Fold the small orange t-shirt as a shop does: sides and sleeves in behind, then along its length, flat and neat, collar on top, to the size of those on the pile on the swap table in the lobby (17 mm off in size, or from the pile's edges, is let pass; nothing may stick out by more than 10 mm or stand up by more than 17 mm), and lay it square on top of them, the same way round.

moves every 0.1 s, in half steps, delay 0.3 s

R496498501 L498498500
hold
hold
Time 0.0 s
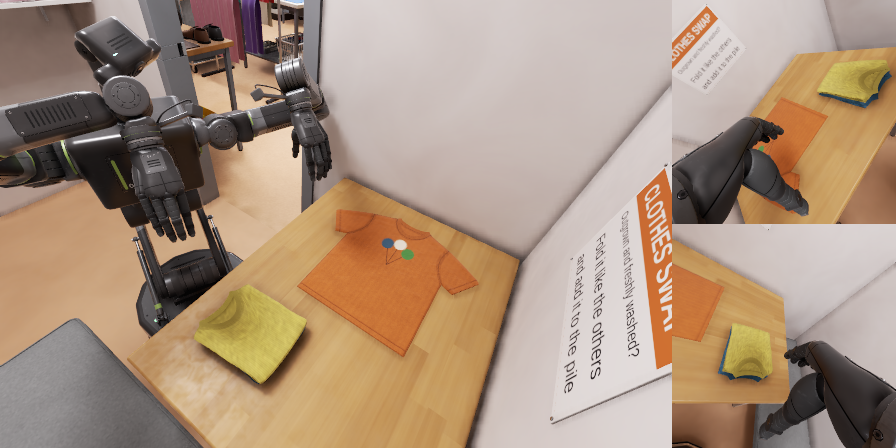C545 R429618365500600500553501415096t515488623i521606624m504606625r487607622l472604602e348580346 L488622426500600500447500585096t515512623i521394624m504394625r487393622l472396602e488618511

R498498500 Le505508493
hold
L496498501
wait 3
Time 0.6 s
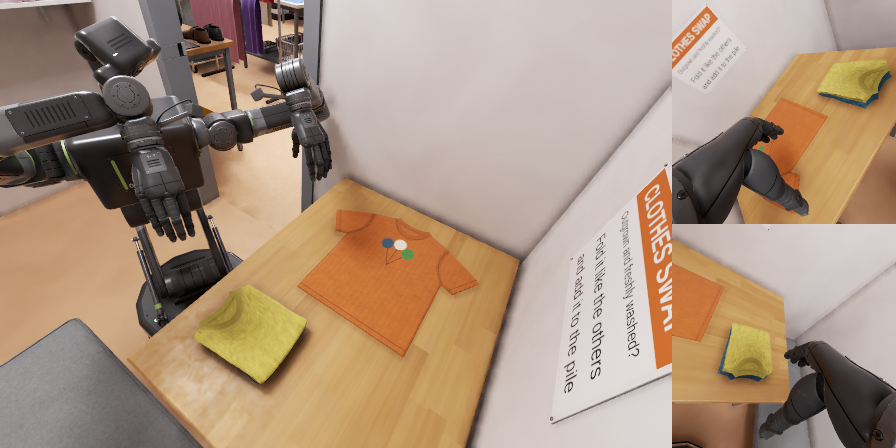C545 R429618365500600500553501415096t515488623i521606624m504606625r487607622l472604602e348580346 L489623426500600500447500585096t515512623i521394624m504394625r487393622l472396602e489619510

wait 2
L500498498
L504498497498498500500
L509498494496496501500
L513500493492496502500
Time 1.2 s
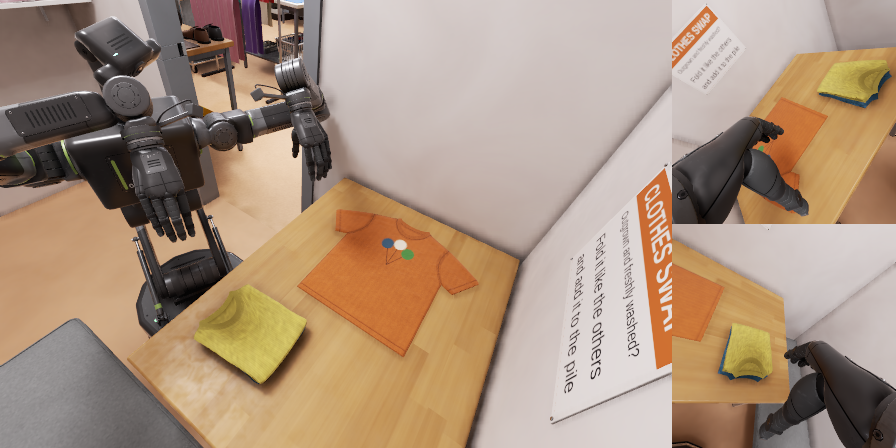C545 R429618365500600500553501415096t515488623i521606624m504606625r487607622l472604602e348580346 L488622426500600500447500585096t515512623i521394624m504394625r487393622l472396602e489619510

L516502491490496502500
L520504486490494502500
L523504481490494502500
Re504500501 L524504479488494502500e505524493
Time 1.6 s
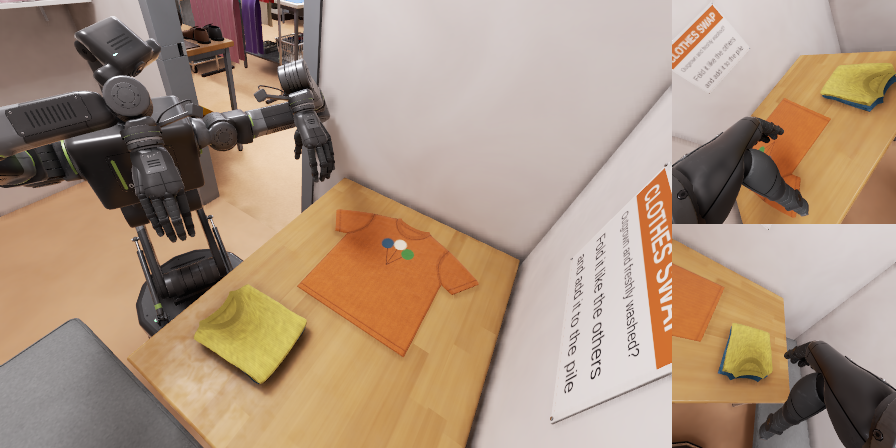C545 R429618365500600500553501415096t515488623i521606624m504606625r487607622l472604602e348580346 L491623425499600496445503583096t515512623i521394624m504394625r487393622l472396602e489622510

L526504475486494503500e509530486
L528502468484494503500e511530482
L527504462486496501500e512530479
L526506458488496500500e513526475
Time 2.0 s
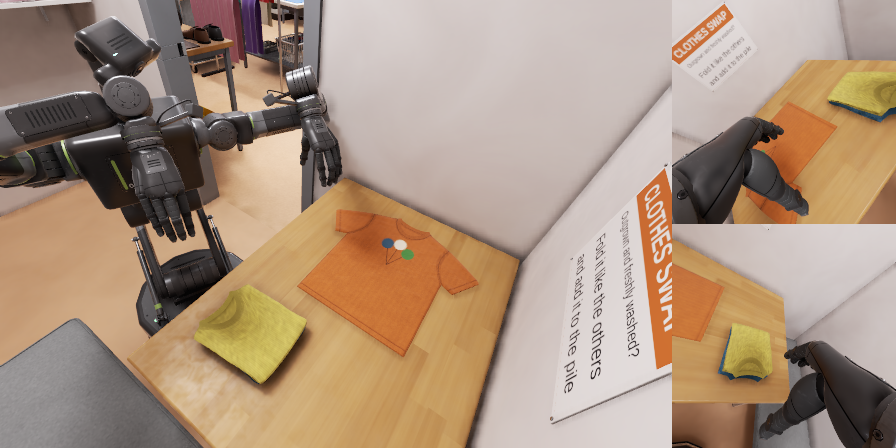C545 R429618365500600500553501415096t515488623i521606624m504606625r487607622l472604602e348580346 L496624421497599488441508580096t515512623i521394624m504394625r487393622l472396602e490625509

L523504453487498498500e515524471
L522500447487498496500e516520466
L519498443487500496500e515512462
L515496440489500494500e514504467
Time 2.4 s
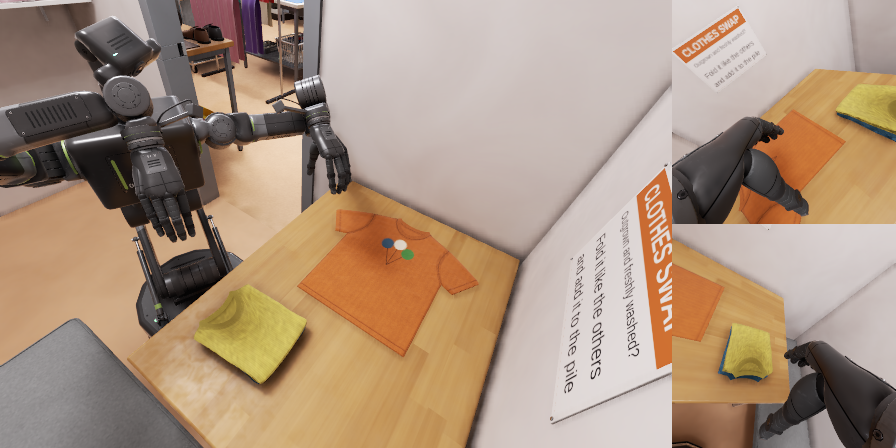C545 R430618365500600500553501415096t515488623i521606624m504606625r487607622l472604602e348580346 L502626412497598479439515578096t515512623i521394624m504394625r487393622l472396602e492630504

L510492439490502492500e513498465
L506490440490502490500e513492461
L506488440492502489500e513490461
L503486442493502487500e511484463
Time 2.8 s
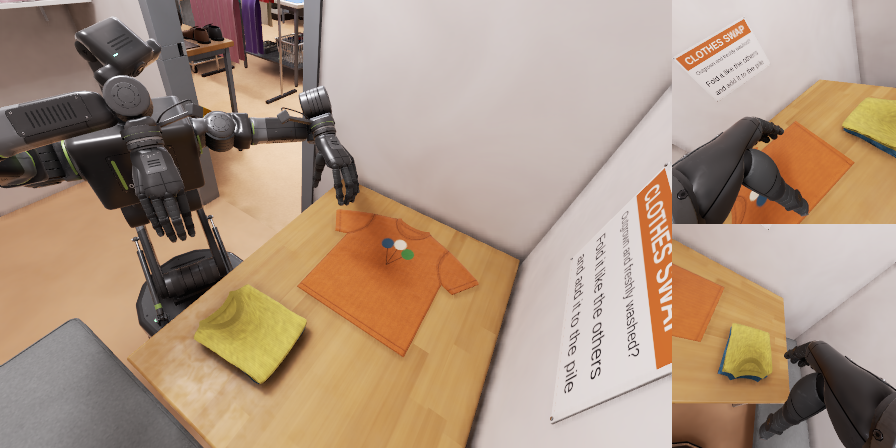C545 R429618365500600500553501415096t515488623i521606624m504606625r487607622l472604602e348580346 L506625400500596472440523577096t515512623i521394624m504394625r487393622l472396602e496632496

L501482445493504485500e509482465
L500480449495504485500e508478468
L499482453495502485500e506478470
L498480460497502484500e505476475
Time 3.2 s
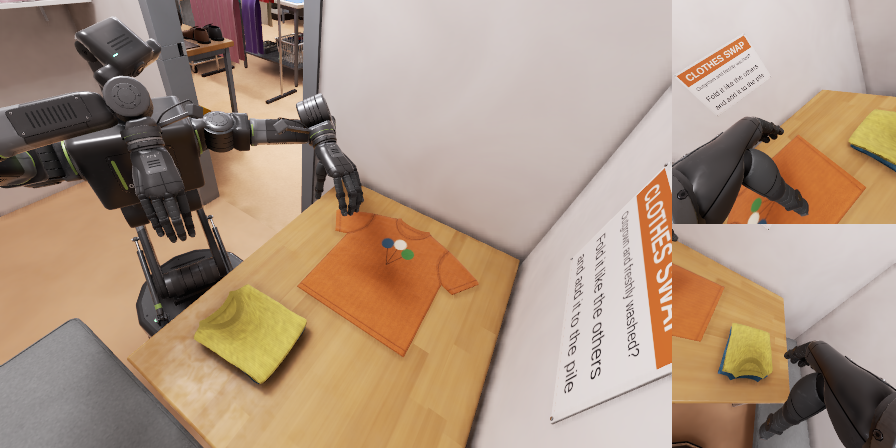C545 R429618365500600500553501415096t515488623i521606624m504606625r487607622l472604602e348580346 L508623387508594467444532577096t515512623i521394624m504394625r487393622l472396602e498629488

L497482466497502486500e503474483
L498482472497502486500e501476485
L497482476498500488500e501480485
L496486482498500490500e501488485
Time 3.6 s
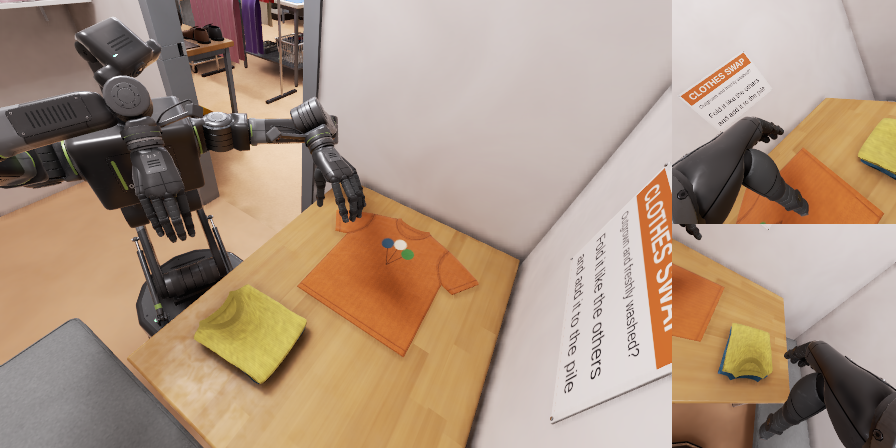C545 R429618365500600500553501415096t515488623i521606624m504606625r487607622l472604602e348580346 L508620380516592465448538577096t515512623i521394624m504394625r487393622l472396602e499624483

L498490488499500494500e500490492
L498494492499500496500e500492498
Le500494498
hold
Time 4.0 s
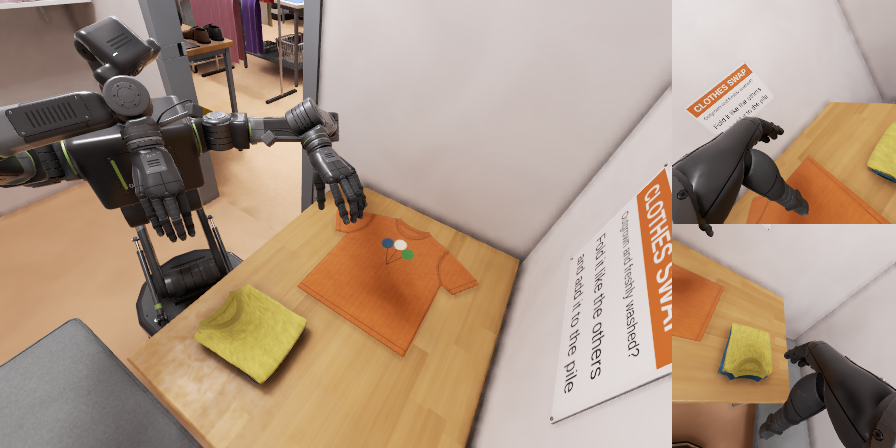C545 R429618365500600500553501415096t515488623i521606624m504606625r487607622l472604602e348580346 L509617376522591464451542577096t515512623i521394624m504394625r487393622l472396602e499621480

hold
hold
hold
hold
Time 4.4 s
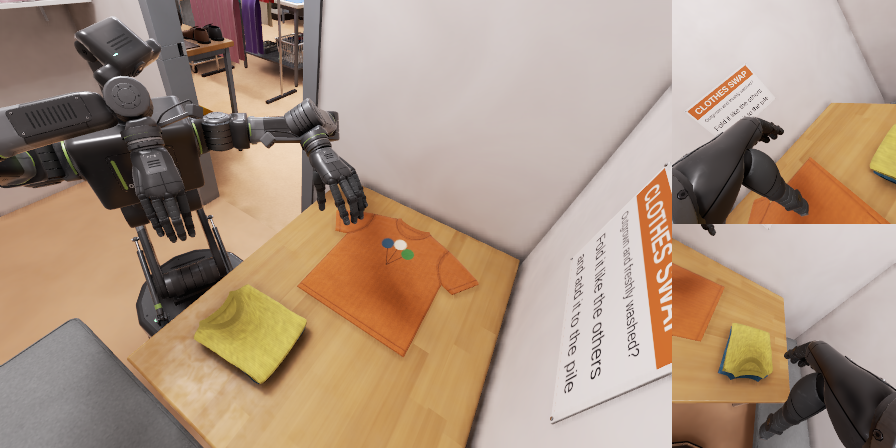C545 R429618365500600500553501415096t515488623i521606624m504606625r487607622l472604602e348580346 L509617375522591464451542577096t515512623i521394624m504394625r487393622l472396602e499621480

hold
L494496501
L494494501
L494494501
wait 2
R496496501 L496494501
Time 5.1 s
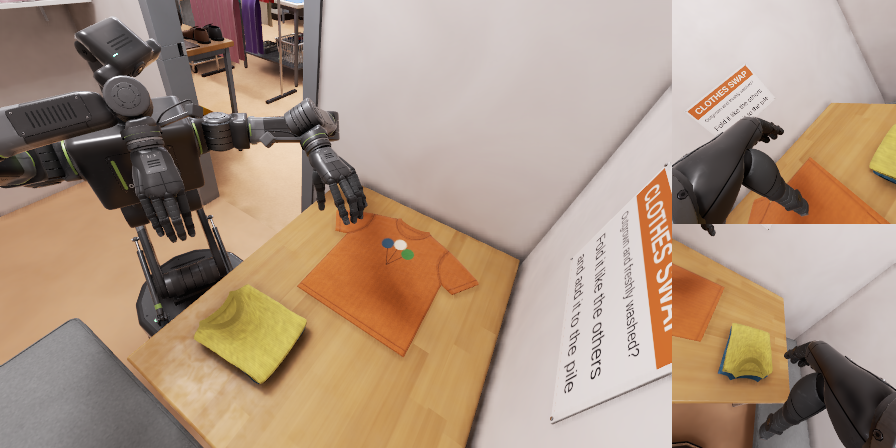C545 R429618365500600500553501415096t515488623i521606624m504606625r487607622l472604602e348580346 L508617375522591464451542577096t515512623i521394624m504394625r487393622l472396602e499620480

R496486503e500492502 L496484503e499500496
R495472503e499482504 L495470505e499494494
R495456505498500498500e498468509 L495456505500500498500e495482493
R495448503e498460511 L495448503e495470493
R496440503e496454513 L496438501e492464489
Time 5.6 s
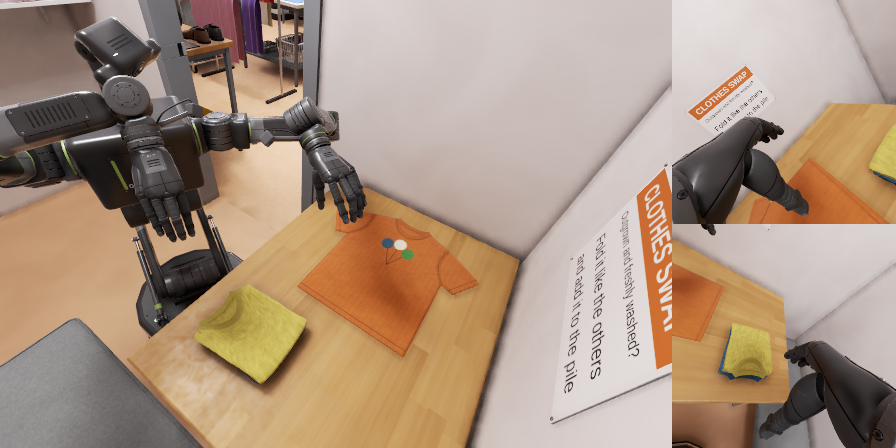C545 R429616365500600500553501415096t515488623i521606624m504606625r487607622l472604602e348578347 L508615376522591464451542576096t515512623i521394624m504394625r487393622l472396602e499620479

R498442500e496454513 L498440500500500500500e492462489
R498444500e496454513 L498444498e492462491
R498450498e496456511 L498450500e493462495
R498456500e496458509 L498454500e493464497
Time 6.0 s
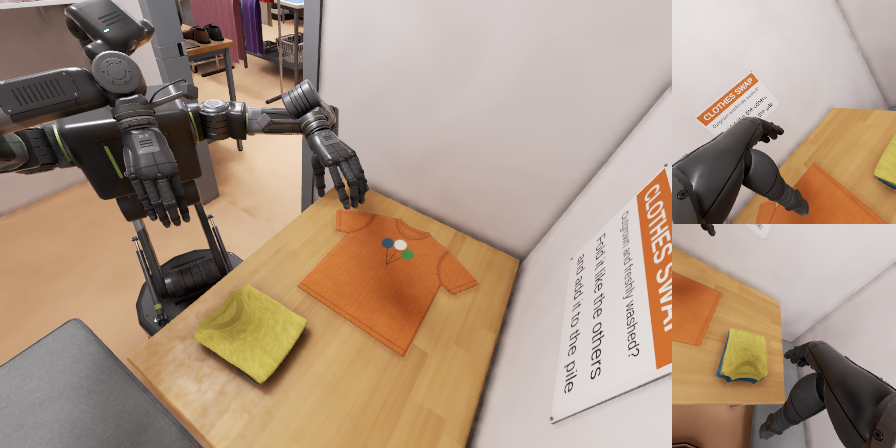C545 R429606366500600499553499415096t515488623i521606624m504606625r487607622l472604602e347570349 L508604376523590464452543576096t515512623i521394624m504394625r487393622l472396602e498613477

R498456500e496458509 L496454501e494462499
R496458501e498460509 L496458501e494464499
R496456499e497460507 L496456499e493466495
R498454498e497458507 L498454498e493464493
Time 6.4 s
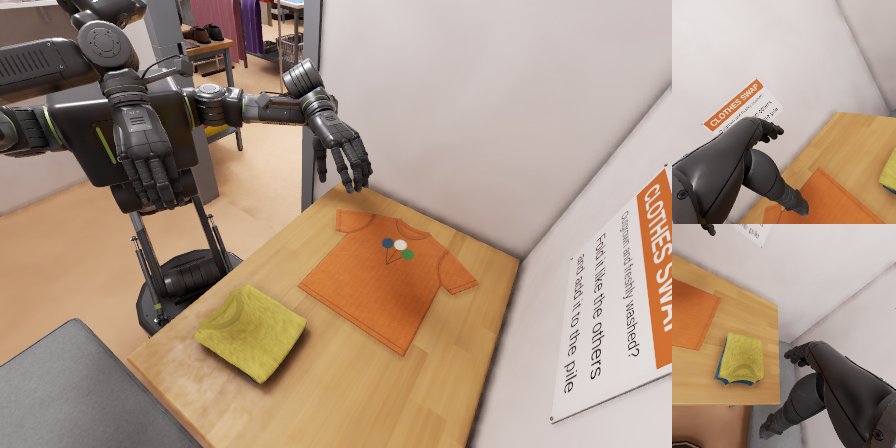C545 R429596366500600500553500415096t515488623i521606624m504606625r487607622l472604602e346561351 L508595376523590464452543576096t515512623i521394624m504394625r487393622l472396602e496606476

R498452498e497456507 L498452498e493462495
R498452500e500456508 L498452500e493462495
R498456500e499458506 L498456500e495466493
R498456498502500500500e499458504 L498456500e495468493
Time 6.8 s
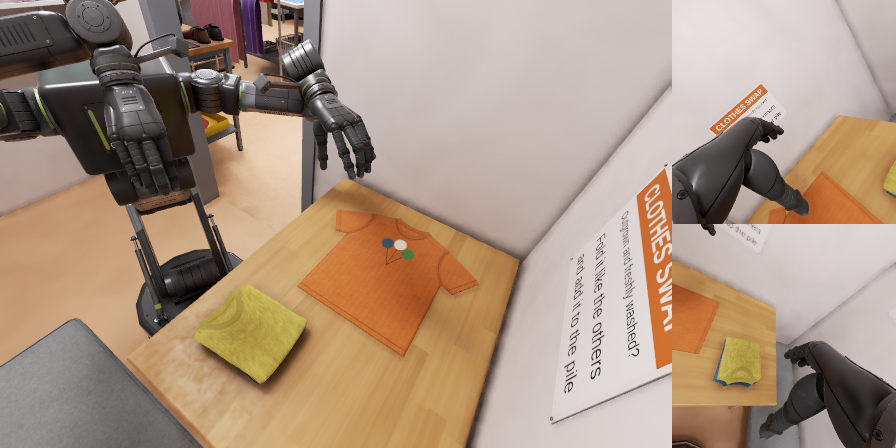C545 R429587366500600499553499415096t515488623i521606624m504606625r487607622l472604602e345553353 L508586376523590464452543576096t515512623i521394624m504394625r487393622l472396602e495598475

R498460498e498460502 L498460498e495468493
R498464498e500462500 L498464498e495472495
R496476499e502472500 L498476498502500500500e495484493
Re502488500 Le496498493
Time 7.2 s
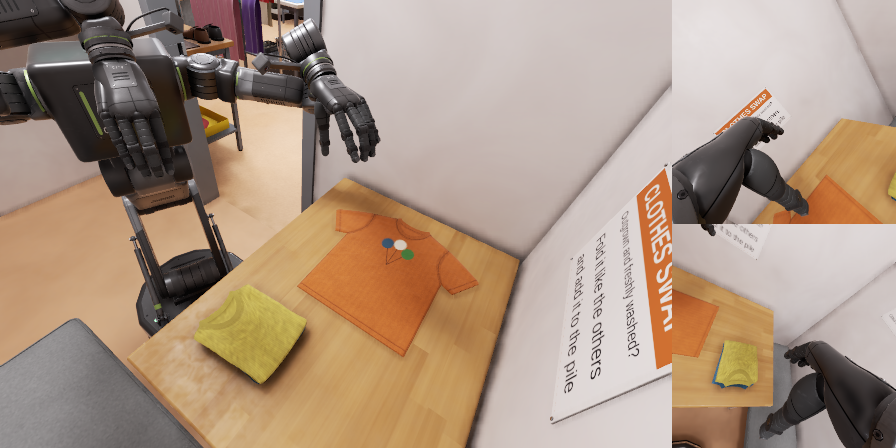C545 R429579366500600500553500415096t515488623i521606624m504606625r487607622l472604602e345544353 L508578376523590464452543576096t515512623i521394624m504394625r487393622l472396602e494592474

hold
hold
hold
hold
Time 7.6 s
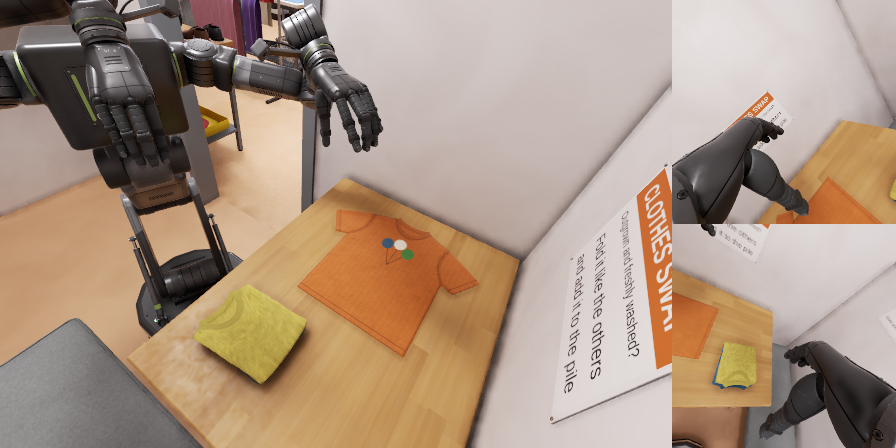C545 R429575365500600500553500415096t515488623i521606624m504606625r487607622l472604602e345541353 L508575375523591465452542577096t515512623i521394624m504394625r487393622l472396602e493590472

hold
R498496500 Le498512490
Le492534471
Le487548454
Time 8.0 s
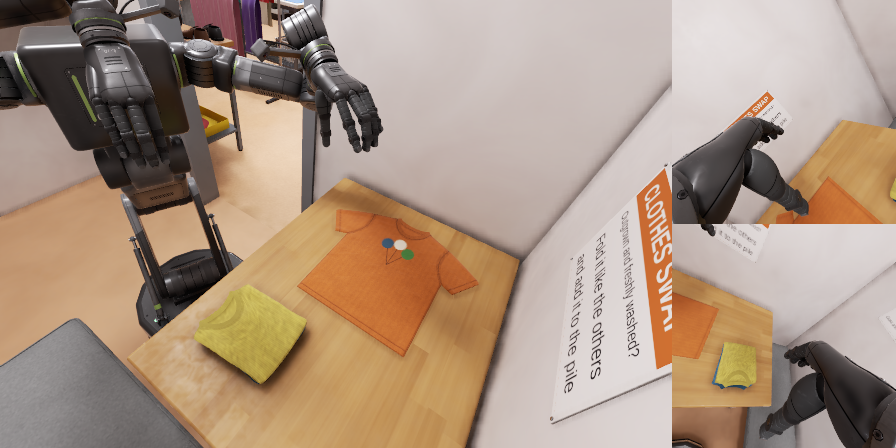C545 R429575365500600500553500415096t515488623i521606624m504606625r487607622l472604602e345541353 L509574376523591464452542577096t515512623i521394624m504394625r487393622l472396602e493590472

R496498501 L496496499e481554445
Le478552439
Le473550436
Le468546433
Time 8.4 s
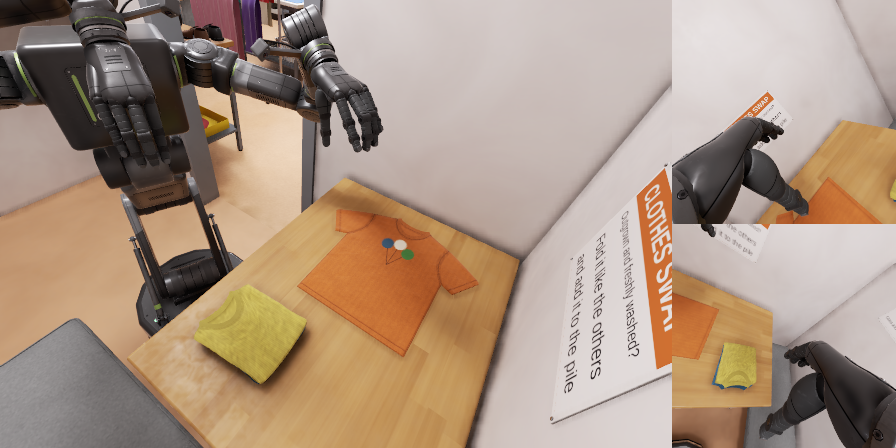C545 R430575365500600500553500415096t515488623i521606624m504606625r487607622l472604602e345541353 L509574375523591464452542577096t515512623i521394624m504394625r487393622l472396602e491598465

Le464540430
Le459536429
Le455530427
Le459522437
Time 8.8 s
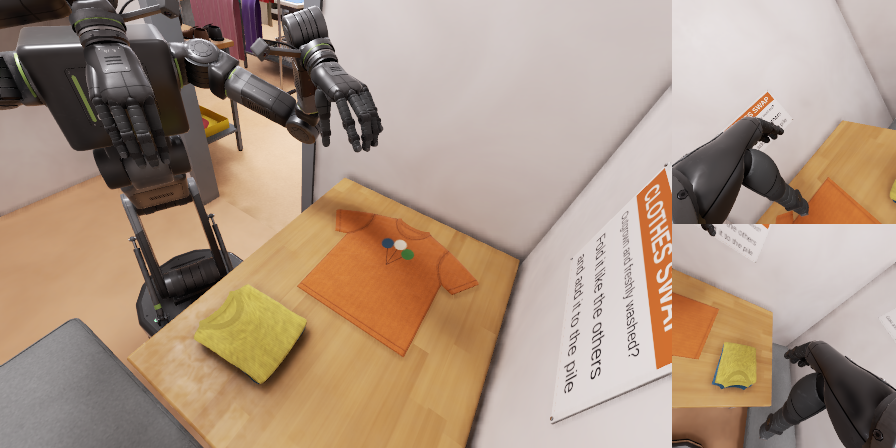C545 R429575365500600500553500415096t515488623i521606624m504606625r487607622l472604602e345541353 L508574375522591464452542577096t515512623i521394624m504394625r487393622l472396602e485607452

L496496501500500500500
hold
hold
hold
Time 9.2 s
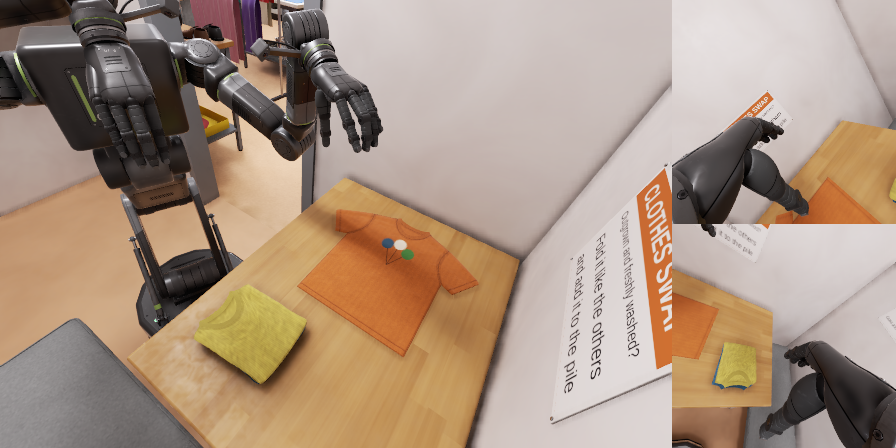C545 R429575365500600500553500415096t515488623i521606624m504606625r487607622l472604602e345541353 L508575375522591464452542577096t515512623i521394624m504394625r487393622l472396602e478612440

hold
B501500501
B507502509
B517506523
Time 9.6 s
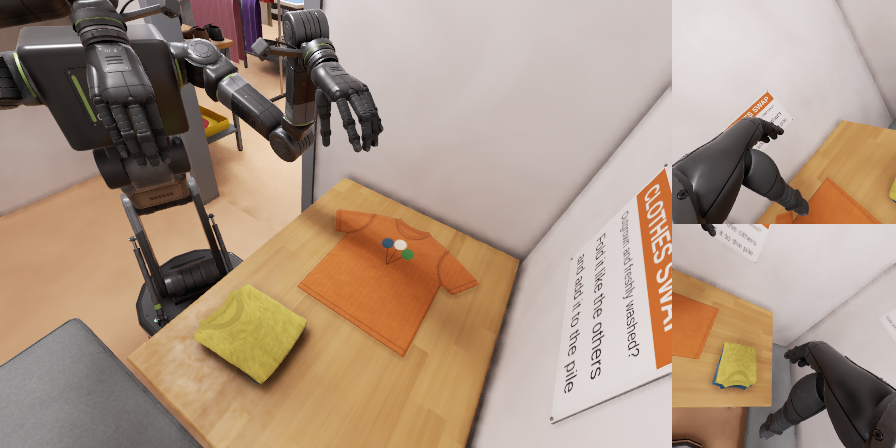C545 R430575365500600500553500415096t515488623i521606624m504606625r487607622l472604602e345541353 L509574376522591464452542577096t515512623i521394624m504394625r487393622l472396602e478612440

B529511540
B540516554
B548519563
B552520569
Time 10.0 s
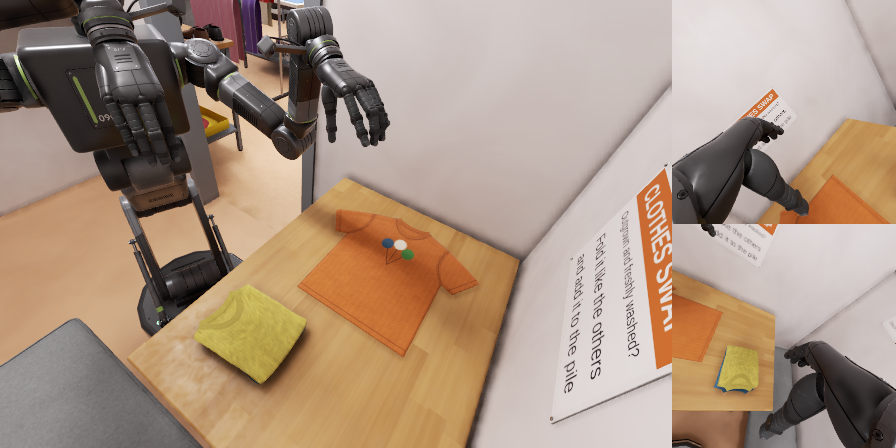C545 R438574366501600500558500419096t515488623i521606624m504606625r487607622l472604602e357541348 L516573381525590465447543573096t515512623i521394624m504394625r487393622l472396602e484612443

L502500502 B551520570
B548520567
B542517557
B533513546
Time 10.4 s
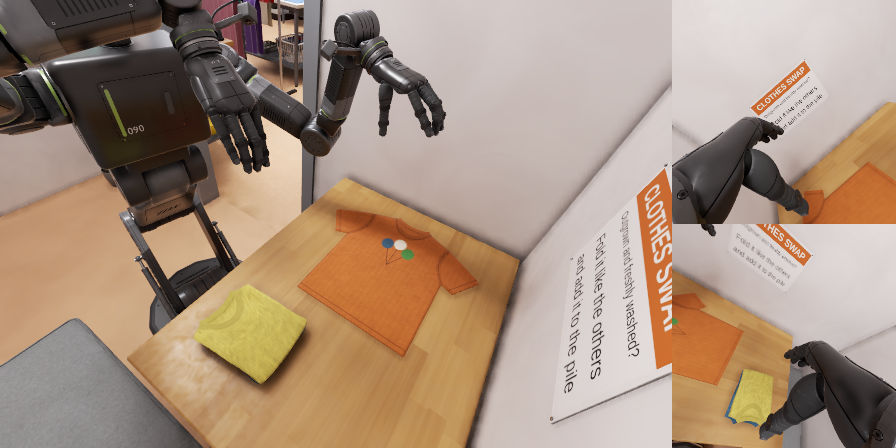C545 R475576369500600501573501432096t515488623i521606624m504606625r487607622l472604602e396541336 L549575399531591471433542562096t515512623i521394624m504394625r487393622l472396602e502612454

L490494502 B522508531
B510504514
hold
hold
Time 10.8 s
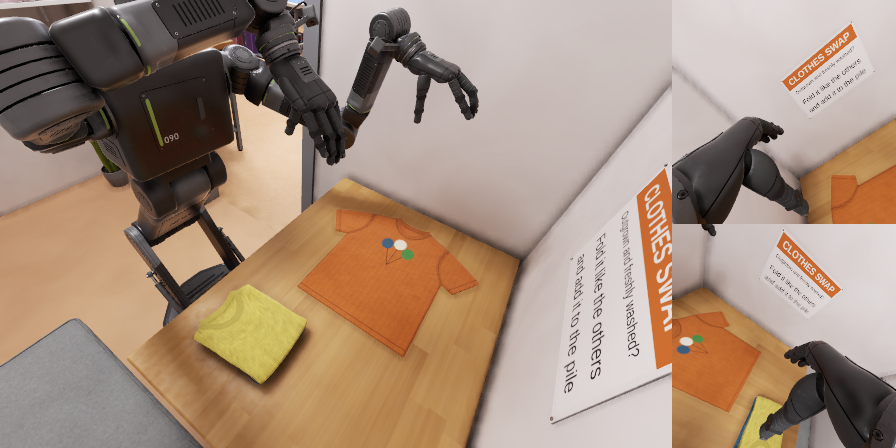C545 R499575377499600500582501443096t515488623i521606624m504606625r487607622l472604602e424541333 L568575418534591476425542552096t515512623i521394624m504394625r487393622l472396602e513612465

hold
hold
hold
hold
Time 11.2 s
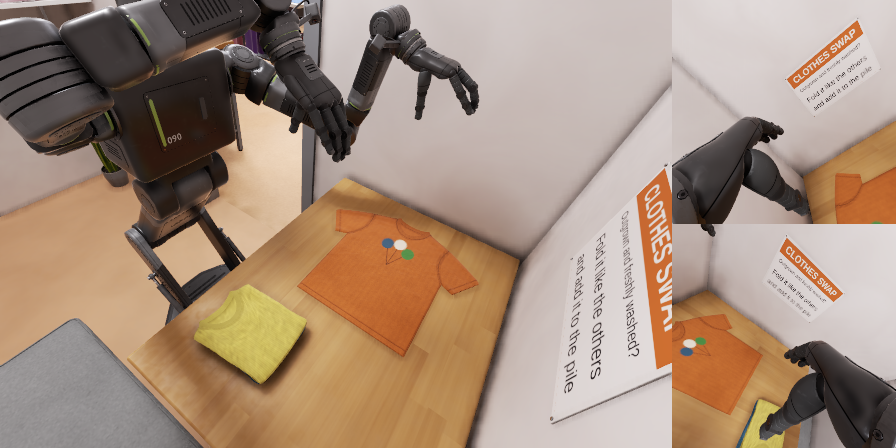C545 R497575377500600500582500443096t515488623i521606624m504606625r487607622l472604602e425541333 L566573418535590476426543552096t515512623i521394624m504394625r487393622l472396602e513612465

hold
hold
R495514497r500499500l500499500 L493512505502500502500r500501500l500501500
R501534494t500506502i500497501m500498500r500497500l500498501 L494534513503500505500t500494502i500503501m500502500r500503500l500502501
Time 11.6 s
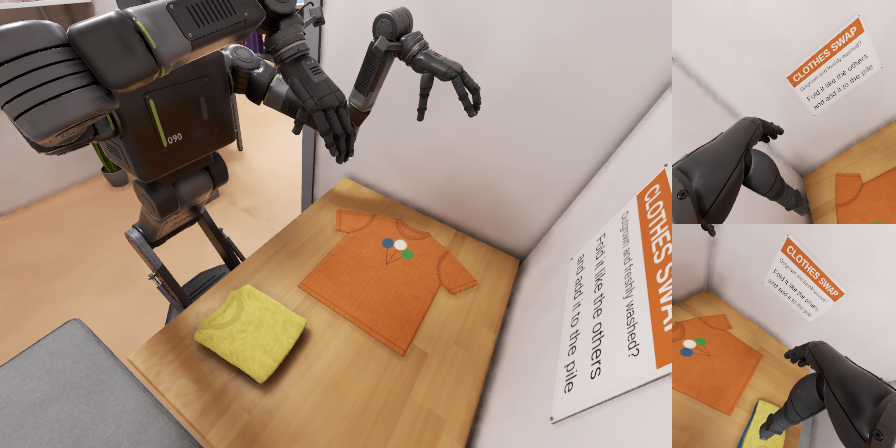C545 R499575377500600500582501443096t515488623i521606624m504606625r487607622l472604602e426541333 L568575418534591476425542551096t515512623i521394624m504394625r487393622l472396602e513612465

R504554491t500502501i500498501r500498500l500499501 L496554519506500509500t500498501i500502501r500502500l500501501
R506560491t500506502i500497501m500498500r500496500l500498501 L494560524506500509500t500493502i500504501m500503500r500504500l500502501
R504570491t500518503i500490502m500493500 L491568526508500511500t500481504i500510503m500507501
R504576489t500503500i500497500m500495500r500496500 L489574529508500511500t500497500i500503500m500504500r500504500
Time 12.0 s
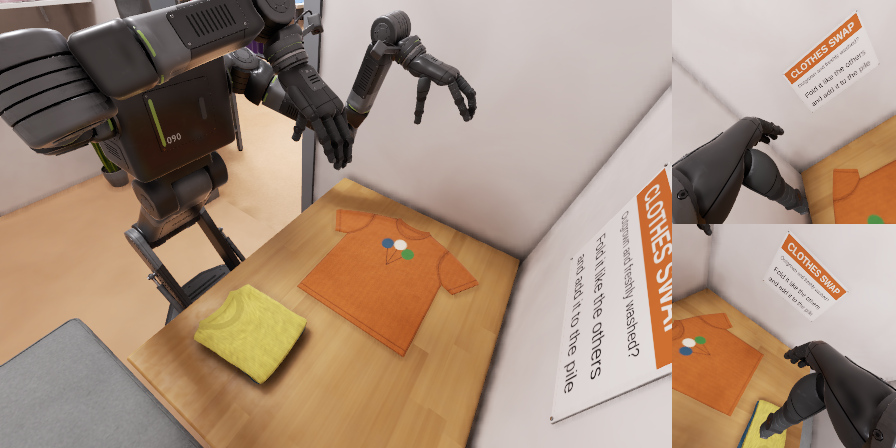C545 R499581376500600500582500443096t515491624i521604625m504605625r488604622l472603603e426544331 L567580420532592478424539552096t515509624i521396625m504395625r488396622l472397603e512615468

R504580487i500500499m500496500l499500500 L490580531509500513500m500503500r500503500l499500500
R506580487t500495498i500505498m500497500r500496500l499499500 L492582532509500513500t500506498i500498499m500503500r500504500l500501500
R506580487i500505498 L492582530511500512500t500499500m500502500
R506580489t500503500i500505498m500496500r500496500l500499500 L492580530511500512500t500486502i500507501m500504500r500504500l499500500
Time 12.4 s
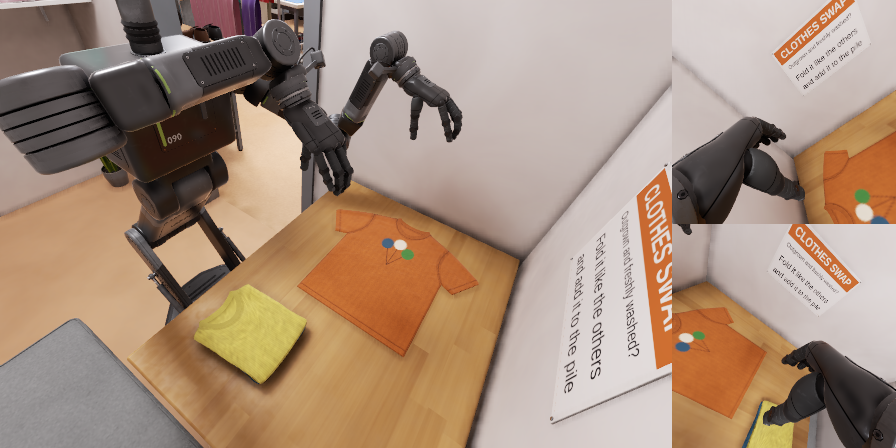C545 R501596374500600500582500443084t515498625i521594627m504599625r488600622l473598606e428551328 L565595426525595483422530554085t515502625i521403626m504401626r488400622l473402606e508624474

R506574489l500502499 L491574528508500511500t500498500i500503500l499498499
R504566489500498498500t500508501l500502499 L493564526506500511500t500501499i500501499m500503500r500503500l499499500
R502556489t500502500i500507498m500498500r500498500l499502499 L492554522506500509500i500500499
R500546492i500501498m500499500r500499500 L493546518505500507500t500496500i500501500m500502500
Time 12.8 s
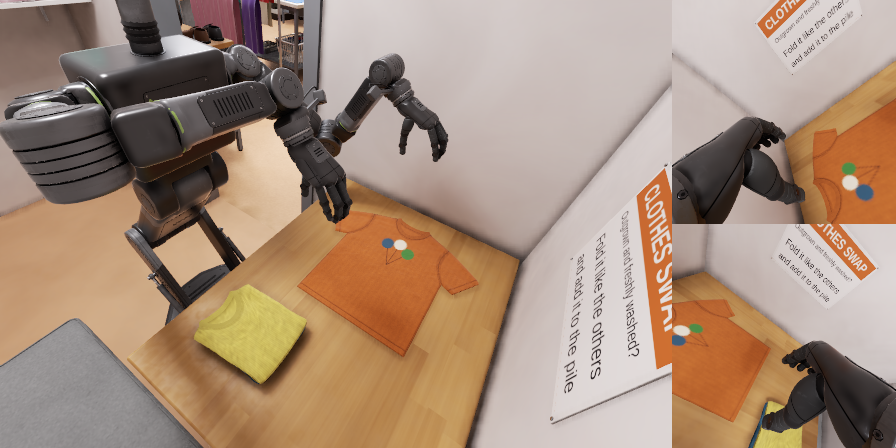C545 R503614372500600500582500443081t515499625i521595627m504595625r488595622l473593608e429559326 L564613433516598489419520556076t515497626i521406626m504405626r488405622l473407608e502632480

R501526496t500502500i500500499m500499500 L496528509t500500499i500501500m500501500
Rt501518500i500496501m500495500 L496508503t500494500i500504500m500502499
Rt500499500i500503499m500499500 Lt500503500i500500499m500500499
R496498499i500500499m500501500 Lt500503500i500499500m500499500
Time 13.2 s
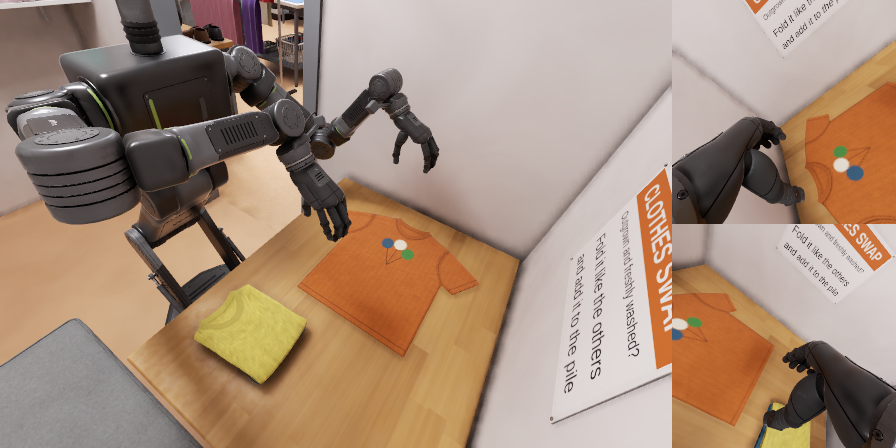C545 R504621371500600500583500444078t515502625i521596626m504594625r488594622l473591608e430564325 L563621436512599492419515556075t515497625i521407626m504407626r488406622l472405607e498636484

hold
Ri500498499 Li500499500
Ri500497500
R494496499
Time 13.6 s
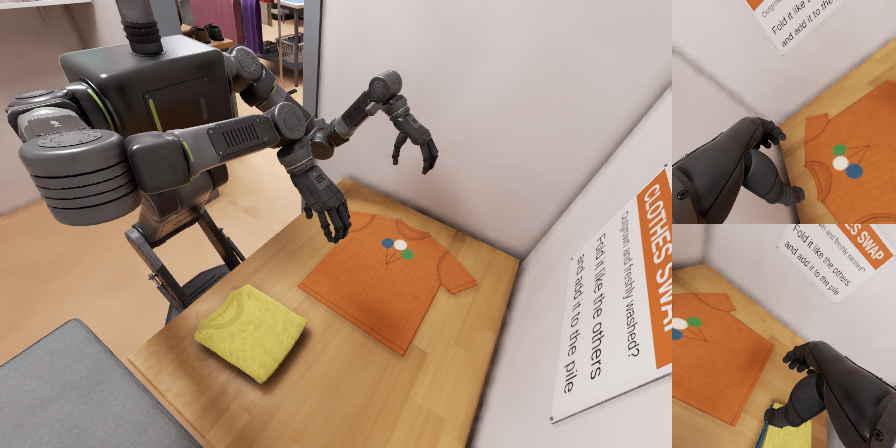C545 R504622371500600500583500444077t515502625i521596626m504593625r488594622l473591608e430564325 L563621436512599492419515556078t515499625i521407626m504406625r488406622l472405607e498636484

hold
hold
hold
R500512498t500501500i501499500m500499500r500499500l499503499 L496514503502500502500r500501500l500501500
R499530496t500504500i500499500m500498500r500497500l500501500 L497530505t500495500i500503500m500502500r500503500l500502501
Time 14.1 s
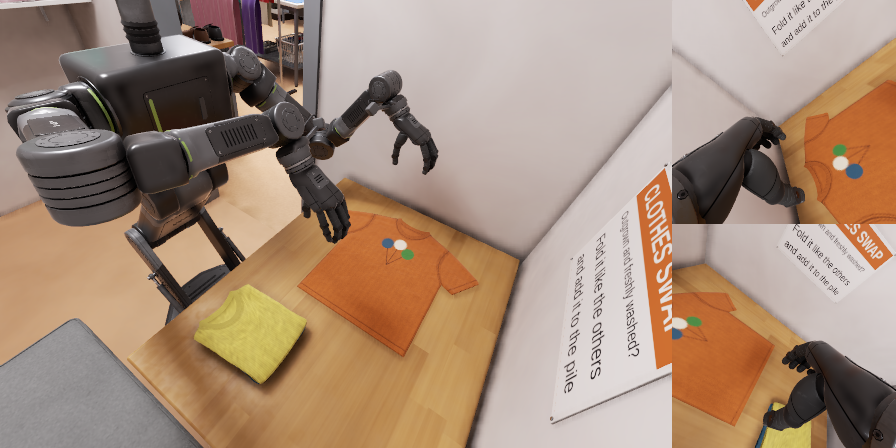C545 R503621371500600500583500444077t515501625i520593626m504593625r488594622l473591608e430564325 L563621436512599492419515556078t515500625i521407625m504406625r488406622l472405607e498636484

R501548496t500501500r500498500l500501500 L496546509503500504500t500499500r500502500l500501500
R501554496t500504500i500498500m500498500r500496500l500498501 L494552509503500504500t500494500i500504500m500502500r500504500l500503501e473526507
R501562496t501517500i500491500m500495500 L494562511503500504500t501482500i500510501m500506500
R501568494t500503500i500497500r500496500l500497501 L494566511503500504500t500497500i500504500m500505500r500504500l500501500
R503574493i500501500m500499500 L493572514503500505500t500499500i500502500m500502500
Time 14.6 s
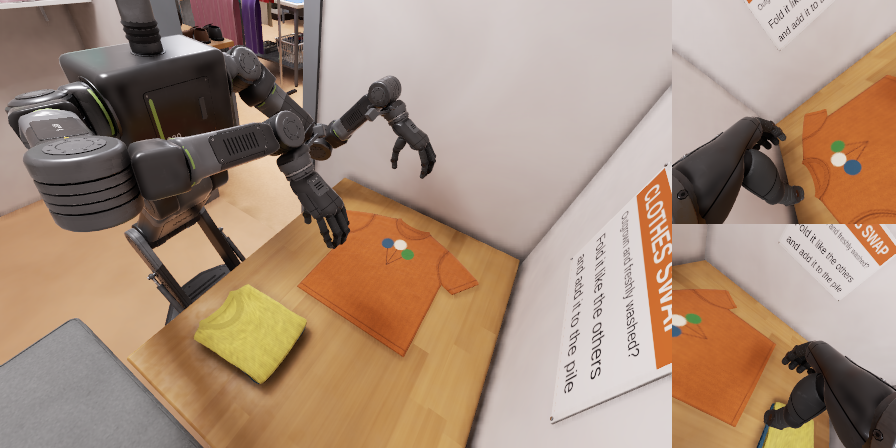C545 R504630370500600500583500444073t515503625i521592626m504591625r488591622l473592608e431569324 L563630437510599493418512556073t515497625i521410625m504408625r488409621l473410609e495640486

R503576493t500503499i500497500m500497500r500496500l500496500 L493576514503500505500t499504499i500500499m500502500r500502500l499499499
R503576495500500500500t500500499i500499500m500498500r500498500l500499500 L493578514505500505500t500499500i500501500m500501500r500503500l499499499
R503576493t500502500i500497500m500495500r500496500l500497500 L494576513505500505500t500491499i500504500m500503500r500504500l499501499
R503574493t500501500i500501500m500499500 L494574513t500499500i500502500m500504500l499499499
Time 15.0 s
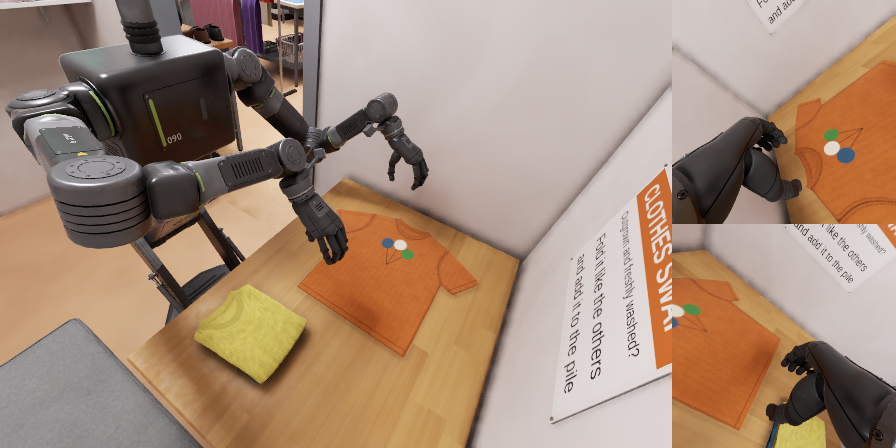C545 R505642369500600500583500444064t515509625i521588626m504587625r488587622l473589609e432577325 L562642440507600495418508557061t515490625i521415626m504413625r488413621l473414610e488645489

R503572493t500509500i500497500m500499500r500496500l500496500 L494572513503498504500t500493500i500505500m500503500r500504500l499500498
R503566495t500501500i500499500m500498500r500498500l500499500 L494564511503498504500t500502500i500502500r500502500l499494498
R501560496t499500500i500497500m500496500r500497500l500498500 L494556509503500504500t500498500m500501500r500503500l500500498
R501550496i500496500m500496500 L493548507503500504500t500493499i500504500m500503500l500502499
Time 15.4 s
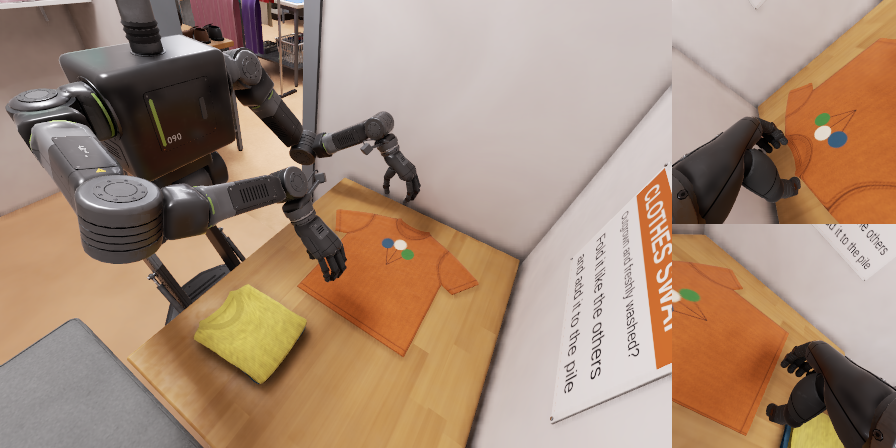C545 R506657368500600500583500444057t515512624i521586626m504584625r488583622l473585609e433586326 L561658442504600498418504557054t515486624i521418625m504416625r488417621l473418611e481649492

R499540496 L495542507503500504500t500501500i500501500m499500500
R499522496t500501500i500500499 L497524505m500503500
Rt501507500i500498500m500498500
Rt501500500m499500500 Li500499500
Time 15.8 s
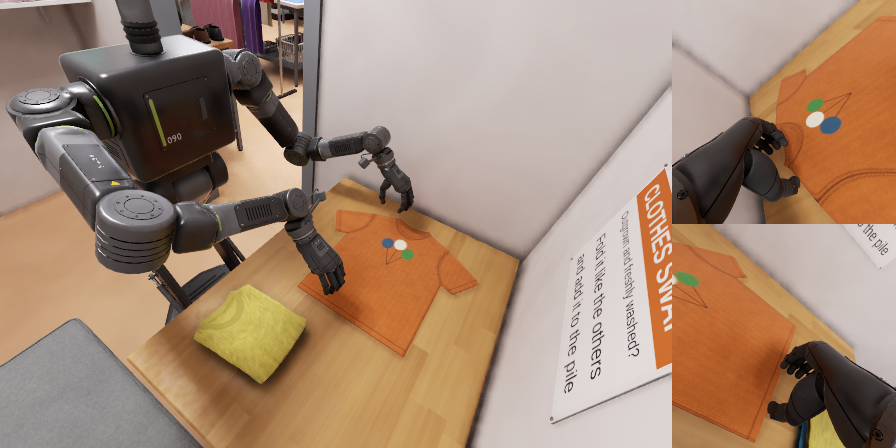C545 R507669367500600500583500444051t515514624i521581626m504580625r488580622l473582609e434592328 L561669445501600500417501556046t515481624i521422625m504418625r488420621l473418609e477651493

Rt500498500
Rm500501500
hold
hold
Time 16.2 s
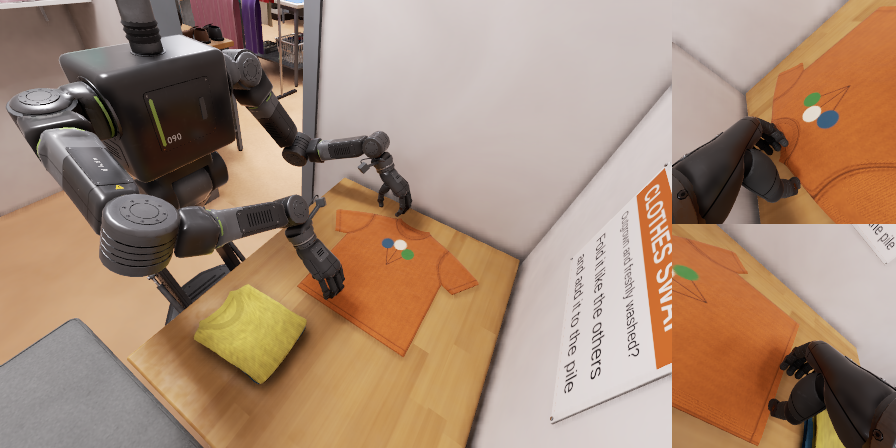C545 R507671367500600500583500444047t515517624i521579626m504579625r488580622l473582609e434593328 L560672445500600500417500556050t515485624i521421625m504421625r488420622l472418609e477651493

L500496498
hold
hold
hold
R500508500 L496504499
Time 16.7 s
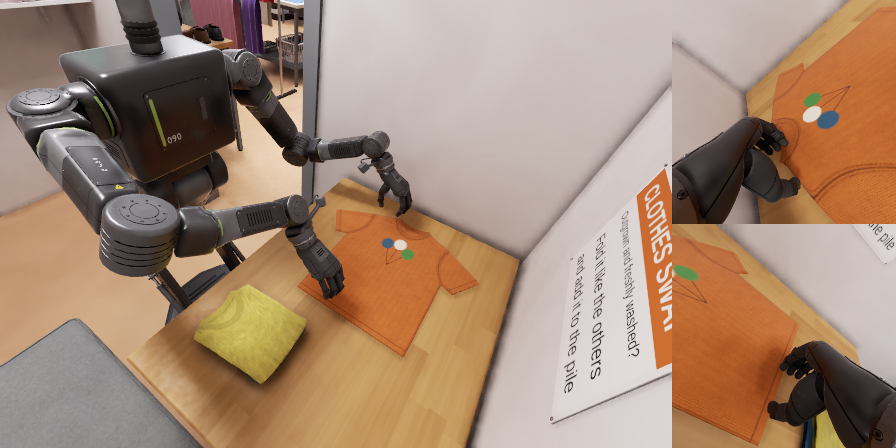C545 R507671367500600500583500444050t515515624i521579626m504579625r488580622l473582609e434593328 L561671445500600500417500556050t515486624i521421625m504421625r488420622l472418609e477651493

R500516498 L496514499
R500524498 L495522497
R500526500 L497524495
R500528500 L495526495
R500526500 L495526497
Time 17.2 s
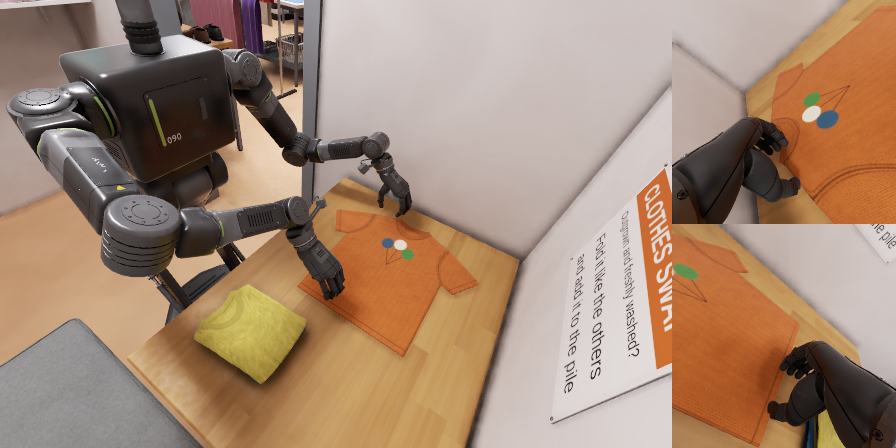C545 R507673366500600500583500444050t515515624i521579626m504579625r488580622l473582609e434594328 L560673445500600500417500556050t515486624i521421625m504421625r488420622l472418609e476652493

R500524498 L495522497
R498520498 L498518498e492506491
R498516498 L498514498
R498512500 L498512500
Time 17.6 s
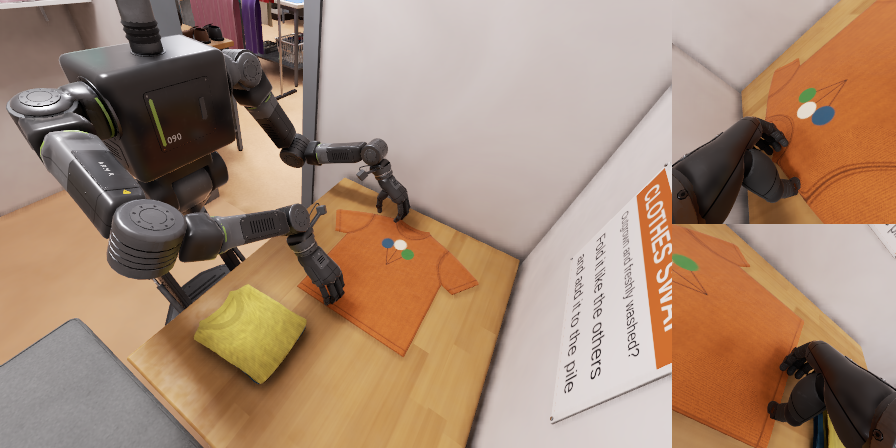C545 R508679367500600500583500444050t515515624i521579626m504579625r488580622l473582609e435598330 L560679444500600500418500557050t515486624i521421625m504421625r488420622l472418609e474653492

R498510500 L498510500
R498508500 L498508498
hold
R498502498 L498500498
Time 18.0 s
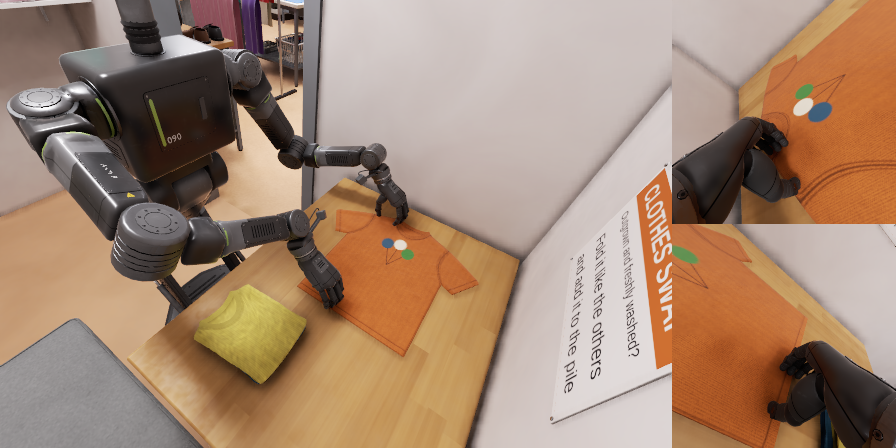C545 R508682366500600500583500444050t515515624i521579626m504579625r488580622l473582609e435600331 L560682444500600500417500556050t515486624i521421625m504421625r488420622l472418609e473653491

hold
hold
hold
R498500500i501501499 L498500500
R498502500 L498502498
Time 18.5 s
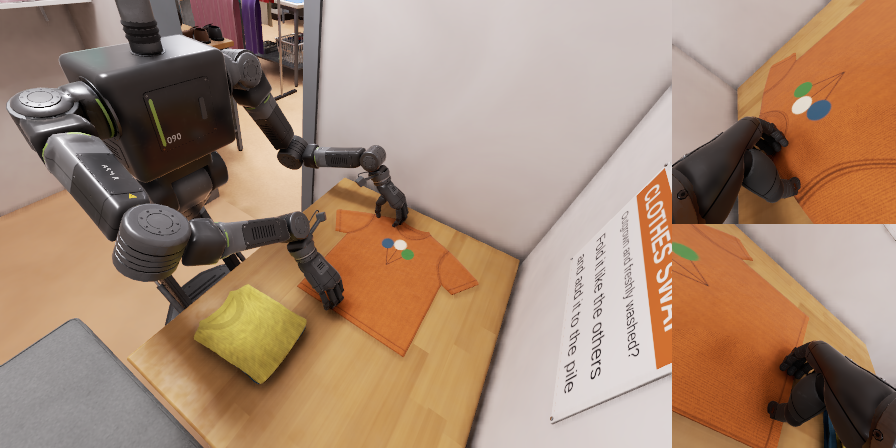C545 R508684366500600500583500444050t515514624i521579625m504579625r488580622l473582609e435600331 L560683444501600500417501556050t515486624i521421625m504421625r488420622l472418609e473654491

R498504500 L498504498m499499500
R498506500
L496504501
Ri500500501
L498504500
hold
Ri499500500
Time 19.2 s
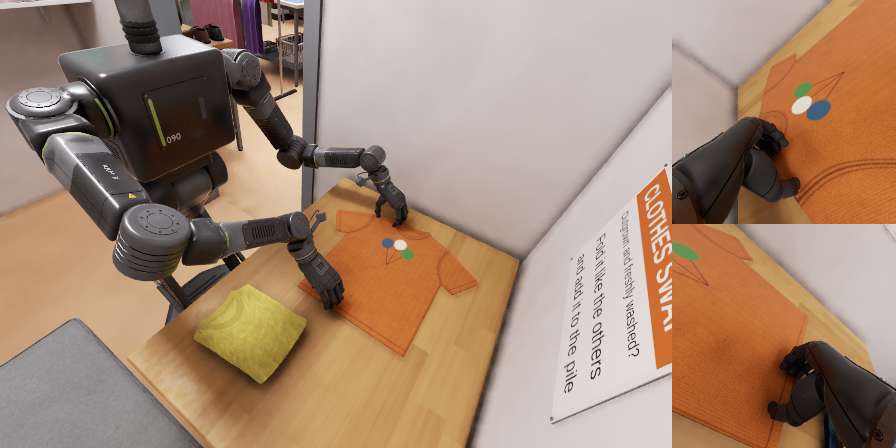C545 R508684366500600500583500444050t515514624i521579625m504579625r488580622l473582609e435601331 L560683444501600500417501557050t515485624i521421625m504421625r488420622l472418609e473654491

R498504498t500503500i500498500m500499500r500496500l500496500 Lt500497500i500501500r500505500l500504500
R498502498t501510499i500495499m500498500r500494500l500494500 L498500498t501490499i500505500m501502500r500506500l500506500
Rt502519497i500490499m500495499 Lt501480497i500510499m501505499
Rt502529493i499485497m500492498r500496500l500496500 Lt502471492i500516497m500509498r500503500l500503500
Ri499487498m500492499r500496500l500496500 Lt502478494i500514497m500509499r500504500l500504500
Rt500508498i500492499m500494500r500494500l500494500 L498498500t501493499i500508499m500506500r500506500l500506500
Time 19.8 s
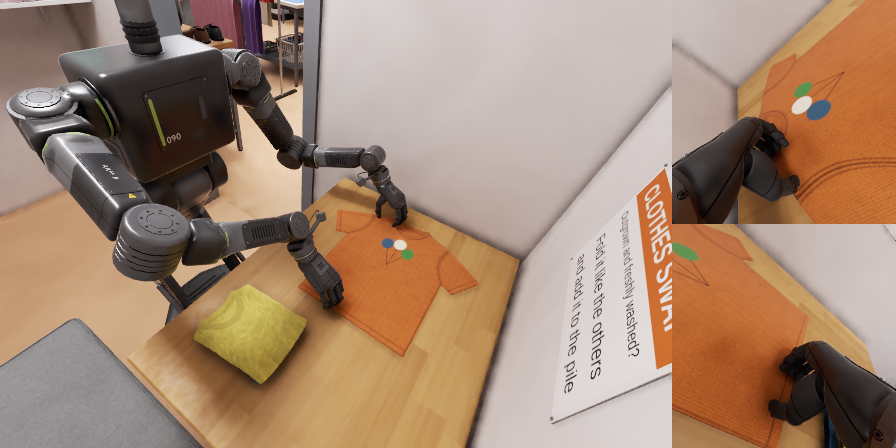C545 R508684367500600500583500444037t516524623i521575625m504577625r488575622l473577609e435601331 L560683444501600500417501556037t516476623i521425625m504423625r488425622l472424609e473654491

Rt499496503i500497501m500496501r500493500l500493500 Lt499505503i500502501m500504501r500507500l500507500
Rt499493504i500500501r500496500l500496500 L498496500t499507503i500500501m500501501r500504500l500504500
Rt499489504i500504501m500501501r500501500l500501500 Lt499511503i500496501m500498501r500499500l500499500
Rt499485503i501508501m500504501r500506500l500506500 Lt499515503i500492501m500496501r500495500l500494500
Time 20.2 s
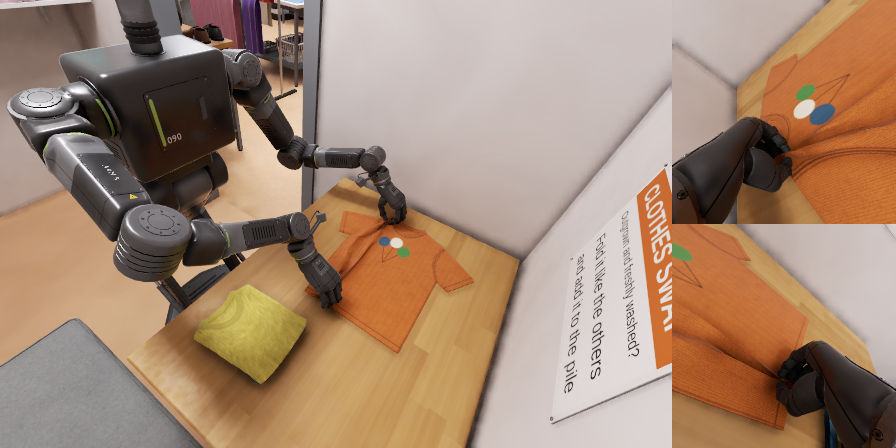C545 R508684366500600500583500444009t516541620i521563624m504568624r488568622l472570609e435601331 L560684444500600500417500556009t517459620i521437624m504432624r488432622l472430609e473654491

Rt499484502i501509501m500505501r500506500l500506500 Lt499515503i500491501m500495501r500494500l500494500
Rt499485502i500507501m500505501 Li500493501
Rt500488502i500505501 Li500495501m500497501
Rt500490501i500504500 Lt500503500i500496501m500498501
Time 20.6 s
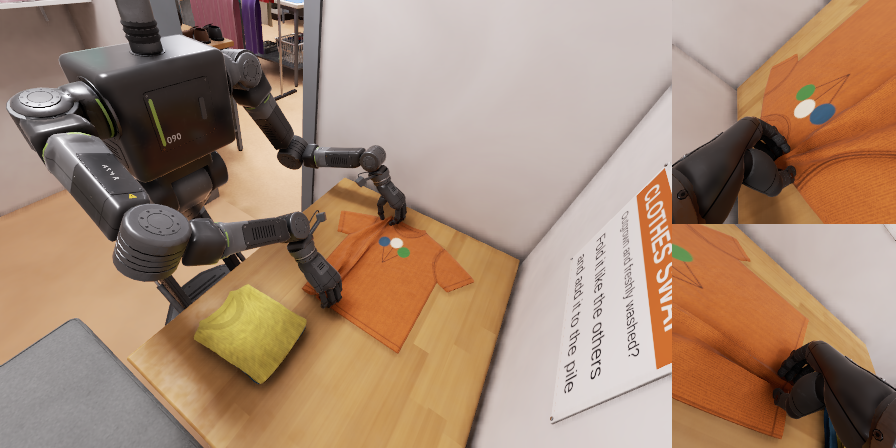C545 R508684366500600500583500444026t515529623i521569625m504570625r488572622l472574610e435601331 L560683444500600500417500556030t515474624i521431625m504429625r488429622l472426609e473654491

Rt499492500i500503500m500502500 Lm500498500
Rt500499500i500501500m500501500r500498500l500498500 Lt500499500i500499500m500499500r500502500l500502500
Rt500510499i500496500m500498500r500495500l500495500 Lt500493499i500503499m500502499r500506500l500506500
Rt501521496i500490498m500495499 Lt501487498i500506499m500504499
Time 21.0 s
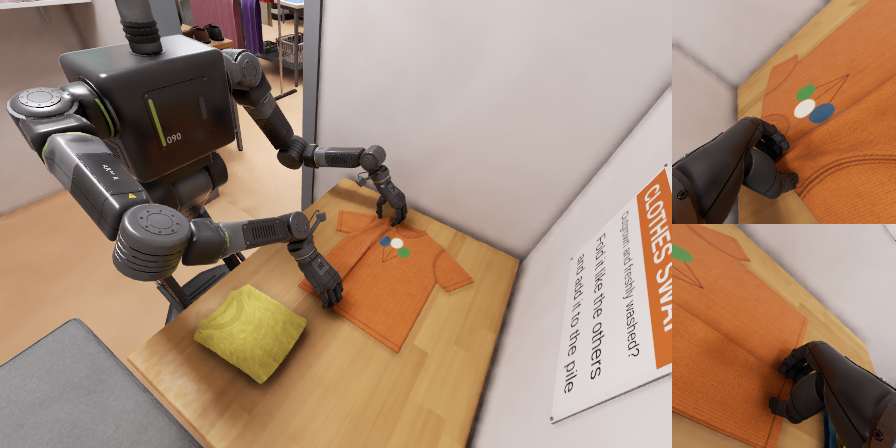C545 R508684366500600500583500444041t515518624i521574625m504573625r488573622l472575610e435600331 L560683444500600500417500556038t515479624i521426626m504427625r488427622l472425609e473654491

Rt503531491i500485496m500492498 Lt501483496i500509498m500505499
Rt503526491i499486496m500493498r500498500l500498500 Lt502483495i500509498m500505499
Rt501511497i500493499r500496500l500496500 Lt501489497i500507499m500505499r500502500l500502500
Rt499498502i500498501m500498501r500495500l500495500 Lt500497500r500503500l500503500
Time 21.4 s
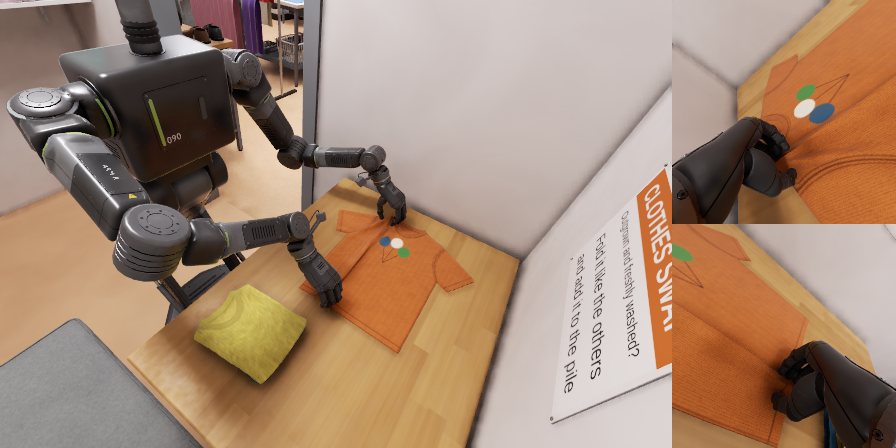C545 R508684366500600500583500444013t516538620i521564623m504568624r488568622l472570610e435601331 L560683444500600500417500556021t516467622i521432624m504430624r488433622l472431609e473654491

Rt499495503i500499501r500495500l500496500 Lt499502501i500501500m500502500r500504500l500503500
Rt499494503i500500501l500497500 Lt499503502m500502501l501503500
Rt499493503i500501501m500500501r499500500l500499500 Lt499503502i500500501m500501501r500503500l501503500
Rt499491503i500503501r500502500l500501500 Lt500501501
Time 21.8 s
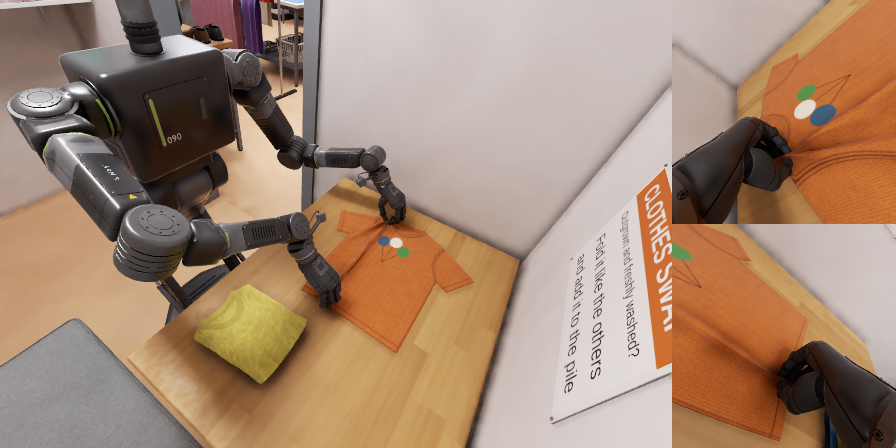C545 R508684366500600500583500444003t516544620i521560624m504564624r488563622l472565610e435601331 L560684444500600500417500556007t516459620i521438624m504435624r488436622l472434609e473654491

Rt499490503i500504501r500503500l500503500 Lt500496499i500503500m500503500r500502500l500502500
Rt500493502i500502501m500499501r500501500l500501500 Lt501495498i500504499r500502500l500502500
Rt500500501m500501500r500496500l500496500 Lm500503499r500502500l500502500
Rt501506499i500498500m500499500 Lt500499500i500502500m500502500r500502500l500502500
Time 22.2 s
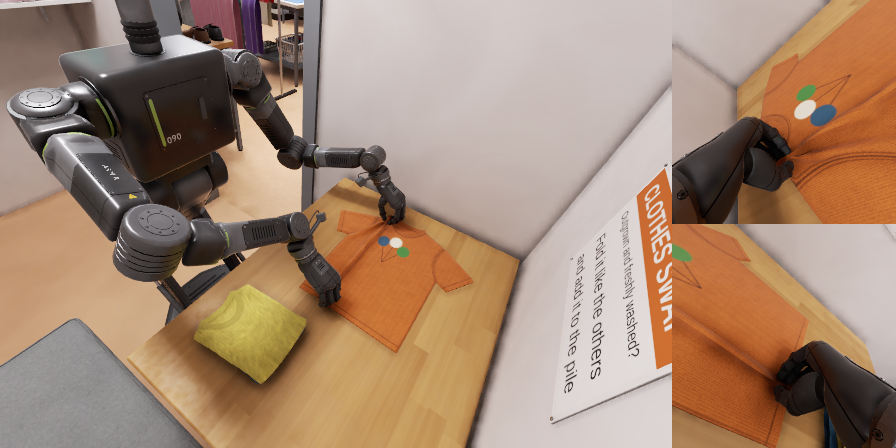C545 R508684366500600500583500444013t515535623i521562624m504564625r488564622l472565610e435601331 L560683444500600500417500556008t516460622i521439624m504436624r488439622l473437609e473654491

Rt501509498i500496499r500496500 Lt500501501i500501500
Rt501509498m500498500l501498500 Lt500499500i500502500
Rt501509497i500495498m500497499r500498500 Lt501492498i500505499m500503499r500501500l500501500
Rt501509496i500494498m500497499r500498500l500498500 Lt501490496i500506498m500504499r500502500
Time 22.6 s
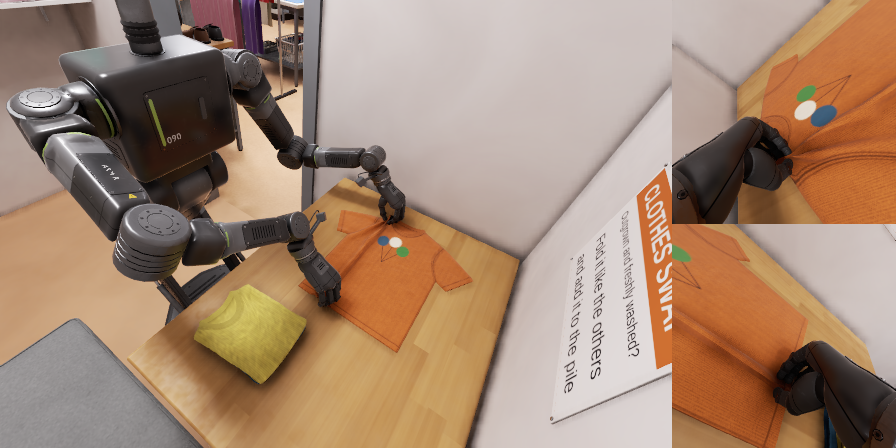C545 R508684366500600500583500444008t516538623i521561625m504563625r488560622l472562610e435601331 L560683444500600500417500556004t516459622i521441624m504439625r488441622l473439609e473654491

Rt501511495i500493498m500496499 Lt501487494i499508497m500505498l500502500
Rt501514494i500491497m500496499 Lt502484493i499510496m500506498
Rt503522489i499486495m500494498 Lt502479490i499513495m500507497
Rt503525486i499483494m500493498r500499500l500499500 Lt503475487i500516494m500509497
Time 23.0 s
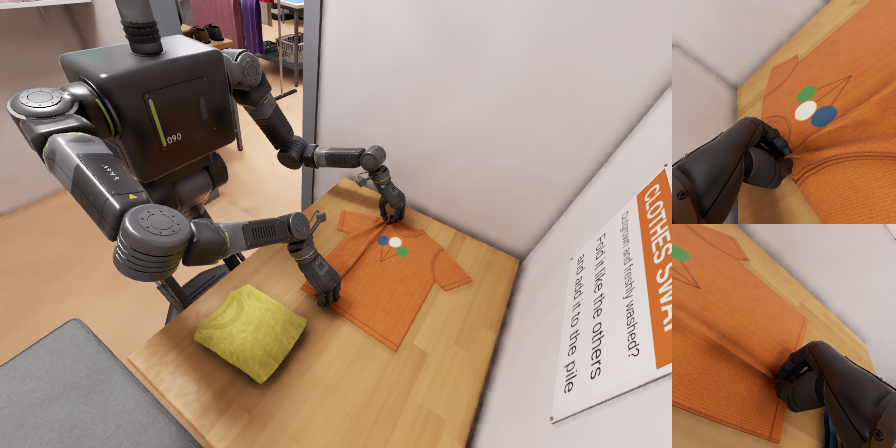C545 R508684366500600500583500444000t516544621i521559624m504560624r488558622l472559610e435601331 L560683444500600500417500556002t516457621i521441624m504440624r488443622l472441609e473654491

Rt504527484i499481492m501493497 Lt504472484i500519492m501510496r500501500l500501500
Rt504528483i499480492m501493497r500498500l500498500 Lt504471483m501511496r500502500
Rt504529483m500493497r500498500 Lt504470482i497520491l500502500
Ri497479491l500498500 Li495520492m500512495r500502500
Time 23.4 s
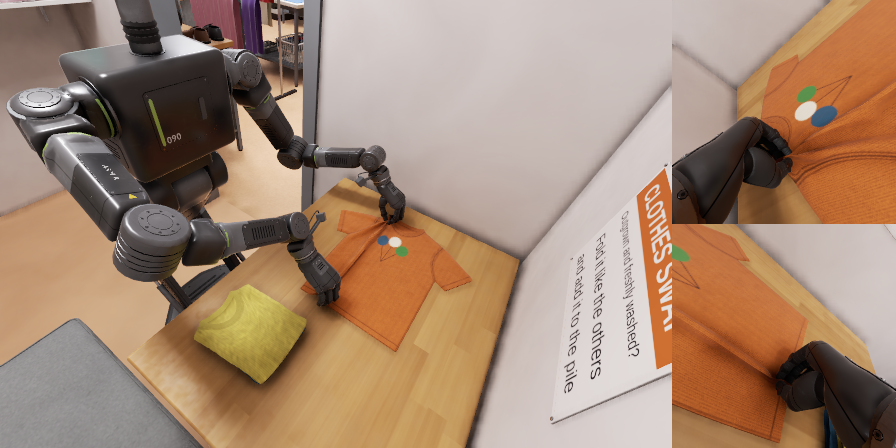C545 R508684366500600500583500444000t516546621i522559625m504557623r488557622l472559610e435601331 L560683444500600500417500557000t517456621i523441625m504440625r488443622l472442609e473654491

Rm500492497r500499500
Rt504528483r500499500 Lt504469482i499521491m501512495l500501500
Rm501491496r500499500l500499500 Li501522491r500501500
Rr500499500 Lm501512495l500501500
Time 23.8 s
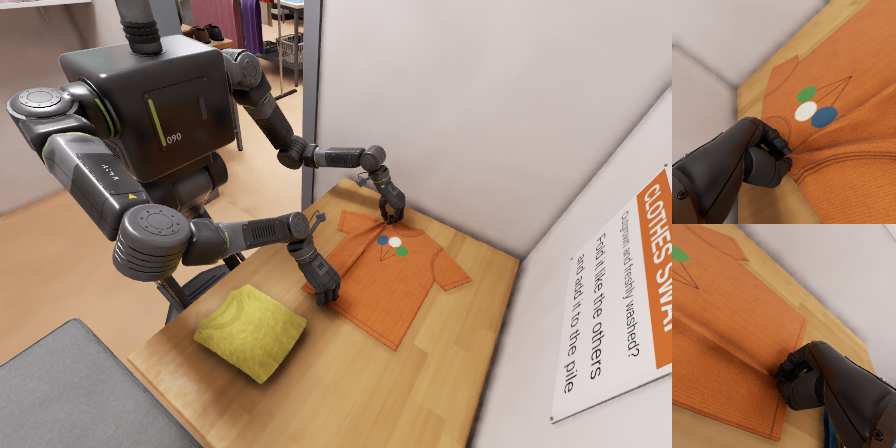C545 R508684366500600500583500444000t516548620i524558625m504557624r488555622l472556610e435601331 L560683444500600500418500557000t515456621i519441625m503441625r488446622l472444609e473654491

Ri496478491r500499500 Li501522490
Lt506468481r500501500l500501500
Ri499477490 Li500523490m501513494
Rt508528483r500499500l501499500 Li492520491r500501500l500501500
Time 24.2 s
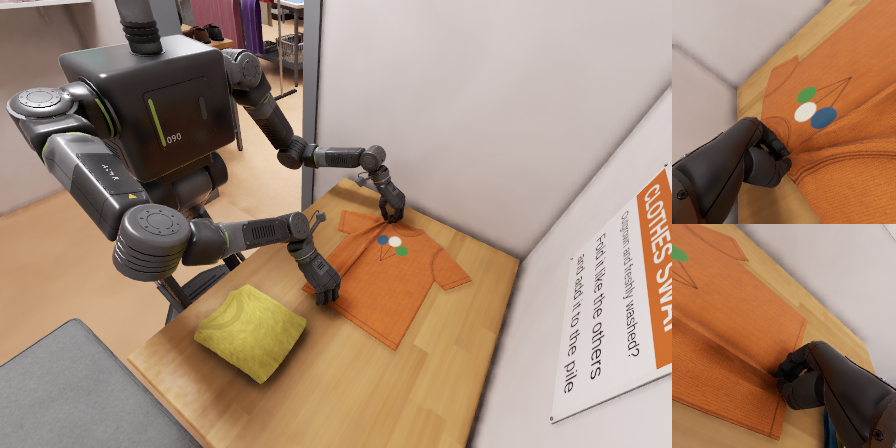C545 R508684367500600500583500444000t515548620i521559625m504557624r488554622l472555610e435601331 L560683444500600500418500557000t516456622i520441625m504441625r488447622l472445609e473654491

Rm502490496 Lr500501500
Li496522490
Rt507529483 Lm501514494l500501500
hold
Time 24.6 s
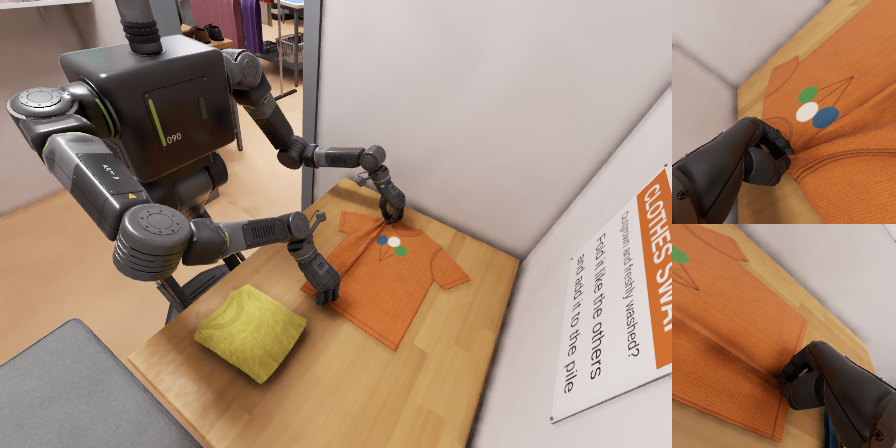C545 R508684366500600500583500444000t513548620i518559626m504558624r488553622l473555610e435601331 L560683444500600500417500556000t515452621i526443625m504441625r488448622l472446609e473654491

Li500523490
Rm501489495
R498502498i502476489 Lt508471483r500501500
hold
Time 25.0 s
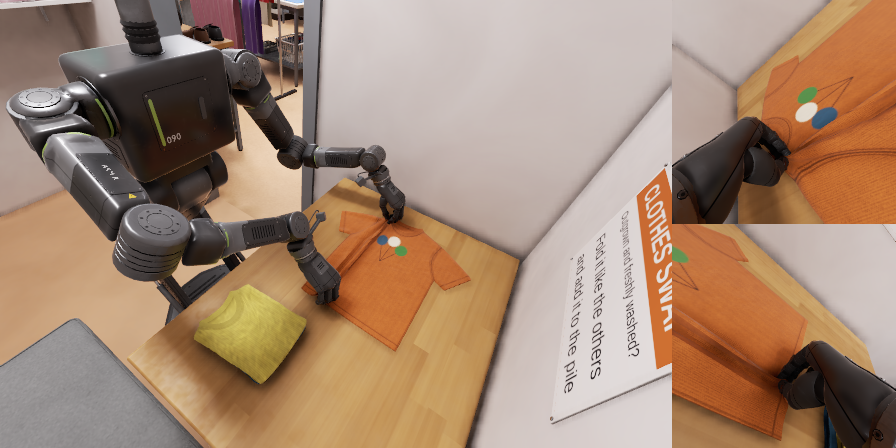C545 R508684367500600500583500444000t513548621i518559626m504558625r488552622l473554610e435601331 L560683444500600500418500557000t512452620i520442626m504441626r488448622l472447609e473654491

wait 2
R498500498 L498498498t507471482
R498496498 L500494498
R500490498 L502490498
R501486496 L504484497
R503480493 L504480497
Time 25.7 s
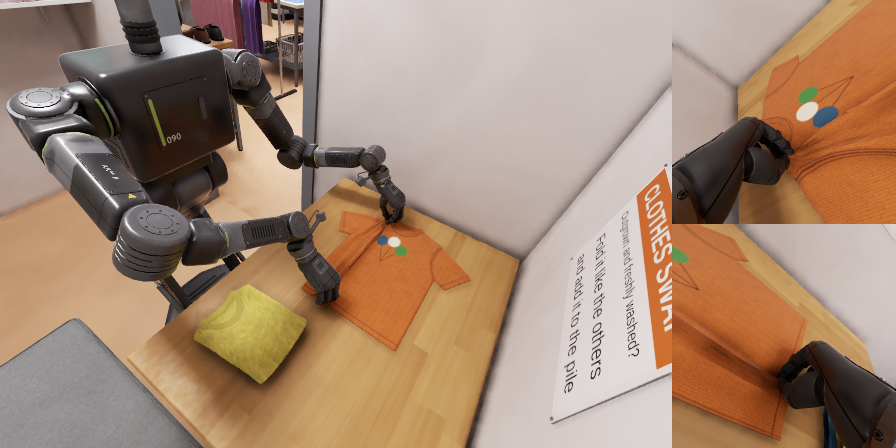C545 R508683366500600500583500444000t514548621i520559626m505558625r488552622l473554610e435600331 L560683444500600500417500556000t513452621i524443626m505440626r488449622l472447609e473654491

R503476493 L503476495
R507472493 L507472495
R508468490 L511466494
R514464487 L515462491
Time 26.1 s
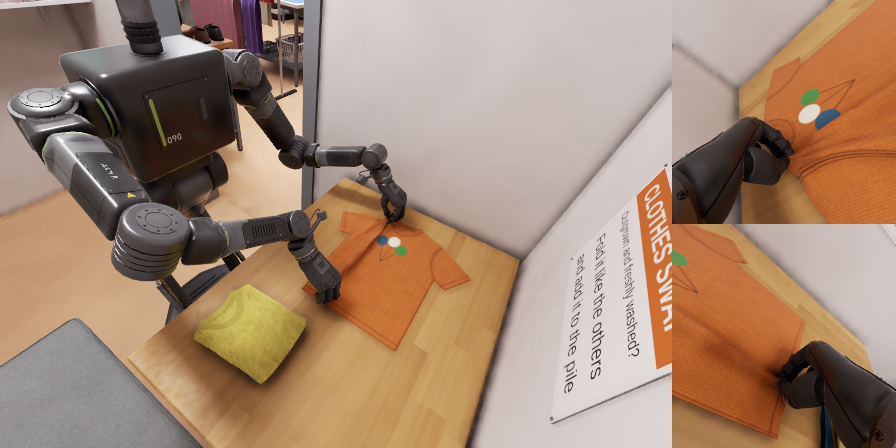C545 R508681366500600500583500444000t514548621i520559626m505558625r488552622l473554610e435598330 L561681443500600500417500556000t513452621i524444626m505440626r488449622l472447609e475653491

R516460487 L516460489
R517458484 L518458486
R517456484 L520456486
R519458484 L519456484
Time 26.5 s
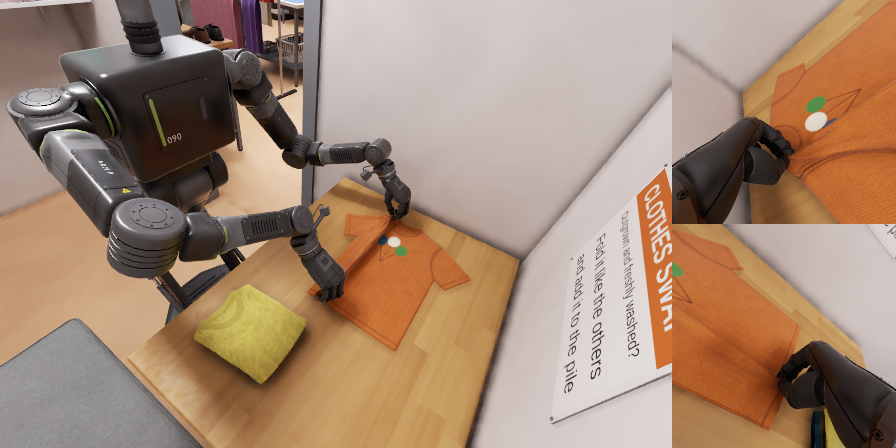C545 R511675364500600500583500444000t514548621i520559626m505558625r488552622l473554610e435594329 L564674442500600500418500557000t513452621i524444626m505440626r488449622l472447609e479651489

R519458484 L519458484
R518464486 L518462486
R514468487 L516466489
R507480493 L509478494
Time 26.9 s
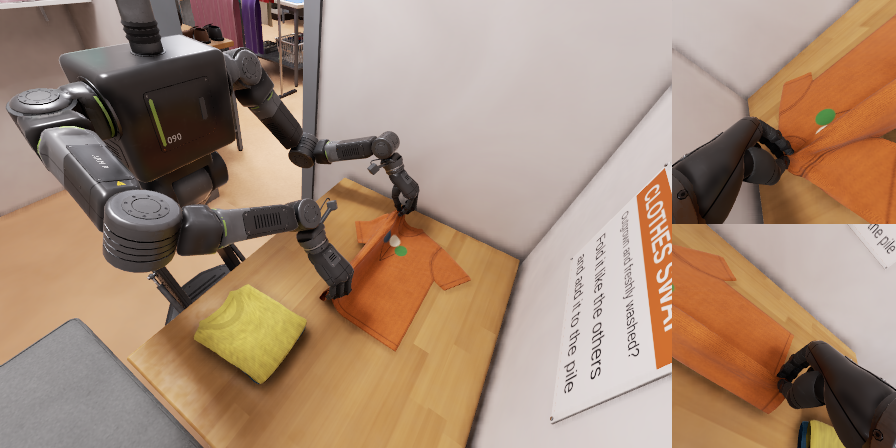C545 R515667361500600500583500444000t514548621i520559626m505558625r488552622l473554610e435590329 L568666439500600500417500556000t513452621i524444626m505440626r488449622l472447609e486647486

hold
R498496498
hold
hold
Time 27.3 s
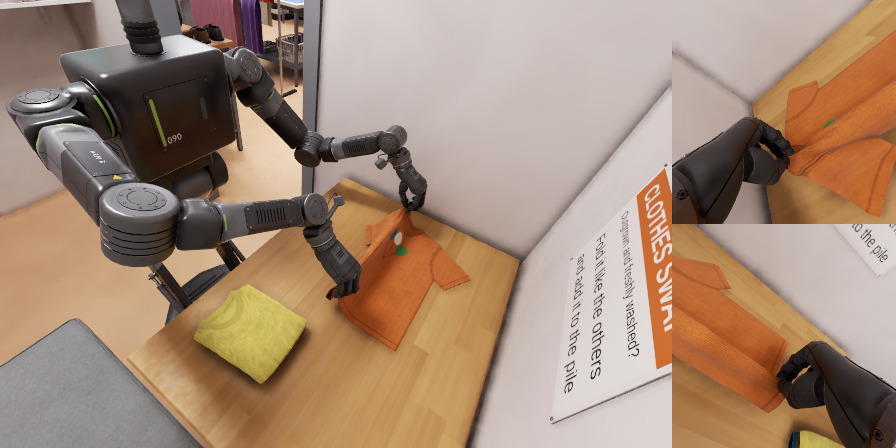C545 R518662359500600500583500444000t514548621i520559626m505558625r488552622l473554610e436587329 L571662437500600500417500556000t513452621i524444626m505440626r488449622l472447609e489645484

hold
R502492498498500498500 L501490496498500498500
R505484495497500496500 L505482493497500496500
R509476492495500493500 L509476492497500495500
R510474490495500493500 L509474492496500493500
R510472490494500491500 L512470489494500491500
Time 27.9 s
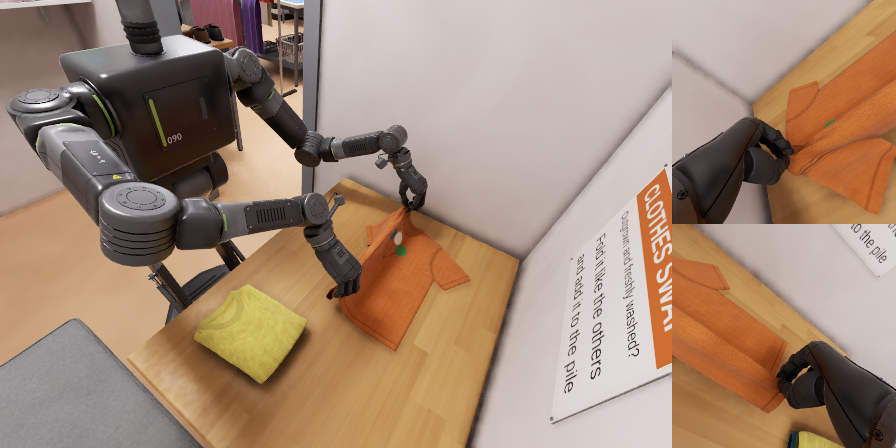C545 R518661359501600499583499444000t514548621i520559626m505558625r488552622l473554610e436587329 L571661437501600499417501556000t513452621i524444626m505440626r488449622l472447609e489645484

R512468489494500491500 L514466489494500491500
R514464487494500489500 L516464489494500489500
R516464487494500489500 L514464489494500489500
R516466487494500489500 L514464487492500489500
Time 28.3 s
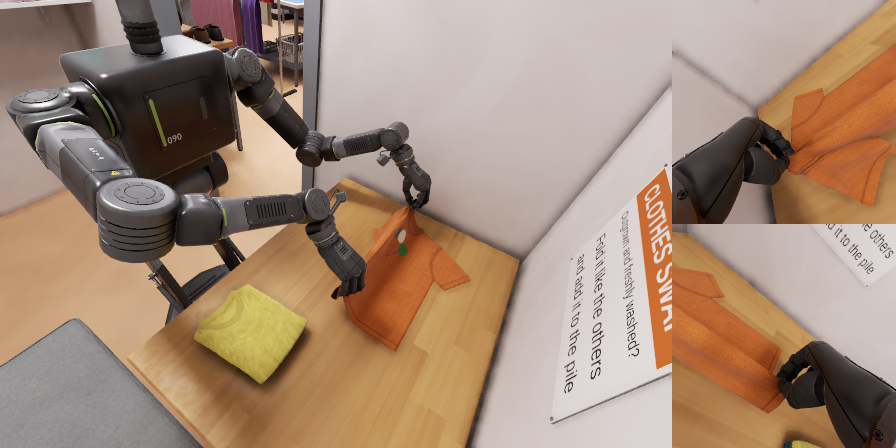C545 R521657357506600496582493444000t514548621i520559626m505558625r488552622l473554610e436584328 L574656435506600496418507556000t513451621i524444626m505440626r488449622l472447609e491644483

R516464487494500491500 L516462487492500489500
R514464487494500491500 L516464487494500489500
R514466489494500491500 L514466489494500491500
R512470489494500491500 L512470489494500491500
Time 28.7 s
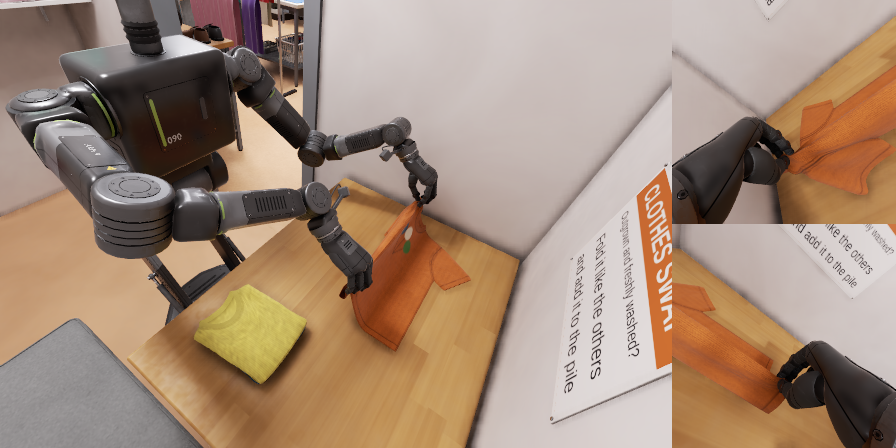C545 R525650354513599492582485444000t514548621i520559626m505558625r488552622l473554610e436582328 L578649432512599491418515556000t513451621i524444626m505440626r488449622l472447609e492642481

R510472490494500491500 L510470490495500493500
R508476490495500493500 L509474492495500493500
R507480493495500495500 L507478493497500495500
R503486495497500496500 L503488495497500496500
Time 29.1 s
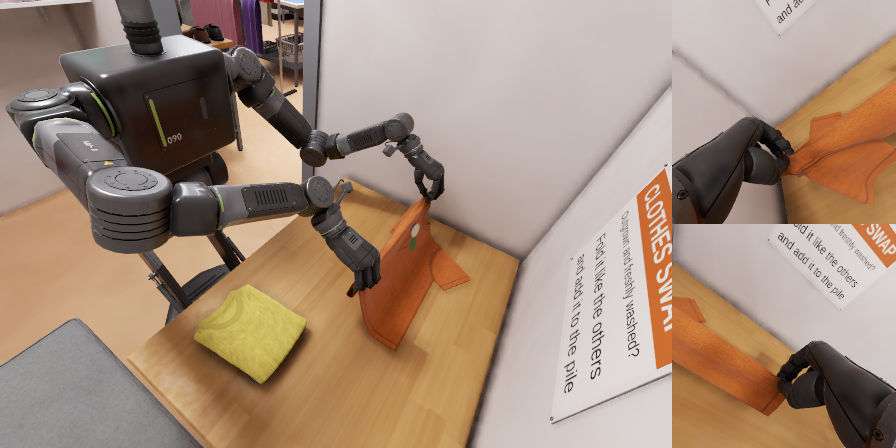C545 R528644352518598488581478445000t514548621i520559626m505558625r488552622l473554610e436579328 L581643430519597488420522555000t513451621i524444626m505440626r488449622l472447609e494641480

hold
L498496500
hold
hold
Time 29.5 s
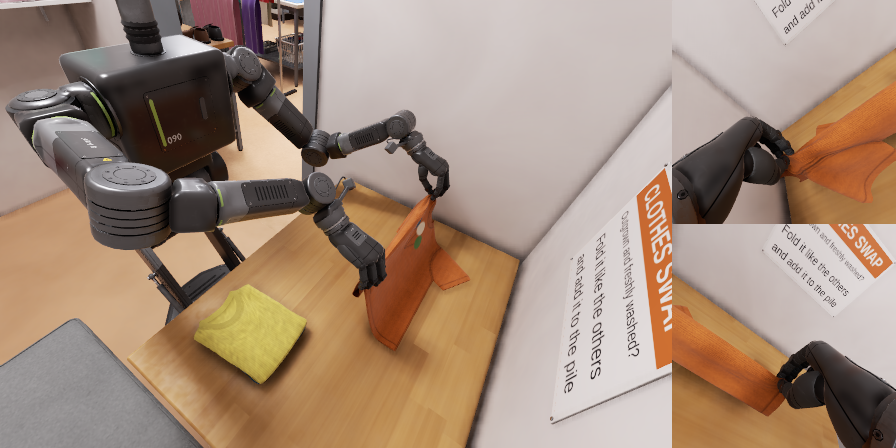C545 R530641351521597485580474446000t514548621i520559626m505558625r488552622l473554610e436578328 L583640429521597485420526555000t513451621i524444626m505440626r488449622l472447609e495640479

hold
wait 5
R492502502500500498500 L493502504500500498500
R489506506 L489506506
R484510509497500496500 L484510509499500496500
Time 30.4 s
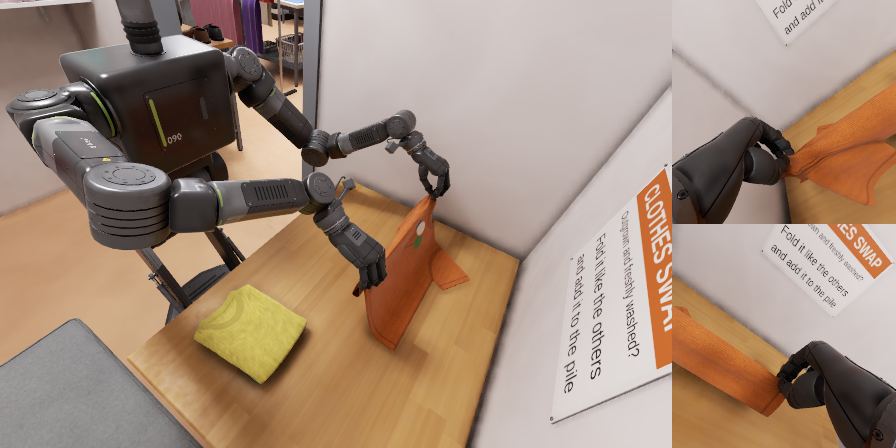C545 R530641351521597485580474446000t514548621i520559626m505558625r488552622l473554610e436578328 L583640429521597485420526555000t513451621i524444626m505440626r488449622l472447609e495640479

R482510510 L482510510
R482514510497500496500 L482512510497500496500
R482514510499500496500 L482514510497500496500
R480514510497500496500 L480516510497500496500
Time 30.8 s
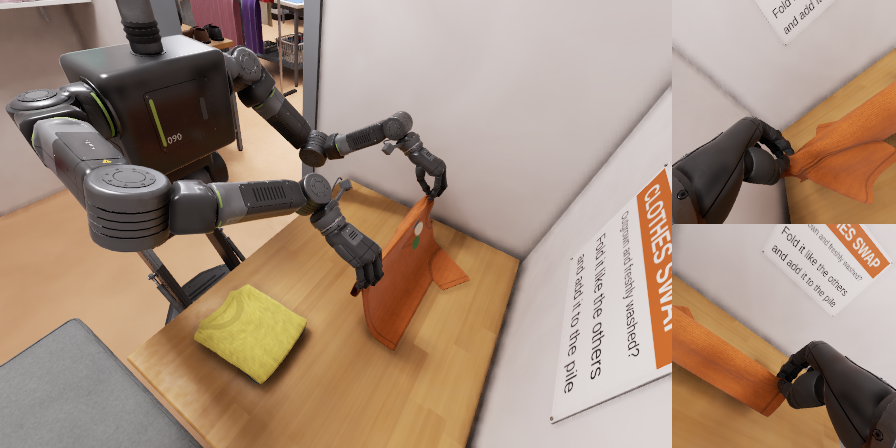C545 R528643352523596484579472446000t514548621i520559626m505558625r488552622l473554610e435579328 L581642430523596485421528554000t513451621i524444626m505440627r488449622l472447609e492643481

R478514513497500496500 L478516513497500496500e471520508
R476518513497500495500 L476518513497500496500
R476520513497500495500 L476518515497500495500
R476520513497502495500 L476518515497500495500
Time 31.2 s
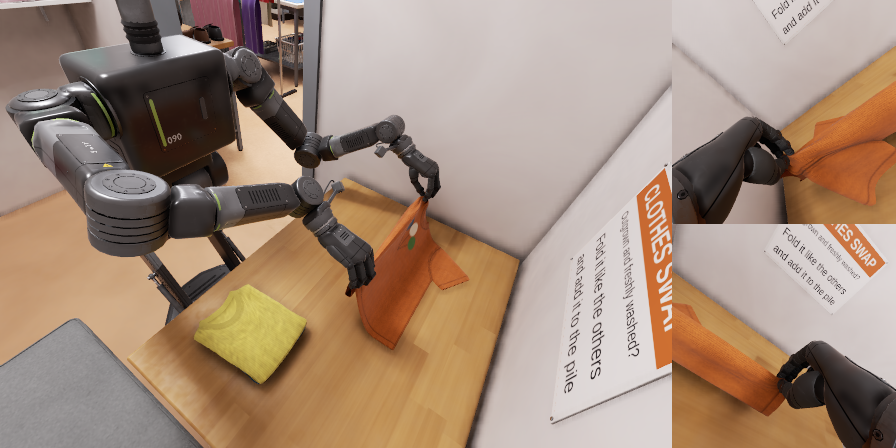C545 R525646354525595483579469447000t514548621i520559626m505558625r488552622l473554610e435581327 L578646433525595483421531554000t513451621i524444626m505440627r488449622l472447609e487646484

R474520515497500495500 L474518515497500495500
R473522518497500495500 L474522515497500496500
R473522516497500495500 L473522516497500495500
R473522516497500495500 L473522516497500495500
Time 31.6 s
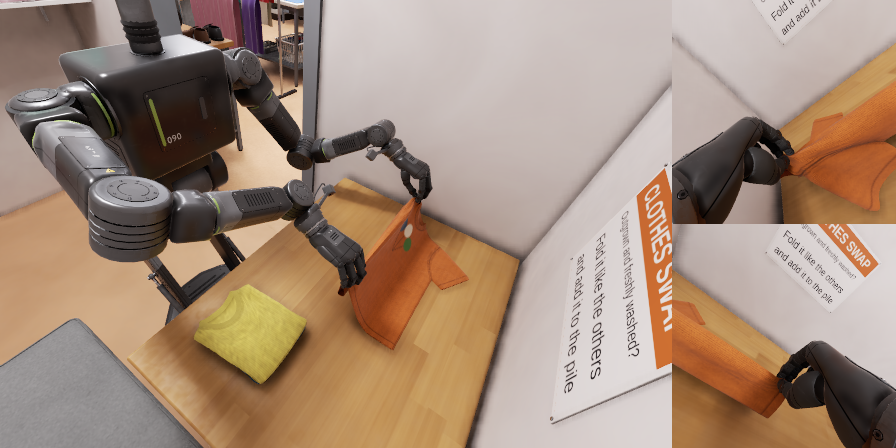C545 R521650357529594481577465447000t514548621i520559626m505558625r488552622l473554610e435584327 L573650435529594481422534553000t513451621i524444626m505440627r488449622l472447609e480650487

R473524516497500496500 L473524518497500495500
R473526518497500496500 L473524518497500495500
R473526518497500495500 L473526518497500496500
R471528518497500495500e508512511 L473526516497500496500
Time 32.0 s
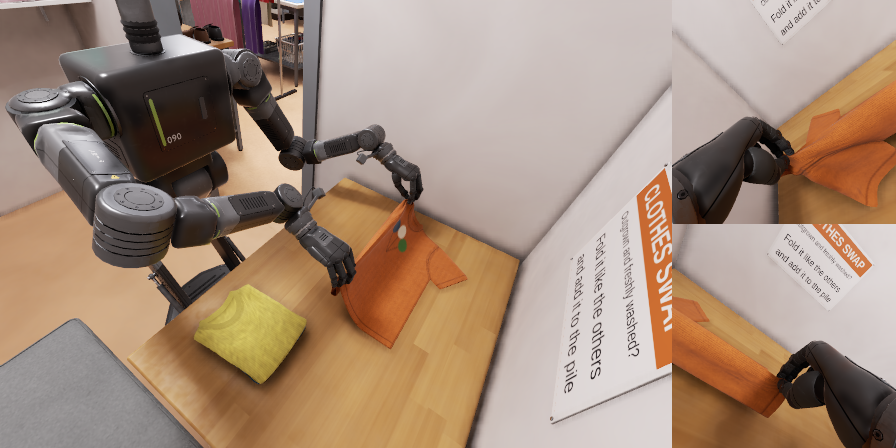C545 R516655360532592479576462448000t514548621i520559626m505558625r488552622l473554610e435588328 L569655438532592479424538552000t513451621i524444626m505440627r488449622l472447609e472654490

R471528518497500495500e518498521 L473526516497500495500
R473526516495500495500e523482524 L471526518497500495500
R473526518e526480529 L471526518497500495500
R471524516497500496500e527484533 L471526518497500495500
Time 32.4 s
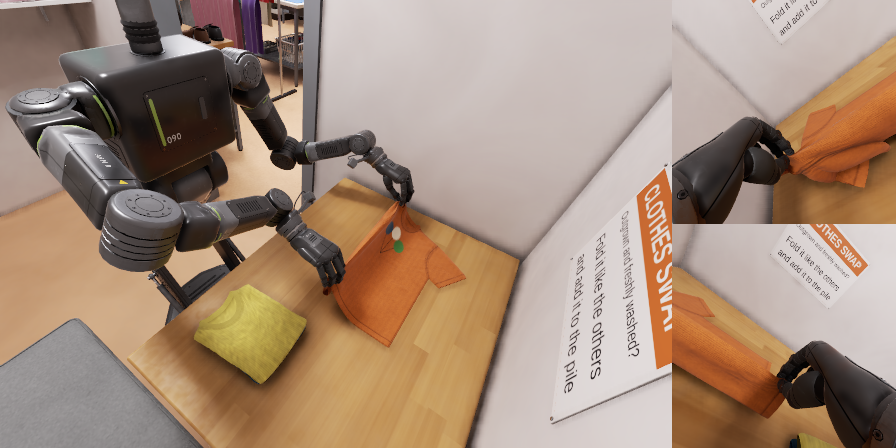C545 R511661364535591477575458449000t514548621i520559626m505558625r488552622l473554610e436590330 L564661442535591477425542551000t513451621i524444626m505440627r488449622l472447609e464657494

R471524518497500495500e525490532 L471526518495500497500
R469524518e523496532 L469524520497500496500
R469524518497500496500e520502531 L469522518497500496500
R469522518t506529482e515506524 L469520518
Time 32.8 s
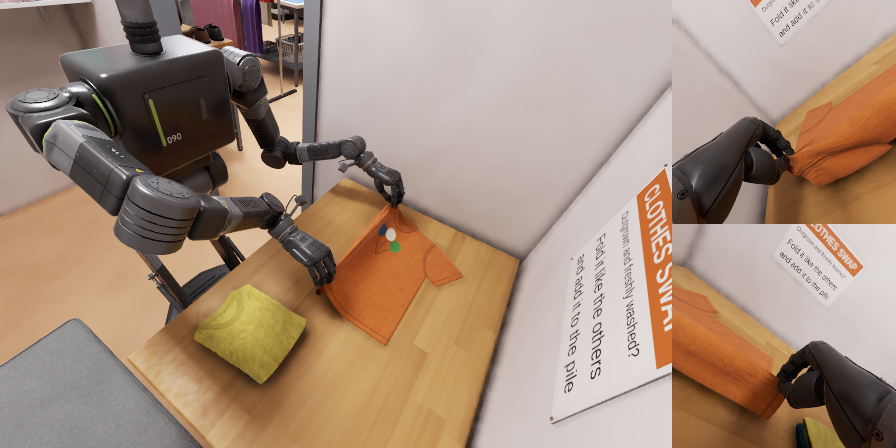C545 R506666367538589474574454450000t514548621i520559626m505558625r488552622l473554610e441587335 L559666445538589475426545550000t513451621i524444626m505440627r488449622l472447609e455658497

R469522518e513512522 L469520518
R469520518e510514518 L469518520
R469520520e510514520 L469518518
R469518520e507516517 L469518518
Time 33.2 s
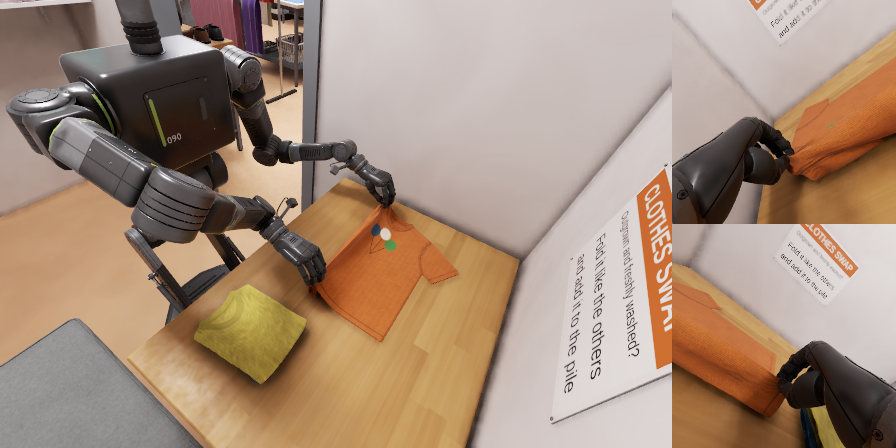C545 R500671371539588473573452451000t514548621i520559626m505558625r488552622l473554610e444588340 L553671449539588474427547549000t513451621i524444626m505440627r488449622l472447609e447659501

R469516518e507514517 L471518518
R469516516e508514519 L471516520
R471516518 L473514518
R473514518 L473512518
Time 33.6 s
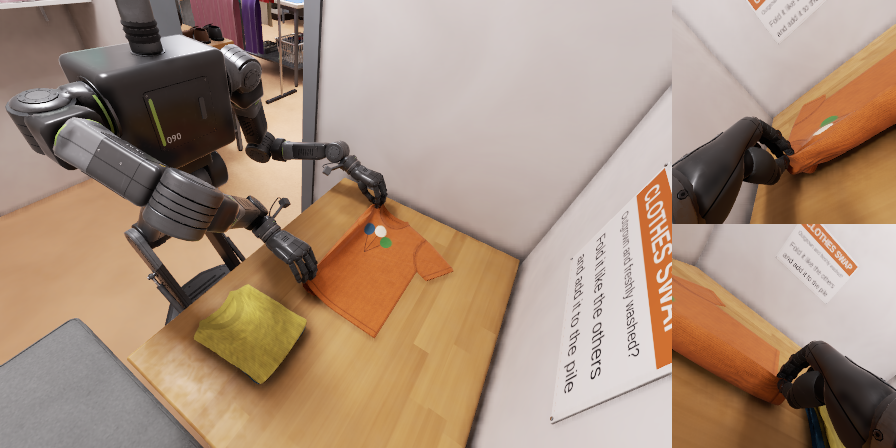C545 R494675375539588473573453451000t514548621i520559626m505558625r488552622l473554610e446591344 L547675453539588473427547550000t513451621i524444626m505440627r488449622l472447609e440658505

R474514515 L474514515
R476512513 L474512515
R478510513 L476510513
R480510512e505510515 L480508512
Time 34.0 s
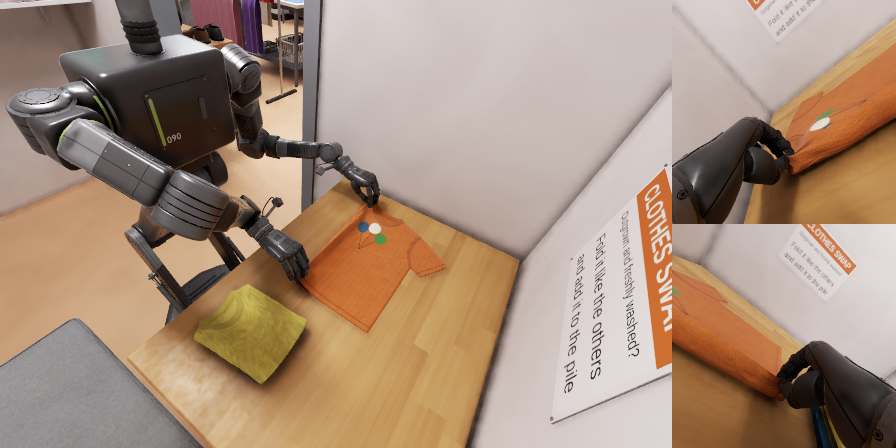C545 R489678379539588473573453451000t514548621i520559626m505558625r488552622l473554610e447595347 L542678457539588474427547550000t513451621i524444626m505440627r488449622l472447609e434656509

R482508512 L482506510
R489504506 L489502506
R494502501
hold
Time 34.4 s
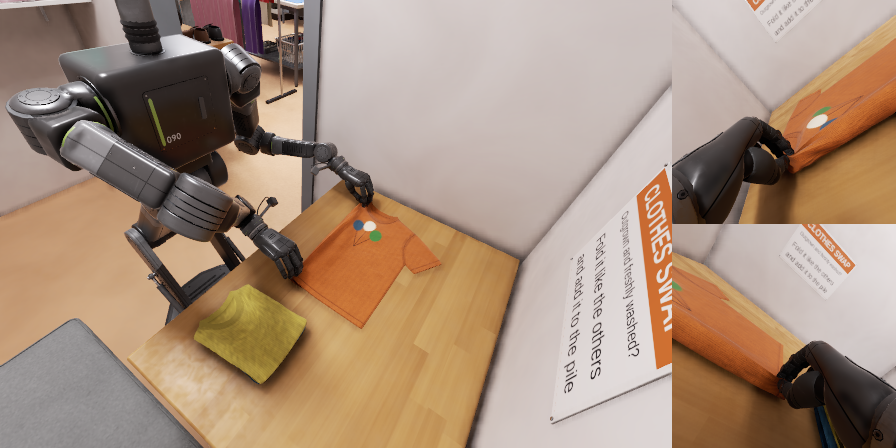C545 R485680381539588473573452451000t514548621i520559626m505558625r488552622l473554610e448597349 L538680460539588473427547550000t513451621i524444626m505440627r488449622l472447609e430654511

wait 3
L502500498
R502500498 L502502498e501504494
hold
hold
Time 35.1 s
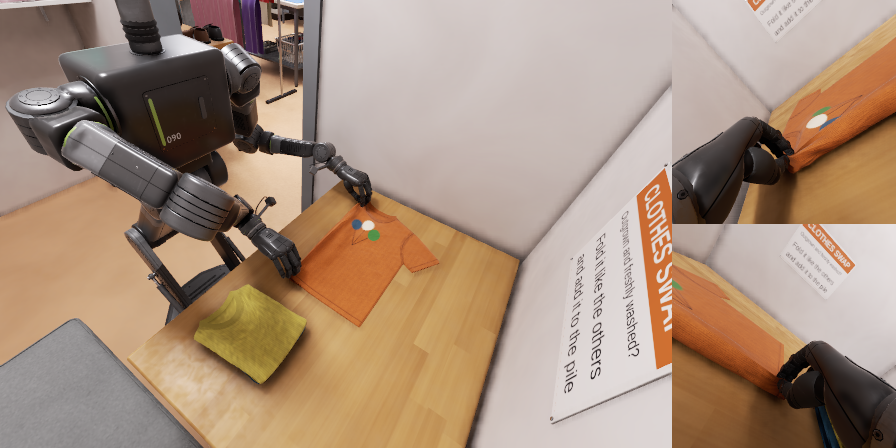C545 R484680382539588473573453451000t514548621i520559626m505558625r488552622l473554610e448597350 L537680460539588473427547550000t513451621i524444626m505440627r488449622l472447609e429654512

R500498498
hold
Rt506528482 Lt507472483
R498500498t504520489i500481492m500491496r500501500l500501500 L498498498t505480490i496517493m500512495r500499500l500499500
R496500499t502501499i501492497m499497499r500505500l499505500 L496498501t503498499i496507497m499506497r499495500l500495500
R496500501502500502500t501488503i501499499m499500500r500507500l500505499 Lt502513503i497499499m499501498r500492500l501493500
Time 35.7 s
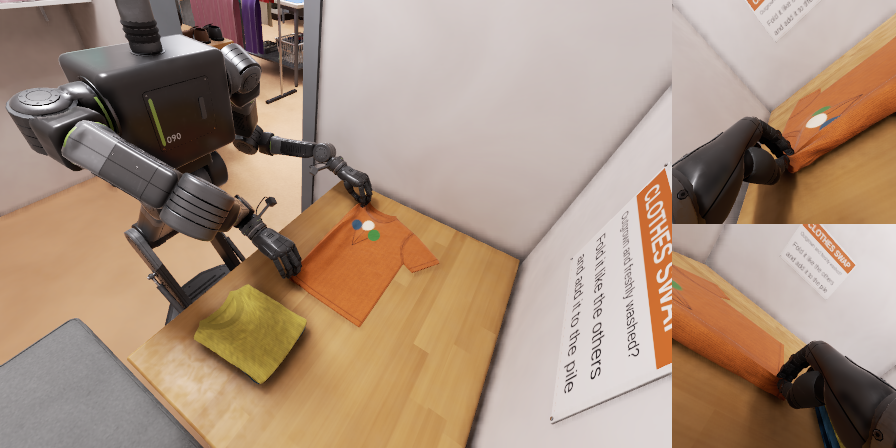C545 R485680382539588473573453451000t514548621i520559626m505558625r488552622l473554610e448597350 L537680460539588473427547550000t513451621i524444626m505440627r488449622l472447609e429654511

R496498501t501486504i501500500m500501500l500505500 L496498501502500502500t502514504i497499500m499502499r500494500l500494500
Rt500484503i500503500m500504500r500505500l500506500 Lt503516503i498495500m500497499r500494500l500494500
R498498500t500493501i500503500m500503500l500504500 L498498498t501508501i499496500m500498500r500497500
R498498500500500502500t500495500i500504500m500504500r500505500l500505500 L498498500t500505500i500495500m500495500r500495500l500495500
R496498501t500499500i500502500m500502500r500502500l500502500e497504495 L498496500500500502500t500501500i500498500m500498500r500497500l500497500
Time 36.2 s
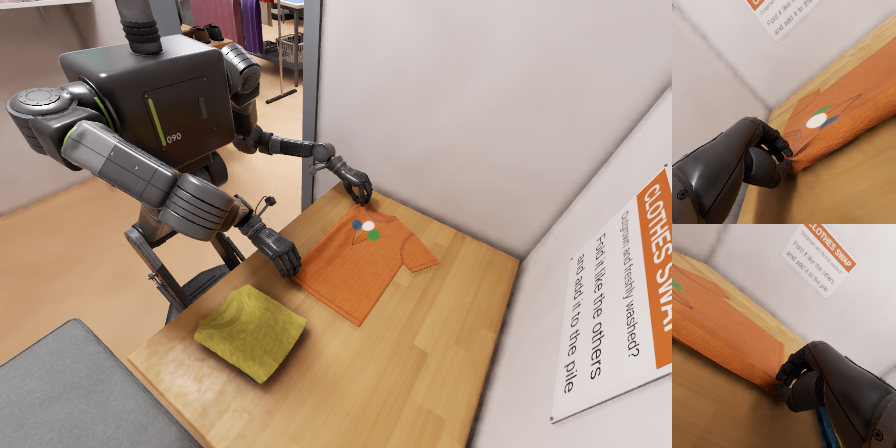C545 R484680382539589474573454450008t515536624i521559625m504559625r488559622l473560609e448597349 L537680460538589474427546550006t515463624i521442625m504442625r488442622l472440609e429654511

Rt500497500i500505500m500505500r500504500l500505500 L498496500t500503500i500495500m500495500r500495500l500495500
R498498498502502502500t500499500i500502500m500502500r500502500l500502500 Lt500502500i500498500m500497500r500498500l500498500
Rt500495500i500505500m500505500r500505500l500505500 L498498498502500502500t500505500i500495500m500495500r500495500l500495500
Rt500498500i500502500m500502500r500502500l500502500 Lt500502500i500498500m500498500r500498500l500498500
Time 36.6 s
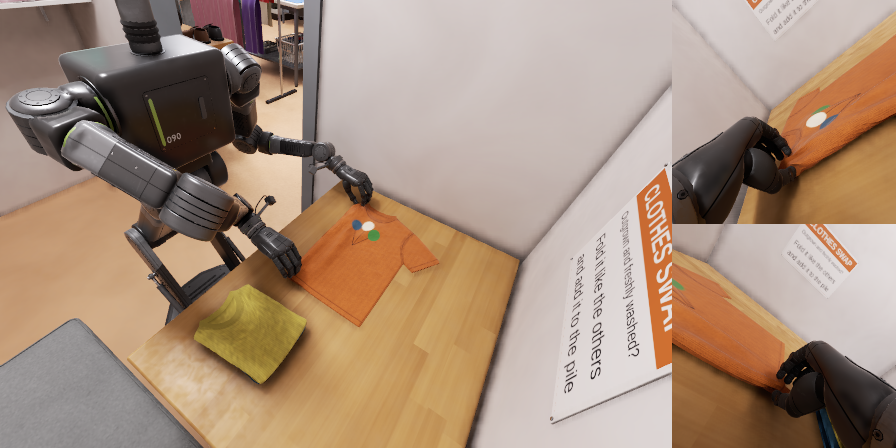C545 R483680382538589474574454450018t515530625i521563625m504563625r488564622l472565609e447598349 L536680461538589474426546550018t515470624i521437625m504437625r488436622l472434609e429654511

R498498498t500495500i500505500m500505500r500505500l500505500 L498496498t500505500i500495500m500495500r500495500l500495500
R498496498500500502500t500498500i500502500m500502500r500502500l500502500 L500496498500500502500t500502500i500498500m500498500r500498500l500498500
R500494498503500504500t500495500i500505500m500505500r500505500l500505500e493500485 L500494498503500504500t500505500i500495500m500495500r500495500l500495500
R502490498505498507500t500498500i500502500m500502500r500502500l500502500e489496478 L501490496505500507500t500502500i500498500m500498500r500498500l500498500
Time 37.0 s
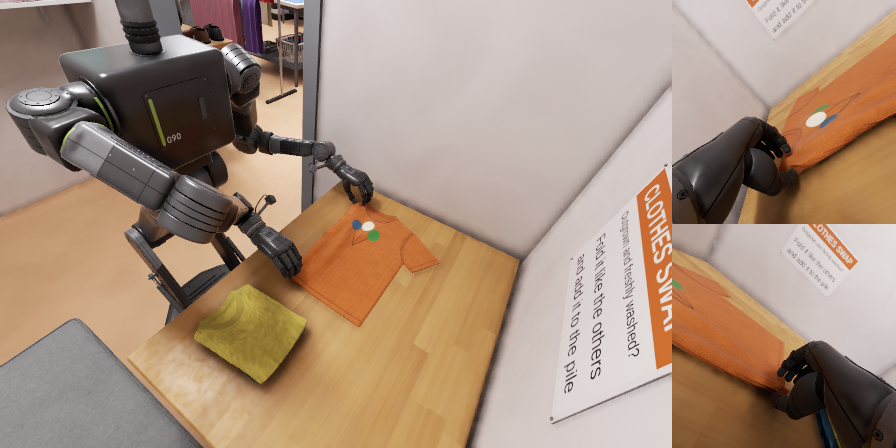C545 R483680383537589475574455449026t515526625i521567625m504568625r488568622l472570609e447598348 L536680461537590475426544550026t515474624i521433625m504432625r488432622l472430609e429654511

R502486498506498509500t500495500i500505500m500505500r500505500l500505500e486496472 L501484496506500509500t500505500i500495500m500495500r500495500l501495500
R502482498506500509500t500498500i500502500m500502500r500502500l500502500e489490476 L501480496506500509500t500502500i500498500m500498500r500498500l501498500
R504478497505500507500t500495500i500505500m500505500r500505500l500505500 L504476497505500507500t500505500i500495500m500496500r500495500l500496500
R504474497505500507500t500498500i500501500m500501500r500501500l500501500 L504472497505500507500t500502500i500498500m500498500r500498500l500498500
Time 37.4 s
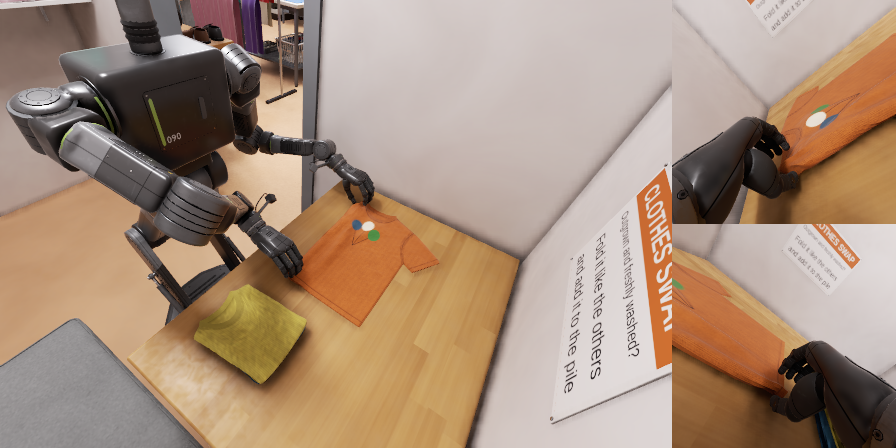C545 R483679383534591477575459449035t515522625i521572625m504572625r487572622l472574609e445597345 L536679461534591477425541551035t515478624i521428625m504428625r488427622l472425609e430655510

R503472495506500509500t500495500i500504500m500504500r500504500l500504500 L504472497506500509500t500505500i500496500m500495500r500496500l500495500
R503470495508500509500i500503500m500503500 L503470495506500509500m500497500r500497500
R505472493508500511500r500503500 L505470493508502511500l500498500
R508470490509500513500 L508470490511502514500i500499500
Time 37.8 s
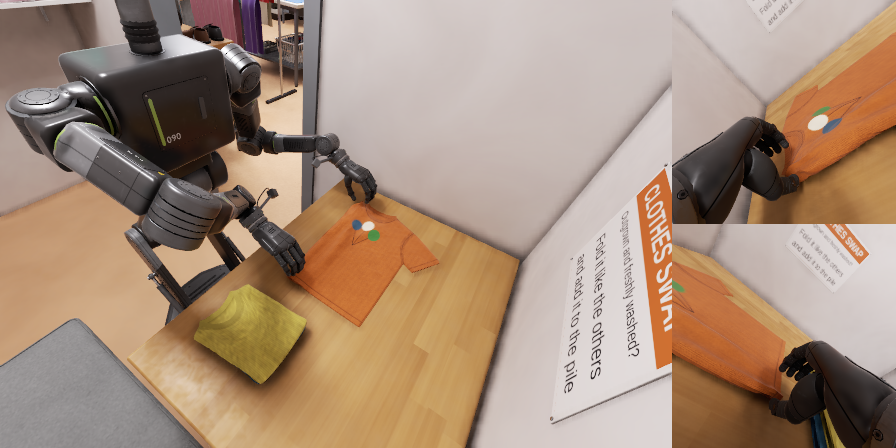C545 R484675383529594480577465447043t515518625i521576625m504576625r487576622l472578609e444593341 L536675461529594480422535553043t515482624i521424625m504424625r487423622l472421609e435655510

R514470487509500516500 L514468487511500514500
R519466484511500516500 L519466482511500514500
R527464480511500514500 L522464477509500516500
R530464478511500514500 L526462475509500516500
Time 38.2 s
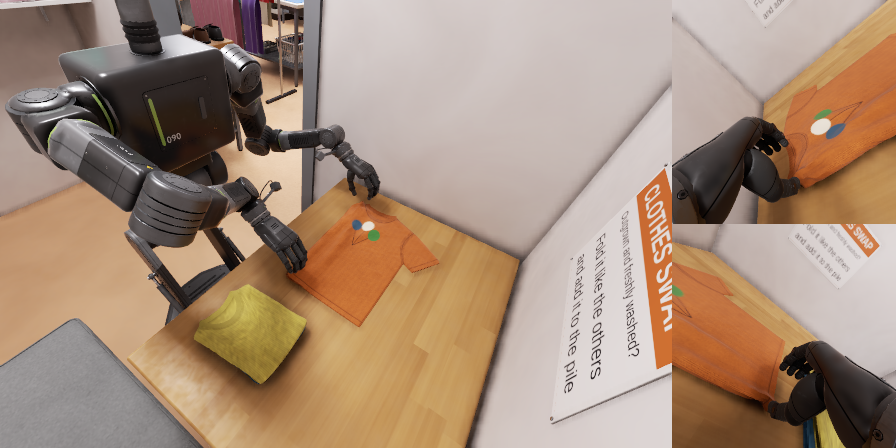C545 R485669382521597485580474446049t514515625i521579625m504579625r487580622l472581609e442586336 L538669460521597486420525555049t515485624i521421625m504421625r487420622l473418609e444655511

R532462475511500514500 L529460470511500514500
R535458473511500514500 L532458467511500514500
R537456472511500514500 L536456464511500514500
R537458472509500515500 L534458467509500515500
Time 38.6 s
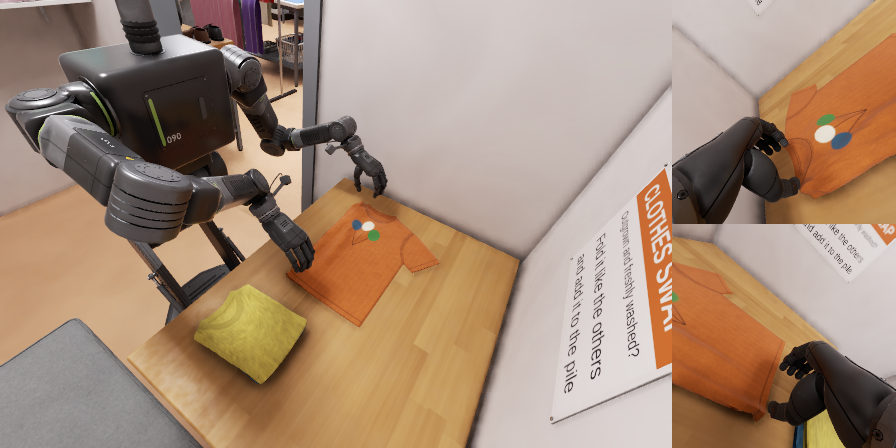C545 R490663378511599492582487444049t515515625i521579625m504579625r487580622l472581609e438578331 L542663456511599492418513556049t515485624i521421625m504421625r487420622l472418609e461652508

R525472483506500509500 L522470477506500509500
hold
hold
hold
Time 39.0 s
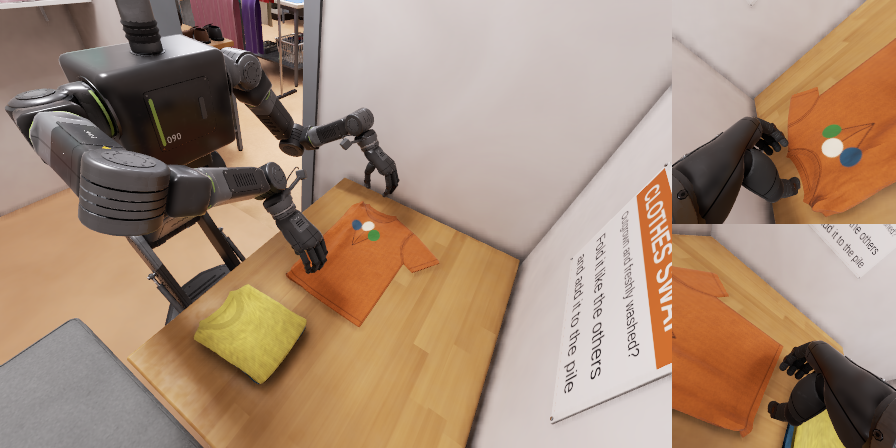C545 R497655373501600499583499444049t514515625i521579625m504579625r487580622l472581609e435572329 L548655450501600499417501556049t515485624i521421625m504421625r487420622l472418609e477647503

R496498499
hold
hold
R496500499
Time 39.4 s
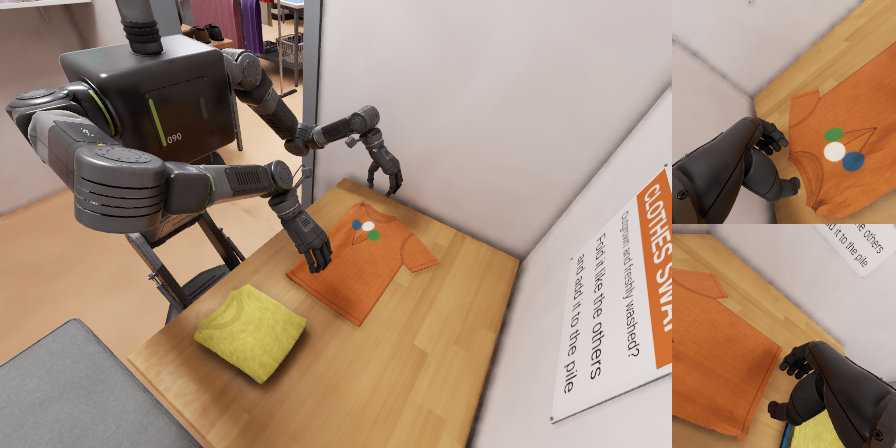C545 R497654373501600500583499444049t515515625i521579625m504579625r487580622l472581609e435572329 L549654449500600500417500556049t515485624i521421625m504421625r487420622l472418609e477647503

hold
R496498499
hold
hold
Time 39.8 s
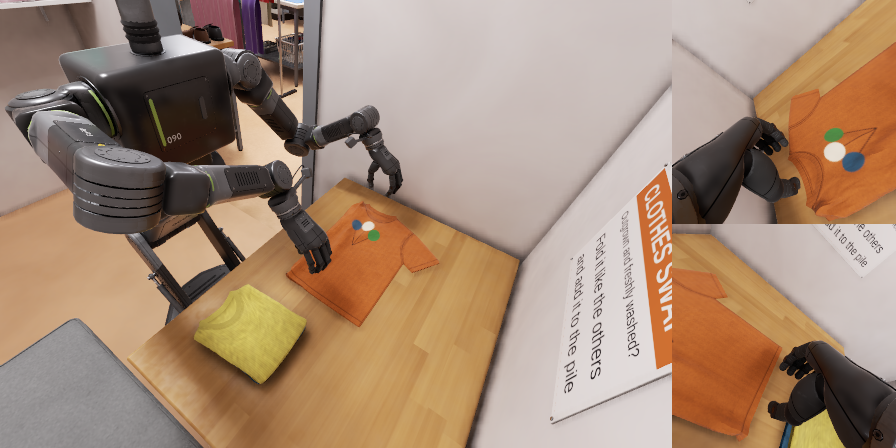C545 R497655373501600500583499444049t515515625i521579625m504579625r487580622l472581609e435572328 L549654449500600500417500557049t515485624i521421625m504421625r487420622l472418609e477647503

hold
R509506492 L509506492
R520516486i500499500m500499500r500499500l500499500 L522516486t500499500r500501500l500501500e508504480
R530524478 L531522480i500501500m500501500
R534526477t501501500r500498500 L534526477i501500500m501500500r500502500l500502500
R536528475500500500500i500499500m500499500r500499500 L536528476t500495500i500503500m500501500r500501500l500501500
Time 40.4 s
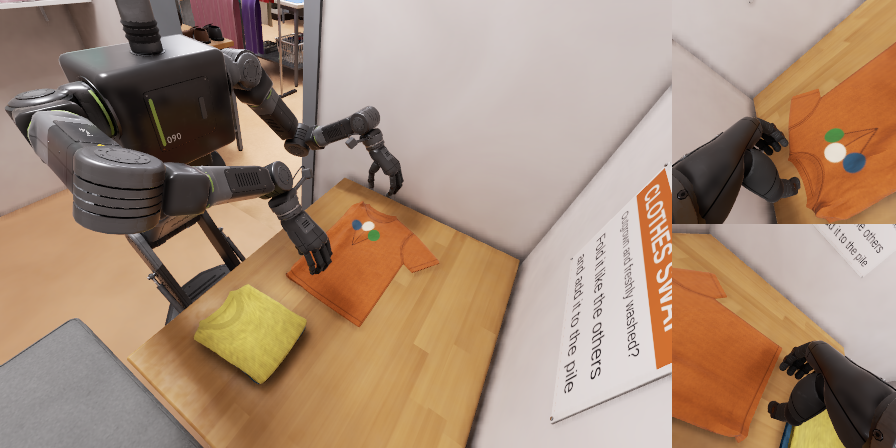C545 R499656372501600500582499443049t515515625i521579625m504579625r487580622l472581609e435573329 L551656448500600500417500556049t515485624i521421625m504421625r487420622l472419609e478648502

R536530476t500502500m500498500r500498500l500499500 L536530476t500498500i500502500m500502500r500501500l500501500
R536532476t500505500i500498500r500499500 L536530476t500495500i500503500r500501500l500501500
R534534477t500502500m500498500r500498500l500498500 L534532477t501500500i500501500m500502500r500502500l500502500
R532534475t500505499i500497500 L532534477t500501500
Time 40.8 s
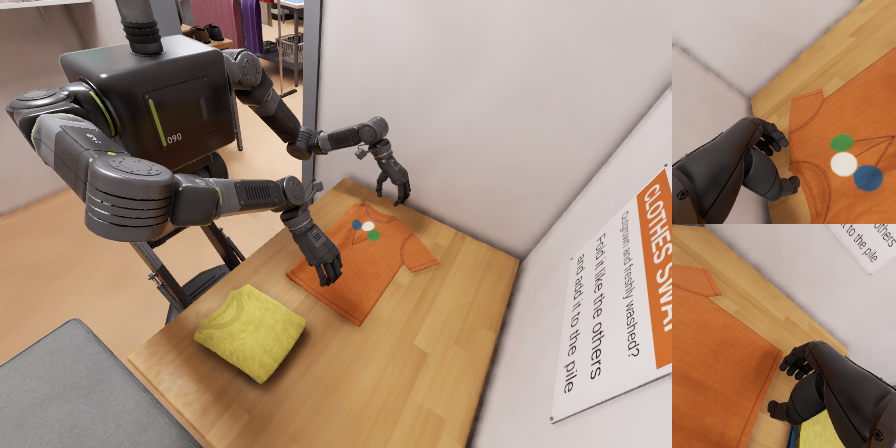C545 R506662367500600500582500443047t515516625i521578625m504577625r487578622l472580609e437577330 L558662444500600500418500557044t515482624i521423625m504422625r488422622l472420609e481648497

R528534478t500500499i500499500 L529534480t500501500
R525534483t500499500 L523534483i500501500m500501500r500501500
R520534486 L518534486
R516534487 L514534489
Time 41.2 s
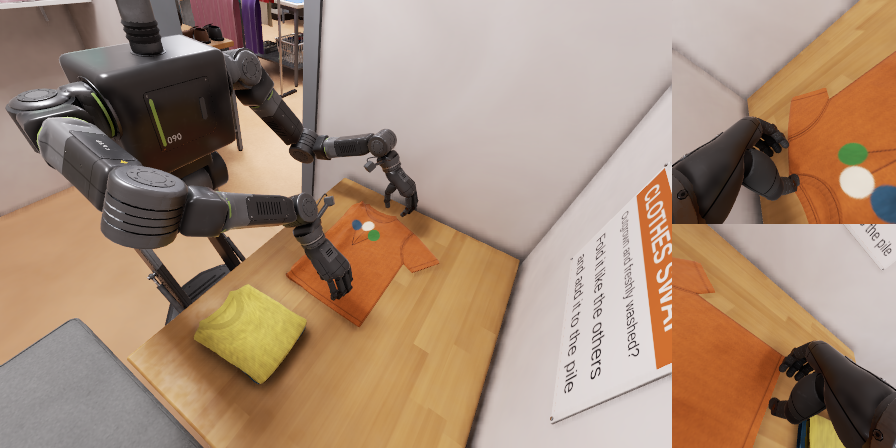C545 R513669363500600500583500443040t515520624i521575625m504576625r487576622l472578609e439583332 L565669439500600500418500557043t515482624i521424625m504424625r488424622l472422609e484647492

R512532489e504538509 L513532491
R509530492e496542503 L509528492
R505526495e496538503 L505526495
R499522496e499528504 L501522496
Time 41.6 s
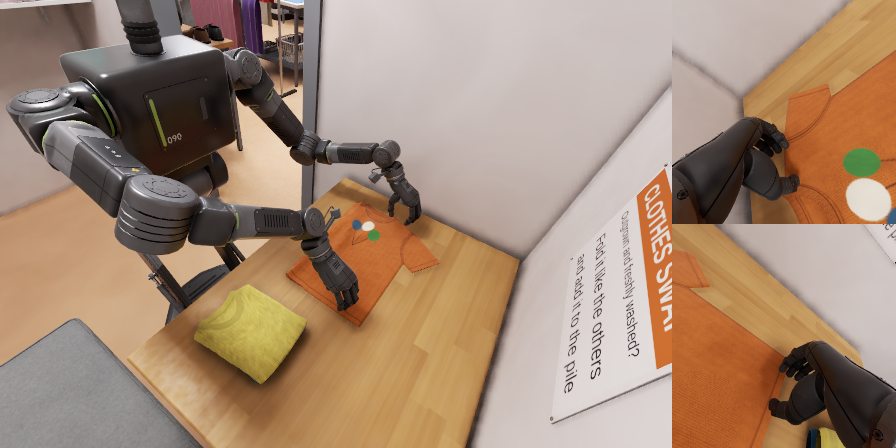C545 R517676360500600500583500444042t515518624i521575625m504575625r487576622l472578609e440589334 L569676437500600500417500556042t515482624i521425625m504425625r488424622l472422609e484647489

R498518500 L500518498
R498516500 L498514500
R498514500 L496512501
R498510498 L496508501
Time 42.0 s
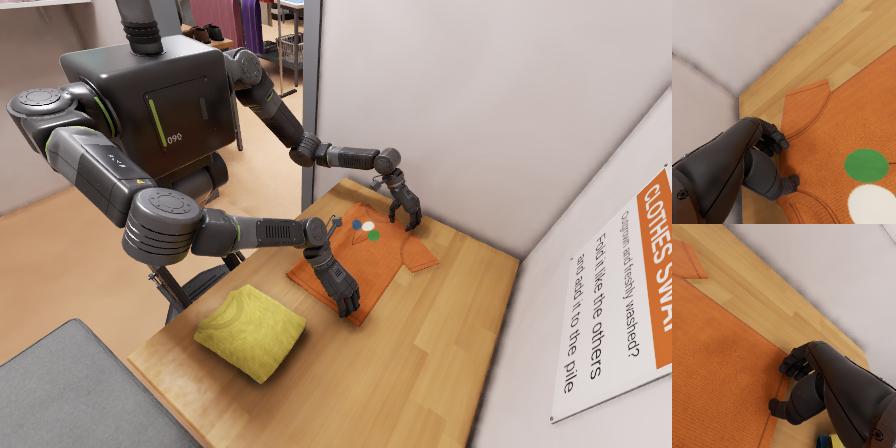C545 R518681359500600500583500444042t515518624i521575625m504575625r487576622l472578609e439595334 L570681436500600500418500557042t515482624i521425625m504425625r488424622l472422609e484648488

R498506498 L498506498
hold
hold
hold
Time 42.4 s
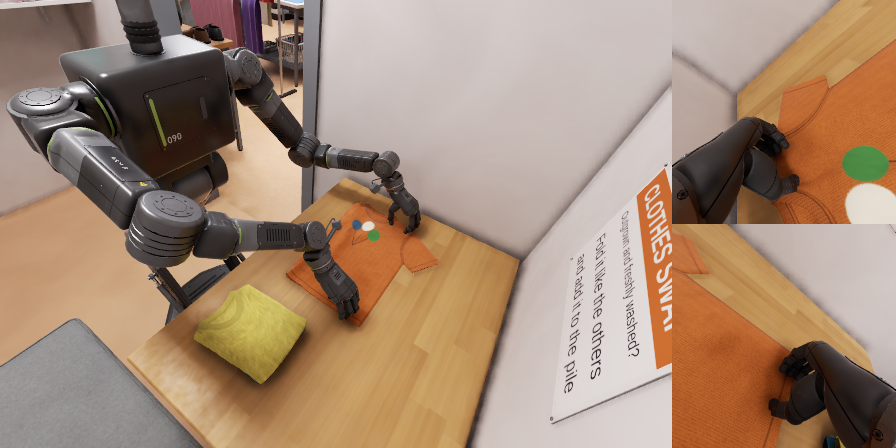C545 R518684360500600500583499444042t515518624i521575625m504575625r487576622l472578609e439596335 L570683436500600499417501556042t515482624i521425625m504425625r488424622l472422609e483648488

hold
Rt500501500 Li500499500
hold
Lt500499500
Ri500499500m500499500r500498500 Li500501500m500501500r500501500l500502500
R496504501t500505500i500497500r500494500l500494500 L496502501t500495499i500502500r500506500l500506500
R494504501t501513498i500493499m500497499 L493502504t501487498i500506499m500503499l500506500
R491502504t502525494i499488497m500493498r500496500l501495500 L491502506t502477495i500511498m500506499
R490502502t503531490i499484496m500491498r500497500l501496500 L491502506t503471491i499516496m500509498r500503500l500503500
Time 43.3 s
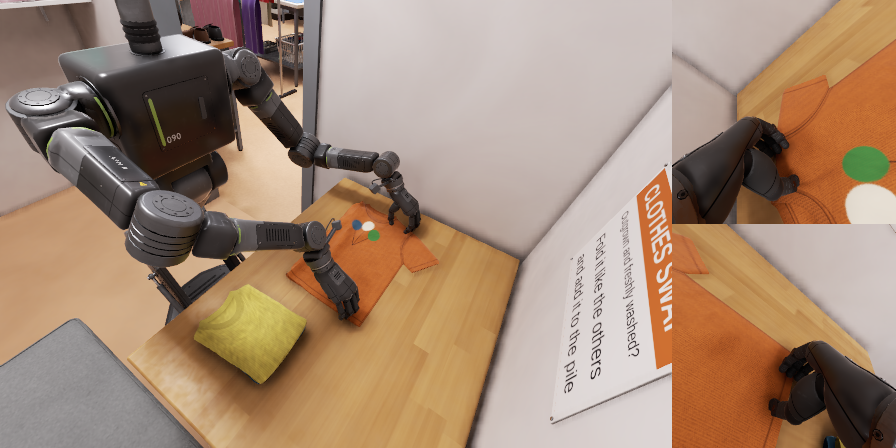C545 R518684360501600500583499444041t515519624i521574625m504575625r488574622l472577609e440596335 L570683436500600500417501556040t515481624i521426625m504426625r488426622l472425609e484648487

R490502502t502522492i500487497m500492499r500496500l500495500 L493500504t502476491i499515496m500509498r500504500l500504500
R491500504t500506499i500494500m500495500r500495500l500495500 L491500504t501491497i500508498m500506499r500505500l500505500
R491498504t499498502i500497500m500497500r500494500l500495500 L491498504t500500501i500504500r500506500l500506500
R491498504t499494503i500498500m500498501r500495500l500495500 L493498504t499505503i500502501m500501501r500505500l500505500
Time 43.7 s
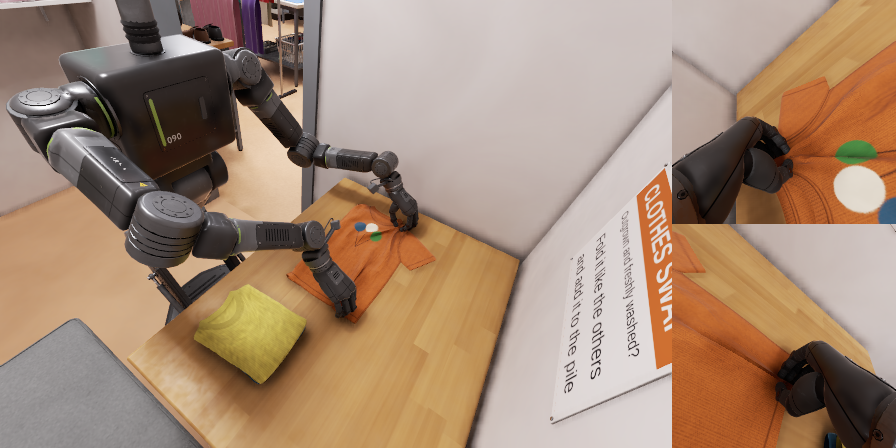C545 R517684360500600500583499444001t517547617i520561623m504566623r488568622l473570609e439597335 L569684437500600500418501557002t517454618i520439622m504435623r488432622l472430609e482649488

R493500504t499493503i500500501m500499501l500497500 L493498504t499507504i500501501r500504500l500504500
R495500503t499490504i500503501m500501501r500501500l500501500 L493500504t499507503m500500501r500503500
R493500504t499488504i500505502m500502501r500503500l500503500 L493500504t499506502i500499501m500500501r500501500
R493500504t499491503i500503501r500502500l500502500 L495500503t499509503i500497502m500498502r500497500l501497500
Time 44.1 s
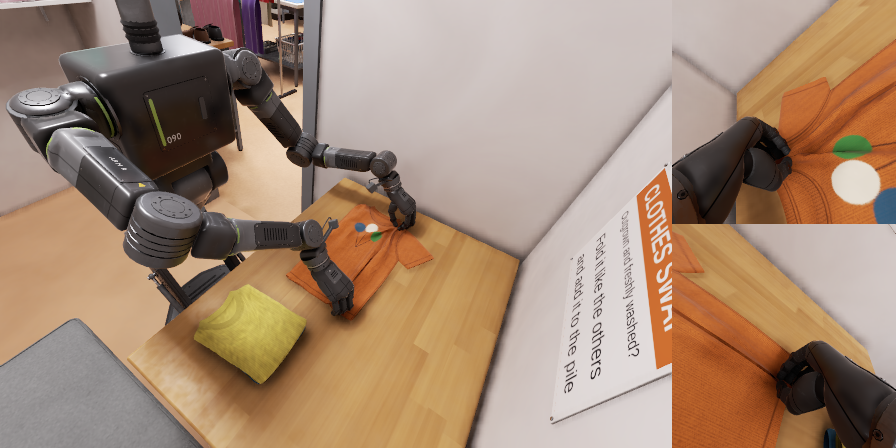C545 R516684361501600500583499444004t516542620i521559624m504563624r488562622l472564609e439596334 L568684438501600500417501557005t516458621i520440624m504437624r488439622l472437609e481649489

R493500504t500496502i500502501r500497500l500497500 L493500504t499509503m500500501
Rt500503500i500499500m500499500r500496500l500496500 Lt499506502i501499501m500500501r500499500l500499500
R494502501t501511496i500495498m500497499r500496500l500496500 L495502503t500499500i500502500m500501500r500504500l500504500
R494502501t502519493i500490497m500494499 L495504503t501490497i500506498m500503499r500506500l500506500
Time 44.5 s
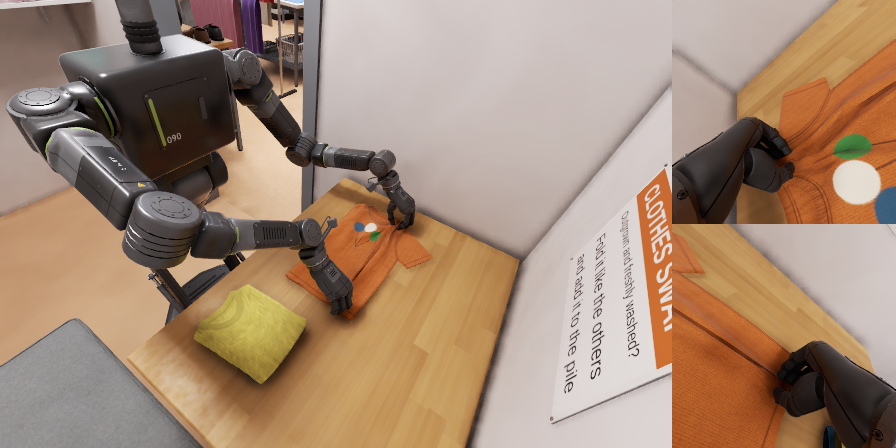C545 R515684362501600500582499443014t515535623i521562625m504565625r488563622l472565609e439596334 L567683438501600499418501557015t515467624i521438626m504436625r488437622l473435609e481649490

R494502501t503524488i500486495m500492497 Lt501483495i499510497m500505498
R495500503t503520490r500499500l500499500 L492502502t502479492i499511496m500505498
Rt502518491i499487495m500495498r500498500l500498500 Lm500504499
Rt502514493i499489496m501497499 Lt501488495i500508497r500501500l500501500
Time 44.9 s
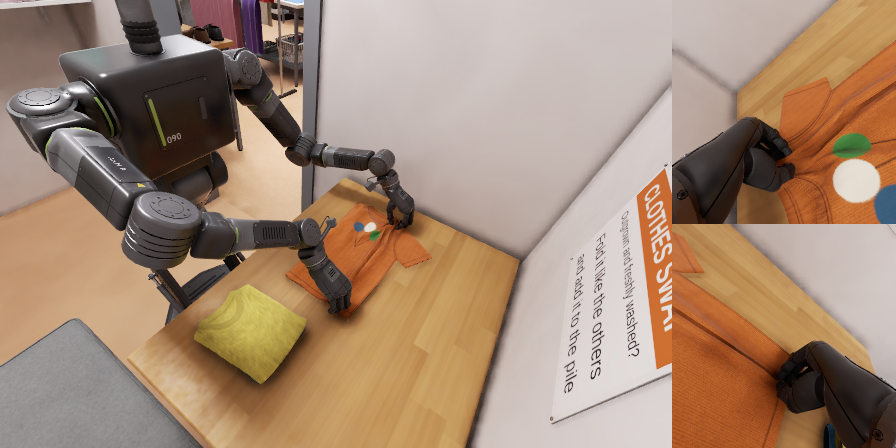C545 R515684362501600500583499444000t516546620i521559624m504559623r488559622l472561609e439596334 L567683439501600499417501556004t516460622i521443624m504439624r488442622l472440609e480649491

Rt502513494i499488496m501497500r500498500l500498500
Lt502485493i500512496m500504498r500502500l500502500
R496500501t502514493i499487496m500496499 Lt502484493
Rt503522489i499483494m500494498r500499500l500499500 L496502501t503475487i499517493m501507497
Lt503474487i499518493
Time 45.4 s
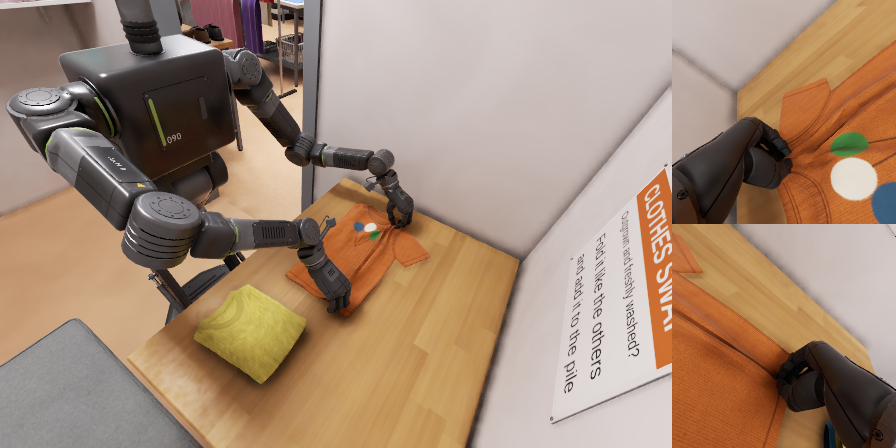C545 R514684362501600500583499444000t516547620i521558625m504558623r488557622l472558609e439596334 L566683439501600500417501556000t516457622i521442625m504441624r488445622l472443609e480650491

Rt503521489m500494498r500498500l501498500 Lr500501500
Rr500498500 L496502501t504474486m500507497l500501500
Rt504524486i498479491m500492497r500498500l500498500 Lt504470482i499522490m500509496r500502500l500502500
R496502501t504524485m500492497 Lt504469482i499523490
Rt504525484i498478490m501492496r500499500l500499500 Lm500510496
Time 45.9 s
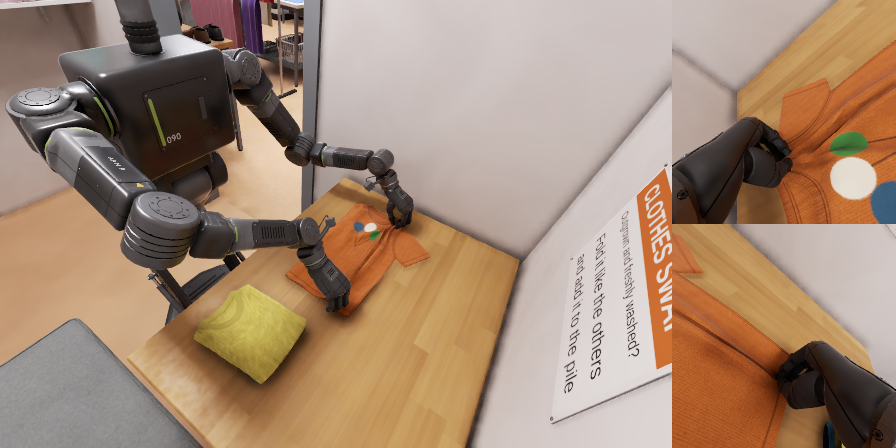C545 R514684362501600500582499443000t516550620i522559625m504556624r488555622l473557609e439596334 L566683439501600499418501557000t516456622i520441625m504442624r488446622l472443609e480650491

Rt504525484i499477490m501492496r500498500l500498500 Lt504471483
Rm501492496 Lr500501500l500501500
Li495522490m501510496
Rt506526484i501477490 Lt506472483i495523490l500501500
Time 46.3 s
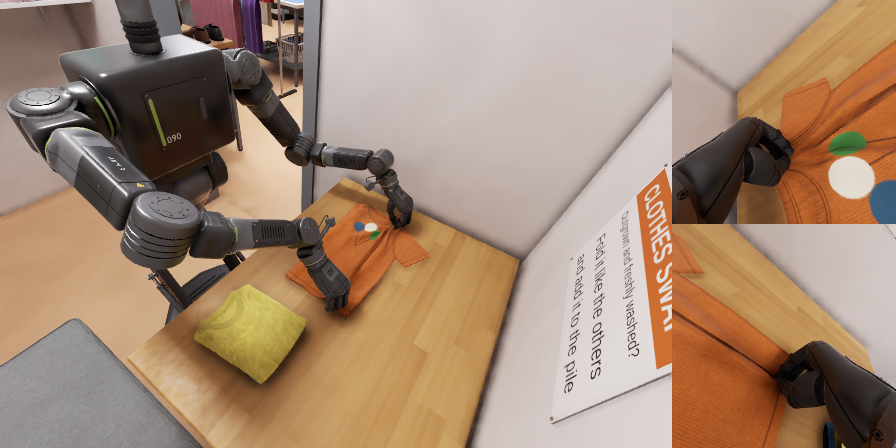C545 R514684362501600500582499443000t516551620i522558625m504555624r488553622l472555609e439596334 L566683439501600499418501557000t515452620i524443625m503443624r488447622l472445609e480650491

R498502498 Lr500501500
Ll500501500
Lt506471482i496524489m501510496r500501500
Ri501476489
Lt506470482r500501500l500501500
Rt506526483
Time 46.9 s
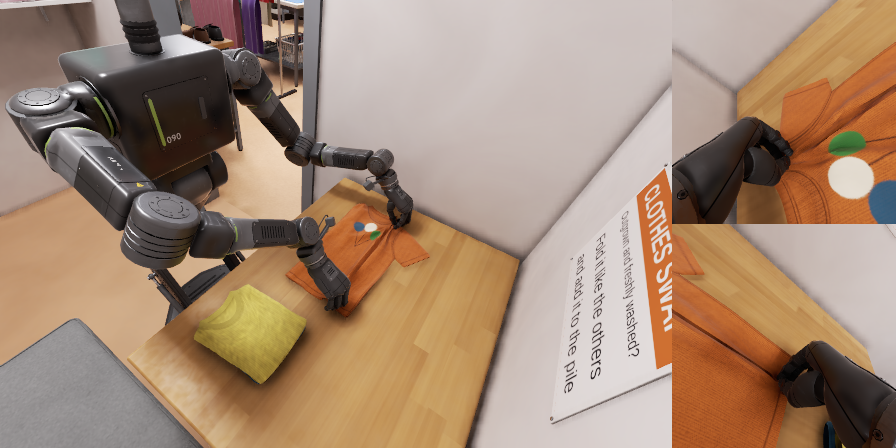C545 R514684362501600500583499444000t514551620i519558626m504555624r488552622l472554609e439596334 L566683439501600499418501557000t514453621i523443626m504444624r488449622l472447609e480650491

Rm500493497 Lm501510495
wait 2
R498500500r500499500 L498500500
R498496500 L498498500
R496492501 L498492500
R496488501l500499500 L496488501
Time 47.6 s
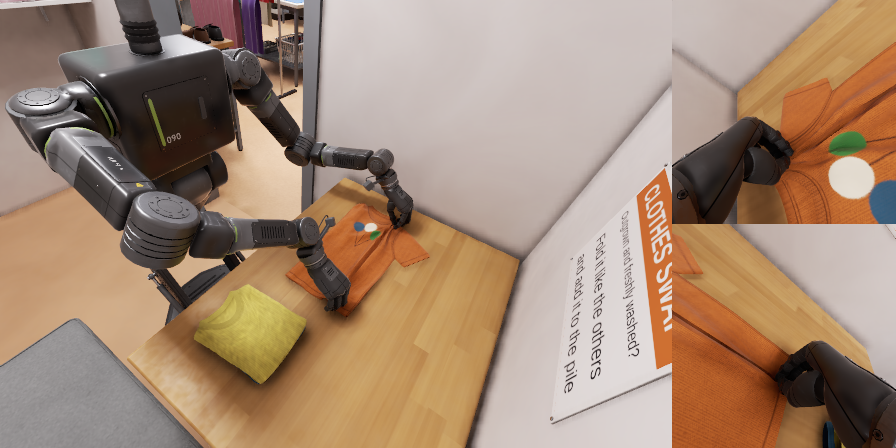C545 R514684362501600499582499443000t516551620i522558626m504551622r488552622l472554609e439596334 L566683439501600499418501557000t514452621i524443626m504444625r488449622l472448609e480650491

R496482501 L496482501
R494478499t505523485 L494480501
R494476499t505522485 L494476501
R492476502 L492476502
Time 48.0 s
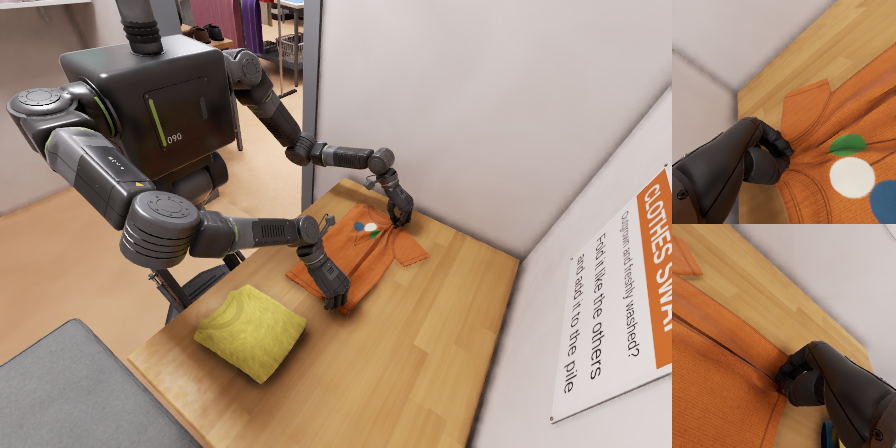C545 R514682362500600500583500444000t515555618i522555625m504551622r488551622l472553609e438595333 L566682439500600500417500556000t514451620i524443626m504444625r488449622l472448609e480649492

R493472504 L495472503
R493470505 L493470504502500502500
R491468504503500504500 L491464506
R487464507t504517490i497481492m501497499 L487460507503500504500
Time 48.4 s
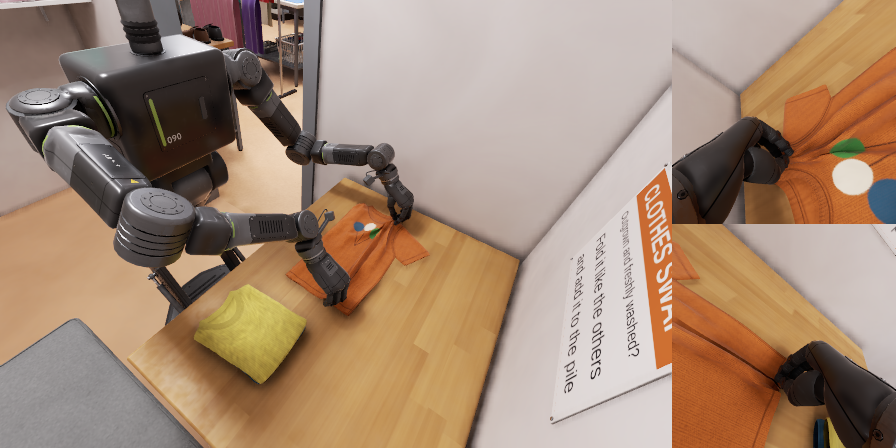C545 R513677363500600500583499444000t515555618i522556625m504551622r488551622l472553609e438592332 L565678440500600500418500557000t513450620i524443626m504444625r488449622l472448609e481649492

R483458507503500505500t503510494i498486495m500499500 L485458509503500505500
R480454512503500505500t501501498i497494498m500501500 L482454512503500505500
R480452512503500505500t499491503i497504502m500502501 L480452514503500505500
R476456515505500505500t499485505i500505503m500503502 L476454515503500505500
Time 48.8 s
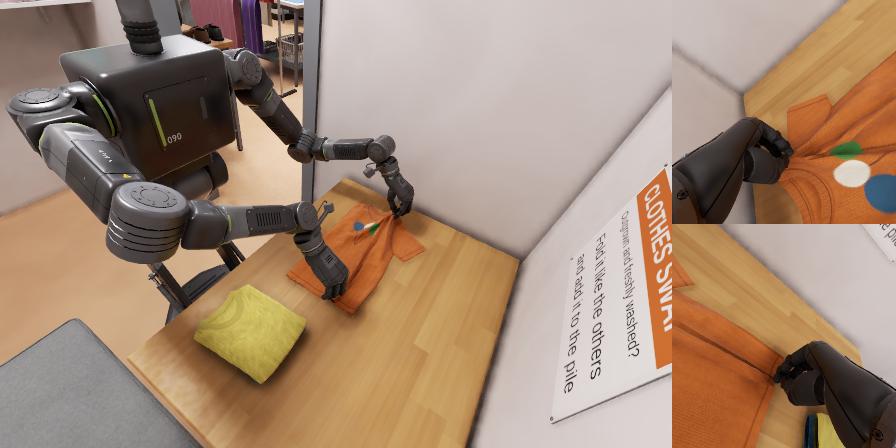C545 R511671364498600501583502444000t516559617i525547622m504552623r488551622l472553609e437587330 L563671441498600502417497556000t513450620i524443626m504444625r488449622l472448609e483647494

R474456515505500505500i500505503 L474456515505500505500
R473458516503500505500t499486505i501505503 L473458518505500505500
R469460518503500505500t498487504m500504502 L469458518503500505500
R465462521503500505500i501505501 L465460521503500505500e502496510
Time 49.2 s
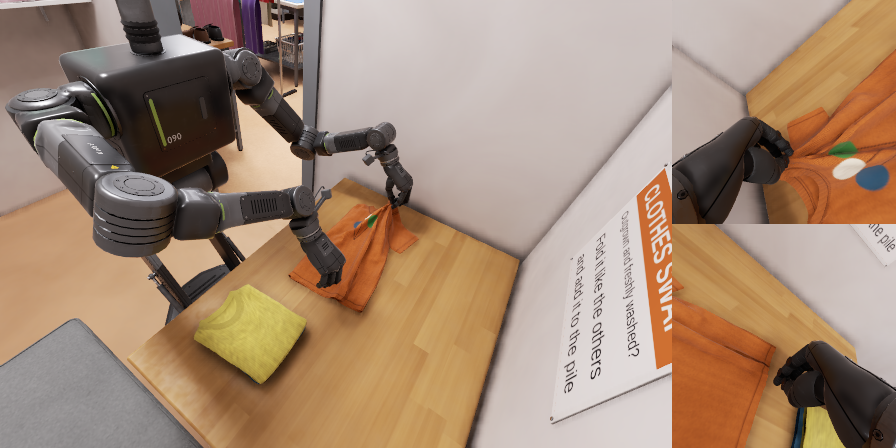C545 R507662367495600504582507444000t514555616i523550625m504551623r488551622l472553609e435581328 L559662444495600504418493556000t513450620i524443626m504444625r488449622l472448609e484645496

R464464522503500505500t498487503i501505501 L464464522503500505500
R464468522503500505500t497488503 L464468522504500507500
R464474524503500505500t497480505i502507503m500503503 L464474524
R466480523503500504500t496481505i502505502m500500503 L466478523503500504500
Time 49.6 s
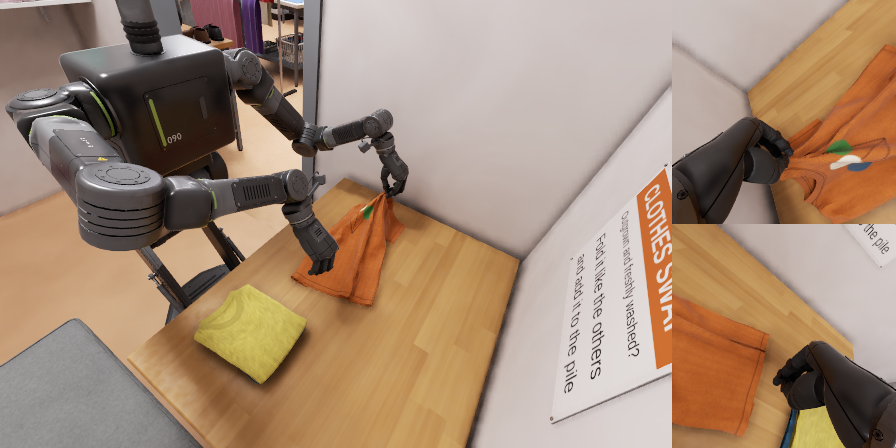C545 R500655371491599506582511444000t514554616i523549625m504551623r488551622l472553609e434576327 L553655449491599506418489556000t513450620i524443626m504444625r488449622l472448609e485644499

R466484523t496481505i503505502 L466482523
R465486521t496485503 L465484521
R465488521t500494502i499499500 L465486521
R465488521 L465488521e482498530
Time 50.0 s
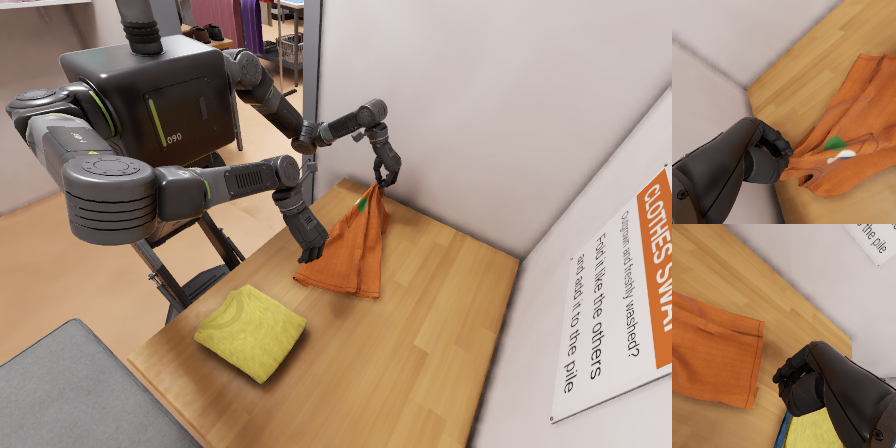C545 R494651376489599508582513444000t512538619i525554627m504551626r488551622l472553609e433574326 L546651453489599508418486556000t513450620i524443626m504444625r488449622l472448609e483644502

R469490518t502499502i498498499m500500499 L469490520e484488542
R471492518t502501501 L471492518e483488540
R473494518t502502502i499499500 L473494516e484492534
R474496515i499500500 L474496513e485494529
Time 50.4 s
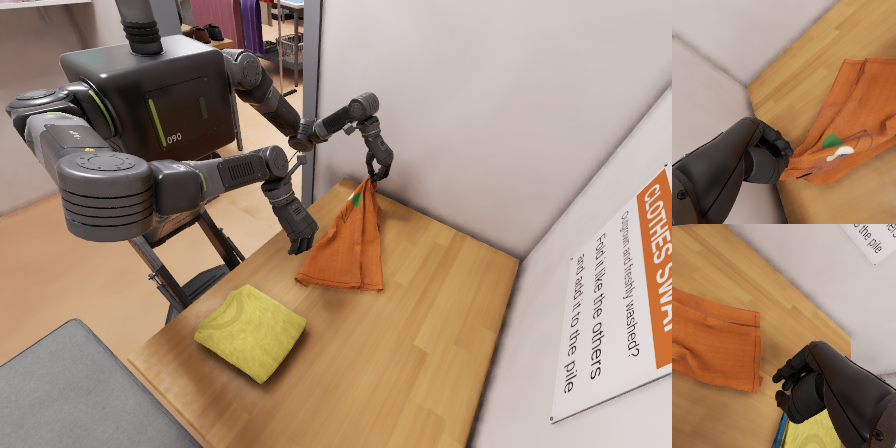C545 R488649380489599508582513444005t512532621i524552626m504551626r488551622l472553609e433572326 L540649457489599508418486556000t513450620i524443626m504444625r488449622l472448609e479644508

R484498509i499499500 L484496509e490494522
R493498504t501503500
Rt501503500i499499500
Rt501503501
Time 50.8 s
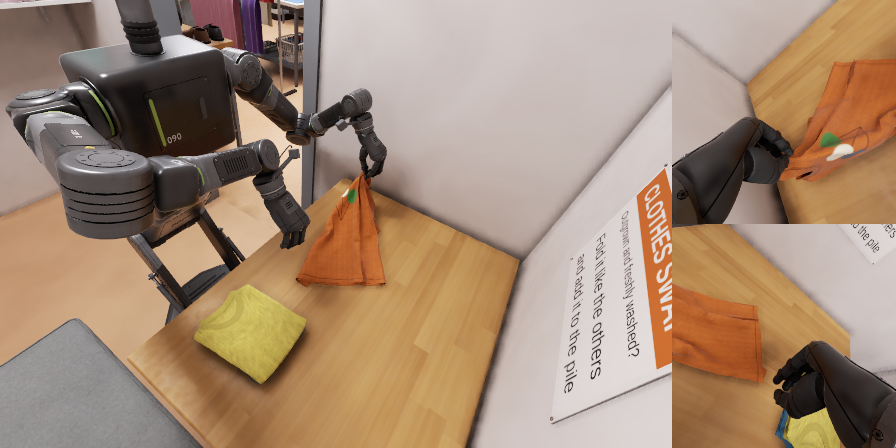C545 R483648383489599507582513444003t514533623i523552626m504551625r488551622l472553609e433572326 L536648460489599508418486556000t513450620i524443626m504444625r488449622l472448609e477642514

R498498498t501503501i499499499
Rt501503501
Rt500505500
Rt500505500
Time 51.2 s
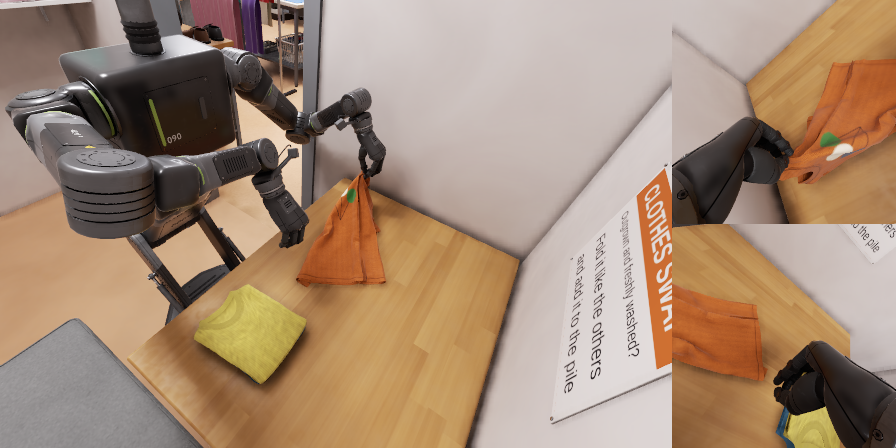C545 R483648383489599508582514444000t515537624i522550626m504551625r488551622l472553609e433572326 L536648460488599508418486556000t513450620i524443626m504444625r488449622l472448609e477642514

Rt501509497i499496499m500497499
R500500498t502515494i499491497m501495498
R511500496500496498500t502510496i499494498m501498499r500502500l500502500
R525500493499492496500t501502499i500499499m500503500r500503500l500503500
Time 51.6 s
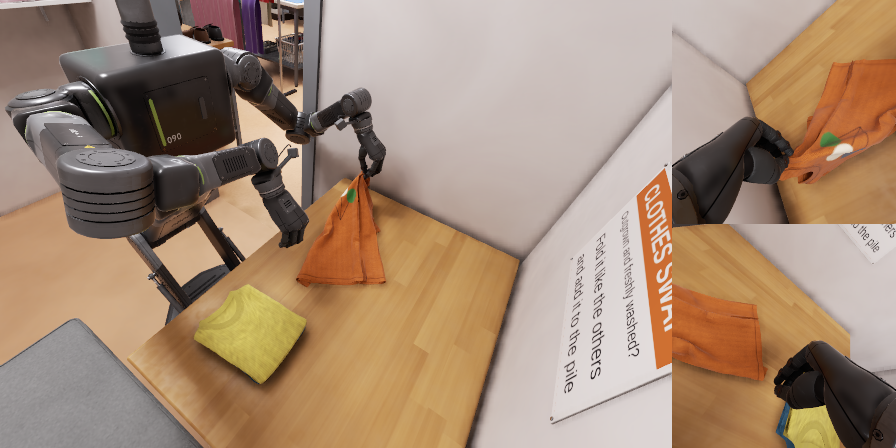C545 R483648383489599508582514444000t515541624i521551626m504550625r488551622l472553609e433572326 L536648460488599508418486556000t513450620i524443626m504444625r488449622l472448609e477642514

R535500491499488496500t500492501i500508500m500509501r500508500l500508500
R541502492497486495500t500496501i500503500m500505501r500503500l500503500
R545504491497486495500t500492501i500508500m500508500r500506500l500506500
R549506490497484495500t500497500i500503500m500503500r500502500l500502500
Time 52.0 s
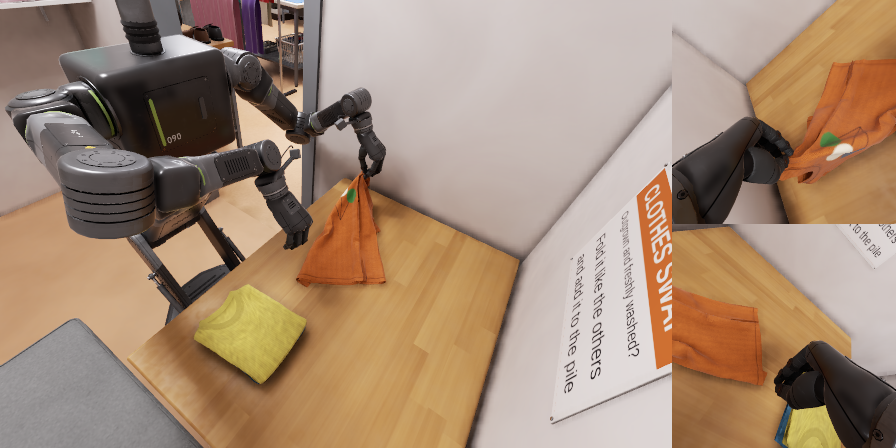C545 R489648382490599506585512449001t515539624i521555625m504555625r488556622l472558609e433572326 L536648460488599508418486556000t513450620i524443626m504444625r488449622l472448609e477642514

R553508489498484492500t500493500i500507500m500507500r500507500l500507500
R553510491498482492500t501498500i500502500m500502500r500502500l501502500
R554512493496480493500t501494500i500506500m500506500r500506500l501506500
R554514495496480493500t500498500i500502500m500502500r500502500l500502500
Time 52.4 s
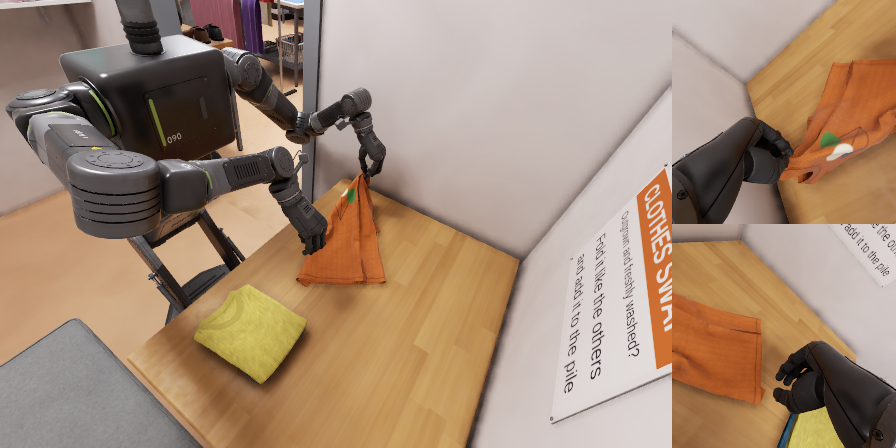C545 R498650380493600504590508457011t514534624i521560626m504560625r488560622l472562609e435573328 L536648460488599508418486556000t513450620i524443626m504444625r488449622l472448609e477642514

R555516497496480491500t500493500i500507500m500506500r500507500l500507500
R553516500496480491500t500498500i500502500m500502500r500502500l500502500
R551520502499480494500t500493500i500506500m500506500r500506500l500506500
R549522502499480496500t500498500i500501500m500502500r500501500l500502500
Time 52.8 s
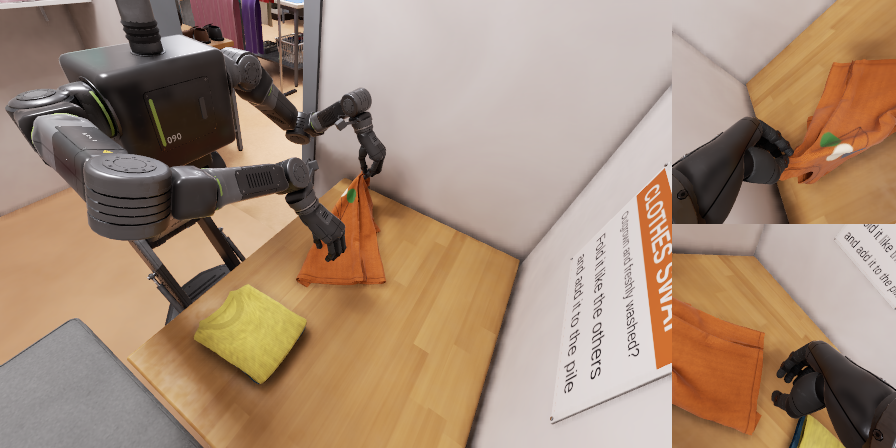C545 R509653379497600501595503469022t515529624i521565626m504565625r487566622l472568610e437576330 L536648460488599508418486556000t513450620i524443626m504444625r488449622l472448609e477642514

R548524505500482498500t500493500i500506500m500506500r500506500l500506500
R546528507500484498500t500498500i500502500m500502500r500502500l500502500
R542530508502486498500t500493500i500507500m500506500r500507500l500506500
R538532509502486500500t500498500i500502500m500502500r500502500l500502500
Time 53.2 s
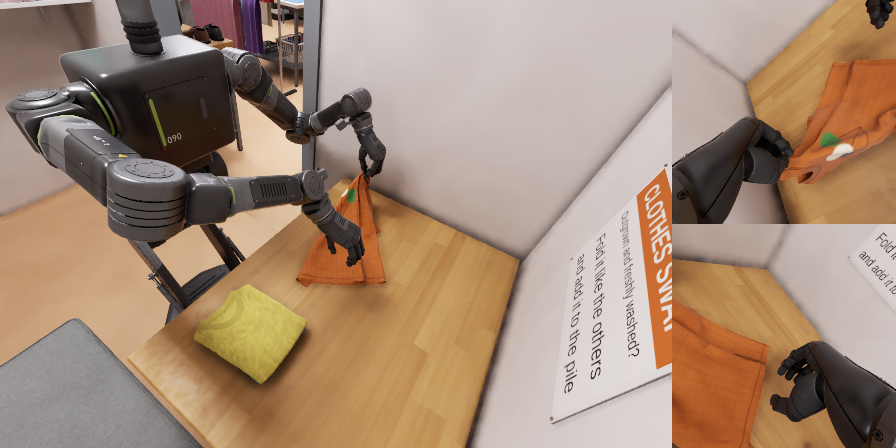C545 R520658380500600499598500482032t515523624i521570626m504570625r487571622l472573610e440580334 L536648460488599508418486556000t513450620i524443626m504444625r488449622l472448609e477642514

R536530509500486500500t500494500i500506500m500506500r500506500l500506500
R535530509500486498500t500498500i500501500m500502500r500501500l500502500 L496496499
R528528509500488498500t500493500i500506500m500506500r500506500l500506499e509546523
R522528510500488498500t500498500i500502500m500501500r500502500l500501499e506554521
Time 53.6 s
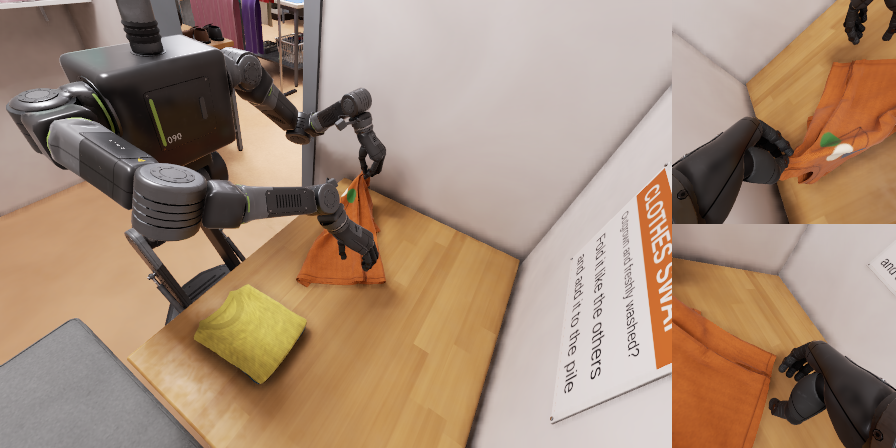C545 R528664382500600500600500492042t515518624i521576626m504576625r487576622l472578610e444586340 L536648460488599508418486556000t513450620i524443626m504444625r488449622l472448609e477642514

R520524510500490500500t500495500i500506500m500505500r500506500l500505500e505550524
R516520509500492498500l500503500e504536522
R509512504l500503500
hold
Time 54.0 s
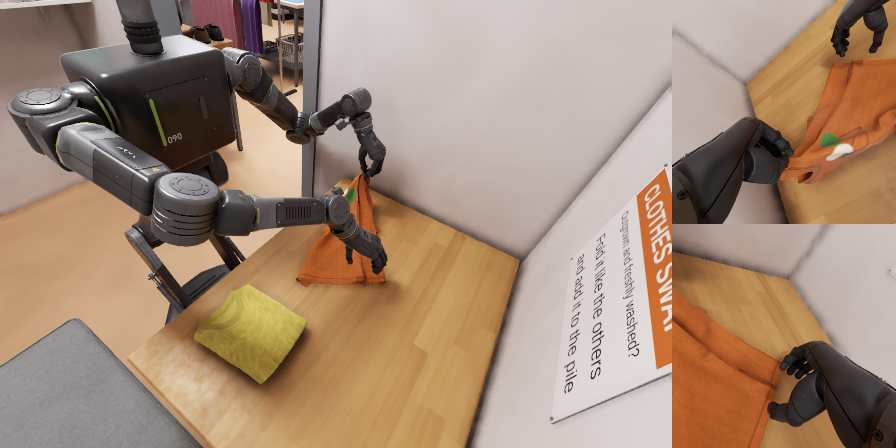C545 R534670384500600500600500501052t515513624i521580626m504580625r487581622l472583609e446595344 L536648460488599508418486556000t513450620i524443626m504444625r488449622l472448609e477642514

hold
hold
hold
R498498500
R498496502
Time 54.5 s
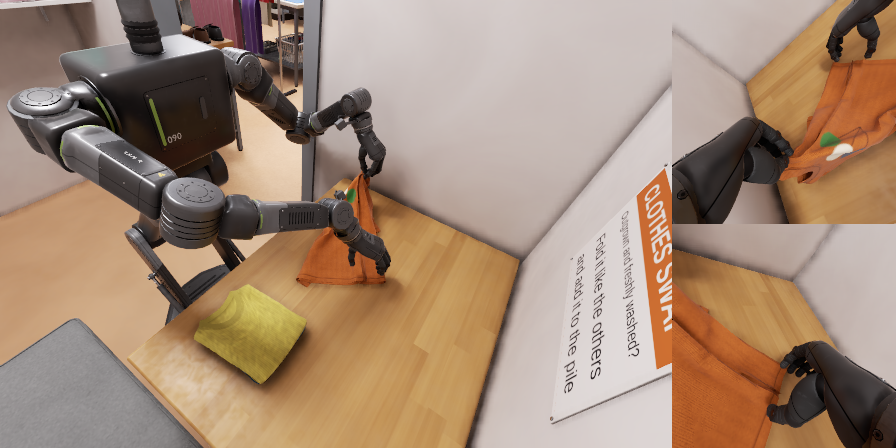C545 R535672384501600500600499502058t515511624i521584626m504583625r487584622l472586609e446597346 L536648460488599508418486556000t513450620i524443626m504444625r488449622l472448609e477642514

hold
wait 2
R496506501500498500500
R496516501e497522505
R496524501e495532507
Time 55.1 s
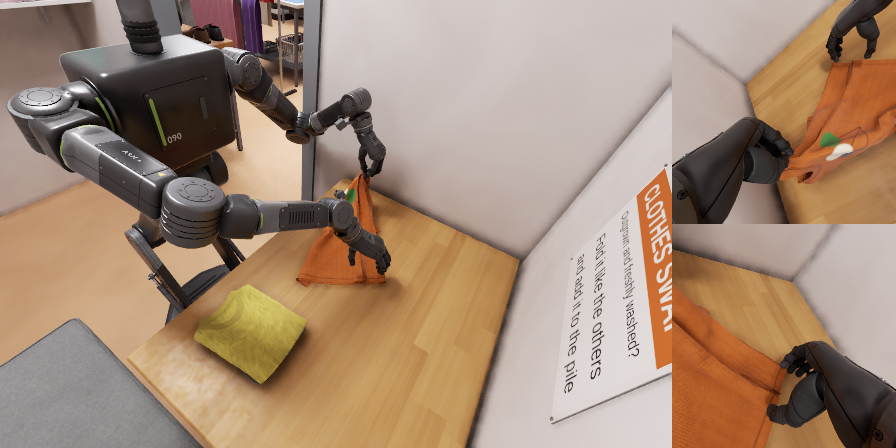C545 R535672385501600500600499502058t515511624i521584626m504583625r487584622l472586609e446597346 L536648460488599508418486556000t513450620i524443626m504444625r488449622l472448609e477642514

R496526501e496534509
R498526500500498500500e496530511
R496528503e496530511
R498524500e496528511
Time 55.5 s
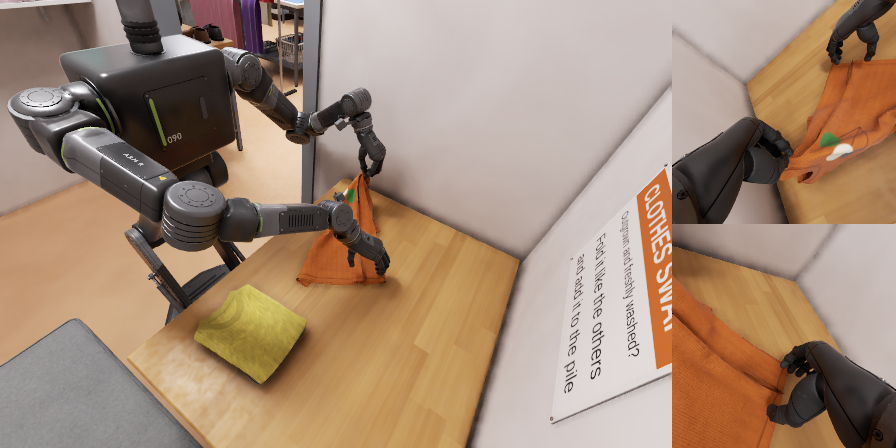C545 R535675385501600500600499503058t515511624i521584626m504583625r487584622l472586609e445602347 L536648460488599508418486556000t513450620i524443626m504444625r488449622l472448609e477642514

R498520500e496526511
R498518498e496524509
R498514498e496522509
R498510498e495520507
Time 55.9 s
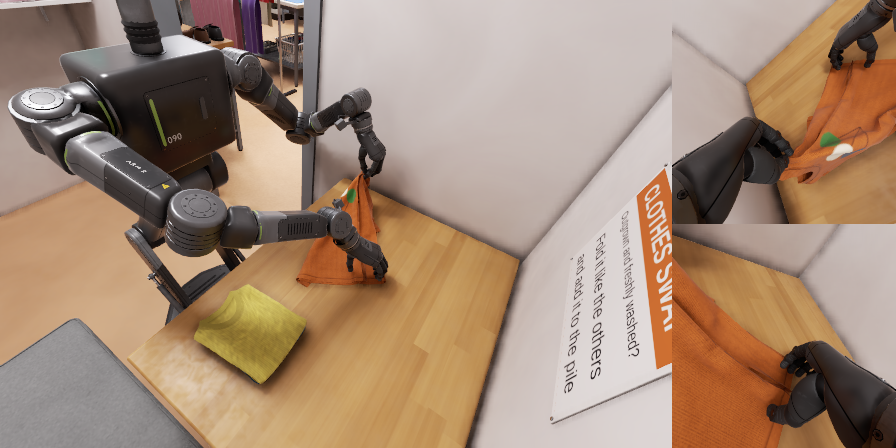C545 R535681386500600500600500504058t515511624i521584626m504583625r487584622l472586609e444608349 L536648460488599508418486556000t513450620i524443626m504444625r488449622l472448609e477642514

R498504498e495514505
R496504501
hold
Rt501499500
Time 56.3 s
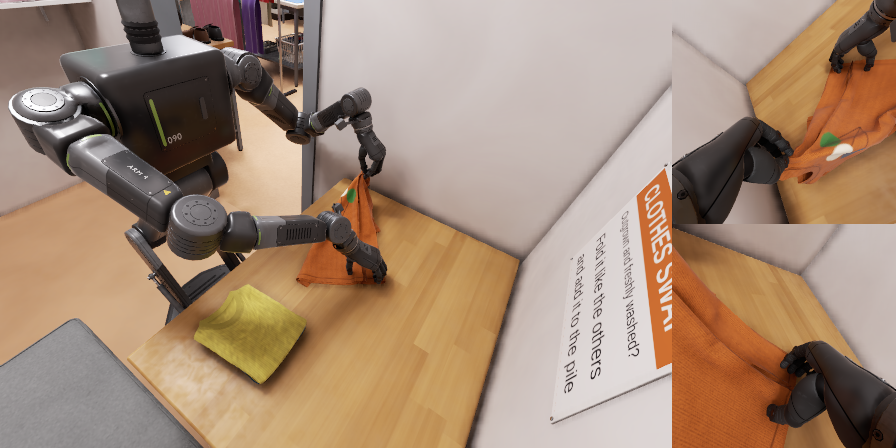C545 R535684385500600500600500504058t515511624i521584626m504583625r487584622l472586609e443611350 L536648460488599508418486556000t513450620i524443626m504444625r488449622l472448609e477642514

R498502498
Ri499499500
R496502499t501503500m500499500r500495500l500496500
R492502500t501508500i500497500m500498500r500494500l500494500e496510499
R489502498t501517498i500492499m500496499e493512495
R489502498t502526496i500487499m500493499r500497500
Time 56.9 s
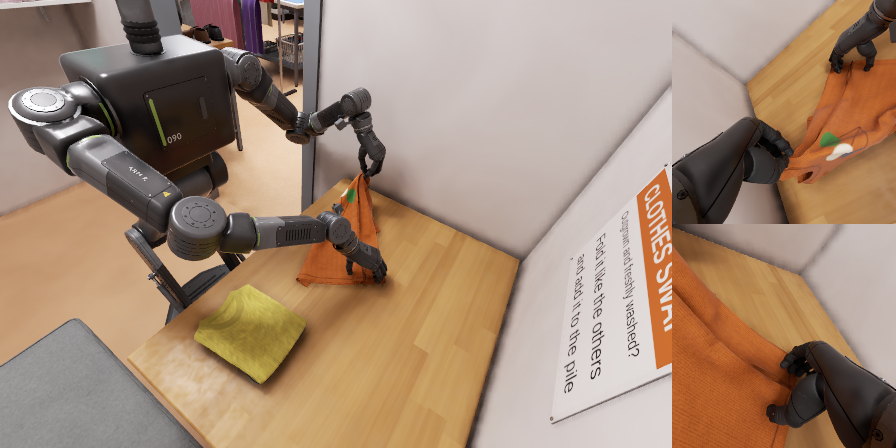C545 R535684385501600500600499504058t515510624i521583626m504583625r487584622l472586609e443612350 L536648460488599508418486556000t513450620i524443626m504444625r488449622l472448609e477642514

R489502498t502526494i500485498m500491499r500496500l500496500
R490502500t501512498i500490499m500492500r500493500l500493500
R490500500t500501500i500496499m500496500r500495500l500495500
R489500498t499489503i500503501m500501501r500499500l501500500
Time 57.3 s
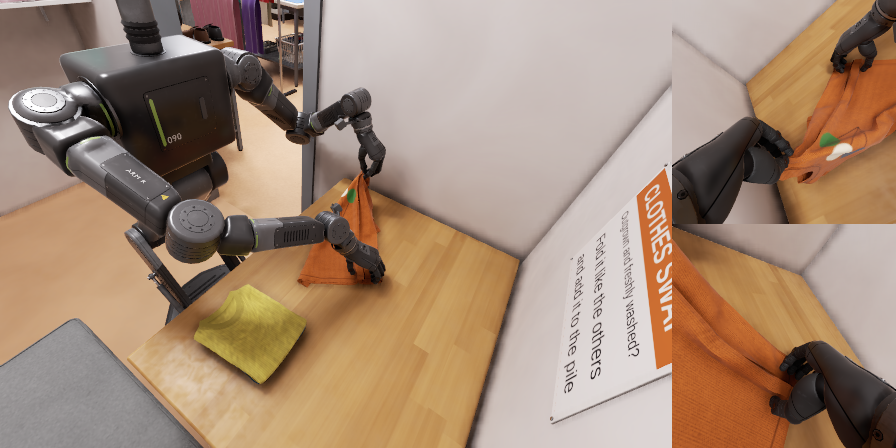C545 R534684385501600500600499504029t516531622i521573625m504577624r487578622l472580609e442613349 L536648460488599508418486556000t513450620i524443626m504444625r488449622l472448609e477642514

R491500498t498483504i500507501m500503501r500503500l501503500
R491500498t498483503i500507501m500503501l500503500
R491500498i500504501m500501501r500501499l500501500
R491502498t500492501i500502501l500499500
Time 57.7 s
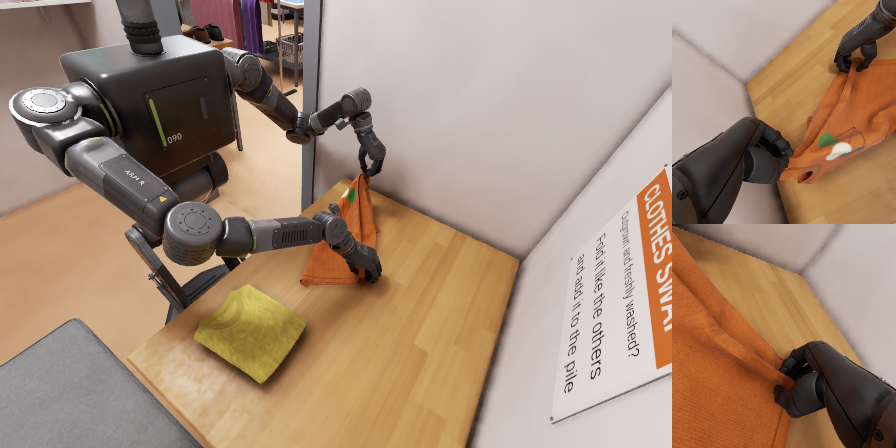C545 R533684385501600500600499504023t516533622i521569624m504573624r487573622l473575609e441613347 L536648460488599508418486556000t513450620i524443626m504444625r488449622l472448609e477642514

R491502498t500501500r500495500l500495500
R491502498t501508499i500497499m500499499r500495500l500495500
R491502498t501516497i500492498m500496499
R492502500t502524493i500487497m500494498
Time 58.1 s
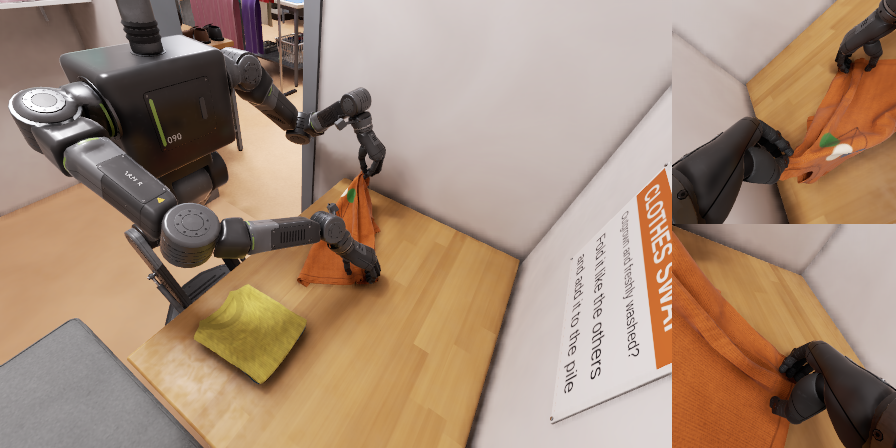C545 R532684385501600500600499504039t515520624i521575626m504575625r487574621l473576609e441613346 L536648460488599508418486556000t513450620i524443626m504444625r488449622l472448609e477642514

R492502500t503531488i500483496m500491498r500498500l500498500
R494500499t502520492m500492498r500497500l500497500
R494498499t501510496m500494499r500495500l500495500
R494498499t500505499i499493499m500496500r500495500l500495500
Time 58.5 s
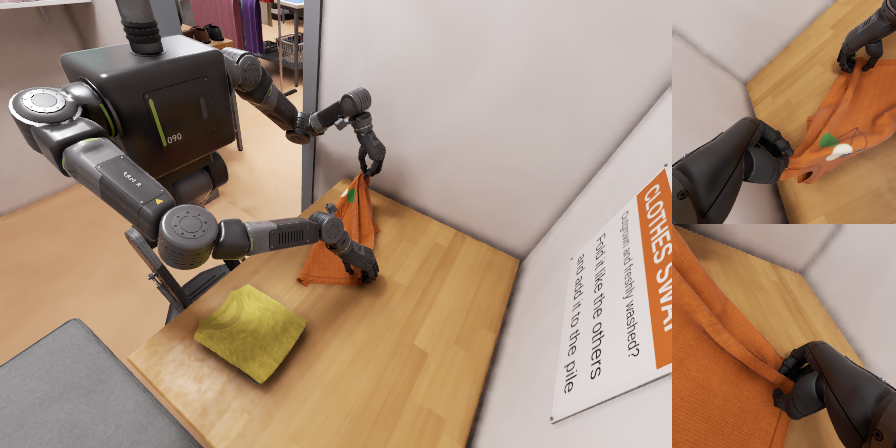C545 R530684385500600500600500504006t517545618i521563623m504568623r487569621l472571609e440613345 L536648460488599508418486556000t513450620i524443626m504444625r488449622l472448609e477642514

R493500497t500503500
R493500497t500501500i500494499m500498500r500497500l500497500
Rt500501500m500498500r500497500l500497500
R494500499t500499501i500496499
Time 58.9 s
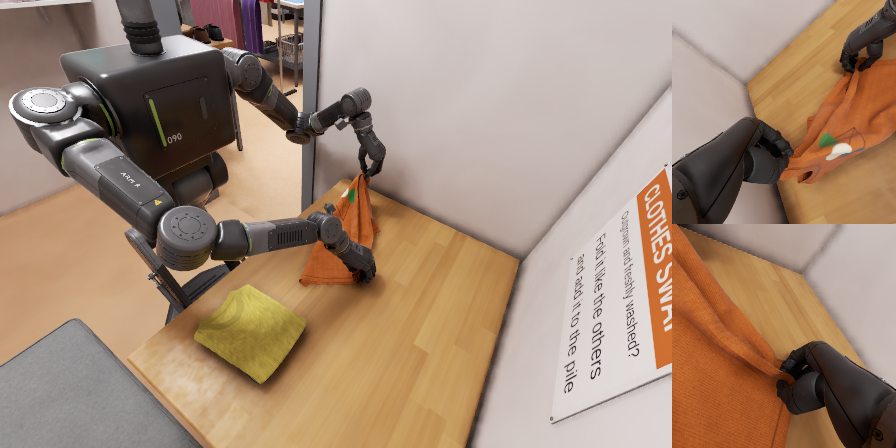C545 R530684385501600500600499504004t517545619i521564624m504565624r487564621l472566609e440613345 L536648460488599508418486556000t513450620i524443626m504444625r488449622l472448609e477642514

Rt500506498i500493498m500497499
R494500499m500497499
Rl500499500
Rt502514494i499488497m500495499r500499500
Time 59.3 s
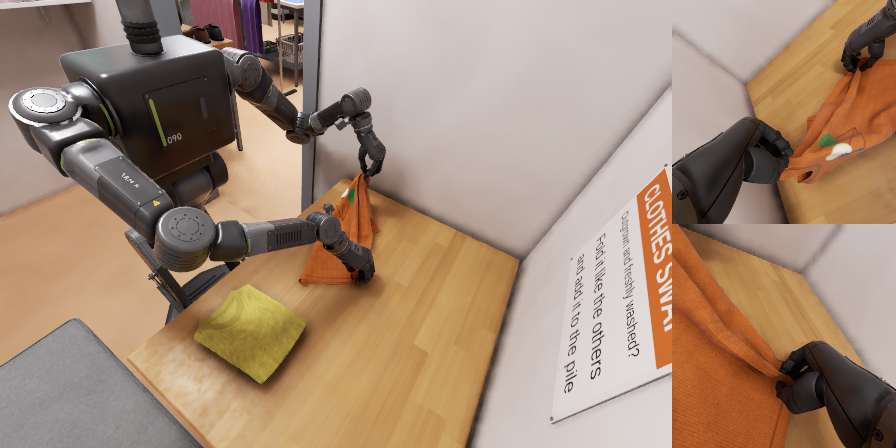C545 R529684385501600500600499504004t516543620i521562624m504563624r487561621l472563609e439613344 L536648460488599508418486556000t513450620i524443626m504444625r488449622l472448609e477642514

R496500501t502516492i499487496m500494498
Rt503524487i499482493m501492497
R496500499i499482493m501492497r500499500l500499500
Rt503522489i499483494
R496500499t503526485i499480492m500491497r500498500l500498500
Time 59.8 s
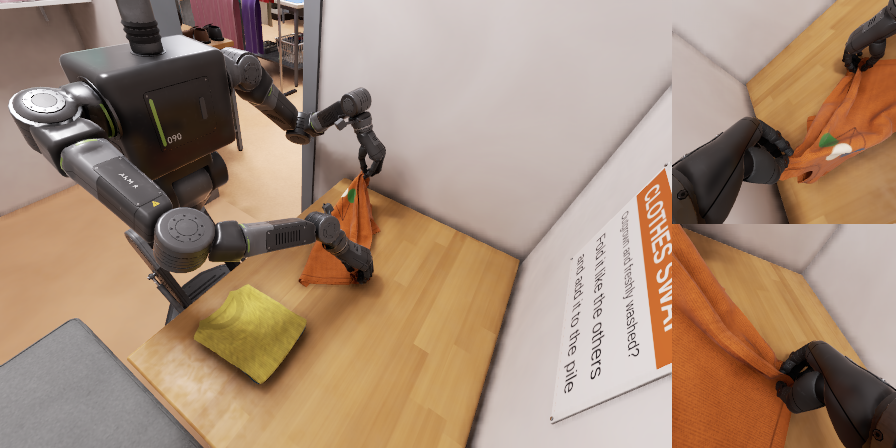C545 R529684385501600500600499504002t516545620i520562625m504562624r487560621l472562609e439613344 L536648460488599508418486556000t513450620i524443626m504444625r488449622l472448609e477642514

Ri500479492m500490497
R496502499t504527484
Ri499478492r500499500
Rm500489496r500499500l500499500
R496502499t504528483i498478491
Ri500477491r500499500l500498500
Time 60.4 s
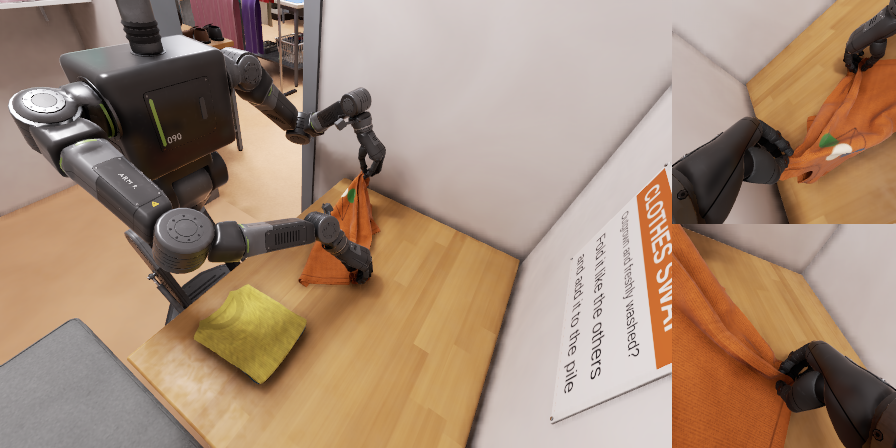C545 R528684385501600500600499504002t517545621i522562625m504562625r487558621l472560609e439613343 L536648460488599508418486556000t513450620i524443626m504444625r488449622l472448609e477642514

Rt505529483m501489495r500499500
Rr500499500
Rr500499500
Rr500499500
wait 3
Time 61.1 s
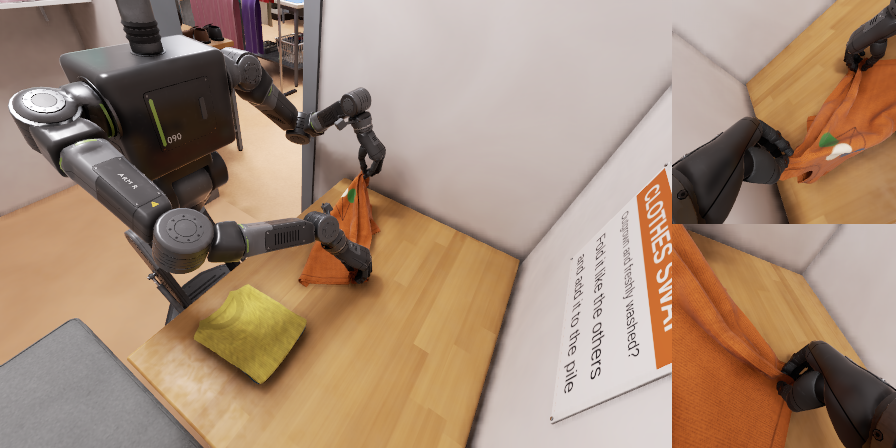C545 R528684385501600500600499504001t515545621i518562625m503561625r487556621l472558609e439613343 L536648460488599508418486556000t513450620i524443626m504444625r488449622l472448609e477642514

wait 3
R497498496
R497496496500502500500
R497492496500504500500
R496488499m501488495
R494484499500504500500
R491482498500504500500
R489480498500504500500i502476490
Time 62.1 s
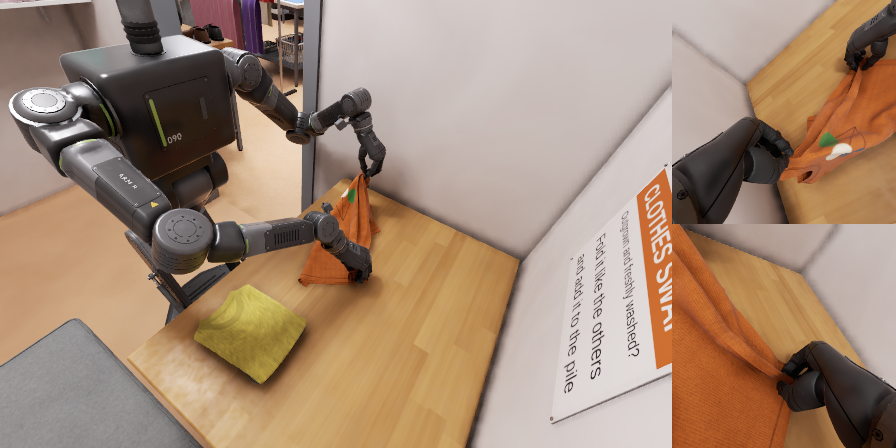C545 R528683385501600500600499503001t515545621i517562625m503561625r487556621l472558609e439613343 L536648460488599508418486556000t513450620i524443626m504444625r488449622l472448609e477642514

R487478498500504500500
R485476499500506500500
R483474497500506500500
R481474496500506500500
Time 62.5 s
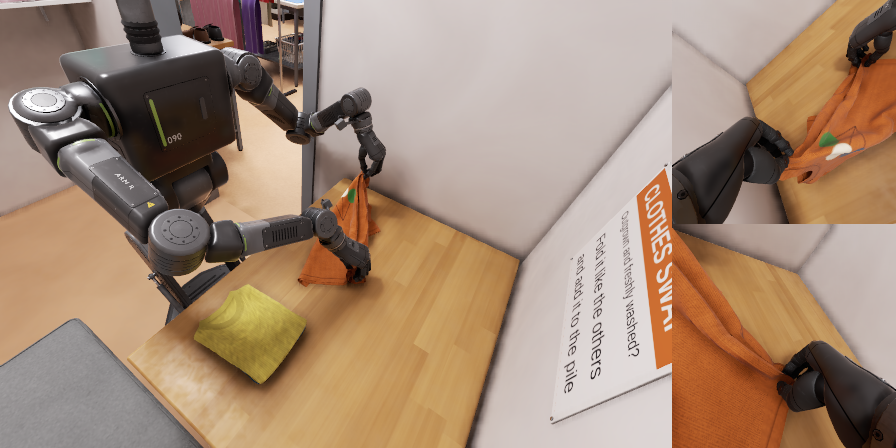C545 R526679385501600500600499500001t514545621i515562625m503560625r487555621l472558609e438612341 L536648460488599508418486556000t513450620i524443626m504444625r488449622l472448609e477642514

R479472496500508502500
R475470495501512504500
R469466496501516504500
R460460496501520504500
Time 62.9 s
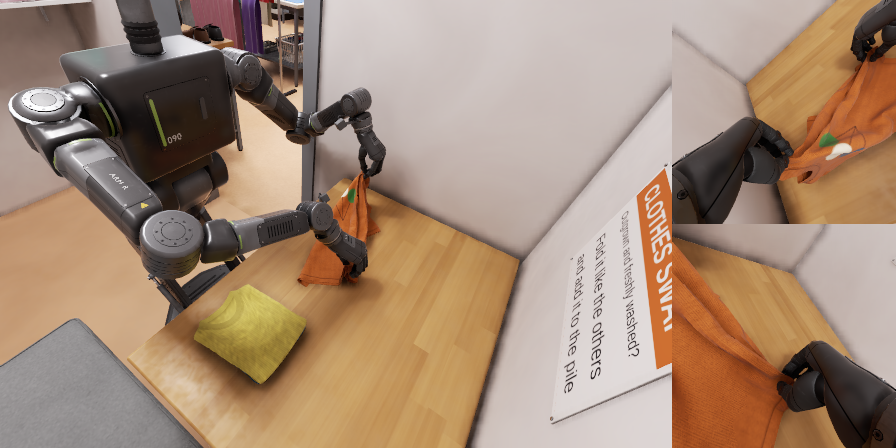C545 R523675384500600500600500496001t514545621i516562625m503560625r487555621l472558609e437610337 L536648460488599508418486556000t513450620i524443626m504444625r488449622l472448609e477642514

R454458495501522504500
R448458494501520506500
R446460494501520506500
R446460496501520506500
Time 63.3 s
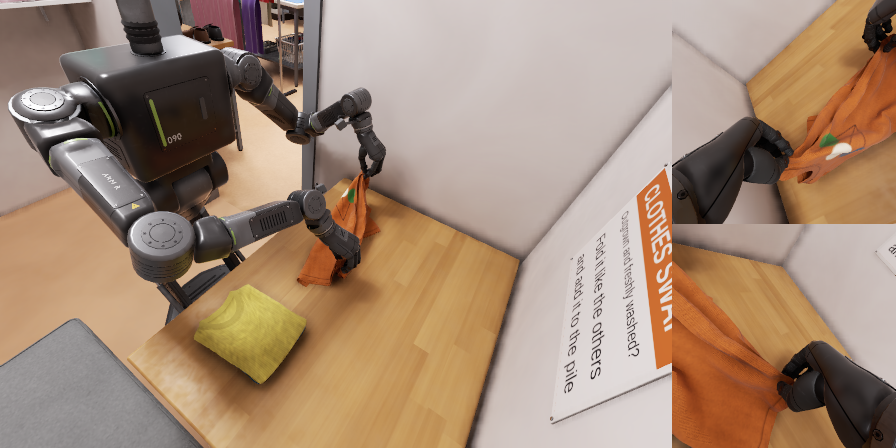C545 R516667383498600501599502483001t514545621i516562625m503561625r487555621l472558609e435607333 L536648460488599508418486556000t513450620i524443626m504444625r488449622l472448609e477642514

R449466498501520506500e489496488
R453472501501520506500
R456476503501518506500
R458478504501518504500
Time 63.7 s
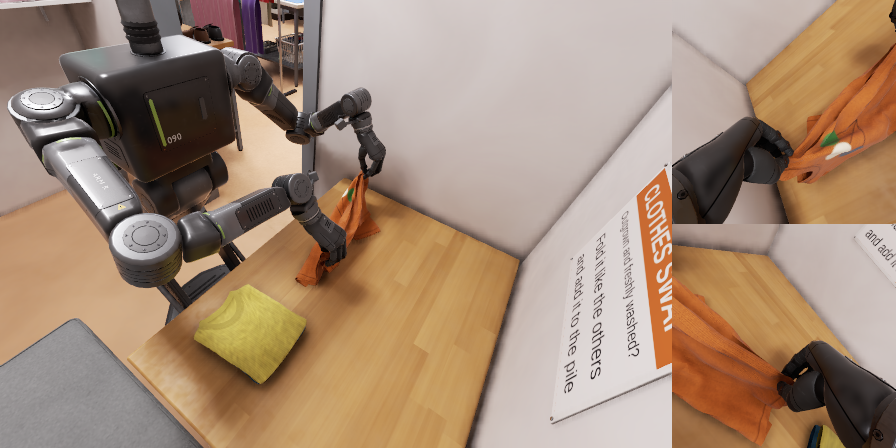C545 R506660383495600502595506470001t514545621i516562625m503561625r487555621l472558609e432605329 L536648460488599508418486556000t513450620i524443626m504444625r488449622l472448609e477642514

R460480504503516504500
R462482504503516504500
R464484503503514504500
R468486504501514504500
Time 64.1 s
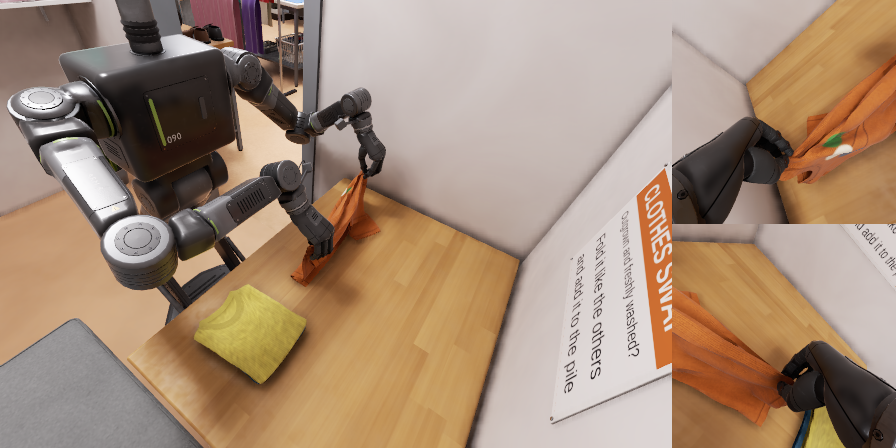C545 R498656384492600504591509458001t514545621i516562625m503561625r487555621l472558609e431604328 L536648460488599508418486556000t513450620i524443626m504444625r488449622l472448609e476642514

R470488504501512504500
R473490505501512504500
R475492505501510504500
R477492507501510504500
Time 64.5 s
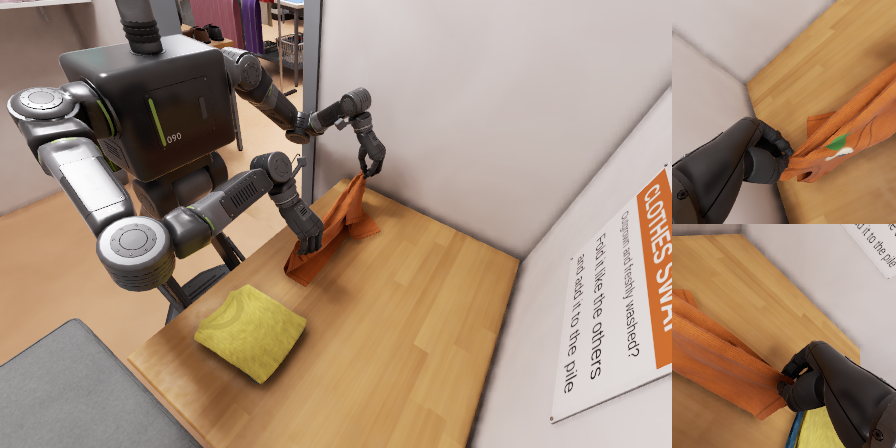C545 R491653385491599506586511450001t514545621i516562625m503561625r487556621l472558609e430604327 L536648460488599508418486556000t513450620i524443626m504444625r488449622l472448609e477642514

R478494504500508502500
R486496503
hold
Rl500499500
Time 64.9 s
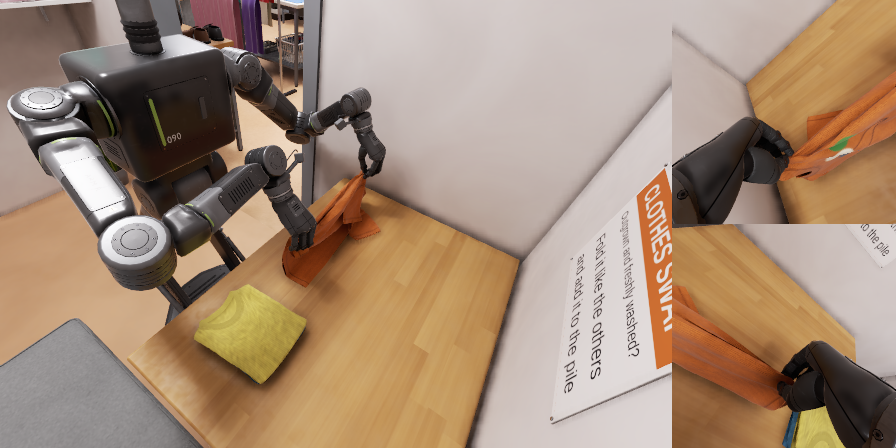C545 R486652386489599507582513444001t514545621i516562625m503561625r487556621l472558609e431604328 L536648460488599508418486556000t513450620i524443626m504444625r488449622l472448609e477642514

hold
hold
hold
hold
hold
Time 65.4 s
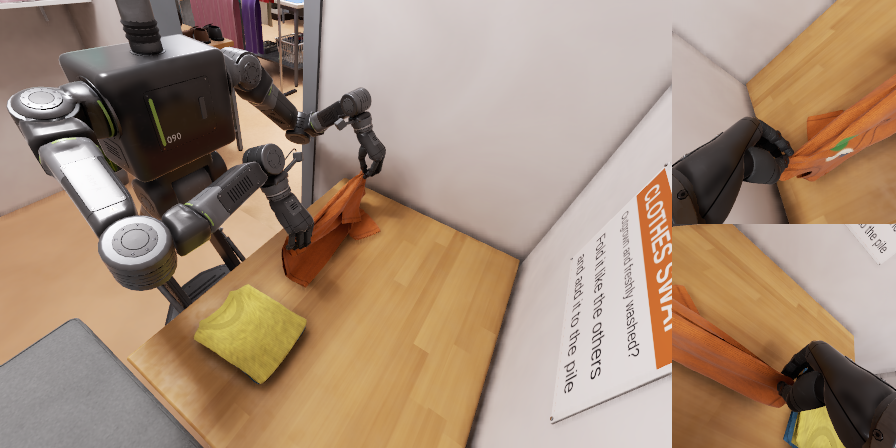C545 R486652386489599507582513444001t514545621i516562625m503561625r487556621l472557609e431604328 L536648460488599508418486556000t513450620i524443626m504444625r488449622l472448609e477642514

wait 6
R492498502 L495496503500500498500
R489498504 L489494506
R484498509 L484492509497500496500
R482496510e504492501 L482492510497500496500
R478496513e506486501 L480494512497500495500
R478496513e508484500 L478496513497500495500
R476498513e507492503 L474496515497500495500
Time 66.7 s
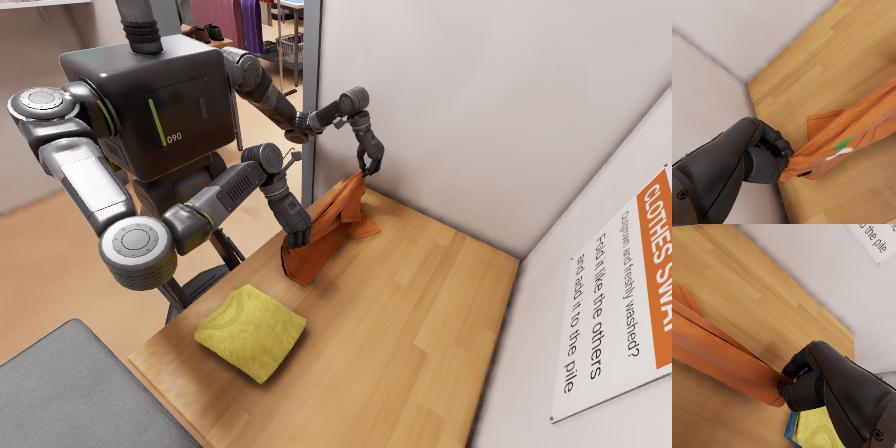C545 R484652387489599507582513444001t514545621i516562625m503561625r487556621l472557609e431604328 L534647462490599507418488556000t513450620i524443626m504444625r488449622l472448609e474642516

R476500513e505498503 L473496516497500496500
R476500515e505498503 L473498516497500495500
R474502515502502502500e507492505 L473502516497500495500
R476504513e509488504 L474504515497500495500
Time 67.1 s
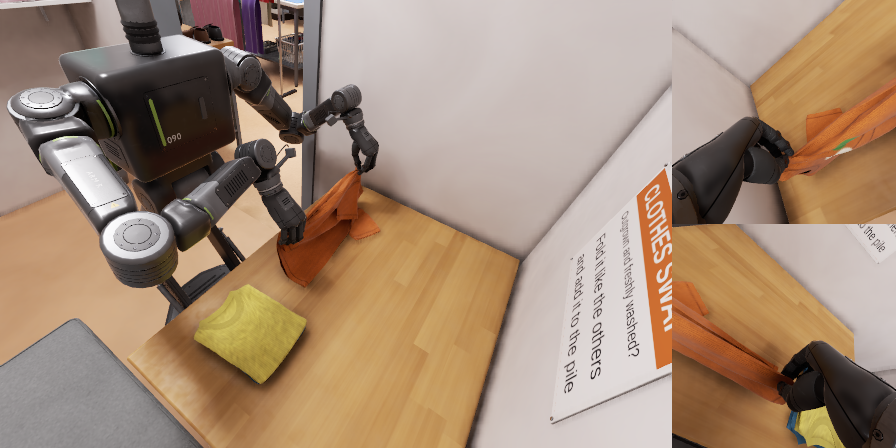C545 R480652390489599507582513444001t514545621i516562625m503561625r487556621l472557609e432602328 L530647465494600504418492556000t513450620i524443626m504444625r488449622l472448609e467644518

R478506513e509488504 L474504515497502496500
R480508512500500500500 L476506515497500496500
R480508512 L478504514497500496500
R482508510 L480506512499500496500
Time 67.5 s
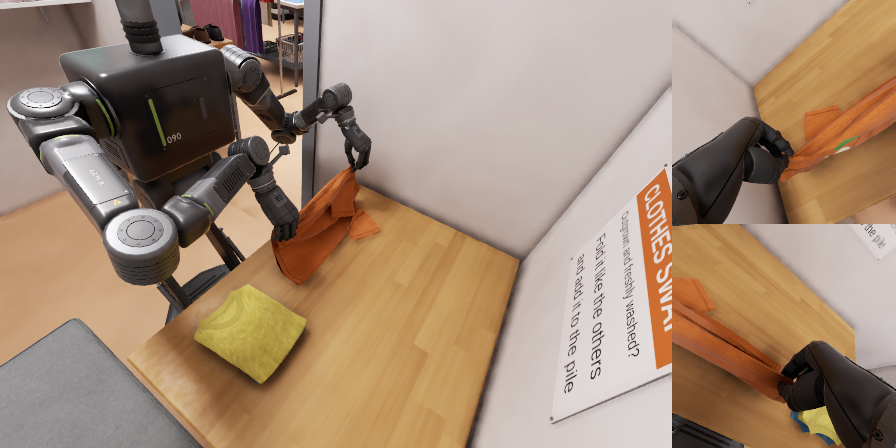C545 R476653393489599508582514444001t514545621i516562625m503561625r487556621l472557609e433601329 L525647468497600502417497556000t513450620i524443626m504444625r488449622l472448609e459647519

R487506507 L484504509500500498500
R492504502 L491502504500500498500
L496500501
hold
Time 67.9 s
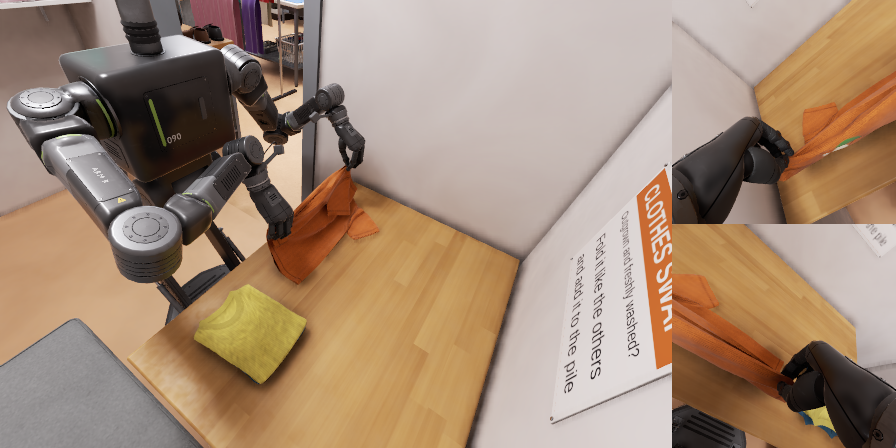C545 R472654396489599508582514444001t514545621i516562625m503561625r487556621l472557609e434602330 L521649471500600500417500556000t513450620i524443626m504444625r488449622l472448609e452648520

R500498498
hold
hold
hold
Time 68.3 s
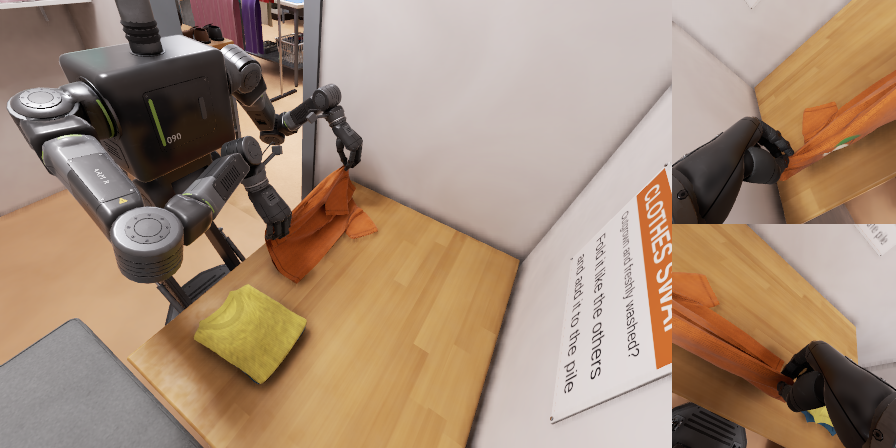C545 R472655396489599508582514444001t514545621i516562625m503561625r487556621l472557609e434602330 L520649471500600500418500557000t513450620i524443626m504444625r488449622l472448609e451648520

R501500496
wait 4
R502496498500500502500 L501494496
R503494495503500504500 L503490495500500502500
R505492495503500505500 L505486493
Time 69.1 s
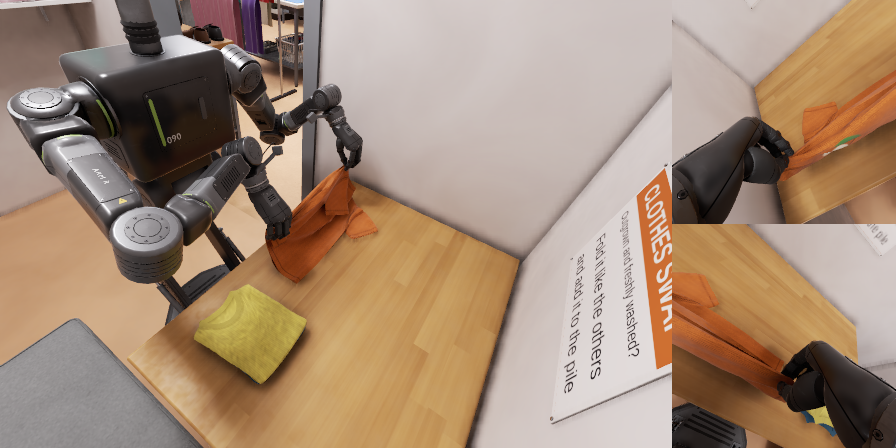C545 R472655396489599508582514444001t514545621i516562625m503561625r487556621l472557609e434602330 L520649471500600500417500557000t513450620i524443626m504444625r488449622l472448609e451648520

R507492493503500505500 L507484493503500504500
R509492492505500507500t506530482 L507482493
R509492492505500507500 L507482493503500504500
R507492493505500507500 L507482493e528484509
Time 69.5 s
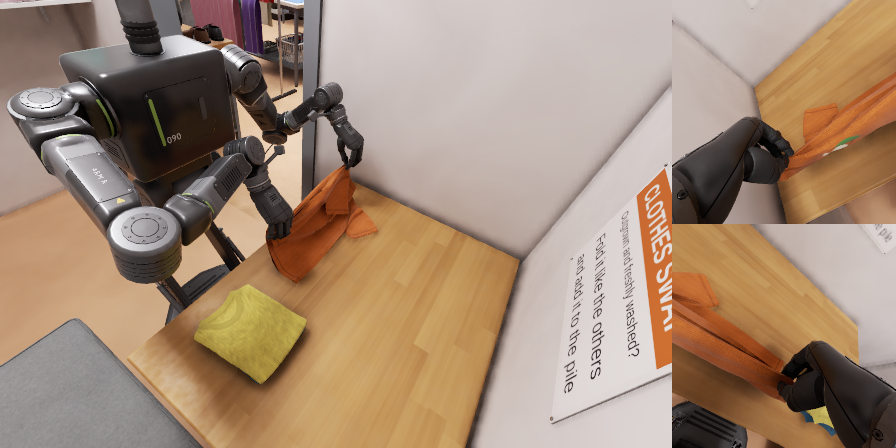C545 R473654395486599509581517444001t514545621i516562625m503561625r487556621l472557609e434601329 L521647470499600501417499556000t513450620i524443626m504444625r488449622l472448609e455647520

R506492491505500505500 L507482493503500504500e527478515
R505492493505502505500 L505484495e522476520
R505494493503500505500 L505488495e518478519
Rr500499500 L501494496e509486513
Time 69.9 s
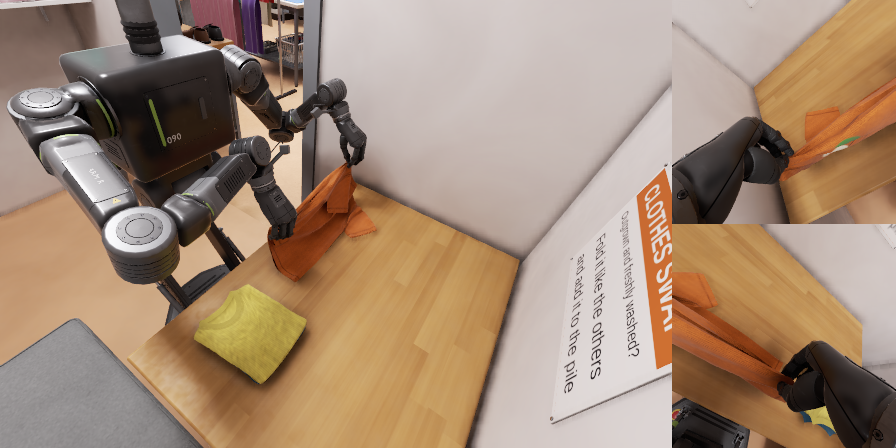C545 R475652394481597513580523445001t514545621i516561625m503561625r487556621l472557609e433600328 L522644469496600503418496556000t513450620i524443626m504444625r488449622l472448609e460644522

hold
hold
R498498498
hold
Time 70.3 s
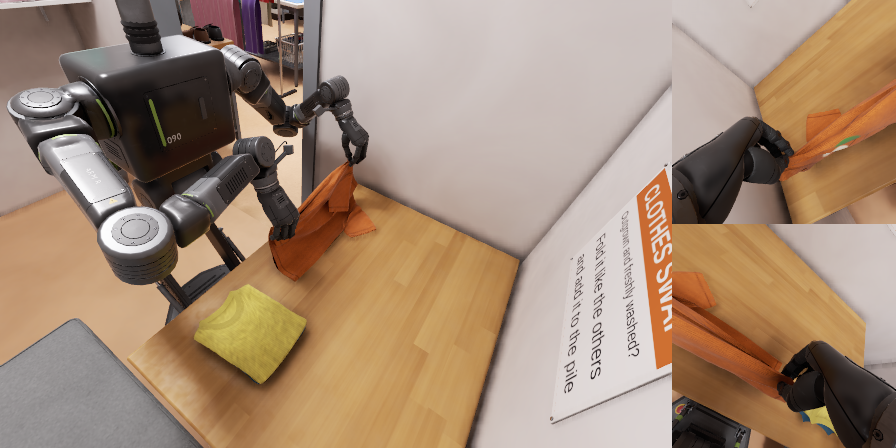C545 R475652394479597514580526446001t514545621i516561625m503561625r487555622l472557609e432600328 L523643469496600503418495556000t513450620i524443626m504444625r488449622l472448609e463641525

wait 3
R498500500 L496500501
R496502501502502502500 L493504504
R496506501503502504500 L491506504
R496506499503500504500 L493506504
R496506499503500504500 L493508504
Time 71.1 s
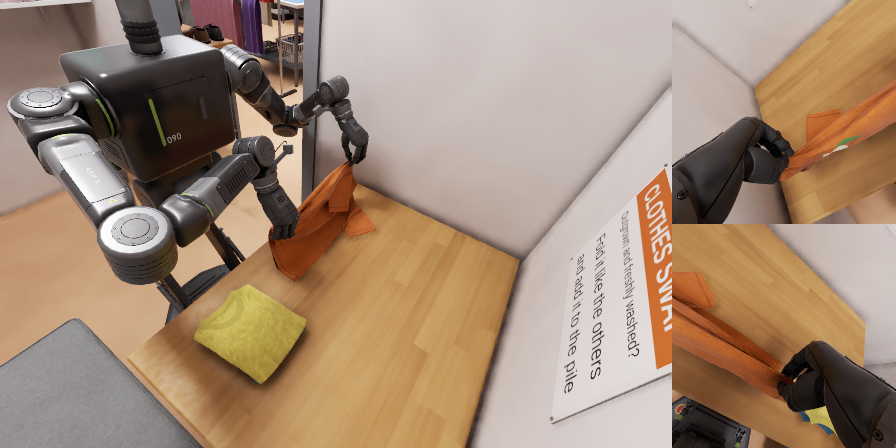C545 R475652394479597514580526446001t514545621i516561625m503561625r487555622l472557609e433600328 L523643469496600503418495556000t513450620i524443626m504444625r488449622l472448609e461642525

R498506498503500504500 L495510503
R498506498503500504500 L495510503
R498506498503500504500 L496510501500500498500
R500508498503500505500 L496512501
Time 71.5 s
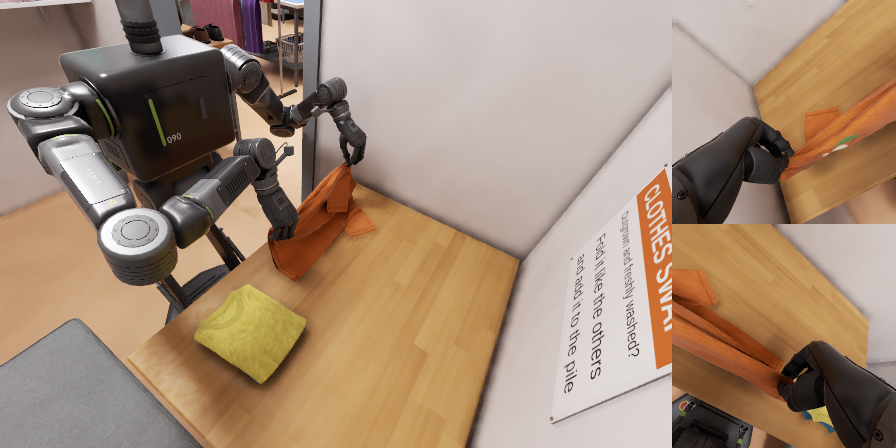C545 R474653394477596516579529446001t514545621i516561625m503561625r487555622l472557609e432601328 L521645470496600503418495556000t513450620i524443626m504444625r488449622l472448609e458643525

R500508498503500505500 L498512498
R500510498503500505500 L500512498
R502510498503500505500 L502514498500500502500
R505512493505500507500 L505516495503500505500
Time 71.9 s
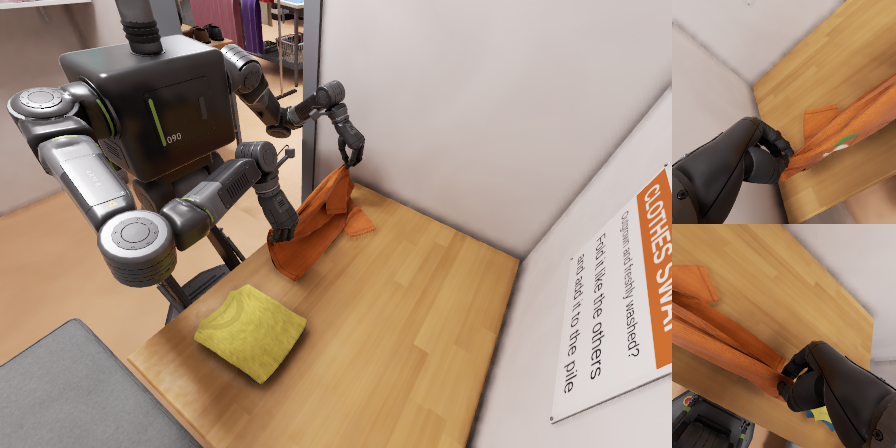C545 R474655394474595518578532446001t514545621i516561625m503561625r487555622l472557609e432602328 L521648471497600502418496556000t513450620i524443626m504444625r488449622l472448609e455644525

R508510490505500507500 L512516489505500505500
R512512487506500509500 L519514484505500507500
R516512487506502509500 L525514481505500507500
R519514484508502509500 L528516478505500507500
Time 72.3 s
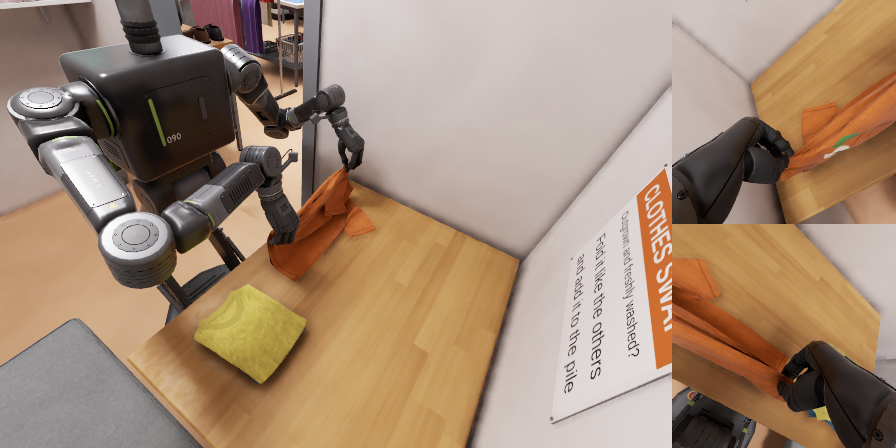C545 R475657394470593521577537448001t514545621i516561625m503561625r487555622l472557609e431603327 L521651470495600503418494556000t513450620i524443626m504444625r488449622l472448609e456644524

R521514484508500509500 L532518477505500507500
R521514482506500509500 L532518477505500507500
R521514484506500509500 L530518478505500507500
R521516484506500509500 L528518478506500509500
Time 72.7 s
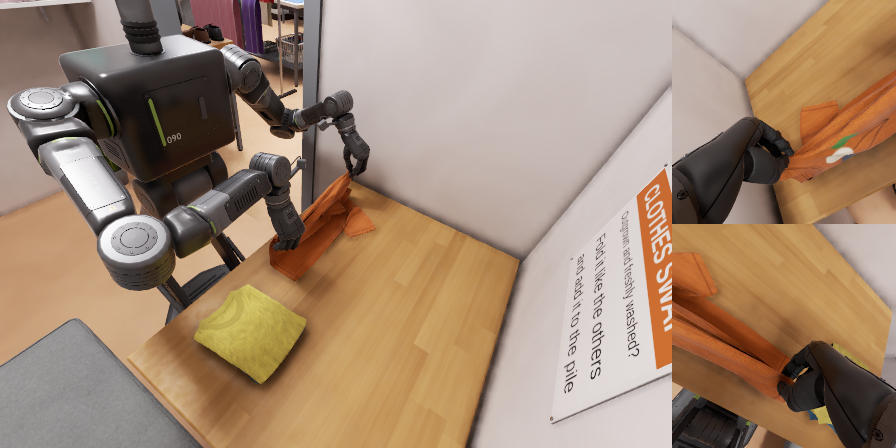C545 R478660392464590525574544449001t514545621i516561625m503560625r487555622l472557609e430604327 L526654467490599507418488556000t513450620i524443626m504444625r488449622l472448609e464643523

R519516484506500509500 L528520478506500511500
R519518484505500507500 L528522478508500511500
R519518484505500507500 L527524480509500513500
R519518484505500507500t506530482 L527524480509500513500
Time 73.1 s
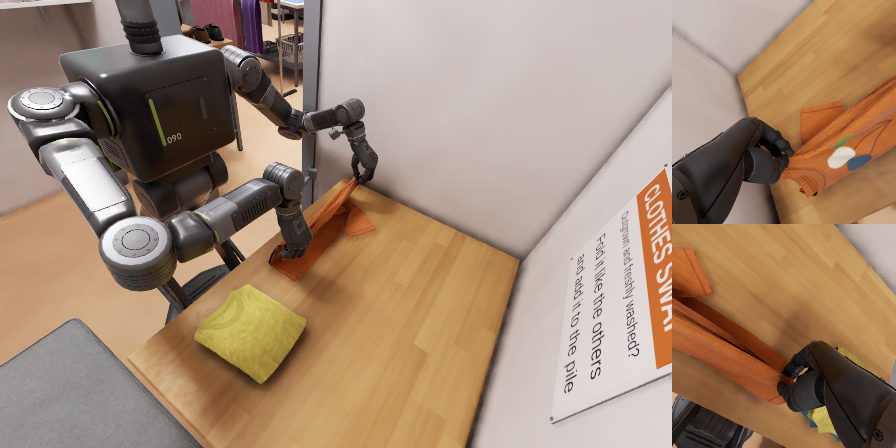C545 R482663389458586528571550451001t514545621i516561625m503560625r487555622l472557609e431605328 L532659463484598511419480555000t513450620i524443626m504444625r488449622l472448609e472641519

R521518484505500507500 L527524480509500513500
R521518484505500507500 L526522478509500513500
R521518484505500507500 L524522479509500513500
R521516484504500507500 L525520481508500511500
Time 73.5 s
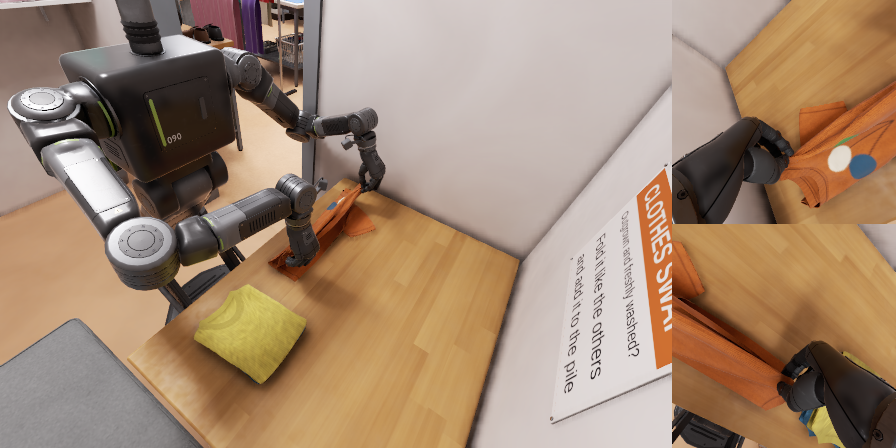C545 R486667386454583532568556453001t514545621i516561625m503560625r487555622l472557609e432607330 L538664459475595517421470554000t513450620i524443626m504444625r488449622l472448609e480640513

R521516484503502505500 L525520481508500509500m501511495
R519514484 L525518481508500509500
R519514484 L523518481505500507500
R519512482500500500500 L523516483505500507500i496524489r500501500
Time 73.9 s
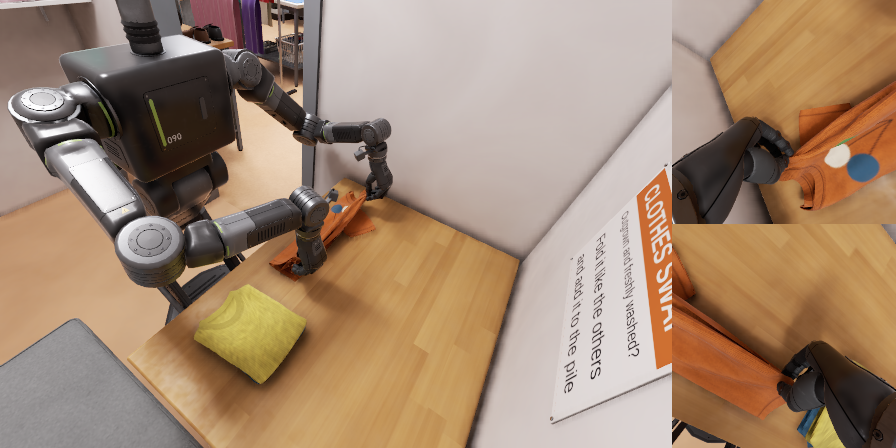C545 R491670383449579534565561455001t514545621i516561625m503560625r487555622l472557609e434608333 L543668455467592522424460552000t513450620i524443626m504444625r488449622l472448609e487639506

R519512482 L521514484505500507500
R519510484500500502500 L521514484505500507500i496525488
R520510486 L521512484503500505500
R518510486 L522512486503500505500
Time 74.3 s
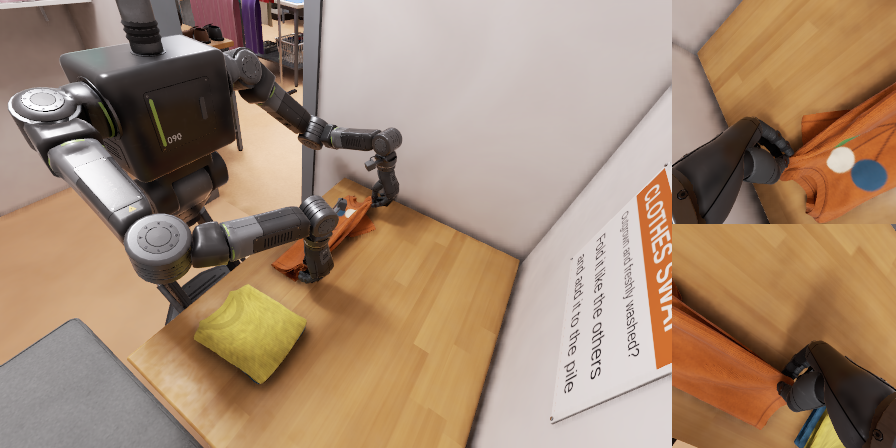C545 R495674380449578535564562455001t514545621i516561625m503560625r487555622l472557609e435609335 L548672452462588526427453550000t513450620i522443626m504444625r488450622l472448609e492638499

R516510487502500500500 L518510486503500505500
R516508487 L518510486505500503500
R515508485 L516508487505500503500
R516508487500500500500 L514506487503500504500
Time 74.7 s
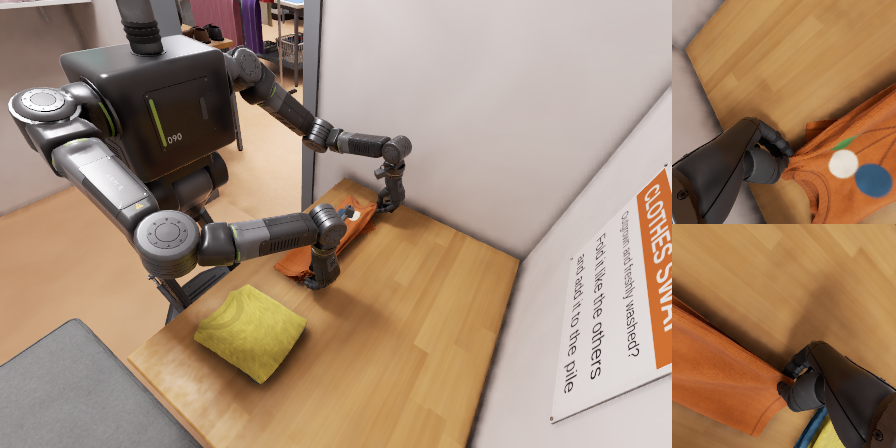C545 R499676377448578535564563456001t514545621i516561625m503560625r487555622l472557609e437609338 L552675449457586529430448549000t513450620i523443626m504444625r488450622l472448609e496636493

R514506489 L514506489503500504500
R512506489 L514506489503500504500
R510504490500500500500 L510504490
L505502493502500502500
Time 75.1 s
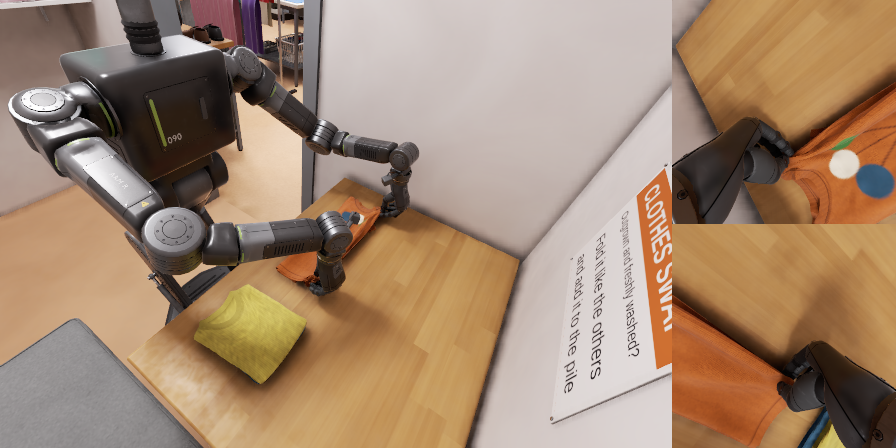C545 R503678374448577536564564457001t514545621i516561625m503560625r487555622l472557609e439609341 L556677447455584531431445547000t513450620i523443626m504444625r488450622l472448609e499634487

hold
hold
R498498498
hold
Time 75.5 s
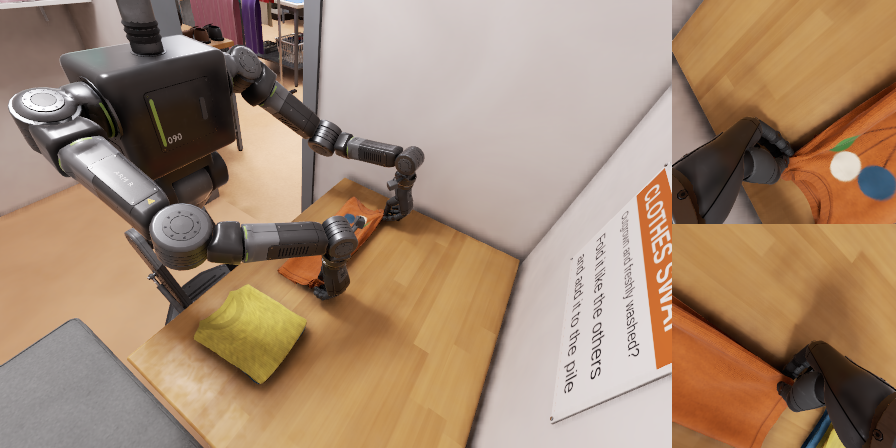C545 R505679373447577536564564457001t514545621i516561625m503560625r487555622l472557609e440609342 L558679445453582532432443546000t513450620i523443626m504444625r488450622l472448609e501633484

hold
hold
hold
R496498501 L496496501
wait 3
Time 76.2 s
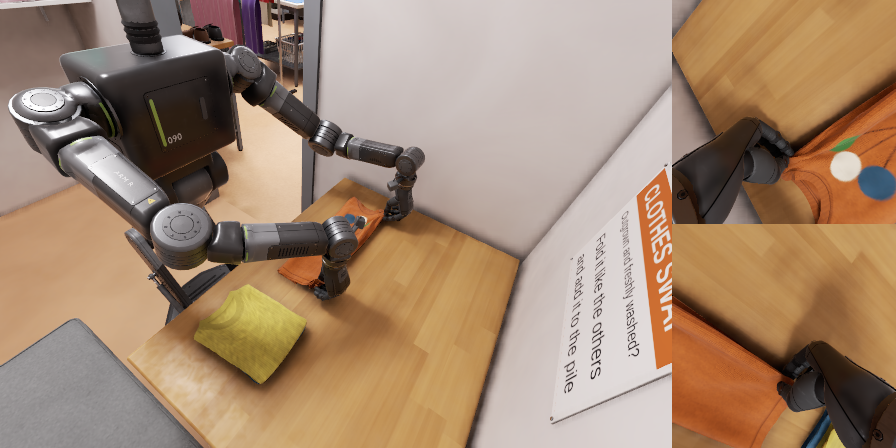C545 R505679373447577536564564457001t514545621i516561625m503560625r487555622l472557609e440609342 L558679445453582532432443546000t513450620i523443626m504444625r488450622l472448609e501633484

hold
hold
R496496501
hold
hold
R498498498
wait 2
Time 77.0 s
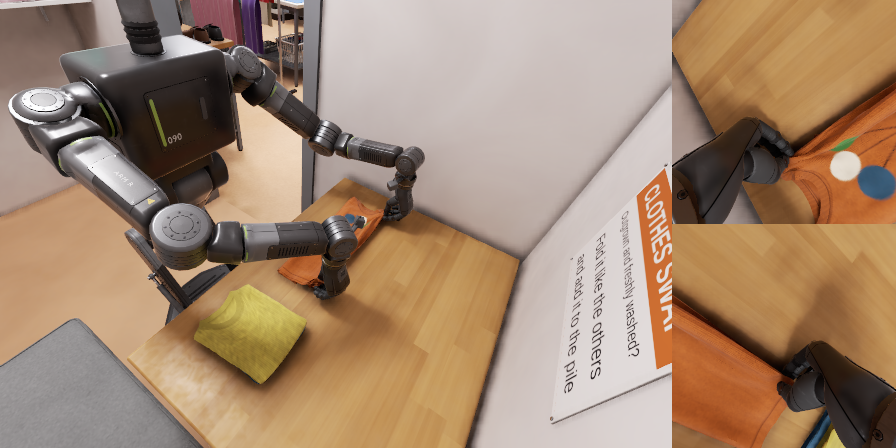C545 R505679373447577536564564457001t514545621i516561625m503560625r487555622l472557609e440609342 L558679445453582532432443546000t513450620i523443626m504444625r488450622l472448609e501633485

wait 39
R496498499497500496500 L498496500497500496500
R496496499494500491500t506527485i504479492m501490496 L498496500495500493500t505480489i496520491m500508496r500498500l500499500
R497496496492500489500t504519491i504482494m501492497r500501500l500501500 L498496500492500489500t503499499i497508496m500502498r500494500l500494500
R498496498492500489500t501502499i502493498m501497499r500505500l500505500 L498496498492500489500t502512504i498501499m500499500r500492500l500494500
R500496498492500489500t499489503i501500500m500501500r500507500l500507500 L497498496494500489500t503519504i499495499m500494500r500492499l500492500
R500496498493500487500t499488503r500505500 L501498496494500489500t504516504i499499499m500497500r500496500l500496500
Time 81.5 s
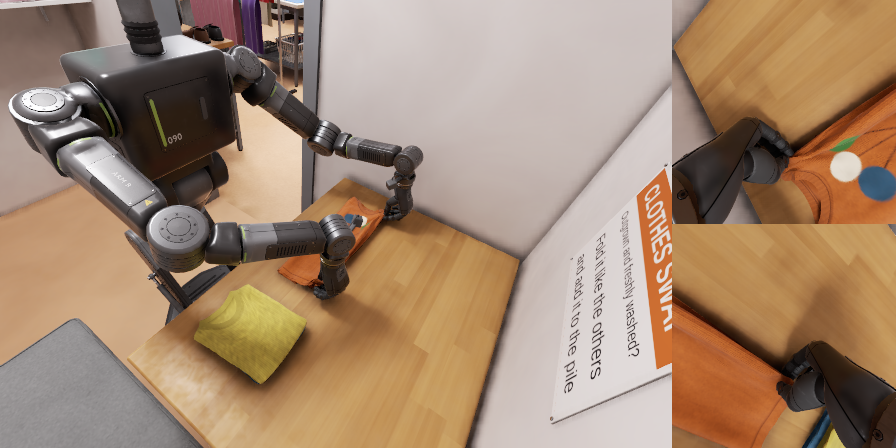C545 R505679373451580533566559455001t516545621i520561626m504560625r487555622l472557609e439609340 L558679445456585530430447548000t513450620i522443626m504444625r488448622l472446609e499634487

R502496498493500487500t499485502i501504500m500504500r500505500l501506500 L501498496494500489500t501513501i500493500m500493500r500493500l500492500
R501498496493500487500t500493501i500502500m500502500r500502500l501502500 L501496496492500489500t500503500i500497500m500498500r500496500l501496500
R501498496492500489500t500494500i500505500m500505500r500505500l500505500 L500498498492500489500t499504500i500494500m500494500r500493500l501493500
R501498496491500487500t500499500i500502500m500502500r500503500l500502500 L502498498492500489500t500501500i500497500m500497500r500497500l500497500
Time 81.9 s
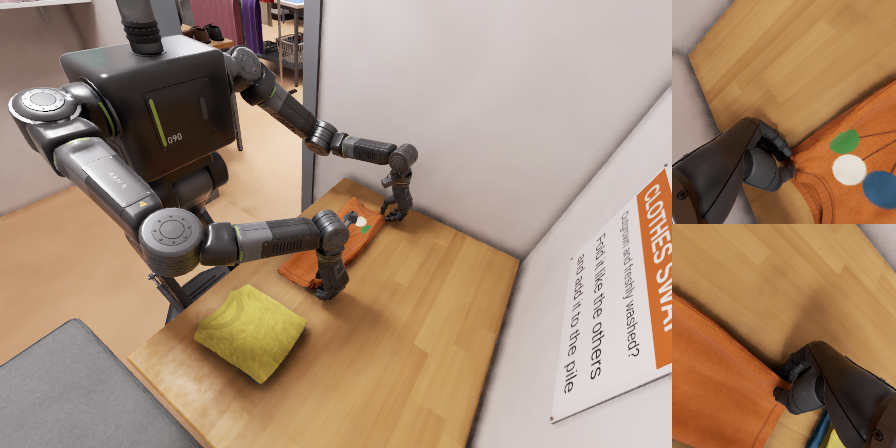C545 R506679372457586529571551452015t515532624i521562625m504562625r487562621l472565609e437609337 L559679444463589526426455550015t516469625i521439625m504439625r488440622l472437609e497636489

R502496498491500487500t500496500i500505500m500505500r500506500l500505500 L502498498494500489500t500505500i500495500m500494500r500494500l500494500
R501496496494500489500t500499500i500502500m500502500r500502500l500502500 L503496495494500489500t500502500i500498500m500498500r500497500l500498500
R501496496494500489500t500495500i500505500m500505500r500505500l500505500 L501496496494500489500t500505500i500495500m500495500r500495500l500495500
R503498493491500487500t500499500i500502500m500502500r500501500l500502500 L501496496492500489500t500503500i500497500m500498500r500498500l500498500
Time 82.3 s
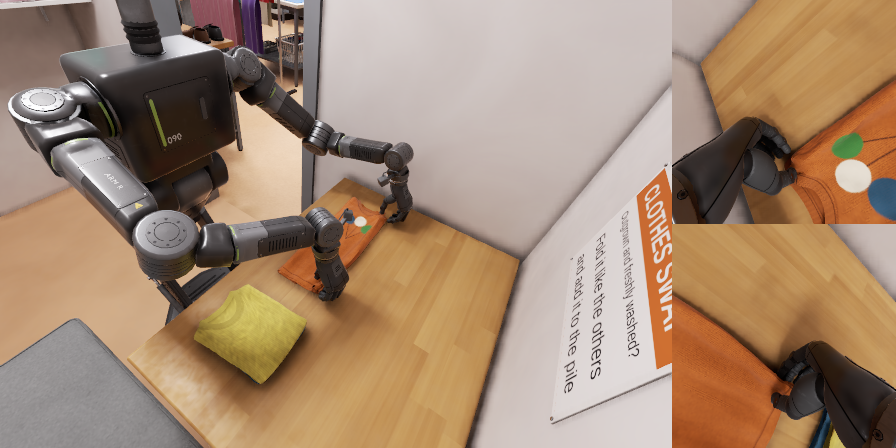C545 R507679371465591523575542449026t515526625i521567625m504567625r487568622l473570609e436608336 L560679444470593521423464553026t515474624i521433625m504432625r488432621l472430609e494638492

R503498495491500487500t500494500i500506500m500505500r500505500l500506500 L503496495492500489500t500506500i500494500m500495500r500495500l500495500
R503498495492500489500t500496500m500504500r500504500 L503498495494500489500i500496500l500496500
R503496495494500489500i500503500l500503500 L503498493494500491500
R505498493494500489500 L505498493494500491500
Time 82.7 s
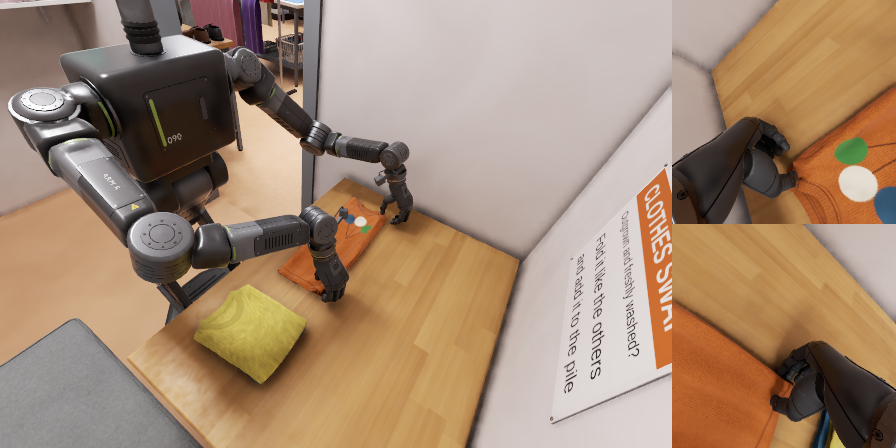C545 R508679370472594519578534447033t515523625i521571625m504571625r487571622l472574609e435608334 L561679443476596516421471554034t515477624i521428625m504429625r487428622l472426609e492640494

R506498491494500489500 L507496493494500491500
R508498490494500491500 L507496493494500491500
R510496488494500491500 L509496492495500493500
R512496487494500491500 L511498492495500493500
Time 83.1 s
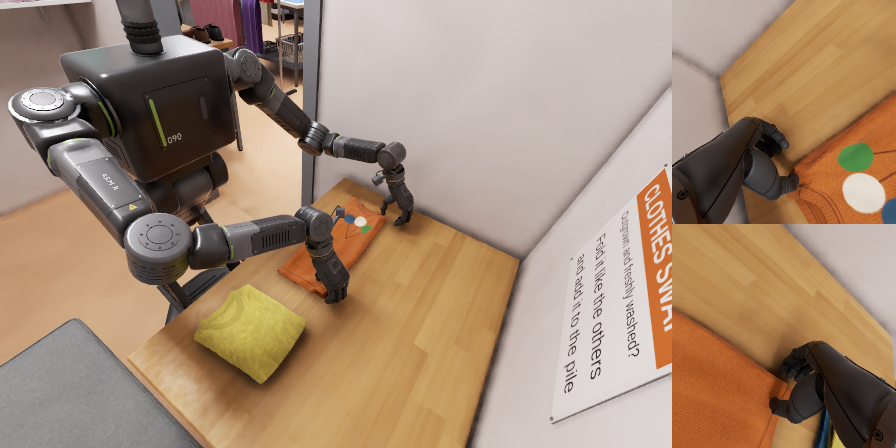C545 R510679369479597515580526446039t515520625i521574625m504574625r487574622l472576609e434608333 L562679441482598512419478555039t515480624i521426625m504426625r487425622l472423609e491641495

R512498487494500489500 L510498490496500491500
R512498487492500489500 L510496490496500491500
R512498487492500491500 L510496490494500491500
R514498487494500491500 L510496490495500493500
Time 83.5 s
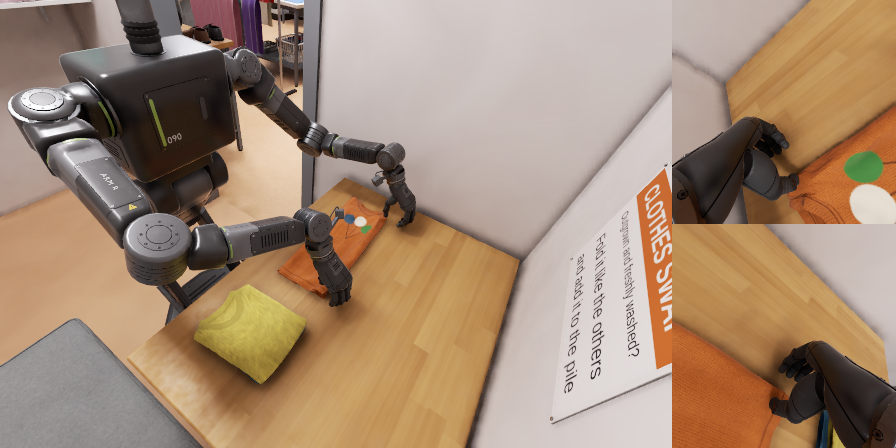C545 R513679366485598511581519445039t515520625i521574625m504574625r487574622l472576609e434607333 L565679440487599509418485556039t515480624i521426625m504426625r487425622l472423609e490641495

R514498487494500491500 L510498490495500493500
R512498487494500489500 L510498490494500491500
R510496490494500489500 L508498490494500491500
R508498490494500489500 L507498493494500491500
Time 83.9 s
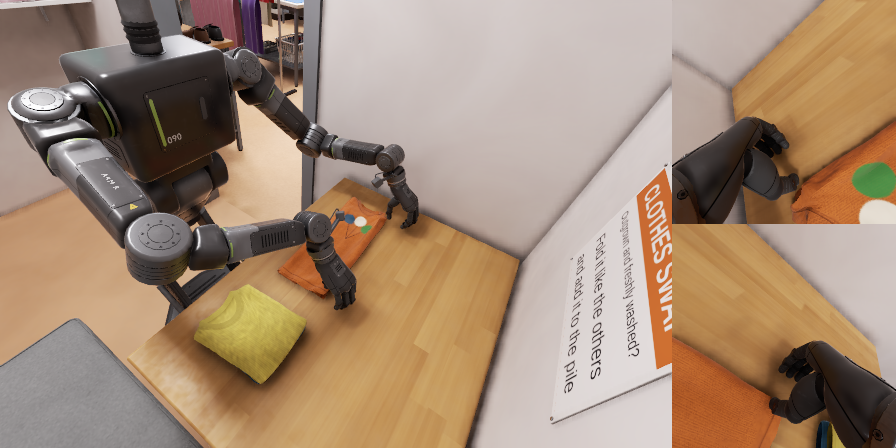C545 R516679364491599506582511444039t515520625i521574625m504574625r487574622l472576609e434607333 L568679438492600505418491556039t515480624i521426625m504426625r487425622l472423609e490642494

R509498492494500491500 L507496493494500491500
R507498493494500491500 L505496495495500493500
R505492495e498506502 L503492493
R505488495 L503486493
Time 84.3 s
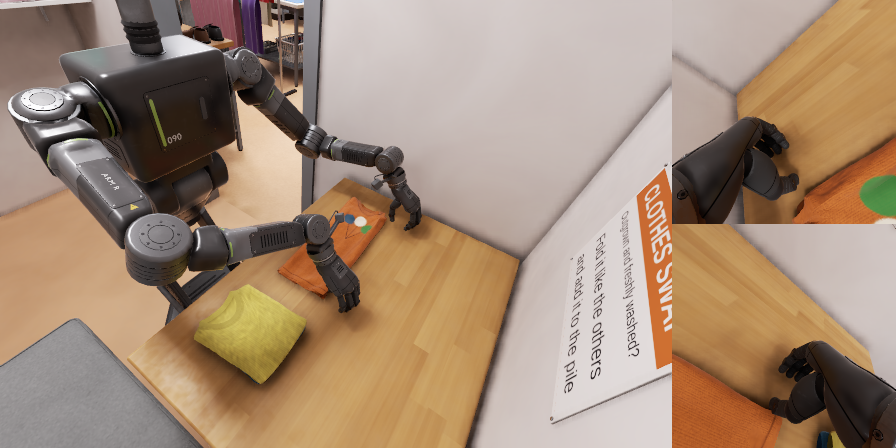C545 R518679362498600502583503444039t515520625i521574625m504574625r487574622l472576609e434608333 L570679436498600501418498557039t515480624i521426625m504426625r487425622l472423609e488643494

R505480495 L503478493
R505472495 L503472493
R501466496 L501468494
R500466498 L499466496
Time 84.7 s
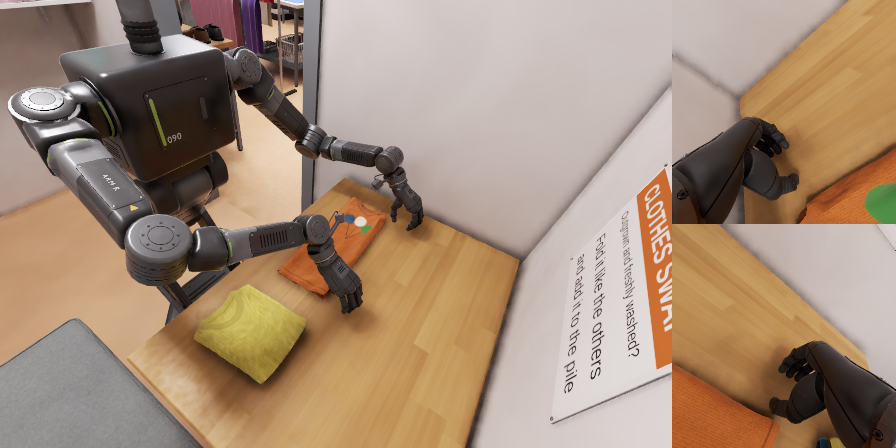C545 R520677361500600500583500444039t515520625i521574625m504574625r487574622l472576609e434608333 L571677435500600500418500557039t515480624i521426625m504426625r487425622l472423609e489642493

R498466498 L495464497
R496468501 L494466499
R495466503 L490466500
R493464505 L488464500
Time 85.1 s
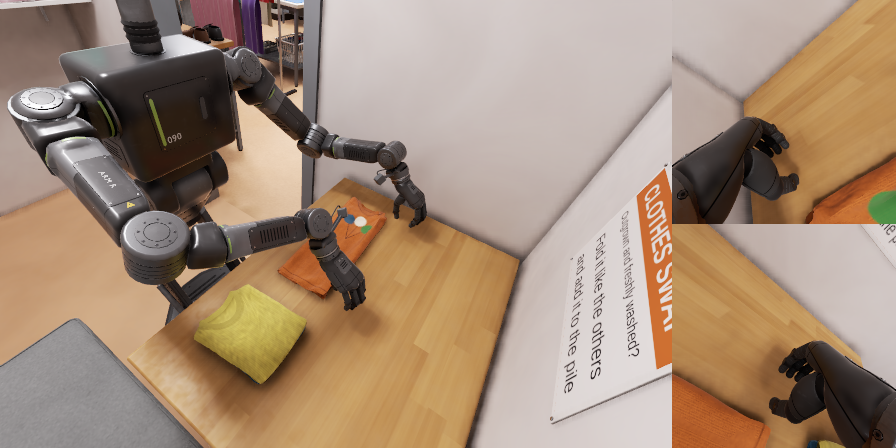C545 R521671360500600500583500444039t515520625i521574625m504574625r487574622l472576609e434605332 L571671434500600500418500557039t515480624i521426625m504426625r487425622l472423609e491641493

R489464506 L486462501
R485464509 L482462504
R485462509 L481462506
R484460511 L477460507
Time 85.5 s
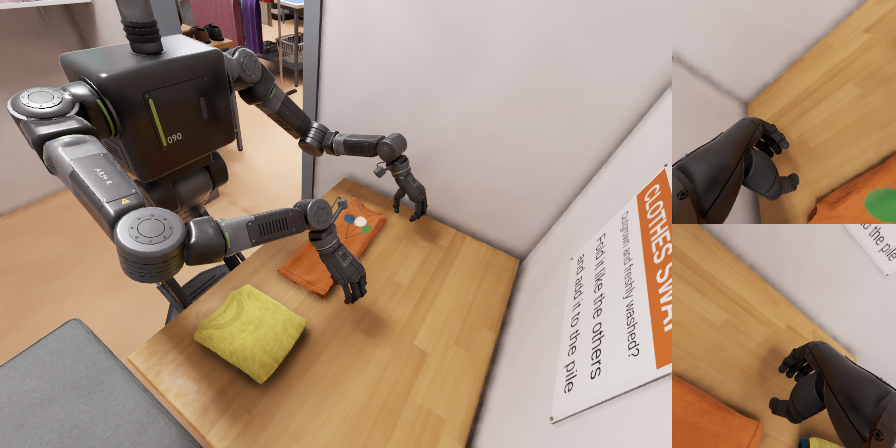C545 R520665361500600500583500444039t515520625i521574625m504574625r487574622l472576609e434601330 L570665434500600500418500557039t515480624i521426625m504426625r487425622l472423609e492640494

R480458514 L475458507
R480460514 L475460507
R485472509 L483472505
hold
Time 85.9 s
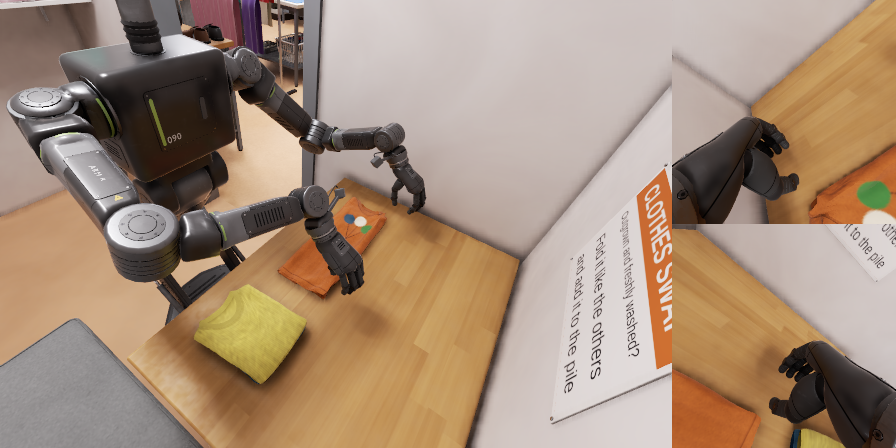C545 R517658363500600500583500444039t515520625i521574625m504574625r487574622l472576609e434598328 L566657435500600500418500557039t515480624i521426625m504426625r487425622l472423609e492639497

hold
hold
hold
hold
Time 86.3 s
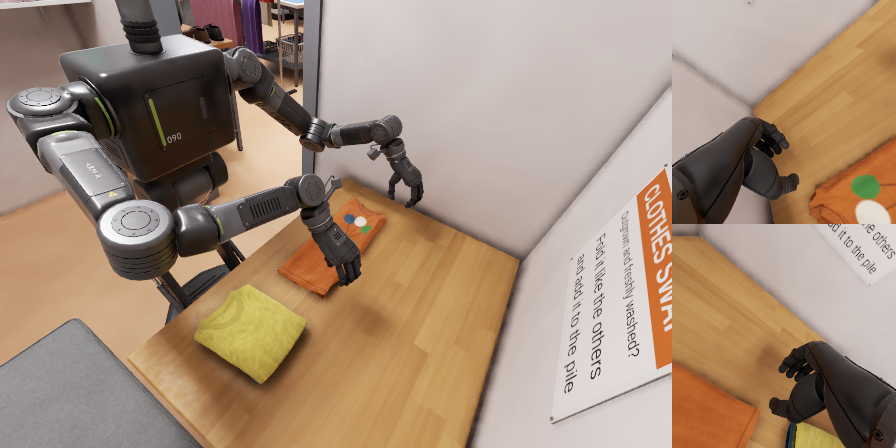C545 R515654365500600500583500444039t515520625i521574625m504574625r487574622l472576609e433596328 L564654436500600500418500557039t515480624i521426625m504426625r487425622l472423609e492638498

Lt515495501i501489501m500495502r500499500
Lt541474493i502468497m500479503r499487502l499496500
Lt550452477i504447483m500445495r497462498l496487498
Lt534438461i504450477m501433479r496447487l491469489
Lt496438456i503469479m501450475r496449476l490463480
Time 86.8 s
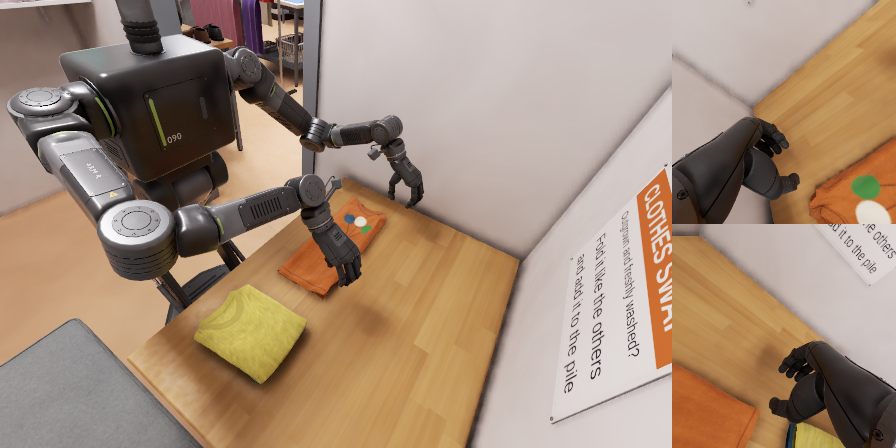C545 R515654365500600500583500444039t515520625i521574625m504574625r487574622l472576609e434596328 L564654436500600500418500557042t525478625i521418626m504423626r487424622l472423609e492638498

Lt485461471i502485487r498470479l493473481
Lt486485490i501495494m500492492l497486488
Lt494497499i501496495r500496495l499494494
Rt501500500i500501500 Li500497496
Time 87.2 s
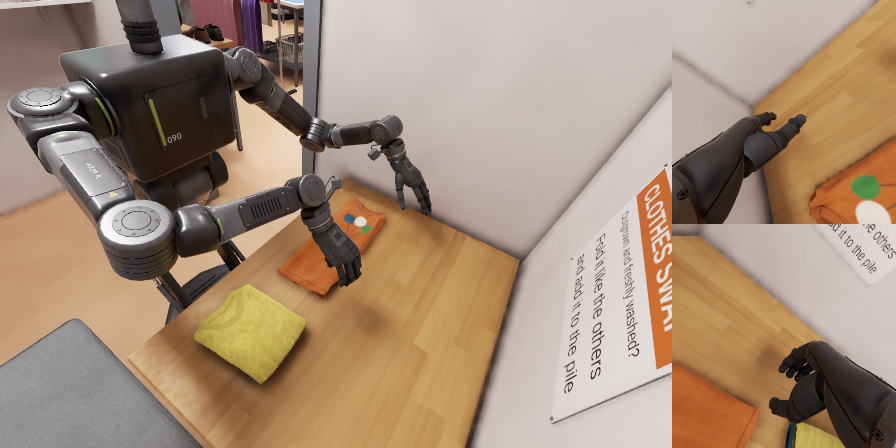C545 R516654365500600500583500444039t515520625i521574625m504574625r487574622l472576609e433596328 L564654436500600500418500557032t566404578i526362603m504352607r483363606l462387595e492638498

Rt515506500i501510500m500505501r500501500
Rt540525493i502532496m500521503r499512501l499504500
Rt550546478i504552484m500555495r498529500l496513498
Rt535560462i504550476m500567479r496556485l491531489
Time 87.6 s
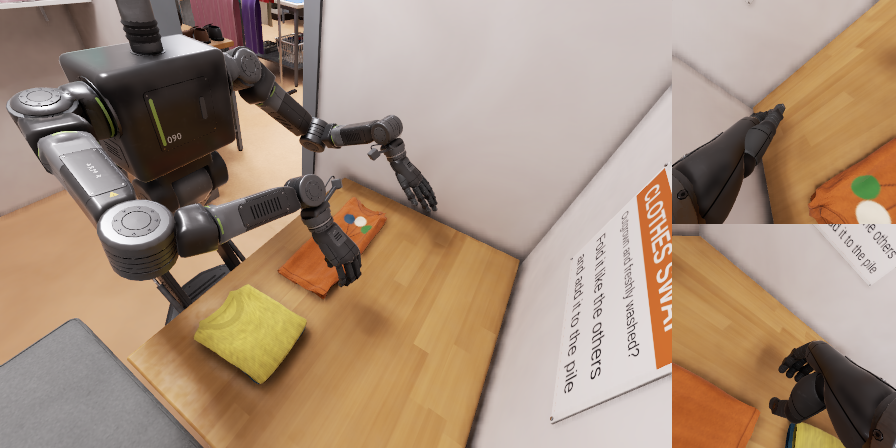C545 R516654365500600500583500444039t516520625i521575626m504574625r487575622l472576609e433596328 L564654436500600500418500557028t555396574i526359601m504347602r482356598l460378586e492638498

Rt500561456i503531480m501550475r497551480l490535482
Rt486540470i501512491r498534479l493529480
Rt486516489i501506494m500508492
Rt492504499i501505495m500503497r499506493l499507493
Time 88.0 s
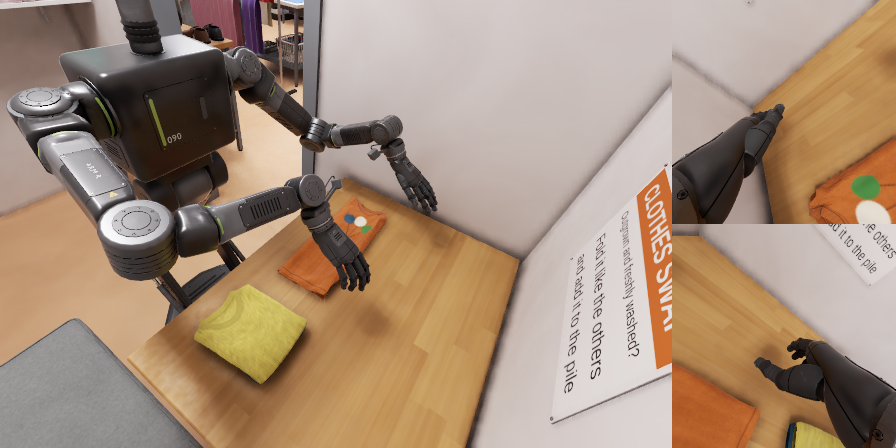C545 R516654365500600500583500444045t573575595i525632607m504640615r484621616l465601603e434596328 L564654436500600500418500557028t555396574i526359600m504347602r482356598l460377586e492638498

R496500501 L494498499500500498500
R491510508497502496500 L485510497499500496500
R487522515495500495500 L473522495497500495500
R484532520494500491500 L464532495495500493500
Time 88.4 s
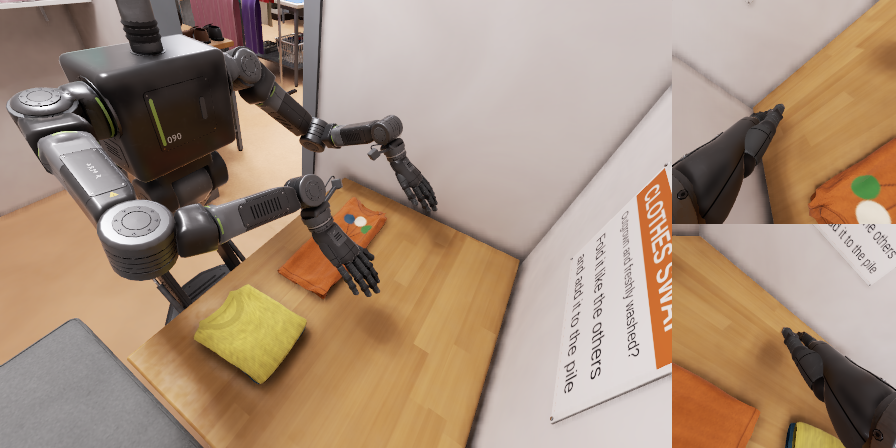C545 R516654365500600500583500444029t556603575i527642598m504654602r482644598l460623586e433596328 L564654436500600500418500557028t555396574i526359600m504347602r482356598l460377586e492638498

R482536522494500491500 L460536494494500491500
R478540525494500489500 L456540493494500489500e444536515
R478542525494500489500 L453544491492500489500
R478546525494500489500 L454546493491500487500
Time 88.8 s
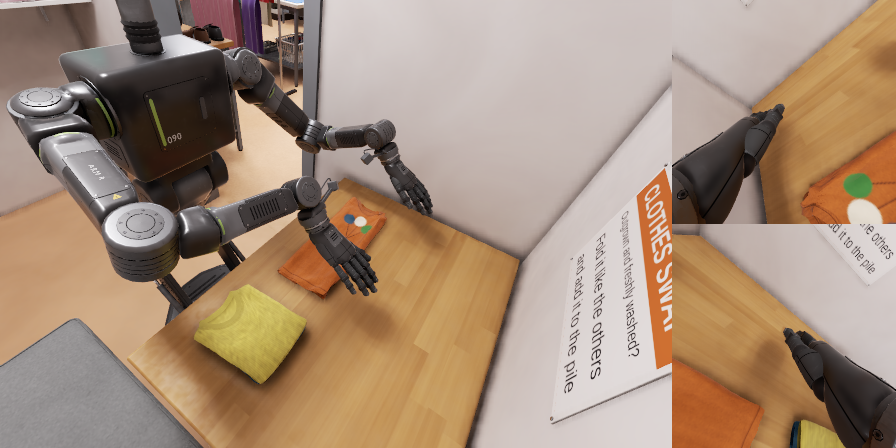C545 R514659367504600497582495444029t555604575i527643597m504654602r482645597l460623585e433600329 L559659435504600497418505557028t555396574i526359600m504347602r482356598l460377586e485643501

R478546525491500487500 L454546493491500487500
R478546525491500487500 L454548493491500487500
R478546525491500485500 L456548493491500487500
R480546524491500485500e517510525 L458546492491500485500
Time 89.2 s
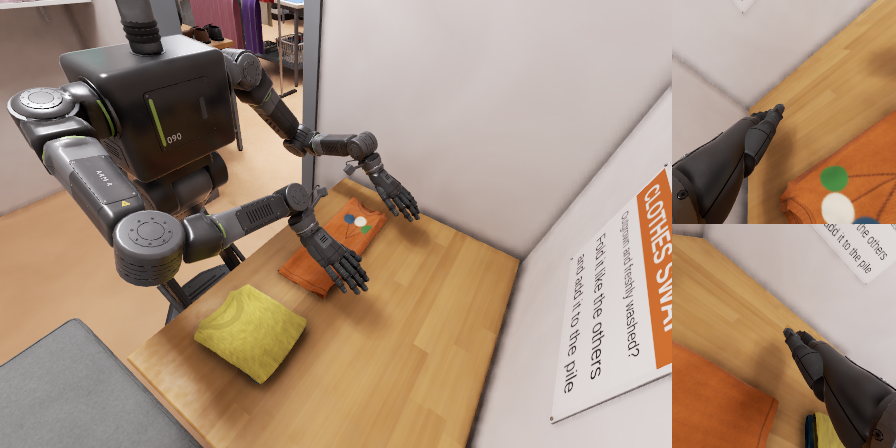C545 R510668372511599493582486444029t555604575i527643597m504654602r482645597l460623585e433606331 L551668433512599492418514556028t555396574i526359600m504347602r482356598l460377586e472650504

R478548525489500486500e535480534 L460546494491500485500
R483542518489500486500e549458543 L465544497489500484500
R482542514489500486500e549460551 L469542498489500484500
R485538509491500485500e541472553 L473540499491500485500
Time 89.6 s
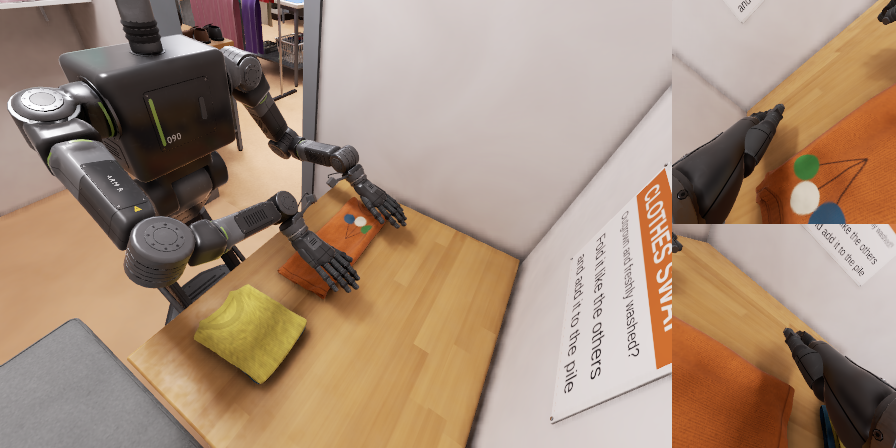C545 R507678377521597486580475445029t555604575i527643597m504654602r482645597l460623585e436608336 L543678432521597486420525555028t555396574i526359600m504347602r482356598l460377586e458654506

R485536509491500487500e533488553 L477536498494500489500
R489532506494500491500e523498542 L481532498494500491500
R489530506497500495500e517504535 L485530499495500493500
R493524504497500495500e512506530 L490526500497500495500
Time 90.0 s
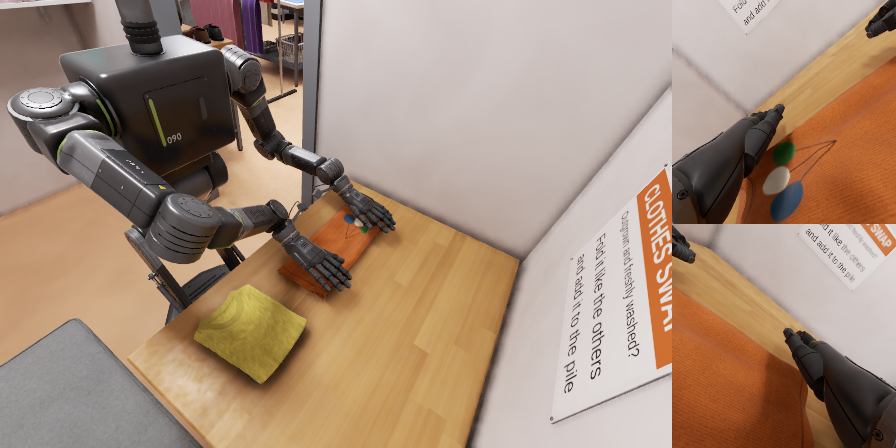C545 R504686379530593479577463448029t555604575i527643597m504654602r482645597l460623585e445603346 L538686431530593479423537553028t555396574i526359600m504347602r482356598l460377586e446656507

R494522501e509506527 L494524499497500496500
R496520501498500498500 L496520499
R498520498 L498520498
R498518498 L498516498
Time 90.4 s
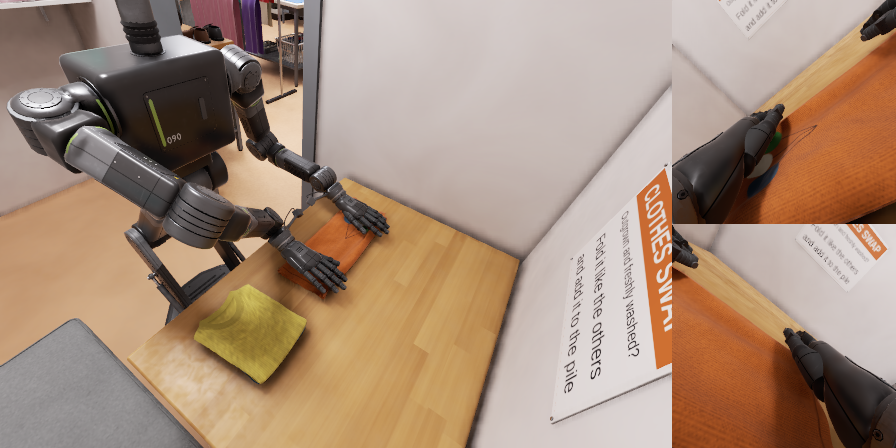C545 R503691381535591477575458449029t555604575i527643597m504654602r482645597l460623585e447604352 L536692431535591477425542552028t555396574i526359600m504347602r482356598l460377586e442657506

R500516498 L500514498
R498514500e502506512 L500512498
R500510500 L500512498
R500508498 L498510498
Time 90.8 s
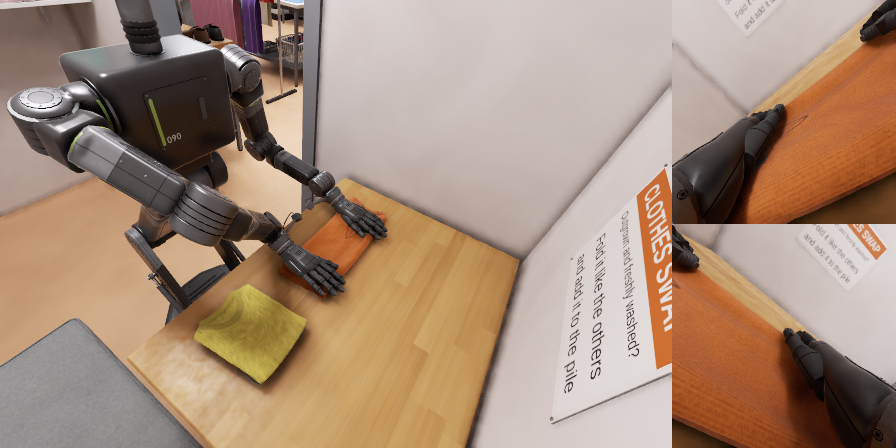C545 R502695380535591476575457449029t555604575i527643597m504654602r482645597l460623585e447606354 L535696431535591476425542551028t555396574i526359600m504347602r482356598l460377586e441657505

R498508498 L498508500
hold
hold
hold
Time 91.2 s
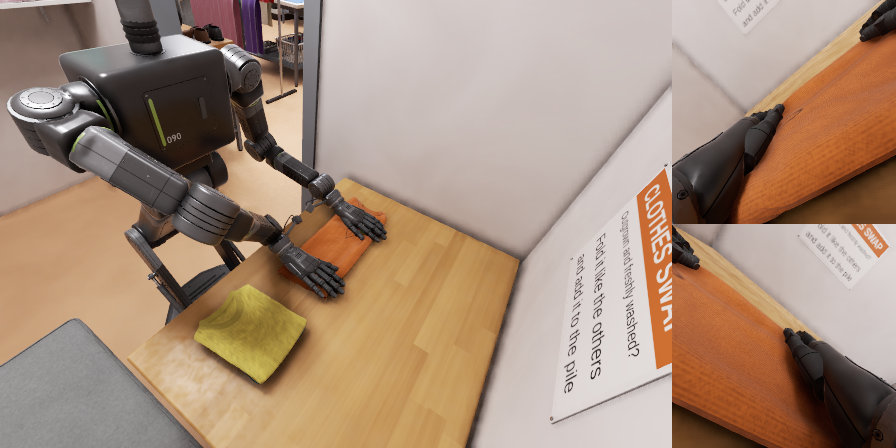C545 R502698381535591476575457449029t555604575i527643597m504654602r482645597l460623585e447607356 L535699431535591476425542551028t555396574i526359600m504347602r482356598l460377586e441658505

hold
hold
R502500500 L502500498i501497496
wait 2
Lt501500500
hold
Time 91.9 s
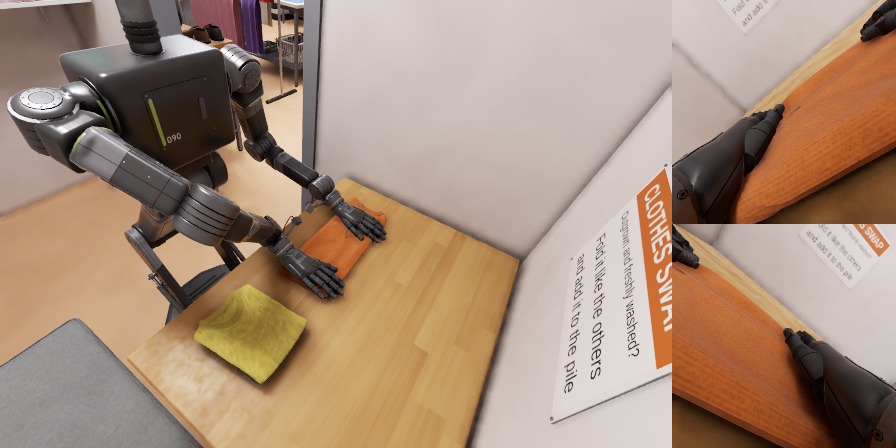C545 R503698381535590476575457449029t555604575i527643597m504654602r482645597l460623585e447608356 L536699431535591476425542551028t555396574i526359600m504347602r482356598l460377586e441658505

Li500498497
hold
Lt501500500
hold
R500502498500500498500 L500500498500500498500t499500500
R500504498e504502511 L500502498t497499500
R500508498497500496500e505502515 L500504498497500496500t496499500
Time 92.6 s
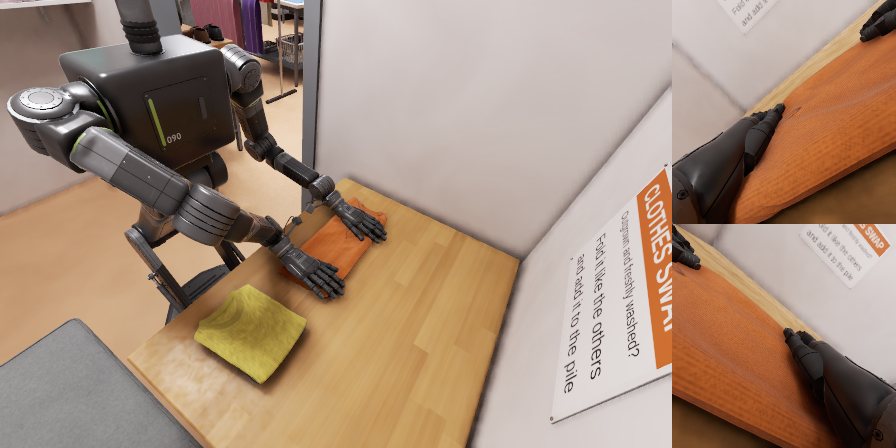C545 R503698381535591476575457449029t555604575i527643597m504654602r482645597l460623585e447608356 L536699431535591476425542551029t557397574i526359600m504347602r482356598l460377586e441658505

R500508498e505504515 L500504498497500496500t498499500
R500508498497500496500e503504514 L500504498
R500506498 L500504498500500498500t501501500
Lt501501500
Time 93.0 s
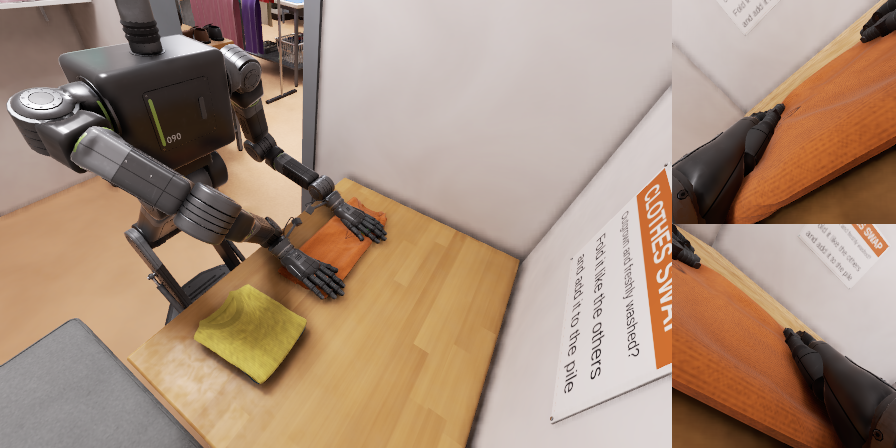C545 R503700380537590475574456450029t555604575i527643597m504654602r482645597l460623585e448608358 L536700431536590475426544551027t554396574i526359600m504347602r482356598l460377586e441658505

R500502498t501500500
hold
hold
Lt502501501
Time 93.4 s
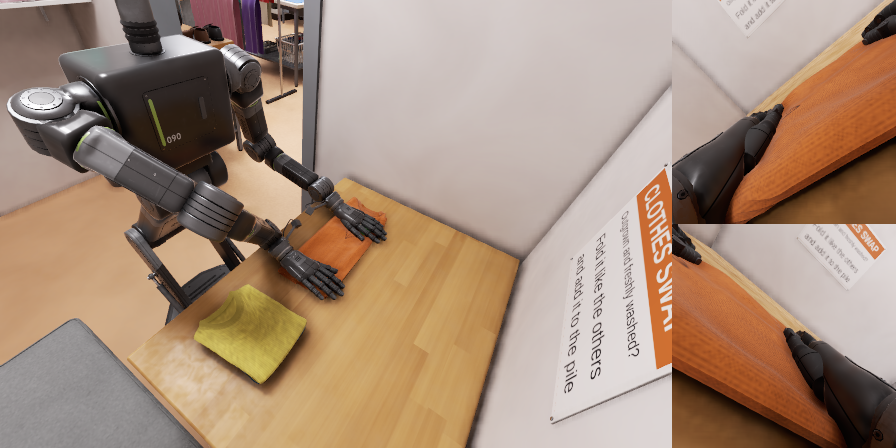C545 R503701380538589474573454450029t555604574i527643597m504654602r482645597l460623585e448609359 L536700431537589474426545550028t554396574i526359600m504347602r482356598l460377586e441658504

Rt501499500
R500494498 L498496498
R500484498 L498488498
R500476500e499488486 L500478500
R502470502500500502500t500500501e498486482 L502470502
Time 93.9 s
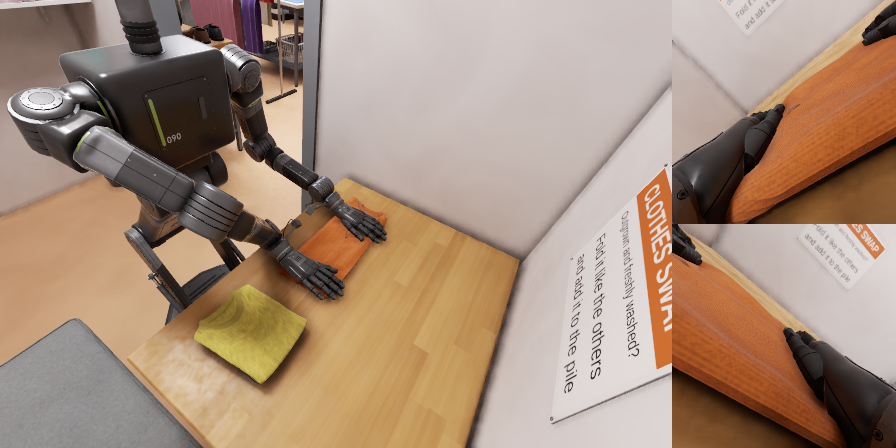C545 R503700380538589474574454450030t556604574i527643597m504654602r482645597l460623585e448609359 L536700431537589474426545550028t556396575i526359600m504347602r482356598l460377586e441658504

R502472502502500502500t499501500e498488482 L503470504502500500500t500499500
R505474505e500490488 L503474504502500502500
R506484511e499498496 L506480511
R512490518t501500500e499506506 L512484518t495498500
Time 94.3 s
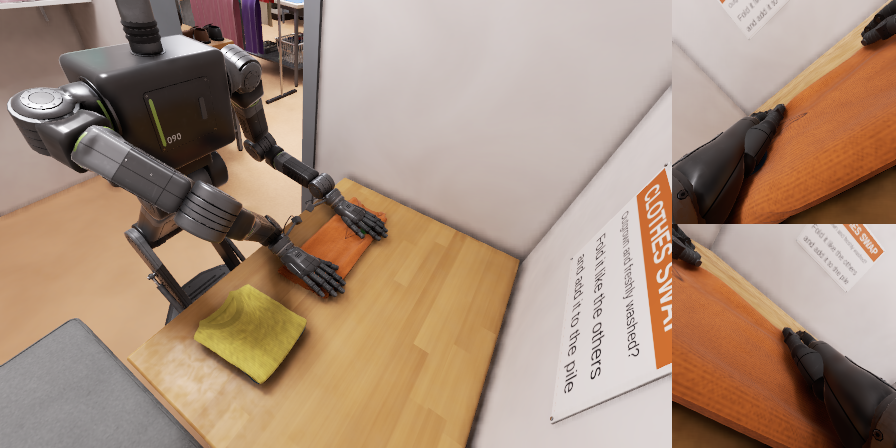C545 R503696381537589475574455450030t557603574i527643597m504654602r482645597l460623585e448606356 L536695431537589475426545551029t557397575i526359600m504347602r482356598l460377586e441657506

R520494529e502514518 L518492531t499499500
R526496540e501520526 L525494542t496498500
R531496545t499500500e503522534 L530496549t499499500
R532496549e504522538 L531494551
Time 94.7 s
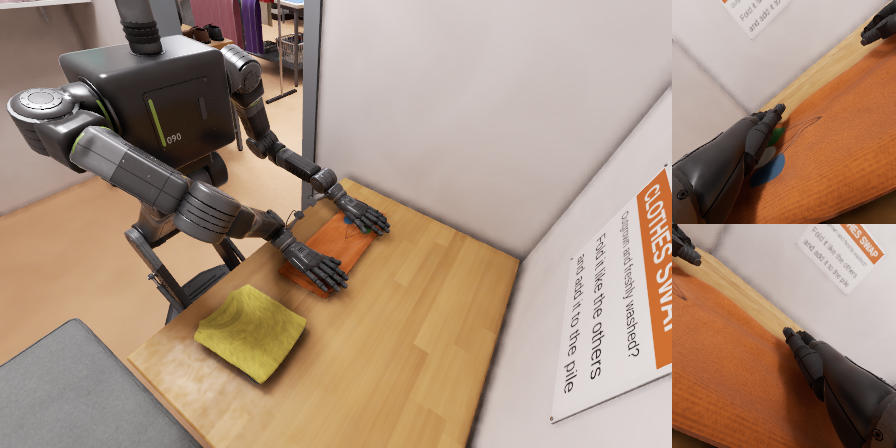C545 R507693385537590475574456450030t558603574i527643597m504654602r482645597l460623585e448607357 L539692436536590475426544551028t555396574i526359600m504347602r482356598l460377586e444655510

R531498545t498501500e504520540 L528496549t499500500
R527500542e501520536 L525498546
R518498527e499514527 L518498531t502501500
R506498511t499500500
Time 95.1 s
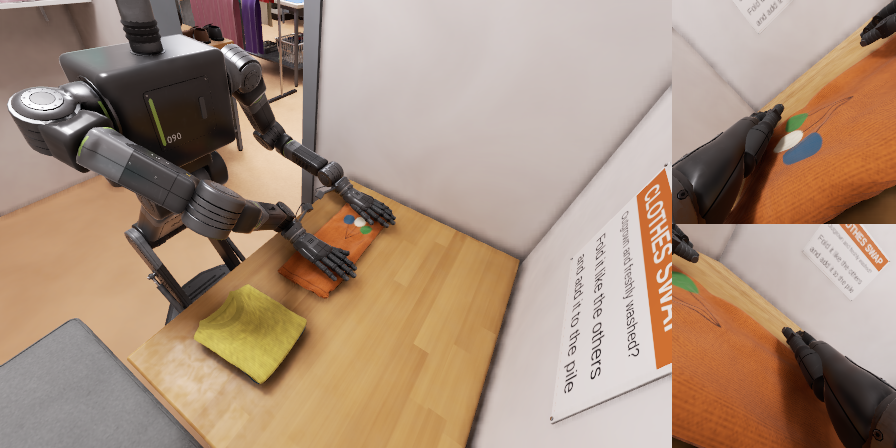C545 R512693394537590475574456450030t557603574i527643597m504654602r482645597l460623585e449611364 L544692445536590475426544551027t554395574i526359600m504347602r482356598l460377586e449650518

R500496500500500500500
hold
R500498498
hold
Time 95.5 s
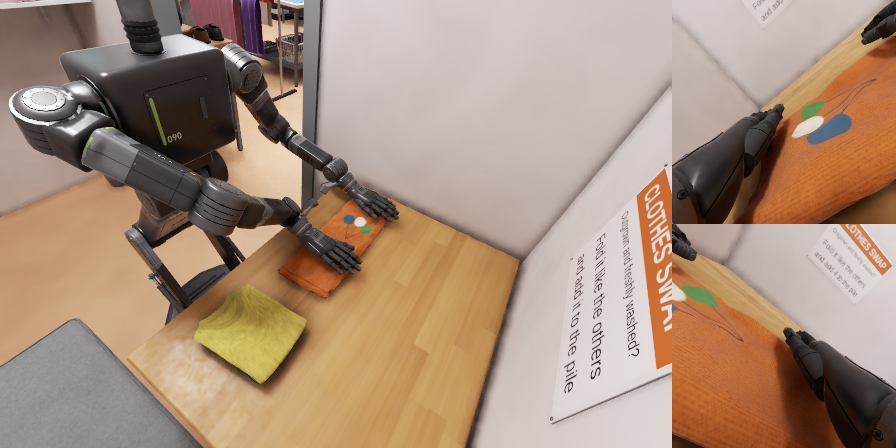C545 R515693397537590475574456450029t555604574i527643597m504654602r482645597l460623585e449612367 L547692449536590475426544551028t555396574i526359600m504347602r482356598l460377586e452647522

hold
R498502498 L500500498
R498508498 L498506498
R498512498 L498512498
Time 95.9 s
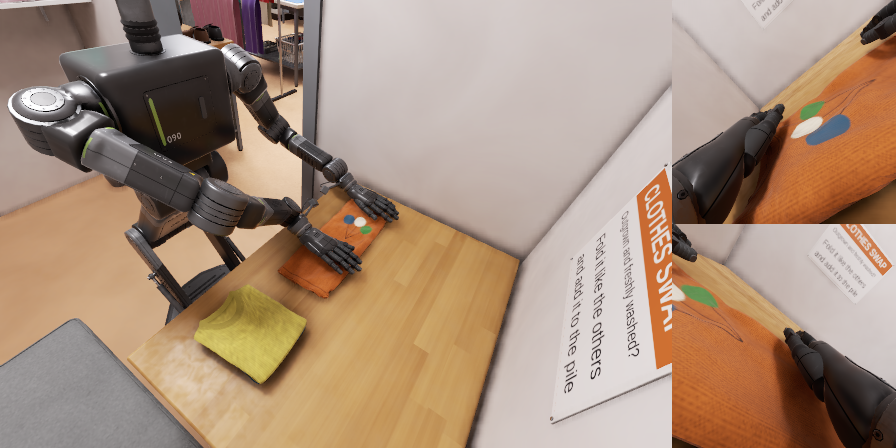C545 R515693397537590475574456450029t555604574i527643597m504654602r482645597l460623585e449612367 L547692449536590475426544551028t555396574i526359600m504347602r482356598l460377586e451647522

R500514500500500498500 L498516500
R500516498 L498516500500500498500
R500520498 L498518500
R500518498 L498520498
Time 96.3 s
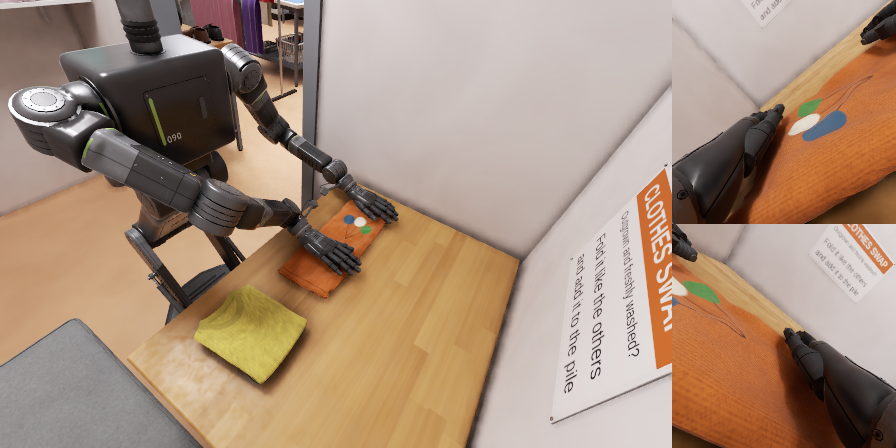C545 R515695397537590475574455450029t555604574i527643597m504654602r482645597l460623585e448614368 L547694449536590475426544551028t555396574i526359600m504347602r482356598l460377586e451648521

R498518500 L498518498498500498500
R498516498500500498500 L498516498
R498514498 L498512500
L498508500
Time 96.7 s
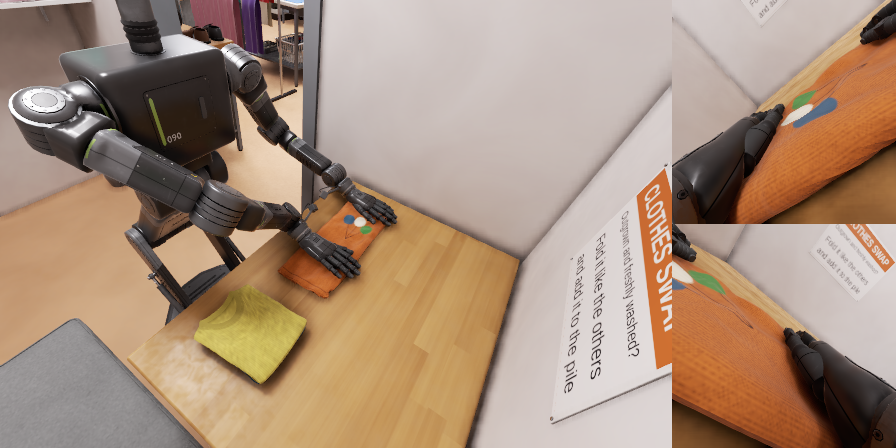C545 R515699397537589475574455450029t555604574i527643597m504654602r482645597l460623585e447616370 L547698449537589475427545551028t555396574i526359600m504347602r482356598l460377586e451648520

hold
R498502498
hold
Rt501500501
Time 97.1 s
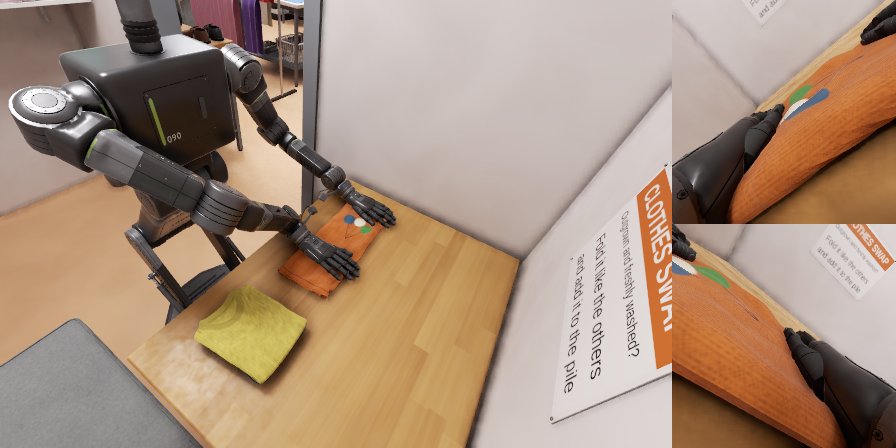C545 R515701397538589475573454450029t555604574i527643597m504654602r482645597l460623585e447617371 L546700449538589474427546550028t555396574i526359600m504347602r482356598l460377586e451648520

hold
R500496498 L500496498
R500490498500500502500t501499501 L500490498502500502500
R499484496t500499501 L500482498
R499478496500500502500 L502478498502500502500
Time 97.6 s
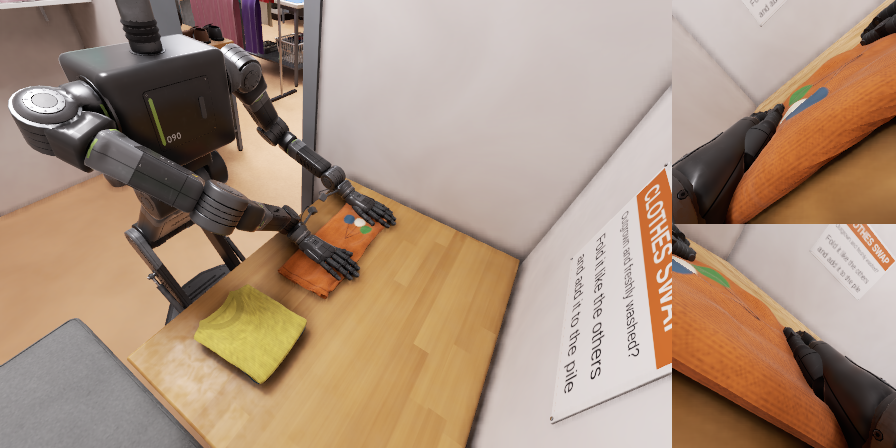C545 R515701397538589475573454450029t556604574i527643597m504654602r482645597l460623585e447617371 L546700449538589474427546550028t555396574i526359600m504347602r482356598l460377586e451648520

R497472495t499500500e505486483 L501472496
R497468496502500502500e502486477 L499468496502500502500
R497464495503500504500e500486471 L499464496503500504500
R496460493505500505500e499482465 L501460496503500505500
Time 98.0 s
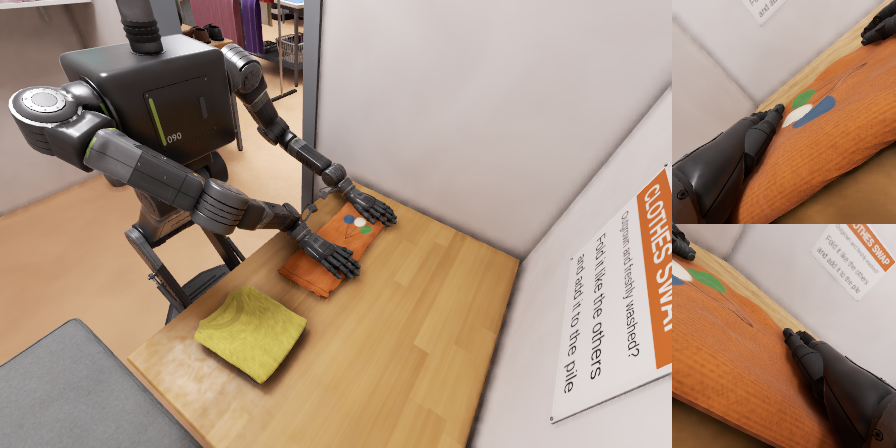C545 R514697397537590475574455450030t556603575i527643597m504654602r482645597l460623585e448614369 L547696449536590475426544551028t555396574i526359600m504347602r482356598l460377586e451648520

R494456489506500511500e497480456 L503456493506500509500
R491450484509500515500e493478446 L500452492509500513500
R486446478511500516500e485482436 L500448490511500516500
R478442474511500516500e476488429 L500448490512500518500
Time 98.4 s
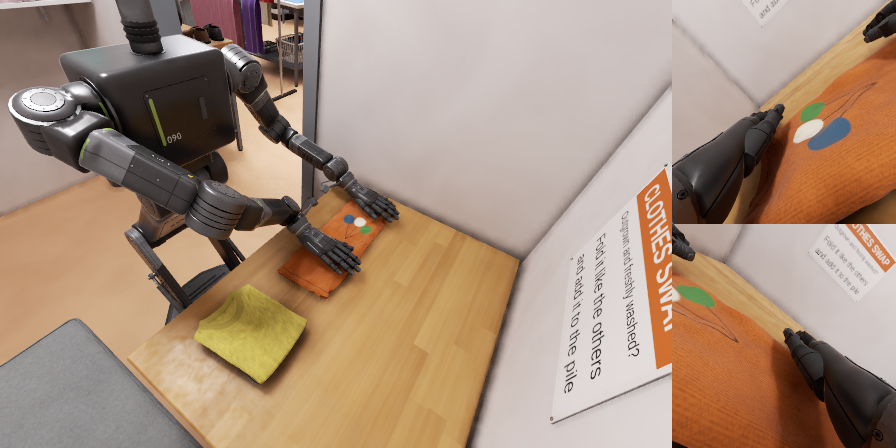C545 R513690396533592477576460448030t555604575i527643597m504654602r482645597l460623585e448611362 L547689449533592477424540552028t555396574i526359600m504347602r482356598l460377586e453647522

R473438467512500518500e478472431 L500444488512500518500
R468436462512500518500e483454434 L498444488514500518500
R466434460511500516500 L497442486511500516500
R461436459511500516500 L498444488511500516500
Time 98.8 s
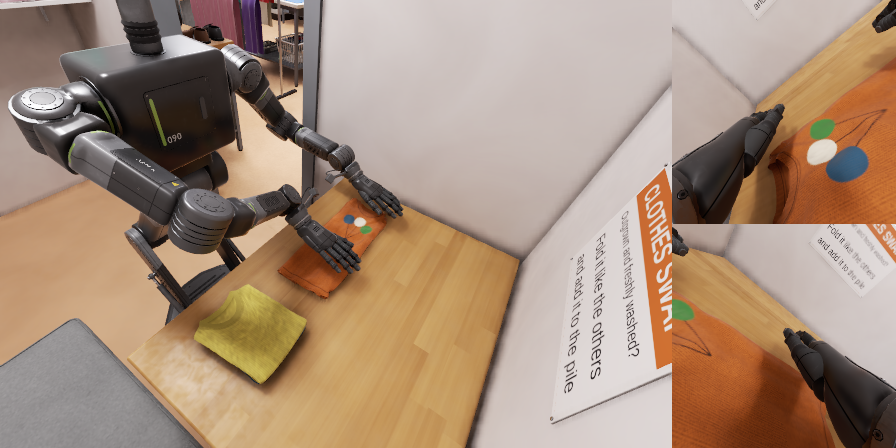C545 R509677390521597486580475446030t555604575i527643597m504654602r482645597l460623585e444607348 L546678447521597486420525554028t555396574i526359600m504347602r482356598l460377586e461643523

R459434457511500516500 L498444488511500514500
R458436455511500514500 L496446489511500514500
R459440459509500513500 L496450489509500515500
R462444461509500513500 L496452491509500513500
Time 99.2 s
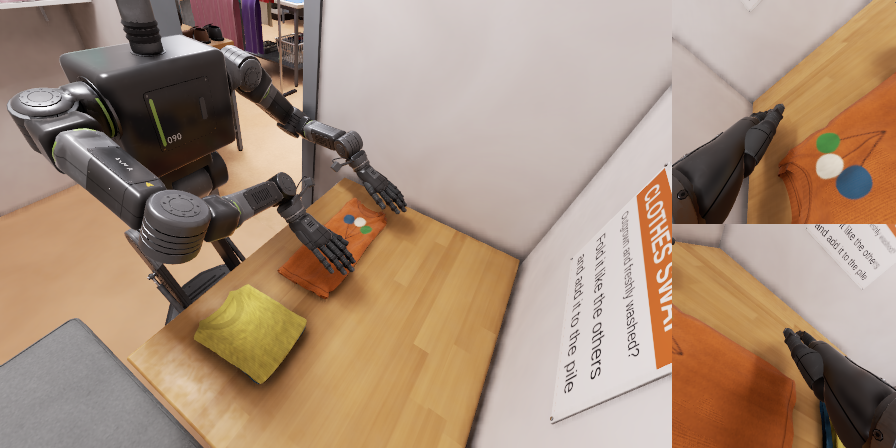C545 R502666384512599492582486444030t555604575i527643597m504654602r482645597l460623585e440596335 L546669445512599493418514556028t555396574i526359600m504347602r482356598l460377586e472639522

R511516514497500496500 L500498500500500500500
hold
hold
L498498500
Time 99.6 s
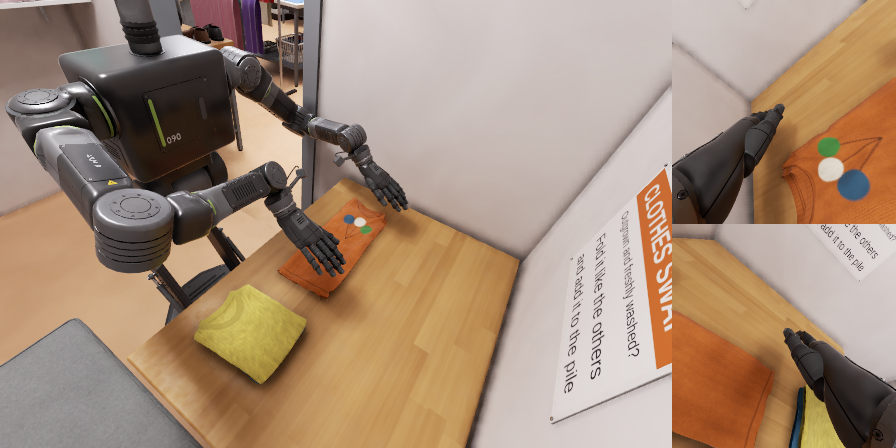C545 R497658378507600496582493443030t555604575i527643597m504654602r482645597l460623585e435590328 L545666445509599495418511556028t555396574i526359600m504347602r482356598l460377586e474638522

hold
L498498498e492512491
Le480534471
Le470552453
Le468556441
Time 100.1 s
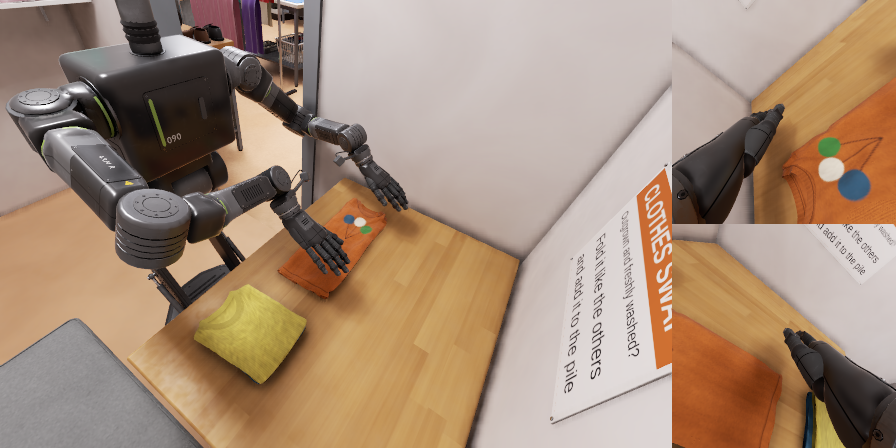C545 R499663381509599494582489444030t555604575i527643597m504654602r482645597l460623585e437593332 L546666445509599495418510556028t555396574i526359600m504347602r482356598l460377586e474638521

Le467554435
Le468550431
Le471546426
Le473540424
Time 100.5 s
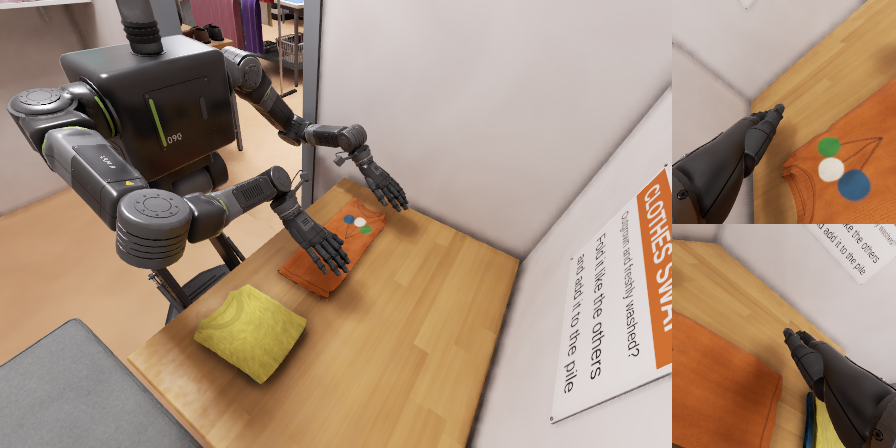C545 R499663381509599494582489444030t555604575i527643597m504654602r482645597l460623585e437593332 L546666445509599494418511556028t555396574i526359600m504347602r482356598l460377586e468649511

Le482526442
hold
hold
hold
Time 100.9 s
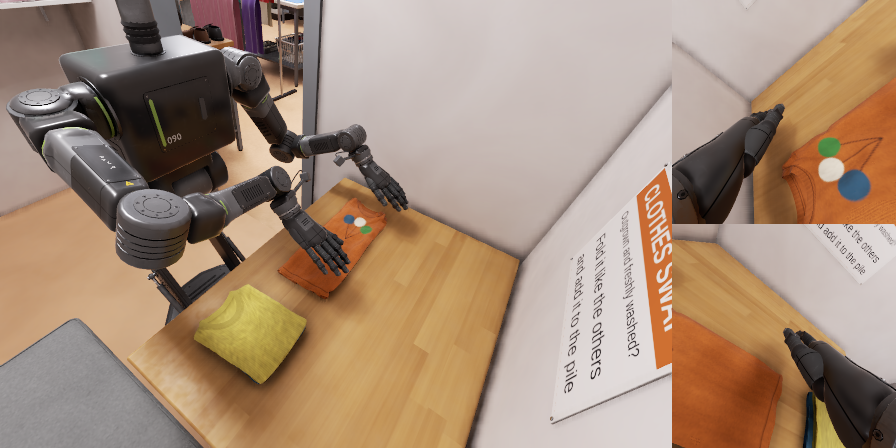C545 R499663381509599494582489444030t555604575i527643597m504654602r482645597l460623585e437593332 L546666445509599494418511556028t555396574i526359600m504347602r482356598l460377586e463656497

Lt507505502i500500501m500501501
Lt522527517i498510510m500510509r501503504
Lt517556535i496521517m500526518r502511511l502504505
Lt487581545i496530520m500531518r504527520l506508510
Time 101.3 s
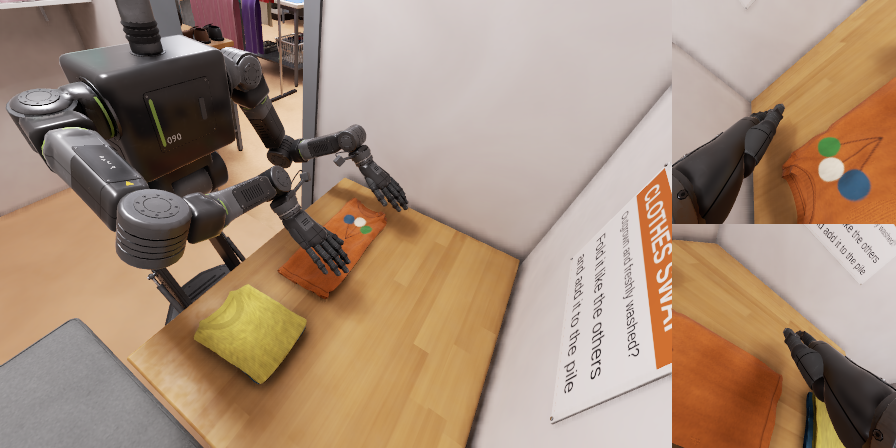C545 R499663381509599494582489444030t555604575i527643597m504654602r482645597l460623585e438593332 L546666445509599495418510556028t556396574i526359600m504347602r482356598l460377586e463657496

Lt442588531i497521512m500529512l509514514
Lt449559514i498513506m500520506r503523511l508511510
Lt465531499m500513502r501514505
Ll502504503
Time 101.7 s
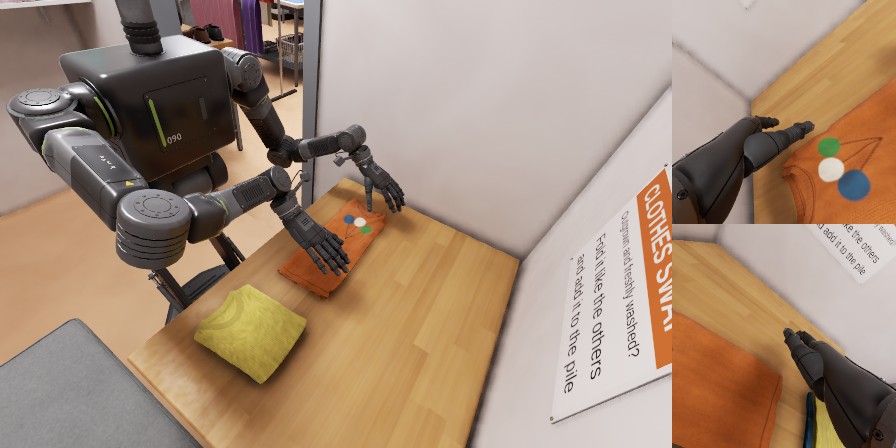C545 R499663381509599494582489444030t555604575i527643597m504654602r482645597l460623585e437593332 L546666445509599495418510556081t552481624i522390622m504381623r486379616l467386595e463657496

Lt493505498l501503502
Rt507496502i499497504m500499501r500500501 Ll501500500
Rt522473516i497489512m500493507r501496505l500499501
Rt518444535i495474522m500478517r503487512l503495506
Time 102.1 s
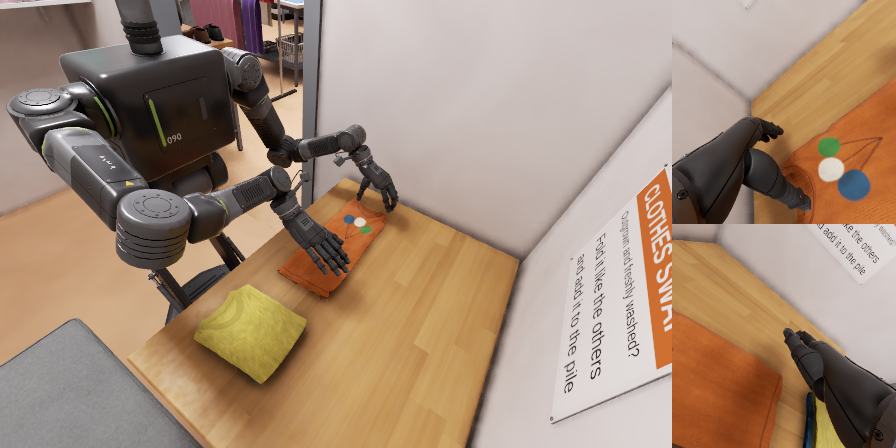C545 R499663381509599494582489444030t555604575i527643597m504654602r482645597l460623585e437593332 L546666445509599495418510556096t517511623i521394624m505394625r487393621l471396602e463657496

Rt487419544i496472520m500463519r504478517l506490511
Rt442412532m500463514r504471517l509485514
Rt448441515i499487506r502482510l507489509
Rt465469499r501485506l505494505
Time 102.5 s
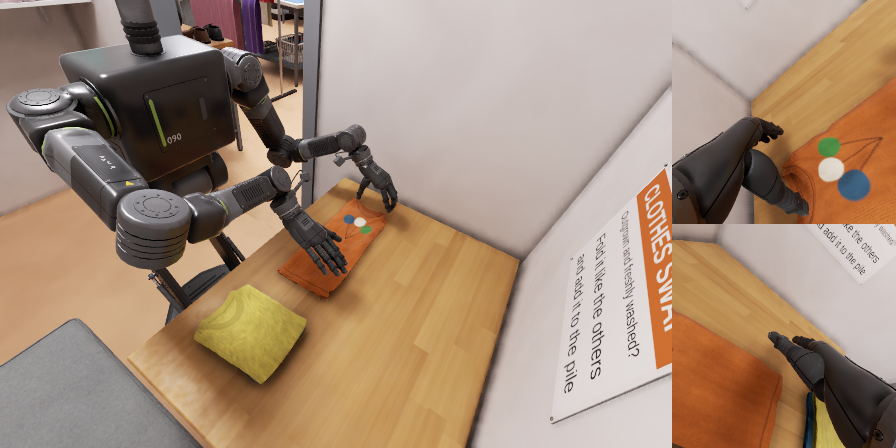C545 R499663381509599494582489444051t577564600i523624615m504637616r484636606l462620589e437593332 L546666445509599495418510556096t515512623i521394624m505394625r487393621l472397603e463657496

Rl502497502
Rt493495498
R498496498500508500500m500499500 L498496498500502500500t500499500l500499500
R496492499502520500500t498500500 L500494498500504502500
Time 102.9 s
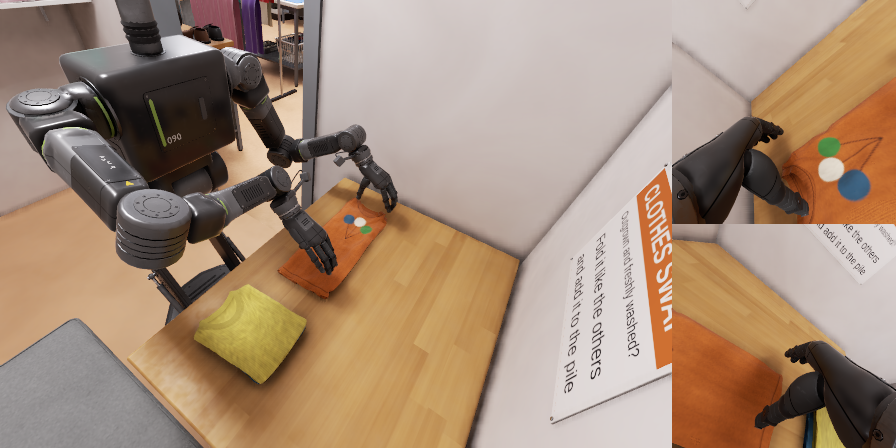C545 R499663381509599494582489444096t520491624i521606624m504607625r487610621l471606601e437593332 L546666445509599495418510556096t515512623i521394624m505394625r487393621l472397603e463657496

R494488499504532501500i500499501m500499500r500499500 L502492498502508502500i500501500m499501500r500501500
R494488499504536501500l500499501 L501492496503508504500
R493488497502536502500t500501501m500499500r500499500 L501494496503508504500t500499501m500501500r500501500l500501500
R493488497502536502500 L501494496503508504500
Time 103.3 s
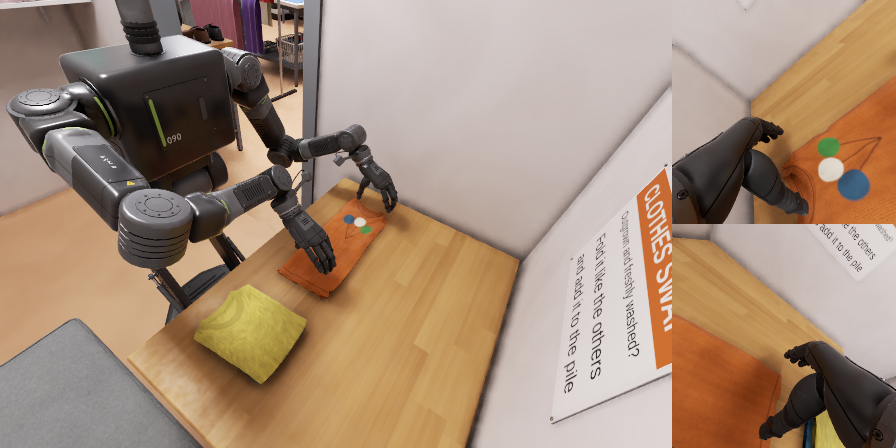C545 R499662381509599494577490437096t515488623i521606624m504606625r487607622l472605602e439594333 L546666444508600495419510557096t515511623i521394624m504394625r487393621l472396602e464656497

R493488497502538502500m500498500r500499500 L501492496502510502500i500501501m500501501r500501500l500501501
R491488498504538501500i500499500 L501492494502510502500m500501500
R492488500504536501500t500501501i500499501r500499500l500499500e517494525 L501492496502508502500t500499500m500502500r500501500
R492490500502536502500e519480525 L501492494500508502500m500501500
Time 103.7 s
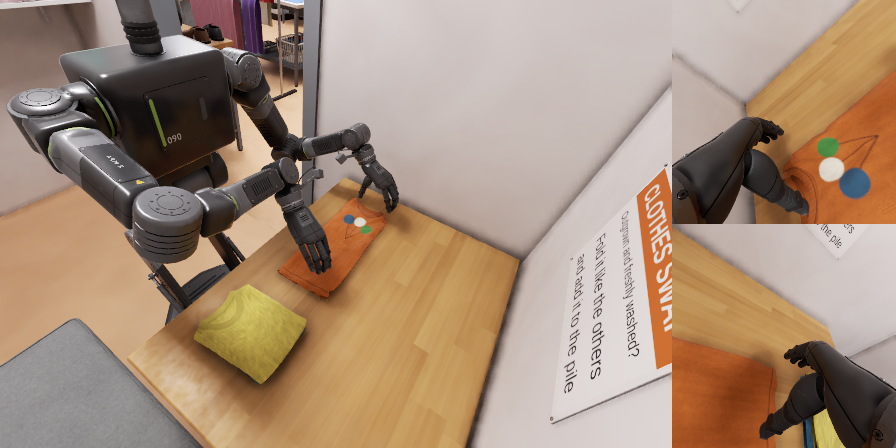C545 R498660381506600495559492420096t515489623i521604624m504605625r487605622l472604603e441596338 L546665444506600496422507562096t515511623i521395624m504395625r487395621l472397603e468655497

R493488497502536502500m500499500r500499500l500499500e520480527 L501492494500508502500t500499500i500501500m500501500r500501500
R493490497502536502500l501498501e513502522 L499492494503508504500
R493490497504536501500t500501501i500499501m500499500r500499500l501498502e505520517 L499492496503508504500m500501500r500501500l500501500
R491492498505538503500 L501492494503508504500
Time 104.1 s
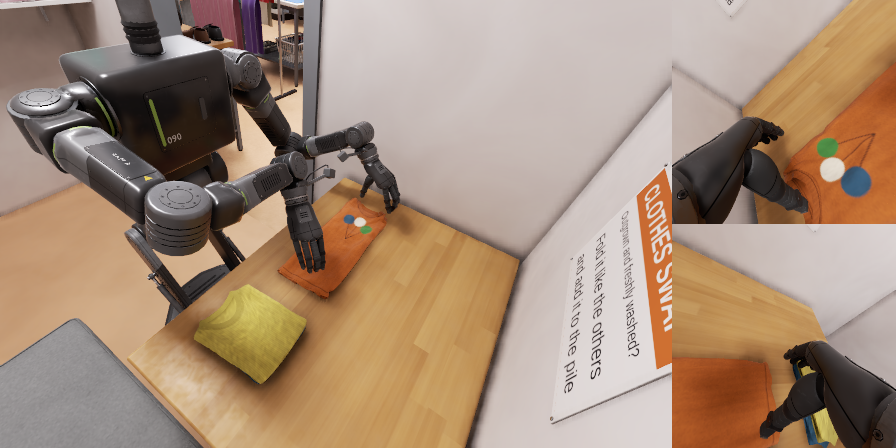C545 R497658381504600496537495407096t515490623i521604625m504604625r487604622l472602603e445594342 L547664443504600497426505567096t515510624i521397625m504396625r487396621l472398603e471653497

R491492498504538501500t500501501m499499500r500499500l500501500 L501492494502510502500t500499500i500501500m500501500r500501500
R492494500502536502500 L499492494502510502500l500502501
R494494499502536502500t500501500i500502499r500499500e510498518 L499492496502508502500t500499501m500501500r500501500
R494494499502536502500t500506501i499500500m500498500l500499500e512486518 L501492494500508502500m500501500r500501500
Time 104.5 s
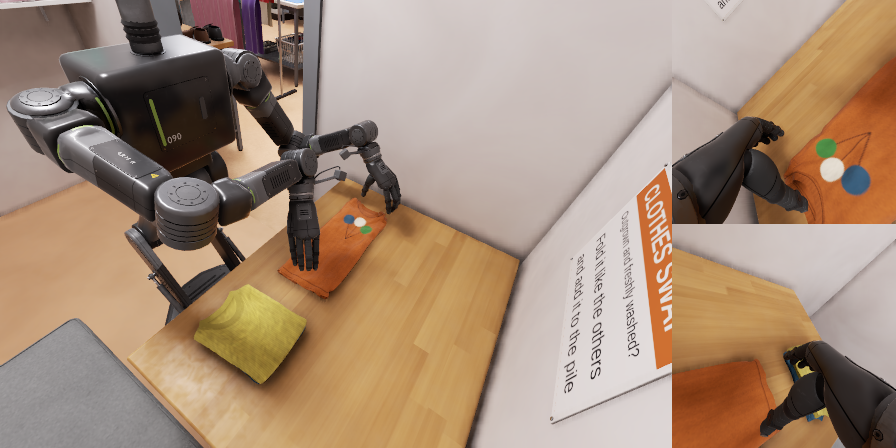C545 R495656380501600498509498400095t515492624i521601626m504603625r487603622l472601604e446597345 L547663442502600499430502572096t515509624i521398625m504397625r487397621l472399603e474651497

R491494498502536502500t500501500i500502499r500499500l500499501e514478518 L501492494500510502500t500499500i500501500m500501500r500501500l500501501
R492494500502538500500t500502500m500499500e511478516 L499492494500510502500t500499500m500501500r500501500
R492496500502540500500t500506501i500499500m500498500r500499500e511476516 L499492494500510500500t500499500m500501500r500501500l500499500
R492496500500540500500t500499500i500501499m500499500r500499500e512484520 L499492494500510500500m500501500r500501500
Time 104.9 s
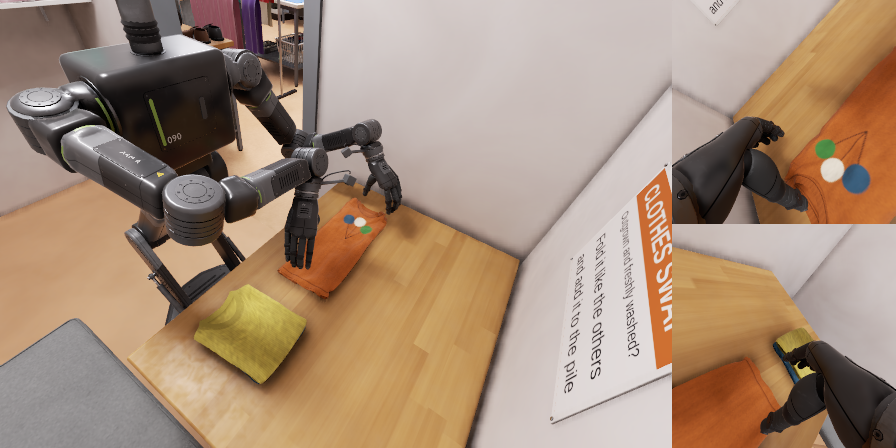C545 R495656380500600499487499401090t515495625i521600626m504601625r487602622l472601604e447596348 L548662441500600499434501575095t515508624i521399625m504398625r487398621l472401605e476650497

R492496500500538500500t500502500i500504499m500499500r500499500l500499501e509486516 L499492494500512500500t500499500i500501500m500502500r500501500
R492494500500538500500t500496499i500506498r500499500l500501500e509488516 L499490494500512500500m500501500r500501500
R492494500500540500500t500498499i500503498m500499500r500499500l500499501e507488513 L498492492500512500500t500499500m500501500r500501500l500501500
R492496500500540500500r500499500e504492511 L496492493500510500500r500501500
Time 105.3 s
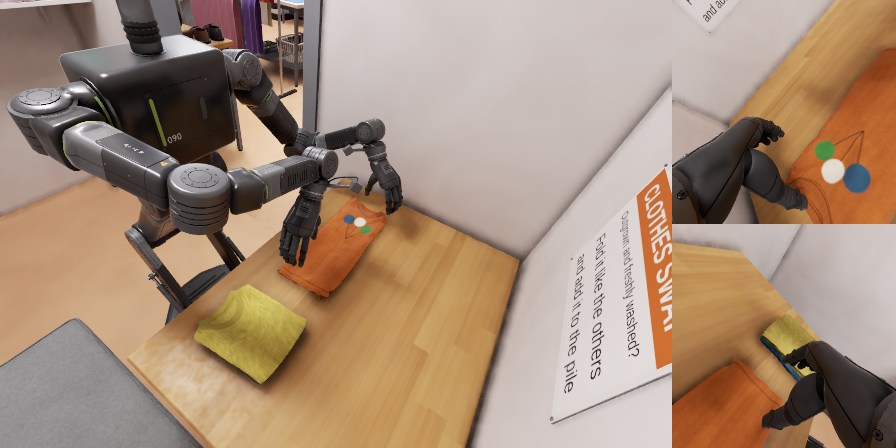C545 R493655381500600500459500409086t515497625i521597627m504600625r488601622l472601604e449592351 L548661440500600500441500580092t515507624i521400625m504400625r487399621l472400605e479649497

R490498500500540500500i500502499m500499500r500498500l500498501e504496509 L496492493500510500500t499499500i500501500m500501500r500502500
R490496500500538500500r500499500e504496507 L498490492500512498500m500501500r500501500
R490496500500538500500t500501500m500499500r500499500e501498504 L498492492500512498500t500499500i501501500m500502500r500501500
R492496500500540500500t500503501i501508498e498500502 L498490492500512500500t500499500m500501500l499497499
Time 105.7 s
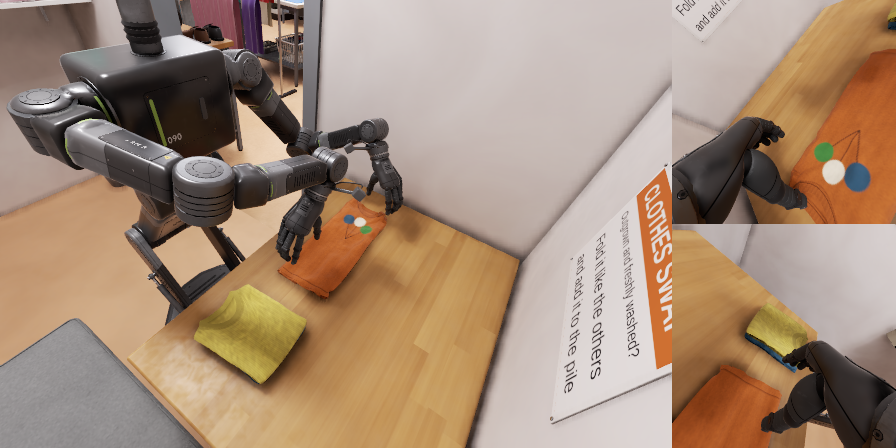C545 R492655381500600500438500421087t515495624i520596627m504599625r488600622l472598605e450590353 L548660439499600500446500584090t516506624i520401625m504401625r487400621l473404606e481648497

R492498500502540500500t500509501i500504499m500498500r500499500e500502502 L496492493500510500500t500499500i500501500m500501500r500501500l499498499
R492498502502540500500t500501500i500502499m500499500r500499500 L496492493500510500500
R490496502500540500500m500499500r500499500l501500500 L496492491500512500500t500499500i500501500m500501500r500501500
R490496500500540500500i500498499r500499500l501500500 L498490490500512500500
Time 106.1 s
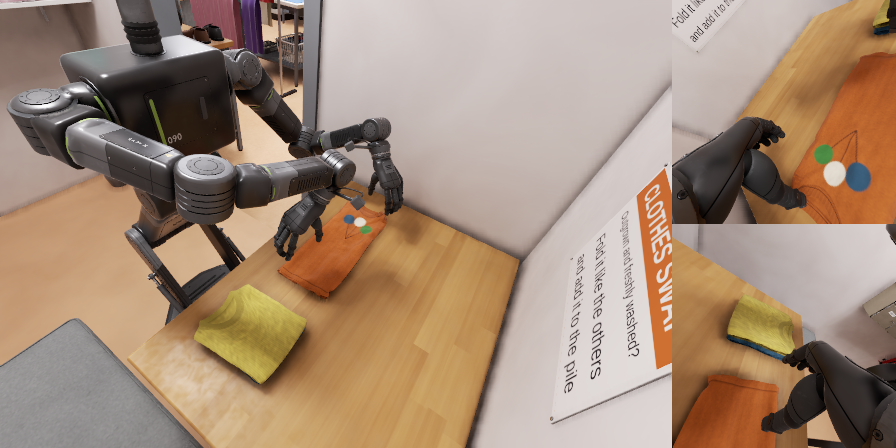C545 R491654381500600499419500441087t515497625i521599626m504598625r488599622l472598606e451590354 L548658437500600500453500588087t515504624i521402625m504402625r488401621l472403606e483647496

R490498500500538500500t499500500r500499500l500499500 L498490492500512500500t500499500i500501500m500501500r500502500l501501501
R492498500500538500500t500506501i500500501m500498500r500499500l499500500 L496492493500510500500m500501500
R492498502500530500500t499500500i500499500m500499500 L496492493500508500500
R494498501500518500500t500498500l500500501
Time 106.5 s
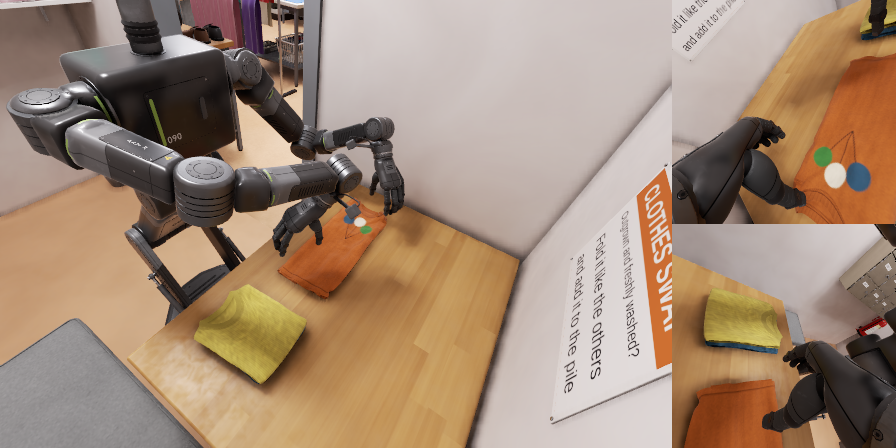C545 R490654381500600500406500465085t515498624i521597626m504597625r488598622l473597606e450592352 L548657436500600500460500592085t515503624i521403625m504403625r488402621l472402606e485645496

Rl501500500 Ll500499500
Rl500499500
R498498498l500501500
hold
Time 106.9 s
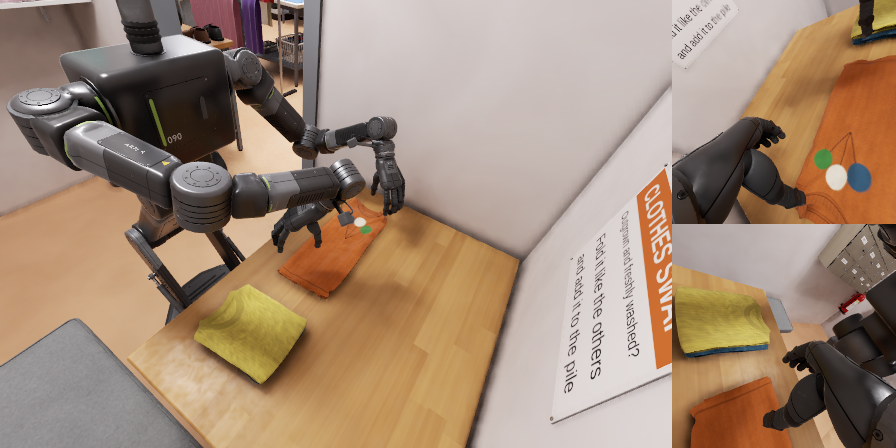C545 R489654381499600500402499482083t515498625i521596626m504596625r488597622l472596606e449593351 L548657435500600500464500593084t515503624i521404625m504404625r488404621l473403606e486645495

hold
hold
L496496499
hold
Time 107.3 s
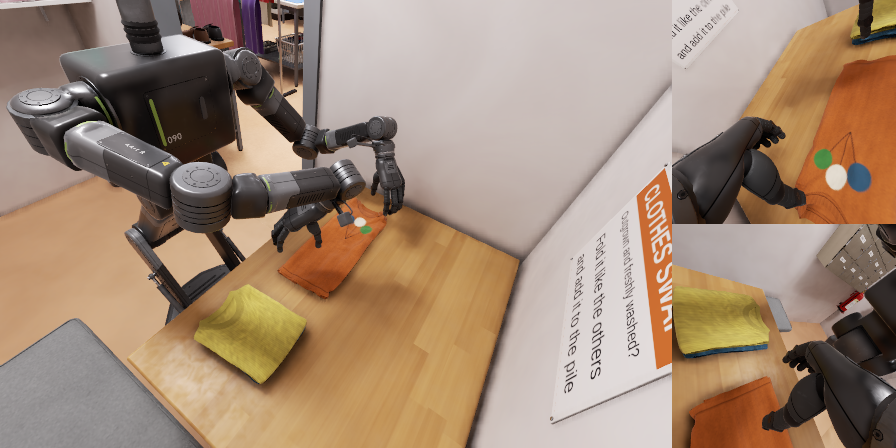C545 R489654381499600500402499482084t515497625i521596625m504596625r488597622l472597606e449593351 L548656435499600500464500593084t515503624i521404625m504404625r488404621l473404607e486645495

hold
L496498501
hold
R496498501500502498500t500501500i500499500r500499500 L498498498500502498500t500499500i500501500m500501500l499499500
R495498503500514498500t500503500i500498500m500499500 L497496496500506498500
R495498507500528500500t500501500i500499500r500499500 L495498493500512500500i500501500r500501500
R496500509502538500500t500502500i500499500m500498500l500499501 L494498489500514500500m500501500
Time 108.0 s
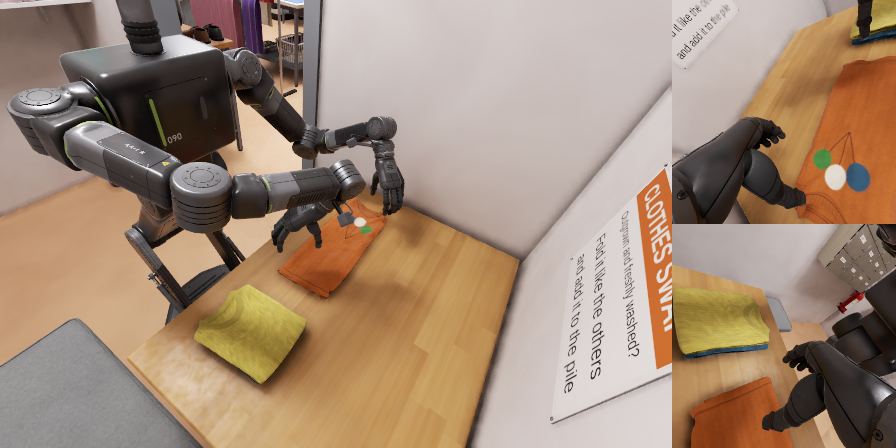C545 R489654381500600500402500482083t515498625i521596625m504596625r488597622l472597606e449593351 L548657435500600500465500594083t515502624i521404625m504404625r488404621l473404607e486645495

R494500511502540500500t500507501i500496501m500497500r500499500 L493498487500516500500t500499500i500501500l500501500
R494500511500540500500t501500500i500499500m500499500 L494498489500516500500m500501500
R495500515500540500500t500504500i500497500m500499500r500499500 L492498489500516500500i500501500r500501500
R497502515500540500500t500497499i500502499r500499500l500501500 L491500487500514500500t500499500m500501500
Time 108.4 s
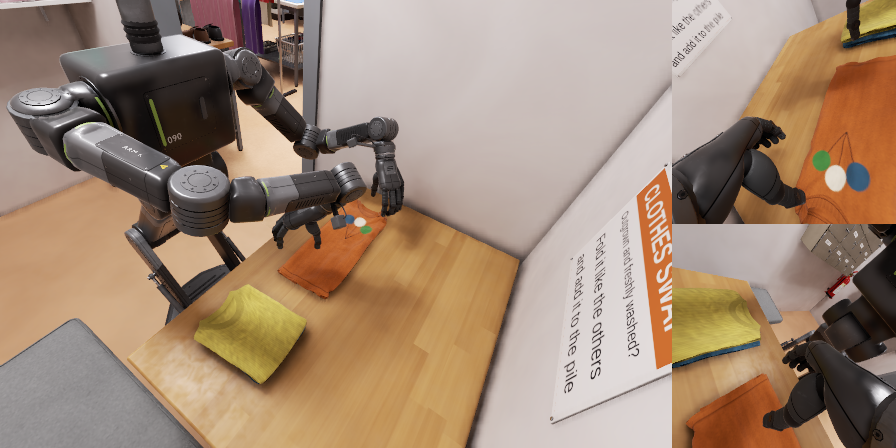C545 R488655383500600500400500504077t515501625i521593626m504594625r488596621l472596607e448595349 L547657433500600500473500596081t515501624i521405625m504405625r488405621l472404606e487644495

R499502515500540500500t500503500i500499500m500498500r500498500 L491500487500514500500i500501500r500502500l500501501
R499502515500540500500t500498499i500501500m501500500 L491500485500516500500m500501500
R499504515502538500500t500499500m500499500l500499500 L491500487500516500500i500502500
R499504516502538498500m500501500 L491500485500516500500t500499500i500501500m500501500
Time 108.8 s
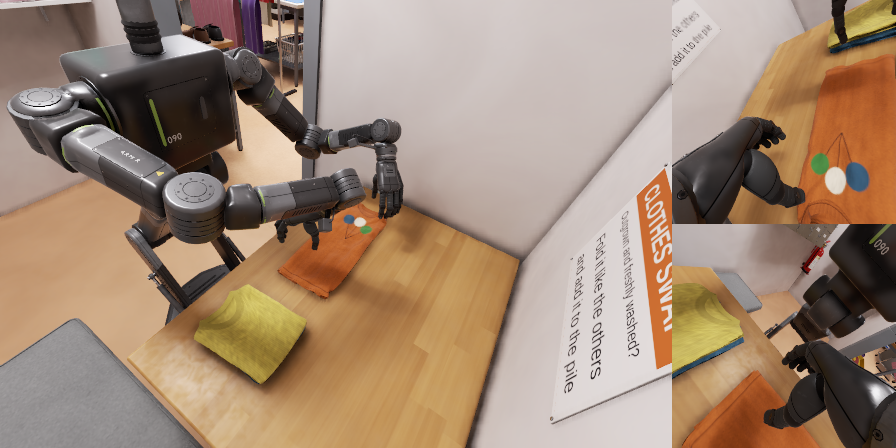C545 R488655386499600499405500531075t515502625i521592625m504593625r488594621l473595607e447597347 L546657431500600500483500599079t515500624i521406625m504406625r488406621l472404607e488643493

R502502518500540498500m500499500r500499500 L489500486500514500500t499500500i500501500r500501500l501501500
R502502518500540500500i500499500 L489500486500514498500t500495500i500503500m500502500
R502504518500540500500t500501500r500499500l500499501 L489502486500514500500t500498500i500501500r500501500l500501500
R504504518502538500500t500504500i500499500m500499500 L489502486500516500500t500496500i500503500
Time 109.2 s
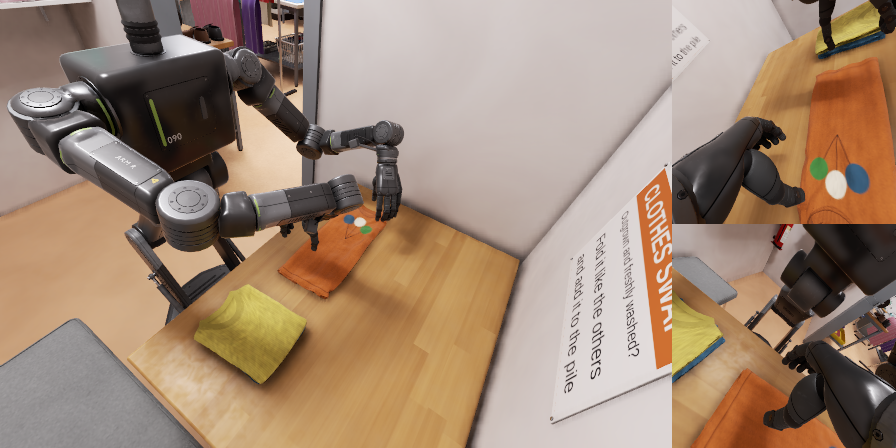C545 R489656389500600500417500555076t515501625i521592626m504592625r488593621l473594607e445599344 L545658428500600500494500600077t515499624i521408625m504407625r488407621l472406607e490642492

R504504518502540500500t500501500r500499500 L489500486500516500500t500501500i500500501m500501500r500501500l500502501
R505504515500540500500t500502500i500498500m500498500 L489500486500516500500t500501500l501502501
R504504518500538498500t500508500i500495500m500497500r500499500l500499500 L489500486500514500500t500501500m500501500r500501500
R505504517500538498500t500501500i501500500m500499500 L487502486500514500500m500501500l500499500
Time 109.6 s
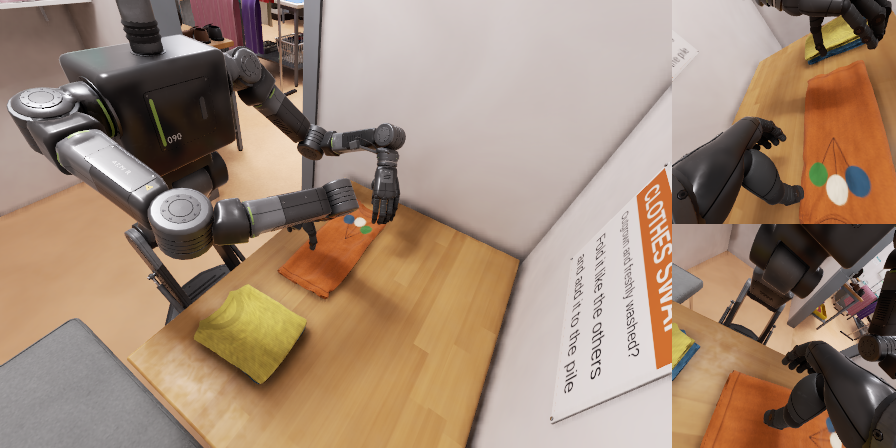C545 R490657393499600500435499576073t515504625i521591626m504591625r488592621l473593608e442601341 L543659425500600500504500600072t515496624i521410625m504408625r488408621l472407608e491642490

R506504519502536500500t500498500i500501500r500499500 L487502484500514500500t500499500i500500499m500501500r500501500l499499500
R508504519502536500500 L487504484500516500500t500497500i500499500
R508506521500536500500i500499500r500499500 L486504482500516500500t500491500i500502500m500503500r500501500l500501500
R509506525500536498500 L486504482500514500500t500499500i500501500m500501500
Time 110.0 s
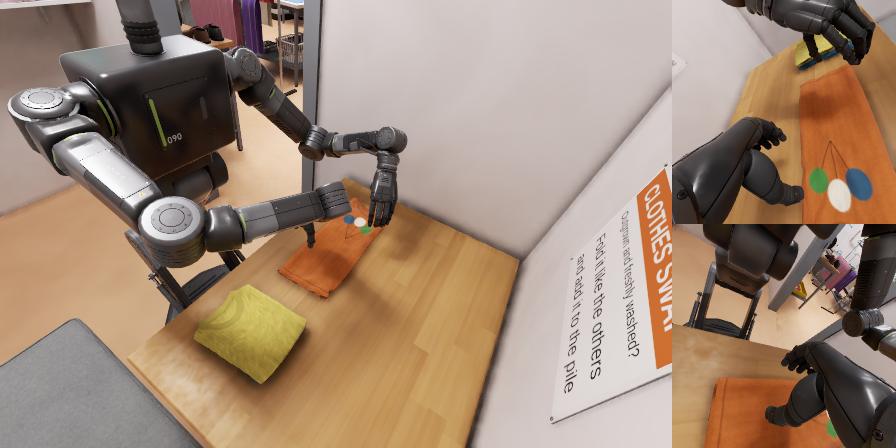C545 R491659396499600500456500590069t515506625i521590626m504589625r488591621l473592608e440603338 L541659422500600500514500599072t515497625i521410626m504409625r488409621l472407608e492641488

R511508524500536498500t500501500m500499500r500499500l500499501 L486504482500514500500t500495500i500505500m500502500r500501500
R511508524500534498500t500503500i500499500 L484506483500514498500t500504500i500501500m499500500
R511508526500534500500t500500499r500499500 L484508481500514498500t500503500m500501500r500501500l500500501
R512508528502536500500t500502500i500499500m500499500 L484506481500514500500
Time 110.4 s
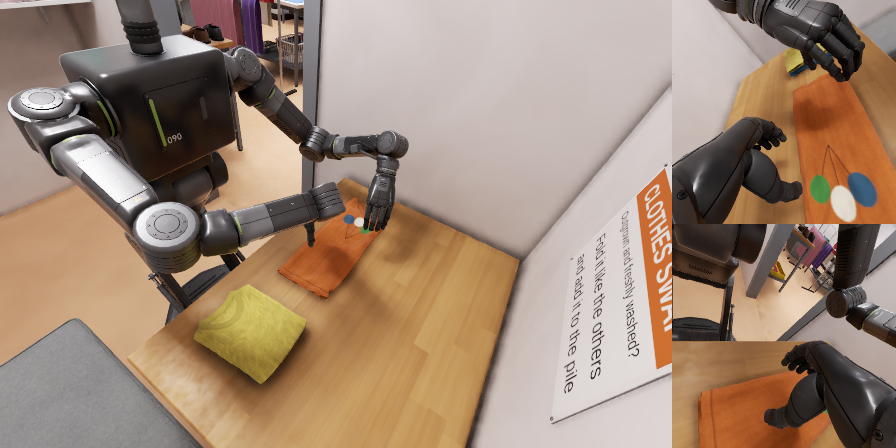C545 R494660401500600500480500598070t515504625i521589626m504589625r488590621l472592608e438604337 L539661419499600500524500597066t515492625i521411626m504411625r488410621l472409608e493641486

R514508530502536500500t500507500i500495500m500497500r500499500l500499500 L486506480500514500500t500501500r500501500l500502501
R516510529502536500500t499500500i500499500m500499500 L484508479500516500500l500501500
R516510531500534498500t500499500r500499500 L484510479500516500500t500499500i500501500r500501500
R516512531500536498500t500497500 L482508479500514500500t500496500m500501500
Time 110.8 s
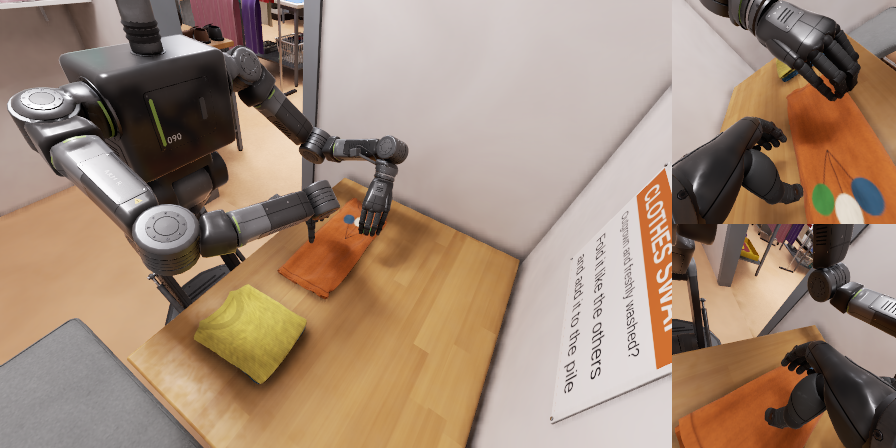C545 R497663407499600500507500600062t515509625i521586626m504587625r488589621l473590609e438605337 L536663415500600500535500594068t515494625i521412626m504412625r488411621l472410609e494641483

R517510533500536498500r500499500l500499500 L482508479500514500500t500499500r500501500l500498499
R517510533500534500500 L482510479500514500500t500497500i500501500m500502500
R519510535500534500500r500499500 L481510477500516500500t500493500i500504500m500503500r500501500
R521512533500536500500t500504500i500498500m500499500 L481510477500514500500t500500499i500499500m500501500l499497499
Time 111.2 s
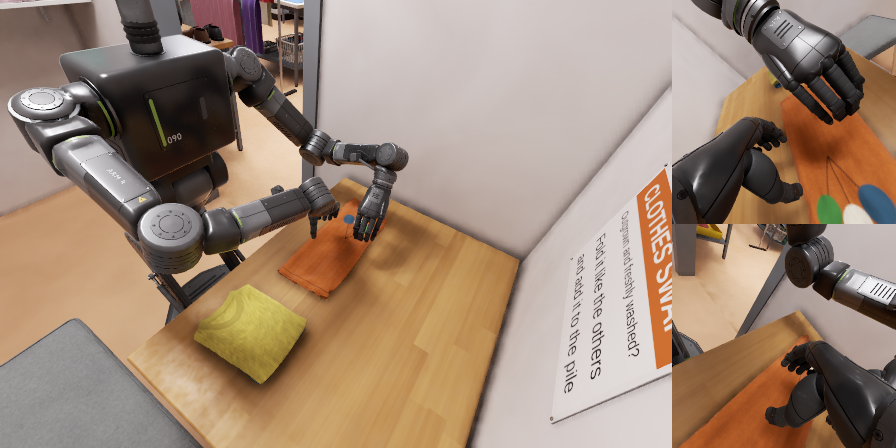C545 R501665413500600500528500596065t515507625i521587626m504587625r488589621l472590609e439605338 L533665411500600500543500590065t515492625i521413626m504413625r488411621l473414610e494641480

R519510533502534498500t500501500i500499500 L484510479500514500500t500503500i500499500m500499500l499496499
R510506520502522498500t500503500i500498500 L489506486
Rt500498500i500501500l500499501 L493500493
R500498500500502500500i500501500 Ll500499500
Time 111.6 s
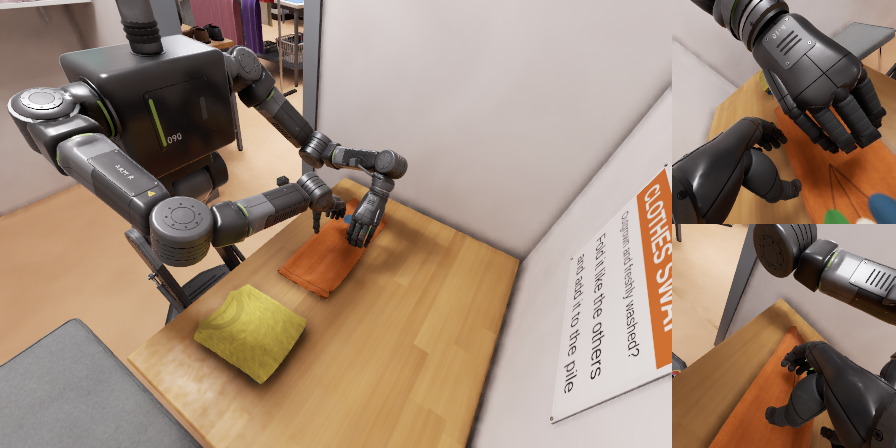C545 R505668419499600500550500587063t515509625i521586626m504587625r488588621l472589609e442605342 L530667407500600501552500586062t515491624i521413626m504414625r488412621l473413610e494641477

R498498498t500498500l500500501
hold
hold
Rl500502499
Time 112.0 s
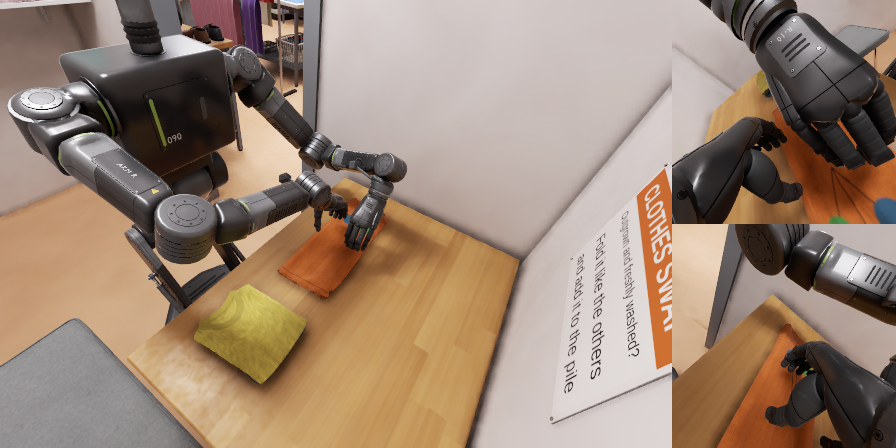C545 R506668421500600501553500585064t515507625i521587626m504586625r488588621l472589609e442605343 L530668406500600500553500585065t515493625i521413626m504413625r488412621l473411609e494641476

R496498499
hold
Rl499504499
hold
Rl499503499
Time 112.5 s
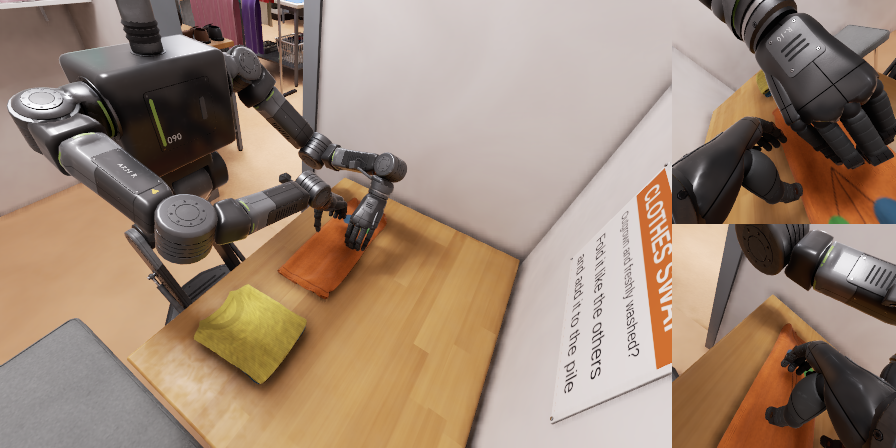C545 R506668421500600501553500585064t515507625i521587626m504586625r488588621l473586610e442605343 L530668406500600500553500585065t515493625i521413626m504413625r488412621l473411609e494641476

Rl500499500
R498502498l500499500 L498502498
R498510498 L498510498
R498518500 L497518496
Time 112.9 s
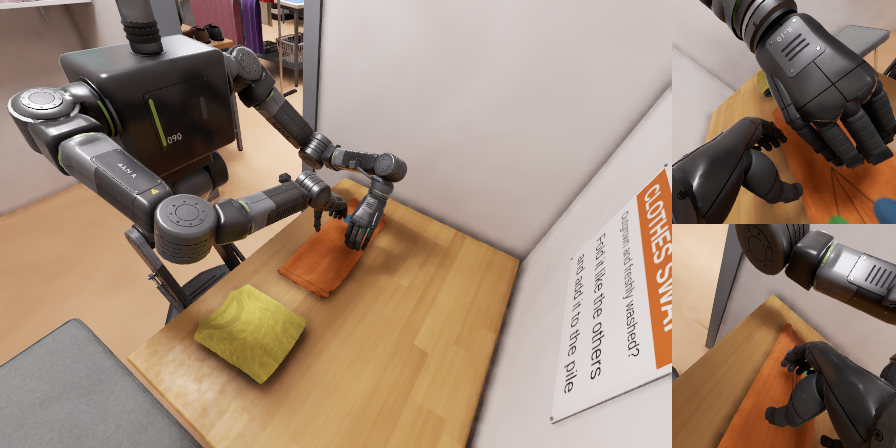C545 R506668421500600501553500585064t515507625i521587626m504586625r488588621l472589609e442605343 L530668406500600500553500585065t515493625i521413626m504413625r488412621l473411609e494641476

R496524501 L498522498
R496526501 L498524498
R498528500 L498528498
R498526502e496526511 L496528499
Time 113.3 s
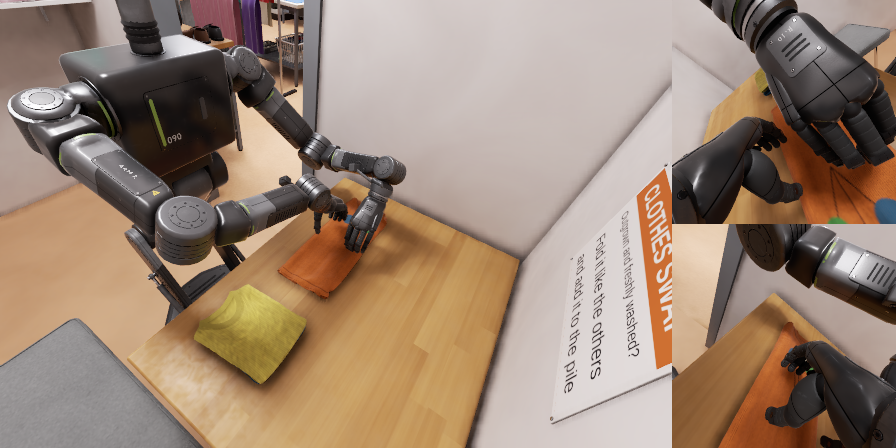C545 R506671421500600501553500585064t515507625i521587626m504586625r488588621l472589609e442607344 L530671406499600501553500585065t515493625i521413626m504413625r488412621l473411609e493642476

R498526500e494530511 L496526499
R498522500e492530510 L498522498
R498520498e492528510 L498520498
R498518500e492528510 L498518498
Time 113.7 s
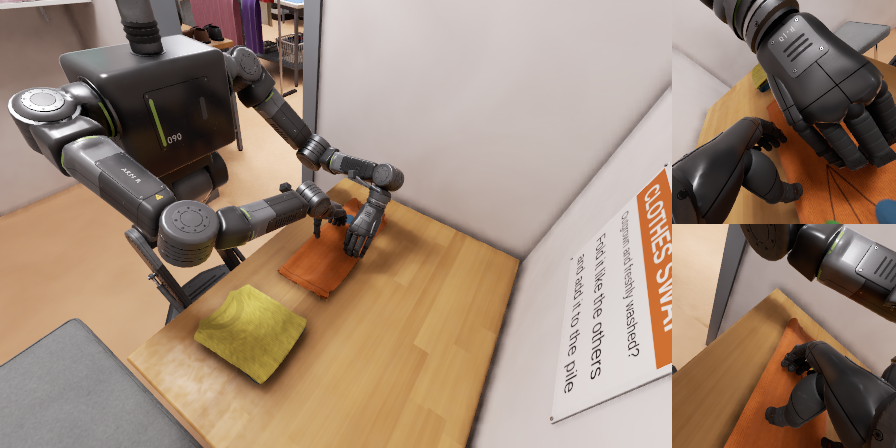C545 R506677421500600501553500585064t515507625i521587626m504586625r488588621l472589609e441611345 L530677406500600500553500585065t515493625i521413626m504413625r488412621l473411609e492643476

R498516500e491524508 L498516498
R498514500e494522509 L498512498t500497500m500501500r500505500l500504500
R498510498e493520507 L498510500t500493500i500503500m500502500l500505500
R498506500e493520507 L496508501t501490500i500504500m500503500r500504500
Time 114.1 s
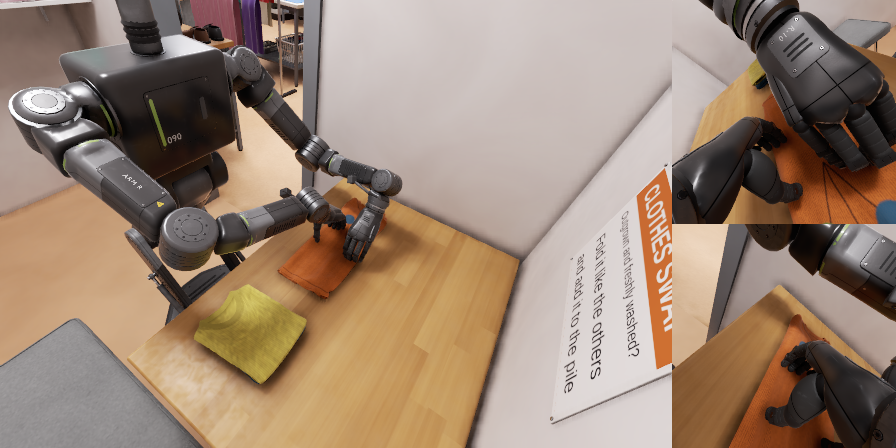C545 R506681421500600501553500585064t515507625i521587626m504586625r488588621l472589609e439617347 L530681406500600500553500585065t515493625i521413626m504413625r488412621l473411609e491644476

R498504498e493518507 L496506501i500504500m500503500r500503500l500503500
Re493514505 Lt500496500m500503500r500504500l500503500
R498502498 L498504500i500503500m500504500r500505500l500504500
Li500503500l500504500
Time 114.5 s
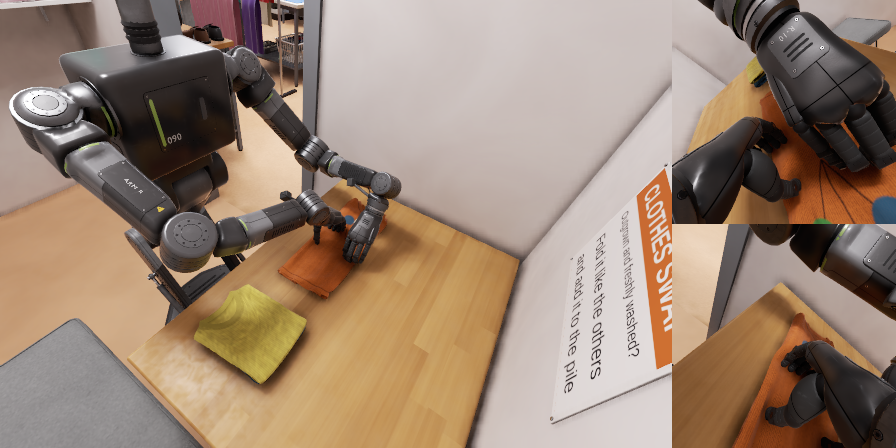C545 R506683421500600501553500585065t515507625i521587626m504586625r488588621l472589609e438620348 L530683406500600500553500585055t515485625i521415626m504416625r488418621l473416609e491644476

Lt500500499r499503500
Rm499501500 Lm500502500l500502500
Rt500501499i500499499m500499500r499498500l500499500 Lr500502500
Rt500506500i500497500m500498500r499494500l500495500 L498502500t500501500m500501500r500499500l500499500
Rt501516499i500492500m500495500r500493500l500494500 L498500500t500502501i500501500m499500500r500496500l500496500
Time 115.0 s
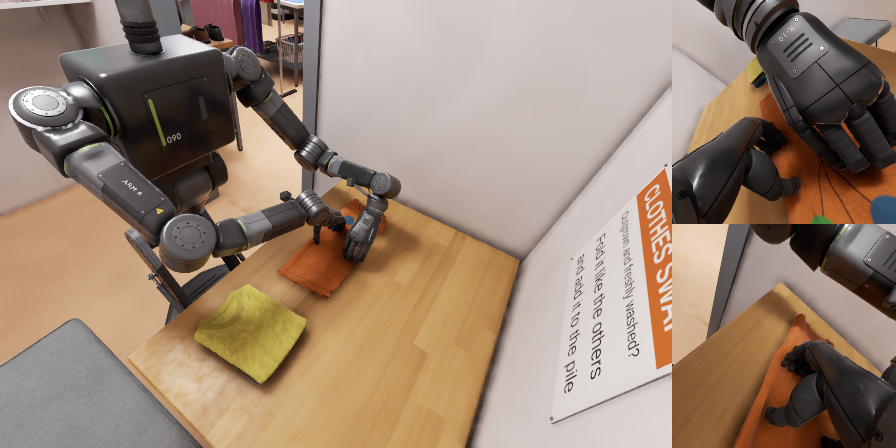C545 R506683421500600501553499585065t515507625i521587626m504586625r488588621l472589609e437621349 L530683406500600500553500585052t515485624i521417626m504419625r487423621l473422609e491644476

Rt502527496i500485499m500491499r500494500l500495500 Lt499504501i501500500m500498500r500493500l500495500
Rm500491499r500495500l500496500 Li500499500r500494500l500495500
Rt500511498i500491499m500492499r500492500l500492500 Lt500503500m500498500l500496500
Rt499501501i500495500m500494500r500491500l500491500 Lt500501500i500501500m500500501r500500501l500499500
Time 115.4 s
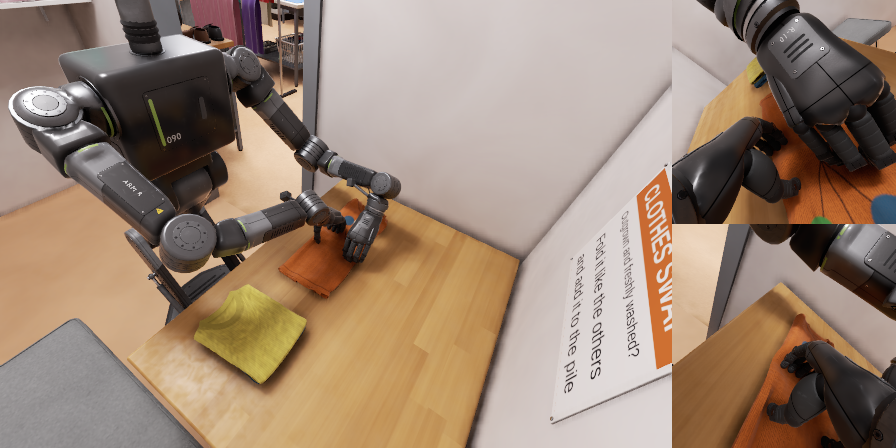C545 R506683421500600501553499585044t516521623i521579625m504581625r487581621l472582609e437621349 L530683406499600500553500585054t515487625i521417626m504418625r487420621l473418609e491644476

Rt499496502i500499501m500497501r500496500l500496500 Li500502500r500501500
Rt499489502i500505501m500503501r500504500l500504500 Lt500498500i500501500r500504500l500504500
Rt499483502i500510501m500508501r500510500l501507500 Lt500492499i500503499m500502499r500505500l500505500
Rt500484501i500510500r500509500l501507500 Lt501488499i500506500m500503499
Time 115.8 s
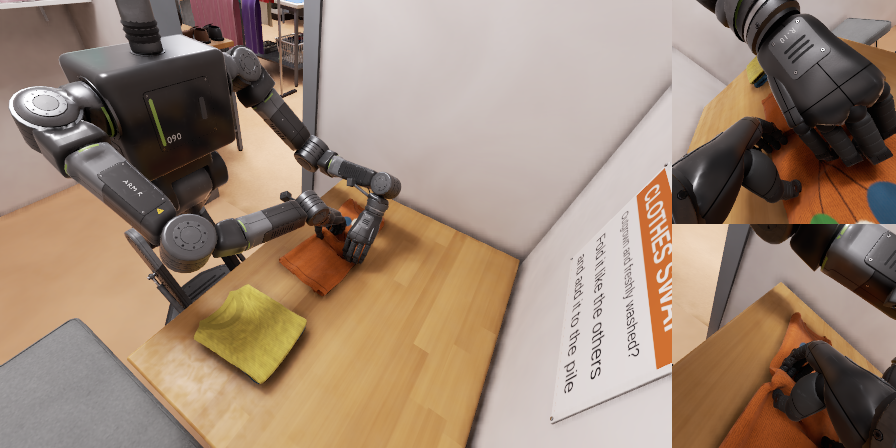C545 R506683421500600501553499585027t516530622i521571625m504573624r487572621l472574609e437621349 L530683406500600500553500585056t515489625i521417626m504418626r487417622l472415609e491644476

Rt500486501i500509500m500507501l500506500 Lt501491499i500505500r500504500l500503500
Rt500490500i500506500 Lt500496500i500504500m500503500r500504500l500504500
Rt500493500i500504500m500504500 Li500503500m500503500r500505500l500505500
Rt500499500i500501500m500501500r500498500l500499500 Li500503500
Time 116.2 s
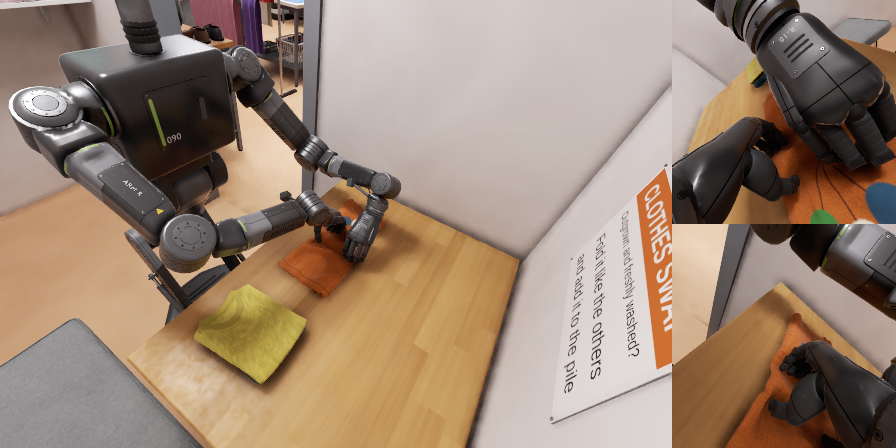C545 R506683421500600501553499585052t515514624i521581625m504581625r487582621l473583609e437621349 L530683406500600500553500585044t516480624i521421625m504421625r487422622l472421609e491644476

Rt500507500i500498500m500499500r500495500l500495500 Lt500501500i500501500m500501500r500501500l500501500
Rt501517499i500492500m500496500r500495500 Lt500504500i500499500m500498500r500496500l500496500
Rt502526496i500487499m500493499 Lt500507500i500498500m500497500r500493500l500493500
Rt502525495i500487498m500492499r500497500l500497500 Li500498500r500494500l500493500
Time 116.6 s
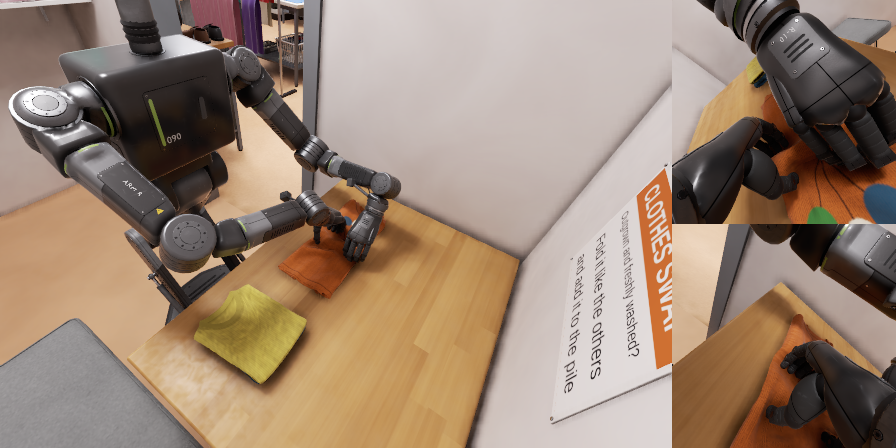C545 R506683421500600501553499585057t515510624i521583625m504582625r487580621l472582609e437621349 L530683406500600500553500585042t515479624i521423625m504423625r487427622l472425609e491644476

Rt501512498i500491499m500493500r500494500l500494500 Lt500505500i500498500m500497501r500496500
Rt500502500m500495500r500493500l500493500 Lt499502500i500499500m500499501r501500500l500501500
Rt499495502i500500501m500498501r500497500l500497500 L498500500m500500501r500501500l500501500
Rt499488503i500505501m500503501r500503500l500503500 Ll500501500
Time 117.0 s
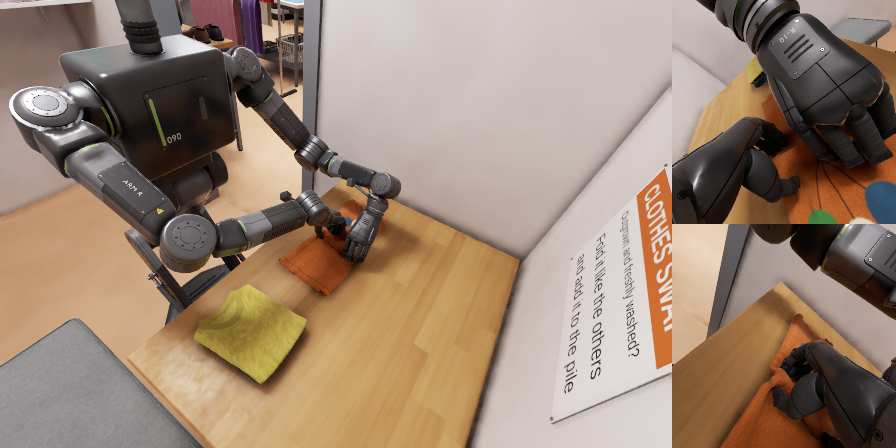C545 R506683421500600501553500585020t517536621i521570624m504574624r487575622l472576609e437621349 L530683406500600500553500585049t515485624i521421625m504421625r487420622l472418609e491644476

Rt499482503i500509501m500506501r500507500l500508500 Lt500500501
Rt499484502i500509501m500506501r500507500 Li500500501
Rt499486500i500507500m500506500
Rt500490500i500505500m500504500
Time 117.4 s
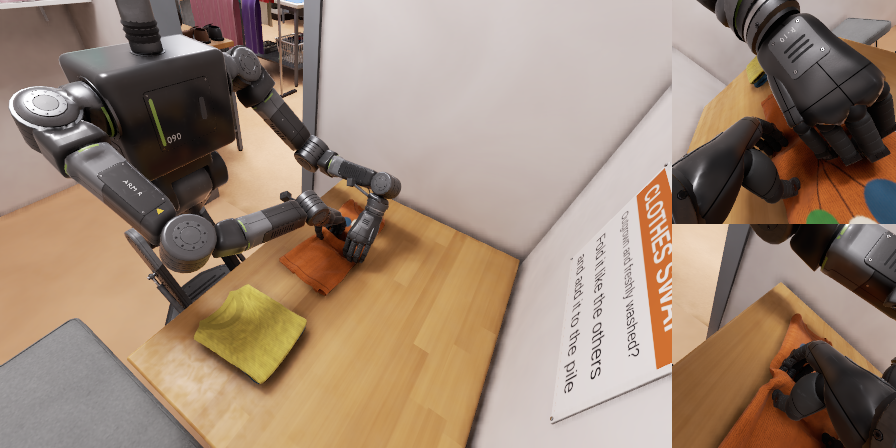C545 R506683421500600501553499585037t515523624i521574625m504575625r487576622l472579609e437621349 L530683406500600500553500585050t515486625i521421625m504421625r487421622l472419609e491644476

Rt500493500m500503500
Rt500499500i501500500m500500501r500499500l500499500 Lt500499500i500502500m500502500r500502500l500501500
Rt500507500i500497500m500499500r500495500l500495500 Lt500495499i500504499r500506500l500506500
Rt501518498i500492499m500496499 Lt501489498i500507499m500503499r500506500l500507500
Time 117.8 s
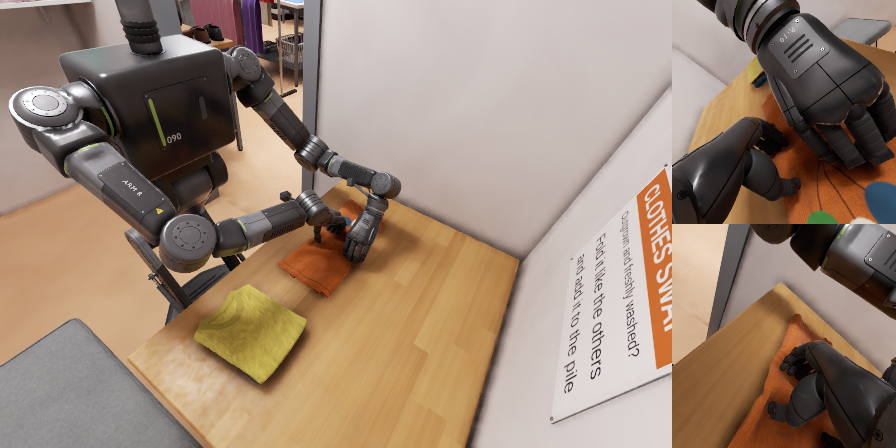C545 R506683421500600501553500585052t515513624i521579625m504579625r487579622l472581609e437621349 L530683406500600500553500585049t515485625i521422626m504421626r487421622l472419609e491644476

Rt502527495i500488498m500494499 Lt501486498i500508499m500504499r500505500l500506500
Rt502523495i500488498m500493499r500497500l500498500 Lt500490498r500504500l500504500
Rt501511498m500494500r500495500l500495500 Lt500496499m500503500r500504500l501504500
Rt500501501i500496500r500494500l500494500 Lt500499500i500503499m500503500r500504500l501504500
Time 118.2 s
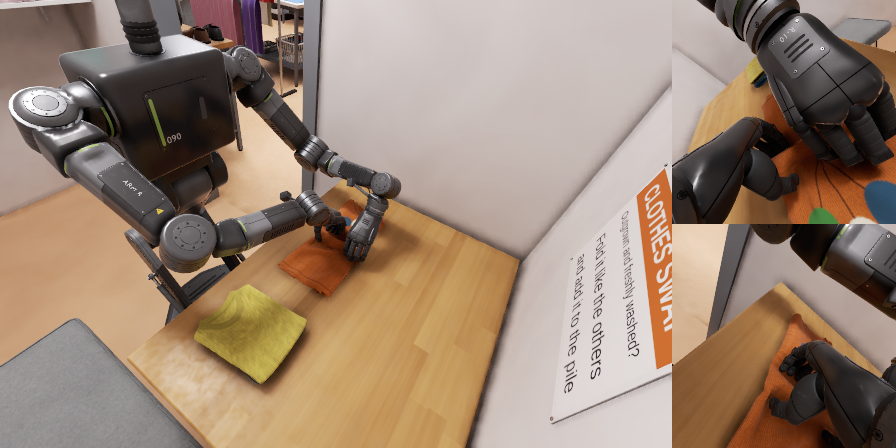C545 R506683421500600501553500585030t516529622i521572624m504575624r487574622l472576609e437621349 L530683406500600500553500585035t516476623i521427625m504425625r487427622l472426609e491644476

Rt499495502i500499501r500497500l500497500 Lt500502501i500502500m500501500r500502500l500501500
R496500499t499489503i500504501m500502501r500502500l500502500 Lt500505502i500499501m500500501r500498500l500497500
Rt499484503i500507501m500504501r500505500l500505500 Lt499507501i500496501m500498501r500495500l500494500
Rt499485502i500507501r500505500l501505500 Lt499506501r500495500
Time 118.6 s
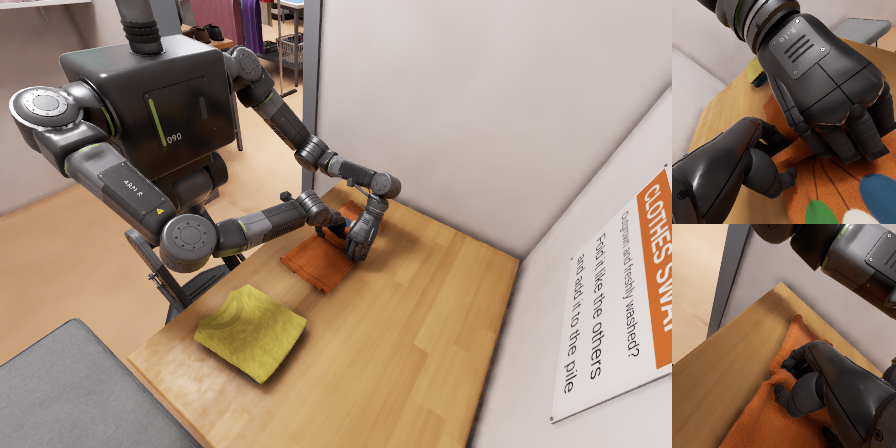C545 R506683421500600501553499585016t516537621i521566624m504570624r487569622l472570609e437621349 L530683406500600500553500585028t516473623i521430625m504428624r487432622l473430609e491644476

Rt500488501i500506501m500503501 Lt500505500i500496500
Rt500491501i500505501l500501500 Lt500504500i500496500
Rt500493501m500502501 Lm500499500
Rt500498501i500501501m500500501r500498500l500499500 Lt500500501i500499500m500501500r500501500l500501500
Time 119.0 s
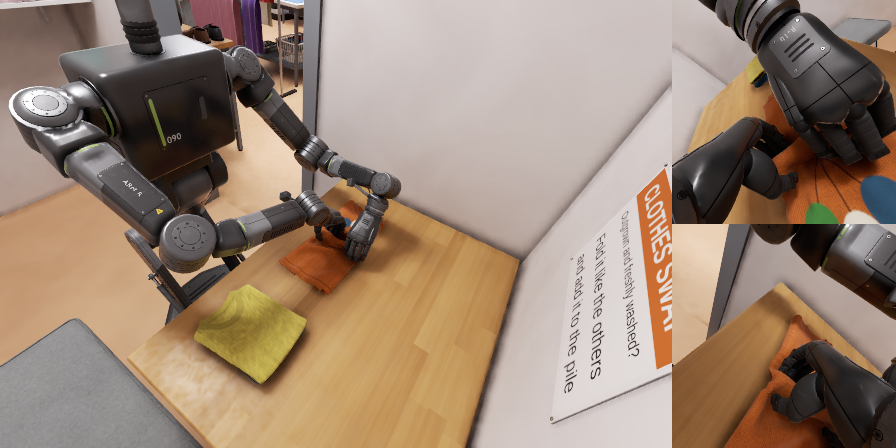C545 R506683421500600501553499585037t515521624i521573625m504573625r487574622l473576609e437621348 L530683406500600500553500585037t515479624i521428625m504427625r487426622l473424609e491644476

Rt500505500i500497500m500499500r500494500l500494500 Lt500495500i500502500r500505500l500505500
Rt501513498i500494499m500497499 Lt501486497i500506499m500503499
Rt501518497i500491498m500496499r500495500l500495500 Lt501480495i500510498m500505499r500504500l500504500
Rm500496499l500497500 Lm500505499r500503500l500503500
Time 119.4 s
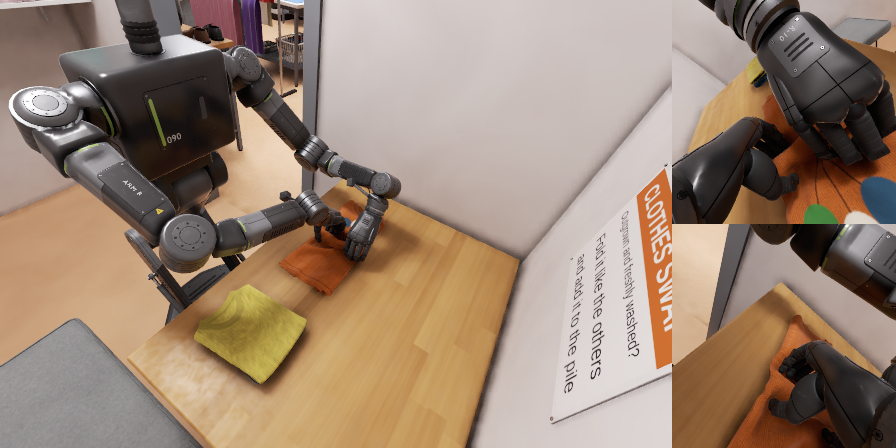C545 R506683421500600501553499585037t515520625i521572626m504573625r487570622l472572609e437621348 L530683406500600500553500585035t515478624i521427625m504428625r487429622l472427609e491644476

Rt501506499m500497500r500497500l500497500 Lt501493499m500504500r500503500l500503500
Rt500501500m500498500r500497500l500497500 Lt500500501i500503500r500504500l500504500
Rt500498501r500497500l500497500 L498498500t500503502i500501501
Rm500498501r500497500l500497500 Li500501501m500501500r500503500l500503500
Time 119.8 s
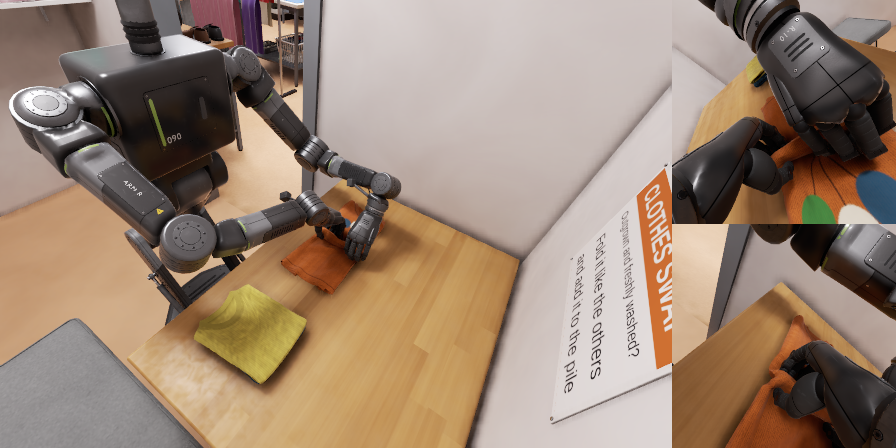C545 R506683421500600501553500585017t516535622i521566624m504568624r487566622l472568609e437621348 L530683406500600500553500585013t516462621i521435623m504433624r487433622l472431609e491644476

Rt500499500 Lt500502501r500503500l500503500
Rt500501500i500498500m500498500r500498500 Lm500502500
Rt500506498i500495499m500497499l500499500 Lt500499500i500502500r500502500l500502500
Rt501509498i500494499m500496499 Lm500502501
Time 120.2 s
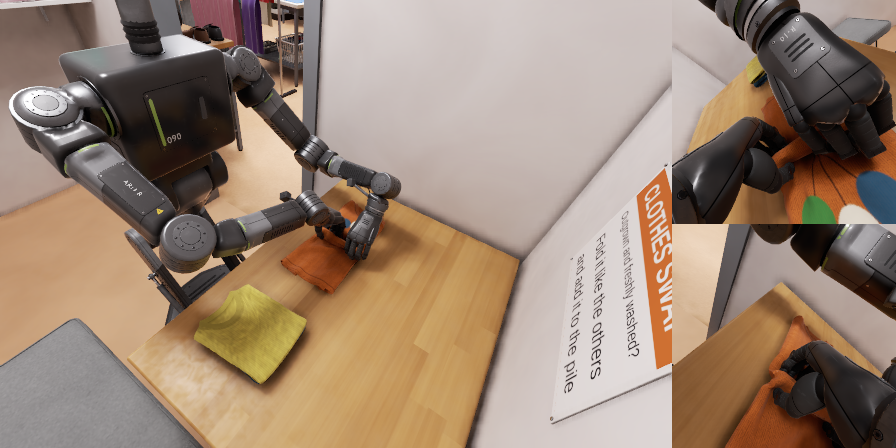C545 R506683421500600501553499585017t516534623i521565624m504567625r487563622l472565609e437621348 L530683406500600500553500585015t516465622i521436624m504434624r487437622l472435610e491644476

Rt502516495i500491498m500495499r500499500 Lt500492498i500505499m500503500r500501500l500501500
Rt502516494i500490498m500494499r500498500l501499500 Lt501489496i500507498m500504499r500501500l500501500
Rt502517493i499489497m500494499l501498500 L500500500t501484494i500510497m500506498r500502500l500502500
Ri499488496m500494498r500497500l500497500 Lt501486494i500510497
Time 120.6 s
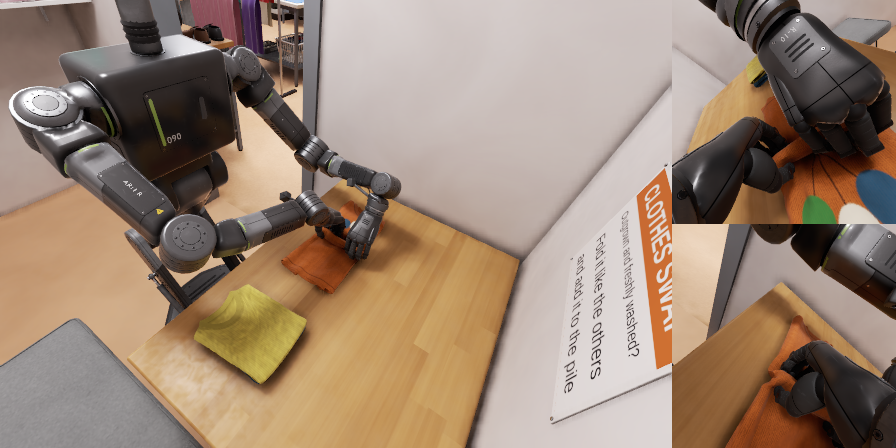C545 R506683421500600501553499585008t516540622i521561624m504563624r487562622l472564609e437621348 L530683406500600500553500585011t516463622i521437624m504436625r487439622l472437609e491644476

Rl500497500 Lt502482492i499512496m500506498
Rt502517492i500487496m500494498r500497500 Lt502479491i499513496m500507498r500501500l501501500
Rt502519491i500486495l500498500 Lt503474487i499516494m500508497r500501500
Rt502522489i500485494m501493498 Lt504472485i499518493m501509497r500502500l500502500
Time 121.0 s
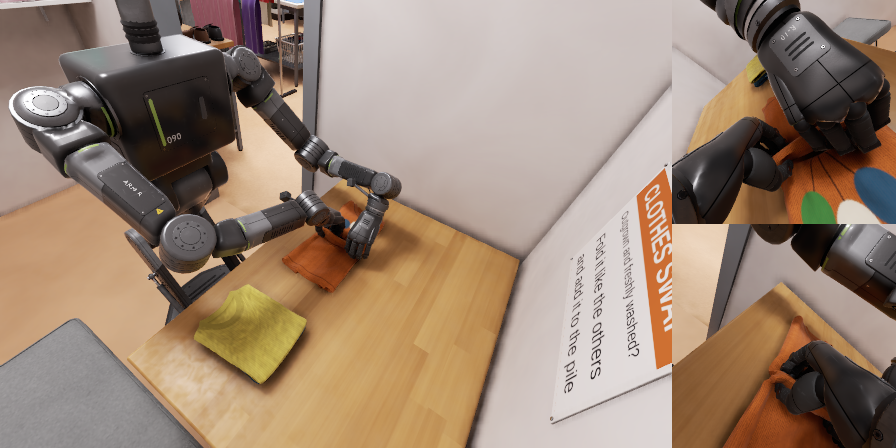C545 R506683421500600501553499585004t516541621i520560624m504561624r487559622l472560609e437621348 L530683406500600500553500585005t516459621i521440624m504439624r487441622l472439609e491644476

Rt503527486i499482493m501492497r500498500 L498500500t504472485i499519493m501510497r500502500l500502500
Rt503528485i499481493m501491497l500499500 Lt504471484r500502500l500502500
Rt503530484i499480492m500490497 Lt504469483i500521492m500511496r500502500l500502500
Rt503530483i498479491m500489496r500497499l500498500 Lt504469482m500511495r500502500l500502500
R496502499t503531482i497478491l500498500 Lt504468482i498522491m500512495r500502500
Rt504531482m501489495 Lr500502500l500502500
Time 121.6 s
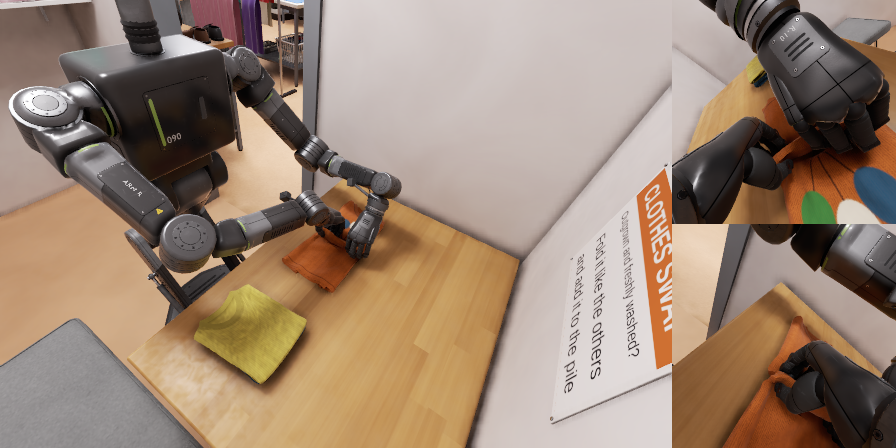C545 R506683421500600501553499585003t517542622i523559625m504560625r487557622l472558609e437621348 L530683406500600500553500585003t517459622i522440625m504440625r487444622l472442609e491644476

Rt505531482
Rt505532482i504477491r501498500l500499500 Lt504467481i498523490m501512495r500501500
Rm500489496 Lt504467481
Rr500498500 Lr500501500
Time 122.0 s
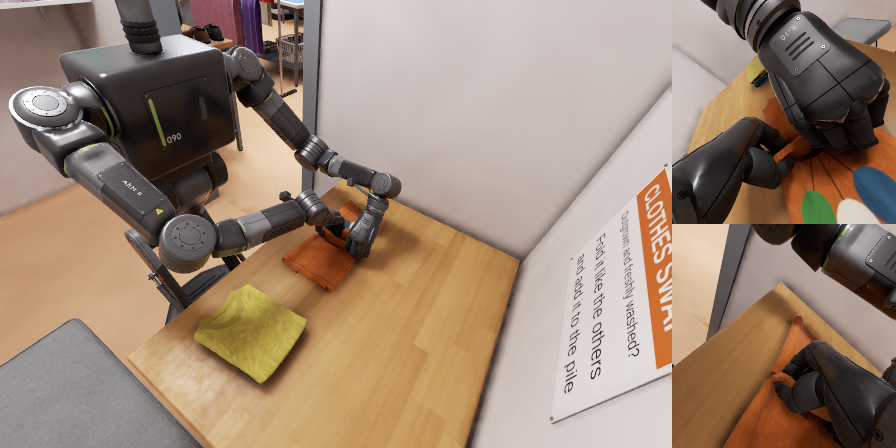C545 R505683421500600501553499585002t515542622i516559625m504558624r487555622l472556609e437621348 L530683406500600500553500585003t517458622i521440625m503441625r487446622l472444610e491644476

Rt505533481i504477490m501489495r500498500l500499500 Ll500501500
Ri504476490m501489495r500498499
Rt505533481
hold
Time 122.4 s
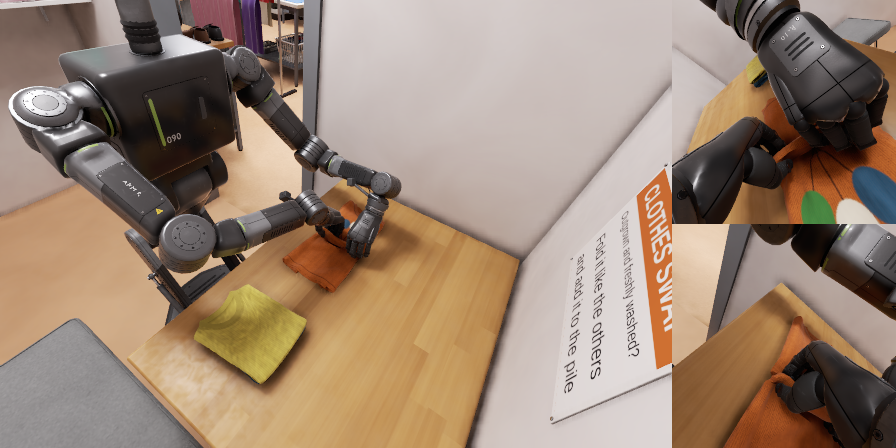C545 R505683421500600501553499585002t515542622i517559625m504558625r487554622l472555609e437621348 L530683406500600500553500585002t516458622i518440625m503442625r487447622l472445610e491644476

Rm501488495r500498500l501499500
R496500499 L500498500
R496494499t504534481 L500492500
R498488498 L500486498
R498480498t504534480i500475489 L498478498e499502496
R498474498t504534480m501487494r500498499l500499500 L498474498
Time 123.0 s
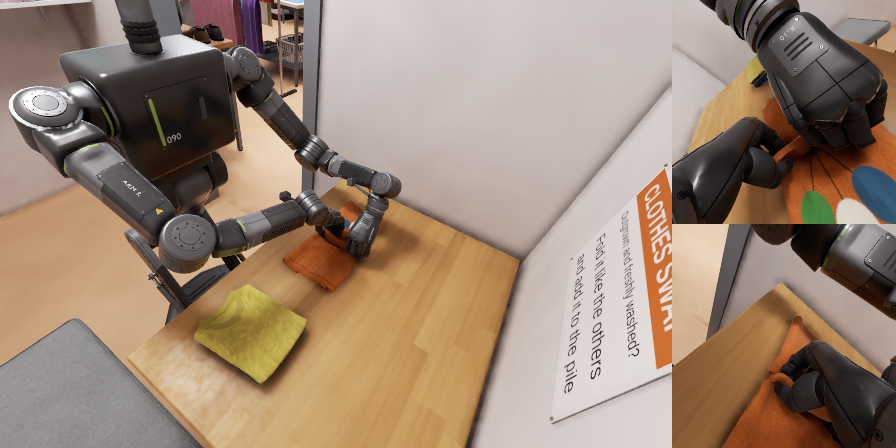C545 R505683421500600501553499585002t517542622i520559626m504558625r487553622l473554609e437621348 L530682406499600500553500585002t516458622i518440625m503442625r487447622l472446609e491644476

R496470501 L496470499
R498468500 L498468500
R498468500 L498466500
R498466498 L498466500
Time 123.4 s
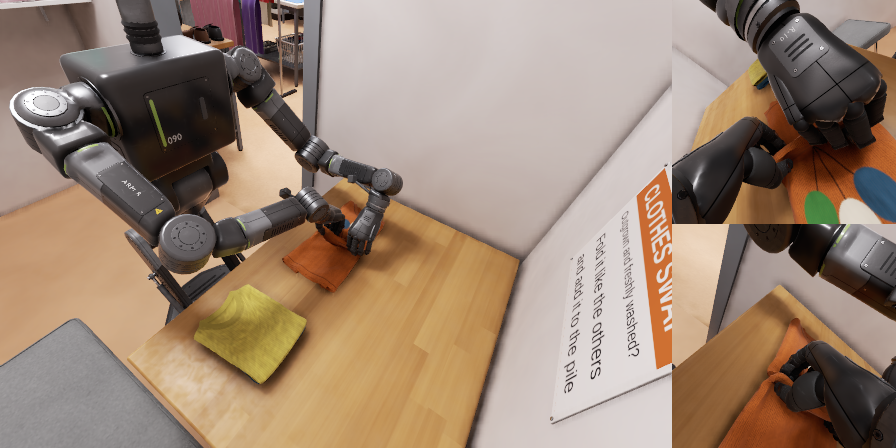C545 R505679421500600501553500585002t517542623i520559626m505558625r487553622l473553609e438619347 L530678406500600500553500585002t516458622i518440625m503442625r487447622l472446609e491644475

R498464500 L498464498
R498462500 L498464498
R496464501r501498500 L498464498
R496464499 L498464500
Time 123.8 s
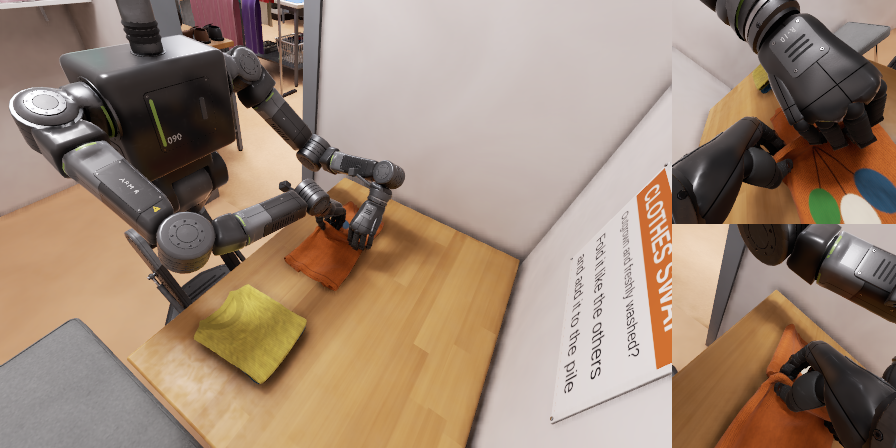C545 R506672421500600501553500585002t517542623i520559626m505558626r487553622l473553609e439617345 L530672406500600500553500585002t516458622i518440625m503442625r487447622l472446609e493642475

R498464498 L498464500
R498466500 L498466500
R498466500t504535480 L498468500
R496470501 L498470498e514486507
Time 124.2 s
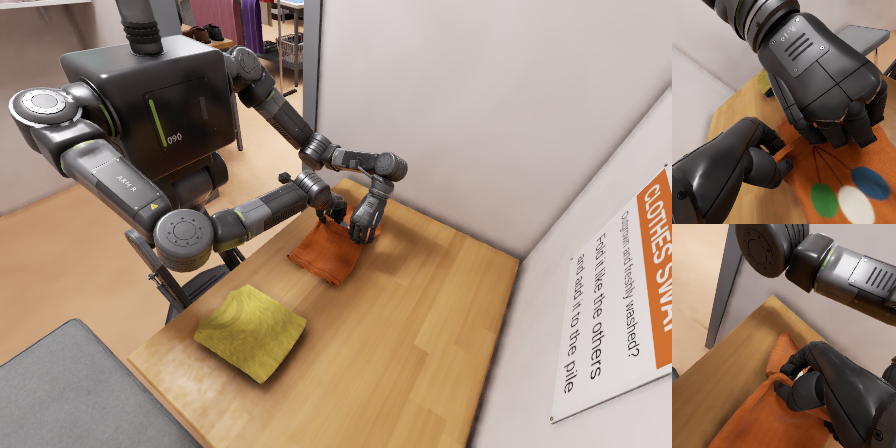C545 R505666420500600500553500585002t517542623i520559626m505558626r487552623l473553609e439613344 L530665406500600500553500585002t516458622i518440625m503442625r487447622l472446609e494641475

R496472499 L498472498e516482511
R496476501 L498474500e515484511
R498476500r500498499 L498476500
R498482500i500474488 L498482498
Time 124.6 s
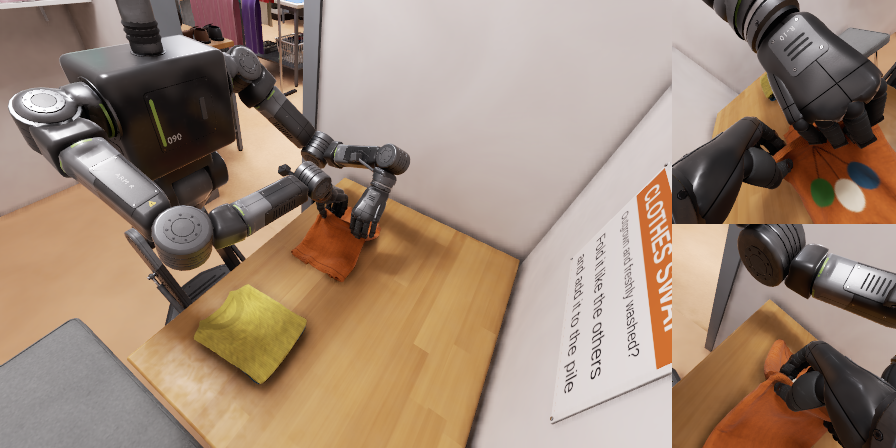C545 R505660421500600501553500585002t517542623i520560626m505558626r488552623l473553609e440611343 L530660406500600500553500585002t516458622i518440625m503442625r487447622l472446609e497638476

hold
hold
hold
hold
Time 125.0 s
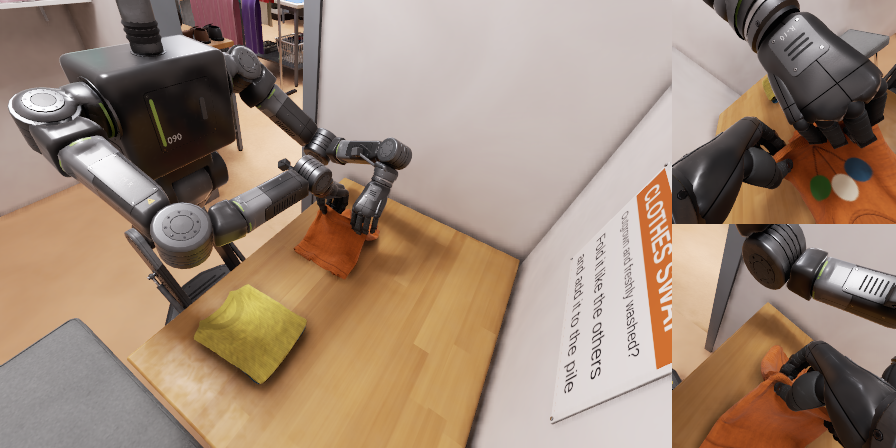C545 R506657421500600501553500585001t517542623i519560626m505558626r487552622l473553609e441609343 L530656406500600500553500585002t516458622i518440625m503442625r487447622l472446609e498637476

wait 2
R496492499 L498490500
R498484498 L498484500e510488508
R498478498 L498478500e515482513
R498476500 L498476500e515482511
R496472501 L498472498e511486506
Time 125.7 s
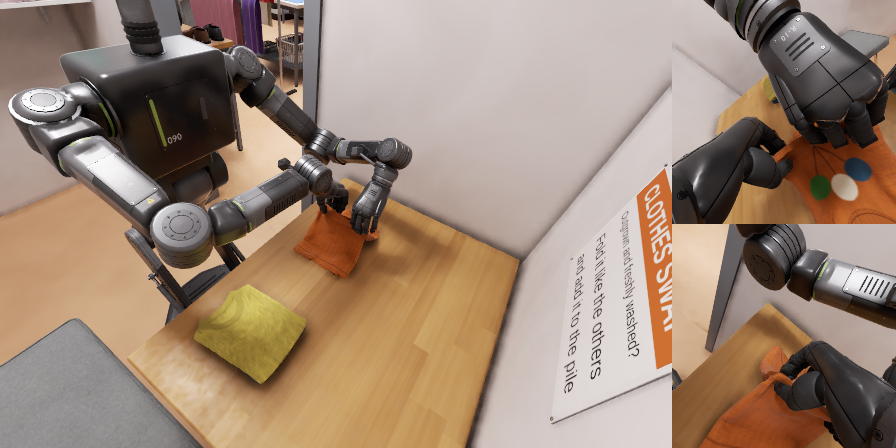C545 R505656421500600501553500585001t517542623i519560626m505558626r487552622l473553609e441609343 L530655406499600500553500585002t516458622i518440625m503442625r487447622l472446609e499636477

R496468501 L498470498e510486500
R496468499 L498468498e515482505
R498466498 L498466500e518476511
R498466498 L496466501e516478509
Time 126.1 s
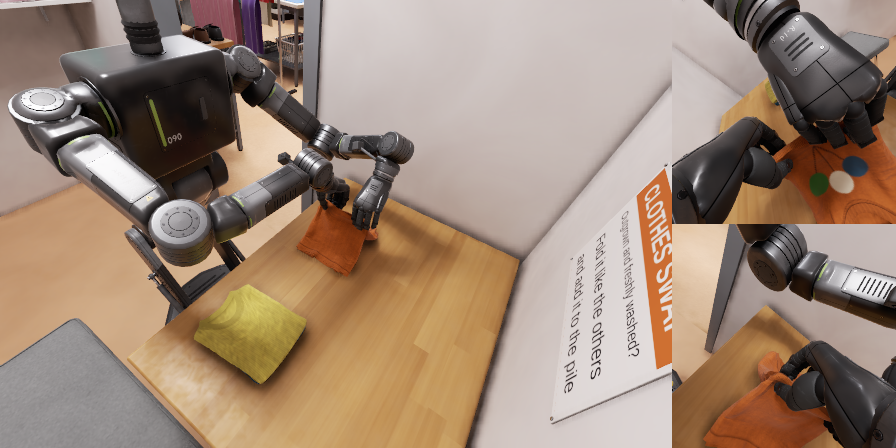C545 R505651421500600501553500585001t517542623i519560626m505558626r487552622l473553609e441606342 L530651406500600500553500585002t516458622i518440625m503442625r487447622l472446609e502633478

R498464500 L498462498e513480502
R498464500 L496464499e515478505
R498462498 L498462498e518472511
R498464498 L498464500e516474507
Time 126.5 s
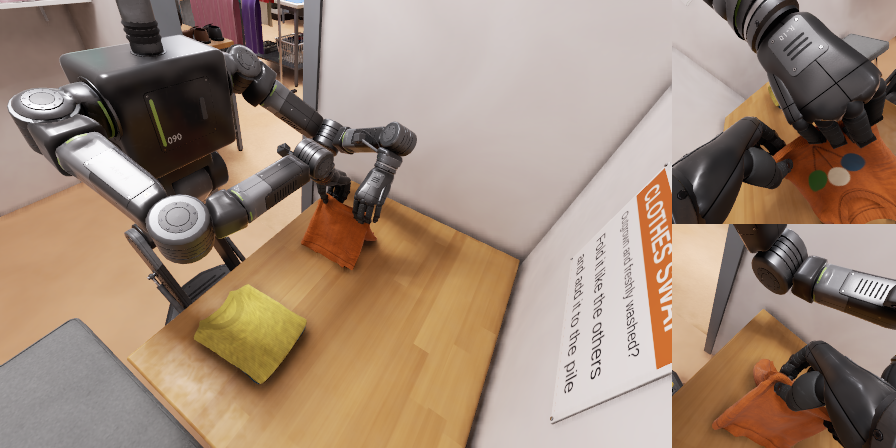C545 R506645421500600500553500585001t517542623i519560626m505558626r487552622l473553609e442603342 L530644406500600500553500585002t516458622i518440625m503442625r487447622l472446609e505629479

R496466499 L498464500e513480502
R496468501 L496468499e510482500
R496470501 L496470499e511480502
R498470500 L498470498e511478506
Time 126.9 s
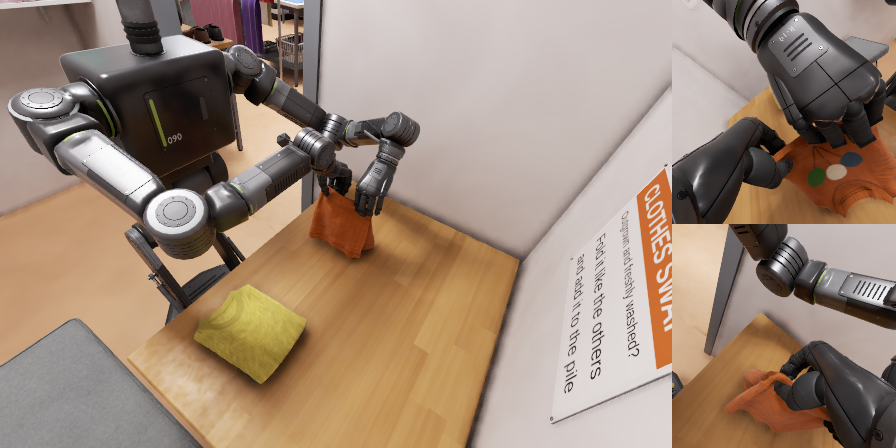C545 R506638420500600500553500585001t517542623i519560626m505558626r487552622l473553609e443599341 L530638406500600500553500585002t516458622i518440625m503442625r487447622l472446609e508624480

R498474498e505496503 L498474500e511480506
R498478498e503502505 L498478500e509484502
R498480498e501508506 L498480498
L498486498
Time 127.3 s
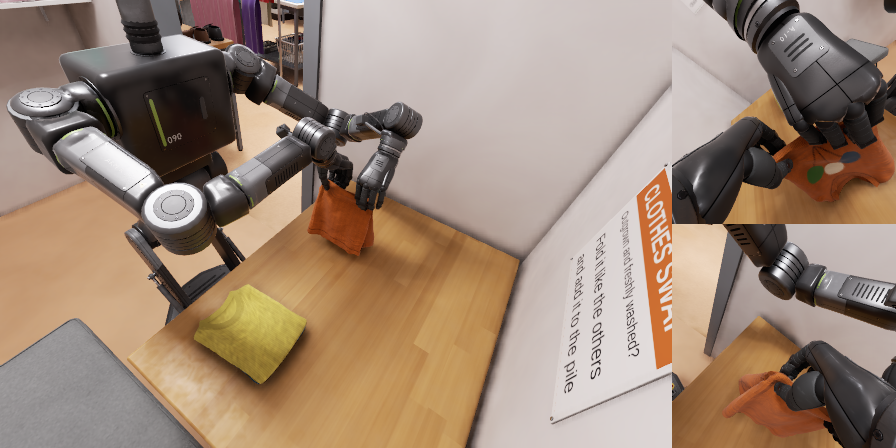C545 R506633420500600500553500585001t517542623i519560626m505558626r487552622l473553609e444597341 L530633406500600500553500585002t516458622i518440625m503442625r487447622l472446609e510620481

hold
hold
hold
hold
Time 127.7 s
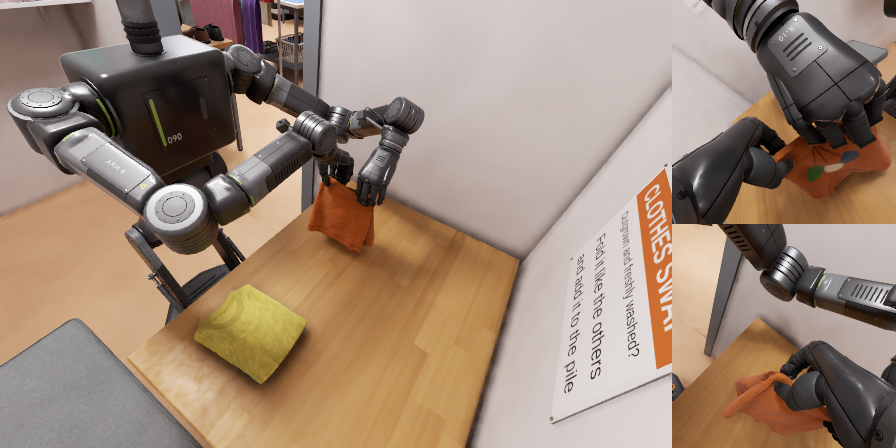C545 R506631420500600501553500585001t517542623i519560626m505558626r487552622l473553609e444598342 L530630406500600500553500585002t516458622i518440625m503442625r487447622l472446609e511619481

hold
hold
hold
hold
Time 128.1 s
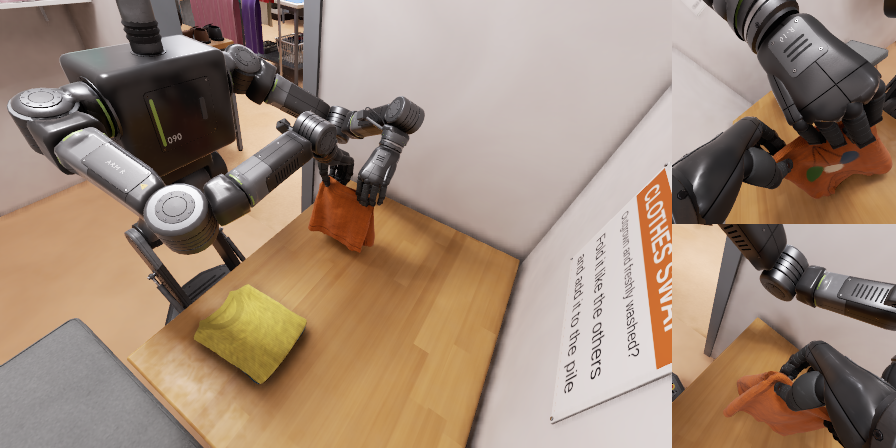C545 R506631420500600501553500585001t517542623i519560626m505558626r487552622l473553609e444598342 L530630406500600500553500585002t516458622i518440625m503442625r487447622l472446609e511619481

hold
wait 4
R489496494500498500500 L491496498500496500500
R482494489500494500500 L487496496500492500500
R476494484500490500500 L482496493500490498500
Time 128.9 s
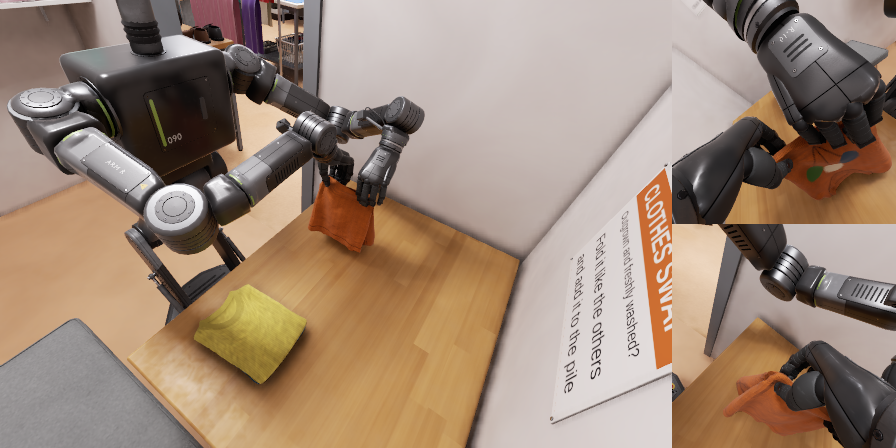C545 R506631420500600501553500585001t517542623i519560626m505558626r487552622l473553609e444598342 L530630406500600500553500585002t516458622i518440625m503442625r487447622l472446609e511619481

R474496483500486500500 L480496494500488498500
R472496481500486500500 L478498492500486500500
R469496480500484500500 L476496493500484500500
R467496478500484500500 L474496493500484500500m502512495
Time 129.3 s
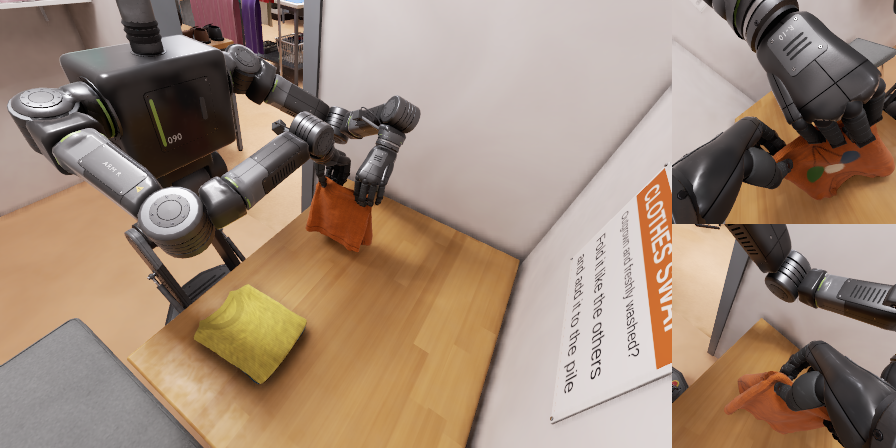C545 R502630418500600500548500588001t517542623i519560626m505558626r487552622l473553609e442598339 L528630405500600500548500588002t516458622i518440625m503442625r487447622l472446609e510620482

R467496476500482500500 L472496493500482500500
R464496473500480500500 L470496492500480500500
R462496471500480500500 L467494490500480500500
R457496470500480500500 L465496489500480500500
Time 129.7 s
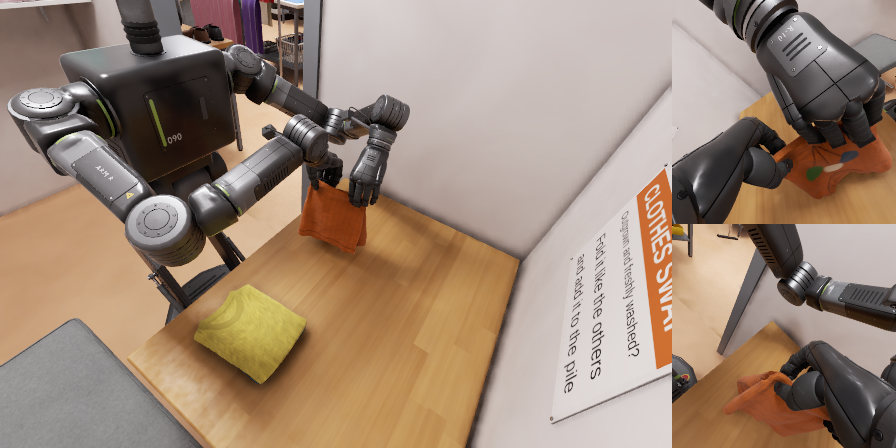C545 R497630413500600500538500593001t517542623i519560626m505558626r487552622l473553609e438599335 L523630404500600500538500593002t515458622i518440625m504442625r487447622l472446609e509622484

R457494468500478500500l500499500 L463496489500478500500
R455496466498476500500 L459496488500476500500
R454496464498476502500 L457496488500476500500
R452498465500474502500 L455496487500476500500
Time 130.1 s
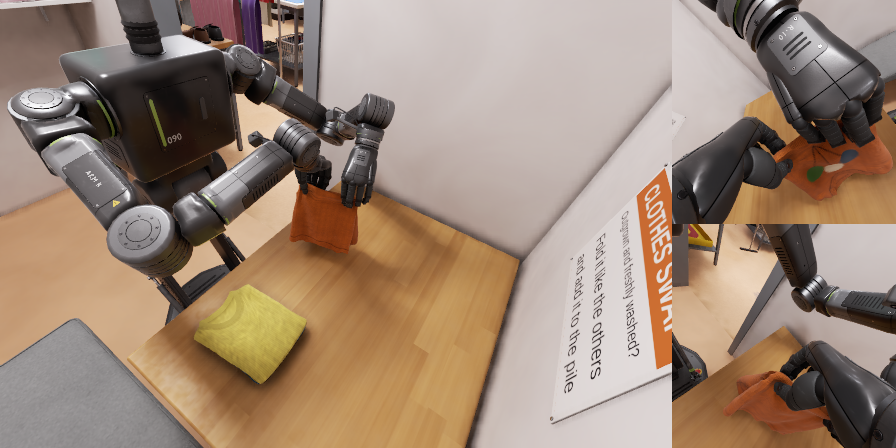C545 R489629408500600500524500597001t518542623i519560626m505557626r487552622l473553610e434601330 L517629402500600500524500597002t515458622i518440625m505442625r487447622l472446609e507624485

R451496461500474500500 L455496487500474500500
R449498459500474500500 L451496487500472500500
R447496460500472500500 L448498486500472500500
R447498458500472502500 L444498487500472500500
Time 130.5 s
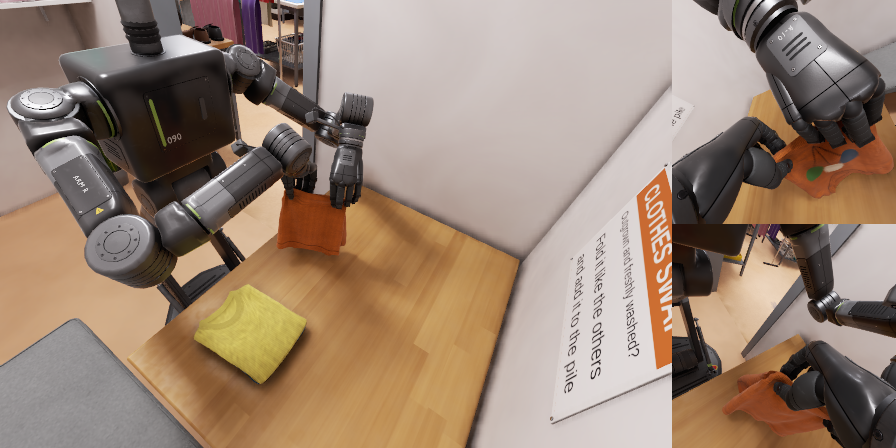C545 R480629401500600500507500600001t518542623i519560626m505557625r487552622l473552609e429602325 L509629399500600500507500600002t515458622i518440625m505442625r487447622l472446609e506626485

R445498458500470500500 L442498485500472500500
R442498456498470500500 L438498486502470500500
R440498457498468500500 L434496485502468500500t506467481
R440498455500470502500 L432496485500468500500e505496454
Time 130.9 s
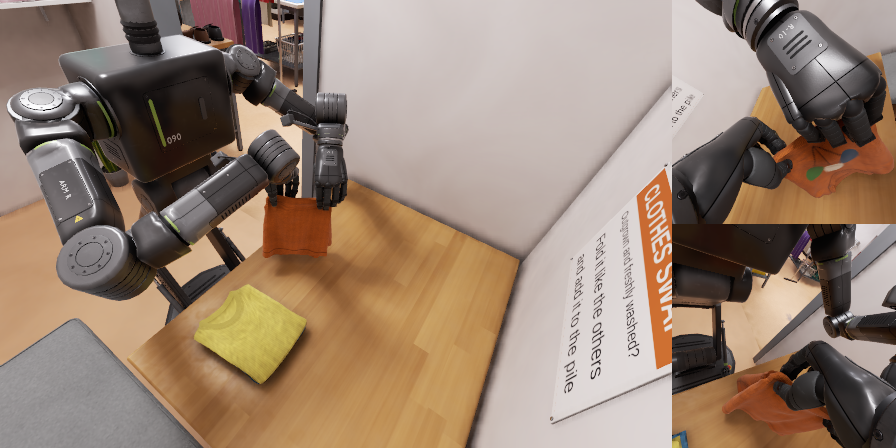C545 R470629392500600500488500599001t519543623i519560626m505557625r487552622l473552609e422602319 L498629397500600500488500599002t515458622i518440625m505441625r487447622l472446609e505628481

R440500455500470502500 L430496485500468500500e516478456
R440498455500468500500 L430498485500468500500m500513494e520464449
R442498456498468500500 L429498483500470500500i502523490e518460437
R442498456498470502500 L429498482500470500500r500501500e516458425
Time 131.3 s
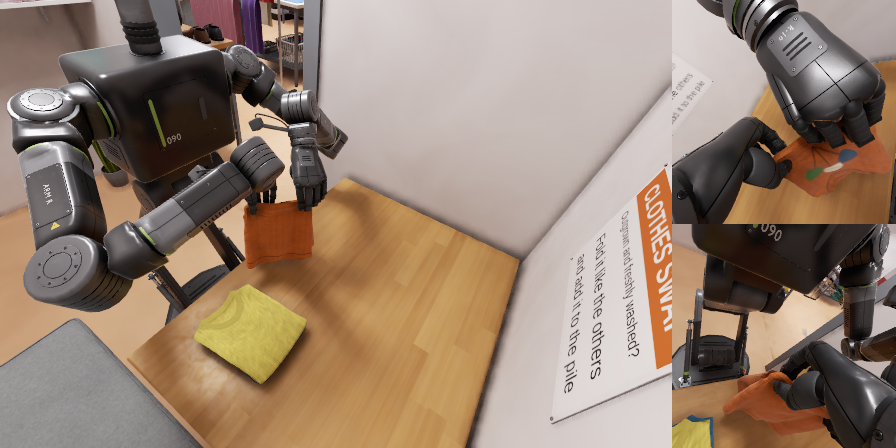C545 R459629383500600500467500594000t519543623i519560626m505557625r487551622l473552609e415603314 L485629393500600500467500594002t514458622i518441625m505441626r487447622l472446609e505628473

R447498458498472502500 L431498481500472500500e510454416
R449498457500474500500 L435498480500472500500e503454412
R451498459500474500500e459488480 L437498480500474502500e503440412
R455498460500476500500e459476478 L440496477500476502500e505418413
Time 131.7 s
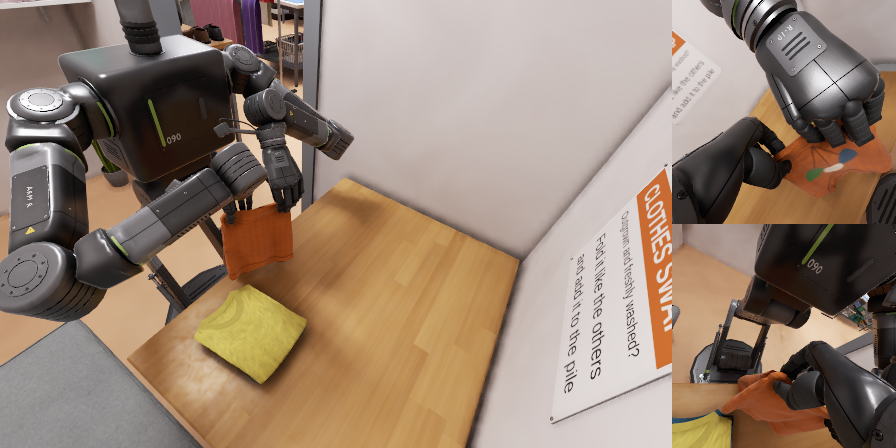C545 R448629375500600500449500586000t520543623i519560626m505556625r487551622l473552609e407602311 L472629390500600500449500586002t513458622i516441625m504442625r487448622l472446609e508620459

R458500462498478502500e462476481 L445498478500478500500e502406418
R462500463498480502500e462476483 L449500480500480500500e491412422
R462500465498480500500e462470483 L449502480500480500500e481422424
R465502466500482500500e460466483 L453502479500480502500e473434428
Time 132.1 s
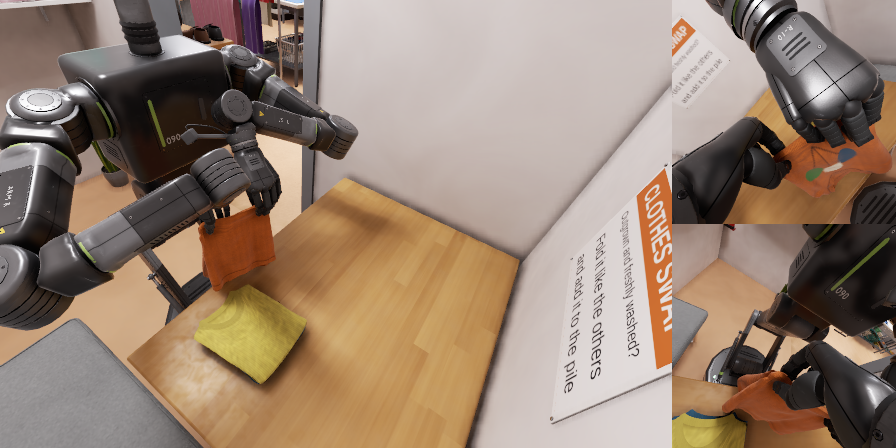C545 R439629366500600500435500576000t520543623i519560626m505556625r487551622l473552610e399599307 L460629385500600500435500576002t513458622i516441625m504442625r487448622l472446609e509606442

R465502468500484500500e462468485 L455502480500482500500e467444435
R467502470500484500500e465478489 L458502482500484500500e462454440
R470502471498484500500e467478490 L458502482500484500500e460462445
R474504473498486500500e470478492 L462504481500486502500e462472453
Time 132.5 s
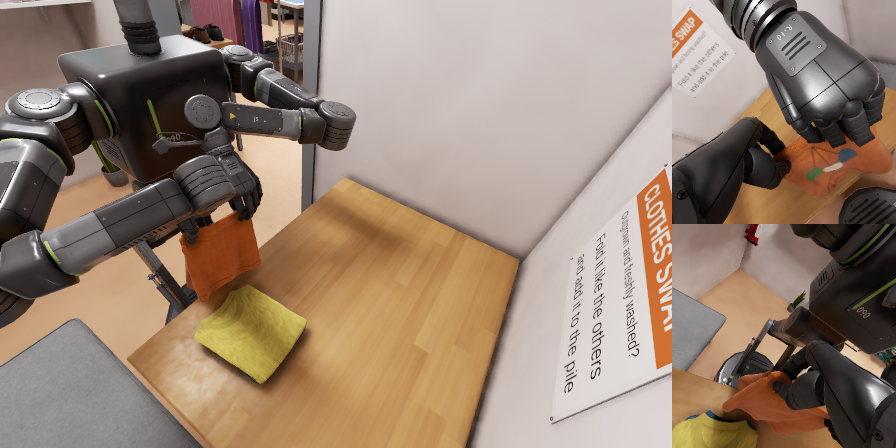C545 R432630359500600500426500567000t520543623i519560626m505556625r487551622l473552610e392593303 L451630380500600500426500567002t512458622i516441625m504442625r487448622l472446609e504592428

R476504474500488500500e470482494 L464502483500488502500e461474457
R477504476500488500500e470482494 L466504484500488500500e466472462
R477504478498488500500e473480495 L468502484500488500500e466466464
R480502480498490500500e475482497 L473502485500490500500e469470469
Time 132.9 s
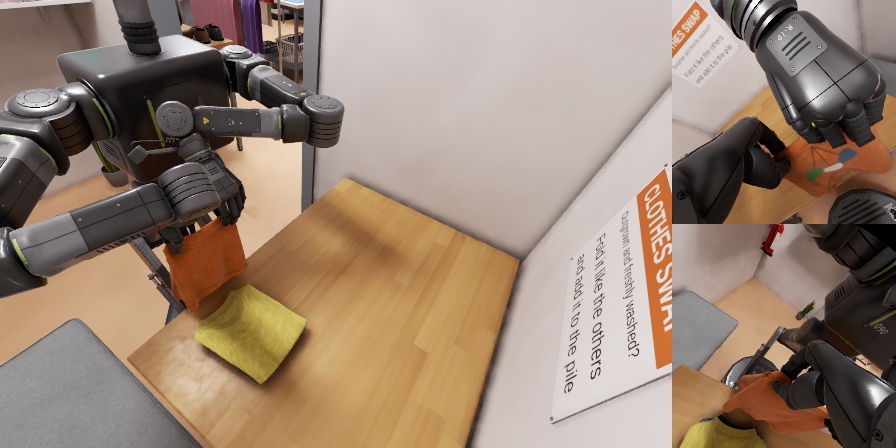C545 R426631352500600500419500559000t520543623i519560626m505556625r487551622l473552610e386589302 L442631376500600500419500559002t512458622i516441625m504442625r487448622l472446609e497585418

R482502481500492502500 L475502487500492500500e468478474
R484502483500494502500 L477502488498492500500e469482476
R485502485500494500500e477490498 L479502488498494500500e473482479
R487502486498494500500e479484498 L484502489500494500500e478482480
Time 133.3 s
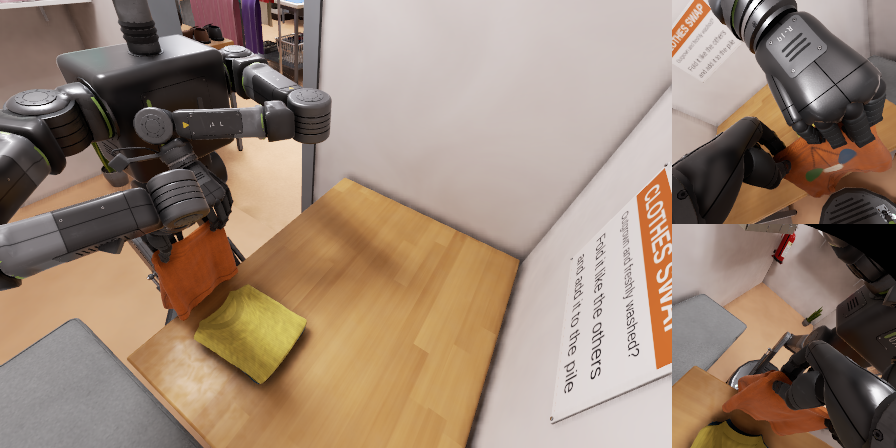C545 R423632348500600500416500554000t521543623i519560626m505556625r487551622l473552610e381586301 L437632373500600501416500554002t512458622i516441625m504442626r487448622l472446609e490580412

R489500488498494500500e484482499 L486500491500496500500e480482484
R493500493 L491500496e486492491
R498498498 L496498501e495494497
hold
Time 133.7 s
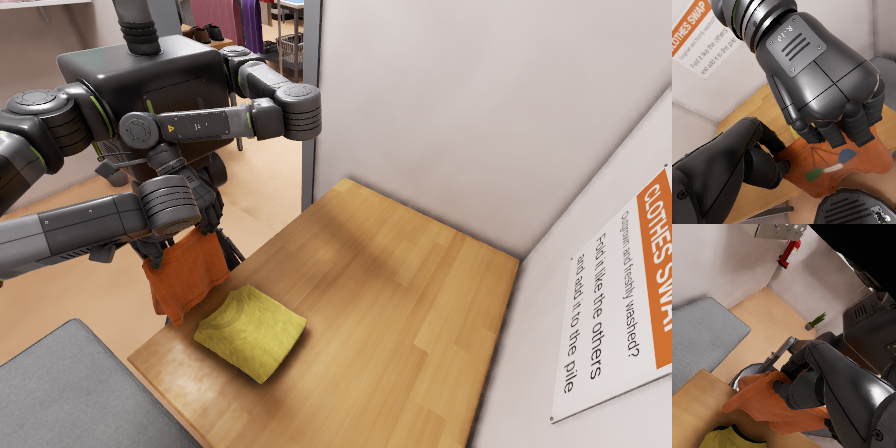C545 R420633345499600500414499550000t521543623i519560626m505556625r487551622l473552610e378584301 L434633370500600500414500550002t512458622i516441625m504442626r487448622l472446609e486576408

hold
hold
hold
hold
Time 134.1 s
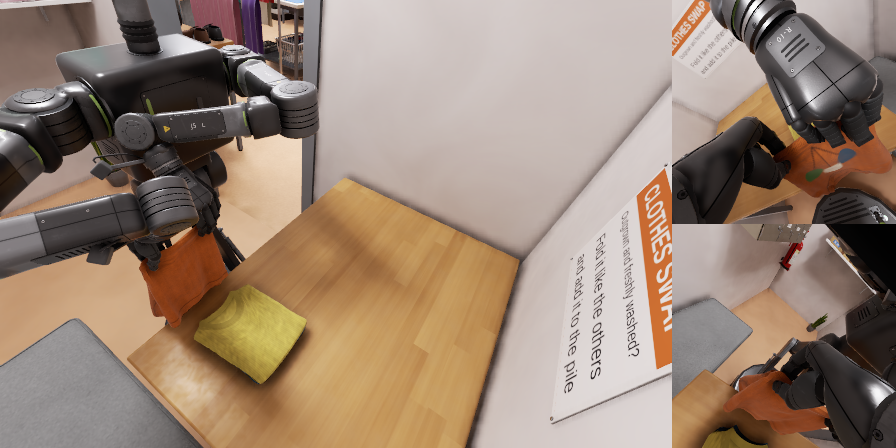C545 R420633345499600500413500550000t521543623i519560626m505556625r487551622l473552610e378584301 L433633369500600500414500550002t512458622i516441625m504442626r487448622l472446609e485576408

hold
hold
hold
hold
hold
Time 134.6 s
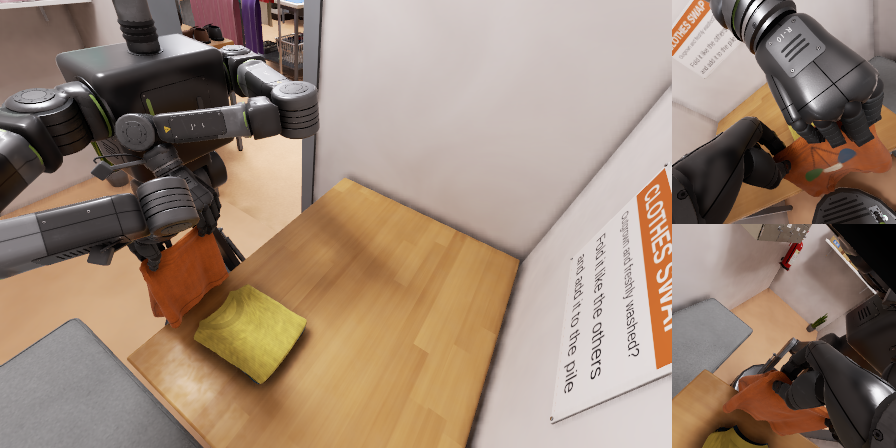C545 R420633345499600500413499550000t521543623i519560626m505556625r487551622l473552610e378584301 L433633369500600500414500550002t512458622i516441625m504442626r487448622l472446609e485576408

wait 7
R500502502 L500504502
R500508502 L501508504
R500512502 L501512504
R500512502 L501512504
R500514502 L500514502
R502514502 L500516502
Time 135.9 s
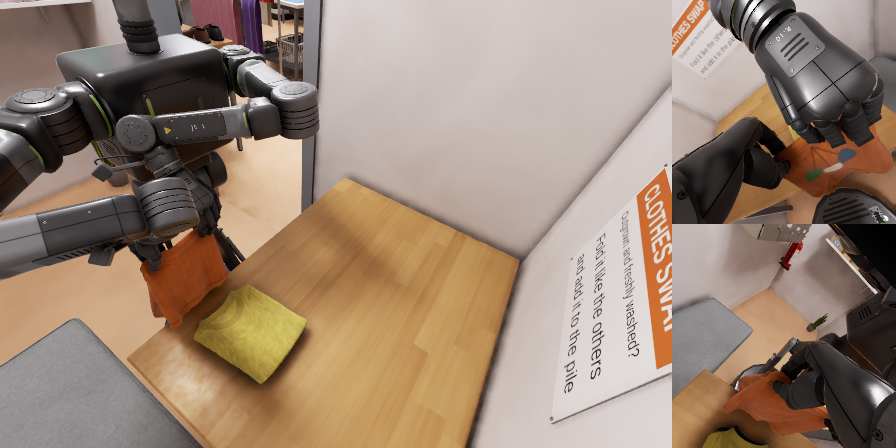C545 R420634345499600500413499550000t521543623i519560626m505556625r487551622l473552610e378584301 L433634369500600500414500550002t512458622i516441625m504442626r487448622l472446609e485576408

R502516502 L502516502
R502516502 L505516503
R502516502 L505514503
R504514501 L505514503e500522500
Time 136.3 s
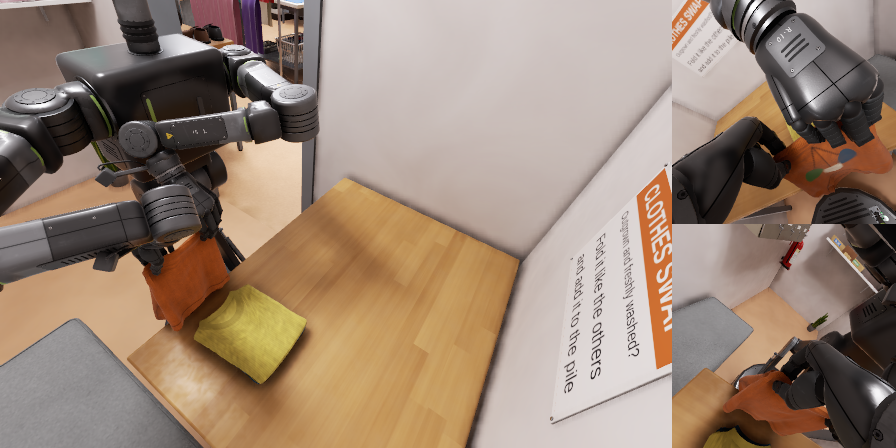C545 R420637345499600500413499550000t521543623i519560626m505556625r487551622l473552610e378586301 L433637369500600500414500550002t512458622i516441625m504442626r487448622l472446609e485578408

R506512501 L504512501e502530502
R506510499 L506510501e505530503
R509506496 L510506498e503518504
R513506495 L515508495e505508505
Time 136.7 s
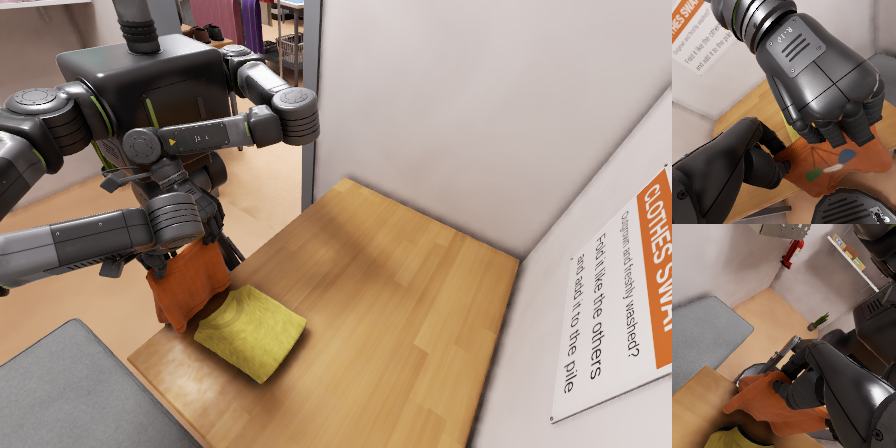C545 R421641345499600500413499550000t521543623i519560626m505556625r487551622l473552610e379588301 L434641369500600500413500550002t512458622i516441625m504442626r487448622l472446609e486582408

R522504489 L523506491e512502510
R528504486 L528504488e519514515
R533504483 L534502485e518528517
R537504482 L537504482
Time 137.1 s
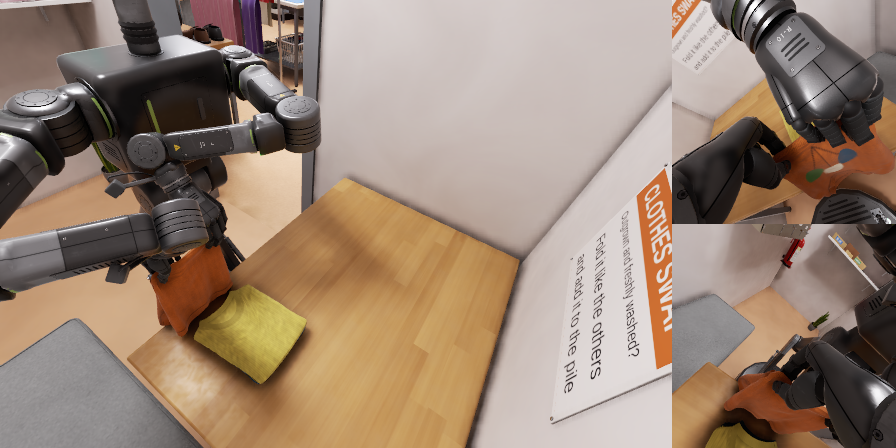C545 R423642343499600500413500550000t521543623i519560626m505556625r487551622l473552610e381588301 L436642368500600500414500550002t512458622i516441625m504442626r487448622l472446609e487584409

R539502480e525486501 L541504480
R540504478e529482502 L543506479
R538504478e525484503 L541504480e518512517
R537506480e525494503 L537506480e514526518
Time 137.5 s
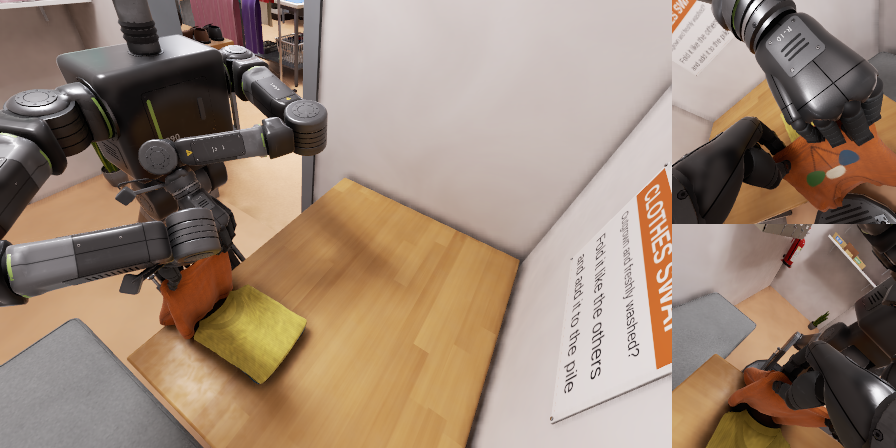C545 R430644340499600500413499550000t521543623i519560626m505556625r487551622l473552610e386588302 L443643364500600500414500550002t512458622i516441625m504442626r487448622l472446609e492588413

R535510483e525492505 L533510483e511526514
R533512483e525488505 L534512485e511516514
R531514484e525490505 L534514485e511522516
R533516483 L534518485e509532516
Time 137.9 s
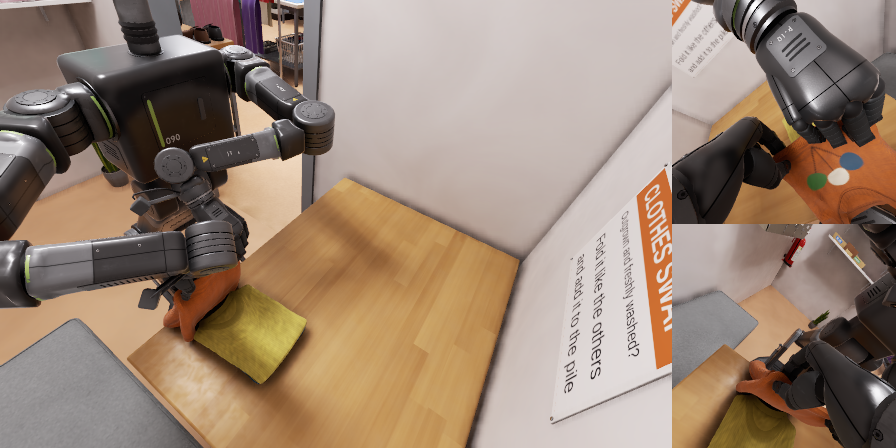C545 R437645335499600500413499550000t521543623i519560626m505556625r487551622l473552610e392586303 L451645360500600500414500550002t512458622i516441625m504442626r487448622l472446609e495591416

R534518485 L534520485e507530513
R531520484 L532518486
R529520484 L531518484e504524511
R529518484500500498500 L530520486e503532514
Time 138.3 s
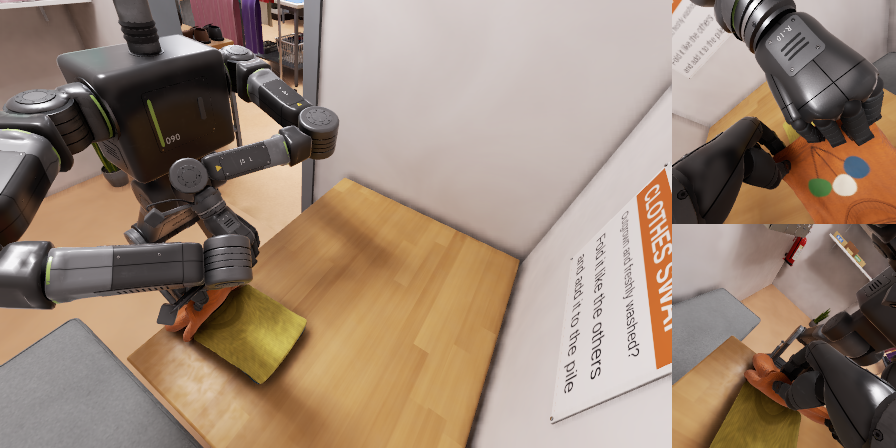C545 R444649331499600500413499550000t521543623i519560626m505556625r487551622l473552610e398585304 L458649356500600500414500550002t512458622i516441625m504442626r487448622l472446609e497596420

R528518486 L530520486e502526512
R528518486 L528518486e502516508
R528518486 L528518486
R528516486 L528518488e500522508
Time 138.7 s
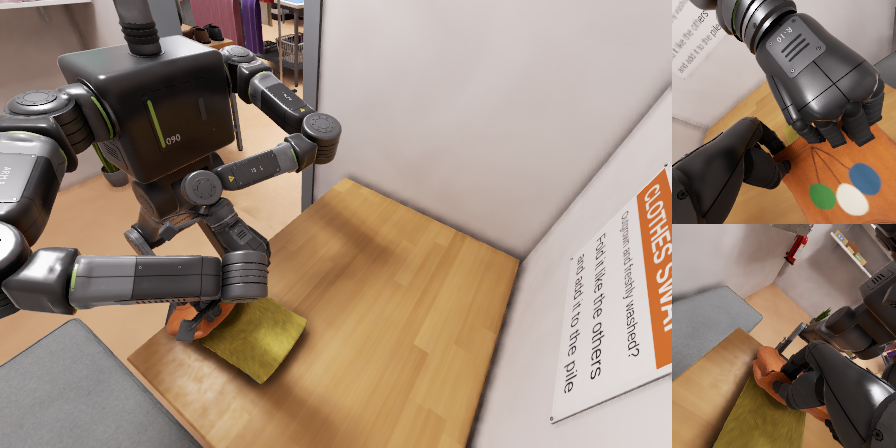C545 R450653328499600500413499550000t521543623i519560626m505556625r487551622l473552610e403588306 L464653353500600500414500550002t512458622i516441625m504441626r487448622l472446609e498601422

R526514489 L526516489e498530511
R524514489 L524514489e498526509
R522514489 L522514489
R520514490 L521514492
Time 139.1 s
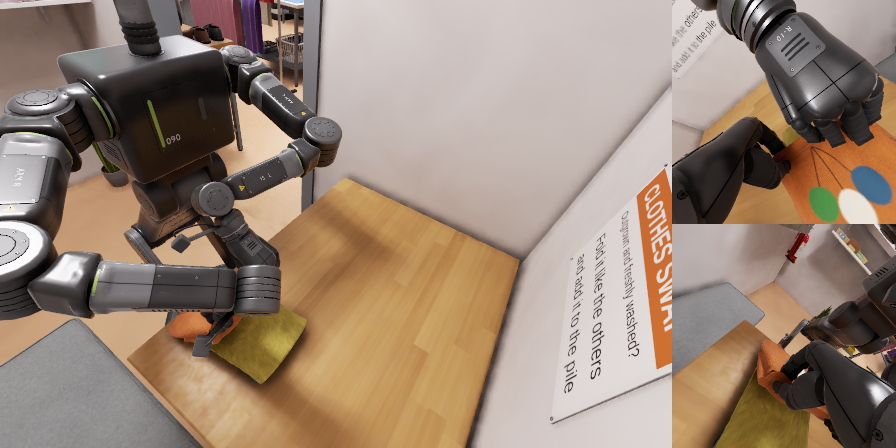C545 R456657325499600500413499550000t521543623i519560626m505556625r487551622l473552610e408590308 L469657350500600500413500550002t512458622i516441625m504441626r487448622l472446609e498604424

R518512490 L519512492
R516510491 L519512492
R517510493 L517510493
R515510493 L515510495
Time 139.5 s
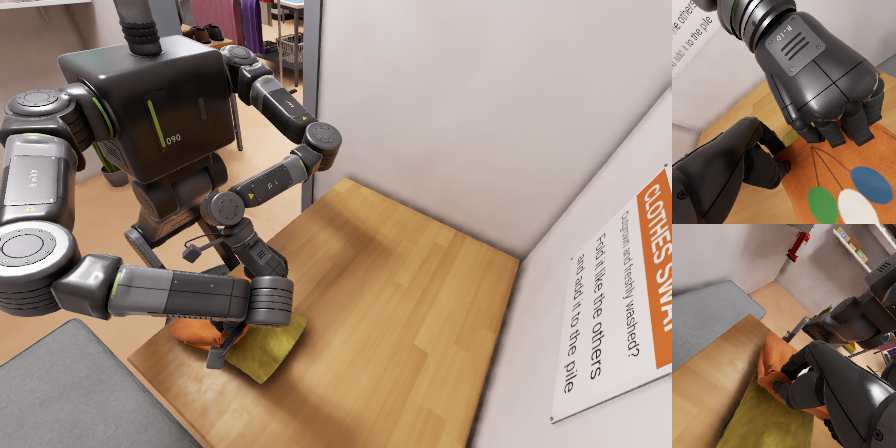C545 R460660322499600500413500550000t521543623i519560626m505556625r487551622l473552610e412591311 L474660347500600500414500550002t512458622i516441625m504441626r487448622l472446609e498606425

R513508493 L513508495
R511506496 L511508496
hold
L502500502
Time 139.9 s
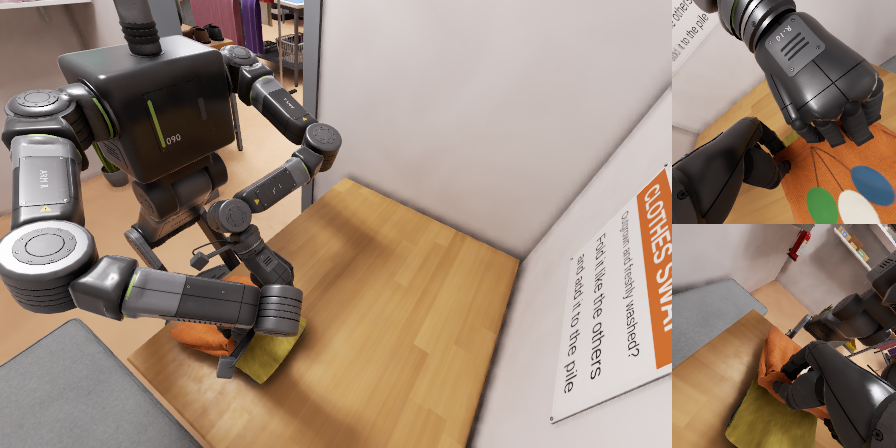C545 R464663320500600500413500550000t521543623i519560626m505556625r487551622l473552610e416593313 L477662345500600500413500550002t512458622i516441625m504441626r487448622l472446609e498607425

hold
hold
hold
R500498502
hold
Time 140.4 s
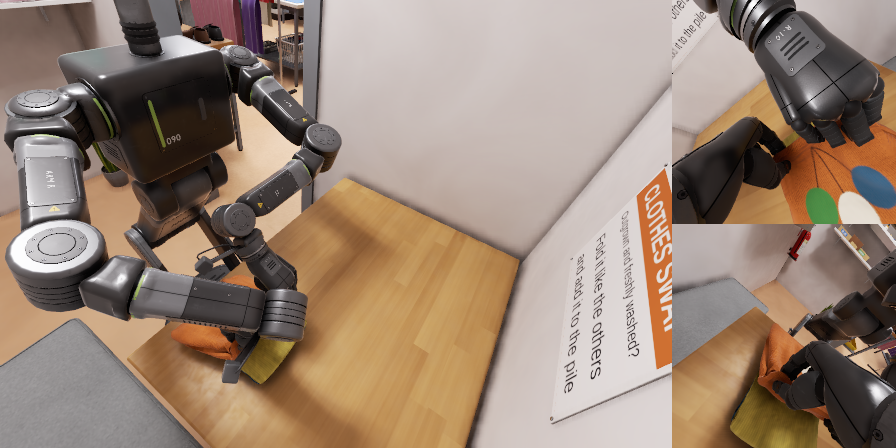C545 R465664320500600500413500550000t521543623i519560626m505556625r487551622l473552610e417593313 L478663344500600500414500550002t512458622i516441625m504441626r487448622l472446609e498608425

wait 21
R504500499 L504500501
R507502496 L508502498
R511506496 L513506495
R515506493 L517506495
R517508493 L519508494
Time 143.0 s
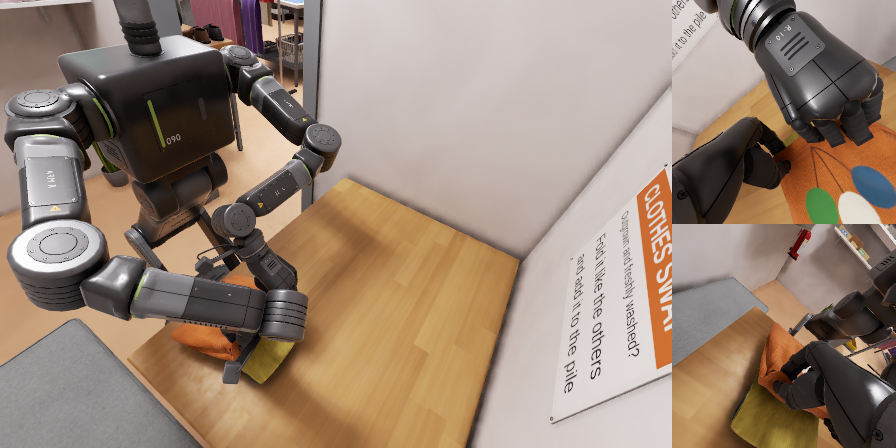C545 R466664319500600500413500550000t521543623i519560626m505556625r487551622l473552610e418594314 L479664344500600500414500550002t512458622i516441625m504441626r487448622l472446609e498608425

R519508492 L519508494
R519508492 L519508492
R519508492 L519508492
R516508491 L517506493
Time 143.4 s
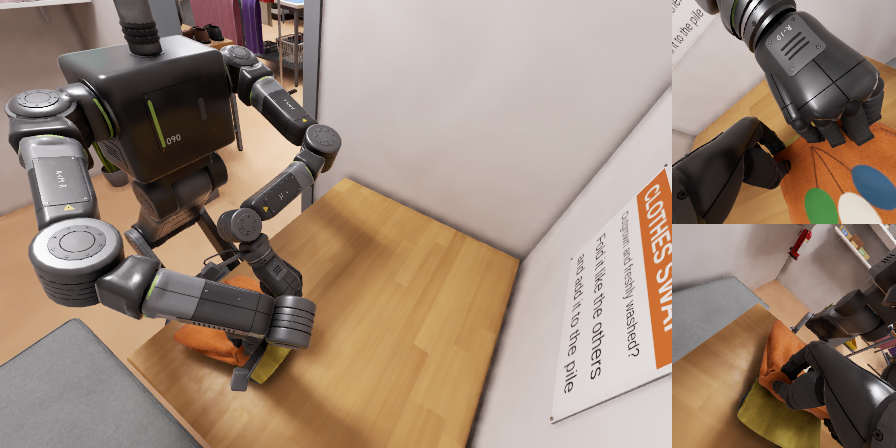C545 R469666317500600500413500550000t521543623i519560626m505556625r487551622l473552610e421595317 L483666342500600500414500550002t512458622i516441625m504441626r487448622l472446609e498608425

R515506493 L517506495
R513504493 L515504493
R513504493 L513504495
R511502496 L511504496e494512501
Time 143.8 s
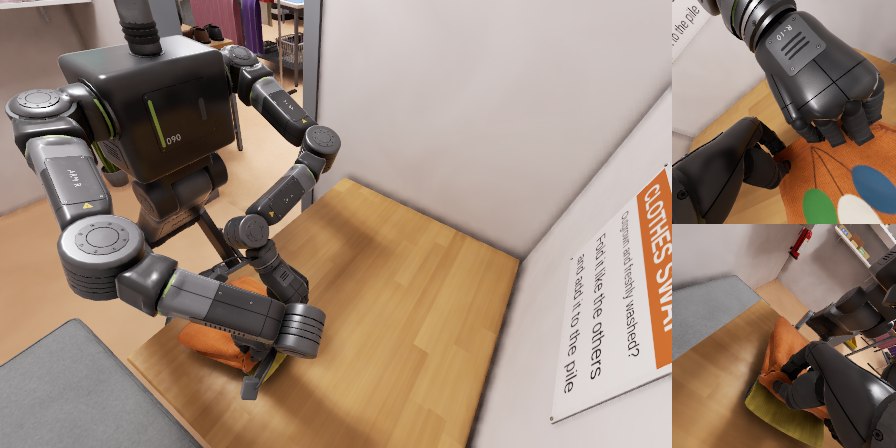C545 R473668316500600500413500550000t521543623i519560626m505556625r487551622l473552610e426597321 L486668340500600500413500550002t512458622i516441625m504441626r487448622l472446609e497609425

R509502496 L510502498e495516503
R506500499 L506502499
R504500499 L504500499
R502498500
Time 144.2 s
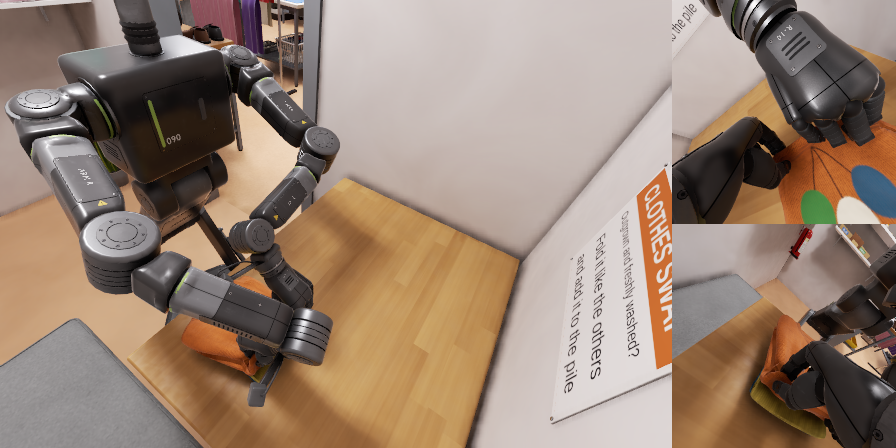C545 R475669314500600500413500550000t521543623i519560626m505556625r487551622l473552610e430598324 L489669339500600500414500550002t512458622i516441625m504441626r487448622l472446609e496611425

hold
hold
hold
R500498502500500498500t500533480 Lt508469483i503522491m501512494
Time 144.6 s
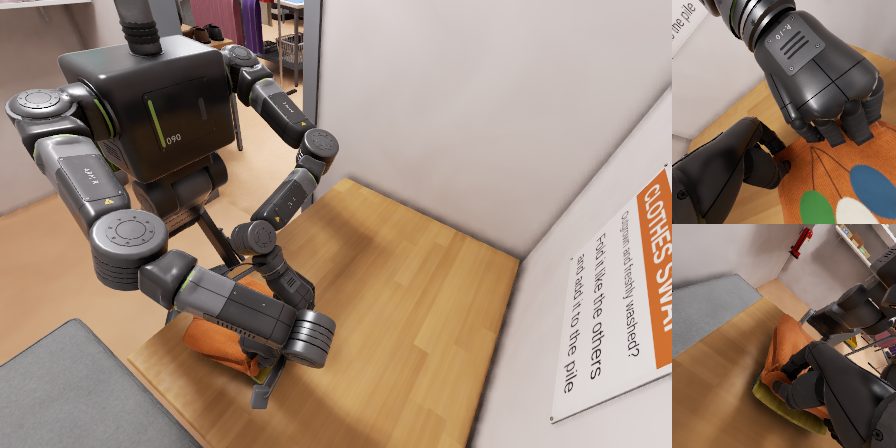C545 R476669314500600500413500550000t521543623i519560626m505556625r487551622l473552610e431598326 L489669338500600500414500550002t512458622i516441625m504441626r487448622l472446609e496611425

R500498502499500496500t498524488i501480492m500492496r500501500l500503500 L502498502500498500500t507473486i503519492m501511495
R500496502497500496500t496505498i501492497m499499499r500506500l499507500 L502496502t505480492i501515495m500508497r500498500l500498500
R500496502497500496500t494493501i501498499m499502500r500507500l500507500 L502496502t502496498i499506498m499502498r500494500l500495500
R502496502497500496500t493489501i500502499m500506500r500509499l500506500 L502496502t501508502i501498500m500497500r500492499l500494500
R502496502497500495500t494492501i501500500m500503500r500503500 L504498501i501500500m500499500r500494500l500494500
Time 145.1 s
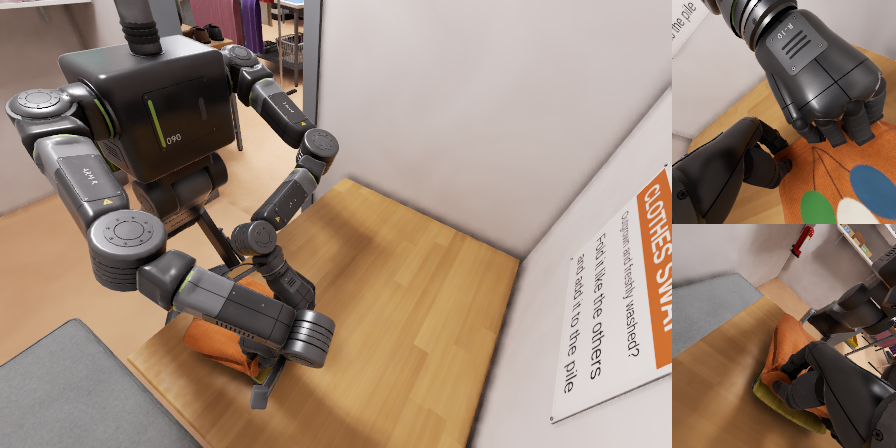C545 R476669313501600499413502550002t520541623i521560626m504557625r487555622l472557609e430598325 L489669338500600500413500549002t514458623i520441626m504442626r487447622l472445609e496611425

R502496502t496490501i500506500m500506500r500506500l500507500 L504496499t501512502i500495500m500494500r500492500l500493500
R502496500497500496500t500496500i500503500m500502500r500503500l500505500 L504496499t501507501i500497500m500498500r500497500l500496500
R504496499497500496500t501496500i500505500m500505500r500506500l500507500 L504496499t500507500i500494500m500494500r500494500l500493500
R504494499497500495500t502500500i500502500m500502500r500502500l500503500 L504496499t500501500i500499500m500499500r500498500l500497500
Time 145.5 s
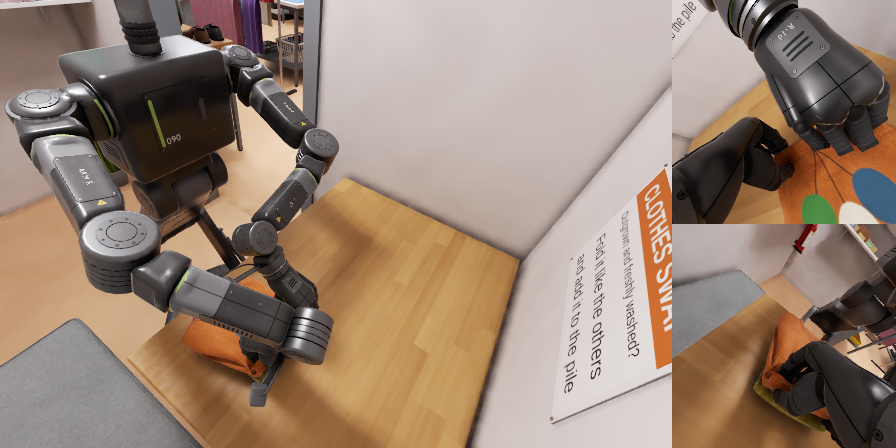C545 R477669313504600497413505550016t514531625i521561626m504562625r487561622l472562609e429597323 L490669338500600500413500549013t515467624i521439626m504439626r487439622l472437609e496611425

R504494499t501496500i500505500m500505500r500505500l500505500 L504496499t500504500i500495500m500495500r500494500l500494500
R504494499497500496500t500498500i500502500m500502500r500502500l500502500 L504496499t500501500i500498500m500498500r500498500l501498500
R504496501497500496500t500495500i500505500m500505500r500506500l500505500 L506496499t500505500i500494500m500494500r500494500l501495500
R504496501497500496500t500498500i500502500m500502500r500502500l500502500 L508496498t500501500i500499500m500498500r500499500l500499500
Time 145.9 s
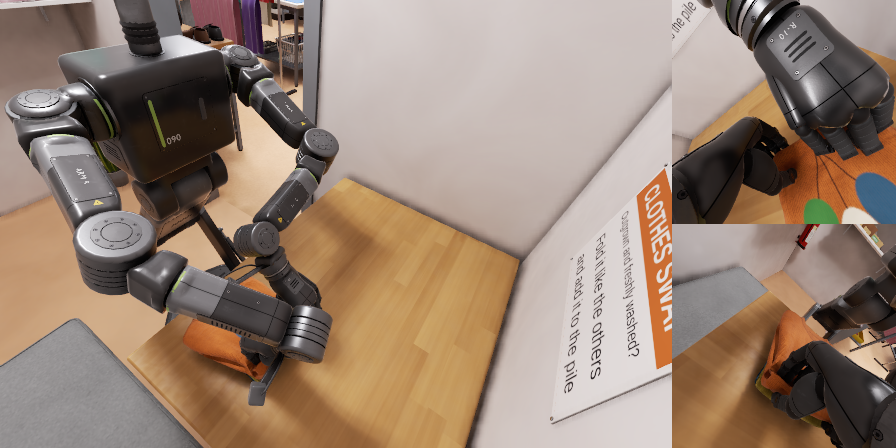C545 R478669312507600496413508549024t515527625i521566625m504567625r487567622l472569610e428596322 L491669337500600500413500549024t515473625i521434626m504434625r487433622l472431610e496611424

R506496499499500496500t500494500i500505500m500505500r500505500l500506500 L508496498t500506500i500495500m500494500r500494500l500494500
R506496499499500494500t500496500i500504500m500504500r500504500 L506496499r500496500
R506496499497500495500 L506496499
R506494499495500495500 L508496498
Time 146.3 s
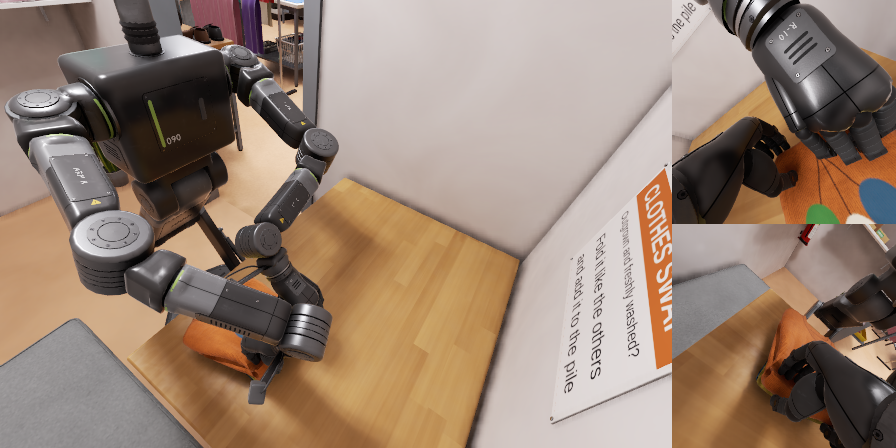C545 R479668312509599495414510549033t515523624i521571626m504571625r487571622l472574610e428596322 L493668336500600500413500549032t515476625i521430626m504429626r487429622l472427610e496610424

R509494496497500495500 L511496496
R511494496497500495500 L513496495
R513496495497500495500 L513498495
R513494495496500493500 L513498495
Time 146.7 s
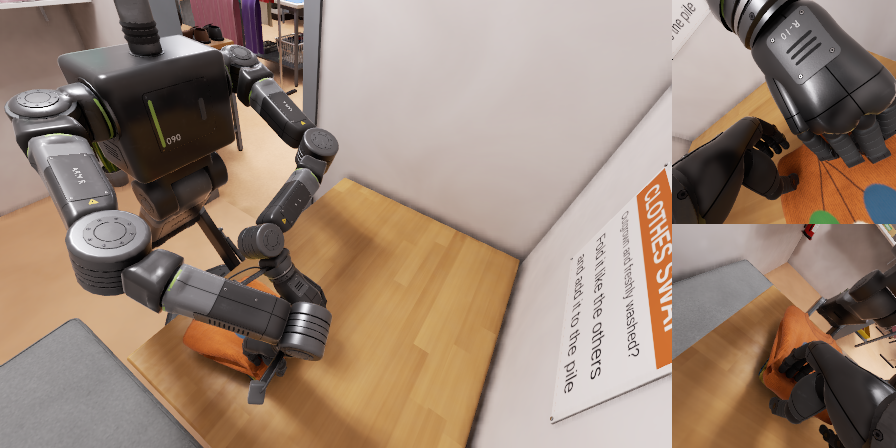C545 R481668311513599493414515549039t515520624i521574626m504574625r487575622l472577610e427595321 L494668335500600500413500549039t515480625i521426626m504426626r487426622l473423610e496610424

R513494493496500493500 L515496493
R513494493495500493500 L513494493
R511494496495500495500 L513496493
R510494498497500495500 L511496496
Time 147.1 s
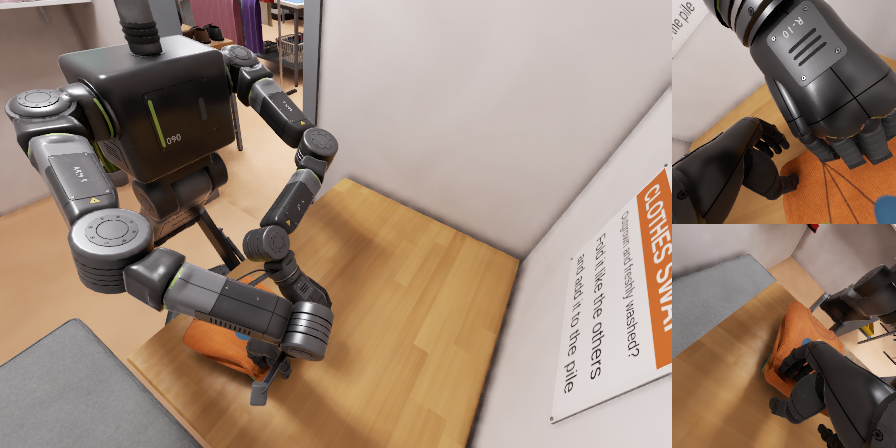C545 R484667309517598491415519549039t515520624i521574626m504574625r487575622l472577610e428594322 L497668334500600500413500549039t515480625i521426626m504426626r487426622l473423610e495610423

R508492498497500495500 L510496498
R504492499497500495500 L506494499
R500488502497500496500 L502492502
R498486502 L502488502
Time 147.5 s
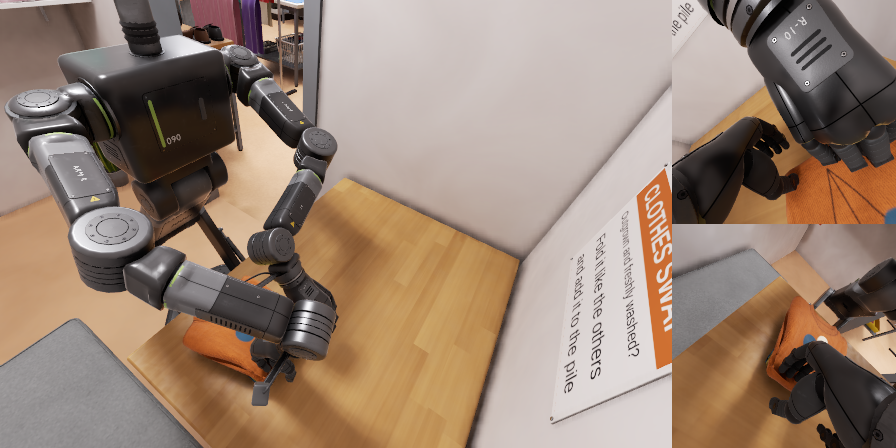C545 R486667308521597488416524548039t515520624i521574626m504574625r487575622l472577610e428594322 L500668332500600500413500549039t515480625i521426626m504426626r487426622l473423610e495609422

R499482504 L503482504
R499480504 L502478502
R498476502 L500474502
R498472502 L500472502
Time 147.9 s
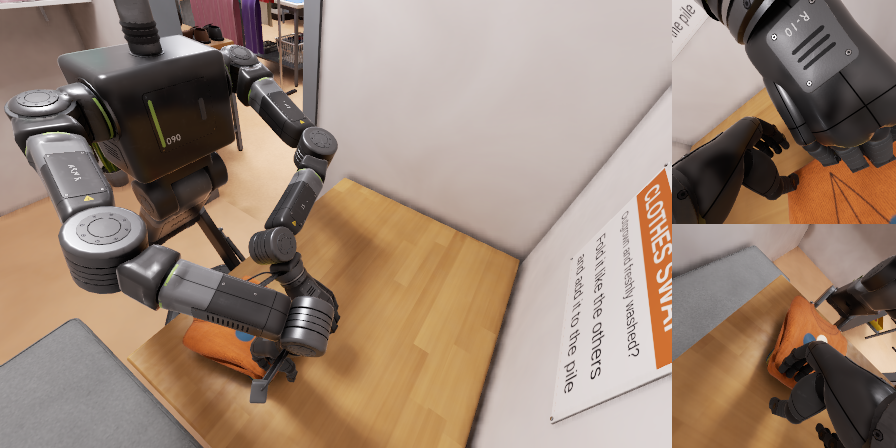C545 R486665307522597487416526548039t515520624i521574626m504574625r487575622l472577610e427592321 L500666332500600500413500549039t515480625i521426626m504426626r487426622l473423610e495608422

R498470502 L501470504
R499472504 L501470506e508482500
R497472505500500502500 L500470508e509484502
R493472505503500504500 L498470511e509486506
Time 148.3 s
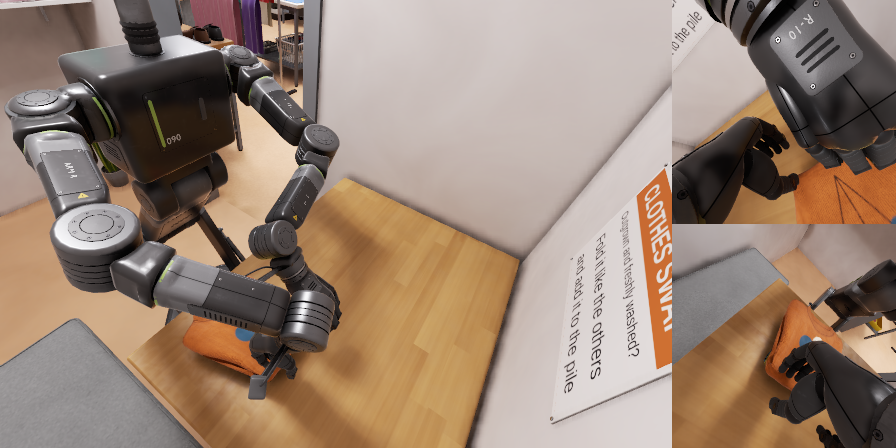C545 R486660307522597487416526548039t515520624i521574626m504574625r487575622l472577610e426590320 L501661332500600500413500549039t515480625i521426626m504426626r487426622l473423610e496606422

R485470505503500505500 L495470517e512488510
R475470507503500505500 L492468522e515488513
R467468509503500505500 L489466527e518486517
R463468509503500505500 L486464531
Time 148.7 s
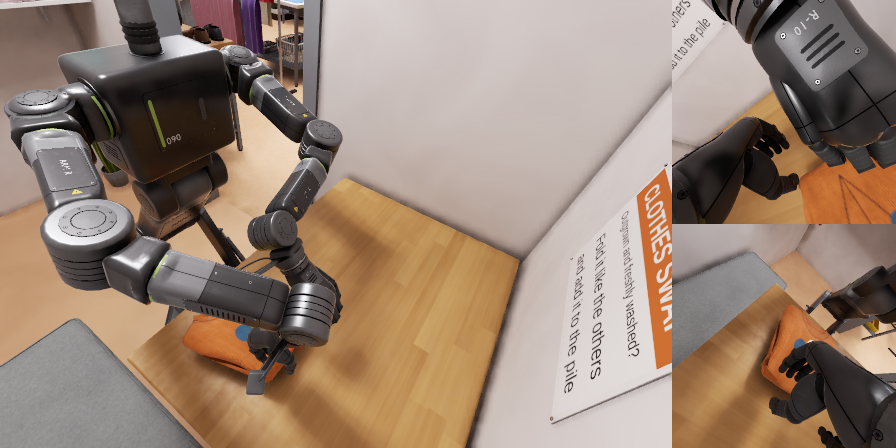C545 R485655308520597489416523548039t515520624i521574626m504574625r487575622l472577610e425587319 L500656334500600500413500550039t515480625i521426626m504426626r487426622l473423610e498603424

R459468510503500505500 L485464536
R462470512503500505500 L485466536
R473478509 L491476524
R489488506
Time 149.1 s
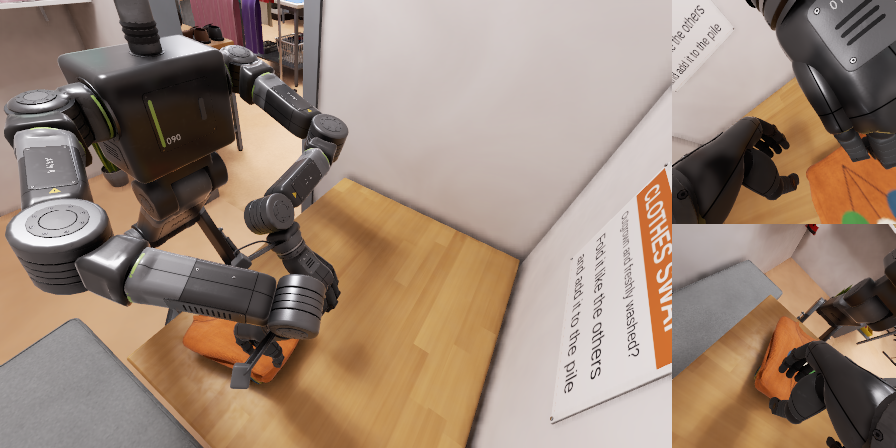C545 R478649309517598491415519549039t515520624i521574626m504574625r487575622l472577610e419584314 L498649339500600500413500550039t515480625i521426626m504426626r487426622l473423610e502601427

hold
L500498502
hold
hold
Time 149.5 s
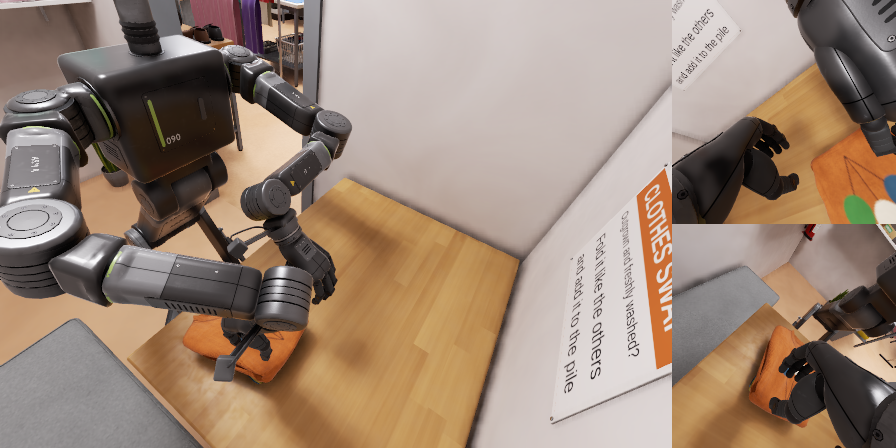C545 R475647310515598492415517549039t515520624i521574626m504574625r487575622l472577610e416583312 L497646342500600500413500549039t515480625i521426626m504426626r487426622l473423610e503600429

hold
R499496506 L501498506
L501498506
R501496506
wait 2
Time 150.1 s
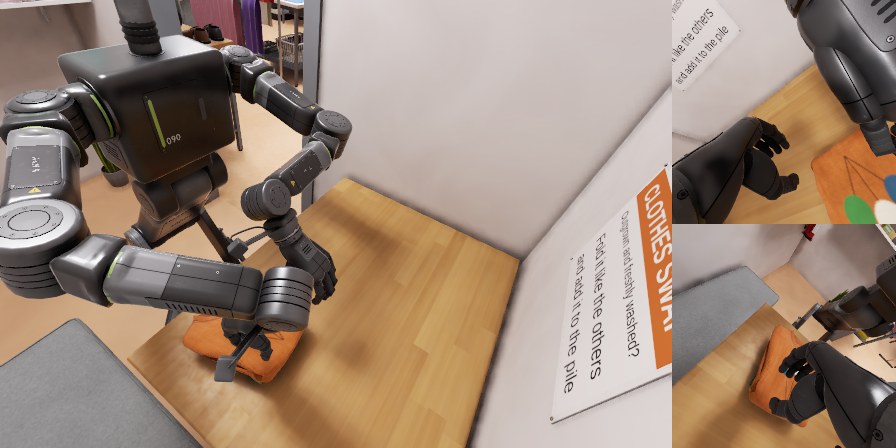C545 R475647310515598492415517549039t515520624i521574626m504574625r487575622l472577610e416583312 L497646342500600500413500549039t515480625i521426626m504426626r487426622l473423610e504600429

hold
R492496500498486502500 L498494513
R483492495499472504500 L496492521
R478490494499464504500e495478497 L497492525500502500500
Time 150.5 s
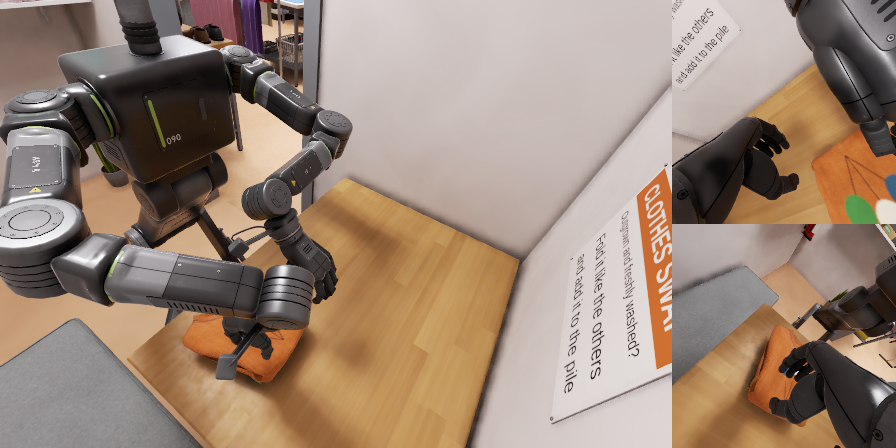C545 R475646311515598492415517549039t515520624i521574626m504574625r487575622l472577610e417583312 L497646342500600500413500549039t515480625i521426626m504426626r487426622l473423610e504600429

R480490492499462504500e496468499 L497494525
R480490494497462505500e498462500 L497494525
R480490494499462504500e494466499 L497492525
R480490494499464504500e491474498 L496494523
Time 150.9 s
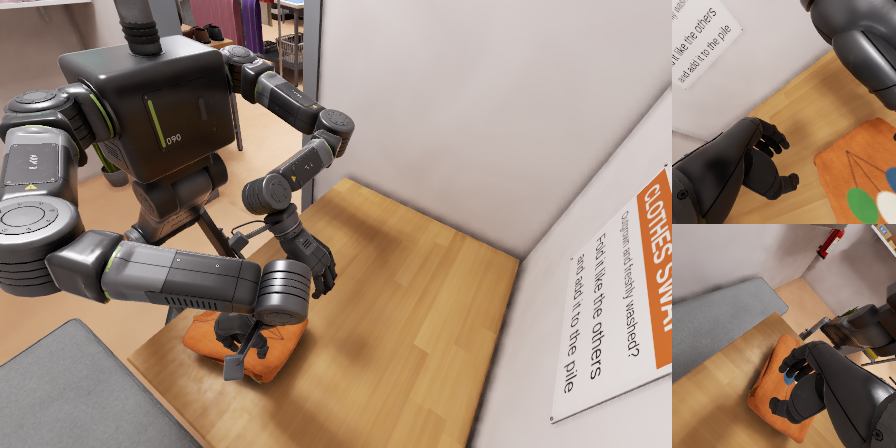C545 R471645309514599494406515529039t515520624i521574626m504574625r487575622l472577610e415579312 L496645346500600500414500550039t515480625i521426626m504426626r487426622l473423610e506600432

R480490494499464504500 L496492523498502500500
R480490494497464507500 L496492523
R478490494499464506500 L496494523500502500500
R481490496499464504500 L494494524
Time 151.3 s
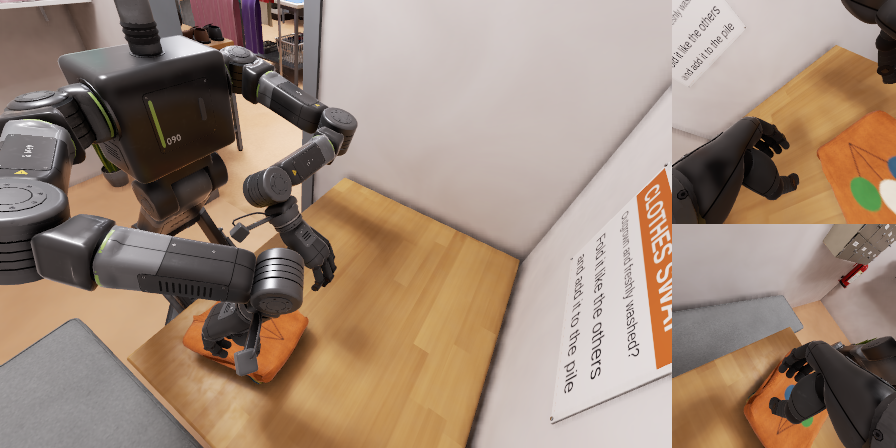C545 R468644307513599497401513504039t515520624i521574626m504574625r487575622l472577610e414574311 L496644350500600500414500551039t515480625i521426626m504426626r487426622l473423610e507600435

R481492496499464504500 L494494522
R481492498497464505500 L494494522
R481492498497462505500 L494494522500502500500
R481492498499462504500 L494494522
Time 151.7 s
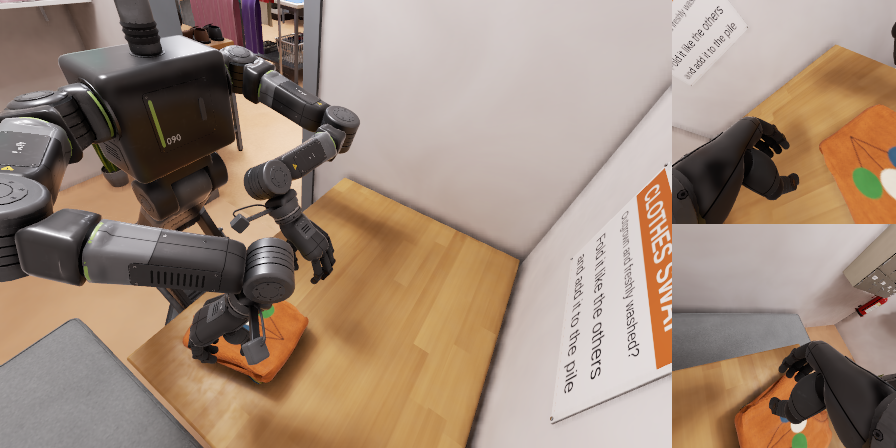C545 R464643306510600499403509480039t515520624i521574626m504574625r487575622l472577610e410572310 L495644354500600500414500551039t515480625i521426626m504426626r487426622l473423610e509600438

R481492498499464504500 L494492522
R481492498499464504500 L494492520e506492511
R479494498499464504500 L494494520
R479494498499462504500 L494494520500502500500
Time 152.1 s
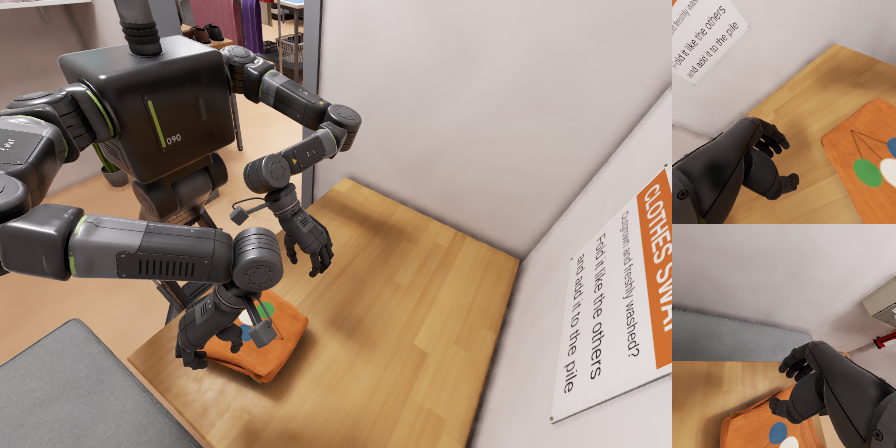C545 R460642305507600500411506455039t515520624i521574626m504574625r487575622l472577610e406569308 L494643358500600500415500552039t515480625i521426626m504426626r487426622l473423610e510600441

R482494500499464504500 L494496520
R484492499497464505500 L493494518
R482494502497464507500 L491494518
R482496502499464504500 L491494518
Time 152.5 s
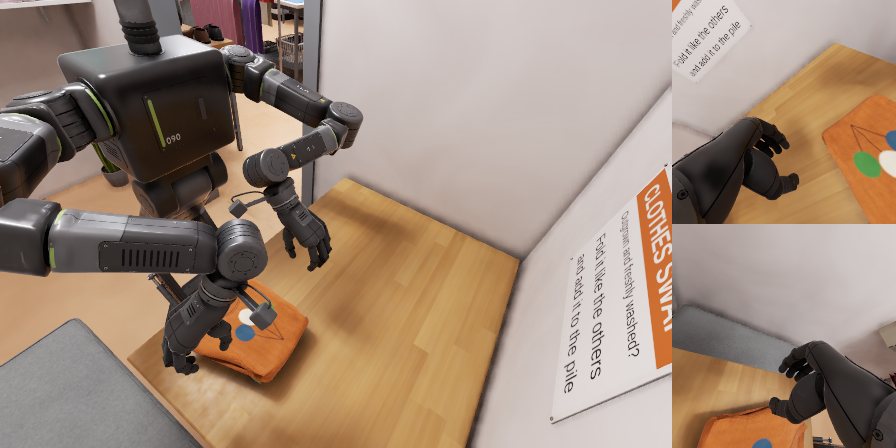C545 R456641304504600501425504434039t515520624i521574626m504574625r487575622l472577610e401567307 L493642361500600500415500553039t515480625i521426626m504426626r487426622l473423610e511599443

R482496502499462504500 L491496518500502500500
R482496502498462502500 L491496516
R480494502498462502500 L491496516
R480494502500464500500 L491494516
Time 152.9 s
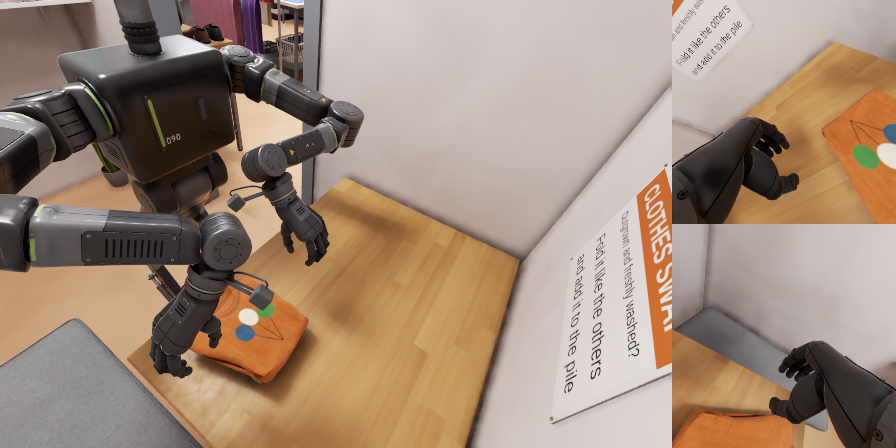C545 R452640304500600500446500416039t515520624i521574626m504574625r487575622l472577610e396566305 L491641365500600500415500553039t515480625i521426626m504426626r487426622l473423610e512599445

R480496502500464500500 L491494516
R482496502500464500500 L491496516
R482496504500462500500 L491496516500502500500
R482496504500462500500 L491496516
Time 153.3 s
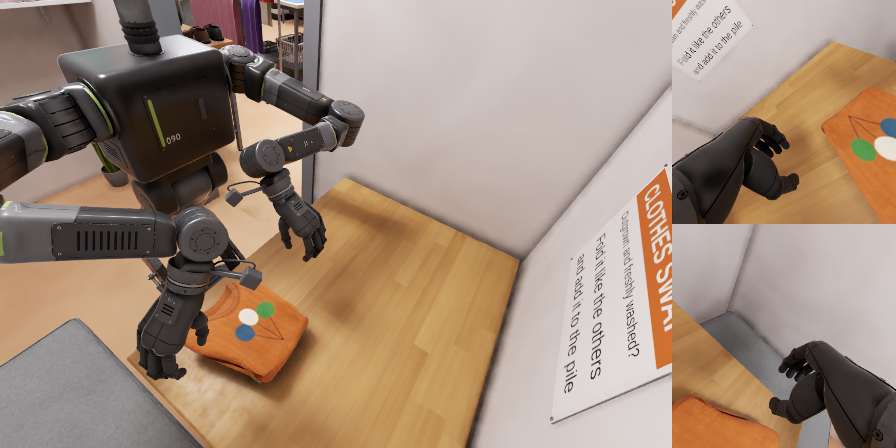C545 R449640304500600500466500406039t515520624i521574626m504574625r487575622l472577610e388565303 L489641367500600500416500554039t515480625i521426626m504426626r487426622l473423610e512600446

R480496504500464500500 L491494516
R480496504500464500500 L491496516
R480496504500464500500 L491496516
R480496504500462500500 L491496514
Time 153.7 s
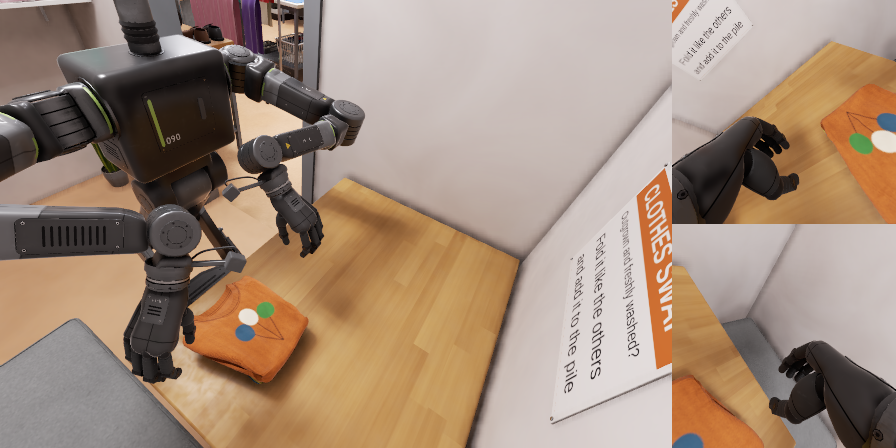C545 R445640304500600500491500400039t515520624i521574626m504574625r487575622l472577610e378566302 L488640370500600500416500554039t515480625i521426626m504426626r487426622l473423610e513600447

R481496506500462500500e435522501 L491496514500502500500
R481496506500462500500e433530503 L489496515e503494504
R479496506498464500500 L489496516
R480496504498464498500 L491494514
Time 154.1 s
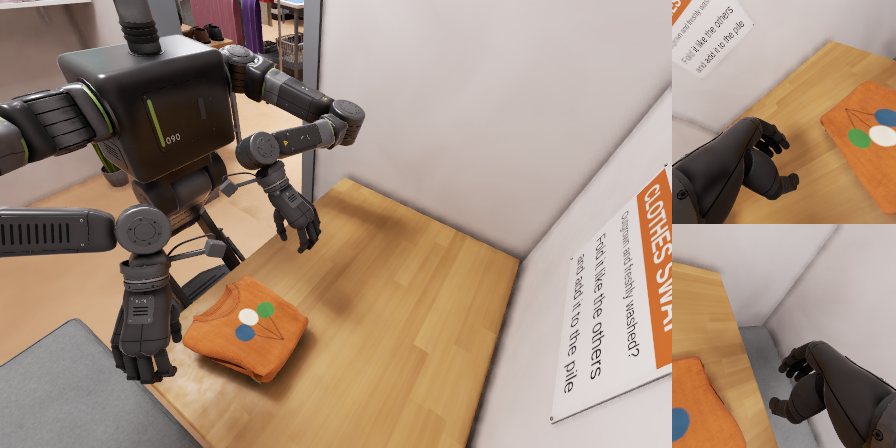C545 R441639304500600501520501402039t515520624i521574626m504574625r487575622l472577610e366568302 L486640372500600500417500555039t515480625i521426626m504426626r487426622l473423610e513600448

R481498506500464498500 L491496514
R481496506500462500500 L491496514
R481496506500464500500 L491496514500502500500
R481498508500464500500 L491498514
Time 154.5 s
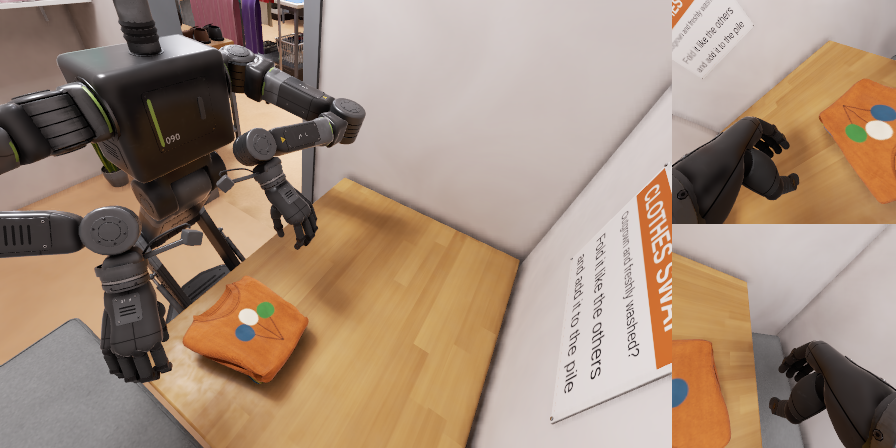C545 R438639305500600500541500409039t515520624i521574626m504574625r487575622l472577610e354573304 L484639374500600500417500555039t515480625i521426626m504426626r487426622l473423610e513600449

R481498508500462500500 L490498512
R481496508500462500500 L488498513e502492498
R481496506500462500500 L488496513e504484497
R481498508500462500500 L488496511e505478497
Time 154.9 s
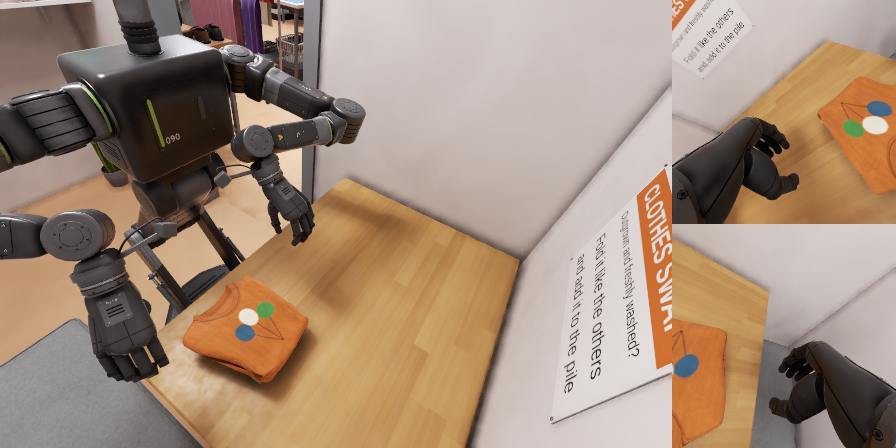C545 R434639305500600500562500422039t515520624i521574626m504574625r487575622l472577610e342577307 L482639377500600500417500556039t515480625i521426626m504426626r487426622l473423610e514600450

R483498507500466500500 L490496510500502500500e504482497
R489498506500478500500 L493498507e502488498
R496498503500490500500
R500498502
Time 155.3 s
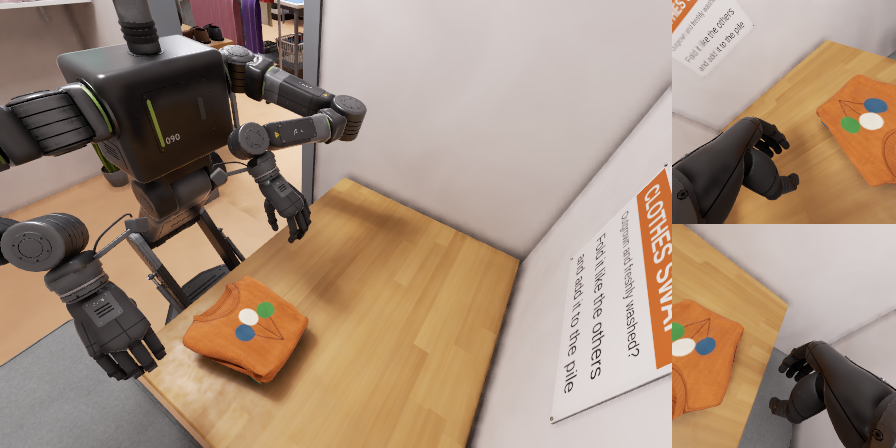C545 R430639307500600500580500440039t515520624i521574626m504574625r487575622l472577610e332582312 L479639378500600500417500556039t515480625i521426626m504426626r487426622l473423610e514596449

hold
L500498502
hold
hold
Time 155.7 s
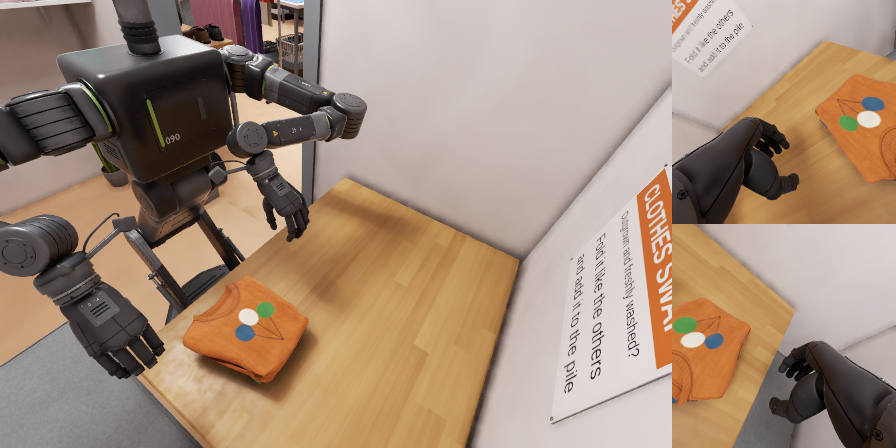C545 R430639307500600500583500444039t515520624i521574626m504574625r487575622l472577610e331583313 L479639379500600500418500557039t515480625i521426626m504426626r487426622l473423610e514596449

R500500502
hold
hold
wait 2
R500498502502502500500
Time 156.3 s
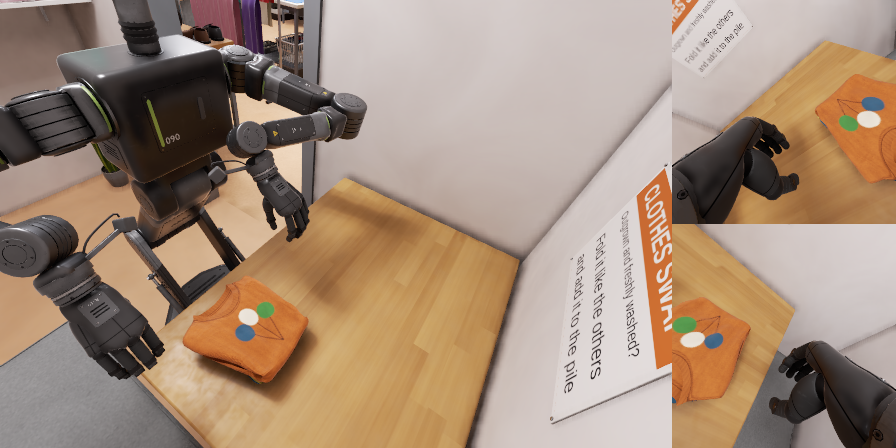C545 R430639307500600500583500444039t515520624i521574626m504574625r487575622l472577610e331583313 L479639379500600500418500557039t515480625i521426626m504426626r487426622l473423610e514596449

R503498504506506499500
R503500504508510498500
R505500505511516496500
R505500505515520495500
R505500507519524494500
R505502507523528493500
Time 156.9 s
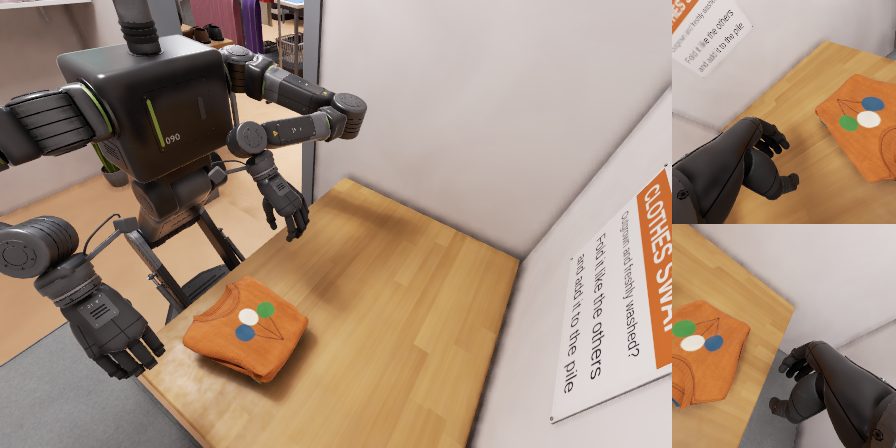C545 R430639307503600507578502437039t515520624i521574626m504574625r487575622l472577610e331582313 L479639379500600500418500557039t515480625i521426626m504426626r487426622l473423610e514596449

R508502509527534493500
R510500508529538492500
R512500508531542492500
R511500506535548491500
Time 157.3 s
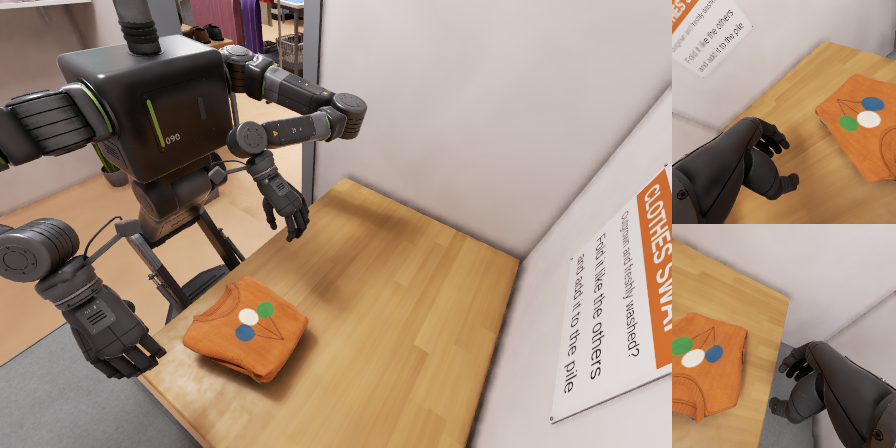C545 R431640309509598520566509425039t515520624i521574626m504574625r487575622l472577610e332582312 L479639379500600500418500557039t515480625i521426626m504426626r487426622l473423610e514596449

R513502506537552491500
R513502506539554492500
R515500503541558492500
R515500501544564493500
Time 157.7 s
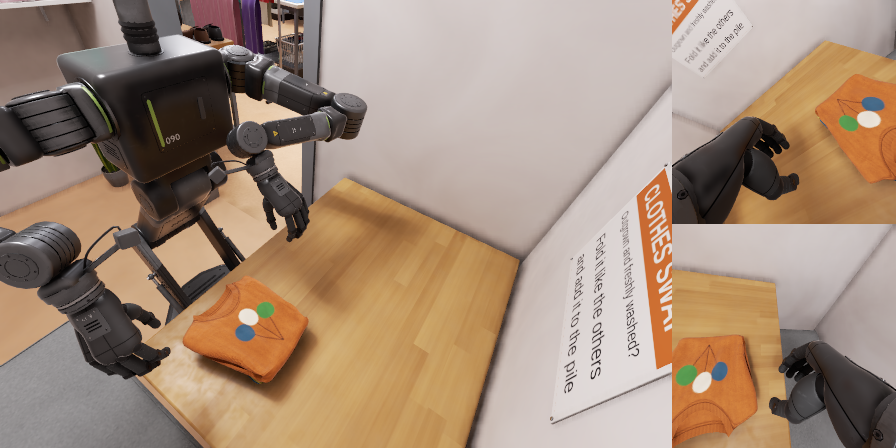C545 R434640310523590537541525412039t515520624i521574626m504574625r487575622l472577610e334581311 L479639379500600500418500557039t515480625i521426626m504426626r487426622l473423610e514596449

R515500501546568493500
R514502499546570495500
R514502497546572497500
R513504495547576499500
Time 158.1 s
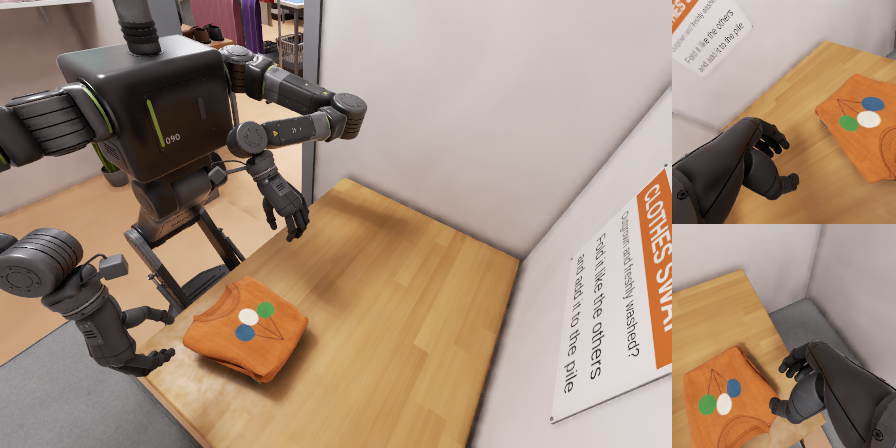C545 R438640311546576547505550414039t515520624i521574626m504574625r487575622l472577610e336580310 L479639379500600500418500557039t515480625i521426626m504426626r487426622l473423610e514596449

R511504496547578501500
R509506496547580503500
R507508495548582505500
R505510495548582507500
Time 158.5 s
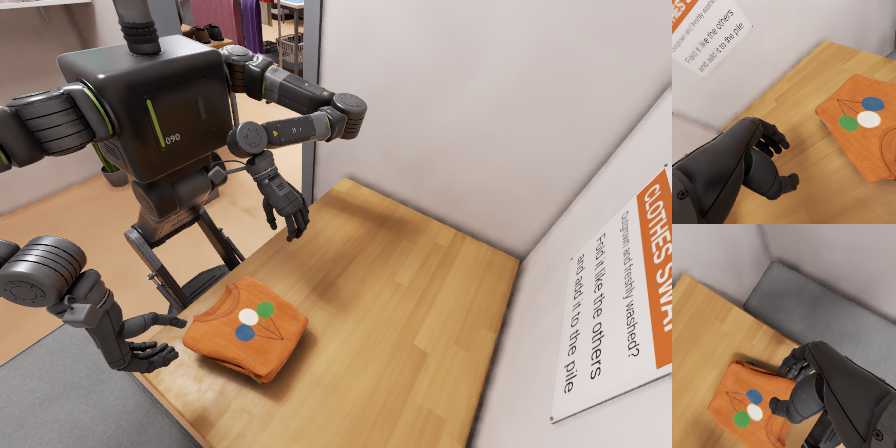C545 R441641310569561539468574441039t515520624i521574626m504574625r487575622l472577610e339580309 L479639379500600500418500557039t515480625i521426626m504426626r487426622l473423610e514596449

R502512498549582509500
R500510500547582511500
R498512502545582513500
R497512507546580515500
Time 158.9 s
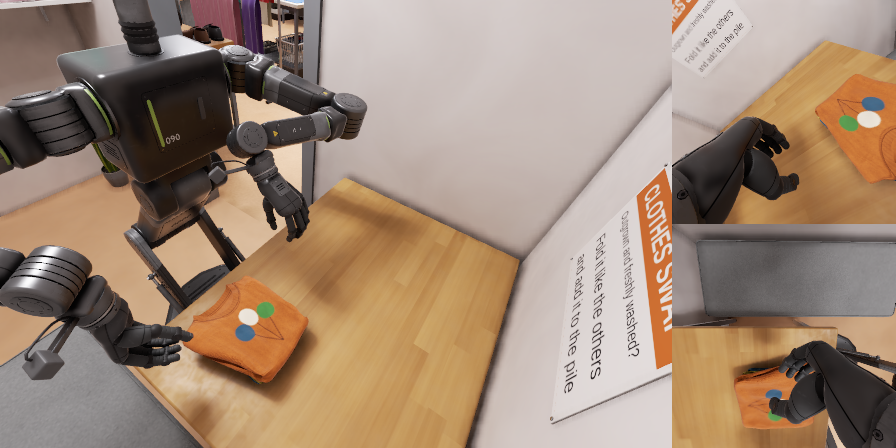C545 R443643307582555515445583493039t515520624i521574626m504574625r487575622l472577610e342580307 L479639379500600500418500557039t515480625i521426626m504426626r487426622l473423610e514596449

R496512509546580517500e515508495
R494510511545578520500e515510495 Le500504498
R493510514541574522500
R493508518541572522500
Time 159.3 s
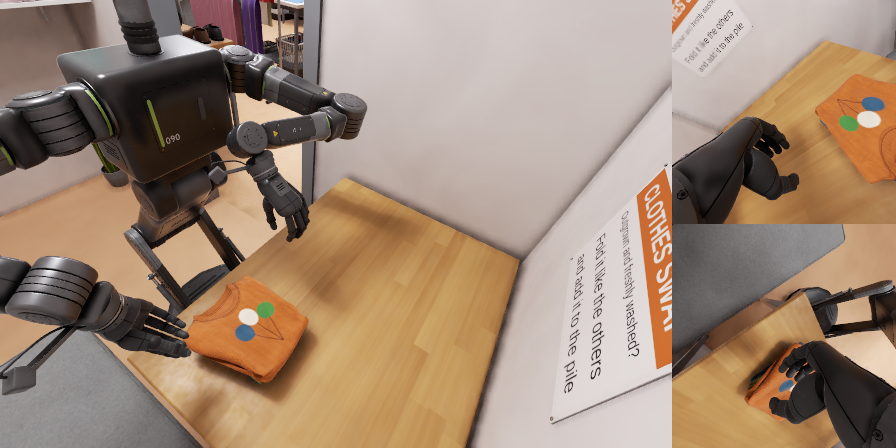C545 R442646307577563489449571549039t515520624i521574626m504574625r487575622l472577610e345580306 L479639379500600500418500557039t515480625i521426626m504426626r487426622l473423610e514596449

R494508520539570523500
R494506524537566523500
R496504523535562524500
R497502525535558524500
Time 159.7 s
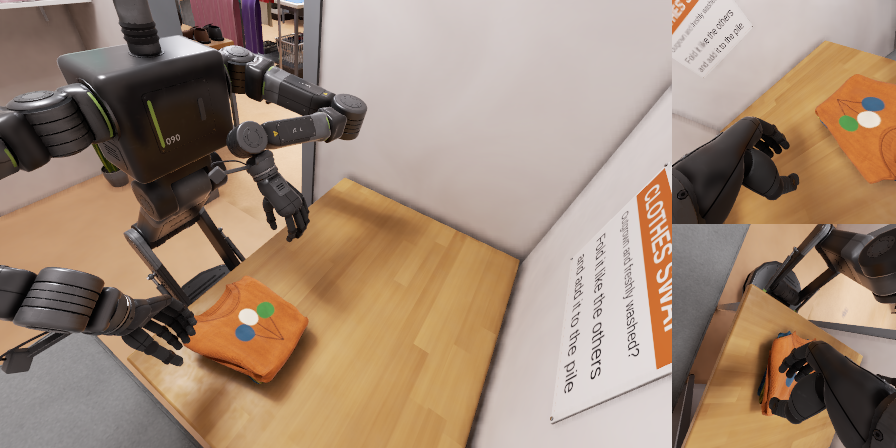C545 R440649309556579475474545585039t515520624i521574626m504574625r487575622l472577610e348581305 L479639379500600500418500557039t515480625i521426626m504426626r487426622l473423610e514596449

R497500525533554524500e510510498
R499498525531550524500e512514498
R499498525527546523500
R500496522525540522500
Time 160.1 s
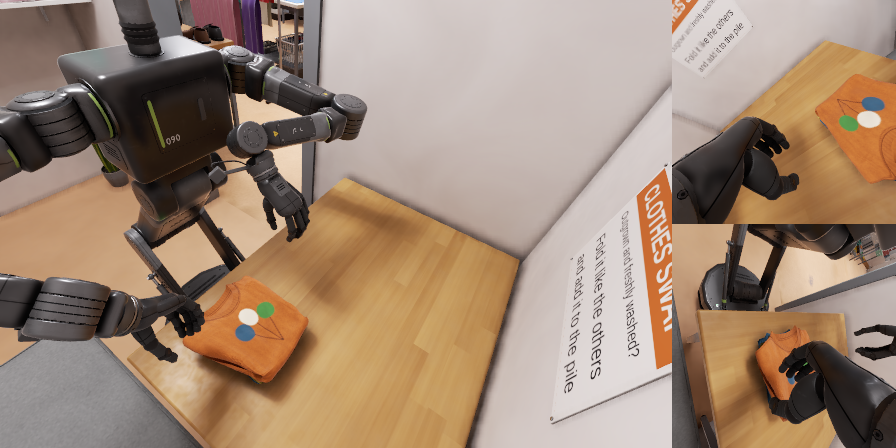C545 R438650314529593479510519598039t515520624i521574626m504574625r487575622l472577610e351582304 L479639379500600500418500557039t515480625i521426626m504426626r487426622l473423610e514596449

R500496520522536518500
R502494518520532516500
R501494516517528515500
R501494514515522513500
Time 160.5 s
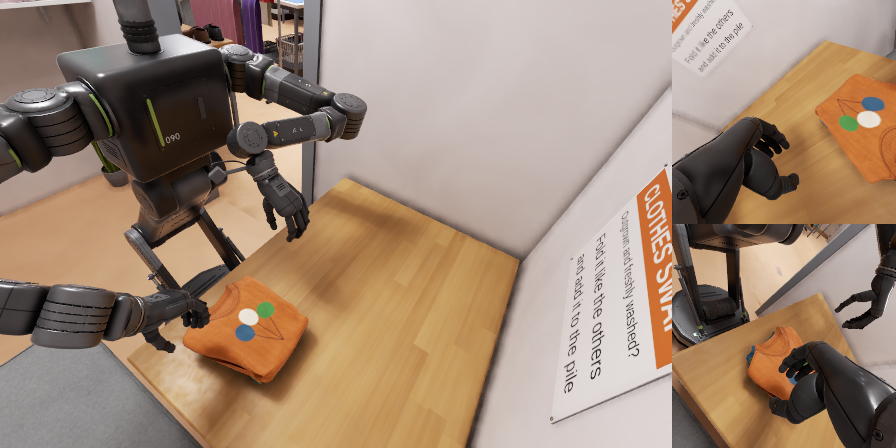C545 R438650318513599488532507595039t515520624i521574626m504574625r487575622l472577610e353583304 L479639379500600500418500557039t515480625i521426626m504426626r487426622l473423610e514596449

R500496512512516510500
R500496510507512507500
R502496508505508505500
hold
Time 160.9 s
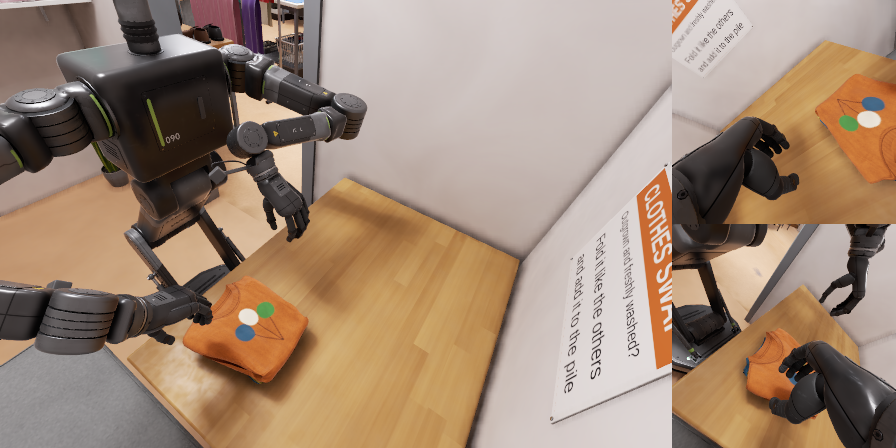C545 R437650321502600498547501589039t515520624i521574626m504574625r487575622l472577610e354583303 L479639379500600500418500557039t515480625i521426626m504426626r487426622l473423610e514596449

hold
hold
Rt500499500 L496500501500506500500i500499500
R498498502m500501500 L493502497500514500500t500501500r500499500
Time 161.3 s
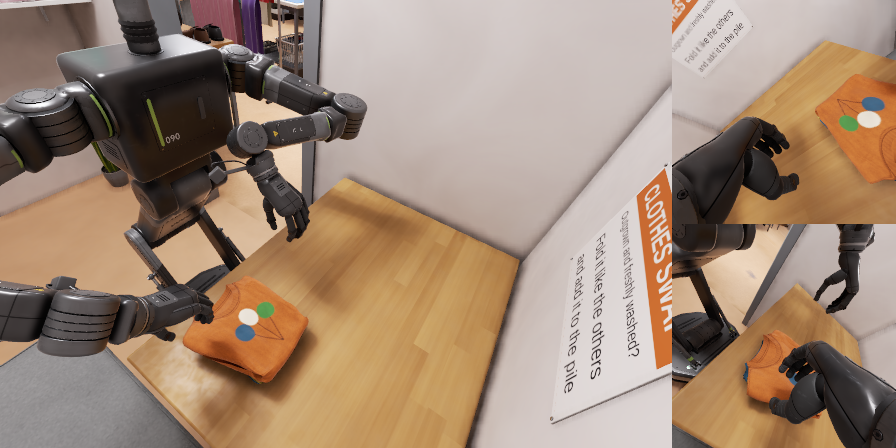C545 R438649322500600500550500587039t515520624i521574626m504574625r487575622l472577610e354583303 L479639379500600500418500557039t515480625i521426626m504426626r487426622l473423610e514596449

L491504496500520500500
Rt500499500i500501500r500501500l500501500 L491504496498522500500m500499500l500499500
L489504494498526502500
L489504494500528502500t500501500i500499500r500499500
L488504492500530500500
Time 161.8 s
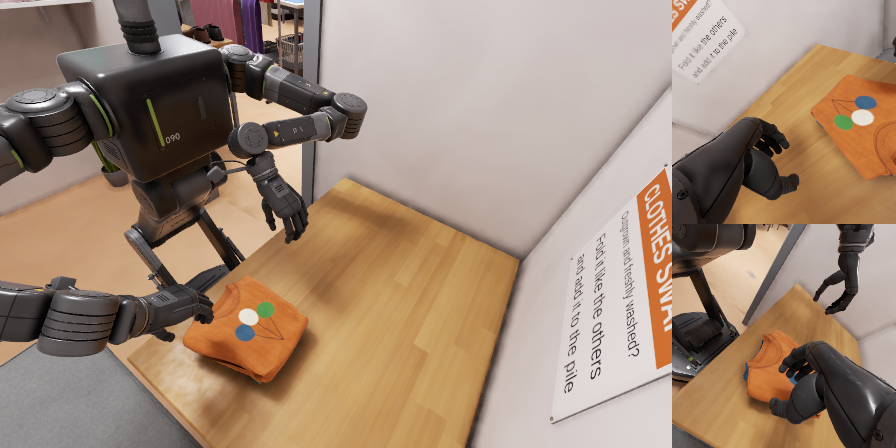C545 R437649322500600500550500587040t515519624i521574626m504575625r487575622l472577610e354583303 L478639378500600500423500564040t515481625i521425626m504426626r487425622l473423610e515596451

Rt500499500i500501500m500501500r500501500l500501500 L486506493500532500500t500501500i500499500m500499500l500499500
L486506491498534500500e504494511
Rt500498500i500501500m500501500r500501500l500501500 L484506491500536500500t500501500i500499500r500499500l500499500
Rm500501500 L486506491498536500500t500501500
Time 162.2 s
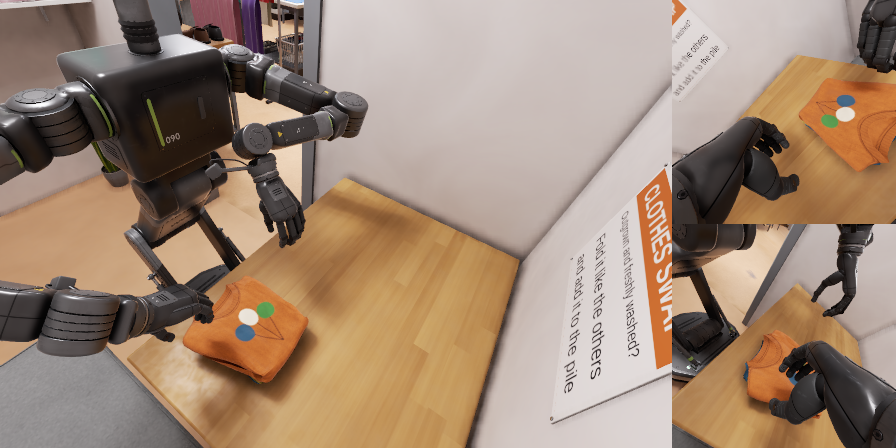C545 R437649322500600500550500587041t515519624i521575626m504575625r487576622l472578610e354583303 L476641376500600500437500578042t515482625i521425626m504425626r487424622l473422610e515596453

Ri500501500m500501500r500501500l500501500 L484506489498538500500t500502500i500499500m500499500r500499500l500499500
L484508489498538500500t500501500
Rt501499500i500501500m500501500r500501500l500501500 L484508489500540500500t500501500i500499500m500499500r500499500l500499500
L484508491500540500500
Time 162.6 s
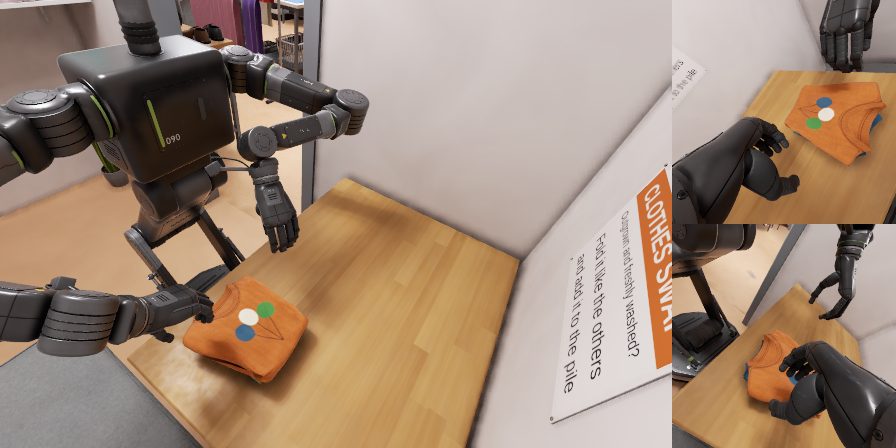C545 R437649322500600500550500587045t514517624i521576626m504577626r487577622l472579610e354584303 L472642373500600500461500592044t515483625i521424626m504424626r487423622l472421610e516596455

Rt500499500i500501500m500501500r500502500l500502500 L484506489500540500500t500501500i500499500m500499500r500498500l500498500
Rt500499500 L484506489500538500500t500501500i500499500e502490500
Rt500499500i500501500m500501500 L484506489498538500500t500502500i500498500m500499500e502490498
Rt500499500i500501500 L486506491498538500500i500499500
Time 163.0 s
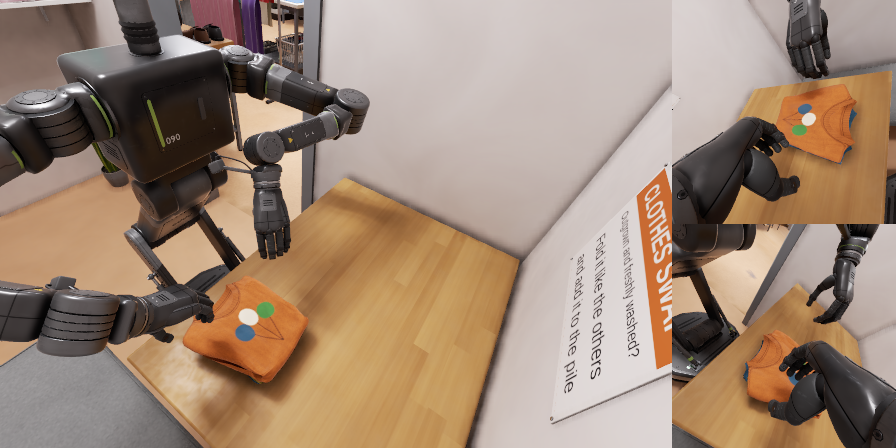C545 R437649322500600500550500587046t515516624i521577626m504578626r487578622l472580610e354584303 L469644371500600500484500599046t515484625i521423626m504423626r487422622l472420610e517595457

Rt500499500i500501500m500501500 L486508491500536502500i500499500m500499500r500499500
Rt500499500i500501500 L486506491500534502500
Rt500499500i500501500m500501500r500501500l500501500 L486506491500532500500i500499500m500499500l500499500
R498498502498500498500t500499500 L486506493498532500500
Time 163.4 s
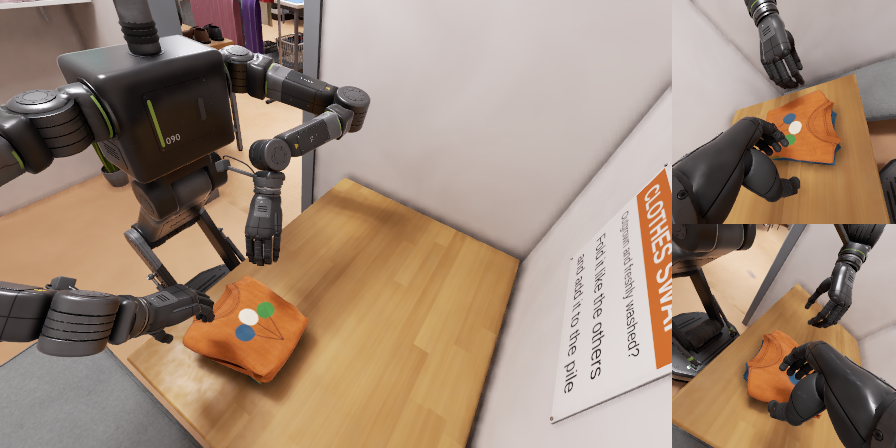C545 R437649322500600500550500587048t515515624i521578626m504578626r487579622l472581610e354584303 L466646368500600500510500600049t515485625i521421626m504422626r487421622l472419610e517594456

Rt500499500i500501500m500501500 L486504493498530500500t500501500m500499500r500499500
L489504494500526500500
Rt500499500r500501500l501501500 L489502494500524500500i500499500l500499500
L491502496500522500500
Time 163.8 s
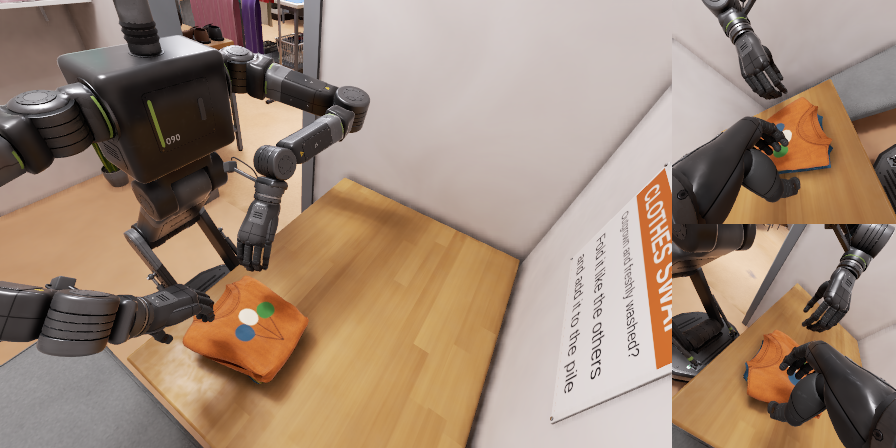C545 R437649322501600499550500587050t515514624i521579626m504580626r487580622l472582610e354584303 L463648366500600500534500594050t515486625i521421626m504421626r487420622l472418610e516593454

L491502496500518500500
L496502499500510500500
hold
hold
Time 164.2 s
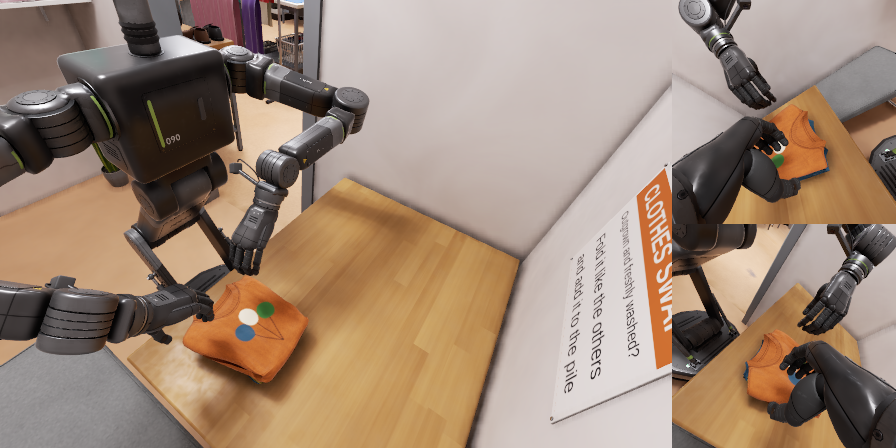C545 R437649322501600499550500587051t515514624i521580626m504580626r487581622l473583610e354584303 L462648364500600500548500588051t515486625i521420626m504420626r487419622l472417610e515593451

L500498502498500500500
hold
hold
R501504506 L496502503e499494496
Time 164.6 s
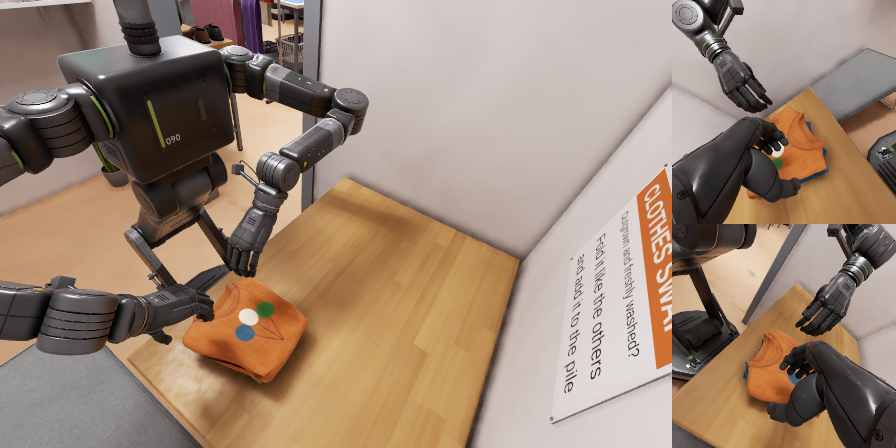C545 R437649322501600499550500587051t515514624i521580626m504580626r487581622l473583610e354584303 L461649364500600500549500587051t515486625i521420626m504420626r487419622l472417610e515593451

R500510508r500499500l500499500 L494510501t500499500i500501500m500501500r500501500l500501500
R500514512 L490516500500500498500
R501516514500500498500t500501500i500499500m500499500 L489518498r500502500
R501518516 L487518498i500501500l500501499
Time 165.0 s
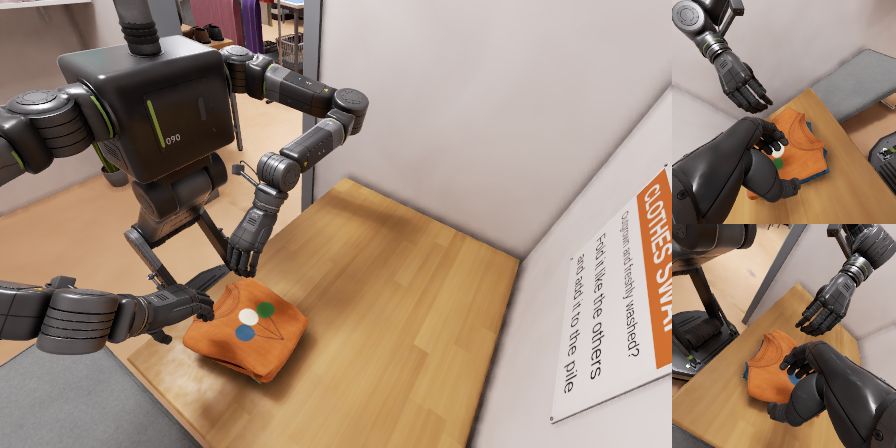C545 R437650322500600499550500587051t515514624i521580626m504580626r487581622l473583610e354584303 L461649364500600500549501587051t515486625i521420626m504420626r487419622l472417610e515593450

R501522516l500499500 L487520498
R501522516500498498500t500501500 L487524498500500498500t501495499i500503499m500502499l500501500
R501522516r500499500 L487524496t500498500i500502500r500502500l500502500
R501524514498500498500t500505500i500497500m500498500 L487524498498500498500t500496500i500502500m500502500
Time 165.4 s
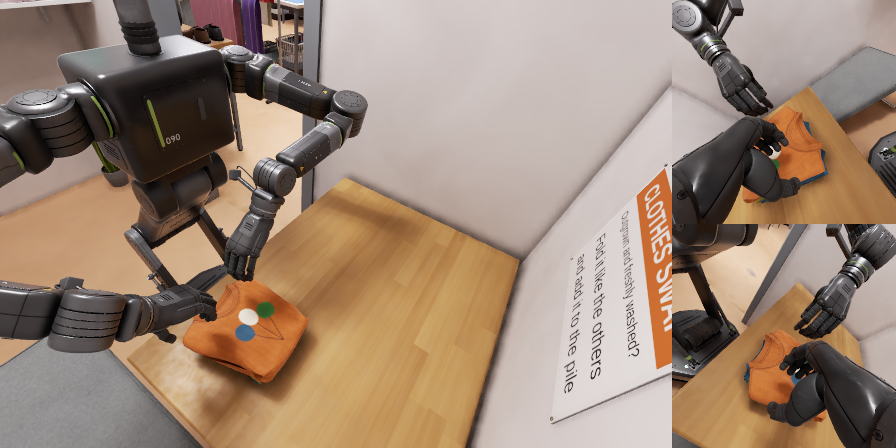C545 R438654324501600499550500587050t515514624i521579626m504579626r487580622l473582610e355585303 L459653363501600500549500587050t515485625i521421626m504421626r487421622l472419609e514596448

R500524512t500502500i500498500r500498500 L489526498498500498500t501491499i500505500m500503500r500502500l500502500
R500524510498500498500t500504500i500497500l500499500 L494526499t500499500i500501500m501500500
R500524508499500496500t500499500i499500500 L496524501500500498500m500501500
R499524506i500501500 L496524503
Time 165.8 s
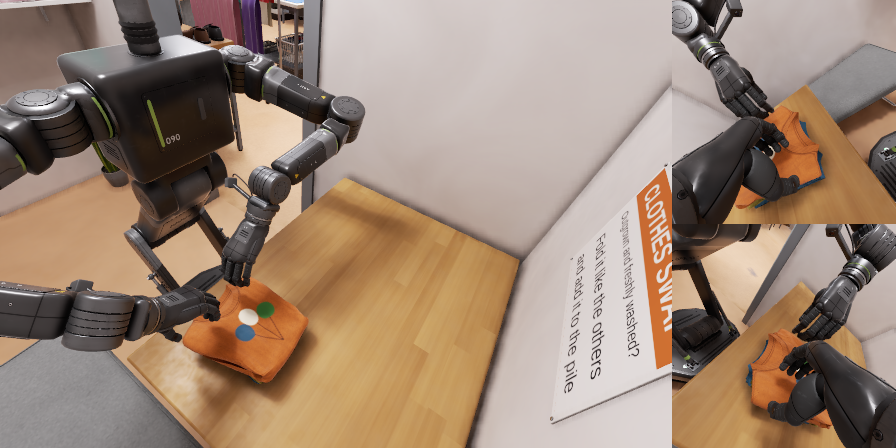C545 R438659327502600499549500587046t515517624i521577626m504578626r487579622l473581610e356586303 L457658362502600499549500587043t515481624i521424625m504423625r487423622l472421609e513599447

R500522502 L498524502t500502500
R500522502 L498522502
R500522502 L500520502
R498520502 L500520502
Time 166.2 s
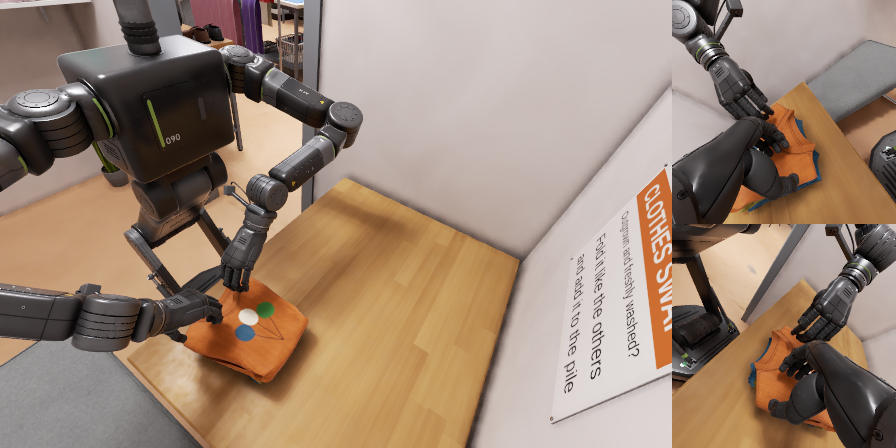C545 R438664328504600498549500587045t515517624i521577626m504577626r487578622l473580610e356588303 L456664362503600499549500587041t515481624i521424625m504425625r487424622l472422609e512602446

R498518502 L500518502
R500516502 L498516502
R500514502 L498514502
R500512502 L500514502
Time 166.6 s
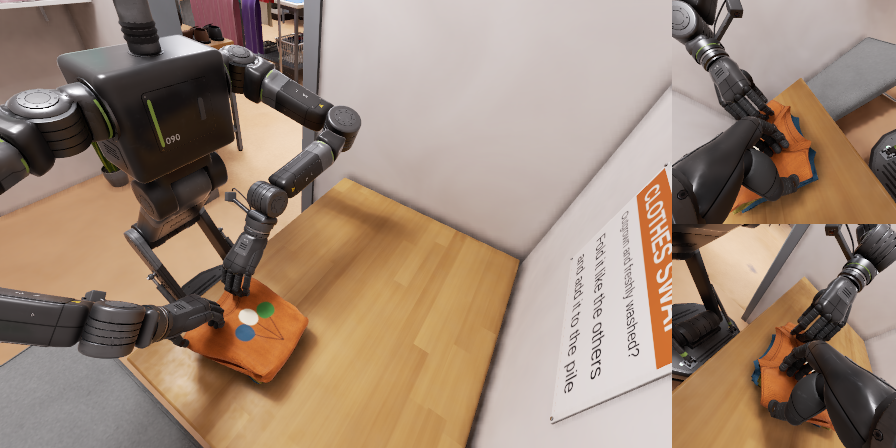C545 R438669327504600498549500587046t515516624i521577626m504577626r487578622l473580610e357590303 L456668362503600499549500587042t515482624i521424625m504425625r487424622l472422609e511605446

R498510502 L500512502
R498510502 L501510504
R498510502 L501510504
Rr501500500 L501508504
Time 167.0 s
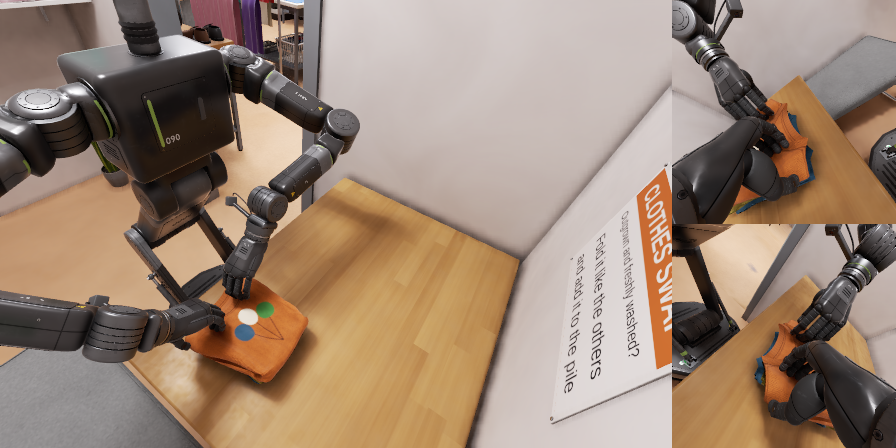C545 R438672327504600498549500587046t515516624i521577626m504577625r487578622l473580610e358591303 L456671362502600499549500587042t515482624i521424625m504425625r487424622l472422609e510607446

R498508500498500502500m501502501 Lm501499501
hold
Rm501503502r500501500
L501506504502500500500m500498502
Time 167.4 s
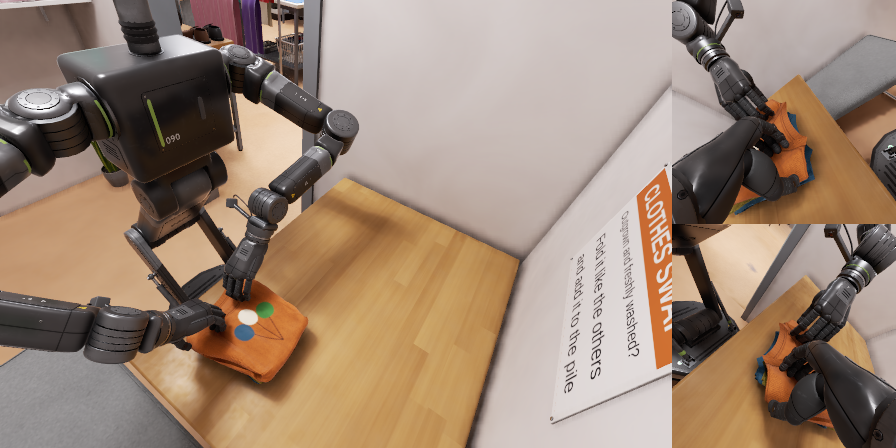C545 R438672328505600498549499587045t515516624i521577626m504576624r488577621l473580610e358591303 L456672361503600498549501587042t515482624i521424625m504425624r487424622l472422609e510607446

R498506502t500503500i500498500m500501501r500496500l500497500 L499506504500500500500t500497500i500502500m500499501r500505500l500505500
R498506502502500502500t501507499i500496499m500500501r500494500l500493500 Lt500492499i500504499m500501500r500506500l500506500
Rt501513498i499493499m500498500 L501506504498500502500t501484497i499508499m500503500
R498506502502500500500t501515497i499492499m500497500r500496500l500496500 L500504502498500502500t501481496i499510498m500504500r500503500l500503500
R498506502502500500500i500493499m500497500r500497500l500497500 L498504502498500502500t501485497i500509499m500505500r500503500l500503500
R498504502504500499500t500503500i500496500m500497501r500496500l500497500 L500504502498500502500t500495499m500505500r500504500l500504500
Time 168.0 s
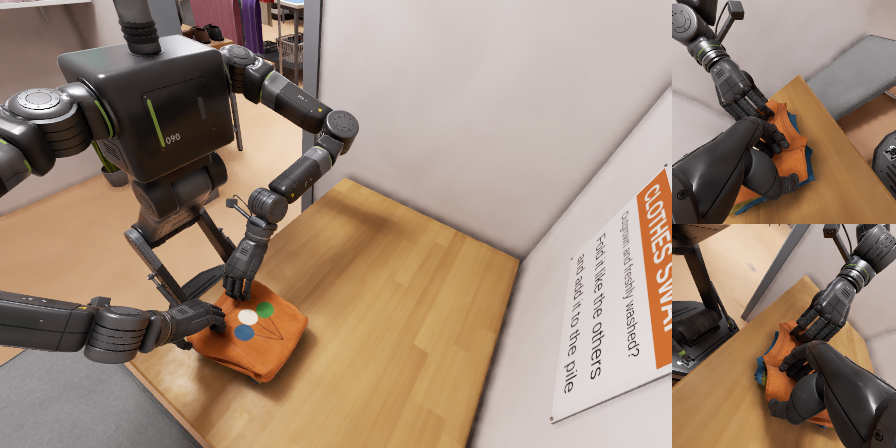C545 R438672328505600500549498587038t515521624i521575625m504575624r488573621l473575610e358591303 L456672361502600497549502587035t515477624i521427625m504426624r487428622l472427609e510608447

Rt499499501m500498501r500496500l500496500 L500504502498500502500t500502501i500501500r500505500l501504500
R498504502t499496501r500496500 Lt500505502i500500501m500503501r500505500l501505500
R498504502500500502500i500499500r500498500 L500502502500500500500t500504502i500499501l500503500
R501504504t500495501i500501500m500499501r500501500l500501500 Lt499507502i500497501m500501501r500499500l500499500
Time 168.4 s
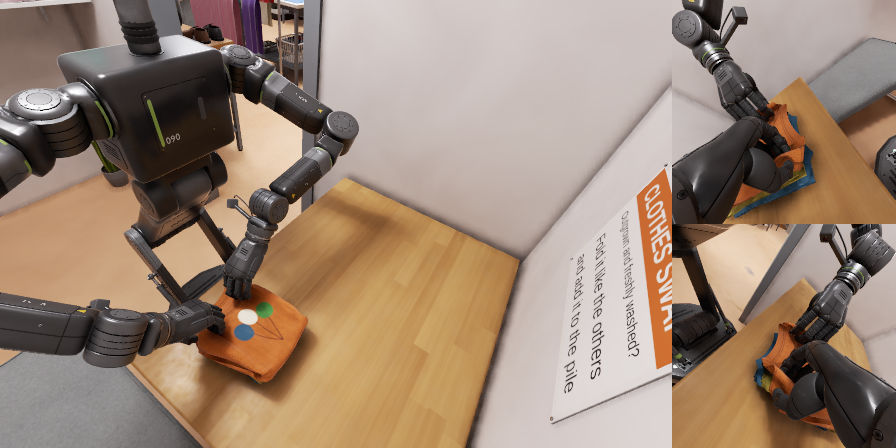C545 R439673328507600502549495587023t516532622i521568625m504572624r488569621l473571610e358592303 L455672361501600494549505587013t516462621i521437624m504430624r487432622l472431609e510609448

Rt500496501m500502501r500502500l500502500 L500504502t499508502i500496501r500497500l500496500
R501504504t500496502i500502501m500499502r500504500l500503500 L500504502t499508502r500496500l500495500e499496494
Rt500498501i500502501m500501502r500501500l500500499 L500504500i500499500m500502501r500499500l500498500e501492494
R501504506t500508499i500497500m500500501r500498501l500497500 Le499496494
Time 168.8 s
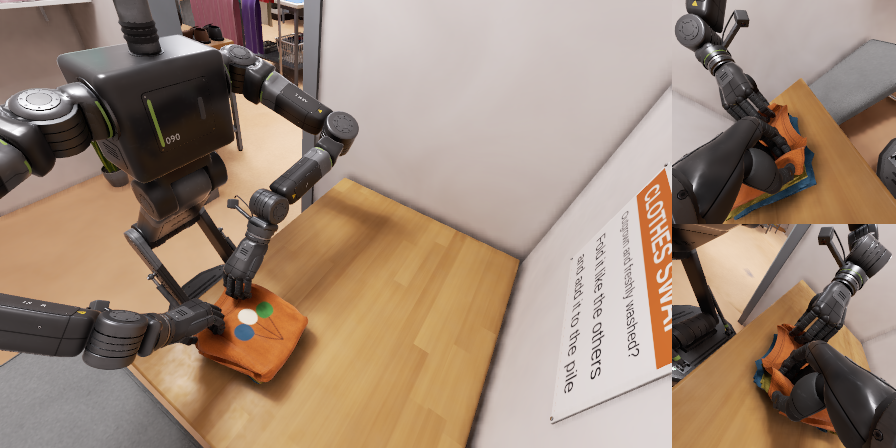C545 R439673329507600503549494587027t515528623i521568625m504570624r488567621l473569610e358592303 L455672361500600493550506587020t516468623i521435625m504432625r487435622l472433609e510609448

Rt501520494i500490497m500497499r500496501l500495500 L500504500t500498500m500499501r500503500l500503500
R501504506t502525492i500486496m500495499 Lt501492498i500503499m500499500r500505500l500506500
Rt502521492i500488497m500494499r500497500l500497500 L500504500t501484496i500507499m500501500
R499502504 Lt502479493i500510497m500503499
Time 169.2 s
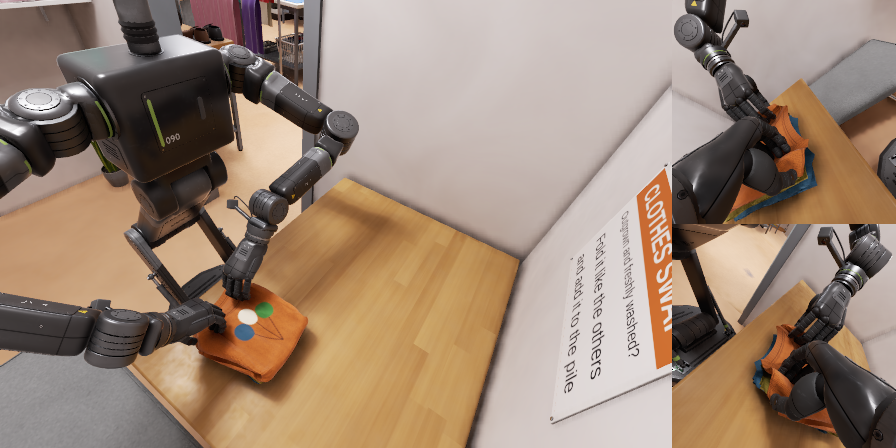C545 R439673329507600503549494587024t515529624i521567625m504568624r488567622l473569609e359592303 L455672360500600493550506587026t515474625i521433625m504434625r487433622l472430609e510608447

R498502502t501512495i499490497m500495499r500497500l500498500 L498502500t503473488i499514495m501506498
R501502504t501511495l500497500 L498502500t503478489i499513495m501507498r500501500l500501500
Rt501512495m501495500r500497500 L500502500t503478489i499514495m500507498
R501502504i500490497l500498500 L500502500i500515495r500502500l500502500
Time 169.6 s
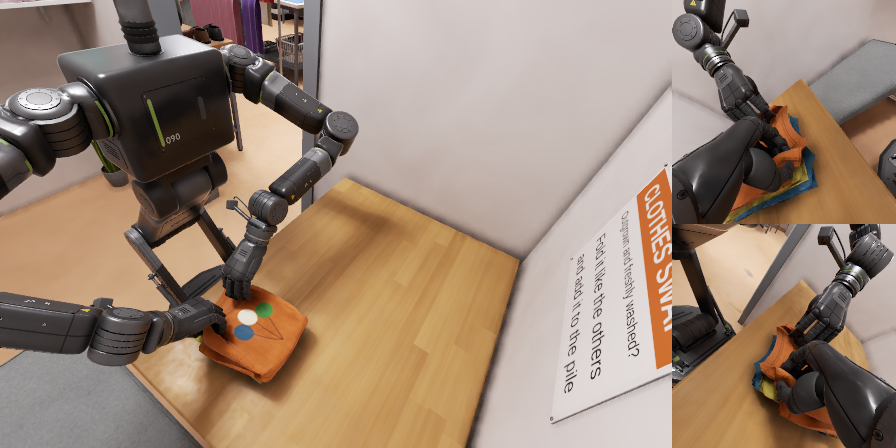C545 R440673330507600503549494587003t516544620i521560624m504564623r488563622l472565609e359592303 L455672360500600493550506587006t516458621i521440623m504436624r487438622l472436609e510608446

R501502504t502517492i500487496m500494499 L500500500t503477487i500518493m500507498r500502500
R501502506m500494498r500498500l500498500 L500500500t503478488i500518494r500502500l500502500
Rt503521489i499484494m500492498 L500502500t503476486i499520493m501508498l500502500
R501502506r500498500 L500502500r500502500
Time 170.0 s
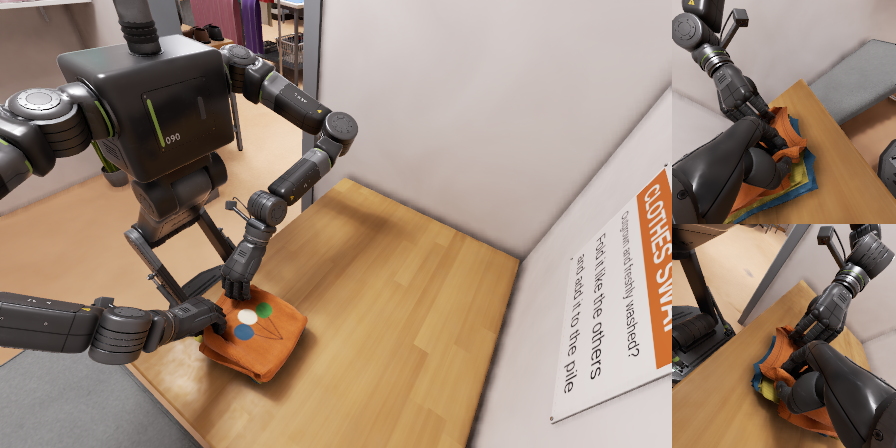C545 R440673330507600503549494587002t516544620i521560624m504563624r488560622l472562609e359592303 L454672359500600493550505587002t516455620i521438624m504438623r487440621l472437609e510608446

Rt504526486i499481493m501492498l500499500 L500502500t503473485i499521492m500509498l500502500
R501504506t504527485i500480492m501491497l500499500 L500502498r500502500
R501504506t504528484r500498500l500498500 L500502498t503472484i498522491m500509497l500502500
R502504508t504529484i499479491m500490497 L500502498t503471484r500502500
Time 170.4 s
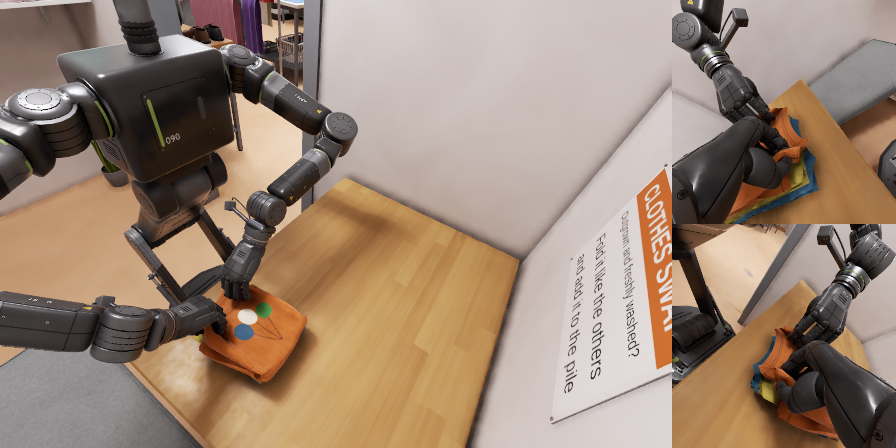C545 R440673331507600503549495587001t516544620i520560624m504561624r488558622l472560609e359592303 L454672359500600494550505587001t516455620i521439625m504440623r487442621l472440609e509609445

Lt503471483m501509496l500502500
R502502508t503529483r500499500l500499500 L500502498i498523490
Rt502530483i495478491m500490496r500498500l500498500 Lt504471483i499524490r500501500
R501504506
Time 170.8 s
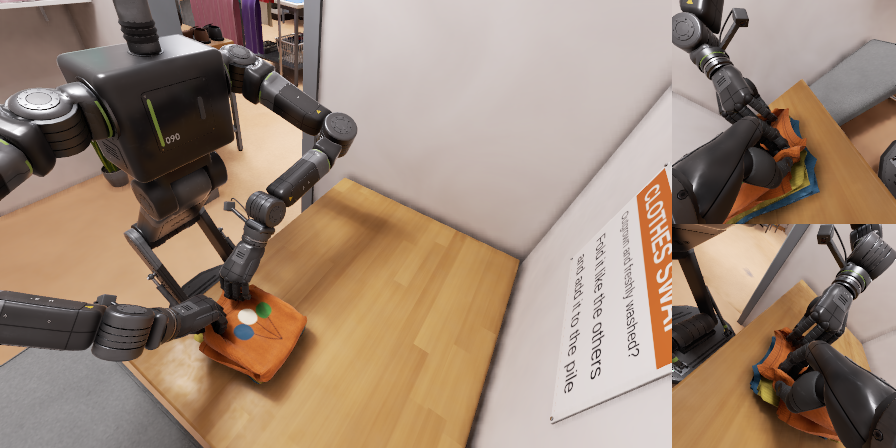C545 R440673331507600502549495587001t518544621i525559625m504560624r488556622l472558609e360592303 L454672358500600494550505587001t517455621i521438626m504441624r487444621l472442609e509609445

Rm501489496 Lm500509497
Rt505529483i490485493m501489496r500499500l500499500
Lt503471483
Ri494482491
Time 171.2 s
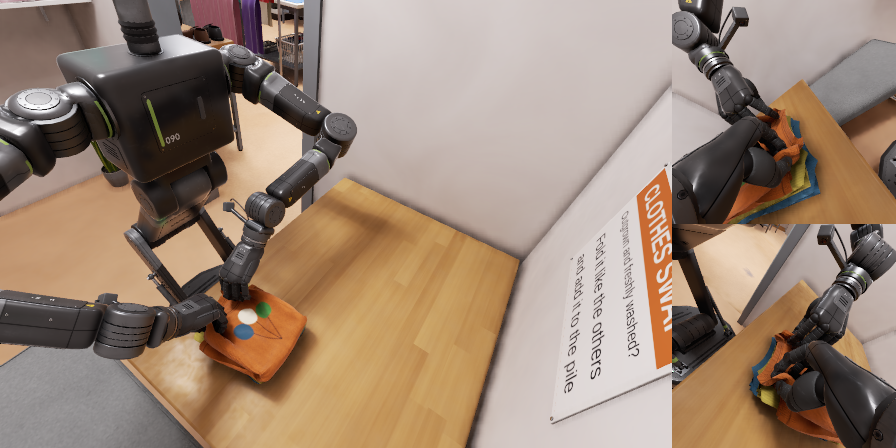C545 R441673332507600502549495587000t516546621i529553624m503560624r488555622l472557609e360592303 L453672358501600494550505587000t518455621i519438626m505441624r487445621l472443609e509609444

Rt508529483i501478490l500499500 Li500525490l501501500
Rr500499500 Lm501509496
Lt502470482r500501500
Rm502488496 Li490523490m500510496l500501500
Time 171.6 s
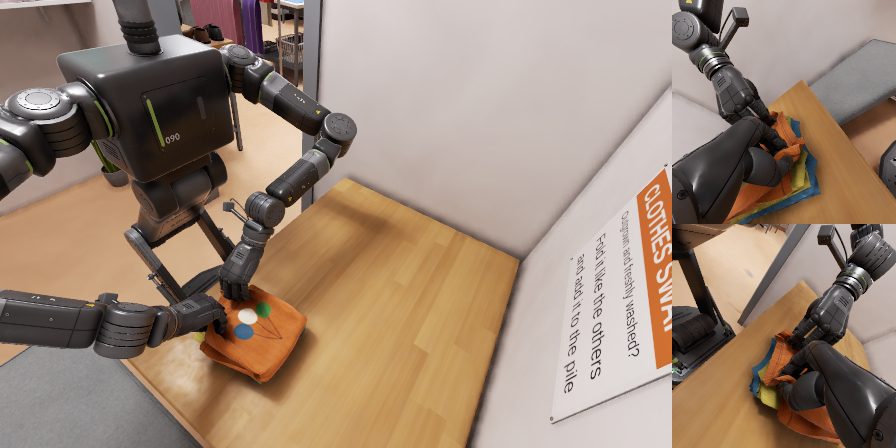C545 R440673332507600502549495587000t511546621i518557625m503560624r488554622l472556609e360592303 L453672358501600494550505587000t518454621i520438626m504442624r487445621l472443609e509609444

Li489522490m500510496
Lt499468481
Lm501510496r500501500
hold
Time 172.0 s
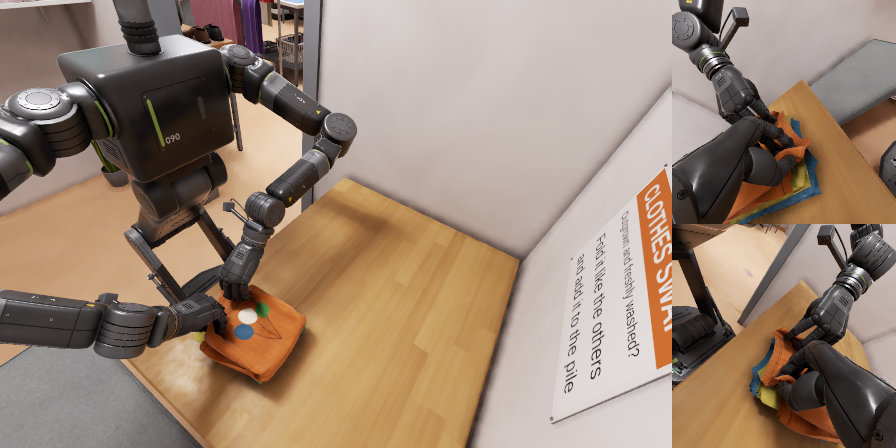C545 R441672332507600502549495587000t513546621i519557625m504560624r488554622l472555609e360592303 L453672358501600493550505587000t522456622i532441626m504442624r487446621l473444609e509609444

Li491524490
hold
Li493525489
Lt502470482m500510496
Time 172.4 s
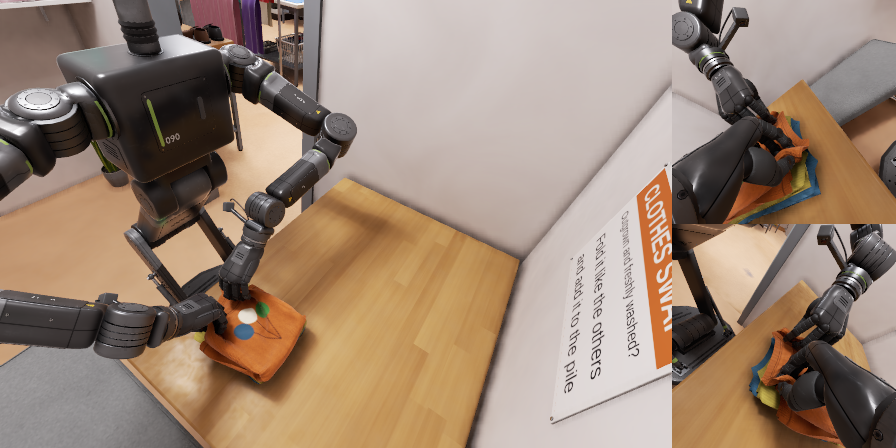C545 R441672332507600502549495587000t513546621i520557625m504560624r488554622l472555609e360592303 L453672358500600493550505587000t520455621i526439626m504442624r487447621l473445609e509609444

hold
Ll500501500
Lr500501500
Lt502469482
R500502502502500502500 L502500502500500502500i496526489
R500500502 L502498502499500504500t502469481i496527488
R500496502504500501500 L504496501m501511496
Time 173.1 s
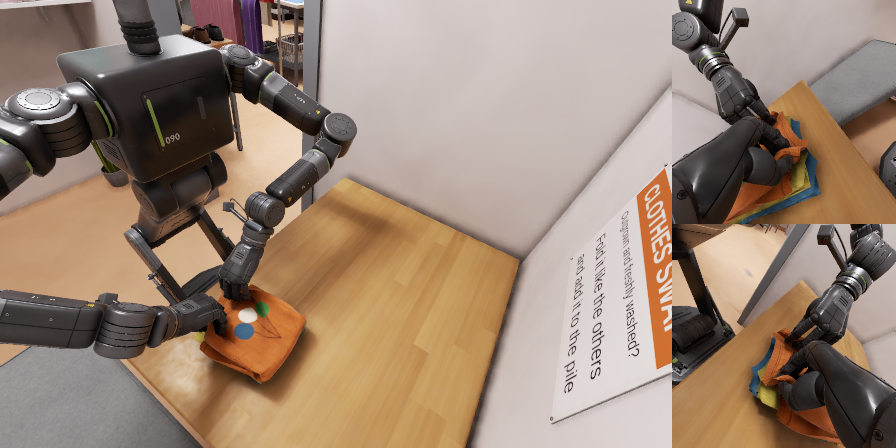C545 R441672332507600502549495587000t513546621i520557625m504560624r488554622l472555609e360592303 L453672358500600493550505587000t519454621i524438627m504442624r487447621l472446609e509609444

R500494502506500501500 L505492503497500505500
R502490502507500503500r500499500 L505488503497500507500
R502486500507500503500t507530482 L503486504497498507500t504469481i500528488m501511495l500501500
R504482501506500501500 L502484502497498507500
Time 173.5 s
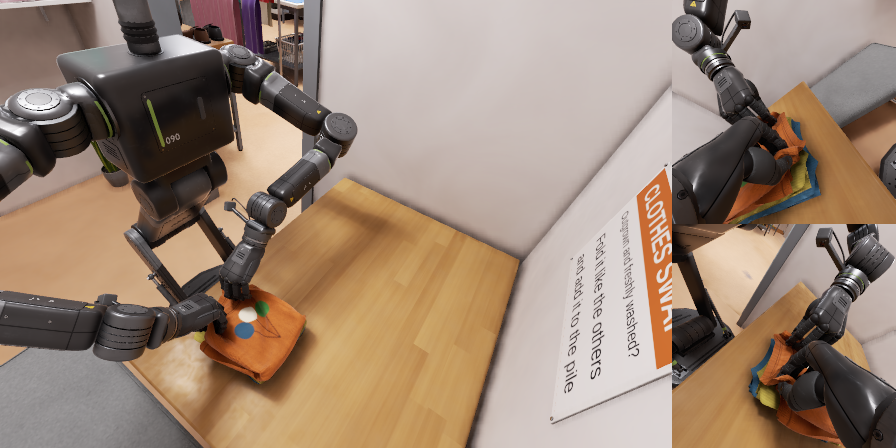C545 R441672332506600506549492587000t513546621i520557625m504560625r488554622l472555609e360592303 L453671357498600492550508586000t517453622i519438627m503443625r487448621l472446609e509609445

R502480500508500500500 L502482502495500507500
R502478500508500500500 L504478501496500509500r500501500
R502478500509500502500 L504476501496500509500
R504476499511500502500 L504474501496500509500
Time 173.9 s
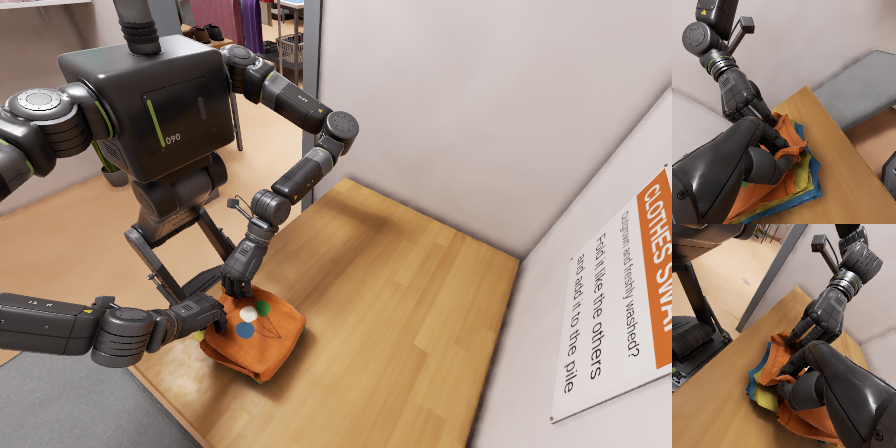C545 R441669332506599510549488586000t513546621i520557625m504560625r488554622l472555609e360592303 L454669357493599490549512587000t518453622i522438627m503443625r487448621l472447609e510608448

R504472499515500501500 L504472501494500513500
R507468496523504504500 L508470500492496522500
R509466494534506506500 L512466500488494531500
R512462489540508506500r500498499 L516462499485492538500
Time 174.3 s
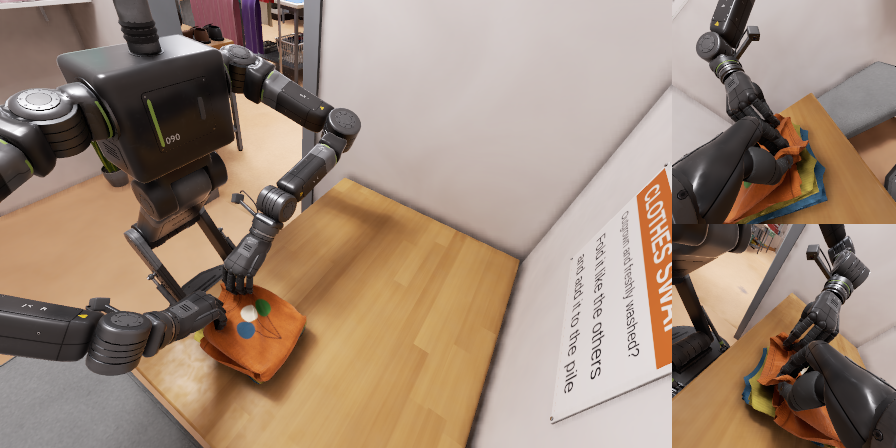C545 R442665332504598518549482585000t513546621i520557625m504560625r488554622l472555609e360592303 L455664357486598487548518586000t518453622i522438627m503443625r487448621l472447609e512607450

R514460487542508506500 L522458498483490540500
R518456486542508506500l500499500 L524458495483490540500
R520456486542508506500 L525458495483492540500
R520456486542508506500 L525458493483492540500
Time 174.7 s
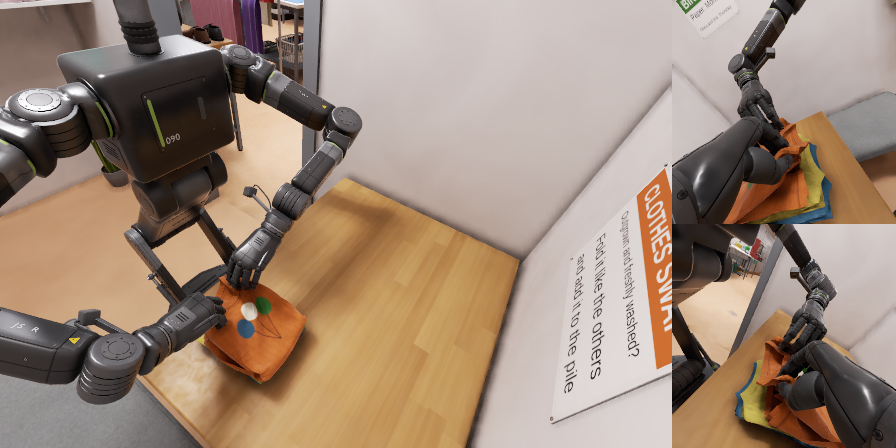C545 R444657330502591542554464576000t513546621i520557625m504560625r487554622l472555609e363594302 L457657356465591477537536586000t518453621i522437627m503442625r487448621l472447609e513611458

R519460484540510508500 L525460493485492540500
R520462486536512509500 L523462493487488537500
R520464488533512512500 L521464494491486536500
R520466488531514512500e516506501 L523466493494486534500
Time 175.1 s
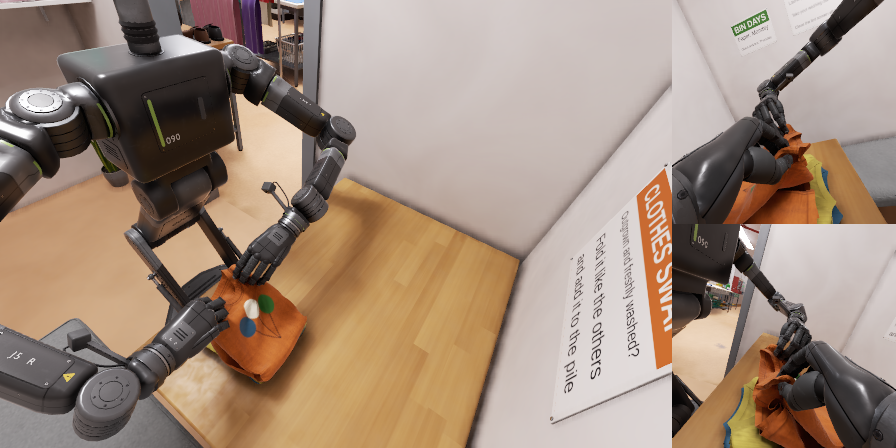C545 R448648327502573568561445557000t513546621i520557625m504560625r487553622l472554609e368597302 L462647353442573465518554582000t518452621i522437627m503442625r487448621l472447609e508623466

R520468488529514515500e518500498 L523468493496486533500
R520472488527514513500e514502499 L521470494496486531500
R518474490527512513500e511508502 L521474494498486529500
R518474490525512511500 L521474492497488527500
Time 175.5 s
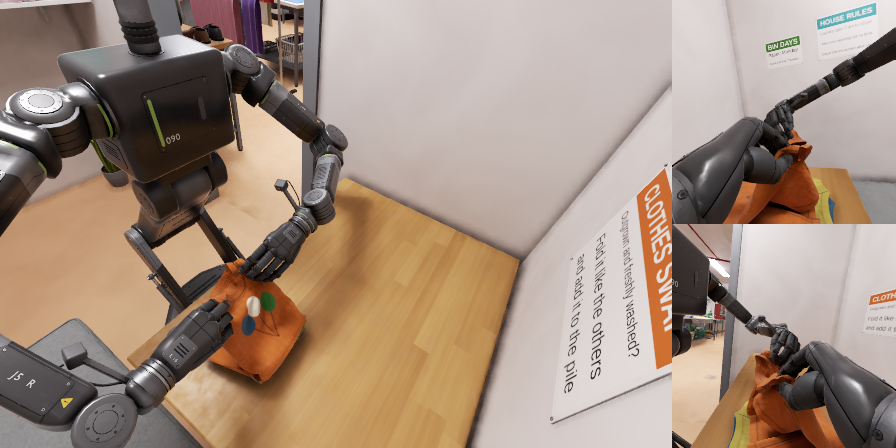C545 R452641325503560580570441541000t512546621i519557625m504560625r487553622l472554609e372599303 L465641352432559457499559581000t518452621i522437627m503442625r487449621l472447609e503630468

R518476490523512512500 L521476492497488525500
R516478491520512510500m500487494 L517480493496490523500
R515480493520510508500 L517480495496490523500
R515482493518510507500 L515482495498490521500
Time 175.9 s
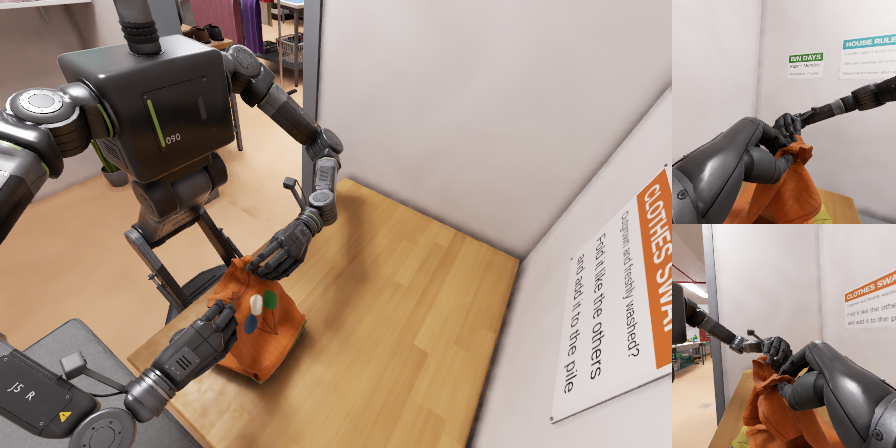C545 R456636323506545589577441525000t512546621i519557625m504560626r487553622l472554609e374600303 L469636349426545450481558579000t518452621i522437627m503442625r487449621l472447609e500634469

R513484493516508507500 L514486497497492517500
Rt508531482i500477490 L508490498
L502496502499498504500
hold
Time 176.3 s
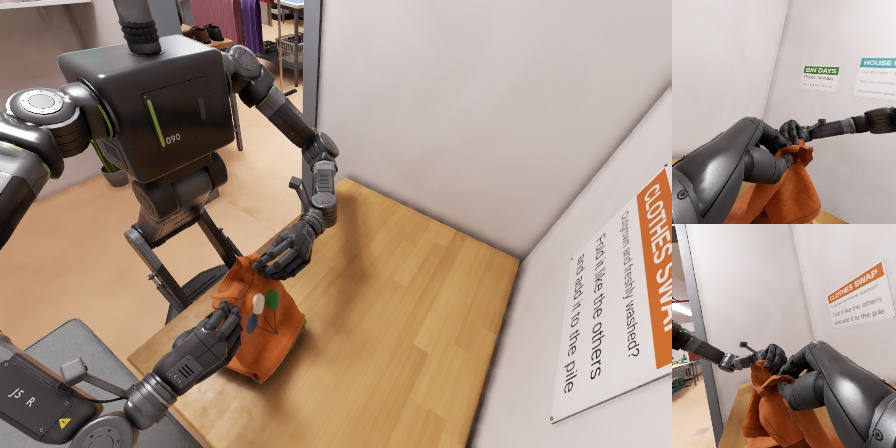C545 R459633321509534594582443512000t512546621i519557625m503560625r488553622l472554609e375601303 L473632348424533444468556577000t518452621i522437627m503442625r487449621l472447609e497638469

Rm502487494r500498500
Ri497477489l500499500
hold
hold
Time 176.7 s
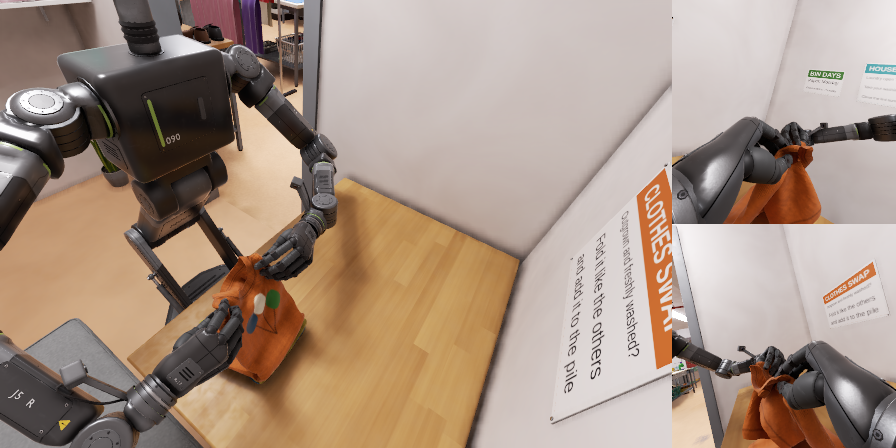C545 R459632321510533594582444511000t514547621i522557626m503560625r487552622l472553609e375601303 L473632347424532443467556576000t518452621i522437627m503442625r487449621l472447609e497638469

R501496504t507531481
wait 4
R506494499505502503500 L506494499501498504500
R511490496507506507500 L511490496502496508500e507492496
R517488493510508508500 L519488492502494512500
R520488490510508508500 L523488491503492514500
R524488487510508510500 L525488491503492516500
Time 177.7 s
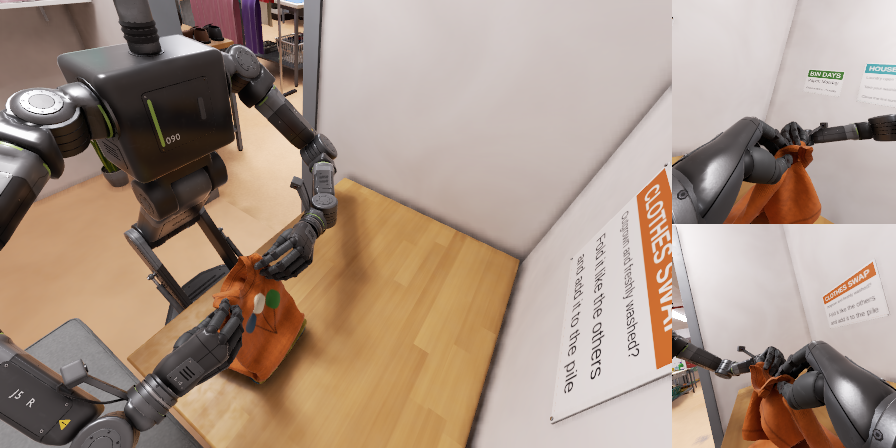C545 R460632320510531594583445510000t514547621i522557626m503560625r487552622l472553609e375601303 L474631347424531443465555576000t518452621i522437627m503442625r487449621l472447609e497638469

R526488487511508512500 L527488491503490516500
R526488487513510512500 L530488488504490518500
R527490484515512513500 L532490486504490518500
R531490482515512513500 L534490485504488520500
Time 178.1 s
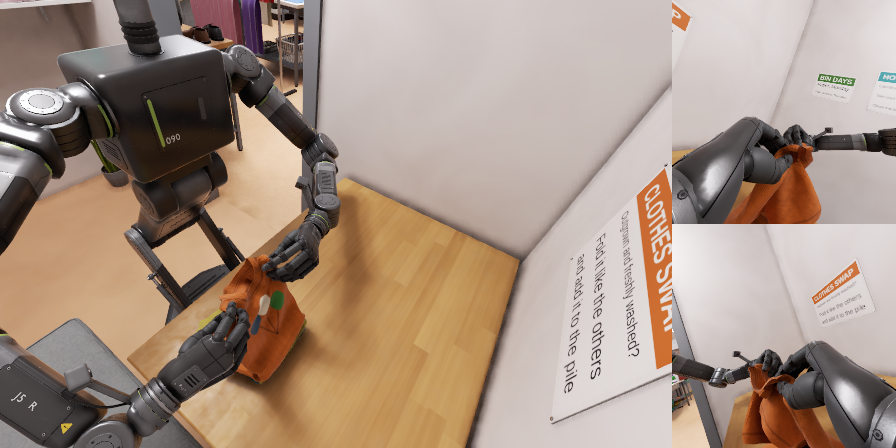C545 R465630318513525596587450501000t514547621i522557626m503560625r487552622l472553609e377601303 L478629345424525440457549575000t518452621i523437627m503442626r487449621l472447609e498637468

R533492481515512515500 L536494485504488522500
R535494481515512515500 L536494485504488522500
R537498480517512515500 L537498482504488522500
R537498480515512515500 L537498482506486521500
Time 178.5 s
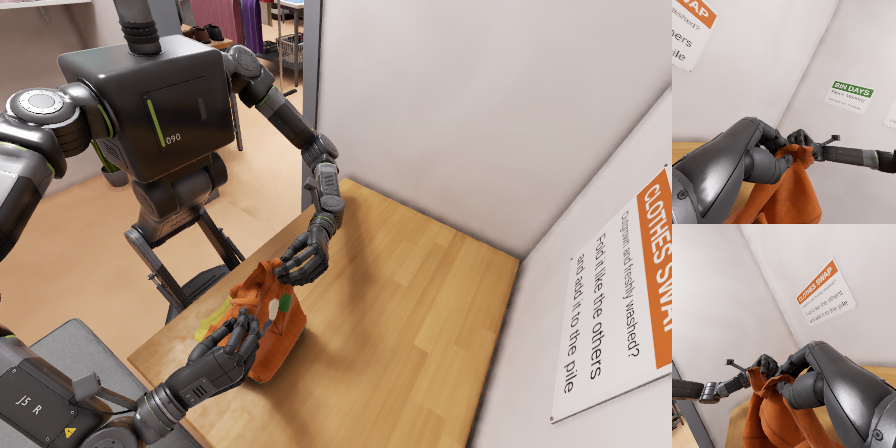C545 R471628314518518597590458490000t513547621i522557626m503560625r487552622l472553609e380602304 L485627341426517435445541573000t518452621i523437627m503442626r487449621l472447609e497637466

R537500480514514518500 L539500482506486521500
R537502480512514518500 L539502482508486519500e501496485
R537504480511514516500 L539506482508488519500e501498484
R535506481511512516500 L537506482508488519500e503492485
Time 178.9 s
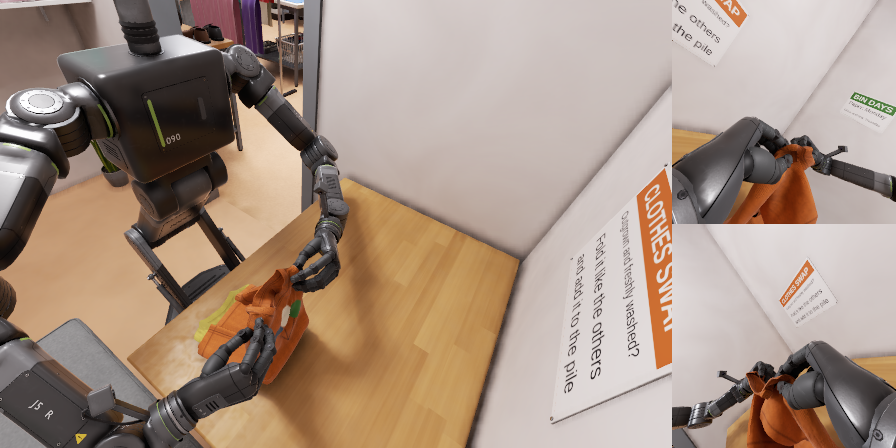C545 R478627309525509596593470479000t513547621i522557626m503560626r487552622l472553609e384603304 L492627337430509429434529569000t518452621i523437627m503442626r487449621l472447609e498636464

R535506483511512516500 L536506485507488517500e507488484
R533506483509512515500 L534508485507488517500
R531510484509510515500 L532512486507490515500
R527510484509510513500 L530510486507490515500
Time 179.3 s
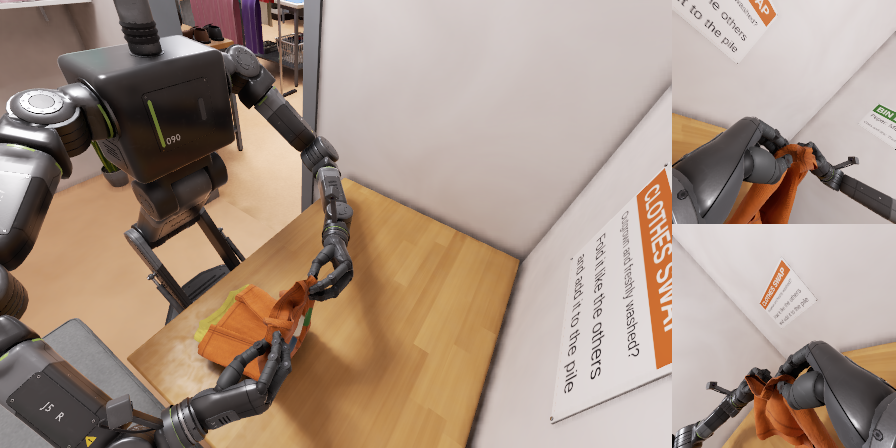C545 R486629305532505595594483469000t513547621i522557626m503560626r487552622l472553609e389603305 L500628333435504424425517564000t518451621i523437627m503442626r487449621l472447609e498635461

R526510487508508511500 L526508489507492513500
R522508489506508509500 L523508491506492511500
R519506492506506509500 L519506492504494509500
R511502496 L511504496
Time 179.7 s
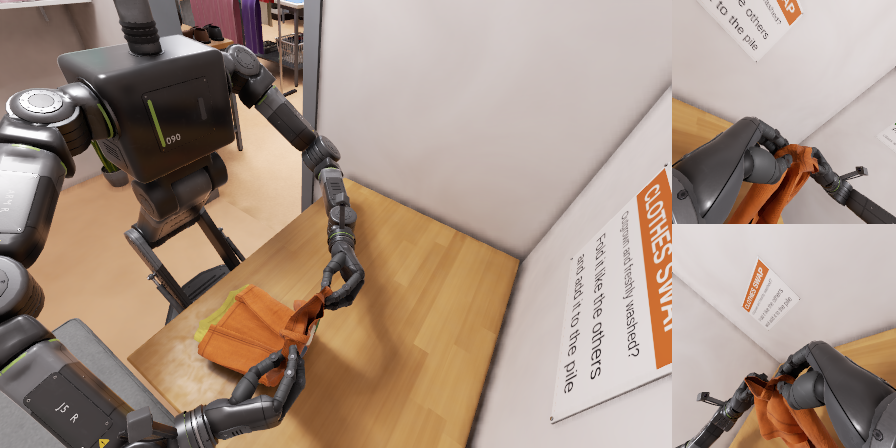C545 R492631301538502592592494462000t513547621i522557626m503560626r487552622l472553609e393604306 L507630329440501420420506560000t518451621i523437627m503442626r487449621l472447609e499633458

L504500499500498502500
L501498504
hold
hold
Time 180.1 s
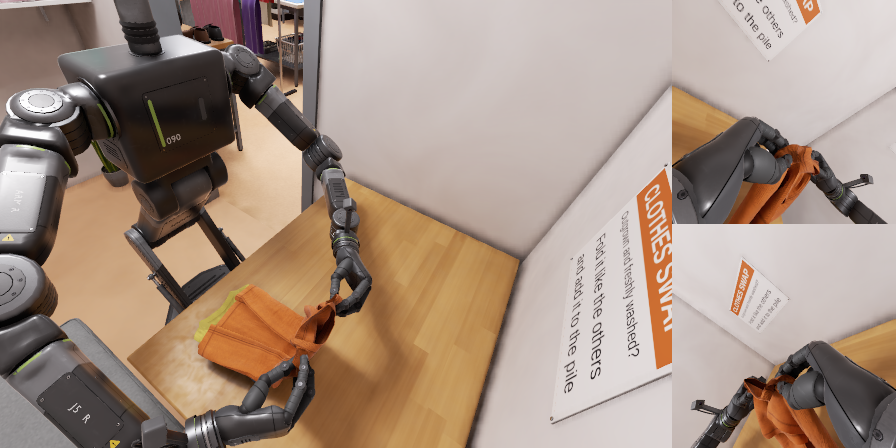C545 R496632299541501591591499459000t513547621i522557626m503560626r487552622l472553609e396605307 L510632327443500418418500557000t518451621i523437627m503442626r487449621l472447609e500632456

hold
hold
hold
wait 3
R491494506497498496500 L491496504497502496500
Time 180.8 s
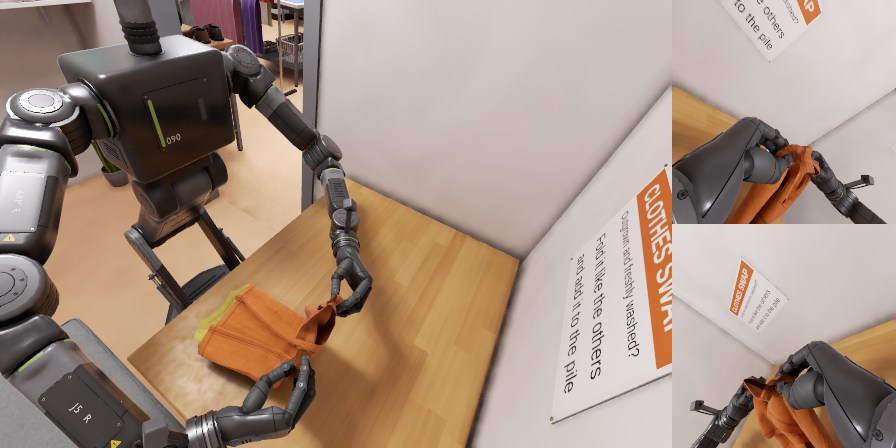C545 R496632299541501591591499459000t513547621i522557626m503560626r487552622l472553609e396605307 L510632327443500418418500557000t518451621i523437627m503442626r487449621l472447609e500632457

R481494508495496493500 L481494508496504493500
R473492509494496491500 L473494509494506489500
R469492510492494489500 L471492510493506487500
R467492511491492485500 L465492511493508485500
R466494513489492484500 L464492513493508483500
R462494514489492484500 L462494514490510482500
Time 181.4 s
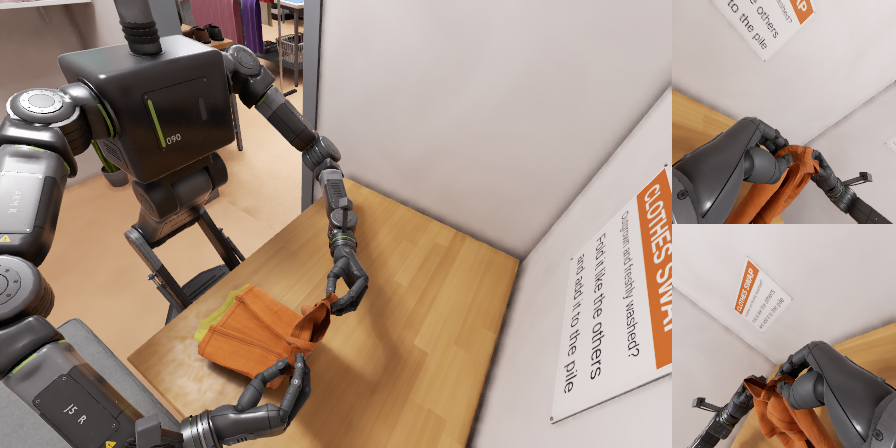C545 R492632300539502592592494461000t513547621i522557626m503560626r487552622l472553609e392605306 L507631328441501419419506559000t518451621i523437627m503442626r487449621l472447609e497635457

R458494516488490482500 L460496516490510482500
R459494518488490482500 L456494517490510480500
R459496520486488482500 L457496519490510480500
R459496520486488480500 L461496520490510480500
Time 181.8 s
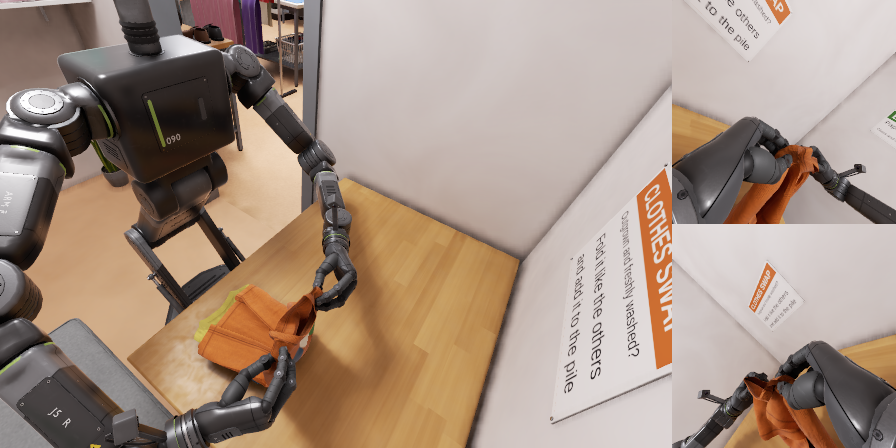C545 R485631302535505594592481467000t513547621i522557626m503560626r487552622l472553609e388605305 L500631330437504423424518563000t518451621i523437627m503442626r487449621l472447609e493639459

R459498520486490480500e487496494 L462498522489512478500
R460502524484490481500e483496495 L462502522491512475500
R462506524482490481500 L460508522491510475500
R464512524482490481500 L462512522493510477500
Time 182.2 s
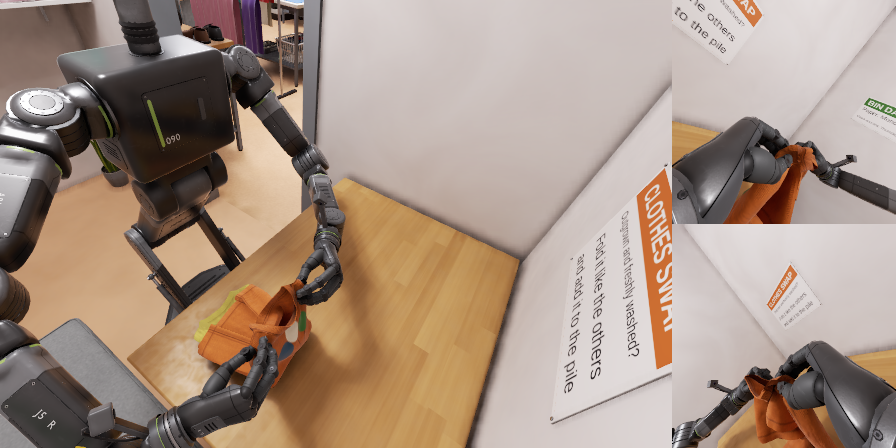C545 R477631305528509595591467476000t514547621i522557626m503560625r487552622l472553609e384606305 L492631334433508427432533566000t518451621i523437627m503442626r487449621l472447609e489644460

R465516521482490481500 L464516522493510477500
R467518521484490483500 L467516521493510477500
R469518520485490485500 L469520518494508479500
R473518520487492486500 L471520518494508481500
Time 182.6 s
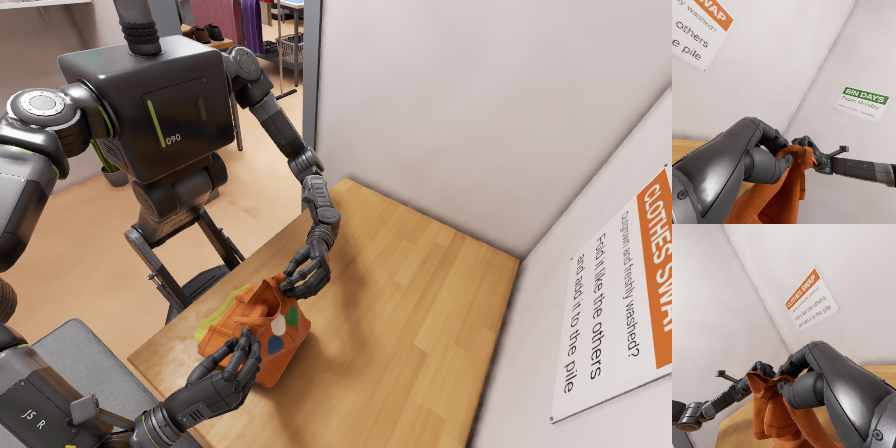C545 R469633310524517596587453487000t514547621i522557626m503560625r487552622l472553609e381606305 L484633338430516431444546568000t518451621i523437627m503442626r487449621l472447609e486647462

R475518519487494486500 L475518517495508485500
R479518516489494488500 L479516516495506487500
R482514514492494491500 L482514514496506489500
R490508510495496495500 L488508511496504491500
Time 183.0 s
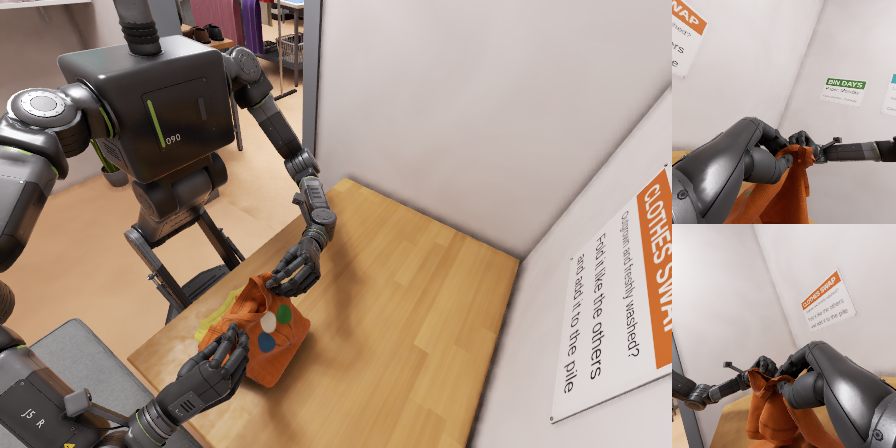C545 R463638313521524595582443497000t514547621i522557626m503560625r487552622l472553609e379607305 L478638341429524434455556569000t518452621i523437627m503443625r487449621l472447609e483649464

hold
hold
L500498502
hold
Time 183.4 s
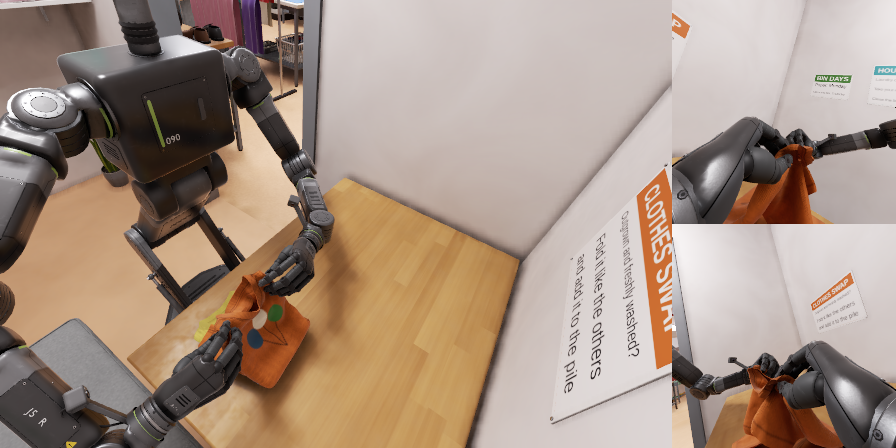C545 R460641315519528594579439502000t514547621i522557626m503560625r487552622l472553609e378608305 L475640343428527436461561569000t519452621i523437627m503443625r487449621l472447609e481650464

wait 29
R498502500499500496500 L498502502498500498500
R496506501497500495500 L498508500497498496500
R496510499496502493500 L498514500495498493500
R496510499496502491500 L498516500495498493500
R496512499496502489500 L496516501492500491500
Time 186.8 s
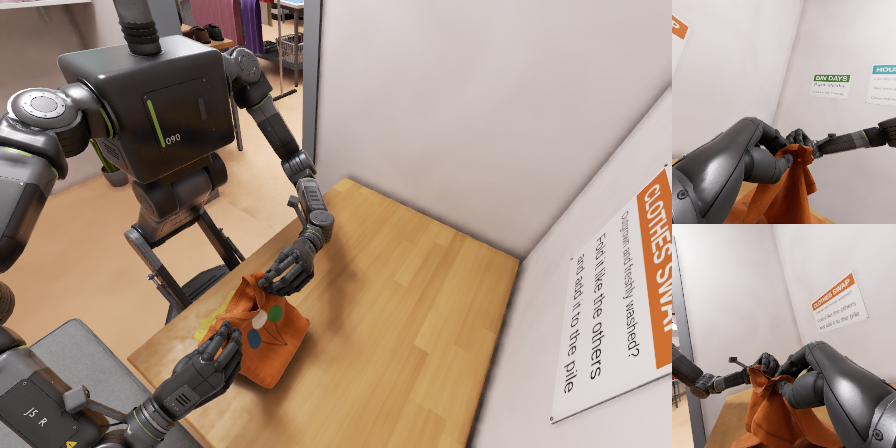C545 R460641315519528594578438502000t514547621i522557626m503560625r487552622l472553609e379609306 L475641343429527435462562568000t519452621i523437627m503443625r487449621l472447609e480651464

R498514500496502489500 L496518501492498491500
R498516502496502489500 L498520500492498489500m501511494
R498516502495502487500 L498520502492498489500
R498516502493502487500 L499520504491498487500
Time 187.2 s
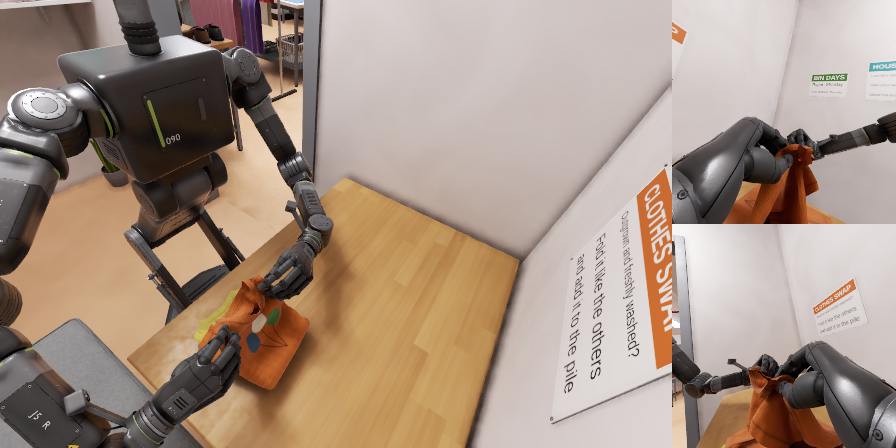C545 R459644314523529593574433503000t514547621i522557626m503560625r487552622l472553609e380611307 L475644342431528434464567565000t519452621i523437627m503443625r487449621l472447609e476653462

R497518507493500485500 L497522507491500485500
R496516513491500485500 L496520513491500485500
R496516519491500484500 L498520519491500485500
R494514524491500485500 L495518525491500485500
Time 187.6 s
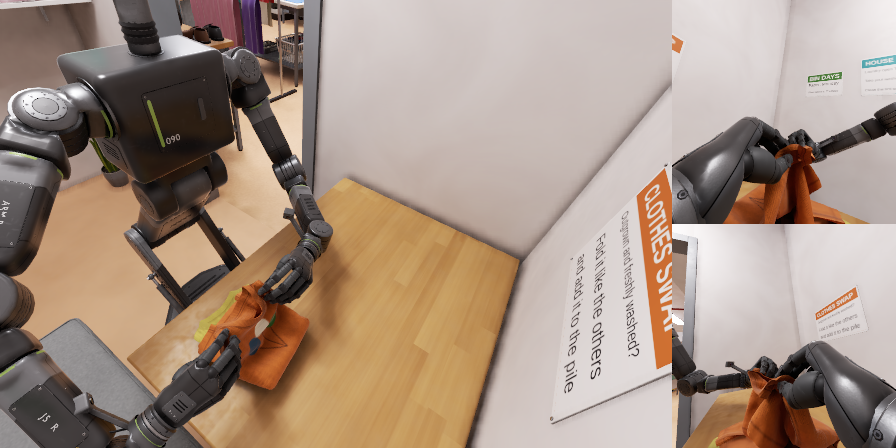C545 R459648314526530592568427504000t514547621i522557626m503560625r487552622l472553609e382614308 L474649342434530431469573561000t519451621i523437627m503443625r487449621l472447609e472655461

R494512530491500485500 L496514529491500485500
R494510530491500487500 L494514534493500487500
R494510532493500487500 L496512533493500487500
R495508527494500489500 L496510529494500489500
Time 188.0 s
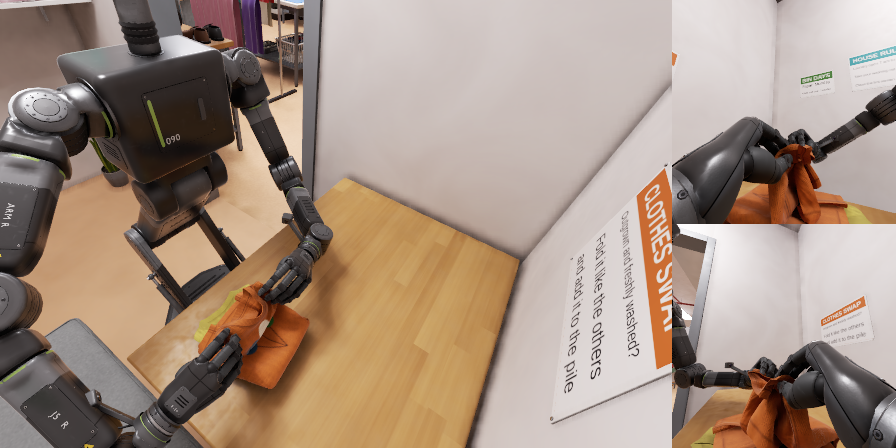C545 R459652317529532590560421509000t514547621i522557626m503560625r487552622l472553609e381616309 L474653346437532429477579556000t519451621i523437627m503443625r487449621l472447609e469656463

R497506525496500491500 L497508525494502491500
hold
R500502508 L500500508
Le505498503
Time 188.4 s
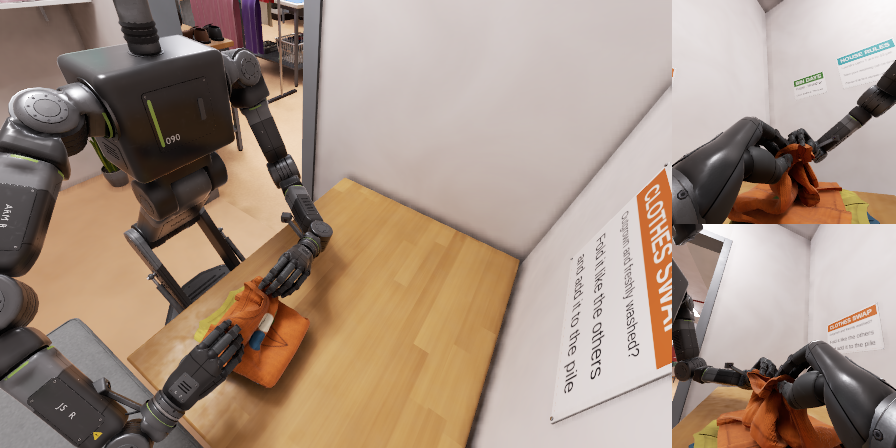C545 R458654322532534588553416513000t514548621i522557626m503560625r487552622l472553609e379617309 L473656351440534428483583553000t519451621i523437627m503443625r487449621l472447609e467658467

hold
R498496502498500500500 L500498502
hold
hold
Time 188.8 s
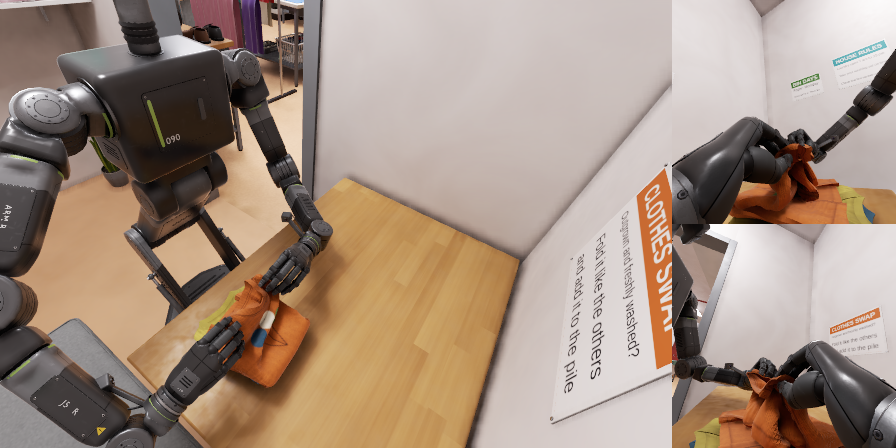C545 R458655323533534588552416513000t514548621i522557626m503560625r487552622l472553609e379618309 L473656352440534428485584552000t519451621i523437627m503443625r487449621l472447609e468658468

hold
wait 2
L500498502
hold
hold
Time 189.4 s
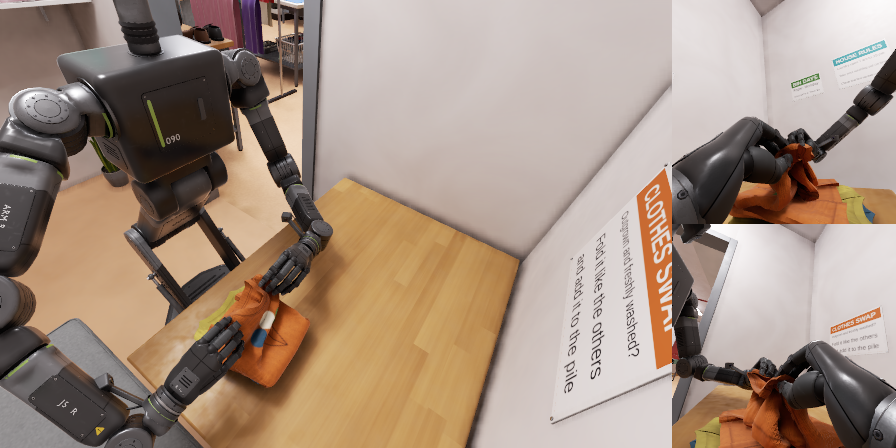C545 R458654323533534588552416513000t514548621i522557626m503560625r487552622l472553609e379617309 L473657352440534428485584552000t519451621i523437627m503443625r487449621l472447609e468657468

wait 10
R502492500503500504500 L502490500501498504500
R504484497504500507500 L504482497504498507500
R503478495506500511500 L503476495506500511500
R503478493506500511500 L505474493506500511500
R504478491507500513500 L507472493507500513500
R508474490507500513500 L508468490507500513500
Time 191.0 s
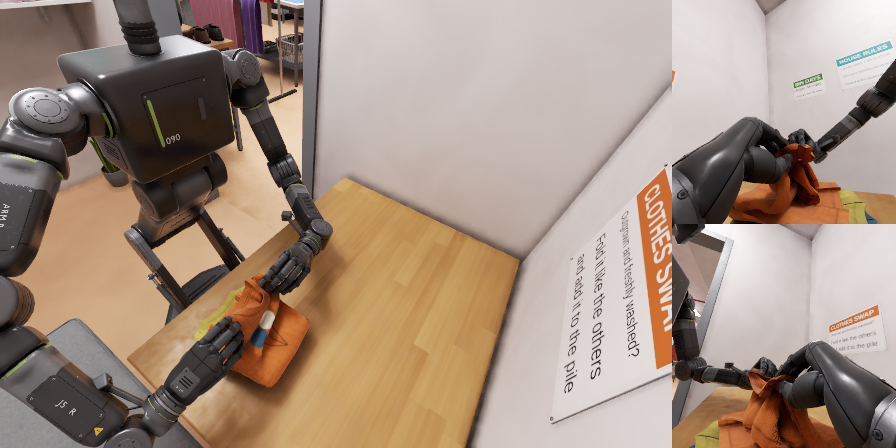C545 R458652323531534589556418511000t514548621i522557626m503560625r487552622l472553609e378616308 L474654352439533428481582554000t519451621i523437627m503443625r487449621l472447609e469657468

R510472490509500515500 L510468490509500515500
R512472489509500516500 L512468489509500516500
R514472489509500516500 L514468489509500516500
R518472488509500516500 L516468489509500516500e530484496
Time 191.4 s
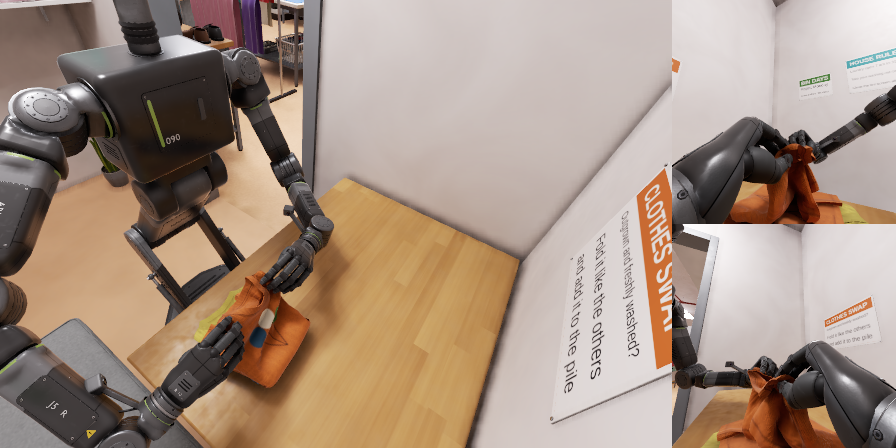C545 R459648320528532591563423507000t514547621i522557626m503560625r487552622l472553609e378614307 L475649349436531430474577558000t519451621i523437627m503443625r487449621l472447609e472656467

R518472488510500518500 L518468488510500518500e531482494
R520472486512502520500 L520470488510498520500e529482494
R524470485516506521500 L526470485509494525500
R529470484519510523500 L529470484510490529500
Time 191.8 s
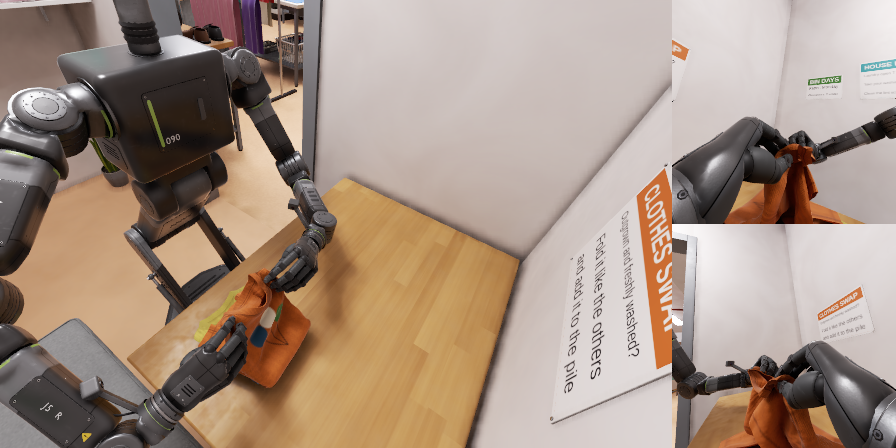C545 R463643318525528593572430502000t514547621i522557626m503560625r487552622l472553609e379611306 L478643347432528432465569563000t519451621i523437627m503443625r487449621l472447609e478653466

R533468483521512524500 L533468483508488531500
R537468480523512524500 L537468482509488533500
R540468478524514526500 L543470479509486533500
R544474477524514526500 L545474479511486533500
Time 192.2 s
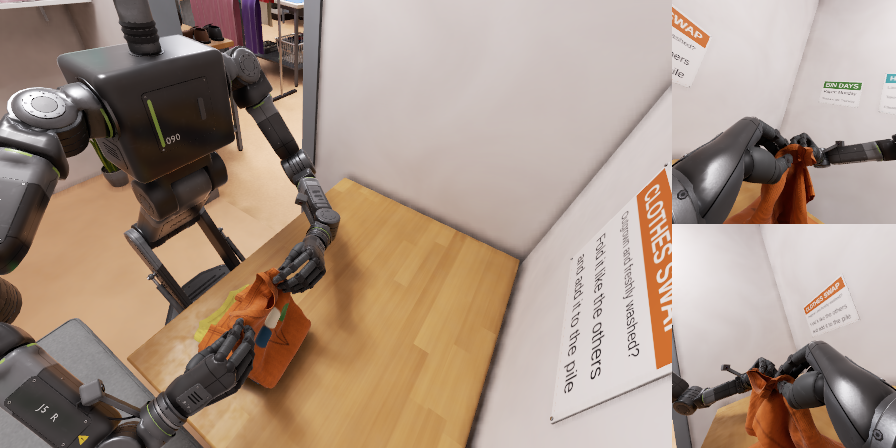C545 R469636314526519595583445488000t514547621i522557626m503560625r487552622l472553609e380609306 L484636342432518429448555565000t519451621i523437627m503443625r487449621l472447609e481650465

R544478477524514526500 L545480479511486535500
R543486479524514526500e518488496 L543488479511486535500
R541494480521516522500 L543496481510484529500
R540500478516516519500 L543500481509484523500
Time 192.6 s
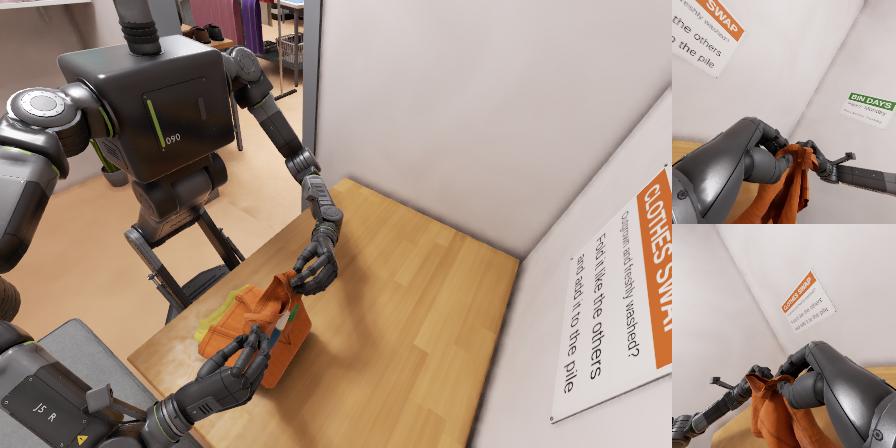C545 R477632309531510594588461475000t514547621i522557626m503560626r487552622l472553609e382607305 L492631338435509425433539563000t518451621i523437627m503443625r487449621l472447609e486647463

R542508477511516516500 L543508479508484519500
R544510477511516516500 L542510477508484519500
R541514480511516516500 L539514480508486519500
R533516481511516516500 L536516485508486519500
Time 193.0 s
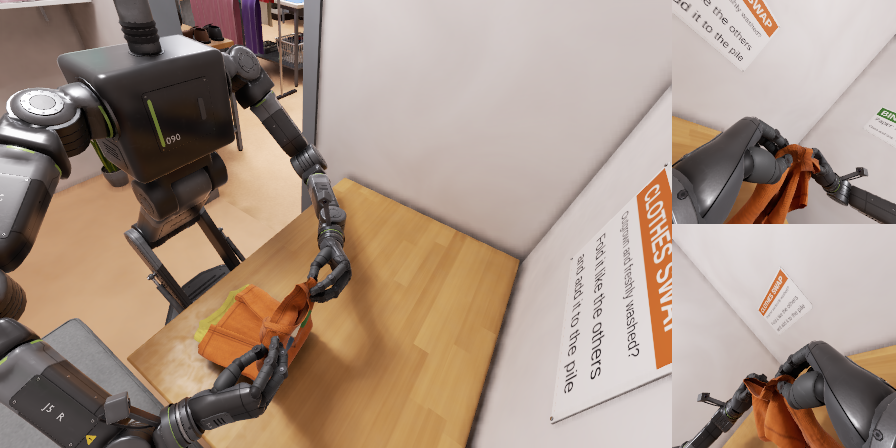C545 R486632304540503592590477462000t513547621i522557626m503560626r487552622l472553609e386606305 L501632333442503419421522557000t518451621i523437627m503443625r487449621l472447609e490643461

R524518489511514516500 L526520489507486517500
R515520493511514516500 L517520493505484515500
R508522498506512509500 L508520498504488509500
R500522500503510504500 L500522502501490504500
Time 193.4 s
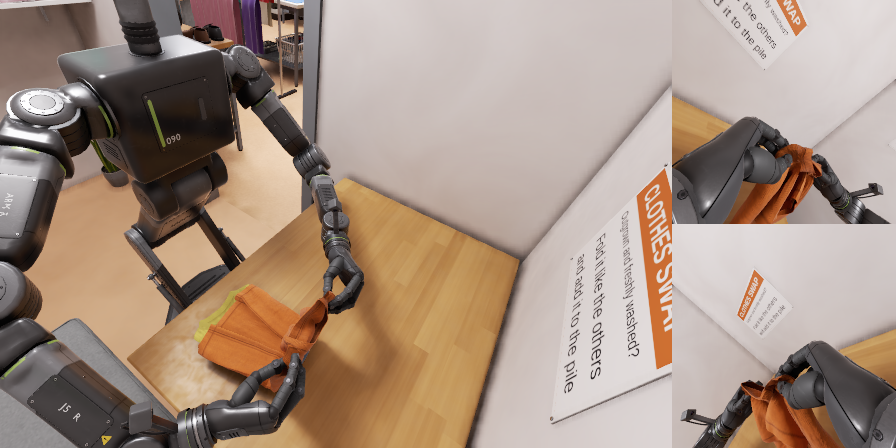C545 R493636300550501587587492451000t513547621i522557626m503560626r487552622l472553609e389607306 L509636329451500413413507549000t518451621i523437627m503443625r487449621l472447609e492641458

R499524504500508500500 L498524502500492500500
R497526505500506498500 L496528503498494500500
R499528504498506498500 L499528504498494498500
R499530504498506498500 L497532505500494498500
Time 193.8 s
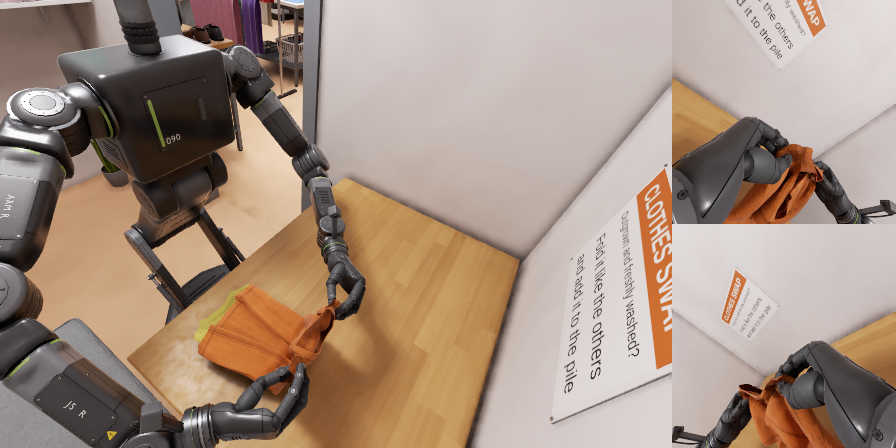C545 R494640299555500584584496445000t513547621i522557626m503560626r487552622l472553609e388609307 L510640328456500410410504544000t518451621i523437627m503443625r487449621l472447609e489643457

R497530505500506498500 L497532505500494498500
R495532505500506498500 L497530505
R497530505 L495530505498496500500e454522485
R497528505500504498500 L495528505498496498500e458518486
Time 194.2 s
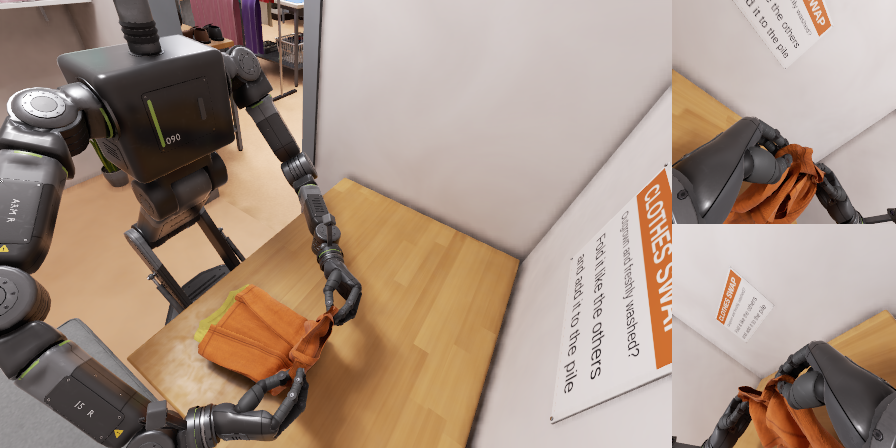C545 R494647299558500582581494442000t513547621i522557626m503560626r487552622l472553609e388613308 L510646329460500408409506540000t518451621i523437627m503443625r487449621l472447609e480649455

R497524505500504498500 L497526505498494498500e460516485
R495524505 L497522505e465514487
R497512505500502500500 L496512503
hold
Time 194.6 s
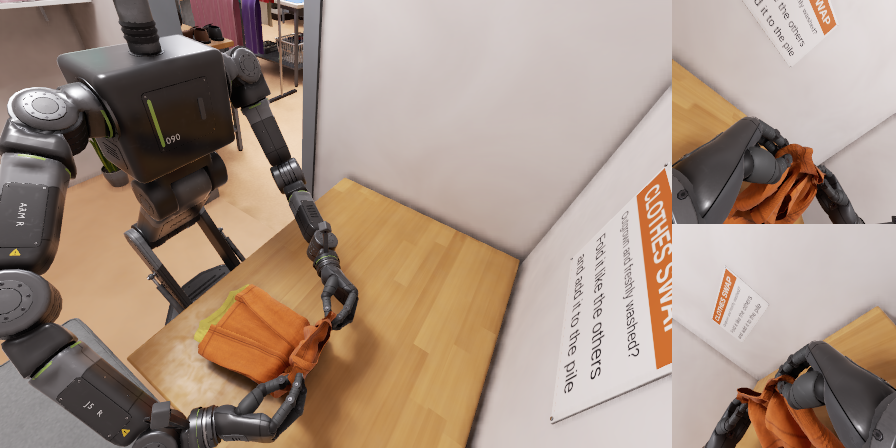C545 R493653300560499580580493440000t513547621i522557626m503560626r487552622l472553609e389617310 L509653329462499407408507538000t518451621i523437627m503443625r487449621l472447609e472653453

hold
hold
hold
hold
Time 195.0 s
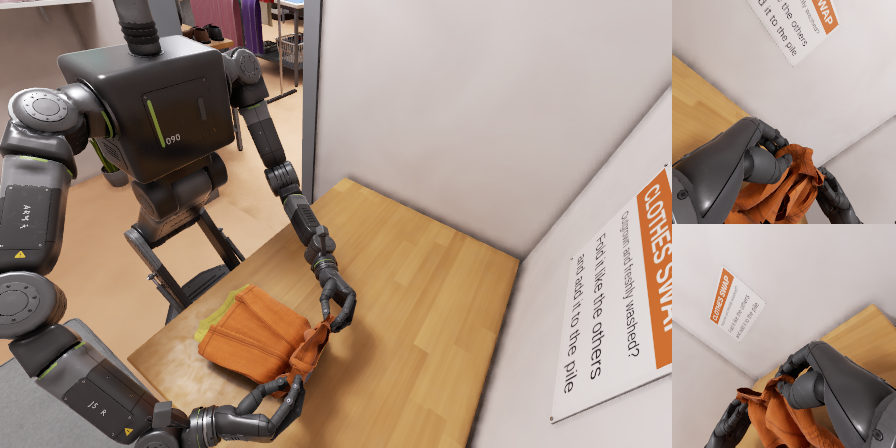C545 R493655300561499579579493439000t513547621i522557626m503560626r487552622l472553609e389618311 L509654329463499407407507537000t518451621i523437627m503443625r487449621l472447609e469654452

L498498502
hold
R496498503498500498500 L496498503500500498500
R493498504493498495500 L493500505499502494500
R487500505490498492500 L487500505498504488500
R481500506488496490500 L481502506497504484500
R479502506487494488500 L479500506496504482500e481506496
R477502507485494487500 L477502509496506480500e486504501
R476504511485494487500 L477502509496506478500e492502502
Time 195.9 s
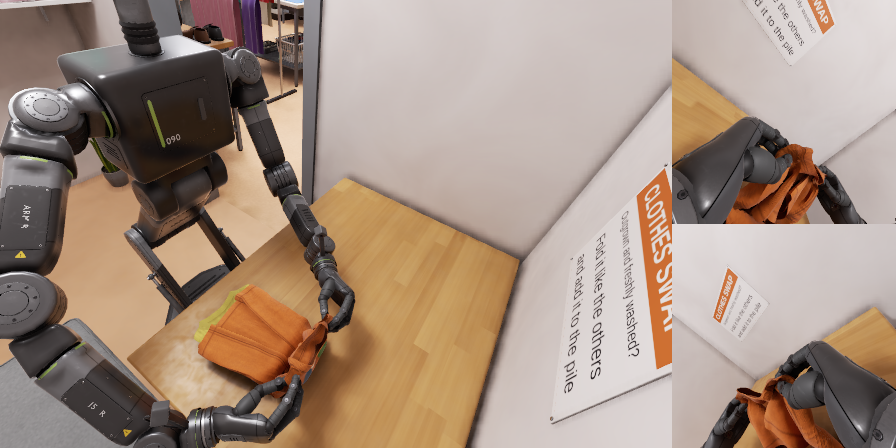C545 R491655300560501580579487441000t513547621i522557626m503560626r487552622l472553609e389619311 L507655329461500408408512538000t518451621i523437627m503443625r487449621l472447609e466655451

R473502509483494485500 L473504509495506476500e493504504
R471502510480492484500 L471502510493508477500e495504505
R472502512480492482500 L470502512493508475500e495504505
R470504514480492482500 L472504514495508473500
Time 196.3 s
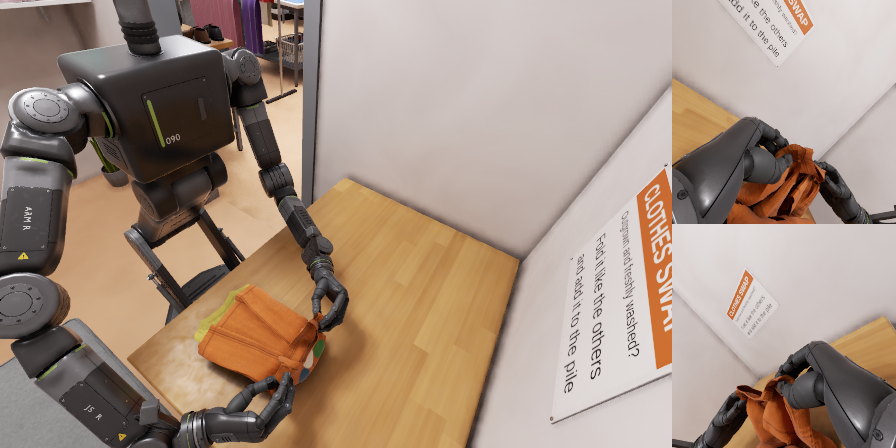C545 R487656301557504582580475446000t513547621i522557626m503560626r487552622l472553609e389621312 L502656331458503409412525541000t518451621i523437627m503443625r487449621l472447609e463656451

R470504514478492482500 L470504514495508473500
R471504516476490482500 L471504516496510470500
R469502518472488483500 L469502516498510468500
R467502521470488484500 L469504518501512465500
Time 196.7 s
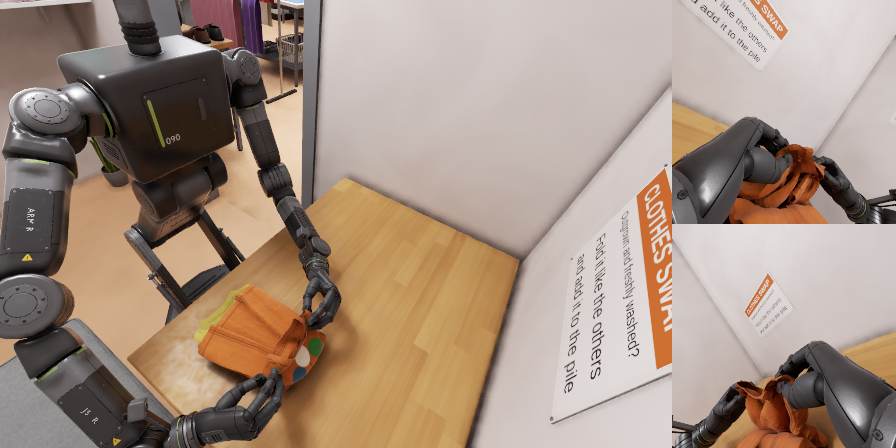C545 R481658303553508584579458454000t513547621i522557626m503560626r487552622l472553609e389623314 L497657333455508411421542544000t518451621i523437627m503443625r487449621l472447609e462657453

R467502519468488484500 L467504519503512465500
R467502521466488484500 L467504521503512465500
R467502521466488484500 L465502521503512465500
R467502521466488484500 L469502520503512465500
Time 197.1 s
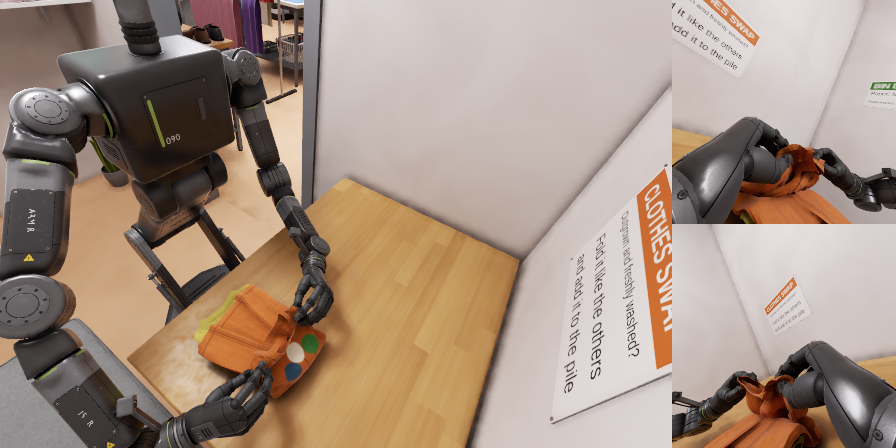C545 R474659307548520585575440472000t514548621i522557626m503560626r487552622l472553609e388623313 L490659336451520415437560550000t519451621i523437627m503443625r487449621l472447609e463657456

R469502520468488484500 L469502518503514463500
R474500522468488484500e485480489 L473502520503512465500
R476500521473488485500 L473502520502512469500e521496522
R475500519477488486500 L475502519499512474500e518496519
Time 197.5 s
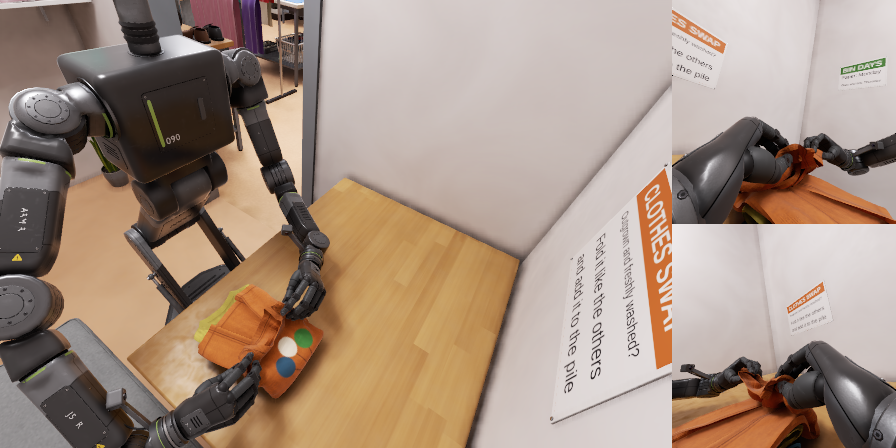C545 R468661310545533583570429490000t514548621i522557626m503560626r487552622l472553609e384621311 L484661339451532419455570555000t519451621i523437627m503444625r487449621l472447609e465657460

R477504519481488487500 L477502519497512476500
R479502518481490487500 L479502518498512478500
R481502518481490487500 L481502518498510480500
R483500518484490489500 L483500518498510480500
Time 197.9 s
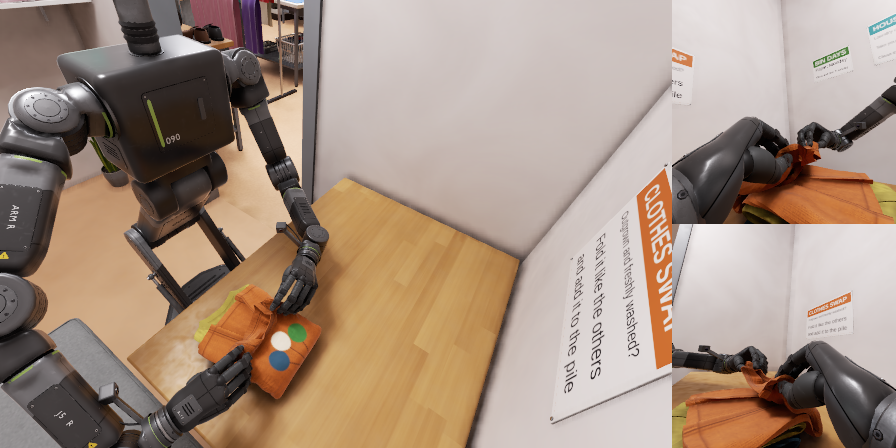C545 R463662313542543580563423509000t514548621i522557626m503560626r487552622l472553609e382618310 L479662343452543423475577558000t519451621i523437627m503444625r487449621l472447609e468657464

R485500517486490491500 L485500517498510482500
R487500517486490491500 L487500515498510482500
R489500515486492491500 L489502515499508484500
R490498512488492490500 L488500513499508486500
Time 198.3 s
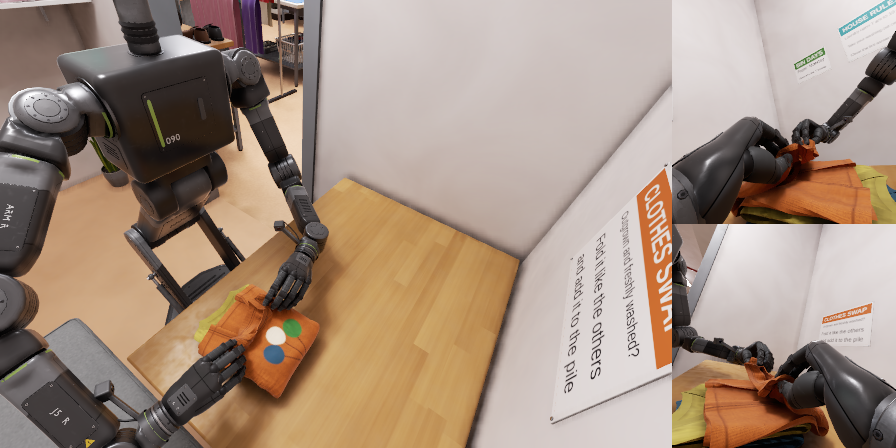C545 R460663316541549577555420522000t514548621i522557626m503560626r487552622l472553609e380617309 L475663346454549426491580559000t519451621i523437627m503444625r487449621l472447609e470656466

R490498512488494492500 L492500512500506488500
R492498510491494494500 L494498511500506488500
hold
R499498504
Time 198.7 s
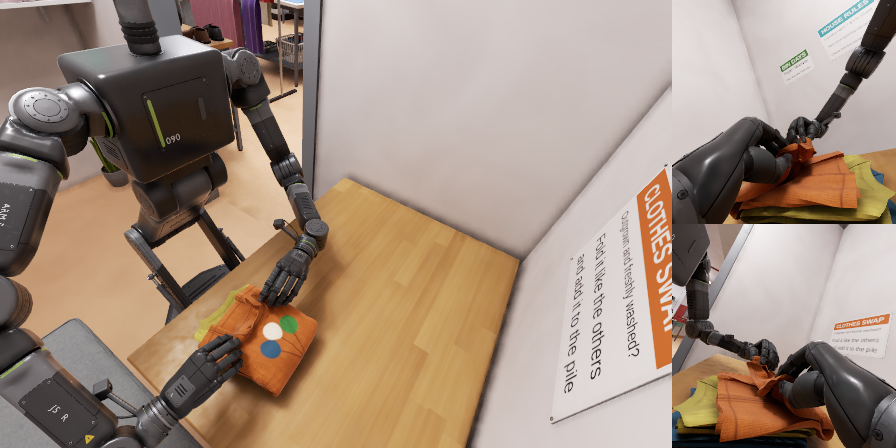C545 R458664318540553575548419532000t514548621i522557626m503560626r487552622l472553609e378616308 L473664348455553428502581559000t519451621i523437627m503444625r487449621l472447609e472656468

L498498502
hold
hold
hold
hold
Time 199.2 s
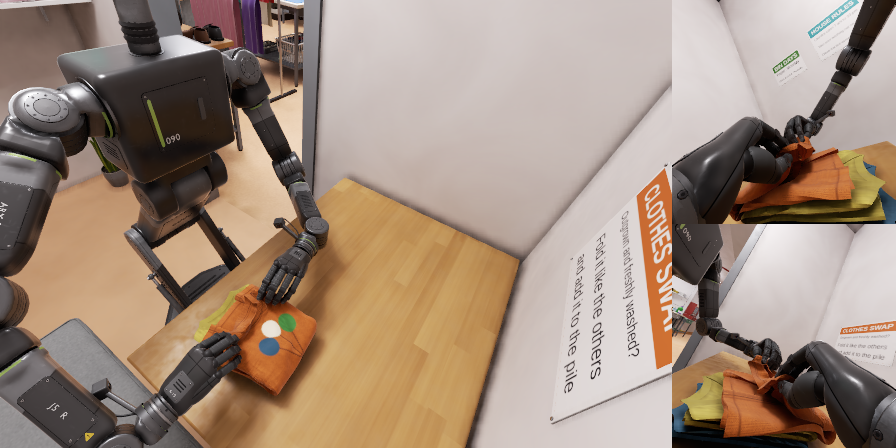C545 R457664319539555574546419535000t514548621i522557626m503560626r487552622l472553609e378615308 L472664349456555429507581558000t519451621i523437627m503444625r487449621l472447609e472656468

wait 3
R495498505497500496500 L495498505497500496500
R491500506496500493500 L491500506497502495500
R487502509494500491500 L487502509496502491500
R488504511494500491500 L485504509498502488500
R486506511494498489500 L484506511497504486500
R485506509493498487500 L484506511495504487500
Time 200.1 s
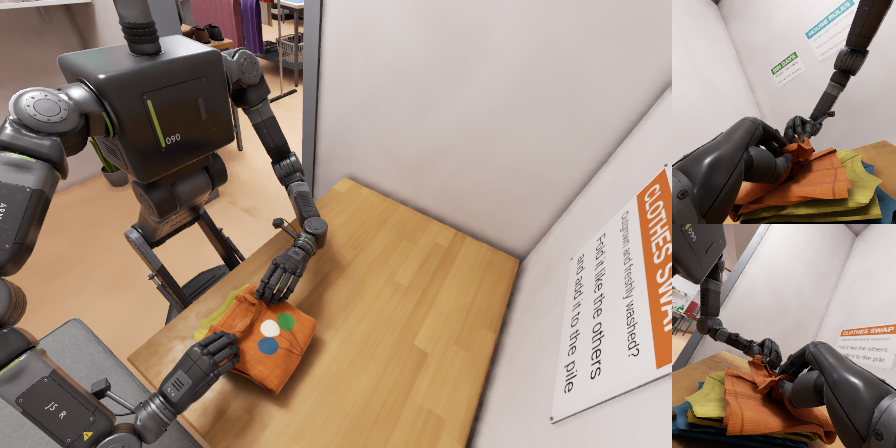C545 R455664320541555573543418537000t514548621i522557626m503560626r487552622l472553609e376615308 L471664350457555429510582557000t519451621i523437627m503444625r487449621l472447609e471656469

R485506509493498485500 L484506511495504485500
R487508509493500485500 L486506511495504485500
R488510511493498485500 L486508511497504484500
R489510508493498485500 L488510511497504486500
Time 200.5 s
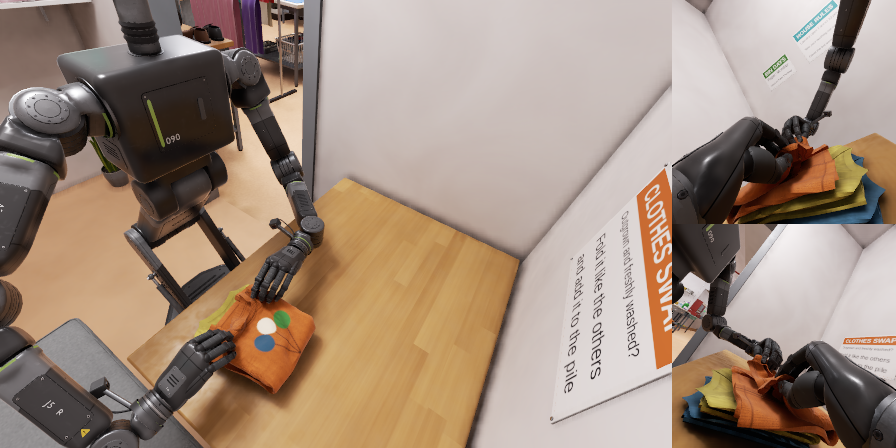C545 R453666321546554571535416542000t514548621i522557626m503560626r487552622l472553609e374616308 L468666351461558428520581554000t519451621i523437627m503444625r487449621l472447609e470657471

R491510508493498485500 L489512508497502486500
R493512505493500487500 L491512508498500488500
R493512505495500487500 L491512508498500488500
R495510505496500489500 L493512507496500491500
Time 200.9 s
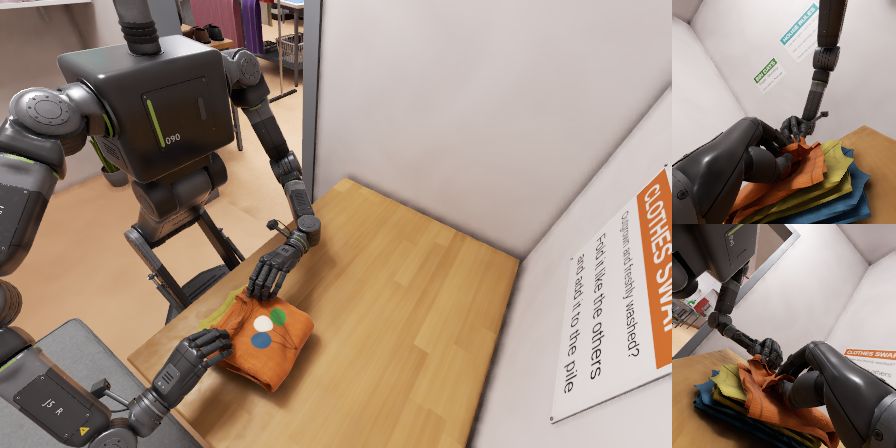C545 R451668322550553569527415545000t514548621i522557626m503560626r487552622l472553609e373618309 L466668353465559428528580552000t519451621i523437627m503444625r487449621l472447609e469657472

R497510505496500489500 L495512505496500491500
R497510505494500491500 L497510505498500492500
R496510503496500491500 L497508505498500492500
R498506502496500493500 L499508504499500494500
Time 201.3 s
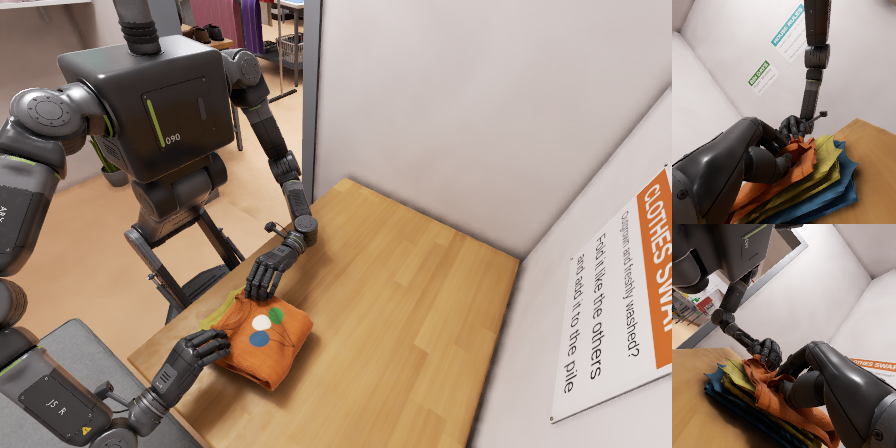C545 R450671323554550567520415548000t514548621i522557626m503560626r487552622l472553609e374620310 L465671354469560426534579551000t519451621i523437627m503444625r487449621l472447609e468658473

R500504502 L498506502499500496500
hold
R500500502
hold
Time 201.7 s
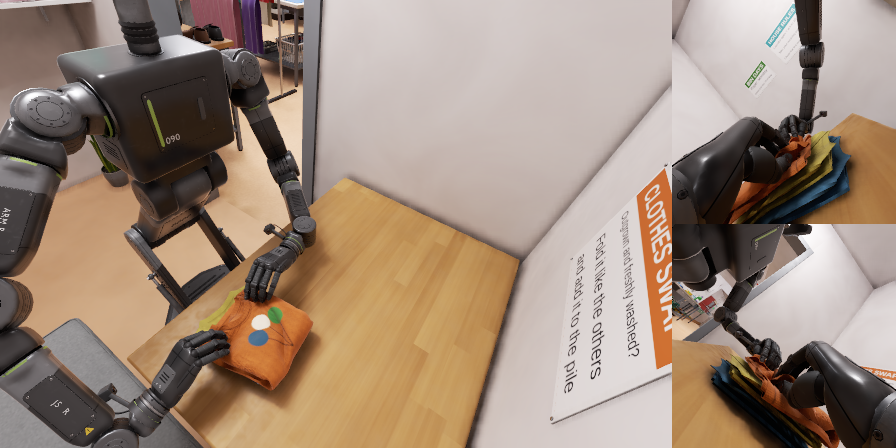C545 R450672323557549566516415550000t514548621i522557626m503560626r487552622l472553609e374621311 L464672354472561426537578550000t519451621i523437627m503444625r487449621l472447609e467658473

hold
R500500502
L500502502
R500502502498500500500
R500502502 L500504502
R500504502
R502502502498500502500 L500504502
R501500504496500503500
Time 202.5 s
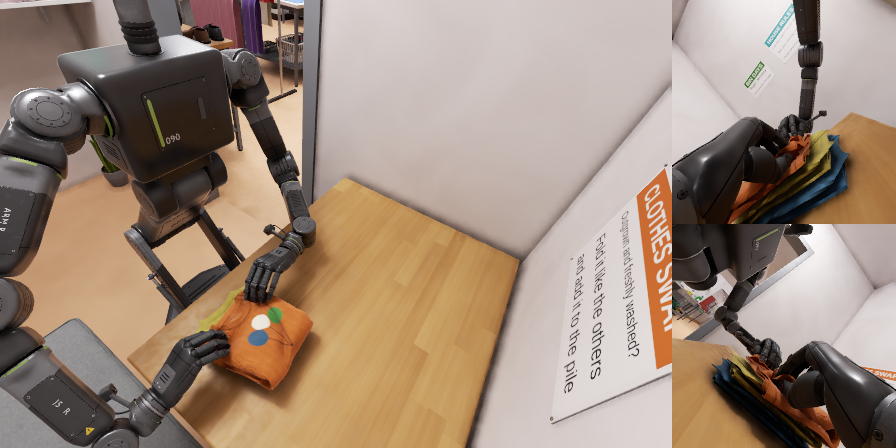C545 R450673323557550566516415550000t514548621i522557626m503560626r487552622l472553609e374621311 L464673354472561426537578550000t519451621i523437627m503444625r487449621l472447609e467658473

hold
R499498504 L498502502
R500498508
R498500511498500500500 L497502505
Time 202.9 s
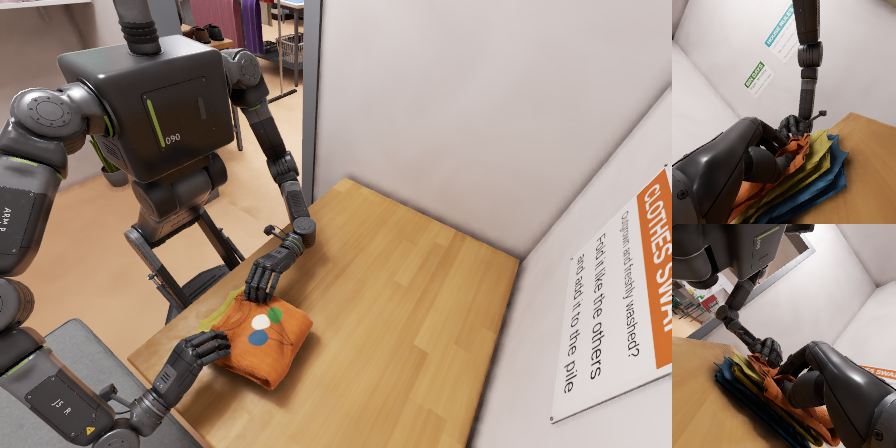C545 R450673323556551565517416551000t514548621i522557626m503560626r487552622l472553609e374621311 L464673354472561426537578550000t519451621i523437627m503444625r487449621l472447609e467658473

R498500511 L495502505
R498498513498500502500 L495502505
R496498513 L493502505
R495498515 L493502505e503498505
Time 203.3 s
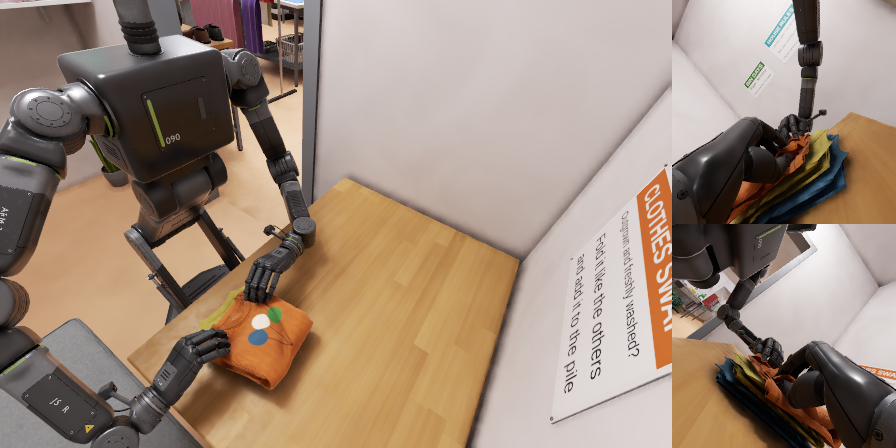C545 R449673324556552564517416552000t514548621i522557626m503560626r487552622l472553609e373620311 L464673354472561426537578550000t519451621i523437627m503444625r487449621l472447609e466658474

R497500515498502500500 L493502505
R497498515 L493500505
R496498513498500500500 L493502505
R496498513 L493502505
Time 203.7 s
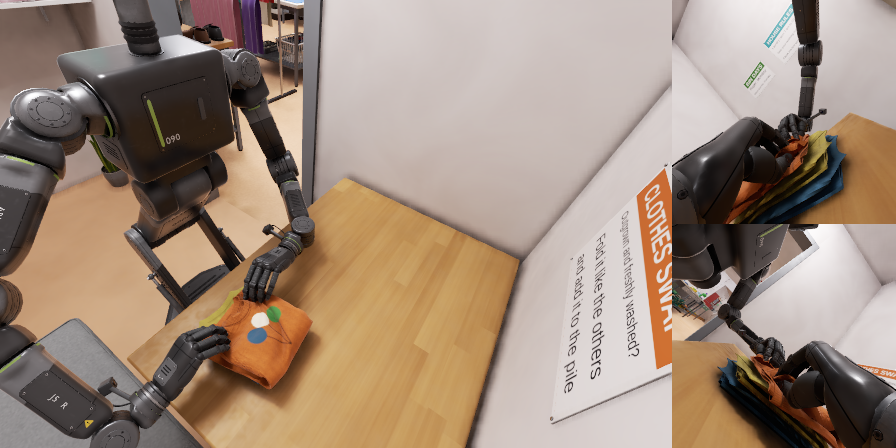C545 R449673326556553564518417552000t514548621i522557626m503560626r487552622l472553609e370620310 L463673354472561426537578550000t519451621i523437627m503444625r487449621l472447609e467658475

R498498511 L493502505
R500498508
hold
hold
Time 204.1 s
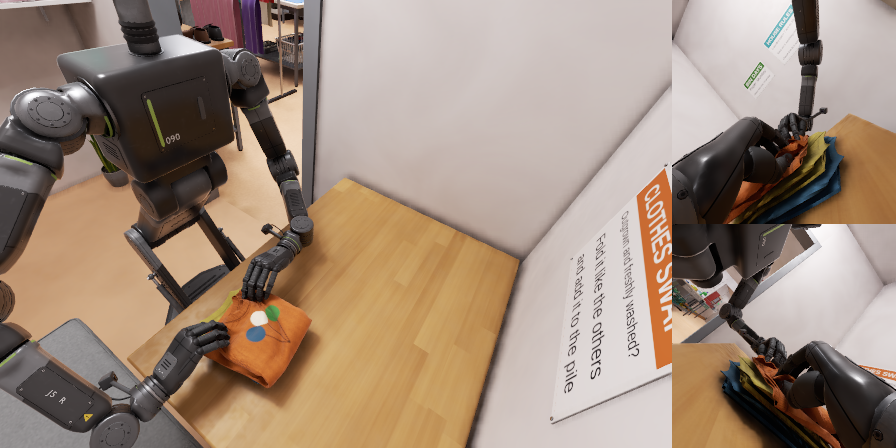C545 R448673329556553563518417553000t514548621i522557626m503560626r487552622l472553609e369619310 L462673355472561426537578550000t519451621i523437627m503444625r487449621l472447609e466658475

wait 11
R500494500
R500490500 L498500502
R500488498
R499490496
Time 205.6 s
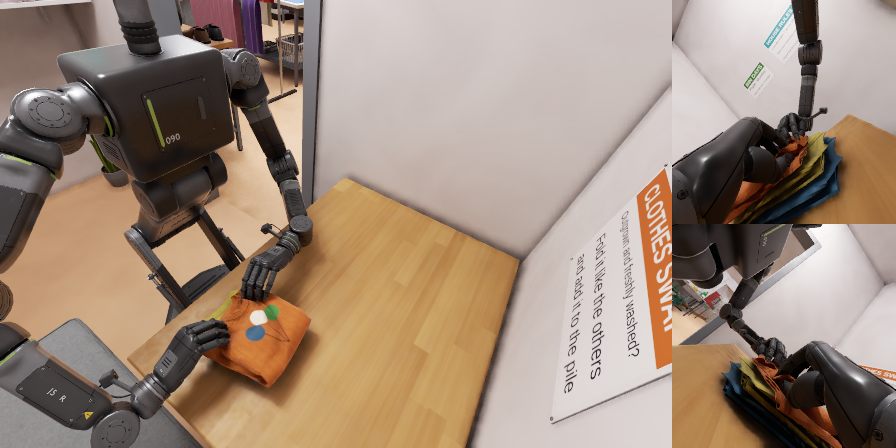C545 R448673329556553564518417553000t514548621i522557626m503560626r487552622l472553609e368619310 L462673355472561426537578550000t519451621i523437627m503444625r487449621l472447609e466658475

R496494493498500500500
R496496491496502499500
R496498489494502499500 L498502502502500500500
R494498489
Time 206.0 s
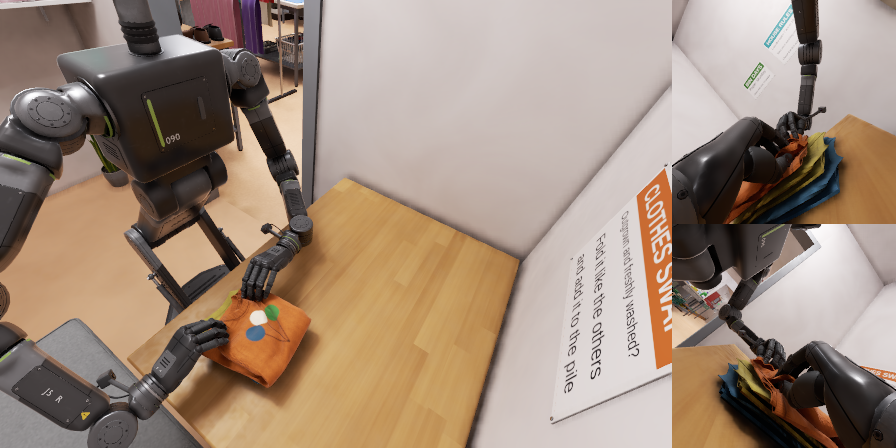C545 R448672328556554563519418553000t514548621i522557626m503560626r487552622l472553609e368618310 L462673355472561426537578550000t519451621i523437627m503444625r487449621l472447609e466658475

R496498491496500499500
R497500495496500499500 L498502502502500500500
R499502496 L498502502502500498500
R500504498496500501500 L498502502501500496500
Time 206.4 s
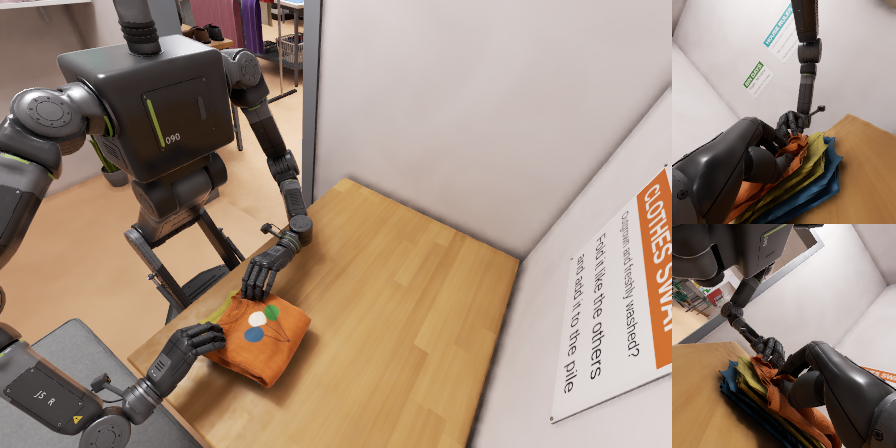C545 R447672325557555561519419556000t514548621i522557626m503560626r487552622l472553609e367617309 L462673355473561426537578551000t519451621i523437627m503444625r487449621l472447609e467658475

R500508502 L498504502501500496500
R500510502
R498508502498502502500 L498504502502500498500
R500506502 L498504502501500496500
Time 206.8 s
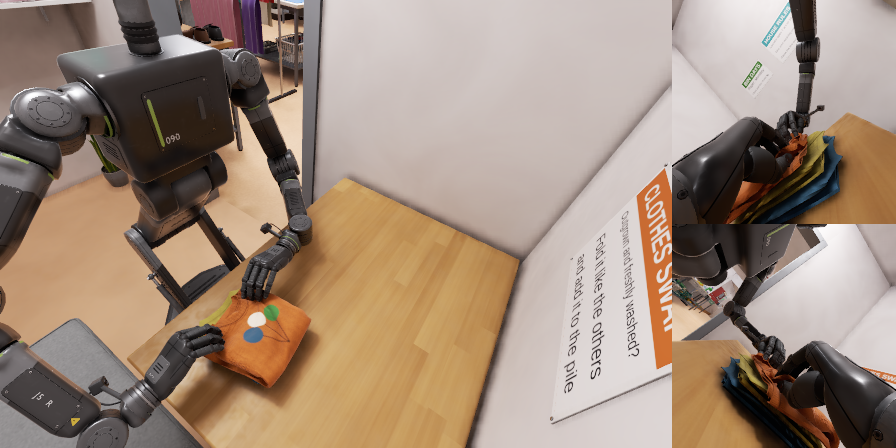C545 R446673325557556560518420558000t514549621i522557626m503560626r487552622l472553609e367617309 L462673355474562426539577551000t519451621i523437627m503444625r487449621l472447609e467658476

hold
hold
R499502504 L496504503
R499502506
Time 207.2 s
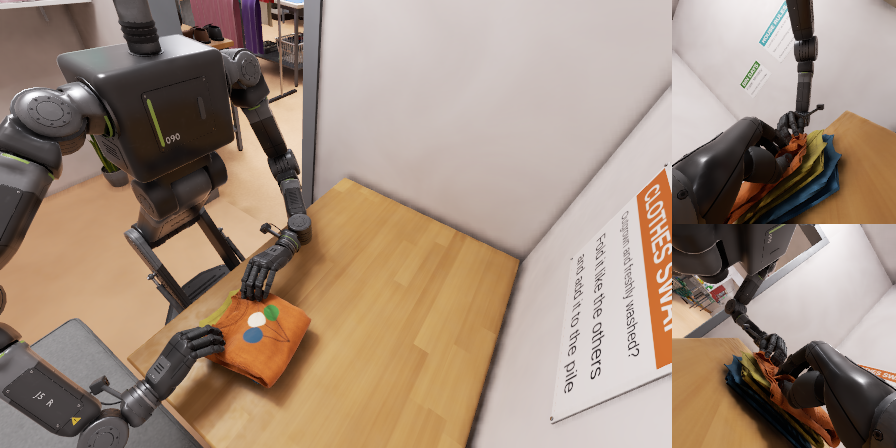C545 R446674325557557559519421558000t514549621i522558626m503560626r487553622l472553609e367617309 L462673355476563426541576551000t519451621i523437627m503444625r487449621l472447609e467658476

R498502509 L495504505
R498502511 L495504505
R496502513 L493504505
R496502513 L493504505
R497502515 L491504508
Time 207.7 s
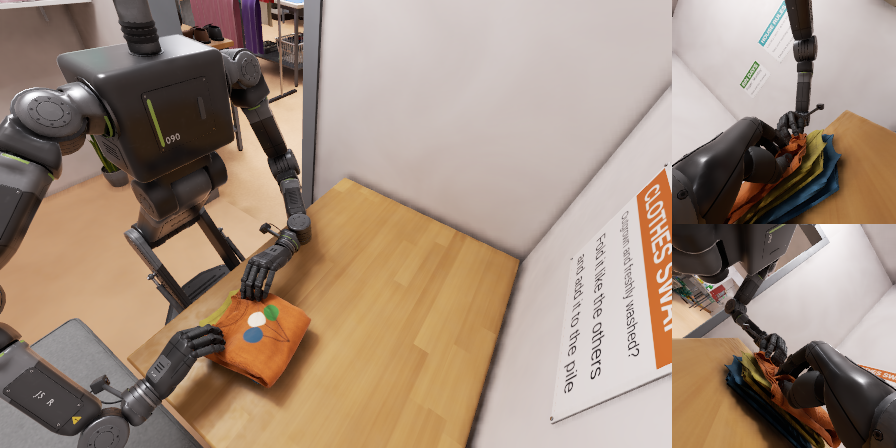C545 R446674325557557559520421558000t514549621i522557626m503560626r487552622l472553609e366617309 L462673355476563426541576551000t519451621i523437627m503444625r487449621l472447609e467658476

R497502515 L491504508
R497502517 L491504508
R497502517 L491504506
R496502513 L493504505
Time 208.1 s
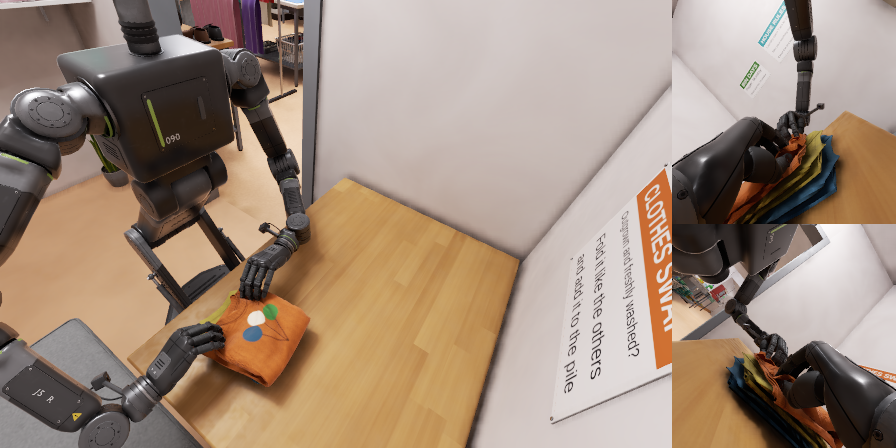C545 R446674327557557559520421558000t514549621i522557626m503560626r487552622l472553609e365617309 L461673356476563426541576551000t519451621i523437627m503444625r487449621l472447609e467658477

hold
hold
hold
hold
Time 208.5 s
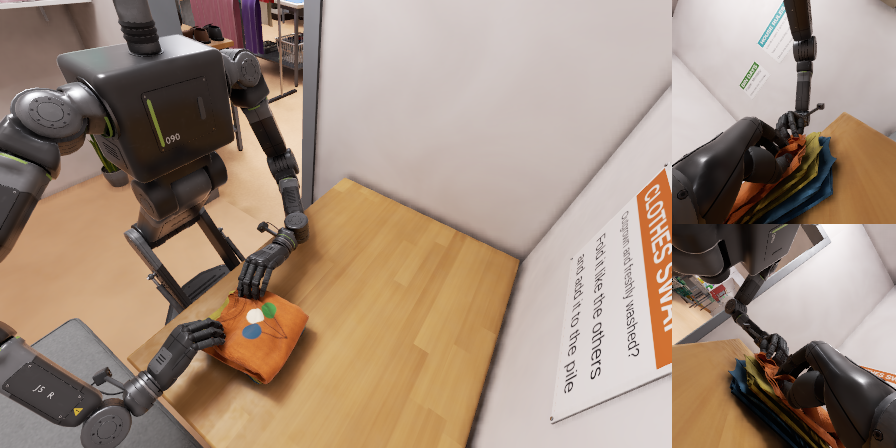C545 R445674329557557559520421558000t514549621i522557626m503560626r487552622l472553609e364617309 L460673356476563426541576551000t519451621i523437627m503444625r487449621l472447609e466658478

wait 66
R499502506
R498502509 L496504503
R496502509e501494496 L495504505
R496502509e499494496
R494502509498498500500 L493504505
R494502511
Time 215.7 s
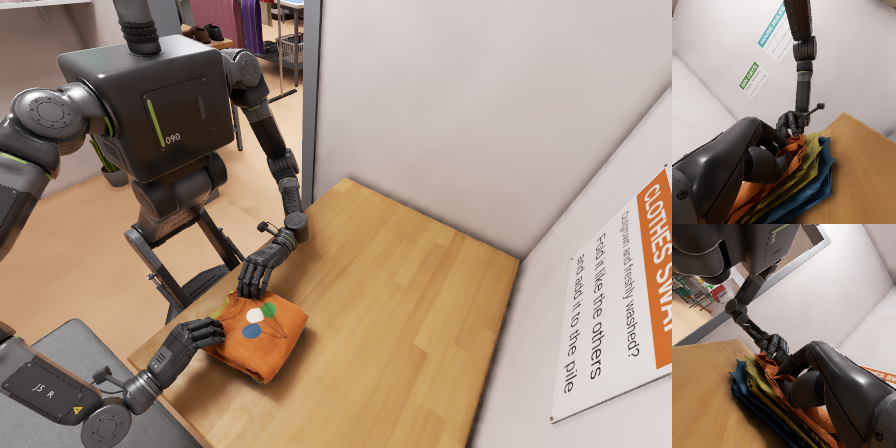C545 R445674330557557559520421558000t514549621i522557626m503560626r487552622l472553609e364616309 L460673357476563426541576551000t519451621i523437627m503444625r487449621l472447609e466658478

R492502512498500502500 L493504505
R492502512 L493504505
R492502512 L491504506
R492502512
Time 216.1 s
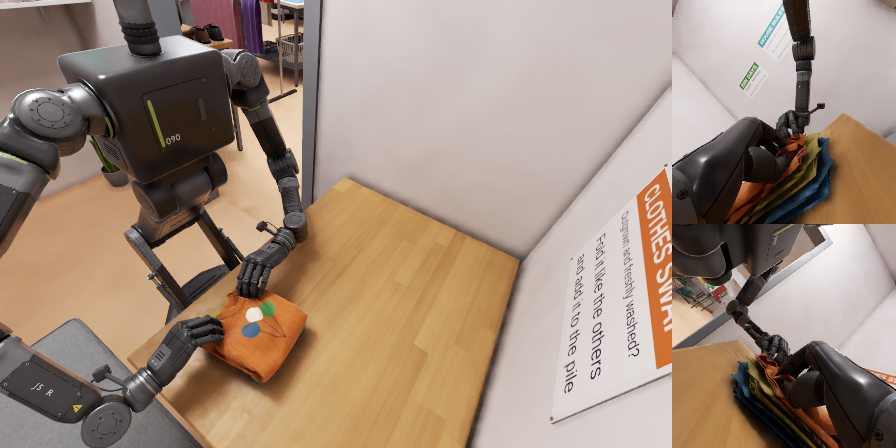C545 R444674331557558559519421559000t514549621i522558626m503560626r487552622l472553609e363615309 L459673357476563426541576551000t519451621i523437627m503444625r487449621l472447609e466659478

R492502512 L493504505
R494502511 L493504505
R494502511 L491504504
R494502509498500502500 L493504504
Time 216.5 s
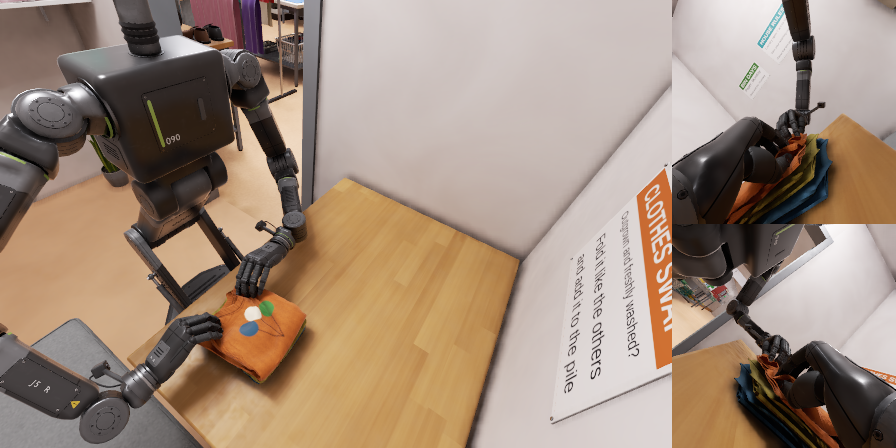C545 R443674332557558558520421559000t514549621i522558626m503560626r487552622l472553609e361615309 L458673357476563426541576551000t519451621i523437627m503444624r487449621l472447609e466659479

R494504509
L495502505
R495502507
hold
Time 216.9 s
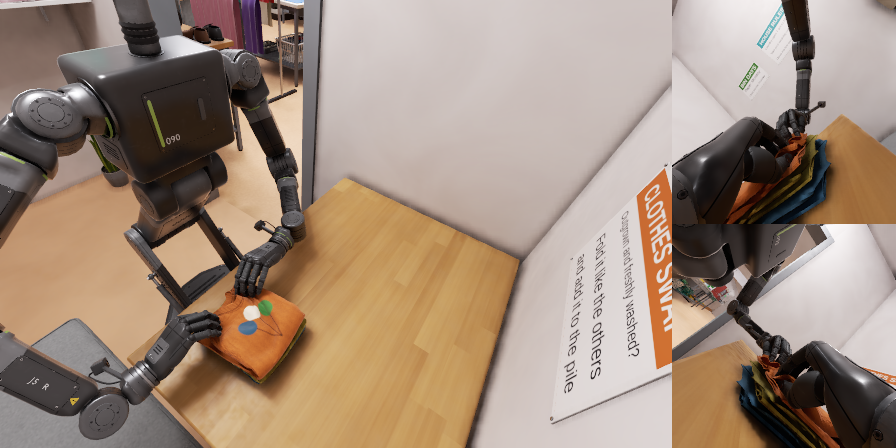C545 R442674333557559558521422559000t514549621i522558626m503560626r487552622l472553609e360614309 L458673358476563426541576551000t519451621i523437627m503444624r487449621l472447609e465659479

hold
hold
R499502504500498502500 L498502502503502504500
R499498504503498505500 L498500500503502505500
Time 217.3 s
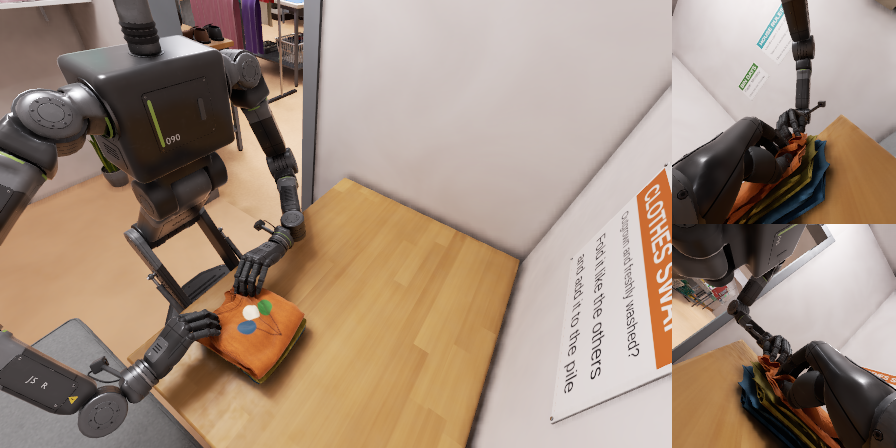C545 R442674333557559558521422559000t514549621i522558626m503560626r487552622l472553609e360614309 L457673358476563426541576551000t519451621i523437627m503444624r487449621l472447609e465659480

R501496504504496507500 L498496500503502505500
R500492502506496509500 L498494502504502507500
R500490502506496509500 L500492502505502507500
R502488500506498509500 L500488502506502509500
R502486500506498511500 L502486502506502509500
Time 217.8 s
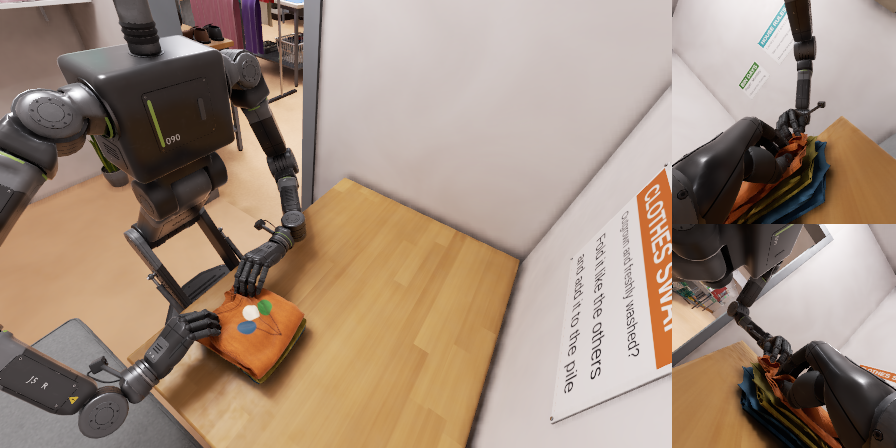C545 R442673333554559560522422558000t514549621i522557626m503560626r487552622l472553609e361614308 L457673358474563427539576552000t519451621i523437627m503444624r487449621l472447609e466659479

R504484497507496513500 L502486502504502511500
R503484495510496518500 L504486501508502519500
R505484493515496526500 L507486503511502526500
R502484491516496529500 L509486502512502530500
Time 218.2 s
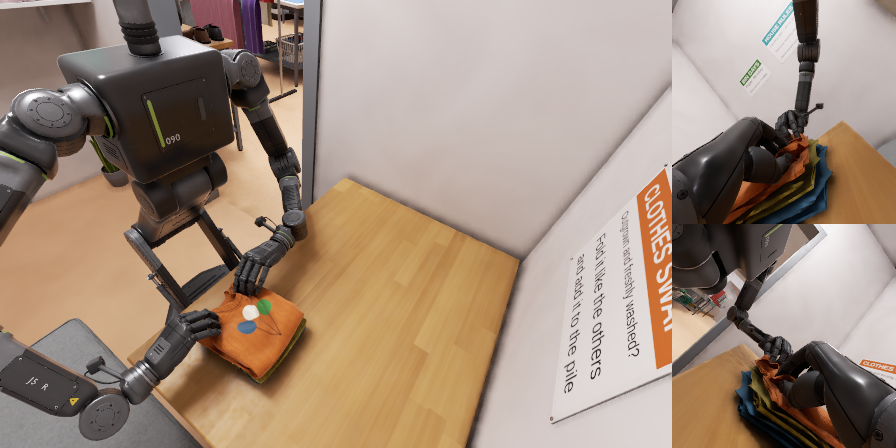C545 R442671333549560563527421555000t514548621i522557626m503560626r487552622l472553609e361612308 L457671358469564430535576555000t519451621i523437627m503445624r487449621l472447609e468658479

R504482489516496527500 L509486502512502528500
R502484487513496526500 L507486503511502526500e515490495
R502486487513496524500 L507488503511502524500e516490497
R502488489511496522500 L507490505508502521500
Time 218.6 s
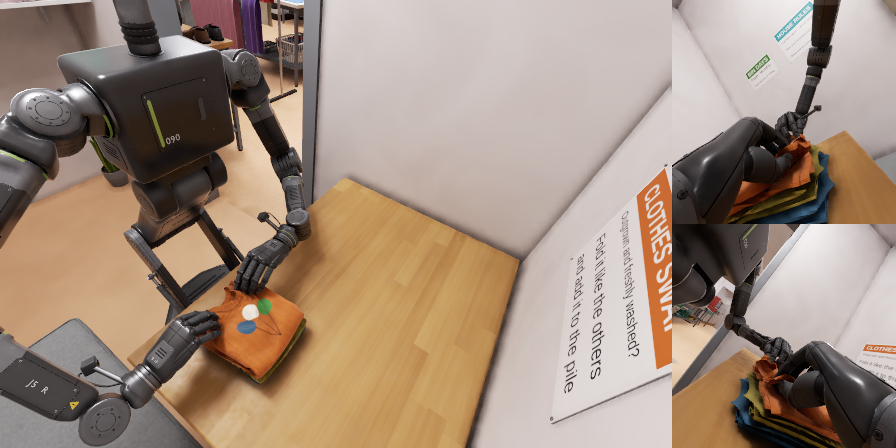C545 R442668332536561570538421548000t514548621i522557626m503560626r487552622l472553609e364611307 L458668358457563435522577560000t519451621i523437627m503445624r487449621l472447609e470657477

R503490493509496516500 L505492503507502517500
R499492496506498511500 L503494504
hold
hold
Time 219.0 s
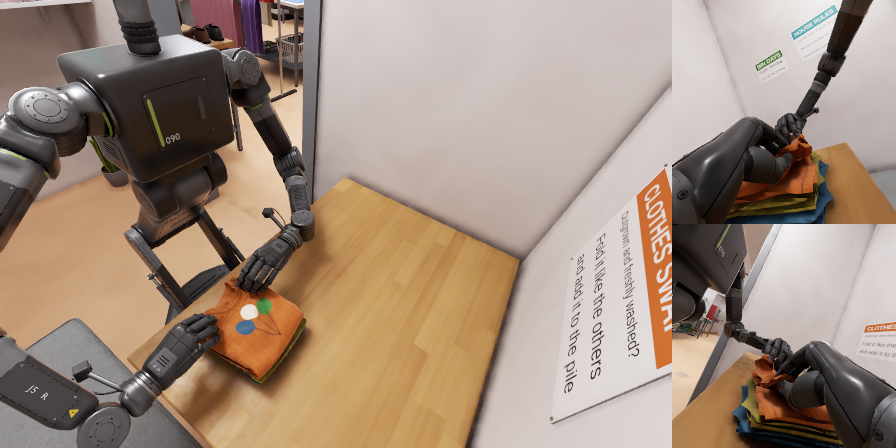C545 R442666329525560576549424543000t514548621i522557626m503560626r487552622l472553609e367611306 L458666359446559440511575565000t519451621i523437627m503445624r487449621l472447609e473656477

hold
L500498502
hold
R499500504500500498500 L499500504498500500500
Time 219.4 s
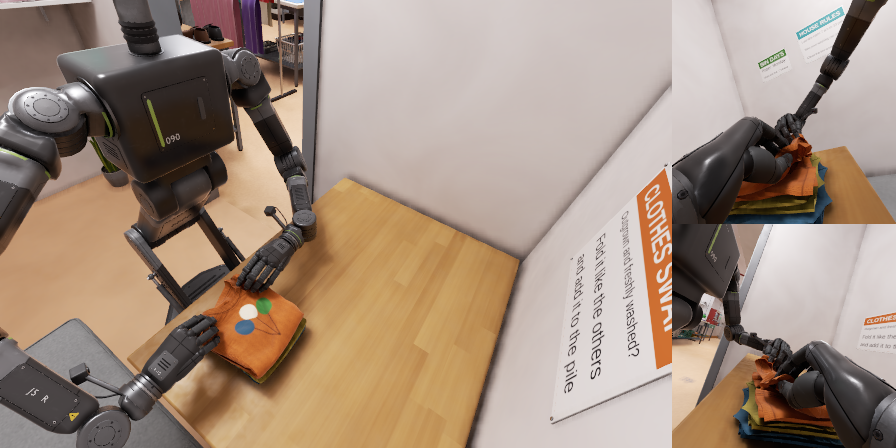C545 R441666329523559578552425542000t514548621i522557626m503560626r487552622l472553609e367611306 L459666359445559441510575566000t519451621i523437627m503445624r487449621l472447609e473655477

R497502505 L495502507496500499500
R495504507501502496500 L494504509493500497500
R495504507501502496500 L494504509493498495500
R495506507501502494500 L495504507493498495500
R497508505501500494500 L495506507493498493500
R499510504498500490500 L499508504490500492500
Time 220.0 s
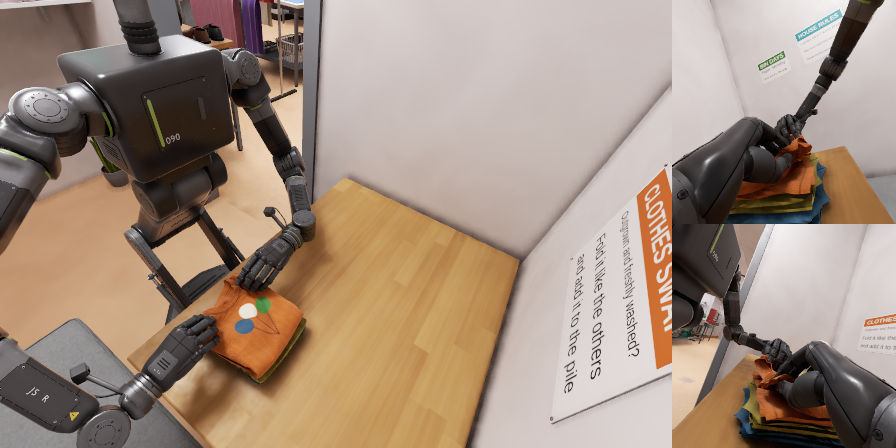C545 R441666330524558578550424541000t514548621i522557626m503560626r487552622l472553609e367611307 L458666360445558439511577563000t519451621i523437627m503445624r487449621l472447609e470657478

R500510502495500487500 L499510504489500488500
R502508502493500485500 L501510504491500487500
R502508502493500487500 L500510502492500489500
R502508502494500489500 L500508502492500491500
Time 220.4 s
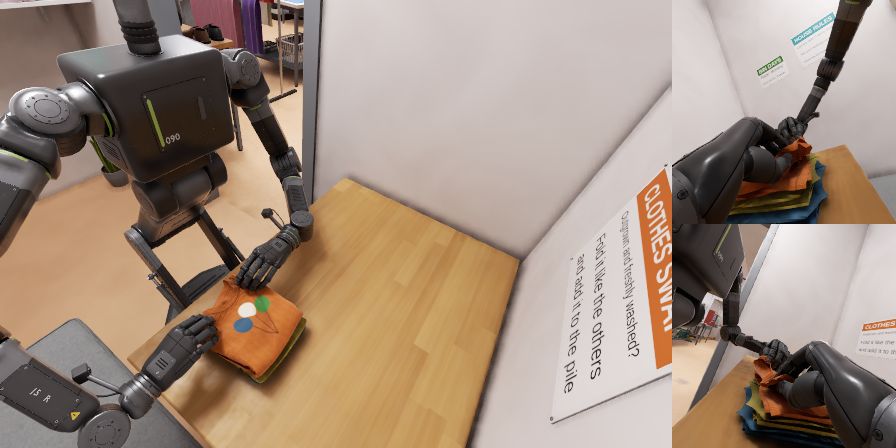C545 R440668330528557578546421541000t514548621i522557626m503560626r487552622l472553609e367613307 L457668360449557436514579559000t519451621i523437627m503445624r487449621l472447609e467658478

R502508500496500491500 L500508502495500493500
hold
L502502502500500498500
hold
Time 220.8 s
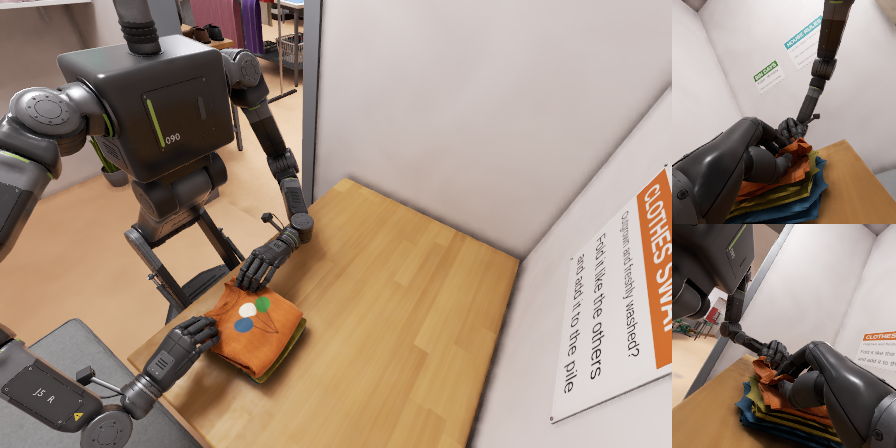C545 R441670330533557575539419544000t514548621i522557626m503560626r487552622l472553609e368615308 L457670361453557432520581555000t519451621i523437627m503445624r487449621l472447609e465659478

hold
L500498502
hold
R502498502
hold
R502498500
hold
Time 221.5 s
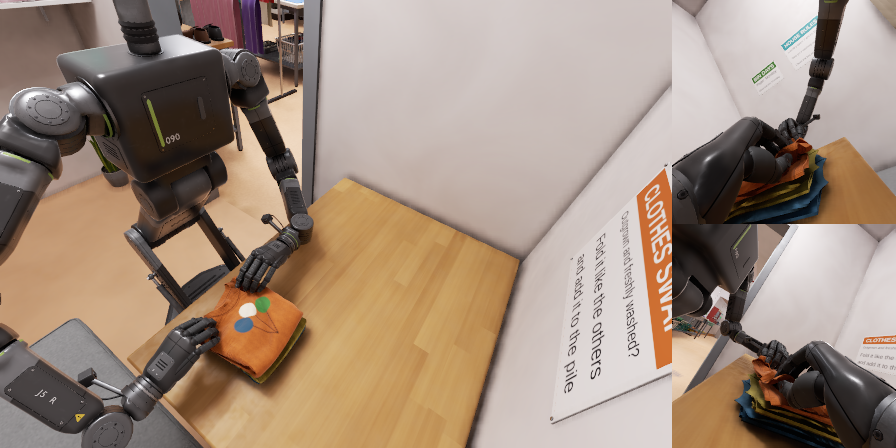C545 R441671330534557575538419544000t514548621i522557626m503560626r487552622l472553609e368615308 L457671361454557432521581554000t519451621i523437627m503445624r487449621l472447609e465659478

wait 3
R503498504t506525486i497479491m502488495r500500499l500501500 L500498500t501476485i497527489m501508496
R503496504t503510495i498488495m501492497r500503500l500504500 L500496500t498491496i498518494m501503499r500496500l500496500
R503494505t501492502i497498499m501497499r500506500l500506500 L500494498t497509502i499508497m501498500r500493500l500494500
Rt500487503i496501499m500498499r500506500l500506500 L500494500t496514503i499505498m501497500l500494500
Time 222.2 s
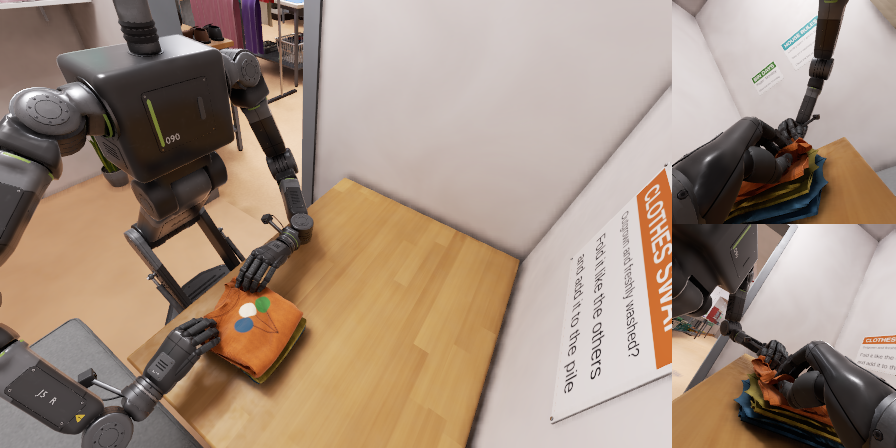C545 R441671330534557575538419544000t515548621i525557626m503560626r487552622l472553609e368615308 L457671361454557432521581554000t519451621i522437627m503445624r487449621l472447609e465659478

R501494504t501484503i497504499m501501499r500506500l500506500 L500494500t496517503i499502498m500495500r500494500l500494500
R500494502t501489502i498503500m500501500r500503500 Lt497513502i499500499m500496501
R500494502t500493501i498506500m500505500r500504500l500505500 L500496500t499507501i500496500m500496501r500495500l500495500
R500494502t500498500i499505500m500505500r500503500 L500496500t500502500m500497500l500496500
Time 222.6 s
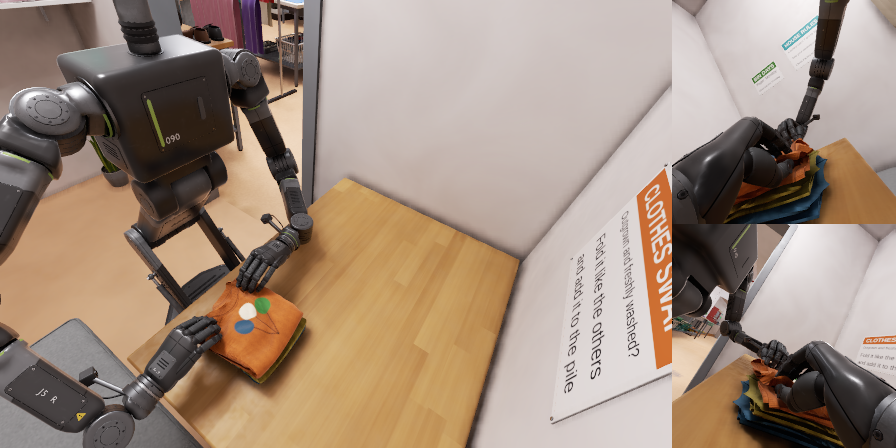C545 R442670330534557575538419544008t515536624i522558625m504559625r487559622l472560609e368615308 L457670360454557432521581554008t516464624i521441625m504441625r487441621l472440609e466658478

Rt500497500i499507500m501507500r500504500l501504500 L500494500t500503500i500495501m500497500r500496500l500496500
R500496502t500497500i500505500r500503500 L500494502
R500496502t500496500i500505500m500505500r500504500l500504500 Lt500503500i500496500m500497500r500497500l500497500
R500494502m500504500 L500496502i500498500
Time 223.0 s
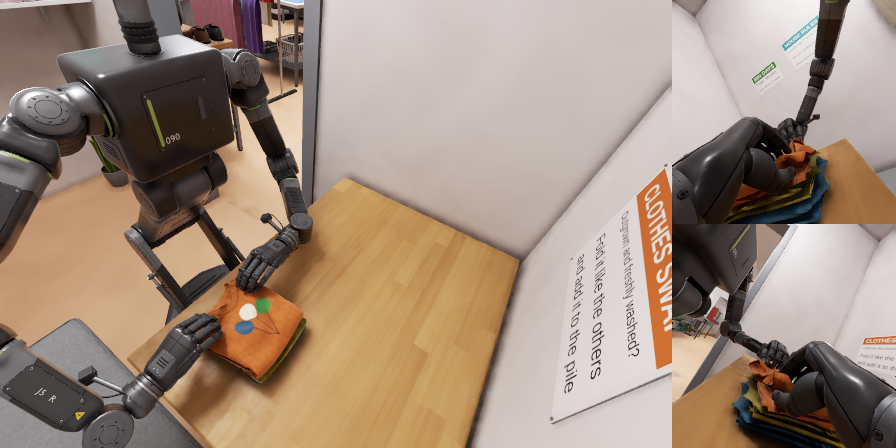C545 R442669330534557575538419544020t515530624i520566625m504565625r487563622l472566609e367614308 L457669360454557432521581554019t515470624i521437625m504436625r487436621l472434609e466658478

R500494500498500500500t500497500i501502500 L501496504i500498500m500498500r500498500l500498500
R500496498498500498500i501500500r500501500 L501496506500500498500
R497498495498500498500t500501500i501501500m500502500r500499500l500499500 L504496509t500501500m500499500
R495498493498500498500t500507499i500498500m500499500r500498500l500498500 L506496511500500498500m500499500r500499500l500499500
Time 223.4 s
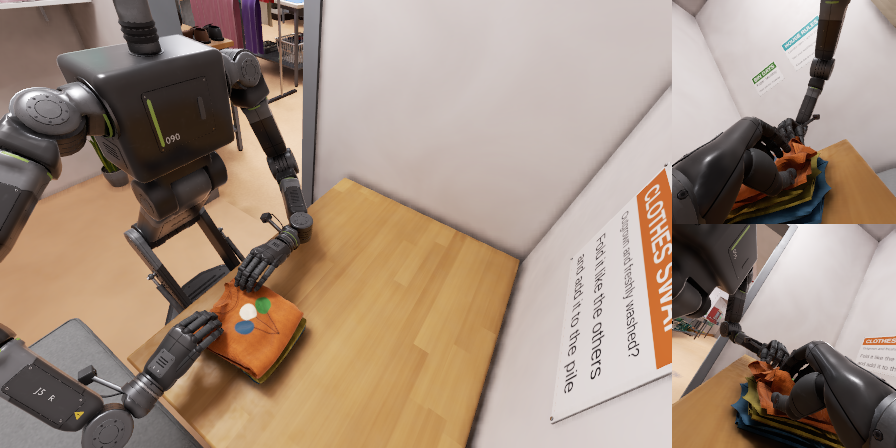C545 R442668330534557575538419545029t515526624i521571625m504570625r487567622l472569609e367614308 L457668360454557432521581554025t515473624i521433626m504433625r487433621l472431609e466658478

R492496489496500499500t501513497i500494499m500497499 L507496513500500498500
R491494487t501515496i500492498m500495499 L507496515t500501500i500499500m500499500
R491496485497500496500t501508498i500495499r500499500l500499500 L510498518502500498500
R491496485t500501500i500499500 L510498520502500498500l500499500
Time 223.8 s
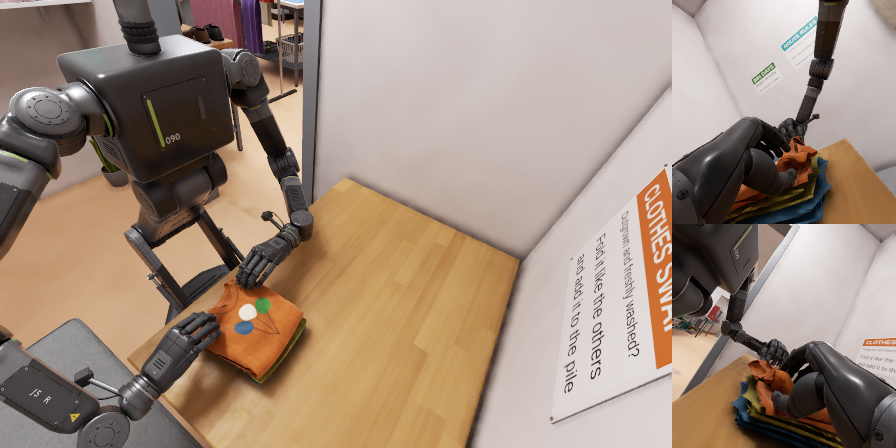C545 R441668328534558574537419546021t515533623i521568625m504570625r487566622l472568609e366613308 L458668362455558432522581554026t515473624i521433626m504432625r487432621l472430609e467658480

R491496484498500498500t500495502i500502501m500500501r500501500 L512498520
R491496484496500499500t499489503i500503501m500502501r500503500l500502500 L510496520500500498500t501501500r500499500
R491496484t499486503i500504501r500504500l500504500 L510496520
R491496485498500498500 L510496518t500501500i500499500m500499500
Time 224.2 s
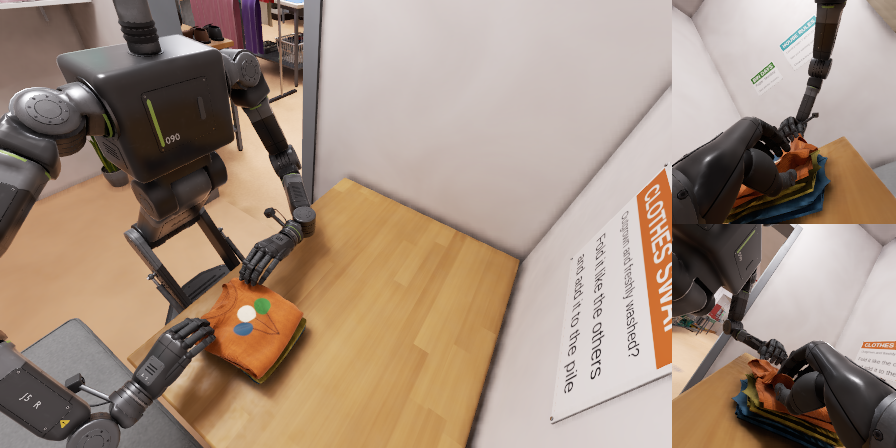C545 R439668325535559573536420547012t516539622i521564624m504567624r487565622l472567609e366613307 L460668365456559432523580555027t514474624i521432626m504432625r487432621l472429609e467657483

R491494485496500499500t500494500m500501500r500502500 L511494516502502498500e515492513
R493494485494500499500t500497500i500501500l500501500 L511494514503502495500t500501500i500499500m500499500r500499500l500498500e519490515
R493490487492500502500i500502500m500501500r500501500l500502500 L511490514505500495500m500499500e524488516
R495486487491500504500t500498500m500502500r500502500 L511486514507500495500t500502500i500499500m500499500r500498500
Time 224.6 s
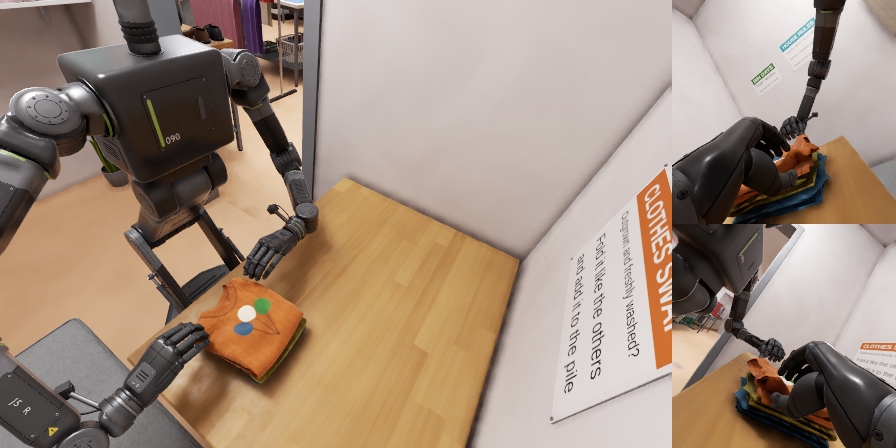C545 R437667322536560571535420549028t515526625i521568625m504568625r487569622l472571609e365612307 L462667369456560433524580555029t515475624i521431626m504431625r487431621l472429609e469657486

R495480485491498504500 L513480516509500492500m500499500
R495478485489498504500t500498500i500501500m500502500l500502500 L515476515509500492500t500502500i500498500m500498500l500499500
R497474484489498504500i500501500 L515474513509500492500
R499472486489500504500i500502500m500501500r500501500 L515472511509502492500r500499500l500498500
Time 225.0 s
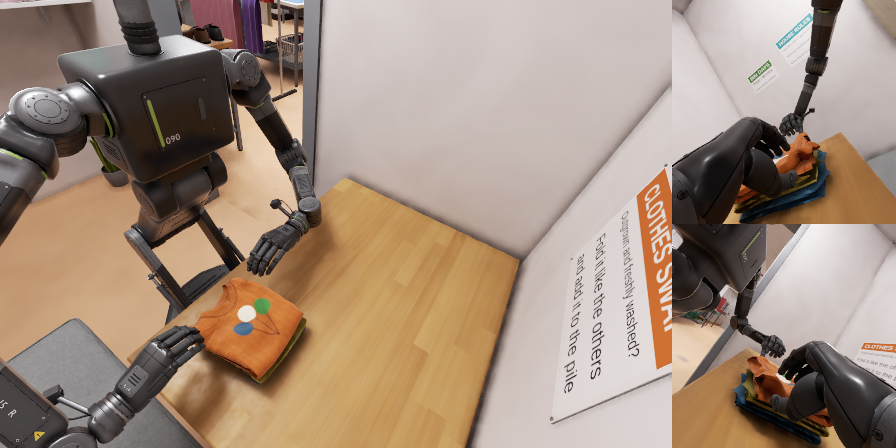C545 R435665318535565568536424554032t515523624i521570625m504570625r487571622l472573609e363609306 L464665371459565436528576559032t515477624i521430626m504430625r487429621l472427609e474654489

R501468485488500502500t500499500 L514468507509502492500t500501500i500499500
R502470489488500502500t500498500m500501500r500502500l500501500 L513468506509502494500t500502500i500499500m500499500r500498500
R502468491489500504500t500499500 L511470504509500494500
R505470495487500507500t500499500i500501500m500501500 L510470500511500492500i500499500m500499500l501499500
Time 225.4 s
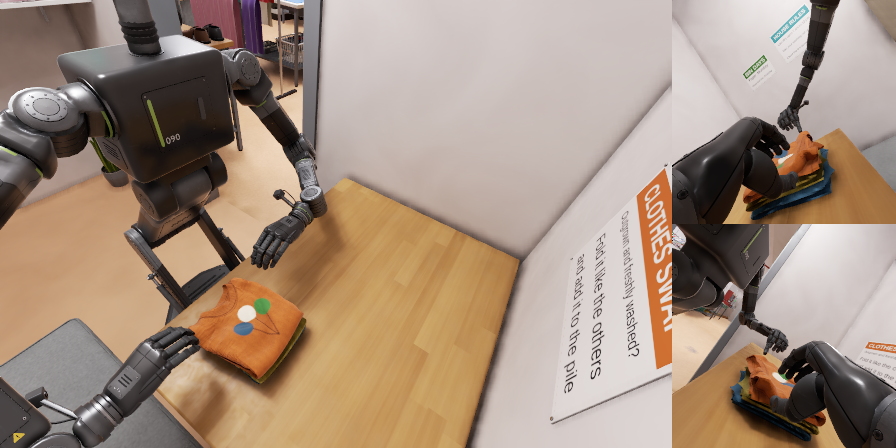C545 R435661315533571563538429560035t515522624i521572625m504572625r487572622l472574609e361604305 L467660373462571440533571563034t515478624i521428626m504428625r487428621l472426609e481649491

R508470498485500507500 L508470498512500489500
R510470500483500507500m500501500l501501500 L507470496516502489500m500499500l500499500
R508468500481498508500 L507470496516502489500
R510466498481498508500t500499500i500501500r500501500l500501500 L509468494516500489500t500501500i500499500r500499500l500499500
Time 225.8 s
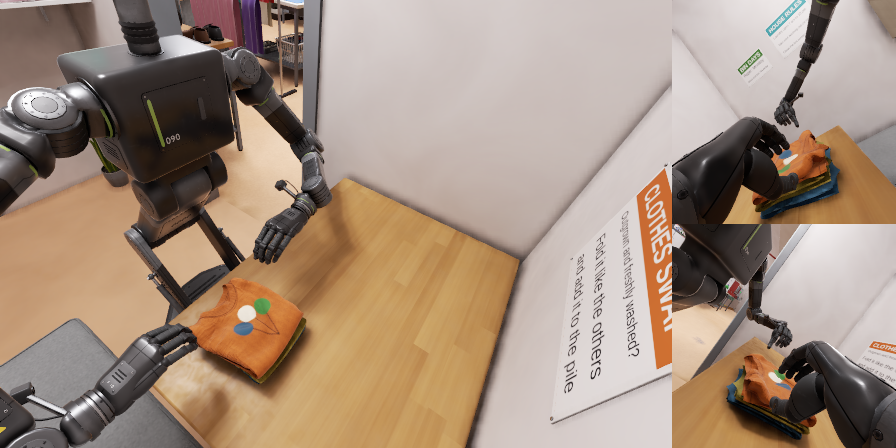C545 R436655313530577556540436566037t515521624i521573625m504573625r487574622l472575609e358599304 L469655373466577446536564568037t515479624i521427626m504427625r487426621l473425609e488645490

R510466498481500508500 L511468494516500487500
R510466498483500507500m500501500l500501500 L511466494516500487500m500499500e540464474
R510466500481500506500 L509466494516500489500
R510468500483500505500 L509468494514500489500
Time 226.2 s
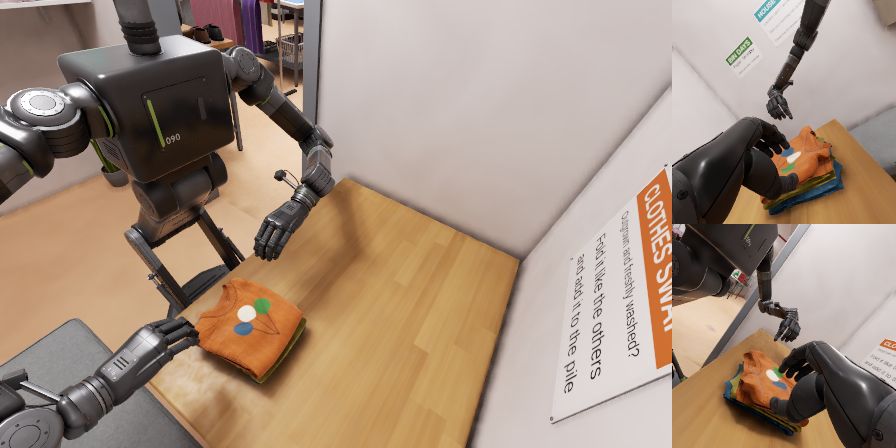C545 R438649312525586545543449574038t514520624i521574625m504573625r487574622l472576609e356595304 L471649372474586456542551575039t515480624i521426626m504426625r487426621l473424609e495639486

R506478501489500504500 L505478497
L502488500504500497500
R501496504
hold
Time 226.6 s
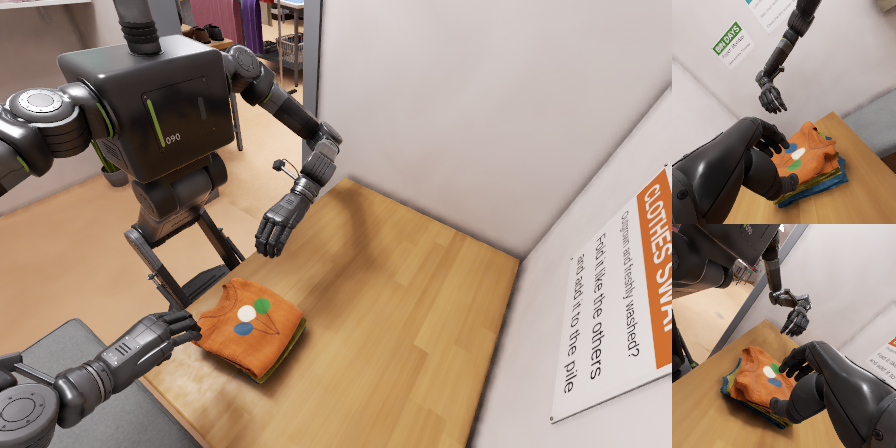C545 R439644311521591537544458579039t514520624i521574625m504574625r487574622l473577609e355591304 L473644371479590463545543579039t515480624i521426626m504426625r487426621l473424609e501633481

hold
hold
R500506512498500500500 L489508496502500498500
R500516520495500503500 L480516490504500497500
R500524531493500504500 L469522486505500497500
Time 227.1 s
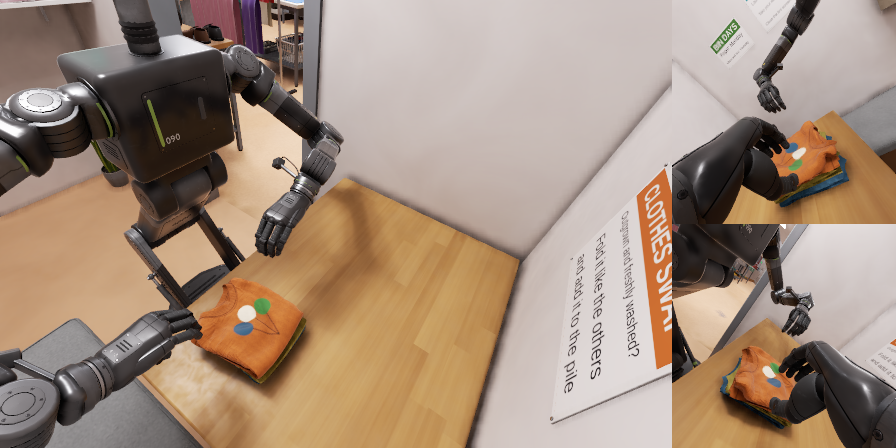C545 R439644311521591536544458579039t514520624i521574625m504574625r487574622l473577609e355591304 L473644371479591464545542579039t515480624i521426626m504426625r487426621l473424609e502633480

R498526533493500504500 L467524486507500496500
R497528537491500506500e492496502 L462528485509500494500
R497530537489500506500e494496501 L462530483511500494500
R499528537489500506500e496498501 L464532483511500494500
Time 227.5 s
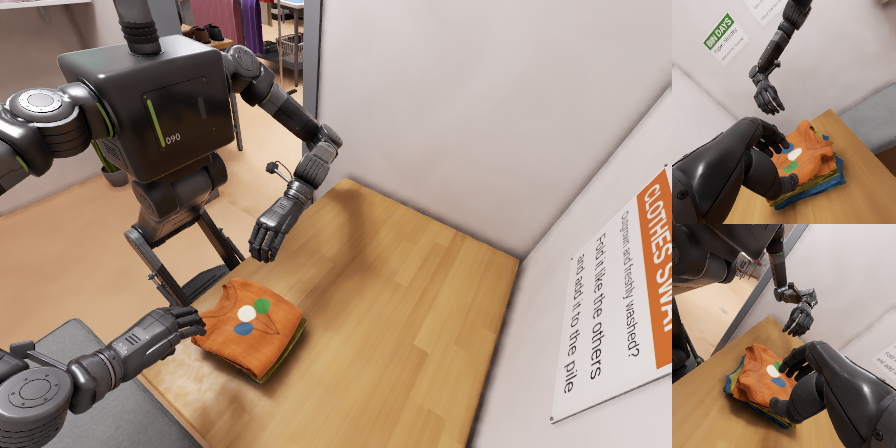C545 R439649316520592533545462581039t514520624i521574625m504574625r487574622l473577609e354591304 L468648368481592467546538580039t515480624i521426626m504426625r487426621l473424609e500634476

R501530535489500506500 L466530484511500494500
R500530531489500506500 L471532487511500492500
R501530526489500506500 L476530491511500492500
R500528520491500504500 L483528495
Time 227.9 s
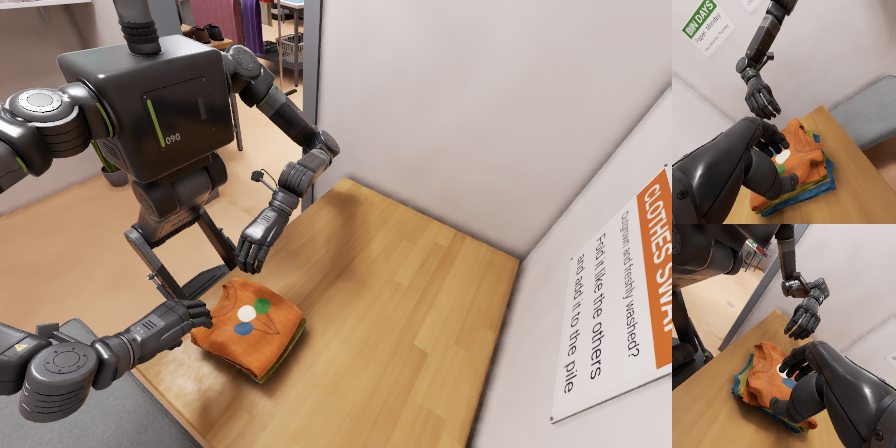C545 R439655322515595526547470583039t514520624i521574625m504574625r487574622l473577609e353591304 L461655365485595474547530583039t515480624i521426626m504426625r487426621l473424609e498637469

R499526516495500503500 L487526498504500497500
R499524515 L489526498502500500500
R500522512498500500500 L491524498502500500500
R500520510498500500500 L494522499502500500500
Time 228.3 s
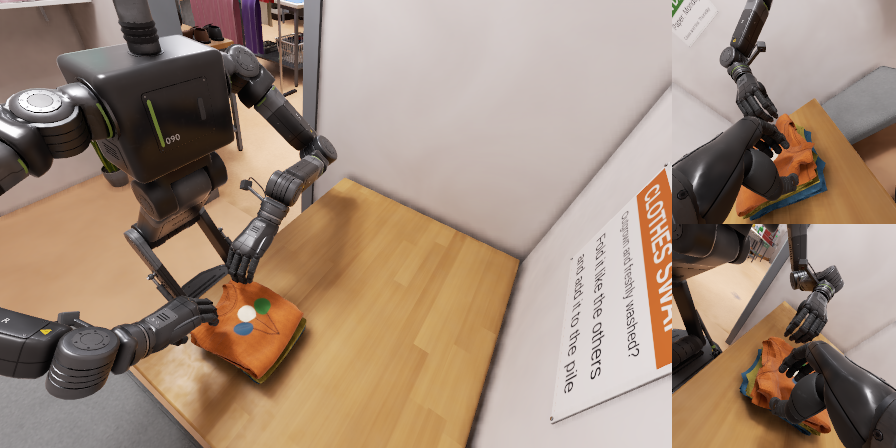C545 R438661326512597520548477585039t514520624i521574625m504574625r487574622l473577609e354592304 L457661364488597479548524584039t515480624i521426626m504426625r487426621l473424609e496638465

R500516508496500501500 L496520501
R499514506 L496516501502500498500
R501512504 L498512500
R501510504 L498508502502500500500
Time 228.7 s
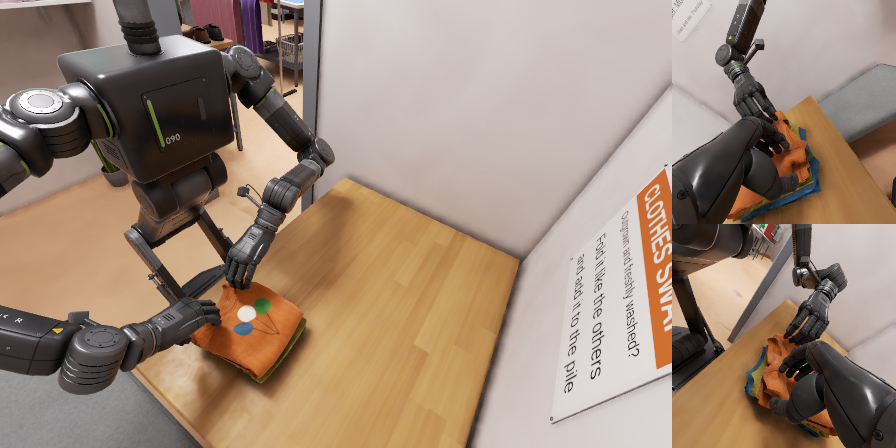C545 R438666328511598519548478585039t514520624i521574625m504574625r487574622l473577609e355593304 L455666363489597481548522585039t515480624i521426626m504426625r487426621l473424609e495640465

R500506502498500502500 L500508502
R500502502
hold
hold
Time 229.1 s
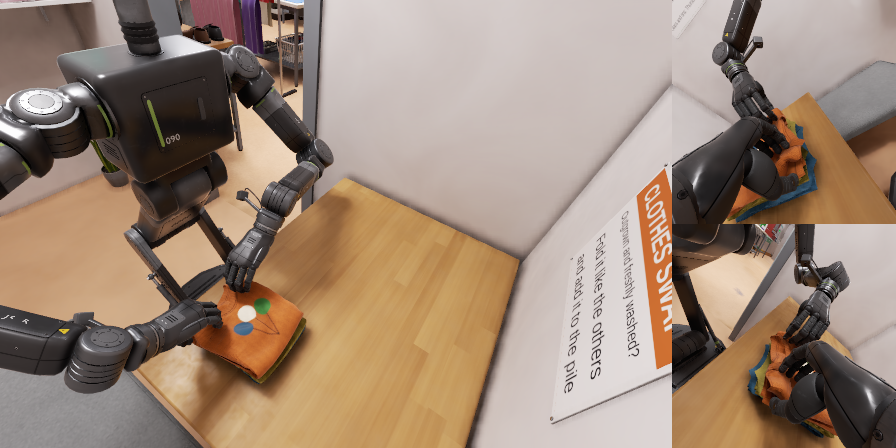C545 R438668328511598518548479585039t514520624i521574625m504574625r487574622l473577609e355594304 L455668363489598482548521585039t515480624i521426626m504426625r487426621l473424609e494640465

hold
Rt501502500r500497500l500497500 Lt500499500i500502500m500501500r500504500l500503500
Rt501506499i500497500m500499500r500494500l500494500 Lt501495499i500504499m500502499r500507500l500506500
Rt500503500i500496500m500496500r500497500l500498500 Lt500497501i500503500m500504500r500503500l500503500
Rt500502500i500499500m500499500r500497500l500497500 Lt500498500i500502500m500501500r500504500l500504500
Rt500499500i500499500m500499500r500501500l500501500 Lt500501500r500499500l500499500
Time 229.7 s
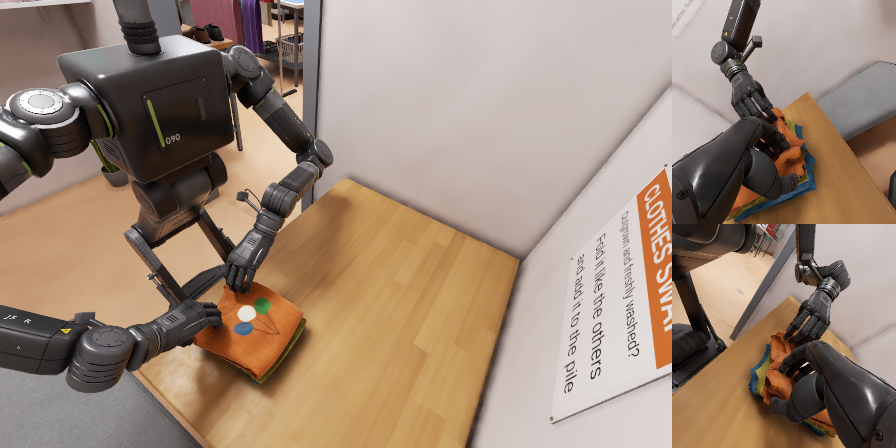C545 R438668328510598518548480585036t515523624i521573625m504574625r487571622l473573609e356594304 L455668363489598482548521585036t515479624i521428625m504427625r487429621l473427609e494640465

Rt500501500i500499500m500499500r500497500l500497500 Lt500499500m500501500
Rt500506499i500496499m500498499r500496500l500496500 Lt500501500m500501500r501500500l500501500
Rt500501500i500497500m500497500r500499500l500499500 Lt500496500i500503500r500504500l500505500
Rt500502500i500499500m500499500r500498500l500498500 Lt500499500i500501500m500501500r500501500l500501500
Rt500505499i500497500m500498500l500498500 L498498502t500498500i500501500r500502500l500502500
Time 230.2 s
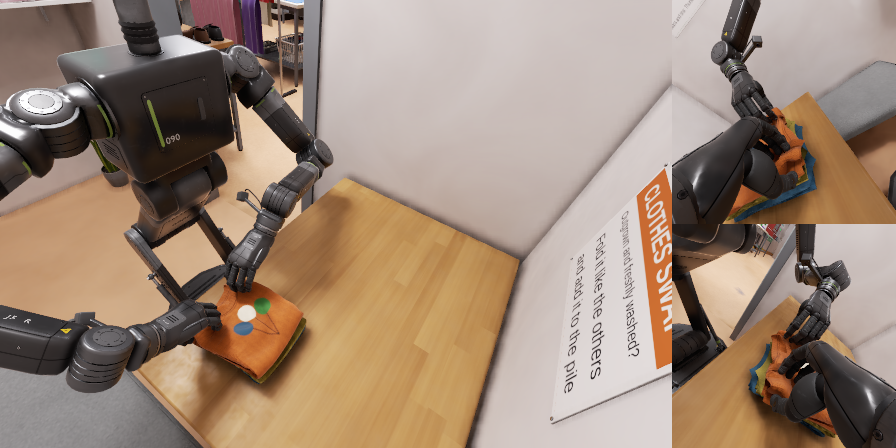C545 R438668328510598518548480585031t515524624i521570625m504571625r487568622l472571609e356594304 L455668363489598482548521585033t515477624i521430625m504428625r487430621l472428609e494640465

Rt501510498i500495499m500497499r500497500l500497500 Lt500495499i500503499m500503499r500503500l500503500
Rl500497500 Lt500501500i500501500m501500500r500499500l500499500
Ri500497499m500497500r500498500 Lt500497500i500502500m500501500r500502500l500502500
Rt500503499i500497499r500498500l500498500 Lt500501501i500500501r500499500l500499500
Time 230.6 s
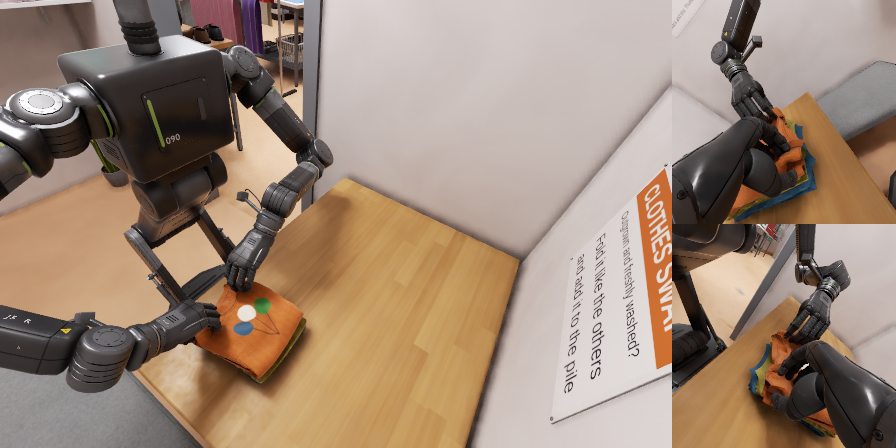C545 R438668328510598518548480585023t515530623i521567625m504569625r487566622l472568610e356594304 L455668363489598482548521585029t515475624i521432625m504429625r487433621l472431609e494641465

Ri500498500m500498500r500498500l500498500 Lm499500500r500501500l500501500
Rr500498500 Lt500496499i500503499m500502500r500504500l500503500
Rt500500501 Lt500498500i500502499m500504500r500501500l500501500
R501498504t500502500i500498500m500498500r500499500l500499500 Lt500498500i500502500m500505500
Rt500503500r500499500l500498500 Lt500499500i500501500m501500500r500502500l500502500
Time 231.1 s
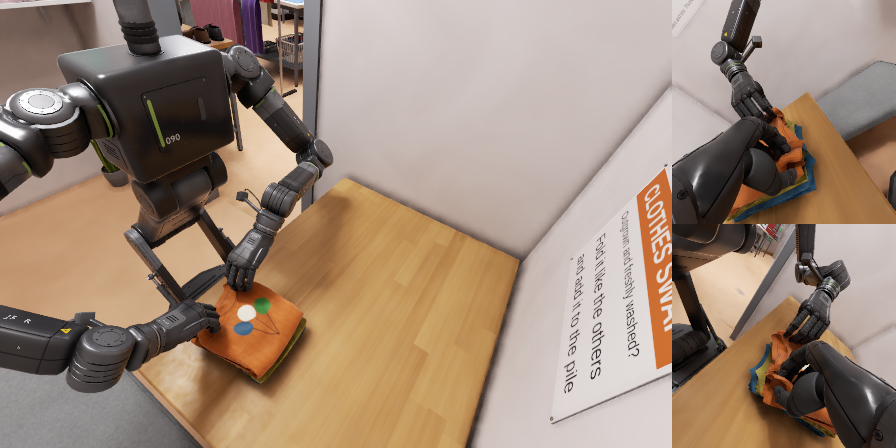C545 R438668328510598518548480585011t516537621i521562624m504565625r487562622l472564610e356594304 L455668363489598482548521585026t515473625i521433626m504430625r487434621l472433609e494641465

Ri500498500m500498500r500498500 Lt499500500i500500501m500501500r500499500l500499500
Ri500498500m500498500r500498500l500498500 Lt500498500i500501500m500501500r500503500l500503500
Rt500502500i500497500m500498500r500498500l500498500 Lt500500501m500501500r500501500l501501500
Rr500498500 Lt500499500i500502500r500502500l501502500
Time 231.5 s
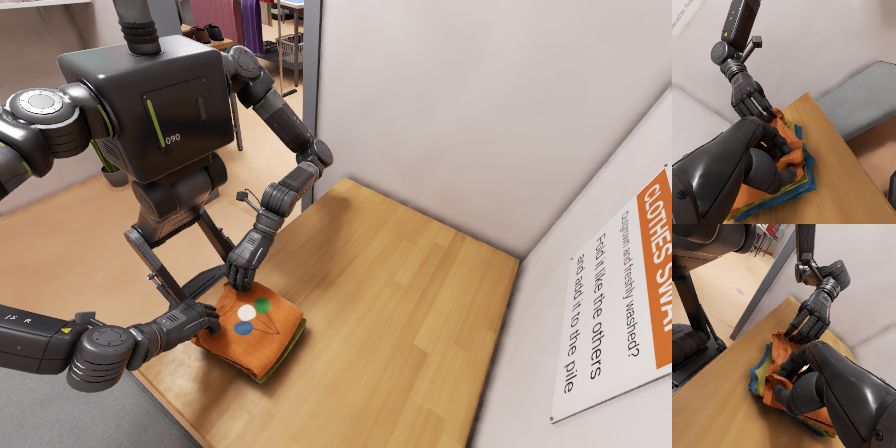C545 R438668328510598518548480585008t516539622i521560624m504564625r487561622l472562610e356594304 L455668363489598482548521585021t515470624i521436625m504433625r487437622l472435609e494641465

Rt499500500i500499500m500498500r500498500l500498500 Lt501495498i500504499m500502499r500504500l500504500
Rt500501500i500499500r500498500l500498500 Lt500497500i500503500m500504500r500501500l500501500
Rt500503499i500498499m500498499 Lm500505500
Rr500498500 Lt500502500m500499500r500501500l500501500
Rt500502500m500498500l500499500 Lt500495498i500504499m500501499r500505500l500505500
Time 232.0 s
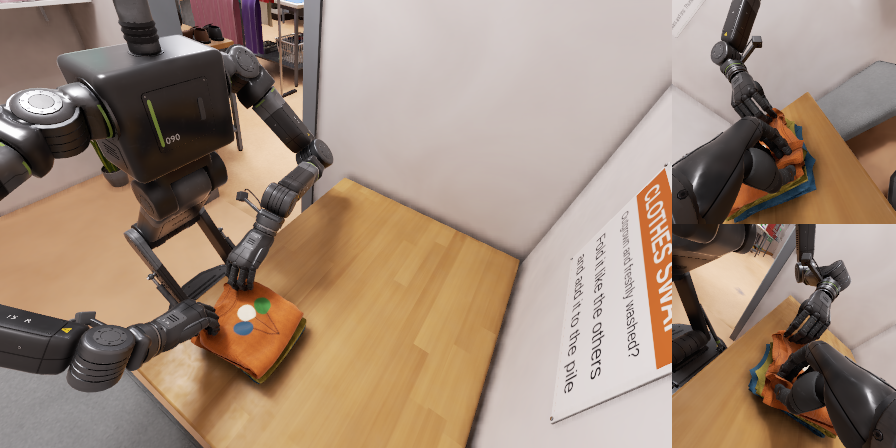C545 R438668328510598518548480585005t516540622i521558625m504561625r487557622l472559610e356594304 L455668363489598482548521585014t515467624i521440625m504436625r487440622l472438609e494641465

Rt500502500 Lt501490497i500506498m500503499
Rt500504499i499497500 Lt501489497i499506498
Rt500505498i499496499m500498499
Rr500499499l500499500
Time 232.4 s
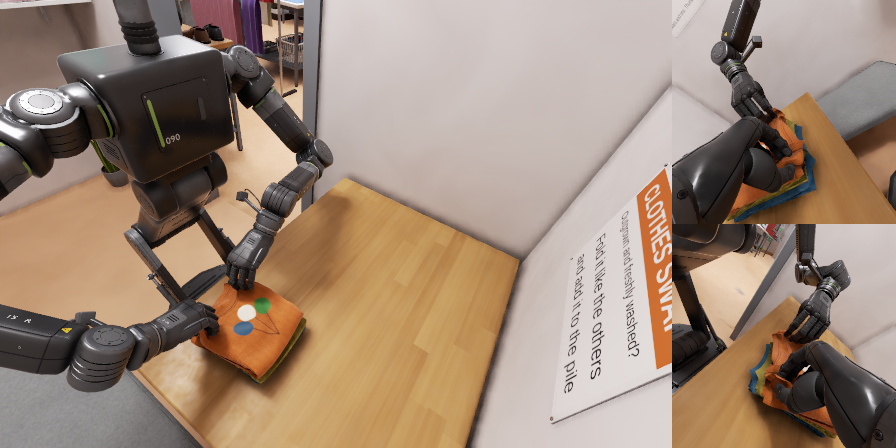C545 R438668328510598518548480585004t516540623i521558624m504560625r487556622l472558609e356594304 L455668363489598482548521585007t516463623i521443624m504438625r487443622l472442609e494641465

Rt501505498i500496499 Li500503499m500502499
hold
Rm500498500
L500498500
hold
Ri500496499m500498499r500499500
hold
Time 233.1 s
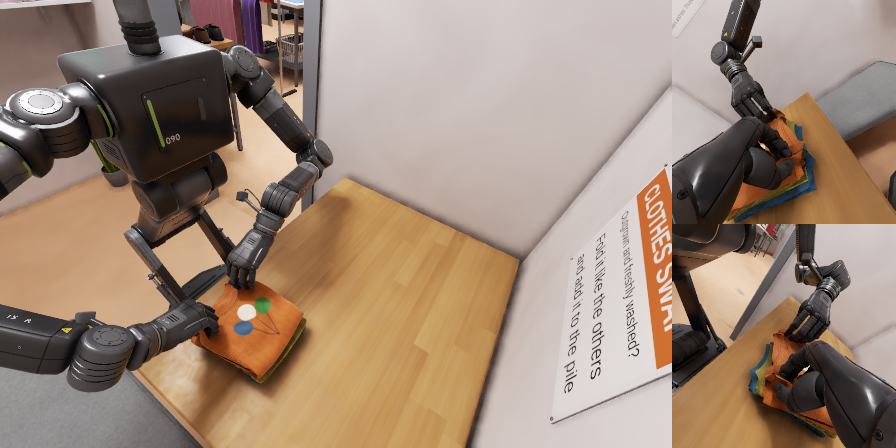C545 R438668328510598518548480585002t516541622i521557625m504559625r487555621l472557609e356594304 L455668363489598482548521585003t516460622i521444624m504439625r487444622l472442609e494641464

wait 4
Rl500499500
R500496502502500502500
R502494502507500505500 L501498504498500502500
R502490500512502508500 L503496504497500505500
R502488500514502509500 L505494503495500507500
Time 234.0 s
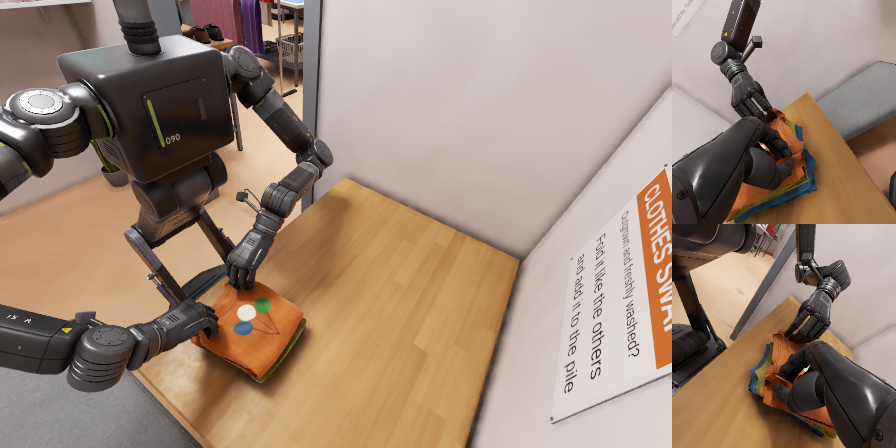C545 R438668328510598518548479585002t516541622i521557625m504559625r487555621l472556609e356594304 L455668363489598482548521585003t516460622i521444624m504439625r487444622l472442609e494641464

R502484500515502511500 L504492501495500507500
R502482500515500511500 L504492501495500507500
R500482500515500511500 L504492501495500507500
R500486500515500511500 L504492501495498507500
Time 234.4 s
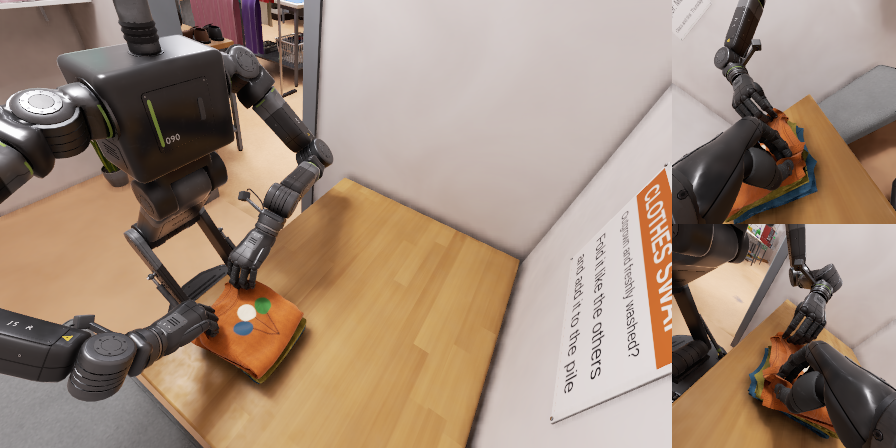C545 R438666328504596527550475583002t516541622i521557625m504559625r487555622l472556609e358595303 L455667363485597480548525584003t516460622i521444624m504439625r487444622l472442609e494641466

R500490502515502511500 L502494502493498507500
R498494502516502507500 L502496502491500508500
R496496503517504505500 L505498503489500506500
R495498503517504503500 L505500503487500507500
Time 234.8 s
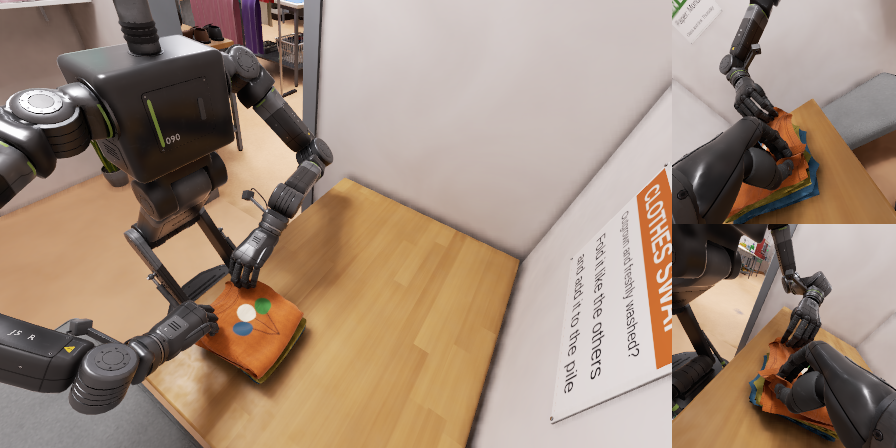C545 R438664328497593536553471580002t516541622i521557625m504559625r487555621l472556609e361596303 L456666362481595476546530584003t516460622i521444624m504439624r487444622l472442609e494641468

R493500504516504501500 L503500504487500507500
R491504504515504501500 L503500504487500509500
R489506504515504501500e502502500 L503502504487498509500
R489506506515504501500e498506502 L505502503487498507500
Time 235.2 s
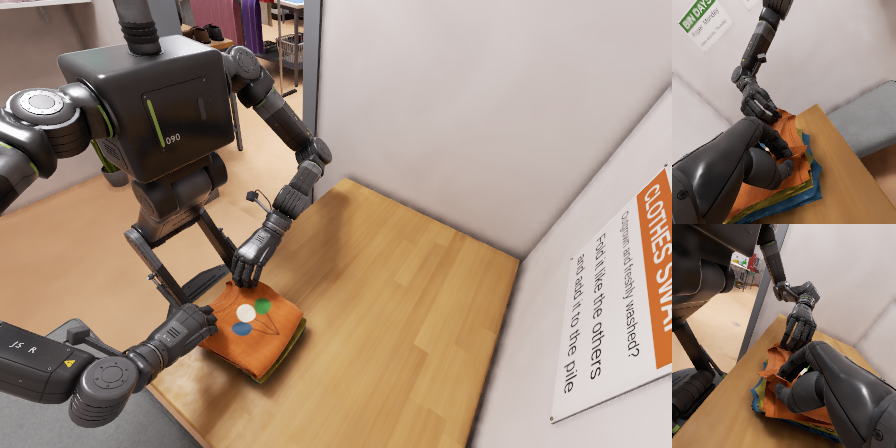C545 R437663329496588547555463574002t516541622i521557625m504559625r487555621l472556609e362598303 L456666362476592469544539581003t516460622i521444624m504439624r487444622l472442609e492643471

R493504505510502500500e498506502 L505502503
Re498506502
hold
hold
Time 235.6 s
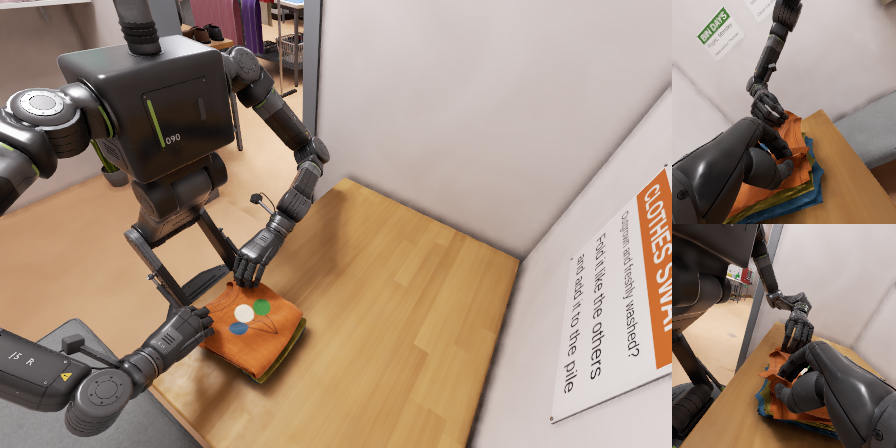C545 R435664330497583555557456569002t516541622i521557625m504559625r487555621l472556609e362599304 L457667362473588462542547578003t516460622i521444624m504439624r487444622l472442609e491644475

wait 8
R500500502504502497500 L500498502496500503500
R500504502505504493500 L501500504493500505500
R498508500506504491500 L501504504491498508500
R500508500508504490500 L501504504489498508500
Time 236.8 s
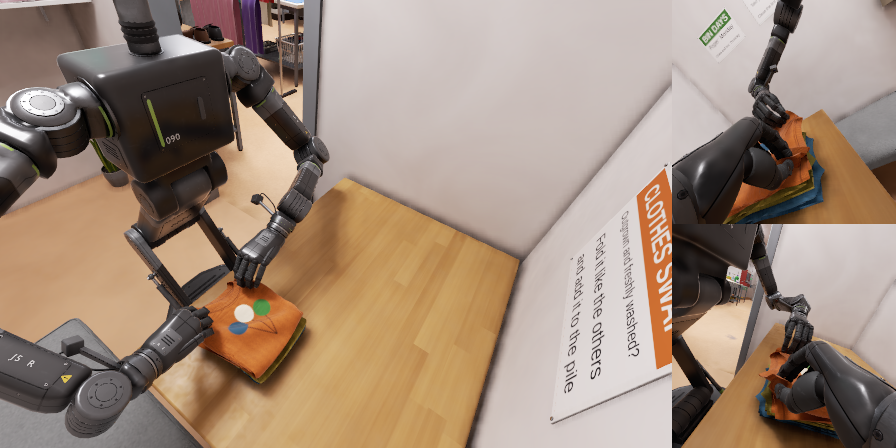C545 R436665330497583555557456569002t516541622i521557625m504559625r487555621l472556609e362600304 L457667362473588462542547578003t516460622i521444624m504439624r487444622l472442609e491644475

R500510500510504490500 L501504504488498511500
R502510500512506487500 L503504505486500511500
R502510500511506485500 L503506505486500513500
R502508500511506485500 L503506504484498511500
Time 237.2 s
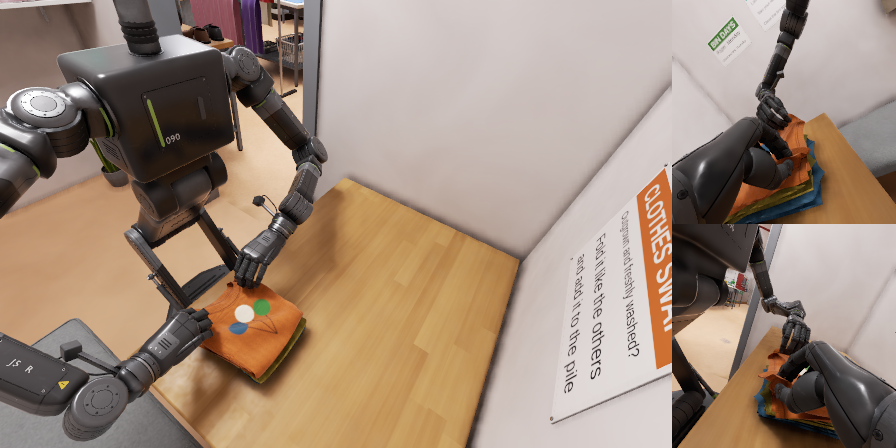C545 R436666330504580560556449565002t516541622i521557625m504559625r487555621l472556609e362602304 L457667362469584456539553575003t516460622i521444624m504439624r487444622l472442609e488646478

R502508500511504484500 L501506504484498509500
R504506497508504480500 L501506504485498507500
R504506497506502478500 L501506504485500505500
R504504497504502481500 L503504504485498505500
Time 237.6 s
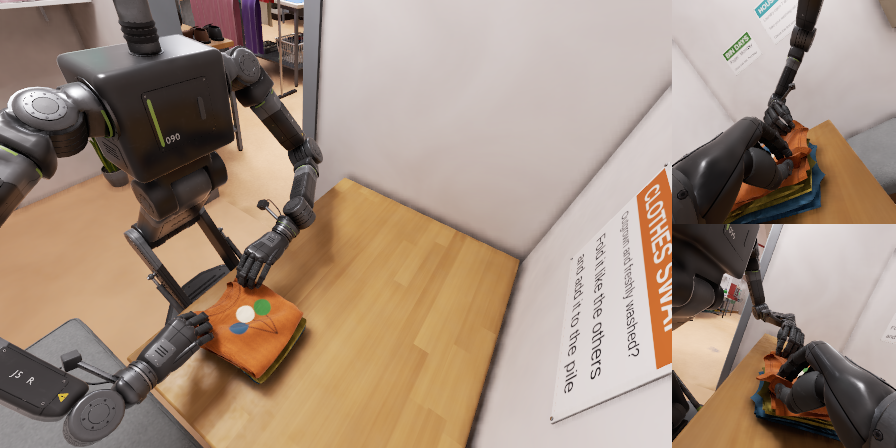C545 R436668330514574565553439558002t516541622i521557625m504559625r487555621l472556609e362606305 L457668362463577448533564569003t516459622i521444624m504440624r487444622l472442609e483650480

R504504499505502483500 L503504504487498505500
R506502499505504483500 L503502504489498504500e480512504
R506502499503502485500 L503502504491500504500
R504500499502502487500 L503502504491500504500
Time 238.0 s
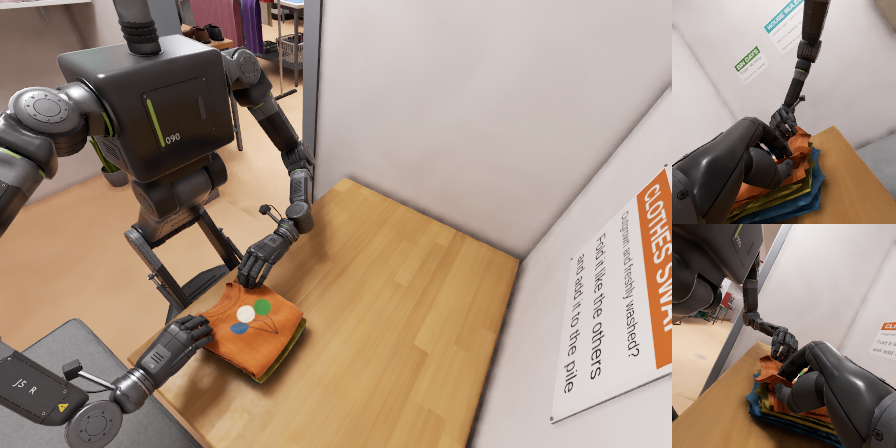C545 R437669329525569568545430555002t516541622i521557625m504559625r487555621l472556609e363609307 L457669362460569440530572563003t516459622i521444624m504440624r487444622l472442609e476653482

R504498499
Rt500505499
hold
hold
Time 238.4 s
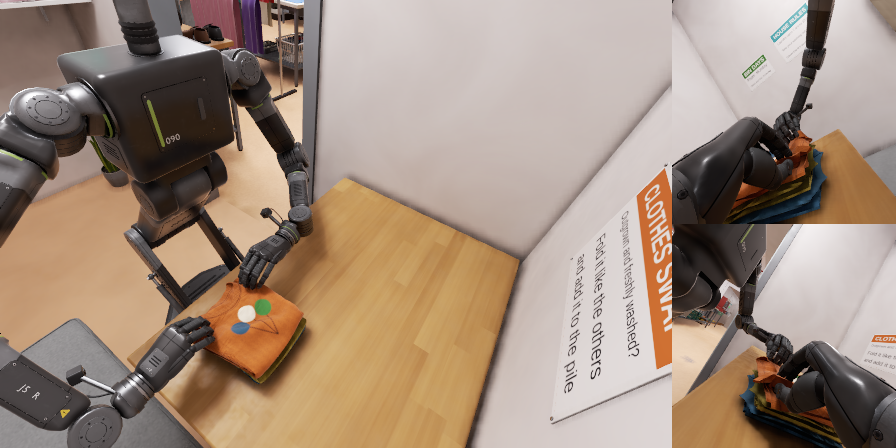C545 R439670328532564569539424552002t516541622i521557625m504559625r487555621l472556609e363612307 L457670363459564435528576558003t516459622i521444624m504440624r487444622l472442609e473655482

Rt500506498i500495498m500498499r500499500
Rt501507498i500494498m500497499 Lt500495499i500505499m500502500
Rt501508497i499493498 Lt502485494i500510496m500504498
R500496502t501509497 L500496500t503478490i499514495m500507498r500501500l500501500
R500494502t500506498i499494498r500501500l500501500 Lt501485494i499511496m500505498r500502500
R500494502t500499500i500498499m500499500r500504500l500504500 L500494502t501490496i499508497m501503499l500501500
R500494502t500491502i501504500m500504501r500508500l501507500 L500494502t501493497i500506497m501502499r500499500l500499500
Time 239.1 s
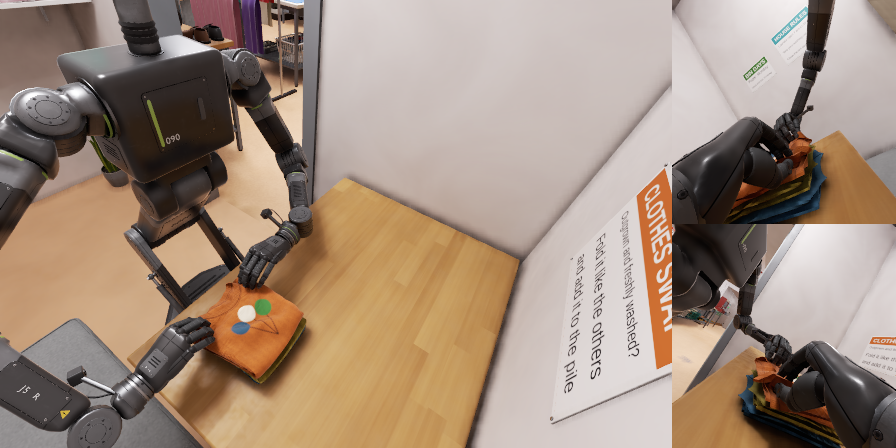C545 R439670328532564569539424552001t516542623i521558625m504558625r487554622l472556609e363612307 L457670363459564435528576558001t516458622i521443625m504440624r487445622l472443609e473655482

R500494502t500492502i501502500m500501500r500505500l501505500 Lt500501500i500502499m500501500r500496500l500497500
Rt499488501i500507500m500506500r500508500l500507500 L500496502t499512502i500493500m500495501r500491500l499490500
R500496502t499497500i500501500m500501500r500501500l500502500 L500494502t499509503i500496501m500498501r500494500l500494500
R500496502t500494500i500505500m500506500r500505500l500506500 Lt499513502i500491501m500493501r500492500l500492500
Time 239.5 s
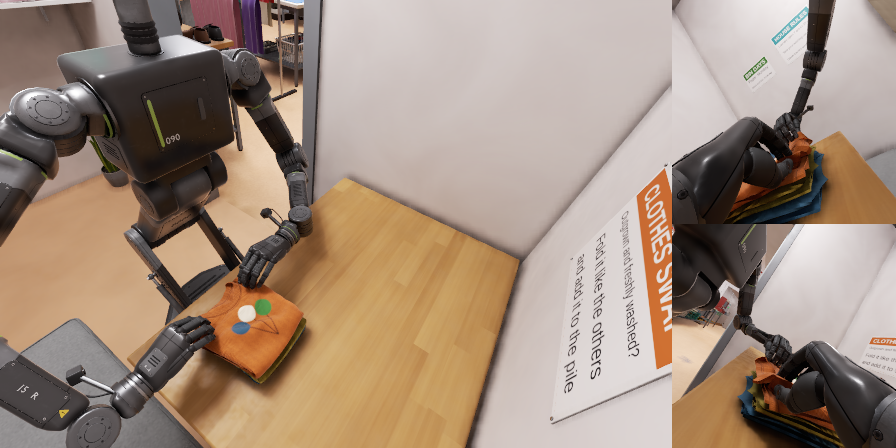C545 R439669328533564569539424552010t516535624i521560625m504561625r487560622l473562609e363611307 L457669363459564435528576558002t516459622i521443625m504441625r487444622l472442609e474655482

Rt500495500i500505500m500505500r500505500l500505500 Li500494500m500494500r500493500l501494500
R500496502
Rt500498500
hold
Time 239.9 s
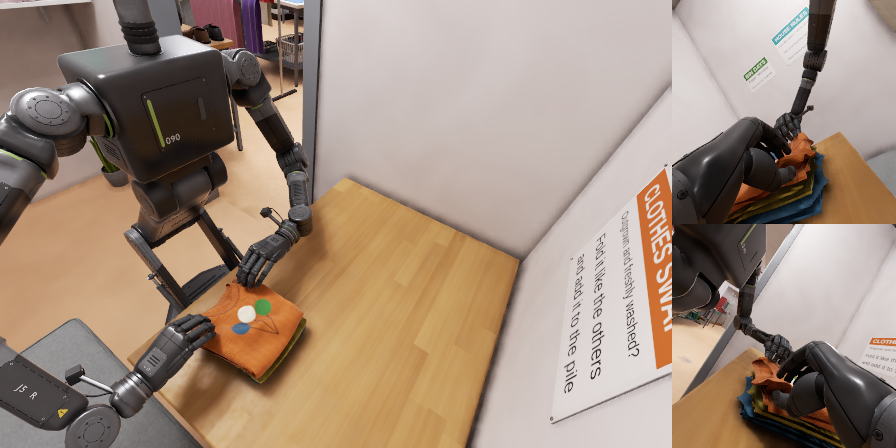C545 R439668328533564569539424552023t515528624i521566625m504566625r487566622l473568610e363611307 L457668363459564435528576558023t515472625i521434625m504434626r487434621l472432609e474655482

Rl500501500 Li500499500l500499500
R500498500 L503496504500500498500
R500496498500500498500t500499500i500501500m500501500 Lr500499500
R497496496498500498500 L504496507
R495496493r500501500l500501500 L504498511502500500500t500501500i500499500m500499500l500499500
R492498489496500499500 L507498515
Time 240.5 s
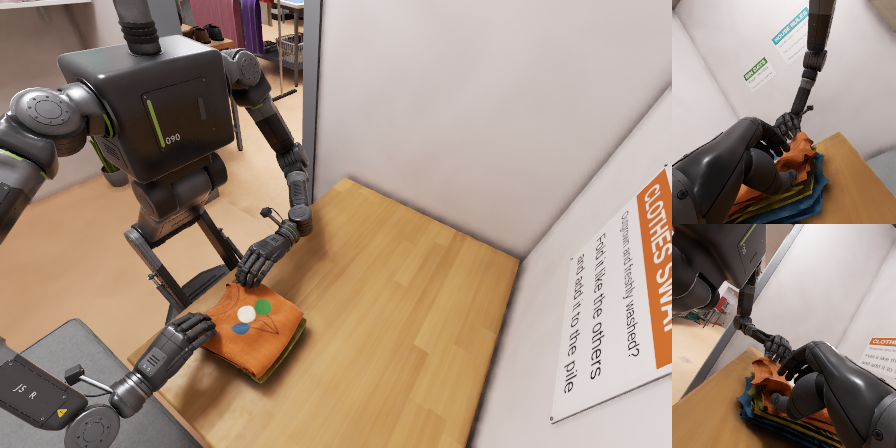C545 R438668328533564569539424552027t515526624i521568625m504568625r487568622l472570609e363611307 L458668363459564435529576558027t515474625i521432625m504432625r487432622l473429609e474655482

R491498487t500499500 L509498516502500498500
R491498485498500498500 L509498516
R491496485498500498500i500501500m500501500l500501500 L510496518t501501500r500499500l500499500
R491496485496498499500 L510496518
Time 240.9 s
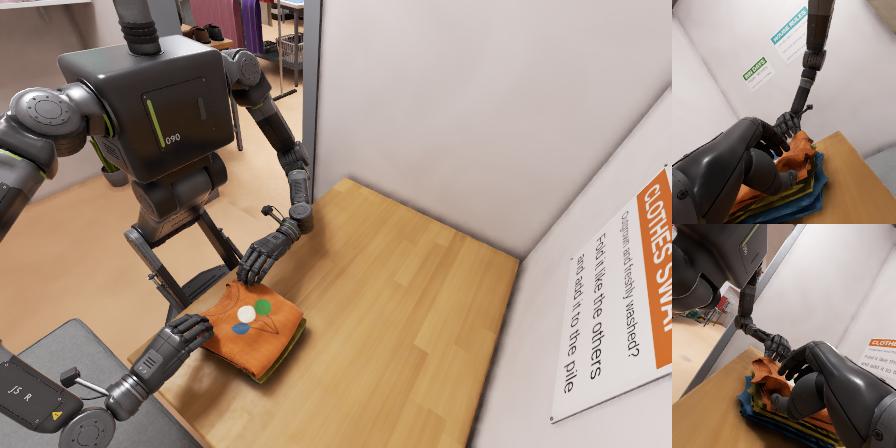C545 R437668326533565568538425554029t515525624i521569625m504569625r487569622l472571609e362610307 L458668365460565436529576559029t514475625i521431625m504431625r487431622l473429609e475654484

R491496485r501501500 L510498518502500498500i500499500m500499500
R493496485498500498500 L510498518
R493496485498500498500t500499500i500501500m500501500r500501500l500501500 L509496516502500498500t500501500m500499500r500499500l500499500
R493494487496500499500 L511494516504500497500
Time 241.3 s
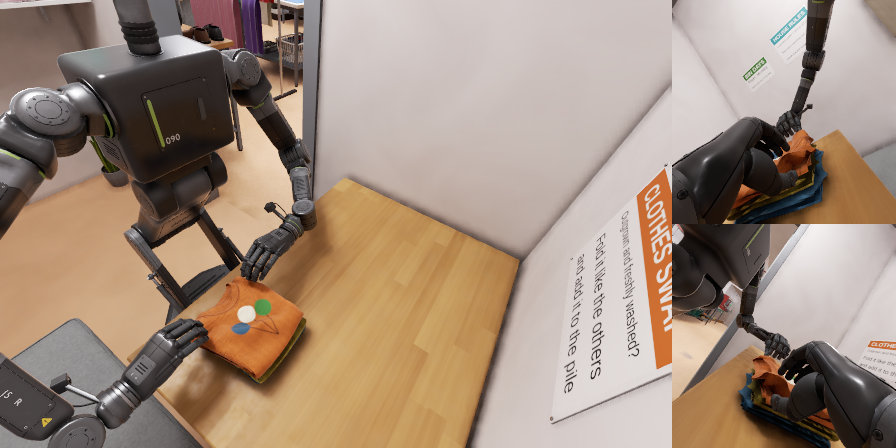C545 R435668323533566567537425556030t515524624i521570625m504570625r487569622l472572609e361609307 L460668368460566436530575559030t515476625i521431625m504431625r487430622l473428609e476653487

R496490489492500502500t500498500i500501500m500501500r500501500l500501500 L511490514505500497500t500501500i500499500m500499500r500499500l500499500
R498484488490500502500 L513484514505500495500
R498478488491500504500i500501500m500501500r500501500l500501500 L513478514507500495500t500501500i500499500m500499500r500499500l500499500
R497474486491500504500r500501500 L513474514507500495500i500499500
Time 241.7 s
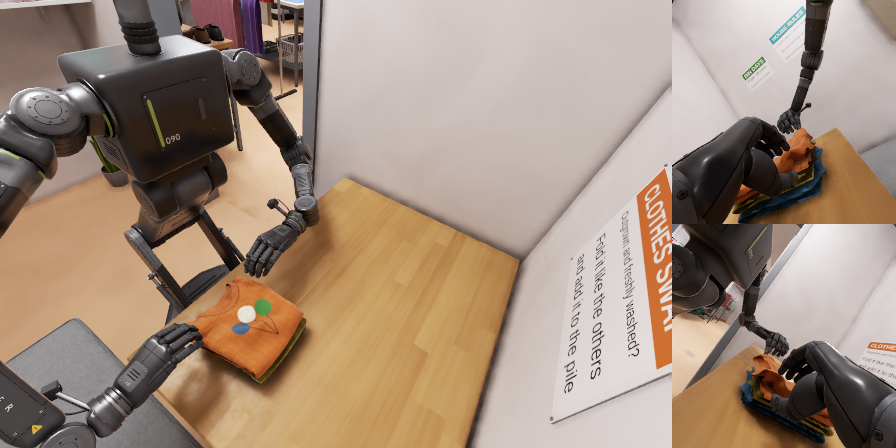C545 R434667320534567566536426557032t515524624i521570625m504571625r487571622l472573609e361608306 L462667371462568437531573560032t515477625i521430625m504430625r487429622l472427609e478651490

R499470486490500502500t501499500i500501500m500501500r500501500l500501500 L515470511507502495500t500501500m500499500l500499500e538472509
R502468489492500502500r500501500l500501500 L514468509507502495500t500501500i500499500r500499500l500499500
R502468489492500502500t500499500i500501500m500501500r500501500l500501500 L514466507507500495500t500501500m500499500l500499500
R505468493491500504500t500499500l500501500e491472496 L509466504507500495500t500501500i500499500l500499500
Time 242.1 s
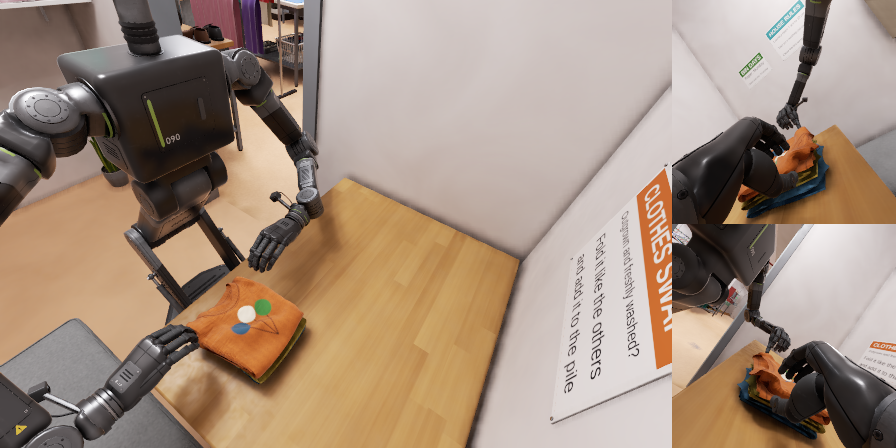C545 R433663317532573560538432562034t515522624i521572625m504572625r488572622l472574609e358604306 L465662374464573441534569564034t515478625i521429625m504429625r487428622l472426609e484647492

R505468495489500504500t500499500i500501500m500501500r500501500l500501500 L506468501509500494500t500501500m500499500r500499500l500499500
R506468499485500507500 L508470498513500491500t500501500
R508470500483498507500t500499500l500501500 L507470496516500491500t500501500i500499500m500499500l500499500
R511468502482500510500 L505468493516500489500
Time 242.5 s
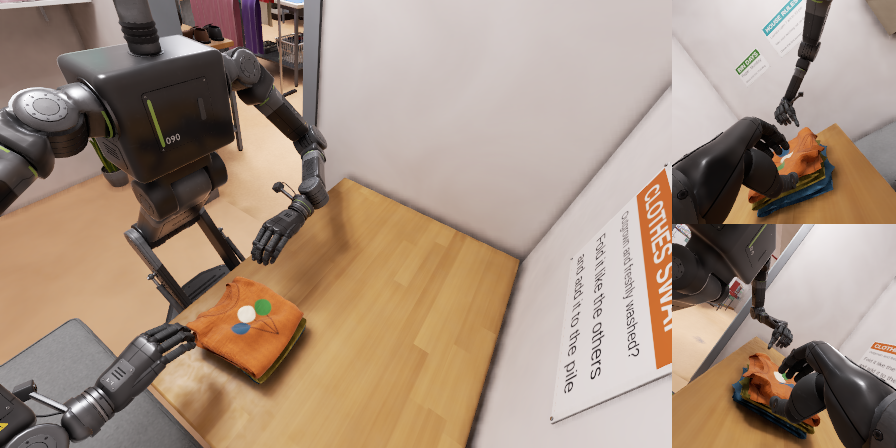C545 R434658315531577556539436566036t515521624i521572625m504572625r488573622l472575609e356599305 L467657374467576445537564567036t515478625i521428625m504428626r487427622l472425609e491641492

R511468504482500510500t500499500i500501500m500501500r500501500 L504468491518500488500t500501500r500499500
R511466504482500510500 L504468491518500488500
R513466506481500508500t500499500l500501500 L504466489518500488500t500501500i500499500m500499500l500499500
R514466507481500508500 L502466487516500489500
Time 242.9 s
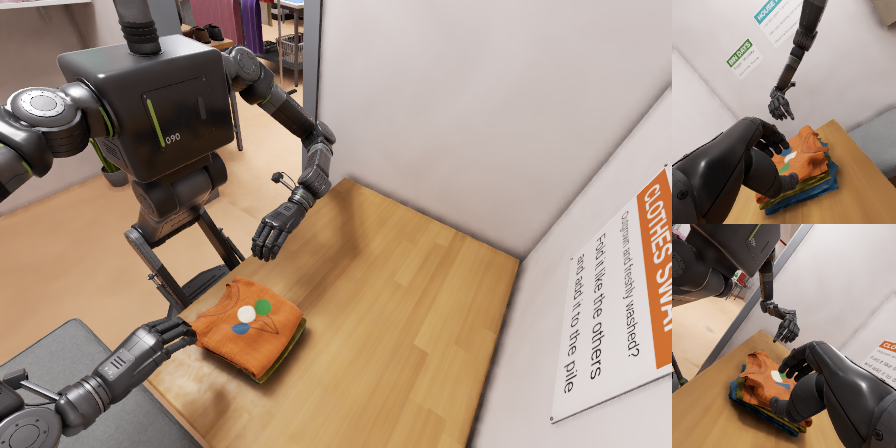C545 R435652314526584547542446573037t515521624i521573625m504573625r488574622l472576610e354595304 L468652373472584453541554573038t515479625i521427625m504427626r487426622l472424609e498635488

R514466509482500510500 L502468487516500491500
R512474508487500507500 L500476492511500494500
L501486496505500497500
hold
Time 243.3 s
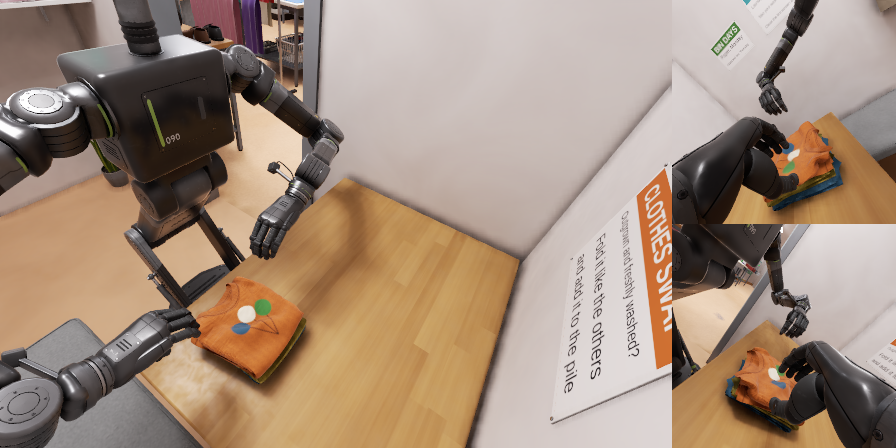C545 R437646314521591536545458579039t515520624i521574625m504574625r488574622l472576610e352591304 L469646371479591464545542579039t515480625i521426625m504426626r487426622l472424609e504630480

hold
hold
hold
hold
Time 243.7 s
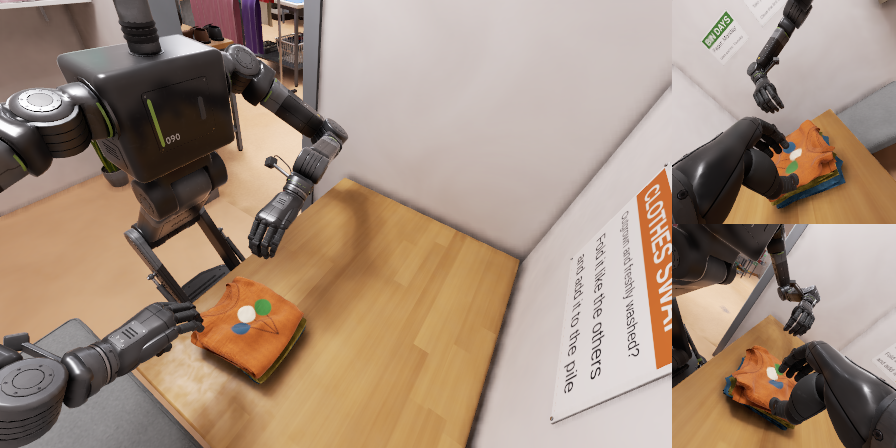C545 R438644315519593532546463581039t515520624i521574625m504574625r488574622l472576610e352590304 L469644370481593467545538581039t515480625i521426625m504426626r487426622l472423609e505629478

R498498502
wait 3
Lt502500500i500498500
Lt523491499i501488501m500491502r500497500
Lt546468489i503460493m500468502r499485502l498493499
Lt549448472i505444480m500447494r497455494l494479495
Lt525437459i504451474m500438477r496441481l491468487
Lt494445460i502476483m501462481r497453477l492469483
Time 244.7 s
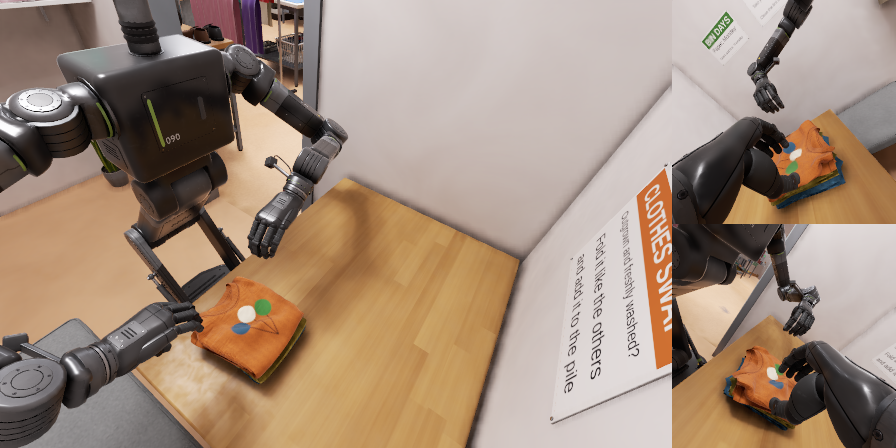C545 R438644315519593532546462581039t515520624i521574625m504574625r488574622l472576610e352590304 L469644370481593467545538581042t530475625i522416626m504419627r487423622l472423609e505629478

Lt485468476i501491492r499481487l494477483
Lt491489492i501495494m500492492r499492492
Lt494497499r500495495l498494493
Rt502501500i500502500 Lm500495495
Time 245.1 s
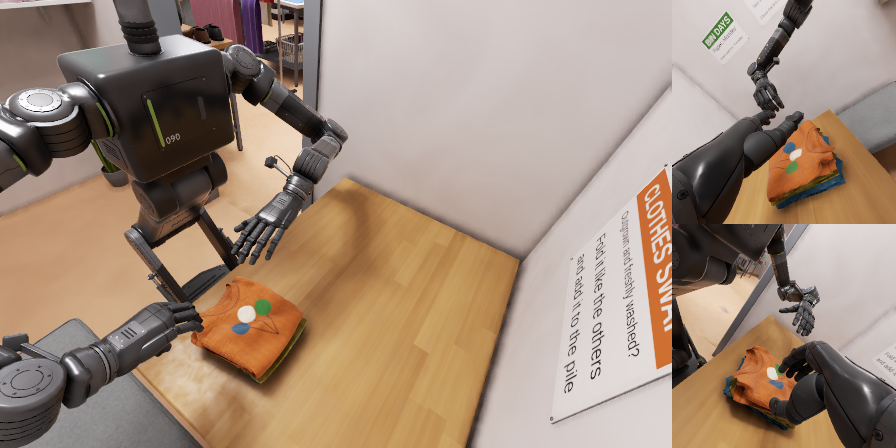C545 R438644315519593532546462581039t515520624i521574625m504574625r488574622l472576610e352590304 L469644370481593467545538581030t565403578i526361602m504354609r483361604l462387594e505629478

Rt524512499i501516500m500509502r500503500 Lt497498499i500499499r500499498
Rt546533489i502537495m500533502r499515502l498507499 Lm500499499r500500499l500499500
Rt548552472i504554481m500553494r497545494l494521495 Lr500500499
Rt524561458i504547475m500562477r496559480l491532487
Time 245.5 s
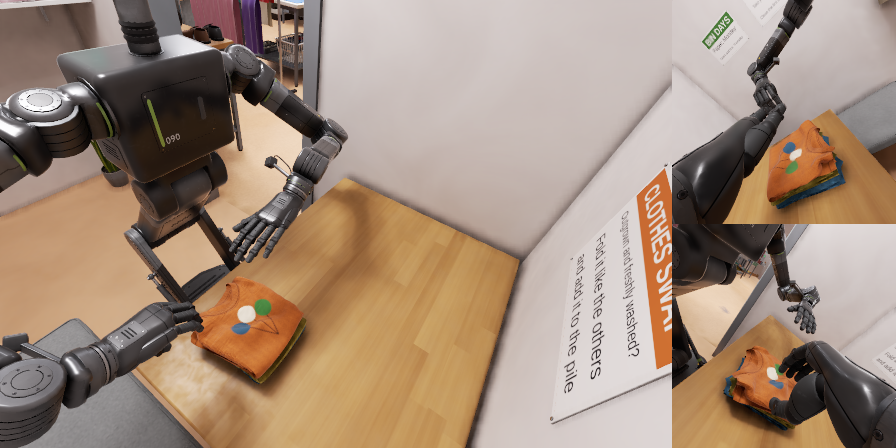C545 R438644315519593532546462581040t517521624i521576625m504574626r488575622l472576610e352590304 L469644370481593467545538581030t556397575i527357597m504347603r483355598l460378585e505629478

Rt493554459i503529479m501538481r496547477l491533481
Rt489530476m501517488r498519487l495520486 Ll500499499
Rt490514489i501505495m500508493r499509491l498509492
Rt495504499m500506494l499506493
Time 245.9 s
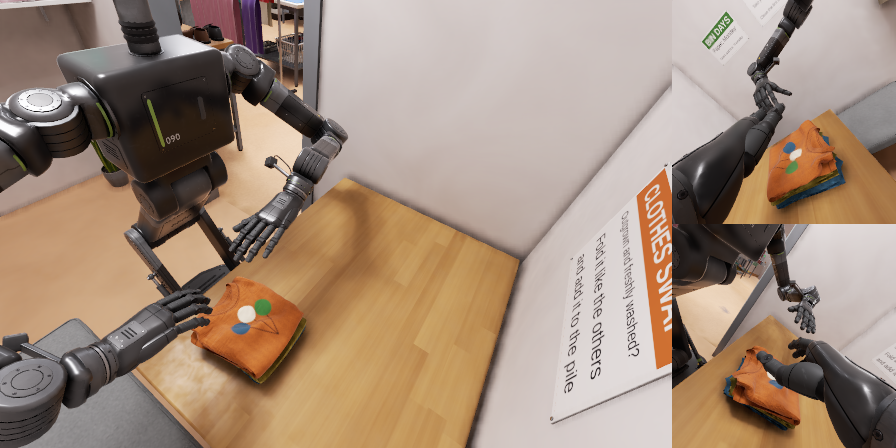C545 R438644315519593532546462581041t571582590i526635605m504640614r484630611l464604601e352590304 L469644370481593467545538581029t556396574i527357597m504347602r483355597l460377585e505629478

R499502504t495502501m500505495r500504496l499505495 L498502502l500499499
R498510509500500498500 L495512503498502498500
R498520511501500496500t501500500m500501499 L490524502496502499500
R496528513501500494500 L488532500494500499500
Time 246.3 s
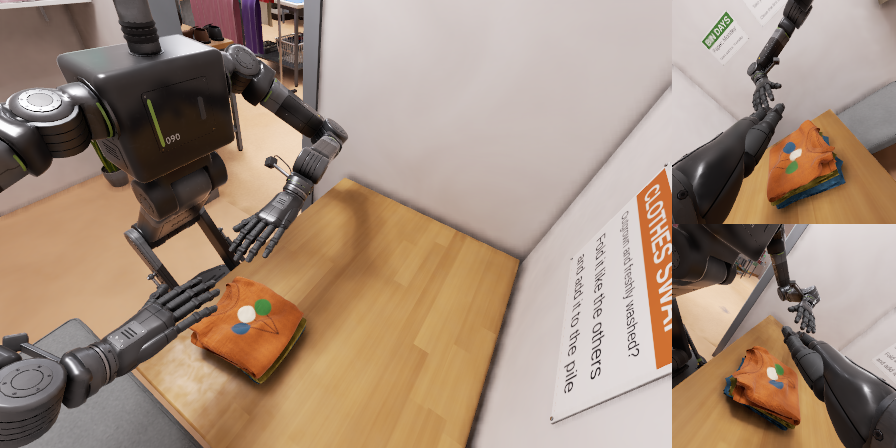C545 R438644315519593532546462581029t557604574i527643597m504653603r482645597l460622586e352590304 L469644370481593467545538581029t556396574i527357597m504347602r483355597l460376584e505629478

R497534515503498493500t501500500 L488536500494500499500
R495538517503498493500t499500500 L486542501493500497500
R497542517502500491500 L485546499491500498500
R495546517502500491500t499500500 L484548499491500498500
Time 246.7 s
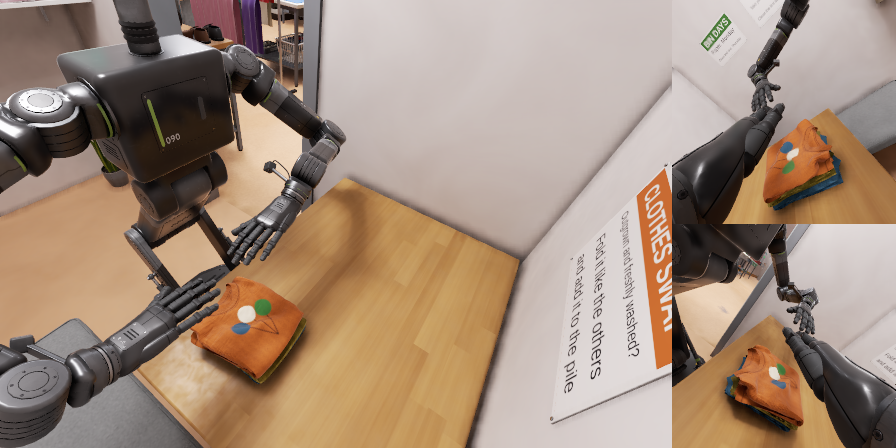C545 R438649316522592533545461580030t558603574i527643597m504653602r482645597l460623585e352592305 L468649370482592465546540579029t556396574i527357597m504347602r483355597l460375583e502632479

R496548519502500491500 L484550499491500498500
R496548519502500491500 L482552500491500498500
R495546517502500491500 L484550499491500498500
R495544517502500491500 L484548499491500498500
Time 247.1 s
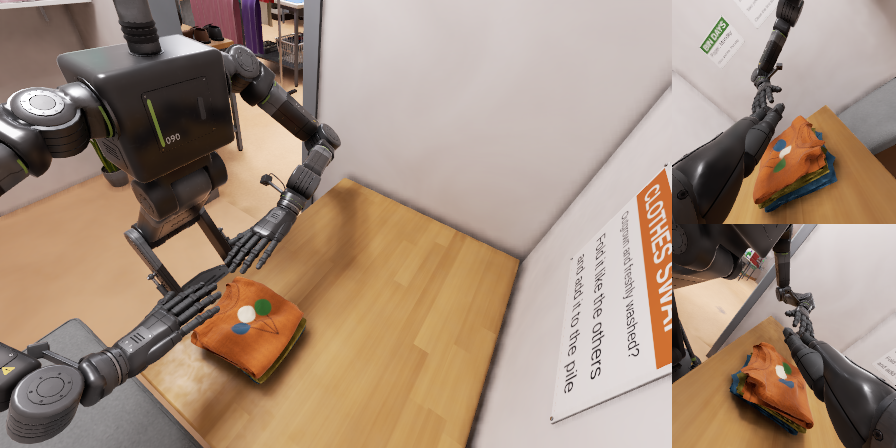C545 R437658320527590535542456580030t556604574i527643597m504653602r482645597l460623585e352595305 L465658369483590460547543577029t556396574i527357597m504347602r483355597l460375583e498637482

R497542517502500491500 L486546501491500498500
R497540517502500491500 L488542500491502498500
R497534515503498493500 L490536500493502497500
R498530513501498494500 L490532500493500497500
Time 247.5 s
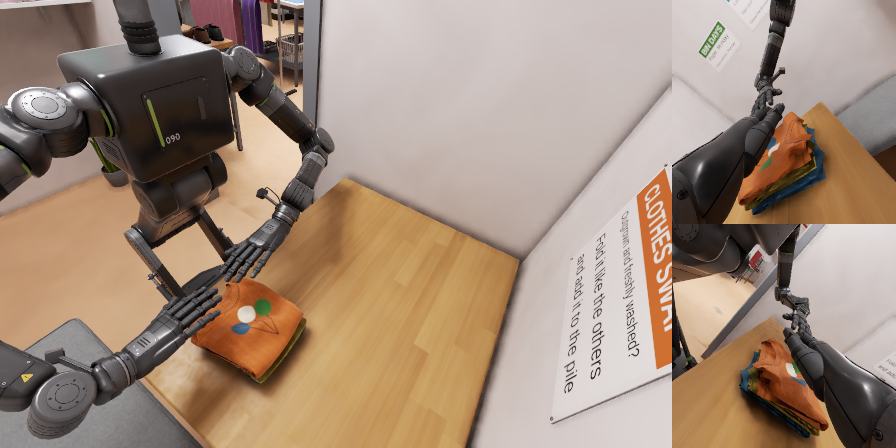C545 R436667323532587537539453579030t556604574i527643597m504653602r482645597l460623585e353599306 L461668368484588455548546575029t556396574i527357597m504347602r483355597l460375583e493641484

R500522510501500496500 L492524500
L496514501
hold
L500498502
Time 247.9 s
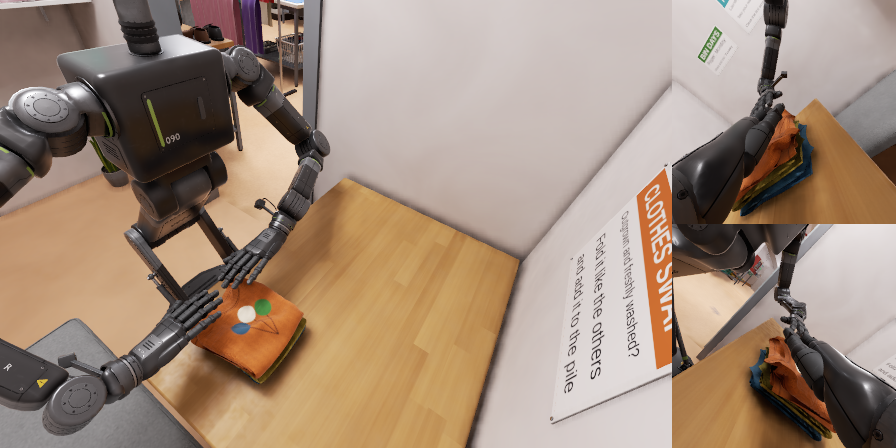C545 R436675326536585538536449578030t556604574i527643597m504653602r482645597l460623585e354603306 L459676368486586451549549572029t556396574i527357597m504347602r483355597l460375583e490644484

hold
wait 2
R500504500 L500502502
R500510500 L500508502
R498516500500500502500 L501512504500500502500
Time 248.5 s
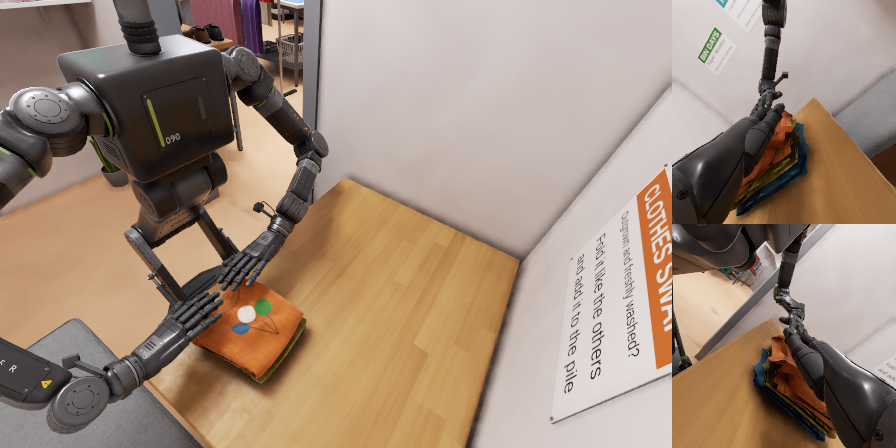C545 R436675326536585539536449578030t556604574i527643597m504653602r482645597l460623585e354603306 L459676368486586451549549572029t556396574i527357597m504347602r483355597l460375583e490644484

R498520500 L501514504
R498522500500500502500 L503516504500500502500
R500522500 L500516502
R500520500500500502500 L501516504500500502500
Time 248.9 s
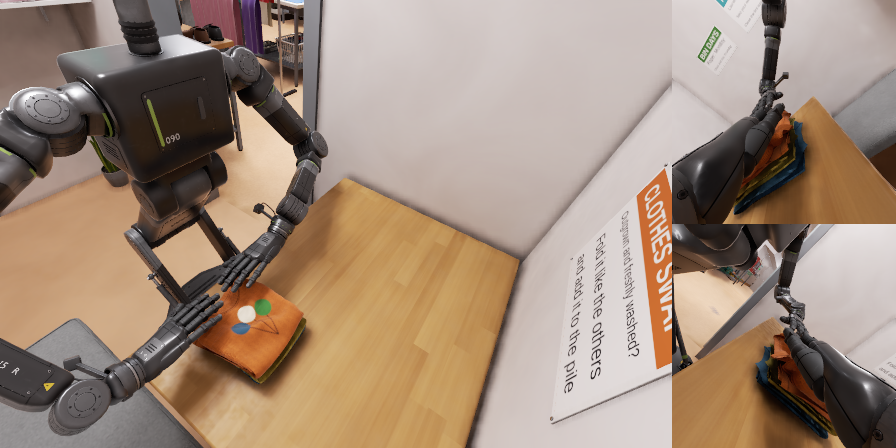C545 R436679326535585539537449578030t556604574i527643597m504653602r482645597l460623585e355604306 L459679368485586451548549572029t556396574i527357597m504347602r483355597l460375583e489644484

R498520502e516506497 L499518504501500504500
R498520500501500504500e512508500 L501518504
R498518500e512508500 L501516504502500502500
R498516500503500504500 L501514504503500504500
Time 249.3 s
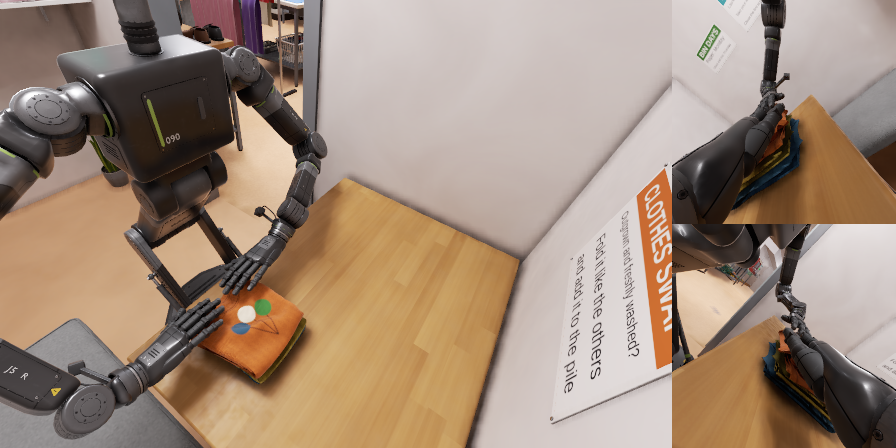C545 R435683325535585539537449578030t556604574i527643597m504653602r482645597l460623585e357607307 L459682368484586451548550572029t556396574i527357597m504347602r483355597l460375583e489645485

R498512500503500505500 L499512504503500505500
R498510500504500507500 L499512504504500507500
R496510501504500507500 L501510504503500505500
R496510501503500505500 L499510504503500505500
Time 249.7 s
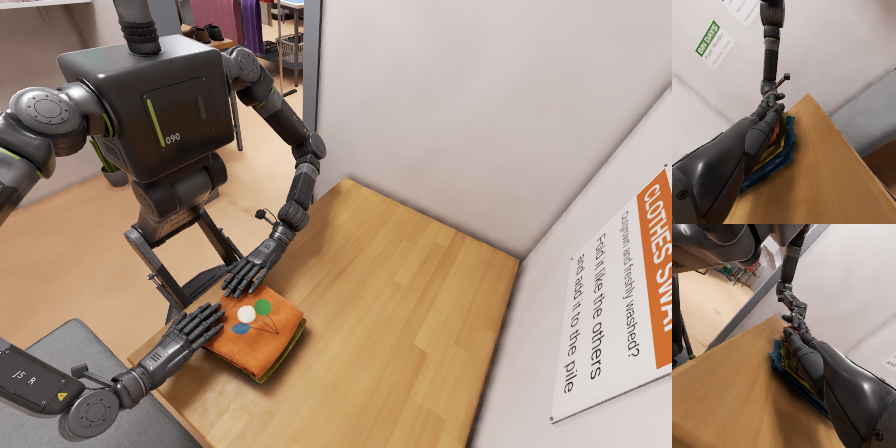C545 R435686325532585541538449577030t556604574i527643597m504653602r482645597l460623585e359608307 L458685369481586453546550573029t556396574i527357597m504347602r483355597l460375583e488646484

R498508502503500505500 L499508504503500505500
R498506502503500505500 L499508504503500505500
R498504502503500505500 L499506504503500505500
R496502501 L499504504
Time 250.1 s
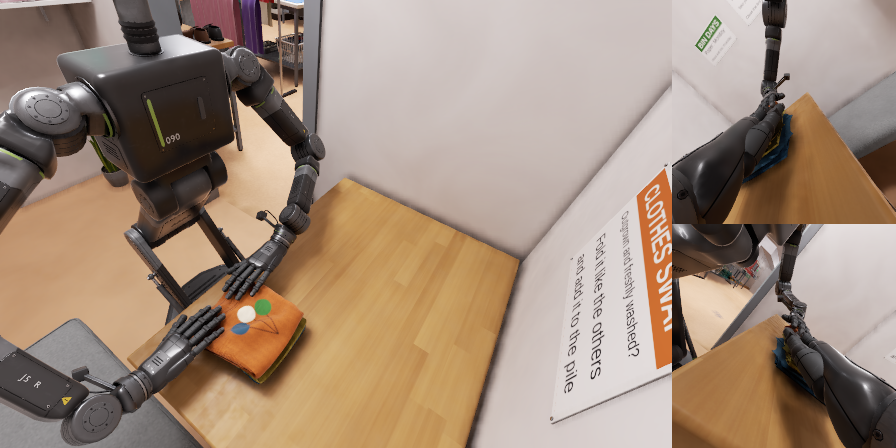C545 R434688325528586543541449575030t556604574i527643597m504654602r482645597l460623585e361610307 L458688370478587455544550575029t556396574i527357597m504347602r483355597l460375583e487646484

R498500502501500504500 L499502504501500504500r500500501
R498500502
L500500502
hold
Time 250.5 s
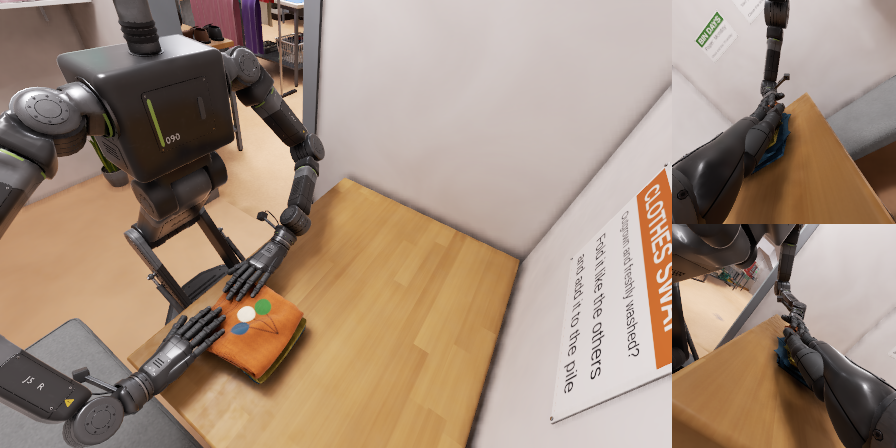C545 R433689325526586544542449575030t556604574i527643597m504654602r482645597l460623585e362610307 L458689370476586456543550575029t556396574i527357597m504347602r482355596l460375583e487647484

Lr500501501
hold
Lr500501501
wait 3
Rm500499500
Lr499501501
hold
Rm500501500
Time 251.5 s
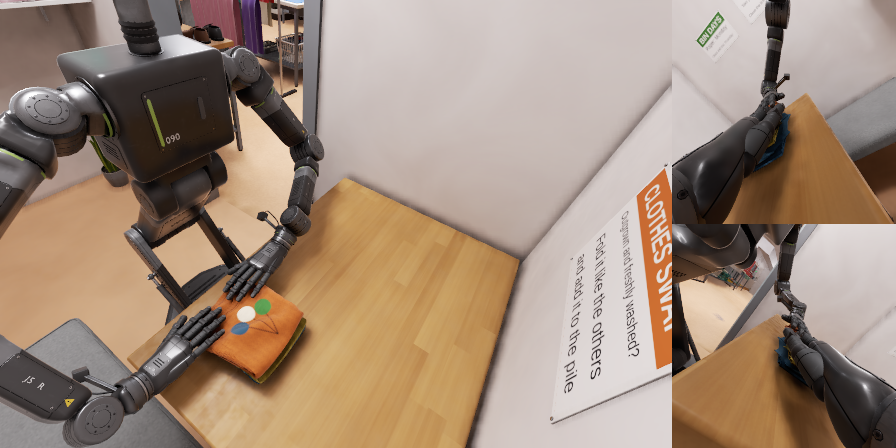C545 R433689325526586544542449575030t556604574i527643597m504653602r482645597l460623585e362610307 L457689370475586456543550575029t556396574i527357597m504347602r483355597l460375583e486647484

Lr500501501
hold
hold
hold
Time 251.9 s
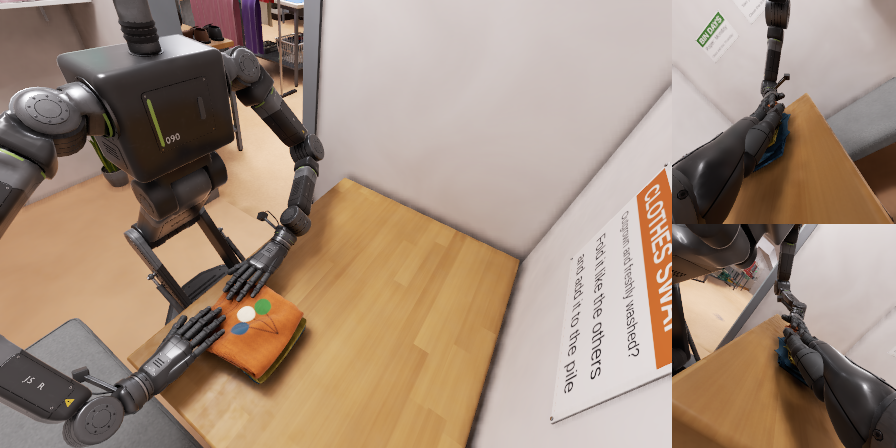C545 R433689325526586544542449575030t556604574i527643597m504654602r482645597l460623585e362610307 L457689370475586456543550575029t556396574i527357597m504347602r482355598l460375583e486647484

Rm500499500
hold
Lr501500500
hold
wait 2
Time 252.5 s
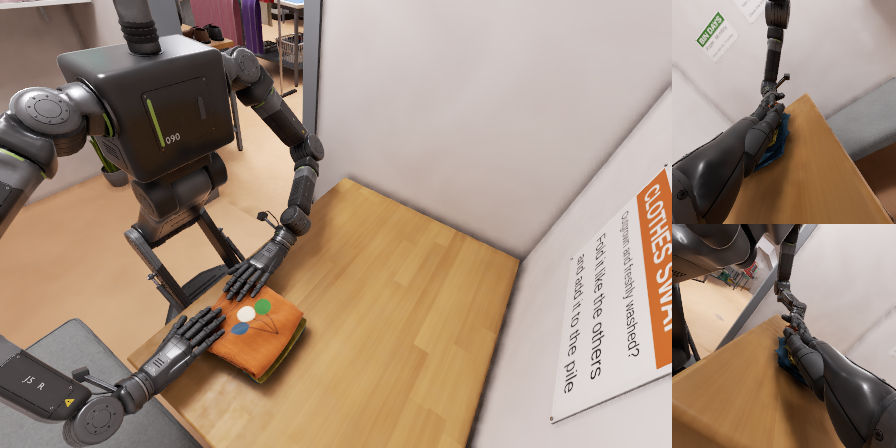C545 R433689325526586544542449575030t556604574i527643597m504653602r482645597l460623585e362610307 L458689370475586456543550575029t556396574i527357597m504347602r482355598l460375583e486647484

hold
Lr500501501
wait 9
Lr499500501
hold
hold
hold
hold
Lr500501500
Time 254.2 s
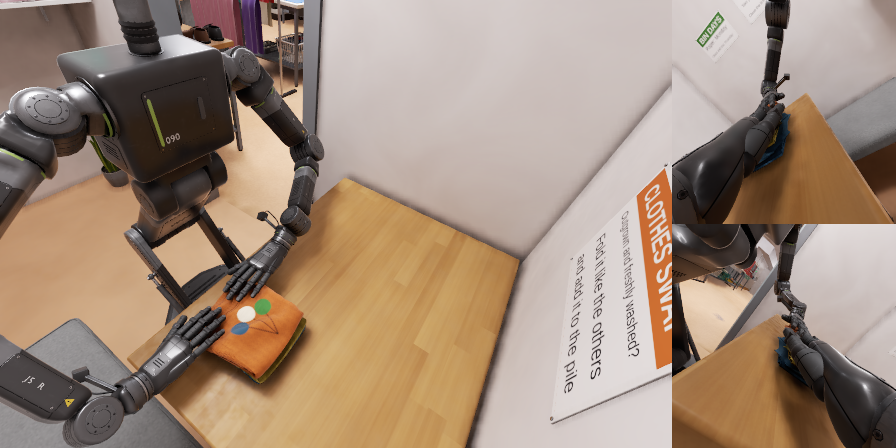C545 R433689325526586544542449575030t556604574i527643597m504653602r482645597l460623585e362610307 L457689370475586456543550575029t556396574i527357597m504347602r482355597l460375583e486647484

hold
Lr500501499
Lr501501499
Lr501501499
Lr500501498
Lr500500496
Lr500496492
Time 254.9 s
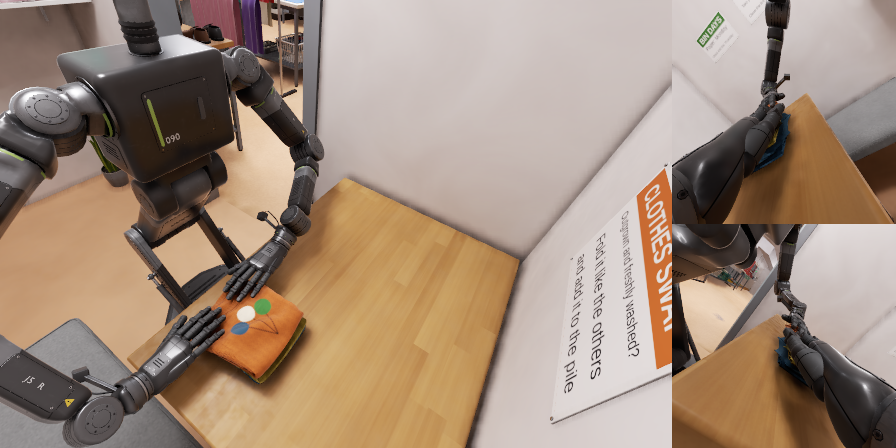C545 R433689325526586544542449575030t556604574i527643597m504653602r482645597l460623585e362610307 L458689370475586456543551575029t556396574i527357597m504347602r483357601l460375583e486647484

Lr500495492
Lr500496495
Lr499497499
Lr500502506
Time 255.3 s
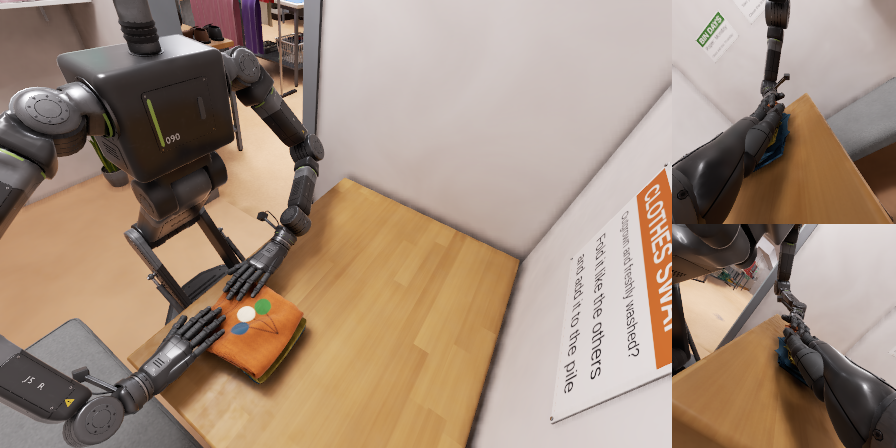C545 R433689325526586544542449575030t556604574i527643597m504653602r482645597l460623585e362610307 L458689370475586456543550575029t556396574i527357597m504347602r483354593l460375583e486647484

Lr500504507
hold
hold
R500500502 L500500502r500501501
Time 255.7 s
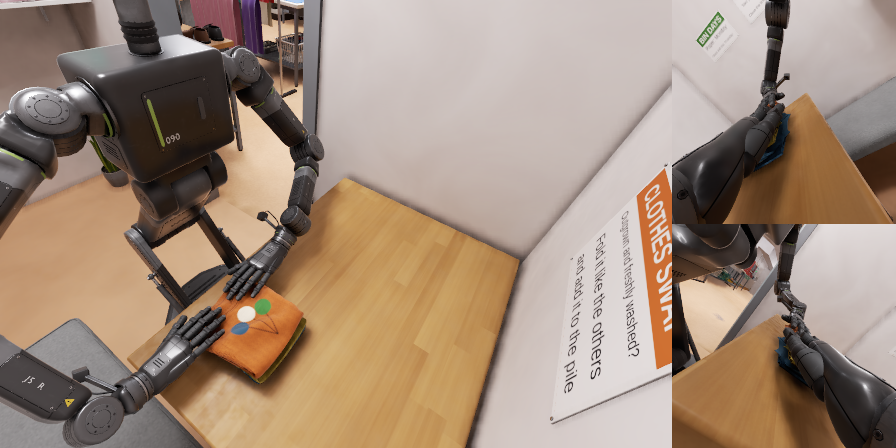C545 R433689325526586544542449575030t556604574i527643597m504653602r482645597l460623585e362610307 L458689370475586456543550575029t556396574i527357597m504347602r482353596l460375583e486647484

R500502502 L500502502r500501501
R500504502 L500504502r500501501
R500504502 L500504502
R500504502 L500504502r500501501
R500504502 L502504502
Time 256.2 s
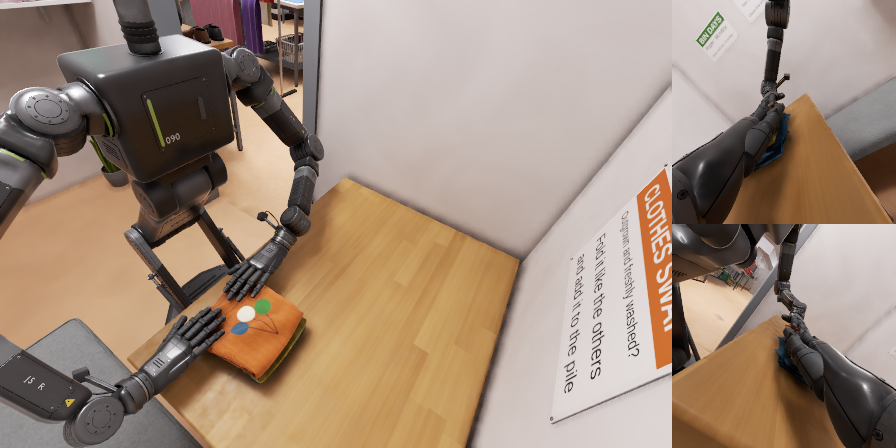C545 R433690325526586544542449575030t556604574i527643597m504653601r482645597l460623585e362610307 L457689370475586456543550575029t556396574i527357597m504347602r482355597l460375583e486647484

R500504500m500500501 L502504502l500501501
R500504500 L500504502
Ri500500499r500499501l500499501 Ll500502501
R500502502 Ll501503503
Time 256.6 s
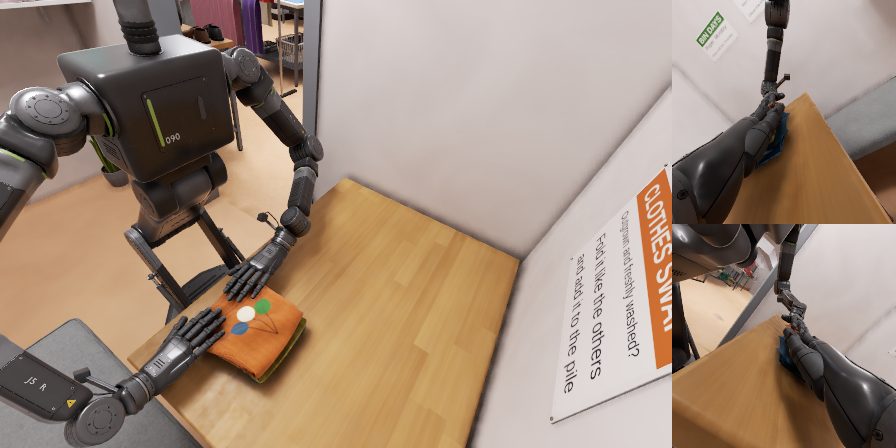C545 R433690325526586544542449575030t556604574i527643597m504654601r482646597l460623585e362611307 L458690370475586456543551575029t556396574i527357597m504347602r482355597l460375583e486647484

Lr501502502l501503503
Ll501503503
Ri500500501r500498502l501498502
hold
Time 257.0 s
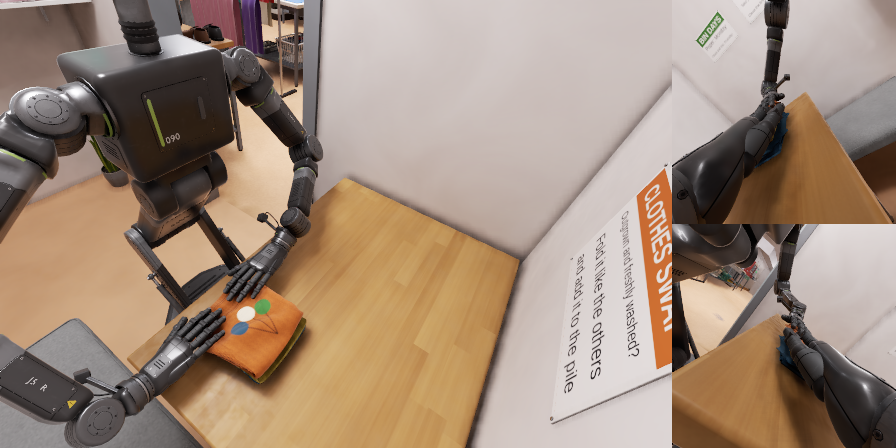C545 R433691325526586544542448575030t556604574i527643596m504654602r482646596l460623584e363611307 L457690370475586456543551575029t556396574i527357597m504347602r482355597l460377584e485647484

Lr500502502l500503503
hold
Ll500503504
hold
Ll501502503
Rr500498502 Lr501501502
Ri499499500l500499502
hold
Rr500499502
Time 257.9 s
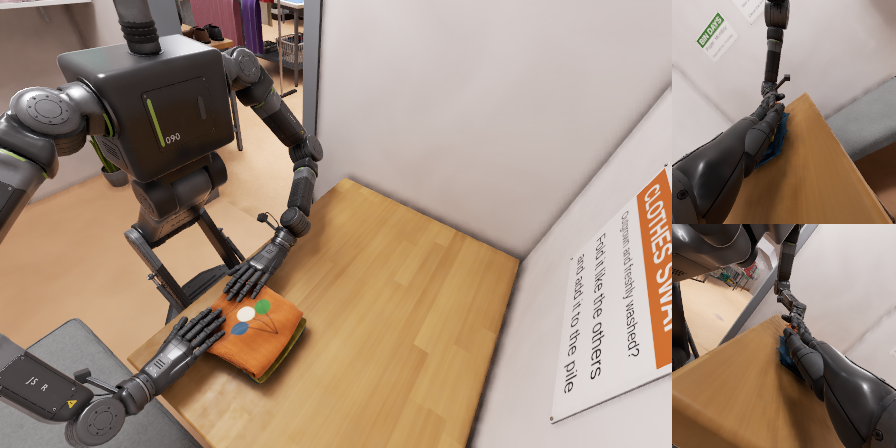C545 R433691325526586544542448575030t556604574i527644597m504654602r482645597l460623585e363611307 L457690370475586455543551575029t556396574i527357597m504347602r482355597l460378585e485647484

Rm500499501 Ll500502502
hold
Ri501500500
hold
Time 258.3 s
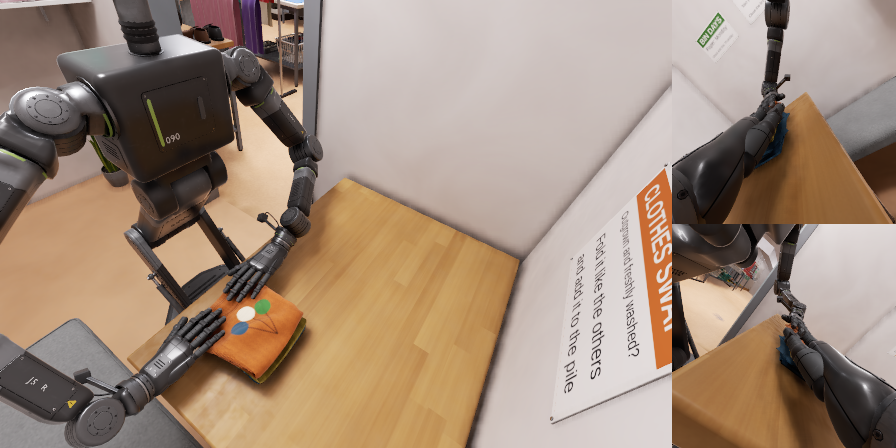C545 R433691325527586544542448575030t556604574i526643597m504653602r482645597l460623585e363611307 L457690370475586455543551575029t556396574i527357597m504347602r482355597l460378585e485647484

Rl500498501 Ll500501502
hold
R500504502 L502504502
Ll500501501
R500506500m500500499 L500506502r500502502
Rr501498502 L500506502l500501500
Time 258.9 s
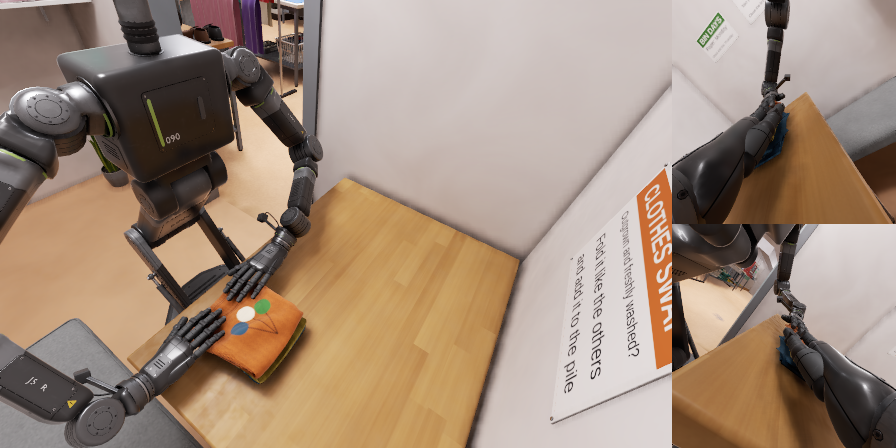C545 R433691325527586544542448575029t556604574i527643597m504653602r482645598l460622585e363611307 L458690370475586455543551575029t556396574i527357597m504347602r483355597l460377585e485647484

R500506500 L500508502l500502502
Rl501498503
Ri500501500m500500501
hold
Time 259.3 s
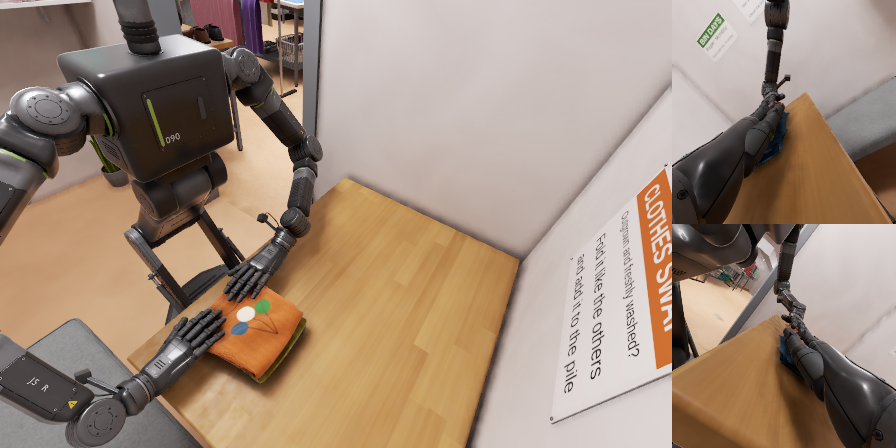C545 R433691325527585545542448575030t556604574i527643596m504653601r482645597l460623584e363612307 L457690370475586455543551574029t556396574i527357597m504347602r482355597l460376584e485648484

Rl500498503 Lr501503503l500503503
Ri499499502
Ll501503503
Rl500497503 L502504502
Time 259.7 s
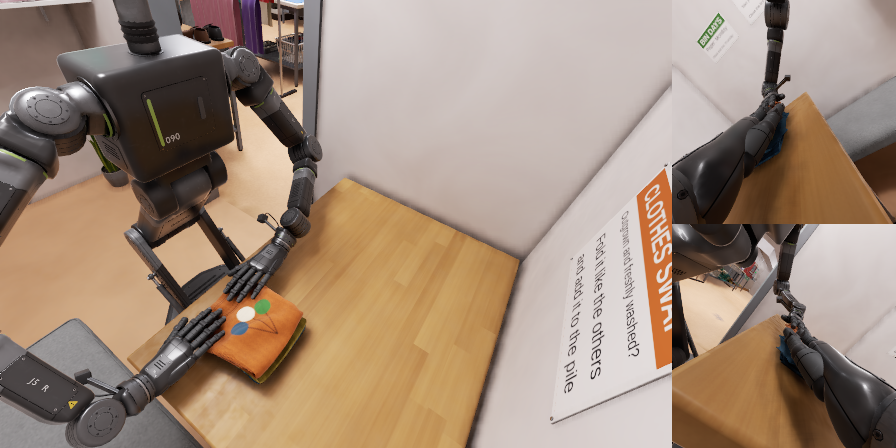C545 R433691325527585545542448575031t556604574i527645596m504654601r483645597l460623585e363612307 L457691370475586455543551574029t556396574i527357597m504347602r482355597l460377584e485648484

R498492500m499499501r500497503 L503494504504500499500l501503504
R498478500496500503500 L503480504r500503503e522484500
R498470498494500501500m500499501r500498502 L502470502504500497500
R500468500494500501500i501500500 L502468500r500501502
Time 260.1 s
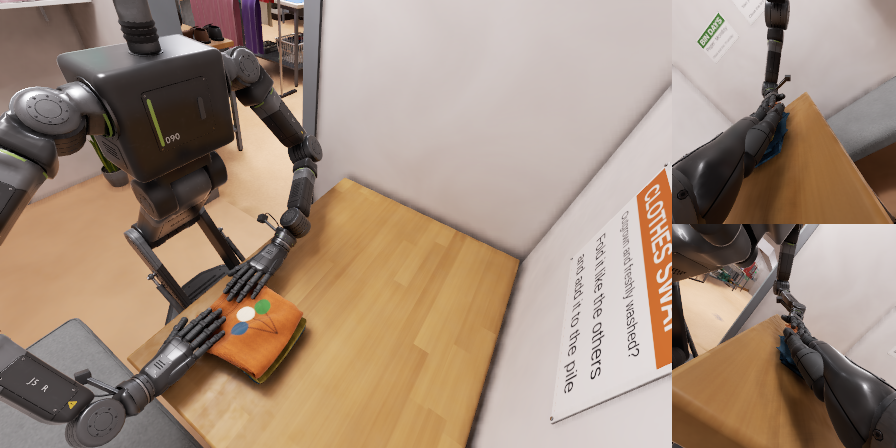C545 R433690325527586544542448575030t556604574i526644597m504653602r483644598l460622586e363611307 L458690370476586456543551575029t556396574i527357597m504347602r483356598l460378586e485647484

R500468500494500499500r500501499l500501499 L502470500499500496500r500499500l499499499
R502470502m500501499r500502498l500502498 L502474502499500496500r500498498l499498497
R506476499495502497500 L508478498499500494500
R513480495495502493500 L513480493496498493500
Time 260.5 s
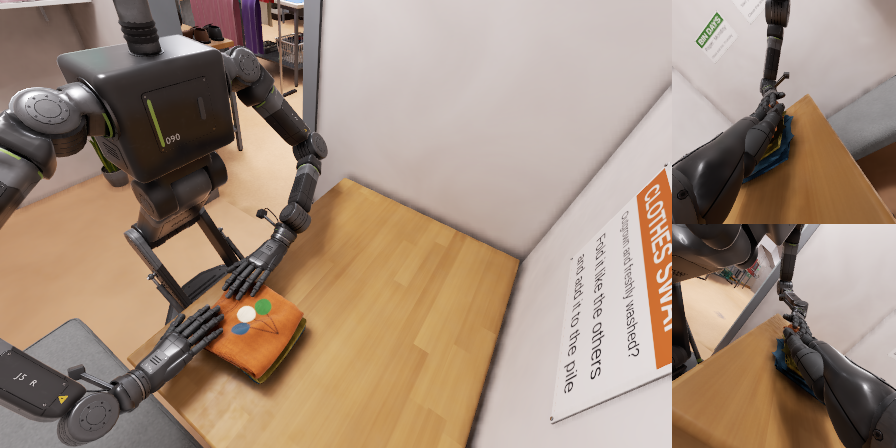C545 R433685325527587541542451576030t556604574i527644597m504653603r483643599l460621587e359607306 L458685370477587456544549575029t556396574i527357597m504347602r483357600l461379588e489644484

R522484489494504491500 L522484487494496491500l500499499
R532486487494504491500 L529488482494494491500
R538490484494506491500 L533492479496494491500
R536494485494506491500 L533494479496496491500
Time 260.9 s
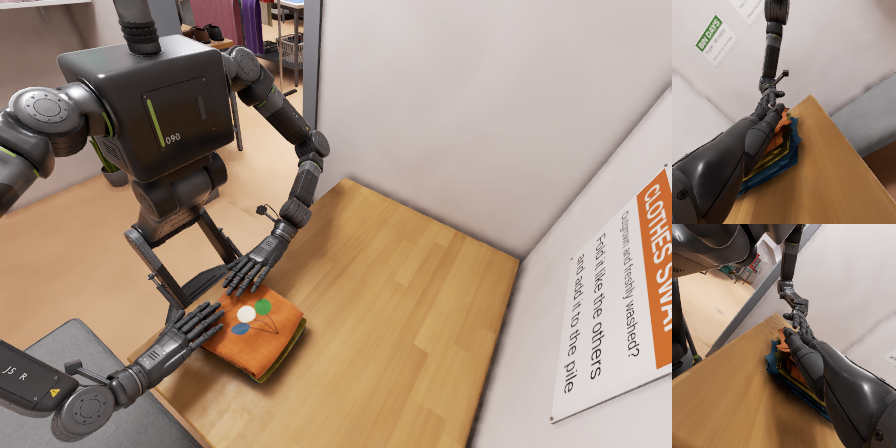C545 R435681323530587538541452578030t556604574i527644597m504654602r483645598l460623586e357605306 L460681368482587454545548575029t556396574i527357597m504347602r483356598l460377585e491643484

R532500486496506493500 L533498481496496493500
R530504486497504495500 L531502484497496495500
R528506486497504496500 L526508489497494496500
R522508489497504496500 L520508490497494496500
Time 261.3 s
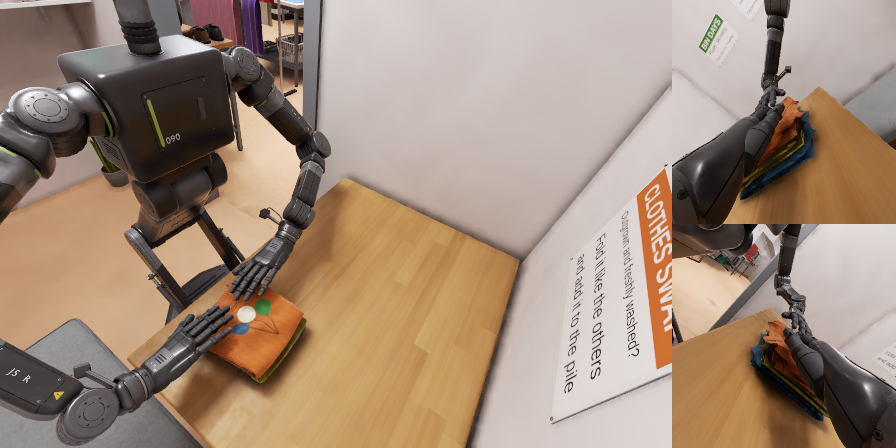C545 R442680320537587534541452578030t556604574i527644597m504654602r483645598l460623586e360606306 L467680364489587452546548575029t556396574i527357597m504347602r483355598l460377585e492642481

R513510495500504498500 L513510495
R506510499500504500500 L506510499500498500500
R502510500500502502500 L502512502500498502500
R500512502501500504500 L500514502501500504500
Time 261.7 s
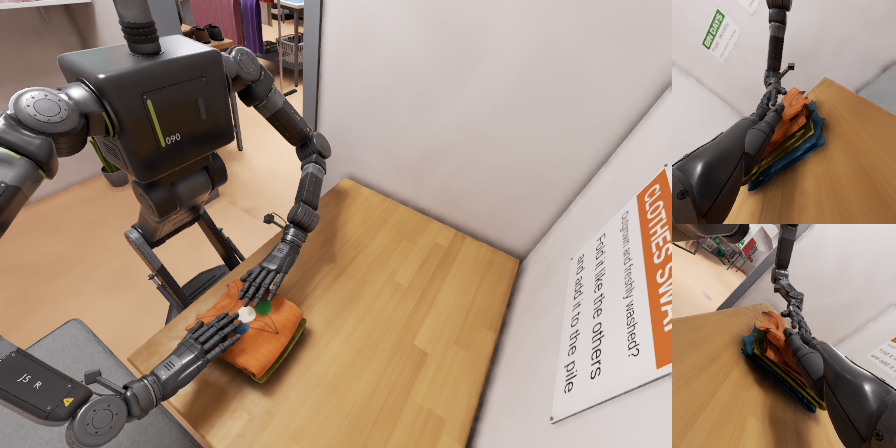C545 R447682318540586532542452577030t556604574i527644597m504654602r483645598l460623586e363608306 L471682362492586450544548576029t556396574i527357597m504347602r483355598l460377585e492643480

R500514502503500504500 L500514502501500504500
R500512502503500504500 L500512502503500504500
R500510502503500504500 L500510502503500505500
R501508504503500505500 L498508500501500506500
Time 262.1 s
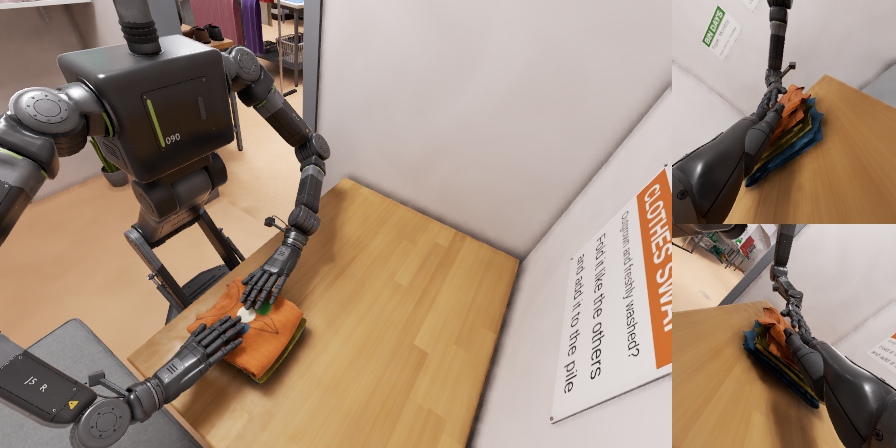C545 R447685317538587532544452576030t556604574i527644597m504654602r483645598l460623586e365610306 L472685362491587451543548576029t556396574i527357597m504347602r483355598l460377585e491644479

R500508502504500507500t499500501 L498508502501500506500
R498508502504500507500 L498508502504500507500t499500501
R498506502503500505500 L500508502504500507500
R499506504503500505500 L500506502504500507500t500500501
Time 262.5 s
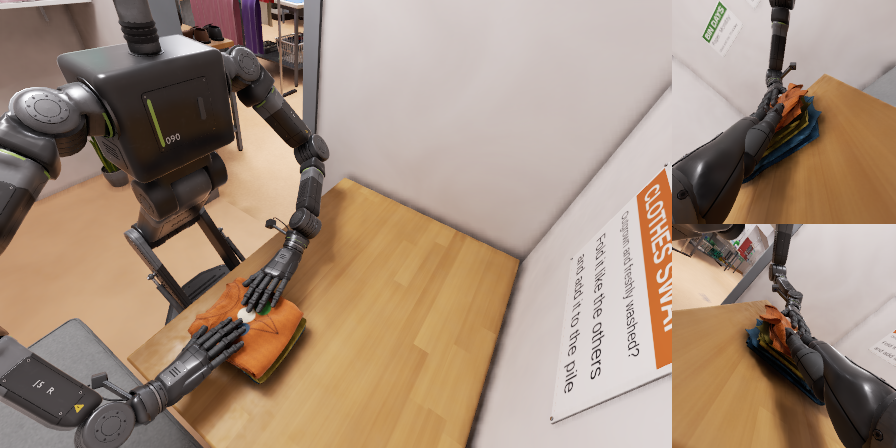C545 R447687318535587535545452575030t556604574i527644597m504654602r483645598l460623586e367611307 L471687362488587452541548577029t556396574i527357597m504347602r483355598l460377585e490644479

R499506504504500507500 L498506502504500507500
R498506502504500507500 L498506502504500507500t499500500
R498506502504500507500 L496506503504500507500t498500500
R496506503504500507500 L498504502503500505500t500500501
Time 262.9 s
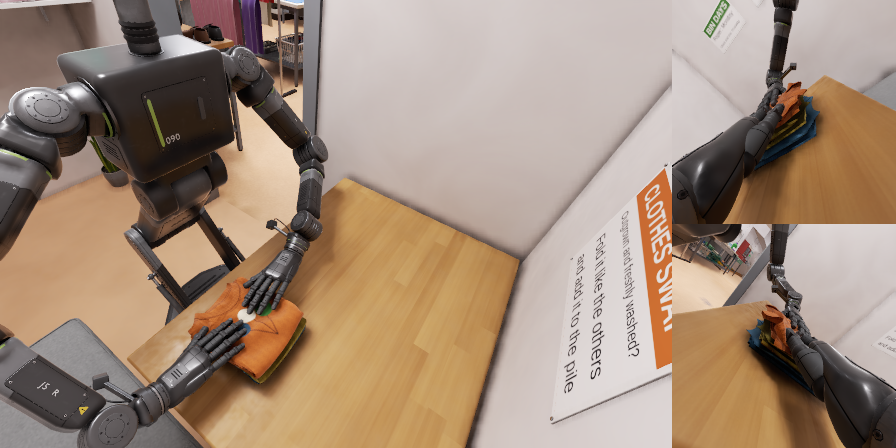C545 R446688318532587537547452574030t555604574i527644597m504654602r483645597l460623585e369612307 L471688362483587454539549578030t556396574i527356596m504347602r483355598l460377585e490645478

L498504502503500504500
Ri500500499 Li500500501
R500502502
Rr499499501 Ll500501501
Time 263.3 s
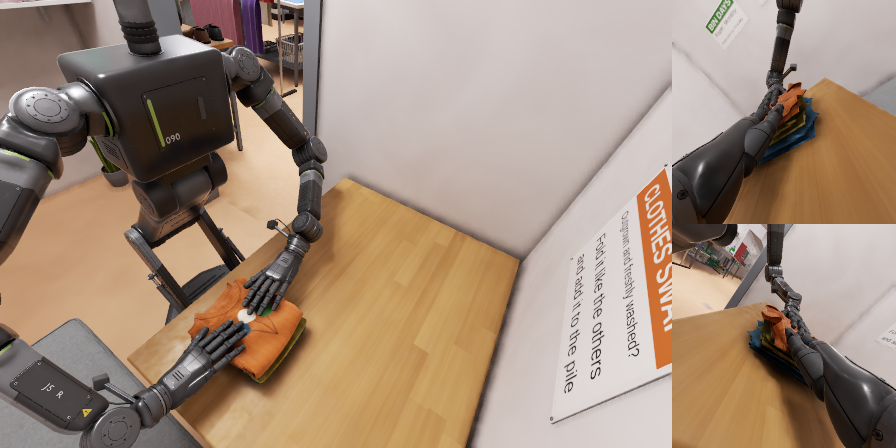C545 R446689318528587540549451572030t555604574i527644597m504654601r483645597l460623585e370613307 L470689362480587455537549579030t556396574i527356596m504347602r483355597l460377585e489645477

hold
Ri500500501 Li500501501
hold
R500502502 Lr499500501
Ri500500499
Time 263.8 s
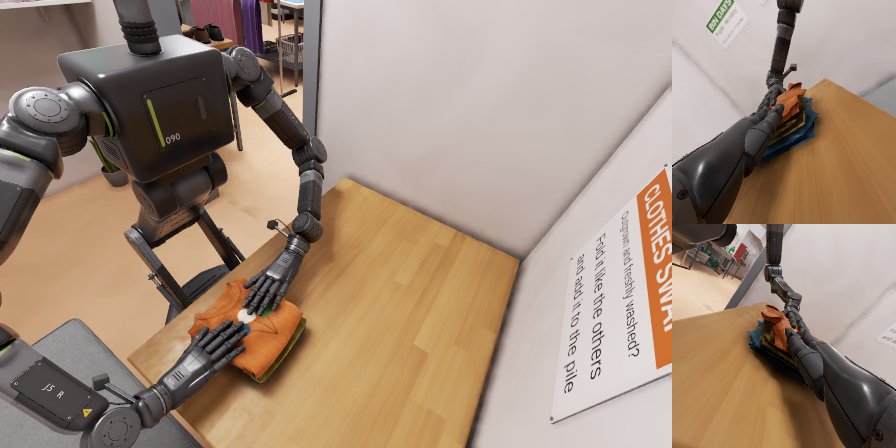C545 R446689318528587540549451572030t555604574i527644596m504654601r482645597l460623585e370613307 L470689362479587455537549579030t556396574i527356597m504347602r483355597l460377585e489645477

Rt500499501i500501498
Rl499499500 Li499501500r500501500
Lr500500499
Ri500501497r500499501 Lr500501501
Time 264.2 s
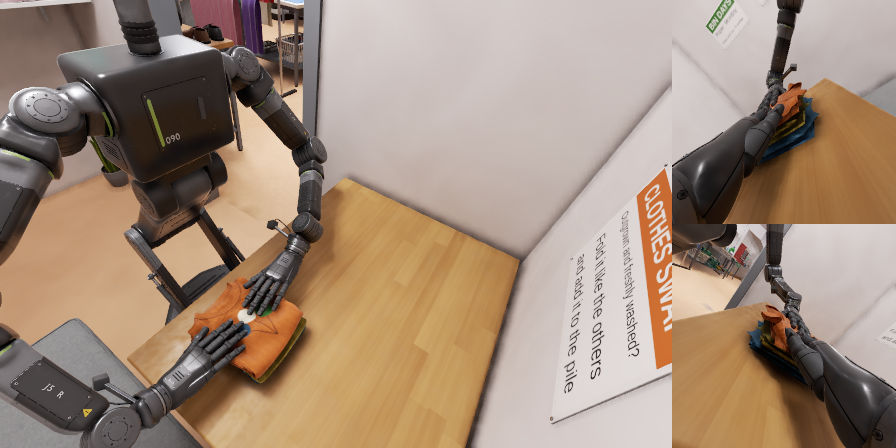C545 R446689318528587540549451572030t555604574i527643597m504654601r482645597l460623585e370613307 L470689362479587455537549579030t556396574i527356597m504347602r482354597l460377585e489645477

Rt499500501i500502497
Ri500502496l500500501 Li500501501
Rt498500501i500502496
Rt497500501i500502495l501500501 Lr501502501
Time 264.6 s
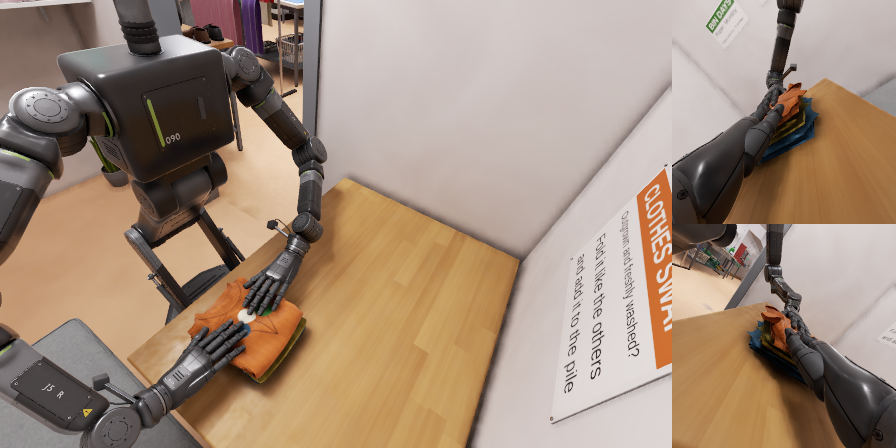C545 R446689318528587540549451572030t555604574i527643598m504654601r482645597l459622585e370613307 L470689362479587456537549579030t556396574i526357596m504347602r482354597l460377585e489645477

Ri500503493 Lm500500501
Rt497500501i500502495
Rt497501501i500499502 Li501500501
Ri500500501 Lm500500499r500501502
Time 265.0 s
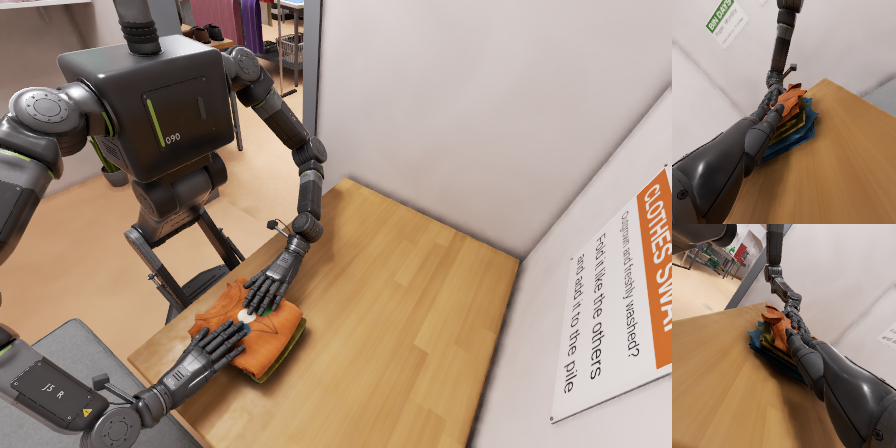C545 R446689318528587540549451572030t553604574i527644595m504654601r482645597l460623585e370613307 L470689362479587456537549579029t556396574i526357596m504346602r482356597l460377585e489645477

Rt498500501i500499503 Lm500499498
Rt499499501i500498503l500499500 Lm501500500
Ri500498503r501500501 Li500501501m500501501r500501501l499500501
Rt499500501l500499500 Lt499500500
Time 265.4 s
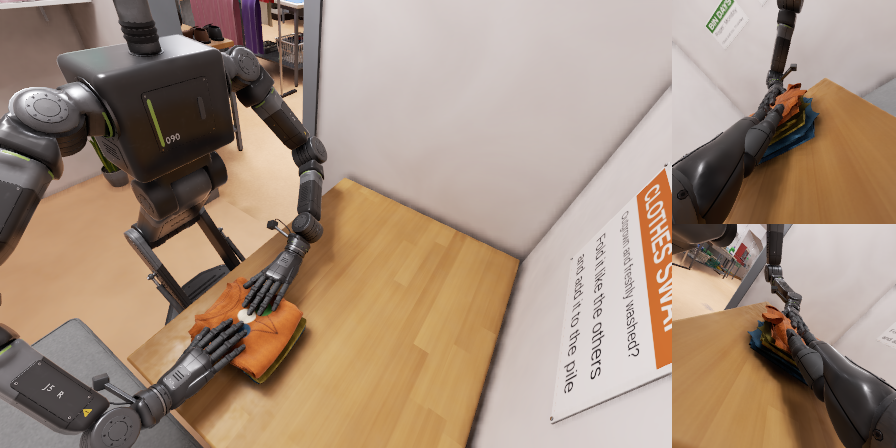C545 R446689318528587540549451572029t552605574i527645594m504654601r482645597l460623585e370613307 L470689362479587456537549579030t556396574i527356596m504346602r483355597l460377585e489645477

Rt498501501
Rr500498502 Lr500500501l500499499
Rt499500501l500499501
hold
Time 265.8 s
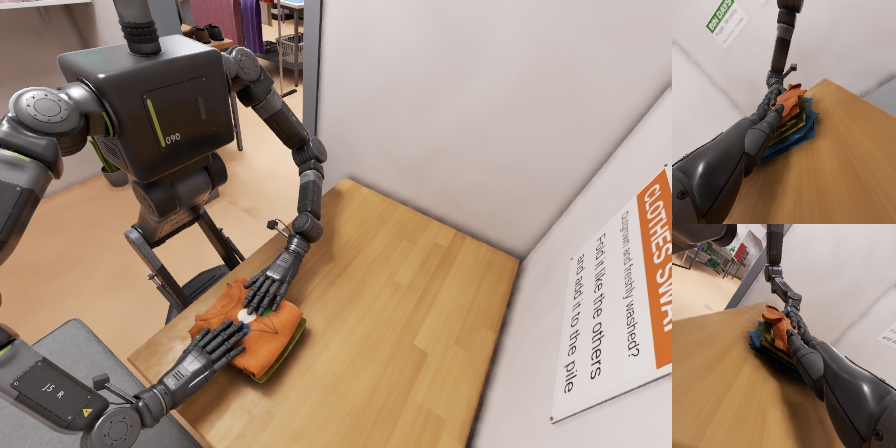C545 R446689318528587540549451572029t552605574i527644596m504654601r483646597l460622585e370613307 L470689362479587455537549579029t555396574i527357597m504346602r483356598l459377585e489645477

Rt500499500l500499502 Lr499500500
Rt500499500l500500501 Lt500500501r499499499
Rt501499501r499500500
R500504502t500500501 Li499501501r500500499
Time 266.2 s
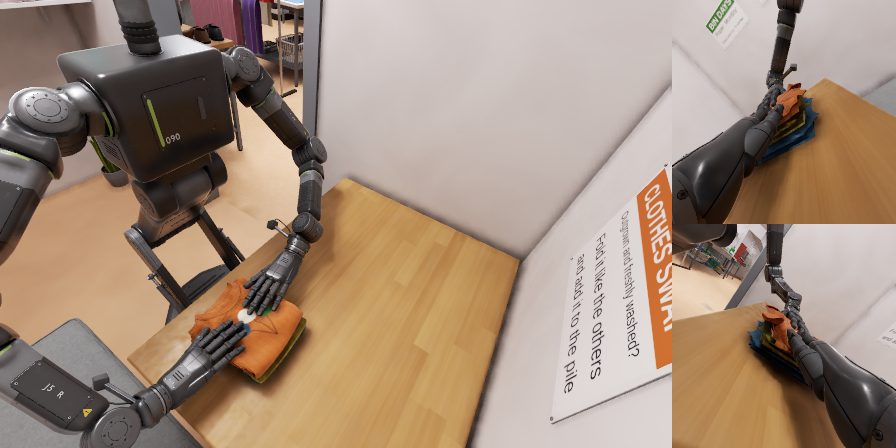C545 R446689318528587540549451572029t552605574i527644596m504654601r483645598l460622585e370613307 L470689362479587455537549579030t555396574i527357597m504346602r483355597l460376584e489645477

Rt498500501 L500504502
R500504502t498500501 Lt501501500r500500499
R500504502r500499501 L500506502r500500498
L500506502t501500500r500500498
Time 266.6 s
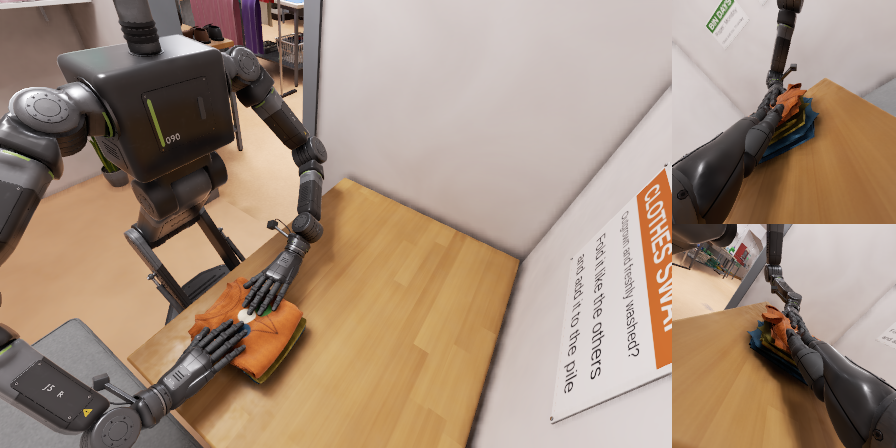C545 R446689318528587540549451572029t553605574i527644596m504654601r482645597l460622585e370613307 L470689362479587456537549579029t555396574i527357597m504346601r482355597l460376584e489645477

Lr500500497l501501500
Li500500501r500499496
Rl501500500 Lt500500501r500499496l501503501
R500504502 Lr500501499
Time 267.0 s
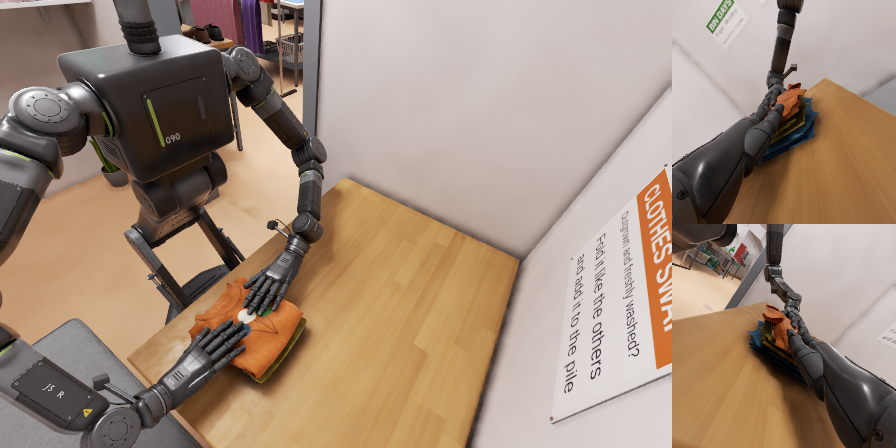C545 R446689318528587540549451572029t552605574i527644596m504654601r482645597l460623585e370613307 L470689362479587455537549579030t556396574i526357597m504346601r482355598l460376584e489646477

Rr500498501 Lr500499499l500503502
Lt501501501m500501501r500499500l500503503
R500498500l500500501 L500496502t500501501l500502503
R500486500498500500500i500499501r500499502 L501486504502500498500i500502501r500501502
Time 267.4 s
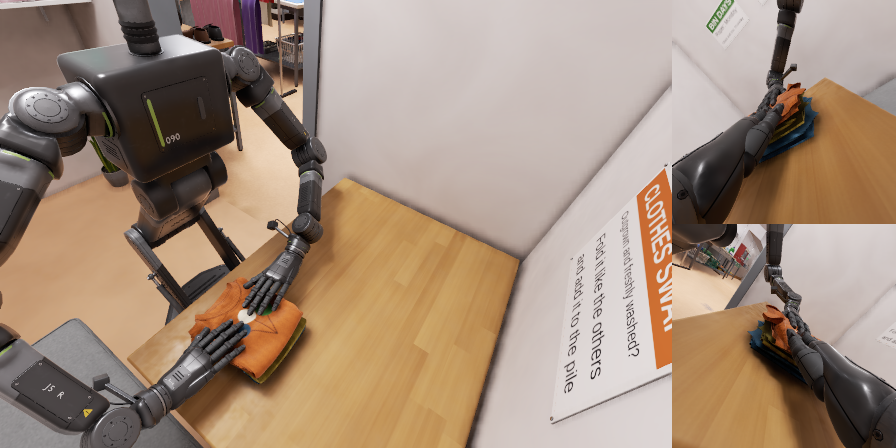C545 R446689318528587540549451572029t552605574i527644596m504654601r482645597l461623585e370613307 L470689362479587455537549579030t556396574i527356596m504346601r482354593l461378584e489646477

R500478500498500498500l499499501 L501478504i501501500r500502504l500502503
R500472500497500496500 L503474504499500496500r500502504l500501502
R500474500t501500500r500501500 L503474504i500499499l500499500
R502476500497500496500t503500500r500501499l500501499 L503476504497500496500t500499500l500498498
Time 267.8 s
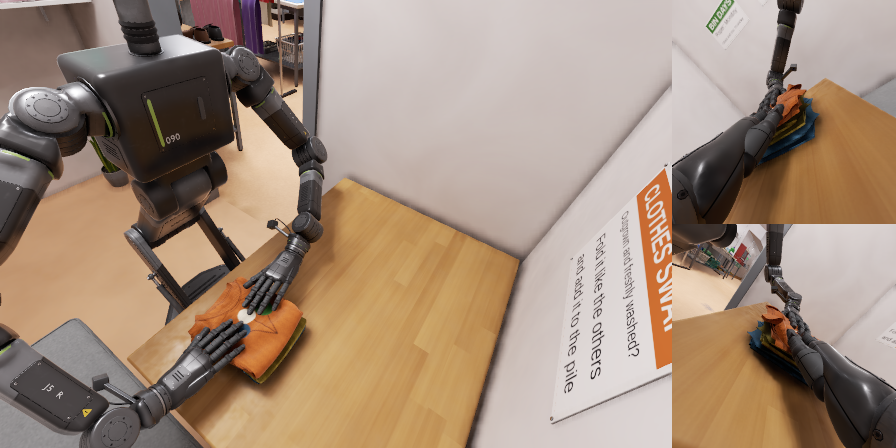C545 R446688318528587540549452572029t552605575i527643597m504654601r482644598l461623585e369612307 L470688362480587456537549579029t555396575i526357598m504347602r482353594l461380587e490645478

R506478499497502496500t504499499i500501500 L504478499497498495500l500497497
R509480496495504495500 L509480496496496493500e514488499
R517482493495504493500 L516482491496496491500t501500500
R525486491492504491500t500501500i500500499 L524486487496496491500t500500499
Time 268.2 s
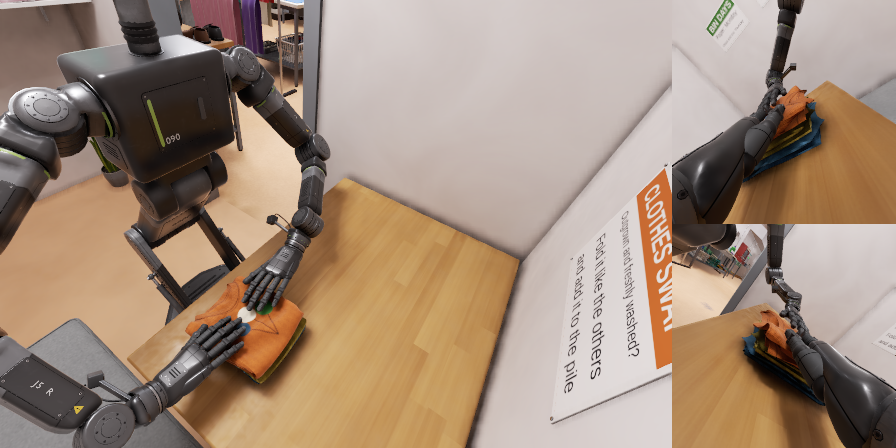C545 R446684318530587538548452573029t554604575i527643597m504654601r482645598l460623585e367609306 L471683362482587455538549579030t556396575i527356597m504347602r482355598l460379587e492643479

R531488490494504489500t499501500i500499500 L526490485496496491500
R528492488494504491500 L527492484496496491500t496499500
R526498489495506493500t501500500 L526498485496494491500t498499500
R524502489495506495500t499500500i500501500 L524502487497494495500t497499501
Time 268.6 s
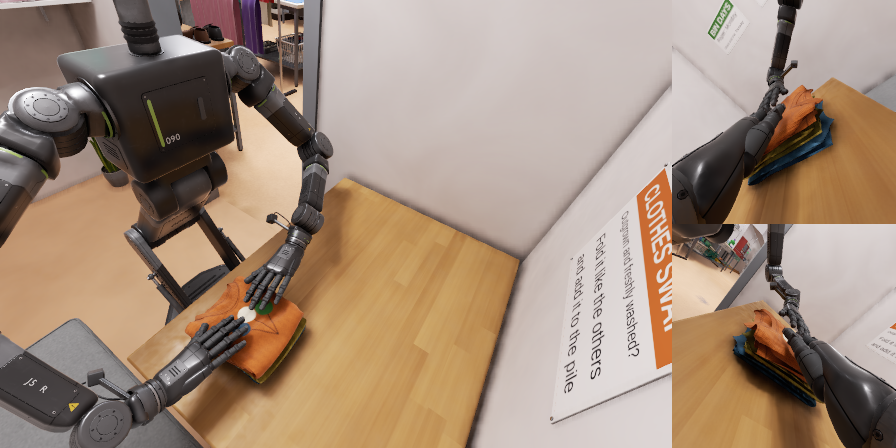C545 R450681316535587534548452574030t556604574i527643597m504654601r482645598l460623585e367609306 L474680360488587452539548579030t557397574i527357597m504347602r482355598l460377585e494641478

R520506490497506496500 L520506490497494496500t498499500
R519508492497504496500t497501500 L519508492497496496500t501500500
R513510495498504498500t501500500 L511510494497496496500
R506510499t501500500 L506510499
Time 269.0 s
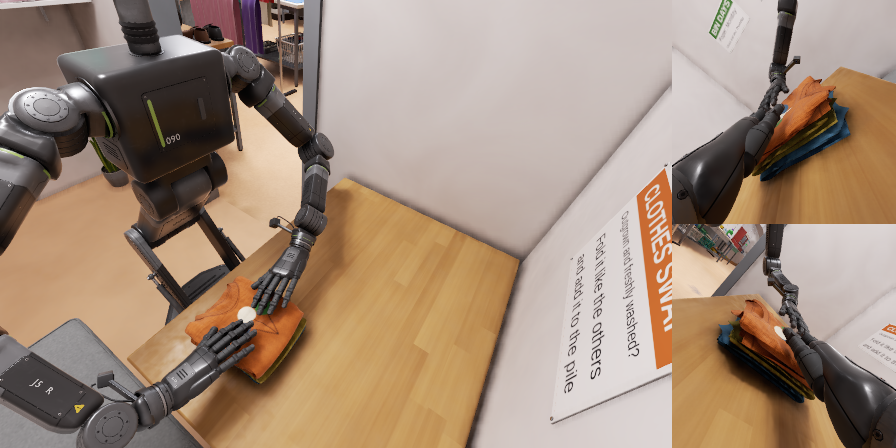C545 R455681313540587529548452574030t557604574i527644596m504654601r482645598l460623585e369610306 L480680357494587450538548579029t554395575i527357597m504347602r482355598l460377585e494641476

R502510502500502502500t502499500 L500512502500498502500t501501500
R500512502 L500512502
R501512504503500504500t499500500 L500514502503500504500
R498514502503500504500 L500512502501500504500
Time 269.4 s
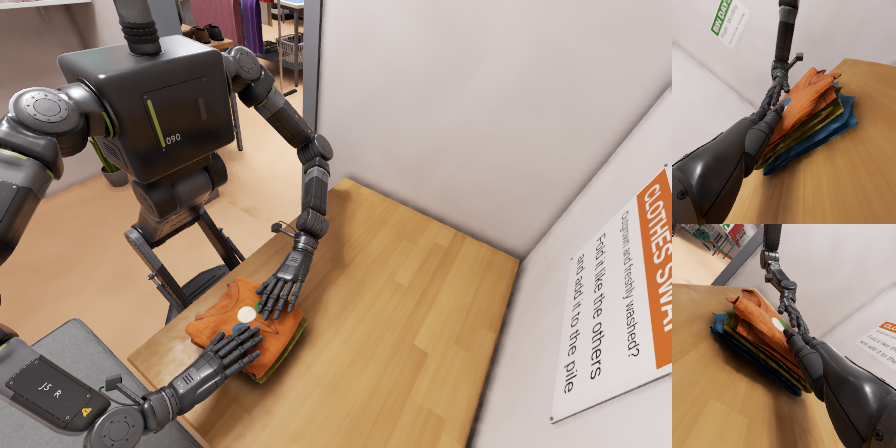C545 R458683312542586528550453573030t556604574i527644597m504654601r482645598l460623585e371612307 L482683355497586449537548579029t555396574i527357597m504347602r482355598l460377585e493642475

R498512502503500504500 L500512500501500506500t500499500
R498510502503500504500 L500510500501500506500
R501508504505500505500 L498508502503500505500
R501508504505500507500 L499508504504500507500
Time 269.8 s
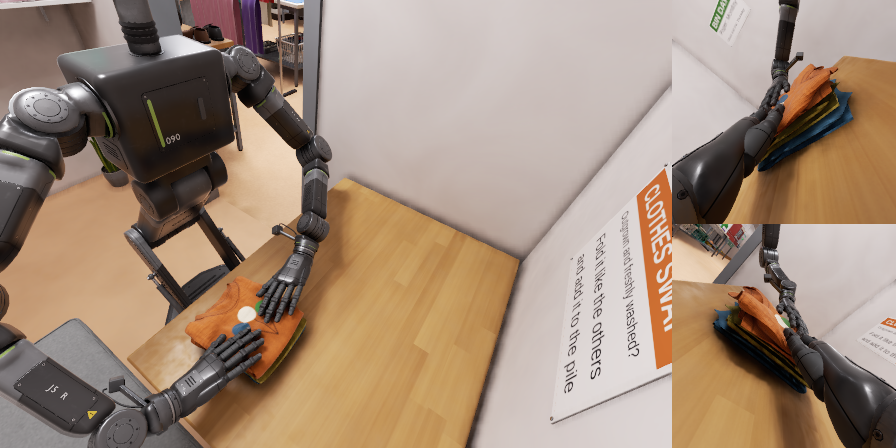C545 R458686312540587529551452572030t555604574i527644597m504654601r482645598l460623585e373614307 L482686355495587450536548580030t556397574i527357597m504347602r482355598l460377585e492643474

R498508502504500507500 L498508502504500507500
R498506502503500505500 L498506502502500508500t499500501
R498506502503500505500 L498506502502500508500
R499506504505500505500i500499499 L496508503504500507500
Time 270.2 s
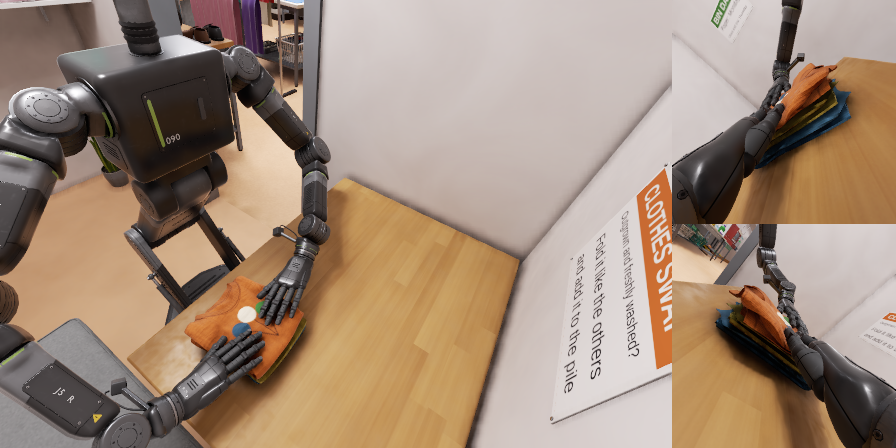C545 R458688312537587532552452570030t555604574i527644597m504654601r482645598l460623585e375615308 L482688355490587452533548581029t556396574i527356597m504347602r482355598l460377585e491644473

R497506505504500507500 L496506503504500507500t501501501
R497506505504500507500t501499501 L496506503504500507500
R498504502503500505500t501499502
R498504502i500499501 Li500501501l499501501
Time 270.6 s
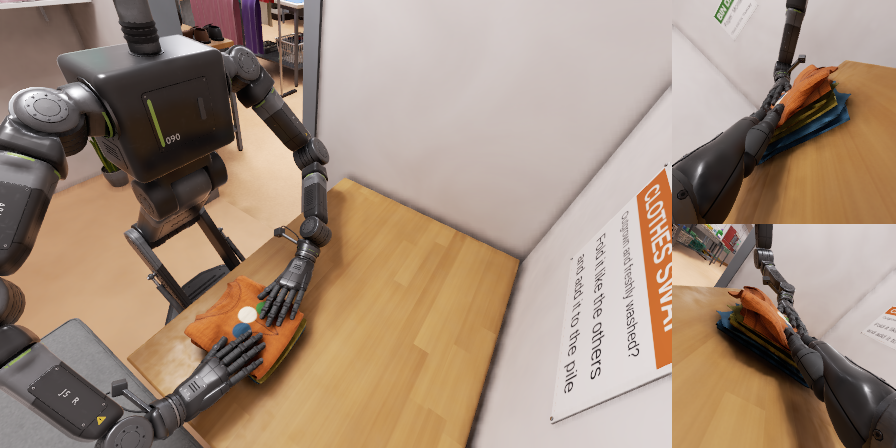C545 R457689312534587536554451569030t555604573i527644596m504654601r482645598l460623585e377616308 L481689356486587453531549582029t556396574i527356596m504347602r482355598l460377585e490644472

Ri500499502 Lt499500501
Rm500499501
Ri500499503l500500499 Lt500501500i500501501
Lt499500500
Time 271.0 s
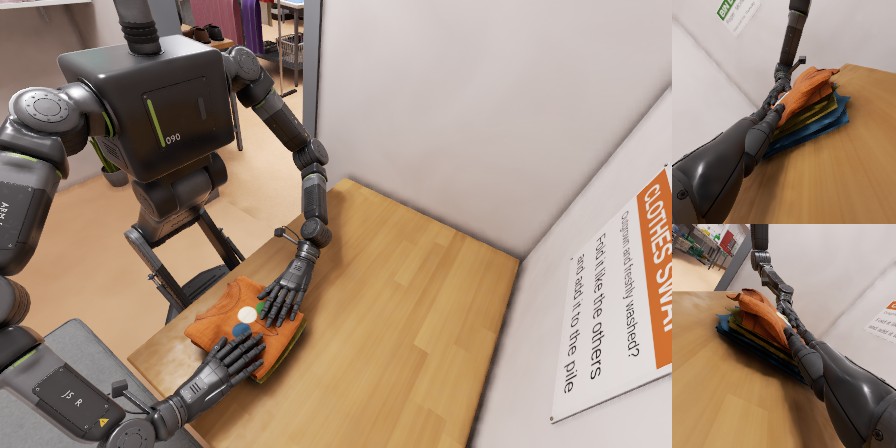C545 R457689313531587538555451567030t556604574i527644595m504654601r482645597l460623585e378616308 L480689356483587454529549582030t556396574i527356596m504347602r482355597l460377584e490645472

Rl500499500
Ri500498502 Lt500500501l500501502
Rm501500500l500499501 Li500501502r501501500
Rl500499501 Ll501501502
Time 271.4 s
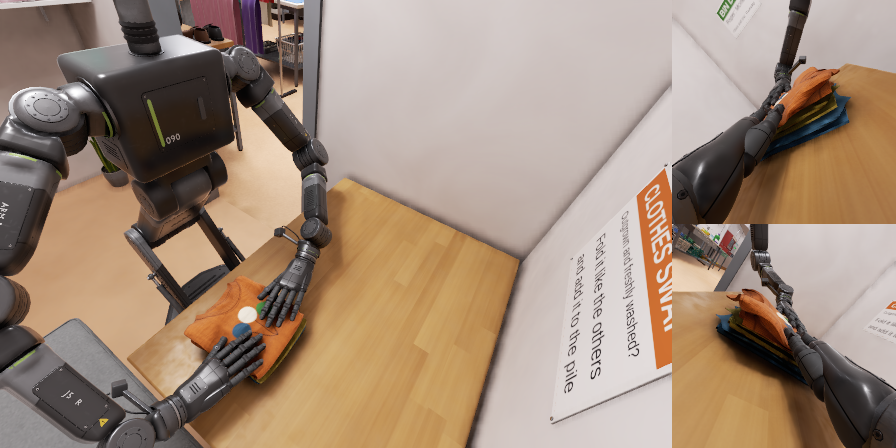C545 R457689313531587538555451567030t556604574i527644597m504653602r482645597l460623584e378616308 L480689356483587454529549582029t555396574i527357596m504347602r482355597l460377585e490645472

hold
R500500502l500499501 L500500502t501501500
R500490500t500499502l500499502e495486495 L501490504l500501500
R498480498496500499500e488480490 L501480504502500498500t500501500l500501500
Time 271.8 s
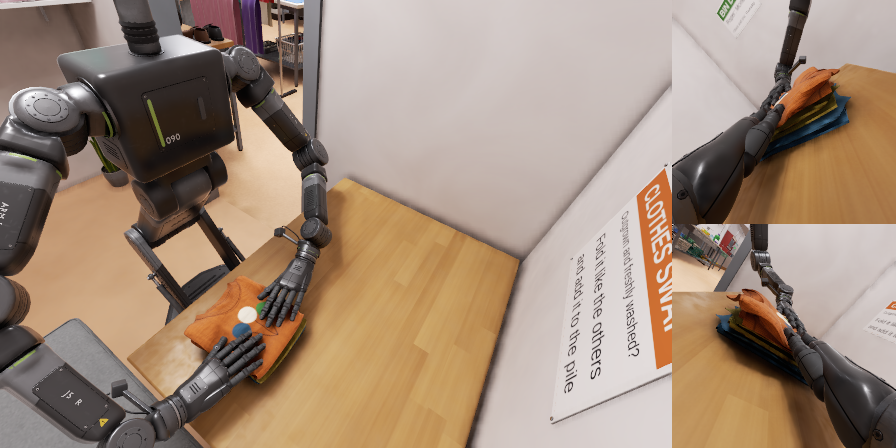C545 R457689313531587538555451567029t556604574i527643597m505653602r482645597l460623585e378616308 L480689356483587454529549582029t556396574i527356597m504347602r483356597l460377586e490645472

R500474498l500500501e484478491 L503474504499500496500r499500500l500501500
R500474500495500497500t501499500m499500500l500501499e484482493 L503474504i501500500l500501500
R502474500t501500499i500501499 L503476504499500496500t499499500i500499499l499497496
R502478500497500496500t499501499 L502478502499500496500t500499500
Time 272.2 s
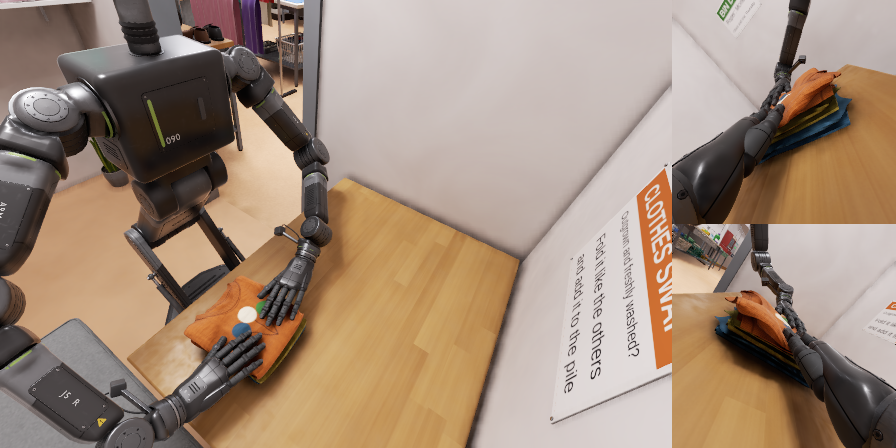C545 R456687312532587537555452568030t556603576i527643598m505653602r482645598l460622586e376613307 L480687356484587454530549582030t556397574i527357598m504347602r483356597l461379588e492643473

R506480499497502495500t499501499 L506480499497500495500t499499500
R510482498495502493500 L509482496496498493500t500499500
R517484495492502491500 L517484493496498489500
R523486491492502491500 L520486488496498489500
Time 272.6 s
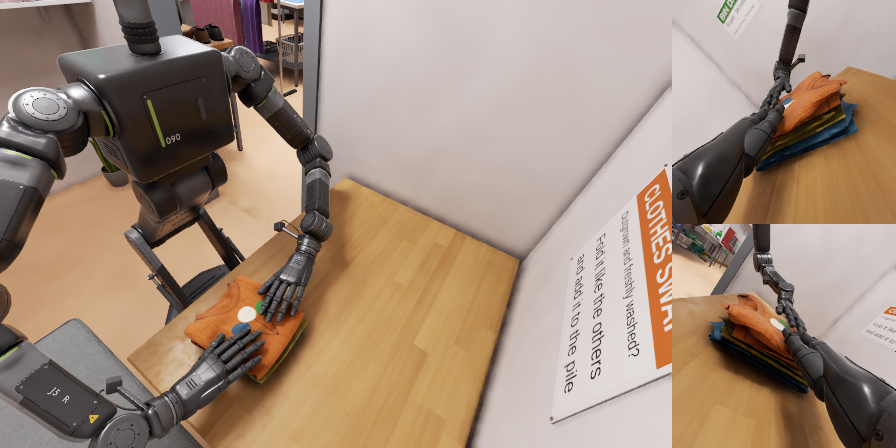C545 R457683312533588535554452569030t556603575i527643597m504653602r482645598l460623585e374611306 L481683356486587454531548582030t556396574i527356597m504347602r482356597l461380588e494641474

R525490491492502491500 L524490487496498489500
R523494491494502491500 L520494488496498491500
R520498490495502493500 L518500490
R516502491 L517504493499498496500
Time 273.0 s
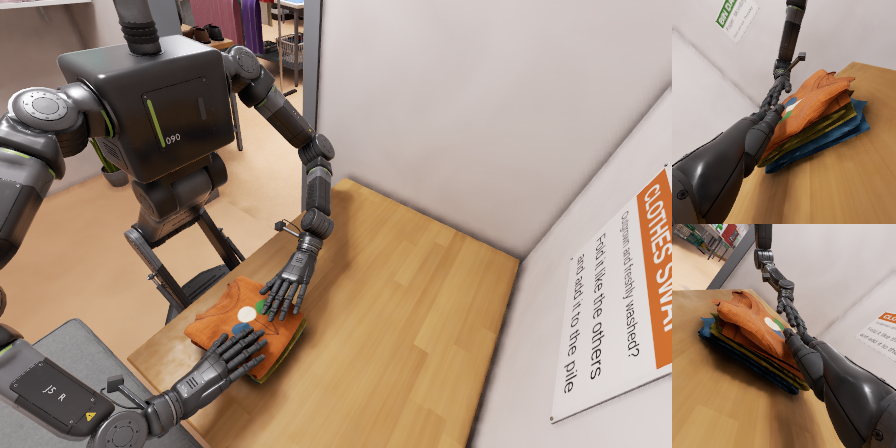C545 R461681310539587530553452570030t556604575i527643597m504653602r482645598l460623585e375610306 L485680354493587451533548581029t555396574i527356597m504347602r482356597l460379588e495640473

R513506493498502498500 L515508495499498496500
R512510498498502498500 L511510496499498496500
R506510501 L506510499
R502510502 L502510502
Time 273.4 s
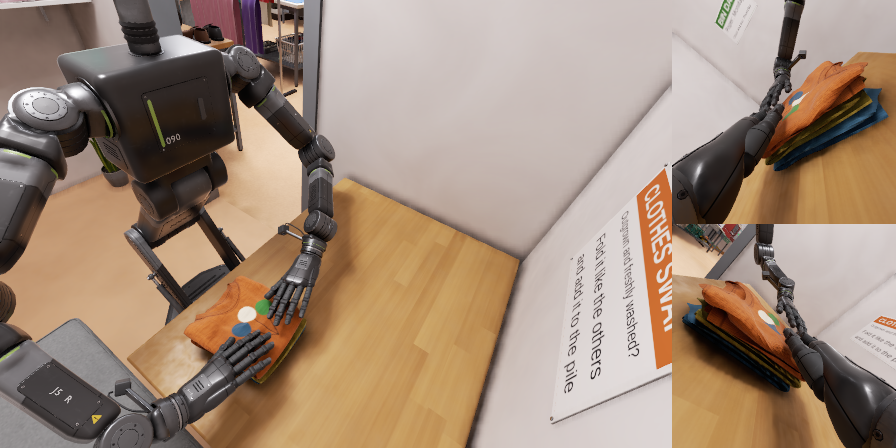C545 R465681308542586527552452571030t556604575i527643597m504653602r482645598l460623585e377612307 L489681351497587450534548581029t555396574i527356597m504347602r482356597l460379588e495640471

R500512502500500502500 L500512502500498502500
R500514502503500504500 L498512500501500504500
R498514502503500504500 L498514500501500506500
R498512502503500504500 L500514502501500506500e497502495
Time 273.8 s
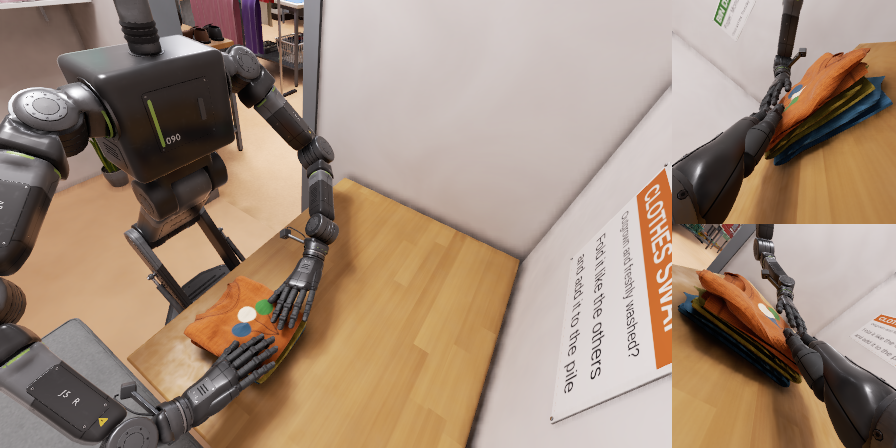C545 R466683307543586526552452571030t556604575i527643597m504653602r482645598l460623585e379613307 L490683351498587450534547581029t555396574i527356597m504347602r482356597l460379588e494641470

R499510504503500504500 L500512502501500506500
R501508504505500505500 L500508502501500506500
R498508502505500505500 L498508502501500506500
R500508502503500505500 L498508502501500506500
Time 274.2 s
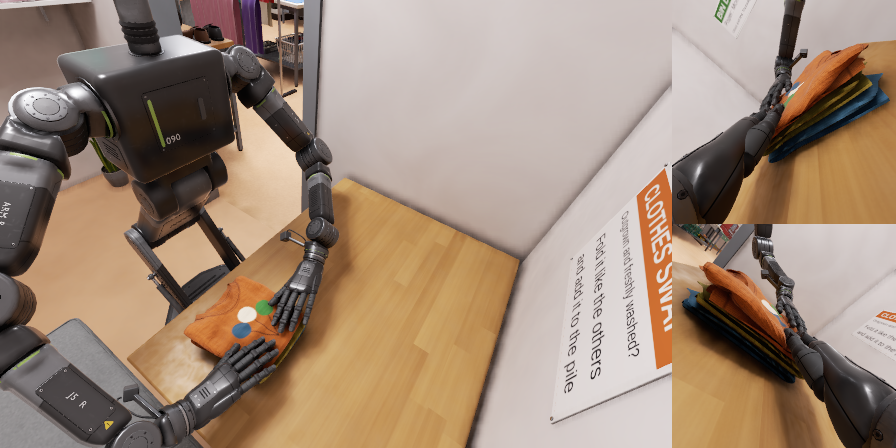C545 R466686307541587528553452570030t556604574i527643597m504653602r482645598l460623585e382615308 L490686351495587451532548582029t555396574i527356597m504347602r482356597l460379588e493642469

R499508504504500507500 L496506503502500508500
R499506504505500507500 L496506503504500507500
R497506505505500505500 L499506504504500507500
R497506505503500505500 L498506502504500507500t500501501
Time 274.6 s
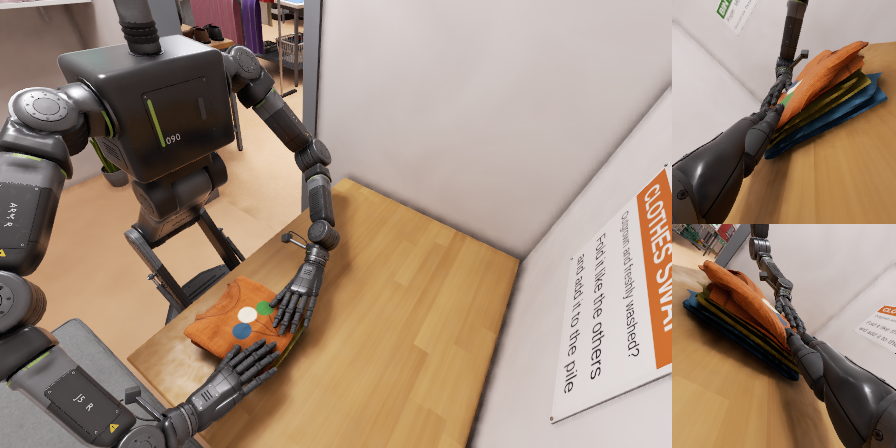C545 R466688307538587531555452568029t556604574i527643597m504653602r482645598l460623585e385616309 L489688351492587451531549582029t556396574i527356597m504347602r482356597l460379588e492643468

R497506505503502505500 L496504503502500508500
R499504504503500505500 L496504503501500506500m500499500
Li500500499
hold
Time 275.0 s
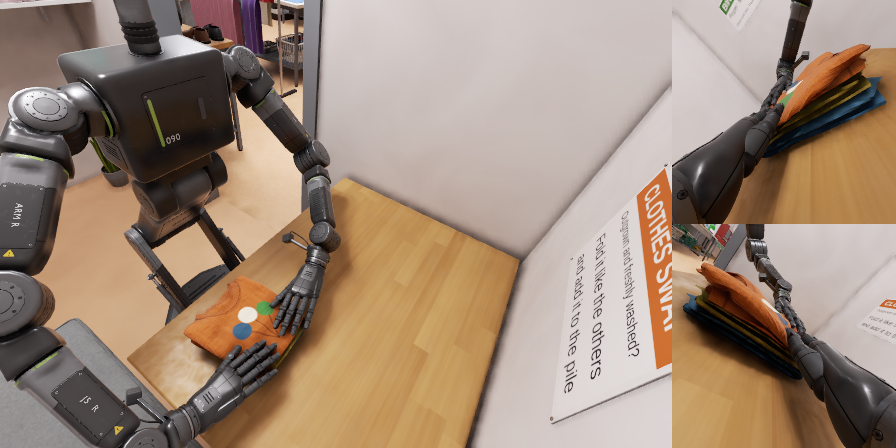C545 R465689308534587535557451566029t555604573i527644597m504653602r482645598l460623585e386617310 L489689351486587453528549583029t556396574i527356597m504347602r482356597l460379588e491643467

Rt500499502 L498502502502500500500t500500502m500500499
Ll500501501
Li500500501l500498497
Ri500499501 Lt496499501
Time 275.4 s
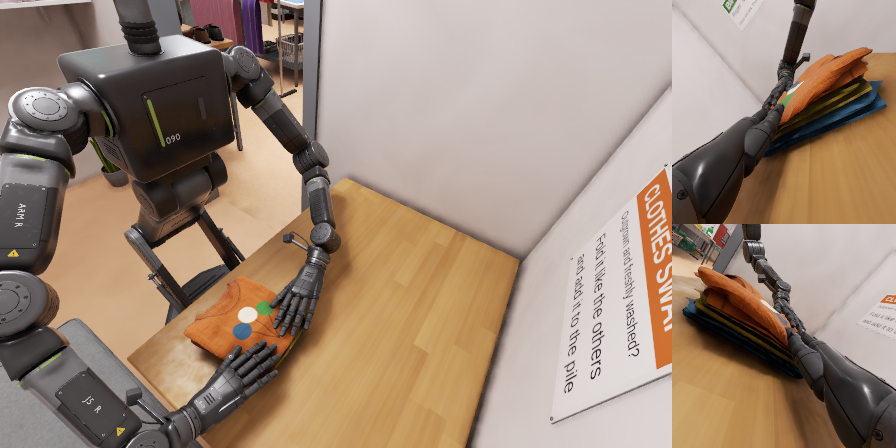C545 R465690308532587536558451566029t555604573i527644596m504653602r482645598l460623585e387617310 L488689351484587453527549583030t556396574i527356596m504345601r482356597l460379588e491644467

Rt500499502 Lt495499501i500501501
Lt498500501i500500499
Lt501501501i500500499m500499497
Rt501499502 Lt503502501i500500501m500499496
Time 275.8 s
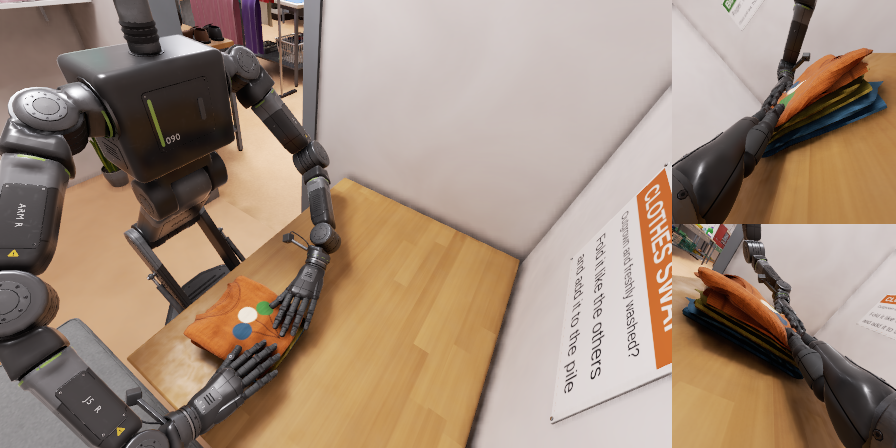C545 R465690308533587536558451566029t555604574i527644597m504653602r482645598l460623585e387617310 L488689351484587454526549583030t555396574i527356596m504347602r482356597l461380589e491643467

Rt501498502 Li500501501m500498495
Rt502498502i499499500 Li500501501m500498495
R498502502t500499502 Lt502501501m501500500
Rt501499501 Lm500501502
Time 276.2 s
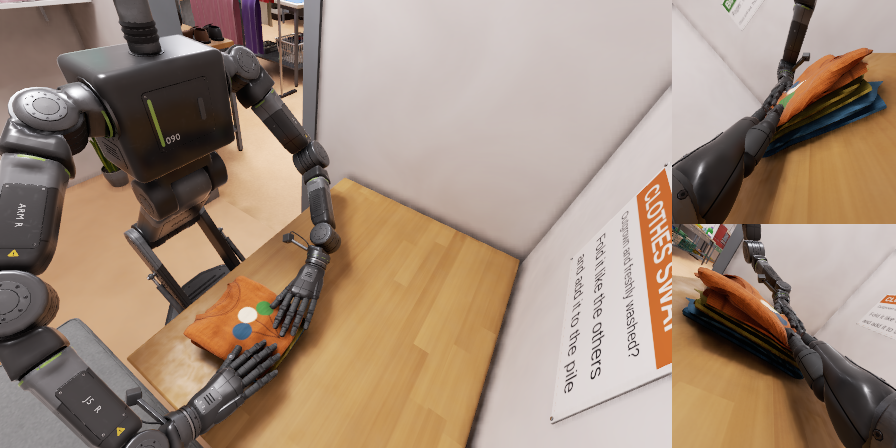C545 R465690308533587537558451566030t556604574i527643597m504653602r482645598l460623585e387617310 L488689351484587454526549583030t554396574i527356596m504346601r482356597l461379588e491643467

Rt501499501 Lt502501501m500501503
Ri500499501 Lm500502503
Rt500499502i500499502
Lt503502501m500501502
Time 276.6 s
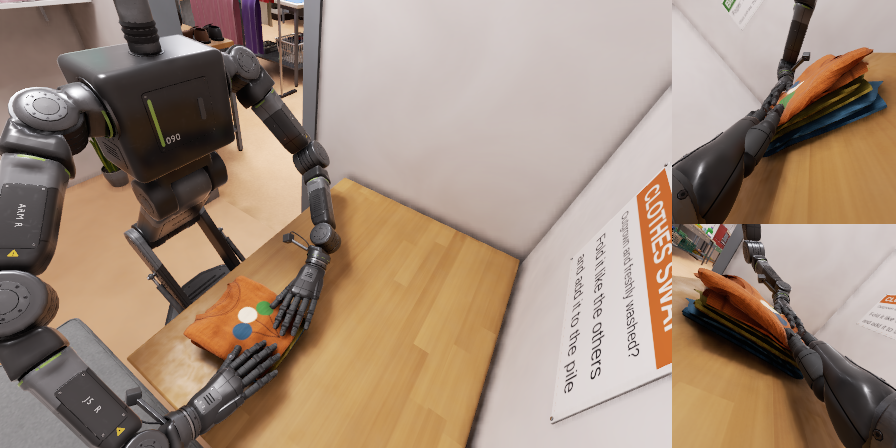C545 R465689308532587537558451566029t556604574i526643596m504653602r482645598l460623585e387617310 L488689351484587454526549583030t555396574i527356597m504345599r482356597l461379588e491643467

Rt501499502i500500501
Rt500499502
Rt499499502 Lm500501501
Rt497500502i501500500 Lt502501501
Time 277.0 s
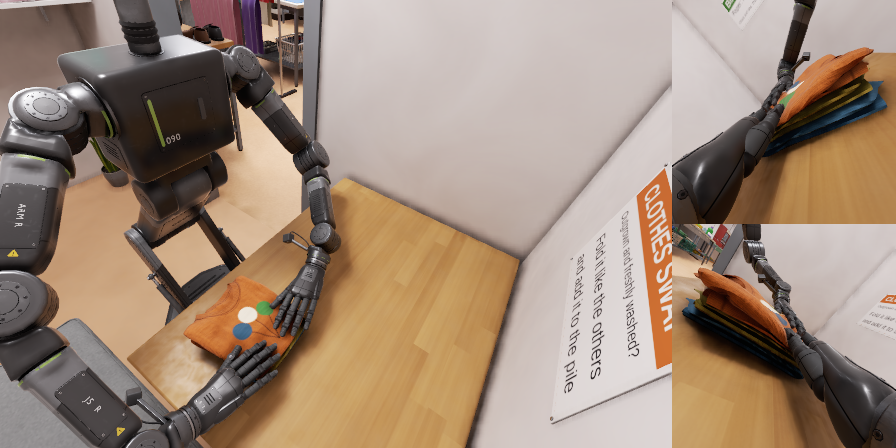C545 R465689308532587537558451566029t556604575i526643597m504653602r482645598l460623585e387617310 L488689351484587454526549583030t555396574i527356597m504346601r482356597l461379588e491643467

Rt500499502 Li500500501m500501501
Rt501499501 Lm500501501
Rt502498501
R500504502t502498501 Lt502502501i500501500
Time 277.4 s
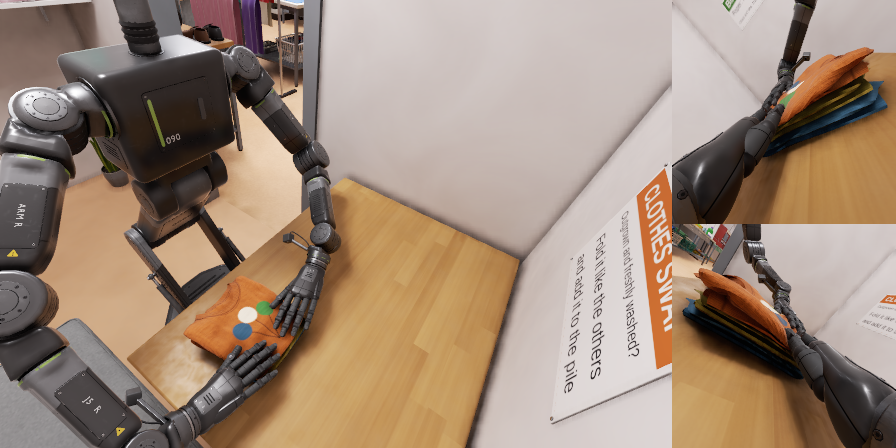C545 R465689308532587537558451566029t555604575i527643597m504653602r482645598l460623585e387617310 L488689351484587454526549583030t556396574i527356596m504346602r482356597l461379588e491643467

Rt501499501 L498504502l500501501
R499506504t501499501 Lt502501501i500500499l499498497
L499506504i500500499
R498508502 L499506504i500500499
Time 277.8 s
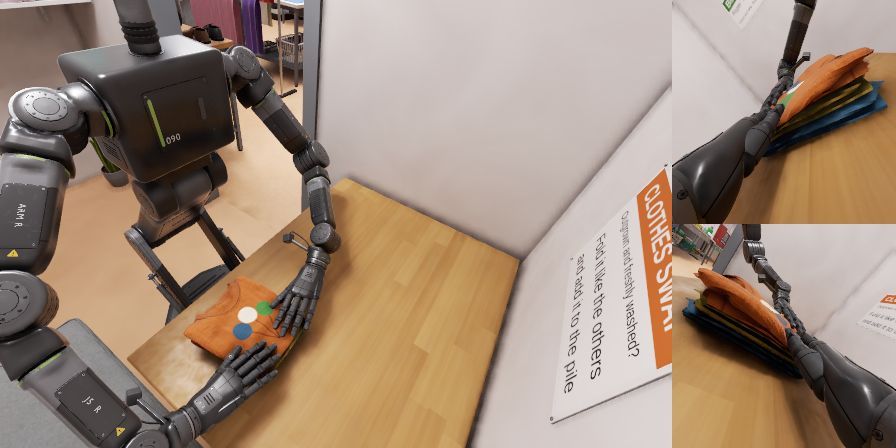C545 R465690308532587537558451566030t556604574i527644597m504653602r482645598l460623585e387618310 L488689351484587454526549583029t555396574i527357598m504347602r482356597l461379588e491643467

Ri499499501 Li500500498
Li500500497
Rm501500501
Rt502498503 L498506502i500498494m500501500
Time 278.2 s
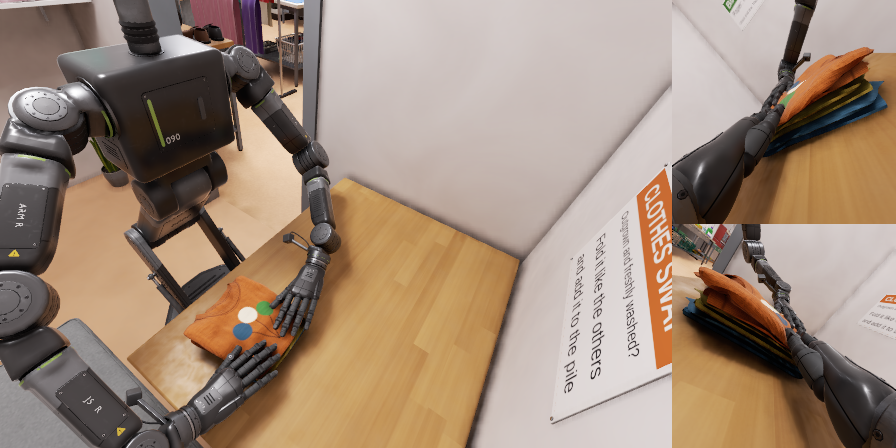C545 R465690308533587537558451565029t555604574i527644596m504654601r482645597l460623585e388618311 L488689351484587453526549583029t556396574i527358599m504347602r482356597l460379588e491644467

Rm501499501 Li500498496
hold
R498504502 L499502504i500501503
R498498502 L499496504
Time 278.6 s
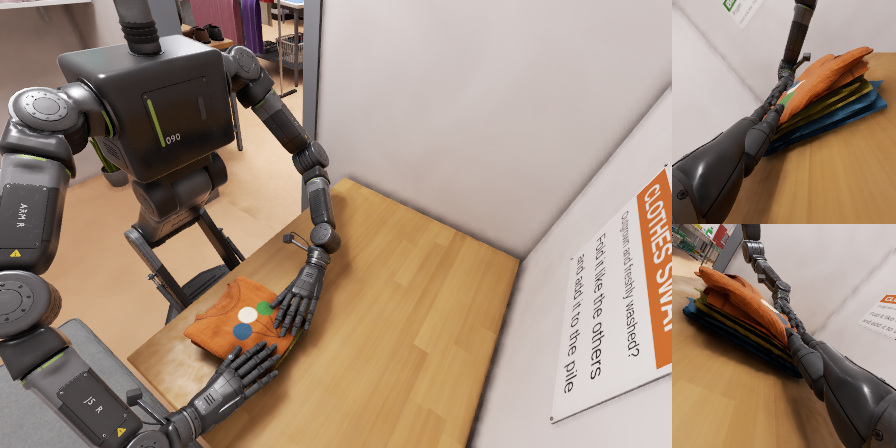C545 R465690308533587537558451565030t556604574i527644597m505654601r482645597l460623585e388618310 L488690351484587454526549583029t556396574i527356594m504347602r482356597l460379588e491644466

R498490502 L499488504502500498500i500502504
R498482502496500501500 L498480502
R498474502 L498472502i500500501m500500501
R498466502m499500500 L499466504
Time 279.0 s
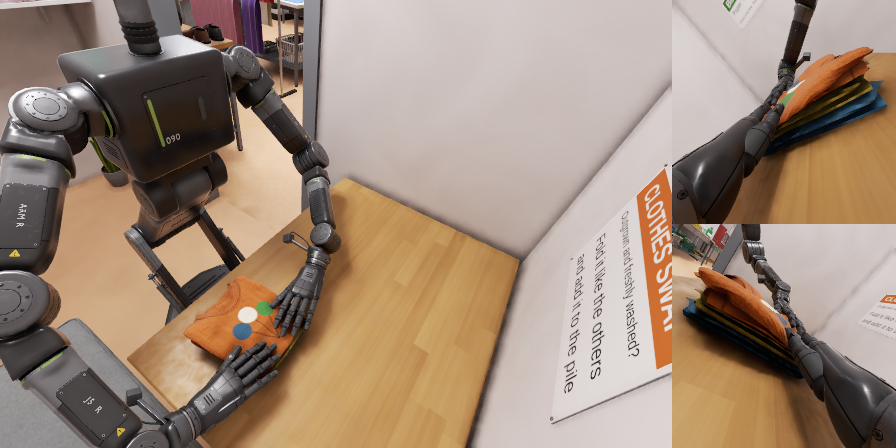C545 R465689308532587537558451565030t556604575i526643597m505654602r482645597l460623585e387617310 L488689351484587454526549583029t556396574i527356595m504347602r482356597l460379588e491643467

R500462500498500500500 L501464506502500498500t499499500m500499500
R500458498t499501499i500501499 L501460504
R498456500498502502500t499501498 L503456504502500500500
R500452498497502507500t499501498 L503454505507498503500t499499499e533466502
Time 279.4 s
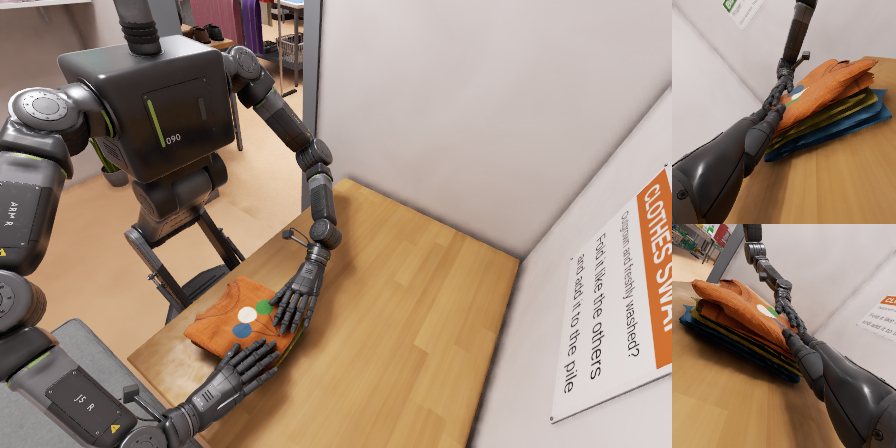C545 R465685308532588535558452566031t557602576i526643597m504653602r482645598l460623585e383613308 L488684351485588454527548584030t557397575i527357597m504347602r482356597l460379588e494640468

R500450498496502513500 L505450503513498504500e538458495
R505446493495502517500 L511446502517498505500
R506444491495502517500 L513444502517498505500t501500500l500501501
R510442488495504517500 L517444503517498505500l500498497
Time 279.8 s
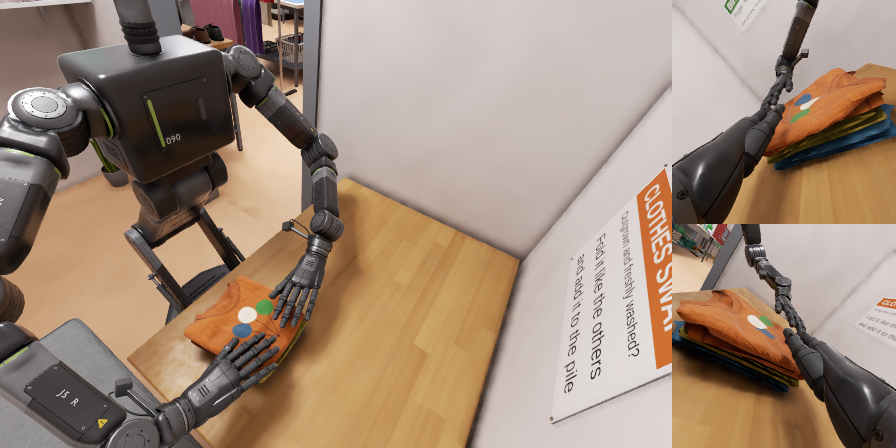C545 R464677307529589534560455566030t555604574i526644596m504653602r482645598l460623585e380607305 L489676352485589457526545585030t556396574i527357597m504346602r482356597l460379588e500634469

R509442486495504517500 L519444502517498505500t499500500
R511442482493504518500 L525442501517496505500
R513442481493502518500 L527440501517496505500
R516444480495502517500 L527444501517498505500
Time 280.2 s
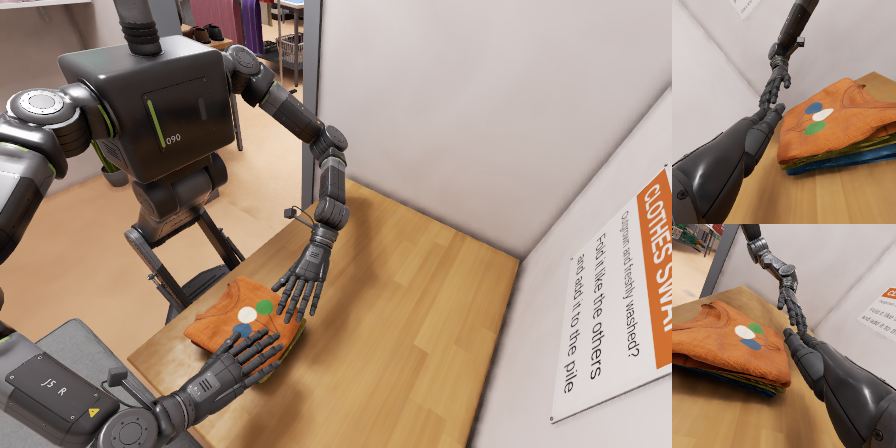C545 R466665304518594530567466566030t556604574i526644596m504653602r482645598l460623585e380599303 L492665352482594470523534591030t556396574i527357597m504346602r482356597l461380589e506626466

R516444478497502517500 L527446501515498505500
R516448478497502515500 L527448501515498505500
R514450479494502513500 L529450500513498504500
R515454481494502513500 L527454501513498504500
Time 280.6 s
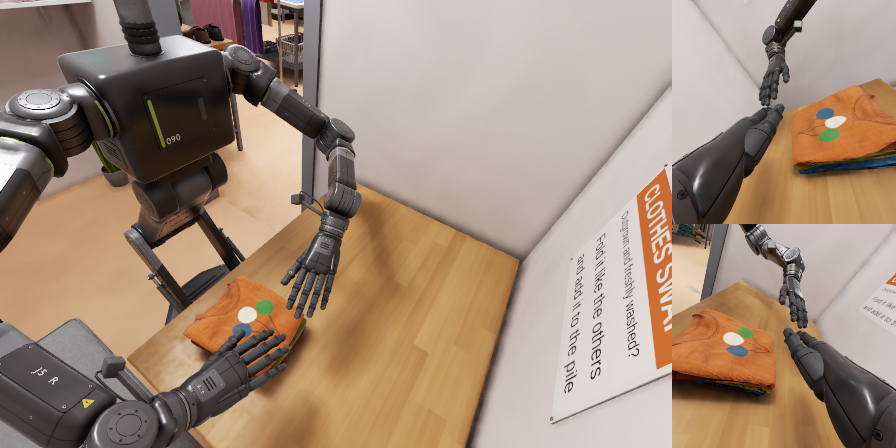C545 R468656300508596527571475566030t556604574i526644596m504653602r482645598l460623585e385592302 L497655352480596479520525595030t555396574i527357597m504346602r482356597l461379588e510618462

R513458481496502511500 L525458501511498502500
R513462485498502511500 L523462502511498502500
R510468488498502509500 L519468502509500502500
R507478495 L511480502
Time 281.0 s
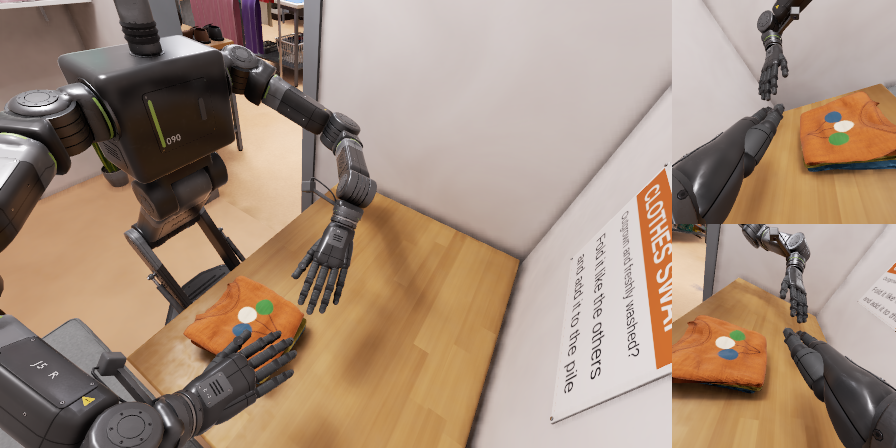C545 R470647295500597524574484565030t556604574i526644596m504653602r482645598l460623585e391587303 L502646352478597488518516597030t555396574i527357597m504346602r482356597l461379588e512612458

hold
hold
hold
R498498502
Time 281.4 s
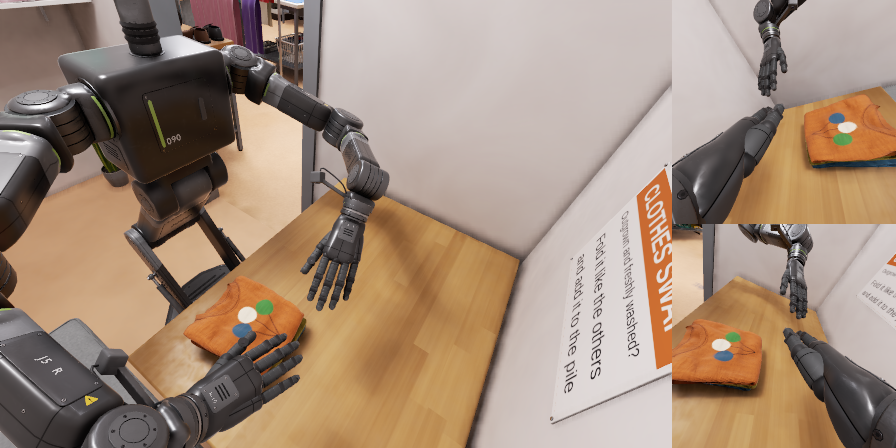C545 R472642293495597523575488565030t556604574i526644596m504653602r482645598l460623585e394585303 L505641352476597492518512598030t555396574i527357597m504346602r482356597l461379588e513608455

R496498503e504494501 L499498504e502492502
R491498508 L491498508
R484496513 L484496513l500501501
R473496518 L475496517l499498497
R467494519 L469496520
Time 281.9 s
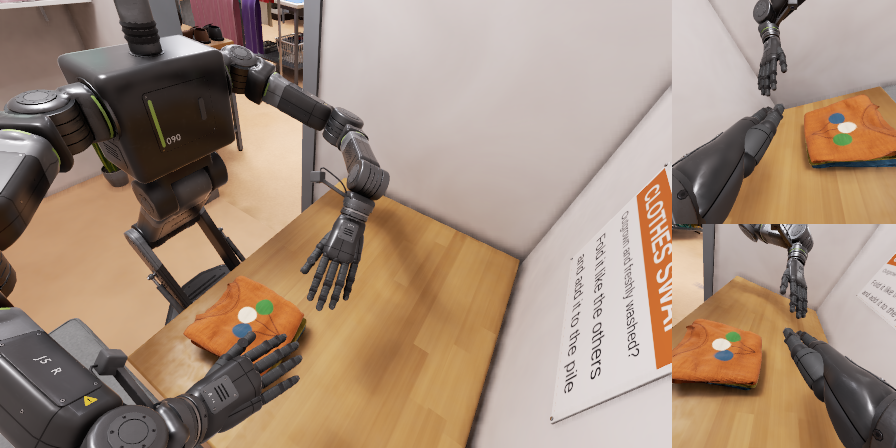C545 R472642293495597523575488565030t556604574i526644596m504653602r482645598l460623585e394584303 L505641353477597492518512598030t555396574i527357597m504346602r482356597l461379588e513607456

R465494521 L465496521
R466494523 L464496524
R464494524 L464496524
R462494524 L462496524
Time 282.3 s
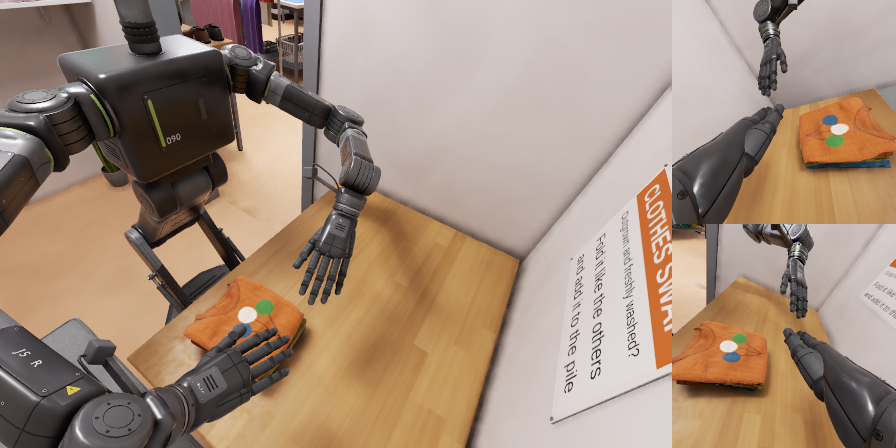C545 R466641296495597523575488565030t556604574i526644596m504653602r482645598l460623585e385583301 L499641356477597492518512598030t555396574i527357597m504346602r482356597l460380588e514608460

R464496524 L465494521
R469496520 L467494521500500500500
R475496517 L473496518
R478494514 L478498514
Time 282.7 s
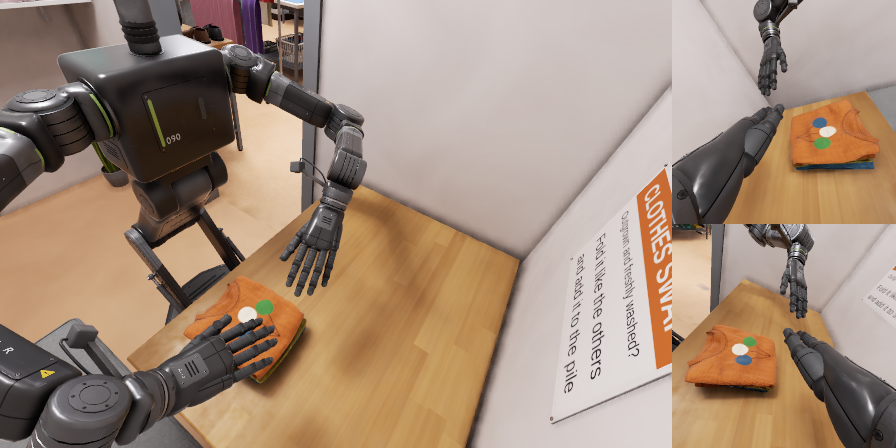C545 R458641301495597523575488565030t556604574i526644596m504653602r482645598l460623585e376582301 L491640360477597492518512598030t555396574i527357597m504346602r482356597l460379588e514609463

L487498509
hold
hold
hold
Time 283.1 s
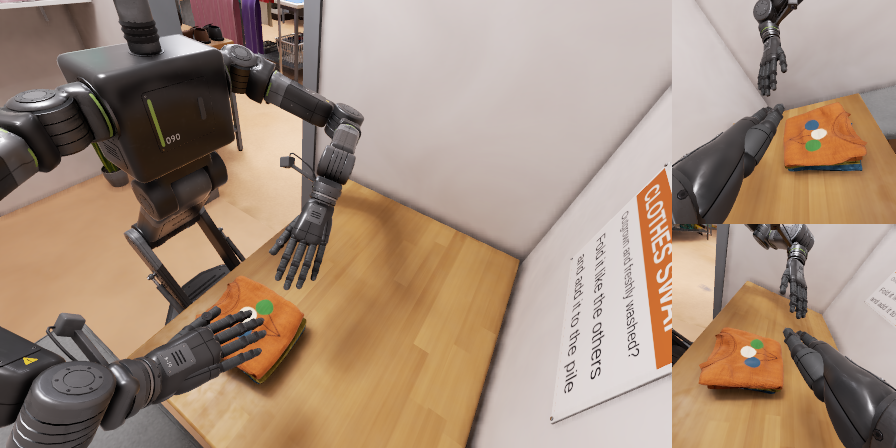C545 R455640303495597523575488565030t556604574i526644596m504653602r482645598l460623585e371582301 L488640362477597492518512598030t555396574i527357597m504346602r482356597l460379588e514609465

R499498504 Lt505503502i499502503m500501501l500497497
Lt520522513i498511511m500508507r501502503
Lt520550532i496522520m500519515r502512512l502502502
Lt495576543i495530521m499531518r504520517l505508509
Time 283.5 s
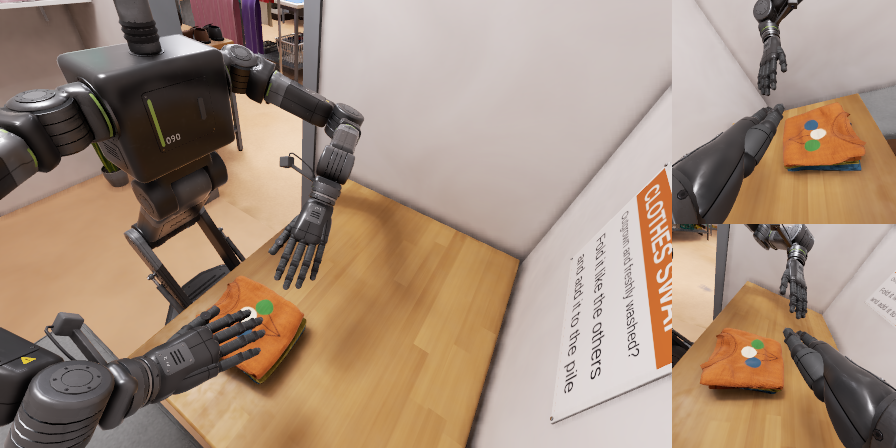C545 R455640303495597523575488565030t556604574i526644596m504653602r482645598l460623585e371582301 L488640362477597492518512598031t559398576i527358599m504347603r482356597l460378586e514609465

Lt451588537i497521513m499531514r504532519l509515514
Lt446565518i498516507m500526507l508511510
Lt459537502r502515506
Lt483516497r501505502l503505503
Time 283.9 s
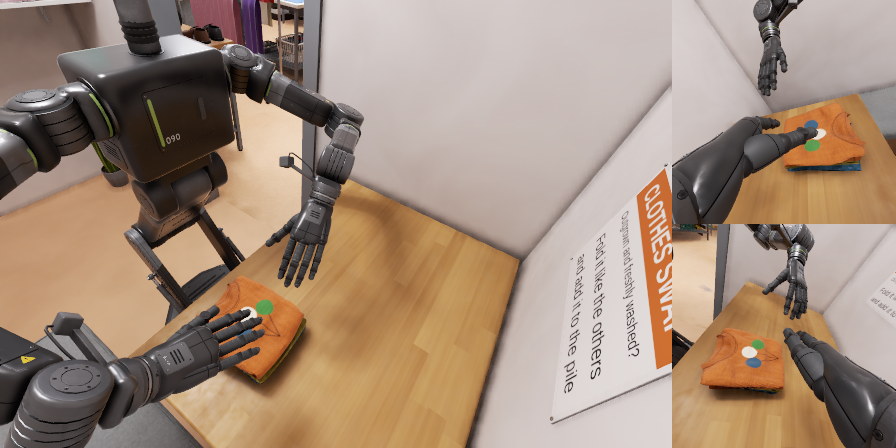C545 R455641303495597523575488565030t556604574i526644596m504653602r482645598l460623585e371582301 L488640362477597492518512598076t558474622i522389622m504379623r486378616l466386595e514609465

Lt492506498i500497499
Rt504498502i500497503m500499501 Ll501500500
Rt520479513i498489512m500492507r500497503
Rt520450532i496478520m500477517r502488511l502497504
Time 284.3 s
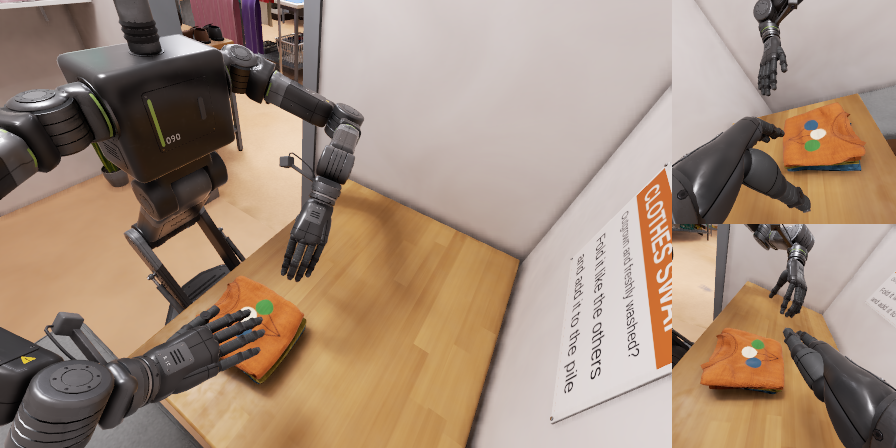C545 R455641303495597523575488565030t556604574i526644596m504653602r482645598l460623585e371582301 L488640362477597492518512598096t517511623i521398625m504393625r488393622l472398603e514609465

Rt495423544i496470522m500464520r504475518l505494508
Rt451412536i497479513m500466514r504470518l509487513
Rt446438519i498484508l508487511
Rt459463501m500490501r501487505l505492507
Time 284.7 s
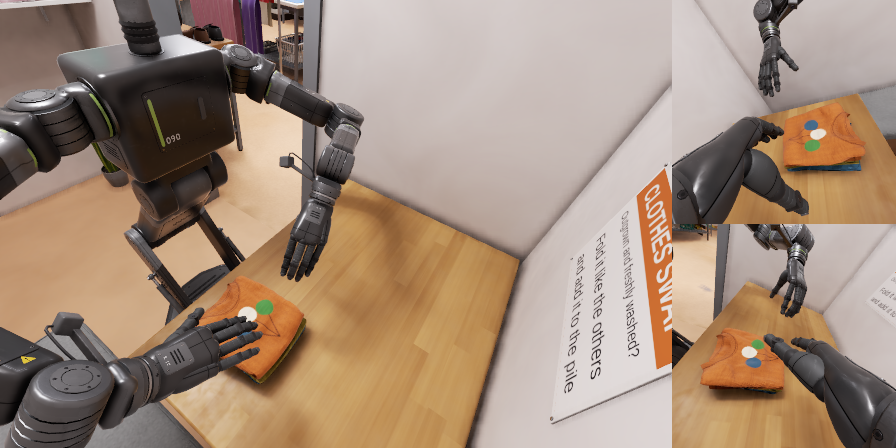C545 R455641303495597523575488565055t575555606i523622616m504629619r485631610l463620589e371582301 L488640362477597492518512598096t515512623i521396625m504393625r488393622l472397603e514609465

Rr501494502l502496503
Rt492492497m500498500l502497503
Rt497500500i500497501m500497501r500497501l502495503 Lt500498500i500501500m500503500r500503500l499500500
R499498504498500500500 L496498503500498500500
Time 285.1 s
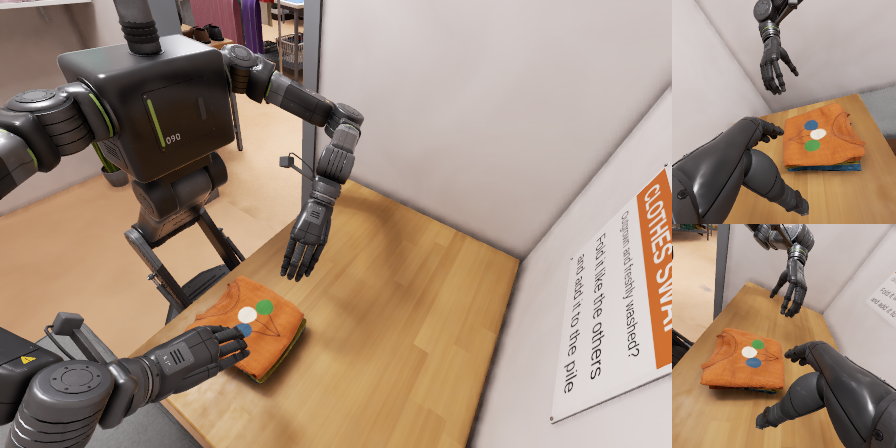C545 R455641303495597523575488565096t518491624i521606624m504607625r487608621l470607600e371582301 L488640362477597492518512598096t515512623i521396625m504393625r488393622l472397603e514609465

R500498508498502500500t499504501i500496501m500497500r500497500 L494498501502496500500t500496501i500502500m500503500l500501501
R498500511498504500500t500505502m500501500r500496500l499500500 L492500500502496498500m500504500r500503500
R498500511498504500500t500511502i500495501m500499500r500494500l500499501 L492500500502496498500t500495501l500502501
R498500511496504501500t500503500i500497500m500495500r500497500 L492500500i500498499m500504501r500505500
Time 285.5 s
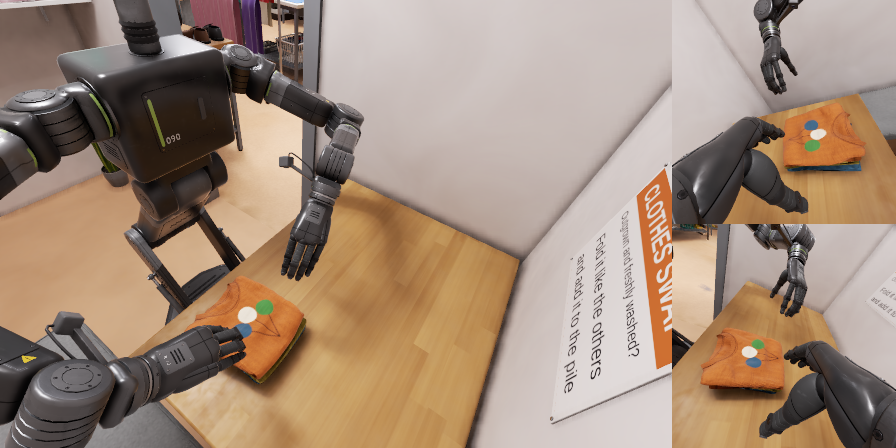C545 R455641303495597522575489565096t515491624i521602625m504604626r487604622l473600604e371582301 L488640362477597493516511598096t515509623i521401626m504396625r488396622l472399604e514609465

R498500511496504503500t500502500i500496500m500496500r500495500l500498501 L492500500502496500500t500495500m500506500r500505500l500502501
R498500511498504502500t500499499m500496499l500498501 L494500499502496498500m500505500r500505500l500502501
R498500511498504500500i500496500m500495500r500495500l500498501 L494500499502496498500t500496500i501499498m500505500r500505500
R498500511498504500500m500495500l500497501 L492500500502496498500t500499500i501500499m500501500r500503500l500503501
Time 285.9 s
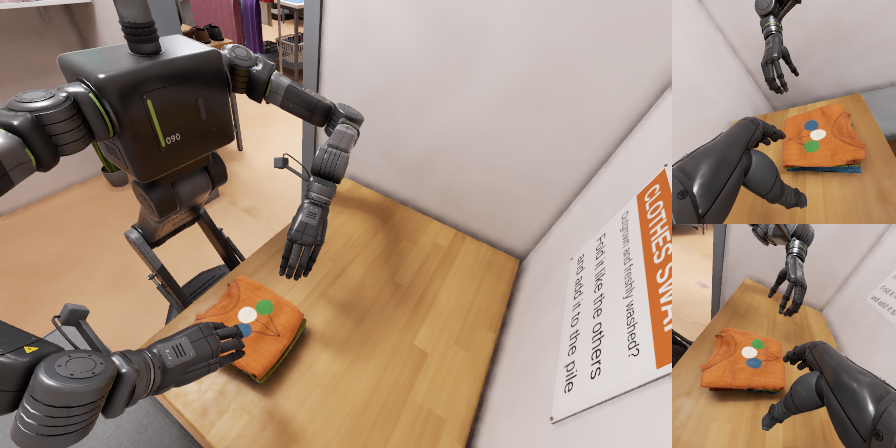C545 R454641305495598521577491563087t515496625i521597626m504600625r487599622l472599605e369581301 L486640361478597493514510598086t515504624i520405627m504402625r488401622l472401605e514609464

R498500511498504500500t500501499i500496500m500494500r500495500l500496502 L492500500502496500500t500489501i500498500m500503500r500502500l500503501
R498498511498504500500t500504500i500496500m500495500l500498501 L492500500502496500500t500497500i500497499r500502500l500499500
R500498510498504500500t500505500m500495500r500495500l500496502 L494500499502496498500t500496500i500504499m500505500r500505500l500502501
R500498510496504501500t500505500i500497500m500495500 L492500500502496498500t499499499i500509499m500505500l501506502
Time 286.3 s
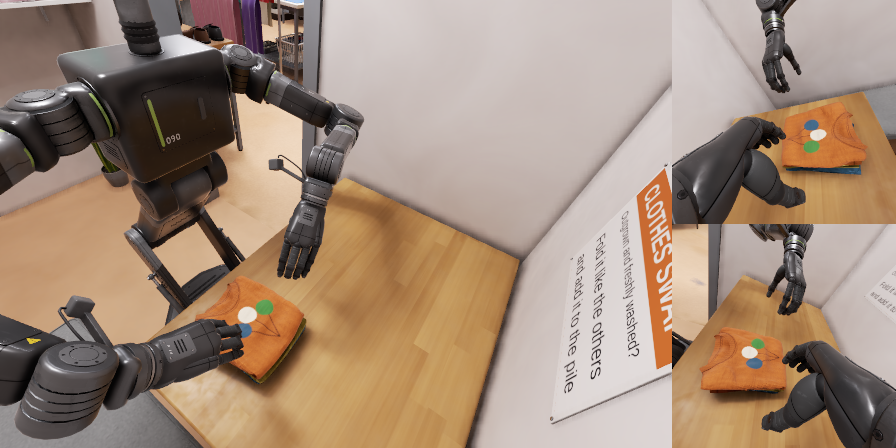C545 R454642306495598520579492561081t515497624i521593626m504594625r487593622l472595607e368581301 L485641361479598494512508599079t515499625i521403626m504406625r488406622l472405607e514609463

R498500511t500505500i500496500m500495500r500495500l500496501 L492500500t499497499i500510499m500505500r500505500l501507503
R498500511498504500500t500505500m500495500l500496501 L492500500502496500500t500496500i500504500m500505500r500505500l500506502
R498500511498504500500t500505500i500496500m500495500r500495500l500495500 L492500500t500495500i500506500m500505500r500505500l500506501
R498500511498504500500t500505500i500496500m500496500l500496500 L494500499502496498500t500495500i500503500m500501500r500504500
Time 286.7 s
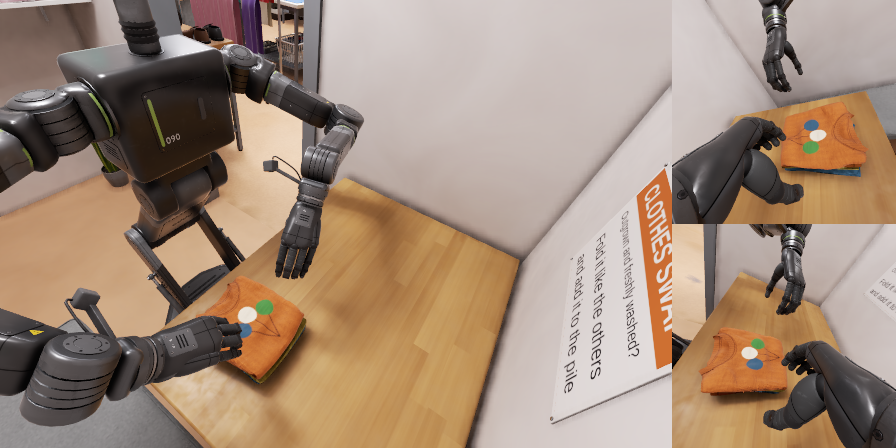C545 R454642308495598518580493559069t515504624i521588626m504588625r488587622l472590609e366581301 L483641360481598495509507599067t515494624i521411625m504412625r488411622l473409608e514609462

R498500511496504501500t500504500i500496500m500495500r500495500l500496500 L494500501502496498500t501486499i500508500m500503500r500505500l500504500
R498500511t500504500i500496500l500497500 L492500502502496498500t500499500i500502500r500502500l500500499
R498498511498504502500t500504500i500496500m500495500r500495500l500495500 L492500500502496498500t500497500i500505500m500505500r500505500l500503500
R498500511498504502500t499504500i500496500 L492500500502496500500i500504500m500505500l500504500e502492491
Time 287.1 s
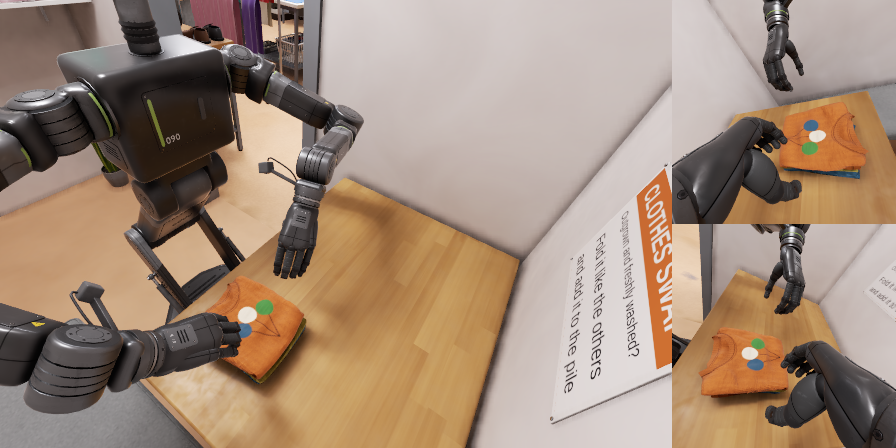C545 R454643309495598517582494557058t515509624i521583626m504582625r488582622l472584609e365580301 L482642360482598496507506600054t515486624i521417625m504416625r488417622l473416610e514609461

R500500510498504500500t499504500i500495500m500495500r500495500l500495500 L494500499502496500500t500497500i500505500m500505500r499505500l500505500
R498500511498504500500t500504500i500495500l500497500 L494500499502496500500t500497500i500504500m500505500r499504500l500504500
R498498511496504501500t500504500i500494500m500495500r500495500l500495500 L491500498502496498500t500496500i500502500m500501500r500505500l500505500
R498498511t500504500l500497500 L492500500t501483497i500509499m500504499r500504500l500504500
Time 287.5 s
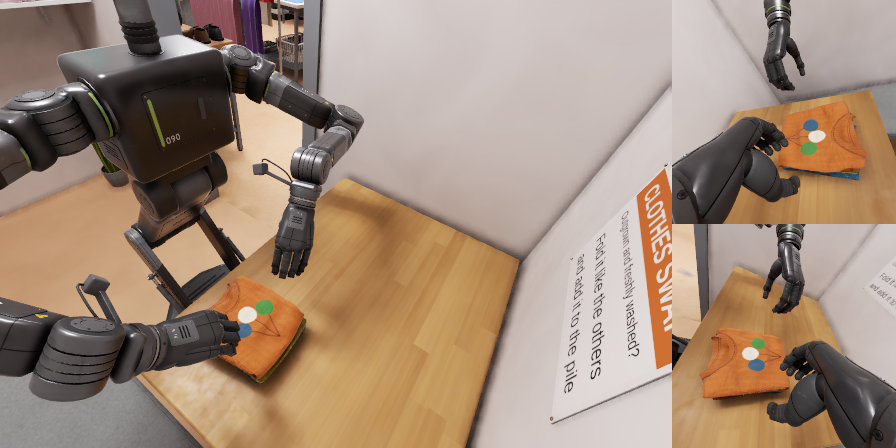C545 R454643311494599516584496555048t515514624i521578626m504576625r488577622l472578609e364580301 L481642359482598497504504600046t515483624i521423625m504422625r488422622l473421609e514608459

R500498510498504500500t500505500i501494500m500495500r500495500l500495500 L492500500502496498500t500498500i500504500m500504500r500504500l500503500
R500500510498504500500t500505500 L494500501t500499501i500504500m500504500r500504500l500504500
R498500511498504500500t500505500i500495500m500495500r500495500l500495500 L492500500502496500500t499501502i500503501m500504501r500505500l500505500
R498500511498504500500t500505500r500497500 L492500500502496500500i500504500m500504500r500504500l500505500
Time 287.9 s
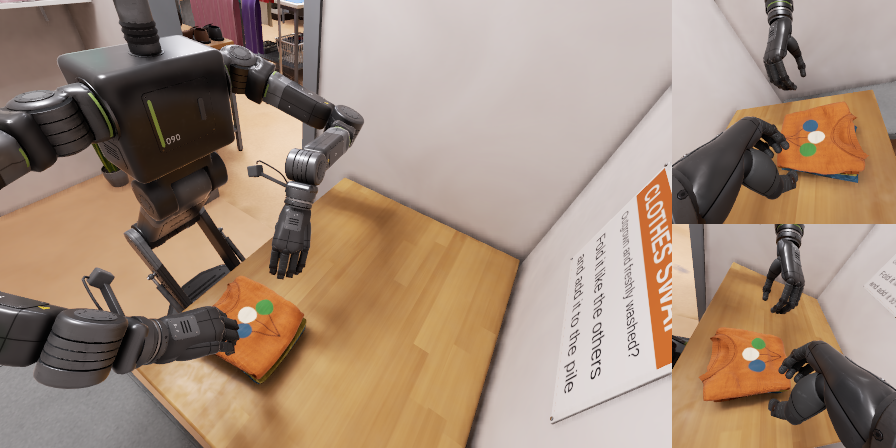C545 R453643312494599515585497553037t515519624i521571626m504571625r488571622l472573609e363580302 L479643358484599497501503600029t516472623i521430625m504427625r487428622l472426609e514608458

R498500511496504503500t500505500i500495500m499495500r500495500l500495500 L492500500502496498500t500496500i500505500m500505500r500505500l500505500
R498500511t500505500r500497500 L492500500502496498500t500496500i500504500m500505500r500504500l500504500
R498500511498504500500t500505500i500495500m500495500r500495500l501495500 L494500499t500494500i500505500m500505500r500505500l500505500
R500500510498504500500t500505500 L494500499502496500500i500504500m500505500
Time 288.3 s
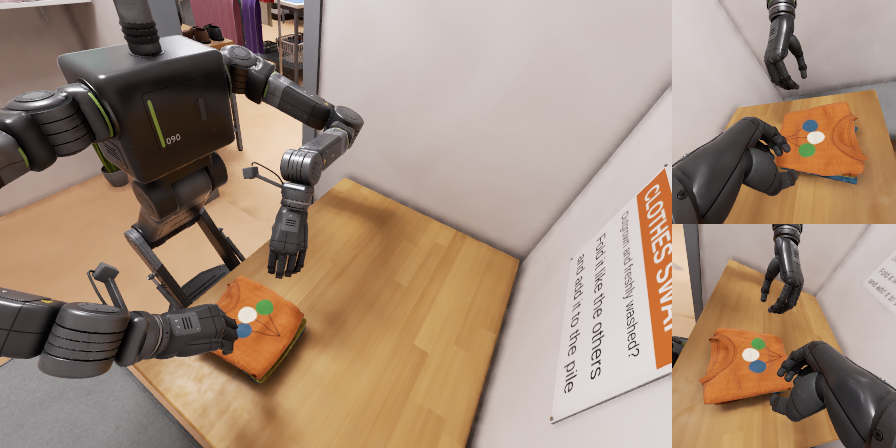C545 R453644314494599513586499550025t515525625i521566626m504565625r488566622l472568609e362580302 L478643358484599498499502600025t515473625i521434625m504432625r487434622l472432609e513608456

R498498511498504500500t500502499i500497499m500499500l500498500e498488498 L494500499502496498500t500497499m500501500
R500498508498502500500t500509497i500495498m500498499e500492502 Lt501489496i500506498m500503499r500501500
Rt500502500i500500499m500499500 Lt500498500i500501500m500501500
Rt500502500i500499500m500499500 Lt500494498i500503499m500502499
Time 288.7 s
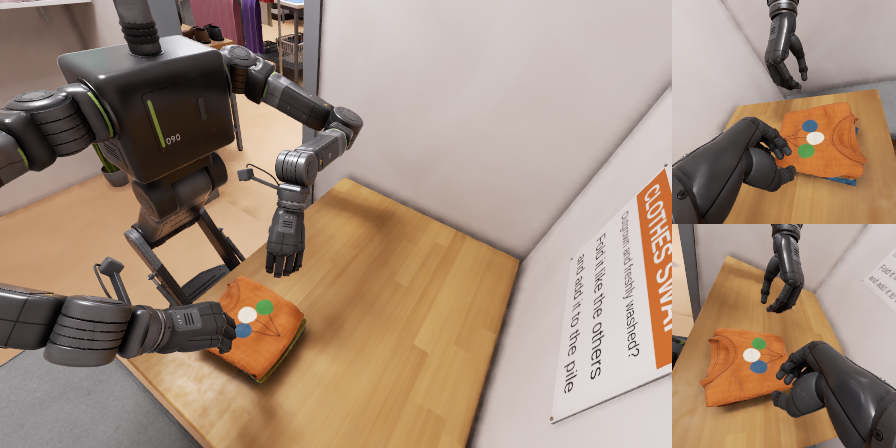C545 R453644315493599512588500548014t515531624i521560625m504561625r488561622l472563609e362579302 L477644357486599499496500600013t515467624i521440625m505437625r487438622l472437609e513608454

Rt501507498i500496499m500498499 Lt501491497i500505498m500503499
Rt502515495i499492498m500496498 Lt500504501i500498500m499501500
R492500502500498498500t499497501i500503501m500501500 L497500507498502500500
R484506501501494496500m500503501 L493506516496506501500i500495502m500499501
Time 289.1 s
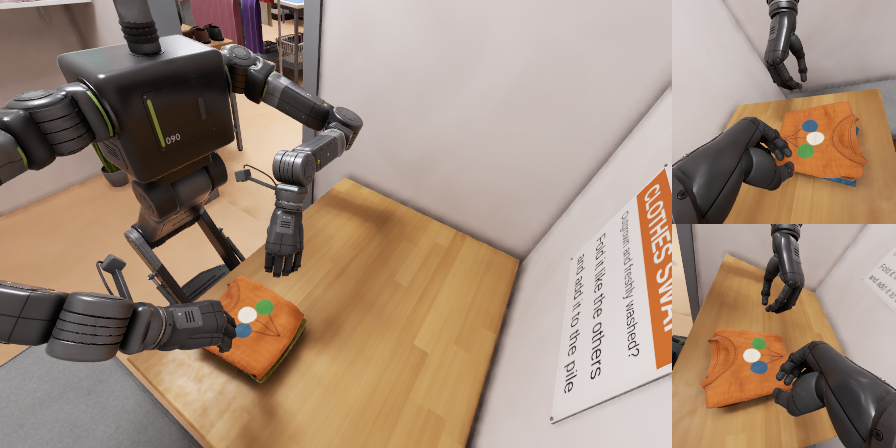C545 R453644315493599512588500548007t516536623i521557624m504559625r488561622l472563609e362578302 L477644357486599499496500600002t516459622i521444624m505440624r487439622l472437609e513608454

R474512501503492493500t499491503 L489512525492508500500
R470516502504490491500m500501501 L485516529490510500500
R467518500504488491500 L484520530490512500500
R467520500506488491500 L484520530487512498500
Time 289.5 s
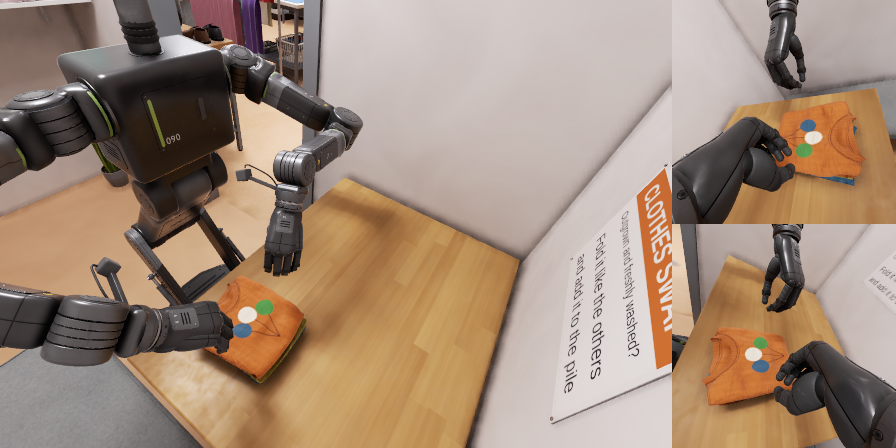C545 R450646315495599513586498551011t515534624i521560625m504561625r488561622l472563609e359580302 L476645359486599497499503600012t515466624i521439626m504439625r487439622l472437609e513609457

R465522499506486489500 L484522532487514498500
R464522501506486489500 L484524532485514499500
R464524501506484487500 L484526532486516501500
R465526501507484486500 L482528532486516501500
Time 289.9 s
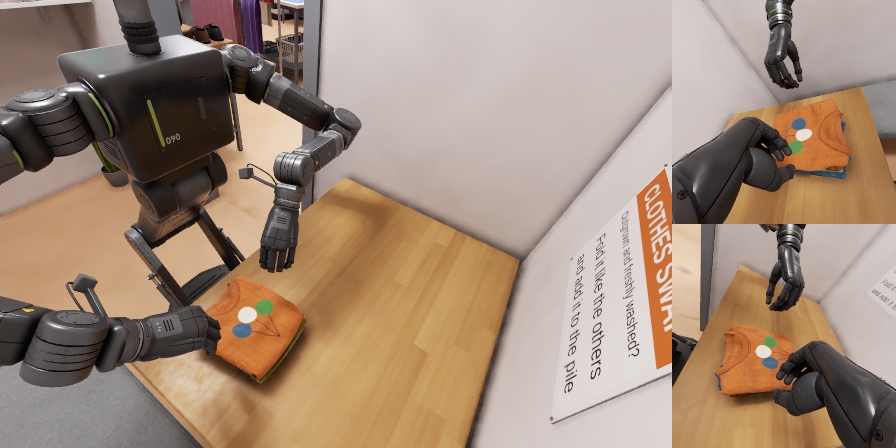C545 R444650315501599516581490557013t515533624i521560625m504561625r488561622l472563609e354583303 L472649364486599490507511599012t515466624i521439626m504439625r487439622l472437609e513614465

R465528501507484486500 L485528529485516499500
R468530502507482486500 L483530528484518499500
R473530505507482486500 L484532524482518500500
R477532507507482484500 L486534521482518500500
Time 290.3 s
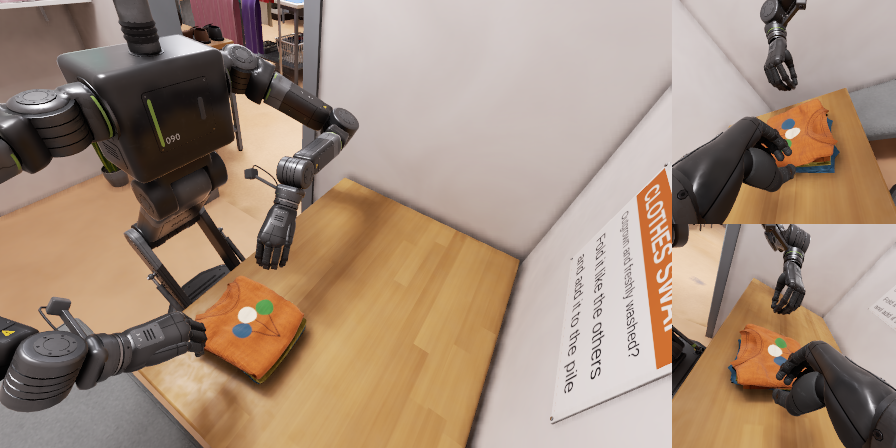C545 R438655315508597521573480565013t515533624i521560625m504561625r488561622l472563609e349585305 L469655370485597482518520596012t515466624i521439626m504439625r487439622l472437609e511618474

R479534508509482486500 L487536519482518502500
R481538508512484487500 L485540517483516505500
R483540507514484489500 L486542513483516507500
R485540507516486489500 L486542513484516509500
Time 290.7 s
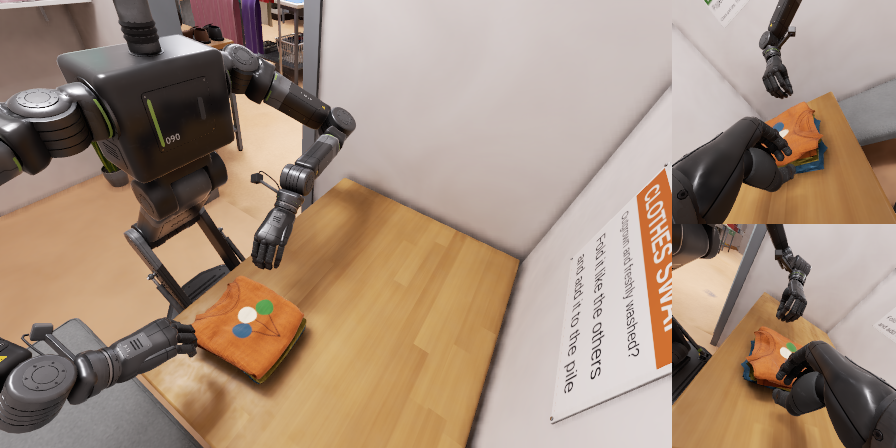C545 R433662316515595528562469572013t515533624i521560625m504561625r488561622l472563609e349588305 L466662373483595473530532590012t515466624i521439626m504439625r487439622l472437609e510620481

R487538507516486491500 L492538510483514507500
R491534506515486491500 L495534507483512507500
R495524507511488492500 L496526503485510505500e481530508
R500514508507492495500 L495516497491508504500
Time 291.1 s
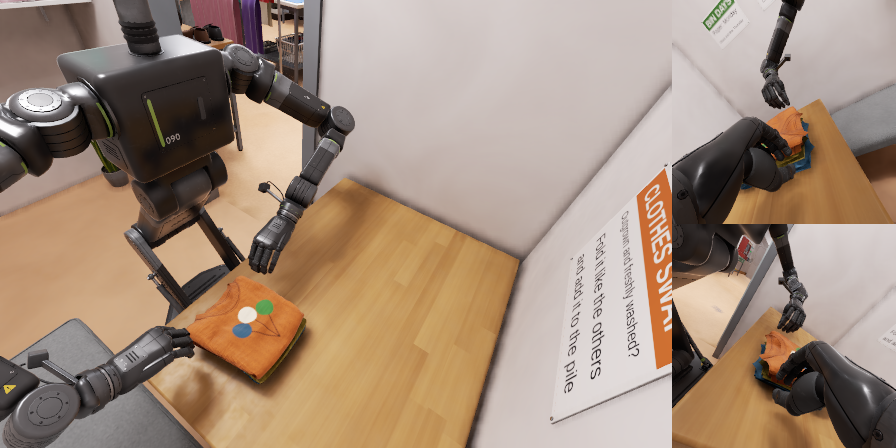C545 R430670317519590540552457573013t515533624i521560625m504561625r488561622l472563609e354594304 L463670375474590464537543582012t515466624i521439626m504439625r487439622l472437609e509620483

R502508510 L495508493
R507502513 L492502491
R507500513 L494500491
R507498513 L495498493
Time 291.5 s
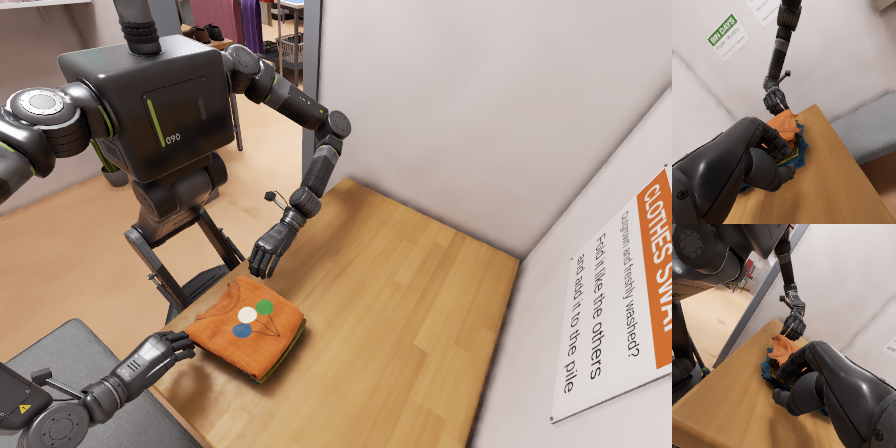C545 R429674319520586546546450574013t515533624i521560625m504561625r488561622l472563609e359598304 L462674374470586460540550577012t515466624i521439626m504439625r487439622l472437609e506625484

R507498513 L495500495
R506498511 L495500495
R506498511 L497498495
R504498509 L497498495
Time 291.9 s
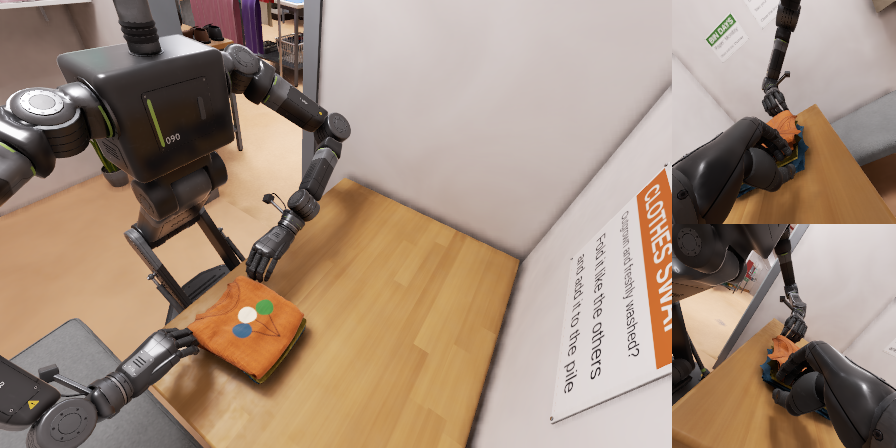C545 R430674321520587546546450574013t515533624i521560625m504561625r488561622l472563609e359598304 L461674372470587460540550577012t515466624i521439626m504439625r487439622l472437609e506625482

R504498509 L497498496
R504498509 L497498496
R504498509 L498498498
R504498507 L498498498
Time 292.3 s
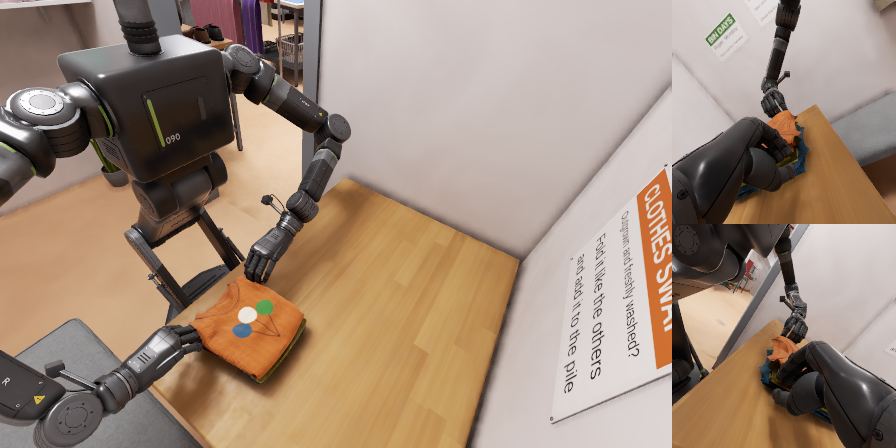C545 R431674322520587546546450574013t515533624i521560625m504561625r488561622l472563609e359598304 L460674371470587460540550577012t515466624i521439626m504439625r487439622l472437609e507626480

R504498507
L500498500
R501498506 L500498500
hold
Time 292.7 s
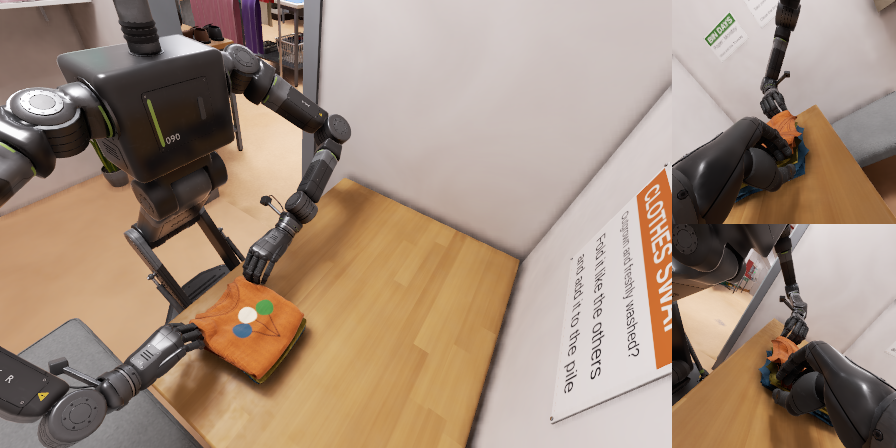C545 R432674324520587546546450574013t515533624i521560625m504561625r488561622l472563609e359598304 L460674370470587460540550577012t515466624i521439626m504439625r487439622l472437609e507625479

hold
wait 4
R497498495 L502498510
R491498485 L505498517
R488498482 L508500521
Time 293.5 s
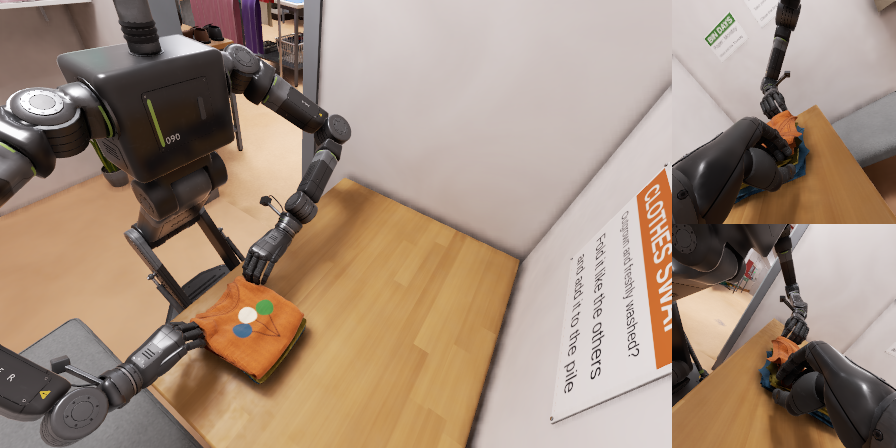C545 R432674324520587546546450574013t515533624i521560625m504561625r488561622l472563609e359598304 L460674370470587460540550577012t515466624i521439626m504439625r487439622l472437609e507625479

R491498484 L507498517
R493496487 L507498515
R498498490 L506498511
R505498493 L509500506
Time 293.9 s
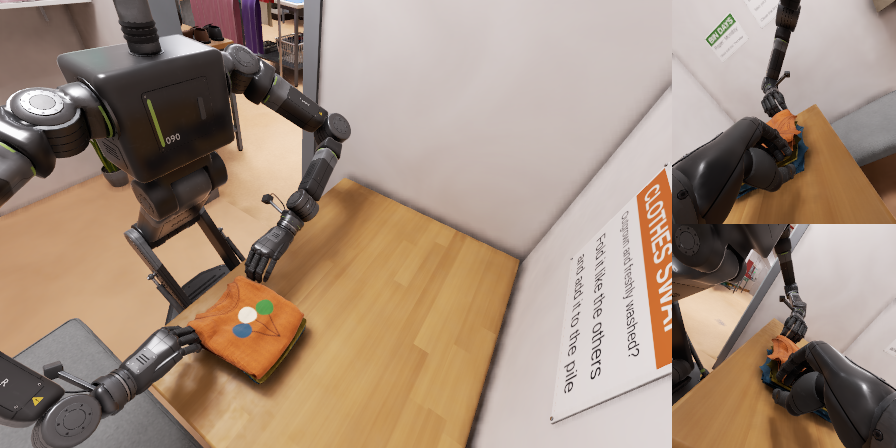C545 R430674321520587546546450574013t515533624i521560625m504561625r488561622l472563609e359598304 L461674373470587460540550577012t515466624i521439626m504439625r487439622l472437609e506626482

R511498494 L511498502
R518498490e524500495 L518498496
R524498487 L523498491
R527498484 L528498486
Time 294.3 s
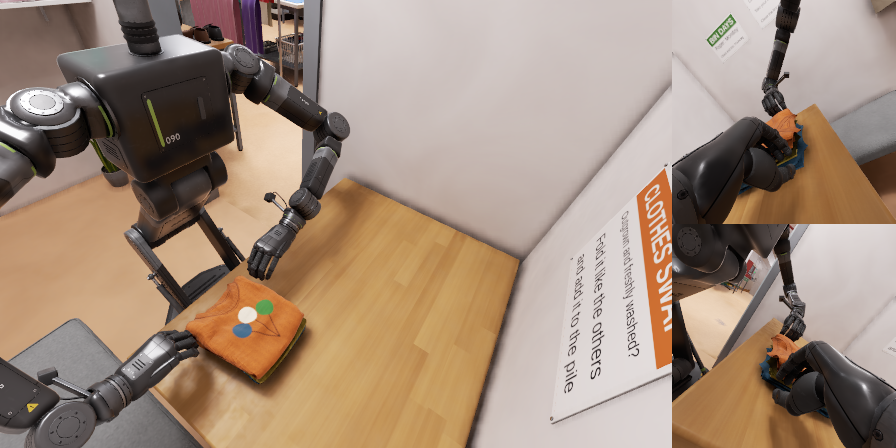C545 R431674319520587546546450574013t515533624i521560625m504561625r488561622l472563609e360598304 L463674374470587460540550577012t515466624i521439626m504439625r487439622l472437609e506626484

R528498486 L530500486
R528496486 L528498486498500500500
R524496489 L524498489
R517496493 L519498492
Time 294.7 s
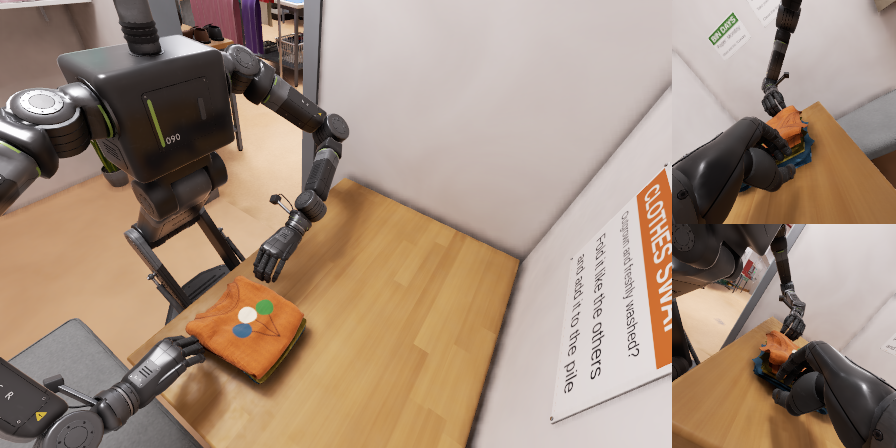C545 R436674316520587546546450574013t515533624i521560625m504561625r488561622l472563609e365599303 L467674372470587460540550577012t515466624i521439626m504439625r487439622l472437609e505627483

R510498500 L511498494
hold
R503498505 L500498500
R504498507 L500498498e505494495
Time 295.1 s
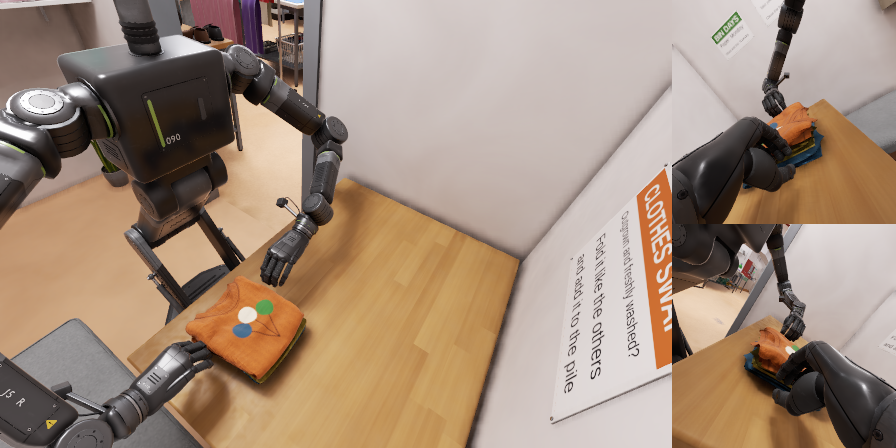C545 R440674314520587546546450574013t515533624i521560625m504561625r488561622l472563609e369600303 L471674369469586460540550577012t515466624i521439626m504439625r487439622l472437609e504629481

R504498507 L497500496
R504498509 L497498496
R504496509 L495498495
R504496511 L495498493
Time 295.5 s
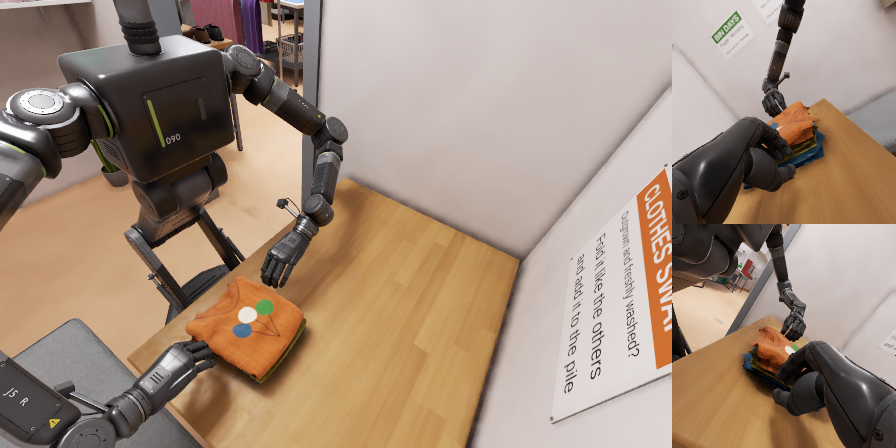C545 R440674314520587546546450574013t515533624i521560625m504561625r488561622l472563609e370600303 L471674368470586459540550577012t515466624i521439626m504439625r487439622l472437609e505628480

R504496509 L495498493
R504498511 L495498493
R505498513 L492498491
R505498515 L492498489
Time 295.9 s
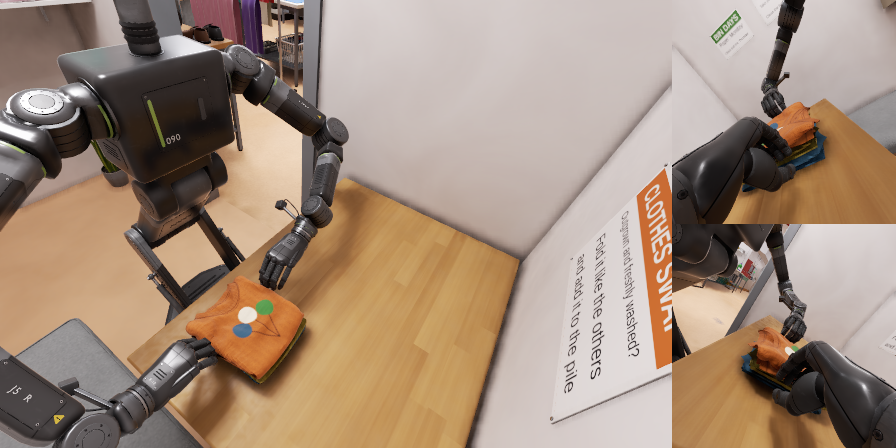C545 R441674316520587546546450574013t515533624i521560625m504561625r488561622l472563609e369600303 L470674367470586459540550577012t515466624i521439626m504439625r487439622l472437609e505628479

R505498513 L492498489
hold
L496498499
R501498504
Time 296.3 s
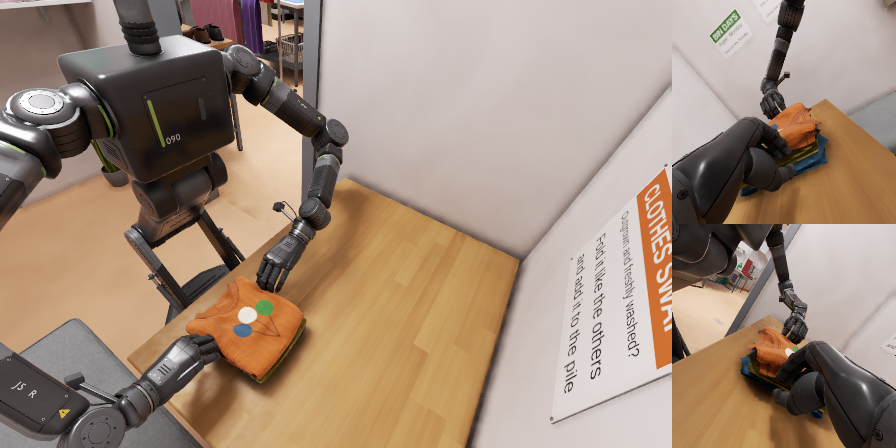C545 R442674318520587546546451574013t515533624i521560625m504561625r488561622l472563609e369600303 L469674364470586459540550577012t515466624i521439626m504439625r487439622l472437609e505629476

hold
hold
hold
hold
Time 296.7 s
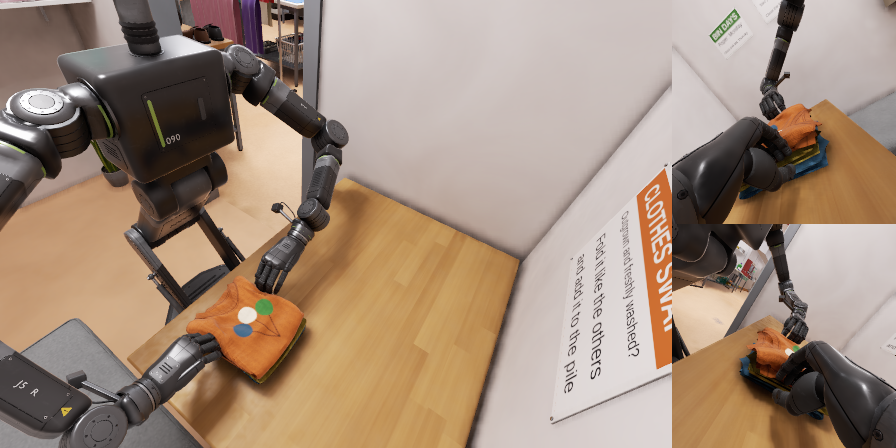C545 R442674318520587546546450574013t515533624i521560625m504561625r488561622l472563609e369600303 L469674364470586459540550577012t515466624i521439626m504439625r487439622l472437609e505629476

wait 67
R495496495 L504498511
R489496488 L508498519
R488498482 L511498522
R489498484 L508498521
R491498487 L509498516
R496498491 L509498513
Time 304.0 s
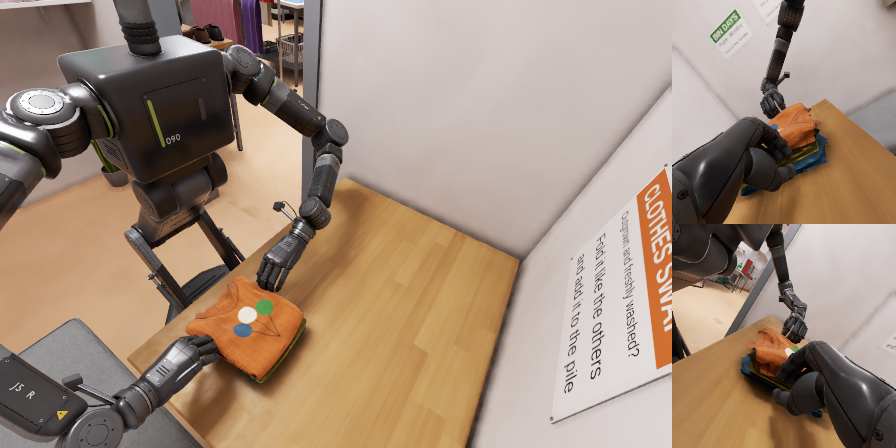C545 R441674316520587546546450574013t515533624i521560625m504561625r488561622l472563609e369600303 L470674366470586459540550577012t515466624i521439626m504439625r487439622l472437609e505629478

R501498494 L509498506
R509496496 L511498502
R517496493 L518498496
R522496489 L523498493
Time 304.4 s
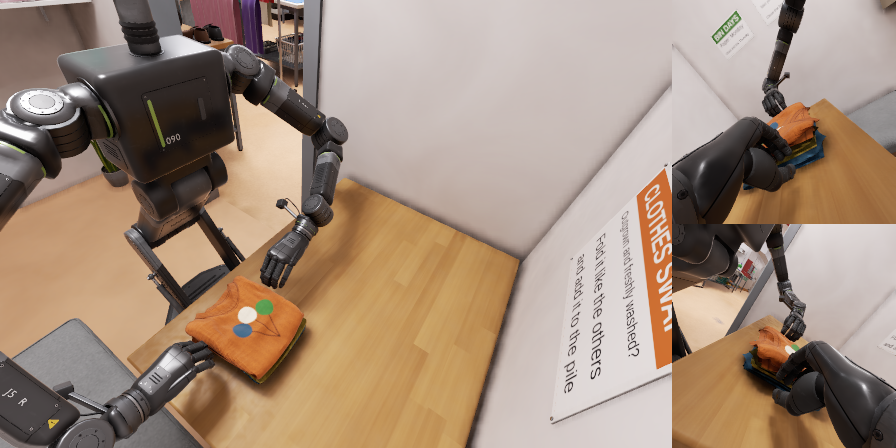C545 R440674313520587546546450574013t515533624i521560625m504561625r488561622l472563609e369601303 L472674369470586459540550577012t515466624i521439626m504439625r487439622l472437609e505629481

R526498487 L526498489
R527498484 L528500486e503498483
R528498486 L526498487
R522498489 L526498489
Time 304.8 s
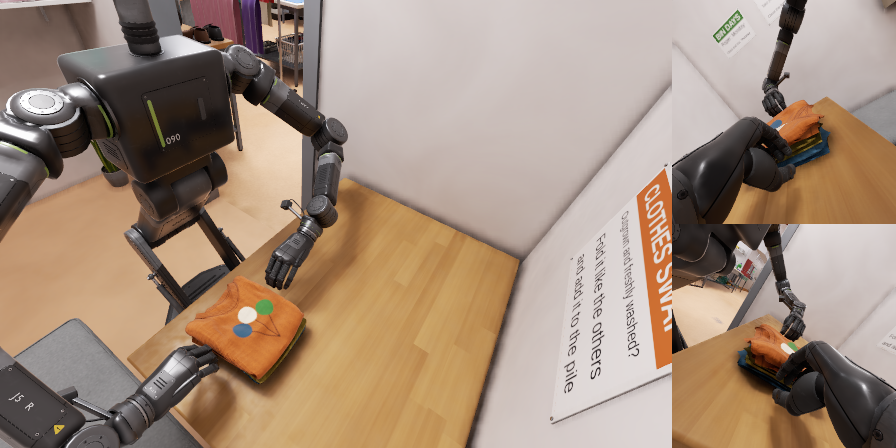C545 R444674311520587546546450574013t515533624i521560625m504561625r488561622l472563609e374602303 L476674367470586459540550577012t515466624i521439626m504439625r487439622l472437609e504629479

R515498495 L517496493
R510498498 L509498496
R504496501 L504498497
R503496505
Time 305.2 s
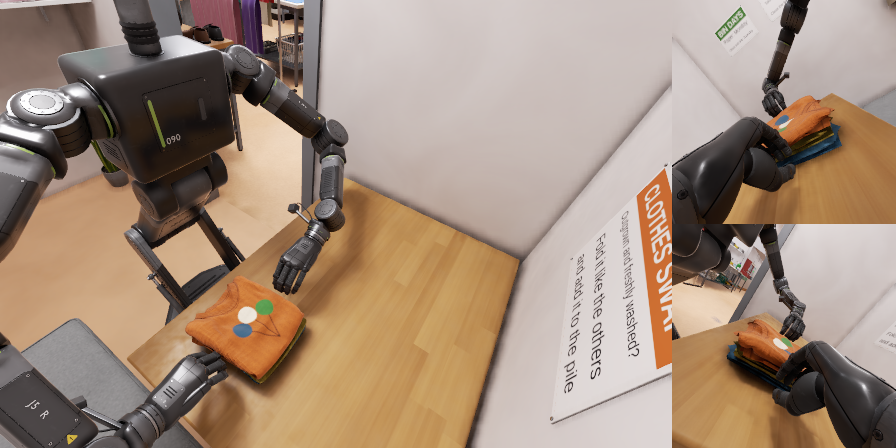C545 R449674309520587546546450574013t515533624i521560625m504561625r488561622l472563609e379604304 L480674364469586460540550577012t515466624i521439626m504439625r487439622l472437609e505629476

R502498508 L498498498
R502498508 L498498498
R502498508 L497498496
R504498507 L497498495
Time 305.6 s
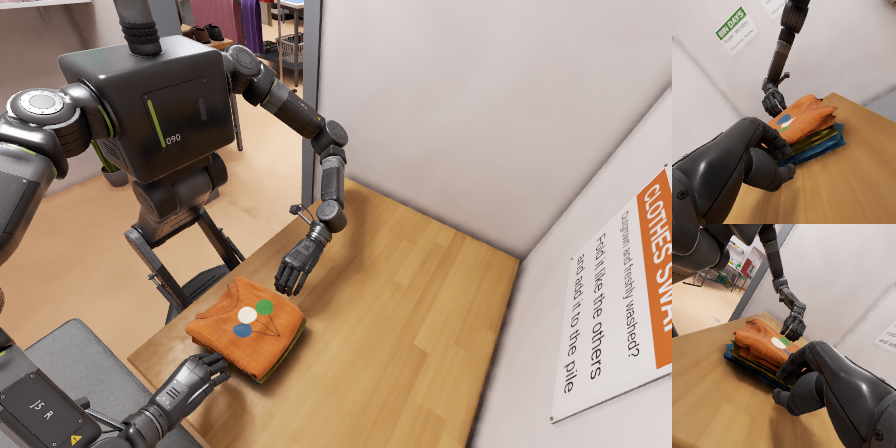C545 R449674309520587546546450574013t515533624i521560625m504561625r488561622l472563609e380604304 L481674363470586459540550577012t515466624i521439626m504439625r487439622l472437609e504629476

R504498509 L495498493
R504496511 L493498493
R504496511 L493498493
R504496511 L492498491
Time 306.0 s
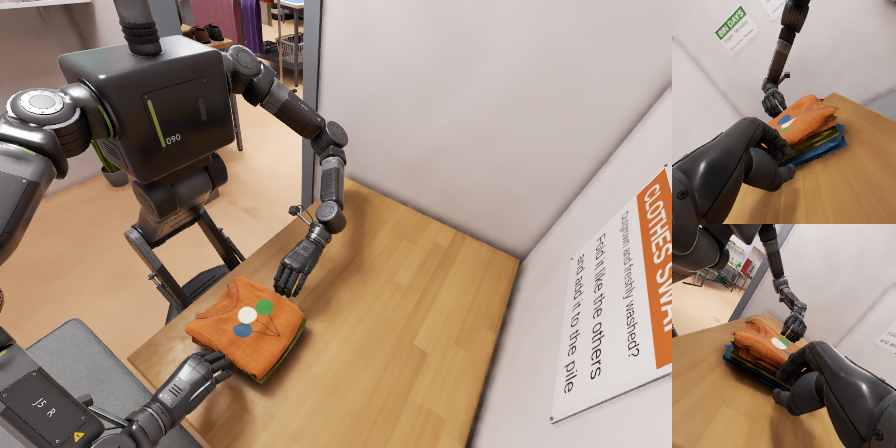C545 R450674310520587546546450574013t515533624i521560625m504561625r488561622l472563609e380604304 L480674362469586460540550577012t515466624i521439626m504439625r487439622l472437609e504629474

R504498511 L492498491
R504498511 L492498491
L495498495
hold
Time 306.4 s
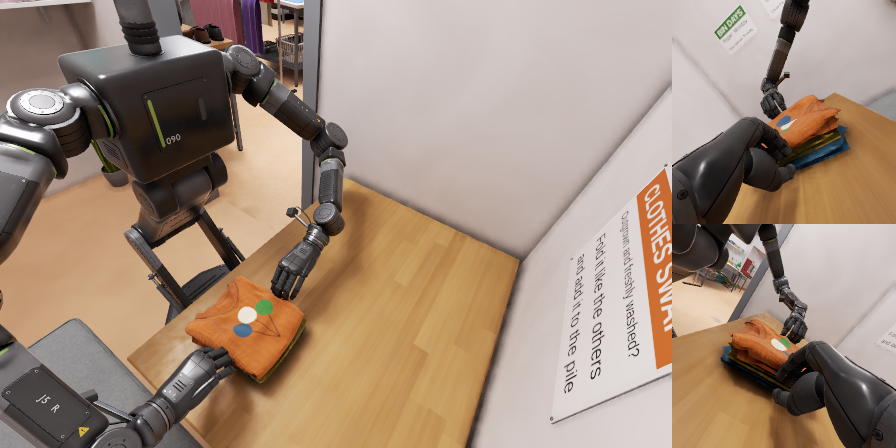C545 R451674312520587546546451574013t515533624i521560625m504561625r488561622l472563609e380603304 L479674360470586459540550577012t515466624i521439626m504439625r487439622l472437609e504630472

hold
hold
R495498497500504500500 L500498510500494500500
R490498492500510500500 L504498518500490500500
R487496488500514500500 L504498522500488500500
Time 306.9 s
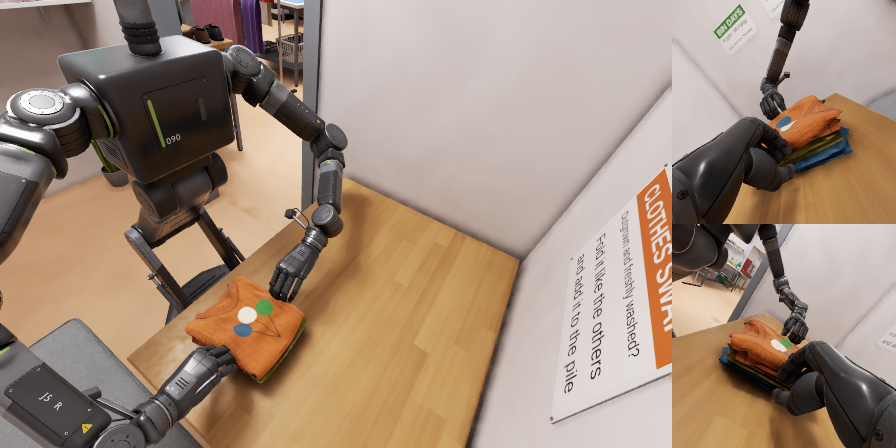C545 R451674312520587546546450574013t515533624i521560625m504561625r488561622l472563609e380603304 L478674359470586459540550577012t515466624i521439626m504439625r487439622l472437609e504630471

R488496490500514500500 L506498519500488500500
R493496493500512500500 L505498515500486500500
R495498495500512500500 L507498513500486500500
R501498496 L506498509
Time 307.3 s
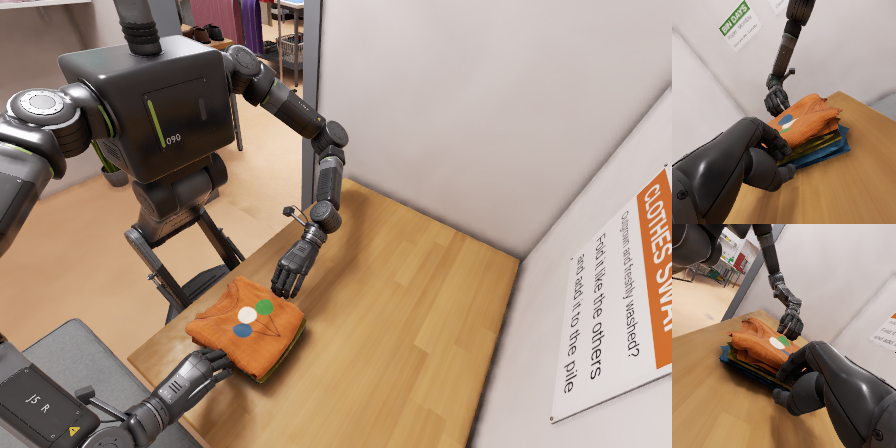C545 R450674310523587544551450570013t515533624i521560625m504561625r488561622l472563609e375603303 L479674362473586458534550580012t515466624i521439626m504439625r487439622l472437609e505629476

R505498497500504500500 L511498504500496500500
R515498493 L518496496
R520498490 L523498491
R527498484 L528498486e499502486
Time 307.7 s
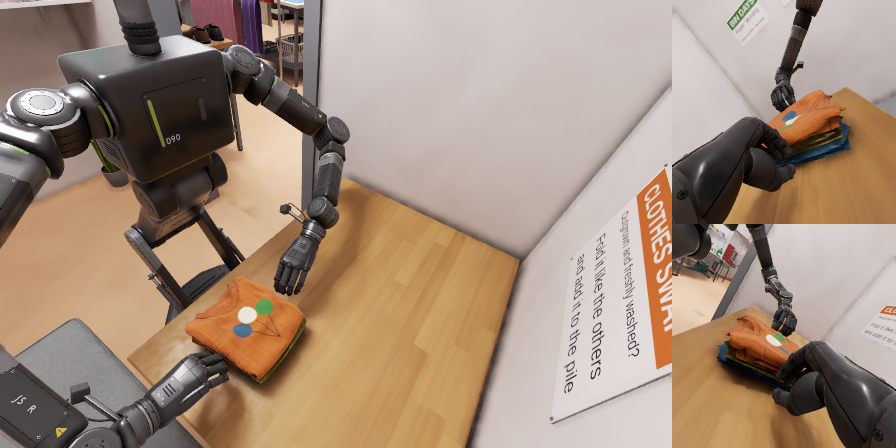C545 R450674309526586543555450567013t515533624i521560625m504561625r488561622l472563609e374603303 L481674363475586456529550582012t515466624i521439626m504439625r487439622l472437609e506627478

R529496484 L528498486e499502484
R528496486 L530496486e499502484
R522496489 L524498489e497502486
R517498495 L517498493
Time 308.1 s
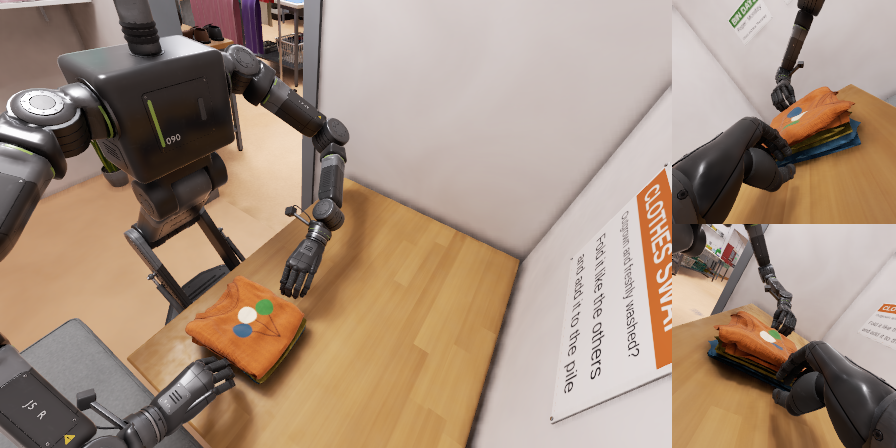C545 R454674305526586543555450567013t515533624i521560625m504561625r488561622l472563609e380604304 L486674361475586456528550582012t515466624i521439626m504439625r487439622l472437609e505628476

R512498498 L509496496
R505498503 L504498497
hold
R501496506 L498498498
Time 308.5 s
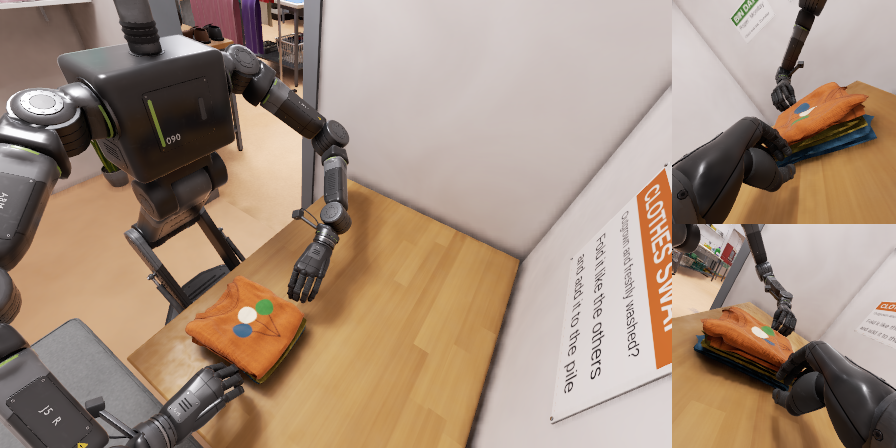C545 R458674304525586543555450567013t515533624i521560625m504561625r488561622l472563609e385606305 L490674358475586456529550582012t515466624i521439626m504439625r487439622l472437609e505628474

R503498505 L498498498
R504498507 L497498496
R504498509 L497498496
R504496509 L495498495
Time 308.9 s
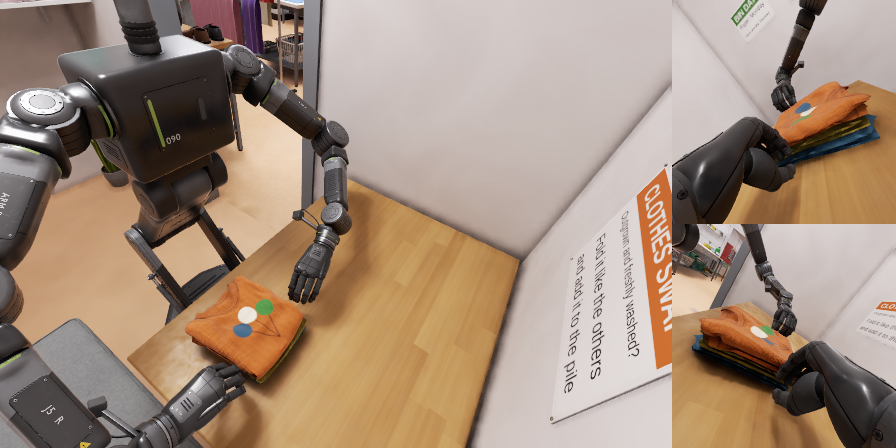C545 R459674304526586543555450567013t515533624i521560625m504561625r488561622l472563609e385606305 L489674358475586456529550582012t515466624i521439626m504439625r487439622l472437609e505628473

R504496509 L495498493
R504496509 L493498493
R502498512 L492498491
R504498511 L492496491
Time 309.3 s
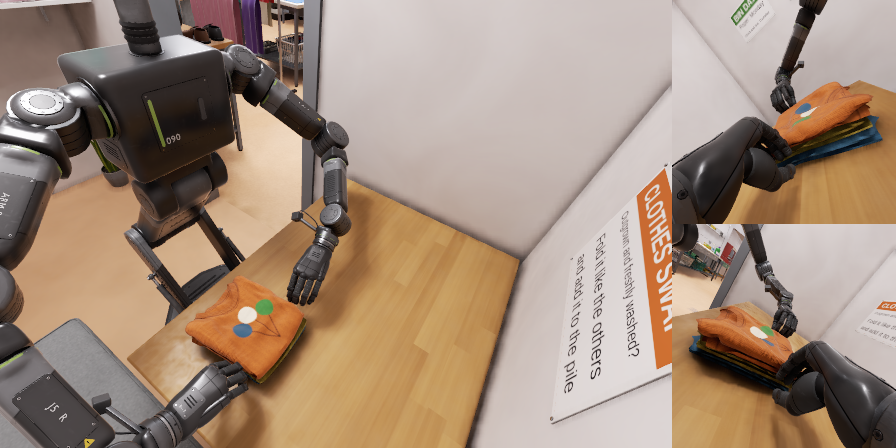C545 R460674305525586543555450567013t515533624i521560625m504561625r488561622l472563609e385606305 L489674356475586456529550582012t515466624i521439626m504439625r487439622l472437609e505628472

R504498511 L492496491
hold
hold
R498496502
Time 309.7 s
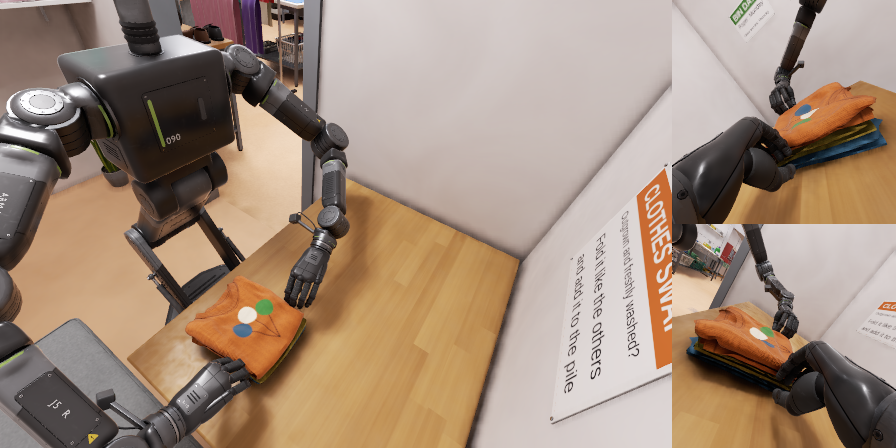C545 R460674307526586543555450567013t515533624i521560625m504561625r488561622l472563609e384605305 L487674354476586456529550582012t515466624i521439626m504439625r487439622l472437609e505628470

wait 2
R495498497 L504498509
R492496489 L507498517
R489496484 L513498522
R488494482 L513496522
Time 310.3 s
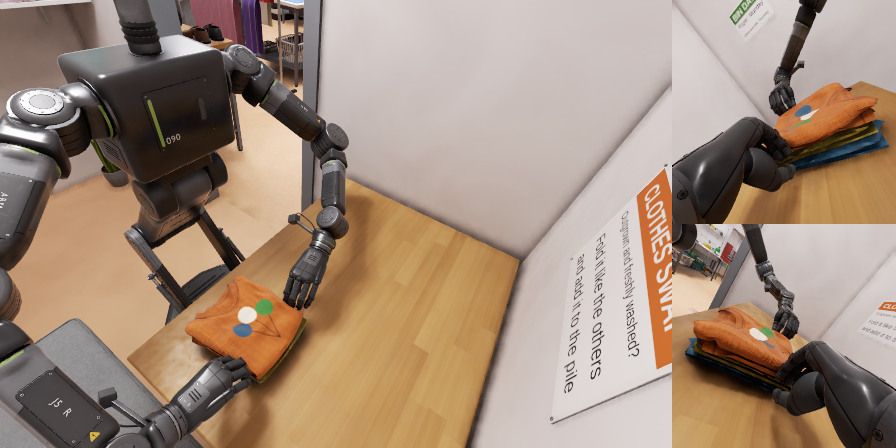C545 R460674307526586543555450567013t515533624i521560625m504561625r488561622l472563609e384605305 L487674354475586456529550582012t515466624i521439626m504439625r487439622l472437609e505629470

R491496484 L512494520
R493492485 L510492520
R496486489496502503500 L509486516504500499500
R500478492495502505500 L510478510506498499500
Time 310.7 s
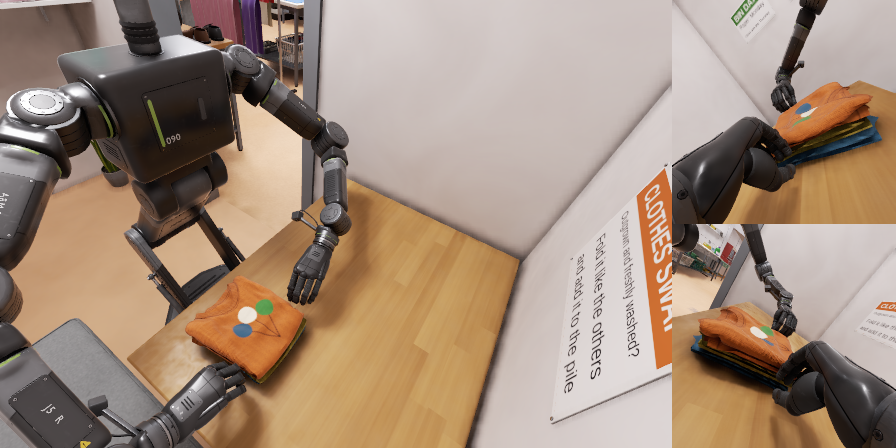C545 R458674303526586543555450567013t515533624i521560625m504561625r488561622l472563609e385606305 L490674358475586456529550582012t515466624i521439626m504439625r487439622l472437609e505629473

R503468493493502507500e494466491 L511466504510498500500e528454496
R507458493494502509500 L513458502510498500500e531446494
R509450494494504509500 L514450499510498500500
R511448496494504509500 L514450497512496500500
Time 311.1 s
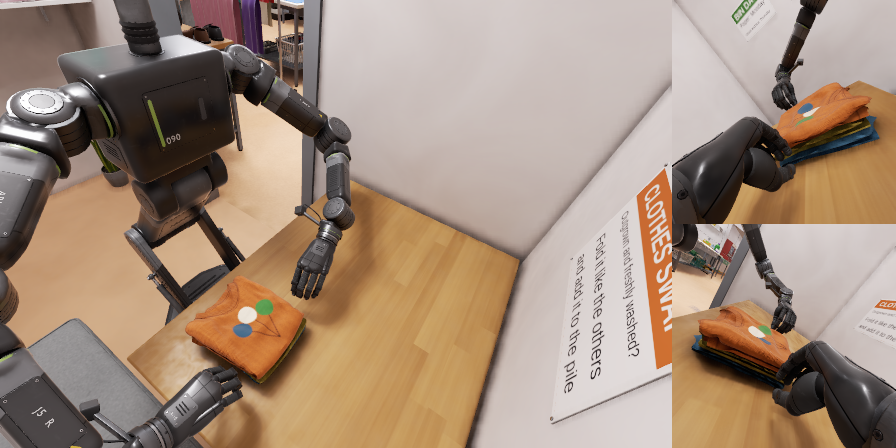C545 R458671301524588541557454567013t515533624i521560625m504561625r488561622l472563609e384602304 L492670360476588459528547584012t515466624i521439626m504439625r487439622l472437609e508624475

R513450493492504512500 L513448495514496499500
R517452493491504516500 L515450493516496501500
R521454492491506518500 L516454491519494502500
R523454493491506518500 L520456488519494502500
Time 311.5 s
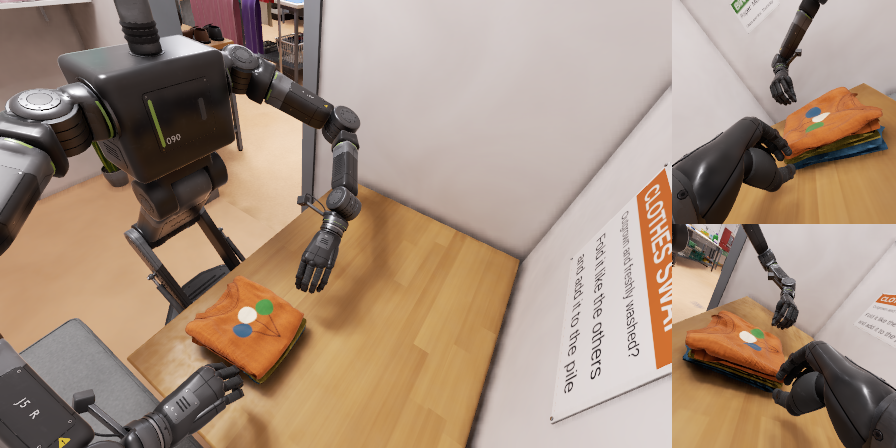C545 R460661299518591536562461568013t515533624i521560625m504561625r488561622l472563609e382595302 L495661359477591466526539588012t515466624i521439626m504439625r487439622l472437609e514612472

R523456493493506516500 L520456486518494500500
R523458493493504514500 L520458486518496500500
R523460491493504514500 L520460486516496501500e506454466
R525460493493504514500 L520462488515496501500
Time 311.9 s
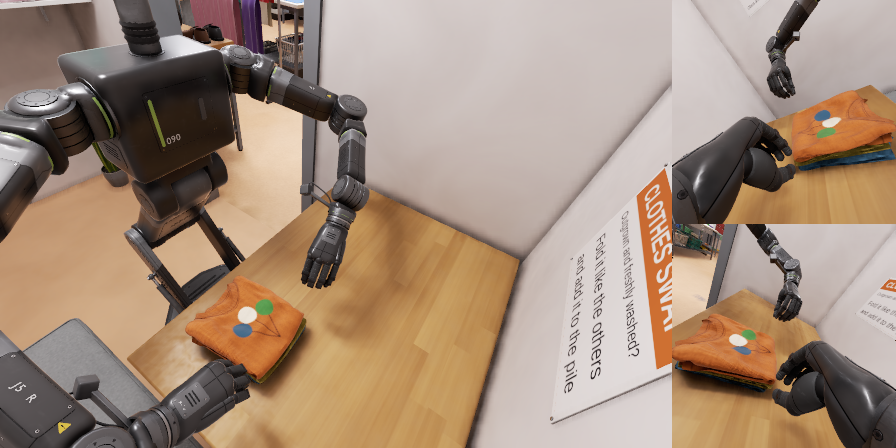C545 R464653297508595531569472567013t515533624i521560625m504561625r488561622l472563609e385588302 L498653357477595477522528593012t515466624i521439626m504439625r487439622l472437609e517603467

R523464493493504514500 L520464488512496500500
R522468496494504511500 L518468488512496500500
R520472496494504509500 L518472488510496500500
R518476496495504507500 L515476491508498500500
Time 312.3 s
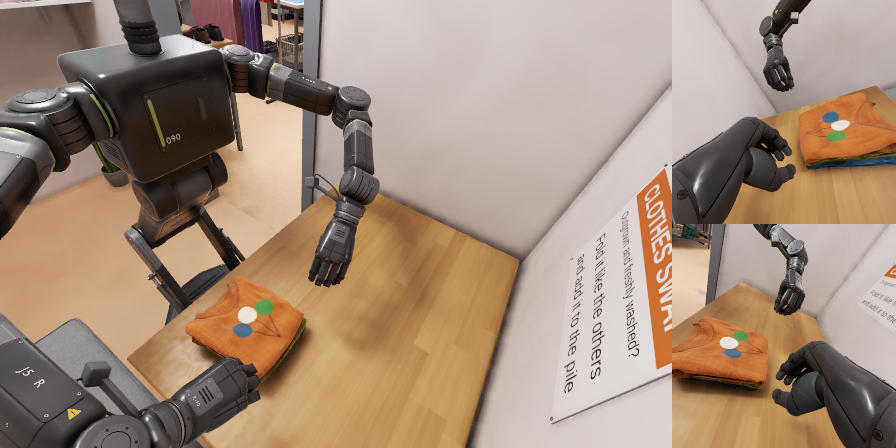C545 R469646294500597526573482566013t515533624i521560625m504561625r488561622l472563609e391583302 L502646354477596486519518596012t515466624i521439626m504439625r487439622l472437609e517595461

R510484498497502505500 L509484496
L502492500502500500500
hold
hold
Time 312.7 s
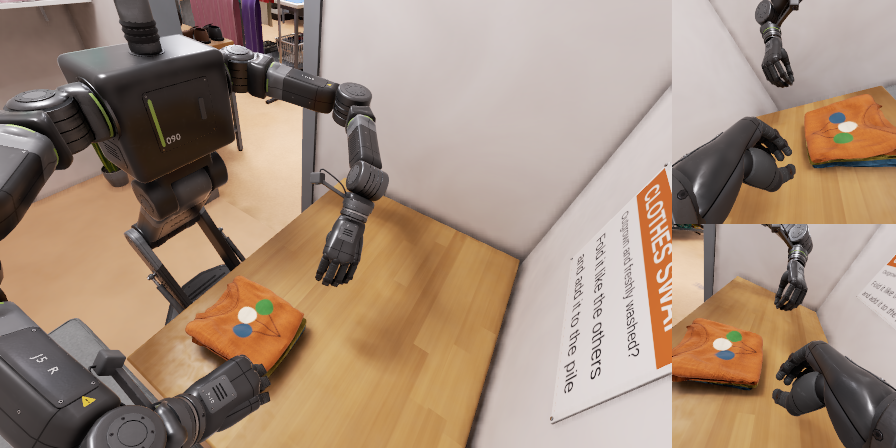C545 R472642293495597523575488565013t515533624i521560625m504561625r488561622l472563609e395580303 L506641352477597492518512598012t515466624i521439626m504439625r487439622l472437609e517591457

hold
hold
R491496508 L491498508
R484496513 L482496514
R475496517 L475496517
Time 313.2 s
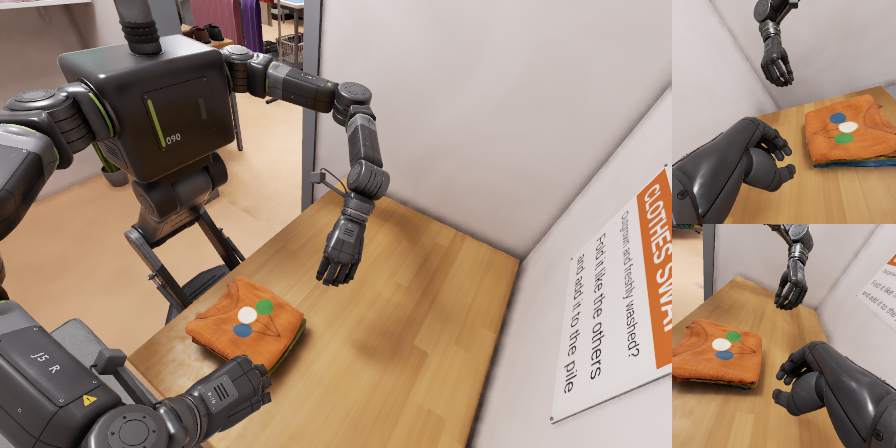C545 R472642293495597523575488565013t515533624i521560625m504561625r488561622l472563609e395580303 L506641352477597492518512598012t515466624i521439626m504439625r487439622l472437609e517591456

R469496520 L471494520
R465494521 L468496523
R464494522 L464494524e505484515
R464494524 L462496524
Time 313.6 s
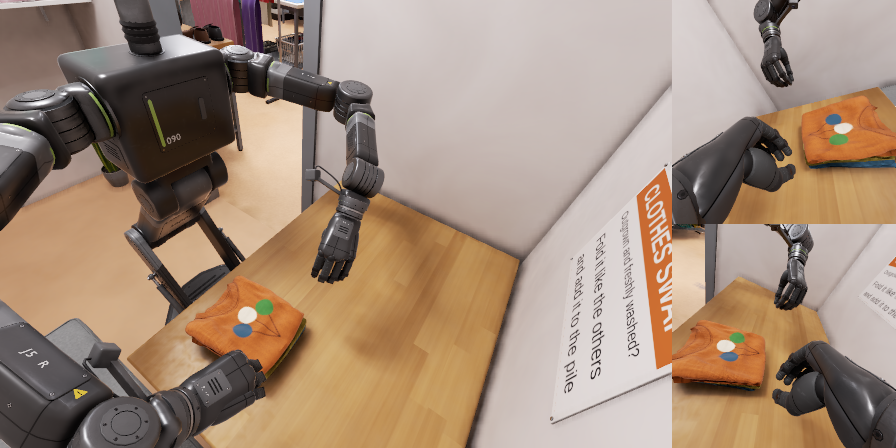C545 R468642295495597523575488565013t515533624i521560625m504561625r488561622l472563609e389579302 L501641354477597492518512598012t515466624i521439626m504439625r487439622l472437609e518590459

R464496524 L464494524
R466494523e463488497 L465496521
R467496521 L467496521
R473494518 L473496518
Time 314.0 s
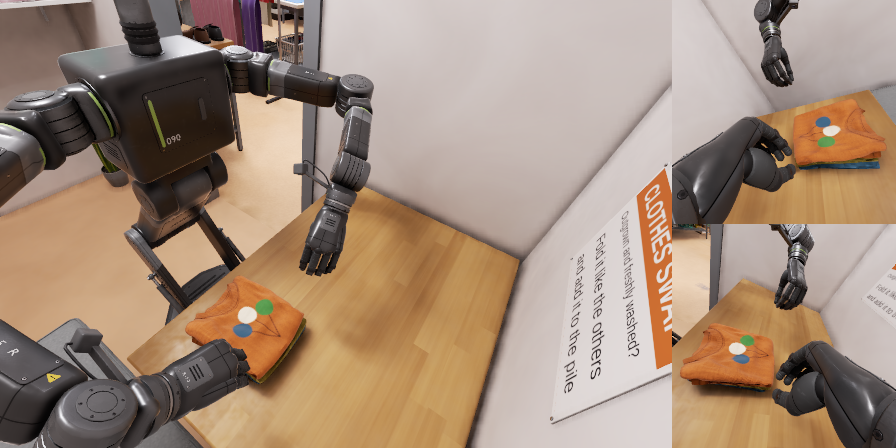C545 R460641300495597523575488565013t515533624i521560625m504561625r488561622l472563609e380577301 L493640359477597492518512598012t515466624i521439626m504439625r487439622l472437609e519587463

R476498515 L478496514
L485496509
R495496505
hold
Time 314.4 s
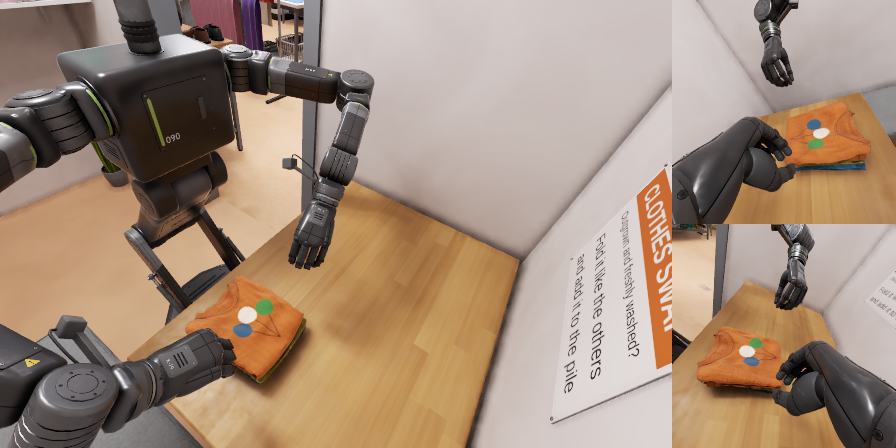C545 R455641302495597523575488565013t515533624i521560625m504561625r488561622l472563609e373576301 L489640362477597492518512598012t515466624i521439626m504439625r487439622l472437609e519585465

L501498504
hold
hold
hold
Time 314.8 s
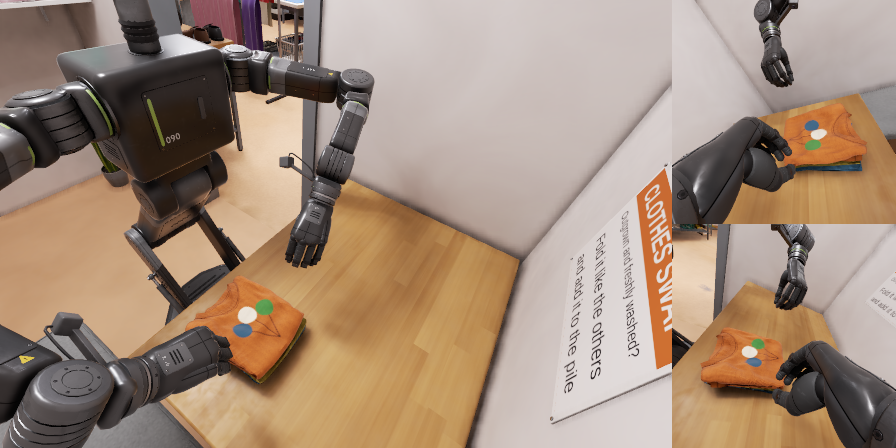C545 R455641303495597523575488565013t515533624i521560625m504561625r488561622l472563609e372576301 L488640362477597492518512598012t515466624i521439626m504439625r487439622l472437609e519585465

R498496502
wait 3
R498498509498502500500 L494500501502498500500
R498500513496504501500 L490500500502494500500
R498502519496506501500 L483502497504492497500
R498502521496508503500 L483502495504492497500
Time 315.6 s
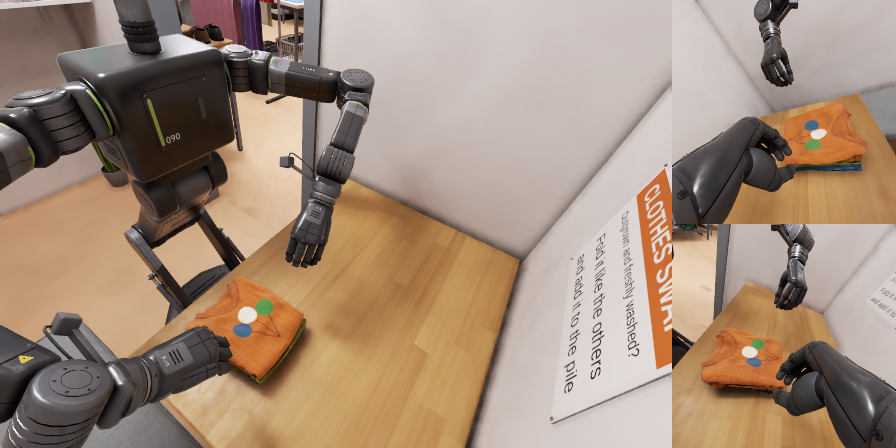C545 R454641303495597523575488565013t515533624i521560625m504561625r488561622l472563609e372576301 L488640362477597492517512598012t515466624i521439626m504439625r487439622l472437609e519585465

R496504523495510503500 L480504494505490495500
R496504523493512504500 L480504494505490495500
R497504525493512504500 L478504494505488495500e494476471
R497502525493512504500 L478504494505488497500e495478473
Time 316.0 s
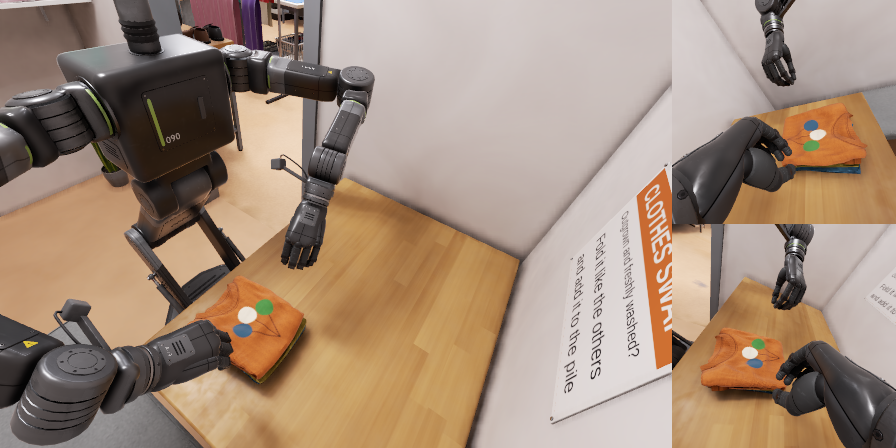C545 R454642306495598520579492561013t515533624i521560625m504561625r488561622l472563609e369575301 L485641361479598494512509599012t515466624i521439626m504439625r487439622l472437609e519582462

R497504527493512504500 L478502492505488497500
R497504525494510501500 L476506494505490497500
R497502525494510501500 L480502494505490495500
R496502523494510501500 L483504495505490495500
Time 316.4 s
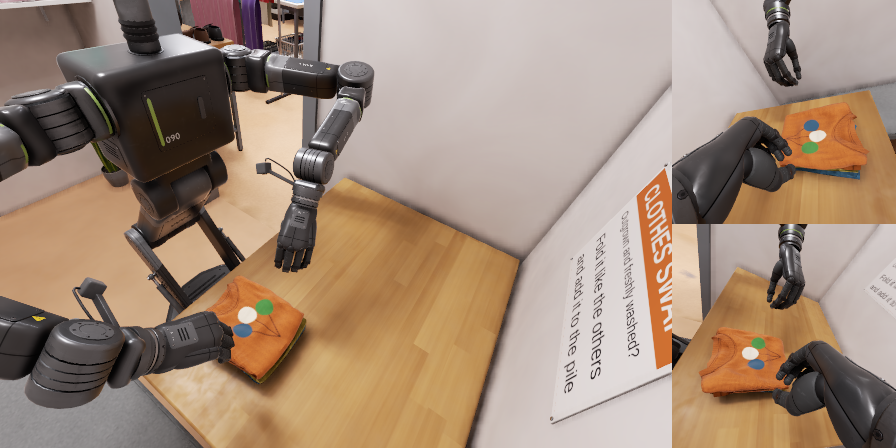C545 R453643310494599516584497555013t515533624i521560625m504561625r488561622l472563609e366574302 L481643359482598496504504600012t515466624i521439626m504439625r487439622l472437609e518578457

R498502521495508503500 L485502495504492497500
R497500517496506503500 L487502498504494497500
L492500500
L496498501500498500500
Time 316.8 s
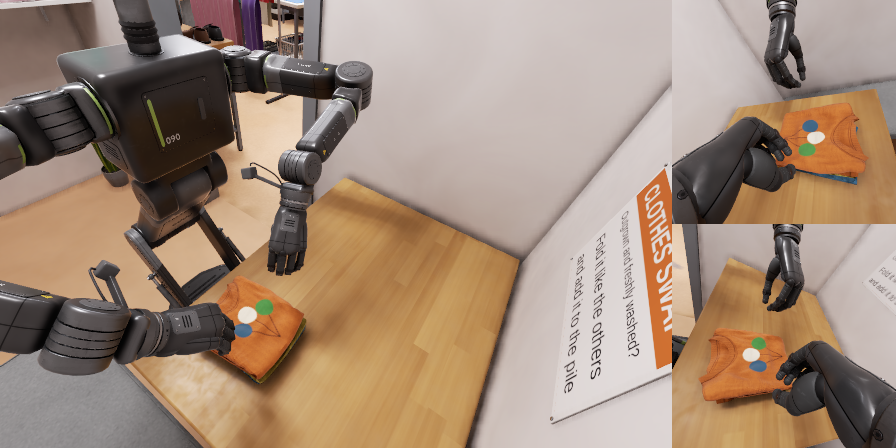C545 R453644314494599512587500549013t515533624i521560625m504561625r488561622l472563609e364572302 L477644357485599499498501600012t515466624i521439626m504439625r487439622l472437609e517577452

hold
hold
hold
R482510500503494493500 L499510516494506499500
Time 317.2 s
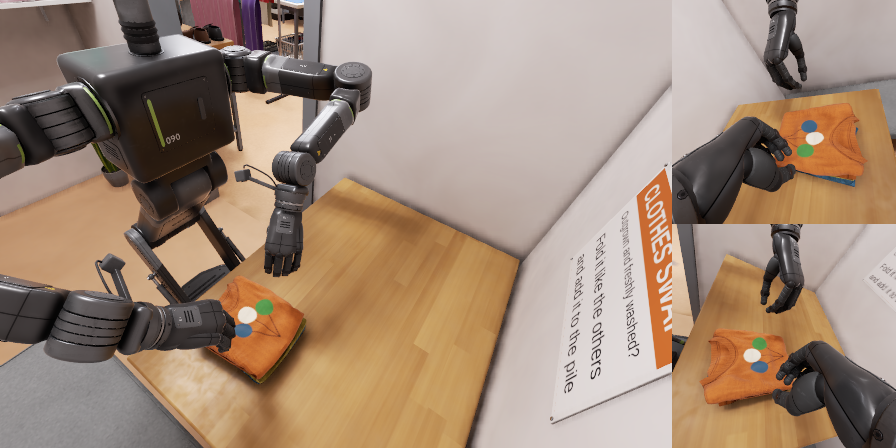C545 R453644315493599512588500548013t515533624i521560625m504561625r488561622l472563609e363572302 L476644357485599499496500600012t515466624i521439626m504439625r487439622l472437609e516577451

R464522495506488489500 L500524529485514499500
R454530493509484484500 L499532537482518500500
R456526493509482484500 L501530535482518500500
R458528494509482484500 L500530533482516502500
R462528495509482486500 L502532530482516502500
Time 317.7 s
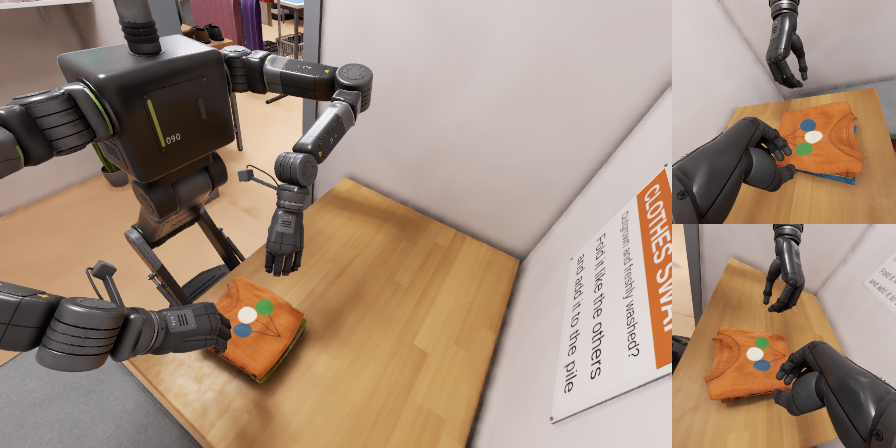C545 R449647314497599514585495552013t515533624i521560625m504561625r488561622l472563609e358576303 L476647360486599494502506600012t515466624i521439626m504439625r487439622l472437609e518582457

R467530496509482486500 L499530527482518502500
R469530496509484484500 L500530522482518500500e501516524
R471530498509484484500 L500530520482518500500
R474530501509482484500 L499528516482516500500
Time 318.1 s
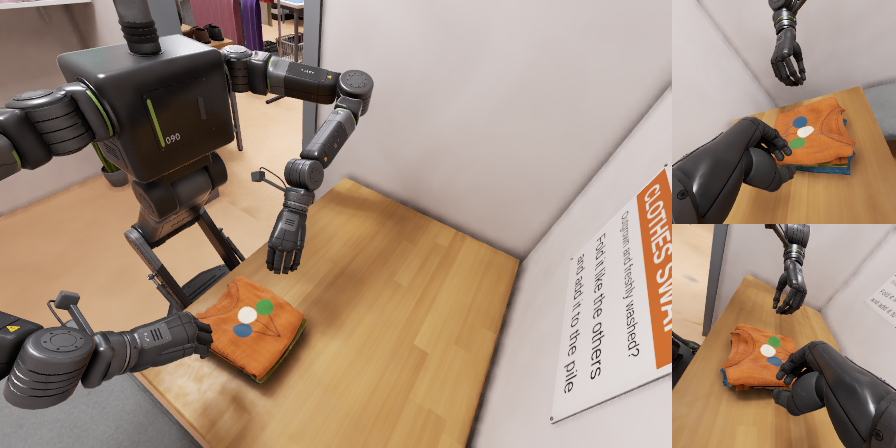C545 R441653313506598521577482561013t515533624i521560625m504561625r488561622l472563609e353581304 L477653365484597484513518597012t515466624i521439626m504439625r487439622l472437609e519588466

R478530504509482486500 L498528513484516501500
R485532507507484486500 L500530508484516501500
R489534506508486488500 L501530504486514503500
R489538508509488492500 L499532504486512503500
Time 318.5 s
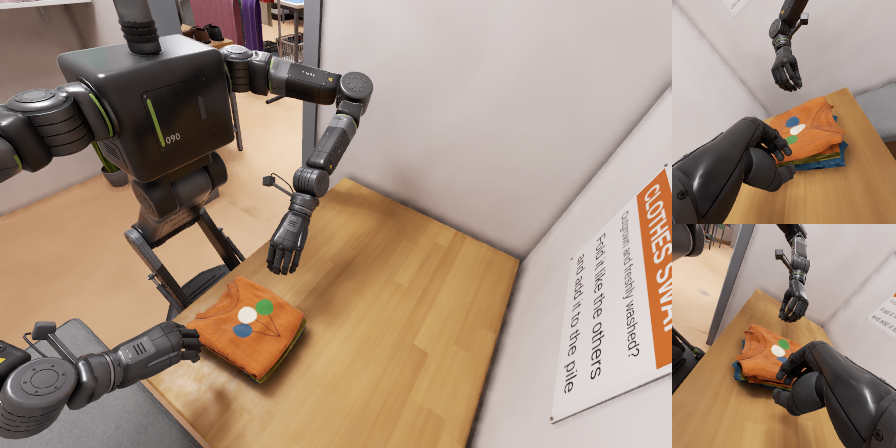C545 R436659313513595528567470568013t515533624i521560625m504561625r488561622l472563609e353585304 L476659368482595474524530592012t515466624i521439626m504439625r487439622l472437609e519589468

R489540508509488492500 L500532502489512504500
R492540510509488492500 L498534502489512504500
R494538509509488492500 L498532500489512504500
R495532507509490492500 L496528501489510504500
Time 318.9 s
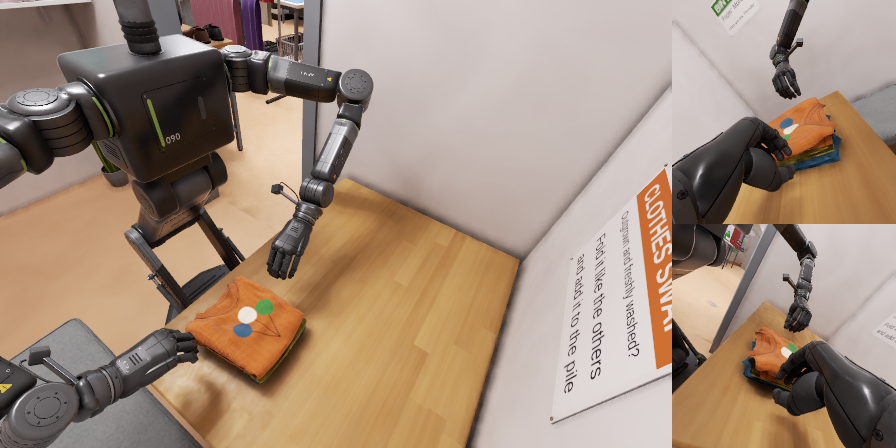C545 R434666314517592535558461572013t515533624i521560625m504561625r488561622l472563609e357589303 L476665368478592467532539586012t515466624i521439626m504439625r487439622l472437609e519586462

R497524507509490492500 L498520498488510502500
R497514507509490492500 L498512498488510502500
R499506506 L496506499e497520495
R500502508 L495502497e498516502
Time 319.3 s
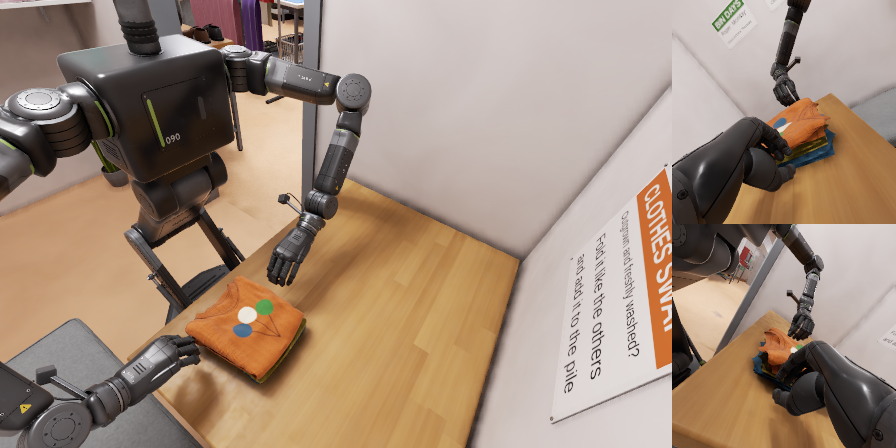C545 R433674315520588542550454573013t515533624i521560625m504561625r488561622l472563609e363595303 L476672368472588462537546580012t515466624i521439626m504439625r487439622l472437609e518588457

R502498510 L495500497e500510502
R502498510 L495498495e499506496
R504498509 L495498493
R504496509 L494496491
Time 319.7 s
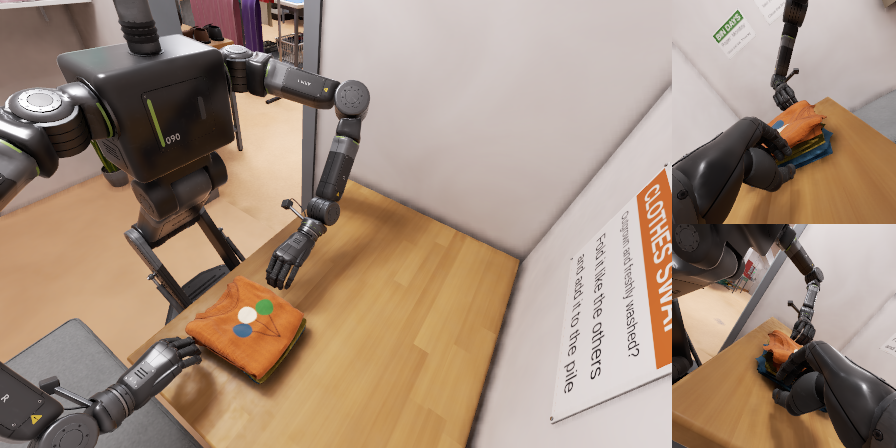C545 R433675317520586546546450574013t515533624i521560625m504561625r488561622l472563609e364597303 L475673367470586460540550577012t515466624i521439626m504439625r487439622l472437609e517591457

R504498511 L495498493
R504498511 L492498491
R507496513 L492498491
R507496513 L492498489
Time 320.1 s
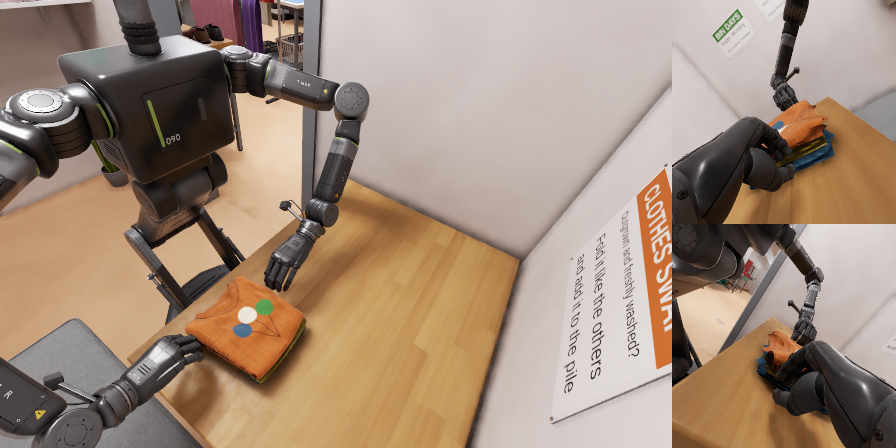C545 R433675318520587546546450574013t515533624i521560625m504561625r488561622l472563609e364597303 L474673365470586460540550577012t515466624i521439626m504439625r487439622l472437609e517591455

R507498513 L494498489
R507498513 L494498489
R504498511 L495498495
hold
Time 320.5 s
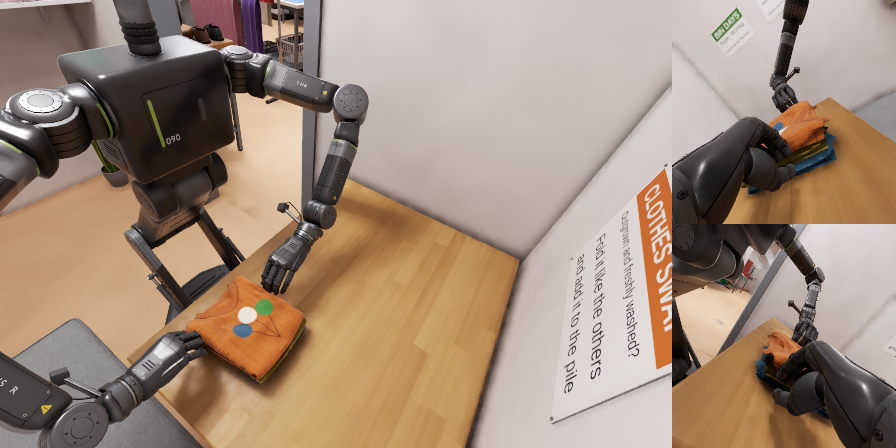C545 R435675320520587546546450574013t515533624i521560625m504561625r488561622l472563609e364597303 L472673363470586460540550577012t515466624i521439626m504439625r487439622l472437609e516592453

hold
hold
hold
Ri500501500
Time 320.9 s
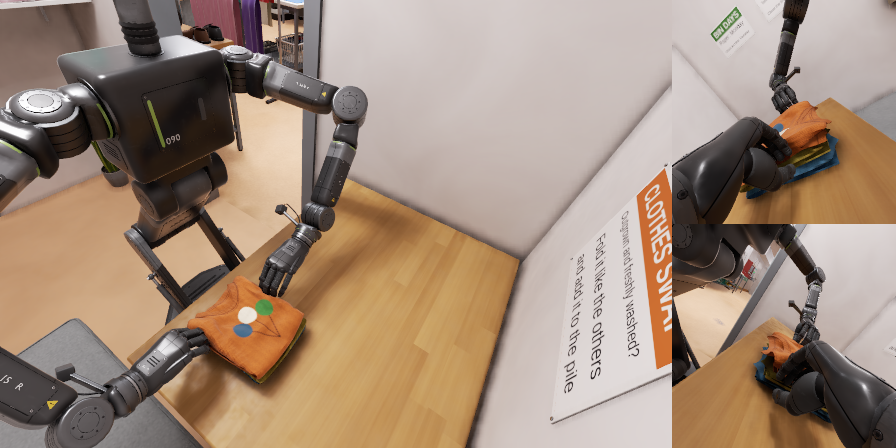C545 R435675321520586546546450574012t515533624i521560625m504561625r488561622l472563609e365597303 L472673361470586460540550577012t515466624i521439626m504439625r487439622l472437609e516593453

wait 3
Ri500501501
R498496500 L501498504
R492496491 L507498515
R486496480 L513496526
R485496476i500499499 L514496530
R488494480e504494499 L511494526
R493492487496502503500 L508492519504498499500e504498522
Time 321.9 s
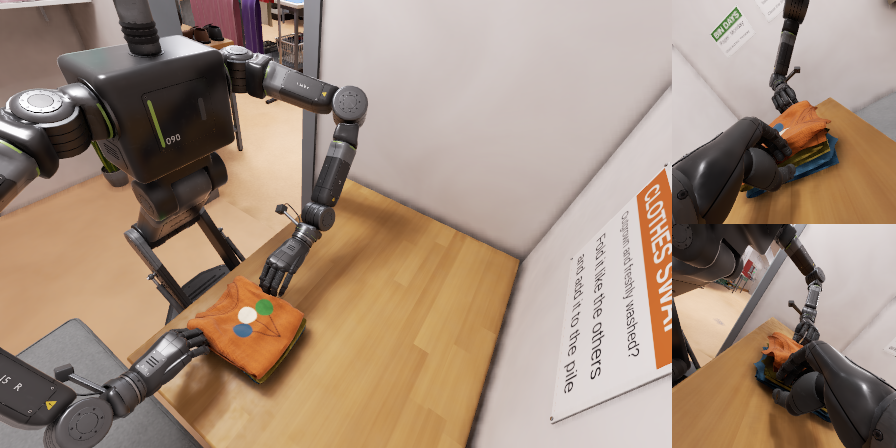C545 R434675319520587546546450574013t515533624i521561626m504561625r488561622l472563609e364597303 L473673363470586460540550577012t515466624i521439626m504439625r487439622l472437609e517592455

R498488492495504505500 L508486511506494499500
R499478496491508508500 L505480507510490498500
R504464497491512508500 L501470506511488496500
R505454497489512508500 L501462506511488496500
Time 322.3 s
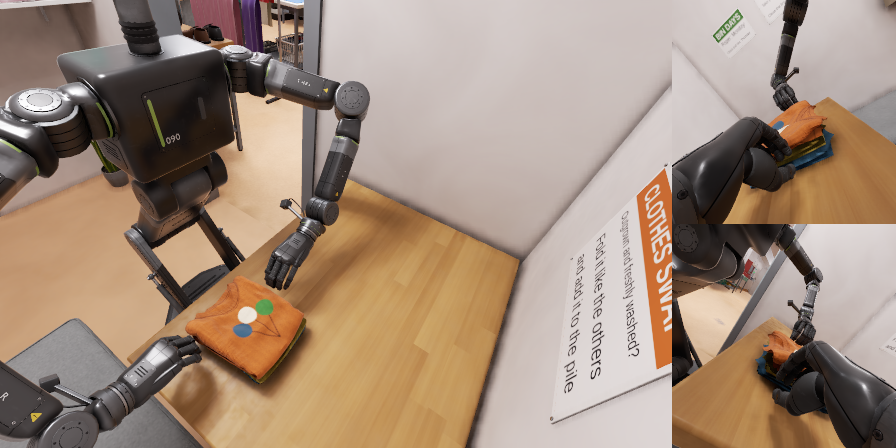C545 R433674316520587545547451574013t515533624i521560625m504561625r488561622l472563609e364595303 L475672367471587461539549578012t515466624i521439626m504439625r487439622l472437609e518591459

R507450496489512508500 L501458506511488496500
R507450496489512508500 L503458504513488495500
R509452496489514508500 L500458502513488495500
R512456498490514510500 L500462500514486497500
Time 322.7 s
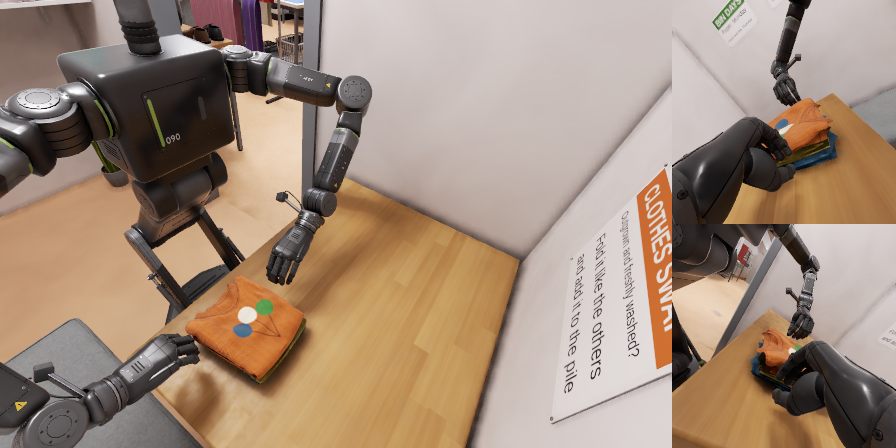C545 R433668315518591538555459573013t515533624i521560625m504561625r488561622l472563609e358589303 L476667368476590465534542584012t515466624i521439626m504439625r487439622l472437609e519588464

R514460499490516512500 L500464498516486499500e503500514
R518464500491516514500 L501466494516484501500e501502504
R521466502491516516500 L498468492516484501500e498498490
R527464503491518516500 L499468486516482499500
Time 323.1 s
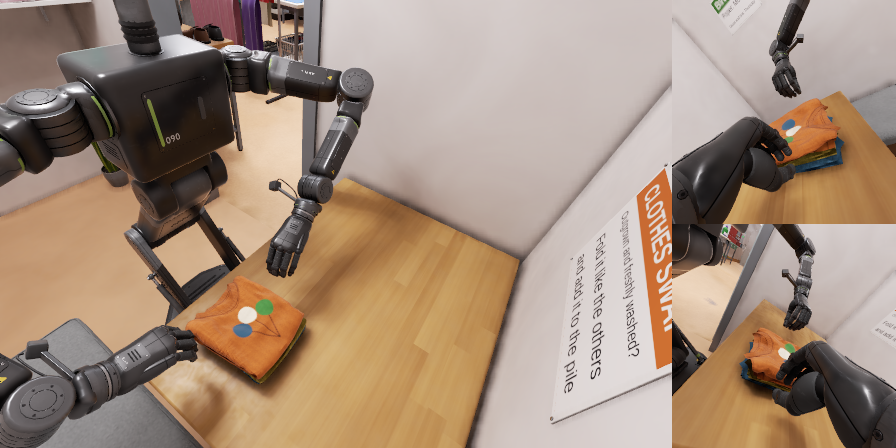C545 R435660313515594530564468570013t515533624i521560625m504561625r488561622l472563609e352585304 L476659368481594472527533591012t515466624i521439626m504439625r487439622l472437609e519586467

R530466506491518514500 L501468484518482498500
R532468508491518514500 L500470482518482500500
R535470509491516514500 L500468480518484500500
R539470511491516516500 L499468476516484501500
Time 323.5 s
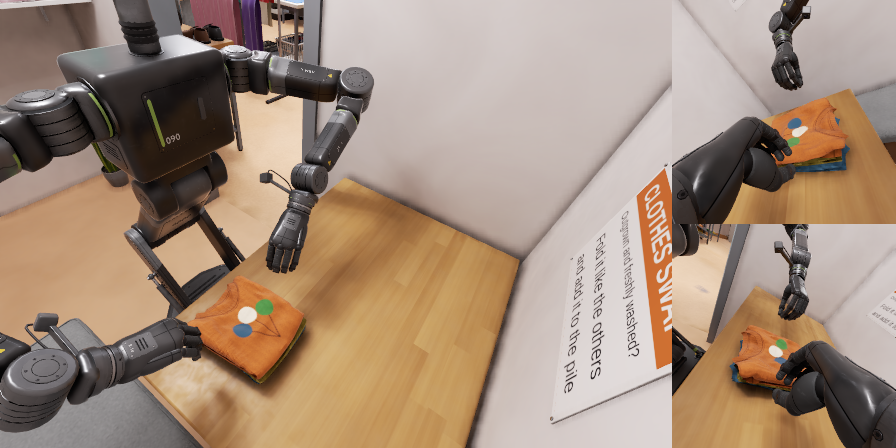C545 R439653313508597523575479563013t515533624i521560625m504561625r488561622l472563609e352581304 L476653366484597481516521596012t515466624i521439626m504439625r487439622l472437609e519585465

R543470512491518516500 L501468473516484499500
R545472513491518514500 L498472472518482498500
R541474512490516512500e542466496 L499472474516484499500
R526482509494510509500 L499482484510490500500
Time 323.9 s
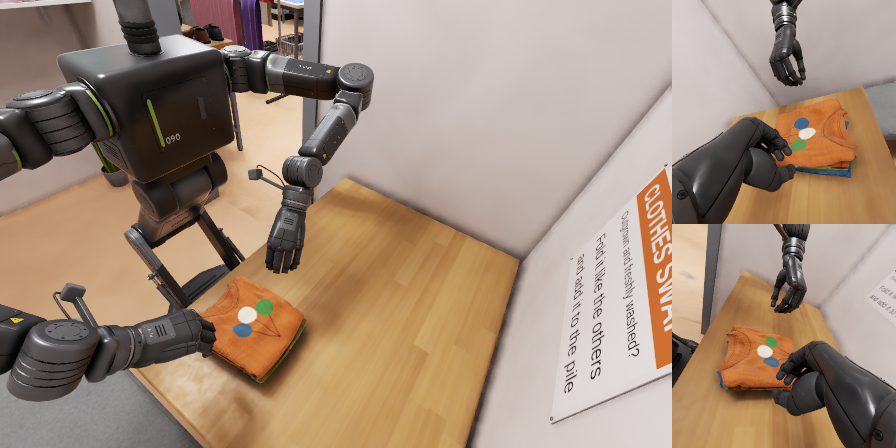C545 R446648314500599516583491555013t515533624i521560625m504561625r488561622l472563609e357577303 L476648362485598491505509599012t515466624i521439626m504439625r487439622l472437609e518579457

hold
hold
L498496502
hold
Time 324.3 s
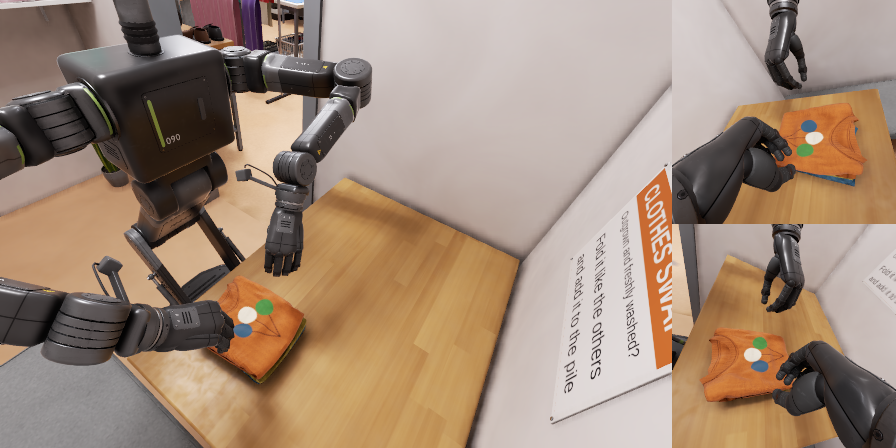C545 R453644315493599511588501548013t515533624i521560625m504561625r488561622l472563609e363572302 L476644357485599499496500600012t515466624i521439626m504439625r487439622l472437609e516575451

Rt506502500i500507502m500502500
Rt530515496i502529501m500513505r499507502l500502500
Rt546532483i504558491m499542505r498526504l497509501
Rt541547467i505564477m500569491r496556495l491533495
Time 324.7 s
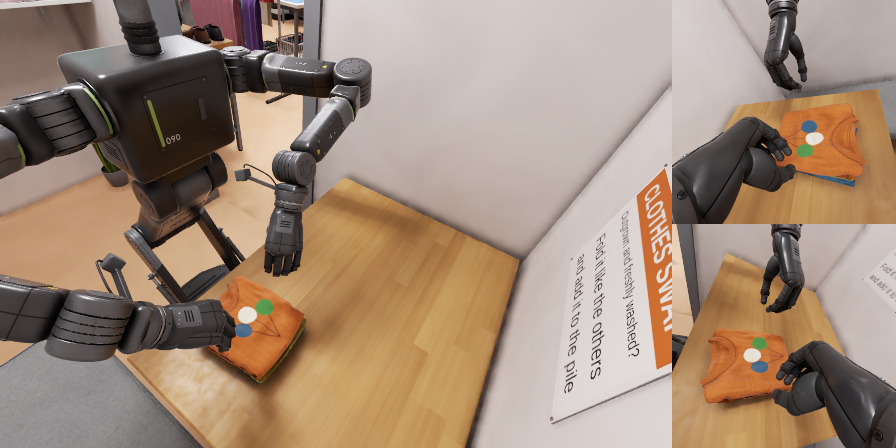C545 R453644315493599511588501548013t515533624i521561625m504561625r488561622l472563609e363572302 L476644357486599499496500600012t515466624i521439626m504439625r487439622l472437609e516575451

Rt515552458i503547474m501571474r496566481l488547484
Rt496539466i502524481m501546473r497552473l490541480
Rt492520482i501511489r499524482l496522485
Rt492508495m500507493r500510490l501509493
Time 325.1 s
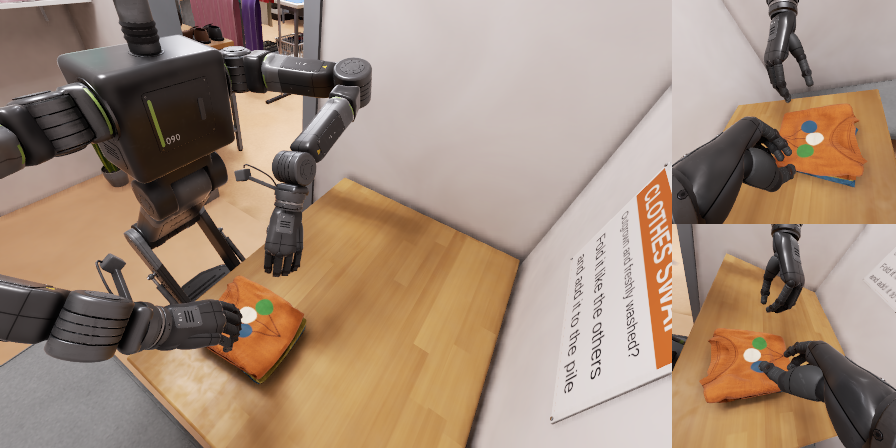C545 R453644315493599512588501548036t568572600i526626612m503620626r484605623l465587608e363572302 L476644357486599499496500600012t515466624i521439626m504439625r487439622l472437609e516575451

Rt493503500i500502498l501506494
R488512502503496495500t495502500
R470532502506488489500
R454548503507484486500t500501499
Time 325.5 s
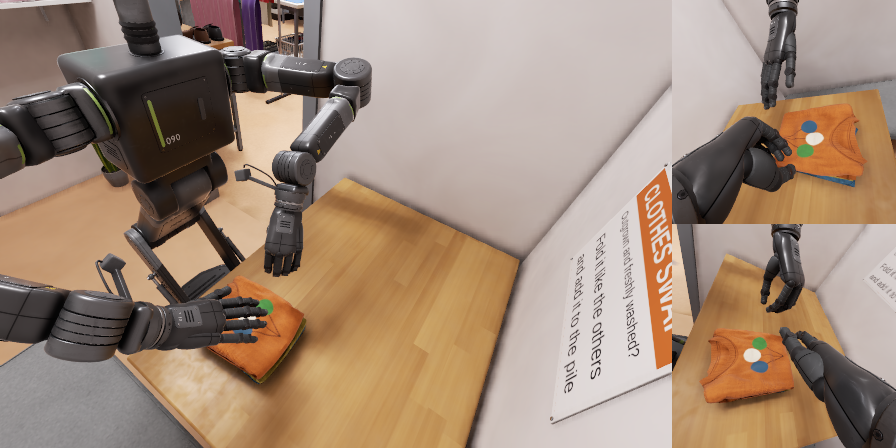C545 R453644315493599512588501548031t559602575i527643597m504653602r482644599l460619589e363572302 L476644357486599499496500600012t515466624i521439626m504439625r487439622l472437609e516575451

R451550502507482484500 L498498502
R456550503509482484500
R460546502509480484500
R462546504509480484500t501500500
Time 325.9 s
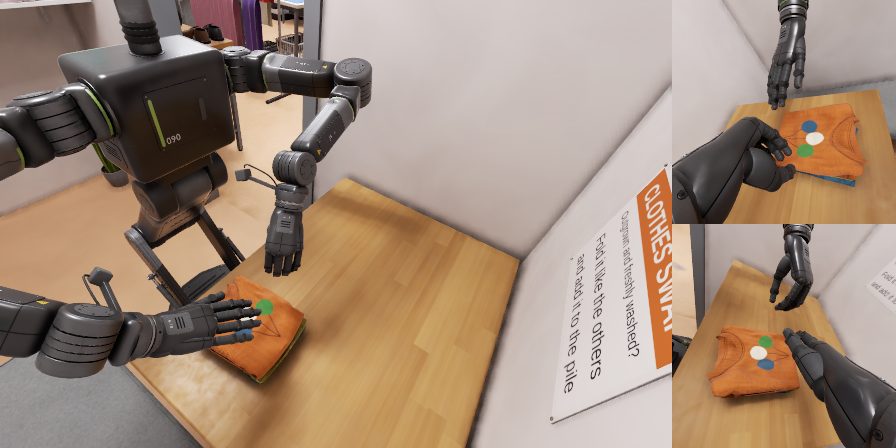C545 R447651315499599515584493554030t556604575i527643597m504653602r482645598l460622586e357578303 L476644357485599499496500600012t515466624i521439626m504439625r487439622l472437609e516575451

R466542503507482484500
R468542502507482484500t499500500
R472540502507480484500t497501500
R476538503509480484500t496501500
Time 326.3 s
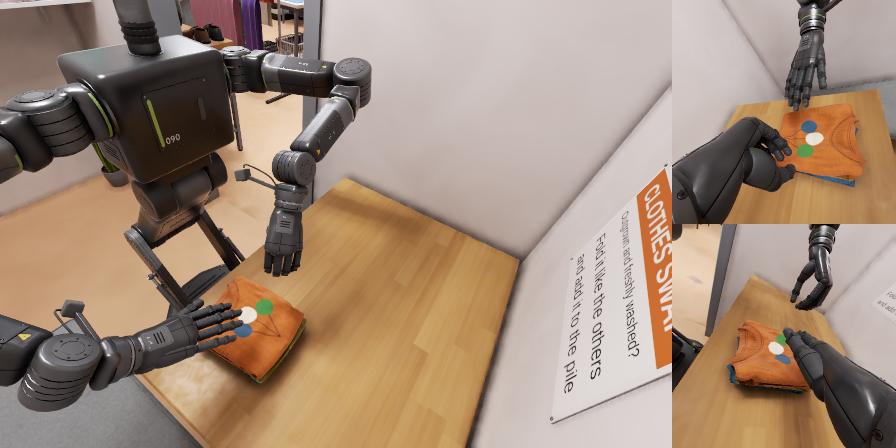C545 R439660316508597522574480564030t557604574i527643597m504653602r482645598l460622585e353584303 L476644357486599499496500600012t515466624i521439626m504439625r487439622l472437609e516575451

R478536502509480484500t499501500
R482534502509482484500
R484534503507482484500
R488532502507482484500
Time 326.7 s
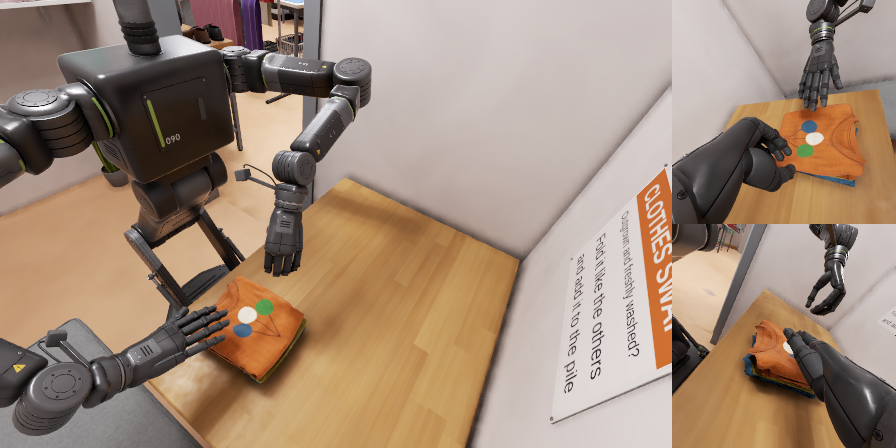C545 R434669316515595529563469571029t554605574i527643597m504653602r482645598l460622585e355589303 L476644357486599499496500600012t515466624i521439626m504439625r487439622l472437609e516575451

R492530502507482484500
R496528501506486489500
R498526502
R501522504
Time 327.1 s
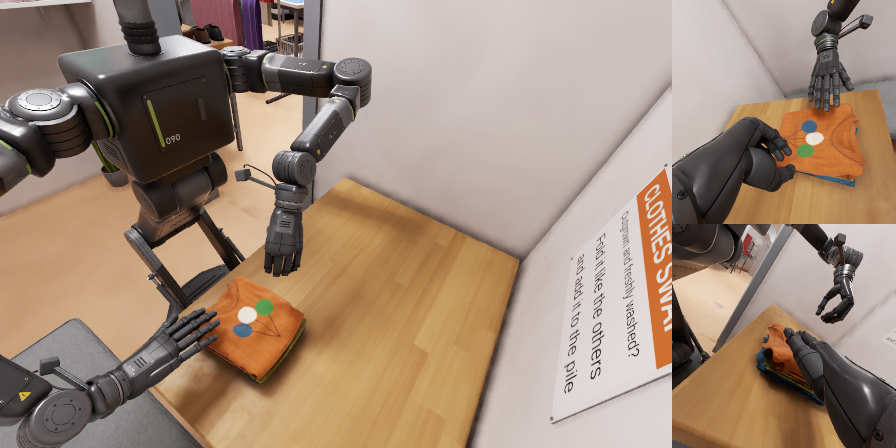C545 R432675316521591536549458576029t555604574i527643597m504653602r482645598l460622585e360595303 L476644357486599499496500600012t515466624i521439626m504439625r487439622l472437609e516575451

R501518504
R501518506
R501518506
R501518506
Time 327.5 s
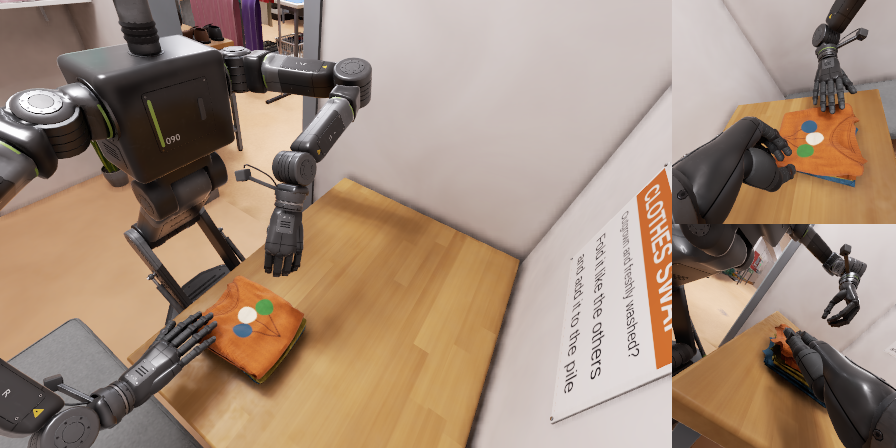C545 R432681316523589539544455577029t555604574i527643597m504653602r482645598l460622585e363598303 L476644357486599499496500600012t515466624i521439626m504439625r487439622l472437609e516575451

R501516506
R502514508
R503510505
R501508504
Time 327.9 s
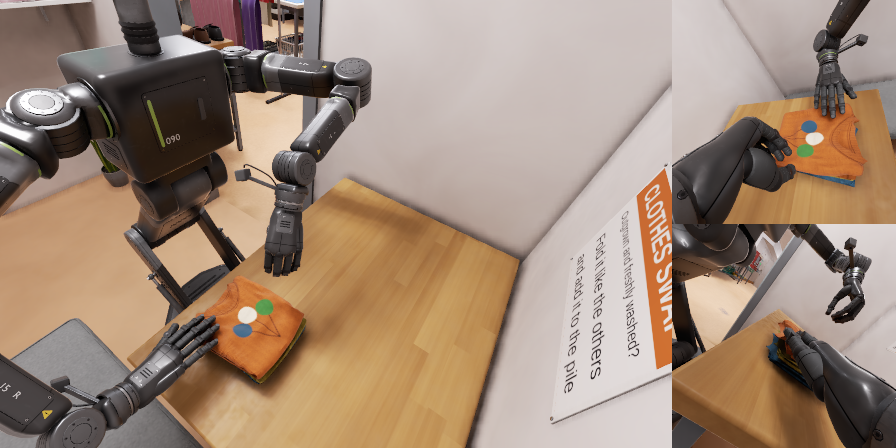C545 R432685317523589539544455577029t555604574i527643597m504653602r482645598l460622585e365601304 L476644357486599499496500600012t515466624i521439626m504439625r487439622l472437609e516575451

hold
R499500504
hold
hold
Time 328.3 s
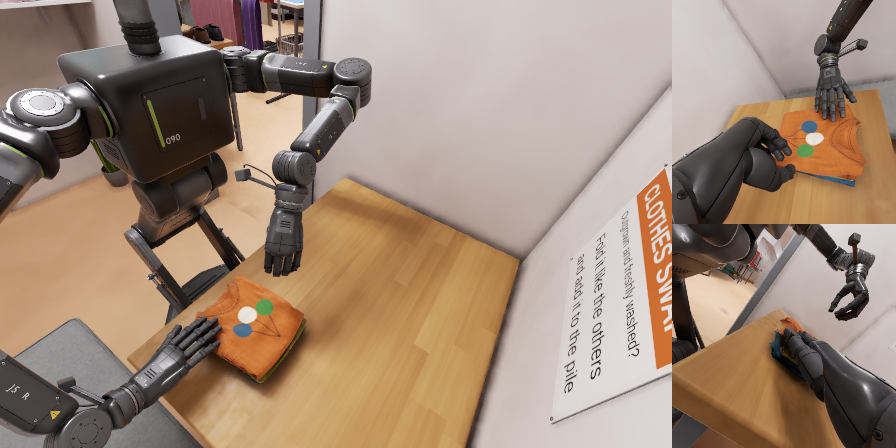C545 R432687317523589539544455577029t555604574i527643597m504653602r482645598l460622585e366602304 L476644357486599499496500600012t515466624i521439626m504439625r487439622l472437609e516575451

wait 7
R500486502e500488498
R500474502e499482494
R500468502e491480496
R500470502
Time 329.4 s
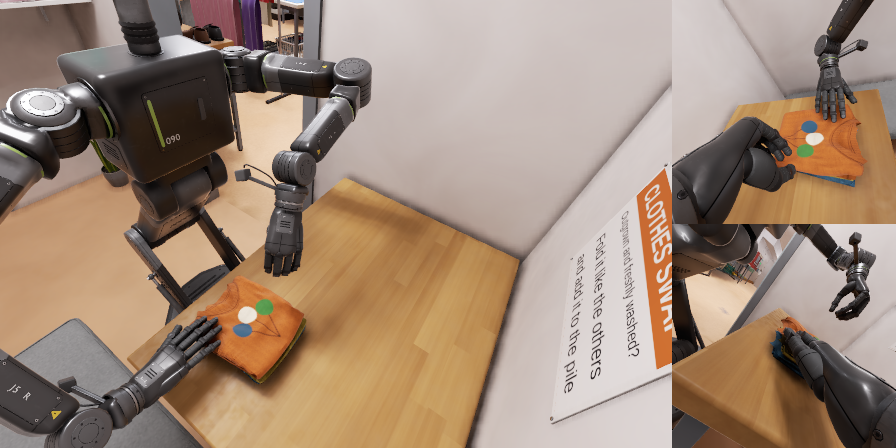C545 R432687318523589539544455577029t555604574i527643597m504653602r482645598l460622585e366601304 L476644357486599499496500600012t515466624i521439626m504439625r487439622l472437609e516575451

R500472502
R504474499
R513476491
R526478485
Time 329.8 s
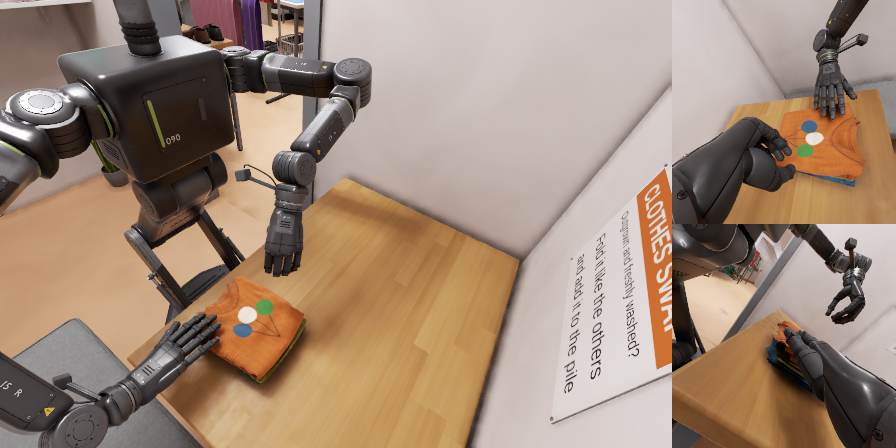C545 R432682318523589539544455577029t555604574i527643597m504653602r482645598l460622585e364598303 L476644357486599499496500600012t515466624i521439626m504439625r487439622l472437609e516575451

R536482478
R544484475
R542492475
R540496476
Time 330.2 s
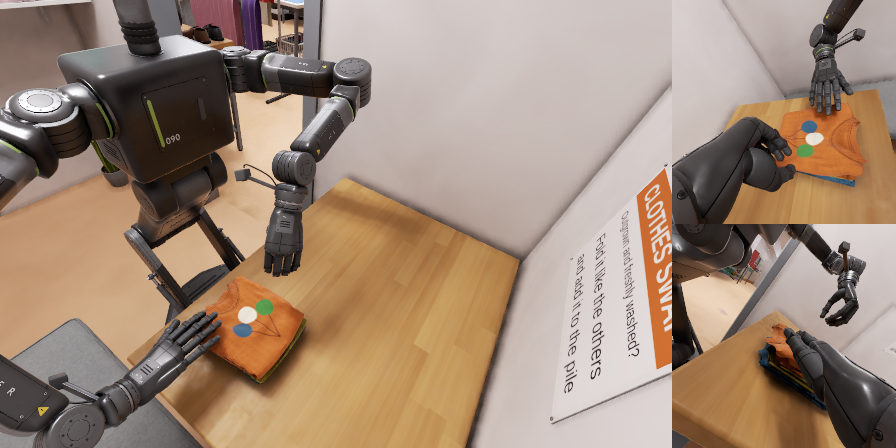C545 R436678315523589539544455578029t555604574i527643597m504653602r482645598l460622585e366597303 L476644357486599499496500600012t515466624i521439626m504439625r487439622l472437609e516575451

R536502478
R535504481
R522502489
R509500496
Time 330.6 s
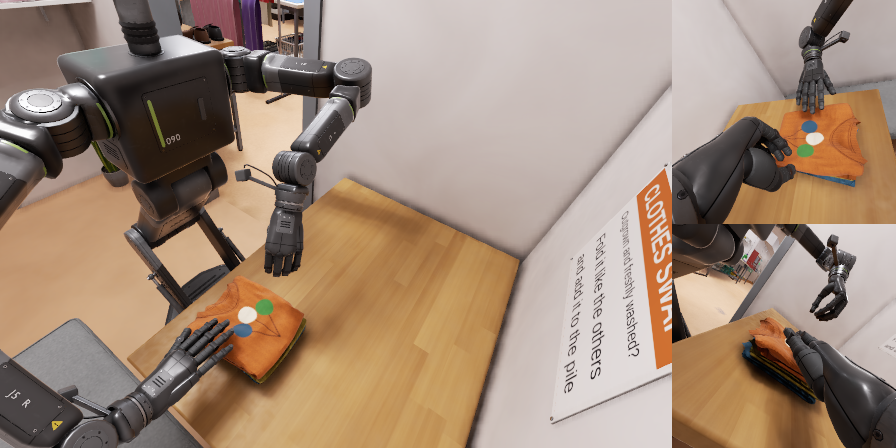C545 R444677310523589539544455577029t555604574i527643597m504653602r482645598l460622585e375599303 L476644357485599499496500600012t515466624i521439626m504439625r487439622l472437609e516575451

hold
hold
hold
R500506502
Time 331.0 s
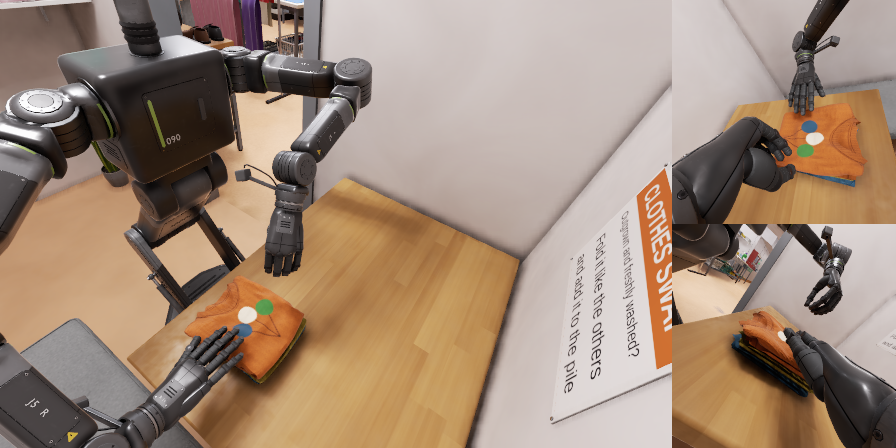C545 R448677307523589539544455577029t555604574i527643597m504653602r482645598l460622585e379601303 L476644357485599499496500600012t515466624i521439626m504439625r487439622l472437609e516575451

R500514502
R501518504
R498518502
R501516504
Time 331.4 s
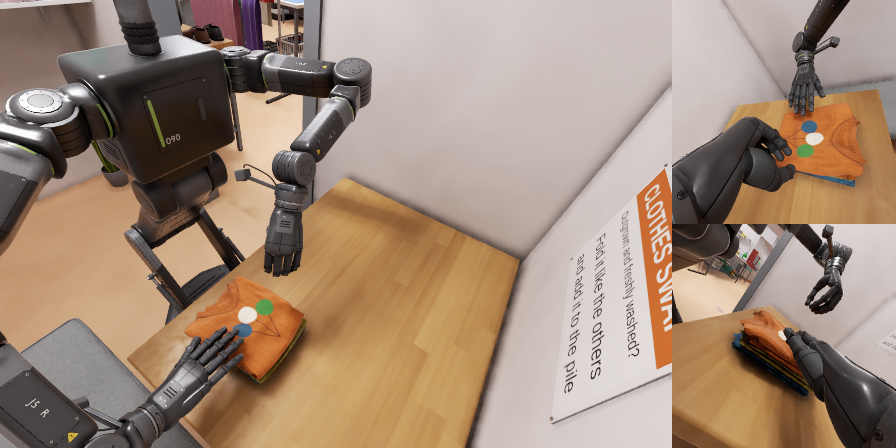C545 R448679307523589539544455577029t555604574i527643597m504653602r482645598l460622585e380602303 L476644357486599499496500600012t515466624i521439626m504439625r487439622l472437609e516575451

R501516504
R501516506
R501516506
R501512506
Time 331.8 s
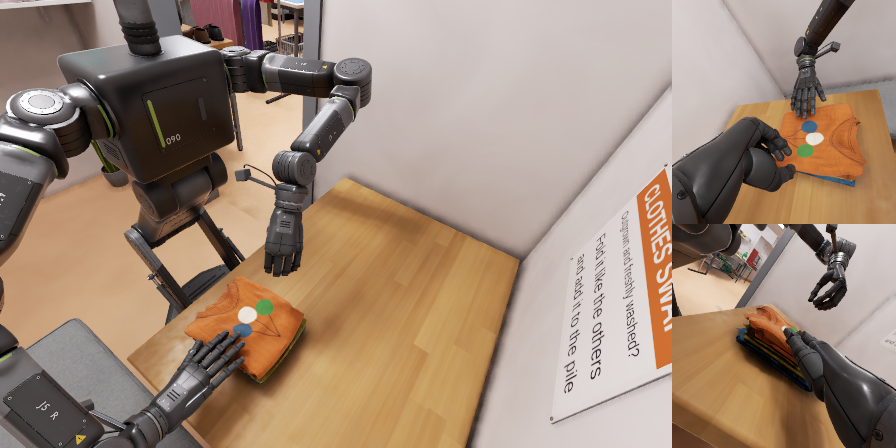C545 R448683308523589539544455577029t555604574i527643597m504653602r482645598l460622585e381605304 L476644357486599499496500600012t515466624i521439626m504439625r487439622l472437609e516575451

R501510506
R501506504
hold
hold
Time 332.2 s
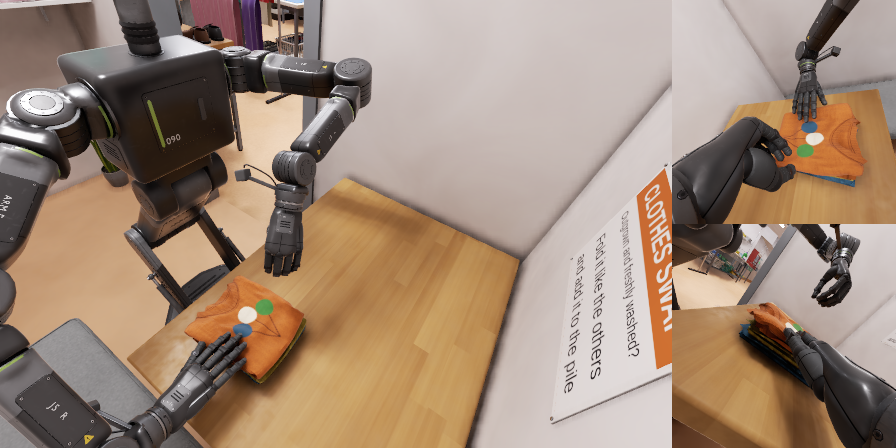C545 R448686308523589539544455577029t555604574i527643597m504653602r482645598l460622585e383607305 L476644357486599499496500600012t515466624i521439626m504439625r487439622l472437609e516575451

R499498504
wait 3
R500488502
R500476502
R500468502
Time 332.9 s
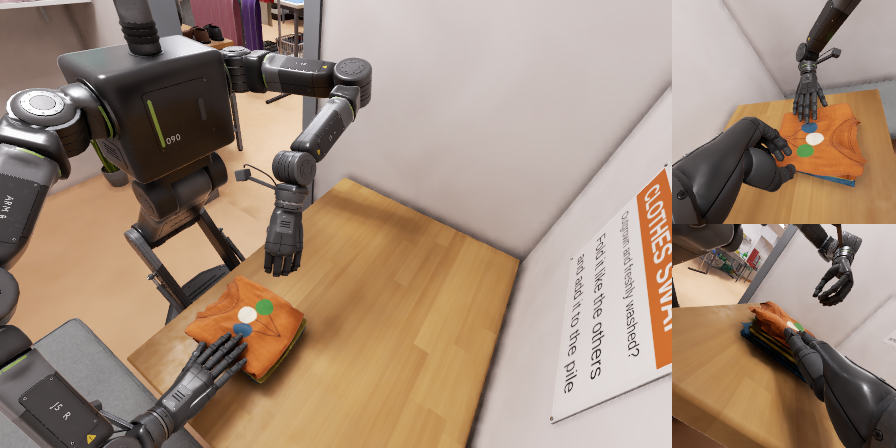C545 R448687309523589539544455577029t555604574i527643597m504653602r482645598l460622585e383607305 L476644357486599499496500600012t515466624i521439626m504439625r487439622l472437609e516575451

R498468502
R498466502
R500464502
R501462504497506505500e480464492
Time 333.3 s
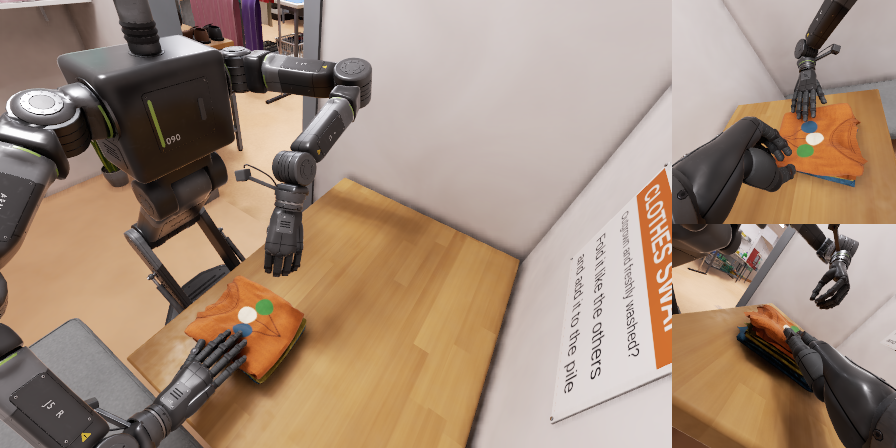C545 R448682309523589539544455578029t555604574i527643597m504653602r482645598l460622585e381604304 L476644357486599499496500600012t515466624i521439626m504439625r487439622l472437609e516575451

R501462504494514511500
R501460506491518516500
R502460508491518516500
R504456509491520516500
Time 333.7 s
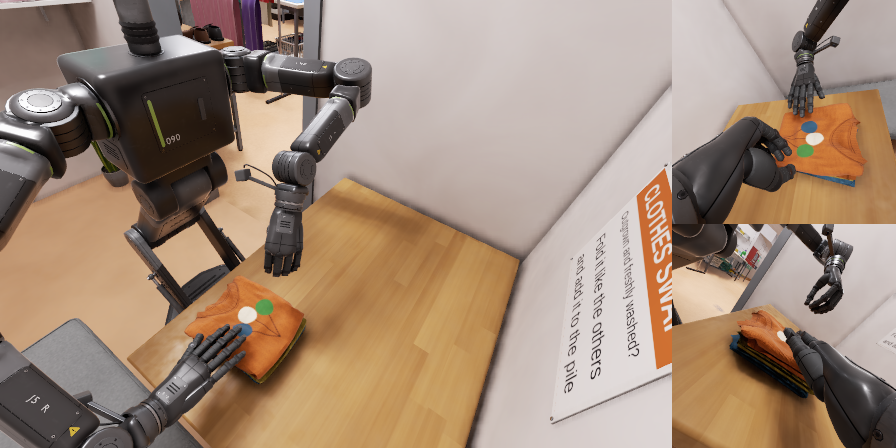C545 R449675308521591536549458576029t555604574i527643597m504653602r482645598l460622585e376597302 L476644357485599499496500600012t515466624i521439626m504439625r487439622l472437609e516575451

R504456511493520516500
R506456511493518516500
R506456511491518516500
R507454513491518516500
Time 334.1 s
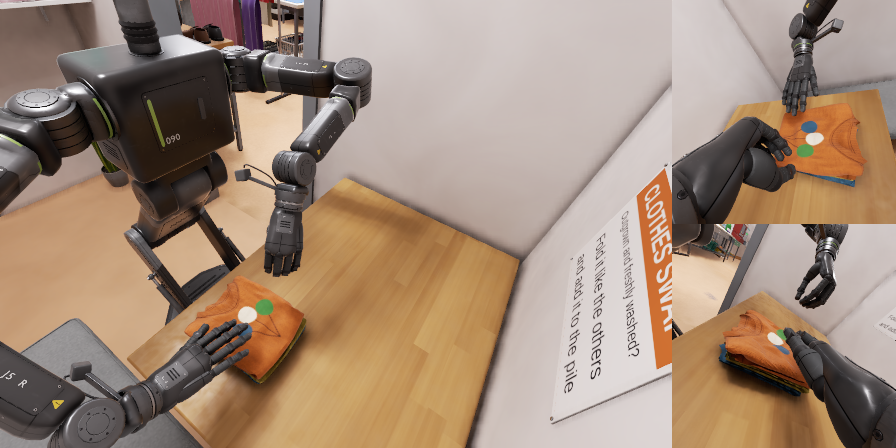C545 R449668309515595528563469571029t555604574i527643597m504653602r482645598l460622585e370589301 L476644357485599499496500600012t515466624i521439626m504439625r487439622l472437609e516575451

R507454515491518514500
R507452515493520514500
R509452515493520516500
R509450516491518516500e490472502
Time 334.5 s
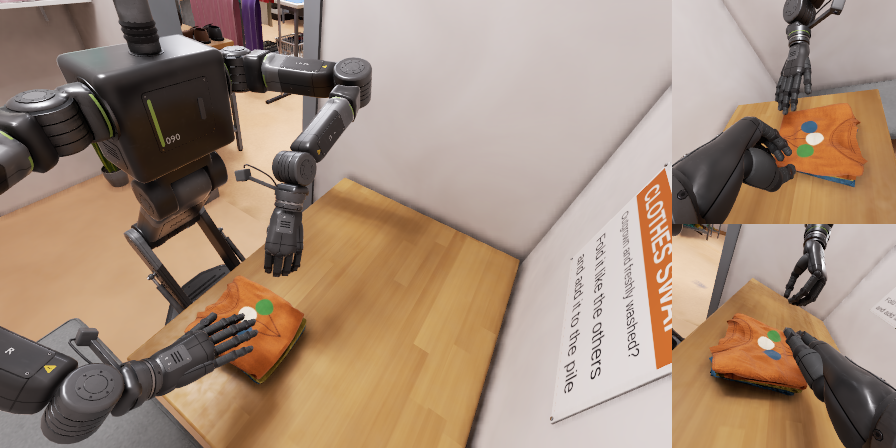C545 R450660311507597521574480564029t555604574i527643597m504653602r482645598l460622585e365582301 L476644357485599499496500600012t515466624i521439626m504439625r487439622l472437609e516575451

R509450516491518516500e490478502
R509448516491518516500e495478503
R509448516493518516500e500474502 Le499494496
R507468513496512511500
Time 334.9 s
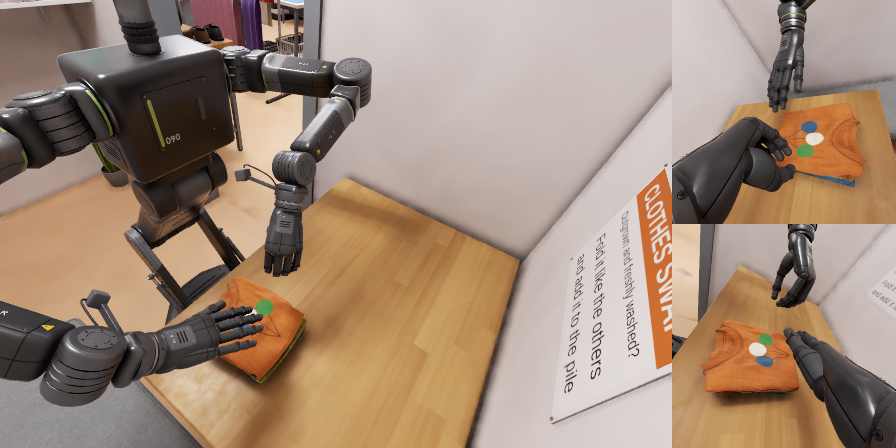C545 R452651314499599515583492555029t555604574i527643597m504653602r482645598l460622585e363576302 L476644357485599499496500600012t515466624i521439626m504439625r487439622l472437609e516575451

R504482507
hold
R498498502
hold
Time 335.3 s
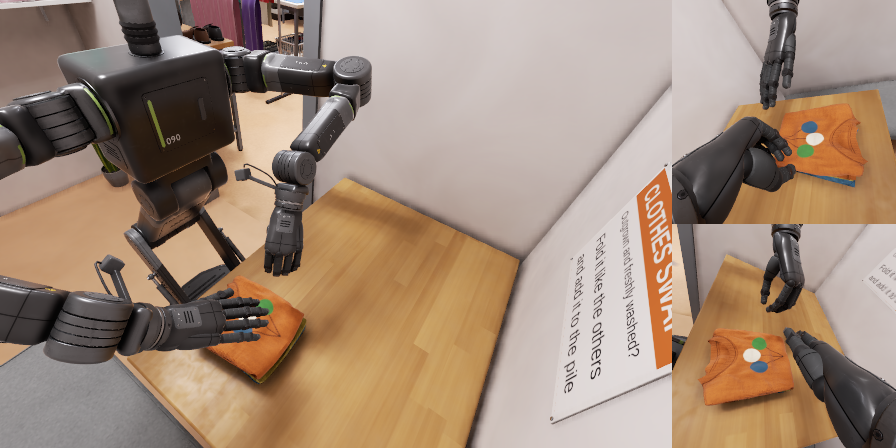C545 R453644315493599512588500548029t555604574i527643597m504653602r482645598l460622585e363572302 L476644357486599499496500600012t515466624i521439626m504439625r487439622l472437609e516574450

R495496505 L497498505t500503500i500498500m500498500r500498500l500498500
R491496508 L494496509
R485494509 L488494513t500505500i500496500m500496500r500496500l500496500
R480494510 L485492515
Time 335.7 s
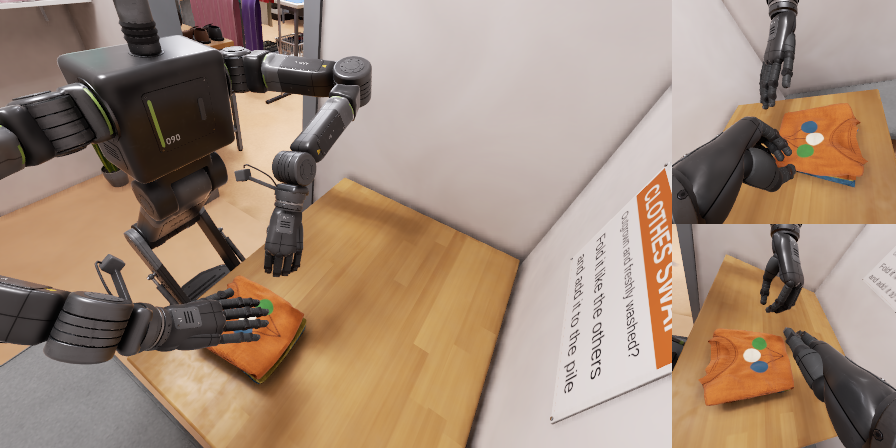C545 R453644315493599512588500548029t555604574i527643597m504653602r482645598l460622585e363572302 L476644357486599499496500600013t515467624i521439626m504439625r487438622l472436609e516574450

R478492511 L481492518t500505500i500496500m500495500r500495500l500495500
R474492513 L479492518t500504500i500496500m500496500r500496500
R474490513 L475492519t500504500i500496500m500496500r500496500l500496500
R472490514 L476492521t500505500i500495500m500495500r500495500l500495500
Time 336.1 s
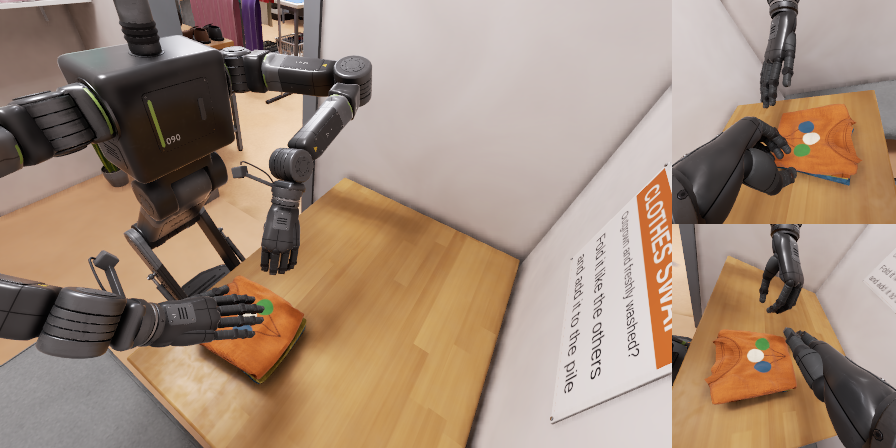C545 R449643317493599512588500548029t555604574i527643597m504653602r482645598l460622585e359573303 L474643359486599499496500600023t515472624i521434626m504434625r487434622l472432609e516574452

R472490512 L476492521i500496500
R472492512 L476490521t500506500i500494500m500494500r500494500l500494500
R474492513 L478490521t500504500i500496500m500496500r500496500l500496500
R476492513 L479492518t500506500i500495500m500495500r500495500l500495500
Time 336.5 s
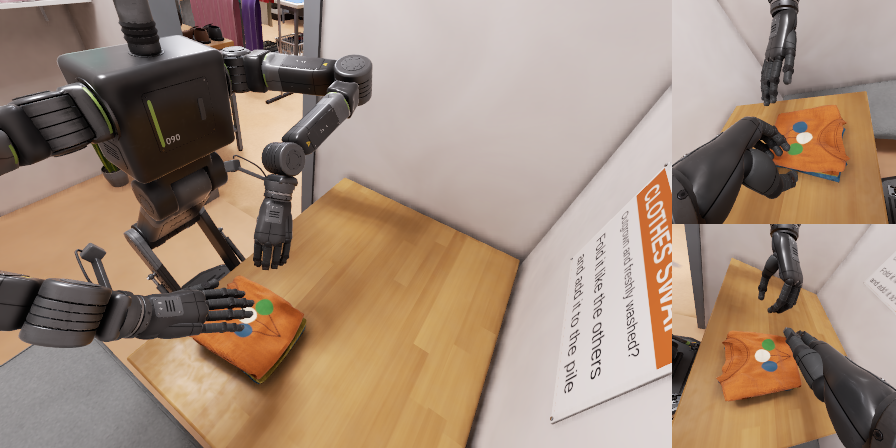C545 R444642319493599512588500548029t555604574i527643597m504653602r482645598l460622585e353574304 L469642363486599499496500600034t515478624i521429626m504428625r487428622l472426609e516574453

R478492511 L483494516t500504500e502494498
R481492508 L485494515t500505500i500496500m500496500r500496500l501496500e498492498
R487494507 L490496512t500503500m500497500
L495498507
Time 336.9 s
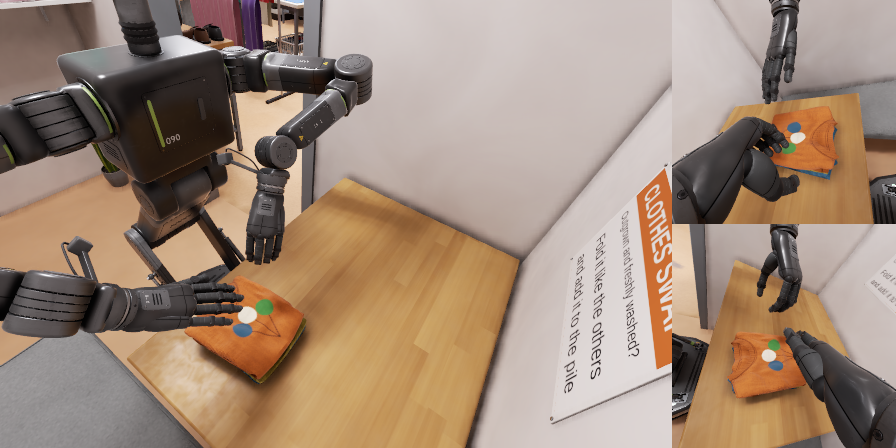C545 R439641321493599512588500548029t555604574i527643597m504653602r482645598l460622585e348575305 L465640366486599499496500600046t515484624i521423626m504423625r487422622l472420609e517573453

R499498504
hold
hold
Li500499500
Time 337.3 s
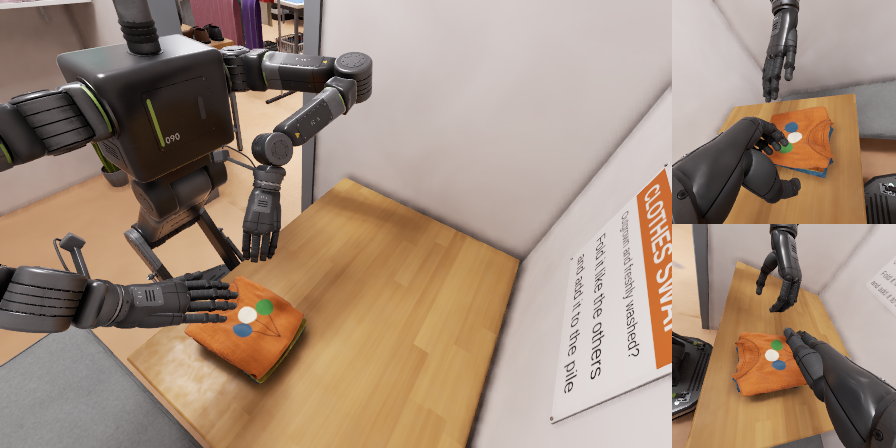C545 R437640321493599512588500548029t555604574i527643597m504653602r482645598l460622585e346575306 L463640367486599499496500600052t515487624i521420626m504420625r487420622l473417609e516572453

Lt516492501i501490500m500495501r500499500
Lt541472494i502473496m500480502r500488500l498496499
Lt552450478i504454484m500458497r498467497l494484495
Lt535436461i504456479m500442482r496449485l491474488
Lt495434455i503468478m500456480r496456480l491470482
Lt484457469i502485487r498477485l494479484
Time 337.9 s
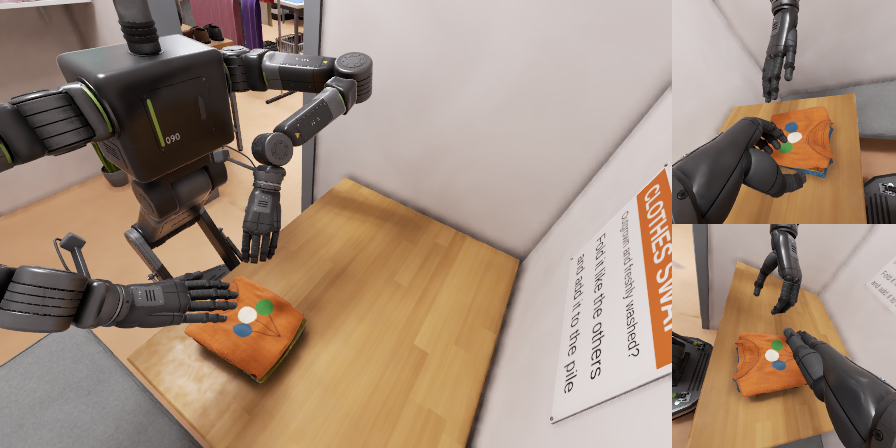C545 R437640321493599512588500548029t555604574i527643597m504653602r482645598l460622585e346575306 L463640367486599499496500600052t546470623i523400624m504405628r487411622l472415609e516572453

Lt487482486i501492492m500490491r499490491
Lt494496498m500493493r499493493l498495494
R500500502 Ll499496496
R500506498499498496500 L503506505496502499500
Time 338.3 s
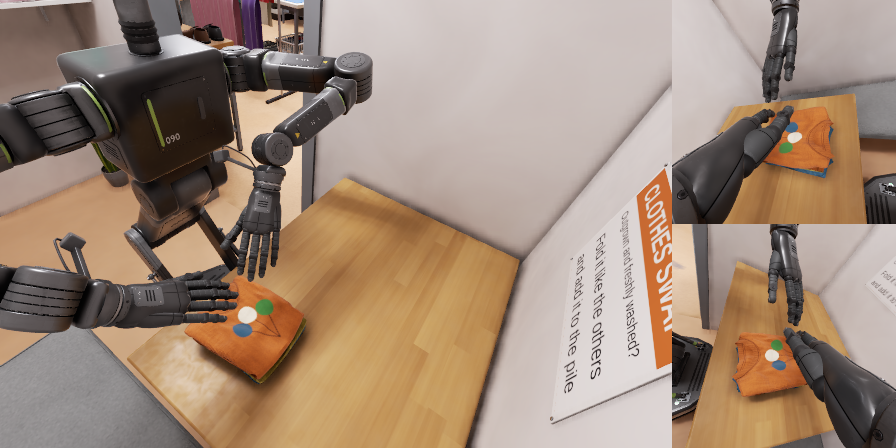C545 R437640321493599512588500548029t555604574i527643597m504653602r482645598l460622585e346575306 L463640367486599499496500600026t559397574i526359600m504353608r483361604l461382590e516572453

R499514494501496494500 L505516507494504499500
R498522492502494491500 L508524509491506498500
R498526492504492489500 L508528509489508498500
R500530490506490487500 L510530510485508499500l500500499
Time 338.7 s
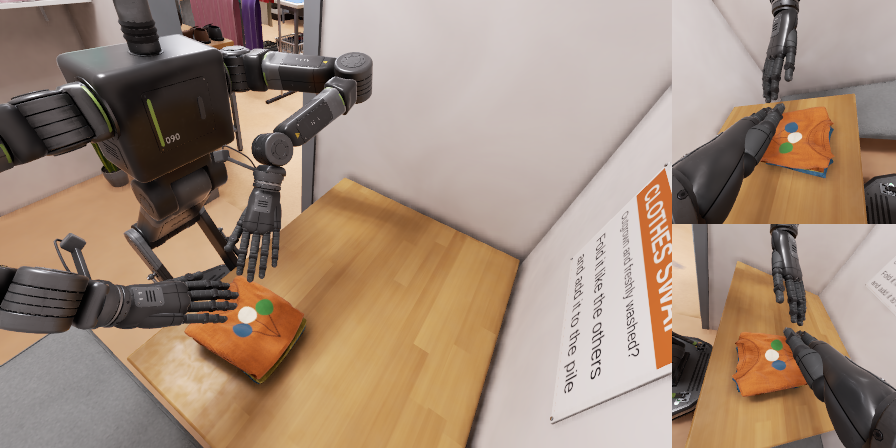C545 R437641321495599512587499549029t555604574i527643597m504653602r482645598l460622585e346576306 L464641367486599498497502600029t556396574i527357597m504347602r482355598l460377585e517574455

R502532487506490487500 L512532510485510499500
R504536487506490487500 L516536507483510497500l500501500
R506538487505490485500 L517538505483510497500l500500501
R507540484505490483500 L519540504483510497500
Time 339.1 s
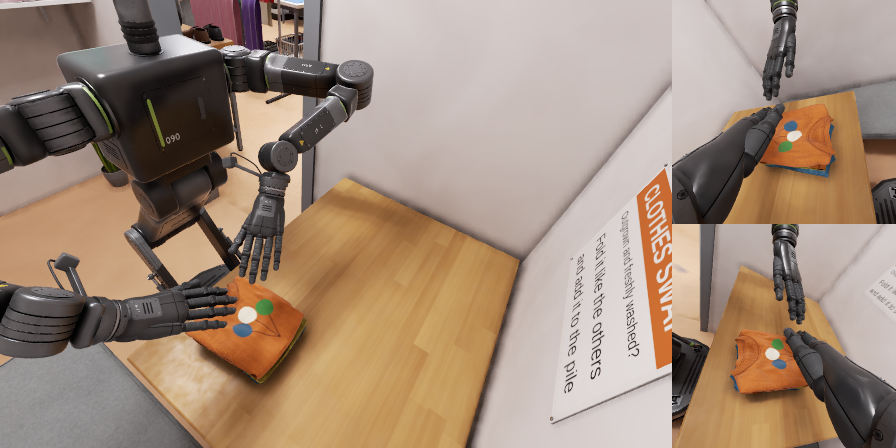C545 R437647319501599515584491553029t555604574i527643597m504653602r482645598l460622585e346578306 L466647369487599491502510600029t556396574i527357597m504347602r482355597l460377585e518581460

R509540484507488482500 L519540504483512497500
R511540485507486482500 L521542502481512498500
R513540485507486482500 L522542500481512498500
R516540487505488485500 L522542500481512498500
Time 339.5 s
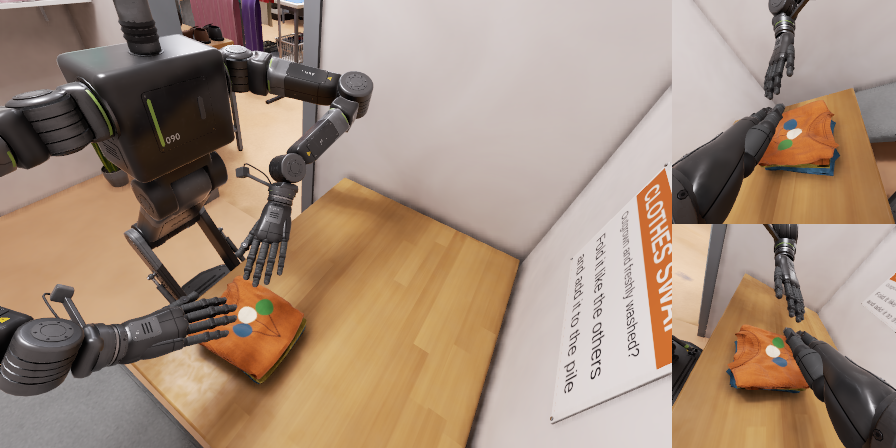C545 R439655315511598519579480558029t555604574i527643597m504653602r482645598l460622585e350581305 L469654369488597481510520597029t556396574i527357597m504347602r482355597l460377585e519590466

R518540486505488485500 L522540498483512497500
R522538487504490487500 L524540495487512498500
R522538486504490489500 L525538493489510498500
R526536485504490491500 L526536489490510500500
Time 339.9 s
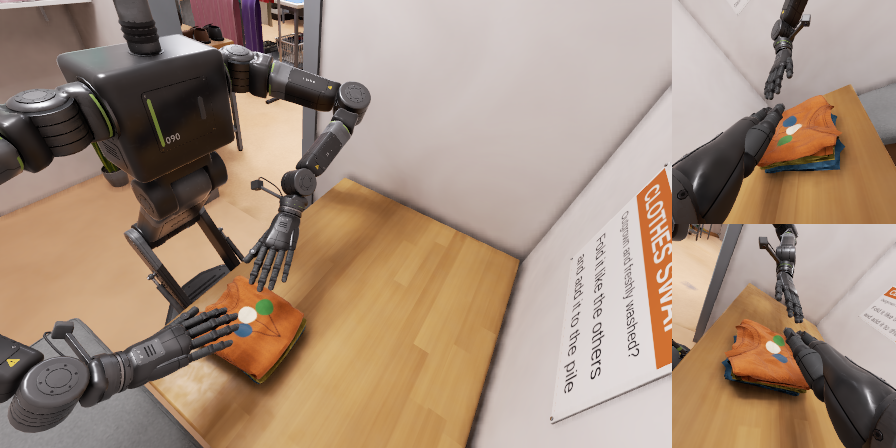C545 R443664312520594526569467564029t555604574i527643597m504653602r482645598l460622585e357586303 L474664368487594469519533592029t556396574i527357597m504347602r482355597l460377586e518599471

R526534485505490493500 L528534488490508500500
R526530489503492493500 L528530488492508500500
R526528489503492493500 L528528488492508500500
R524524489503492493500 L526524487492508500500
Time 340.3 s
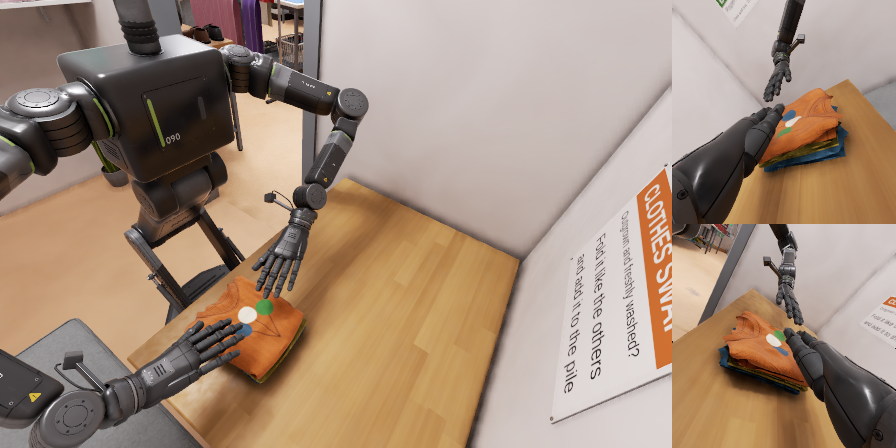C545 R447671309524592530563461567029t555604574i527643597m504653602r482645598l460622585e367593302 L478671365485592464526539589029t556396574i527357597m504347602r482355597l460377586e517602469

R524522489501494496500 L524522489494506499500
R521520492501494496500 L520520490494506499500
R519516494501494496500 L517516493494504499500
R511508496 L509510496
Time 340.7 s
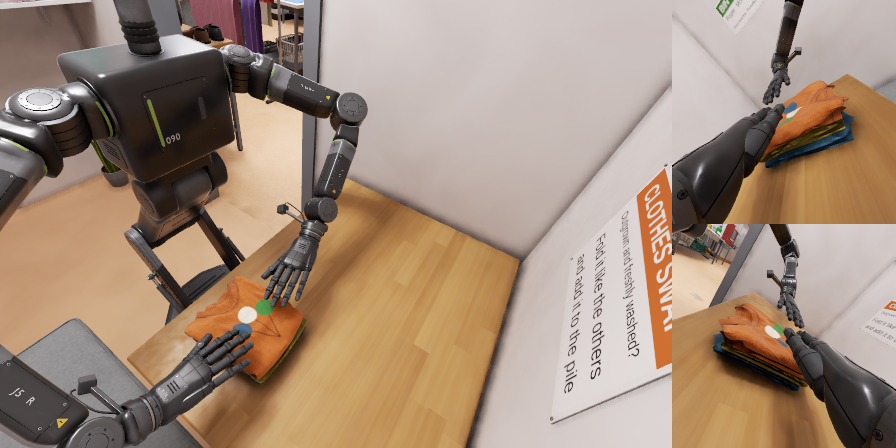C545 R452677307527590534557457570029t555604574i527643597m504653602r482645598l460622585e377599303 L484676362484590460530543585029t556396574i527357597m504347602r482355597l460377586e516603465

L504502499
hold
hold
hold
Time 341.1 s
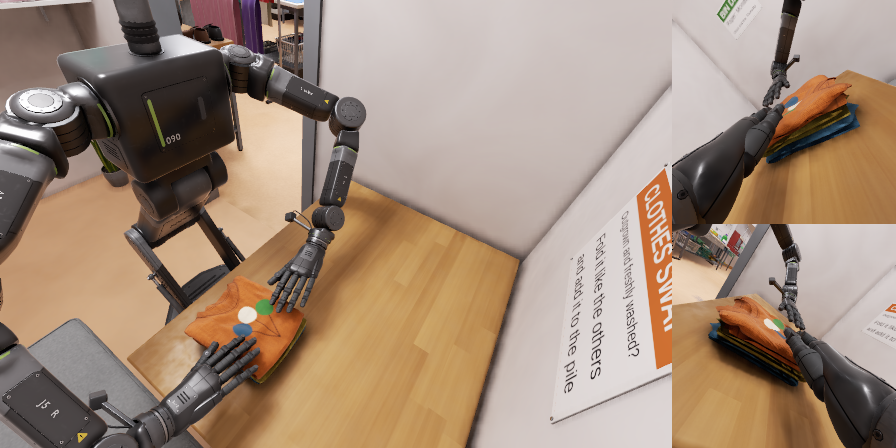C545 R456680305528589536554455571029t555604574i527643597m504653602r482645598l460622585e382603304 L487679361483589458532546583029t556396574i527357597m504347602r482355597l460377586e516605464

hold
hold
L500498502
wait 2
R499508504 L500510500
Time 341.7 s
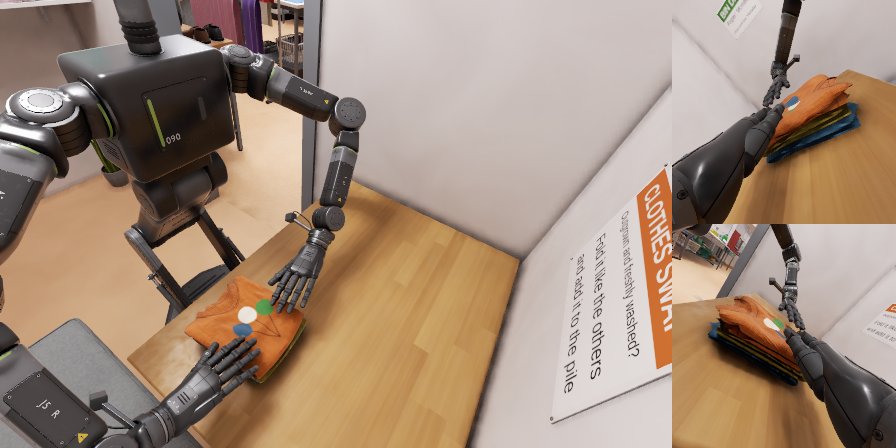C545 R455680305528589536554455571029t555604574i527643597m504653602r482645598l460622585e382603304 L487679361483589458532546583029t556396574i527357597m504347602r482355597l460377586e516605463

R501518504 L500522500
R501524504 L498526500
R501522504 L498520500
R501518504 L498518500
R501516504 L498518500
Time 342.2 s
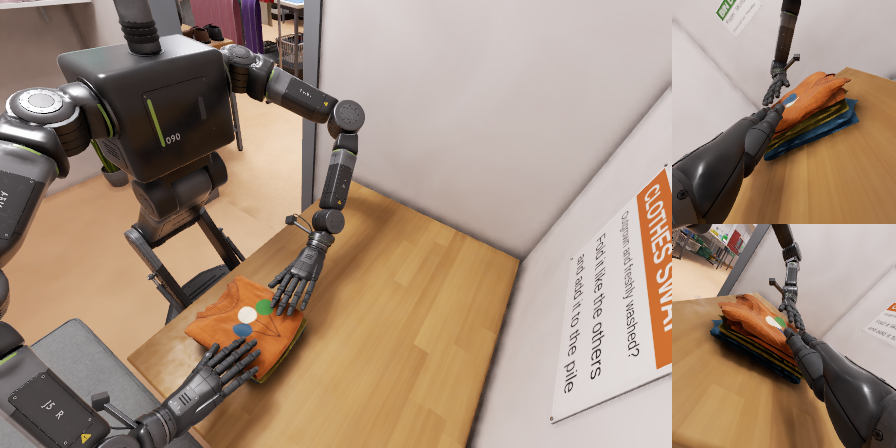C545 R456683305528589536554455571029t555604574i527643597m504653602r482645598l460622585e383605305 L487683360483589458532546583029t556396574i527357597m504347602r482355597l460377586e515607463

R501514504 L498516500
R501514504 L498514500
R501510504 L500508500
R501506504 L500506500
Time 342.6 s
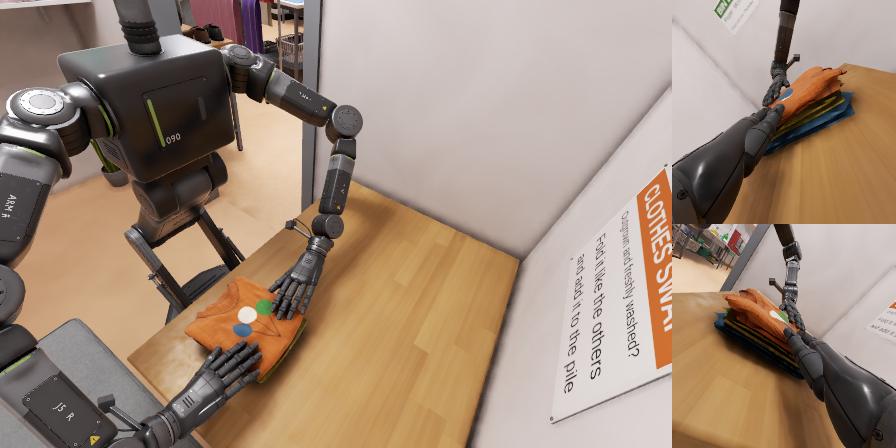C545 R456687305528589536554455571029t555604574i527643597m504653602r482645598l460622585e385608306 L486687360483589458532546583029t556396574i527357597m504347602r482355597l460377586e513610462

L500502502
R502500502 L500500502
L502500502
R504498499t501499501 L504500499
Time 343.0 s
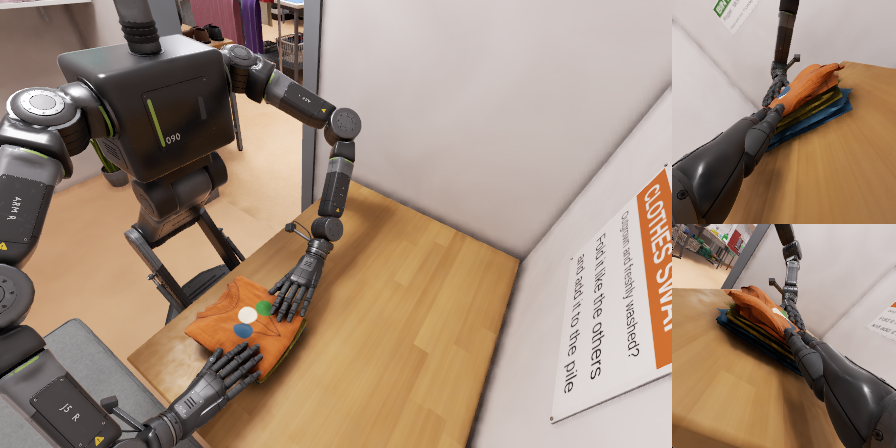C545 R456688306528589536554455571029t555604574i527644596m504653602r482645598l460623585e386609307 L487688359483589457532546583030t556396574i527356597m504346602r482355597l460377586e513611461

L504500499
R504498499r500499500 L504498499r500501501
R504498499 L504498499m500500501
R506498499r499500499 L506498499i500501500
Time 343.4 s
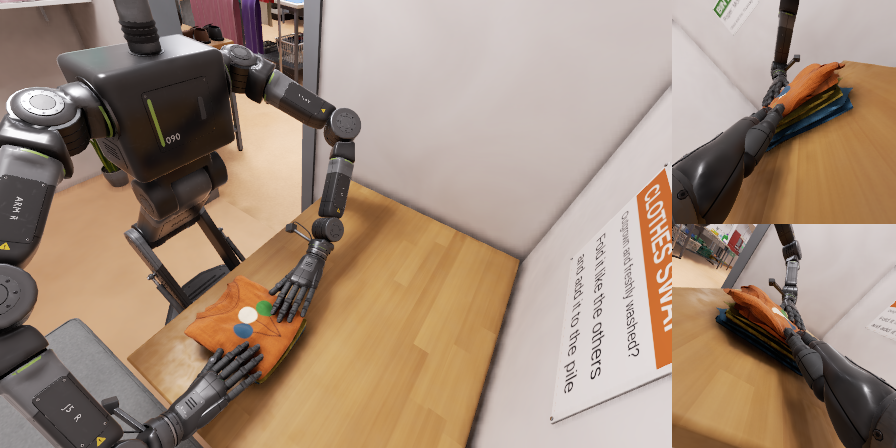C545 R457688305528589536554455571030t556604574i527644596m504653602r483645598l460623585e387610307 L487688359483589457533546583030t556396574i527356596m504346601r482355597l460377586e513611460

R506498499t499500500 L506500499
R506498499i500499501 L506498499
Li499501501m500501500
hold
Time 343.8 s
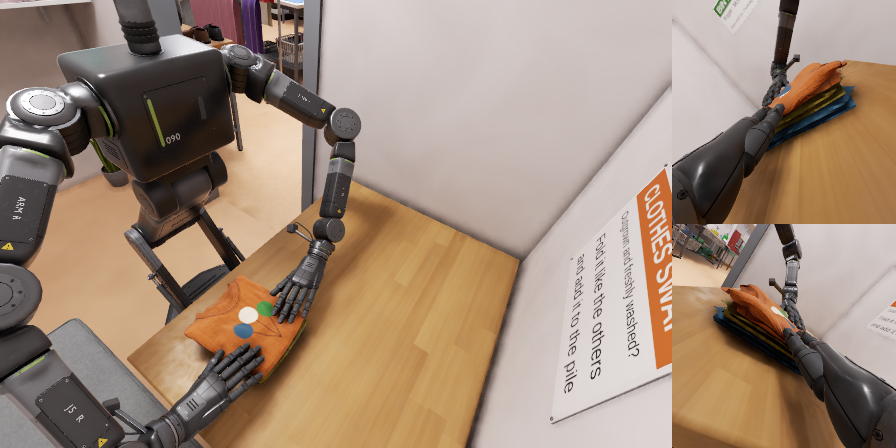C545 R457688305528589536554455571030t556604575i527644596m504653602r482645597l460623585e388610307 L488688359483589457533546583030t556396574i527357596m504346602r483355597l460377586e513611460

Rr500500501 Lm500500499
Rt499501500
Ri499500501
Li500500501m500500501
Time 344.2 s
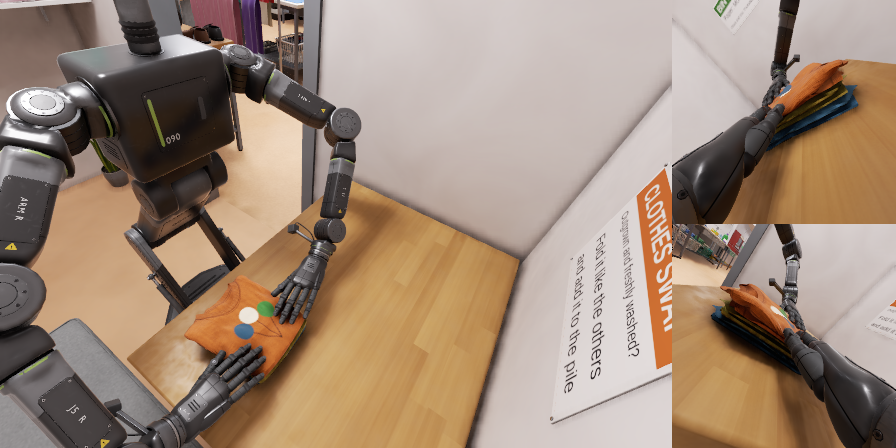C545 R458688305528589536554455571030t556603574i527643597m504653602r482645597l460623585e389610307 L488688358483589457533546583029t556396574i527357597m504346601r483355597l460377586e513610459

Rt499500500
Rt501500500i500501499 Lm500501501
Rt501500500 Lr499500501
Ri500501498
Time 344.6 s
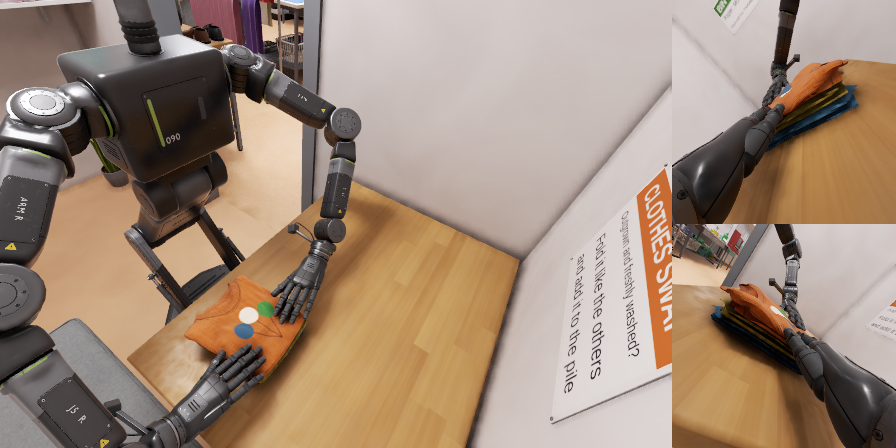C545 R458688304528589536554455571029t555604574i526644597m504653602r482645597l460623585e389610307 L489688358483589457533546583030t556396574i527356597m504346601r483355597l460377586e513610459

Rt499500500
hold
Rr500499501
Ri501501498
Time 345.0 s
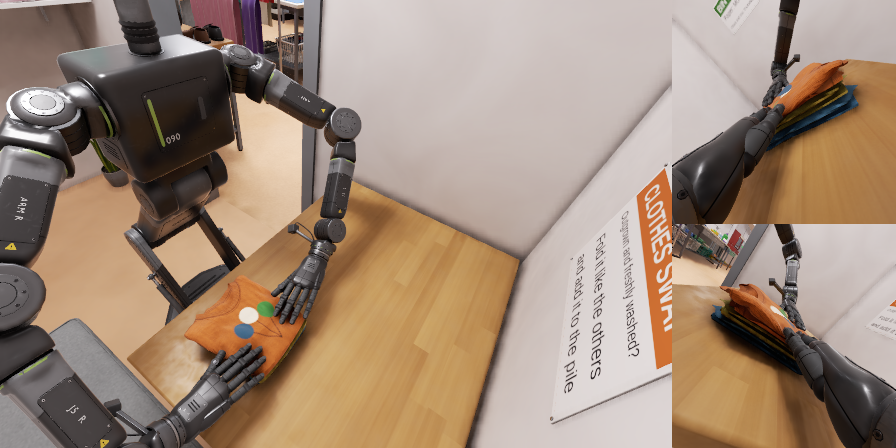C545 R458688304528589536554455571030t556604574i526643597m504653602r482645597l460623585e389610307 L489688358483589457532546583029t556396574i527357597m504346602r482355597l460377586e513610460

Ri501501497r500499500 Lr499501500
Lr499501500
Ri500501496 Lr500500499
Ri500502495 Lr500501499
Rt499500501i500502494 Lr500501499
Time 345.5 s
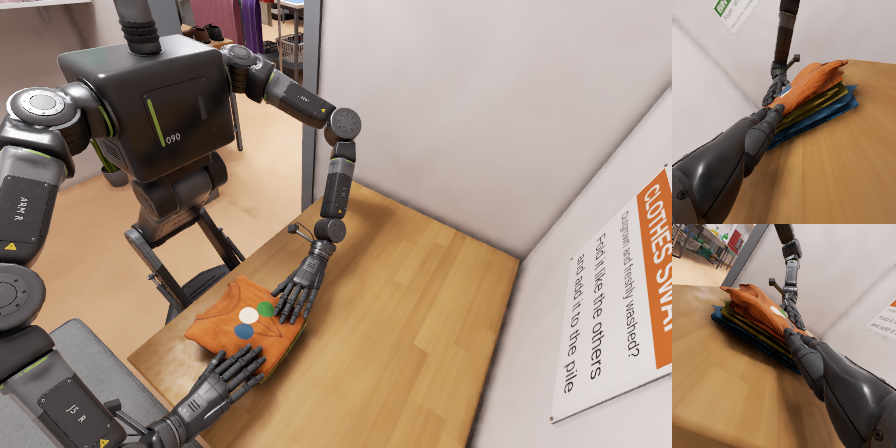C545 R458688305528589536554455571029t556604574i527643598m504653602r482644598l460623585e389610307 L489688358483589457532546583029t556396574i527357597m504346602r482356599l460377586e513610460

Ri500500499r500500501 Lr500500498
Ri500501501 Lr500500497
Ri500501501 Lr500499496
Ri500498503 Lr499496491
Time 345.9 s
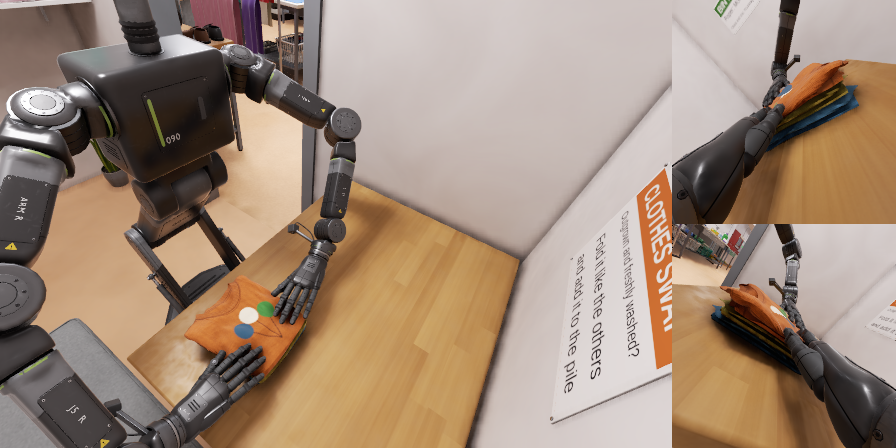C545 R458688305528589536554455571031t555604575i527645593m504654602r482645597l460623585e389610307 L489688358483589457532546583029t556396574i527357597m504347602r482357600l460377586e513610460

Lr499496493
Lr500499498
Lr500501504
Ri500500501 Lr501502505
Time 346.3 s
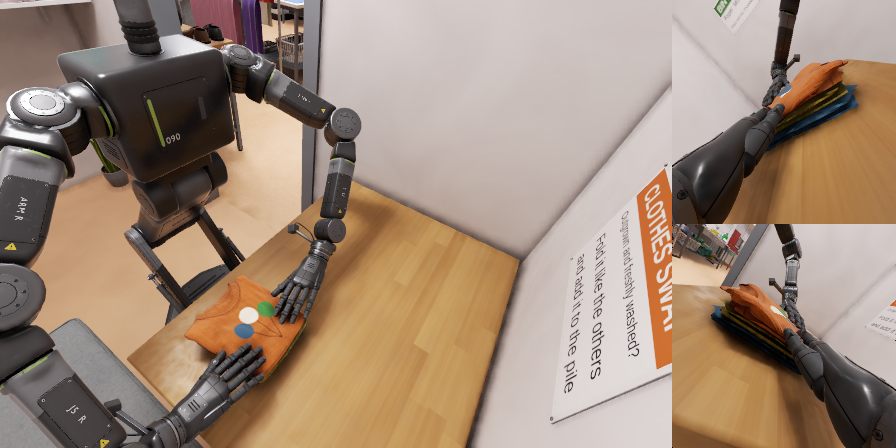C545 R458688304528589536554455571030t555604575i527644595m504654602r482645598l460623585e389610307 L489688358483589457532546583029t556396574i527357597m504346601r482354593l460377586e513610460

Rt500500499
Lr500501503
hold
Lm500500501
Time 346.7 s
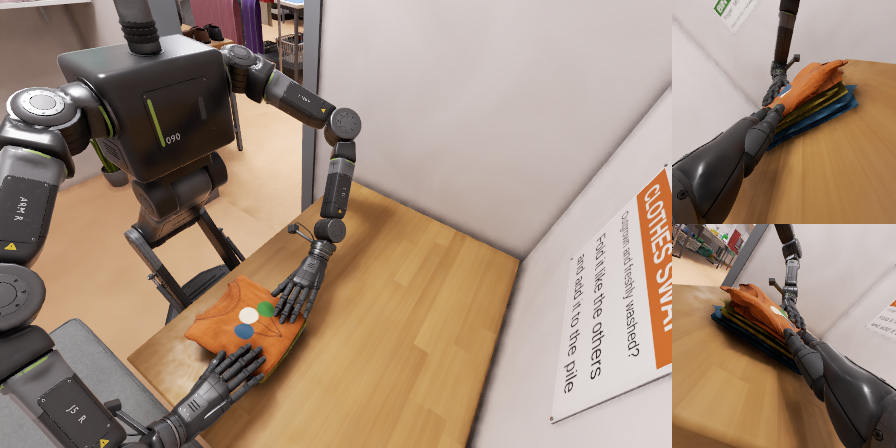C545 R458688304528589536554455571030t555604575i527644596m504654602r483645598l460623585e389610307 L489688358483589457532546583029t556396574i527357597m505346601r482354595l460377586e513610459

Lr500502501
Ri500499501
Rt499500501
Rt498501501 Lr500501500
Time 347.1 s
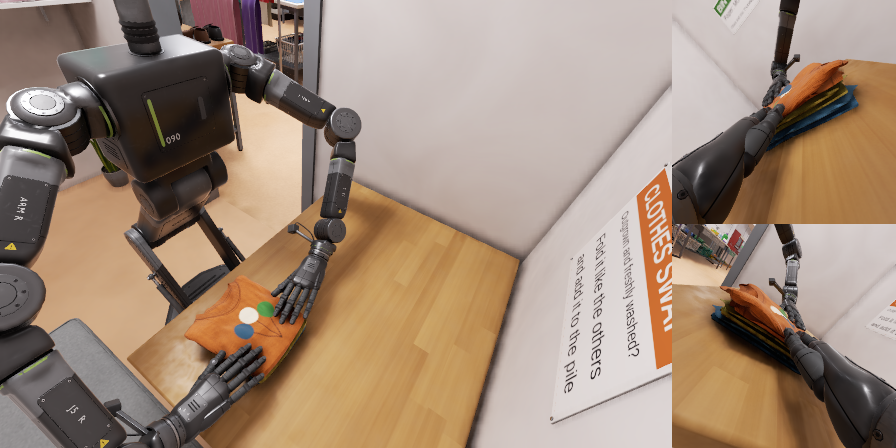C545 R458688304528589536554455571030t555604574i527644596m504654602r483645598l460623585e389610307 L489688358483589457532546583030t556396574i527357597m504346601r482355597l460377586e513610460

Rt497501501r499500500 Li499500500r500501499
R500500502t496501500 L500502502r501501498
R502500502 L502502502
R504500501 L504500499i500501500r500498494
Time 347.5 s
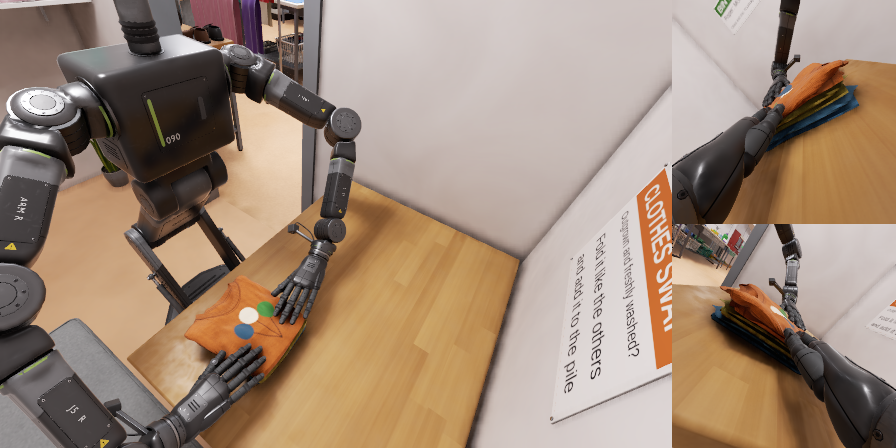C545 R458688305528589536554455571029t555604574i527643597m504654602r482645598l460623585e389610307 L489688358483589457532546583030t556396574i527357597m504346602r482357600l460377586e513610460

R504498499 L504500499m500500499r500498496
R504498499 L504500499r500499499
R504498499t499500500 L504500499m499500498r500500502
R504500501r500499500 Li501500501m499500499r499501503
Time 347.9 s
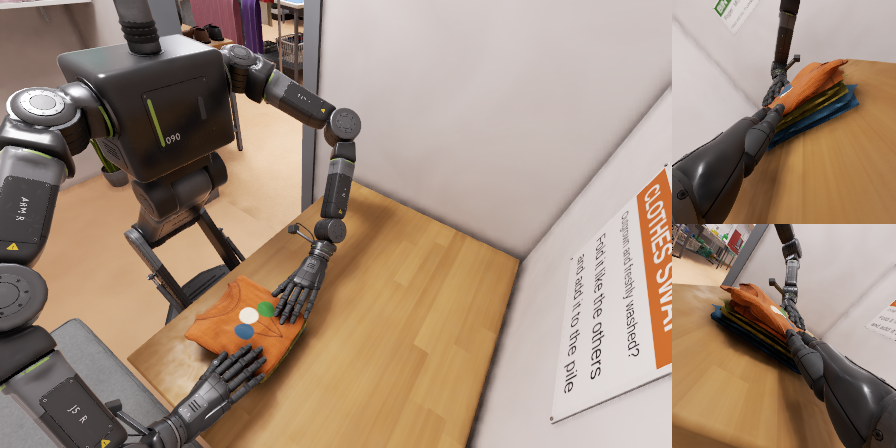C545 R458688304528589536554455571029t552605574i527643597m504654602r482645597l460623585e390611308 L489688358483589457532546583029t556396574i526357597m505346602r483356595l460377586e513610459

R504500499t502500500 L504500499m498500498r500502504
Rt504499500 L504500501502500500500m498500498r500501502
R502498502t504499500i499499500r500500501 L502500502m498500497
Lm498499495r499499500
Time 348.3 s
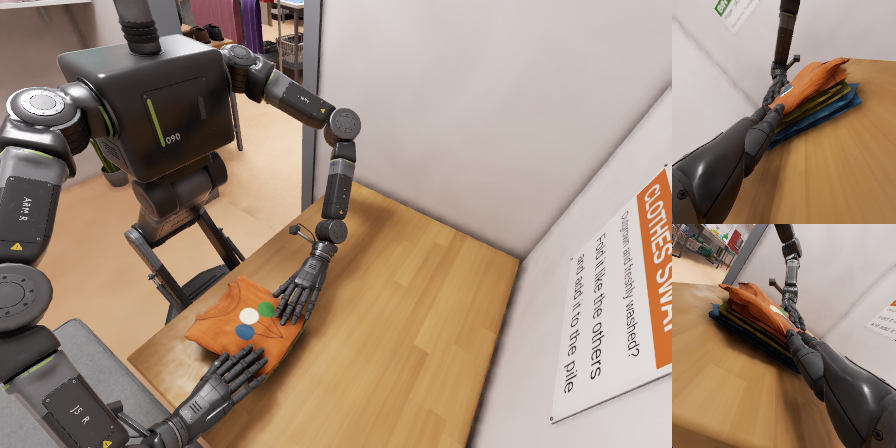C545 R459689304528589536554455571029t551605574i527643597m504654602r482645597l460623585e391611308 L490688358483589457533546582029t556396574i527356596m506348604r483355597l460377586e513610458

Lm498497492
Rt501500500 Li499501500m498498495
Lm499500500
R500494502i500499501 L500494502m501501504
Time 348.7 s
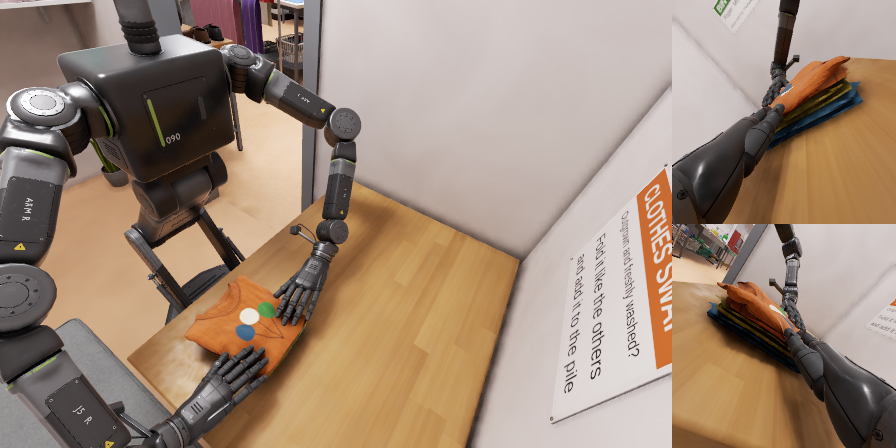C545 R459689304528589536554455571029t555604574i527643596m504654602r483645597l460623585e391611308 L490689358483589458533546583029t556396574i528356597m504347600r482354597l460377586e513610458

R500490502t501499500i500499502m500499501 L500490502i499500501m501502505r500501500
R500482502 L500482502i499501502m501503505r500501500
R498478502t500500501i500500501 L498478502i500500501m501501503r500500499
R498474502i500501499m500501500 L498474502m501500501r500501499
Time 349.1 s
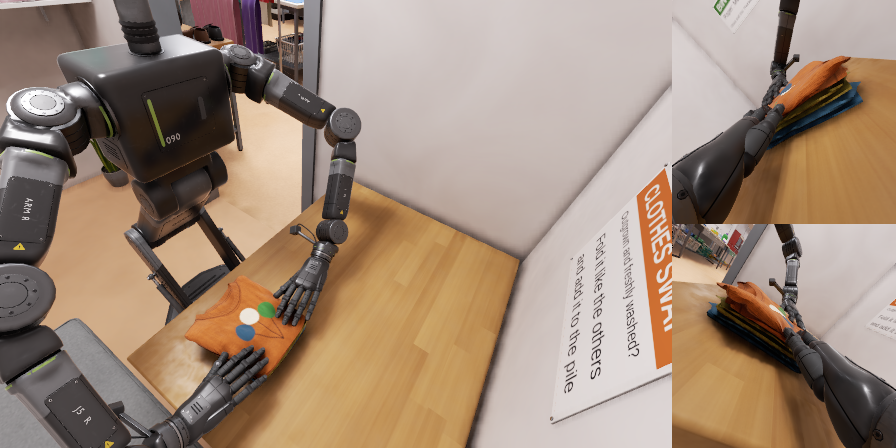C545 R459688304528589536554455571029t556604574i527643597m504654602r483645597l460623585e391611308 L490688358483589458533546583030t556396574i527357596m504345599r482355597l460377586e513609458

R498474502 L498472502r500501500
R500472502 L498472502r500497496
R498474502m500500499 L500474502
R498476502m500501499 L500478502
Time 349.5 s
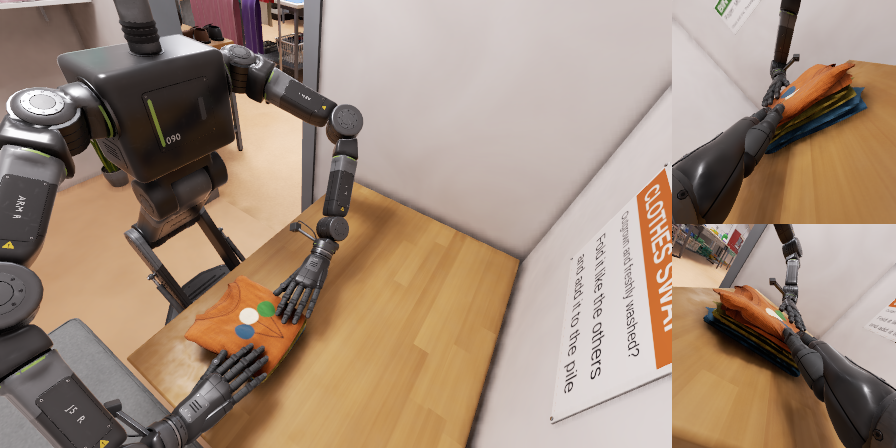C545 R459684304528589535554455571030t556604575i527643597m504654602r482645598l460623585e388607306 L490684358483589458533545583029t556396574i527357597m505347603r483359602l460377586e514606459

R500480502m500500499e499482494 L500480502
R500486502m500499501 L498486502
L499492504
hold
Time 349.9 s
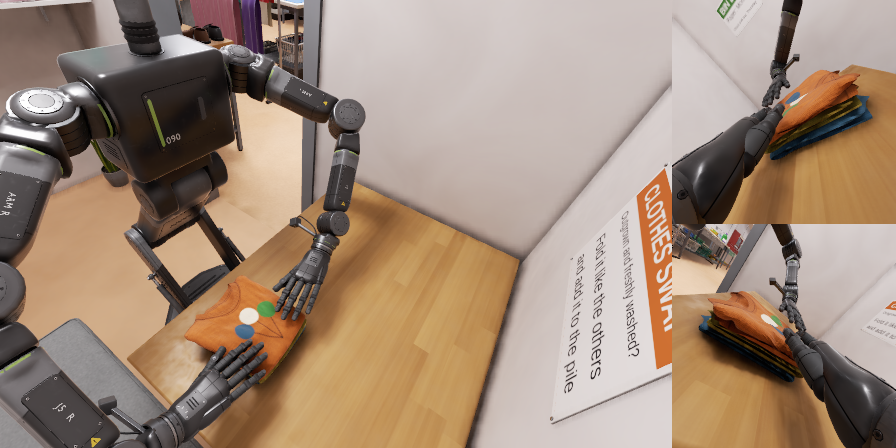C545 R459680304528589535554455571030t556604575i527643597m504655601r482645598l460623585e386604305 L490680358483589458533545583029t556396574i527357597m505347602r483358602l460377586e515603460

hold
hold
R500488502498502502500 L502490500502498500500
R503480504497504505500 L502482498506496501500
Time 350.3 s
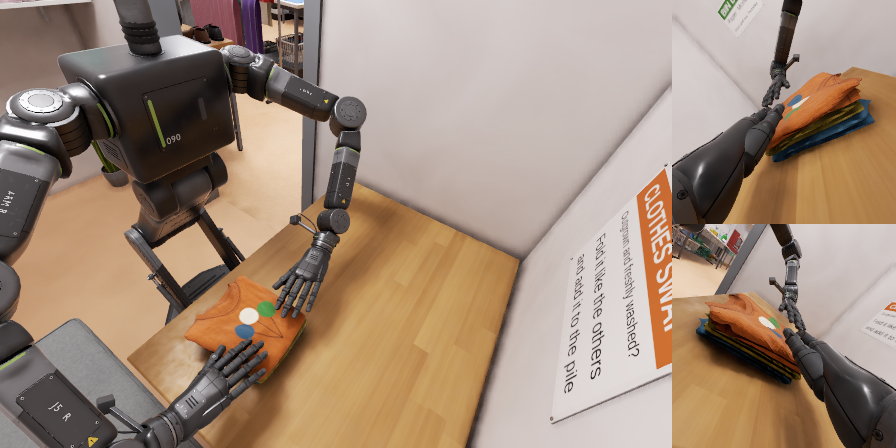C545 R459679303528589536554455571030t556604575i527643597m504653602r482645598l460623585e386603304 L490679358483589458533545583029t556396574i527357597m505347602r483358602l460377586e516602460

R504472501495506507500 L504472497508494500500
R507470503496508509500 L502470498511494502500
R508466500494508511500 L505466495510494500500
R509462502494508511500 L505464495513492502500
R508458500494508511500 L505460495515492501500
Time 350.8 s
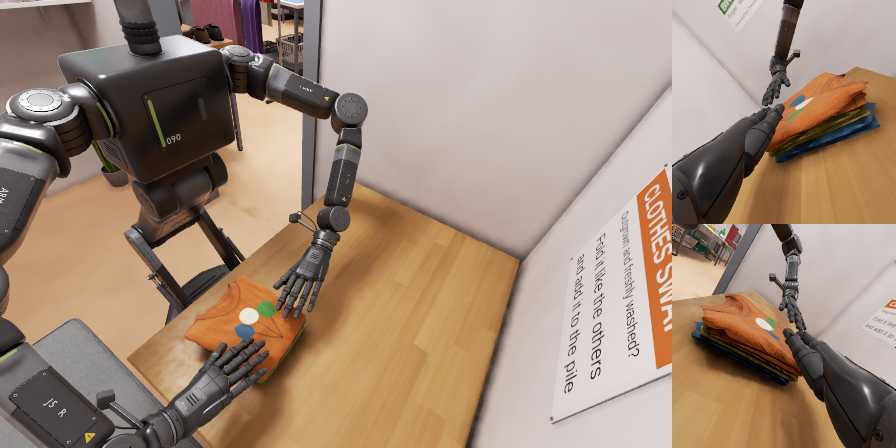C545 R460676303525591533558459570030t556604575i527643597m504653602r482645598l460623585e384598303 L491675357484591461530542586029t556396574i527357597m505347602r483358602l460377586e517597458

R508458500494508513500 L505458495515490501500
R510456500493510514500 L505456493515490501500
R510454500493510514500 L507454493516490501500
R511452502493510514500 L507452493516490501500
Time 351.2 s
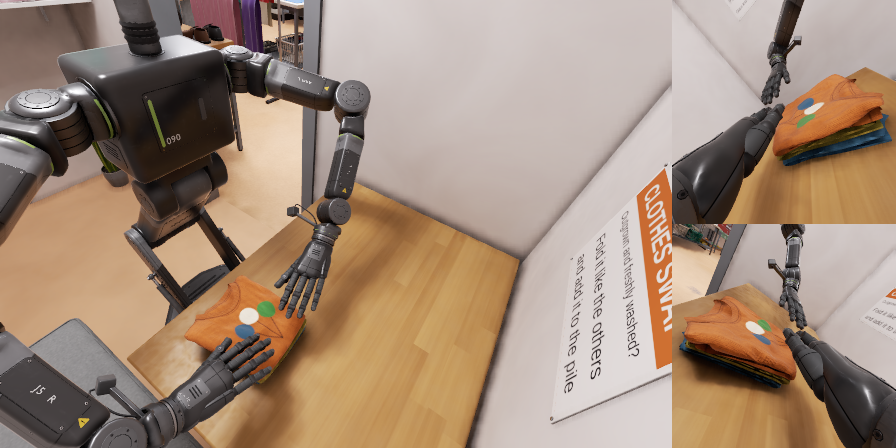C545 R462669303520594528565466568030t556604575i527643597m504653602r482645598l460623585e382591302 L492669356485594469525534591029t556396574i527357597m505347602r483358602l460377586e517585454

R511452502493510516500 L507452493516490501500
R511454502493510516500 L507454495516490501500
R511452502493510514500 L507454495516490501500
R511456502493510514500 L505456495515490501500
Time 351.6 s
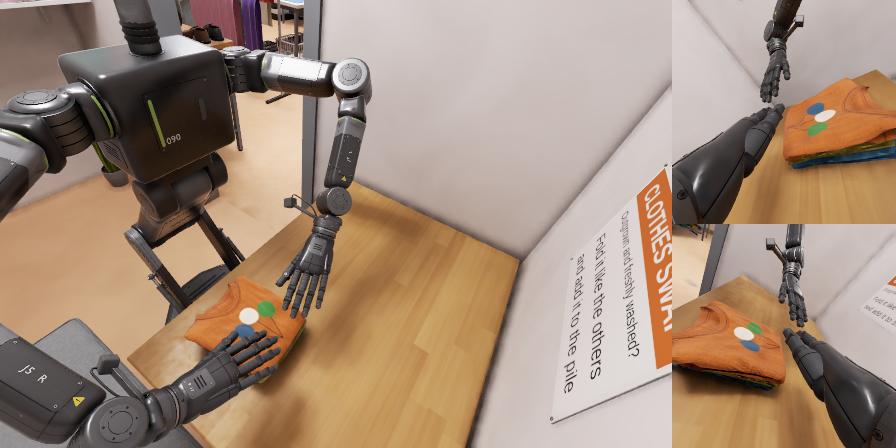C545 R463661302512597523572476565030t556604575i527643597m504653602r482645598l460623585e381583301 L493660354486597478518524595029t556396574i527357597m505347602r483358602l460377586e514569446

R510456500493510514500e504470501 L505456493515490501500e451428457
R511458502493508514500e507474503 L507460495515492501500e459444467
R508460500494508511500 L507462495515492501500e469460480
R509464502494508511500 L505466495513492502500e480472490
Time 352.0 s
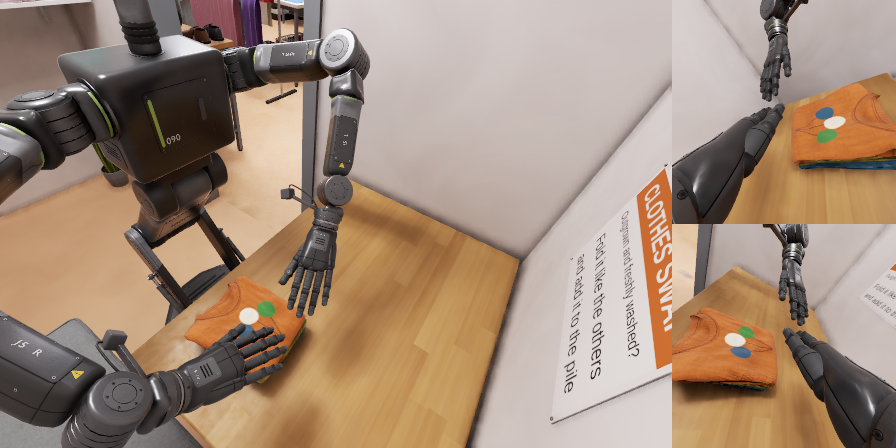C545 R465652302504598517579487560030t556604575i527643597m504653602r482645598l460623585e381576301 L494652353486598487511514598029t556396574i527357597m505347602r483358602l460377586e505553438

R507468503496508511500 L503468495511492502500e482478491
R507470503496506509500e505488503 L504472497510494500500e484482491
R504476501495506507500e502496502 L504474499508494500500e484482493
R502484502 L500484500e491490494
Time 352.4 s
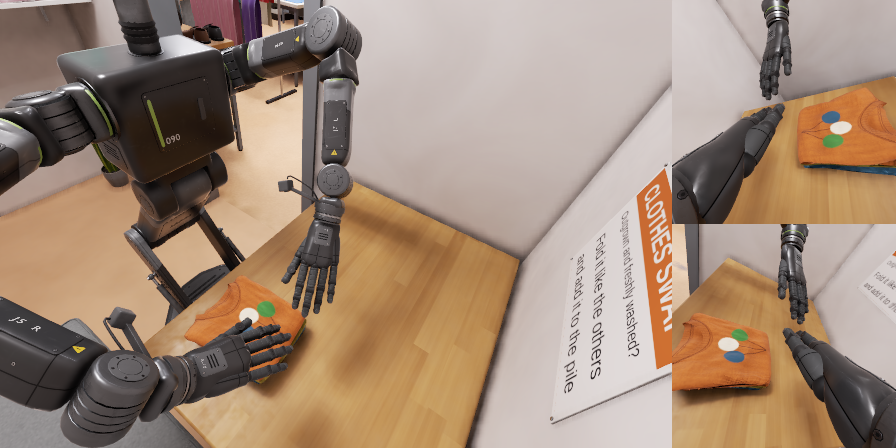C545 R467645301496599513583496556030t556604575i527643597m504653602r482645598l460623585e383571302 L496645352486599496506505600029t556396574i527357597m505347602r483358602l460377586e501546435

Le495496497
hold
L501500504500500500500
hold
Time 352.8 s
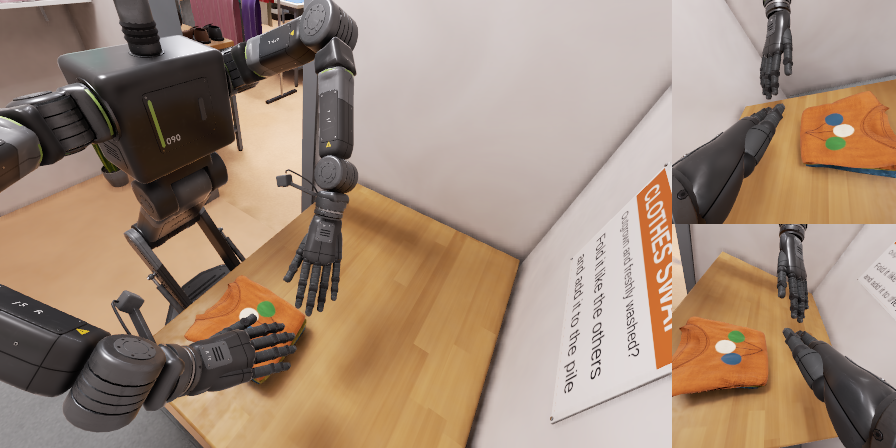C545 R467641301493599511585500553030t556604575i527643597m504653602r482645598l460623585e382570302 L496641351486599500503500600029t556396574i527357597m505347602r483358602l460377586e498544434

R495498505 L495498505
R488498511 L485496509500498500500
R479498516500502500500 L476496513
R474496522500504500500 L470498514500496500500
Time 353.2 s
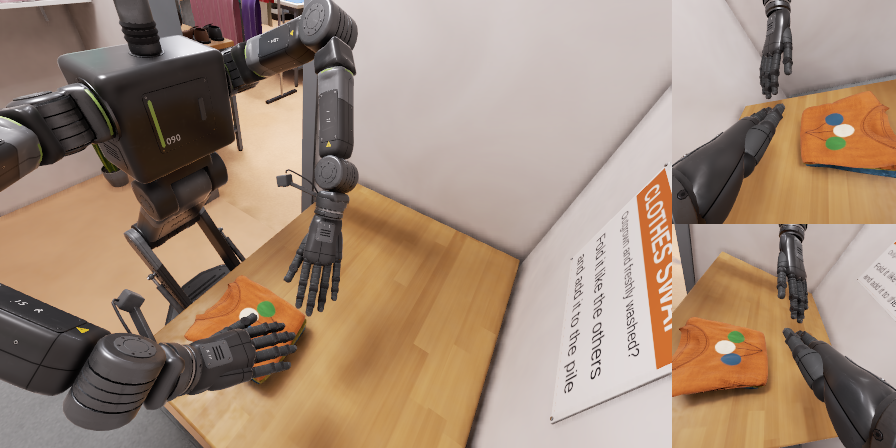C545 R467642301493599511584500554030t556604575i527643597m504653602r482645598l460623585e382570302 L496641351486599500503500600029t556396574i527357597m505347602r483358602l460377586e498544434

R470496524e461506498 L467498517
R469498527500504500500e457508498 L463498518500496500500
R467498529500504500500e455510499 L461498518500496500500
R465498529500504500500e460500502 L459498518500496500500
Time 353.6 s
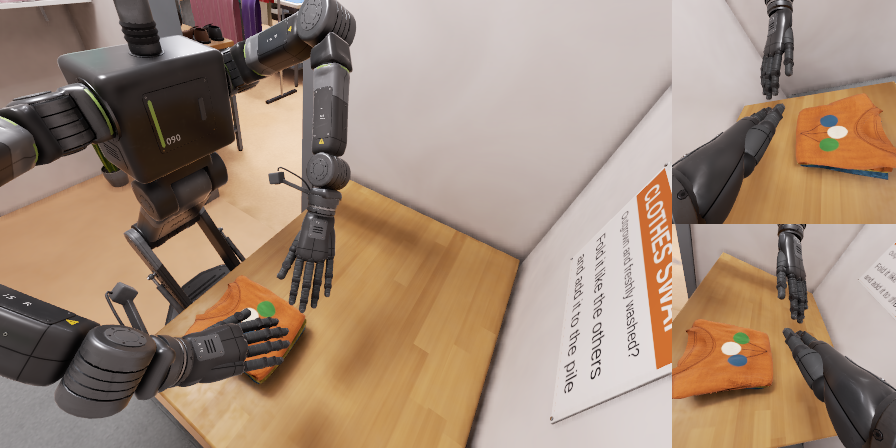C545 R463641304493599511585500552030t556604575i527643597m504653602r482645598l460623585e376569302 L491641354485599500501500600029t556396574i527357597m505347602r483358602l460377586e497541435

R467496527500504500500e460504502 L461498520500496500500
R469498527e460512502 L463500520500496500500
R474494524500504500500e462514502 L470494514
R476500521e470512502 L474500513500498500500
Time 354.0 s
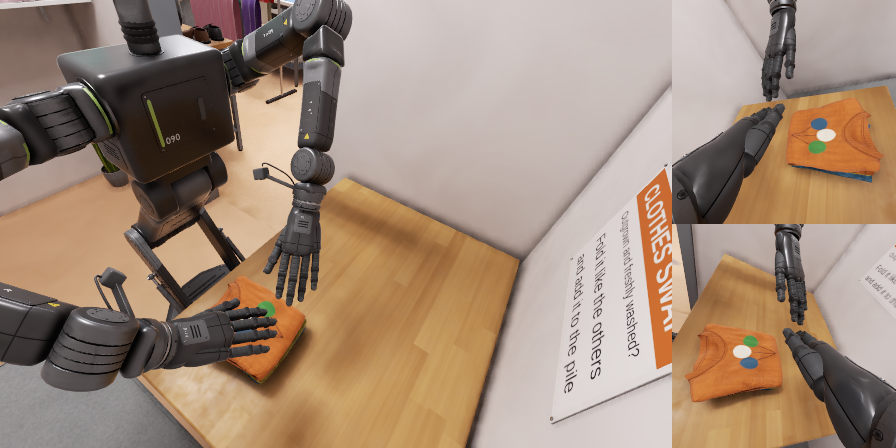C545 R456642309493599512587500550030t556604575i527643597m504653602r482645598l460623585e368570302 L483642357485599500498500600029t556396574i527357597m505347602r483358602l460377586e494538435

R484498513e478506502 L482498510500498500500
R491498508e488500502 L489500508
hold
hold
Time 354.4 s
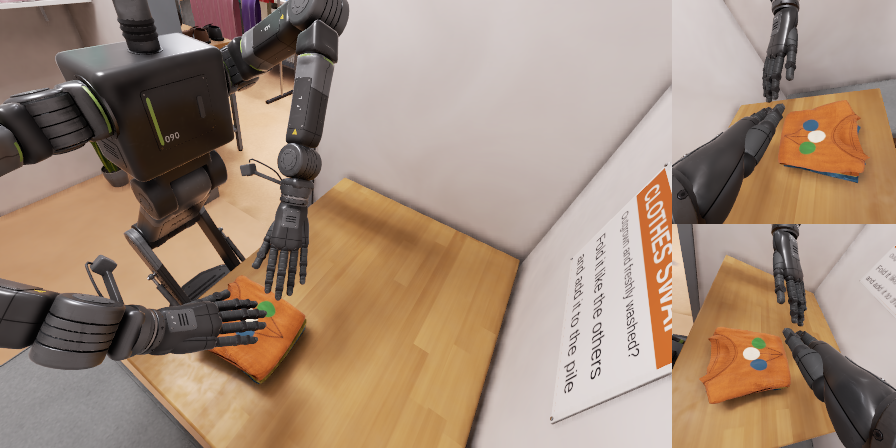C545 R452642313493599512588500548030t556604575i527643597m504653602r482645598l460623585e362573302 L478641359486599499496500600029t556396574i527357597m505347602r483358602l460377586e493535434

hold
hold
hold
R500500502
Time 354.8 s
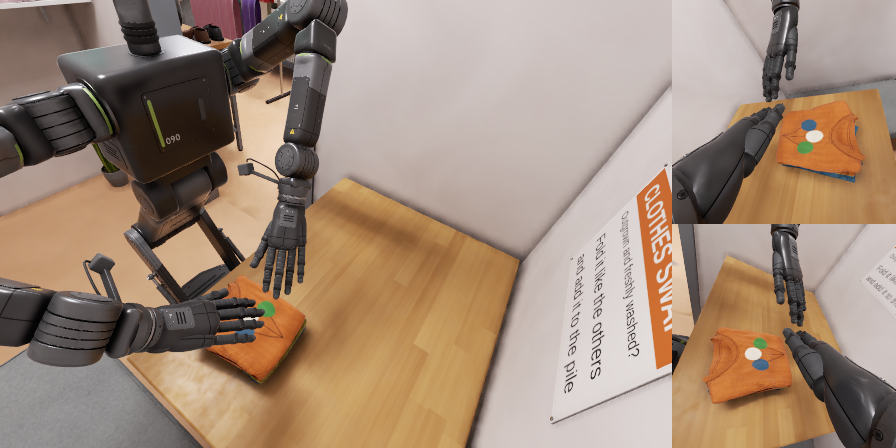C545 R451641313493599512588500548030t556604575i527643597m504653602r482645598l460623585e361572302 L478641359486599499496500600029t556396574i527357597m505347602r483358602l460377586e492535435

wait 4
Rt510493504i499495506m500498502
Rt522468520i497489512m500487511r501494506l501499501
Rt513438538i496474521m500471519r503485513l503497504
Rt479416544i496473519m500468517r504477517l507491510
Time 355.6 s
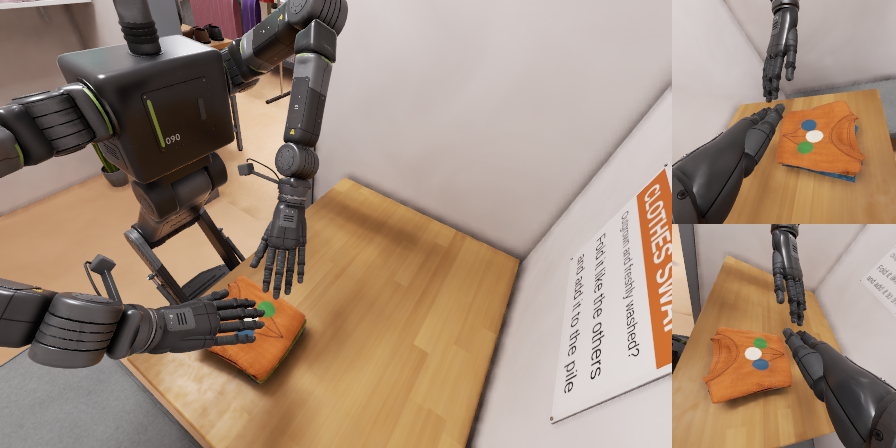C545 R451642313493599512588500548030t556603575i527643597m504653602r482645598l460623585e362572302 L478641359486599499496500600029t556396574i527357597m505347602r483358602l460377586e492535434

Rt442416528m500469510r504470516l510483515
Rt451446510i498487506l508489510
Rt469473498r501488505l504495504
Rt489490497i500495502l502496503
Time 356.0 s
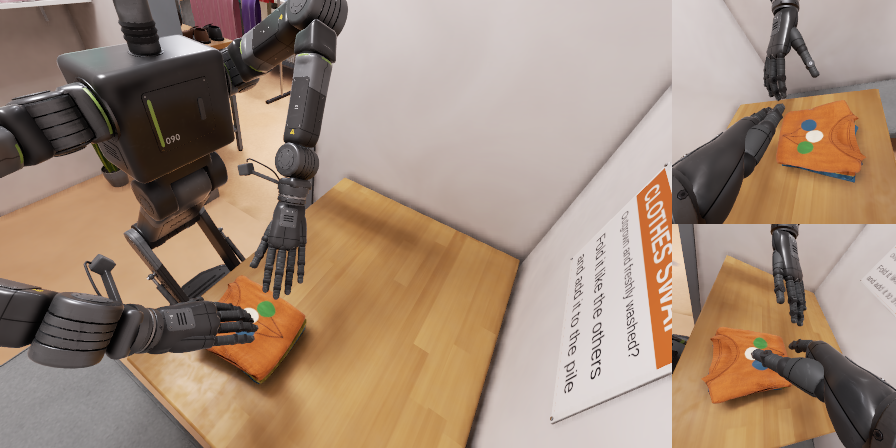C545 R451642313493599512588500548075t560528621i522616620m504620623r486625614l465616593e362572302 L478641359486599499496500600029t556396574i527357597m505347602r483358602l460377586e492535434

Rt494496499
R495498503t497501500i500497501m499497500r500497500l501497502
R486498501501496496500r500497500
R480500500503494493500t499505501i500496501m500495500r500496500l500497502
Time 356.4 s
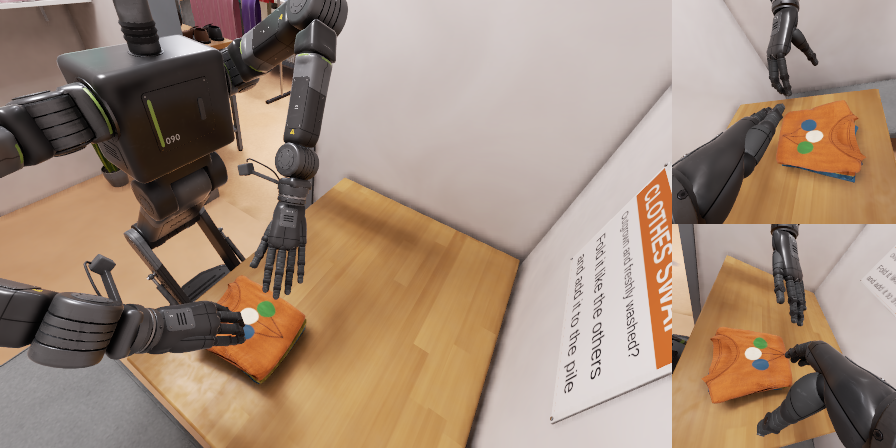C545 R451642313493599512588500548096t517488623i521606624m505607625r488607622l471605602e362572302 L478641359486599499496500600029t556396574i527357597m505347602r483358602l460377586e492535434

R475502499504492491500t500507502i500494502m500497501r500497500
R476502501504492491500t500503501i500496501m500497501r500499500l500499501
R476504501504492491500t500504502i500497501m500498501r500496500l500497501
R478504500505492493500t500514503i500493501m500495500r500494500l500496502
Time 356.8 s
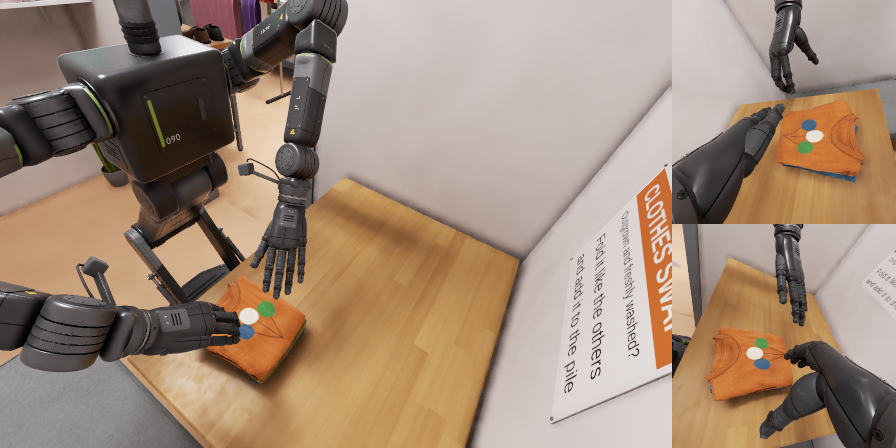C545 R449642313496599513586497550096t515491624i521602625m504603625r488603622l472602604e358574303 L478641359486599499496500600029t556396574i527357597m505347602r483358602l460377586e492535434

R480506500505492493500t500501499i500498499m500497499r500497500
R480508500505492493500t500498499i500499499m500496500r500495500l500498501
R480508500505492493500t500495498i500500499m500495500r500495500
R480508500505492493500t500501499i500496500m500495500r500495500l500496502
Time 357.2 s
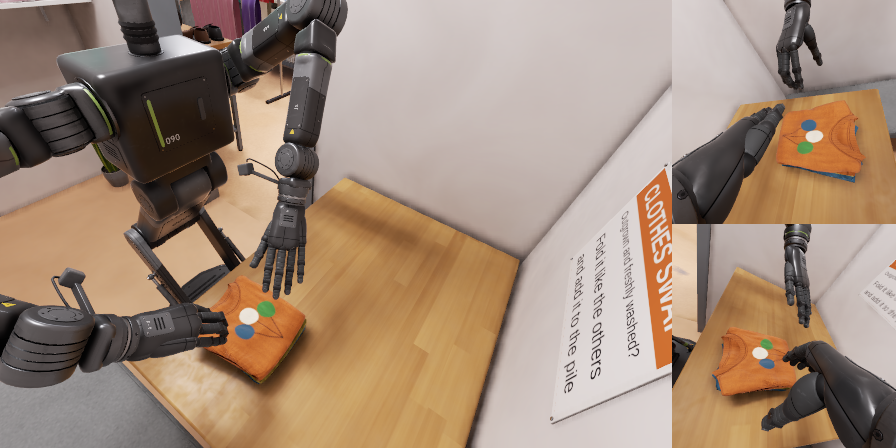C545 R445643312501599516583490555080t515502627i521595627m504598626r488598622l472596607e353577304 L478641359486599499496500600029t556396574i527357597m505347602r483358602l460377586e492535434

R482508500502494491500i500496500m500495500r500496500l500497501
R482512502502494491500t500504500i500496500m500495500r500495500l500496501
R482512504505492493500t500504500i500496500m500495500
R482512504505492493500t500504500i500496500m500495500r500495500l500496501
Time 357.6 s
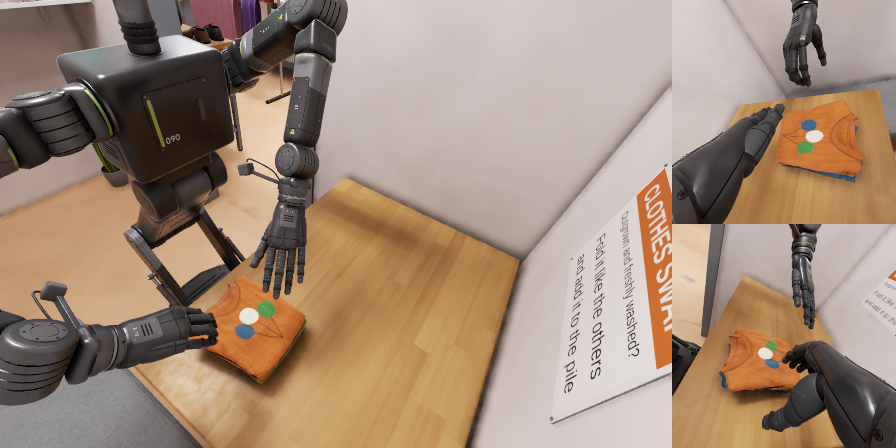C545 R441645312505598519579484559079t515499625i521593626m504593625r488592622l472593608e350579304 L478641359486599499496500600029t556396574i527357597m505347602r483358602l460377586e492535434

R484512503505492493500t500504500i500496500m500496500
R486512503502492491500t500508500i500496500m500495500r500495500l500495500
R486512503502492491500t500504500i500496500m500496500
R487512505504492491500t500504500i500496500m500495500r500495500l500495500
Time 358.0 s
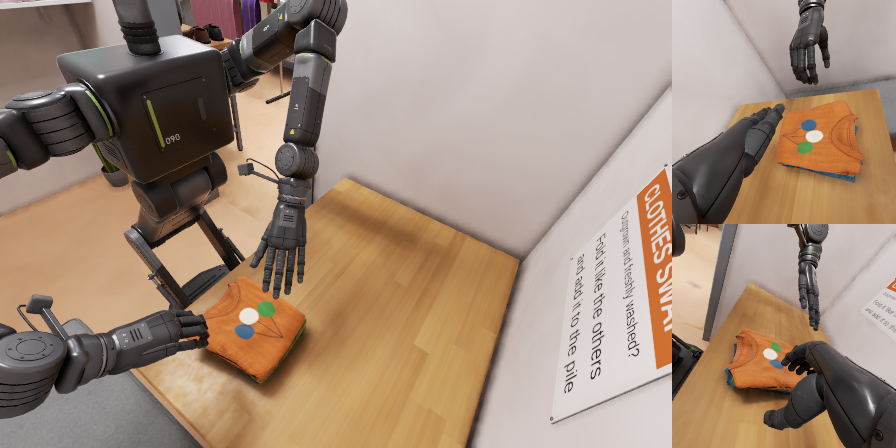C545 R438648312509597522575479562068t515504625i521588626m504586625r488587622l472588609e348581305 L478641359486599499496500600029t556396574i527357597m505347602r483358602l460377586e492535435

R489514506505492493500t500504500i500495500m500496500
R491516506505492493500i500495500m500495500r500495500l500496500
R491516506505492493500t500504500i500495500l500497500
R491518506505492493500t500504500i500495500m500495500r500495500l500496500
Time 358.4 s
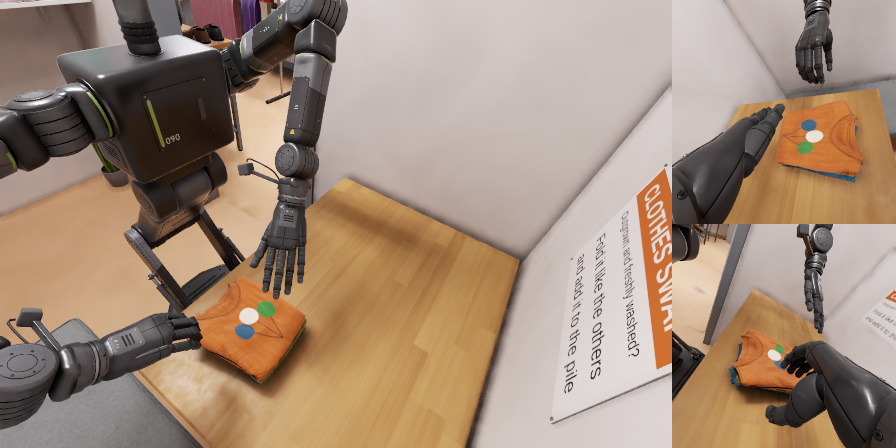C545 R435651312514596526570472565057t515509625i521582626m504581625r488581622l472582609e348582305 L478641359486599499496500600029t556396574i527357597m505347602r483358602l460377586e492535435

R491522506505490495500t500504500i500495500
R491526508507490495500t500505500i500495500m500495500r500495500l500496500
R491530508507490495500t500505500i500496500m500497500l500497500
R493532507505492495500t500505500i500495500m500496500r500496500l500495500
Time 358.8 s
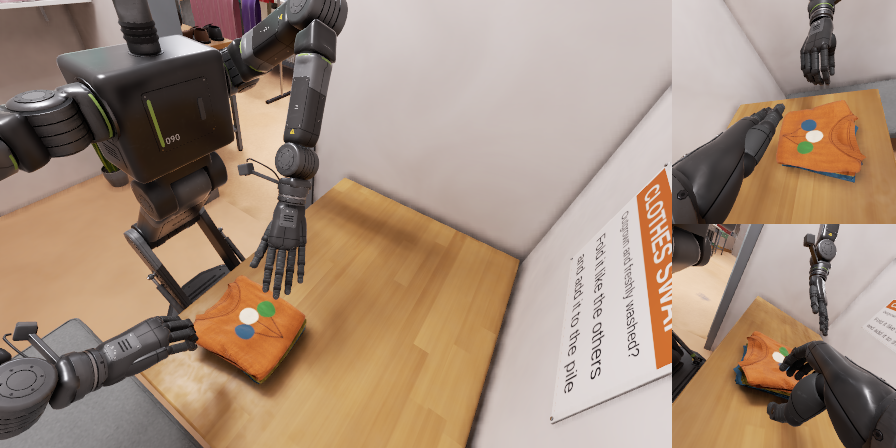C545 R434655313517594529565467568046t515515625i521576626m504575625r488576622l472578609e349584305 L478641359486599499496500600029t556396574i527357597m505347602r483358602l460377586e492535435

R493534507505490495500t500505500i500497500
R493534505505490495500t500505500i500496500m500496500r499496500l500495500
R493534505507490495500t500505500m500497500l500497500
R493532505507492495500t500505500i500495500m500495500r500495500l500496500
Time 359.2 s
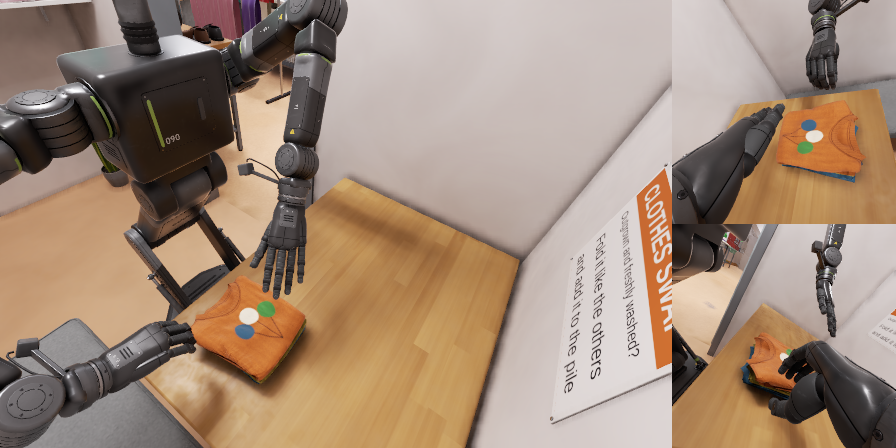C545 R432661314518592535559462571035t515520625i521570626m504570625r488571622l472573609e353587304 L478641359486599499496500600029t556396574i527357597m505347602r483358602l460377586e492535435

R495530505507492495500t500505500
R495524505505490495500t501512497i500493498m500497499r500495500l500496500
R495520505505490495500t500502500i500498500m500498500r500498500l500498500
R497514505505492495500t500501500m500499500r500497500l501497500
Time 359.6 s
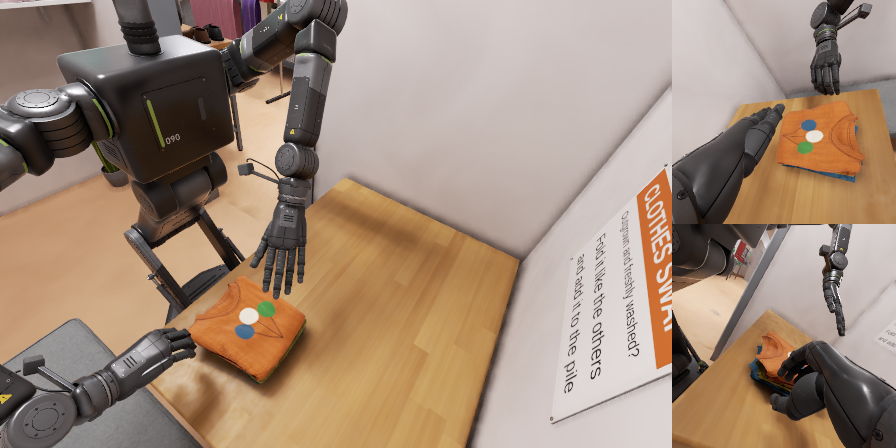C545 R431668315519589540553456572024t515526625i521565626m504565625r487566622l472568609e358591303 L478641359486599499496500600029t556396574i527357597m505347602r483358602l460377586e492535435

R497508505505494495500t500509498i500495499m500497499
R499502504t499500500i500498500m500499500l500498500
R501498506500498500500t500503499i500497499m500499500
R504498509t501511496i500493498m500496499
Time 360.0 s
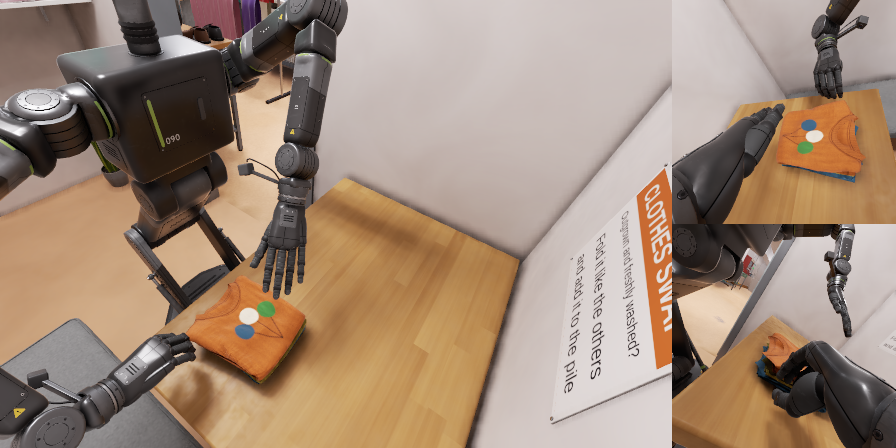C545 R430672316520587545547451573016t516532624i521562625m504563625r487562622l472564609e361594303 L478641359486599499496500600029t556396574i527357597m505347602r483358602l460377586e492535435

R505498513t500499500i500501500m500501500e506492499
R507498515t500504500i500498500m500499500
R509498516t499492503i500505502m500501501
R510498518
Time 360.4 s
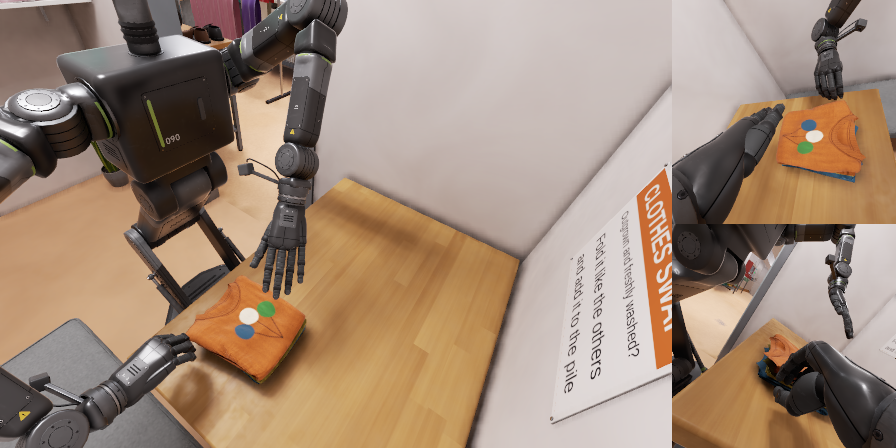C545 R431672317519587546546451574001t516541621i521555624m504560624r488561622l472563609e362594303 L478641359486599499496500600029t556396574i527357597m505347602r483358602l460377586e492535435

R508498521
R510498520
R511498522
R510498518
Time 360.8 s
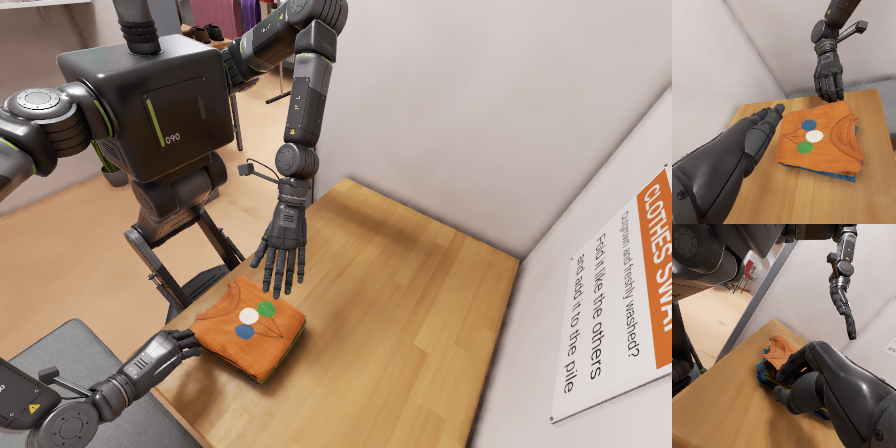C545 R432672320519587546546451574011t515535624i521560626m504561625r488561622l472563609e363593302 L478641359486599499496500600029t556396574i527357597m505347602r483358602l460377586e493535434

hold
hold
R500496502
hold
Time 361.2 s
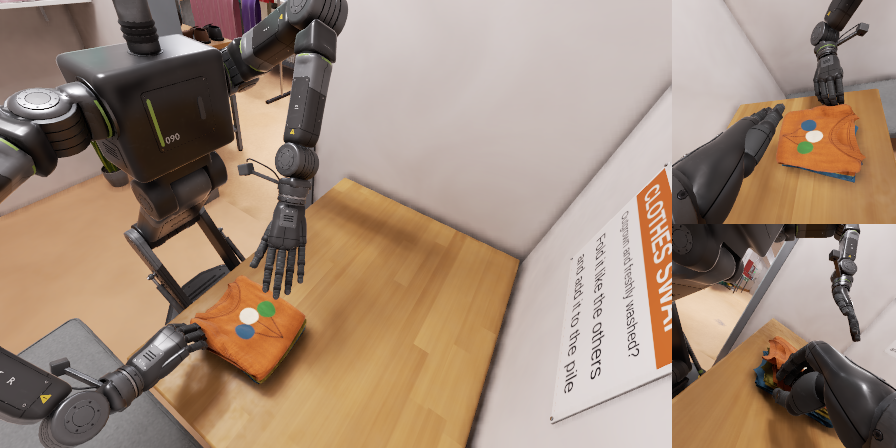C545 R434672323519587546546451574012t515534624i521560626m504561625r488561622l472563609e363593302 L478641359486599499496500600029t556396574i527357597m505347602r483358602l460377586e493535434

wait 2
R492498489
R486498478
R480496473
R483496477
R489494484498502500500
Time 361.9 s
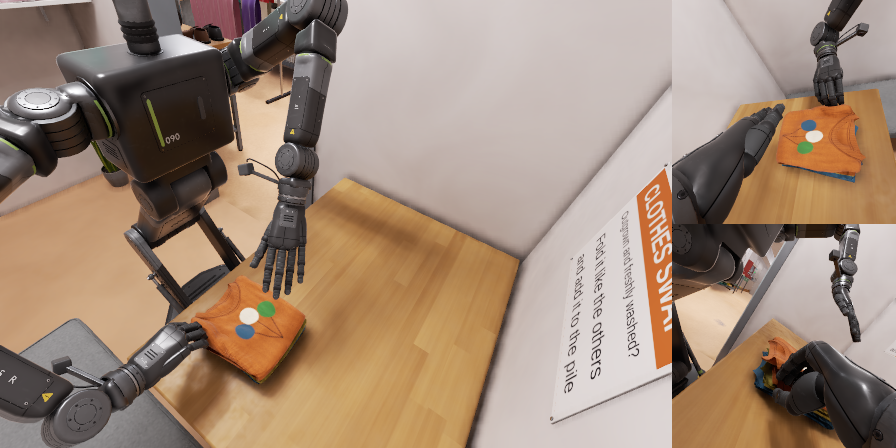C545 R434672322519587546546451574012t515534624i521560626m504561625r488561622l472563609e363593302 L478641359486599499496500600029t556396574i527357597m505347602r483358602l460377586e493535434

R496492489496504503500
R503482493493506505500
R505472495491510508500
R507462496489512508500
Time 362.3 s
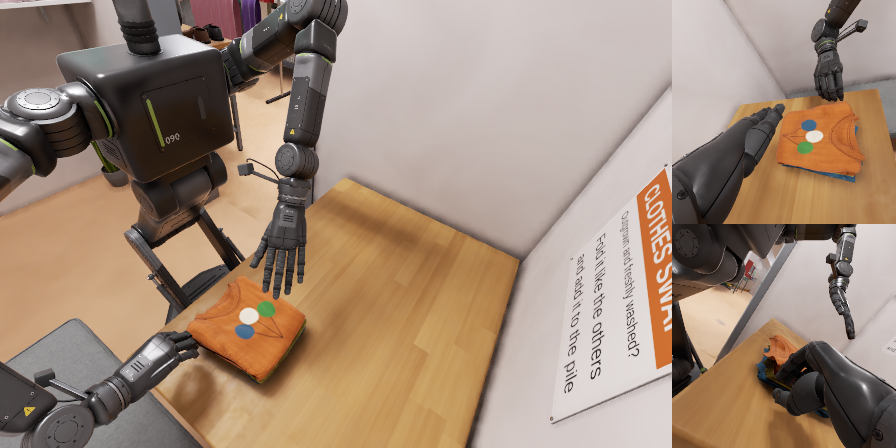C545 R431672317520587545547451574012t515534624i521560626m504561625r488561622l472563609e362593303 L478641359486599499496500600029t556396574i527357597m505347602r483358602l460377586e493535434

R509456494489514508500
R511452494489514508500
R513452493490514510500
R513456495488514513500
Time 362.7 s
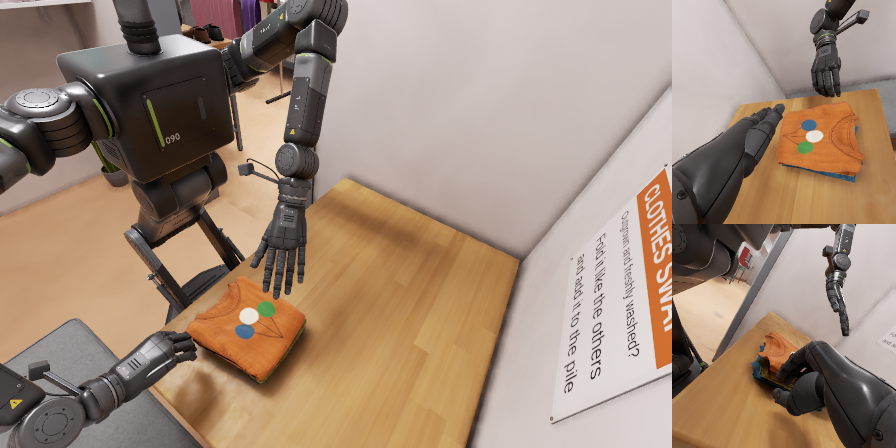C545 R432667315518590539554458573012t515534624i521560626m504561625r488561622l472563609e357588303 L478641359486599499496500600029t556396574i527357597m505347602r483358602l460377586e493535434

R516462497490516512500
R520464498491516514500
R522464500491516514500
R525464501491516514500
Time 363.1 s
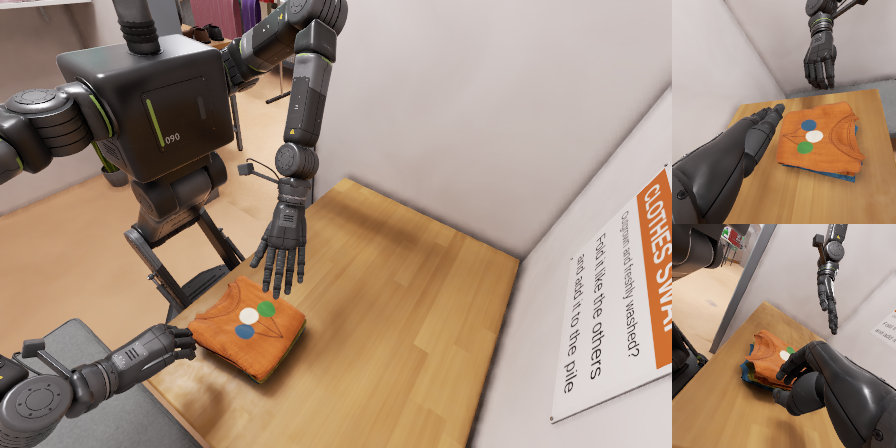C545 R434658313514594530564468570012t515534624i521560626m504561625r488561622l472563609e352584304 L478641359486599499496500600029t556396574i527357597m505347602r483358602l460377586e493535434

R527466501491518514500
R531466502491518516500
R534466506491518516500e520472496 Le498500500
R538466507491518514500
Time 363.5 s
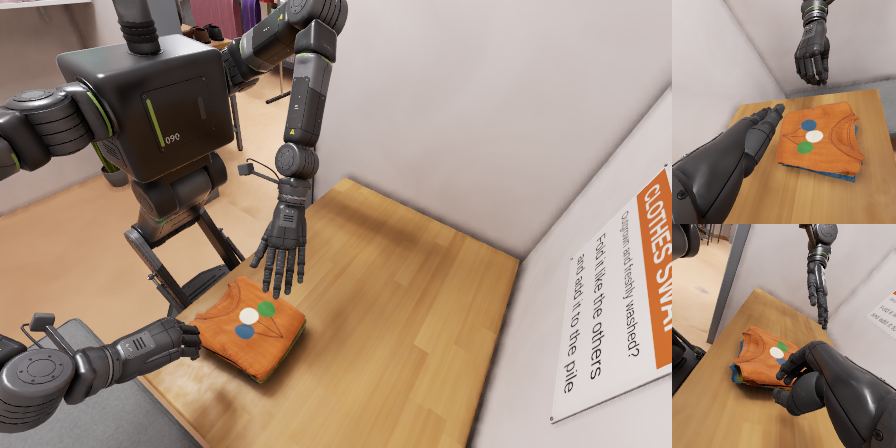C545 R439652312508597523574479564012t515534624i521560626m504561625r488561622l472563609e352580304 L478641359486599499496500600029t556396574i527357597m505347602r483358602l460377586e493535434

R538466507491516514500
R540466506491516514500
R538470507491516514500e536482495
R526480507494512509500e520496496
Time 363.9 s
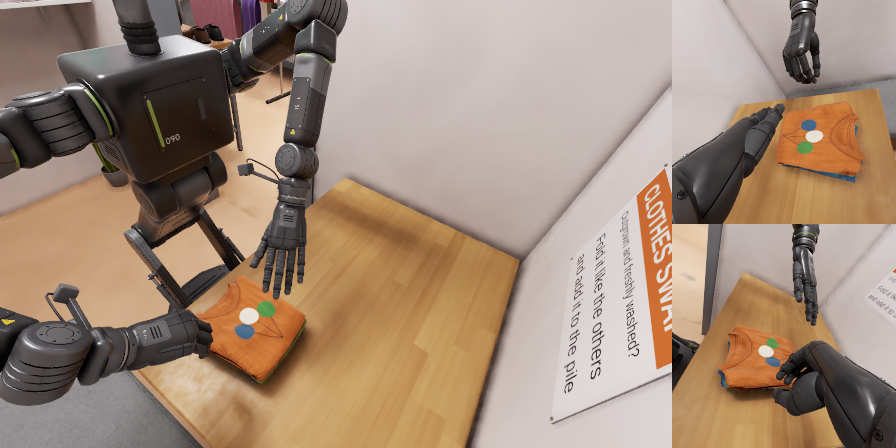C545 R445646312500599516583491555012t515534624i521560626m504561625r488561622l472563609e357575303 L478641359486599499496500600029t556396574i527357597m505347602r483358602l460377586e492535435

Re506502499
R500498502
hold
hold
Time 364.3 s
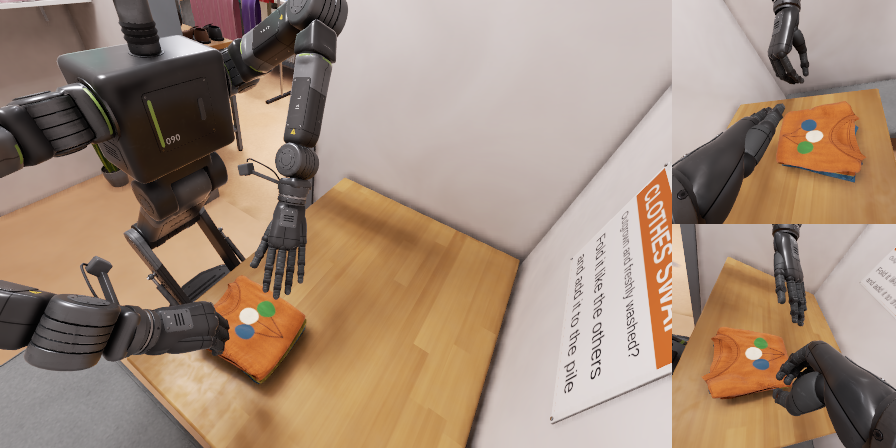C545 R451642313493599512588500548012t515534624i521560626m504561625r488561622l472563609e361573302 L478641359486599499496500600029t556396574i527357597m505347602r483358602l460377586e493535434

hold
hold
R501496504
hold
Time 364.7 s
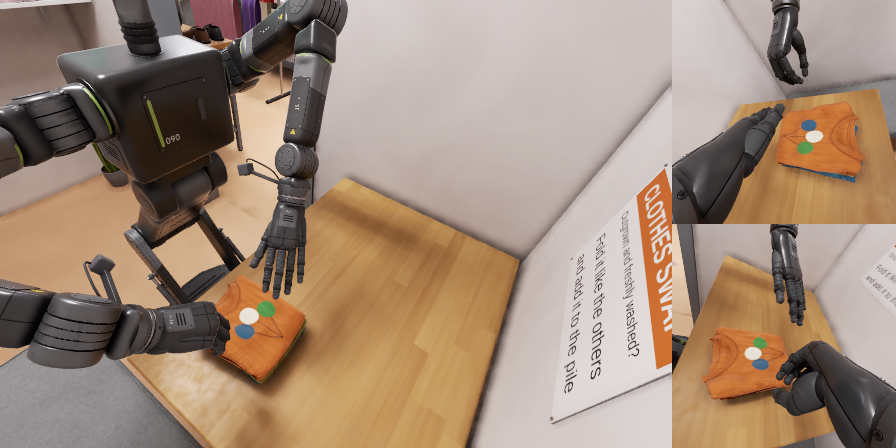C545 R451642313494599512588500548012t515534624i521560626m504561625r488561622l472563609e361573302 L478641359486599499496500600029t556396574i527357597m505347602r483358602l460377586e492535435

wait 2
Rt504501500i500505501m500501500
Rt527513497i502527501m499512504r499506502l500501500
Rt545530484i504555492m499544505r498521504l496512501
Rt543545469i505565479m500570491r497553497l492530496
Rt519551459i504550474m501572473r496571477l488545486
Rt497542464i502527479l492539482
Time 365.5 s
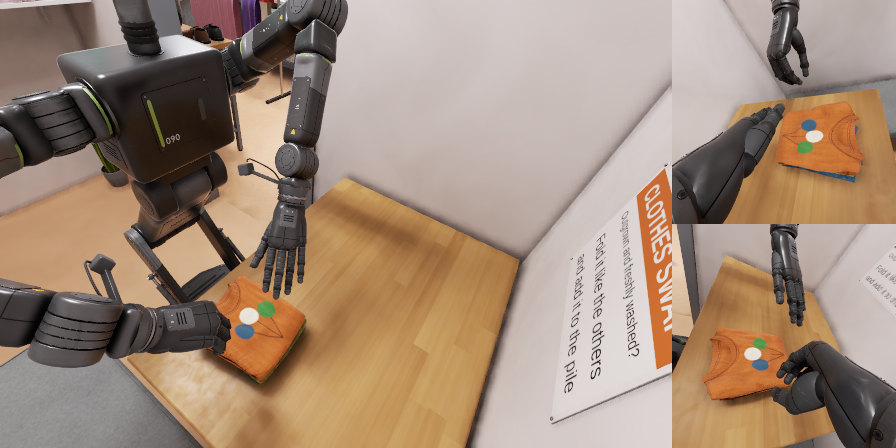C545 R452642313494599512588500548019t533540624i522579627m504570628r487565623l472564609e361573302 L478641359486599499496500600029t556396574i527357597m505347602r483358602l460377586e493535435

Rt490524479m501518485l495527481
Rt490509493i500505495m500506494r500509491l500513488
Rt494503500m500503497r500505495l501506493
R491510504502496498500l501503497
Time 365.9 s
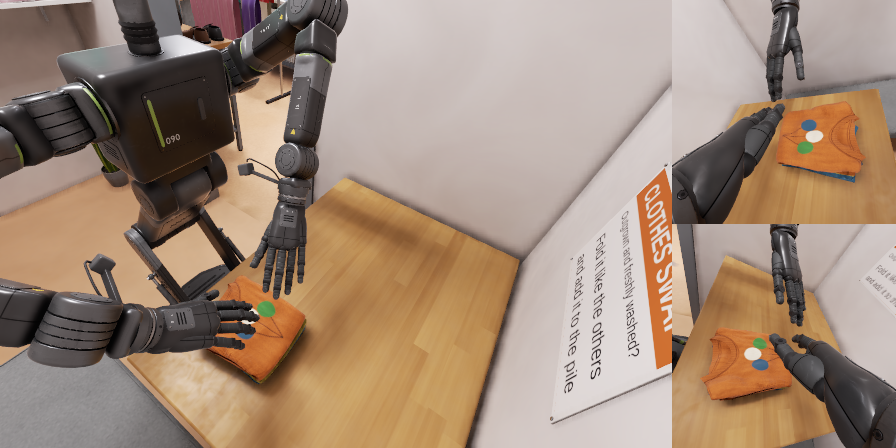C545 R452642313494599512588500548031t564599577i527640600m504649606r483638604l460613595e361573302 L478641359486599499496500600029t556396574i527357597m505347602r483358602l460377586e493535435

R475532505504490491500i500501498
R461550508507484486500
R454554507507482484500
R458552506507480484500i500501498
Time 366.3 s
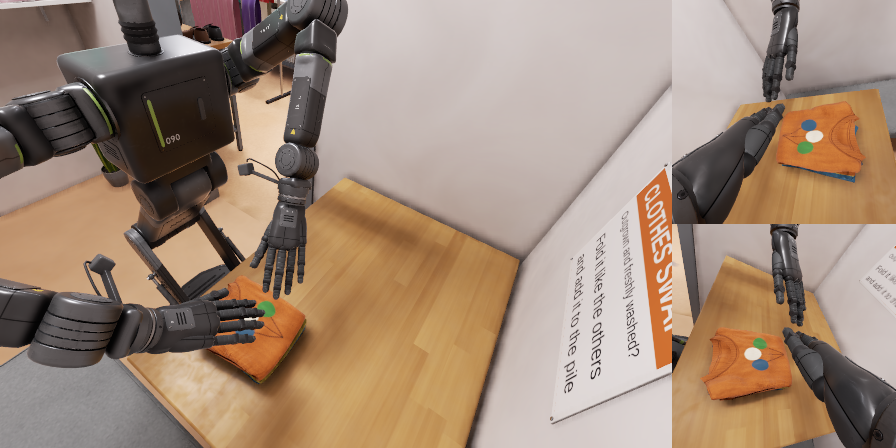C545 R451643313494599512587499549030t556604574i527644597m504653602r482644598l460623585e360575302 L478641359486599499496500600029t556396574i527357597m505347602r483358602l460377586e493535435

R463550507509482484500i500501498
R467550509509482484500i500502497
R469548506509482484500
R470544504507480484500i500503497
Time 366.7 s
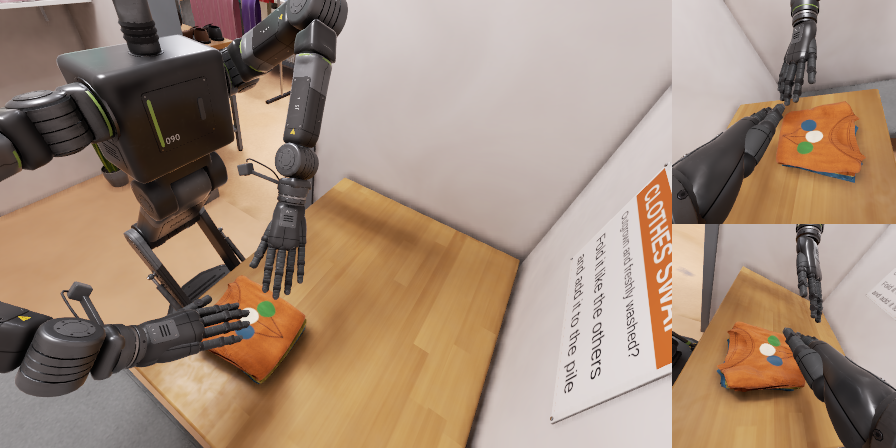C545 R442655315504598519578485560028t556604575i526641600m504653602r482645598l460623585e354581303 L478641359486599499496500600029t556396574i527357597m505347602r483358602l460377586e493535435

R472542504507480484500
R476540505507480484500i501503497
R479540506509480484500i501502498
R482538504509482484500
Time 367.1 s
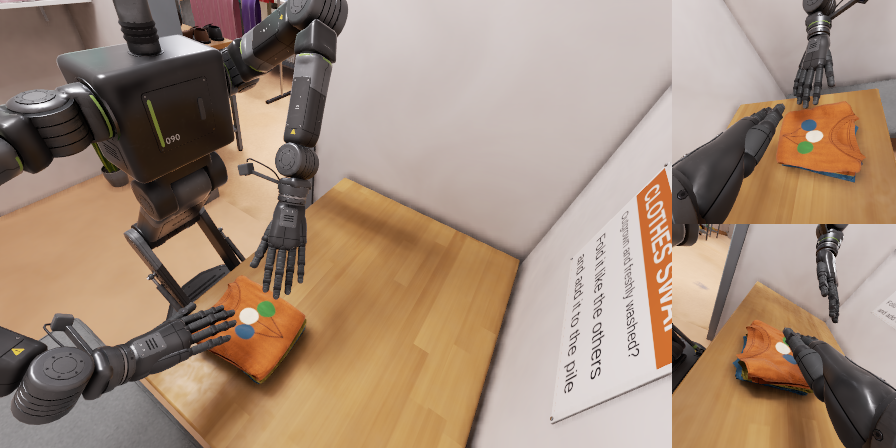C545 R437663315511596524569475567029t556604575i526643598m504653602r482645598l460623585e353586304 L478641359486599499496500600029t556396574i527357597m505347602r483358602l460377586e493535435

R486536503509482484500
R490534502507482484500
R493532504507480484500i500499500
R494530501506484489500
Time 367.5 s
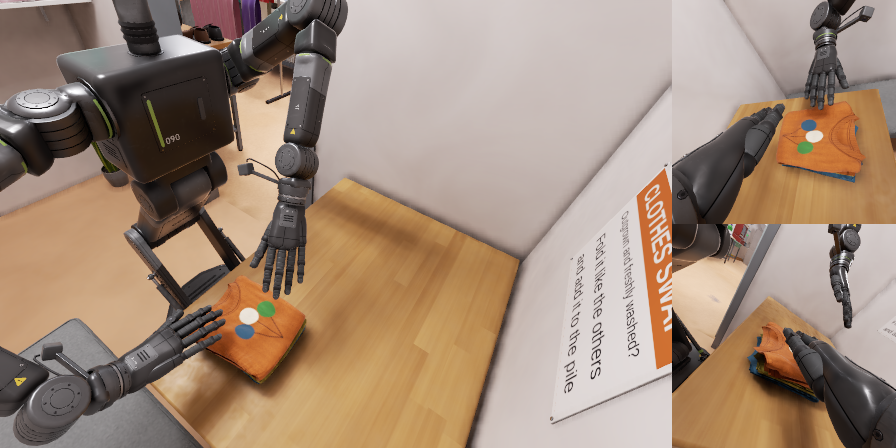C545 R433671316518593532557463574030t556604575i527645596m504653602r482645598l460623585e357592303 L478641359486599499496500600029t556396574i527357597m505347602r483358602l460377586e493535435

R498528502i500499501
R500524502
R501522504
R501518504
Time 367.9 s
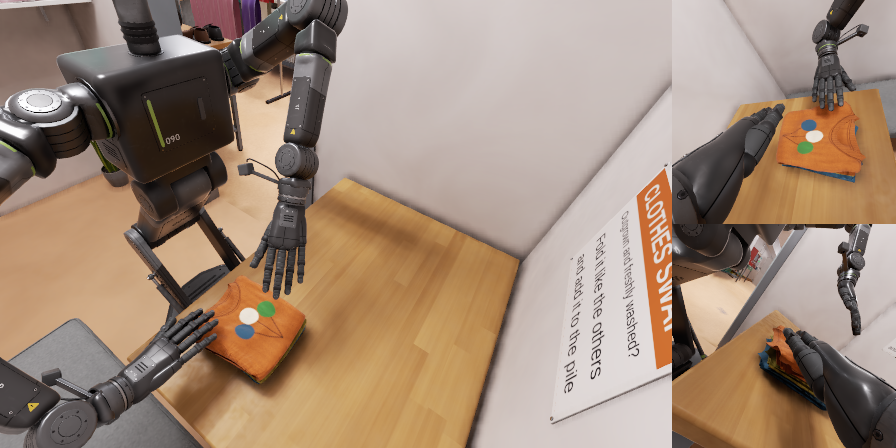C545 R432678316523589539544455578030t556604575i527644596m504653602r482645598l460623585e363597303 L478641359486599499496500600029t556396574i527357597m505347602r483358602l460377586e493535435

R501516506
R503512505
R505512507
R505512507
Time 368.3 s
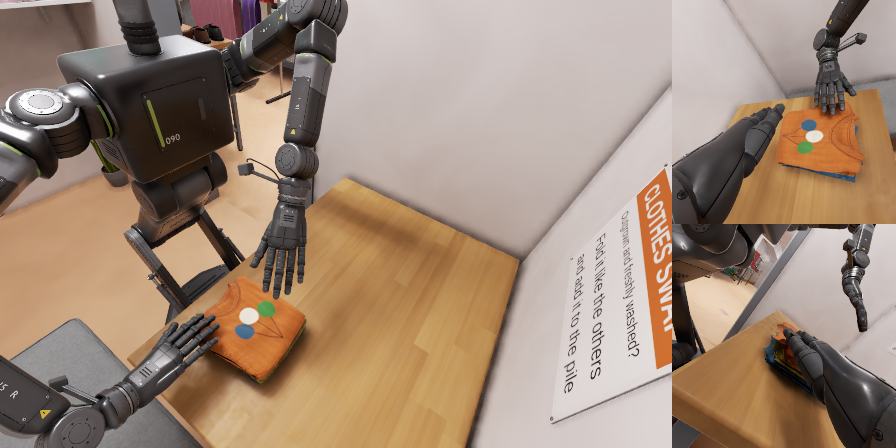C545 R432682316522589539544455578029t556604575i527643597m504653602r482645598l460623585e365600303 L478641359486599499496500600029t556396574i527357597m505347602r483358602l460377586e493535435

R505510507e514504499
R505508507
R505504507
R503504505
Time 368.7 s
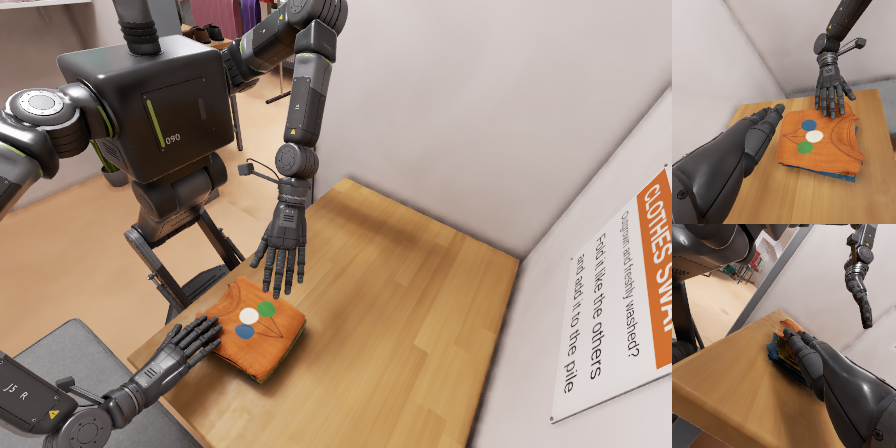C545 R433685317522589539544455578029t556604575i527643597m504653602r482645598l460623585e367601303 L478641359486599499496500600029t556396574i527357597m505347602r483358602l460377586e493535435

hold
hold
hold
hold
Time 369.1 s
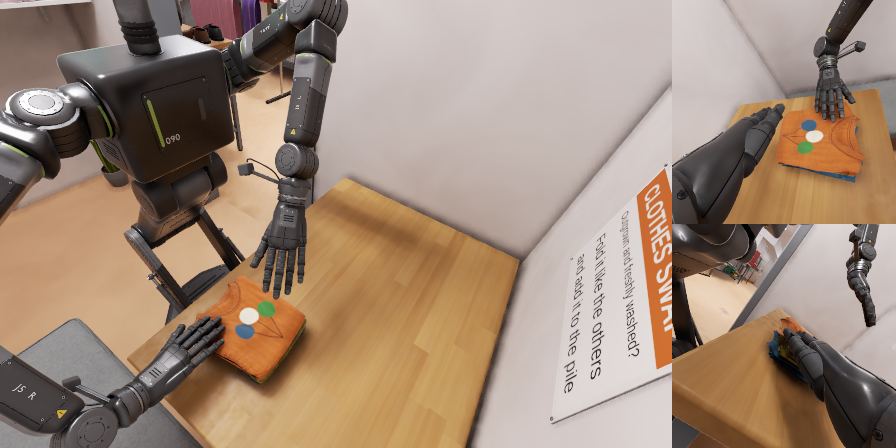C545 R434687318522589539544455578029t556604575i527643597m504653602r482645598l460623585e368602303 L478641359486599499496500600029t556396574i527357597m505347602r483358602l460377586e493535435

hold
R500486502
R501476504
R499468504
R498468502
R498466502
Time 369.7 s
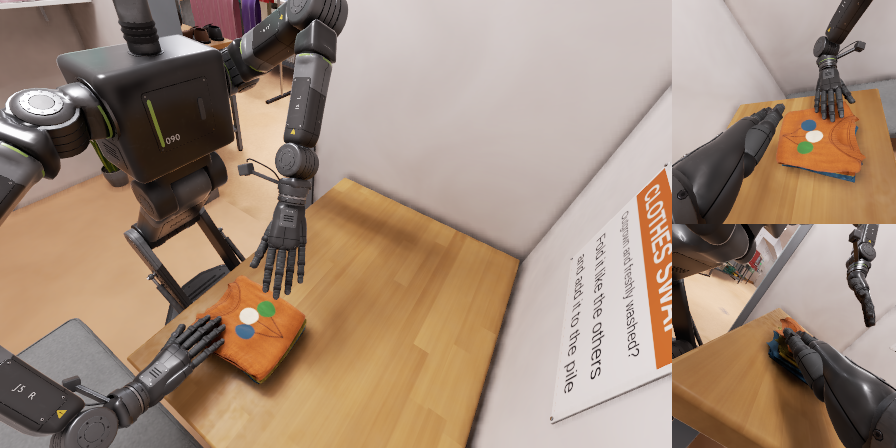C545 R434685318522589539544455578029t556604575i527643597m504653602r482645598l460623585e367600303 L478641359486599499496500600029t556396574i527357597m505347602r483358602l460377586e493535435

R500464502500502500500
R503460504497508505500
R505460503494514511500
R507458503491518516500
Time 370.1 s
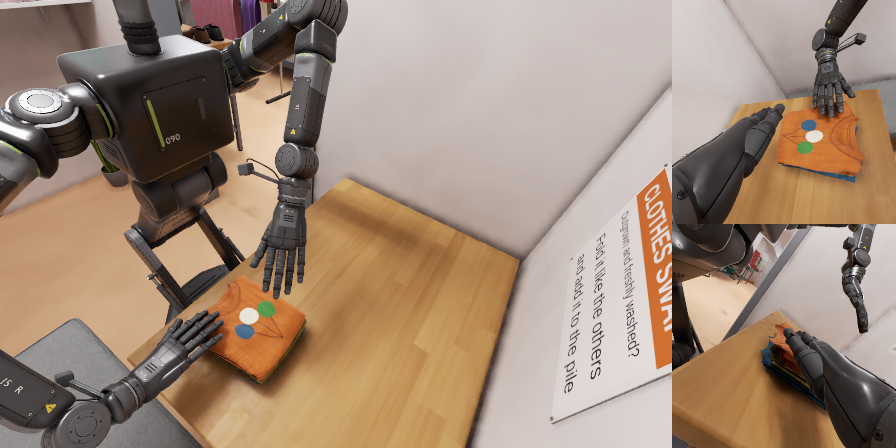C545 R434679318523589539544455578029t556604575i527643597m504653602r482645598l460623585e364597303 L478641359486599499496500600029t556396574i527357597m505347602r483358602l460377586e493535435

R509458502491518516500
R512456500491518516500
R514456499493518516500
R518454498493520516500
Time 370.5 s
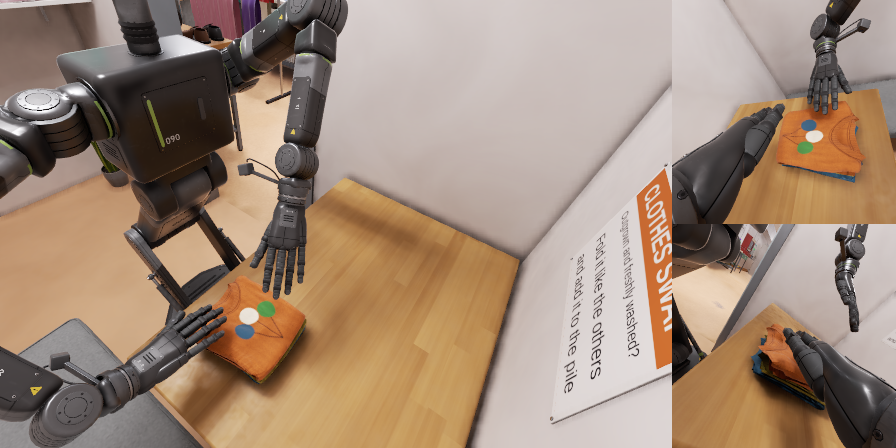C545 R435671318518593532556464574029t556604575i527643597m504653602r482645598l460623585e358591303 L478641359486599499496500600029t556396574i527357597m505347602r483358602l460377586e493535435

R522452498491520514500
R524452497491518514500
R526450497491518516500
R528448496491518516500e509468496
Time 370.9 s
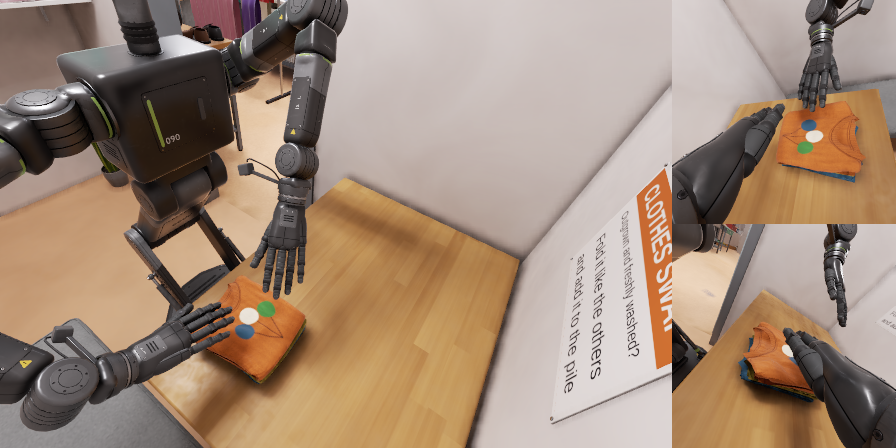C545 R439663317511596525569474568029t556604575i527643597m504653602r482645598l460623585e354586303 L478641359486599499496500600029t556396574i527357597m505347602r483358602l460377586e493535435

R530446496491518516500
R532446496493518516500
R534446495493520516500
R536444495491520516500
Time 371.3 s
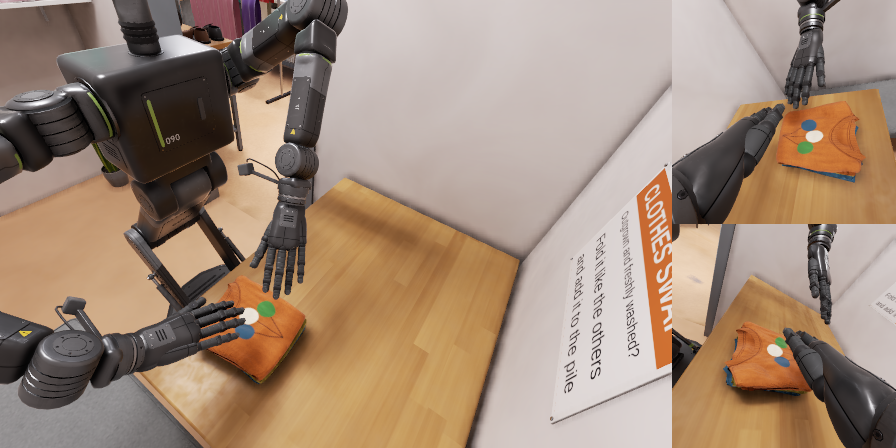C545 R444654315504598518579486560029t556604575i527643597m504653602r482645598l460623585e356580303 L478641359486599499496500600029t556396574i527357597m505347602r483358602l460377586e493535435

R536446495491518516500
R524462497
hold
R500496502500502500500
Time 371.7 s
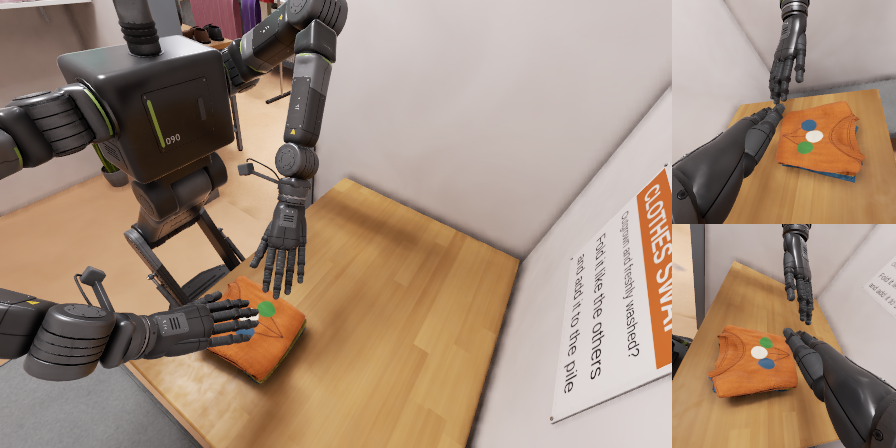C545 R450643313495599512587498550029t556604575i527643597m504653602r482645598l460623585e361573302 L478641359486599499496500600029t556396574i527357597m505347602r483358602l460377586e492535435

hold
hold
hold
R493496507 L495496507
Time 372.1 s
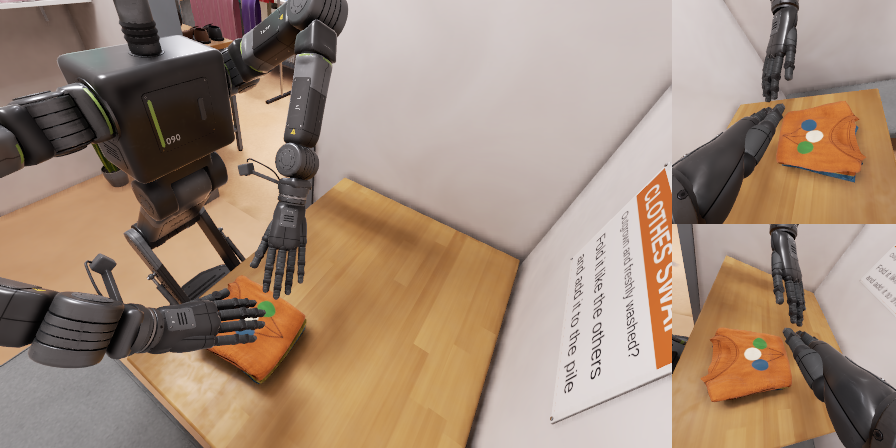C545 R452642313493599512588500547029t556604575i527643597m504653602r482645598l460623585e362572302 L478641359486599499496500600029t556396574i527357597m505347602r483358602l460377586e492535434

R485496509 L488496513
R476494511 L481494516
R472494514 L477494519
R470492514 L474492522
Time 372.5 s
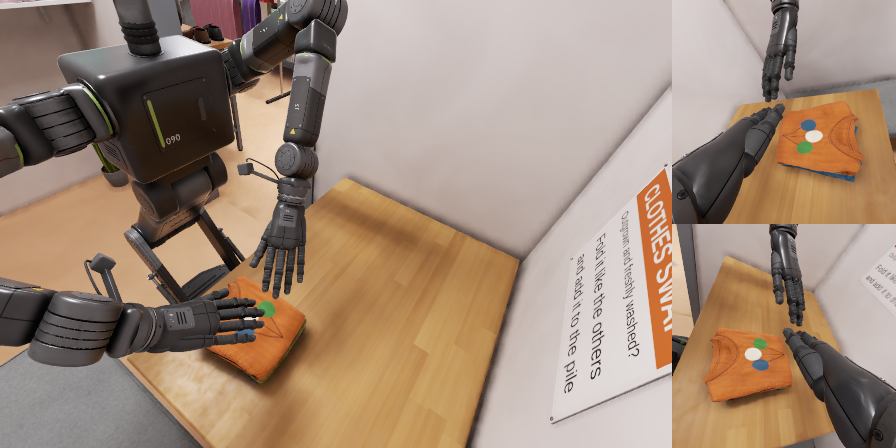C545 R451641314493599512588500547029t556604575i527643597m504653602r482645598l460623585e360572302 L477641360486599499496500600029t556396574i527357597m505347602r483358602l460377586e492535435

R468492514 L474492524
R468492514 L474492525
R468494514 L473494526e488486502
R468494514 L474494524
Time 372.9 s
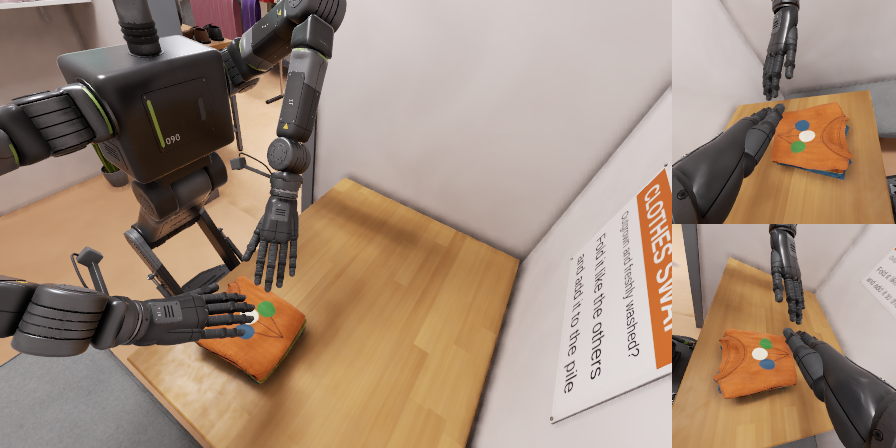C545 R445640316494599512588500547029t556604575i527643597m504653602r482645598l460623585e354573304 L472640363486599499496500600029t556396574i527357597m505347602r483358602l460377586e491533436

R470494514 L476494521
R476494511 L479494518
R482494510 L483496516
L492496510
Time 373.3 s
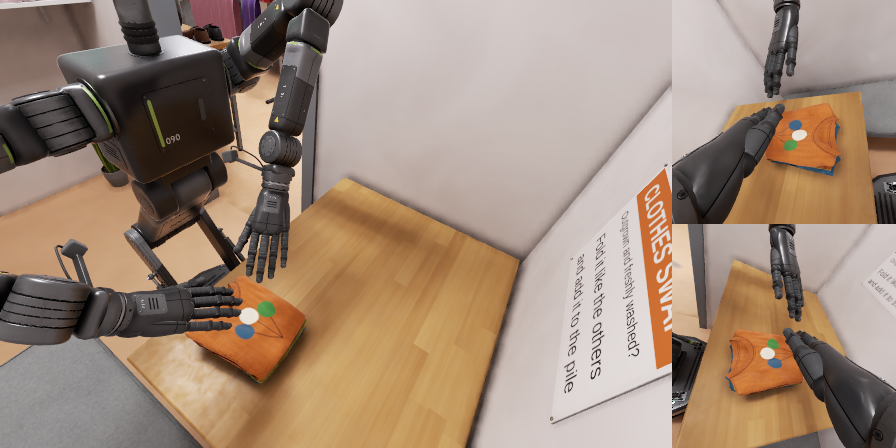C545 R439640318494599512588500547029t556604575i527643597m504653602r482645598l460623585e347575306 L467639368486599499496500600029t556396574i527357597m505347602r483358602l460377586e490530437

R497496505
L500498502
hold
hold
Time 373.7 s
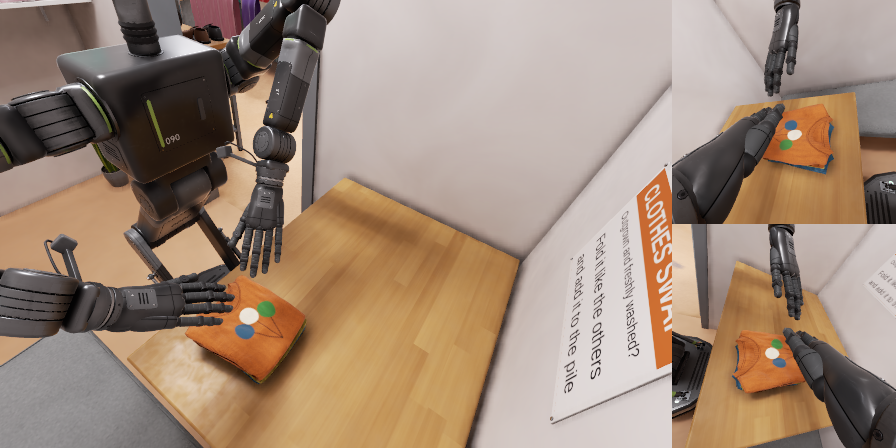C545 R436639319493599512588500547029t556604575i527643597m504653602r482645598l460623585e345576306 L465639369486599499496500600029t556396574i527357597m505347602r483358602l460377586e489529438

Lt503502501i500502502r500499498
Lt519519512i498510510m500506506
Lt521548530i496521518m499517514r501504503l502503503
Lt499575544i495528521m499533519r503519513l506509510
Lt456588538i497526516m499535516r504526515l508511511
Lt442568519i498517509m500524508r503522511l508511510
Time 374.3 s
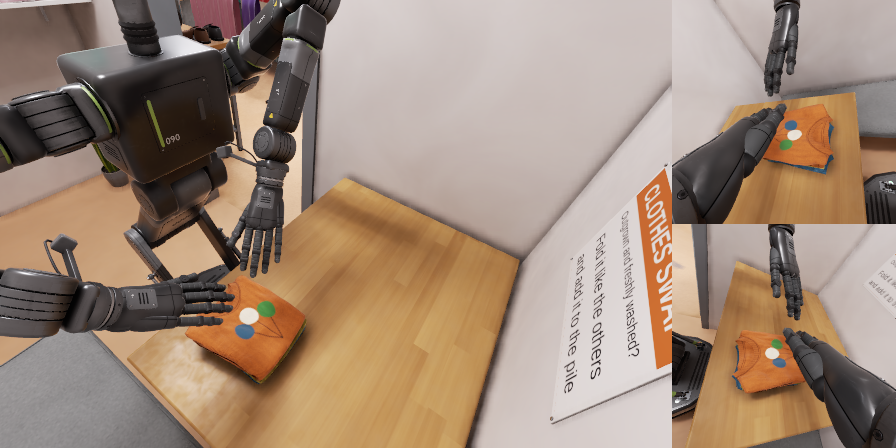C545 R436639319493599512588500547029t556604575i527643597m504653602r482645598l460623585e345576306 L465639369486599499496500600035t568407581i525363604m505351607r483360604l460377586e489529438

Lt460539503m500514502r501512505
Lt485517497m500506500r501508502l503505504
Lt492507498r500505501l502504503
Rt503498501i499498502
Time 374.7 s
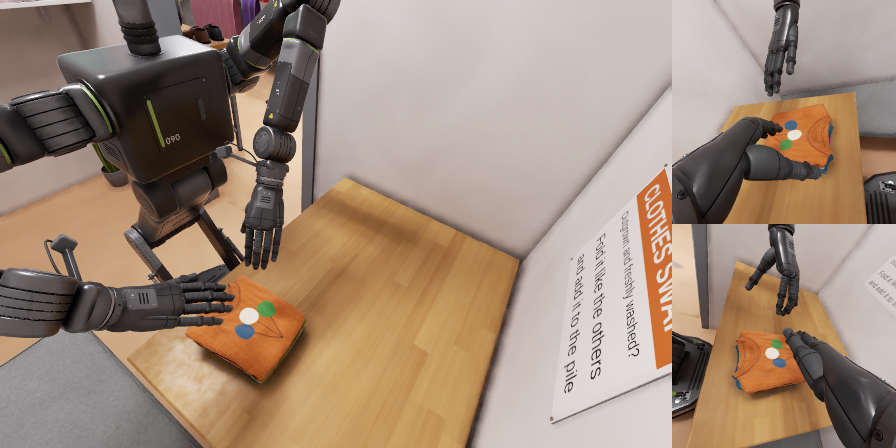C545 R436639319493599512588500547029t556604575i527643597m504653602r482645598l460623585e345576306 L465639369486599499496500600096t528502626i521393624m504389625r487387620l470390599e489529438

Rt518481511i498490510m500494506r500498502
Rt521453530i496481518m500480516r502489510l502497504
Rt499426542i496474520m500468518r503483515l505492509
Rt456412538i496475516m500466514r504470519l509487513
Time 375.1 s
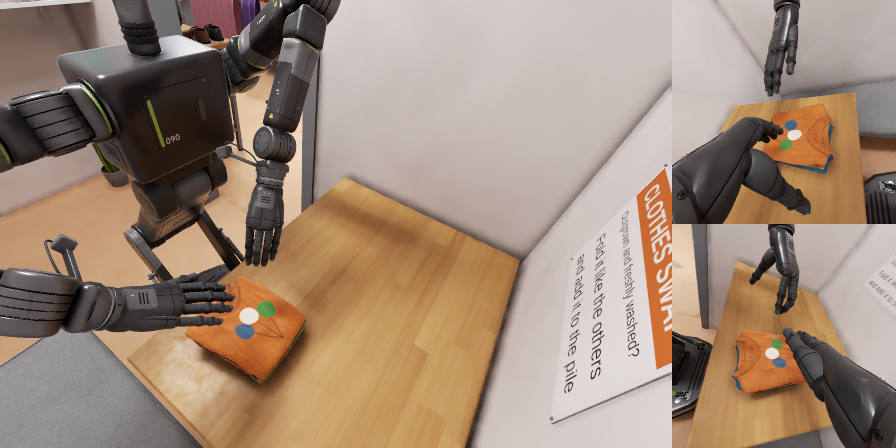C545 R436639319493599512588500548030t558602576i527642598m504653602r482644598l460623585e345576306 L465639369486599499496500600096t516512623i521394624m504393625r487393622l472395602e489529438

Rt442431520i498481510m500477508r503478512l509486512
Rt460463504m500487504r502483507
Rt483482497m500494501r501492503l503494504
Rt492493498i500499500
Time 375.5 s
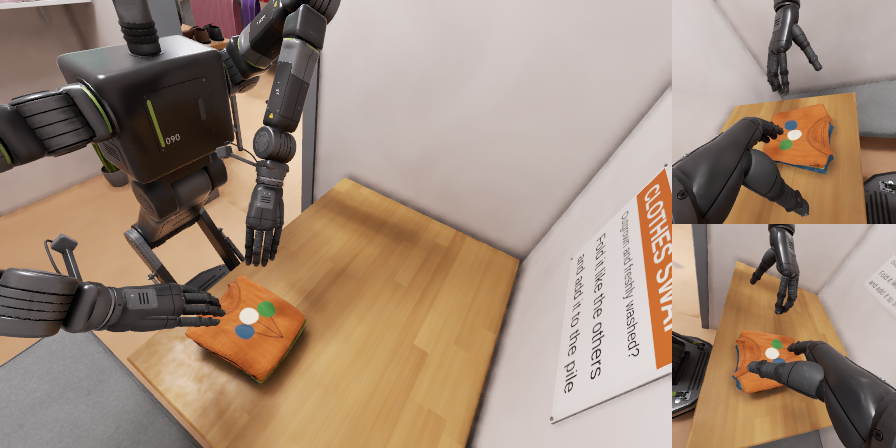C545 R436639319493599512588500548084t547515625i522612621m504615623r486618617l468613596e345576306 L465639369486599499496500600096t515512623i521394624m504393625r487393622l472396602e489529438

Rt495499500i500498501m500496500r500496501l501497502 Lt500498501i500503501m500503500r500502500l500501501
R496500501500496498500r500497500 L503500505496502501500t500496501i500505501m500502500r500503500l500502501
R491502498501494496500i500496501l500499501 L506502509494506499500t500499500m500502500r500501500l500501500
R489504496503492493500t499504501r500497500l500498501 L506506511492508500500t500497501i500503501m500502500r500503500l500502501
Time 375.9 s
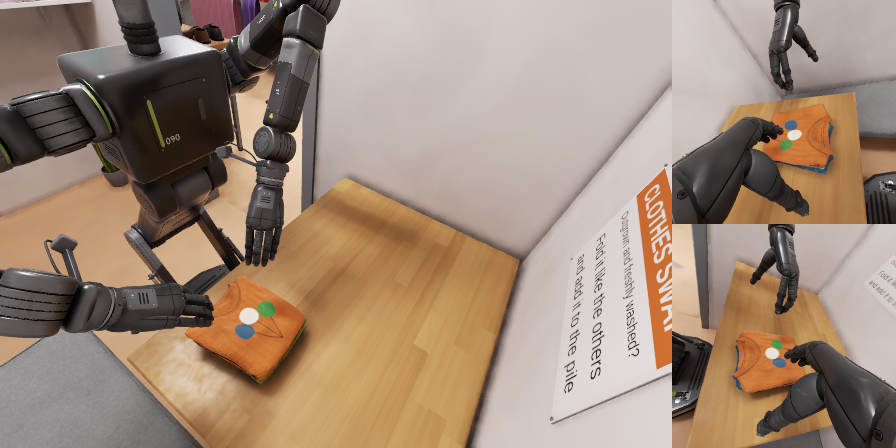C545 R436639319493599512588500548096t517489623i521605624m504606625r488607622l472604602e345576306 L465639369486599499496500600096t515512623i521394624m504394625r487393622l472396602e489529438

R489504496503492493500t500510502i500495501m500498500r500494500l500496502 L506506511490508500500t500488503i500506502m500505501r500506500l500504502
R487504496503492493500t500504500i500497500m500496500r500497500l500498501 L508508509490508500500t500497501i500502500m500502500r500501500l500499500
R489506496503492493500t500503500i500496500m500495500r500496500l500498501 L508508509490508500500t499498499i500503499m500505500r500504500l500501501
R489508496503492493500t500501499i500497500m500495500r500496500l501500500 L507510507492508500500m500505500r500504500l500504502
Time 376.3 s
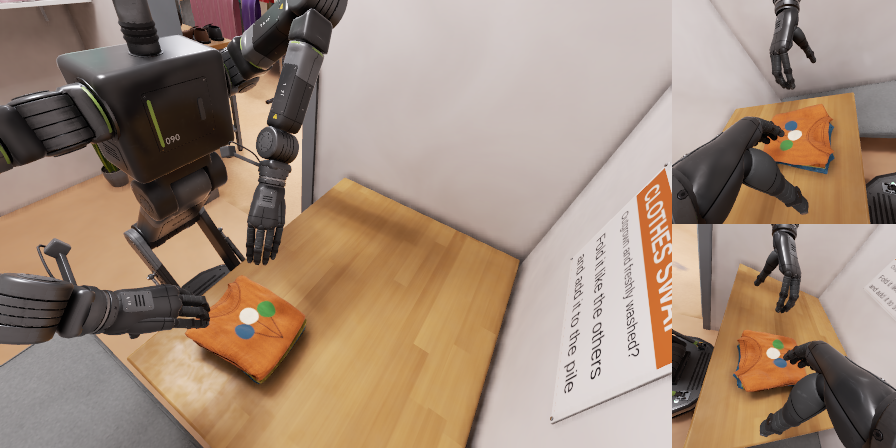C545 R435640318496599513586497551095t515493624i521601625m504604625r488603622l472601604e343577307 L466640370486599496500504600095t516508624i521399626m504397625r487397622l472398603e495533442

R489508496503492495500t500504500i500496500m500495500r500495500l500498501 L507510507492506500500t500498499i500503500m500505500l500503502
R489508496503492495500i500496500m499495500r500496500l500495502 L508512509492508500500t500496500i500504500m500505500r500505500l500502501
R491510498503492493500t500504500i500499500m499499500r500495500l500494503 L508512509490508500500t500492501i500505501m500502500r500507500l500505502
R493512497503492493500t500517501i500493501m500496500r500496500l500495502 L507512507490508500500t500498500i500501500m500501500r500501500l500501501
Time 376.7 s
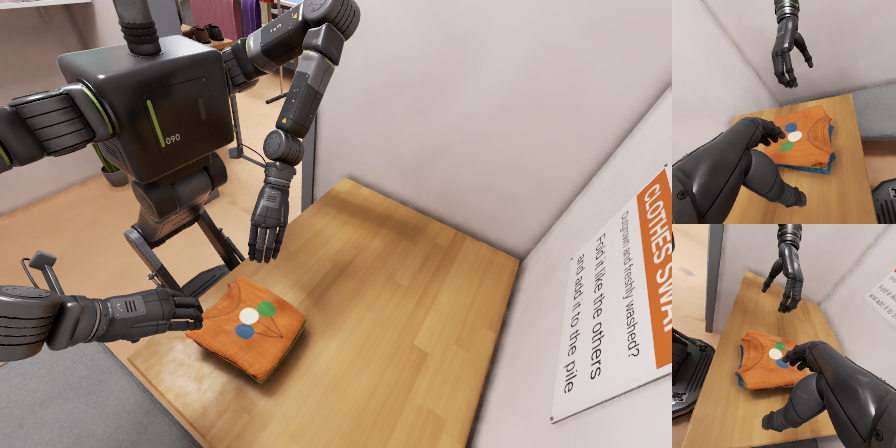C545 R432642317500599515582491556082t515499624i521595626m505597625r488596622l472599605e341579308 L467642371486598490505511599084t515503624i521404625m504404625r487403622l472402606e502539446

R494512499503492493500t500503500i500497500m500496500r500497500l500495502 L505512507490508500500t500496500i500504500m500505500r500504500l500504501
R494512499503492493500t500501499m500495500r500496500 L505514505492508500500i500502500r500505500l500504501
R491512498503492493500t500499499i500499499m500495500r500495500l500496501 L507514505492508500500t500496500i500503500m500505500r500505500l500505501
R493512497503492495500i500497500m500495500r500495500l500496501 L507514503492508500500t500496500i500503500m500505500r500505500l500502500
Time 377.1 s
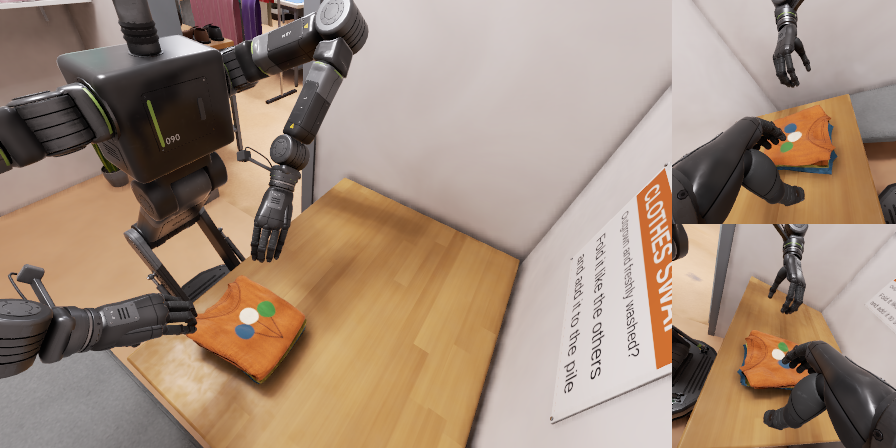C545 R431644316503598517579487560067t515509625i521590626m504593625r488591622l472592608e341580308 L468644372485598485510517598076t515498625i521408626m504406625r487407622l472407608e508547451

R494514499503492495500t500504500i500496500m500495500r500495500l500495500 L507516505490508500500t500496500m500505500r500505500l499500499
R496514501503492493500t500504500i500496500m500495500r500496500 L505516505490508500500t500496500i500503500m500505500r500505500l499498499
R496514501501492494500t500505500i500496500m500495500r500495500l500496500 L505516503490508500500t500496500i500505500m500505500r500505500
R498514500501492494500t500504500i500496500m500495500l500497500 L504516501492508500500t500496500i500504500m500505500r500504500l499497498
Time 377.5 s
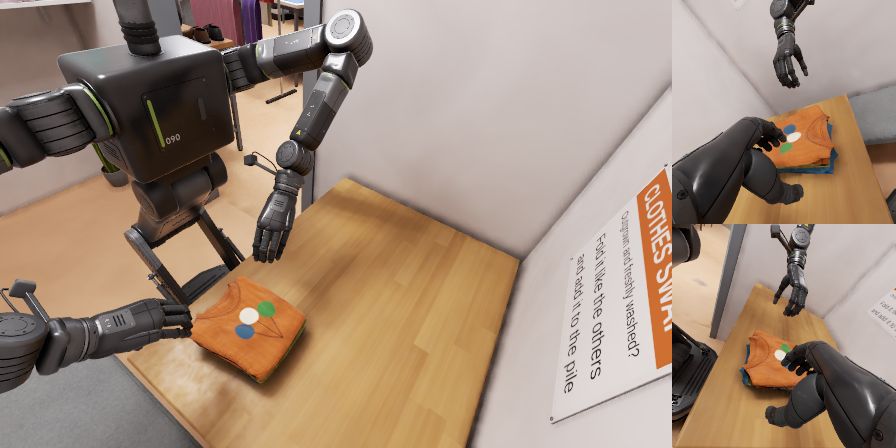C545 R430647316506598520575483564063t515509624i521587626m504587625r488585622l472587609e341580308 L470647372485597480516522596066t515494625i521412626m504413625r487414622l474416611e513555455

R498514500503492493500t500504500i500496500m500495500r500495500l500495500 L506518501492506500500t500496500i500504500m500505500r500505500l499494498
R498516500503492495500t500504500i500495500m500495500 L506518501490508500500t500496500i500504500m500505500l499492498
R498518500503492495500t500504500i500495500m500495500r500495500l500496500 L504520501490508502500t500496500i500504500m500505500r500504500
R501522504503490495500t500504500i500495500m500496500 L506522501490508502500t500496500i500505500m500504500r500503500
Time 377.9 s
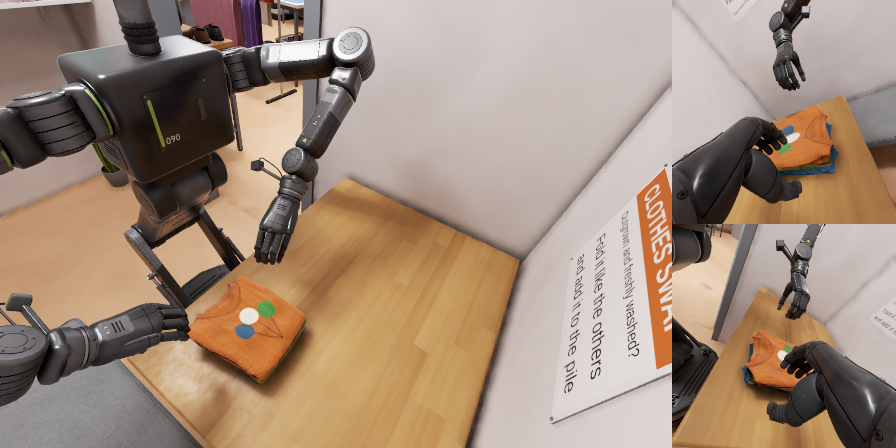C545 R429650315509597521571478567052t515514624i521582626m504580625r488580622l472582609e342581307 L471651372484595475521528594055t515489625i521417626m504420625r488420622l473417611e516564459

R500526502505490495500t500505500r500495500l500496500 L506526499493508504500t500496500i500505500m500505500r500505500
R500528502505490495500t501518497i500490499m500495499 L508532498493510504500t500496500i500506500
R500532500504490497500t500502500i500495500m500496500r500496500l500496500 L508534498493510504500t500496500i500506500m500504500r500504500
R502534502504490497500t500499500i500498500m500499500l501497500 L508536498490510502500t500496500i500506500m500503500r500503500
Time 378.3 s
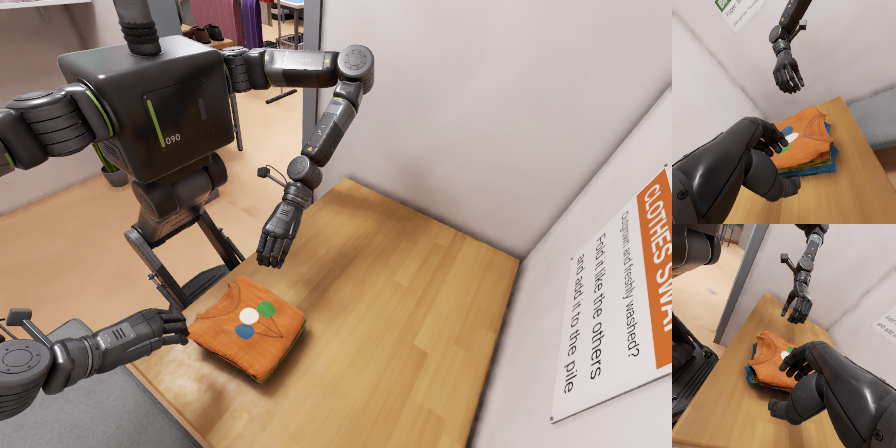C545 R429654315511596525565474571041t515519624i521576626m504574625r488575622l472577609e346582306 L472655372482594470526534590045t515484625i521423626m504426625r488425622l472410609e519576464

R503534504504490497500t500506499i500495499m500497500r500496500l501495500 L507536496490508502500t500496500i500506500m500504500r500504500
R501532504503492495500t499502501i500496500m500496500 L507534496491508504500t500495500
R500532502503492495500t500507499i500495499m500497499r500495500l500495500 L507534496493508504500t500495500i500504500m500504500r500504500
R500530502503490495500t499497501i500500501m500499500r500498500l500499500 L505532497492510502500t500495500m500503500r500503500e482578524
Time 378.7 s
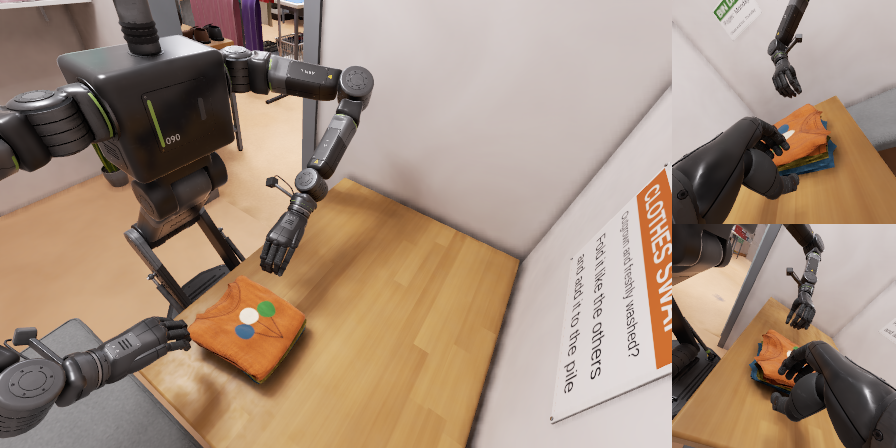C545 R429662315512595529559470575028t516526624i521569625m504570625r488569622l473571609e351584304 L473663370477591466532540586032t515479625i521431626m504431625r488431622l472410609e519591470

R500528502503490495500t500502500i500497500m500496500r500496500l500496500 L505528497490510502500t500495500i500504500m500505500r500505500e478576523
R501522504503490495500i500497501 L506524499490508502500t500495500e478568521
R501516504504492497500t500503500i500495500m500496500r500496500l500496500 L506518499491508504500t500495500i500504500m500503500r500503500
R503510504504492497500t500501500i500499500m500500501 L502512500493508504500t500499499i500503499r500502500
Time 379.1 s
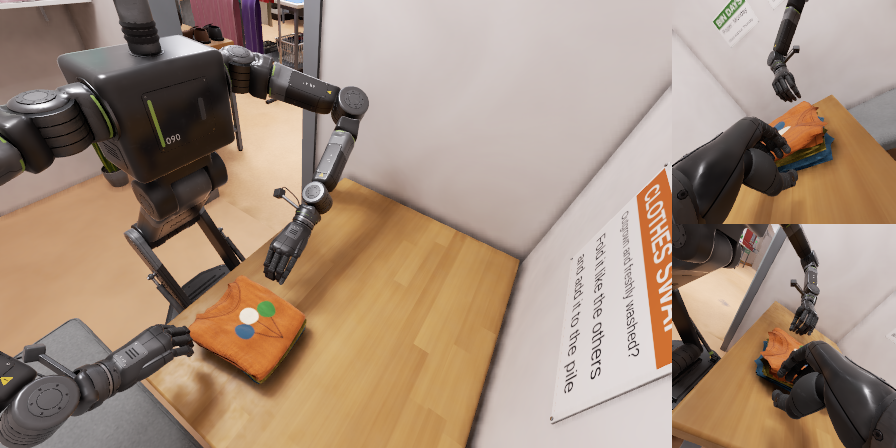C545 R430667316513594532554467577022t515529624i521566625m504567625r488565622l473568609e357586303 L474669369474589463536544582023t515473625i521435626m504435625r488435622l472410609e516606474

R503504504t501512497i500493498m500497499 L502504498t500491497i500506498m500503499
R503500505502496498500t500501500i500499500m500497500 L497500495498502500500t500499500i500501500m500501500l500504500
R504498507500498500500t500507498i500495499m500497499 L496500493t500493498i500503499m500502499l500510500
R504498511t499495502i500502501m500500501 L494500491t501488496i500506498m500503499l500514500
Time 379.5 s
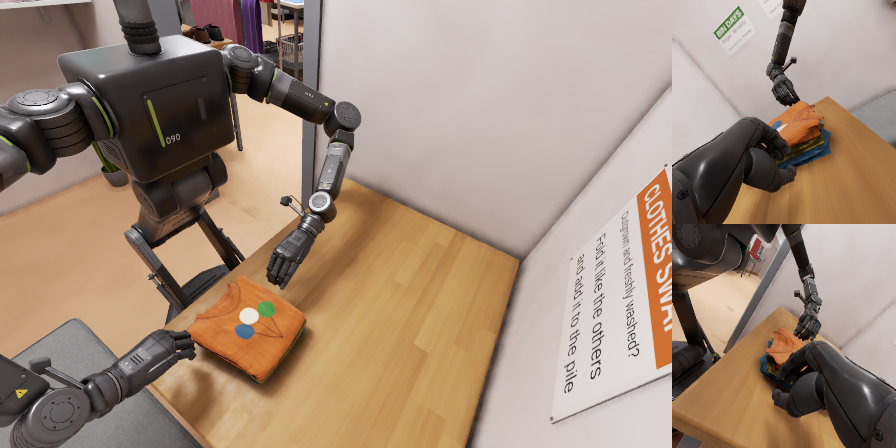C545 R430671316513593535549463579015t515532624i521561625m504564625r488561622l473563609e360588302 L475672369470587460539549578014t516469624i520440625m504439625r488439622l472410609e513615476

R507498515 L494500491t501486495i500507497m500504498l500515500
R507498517 L491498487t501493498i500504499m500502499l500516500
R509498516m500499500 L491498485t499511504i500494502m500496501
R509498516 L489498484m500496502
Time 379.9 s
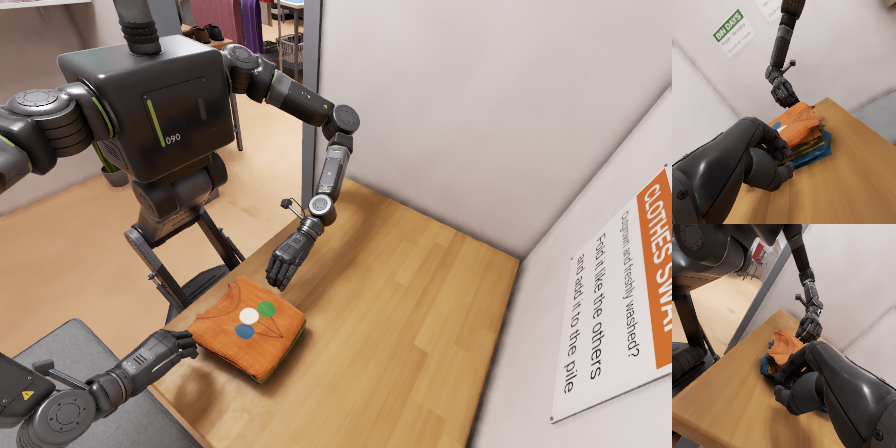C545 R431671317513593535548463580009t515536624i521559625m504561625r488561622l473563609e361589302 L474673367470586460539550577000t516457621i521446623m504442624r488439622l472423609e512615474

R510498518 L488498482
R510498520 L486498482
R510496520 L486498482
R507496515
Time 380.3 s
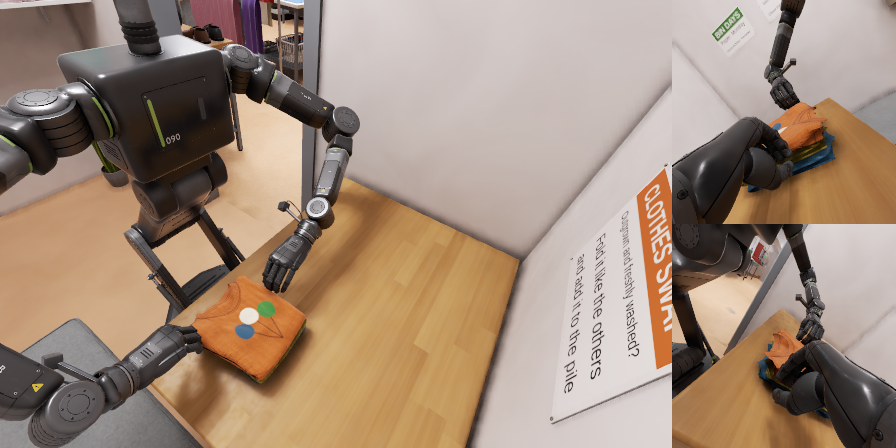C545 R433671320513593535548463580012t515533625i521560626m504560626r488561622l473563609e362589302 L472673363470586460539550577010t515465624i521441625m504440625r488439622l472436609e512616470

L495498497
hold
R500498502
hold
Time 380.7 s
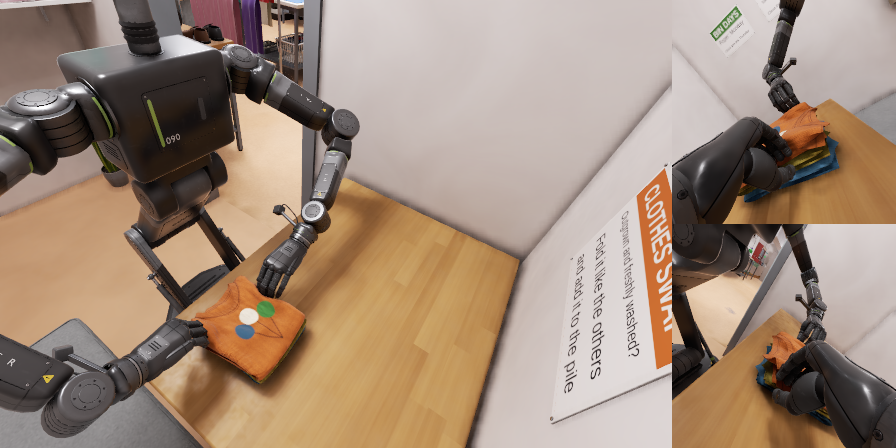C545 R434671323513593535548463580012t515533625i521560626m504560625r488561622l473563609e362589302 L470673360470586460539550577012t515467624i521440625m504440625r488439622l472436609e512615467

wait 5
R492496491 L507498517
R484496479 L516498531
R482496473 L520496537
R486494478 L517494533
R491492484498502500500 L513494524
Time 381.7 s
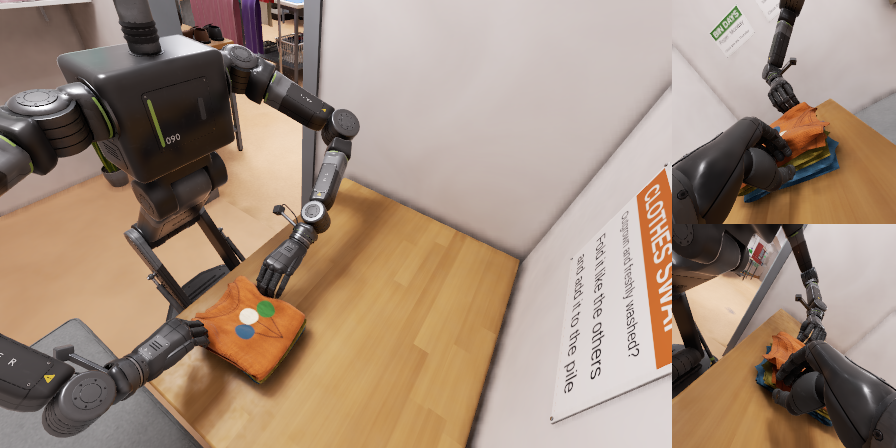C545 R434671321513593535548463580012t515533625i521560626m504560625r488561622l473563609e362589302 L471673362470586460539550577012t515467624i521440625m504440625r488439622l472436609e512615470

R496490489498504502500 L511492516504496499500
R503482493495508505500 L506482509507492496500
R507472495493512505500 L507470505511490496500
R511462494493512505500 L507460503513488495500
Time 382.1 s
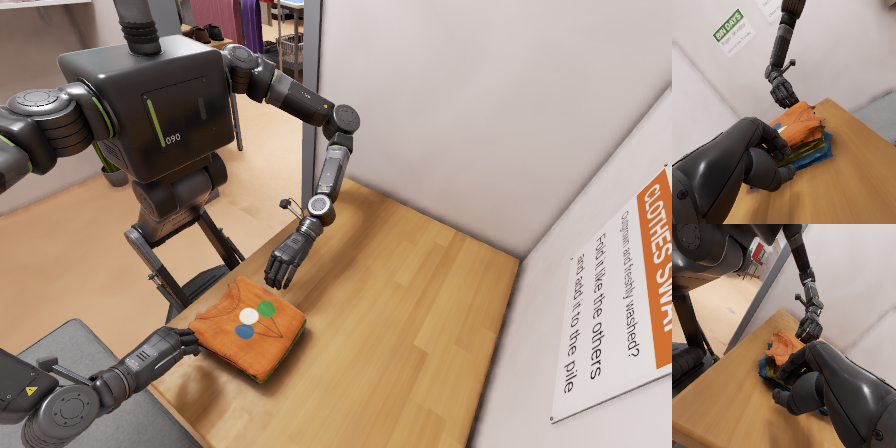C545 R431670317513593535549463579012t515533625i521560626m504560625r488561622l473563609e360588302 L474672367470586460539550577012t515467624i521440625m504440625r488439622l472436609e513614475

R515456493493514505500 L507454503513488495500
R519452492491514508500 L506452501513488495500
R518452490491514508500 L508454498513486495500
R519458492493514507500 L507456496516486497500
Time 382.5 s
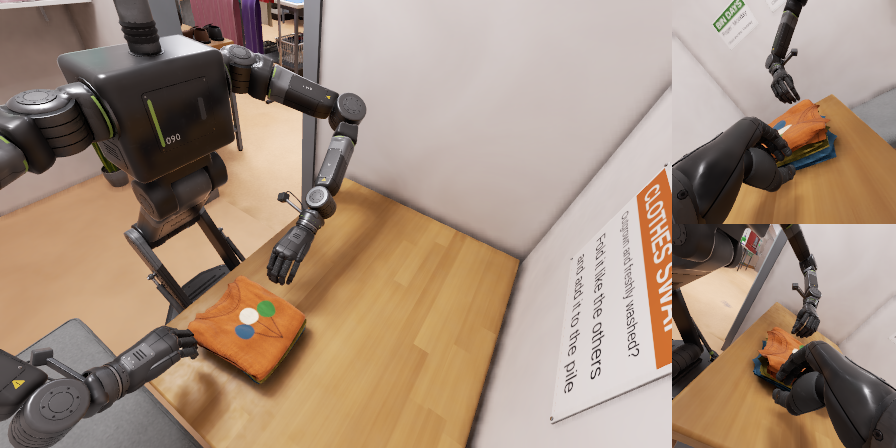C545 R433665315512595530556468577012t515533625i521560626m504560625r488561622l473563609e357585303 L476667368475590465535542584012t515467624i521440625m504440625r488439622l472436609e518598471

R521462494494516509500 L507460495516484497500
R523466493494518511500 L507462493518484498500
R525466495492518512500 L508464490518484498500
R530466496492518512500 L507464486518484500500
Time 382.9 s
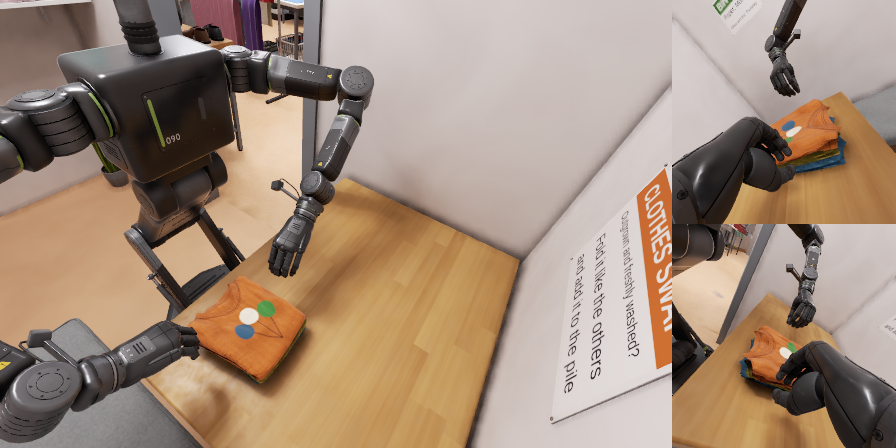C545 R436657313510596524564475572012t515533625i521560626m504560625r488561622l473563609e354581303 L478658367480594472527533590012t515467624i521440625m504440625r488439622l472436609e519576462

R533466500494516511500 L507466484518482498500
R535468501494516511500 L509466482518482498500
R537470503494518511500 L508466480518482498500
R541470502492518512500 L507466476516484501500
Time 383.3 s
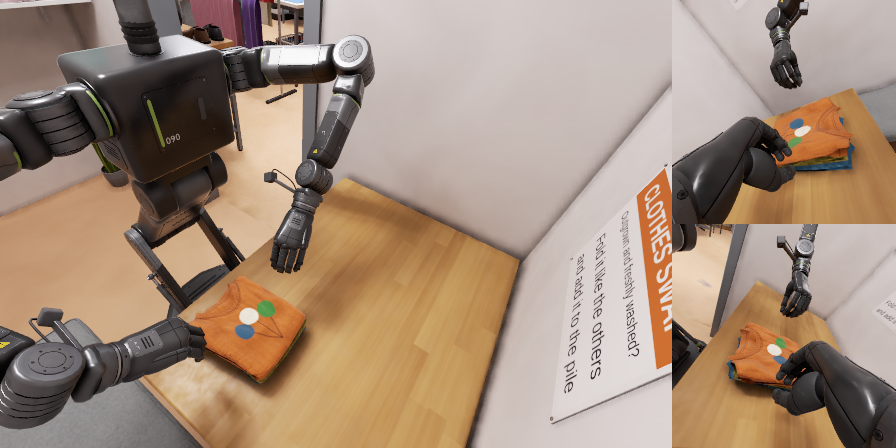C545 R442651311504598519575484565012t515533625i521560626m504560625r488561622l473563609e356578303 L479652365483597481517522596012t515467624i521440625m504440625r488439622l472436609e513558451

R544472504492518512500 L505468475516484501500
R546472505492518512500 L507468472518482498500
R542474504494516509500e534484497 L507470474516484499500
R527480503495512507500 L503478483510490500500
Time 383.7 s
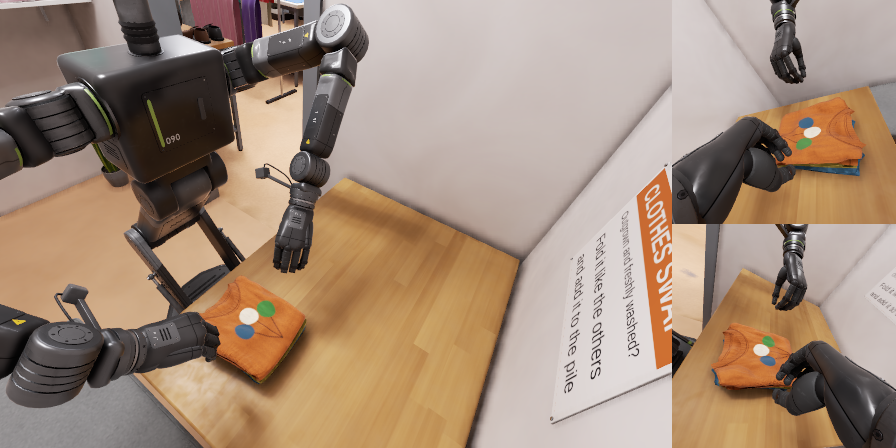C545 R449645310498599515583493556012t515533625i521560626m504560625r488561622l473563609e362573302 L481646361485598491505510599012t515467624i521440625m504440625r488439622l472436609e503544441

R511490504498506502500
R503496505
R501498504
hold
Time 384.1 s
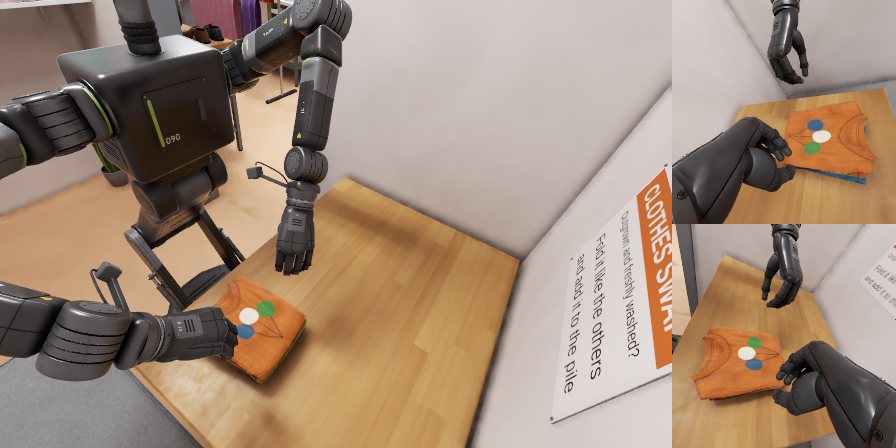C545 R456642310493599512588501548012t515533625i521560626m504560625r488561622l473563609e367571302 L482641356485599499496500600012t515467624i521440625m504440625r488439622l472436609e494537434

hold
hold
R498498502 L498500502
R498498502
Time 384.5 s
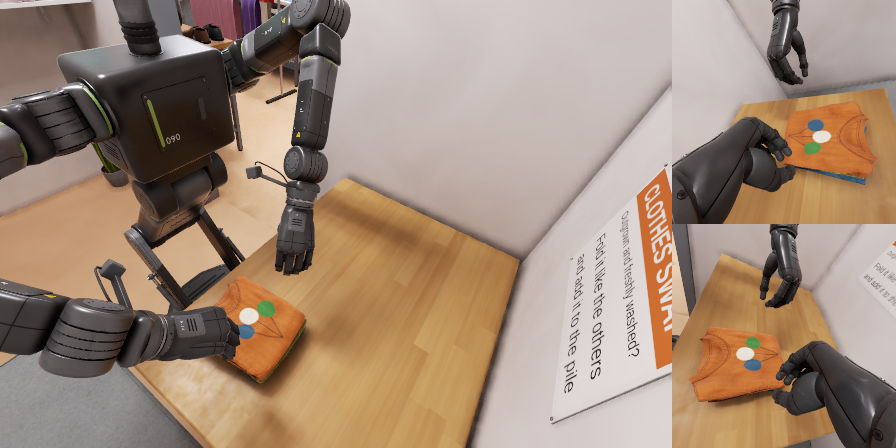C545 R456642311493599512588500548012t515533625i521560626m504560625r488561622l473563609e367571302 L482641357485599499496500600012t515467624i521440625m504440625r488439622l472436609e494537434

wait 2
R491496506t500498500i500502500m500502500r500502500l500502500 L493496507t500502500i500498500m500498500r500498500l500499500
R484494509 L486494513i500497500m500497500r500497500l500498500
R478494511t500496500i500505500m500505500r500505500l500504500 L481494518t500504500i500495500m500495500r500495500l500496500
R474494511t500499500i500502500m500502500r500502500l500501500 L478494521t500502500i500498500m500498500r500498500l500498500
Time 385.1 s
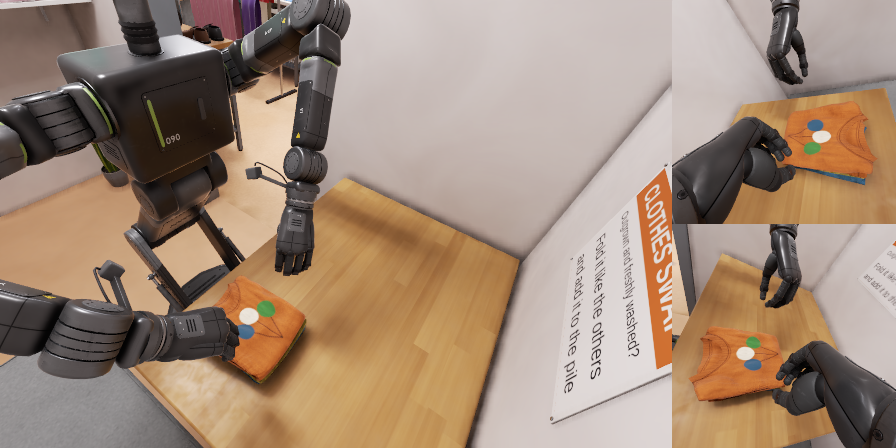C545 R456642311493599512588500548013t515533625i521560626m504560625r488561622l473563609e366571302 L482642357485599499496500600012t515467624i521440625m504440625r488439622l472436609e494537434

R470494514t500494500i500506500m500506500r500506500l500506500 L476494523t500506500i500494500m500494500r500494500l500494500
R468492514t500498500i500501500m500501500r500501500l500502500 L474492524t500503500i500498500m500498500r500498500l500498500
R468492514t501494500i500506500m500506500r500506500l500506500 L472492524t500507500i500493500m500493500r500494500l500493500
R468492514t501499500i500501500m500501500r500501500l500501500 L472492524t500502500i500498500m500498500r500499500l500498500
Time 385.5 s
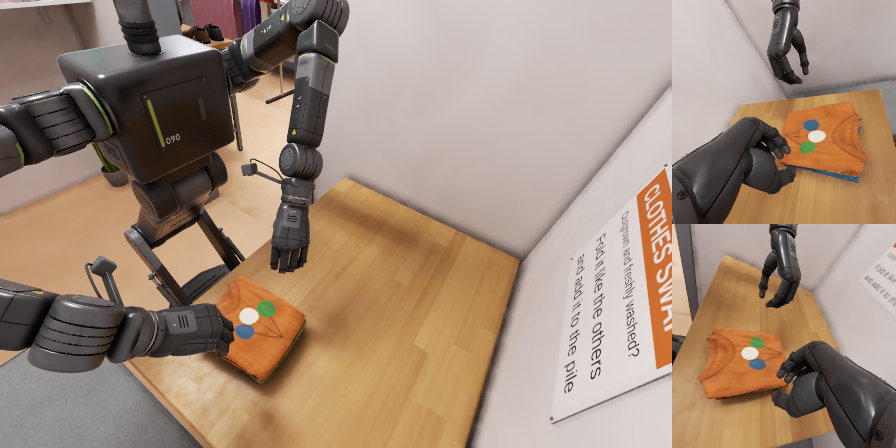C545 R451641313494599512588500548021t514529625i521565626m504565625r488566622l472568609e361571302 L478641360485599499496500600022t515472624i521435625m504434625r488434622l472432609e493535436

R468492514t500494500i500506500m500506500r500506500l500506500 L474494522t500507500i500494500m500494500r500494500l501494500
R472492514t500499500i500501500m500501500r500501500l500501500 L478494521t501502500i500498500m500498500r500498500l501498500
R476494513t500494500i500506500m500506500r500506500l500506500 L479494518t501507500i500493500m500494500r500493500l500494500
R482494510t500493500i500507500m500506500r500506500l500506500 L485494515t500505500m500495500l500495500
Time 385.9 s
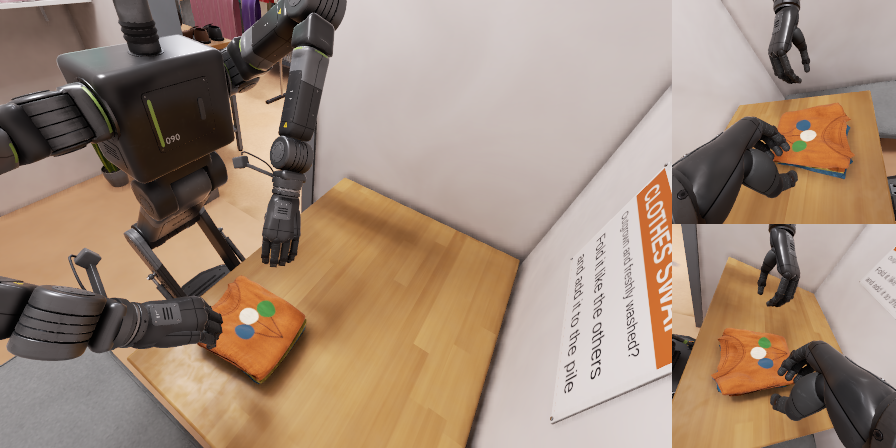C545 R445640315494599512588500548029t515525625i521569626m504569626r488570622l472572609e354573304 L473640364485599499496501600032t514476624i521430625m504430625r488430622l472427609e491532437

R489496506m500506500 L490496510
hold
hold
hold
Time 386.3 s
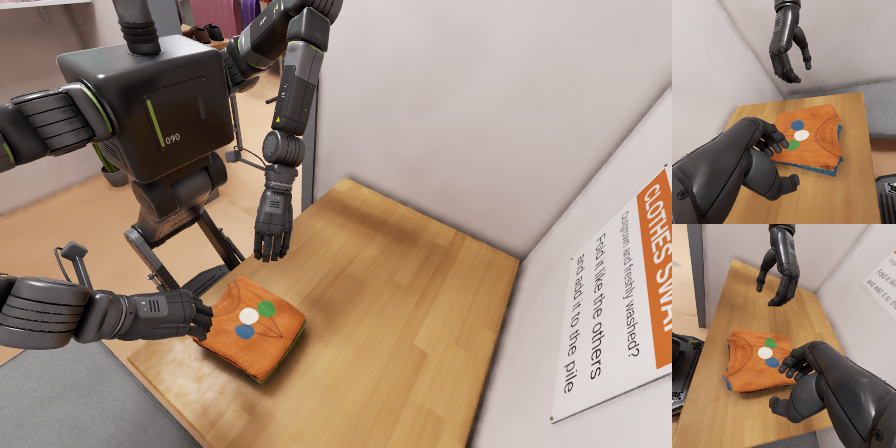C545 R441639316494599512588500548043t515518625i521576626m504576626r488577622l472579610e349574305 L469639367485599499496501600045t515483624i521423625m504423625r488423622l472421609e490530437

hold
hold
R496496503t500498500i500501500m500501500r500502500l500502500 L499496506t500502500i500499500m500498500r500498500l500498500
R492492502 L498494511i500498500
R488488502t500497500i500503500m500503500r500504500l500504500 L496490513t500504500i500497500m500497500r500496500l500497500
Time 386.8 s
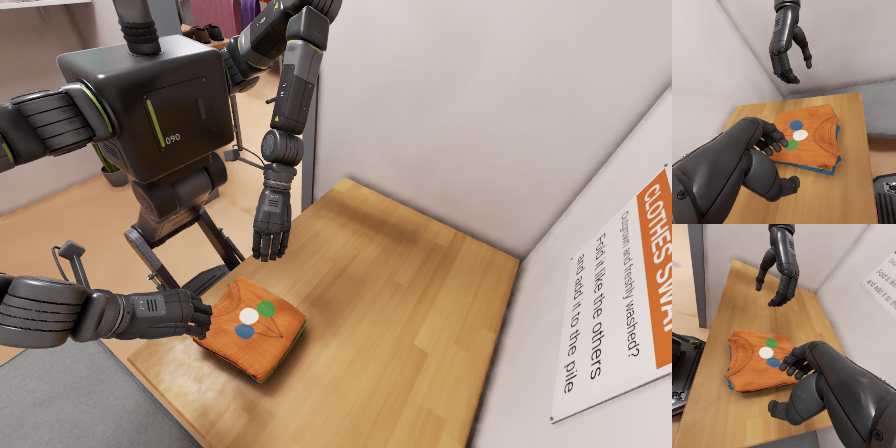C545 R440639316493599512588500548047t515516625i521578626m504578626r488578622l472580609e349574305 L469639367485599499496500600047t515484624i521422625m504422625r488422622l473420609e490530437

R486488503500498500500t500499500i500502500m500502500r500501500l500501500 L494488513t500502500r500498500
R486488501t500496500i500505500m500505500r500504500l500504500 L493488516t500504500i500496500m500496500r500496500l500496500
R486486501t500498500i500502500m500502500r500502500l501501500 L493488518t500502500i500498500m500498500r500498500l500498500
R484484499500500498500t500494500i500506500m500506500r500506500l501505500 L493486518498502500500t500506500i500495500m500495500r500494500l501498500
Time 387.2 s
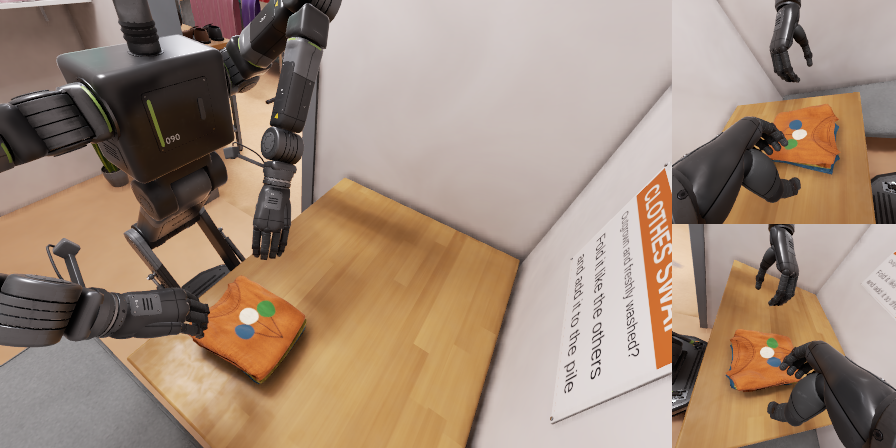C545 R438638316493599512588500548052t515514625i521580626m504580626r488581622l472583610e347574306 L468637369485599499496500600053t515487624i521419625m504419625r488419622l472417609e489529439

R482484500t500497500i500502500m500502500r500502500l500502500 L493484518t500502500i500498500m500498500r500498500l500498500
R482484502t500493500i500506500m500507500r500507500l500505499 L492484520t500507500i500493500m500493500r500494500l500494499
R482484502502498500500t500497500i500503500m500503500r500503500l500502499 L492484520t500503500i500497500m500498500r500498500l500497500
R482484500t500492500i500507500m500507500r500507500l500508497 L492484520498502498500t500507500i500493500m500493500r500493500l500494498
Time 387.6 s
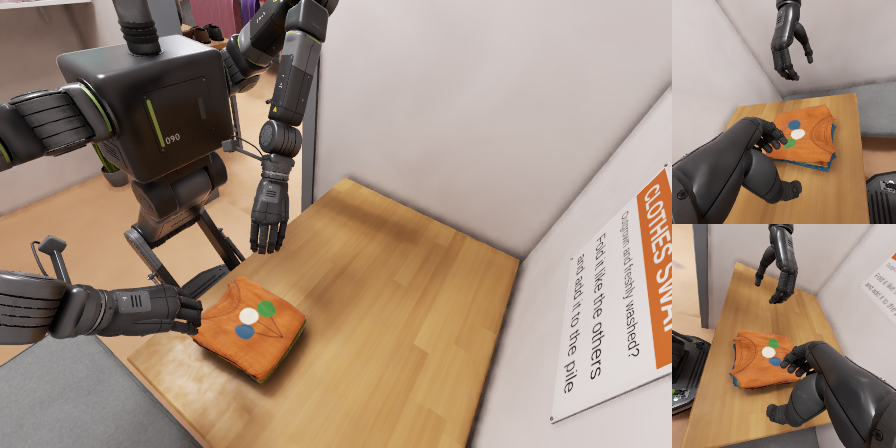C545 R435635316494599512588499548062t515509625i521586626m504586626r488586622l472588609e343576307 L467635371485599498497501600062t515491625i521415625m504415625r487414622l473413609e489526442

R479484498t501496500i500504500m500503500r500503500l500505498 L492484520t500503500i500498500m500497500r500497500l500498499
R480484500t501493500i500507500m500507500r500507500l500507497 L492484522t500507500i500493500m500493500r500493500l500494497
R480484502500498500500i500504500m500504500r500504500l499506498 L494484520t500503500i500497500m500497500r500497500l500497499
R482484502t500493500i500506500m500507500r500507500l499507497 L492484520t500507500i500493500m500493500r500493500l500495498
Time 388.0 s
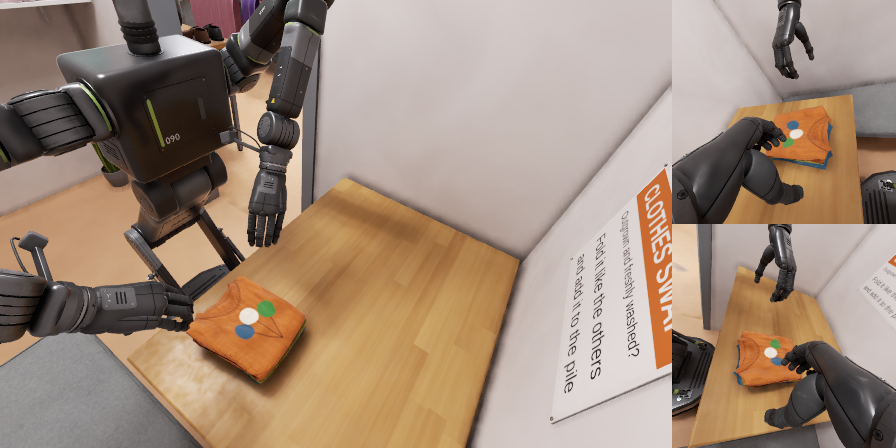C545 R431633315495599513587498549075t515502625i521592626m504592626r488592622l473591608e339577309 L465632375486599497498502600074t515498625i521409625m504408625r487408622l472407608e488524445

R484484499500498498500t500496500m500504500l499507497 L493486518t500503500i500497500m500497500r500497499l500498499
R484484499t500495499i500505499m500506499r500506499l499507497 L493486518498502500500t500506500i500494500m500493500r500494499l500495498
R484486499t500496499i500504499l499506497 L495488517i500497500m500496500l500496498
R486488501t500496499i500504499m500505500r500504500l500504498 L495488517t500506499i500496499m500495500r500494500l499494497
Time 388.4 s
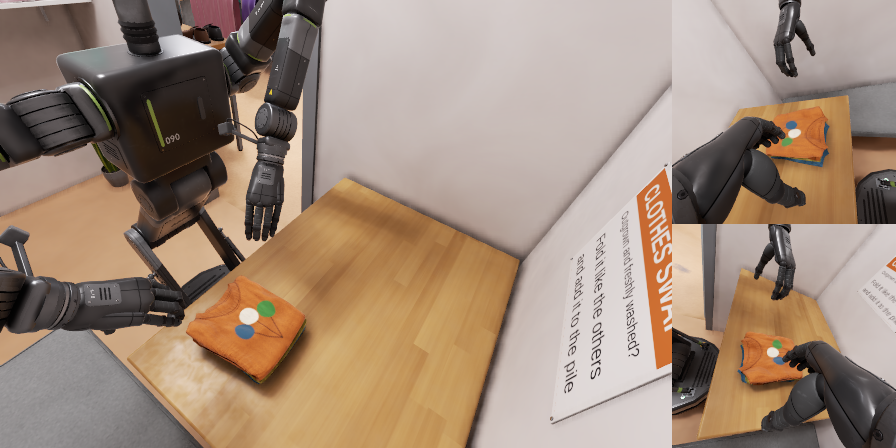C545 R428630315495599513587498550090t515494625i521600626m504599626r488600622l473597606e336579310 L464629379486599497498503600088t515505625i521401626m504402626r487401622l472402606e487521449

R488488500502500500500m500502500r500502500 L497488515t500503500r500497500
R490488500t500498499i500502499m500503500r500503500l500503498 L496490513t501503499i500495498m500496499r500496500l500497498
R492490500 L496492511m500497500r500498500l500498499
R496494501
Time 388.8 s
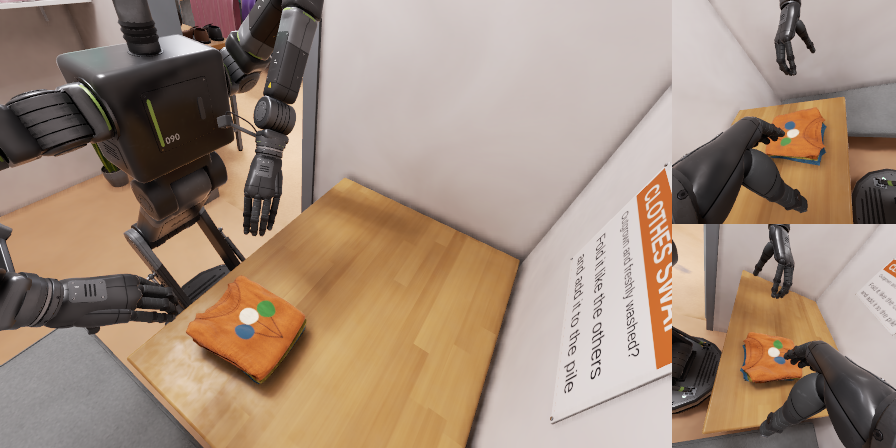C545 R425628315496599513587497550096t515490624i521604625m504604625r487605622l472603603e333581312 L463627381486599496498503600096t515510624i521399626m504396626r487395621l472397603e487519452

Rt500499500 Lt500501500i500496499
L502498502
hold
hold
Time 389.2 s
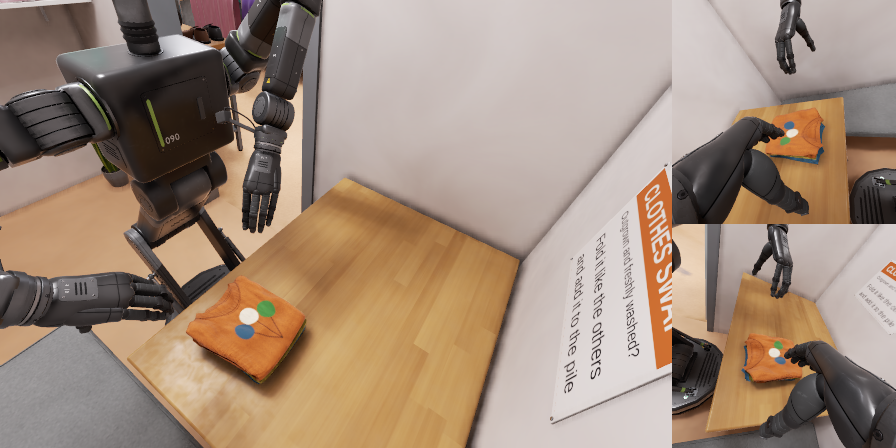C545 R423626315496599513587497550096t515488623i521606624m504606625r487607621l473602603e332581313 L462626383486599497499503600096t515512623i521397625m504393626r487393621l472396602e486519454

hold
hold
R502498502 L502498502
hold
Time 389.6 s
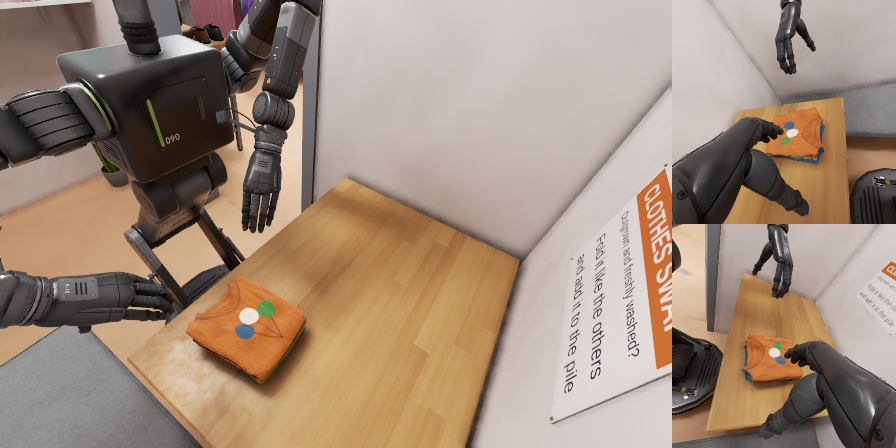C545 R423626315496599513587497550096t515488623i521606624m504606625r487607621l473602603e332581313 L462626383486599497499503600096t515512623i521394624m504393626r487393621l472395602e486518454

hold
R502498502
hold
hold
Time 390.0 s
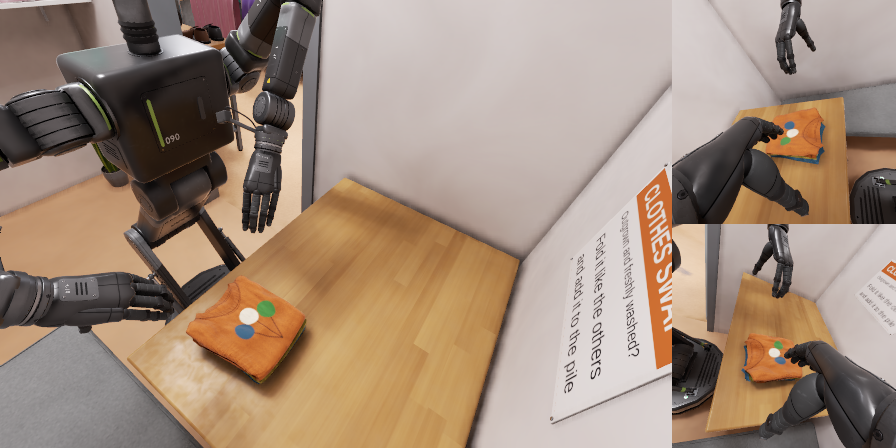C545 R424626315496599513587497550096t515488623i521606624m504606625r487607621l473602603e332581312 L462626383486599497499503600096t515512623i521394624m504393626r487393621l472395602e486518454

done
